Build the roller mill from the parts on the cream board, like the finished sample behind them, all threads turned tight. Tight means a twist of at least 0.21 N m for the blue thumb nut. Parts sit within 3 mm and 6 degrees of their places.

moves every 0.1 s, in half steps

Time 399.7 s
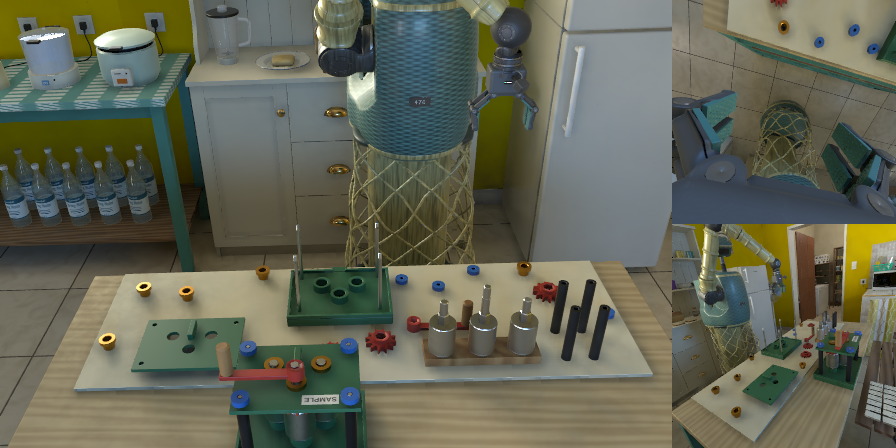C532 R589660612500600500400500503112e501536658

hold
B505500500
B517500500
B533500500
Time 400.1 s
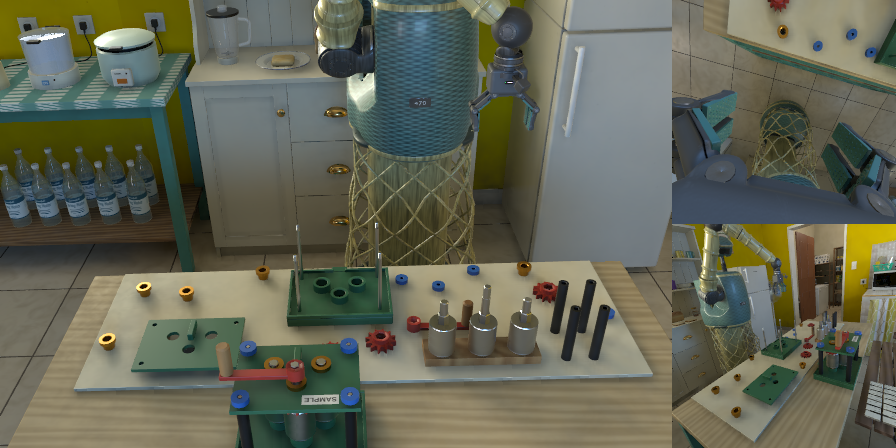C532 R589660608500600499400500503112e501536655

B545500500
B551500500
B551500500
B545500500
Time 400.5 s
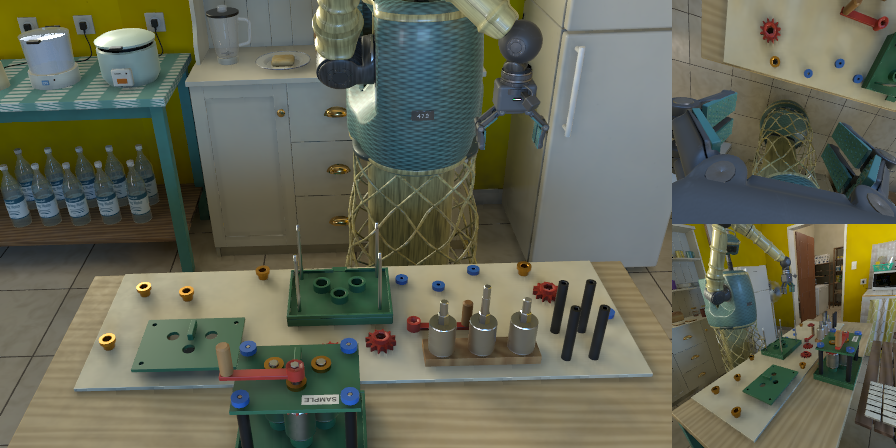C532 R588660585500600500400500503112e500536634

B534500500
B518500500
hold
hold
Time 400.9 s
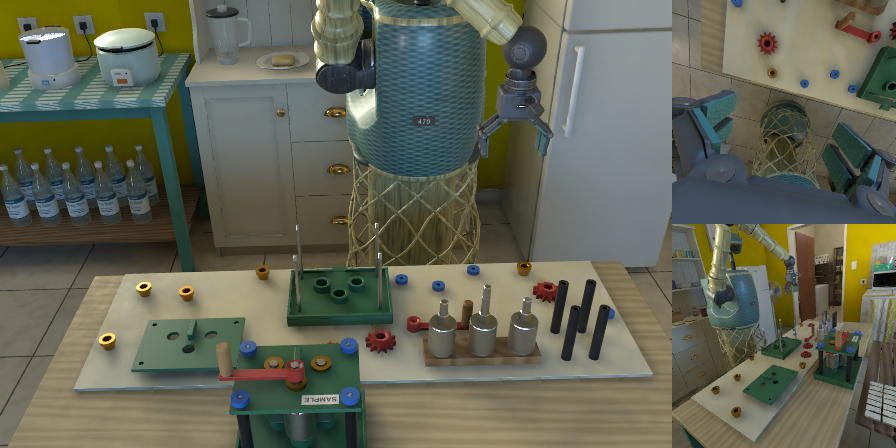C532 R588660579500600500400500503112e500536625

hold
hold
hold
hold
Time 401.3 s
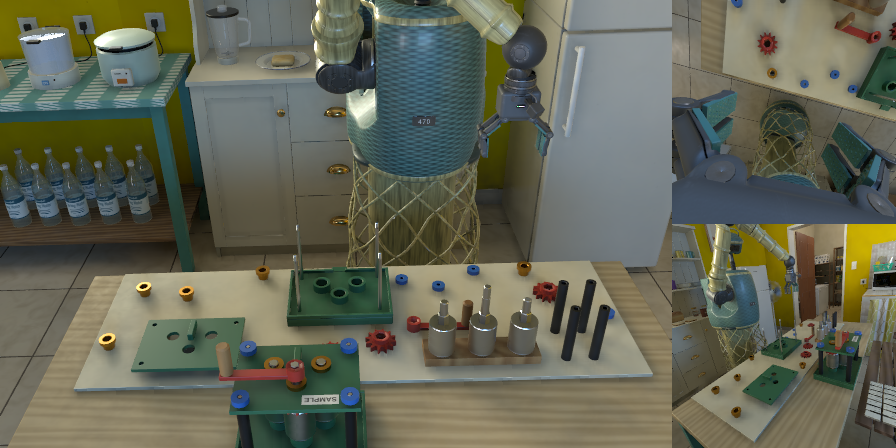C532 R588660579500600500400500503112e500536625

R507514498
R514538491500500500460
R522566484500500500460
R526584483500500500460e554534457
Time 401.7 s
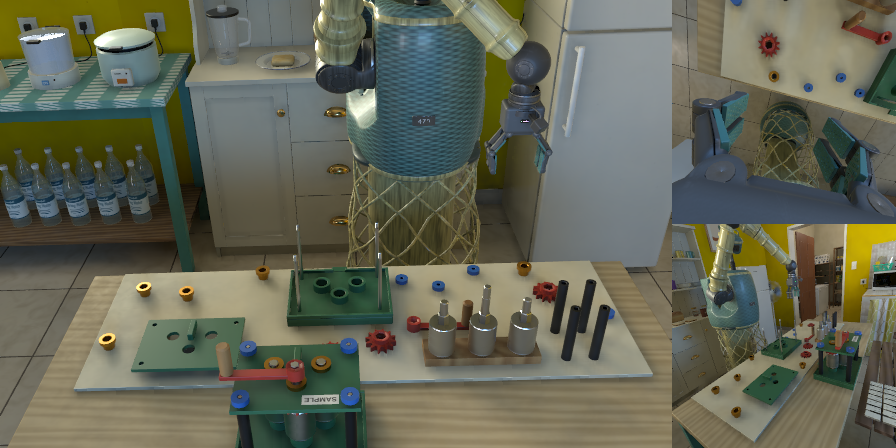C532 R591670577500600500400500503081e506538622

R527596484500500500460e559542451
R527602481500500500481e565546453
R526604483e565550456
R526602483e564552458
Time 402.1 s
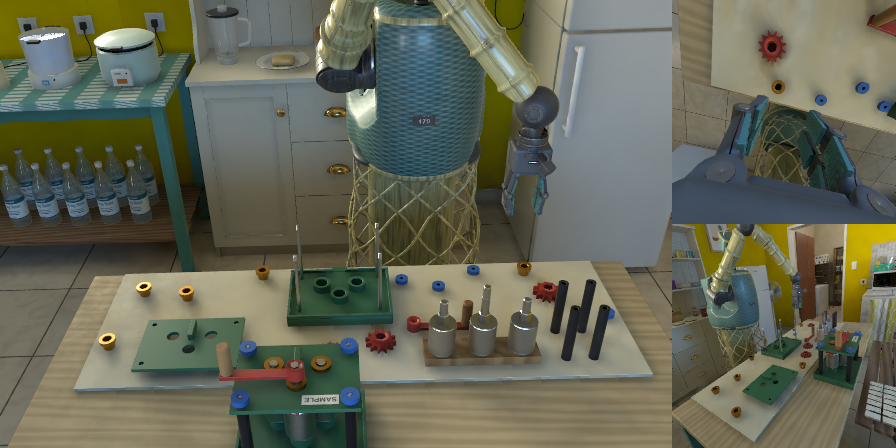C532 R597693573500600501400500503051e519549610

R525596484e560552462
R519588487e555550468
R512576492e545542476
R505564497e536534481
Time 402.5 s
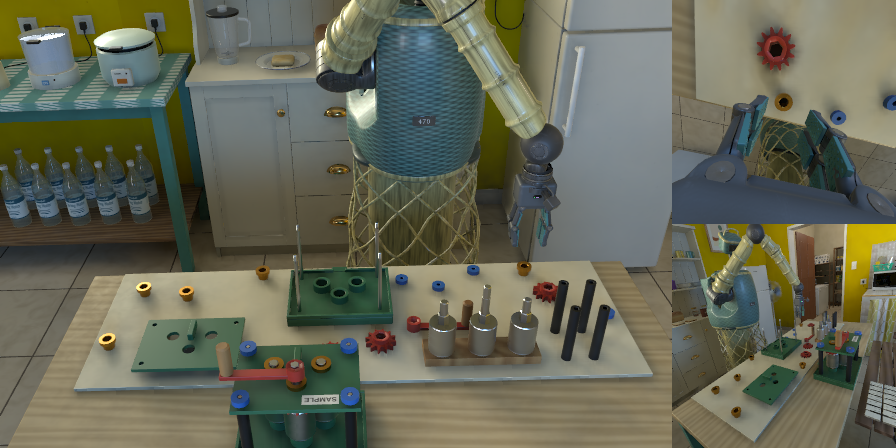C532 R601711570500600501400500503051e531560603

R500554500499498499500e527528484
R499546501e514528481
R500526500e505518486
Re500506494
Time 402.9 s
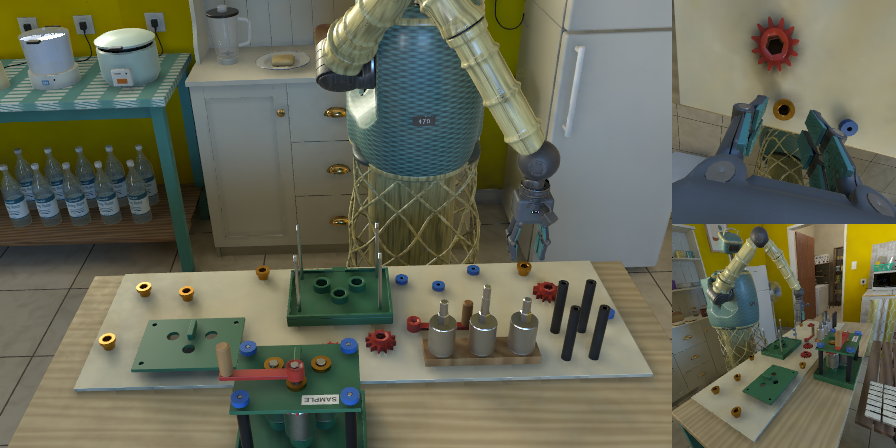C532 R601719570500600500400500502051e534566599

hold
hold
R501518499
R501536496e507528480
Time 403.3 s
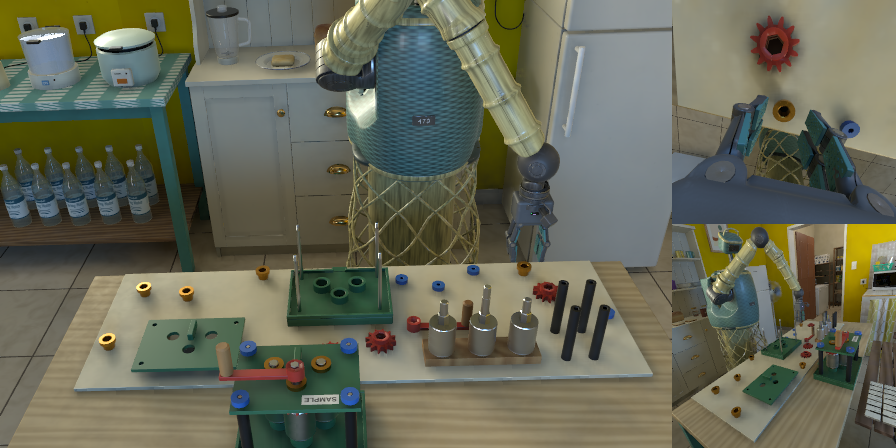C532 R601722570500600500400500502051e535567598

R501540496e500536470
R500534497e500528479
R500518500e505514491
Re503504497
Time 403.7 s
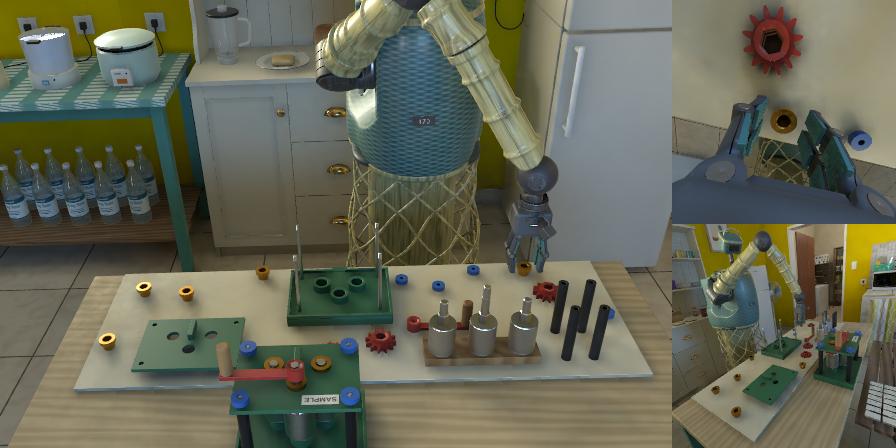C532 R601727569500600500400500502051e535573594

R501498501
hold
hold
R500500500500500500460
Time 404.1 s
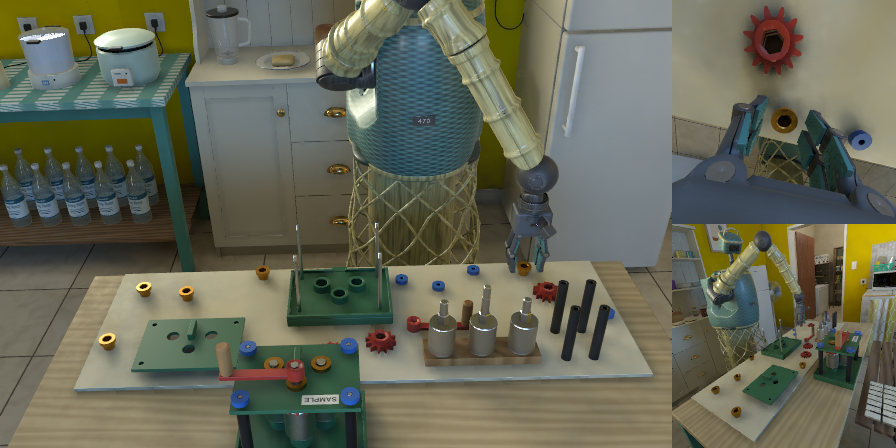C532 R601727569500600500400500502051e535572594

R500500500500500500460
R500500500500500500460
R500500500500500500469
hold
hold
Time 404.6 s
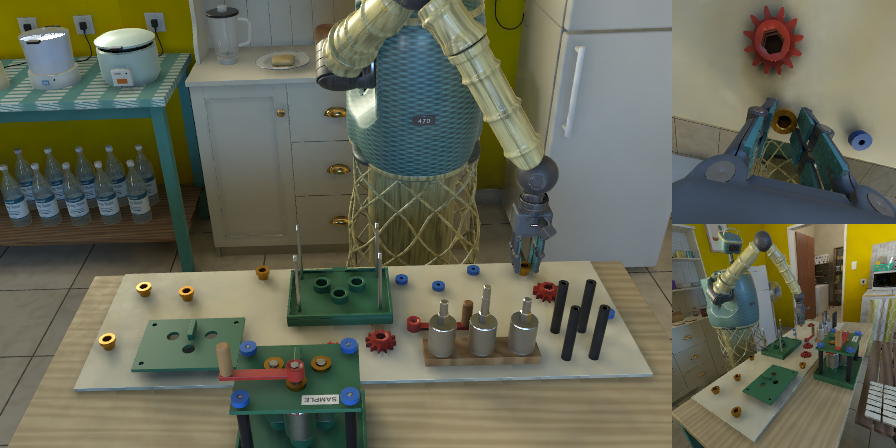C532 R601728569500600500400500502030e535572594

R496480499
R489458498
R467442492e447460512
R445436486e425458509
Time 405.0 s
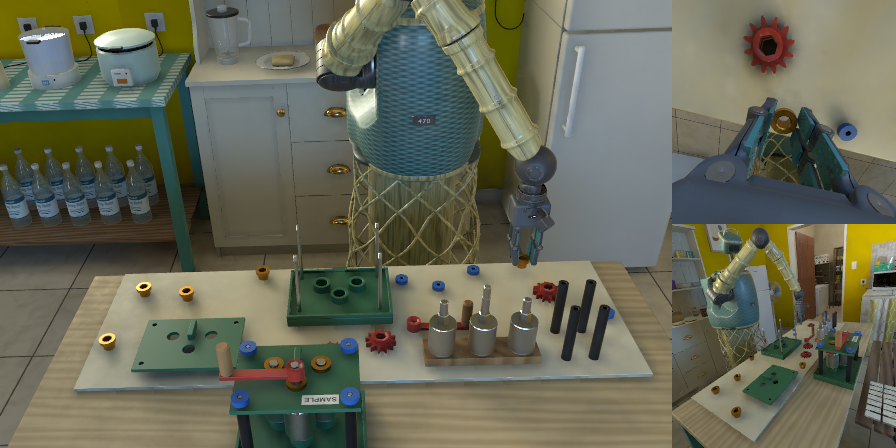C532 R598720568500600500400500502030e530567596

R428434482e411456510
R419436479e407458511
R415440478e406462513
R412444478e405468514
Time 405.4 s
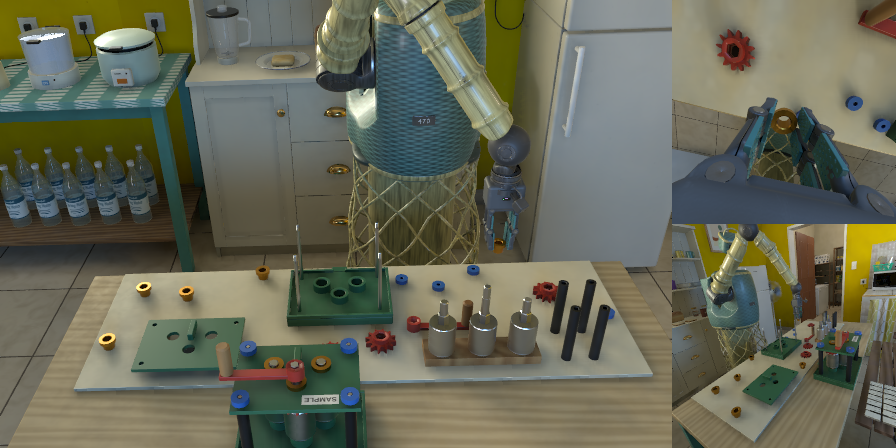C532 R581706565501600500400501502030e510558599

R411448477e405472517
R409452476e405476520
R409454476499498501500e406480521
R406458476
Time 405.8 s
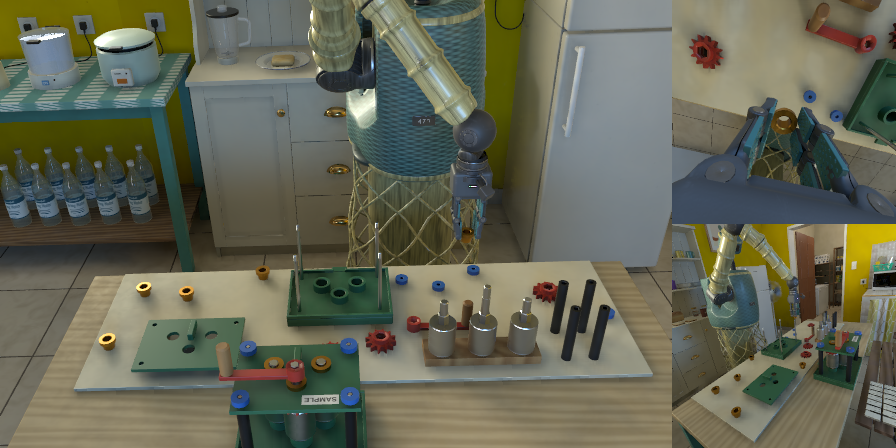C532 R561695560501600500400501502030e488552603

R405460475
R404464476e408492526
R402468475e408498526
R402474475e415502526
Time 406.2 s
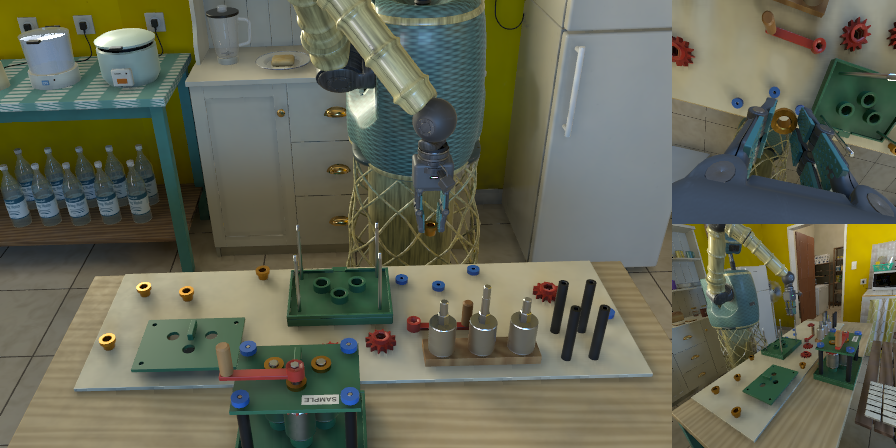C532 R539688555501600499400501501030e468550610

R401480474e418504526
R401486474e422508525
R399496472e426514520
R399508472e432518517
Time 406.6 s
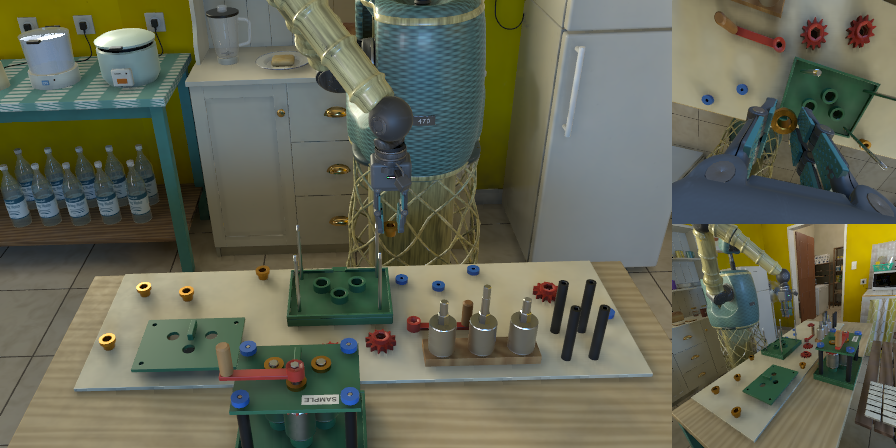C532 R517685550501600500400501501030e450552615

R403524473500498503500e440524508
R411540477
R425562482
R441578485500500500500
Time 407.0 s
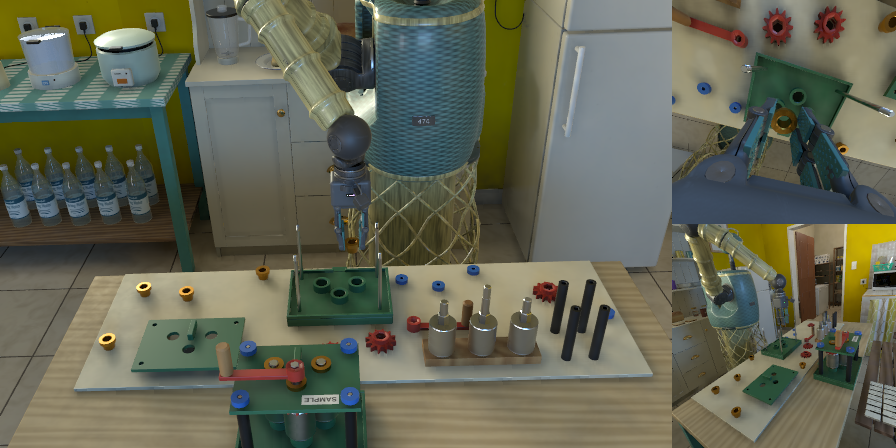C532 R497693545500600500400500500030e438559615

R461590490e492542461
R477590493e504540456
R491572498e512530462
R500548500e513520474
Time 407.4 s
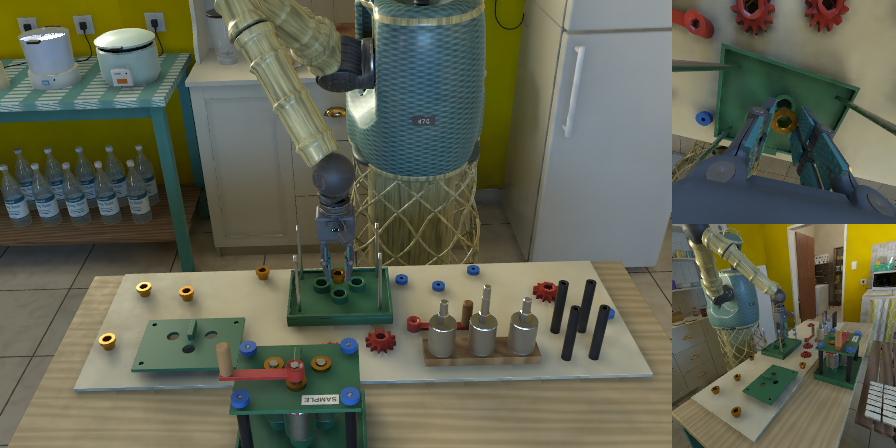C532 R491712544500600500400500500030e438567607

R501524501
hold
hold
hold
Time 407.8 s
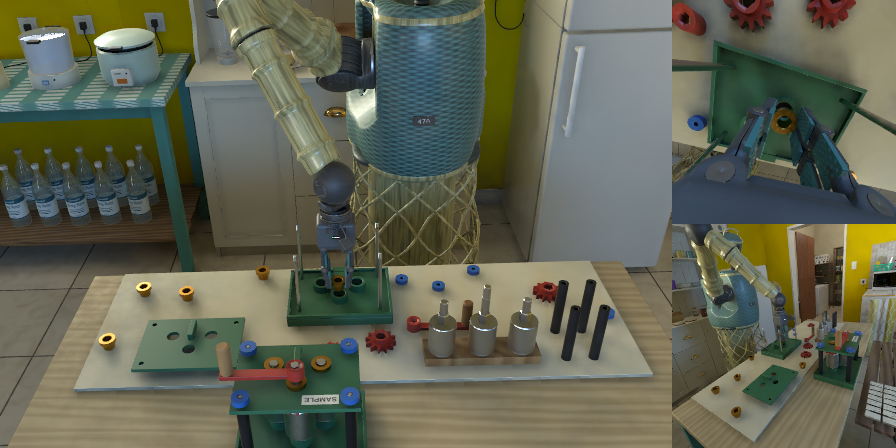C532 R491715544500600500400500500030e439569605

hold
R503498500
R503498500
R503498500
hold
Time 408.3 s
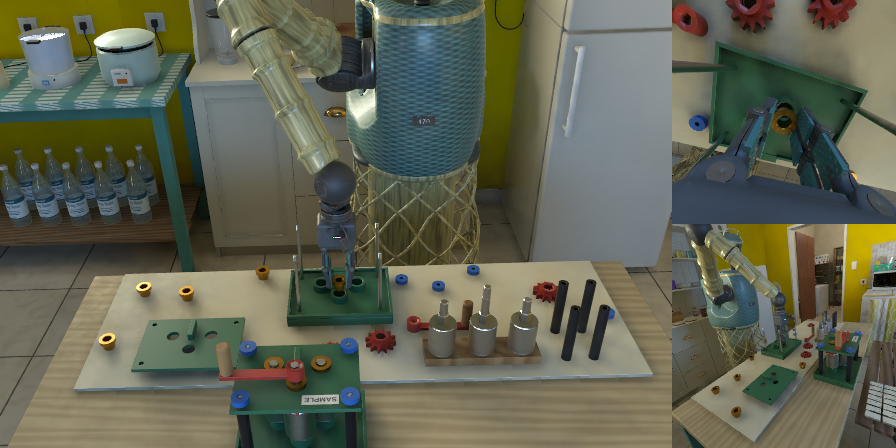C532 R491715543500600500400500500030e439568605

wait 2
R501500499
R501504496
R501508496
R500510497
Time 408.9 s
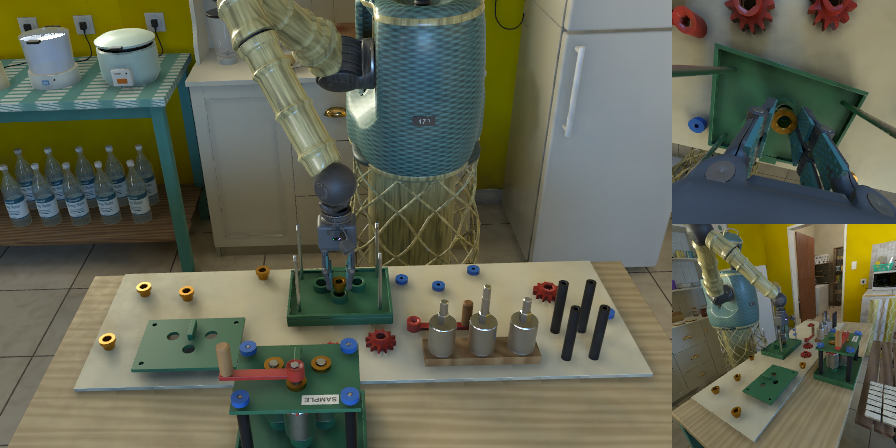C532 R492716543500600500400500500030e439569604

R500510500
R500510503
R501510501
R500510500
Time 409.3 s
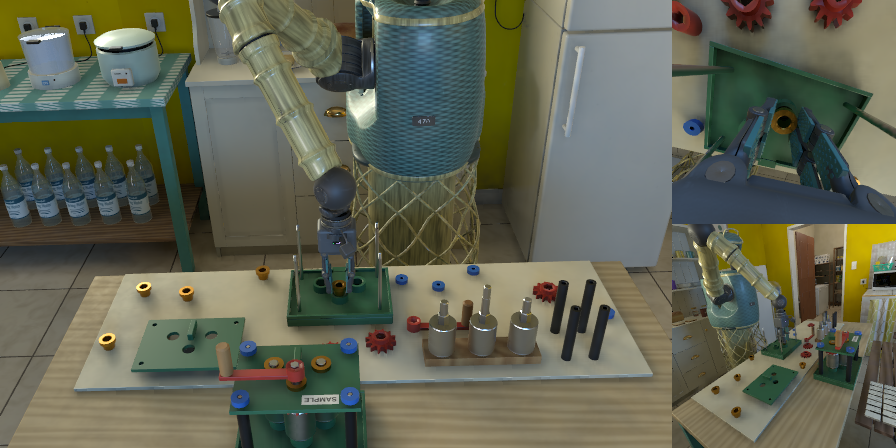C532 R491718543500600500400500500029e440570603

R500510500
R500512500
R500516500
R500518500
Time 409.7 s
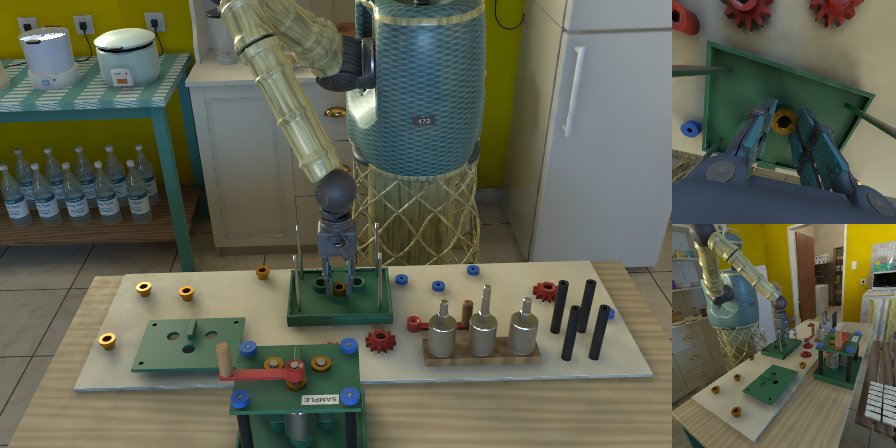C532 R491719543500600500400500500029e441571602

R500520500
R500522500
R500524500e499514489
R500526500e498516487
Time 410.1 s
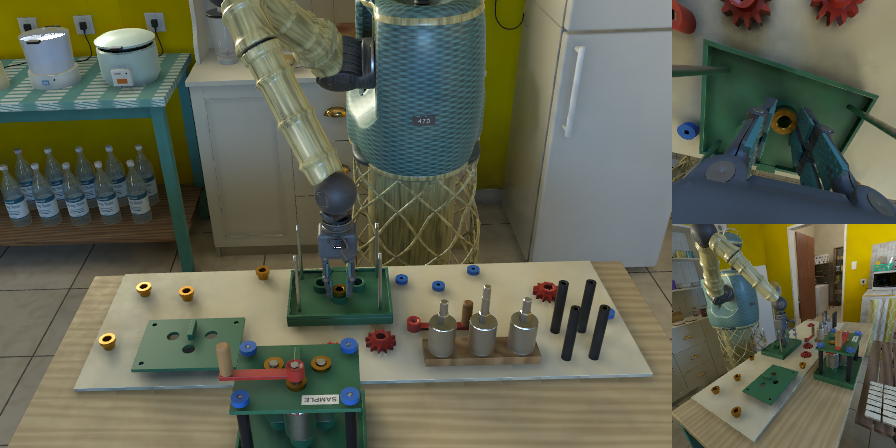C532 R491721543500600500400500500029e441572601

R500526500
R500526500
R501500499
hold
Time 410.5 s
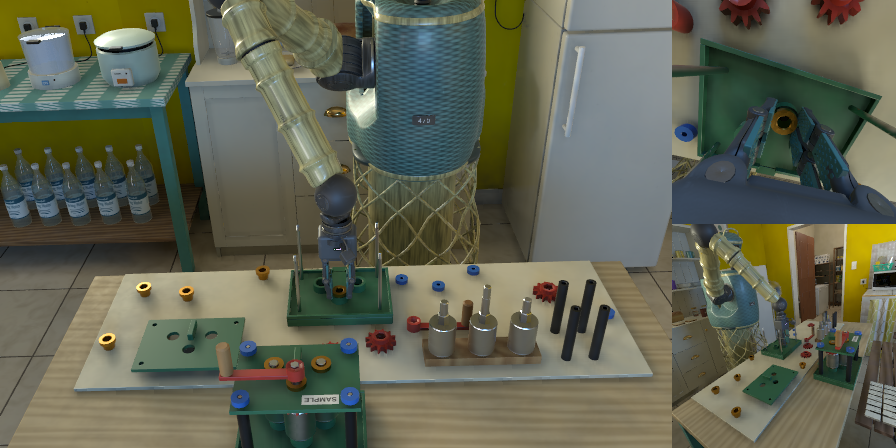C532 R491722543500600500400500501030e442572600

hold
hold
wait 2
R500500500500500500500
hold
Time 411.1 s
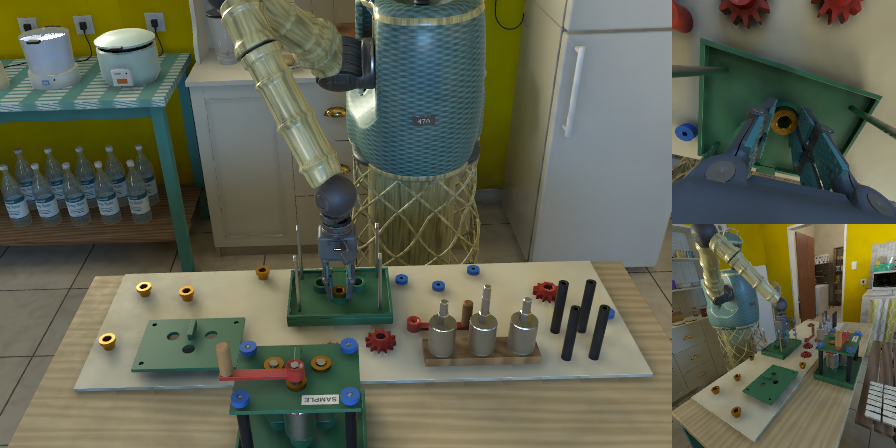C532 R491722543500600500400500501029e441572600

hold
hold
R500500500500500500512
hold
R501498499
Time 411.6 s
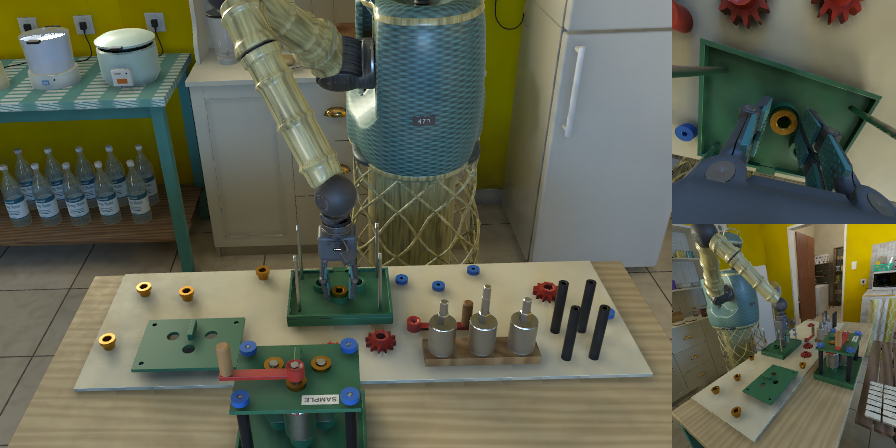C532 R491722543500600500400500501042e441572600

R501498499499498499500
hold
R500500503500500500500
hold
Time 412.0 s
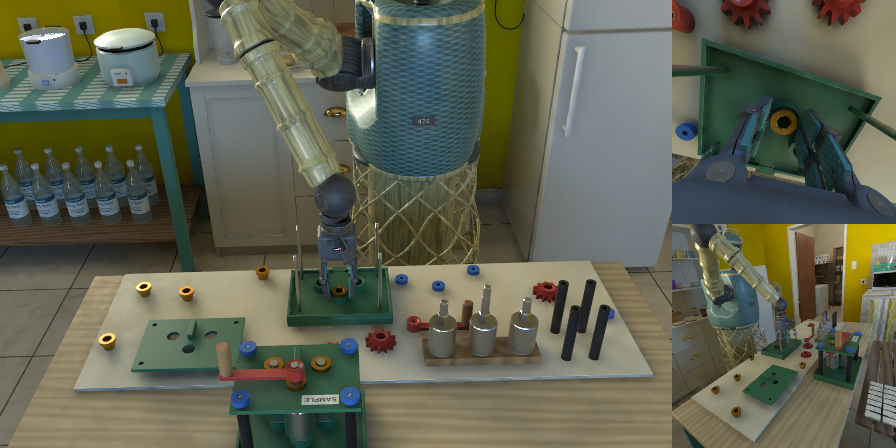C532 R491722543500600500400500500042e441572601

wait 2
R500500500
hold
R500500500
R499500501
hold
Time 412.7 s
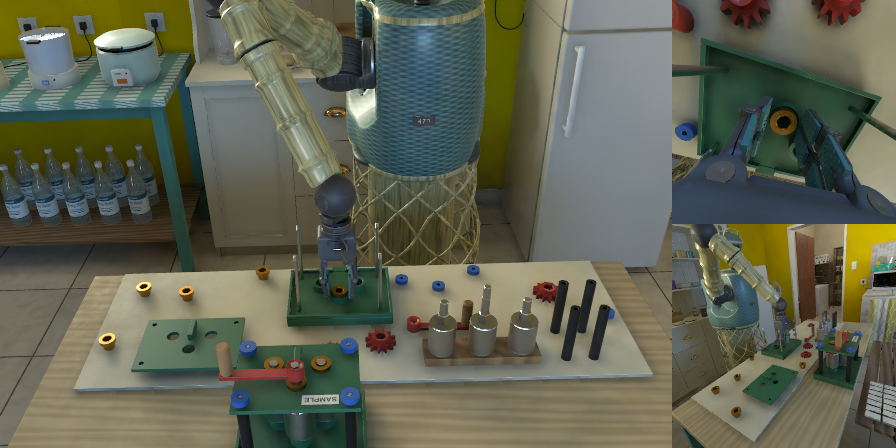C532 R491722543500600500400500500042e441572601

R500500500
hold
R500490500
R500468500
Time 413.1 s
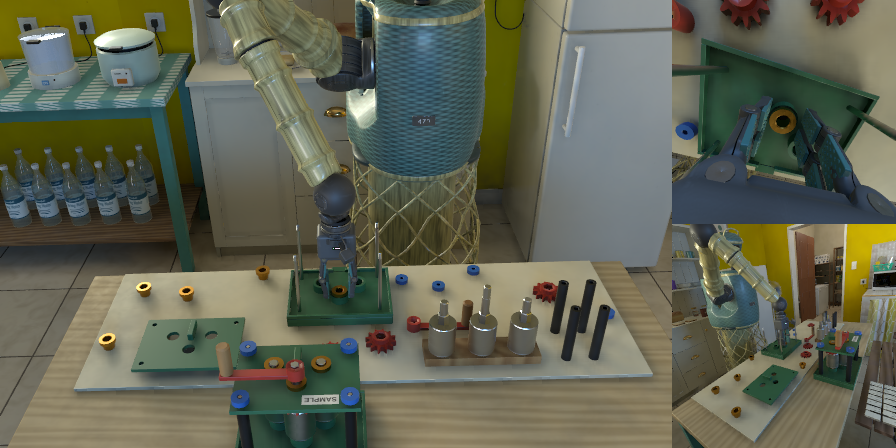C532 R491721543500600500400500500042e441572601

R499440501e484472534
R496412504e472462553
R488398511e463458566
R473398519500498500500e454460577
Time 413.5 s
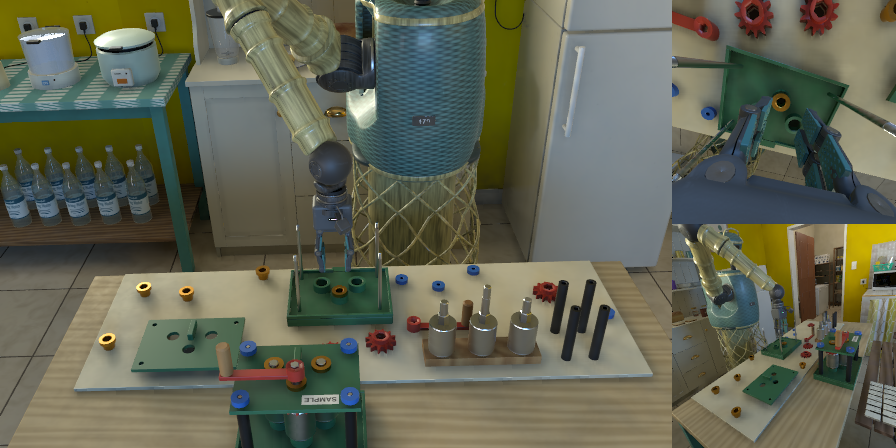C532 R489701544500600500400500500042e435564612

R456404528e446466583
R441416536501498501500e437474589
R429432544501498501510e432484592
R418450550e428494594
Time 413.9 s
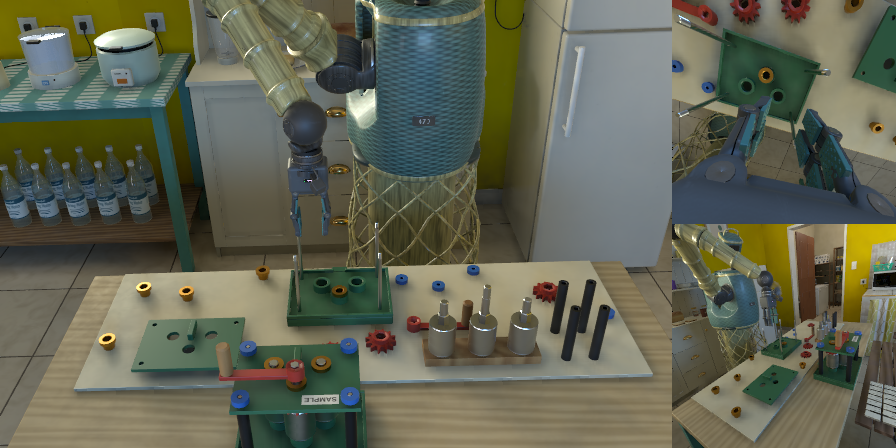C532 R476685553500600499400500498051e422558632

R410470557501498501500e428502591
R407496557501496501500e431514584
R410524557501496501500e436524569
R418550550e445530550
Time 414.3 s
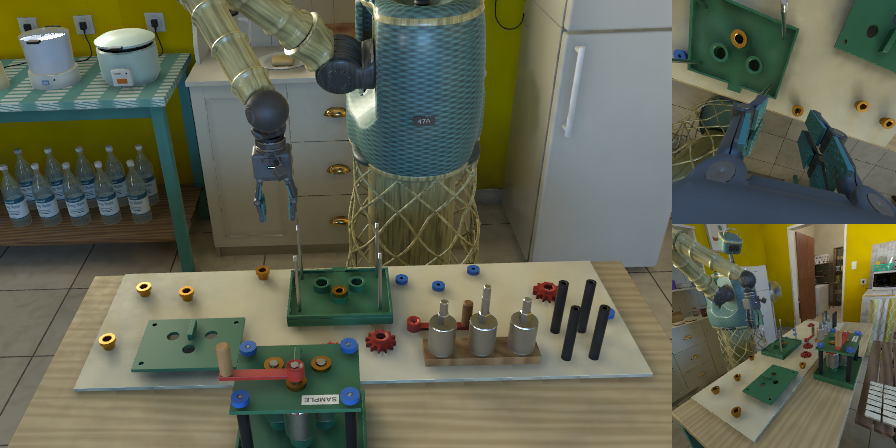C532 R457686565501600499400501496052e407561650

R430570543501498501500e456532525
R448590534e470534498
R463600524501498501500e483532474
R477602514e494532455
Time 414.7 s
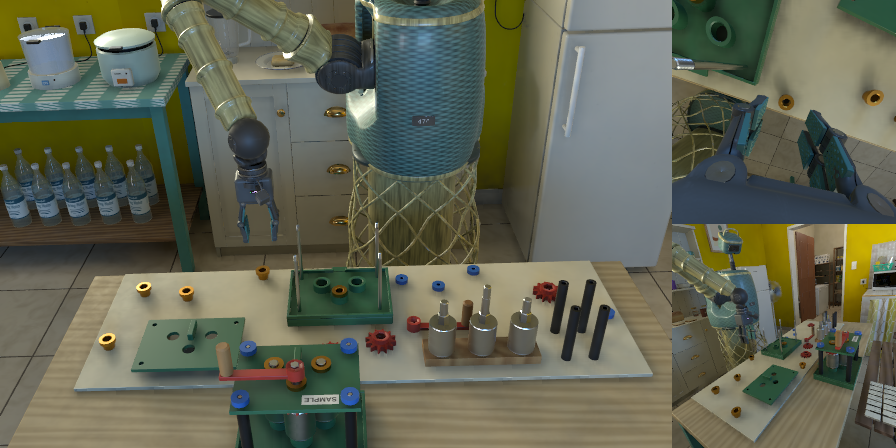C532 R446706572501600500400501494052e399569651

R488592508499498501500e500530449
R496572504e503524454
R502546504e504516469
R501520501e505506486
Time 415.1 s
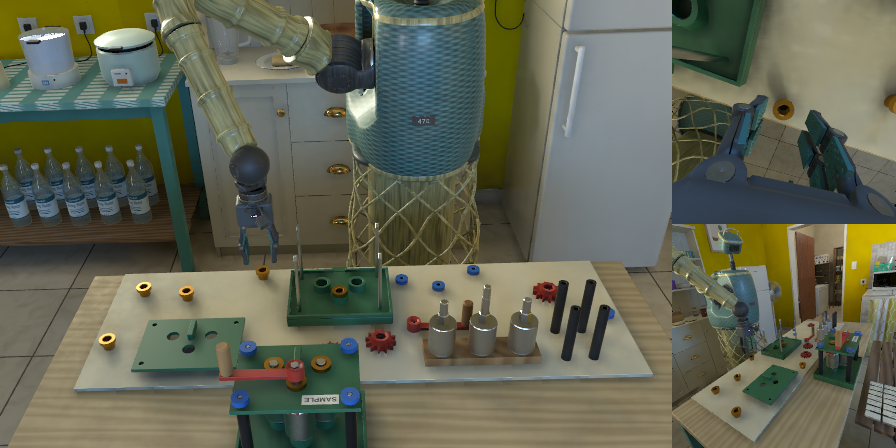C532 R445720573500600500400500494052e399574642

hold
hold
hold
hold
R504518498
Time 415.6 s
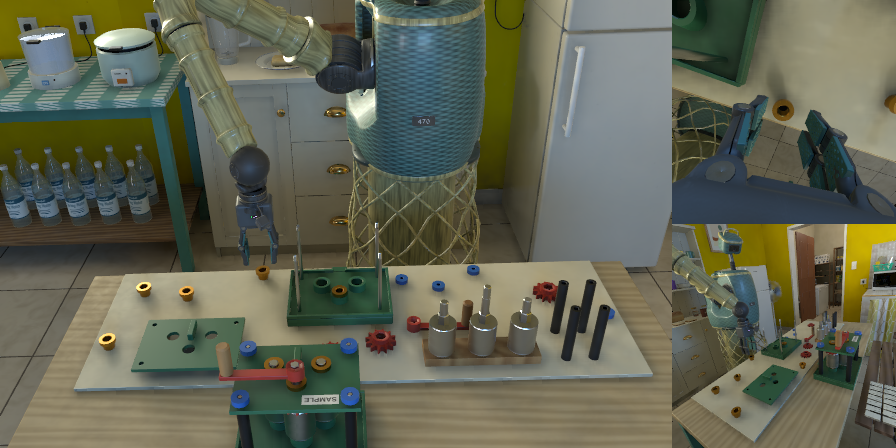C532 R445720573500600500400500494052e400574642

R505536497
R503542497e502520467
R501532499
R500518500
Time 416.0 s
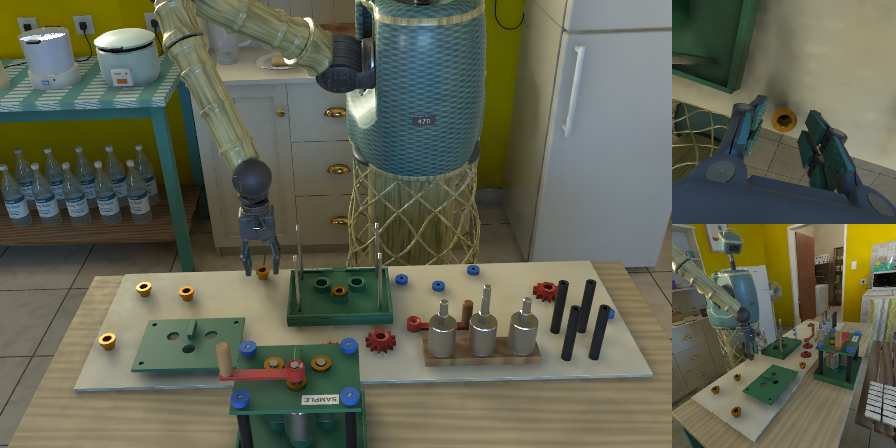C532 R445727572500600500400500494052e401577635

hold
hold
R501498501500500500460
R500498500500500500460
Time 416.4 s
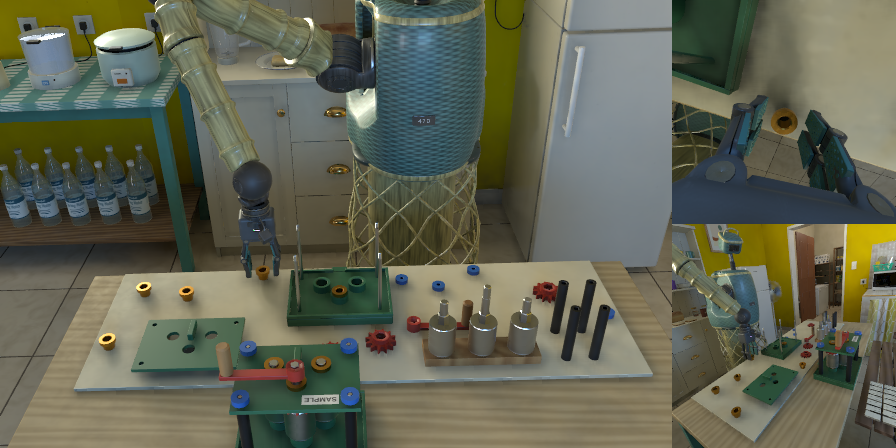C532 R445728572500600500400500494051e401578635

R500498500500500500460
R500498500500500500464
R501500501
hold
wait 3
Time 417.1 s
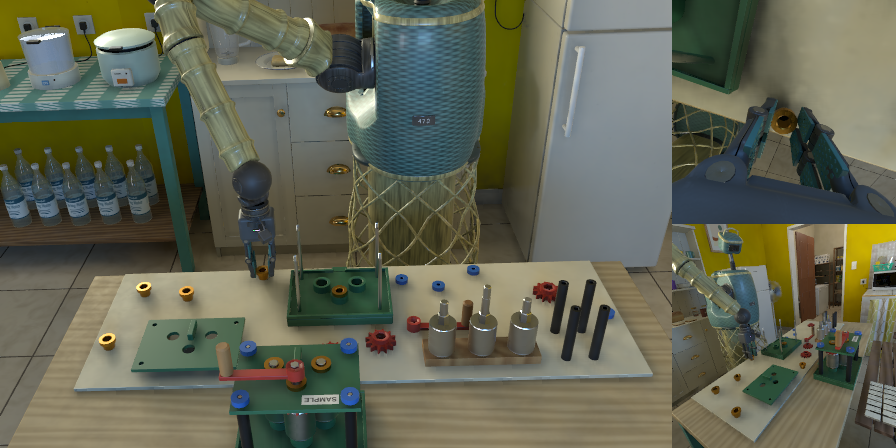C532 R445728572500600500400500494029e401578635

R501474499
R501448499500496500500e492482539
R506420500500490500500e489476555
R511404496500486500500e490470560
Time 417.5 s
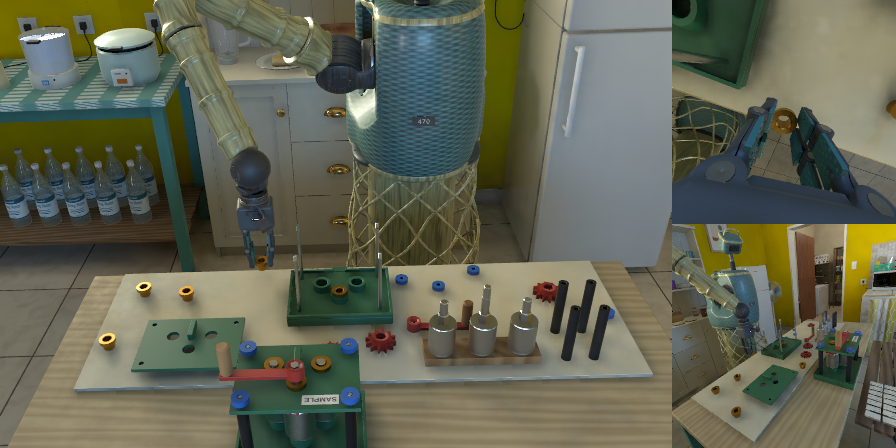C532 R446718572500600499400500490029e399574642

R518394492501482501500e496470555
R526396488501476501500e500474545
R536400484501470501500e503478532
R544404477500466500500e508482518
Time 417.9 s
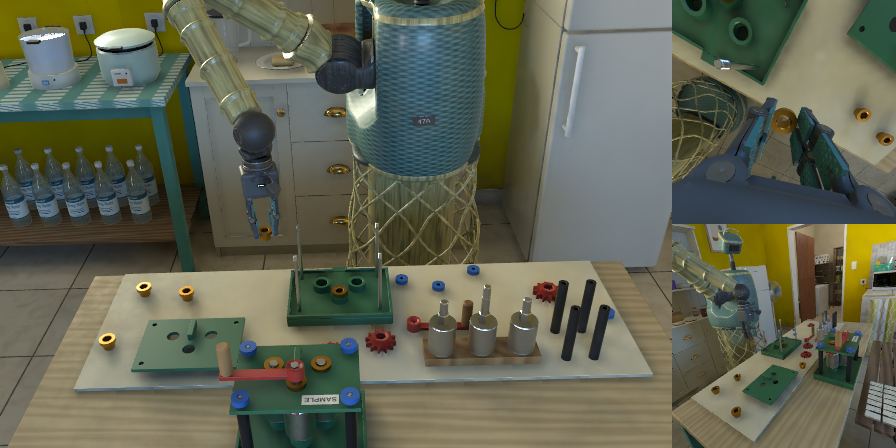C532 R451696569500600500404500473029e399568653

R551418473500462500500e513486501
R556432470501460499500e516488485
R561452471501460499500e518494471
R561472471500460500500e520500462
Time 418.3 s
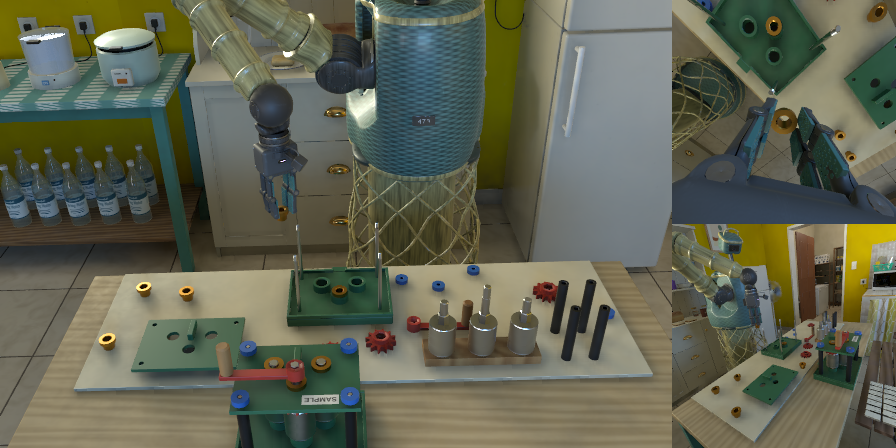C532 R462680563500600500416500446029e403565650

R558492471500458500500
R558510471499458499500
R555538471499460499500
R551562476500462500500
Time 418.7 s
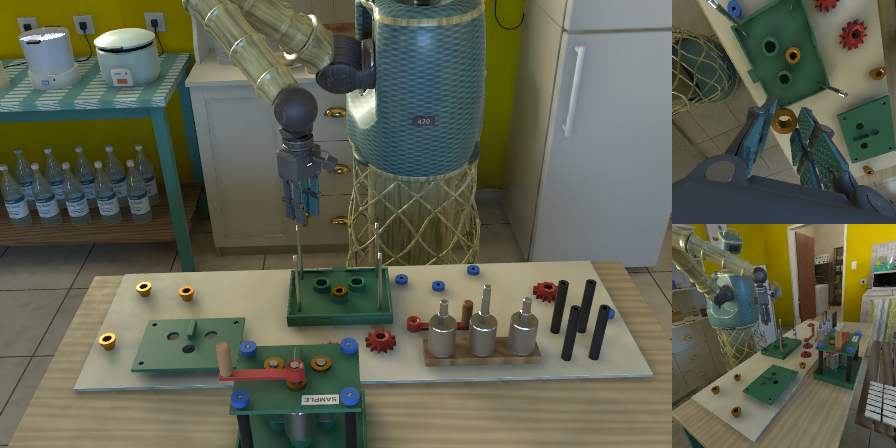C532 R474683557500600500437500423029e409566638

R540584482501466499500e518536425
R529598485500472497500e511544430
R515604492499480499500e513542437
R507598498499486499500e512540447
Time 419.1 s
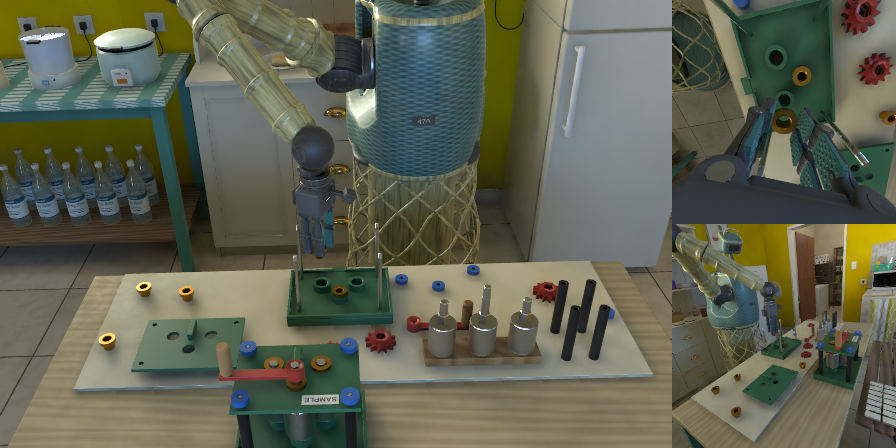C532 R481703553500600501455501411029e413574622

R504578501499492499500e509532460
R501554501e507520474
R499526501e503510487
R499506501e500502497
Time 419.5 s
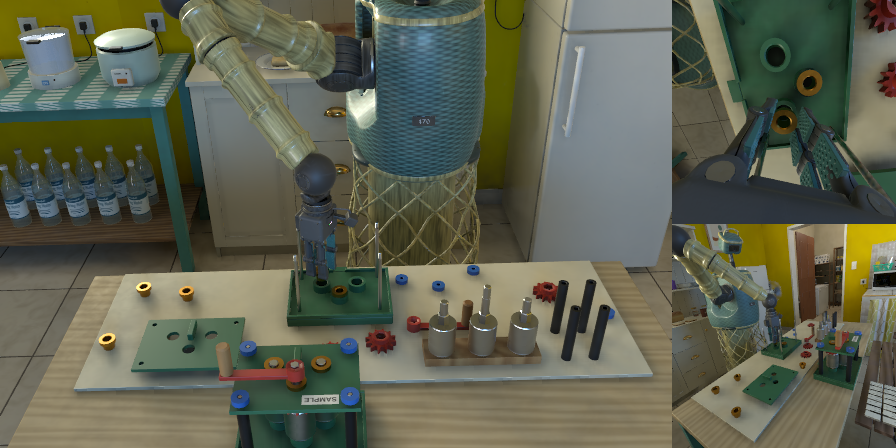C532 R481715553500600500458500409029e415579615

Re499500501
hold
R501500501
R501504501
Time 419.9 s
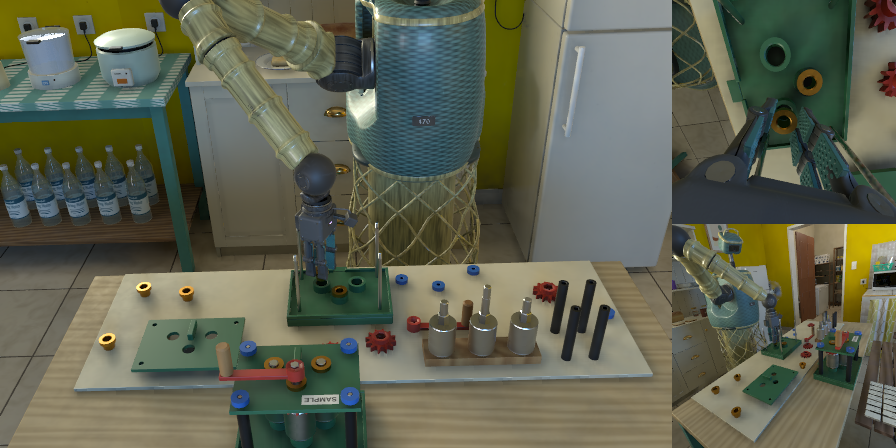C532 R481715553500600500458500409029e415579615

R501506501
R500508500
R500510500
R500510500
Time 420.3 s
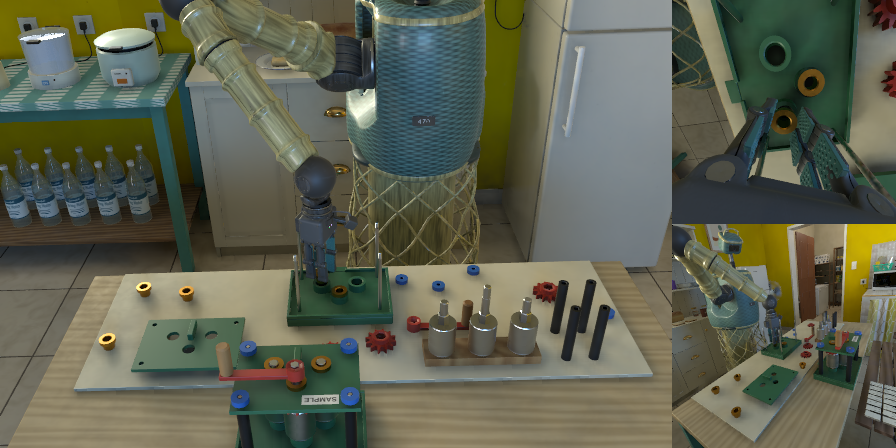C532 R481717553500600500458500409029e415580614

R500508500
R501508501
R501510501
R501510501
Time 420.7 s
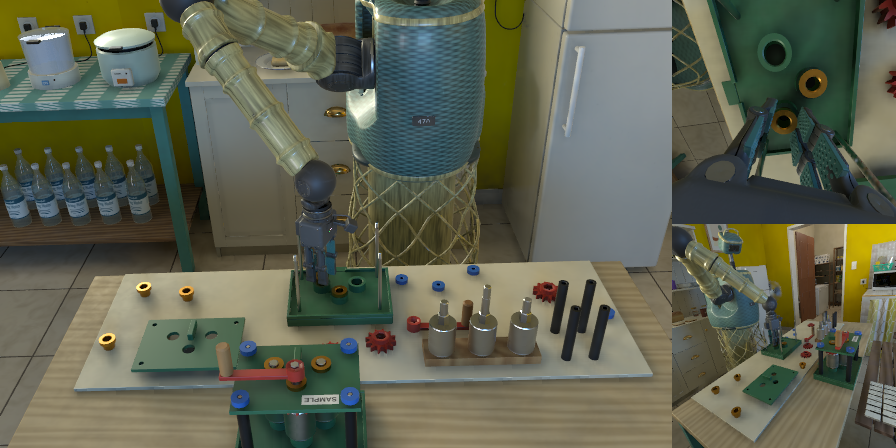C532 R481719553500600500458500409029e416581613

R500510500
R500510500
R501510501
R503510500
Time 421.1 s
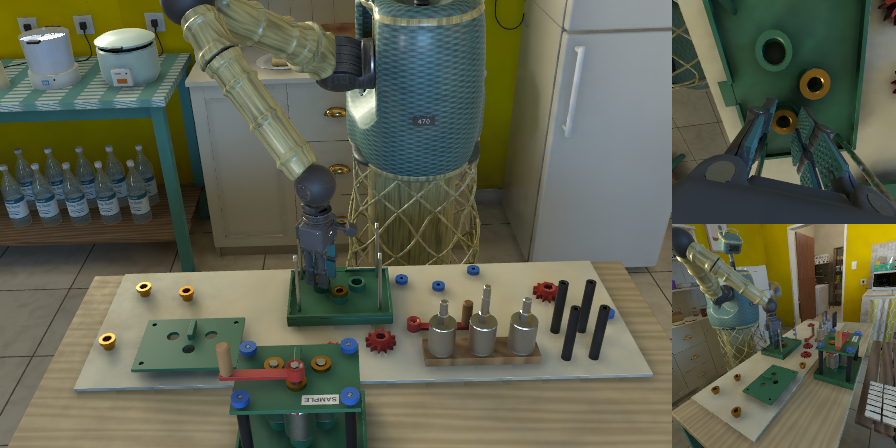C532 R481722553500600500458500409029e417582612

R501510501e500508494
R500514500e498510493
R500518500e502510491
R500524500e505510488
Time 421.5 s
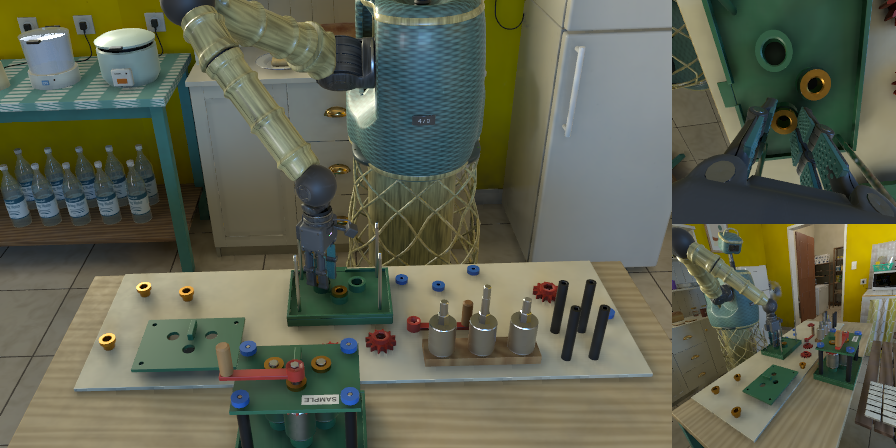C532 R481722553500600500458500409029e416582611

R500528500e503514487
R501500499
hold
hold
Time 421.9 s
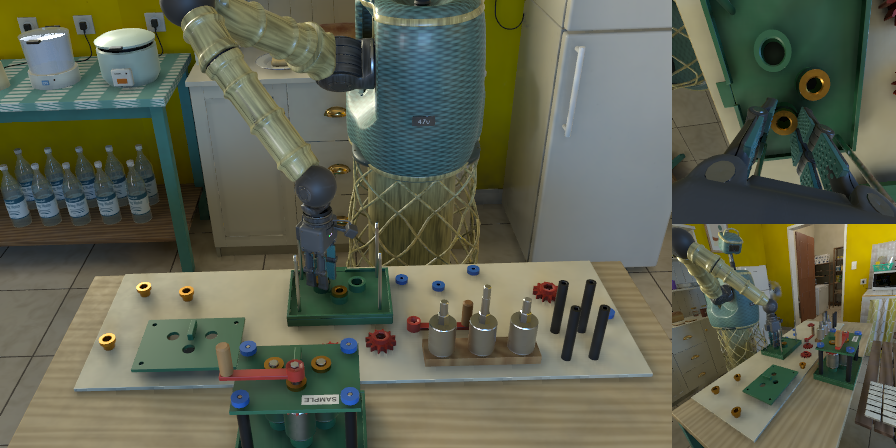C532 R481722553500600500458500409030e416582611

R501498501
hold
hold
R500498500500500500512
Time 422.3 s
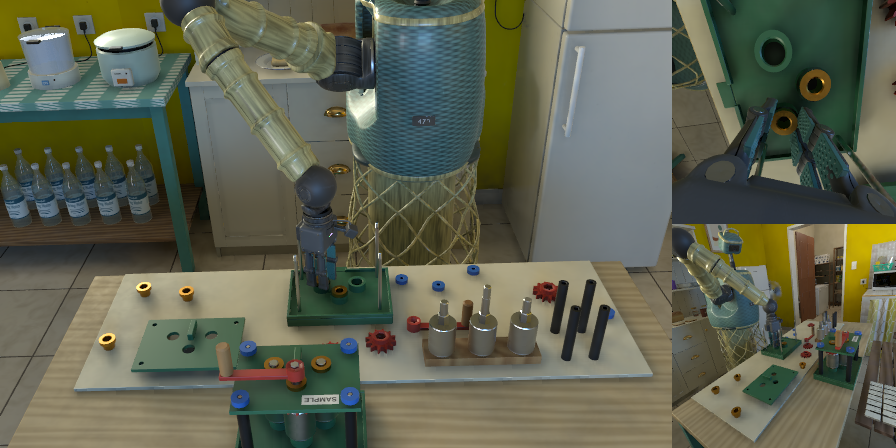C532 R481722553500600500458500409029e416582611

R501498501
hold
hold
hold
hold
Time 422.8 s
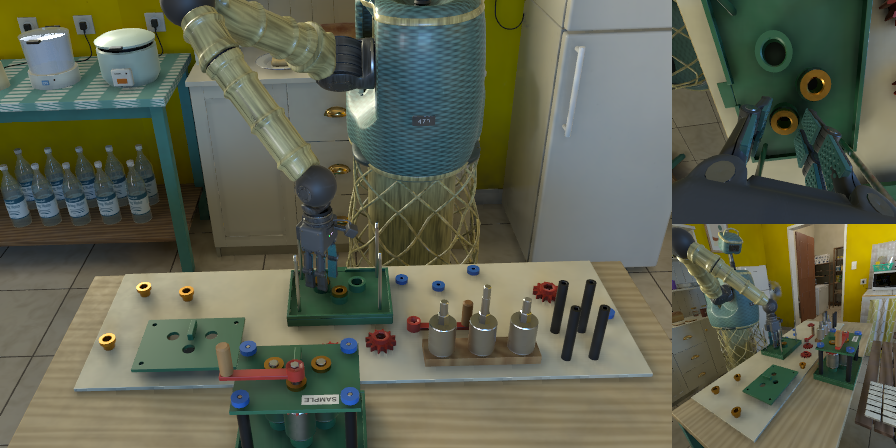C532 R481722553500600500458500409042e416582611

R500476500
R500448500
R500422500e486468541
R500406497499502501500e485466548
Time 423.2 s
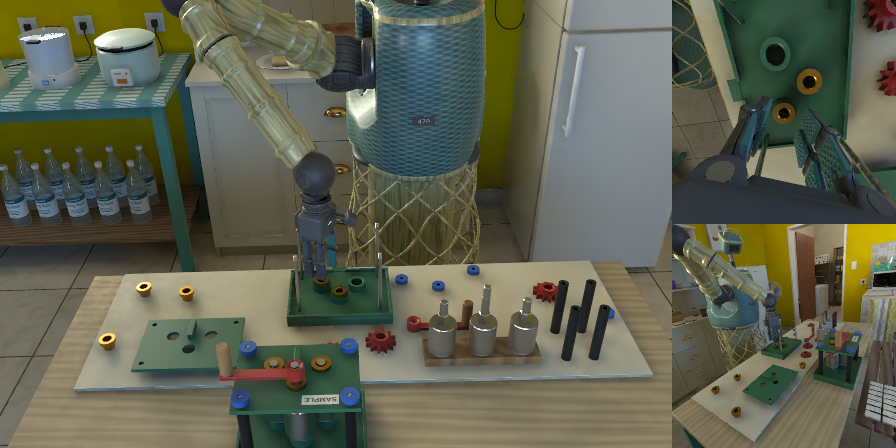C532 R481712553500600500458500409042e415578617

R495398485e483468549
R491400474501504501500e487474542
R484408454503506500500
R478422438500506500510
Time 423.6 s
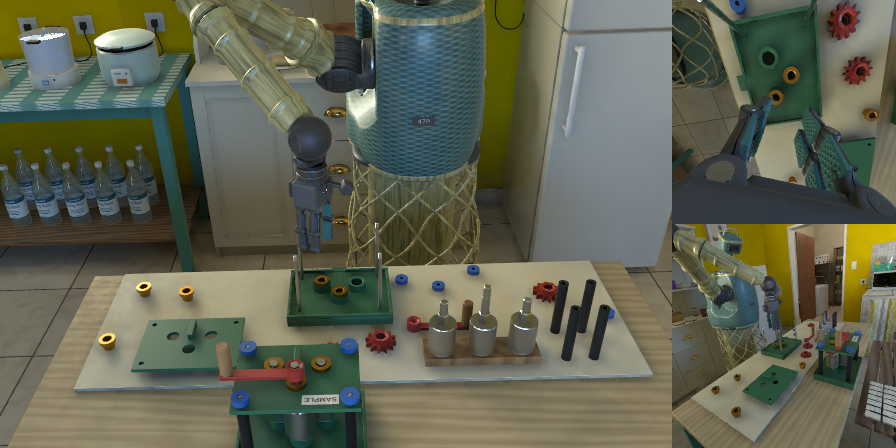C532 R479691547500600500455500411042e412572626

R472442420500506500500
R468462410500508500500e513510474
R464486402500508500500e514522459
R463506400499508501500e520528451
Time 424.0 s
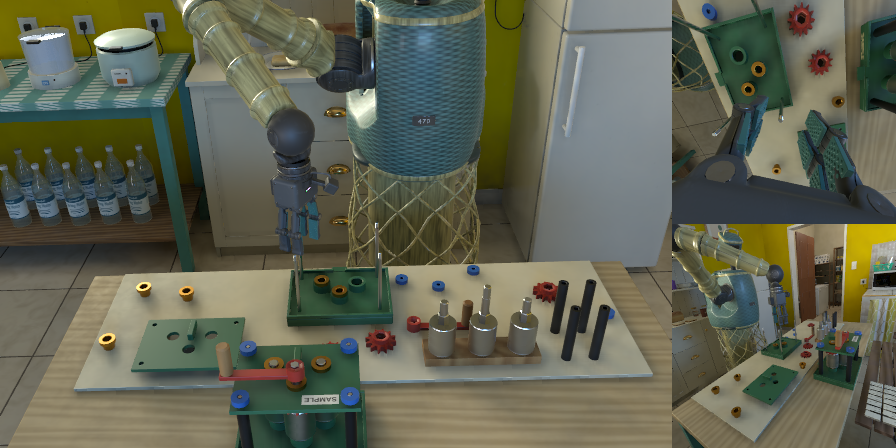C532 R472681529501600500450500413052e414573621

R464524404499508501500e523534443
R467538407499508501500e525540442
R469554414499508501500e525546439
R471568421499506501500e523552440
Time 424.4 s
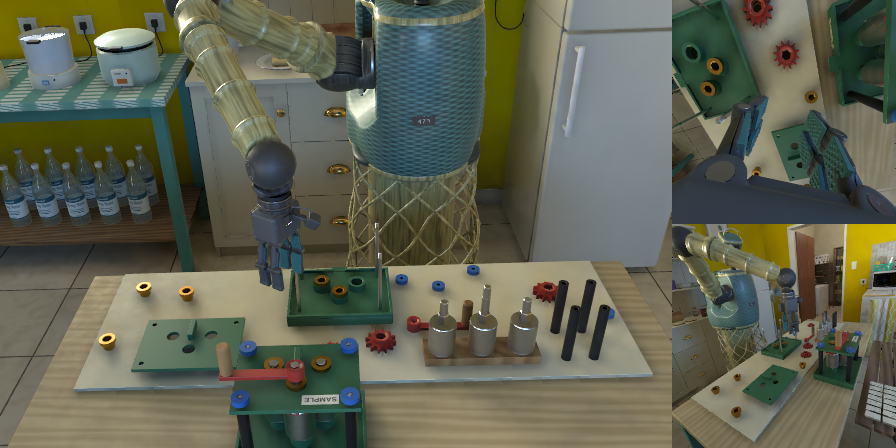C532 R464689509500600501445501417052e419582608

R476578431497506500500e521556443
R481588443497506500500e519558448
R485594460497504500500e516556455
R490592472497504500500e513552464
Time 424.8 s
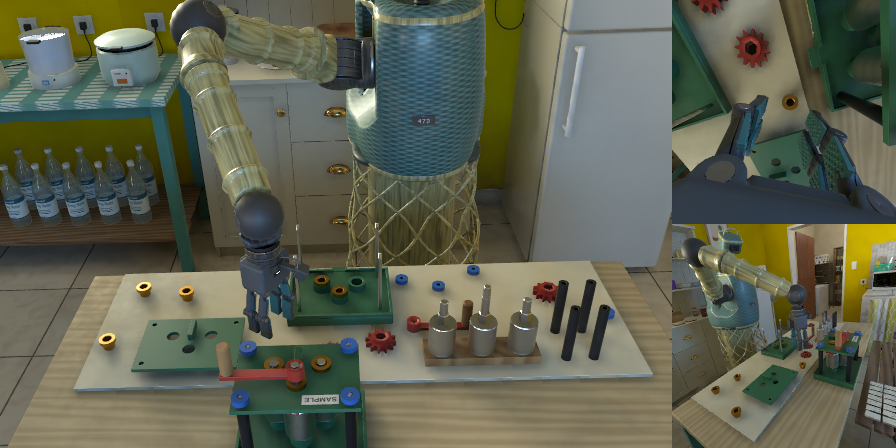C532 R459707496500600501442501419052e423595597

R496576486e510540474
R500554497e506524484
R500526503e501512493
Re499504499
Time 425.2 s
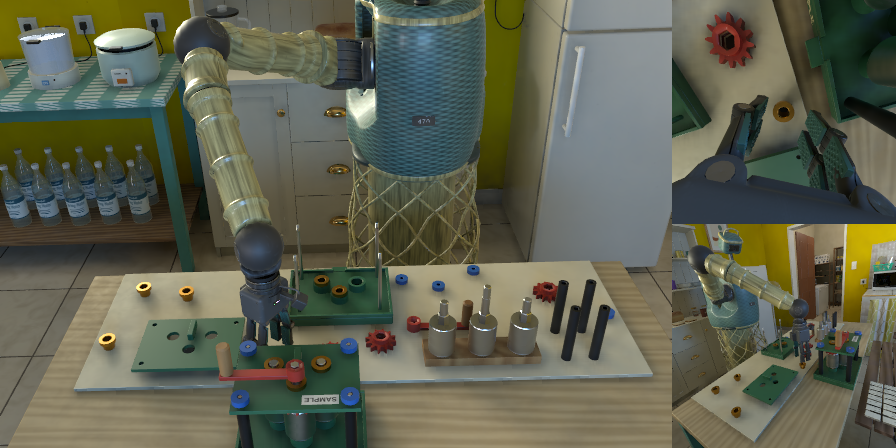C532 R458719494500600500441500419052e425601593

R501500501
hold
R501502501
R500518500
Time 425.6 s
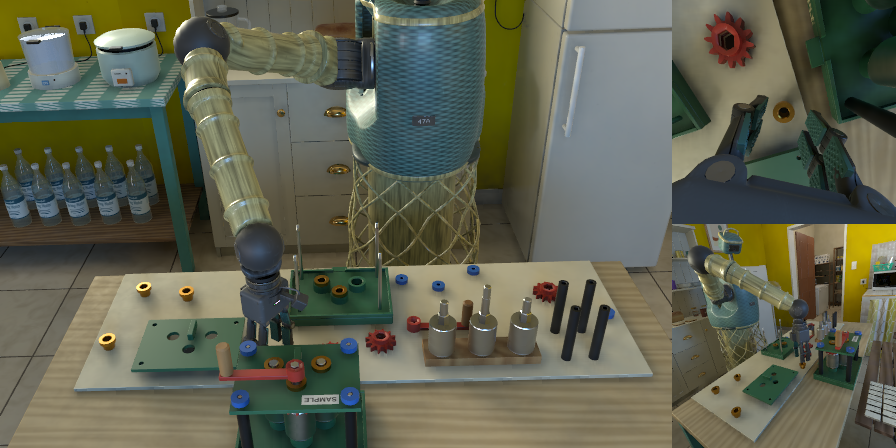C532 R458719494500600500441500419052e425601593

R500536500
R500540500
R503532500
R501518501
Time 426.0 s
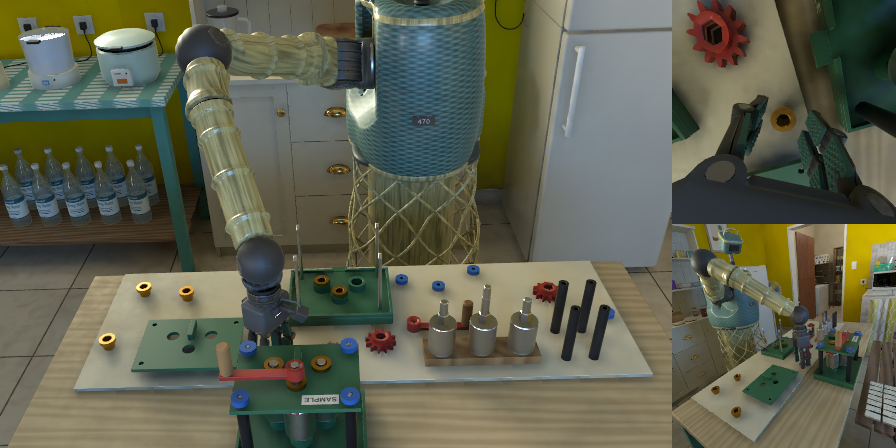C532 R458727494500600500441500419052e426605590

hold
hold
R500498500500500500460
R500500500500500500460
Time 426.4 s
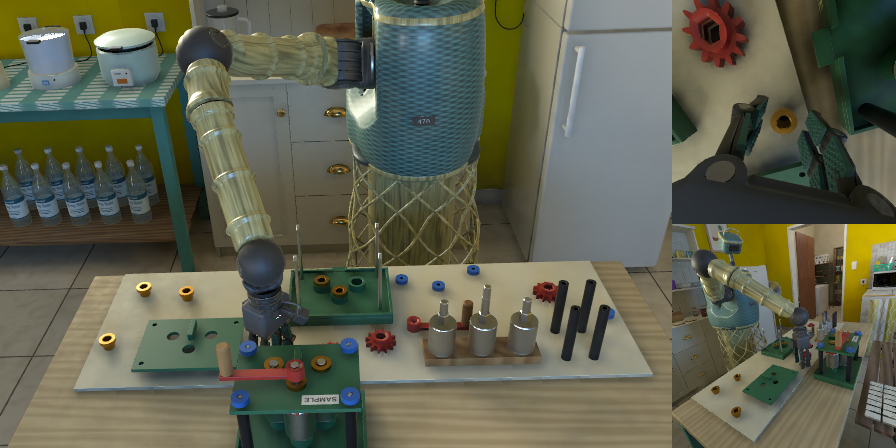C532 R458728494500600500441500419050e426605590

R501500501500500500460
R501498501500500500466
hold
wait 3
R503496500
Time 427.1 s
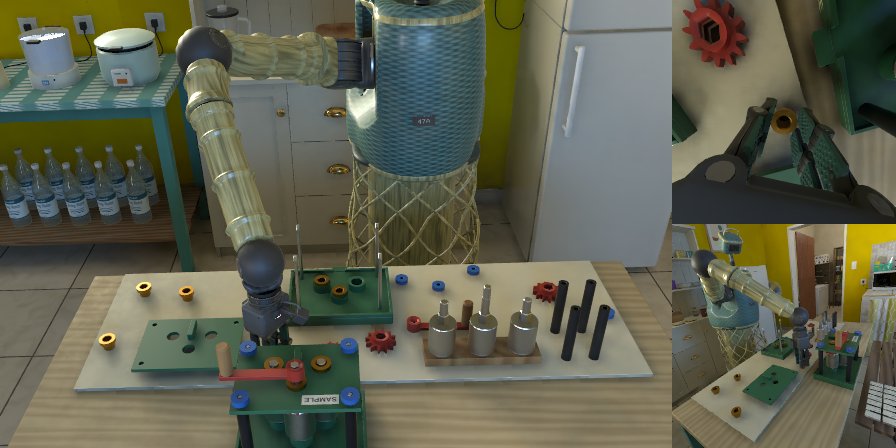C532 R458728494500600500441500419030e426605590

hold
hold
hold
R501474501500502500500e495488509
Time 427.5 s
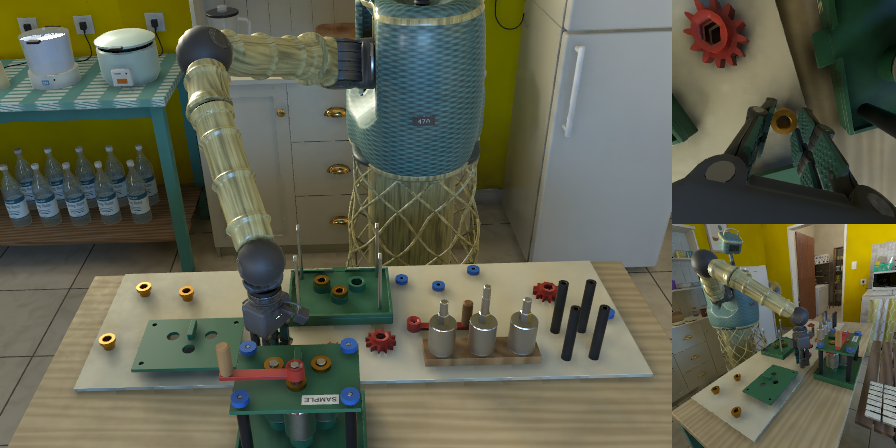C532 R458727494500600500441500419030e426605590

R502448504500506500500e494472516
R506418511501512501500e494454524
R514404518501518501500e498442530
R522398527500524500500e501432535
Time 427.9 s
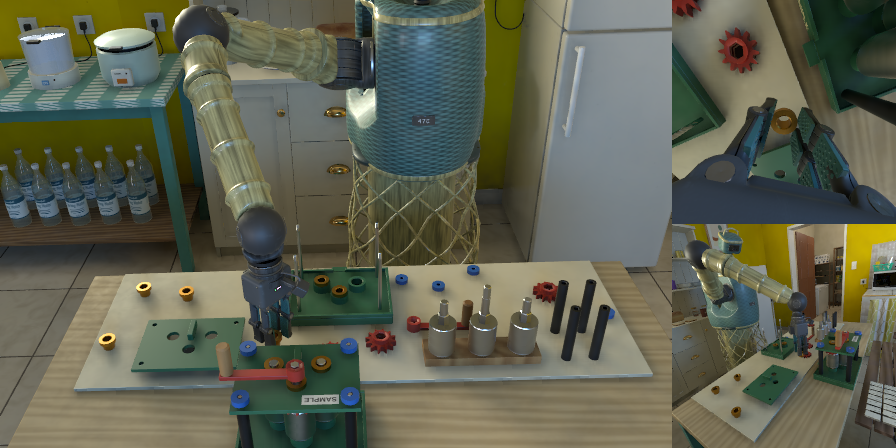C532 R460709497500600500432500426030e425596595

R528402538500530500500e504428541
R536410550501534501500e507426543
R543418560503538500500e510426543
R548432566503540500500e514428544
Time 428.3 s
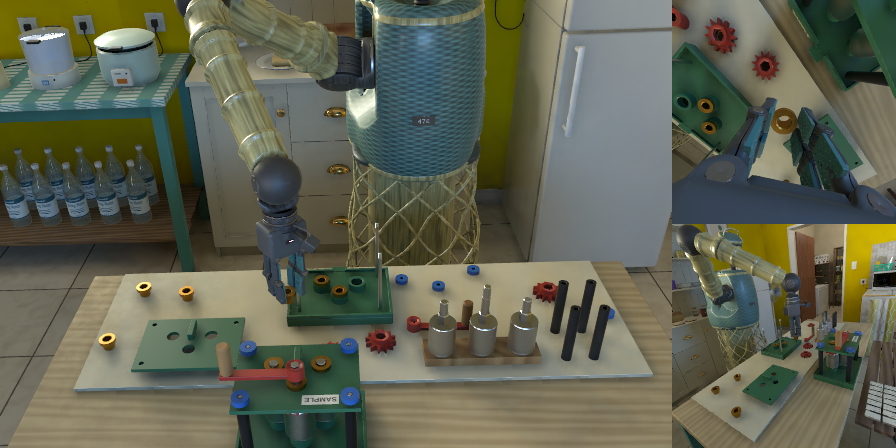C532 R468691508500600499415500447030e426580605

R548446569501540501500e518432543
R551460572500540500500
R553470573501540499500
R553482573501540499500
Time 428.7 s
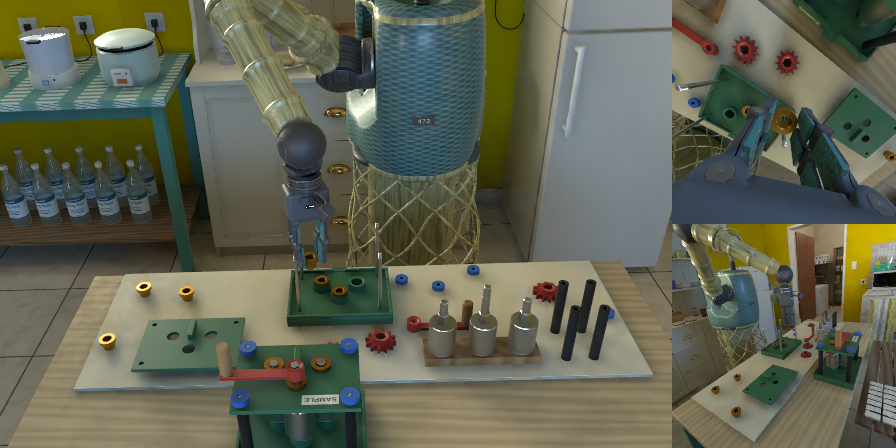C532 R479683523500600499403500474030e431565614

R553494573503540500500e536450529
R553506573503540500500e540456522
R551516572500540500500e546458517
R551530569500540500500e554462508
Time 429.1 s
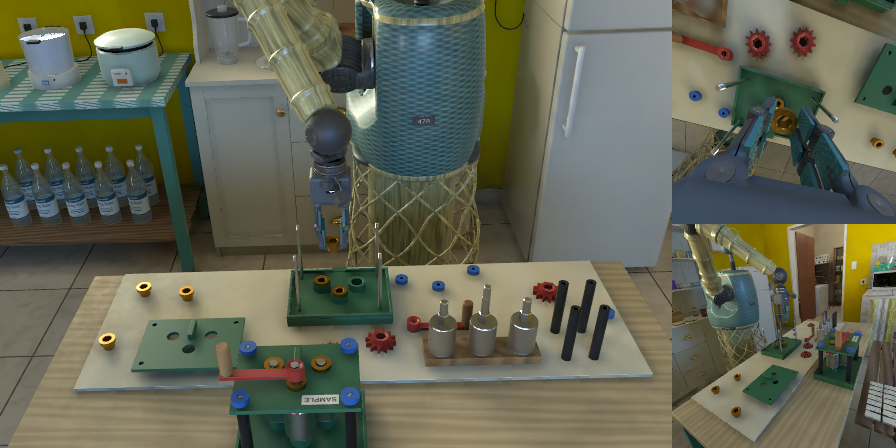C532 R491685538500600499400500504030e440554619

R548546566501540499500e561470498
R543566560501540499500e567482482
R537580552501536499500e572494467
R527590539500530500500e571510456
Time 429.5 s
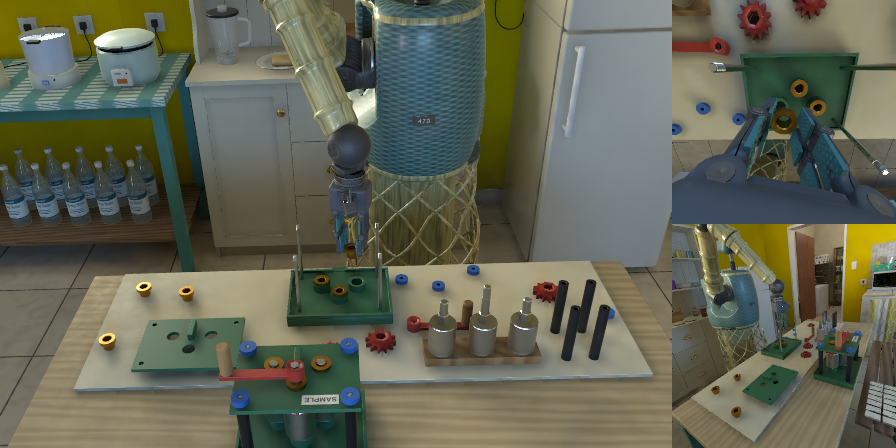C532 R500700550500600500405500532030e455550615

R517590526500524500500
R509574514500516500500
R503550505500508500500
R500524503500504500500
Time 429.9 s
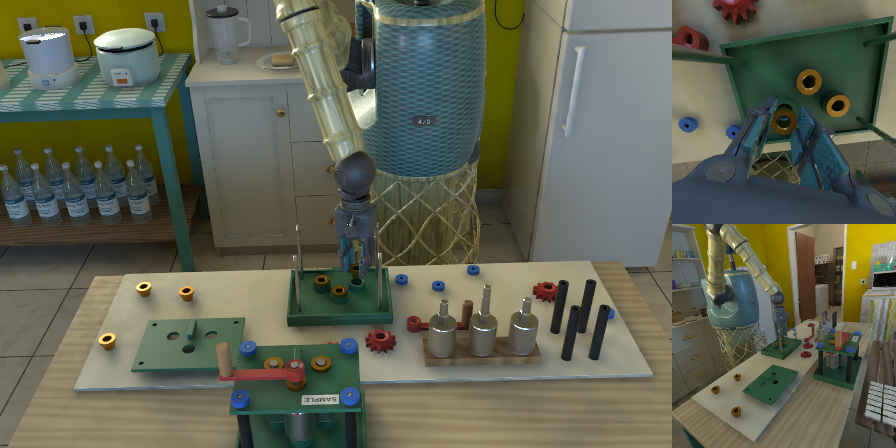C532 R502715553500600500409500542030e466555606

hold
hold
hold
R503500500
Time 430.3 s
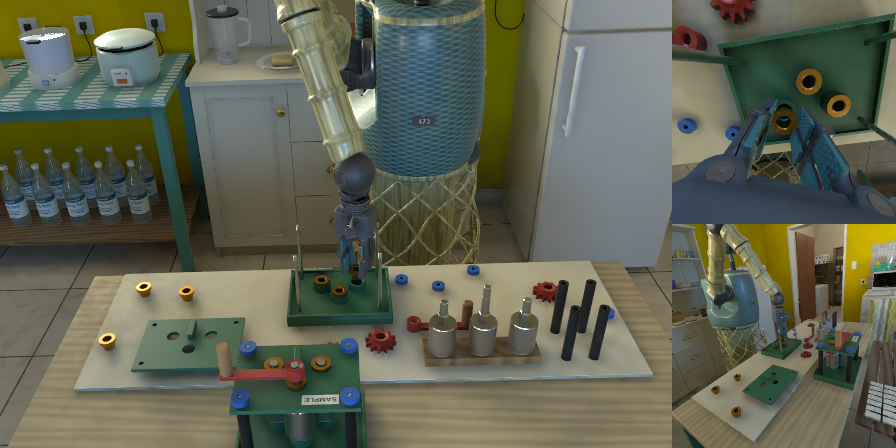C532 R502715553500600500410500543030e467555605

R503504500
R500506500
R500508500
R500508500
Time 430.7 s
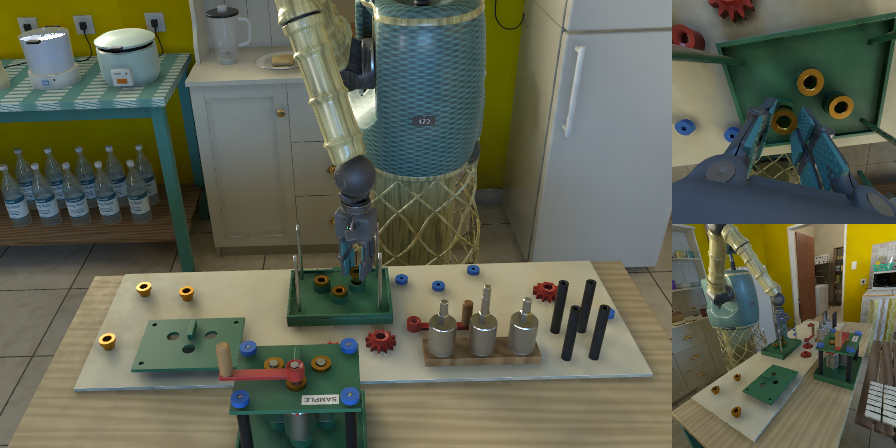C532 R502717553500600500410500543030e468556604

R500510500
R501510499
R503510500
R501510501
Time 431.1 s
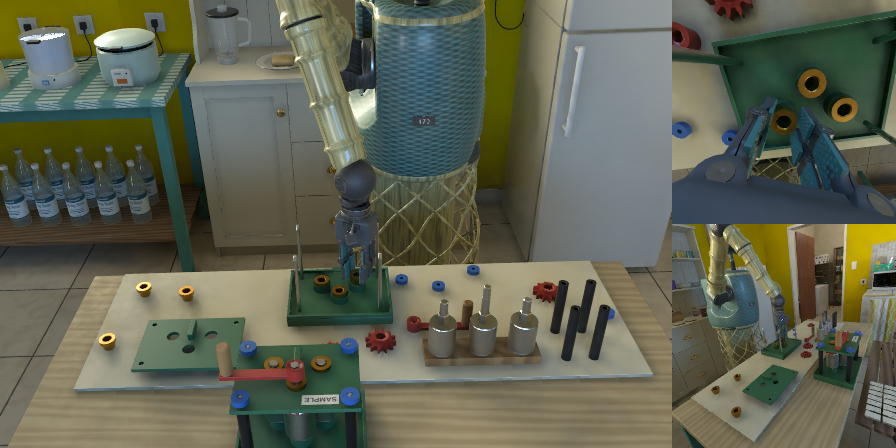C532 R502719553500600500410500543030e469557602

R501510501
R500510500
R500510500
R500510500
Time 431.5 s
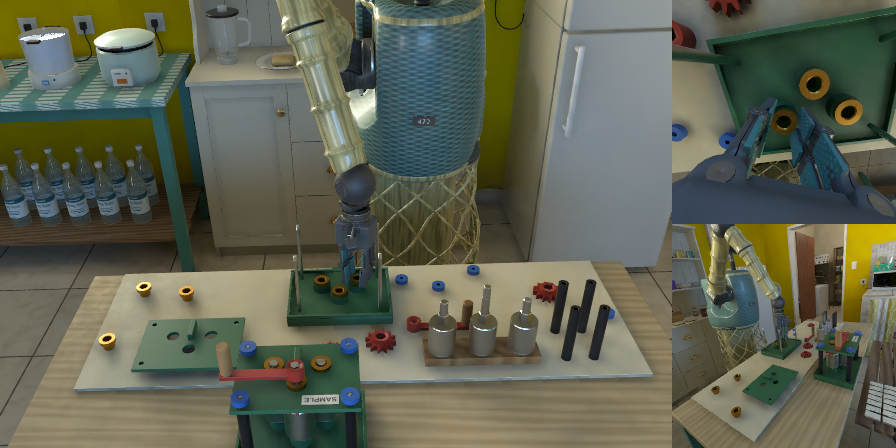C532 R502721553500600500410500543030e470558601

R500510500
R500510500
R500512500
R500518500
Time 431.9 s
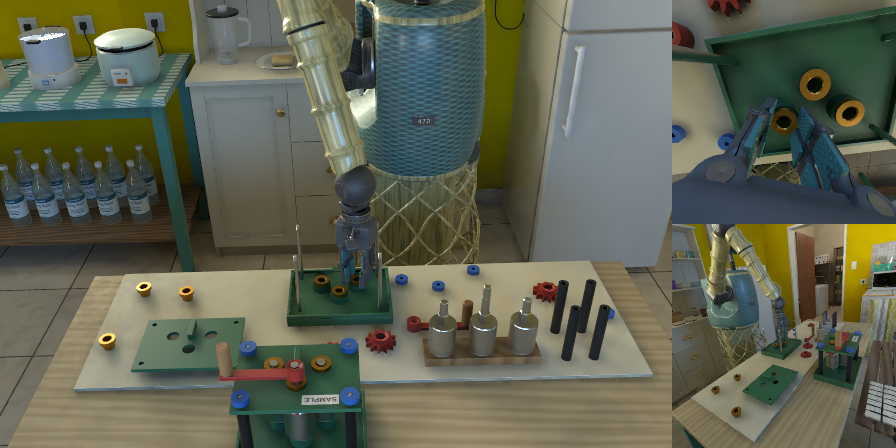C532 R502722553500600500410500543030e470559600

R500522500e502514486
R500526500
R500530500
R500532500
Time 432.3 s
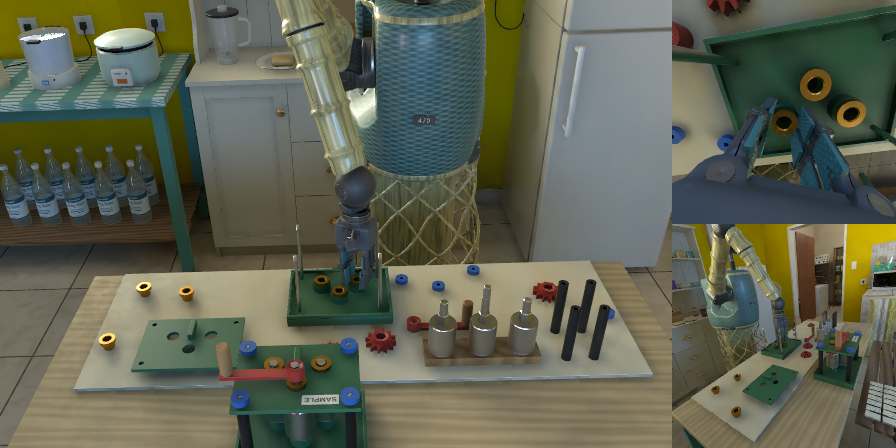C532 R502723553500600500410500543030e470559599

R501502499500500500500
R500502500
R500502500
hold
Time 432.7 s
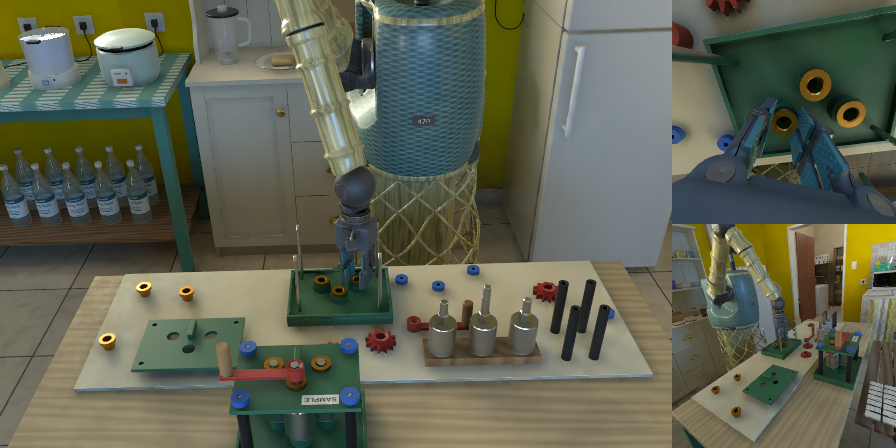C532 R502723553500600500410500543030e470559600

hold
hold
R500500500
hold
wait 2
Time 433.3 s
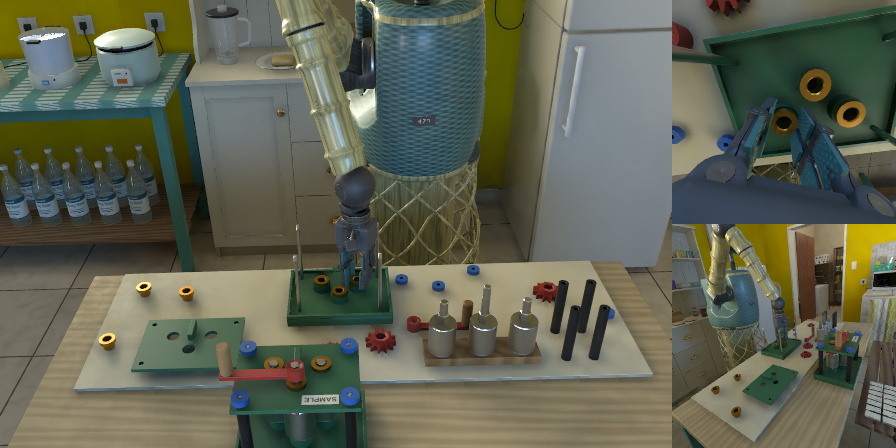C532 R502723553500600500410500543030e470559600

R500500500500500500512
hold
R501500501
hold
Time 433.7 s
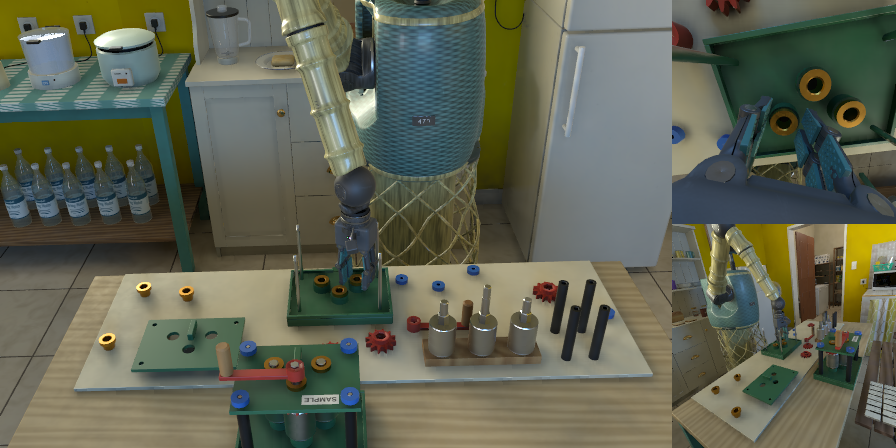C532 R502723553500600500410500543042e470559600

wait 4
R500502500
hold
hold
hold
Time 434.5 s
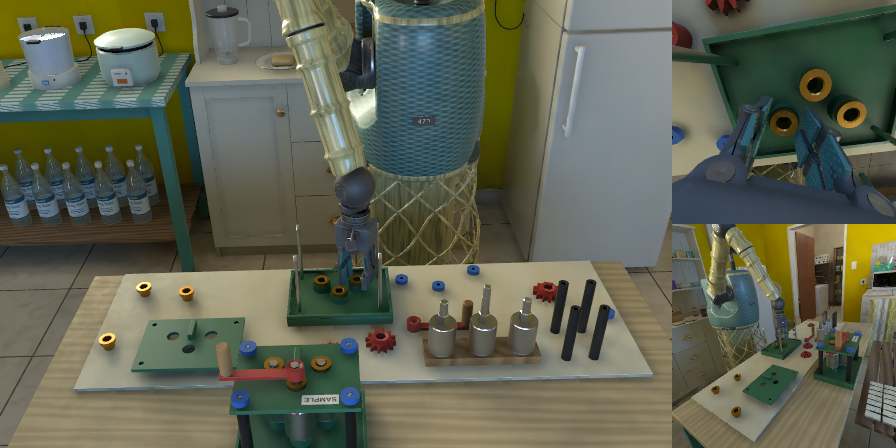C532 R502723553500600500410500543042e470559600

R501476501
R501450501
R500422500
R503404500e458456562
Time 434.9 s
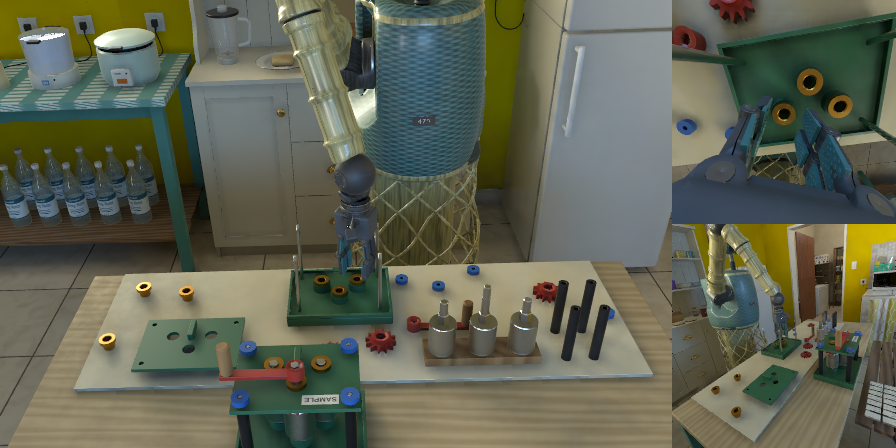C532 R502713553500600500410500543042e467554606

R514398493500504500500e467458562
R528402487501510501500e486462552
R548412476501512501500
R565424466500514500500
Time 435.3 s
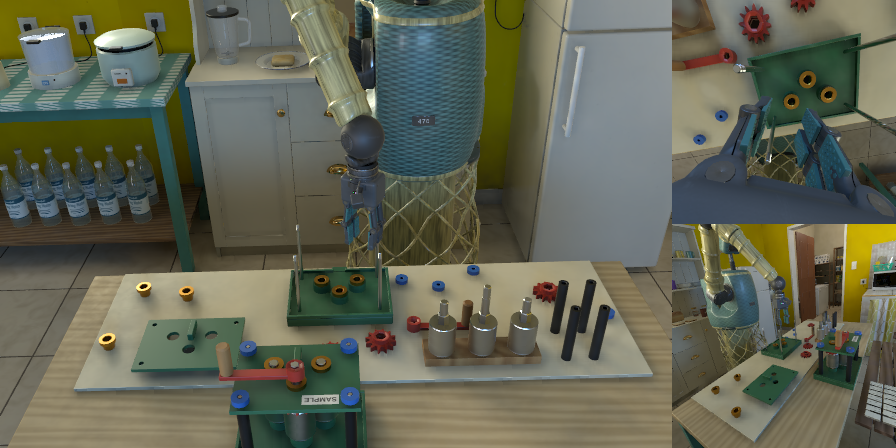C532 R507692550500600500412500548042e464545618

R578440460500514500500
R587456456500514500500
R592470453501514499500e562506475
R595478453501514499497e562514469
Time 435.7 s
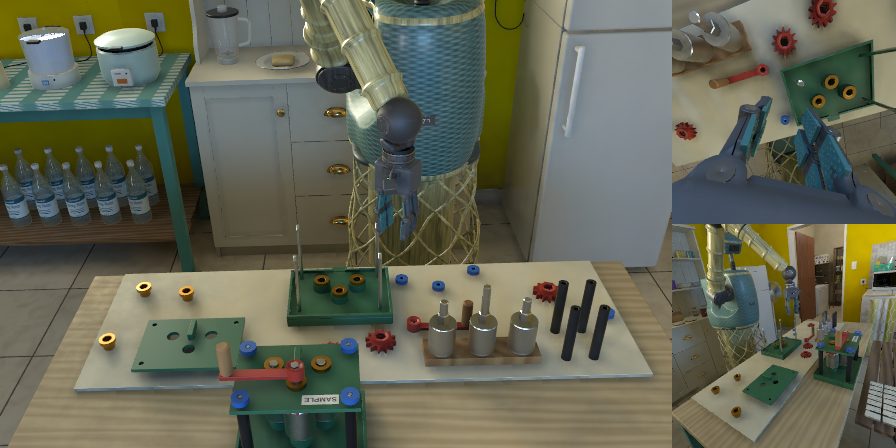C532 R525681541500600500418500557042e477544616

R595486450500514500500e569518467
R596492452499514499500e574520467
R598498453499514499500e576524466
R596504452499514499500e576530466
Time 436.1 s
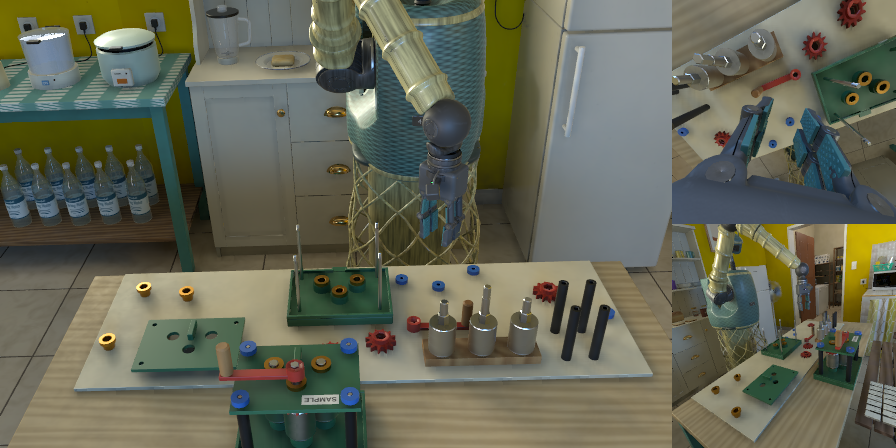C532 R546679530500600501425499566039e493548608

R596508452499514499500e576534466
R595510453499514499500e577538467
R595512453499514499500e577542467
R595518453499514499500e577548467
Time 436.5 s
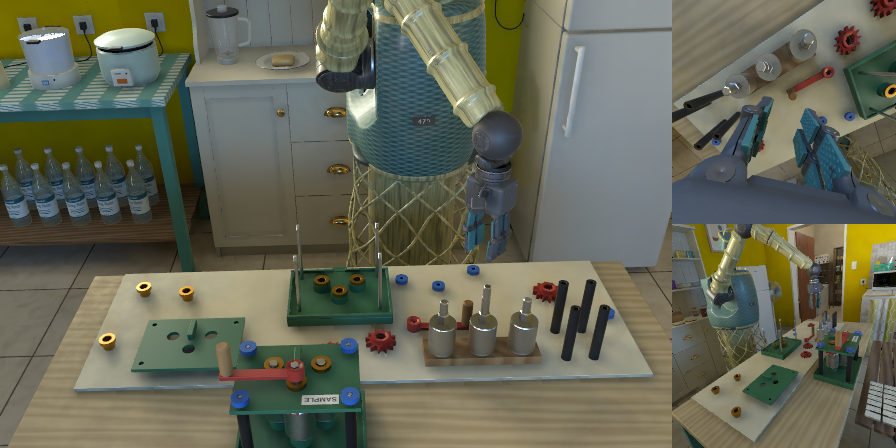C532 R567681519500600501432499573039e510556600

R593522452499514499500e576554468
R593524452497514500500e575558470
R592526453497514500500
R592528456499514499500e560572462
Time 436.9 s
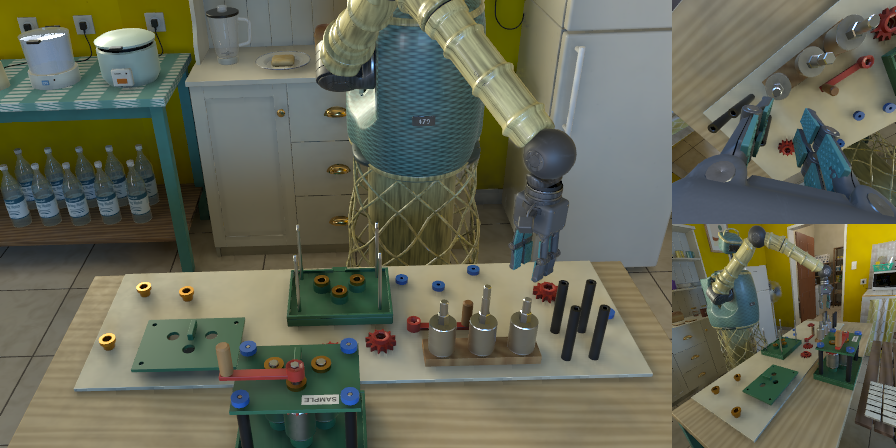C532 R587686508500600500441499580039e527569593

R588534458499514499500e543582455
R577540458499516499500e528586453
R556538470499514499500e513574458
R534532482499510499500e502554470
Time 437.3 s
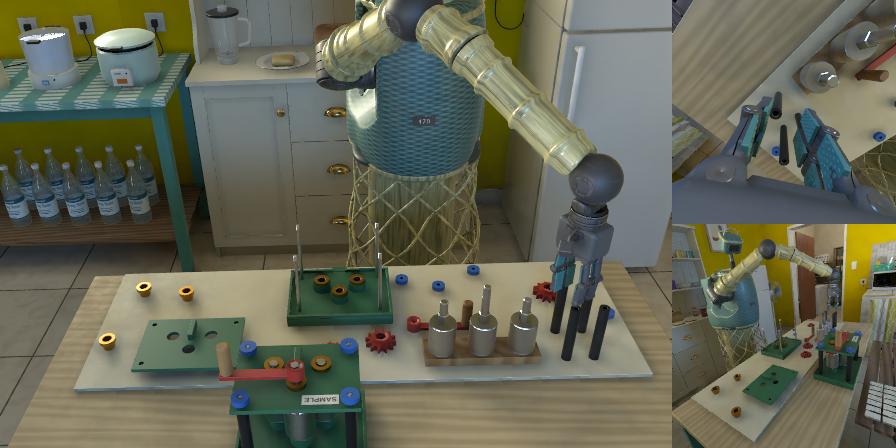C532 R604693499500600501450499587039e534587583

R514518491497506500500e498528485
Re497508495
hold
hold
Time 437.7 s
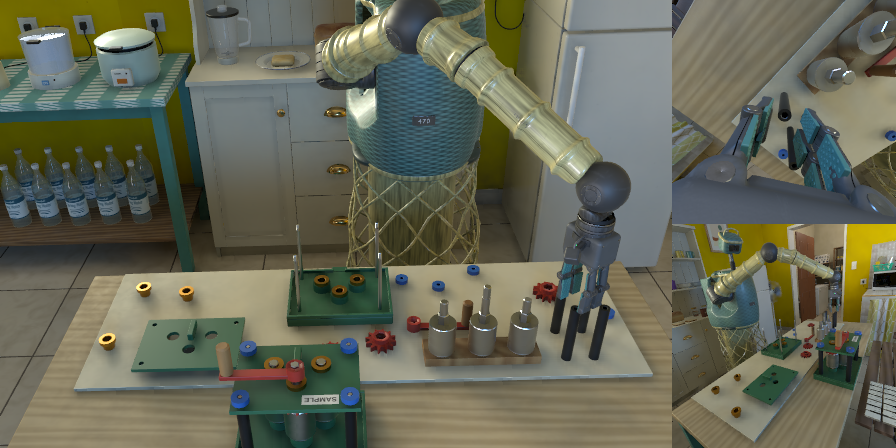C532 R605696498500600500452500588039e533591581

R499514501
R499530501
R499542501
R499542499
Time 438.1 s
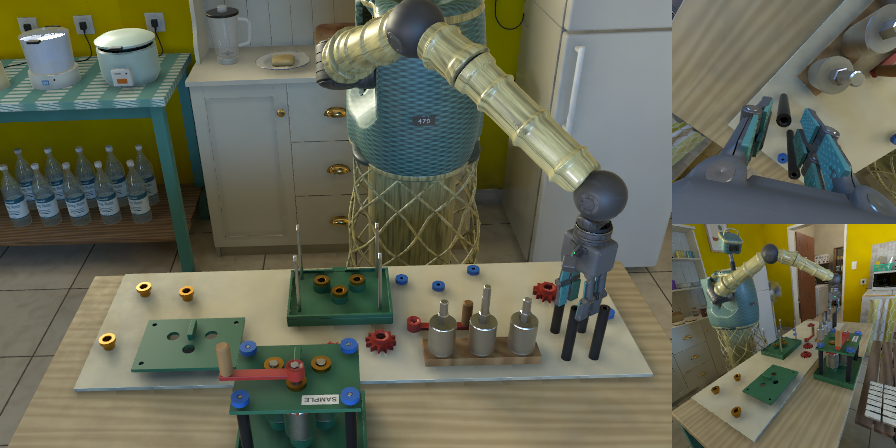C532 R605701498500600500452500588039e534593580

R500534500
R500524500
R500512500
R500504500
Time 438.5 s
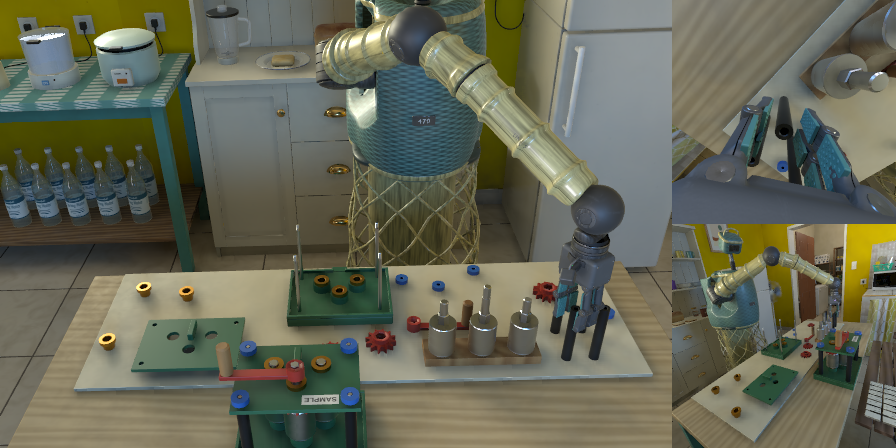C532 R605707498500600500452500588039e535596579

hold
R500500500500500500461
hold
hold
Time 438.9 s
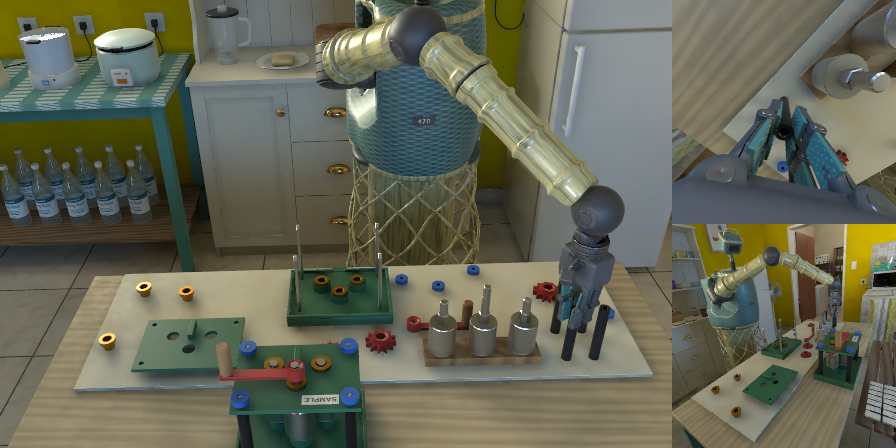C532 R605707498500600500452500588016e535596579

R499498501
hold
R500498500
hold
hold
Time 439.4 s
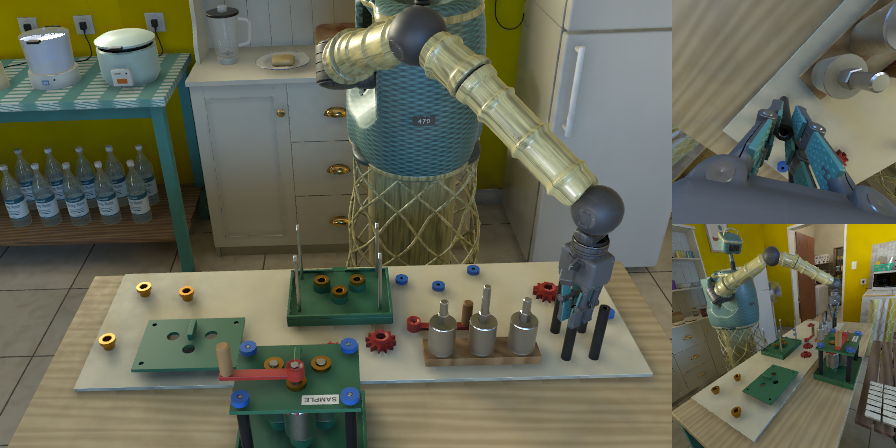C532 R605707498500600500452500588015e535596579

R500476500
R500448500
R496418502e482460514
R492404503
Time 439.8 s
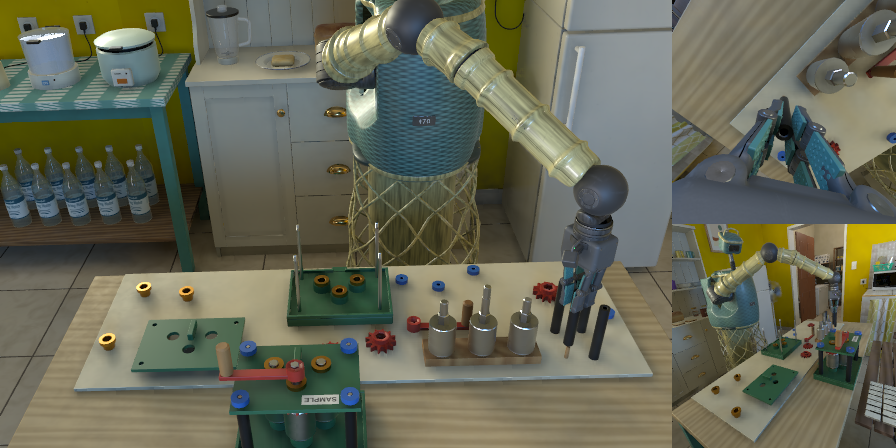C532 R605695498500600500452500588015e533591581

R480398504
R468400509
R451406513e449436524
R437414514
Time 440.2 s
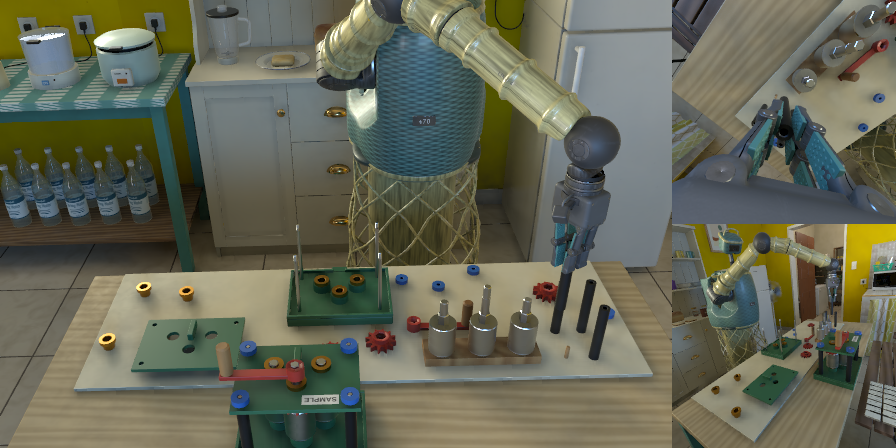C532 R596674501500600499452501588015e526577587

R424426516
R416436519
R409446524e421444529
R404454524
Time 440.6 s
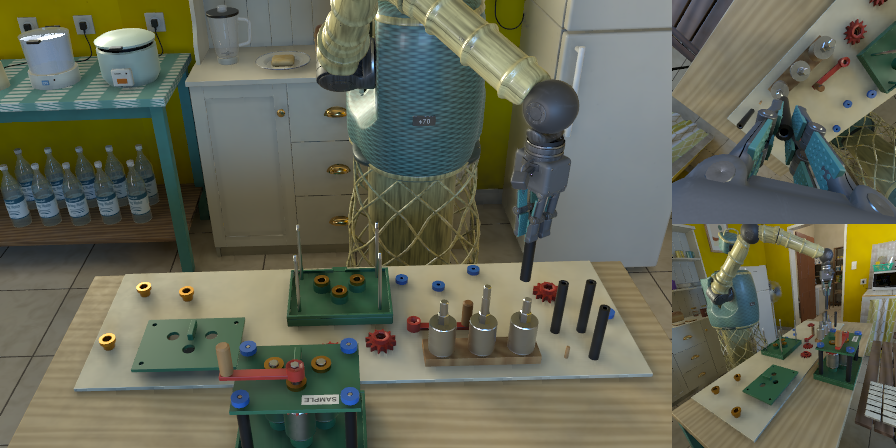C532 R578660505500600499452501588014e511564594

R399462523
R398468522
R398474525e417466531
R395480525501498501500
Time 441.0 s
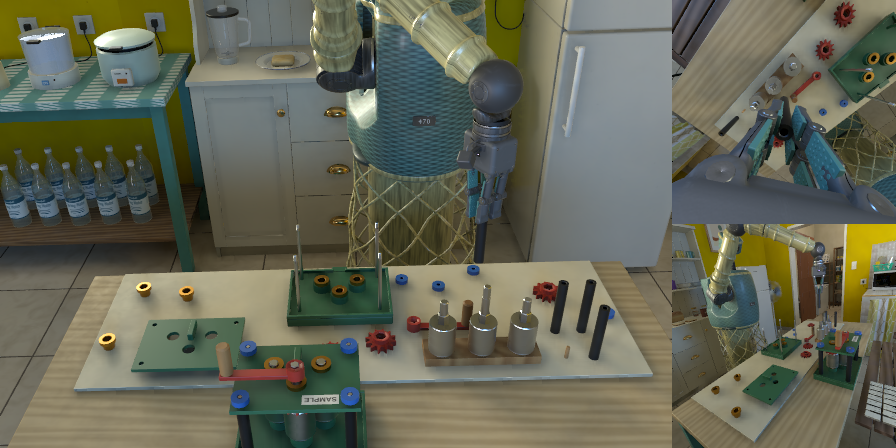C532 R556654511500600499452501588014e494554602

R394486524
R395488525e421476535
R397490526e420480533
R395494525e421484535
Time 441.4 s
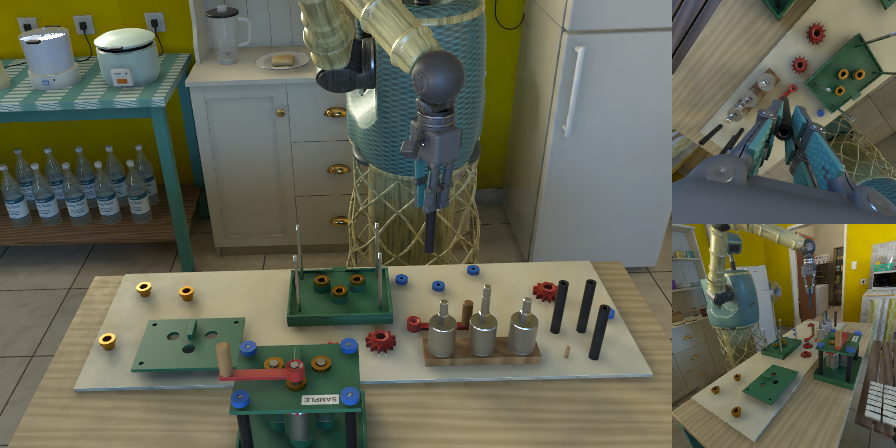C532 R533652517500600500451500587014e476548610

R394498524e423488536
R394500524e424492537
R397502526e427494537
R397504526e429496538
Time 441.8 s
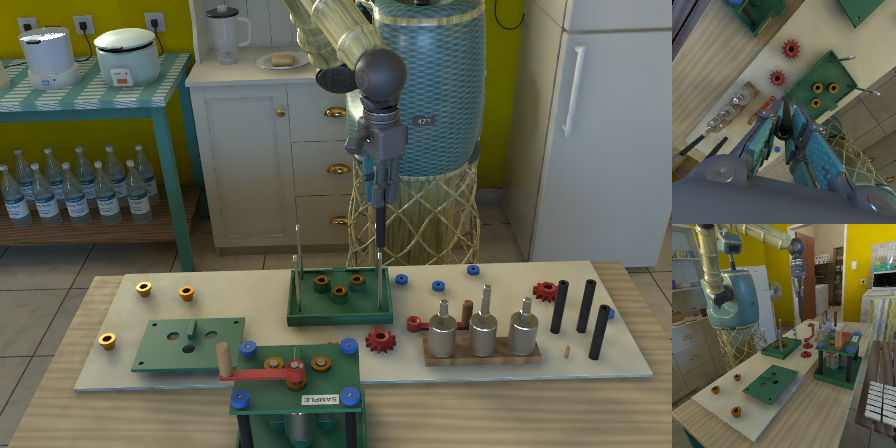C532 R510652523500600500451500587014e459547618

R398508525500498500500e430500537
R397510523e430504537
R397514526e433506537
R398516525e434510535
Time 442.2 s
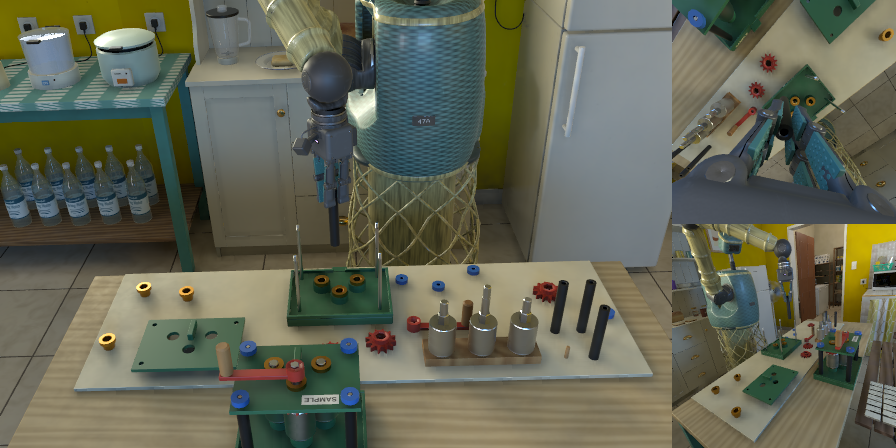C532 R488655529501600500450501587014e443547627

R405522523e440512532
R412526521e446514527
R434528517e461514517
R461524511e478510507
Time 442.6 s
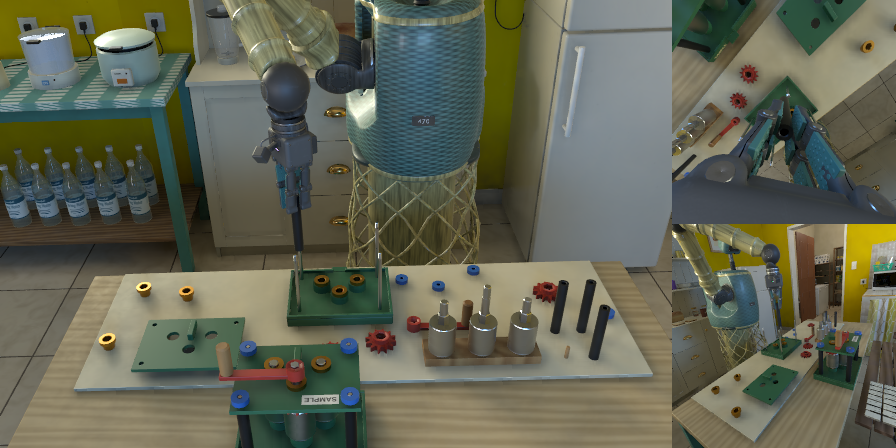C532 R471661533501600500450501587014e431550633

R485514505e492504501
R497502500
hold
hold
R501500501
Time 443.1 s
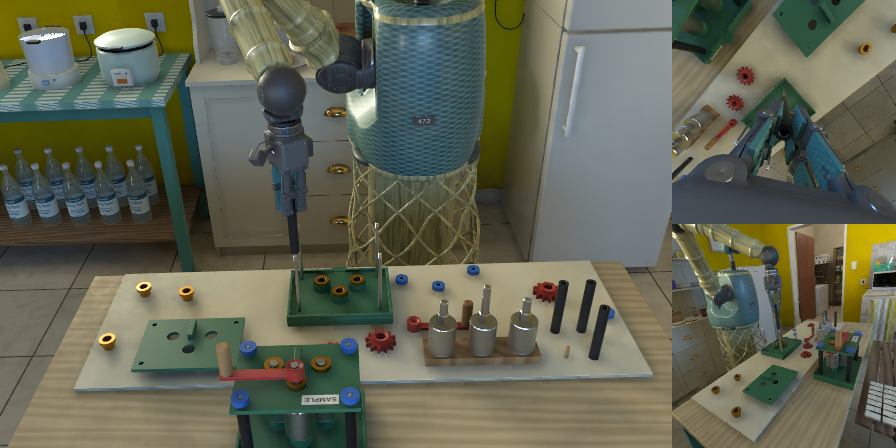C532 R470662533500600500450500587014e430551633

R500502503
R499504501
R499506501
R500508500
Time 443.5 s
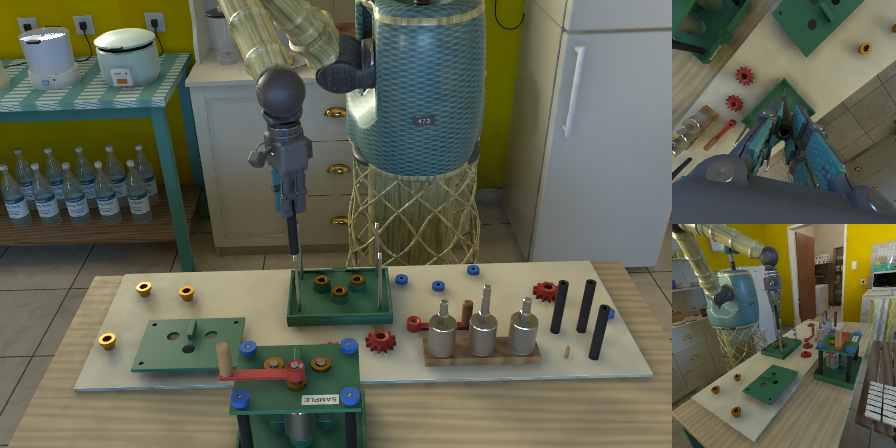C532 R469663534500600500450500587014e430551633

R501510501
R501508501
R501508501
R501508501
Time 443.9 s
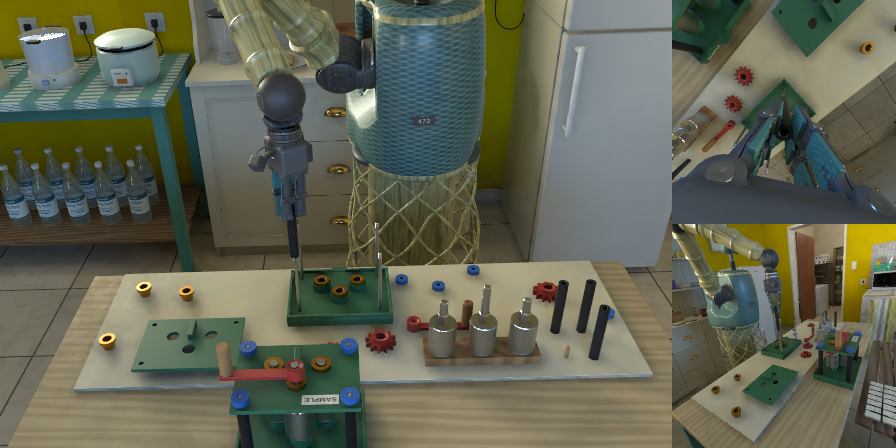C532 R469665534500600500450500587014e430551632

R501510501
R500512500
hold
R500498500
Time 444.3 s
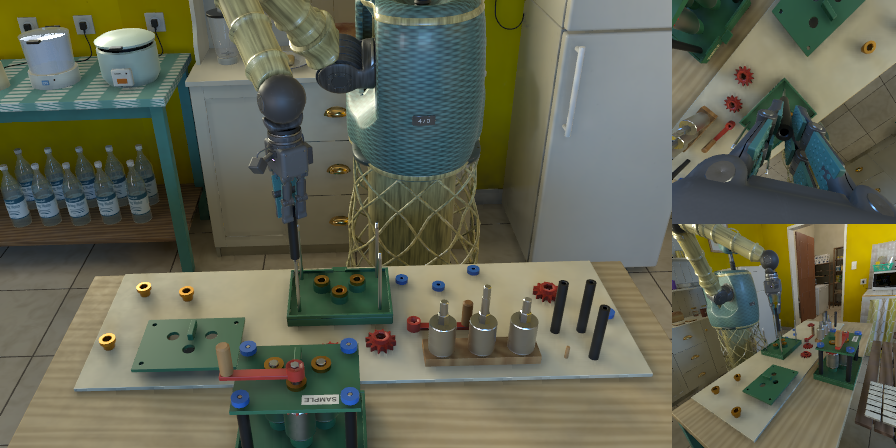C532 R469666534500600500450501587014e430552632

hold
hold
hold
hold
hold
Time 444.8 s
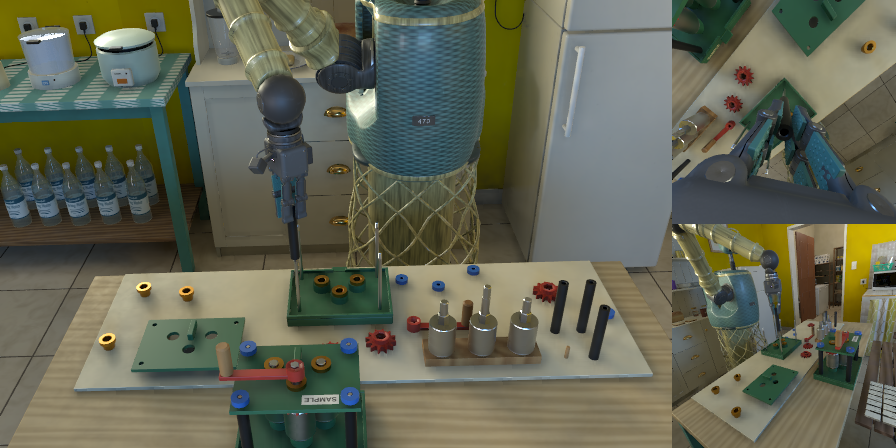C532 R469666534501600500450501587014e430552632

R501516501
R501536501
R500566500e502518470
R500588500e500528460
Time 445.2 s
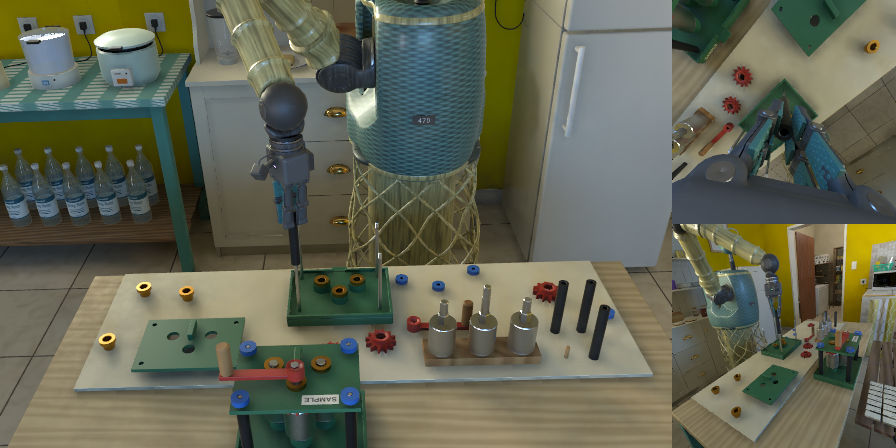C532 R470672534500600499450501587014e431553629

R497600500e501534453
R499602501e503536452
R499598501e507534453
R499590501e510532455
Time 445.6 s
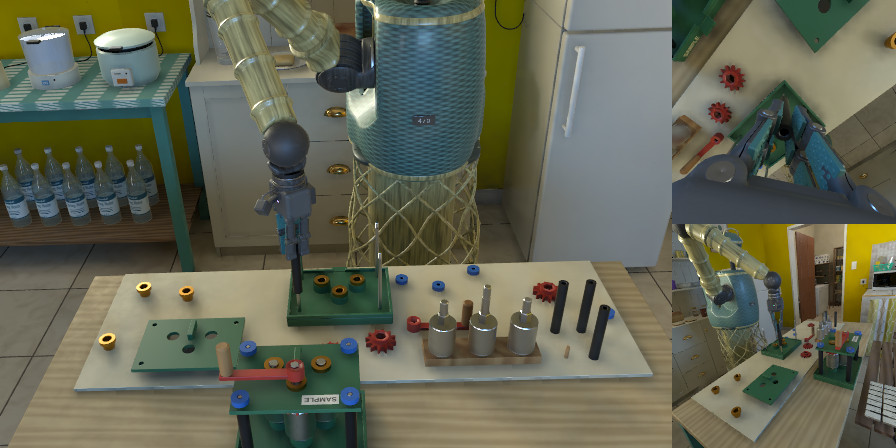C532 R469691534500600500450500587014e432559620

R500572503e506528463
R500554503
R499540501
R499534501
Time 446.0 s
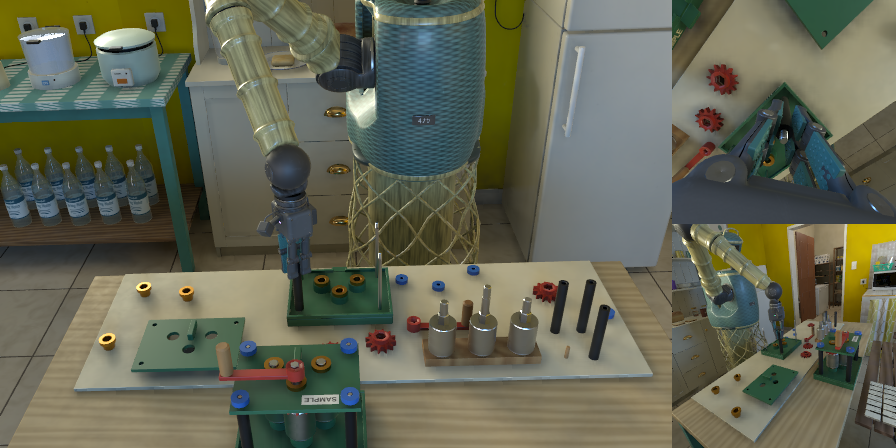C532 R469701534500600499450501587014e433563615

R499528501
R499526501
hold
hold
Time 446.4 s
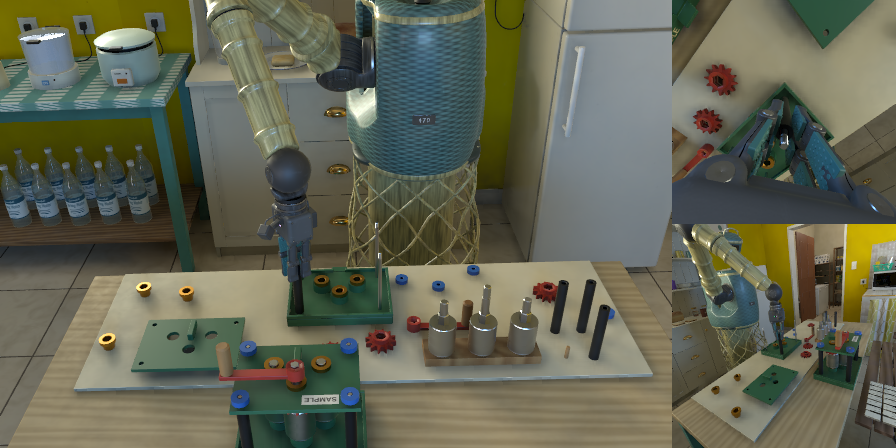C532 R469702534500600499450501587014e433563614

R499512501
R499500501503500500517
R499496501
hold
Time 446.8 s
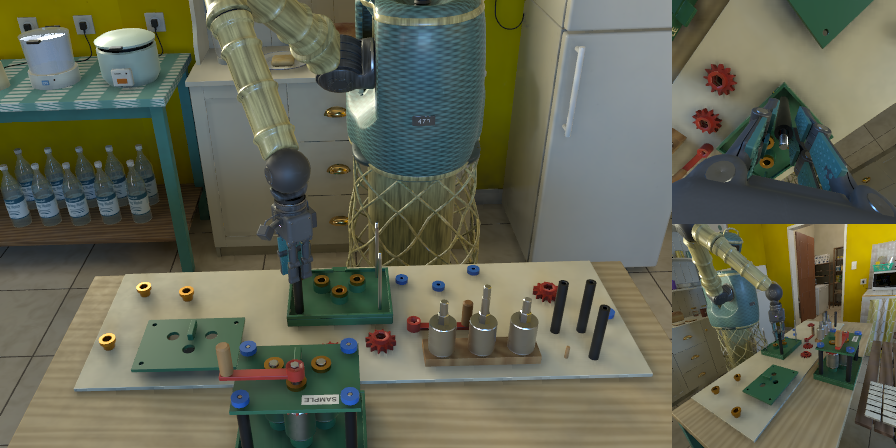C532 R469702534500600500450500587032e433563614

hold
hold
hold
R501476501e492494515
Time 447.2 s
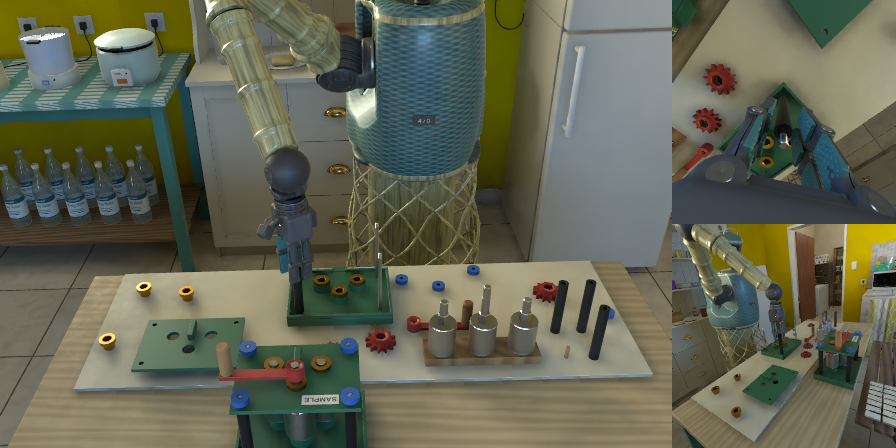C532 R469702534500600500450500587032e433563614

R501450501e489484528
R501434501e491476535
R503432500e495474533
R514446496e503480521
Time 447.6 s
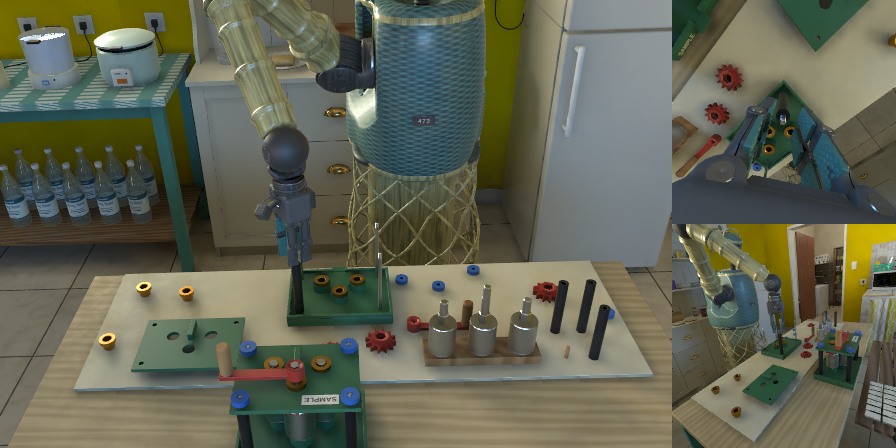C532 R469689534500600500450500587032e432558621

R529464494500500500500e516484506
R556476488e535486488
R581480481e552488474
R599484478e562490466
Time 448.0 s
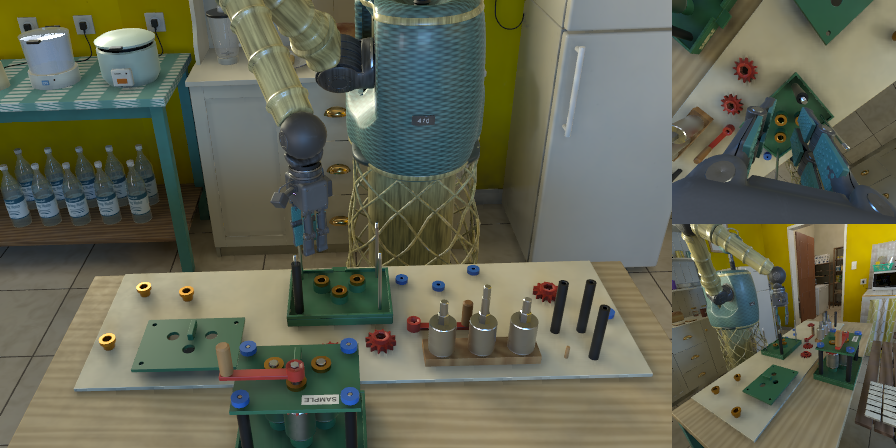C532 R481683531500600500450500587032e439555619

R605486478e567494463
R604490479e569496465
R604494479e570500463
R606494476e570502463
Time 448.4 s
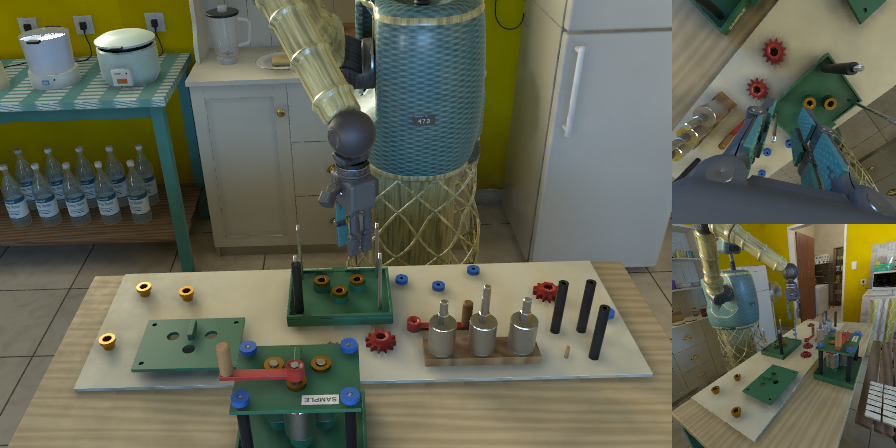C532 R503680526500600500450500587032e454554611

R606496476500502500508e571506464
R605496478e572508467
R605498478499500499500e570510469
R605498478e572512470
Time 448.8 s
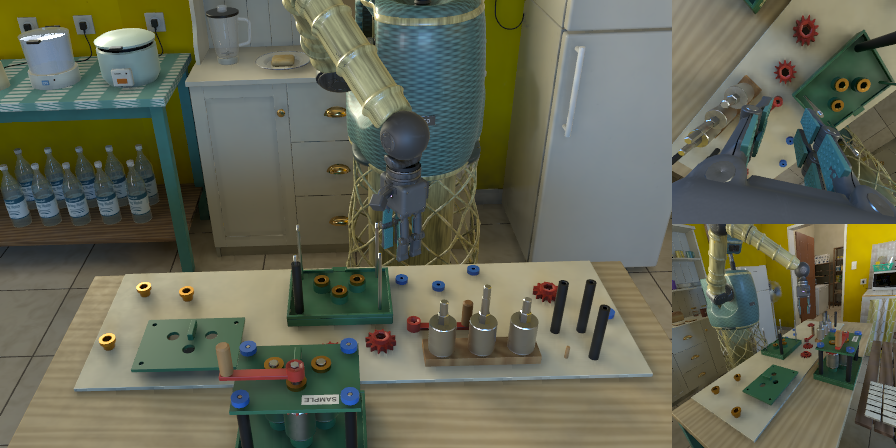C532 R526679520500600500451499587040e470556603

R604500479e573514471
R605502478e573518471
R605502478e573522471
R605504478e575524473
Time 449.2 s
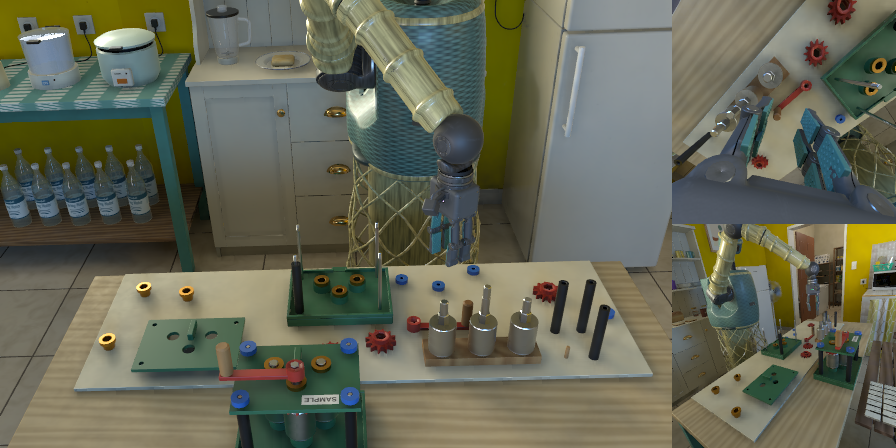C532 R549680515500600500451499587040e487560596

R605504478e576526474
R605506478e577532477
R605508478499502499500e578536478
R604510479e578538478
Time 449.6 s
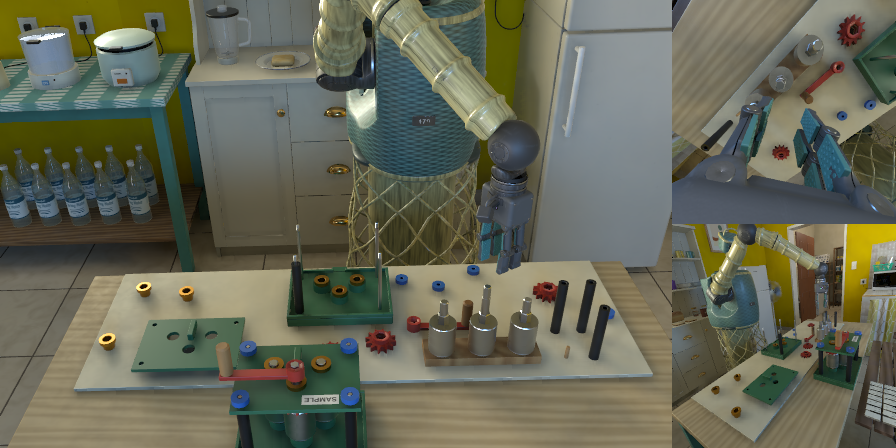C532 R572681509500600500451499587040e504567590

R604510479e577540480
R604512479e578546481
R603516477e580552482
R603520477e581558484
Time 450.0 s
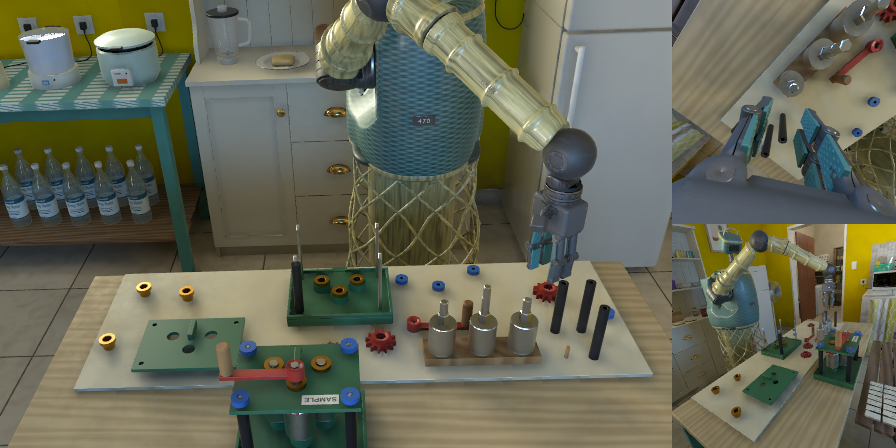C532 R594683504500600500452499588040e521577586

R601524480e580564485
R597530481e576570487
R587536483e561576482
R559538488e534566479
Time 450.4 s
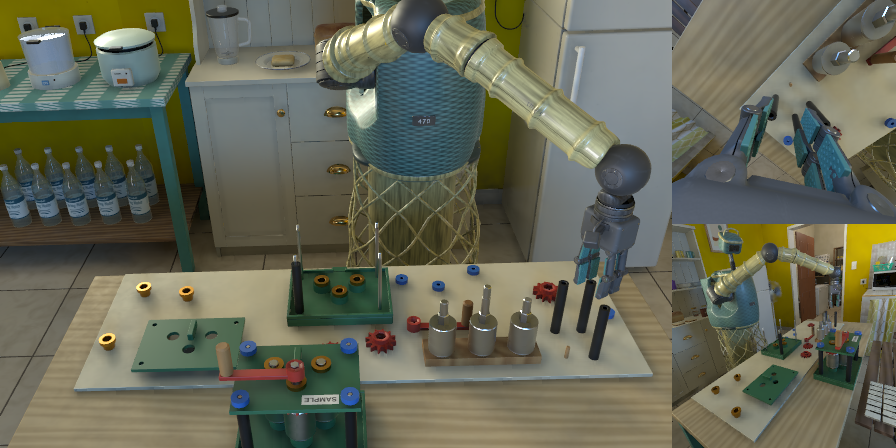C532 R615690500500600501452499588040e538593582

R529536491e515546484
R508522497
hold
hold
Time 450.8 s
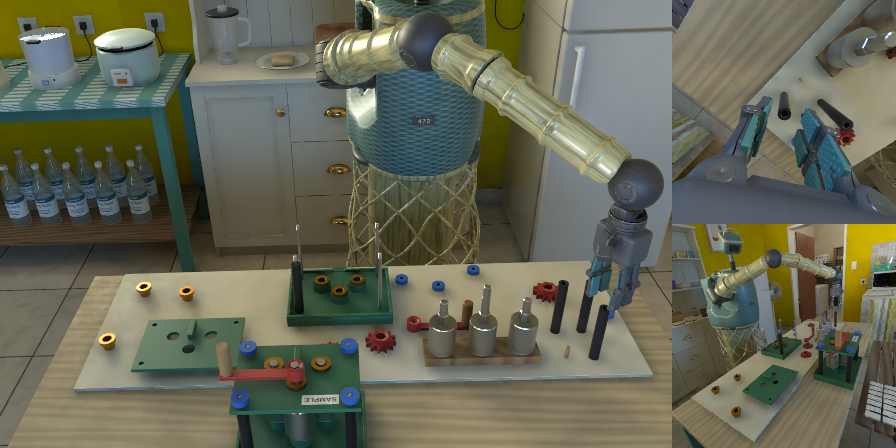C532 R619695498500600500452500588040e540599580

R500498500
R500502500
R499516499
R497532500
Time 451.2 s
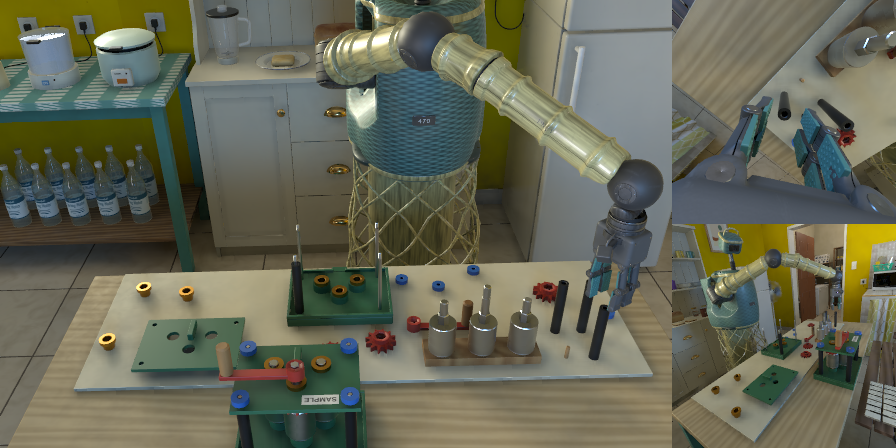C532 R619696498500600500452500588040e540600579

R499542499
R500544500e493528486
R500536503e488528484
R499526501e489524485
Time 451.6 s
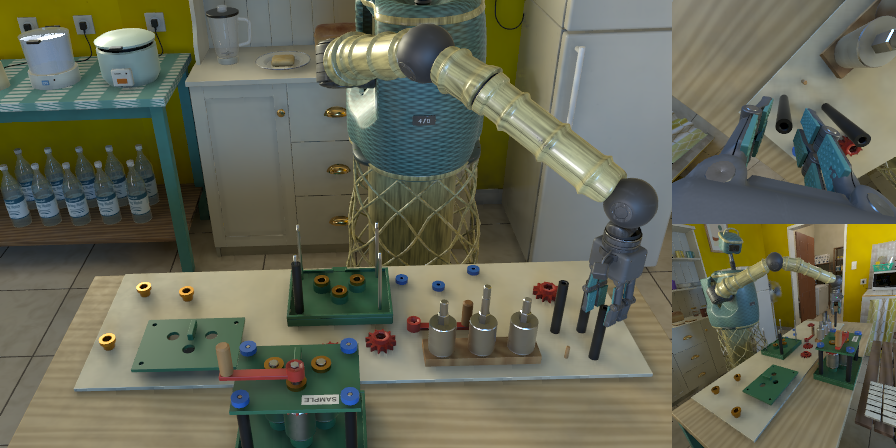C532 R619705498500600500452500588040e539605577

R500514500
hold
hold
R500500503500500500460
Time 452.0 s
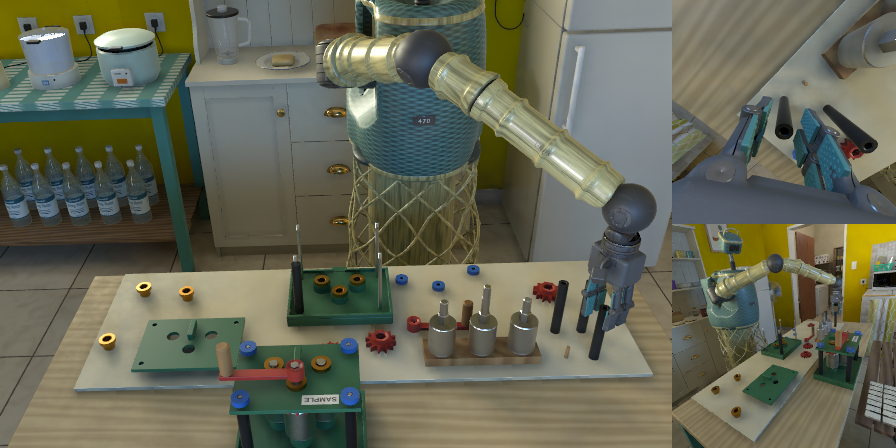C532 R619707498500600500452500588040e538607576

R500500500
hold
hold
hold
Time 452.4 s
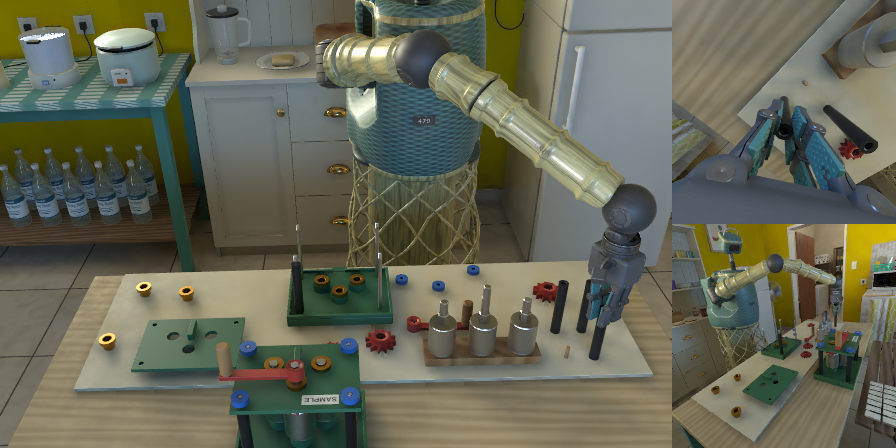C532 R619707498500600500452500588015e538607576

hold
R499474501
R499448501
R499418501
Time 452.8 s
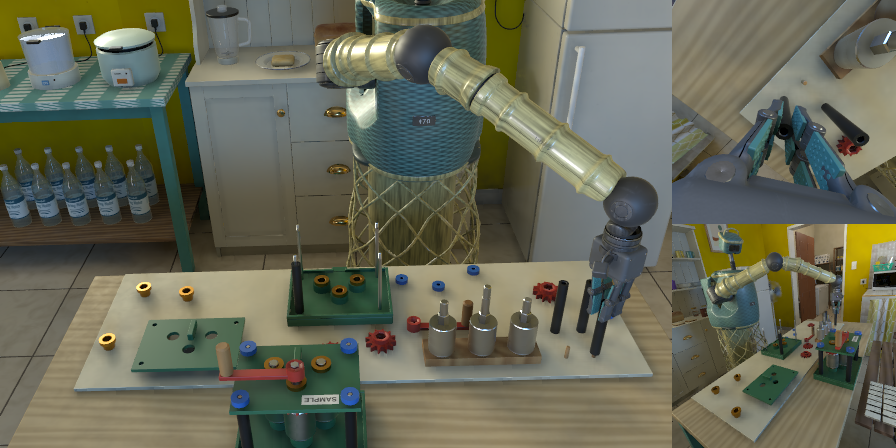C532 R619702498500600500452500588015e538604577

R495404503e485454514
R476398506
R454406513
R435418520
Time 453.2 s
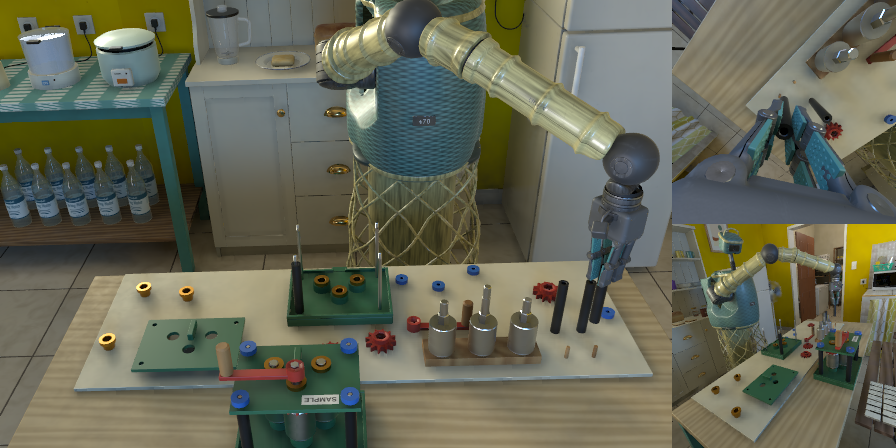C532 R614681500500600499452501588015e531590581

R422430525e423426517
R412442527e415430518
R405450529e414434522
R403458532e411440525
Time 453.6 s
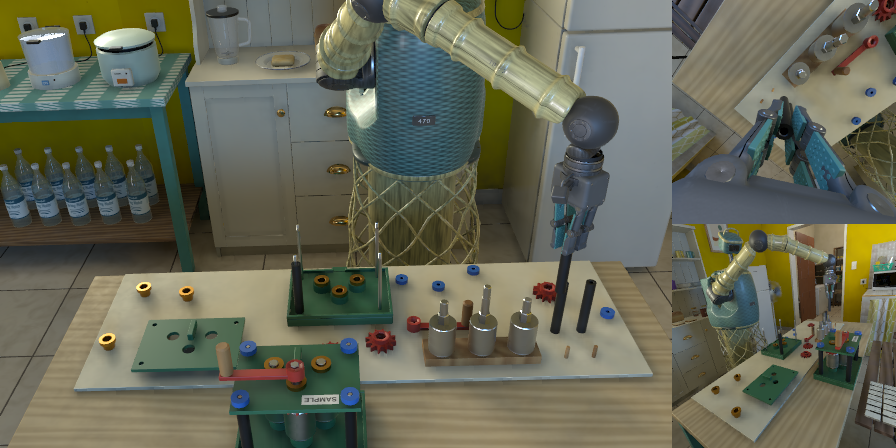C532 R596668506500600499452501588015e514574586

R401464533e412446527
R398470530e413450529
R397476532e411456531
R397478532e411462531
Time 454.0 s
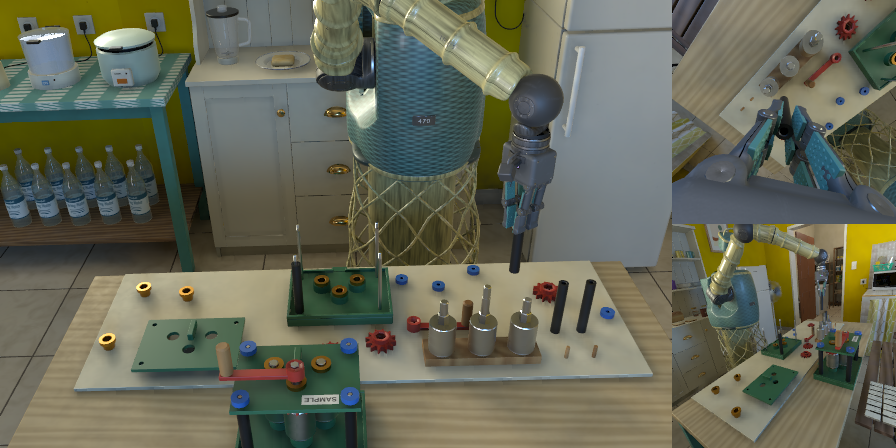C532 R574661513500600499452501588015e494563593

R396480533501498501500e413466535
R396484533e414470536
R396488533e414476536
R396492531e415478539
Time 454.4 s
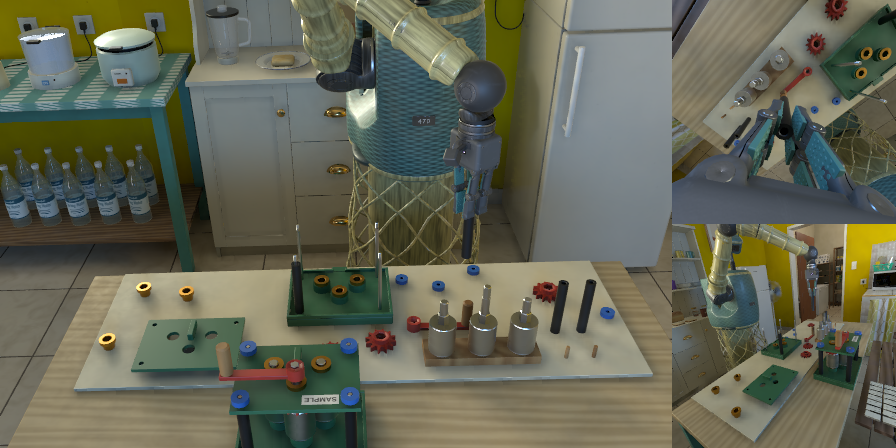C532 R552657521500600499451501587015e475556602

R394496532e415482539
R396498533e416488541
R396500533e418492542
R400506532e422496540
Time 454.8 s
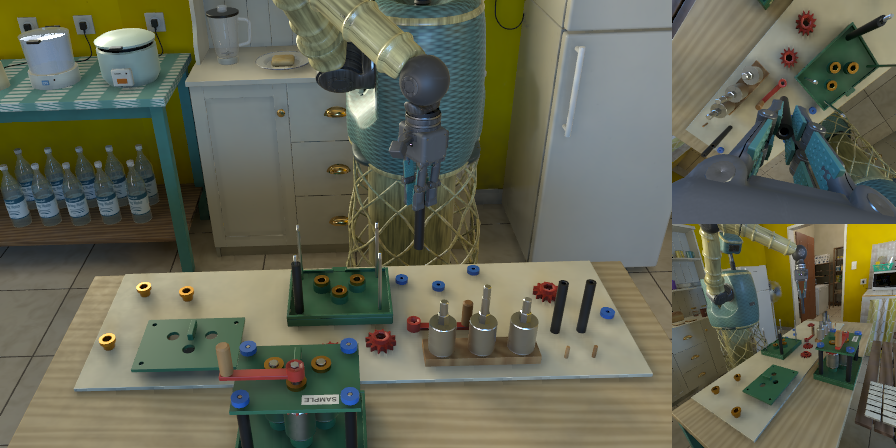C532 R530657528500600499451501587015e457553611

R408512528501498501500e430500537
R430520521e449504524
R457522513e469506510
R482514505
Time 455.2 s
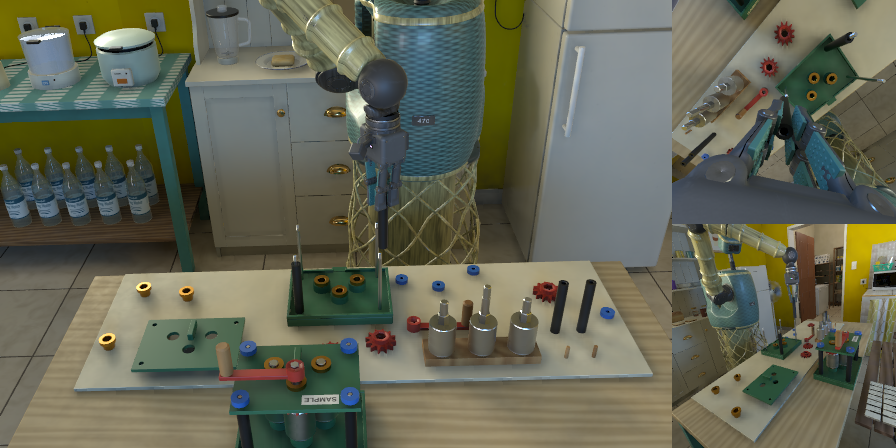C532 R514661533500600500450500587015e445553617

R496506502
R501500501
hold
hold
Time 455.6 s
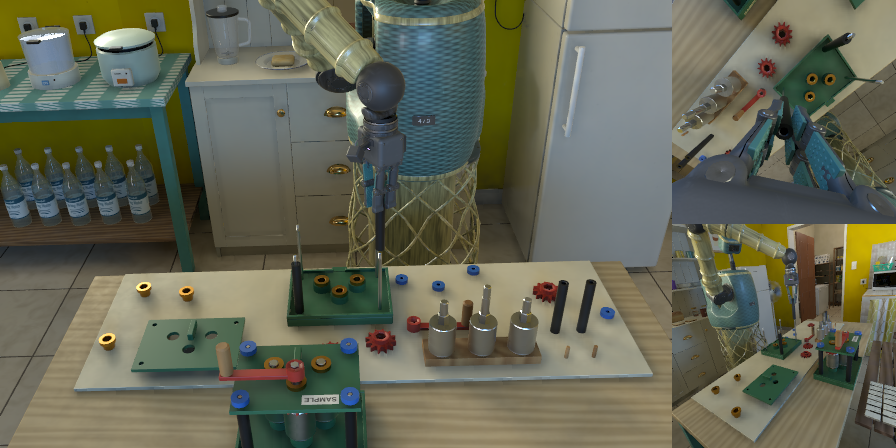C532 R513662534500600500450500587015e445553617

R500502500
R500506500
R500508500
R500508500
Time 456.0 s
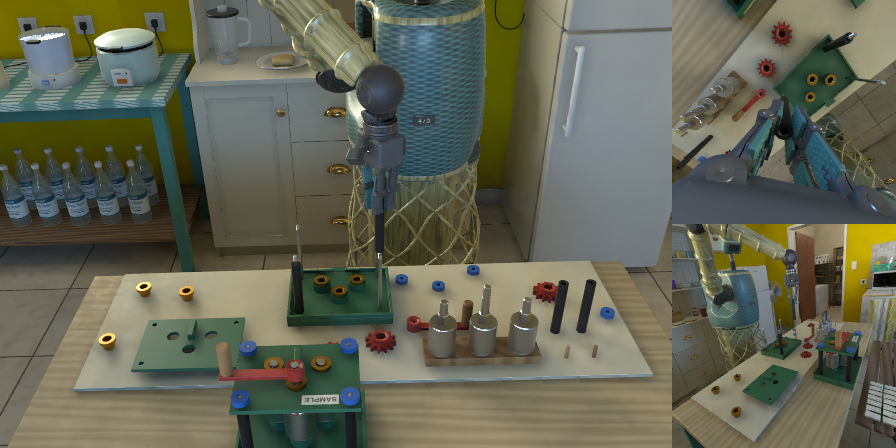C532 R513663534500600500450500587015e445554617

R500510500
R501510501
R501508501
R501508501
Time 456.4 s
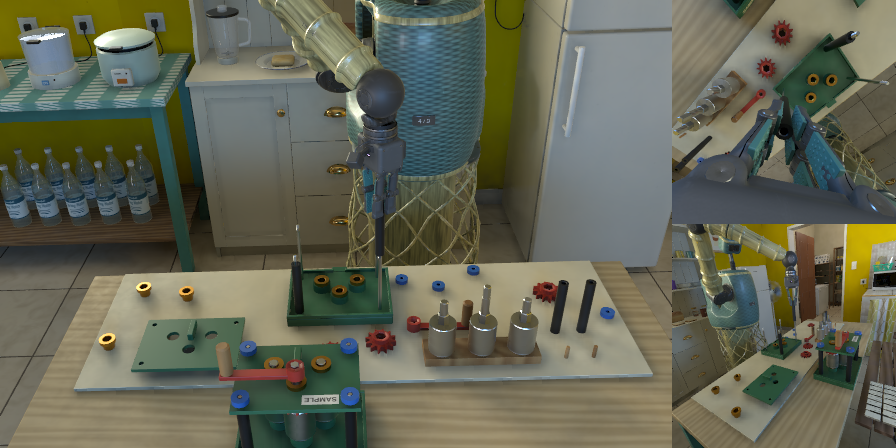C532 R513665534500600500450500587015e445554616

R500512500
R500512500
R500498500
hold
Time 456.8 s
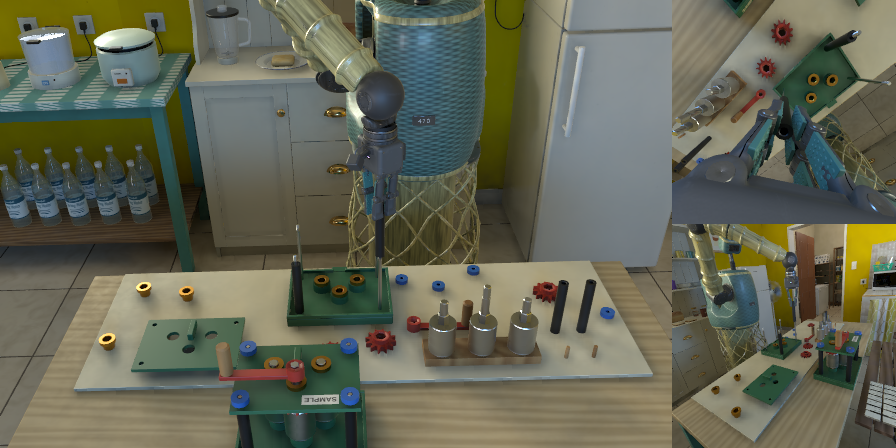C532 R513666534500600500450500587015e445554616

hold
hold
hold
hold
R500514500
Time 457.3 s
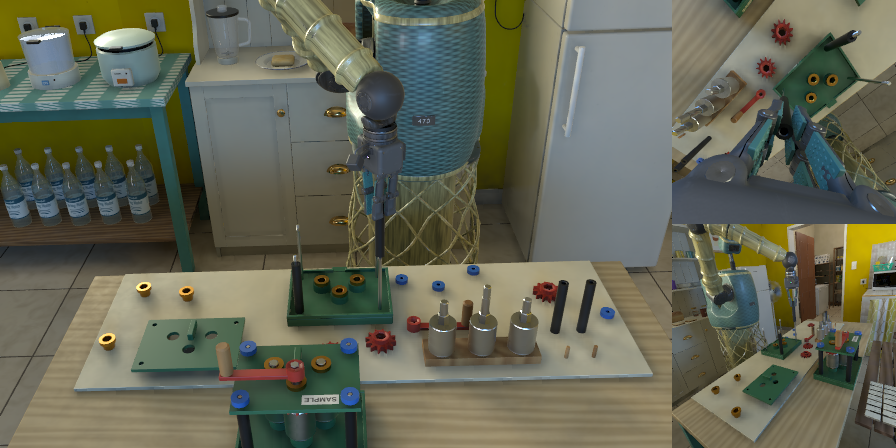C532 R513666534500600500450500587015e445554616

R501536501
R501568501e507520474
R500590500e506530463
R499600499e510534458
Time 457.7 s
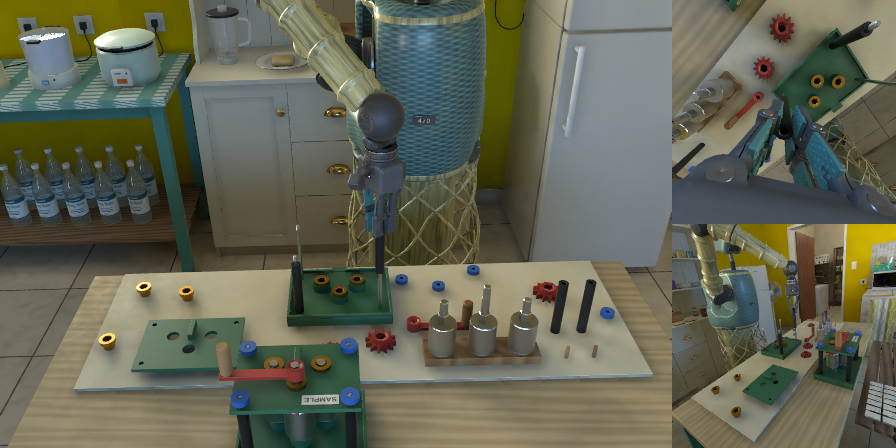C532 R513678533500600500450500587014e447557611

R500602500e514534457
R501600501e516534458
R501590501e516532461
R500572500
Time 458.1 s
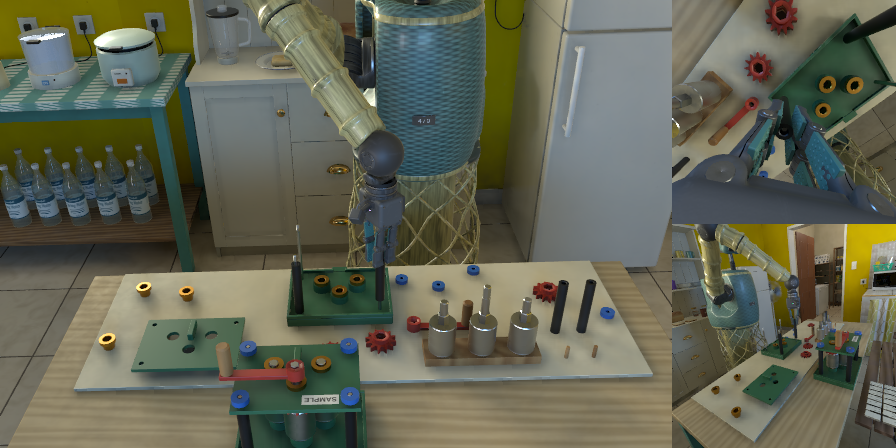C532 R514696533499600500450499587014e450564603

R499554501
R499540501
R500534500
R500530500
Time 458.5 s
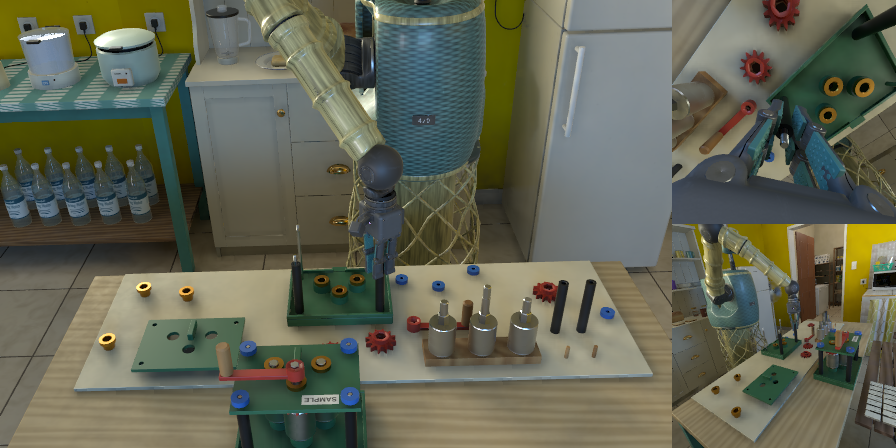C532 R513702533500600500450500587015e452566600

R500528500
R500530500
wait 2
R500512500e496508496
R500498500501500499517
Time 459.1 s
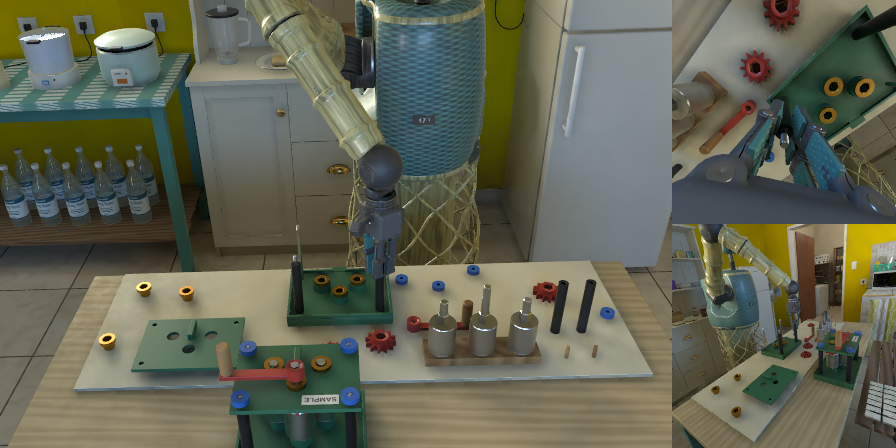C532 R513702533500600500450500587014e452566600

R500496500
hold
hold
R501498501
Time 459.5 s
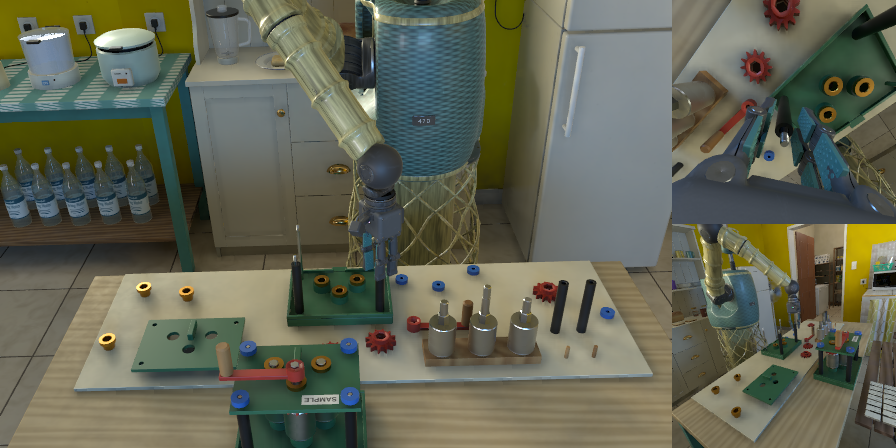C532 R513701533500600500450500587032e451566600

hold
hold
R500478500
R500454500
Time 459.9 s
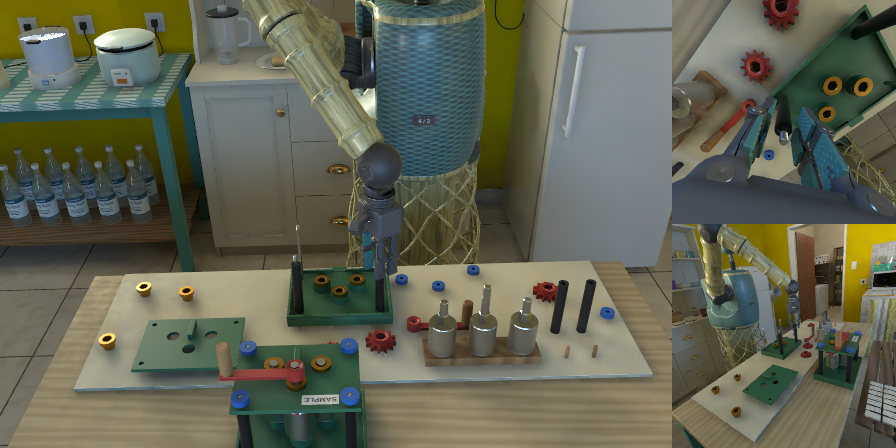C532 R513700533500600500450500587032e450565601

R501436501e488476529
R503432500e488476529
R510444498e498480520
R525460496e512486508
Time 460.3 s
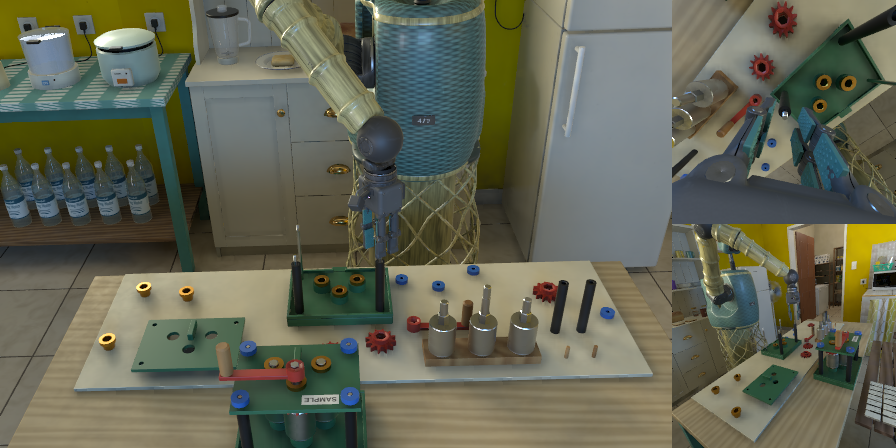C532 R514686533501600500450500587032e449560607

R553476494e535494491
R579484489e557496478
R595492486499502501500e570500469
R601496485499502501508e577504467
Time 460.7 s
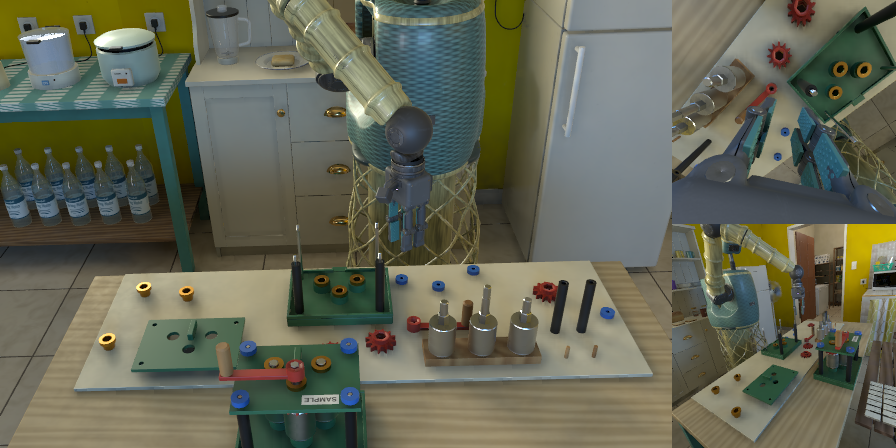C532 R529682531500600500450500587032e459559603

R604500485e579508468
R604504485e579512468
R604506485e579516471
R604508485e579518471
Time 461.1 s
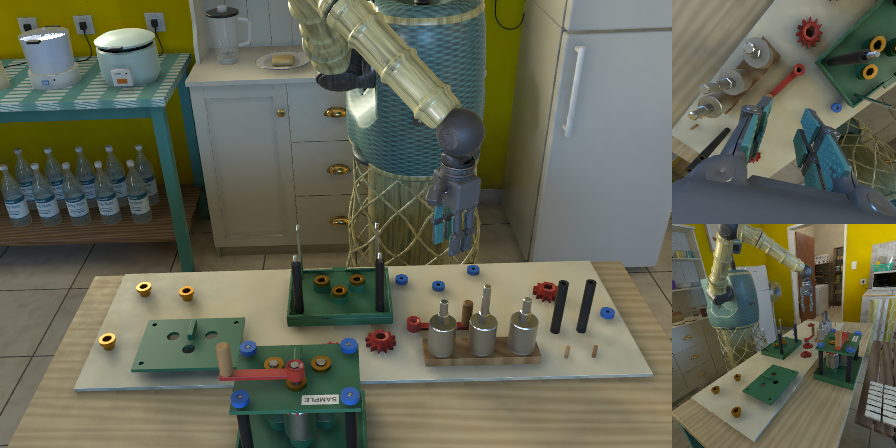C532 R552682527499600500451500587040e477561596

R603510487e578522473
R603510487500502497500
R601514485
R601514485e581530478
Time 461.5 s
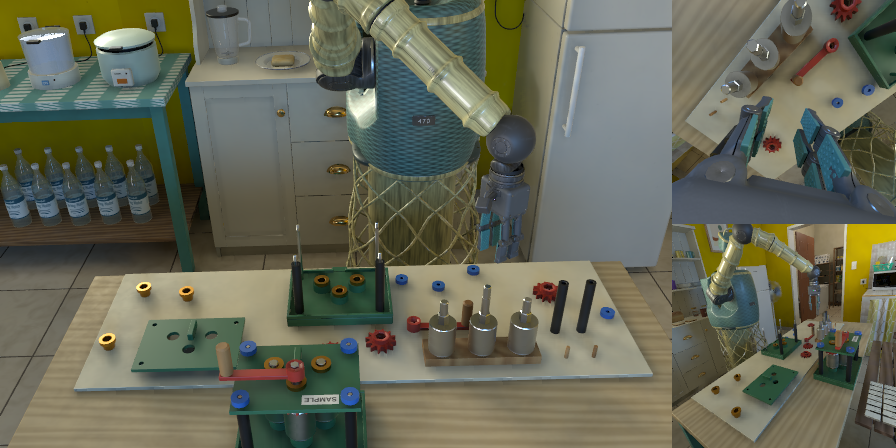C532 R574685523500600500452500588040e495567590

R601518485e579536477
R598520485e579540480
R594526487e578542484
R587528489e573542484
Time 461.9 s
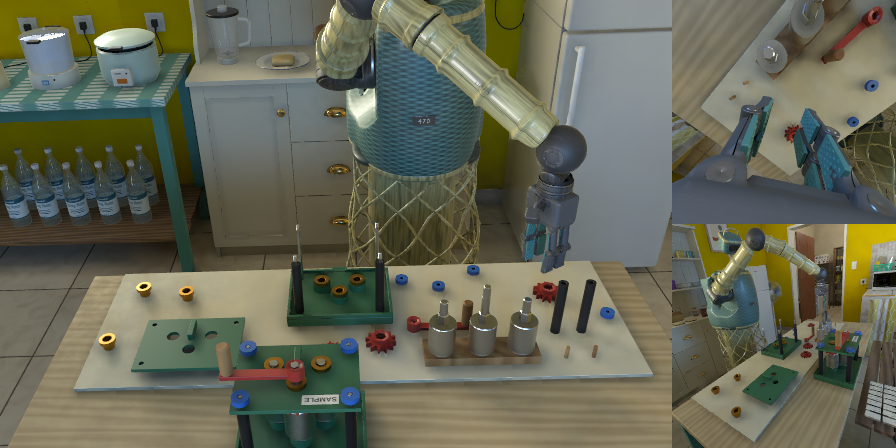C532 R596689520500600501452499588040e513575585

R563528492e553534488
R537528495499502499500e532526491
R513518498
hold
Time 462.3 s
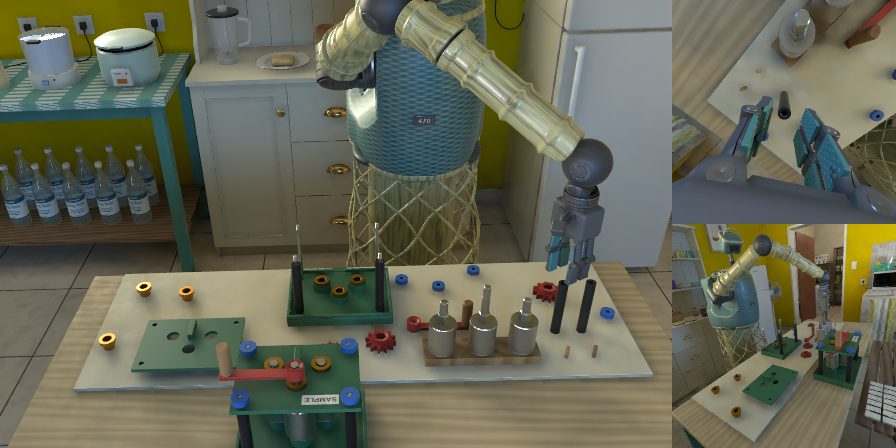C532 R605695518500600500452500588040e521581583

hold
R500498500
R500502500
R500516500
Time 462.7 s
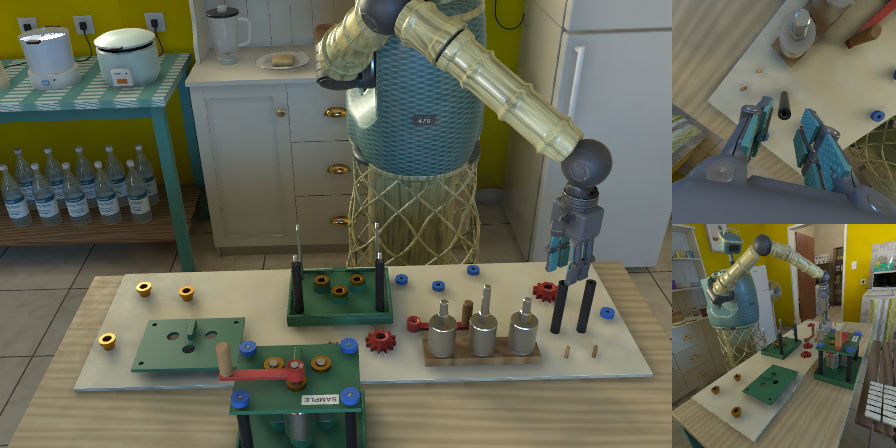C532 R605695518501600500452500588040e521581583

R500532500
R500542500
R500544500e508524488
R499538501e505522488
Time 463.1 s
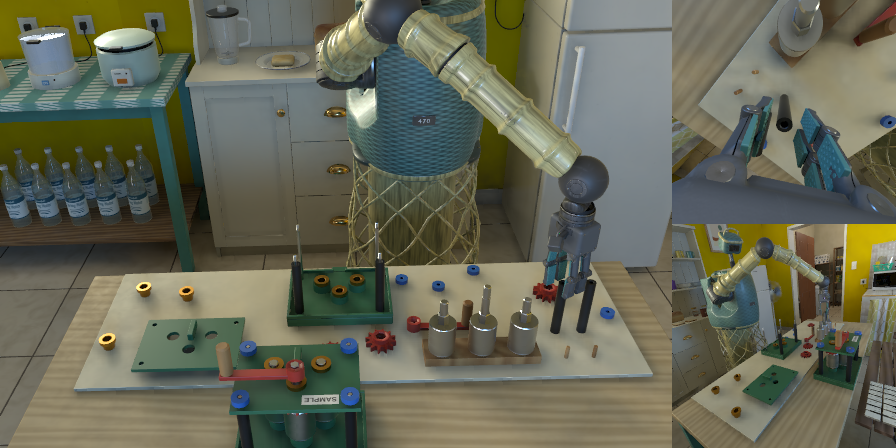C532 R605704518500600500452500588040e522585581

R499528501e505516491
R500514500e505508497
Re503502500
hold
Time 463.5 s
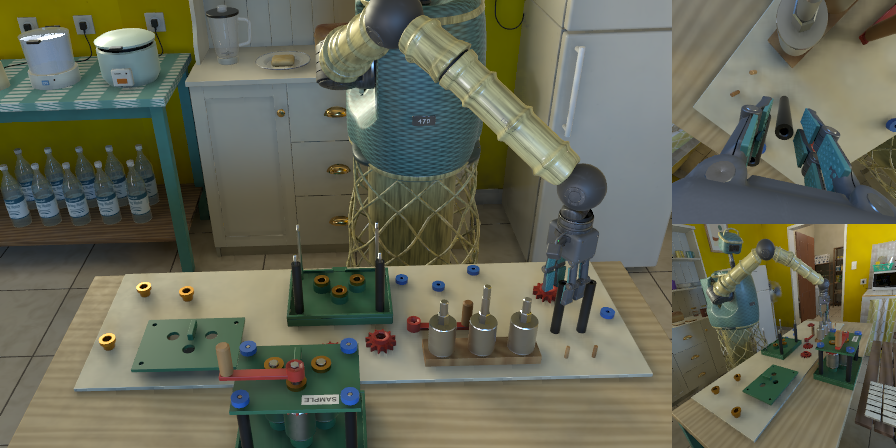C532 R605707518501600500452500588040e523587580

R500498500499500501460
hold
hold
hold
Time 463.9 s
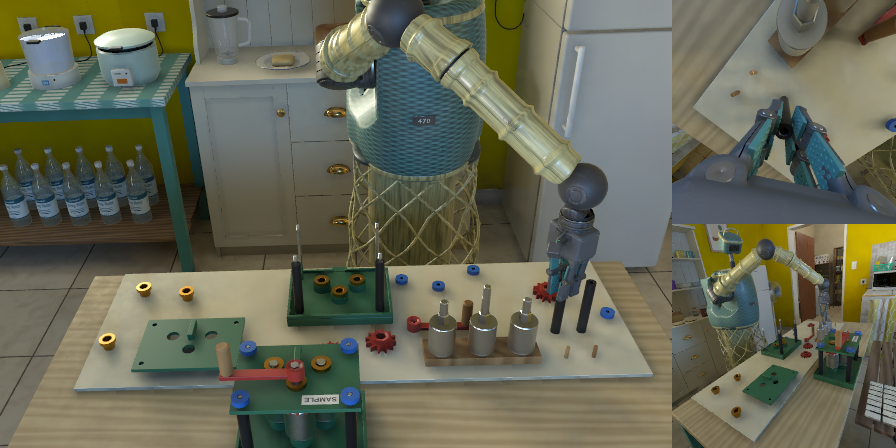C532 R605707518500600500452500588015e524587580

hold
hold
hold
hold
R500476500
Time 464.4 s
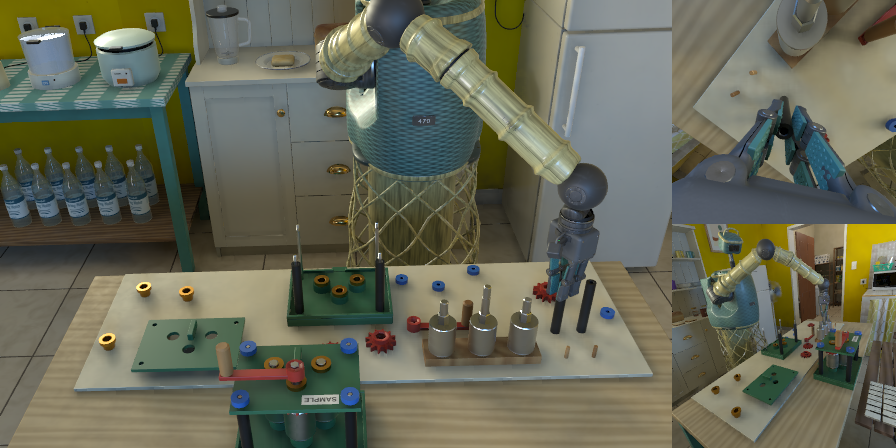C532 R605707518500600500452500588015e524587580

R500454500500500500500
R499440501e484474510
R496442502
R479450506
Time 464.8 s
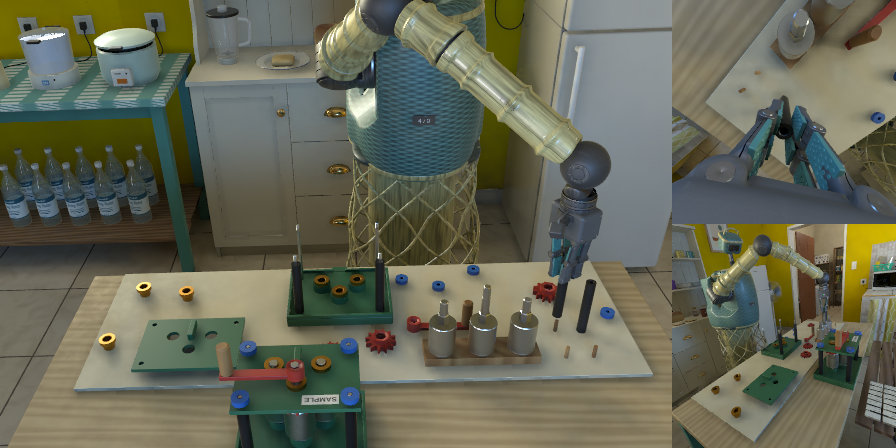C532 R604695518500600499452500588015e521582583

R460458512
R433460521e437456517
R415460526
R405462529
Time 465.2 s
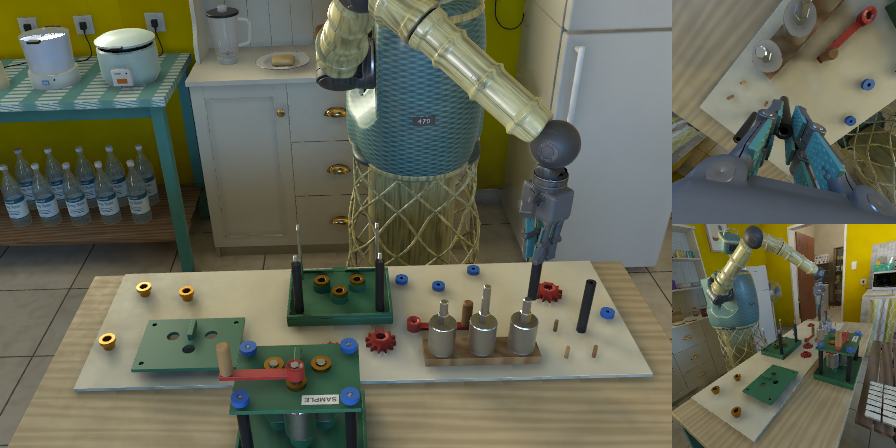C532 R589686523500600499452501588015e509571587

R404464530501498501500e417452528
R404466530e412458527
R403468529e416460532
R403468529e417464536
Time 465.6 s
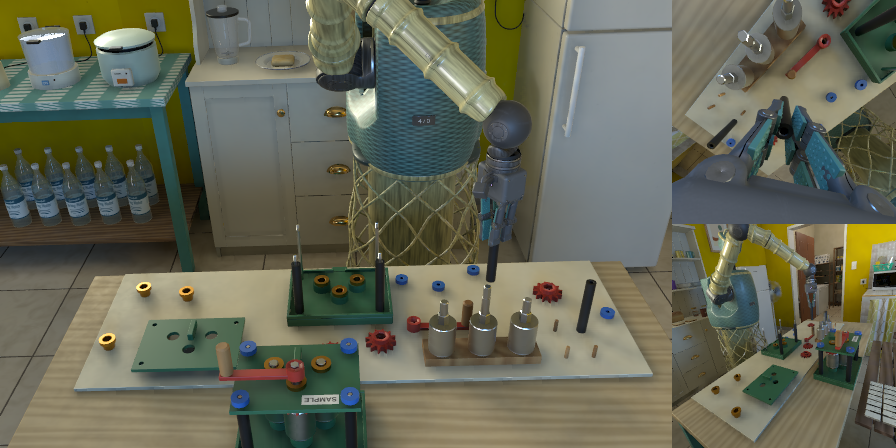C532 R568679530500600499452501587015e490561594

R403470532e416468538
R401472530e417470539
R401472530e418472542
R401472530e418476545
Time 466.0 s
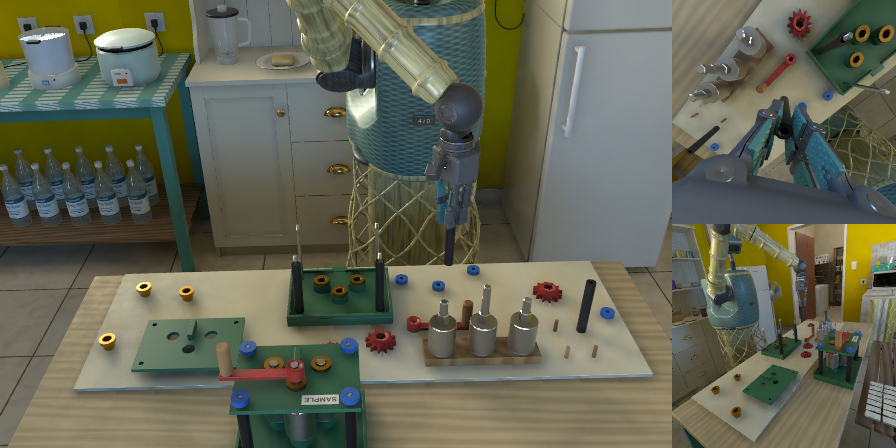C532 R547673537500600499452501587015e472554604

R401474530e416480546
R401474530e417484549
R400476529e417488552
R400476529501498501500e418492556
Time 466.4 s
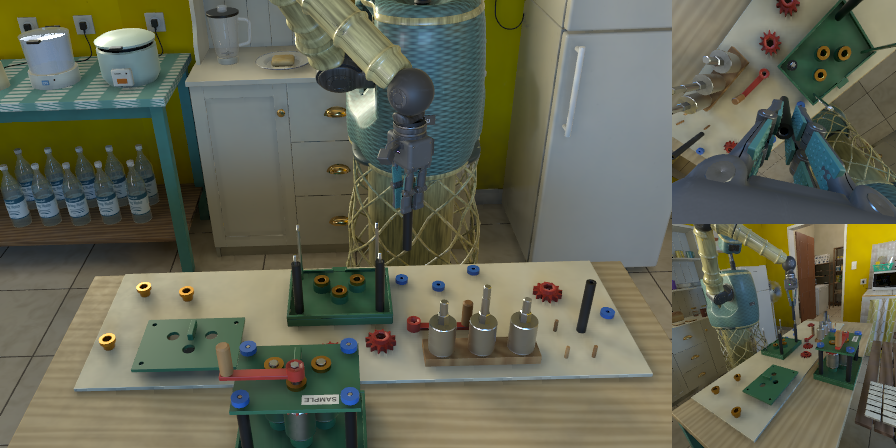C532 R526668544500600499451501587015e453550615

R400476529e420494557
R401476530e420498560
R401478530e419502562
R398480530e420506563
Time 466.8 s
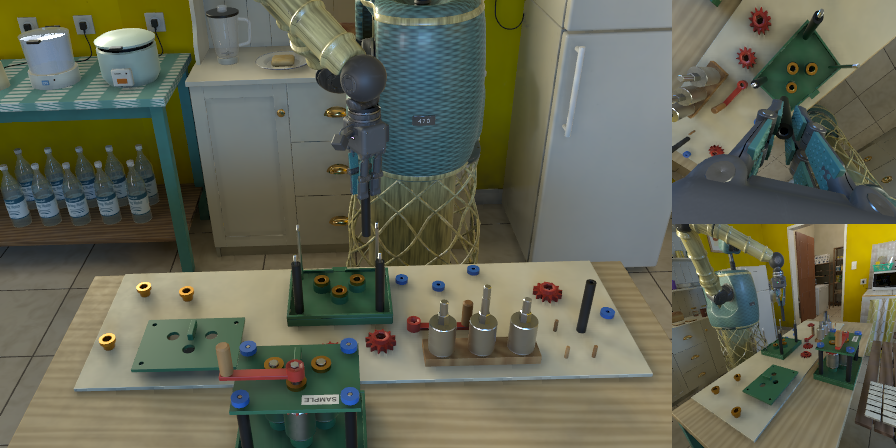C532 R504663551501600499451501587015e435550629

R398480530e423510566
R400482532e425514567
R401484530e428518567
R403490529e432522565
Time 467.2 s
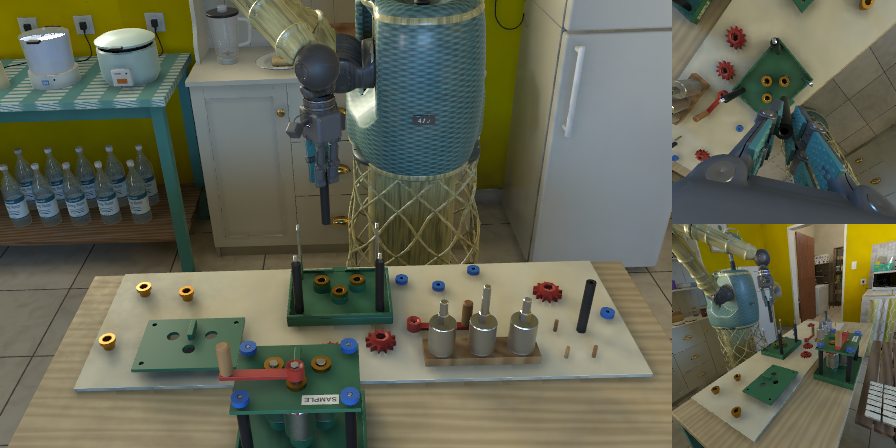C532 R483660559501600499451501587015e418553644

R410496527e440524559
R433502518e456520541
R457508513
R480508504
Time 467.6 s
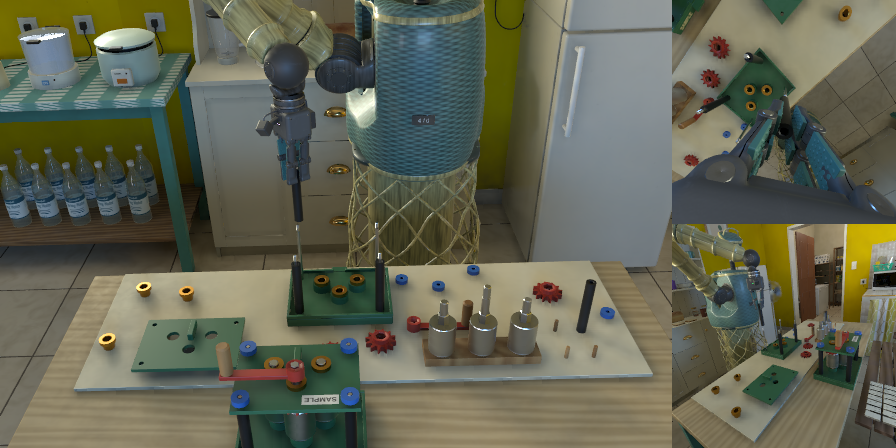C532 R470661563500600500451500587015e408558654

hold
hold
hold
R500502500500498500500
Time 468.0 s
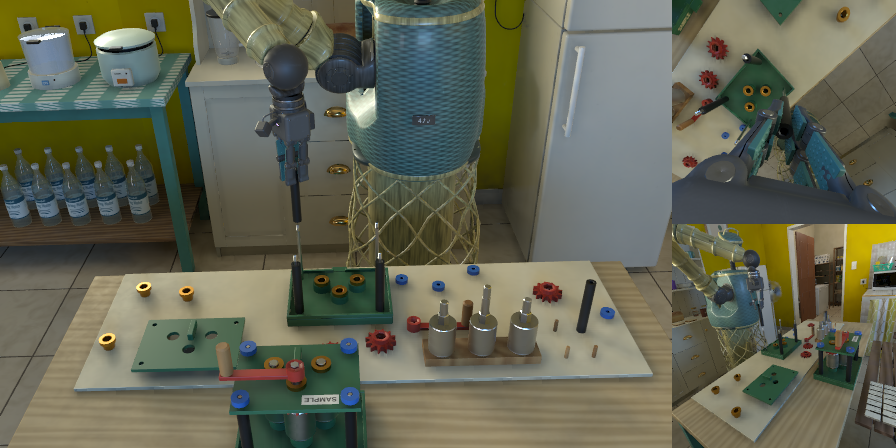C532 R469661563500600500450500587015e408558655

R500504500
R501506501
R501508501
R501510501
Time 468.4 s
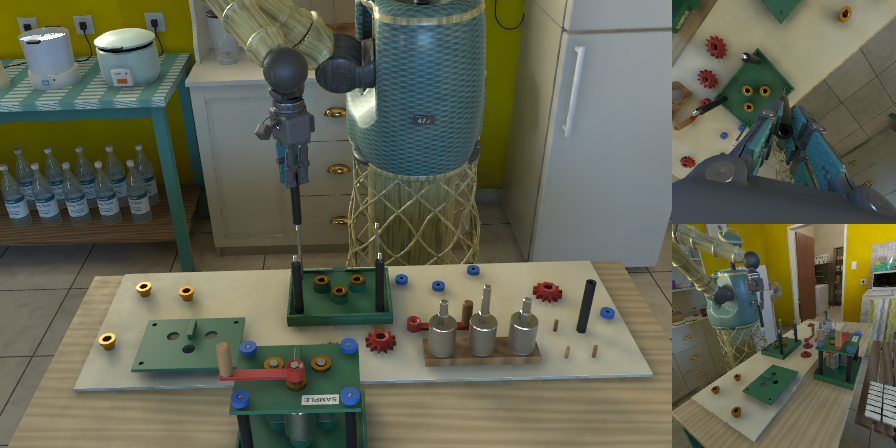C532 R469663563500600500450500587015e407558654

R500510500
R500510500
R501508499
R503508500
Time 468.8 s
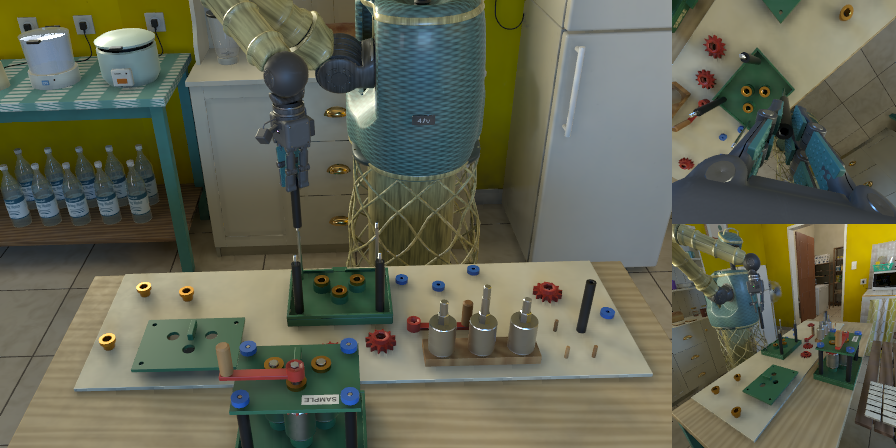C532 R469665563500600500450500587015e408558653

R501510501
R500512500
R500498500
hold
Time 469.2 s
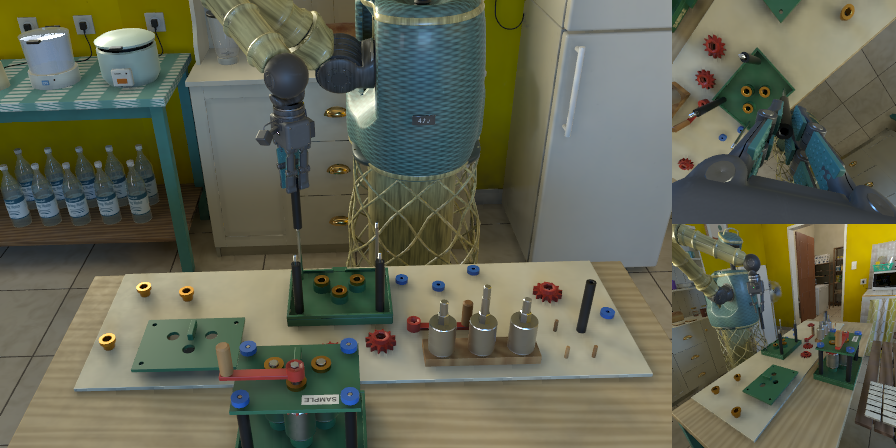C532 R469666562500600500450500587015e408558653

hold
hold
hold
hold
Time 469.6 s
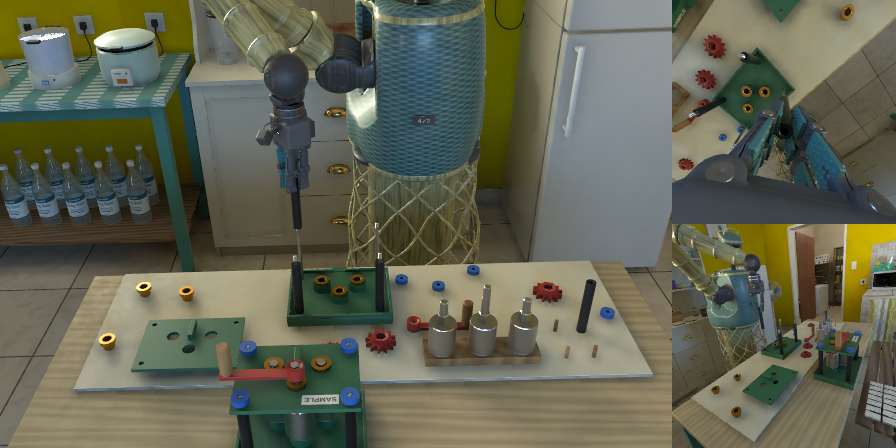C532 R469666562500600500450500587015e408558653

R501514501
R501536501
R501566501e500516470
R500588500e497524458
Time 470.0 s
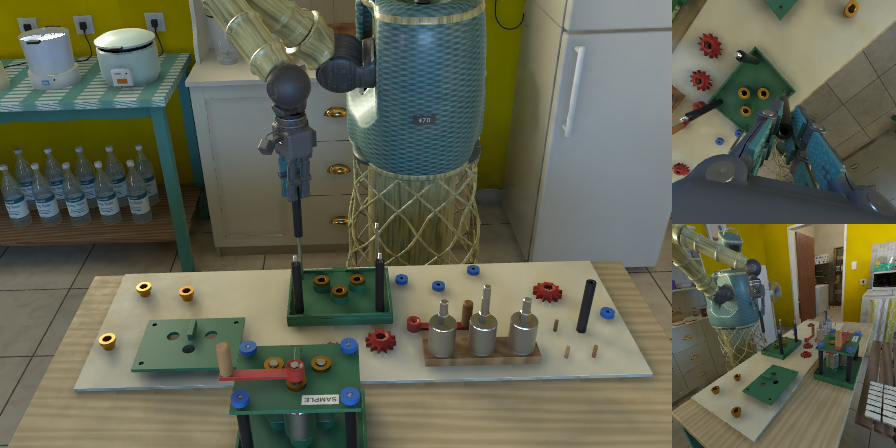C532 R470673563499600500450500587015e409559650

R499602501e500528452
R499604501e504528447
R500598503e507526447
R500590503e508524451
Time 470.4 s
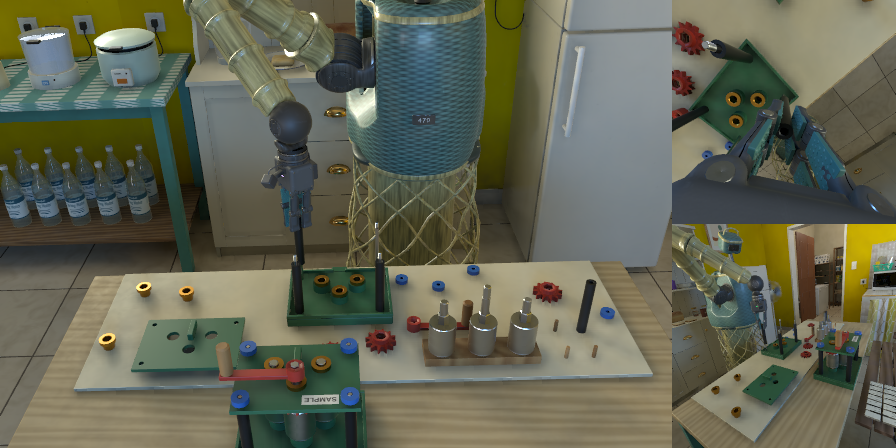C532 R470692562499600500450500587015e409564640

R500572503e506522460
R500554503
R500542503
R500534503
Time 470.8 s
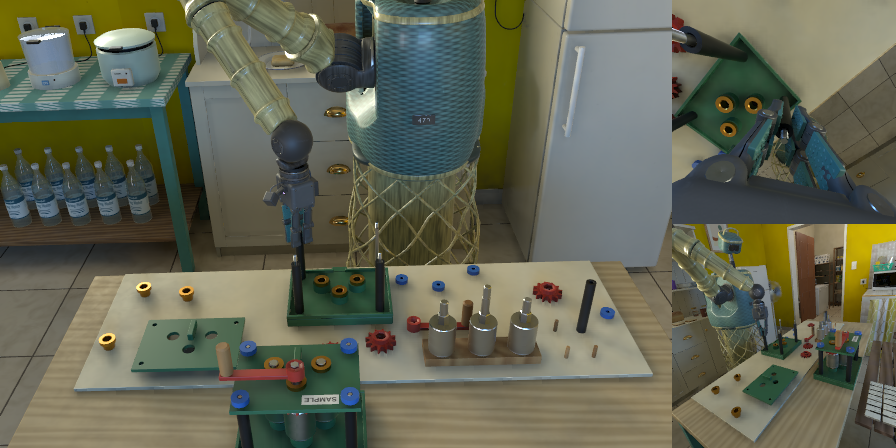C532 R470701562500600499450500587015e411566634

R500530503
R501526501
R500526503
hold
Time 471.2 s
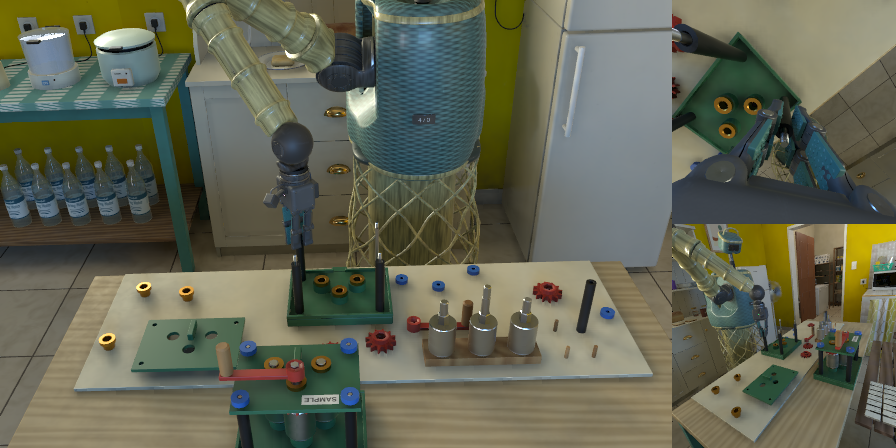C532 R470702562499600499450500587015e412566632

hold
R500512503
R500498503501500499517e493506505
R501496501e492506506
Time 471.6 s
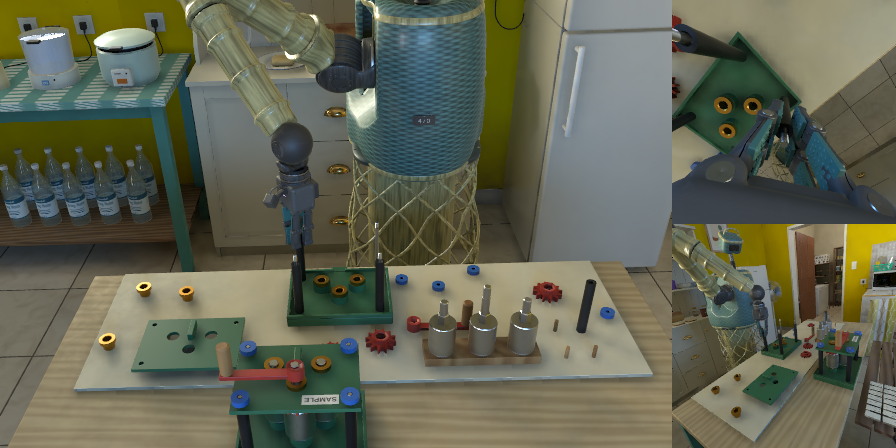C532 R470702562500600499450500587018e411566633

hold
hold
R500498500
hold
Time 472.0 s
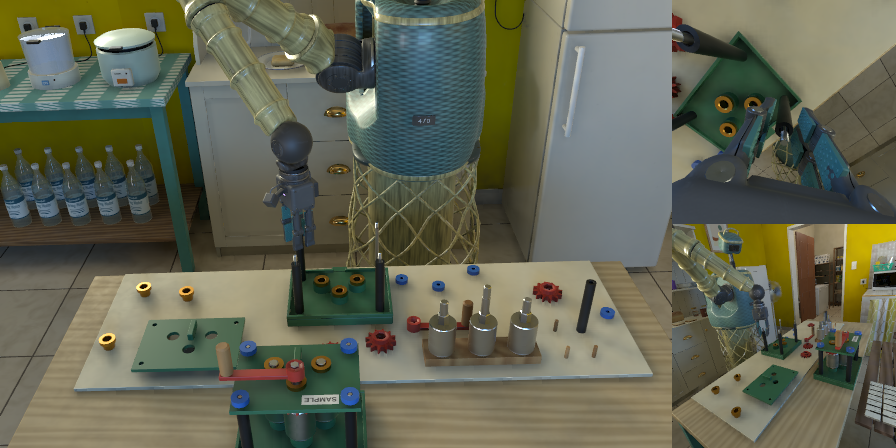C532 R469701562500600500450500587032e411567634

hold
R501500501
hold
R501496501
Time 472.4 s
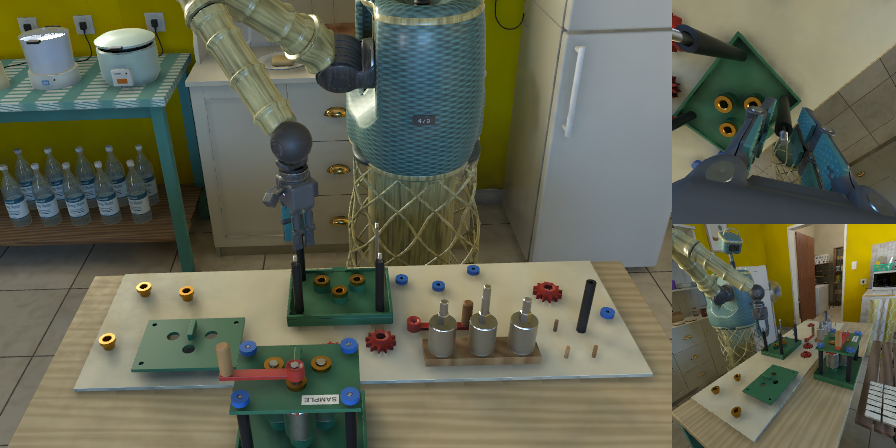C532 R469701563500600500450500587032e410567634

R500476500
R500454500e493486526
R503436500e491484535
R504432501e495482536
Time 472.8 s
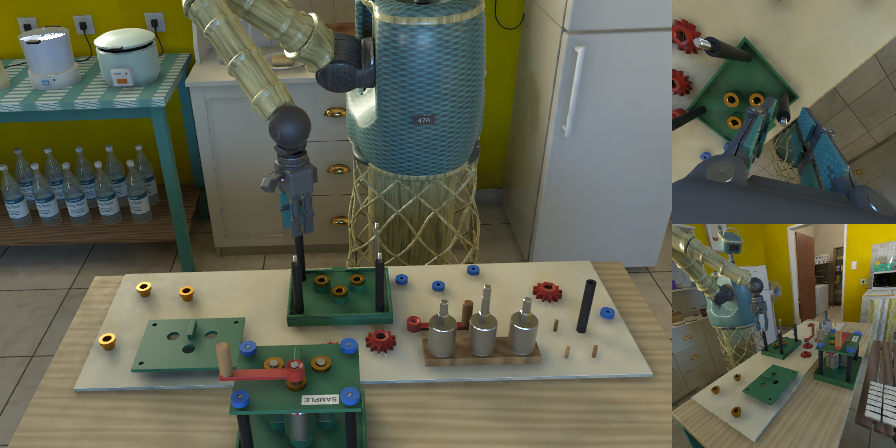C532 R469691563500600500450500587032e409564639

R514446496e506484521
R529464491e517486499
R554478484e538482472
R581484478e556478451
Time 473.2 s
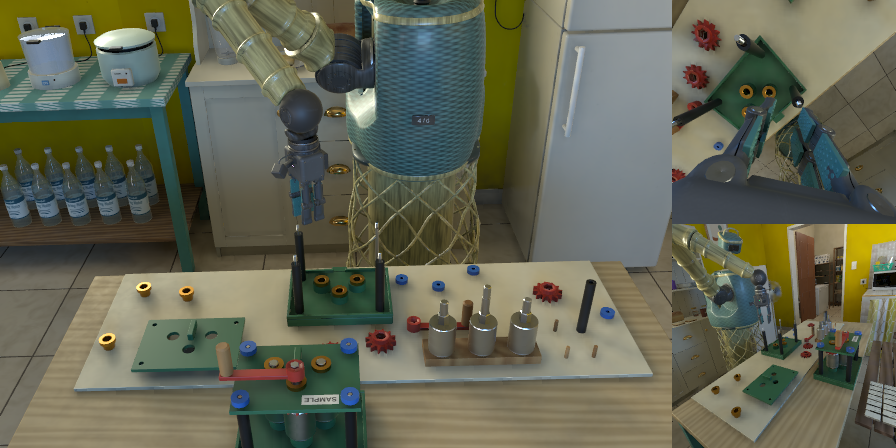C532 R478683560500600500450500587032e413560639

R598488474500502500500e570478442
R603492471500502500500e576482439
R605494472e578486438
R605496472e579488441
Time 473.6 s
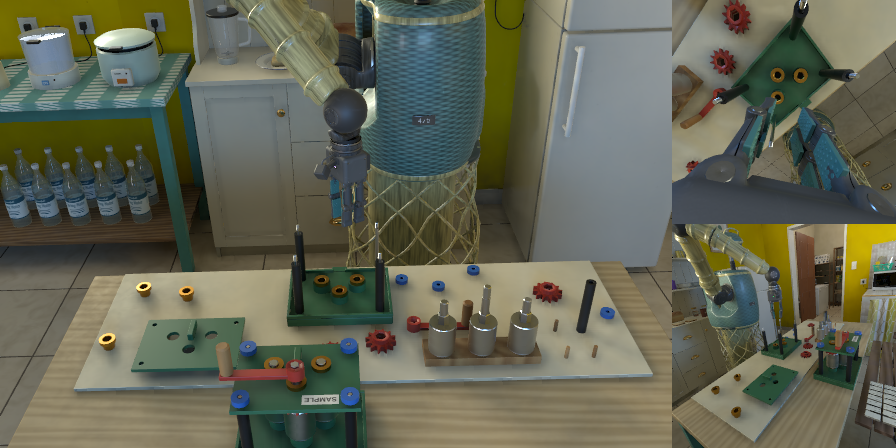C532 R500681554499600500451499587032e430556626

R605498472e579494444
R605500472499500499508e577498446
R603500471e579500447
R603502471e582502450
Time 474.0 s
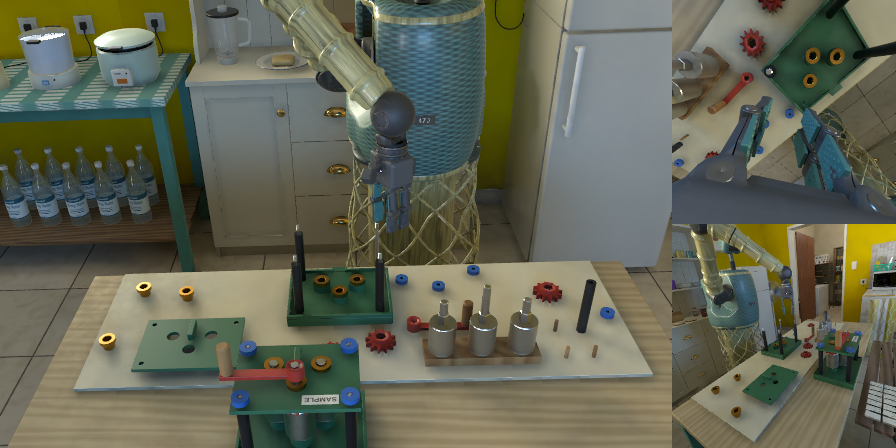C532 R522681547499600500451500587040e447555614

R604502469e582506452
R606502471e582510455
R605504472e582514458
R605506472e581516460
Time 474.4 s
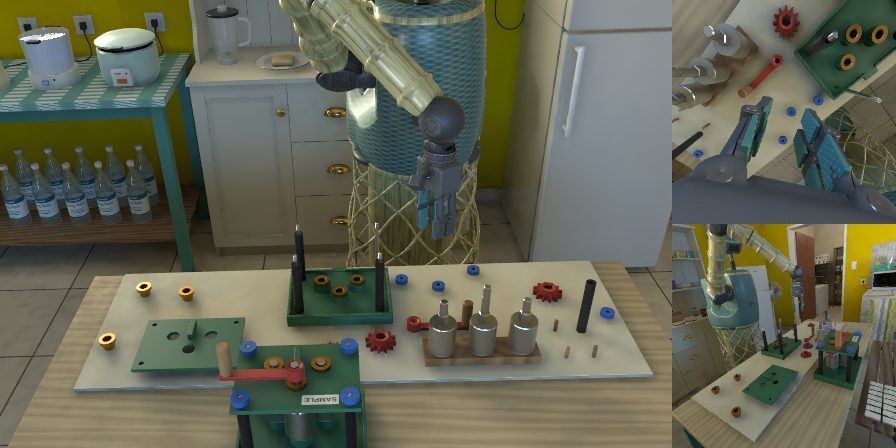C532 R545682540499600500451499587040e466556603

R603506471499502499500e581518462
R603504471e581520465
R603506471e583526467
R603508471e583528469
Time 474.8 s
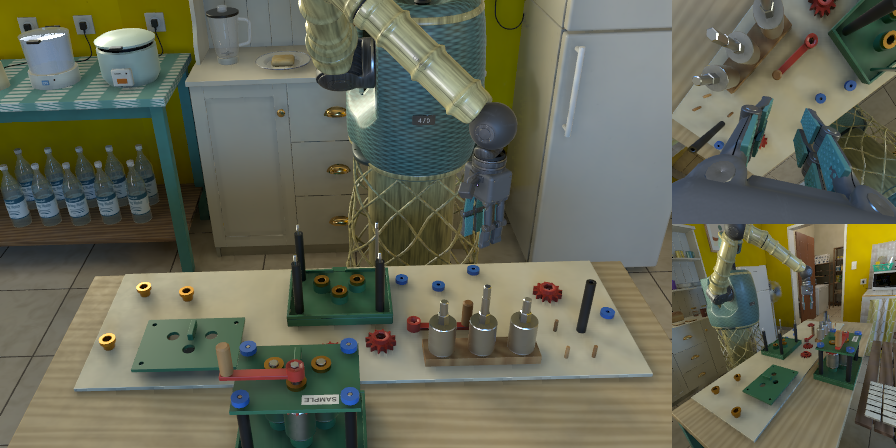C532 R568683534499600500451500587040e484561595

R603510471e585532471
R603510471e583534472
R603512471e583538475
R602514472e585542476
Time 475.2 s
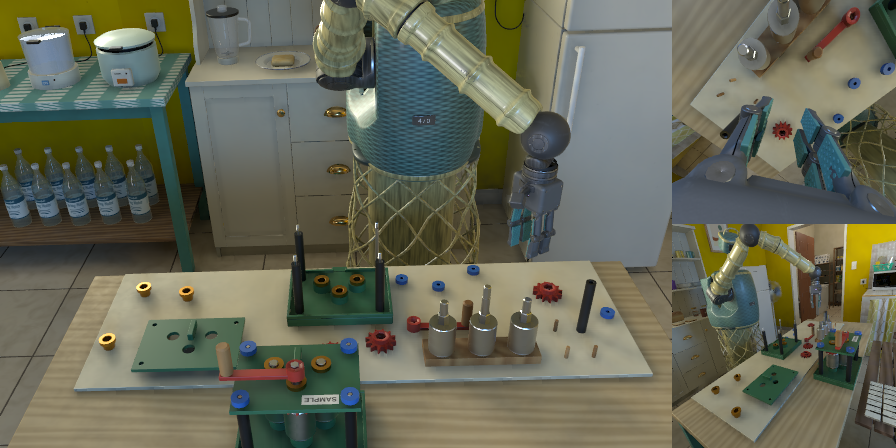C532 R590685527499600500451499587040e503569588

R602516472e585546479
R602518472e585550482
R598524474e584554483
R586528475499502499500e577554485
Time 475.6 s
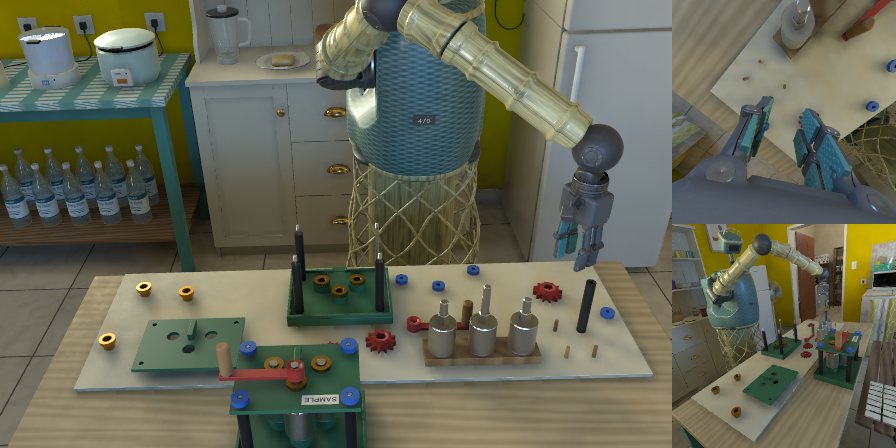C532 R612690521499600500452499588040e521580584

R563530481
R538528488499500499500
R515518495
hold
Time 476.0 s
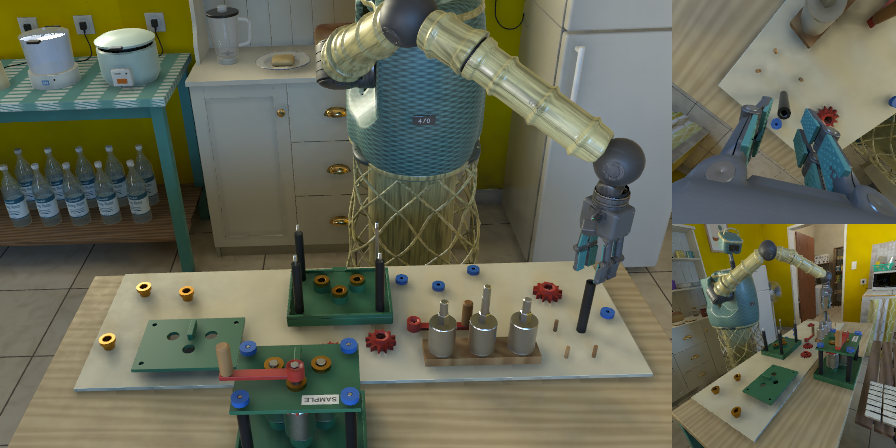C532 R619695518500600500452500588040e531588582

hold
hold
R499516499
R497534497
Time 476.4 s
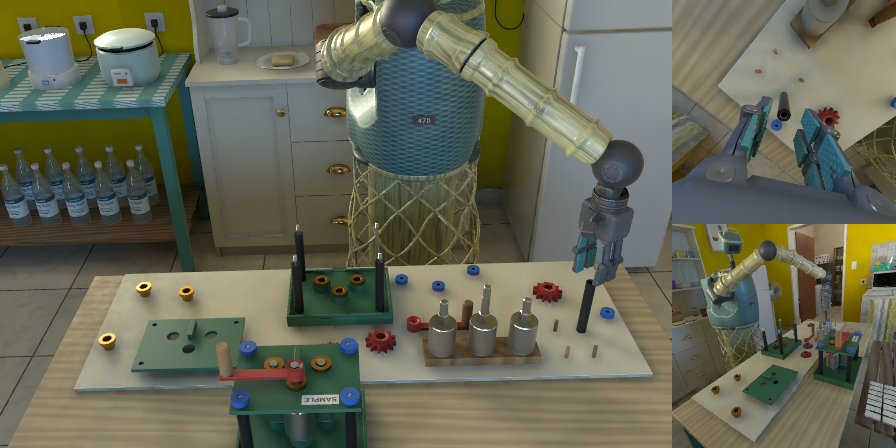C532 R619697518500600500452500588040e531588582

R499544499
R500544500e502524489
R499538501
R499528501
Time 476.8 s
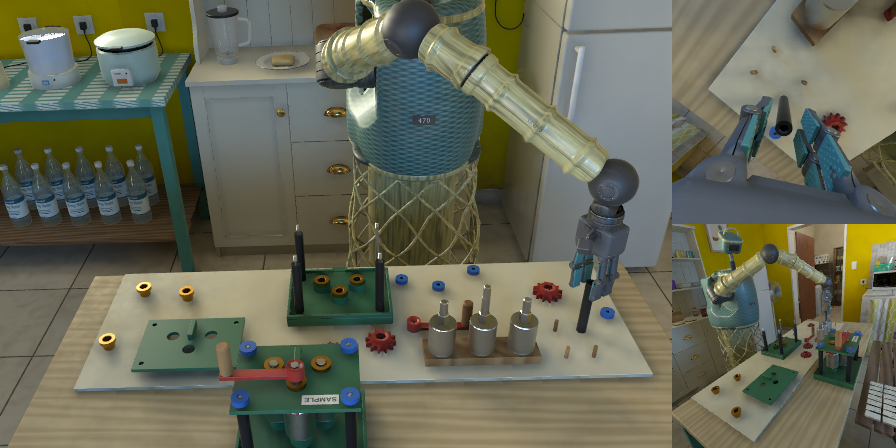C532 R619706518500600500452500588040e532593580

R500514500
hold
R500498500
R499500501500500500460
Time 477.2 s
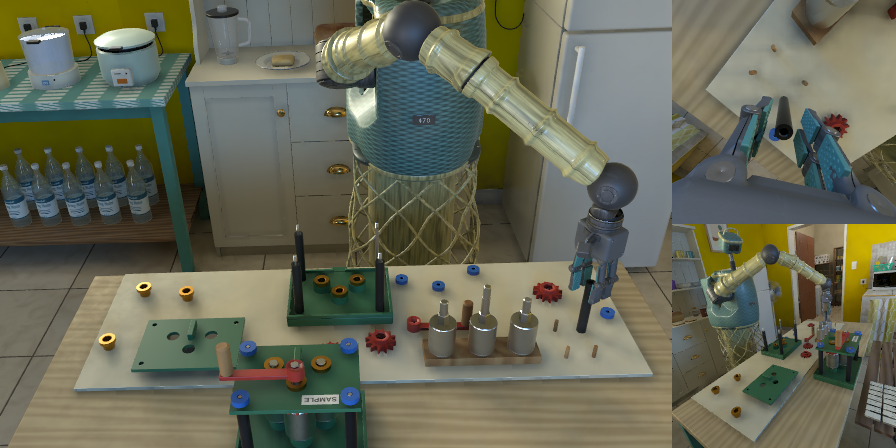C532 R619707518500600500452500588040e532594579

hold
hold
hold
hold
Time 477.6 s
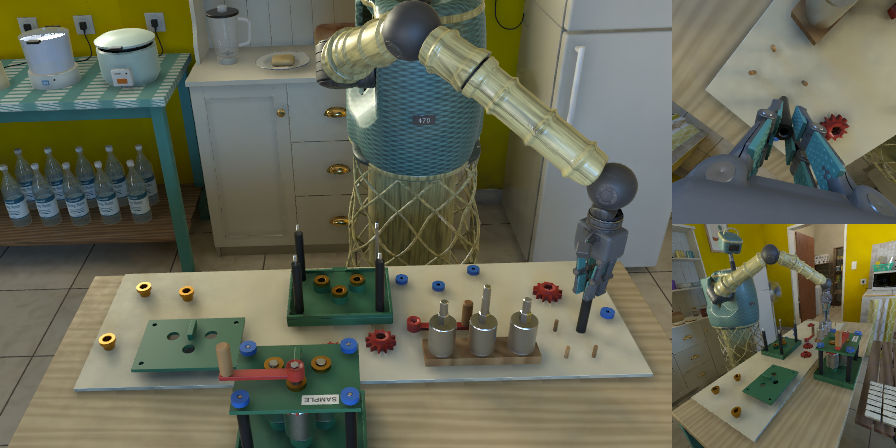C532 R619707518500600500452500588015e532594579

hold
R500474500
R500450500
R499436501
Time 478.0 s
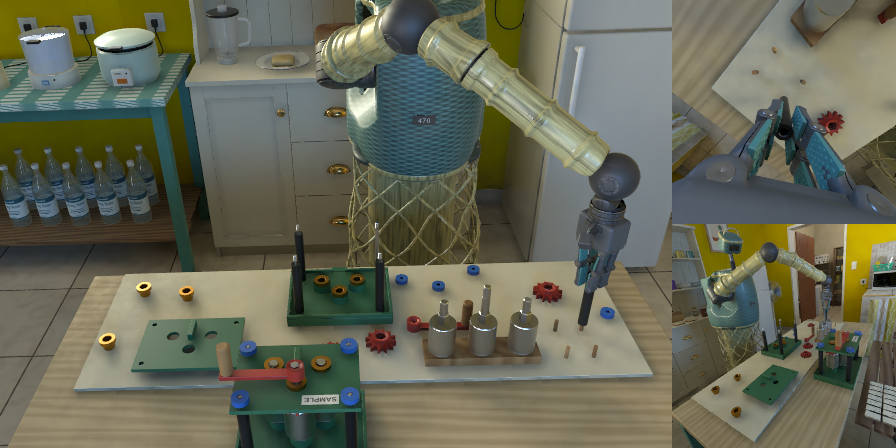C532 R619700518500600500452500588015e531591580

R495440503e485470511
R475446510e465464509
R450452520
R425452527
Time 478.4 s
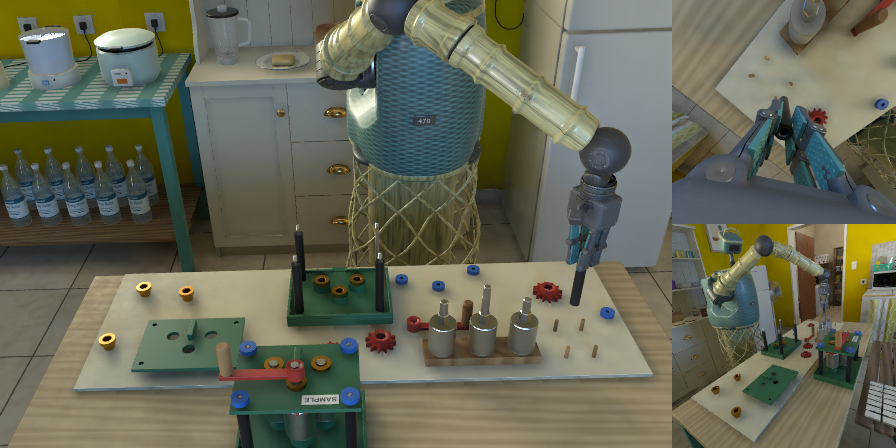C532 R611689521500600499452501588015e524582584

R411452534e419436522
R406456537e412438524
R403458537e411442528
R402460539e411446531
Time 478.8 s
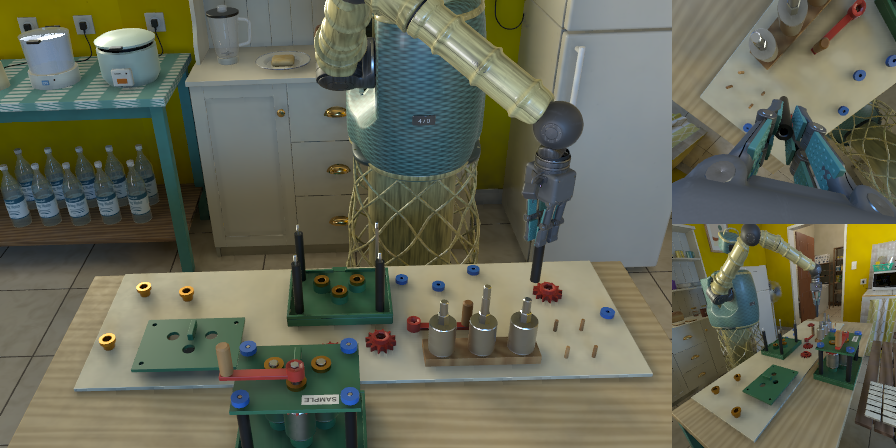C532 R591680530500600499452501588015e506567590

R402462541501498501500e413450535
R403464540e413454538
R402466539e412458539
R400468537e410462541
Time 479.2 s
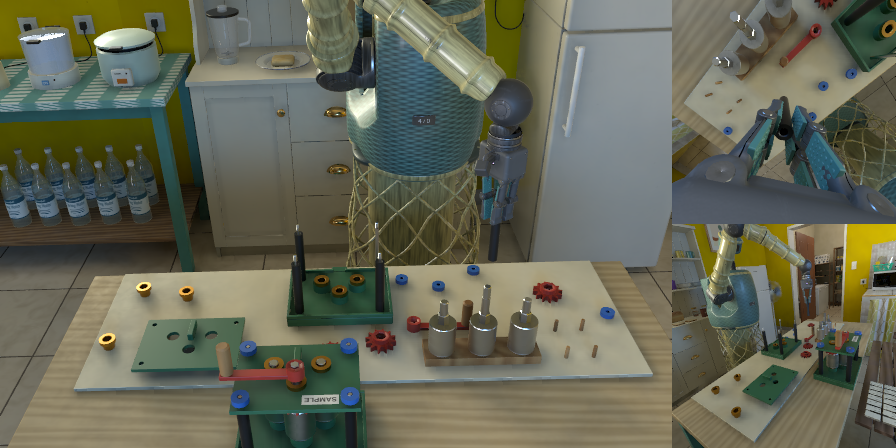C532 R570672539501600499451501587015e487557599

R399468539e411466544
R400470540e411472549
R400470540e411476552
R399472539e410480554
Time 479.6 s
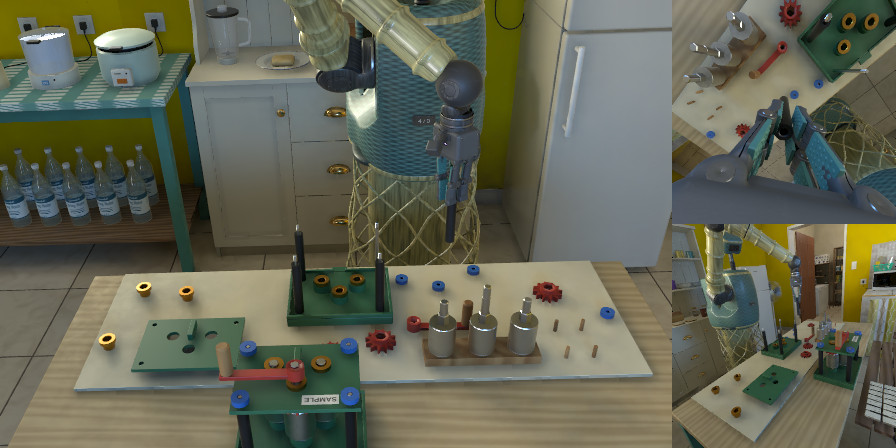C532 R548666548501600499451501587015e467550610

R399472539e410482557
R398476540e410488559
R399478542501498501500e410492562
R402482539e413498559
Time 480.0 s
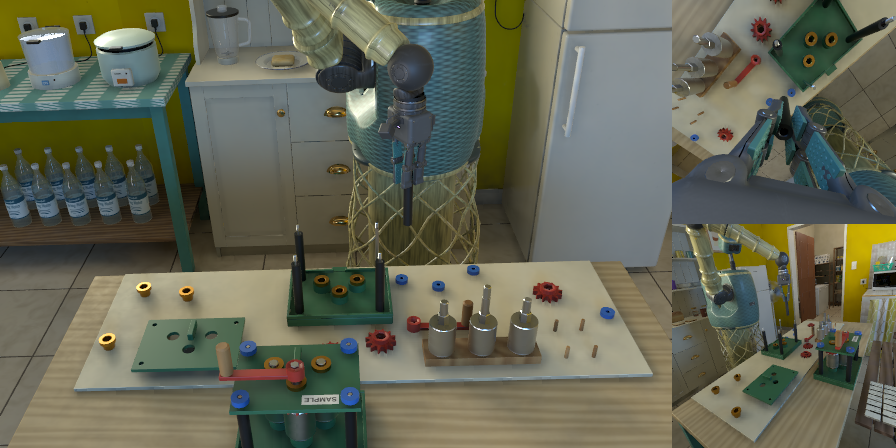C532 R527661557501600499450501587015e447547623

R409490534e421504556
R431502527e444506539
R456510517e466506521
R481510507
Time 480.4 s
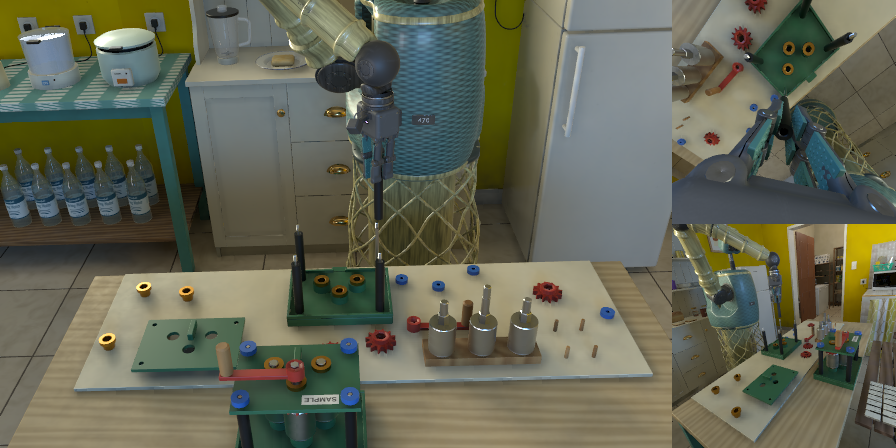C532 R514661563501600500450501587015e434548633

hold
hold
R500498500
hold
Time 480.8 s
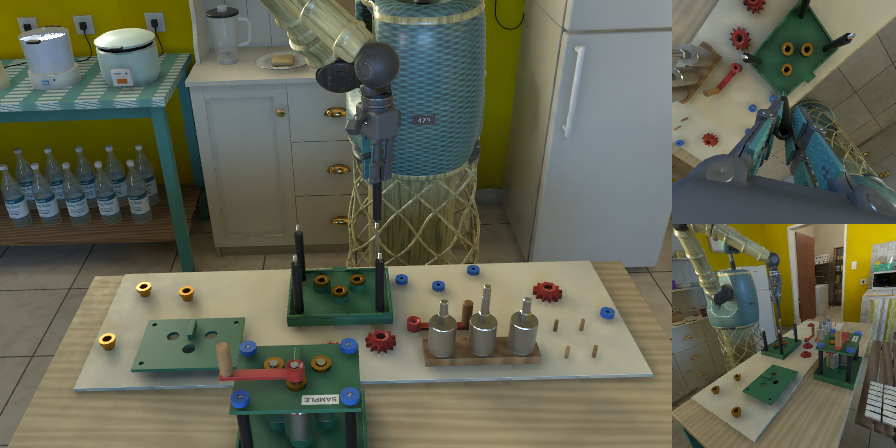C532 R513662563500600500450500587015e434548633

hold
R500502500
R500504503
R500506503
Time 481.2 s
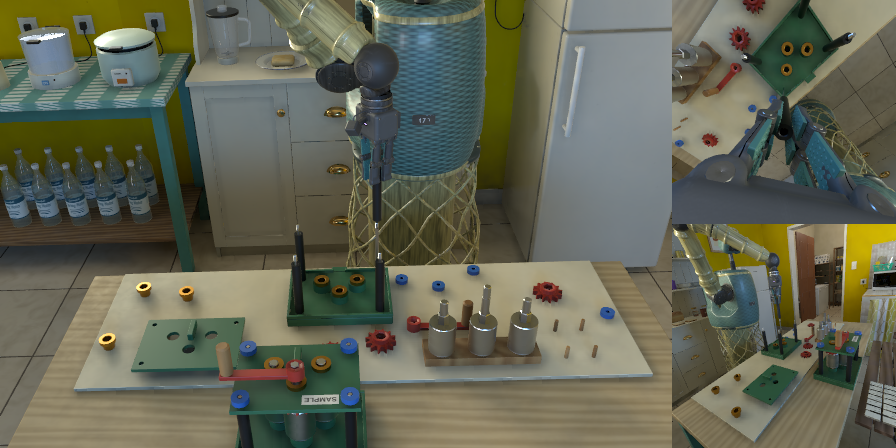C532 R513662563500600500450500587015e434548633

R499508501
R500510500
R500508500
R501508501
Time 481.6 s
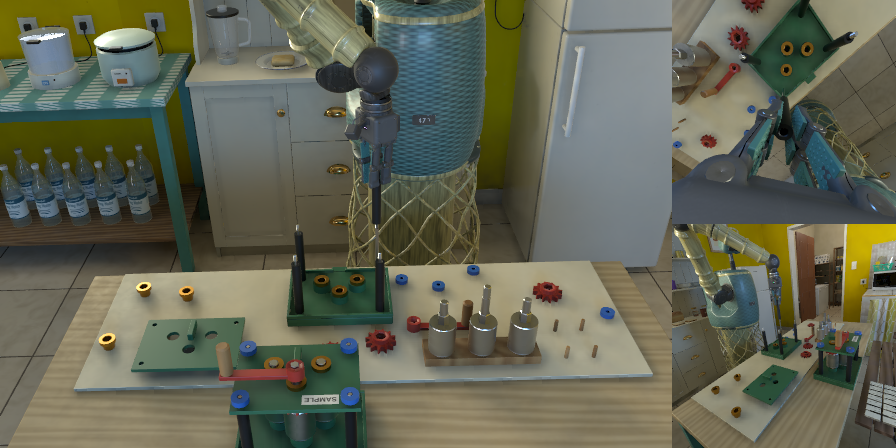C532 R513664563500600500450500587015e434549632

R501508501
R501510501
R500510500
R500500500
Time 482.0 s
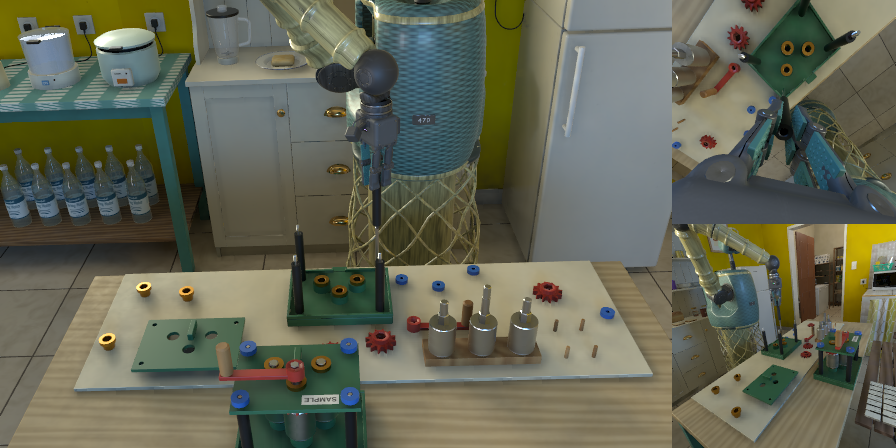C532 R513665563500600500450500587015e434549631

hold
hold
hold
hold
hold
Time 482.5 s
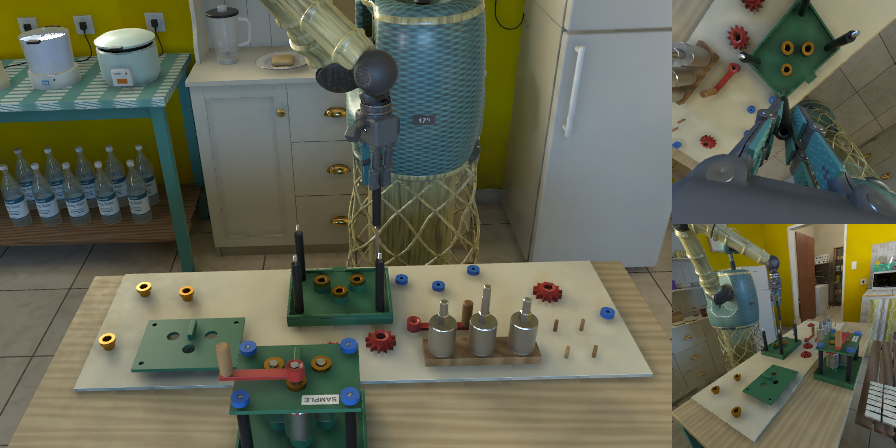C532 R513665563500600500450500587015e434549631

R501500501
R501516501
R501538501
R500568500e512516465
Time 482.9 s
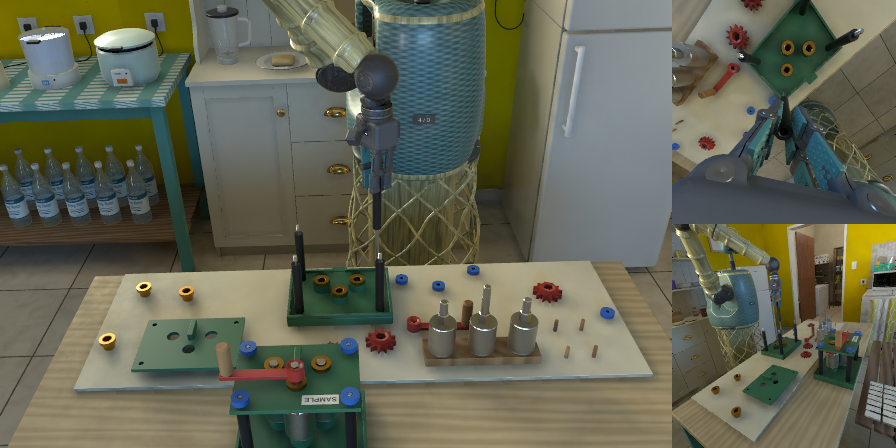C532 R513669563500600499450501587015e436548630

R500590500e517524451
R497602500e522528445
R499606501e526528443
R499602501e531528444
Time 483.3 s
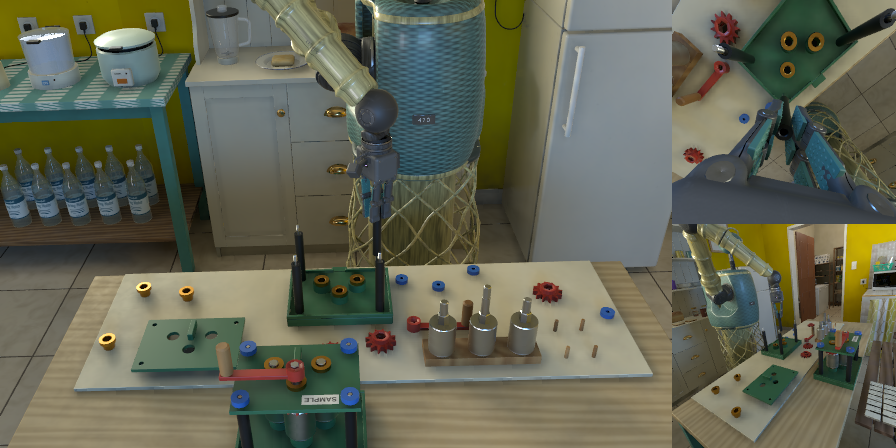C532 R513688563500600499450501587015e439553620

R499594501e531528447
R499574501
R499556501
R500542503
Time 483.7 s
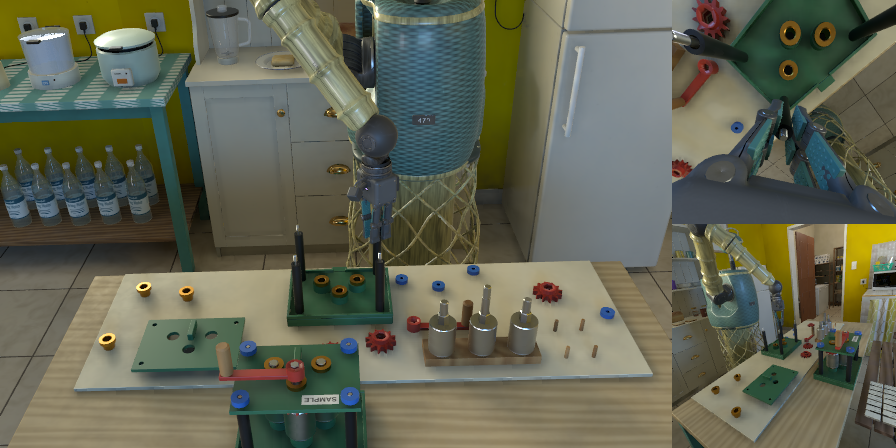C532 R513700563500600499450501587015e445557612

R500536503
R500532503
R499528504e506514481
R499528504e503516481
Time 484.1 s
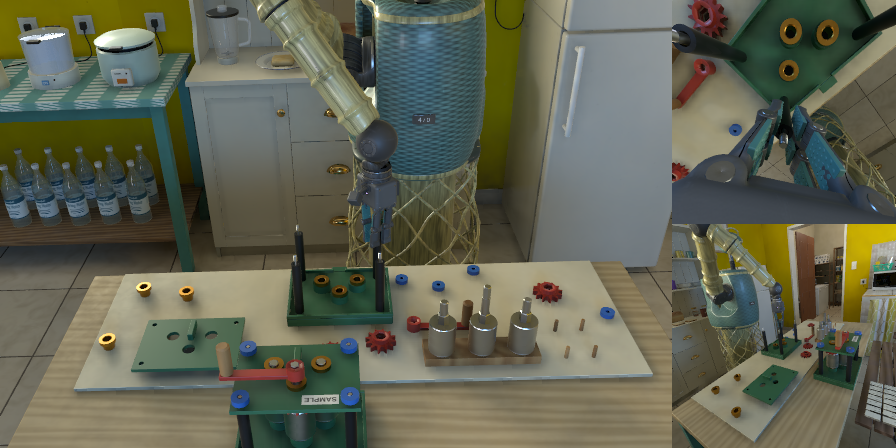C532 R513702563500600499450501587015e446558610

R499528504503500500500e506514484
hold
hold
R500512503
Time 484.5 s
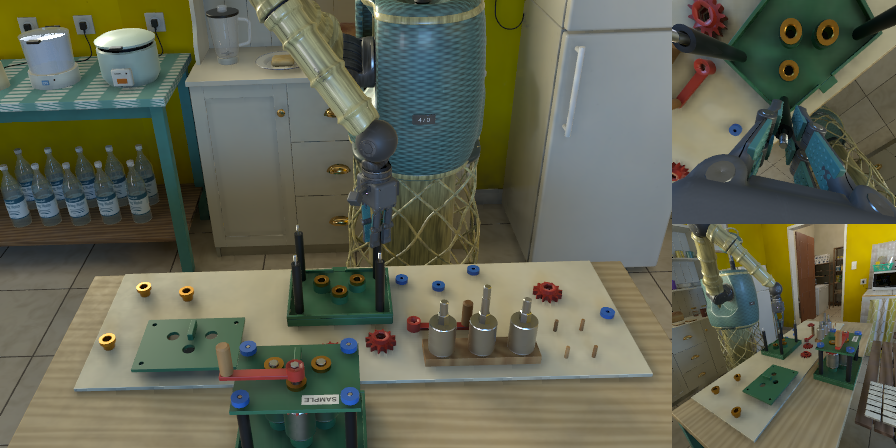C532 R513702563500600499450501587015e445558610

R500500503503500500517
R500498503
hold
R500498500
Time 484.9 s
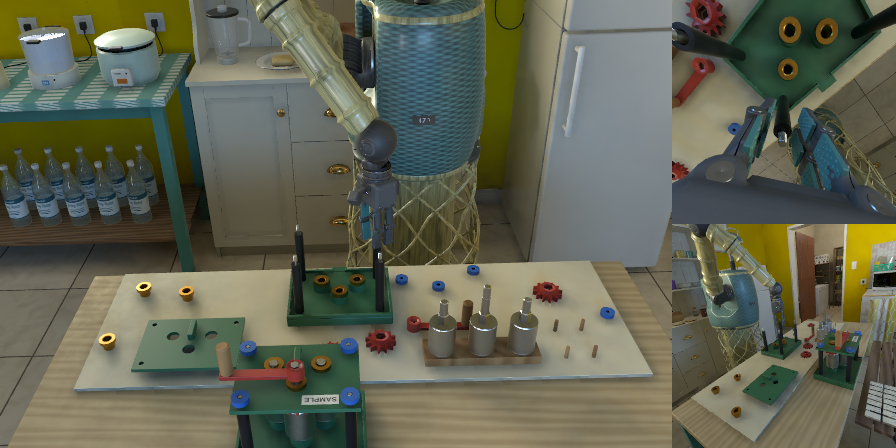C532 R513702563500600500450500587032e445558611

hold
R500500500
hold
hold
R500476500
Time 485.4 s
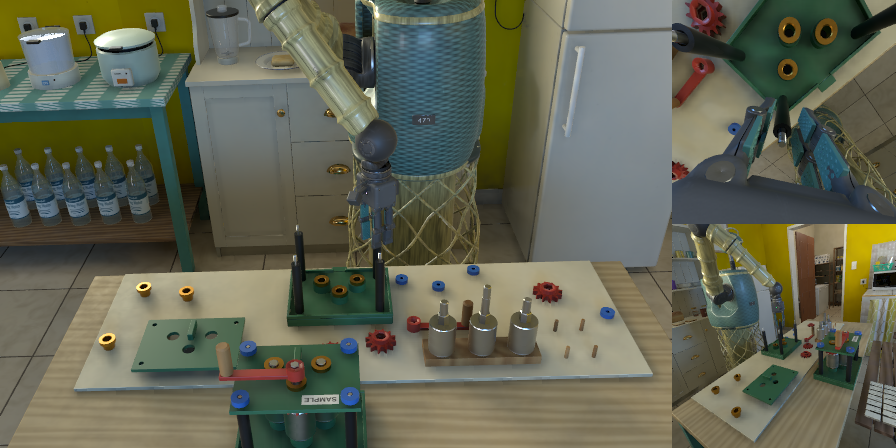C532 R513702563500600500450500587032e445558611

R500450500e479484530
R501430501e473482540
R503428500e477482538
R512442487500494500500e487490521
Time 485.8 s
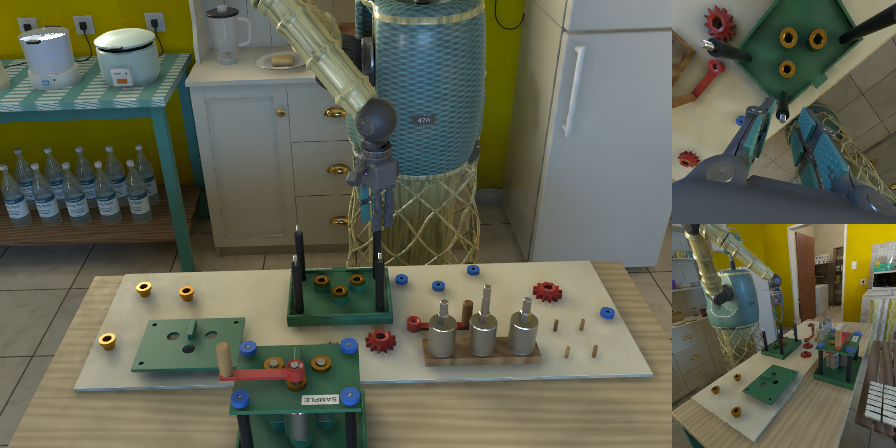C532 R513688563500600500450500587032e440554619

R525458469500488500500e503502497
R545470446501484501500e524512470
R561476428500482500510e540520452
R570484421500480500500e549524442
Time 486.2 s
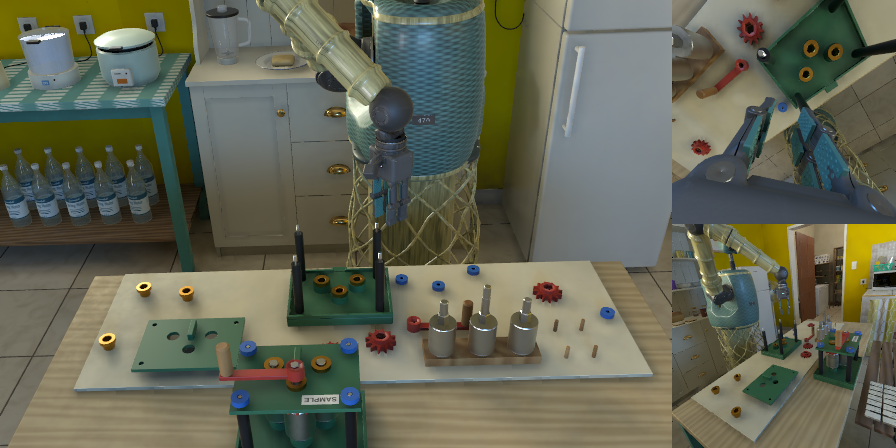C532 R522681552500600500441500581032e444556614

R573488418500480500500e554528439
R573492415500482500500e557532438
R573496415499482499500e559536440
R573500415497482500500e562538442
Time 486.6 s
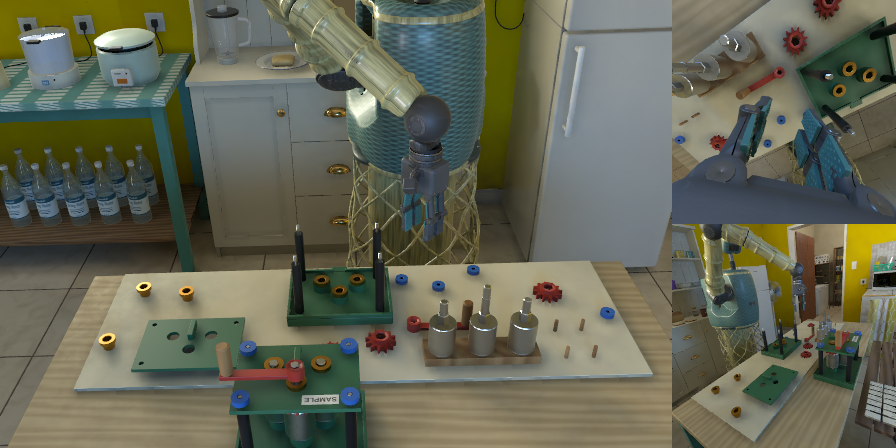C532 R537678533500600501430499571042e457563600

R571502416497482500500e563542444
R571506416499482499500e565546445
R571510416499482499500e568550448
R570516418499482499500e569554449
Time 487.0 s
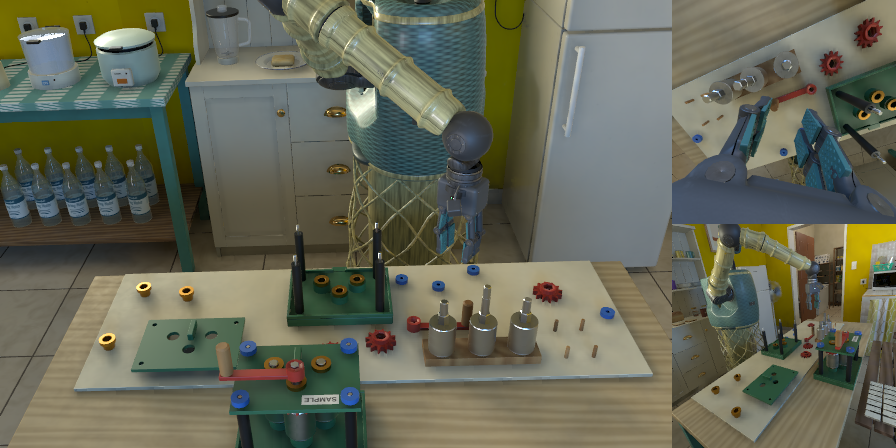C532 R552679515500600501421499561042e471573588

R563522425497482500500e564556452
R548526446497482500500e547546464
R528528466499486499500
R510518485
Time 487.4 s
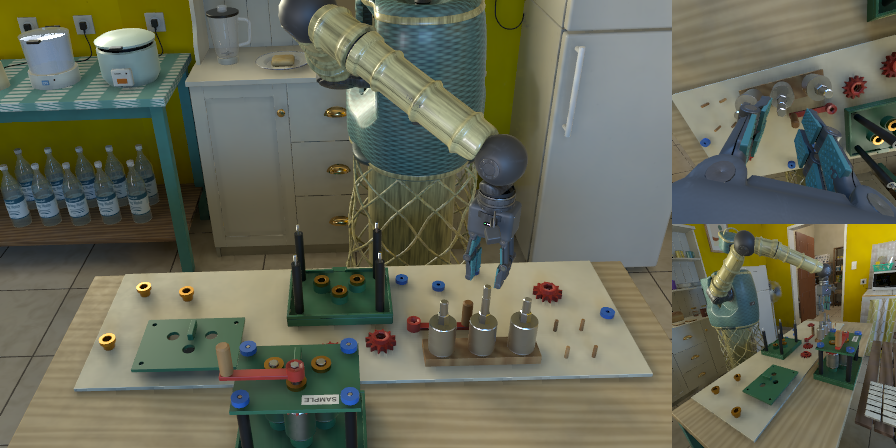C532 R562684502500600501414499550042e482584579

R503506497
R501500501497500500500
hold
R500502500
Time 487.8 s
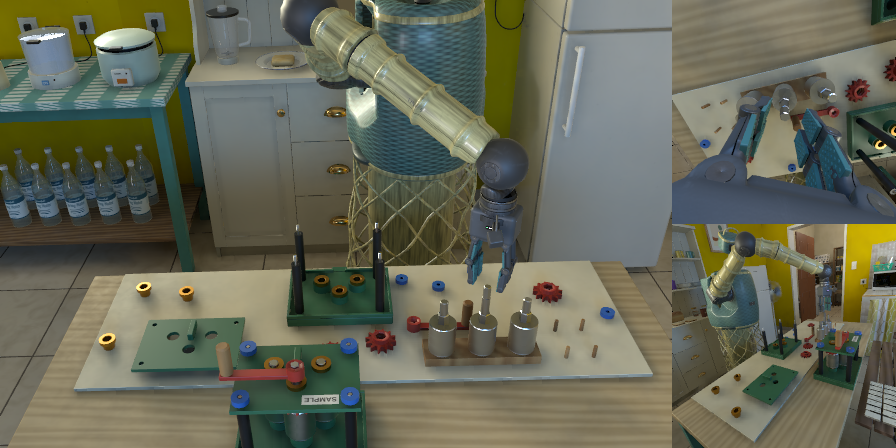C532 R563685502500600500413500550042e482584579

R497518500
R497538500
R500562500e502528486
R500576500e503538481
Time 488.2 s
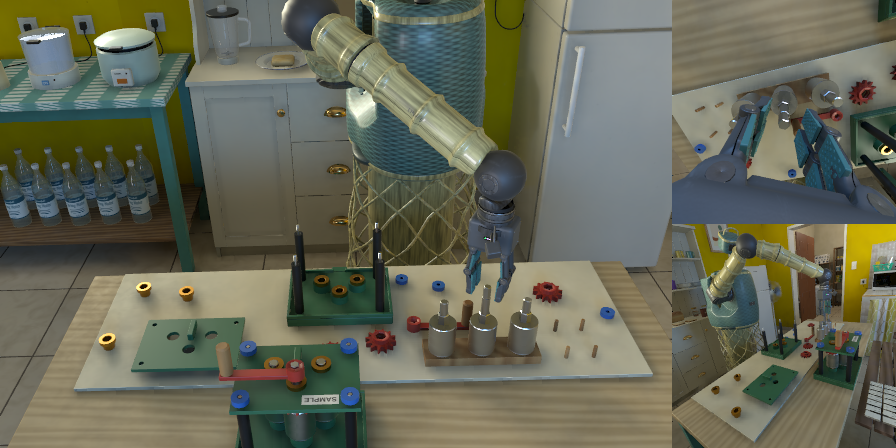C532 R562693502500600500413500550042e483587577

R500572500e505534483
R499558501e506528487
R500544503
R500534503
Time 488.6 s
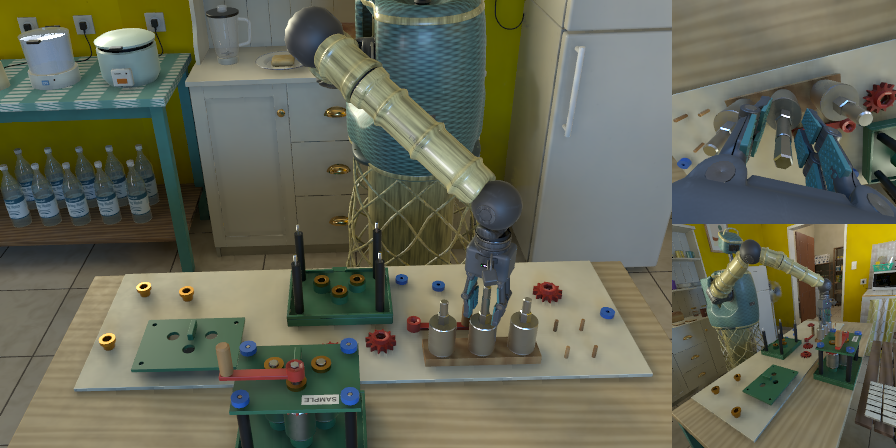C532 R562707502500600500413500550042e484594574

R500516500
hold
hold
R500498500500500500460
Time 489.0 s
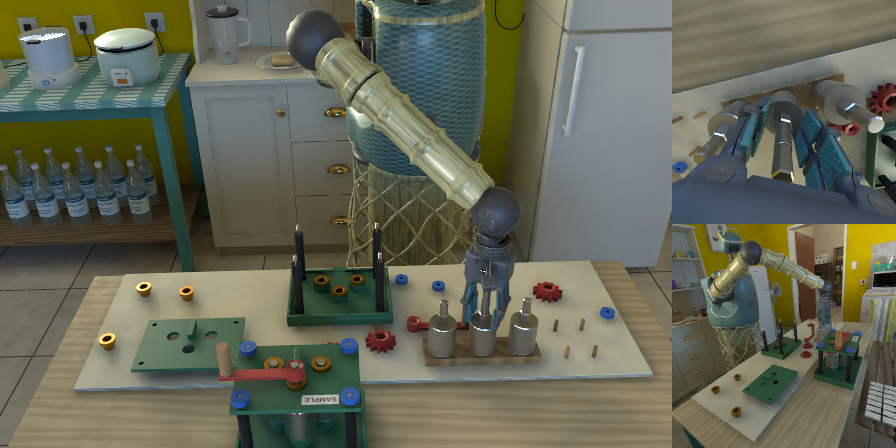C532 R562709502500600500413500550042e485595573

R500500500500500500460
R500500500500500500460
hold
hold
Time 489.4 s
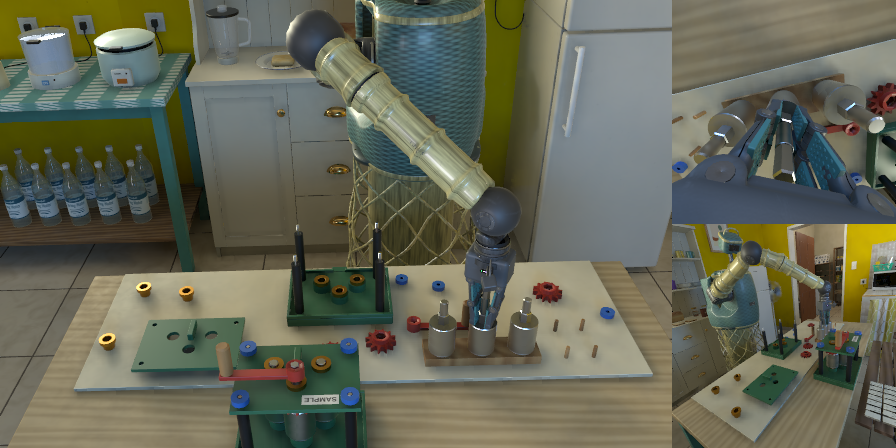C532 R562709502500600500413500550017e485595573

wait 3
R500476500
R500450500
R499416501e484462518
R495394506e477454523
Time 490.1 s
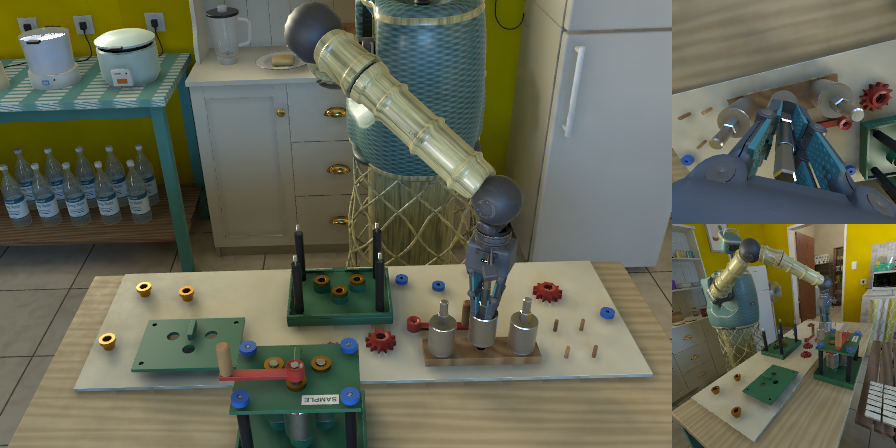C532 R562700502500600500413500550017e483590575

R482390511e469444532
R467398519e460444536
R452406527e446446540
R441414533
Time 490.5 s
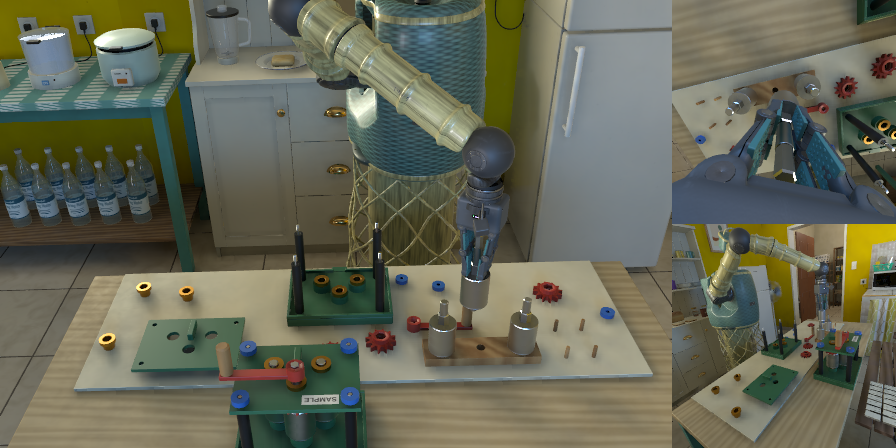C532 R556679506500600500413500550017e474579583

R432424538
R425432543
R419442546e420464552
R415450548e414472552
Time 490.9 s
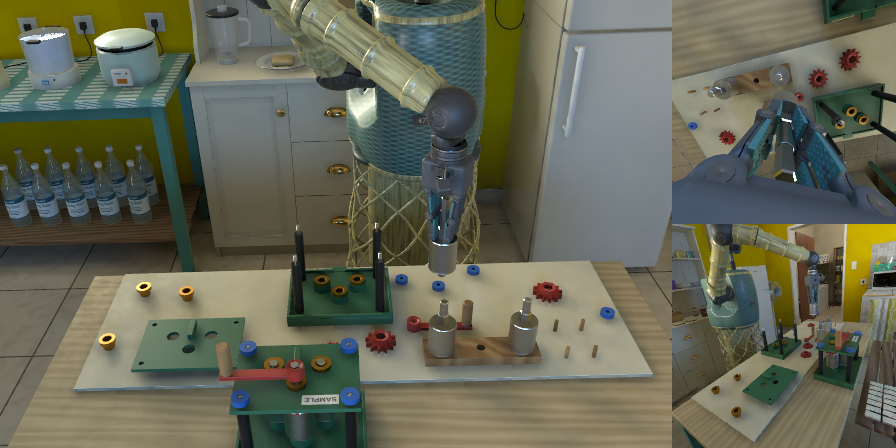C532 R540665515500600500413500550017e459569594

R412460548e415476553
R411470549e417480558
R410480554e417486558
R410490554e416494559
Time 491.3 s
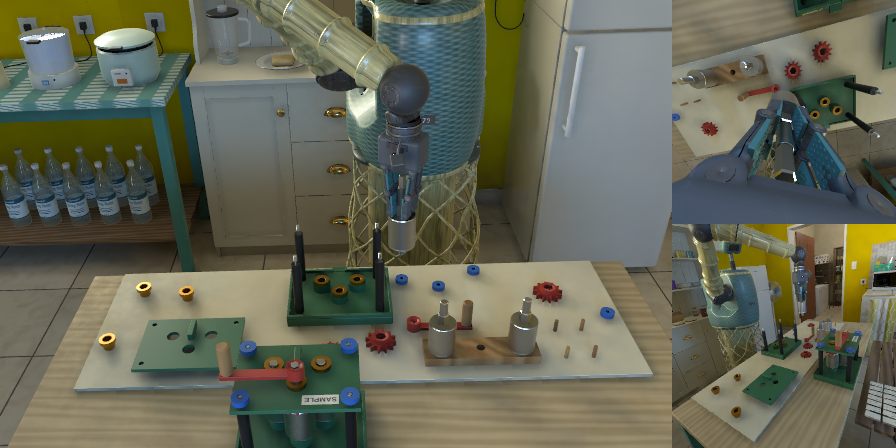C532 R521660526500600500413500550017e441564607

R408504552e418502556
R411520549e422510552
R418536548e429516544
R428554543e438522534
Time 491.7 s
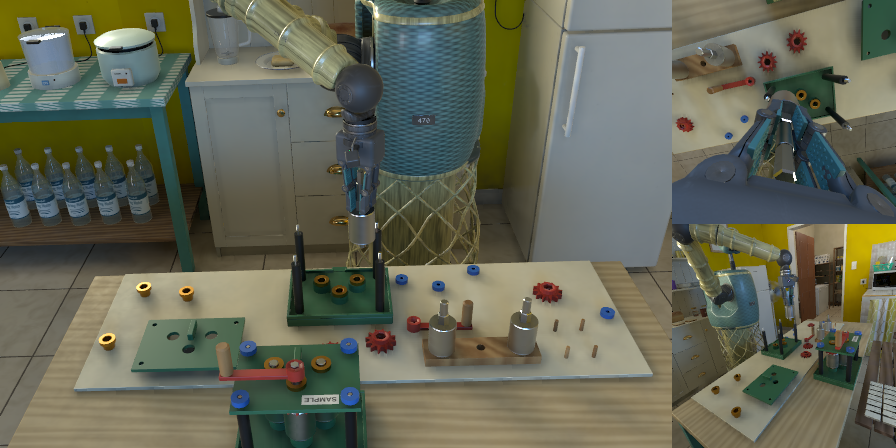C532 R502665537500600500413500550017e424566619

R443570535e453528517
R456582525e467532501
R474588517e484532485
R489584509e496528475
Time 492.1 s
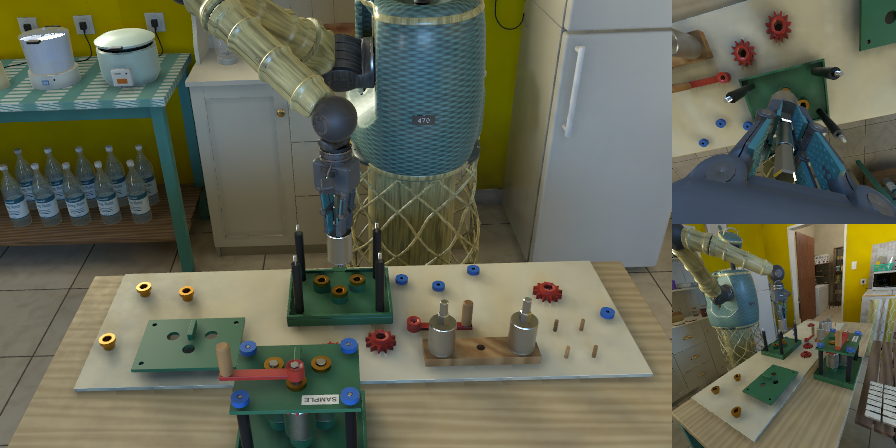C532 R492683543500600500413500550017e416573619

R497566503e504522474
R500544503e506516481
R502518504
hold
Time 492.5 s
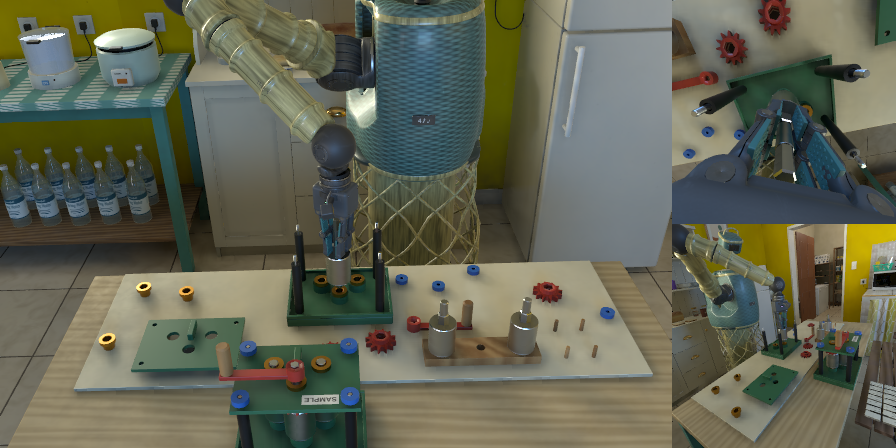C532 R491695543500600500413500550017e417577615

R501492501
hold
hold
R501498499
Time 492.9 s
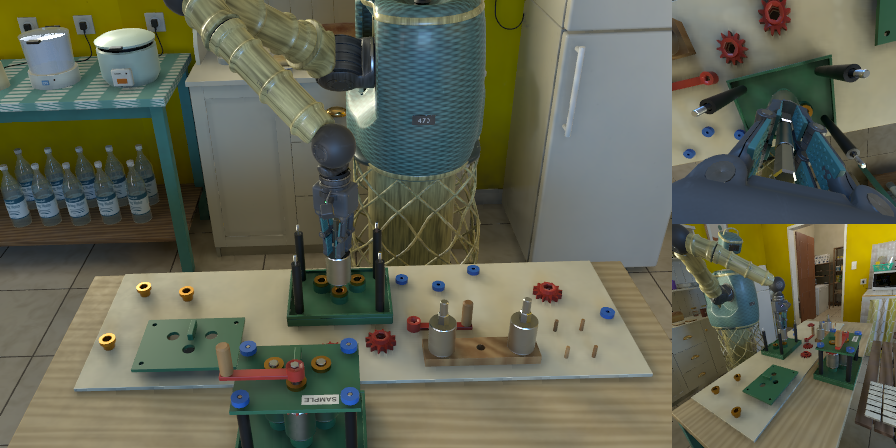C532 R491695543500600500413500550017e417577615

R500500497
R501502499
R503504500
R501504501
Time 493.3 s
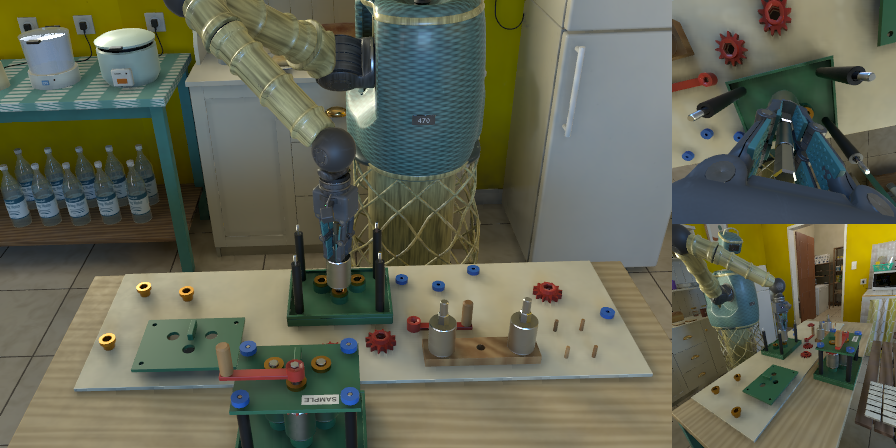C532 R491697543500600500413500550017e417577614

R501504501
R501504501
R501504501
R501504501
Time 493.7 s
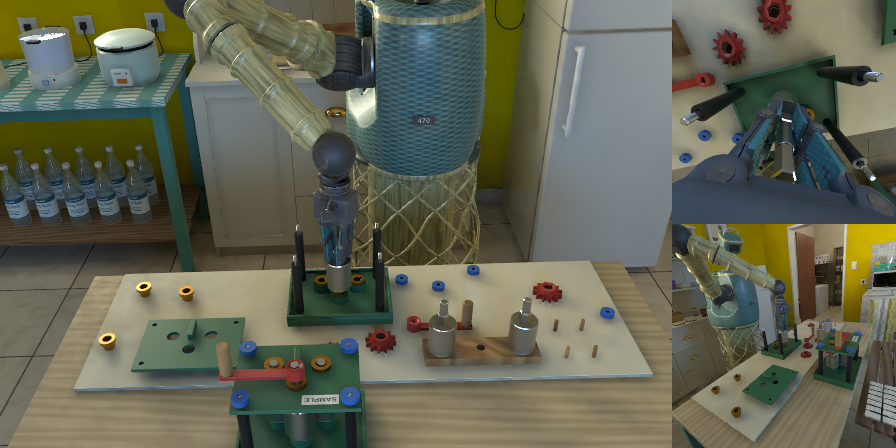C532 R491699543500600500413500550017e418578613

R501504501
R501504501
R500504500
R500504500
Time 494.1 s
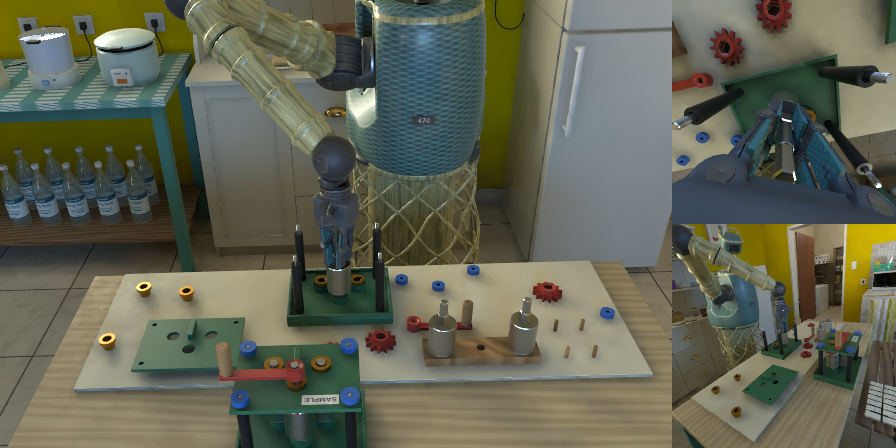C532 R491701543500600500413500550017e418579612

R501504501
R501504501
R501504501
R501506501e496510496
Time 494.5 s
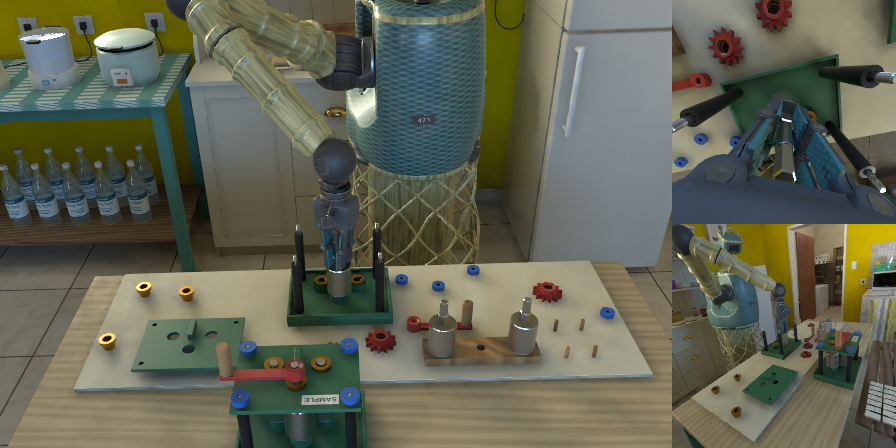C532 R491702543499600500413500550017e419579611

R500494500e499500501
hold
hold
hold
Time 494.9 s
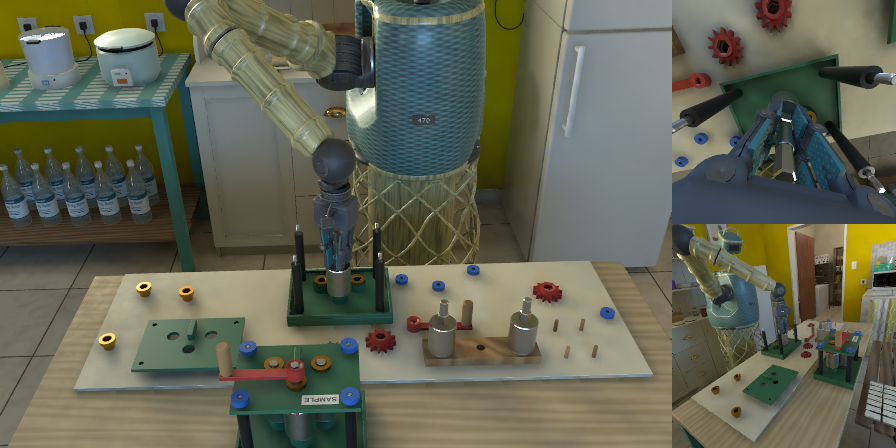C532 R491702543500600500413500550017e418579611

hold
hold
R501500501500500500517
R501498501
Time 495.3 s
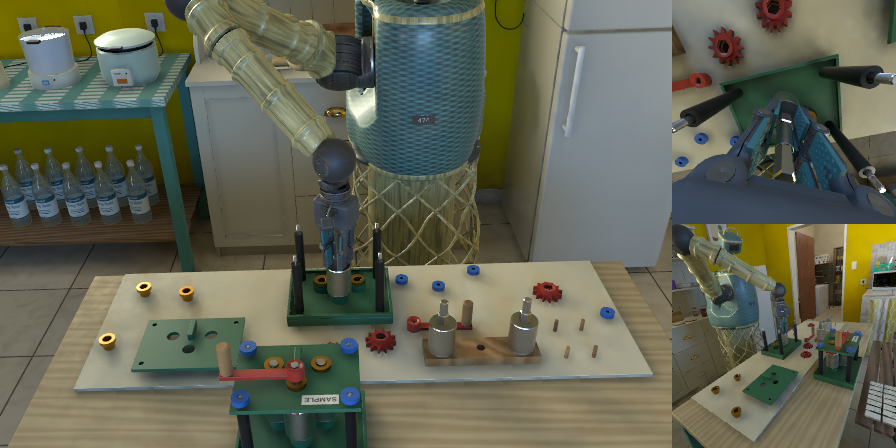C532 R491702543500600500413500550030e419579611

hold
hold
hold
hold
hold
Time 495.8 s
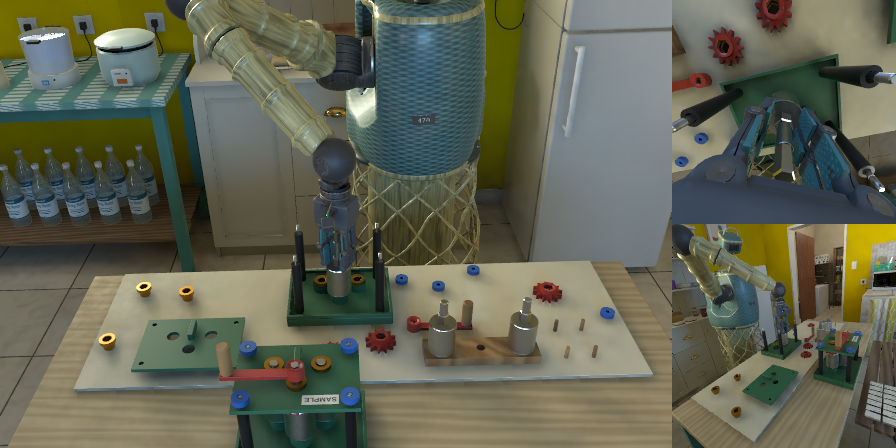C532 R491702543500600500413500550034e419579611

R501476501
R500450500
R500424500e485476535
R501410501e485474538
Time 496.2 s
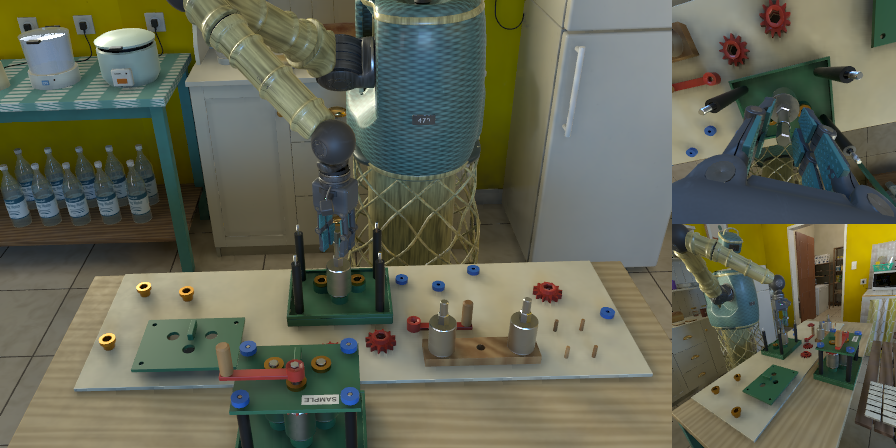C532 R491690543500600500413500550034e417575616

R504412498500496500500e492474533
R512426495500490500500e500478521
R533444487500484500500e518486497
R559458475500476500500e538488475
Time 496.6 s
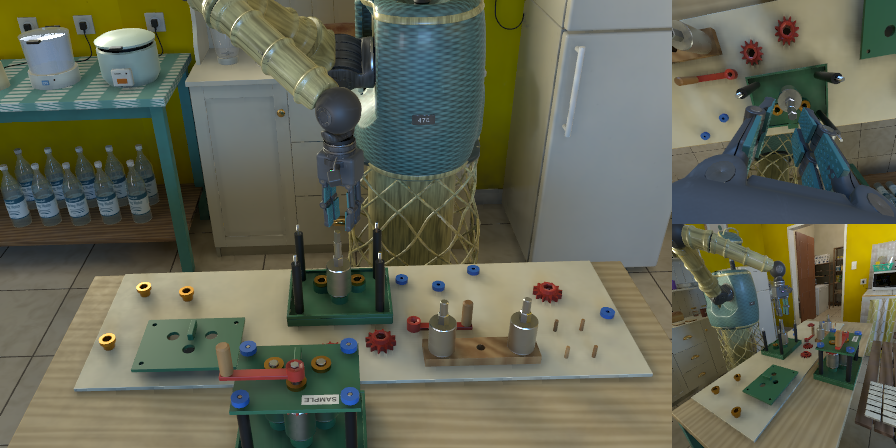C532 R496675541500600500409500542034e418570620

R580476467501470501500e555496453
R594488460500470500500e566500441
R598500459500472500500e571506438
R597506460500472500508e574510437
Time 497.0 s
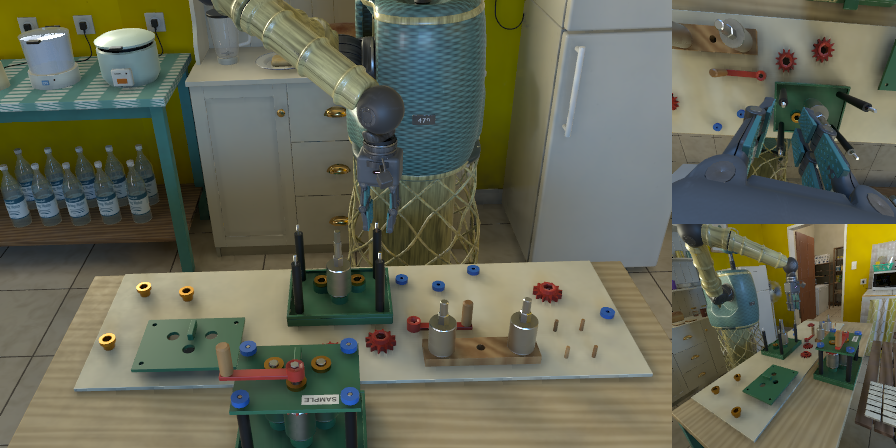C532 R516673532499600500402499520034e431570608

R597510460499472499500e574516440
R598512459499474499500e573520442
R597516460499474499500e576524441
R597518460499474499500e577526446
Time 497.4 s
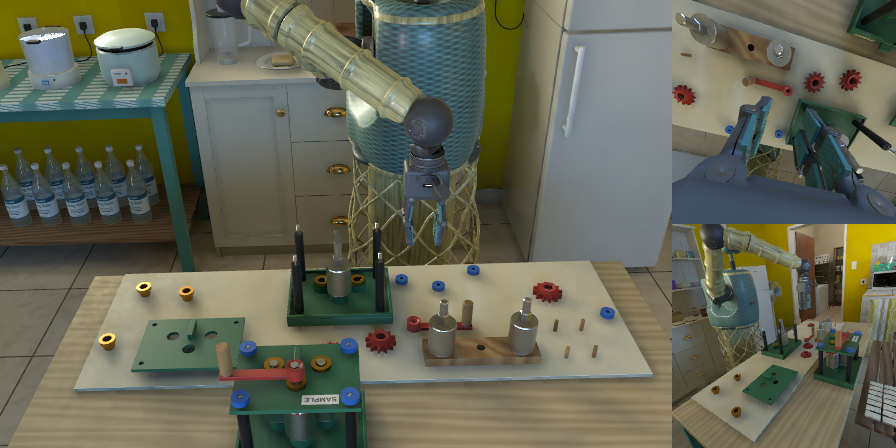C532 R536675523500600500400500500042e448574595

R597522460499474499500e580530448
R595524459499474499500e579536450
R594526460499474499500e579538453
R594528460499474499500e581540457
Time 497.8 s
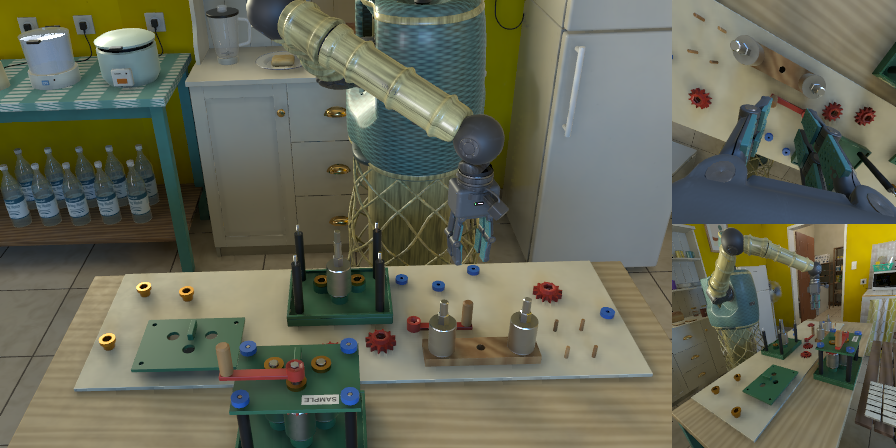C532 R557680513500600501402500480042e465582583

R593530462499474499500e582546458
R593532462499472499500e581548462
R587538462497472500500e579552465
R577540467497472500500
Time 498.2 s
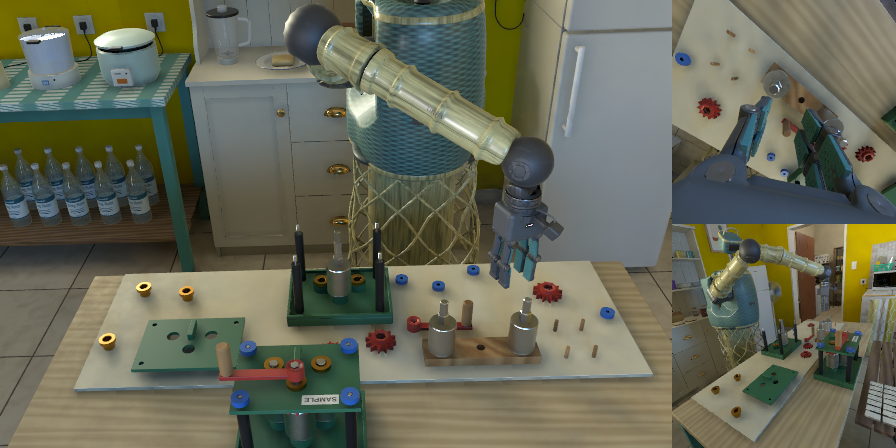C532 R576688505500600501408500460042e484592574

R555538477499476499500
R533532484499480499500
R512518492
R503506497
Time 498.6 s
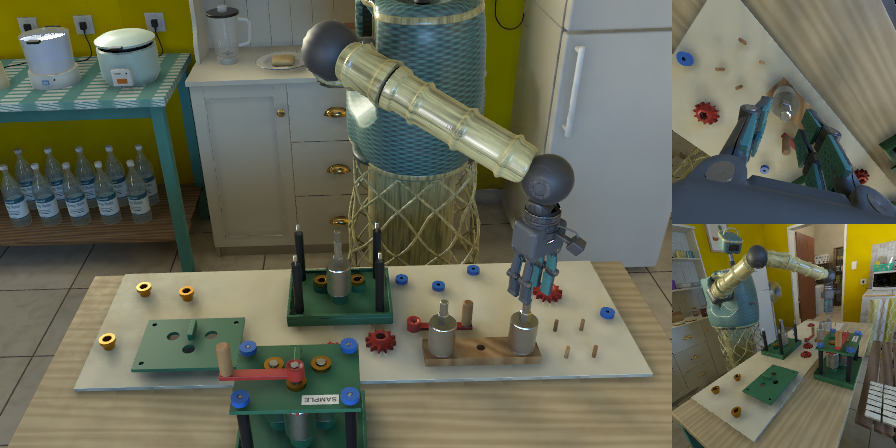C532 R583693502500600500413500450042e492599571

hold
hold
R499520499
R499542499500498500500
R499556499e499532489
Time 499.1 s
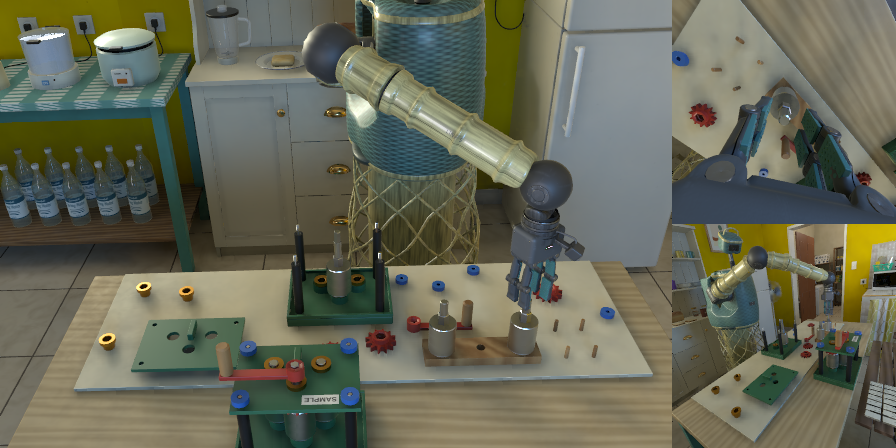C532 R583698502500600500414500450042e492601570

R499556499e499532489
R499548501e502526491
R499532501
R501516501
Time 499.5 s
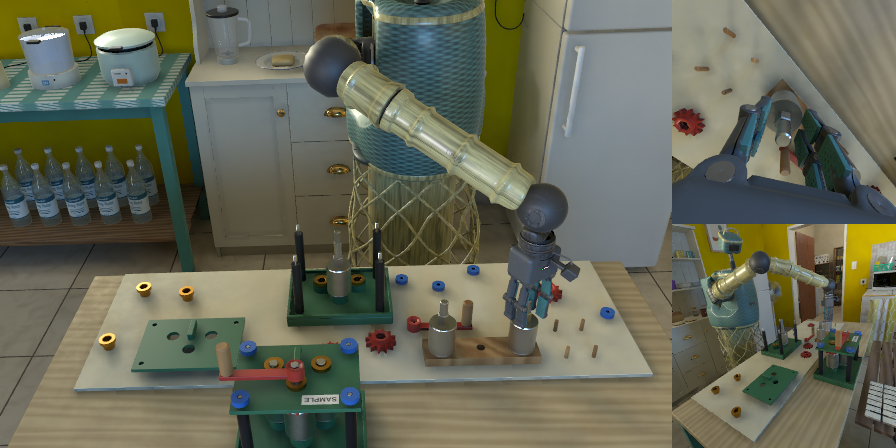C532 R582708502500600500414500449042e493607568

hold
R500500500
R500500500500500500460
R500500500500500500460
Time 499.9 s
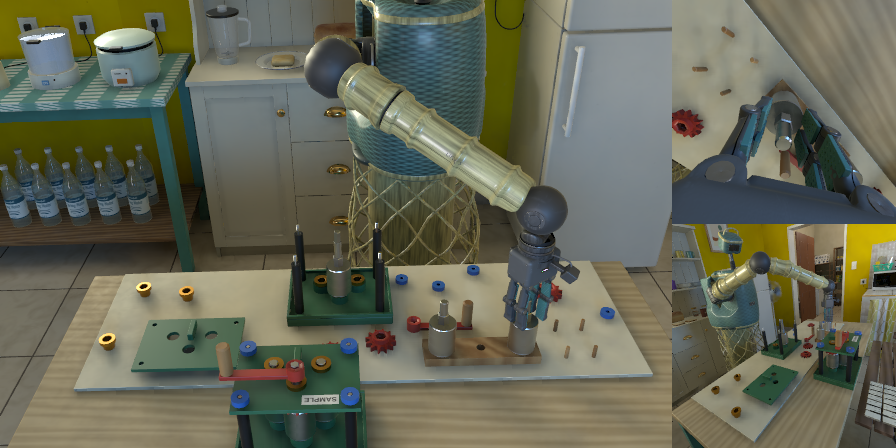C532 R582709502500600500414500449037e493607568

R500500500500500500463
hold
hold
hold
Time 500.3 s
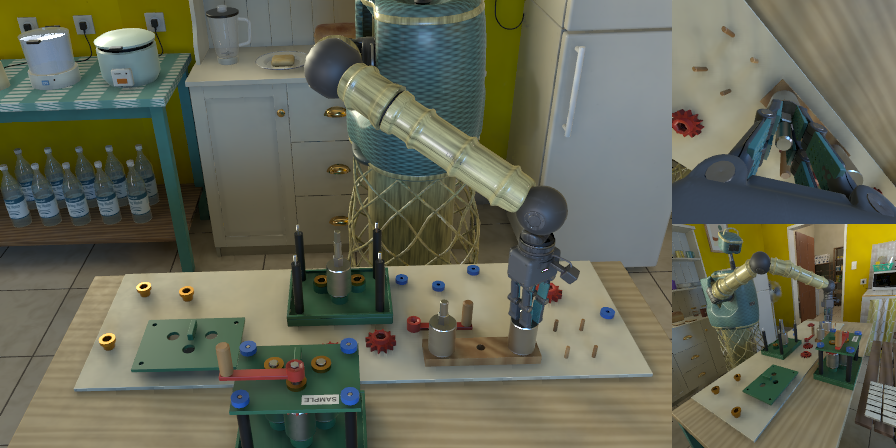C532 R582709502500600500414500449017e493607568

R500474500
R499450501
R495434503e485468511
R485430508499498499500e475468510
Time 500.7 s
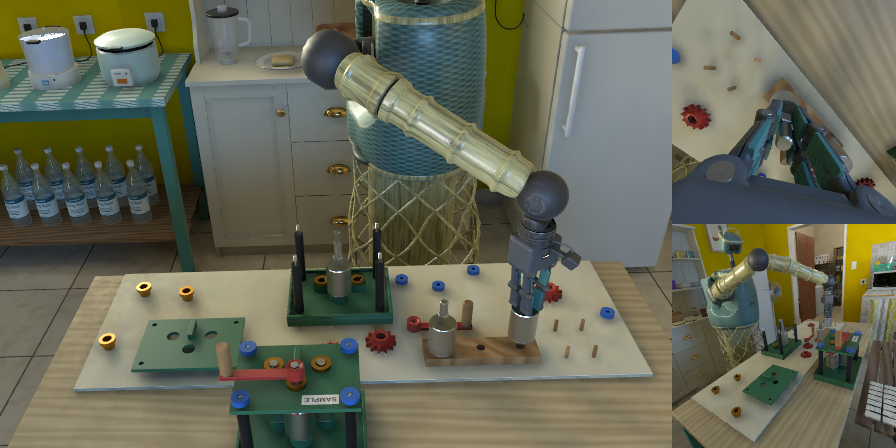C532 R581700502500600500414500449017e491603570

R463430518500496500500e454456518
R441432528500494500500e435448525
R427428537500494500500e420446530
R419428540500494500500e413448535
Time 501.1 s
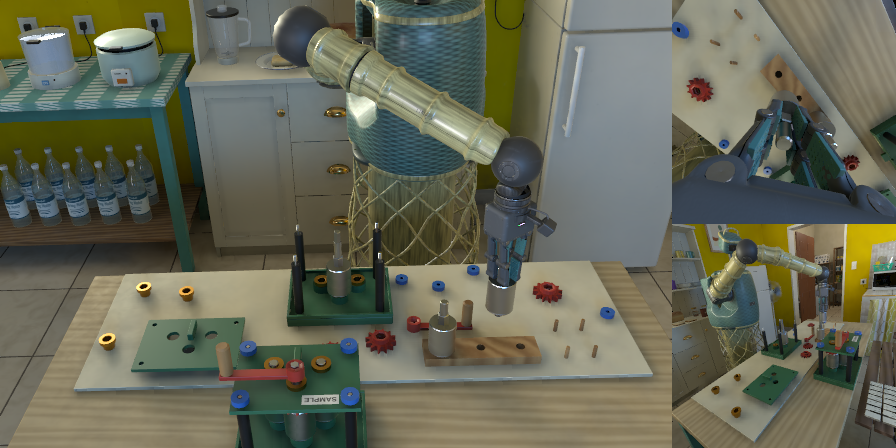C532 R568686509500600500416500446017e478593575

R416432541500494500500e412450539
R415436542e412456542
R413436544501496501500e412460545
R412438545500494500500e412466548
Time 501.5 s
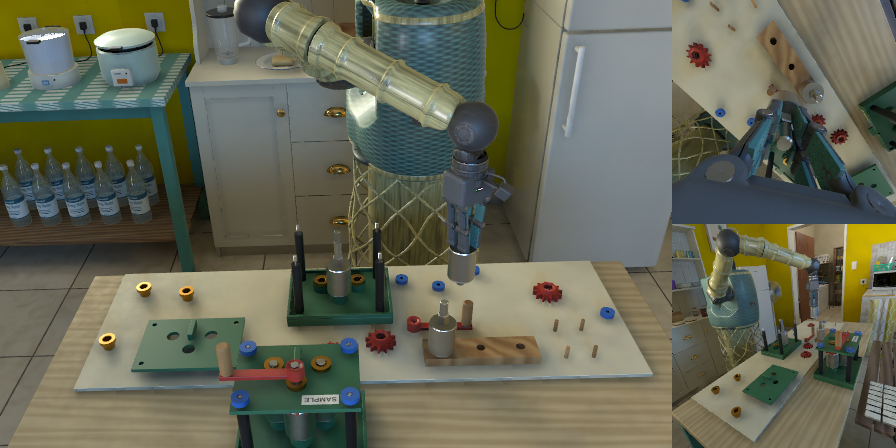C532 R550673518500600500418500443017e459583584

R411440544500494500500e411468552
R411444544501494501500e411474555
R409446545501494501500e413480556
R409450545500494500500
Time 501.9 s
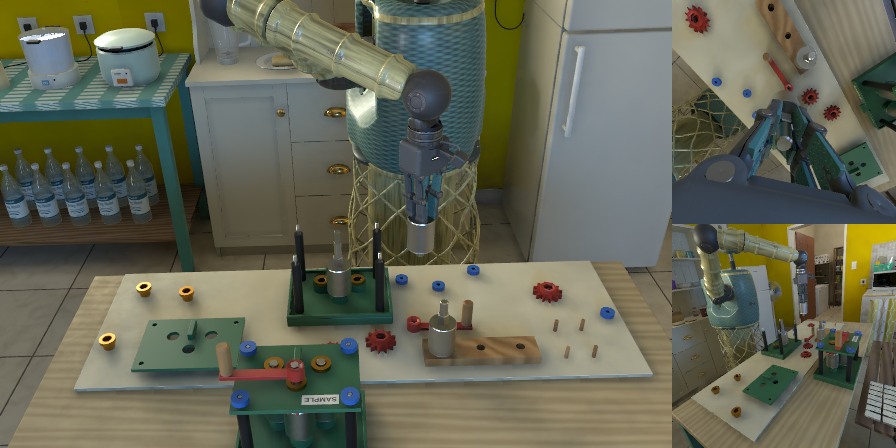C532 R530662528500600500421500439017e440578596

R406452545500494500500
R405456547500496500500e412496566
R404460548501496501500e412506566
R402466547501494501500
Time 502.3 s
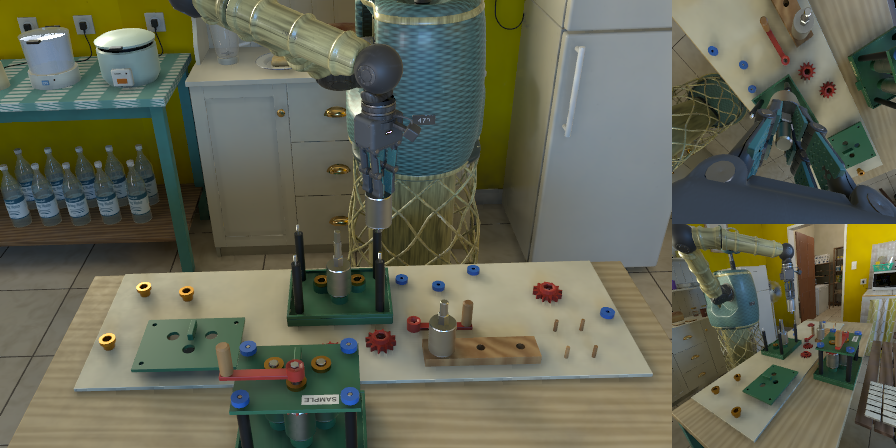C532 R510654539500600500423500436017e421577611

R401476549500494500500
R402486550500494500500e415526572
R404504548501492501500e418540566
R411526544501492501500
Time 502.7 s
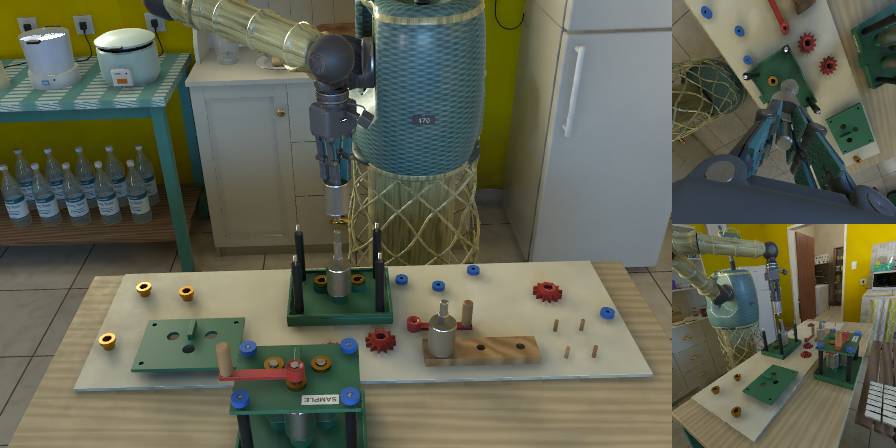C532 R489654549500600500427500432017e402582627

R430556534500494500500
R452578524500496500500e456548523
R477596514e476546497
R493604505503498500500e490538481
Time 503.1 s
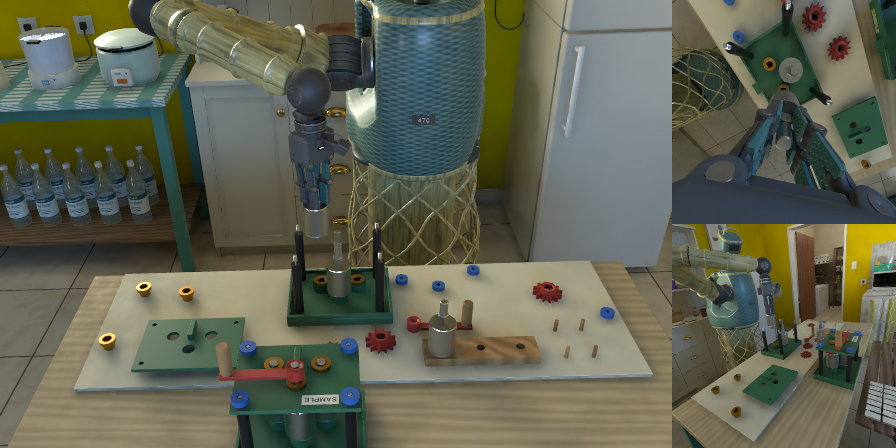C532 R480673554500600499428500430017e392592633

R501602501e498534475
R501594501e501530474
R500574503e502524480
R501548501e502516486
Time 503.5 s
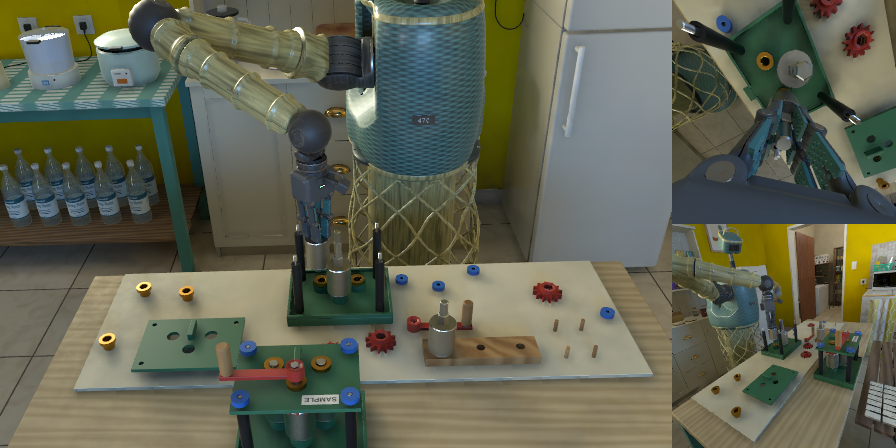C532 R480693554500600500429500430017e392599628

R503522503
hold
hold
hold
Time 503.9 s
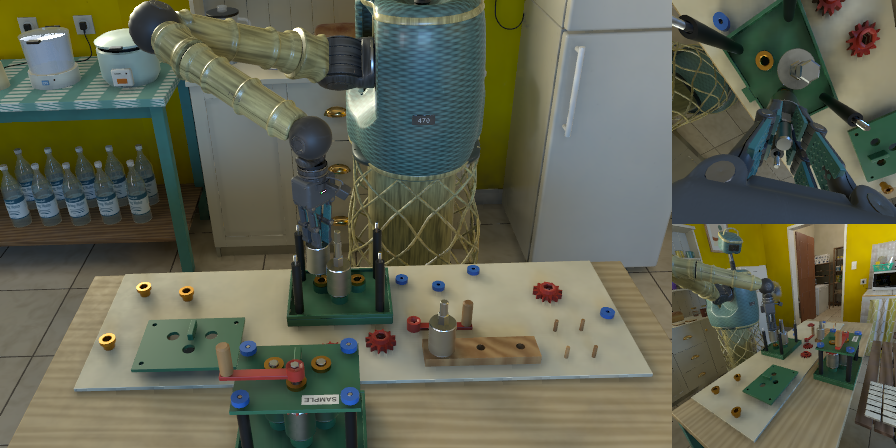C532 R480695554500600500429500430017e392600627

hold
hold
hold
R503492500
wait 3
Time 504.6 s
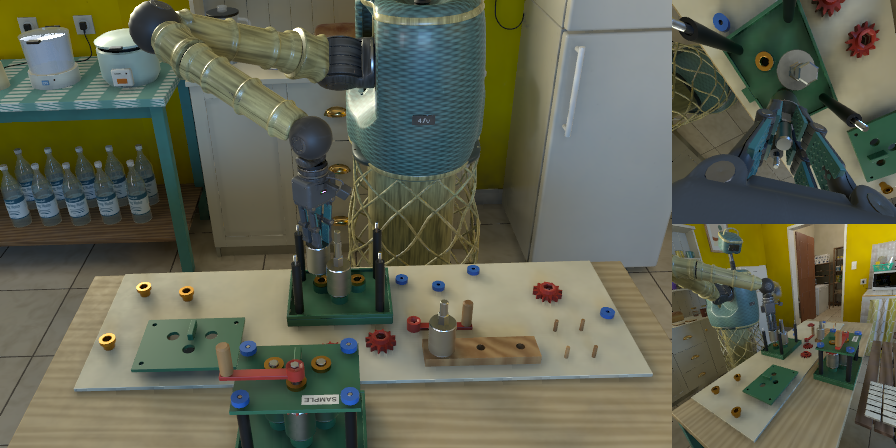C532 R480695554500600500429500430017e392600627

R503496503
R504498501
R506500500
R505500497
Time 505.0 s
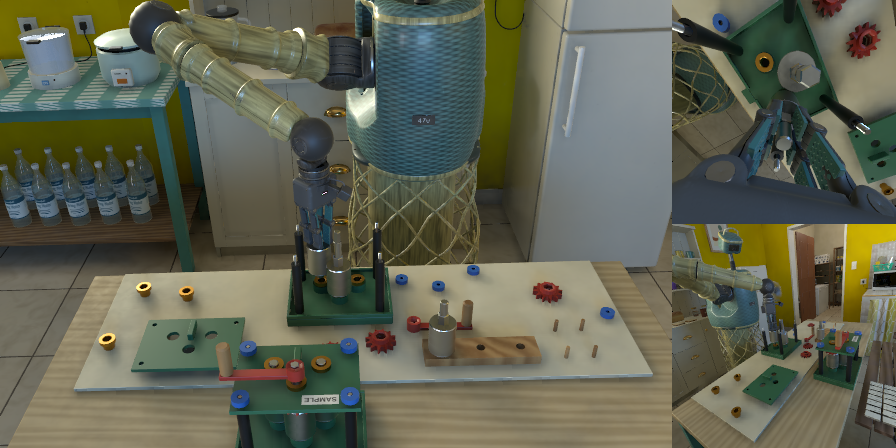C532 R481696553500600500429500430017e393600626

R504500498
R503502500
R501504501
R501506501
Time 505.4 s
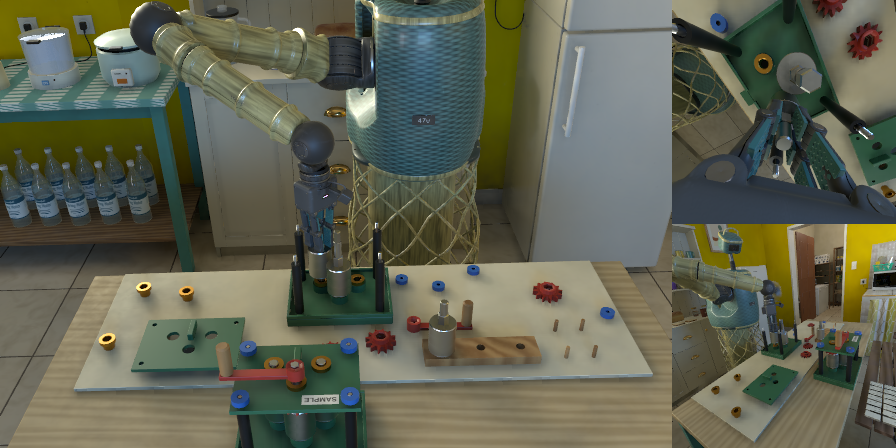C532 R481698553500600500429500430017e393600625

R501506501
R501506501
R501504501
R501504501
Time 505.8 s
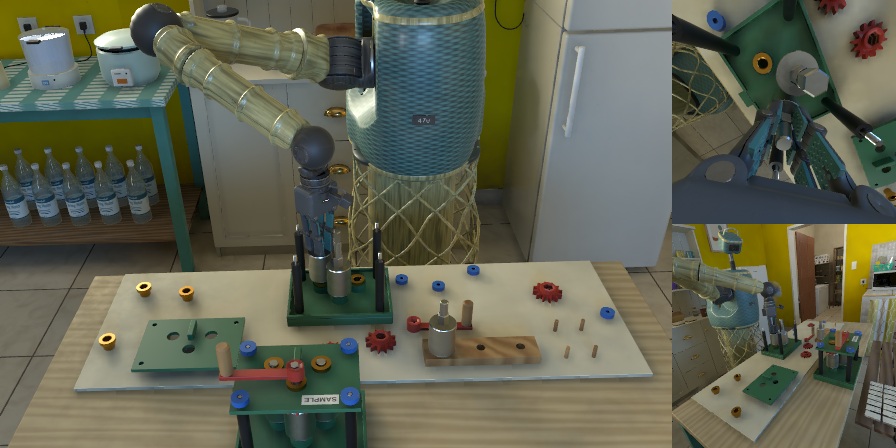C532 R481700553500600500429500430017e394601624

R501504501
R501504501
R501504501
R501504501
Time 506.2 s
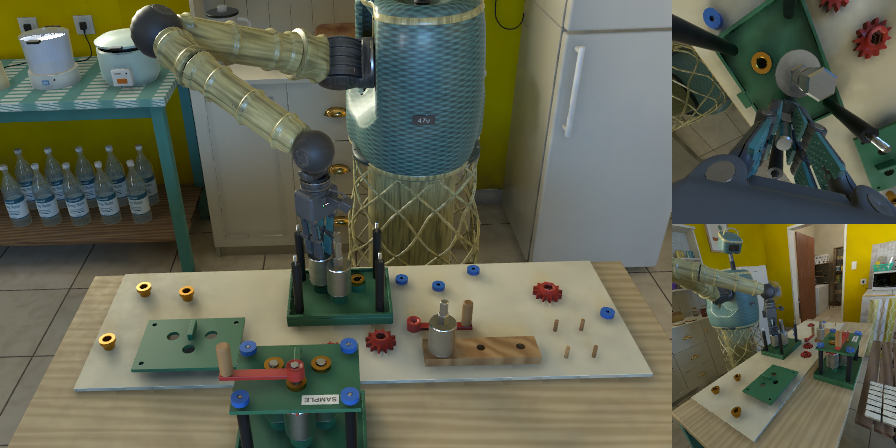C532 R481702553500600500429500430017e394602623

R501504501
R501508501
R501494501
hold
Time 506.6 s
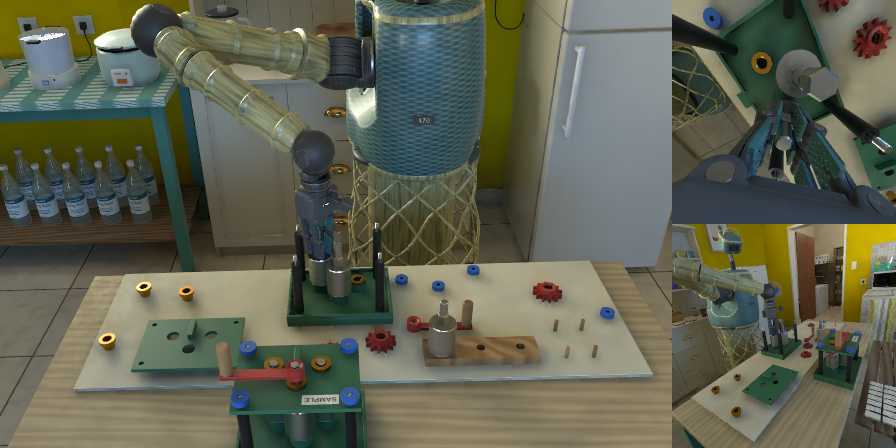C532 R481702553500600500429500430017e394601623

hold
hold
hold
hold
R500498500500500500517
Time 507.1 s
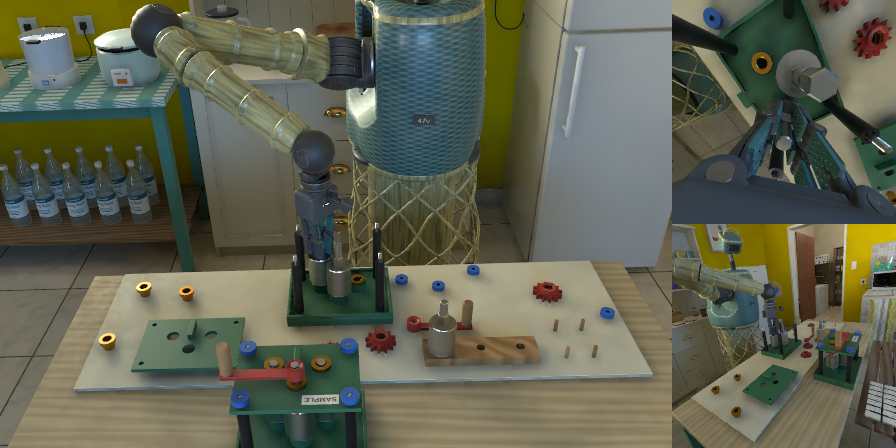C532 R481702553500600500429500430017e394601623

hold
R501498501
hold
hold
hold
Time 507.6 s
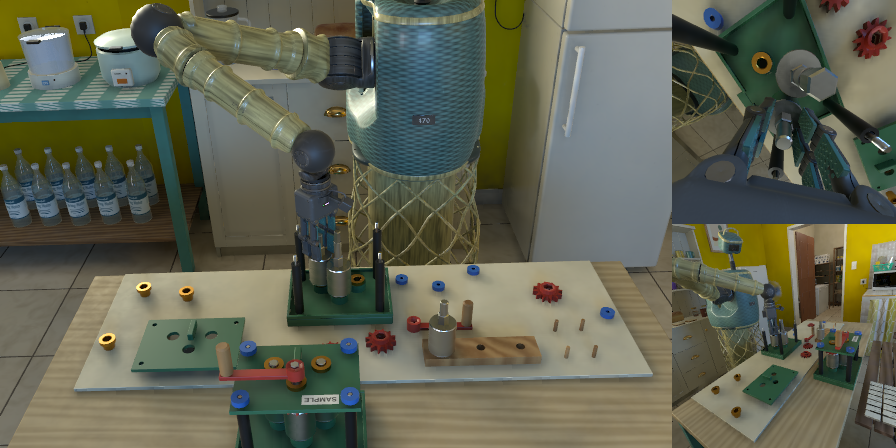C532 R481702553500600500429500430034e394601623

R501478501
R503452500
R503426500499502501500e496478520
R505414497
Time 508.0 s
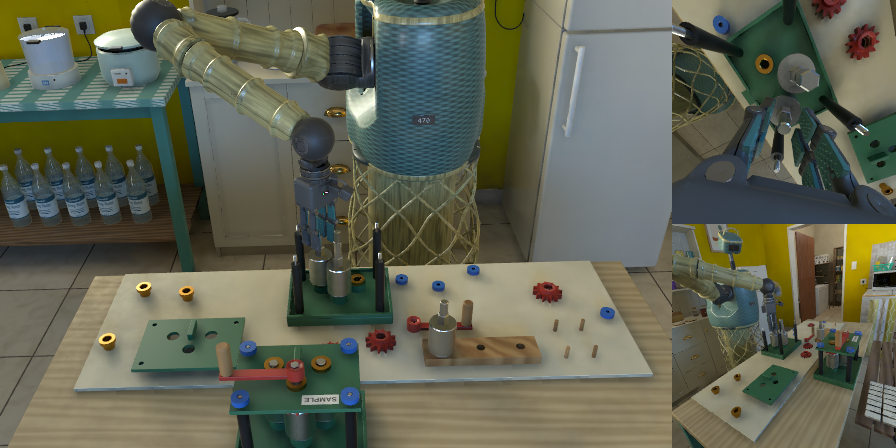C532 R481693553500600500428500430034e394598626

R518412486500504500500
R535418472500506500500
R554436457501506501500e549462463
R569454446500508500500e562470445
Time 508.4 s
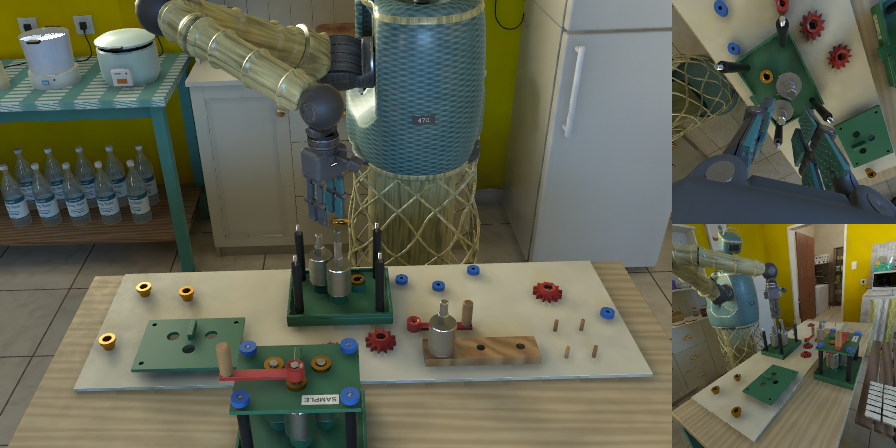C532 R488675548500600500426499433034e400589624

R577476440500508500500e573472436
R578492438500508500508e578478433
R581504438500508500500e579488431
R581510435499508499500e578494433
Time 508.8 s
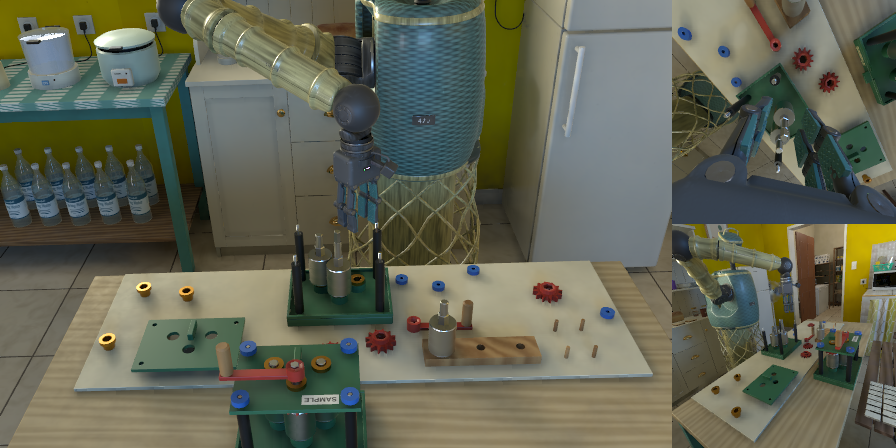C532 R504672534500600500422500438042e417585609

R580518437499506499500e578502436
R577524440499506499500e578508438
R577530440499508499500e580514440
R576532439499508499500e579518441
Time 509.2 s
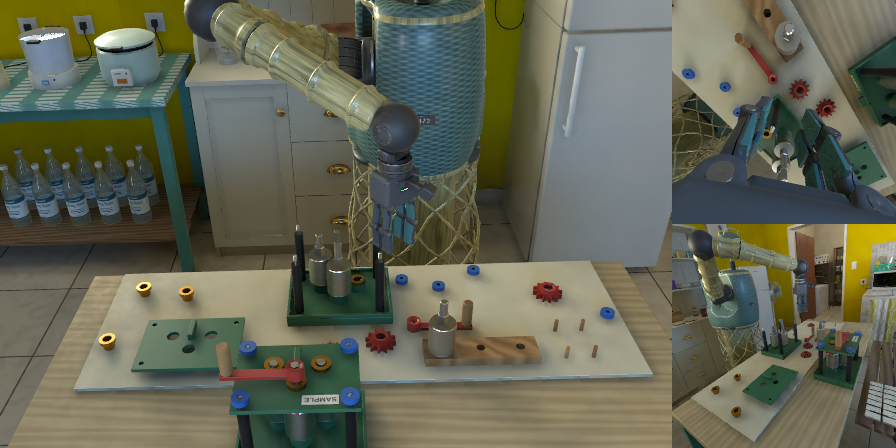C532 R521677520500600501419500442042e434586595

R574538440497508500500e579524444
R572542443497508500500e578528448
R568548448499508499500e574532453
R558550452499506499500e565532459
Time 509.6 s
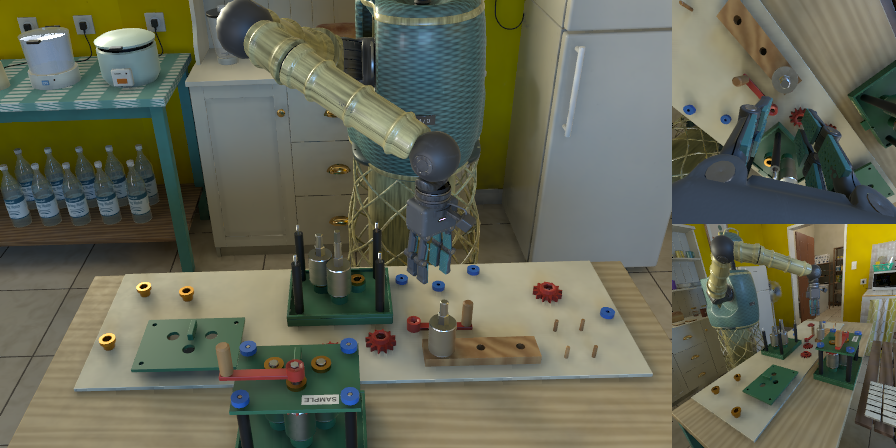C532 R537686507500600501415500447042e451592583

R540544466497506500500e546530469
R522536482e526524480
R507520493499502499500e509512492
R500506497
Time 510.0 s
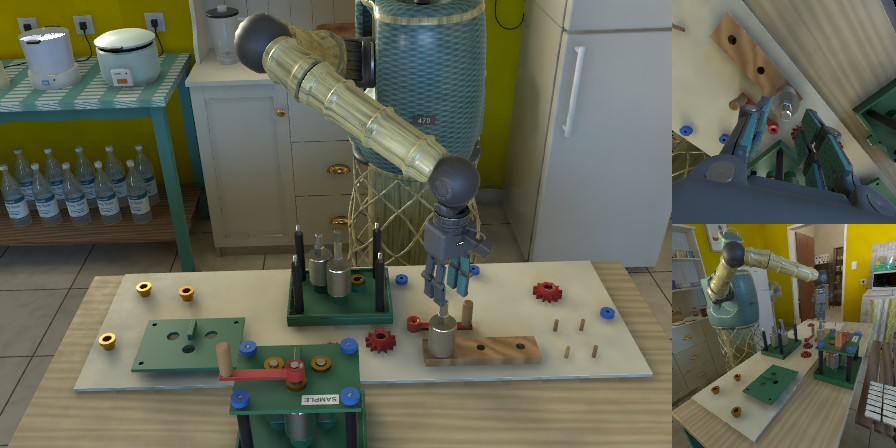C532 R543693502500600500414500450042e459597578

hold
hold
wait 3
R499500501
hold
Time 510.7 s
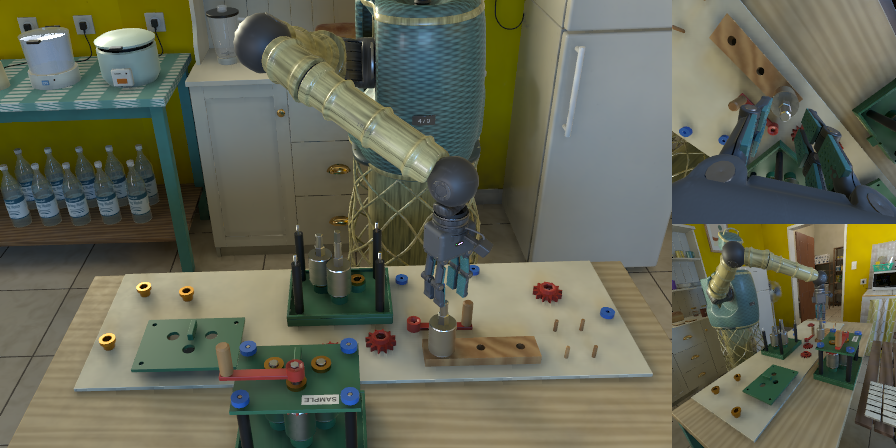C532 R543693502500600500414500450042e458597578

hold
hold
R500520497
R498542496
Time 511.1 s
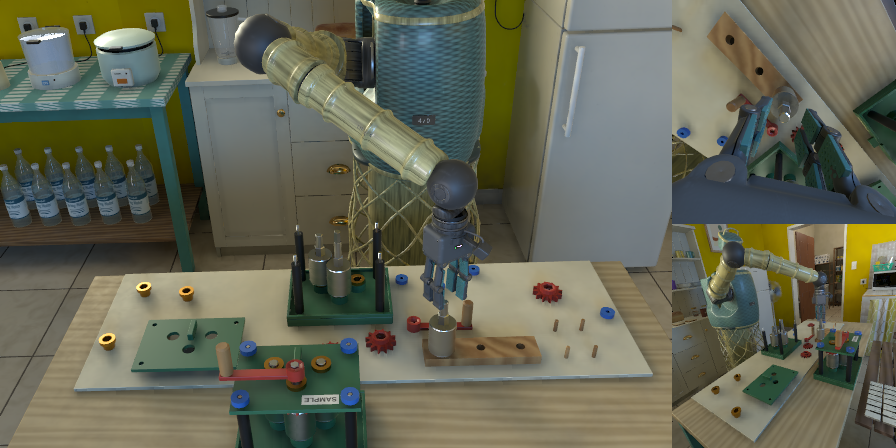C532 R542696502500600500414500450042e458597577

R500556497
R500556500e503528487
R501546501e502526489
R500534500e502520491
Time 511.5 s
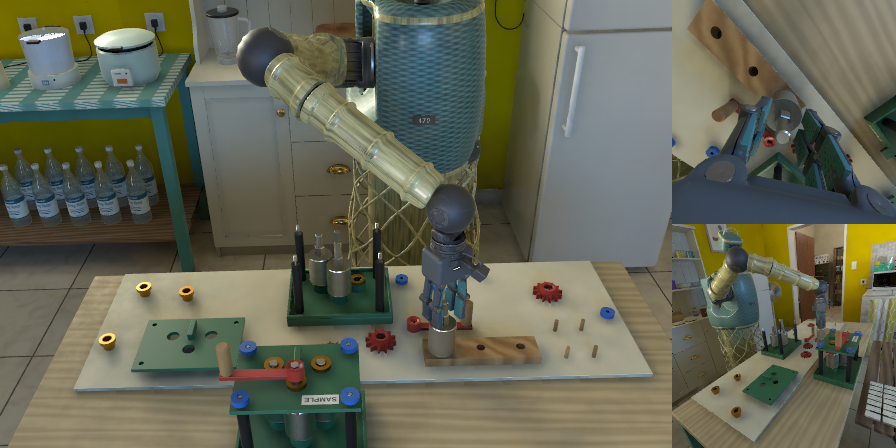C532 R542707501500600500414500450042e459603575

R500518500e501510496
hold
hold
R501500501500500500460
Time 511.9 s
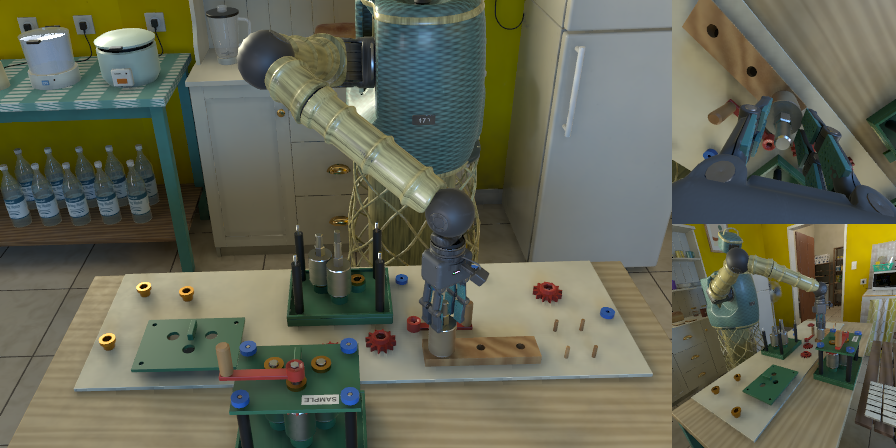C532 R542709501500600500414500450042e459604574

R500500500500500500460
R500500500500500500460
hold
hold
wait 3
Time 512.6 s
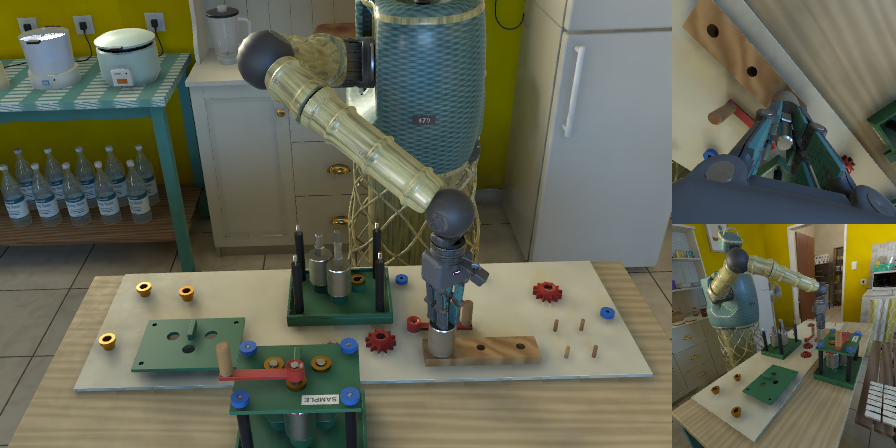C532 R542709502500600500414500449017e459604574

R500476500
R500452500
R500420503e491464516
R496396507500498500500e486456522
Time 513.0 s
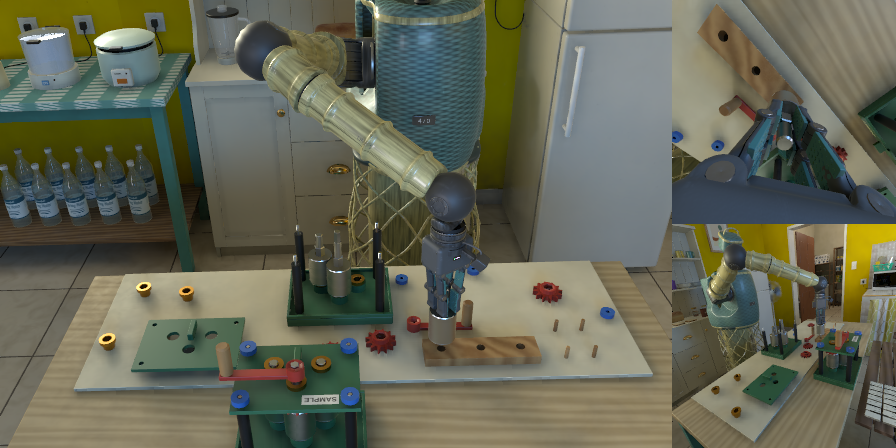C532 R542698502500600500414500449017e459600576

R487392518500496500500e476448530
R479398527500496500500e467450535
R468406539500494500500e454452540
R463410548500492500500e447452544
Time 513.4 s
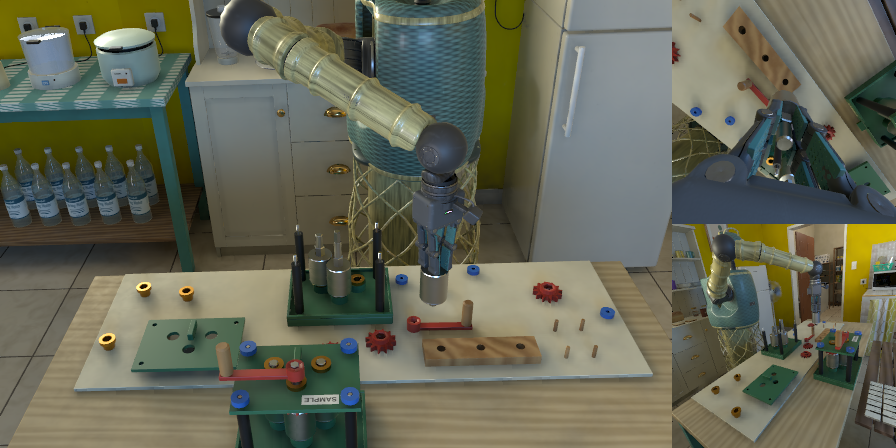C532 R536677508500600500416500446017e451589584

R455420557500492500500e441456549
R452430564500492500500e437462554
R445440569500492500500e431468557
R442448572500492500500e427476558
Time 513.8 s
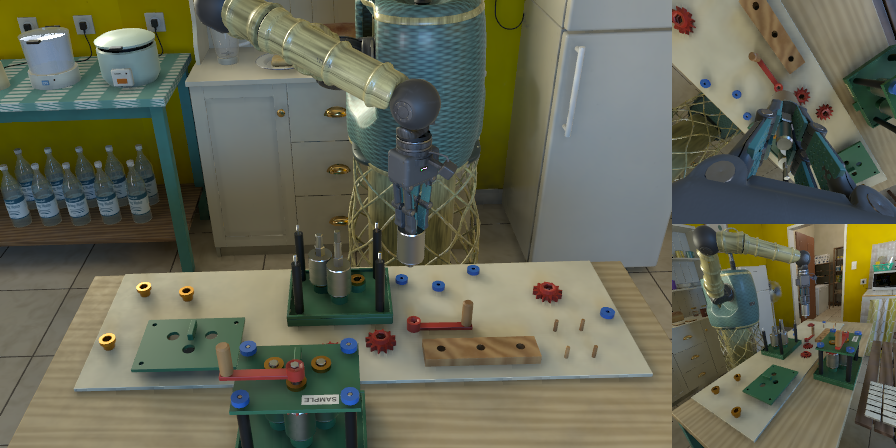C532 R526664522500600499419500441017e438581596

R438462576500492500500
R437476580501490501500
R437494580501490501500e424502559
R440512577500490500500
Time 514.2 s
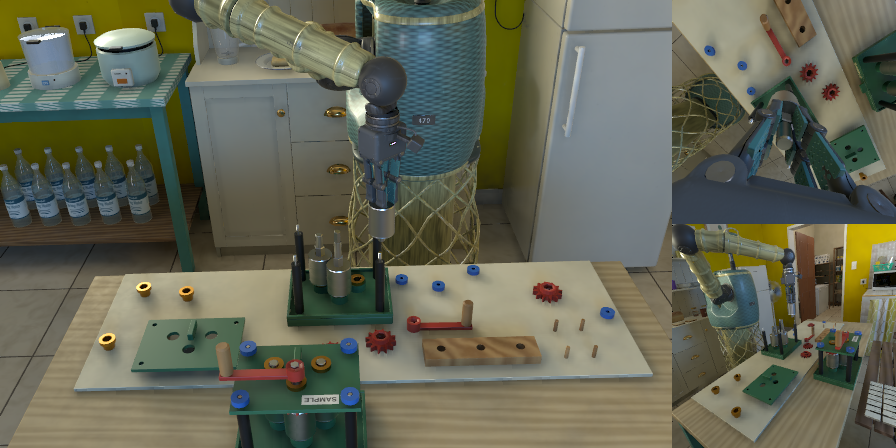C532 R513661539500600499424499435017e421579609

R443536570501492499500
R450556563503492500500
R463574548501492501500e456538514
R477584533500494500500e472542499
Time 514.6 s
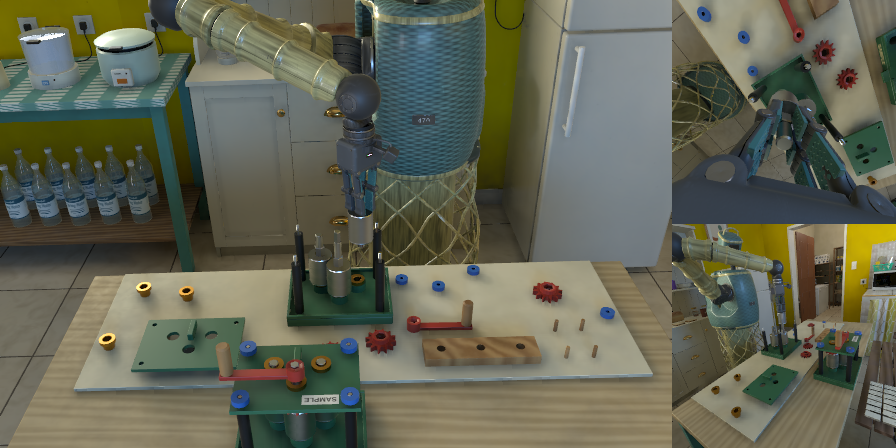C532 R503676551500600499428499431017e409585617

R487588521e487538488
R492582512501498501500e496532480
R498564506501498501500
R503542503
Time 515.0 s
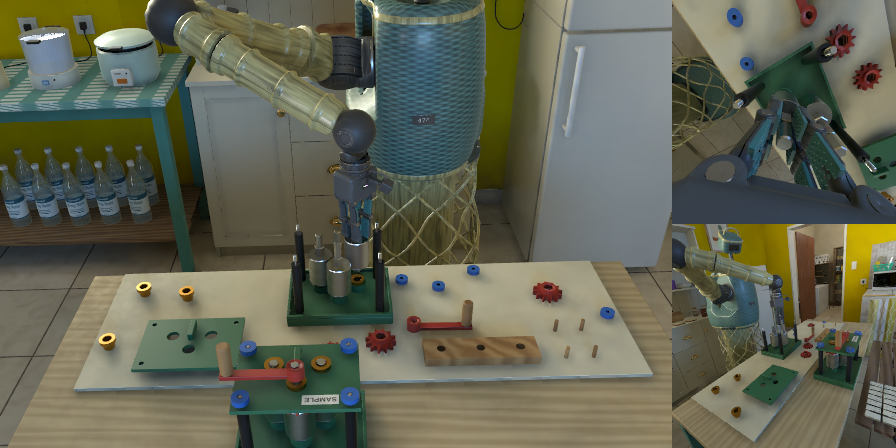C532 R502693553500600500429500430017e407592613

R503518503
hold
hold
hold
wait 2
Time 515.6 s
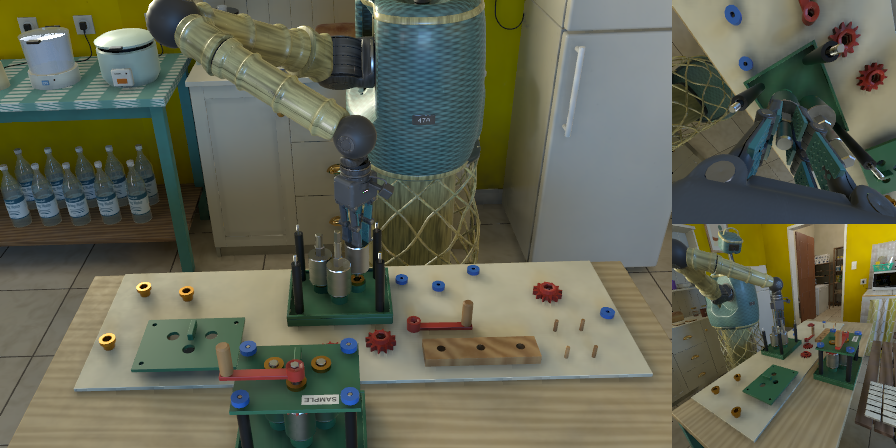C532 R502695553500600500429500430017e407593612

R503492500
hold
hold
hold
R500496500
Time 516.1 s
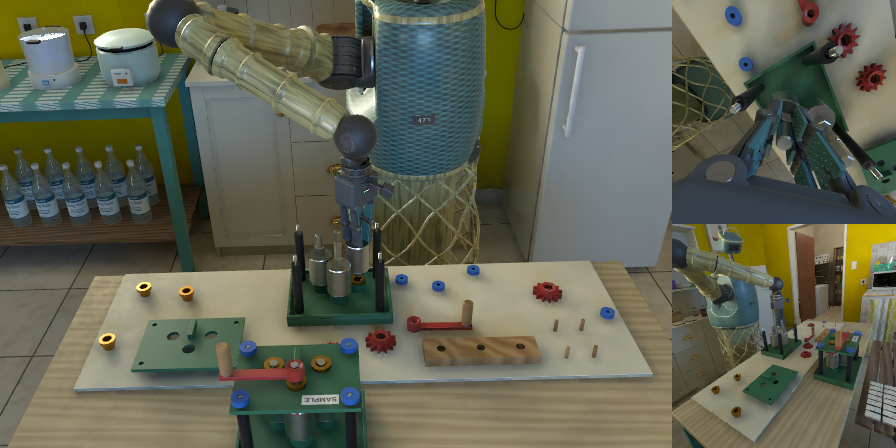C532 R502695553500600500429500430017e408593612

R499500499499498499500
R499502499
R500504500
R500504500
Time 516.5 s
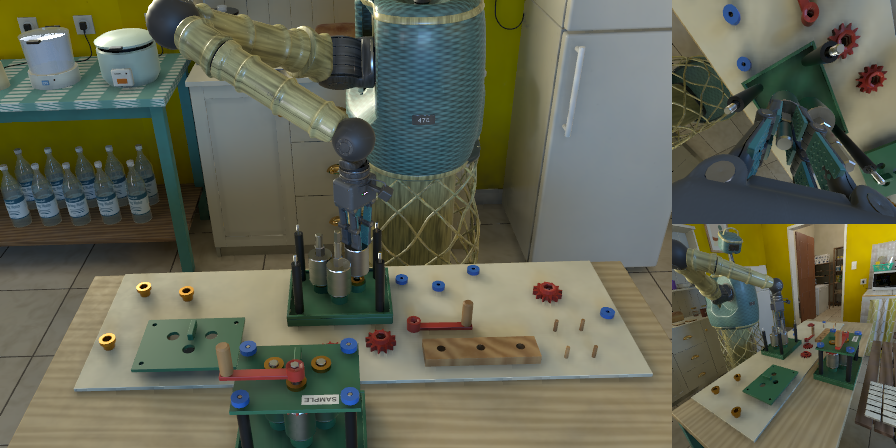C532 R501697553500600499429500429017e407593612

R501504501
R501504501
R501504501
R501504501
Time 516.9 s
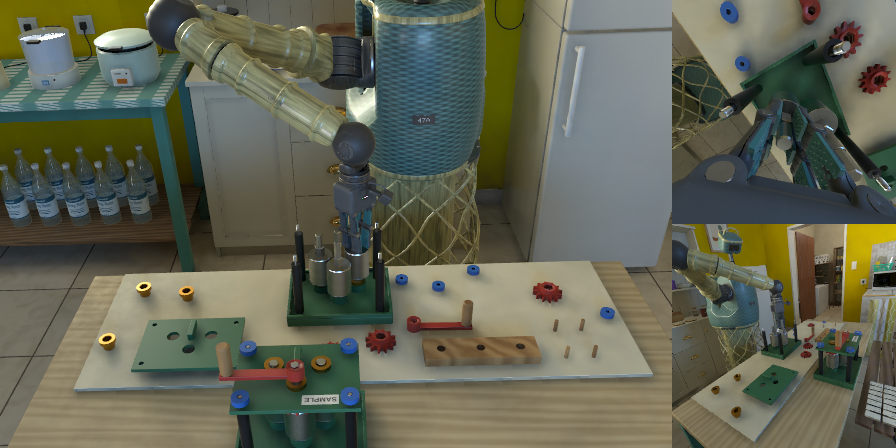C532 R501699553500600500429500429017e408594611

R501504501
R501504501
R501504501e497512497
R501504501e497512497
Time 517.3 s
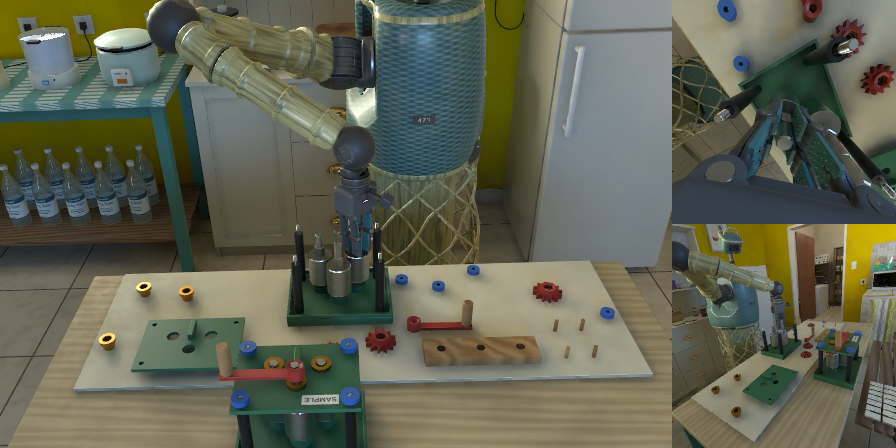C532 R501701553500600499429500429017e407595610

R500504500e503504497
R501504501
R501504501
R501494501
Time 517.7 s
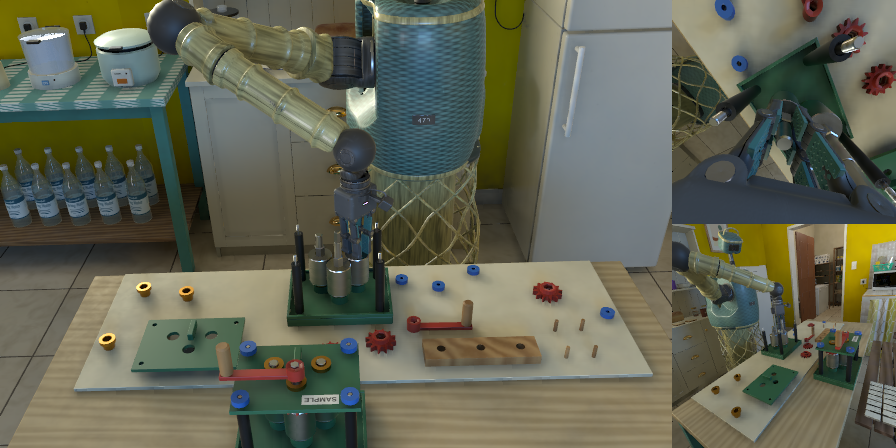C532 R501702553500600499429499429017e408596610

hold
hold
hold
hold
hold
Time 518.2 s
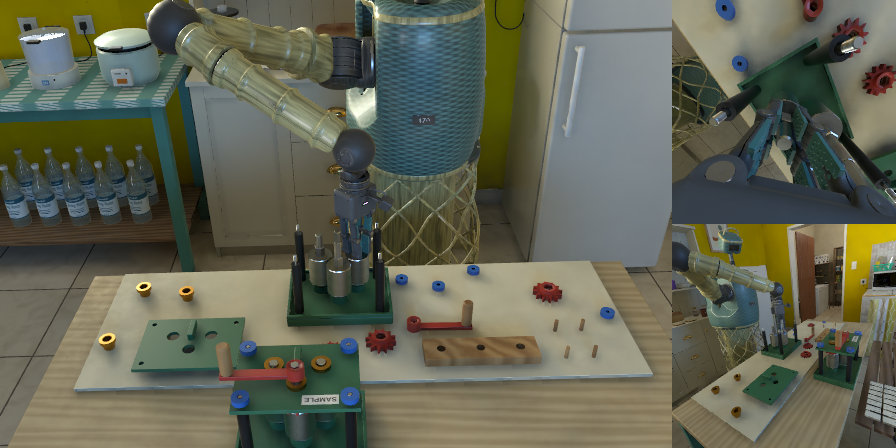C532 R501702553500600499429500429017e408596610

R501498501500500500517
hold
hold
hold
hold
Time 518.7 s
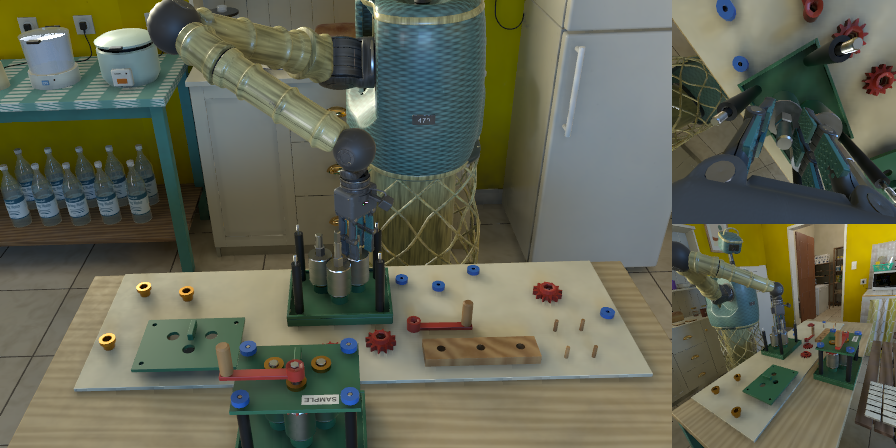C532 R501702553500600499429500429034e408596610

hold
hold
R500476500
R500452500
R501426501e494472524
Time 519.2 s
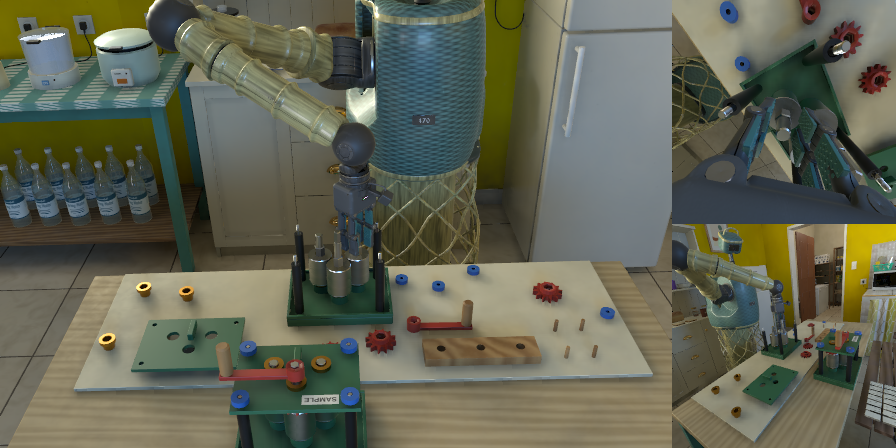C532 R501697553500600499429500429034e407593612

R501412501e496472526
R501418499e494474524
R500434494e498480517
R494450473501502501500e502486507
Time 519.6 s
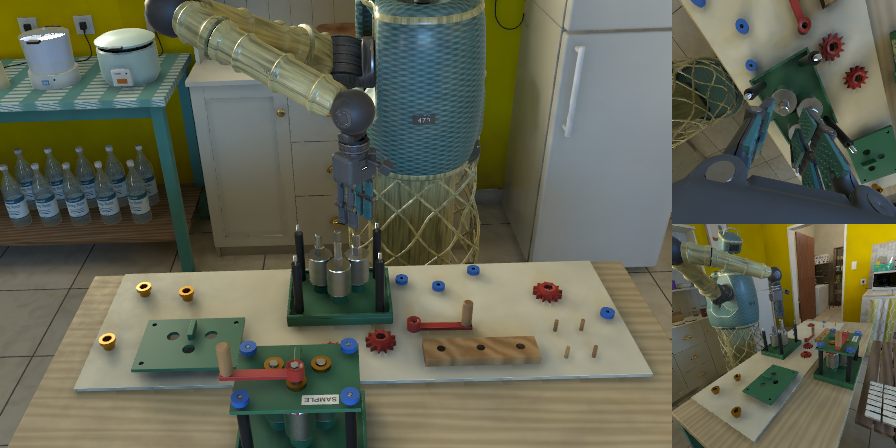C532 R501680553500600499429500429034e406588617

R487464448501506501520e511492494
R483480423500506500500e516500482
R476494407500506500500e522508472
R474512402500508500500e523516465
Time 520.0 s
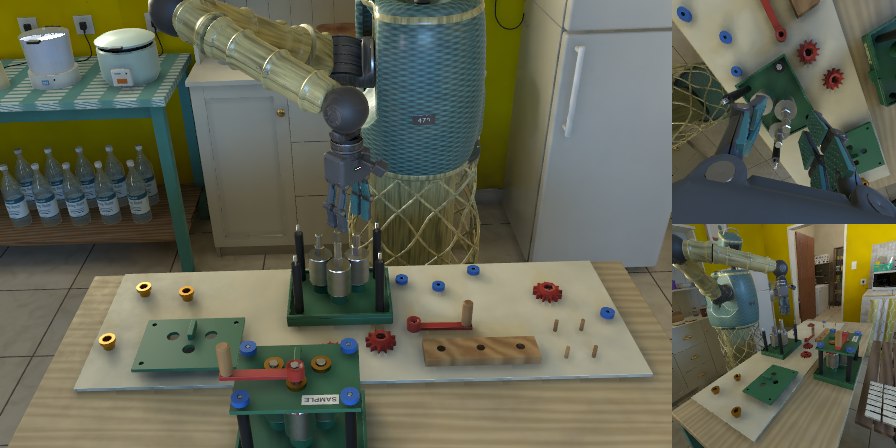C532 R497675537500600500426500432054e409588614

R476526404499508501500e526522459
R476542409499506501500e524528457
R478554414497506500500e526532456
R480568423497506500500e524536457
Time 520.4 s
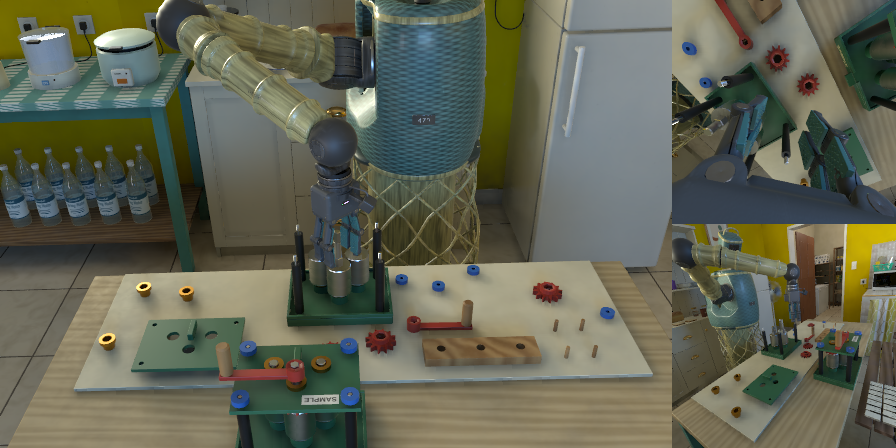C532 R491683518500600501423501436054e415594604

R482580436499506501500e523542459
R487590448e520546462
R490596460497504500500e518546465
R494596473e514546469
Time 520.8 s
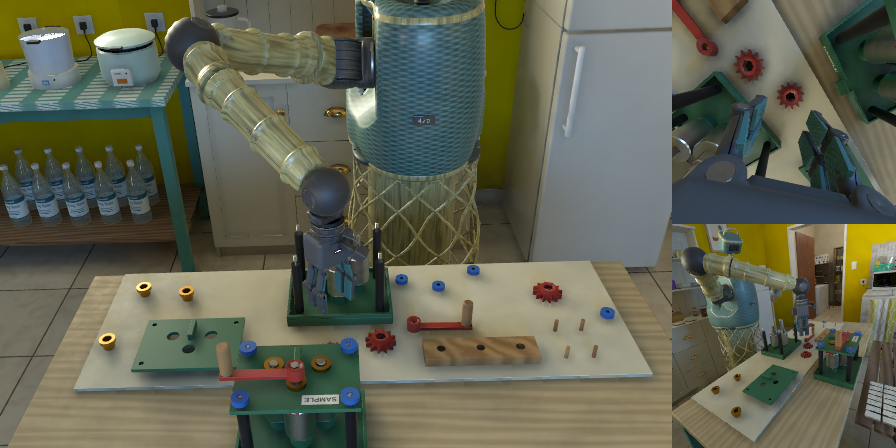C532 R487701506500600501421500439054e419603595

R496590483e510544474
R498574493e506536481
R500552497
R501526501500502500500
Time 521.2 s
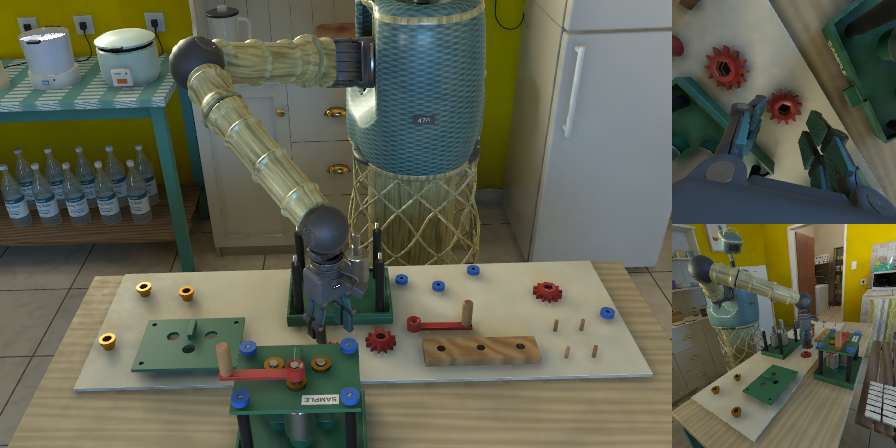C532 R487718503500600500420500440054e421611591

hold
hold
hold
R499514501499504499500
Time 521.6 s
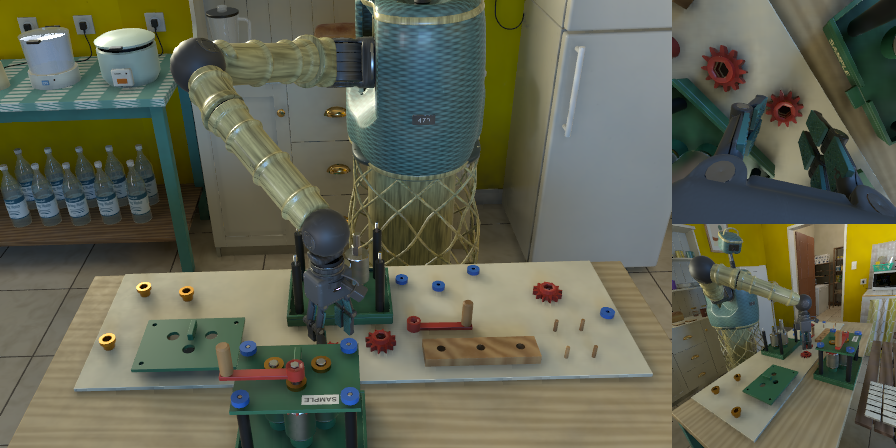C532 R487718503500600500420500441054e422611590

R497528500499508499500
R499536501500506500500
R500536500
R500530500e505516491
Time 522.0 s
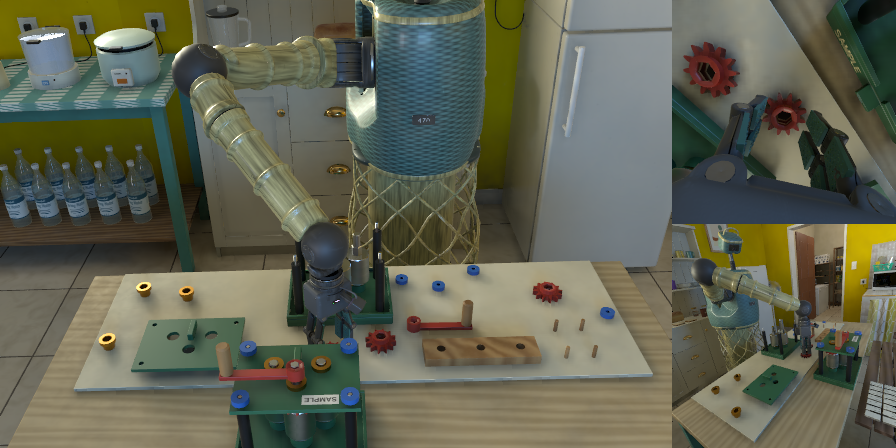C532 R486726503500600500418500443054e422614589

R500522500e500518494
R501512501
hold
hold
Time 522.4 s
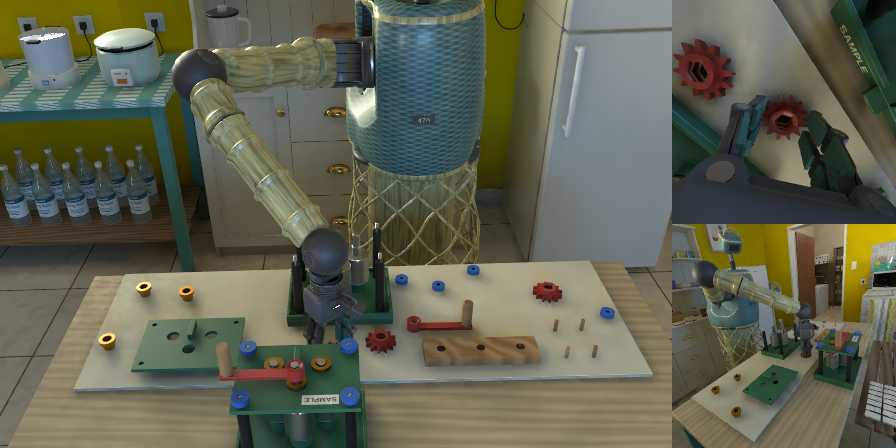C532 R486729503500600500418500443054e422616588

R500498500500500500460
R500500500500500500460
R500500500500500500460
R503500500500500500469
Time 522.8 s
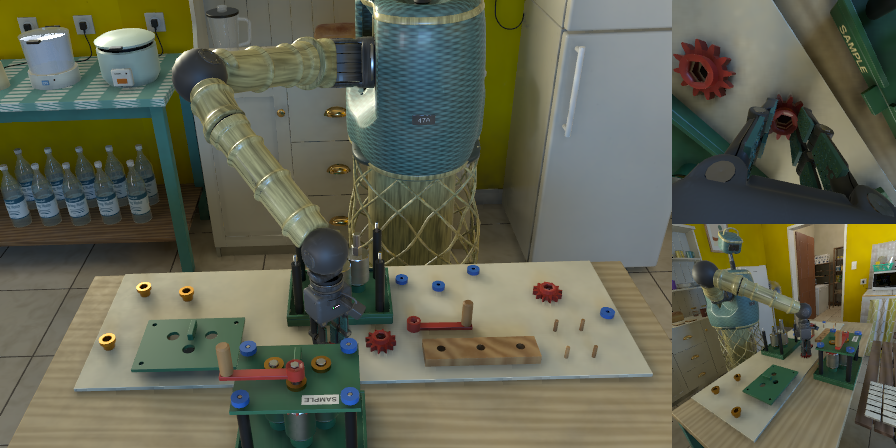C532 R486729503500600500418500443029e422616588

hold
hold
R500500500
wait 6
R500500500
hold
hold
R500478500
R500450500
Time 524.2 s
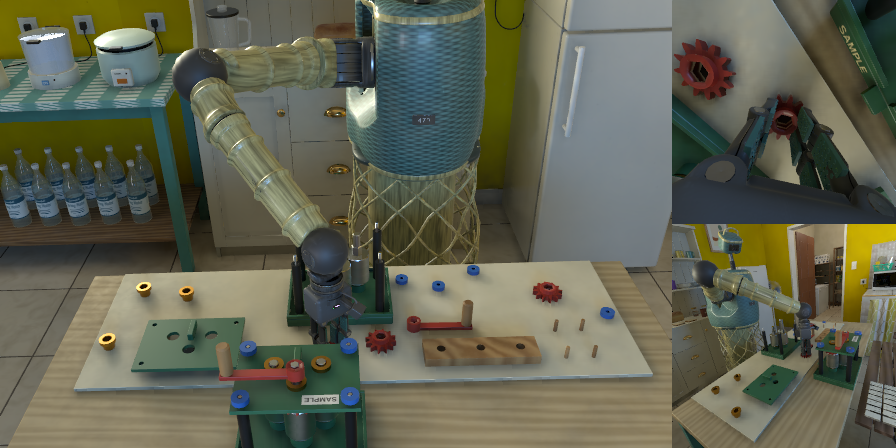C532 R486728503500600500418500443028e422615589

R501418501e491462519
R503398505e486458525
R502390513500502500500e486450528
R503392521e485448532
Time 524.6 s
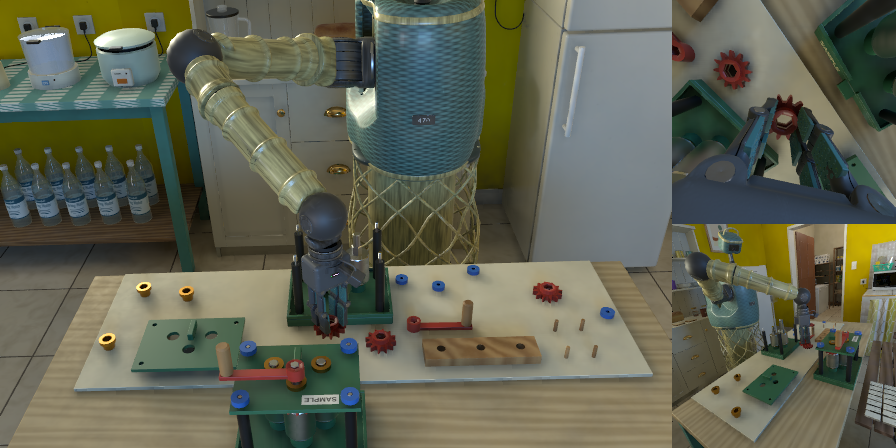C532 R486707504501600499417500444028e419606594

R504398535501502501500e483448538
R507402549501502501500e479450542
R507408562500504500500e473452548
R507418573500504500500e469456553
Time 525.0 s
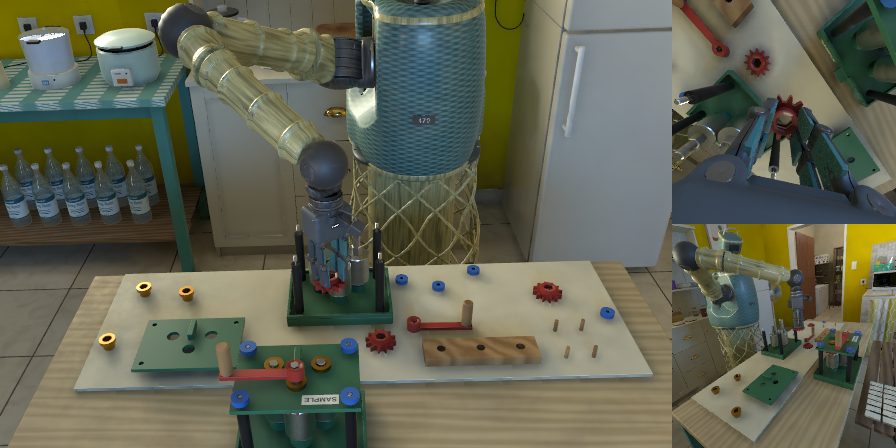C532 R487687514500600499416500446028e415595604

R509430583501504501500e468464552
R511442590503504500500
R511458593503504500500
R510476591503504500500e469484547
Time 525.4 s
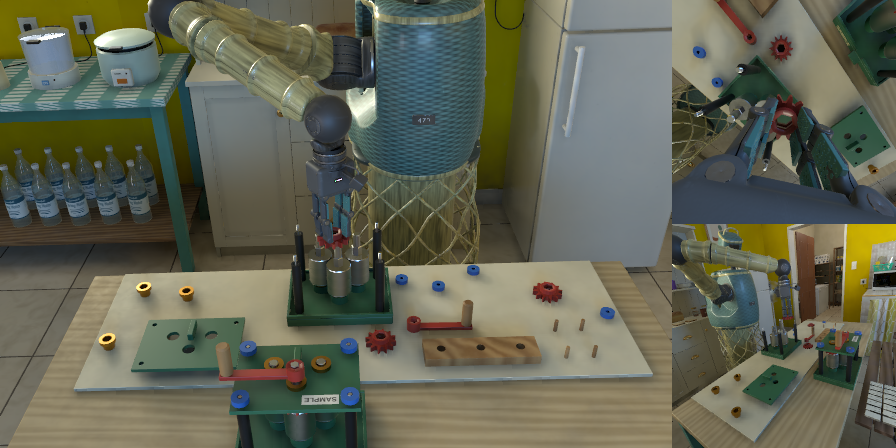C532 R490674533500600499415500448028e408587616

R507498568501504501500e476498530
R505514539e487504512
R504514517501502499500e495502503
hold
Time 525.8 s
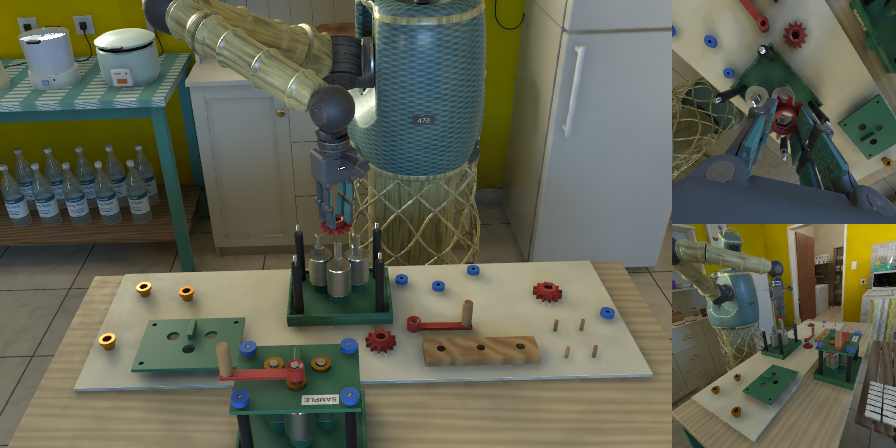C532 R491675543500600499413500450028e404587620

hold
hold
R501518501
R500540503
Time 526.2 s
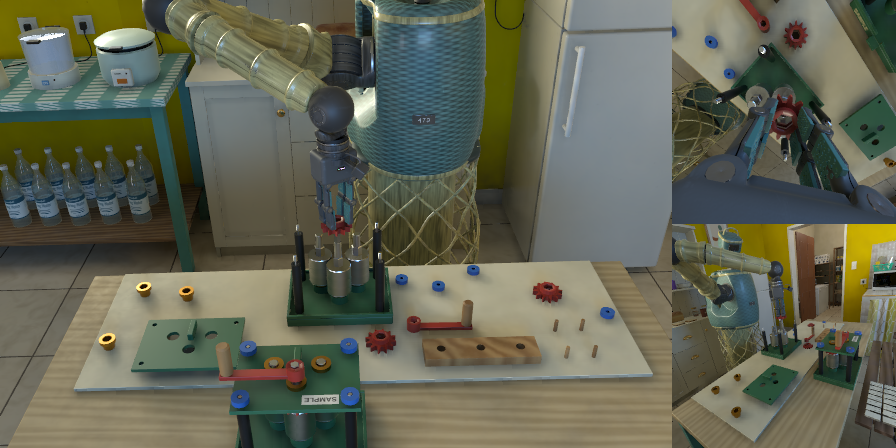C532 R491677543500600500413500450028e404588620

R500558503e500522484
R501562501e500526482
R501554501e503518484
R501538501e502514489
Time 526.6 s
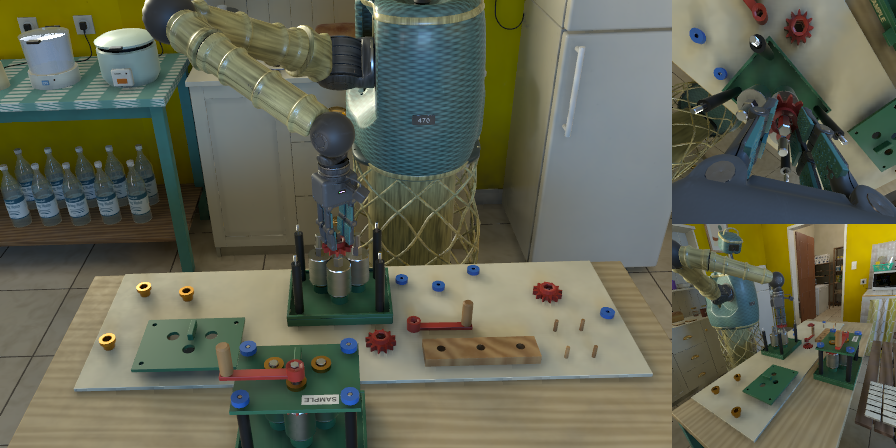C532 R491690543500600500413500450028e405592616

R501518501
hold
hold
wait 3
R501496501
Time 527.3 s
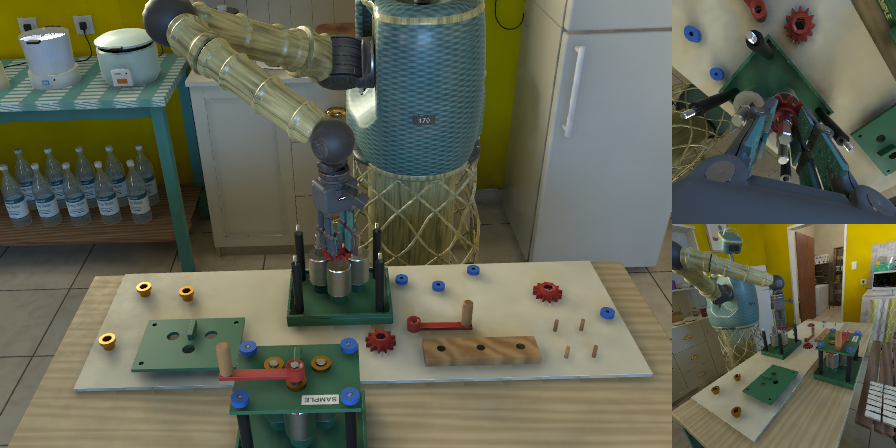C532 R491692543500600499413500450028e404593615

hold
hold
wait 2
R501502501
R501504501
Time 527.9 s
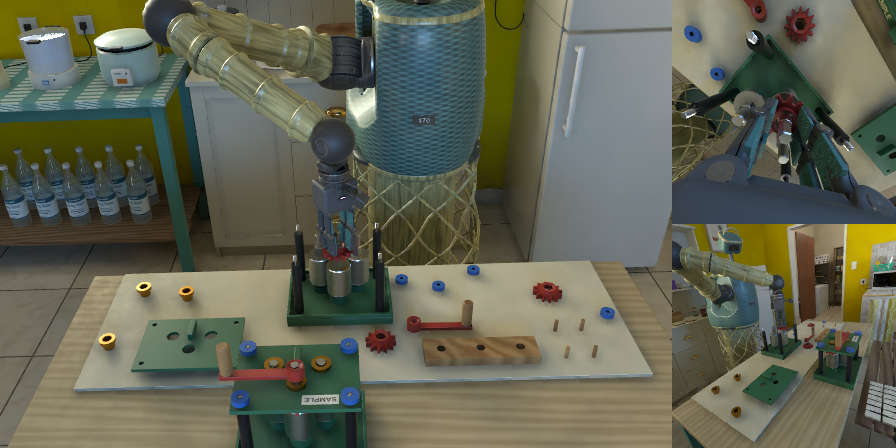C532 R491693543500600499413500450028e404593615

R500506500
R501508499
R503510500
R501498501
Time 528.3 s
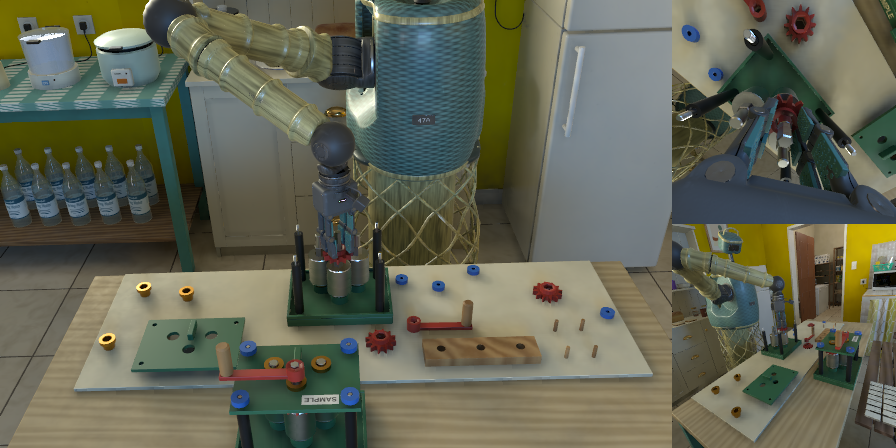C532 R491694543500600499413500450028e405593615

hold
hold
hold
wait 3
R500500500
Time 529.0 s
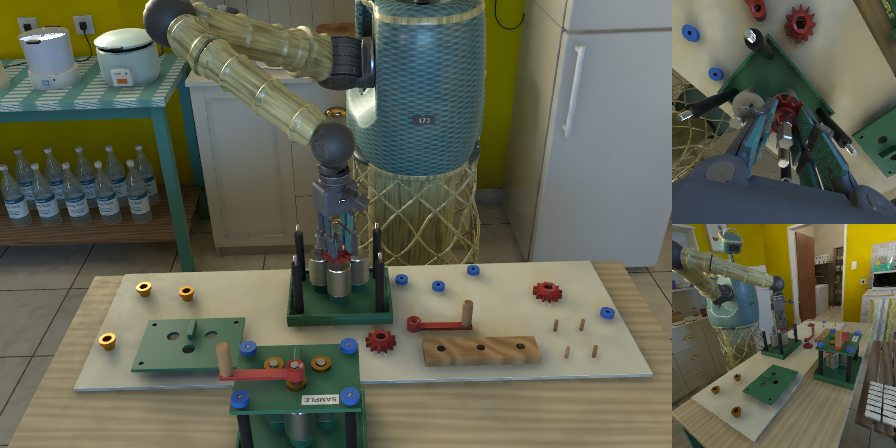C532 R491694543500600499413500450028e405593615

R500502500500498500500
R500504500501494501500
R501504501501490501500
R500502503500488500500
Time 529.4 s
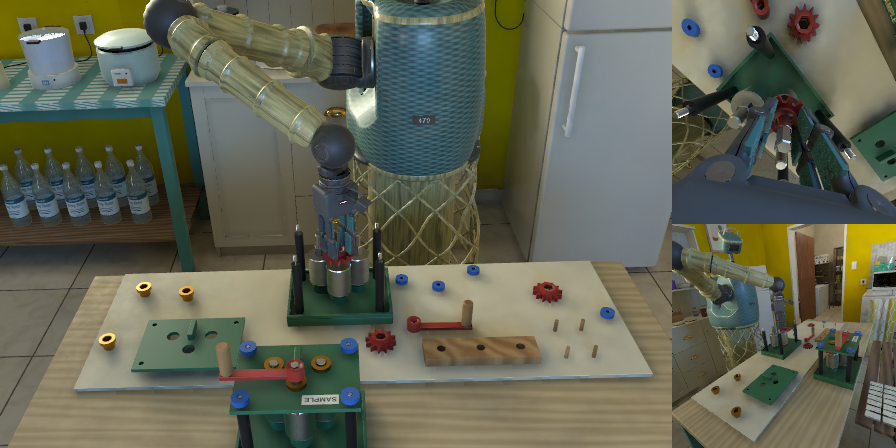C532 R491695543500600500416500446028e405594614

R499500501500486500500
R500500500500486500500
R501502501500486500500
R501502501500496500500
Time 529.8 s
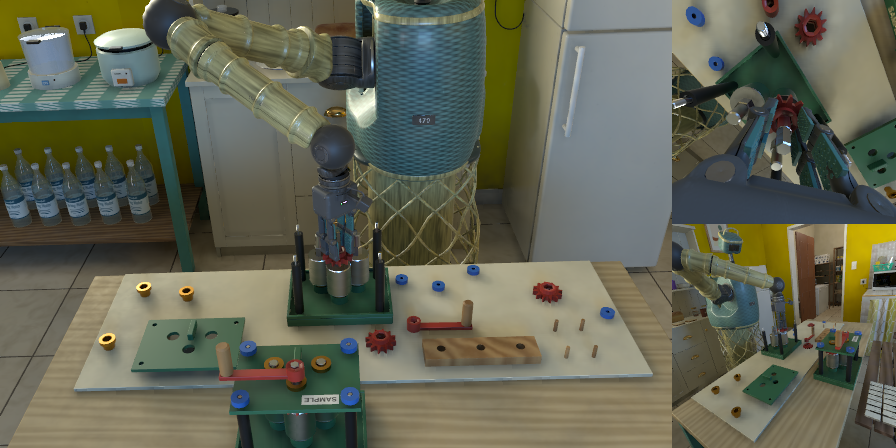C532 R491695543500600500422500438028e404594614

R501504501501506501500
R500502500501512501500
R500502500500514500500
R501502501500514500500
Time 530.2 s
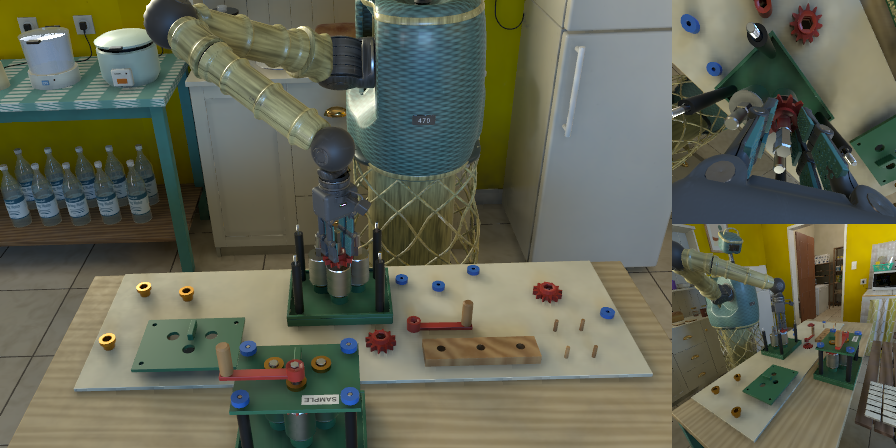C532 R491696543500600500416500445028e405594614

R500502503499514501500
R501502501500514500500
R501502501500514500500
R500504500500514500500
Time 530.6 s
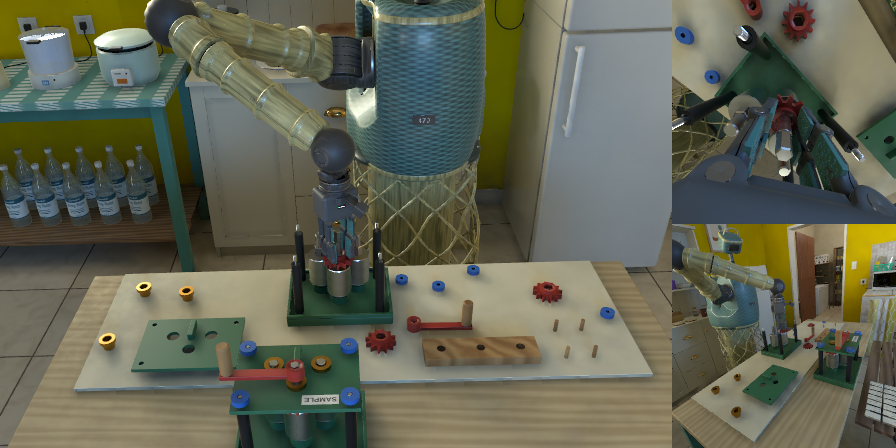C532 R491697543500600499411500454028e406593614

R500504500500514500500
R501504501501514501500
R500502503501512501500
R500504503500504500500
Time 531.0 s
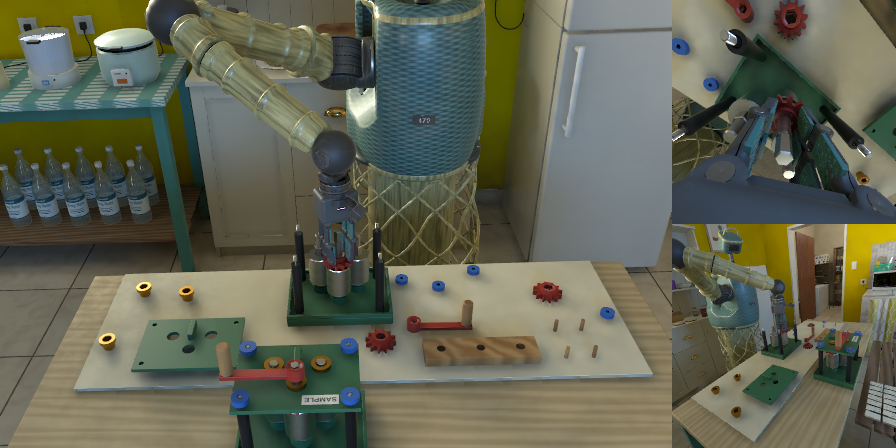C532 R491698543500600500407500463028e407592613

R499502501500494500500
R500500500500488500500
R501500501500486500500
R501502501500486500500
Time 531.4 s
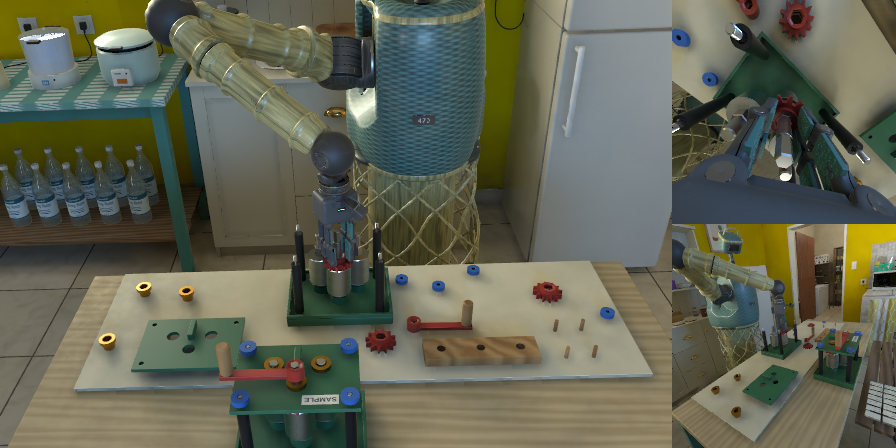C532 R491699543500600500411500454028e406593613

R501502501500486500500
hold
R500500500500496500500
hold
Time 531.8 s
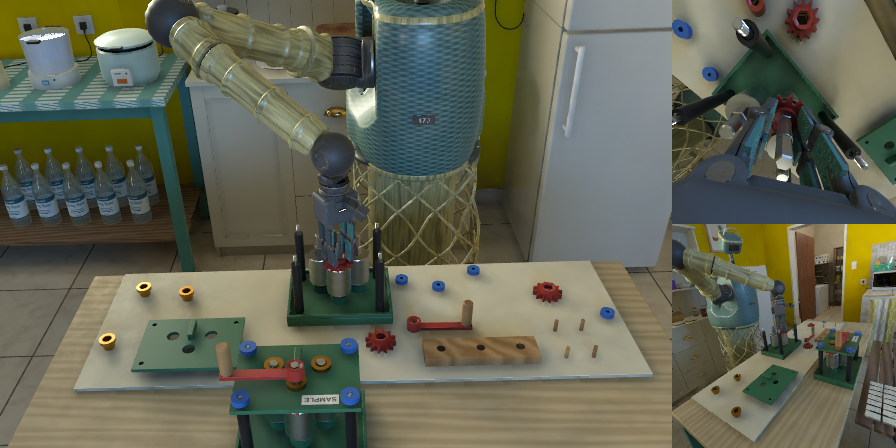C532 R491699543500600500414500450028e406593613

hold
R501498501500500500514
R501494501
hold
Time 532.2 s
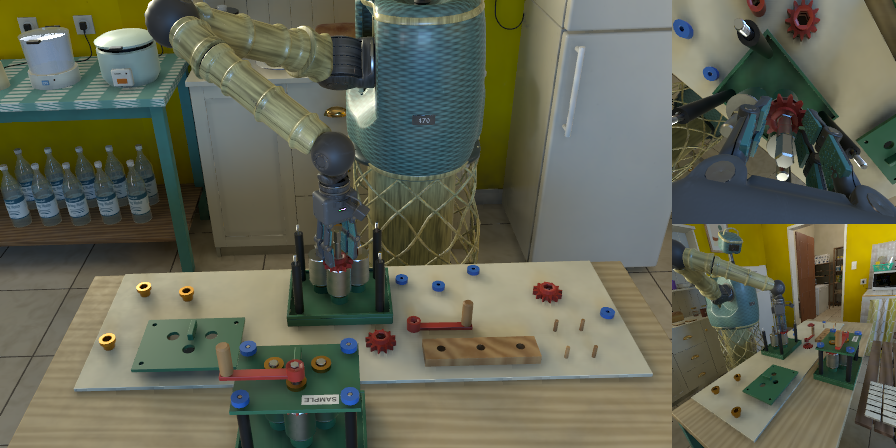C532 R491699543500600500414500450042e406593613

hold
R500500500
hold
hold
hold
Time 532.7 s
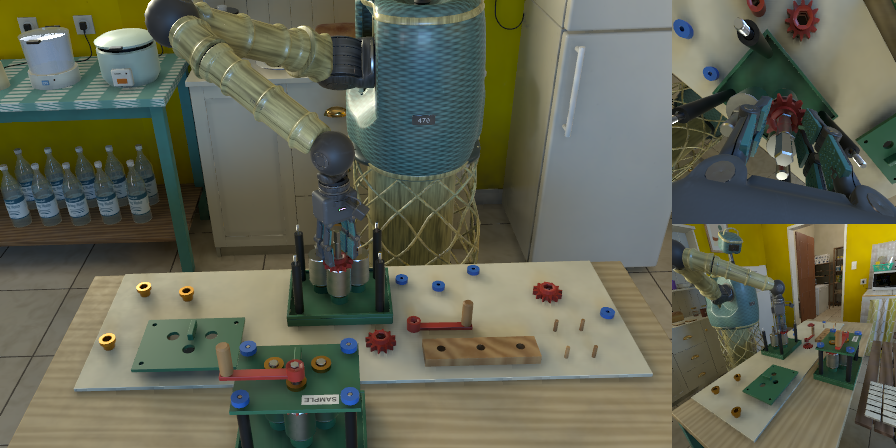C532 R491699543500600500414500450043e406593613

R501476501
R501448501e497482516
R501424501e496476523
R501412501e497474524
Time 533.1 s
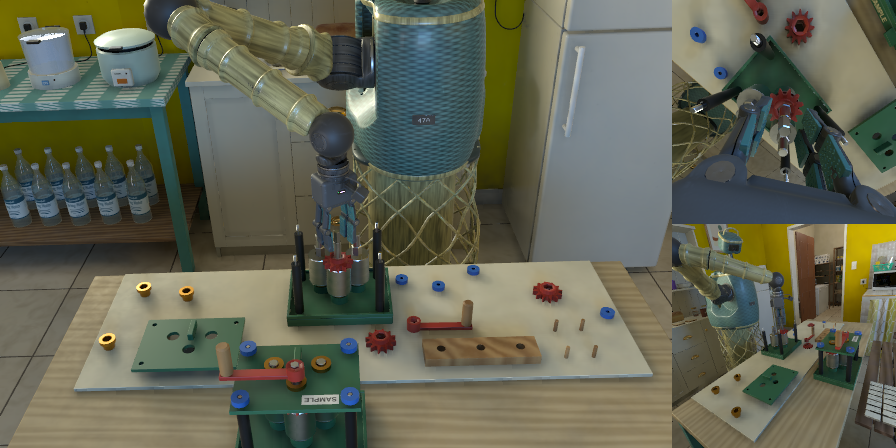C532 R491686543501600500414500450043e405589617

R503422500e500474521
R507442498e506478511
R524468500501494501500e515484495
R548488503500490503500e530484478
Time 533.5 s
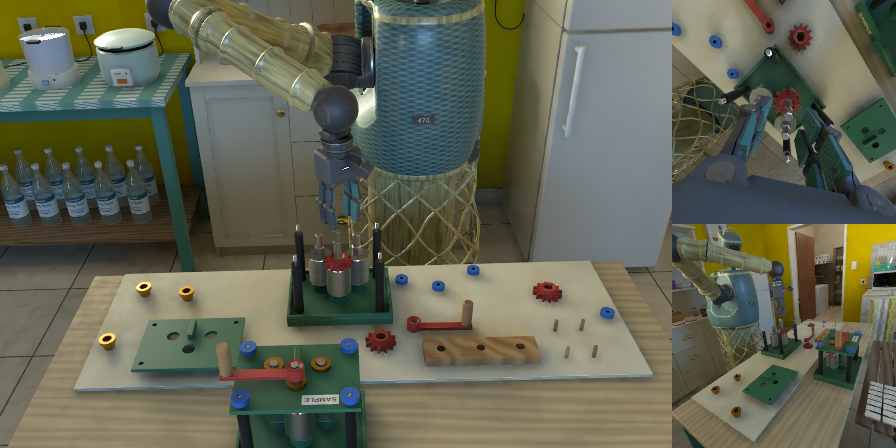C532 R494676544500600500415500447043e407585619

R575506505499490501500e547486462
R595514507500488500500e561486449
R603520508500488500500e569488443
R605526508501490499500e573492442
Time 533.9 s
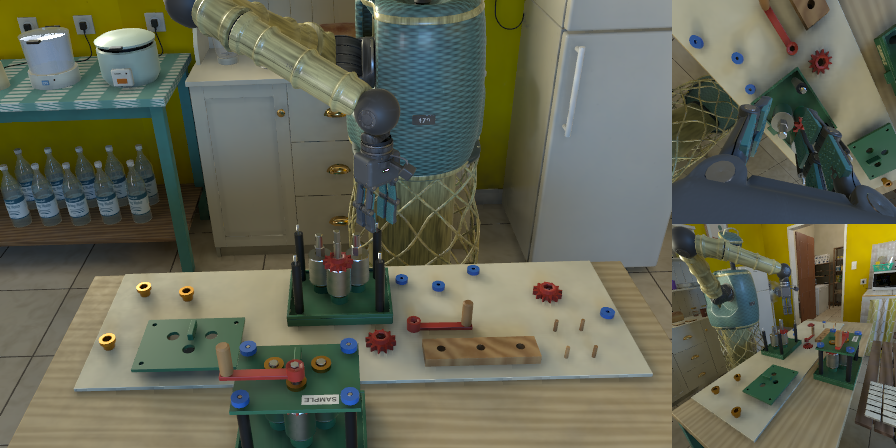C532 R515679545499600500420499440042e419581609

R605528508501490499500e577496443
R605530508499490499511e579500444
R604532509499490499500e582502447
R603534508500490497500e583506448
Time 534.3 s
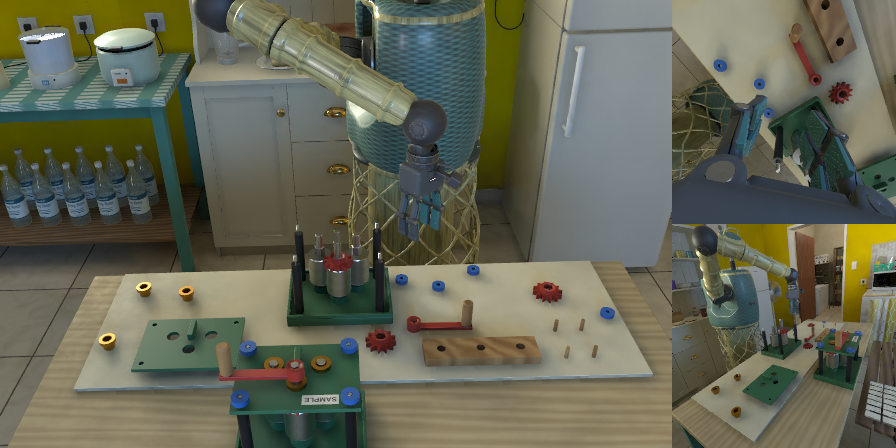C532 R537686546499600500425499434053e437581596

R603534508500490497500e586510451
R603534508500490500500e588514452
R603536508500490500500e589516456
R601536507499490499500e590518459
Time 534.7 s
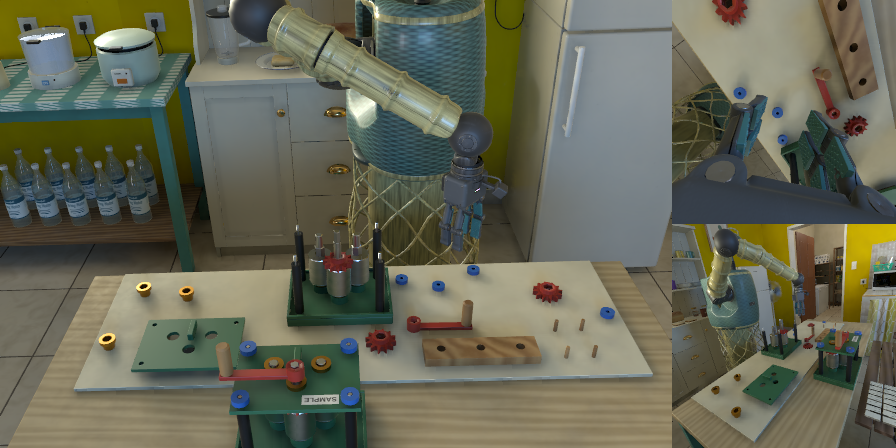C532 R560693547499600500430499429054e457583585

R600538508500490497500e588522463
R600538508500492497500e590526465
R600540508499490499500e592530469
R600542505499490499500e592532472
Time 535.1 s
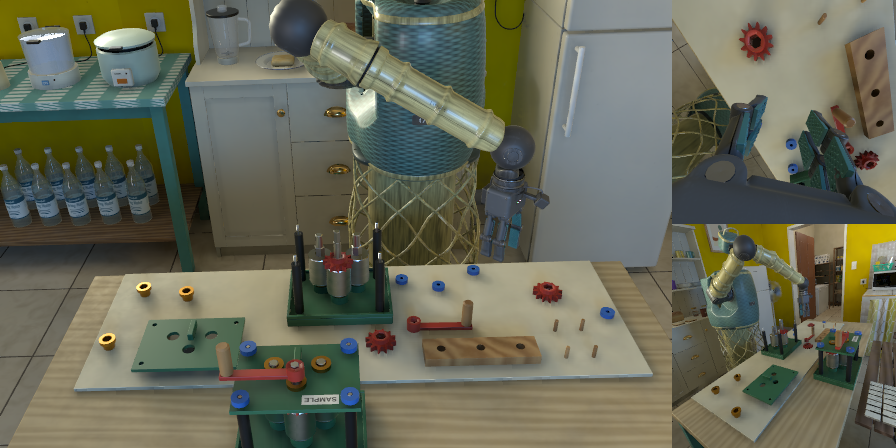C532 R582702548499600500435500424054e477589577

R598544507499490499500e592536474
R597544505499490499500e591538479
R591548506500488500500e588542482
R583548506500488500500e580542485
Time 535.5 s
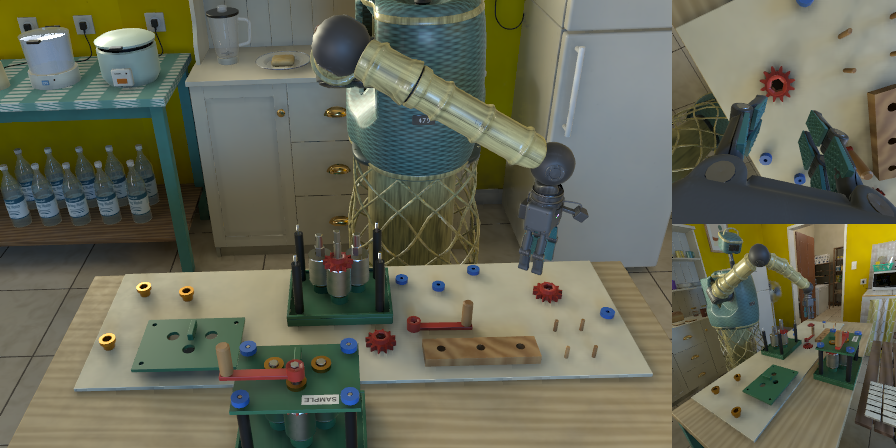C532 R602712549499600500442500419054e497597572

R561542503499490499500e557536489
R536534502499494499500
R514518499499496499500
R503506500
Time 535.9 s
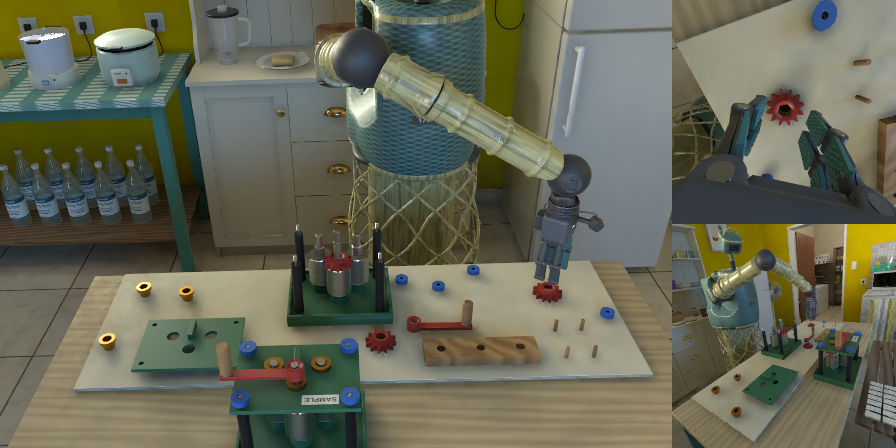C532 R609718549499600500446500416054e507603570

hold
hold
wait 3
R499500499
hold
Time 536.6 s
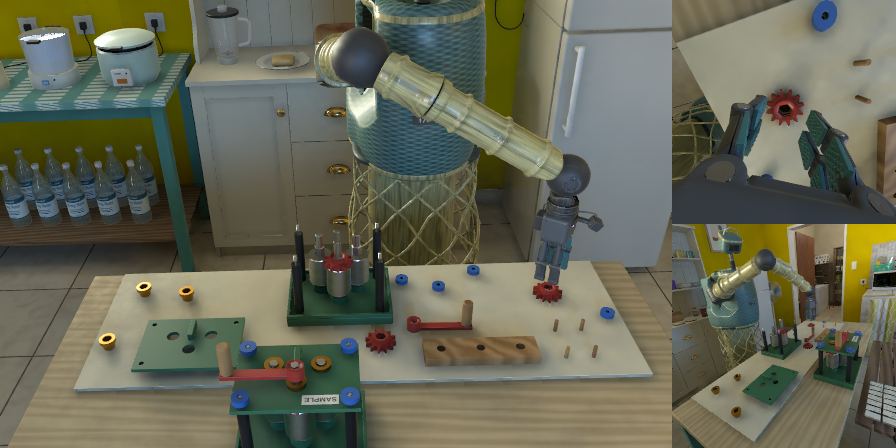C532 R609718549500600500446499416054e506603570

hold
hold
R500502500500516500500
R500506500501532499500
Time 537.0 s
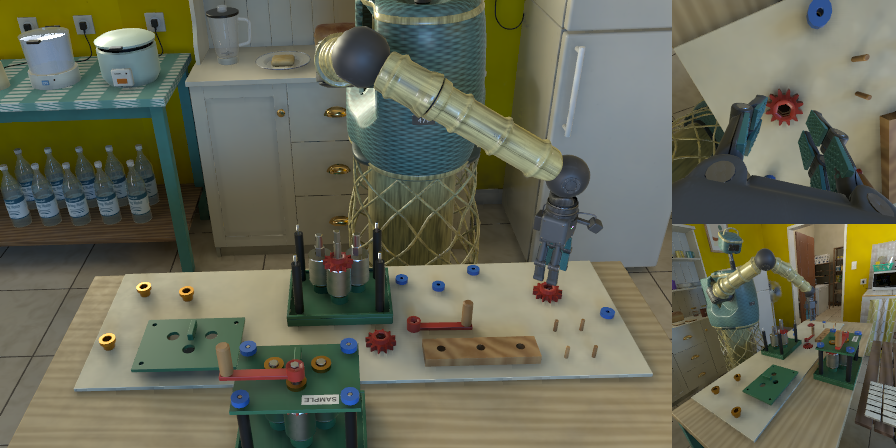C532 R609719549500600500439500421054e507603570

R500508500500538500500e507494504
R500508500500536500500
R501508499500536500500
R501510499500536500500
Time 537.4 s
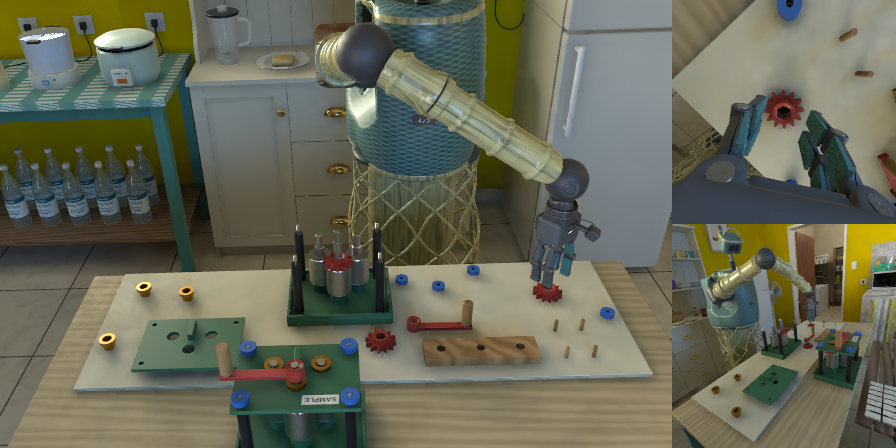C532 R609720548500600500419500441053e509601571

R500520500500534500500e513502501
R500530500500528500500
R500534500500516500500
R500532500
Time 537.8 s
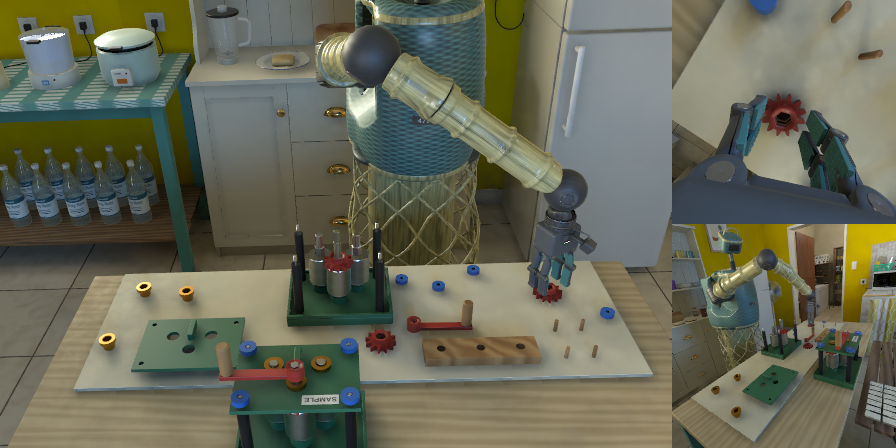C532 R609727548500600500411500455053e512602571

R500520500
hold
R500500500
R500500503500500500460
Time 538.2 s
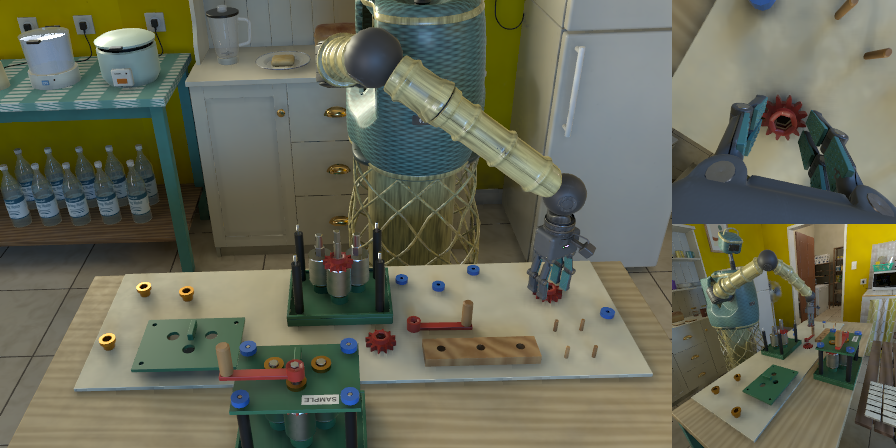C532 R609729548500600500411500455054e513604571

R501500501500500500460
R500500500500500500460
R500500500500500500465
R500500500
hold
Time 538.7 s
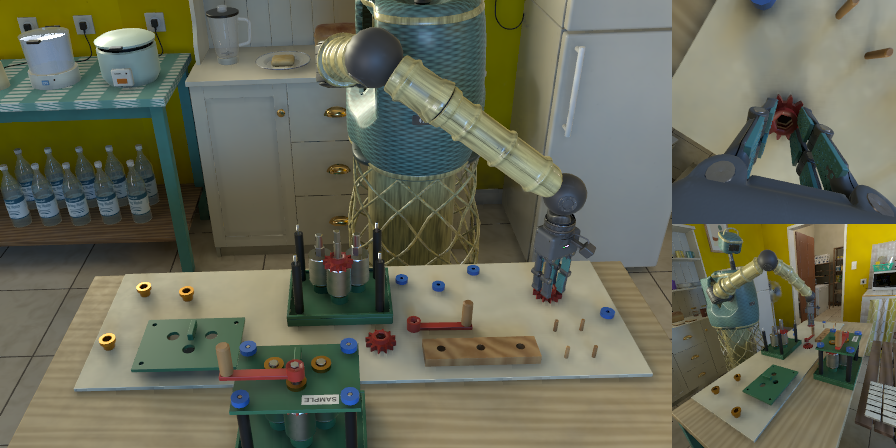C532 R609729548500600500411500455028e513604571

hold
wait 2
R497476500e487490502
R492450501500498500500e476474506
R470430500500496500500e454458510
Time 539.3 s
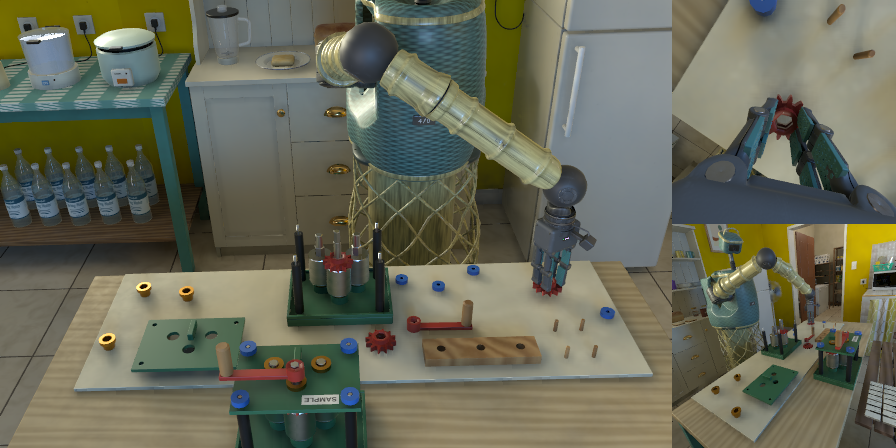C532 R608722549500600500411500454028e510601571

R448420502500494500500e434448514
R429422502500494500500e419448516
R418428499500494500500e412450518
R412438500501494501500e408456520
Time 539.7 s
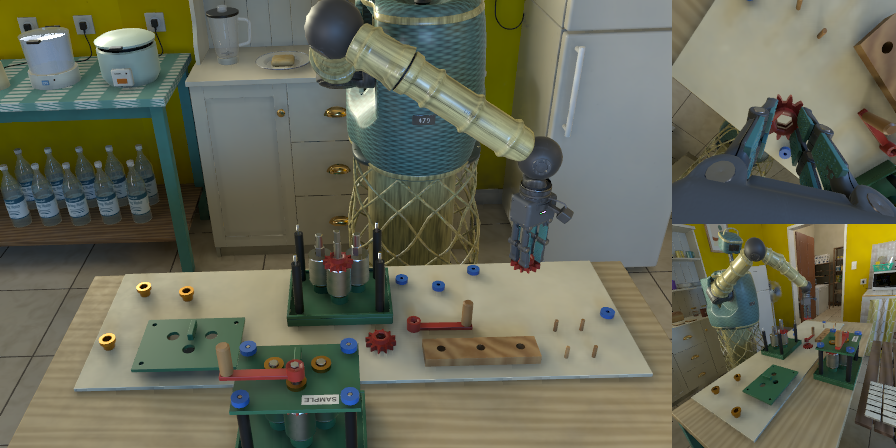C532 R592706549501600499413500450028e494590575

R408442501501494501500e407462524
R405446502501494501500e404466527
R404448500500494500500e401470530
R402452502501494501500e403476532
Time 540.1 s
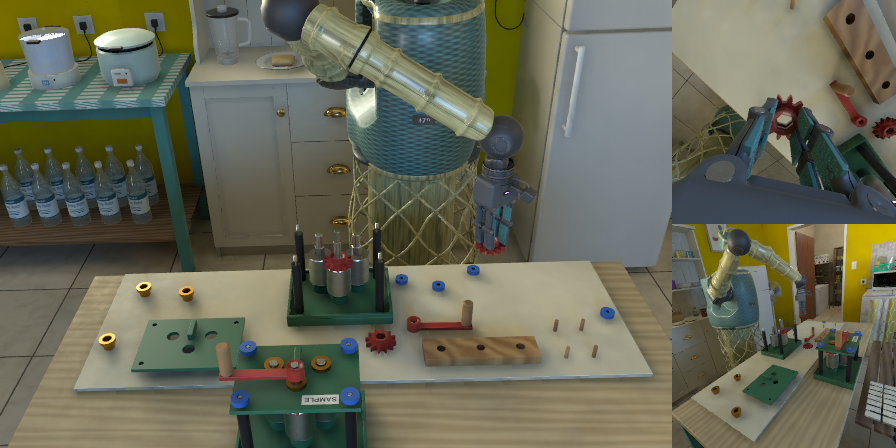C532 R572695550501600499416500446028e473582581

R402456502501494501500e404480536
R401458500501494501500e403482540
R398458501500494503500e403486543
R398460501499494501500e404490546
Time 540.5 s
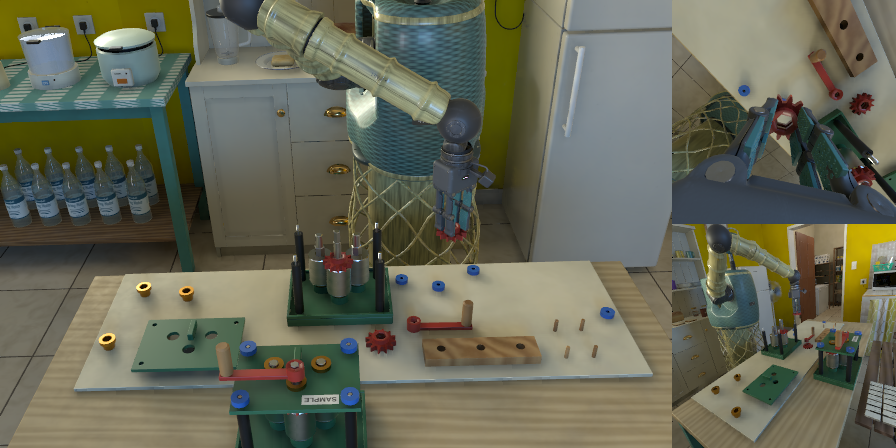C532 R550686551500600500418500443028e452578590

R398462501500494500500e405494550
R397466502501494501500e405500553
R397468502501494501500e407504554
R397470502501494501500e410508557
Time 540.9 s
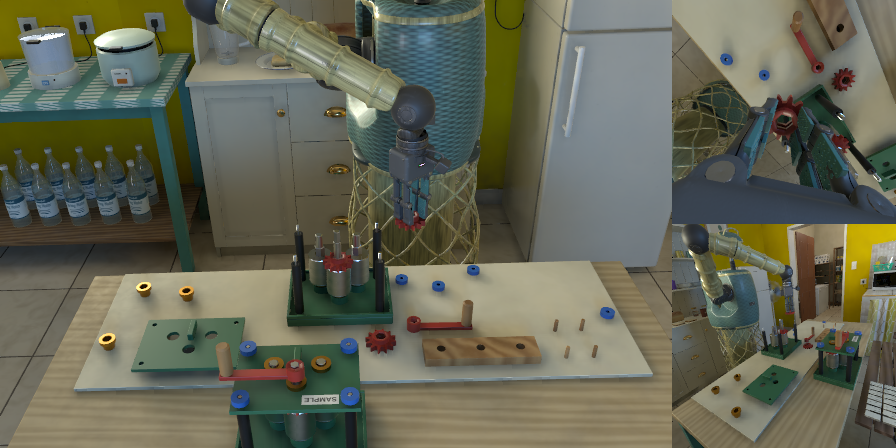C532 R528679552501600500421501439028e431578602

R395470501499494501500e413510559
R395474501499494501500e414516561
R395476501501492501500e419520562
R392482501501492501500e420526563
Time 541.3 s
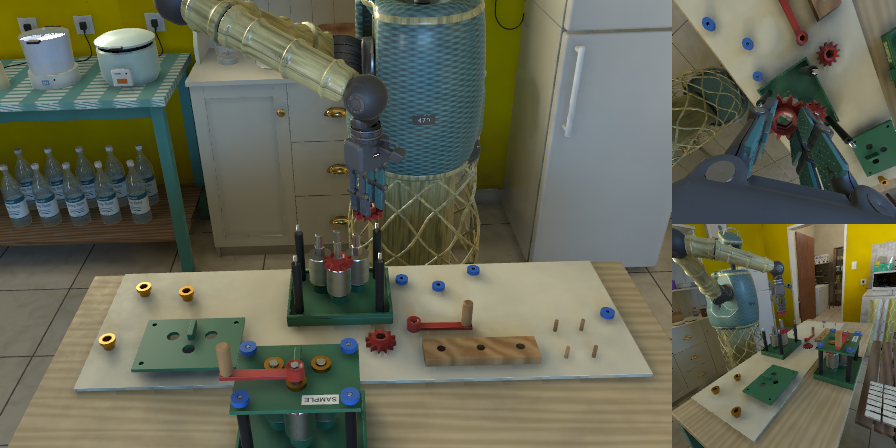C532 R505673552501600500424501435028e412582616

R394488499499494501500e425528564
R397498502500494503500e431534559
R408508501501492501500
R435526501501492501500
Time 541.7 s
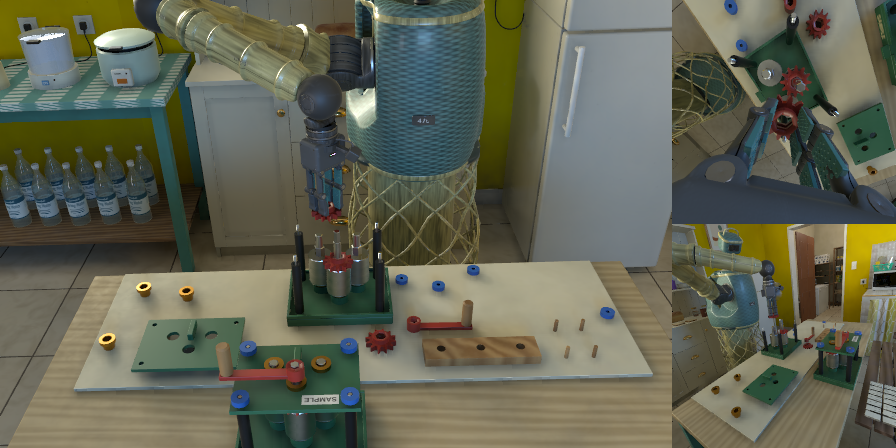C532 R484674553501600500428501431028e397589629

R465542501
R487546499499498501500
R497540500e494520492
R500522500
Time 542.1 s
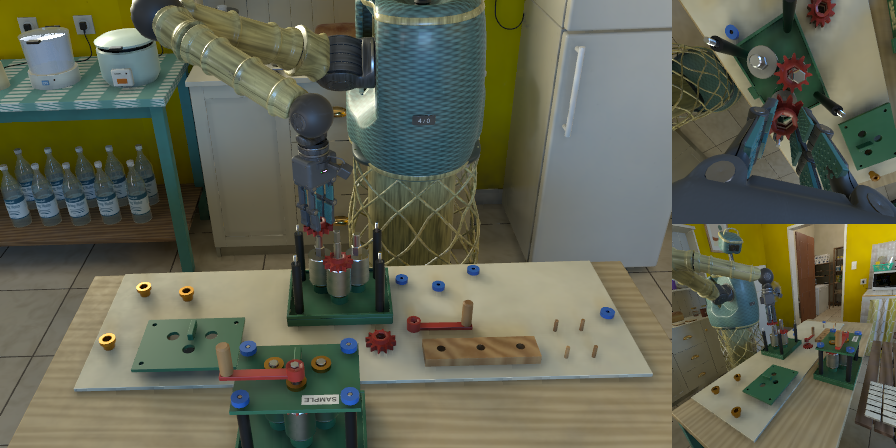C532 R481684553500600500429500430028e394594630

R500508500500500500500
hold
hold
R501496501
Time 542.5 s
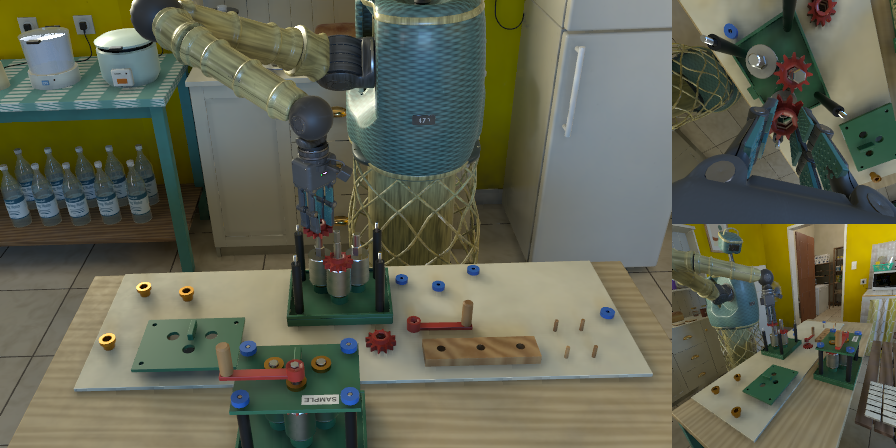C532 R481684553500600500429500430028e394594629

hold
hold
R501496501
hold
hold
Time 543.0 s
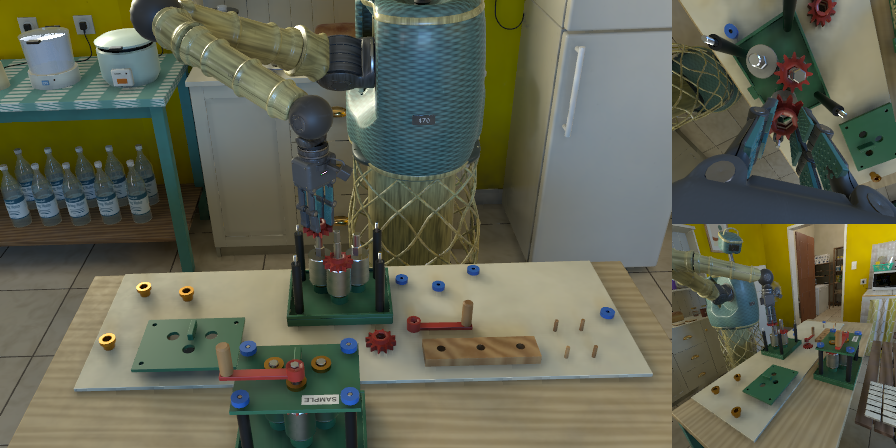C532 R481684553500600500429500430028e394594629

hold
R503518500
R503536500
R503542500
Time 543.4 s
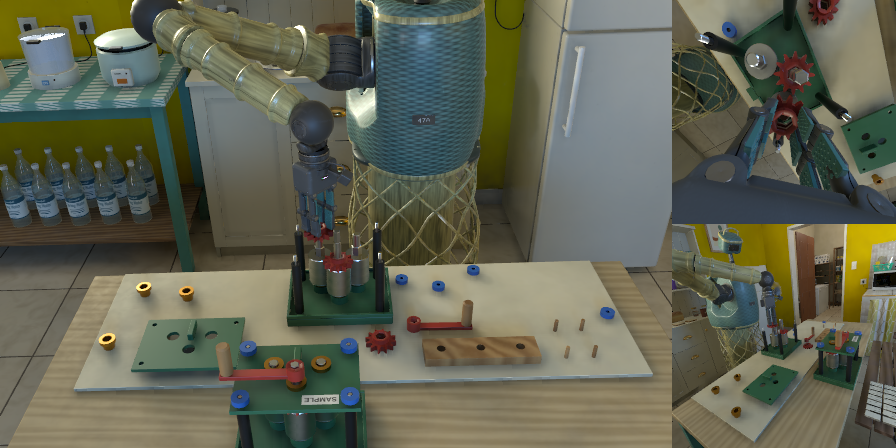C532 R481688553500600500429500430028e394595628

R501534501
R501518501
R501504501
hold
hold
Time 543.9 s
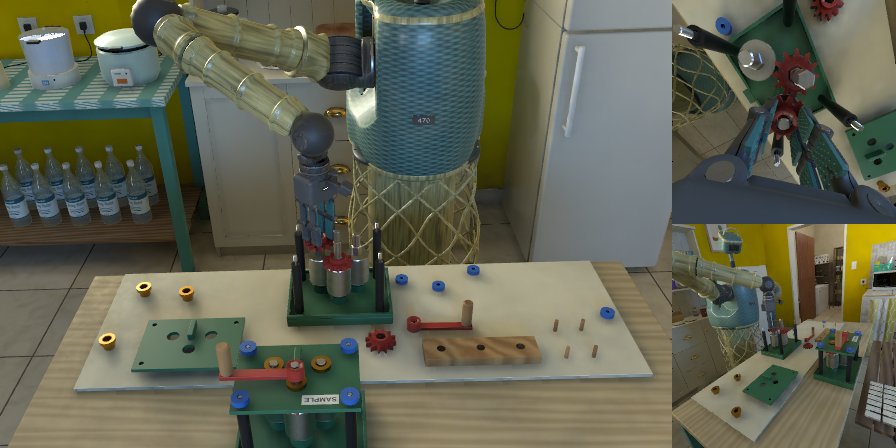C532 R481693553500600500429500430028e394596626

R501498501
R501500501
R501504501
R503508500
R503508500e498510496
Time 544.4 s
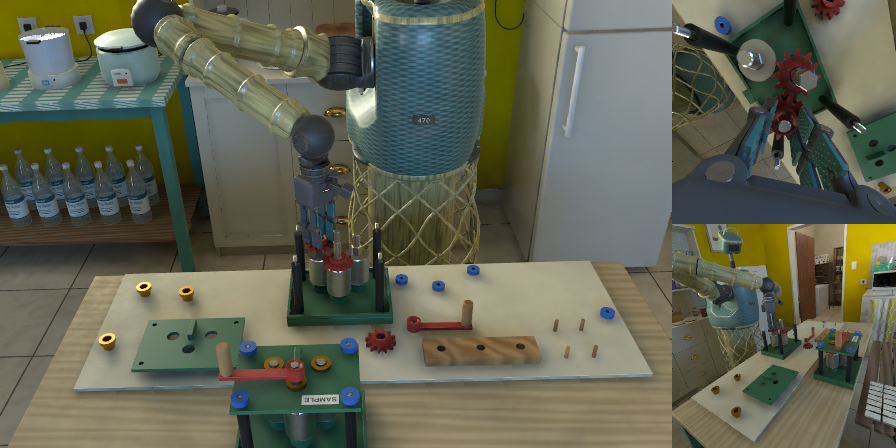C532 R481694553500600500429500430028e395596626

R500508500
R500508500
R501508501
R501508501
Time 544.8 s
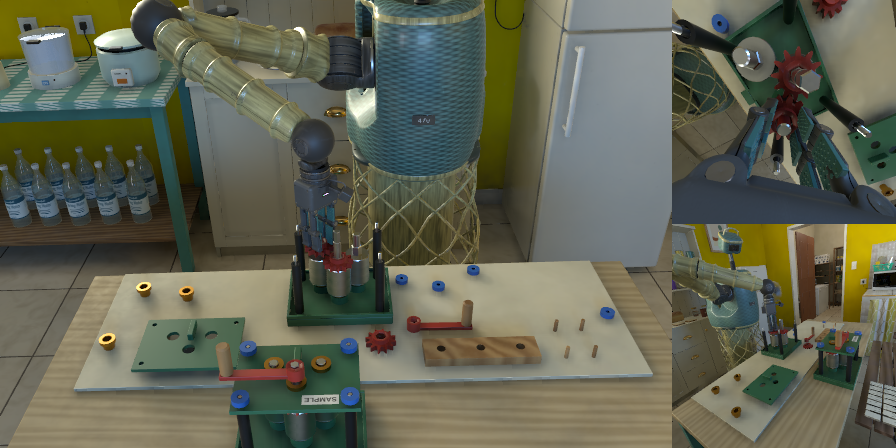C532 R481697553500600500429500430028e394598625

R501508501
R501508501
R501510501
R503508500
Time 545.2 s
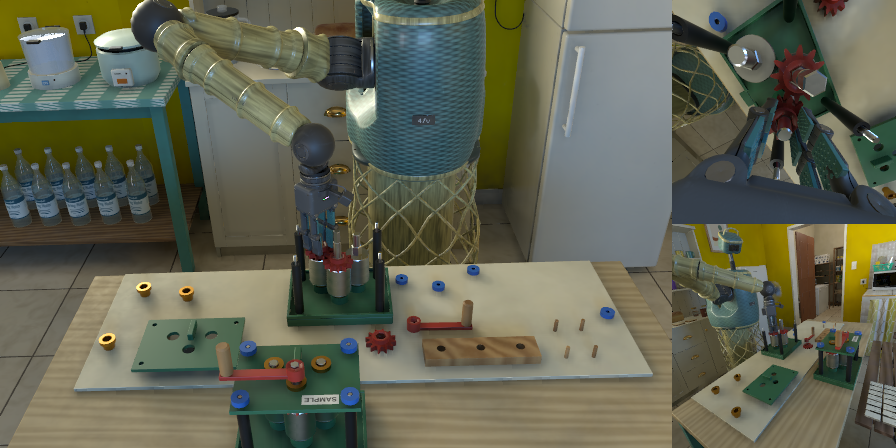C532 R481699553500600500429500430028e394599625

R500508500
R500508500
R501498501
hold
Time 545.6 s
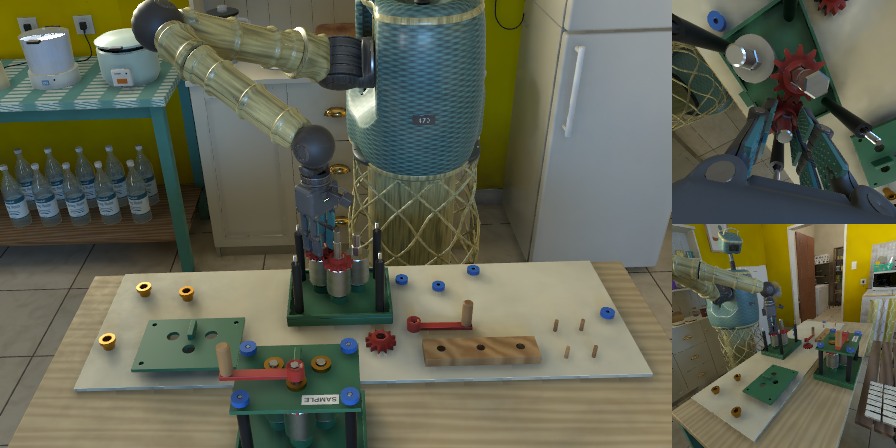C532 R481699553500600500429500430028e395599624

hold
hold
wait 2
R500500500500500500514
hold
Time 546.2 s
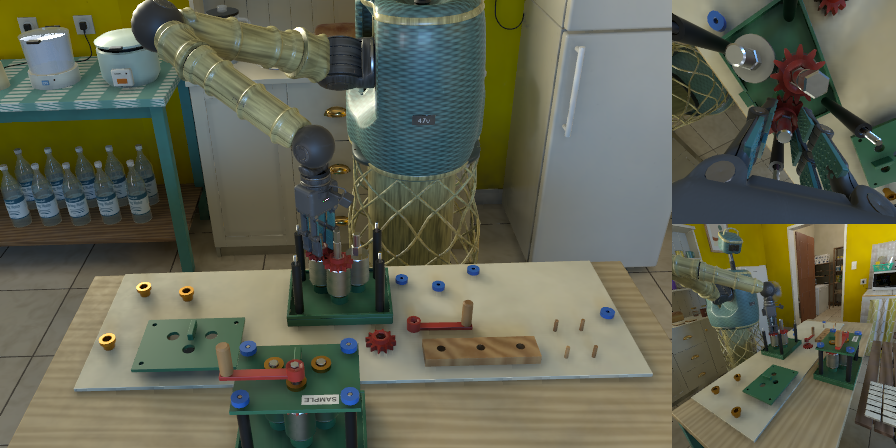C532 R481700553500600500429500430035e395599624

R500498500
hold
hold
hold
R503476500500498500500
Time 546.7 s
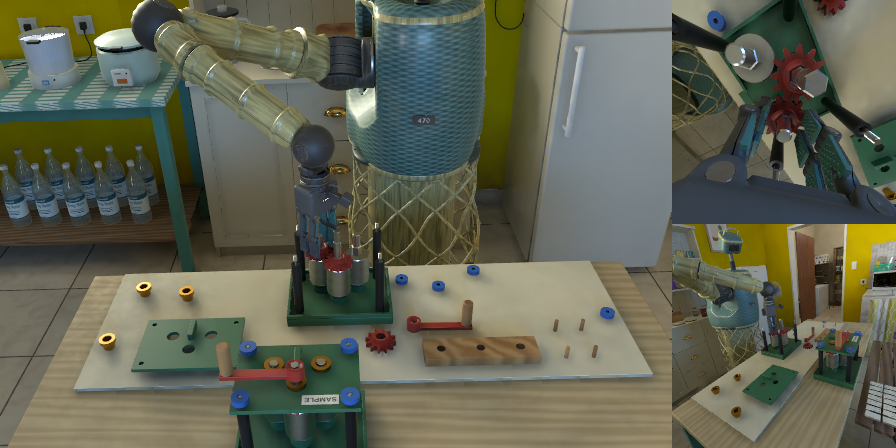C532 R481699553500600500429500430043e395599624

R504450498500496500500
R509424492500488500500e502478513
R515412484500478500500e510474506
R525416469501470501500e522470490
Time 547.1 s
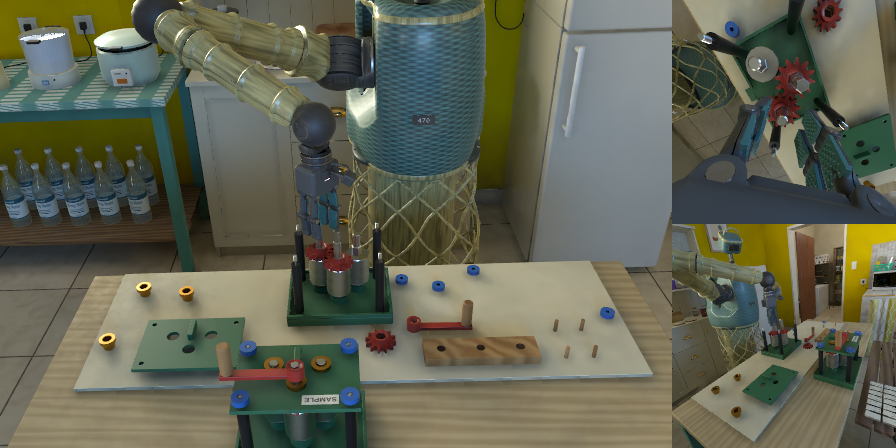C532 R483685551500600500436500423043e395594627

R536432457501466501500e535474472
R542452449500464500500e543480461
R544470448500462500511e543488455
R545488446500462500500e544496451
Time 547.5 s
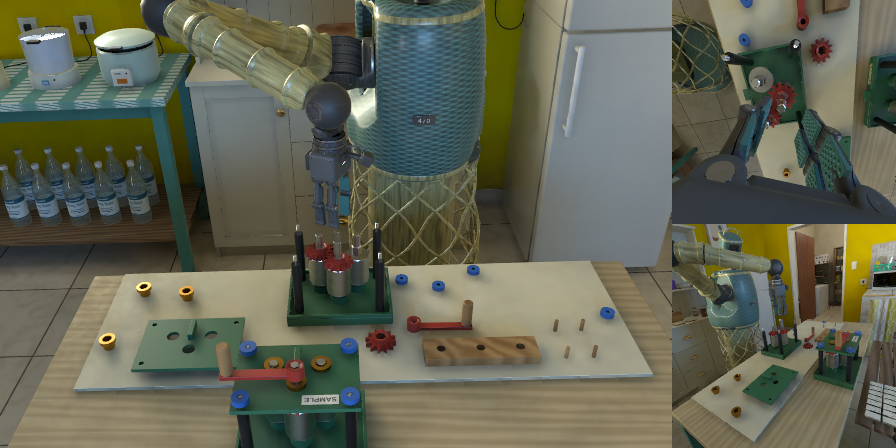C532 R491673541500600500459500409045e404589619

R545502443500464500500e545504446
R546516442499464499500e545510446
R545528443499464499500e545516446
R545542446497462500500e545526443
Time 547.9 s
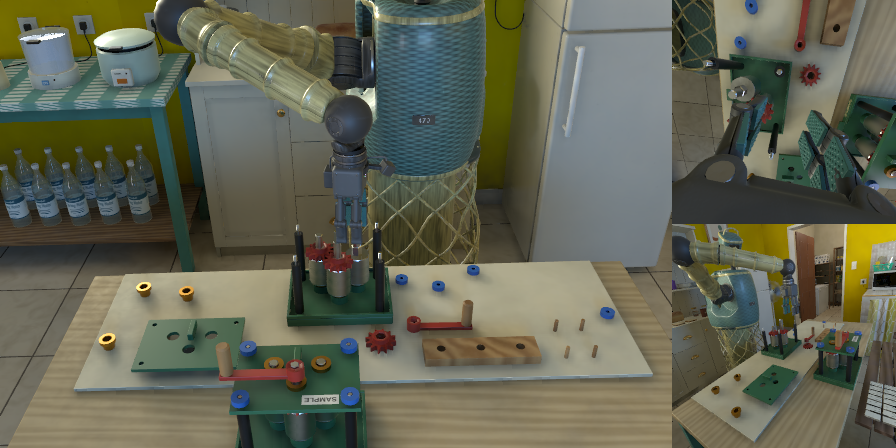C532 R500676528500600501485501401054e414591607

R545556446497462500500e546532442
R542572449499464499500e545540443
R537584455499468499500e539548447
R529594464497472500500e534552453
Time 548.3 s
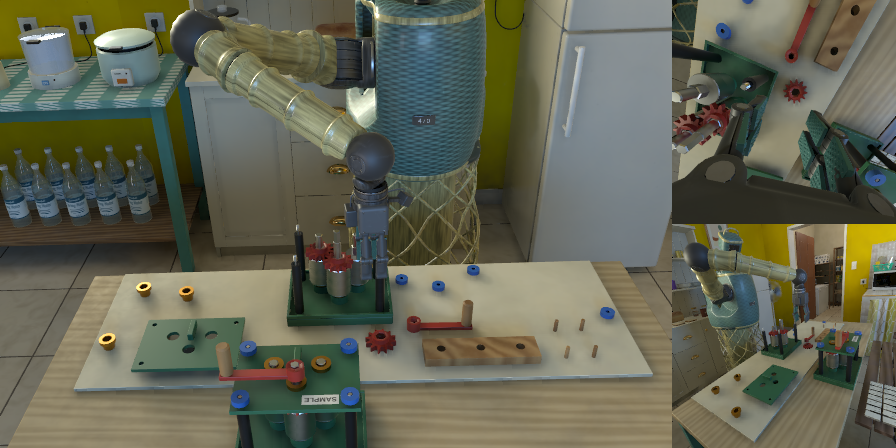C532 R509691517500600501513501401054e424600594

R522598472497474500500e529552459
R513600482500480500500e522550466
R509594490499484499500e515546474
R504574496499490499500e507538483
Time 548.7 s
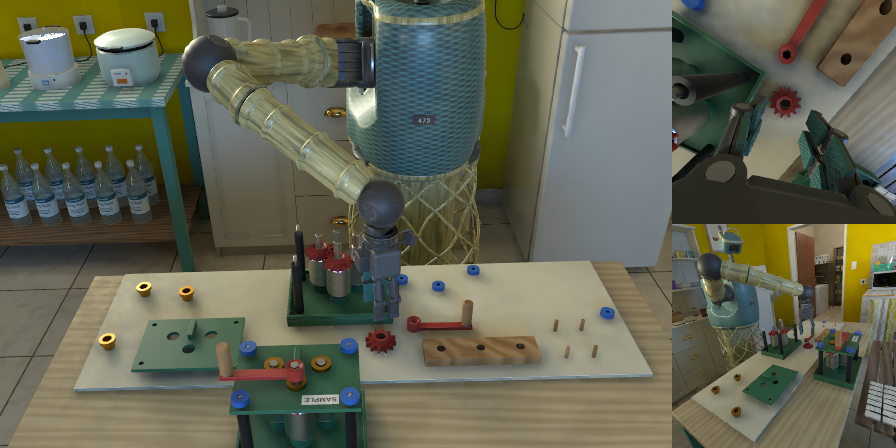C532 R512712512500600501529501404054e429610586

R500550500e504526490
R500526503e501512496
Re499506499
hold
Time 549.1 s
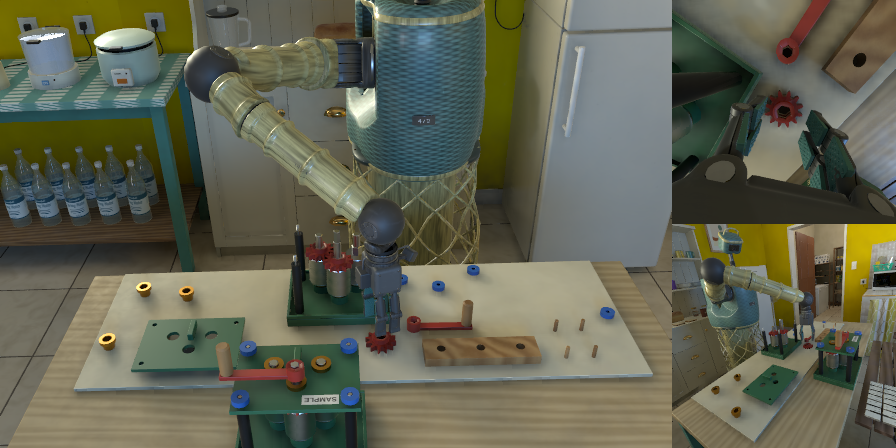C532 R513719512500600500530500405054e430614584

hold
R500502500500484500500
R499504499500468500500
R499506499499464501500
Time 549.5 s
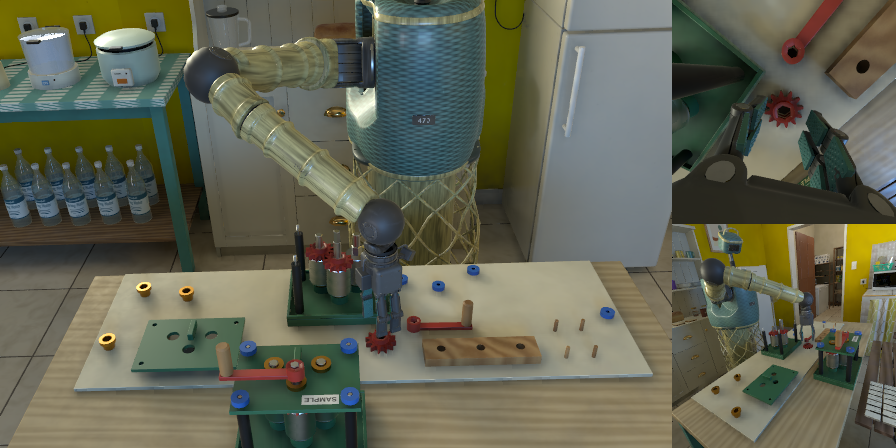C532 R512719512500600500541500409054e429615584

R500508500499464501500e496512499
R501508501500462500500e492516501
R500512500501464499500
R500520500500468500500
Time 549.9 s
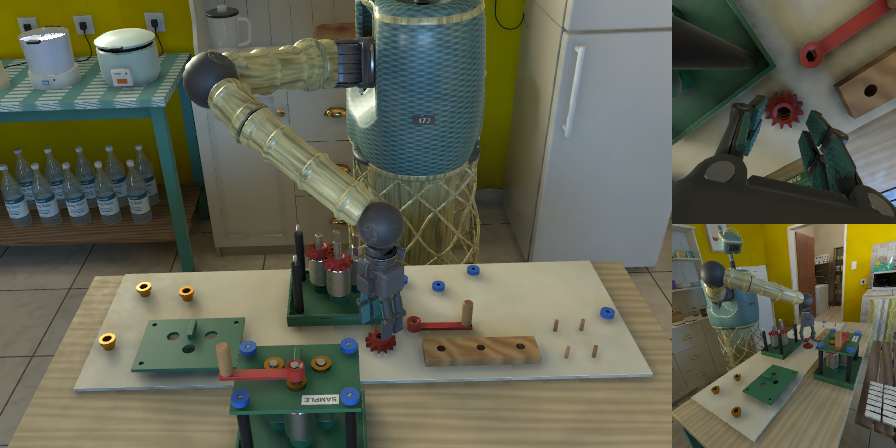C532 R512721512500600500565500424054e429617584

R500528500500472500500
R501532501500484500500
R501532501
R500520500e500514497
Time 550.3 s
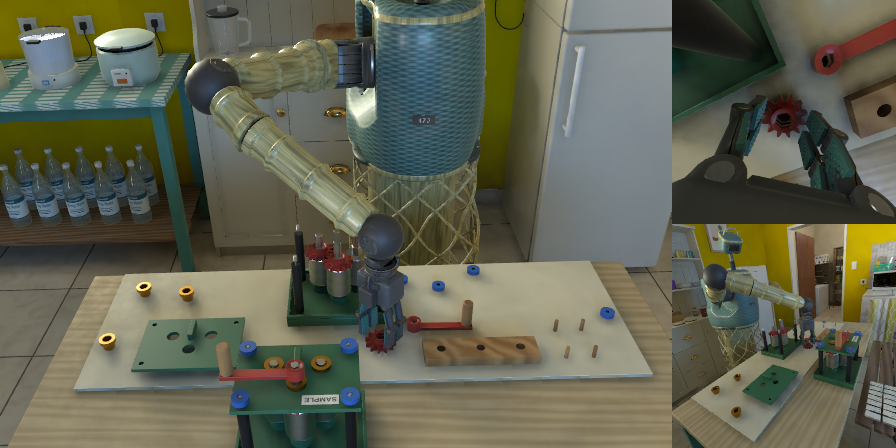C532 R512728512500600500574500433054e429621583

Re499510499
hold
hold
R503500500500500500460
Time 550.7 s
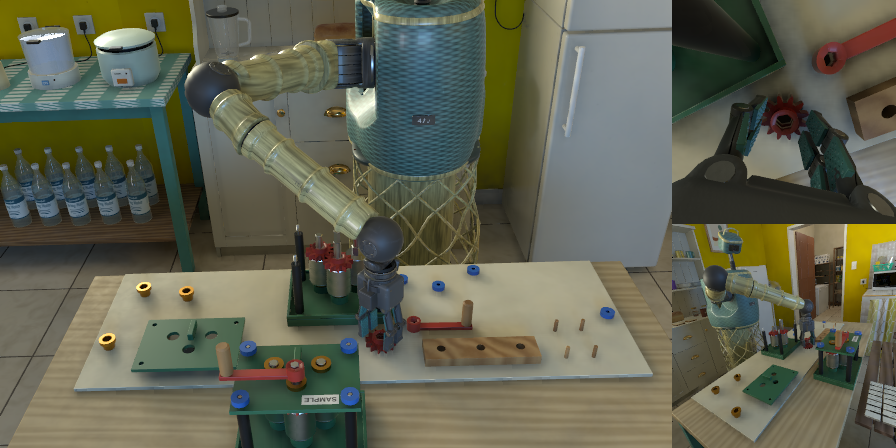C532 R512729512500600500574500433054e429622583

R501500501500500500460
R500498500500500500460
R500498500500500500467
hold
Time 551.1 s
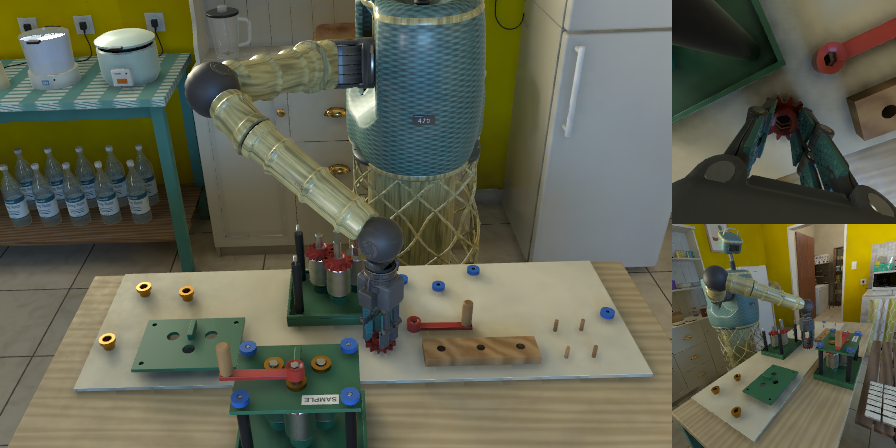C532 R512729512500600500574500433030e429622583

hold
R501476501
R500450500
R500422500e490464515
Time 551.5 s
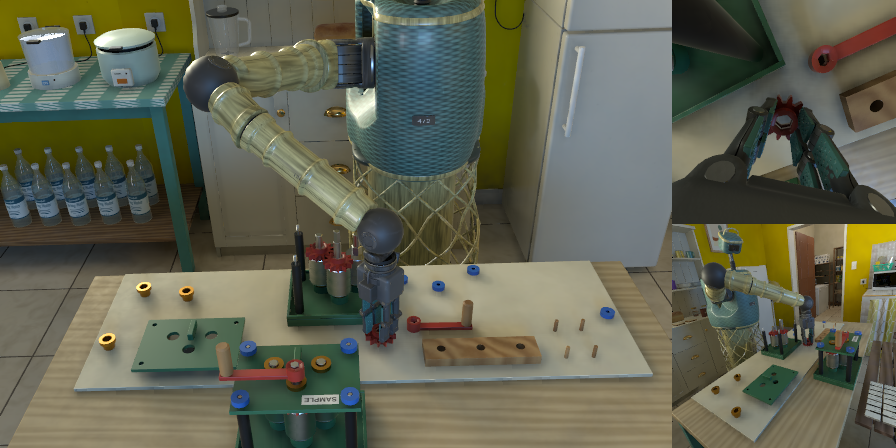C532 R512722512500600500574500433030e429619584

R501406501e487462518
R501398501e490454520
R500398503e493454520
R498398509e489452525
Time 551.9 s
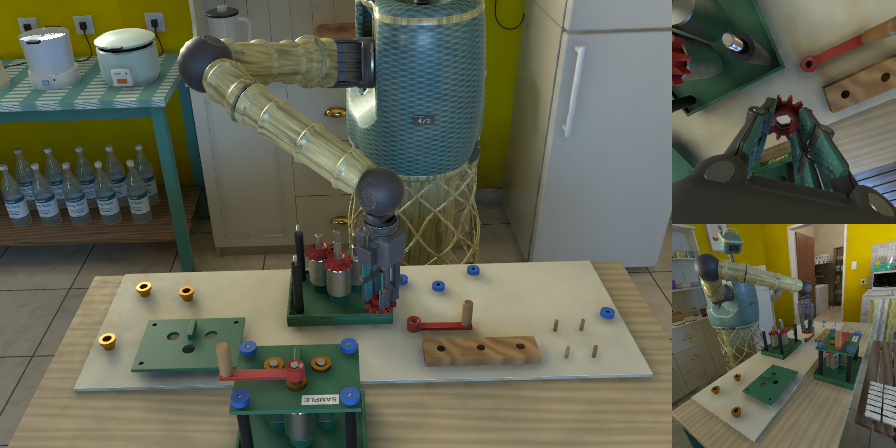C532 R512700512500600500574500433030e426610588

R494398522e482452529
R490406542500502500500e471456539
R482420559e462460546
R478434574500502500500e455466551
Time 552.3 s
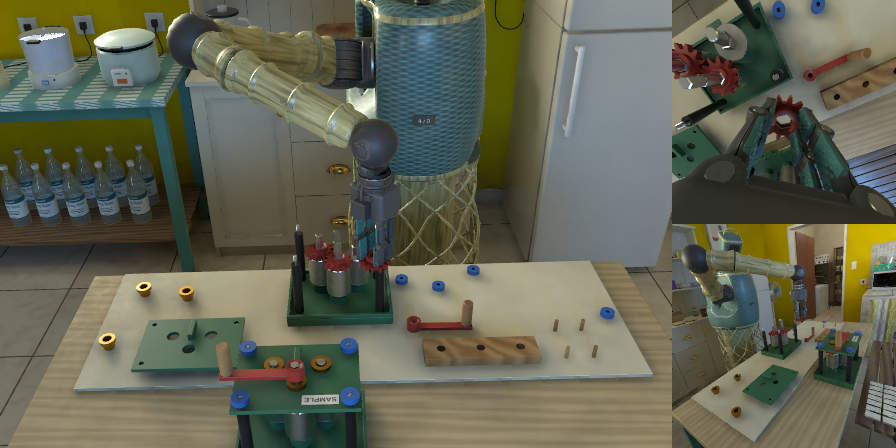C532 R509681523500600499573499432030e420600596

R477446584501504501500e450472554
R475462592e448480556
R475474595501502501500e447488557
R475490592501504499500e450496554
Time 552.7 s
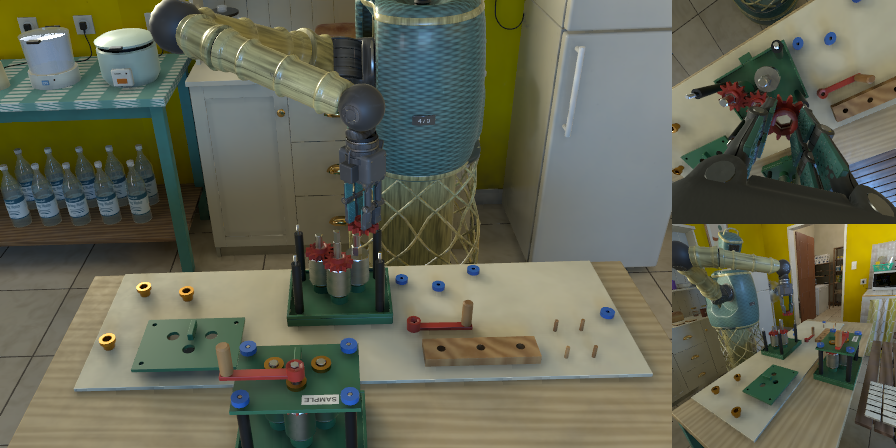C532 R504674542500600499572499430030e409595609

R478506582e455504545
R485524556503502500500e470510525
R492536530e486514507
R498542511e496516496
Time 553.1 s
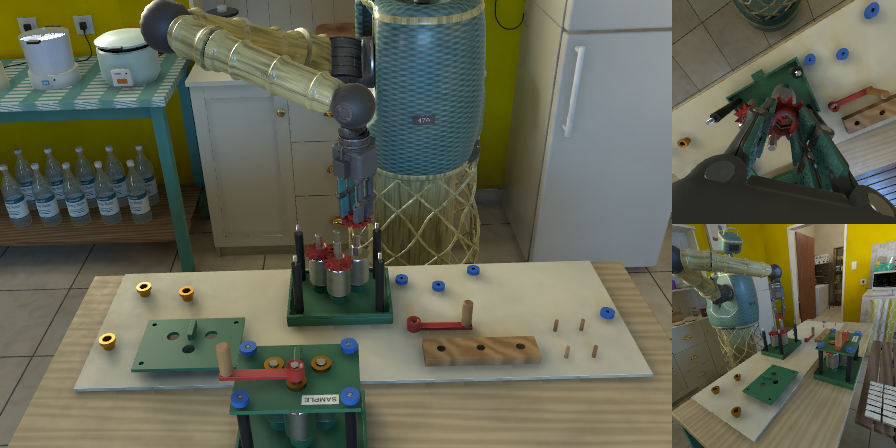C532 R501680553500600500571500429030e402597615

R500540503e499516492
R500524500
hold
hold
hold
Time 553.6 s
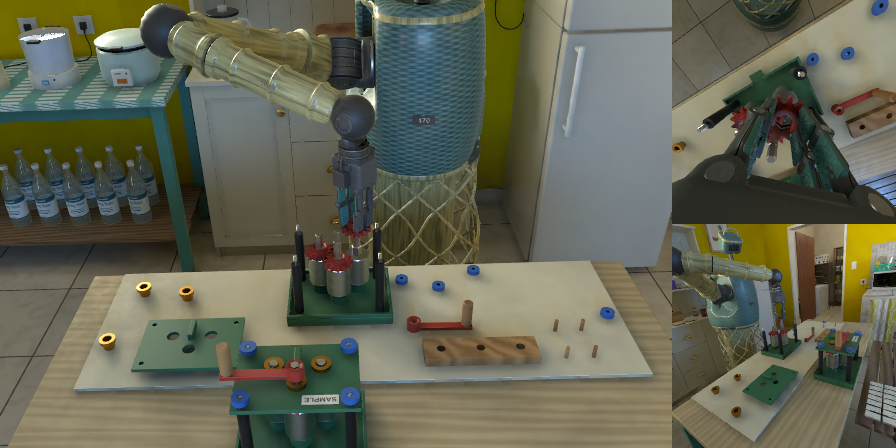C532 R501684553500600500571500429030e402599614

R501516501499502501500
R500534503
R500538503
R501530501
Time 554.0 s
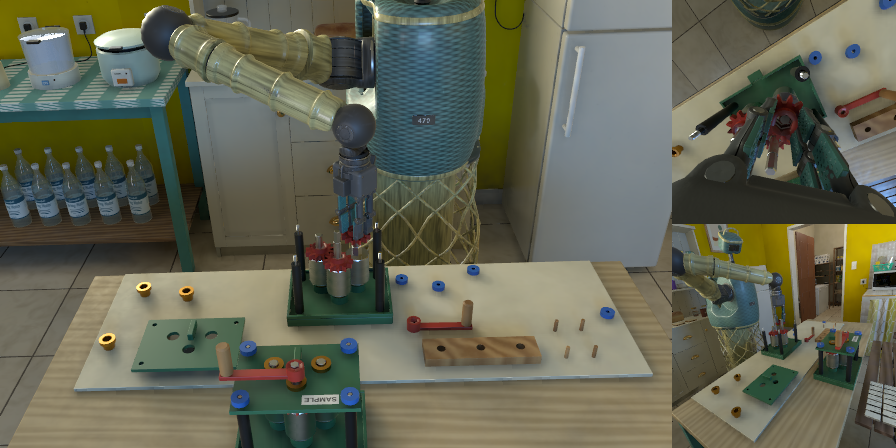C532 R501690553500600500570500429030e403600613

R501518501
hold
hold
hold
hold
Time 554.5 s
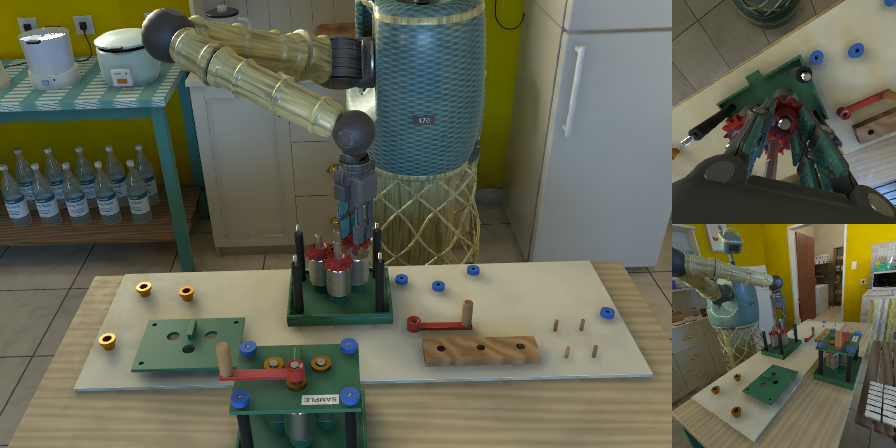C532 R501692553500600500570500429030e403601612

R500502500
R500504500e496510499
R501506501
R501508501
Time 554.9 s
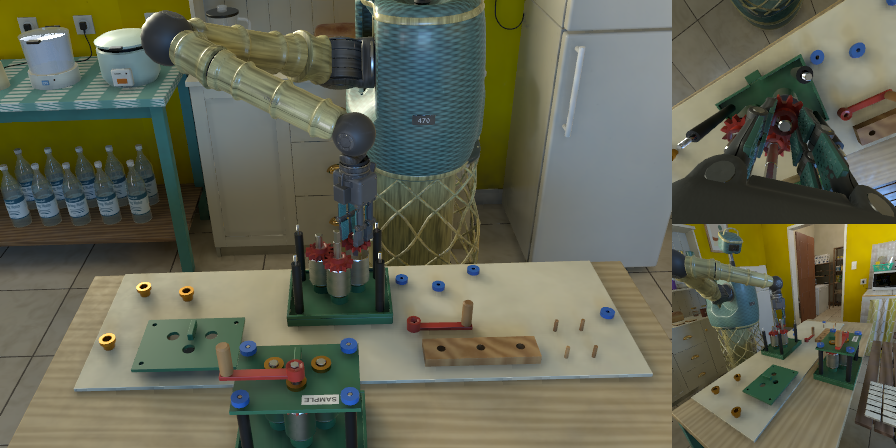C532 R501694553500600500570500429030e402602612

R501510501
R500510500
R500510500
R500510500
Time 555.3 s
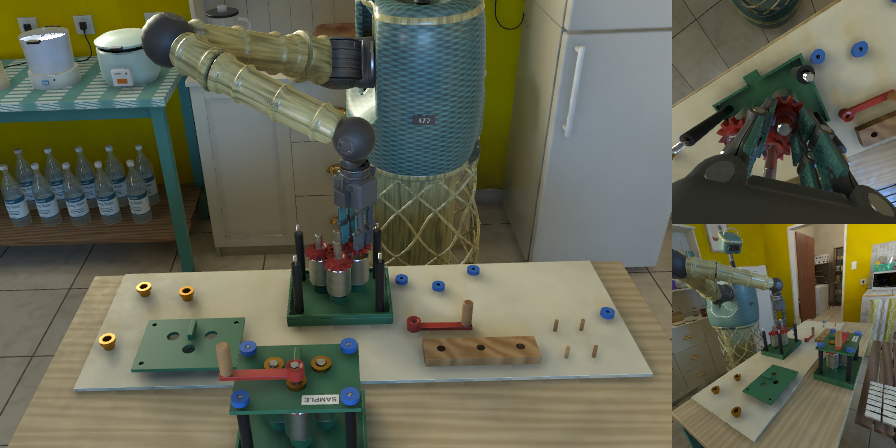C532 R501696553500600500570500429030e403603611

R500508503
R500508503
R501508501
R500508500
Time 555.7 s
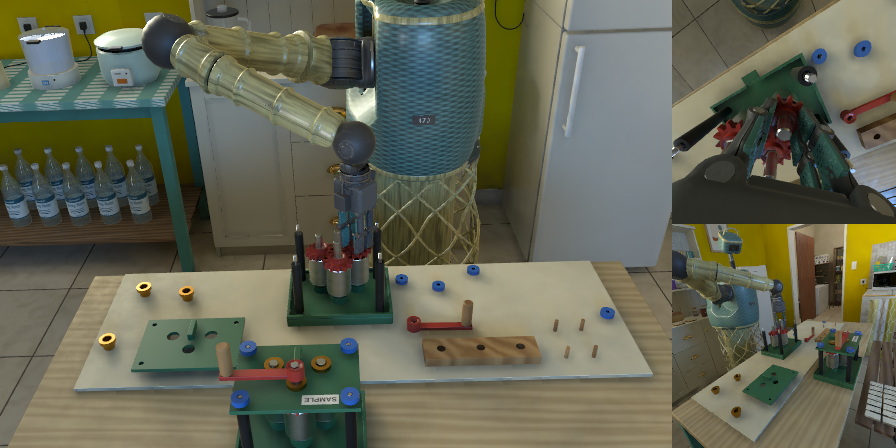C532 R501699553500600500570500429030e403604611

R500508500
R501508501
R501508501
R500498500
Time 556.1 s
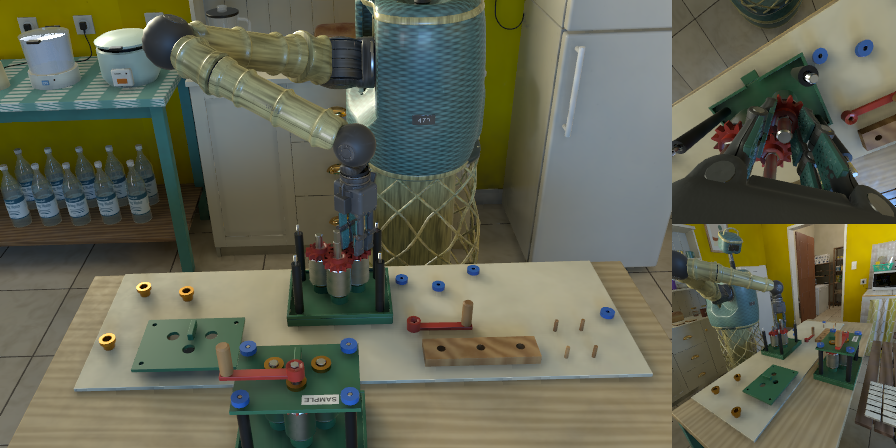C532 R501699553500600500570500429030e403604610

hold
hold
hold
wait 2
R501498501500500500513
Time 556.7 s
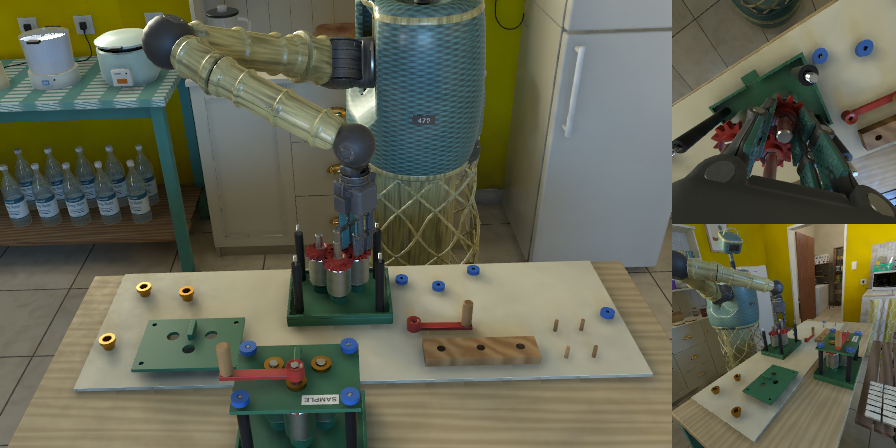C532 R501699553500600500570500429030e403604610

hold
hold
hold
hold
hold
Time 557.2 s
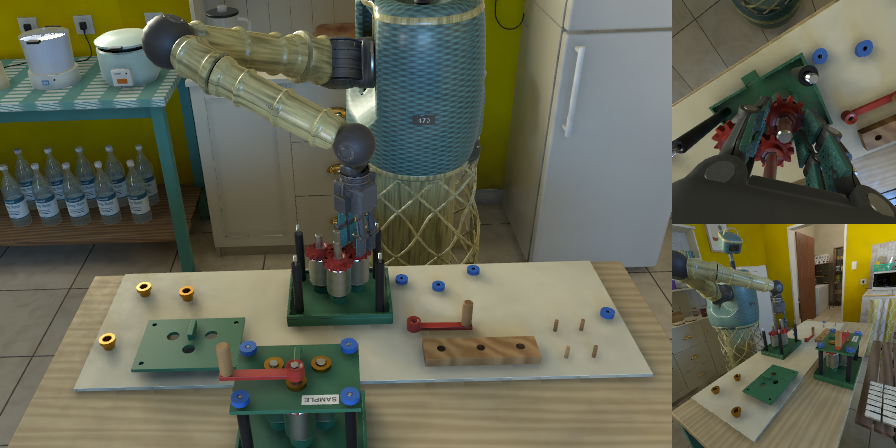C532 R501699553500600500570500429043e403604610

R500476500
R500450500500502500500
R497426500500510500500e493472523
R490412496500522500500e490470529
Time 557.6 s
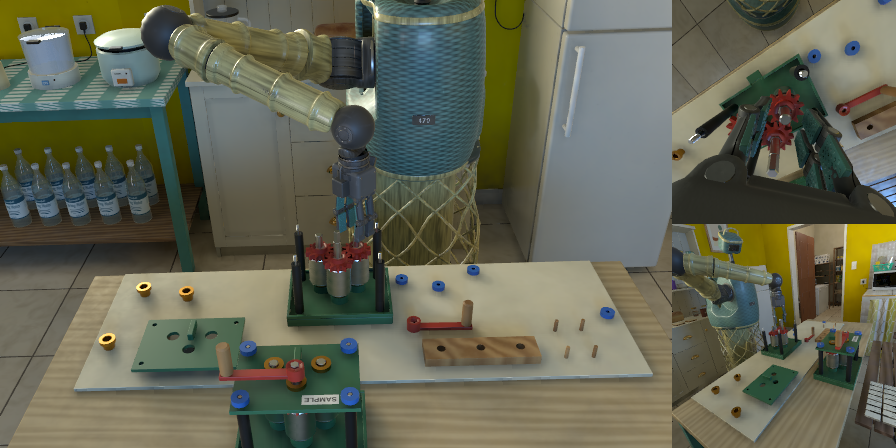C532 R501687553500600499566500425043e402600613

R471412488500536500500e485472535
R455424479500548500500e483476538
R440448471500554500500e478488537
R430472467501556501500e475498534
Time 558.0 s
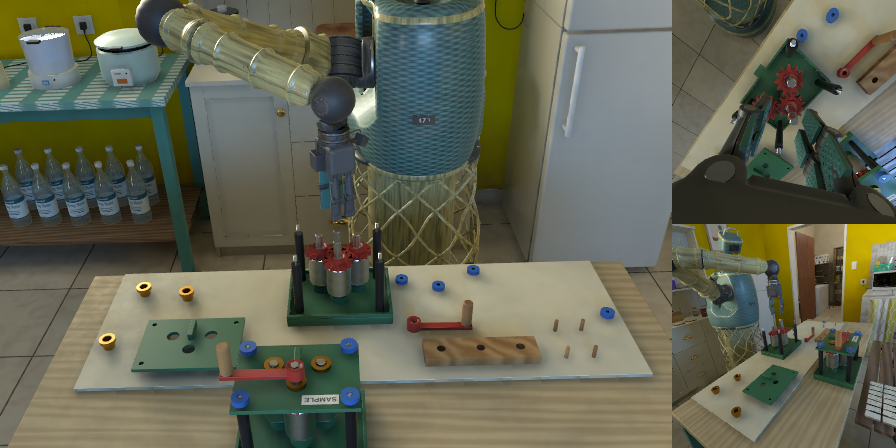C532 R490673548500600499535499406043e398595622

R424492465501558501500e475506528
R420504464500556500497e476510527
R417516464500556500500e476516524
R417522464499556501500e479518521
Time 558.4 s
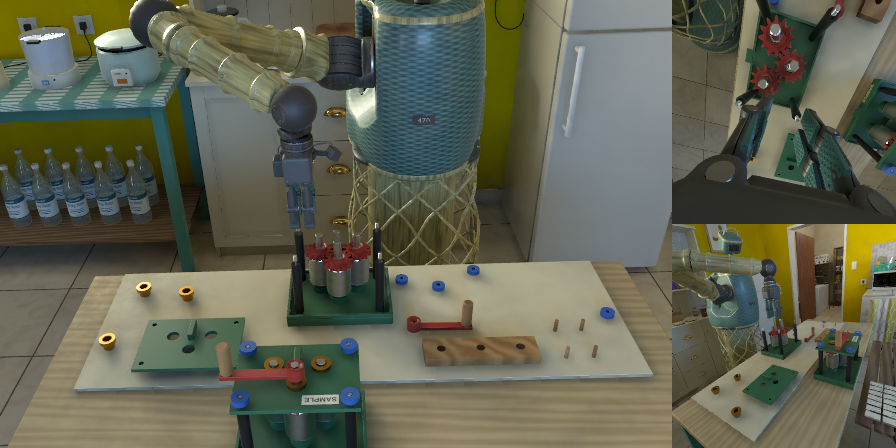C532 R472675541501600500492500400040e393598628

R415530460499556501500e480520517
R415536460499556501500e482520514
R416542463499556501500e485524508
R416546463500556503500e486522507
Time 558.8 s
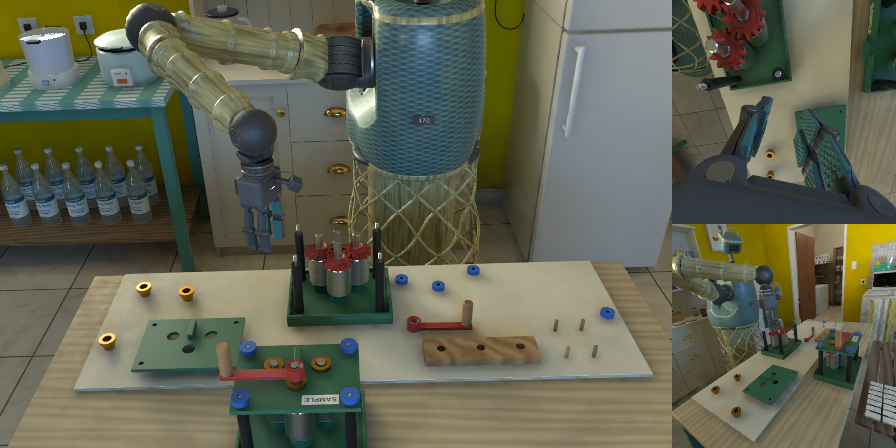C532 R453683533500600500452500412040e389603631

R418548463500554500500e490522502
R418550463499554501500e492522501
R420552464499554501500e493520499
R423556464499554501500e495522493
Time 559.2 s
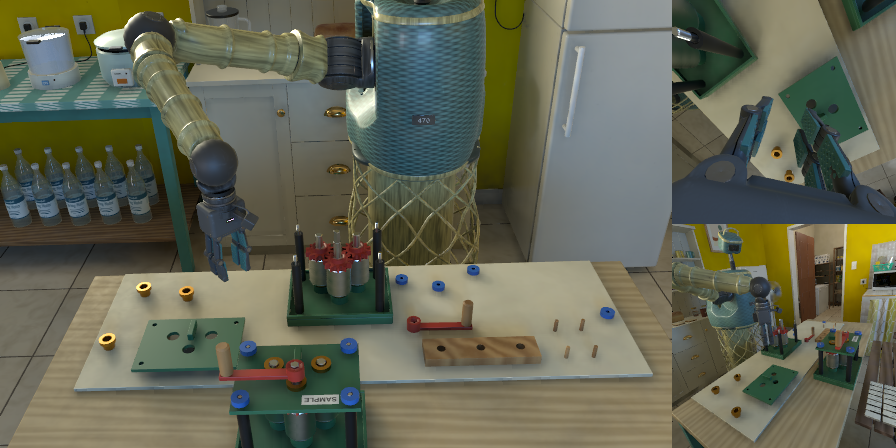C532 R434694525501600500420501439040e387607631

R424558465499554501500
R427562468499556501500
R434560469499556501500
R443558474499554501500e503526481
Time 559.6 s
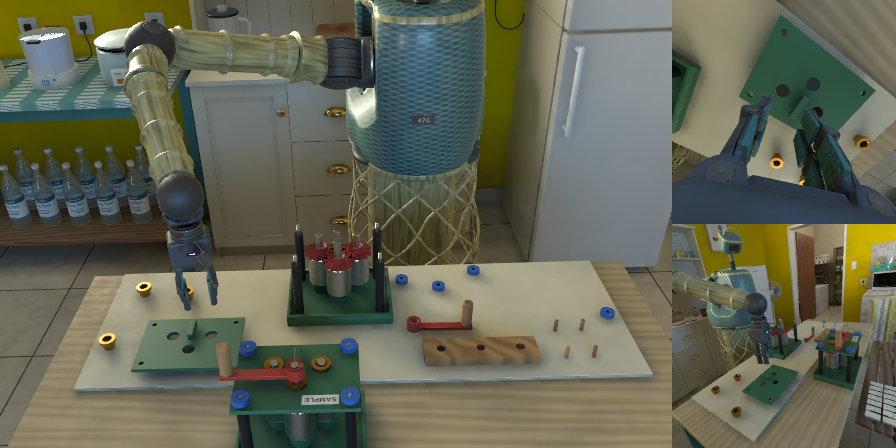C532 R418708518500600500403500478040e387612628

R461548481499546501500
R475540489499536501500
R491520495499520501500
hold
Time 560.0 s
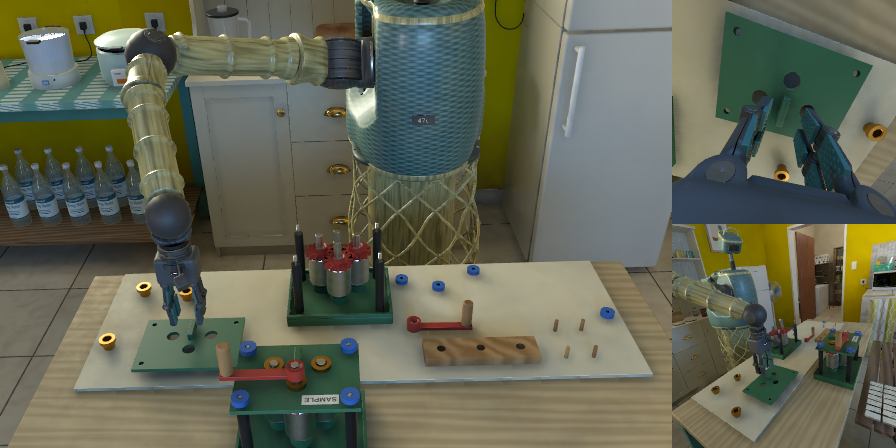C532 R413715516500600500400500500040e388615625

hold
hold
R503514500500500500500
R504528501
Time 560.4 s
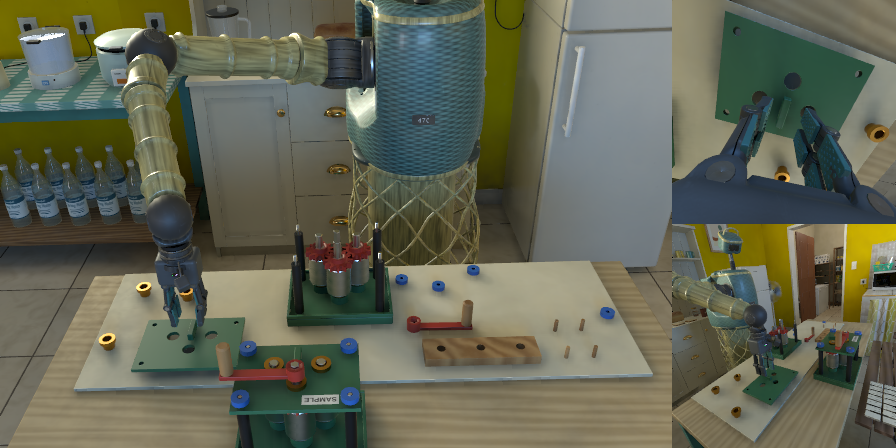C532 R413717516500600500400500500040e388615625

R503536503
R501534501
R501530501
R503522500
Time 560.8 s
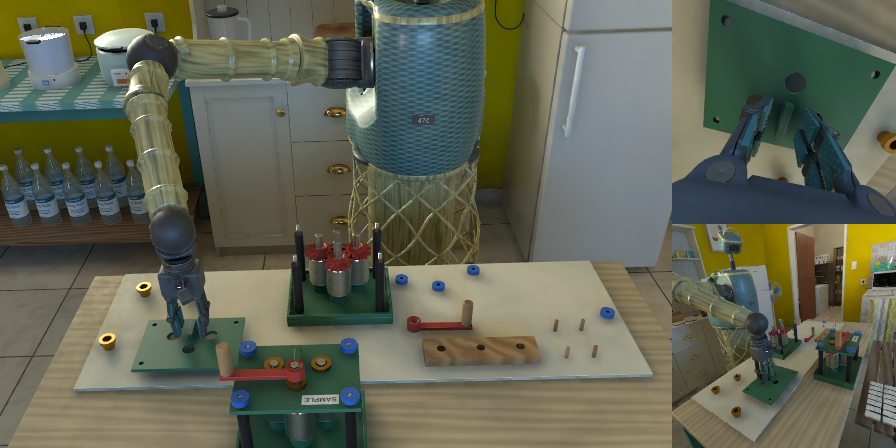C532 R414724516500600500400500500040e388617623

R503512500
hold
hold
R501498501500502500460
hold
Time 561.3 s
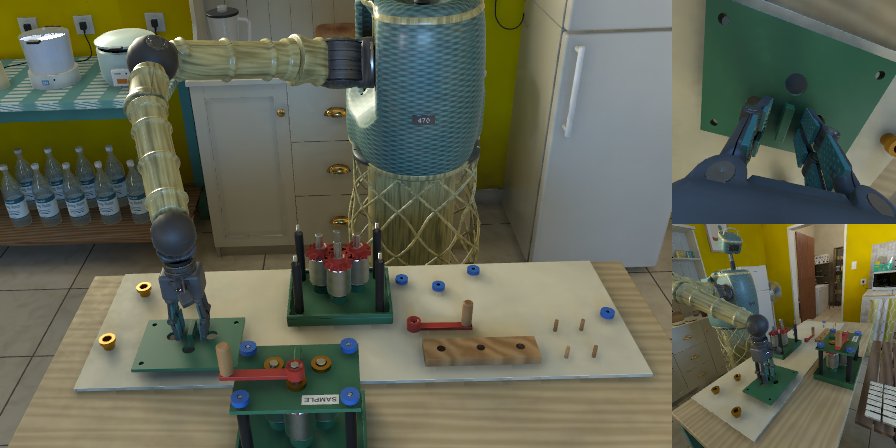C532 R414725516500600500400500500039e389618622

hold
hold
hold
hold
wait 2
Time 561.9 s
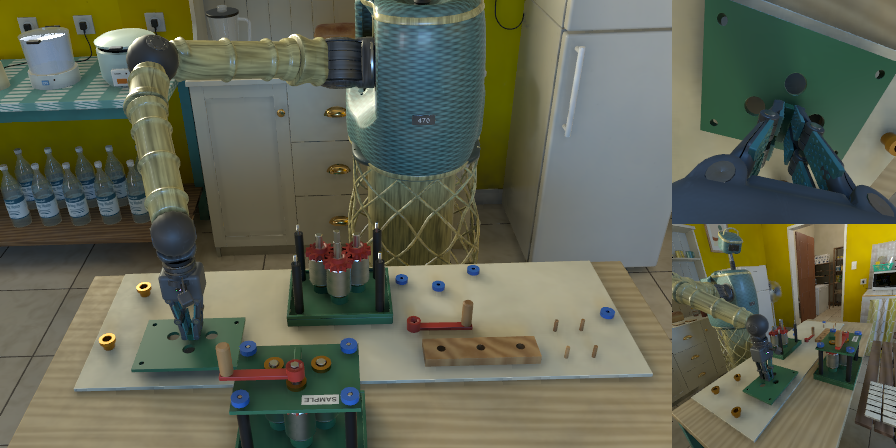C532 R414725516500600500400500501012e389618622

R500474500e494498510
R501448501e491488519
R510416504e493472523
R520392507e493462529
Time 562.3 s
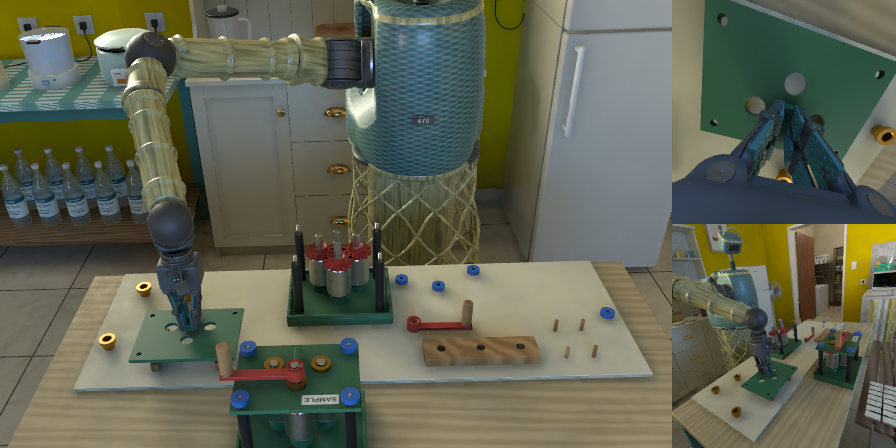C532 R414716517500600501400500501012e388615625

R533384514e496460526
R545392518
R555404525
R566412531
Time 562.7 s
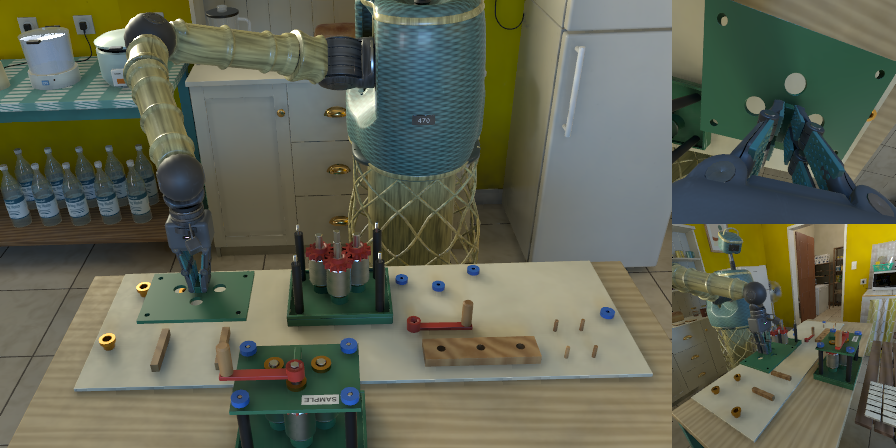C532 R423695520500600500400500501012e387606631

R576420535e501470520
R583428539
R587438540
R592444541
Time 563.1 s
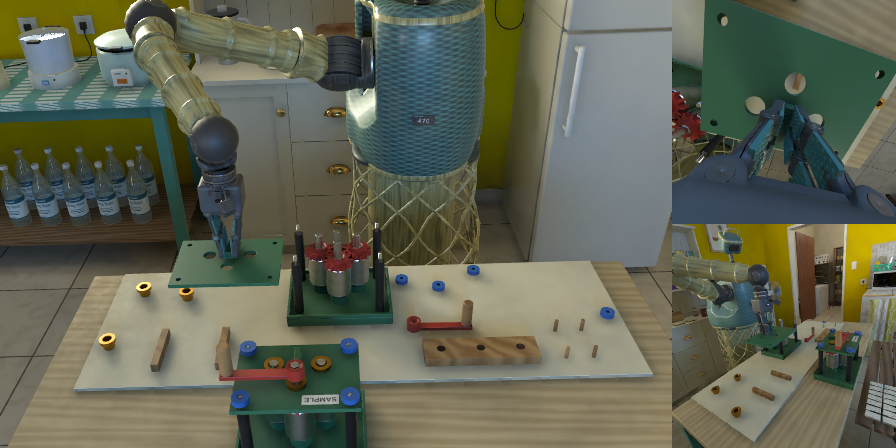C532 R440680528500600500400500501012e389599634

R595452544e511472502
R599458545
R598466546
R601472546e522470490
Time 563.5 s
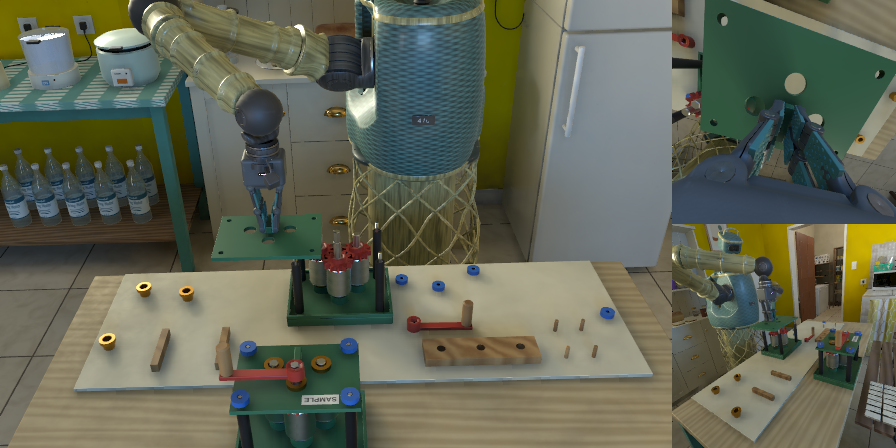C532 R460672537499600501400499501012e393592633

R602478548e525472484
R601486546e529470483
R598498544e533472478
R589512541e532478475
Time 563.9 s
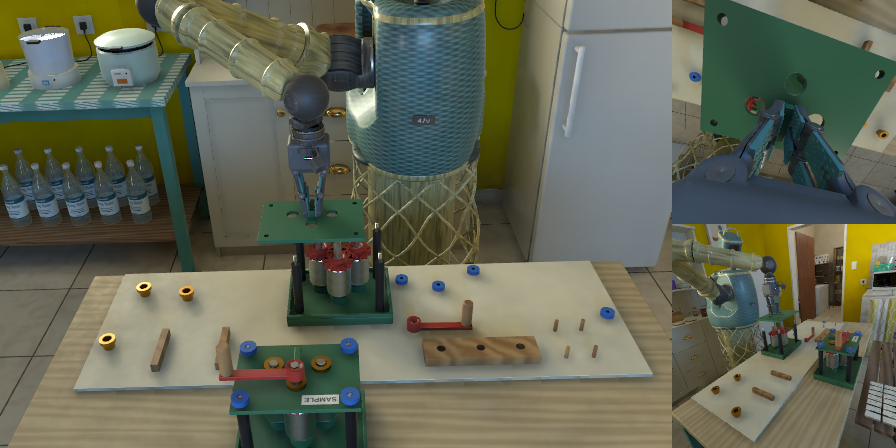C532 R482671546499600500400499501012e399586628

R564522530
R538524517
R516514509
hold
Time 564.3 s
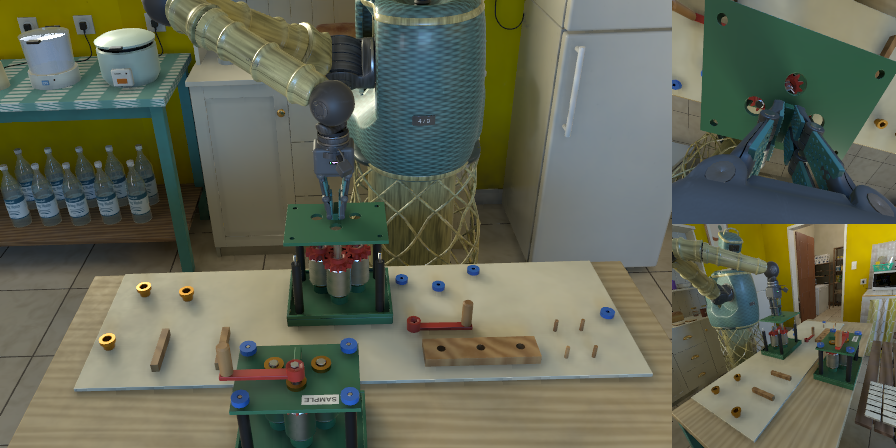C532 R491676551500600501400500501012e403584624

hold
hold
hold
hold
R501496501497502500500
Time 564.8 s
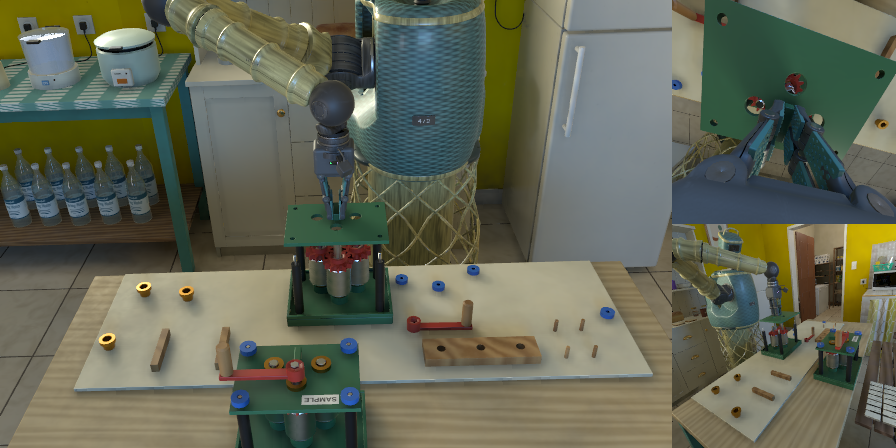C532 R491676551500600501400500501012e403584624

R503498505
R503498508
R502498510
R501498508
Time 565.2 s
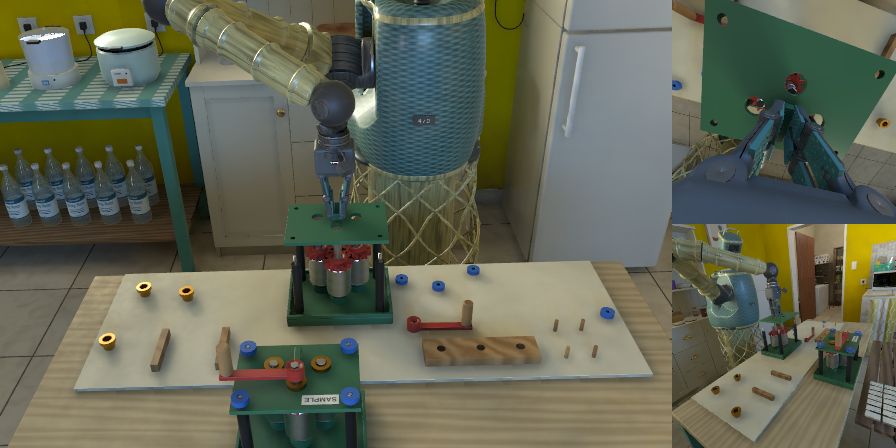C532 R491676552500600500400500501012e403584625

R501498508499498499500
R502498510
R502498510
R503496508
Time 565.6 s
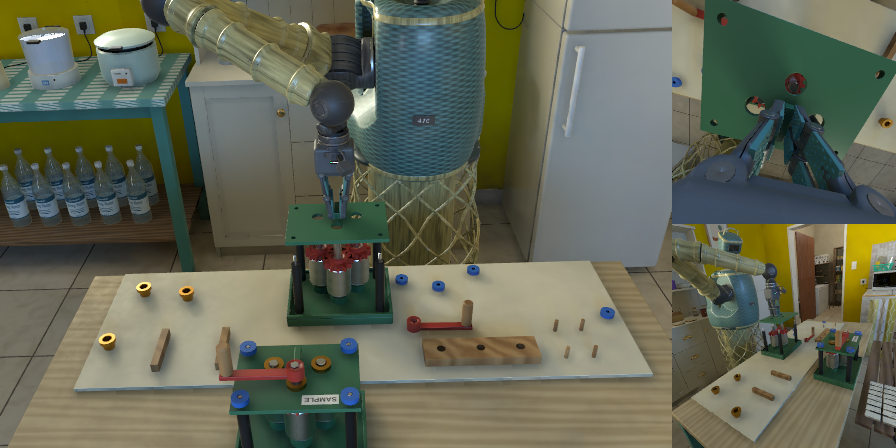C532 R491677554500600500400500500012e402584626

R502496507
R502500507
R502504504
R501506501
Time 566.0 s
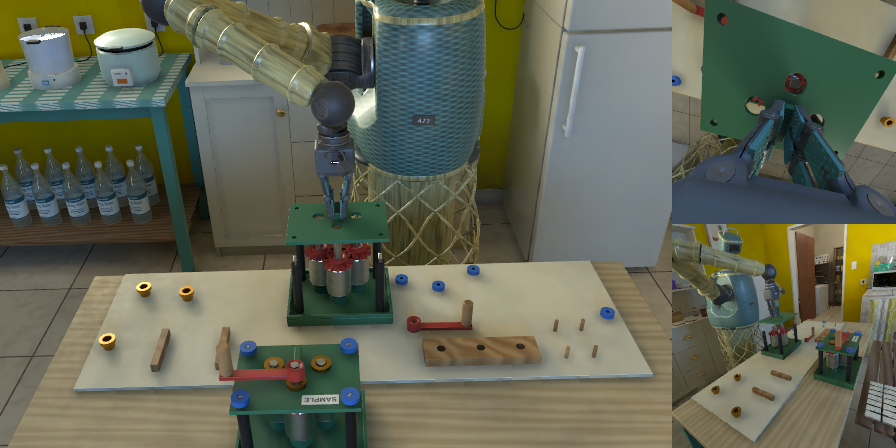C532 R492678555500600500400500501012e402584626

R501506501e500508494
R501506501
R501506501
R501506501
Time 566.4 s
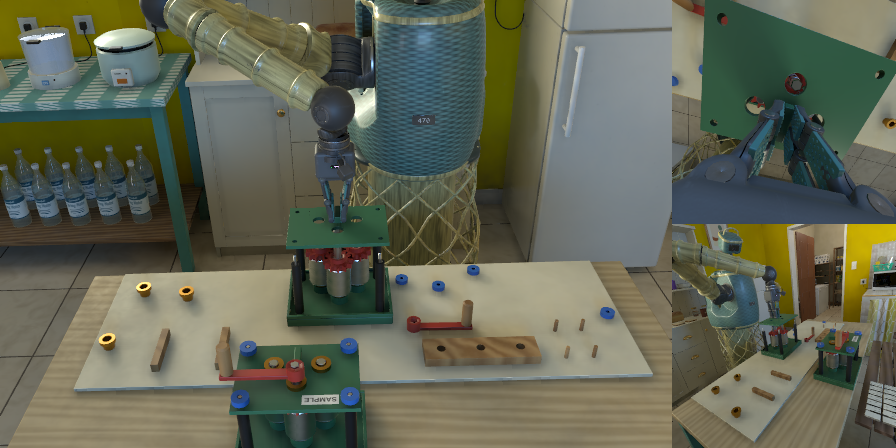C532 R492680555500600500400500501012e401586625

R501506501
R501506501
R500506500
R500506500
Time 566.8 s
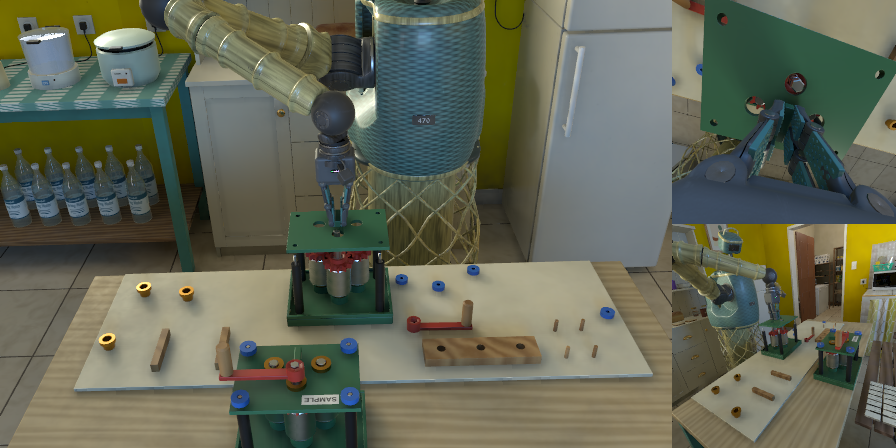C532 R492683555500600500400500501012e402586624

R501504501
R501504501
R503504500
R503506500
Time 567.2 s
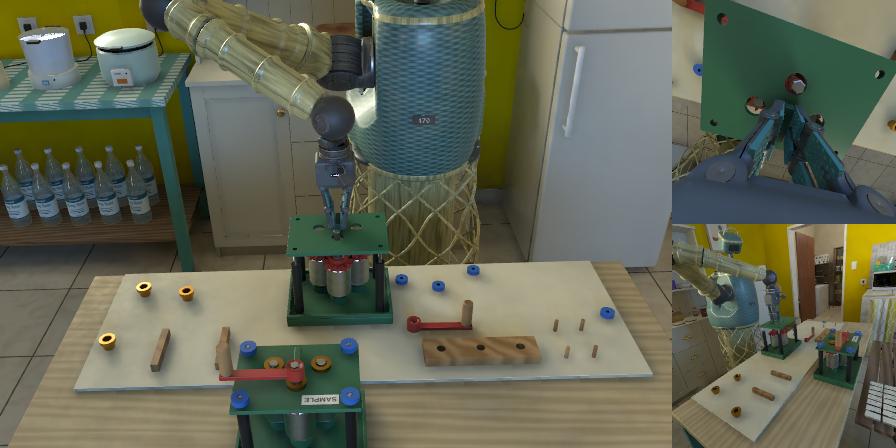C532 R492685555500600500400500501012e402587623

R501506501
R500506503
R500506500e498508496
R500508500e498510496
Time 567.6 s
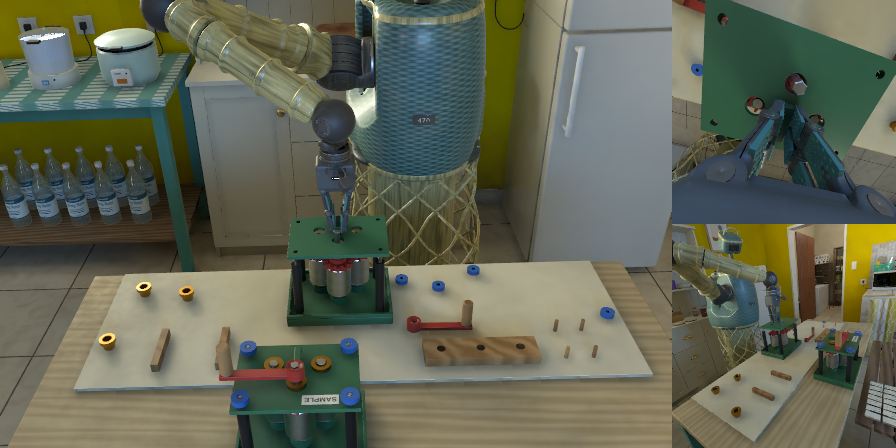C532 R492687555500600500400500501012e402588623

R501512501
R501508501
hold
hold
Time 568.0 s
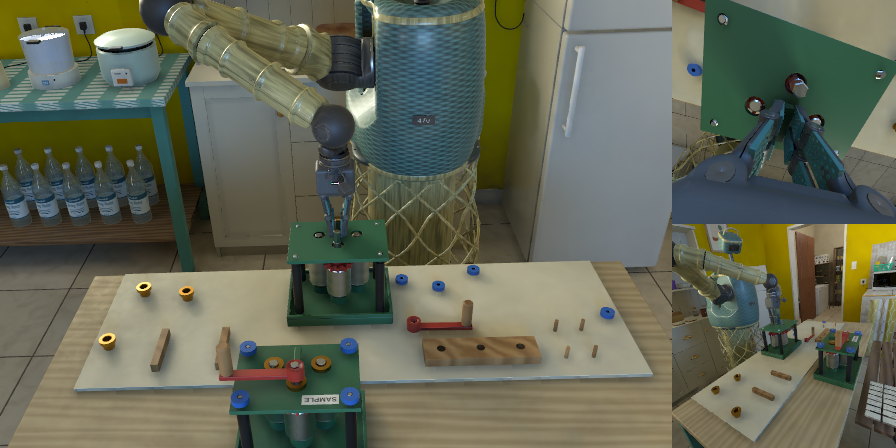C532 R491689555500600500400500500012e402589622

hold
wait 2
R500498500
R500500500
R500504500
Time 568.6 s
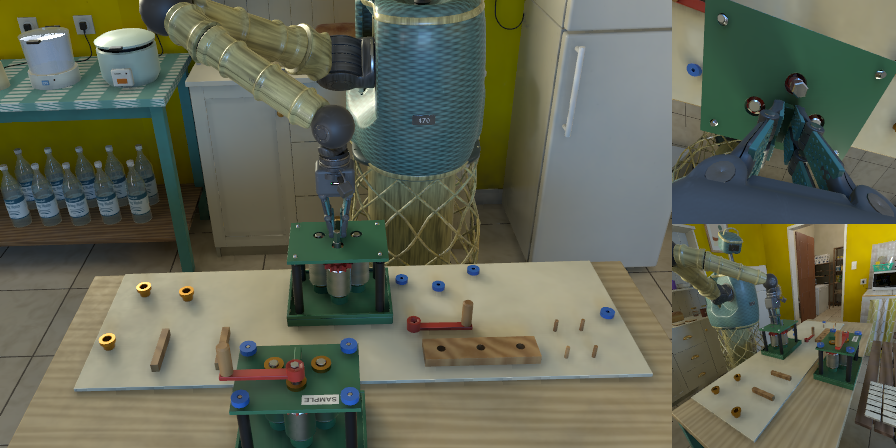C532 R491690555500600500400500501012e402589622

R501504501
R501504501
R501504501
R501504501
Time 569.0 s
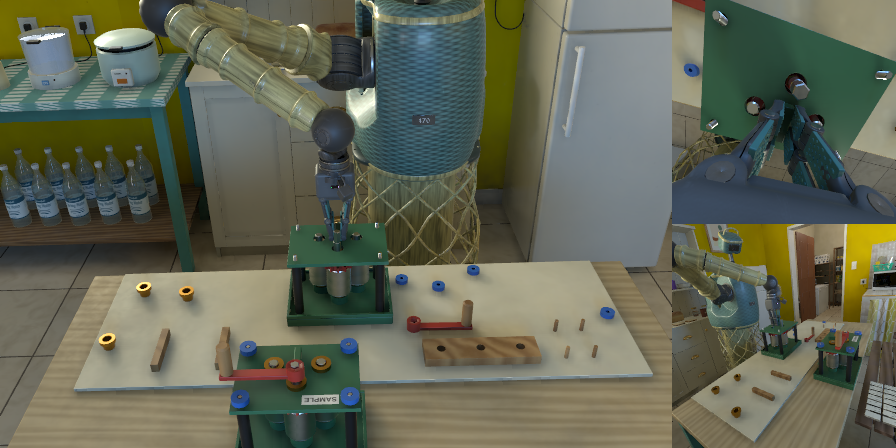C532 R491692555500600500400500501012e402589621

R501504501
R501504501
R501510501
R500496500
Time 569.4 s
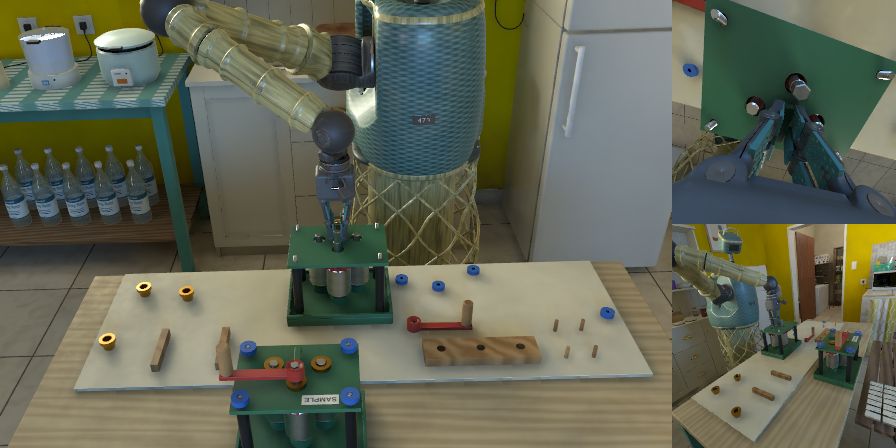C532 R491692555500600500400500501012e402589621

hold
R501496501
hold
hold
hold
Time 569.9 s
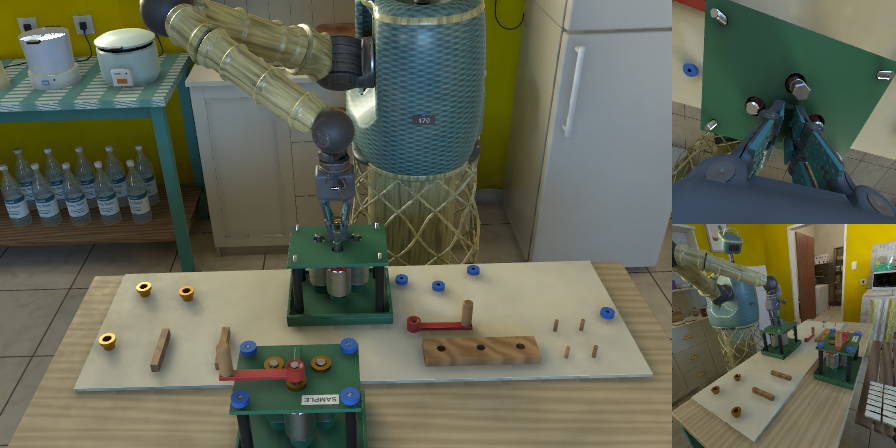C532 R491692555500600500400500501012e402589621

R503500500500500500514
hold
R501498501
hold
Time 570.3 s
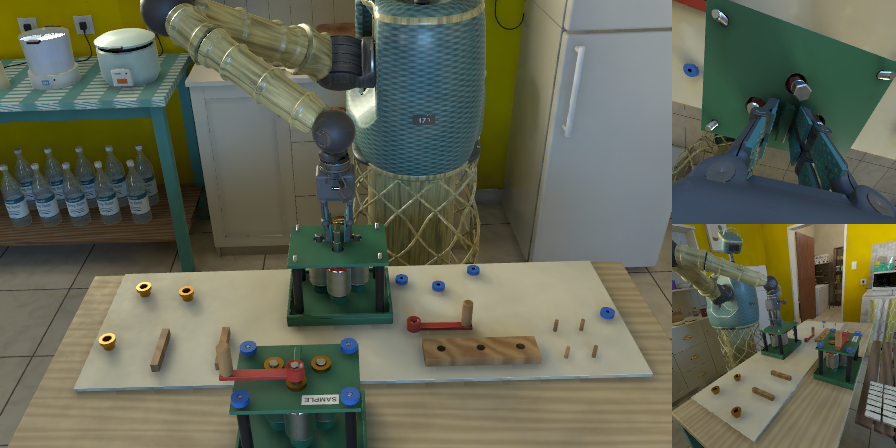C532 R491692555500600500400500501026e402589621

hold
R500500500
hold
hold
R500476500
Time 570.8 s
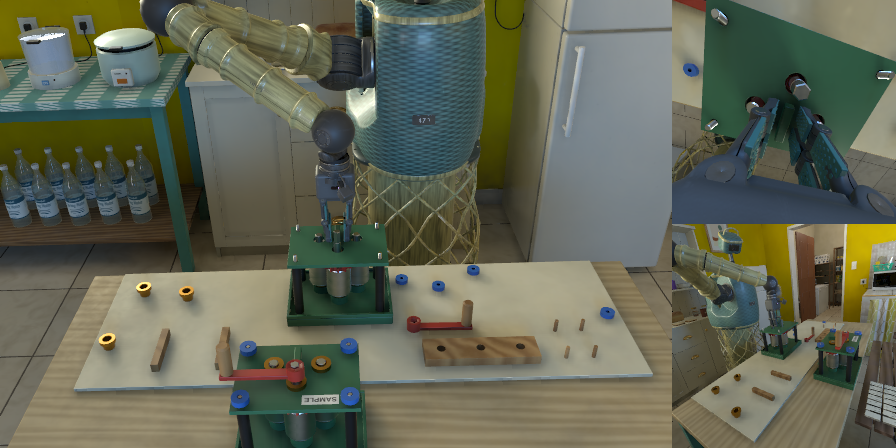C532 R491692555500600500400500501026e402589621

R500450500
R493440502e489488525
R480448501
R448466499500502500500
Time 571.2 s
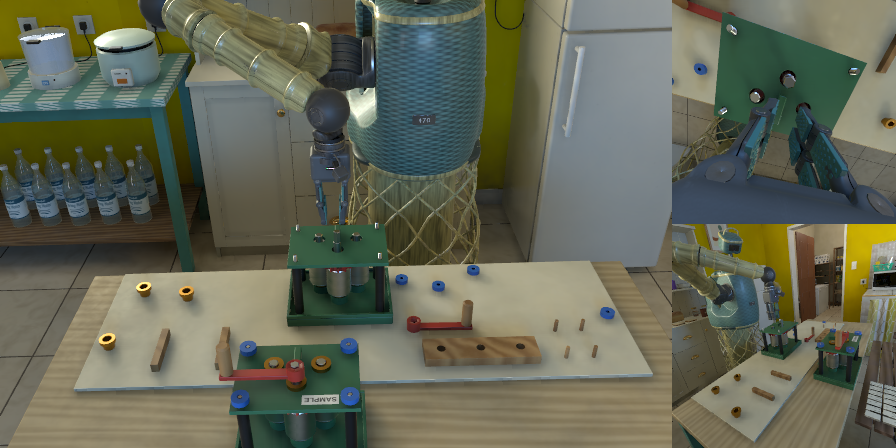C532 R488680555500600499400500501026e400586627

R419482501e452522554
R401496503e440540562
R393508504e440548562
R392518501e443550562
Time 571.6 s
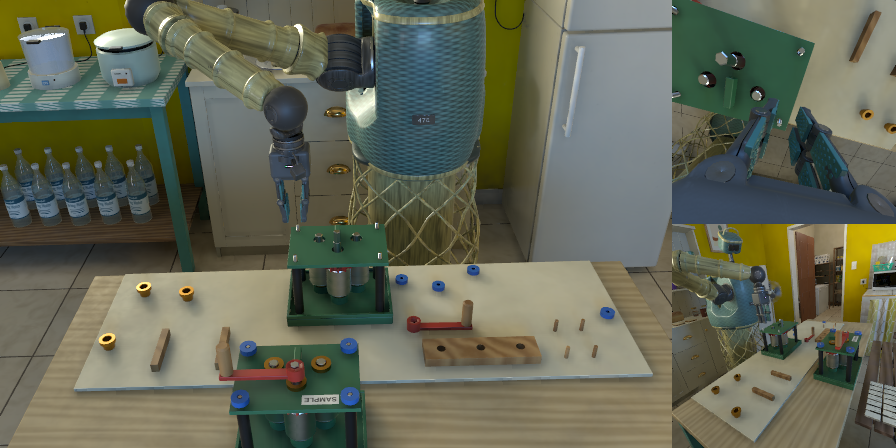C532 R466680556501600499400501501026e388594640

R394522502500500503526e448554558
R394526502e453554560
R395528501e458556556
R395530501e461558553
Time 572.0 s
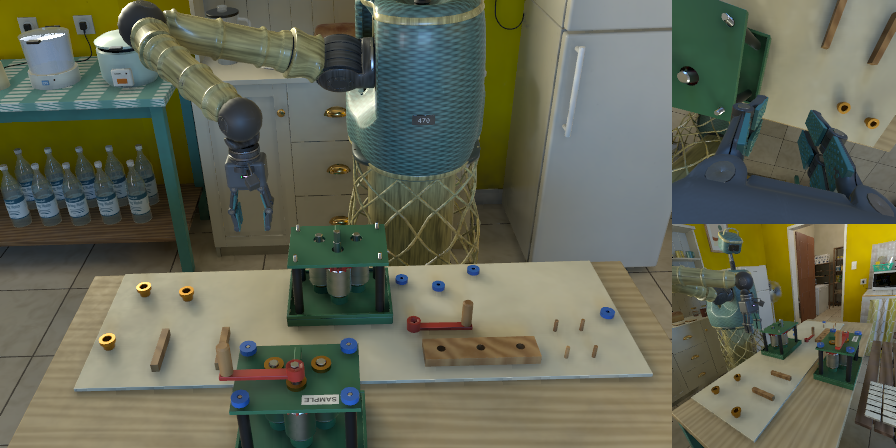C532 R443686557501600499400501501052e377606653

R395532501
R397536502
R397536502
R397538502500502503500
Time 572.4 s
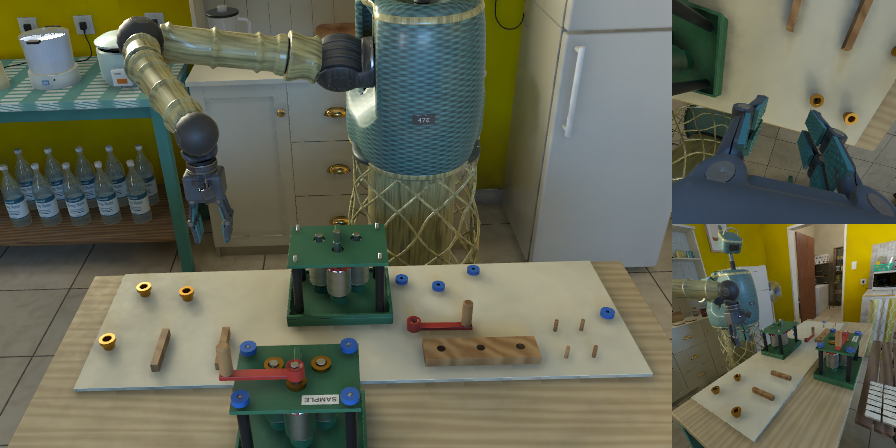C532 R420694558501600500400501501052e371618665

R398540501e480556541
R398542501
R400544502
R402546502
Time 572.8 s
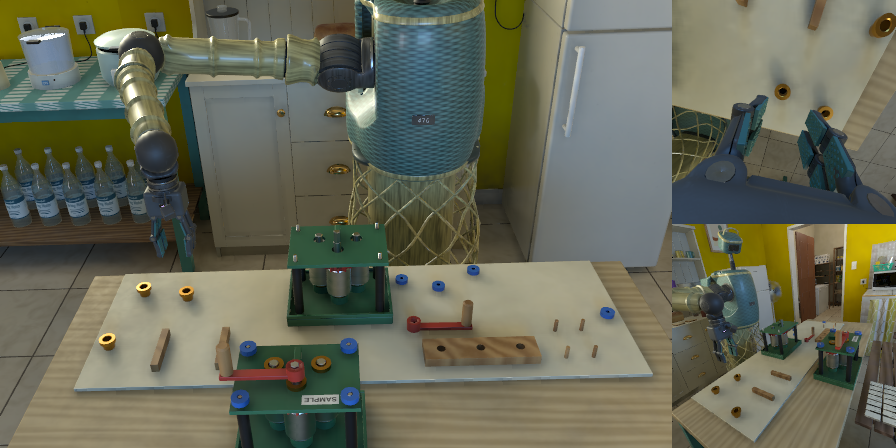C532 R398704558501600500400501502052e367630673

R404550500
R409552500
R419554501
R443550501
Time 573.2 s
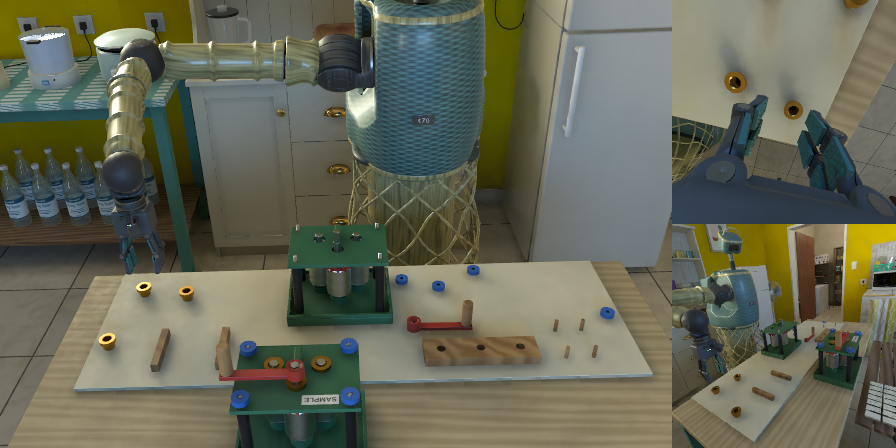C532 R379715559501600500400501502052e366636676

R467538501
R489520501
hold
hold
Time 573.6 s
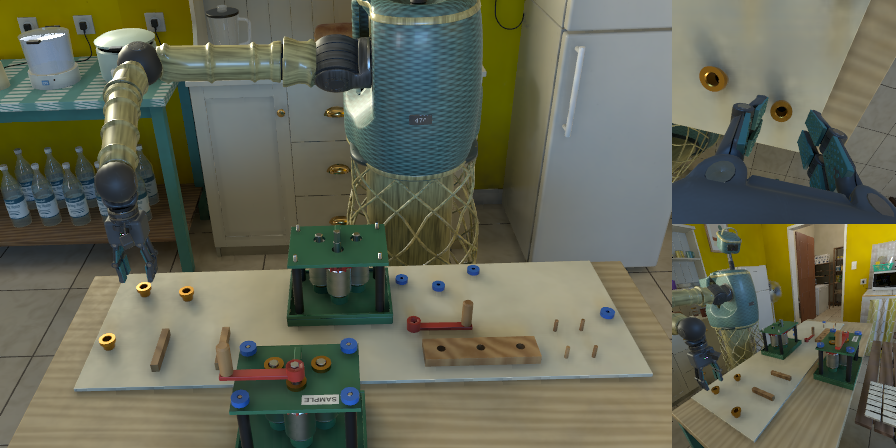C532 R376720559500600500400500502052e366636676

hold
hold
hold
R510496498
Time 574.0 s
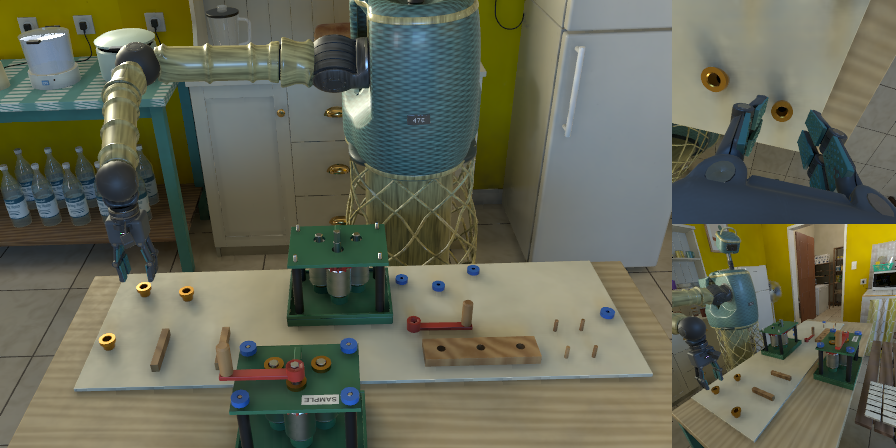C532 R376719559500600500400500502052e366636676

R511496499
hold
R504500501
hold
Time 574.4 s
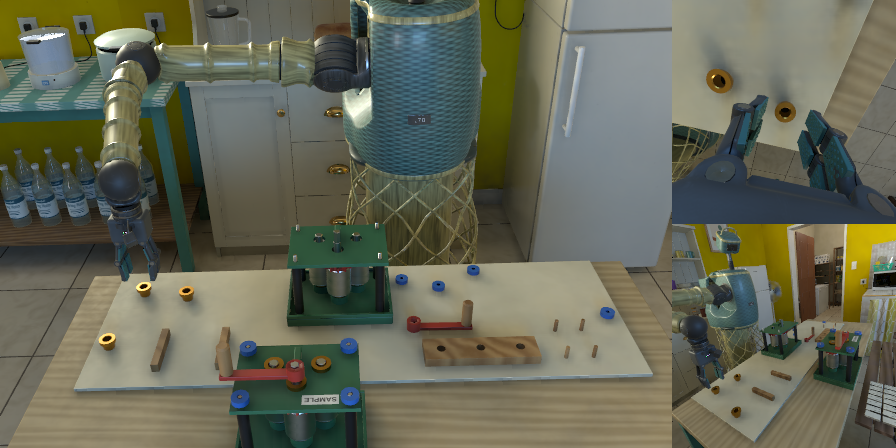C532 R378719559500600500400500502052e366635676

hold
R501520501
R501538501
R500542503
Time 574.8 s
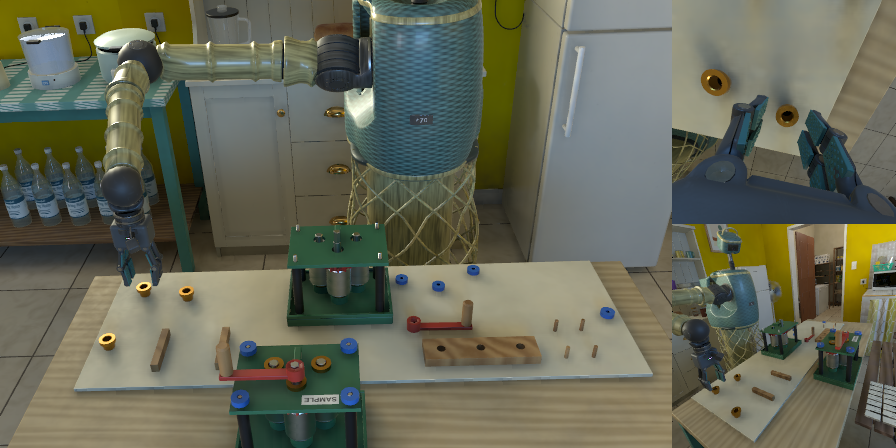C532 R378723559500600500400500502052e366635675

R499534501
R499520501
hold
R497500500
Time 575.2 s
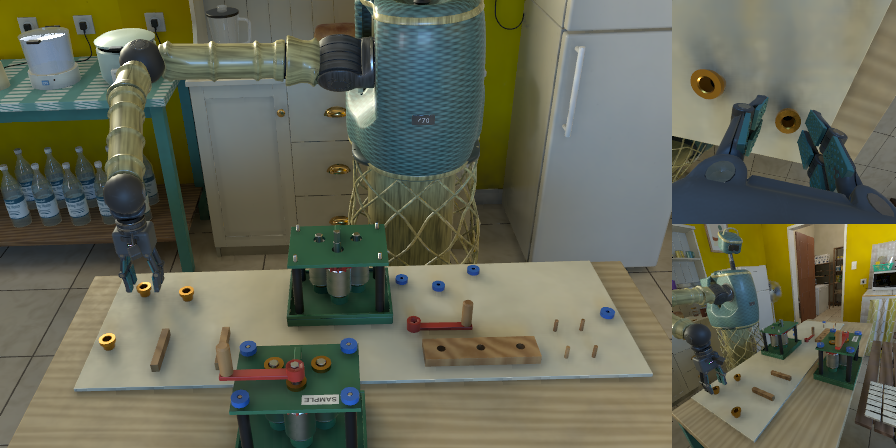C532 R378727559500600500400500502052e366635674

hold
hold
hold
R500500500
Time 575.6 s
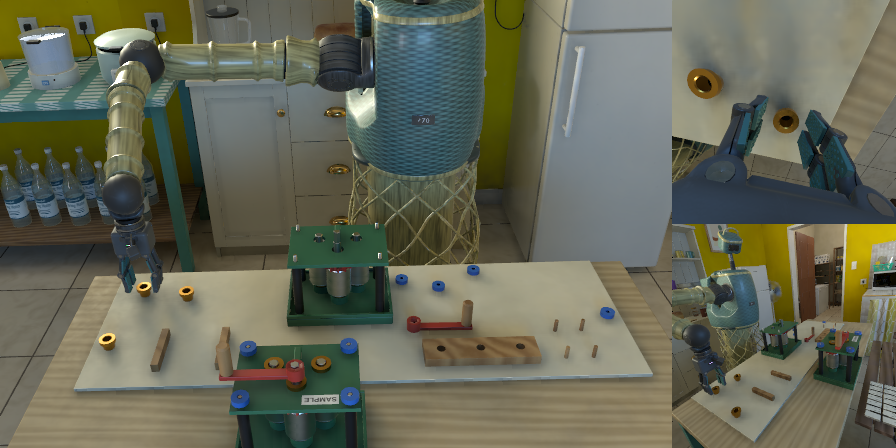C532 R377727559500600500400500502052e366635674

R499500501
R499500501
hold
hold
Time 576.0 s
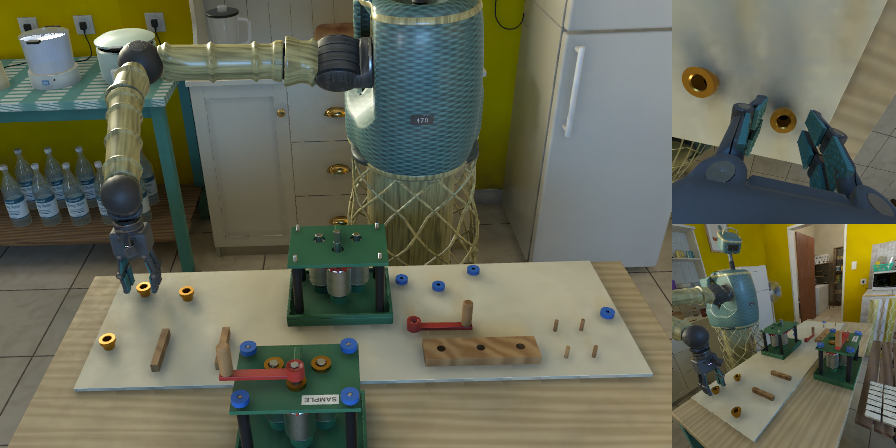C532 R377728559500600500400500502052e366635674

hold
R504498501500502500500
hold
R504500501
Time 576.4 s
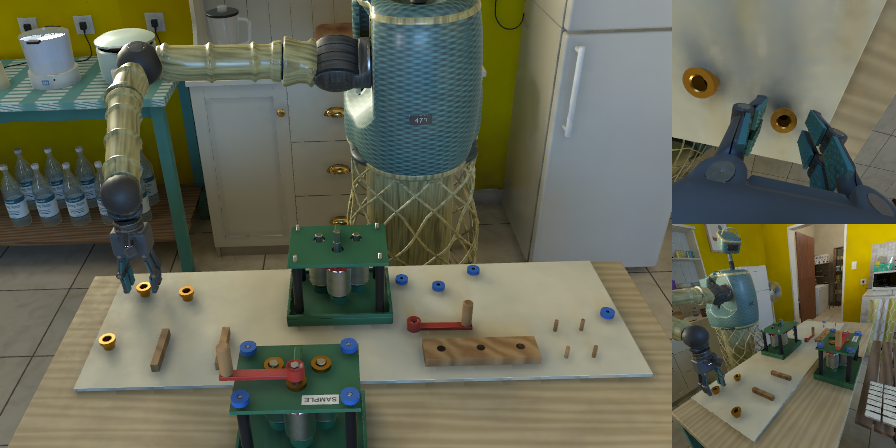C532 R377728559500600500400500503052e366635674

hold
hold
R503498500500500500460
R503498500500500500460
R501500501500500500460
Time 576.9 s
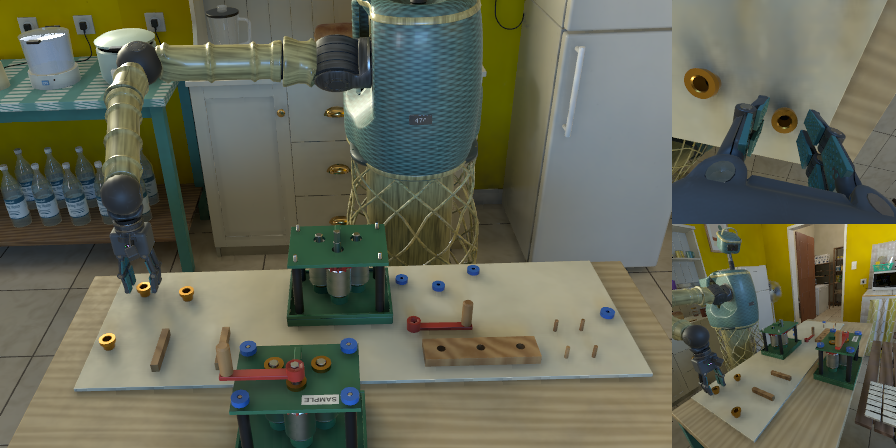C532 R377728559500600500400500503040e366635674

R501502501500500500460
hold
hold
hold
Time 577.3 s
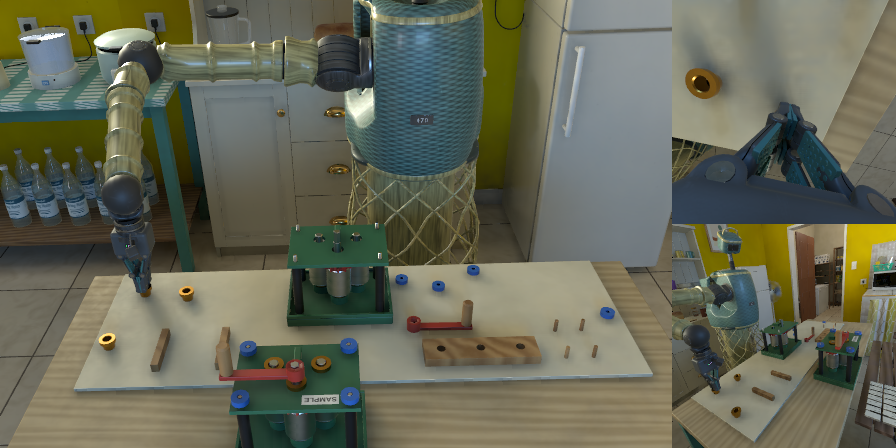C532 R377728559500600500400500503000e366635674

hold
hold
hold
R499480501
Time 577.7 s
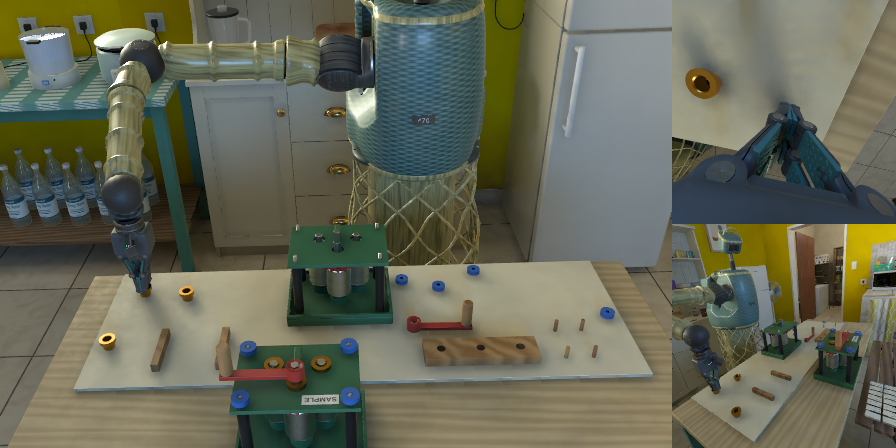C532 R377728559500600500400500503000e366635674

R499460501
R500452500
R503458500500500500540
R504474498500500500540
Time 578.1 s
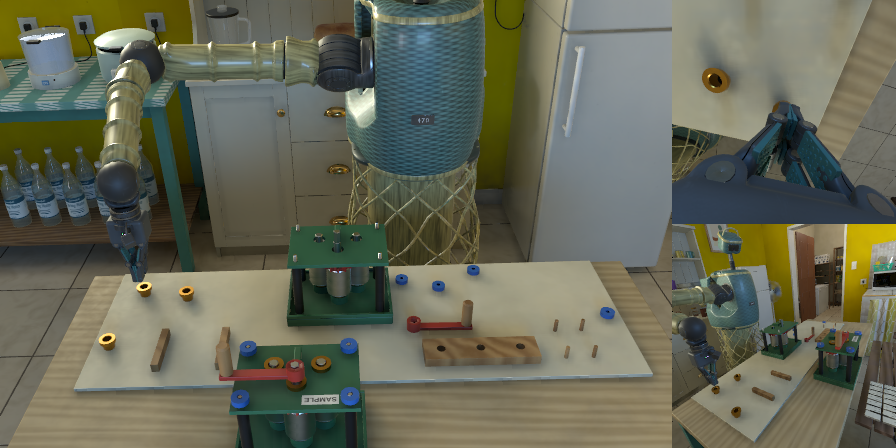C532 R377719559501600499400501503000e366636677

R503488500501500501540
R503496500501500501533
hold
hold
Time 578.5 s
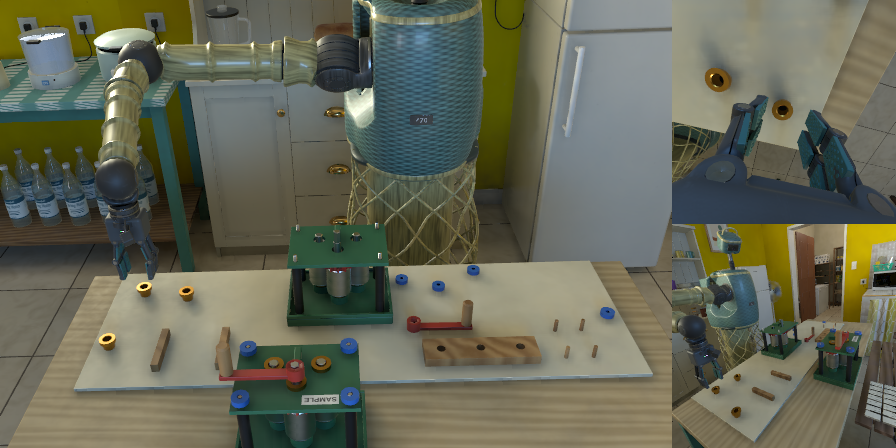C532 R376718559500600500400500503052e366636676

hold
hold
hold
R504498501
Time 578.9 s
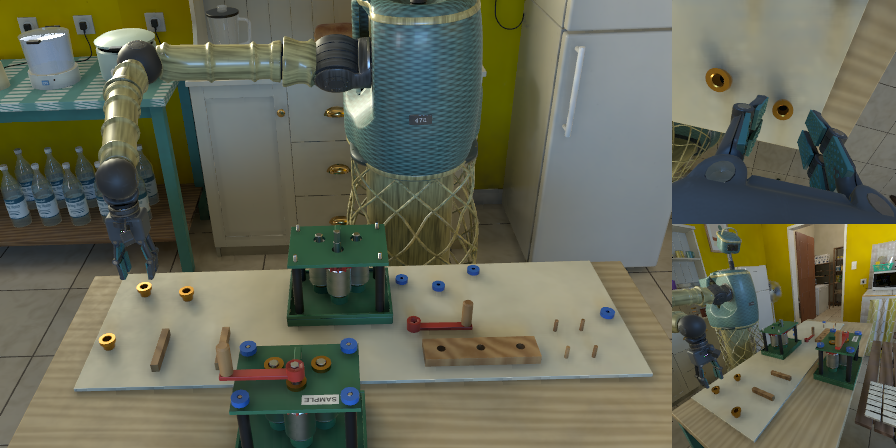C532 R377718559500600500400500503052e366636676

hold
R507498501
hold
hold
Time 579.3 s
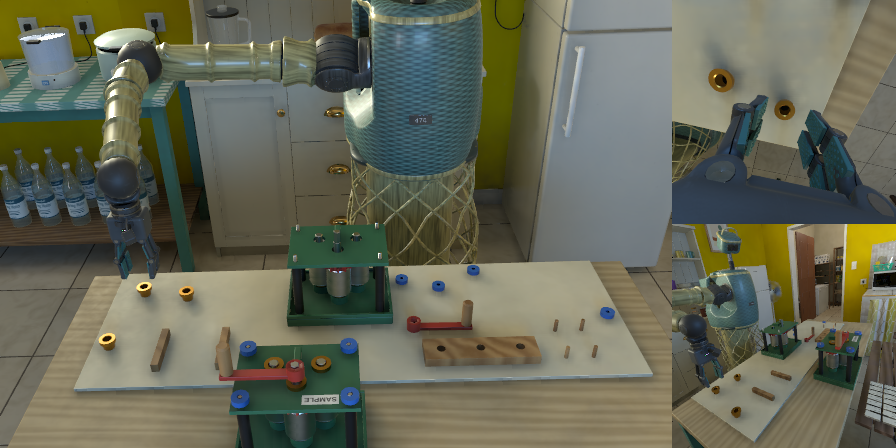C532 R377717559500600500400500503052e366635676

hold
R499516501
R499532501
R499538501e500510494
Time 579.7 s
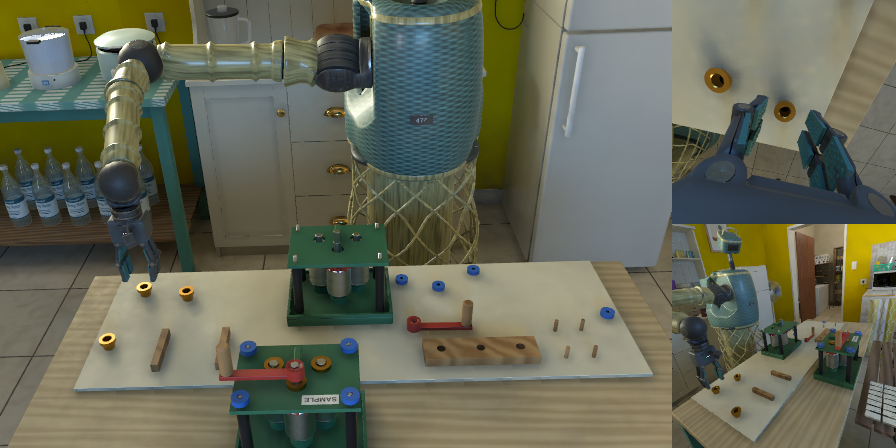C532 R377721559500600500400500503052e366635676

R499538501
R499534501
R499526499
R500514500
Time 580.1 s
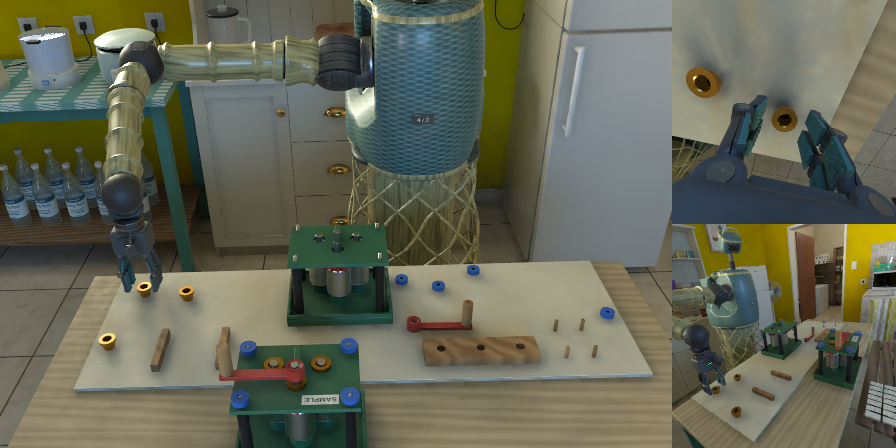C532 R377728559500600500400500503052e366636674

hold
hold
R501498501500500500460
R503500500500500500460
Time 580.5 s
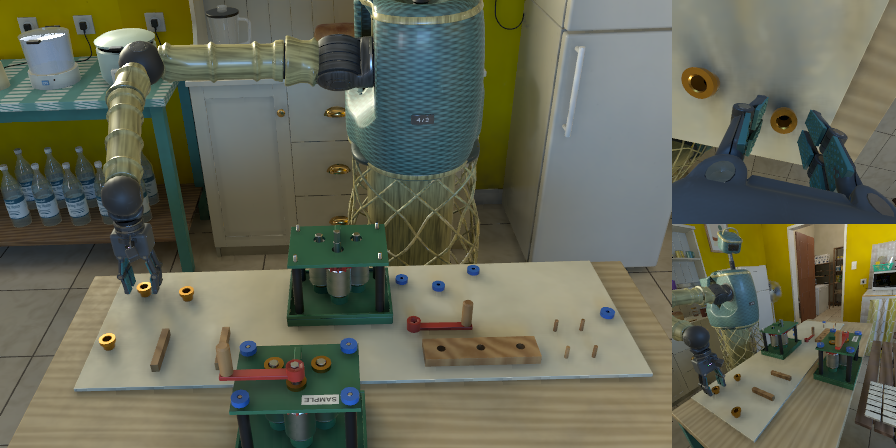C532 R377728559500600500400500503051e366636674

R503500500500500500460
R501498501500500500462
hold
hold
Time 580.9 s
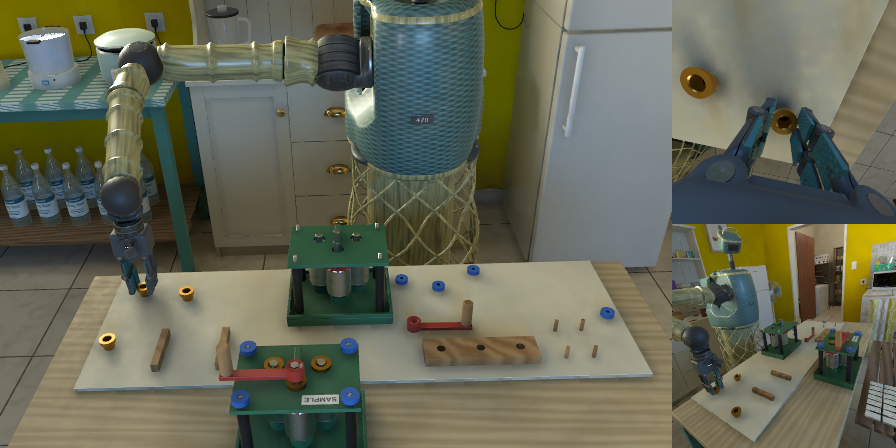C532 R377729560500600500400500503030e366636674

hold
hold
R508480499
R517464499
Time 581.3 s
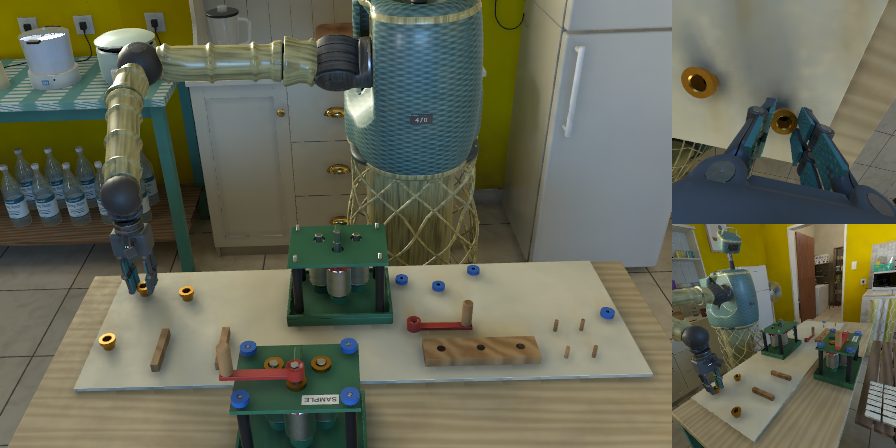C532 R377727559500600500400500503030e366636674

R538452496499498501500
R561448495
R580444491
R591444490
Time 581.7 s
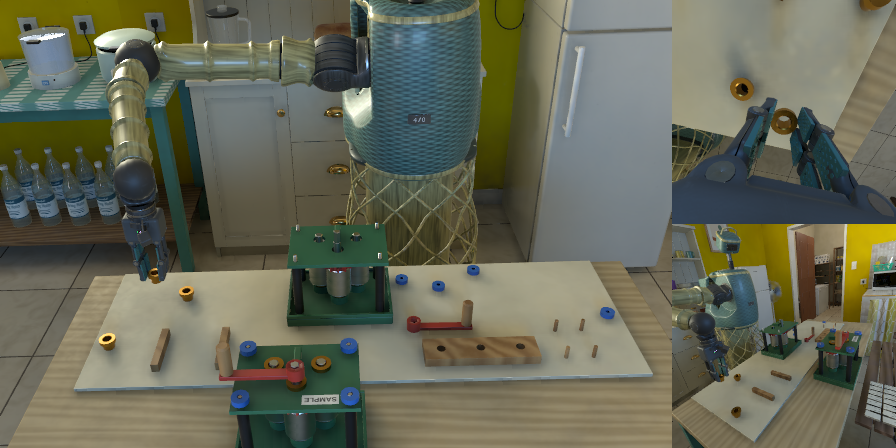C532 R388717558500600499400500502030e367632673

R596444488
R598448488
R598452488e514466467
R597454490e514468469
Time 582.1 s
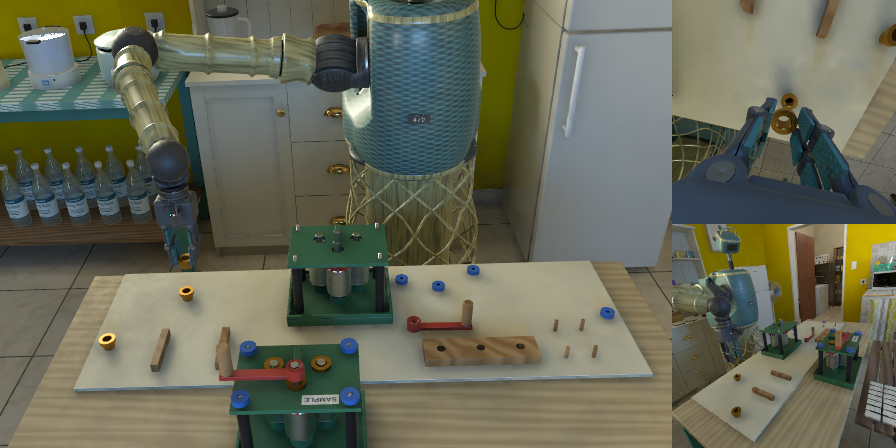C532 R408705555499600499400499502030e370622665

R594456490e516466466
R593458489500498497500e520462462
R588460487e524462457
R586460488e527458457
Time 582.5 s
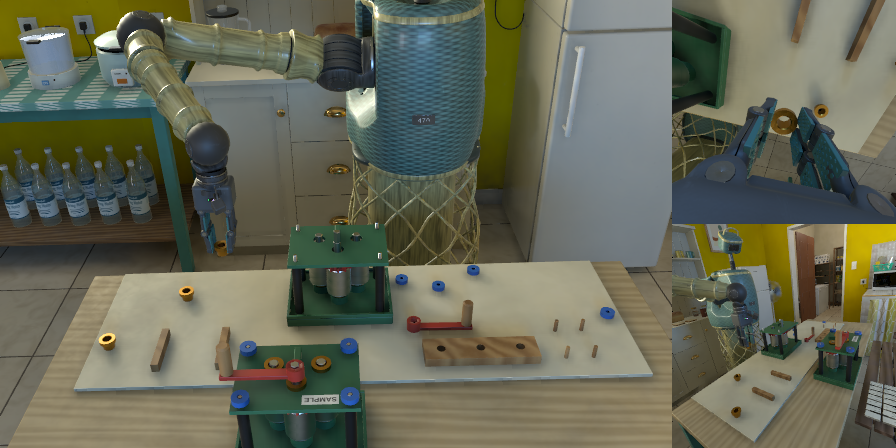C532 R430695552499600500400499501030e375612656

R584462489e533452454
R590462489e537452450
R598458488e541452448
R601458488e545452446
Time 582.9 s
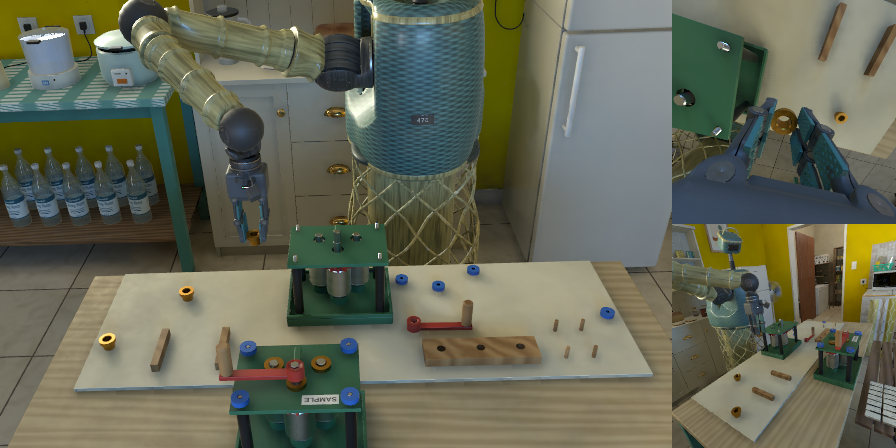C532 R449686549500600499400500501030e383601645

R601460488e548452449
R598462488501498499500e551452449
R596464488e555454447
R596468488e556458448
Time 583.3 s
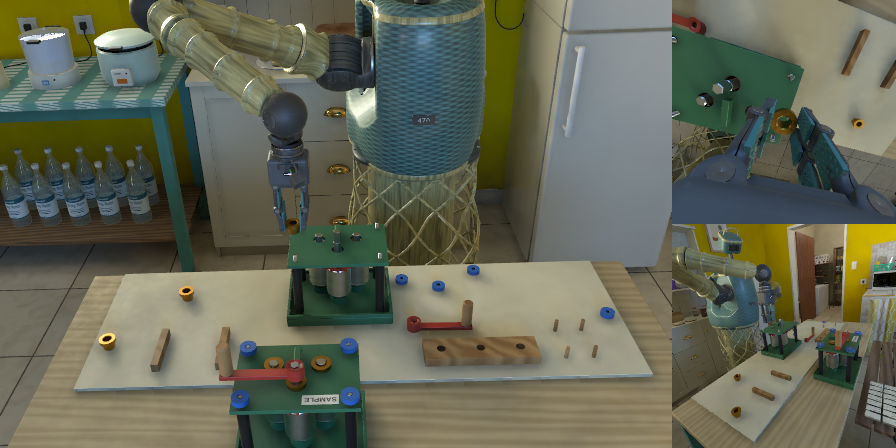C532 R471678546500600500400500501030e394590632

R596472488e556462451
R589480490e554470454
R565492493e540480464
R539504495e524492476
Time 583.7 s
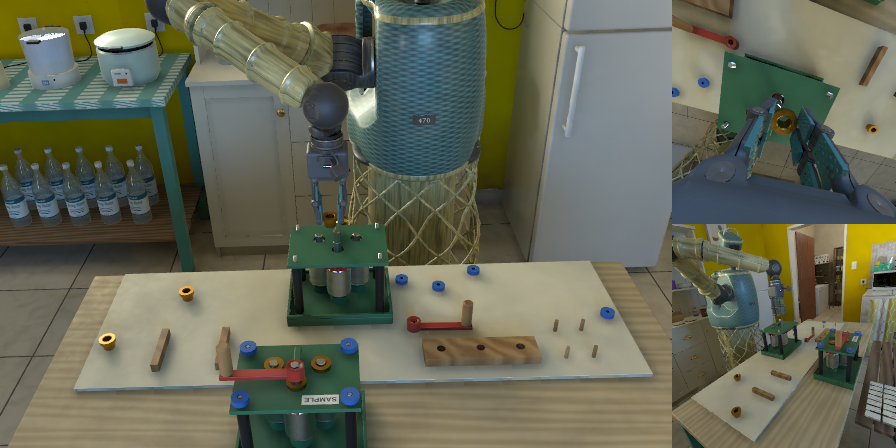C532 R489674544499600500400499501030e405583622

R518506497
hold
hold
hold
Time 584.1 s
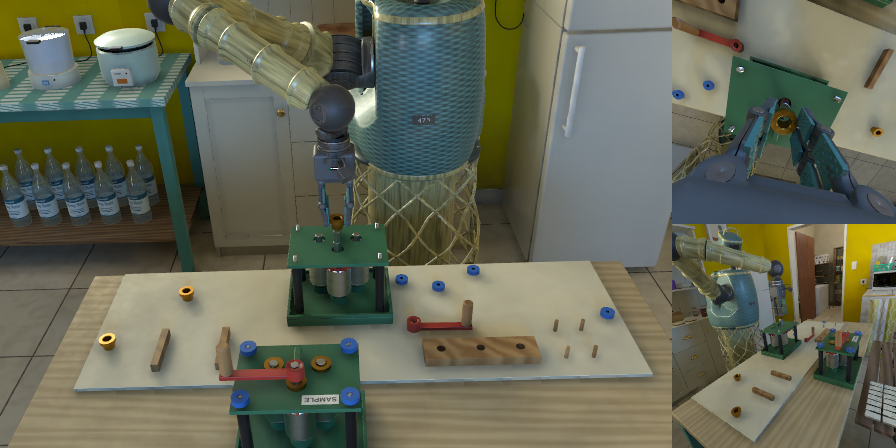C532 R491675543500600500400500501030e407583621

hold
R500500500
R497500500
R497500500
hold
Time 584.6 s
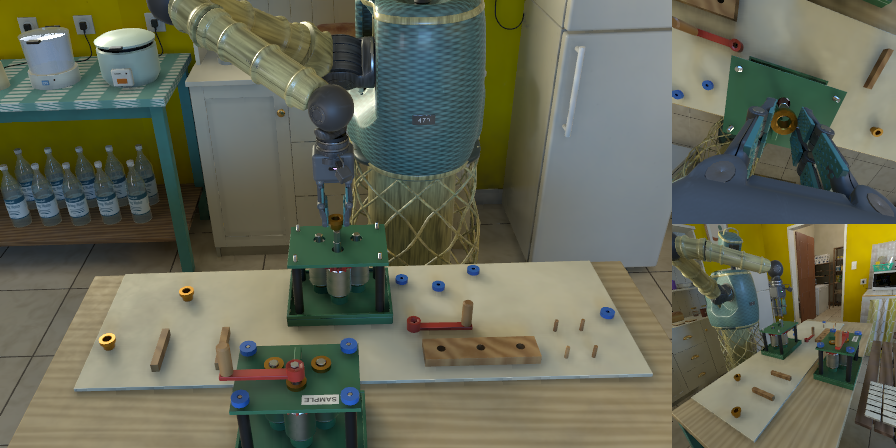C532 R491675543500600500400500501030e406583621

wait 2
R503500500
R503504500
R503508500
R501508499
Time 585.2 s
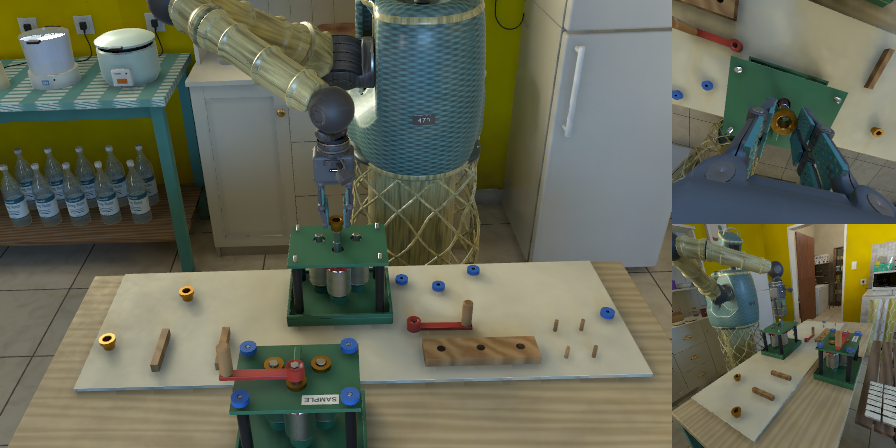C532 R491676543500600500400500501030e407583620

R500508500
R501510501
R501510501
R500510500
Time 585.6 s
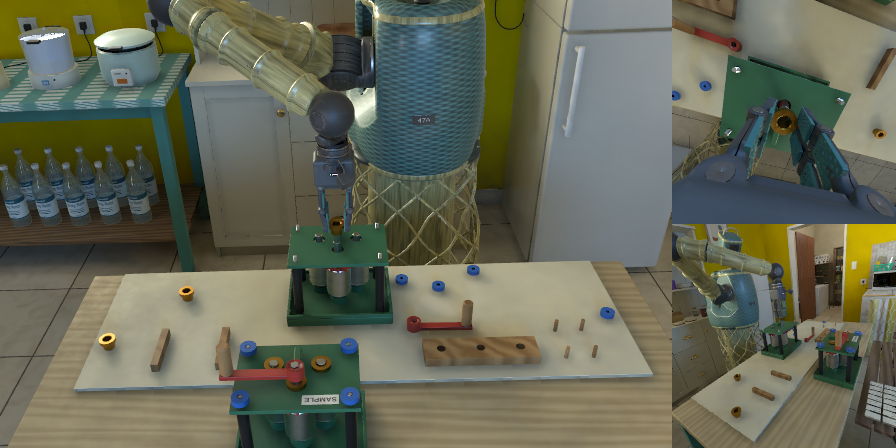C532 R491678543500600500400500501030e407583620

R500510500
R501510501
R501508501
R501508499
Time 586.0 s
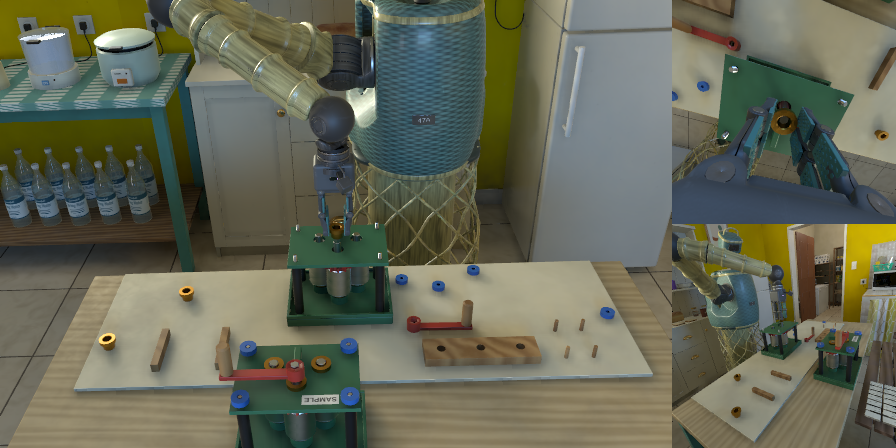C532 R491681543500600500400500501030e407584619

R501510499
R501510501e498510496
R501510501
R500510500
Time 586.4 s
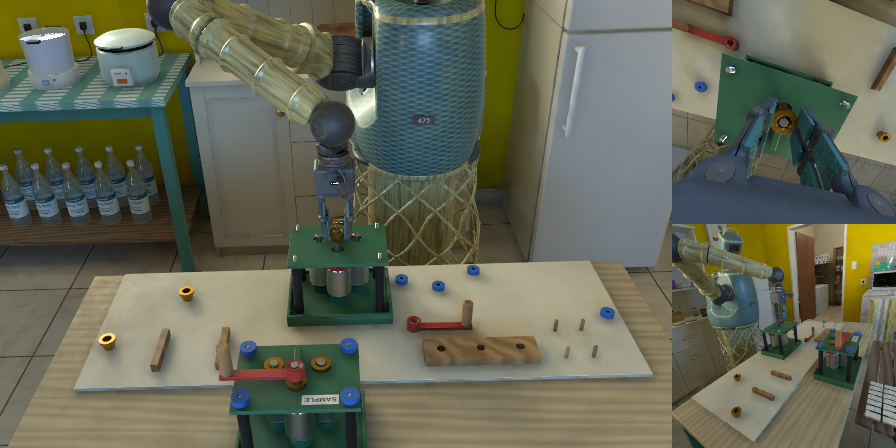C532 R491683543500600500400500501030e407585618

R500508500
R501510501
R501510501
R500510500
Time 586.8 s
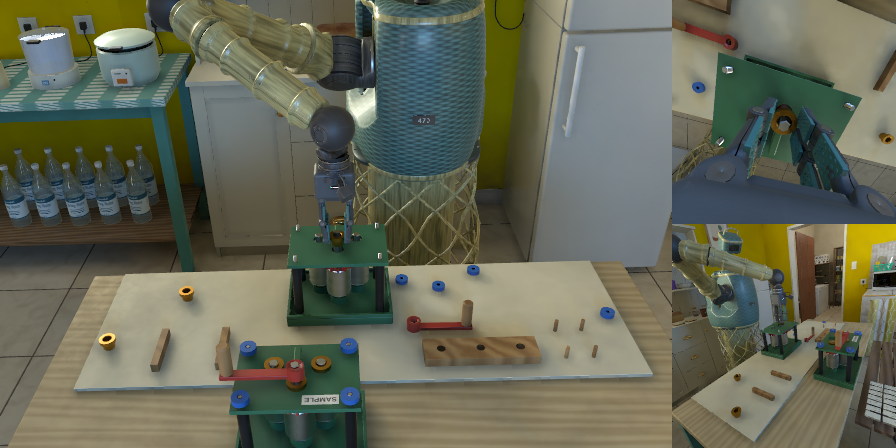C532 R491685543500600500400500501030e407586618

R500510500
R501510501
R501510501
R500510500
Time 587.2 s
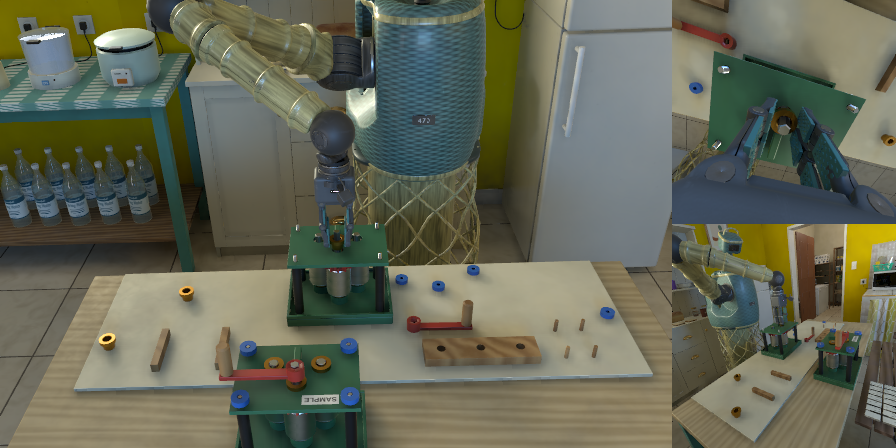C532 R491688543500600500400500501030e407587617

R500510500
R503510500
R501510501
R501510501
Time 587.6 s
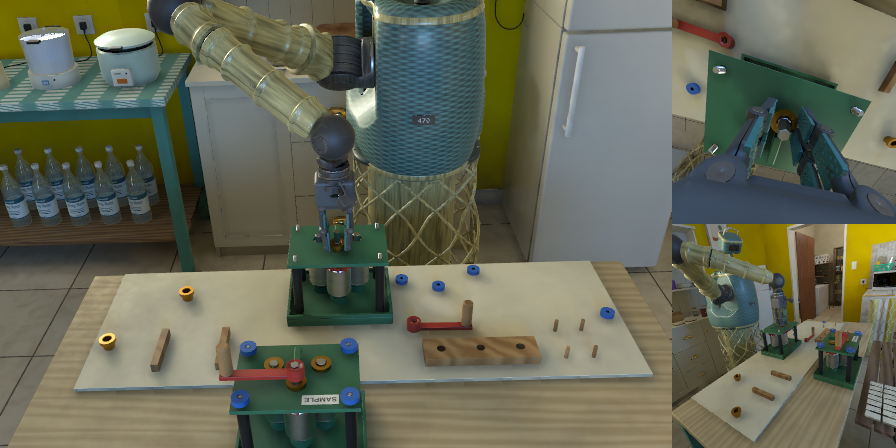C532 R491690543500600500400500501030e408587616

R500510500e497510495
R500508500
R500508500
R501510501
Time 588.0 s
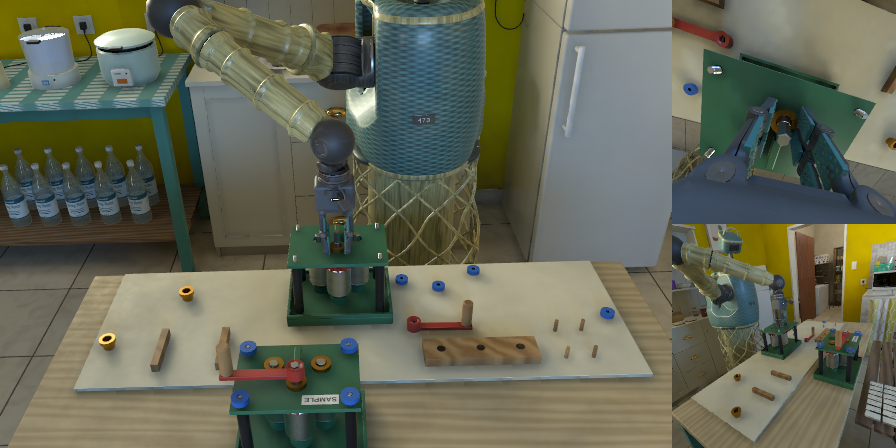C532 R491692543500600500400500501030e407589615

R501510501
R501514501
R500500500
hold
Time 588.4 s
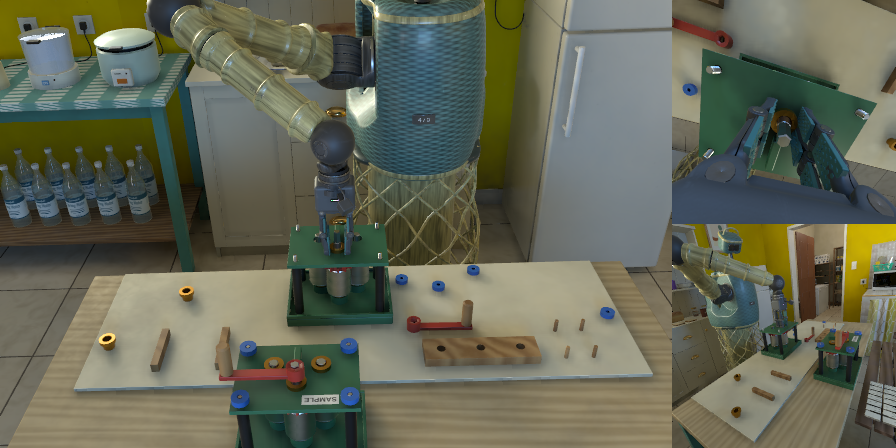C532 R491693543500600500400500501030e407588615

hold
hold
hold
hold
R501500501500500500512
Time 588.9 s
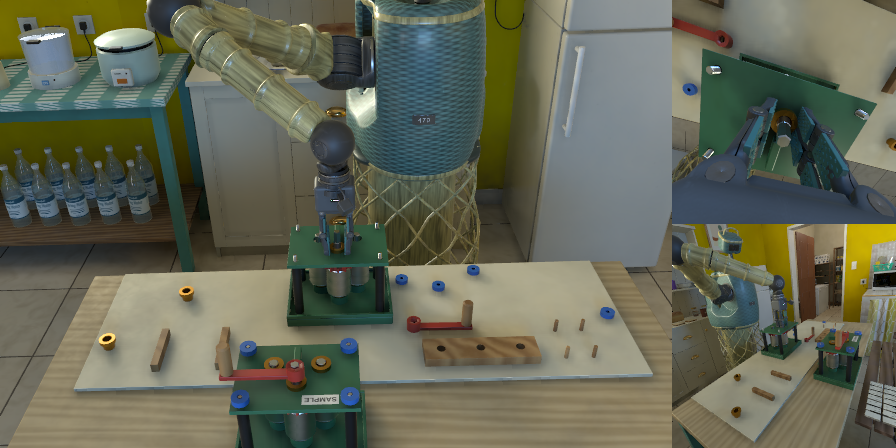C532 R491693543500600500400500501030e407588615

hold
R501498499
hold
hold
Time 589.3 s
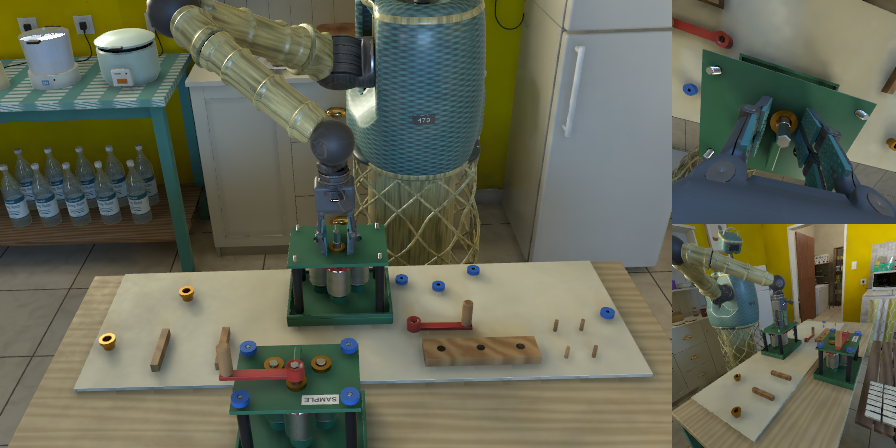C532 R491693543500600500400500501042e408588615

R501500501
hold
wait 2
R501476501
R501452501
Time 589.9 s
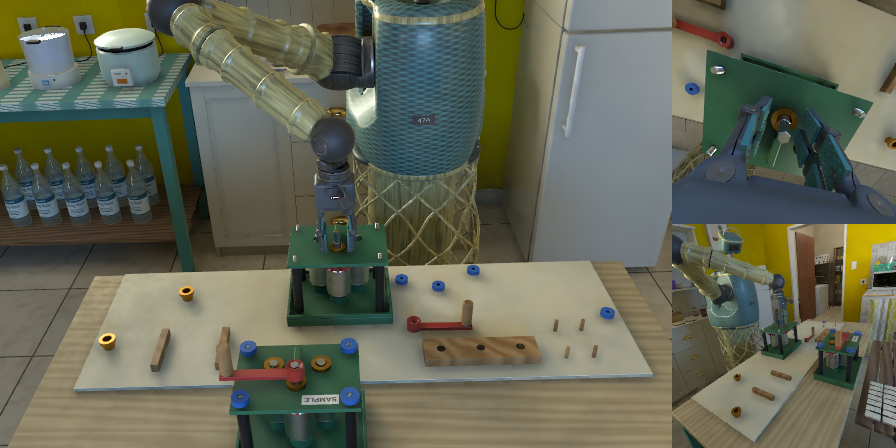C532 R491689543500600500400500501042e408587616

R500438500e496482520
R497442500e494486519
R478456494500498500500e487494521
R457474488e477504523
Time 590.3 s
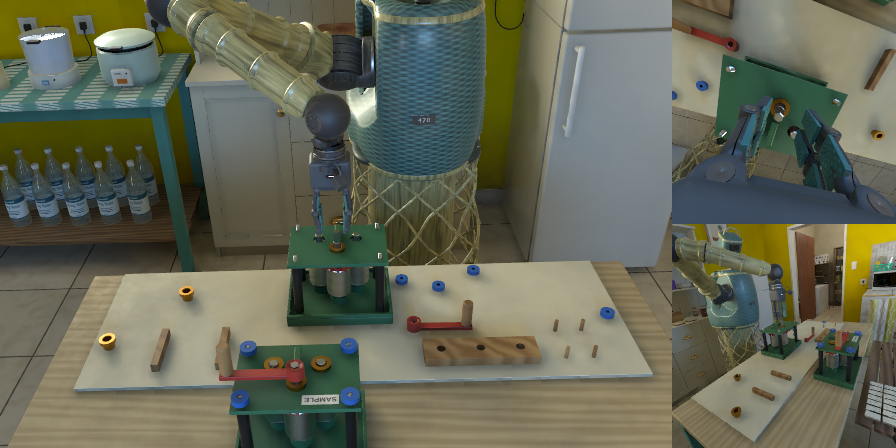C532 R488678542500600500400500500042e406584621

R432490483e465518528
R412502478e459528531
R402512475500498503500e458532532
R401516474e461534529
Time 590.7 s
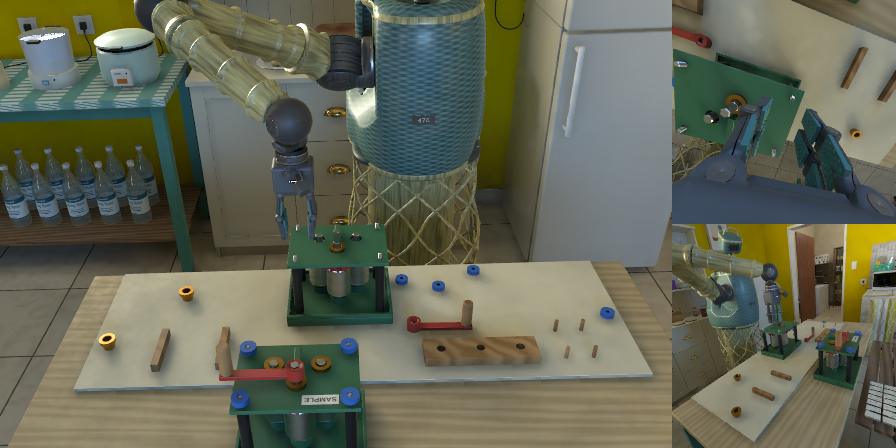C532 R469679538500600500400500499042e397590627

R401520474e462534528
R401522476500498500510e465532528
R404524476e469534523
R402526475e474530520
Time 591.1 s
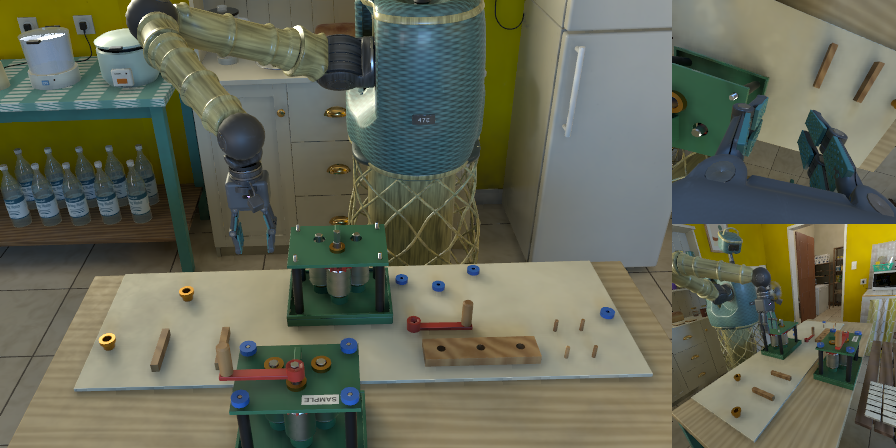C532 R447684533501600500400501498052e390597633

R402528475e477530517
R405528475499498501500e478530516
R406530476e482528511
R404530476e485528508
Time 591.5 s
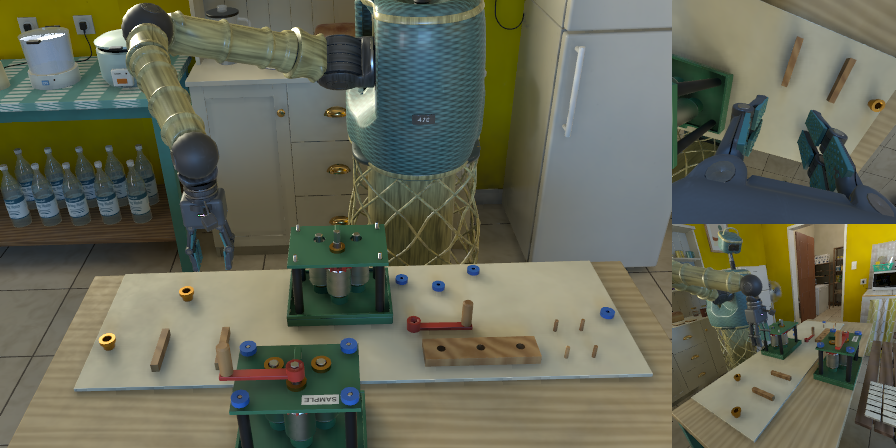C532 R425691528501600500400501497052e385604637

R404532476e488528505
R406532476499498501500e490526502
R406532476e493524496
R406534476e495524493
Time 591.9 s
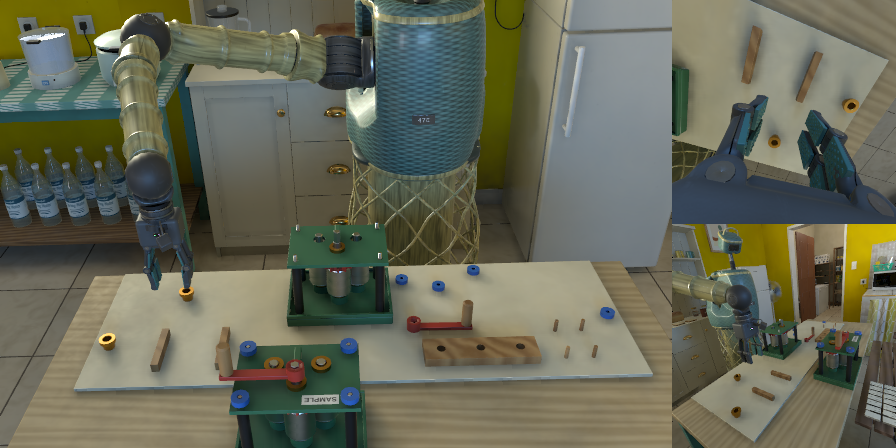C532 R404698523501600500400501496052e382610637

R408536475e498526487
R408540475500498503500e500526484
R409542476e503526481
R412544476499498501500
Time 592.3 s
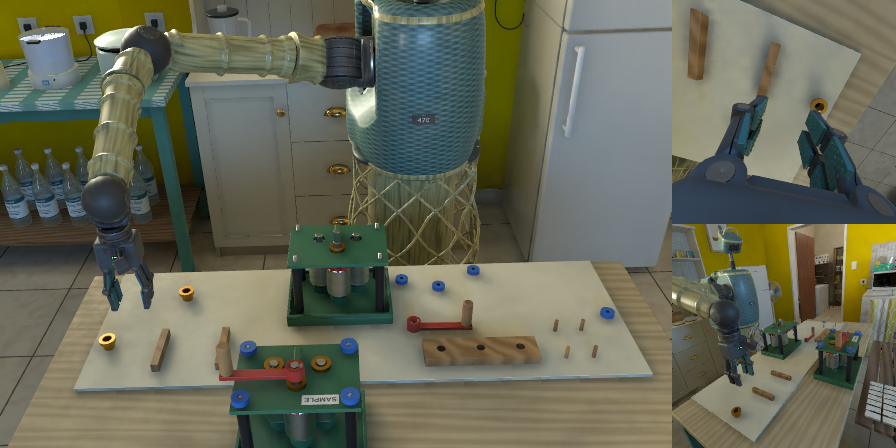C532 R383708518501600501400501495052e382616634

R419546477
R428546479
R448542486
R473534492499498501500
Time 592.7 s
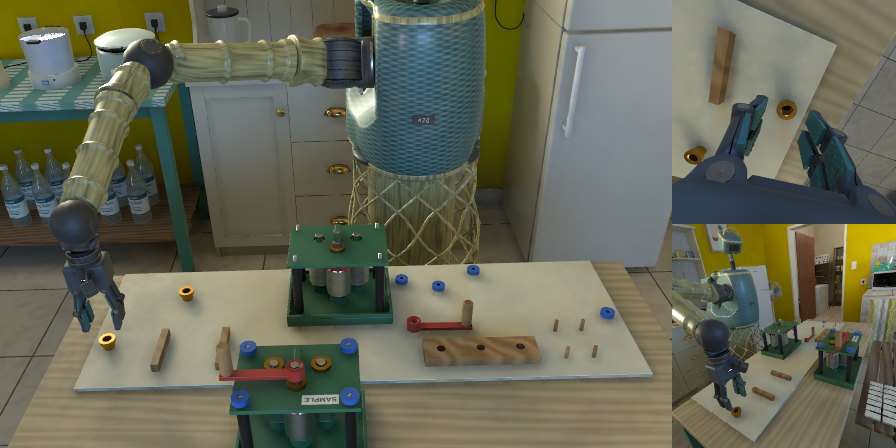C532 R368718515501600500400501494052e384621628

R491518495
R501504499
hold
hold
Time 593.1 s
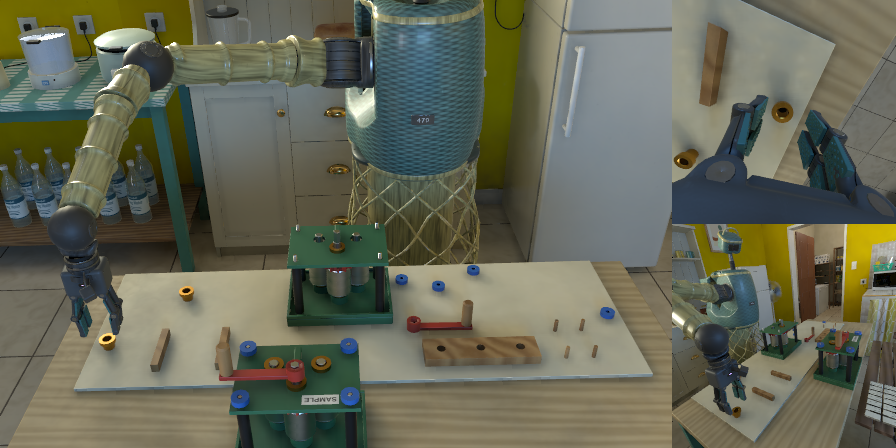C532 R368719515500600500400500494052e385622627

hold
hold
R503498500
R503498500
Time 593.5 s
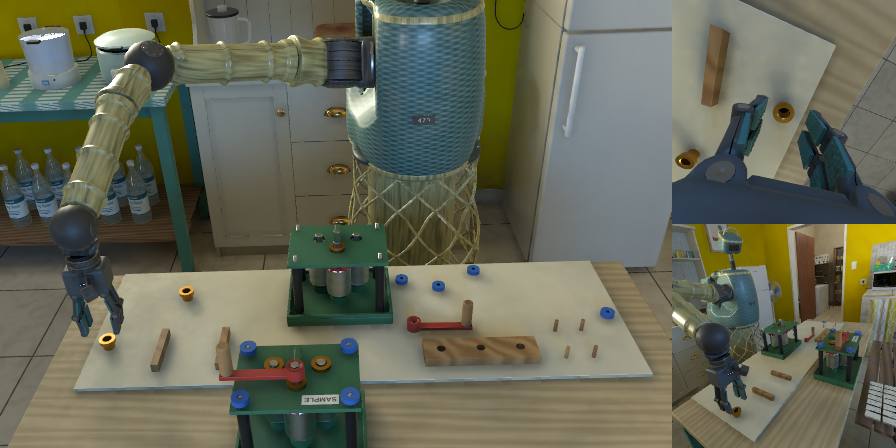C532 R368719515500600500400500494052e385622627

hold
hold
hold
hold
R503516503e497512500
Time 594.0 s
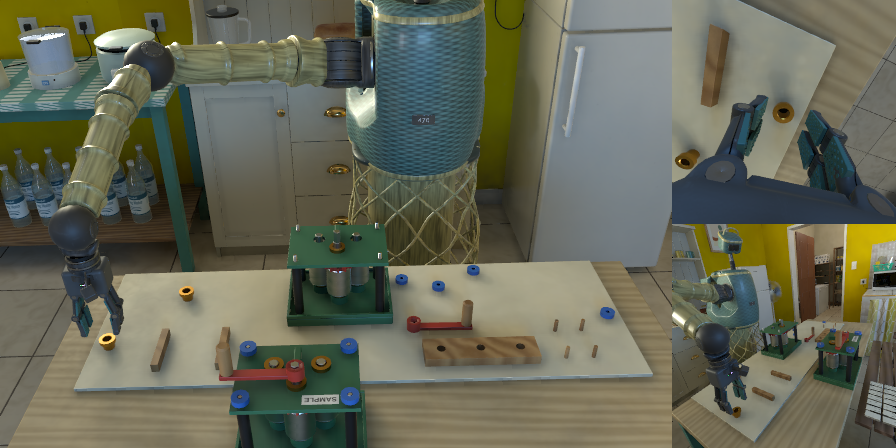C532 R368719515500600500400500494052e385622627

R502536504e497520497
R500542503
R501532501
R504516501
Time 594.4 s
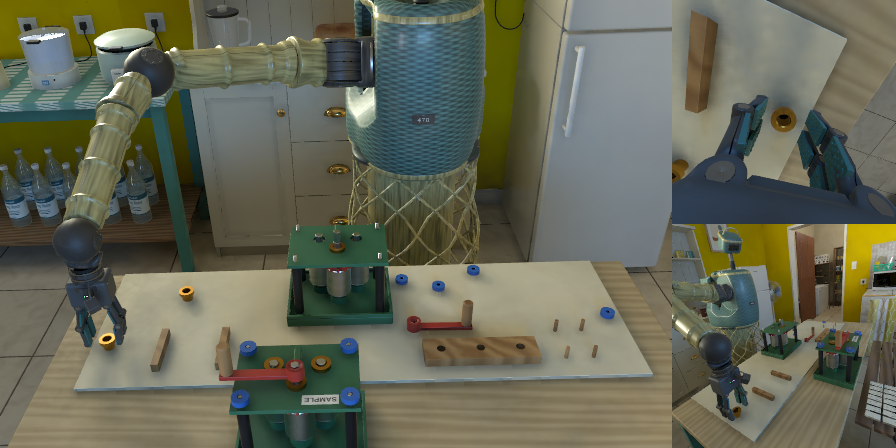C532 R368727515500600500400500494052e385626626

R504502501
hold
hold
hold
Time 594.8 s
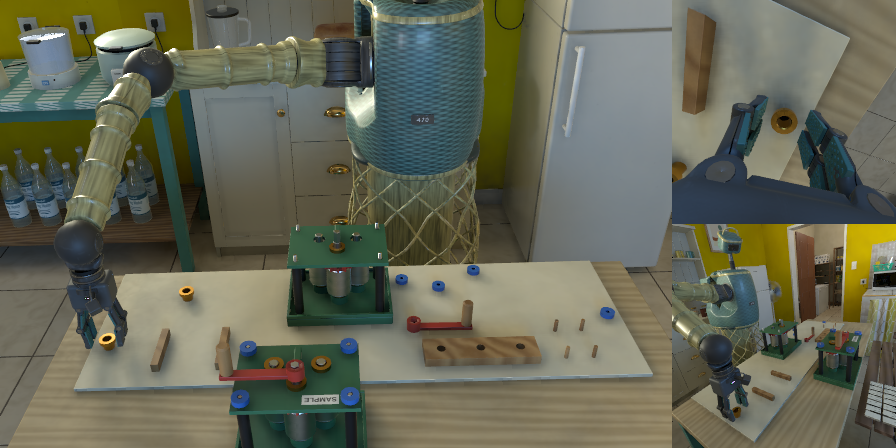C532 R368728515500600500400500494052e385626626

R501498501499500501460
R500498500499500501460
R500500500500500500460
R500500500501500499466
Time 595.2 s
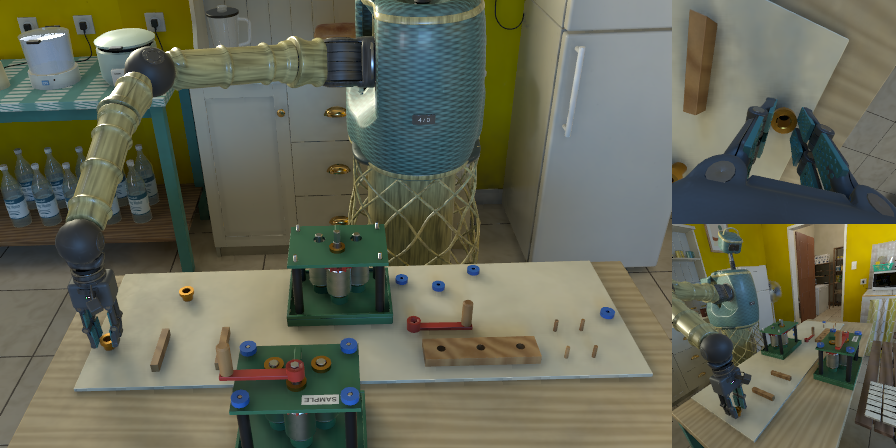C532 R368727515500600500400500494030e385626626

hold
hold
hold
hold
hold
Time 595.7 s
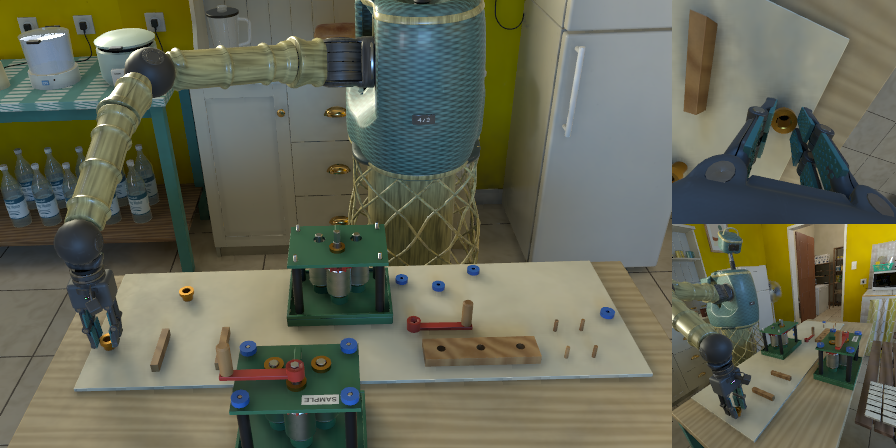C532 R368727515500600500400500494029e385626626

R503482503499496501500
R509462505499492501500
R532444512500482500500
R557438521500474500500e486474531
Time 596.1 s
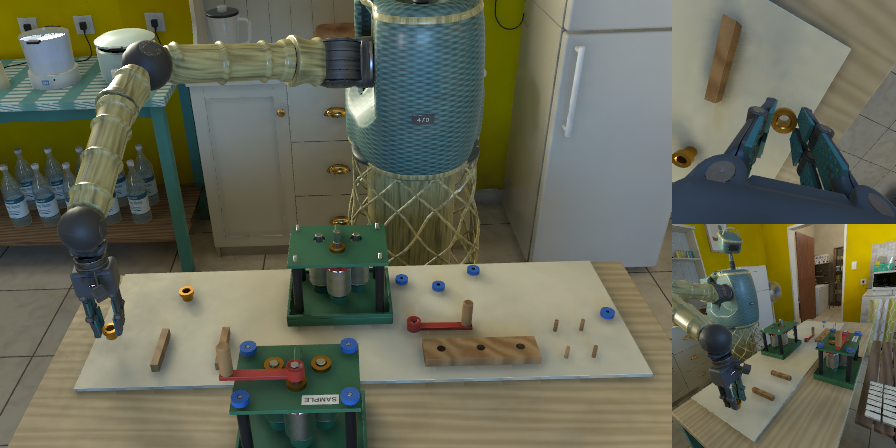C532 R373720517500600499401500484029e383623629

R575438527501470501500e485476535
R588442530503470500500e488478532
R594446532501470499500e489478530
R596450534501472499500e490482529
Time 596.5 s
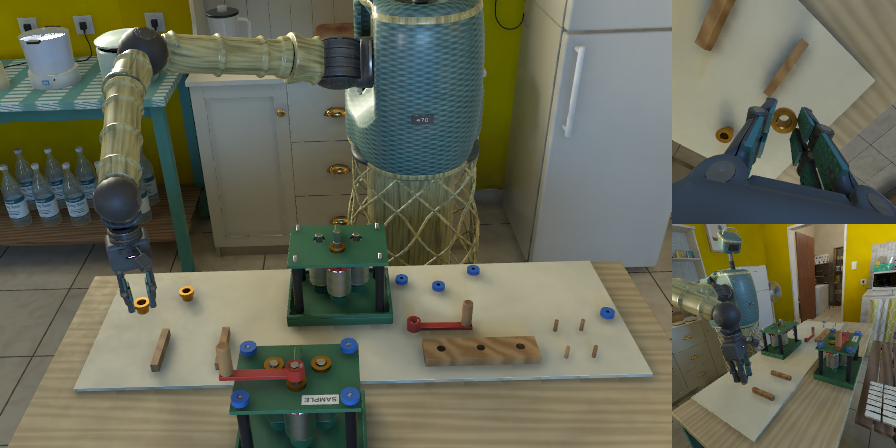C532 R391708523500600499407499462029e381617637

R594454535501472499500e493484523
R594456535501472499500e495484517
R593458534501472499500e498482514
R590462534501474499500e501484508
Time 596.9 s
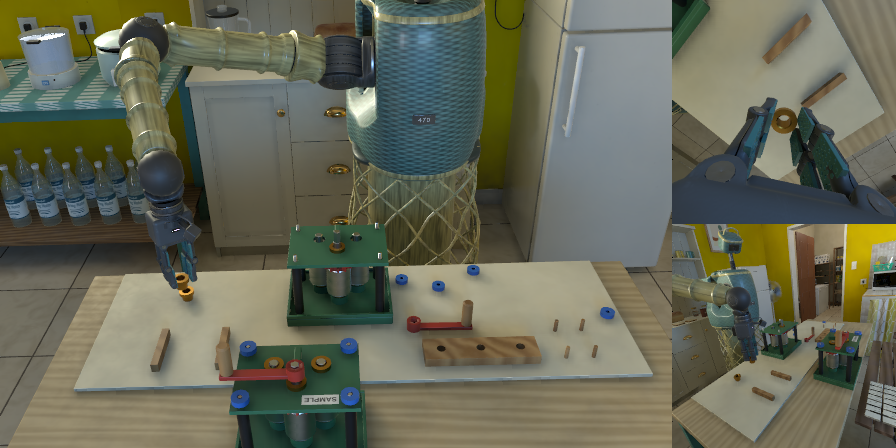C532 R411698530499600499417499444029e380613642

R593464534501474499500e503482505
R598462534501472499500e506478502
R600462535501472499500e508480497
R599462536501474499500e511482491
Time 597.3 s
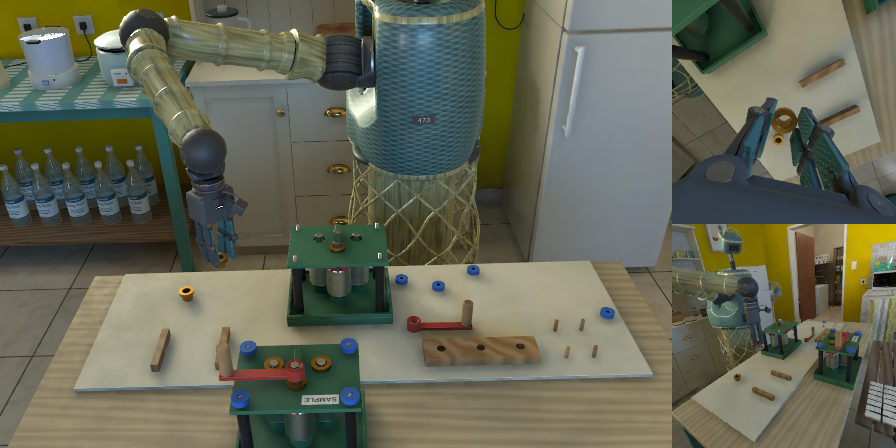C532 R432691537500600499430499428029e381609642

R597466535501472499500e512478489
R598468534500472500500e516474485
R600470535500472500500e520474480
R601470536503470500500e523472477
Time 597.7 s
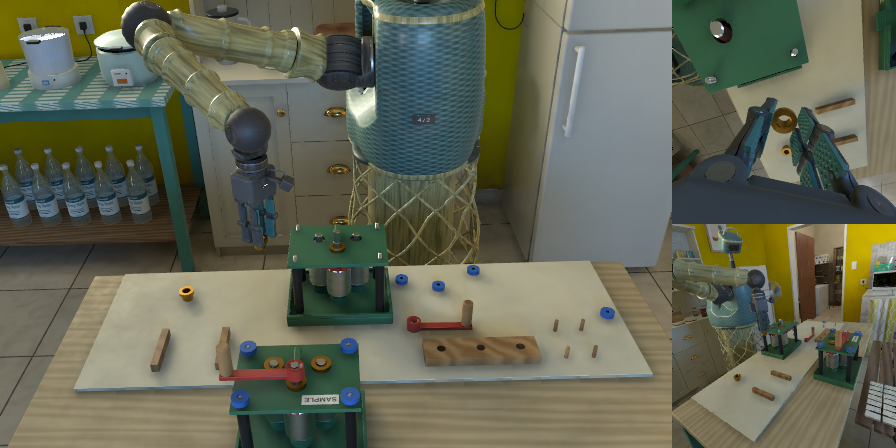C532 R453684544499600499447499415029e384603640

R599472536501470499500e525472474
R599478536501470499500e528472471
R596486534501468499500e531474468
R590496531501466499500e530480466
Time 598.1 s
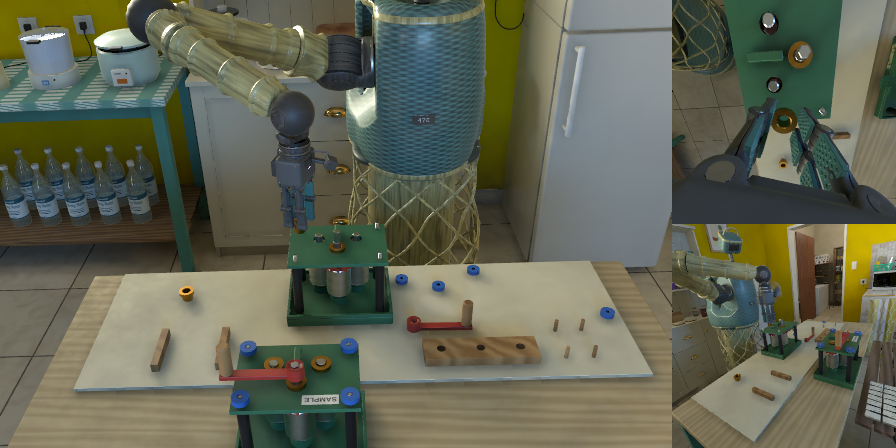C532 R474680551499600499468499405029e390597633

R565506523501470499500e522490472
R539516513501476499500e513500479
R519512506
R506504502500496500500
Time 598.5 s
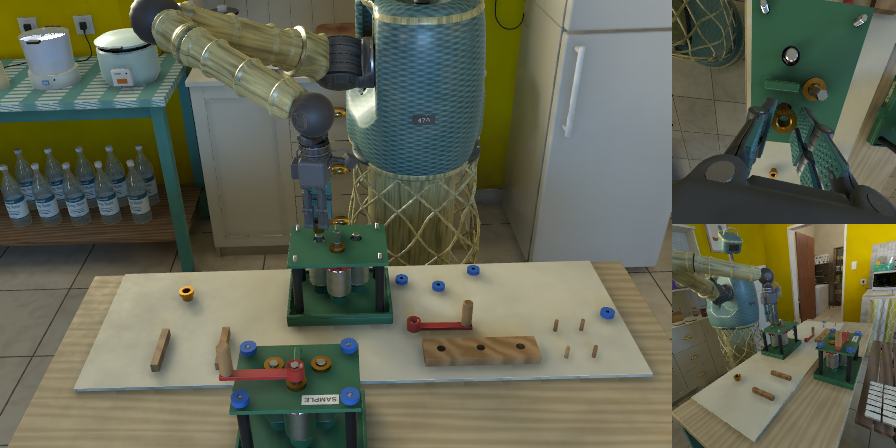C532 R481682553500600500482500402029e393596629

hold
hold
hold
R500502497
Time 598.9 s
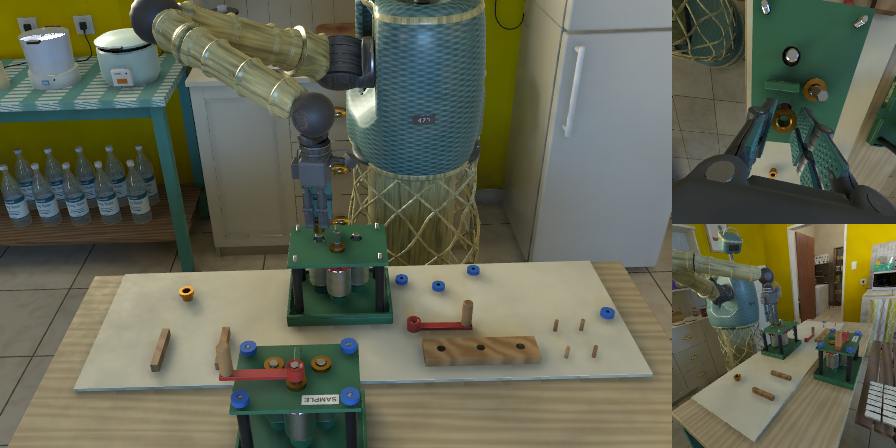C532 R481682553500600500482500402029e393596629

R500506497
R500508500
R501510501
R501510501
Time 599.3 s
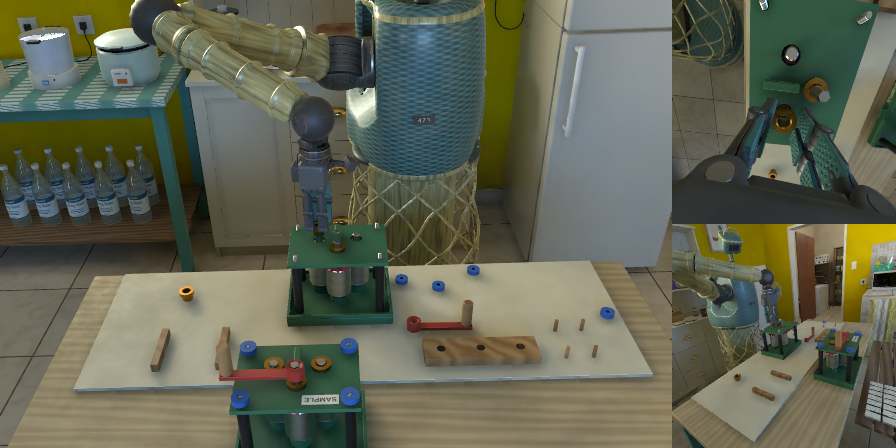C532 R481685553500600500482500402029e393596628

R501510501
R500510500
R501510499
R501510499
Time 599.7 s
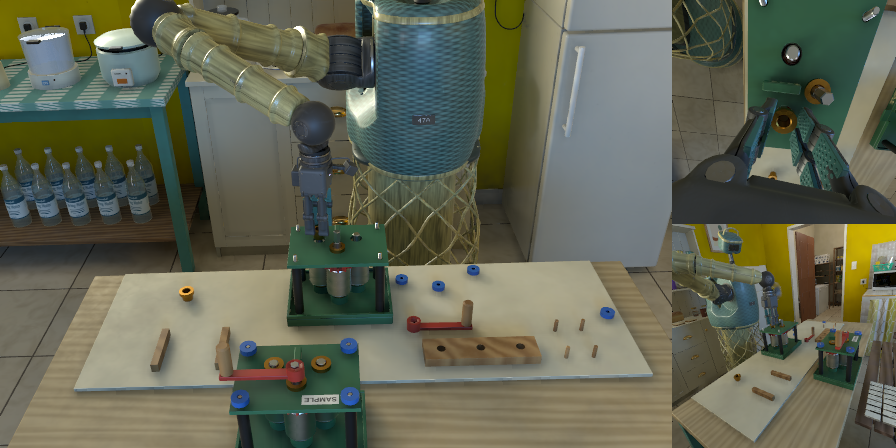C532 R481687553500600500482500402029e394597627

R500510500499500499500
R500510500
R501508501
R503510500
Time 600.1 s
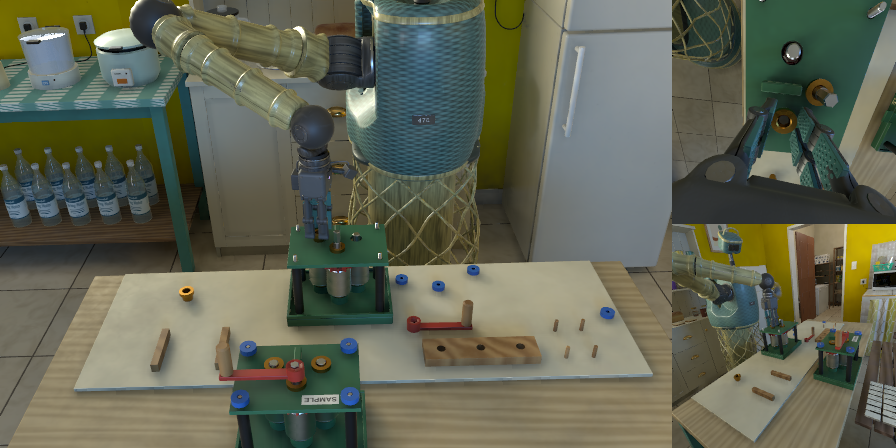C532 R481689553500600500482500402029e393597627

R503510500
R501510499
R500510500
R500510500
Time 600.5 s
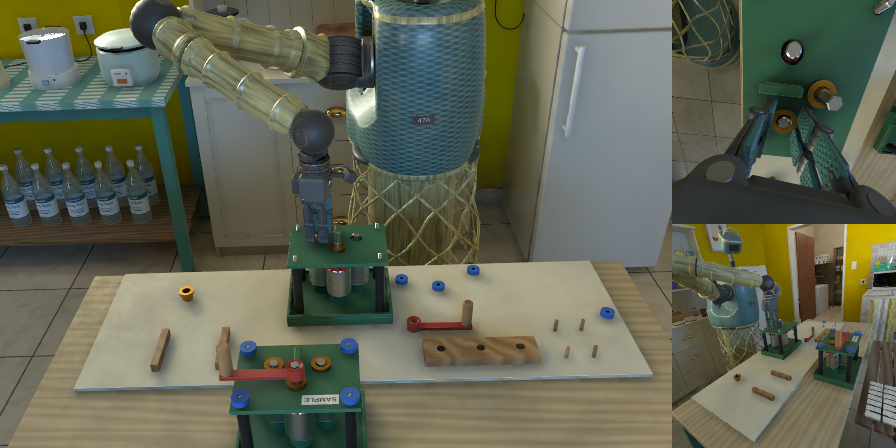C532 R481692553500600500482500402029e393598626

R503510500e498510496
R503510500
R500500500
hold
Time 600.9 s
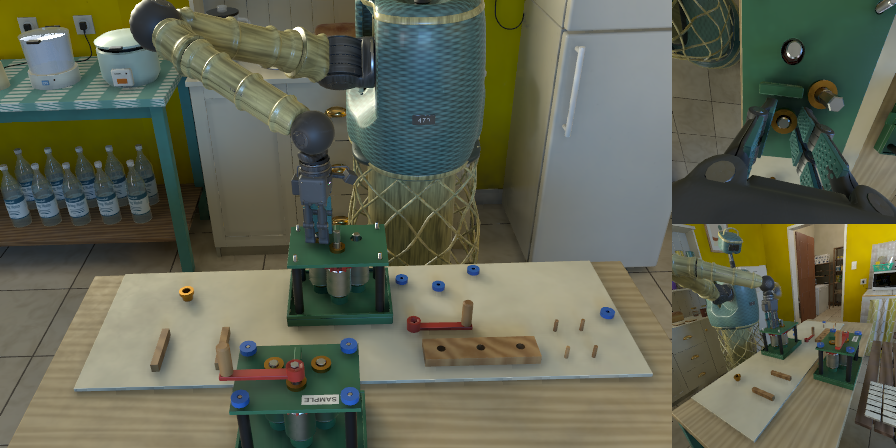C532 R481692553500600500482500402029e393599626

hold
hold
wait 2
R503500500500500500512
hold
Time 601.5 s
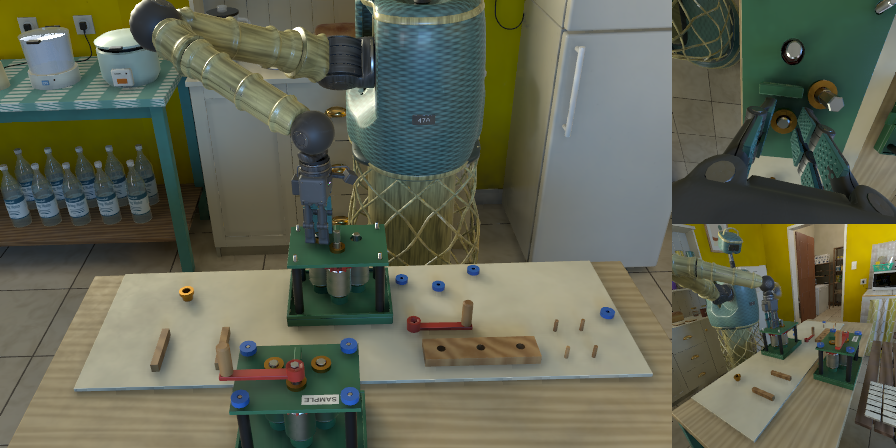C532 R481692553500600500482500402039e393599626

R501498499
hold
hold
R501500501
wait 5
R500500500
hold
hold
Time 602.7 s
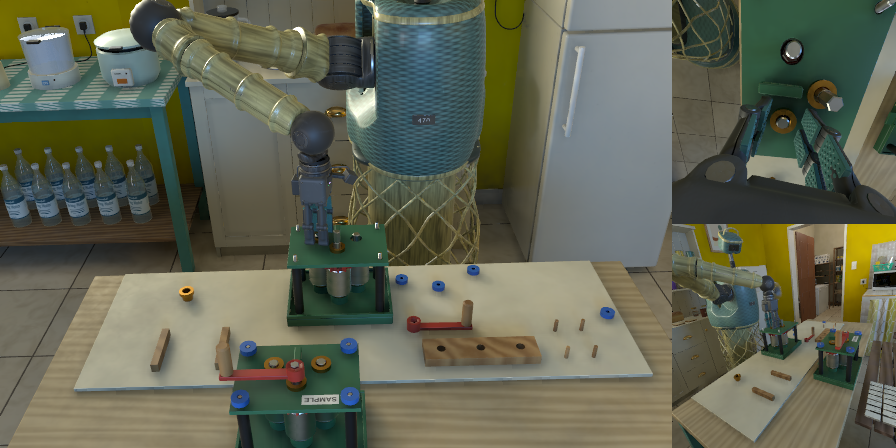C532 R481692553500600500482500402042e393599626

R499496501
R493482502
R483466501
R456462498500498500500
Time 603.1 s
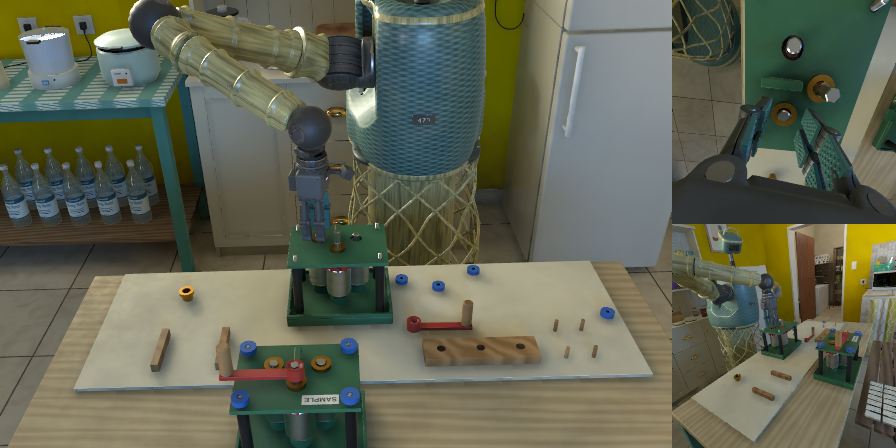C532 R479688553500600500482500402042e392598629

R428468500
R406482500500498500500
R397492499501498501510e453538562
R397502499501498501500e454544561
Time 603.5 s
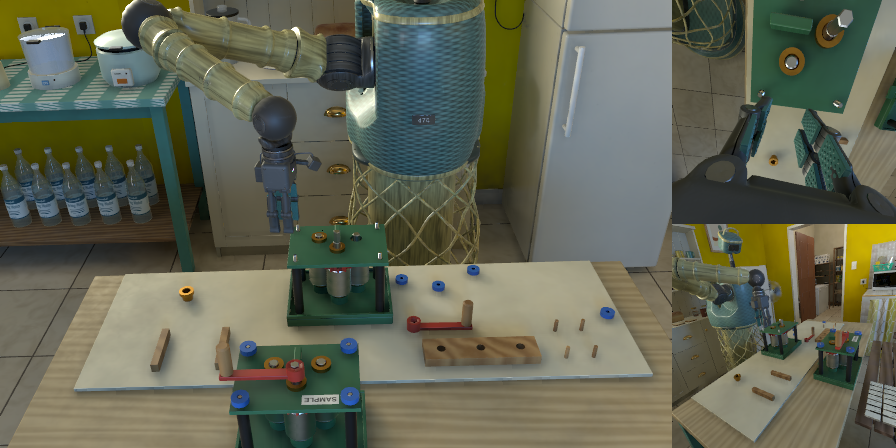C532 R460684553501600500484500401042e383603642

R398508498500498503500e458548556
R398516501500498503500
R398522501499498501500
R399528499499498501500
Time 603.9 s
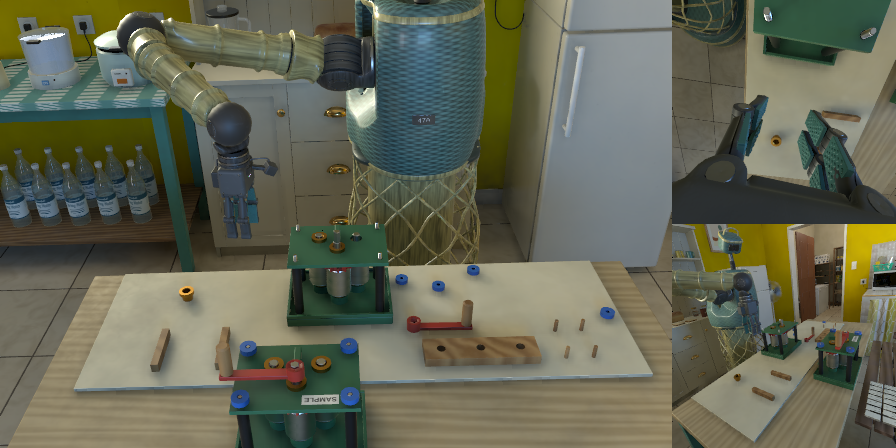C532 R438687554501600500486500401052e374614655

R402534499
R408542499500498503500
R411550498e482546532
R418562499500498503500
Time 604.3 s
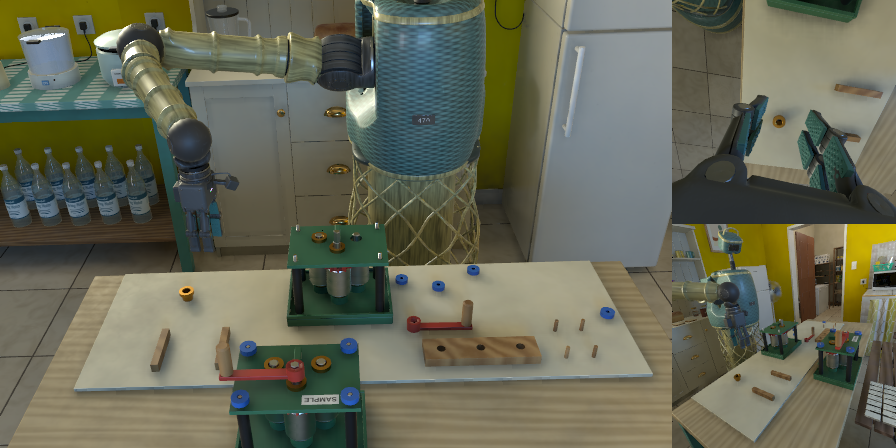C532 R417696554500600500487500401052e370624664

R428572500500498500500
R443578498499498501500
R460580500
R480566498499498501500
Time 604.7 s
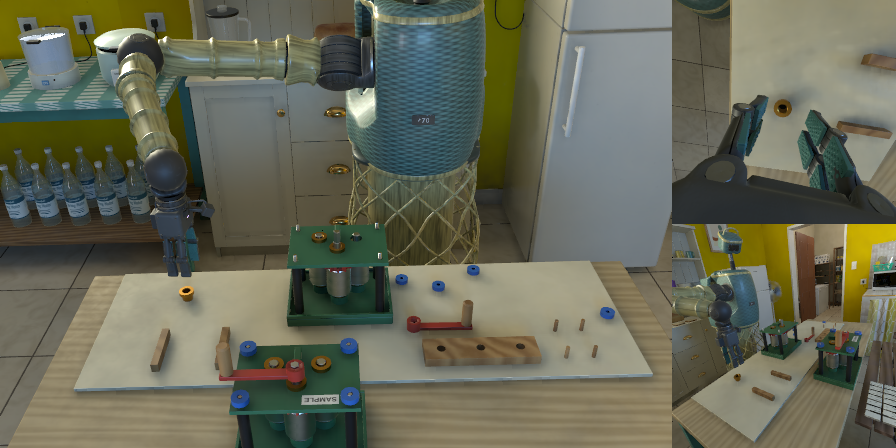C532 R404713554500600500488500401052e368630666

R494548500
R500522500
hold
hold
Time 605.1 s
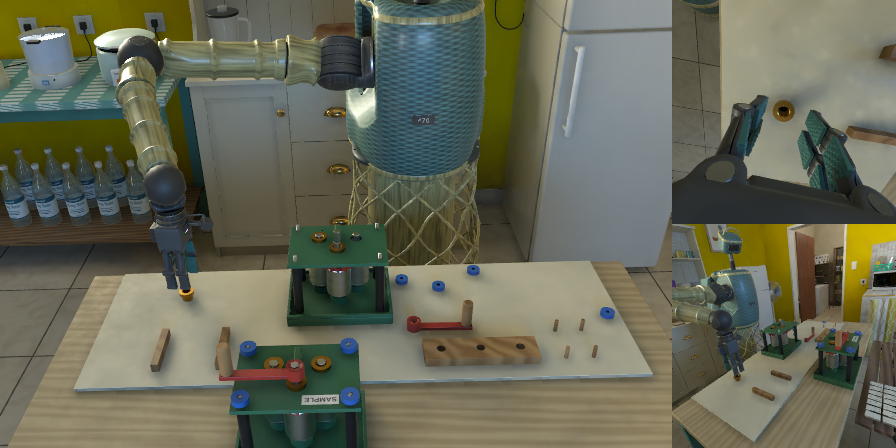C532 R402719554500600500489500401052e368630665

hold
hold
R503520500
R504538501
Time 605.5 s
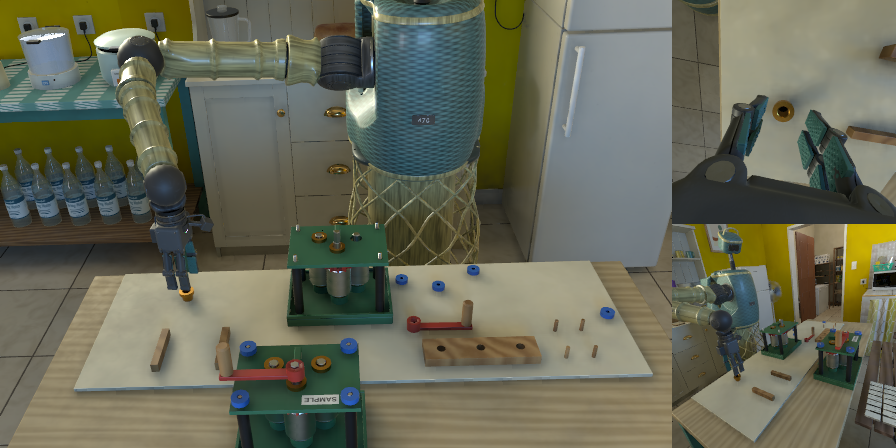C532 R403721554500600499489499401052e369630665

R501542501
R500534500
R501518501
hold
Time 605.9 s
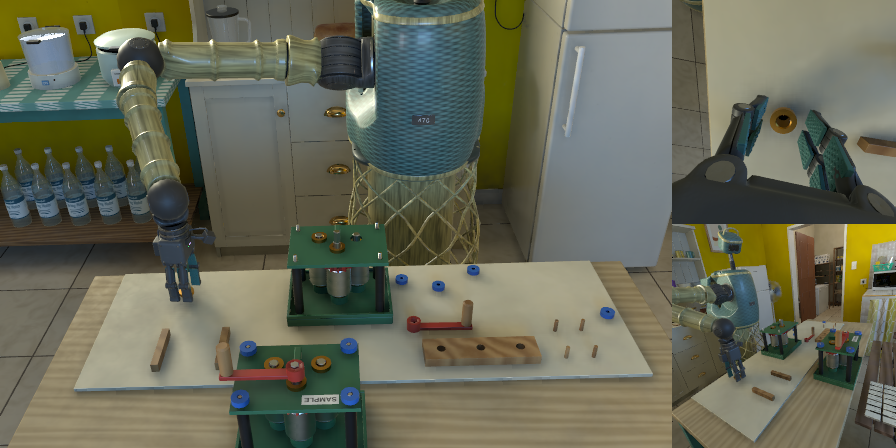C532 R403728554500600500489500401052e369631662

hold
R501498501500500500460
R500498500500500500460
R500498500500500500460
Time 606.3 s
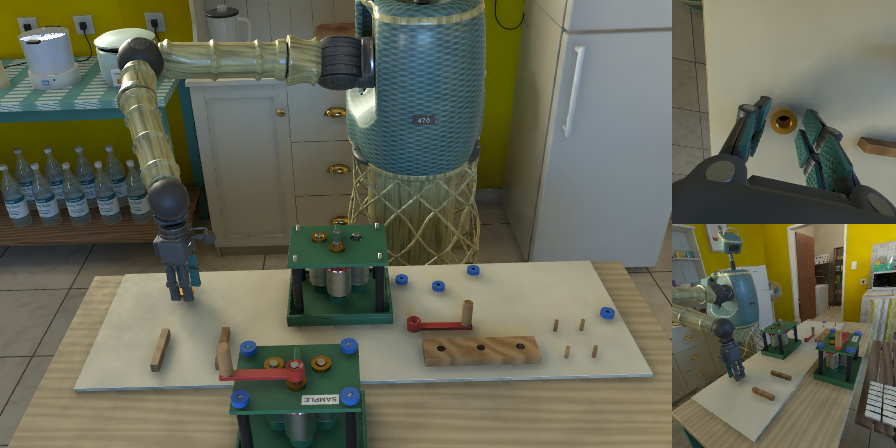C532 R403728554500600499489499401033e369631663

R501498501500500500466
hold
hold
hold
R503476500e499502504
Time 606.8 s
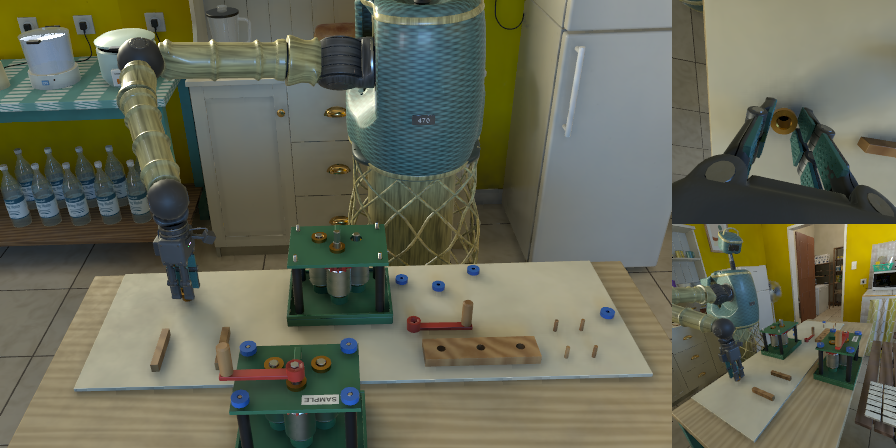C532 R403728554500600499489500401031e369631663

R506448500e497502513
R523424501500496500500e498496511
R544414502501494501500
R564416500501494501500
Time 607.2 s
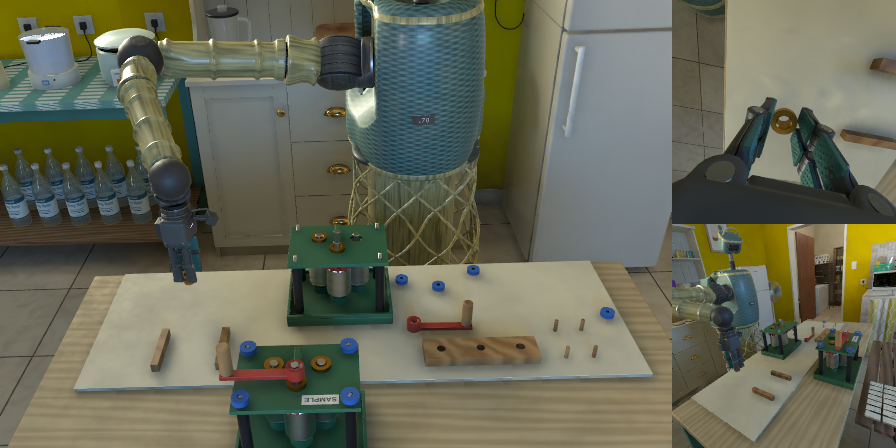C532 R407714554500600499491499400031e369630665

R576422498500494500500
R586430499500492500500
R592436501500492500500
R594442503501494499500e519460463
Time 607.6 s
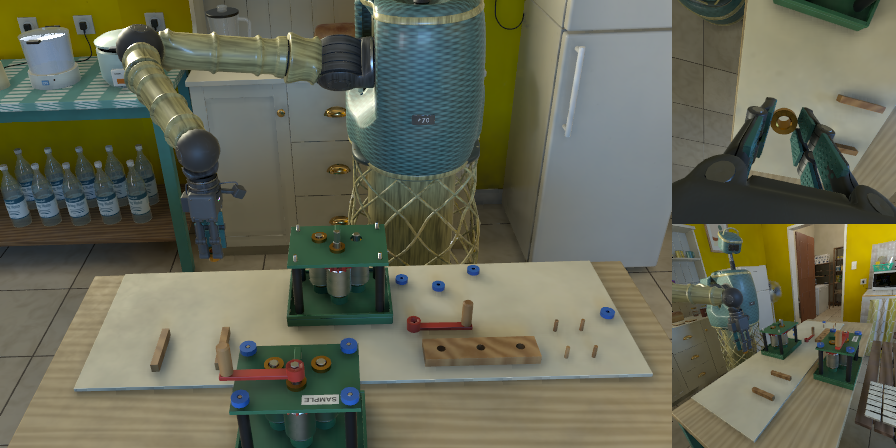C532 R425699554499600499496499400031e371621660

R594446503501494499500e522460460
R595452501501492499500e527456454
R599454500500492500500
R602456499500494500500
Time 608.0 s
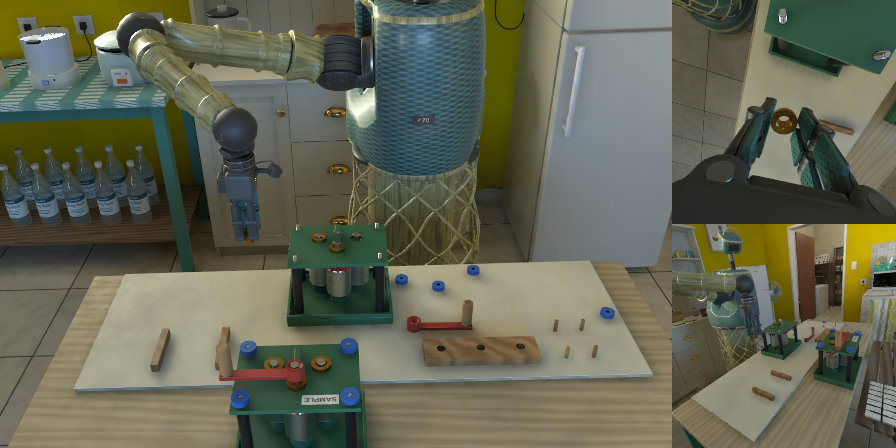C532 R445688554499600500502500400031e377611650

R603460501501494499500
R602464502500492497500e541454448
R602468502500492497500e544458448
R603472501501494499500e550456443
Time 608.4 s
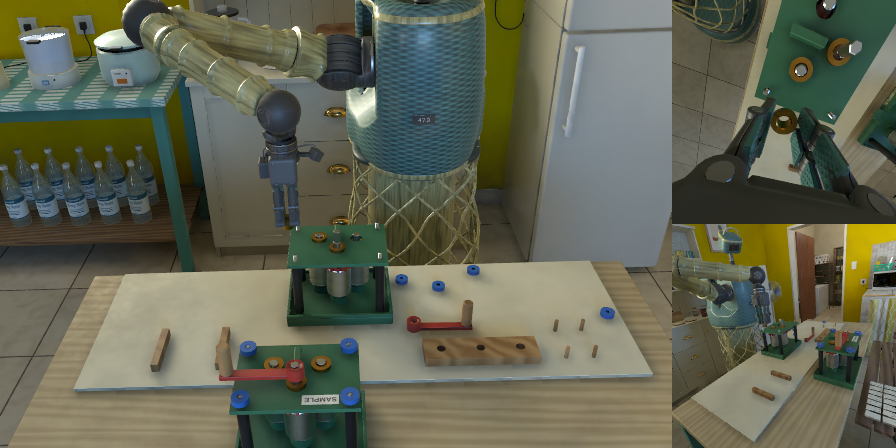C532 R467680554500600500507500400031e386599638

R606476501500492500500e556456440
R609482500499492499500e559460440
R606490501500492497500e561464440
R594508500501492499500e557476441
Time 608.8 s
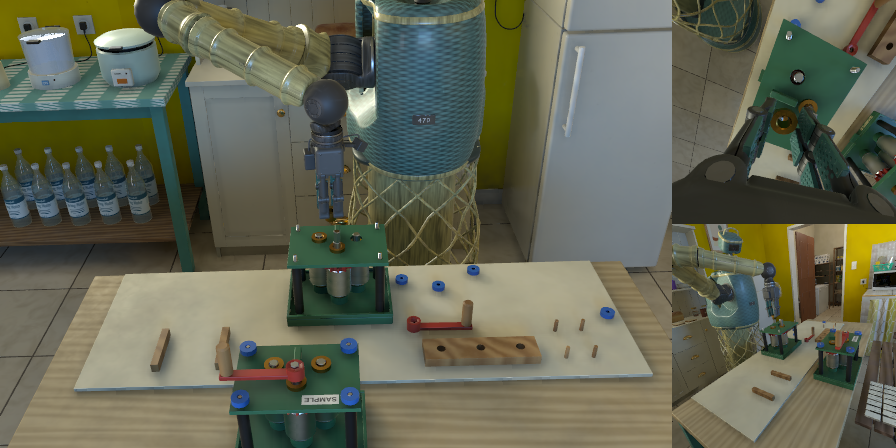C532 R491676553500600500513500401031e399590625

R575522500500492500500e548488449
R545534500499494499500
R518536500
R503522500
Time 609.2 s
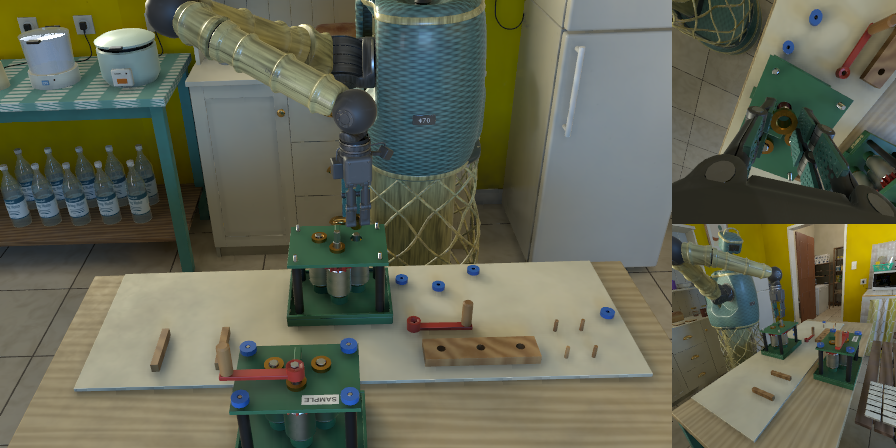C532 R502682553499600500517500401031e406589616

hold
hold
R501500501
hold
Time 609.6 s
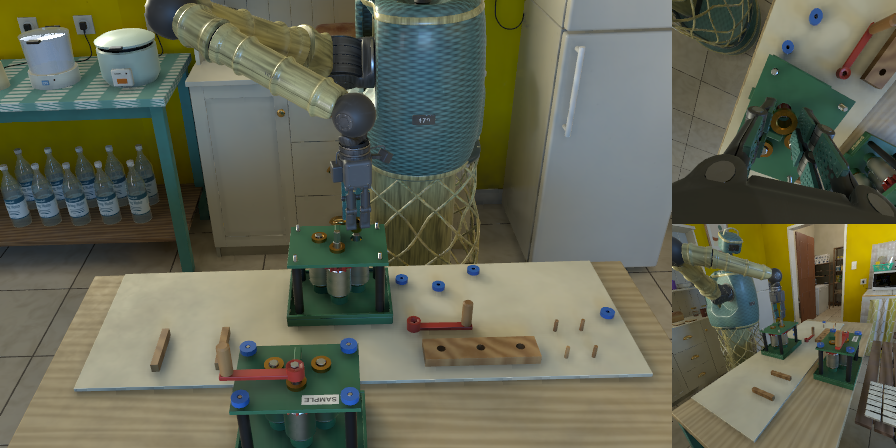C532 R501683553500600499517499401031e406589616

R500504500
R501506501
R501508501
R501508501
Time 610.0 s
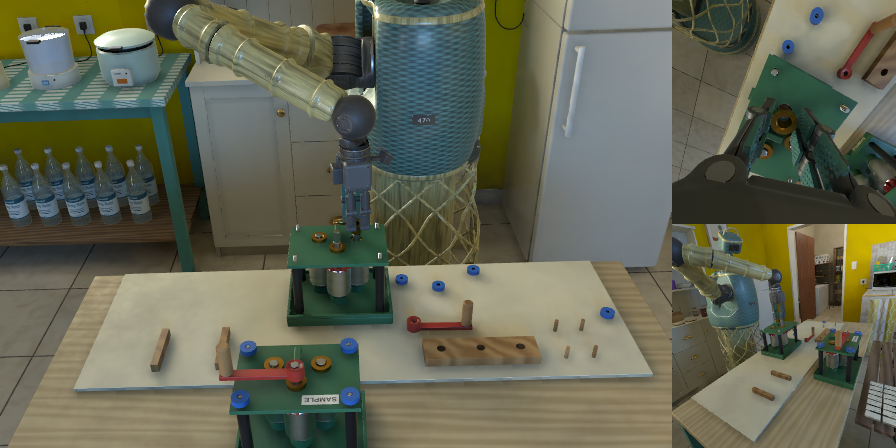C532 R501685553500600499517499401031e406590616

R501510501
R500510500
R500510500
R501510501
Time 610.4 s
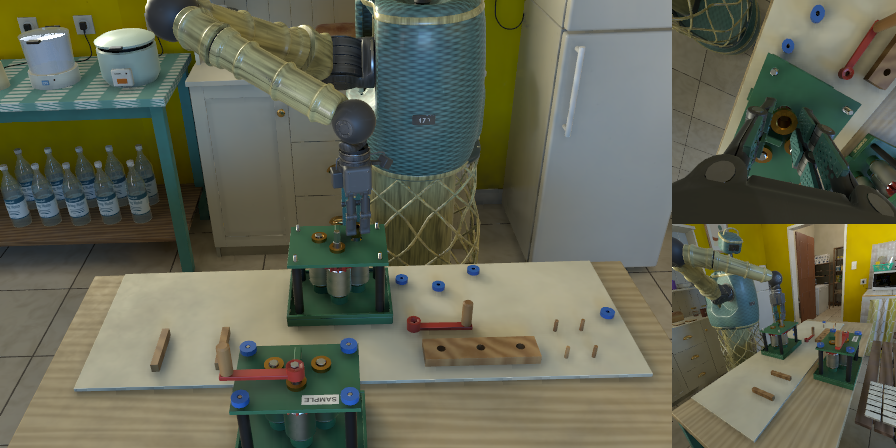C532 R501687553500600499517499401031e406590615

R501508501
R501510501
R501510501
R501510501
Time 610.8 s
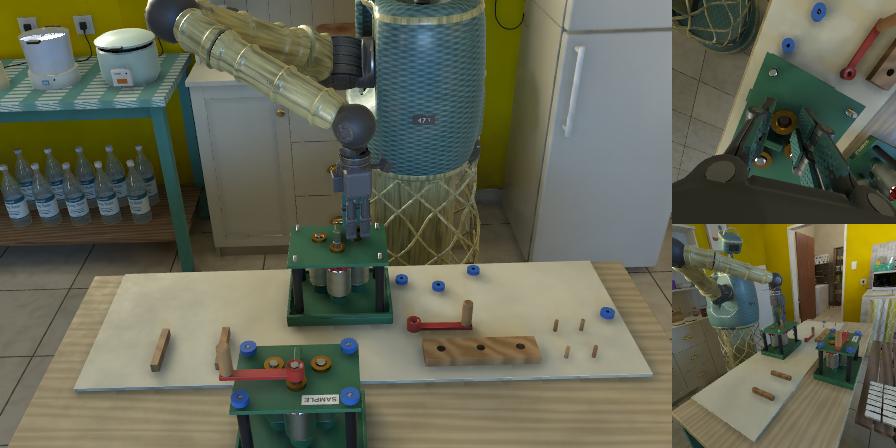C532 R501689553500600499517499401031e407591614

R501510501
R501510501e496512496
R499510501e496512496
R500510500
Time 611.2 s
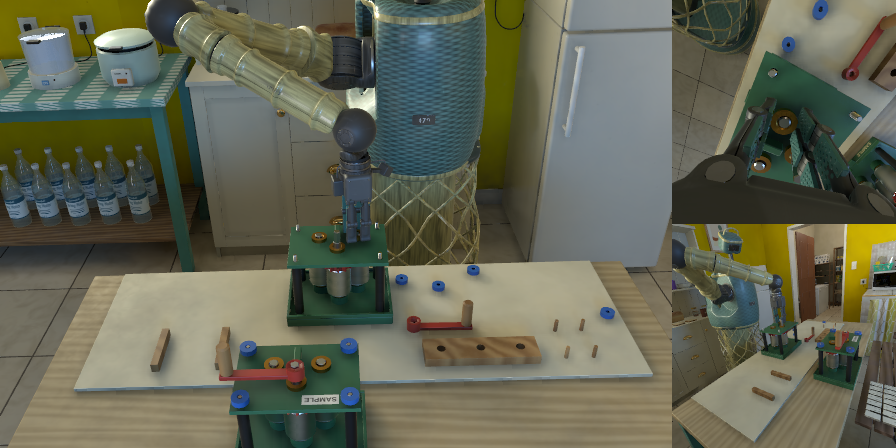C532 R501692553500600499517499401031e406593613

R501508501
R501510501
R501512501
R501500501
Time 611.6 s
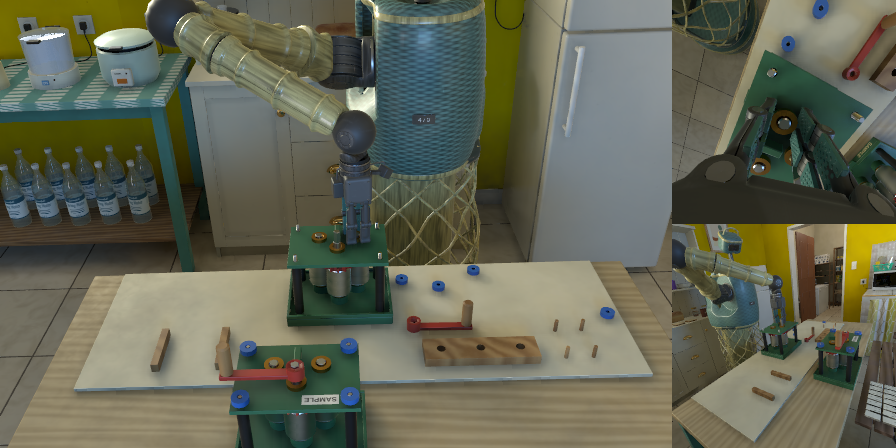C532 R501693553500600499517499401031e407593613

hold
hold
hold
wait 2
R500500500501500499511
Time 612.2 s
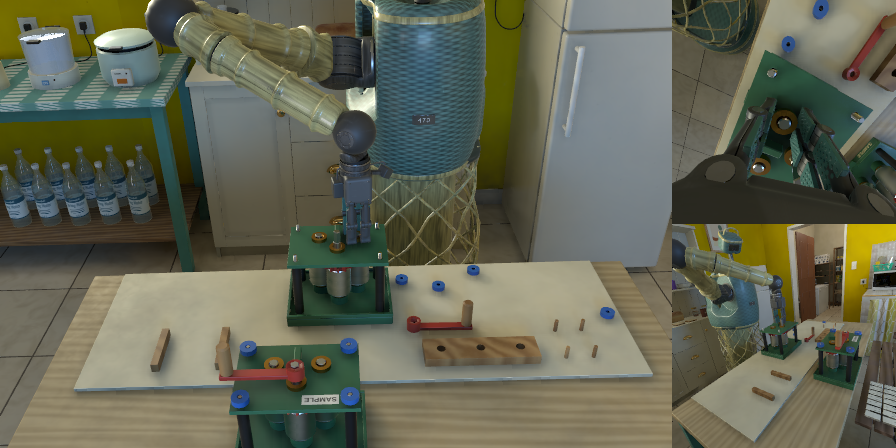C532 R502693553500600499517499401031e407592613

hold
R501498501
R501498501
hold
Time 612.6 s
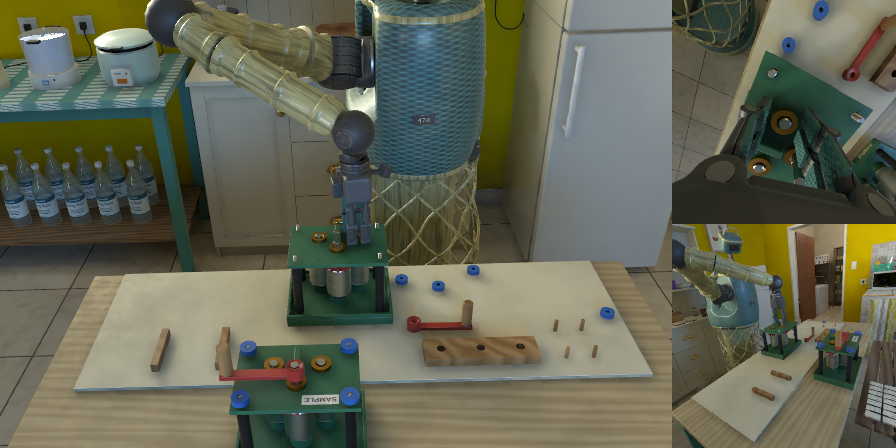C532 R501692553501600500517500401042e406593613

hold
R506480500
R515464498
R542464495500498500500
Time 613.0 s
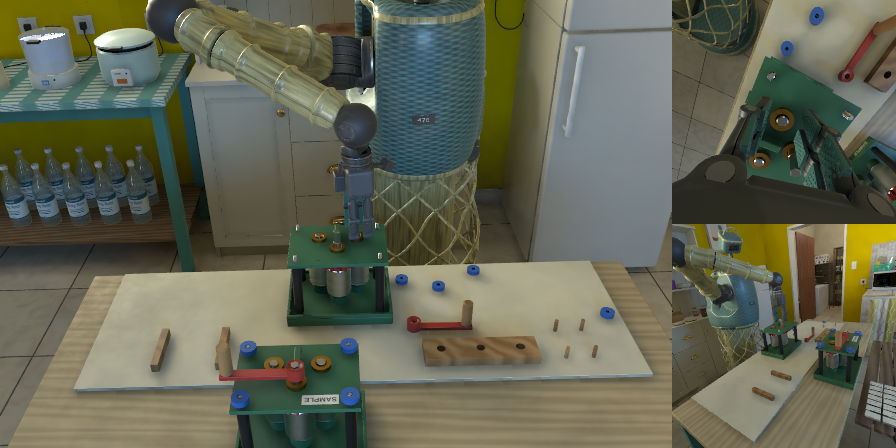C532 R504688553501600500517500401042e407591614

R570476490e553480461
R592490483501498501500e573482444
R602500481e584484438
R605508484e590490438
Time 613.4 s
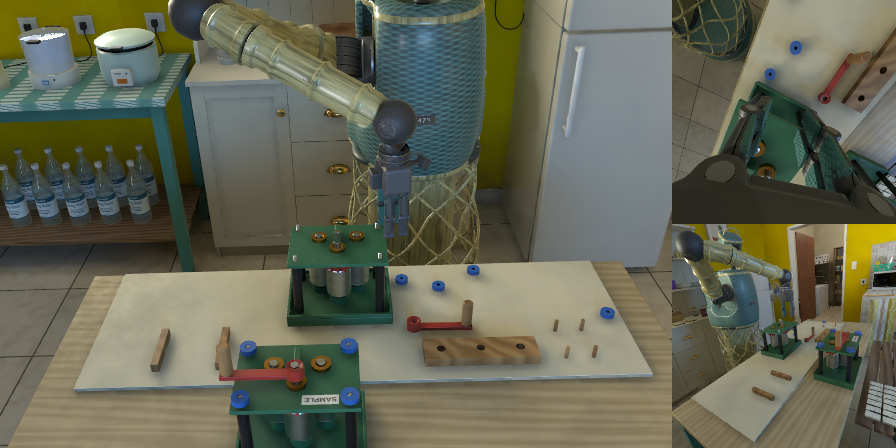C532 R524686549500600501518501402042e422586602

R607512485499498499500e590496441
R605518484e593500443
R605520484499498499504e593504446
R605524484e596510449
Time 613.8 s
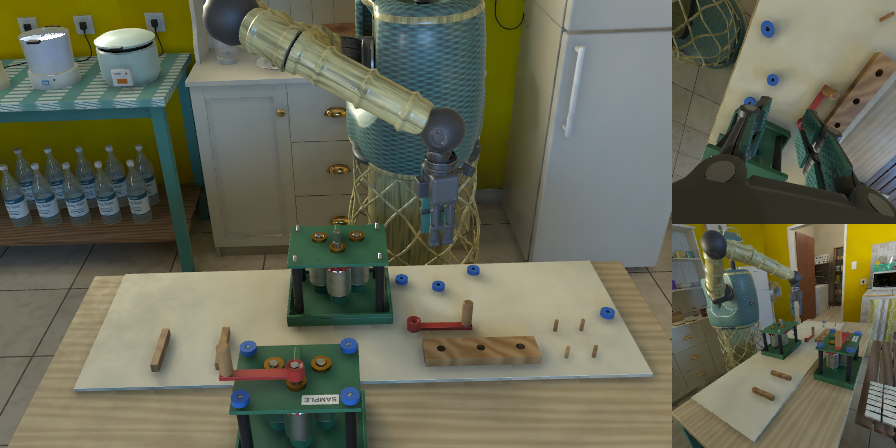C532 R547690545500600500520500402046e442586590

R605524484e595514453
R604524482e594516457
R602526484e595520462
R602528484499498499500e596524464
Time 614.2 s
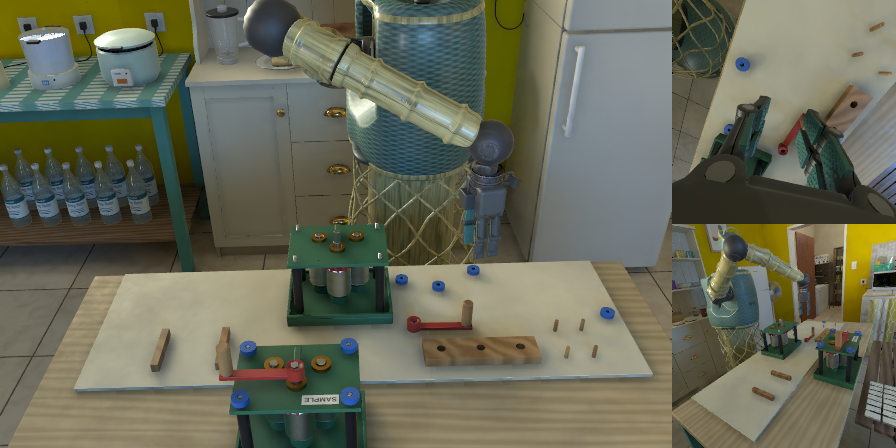C532 R569695541500600500520500402046e464589579

R602530484e596528467
R602530481e597530471
R601534482e596534476
R601532482499498499500e595536480
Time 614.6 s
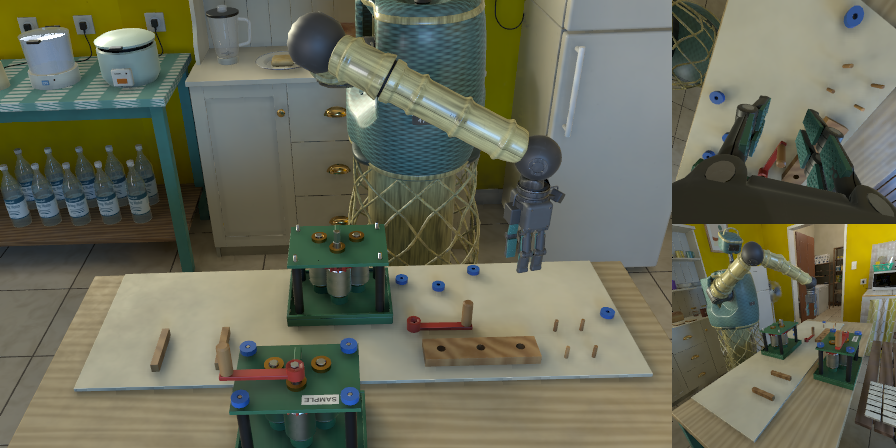C532 R591702537499600500521500402046e485596573

R601534482e595538483
R601534482e595542486
R600538484e596544491
R600540484499498499500e595550496
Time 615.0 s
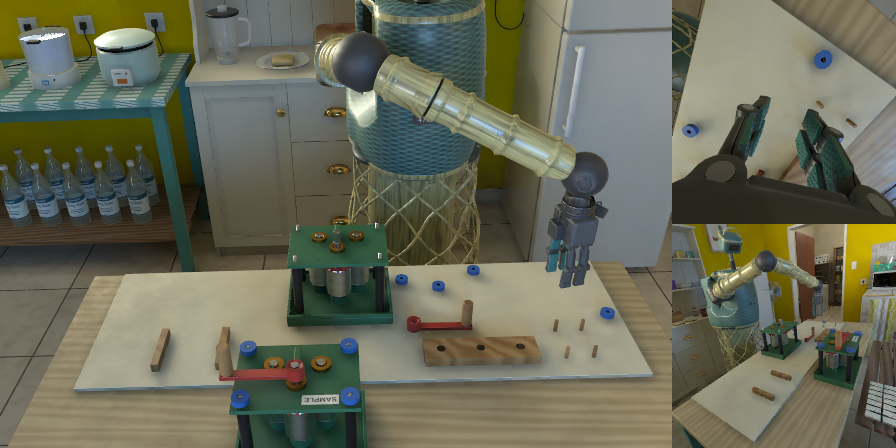C532 R613710533499600501522501402046e506605569

R598540483e594552500
R592542483e591554503
R583544485e583552506
R562540488499498499500e561546506
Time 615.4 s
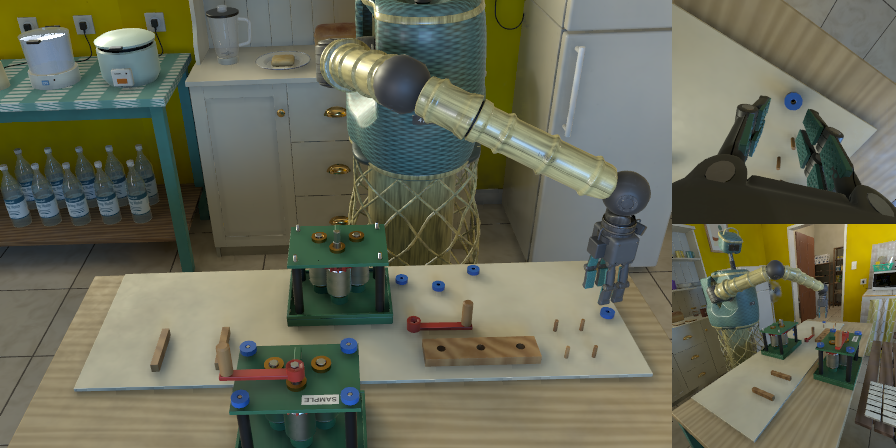C532 R633719530499600501523501403046e527617569

R538532491e537536503
R514518493
R501506496
hold
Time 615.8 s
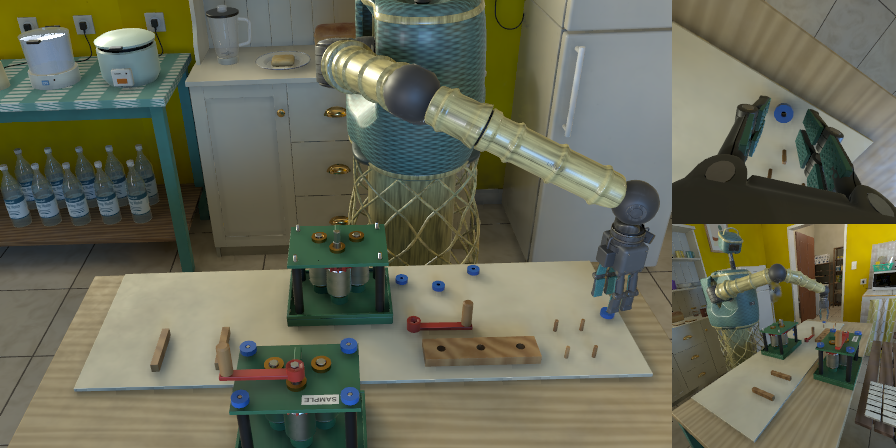C532 R636723528500600500524500403046e532622570

hold
hold
hold
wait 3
R497518500
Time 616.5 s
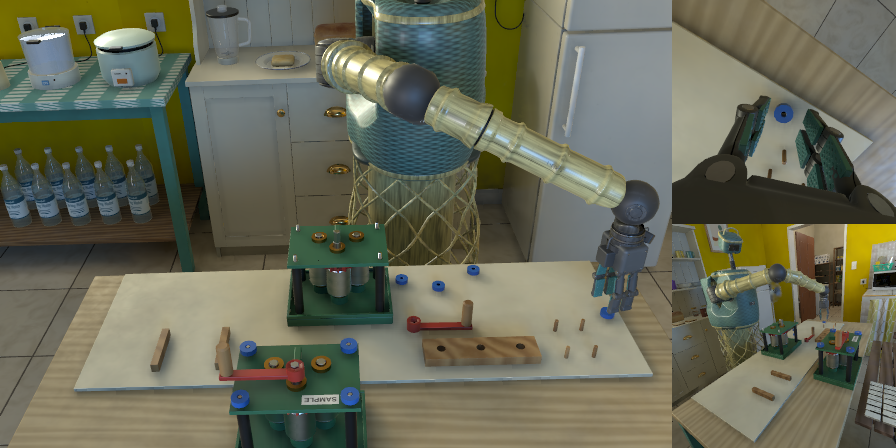C532 R636723528500600500523500403046e532622570

R497536500
R500540500
R500534500
R500518500
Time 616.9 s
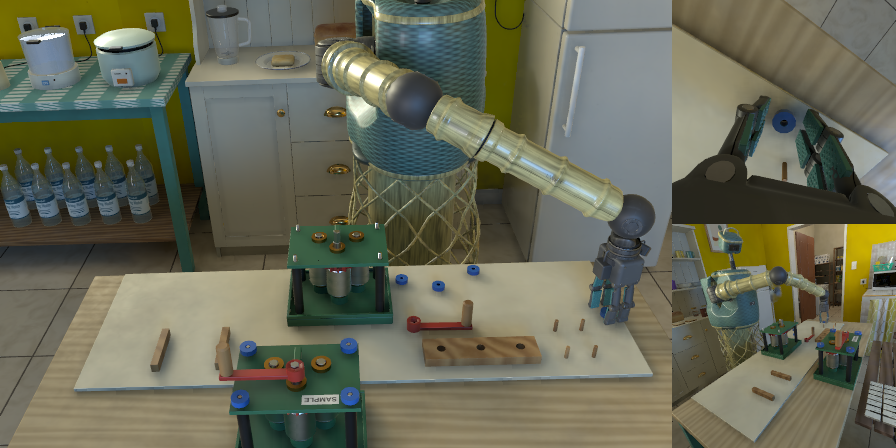C532 R635731528500600500524500403046e533626569

hold
hold
R500500500500500500460
R500500500500500500460
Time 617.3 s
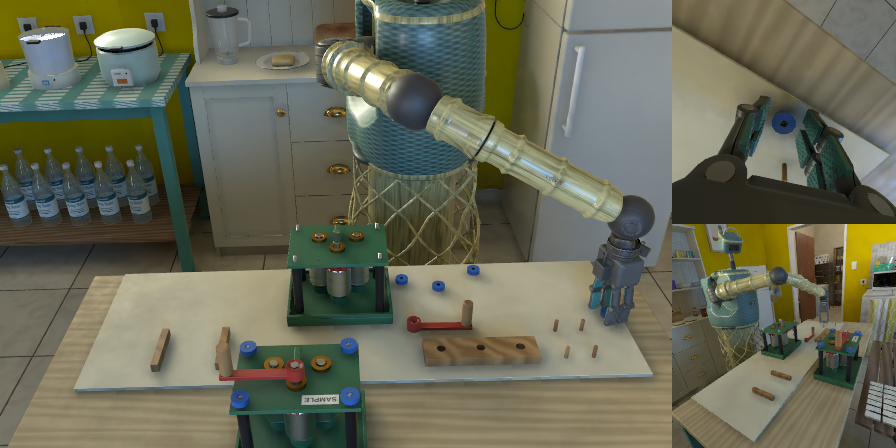C532 R636731528500600500524500403041e533627569

R500500500500500500460
R500498500500500500468
hold
hold
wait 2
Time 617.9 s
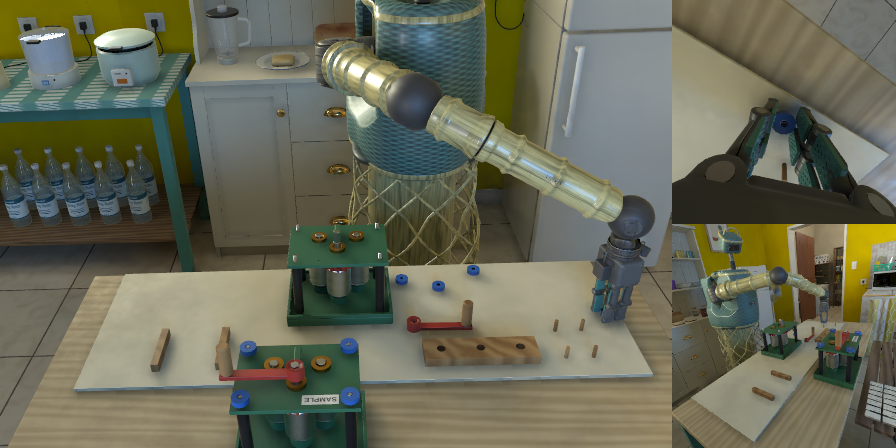C532 R636731528500600500524500403025e533626569

R496478502500496500500
R486456501500492500500e476474497
R462440501500484500500e450460493
R435438501500478500500e429452490
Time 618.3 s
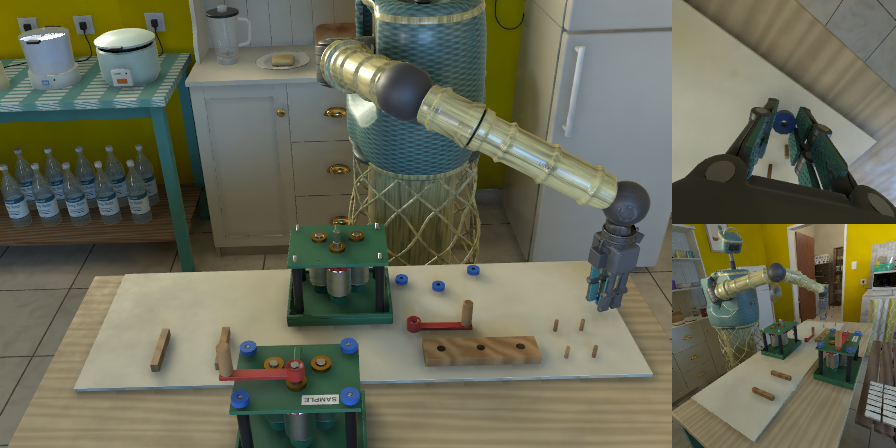C532 R630721528500600500532500405025e528621569

R416438501500478500500e412446491
R408442501501478501500e403450495
R404446500501478501500e403454497
R402450499501480501500e401460500
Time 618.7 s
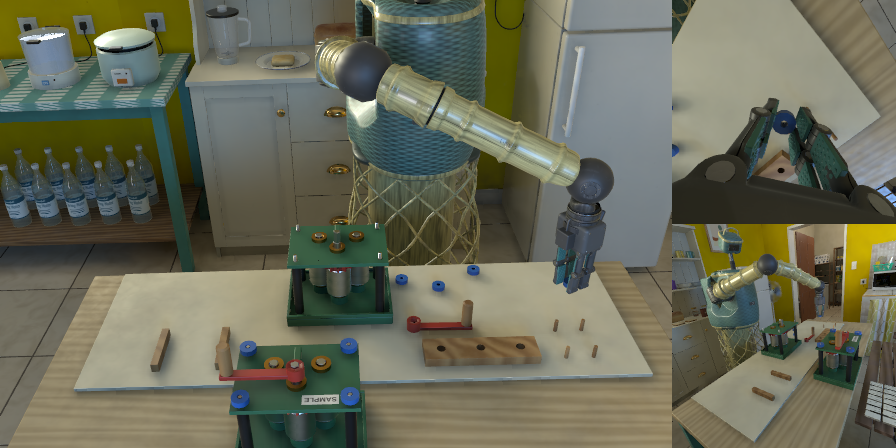C532 R610709529500600499547499412025e508610568

R401454500501480501500e400464505
R400456502501480501500e401466509
R400458502501480501500e402470512
R400458502501480501500e402474515
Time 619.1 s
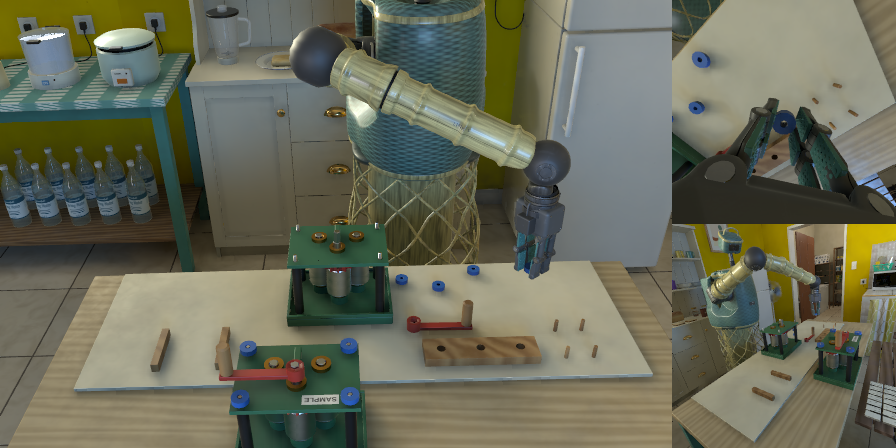C532 R589699530501600499560499420025e486602570

R398460501501482501500e401478519
R397462499501482501500e402480523
R395464501501480501500e404482527
R397466502501480501500e404486530
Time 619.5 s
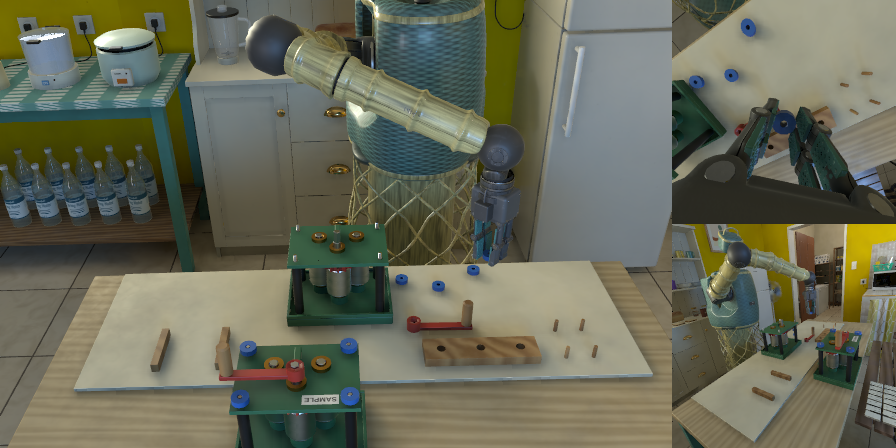C532 R566691531501600500571499429025e464597576

R395466501500482503500e404490533
R395466501500482503500e406492537
R395468501501480501500e406496540
R395470501501480501500e409498542
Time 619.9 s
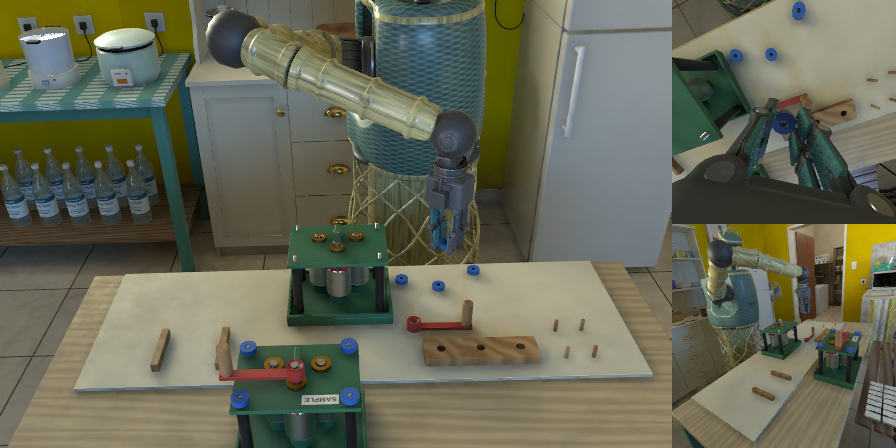C532 R544684531501600499580499440025e444596584

R395472501501482501500e412500545
R394474499501482501500e415502548
R394474499501480501500e417506549
R395474501499480501500e420508552
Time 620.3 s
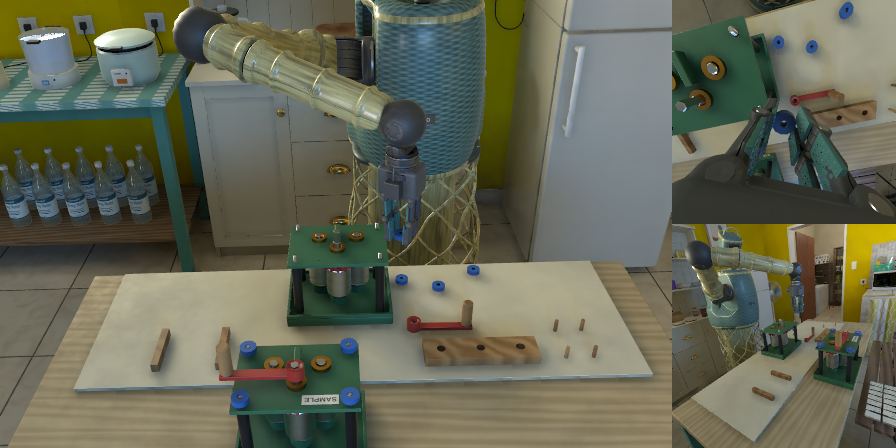C532 R521678532501600500588499452025e425596595

R395478501499480501500e423510554
R394480502501480501500e425516554
R394480502501480501500e430518555
R394484499501478501500e434518556
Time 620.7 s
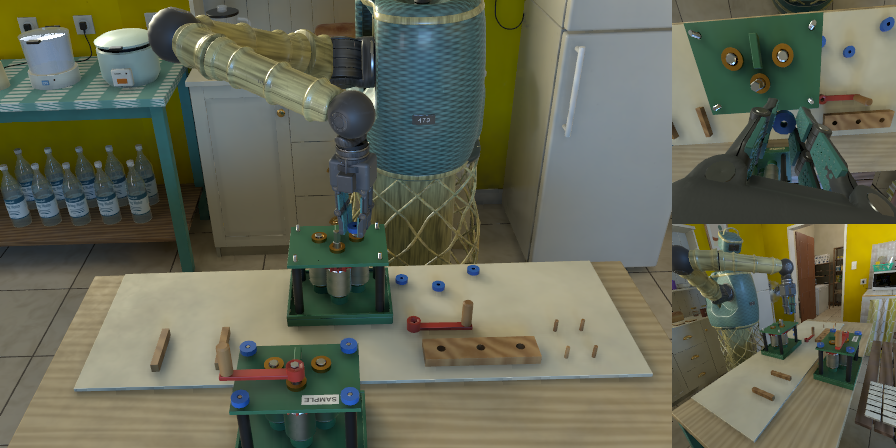C532 R497674533501600500594499466025e408600607

R394490499501478501500e437520556
R395498501499476501500e441524555
R401510500499474501500e445532550
R412522503500476503500e454532542
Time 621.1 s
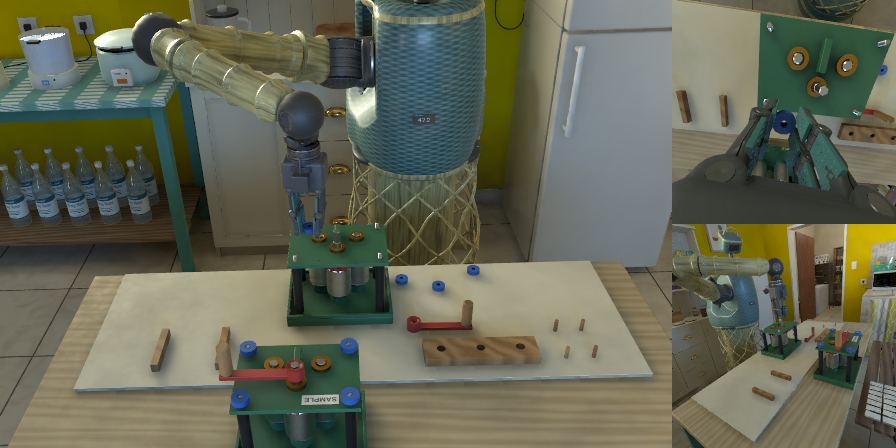C532 R475675533501600500599499484025e395605620

R441532501501480501500e470530525
R472534499500486500500
R493522499499492501500
hold
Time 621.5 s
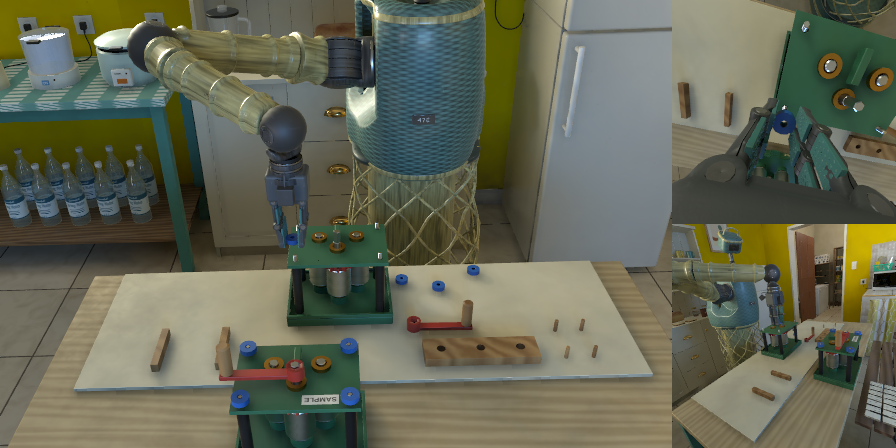C532 R469681533500600500600500494025e390610623

hold
hold
hold
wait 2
R504498501
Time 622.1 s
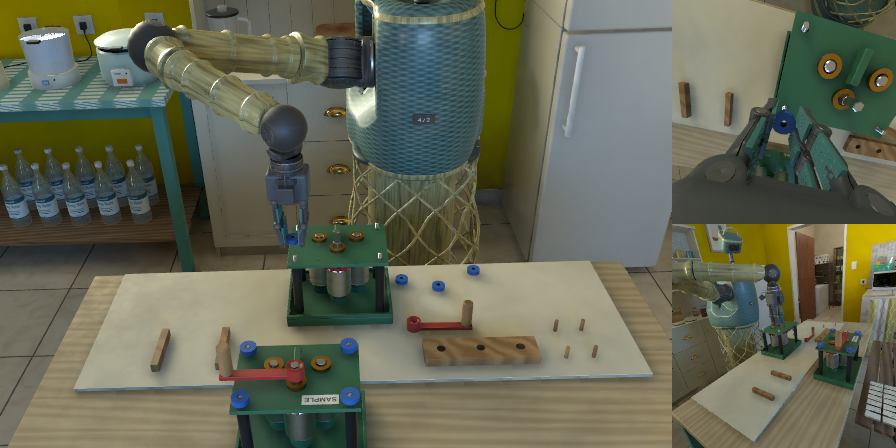C532 R469680534500600500600500494025e390610623

hold
hold
hold
R500502500
R500504500
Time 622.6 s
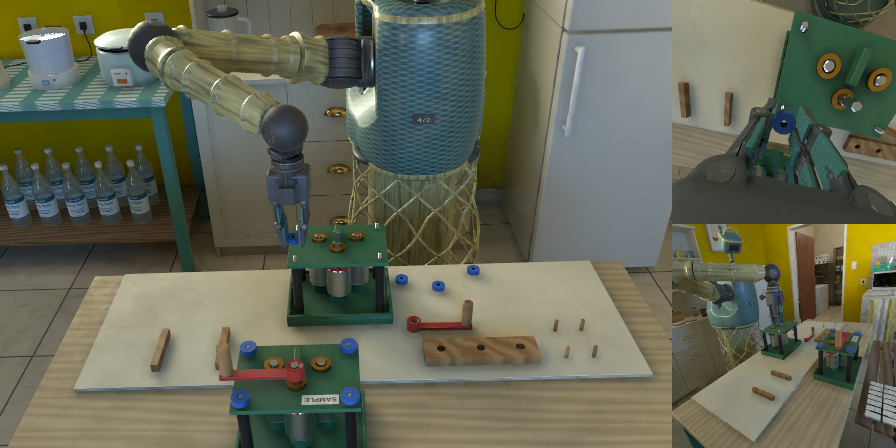C532 R469680534500600499600500494025e391610623

R501508501
R501508501
R501510501
R501510501
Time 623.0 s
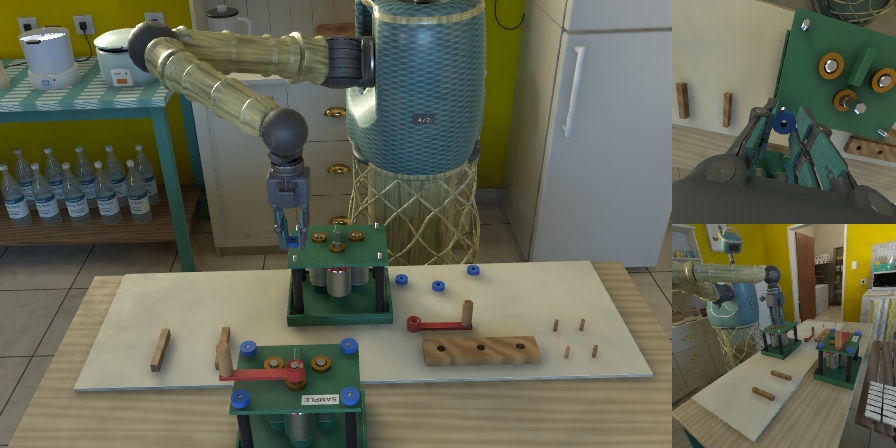C532 R469682534500600500600500494025e390611623

R501510501
R500508500
R500510500
R501510501
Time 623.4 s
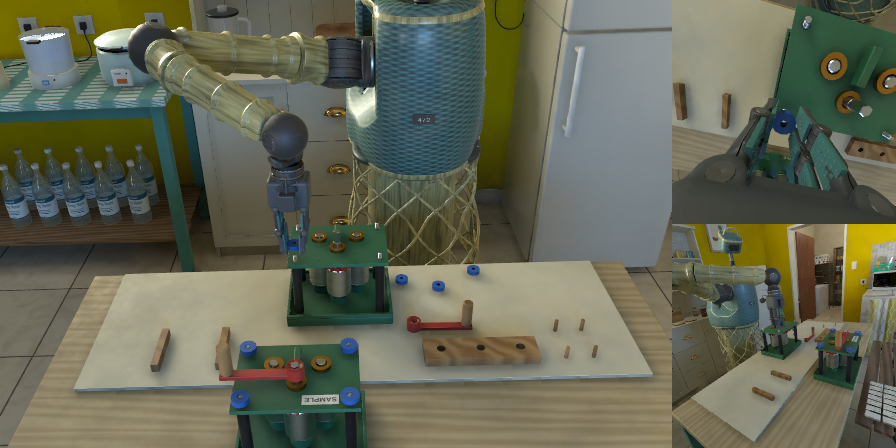C532 R469685534500600500600500494025e390611623

R501510501
R501510501
R501510501
R501508499
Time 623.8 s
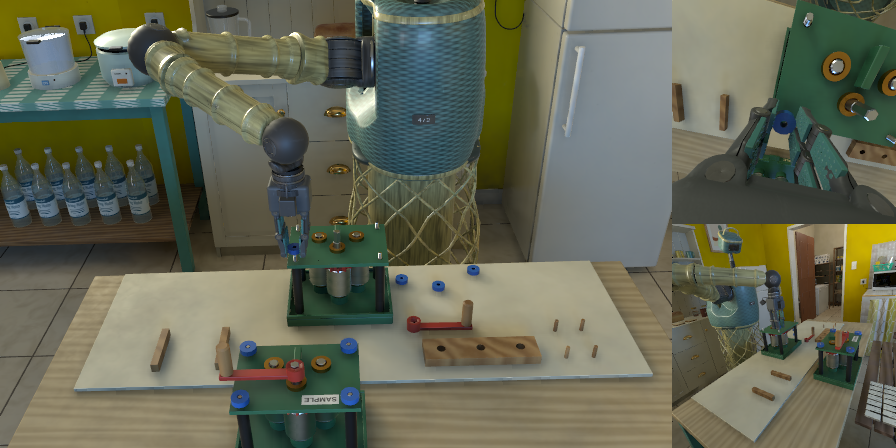C532 R469687534500600500600500494025e390612622

R501508499
R501510501
R501510501500492500500
R501508501500478500500
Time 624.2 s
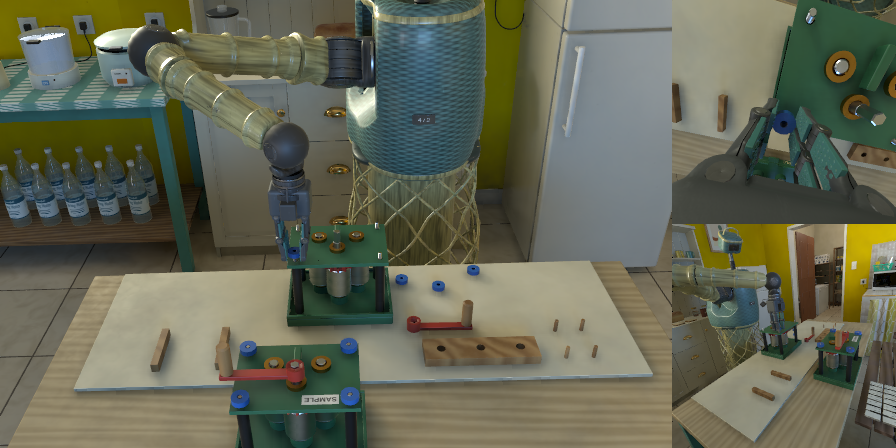C532 R469689534500600500600500496025e390612622

R503508500500468500500e497514497
R503508500500464500500
R500510500501462499500
R501512501500462500500
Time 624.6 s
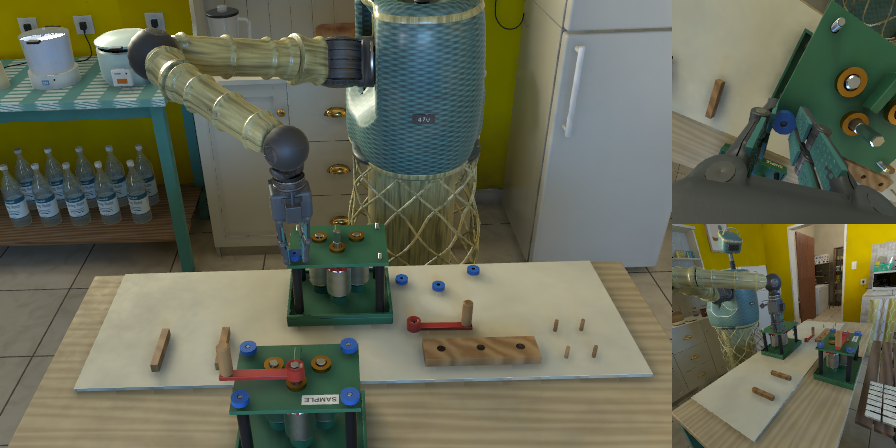C532 R469691534500600500598500521025e390614622

R501514501500470500500
R501500499500504500500
hold
hold
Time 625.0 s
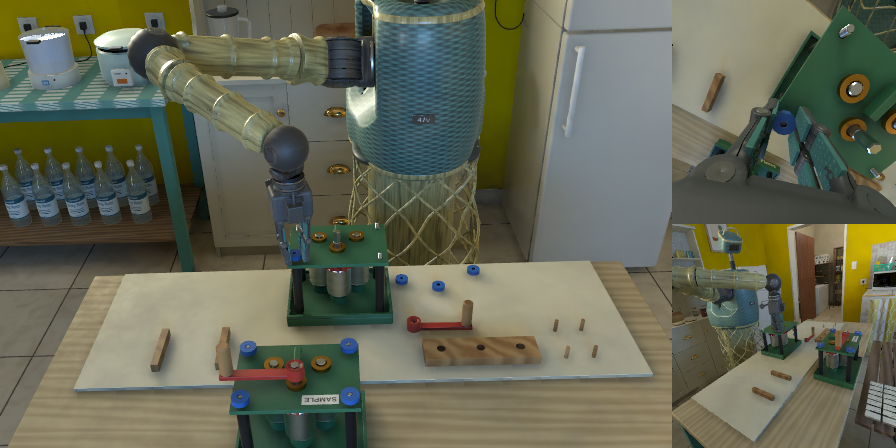C532 R469691534500600500596500526024e390614622

hold
hold
hold
R501500499500544500500e500500500
R500500500500588500500
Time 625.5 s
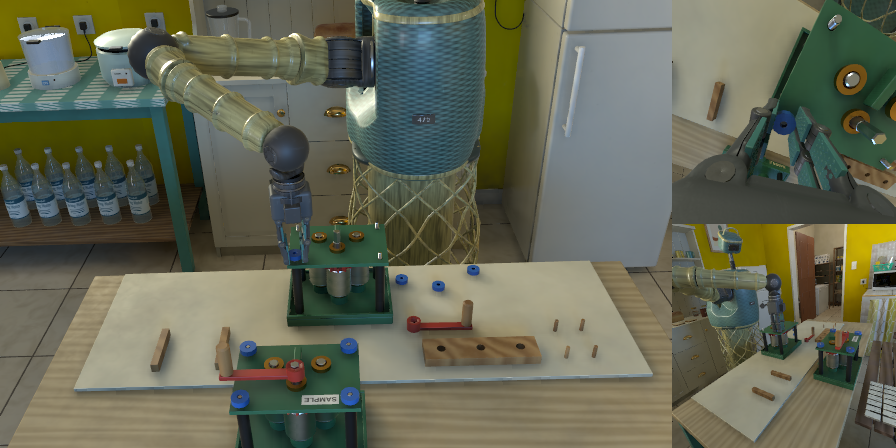C532 R469691534500600500600500505024e390614622

R500502500501604499500e503490500
R500502500501606499500
R500502500500606500500e503490500
R500502500500604500500
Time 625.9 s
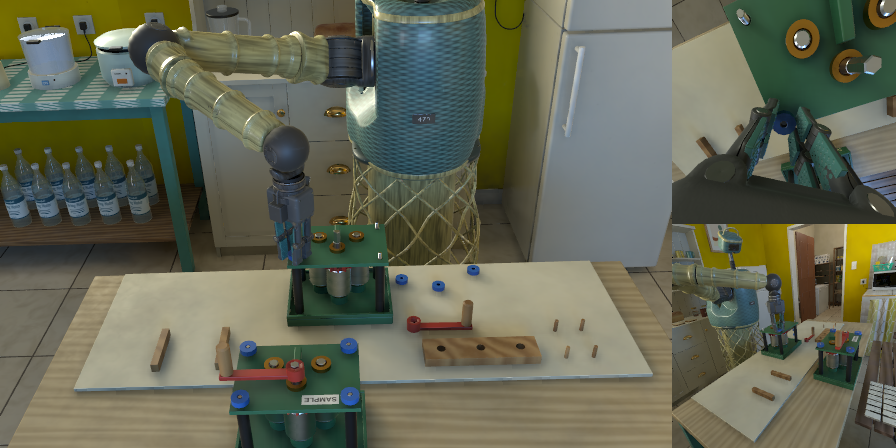C532 R469691534500600500574500433024e391611622

R500502500499604499500e503490503
R500502500500604500500
R500504500500604500500e503492500
R500504500499604499500
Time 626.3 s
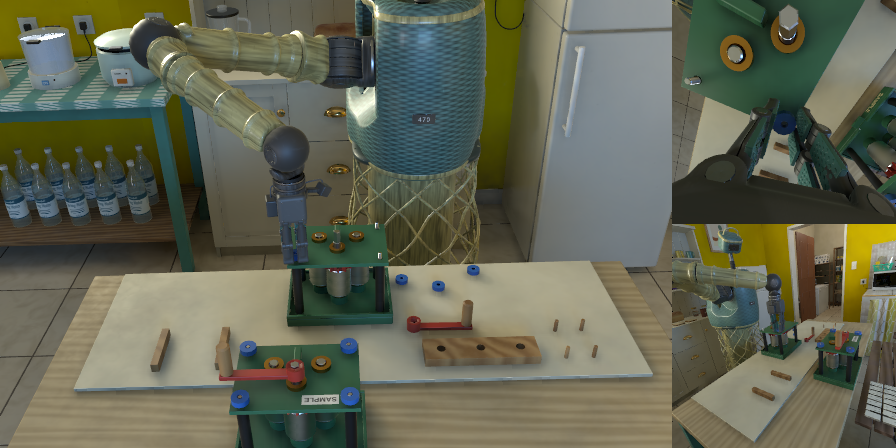C532 R469691534500600500505500400024e392608622

R500504500499604499500e504488501
R500504500500604500500
R500504500500604500500e504488501
R500504500500604500500
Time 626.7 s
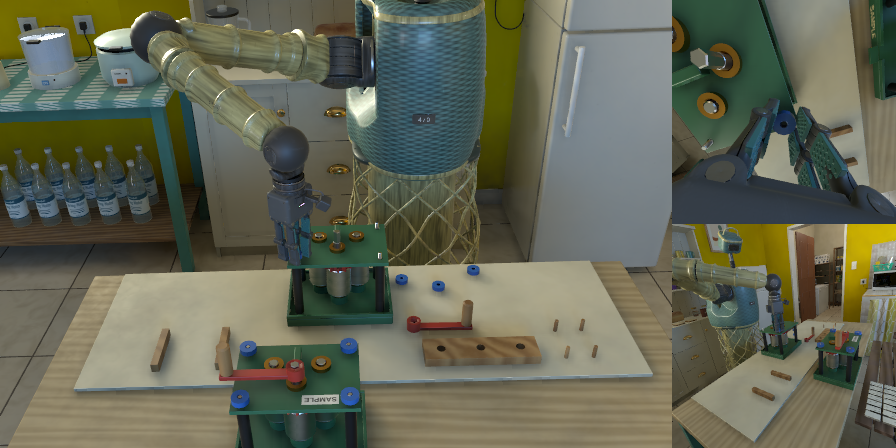C532 R469691534500600500433500426024e393605622

R500504500500604500500e504488501
R500504500500604500500
R500504500500604500500e506486500
R500504500500604500500
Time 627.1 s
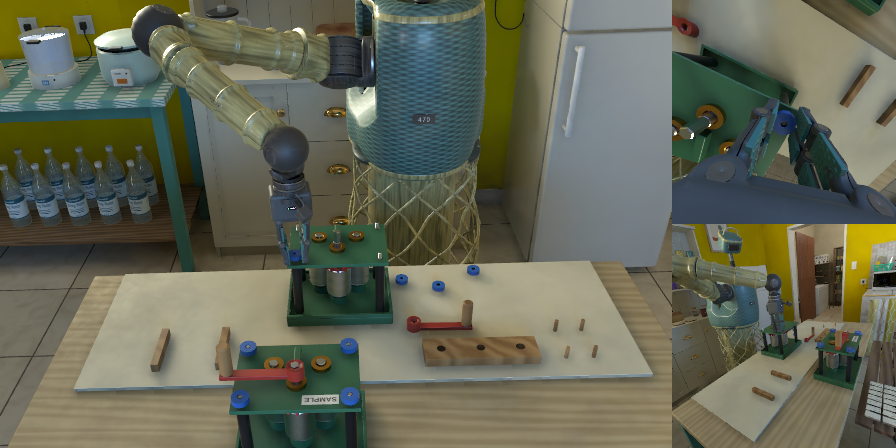C532 R469691534500600500400500495024e395602622

R500504500500604500500e507482501
R500504500500604500500
R500504500500604500500e508484499
R500504500500604500500
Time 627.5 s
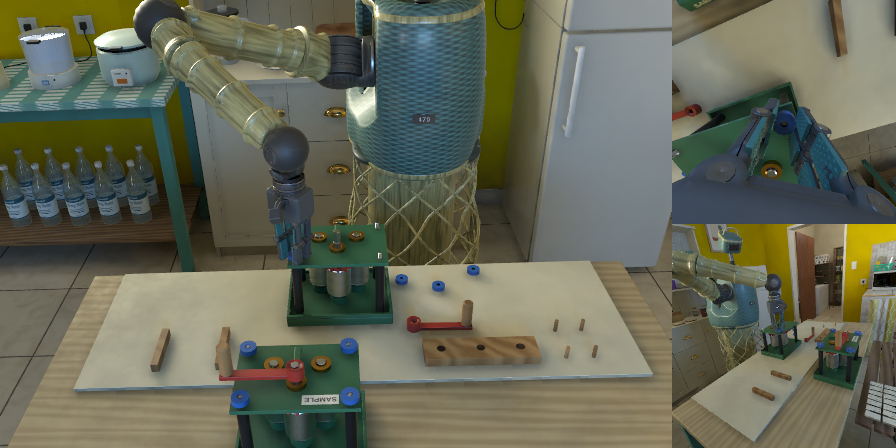C532 R469691534500600500425500567024e397597622

R500504500500604500500e510478501
R500504500500604500500
R500504500500604500500e513476501
R500504500500604500500
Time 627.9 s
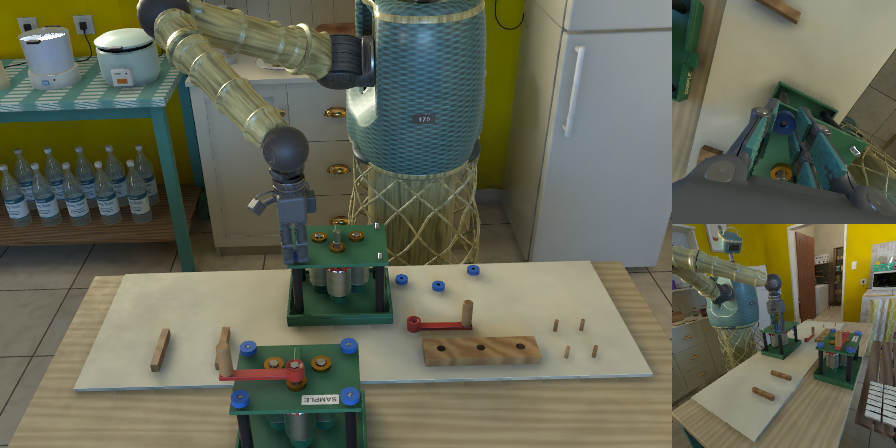C532 R469691534500600500494500600024e400592622

R500504500500602500500e516474500
R500504500500572500500
R500504500500532500500
hold
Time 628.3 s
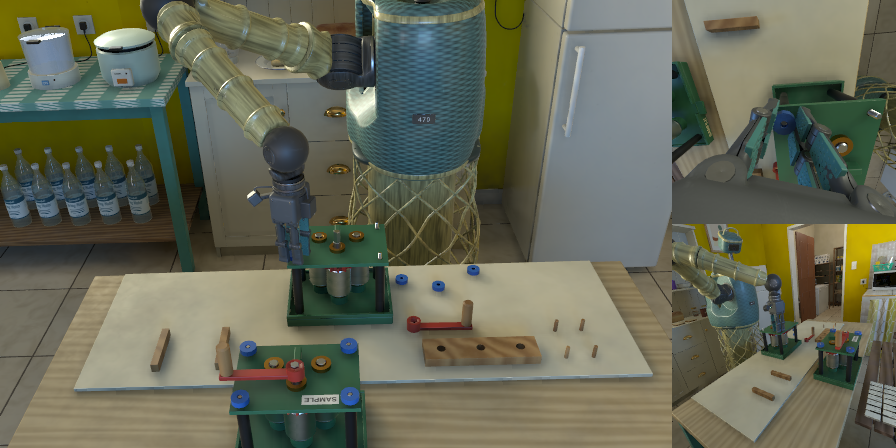C532 R469691534500600500536500593024e402587622

hold
R500500500500500500500
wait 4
R500500500500500500500
hold
hold
hold
R500500500500500500512
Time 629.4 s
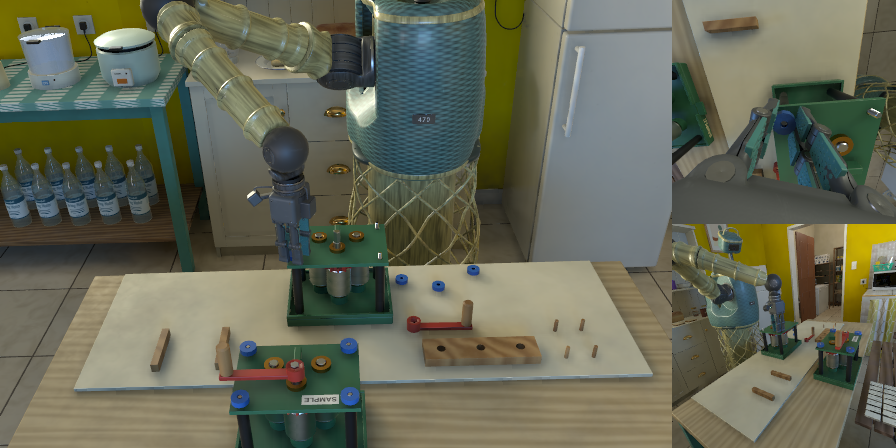C532 R469691534500600500537500593024e403587622

hold
hold
hold
R503500500499482501500e489516501
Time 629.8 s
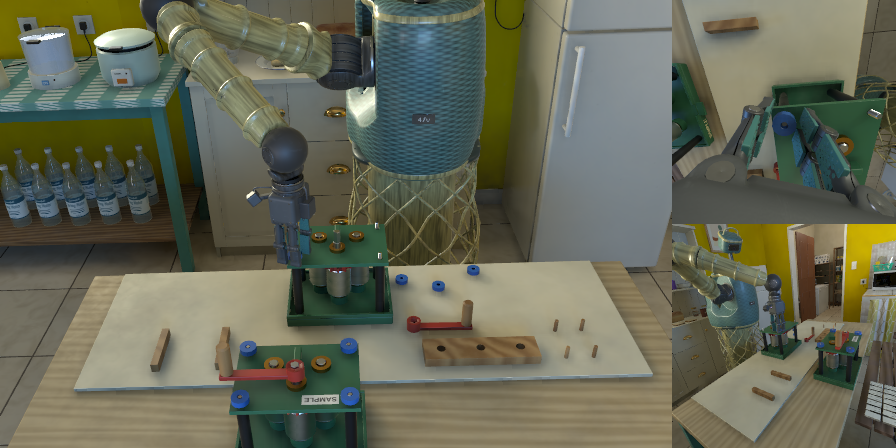C532 R469691533500600500537499593036e402587622

R501500501499442501500e477534501
R499504501500410500500
R499502501500398500500e483528501
R501498499500396500500
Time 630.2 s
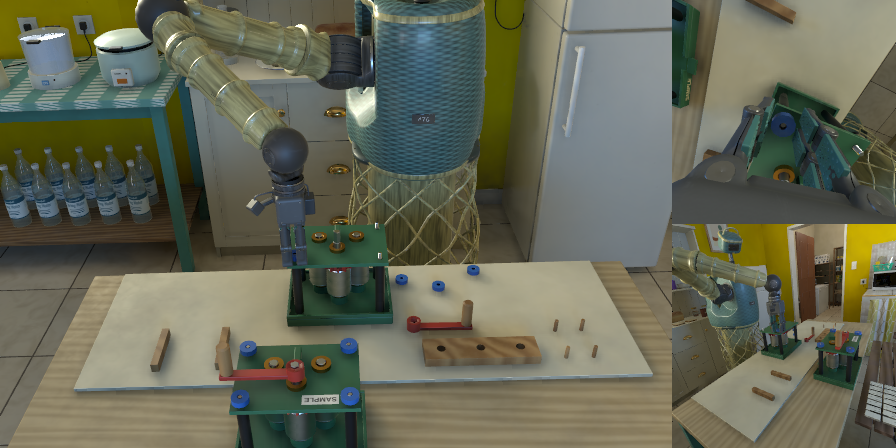C532 R469692534500600500480500598036e398594622

R503498500500396500500e486526501
R501500501500396500500
R500500500500396500500e489524501
R501498499500396500500
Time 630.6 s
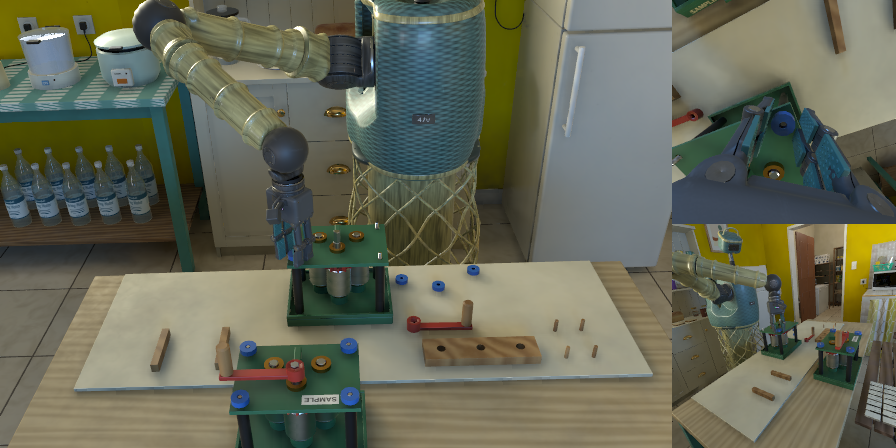C532 R469691533500600500417500555036e396599622

R501498501500396500500e489522501
R501496501500396500500
R501500501500396500500e490522499
R503500500499398501500
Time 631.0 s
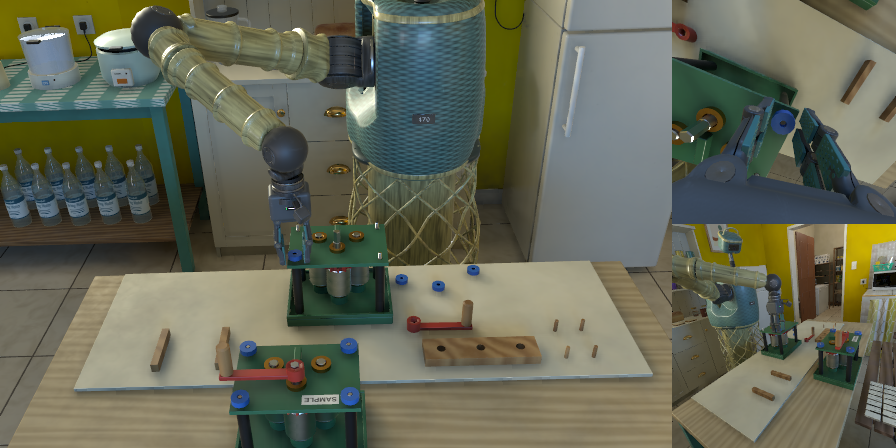C532 R469691534500600500402500480036e394603622

R501500501500398500500e493518499
R501498501500396500500
R500500500500396500500e494516500
R501500499500396500500
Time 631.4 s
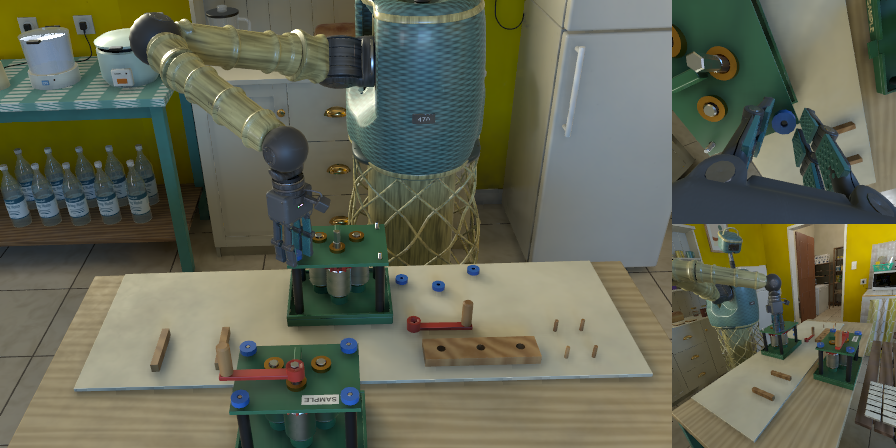C532 R469691534500600500444500417036e393606622

R501500499500396500500e493520499
R503498500499396501500
R501500501499396501500e494514500
R501500501500398500500
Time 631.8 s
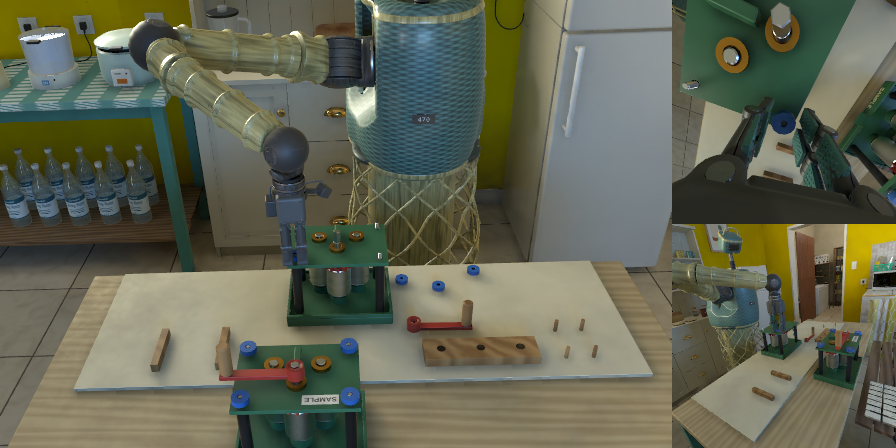C532 R469691533500600500519500402036e392610622

R501500501500398500500e494514500
R500498500500396500500
R501500501500396500500e494516500
R501500501500396500500
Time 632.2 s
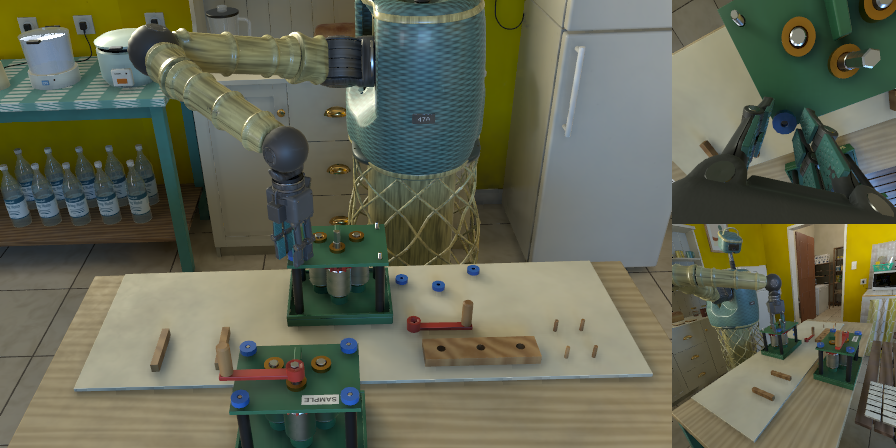C532 R469691533500600500583500444036e391613622

R501500501500396500500e497512500
R503498500500412500500
R503500500500454500500
R500498500500486500500
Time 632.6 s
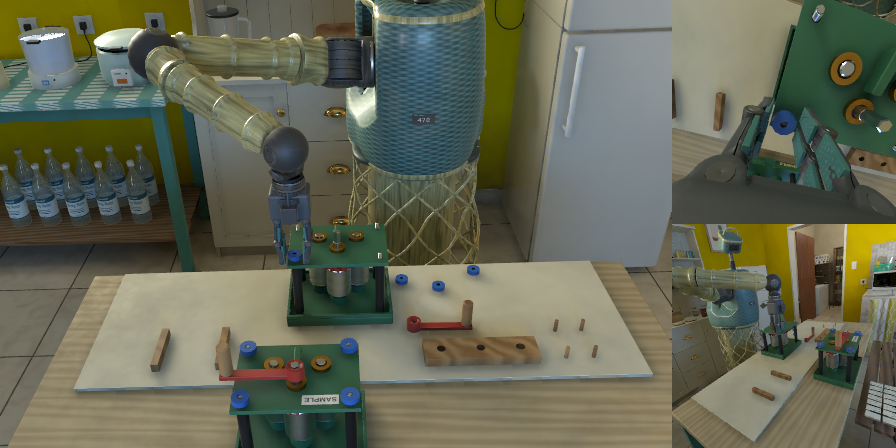C532 R469691533500600500600500500036e390614622

hold
R501500501
R503500500500502500463
hold
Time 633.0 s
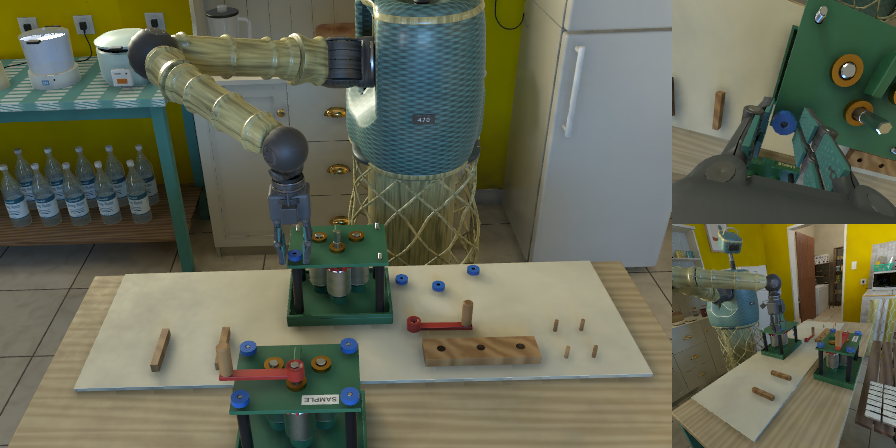C532 R469691533500600500600500500034e390614622

hold
hold
R501500501500502500500
R500500500500534500500e499500501
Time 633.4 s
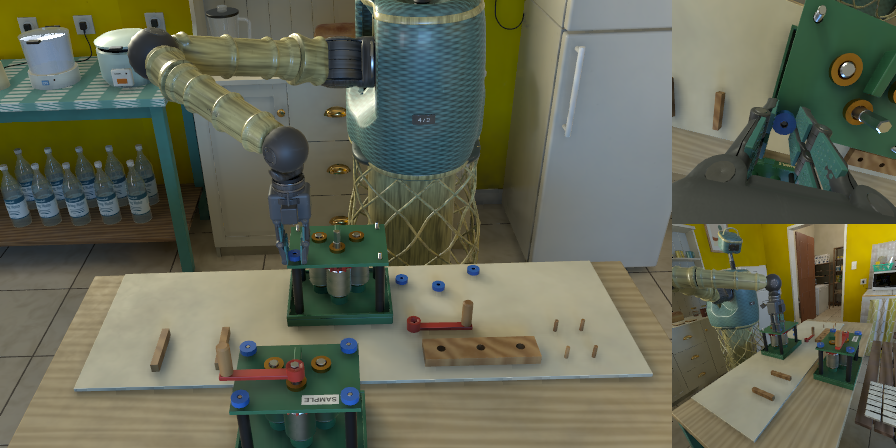C532 R469691534500600500600500500026e390614622

R500500500500574500500
R500500500500594500500e501492501
R500500500500600500500
R500500500500600500500e503492500
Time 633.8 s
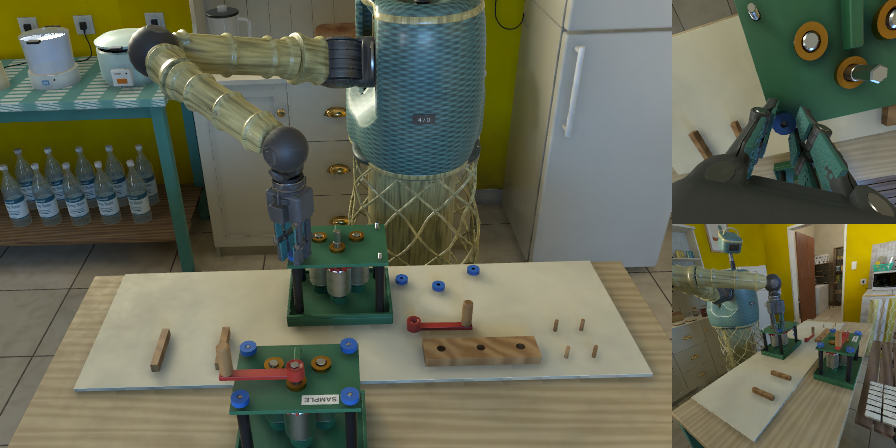C532 R469691534500600500580500440026e391612622

R500500500500600500500
R500500500500600500500e503490500
R500500500500600500500
R500500500500602500500e504486501
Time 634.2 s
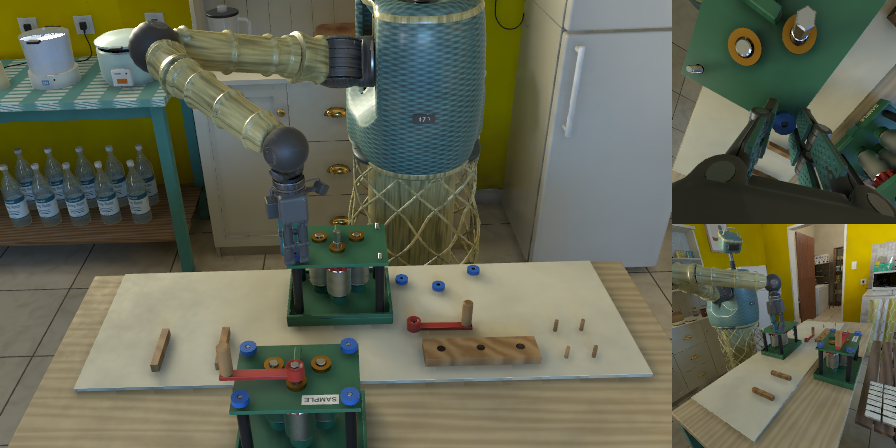C532 R469691534500600500517500402025e391610622

R500500500500604500500
R500500500500604500500e504488501
R500500500500604500500
R500500500500606500500e504486501
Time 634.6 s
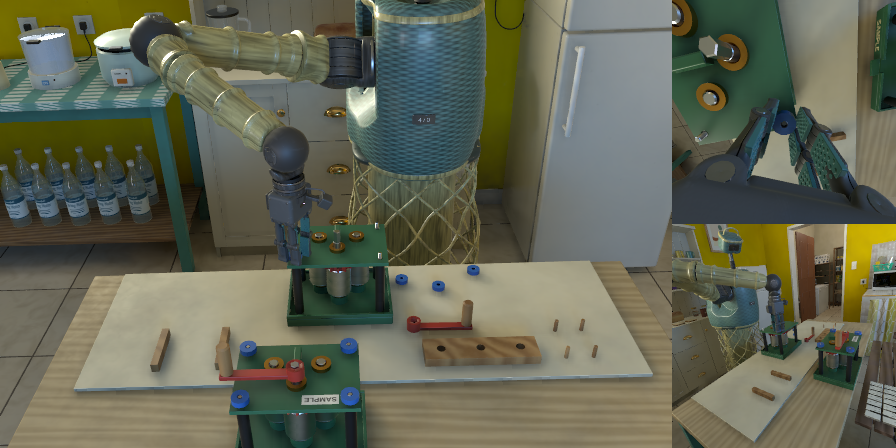C532 R469691534500600500443500418025e393606622

R500500500500606500500
R500500500500606500500e504486501
R500500500500606500500
R500500500500604500500e506482502
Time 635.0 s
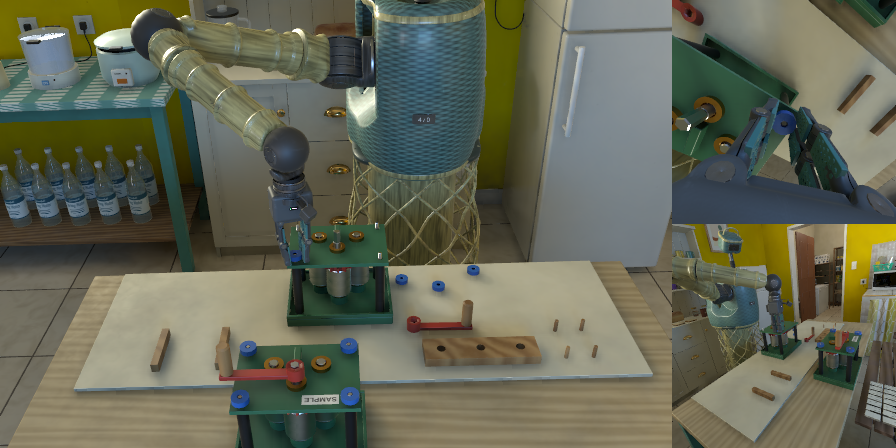C532 R469691534500600500401500484025e394603622

R500500500500604500500
R500500500500606500500e506482502
R500500500499606499500
R500500500499606499500e506482502
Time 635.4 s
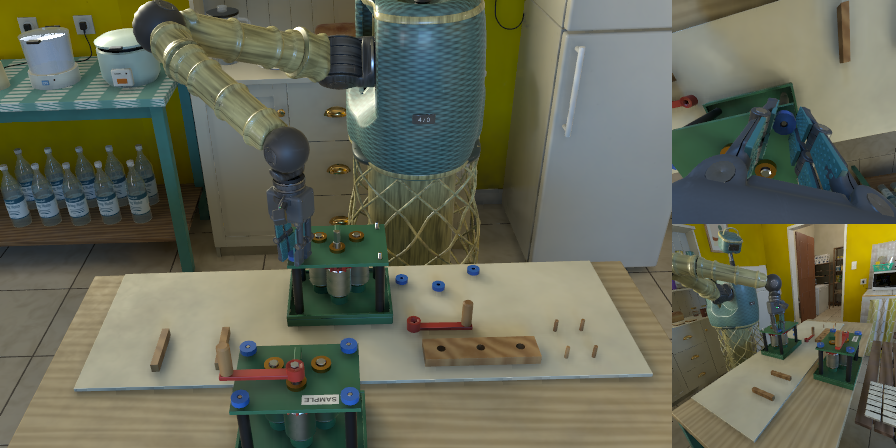C532 R469691534500600500419500559025e396598622

R500500500500606500500
R500500500500604500500e509480502
R500500500500604500500
R499500501500606500500e511476502
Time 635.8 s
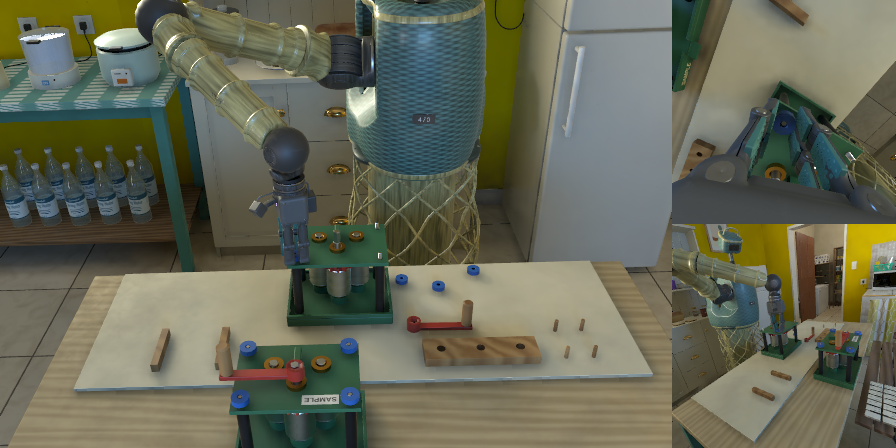C532 R469691534500600500485500599025e399594622

R499500501500606500500
R499500501500586500500e511478502
R500500500500544500500
hold
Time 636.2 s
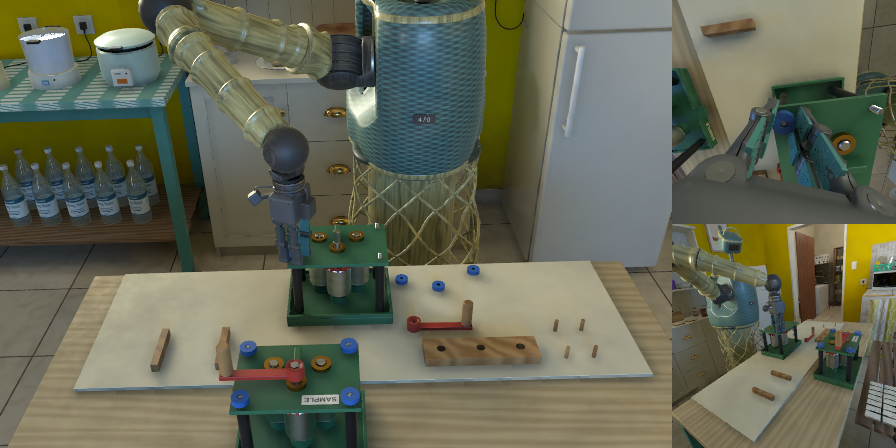C532 R469691534500600500542500591025e401589622

hold
R500500500500500500500
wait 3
R500500500500500500511
hold
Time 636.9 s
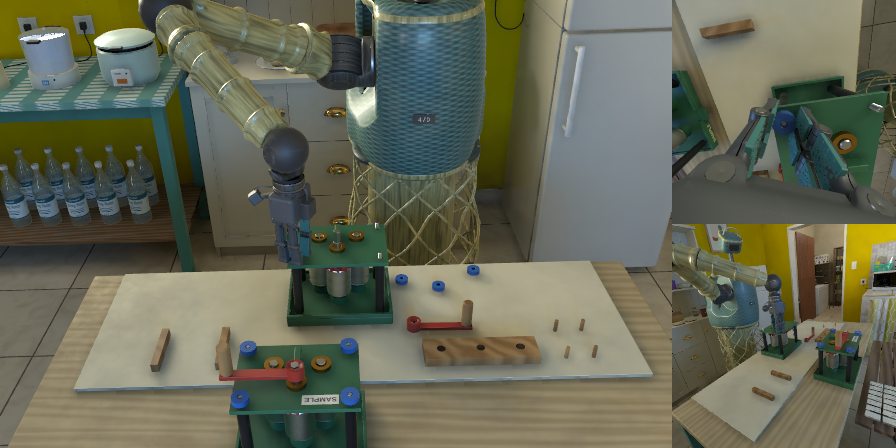C532 R469691534500600500543500590032e401589622

hold
hold
R503498500500498500500
R501498501500468500500
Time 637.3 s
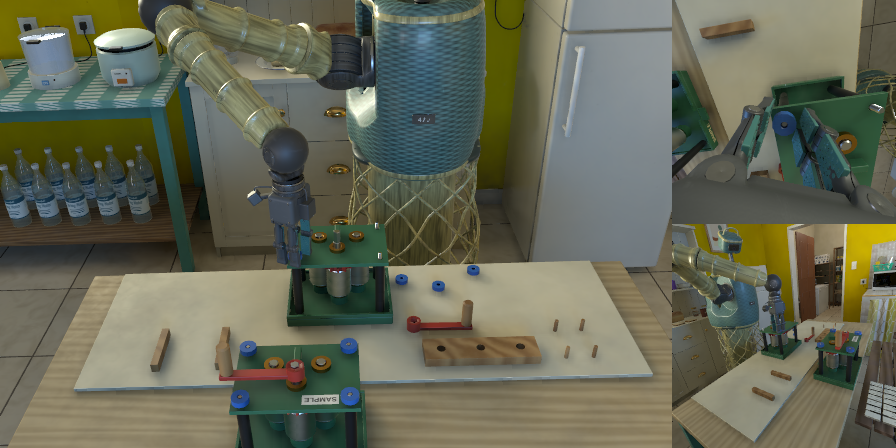C532 R469691533500600500543500590037e401589622

R500498500500424500500e485522502
R500500500500400500500
R499502501500396500500e483528501
R501500501500396500500
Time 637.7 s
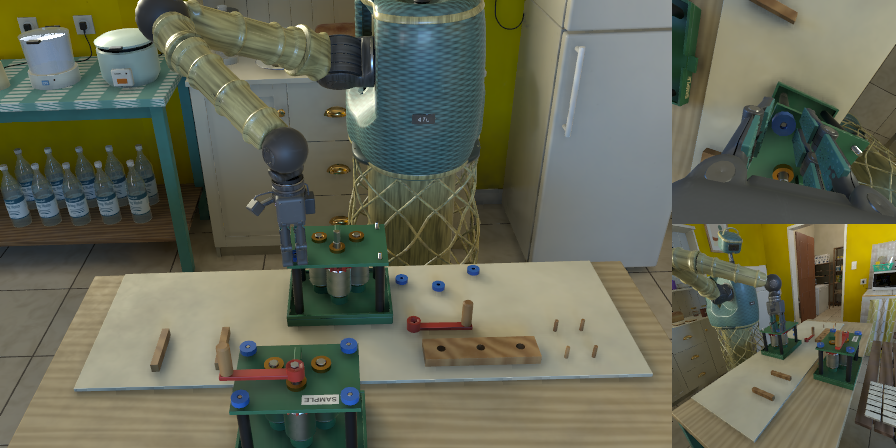C532 R469691533500600500478500598037e398594622

R503500500500394500500e486526501
R503500500500394500500
R500500500500396500500e487522502
R501498501500396500500e486526501
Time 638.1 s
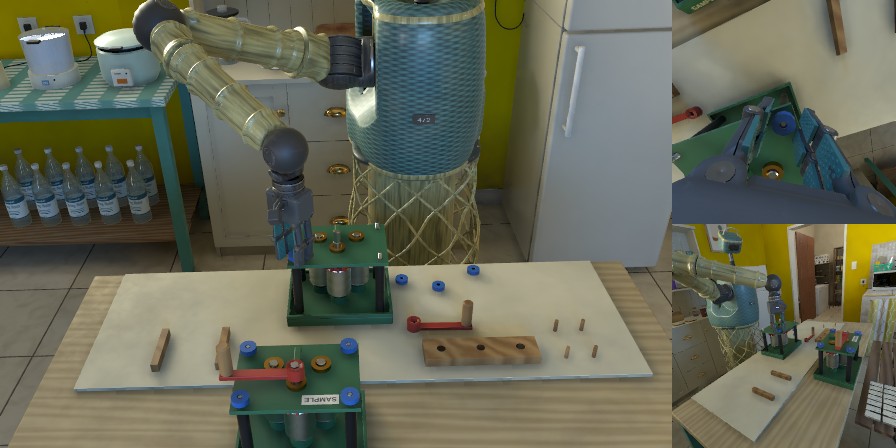C532 R469691533500600500415500553037e396599622

R501500501500394500500
R503500500500394500500e492518501
R503498500499394501500
R501498501499396501500e492518501
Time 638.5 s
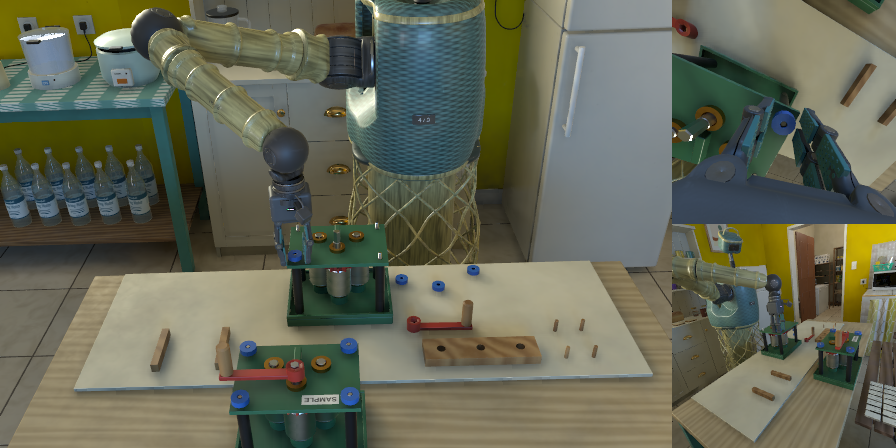C532 R469691533500600500403500476037e394603622

R501500501500396500500
R500502500500394500500e492518501
R501500499500394500500
R501498501500396500500e494516500
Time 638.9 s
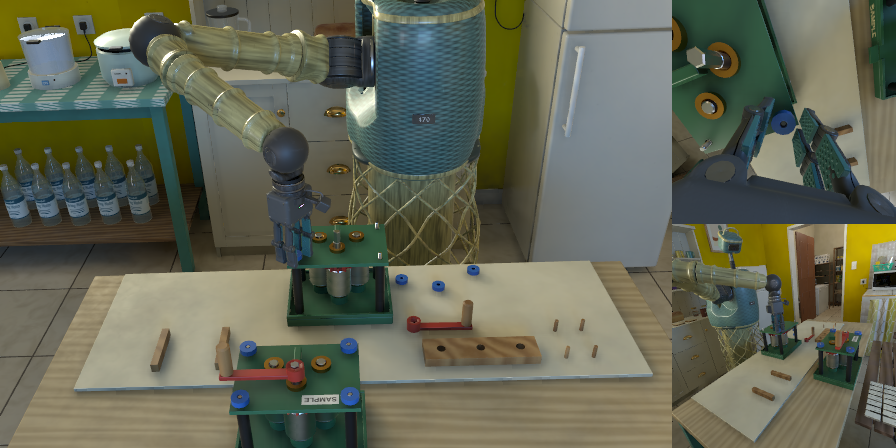C532 R469691533500600500449500414037e392607622

R501498501500396500500
R501500501500396500500e494516500
R501500499500398500500
R500500500500400500500e494516500
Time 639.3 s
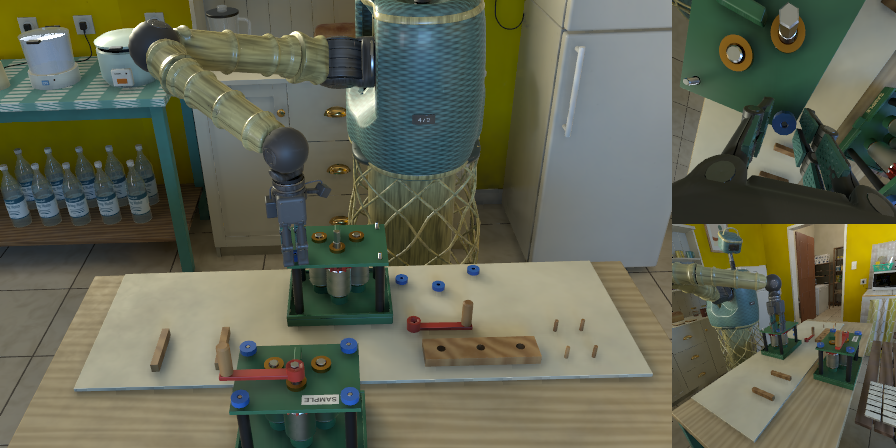C532 R469692534500600500524500403037e391610622

R501498501500400500500
R501500501500400500500e494514500
R503498500499400501500
R500500500499400501500e494514500
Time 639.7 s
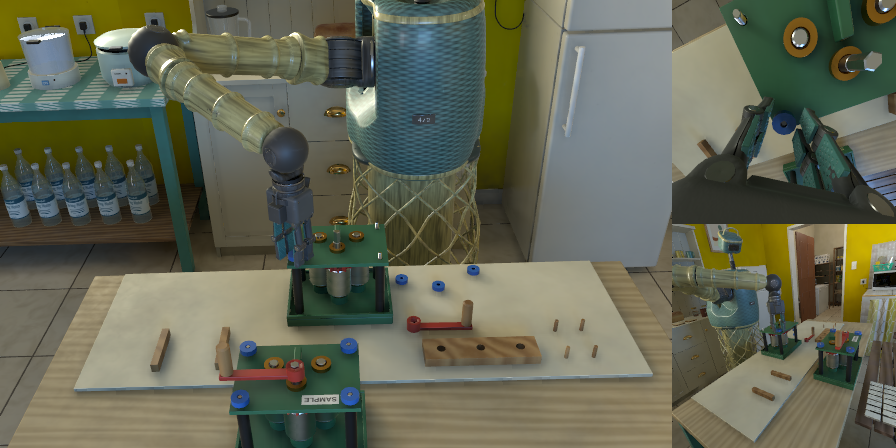C532 R469691533500600500584500446037e391613622

R501500501500400500500
R501500501500414500500
R503500500500454500500
hold
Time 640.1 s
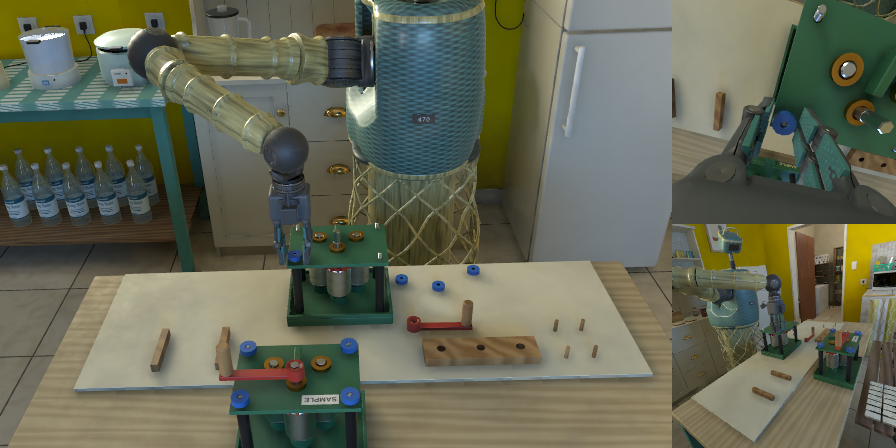C532 R469691534500600500600500500037e390614622

hold
R500498500500500500463
hold
hold
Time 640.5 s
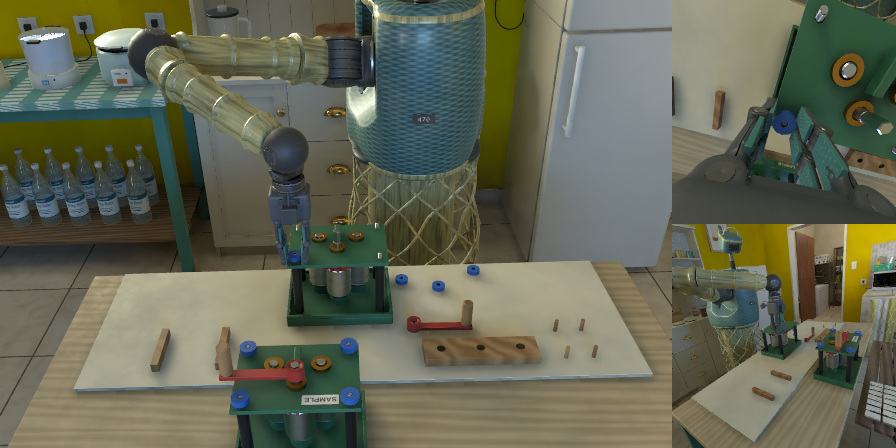C532 R469691534500600500600500501025e390614622

hold
R500500500500502500500
R500500500500534500500e499502501
R500500500500574500500
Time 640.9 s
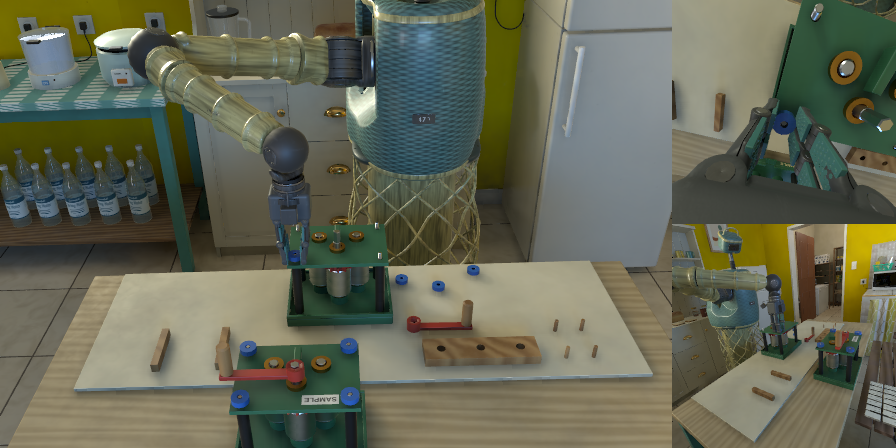C532 R469691534500600500600500491024e390614622

R500500500500596500500e501494501
R500500500500600500500
R500500500500600500500e501490501
R500500500500600500500
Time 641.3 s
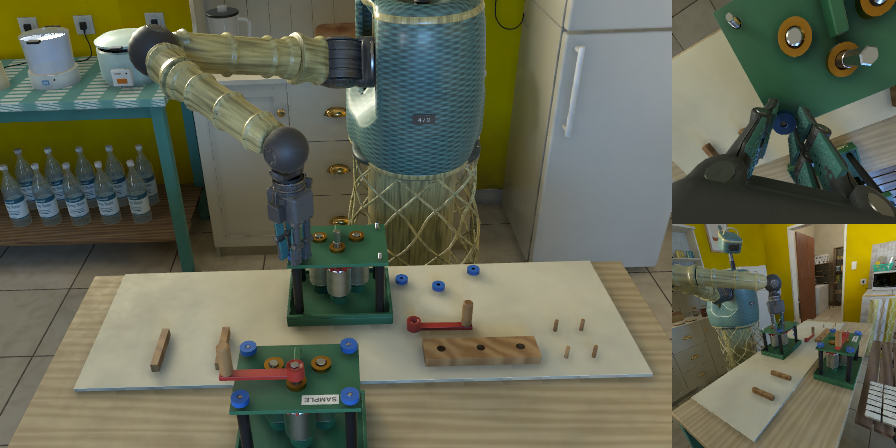C532 R469691534500600500568500427024e391612622

R500500500500600500500e501490501
R500500500500600500500
R500500500500602500500e503488503
R500500500500604500500
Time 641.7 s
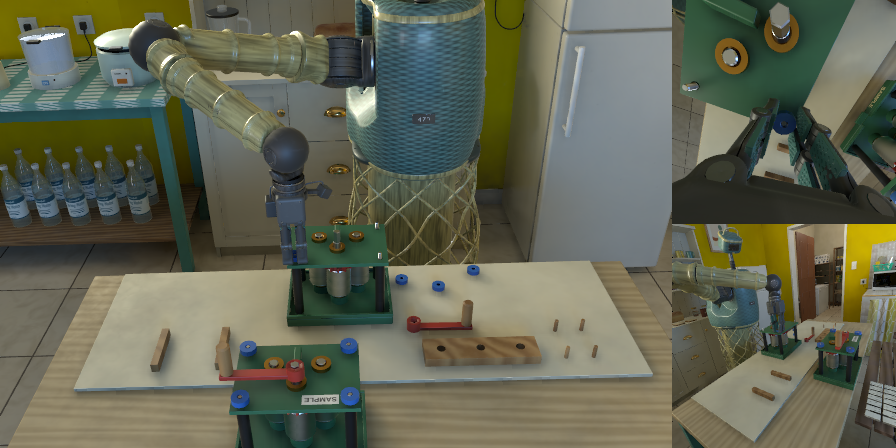C532 R469691534500600500499500400024e392609622

R500500500500604500500e503488503
R500500500500604500500
R500500500500606500500e504486501
R500500500500606500500
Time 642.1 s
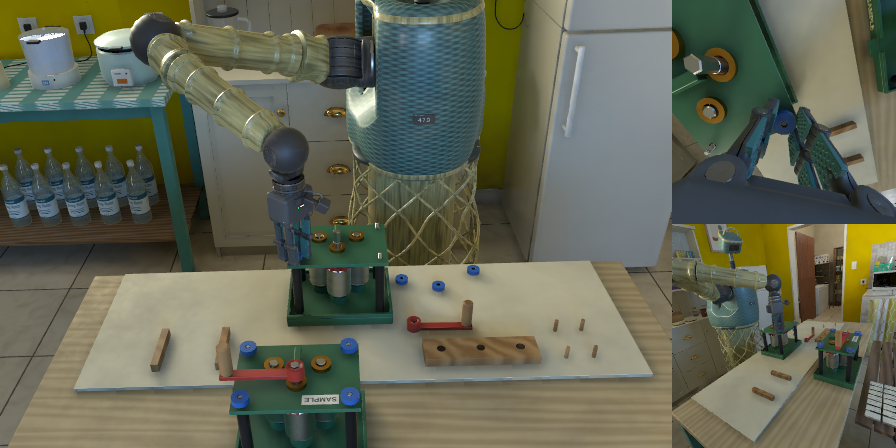C532 R469691534500600500428500431024e393606622

R500500500500606500500e504486501
R500500500500606500500
R500500500500604500500e504486501
R500500500500604500500
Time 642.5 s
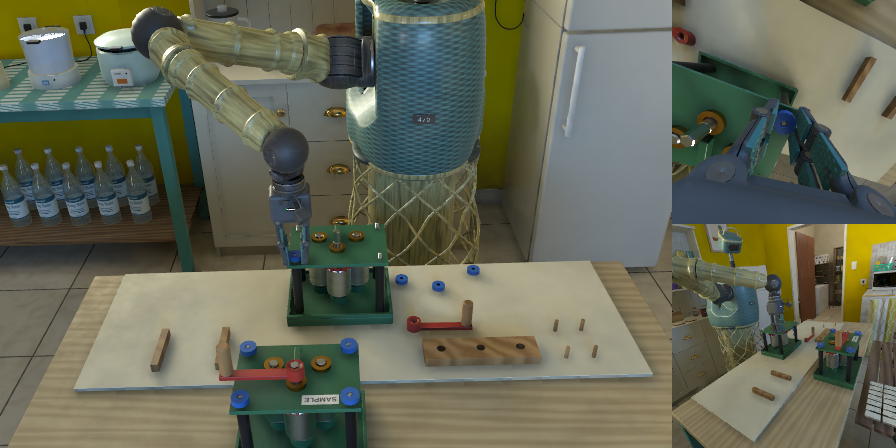C532 R469691534500600500400500503024e394603622

R500500500500606500500e507482501
R500500500500606500500
R500500500500606500500e509480502
R500500500500604500500
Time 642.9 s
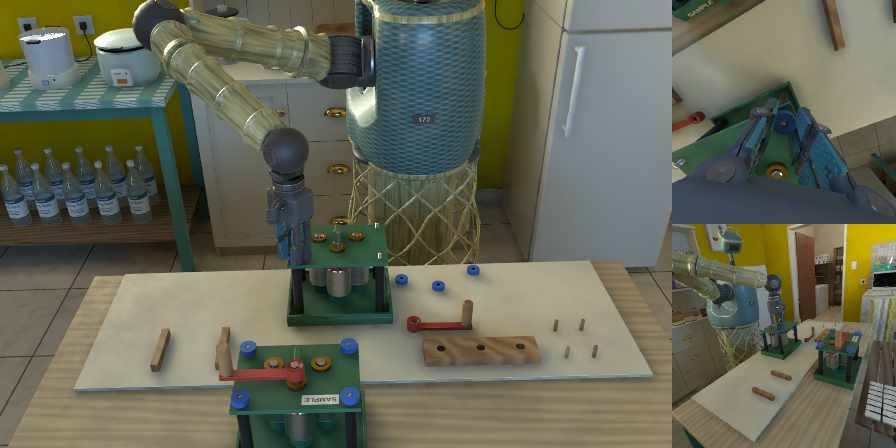C532 R469691534500600500432500573024e396598622

R500500500500604500500e510478501
R500500500500606500500
R500500500500606500500e511476502
R500500500500606500500
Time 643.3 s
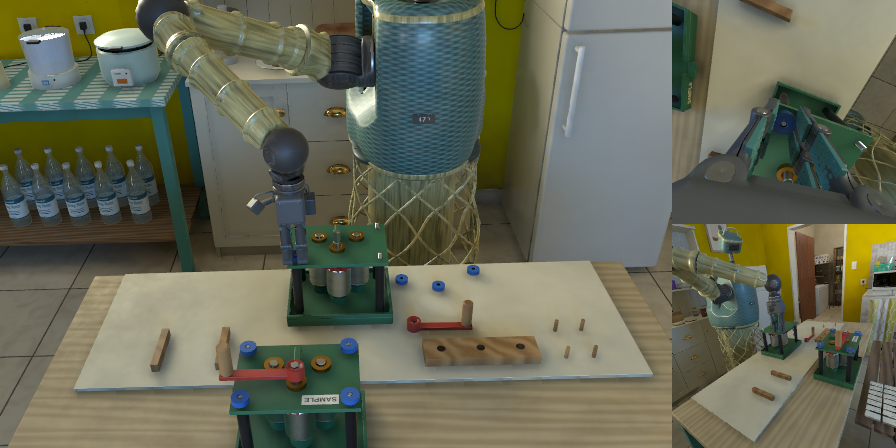C532 R469691534500600500504500600024e399593622

R497500500500586500500e511480502
R499500501500544500500
hold
hold
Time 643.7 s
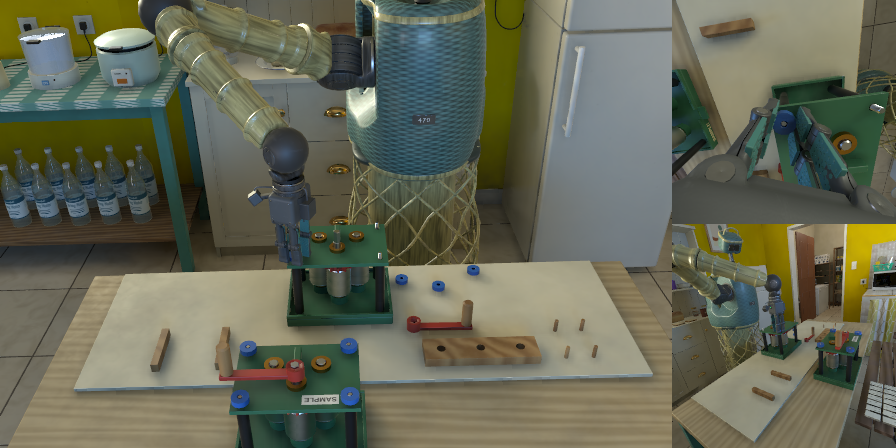C532 R469692534501600500543500590024e401590622

R500500500500500500500
hold
hold
hold
R500500500500500500500
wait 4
R500500500500500500512
hold
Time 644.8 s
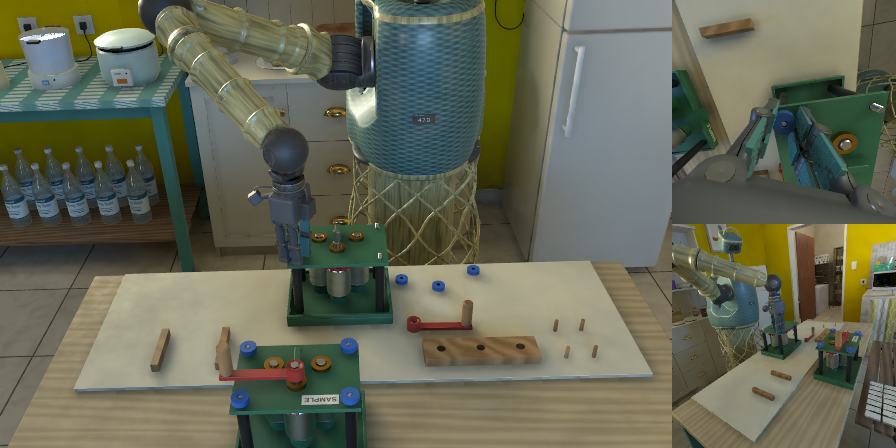C532 R469692533500600500543500590027e401590622

hold
hold
R501498501500474500500e489520501
R501498501499432501500e480534501
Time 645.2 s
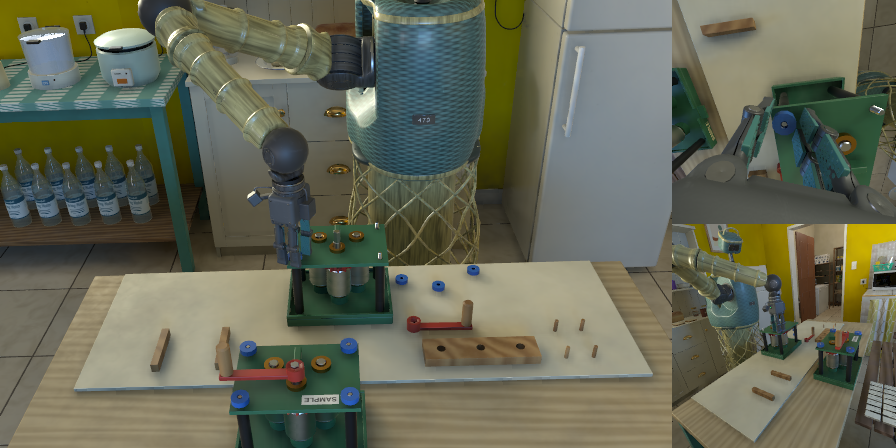C532 R469691533500600500536500593037e400591622

R500502500499404501500
R500500500500396500500e486526498
R503498500500394500500
R501500501500394500500e487526499
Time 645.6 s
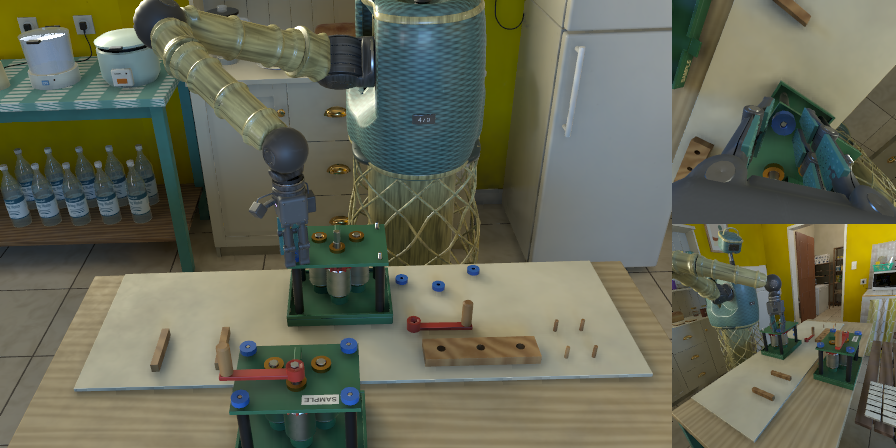C532 R469691533500600500463501593037e397597622

R501500501500394500500
R500500500500396500500e490524499
R501498499500396500500
R503500500499394501500e493520499
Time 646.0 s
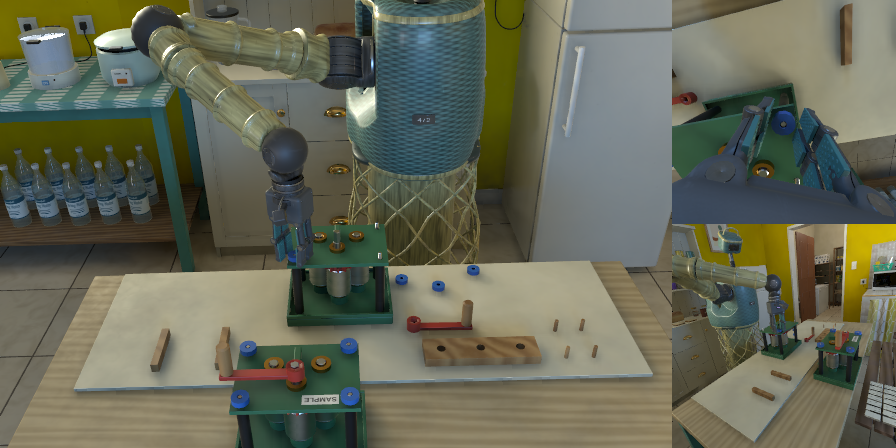C532 R469692533501600500408501539037e394602622

R503498500499394501500
R501500501500396500500e493520499
R501500501500396500500
R501502501500394500500e493518499
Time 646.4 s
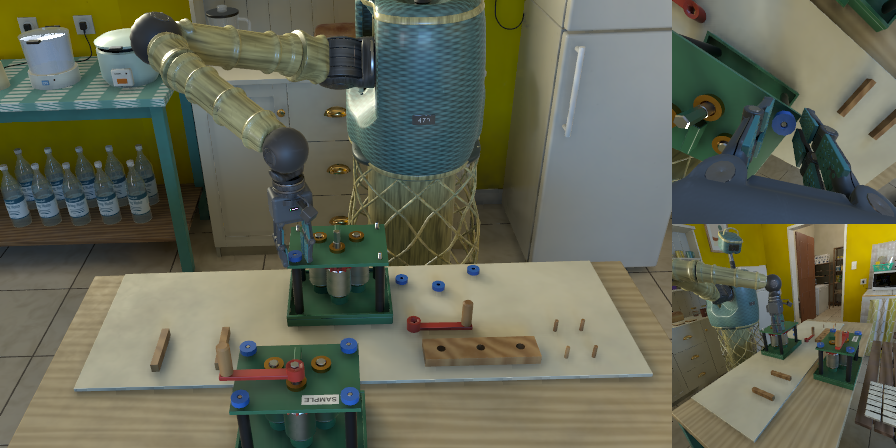C532 R469692533500600500408500461037e393606622

R501498501500394500500
R500500500499396501500e493520499
R501498499499396501500
R501500501500398500500
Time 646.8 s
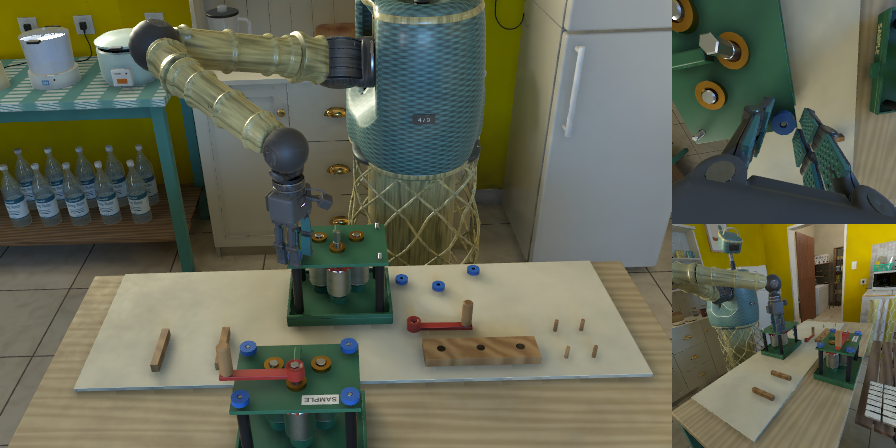C532 R469692533500600500463500407037e392609622

R501500501500400500500e494514500
R501500501500400500500
R500498500500400500500e496516499
R501498499500400500500
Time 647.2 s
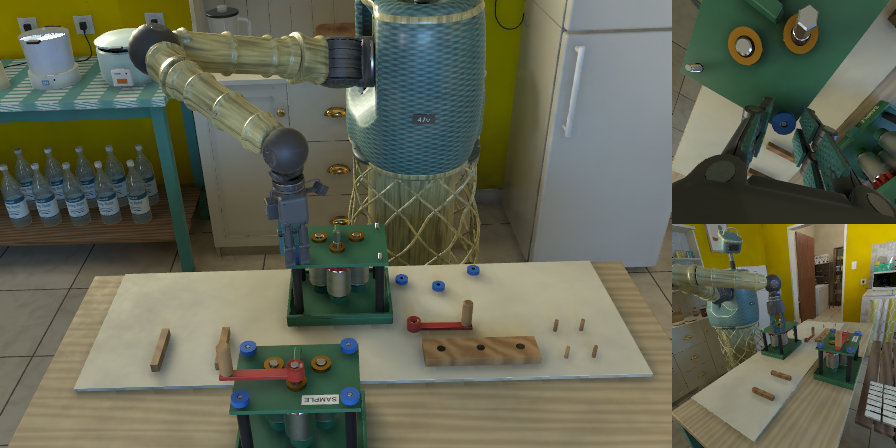C532 R469691533500600500537500407037e391612622

R501500501499400501500e497512500
R501500501499400501500
R501500501500400500500e496516499
R503498500500400500500
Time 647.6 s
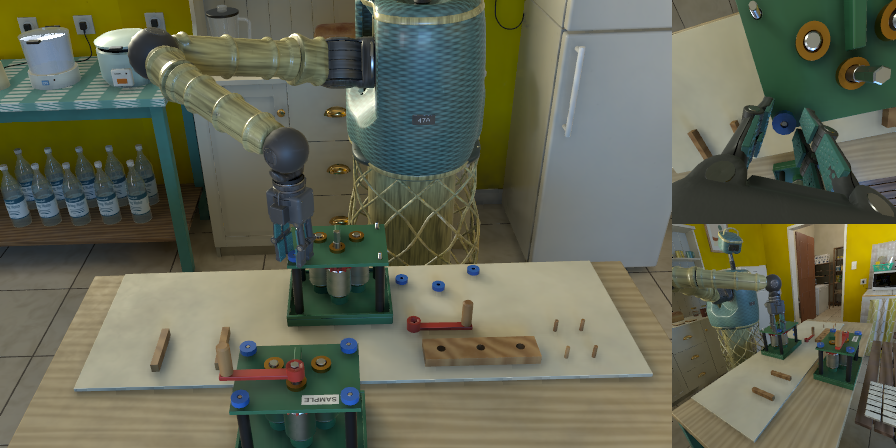C532 R469691534500600500591500458037e390615622

R501500501500406500500
R503498500500442500500
R503498500500480500500
hold
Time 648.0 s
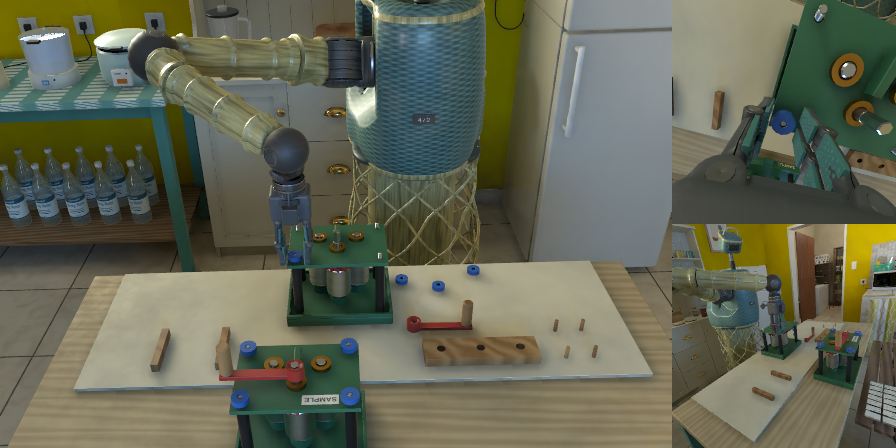C532 R469692534500600500600500501037e390615621

R500500500
R500500500500500500463
hold
hold
hold
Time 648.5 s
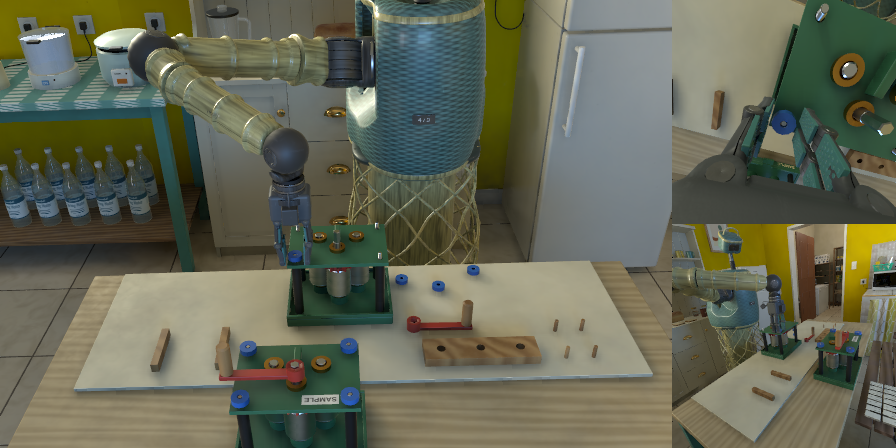C532 R469692533500600500600500501037e390615621

hold
hold
hold
hold
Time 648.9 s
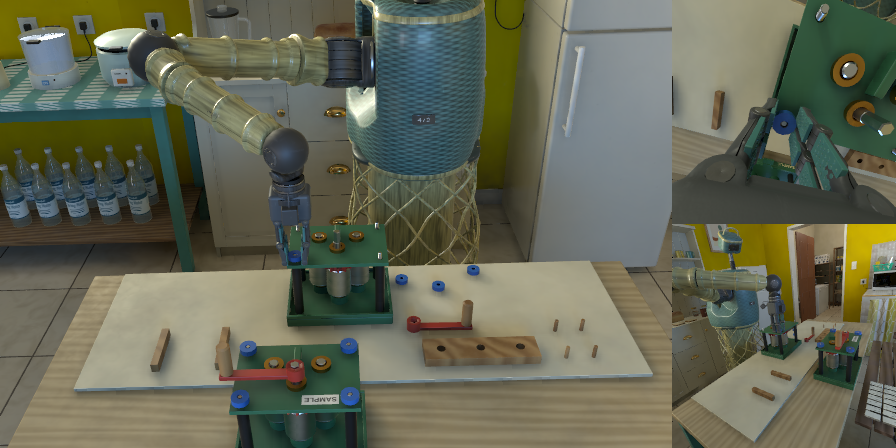C532 R469692533500600500600500501027e390615621

R501498501500506500500
R501498501500542500500e499502501
R501498501500580500500
R501498501500596500500e501492501
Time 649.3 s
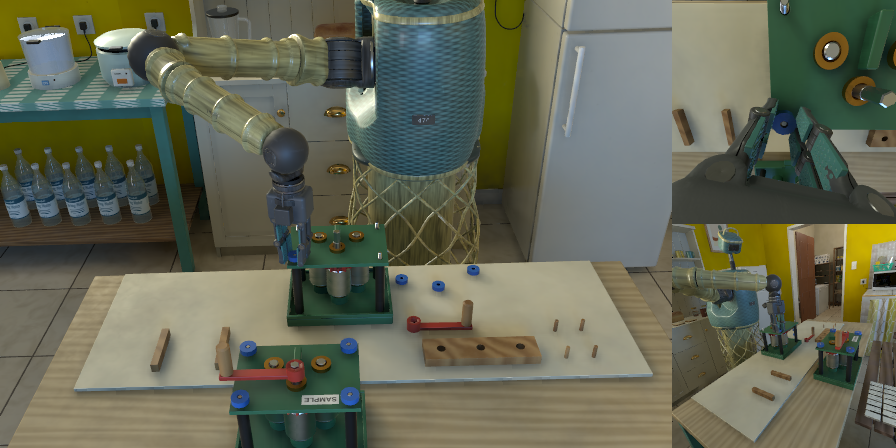C532 R469692533500600500593500462026e390615622

R501498501500600500500
R501498501500600500500e503490500
R501498501500600500500
R503498500500600500500e503490500
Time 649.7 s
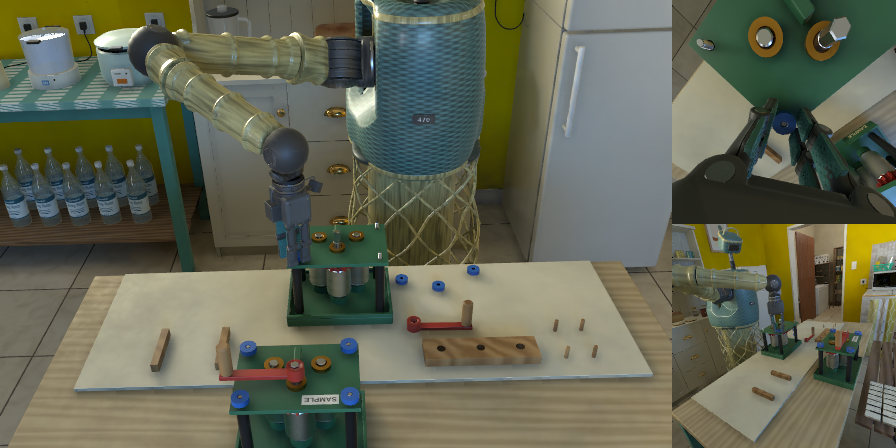C532 R469692534500600500542500409026e391612622

R503498500500600500500
R503498500500602500500e503492500
R503498500500604500500
R503498500500606500500
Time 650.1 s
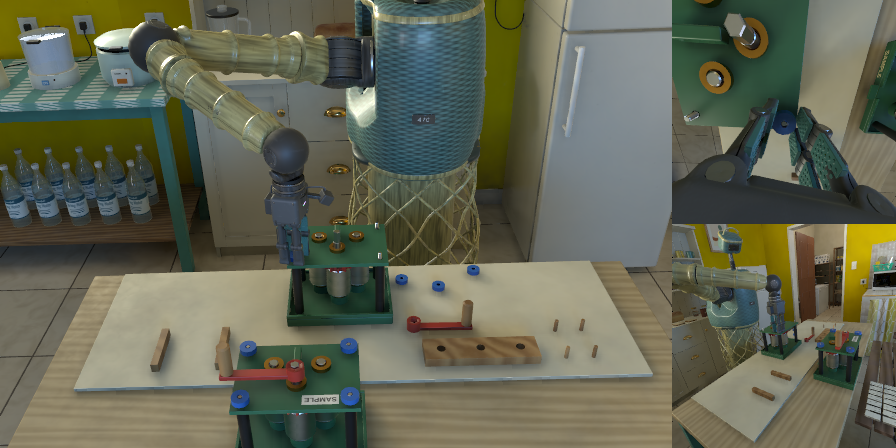C532 R469692534500600500466500406026e392610622

R503498500500606500500e504486501
R501498499500606500500
R501498499499604499500e504488501
R501498499499604499500
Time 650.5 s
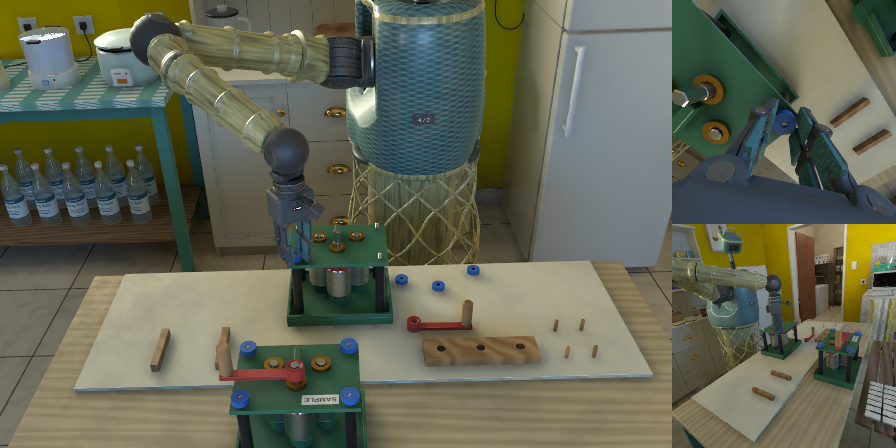C532 R469692534500600500409500458026e393607622

R501498499500606500500e504486501
R501498499500606500500
R501498499499606499500e506484502
R501498499499606499500
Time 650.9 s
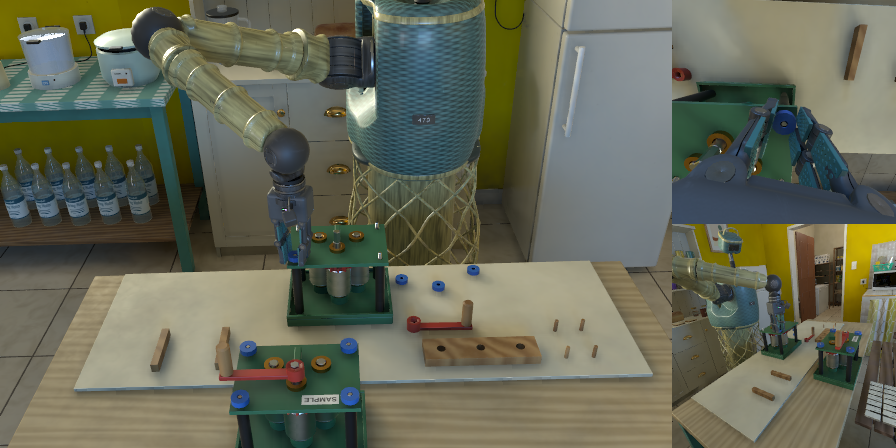C532 R469692534500600500406500535026e394603622

R501498499499606499500e506484502
R500498497499604499500
R499498499499604499500e506482502
R499498499499606499500e506482502
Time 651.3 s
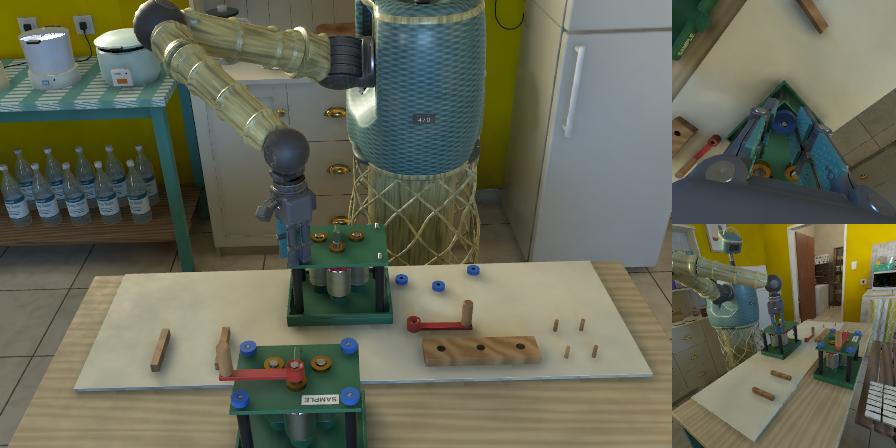C532 R469692534500600500459500591026e396598622

R499498499499606499500e509480502
R499498499499606499500e511478502
R499498499500604500500e511478502
R500498500500578500500
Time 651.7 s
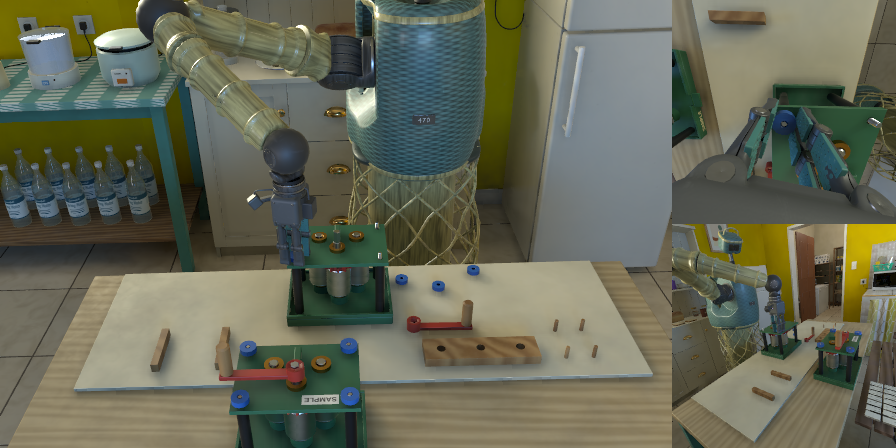C532 R469692533500600500534500594026e399594622

R500498500500536500500
hold
hold
R499498501500500500510
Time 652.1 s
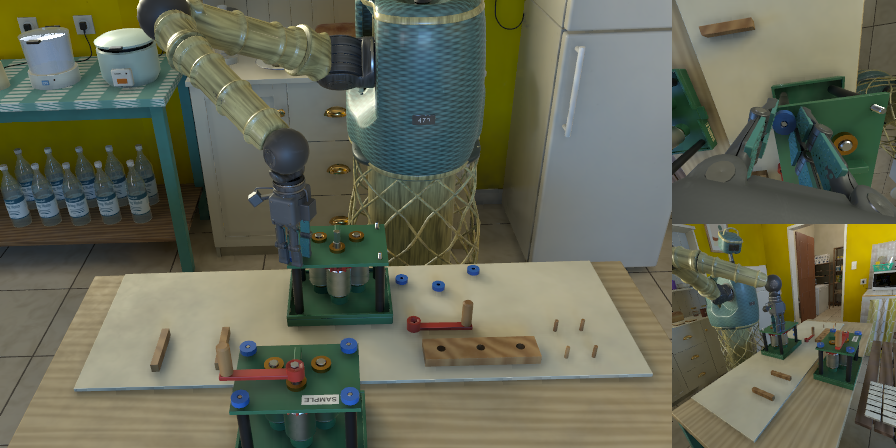C532 R469692533500600500542500591026e400592622

hold
hold
hold
R503500500500488500500
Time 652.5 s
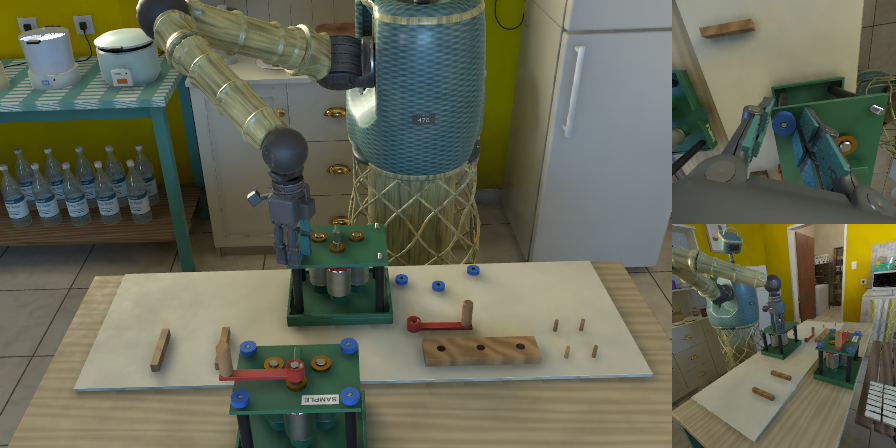C532 R469692534500600500541500591037e400592622

R503500500500450500500e490516499
R500500500499414501500
R500500500499398501500e486526501
R501500501500394500500
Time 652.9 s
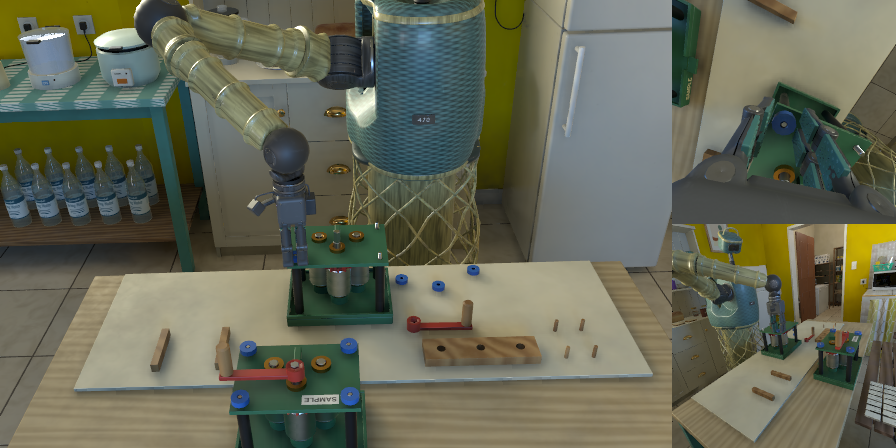C532 R469692534500600500479500598037e397596622

R500500500500394500500e486526501
R501498499500396500500
R501500501500396500500e490522499
R501500501500394500500
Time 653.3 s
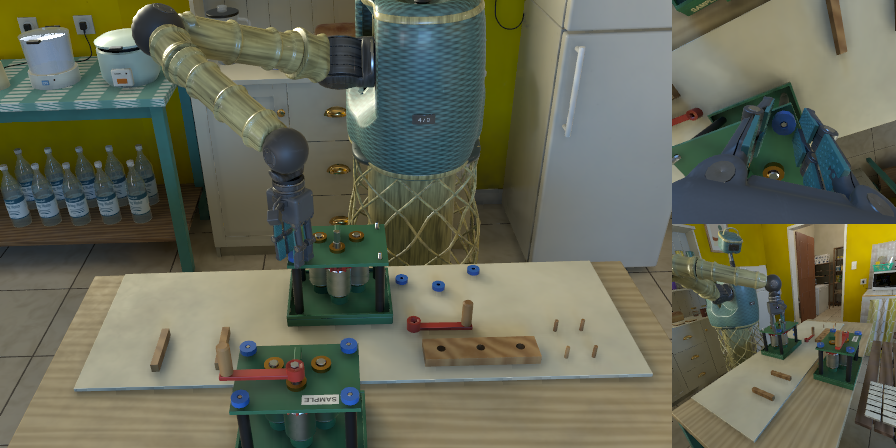C532 R469692534500600500416500554037e395601622

R501500501500394500500e492520501
R503498500500394500500e491524498
R503498500500396500500
R500500500499396501500e494514500
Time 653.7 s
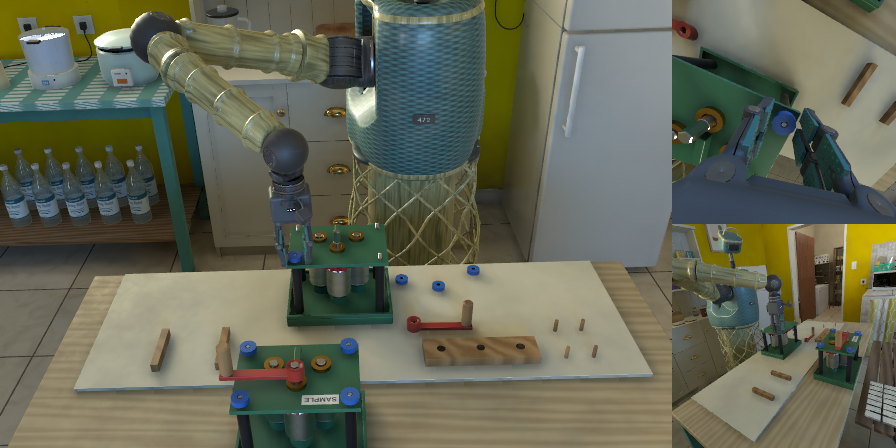C532 R469692533500600500402500478037e393605622

R500500500499394501500
R501500501500394500500e493520499
R503498500500398500500
R500500500500400500500e494516500
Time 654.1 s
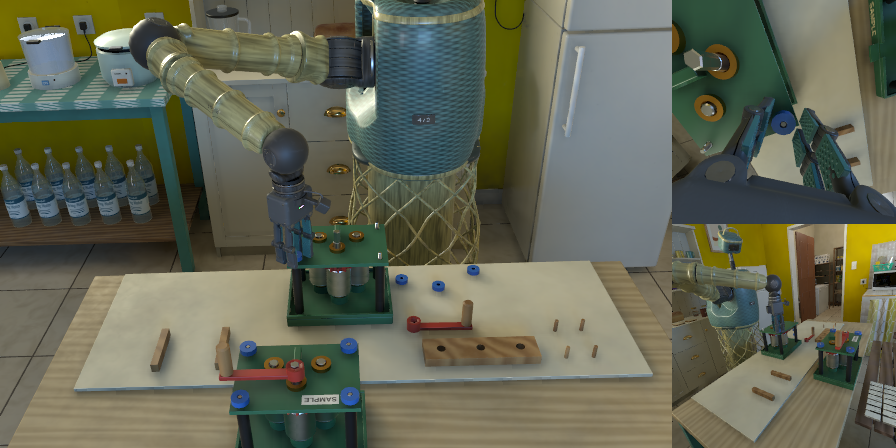C532 R469692533500600500447500415037e392608622

R501500501500400500500
R501500501500400500500e496514499
R503498500499400501500
R500500500499400501500e494514500
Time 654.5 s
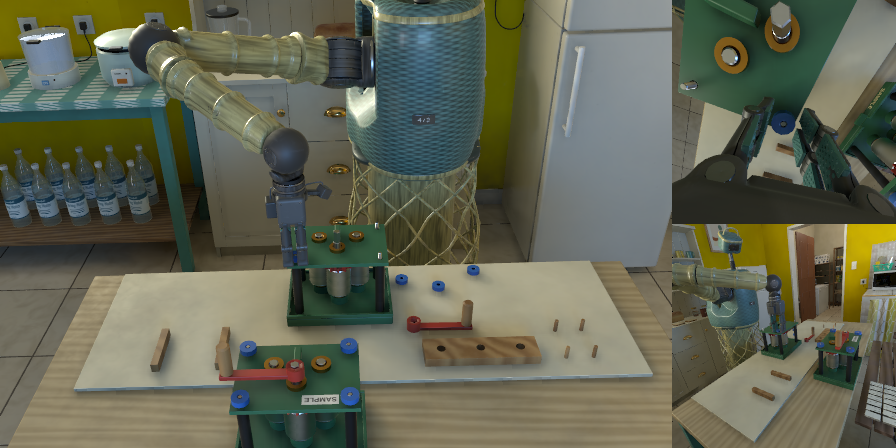C532 R469692533500600500519500402037e391611622

R501500501500400500500
R501500501500400500500e494516500
R501498501500400500500
R501500501500400500500
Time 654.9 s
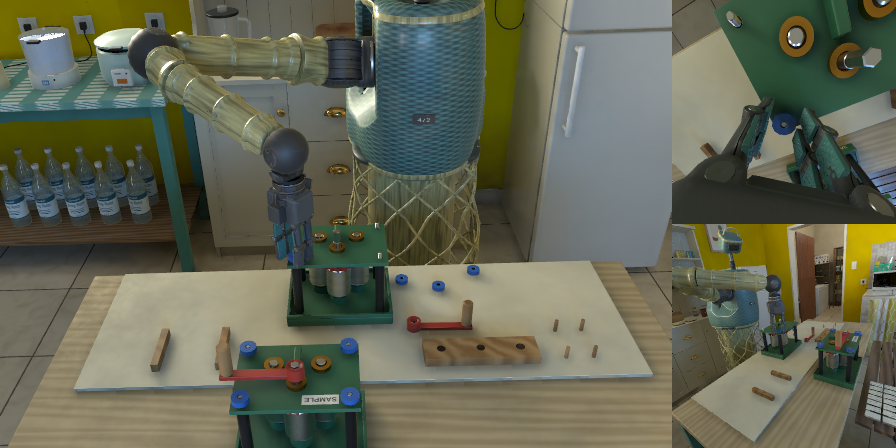C532 R469692534500600500581500442037e390614622

R501500499500400500500e497510500
R503500500500400500500
R500500500500422500500e497510500
R501498501500462500500
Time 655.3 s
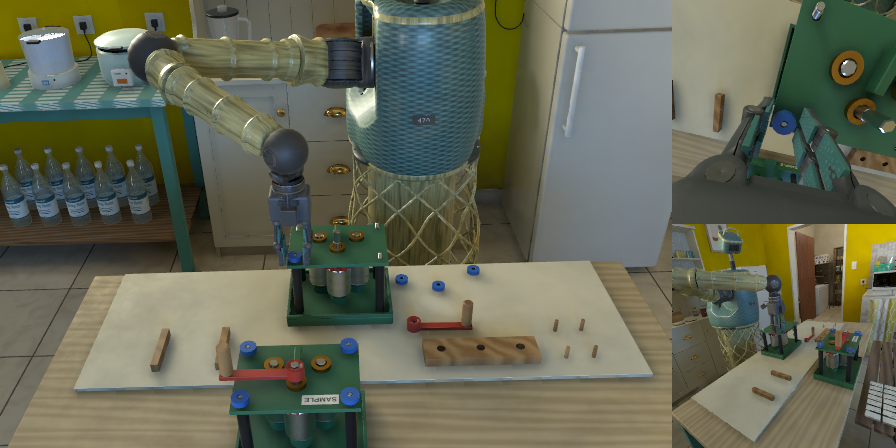C532 R469692533500600500600500501037e390616622

R501498501
hold
R501500499499500501463
hold
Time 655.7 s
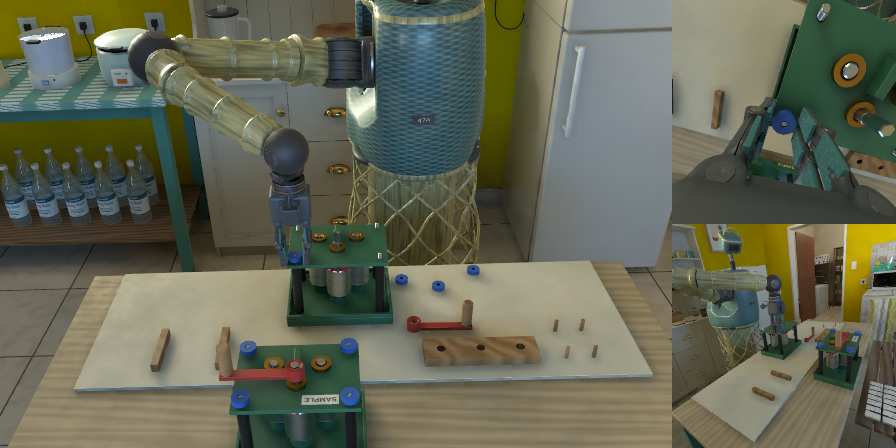C532 R469692533500600500600500502026e390616621

R501498501
R501498501
hold
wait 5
R501498501500542500500
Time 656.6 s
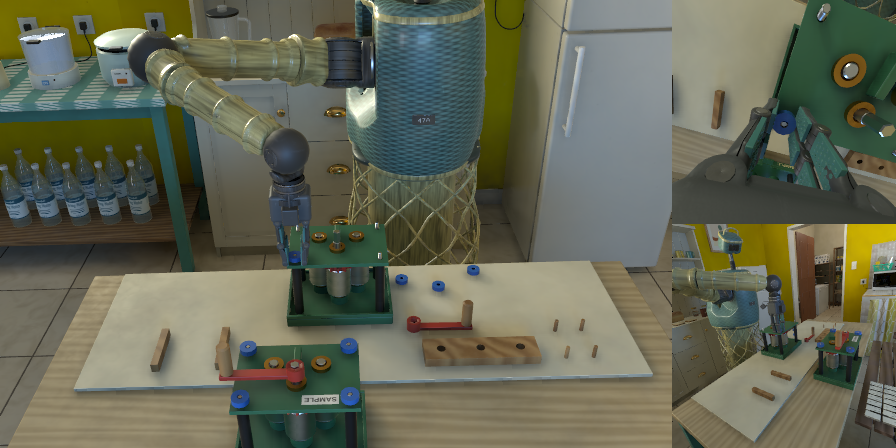C532 R469692533500600500600500502025e390616621

R501498501500584500500e499498501
R501498501501600499500
R501498501501602499500
R501498501500602500500e501490501
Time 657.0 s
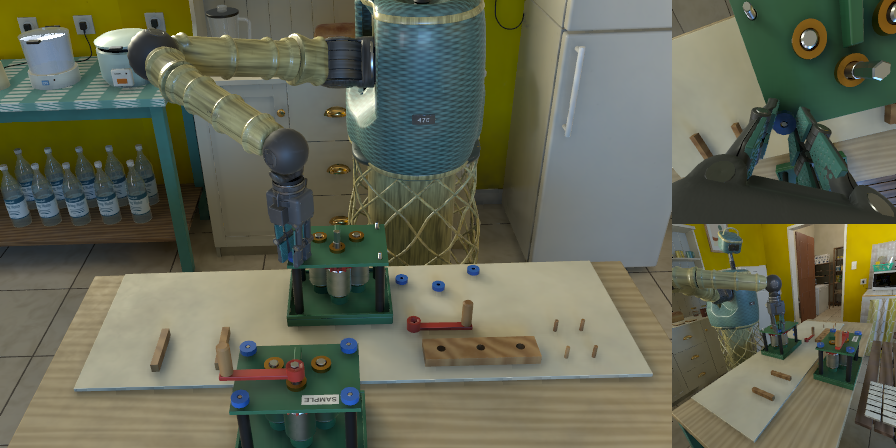C532 R469692533500600500578500438024e390614621

R501498501500602500500
R501498501500600500500
R501498501500600500500e503488503
R501498501500602500500
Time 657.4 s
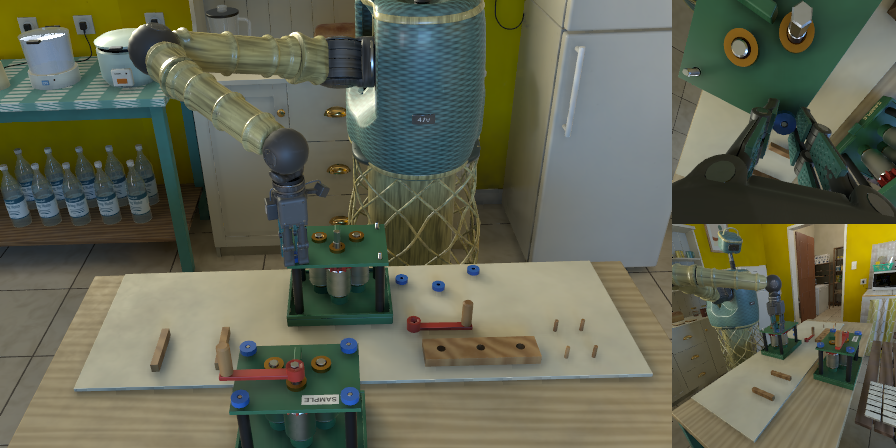C532 R469692534500600500514500401024e391611622

R501498501500602500500e501492501
R501498501500602500500
R501498501500600500500e504486501
R500498500500600500500
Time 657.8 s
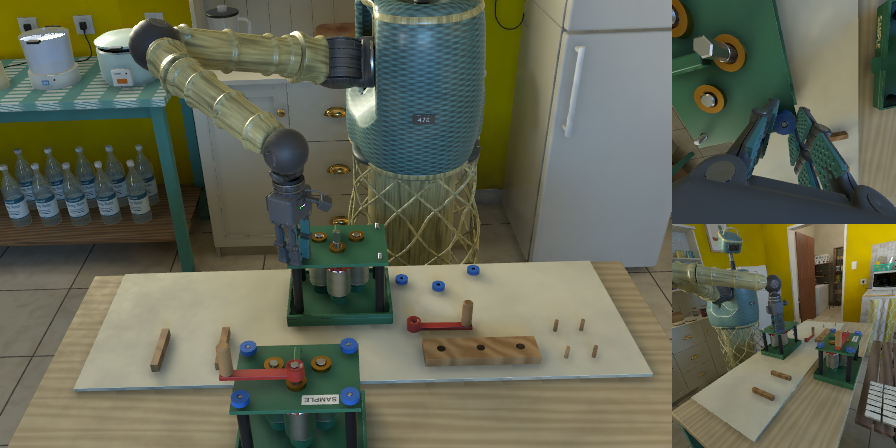C532 R469692534500600500442500419024e392609622

R500498500500602500500e504488501
R500498500500602500500
R500498500500602500500e504486501
R500498500500602500500
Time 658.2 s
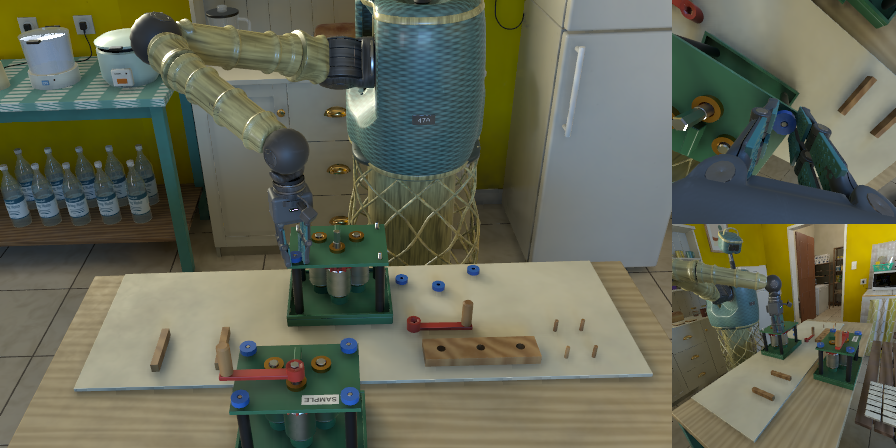C532 R469692534500600500402500482024e393605622

R500498500500600500500e504486501
R500498500500600500500
R500498500500602500500e506482502
R500498500500598500500
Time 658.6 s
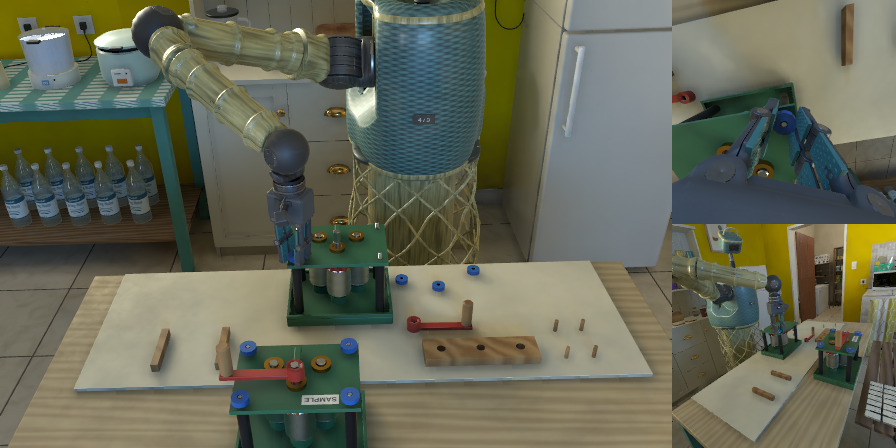C532 R469692534500600500416500555024e395602622

R500498500500578500500e504488501
R500498500500558500500
R500498500500548500500
R499498501500546500500
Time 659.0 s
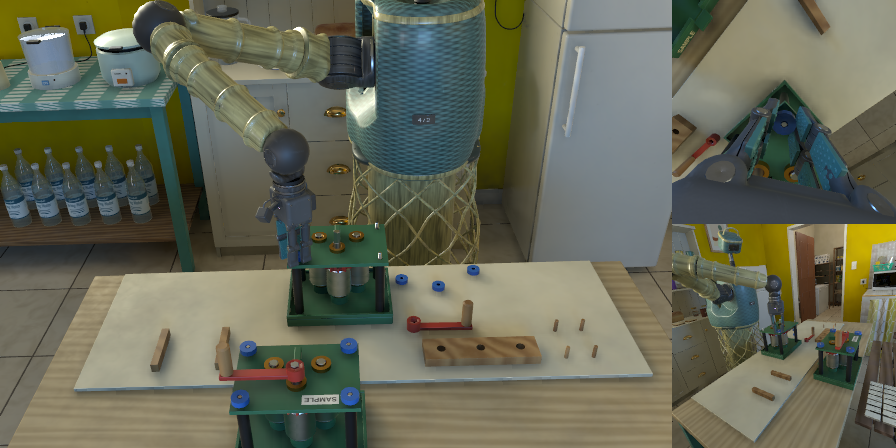C532 R469692534500600500452500588024e396599622

R499498501500546500500e500494503
R499498501500544500500
R499498501500528500500
hold
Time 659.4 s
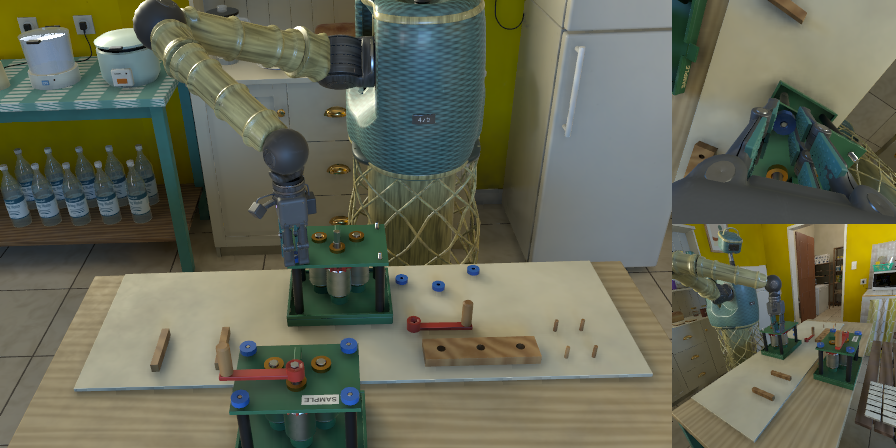C532 R469692534501600500479500598024e397597622

hold
R500498500500512500500
R499498501499520501500
R499498501499514501500
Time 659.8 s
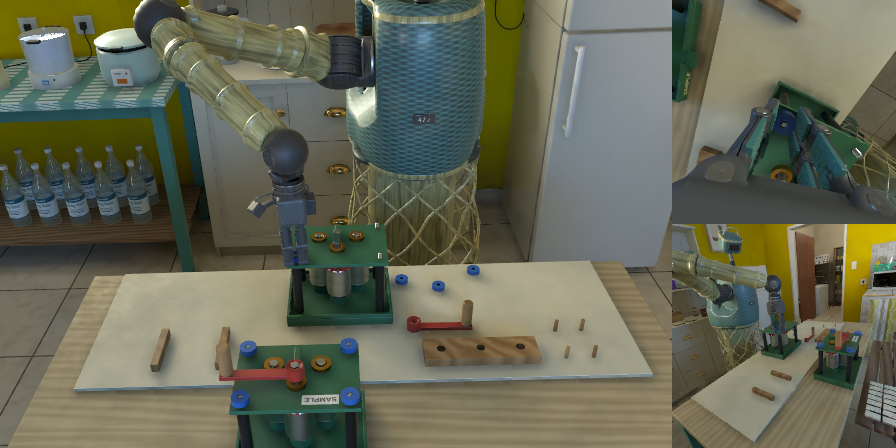C532 R469692534501600500487500599024e397597622

hold
hold
R500500500500500500500
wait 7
R500500500500500500512
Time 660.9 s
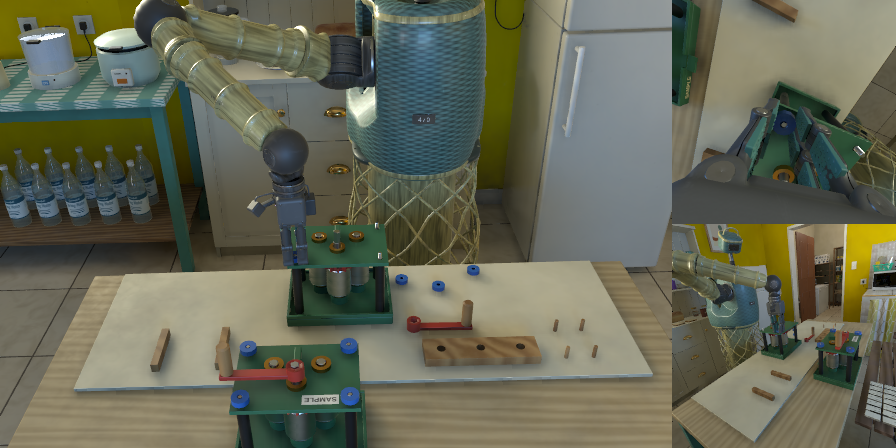C532 R469692534501600500489500599024e397596622

hold
hold
hold
hold
hold
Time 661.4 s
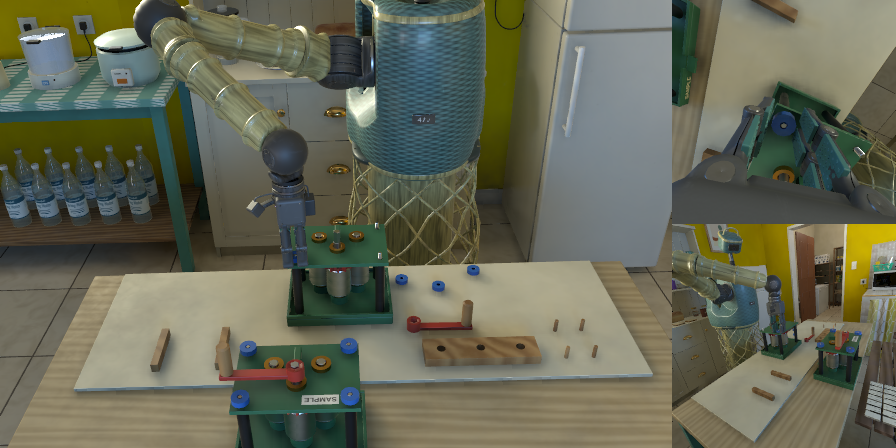C532 R469692533501600500489500599036e397596622

R503474503500502503500
R507450504499502507500
R525430511501500508500e519462503
R545424518501500508507e524458500
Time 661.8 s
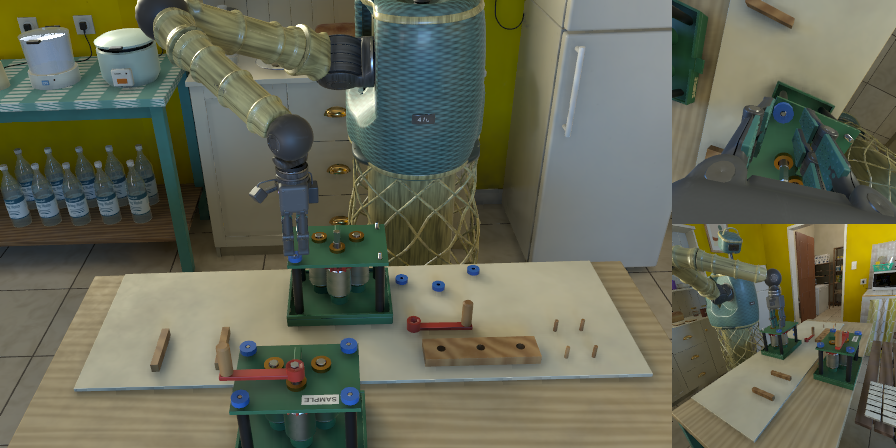C532 R471683535497600500489500599036e399591623

R564430524499504507500e535452494
R577442531499506507500e546448487
R589456536502504507500e554450481
R593464537502504507500e558452477
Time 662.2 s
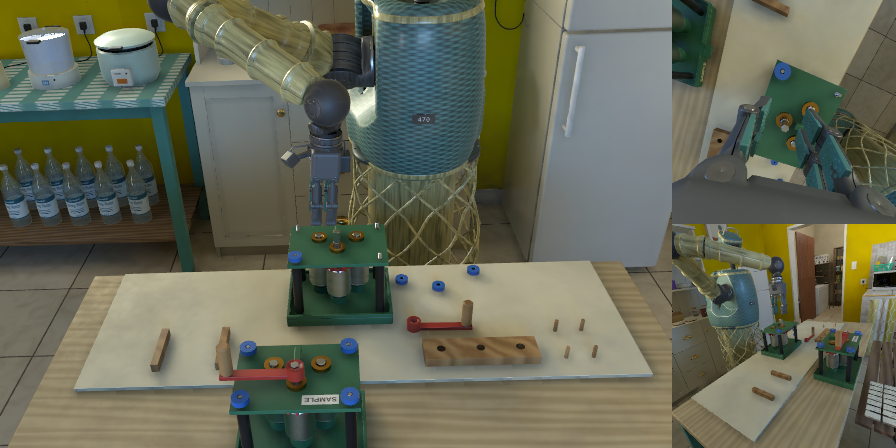C532 R487670541491600499492500600043e409580620

R594474538500506506500e559456475
R594480538499506504500e562458475
R596490539e564466473
R597498538500504500500e562472472
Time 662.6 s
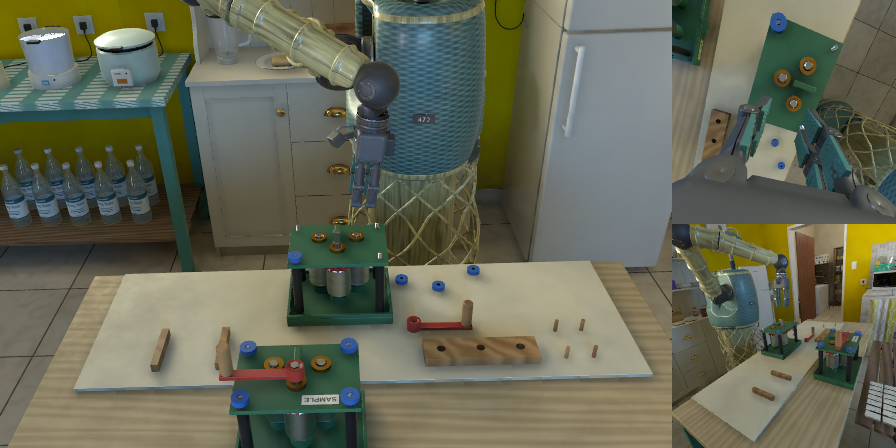C532 R508666549487599499496500600043e422571614

R596510539501506499500e565478469
R593522540501506499500e565482466
R586538539499506499500e564490463
R577556536e563498459
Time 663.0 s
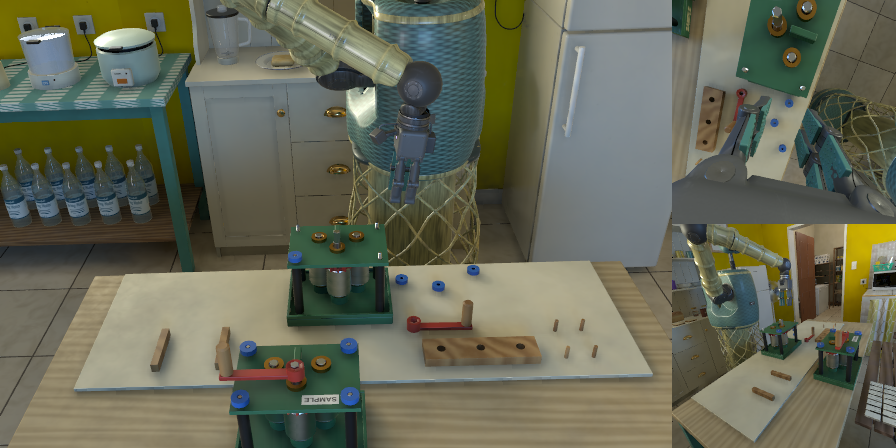C532 R528670557487599500500501600043e437567607

R559576530e554512457
R538590523e544524456
R519600517e531534456
R504602511e523538459
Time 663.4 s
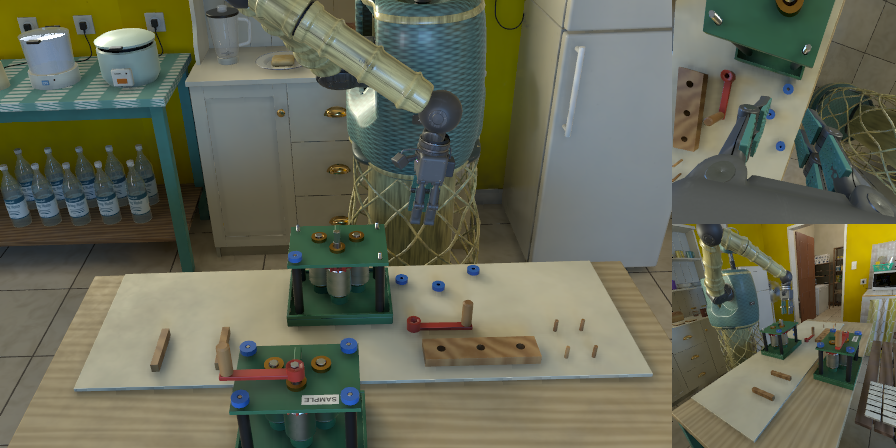C532 R538689562487599499501501600043e448571597

R491602508501500499500e515542462
R483600504e508546464
R479596503e505546467
R477590501e504544471
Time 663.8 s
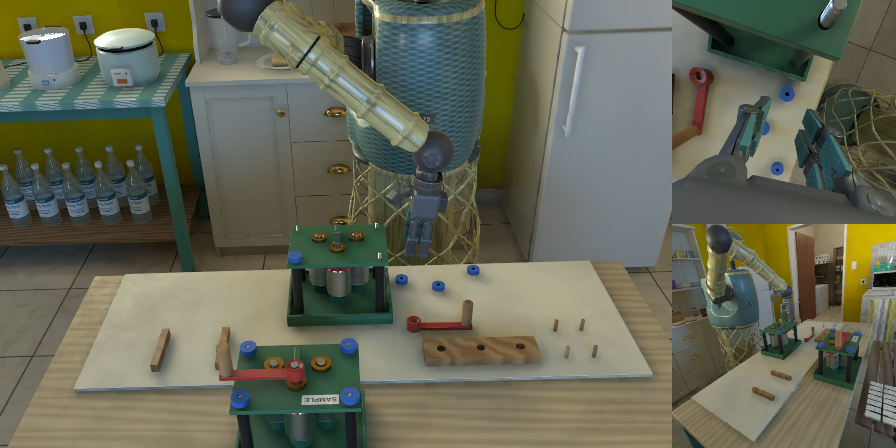C532 R535711563487599500501500600043e451580589

R482570500
R487546499
R494520500e507502495
R499506501e506496500
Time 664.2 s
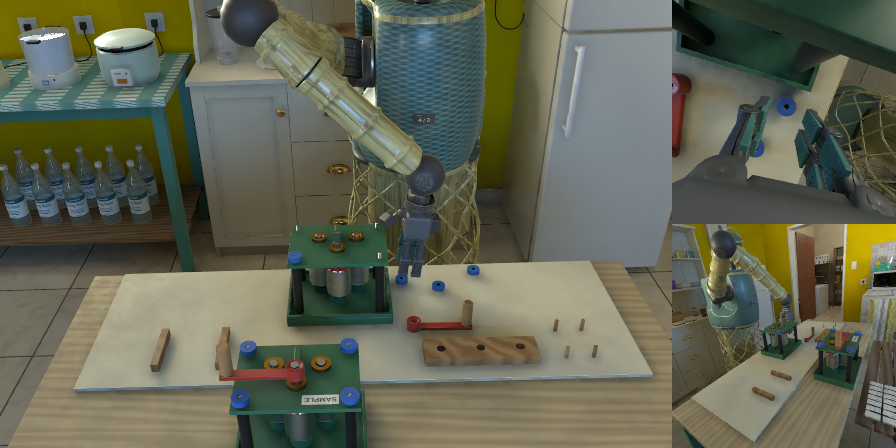C532 R532722563488599500501500600043e452585585

hold
hold
hold
hold
R489518501e507498498
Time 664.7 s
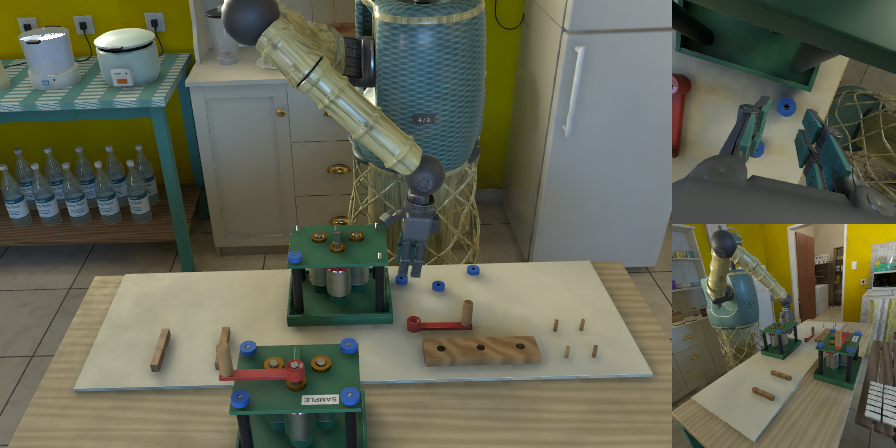C532 R532722563488599500501500600043e453585585

R479536500e517494496
R482540500e534488495
R492534501e545482494
R499518501e532486497
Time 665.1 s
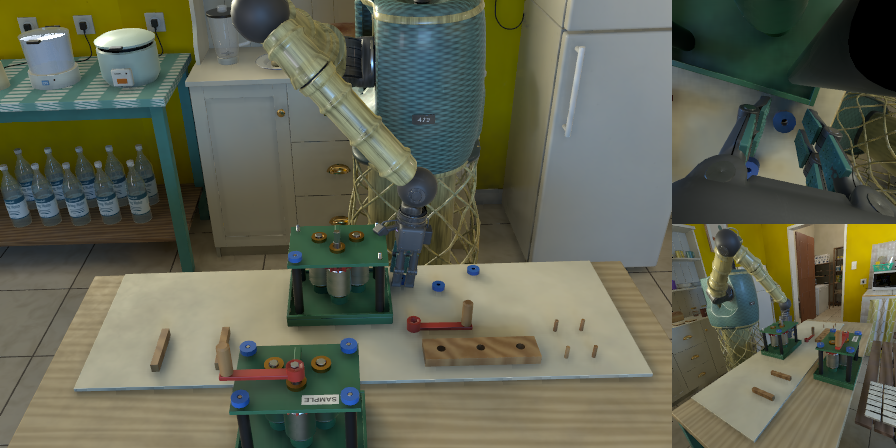C532 R528730563488599500501500600043e459583584

Re513494501
R499500499
hold
hold
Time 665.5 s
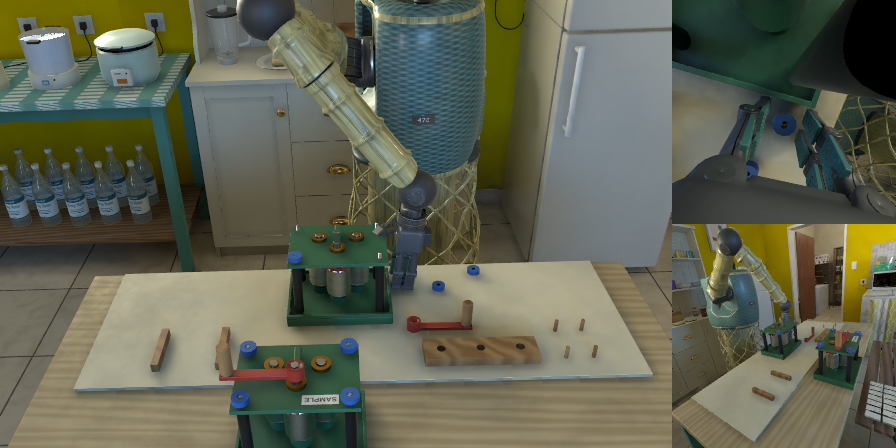C532 R528731563488599500501500600043e461582584

R501498501500500500460
R501498501500500500460
R500500500500500500460
R500500500500500500470
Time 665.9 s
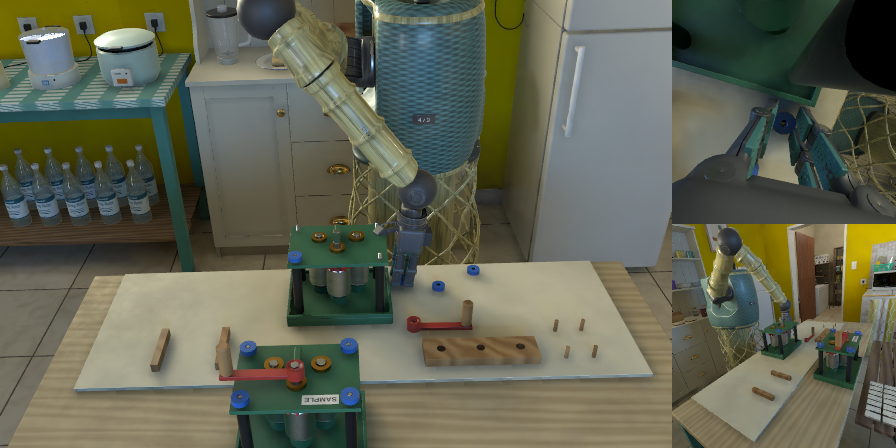C532 R528731563488599500501500600025e461582584

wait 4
R500502500
R500504500
hold
hold
R507482501497500500500e519470512
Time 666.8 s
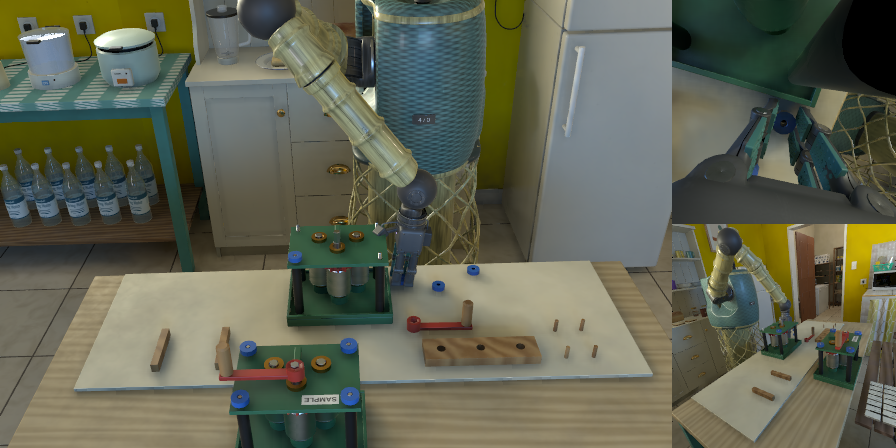C532 R528731563488599500501500600025e461582584

R516456500496500499500e530444526
R521424500494500498500e511436539
R518404500496500499500e486440546
R510396501497496500500e469446550
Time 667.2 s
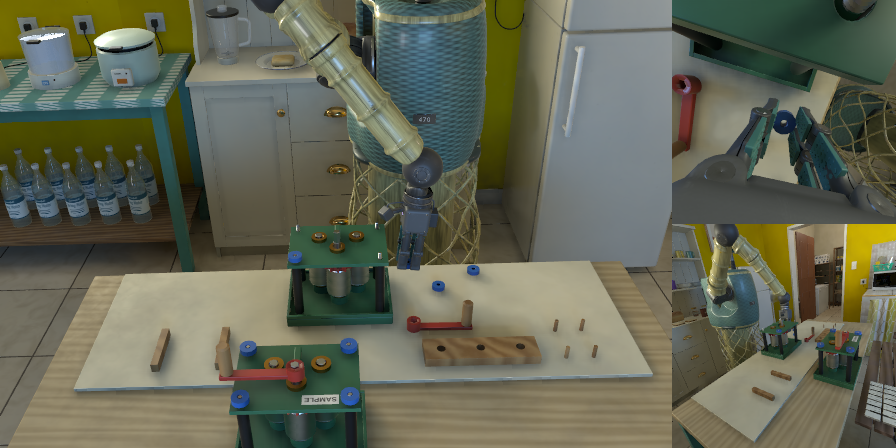C532 R532716563489599496501504600025e463569592

R504394498500492500500e458456551
R499394499501488501500e449462551
R489394501504482501500e442470553
R472400499504476501500e431478554
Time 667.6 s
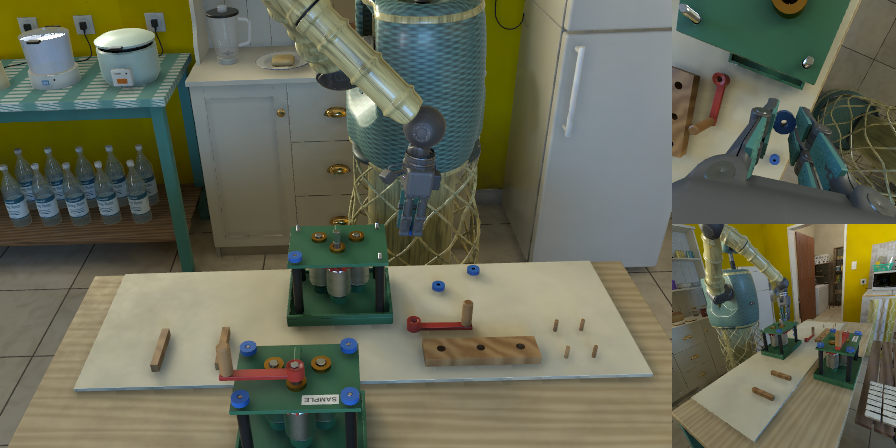C532 R531693563489599495491504600025e453560604

R454410497503474503500e423486554
R440434498503472503500e419500549
R435464498504472501500e425512540
R443494498504480501500e443516525
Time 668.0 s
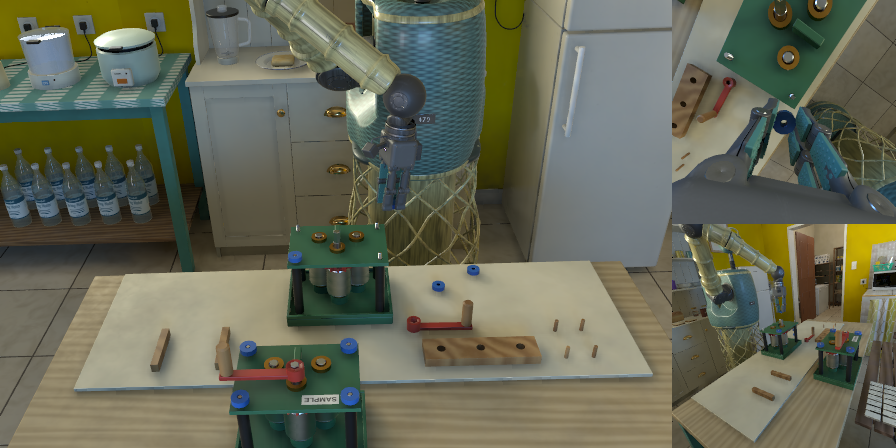C532 R519678563489599495471502596025e435560615

R457514500503490503500e465516509
R479514500500496503500
R496504499
hold
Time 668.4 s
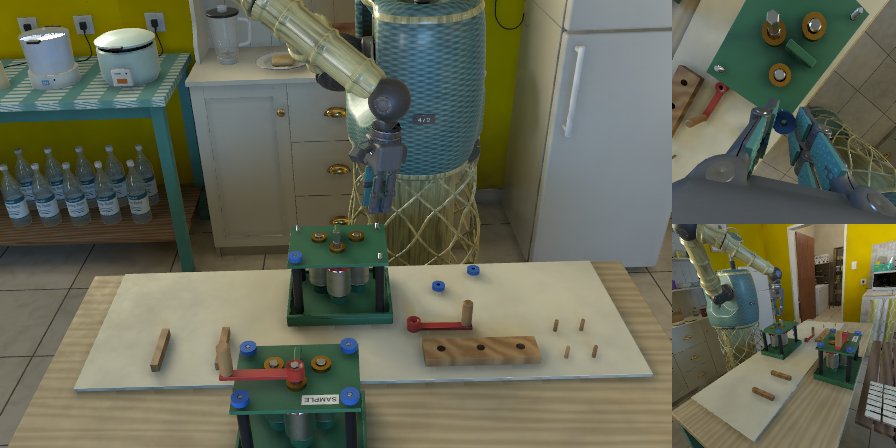C532 R513680563489599496467500594025e431562617

hold
hold
R500504500
R501506499
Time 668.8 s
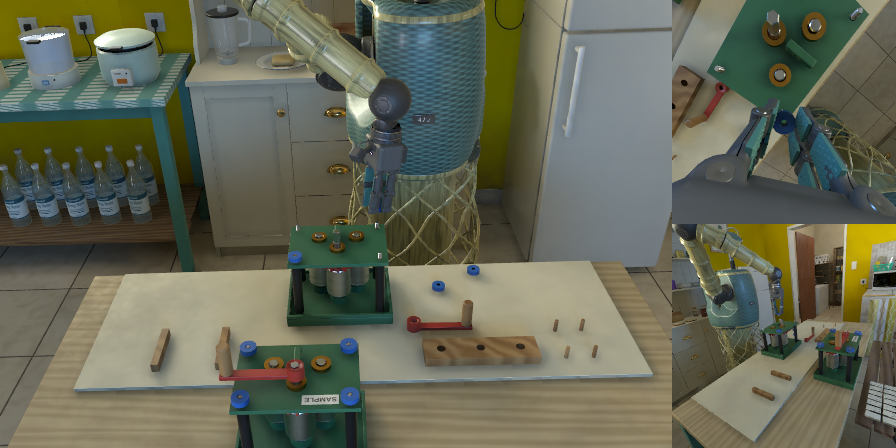C532 R513681563489599496467500594025e431562617

R501508499
R500510500
R501512501
R501510501
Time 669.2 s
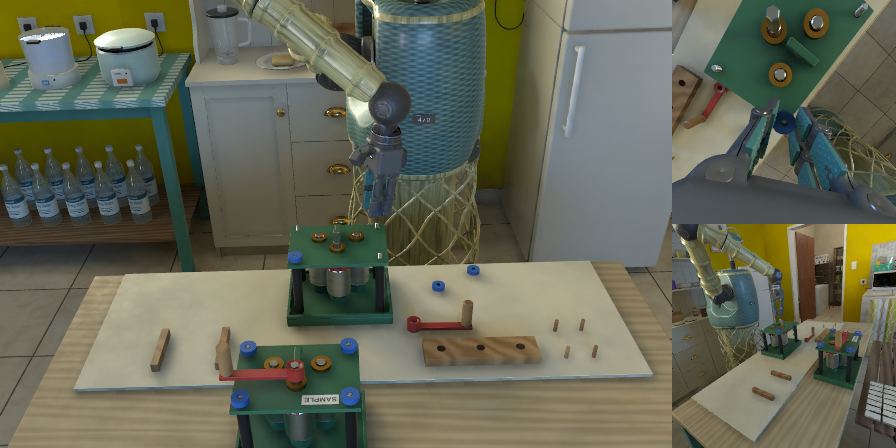C532 R513683563489599496467500594025e432562615

R500510500
R500510500
R500512500
R501510501e498508493
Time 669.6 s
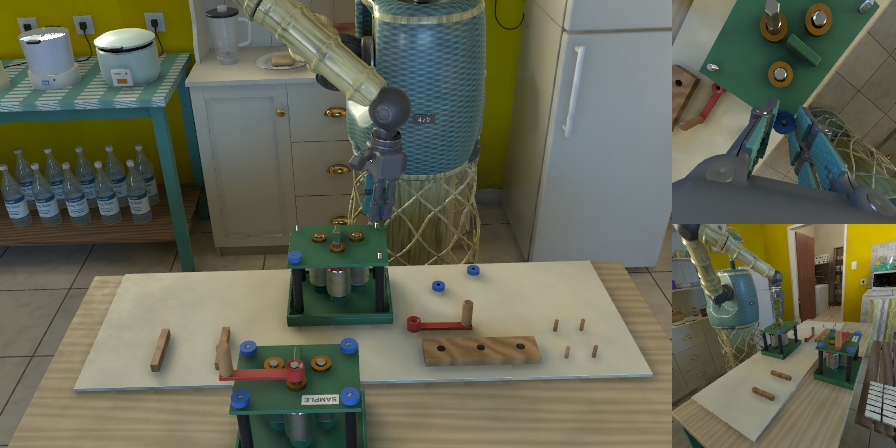C532 R513685563488599496467500594025e433563614

R501510501
R500510500
R500510500
R501510501
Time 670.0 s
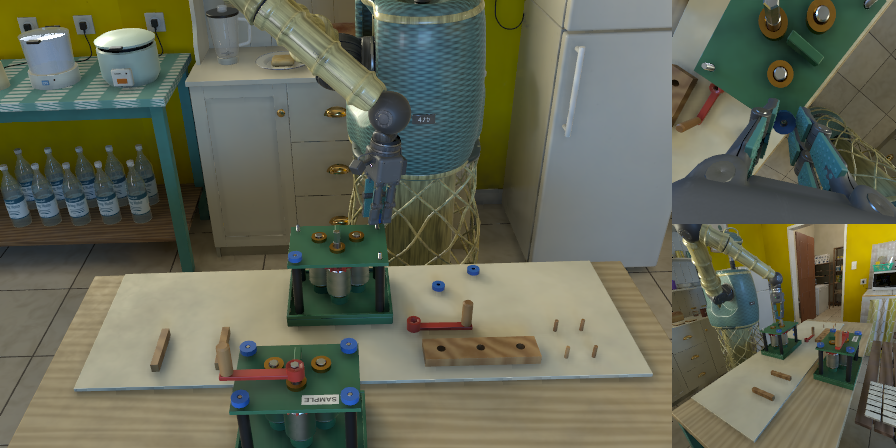C532 R513687563489599496467500594024e432564613

R501512501
R500512500
R500510500
R501510501
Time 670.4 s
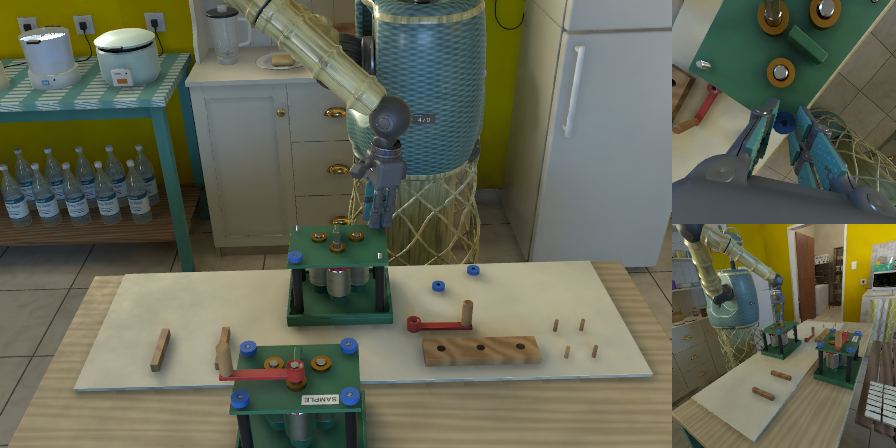C532 R514690563489599496467500594025e433564612

R500510500
R500514500
R500500500
hold
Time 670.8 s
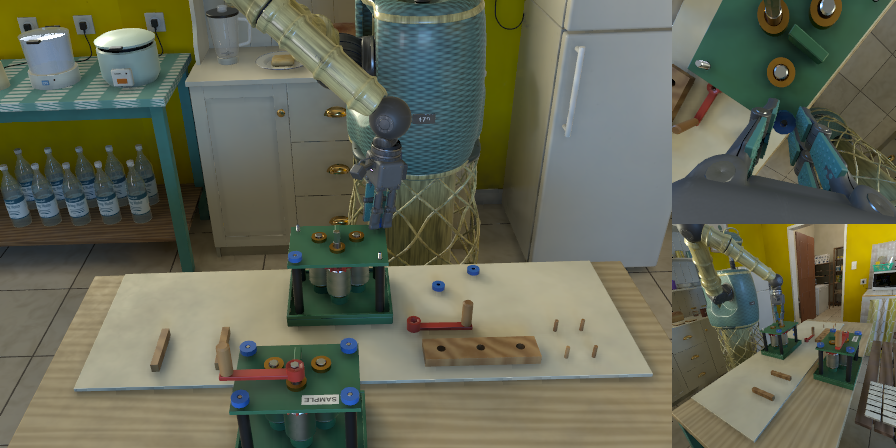C532 R514690563489599496467500594024e434564612

hold
hold
hold
hold
R500500500500500500512
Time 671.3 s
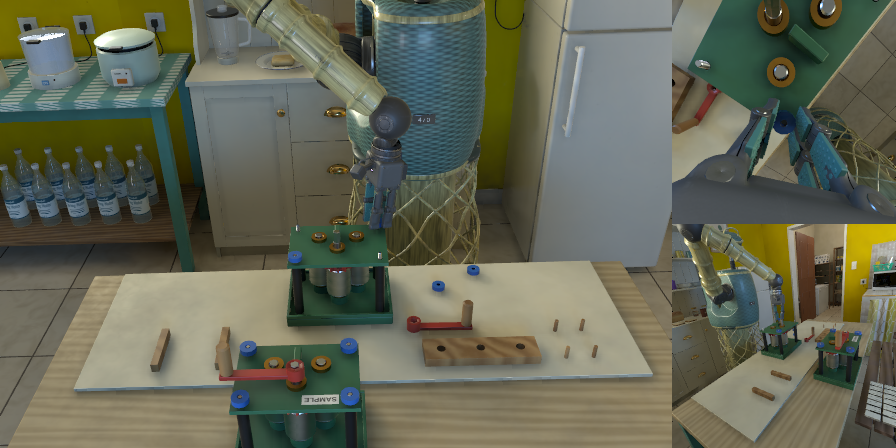C532 R514690563489599496467500594024e434564612

hold
hold
hold
R501500501501500499500
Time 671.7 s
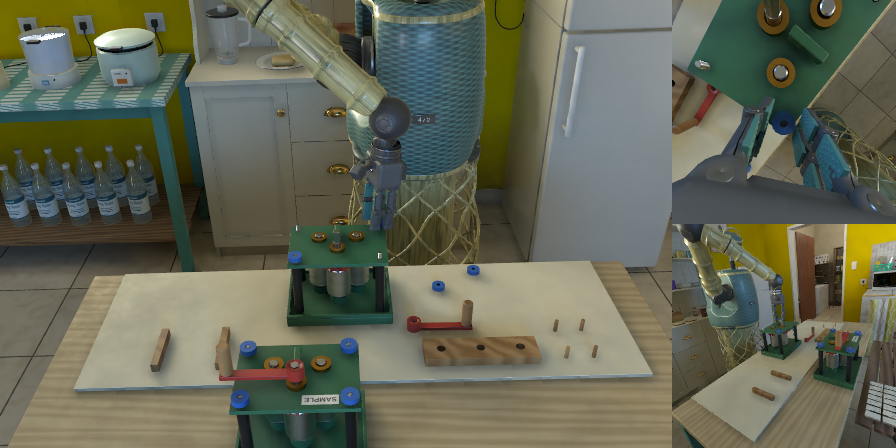C532 R513690563489599496467500594037e434564612

R499500501502500494500
R497500500503500487500
R497500500505500486500
R499500499505500486500
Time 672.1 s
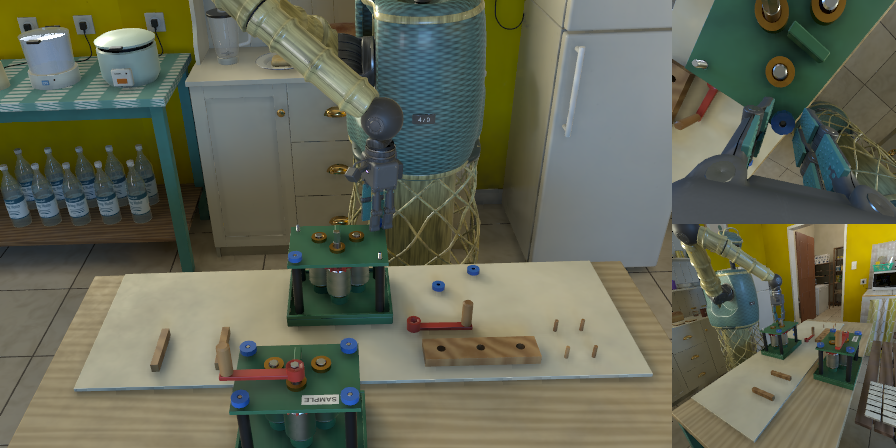C532 R513690563496600498467500594037e428568613

R501500499
hold
hold
hold
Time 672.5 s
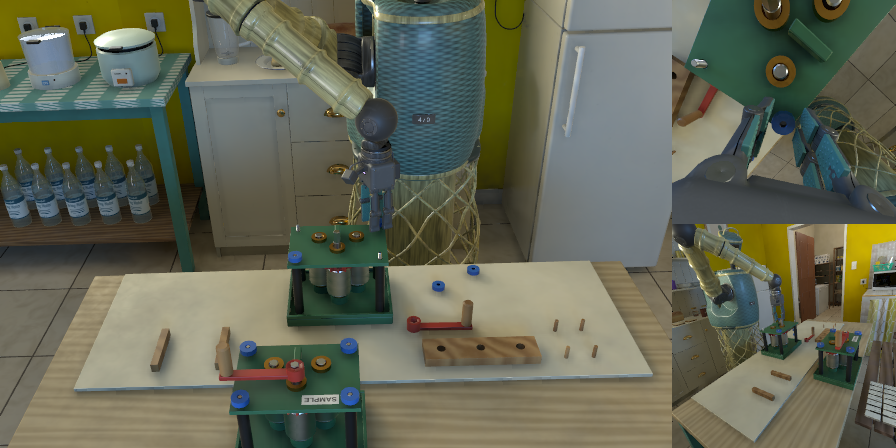C532 R513690563500600499467501594037e425569614

R500502500501458499500e480526493
R500502500501414499500e467544489
R499502499500398500500e470544489
R503500500500398500500e474540490
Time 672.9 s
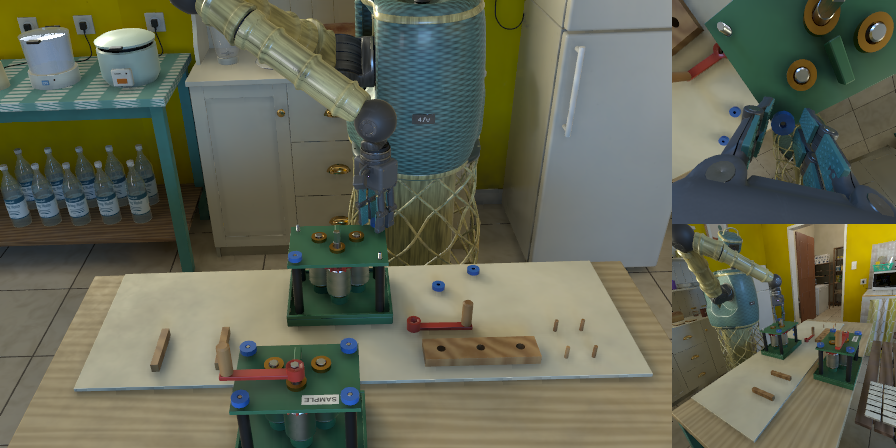C532 R513691562500600500425500566037e420576612

R504498501500398500500
R501500501500398500500e477534493
R500500500500398500500e477536493
R500500500500396500500e480536493
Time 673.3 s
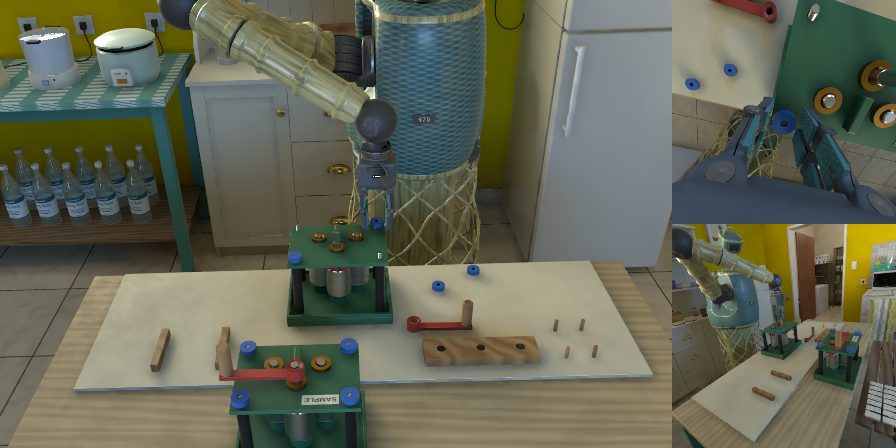C532 R513691562500600500400500495037e415584610

R501500501500396500500
R501500501499398499500e486528495
R501500501499398499500e486528495
R500500500500398500500e487530494
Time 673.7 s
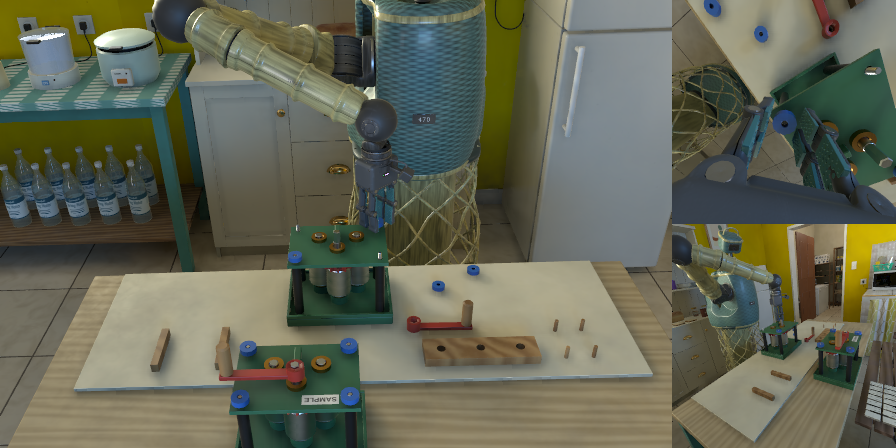C532 R513690563501600500432500426037e411590610

R500500500499398501500
R501500499500398500500e488526495
R503498500500398500500
R501500501500398500500e488526495
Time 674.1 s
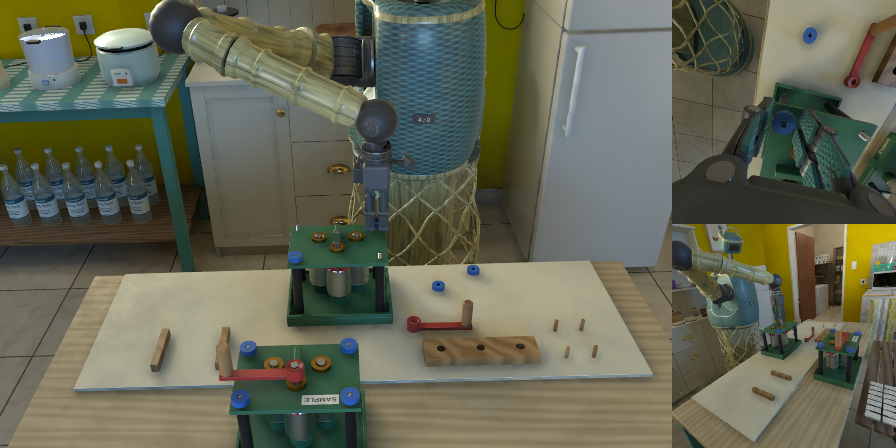C532 R513690562500600500503500400037e409596608

R501500501500396500500
R500500500500396500500e491526495
R500500500499398499500
R500500500499398499500e491522498
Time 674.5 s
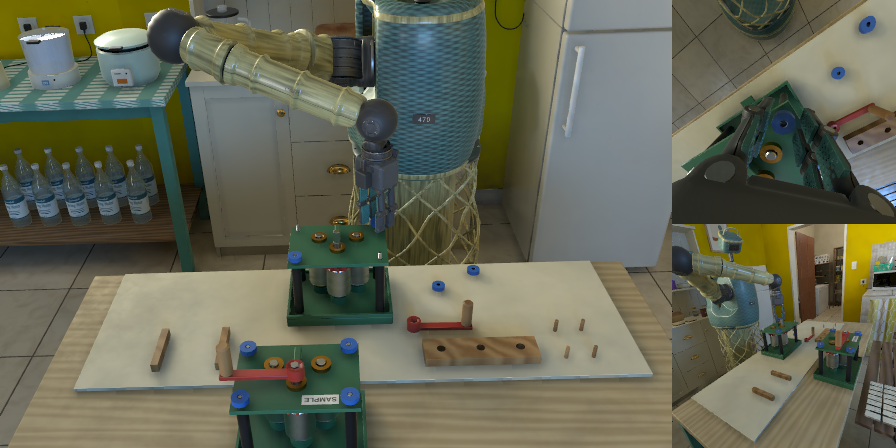C532 R513691562500600500572500431037e407601608

R501500501500398500500
R503500500500398500500e494522495
R503500500500398500500
R500500500500398500500e490520499
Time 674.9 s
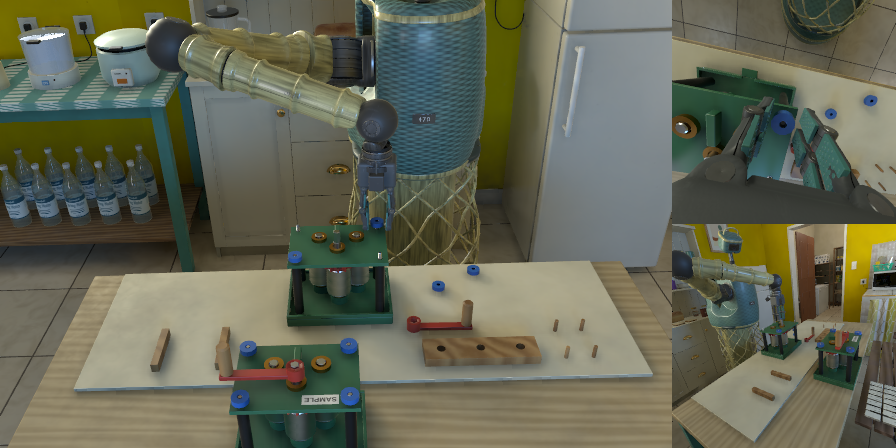C532 R513691562500600500600500500037e406605607

R500500500500396500500
R500500500500404500500e494518498
R501498501499440499500
R501500501
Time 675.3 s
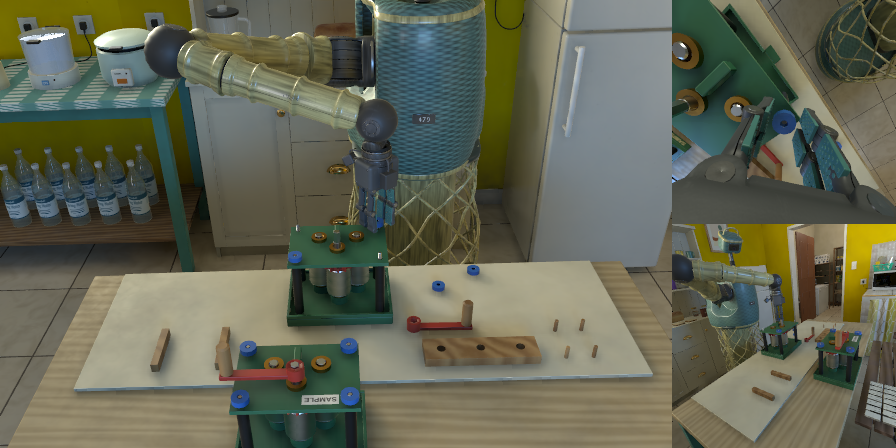C532 R513691562500600500580500560037e404608607

hold
hold
R500500500500500500463
hold
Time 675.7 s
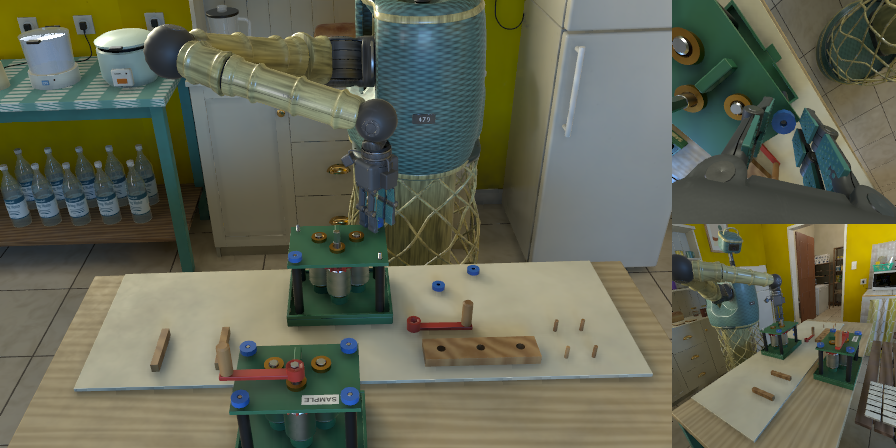C532 R513691562501600500579500561036e404608607

hold
hold
R501500501501508501500
R501500501501544501500
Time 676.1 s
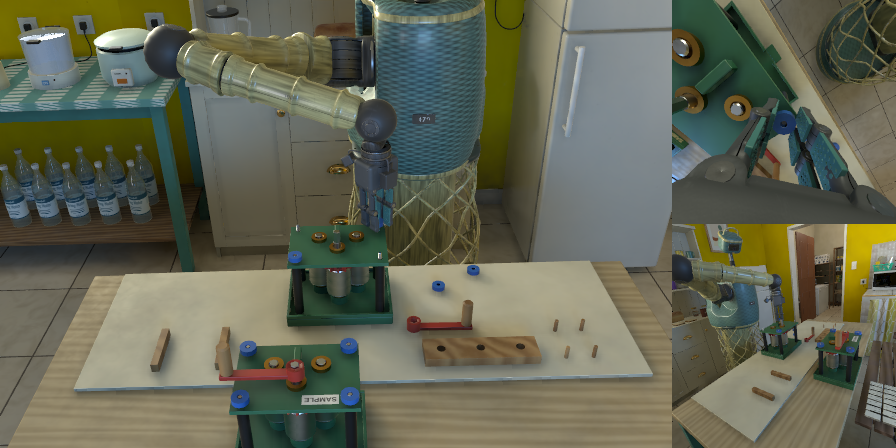C532 R513691562501600500580500560025e404608607

R501500501500582500500e503488503
R501500501500600500500
R501502501501602501500e508484499
R501502501501602501500
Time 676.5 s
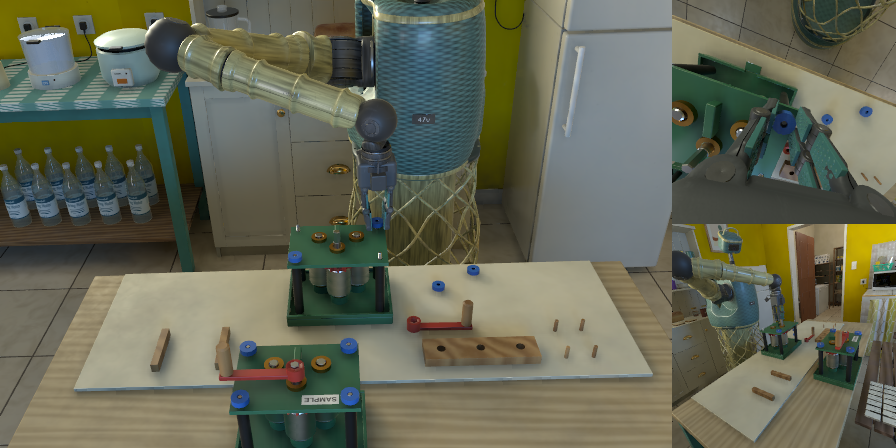C532 R513691562500600500600500496025e405605607

R501502501500604500500e506484502
R501502501500604500500
R500502500500604500500e507484501
R500504500501604501500
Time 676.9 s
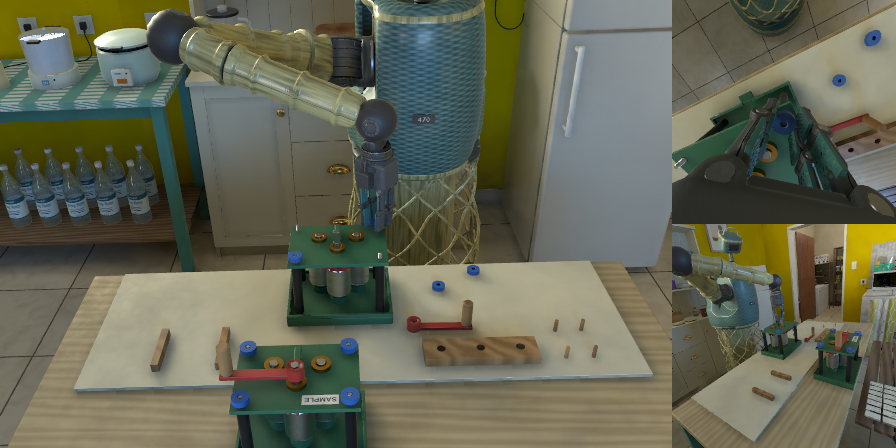C532 R513691562500600499568499427025e407600608

R500504500501604499500e509482502
R500504500500604500500e509482502
R500504500501602501500
R500504500501602499500e510480504
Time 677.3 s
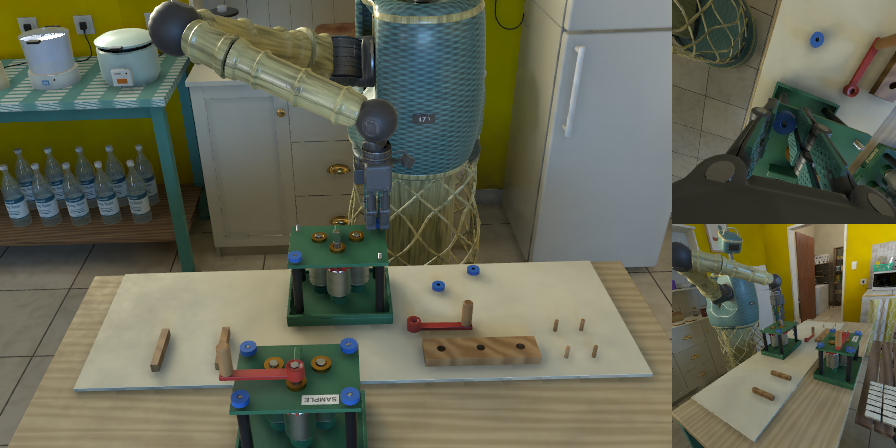C532 R513691562500600499497499400025e409595608

R500504500500604500500e509482502
R500504500501604501500
R500504500501604499500e513476503
R500504500501604499500e512478505
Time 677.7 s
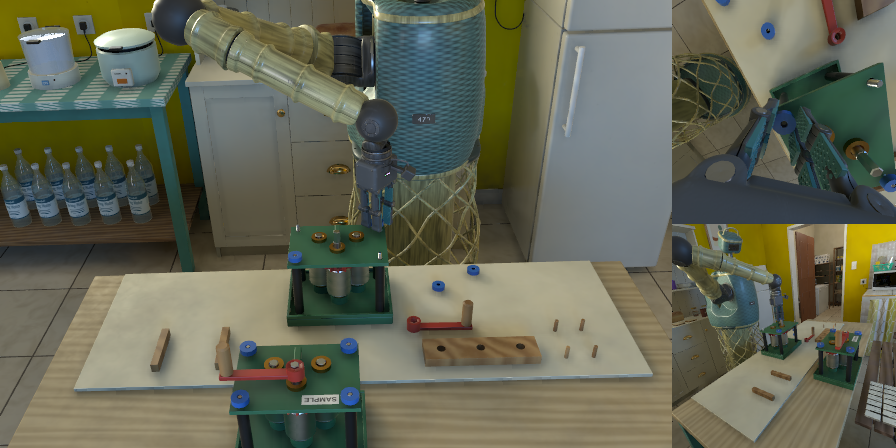C532 R513691562500600499427500431025e411590609

R500504500501604499500e516476503
R500504500501604499500e514474505
R500504500501604499500e517474505
R500504500501604499500e517472505
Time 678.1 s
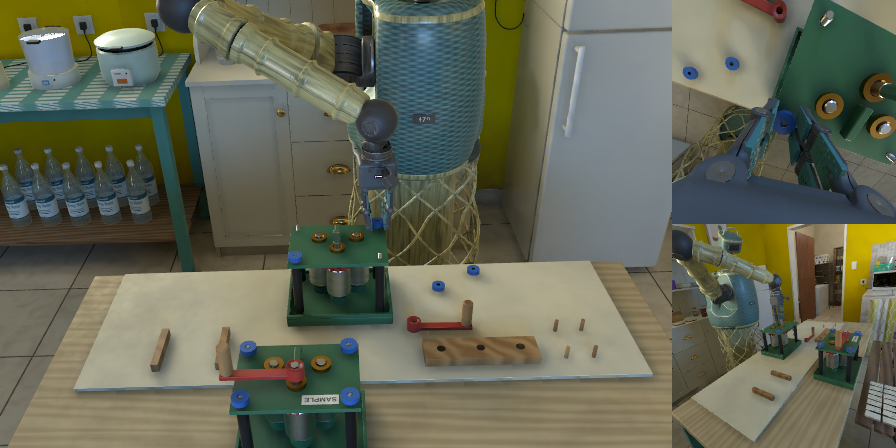C532 R513691562500600499400500503025e415584610

R500504500501602499500e519470506
R500504500501602499500e522468506
R500504500500606500500e523468507
R500504500500608500500
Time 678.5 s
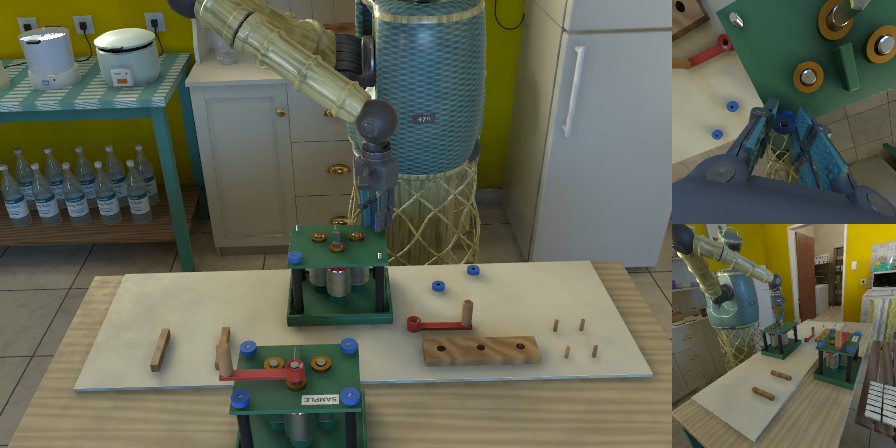C532 R513691562500600500431500572025e420576612

R500504500500608500500e530460508
R500504500500604500500
R500504500500568500500
R500504500500526500500e510492501
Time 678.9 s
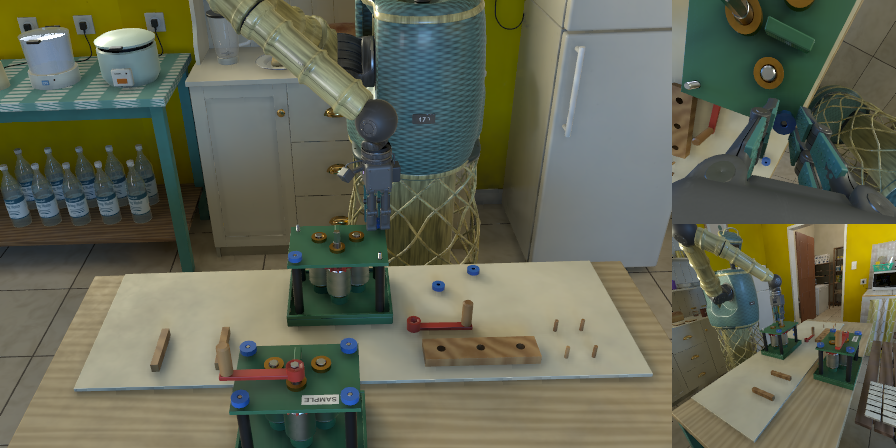C532 R513691562500600500493500600025e426568614

hold
hold
R500500500500500500500
hold
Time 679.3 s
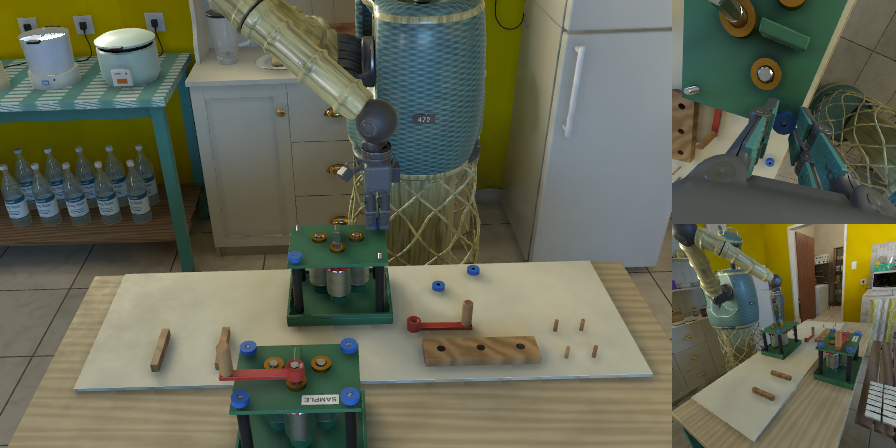C532 R513691562500600500496500600025e426568614

hold
hold
R500500500500500500511
hold
hold
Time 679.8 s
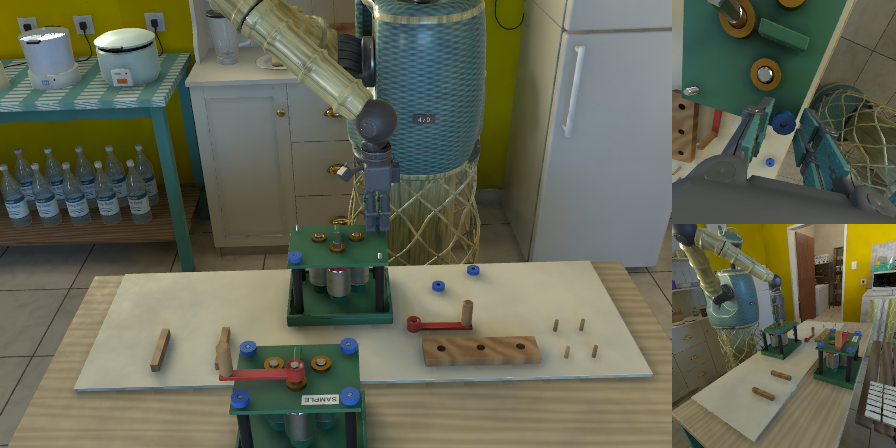C532 R513691562500600500496500600036e426568614

hold
R503500500500498500500
R501500501500468500500
R500502500500426500500e473534492
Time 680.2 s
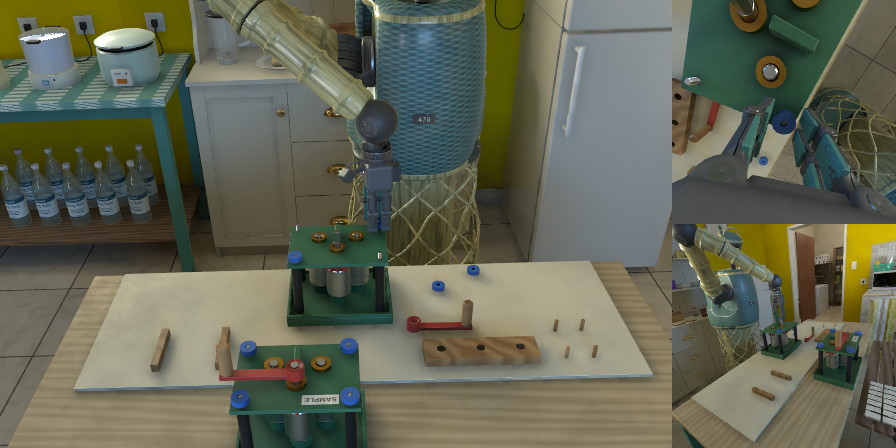C532 R513691563500600500478500598036e426569614

R500502500500402500500e465546488
R499502499500396500500e470544489
R500500500500396500500e473540492
R501498501500398500500e475538492
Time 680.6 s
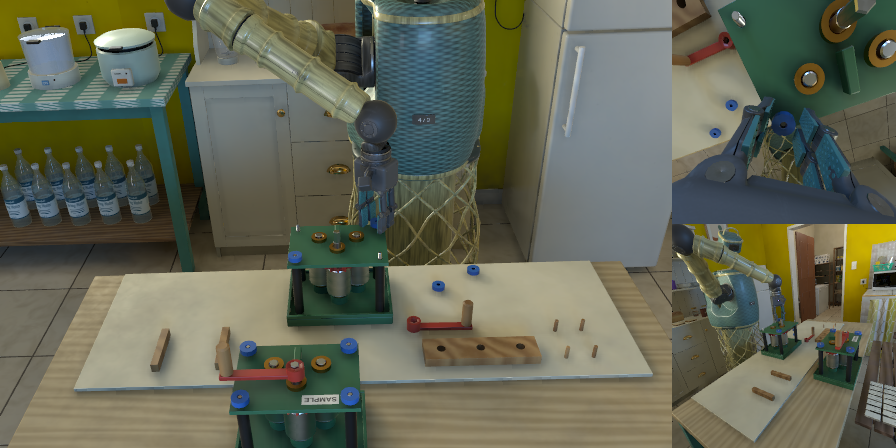C532 R513691562500600500416500555036e419578612

R501500501500398500500e478536491
R501500499500396500500e480534493
R501500501500396500500e481534494
R501498501500396500500
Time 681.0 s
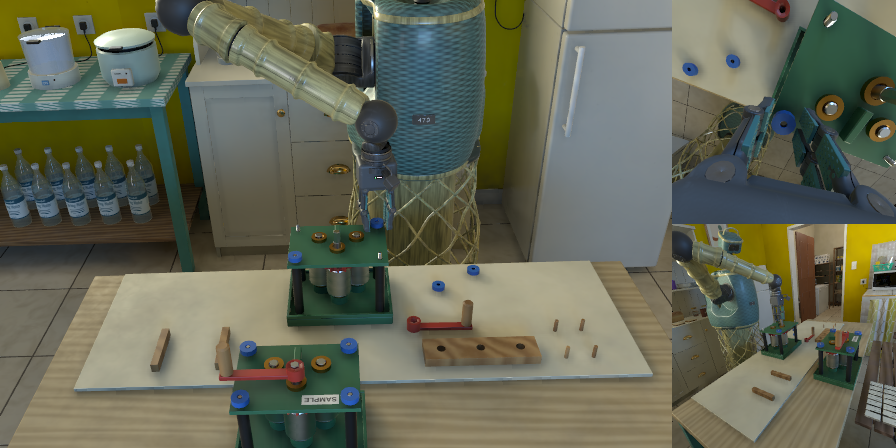C532 R513691563500600500402500480036e414586610

R501500501500398500500e484530494
R503498500499398499500
R500500500500396500500e484530494
R500500500500396500500
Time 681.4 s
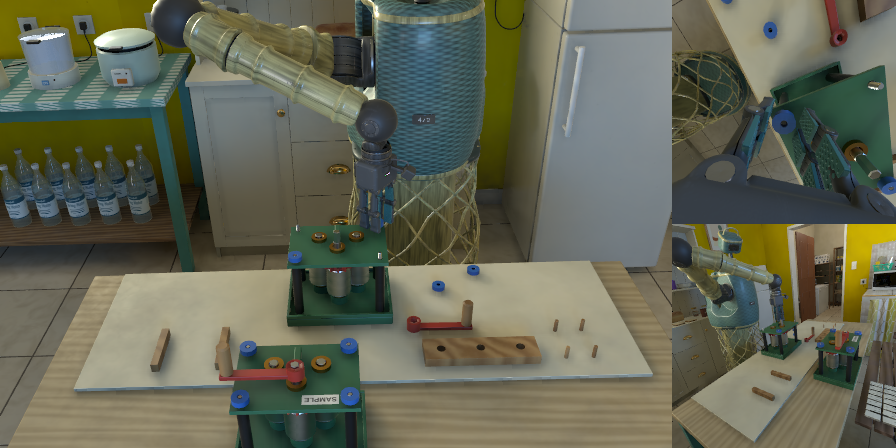C532 R513691562500600500445500417036e411592609

R501500501500396500500e488526495
R501500501499396499500
R501500501500398500500e491524495
R501500499499398501500
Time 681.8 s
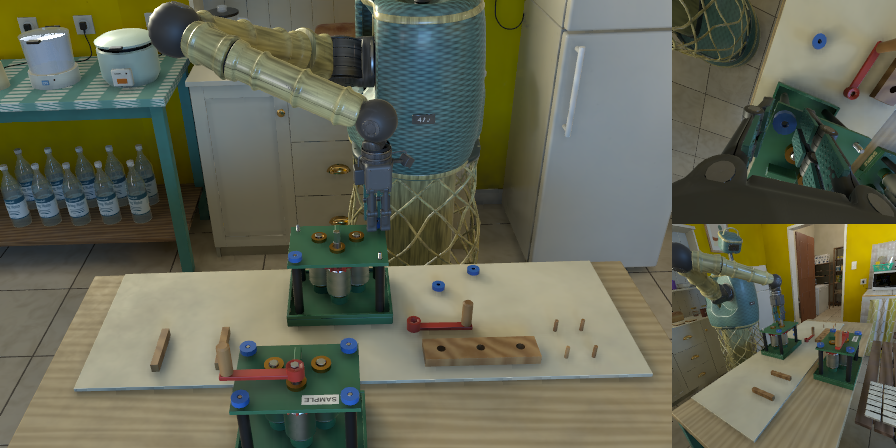C532 R513691563500600500519500402036e408597608

R501500499500396500500e490524496
R500500500500396500500
R500500500499398499500e491522498
R501500501500396500500e490524496
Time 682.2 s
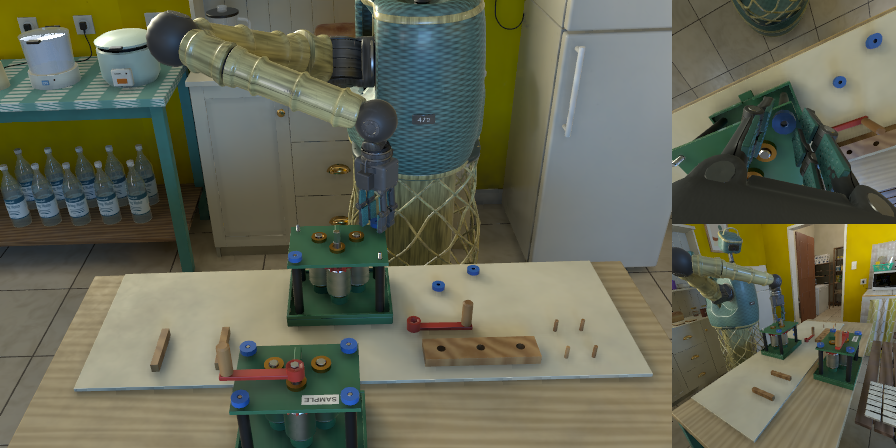C532 R513691562500600500582500443036e407602608

R501500501500396500500
R501500501500398500500e491520498
R501498501500398500500
R500500500500398500500e494518498
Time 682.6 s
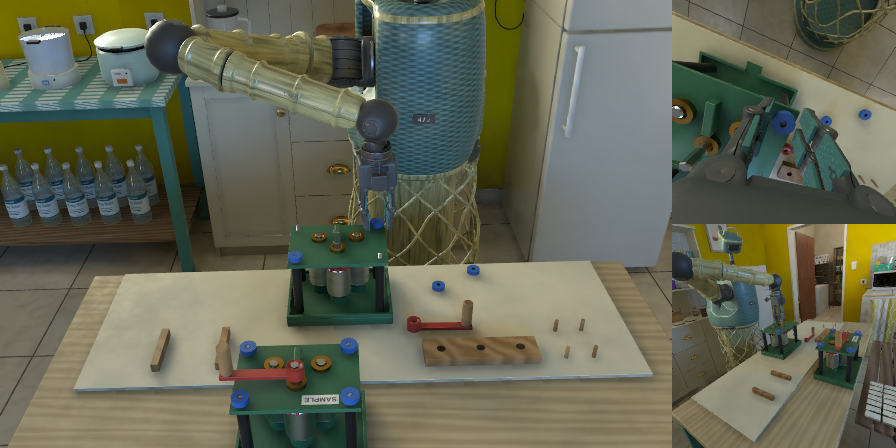C532 R513691563500600500598500518036e405606607

R501500499500426500500
R501500499500468500500
hold
hold
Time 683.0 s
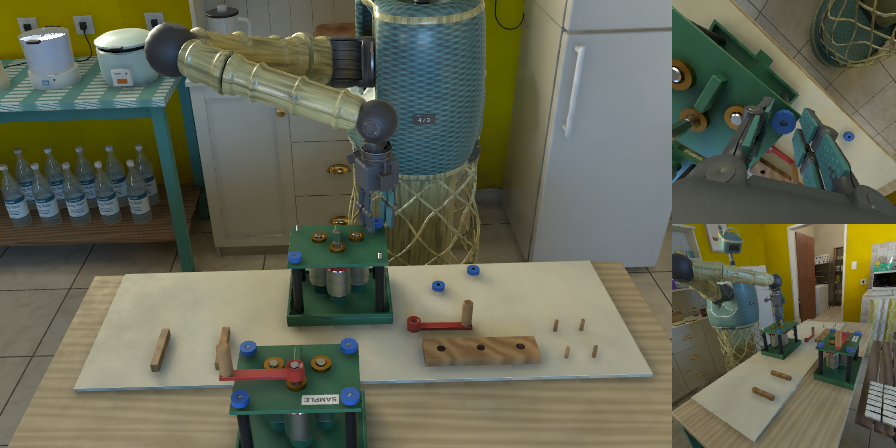C532 R513691562500600500591500541036e405607606

R501500501500502500463
hold
hold
hold
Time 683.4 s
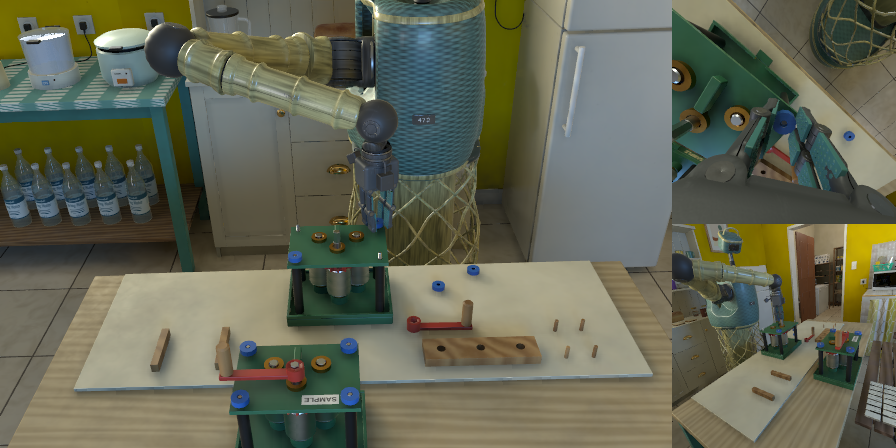C532 R513691562500600500592500540025e405607606

R501500501500512500500
R501500501500550500500e499496501
R501500501500586500500
R501500501500600500500e506482502
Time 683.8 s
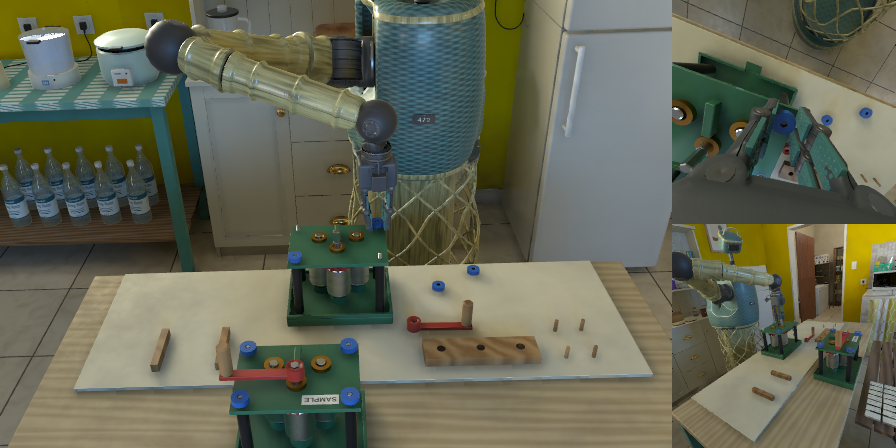C532 R513691562500600500600500497025e405606607

R501500501500604500500e506484502
R501500501500606500500
R501500501500606500500e506482502
R501500501500606500500
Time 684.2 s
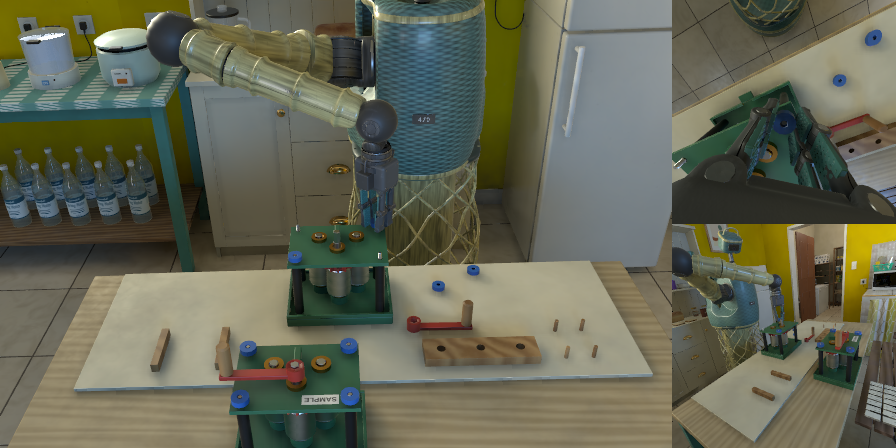C532 R513691562500600500568500426025e407602607

R501500501500604500500e506484502
R501500501500604500500
R501500501500606500500e507478504
R501500501500606500500
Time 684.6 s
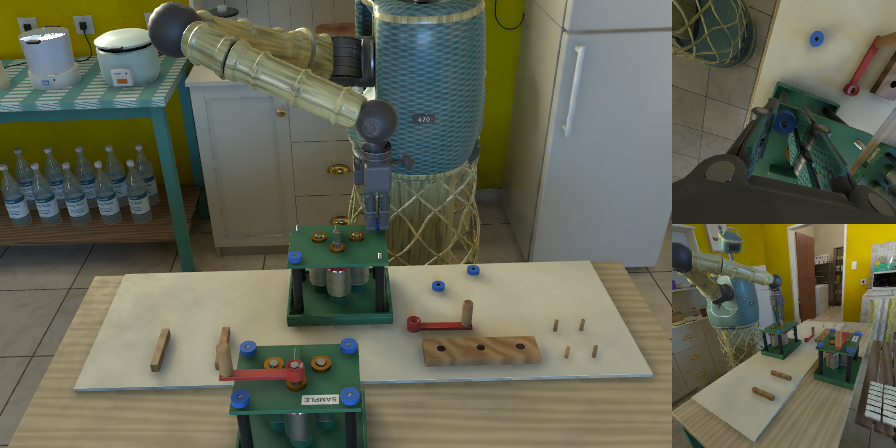C532 R513691562500600500495500400025e408597608

R501500501501606499500e510478504
R501500501500606500500e510478504
R501500501500606500500
R500500500501606499500e513474506
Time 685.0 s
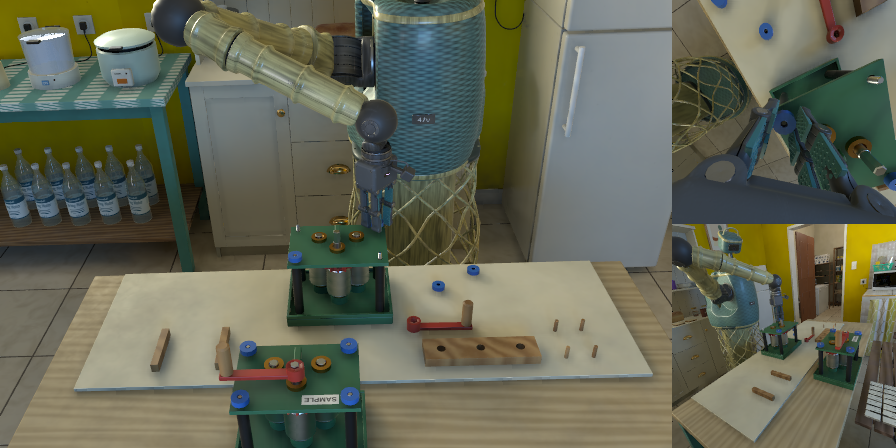C532 R513691562500600499425500434025e411591609

R500500500500604500500e513476503
R500500500500604500500
R500500500501606499500e517472505
R500500500500606500500e516474506
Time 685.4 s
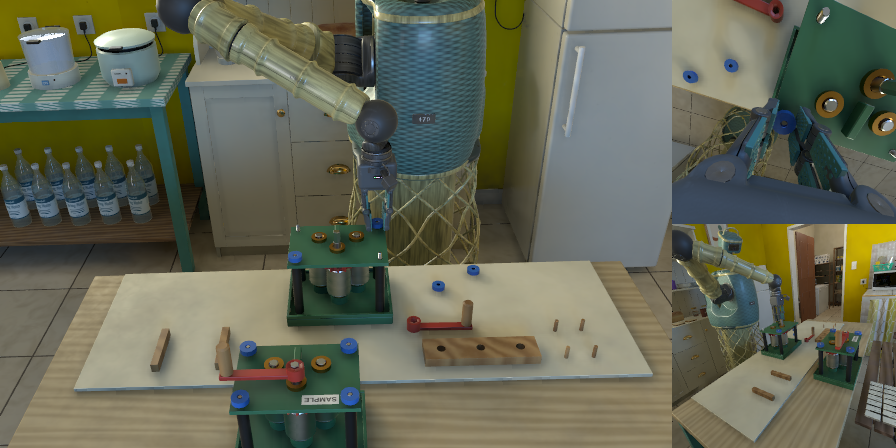C532 R513691563500600500400500507025e414585610

R500500500500606500500
R500500500501606499500e520466507
R500500500500606500500e520468507
R500500500500606500500
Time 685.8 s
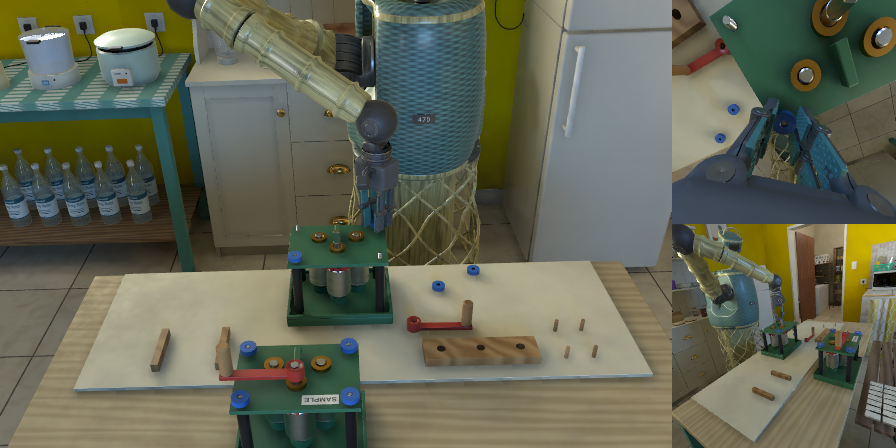C532 R513691563500600500435500576025e419578611

R500500500500606500500e529462510
R500500500500604500500
R499500499500594500500e530462508
R500500500500558500500
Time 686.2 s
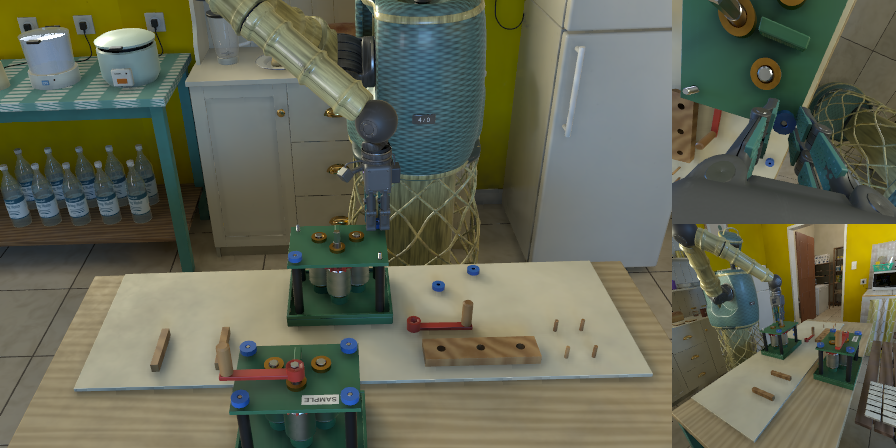C532 R513691562500600500501500600025e426569613

hold
hold
R500500500500500500512
hold
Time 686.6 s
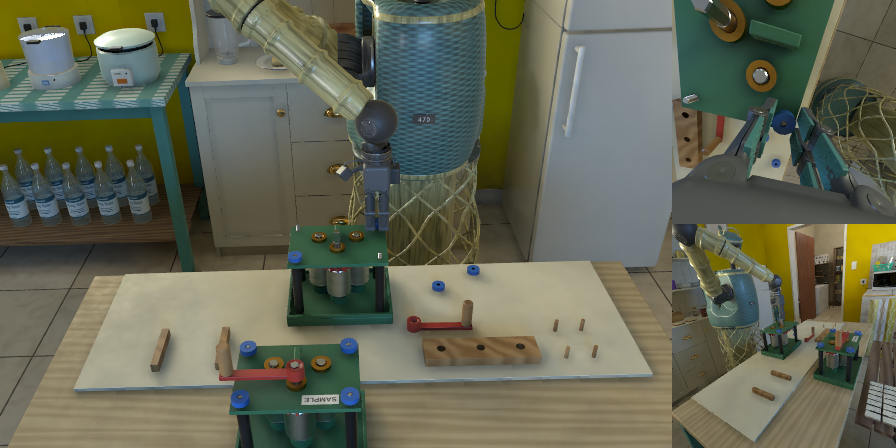C532 R513691562500600500505500600037e427568614

hold
R500498500
hold
R500500500500472500500
R500500500500430500500e475532492
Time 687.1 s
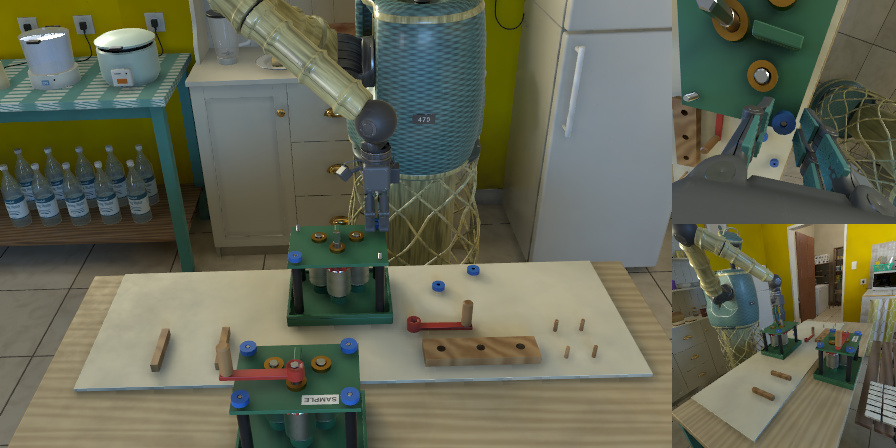C532 R513691562501600500496500600037e426569614

R500500500500402500500e467544489
R500500500500396500500e470544489
R501500501500396500500e471542490
R503500500500394500500e474540490
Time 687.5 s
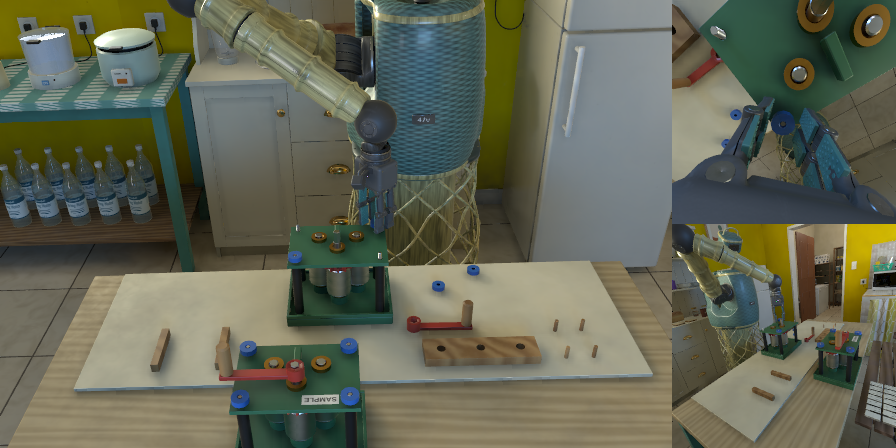C532 R513691562500600500429500570037e419578612

R501500501500394500500e477538490
R500500500500394500500
R501502501500396500500e483534493
R503500500499396499500
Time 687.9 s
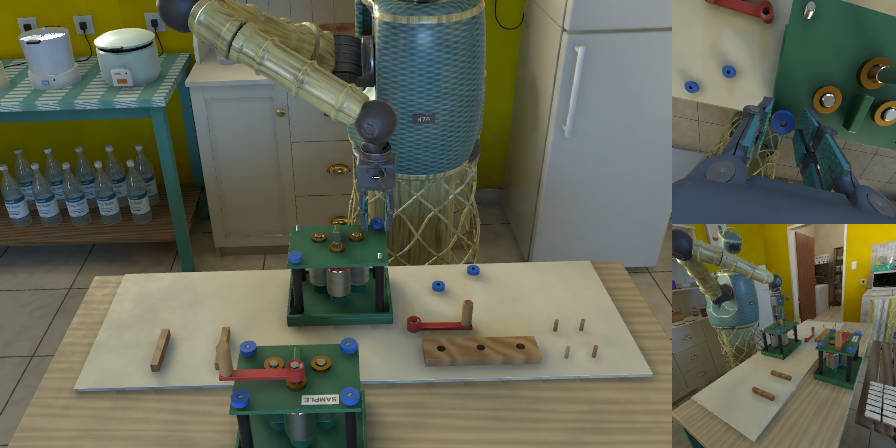C532 R513691562500600500400500498037e414585610

R500500500499394499500e483532495
R500498500500394500500e484530494
R501502501500396500500e487530494
R503500500500396500500e488528495
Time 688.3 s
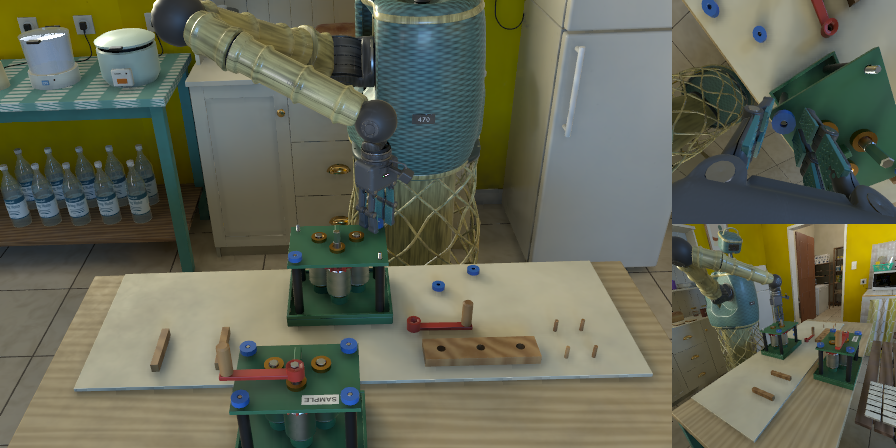C532 R513691562501600500431500428037e411592609

R501500501499394501500
R500500500500394500500e488524495
R501500501500394500500
R501500499499396499500e490526496
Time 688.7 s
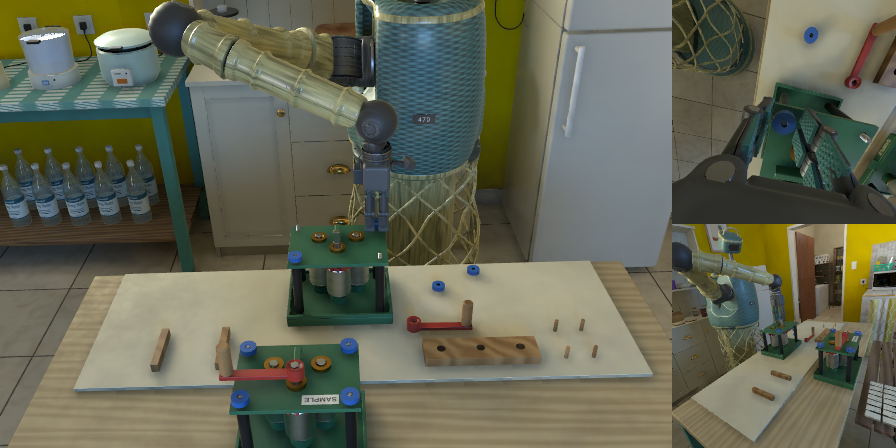C532 R513691562500600500504500400037e409597608

R501500501499396499500
R500500500500394500500e490524496
R501498501500394500500
R501500501500396500500e493522496
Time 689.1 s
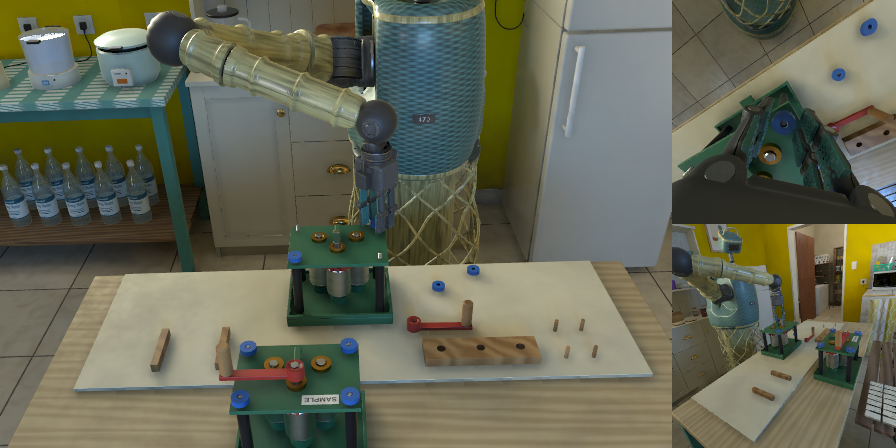C532 R513691562500600500574500433037e406602607

R500500500499396501500
R500502500500394500500e493522496
R503498500500394500500
R500500500500396500500e494520498
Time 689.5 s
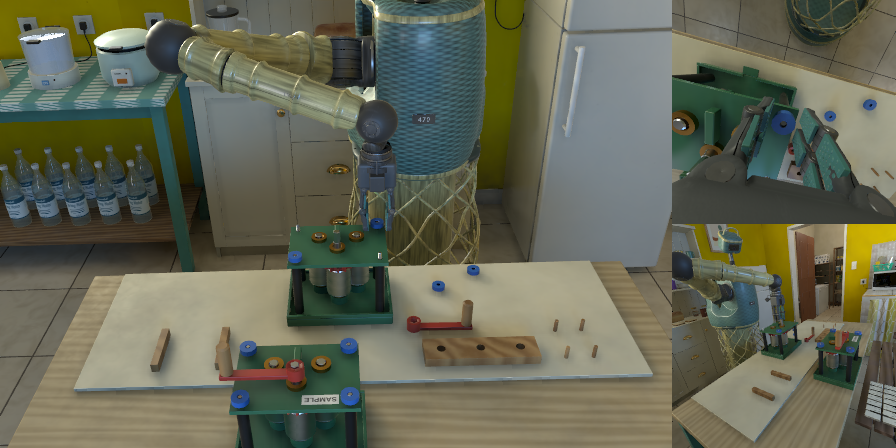C532 R513691562500600500600500505037e405606607

R501500501500422500500
R500500500500464500500
hold
hold
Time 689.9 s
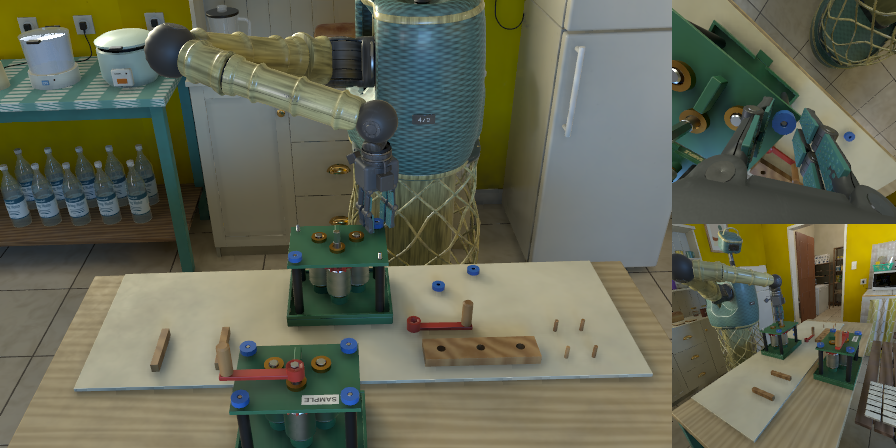C532 R513691562500600500592500540037e405608606

R501500501500502500463
hold
hold
hold
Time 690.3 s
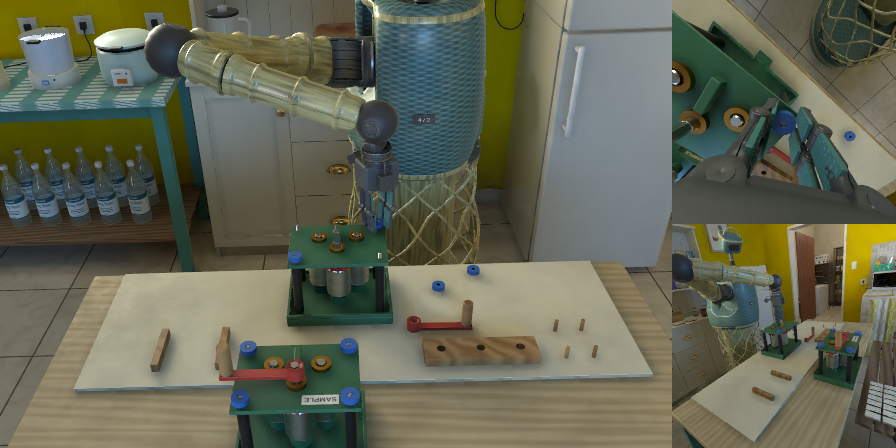C532 R513691562500600500592500539026e405608606

R503500500500510500500
R501500501500546500500e499496501
R501500501500582500500
R500500500500600500500e503486503
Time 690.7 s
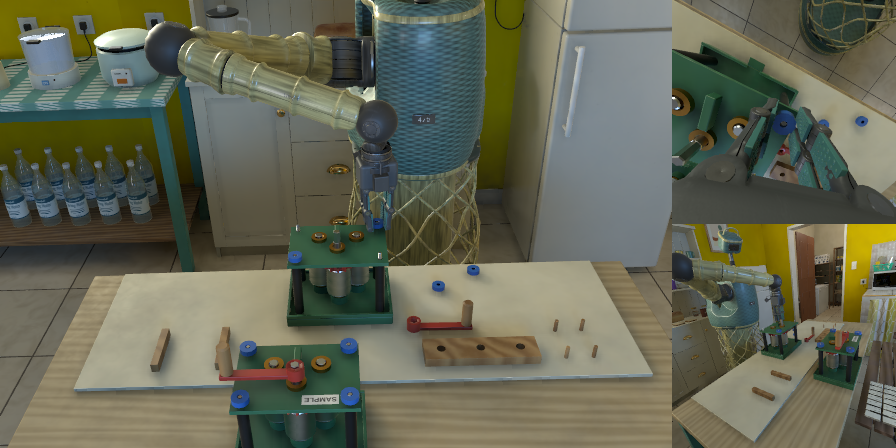C532 R513691562500600500600500508026e405606607

R501500501500604500500
R500500500500604500500e506484502
R500500500500606500500
R500500500500606500500e507482504
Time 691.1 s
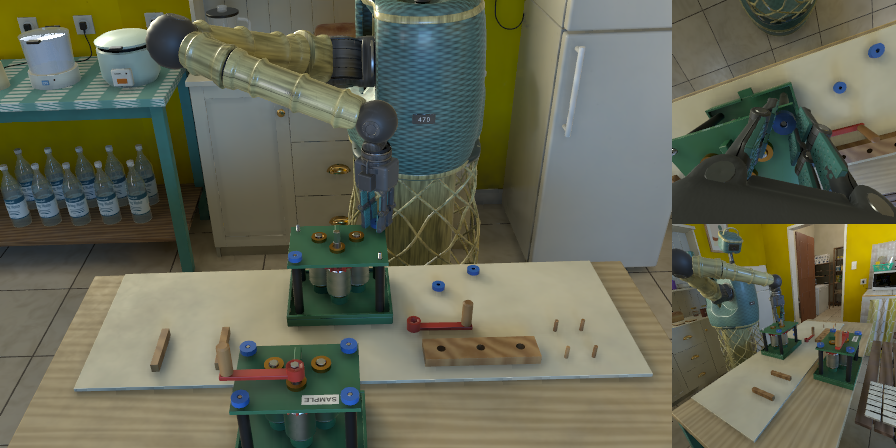C532 R513691562500600500576500435026e406602607

R500500500500606500500
R500500500500606500500e507480504
R500500500500604500500
R500500500500604500500e509480502
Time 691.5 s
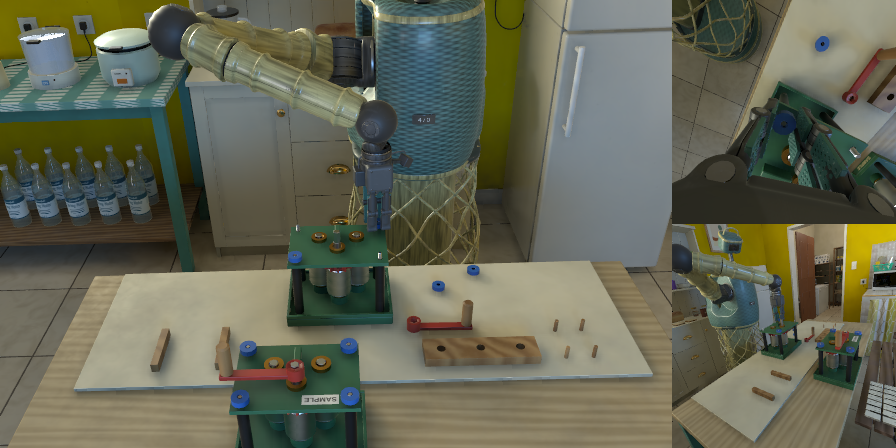C532 R513691562500600500507500400026e408597608

R500500500500606500500
R500500500500606500500e510478504
R500500500501606501500
R500500500501606501500e514476502
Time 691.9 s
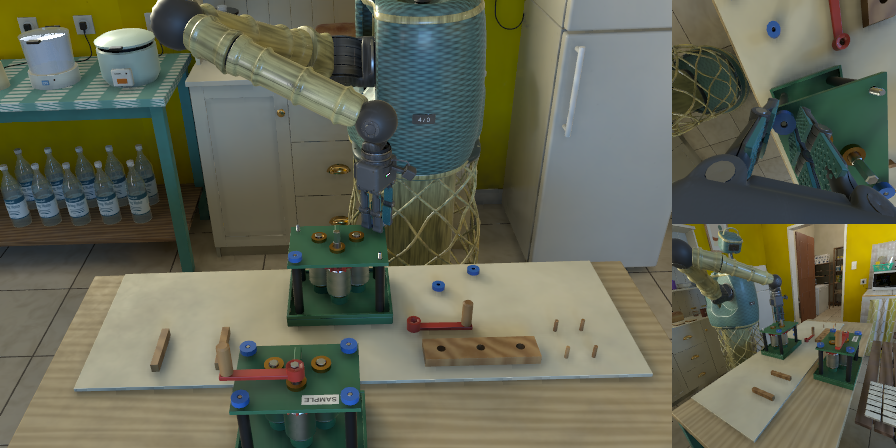C532 R513691562500600500433500425026e411592609

R500500500500606500500
R500500500500606500500e513472506
R500500500500604500500
R500500500500604500500e516470506
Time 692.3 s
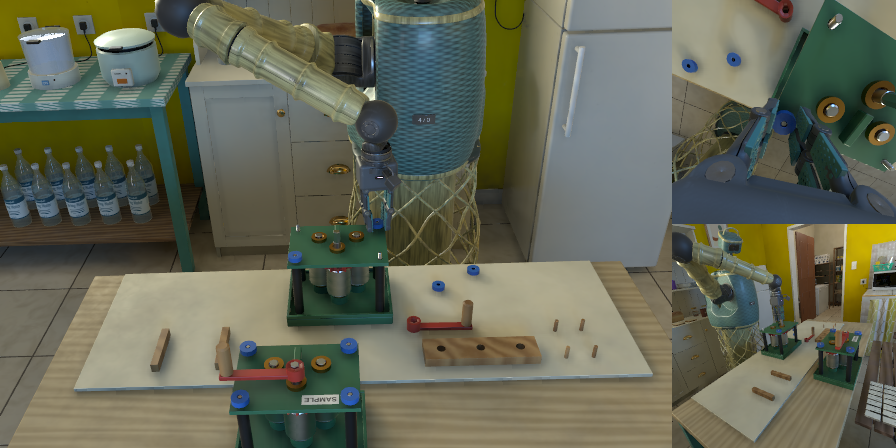C532 R513691562500600499400500495025e414586610

R500500500500606500500
R500500500500606500500e519468506
R500500500500606500500
R500500500501606499500e525464508
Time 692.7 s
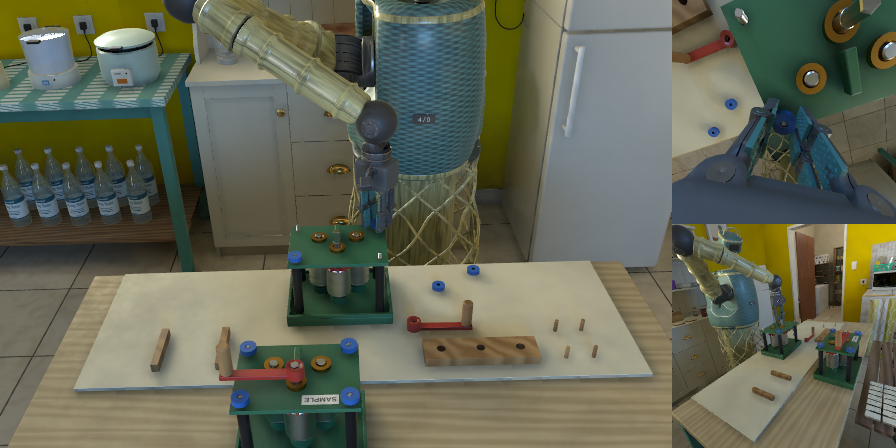C532 R513691562500600500427500568025e419578611

R500500500500606500500e525464508
R500500500500606500500
R500500500500598500500e532460509
R500500500501560501500
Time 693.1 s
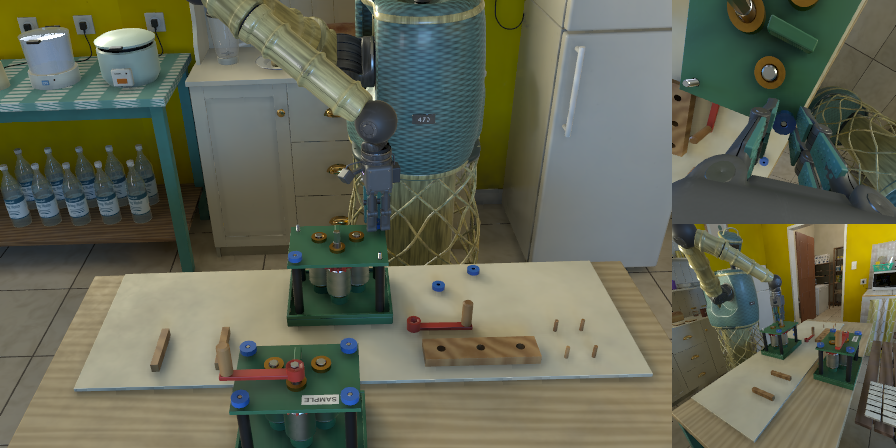C532 R513691562501600500496500600025e425570613

R500500500501522501500
R500500500500504500500
hold
hold
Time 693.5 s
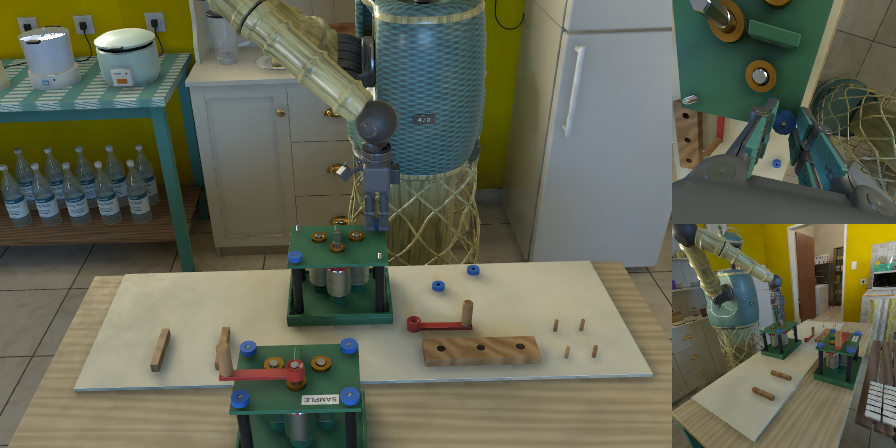C532 R513691562500600500505500600025e426569613

R500500500500500500511
hold
hold
hold
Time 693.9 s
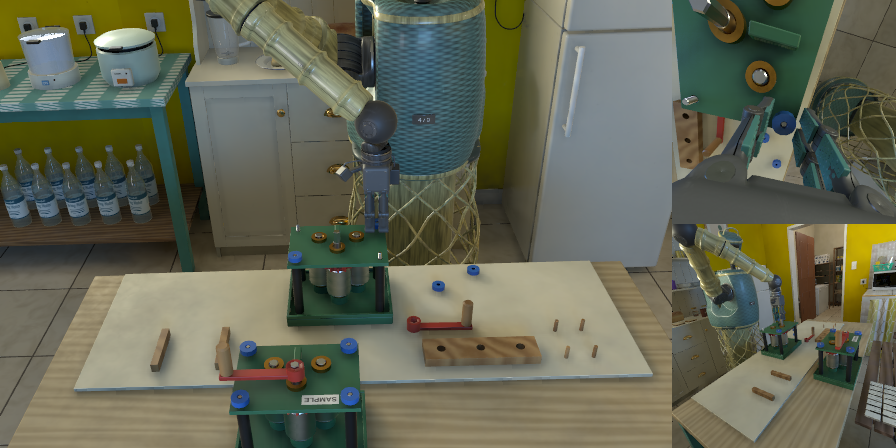C532 R513691562500600500505500600037e426569613

R500498500500492500500
R500498500500454500500e481522494
R501500501500416500500e470538489
R500502500500398500500e470542489
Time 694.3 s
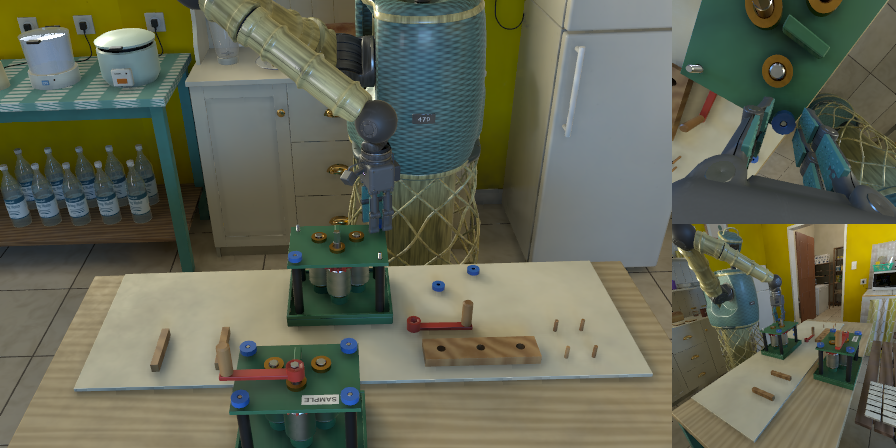C532 R513691563500600500464500593037e422573612

R500500500500394500500e473542492
R503500500500394500500e473540492
R503500500500396500500e475538492
R500500500500394500500
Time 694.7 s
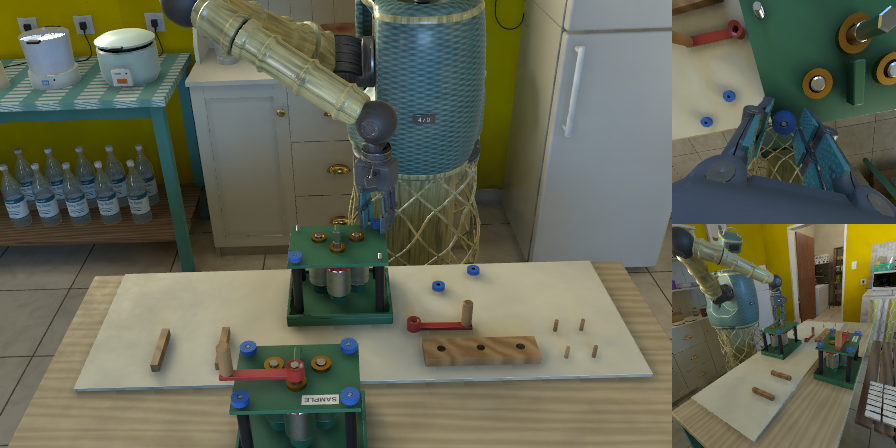C532 R513691562500600500408500539037e417582611

R500500500500394500500e480534493
R501500501500394500500
R501500501500396500500e481532494
R503500500499396499500
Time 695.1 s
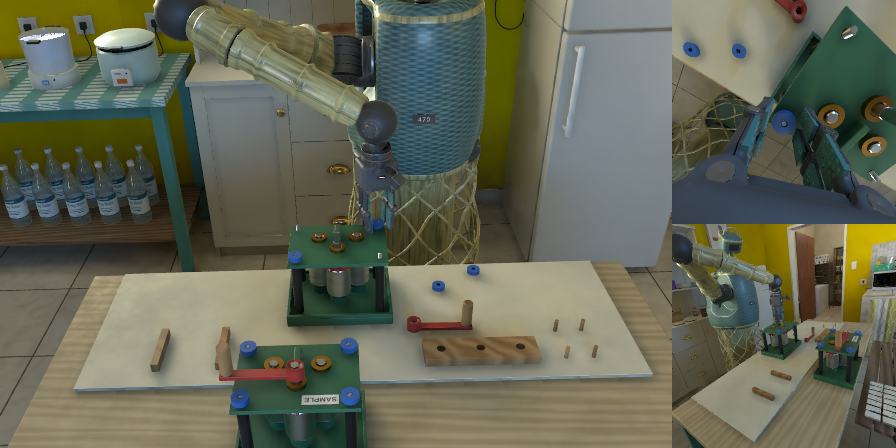C532 R513691562500600500408500462037e413588609

R500500500500394500500e486530495
R500498500500394500500
R501500501500394500500e486528495
R503500500499394499500
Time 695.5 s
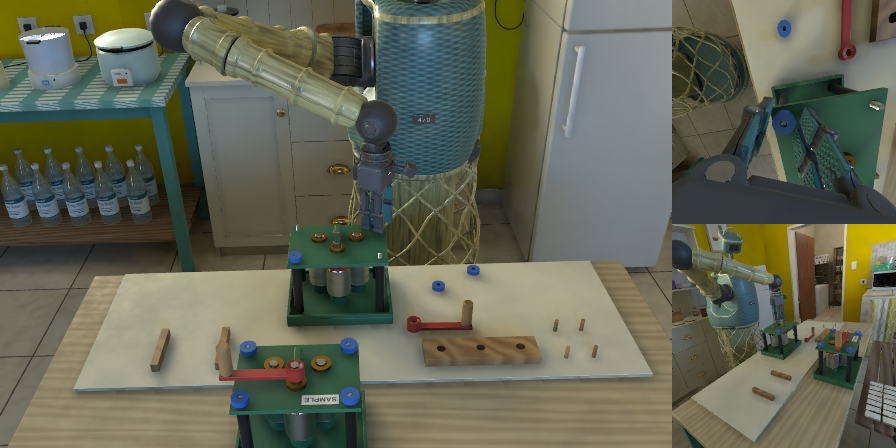C532 R513691562500600500463500407037e410594609

R501502501500394500500e488526495
R500500500499396501500
R500500500500396500500e490524496
R501498501500394500500
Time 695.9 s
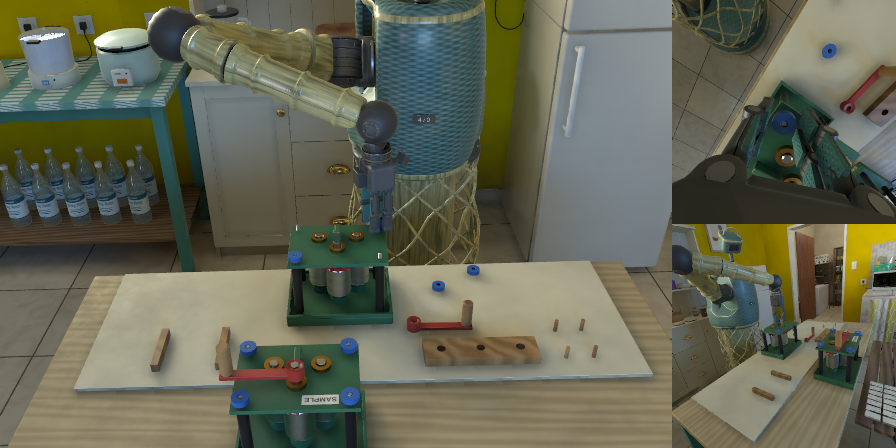C532 R513691562500600500540500409037e408599608

R501500501499394499500e489526498
R501500501500396500500
R500500500500398500500e496520496
R501500499500400500500
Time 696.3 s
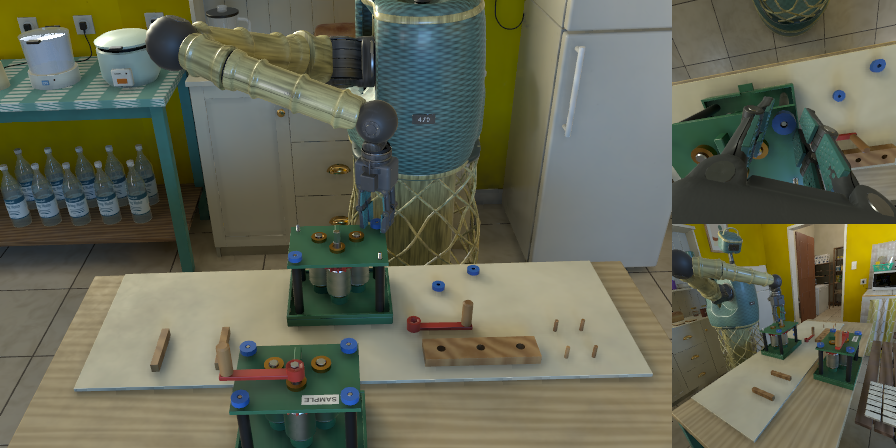C532 R513691563500600500593500464037e406604607

R501500499500400500500e493522496
R501498501499400499500
R501502501500402500500e494516498
R500500500500430500500
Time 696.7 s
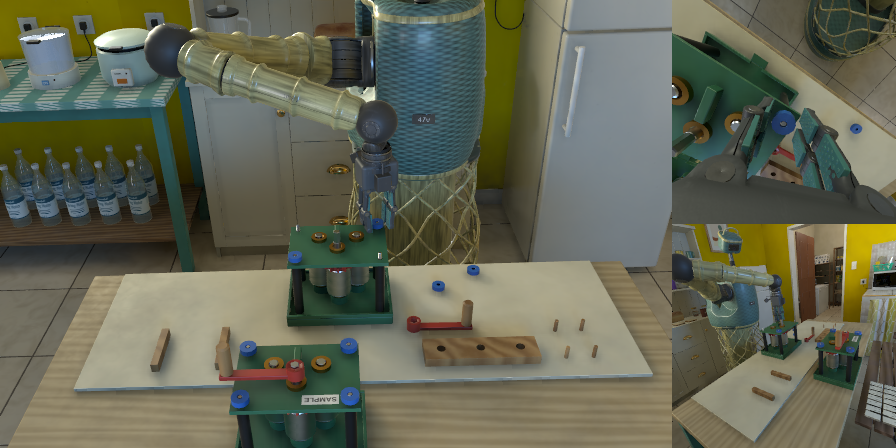C532 R513691562500600500594500534037e405608606

R501500499500470500500
hold
hold
R501500501500500500463
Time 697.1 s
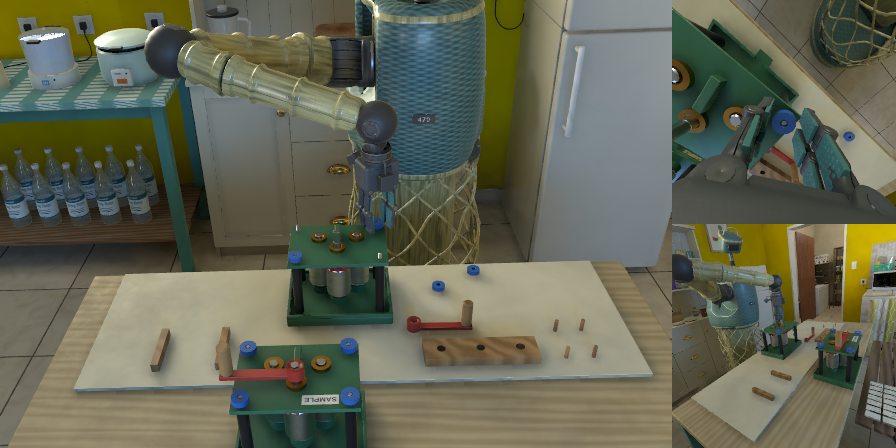C532 R513691562500600500591500540037e405608606

hold
hold
hold
R501498501500514500500
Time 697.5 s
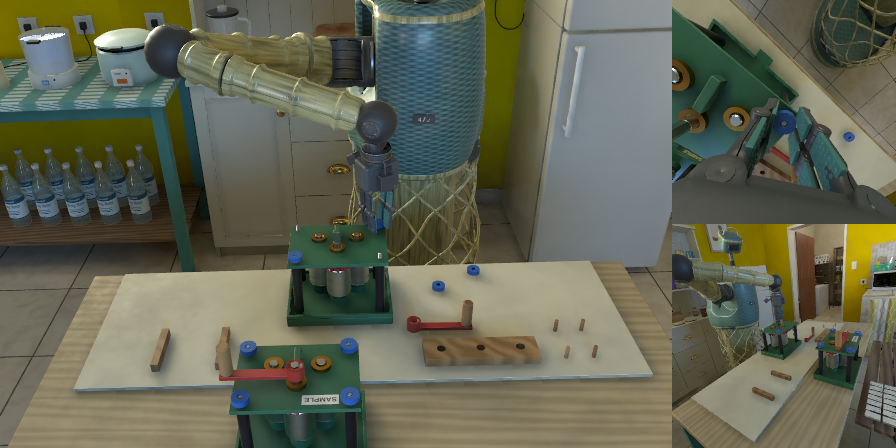C532 R513691562500600500592500540024e405608606

R501500501500550500500e501496501
R501500501500584500500
R501500501500602500500e504486501
R501500501500606500500
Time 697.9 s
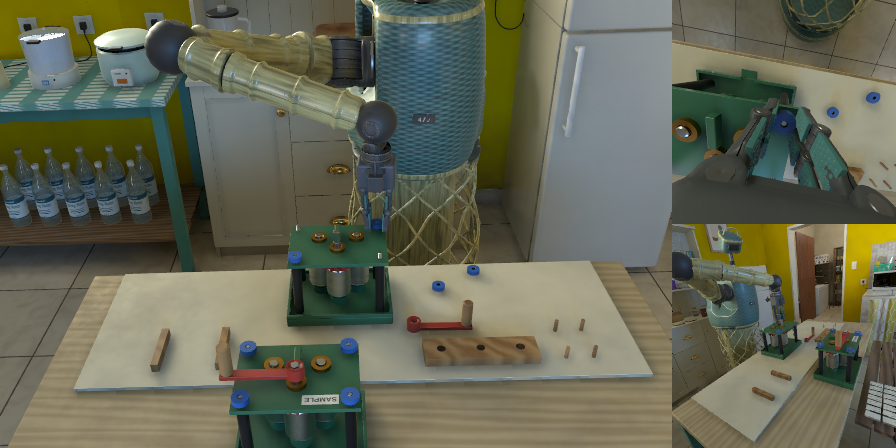C532 R513691562500600500597500478024e405606607

R501500501500606500500e506482502
R501500501500604500500
R501500501500604500500e506482502
R501500501500606500500
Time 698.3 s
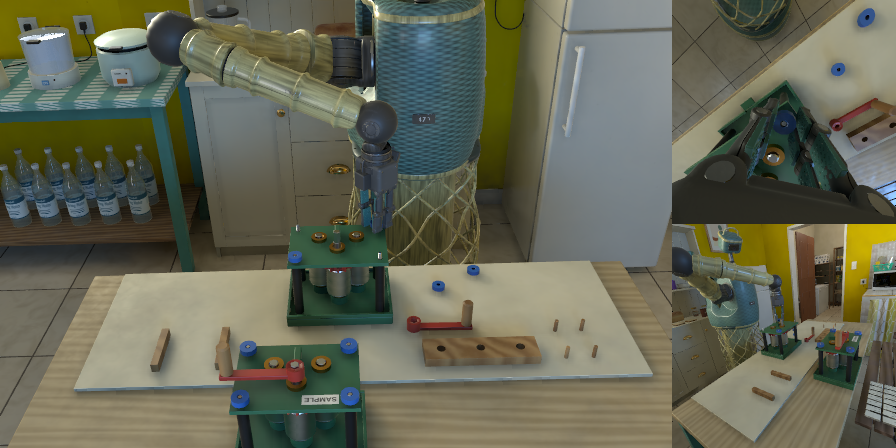C532 R513691562500600500553500415024e407601607

R501500501500606500500e507482504
R501500501501606499500
R501500501501606499500e507480504
R501500501500606500500e509480502
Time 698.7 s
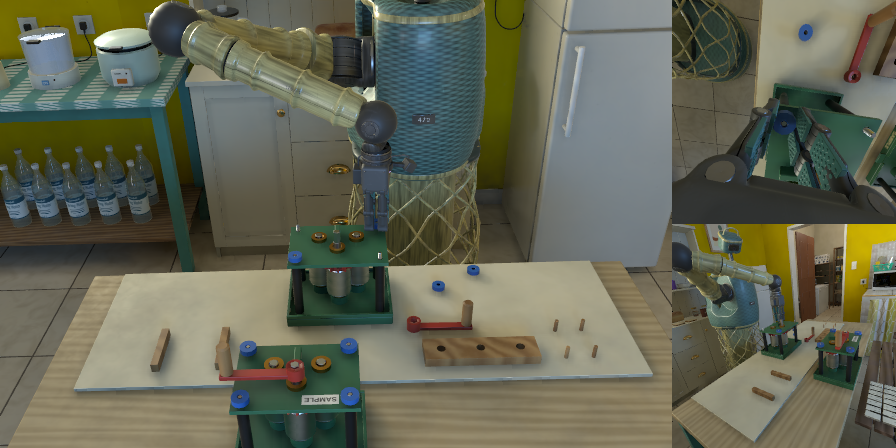C532 R513691562500600499476500403024e409597608

R503500500500606500500
R503500500500604500500e511478502
R501500499500604500500
R500500500501606499500e514474505
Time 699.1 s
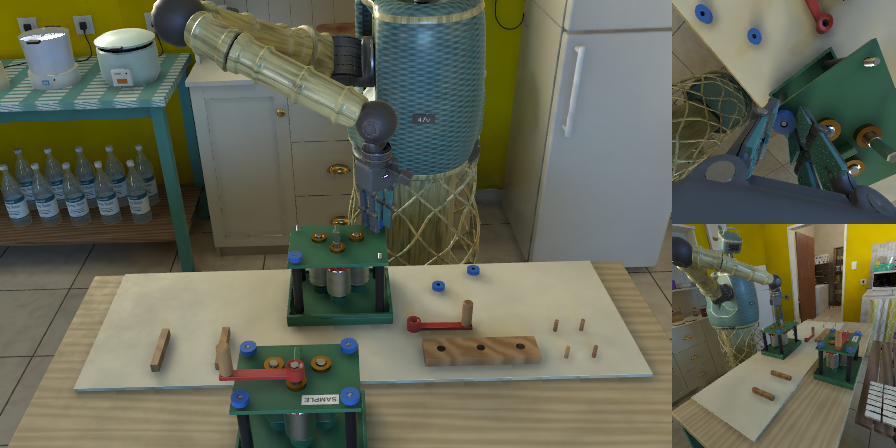C532 R513692563500600499414500449024e411591609

R500500500501606499500e513474506
R500500500501606499500e514474505
R500500500501606499500e513472506
R500500500501606499500e516472506
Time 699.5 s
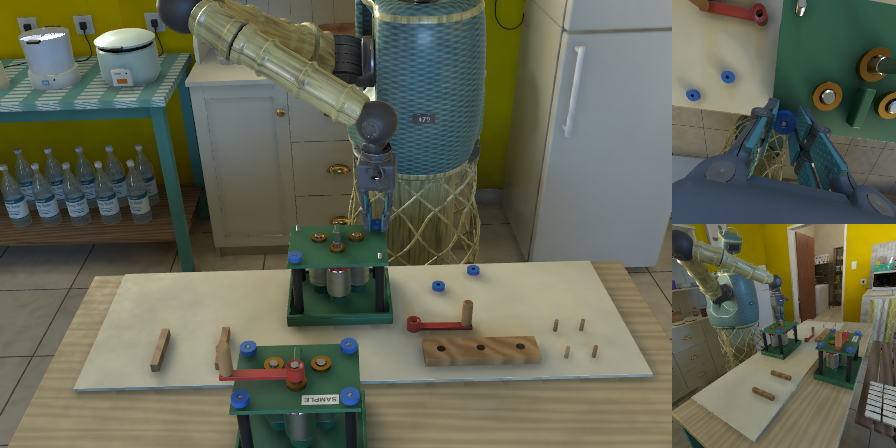C532 R513692563500600500403500526024e415585610

R500500500500606500500e519470506
R500500500500606500500
R500500500500606500500e523464507
R500500500500604500500
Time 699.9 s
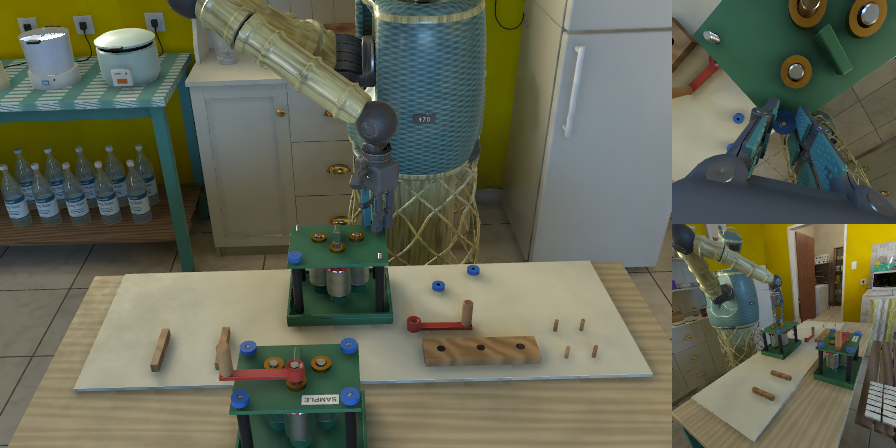C532 R513692562500600500451500587024e419577611

R500500500500604500500e529462510
R500500500500596500500
R499500499500558500500e516478506
hold
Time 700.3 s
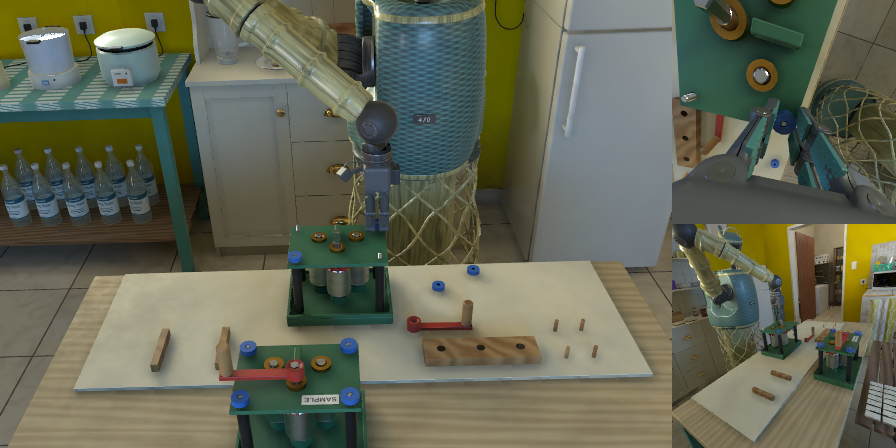C532 R513692562500600500504500600024e425570613

hold
R500500500500500500500
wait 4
R500500500500500500500
hold
hold
hold
R500500500500500500512
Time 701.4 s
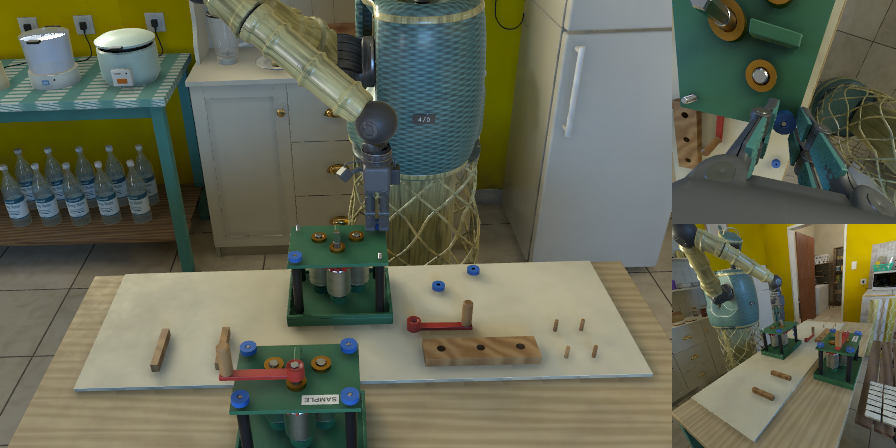C532 R513692562500600500504500600024e425570613

hold
hold
hold
R501498501500486500500
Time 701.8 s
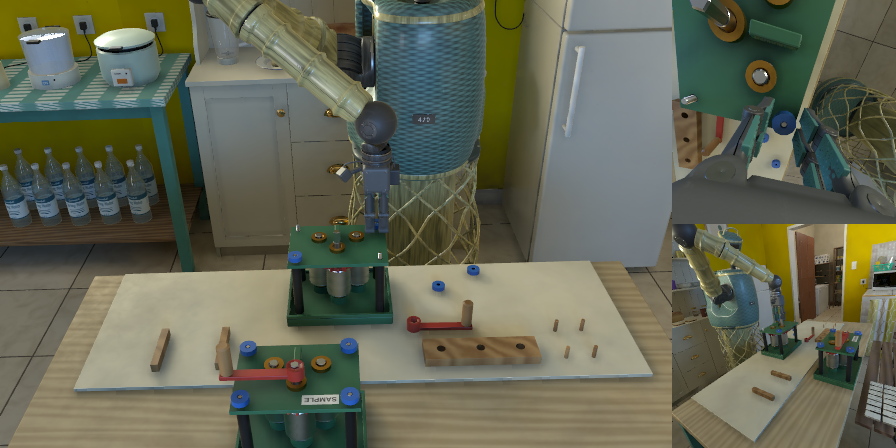C532 R513692562500600500503500600037e425570613

R501498501500448500500e483520495
R500500500500414500500e473536492
R499502499500400500500e471542490
R500500500500396500500e473540492
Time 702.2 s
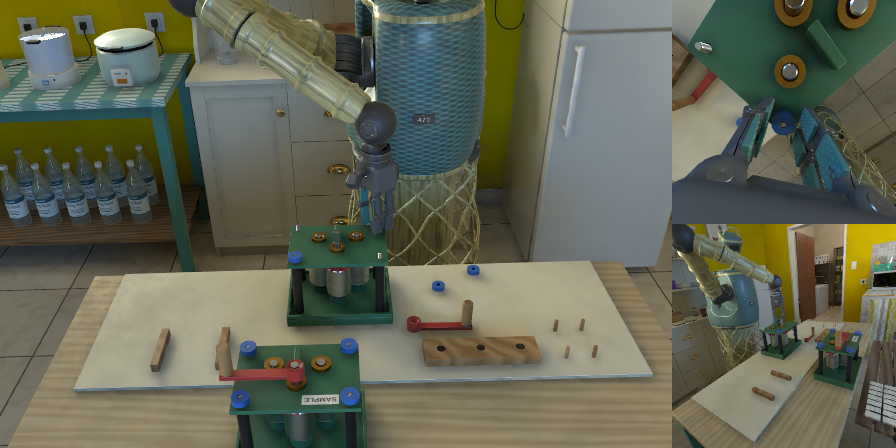C532 R513692562500600500443500582036e420577612

R501498501500396500500e474538493
R501500501500394500500
R500502500500394500500e480534493
R500500500500394500500e478536491
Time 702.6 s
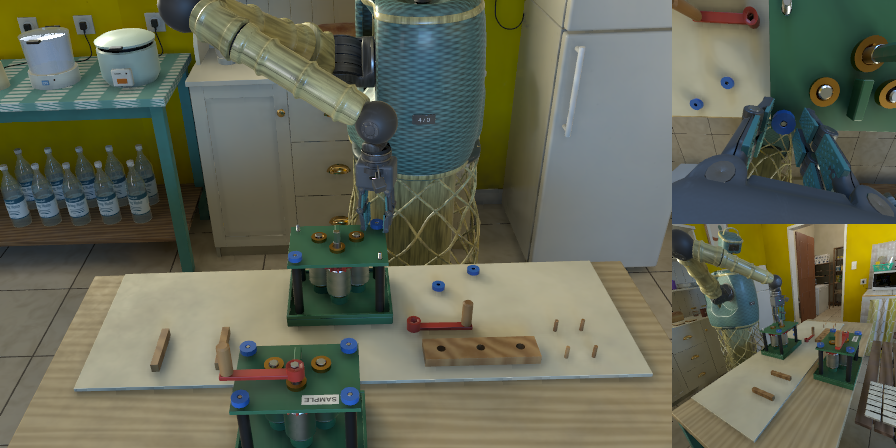C532 R513692562500600500401500517036e415584610

R503500500500394500500
R503500500499396499500e483530495
R501500501499396499500
R500500500500394500500e486530495
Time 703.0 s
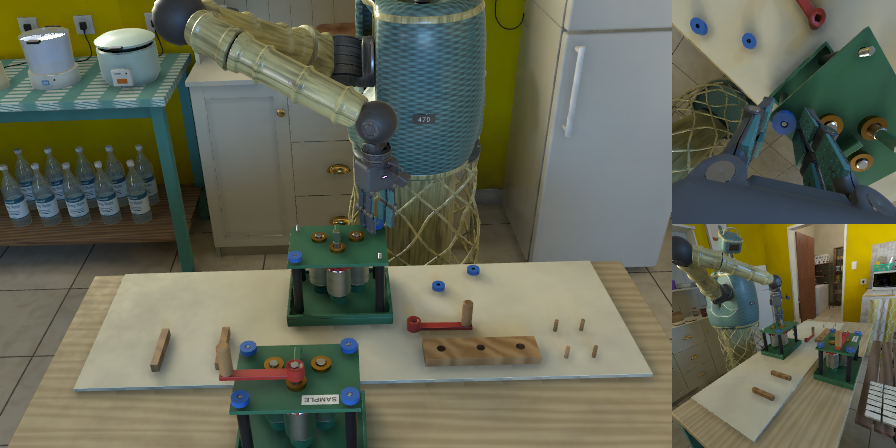C532 R513691562501600500419500442037e411591609

R500500500500394500500
R501500501500396500500e488528495
R501500501499396501500
R501500501499394501500e490528494
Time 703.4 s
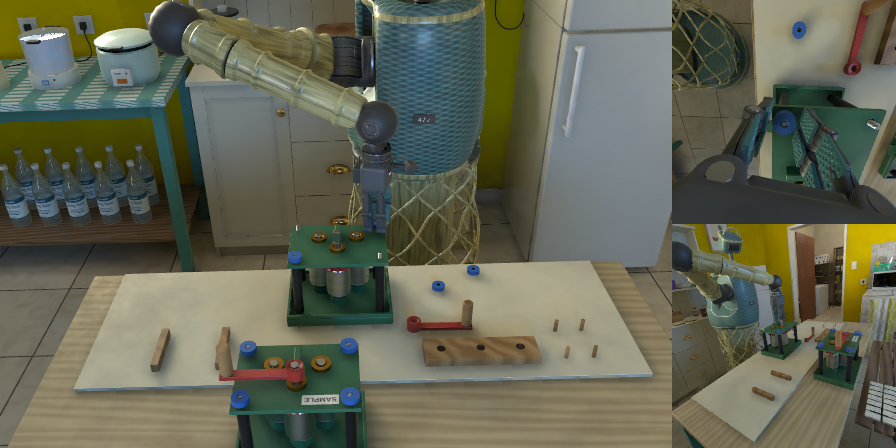C532 R513692562500600500485500401037e409596608

R501500499500394500500
R500500500500394500500e491520498
R500498500500394500500e489524498
R501500501500396500500
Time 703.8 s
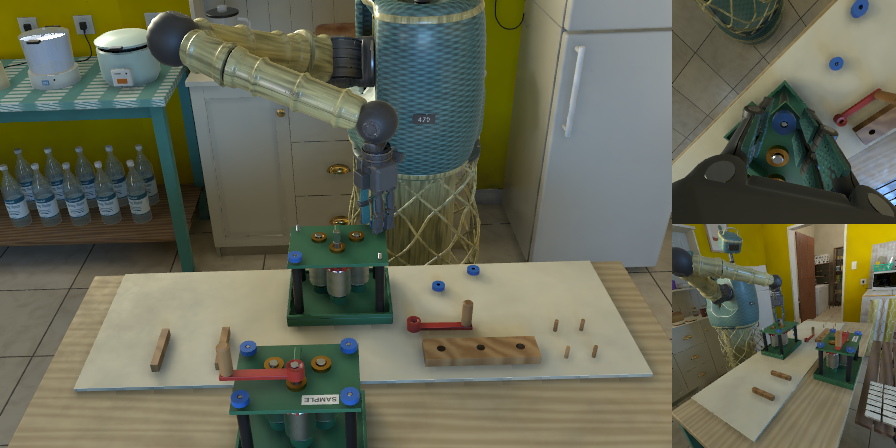C532 R513692563500600500560500420036e407602607

R503500500500398500500
R503500500500398500500e491518498
R501500501500400500500
R500500500500400500500e491520498
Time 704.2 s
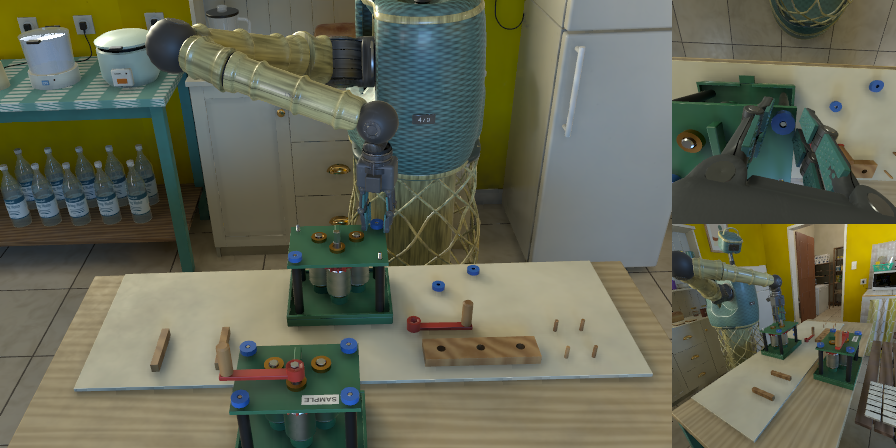C532 R513691562500600500599500484036e406605607

R500500500500400500500
R500500500500402500500e493520499
R501498501500434500500
R501500501500474500500
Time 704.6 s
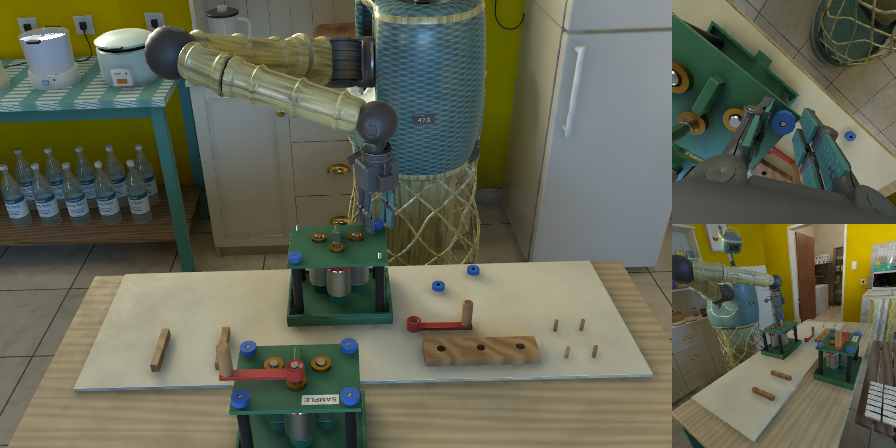C532 R513692563500600500592500540036e405609606

hold
hold
R500500500500500500463
hold
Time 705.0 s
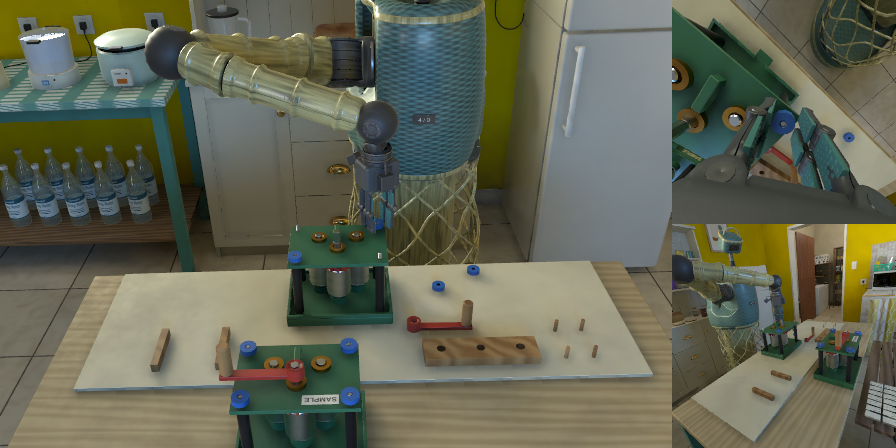C532 R513692562500600500591500541027e405609606

hold
hold
hold
hold
R501500501500542500500
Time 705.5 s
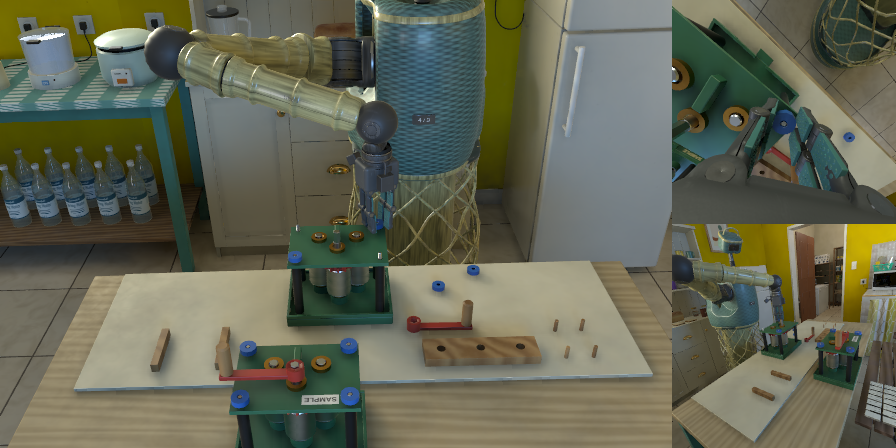C532 R513692562500600500593500538026e405609606

R501500501500586500500e504486501
R501500501500602500500
R501500501500602500500e503486503
R501500501500600500500
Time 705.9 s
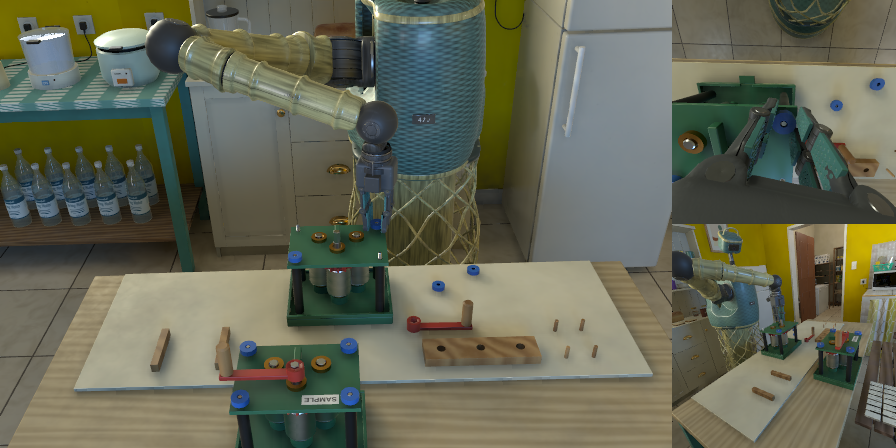C532 R513692562500600500593500464026e406605607

R501500501500600500500e506482502
R501500501500602500500
R501500501500602500500e506484502
R501500501500602500500
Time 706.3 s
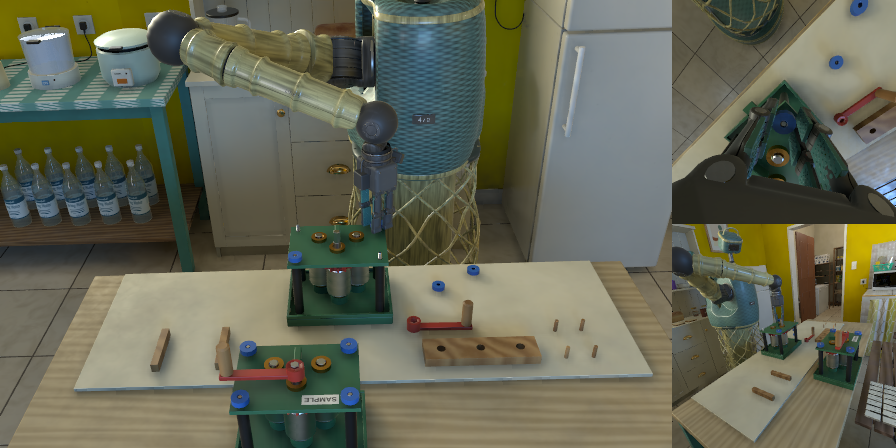C532 R513692562500600500543500410026e407601607

R501500501501602499500e507480504
R501500501500602500500e506484502
R501500501500600500500
R501500501500600500500e507478504
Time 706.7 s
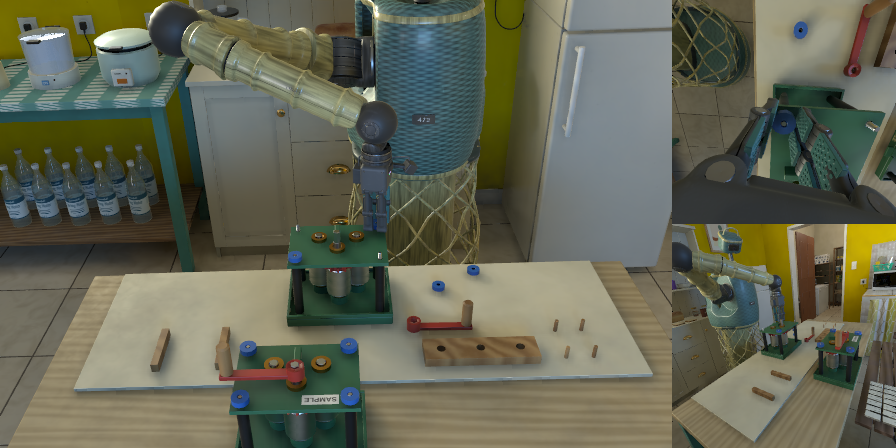C532 R513692562500600500468500405026e409597608

R501500501500602500500
R501500501500604500500e510478504
R503500500500604500500
R503500500500606500500e513476503
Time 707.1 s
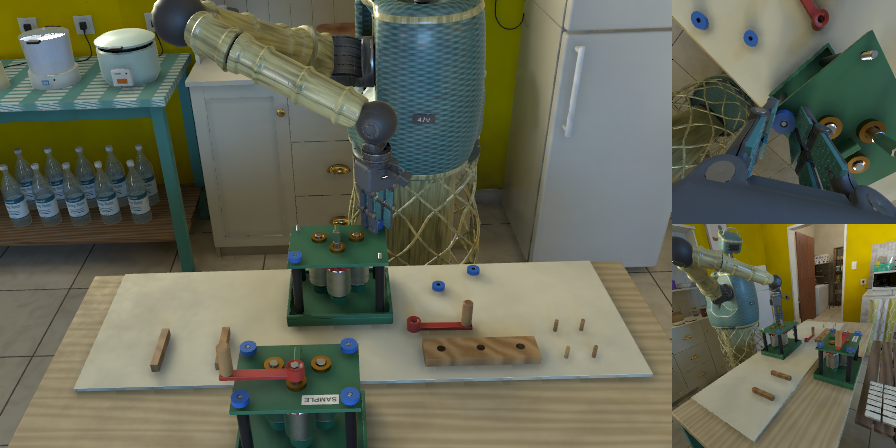C532 R513692563500600500411500455026e411591609

R503500500500606500500
R500500500500606500500e514472505
R500500500500606500500
R500500500500598500500e516474506
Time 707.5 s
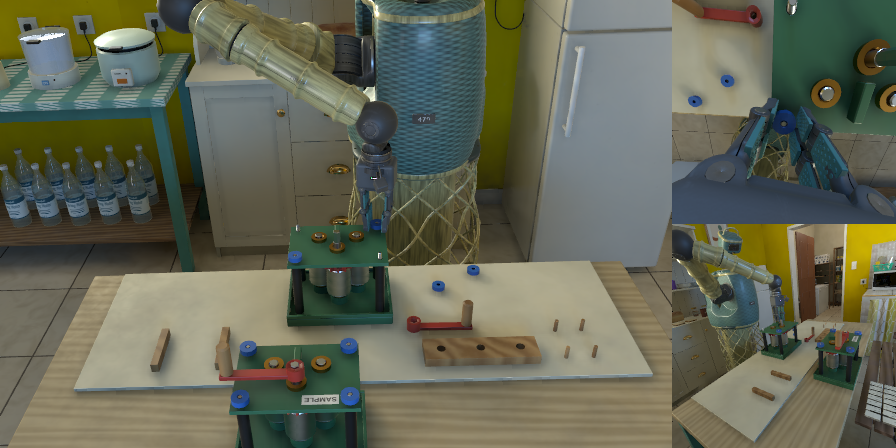C532 R513692563500600500405500532026e415585610

R500500500500574500500
R500500500500554500500
R500500500500548500500e509486502
R500500500500544500500
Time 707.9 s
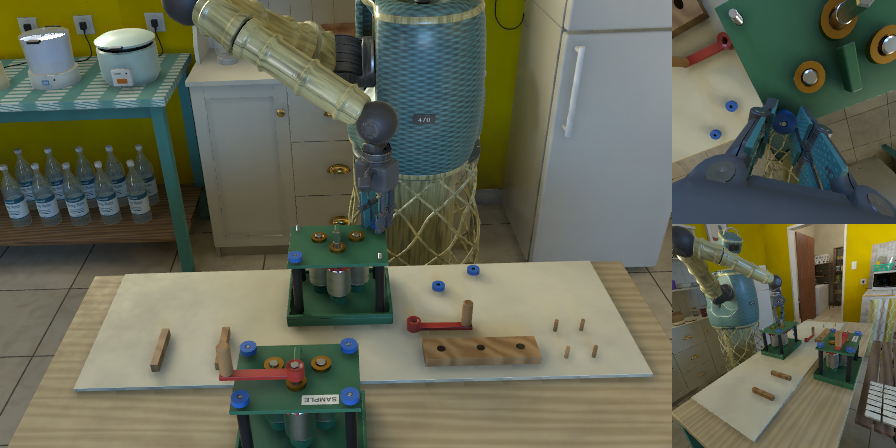C532 R513692563500600500425500567027e417581611

R500500500500534500500
R500500500500524500500
R500500500500490500500
hold
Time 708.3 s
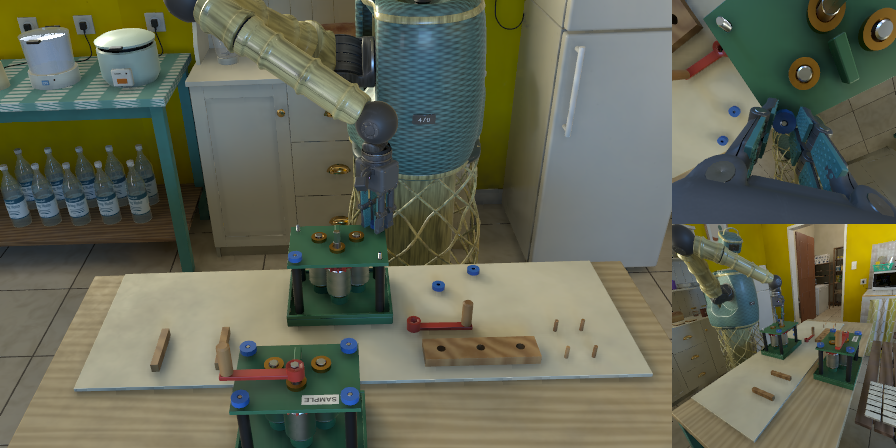C532 R513692563500600500430500571027e418579611

hold
hold
hold
R500500500500520500500e503498500
R500500500500540500500
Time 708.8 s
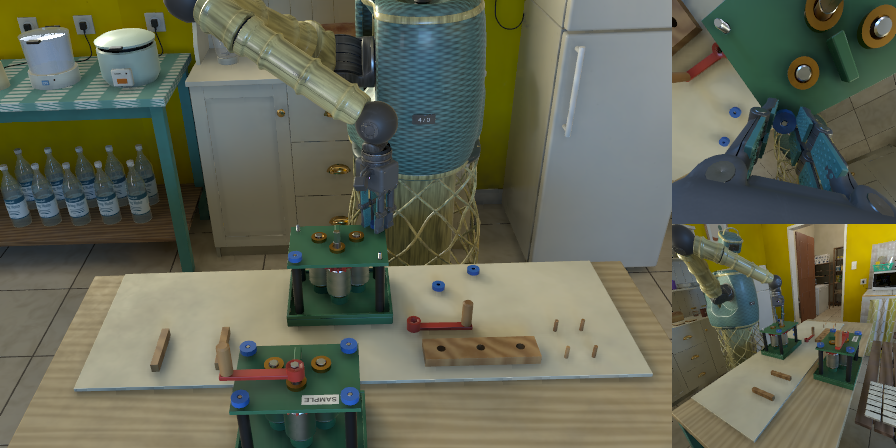C532 R513692563501600500436501577027e418579611

R500500500499532501500
R499500501499514501500
hold
hold
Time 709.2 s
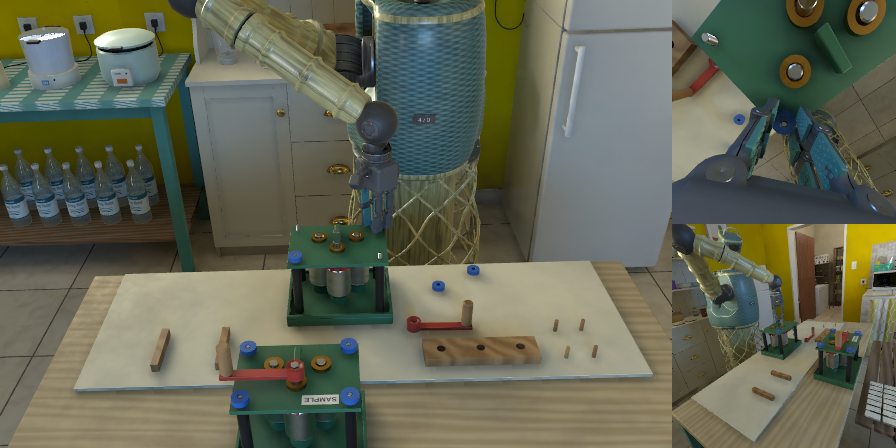C532 R513692562500600499444501583025e420577611

R500500500500522500500e500498500
R500500500500542500500
R501500501500532500500
hold
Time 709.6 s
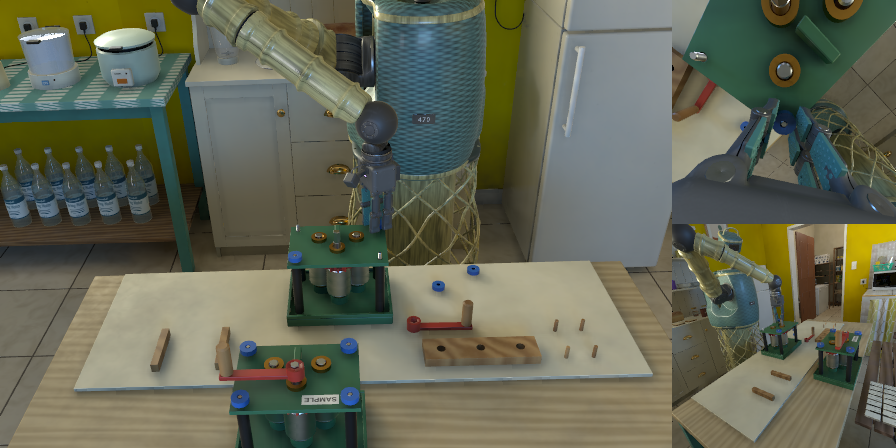C532 R513692562500600499461501592024e421575612

hold
R501498501501504499512
hold
R501498501500502500500
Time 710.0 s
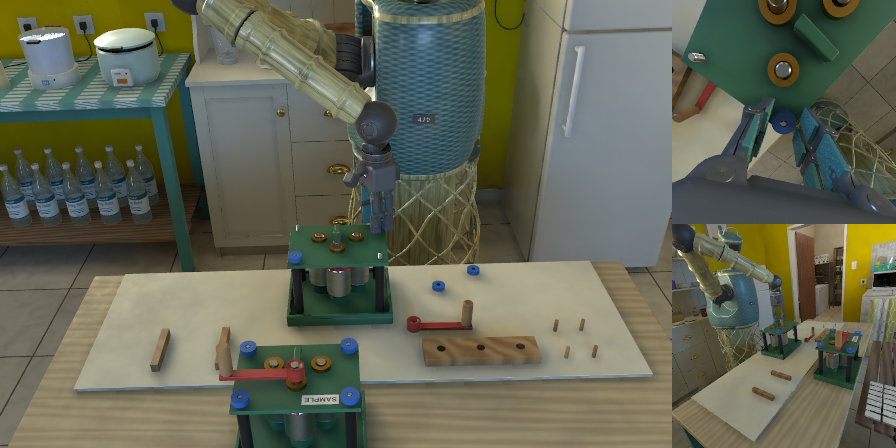C532 R513692563501600500463500593037e421575612

R500498500
hold
hold
R504476501501490501500e495498506
R511454502501478501500e495492512
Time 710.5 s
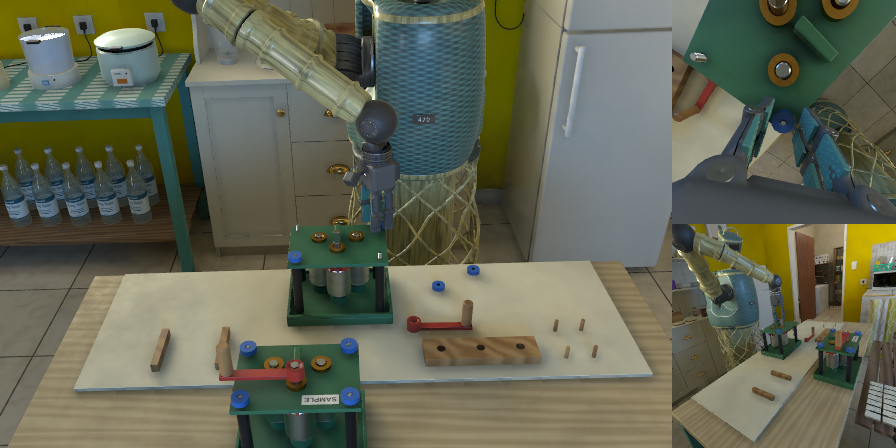C532 R513690563500600500460500592037e420575612

R529452504499462501500e506492502
R546468509500448500500e519498485
R563492510501440501500e533506465
R570512511500438500509e545512455
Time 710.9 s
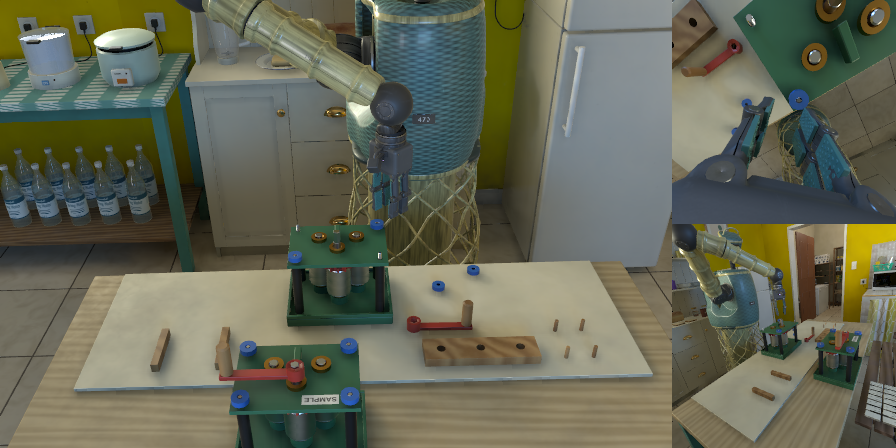C532 R522683564499600500430500572037e424574609

R576530514500438500500e553518446
R577538515500438500500e557524441
R580548515501438499500e563532438
R580554515501436499500e566536438
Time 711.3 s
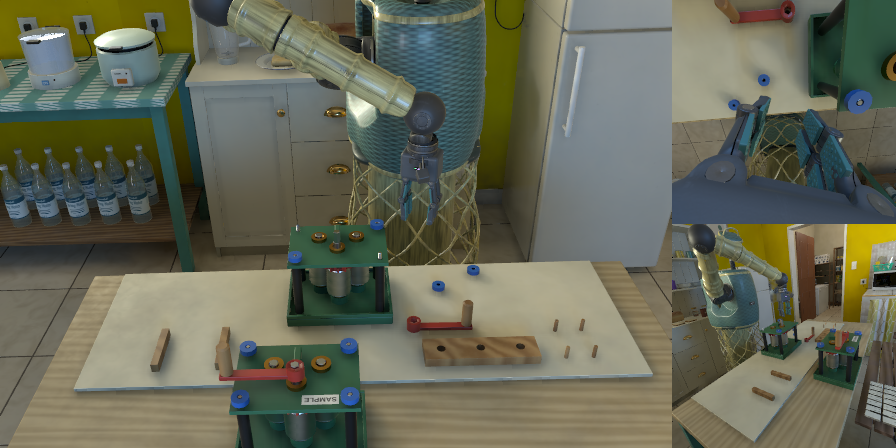C532 R539691566499600500405499532046e437579597

R580560515501436499500e571540438
R579564514499438499500e573544439
R577568512499438499500e574550443
R573572514501438499500e573552447
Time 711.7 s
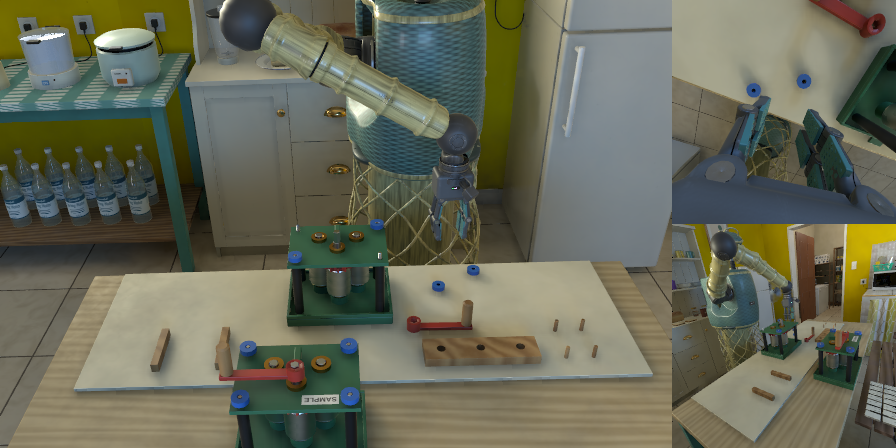C532 R557704569499600500401499484046e453589583

R569572513501438499500e569556452
R562570512499440499500e564556458
R543562509499450499500
R523546504499462499500
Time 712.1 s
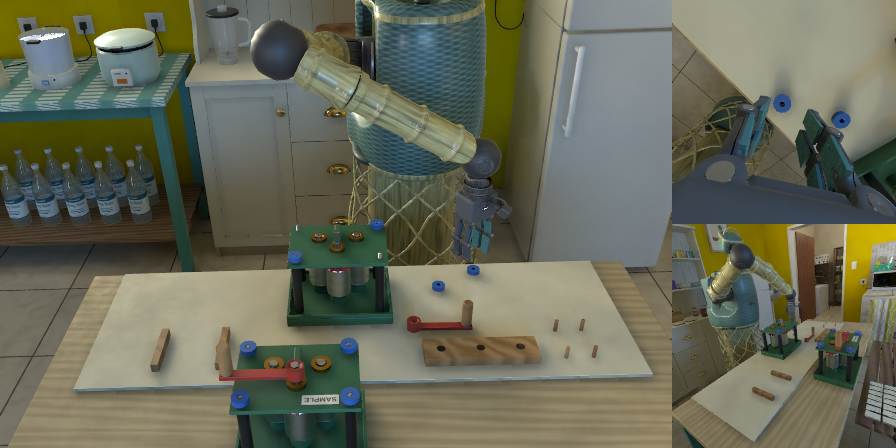C532 R570719571499600500417499444046e467600574

R509524502500478497500
hold
R500500500500500500500
hold
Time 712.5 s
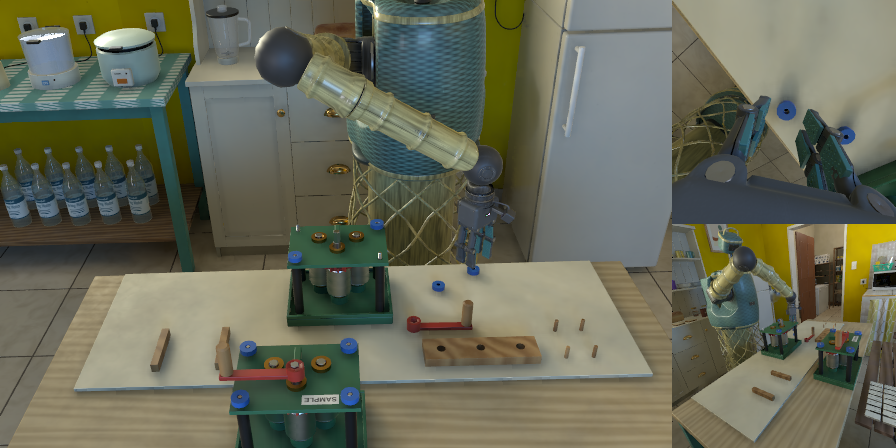C532 R571723571500600500423500436046e469602572

R501502499
R500518494
R499534492e506524490
R501540493e505530488
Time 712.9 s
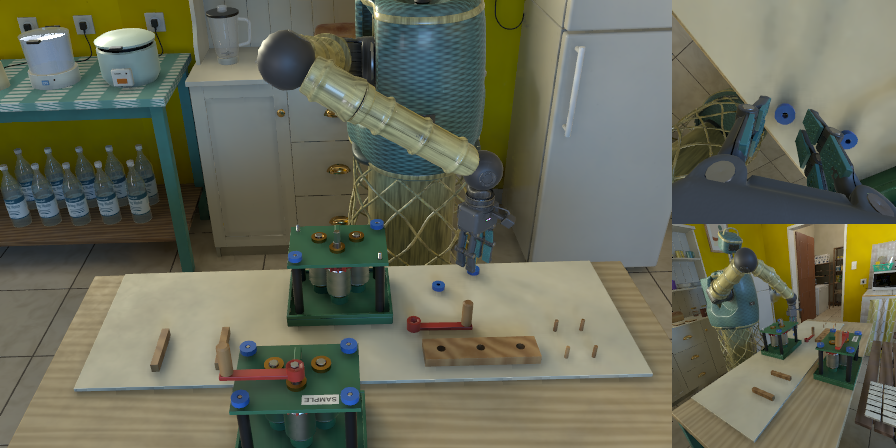C532 R571726570500600500423500436046e470605571

R500534497e505522491
R499518501
hold
hold
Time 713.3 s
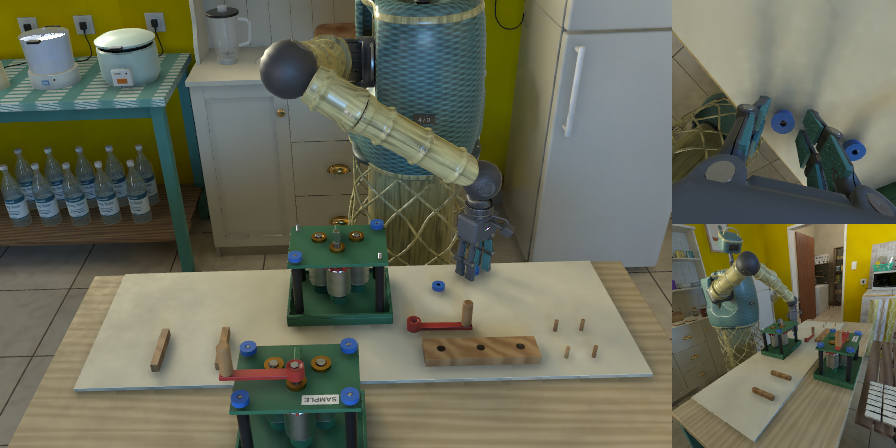C532 R571731570500600500423500436046e471608570

R501500499500500500460
R500500500500500500460
R501500501500500500460
hold
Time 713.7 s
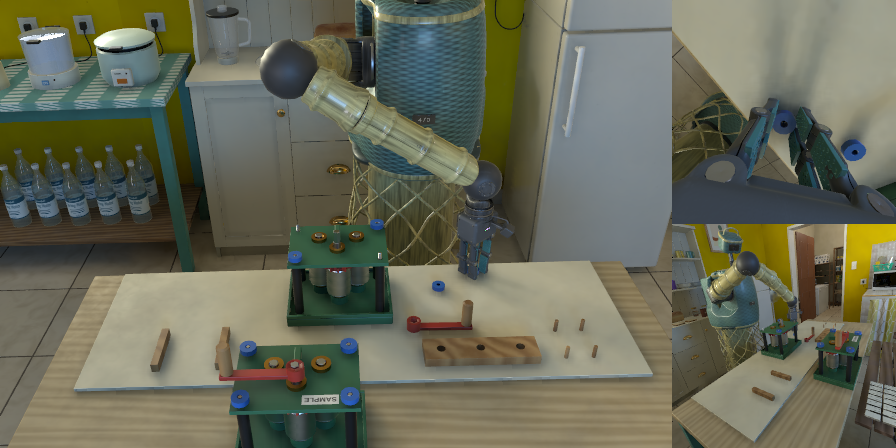C532 R571731570500600500423500436026e471608570

hold
hold
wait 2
R497480497500488500500
R491460495500474500500
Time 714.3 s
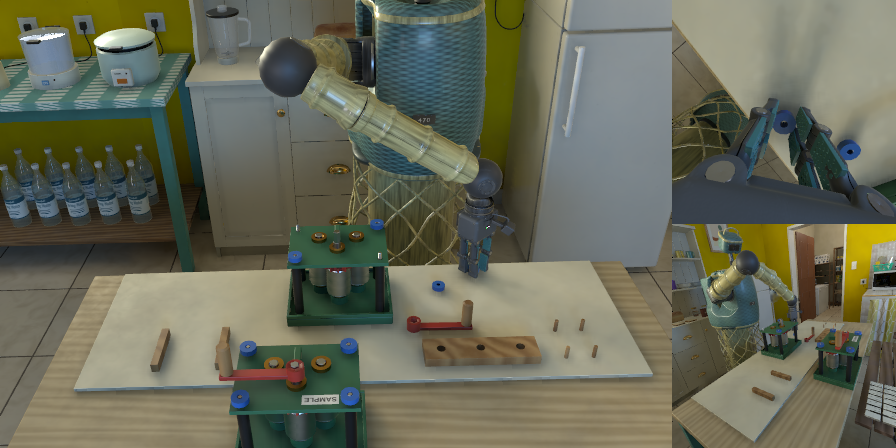C532 R570728569500600500427500431025e470607571

R478446486500452500500e457480515
R462438474500434500500e435486520
R450434463500426500500e425488524
R441436461500424500500e421486529
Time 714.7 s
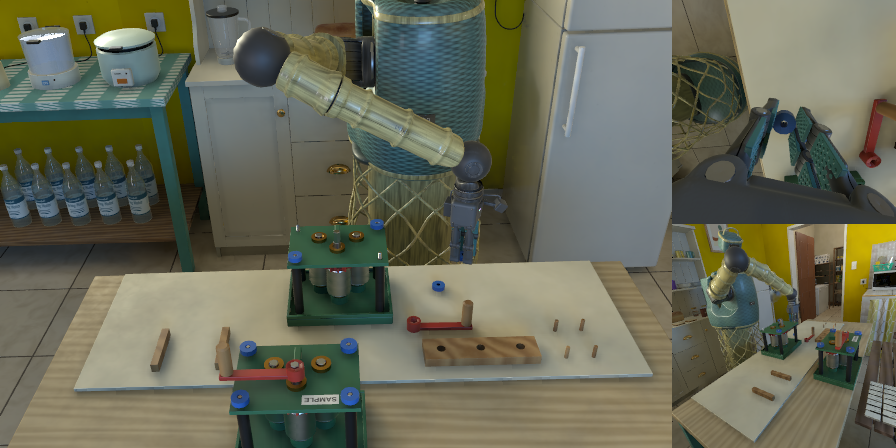C532 R561715564500600500468500405025e458603575

R438436458500422500500e421490532
R438436456499422501500e426490533
R436438454500422503500e430498531
R433440455501420501500e431502533
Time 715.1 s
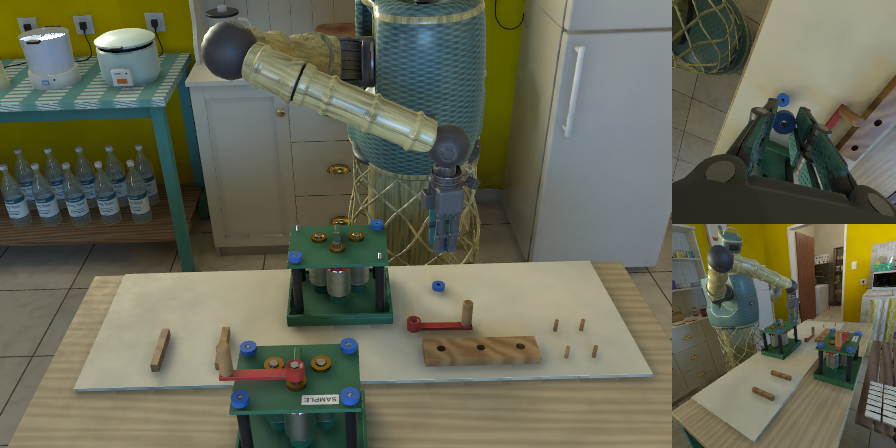C532 R547701554500600500526500403025e441601583

R433442455500420500500e433504534
R433442452500422500500e438504534
R435446453499422501500e444506530
R436448454499422501500e448508529
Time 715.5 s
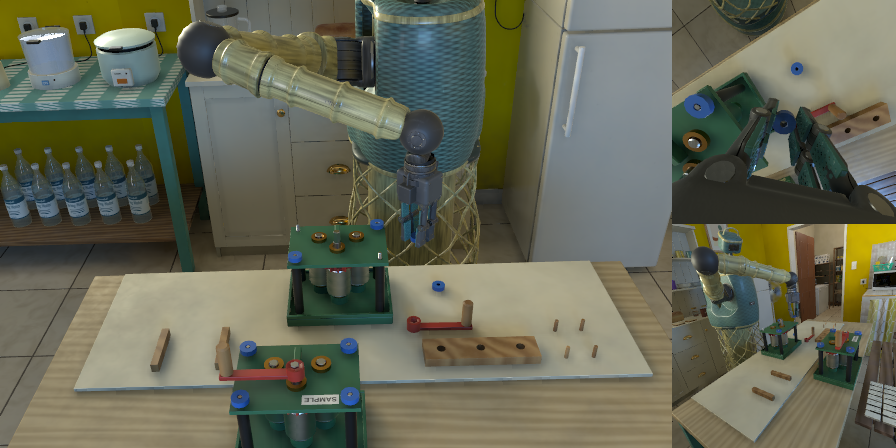C532 R532689545500600500576500435025e427603590

R436454457499422501500e455510527
R438458458500422500500e459512525
R442464460501422501500e466514521
R450474463499422501500e470518516
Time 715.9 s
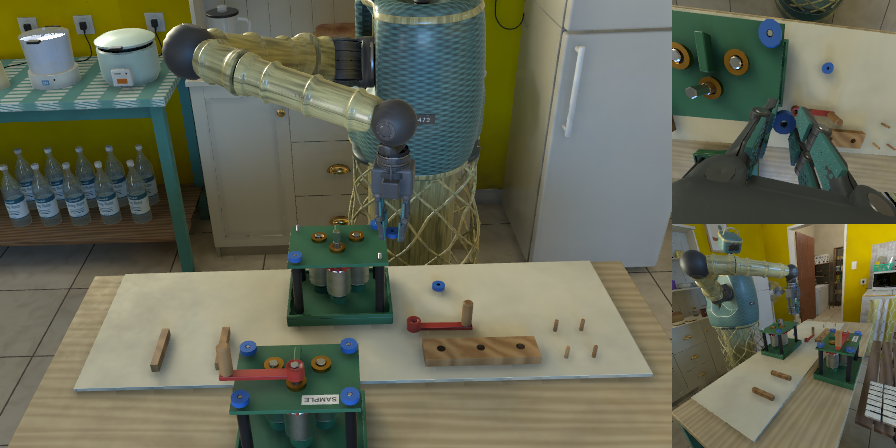C532 R518680536500600500599500487025e417605596

R463492473499430501500e478518510
R476504482500442500500e486516504
R488506492500466500500e494510500
R497502497499488501500e497504500
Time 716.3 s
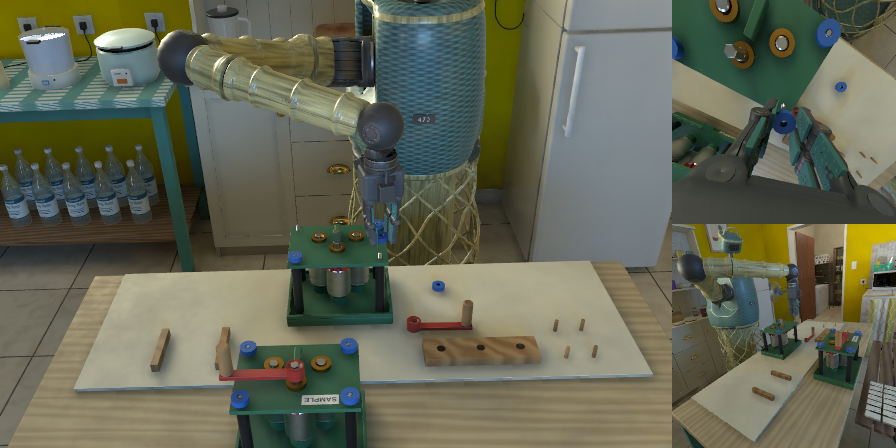C532 R513680533500600500598500522025e414609597

hold
hold
hold
hold
R499502504
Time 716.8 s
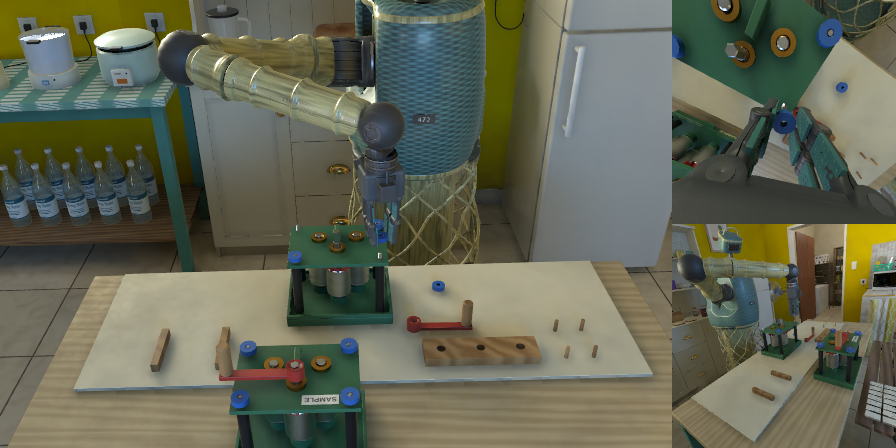C532 R513680533500600500597501522025e414609597

R499506507
R499508507
R500508503
R501510501
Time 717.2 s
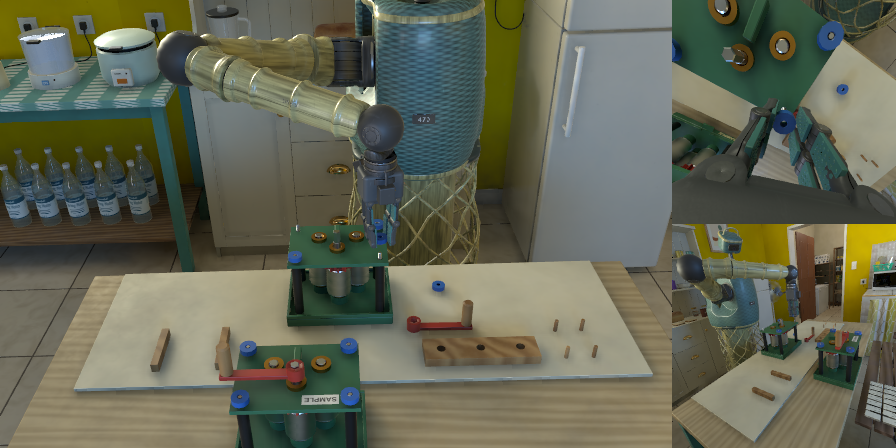C532 R513682534500600499597501522025e413609598

R503510500
R501510499
R500508500
R501510501
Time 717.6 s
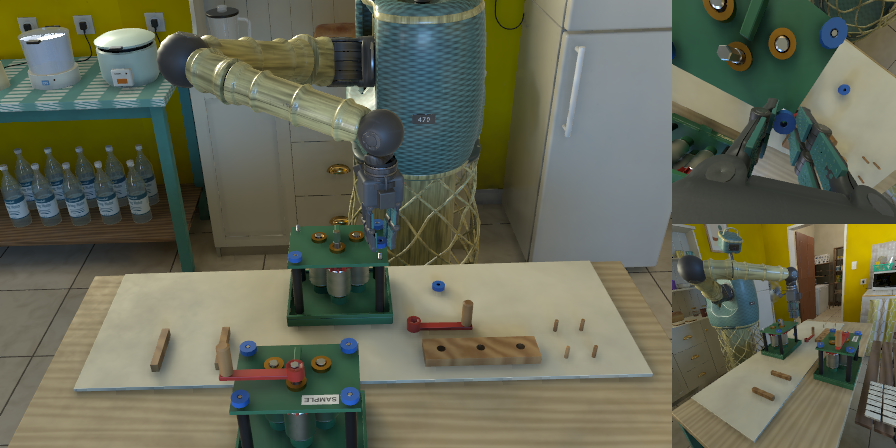C532 R513684534500600500597501522025e413610597

R501510501
R500510500
R500508500
R500510500
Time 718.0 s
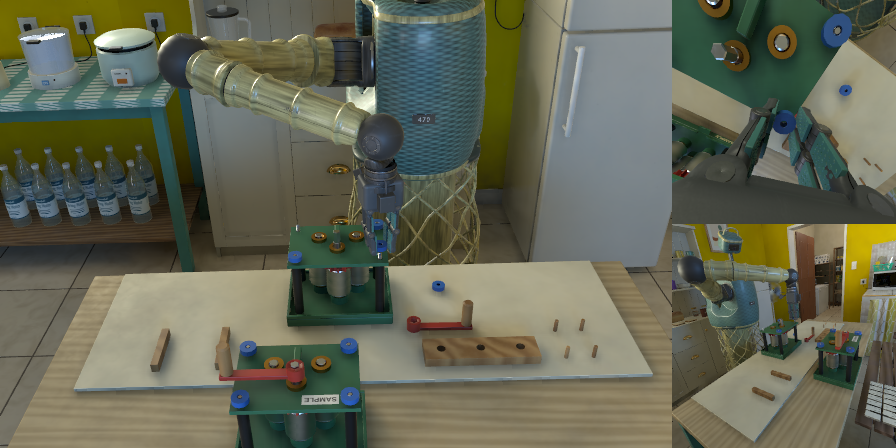C532 R513687534500600500597501522025e413611597

R501510501
R501510501
R500510500500498500500
R500510500501486499500e496514499
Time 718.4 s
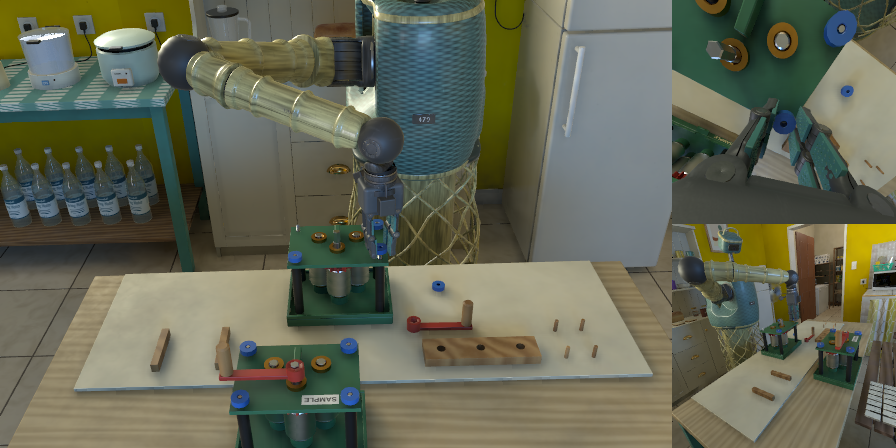C532 R513689534500600499597501524025e413611597

R501512501501472499500e497518497
R501512501500464500500e501514496
R501508501500462500500e500510497
R501510501500462500500e500510497
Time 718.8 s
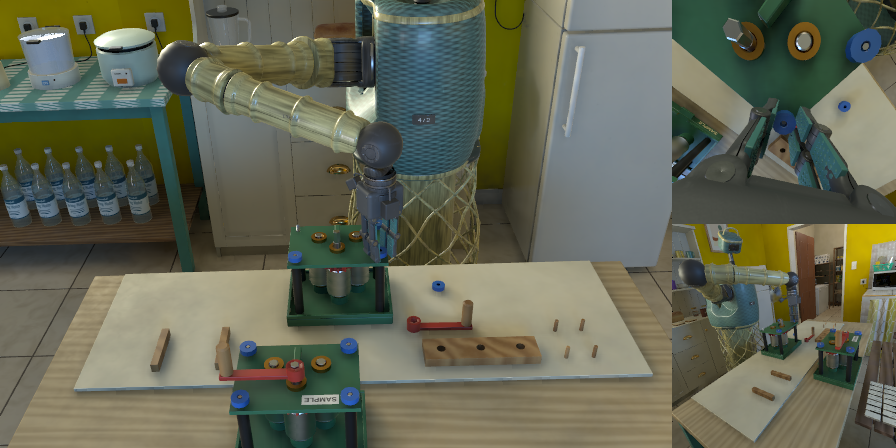C532 R513690534500600500588500548025e413614596

R501512501500464500500e500510497
R500500500500504500500
R501500501
hold
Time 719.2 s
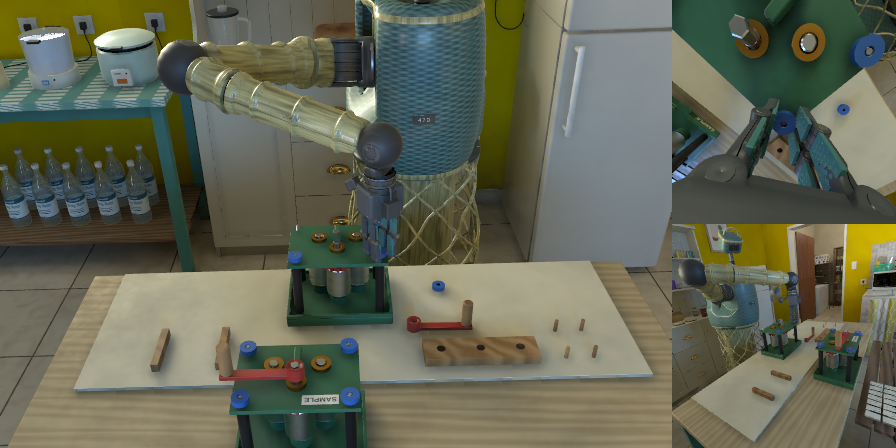C532 R513691534500600499587500550024e413614596

R503500500500502500500
hold
hold
R501500501500546500500e503496500
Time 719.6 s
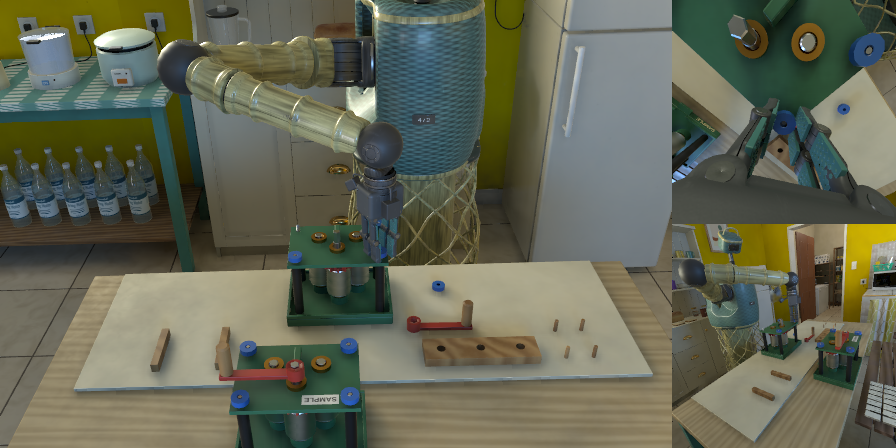C532 R513691534500600499589500546024e413614596

R501500501500588500500
R501500501500602500500e504486501
R501502501500604500500
R501502501501604499500e507484501
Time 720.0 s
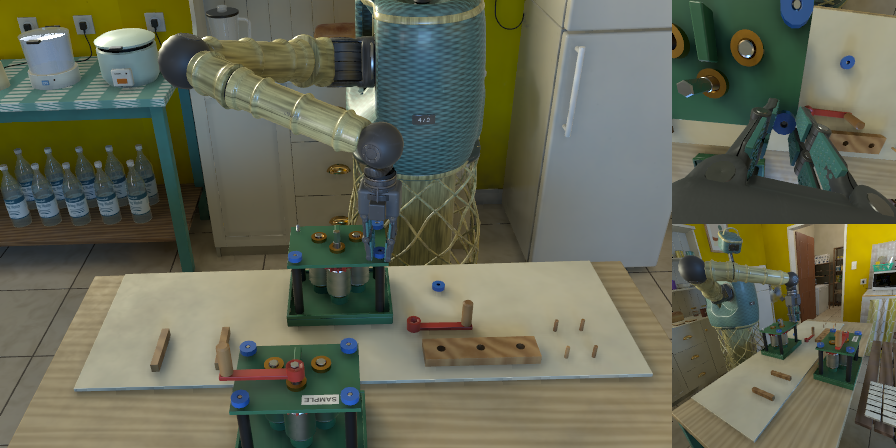C532 R513691534500600500596500471024e414611597

R501502501500602500500e507482501
R501502501500602500500e504486501
R501502501501604499500
R501504501500604500500e506482502
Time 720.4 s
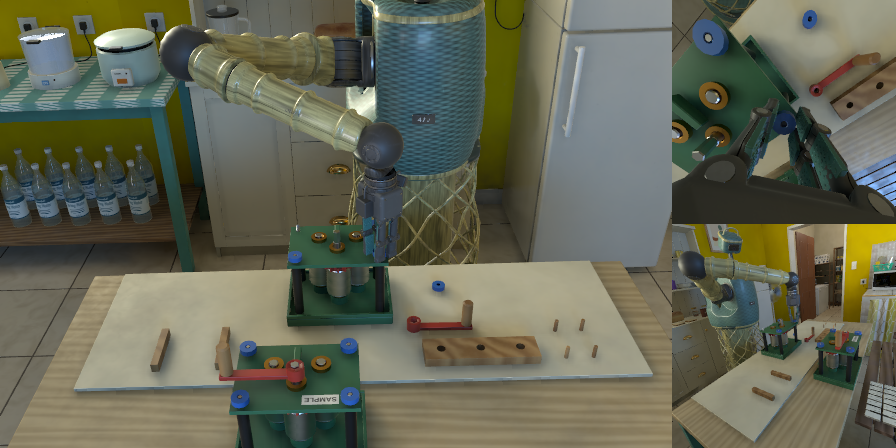C532 R513691534500600500548500412024e415606597

R501504501500604500500
R501504501500604500500e504482504
R501504501500602500500
R501504501500602500500e507480504
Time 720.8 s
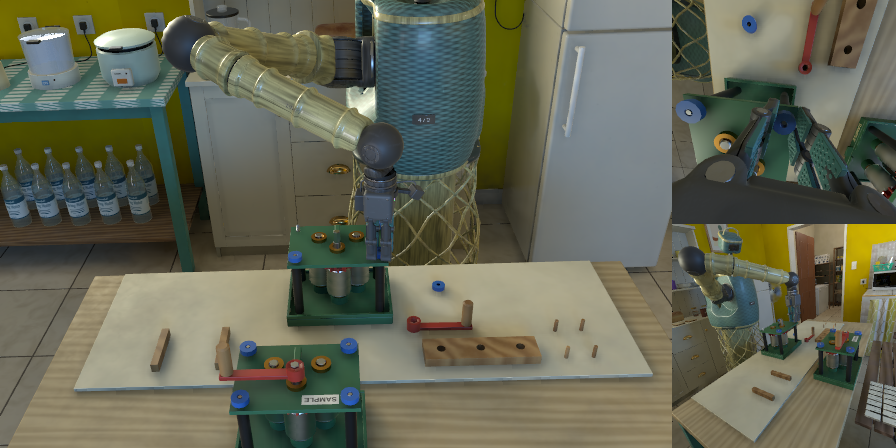C532 R513691533500600500473500404024e417602598

R501504501500604500500
R501504501500604500500e510478504
R501504501499604501500e511478502
R501504501499602501500
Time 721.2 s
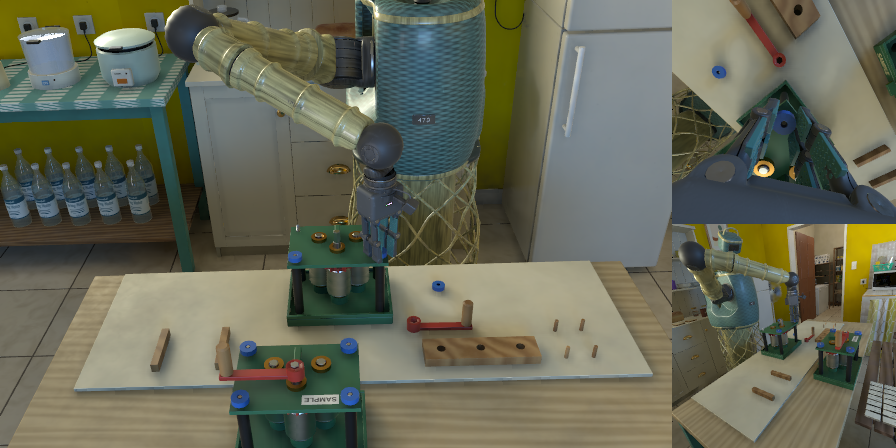C532 R513691533500600500413500451024e420597598

R501504501499602501500e513472503
R501504501499604501500
R501504501499604501500e517470505
R501504501499604501500
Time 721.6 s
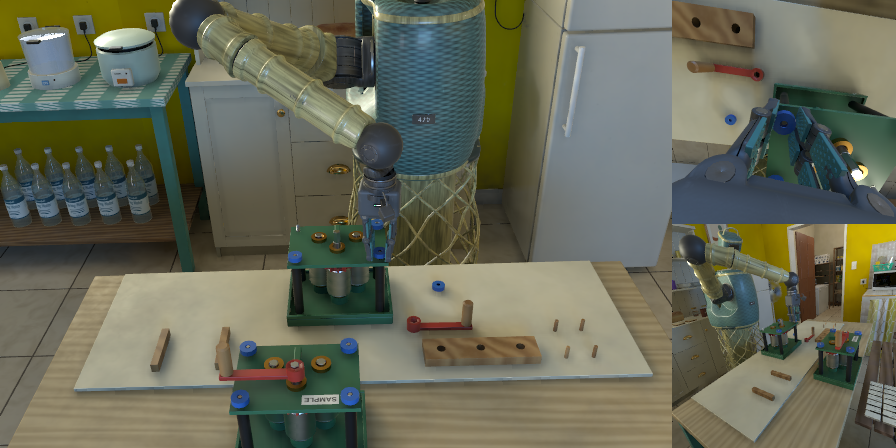C532 R513691533500600500404500526024e423590599

R501504501500606500500e520468504
R501504501500606500500e523468504
R501504501500608500500e527464505
R501504501500608500500e530462505
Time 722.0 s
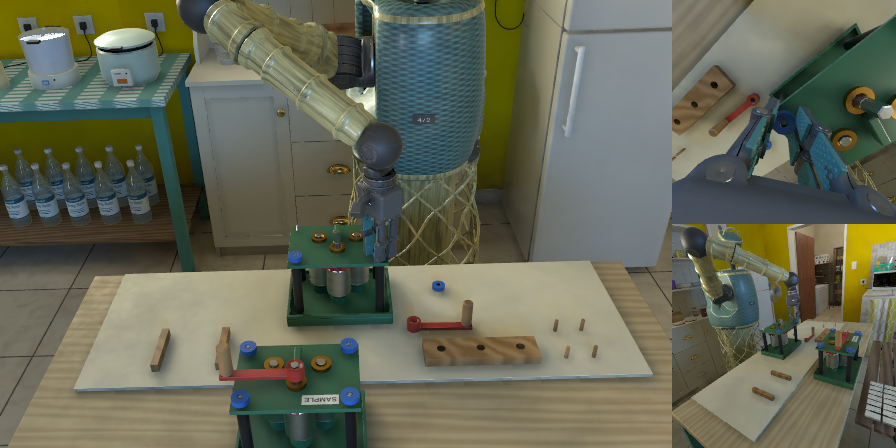C532 R513691534500600500452500588024e428583601

R501504501501608501500e533462505
R501504501500602500500e533464505
R501504501500564500500
hold
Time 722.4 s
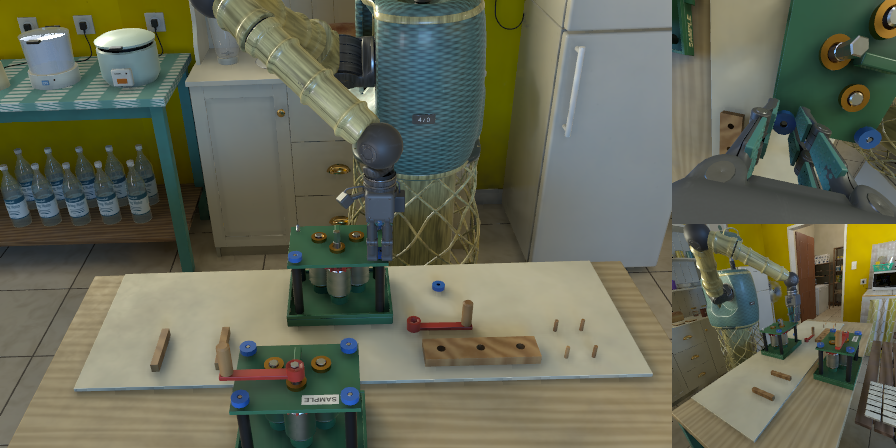C532 R513691534500600500509500600024e434575602

hold
R501504501500500500500
hold
hold
R500500500500500500500
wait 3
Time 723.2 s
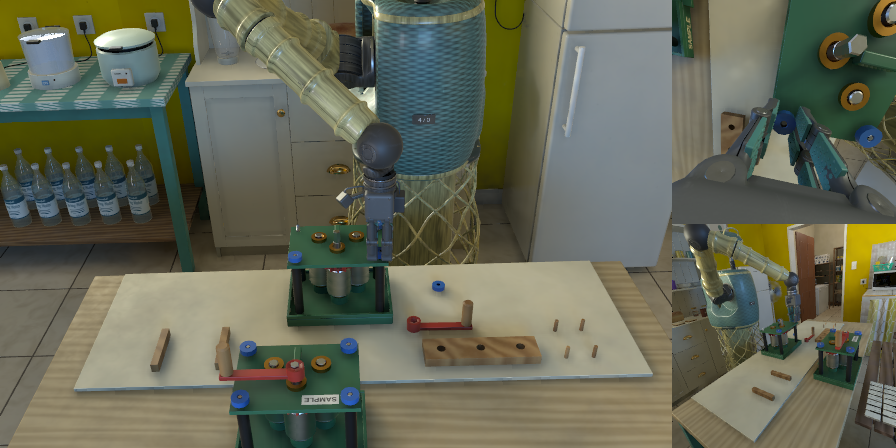C532 R513691534500600500510500600024e434575602

R501500501500500500512
hold
hold
hold
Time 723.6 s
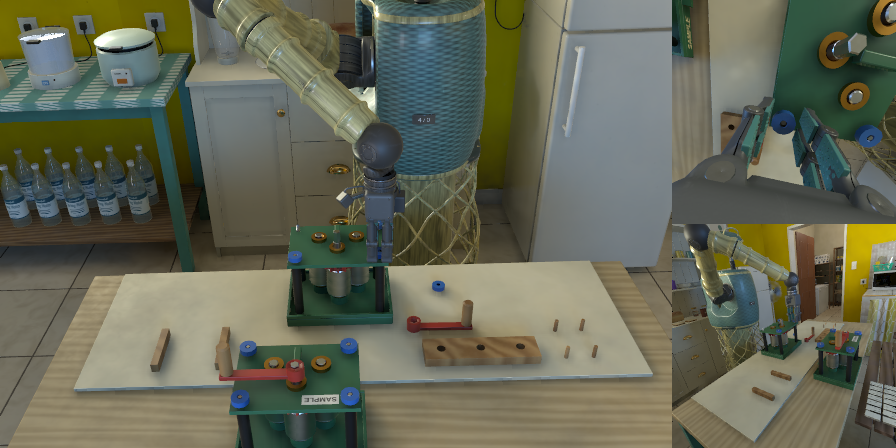C532 R513691534500600500510500599036e434575602

R501500499500496500500
R500500500500464500500
R499502501501424501500e474532493
R499502501501402501500
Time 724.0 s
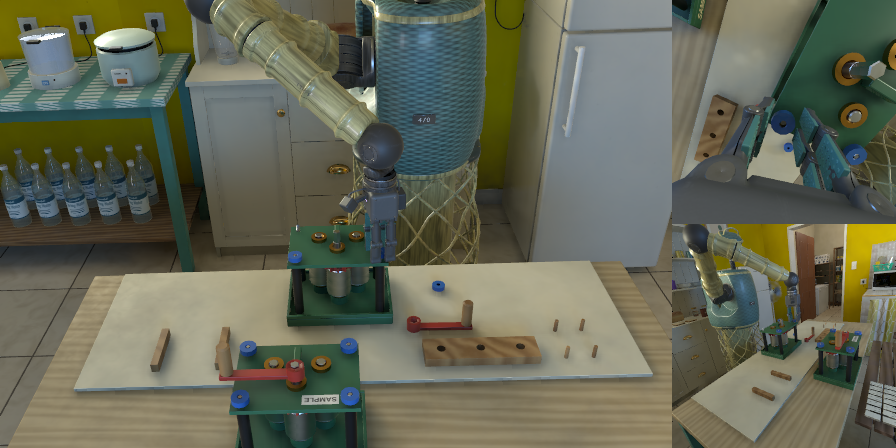C532 R513691534500600500472500596036e431578601

R500502500500398500500e470542492
R503498500500398500500
R503498500500396500500e474538493
R503498500500396500500
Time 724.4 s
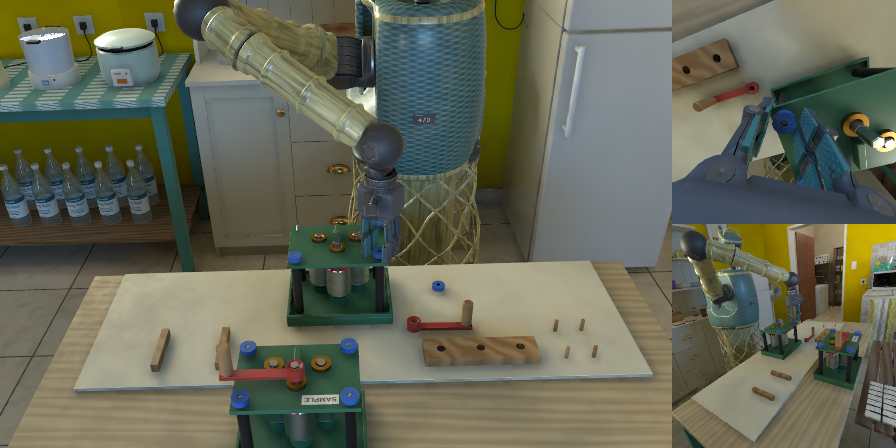C532 R513691534500600500413500549036e426586600

R500502500500398500500e477536493
R500500500500398500500
R501500501501398499500e480534496
R501498501500398500500
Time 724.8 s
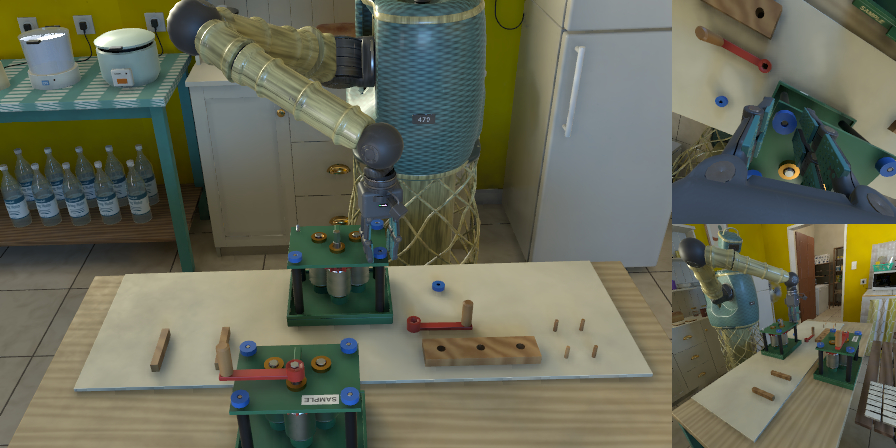C532 R513691534500600500403500474036e421593599

R500500500500398500500e486530495
R501498501500398500500
R501500501500398500500e488530495
R503500500500396500500
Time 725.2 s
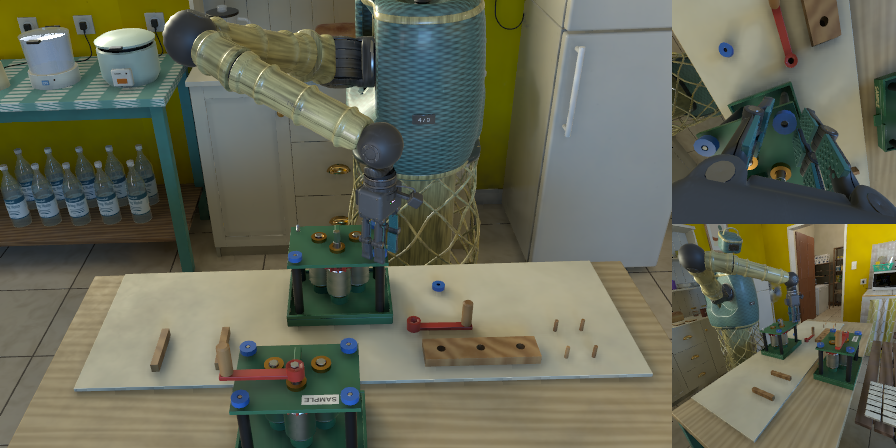C532 R513691534500600500449500414036e418599598

R500502500500396500500e490526496
R500498500500398500500e490526496
R500500500500398500500
R503500500500398500500e493522496
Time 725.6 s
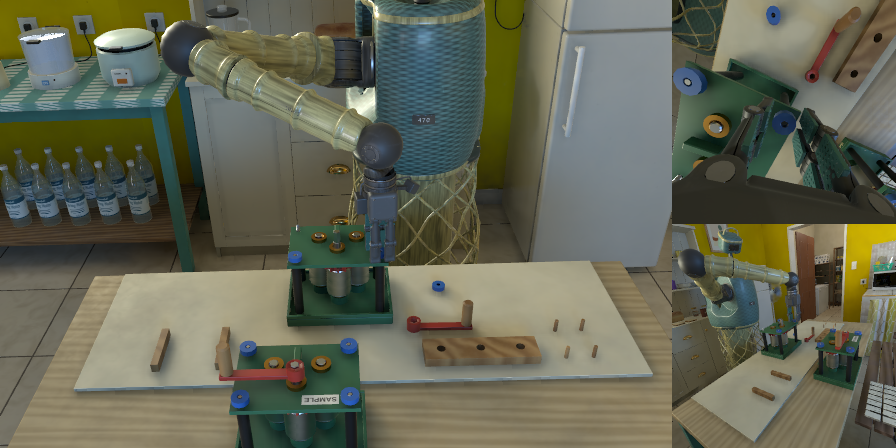C532 R513691534500600500524500403036e416604597

R501500501500398500500
R501500501500398500500e493522496
R500498500500398500500
R500500500500398500500e494520498
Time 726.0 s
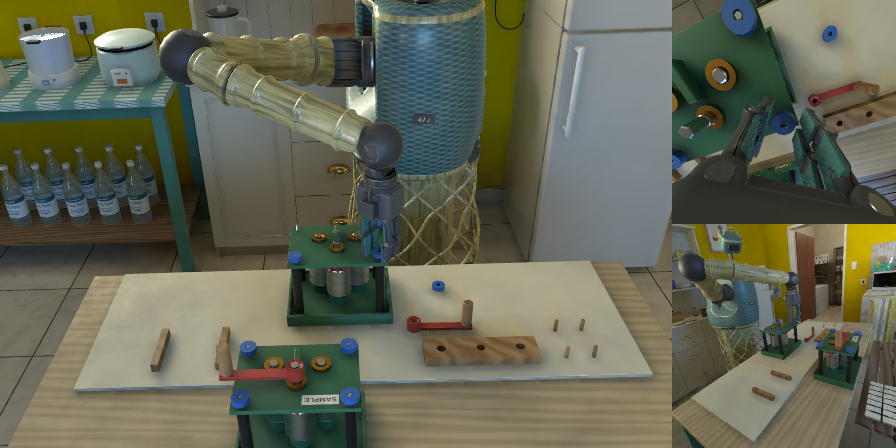C532 R513691534500600500585500447036e415608597

R501500501500396500500
R501500501500396500500e496522496
R501498499500400500500
R500502500500432500500
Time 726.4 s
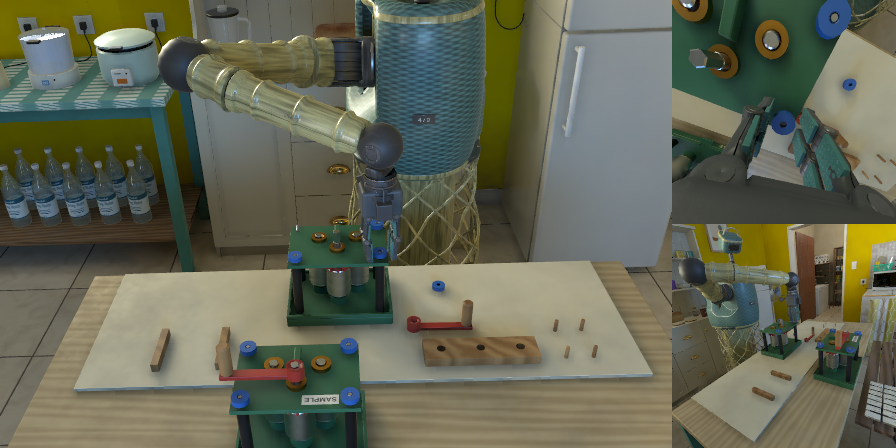C532 R513691534500600500598500518036e414612596

hold
R501500501500496500500
R501498501500500500463
hold
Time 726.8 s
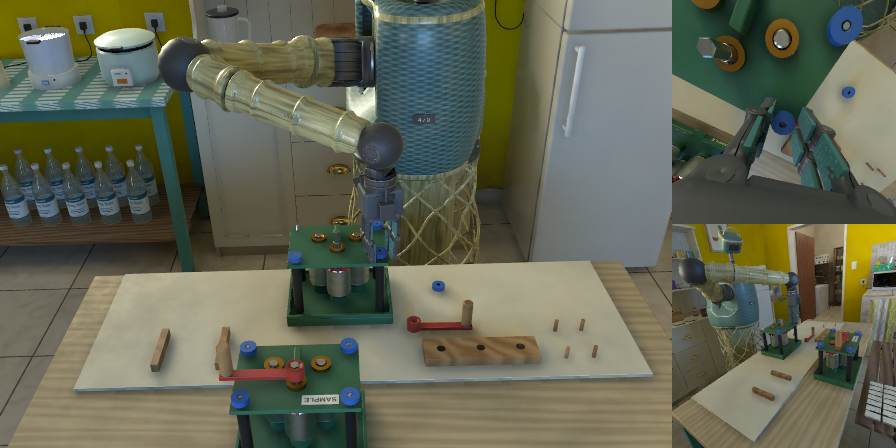C532 R513691534500600500597500523026e413612596

hold
hold
R501500501500502500500
R501500501500534500500e500502500
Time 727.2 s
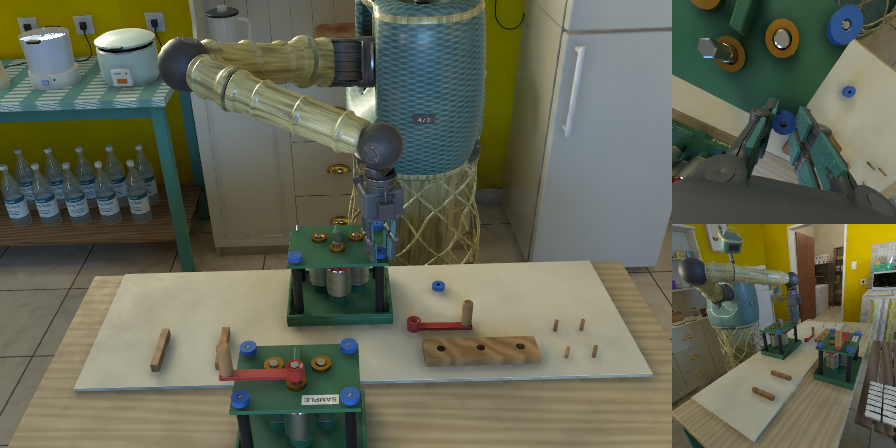C532 R513691534500600500598500519025e413612596

R501500501500574500500
R501500501500598500500e504486501
R501500501500604500500
R501500501500604500500e503484503
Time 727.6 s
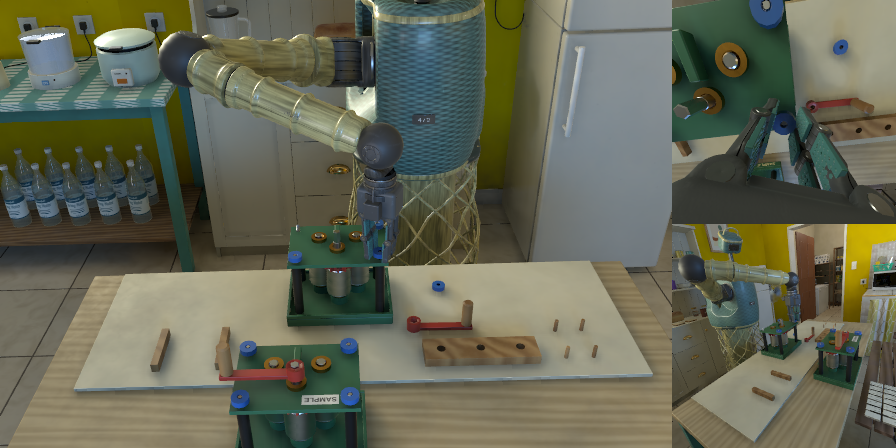C532 R513691534500600500586500450025e414609597

R501500501500606500500
R501500501500606500500e506482502
R501500501500606500500
R501500501500606500500e506482502
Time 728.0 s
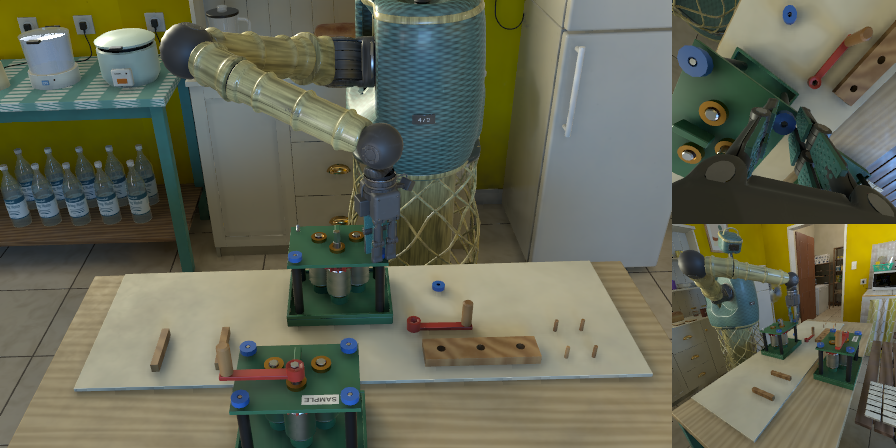C532 R513691534500600500524500403025e416605597

R501500501500606500500
R501500501500606500500e509480502
R501500501500604500500
R501500501500604500500e510478504
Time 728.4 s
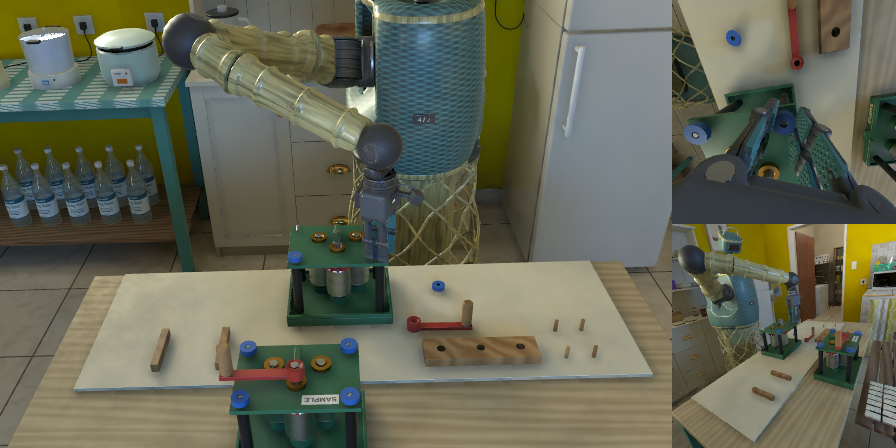C532 R513691533500600500448500414025e418600598

R501500501500606500500
R501500501500606500500e513476503
R501500501500606500500e513474503
R501500501500606500500e513474503
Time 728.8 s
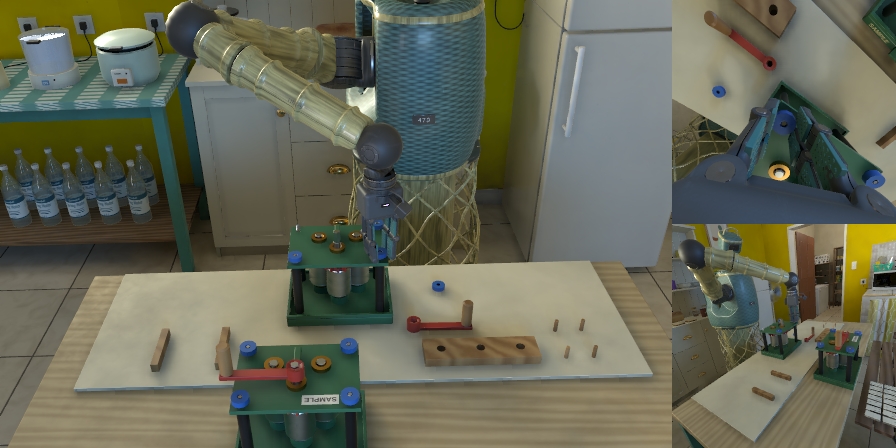C532 R513691533500600500403500478025e420595599

R501500501500606500500
R501500501500606500500e517470505
R501500501501604501500e519472503
R501500501500604500500e520470504
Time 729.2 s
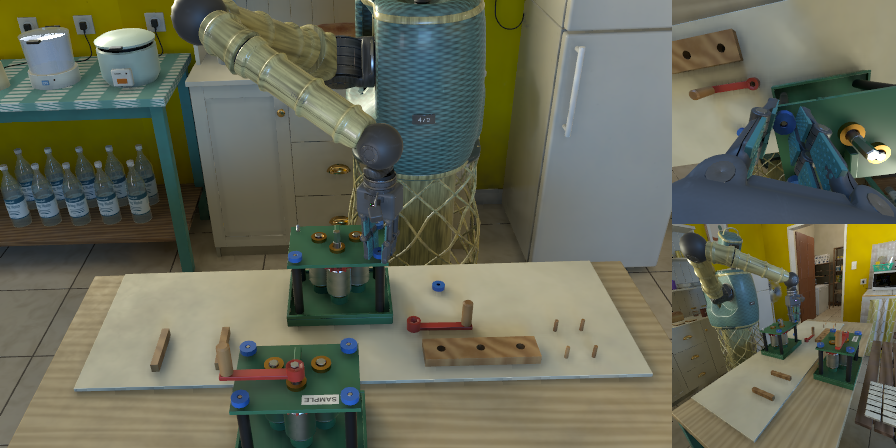C532 R513691533500600500416500554025e424588600

R501500501500606500500
R501500501500606500500e527464505
R501500501500606500500e526466507
R501500501500606500500e530464505
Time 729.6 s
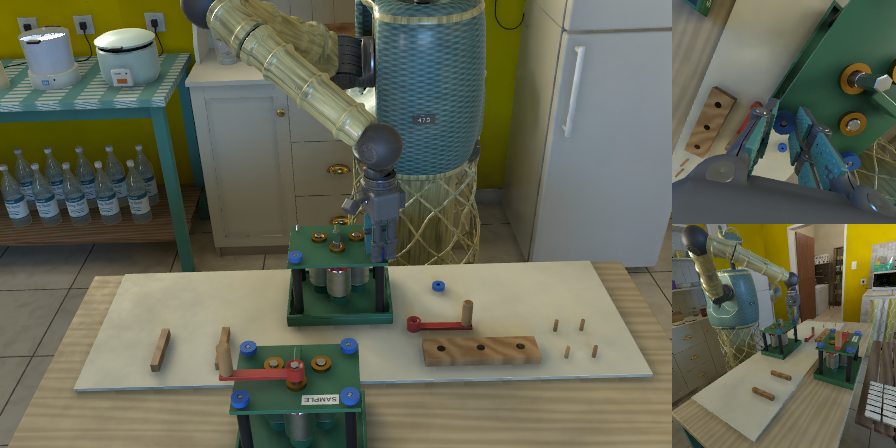C532 R513691534500600500480500598025e430580601

R500500500500604500500
R500500500500574500500e524470506
hold
R500500500500506500500
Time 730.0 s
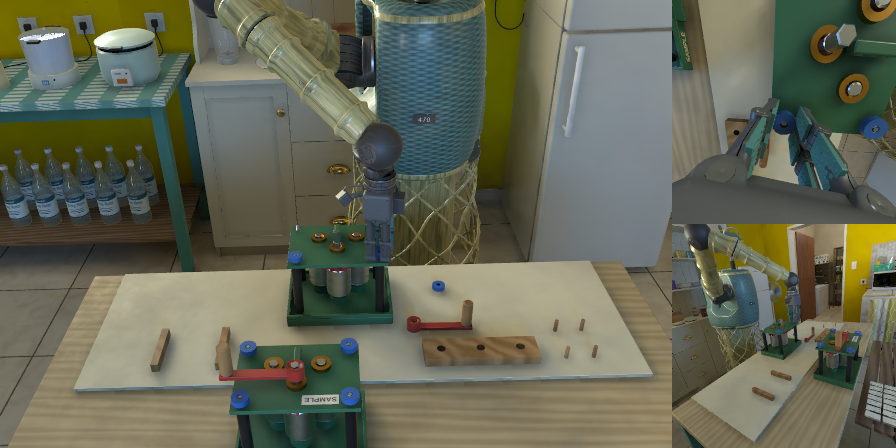C532 R513691534500600500522500598025e434574602

hold
R500500500501500501512
hold
R500500500500500500500
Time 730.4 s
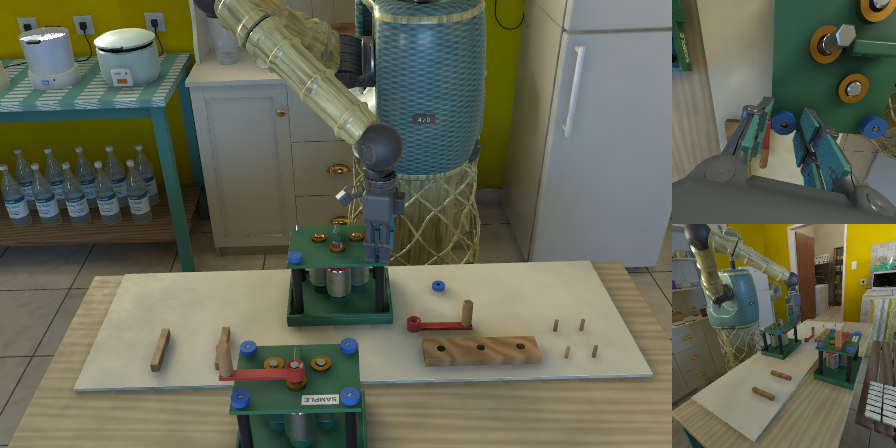C532 R513691533500600500523500597037e435574602

hold
R501498501500498500500
R501500501500468500500
R501500501500426500500e474532493
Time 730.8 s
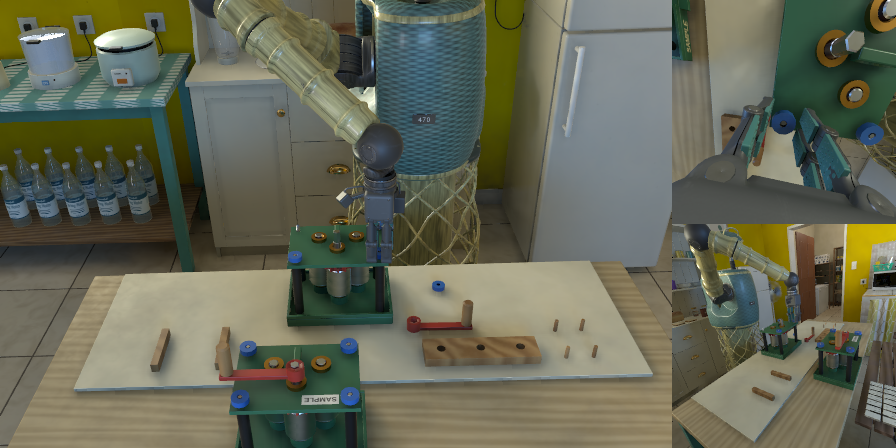C532 R513691534500600500505500600037e434575602

R500500500500402500500
R499500499500396500500e467542492
R501500501500394500500
R501500501500394500500e474540493
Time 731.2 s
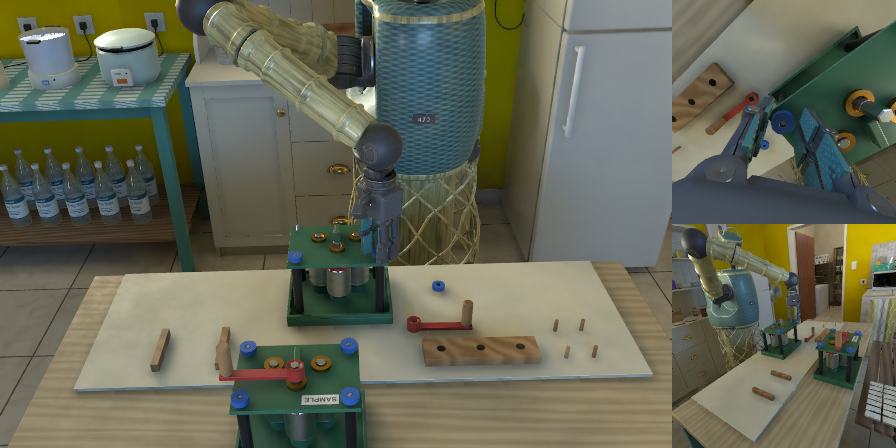C532 R513691534500600500433500574037e427583600

R503498500500396500500e474540493
R500500500500396500500
R500500500500394500500e481532494
R501500501500394500500
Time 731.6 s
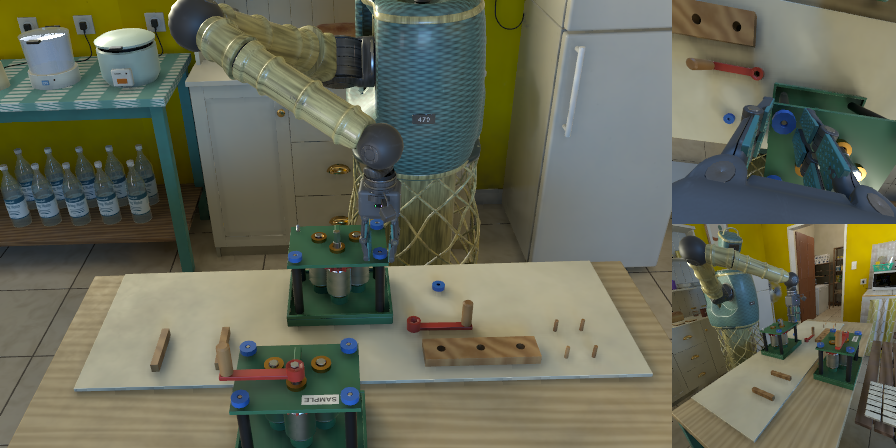C532 R513691534500600500400500504037e422591599

R501500501500396500500e486530495
R500500500500396500500e484536494
R501500499500396500500
R501500499500394500500e488526495
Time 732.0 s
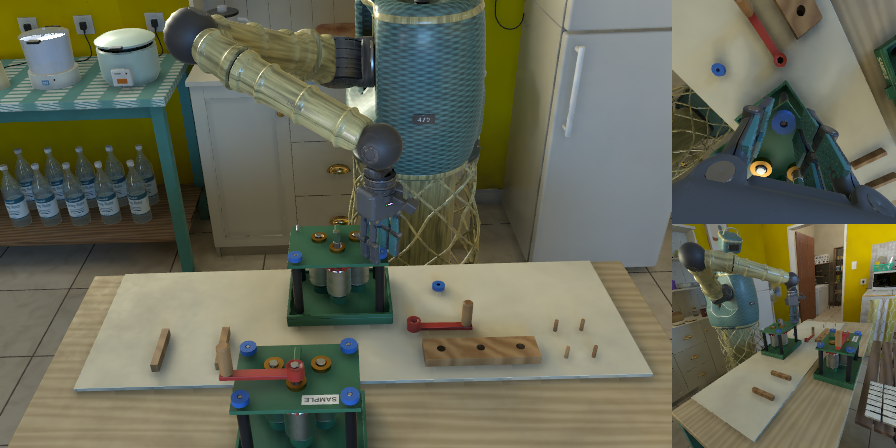C532 R513691533500600500426500432037e419598598

R501500501500394500500
R501500501500396500500e490526496
R501500501500396500500
R500500500500394500500e490526496
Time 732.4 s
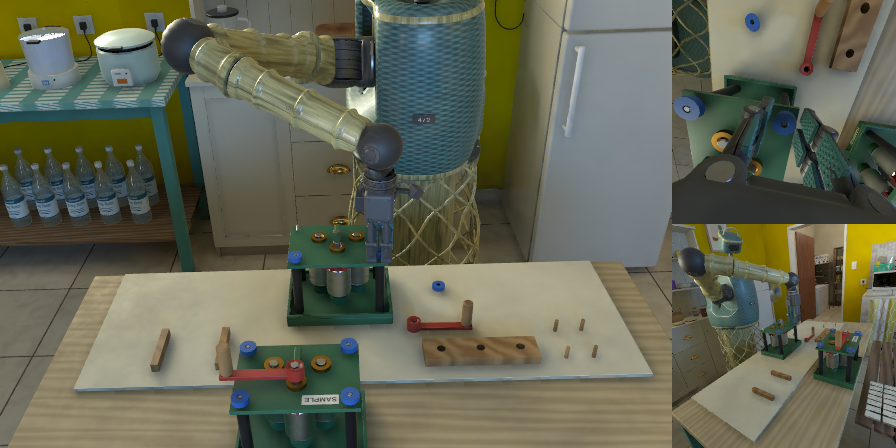C532 R513691534500600500497500400037e417603598

R501498501500394500500
R501500501500396500500e493524496
R501500501500396500500
R501500499500394500500e491522498
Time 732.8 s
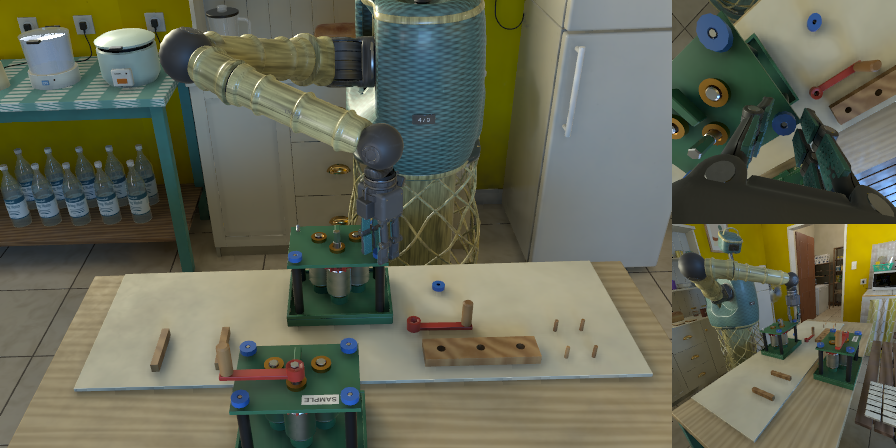C532 R513691534500600500569500428037e415608597

R501500499500394500500
R500502500500396500500e494522498
R501498501500396500500
R501500501500396500500e494520498
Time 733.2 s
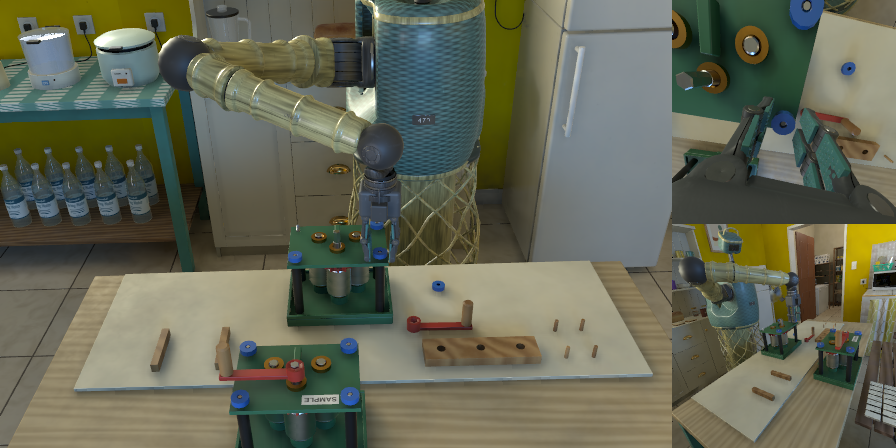C532 R513691534500600500600500498037e414612596

R500500500500426500500
R500500500500468500500
hold
hold
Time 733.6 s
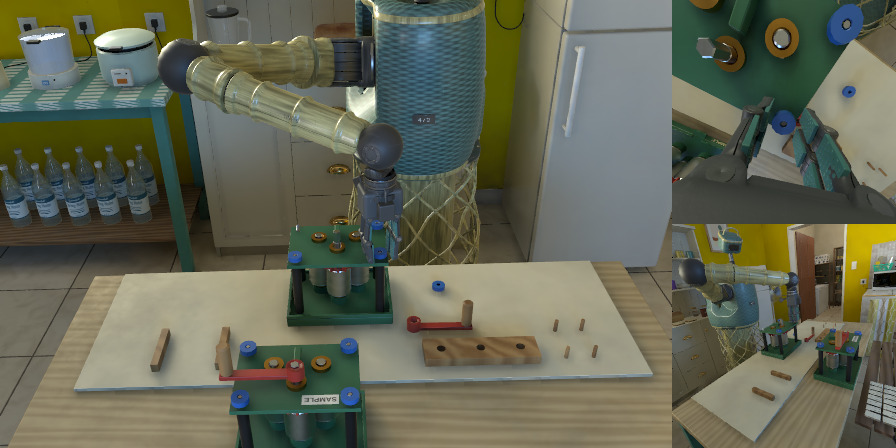C532 R513691534500600500598500522037e413613596

R501500501500502500463
hold
R500500500500500500500
hold
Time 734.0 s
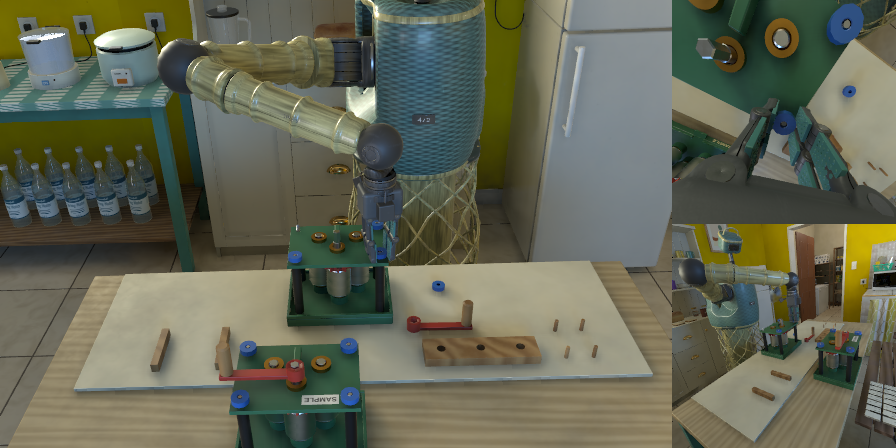C532 R513691534500600500598500522025e413613596

R501500501500512500500
R501500501500550500500e503494500
R501500501500586500500
R501500501500600500500e504486501
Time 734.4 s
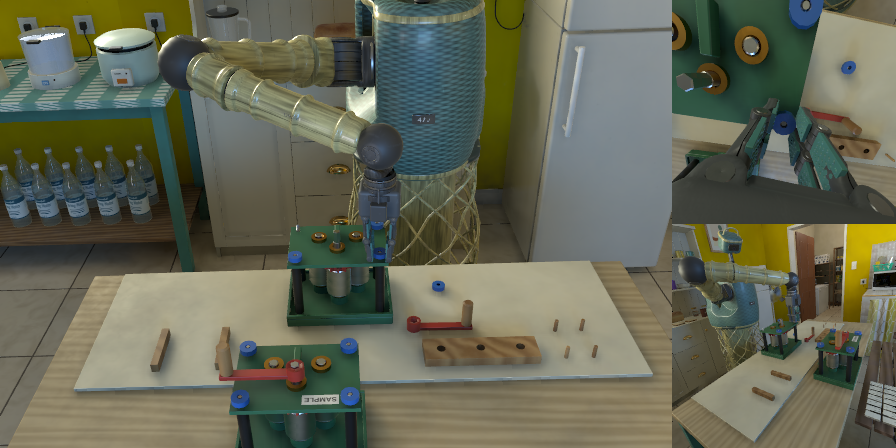C532 R513691534500600500597500478025e414611596

R501500501500604500500
R501500501500606500500e506484502
R501500501500606500500
R501500501500606500500e506482502
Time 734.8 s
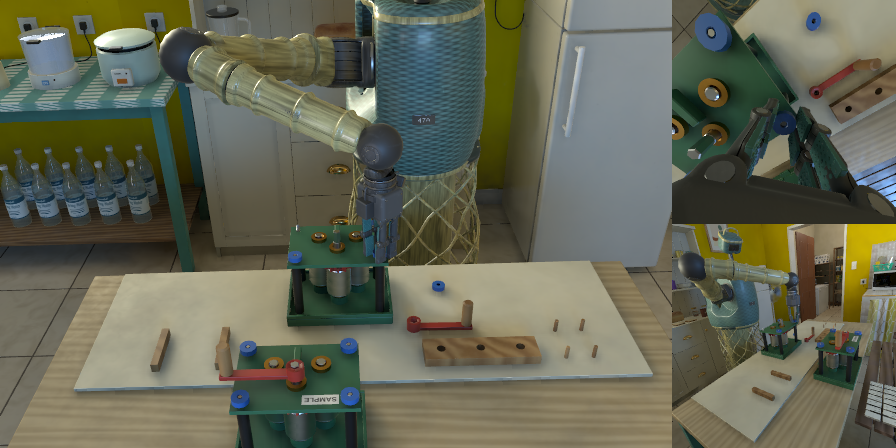C532 R513691534500600500552500415025e415607597

R501500501500606500500e507484501
R501500501500604500500
R501500501500604500500e509478502
R501500501500606500500e507484501
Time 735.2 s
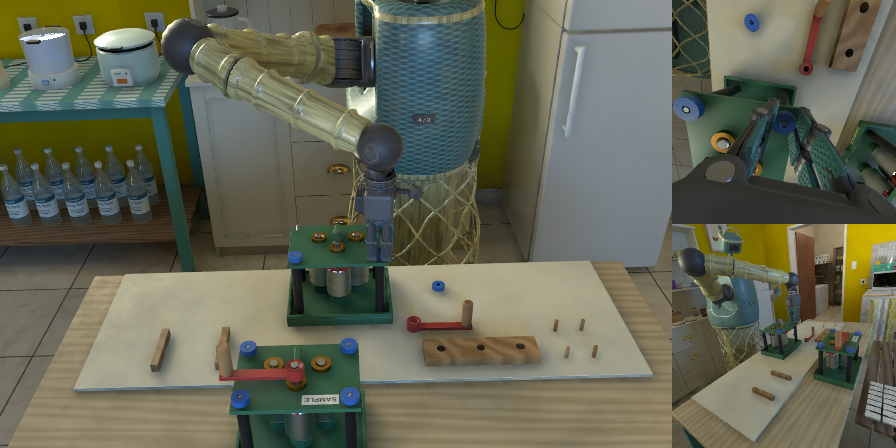C532 R513691534500600500476500403025e417603597

R501500501500606500500
R501500501500606500500e510476504
R501500501500606500500
R501500501500606500500e513474503
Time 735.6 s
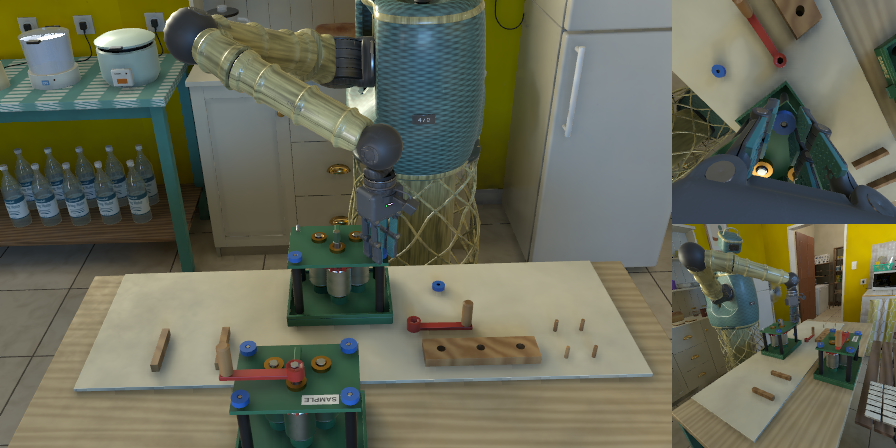C532 R513691533500600500414500449025e419598598

R501500501500606500500e513474503
R501500501500604500500e513476503
R501500501501604501500
R501500501500606500500e519468506
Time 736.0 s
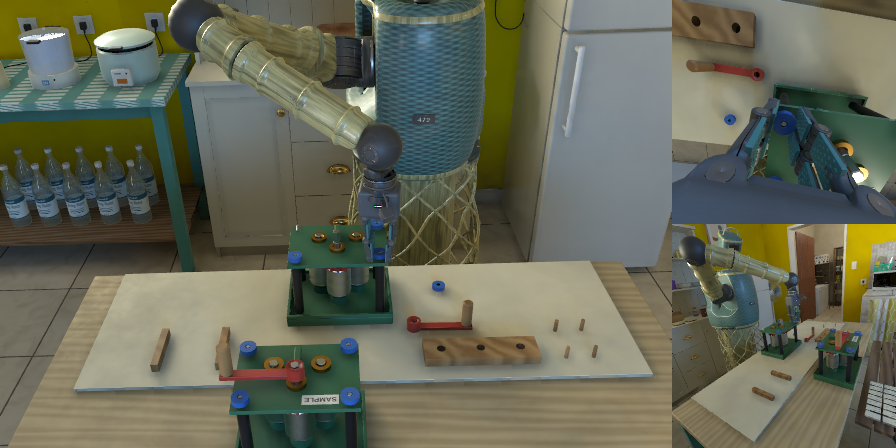C532 R513691533500600500403500526025e422591599

R501500501500606500500e520468504
R500500503500606500500e520468504
R500500503500606500500
R501500501500606500500e527464505
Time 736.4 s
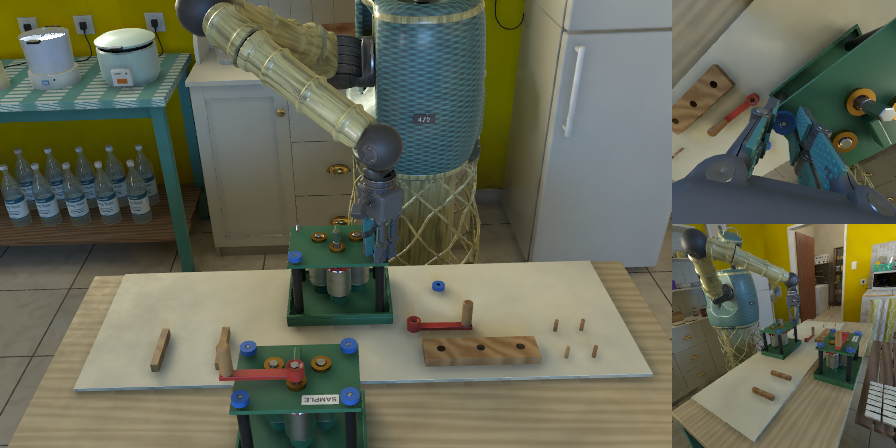C532 R513691533500600500451500587025e427584600

R501500501500606500500e527466505
R501500501500604500500e532462507
R501500501500594500500e532464507
R501500501500558500500
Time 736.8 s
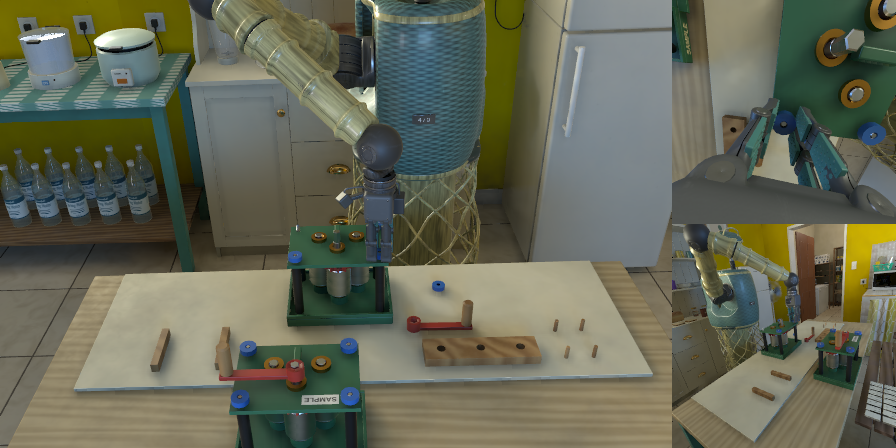C532 R513691534500600500520500598025e433576602

hold
hold
R500500500500500500512
hold
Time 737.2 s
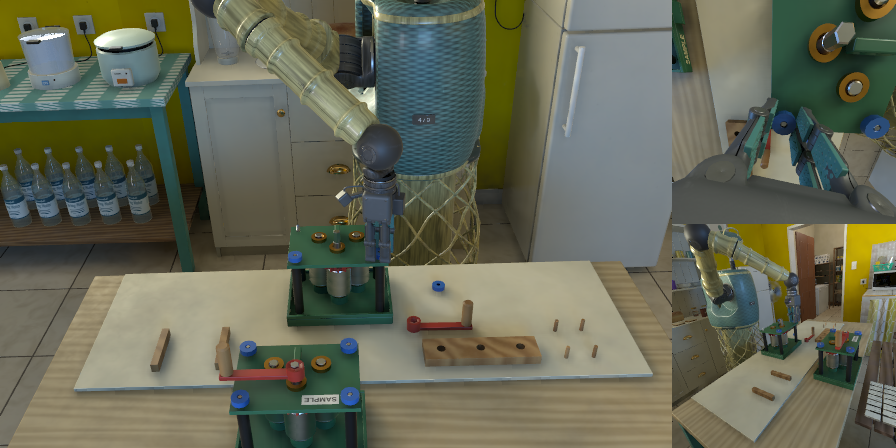C532 R513691534500600500524500597036e434575602

hold
hold
hold
R501498501500472500500e490512496
R501498501501428501500e476528494
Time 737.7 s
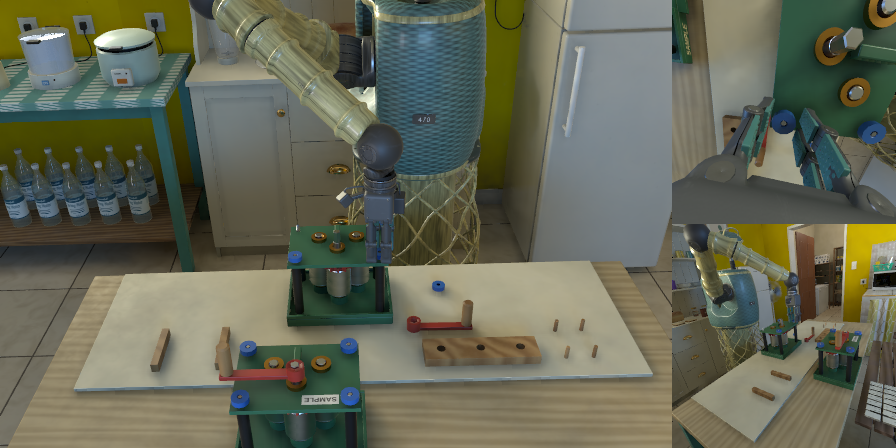C532 R513691534500600500508500600037e433576602

R500500500501402501500e470540492
R500502500500396500500e470542492
R501500501500394500500e468540493
R501500501500394500500
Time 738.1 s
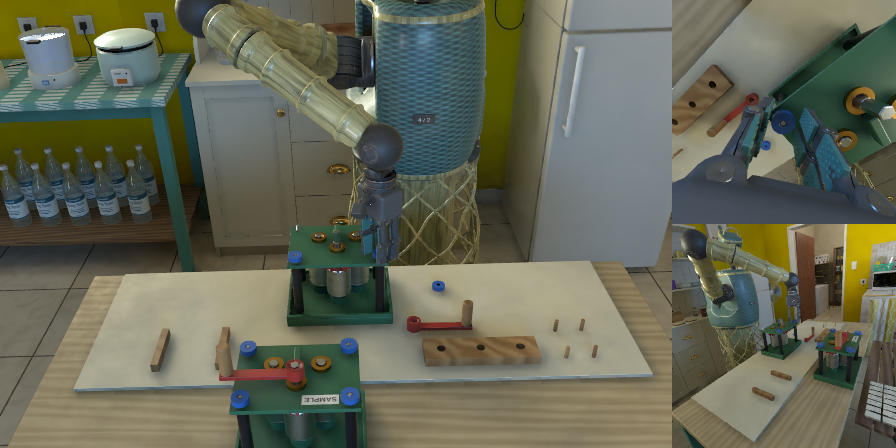C532 R513691534500600500435500576037e427585600

R501500499500394500500e478534494
R503500500500394500500e478536494
R500500500500396500500
R500500500500396500500e481534494
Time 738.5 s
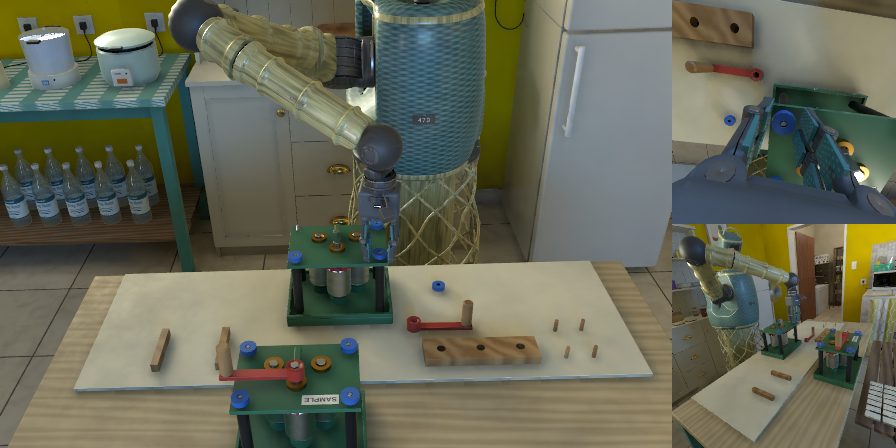C532 R513691533500600500400500507037e422591599

R501498501500394500500
R501500501500394500500e486530495
R501500501500394500500
R501500501500394500500e488528495
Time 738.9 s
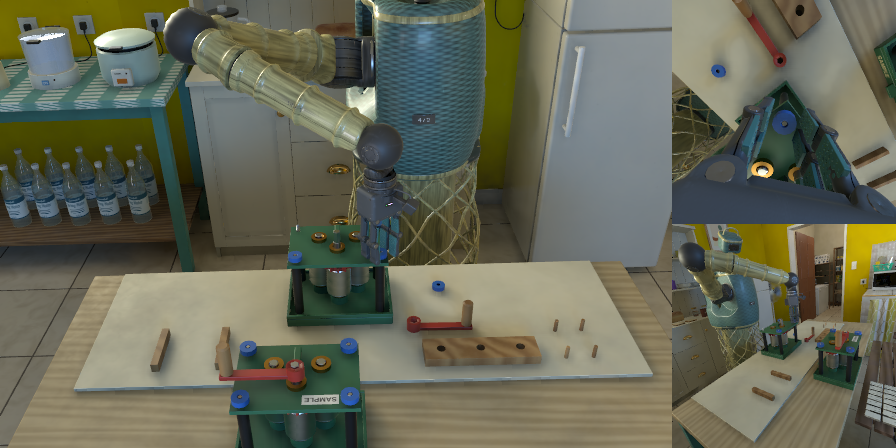C532 R513691534500600500425500433037e419598598

R501500501501394501500
R500502500501396501500e491528495
R501500499500396500500
R500500500500394500500e489526498
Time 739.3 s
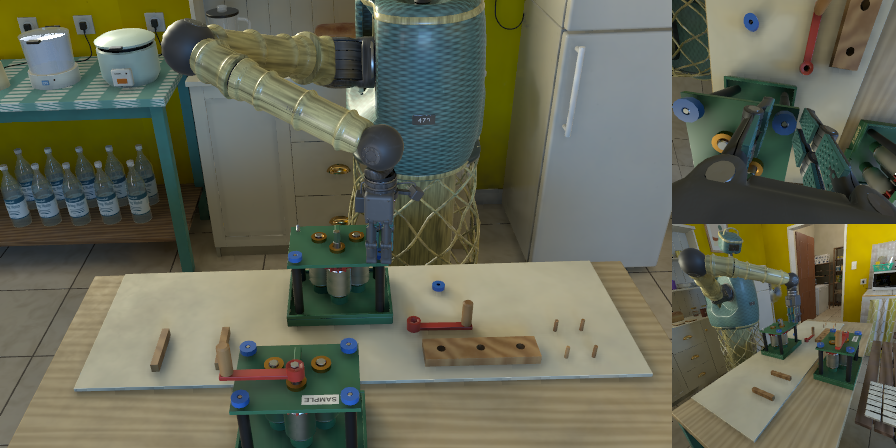C532 R513691534499600500495500400037e417603597

R501498501500394500500
R501500501500394500500e493522496
R503500500500396500500
R500500500500398500500e491522498
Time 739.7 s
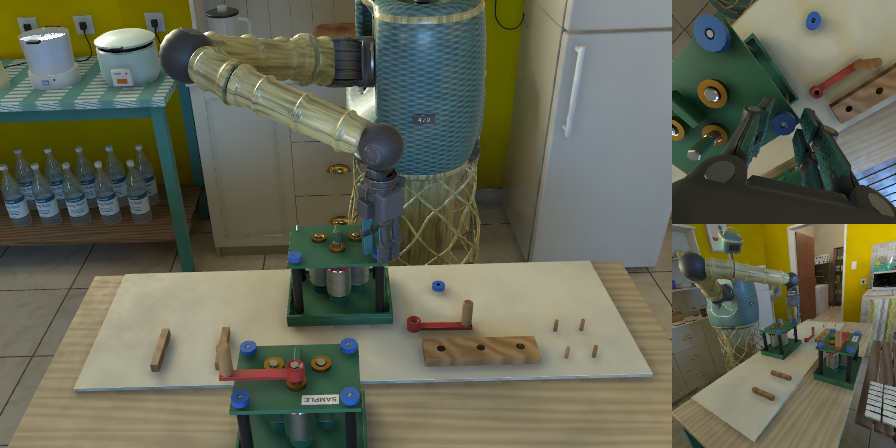C532 R513691534499600500568500426037e415608597

R500500500500400500500
R500500500500400500500e493520499
R503498500500400500500
R501500501500400500500e494520498
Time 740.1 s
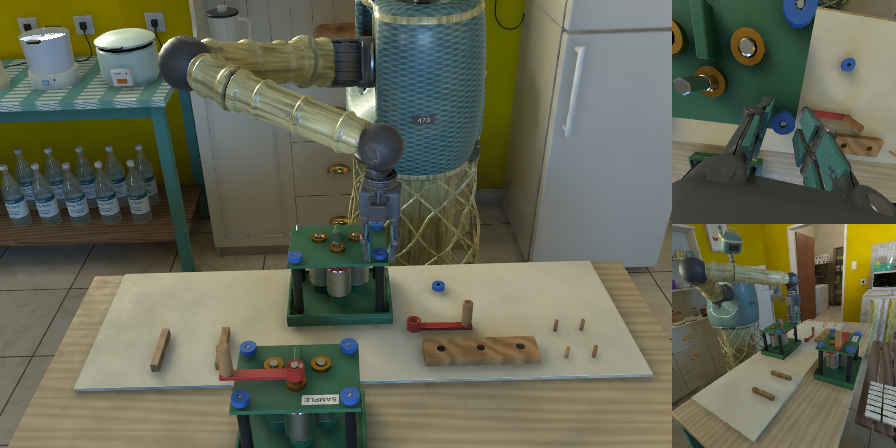C532 R513691534500600500600500493037e414612596

R500500500500414500500
R500500500500454500500
R501500501500486500500
hold
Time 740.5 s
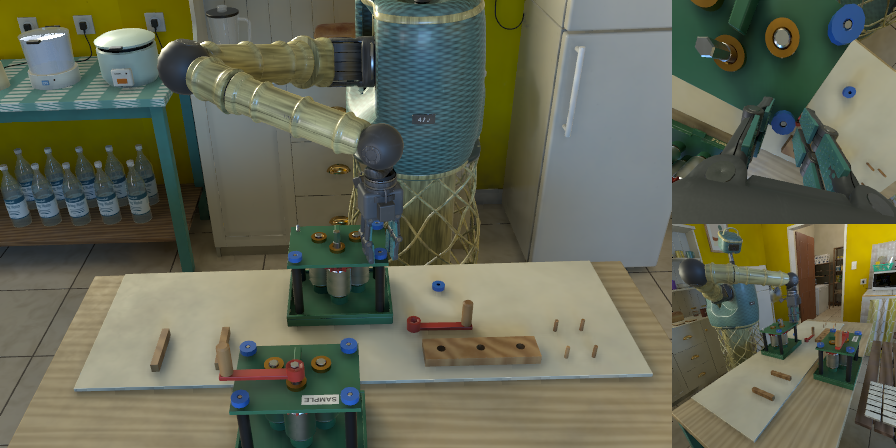C532 R513691534500600500597500523037e413614596

hold
R500500500500502500463
hold
hold
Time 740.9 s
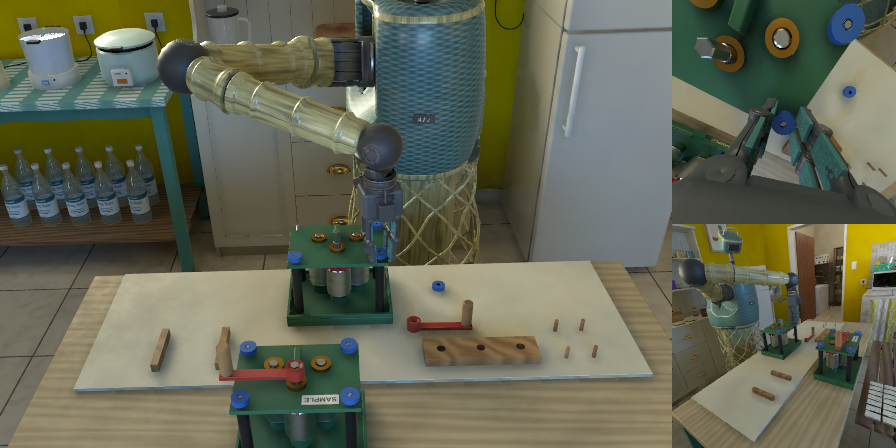C532 R513691534500600500597500522027e413613596

hold
R503500500500502500500
R503500500500534500500e501502499
R503500500500574500500
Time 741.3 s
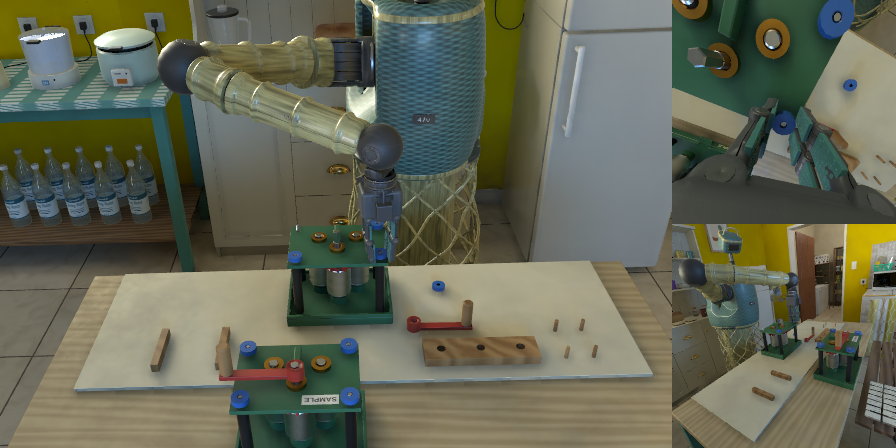C532 R513691534500600500600500505026e413614596

R501500501500594500500e503484503
R501500501500600500500
R501500501500602500500e507484501
R501500501500604500500
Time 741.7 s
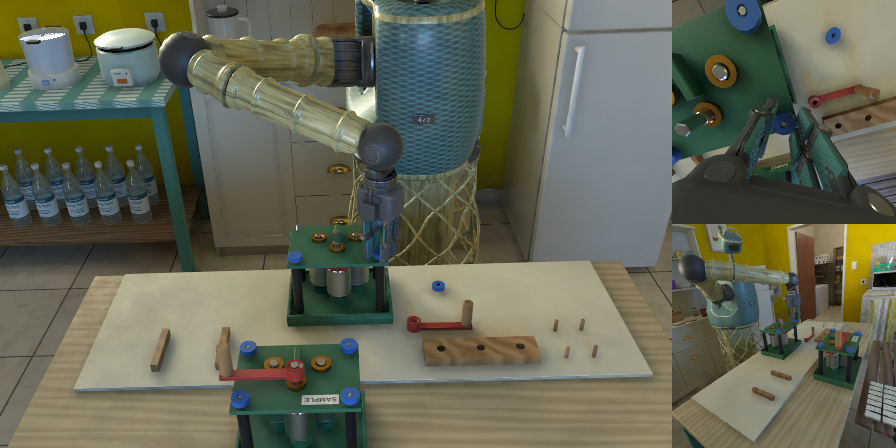C532 R513691534500600500576500435026e414610596

R501500501500606500500e507484501
R501500501500606500500
R501500501500606500500e506482502
R501500501500604500500
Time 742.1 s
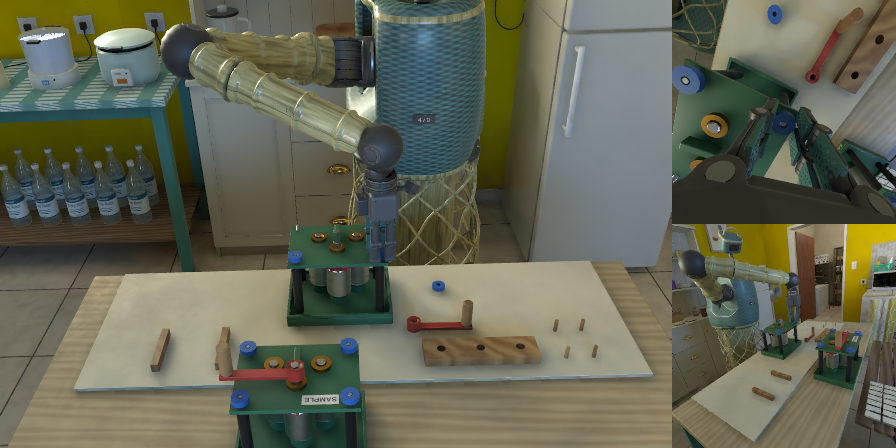C532 R513691533500600500506500400026e416605597

R501500501500604500500e509480502
R501500501500606500500e506482502
R500500503500606500500
R500500503500606500500e509474505
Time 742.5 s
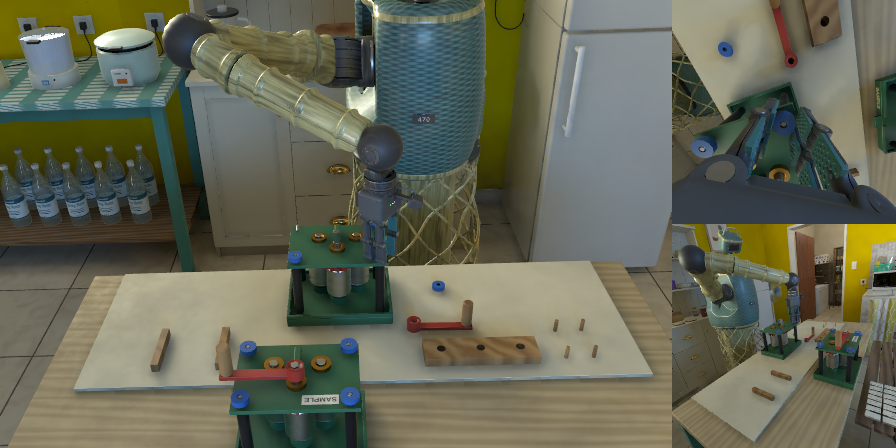C532 R513691533500600500433500425026e418600598

R500500503500606500500e509478505
R500500503500606500500e512476505
R500500503500604500500e512474505
R501500501500604500500e516472503
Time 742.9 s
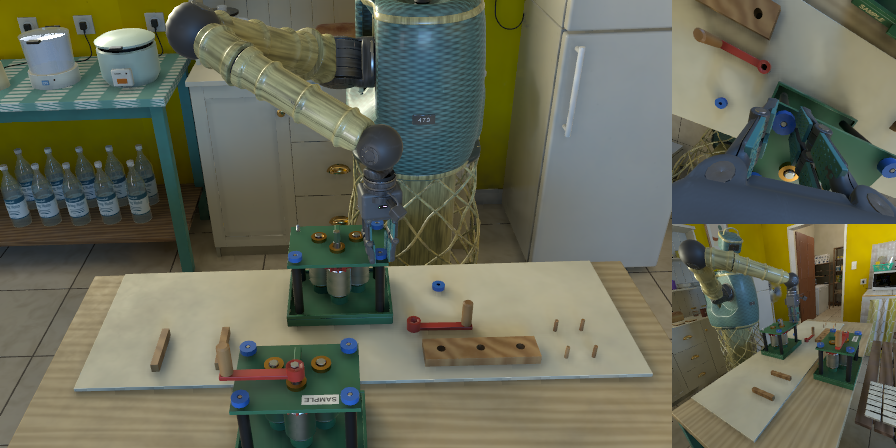C532 R513691533500600500400500495026e420595599

R501500501500606500500e517468505
R501500501500606500500e517468505
R501500501500606500500e519468506
R501500501500606500500e522466506
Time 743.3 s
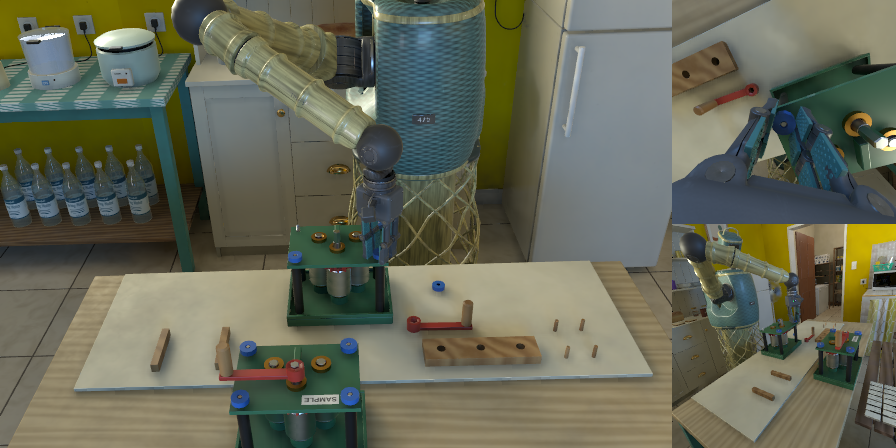C532 R513691533500600500427500568026e424588600

R501500501500606500500e523468504
R501500501500606500500
R501500501500604500500e529462507
R501500501500604500500e529464507
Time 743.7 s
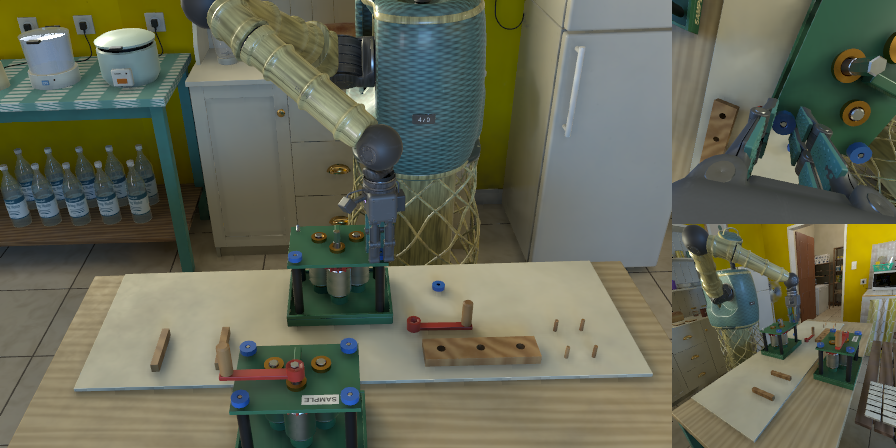C532 R513692534500600500497500600026e430580601

R501500501500578500500
R501500501501536501500
hold
hold
R500500500500498500510
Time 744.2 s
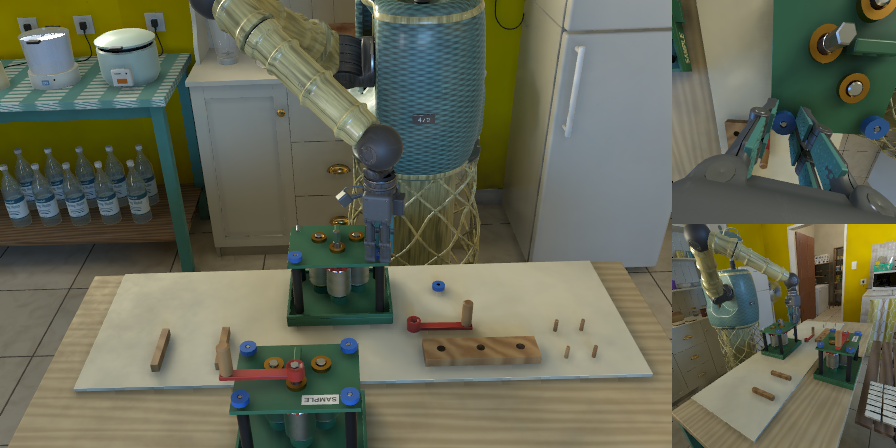C532 R513692534500600500523500597026e434576602

hold
hold
hold
hold
hold
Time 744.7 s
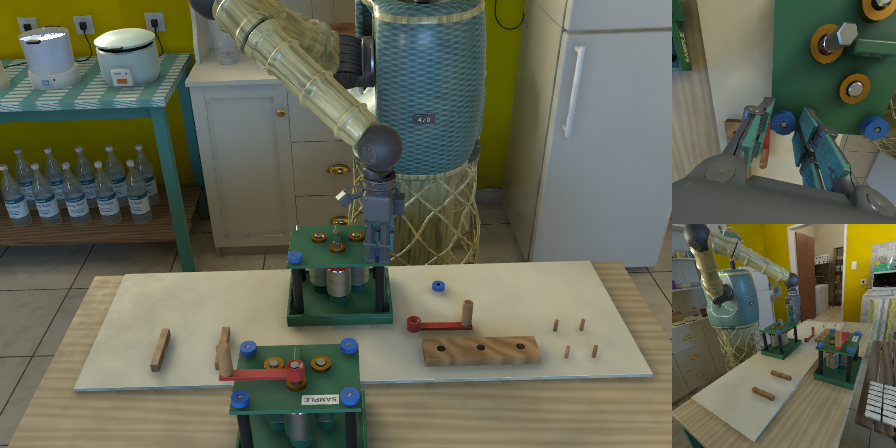C532 R513692534500600500522500597037e433576601

hold
hold
R501498501500490500500
R501500501500452500500e483522495
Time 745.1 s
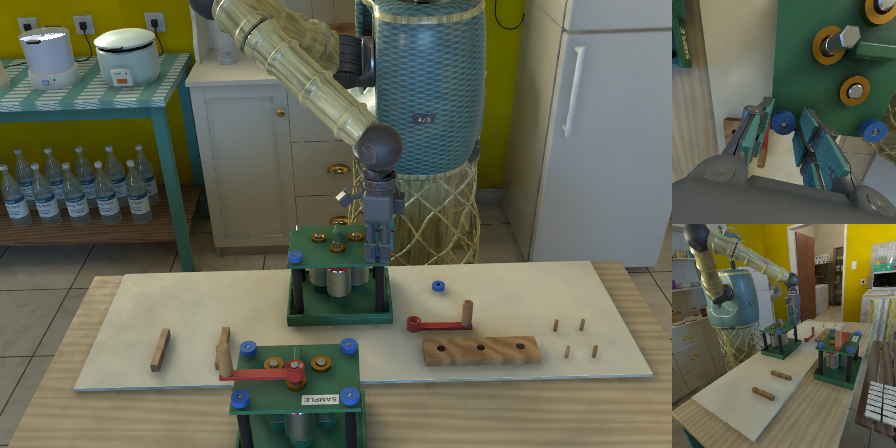C532 R513691534500600500515500599036e433576602

R501500501500414500500e470538492
R500500500500398500500e470542492
R500500500500396500500e471540493
R503500500500394500500e475540492
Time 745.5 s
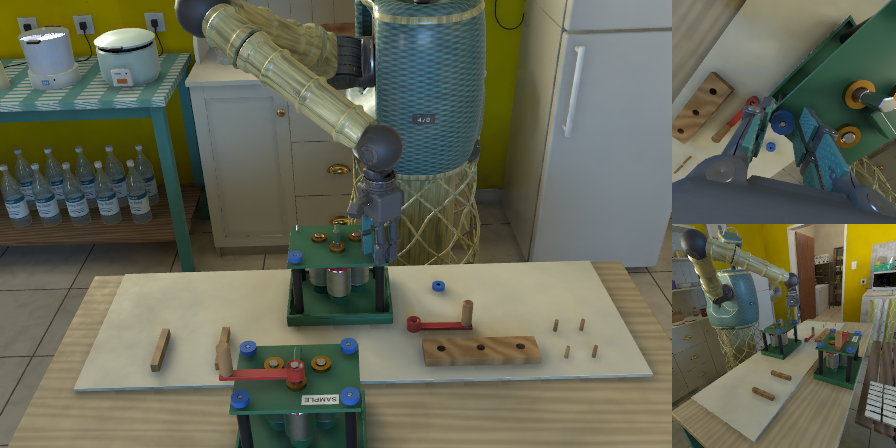C532 R513691534500600500443500582036e427584600

R503500500500394500500
R501500501500394500500e483534493
R500500500500394500500e478536494
R500500500500396500500e481534494
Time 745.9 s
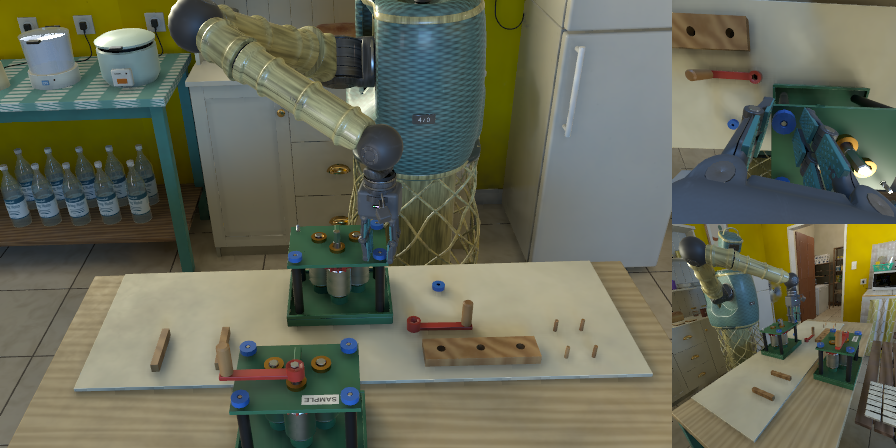C532 R513691534500600500401500516036e422592599

R501500501500396500500e486530495
R501500501500394500500e486530495
R500500500500394500500
R501500499500394500500e488528495
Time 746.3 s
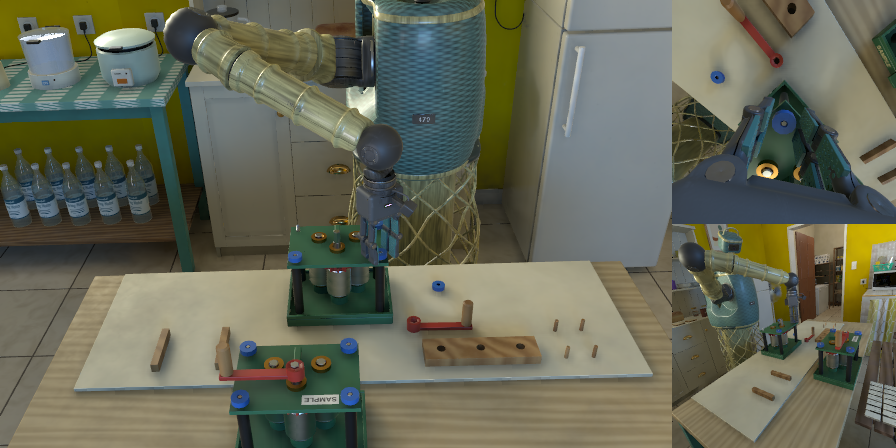C532 R513691534500600500420500441036e419598598

R503500500500394500500
R501500501500394500500e490526496
R501498501500396500500
R499500501500396500500e489526498
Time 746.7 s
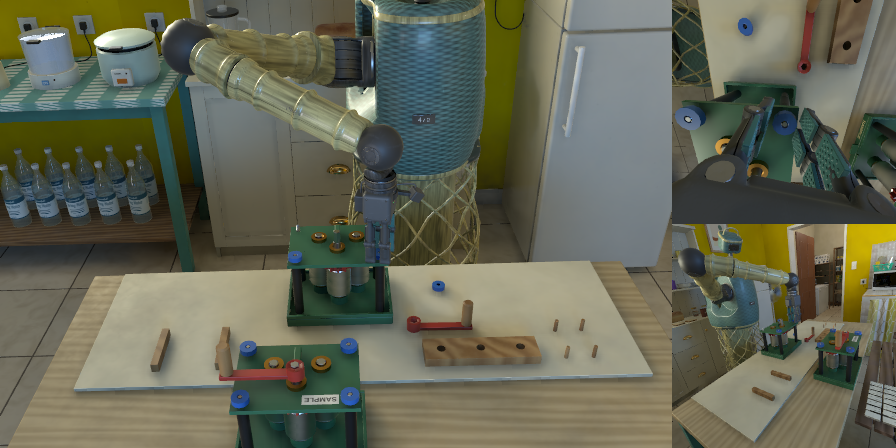C532 R513691534500600500486500401036e417603597

R501500499500394500500
R500502500500394500500e493524496
R503500500500394500500
R501498501500398500500e494520498
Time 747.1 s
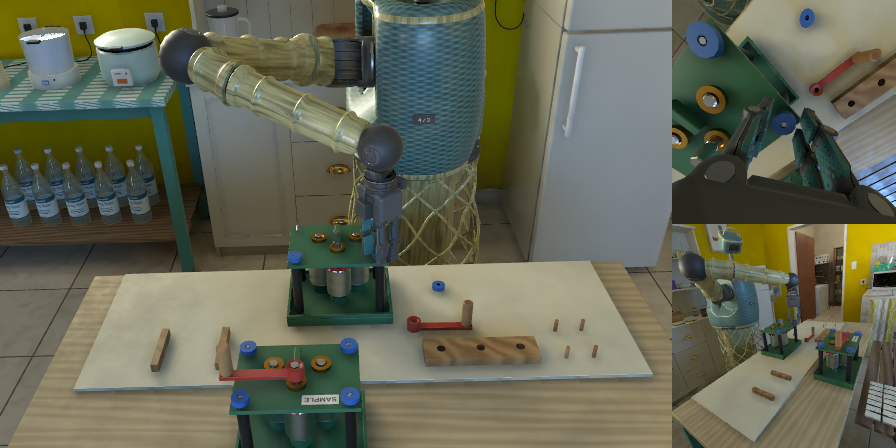C532 R513692534500600500561500421036e415608597

R501498501500400500500
R500500500500400500500e494518498
R500500500500398500500e491522498
R501500501500400500500
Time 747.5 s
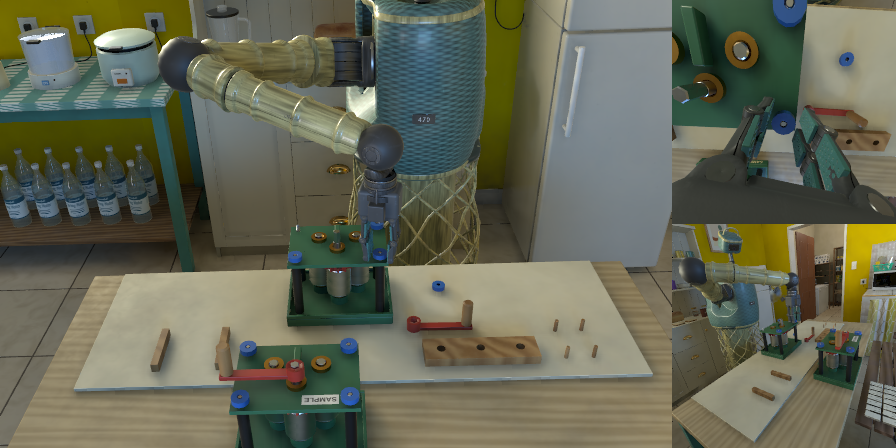C532 R513692534500600500599500485036e414612596

R501500501500402500500e496516499
R503498500500434500500
R500502500500474500500
R500500500
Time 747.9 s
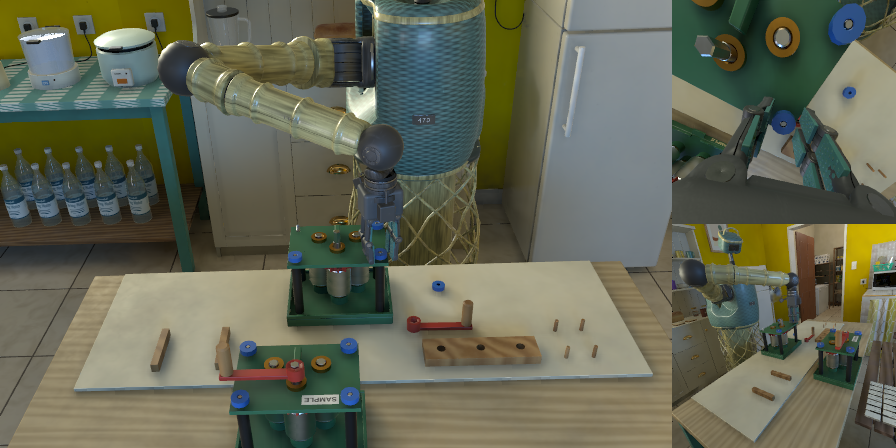C532 R513692534500600500597500524036e413614596

hold
R501500501500500500463
hold
hold
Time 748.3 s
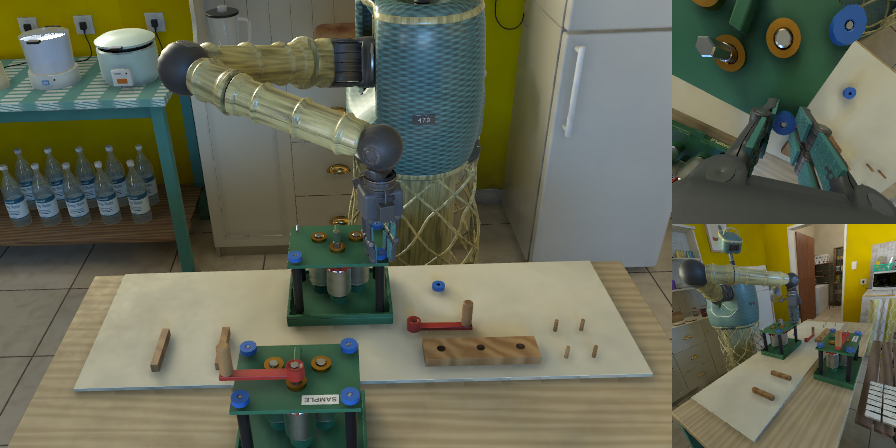C532 R513692534500600500597500524025e413614596

hold
hold
hold
R503498500500542500500e500496500
R503500500500586500500
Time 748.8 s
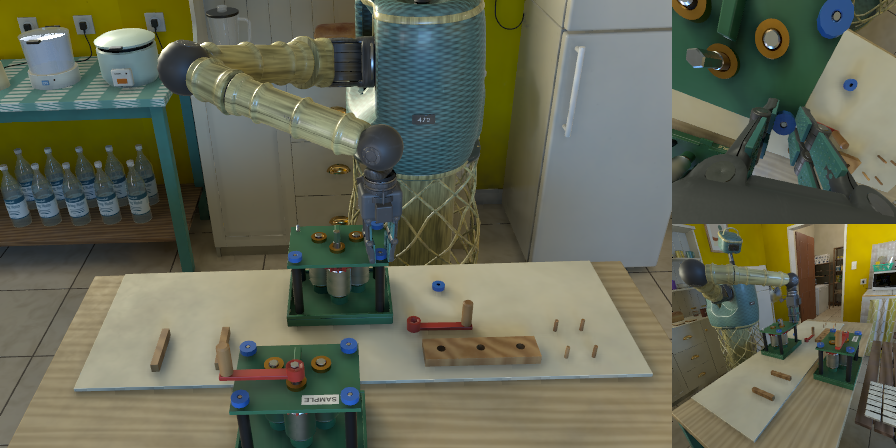C532 R513692534500600500600500502024e413614596

R503500500500602500500e504484501
R501500501500602500500
R501500501500602500500e506482502
R501500501500602500500e507486501
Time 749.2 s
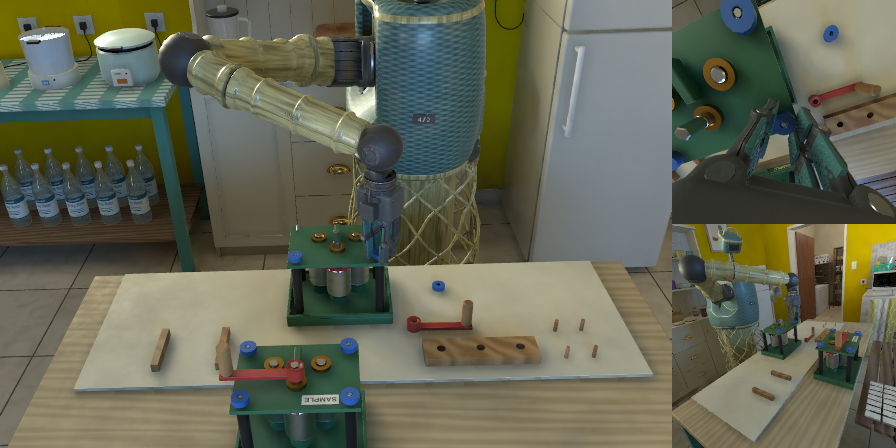C532 R513692534500600500573500432024e414610596

R501500501500600500500
R501500501500600500500e506482502
R501500501500602500500
R501500501500602500500e506482502
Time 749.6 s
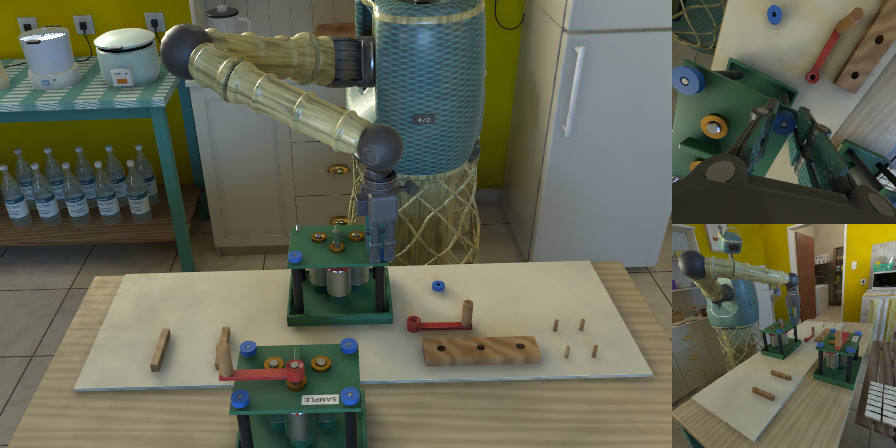C532 R513692534500600500506500400024e416606597

R501500501500602500500
R501500501500602500500e509480502
R501500501500602500500e509482502
R501500501500600500500
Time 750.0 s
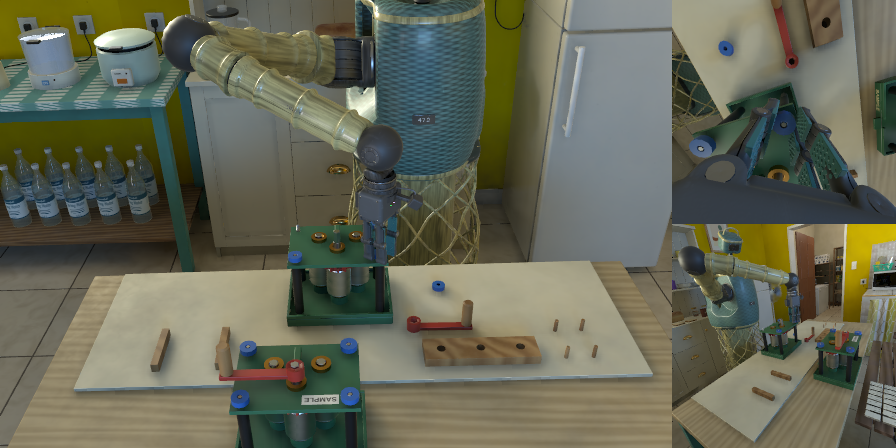C532 R513692533500600500435500424024e417601598

R500500503500602500500e510476504
R500500503500604500500e510478504
R500500503501606501500e510476504
R500500503501606501500
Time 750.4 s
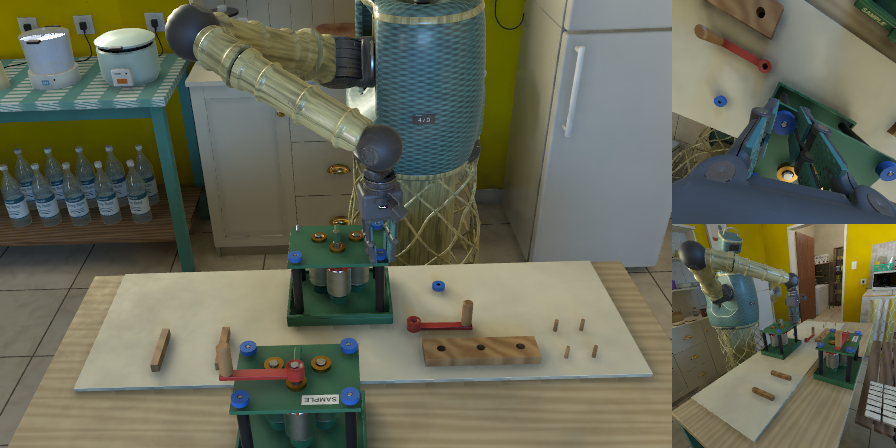C532 R513692533500600500400500492024e420596598

R501500501500606500500e516470503
R501500501500608500500e516472503
R500500503500598500500
R500500503500574500500e514478505
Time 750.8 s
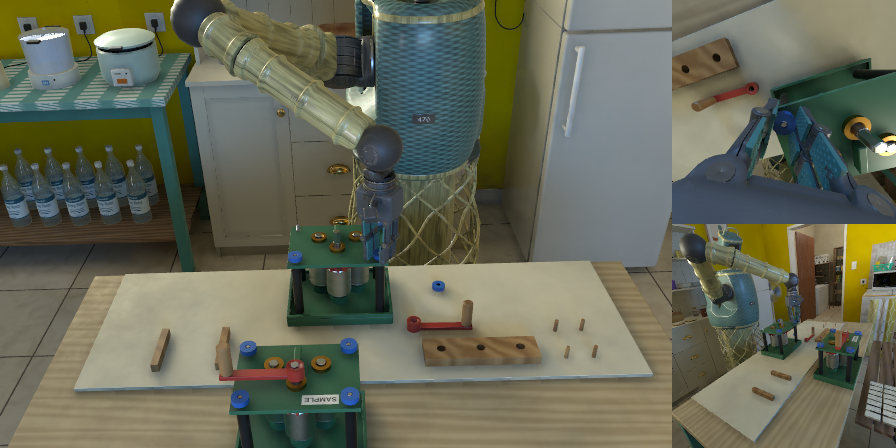C532 R513692533500600500421500562024e424589599

R501500501500554500500
R501500501500546500500e510488501
R501500501500546500500
R501500501500546500500
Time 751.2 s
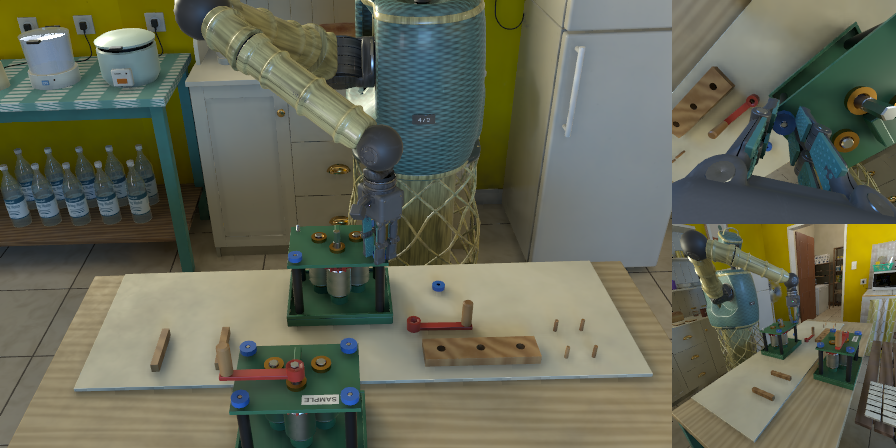C532 R513692533500600500448500586024e426586600

R501500501500538500500e507490501
R501500501500520500500
hold
hold
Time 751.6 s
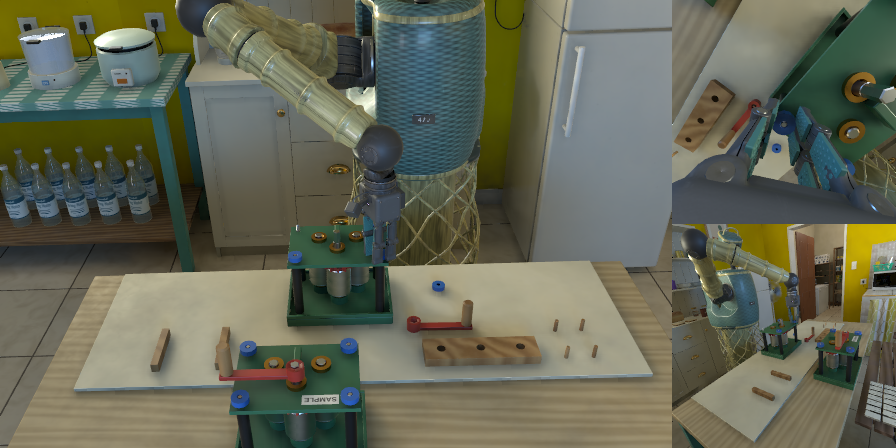C532 R513692533500600500460500592024e427584600

R501500501500522500500
R501500501500542500500
R501500501500532500500e506492502
hold
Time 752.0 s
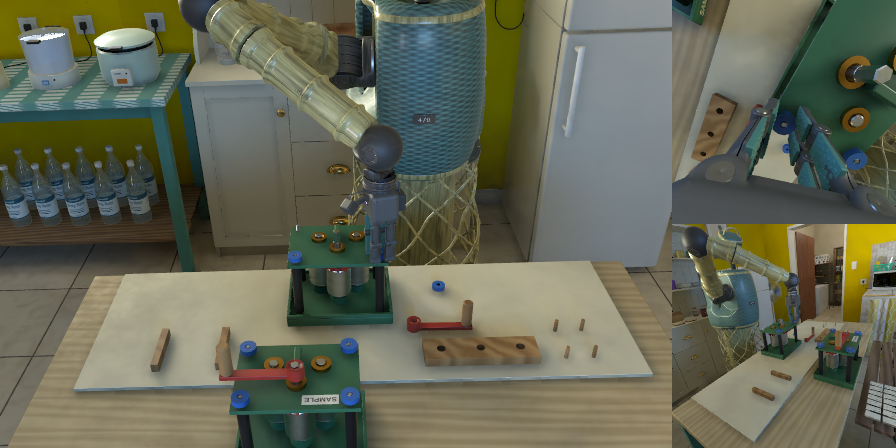C532 R513692534500600500479500598024e429582600

hold
hold
R501500501500518500500
R501500501500534500500
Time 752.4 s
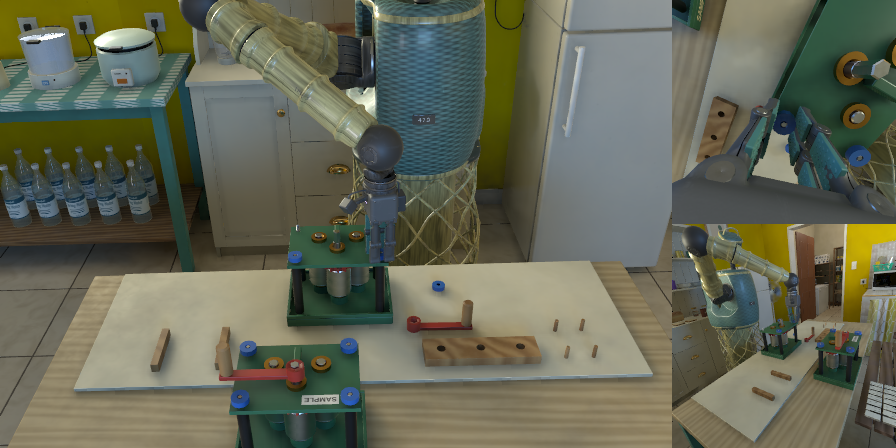C532 R513692534500600500487500599024e429581601

R501500501500526500500
hold
hold
R500500500500504500512
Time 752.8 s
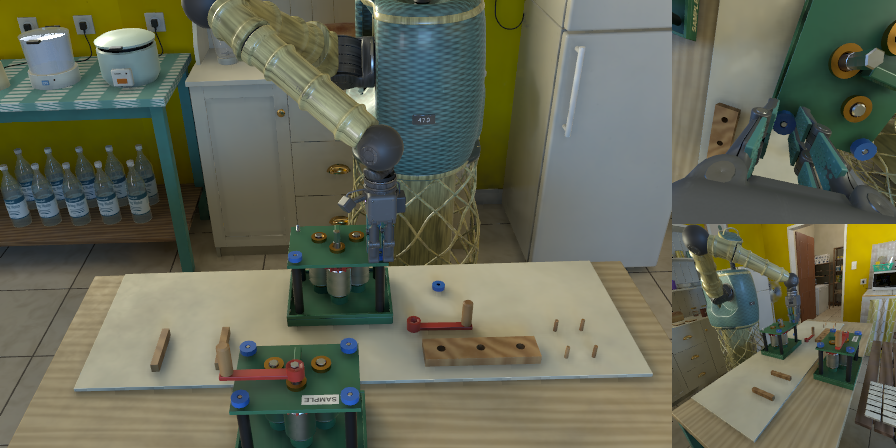C532 R513692534500600499494500600024e430580601

hold
R500498500
hold
hold
hold
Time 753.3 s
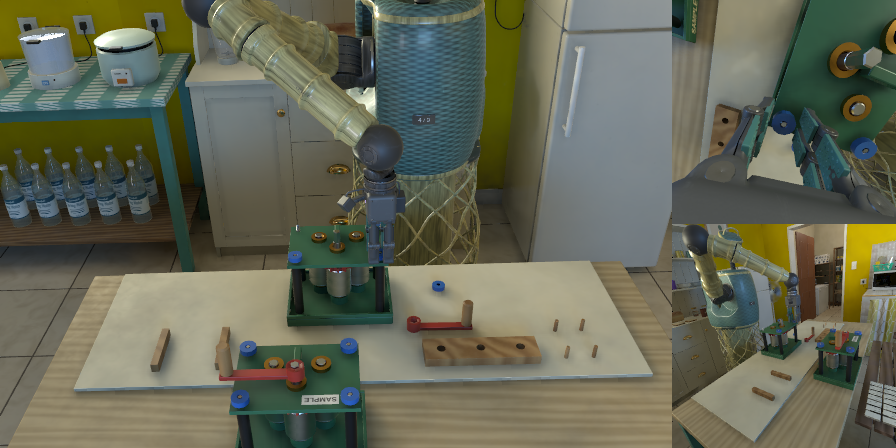C532 R513692534500600500495500600036e430580601

hold
R503476503500492500500e492500506
R506454505500482500500e489494512
R516448512500466500500e494492510
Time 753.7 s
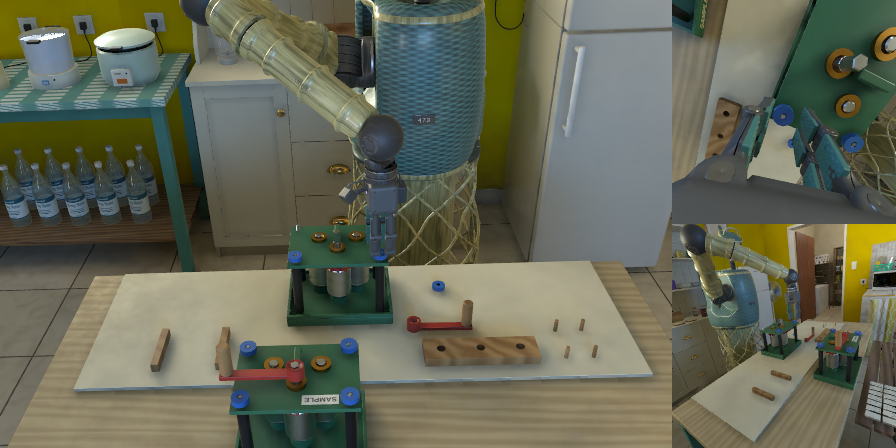C532 R514685534500600499486501599036e429579602

R531456519501450501500e500496503
R541480526501440501500e507504493
R549502530500436500509e510512482
R550520534501436499500e516518476
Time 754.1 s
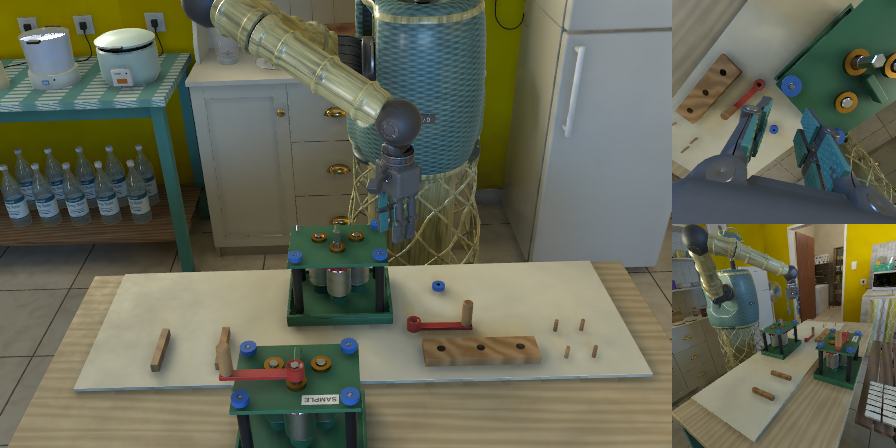C532 R523682540500600500444500583046e430580601

R553530534501436499500e520522472
R555544535500436500500e523528467
R555550535500436500500e527532463
R552560535500436500500e530536460
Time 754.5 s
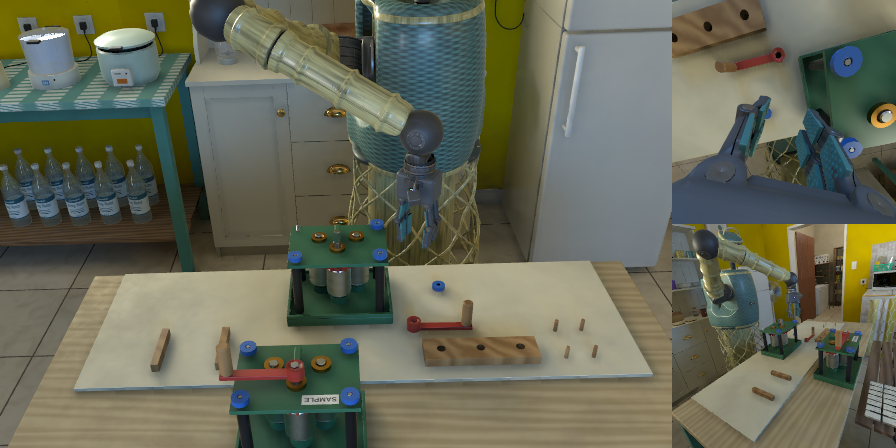C532 R535692547499600500411499546045e435585594

R552566535501438499500e533540460
R550576534501438499500e536546457
R547582531500438500500e538550457
R538584526500442500500e534554458
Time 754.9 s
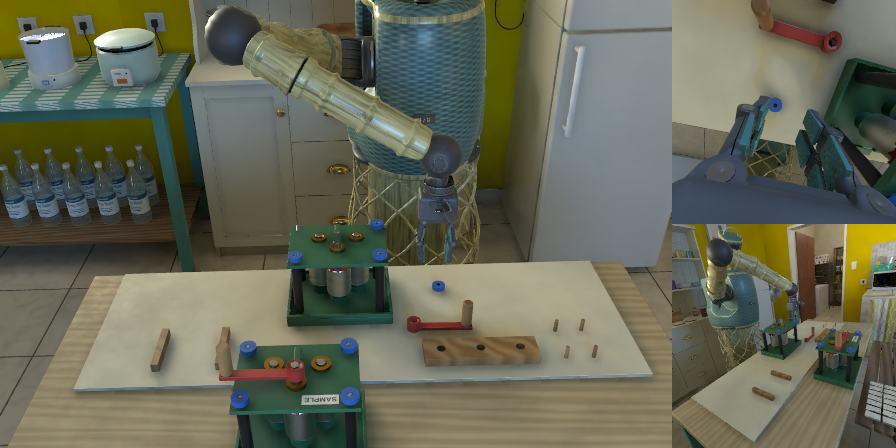C532 R546709554499600500400499501045e443594584

R530582521501448499500
R518568510500464497500
R506548505499482499500
R503524503500492500500
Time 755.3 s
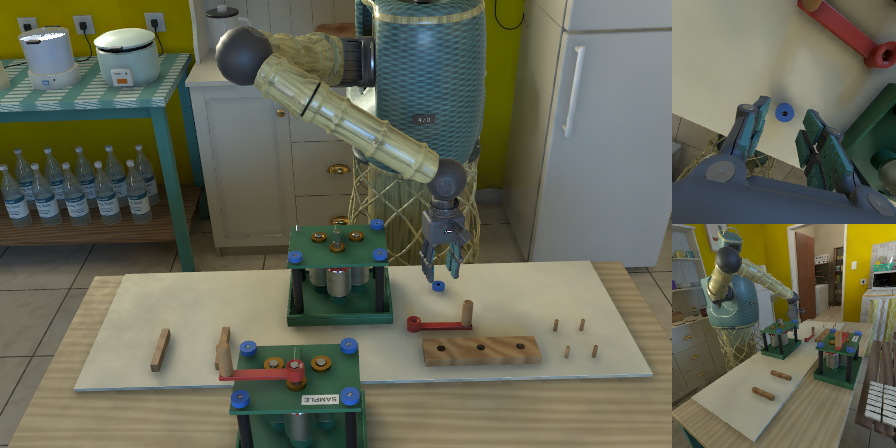C532 R549722556500600500403500478045e448603578

R501506501500498500500
hold
hold
hold
R500500500
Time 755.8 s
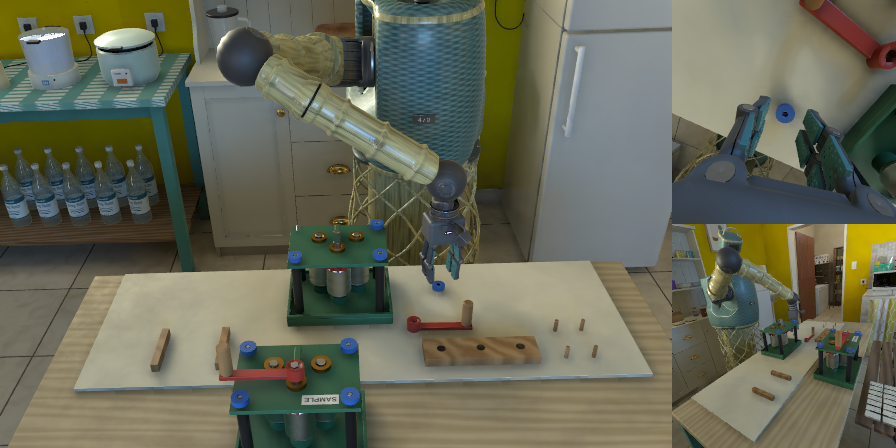C532 R549722556500600500403500477045e449603578

R497510500e497512497
R494526500e497520495
R496536499e502522491
R500536500e506522490
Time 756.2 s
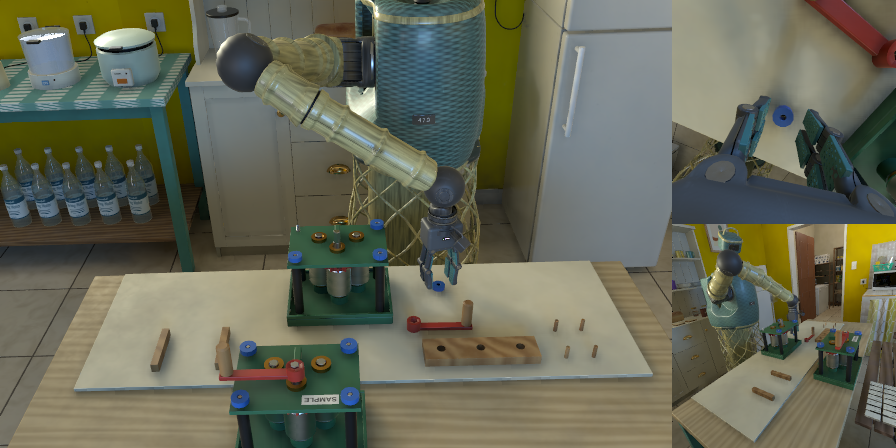C532 R548727556500600500403500478045e449607577

R501526501
R499512501
R499502501
hold
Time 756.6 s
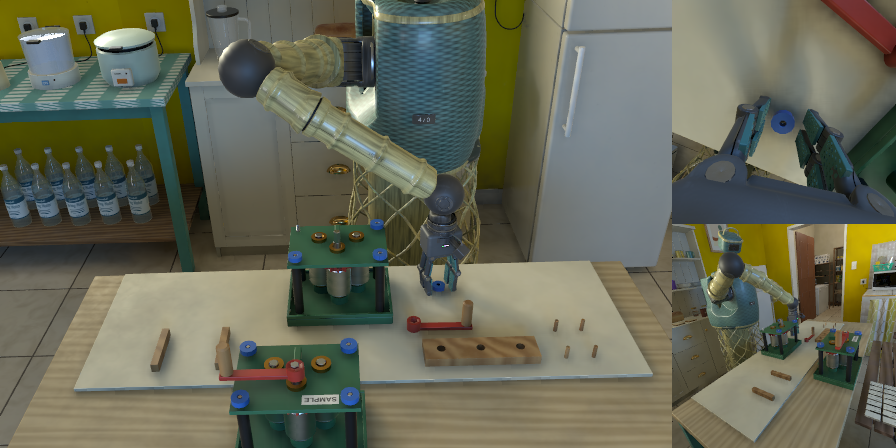C532 R548731556500600500403500478045e449609576

R501500501500500500460
R500500500500500500460
R500500500500500500460
hold
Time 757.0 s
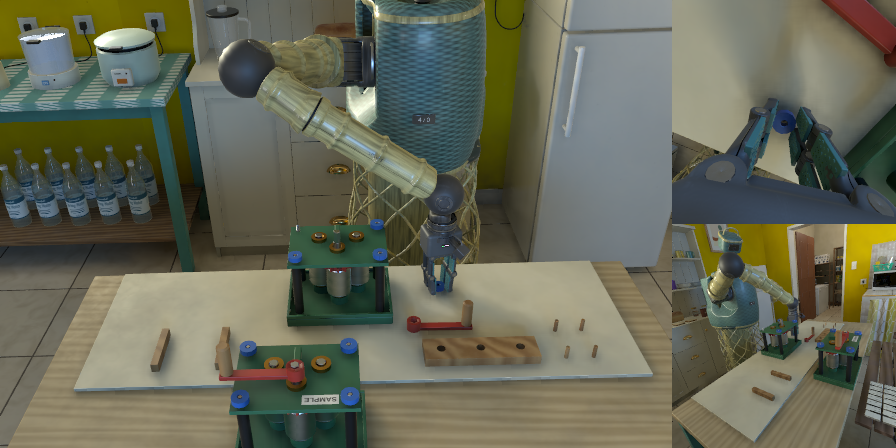C532 R548731556500600500403500478026e449609576

hold
hold
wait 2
R500476500500496500500
R499448501500492500500
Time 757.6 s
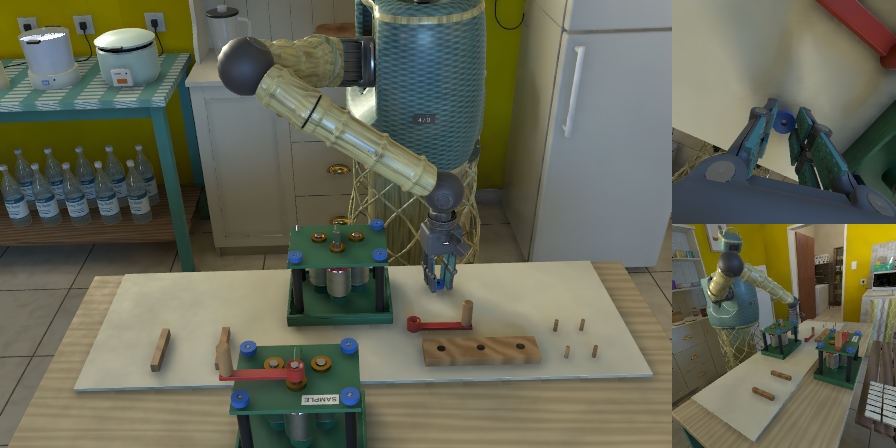C532 R548727556500600500403500476026e449608577

R494422500500482500500e473460524
R489406501500472500500e462462531
R479398500500462500500e454460537
R468400503500454500500e447462542
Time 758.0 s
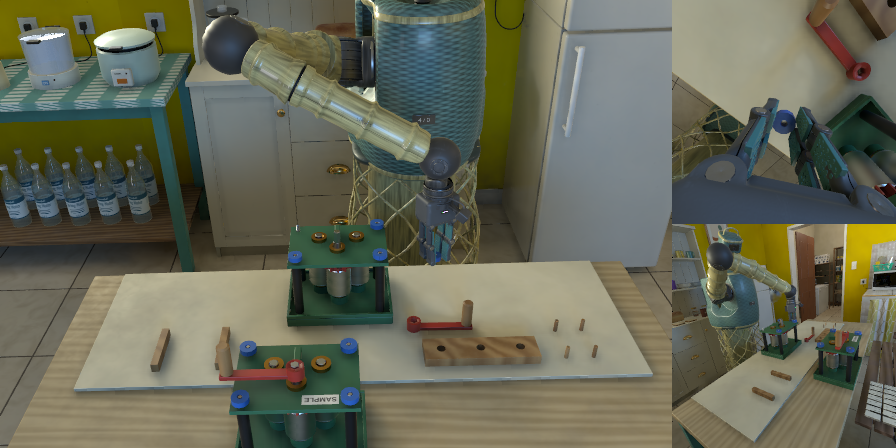C532 R544707556500600499411500454026e441599583

R456404504501444501500e436472545
R446410503501438501500e431482548
R434420503501432501500e424490553
R424426505501424501500e418500556
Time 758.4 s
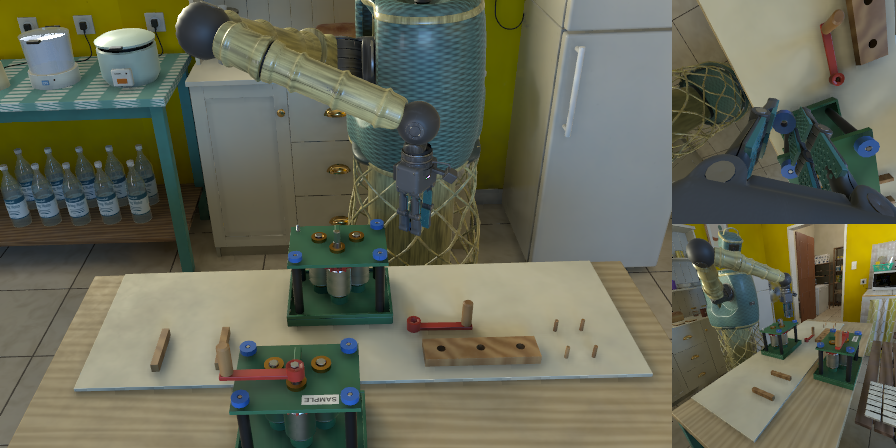C532 R531688557500600500443500418026e426594595

R418436505500420500500e416510559
R414448507500420500500e414518561
R411460507500418503500e421522559
R408468504500418503500e427528558
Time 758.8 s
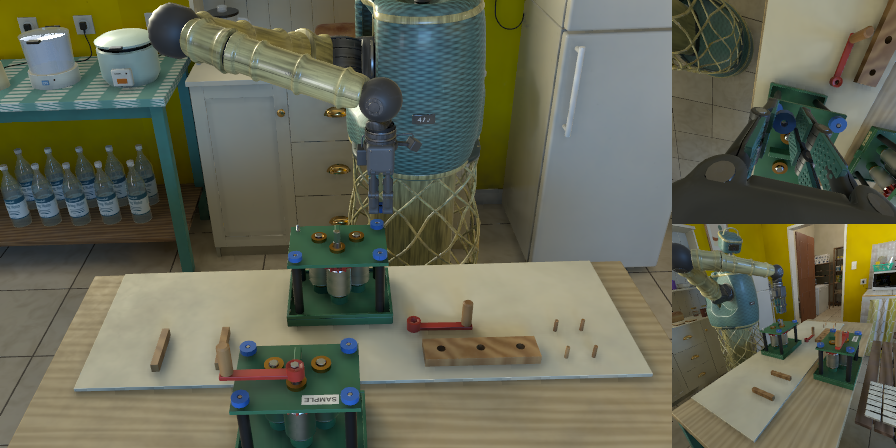C532 R512677559500600500501500400026e408598608

R410476506501418501500e427534561
R410482506501418501500e430538561
R411490507499418501500e436540561
R412494505499418501500e441540560
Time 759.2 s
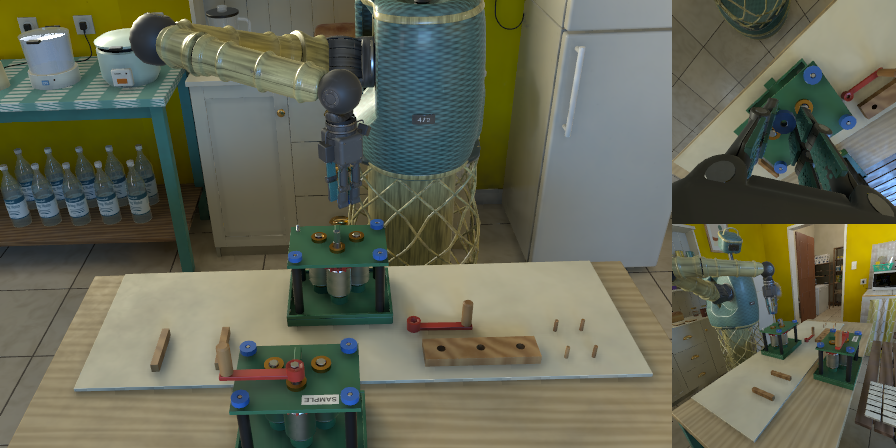C532 R493674561500600499559499419026e393606622

R415500505501418501500e446540559
R418506505501418501500e454540555
R424514505499418501500e458542554
R431520506499420501500e465538549
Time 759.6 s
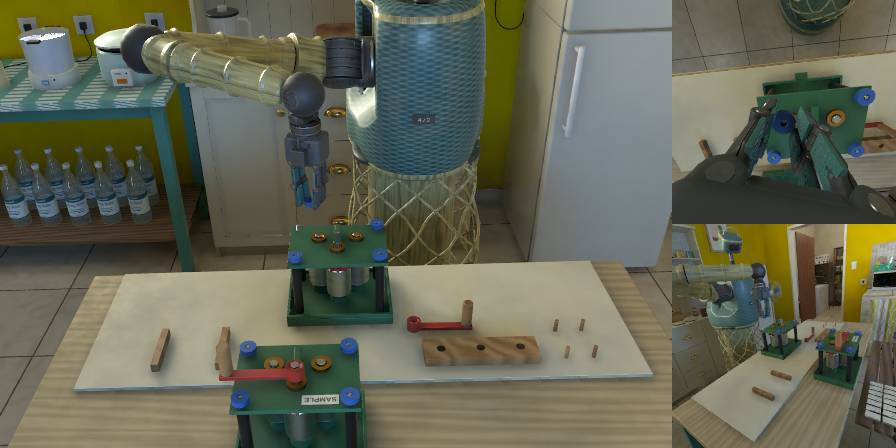C532 R475676562500600499595499468026e382615635

R448524505501426501500e477530533
R469526502501438501500e483528519
R487516499499464501500e492514509
R497506500499488501500
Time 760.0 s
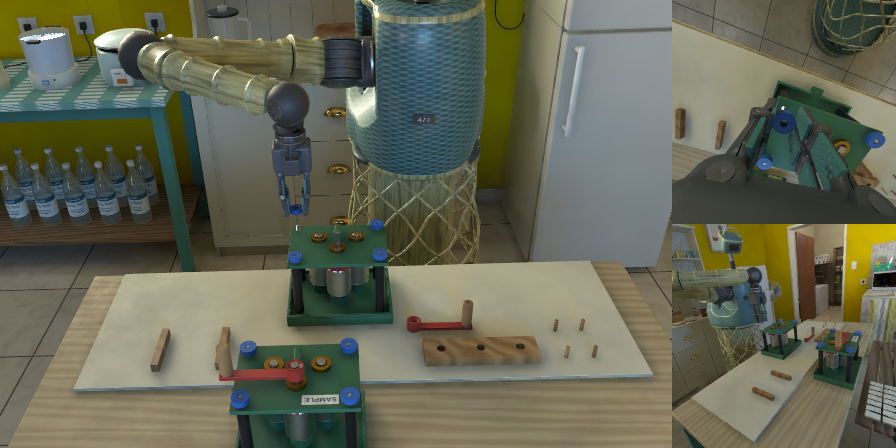C532 R469680563500600500600500505026e378620641

R501498501
hold
hold
hold
R500500500
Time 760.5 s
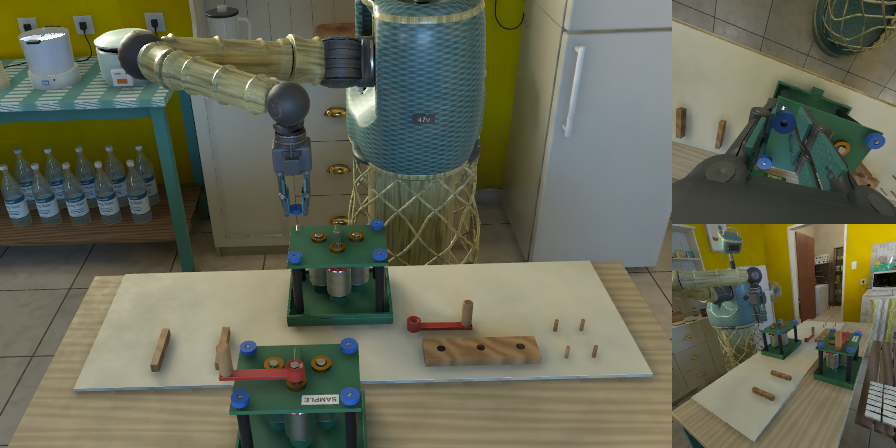C532 R469680563500600500600500505026e378620641

R501504499
R503508497
R503510500
R501510501
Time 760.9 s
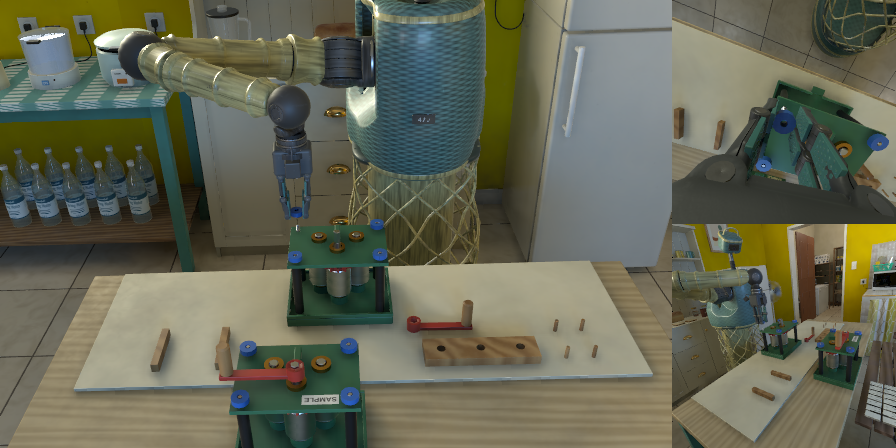C532 R469682563500600500600500505026e378621640

R501508501
R501508501
R503510500
R501510499
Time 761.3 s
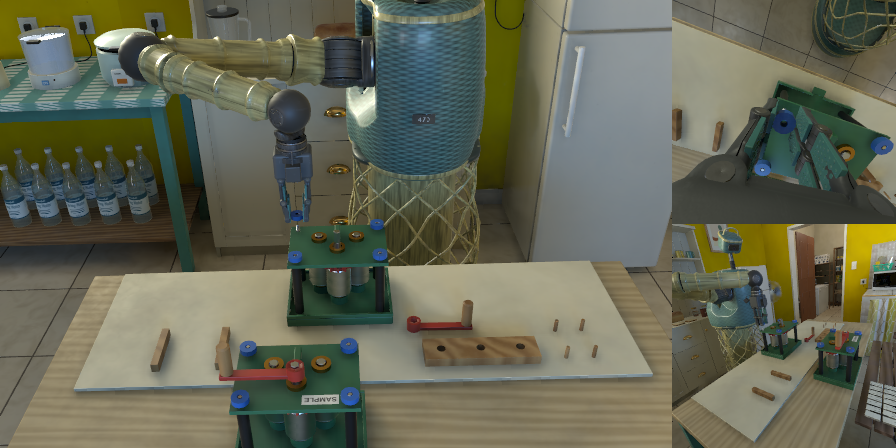C532 R469684563500600500600500505026e378621640

R500508500
R501508501
R501510501
R501510501
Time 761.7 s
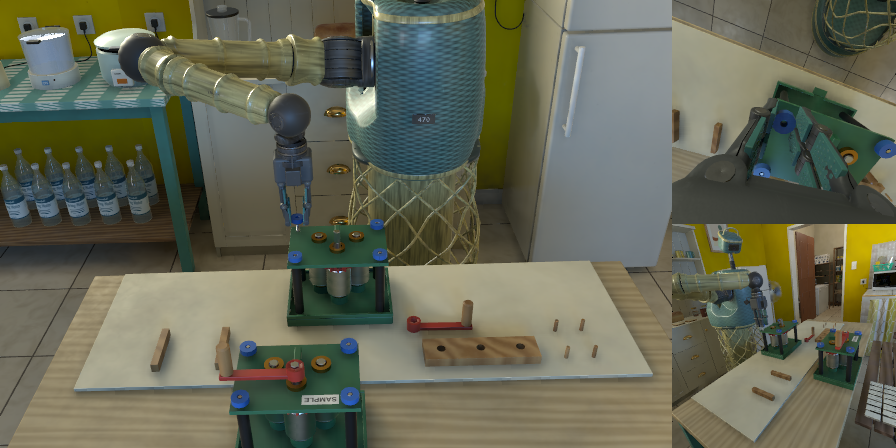C532 R469687563500600500600500505026e378622640

R501510501
R500510500
R500510500
R503510500501492499500
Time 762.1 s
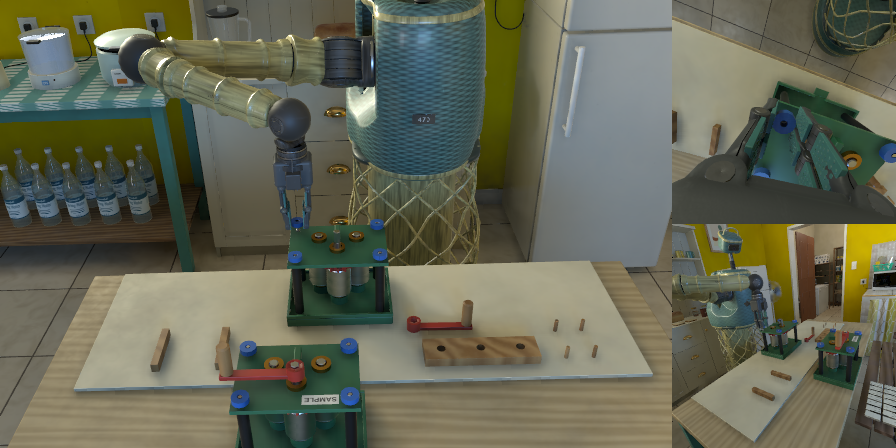C532 R469689563500600500600500505026e378622640

R501510501500476500500
R501508501500466500500
R501508501500464500500e497512500
R501510501500464500500
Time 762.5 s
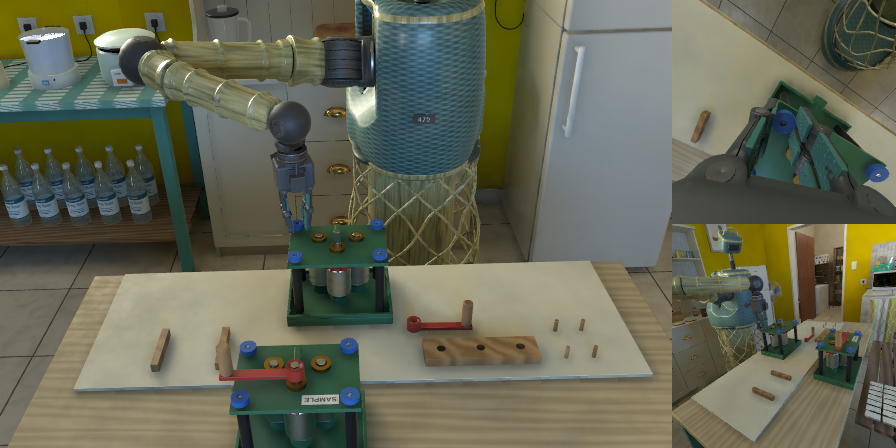C532 R469690563500600500596500529025e378623640

R501514501500462500500
R500500500500510500500
hold
hold
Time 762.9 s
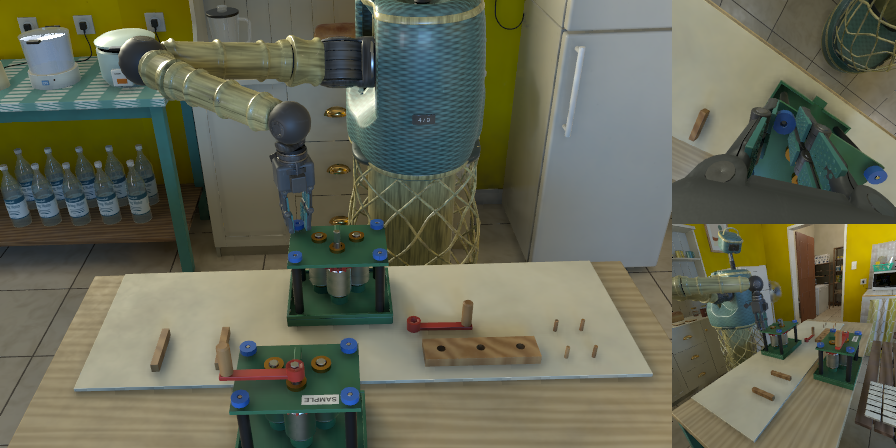C532 R469690563500600500596500528024e378623640

R500498500500500500500
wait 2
R500498500500542500500
R500500500500586500500e501500499
R500500500500602500500
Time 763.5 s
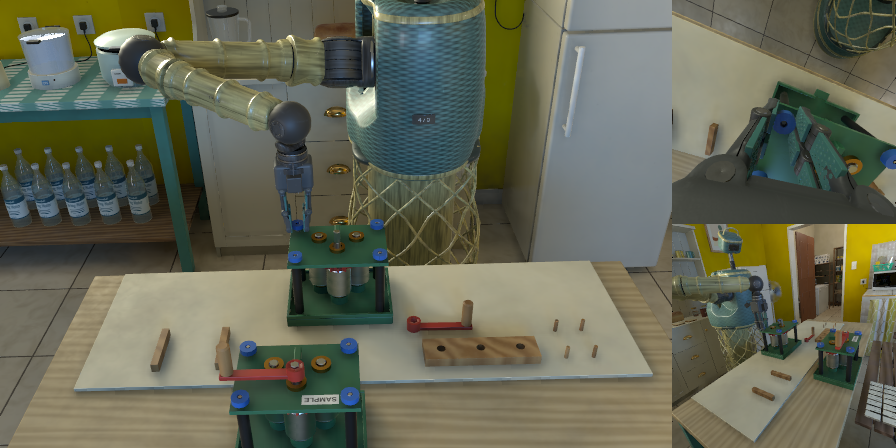C532 R469690563500600500600500498024e378623640

R500500500500602500500
R500500500500602500500e500498500
R500500500499602499500
R500502500499600499500
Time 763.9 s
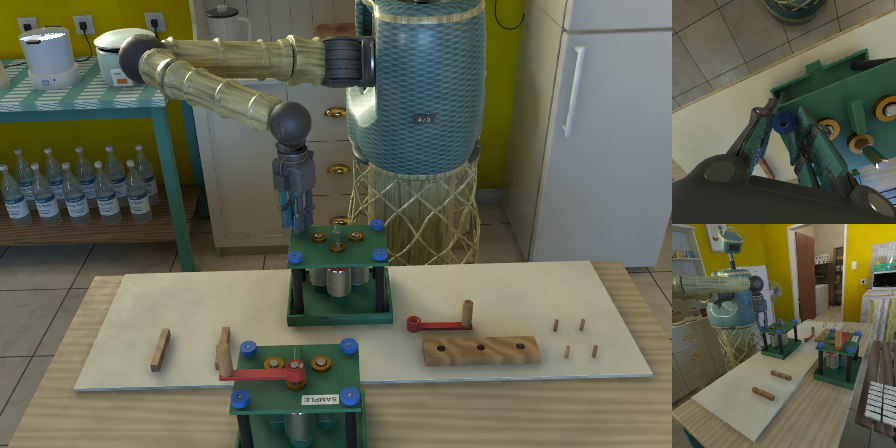C532 R469690563499600500570500429024e378622640

R500502500499600499500e500496503
R500502500499602499500
R500502500499602499500e500498503
R500502500499602499500
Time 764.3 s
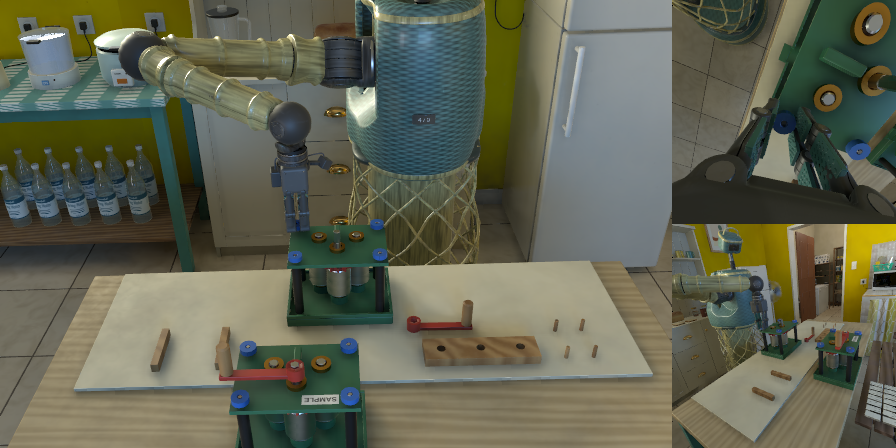C532 R469691563500600500502500400024e378621640

R500502500499602499500e500498503
R500502500500602500500
R500502500500602500500e500500500
R500502500499602501500
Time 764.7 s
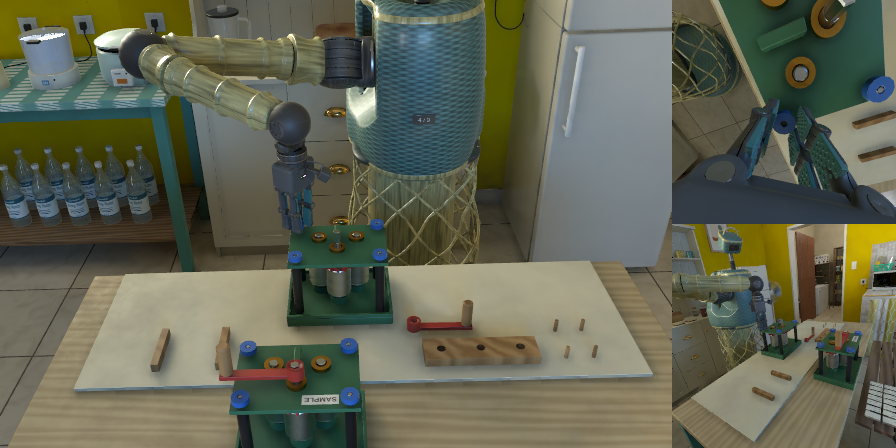C532 R469691563500600500432500427024e379620640

R500502500499602501500
R500502500499600501500e500498500
R500502500499600501500
R500502500499602501500
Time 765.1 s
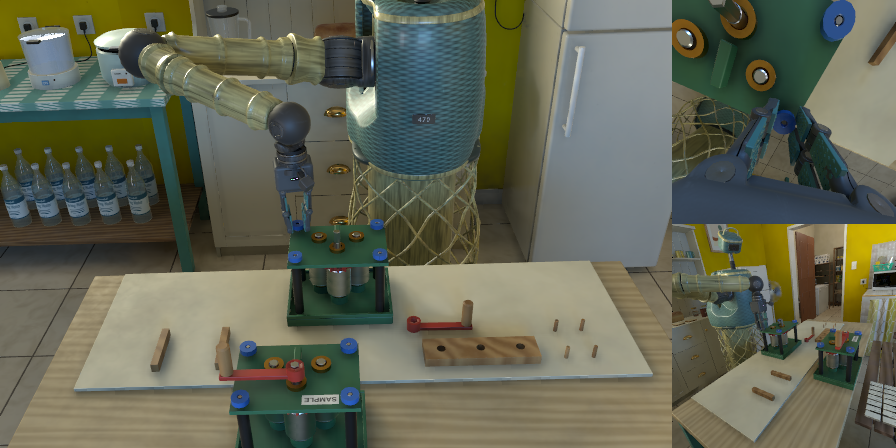C532 R469691563500600500400500494024e379619640

R500502500499602501500e503492500
R500502500499602501500
R500502500500602500500e500498500
R500502500500602500500
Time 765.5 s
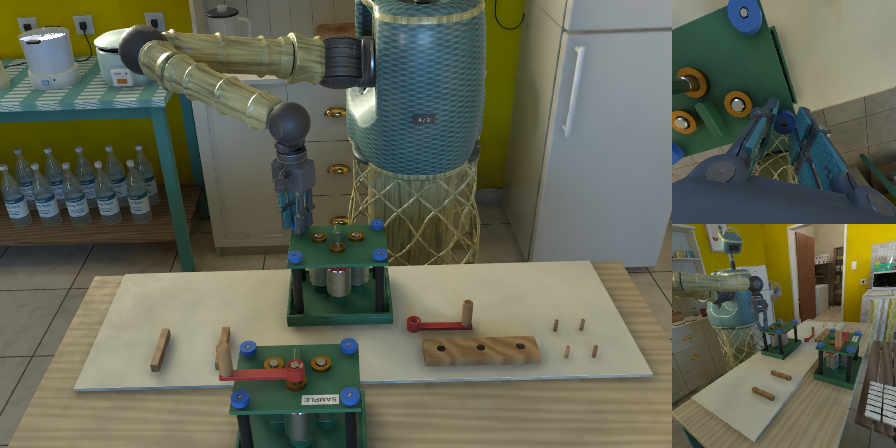C532 R469691563500600500424500565024e379617640

R500502500500602500500
R500502500500600500500e503494500
R500502500500600500500
R500502500500600500500e503494500
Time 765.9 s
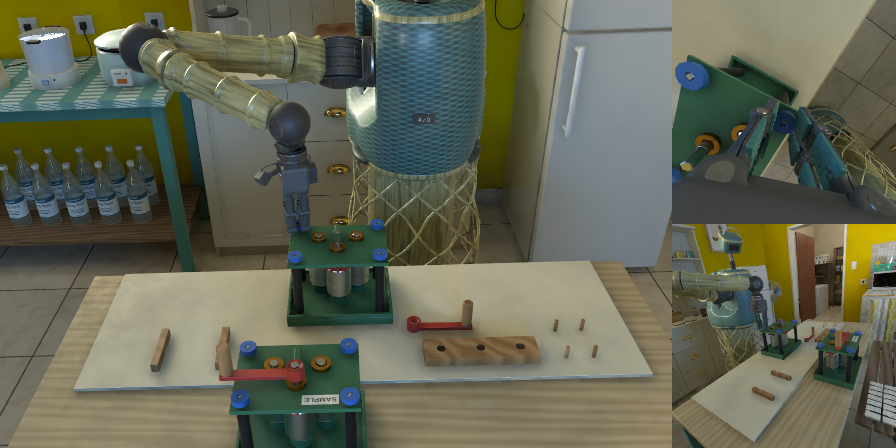C532 R469691563500600500490500600024e379616640

R500502500500572500500
R500502500500530500500
hold
R500502500500500500500
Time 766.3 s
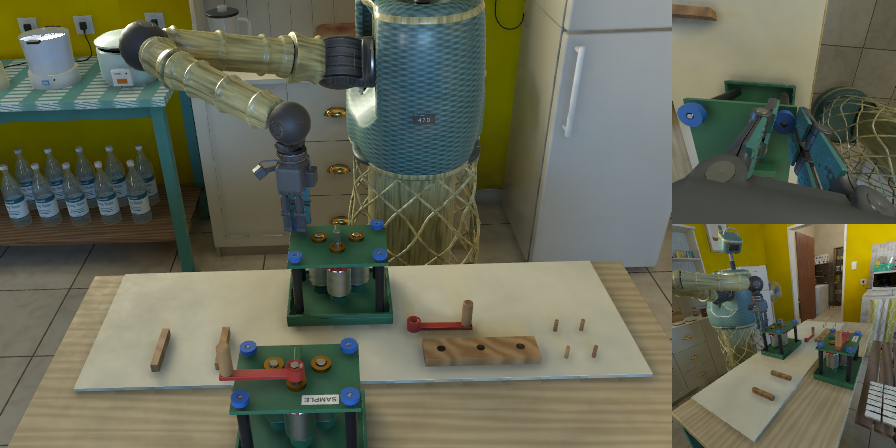C532 R469691563500600500522500597024e380615640

R500500500
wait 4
R500500500500500500500
hold
hold
hold
R500500500500500500512
hold
hold
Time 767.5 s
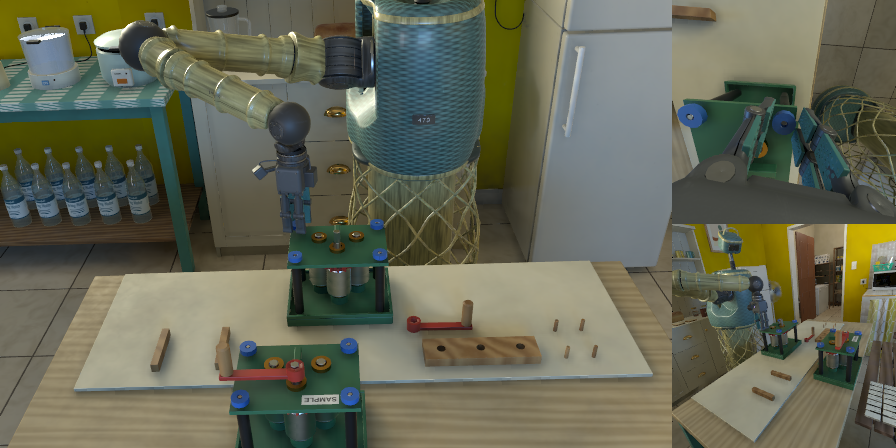C532 R469691562500600500523500597037e380615640

hold
R503498500500484500500
R503500500500444500500
R501502501500412500500e499508499
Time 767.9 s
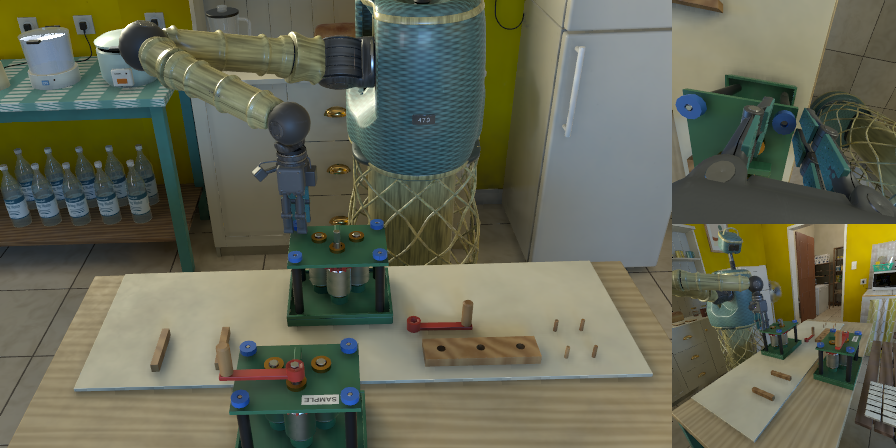C532 R469691562500600500504500600037e380615640

R501500501499400501500
R500498500499400501500e497510500
R500498500501400501500
R500500500501400501500
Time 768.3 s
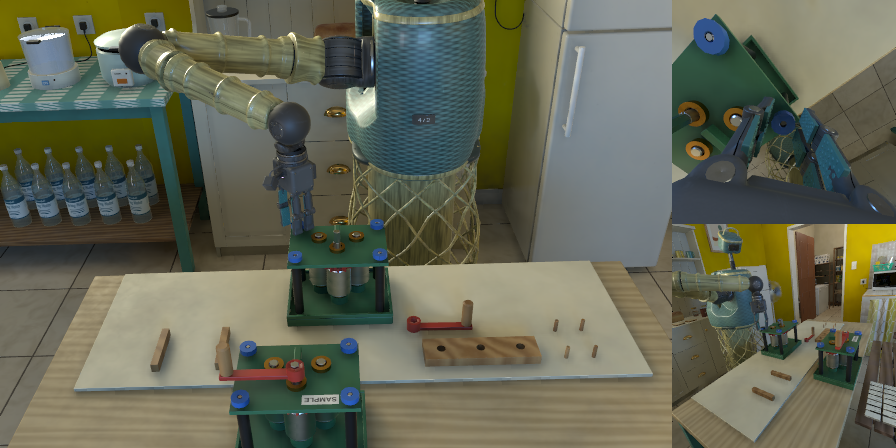C532 R469691563500600500435500576037e379617640

R503498500500398500500e499508499
R503498500500398500500
R501500501500400500500
R501500501500400500500e496510502
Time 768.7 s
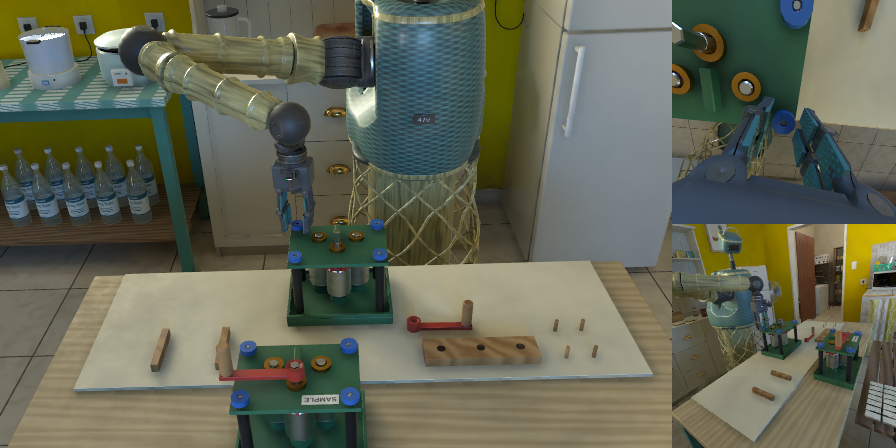C532 R469691562500600500400500510037e379617640

R501498501500400500500
R500498500500400500500
R501498499499398501500e497508500
R503500500499398501500
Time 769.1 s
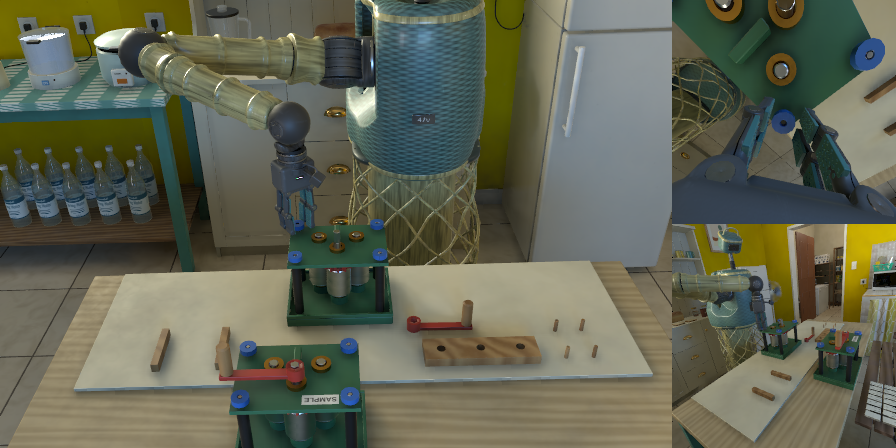C532 R469690562500600499421500438037e379619640

R501500501501400501500
R500498500500400500500e500506500
R500498500500400500500
R501500501500400500500e497510500
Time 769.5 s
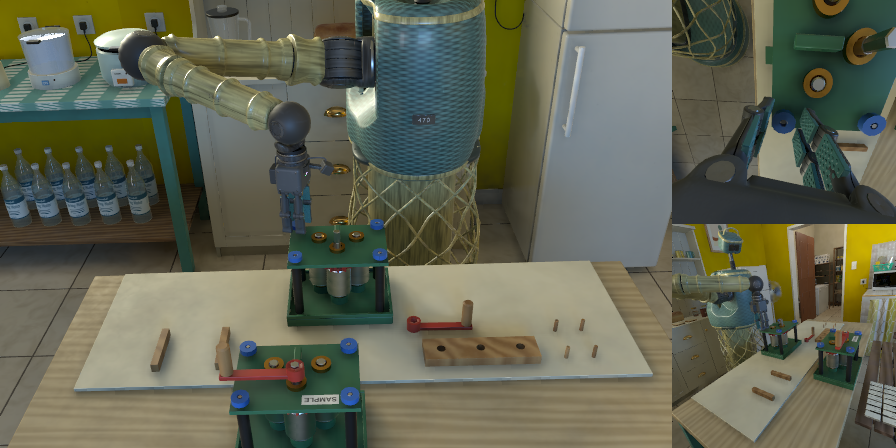C532 R469690562500600500485500401037e378620640

R503500500500400500500
R501502501500398500500
R501498501500398500500e500506500
R501498501500400500500
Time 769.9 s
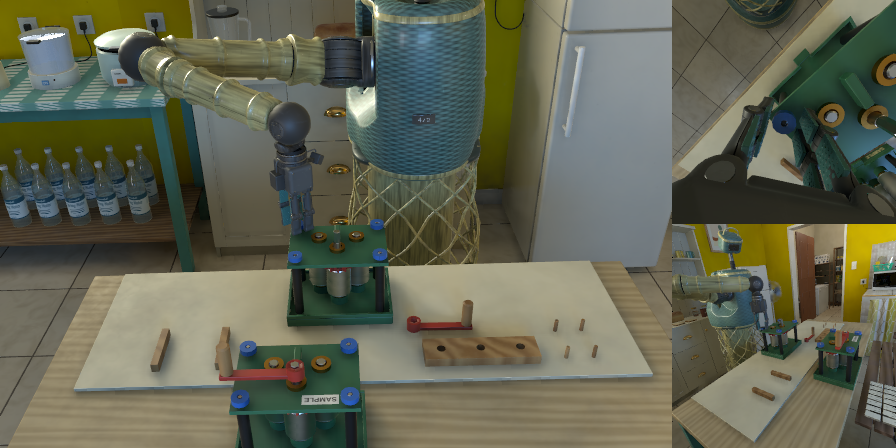C532 R469691563500600500558500418037e378622640

R500500500500400500500
R501500499499400501500e499508499
R503498500499400501500
R501500501501398501500
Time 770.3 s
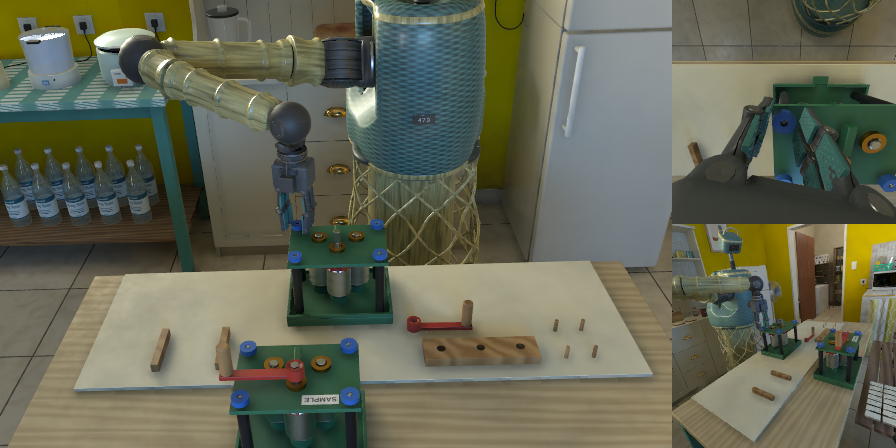C532 R469691562500600499598500480037e378623640

R500500500500406500500e500506500
R501500501500442500500
R501498501500480500500
hold
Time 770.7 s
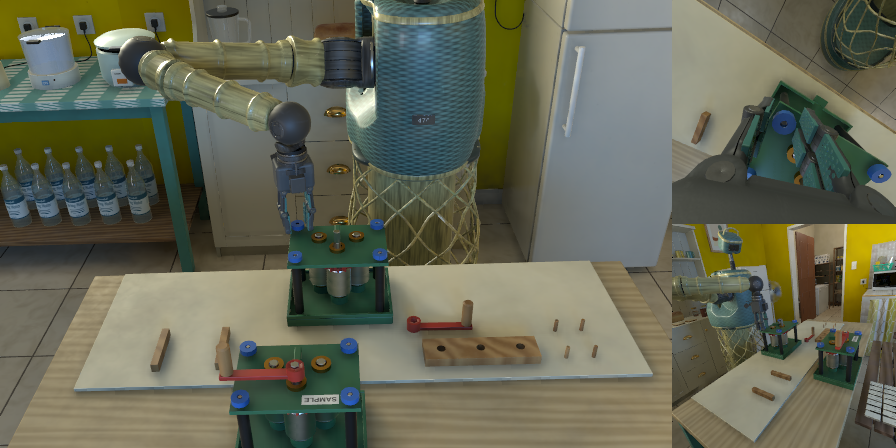C532 R469691563500600500597500525037e378623640

R501500499500500500500
R500500500500500500463
hold
hold
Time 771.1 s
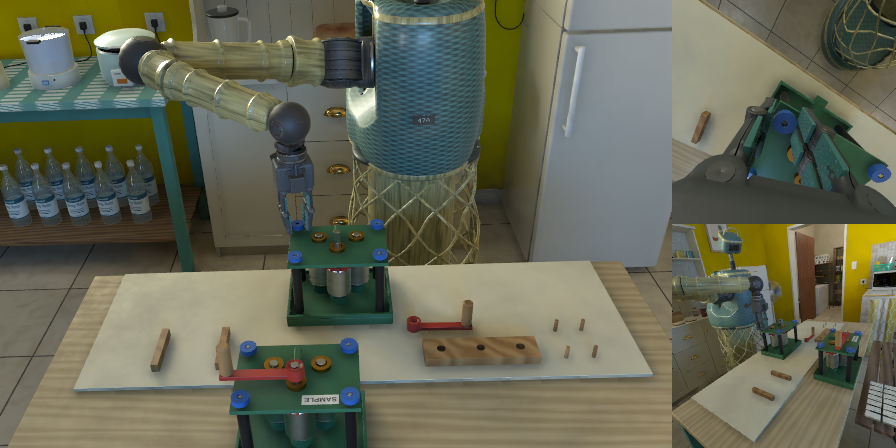C532 R469691563500600500597500525027e378623640

hold
R500500500500508500500
R500500500500542500500
R500500500500580500500e501500499
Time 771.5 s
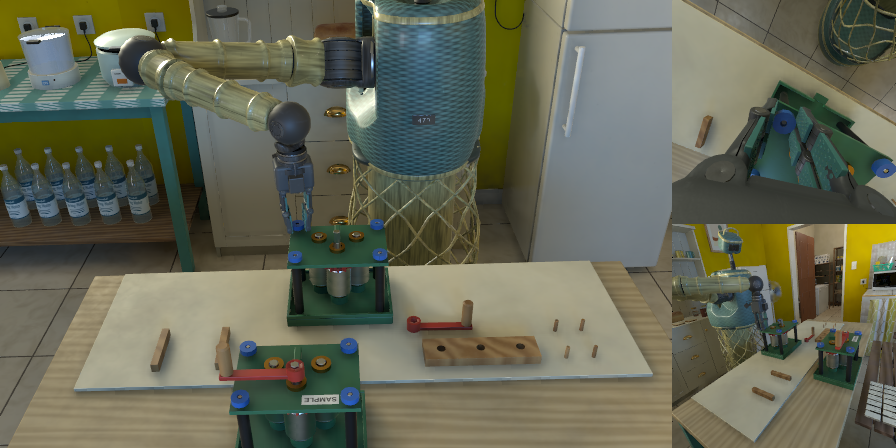C532 R469691563500600500599500512027e378623640

R500500500500598500500
R500500500500602500500
R500500500500602500500e500498500
R500500500500600500500
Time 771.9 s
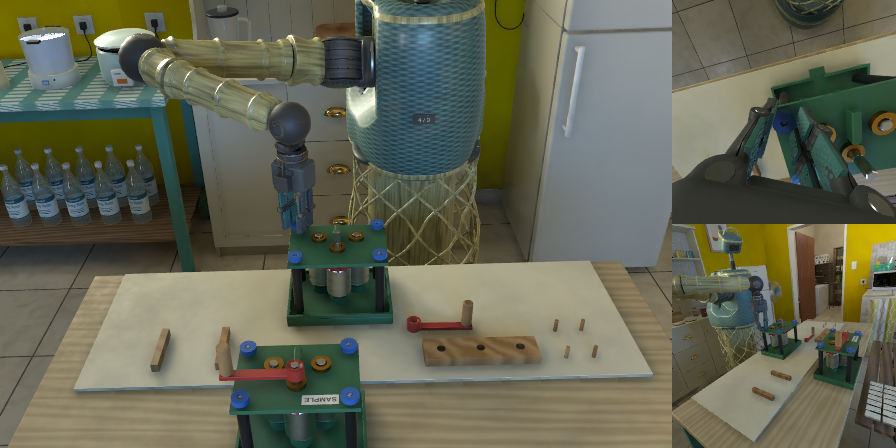C532 R469691563500600500581500441027e378622640

R500500500500600500500
R500500500500602500500e501492501
R500500500500602500500
R500500500500600500500e500500500
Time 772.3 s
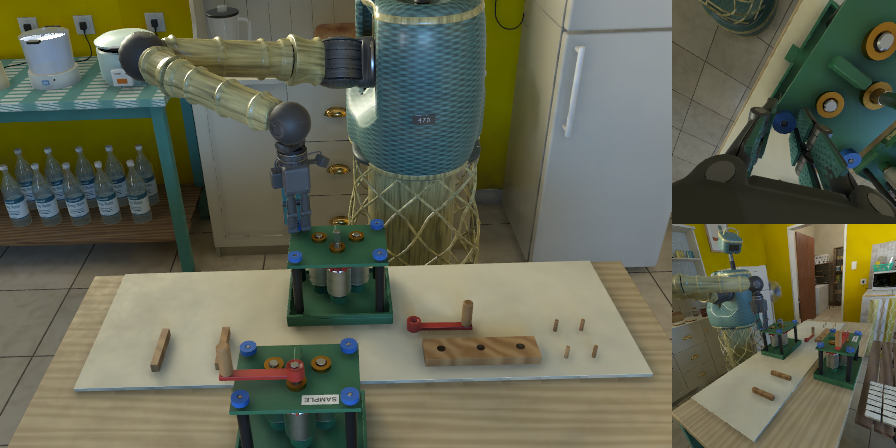C532 R469691563500600500518500402027e378621640

R500500500500600500500
R500500500500602500500
R500500500500602500500e503492500
R500500500500602500500
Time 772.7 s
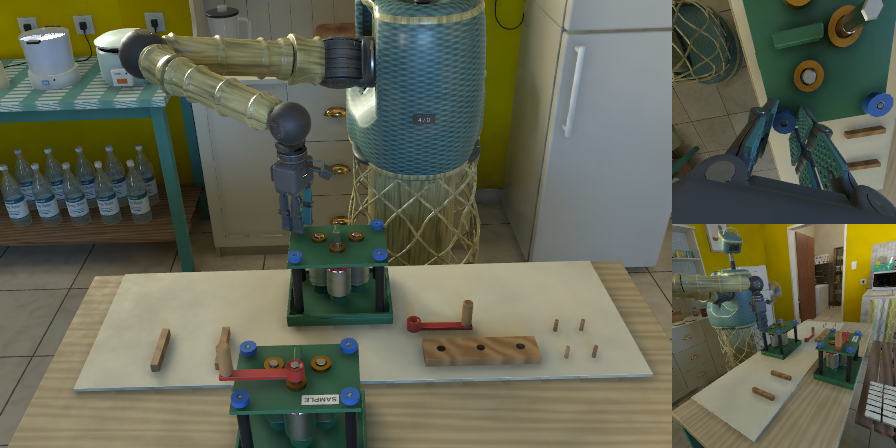C532 R469691563500600500445500416027e379620640

R500500500500602500500e500498500
R500500500500600500500
R500500500500600500500
R500500500500602500500e503494500
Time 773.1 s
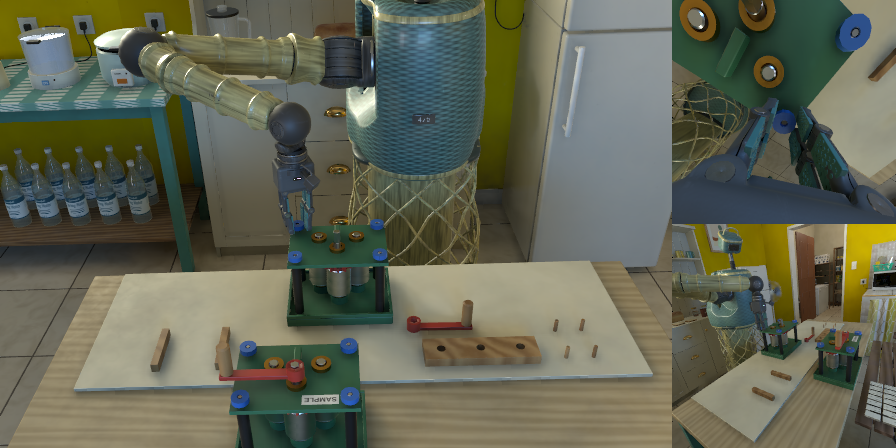C532 R469691563500600500403500477027e379618640

R500500500500602500500
R500500500500600500500e499500501
R500500500499600501500
R500500500499602501500
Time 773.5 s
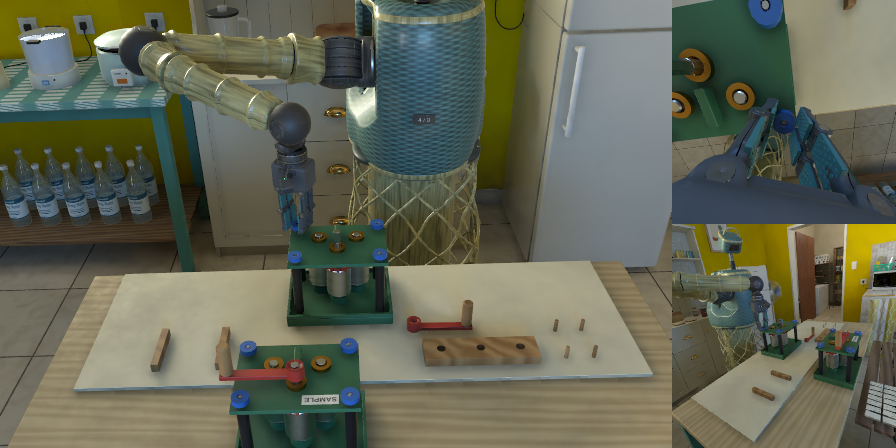C532 R469691563500600500414500551027e379617640

R500500500500602500500e501494501
R500500500500602500500
R500500500499600501500e503492500
R500500500499600501500
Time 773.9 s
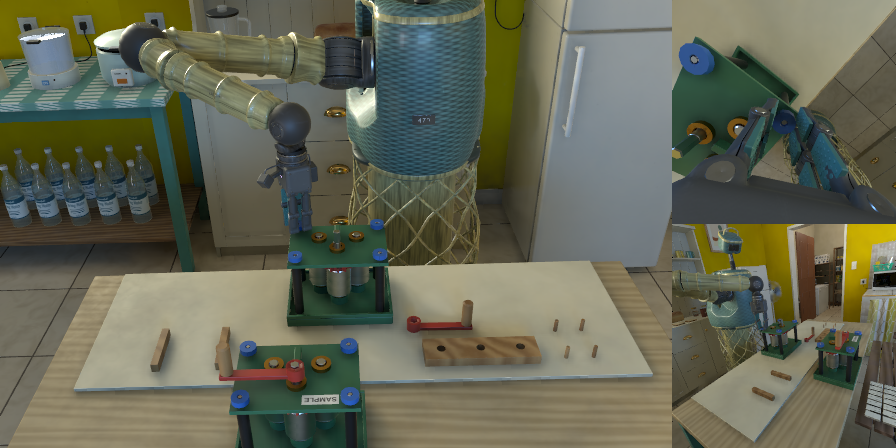C532 R469691563500600500473500596027e380615640

R500500500500600500500e499498501
R500500500500572500500
R500500500499530501500
R500500500499506501500
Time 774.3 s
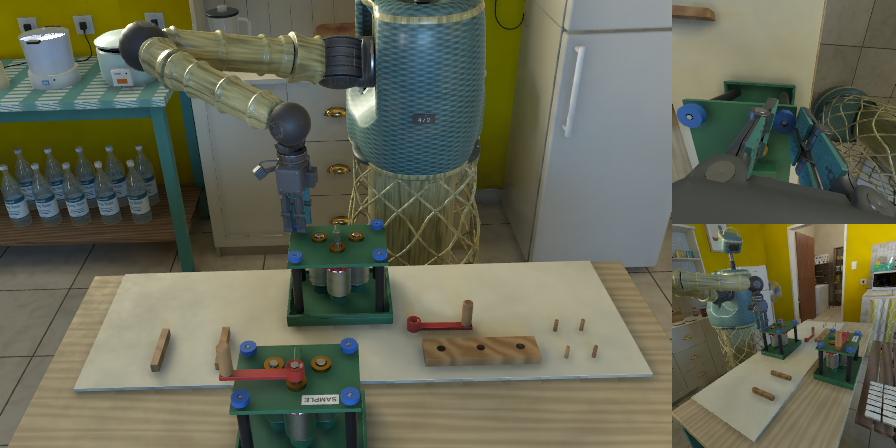C532 R469691563500600500524500597027e380615640

hold
R500500500500500500510
hold
hold
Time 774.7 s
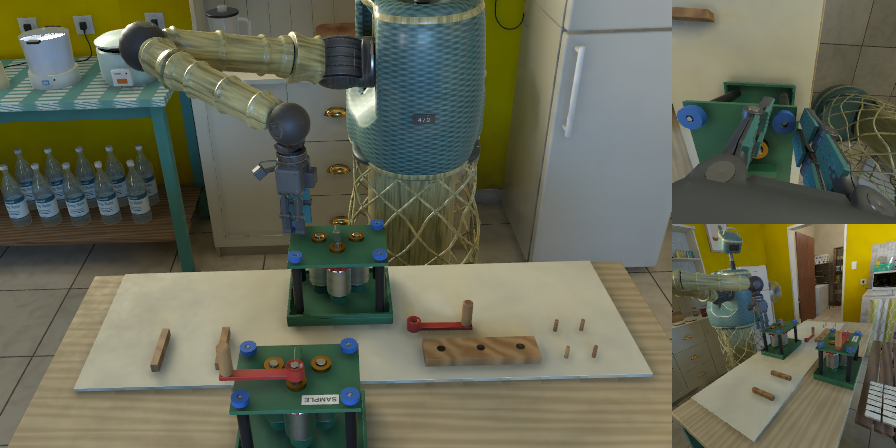C532 R469691562500600500524500597037e380615640

hold
R501498501499498501500
R501498501499468501500
R501500501500428500500
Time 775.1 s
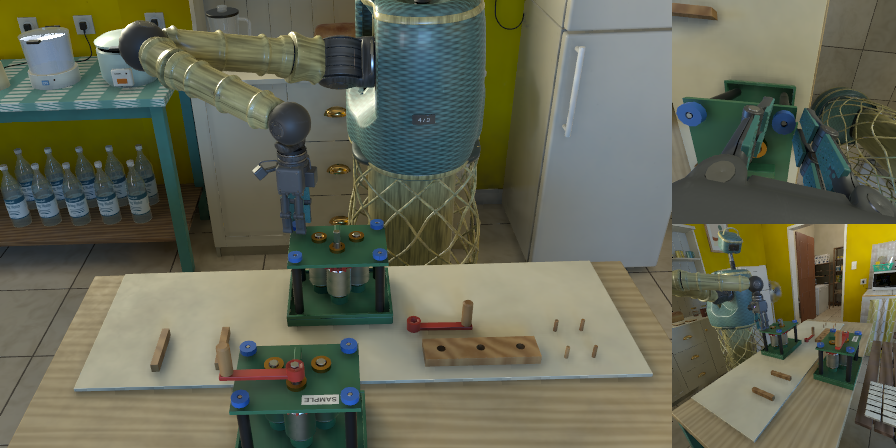C532 R469691563500600500515500599037e380615640

R501500499500406500500e499508499
R501498499500400500500
R500500500500398500500e497512500
R501500501500398500500
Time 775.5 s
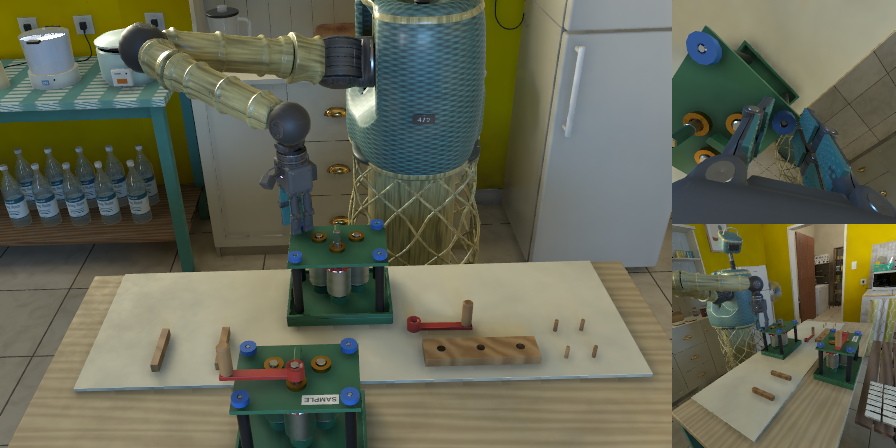C532 R469691562500600500445500583037e379616640

R501500501500400500500
R503498500500400500500e499508499
R503498500499398501500
R500500500499398501500
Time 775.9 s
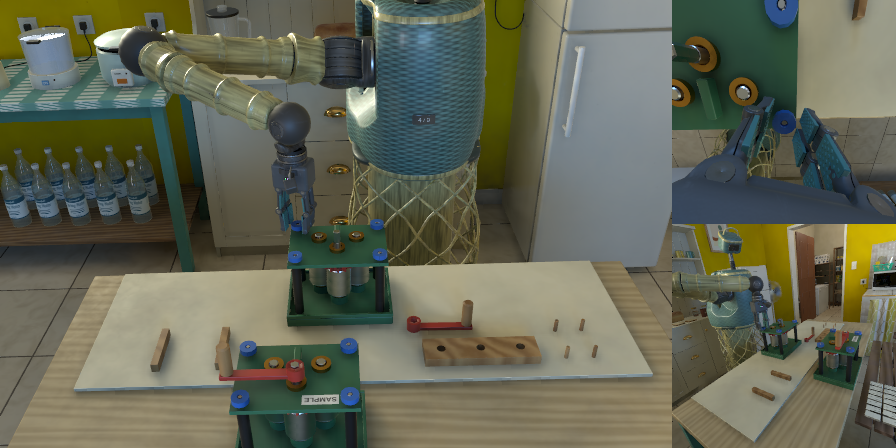C532 R469691563500600500402500522037e379618640

R500500500501400501500e500506497
R501500501501400501500
R503500500500398500500e497510500
R500498500500398500500
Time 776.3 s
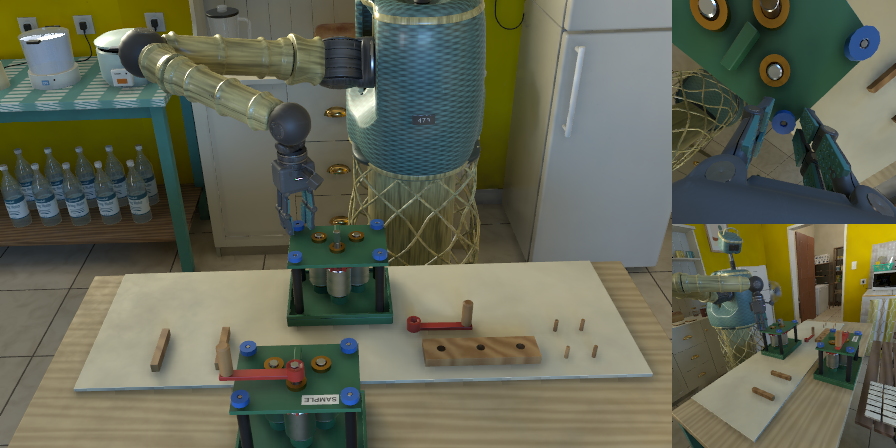C532 R469691562500600500414500448037e379619640

R500500500500400500500
R501498501500400500500e496510502
R501500501500398500500
R500500500500398500500
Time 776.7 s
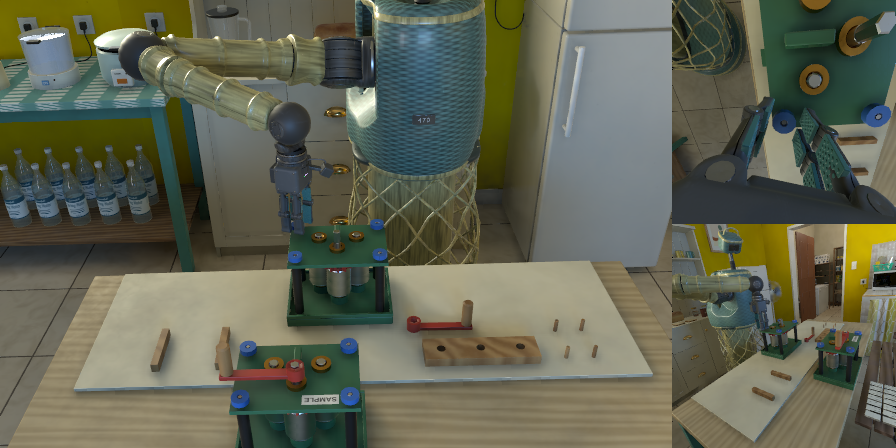C532 R469691563500600500474500403037e378621640

R503500500500400500500e497506500
R503498500500400500500
R501500501499398501500
R501498501499398501500e501504499
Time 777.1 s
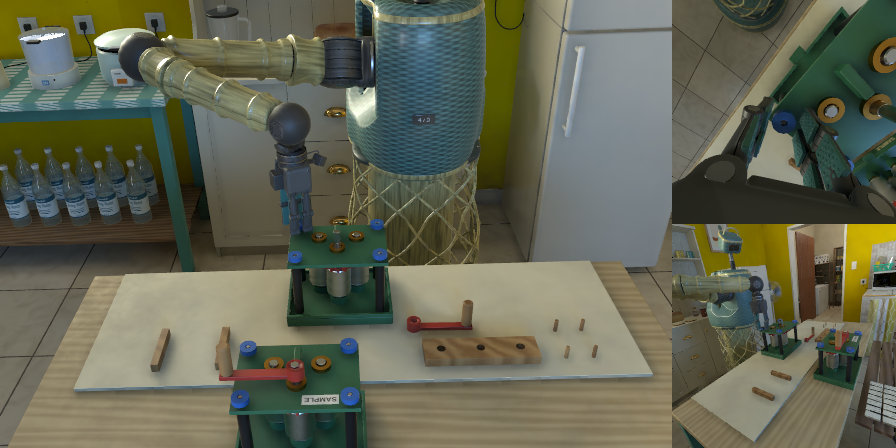C532 R469691562500600500548500412037e378621640

R501498501500400500500
R500500500500400500500e500506500
R500500500500400500500
R501500501500398500500e497510500
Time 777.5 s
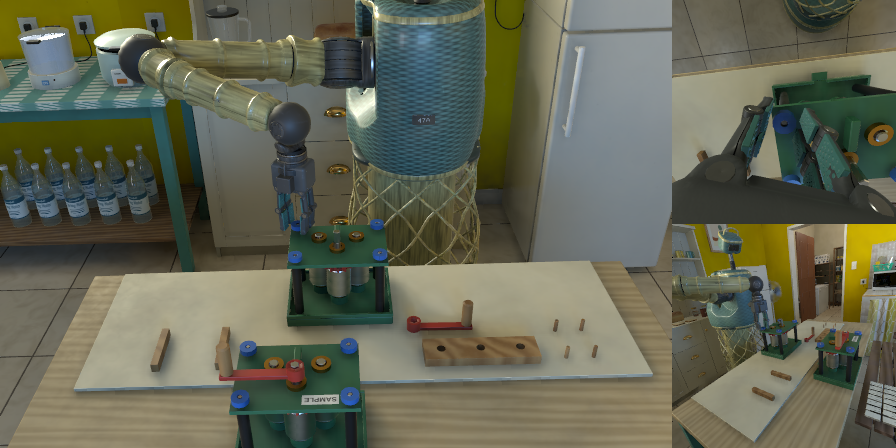C532 R469691563500600500595500469037e378622640

R503498500500398500500
R501500499501418501500
R501500499500458500500
hold
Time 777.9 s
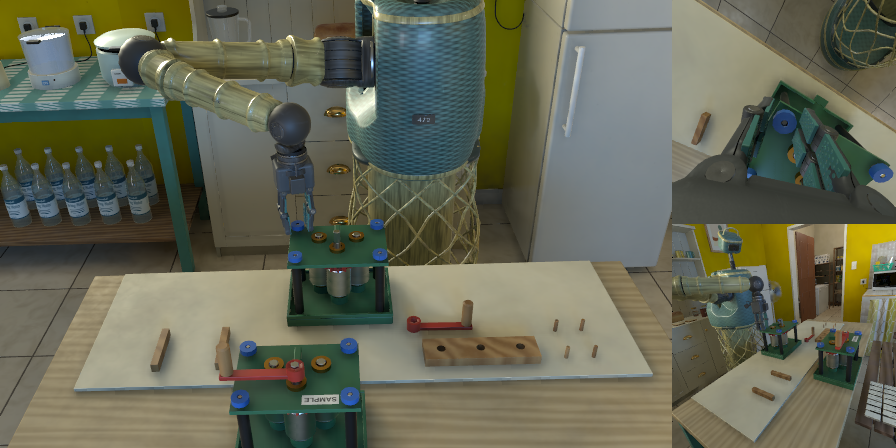C532 R469691562500600500597500525037e378623640

hold
R501498501500500500463
hold
hold
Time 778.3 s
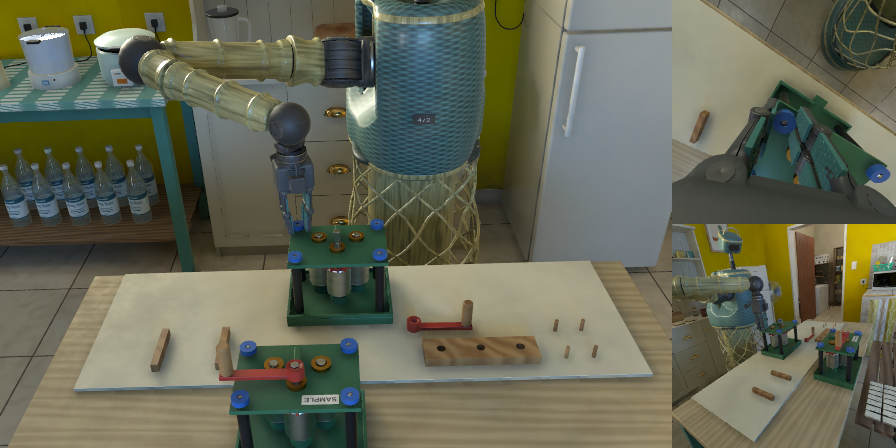C532 R469691562500600500597500526025e378623640

hold
R501500501499506501500
R501500501500540500500e500502500
R500500500500578500500
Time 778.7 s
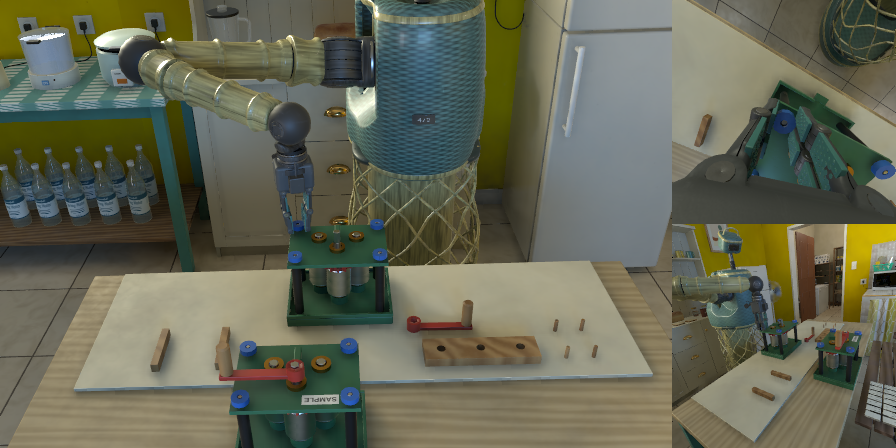C532 R469691562500600499599500514025e378623640

R501500501500596500500e500500500
R501500501500600500500
R501500501500600500500
R501500501500602500500e500498500
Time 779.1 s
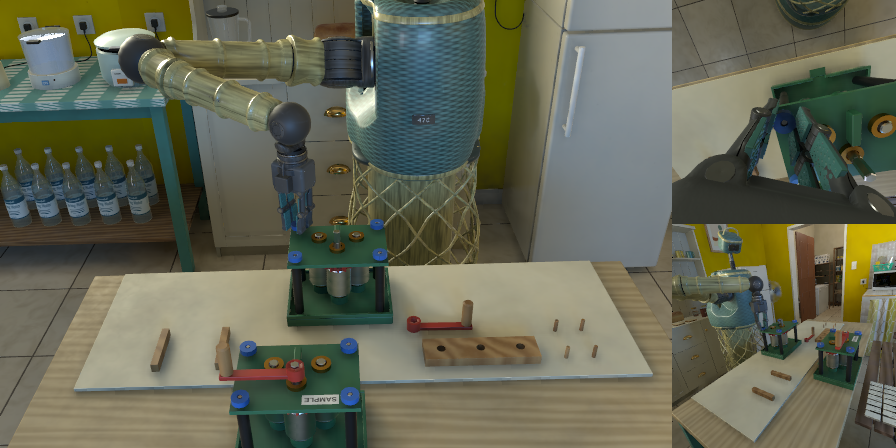C532 R469691562500600499582500443025e378622640

R501500501500602500500
R501500501500602500500
R501500501500600500500e500498500
R500500500500600500500
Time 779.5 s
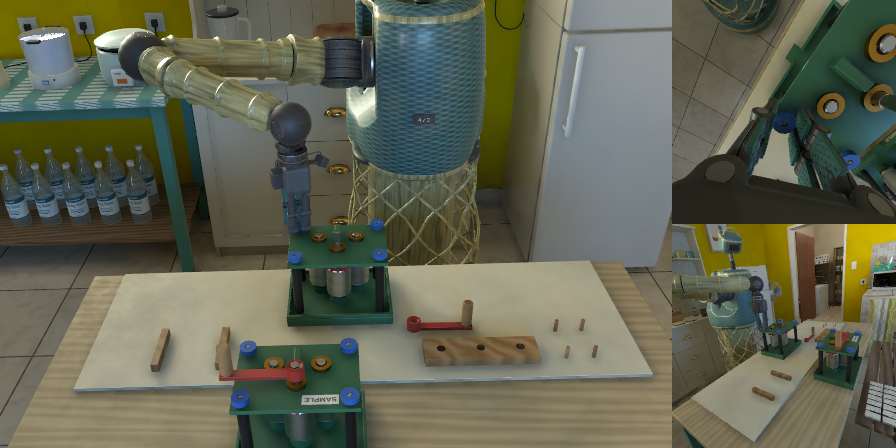C532 R469691563499600500520500402025e378621640

R500500500499602499500
R500500500499602499500
R501500499500602500500e500498500
R501500499500602500500
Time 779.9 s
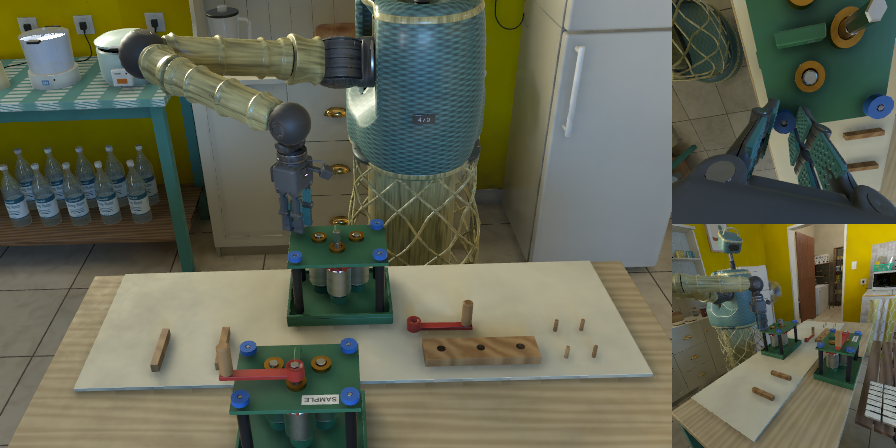C532 R469691563500600500447500415024e379620640

R501500499499600499500
R500500500500600500500e503494500
R500500500500602500500
R500500500500602500500e499500501
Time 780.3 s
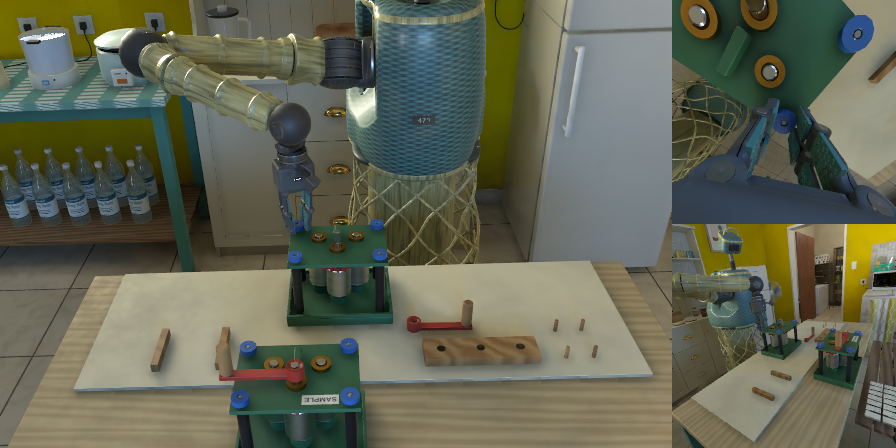C532 R469691563500600500403500475024e379618640

R500500500500600500500
R500500500500600500500
R500500500500602500500e501492501
R500500500500602500500
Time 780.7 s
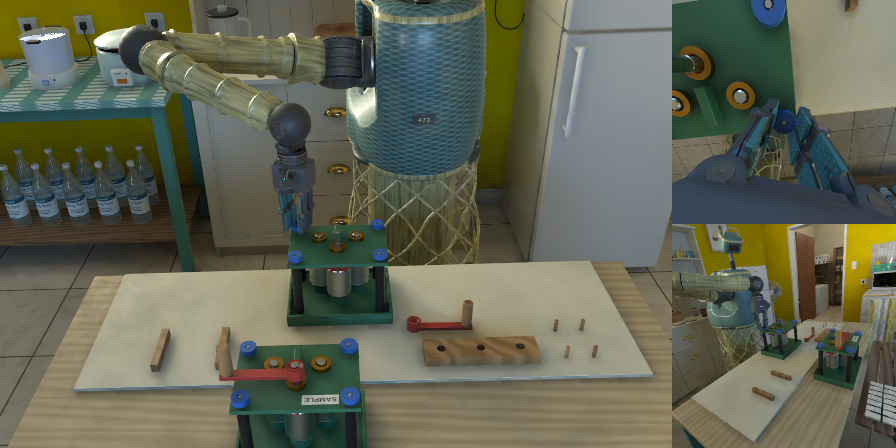C532 R469691563500600500413500549024e379617640

R500500500500602500500e500498500
R500500500500602500500
R500500500500600500500
R500500500499600501500e503494500
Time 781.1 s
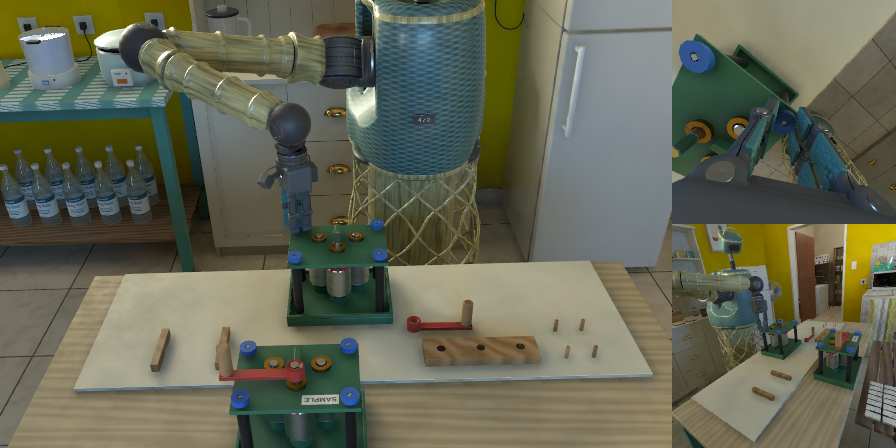C532 R469691563500600500471500596024e380615640

R500500500499600501500
R500500500500576500500
R500500500500534500500
hold
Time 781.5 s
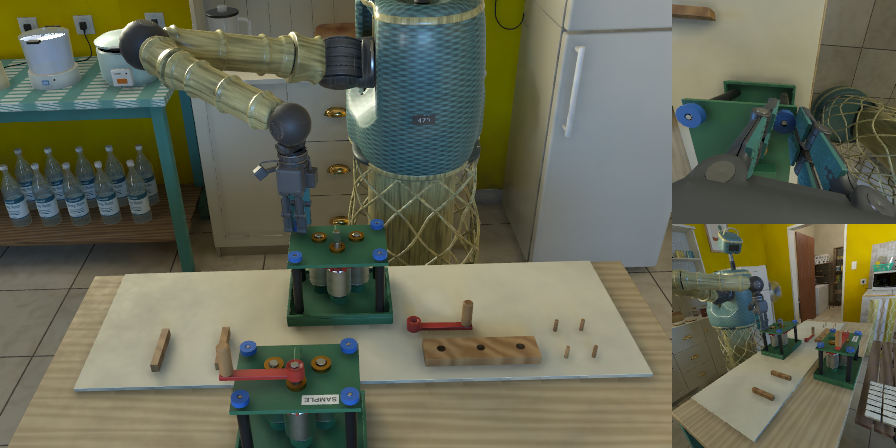C532 R469691562500600500523500597024e380614640

hold
R500500500500500500512
hold
hold
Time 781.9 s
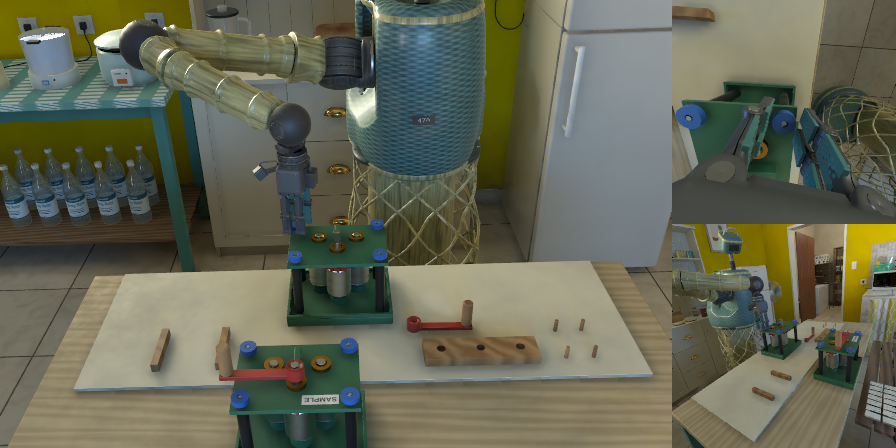C532 R469691562500600500523500597037e380614640

hold
R501498501500490500500
R501498501500454500500e496510502
R501498501500418500500
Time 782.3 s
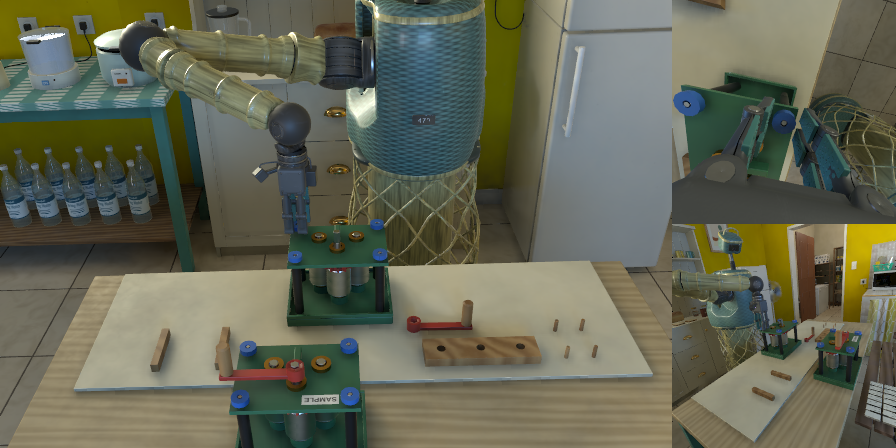C532 R469691563500600500500500600037e380615640

R500500500500402500500
R501500499500398500500e496512499
R503500500500398500500
R501500501500400500500
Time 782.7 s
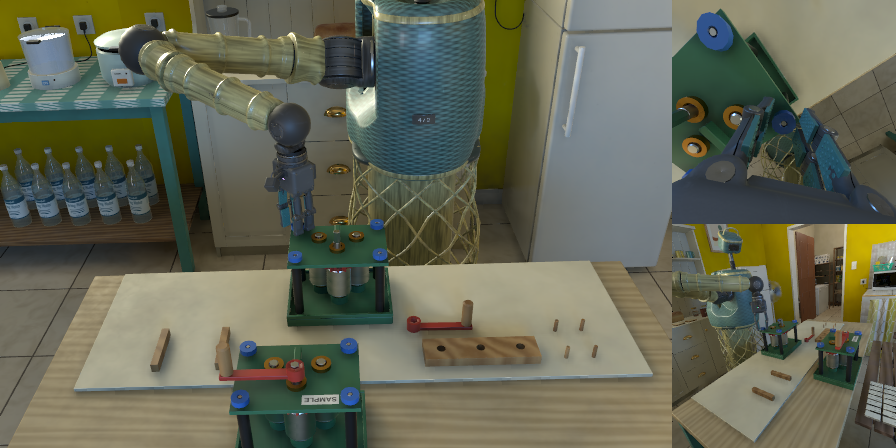C532 R469691562500600500431500572037e379617640

R501500501499400501500e500504500
R501498501499400501500
R501500499500398500500e499510499
R501500499500398500500
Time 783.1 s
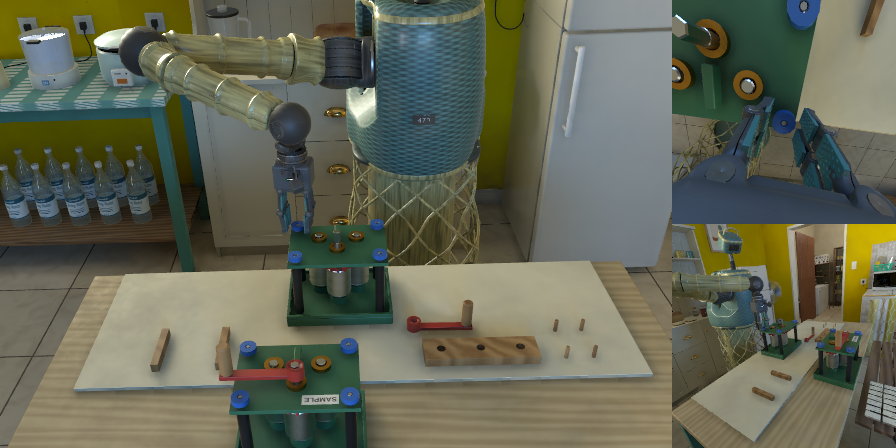C532 R469691562500600500400500505037e379618640

R500500500500400500500e497510500
R501498501500400500500
R501500501501400501500
R501500501501398501500e499506499
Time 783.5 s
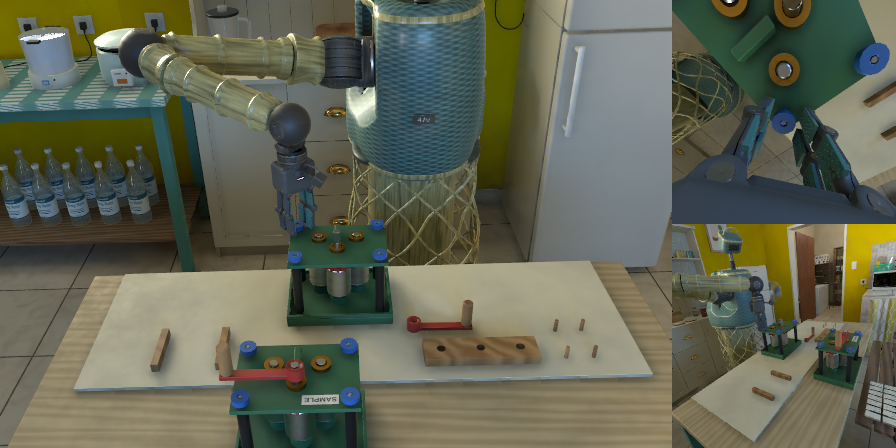C532 R469691562500600500424500435037e379619640

R501498501500398500500
R500500500500400500500
R501498499500400500500e499508499
R503498500500398500500
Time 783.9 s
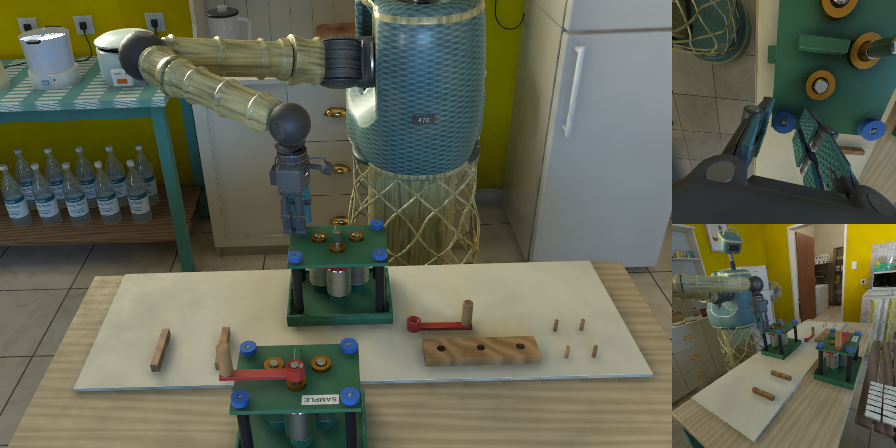C532 R469691562500600500490500400037e379620640

R501500501500398500500
R501500501500400500500e497508500
R501500501500400500500
R500500500500400500500
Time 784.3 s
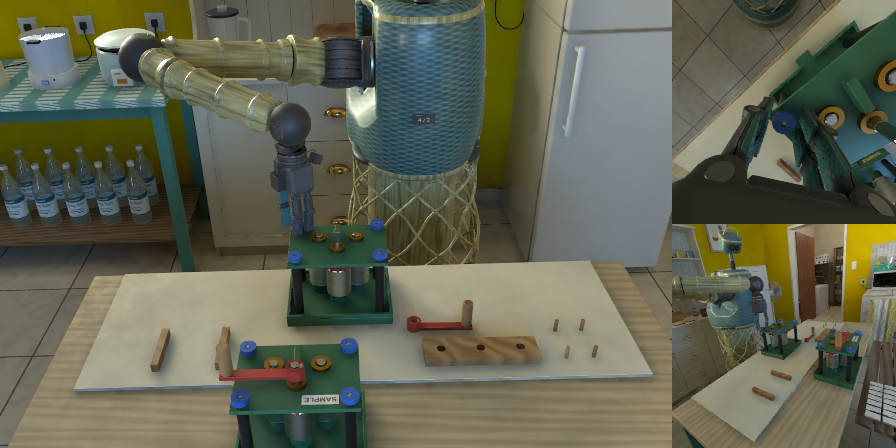C532 R469691563500600500562500421037e378622640

R500500500500400500500e500504500
R501498501500398500500
R501500501500398500500e496510502
R503500500500400500500
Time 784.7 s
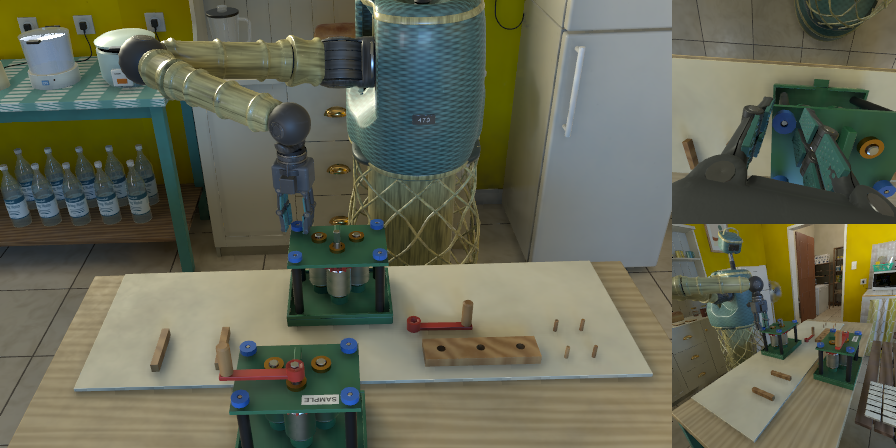C532 R469691563500600500599500486037e378623640

R501500499500402500500
R501498499500432500500
R501498501
hold
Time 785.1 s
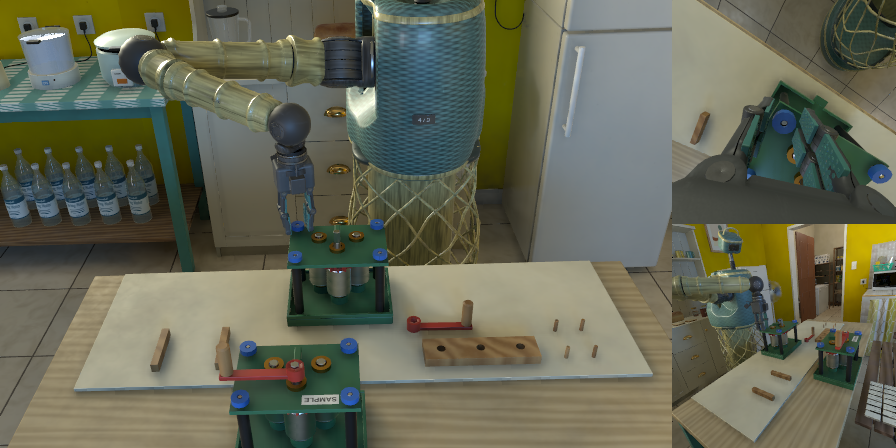C532 R469691563500600500597500525037e378623640

hold
R500500500500500500463
hold
hold
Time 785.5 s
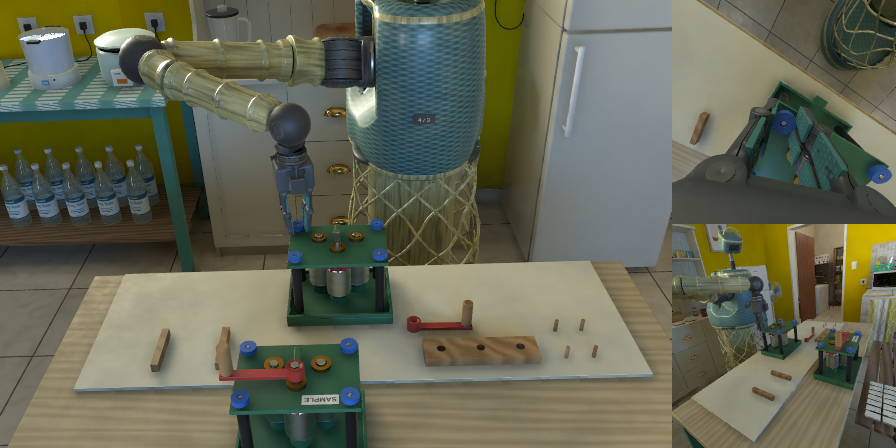C532 R469691563500600500597500525025e378623640

hold
R501498499499502501500
R501498499499534501500e499506499
R500498500500576500500
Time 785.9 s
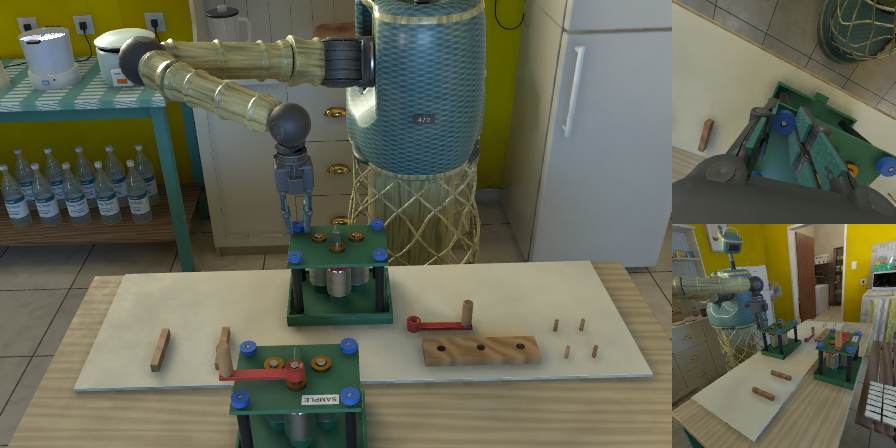C532 R469691563500600500600500507025e378624640

R500498500500596500500
R500498500500600500500
R500498500500602500500e501496501
R500498500500602500500
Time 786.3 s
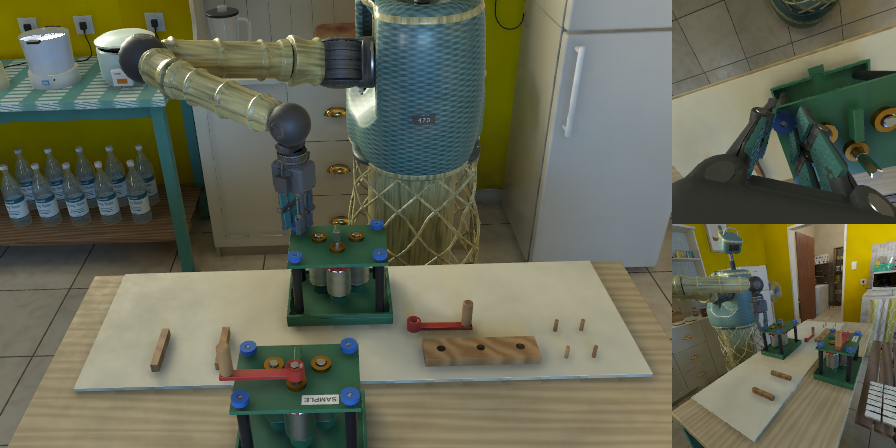C532 R469691563500600500578500437025e378622640

R500498500500602500500e499500501
R500498500500602500500
R500498500500602500500
R500498500500602500500e503494500
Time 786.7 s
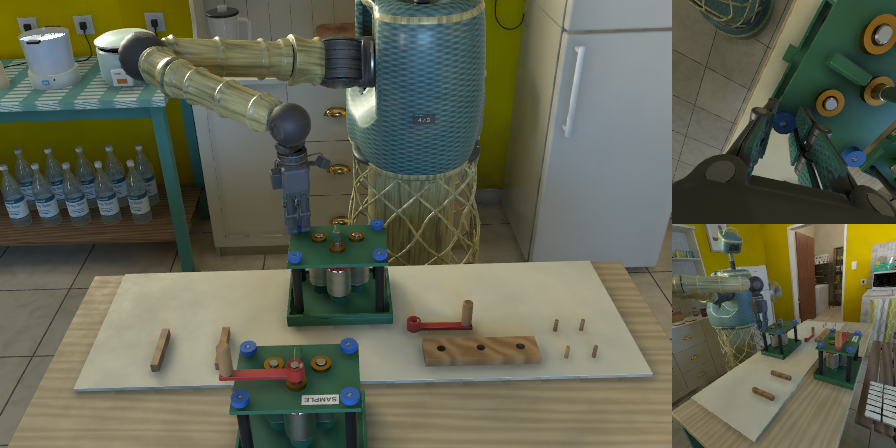C532 R469691563500600500512500401025e378621640

R500498500500600500500
R500498500500600500500e500500500
R500498500500602500500
R500498500500602500500
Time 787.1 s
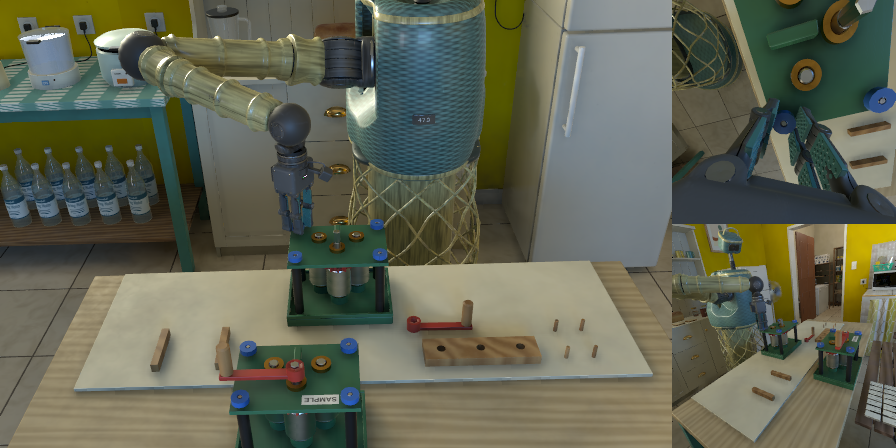C532 R469691563500600500440500420025e378620640

R500498500500602500500e501494501
R500498500500602500500
R500498500500600500500
R500498500500600500500e500496500
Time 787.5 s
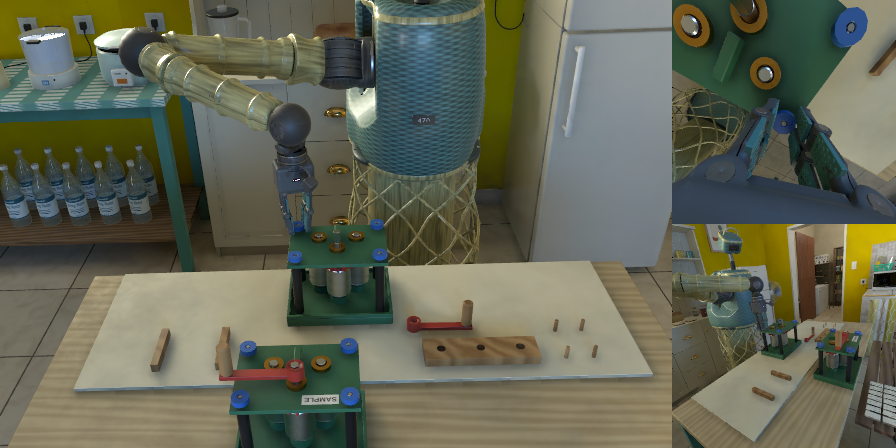C532 R469691563500600500401500483025e379618640

R500498500500602500500
R500498500500602500500
R500498500500600500500e501494501
R500498500500600500500
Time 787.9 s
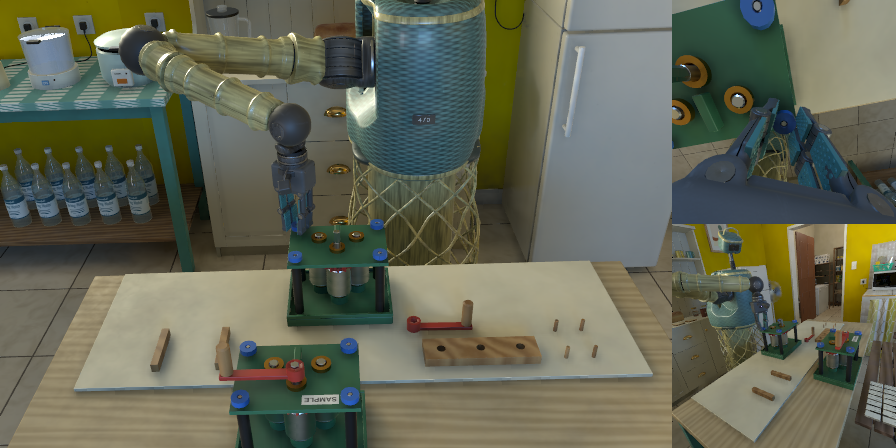C532 R469691563500600500417500556025e379617640

R500498500500602500500e500500500
R500498500500602500500
R500498500500602500500
R500498500500600500500e501492501
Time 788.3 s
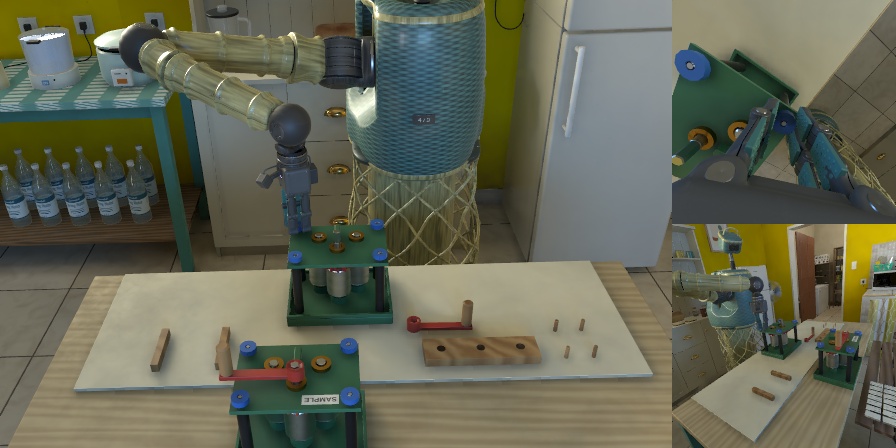C532 R469691563500600500479500598025e379616640

R500498500500600500500
R500498500500578500500
R500498500499538501500
hold
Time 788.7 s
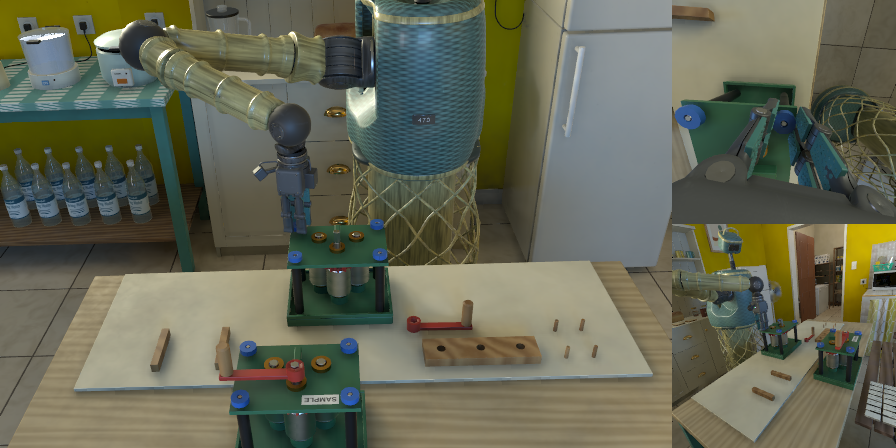C532 R469691563500600500524500597025e380614640

hold
R500498500500500500512
hold
hold
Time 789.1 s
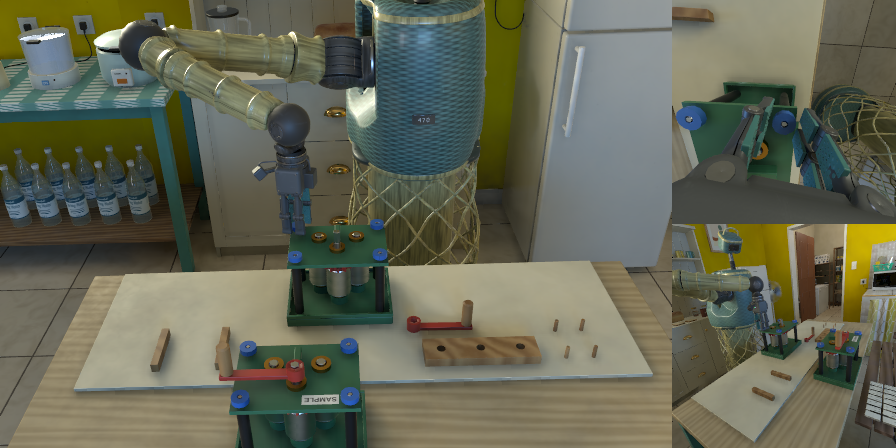C532 R469691562500600500524500597037e380614640

hold
R501500501499492501500
R501500501499458501500e497510500
R501500501500420500500
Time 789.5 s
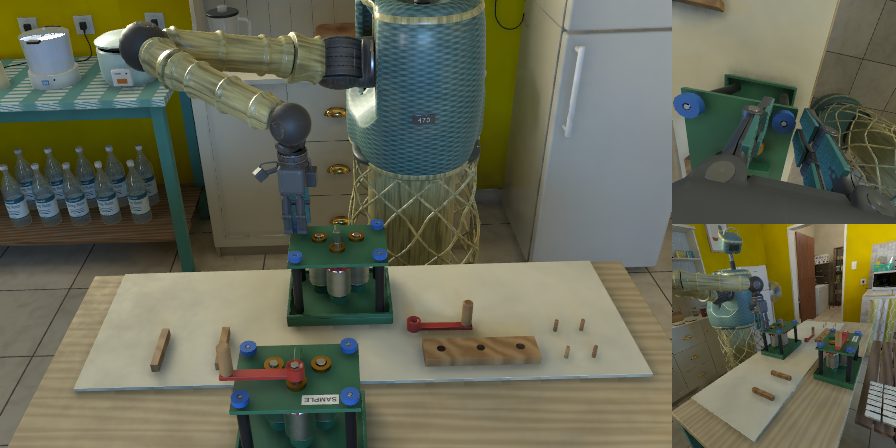C532 R469691563500600500502500600037e380615640

R500500500500402500500
R501498499500400500500e499508499
R503498500500400500500
R501500501500398500500e499510499
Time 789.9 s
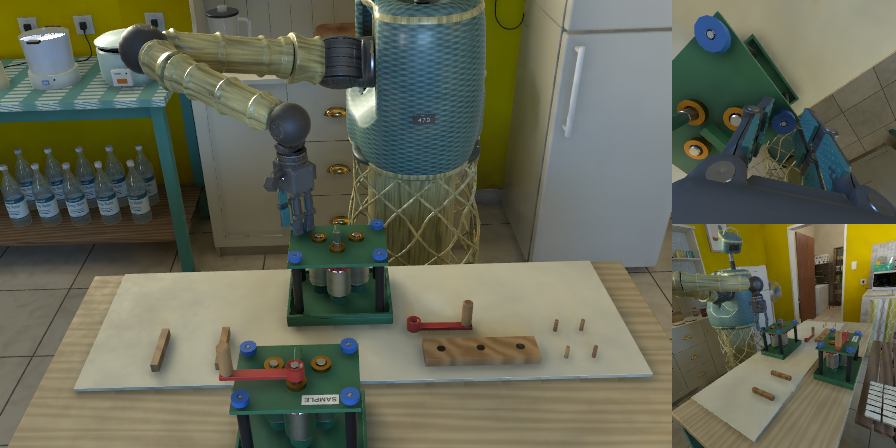C532 R469691562500600500433500574037e379617640

R501500501500398500500
R501500501500400500500e499510499
R501500499500400500500
R501500499500398500500
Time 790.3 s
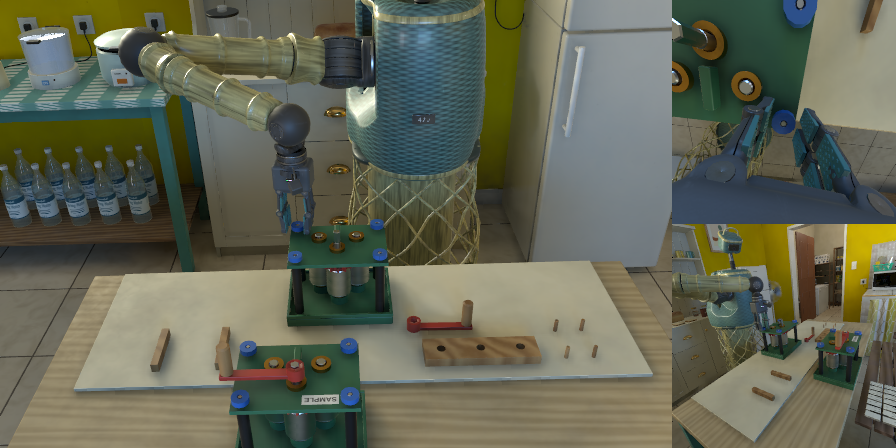C532 R469691562500600500400500507037e379618640

R501498501499398501500e501504499
R501498501499400501500
R501500501500400500500e497512500
R500500500501398501500
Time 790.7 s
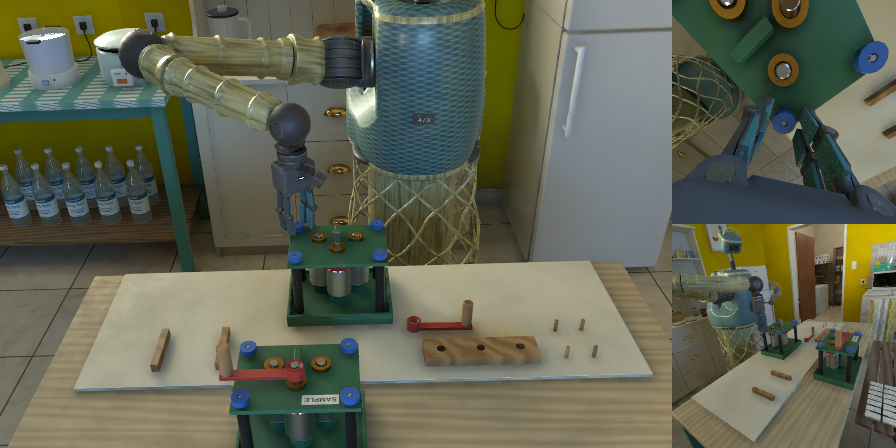C532 R469691563500600500423500436037e378620640

R500500500501398501500
R503498500500400500500e497508500
R503498500500400500500
R501500501500398500500
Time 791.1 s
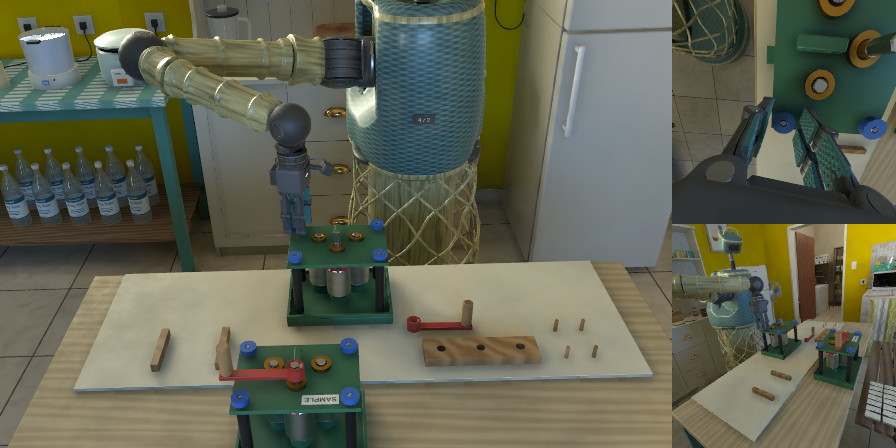C532 R469691562500600500488500401037e378621640

R501500501500398500500e500504500
R501500501500400500500
R500500500500400500500e497510500
R500498500500398500500
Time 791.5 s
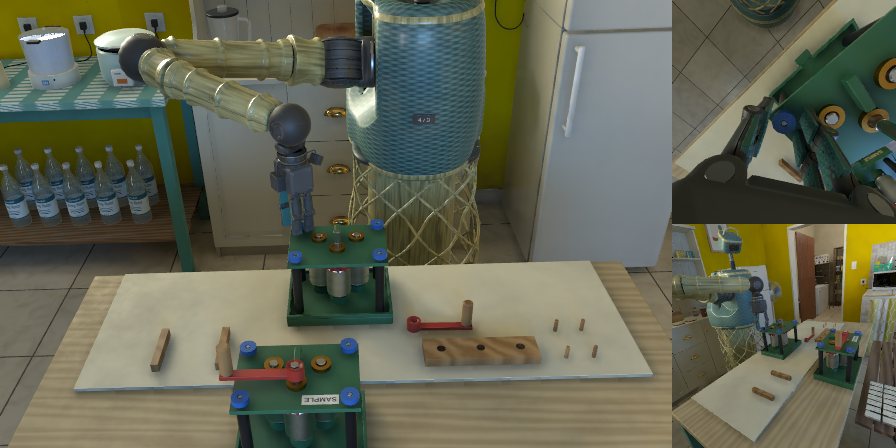C532 R469691562500600500560500420037e378622640

R501500501500398500500
R503500500500400500500e499510499
R503498500500400500500
R500500500500398500500
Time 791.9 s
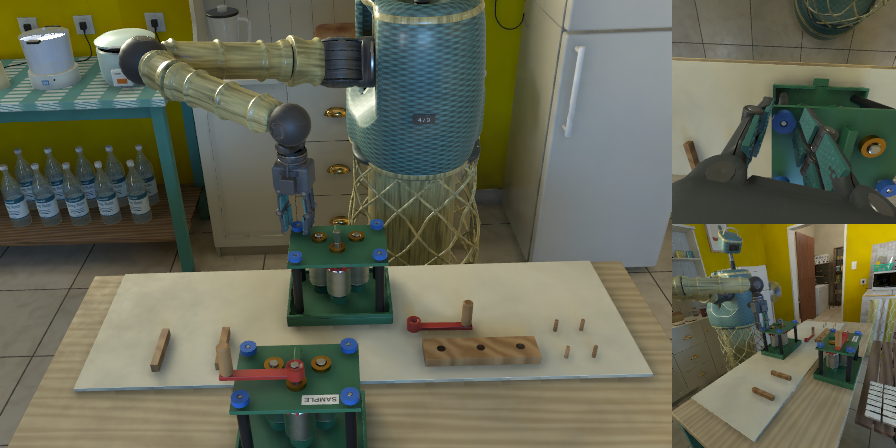C532 R469691562500600500599500484037e378623639

R500500500500400500500
R501498501500430500500e500504500
R503498500500470500500
hold
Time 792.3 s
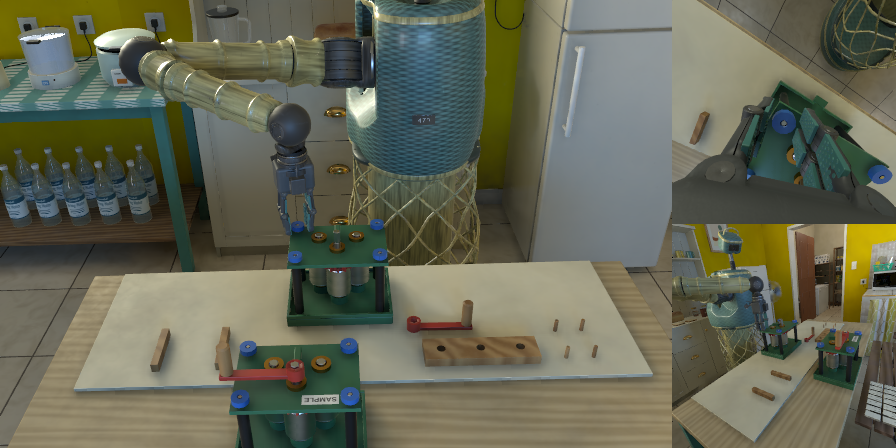C532 R469691562500600500597500525037e378624640

hold
R501500501499500501463
hold
hold
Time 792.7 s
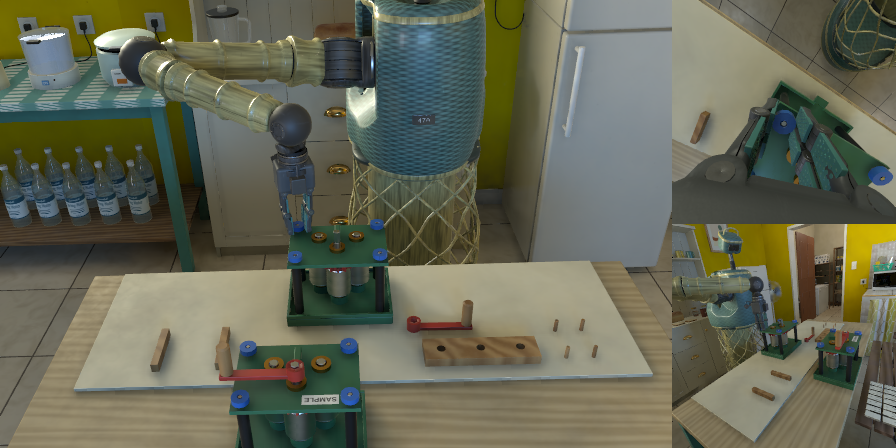C532 R469691563499600500597501526026e378624639

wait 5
R501498499
hold
hold
R501498499500544500500
R501498499500586500500e500496500
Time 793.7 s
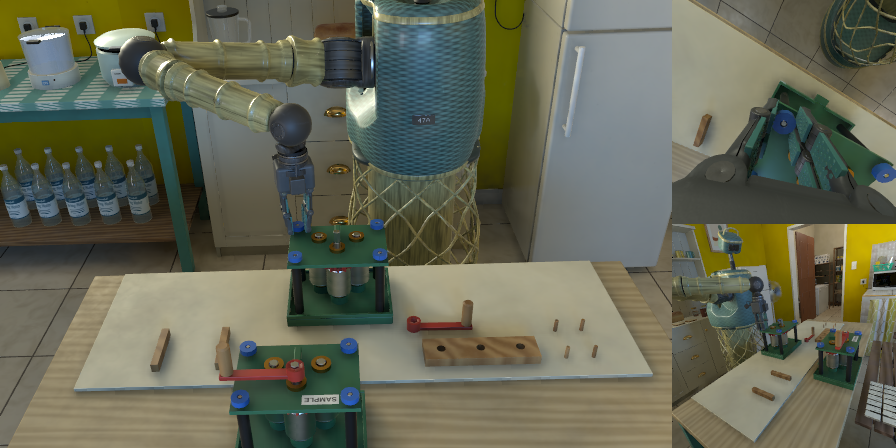C532 R469691563499600500599501513026e378623639

R501498499499602499500
R501498499499604499500e499500501
R501498499499604499500
R501498499499604499500
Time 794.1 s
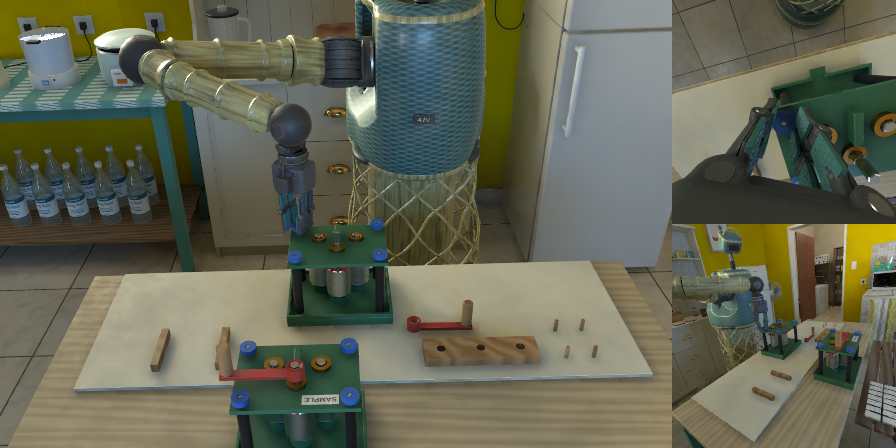C532 R469691563499600500581500441026e378622639

R501498499499604499500e500496503
R501498499499604499500
R501498499499604499500e501496501
R501498499499604499500
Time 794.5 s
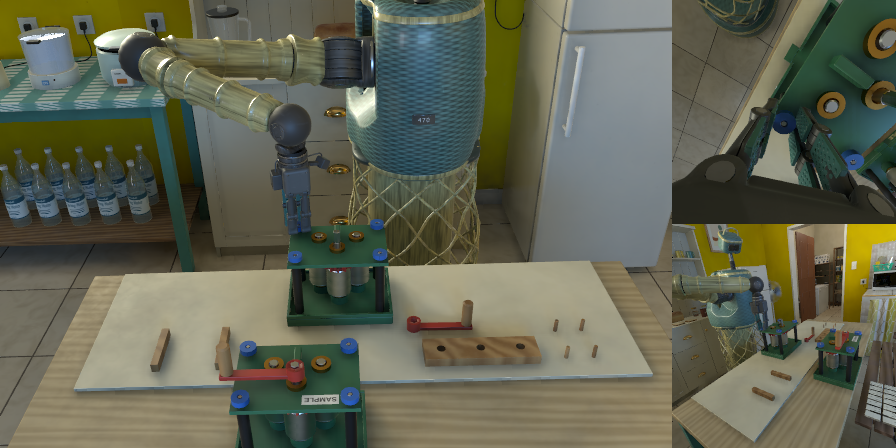C532 R469692563500600500516500401026e378621639

R501498499499602499500e501496501
R501498499500602500500
R501498499499604501500e500498500
R501498499499604501500
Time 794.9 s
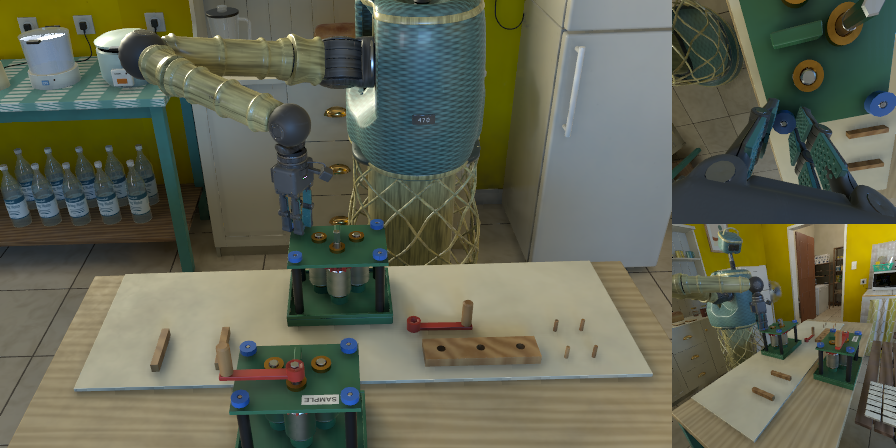C532 R469692563500600500443500418025e379620640

R501498499500604500500
R501498499499604499500e500494503
R501498499499604501500
R501498499500604500500e500496500
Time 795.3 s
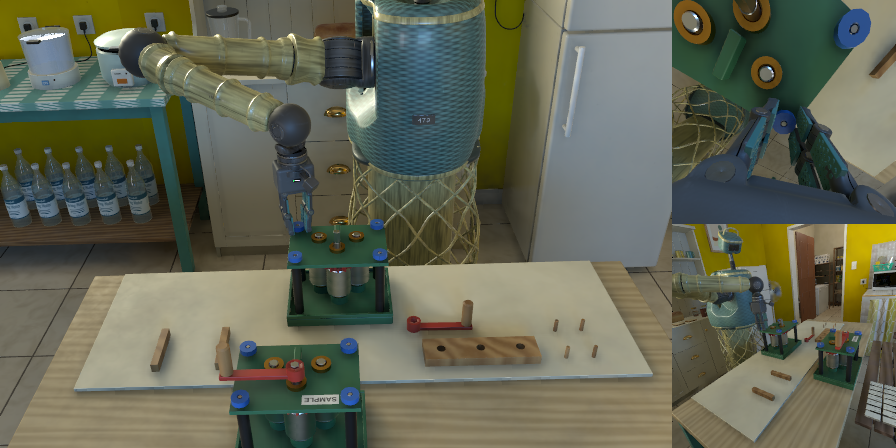C532 R469692563500600500402500481025e379618640

R501498499500604500500
R501498499499604501500e499496501
R501498499499600501500
R501498499500580500500
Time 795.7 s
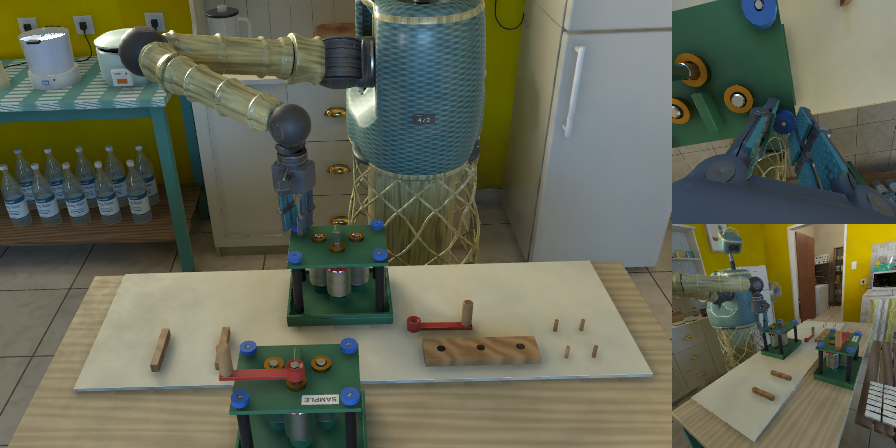C532 R469692563500600500416500554025e379617640

R501498499500558500500
R501498499500548500500e499500501
R501498499499548501500
R501498499499548501500
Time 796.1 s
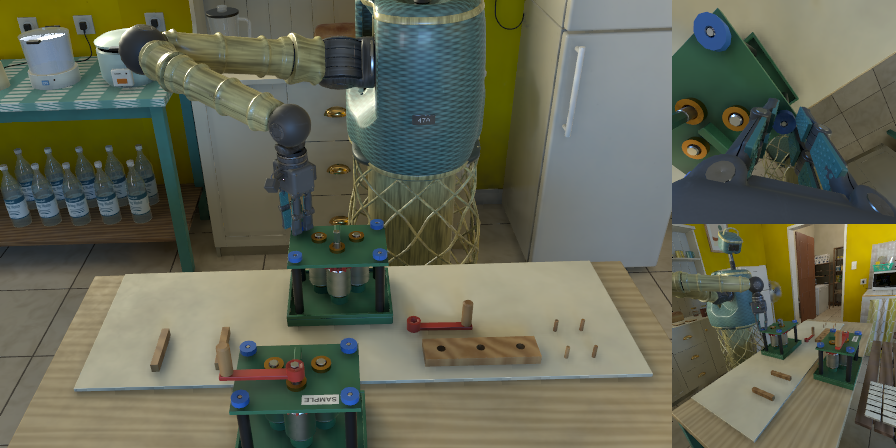C532 R469692563500600500443500582025e379617640

R501498499499546499500
R501498499499530499500
hold
hold
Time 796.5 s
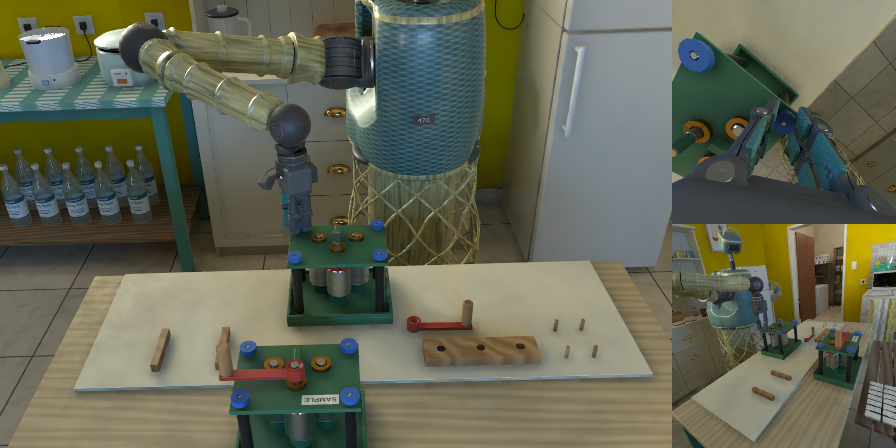C532 R469692563500600500461500592024e380616640

R501498499500504500512
hold
R501496501
R501498501
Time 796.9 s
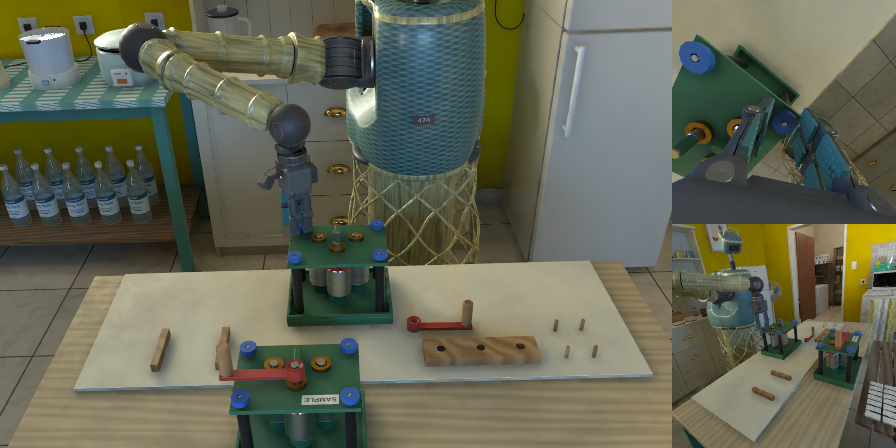C532 R469691562500600500462500593037e380616640

hold
hold
R503478500500490500500
R508454497500476500500e504490498
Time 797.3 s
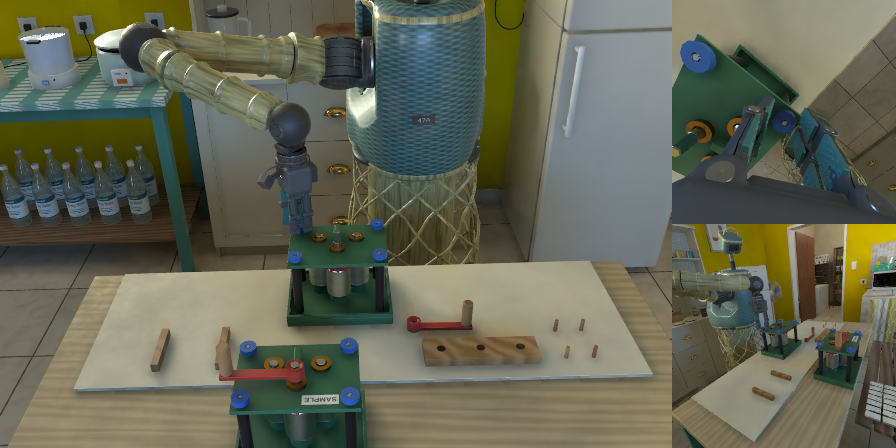C532 R469690562500600500460500591037e380615640

R525438487499456501500e512482484
R540436476499436501500
R553446467501428501500
R562458464501426501500e543468442
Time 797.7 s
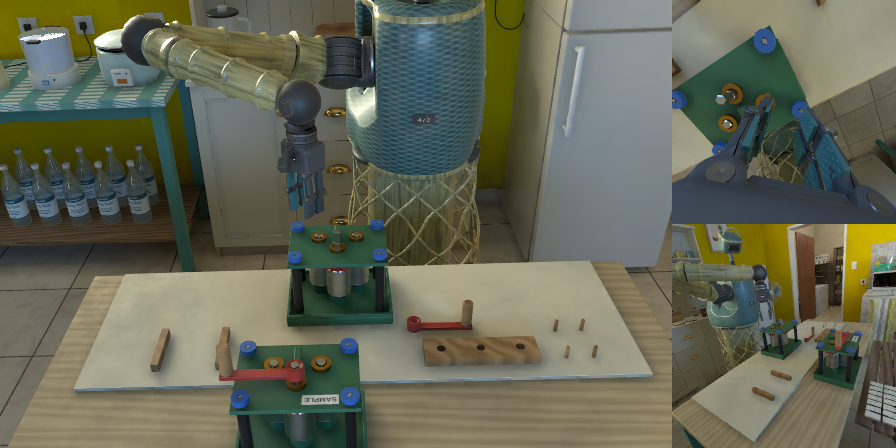C532 R476677558500600500425500566037e385609634

R566470462500424500500e546478439
R567482460500424500513e547484438
R570490457500424500500e553486434
R572498457500424500500e555488434
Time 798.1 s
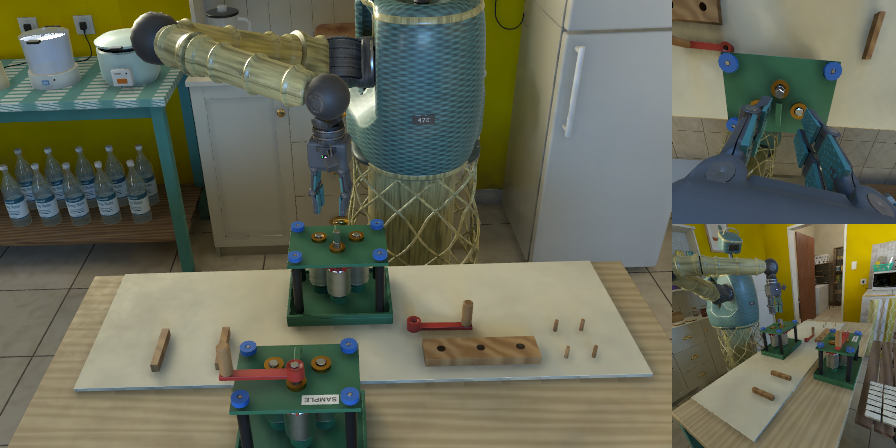C532 R491672548499600500401499515049e395605619

R572506457500426500500e554498436
R572512457499426499500e554508436
R572522457499424499500e556510437
R572528457499424499500e557514438
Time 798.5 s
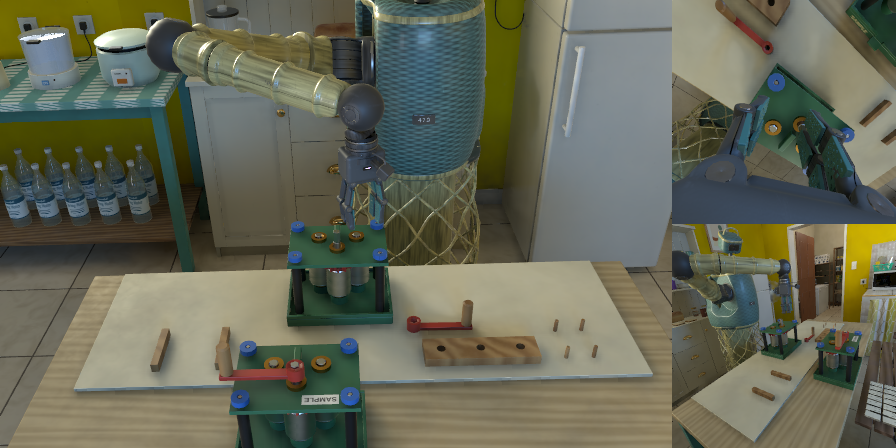C532 R506675539500600500409500459050e408605605

R571538459500424500500e559522440
R568548459500426500500e557530441
R564560461499426499500e553536446
R559572464499428499500e549542450
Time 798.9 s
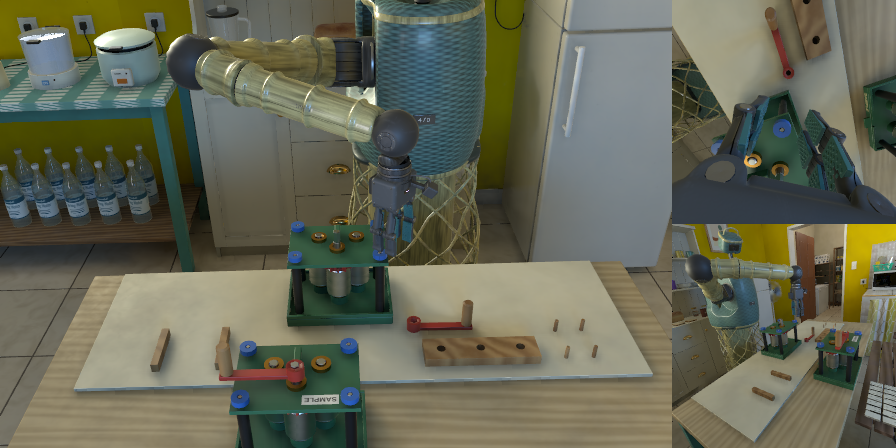C532 R521685529499600501445500416050e420611591

R549584471499434499500e544548456
R540590476499442499500e535552464
R526592483499454499500e524552473
R514588491497464500500e519546479
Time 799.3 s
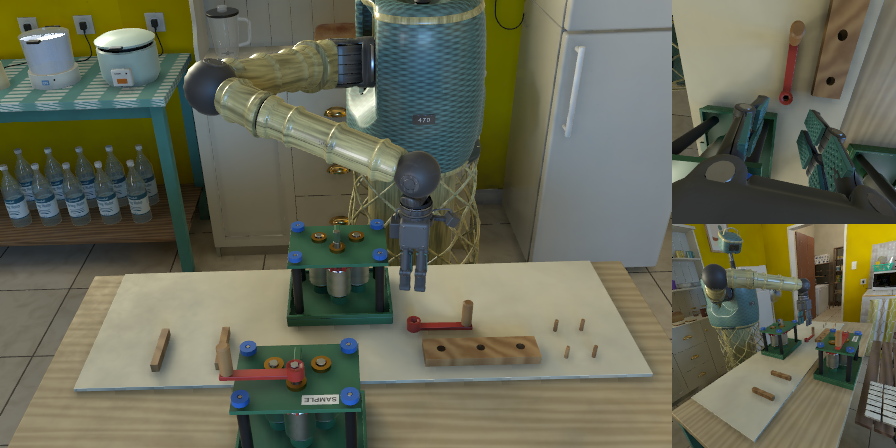C532 R530704523500600501486501401050e429622583

R505572497497476500500e508536488
R503548500499488499500e502524494
R500524500e499514499
hold
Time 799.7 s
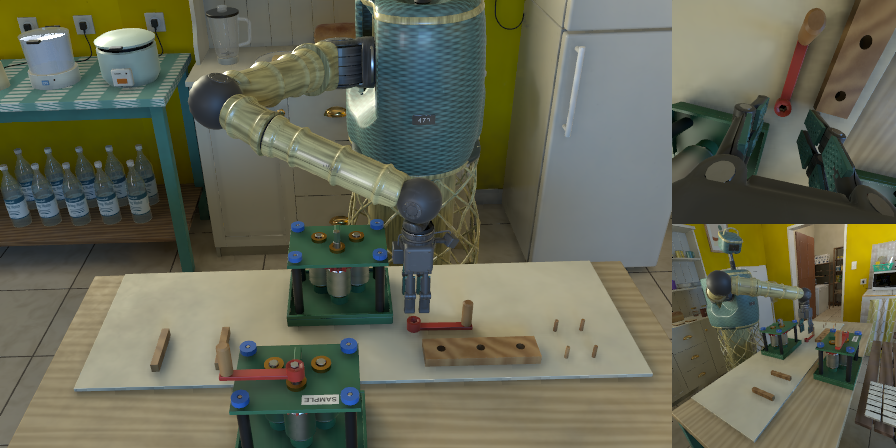C532 R531715523500600500498500400050e430628581

R499500501500500500500
hold
R501504501
R501520501
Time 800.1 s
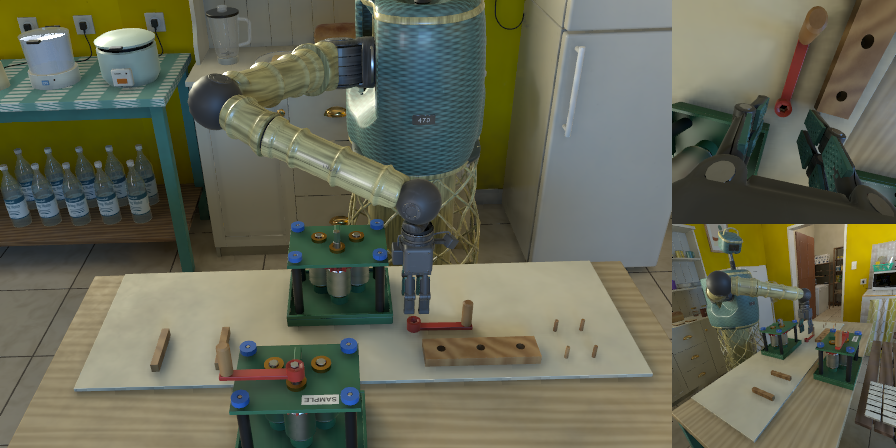C532 R531716523500600500498500400050e430628581

R500540503
R499556501e502530494
R500560500e502532494
R500550500e505526494
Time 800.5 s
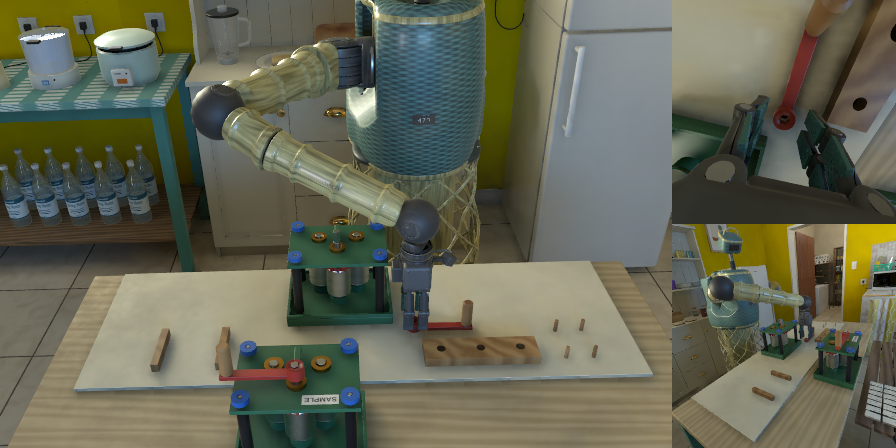C532 R531728523500600500498500400050e431633579

R500536500e504522496
R500518500e501510499
Re500502500
hold
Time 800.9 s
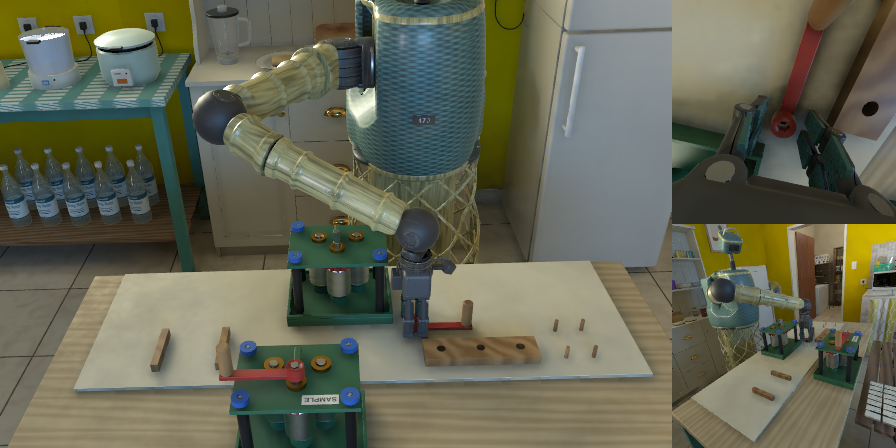C532 R530731523500600500498500400050e432636579

R501500501500500500460
R501500501500500500460
R500500500500500500460
R500498500500500500469
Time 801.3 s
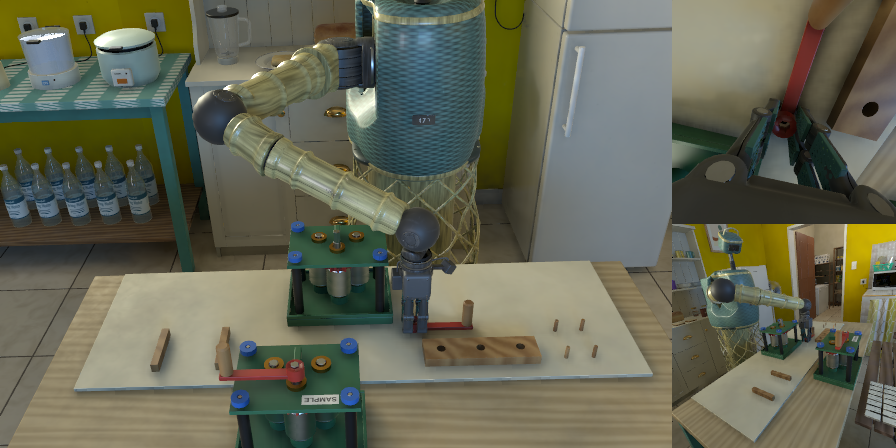C532 R531731523500600500498500400023e432636579

hold
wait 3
R500474500
R500446500500502500500e491474508
R499416501500512500500e487460512
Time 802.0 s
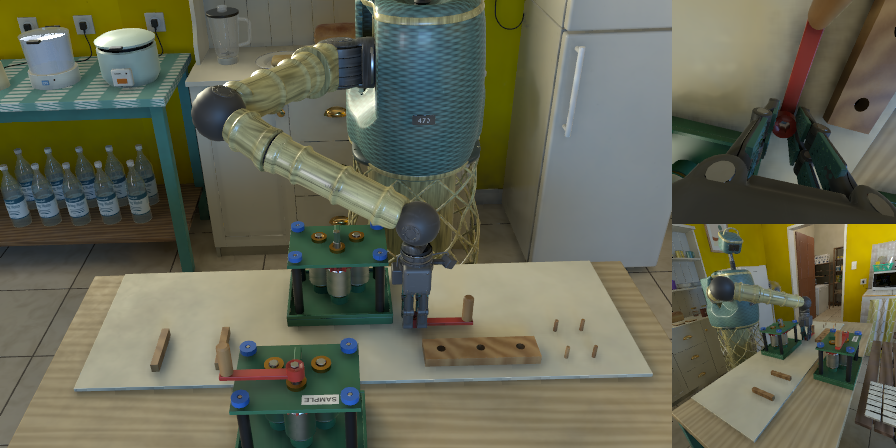C532 R530726523500600500497500400023e431633579

R497400503500522500500e487450515
R495390503500532500500e487442518
R489390506500544500500e484444521
R481390510501556499500e476444527
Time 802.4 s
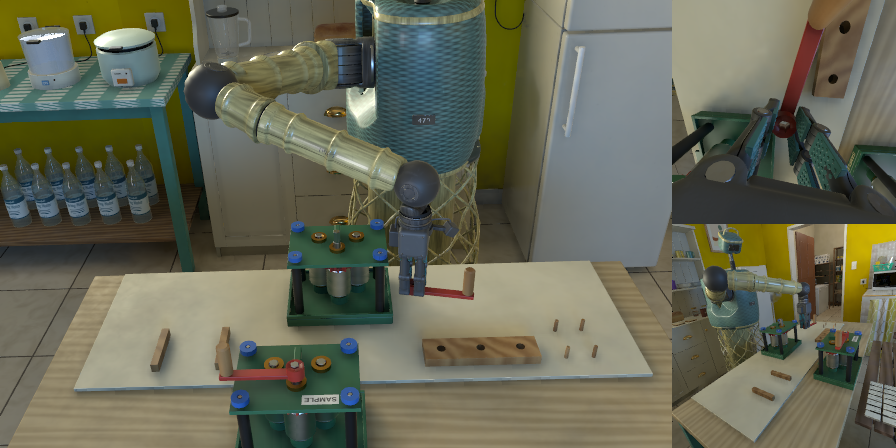C532 R529703524499600499473499404023e428621583

R474392514501568499500e472444531
R467402516500578500500e471444536
R462416519500584500500e468450539
R459432520500586500500e464458540
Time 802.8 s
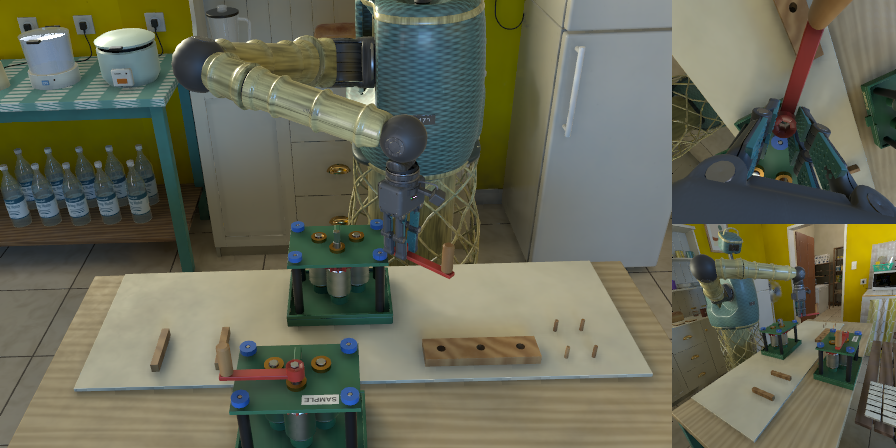C532 R522682528500600499426499433023e422609591

R456444520500586500500e466462539
R455458521501586499500e467466540
R455466521501586499500e466470542
R456474523500586500500e466480539
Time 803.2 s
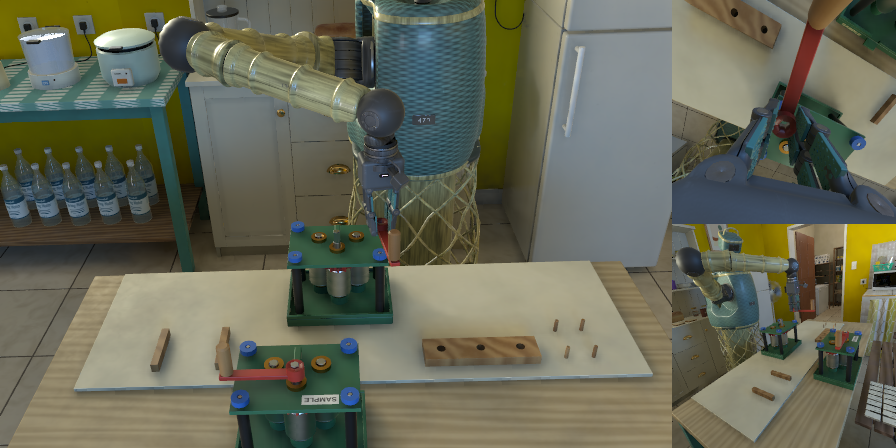C532 R512673532500600500400500492023e414602600

R455480521499586501500e466482539
R455490521500586500500e468482539
R456494523500586500500e468484539
R457498521500586500500e471488536
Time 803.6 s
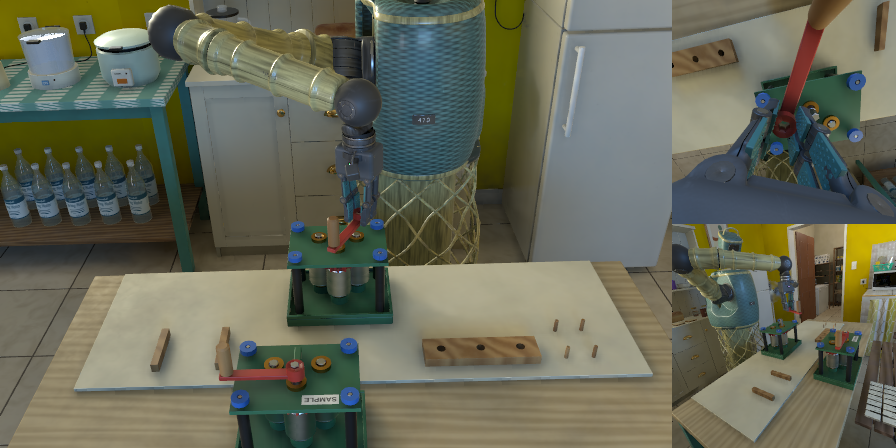C532 R502670537500600500416500555023e407598609

R459506520500586500500e471492536
R460514518499586501500e477492533
R464518516499586501500e480494528
R474522514500580500500e486496519
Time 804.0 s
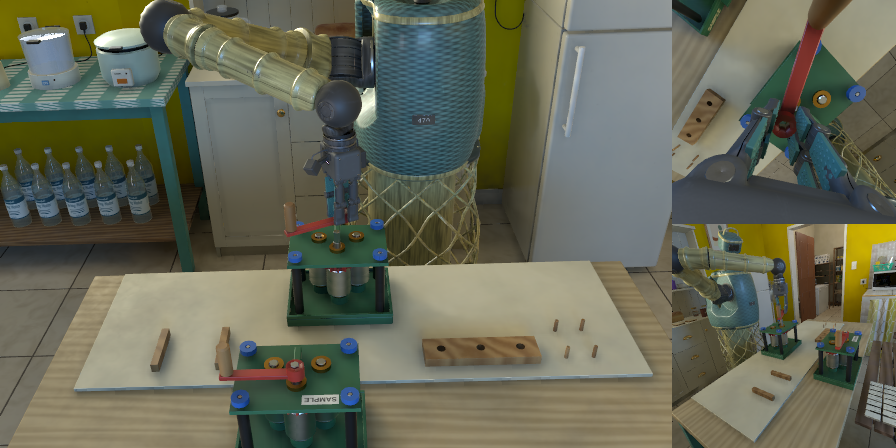C532 R493673542500600500467500594023e401597616

R484524510500570500500e491500510
R492516506500542503500e497498503
Re503496500
hold
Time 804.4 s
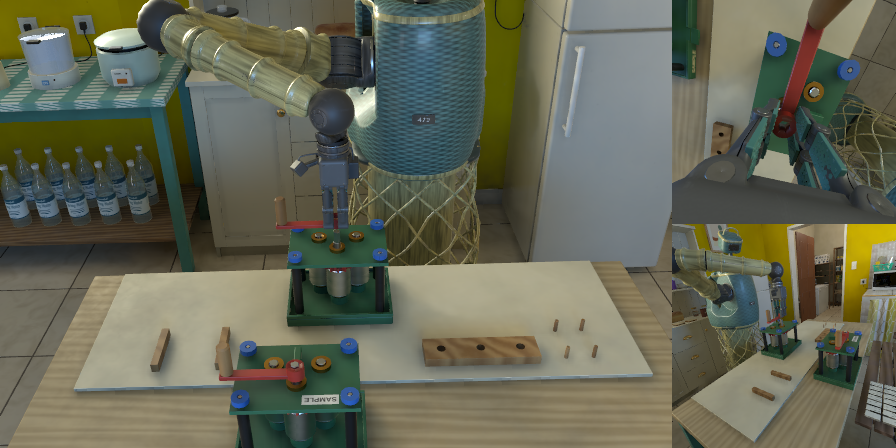C532 R491677543500600500500500600023e400597618

R501498499500500500500
R501500499
R501502501
R503506503
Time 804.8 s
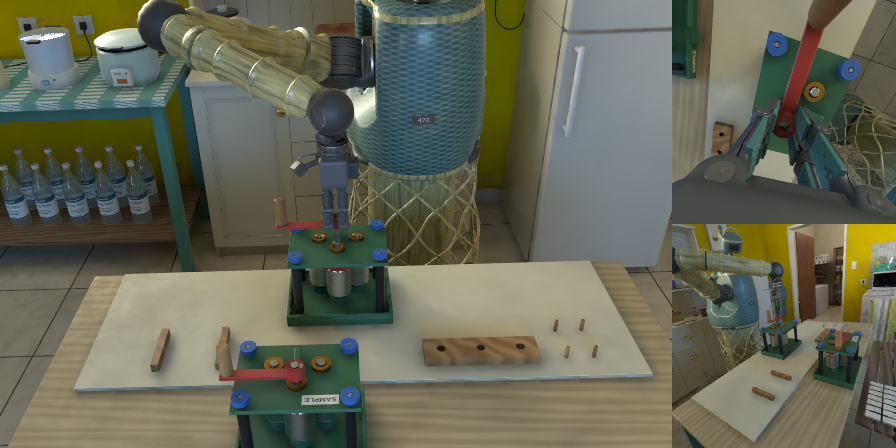C532 R491677543500600500500500600023e400597618

R503508500
R503508500
R500508500
R500508500
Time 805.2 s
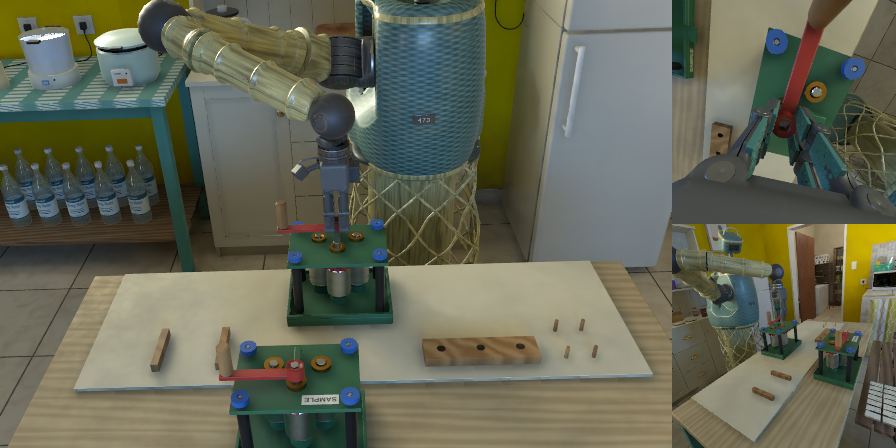C532 R491679543500600500500500600023e400597617

R501508501
R501508501
R501508501
R501508499
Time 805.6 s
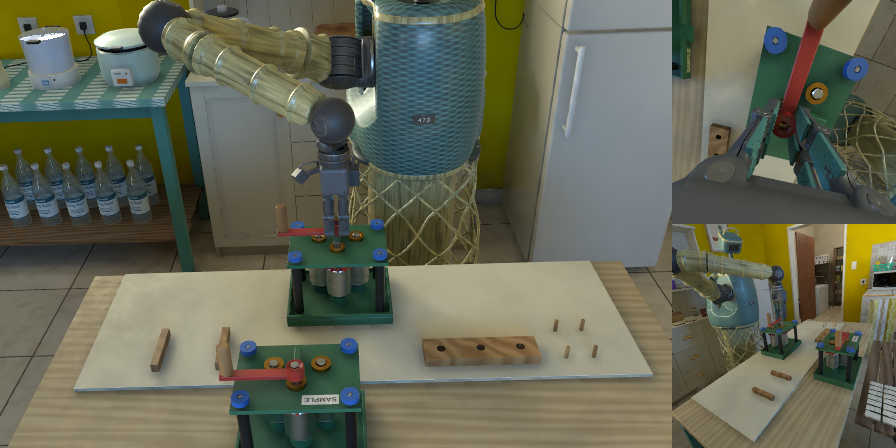C532 R491681543500600500500500600023e400598617

R501510499
R503510500
R501508501
R501508501
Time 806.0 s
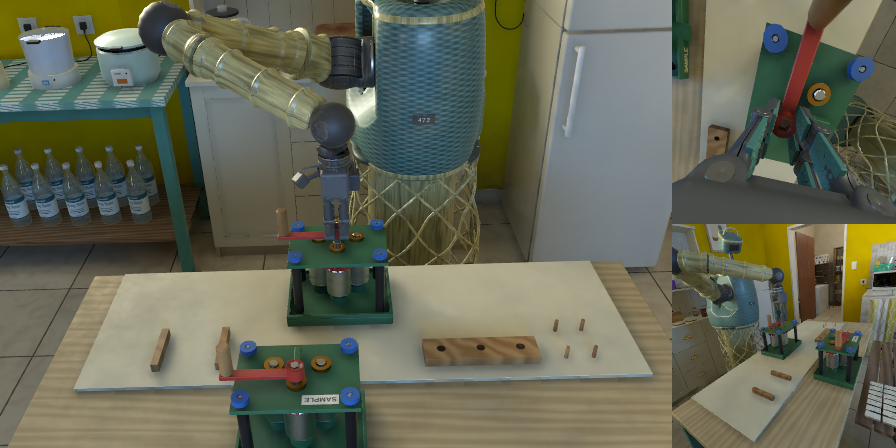C532 R491684543500600500500500600023e401598616

R500510500e498510496
R500510500
R500510500
R503508500
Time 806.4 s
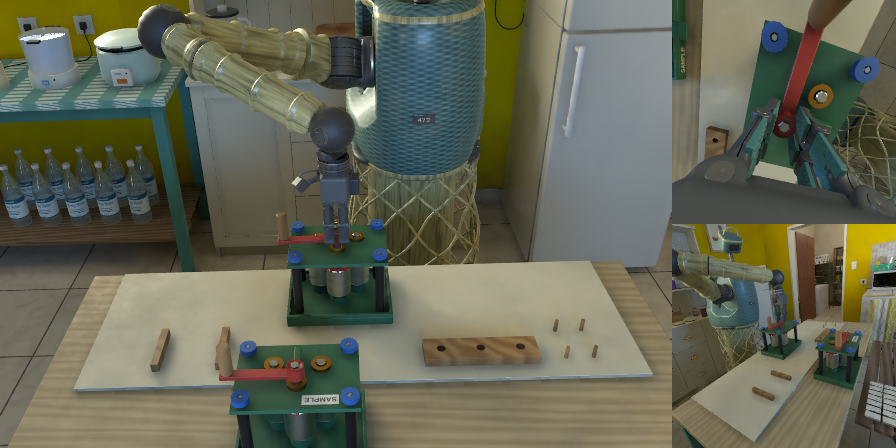C532 R491686543500600500500500600023e400600616

R503508500
R503508500
R500512500
R501500499
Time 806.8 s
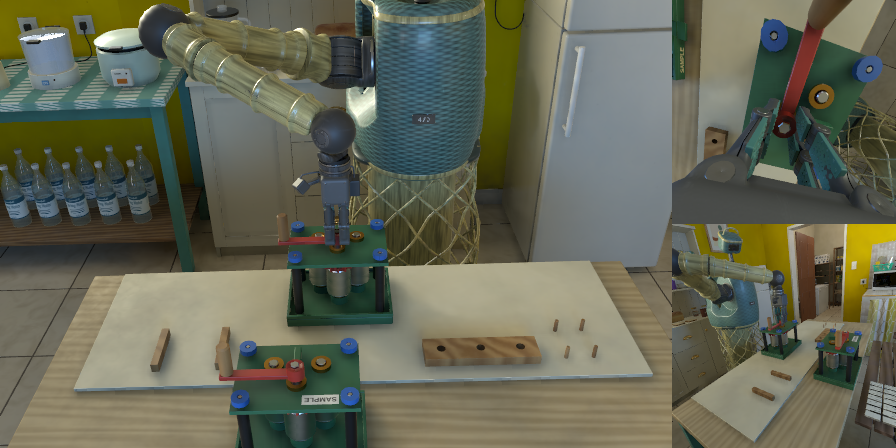C532 R491687543500600500500500600023e401600615

hold
hold
R501500501
hold
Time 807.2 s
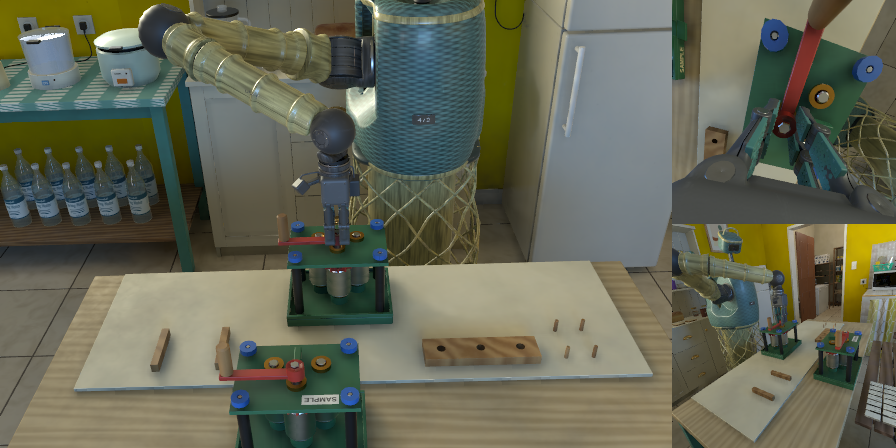C532 R491687543500600500500500600023e401600615

hold
R500500500500500500519
hold
hold
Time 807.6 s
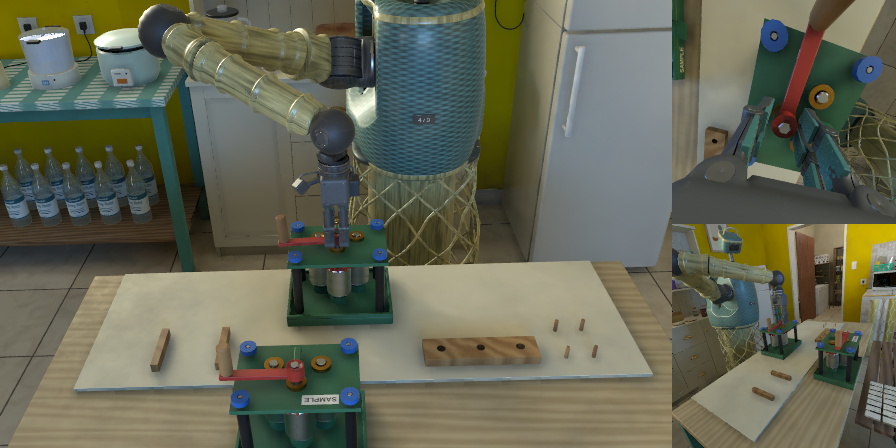C532 R491687543500600500500500600043e400600616

R503498500
hold
hold
hold
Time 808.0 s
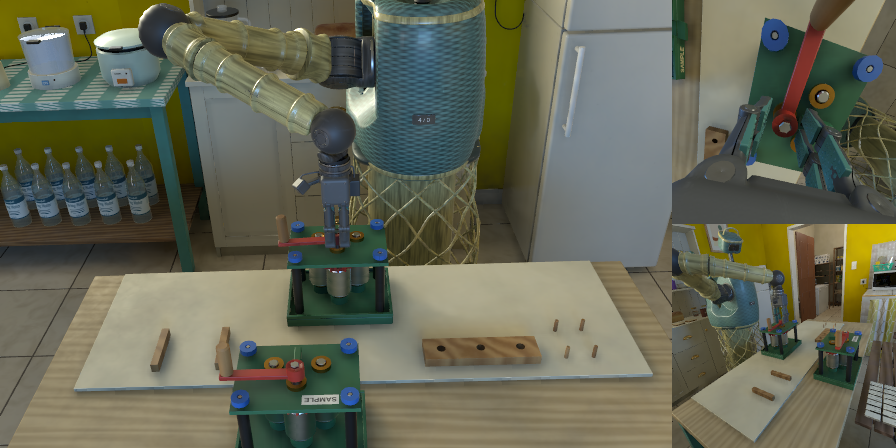C532 R491687543500600500500500600042e401600615

R500480500
R500458500
R501434501e499480513
R501420501500500500540e500476516
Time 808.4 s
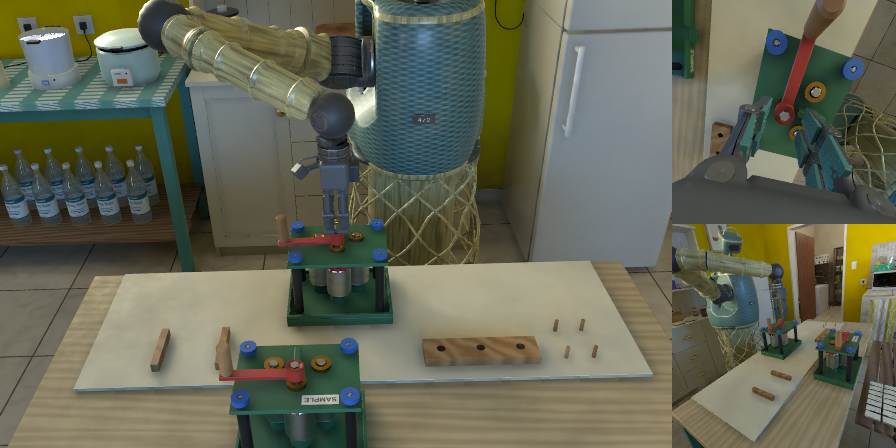C532 R491676543500600500500500600043e401597617

R503416500500500500540e502472515
R501422501501500501540e505472515
R501438501501500501540e505480510
R501458499500500500529
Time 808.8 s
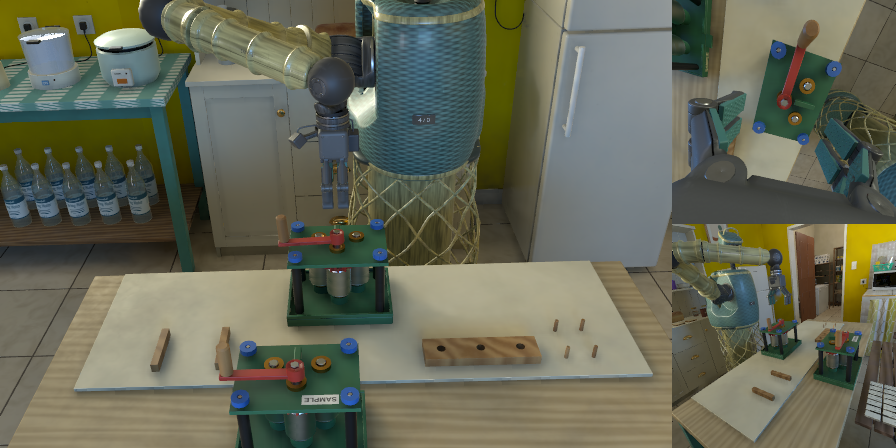C532 R491661543500600500500500600108e401591621

R501480499
hold
hold
R501500501
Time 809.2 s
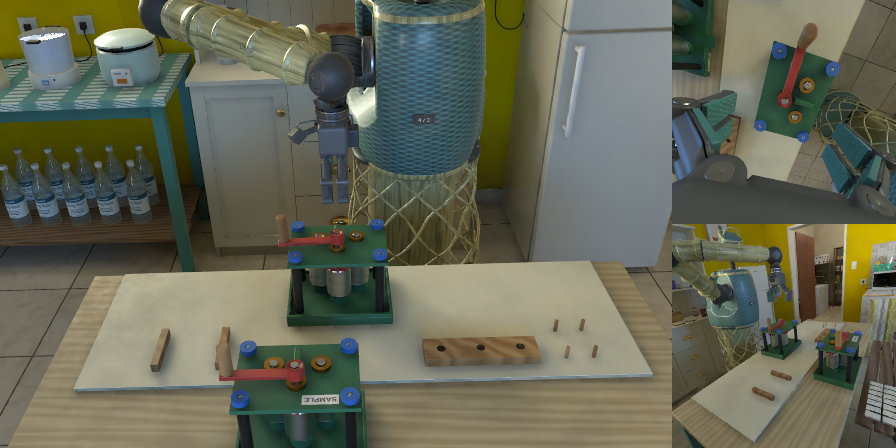C532 R491660543500600500500500600112e401590621

hold
hold
hold
hold
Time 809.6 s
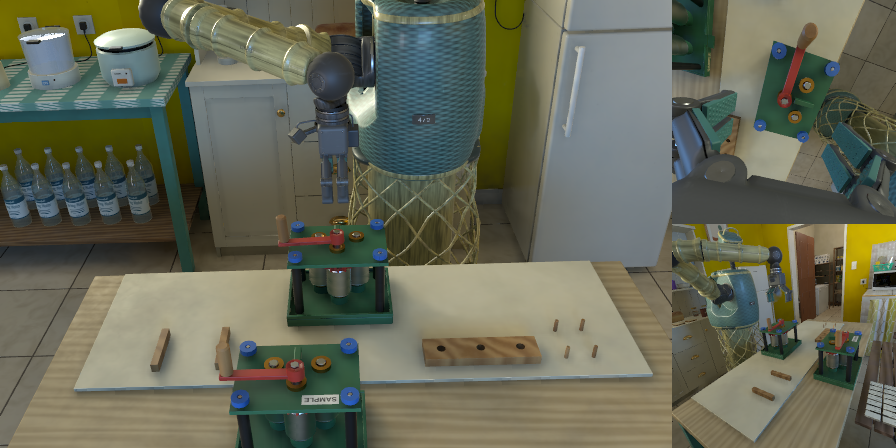C532 R491660543500600500500500600112e401590621

done
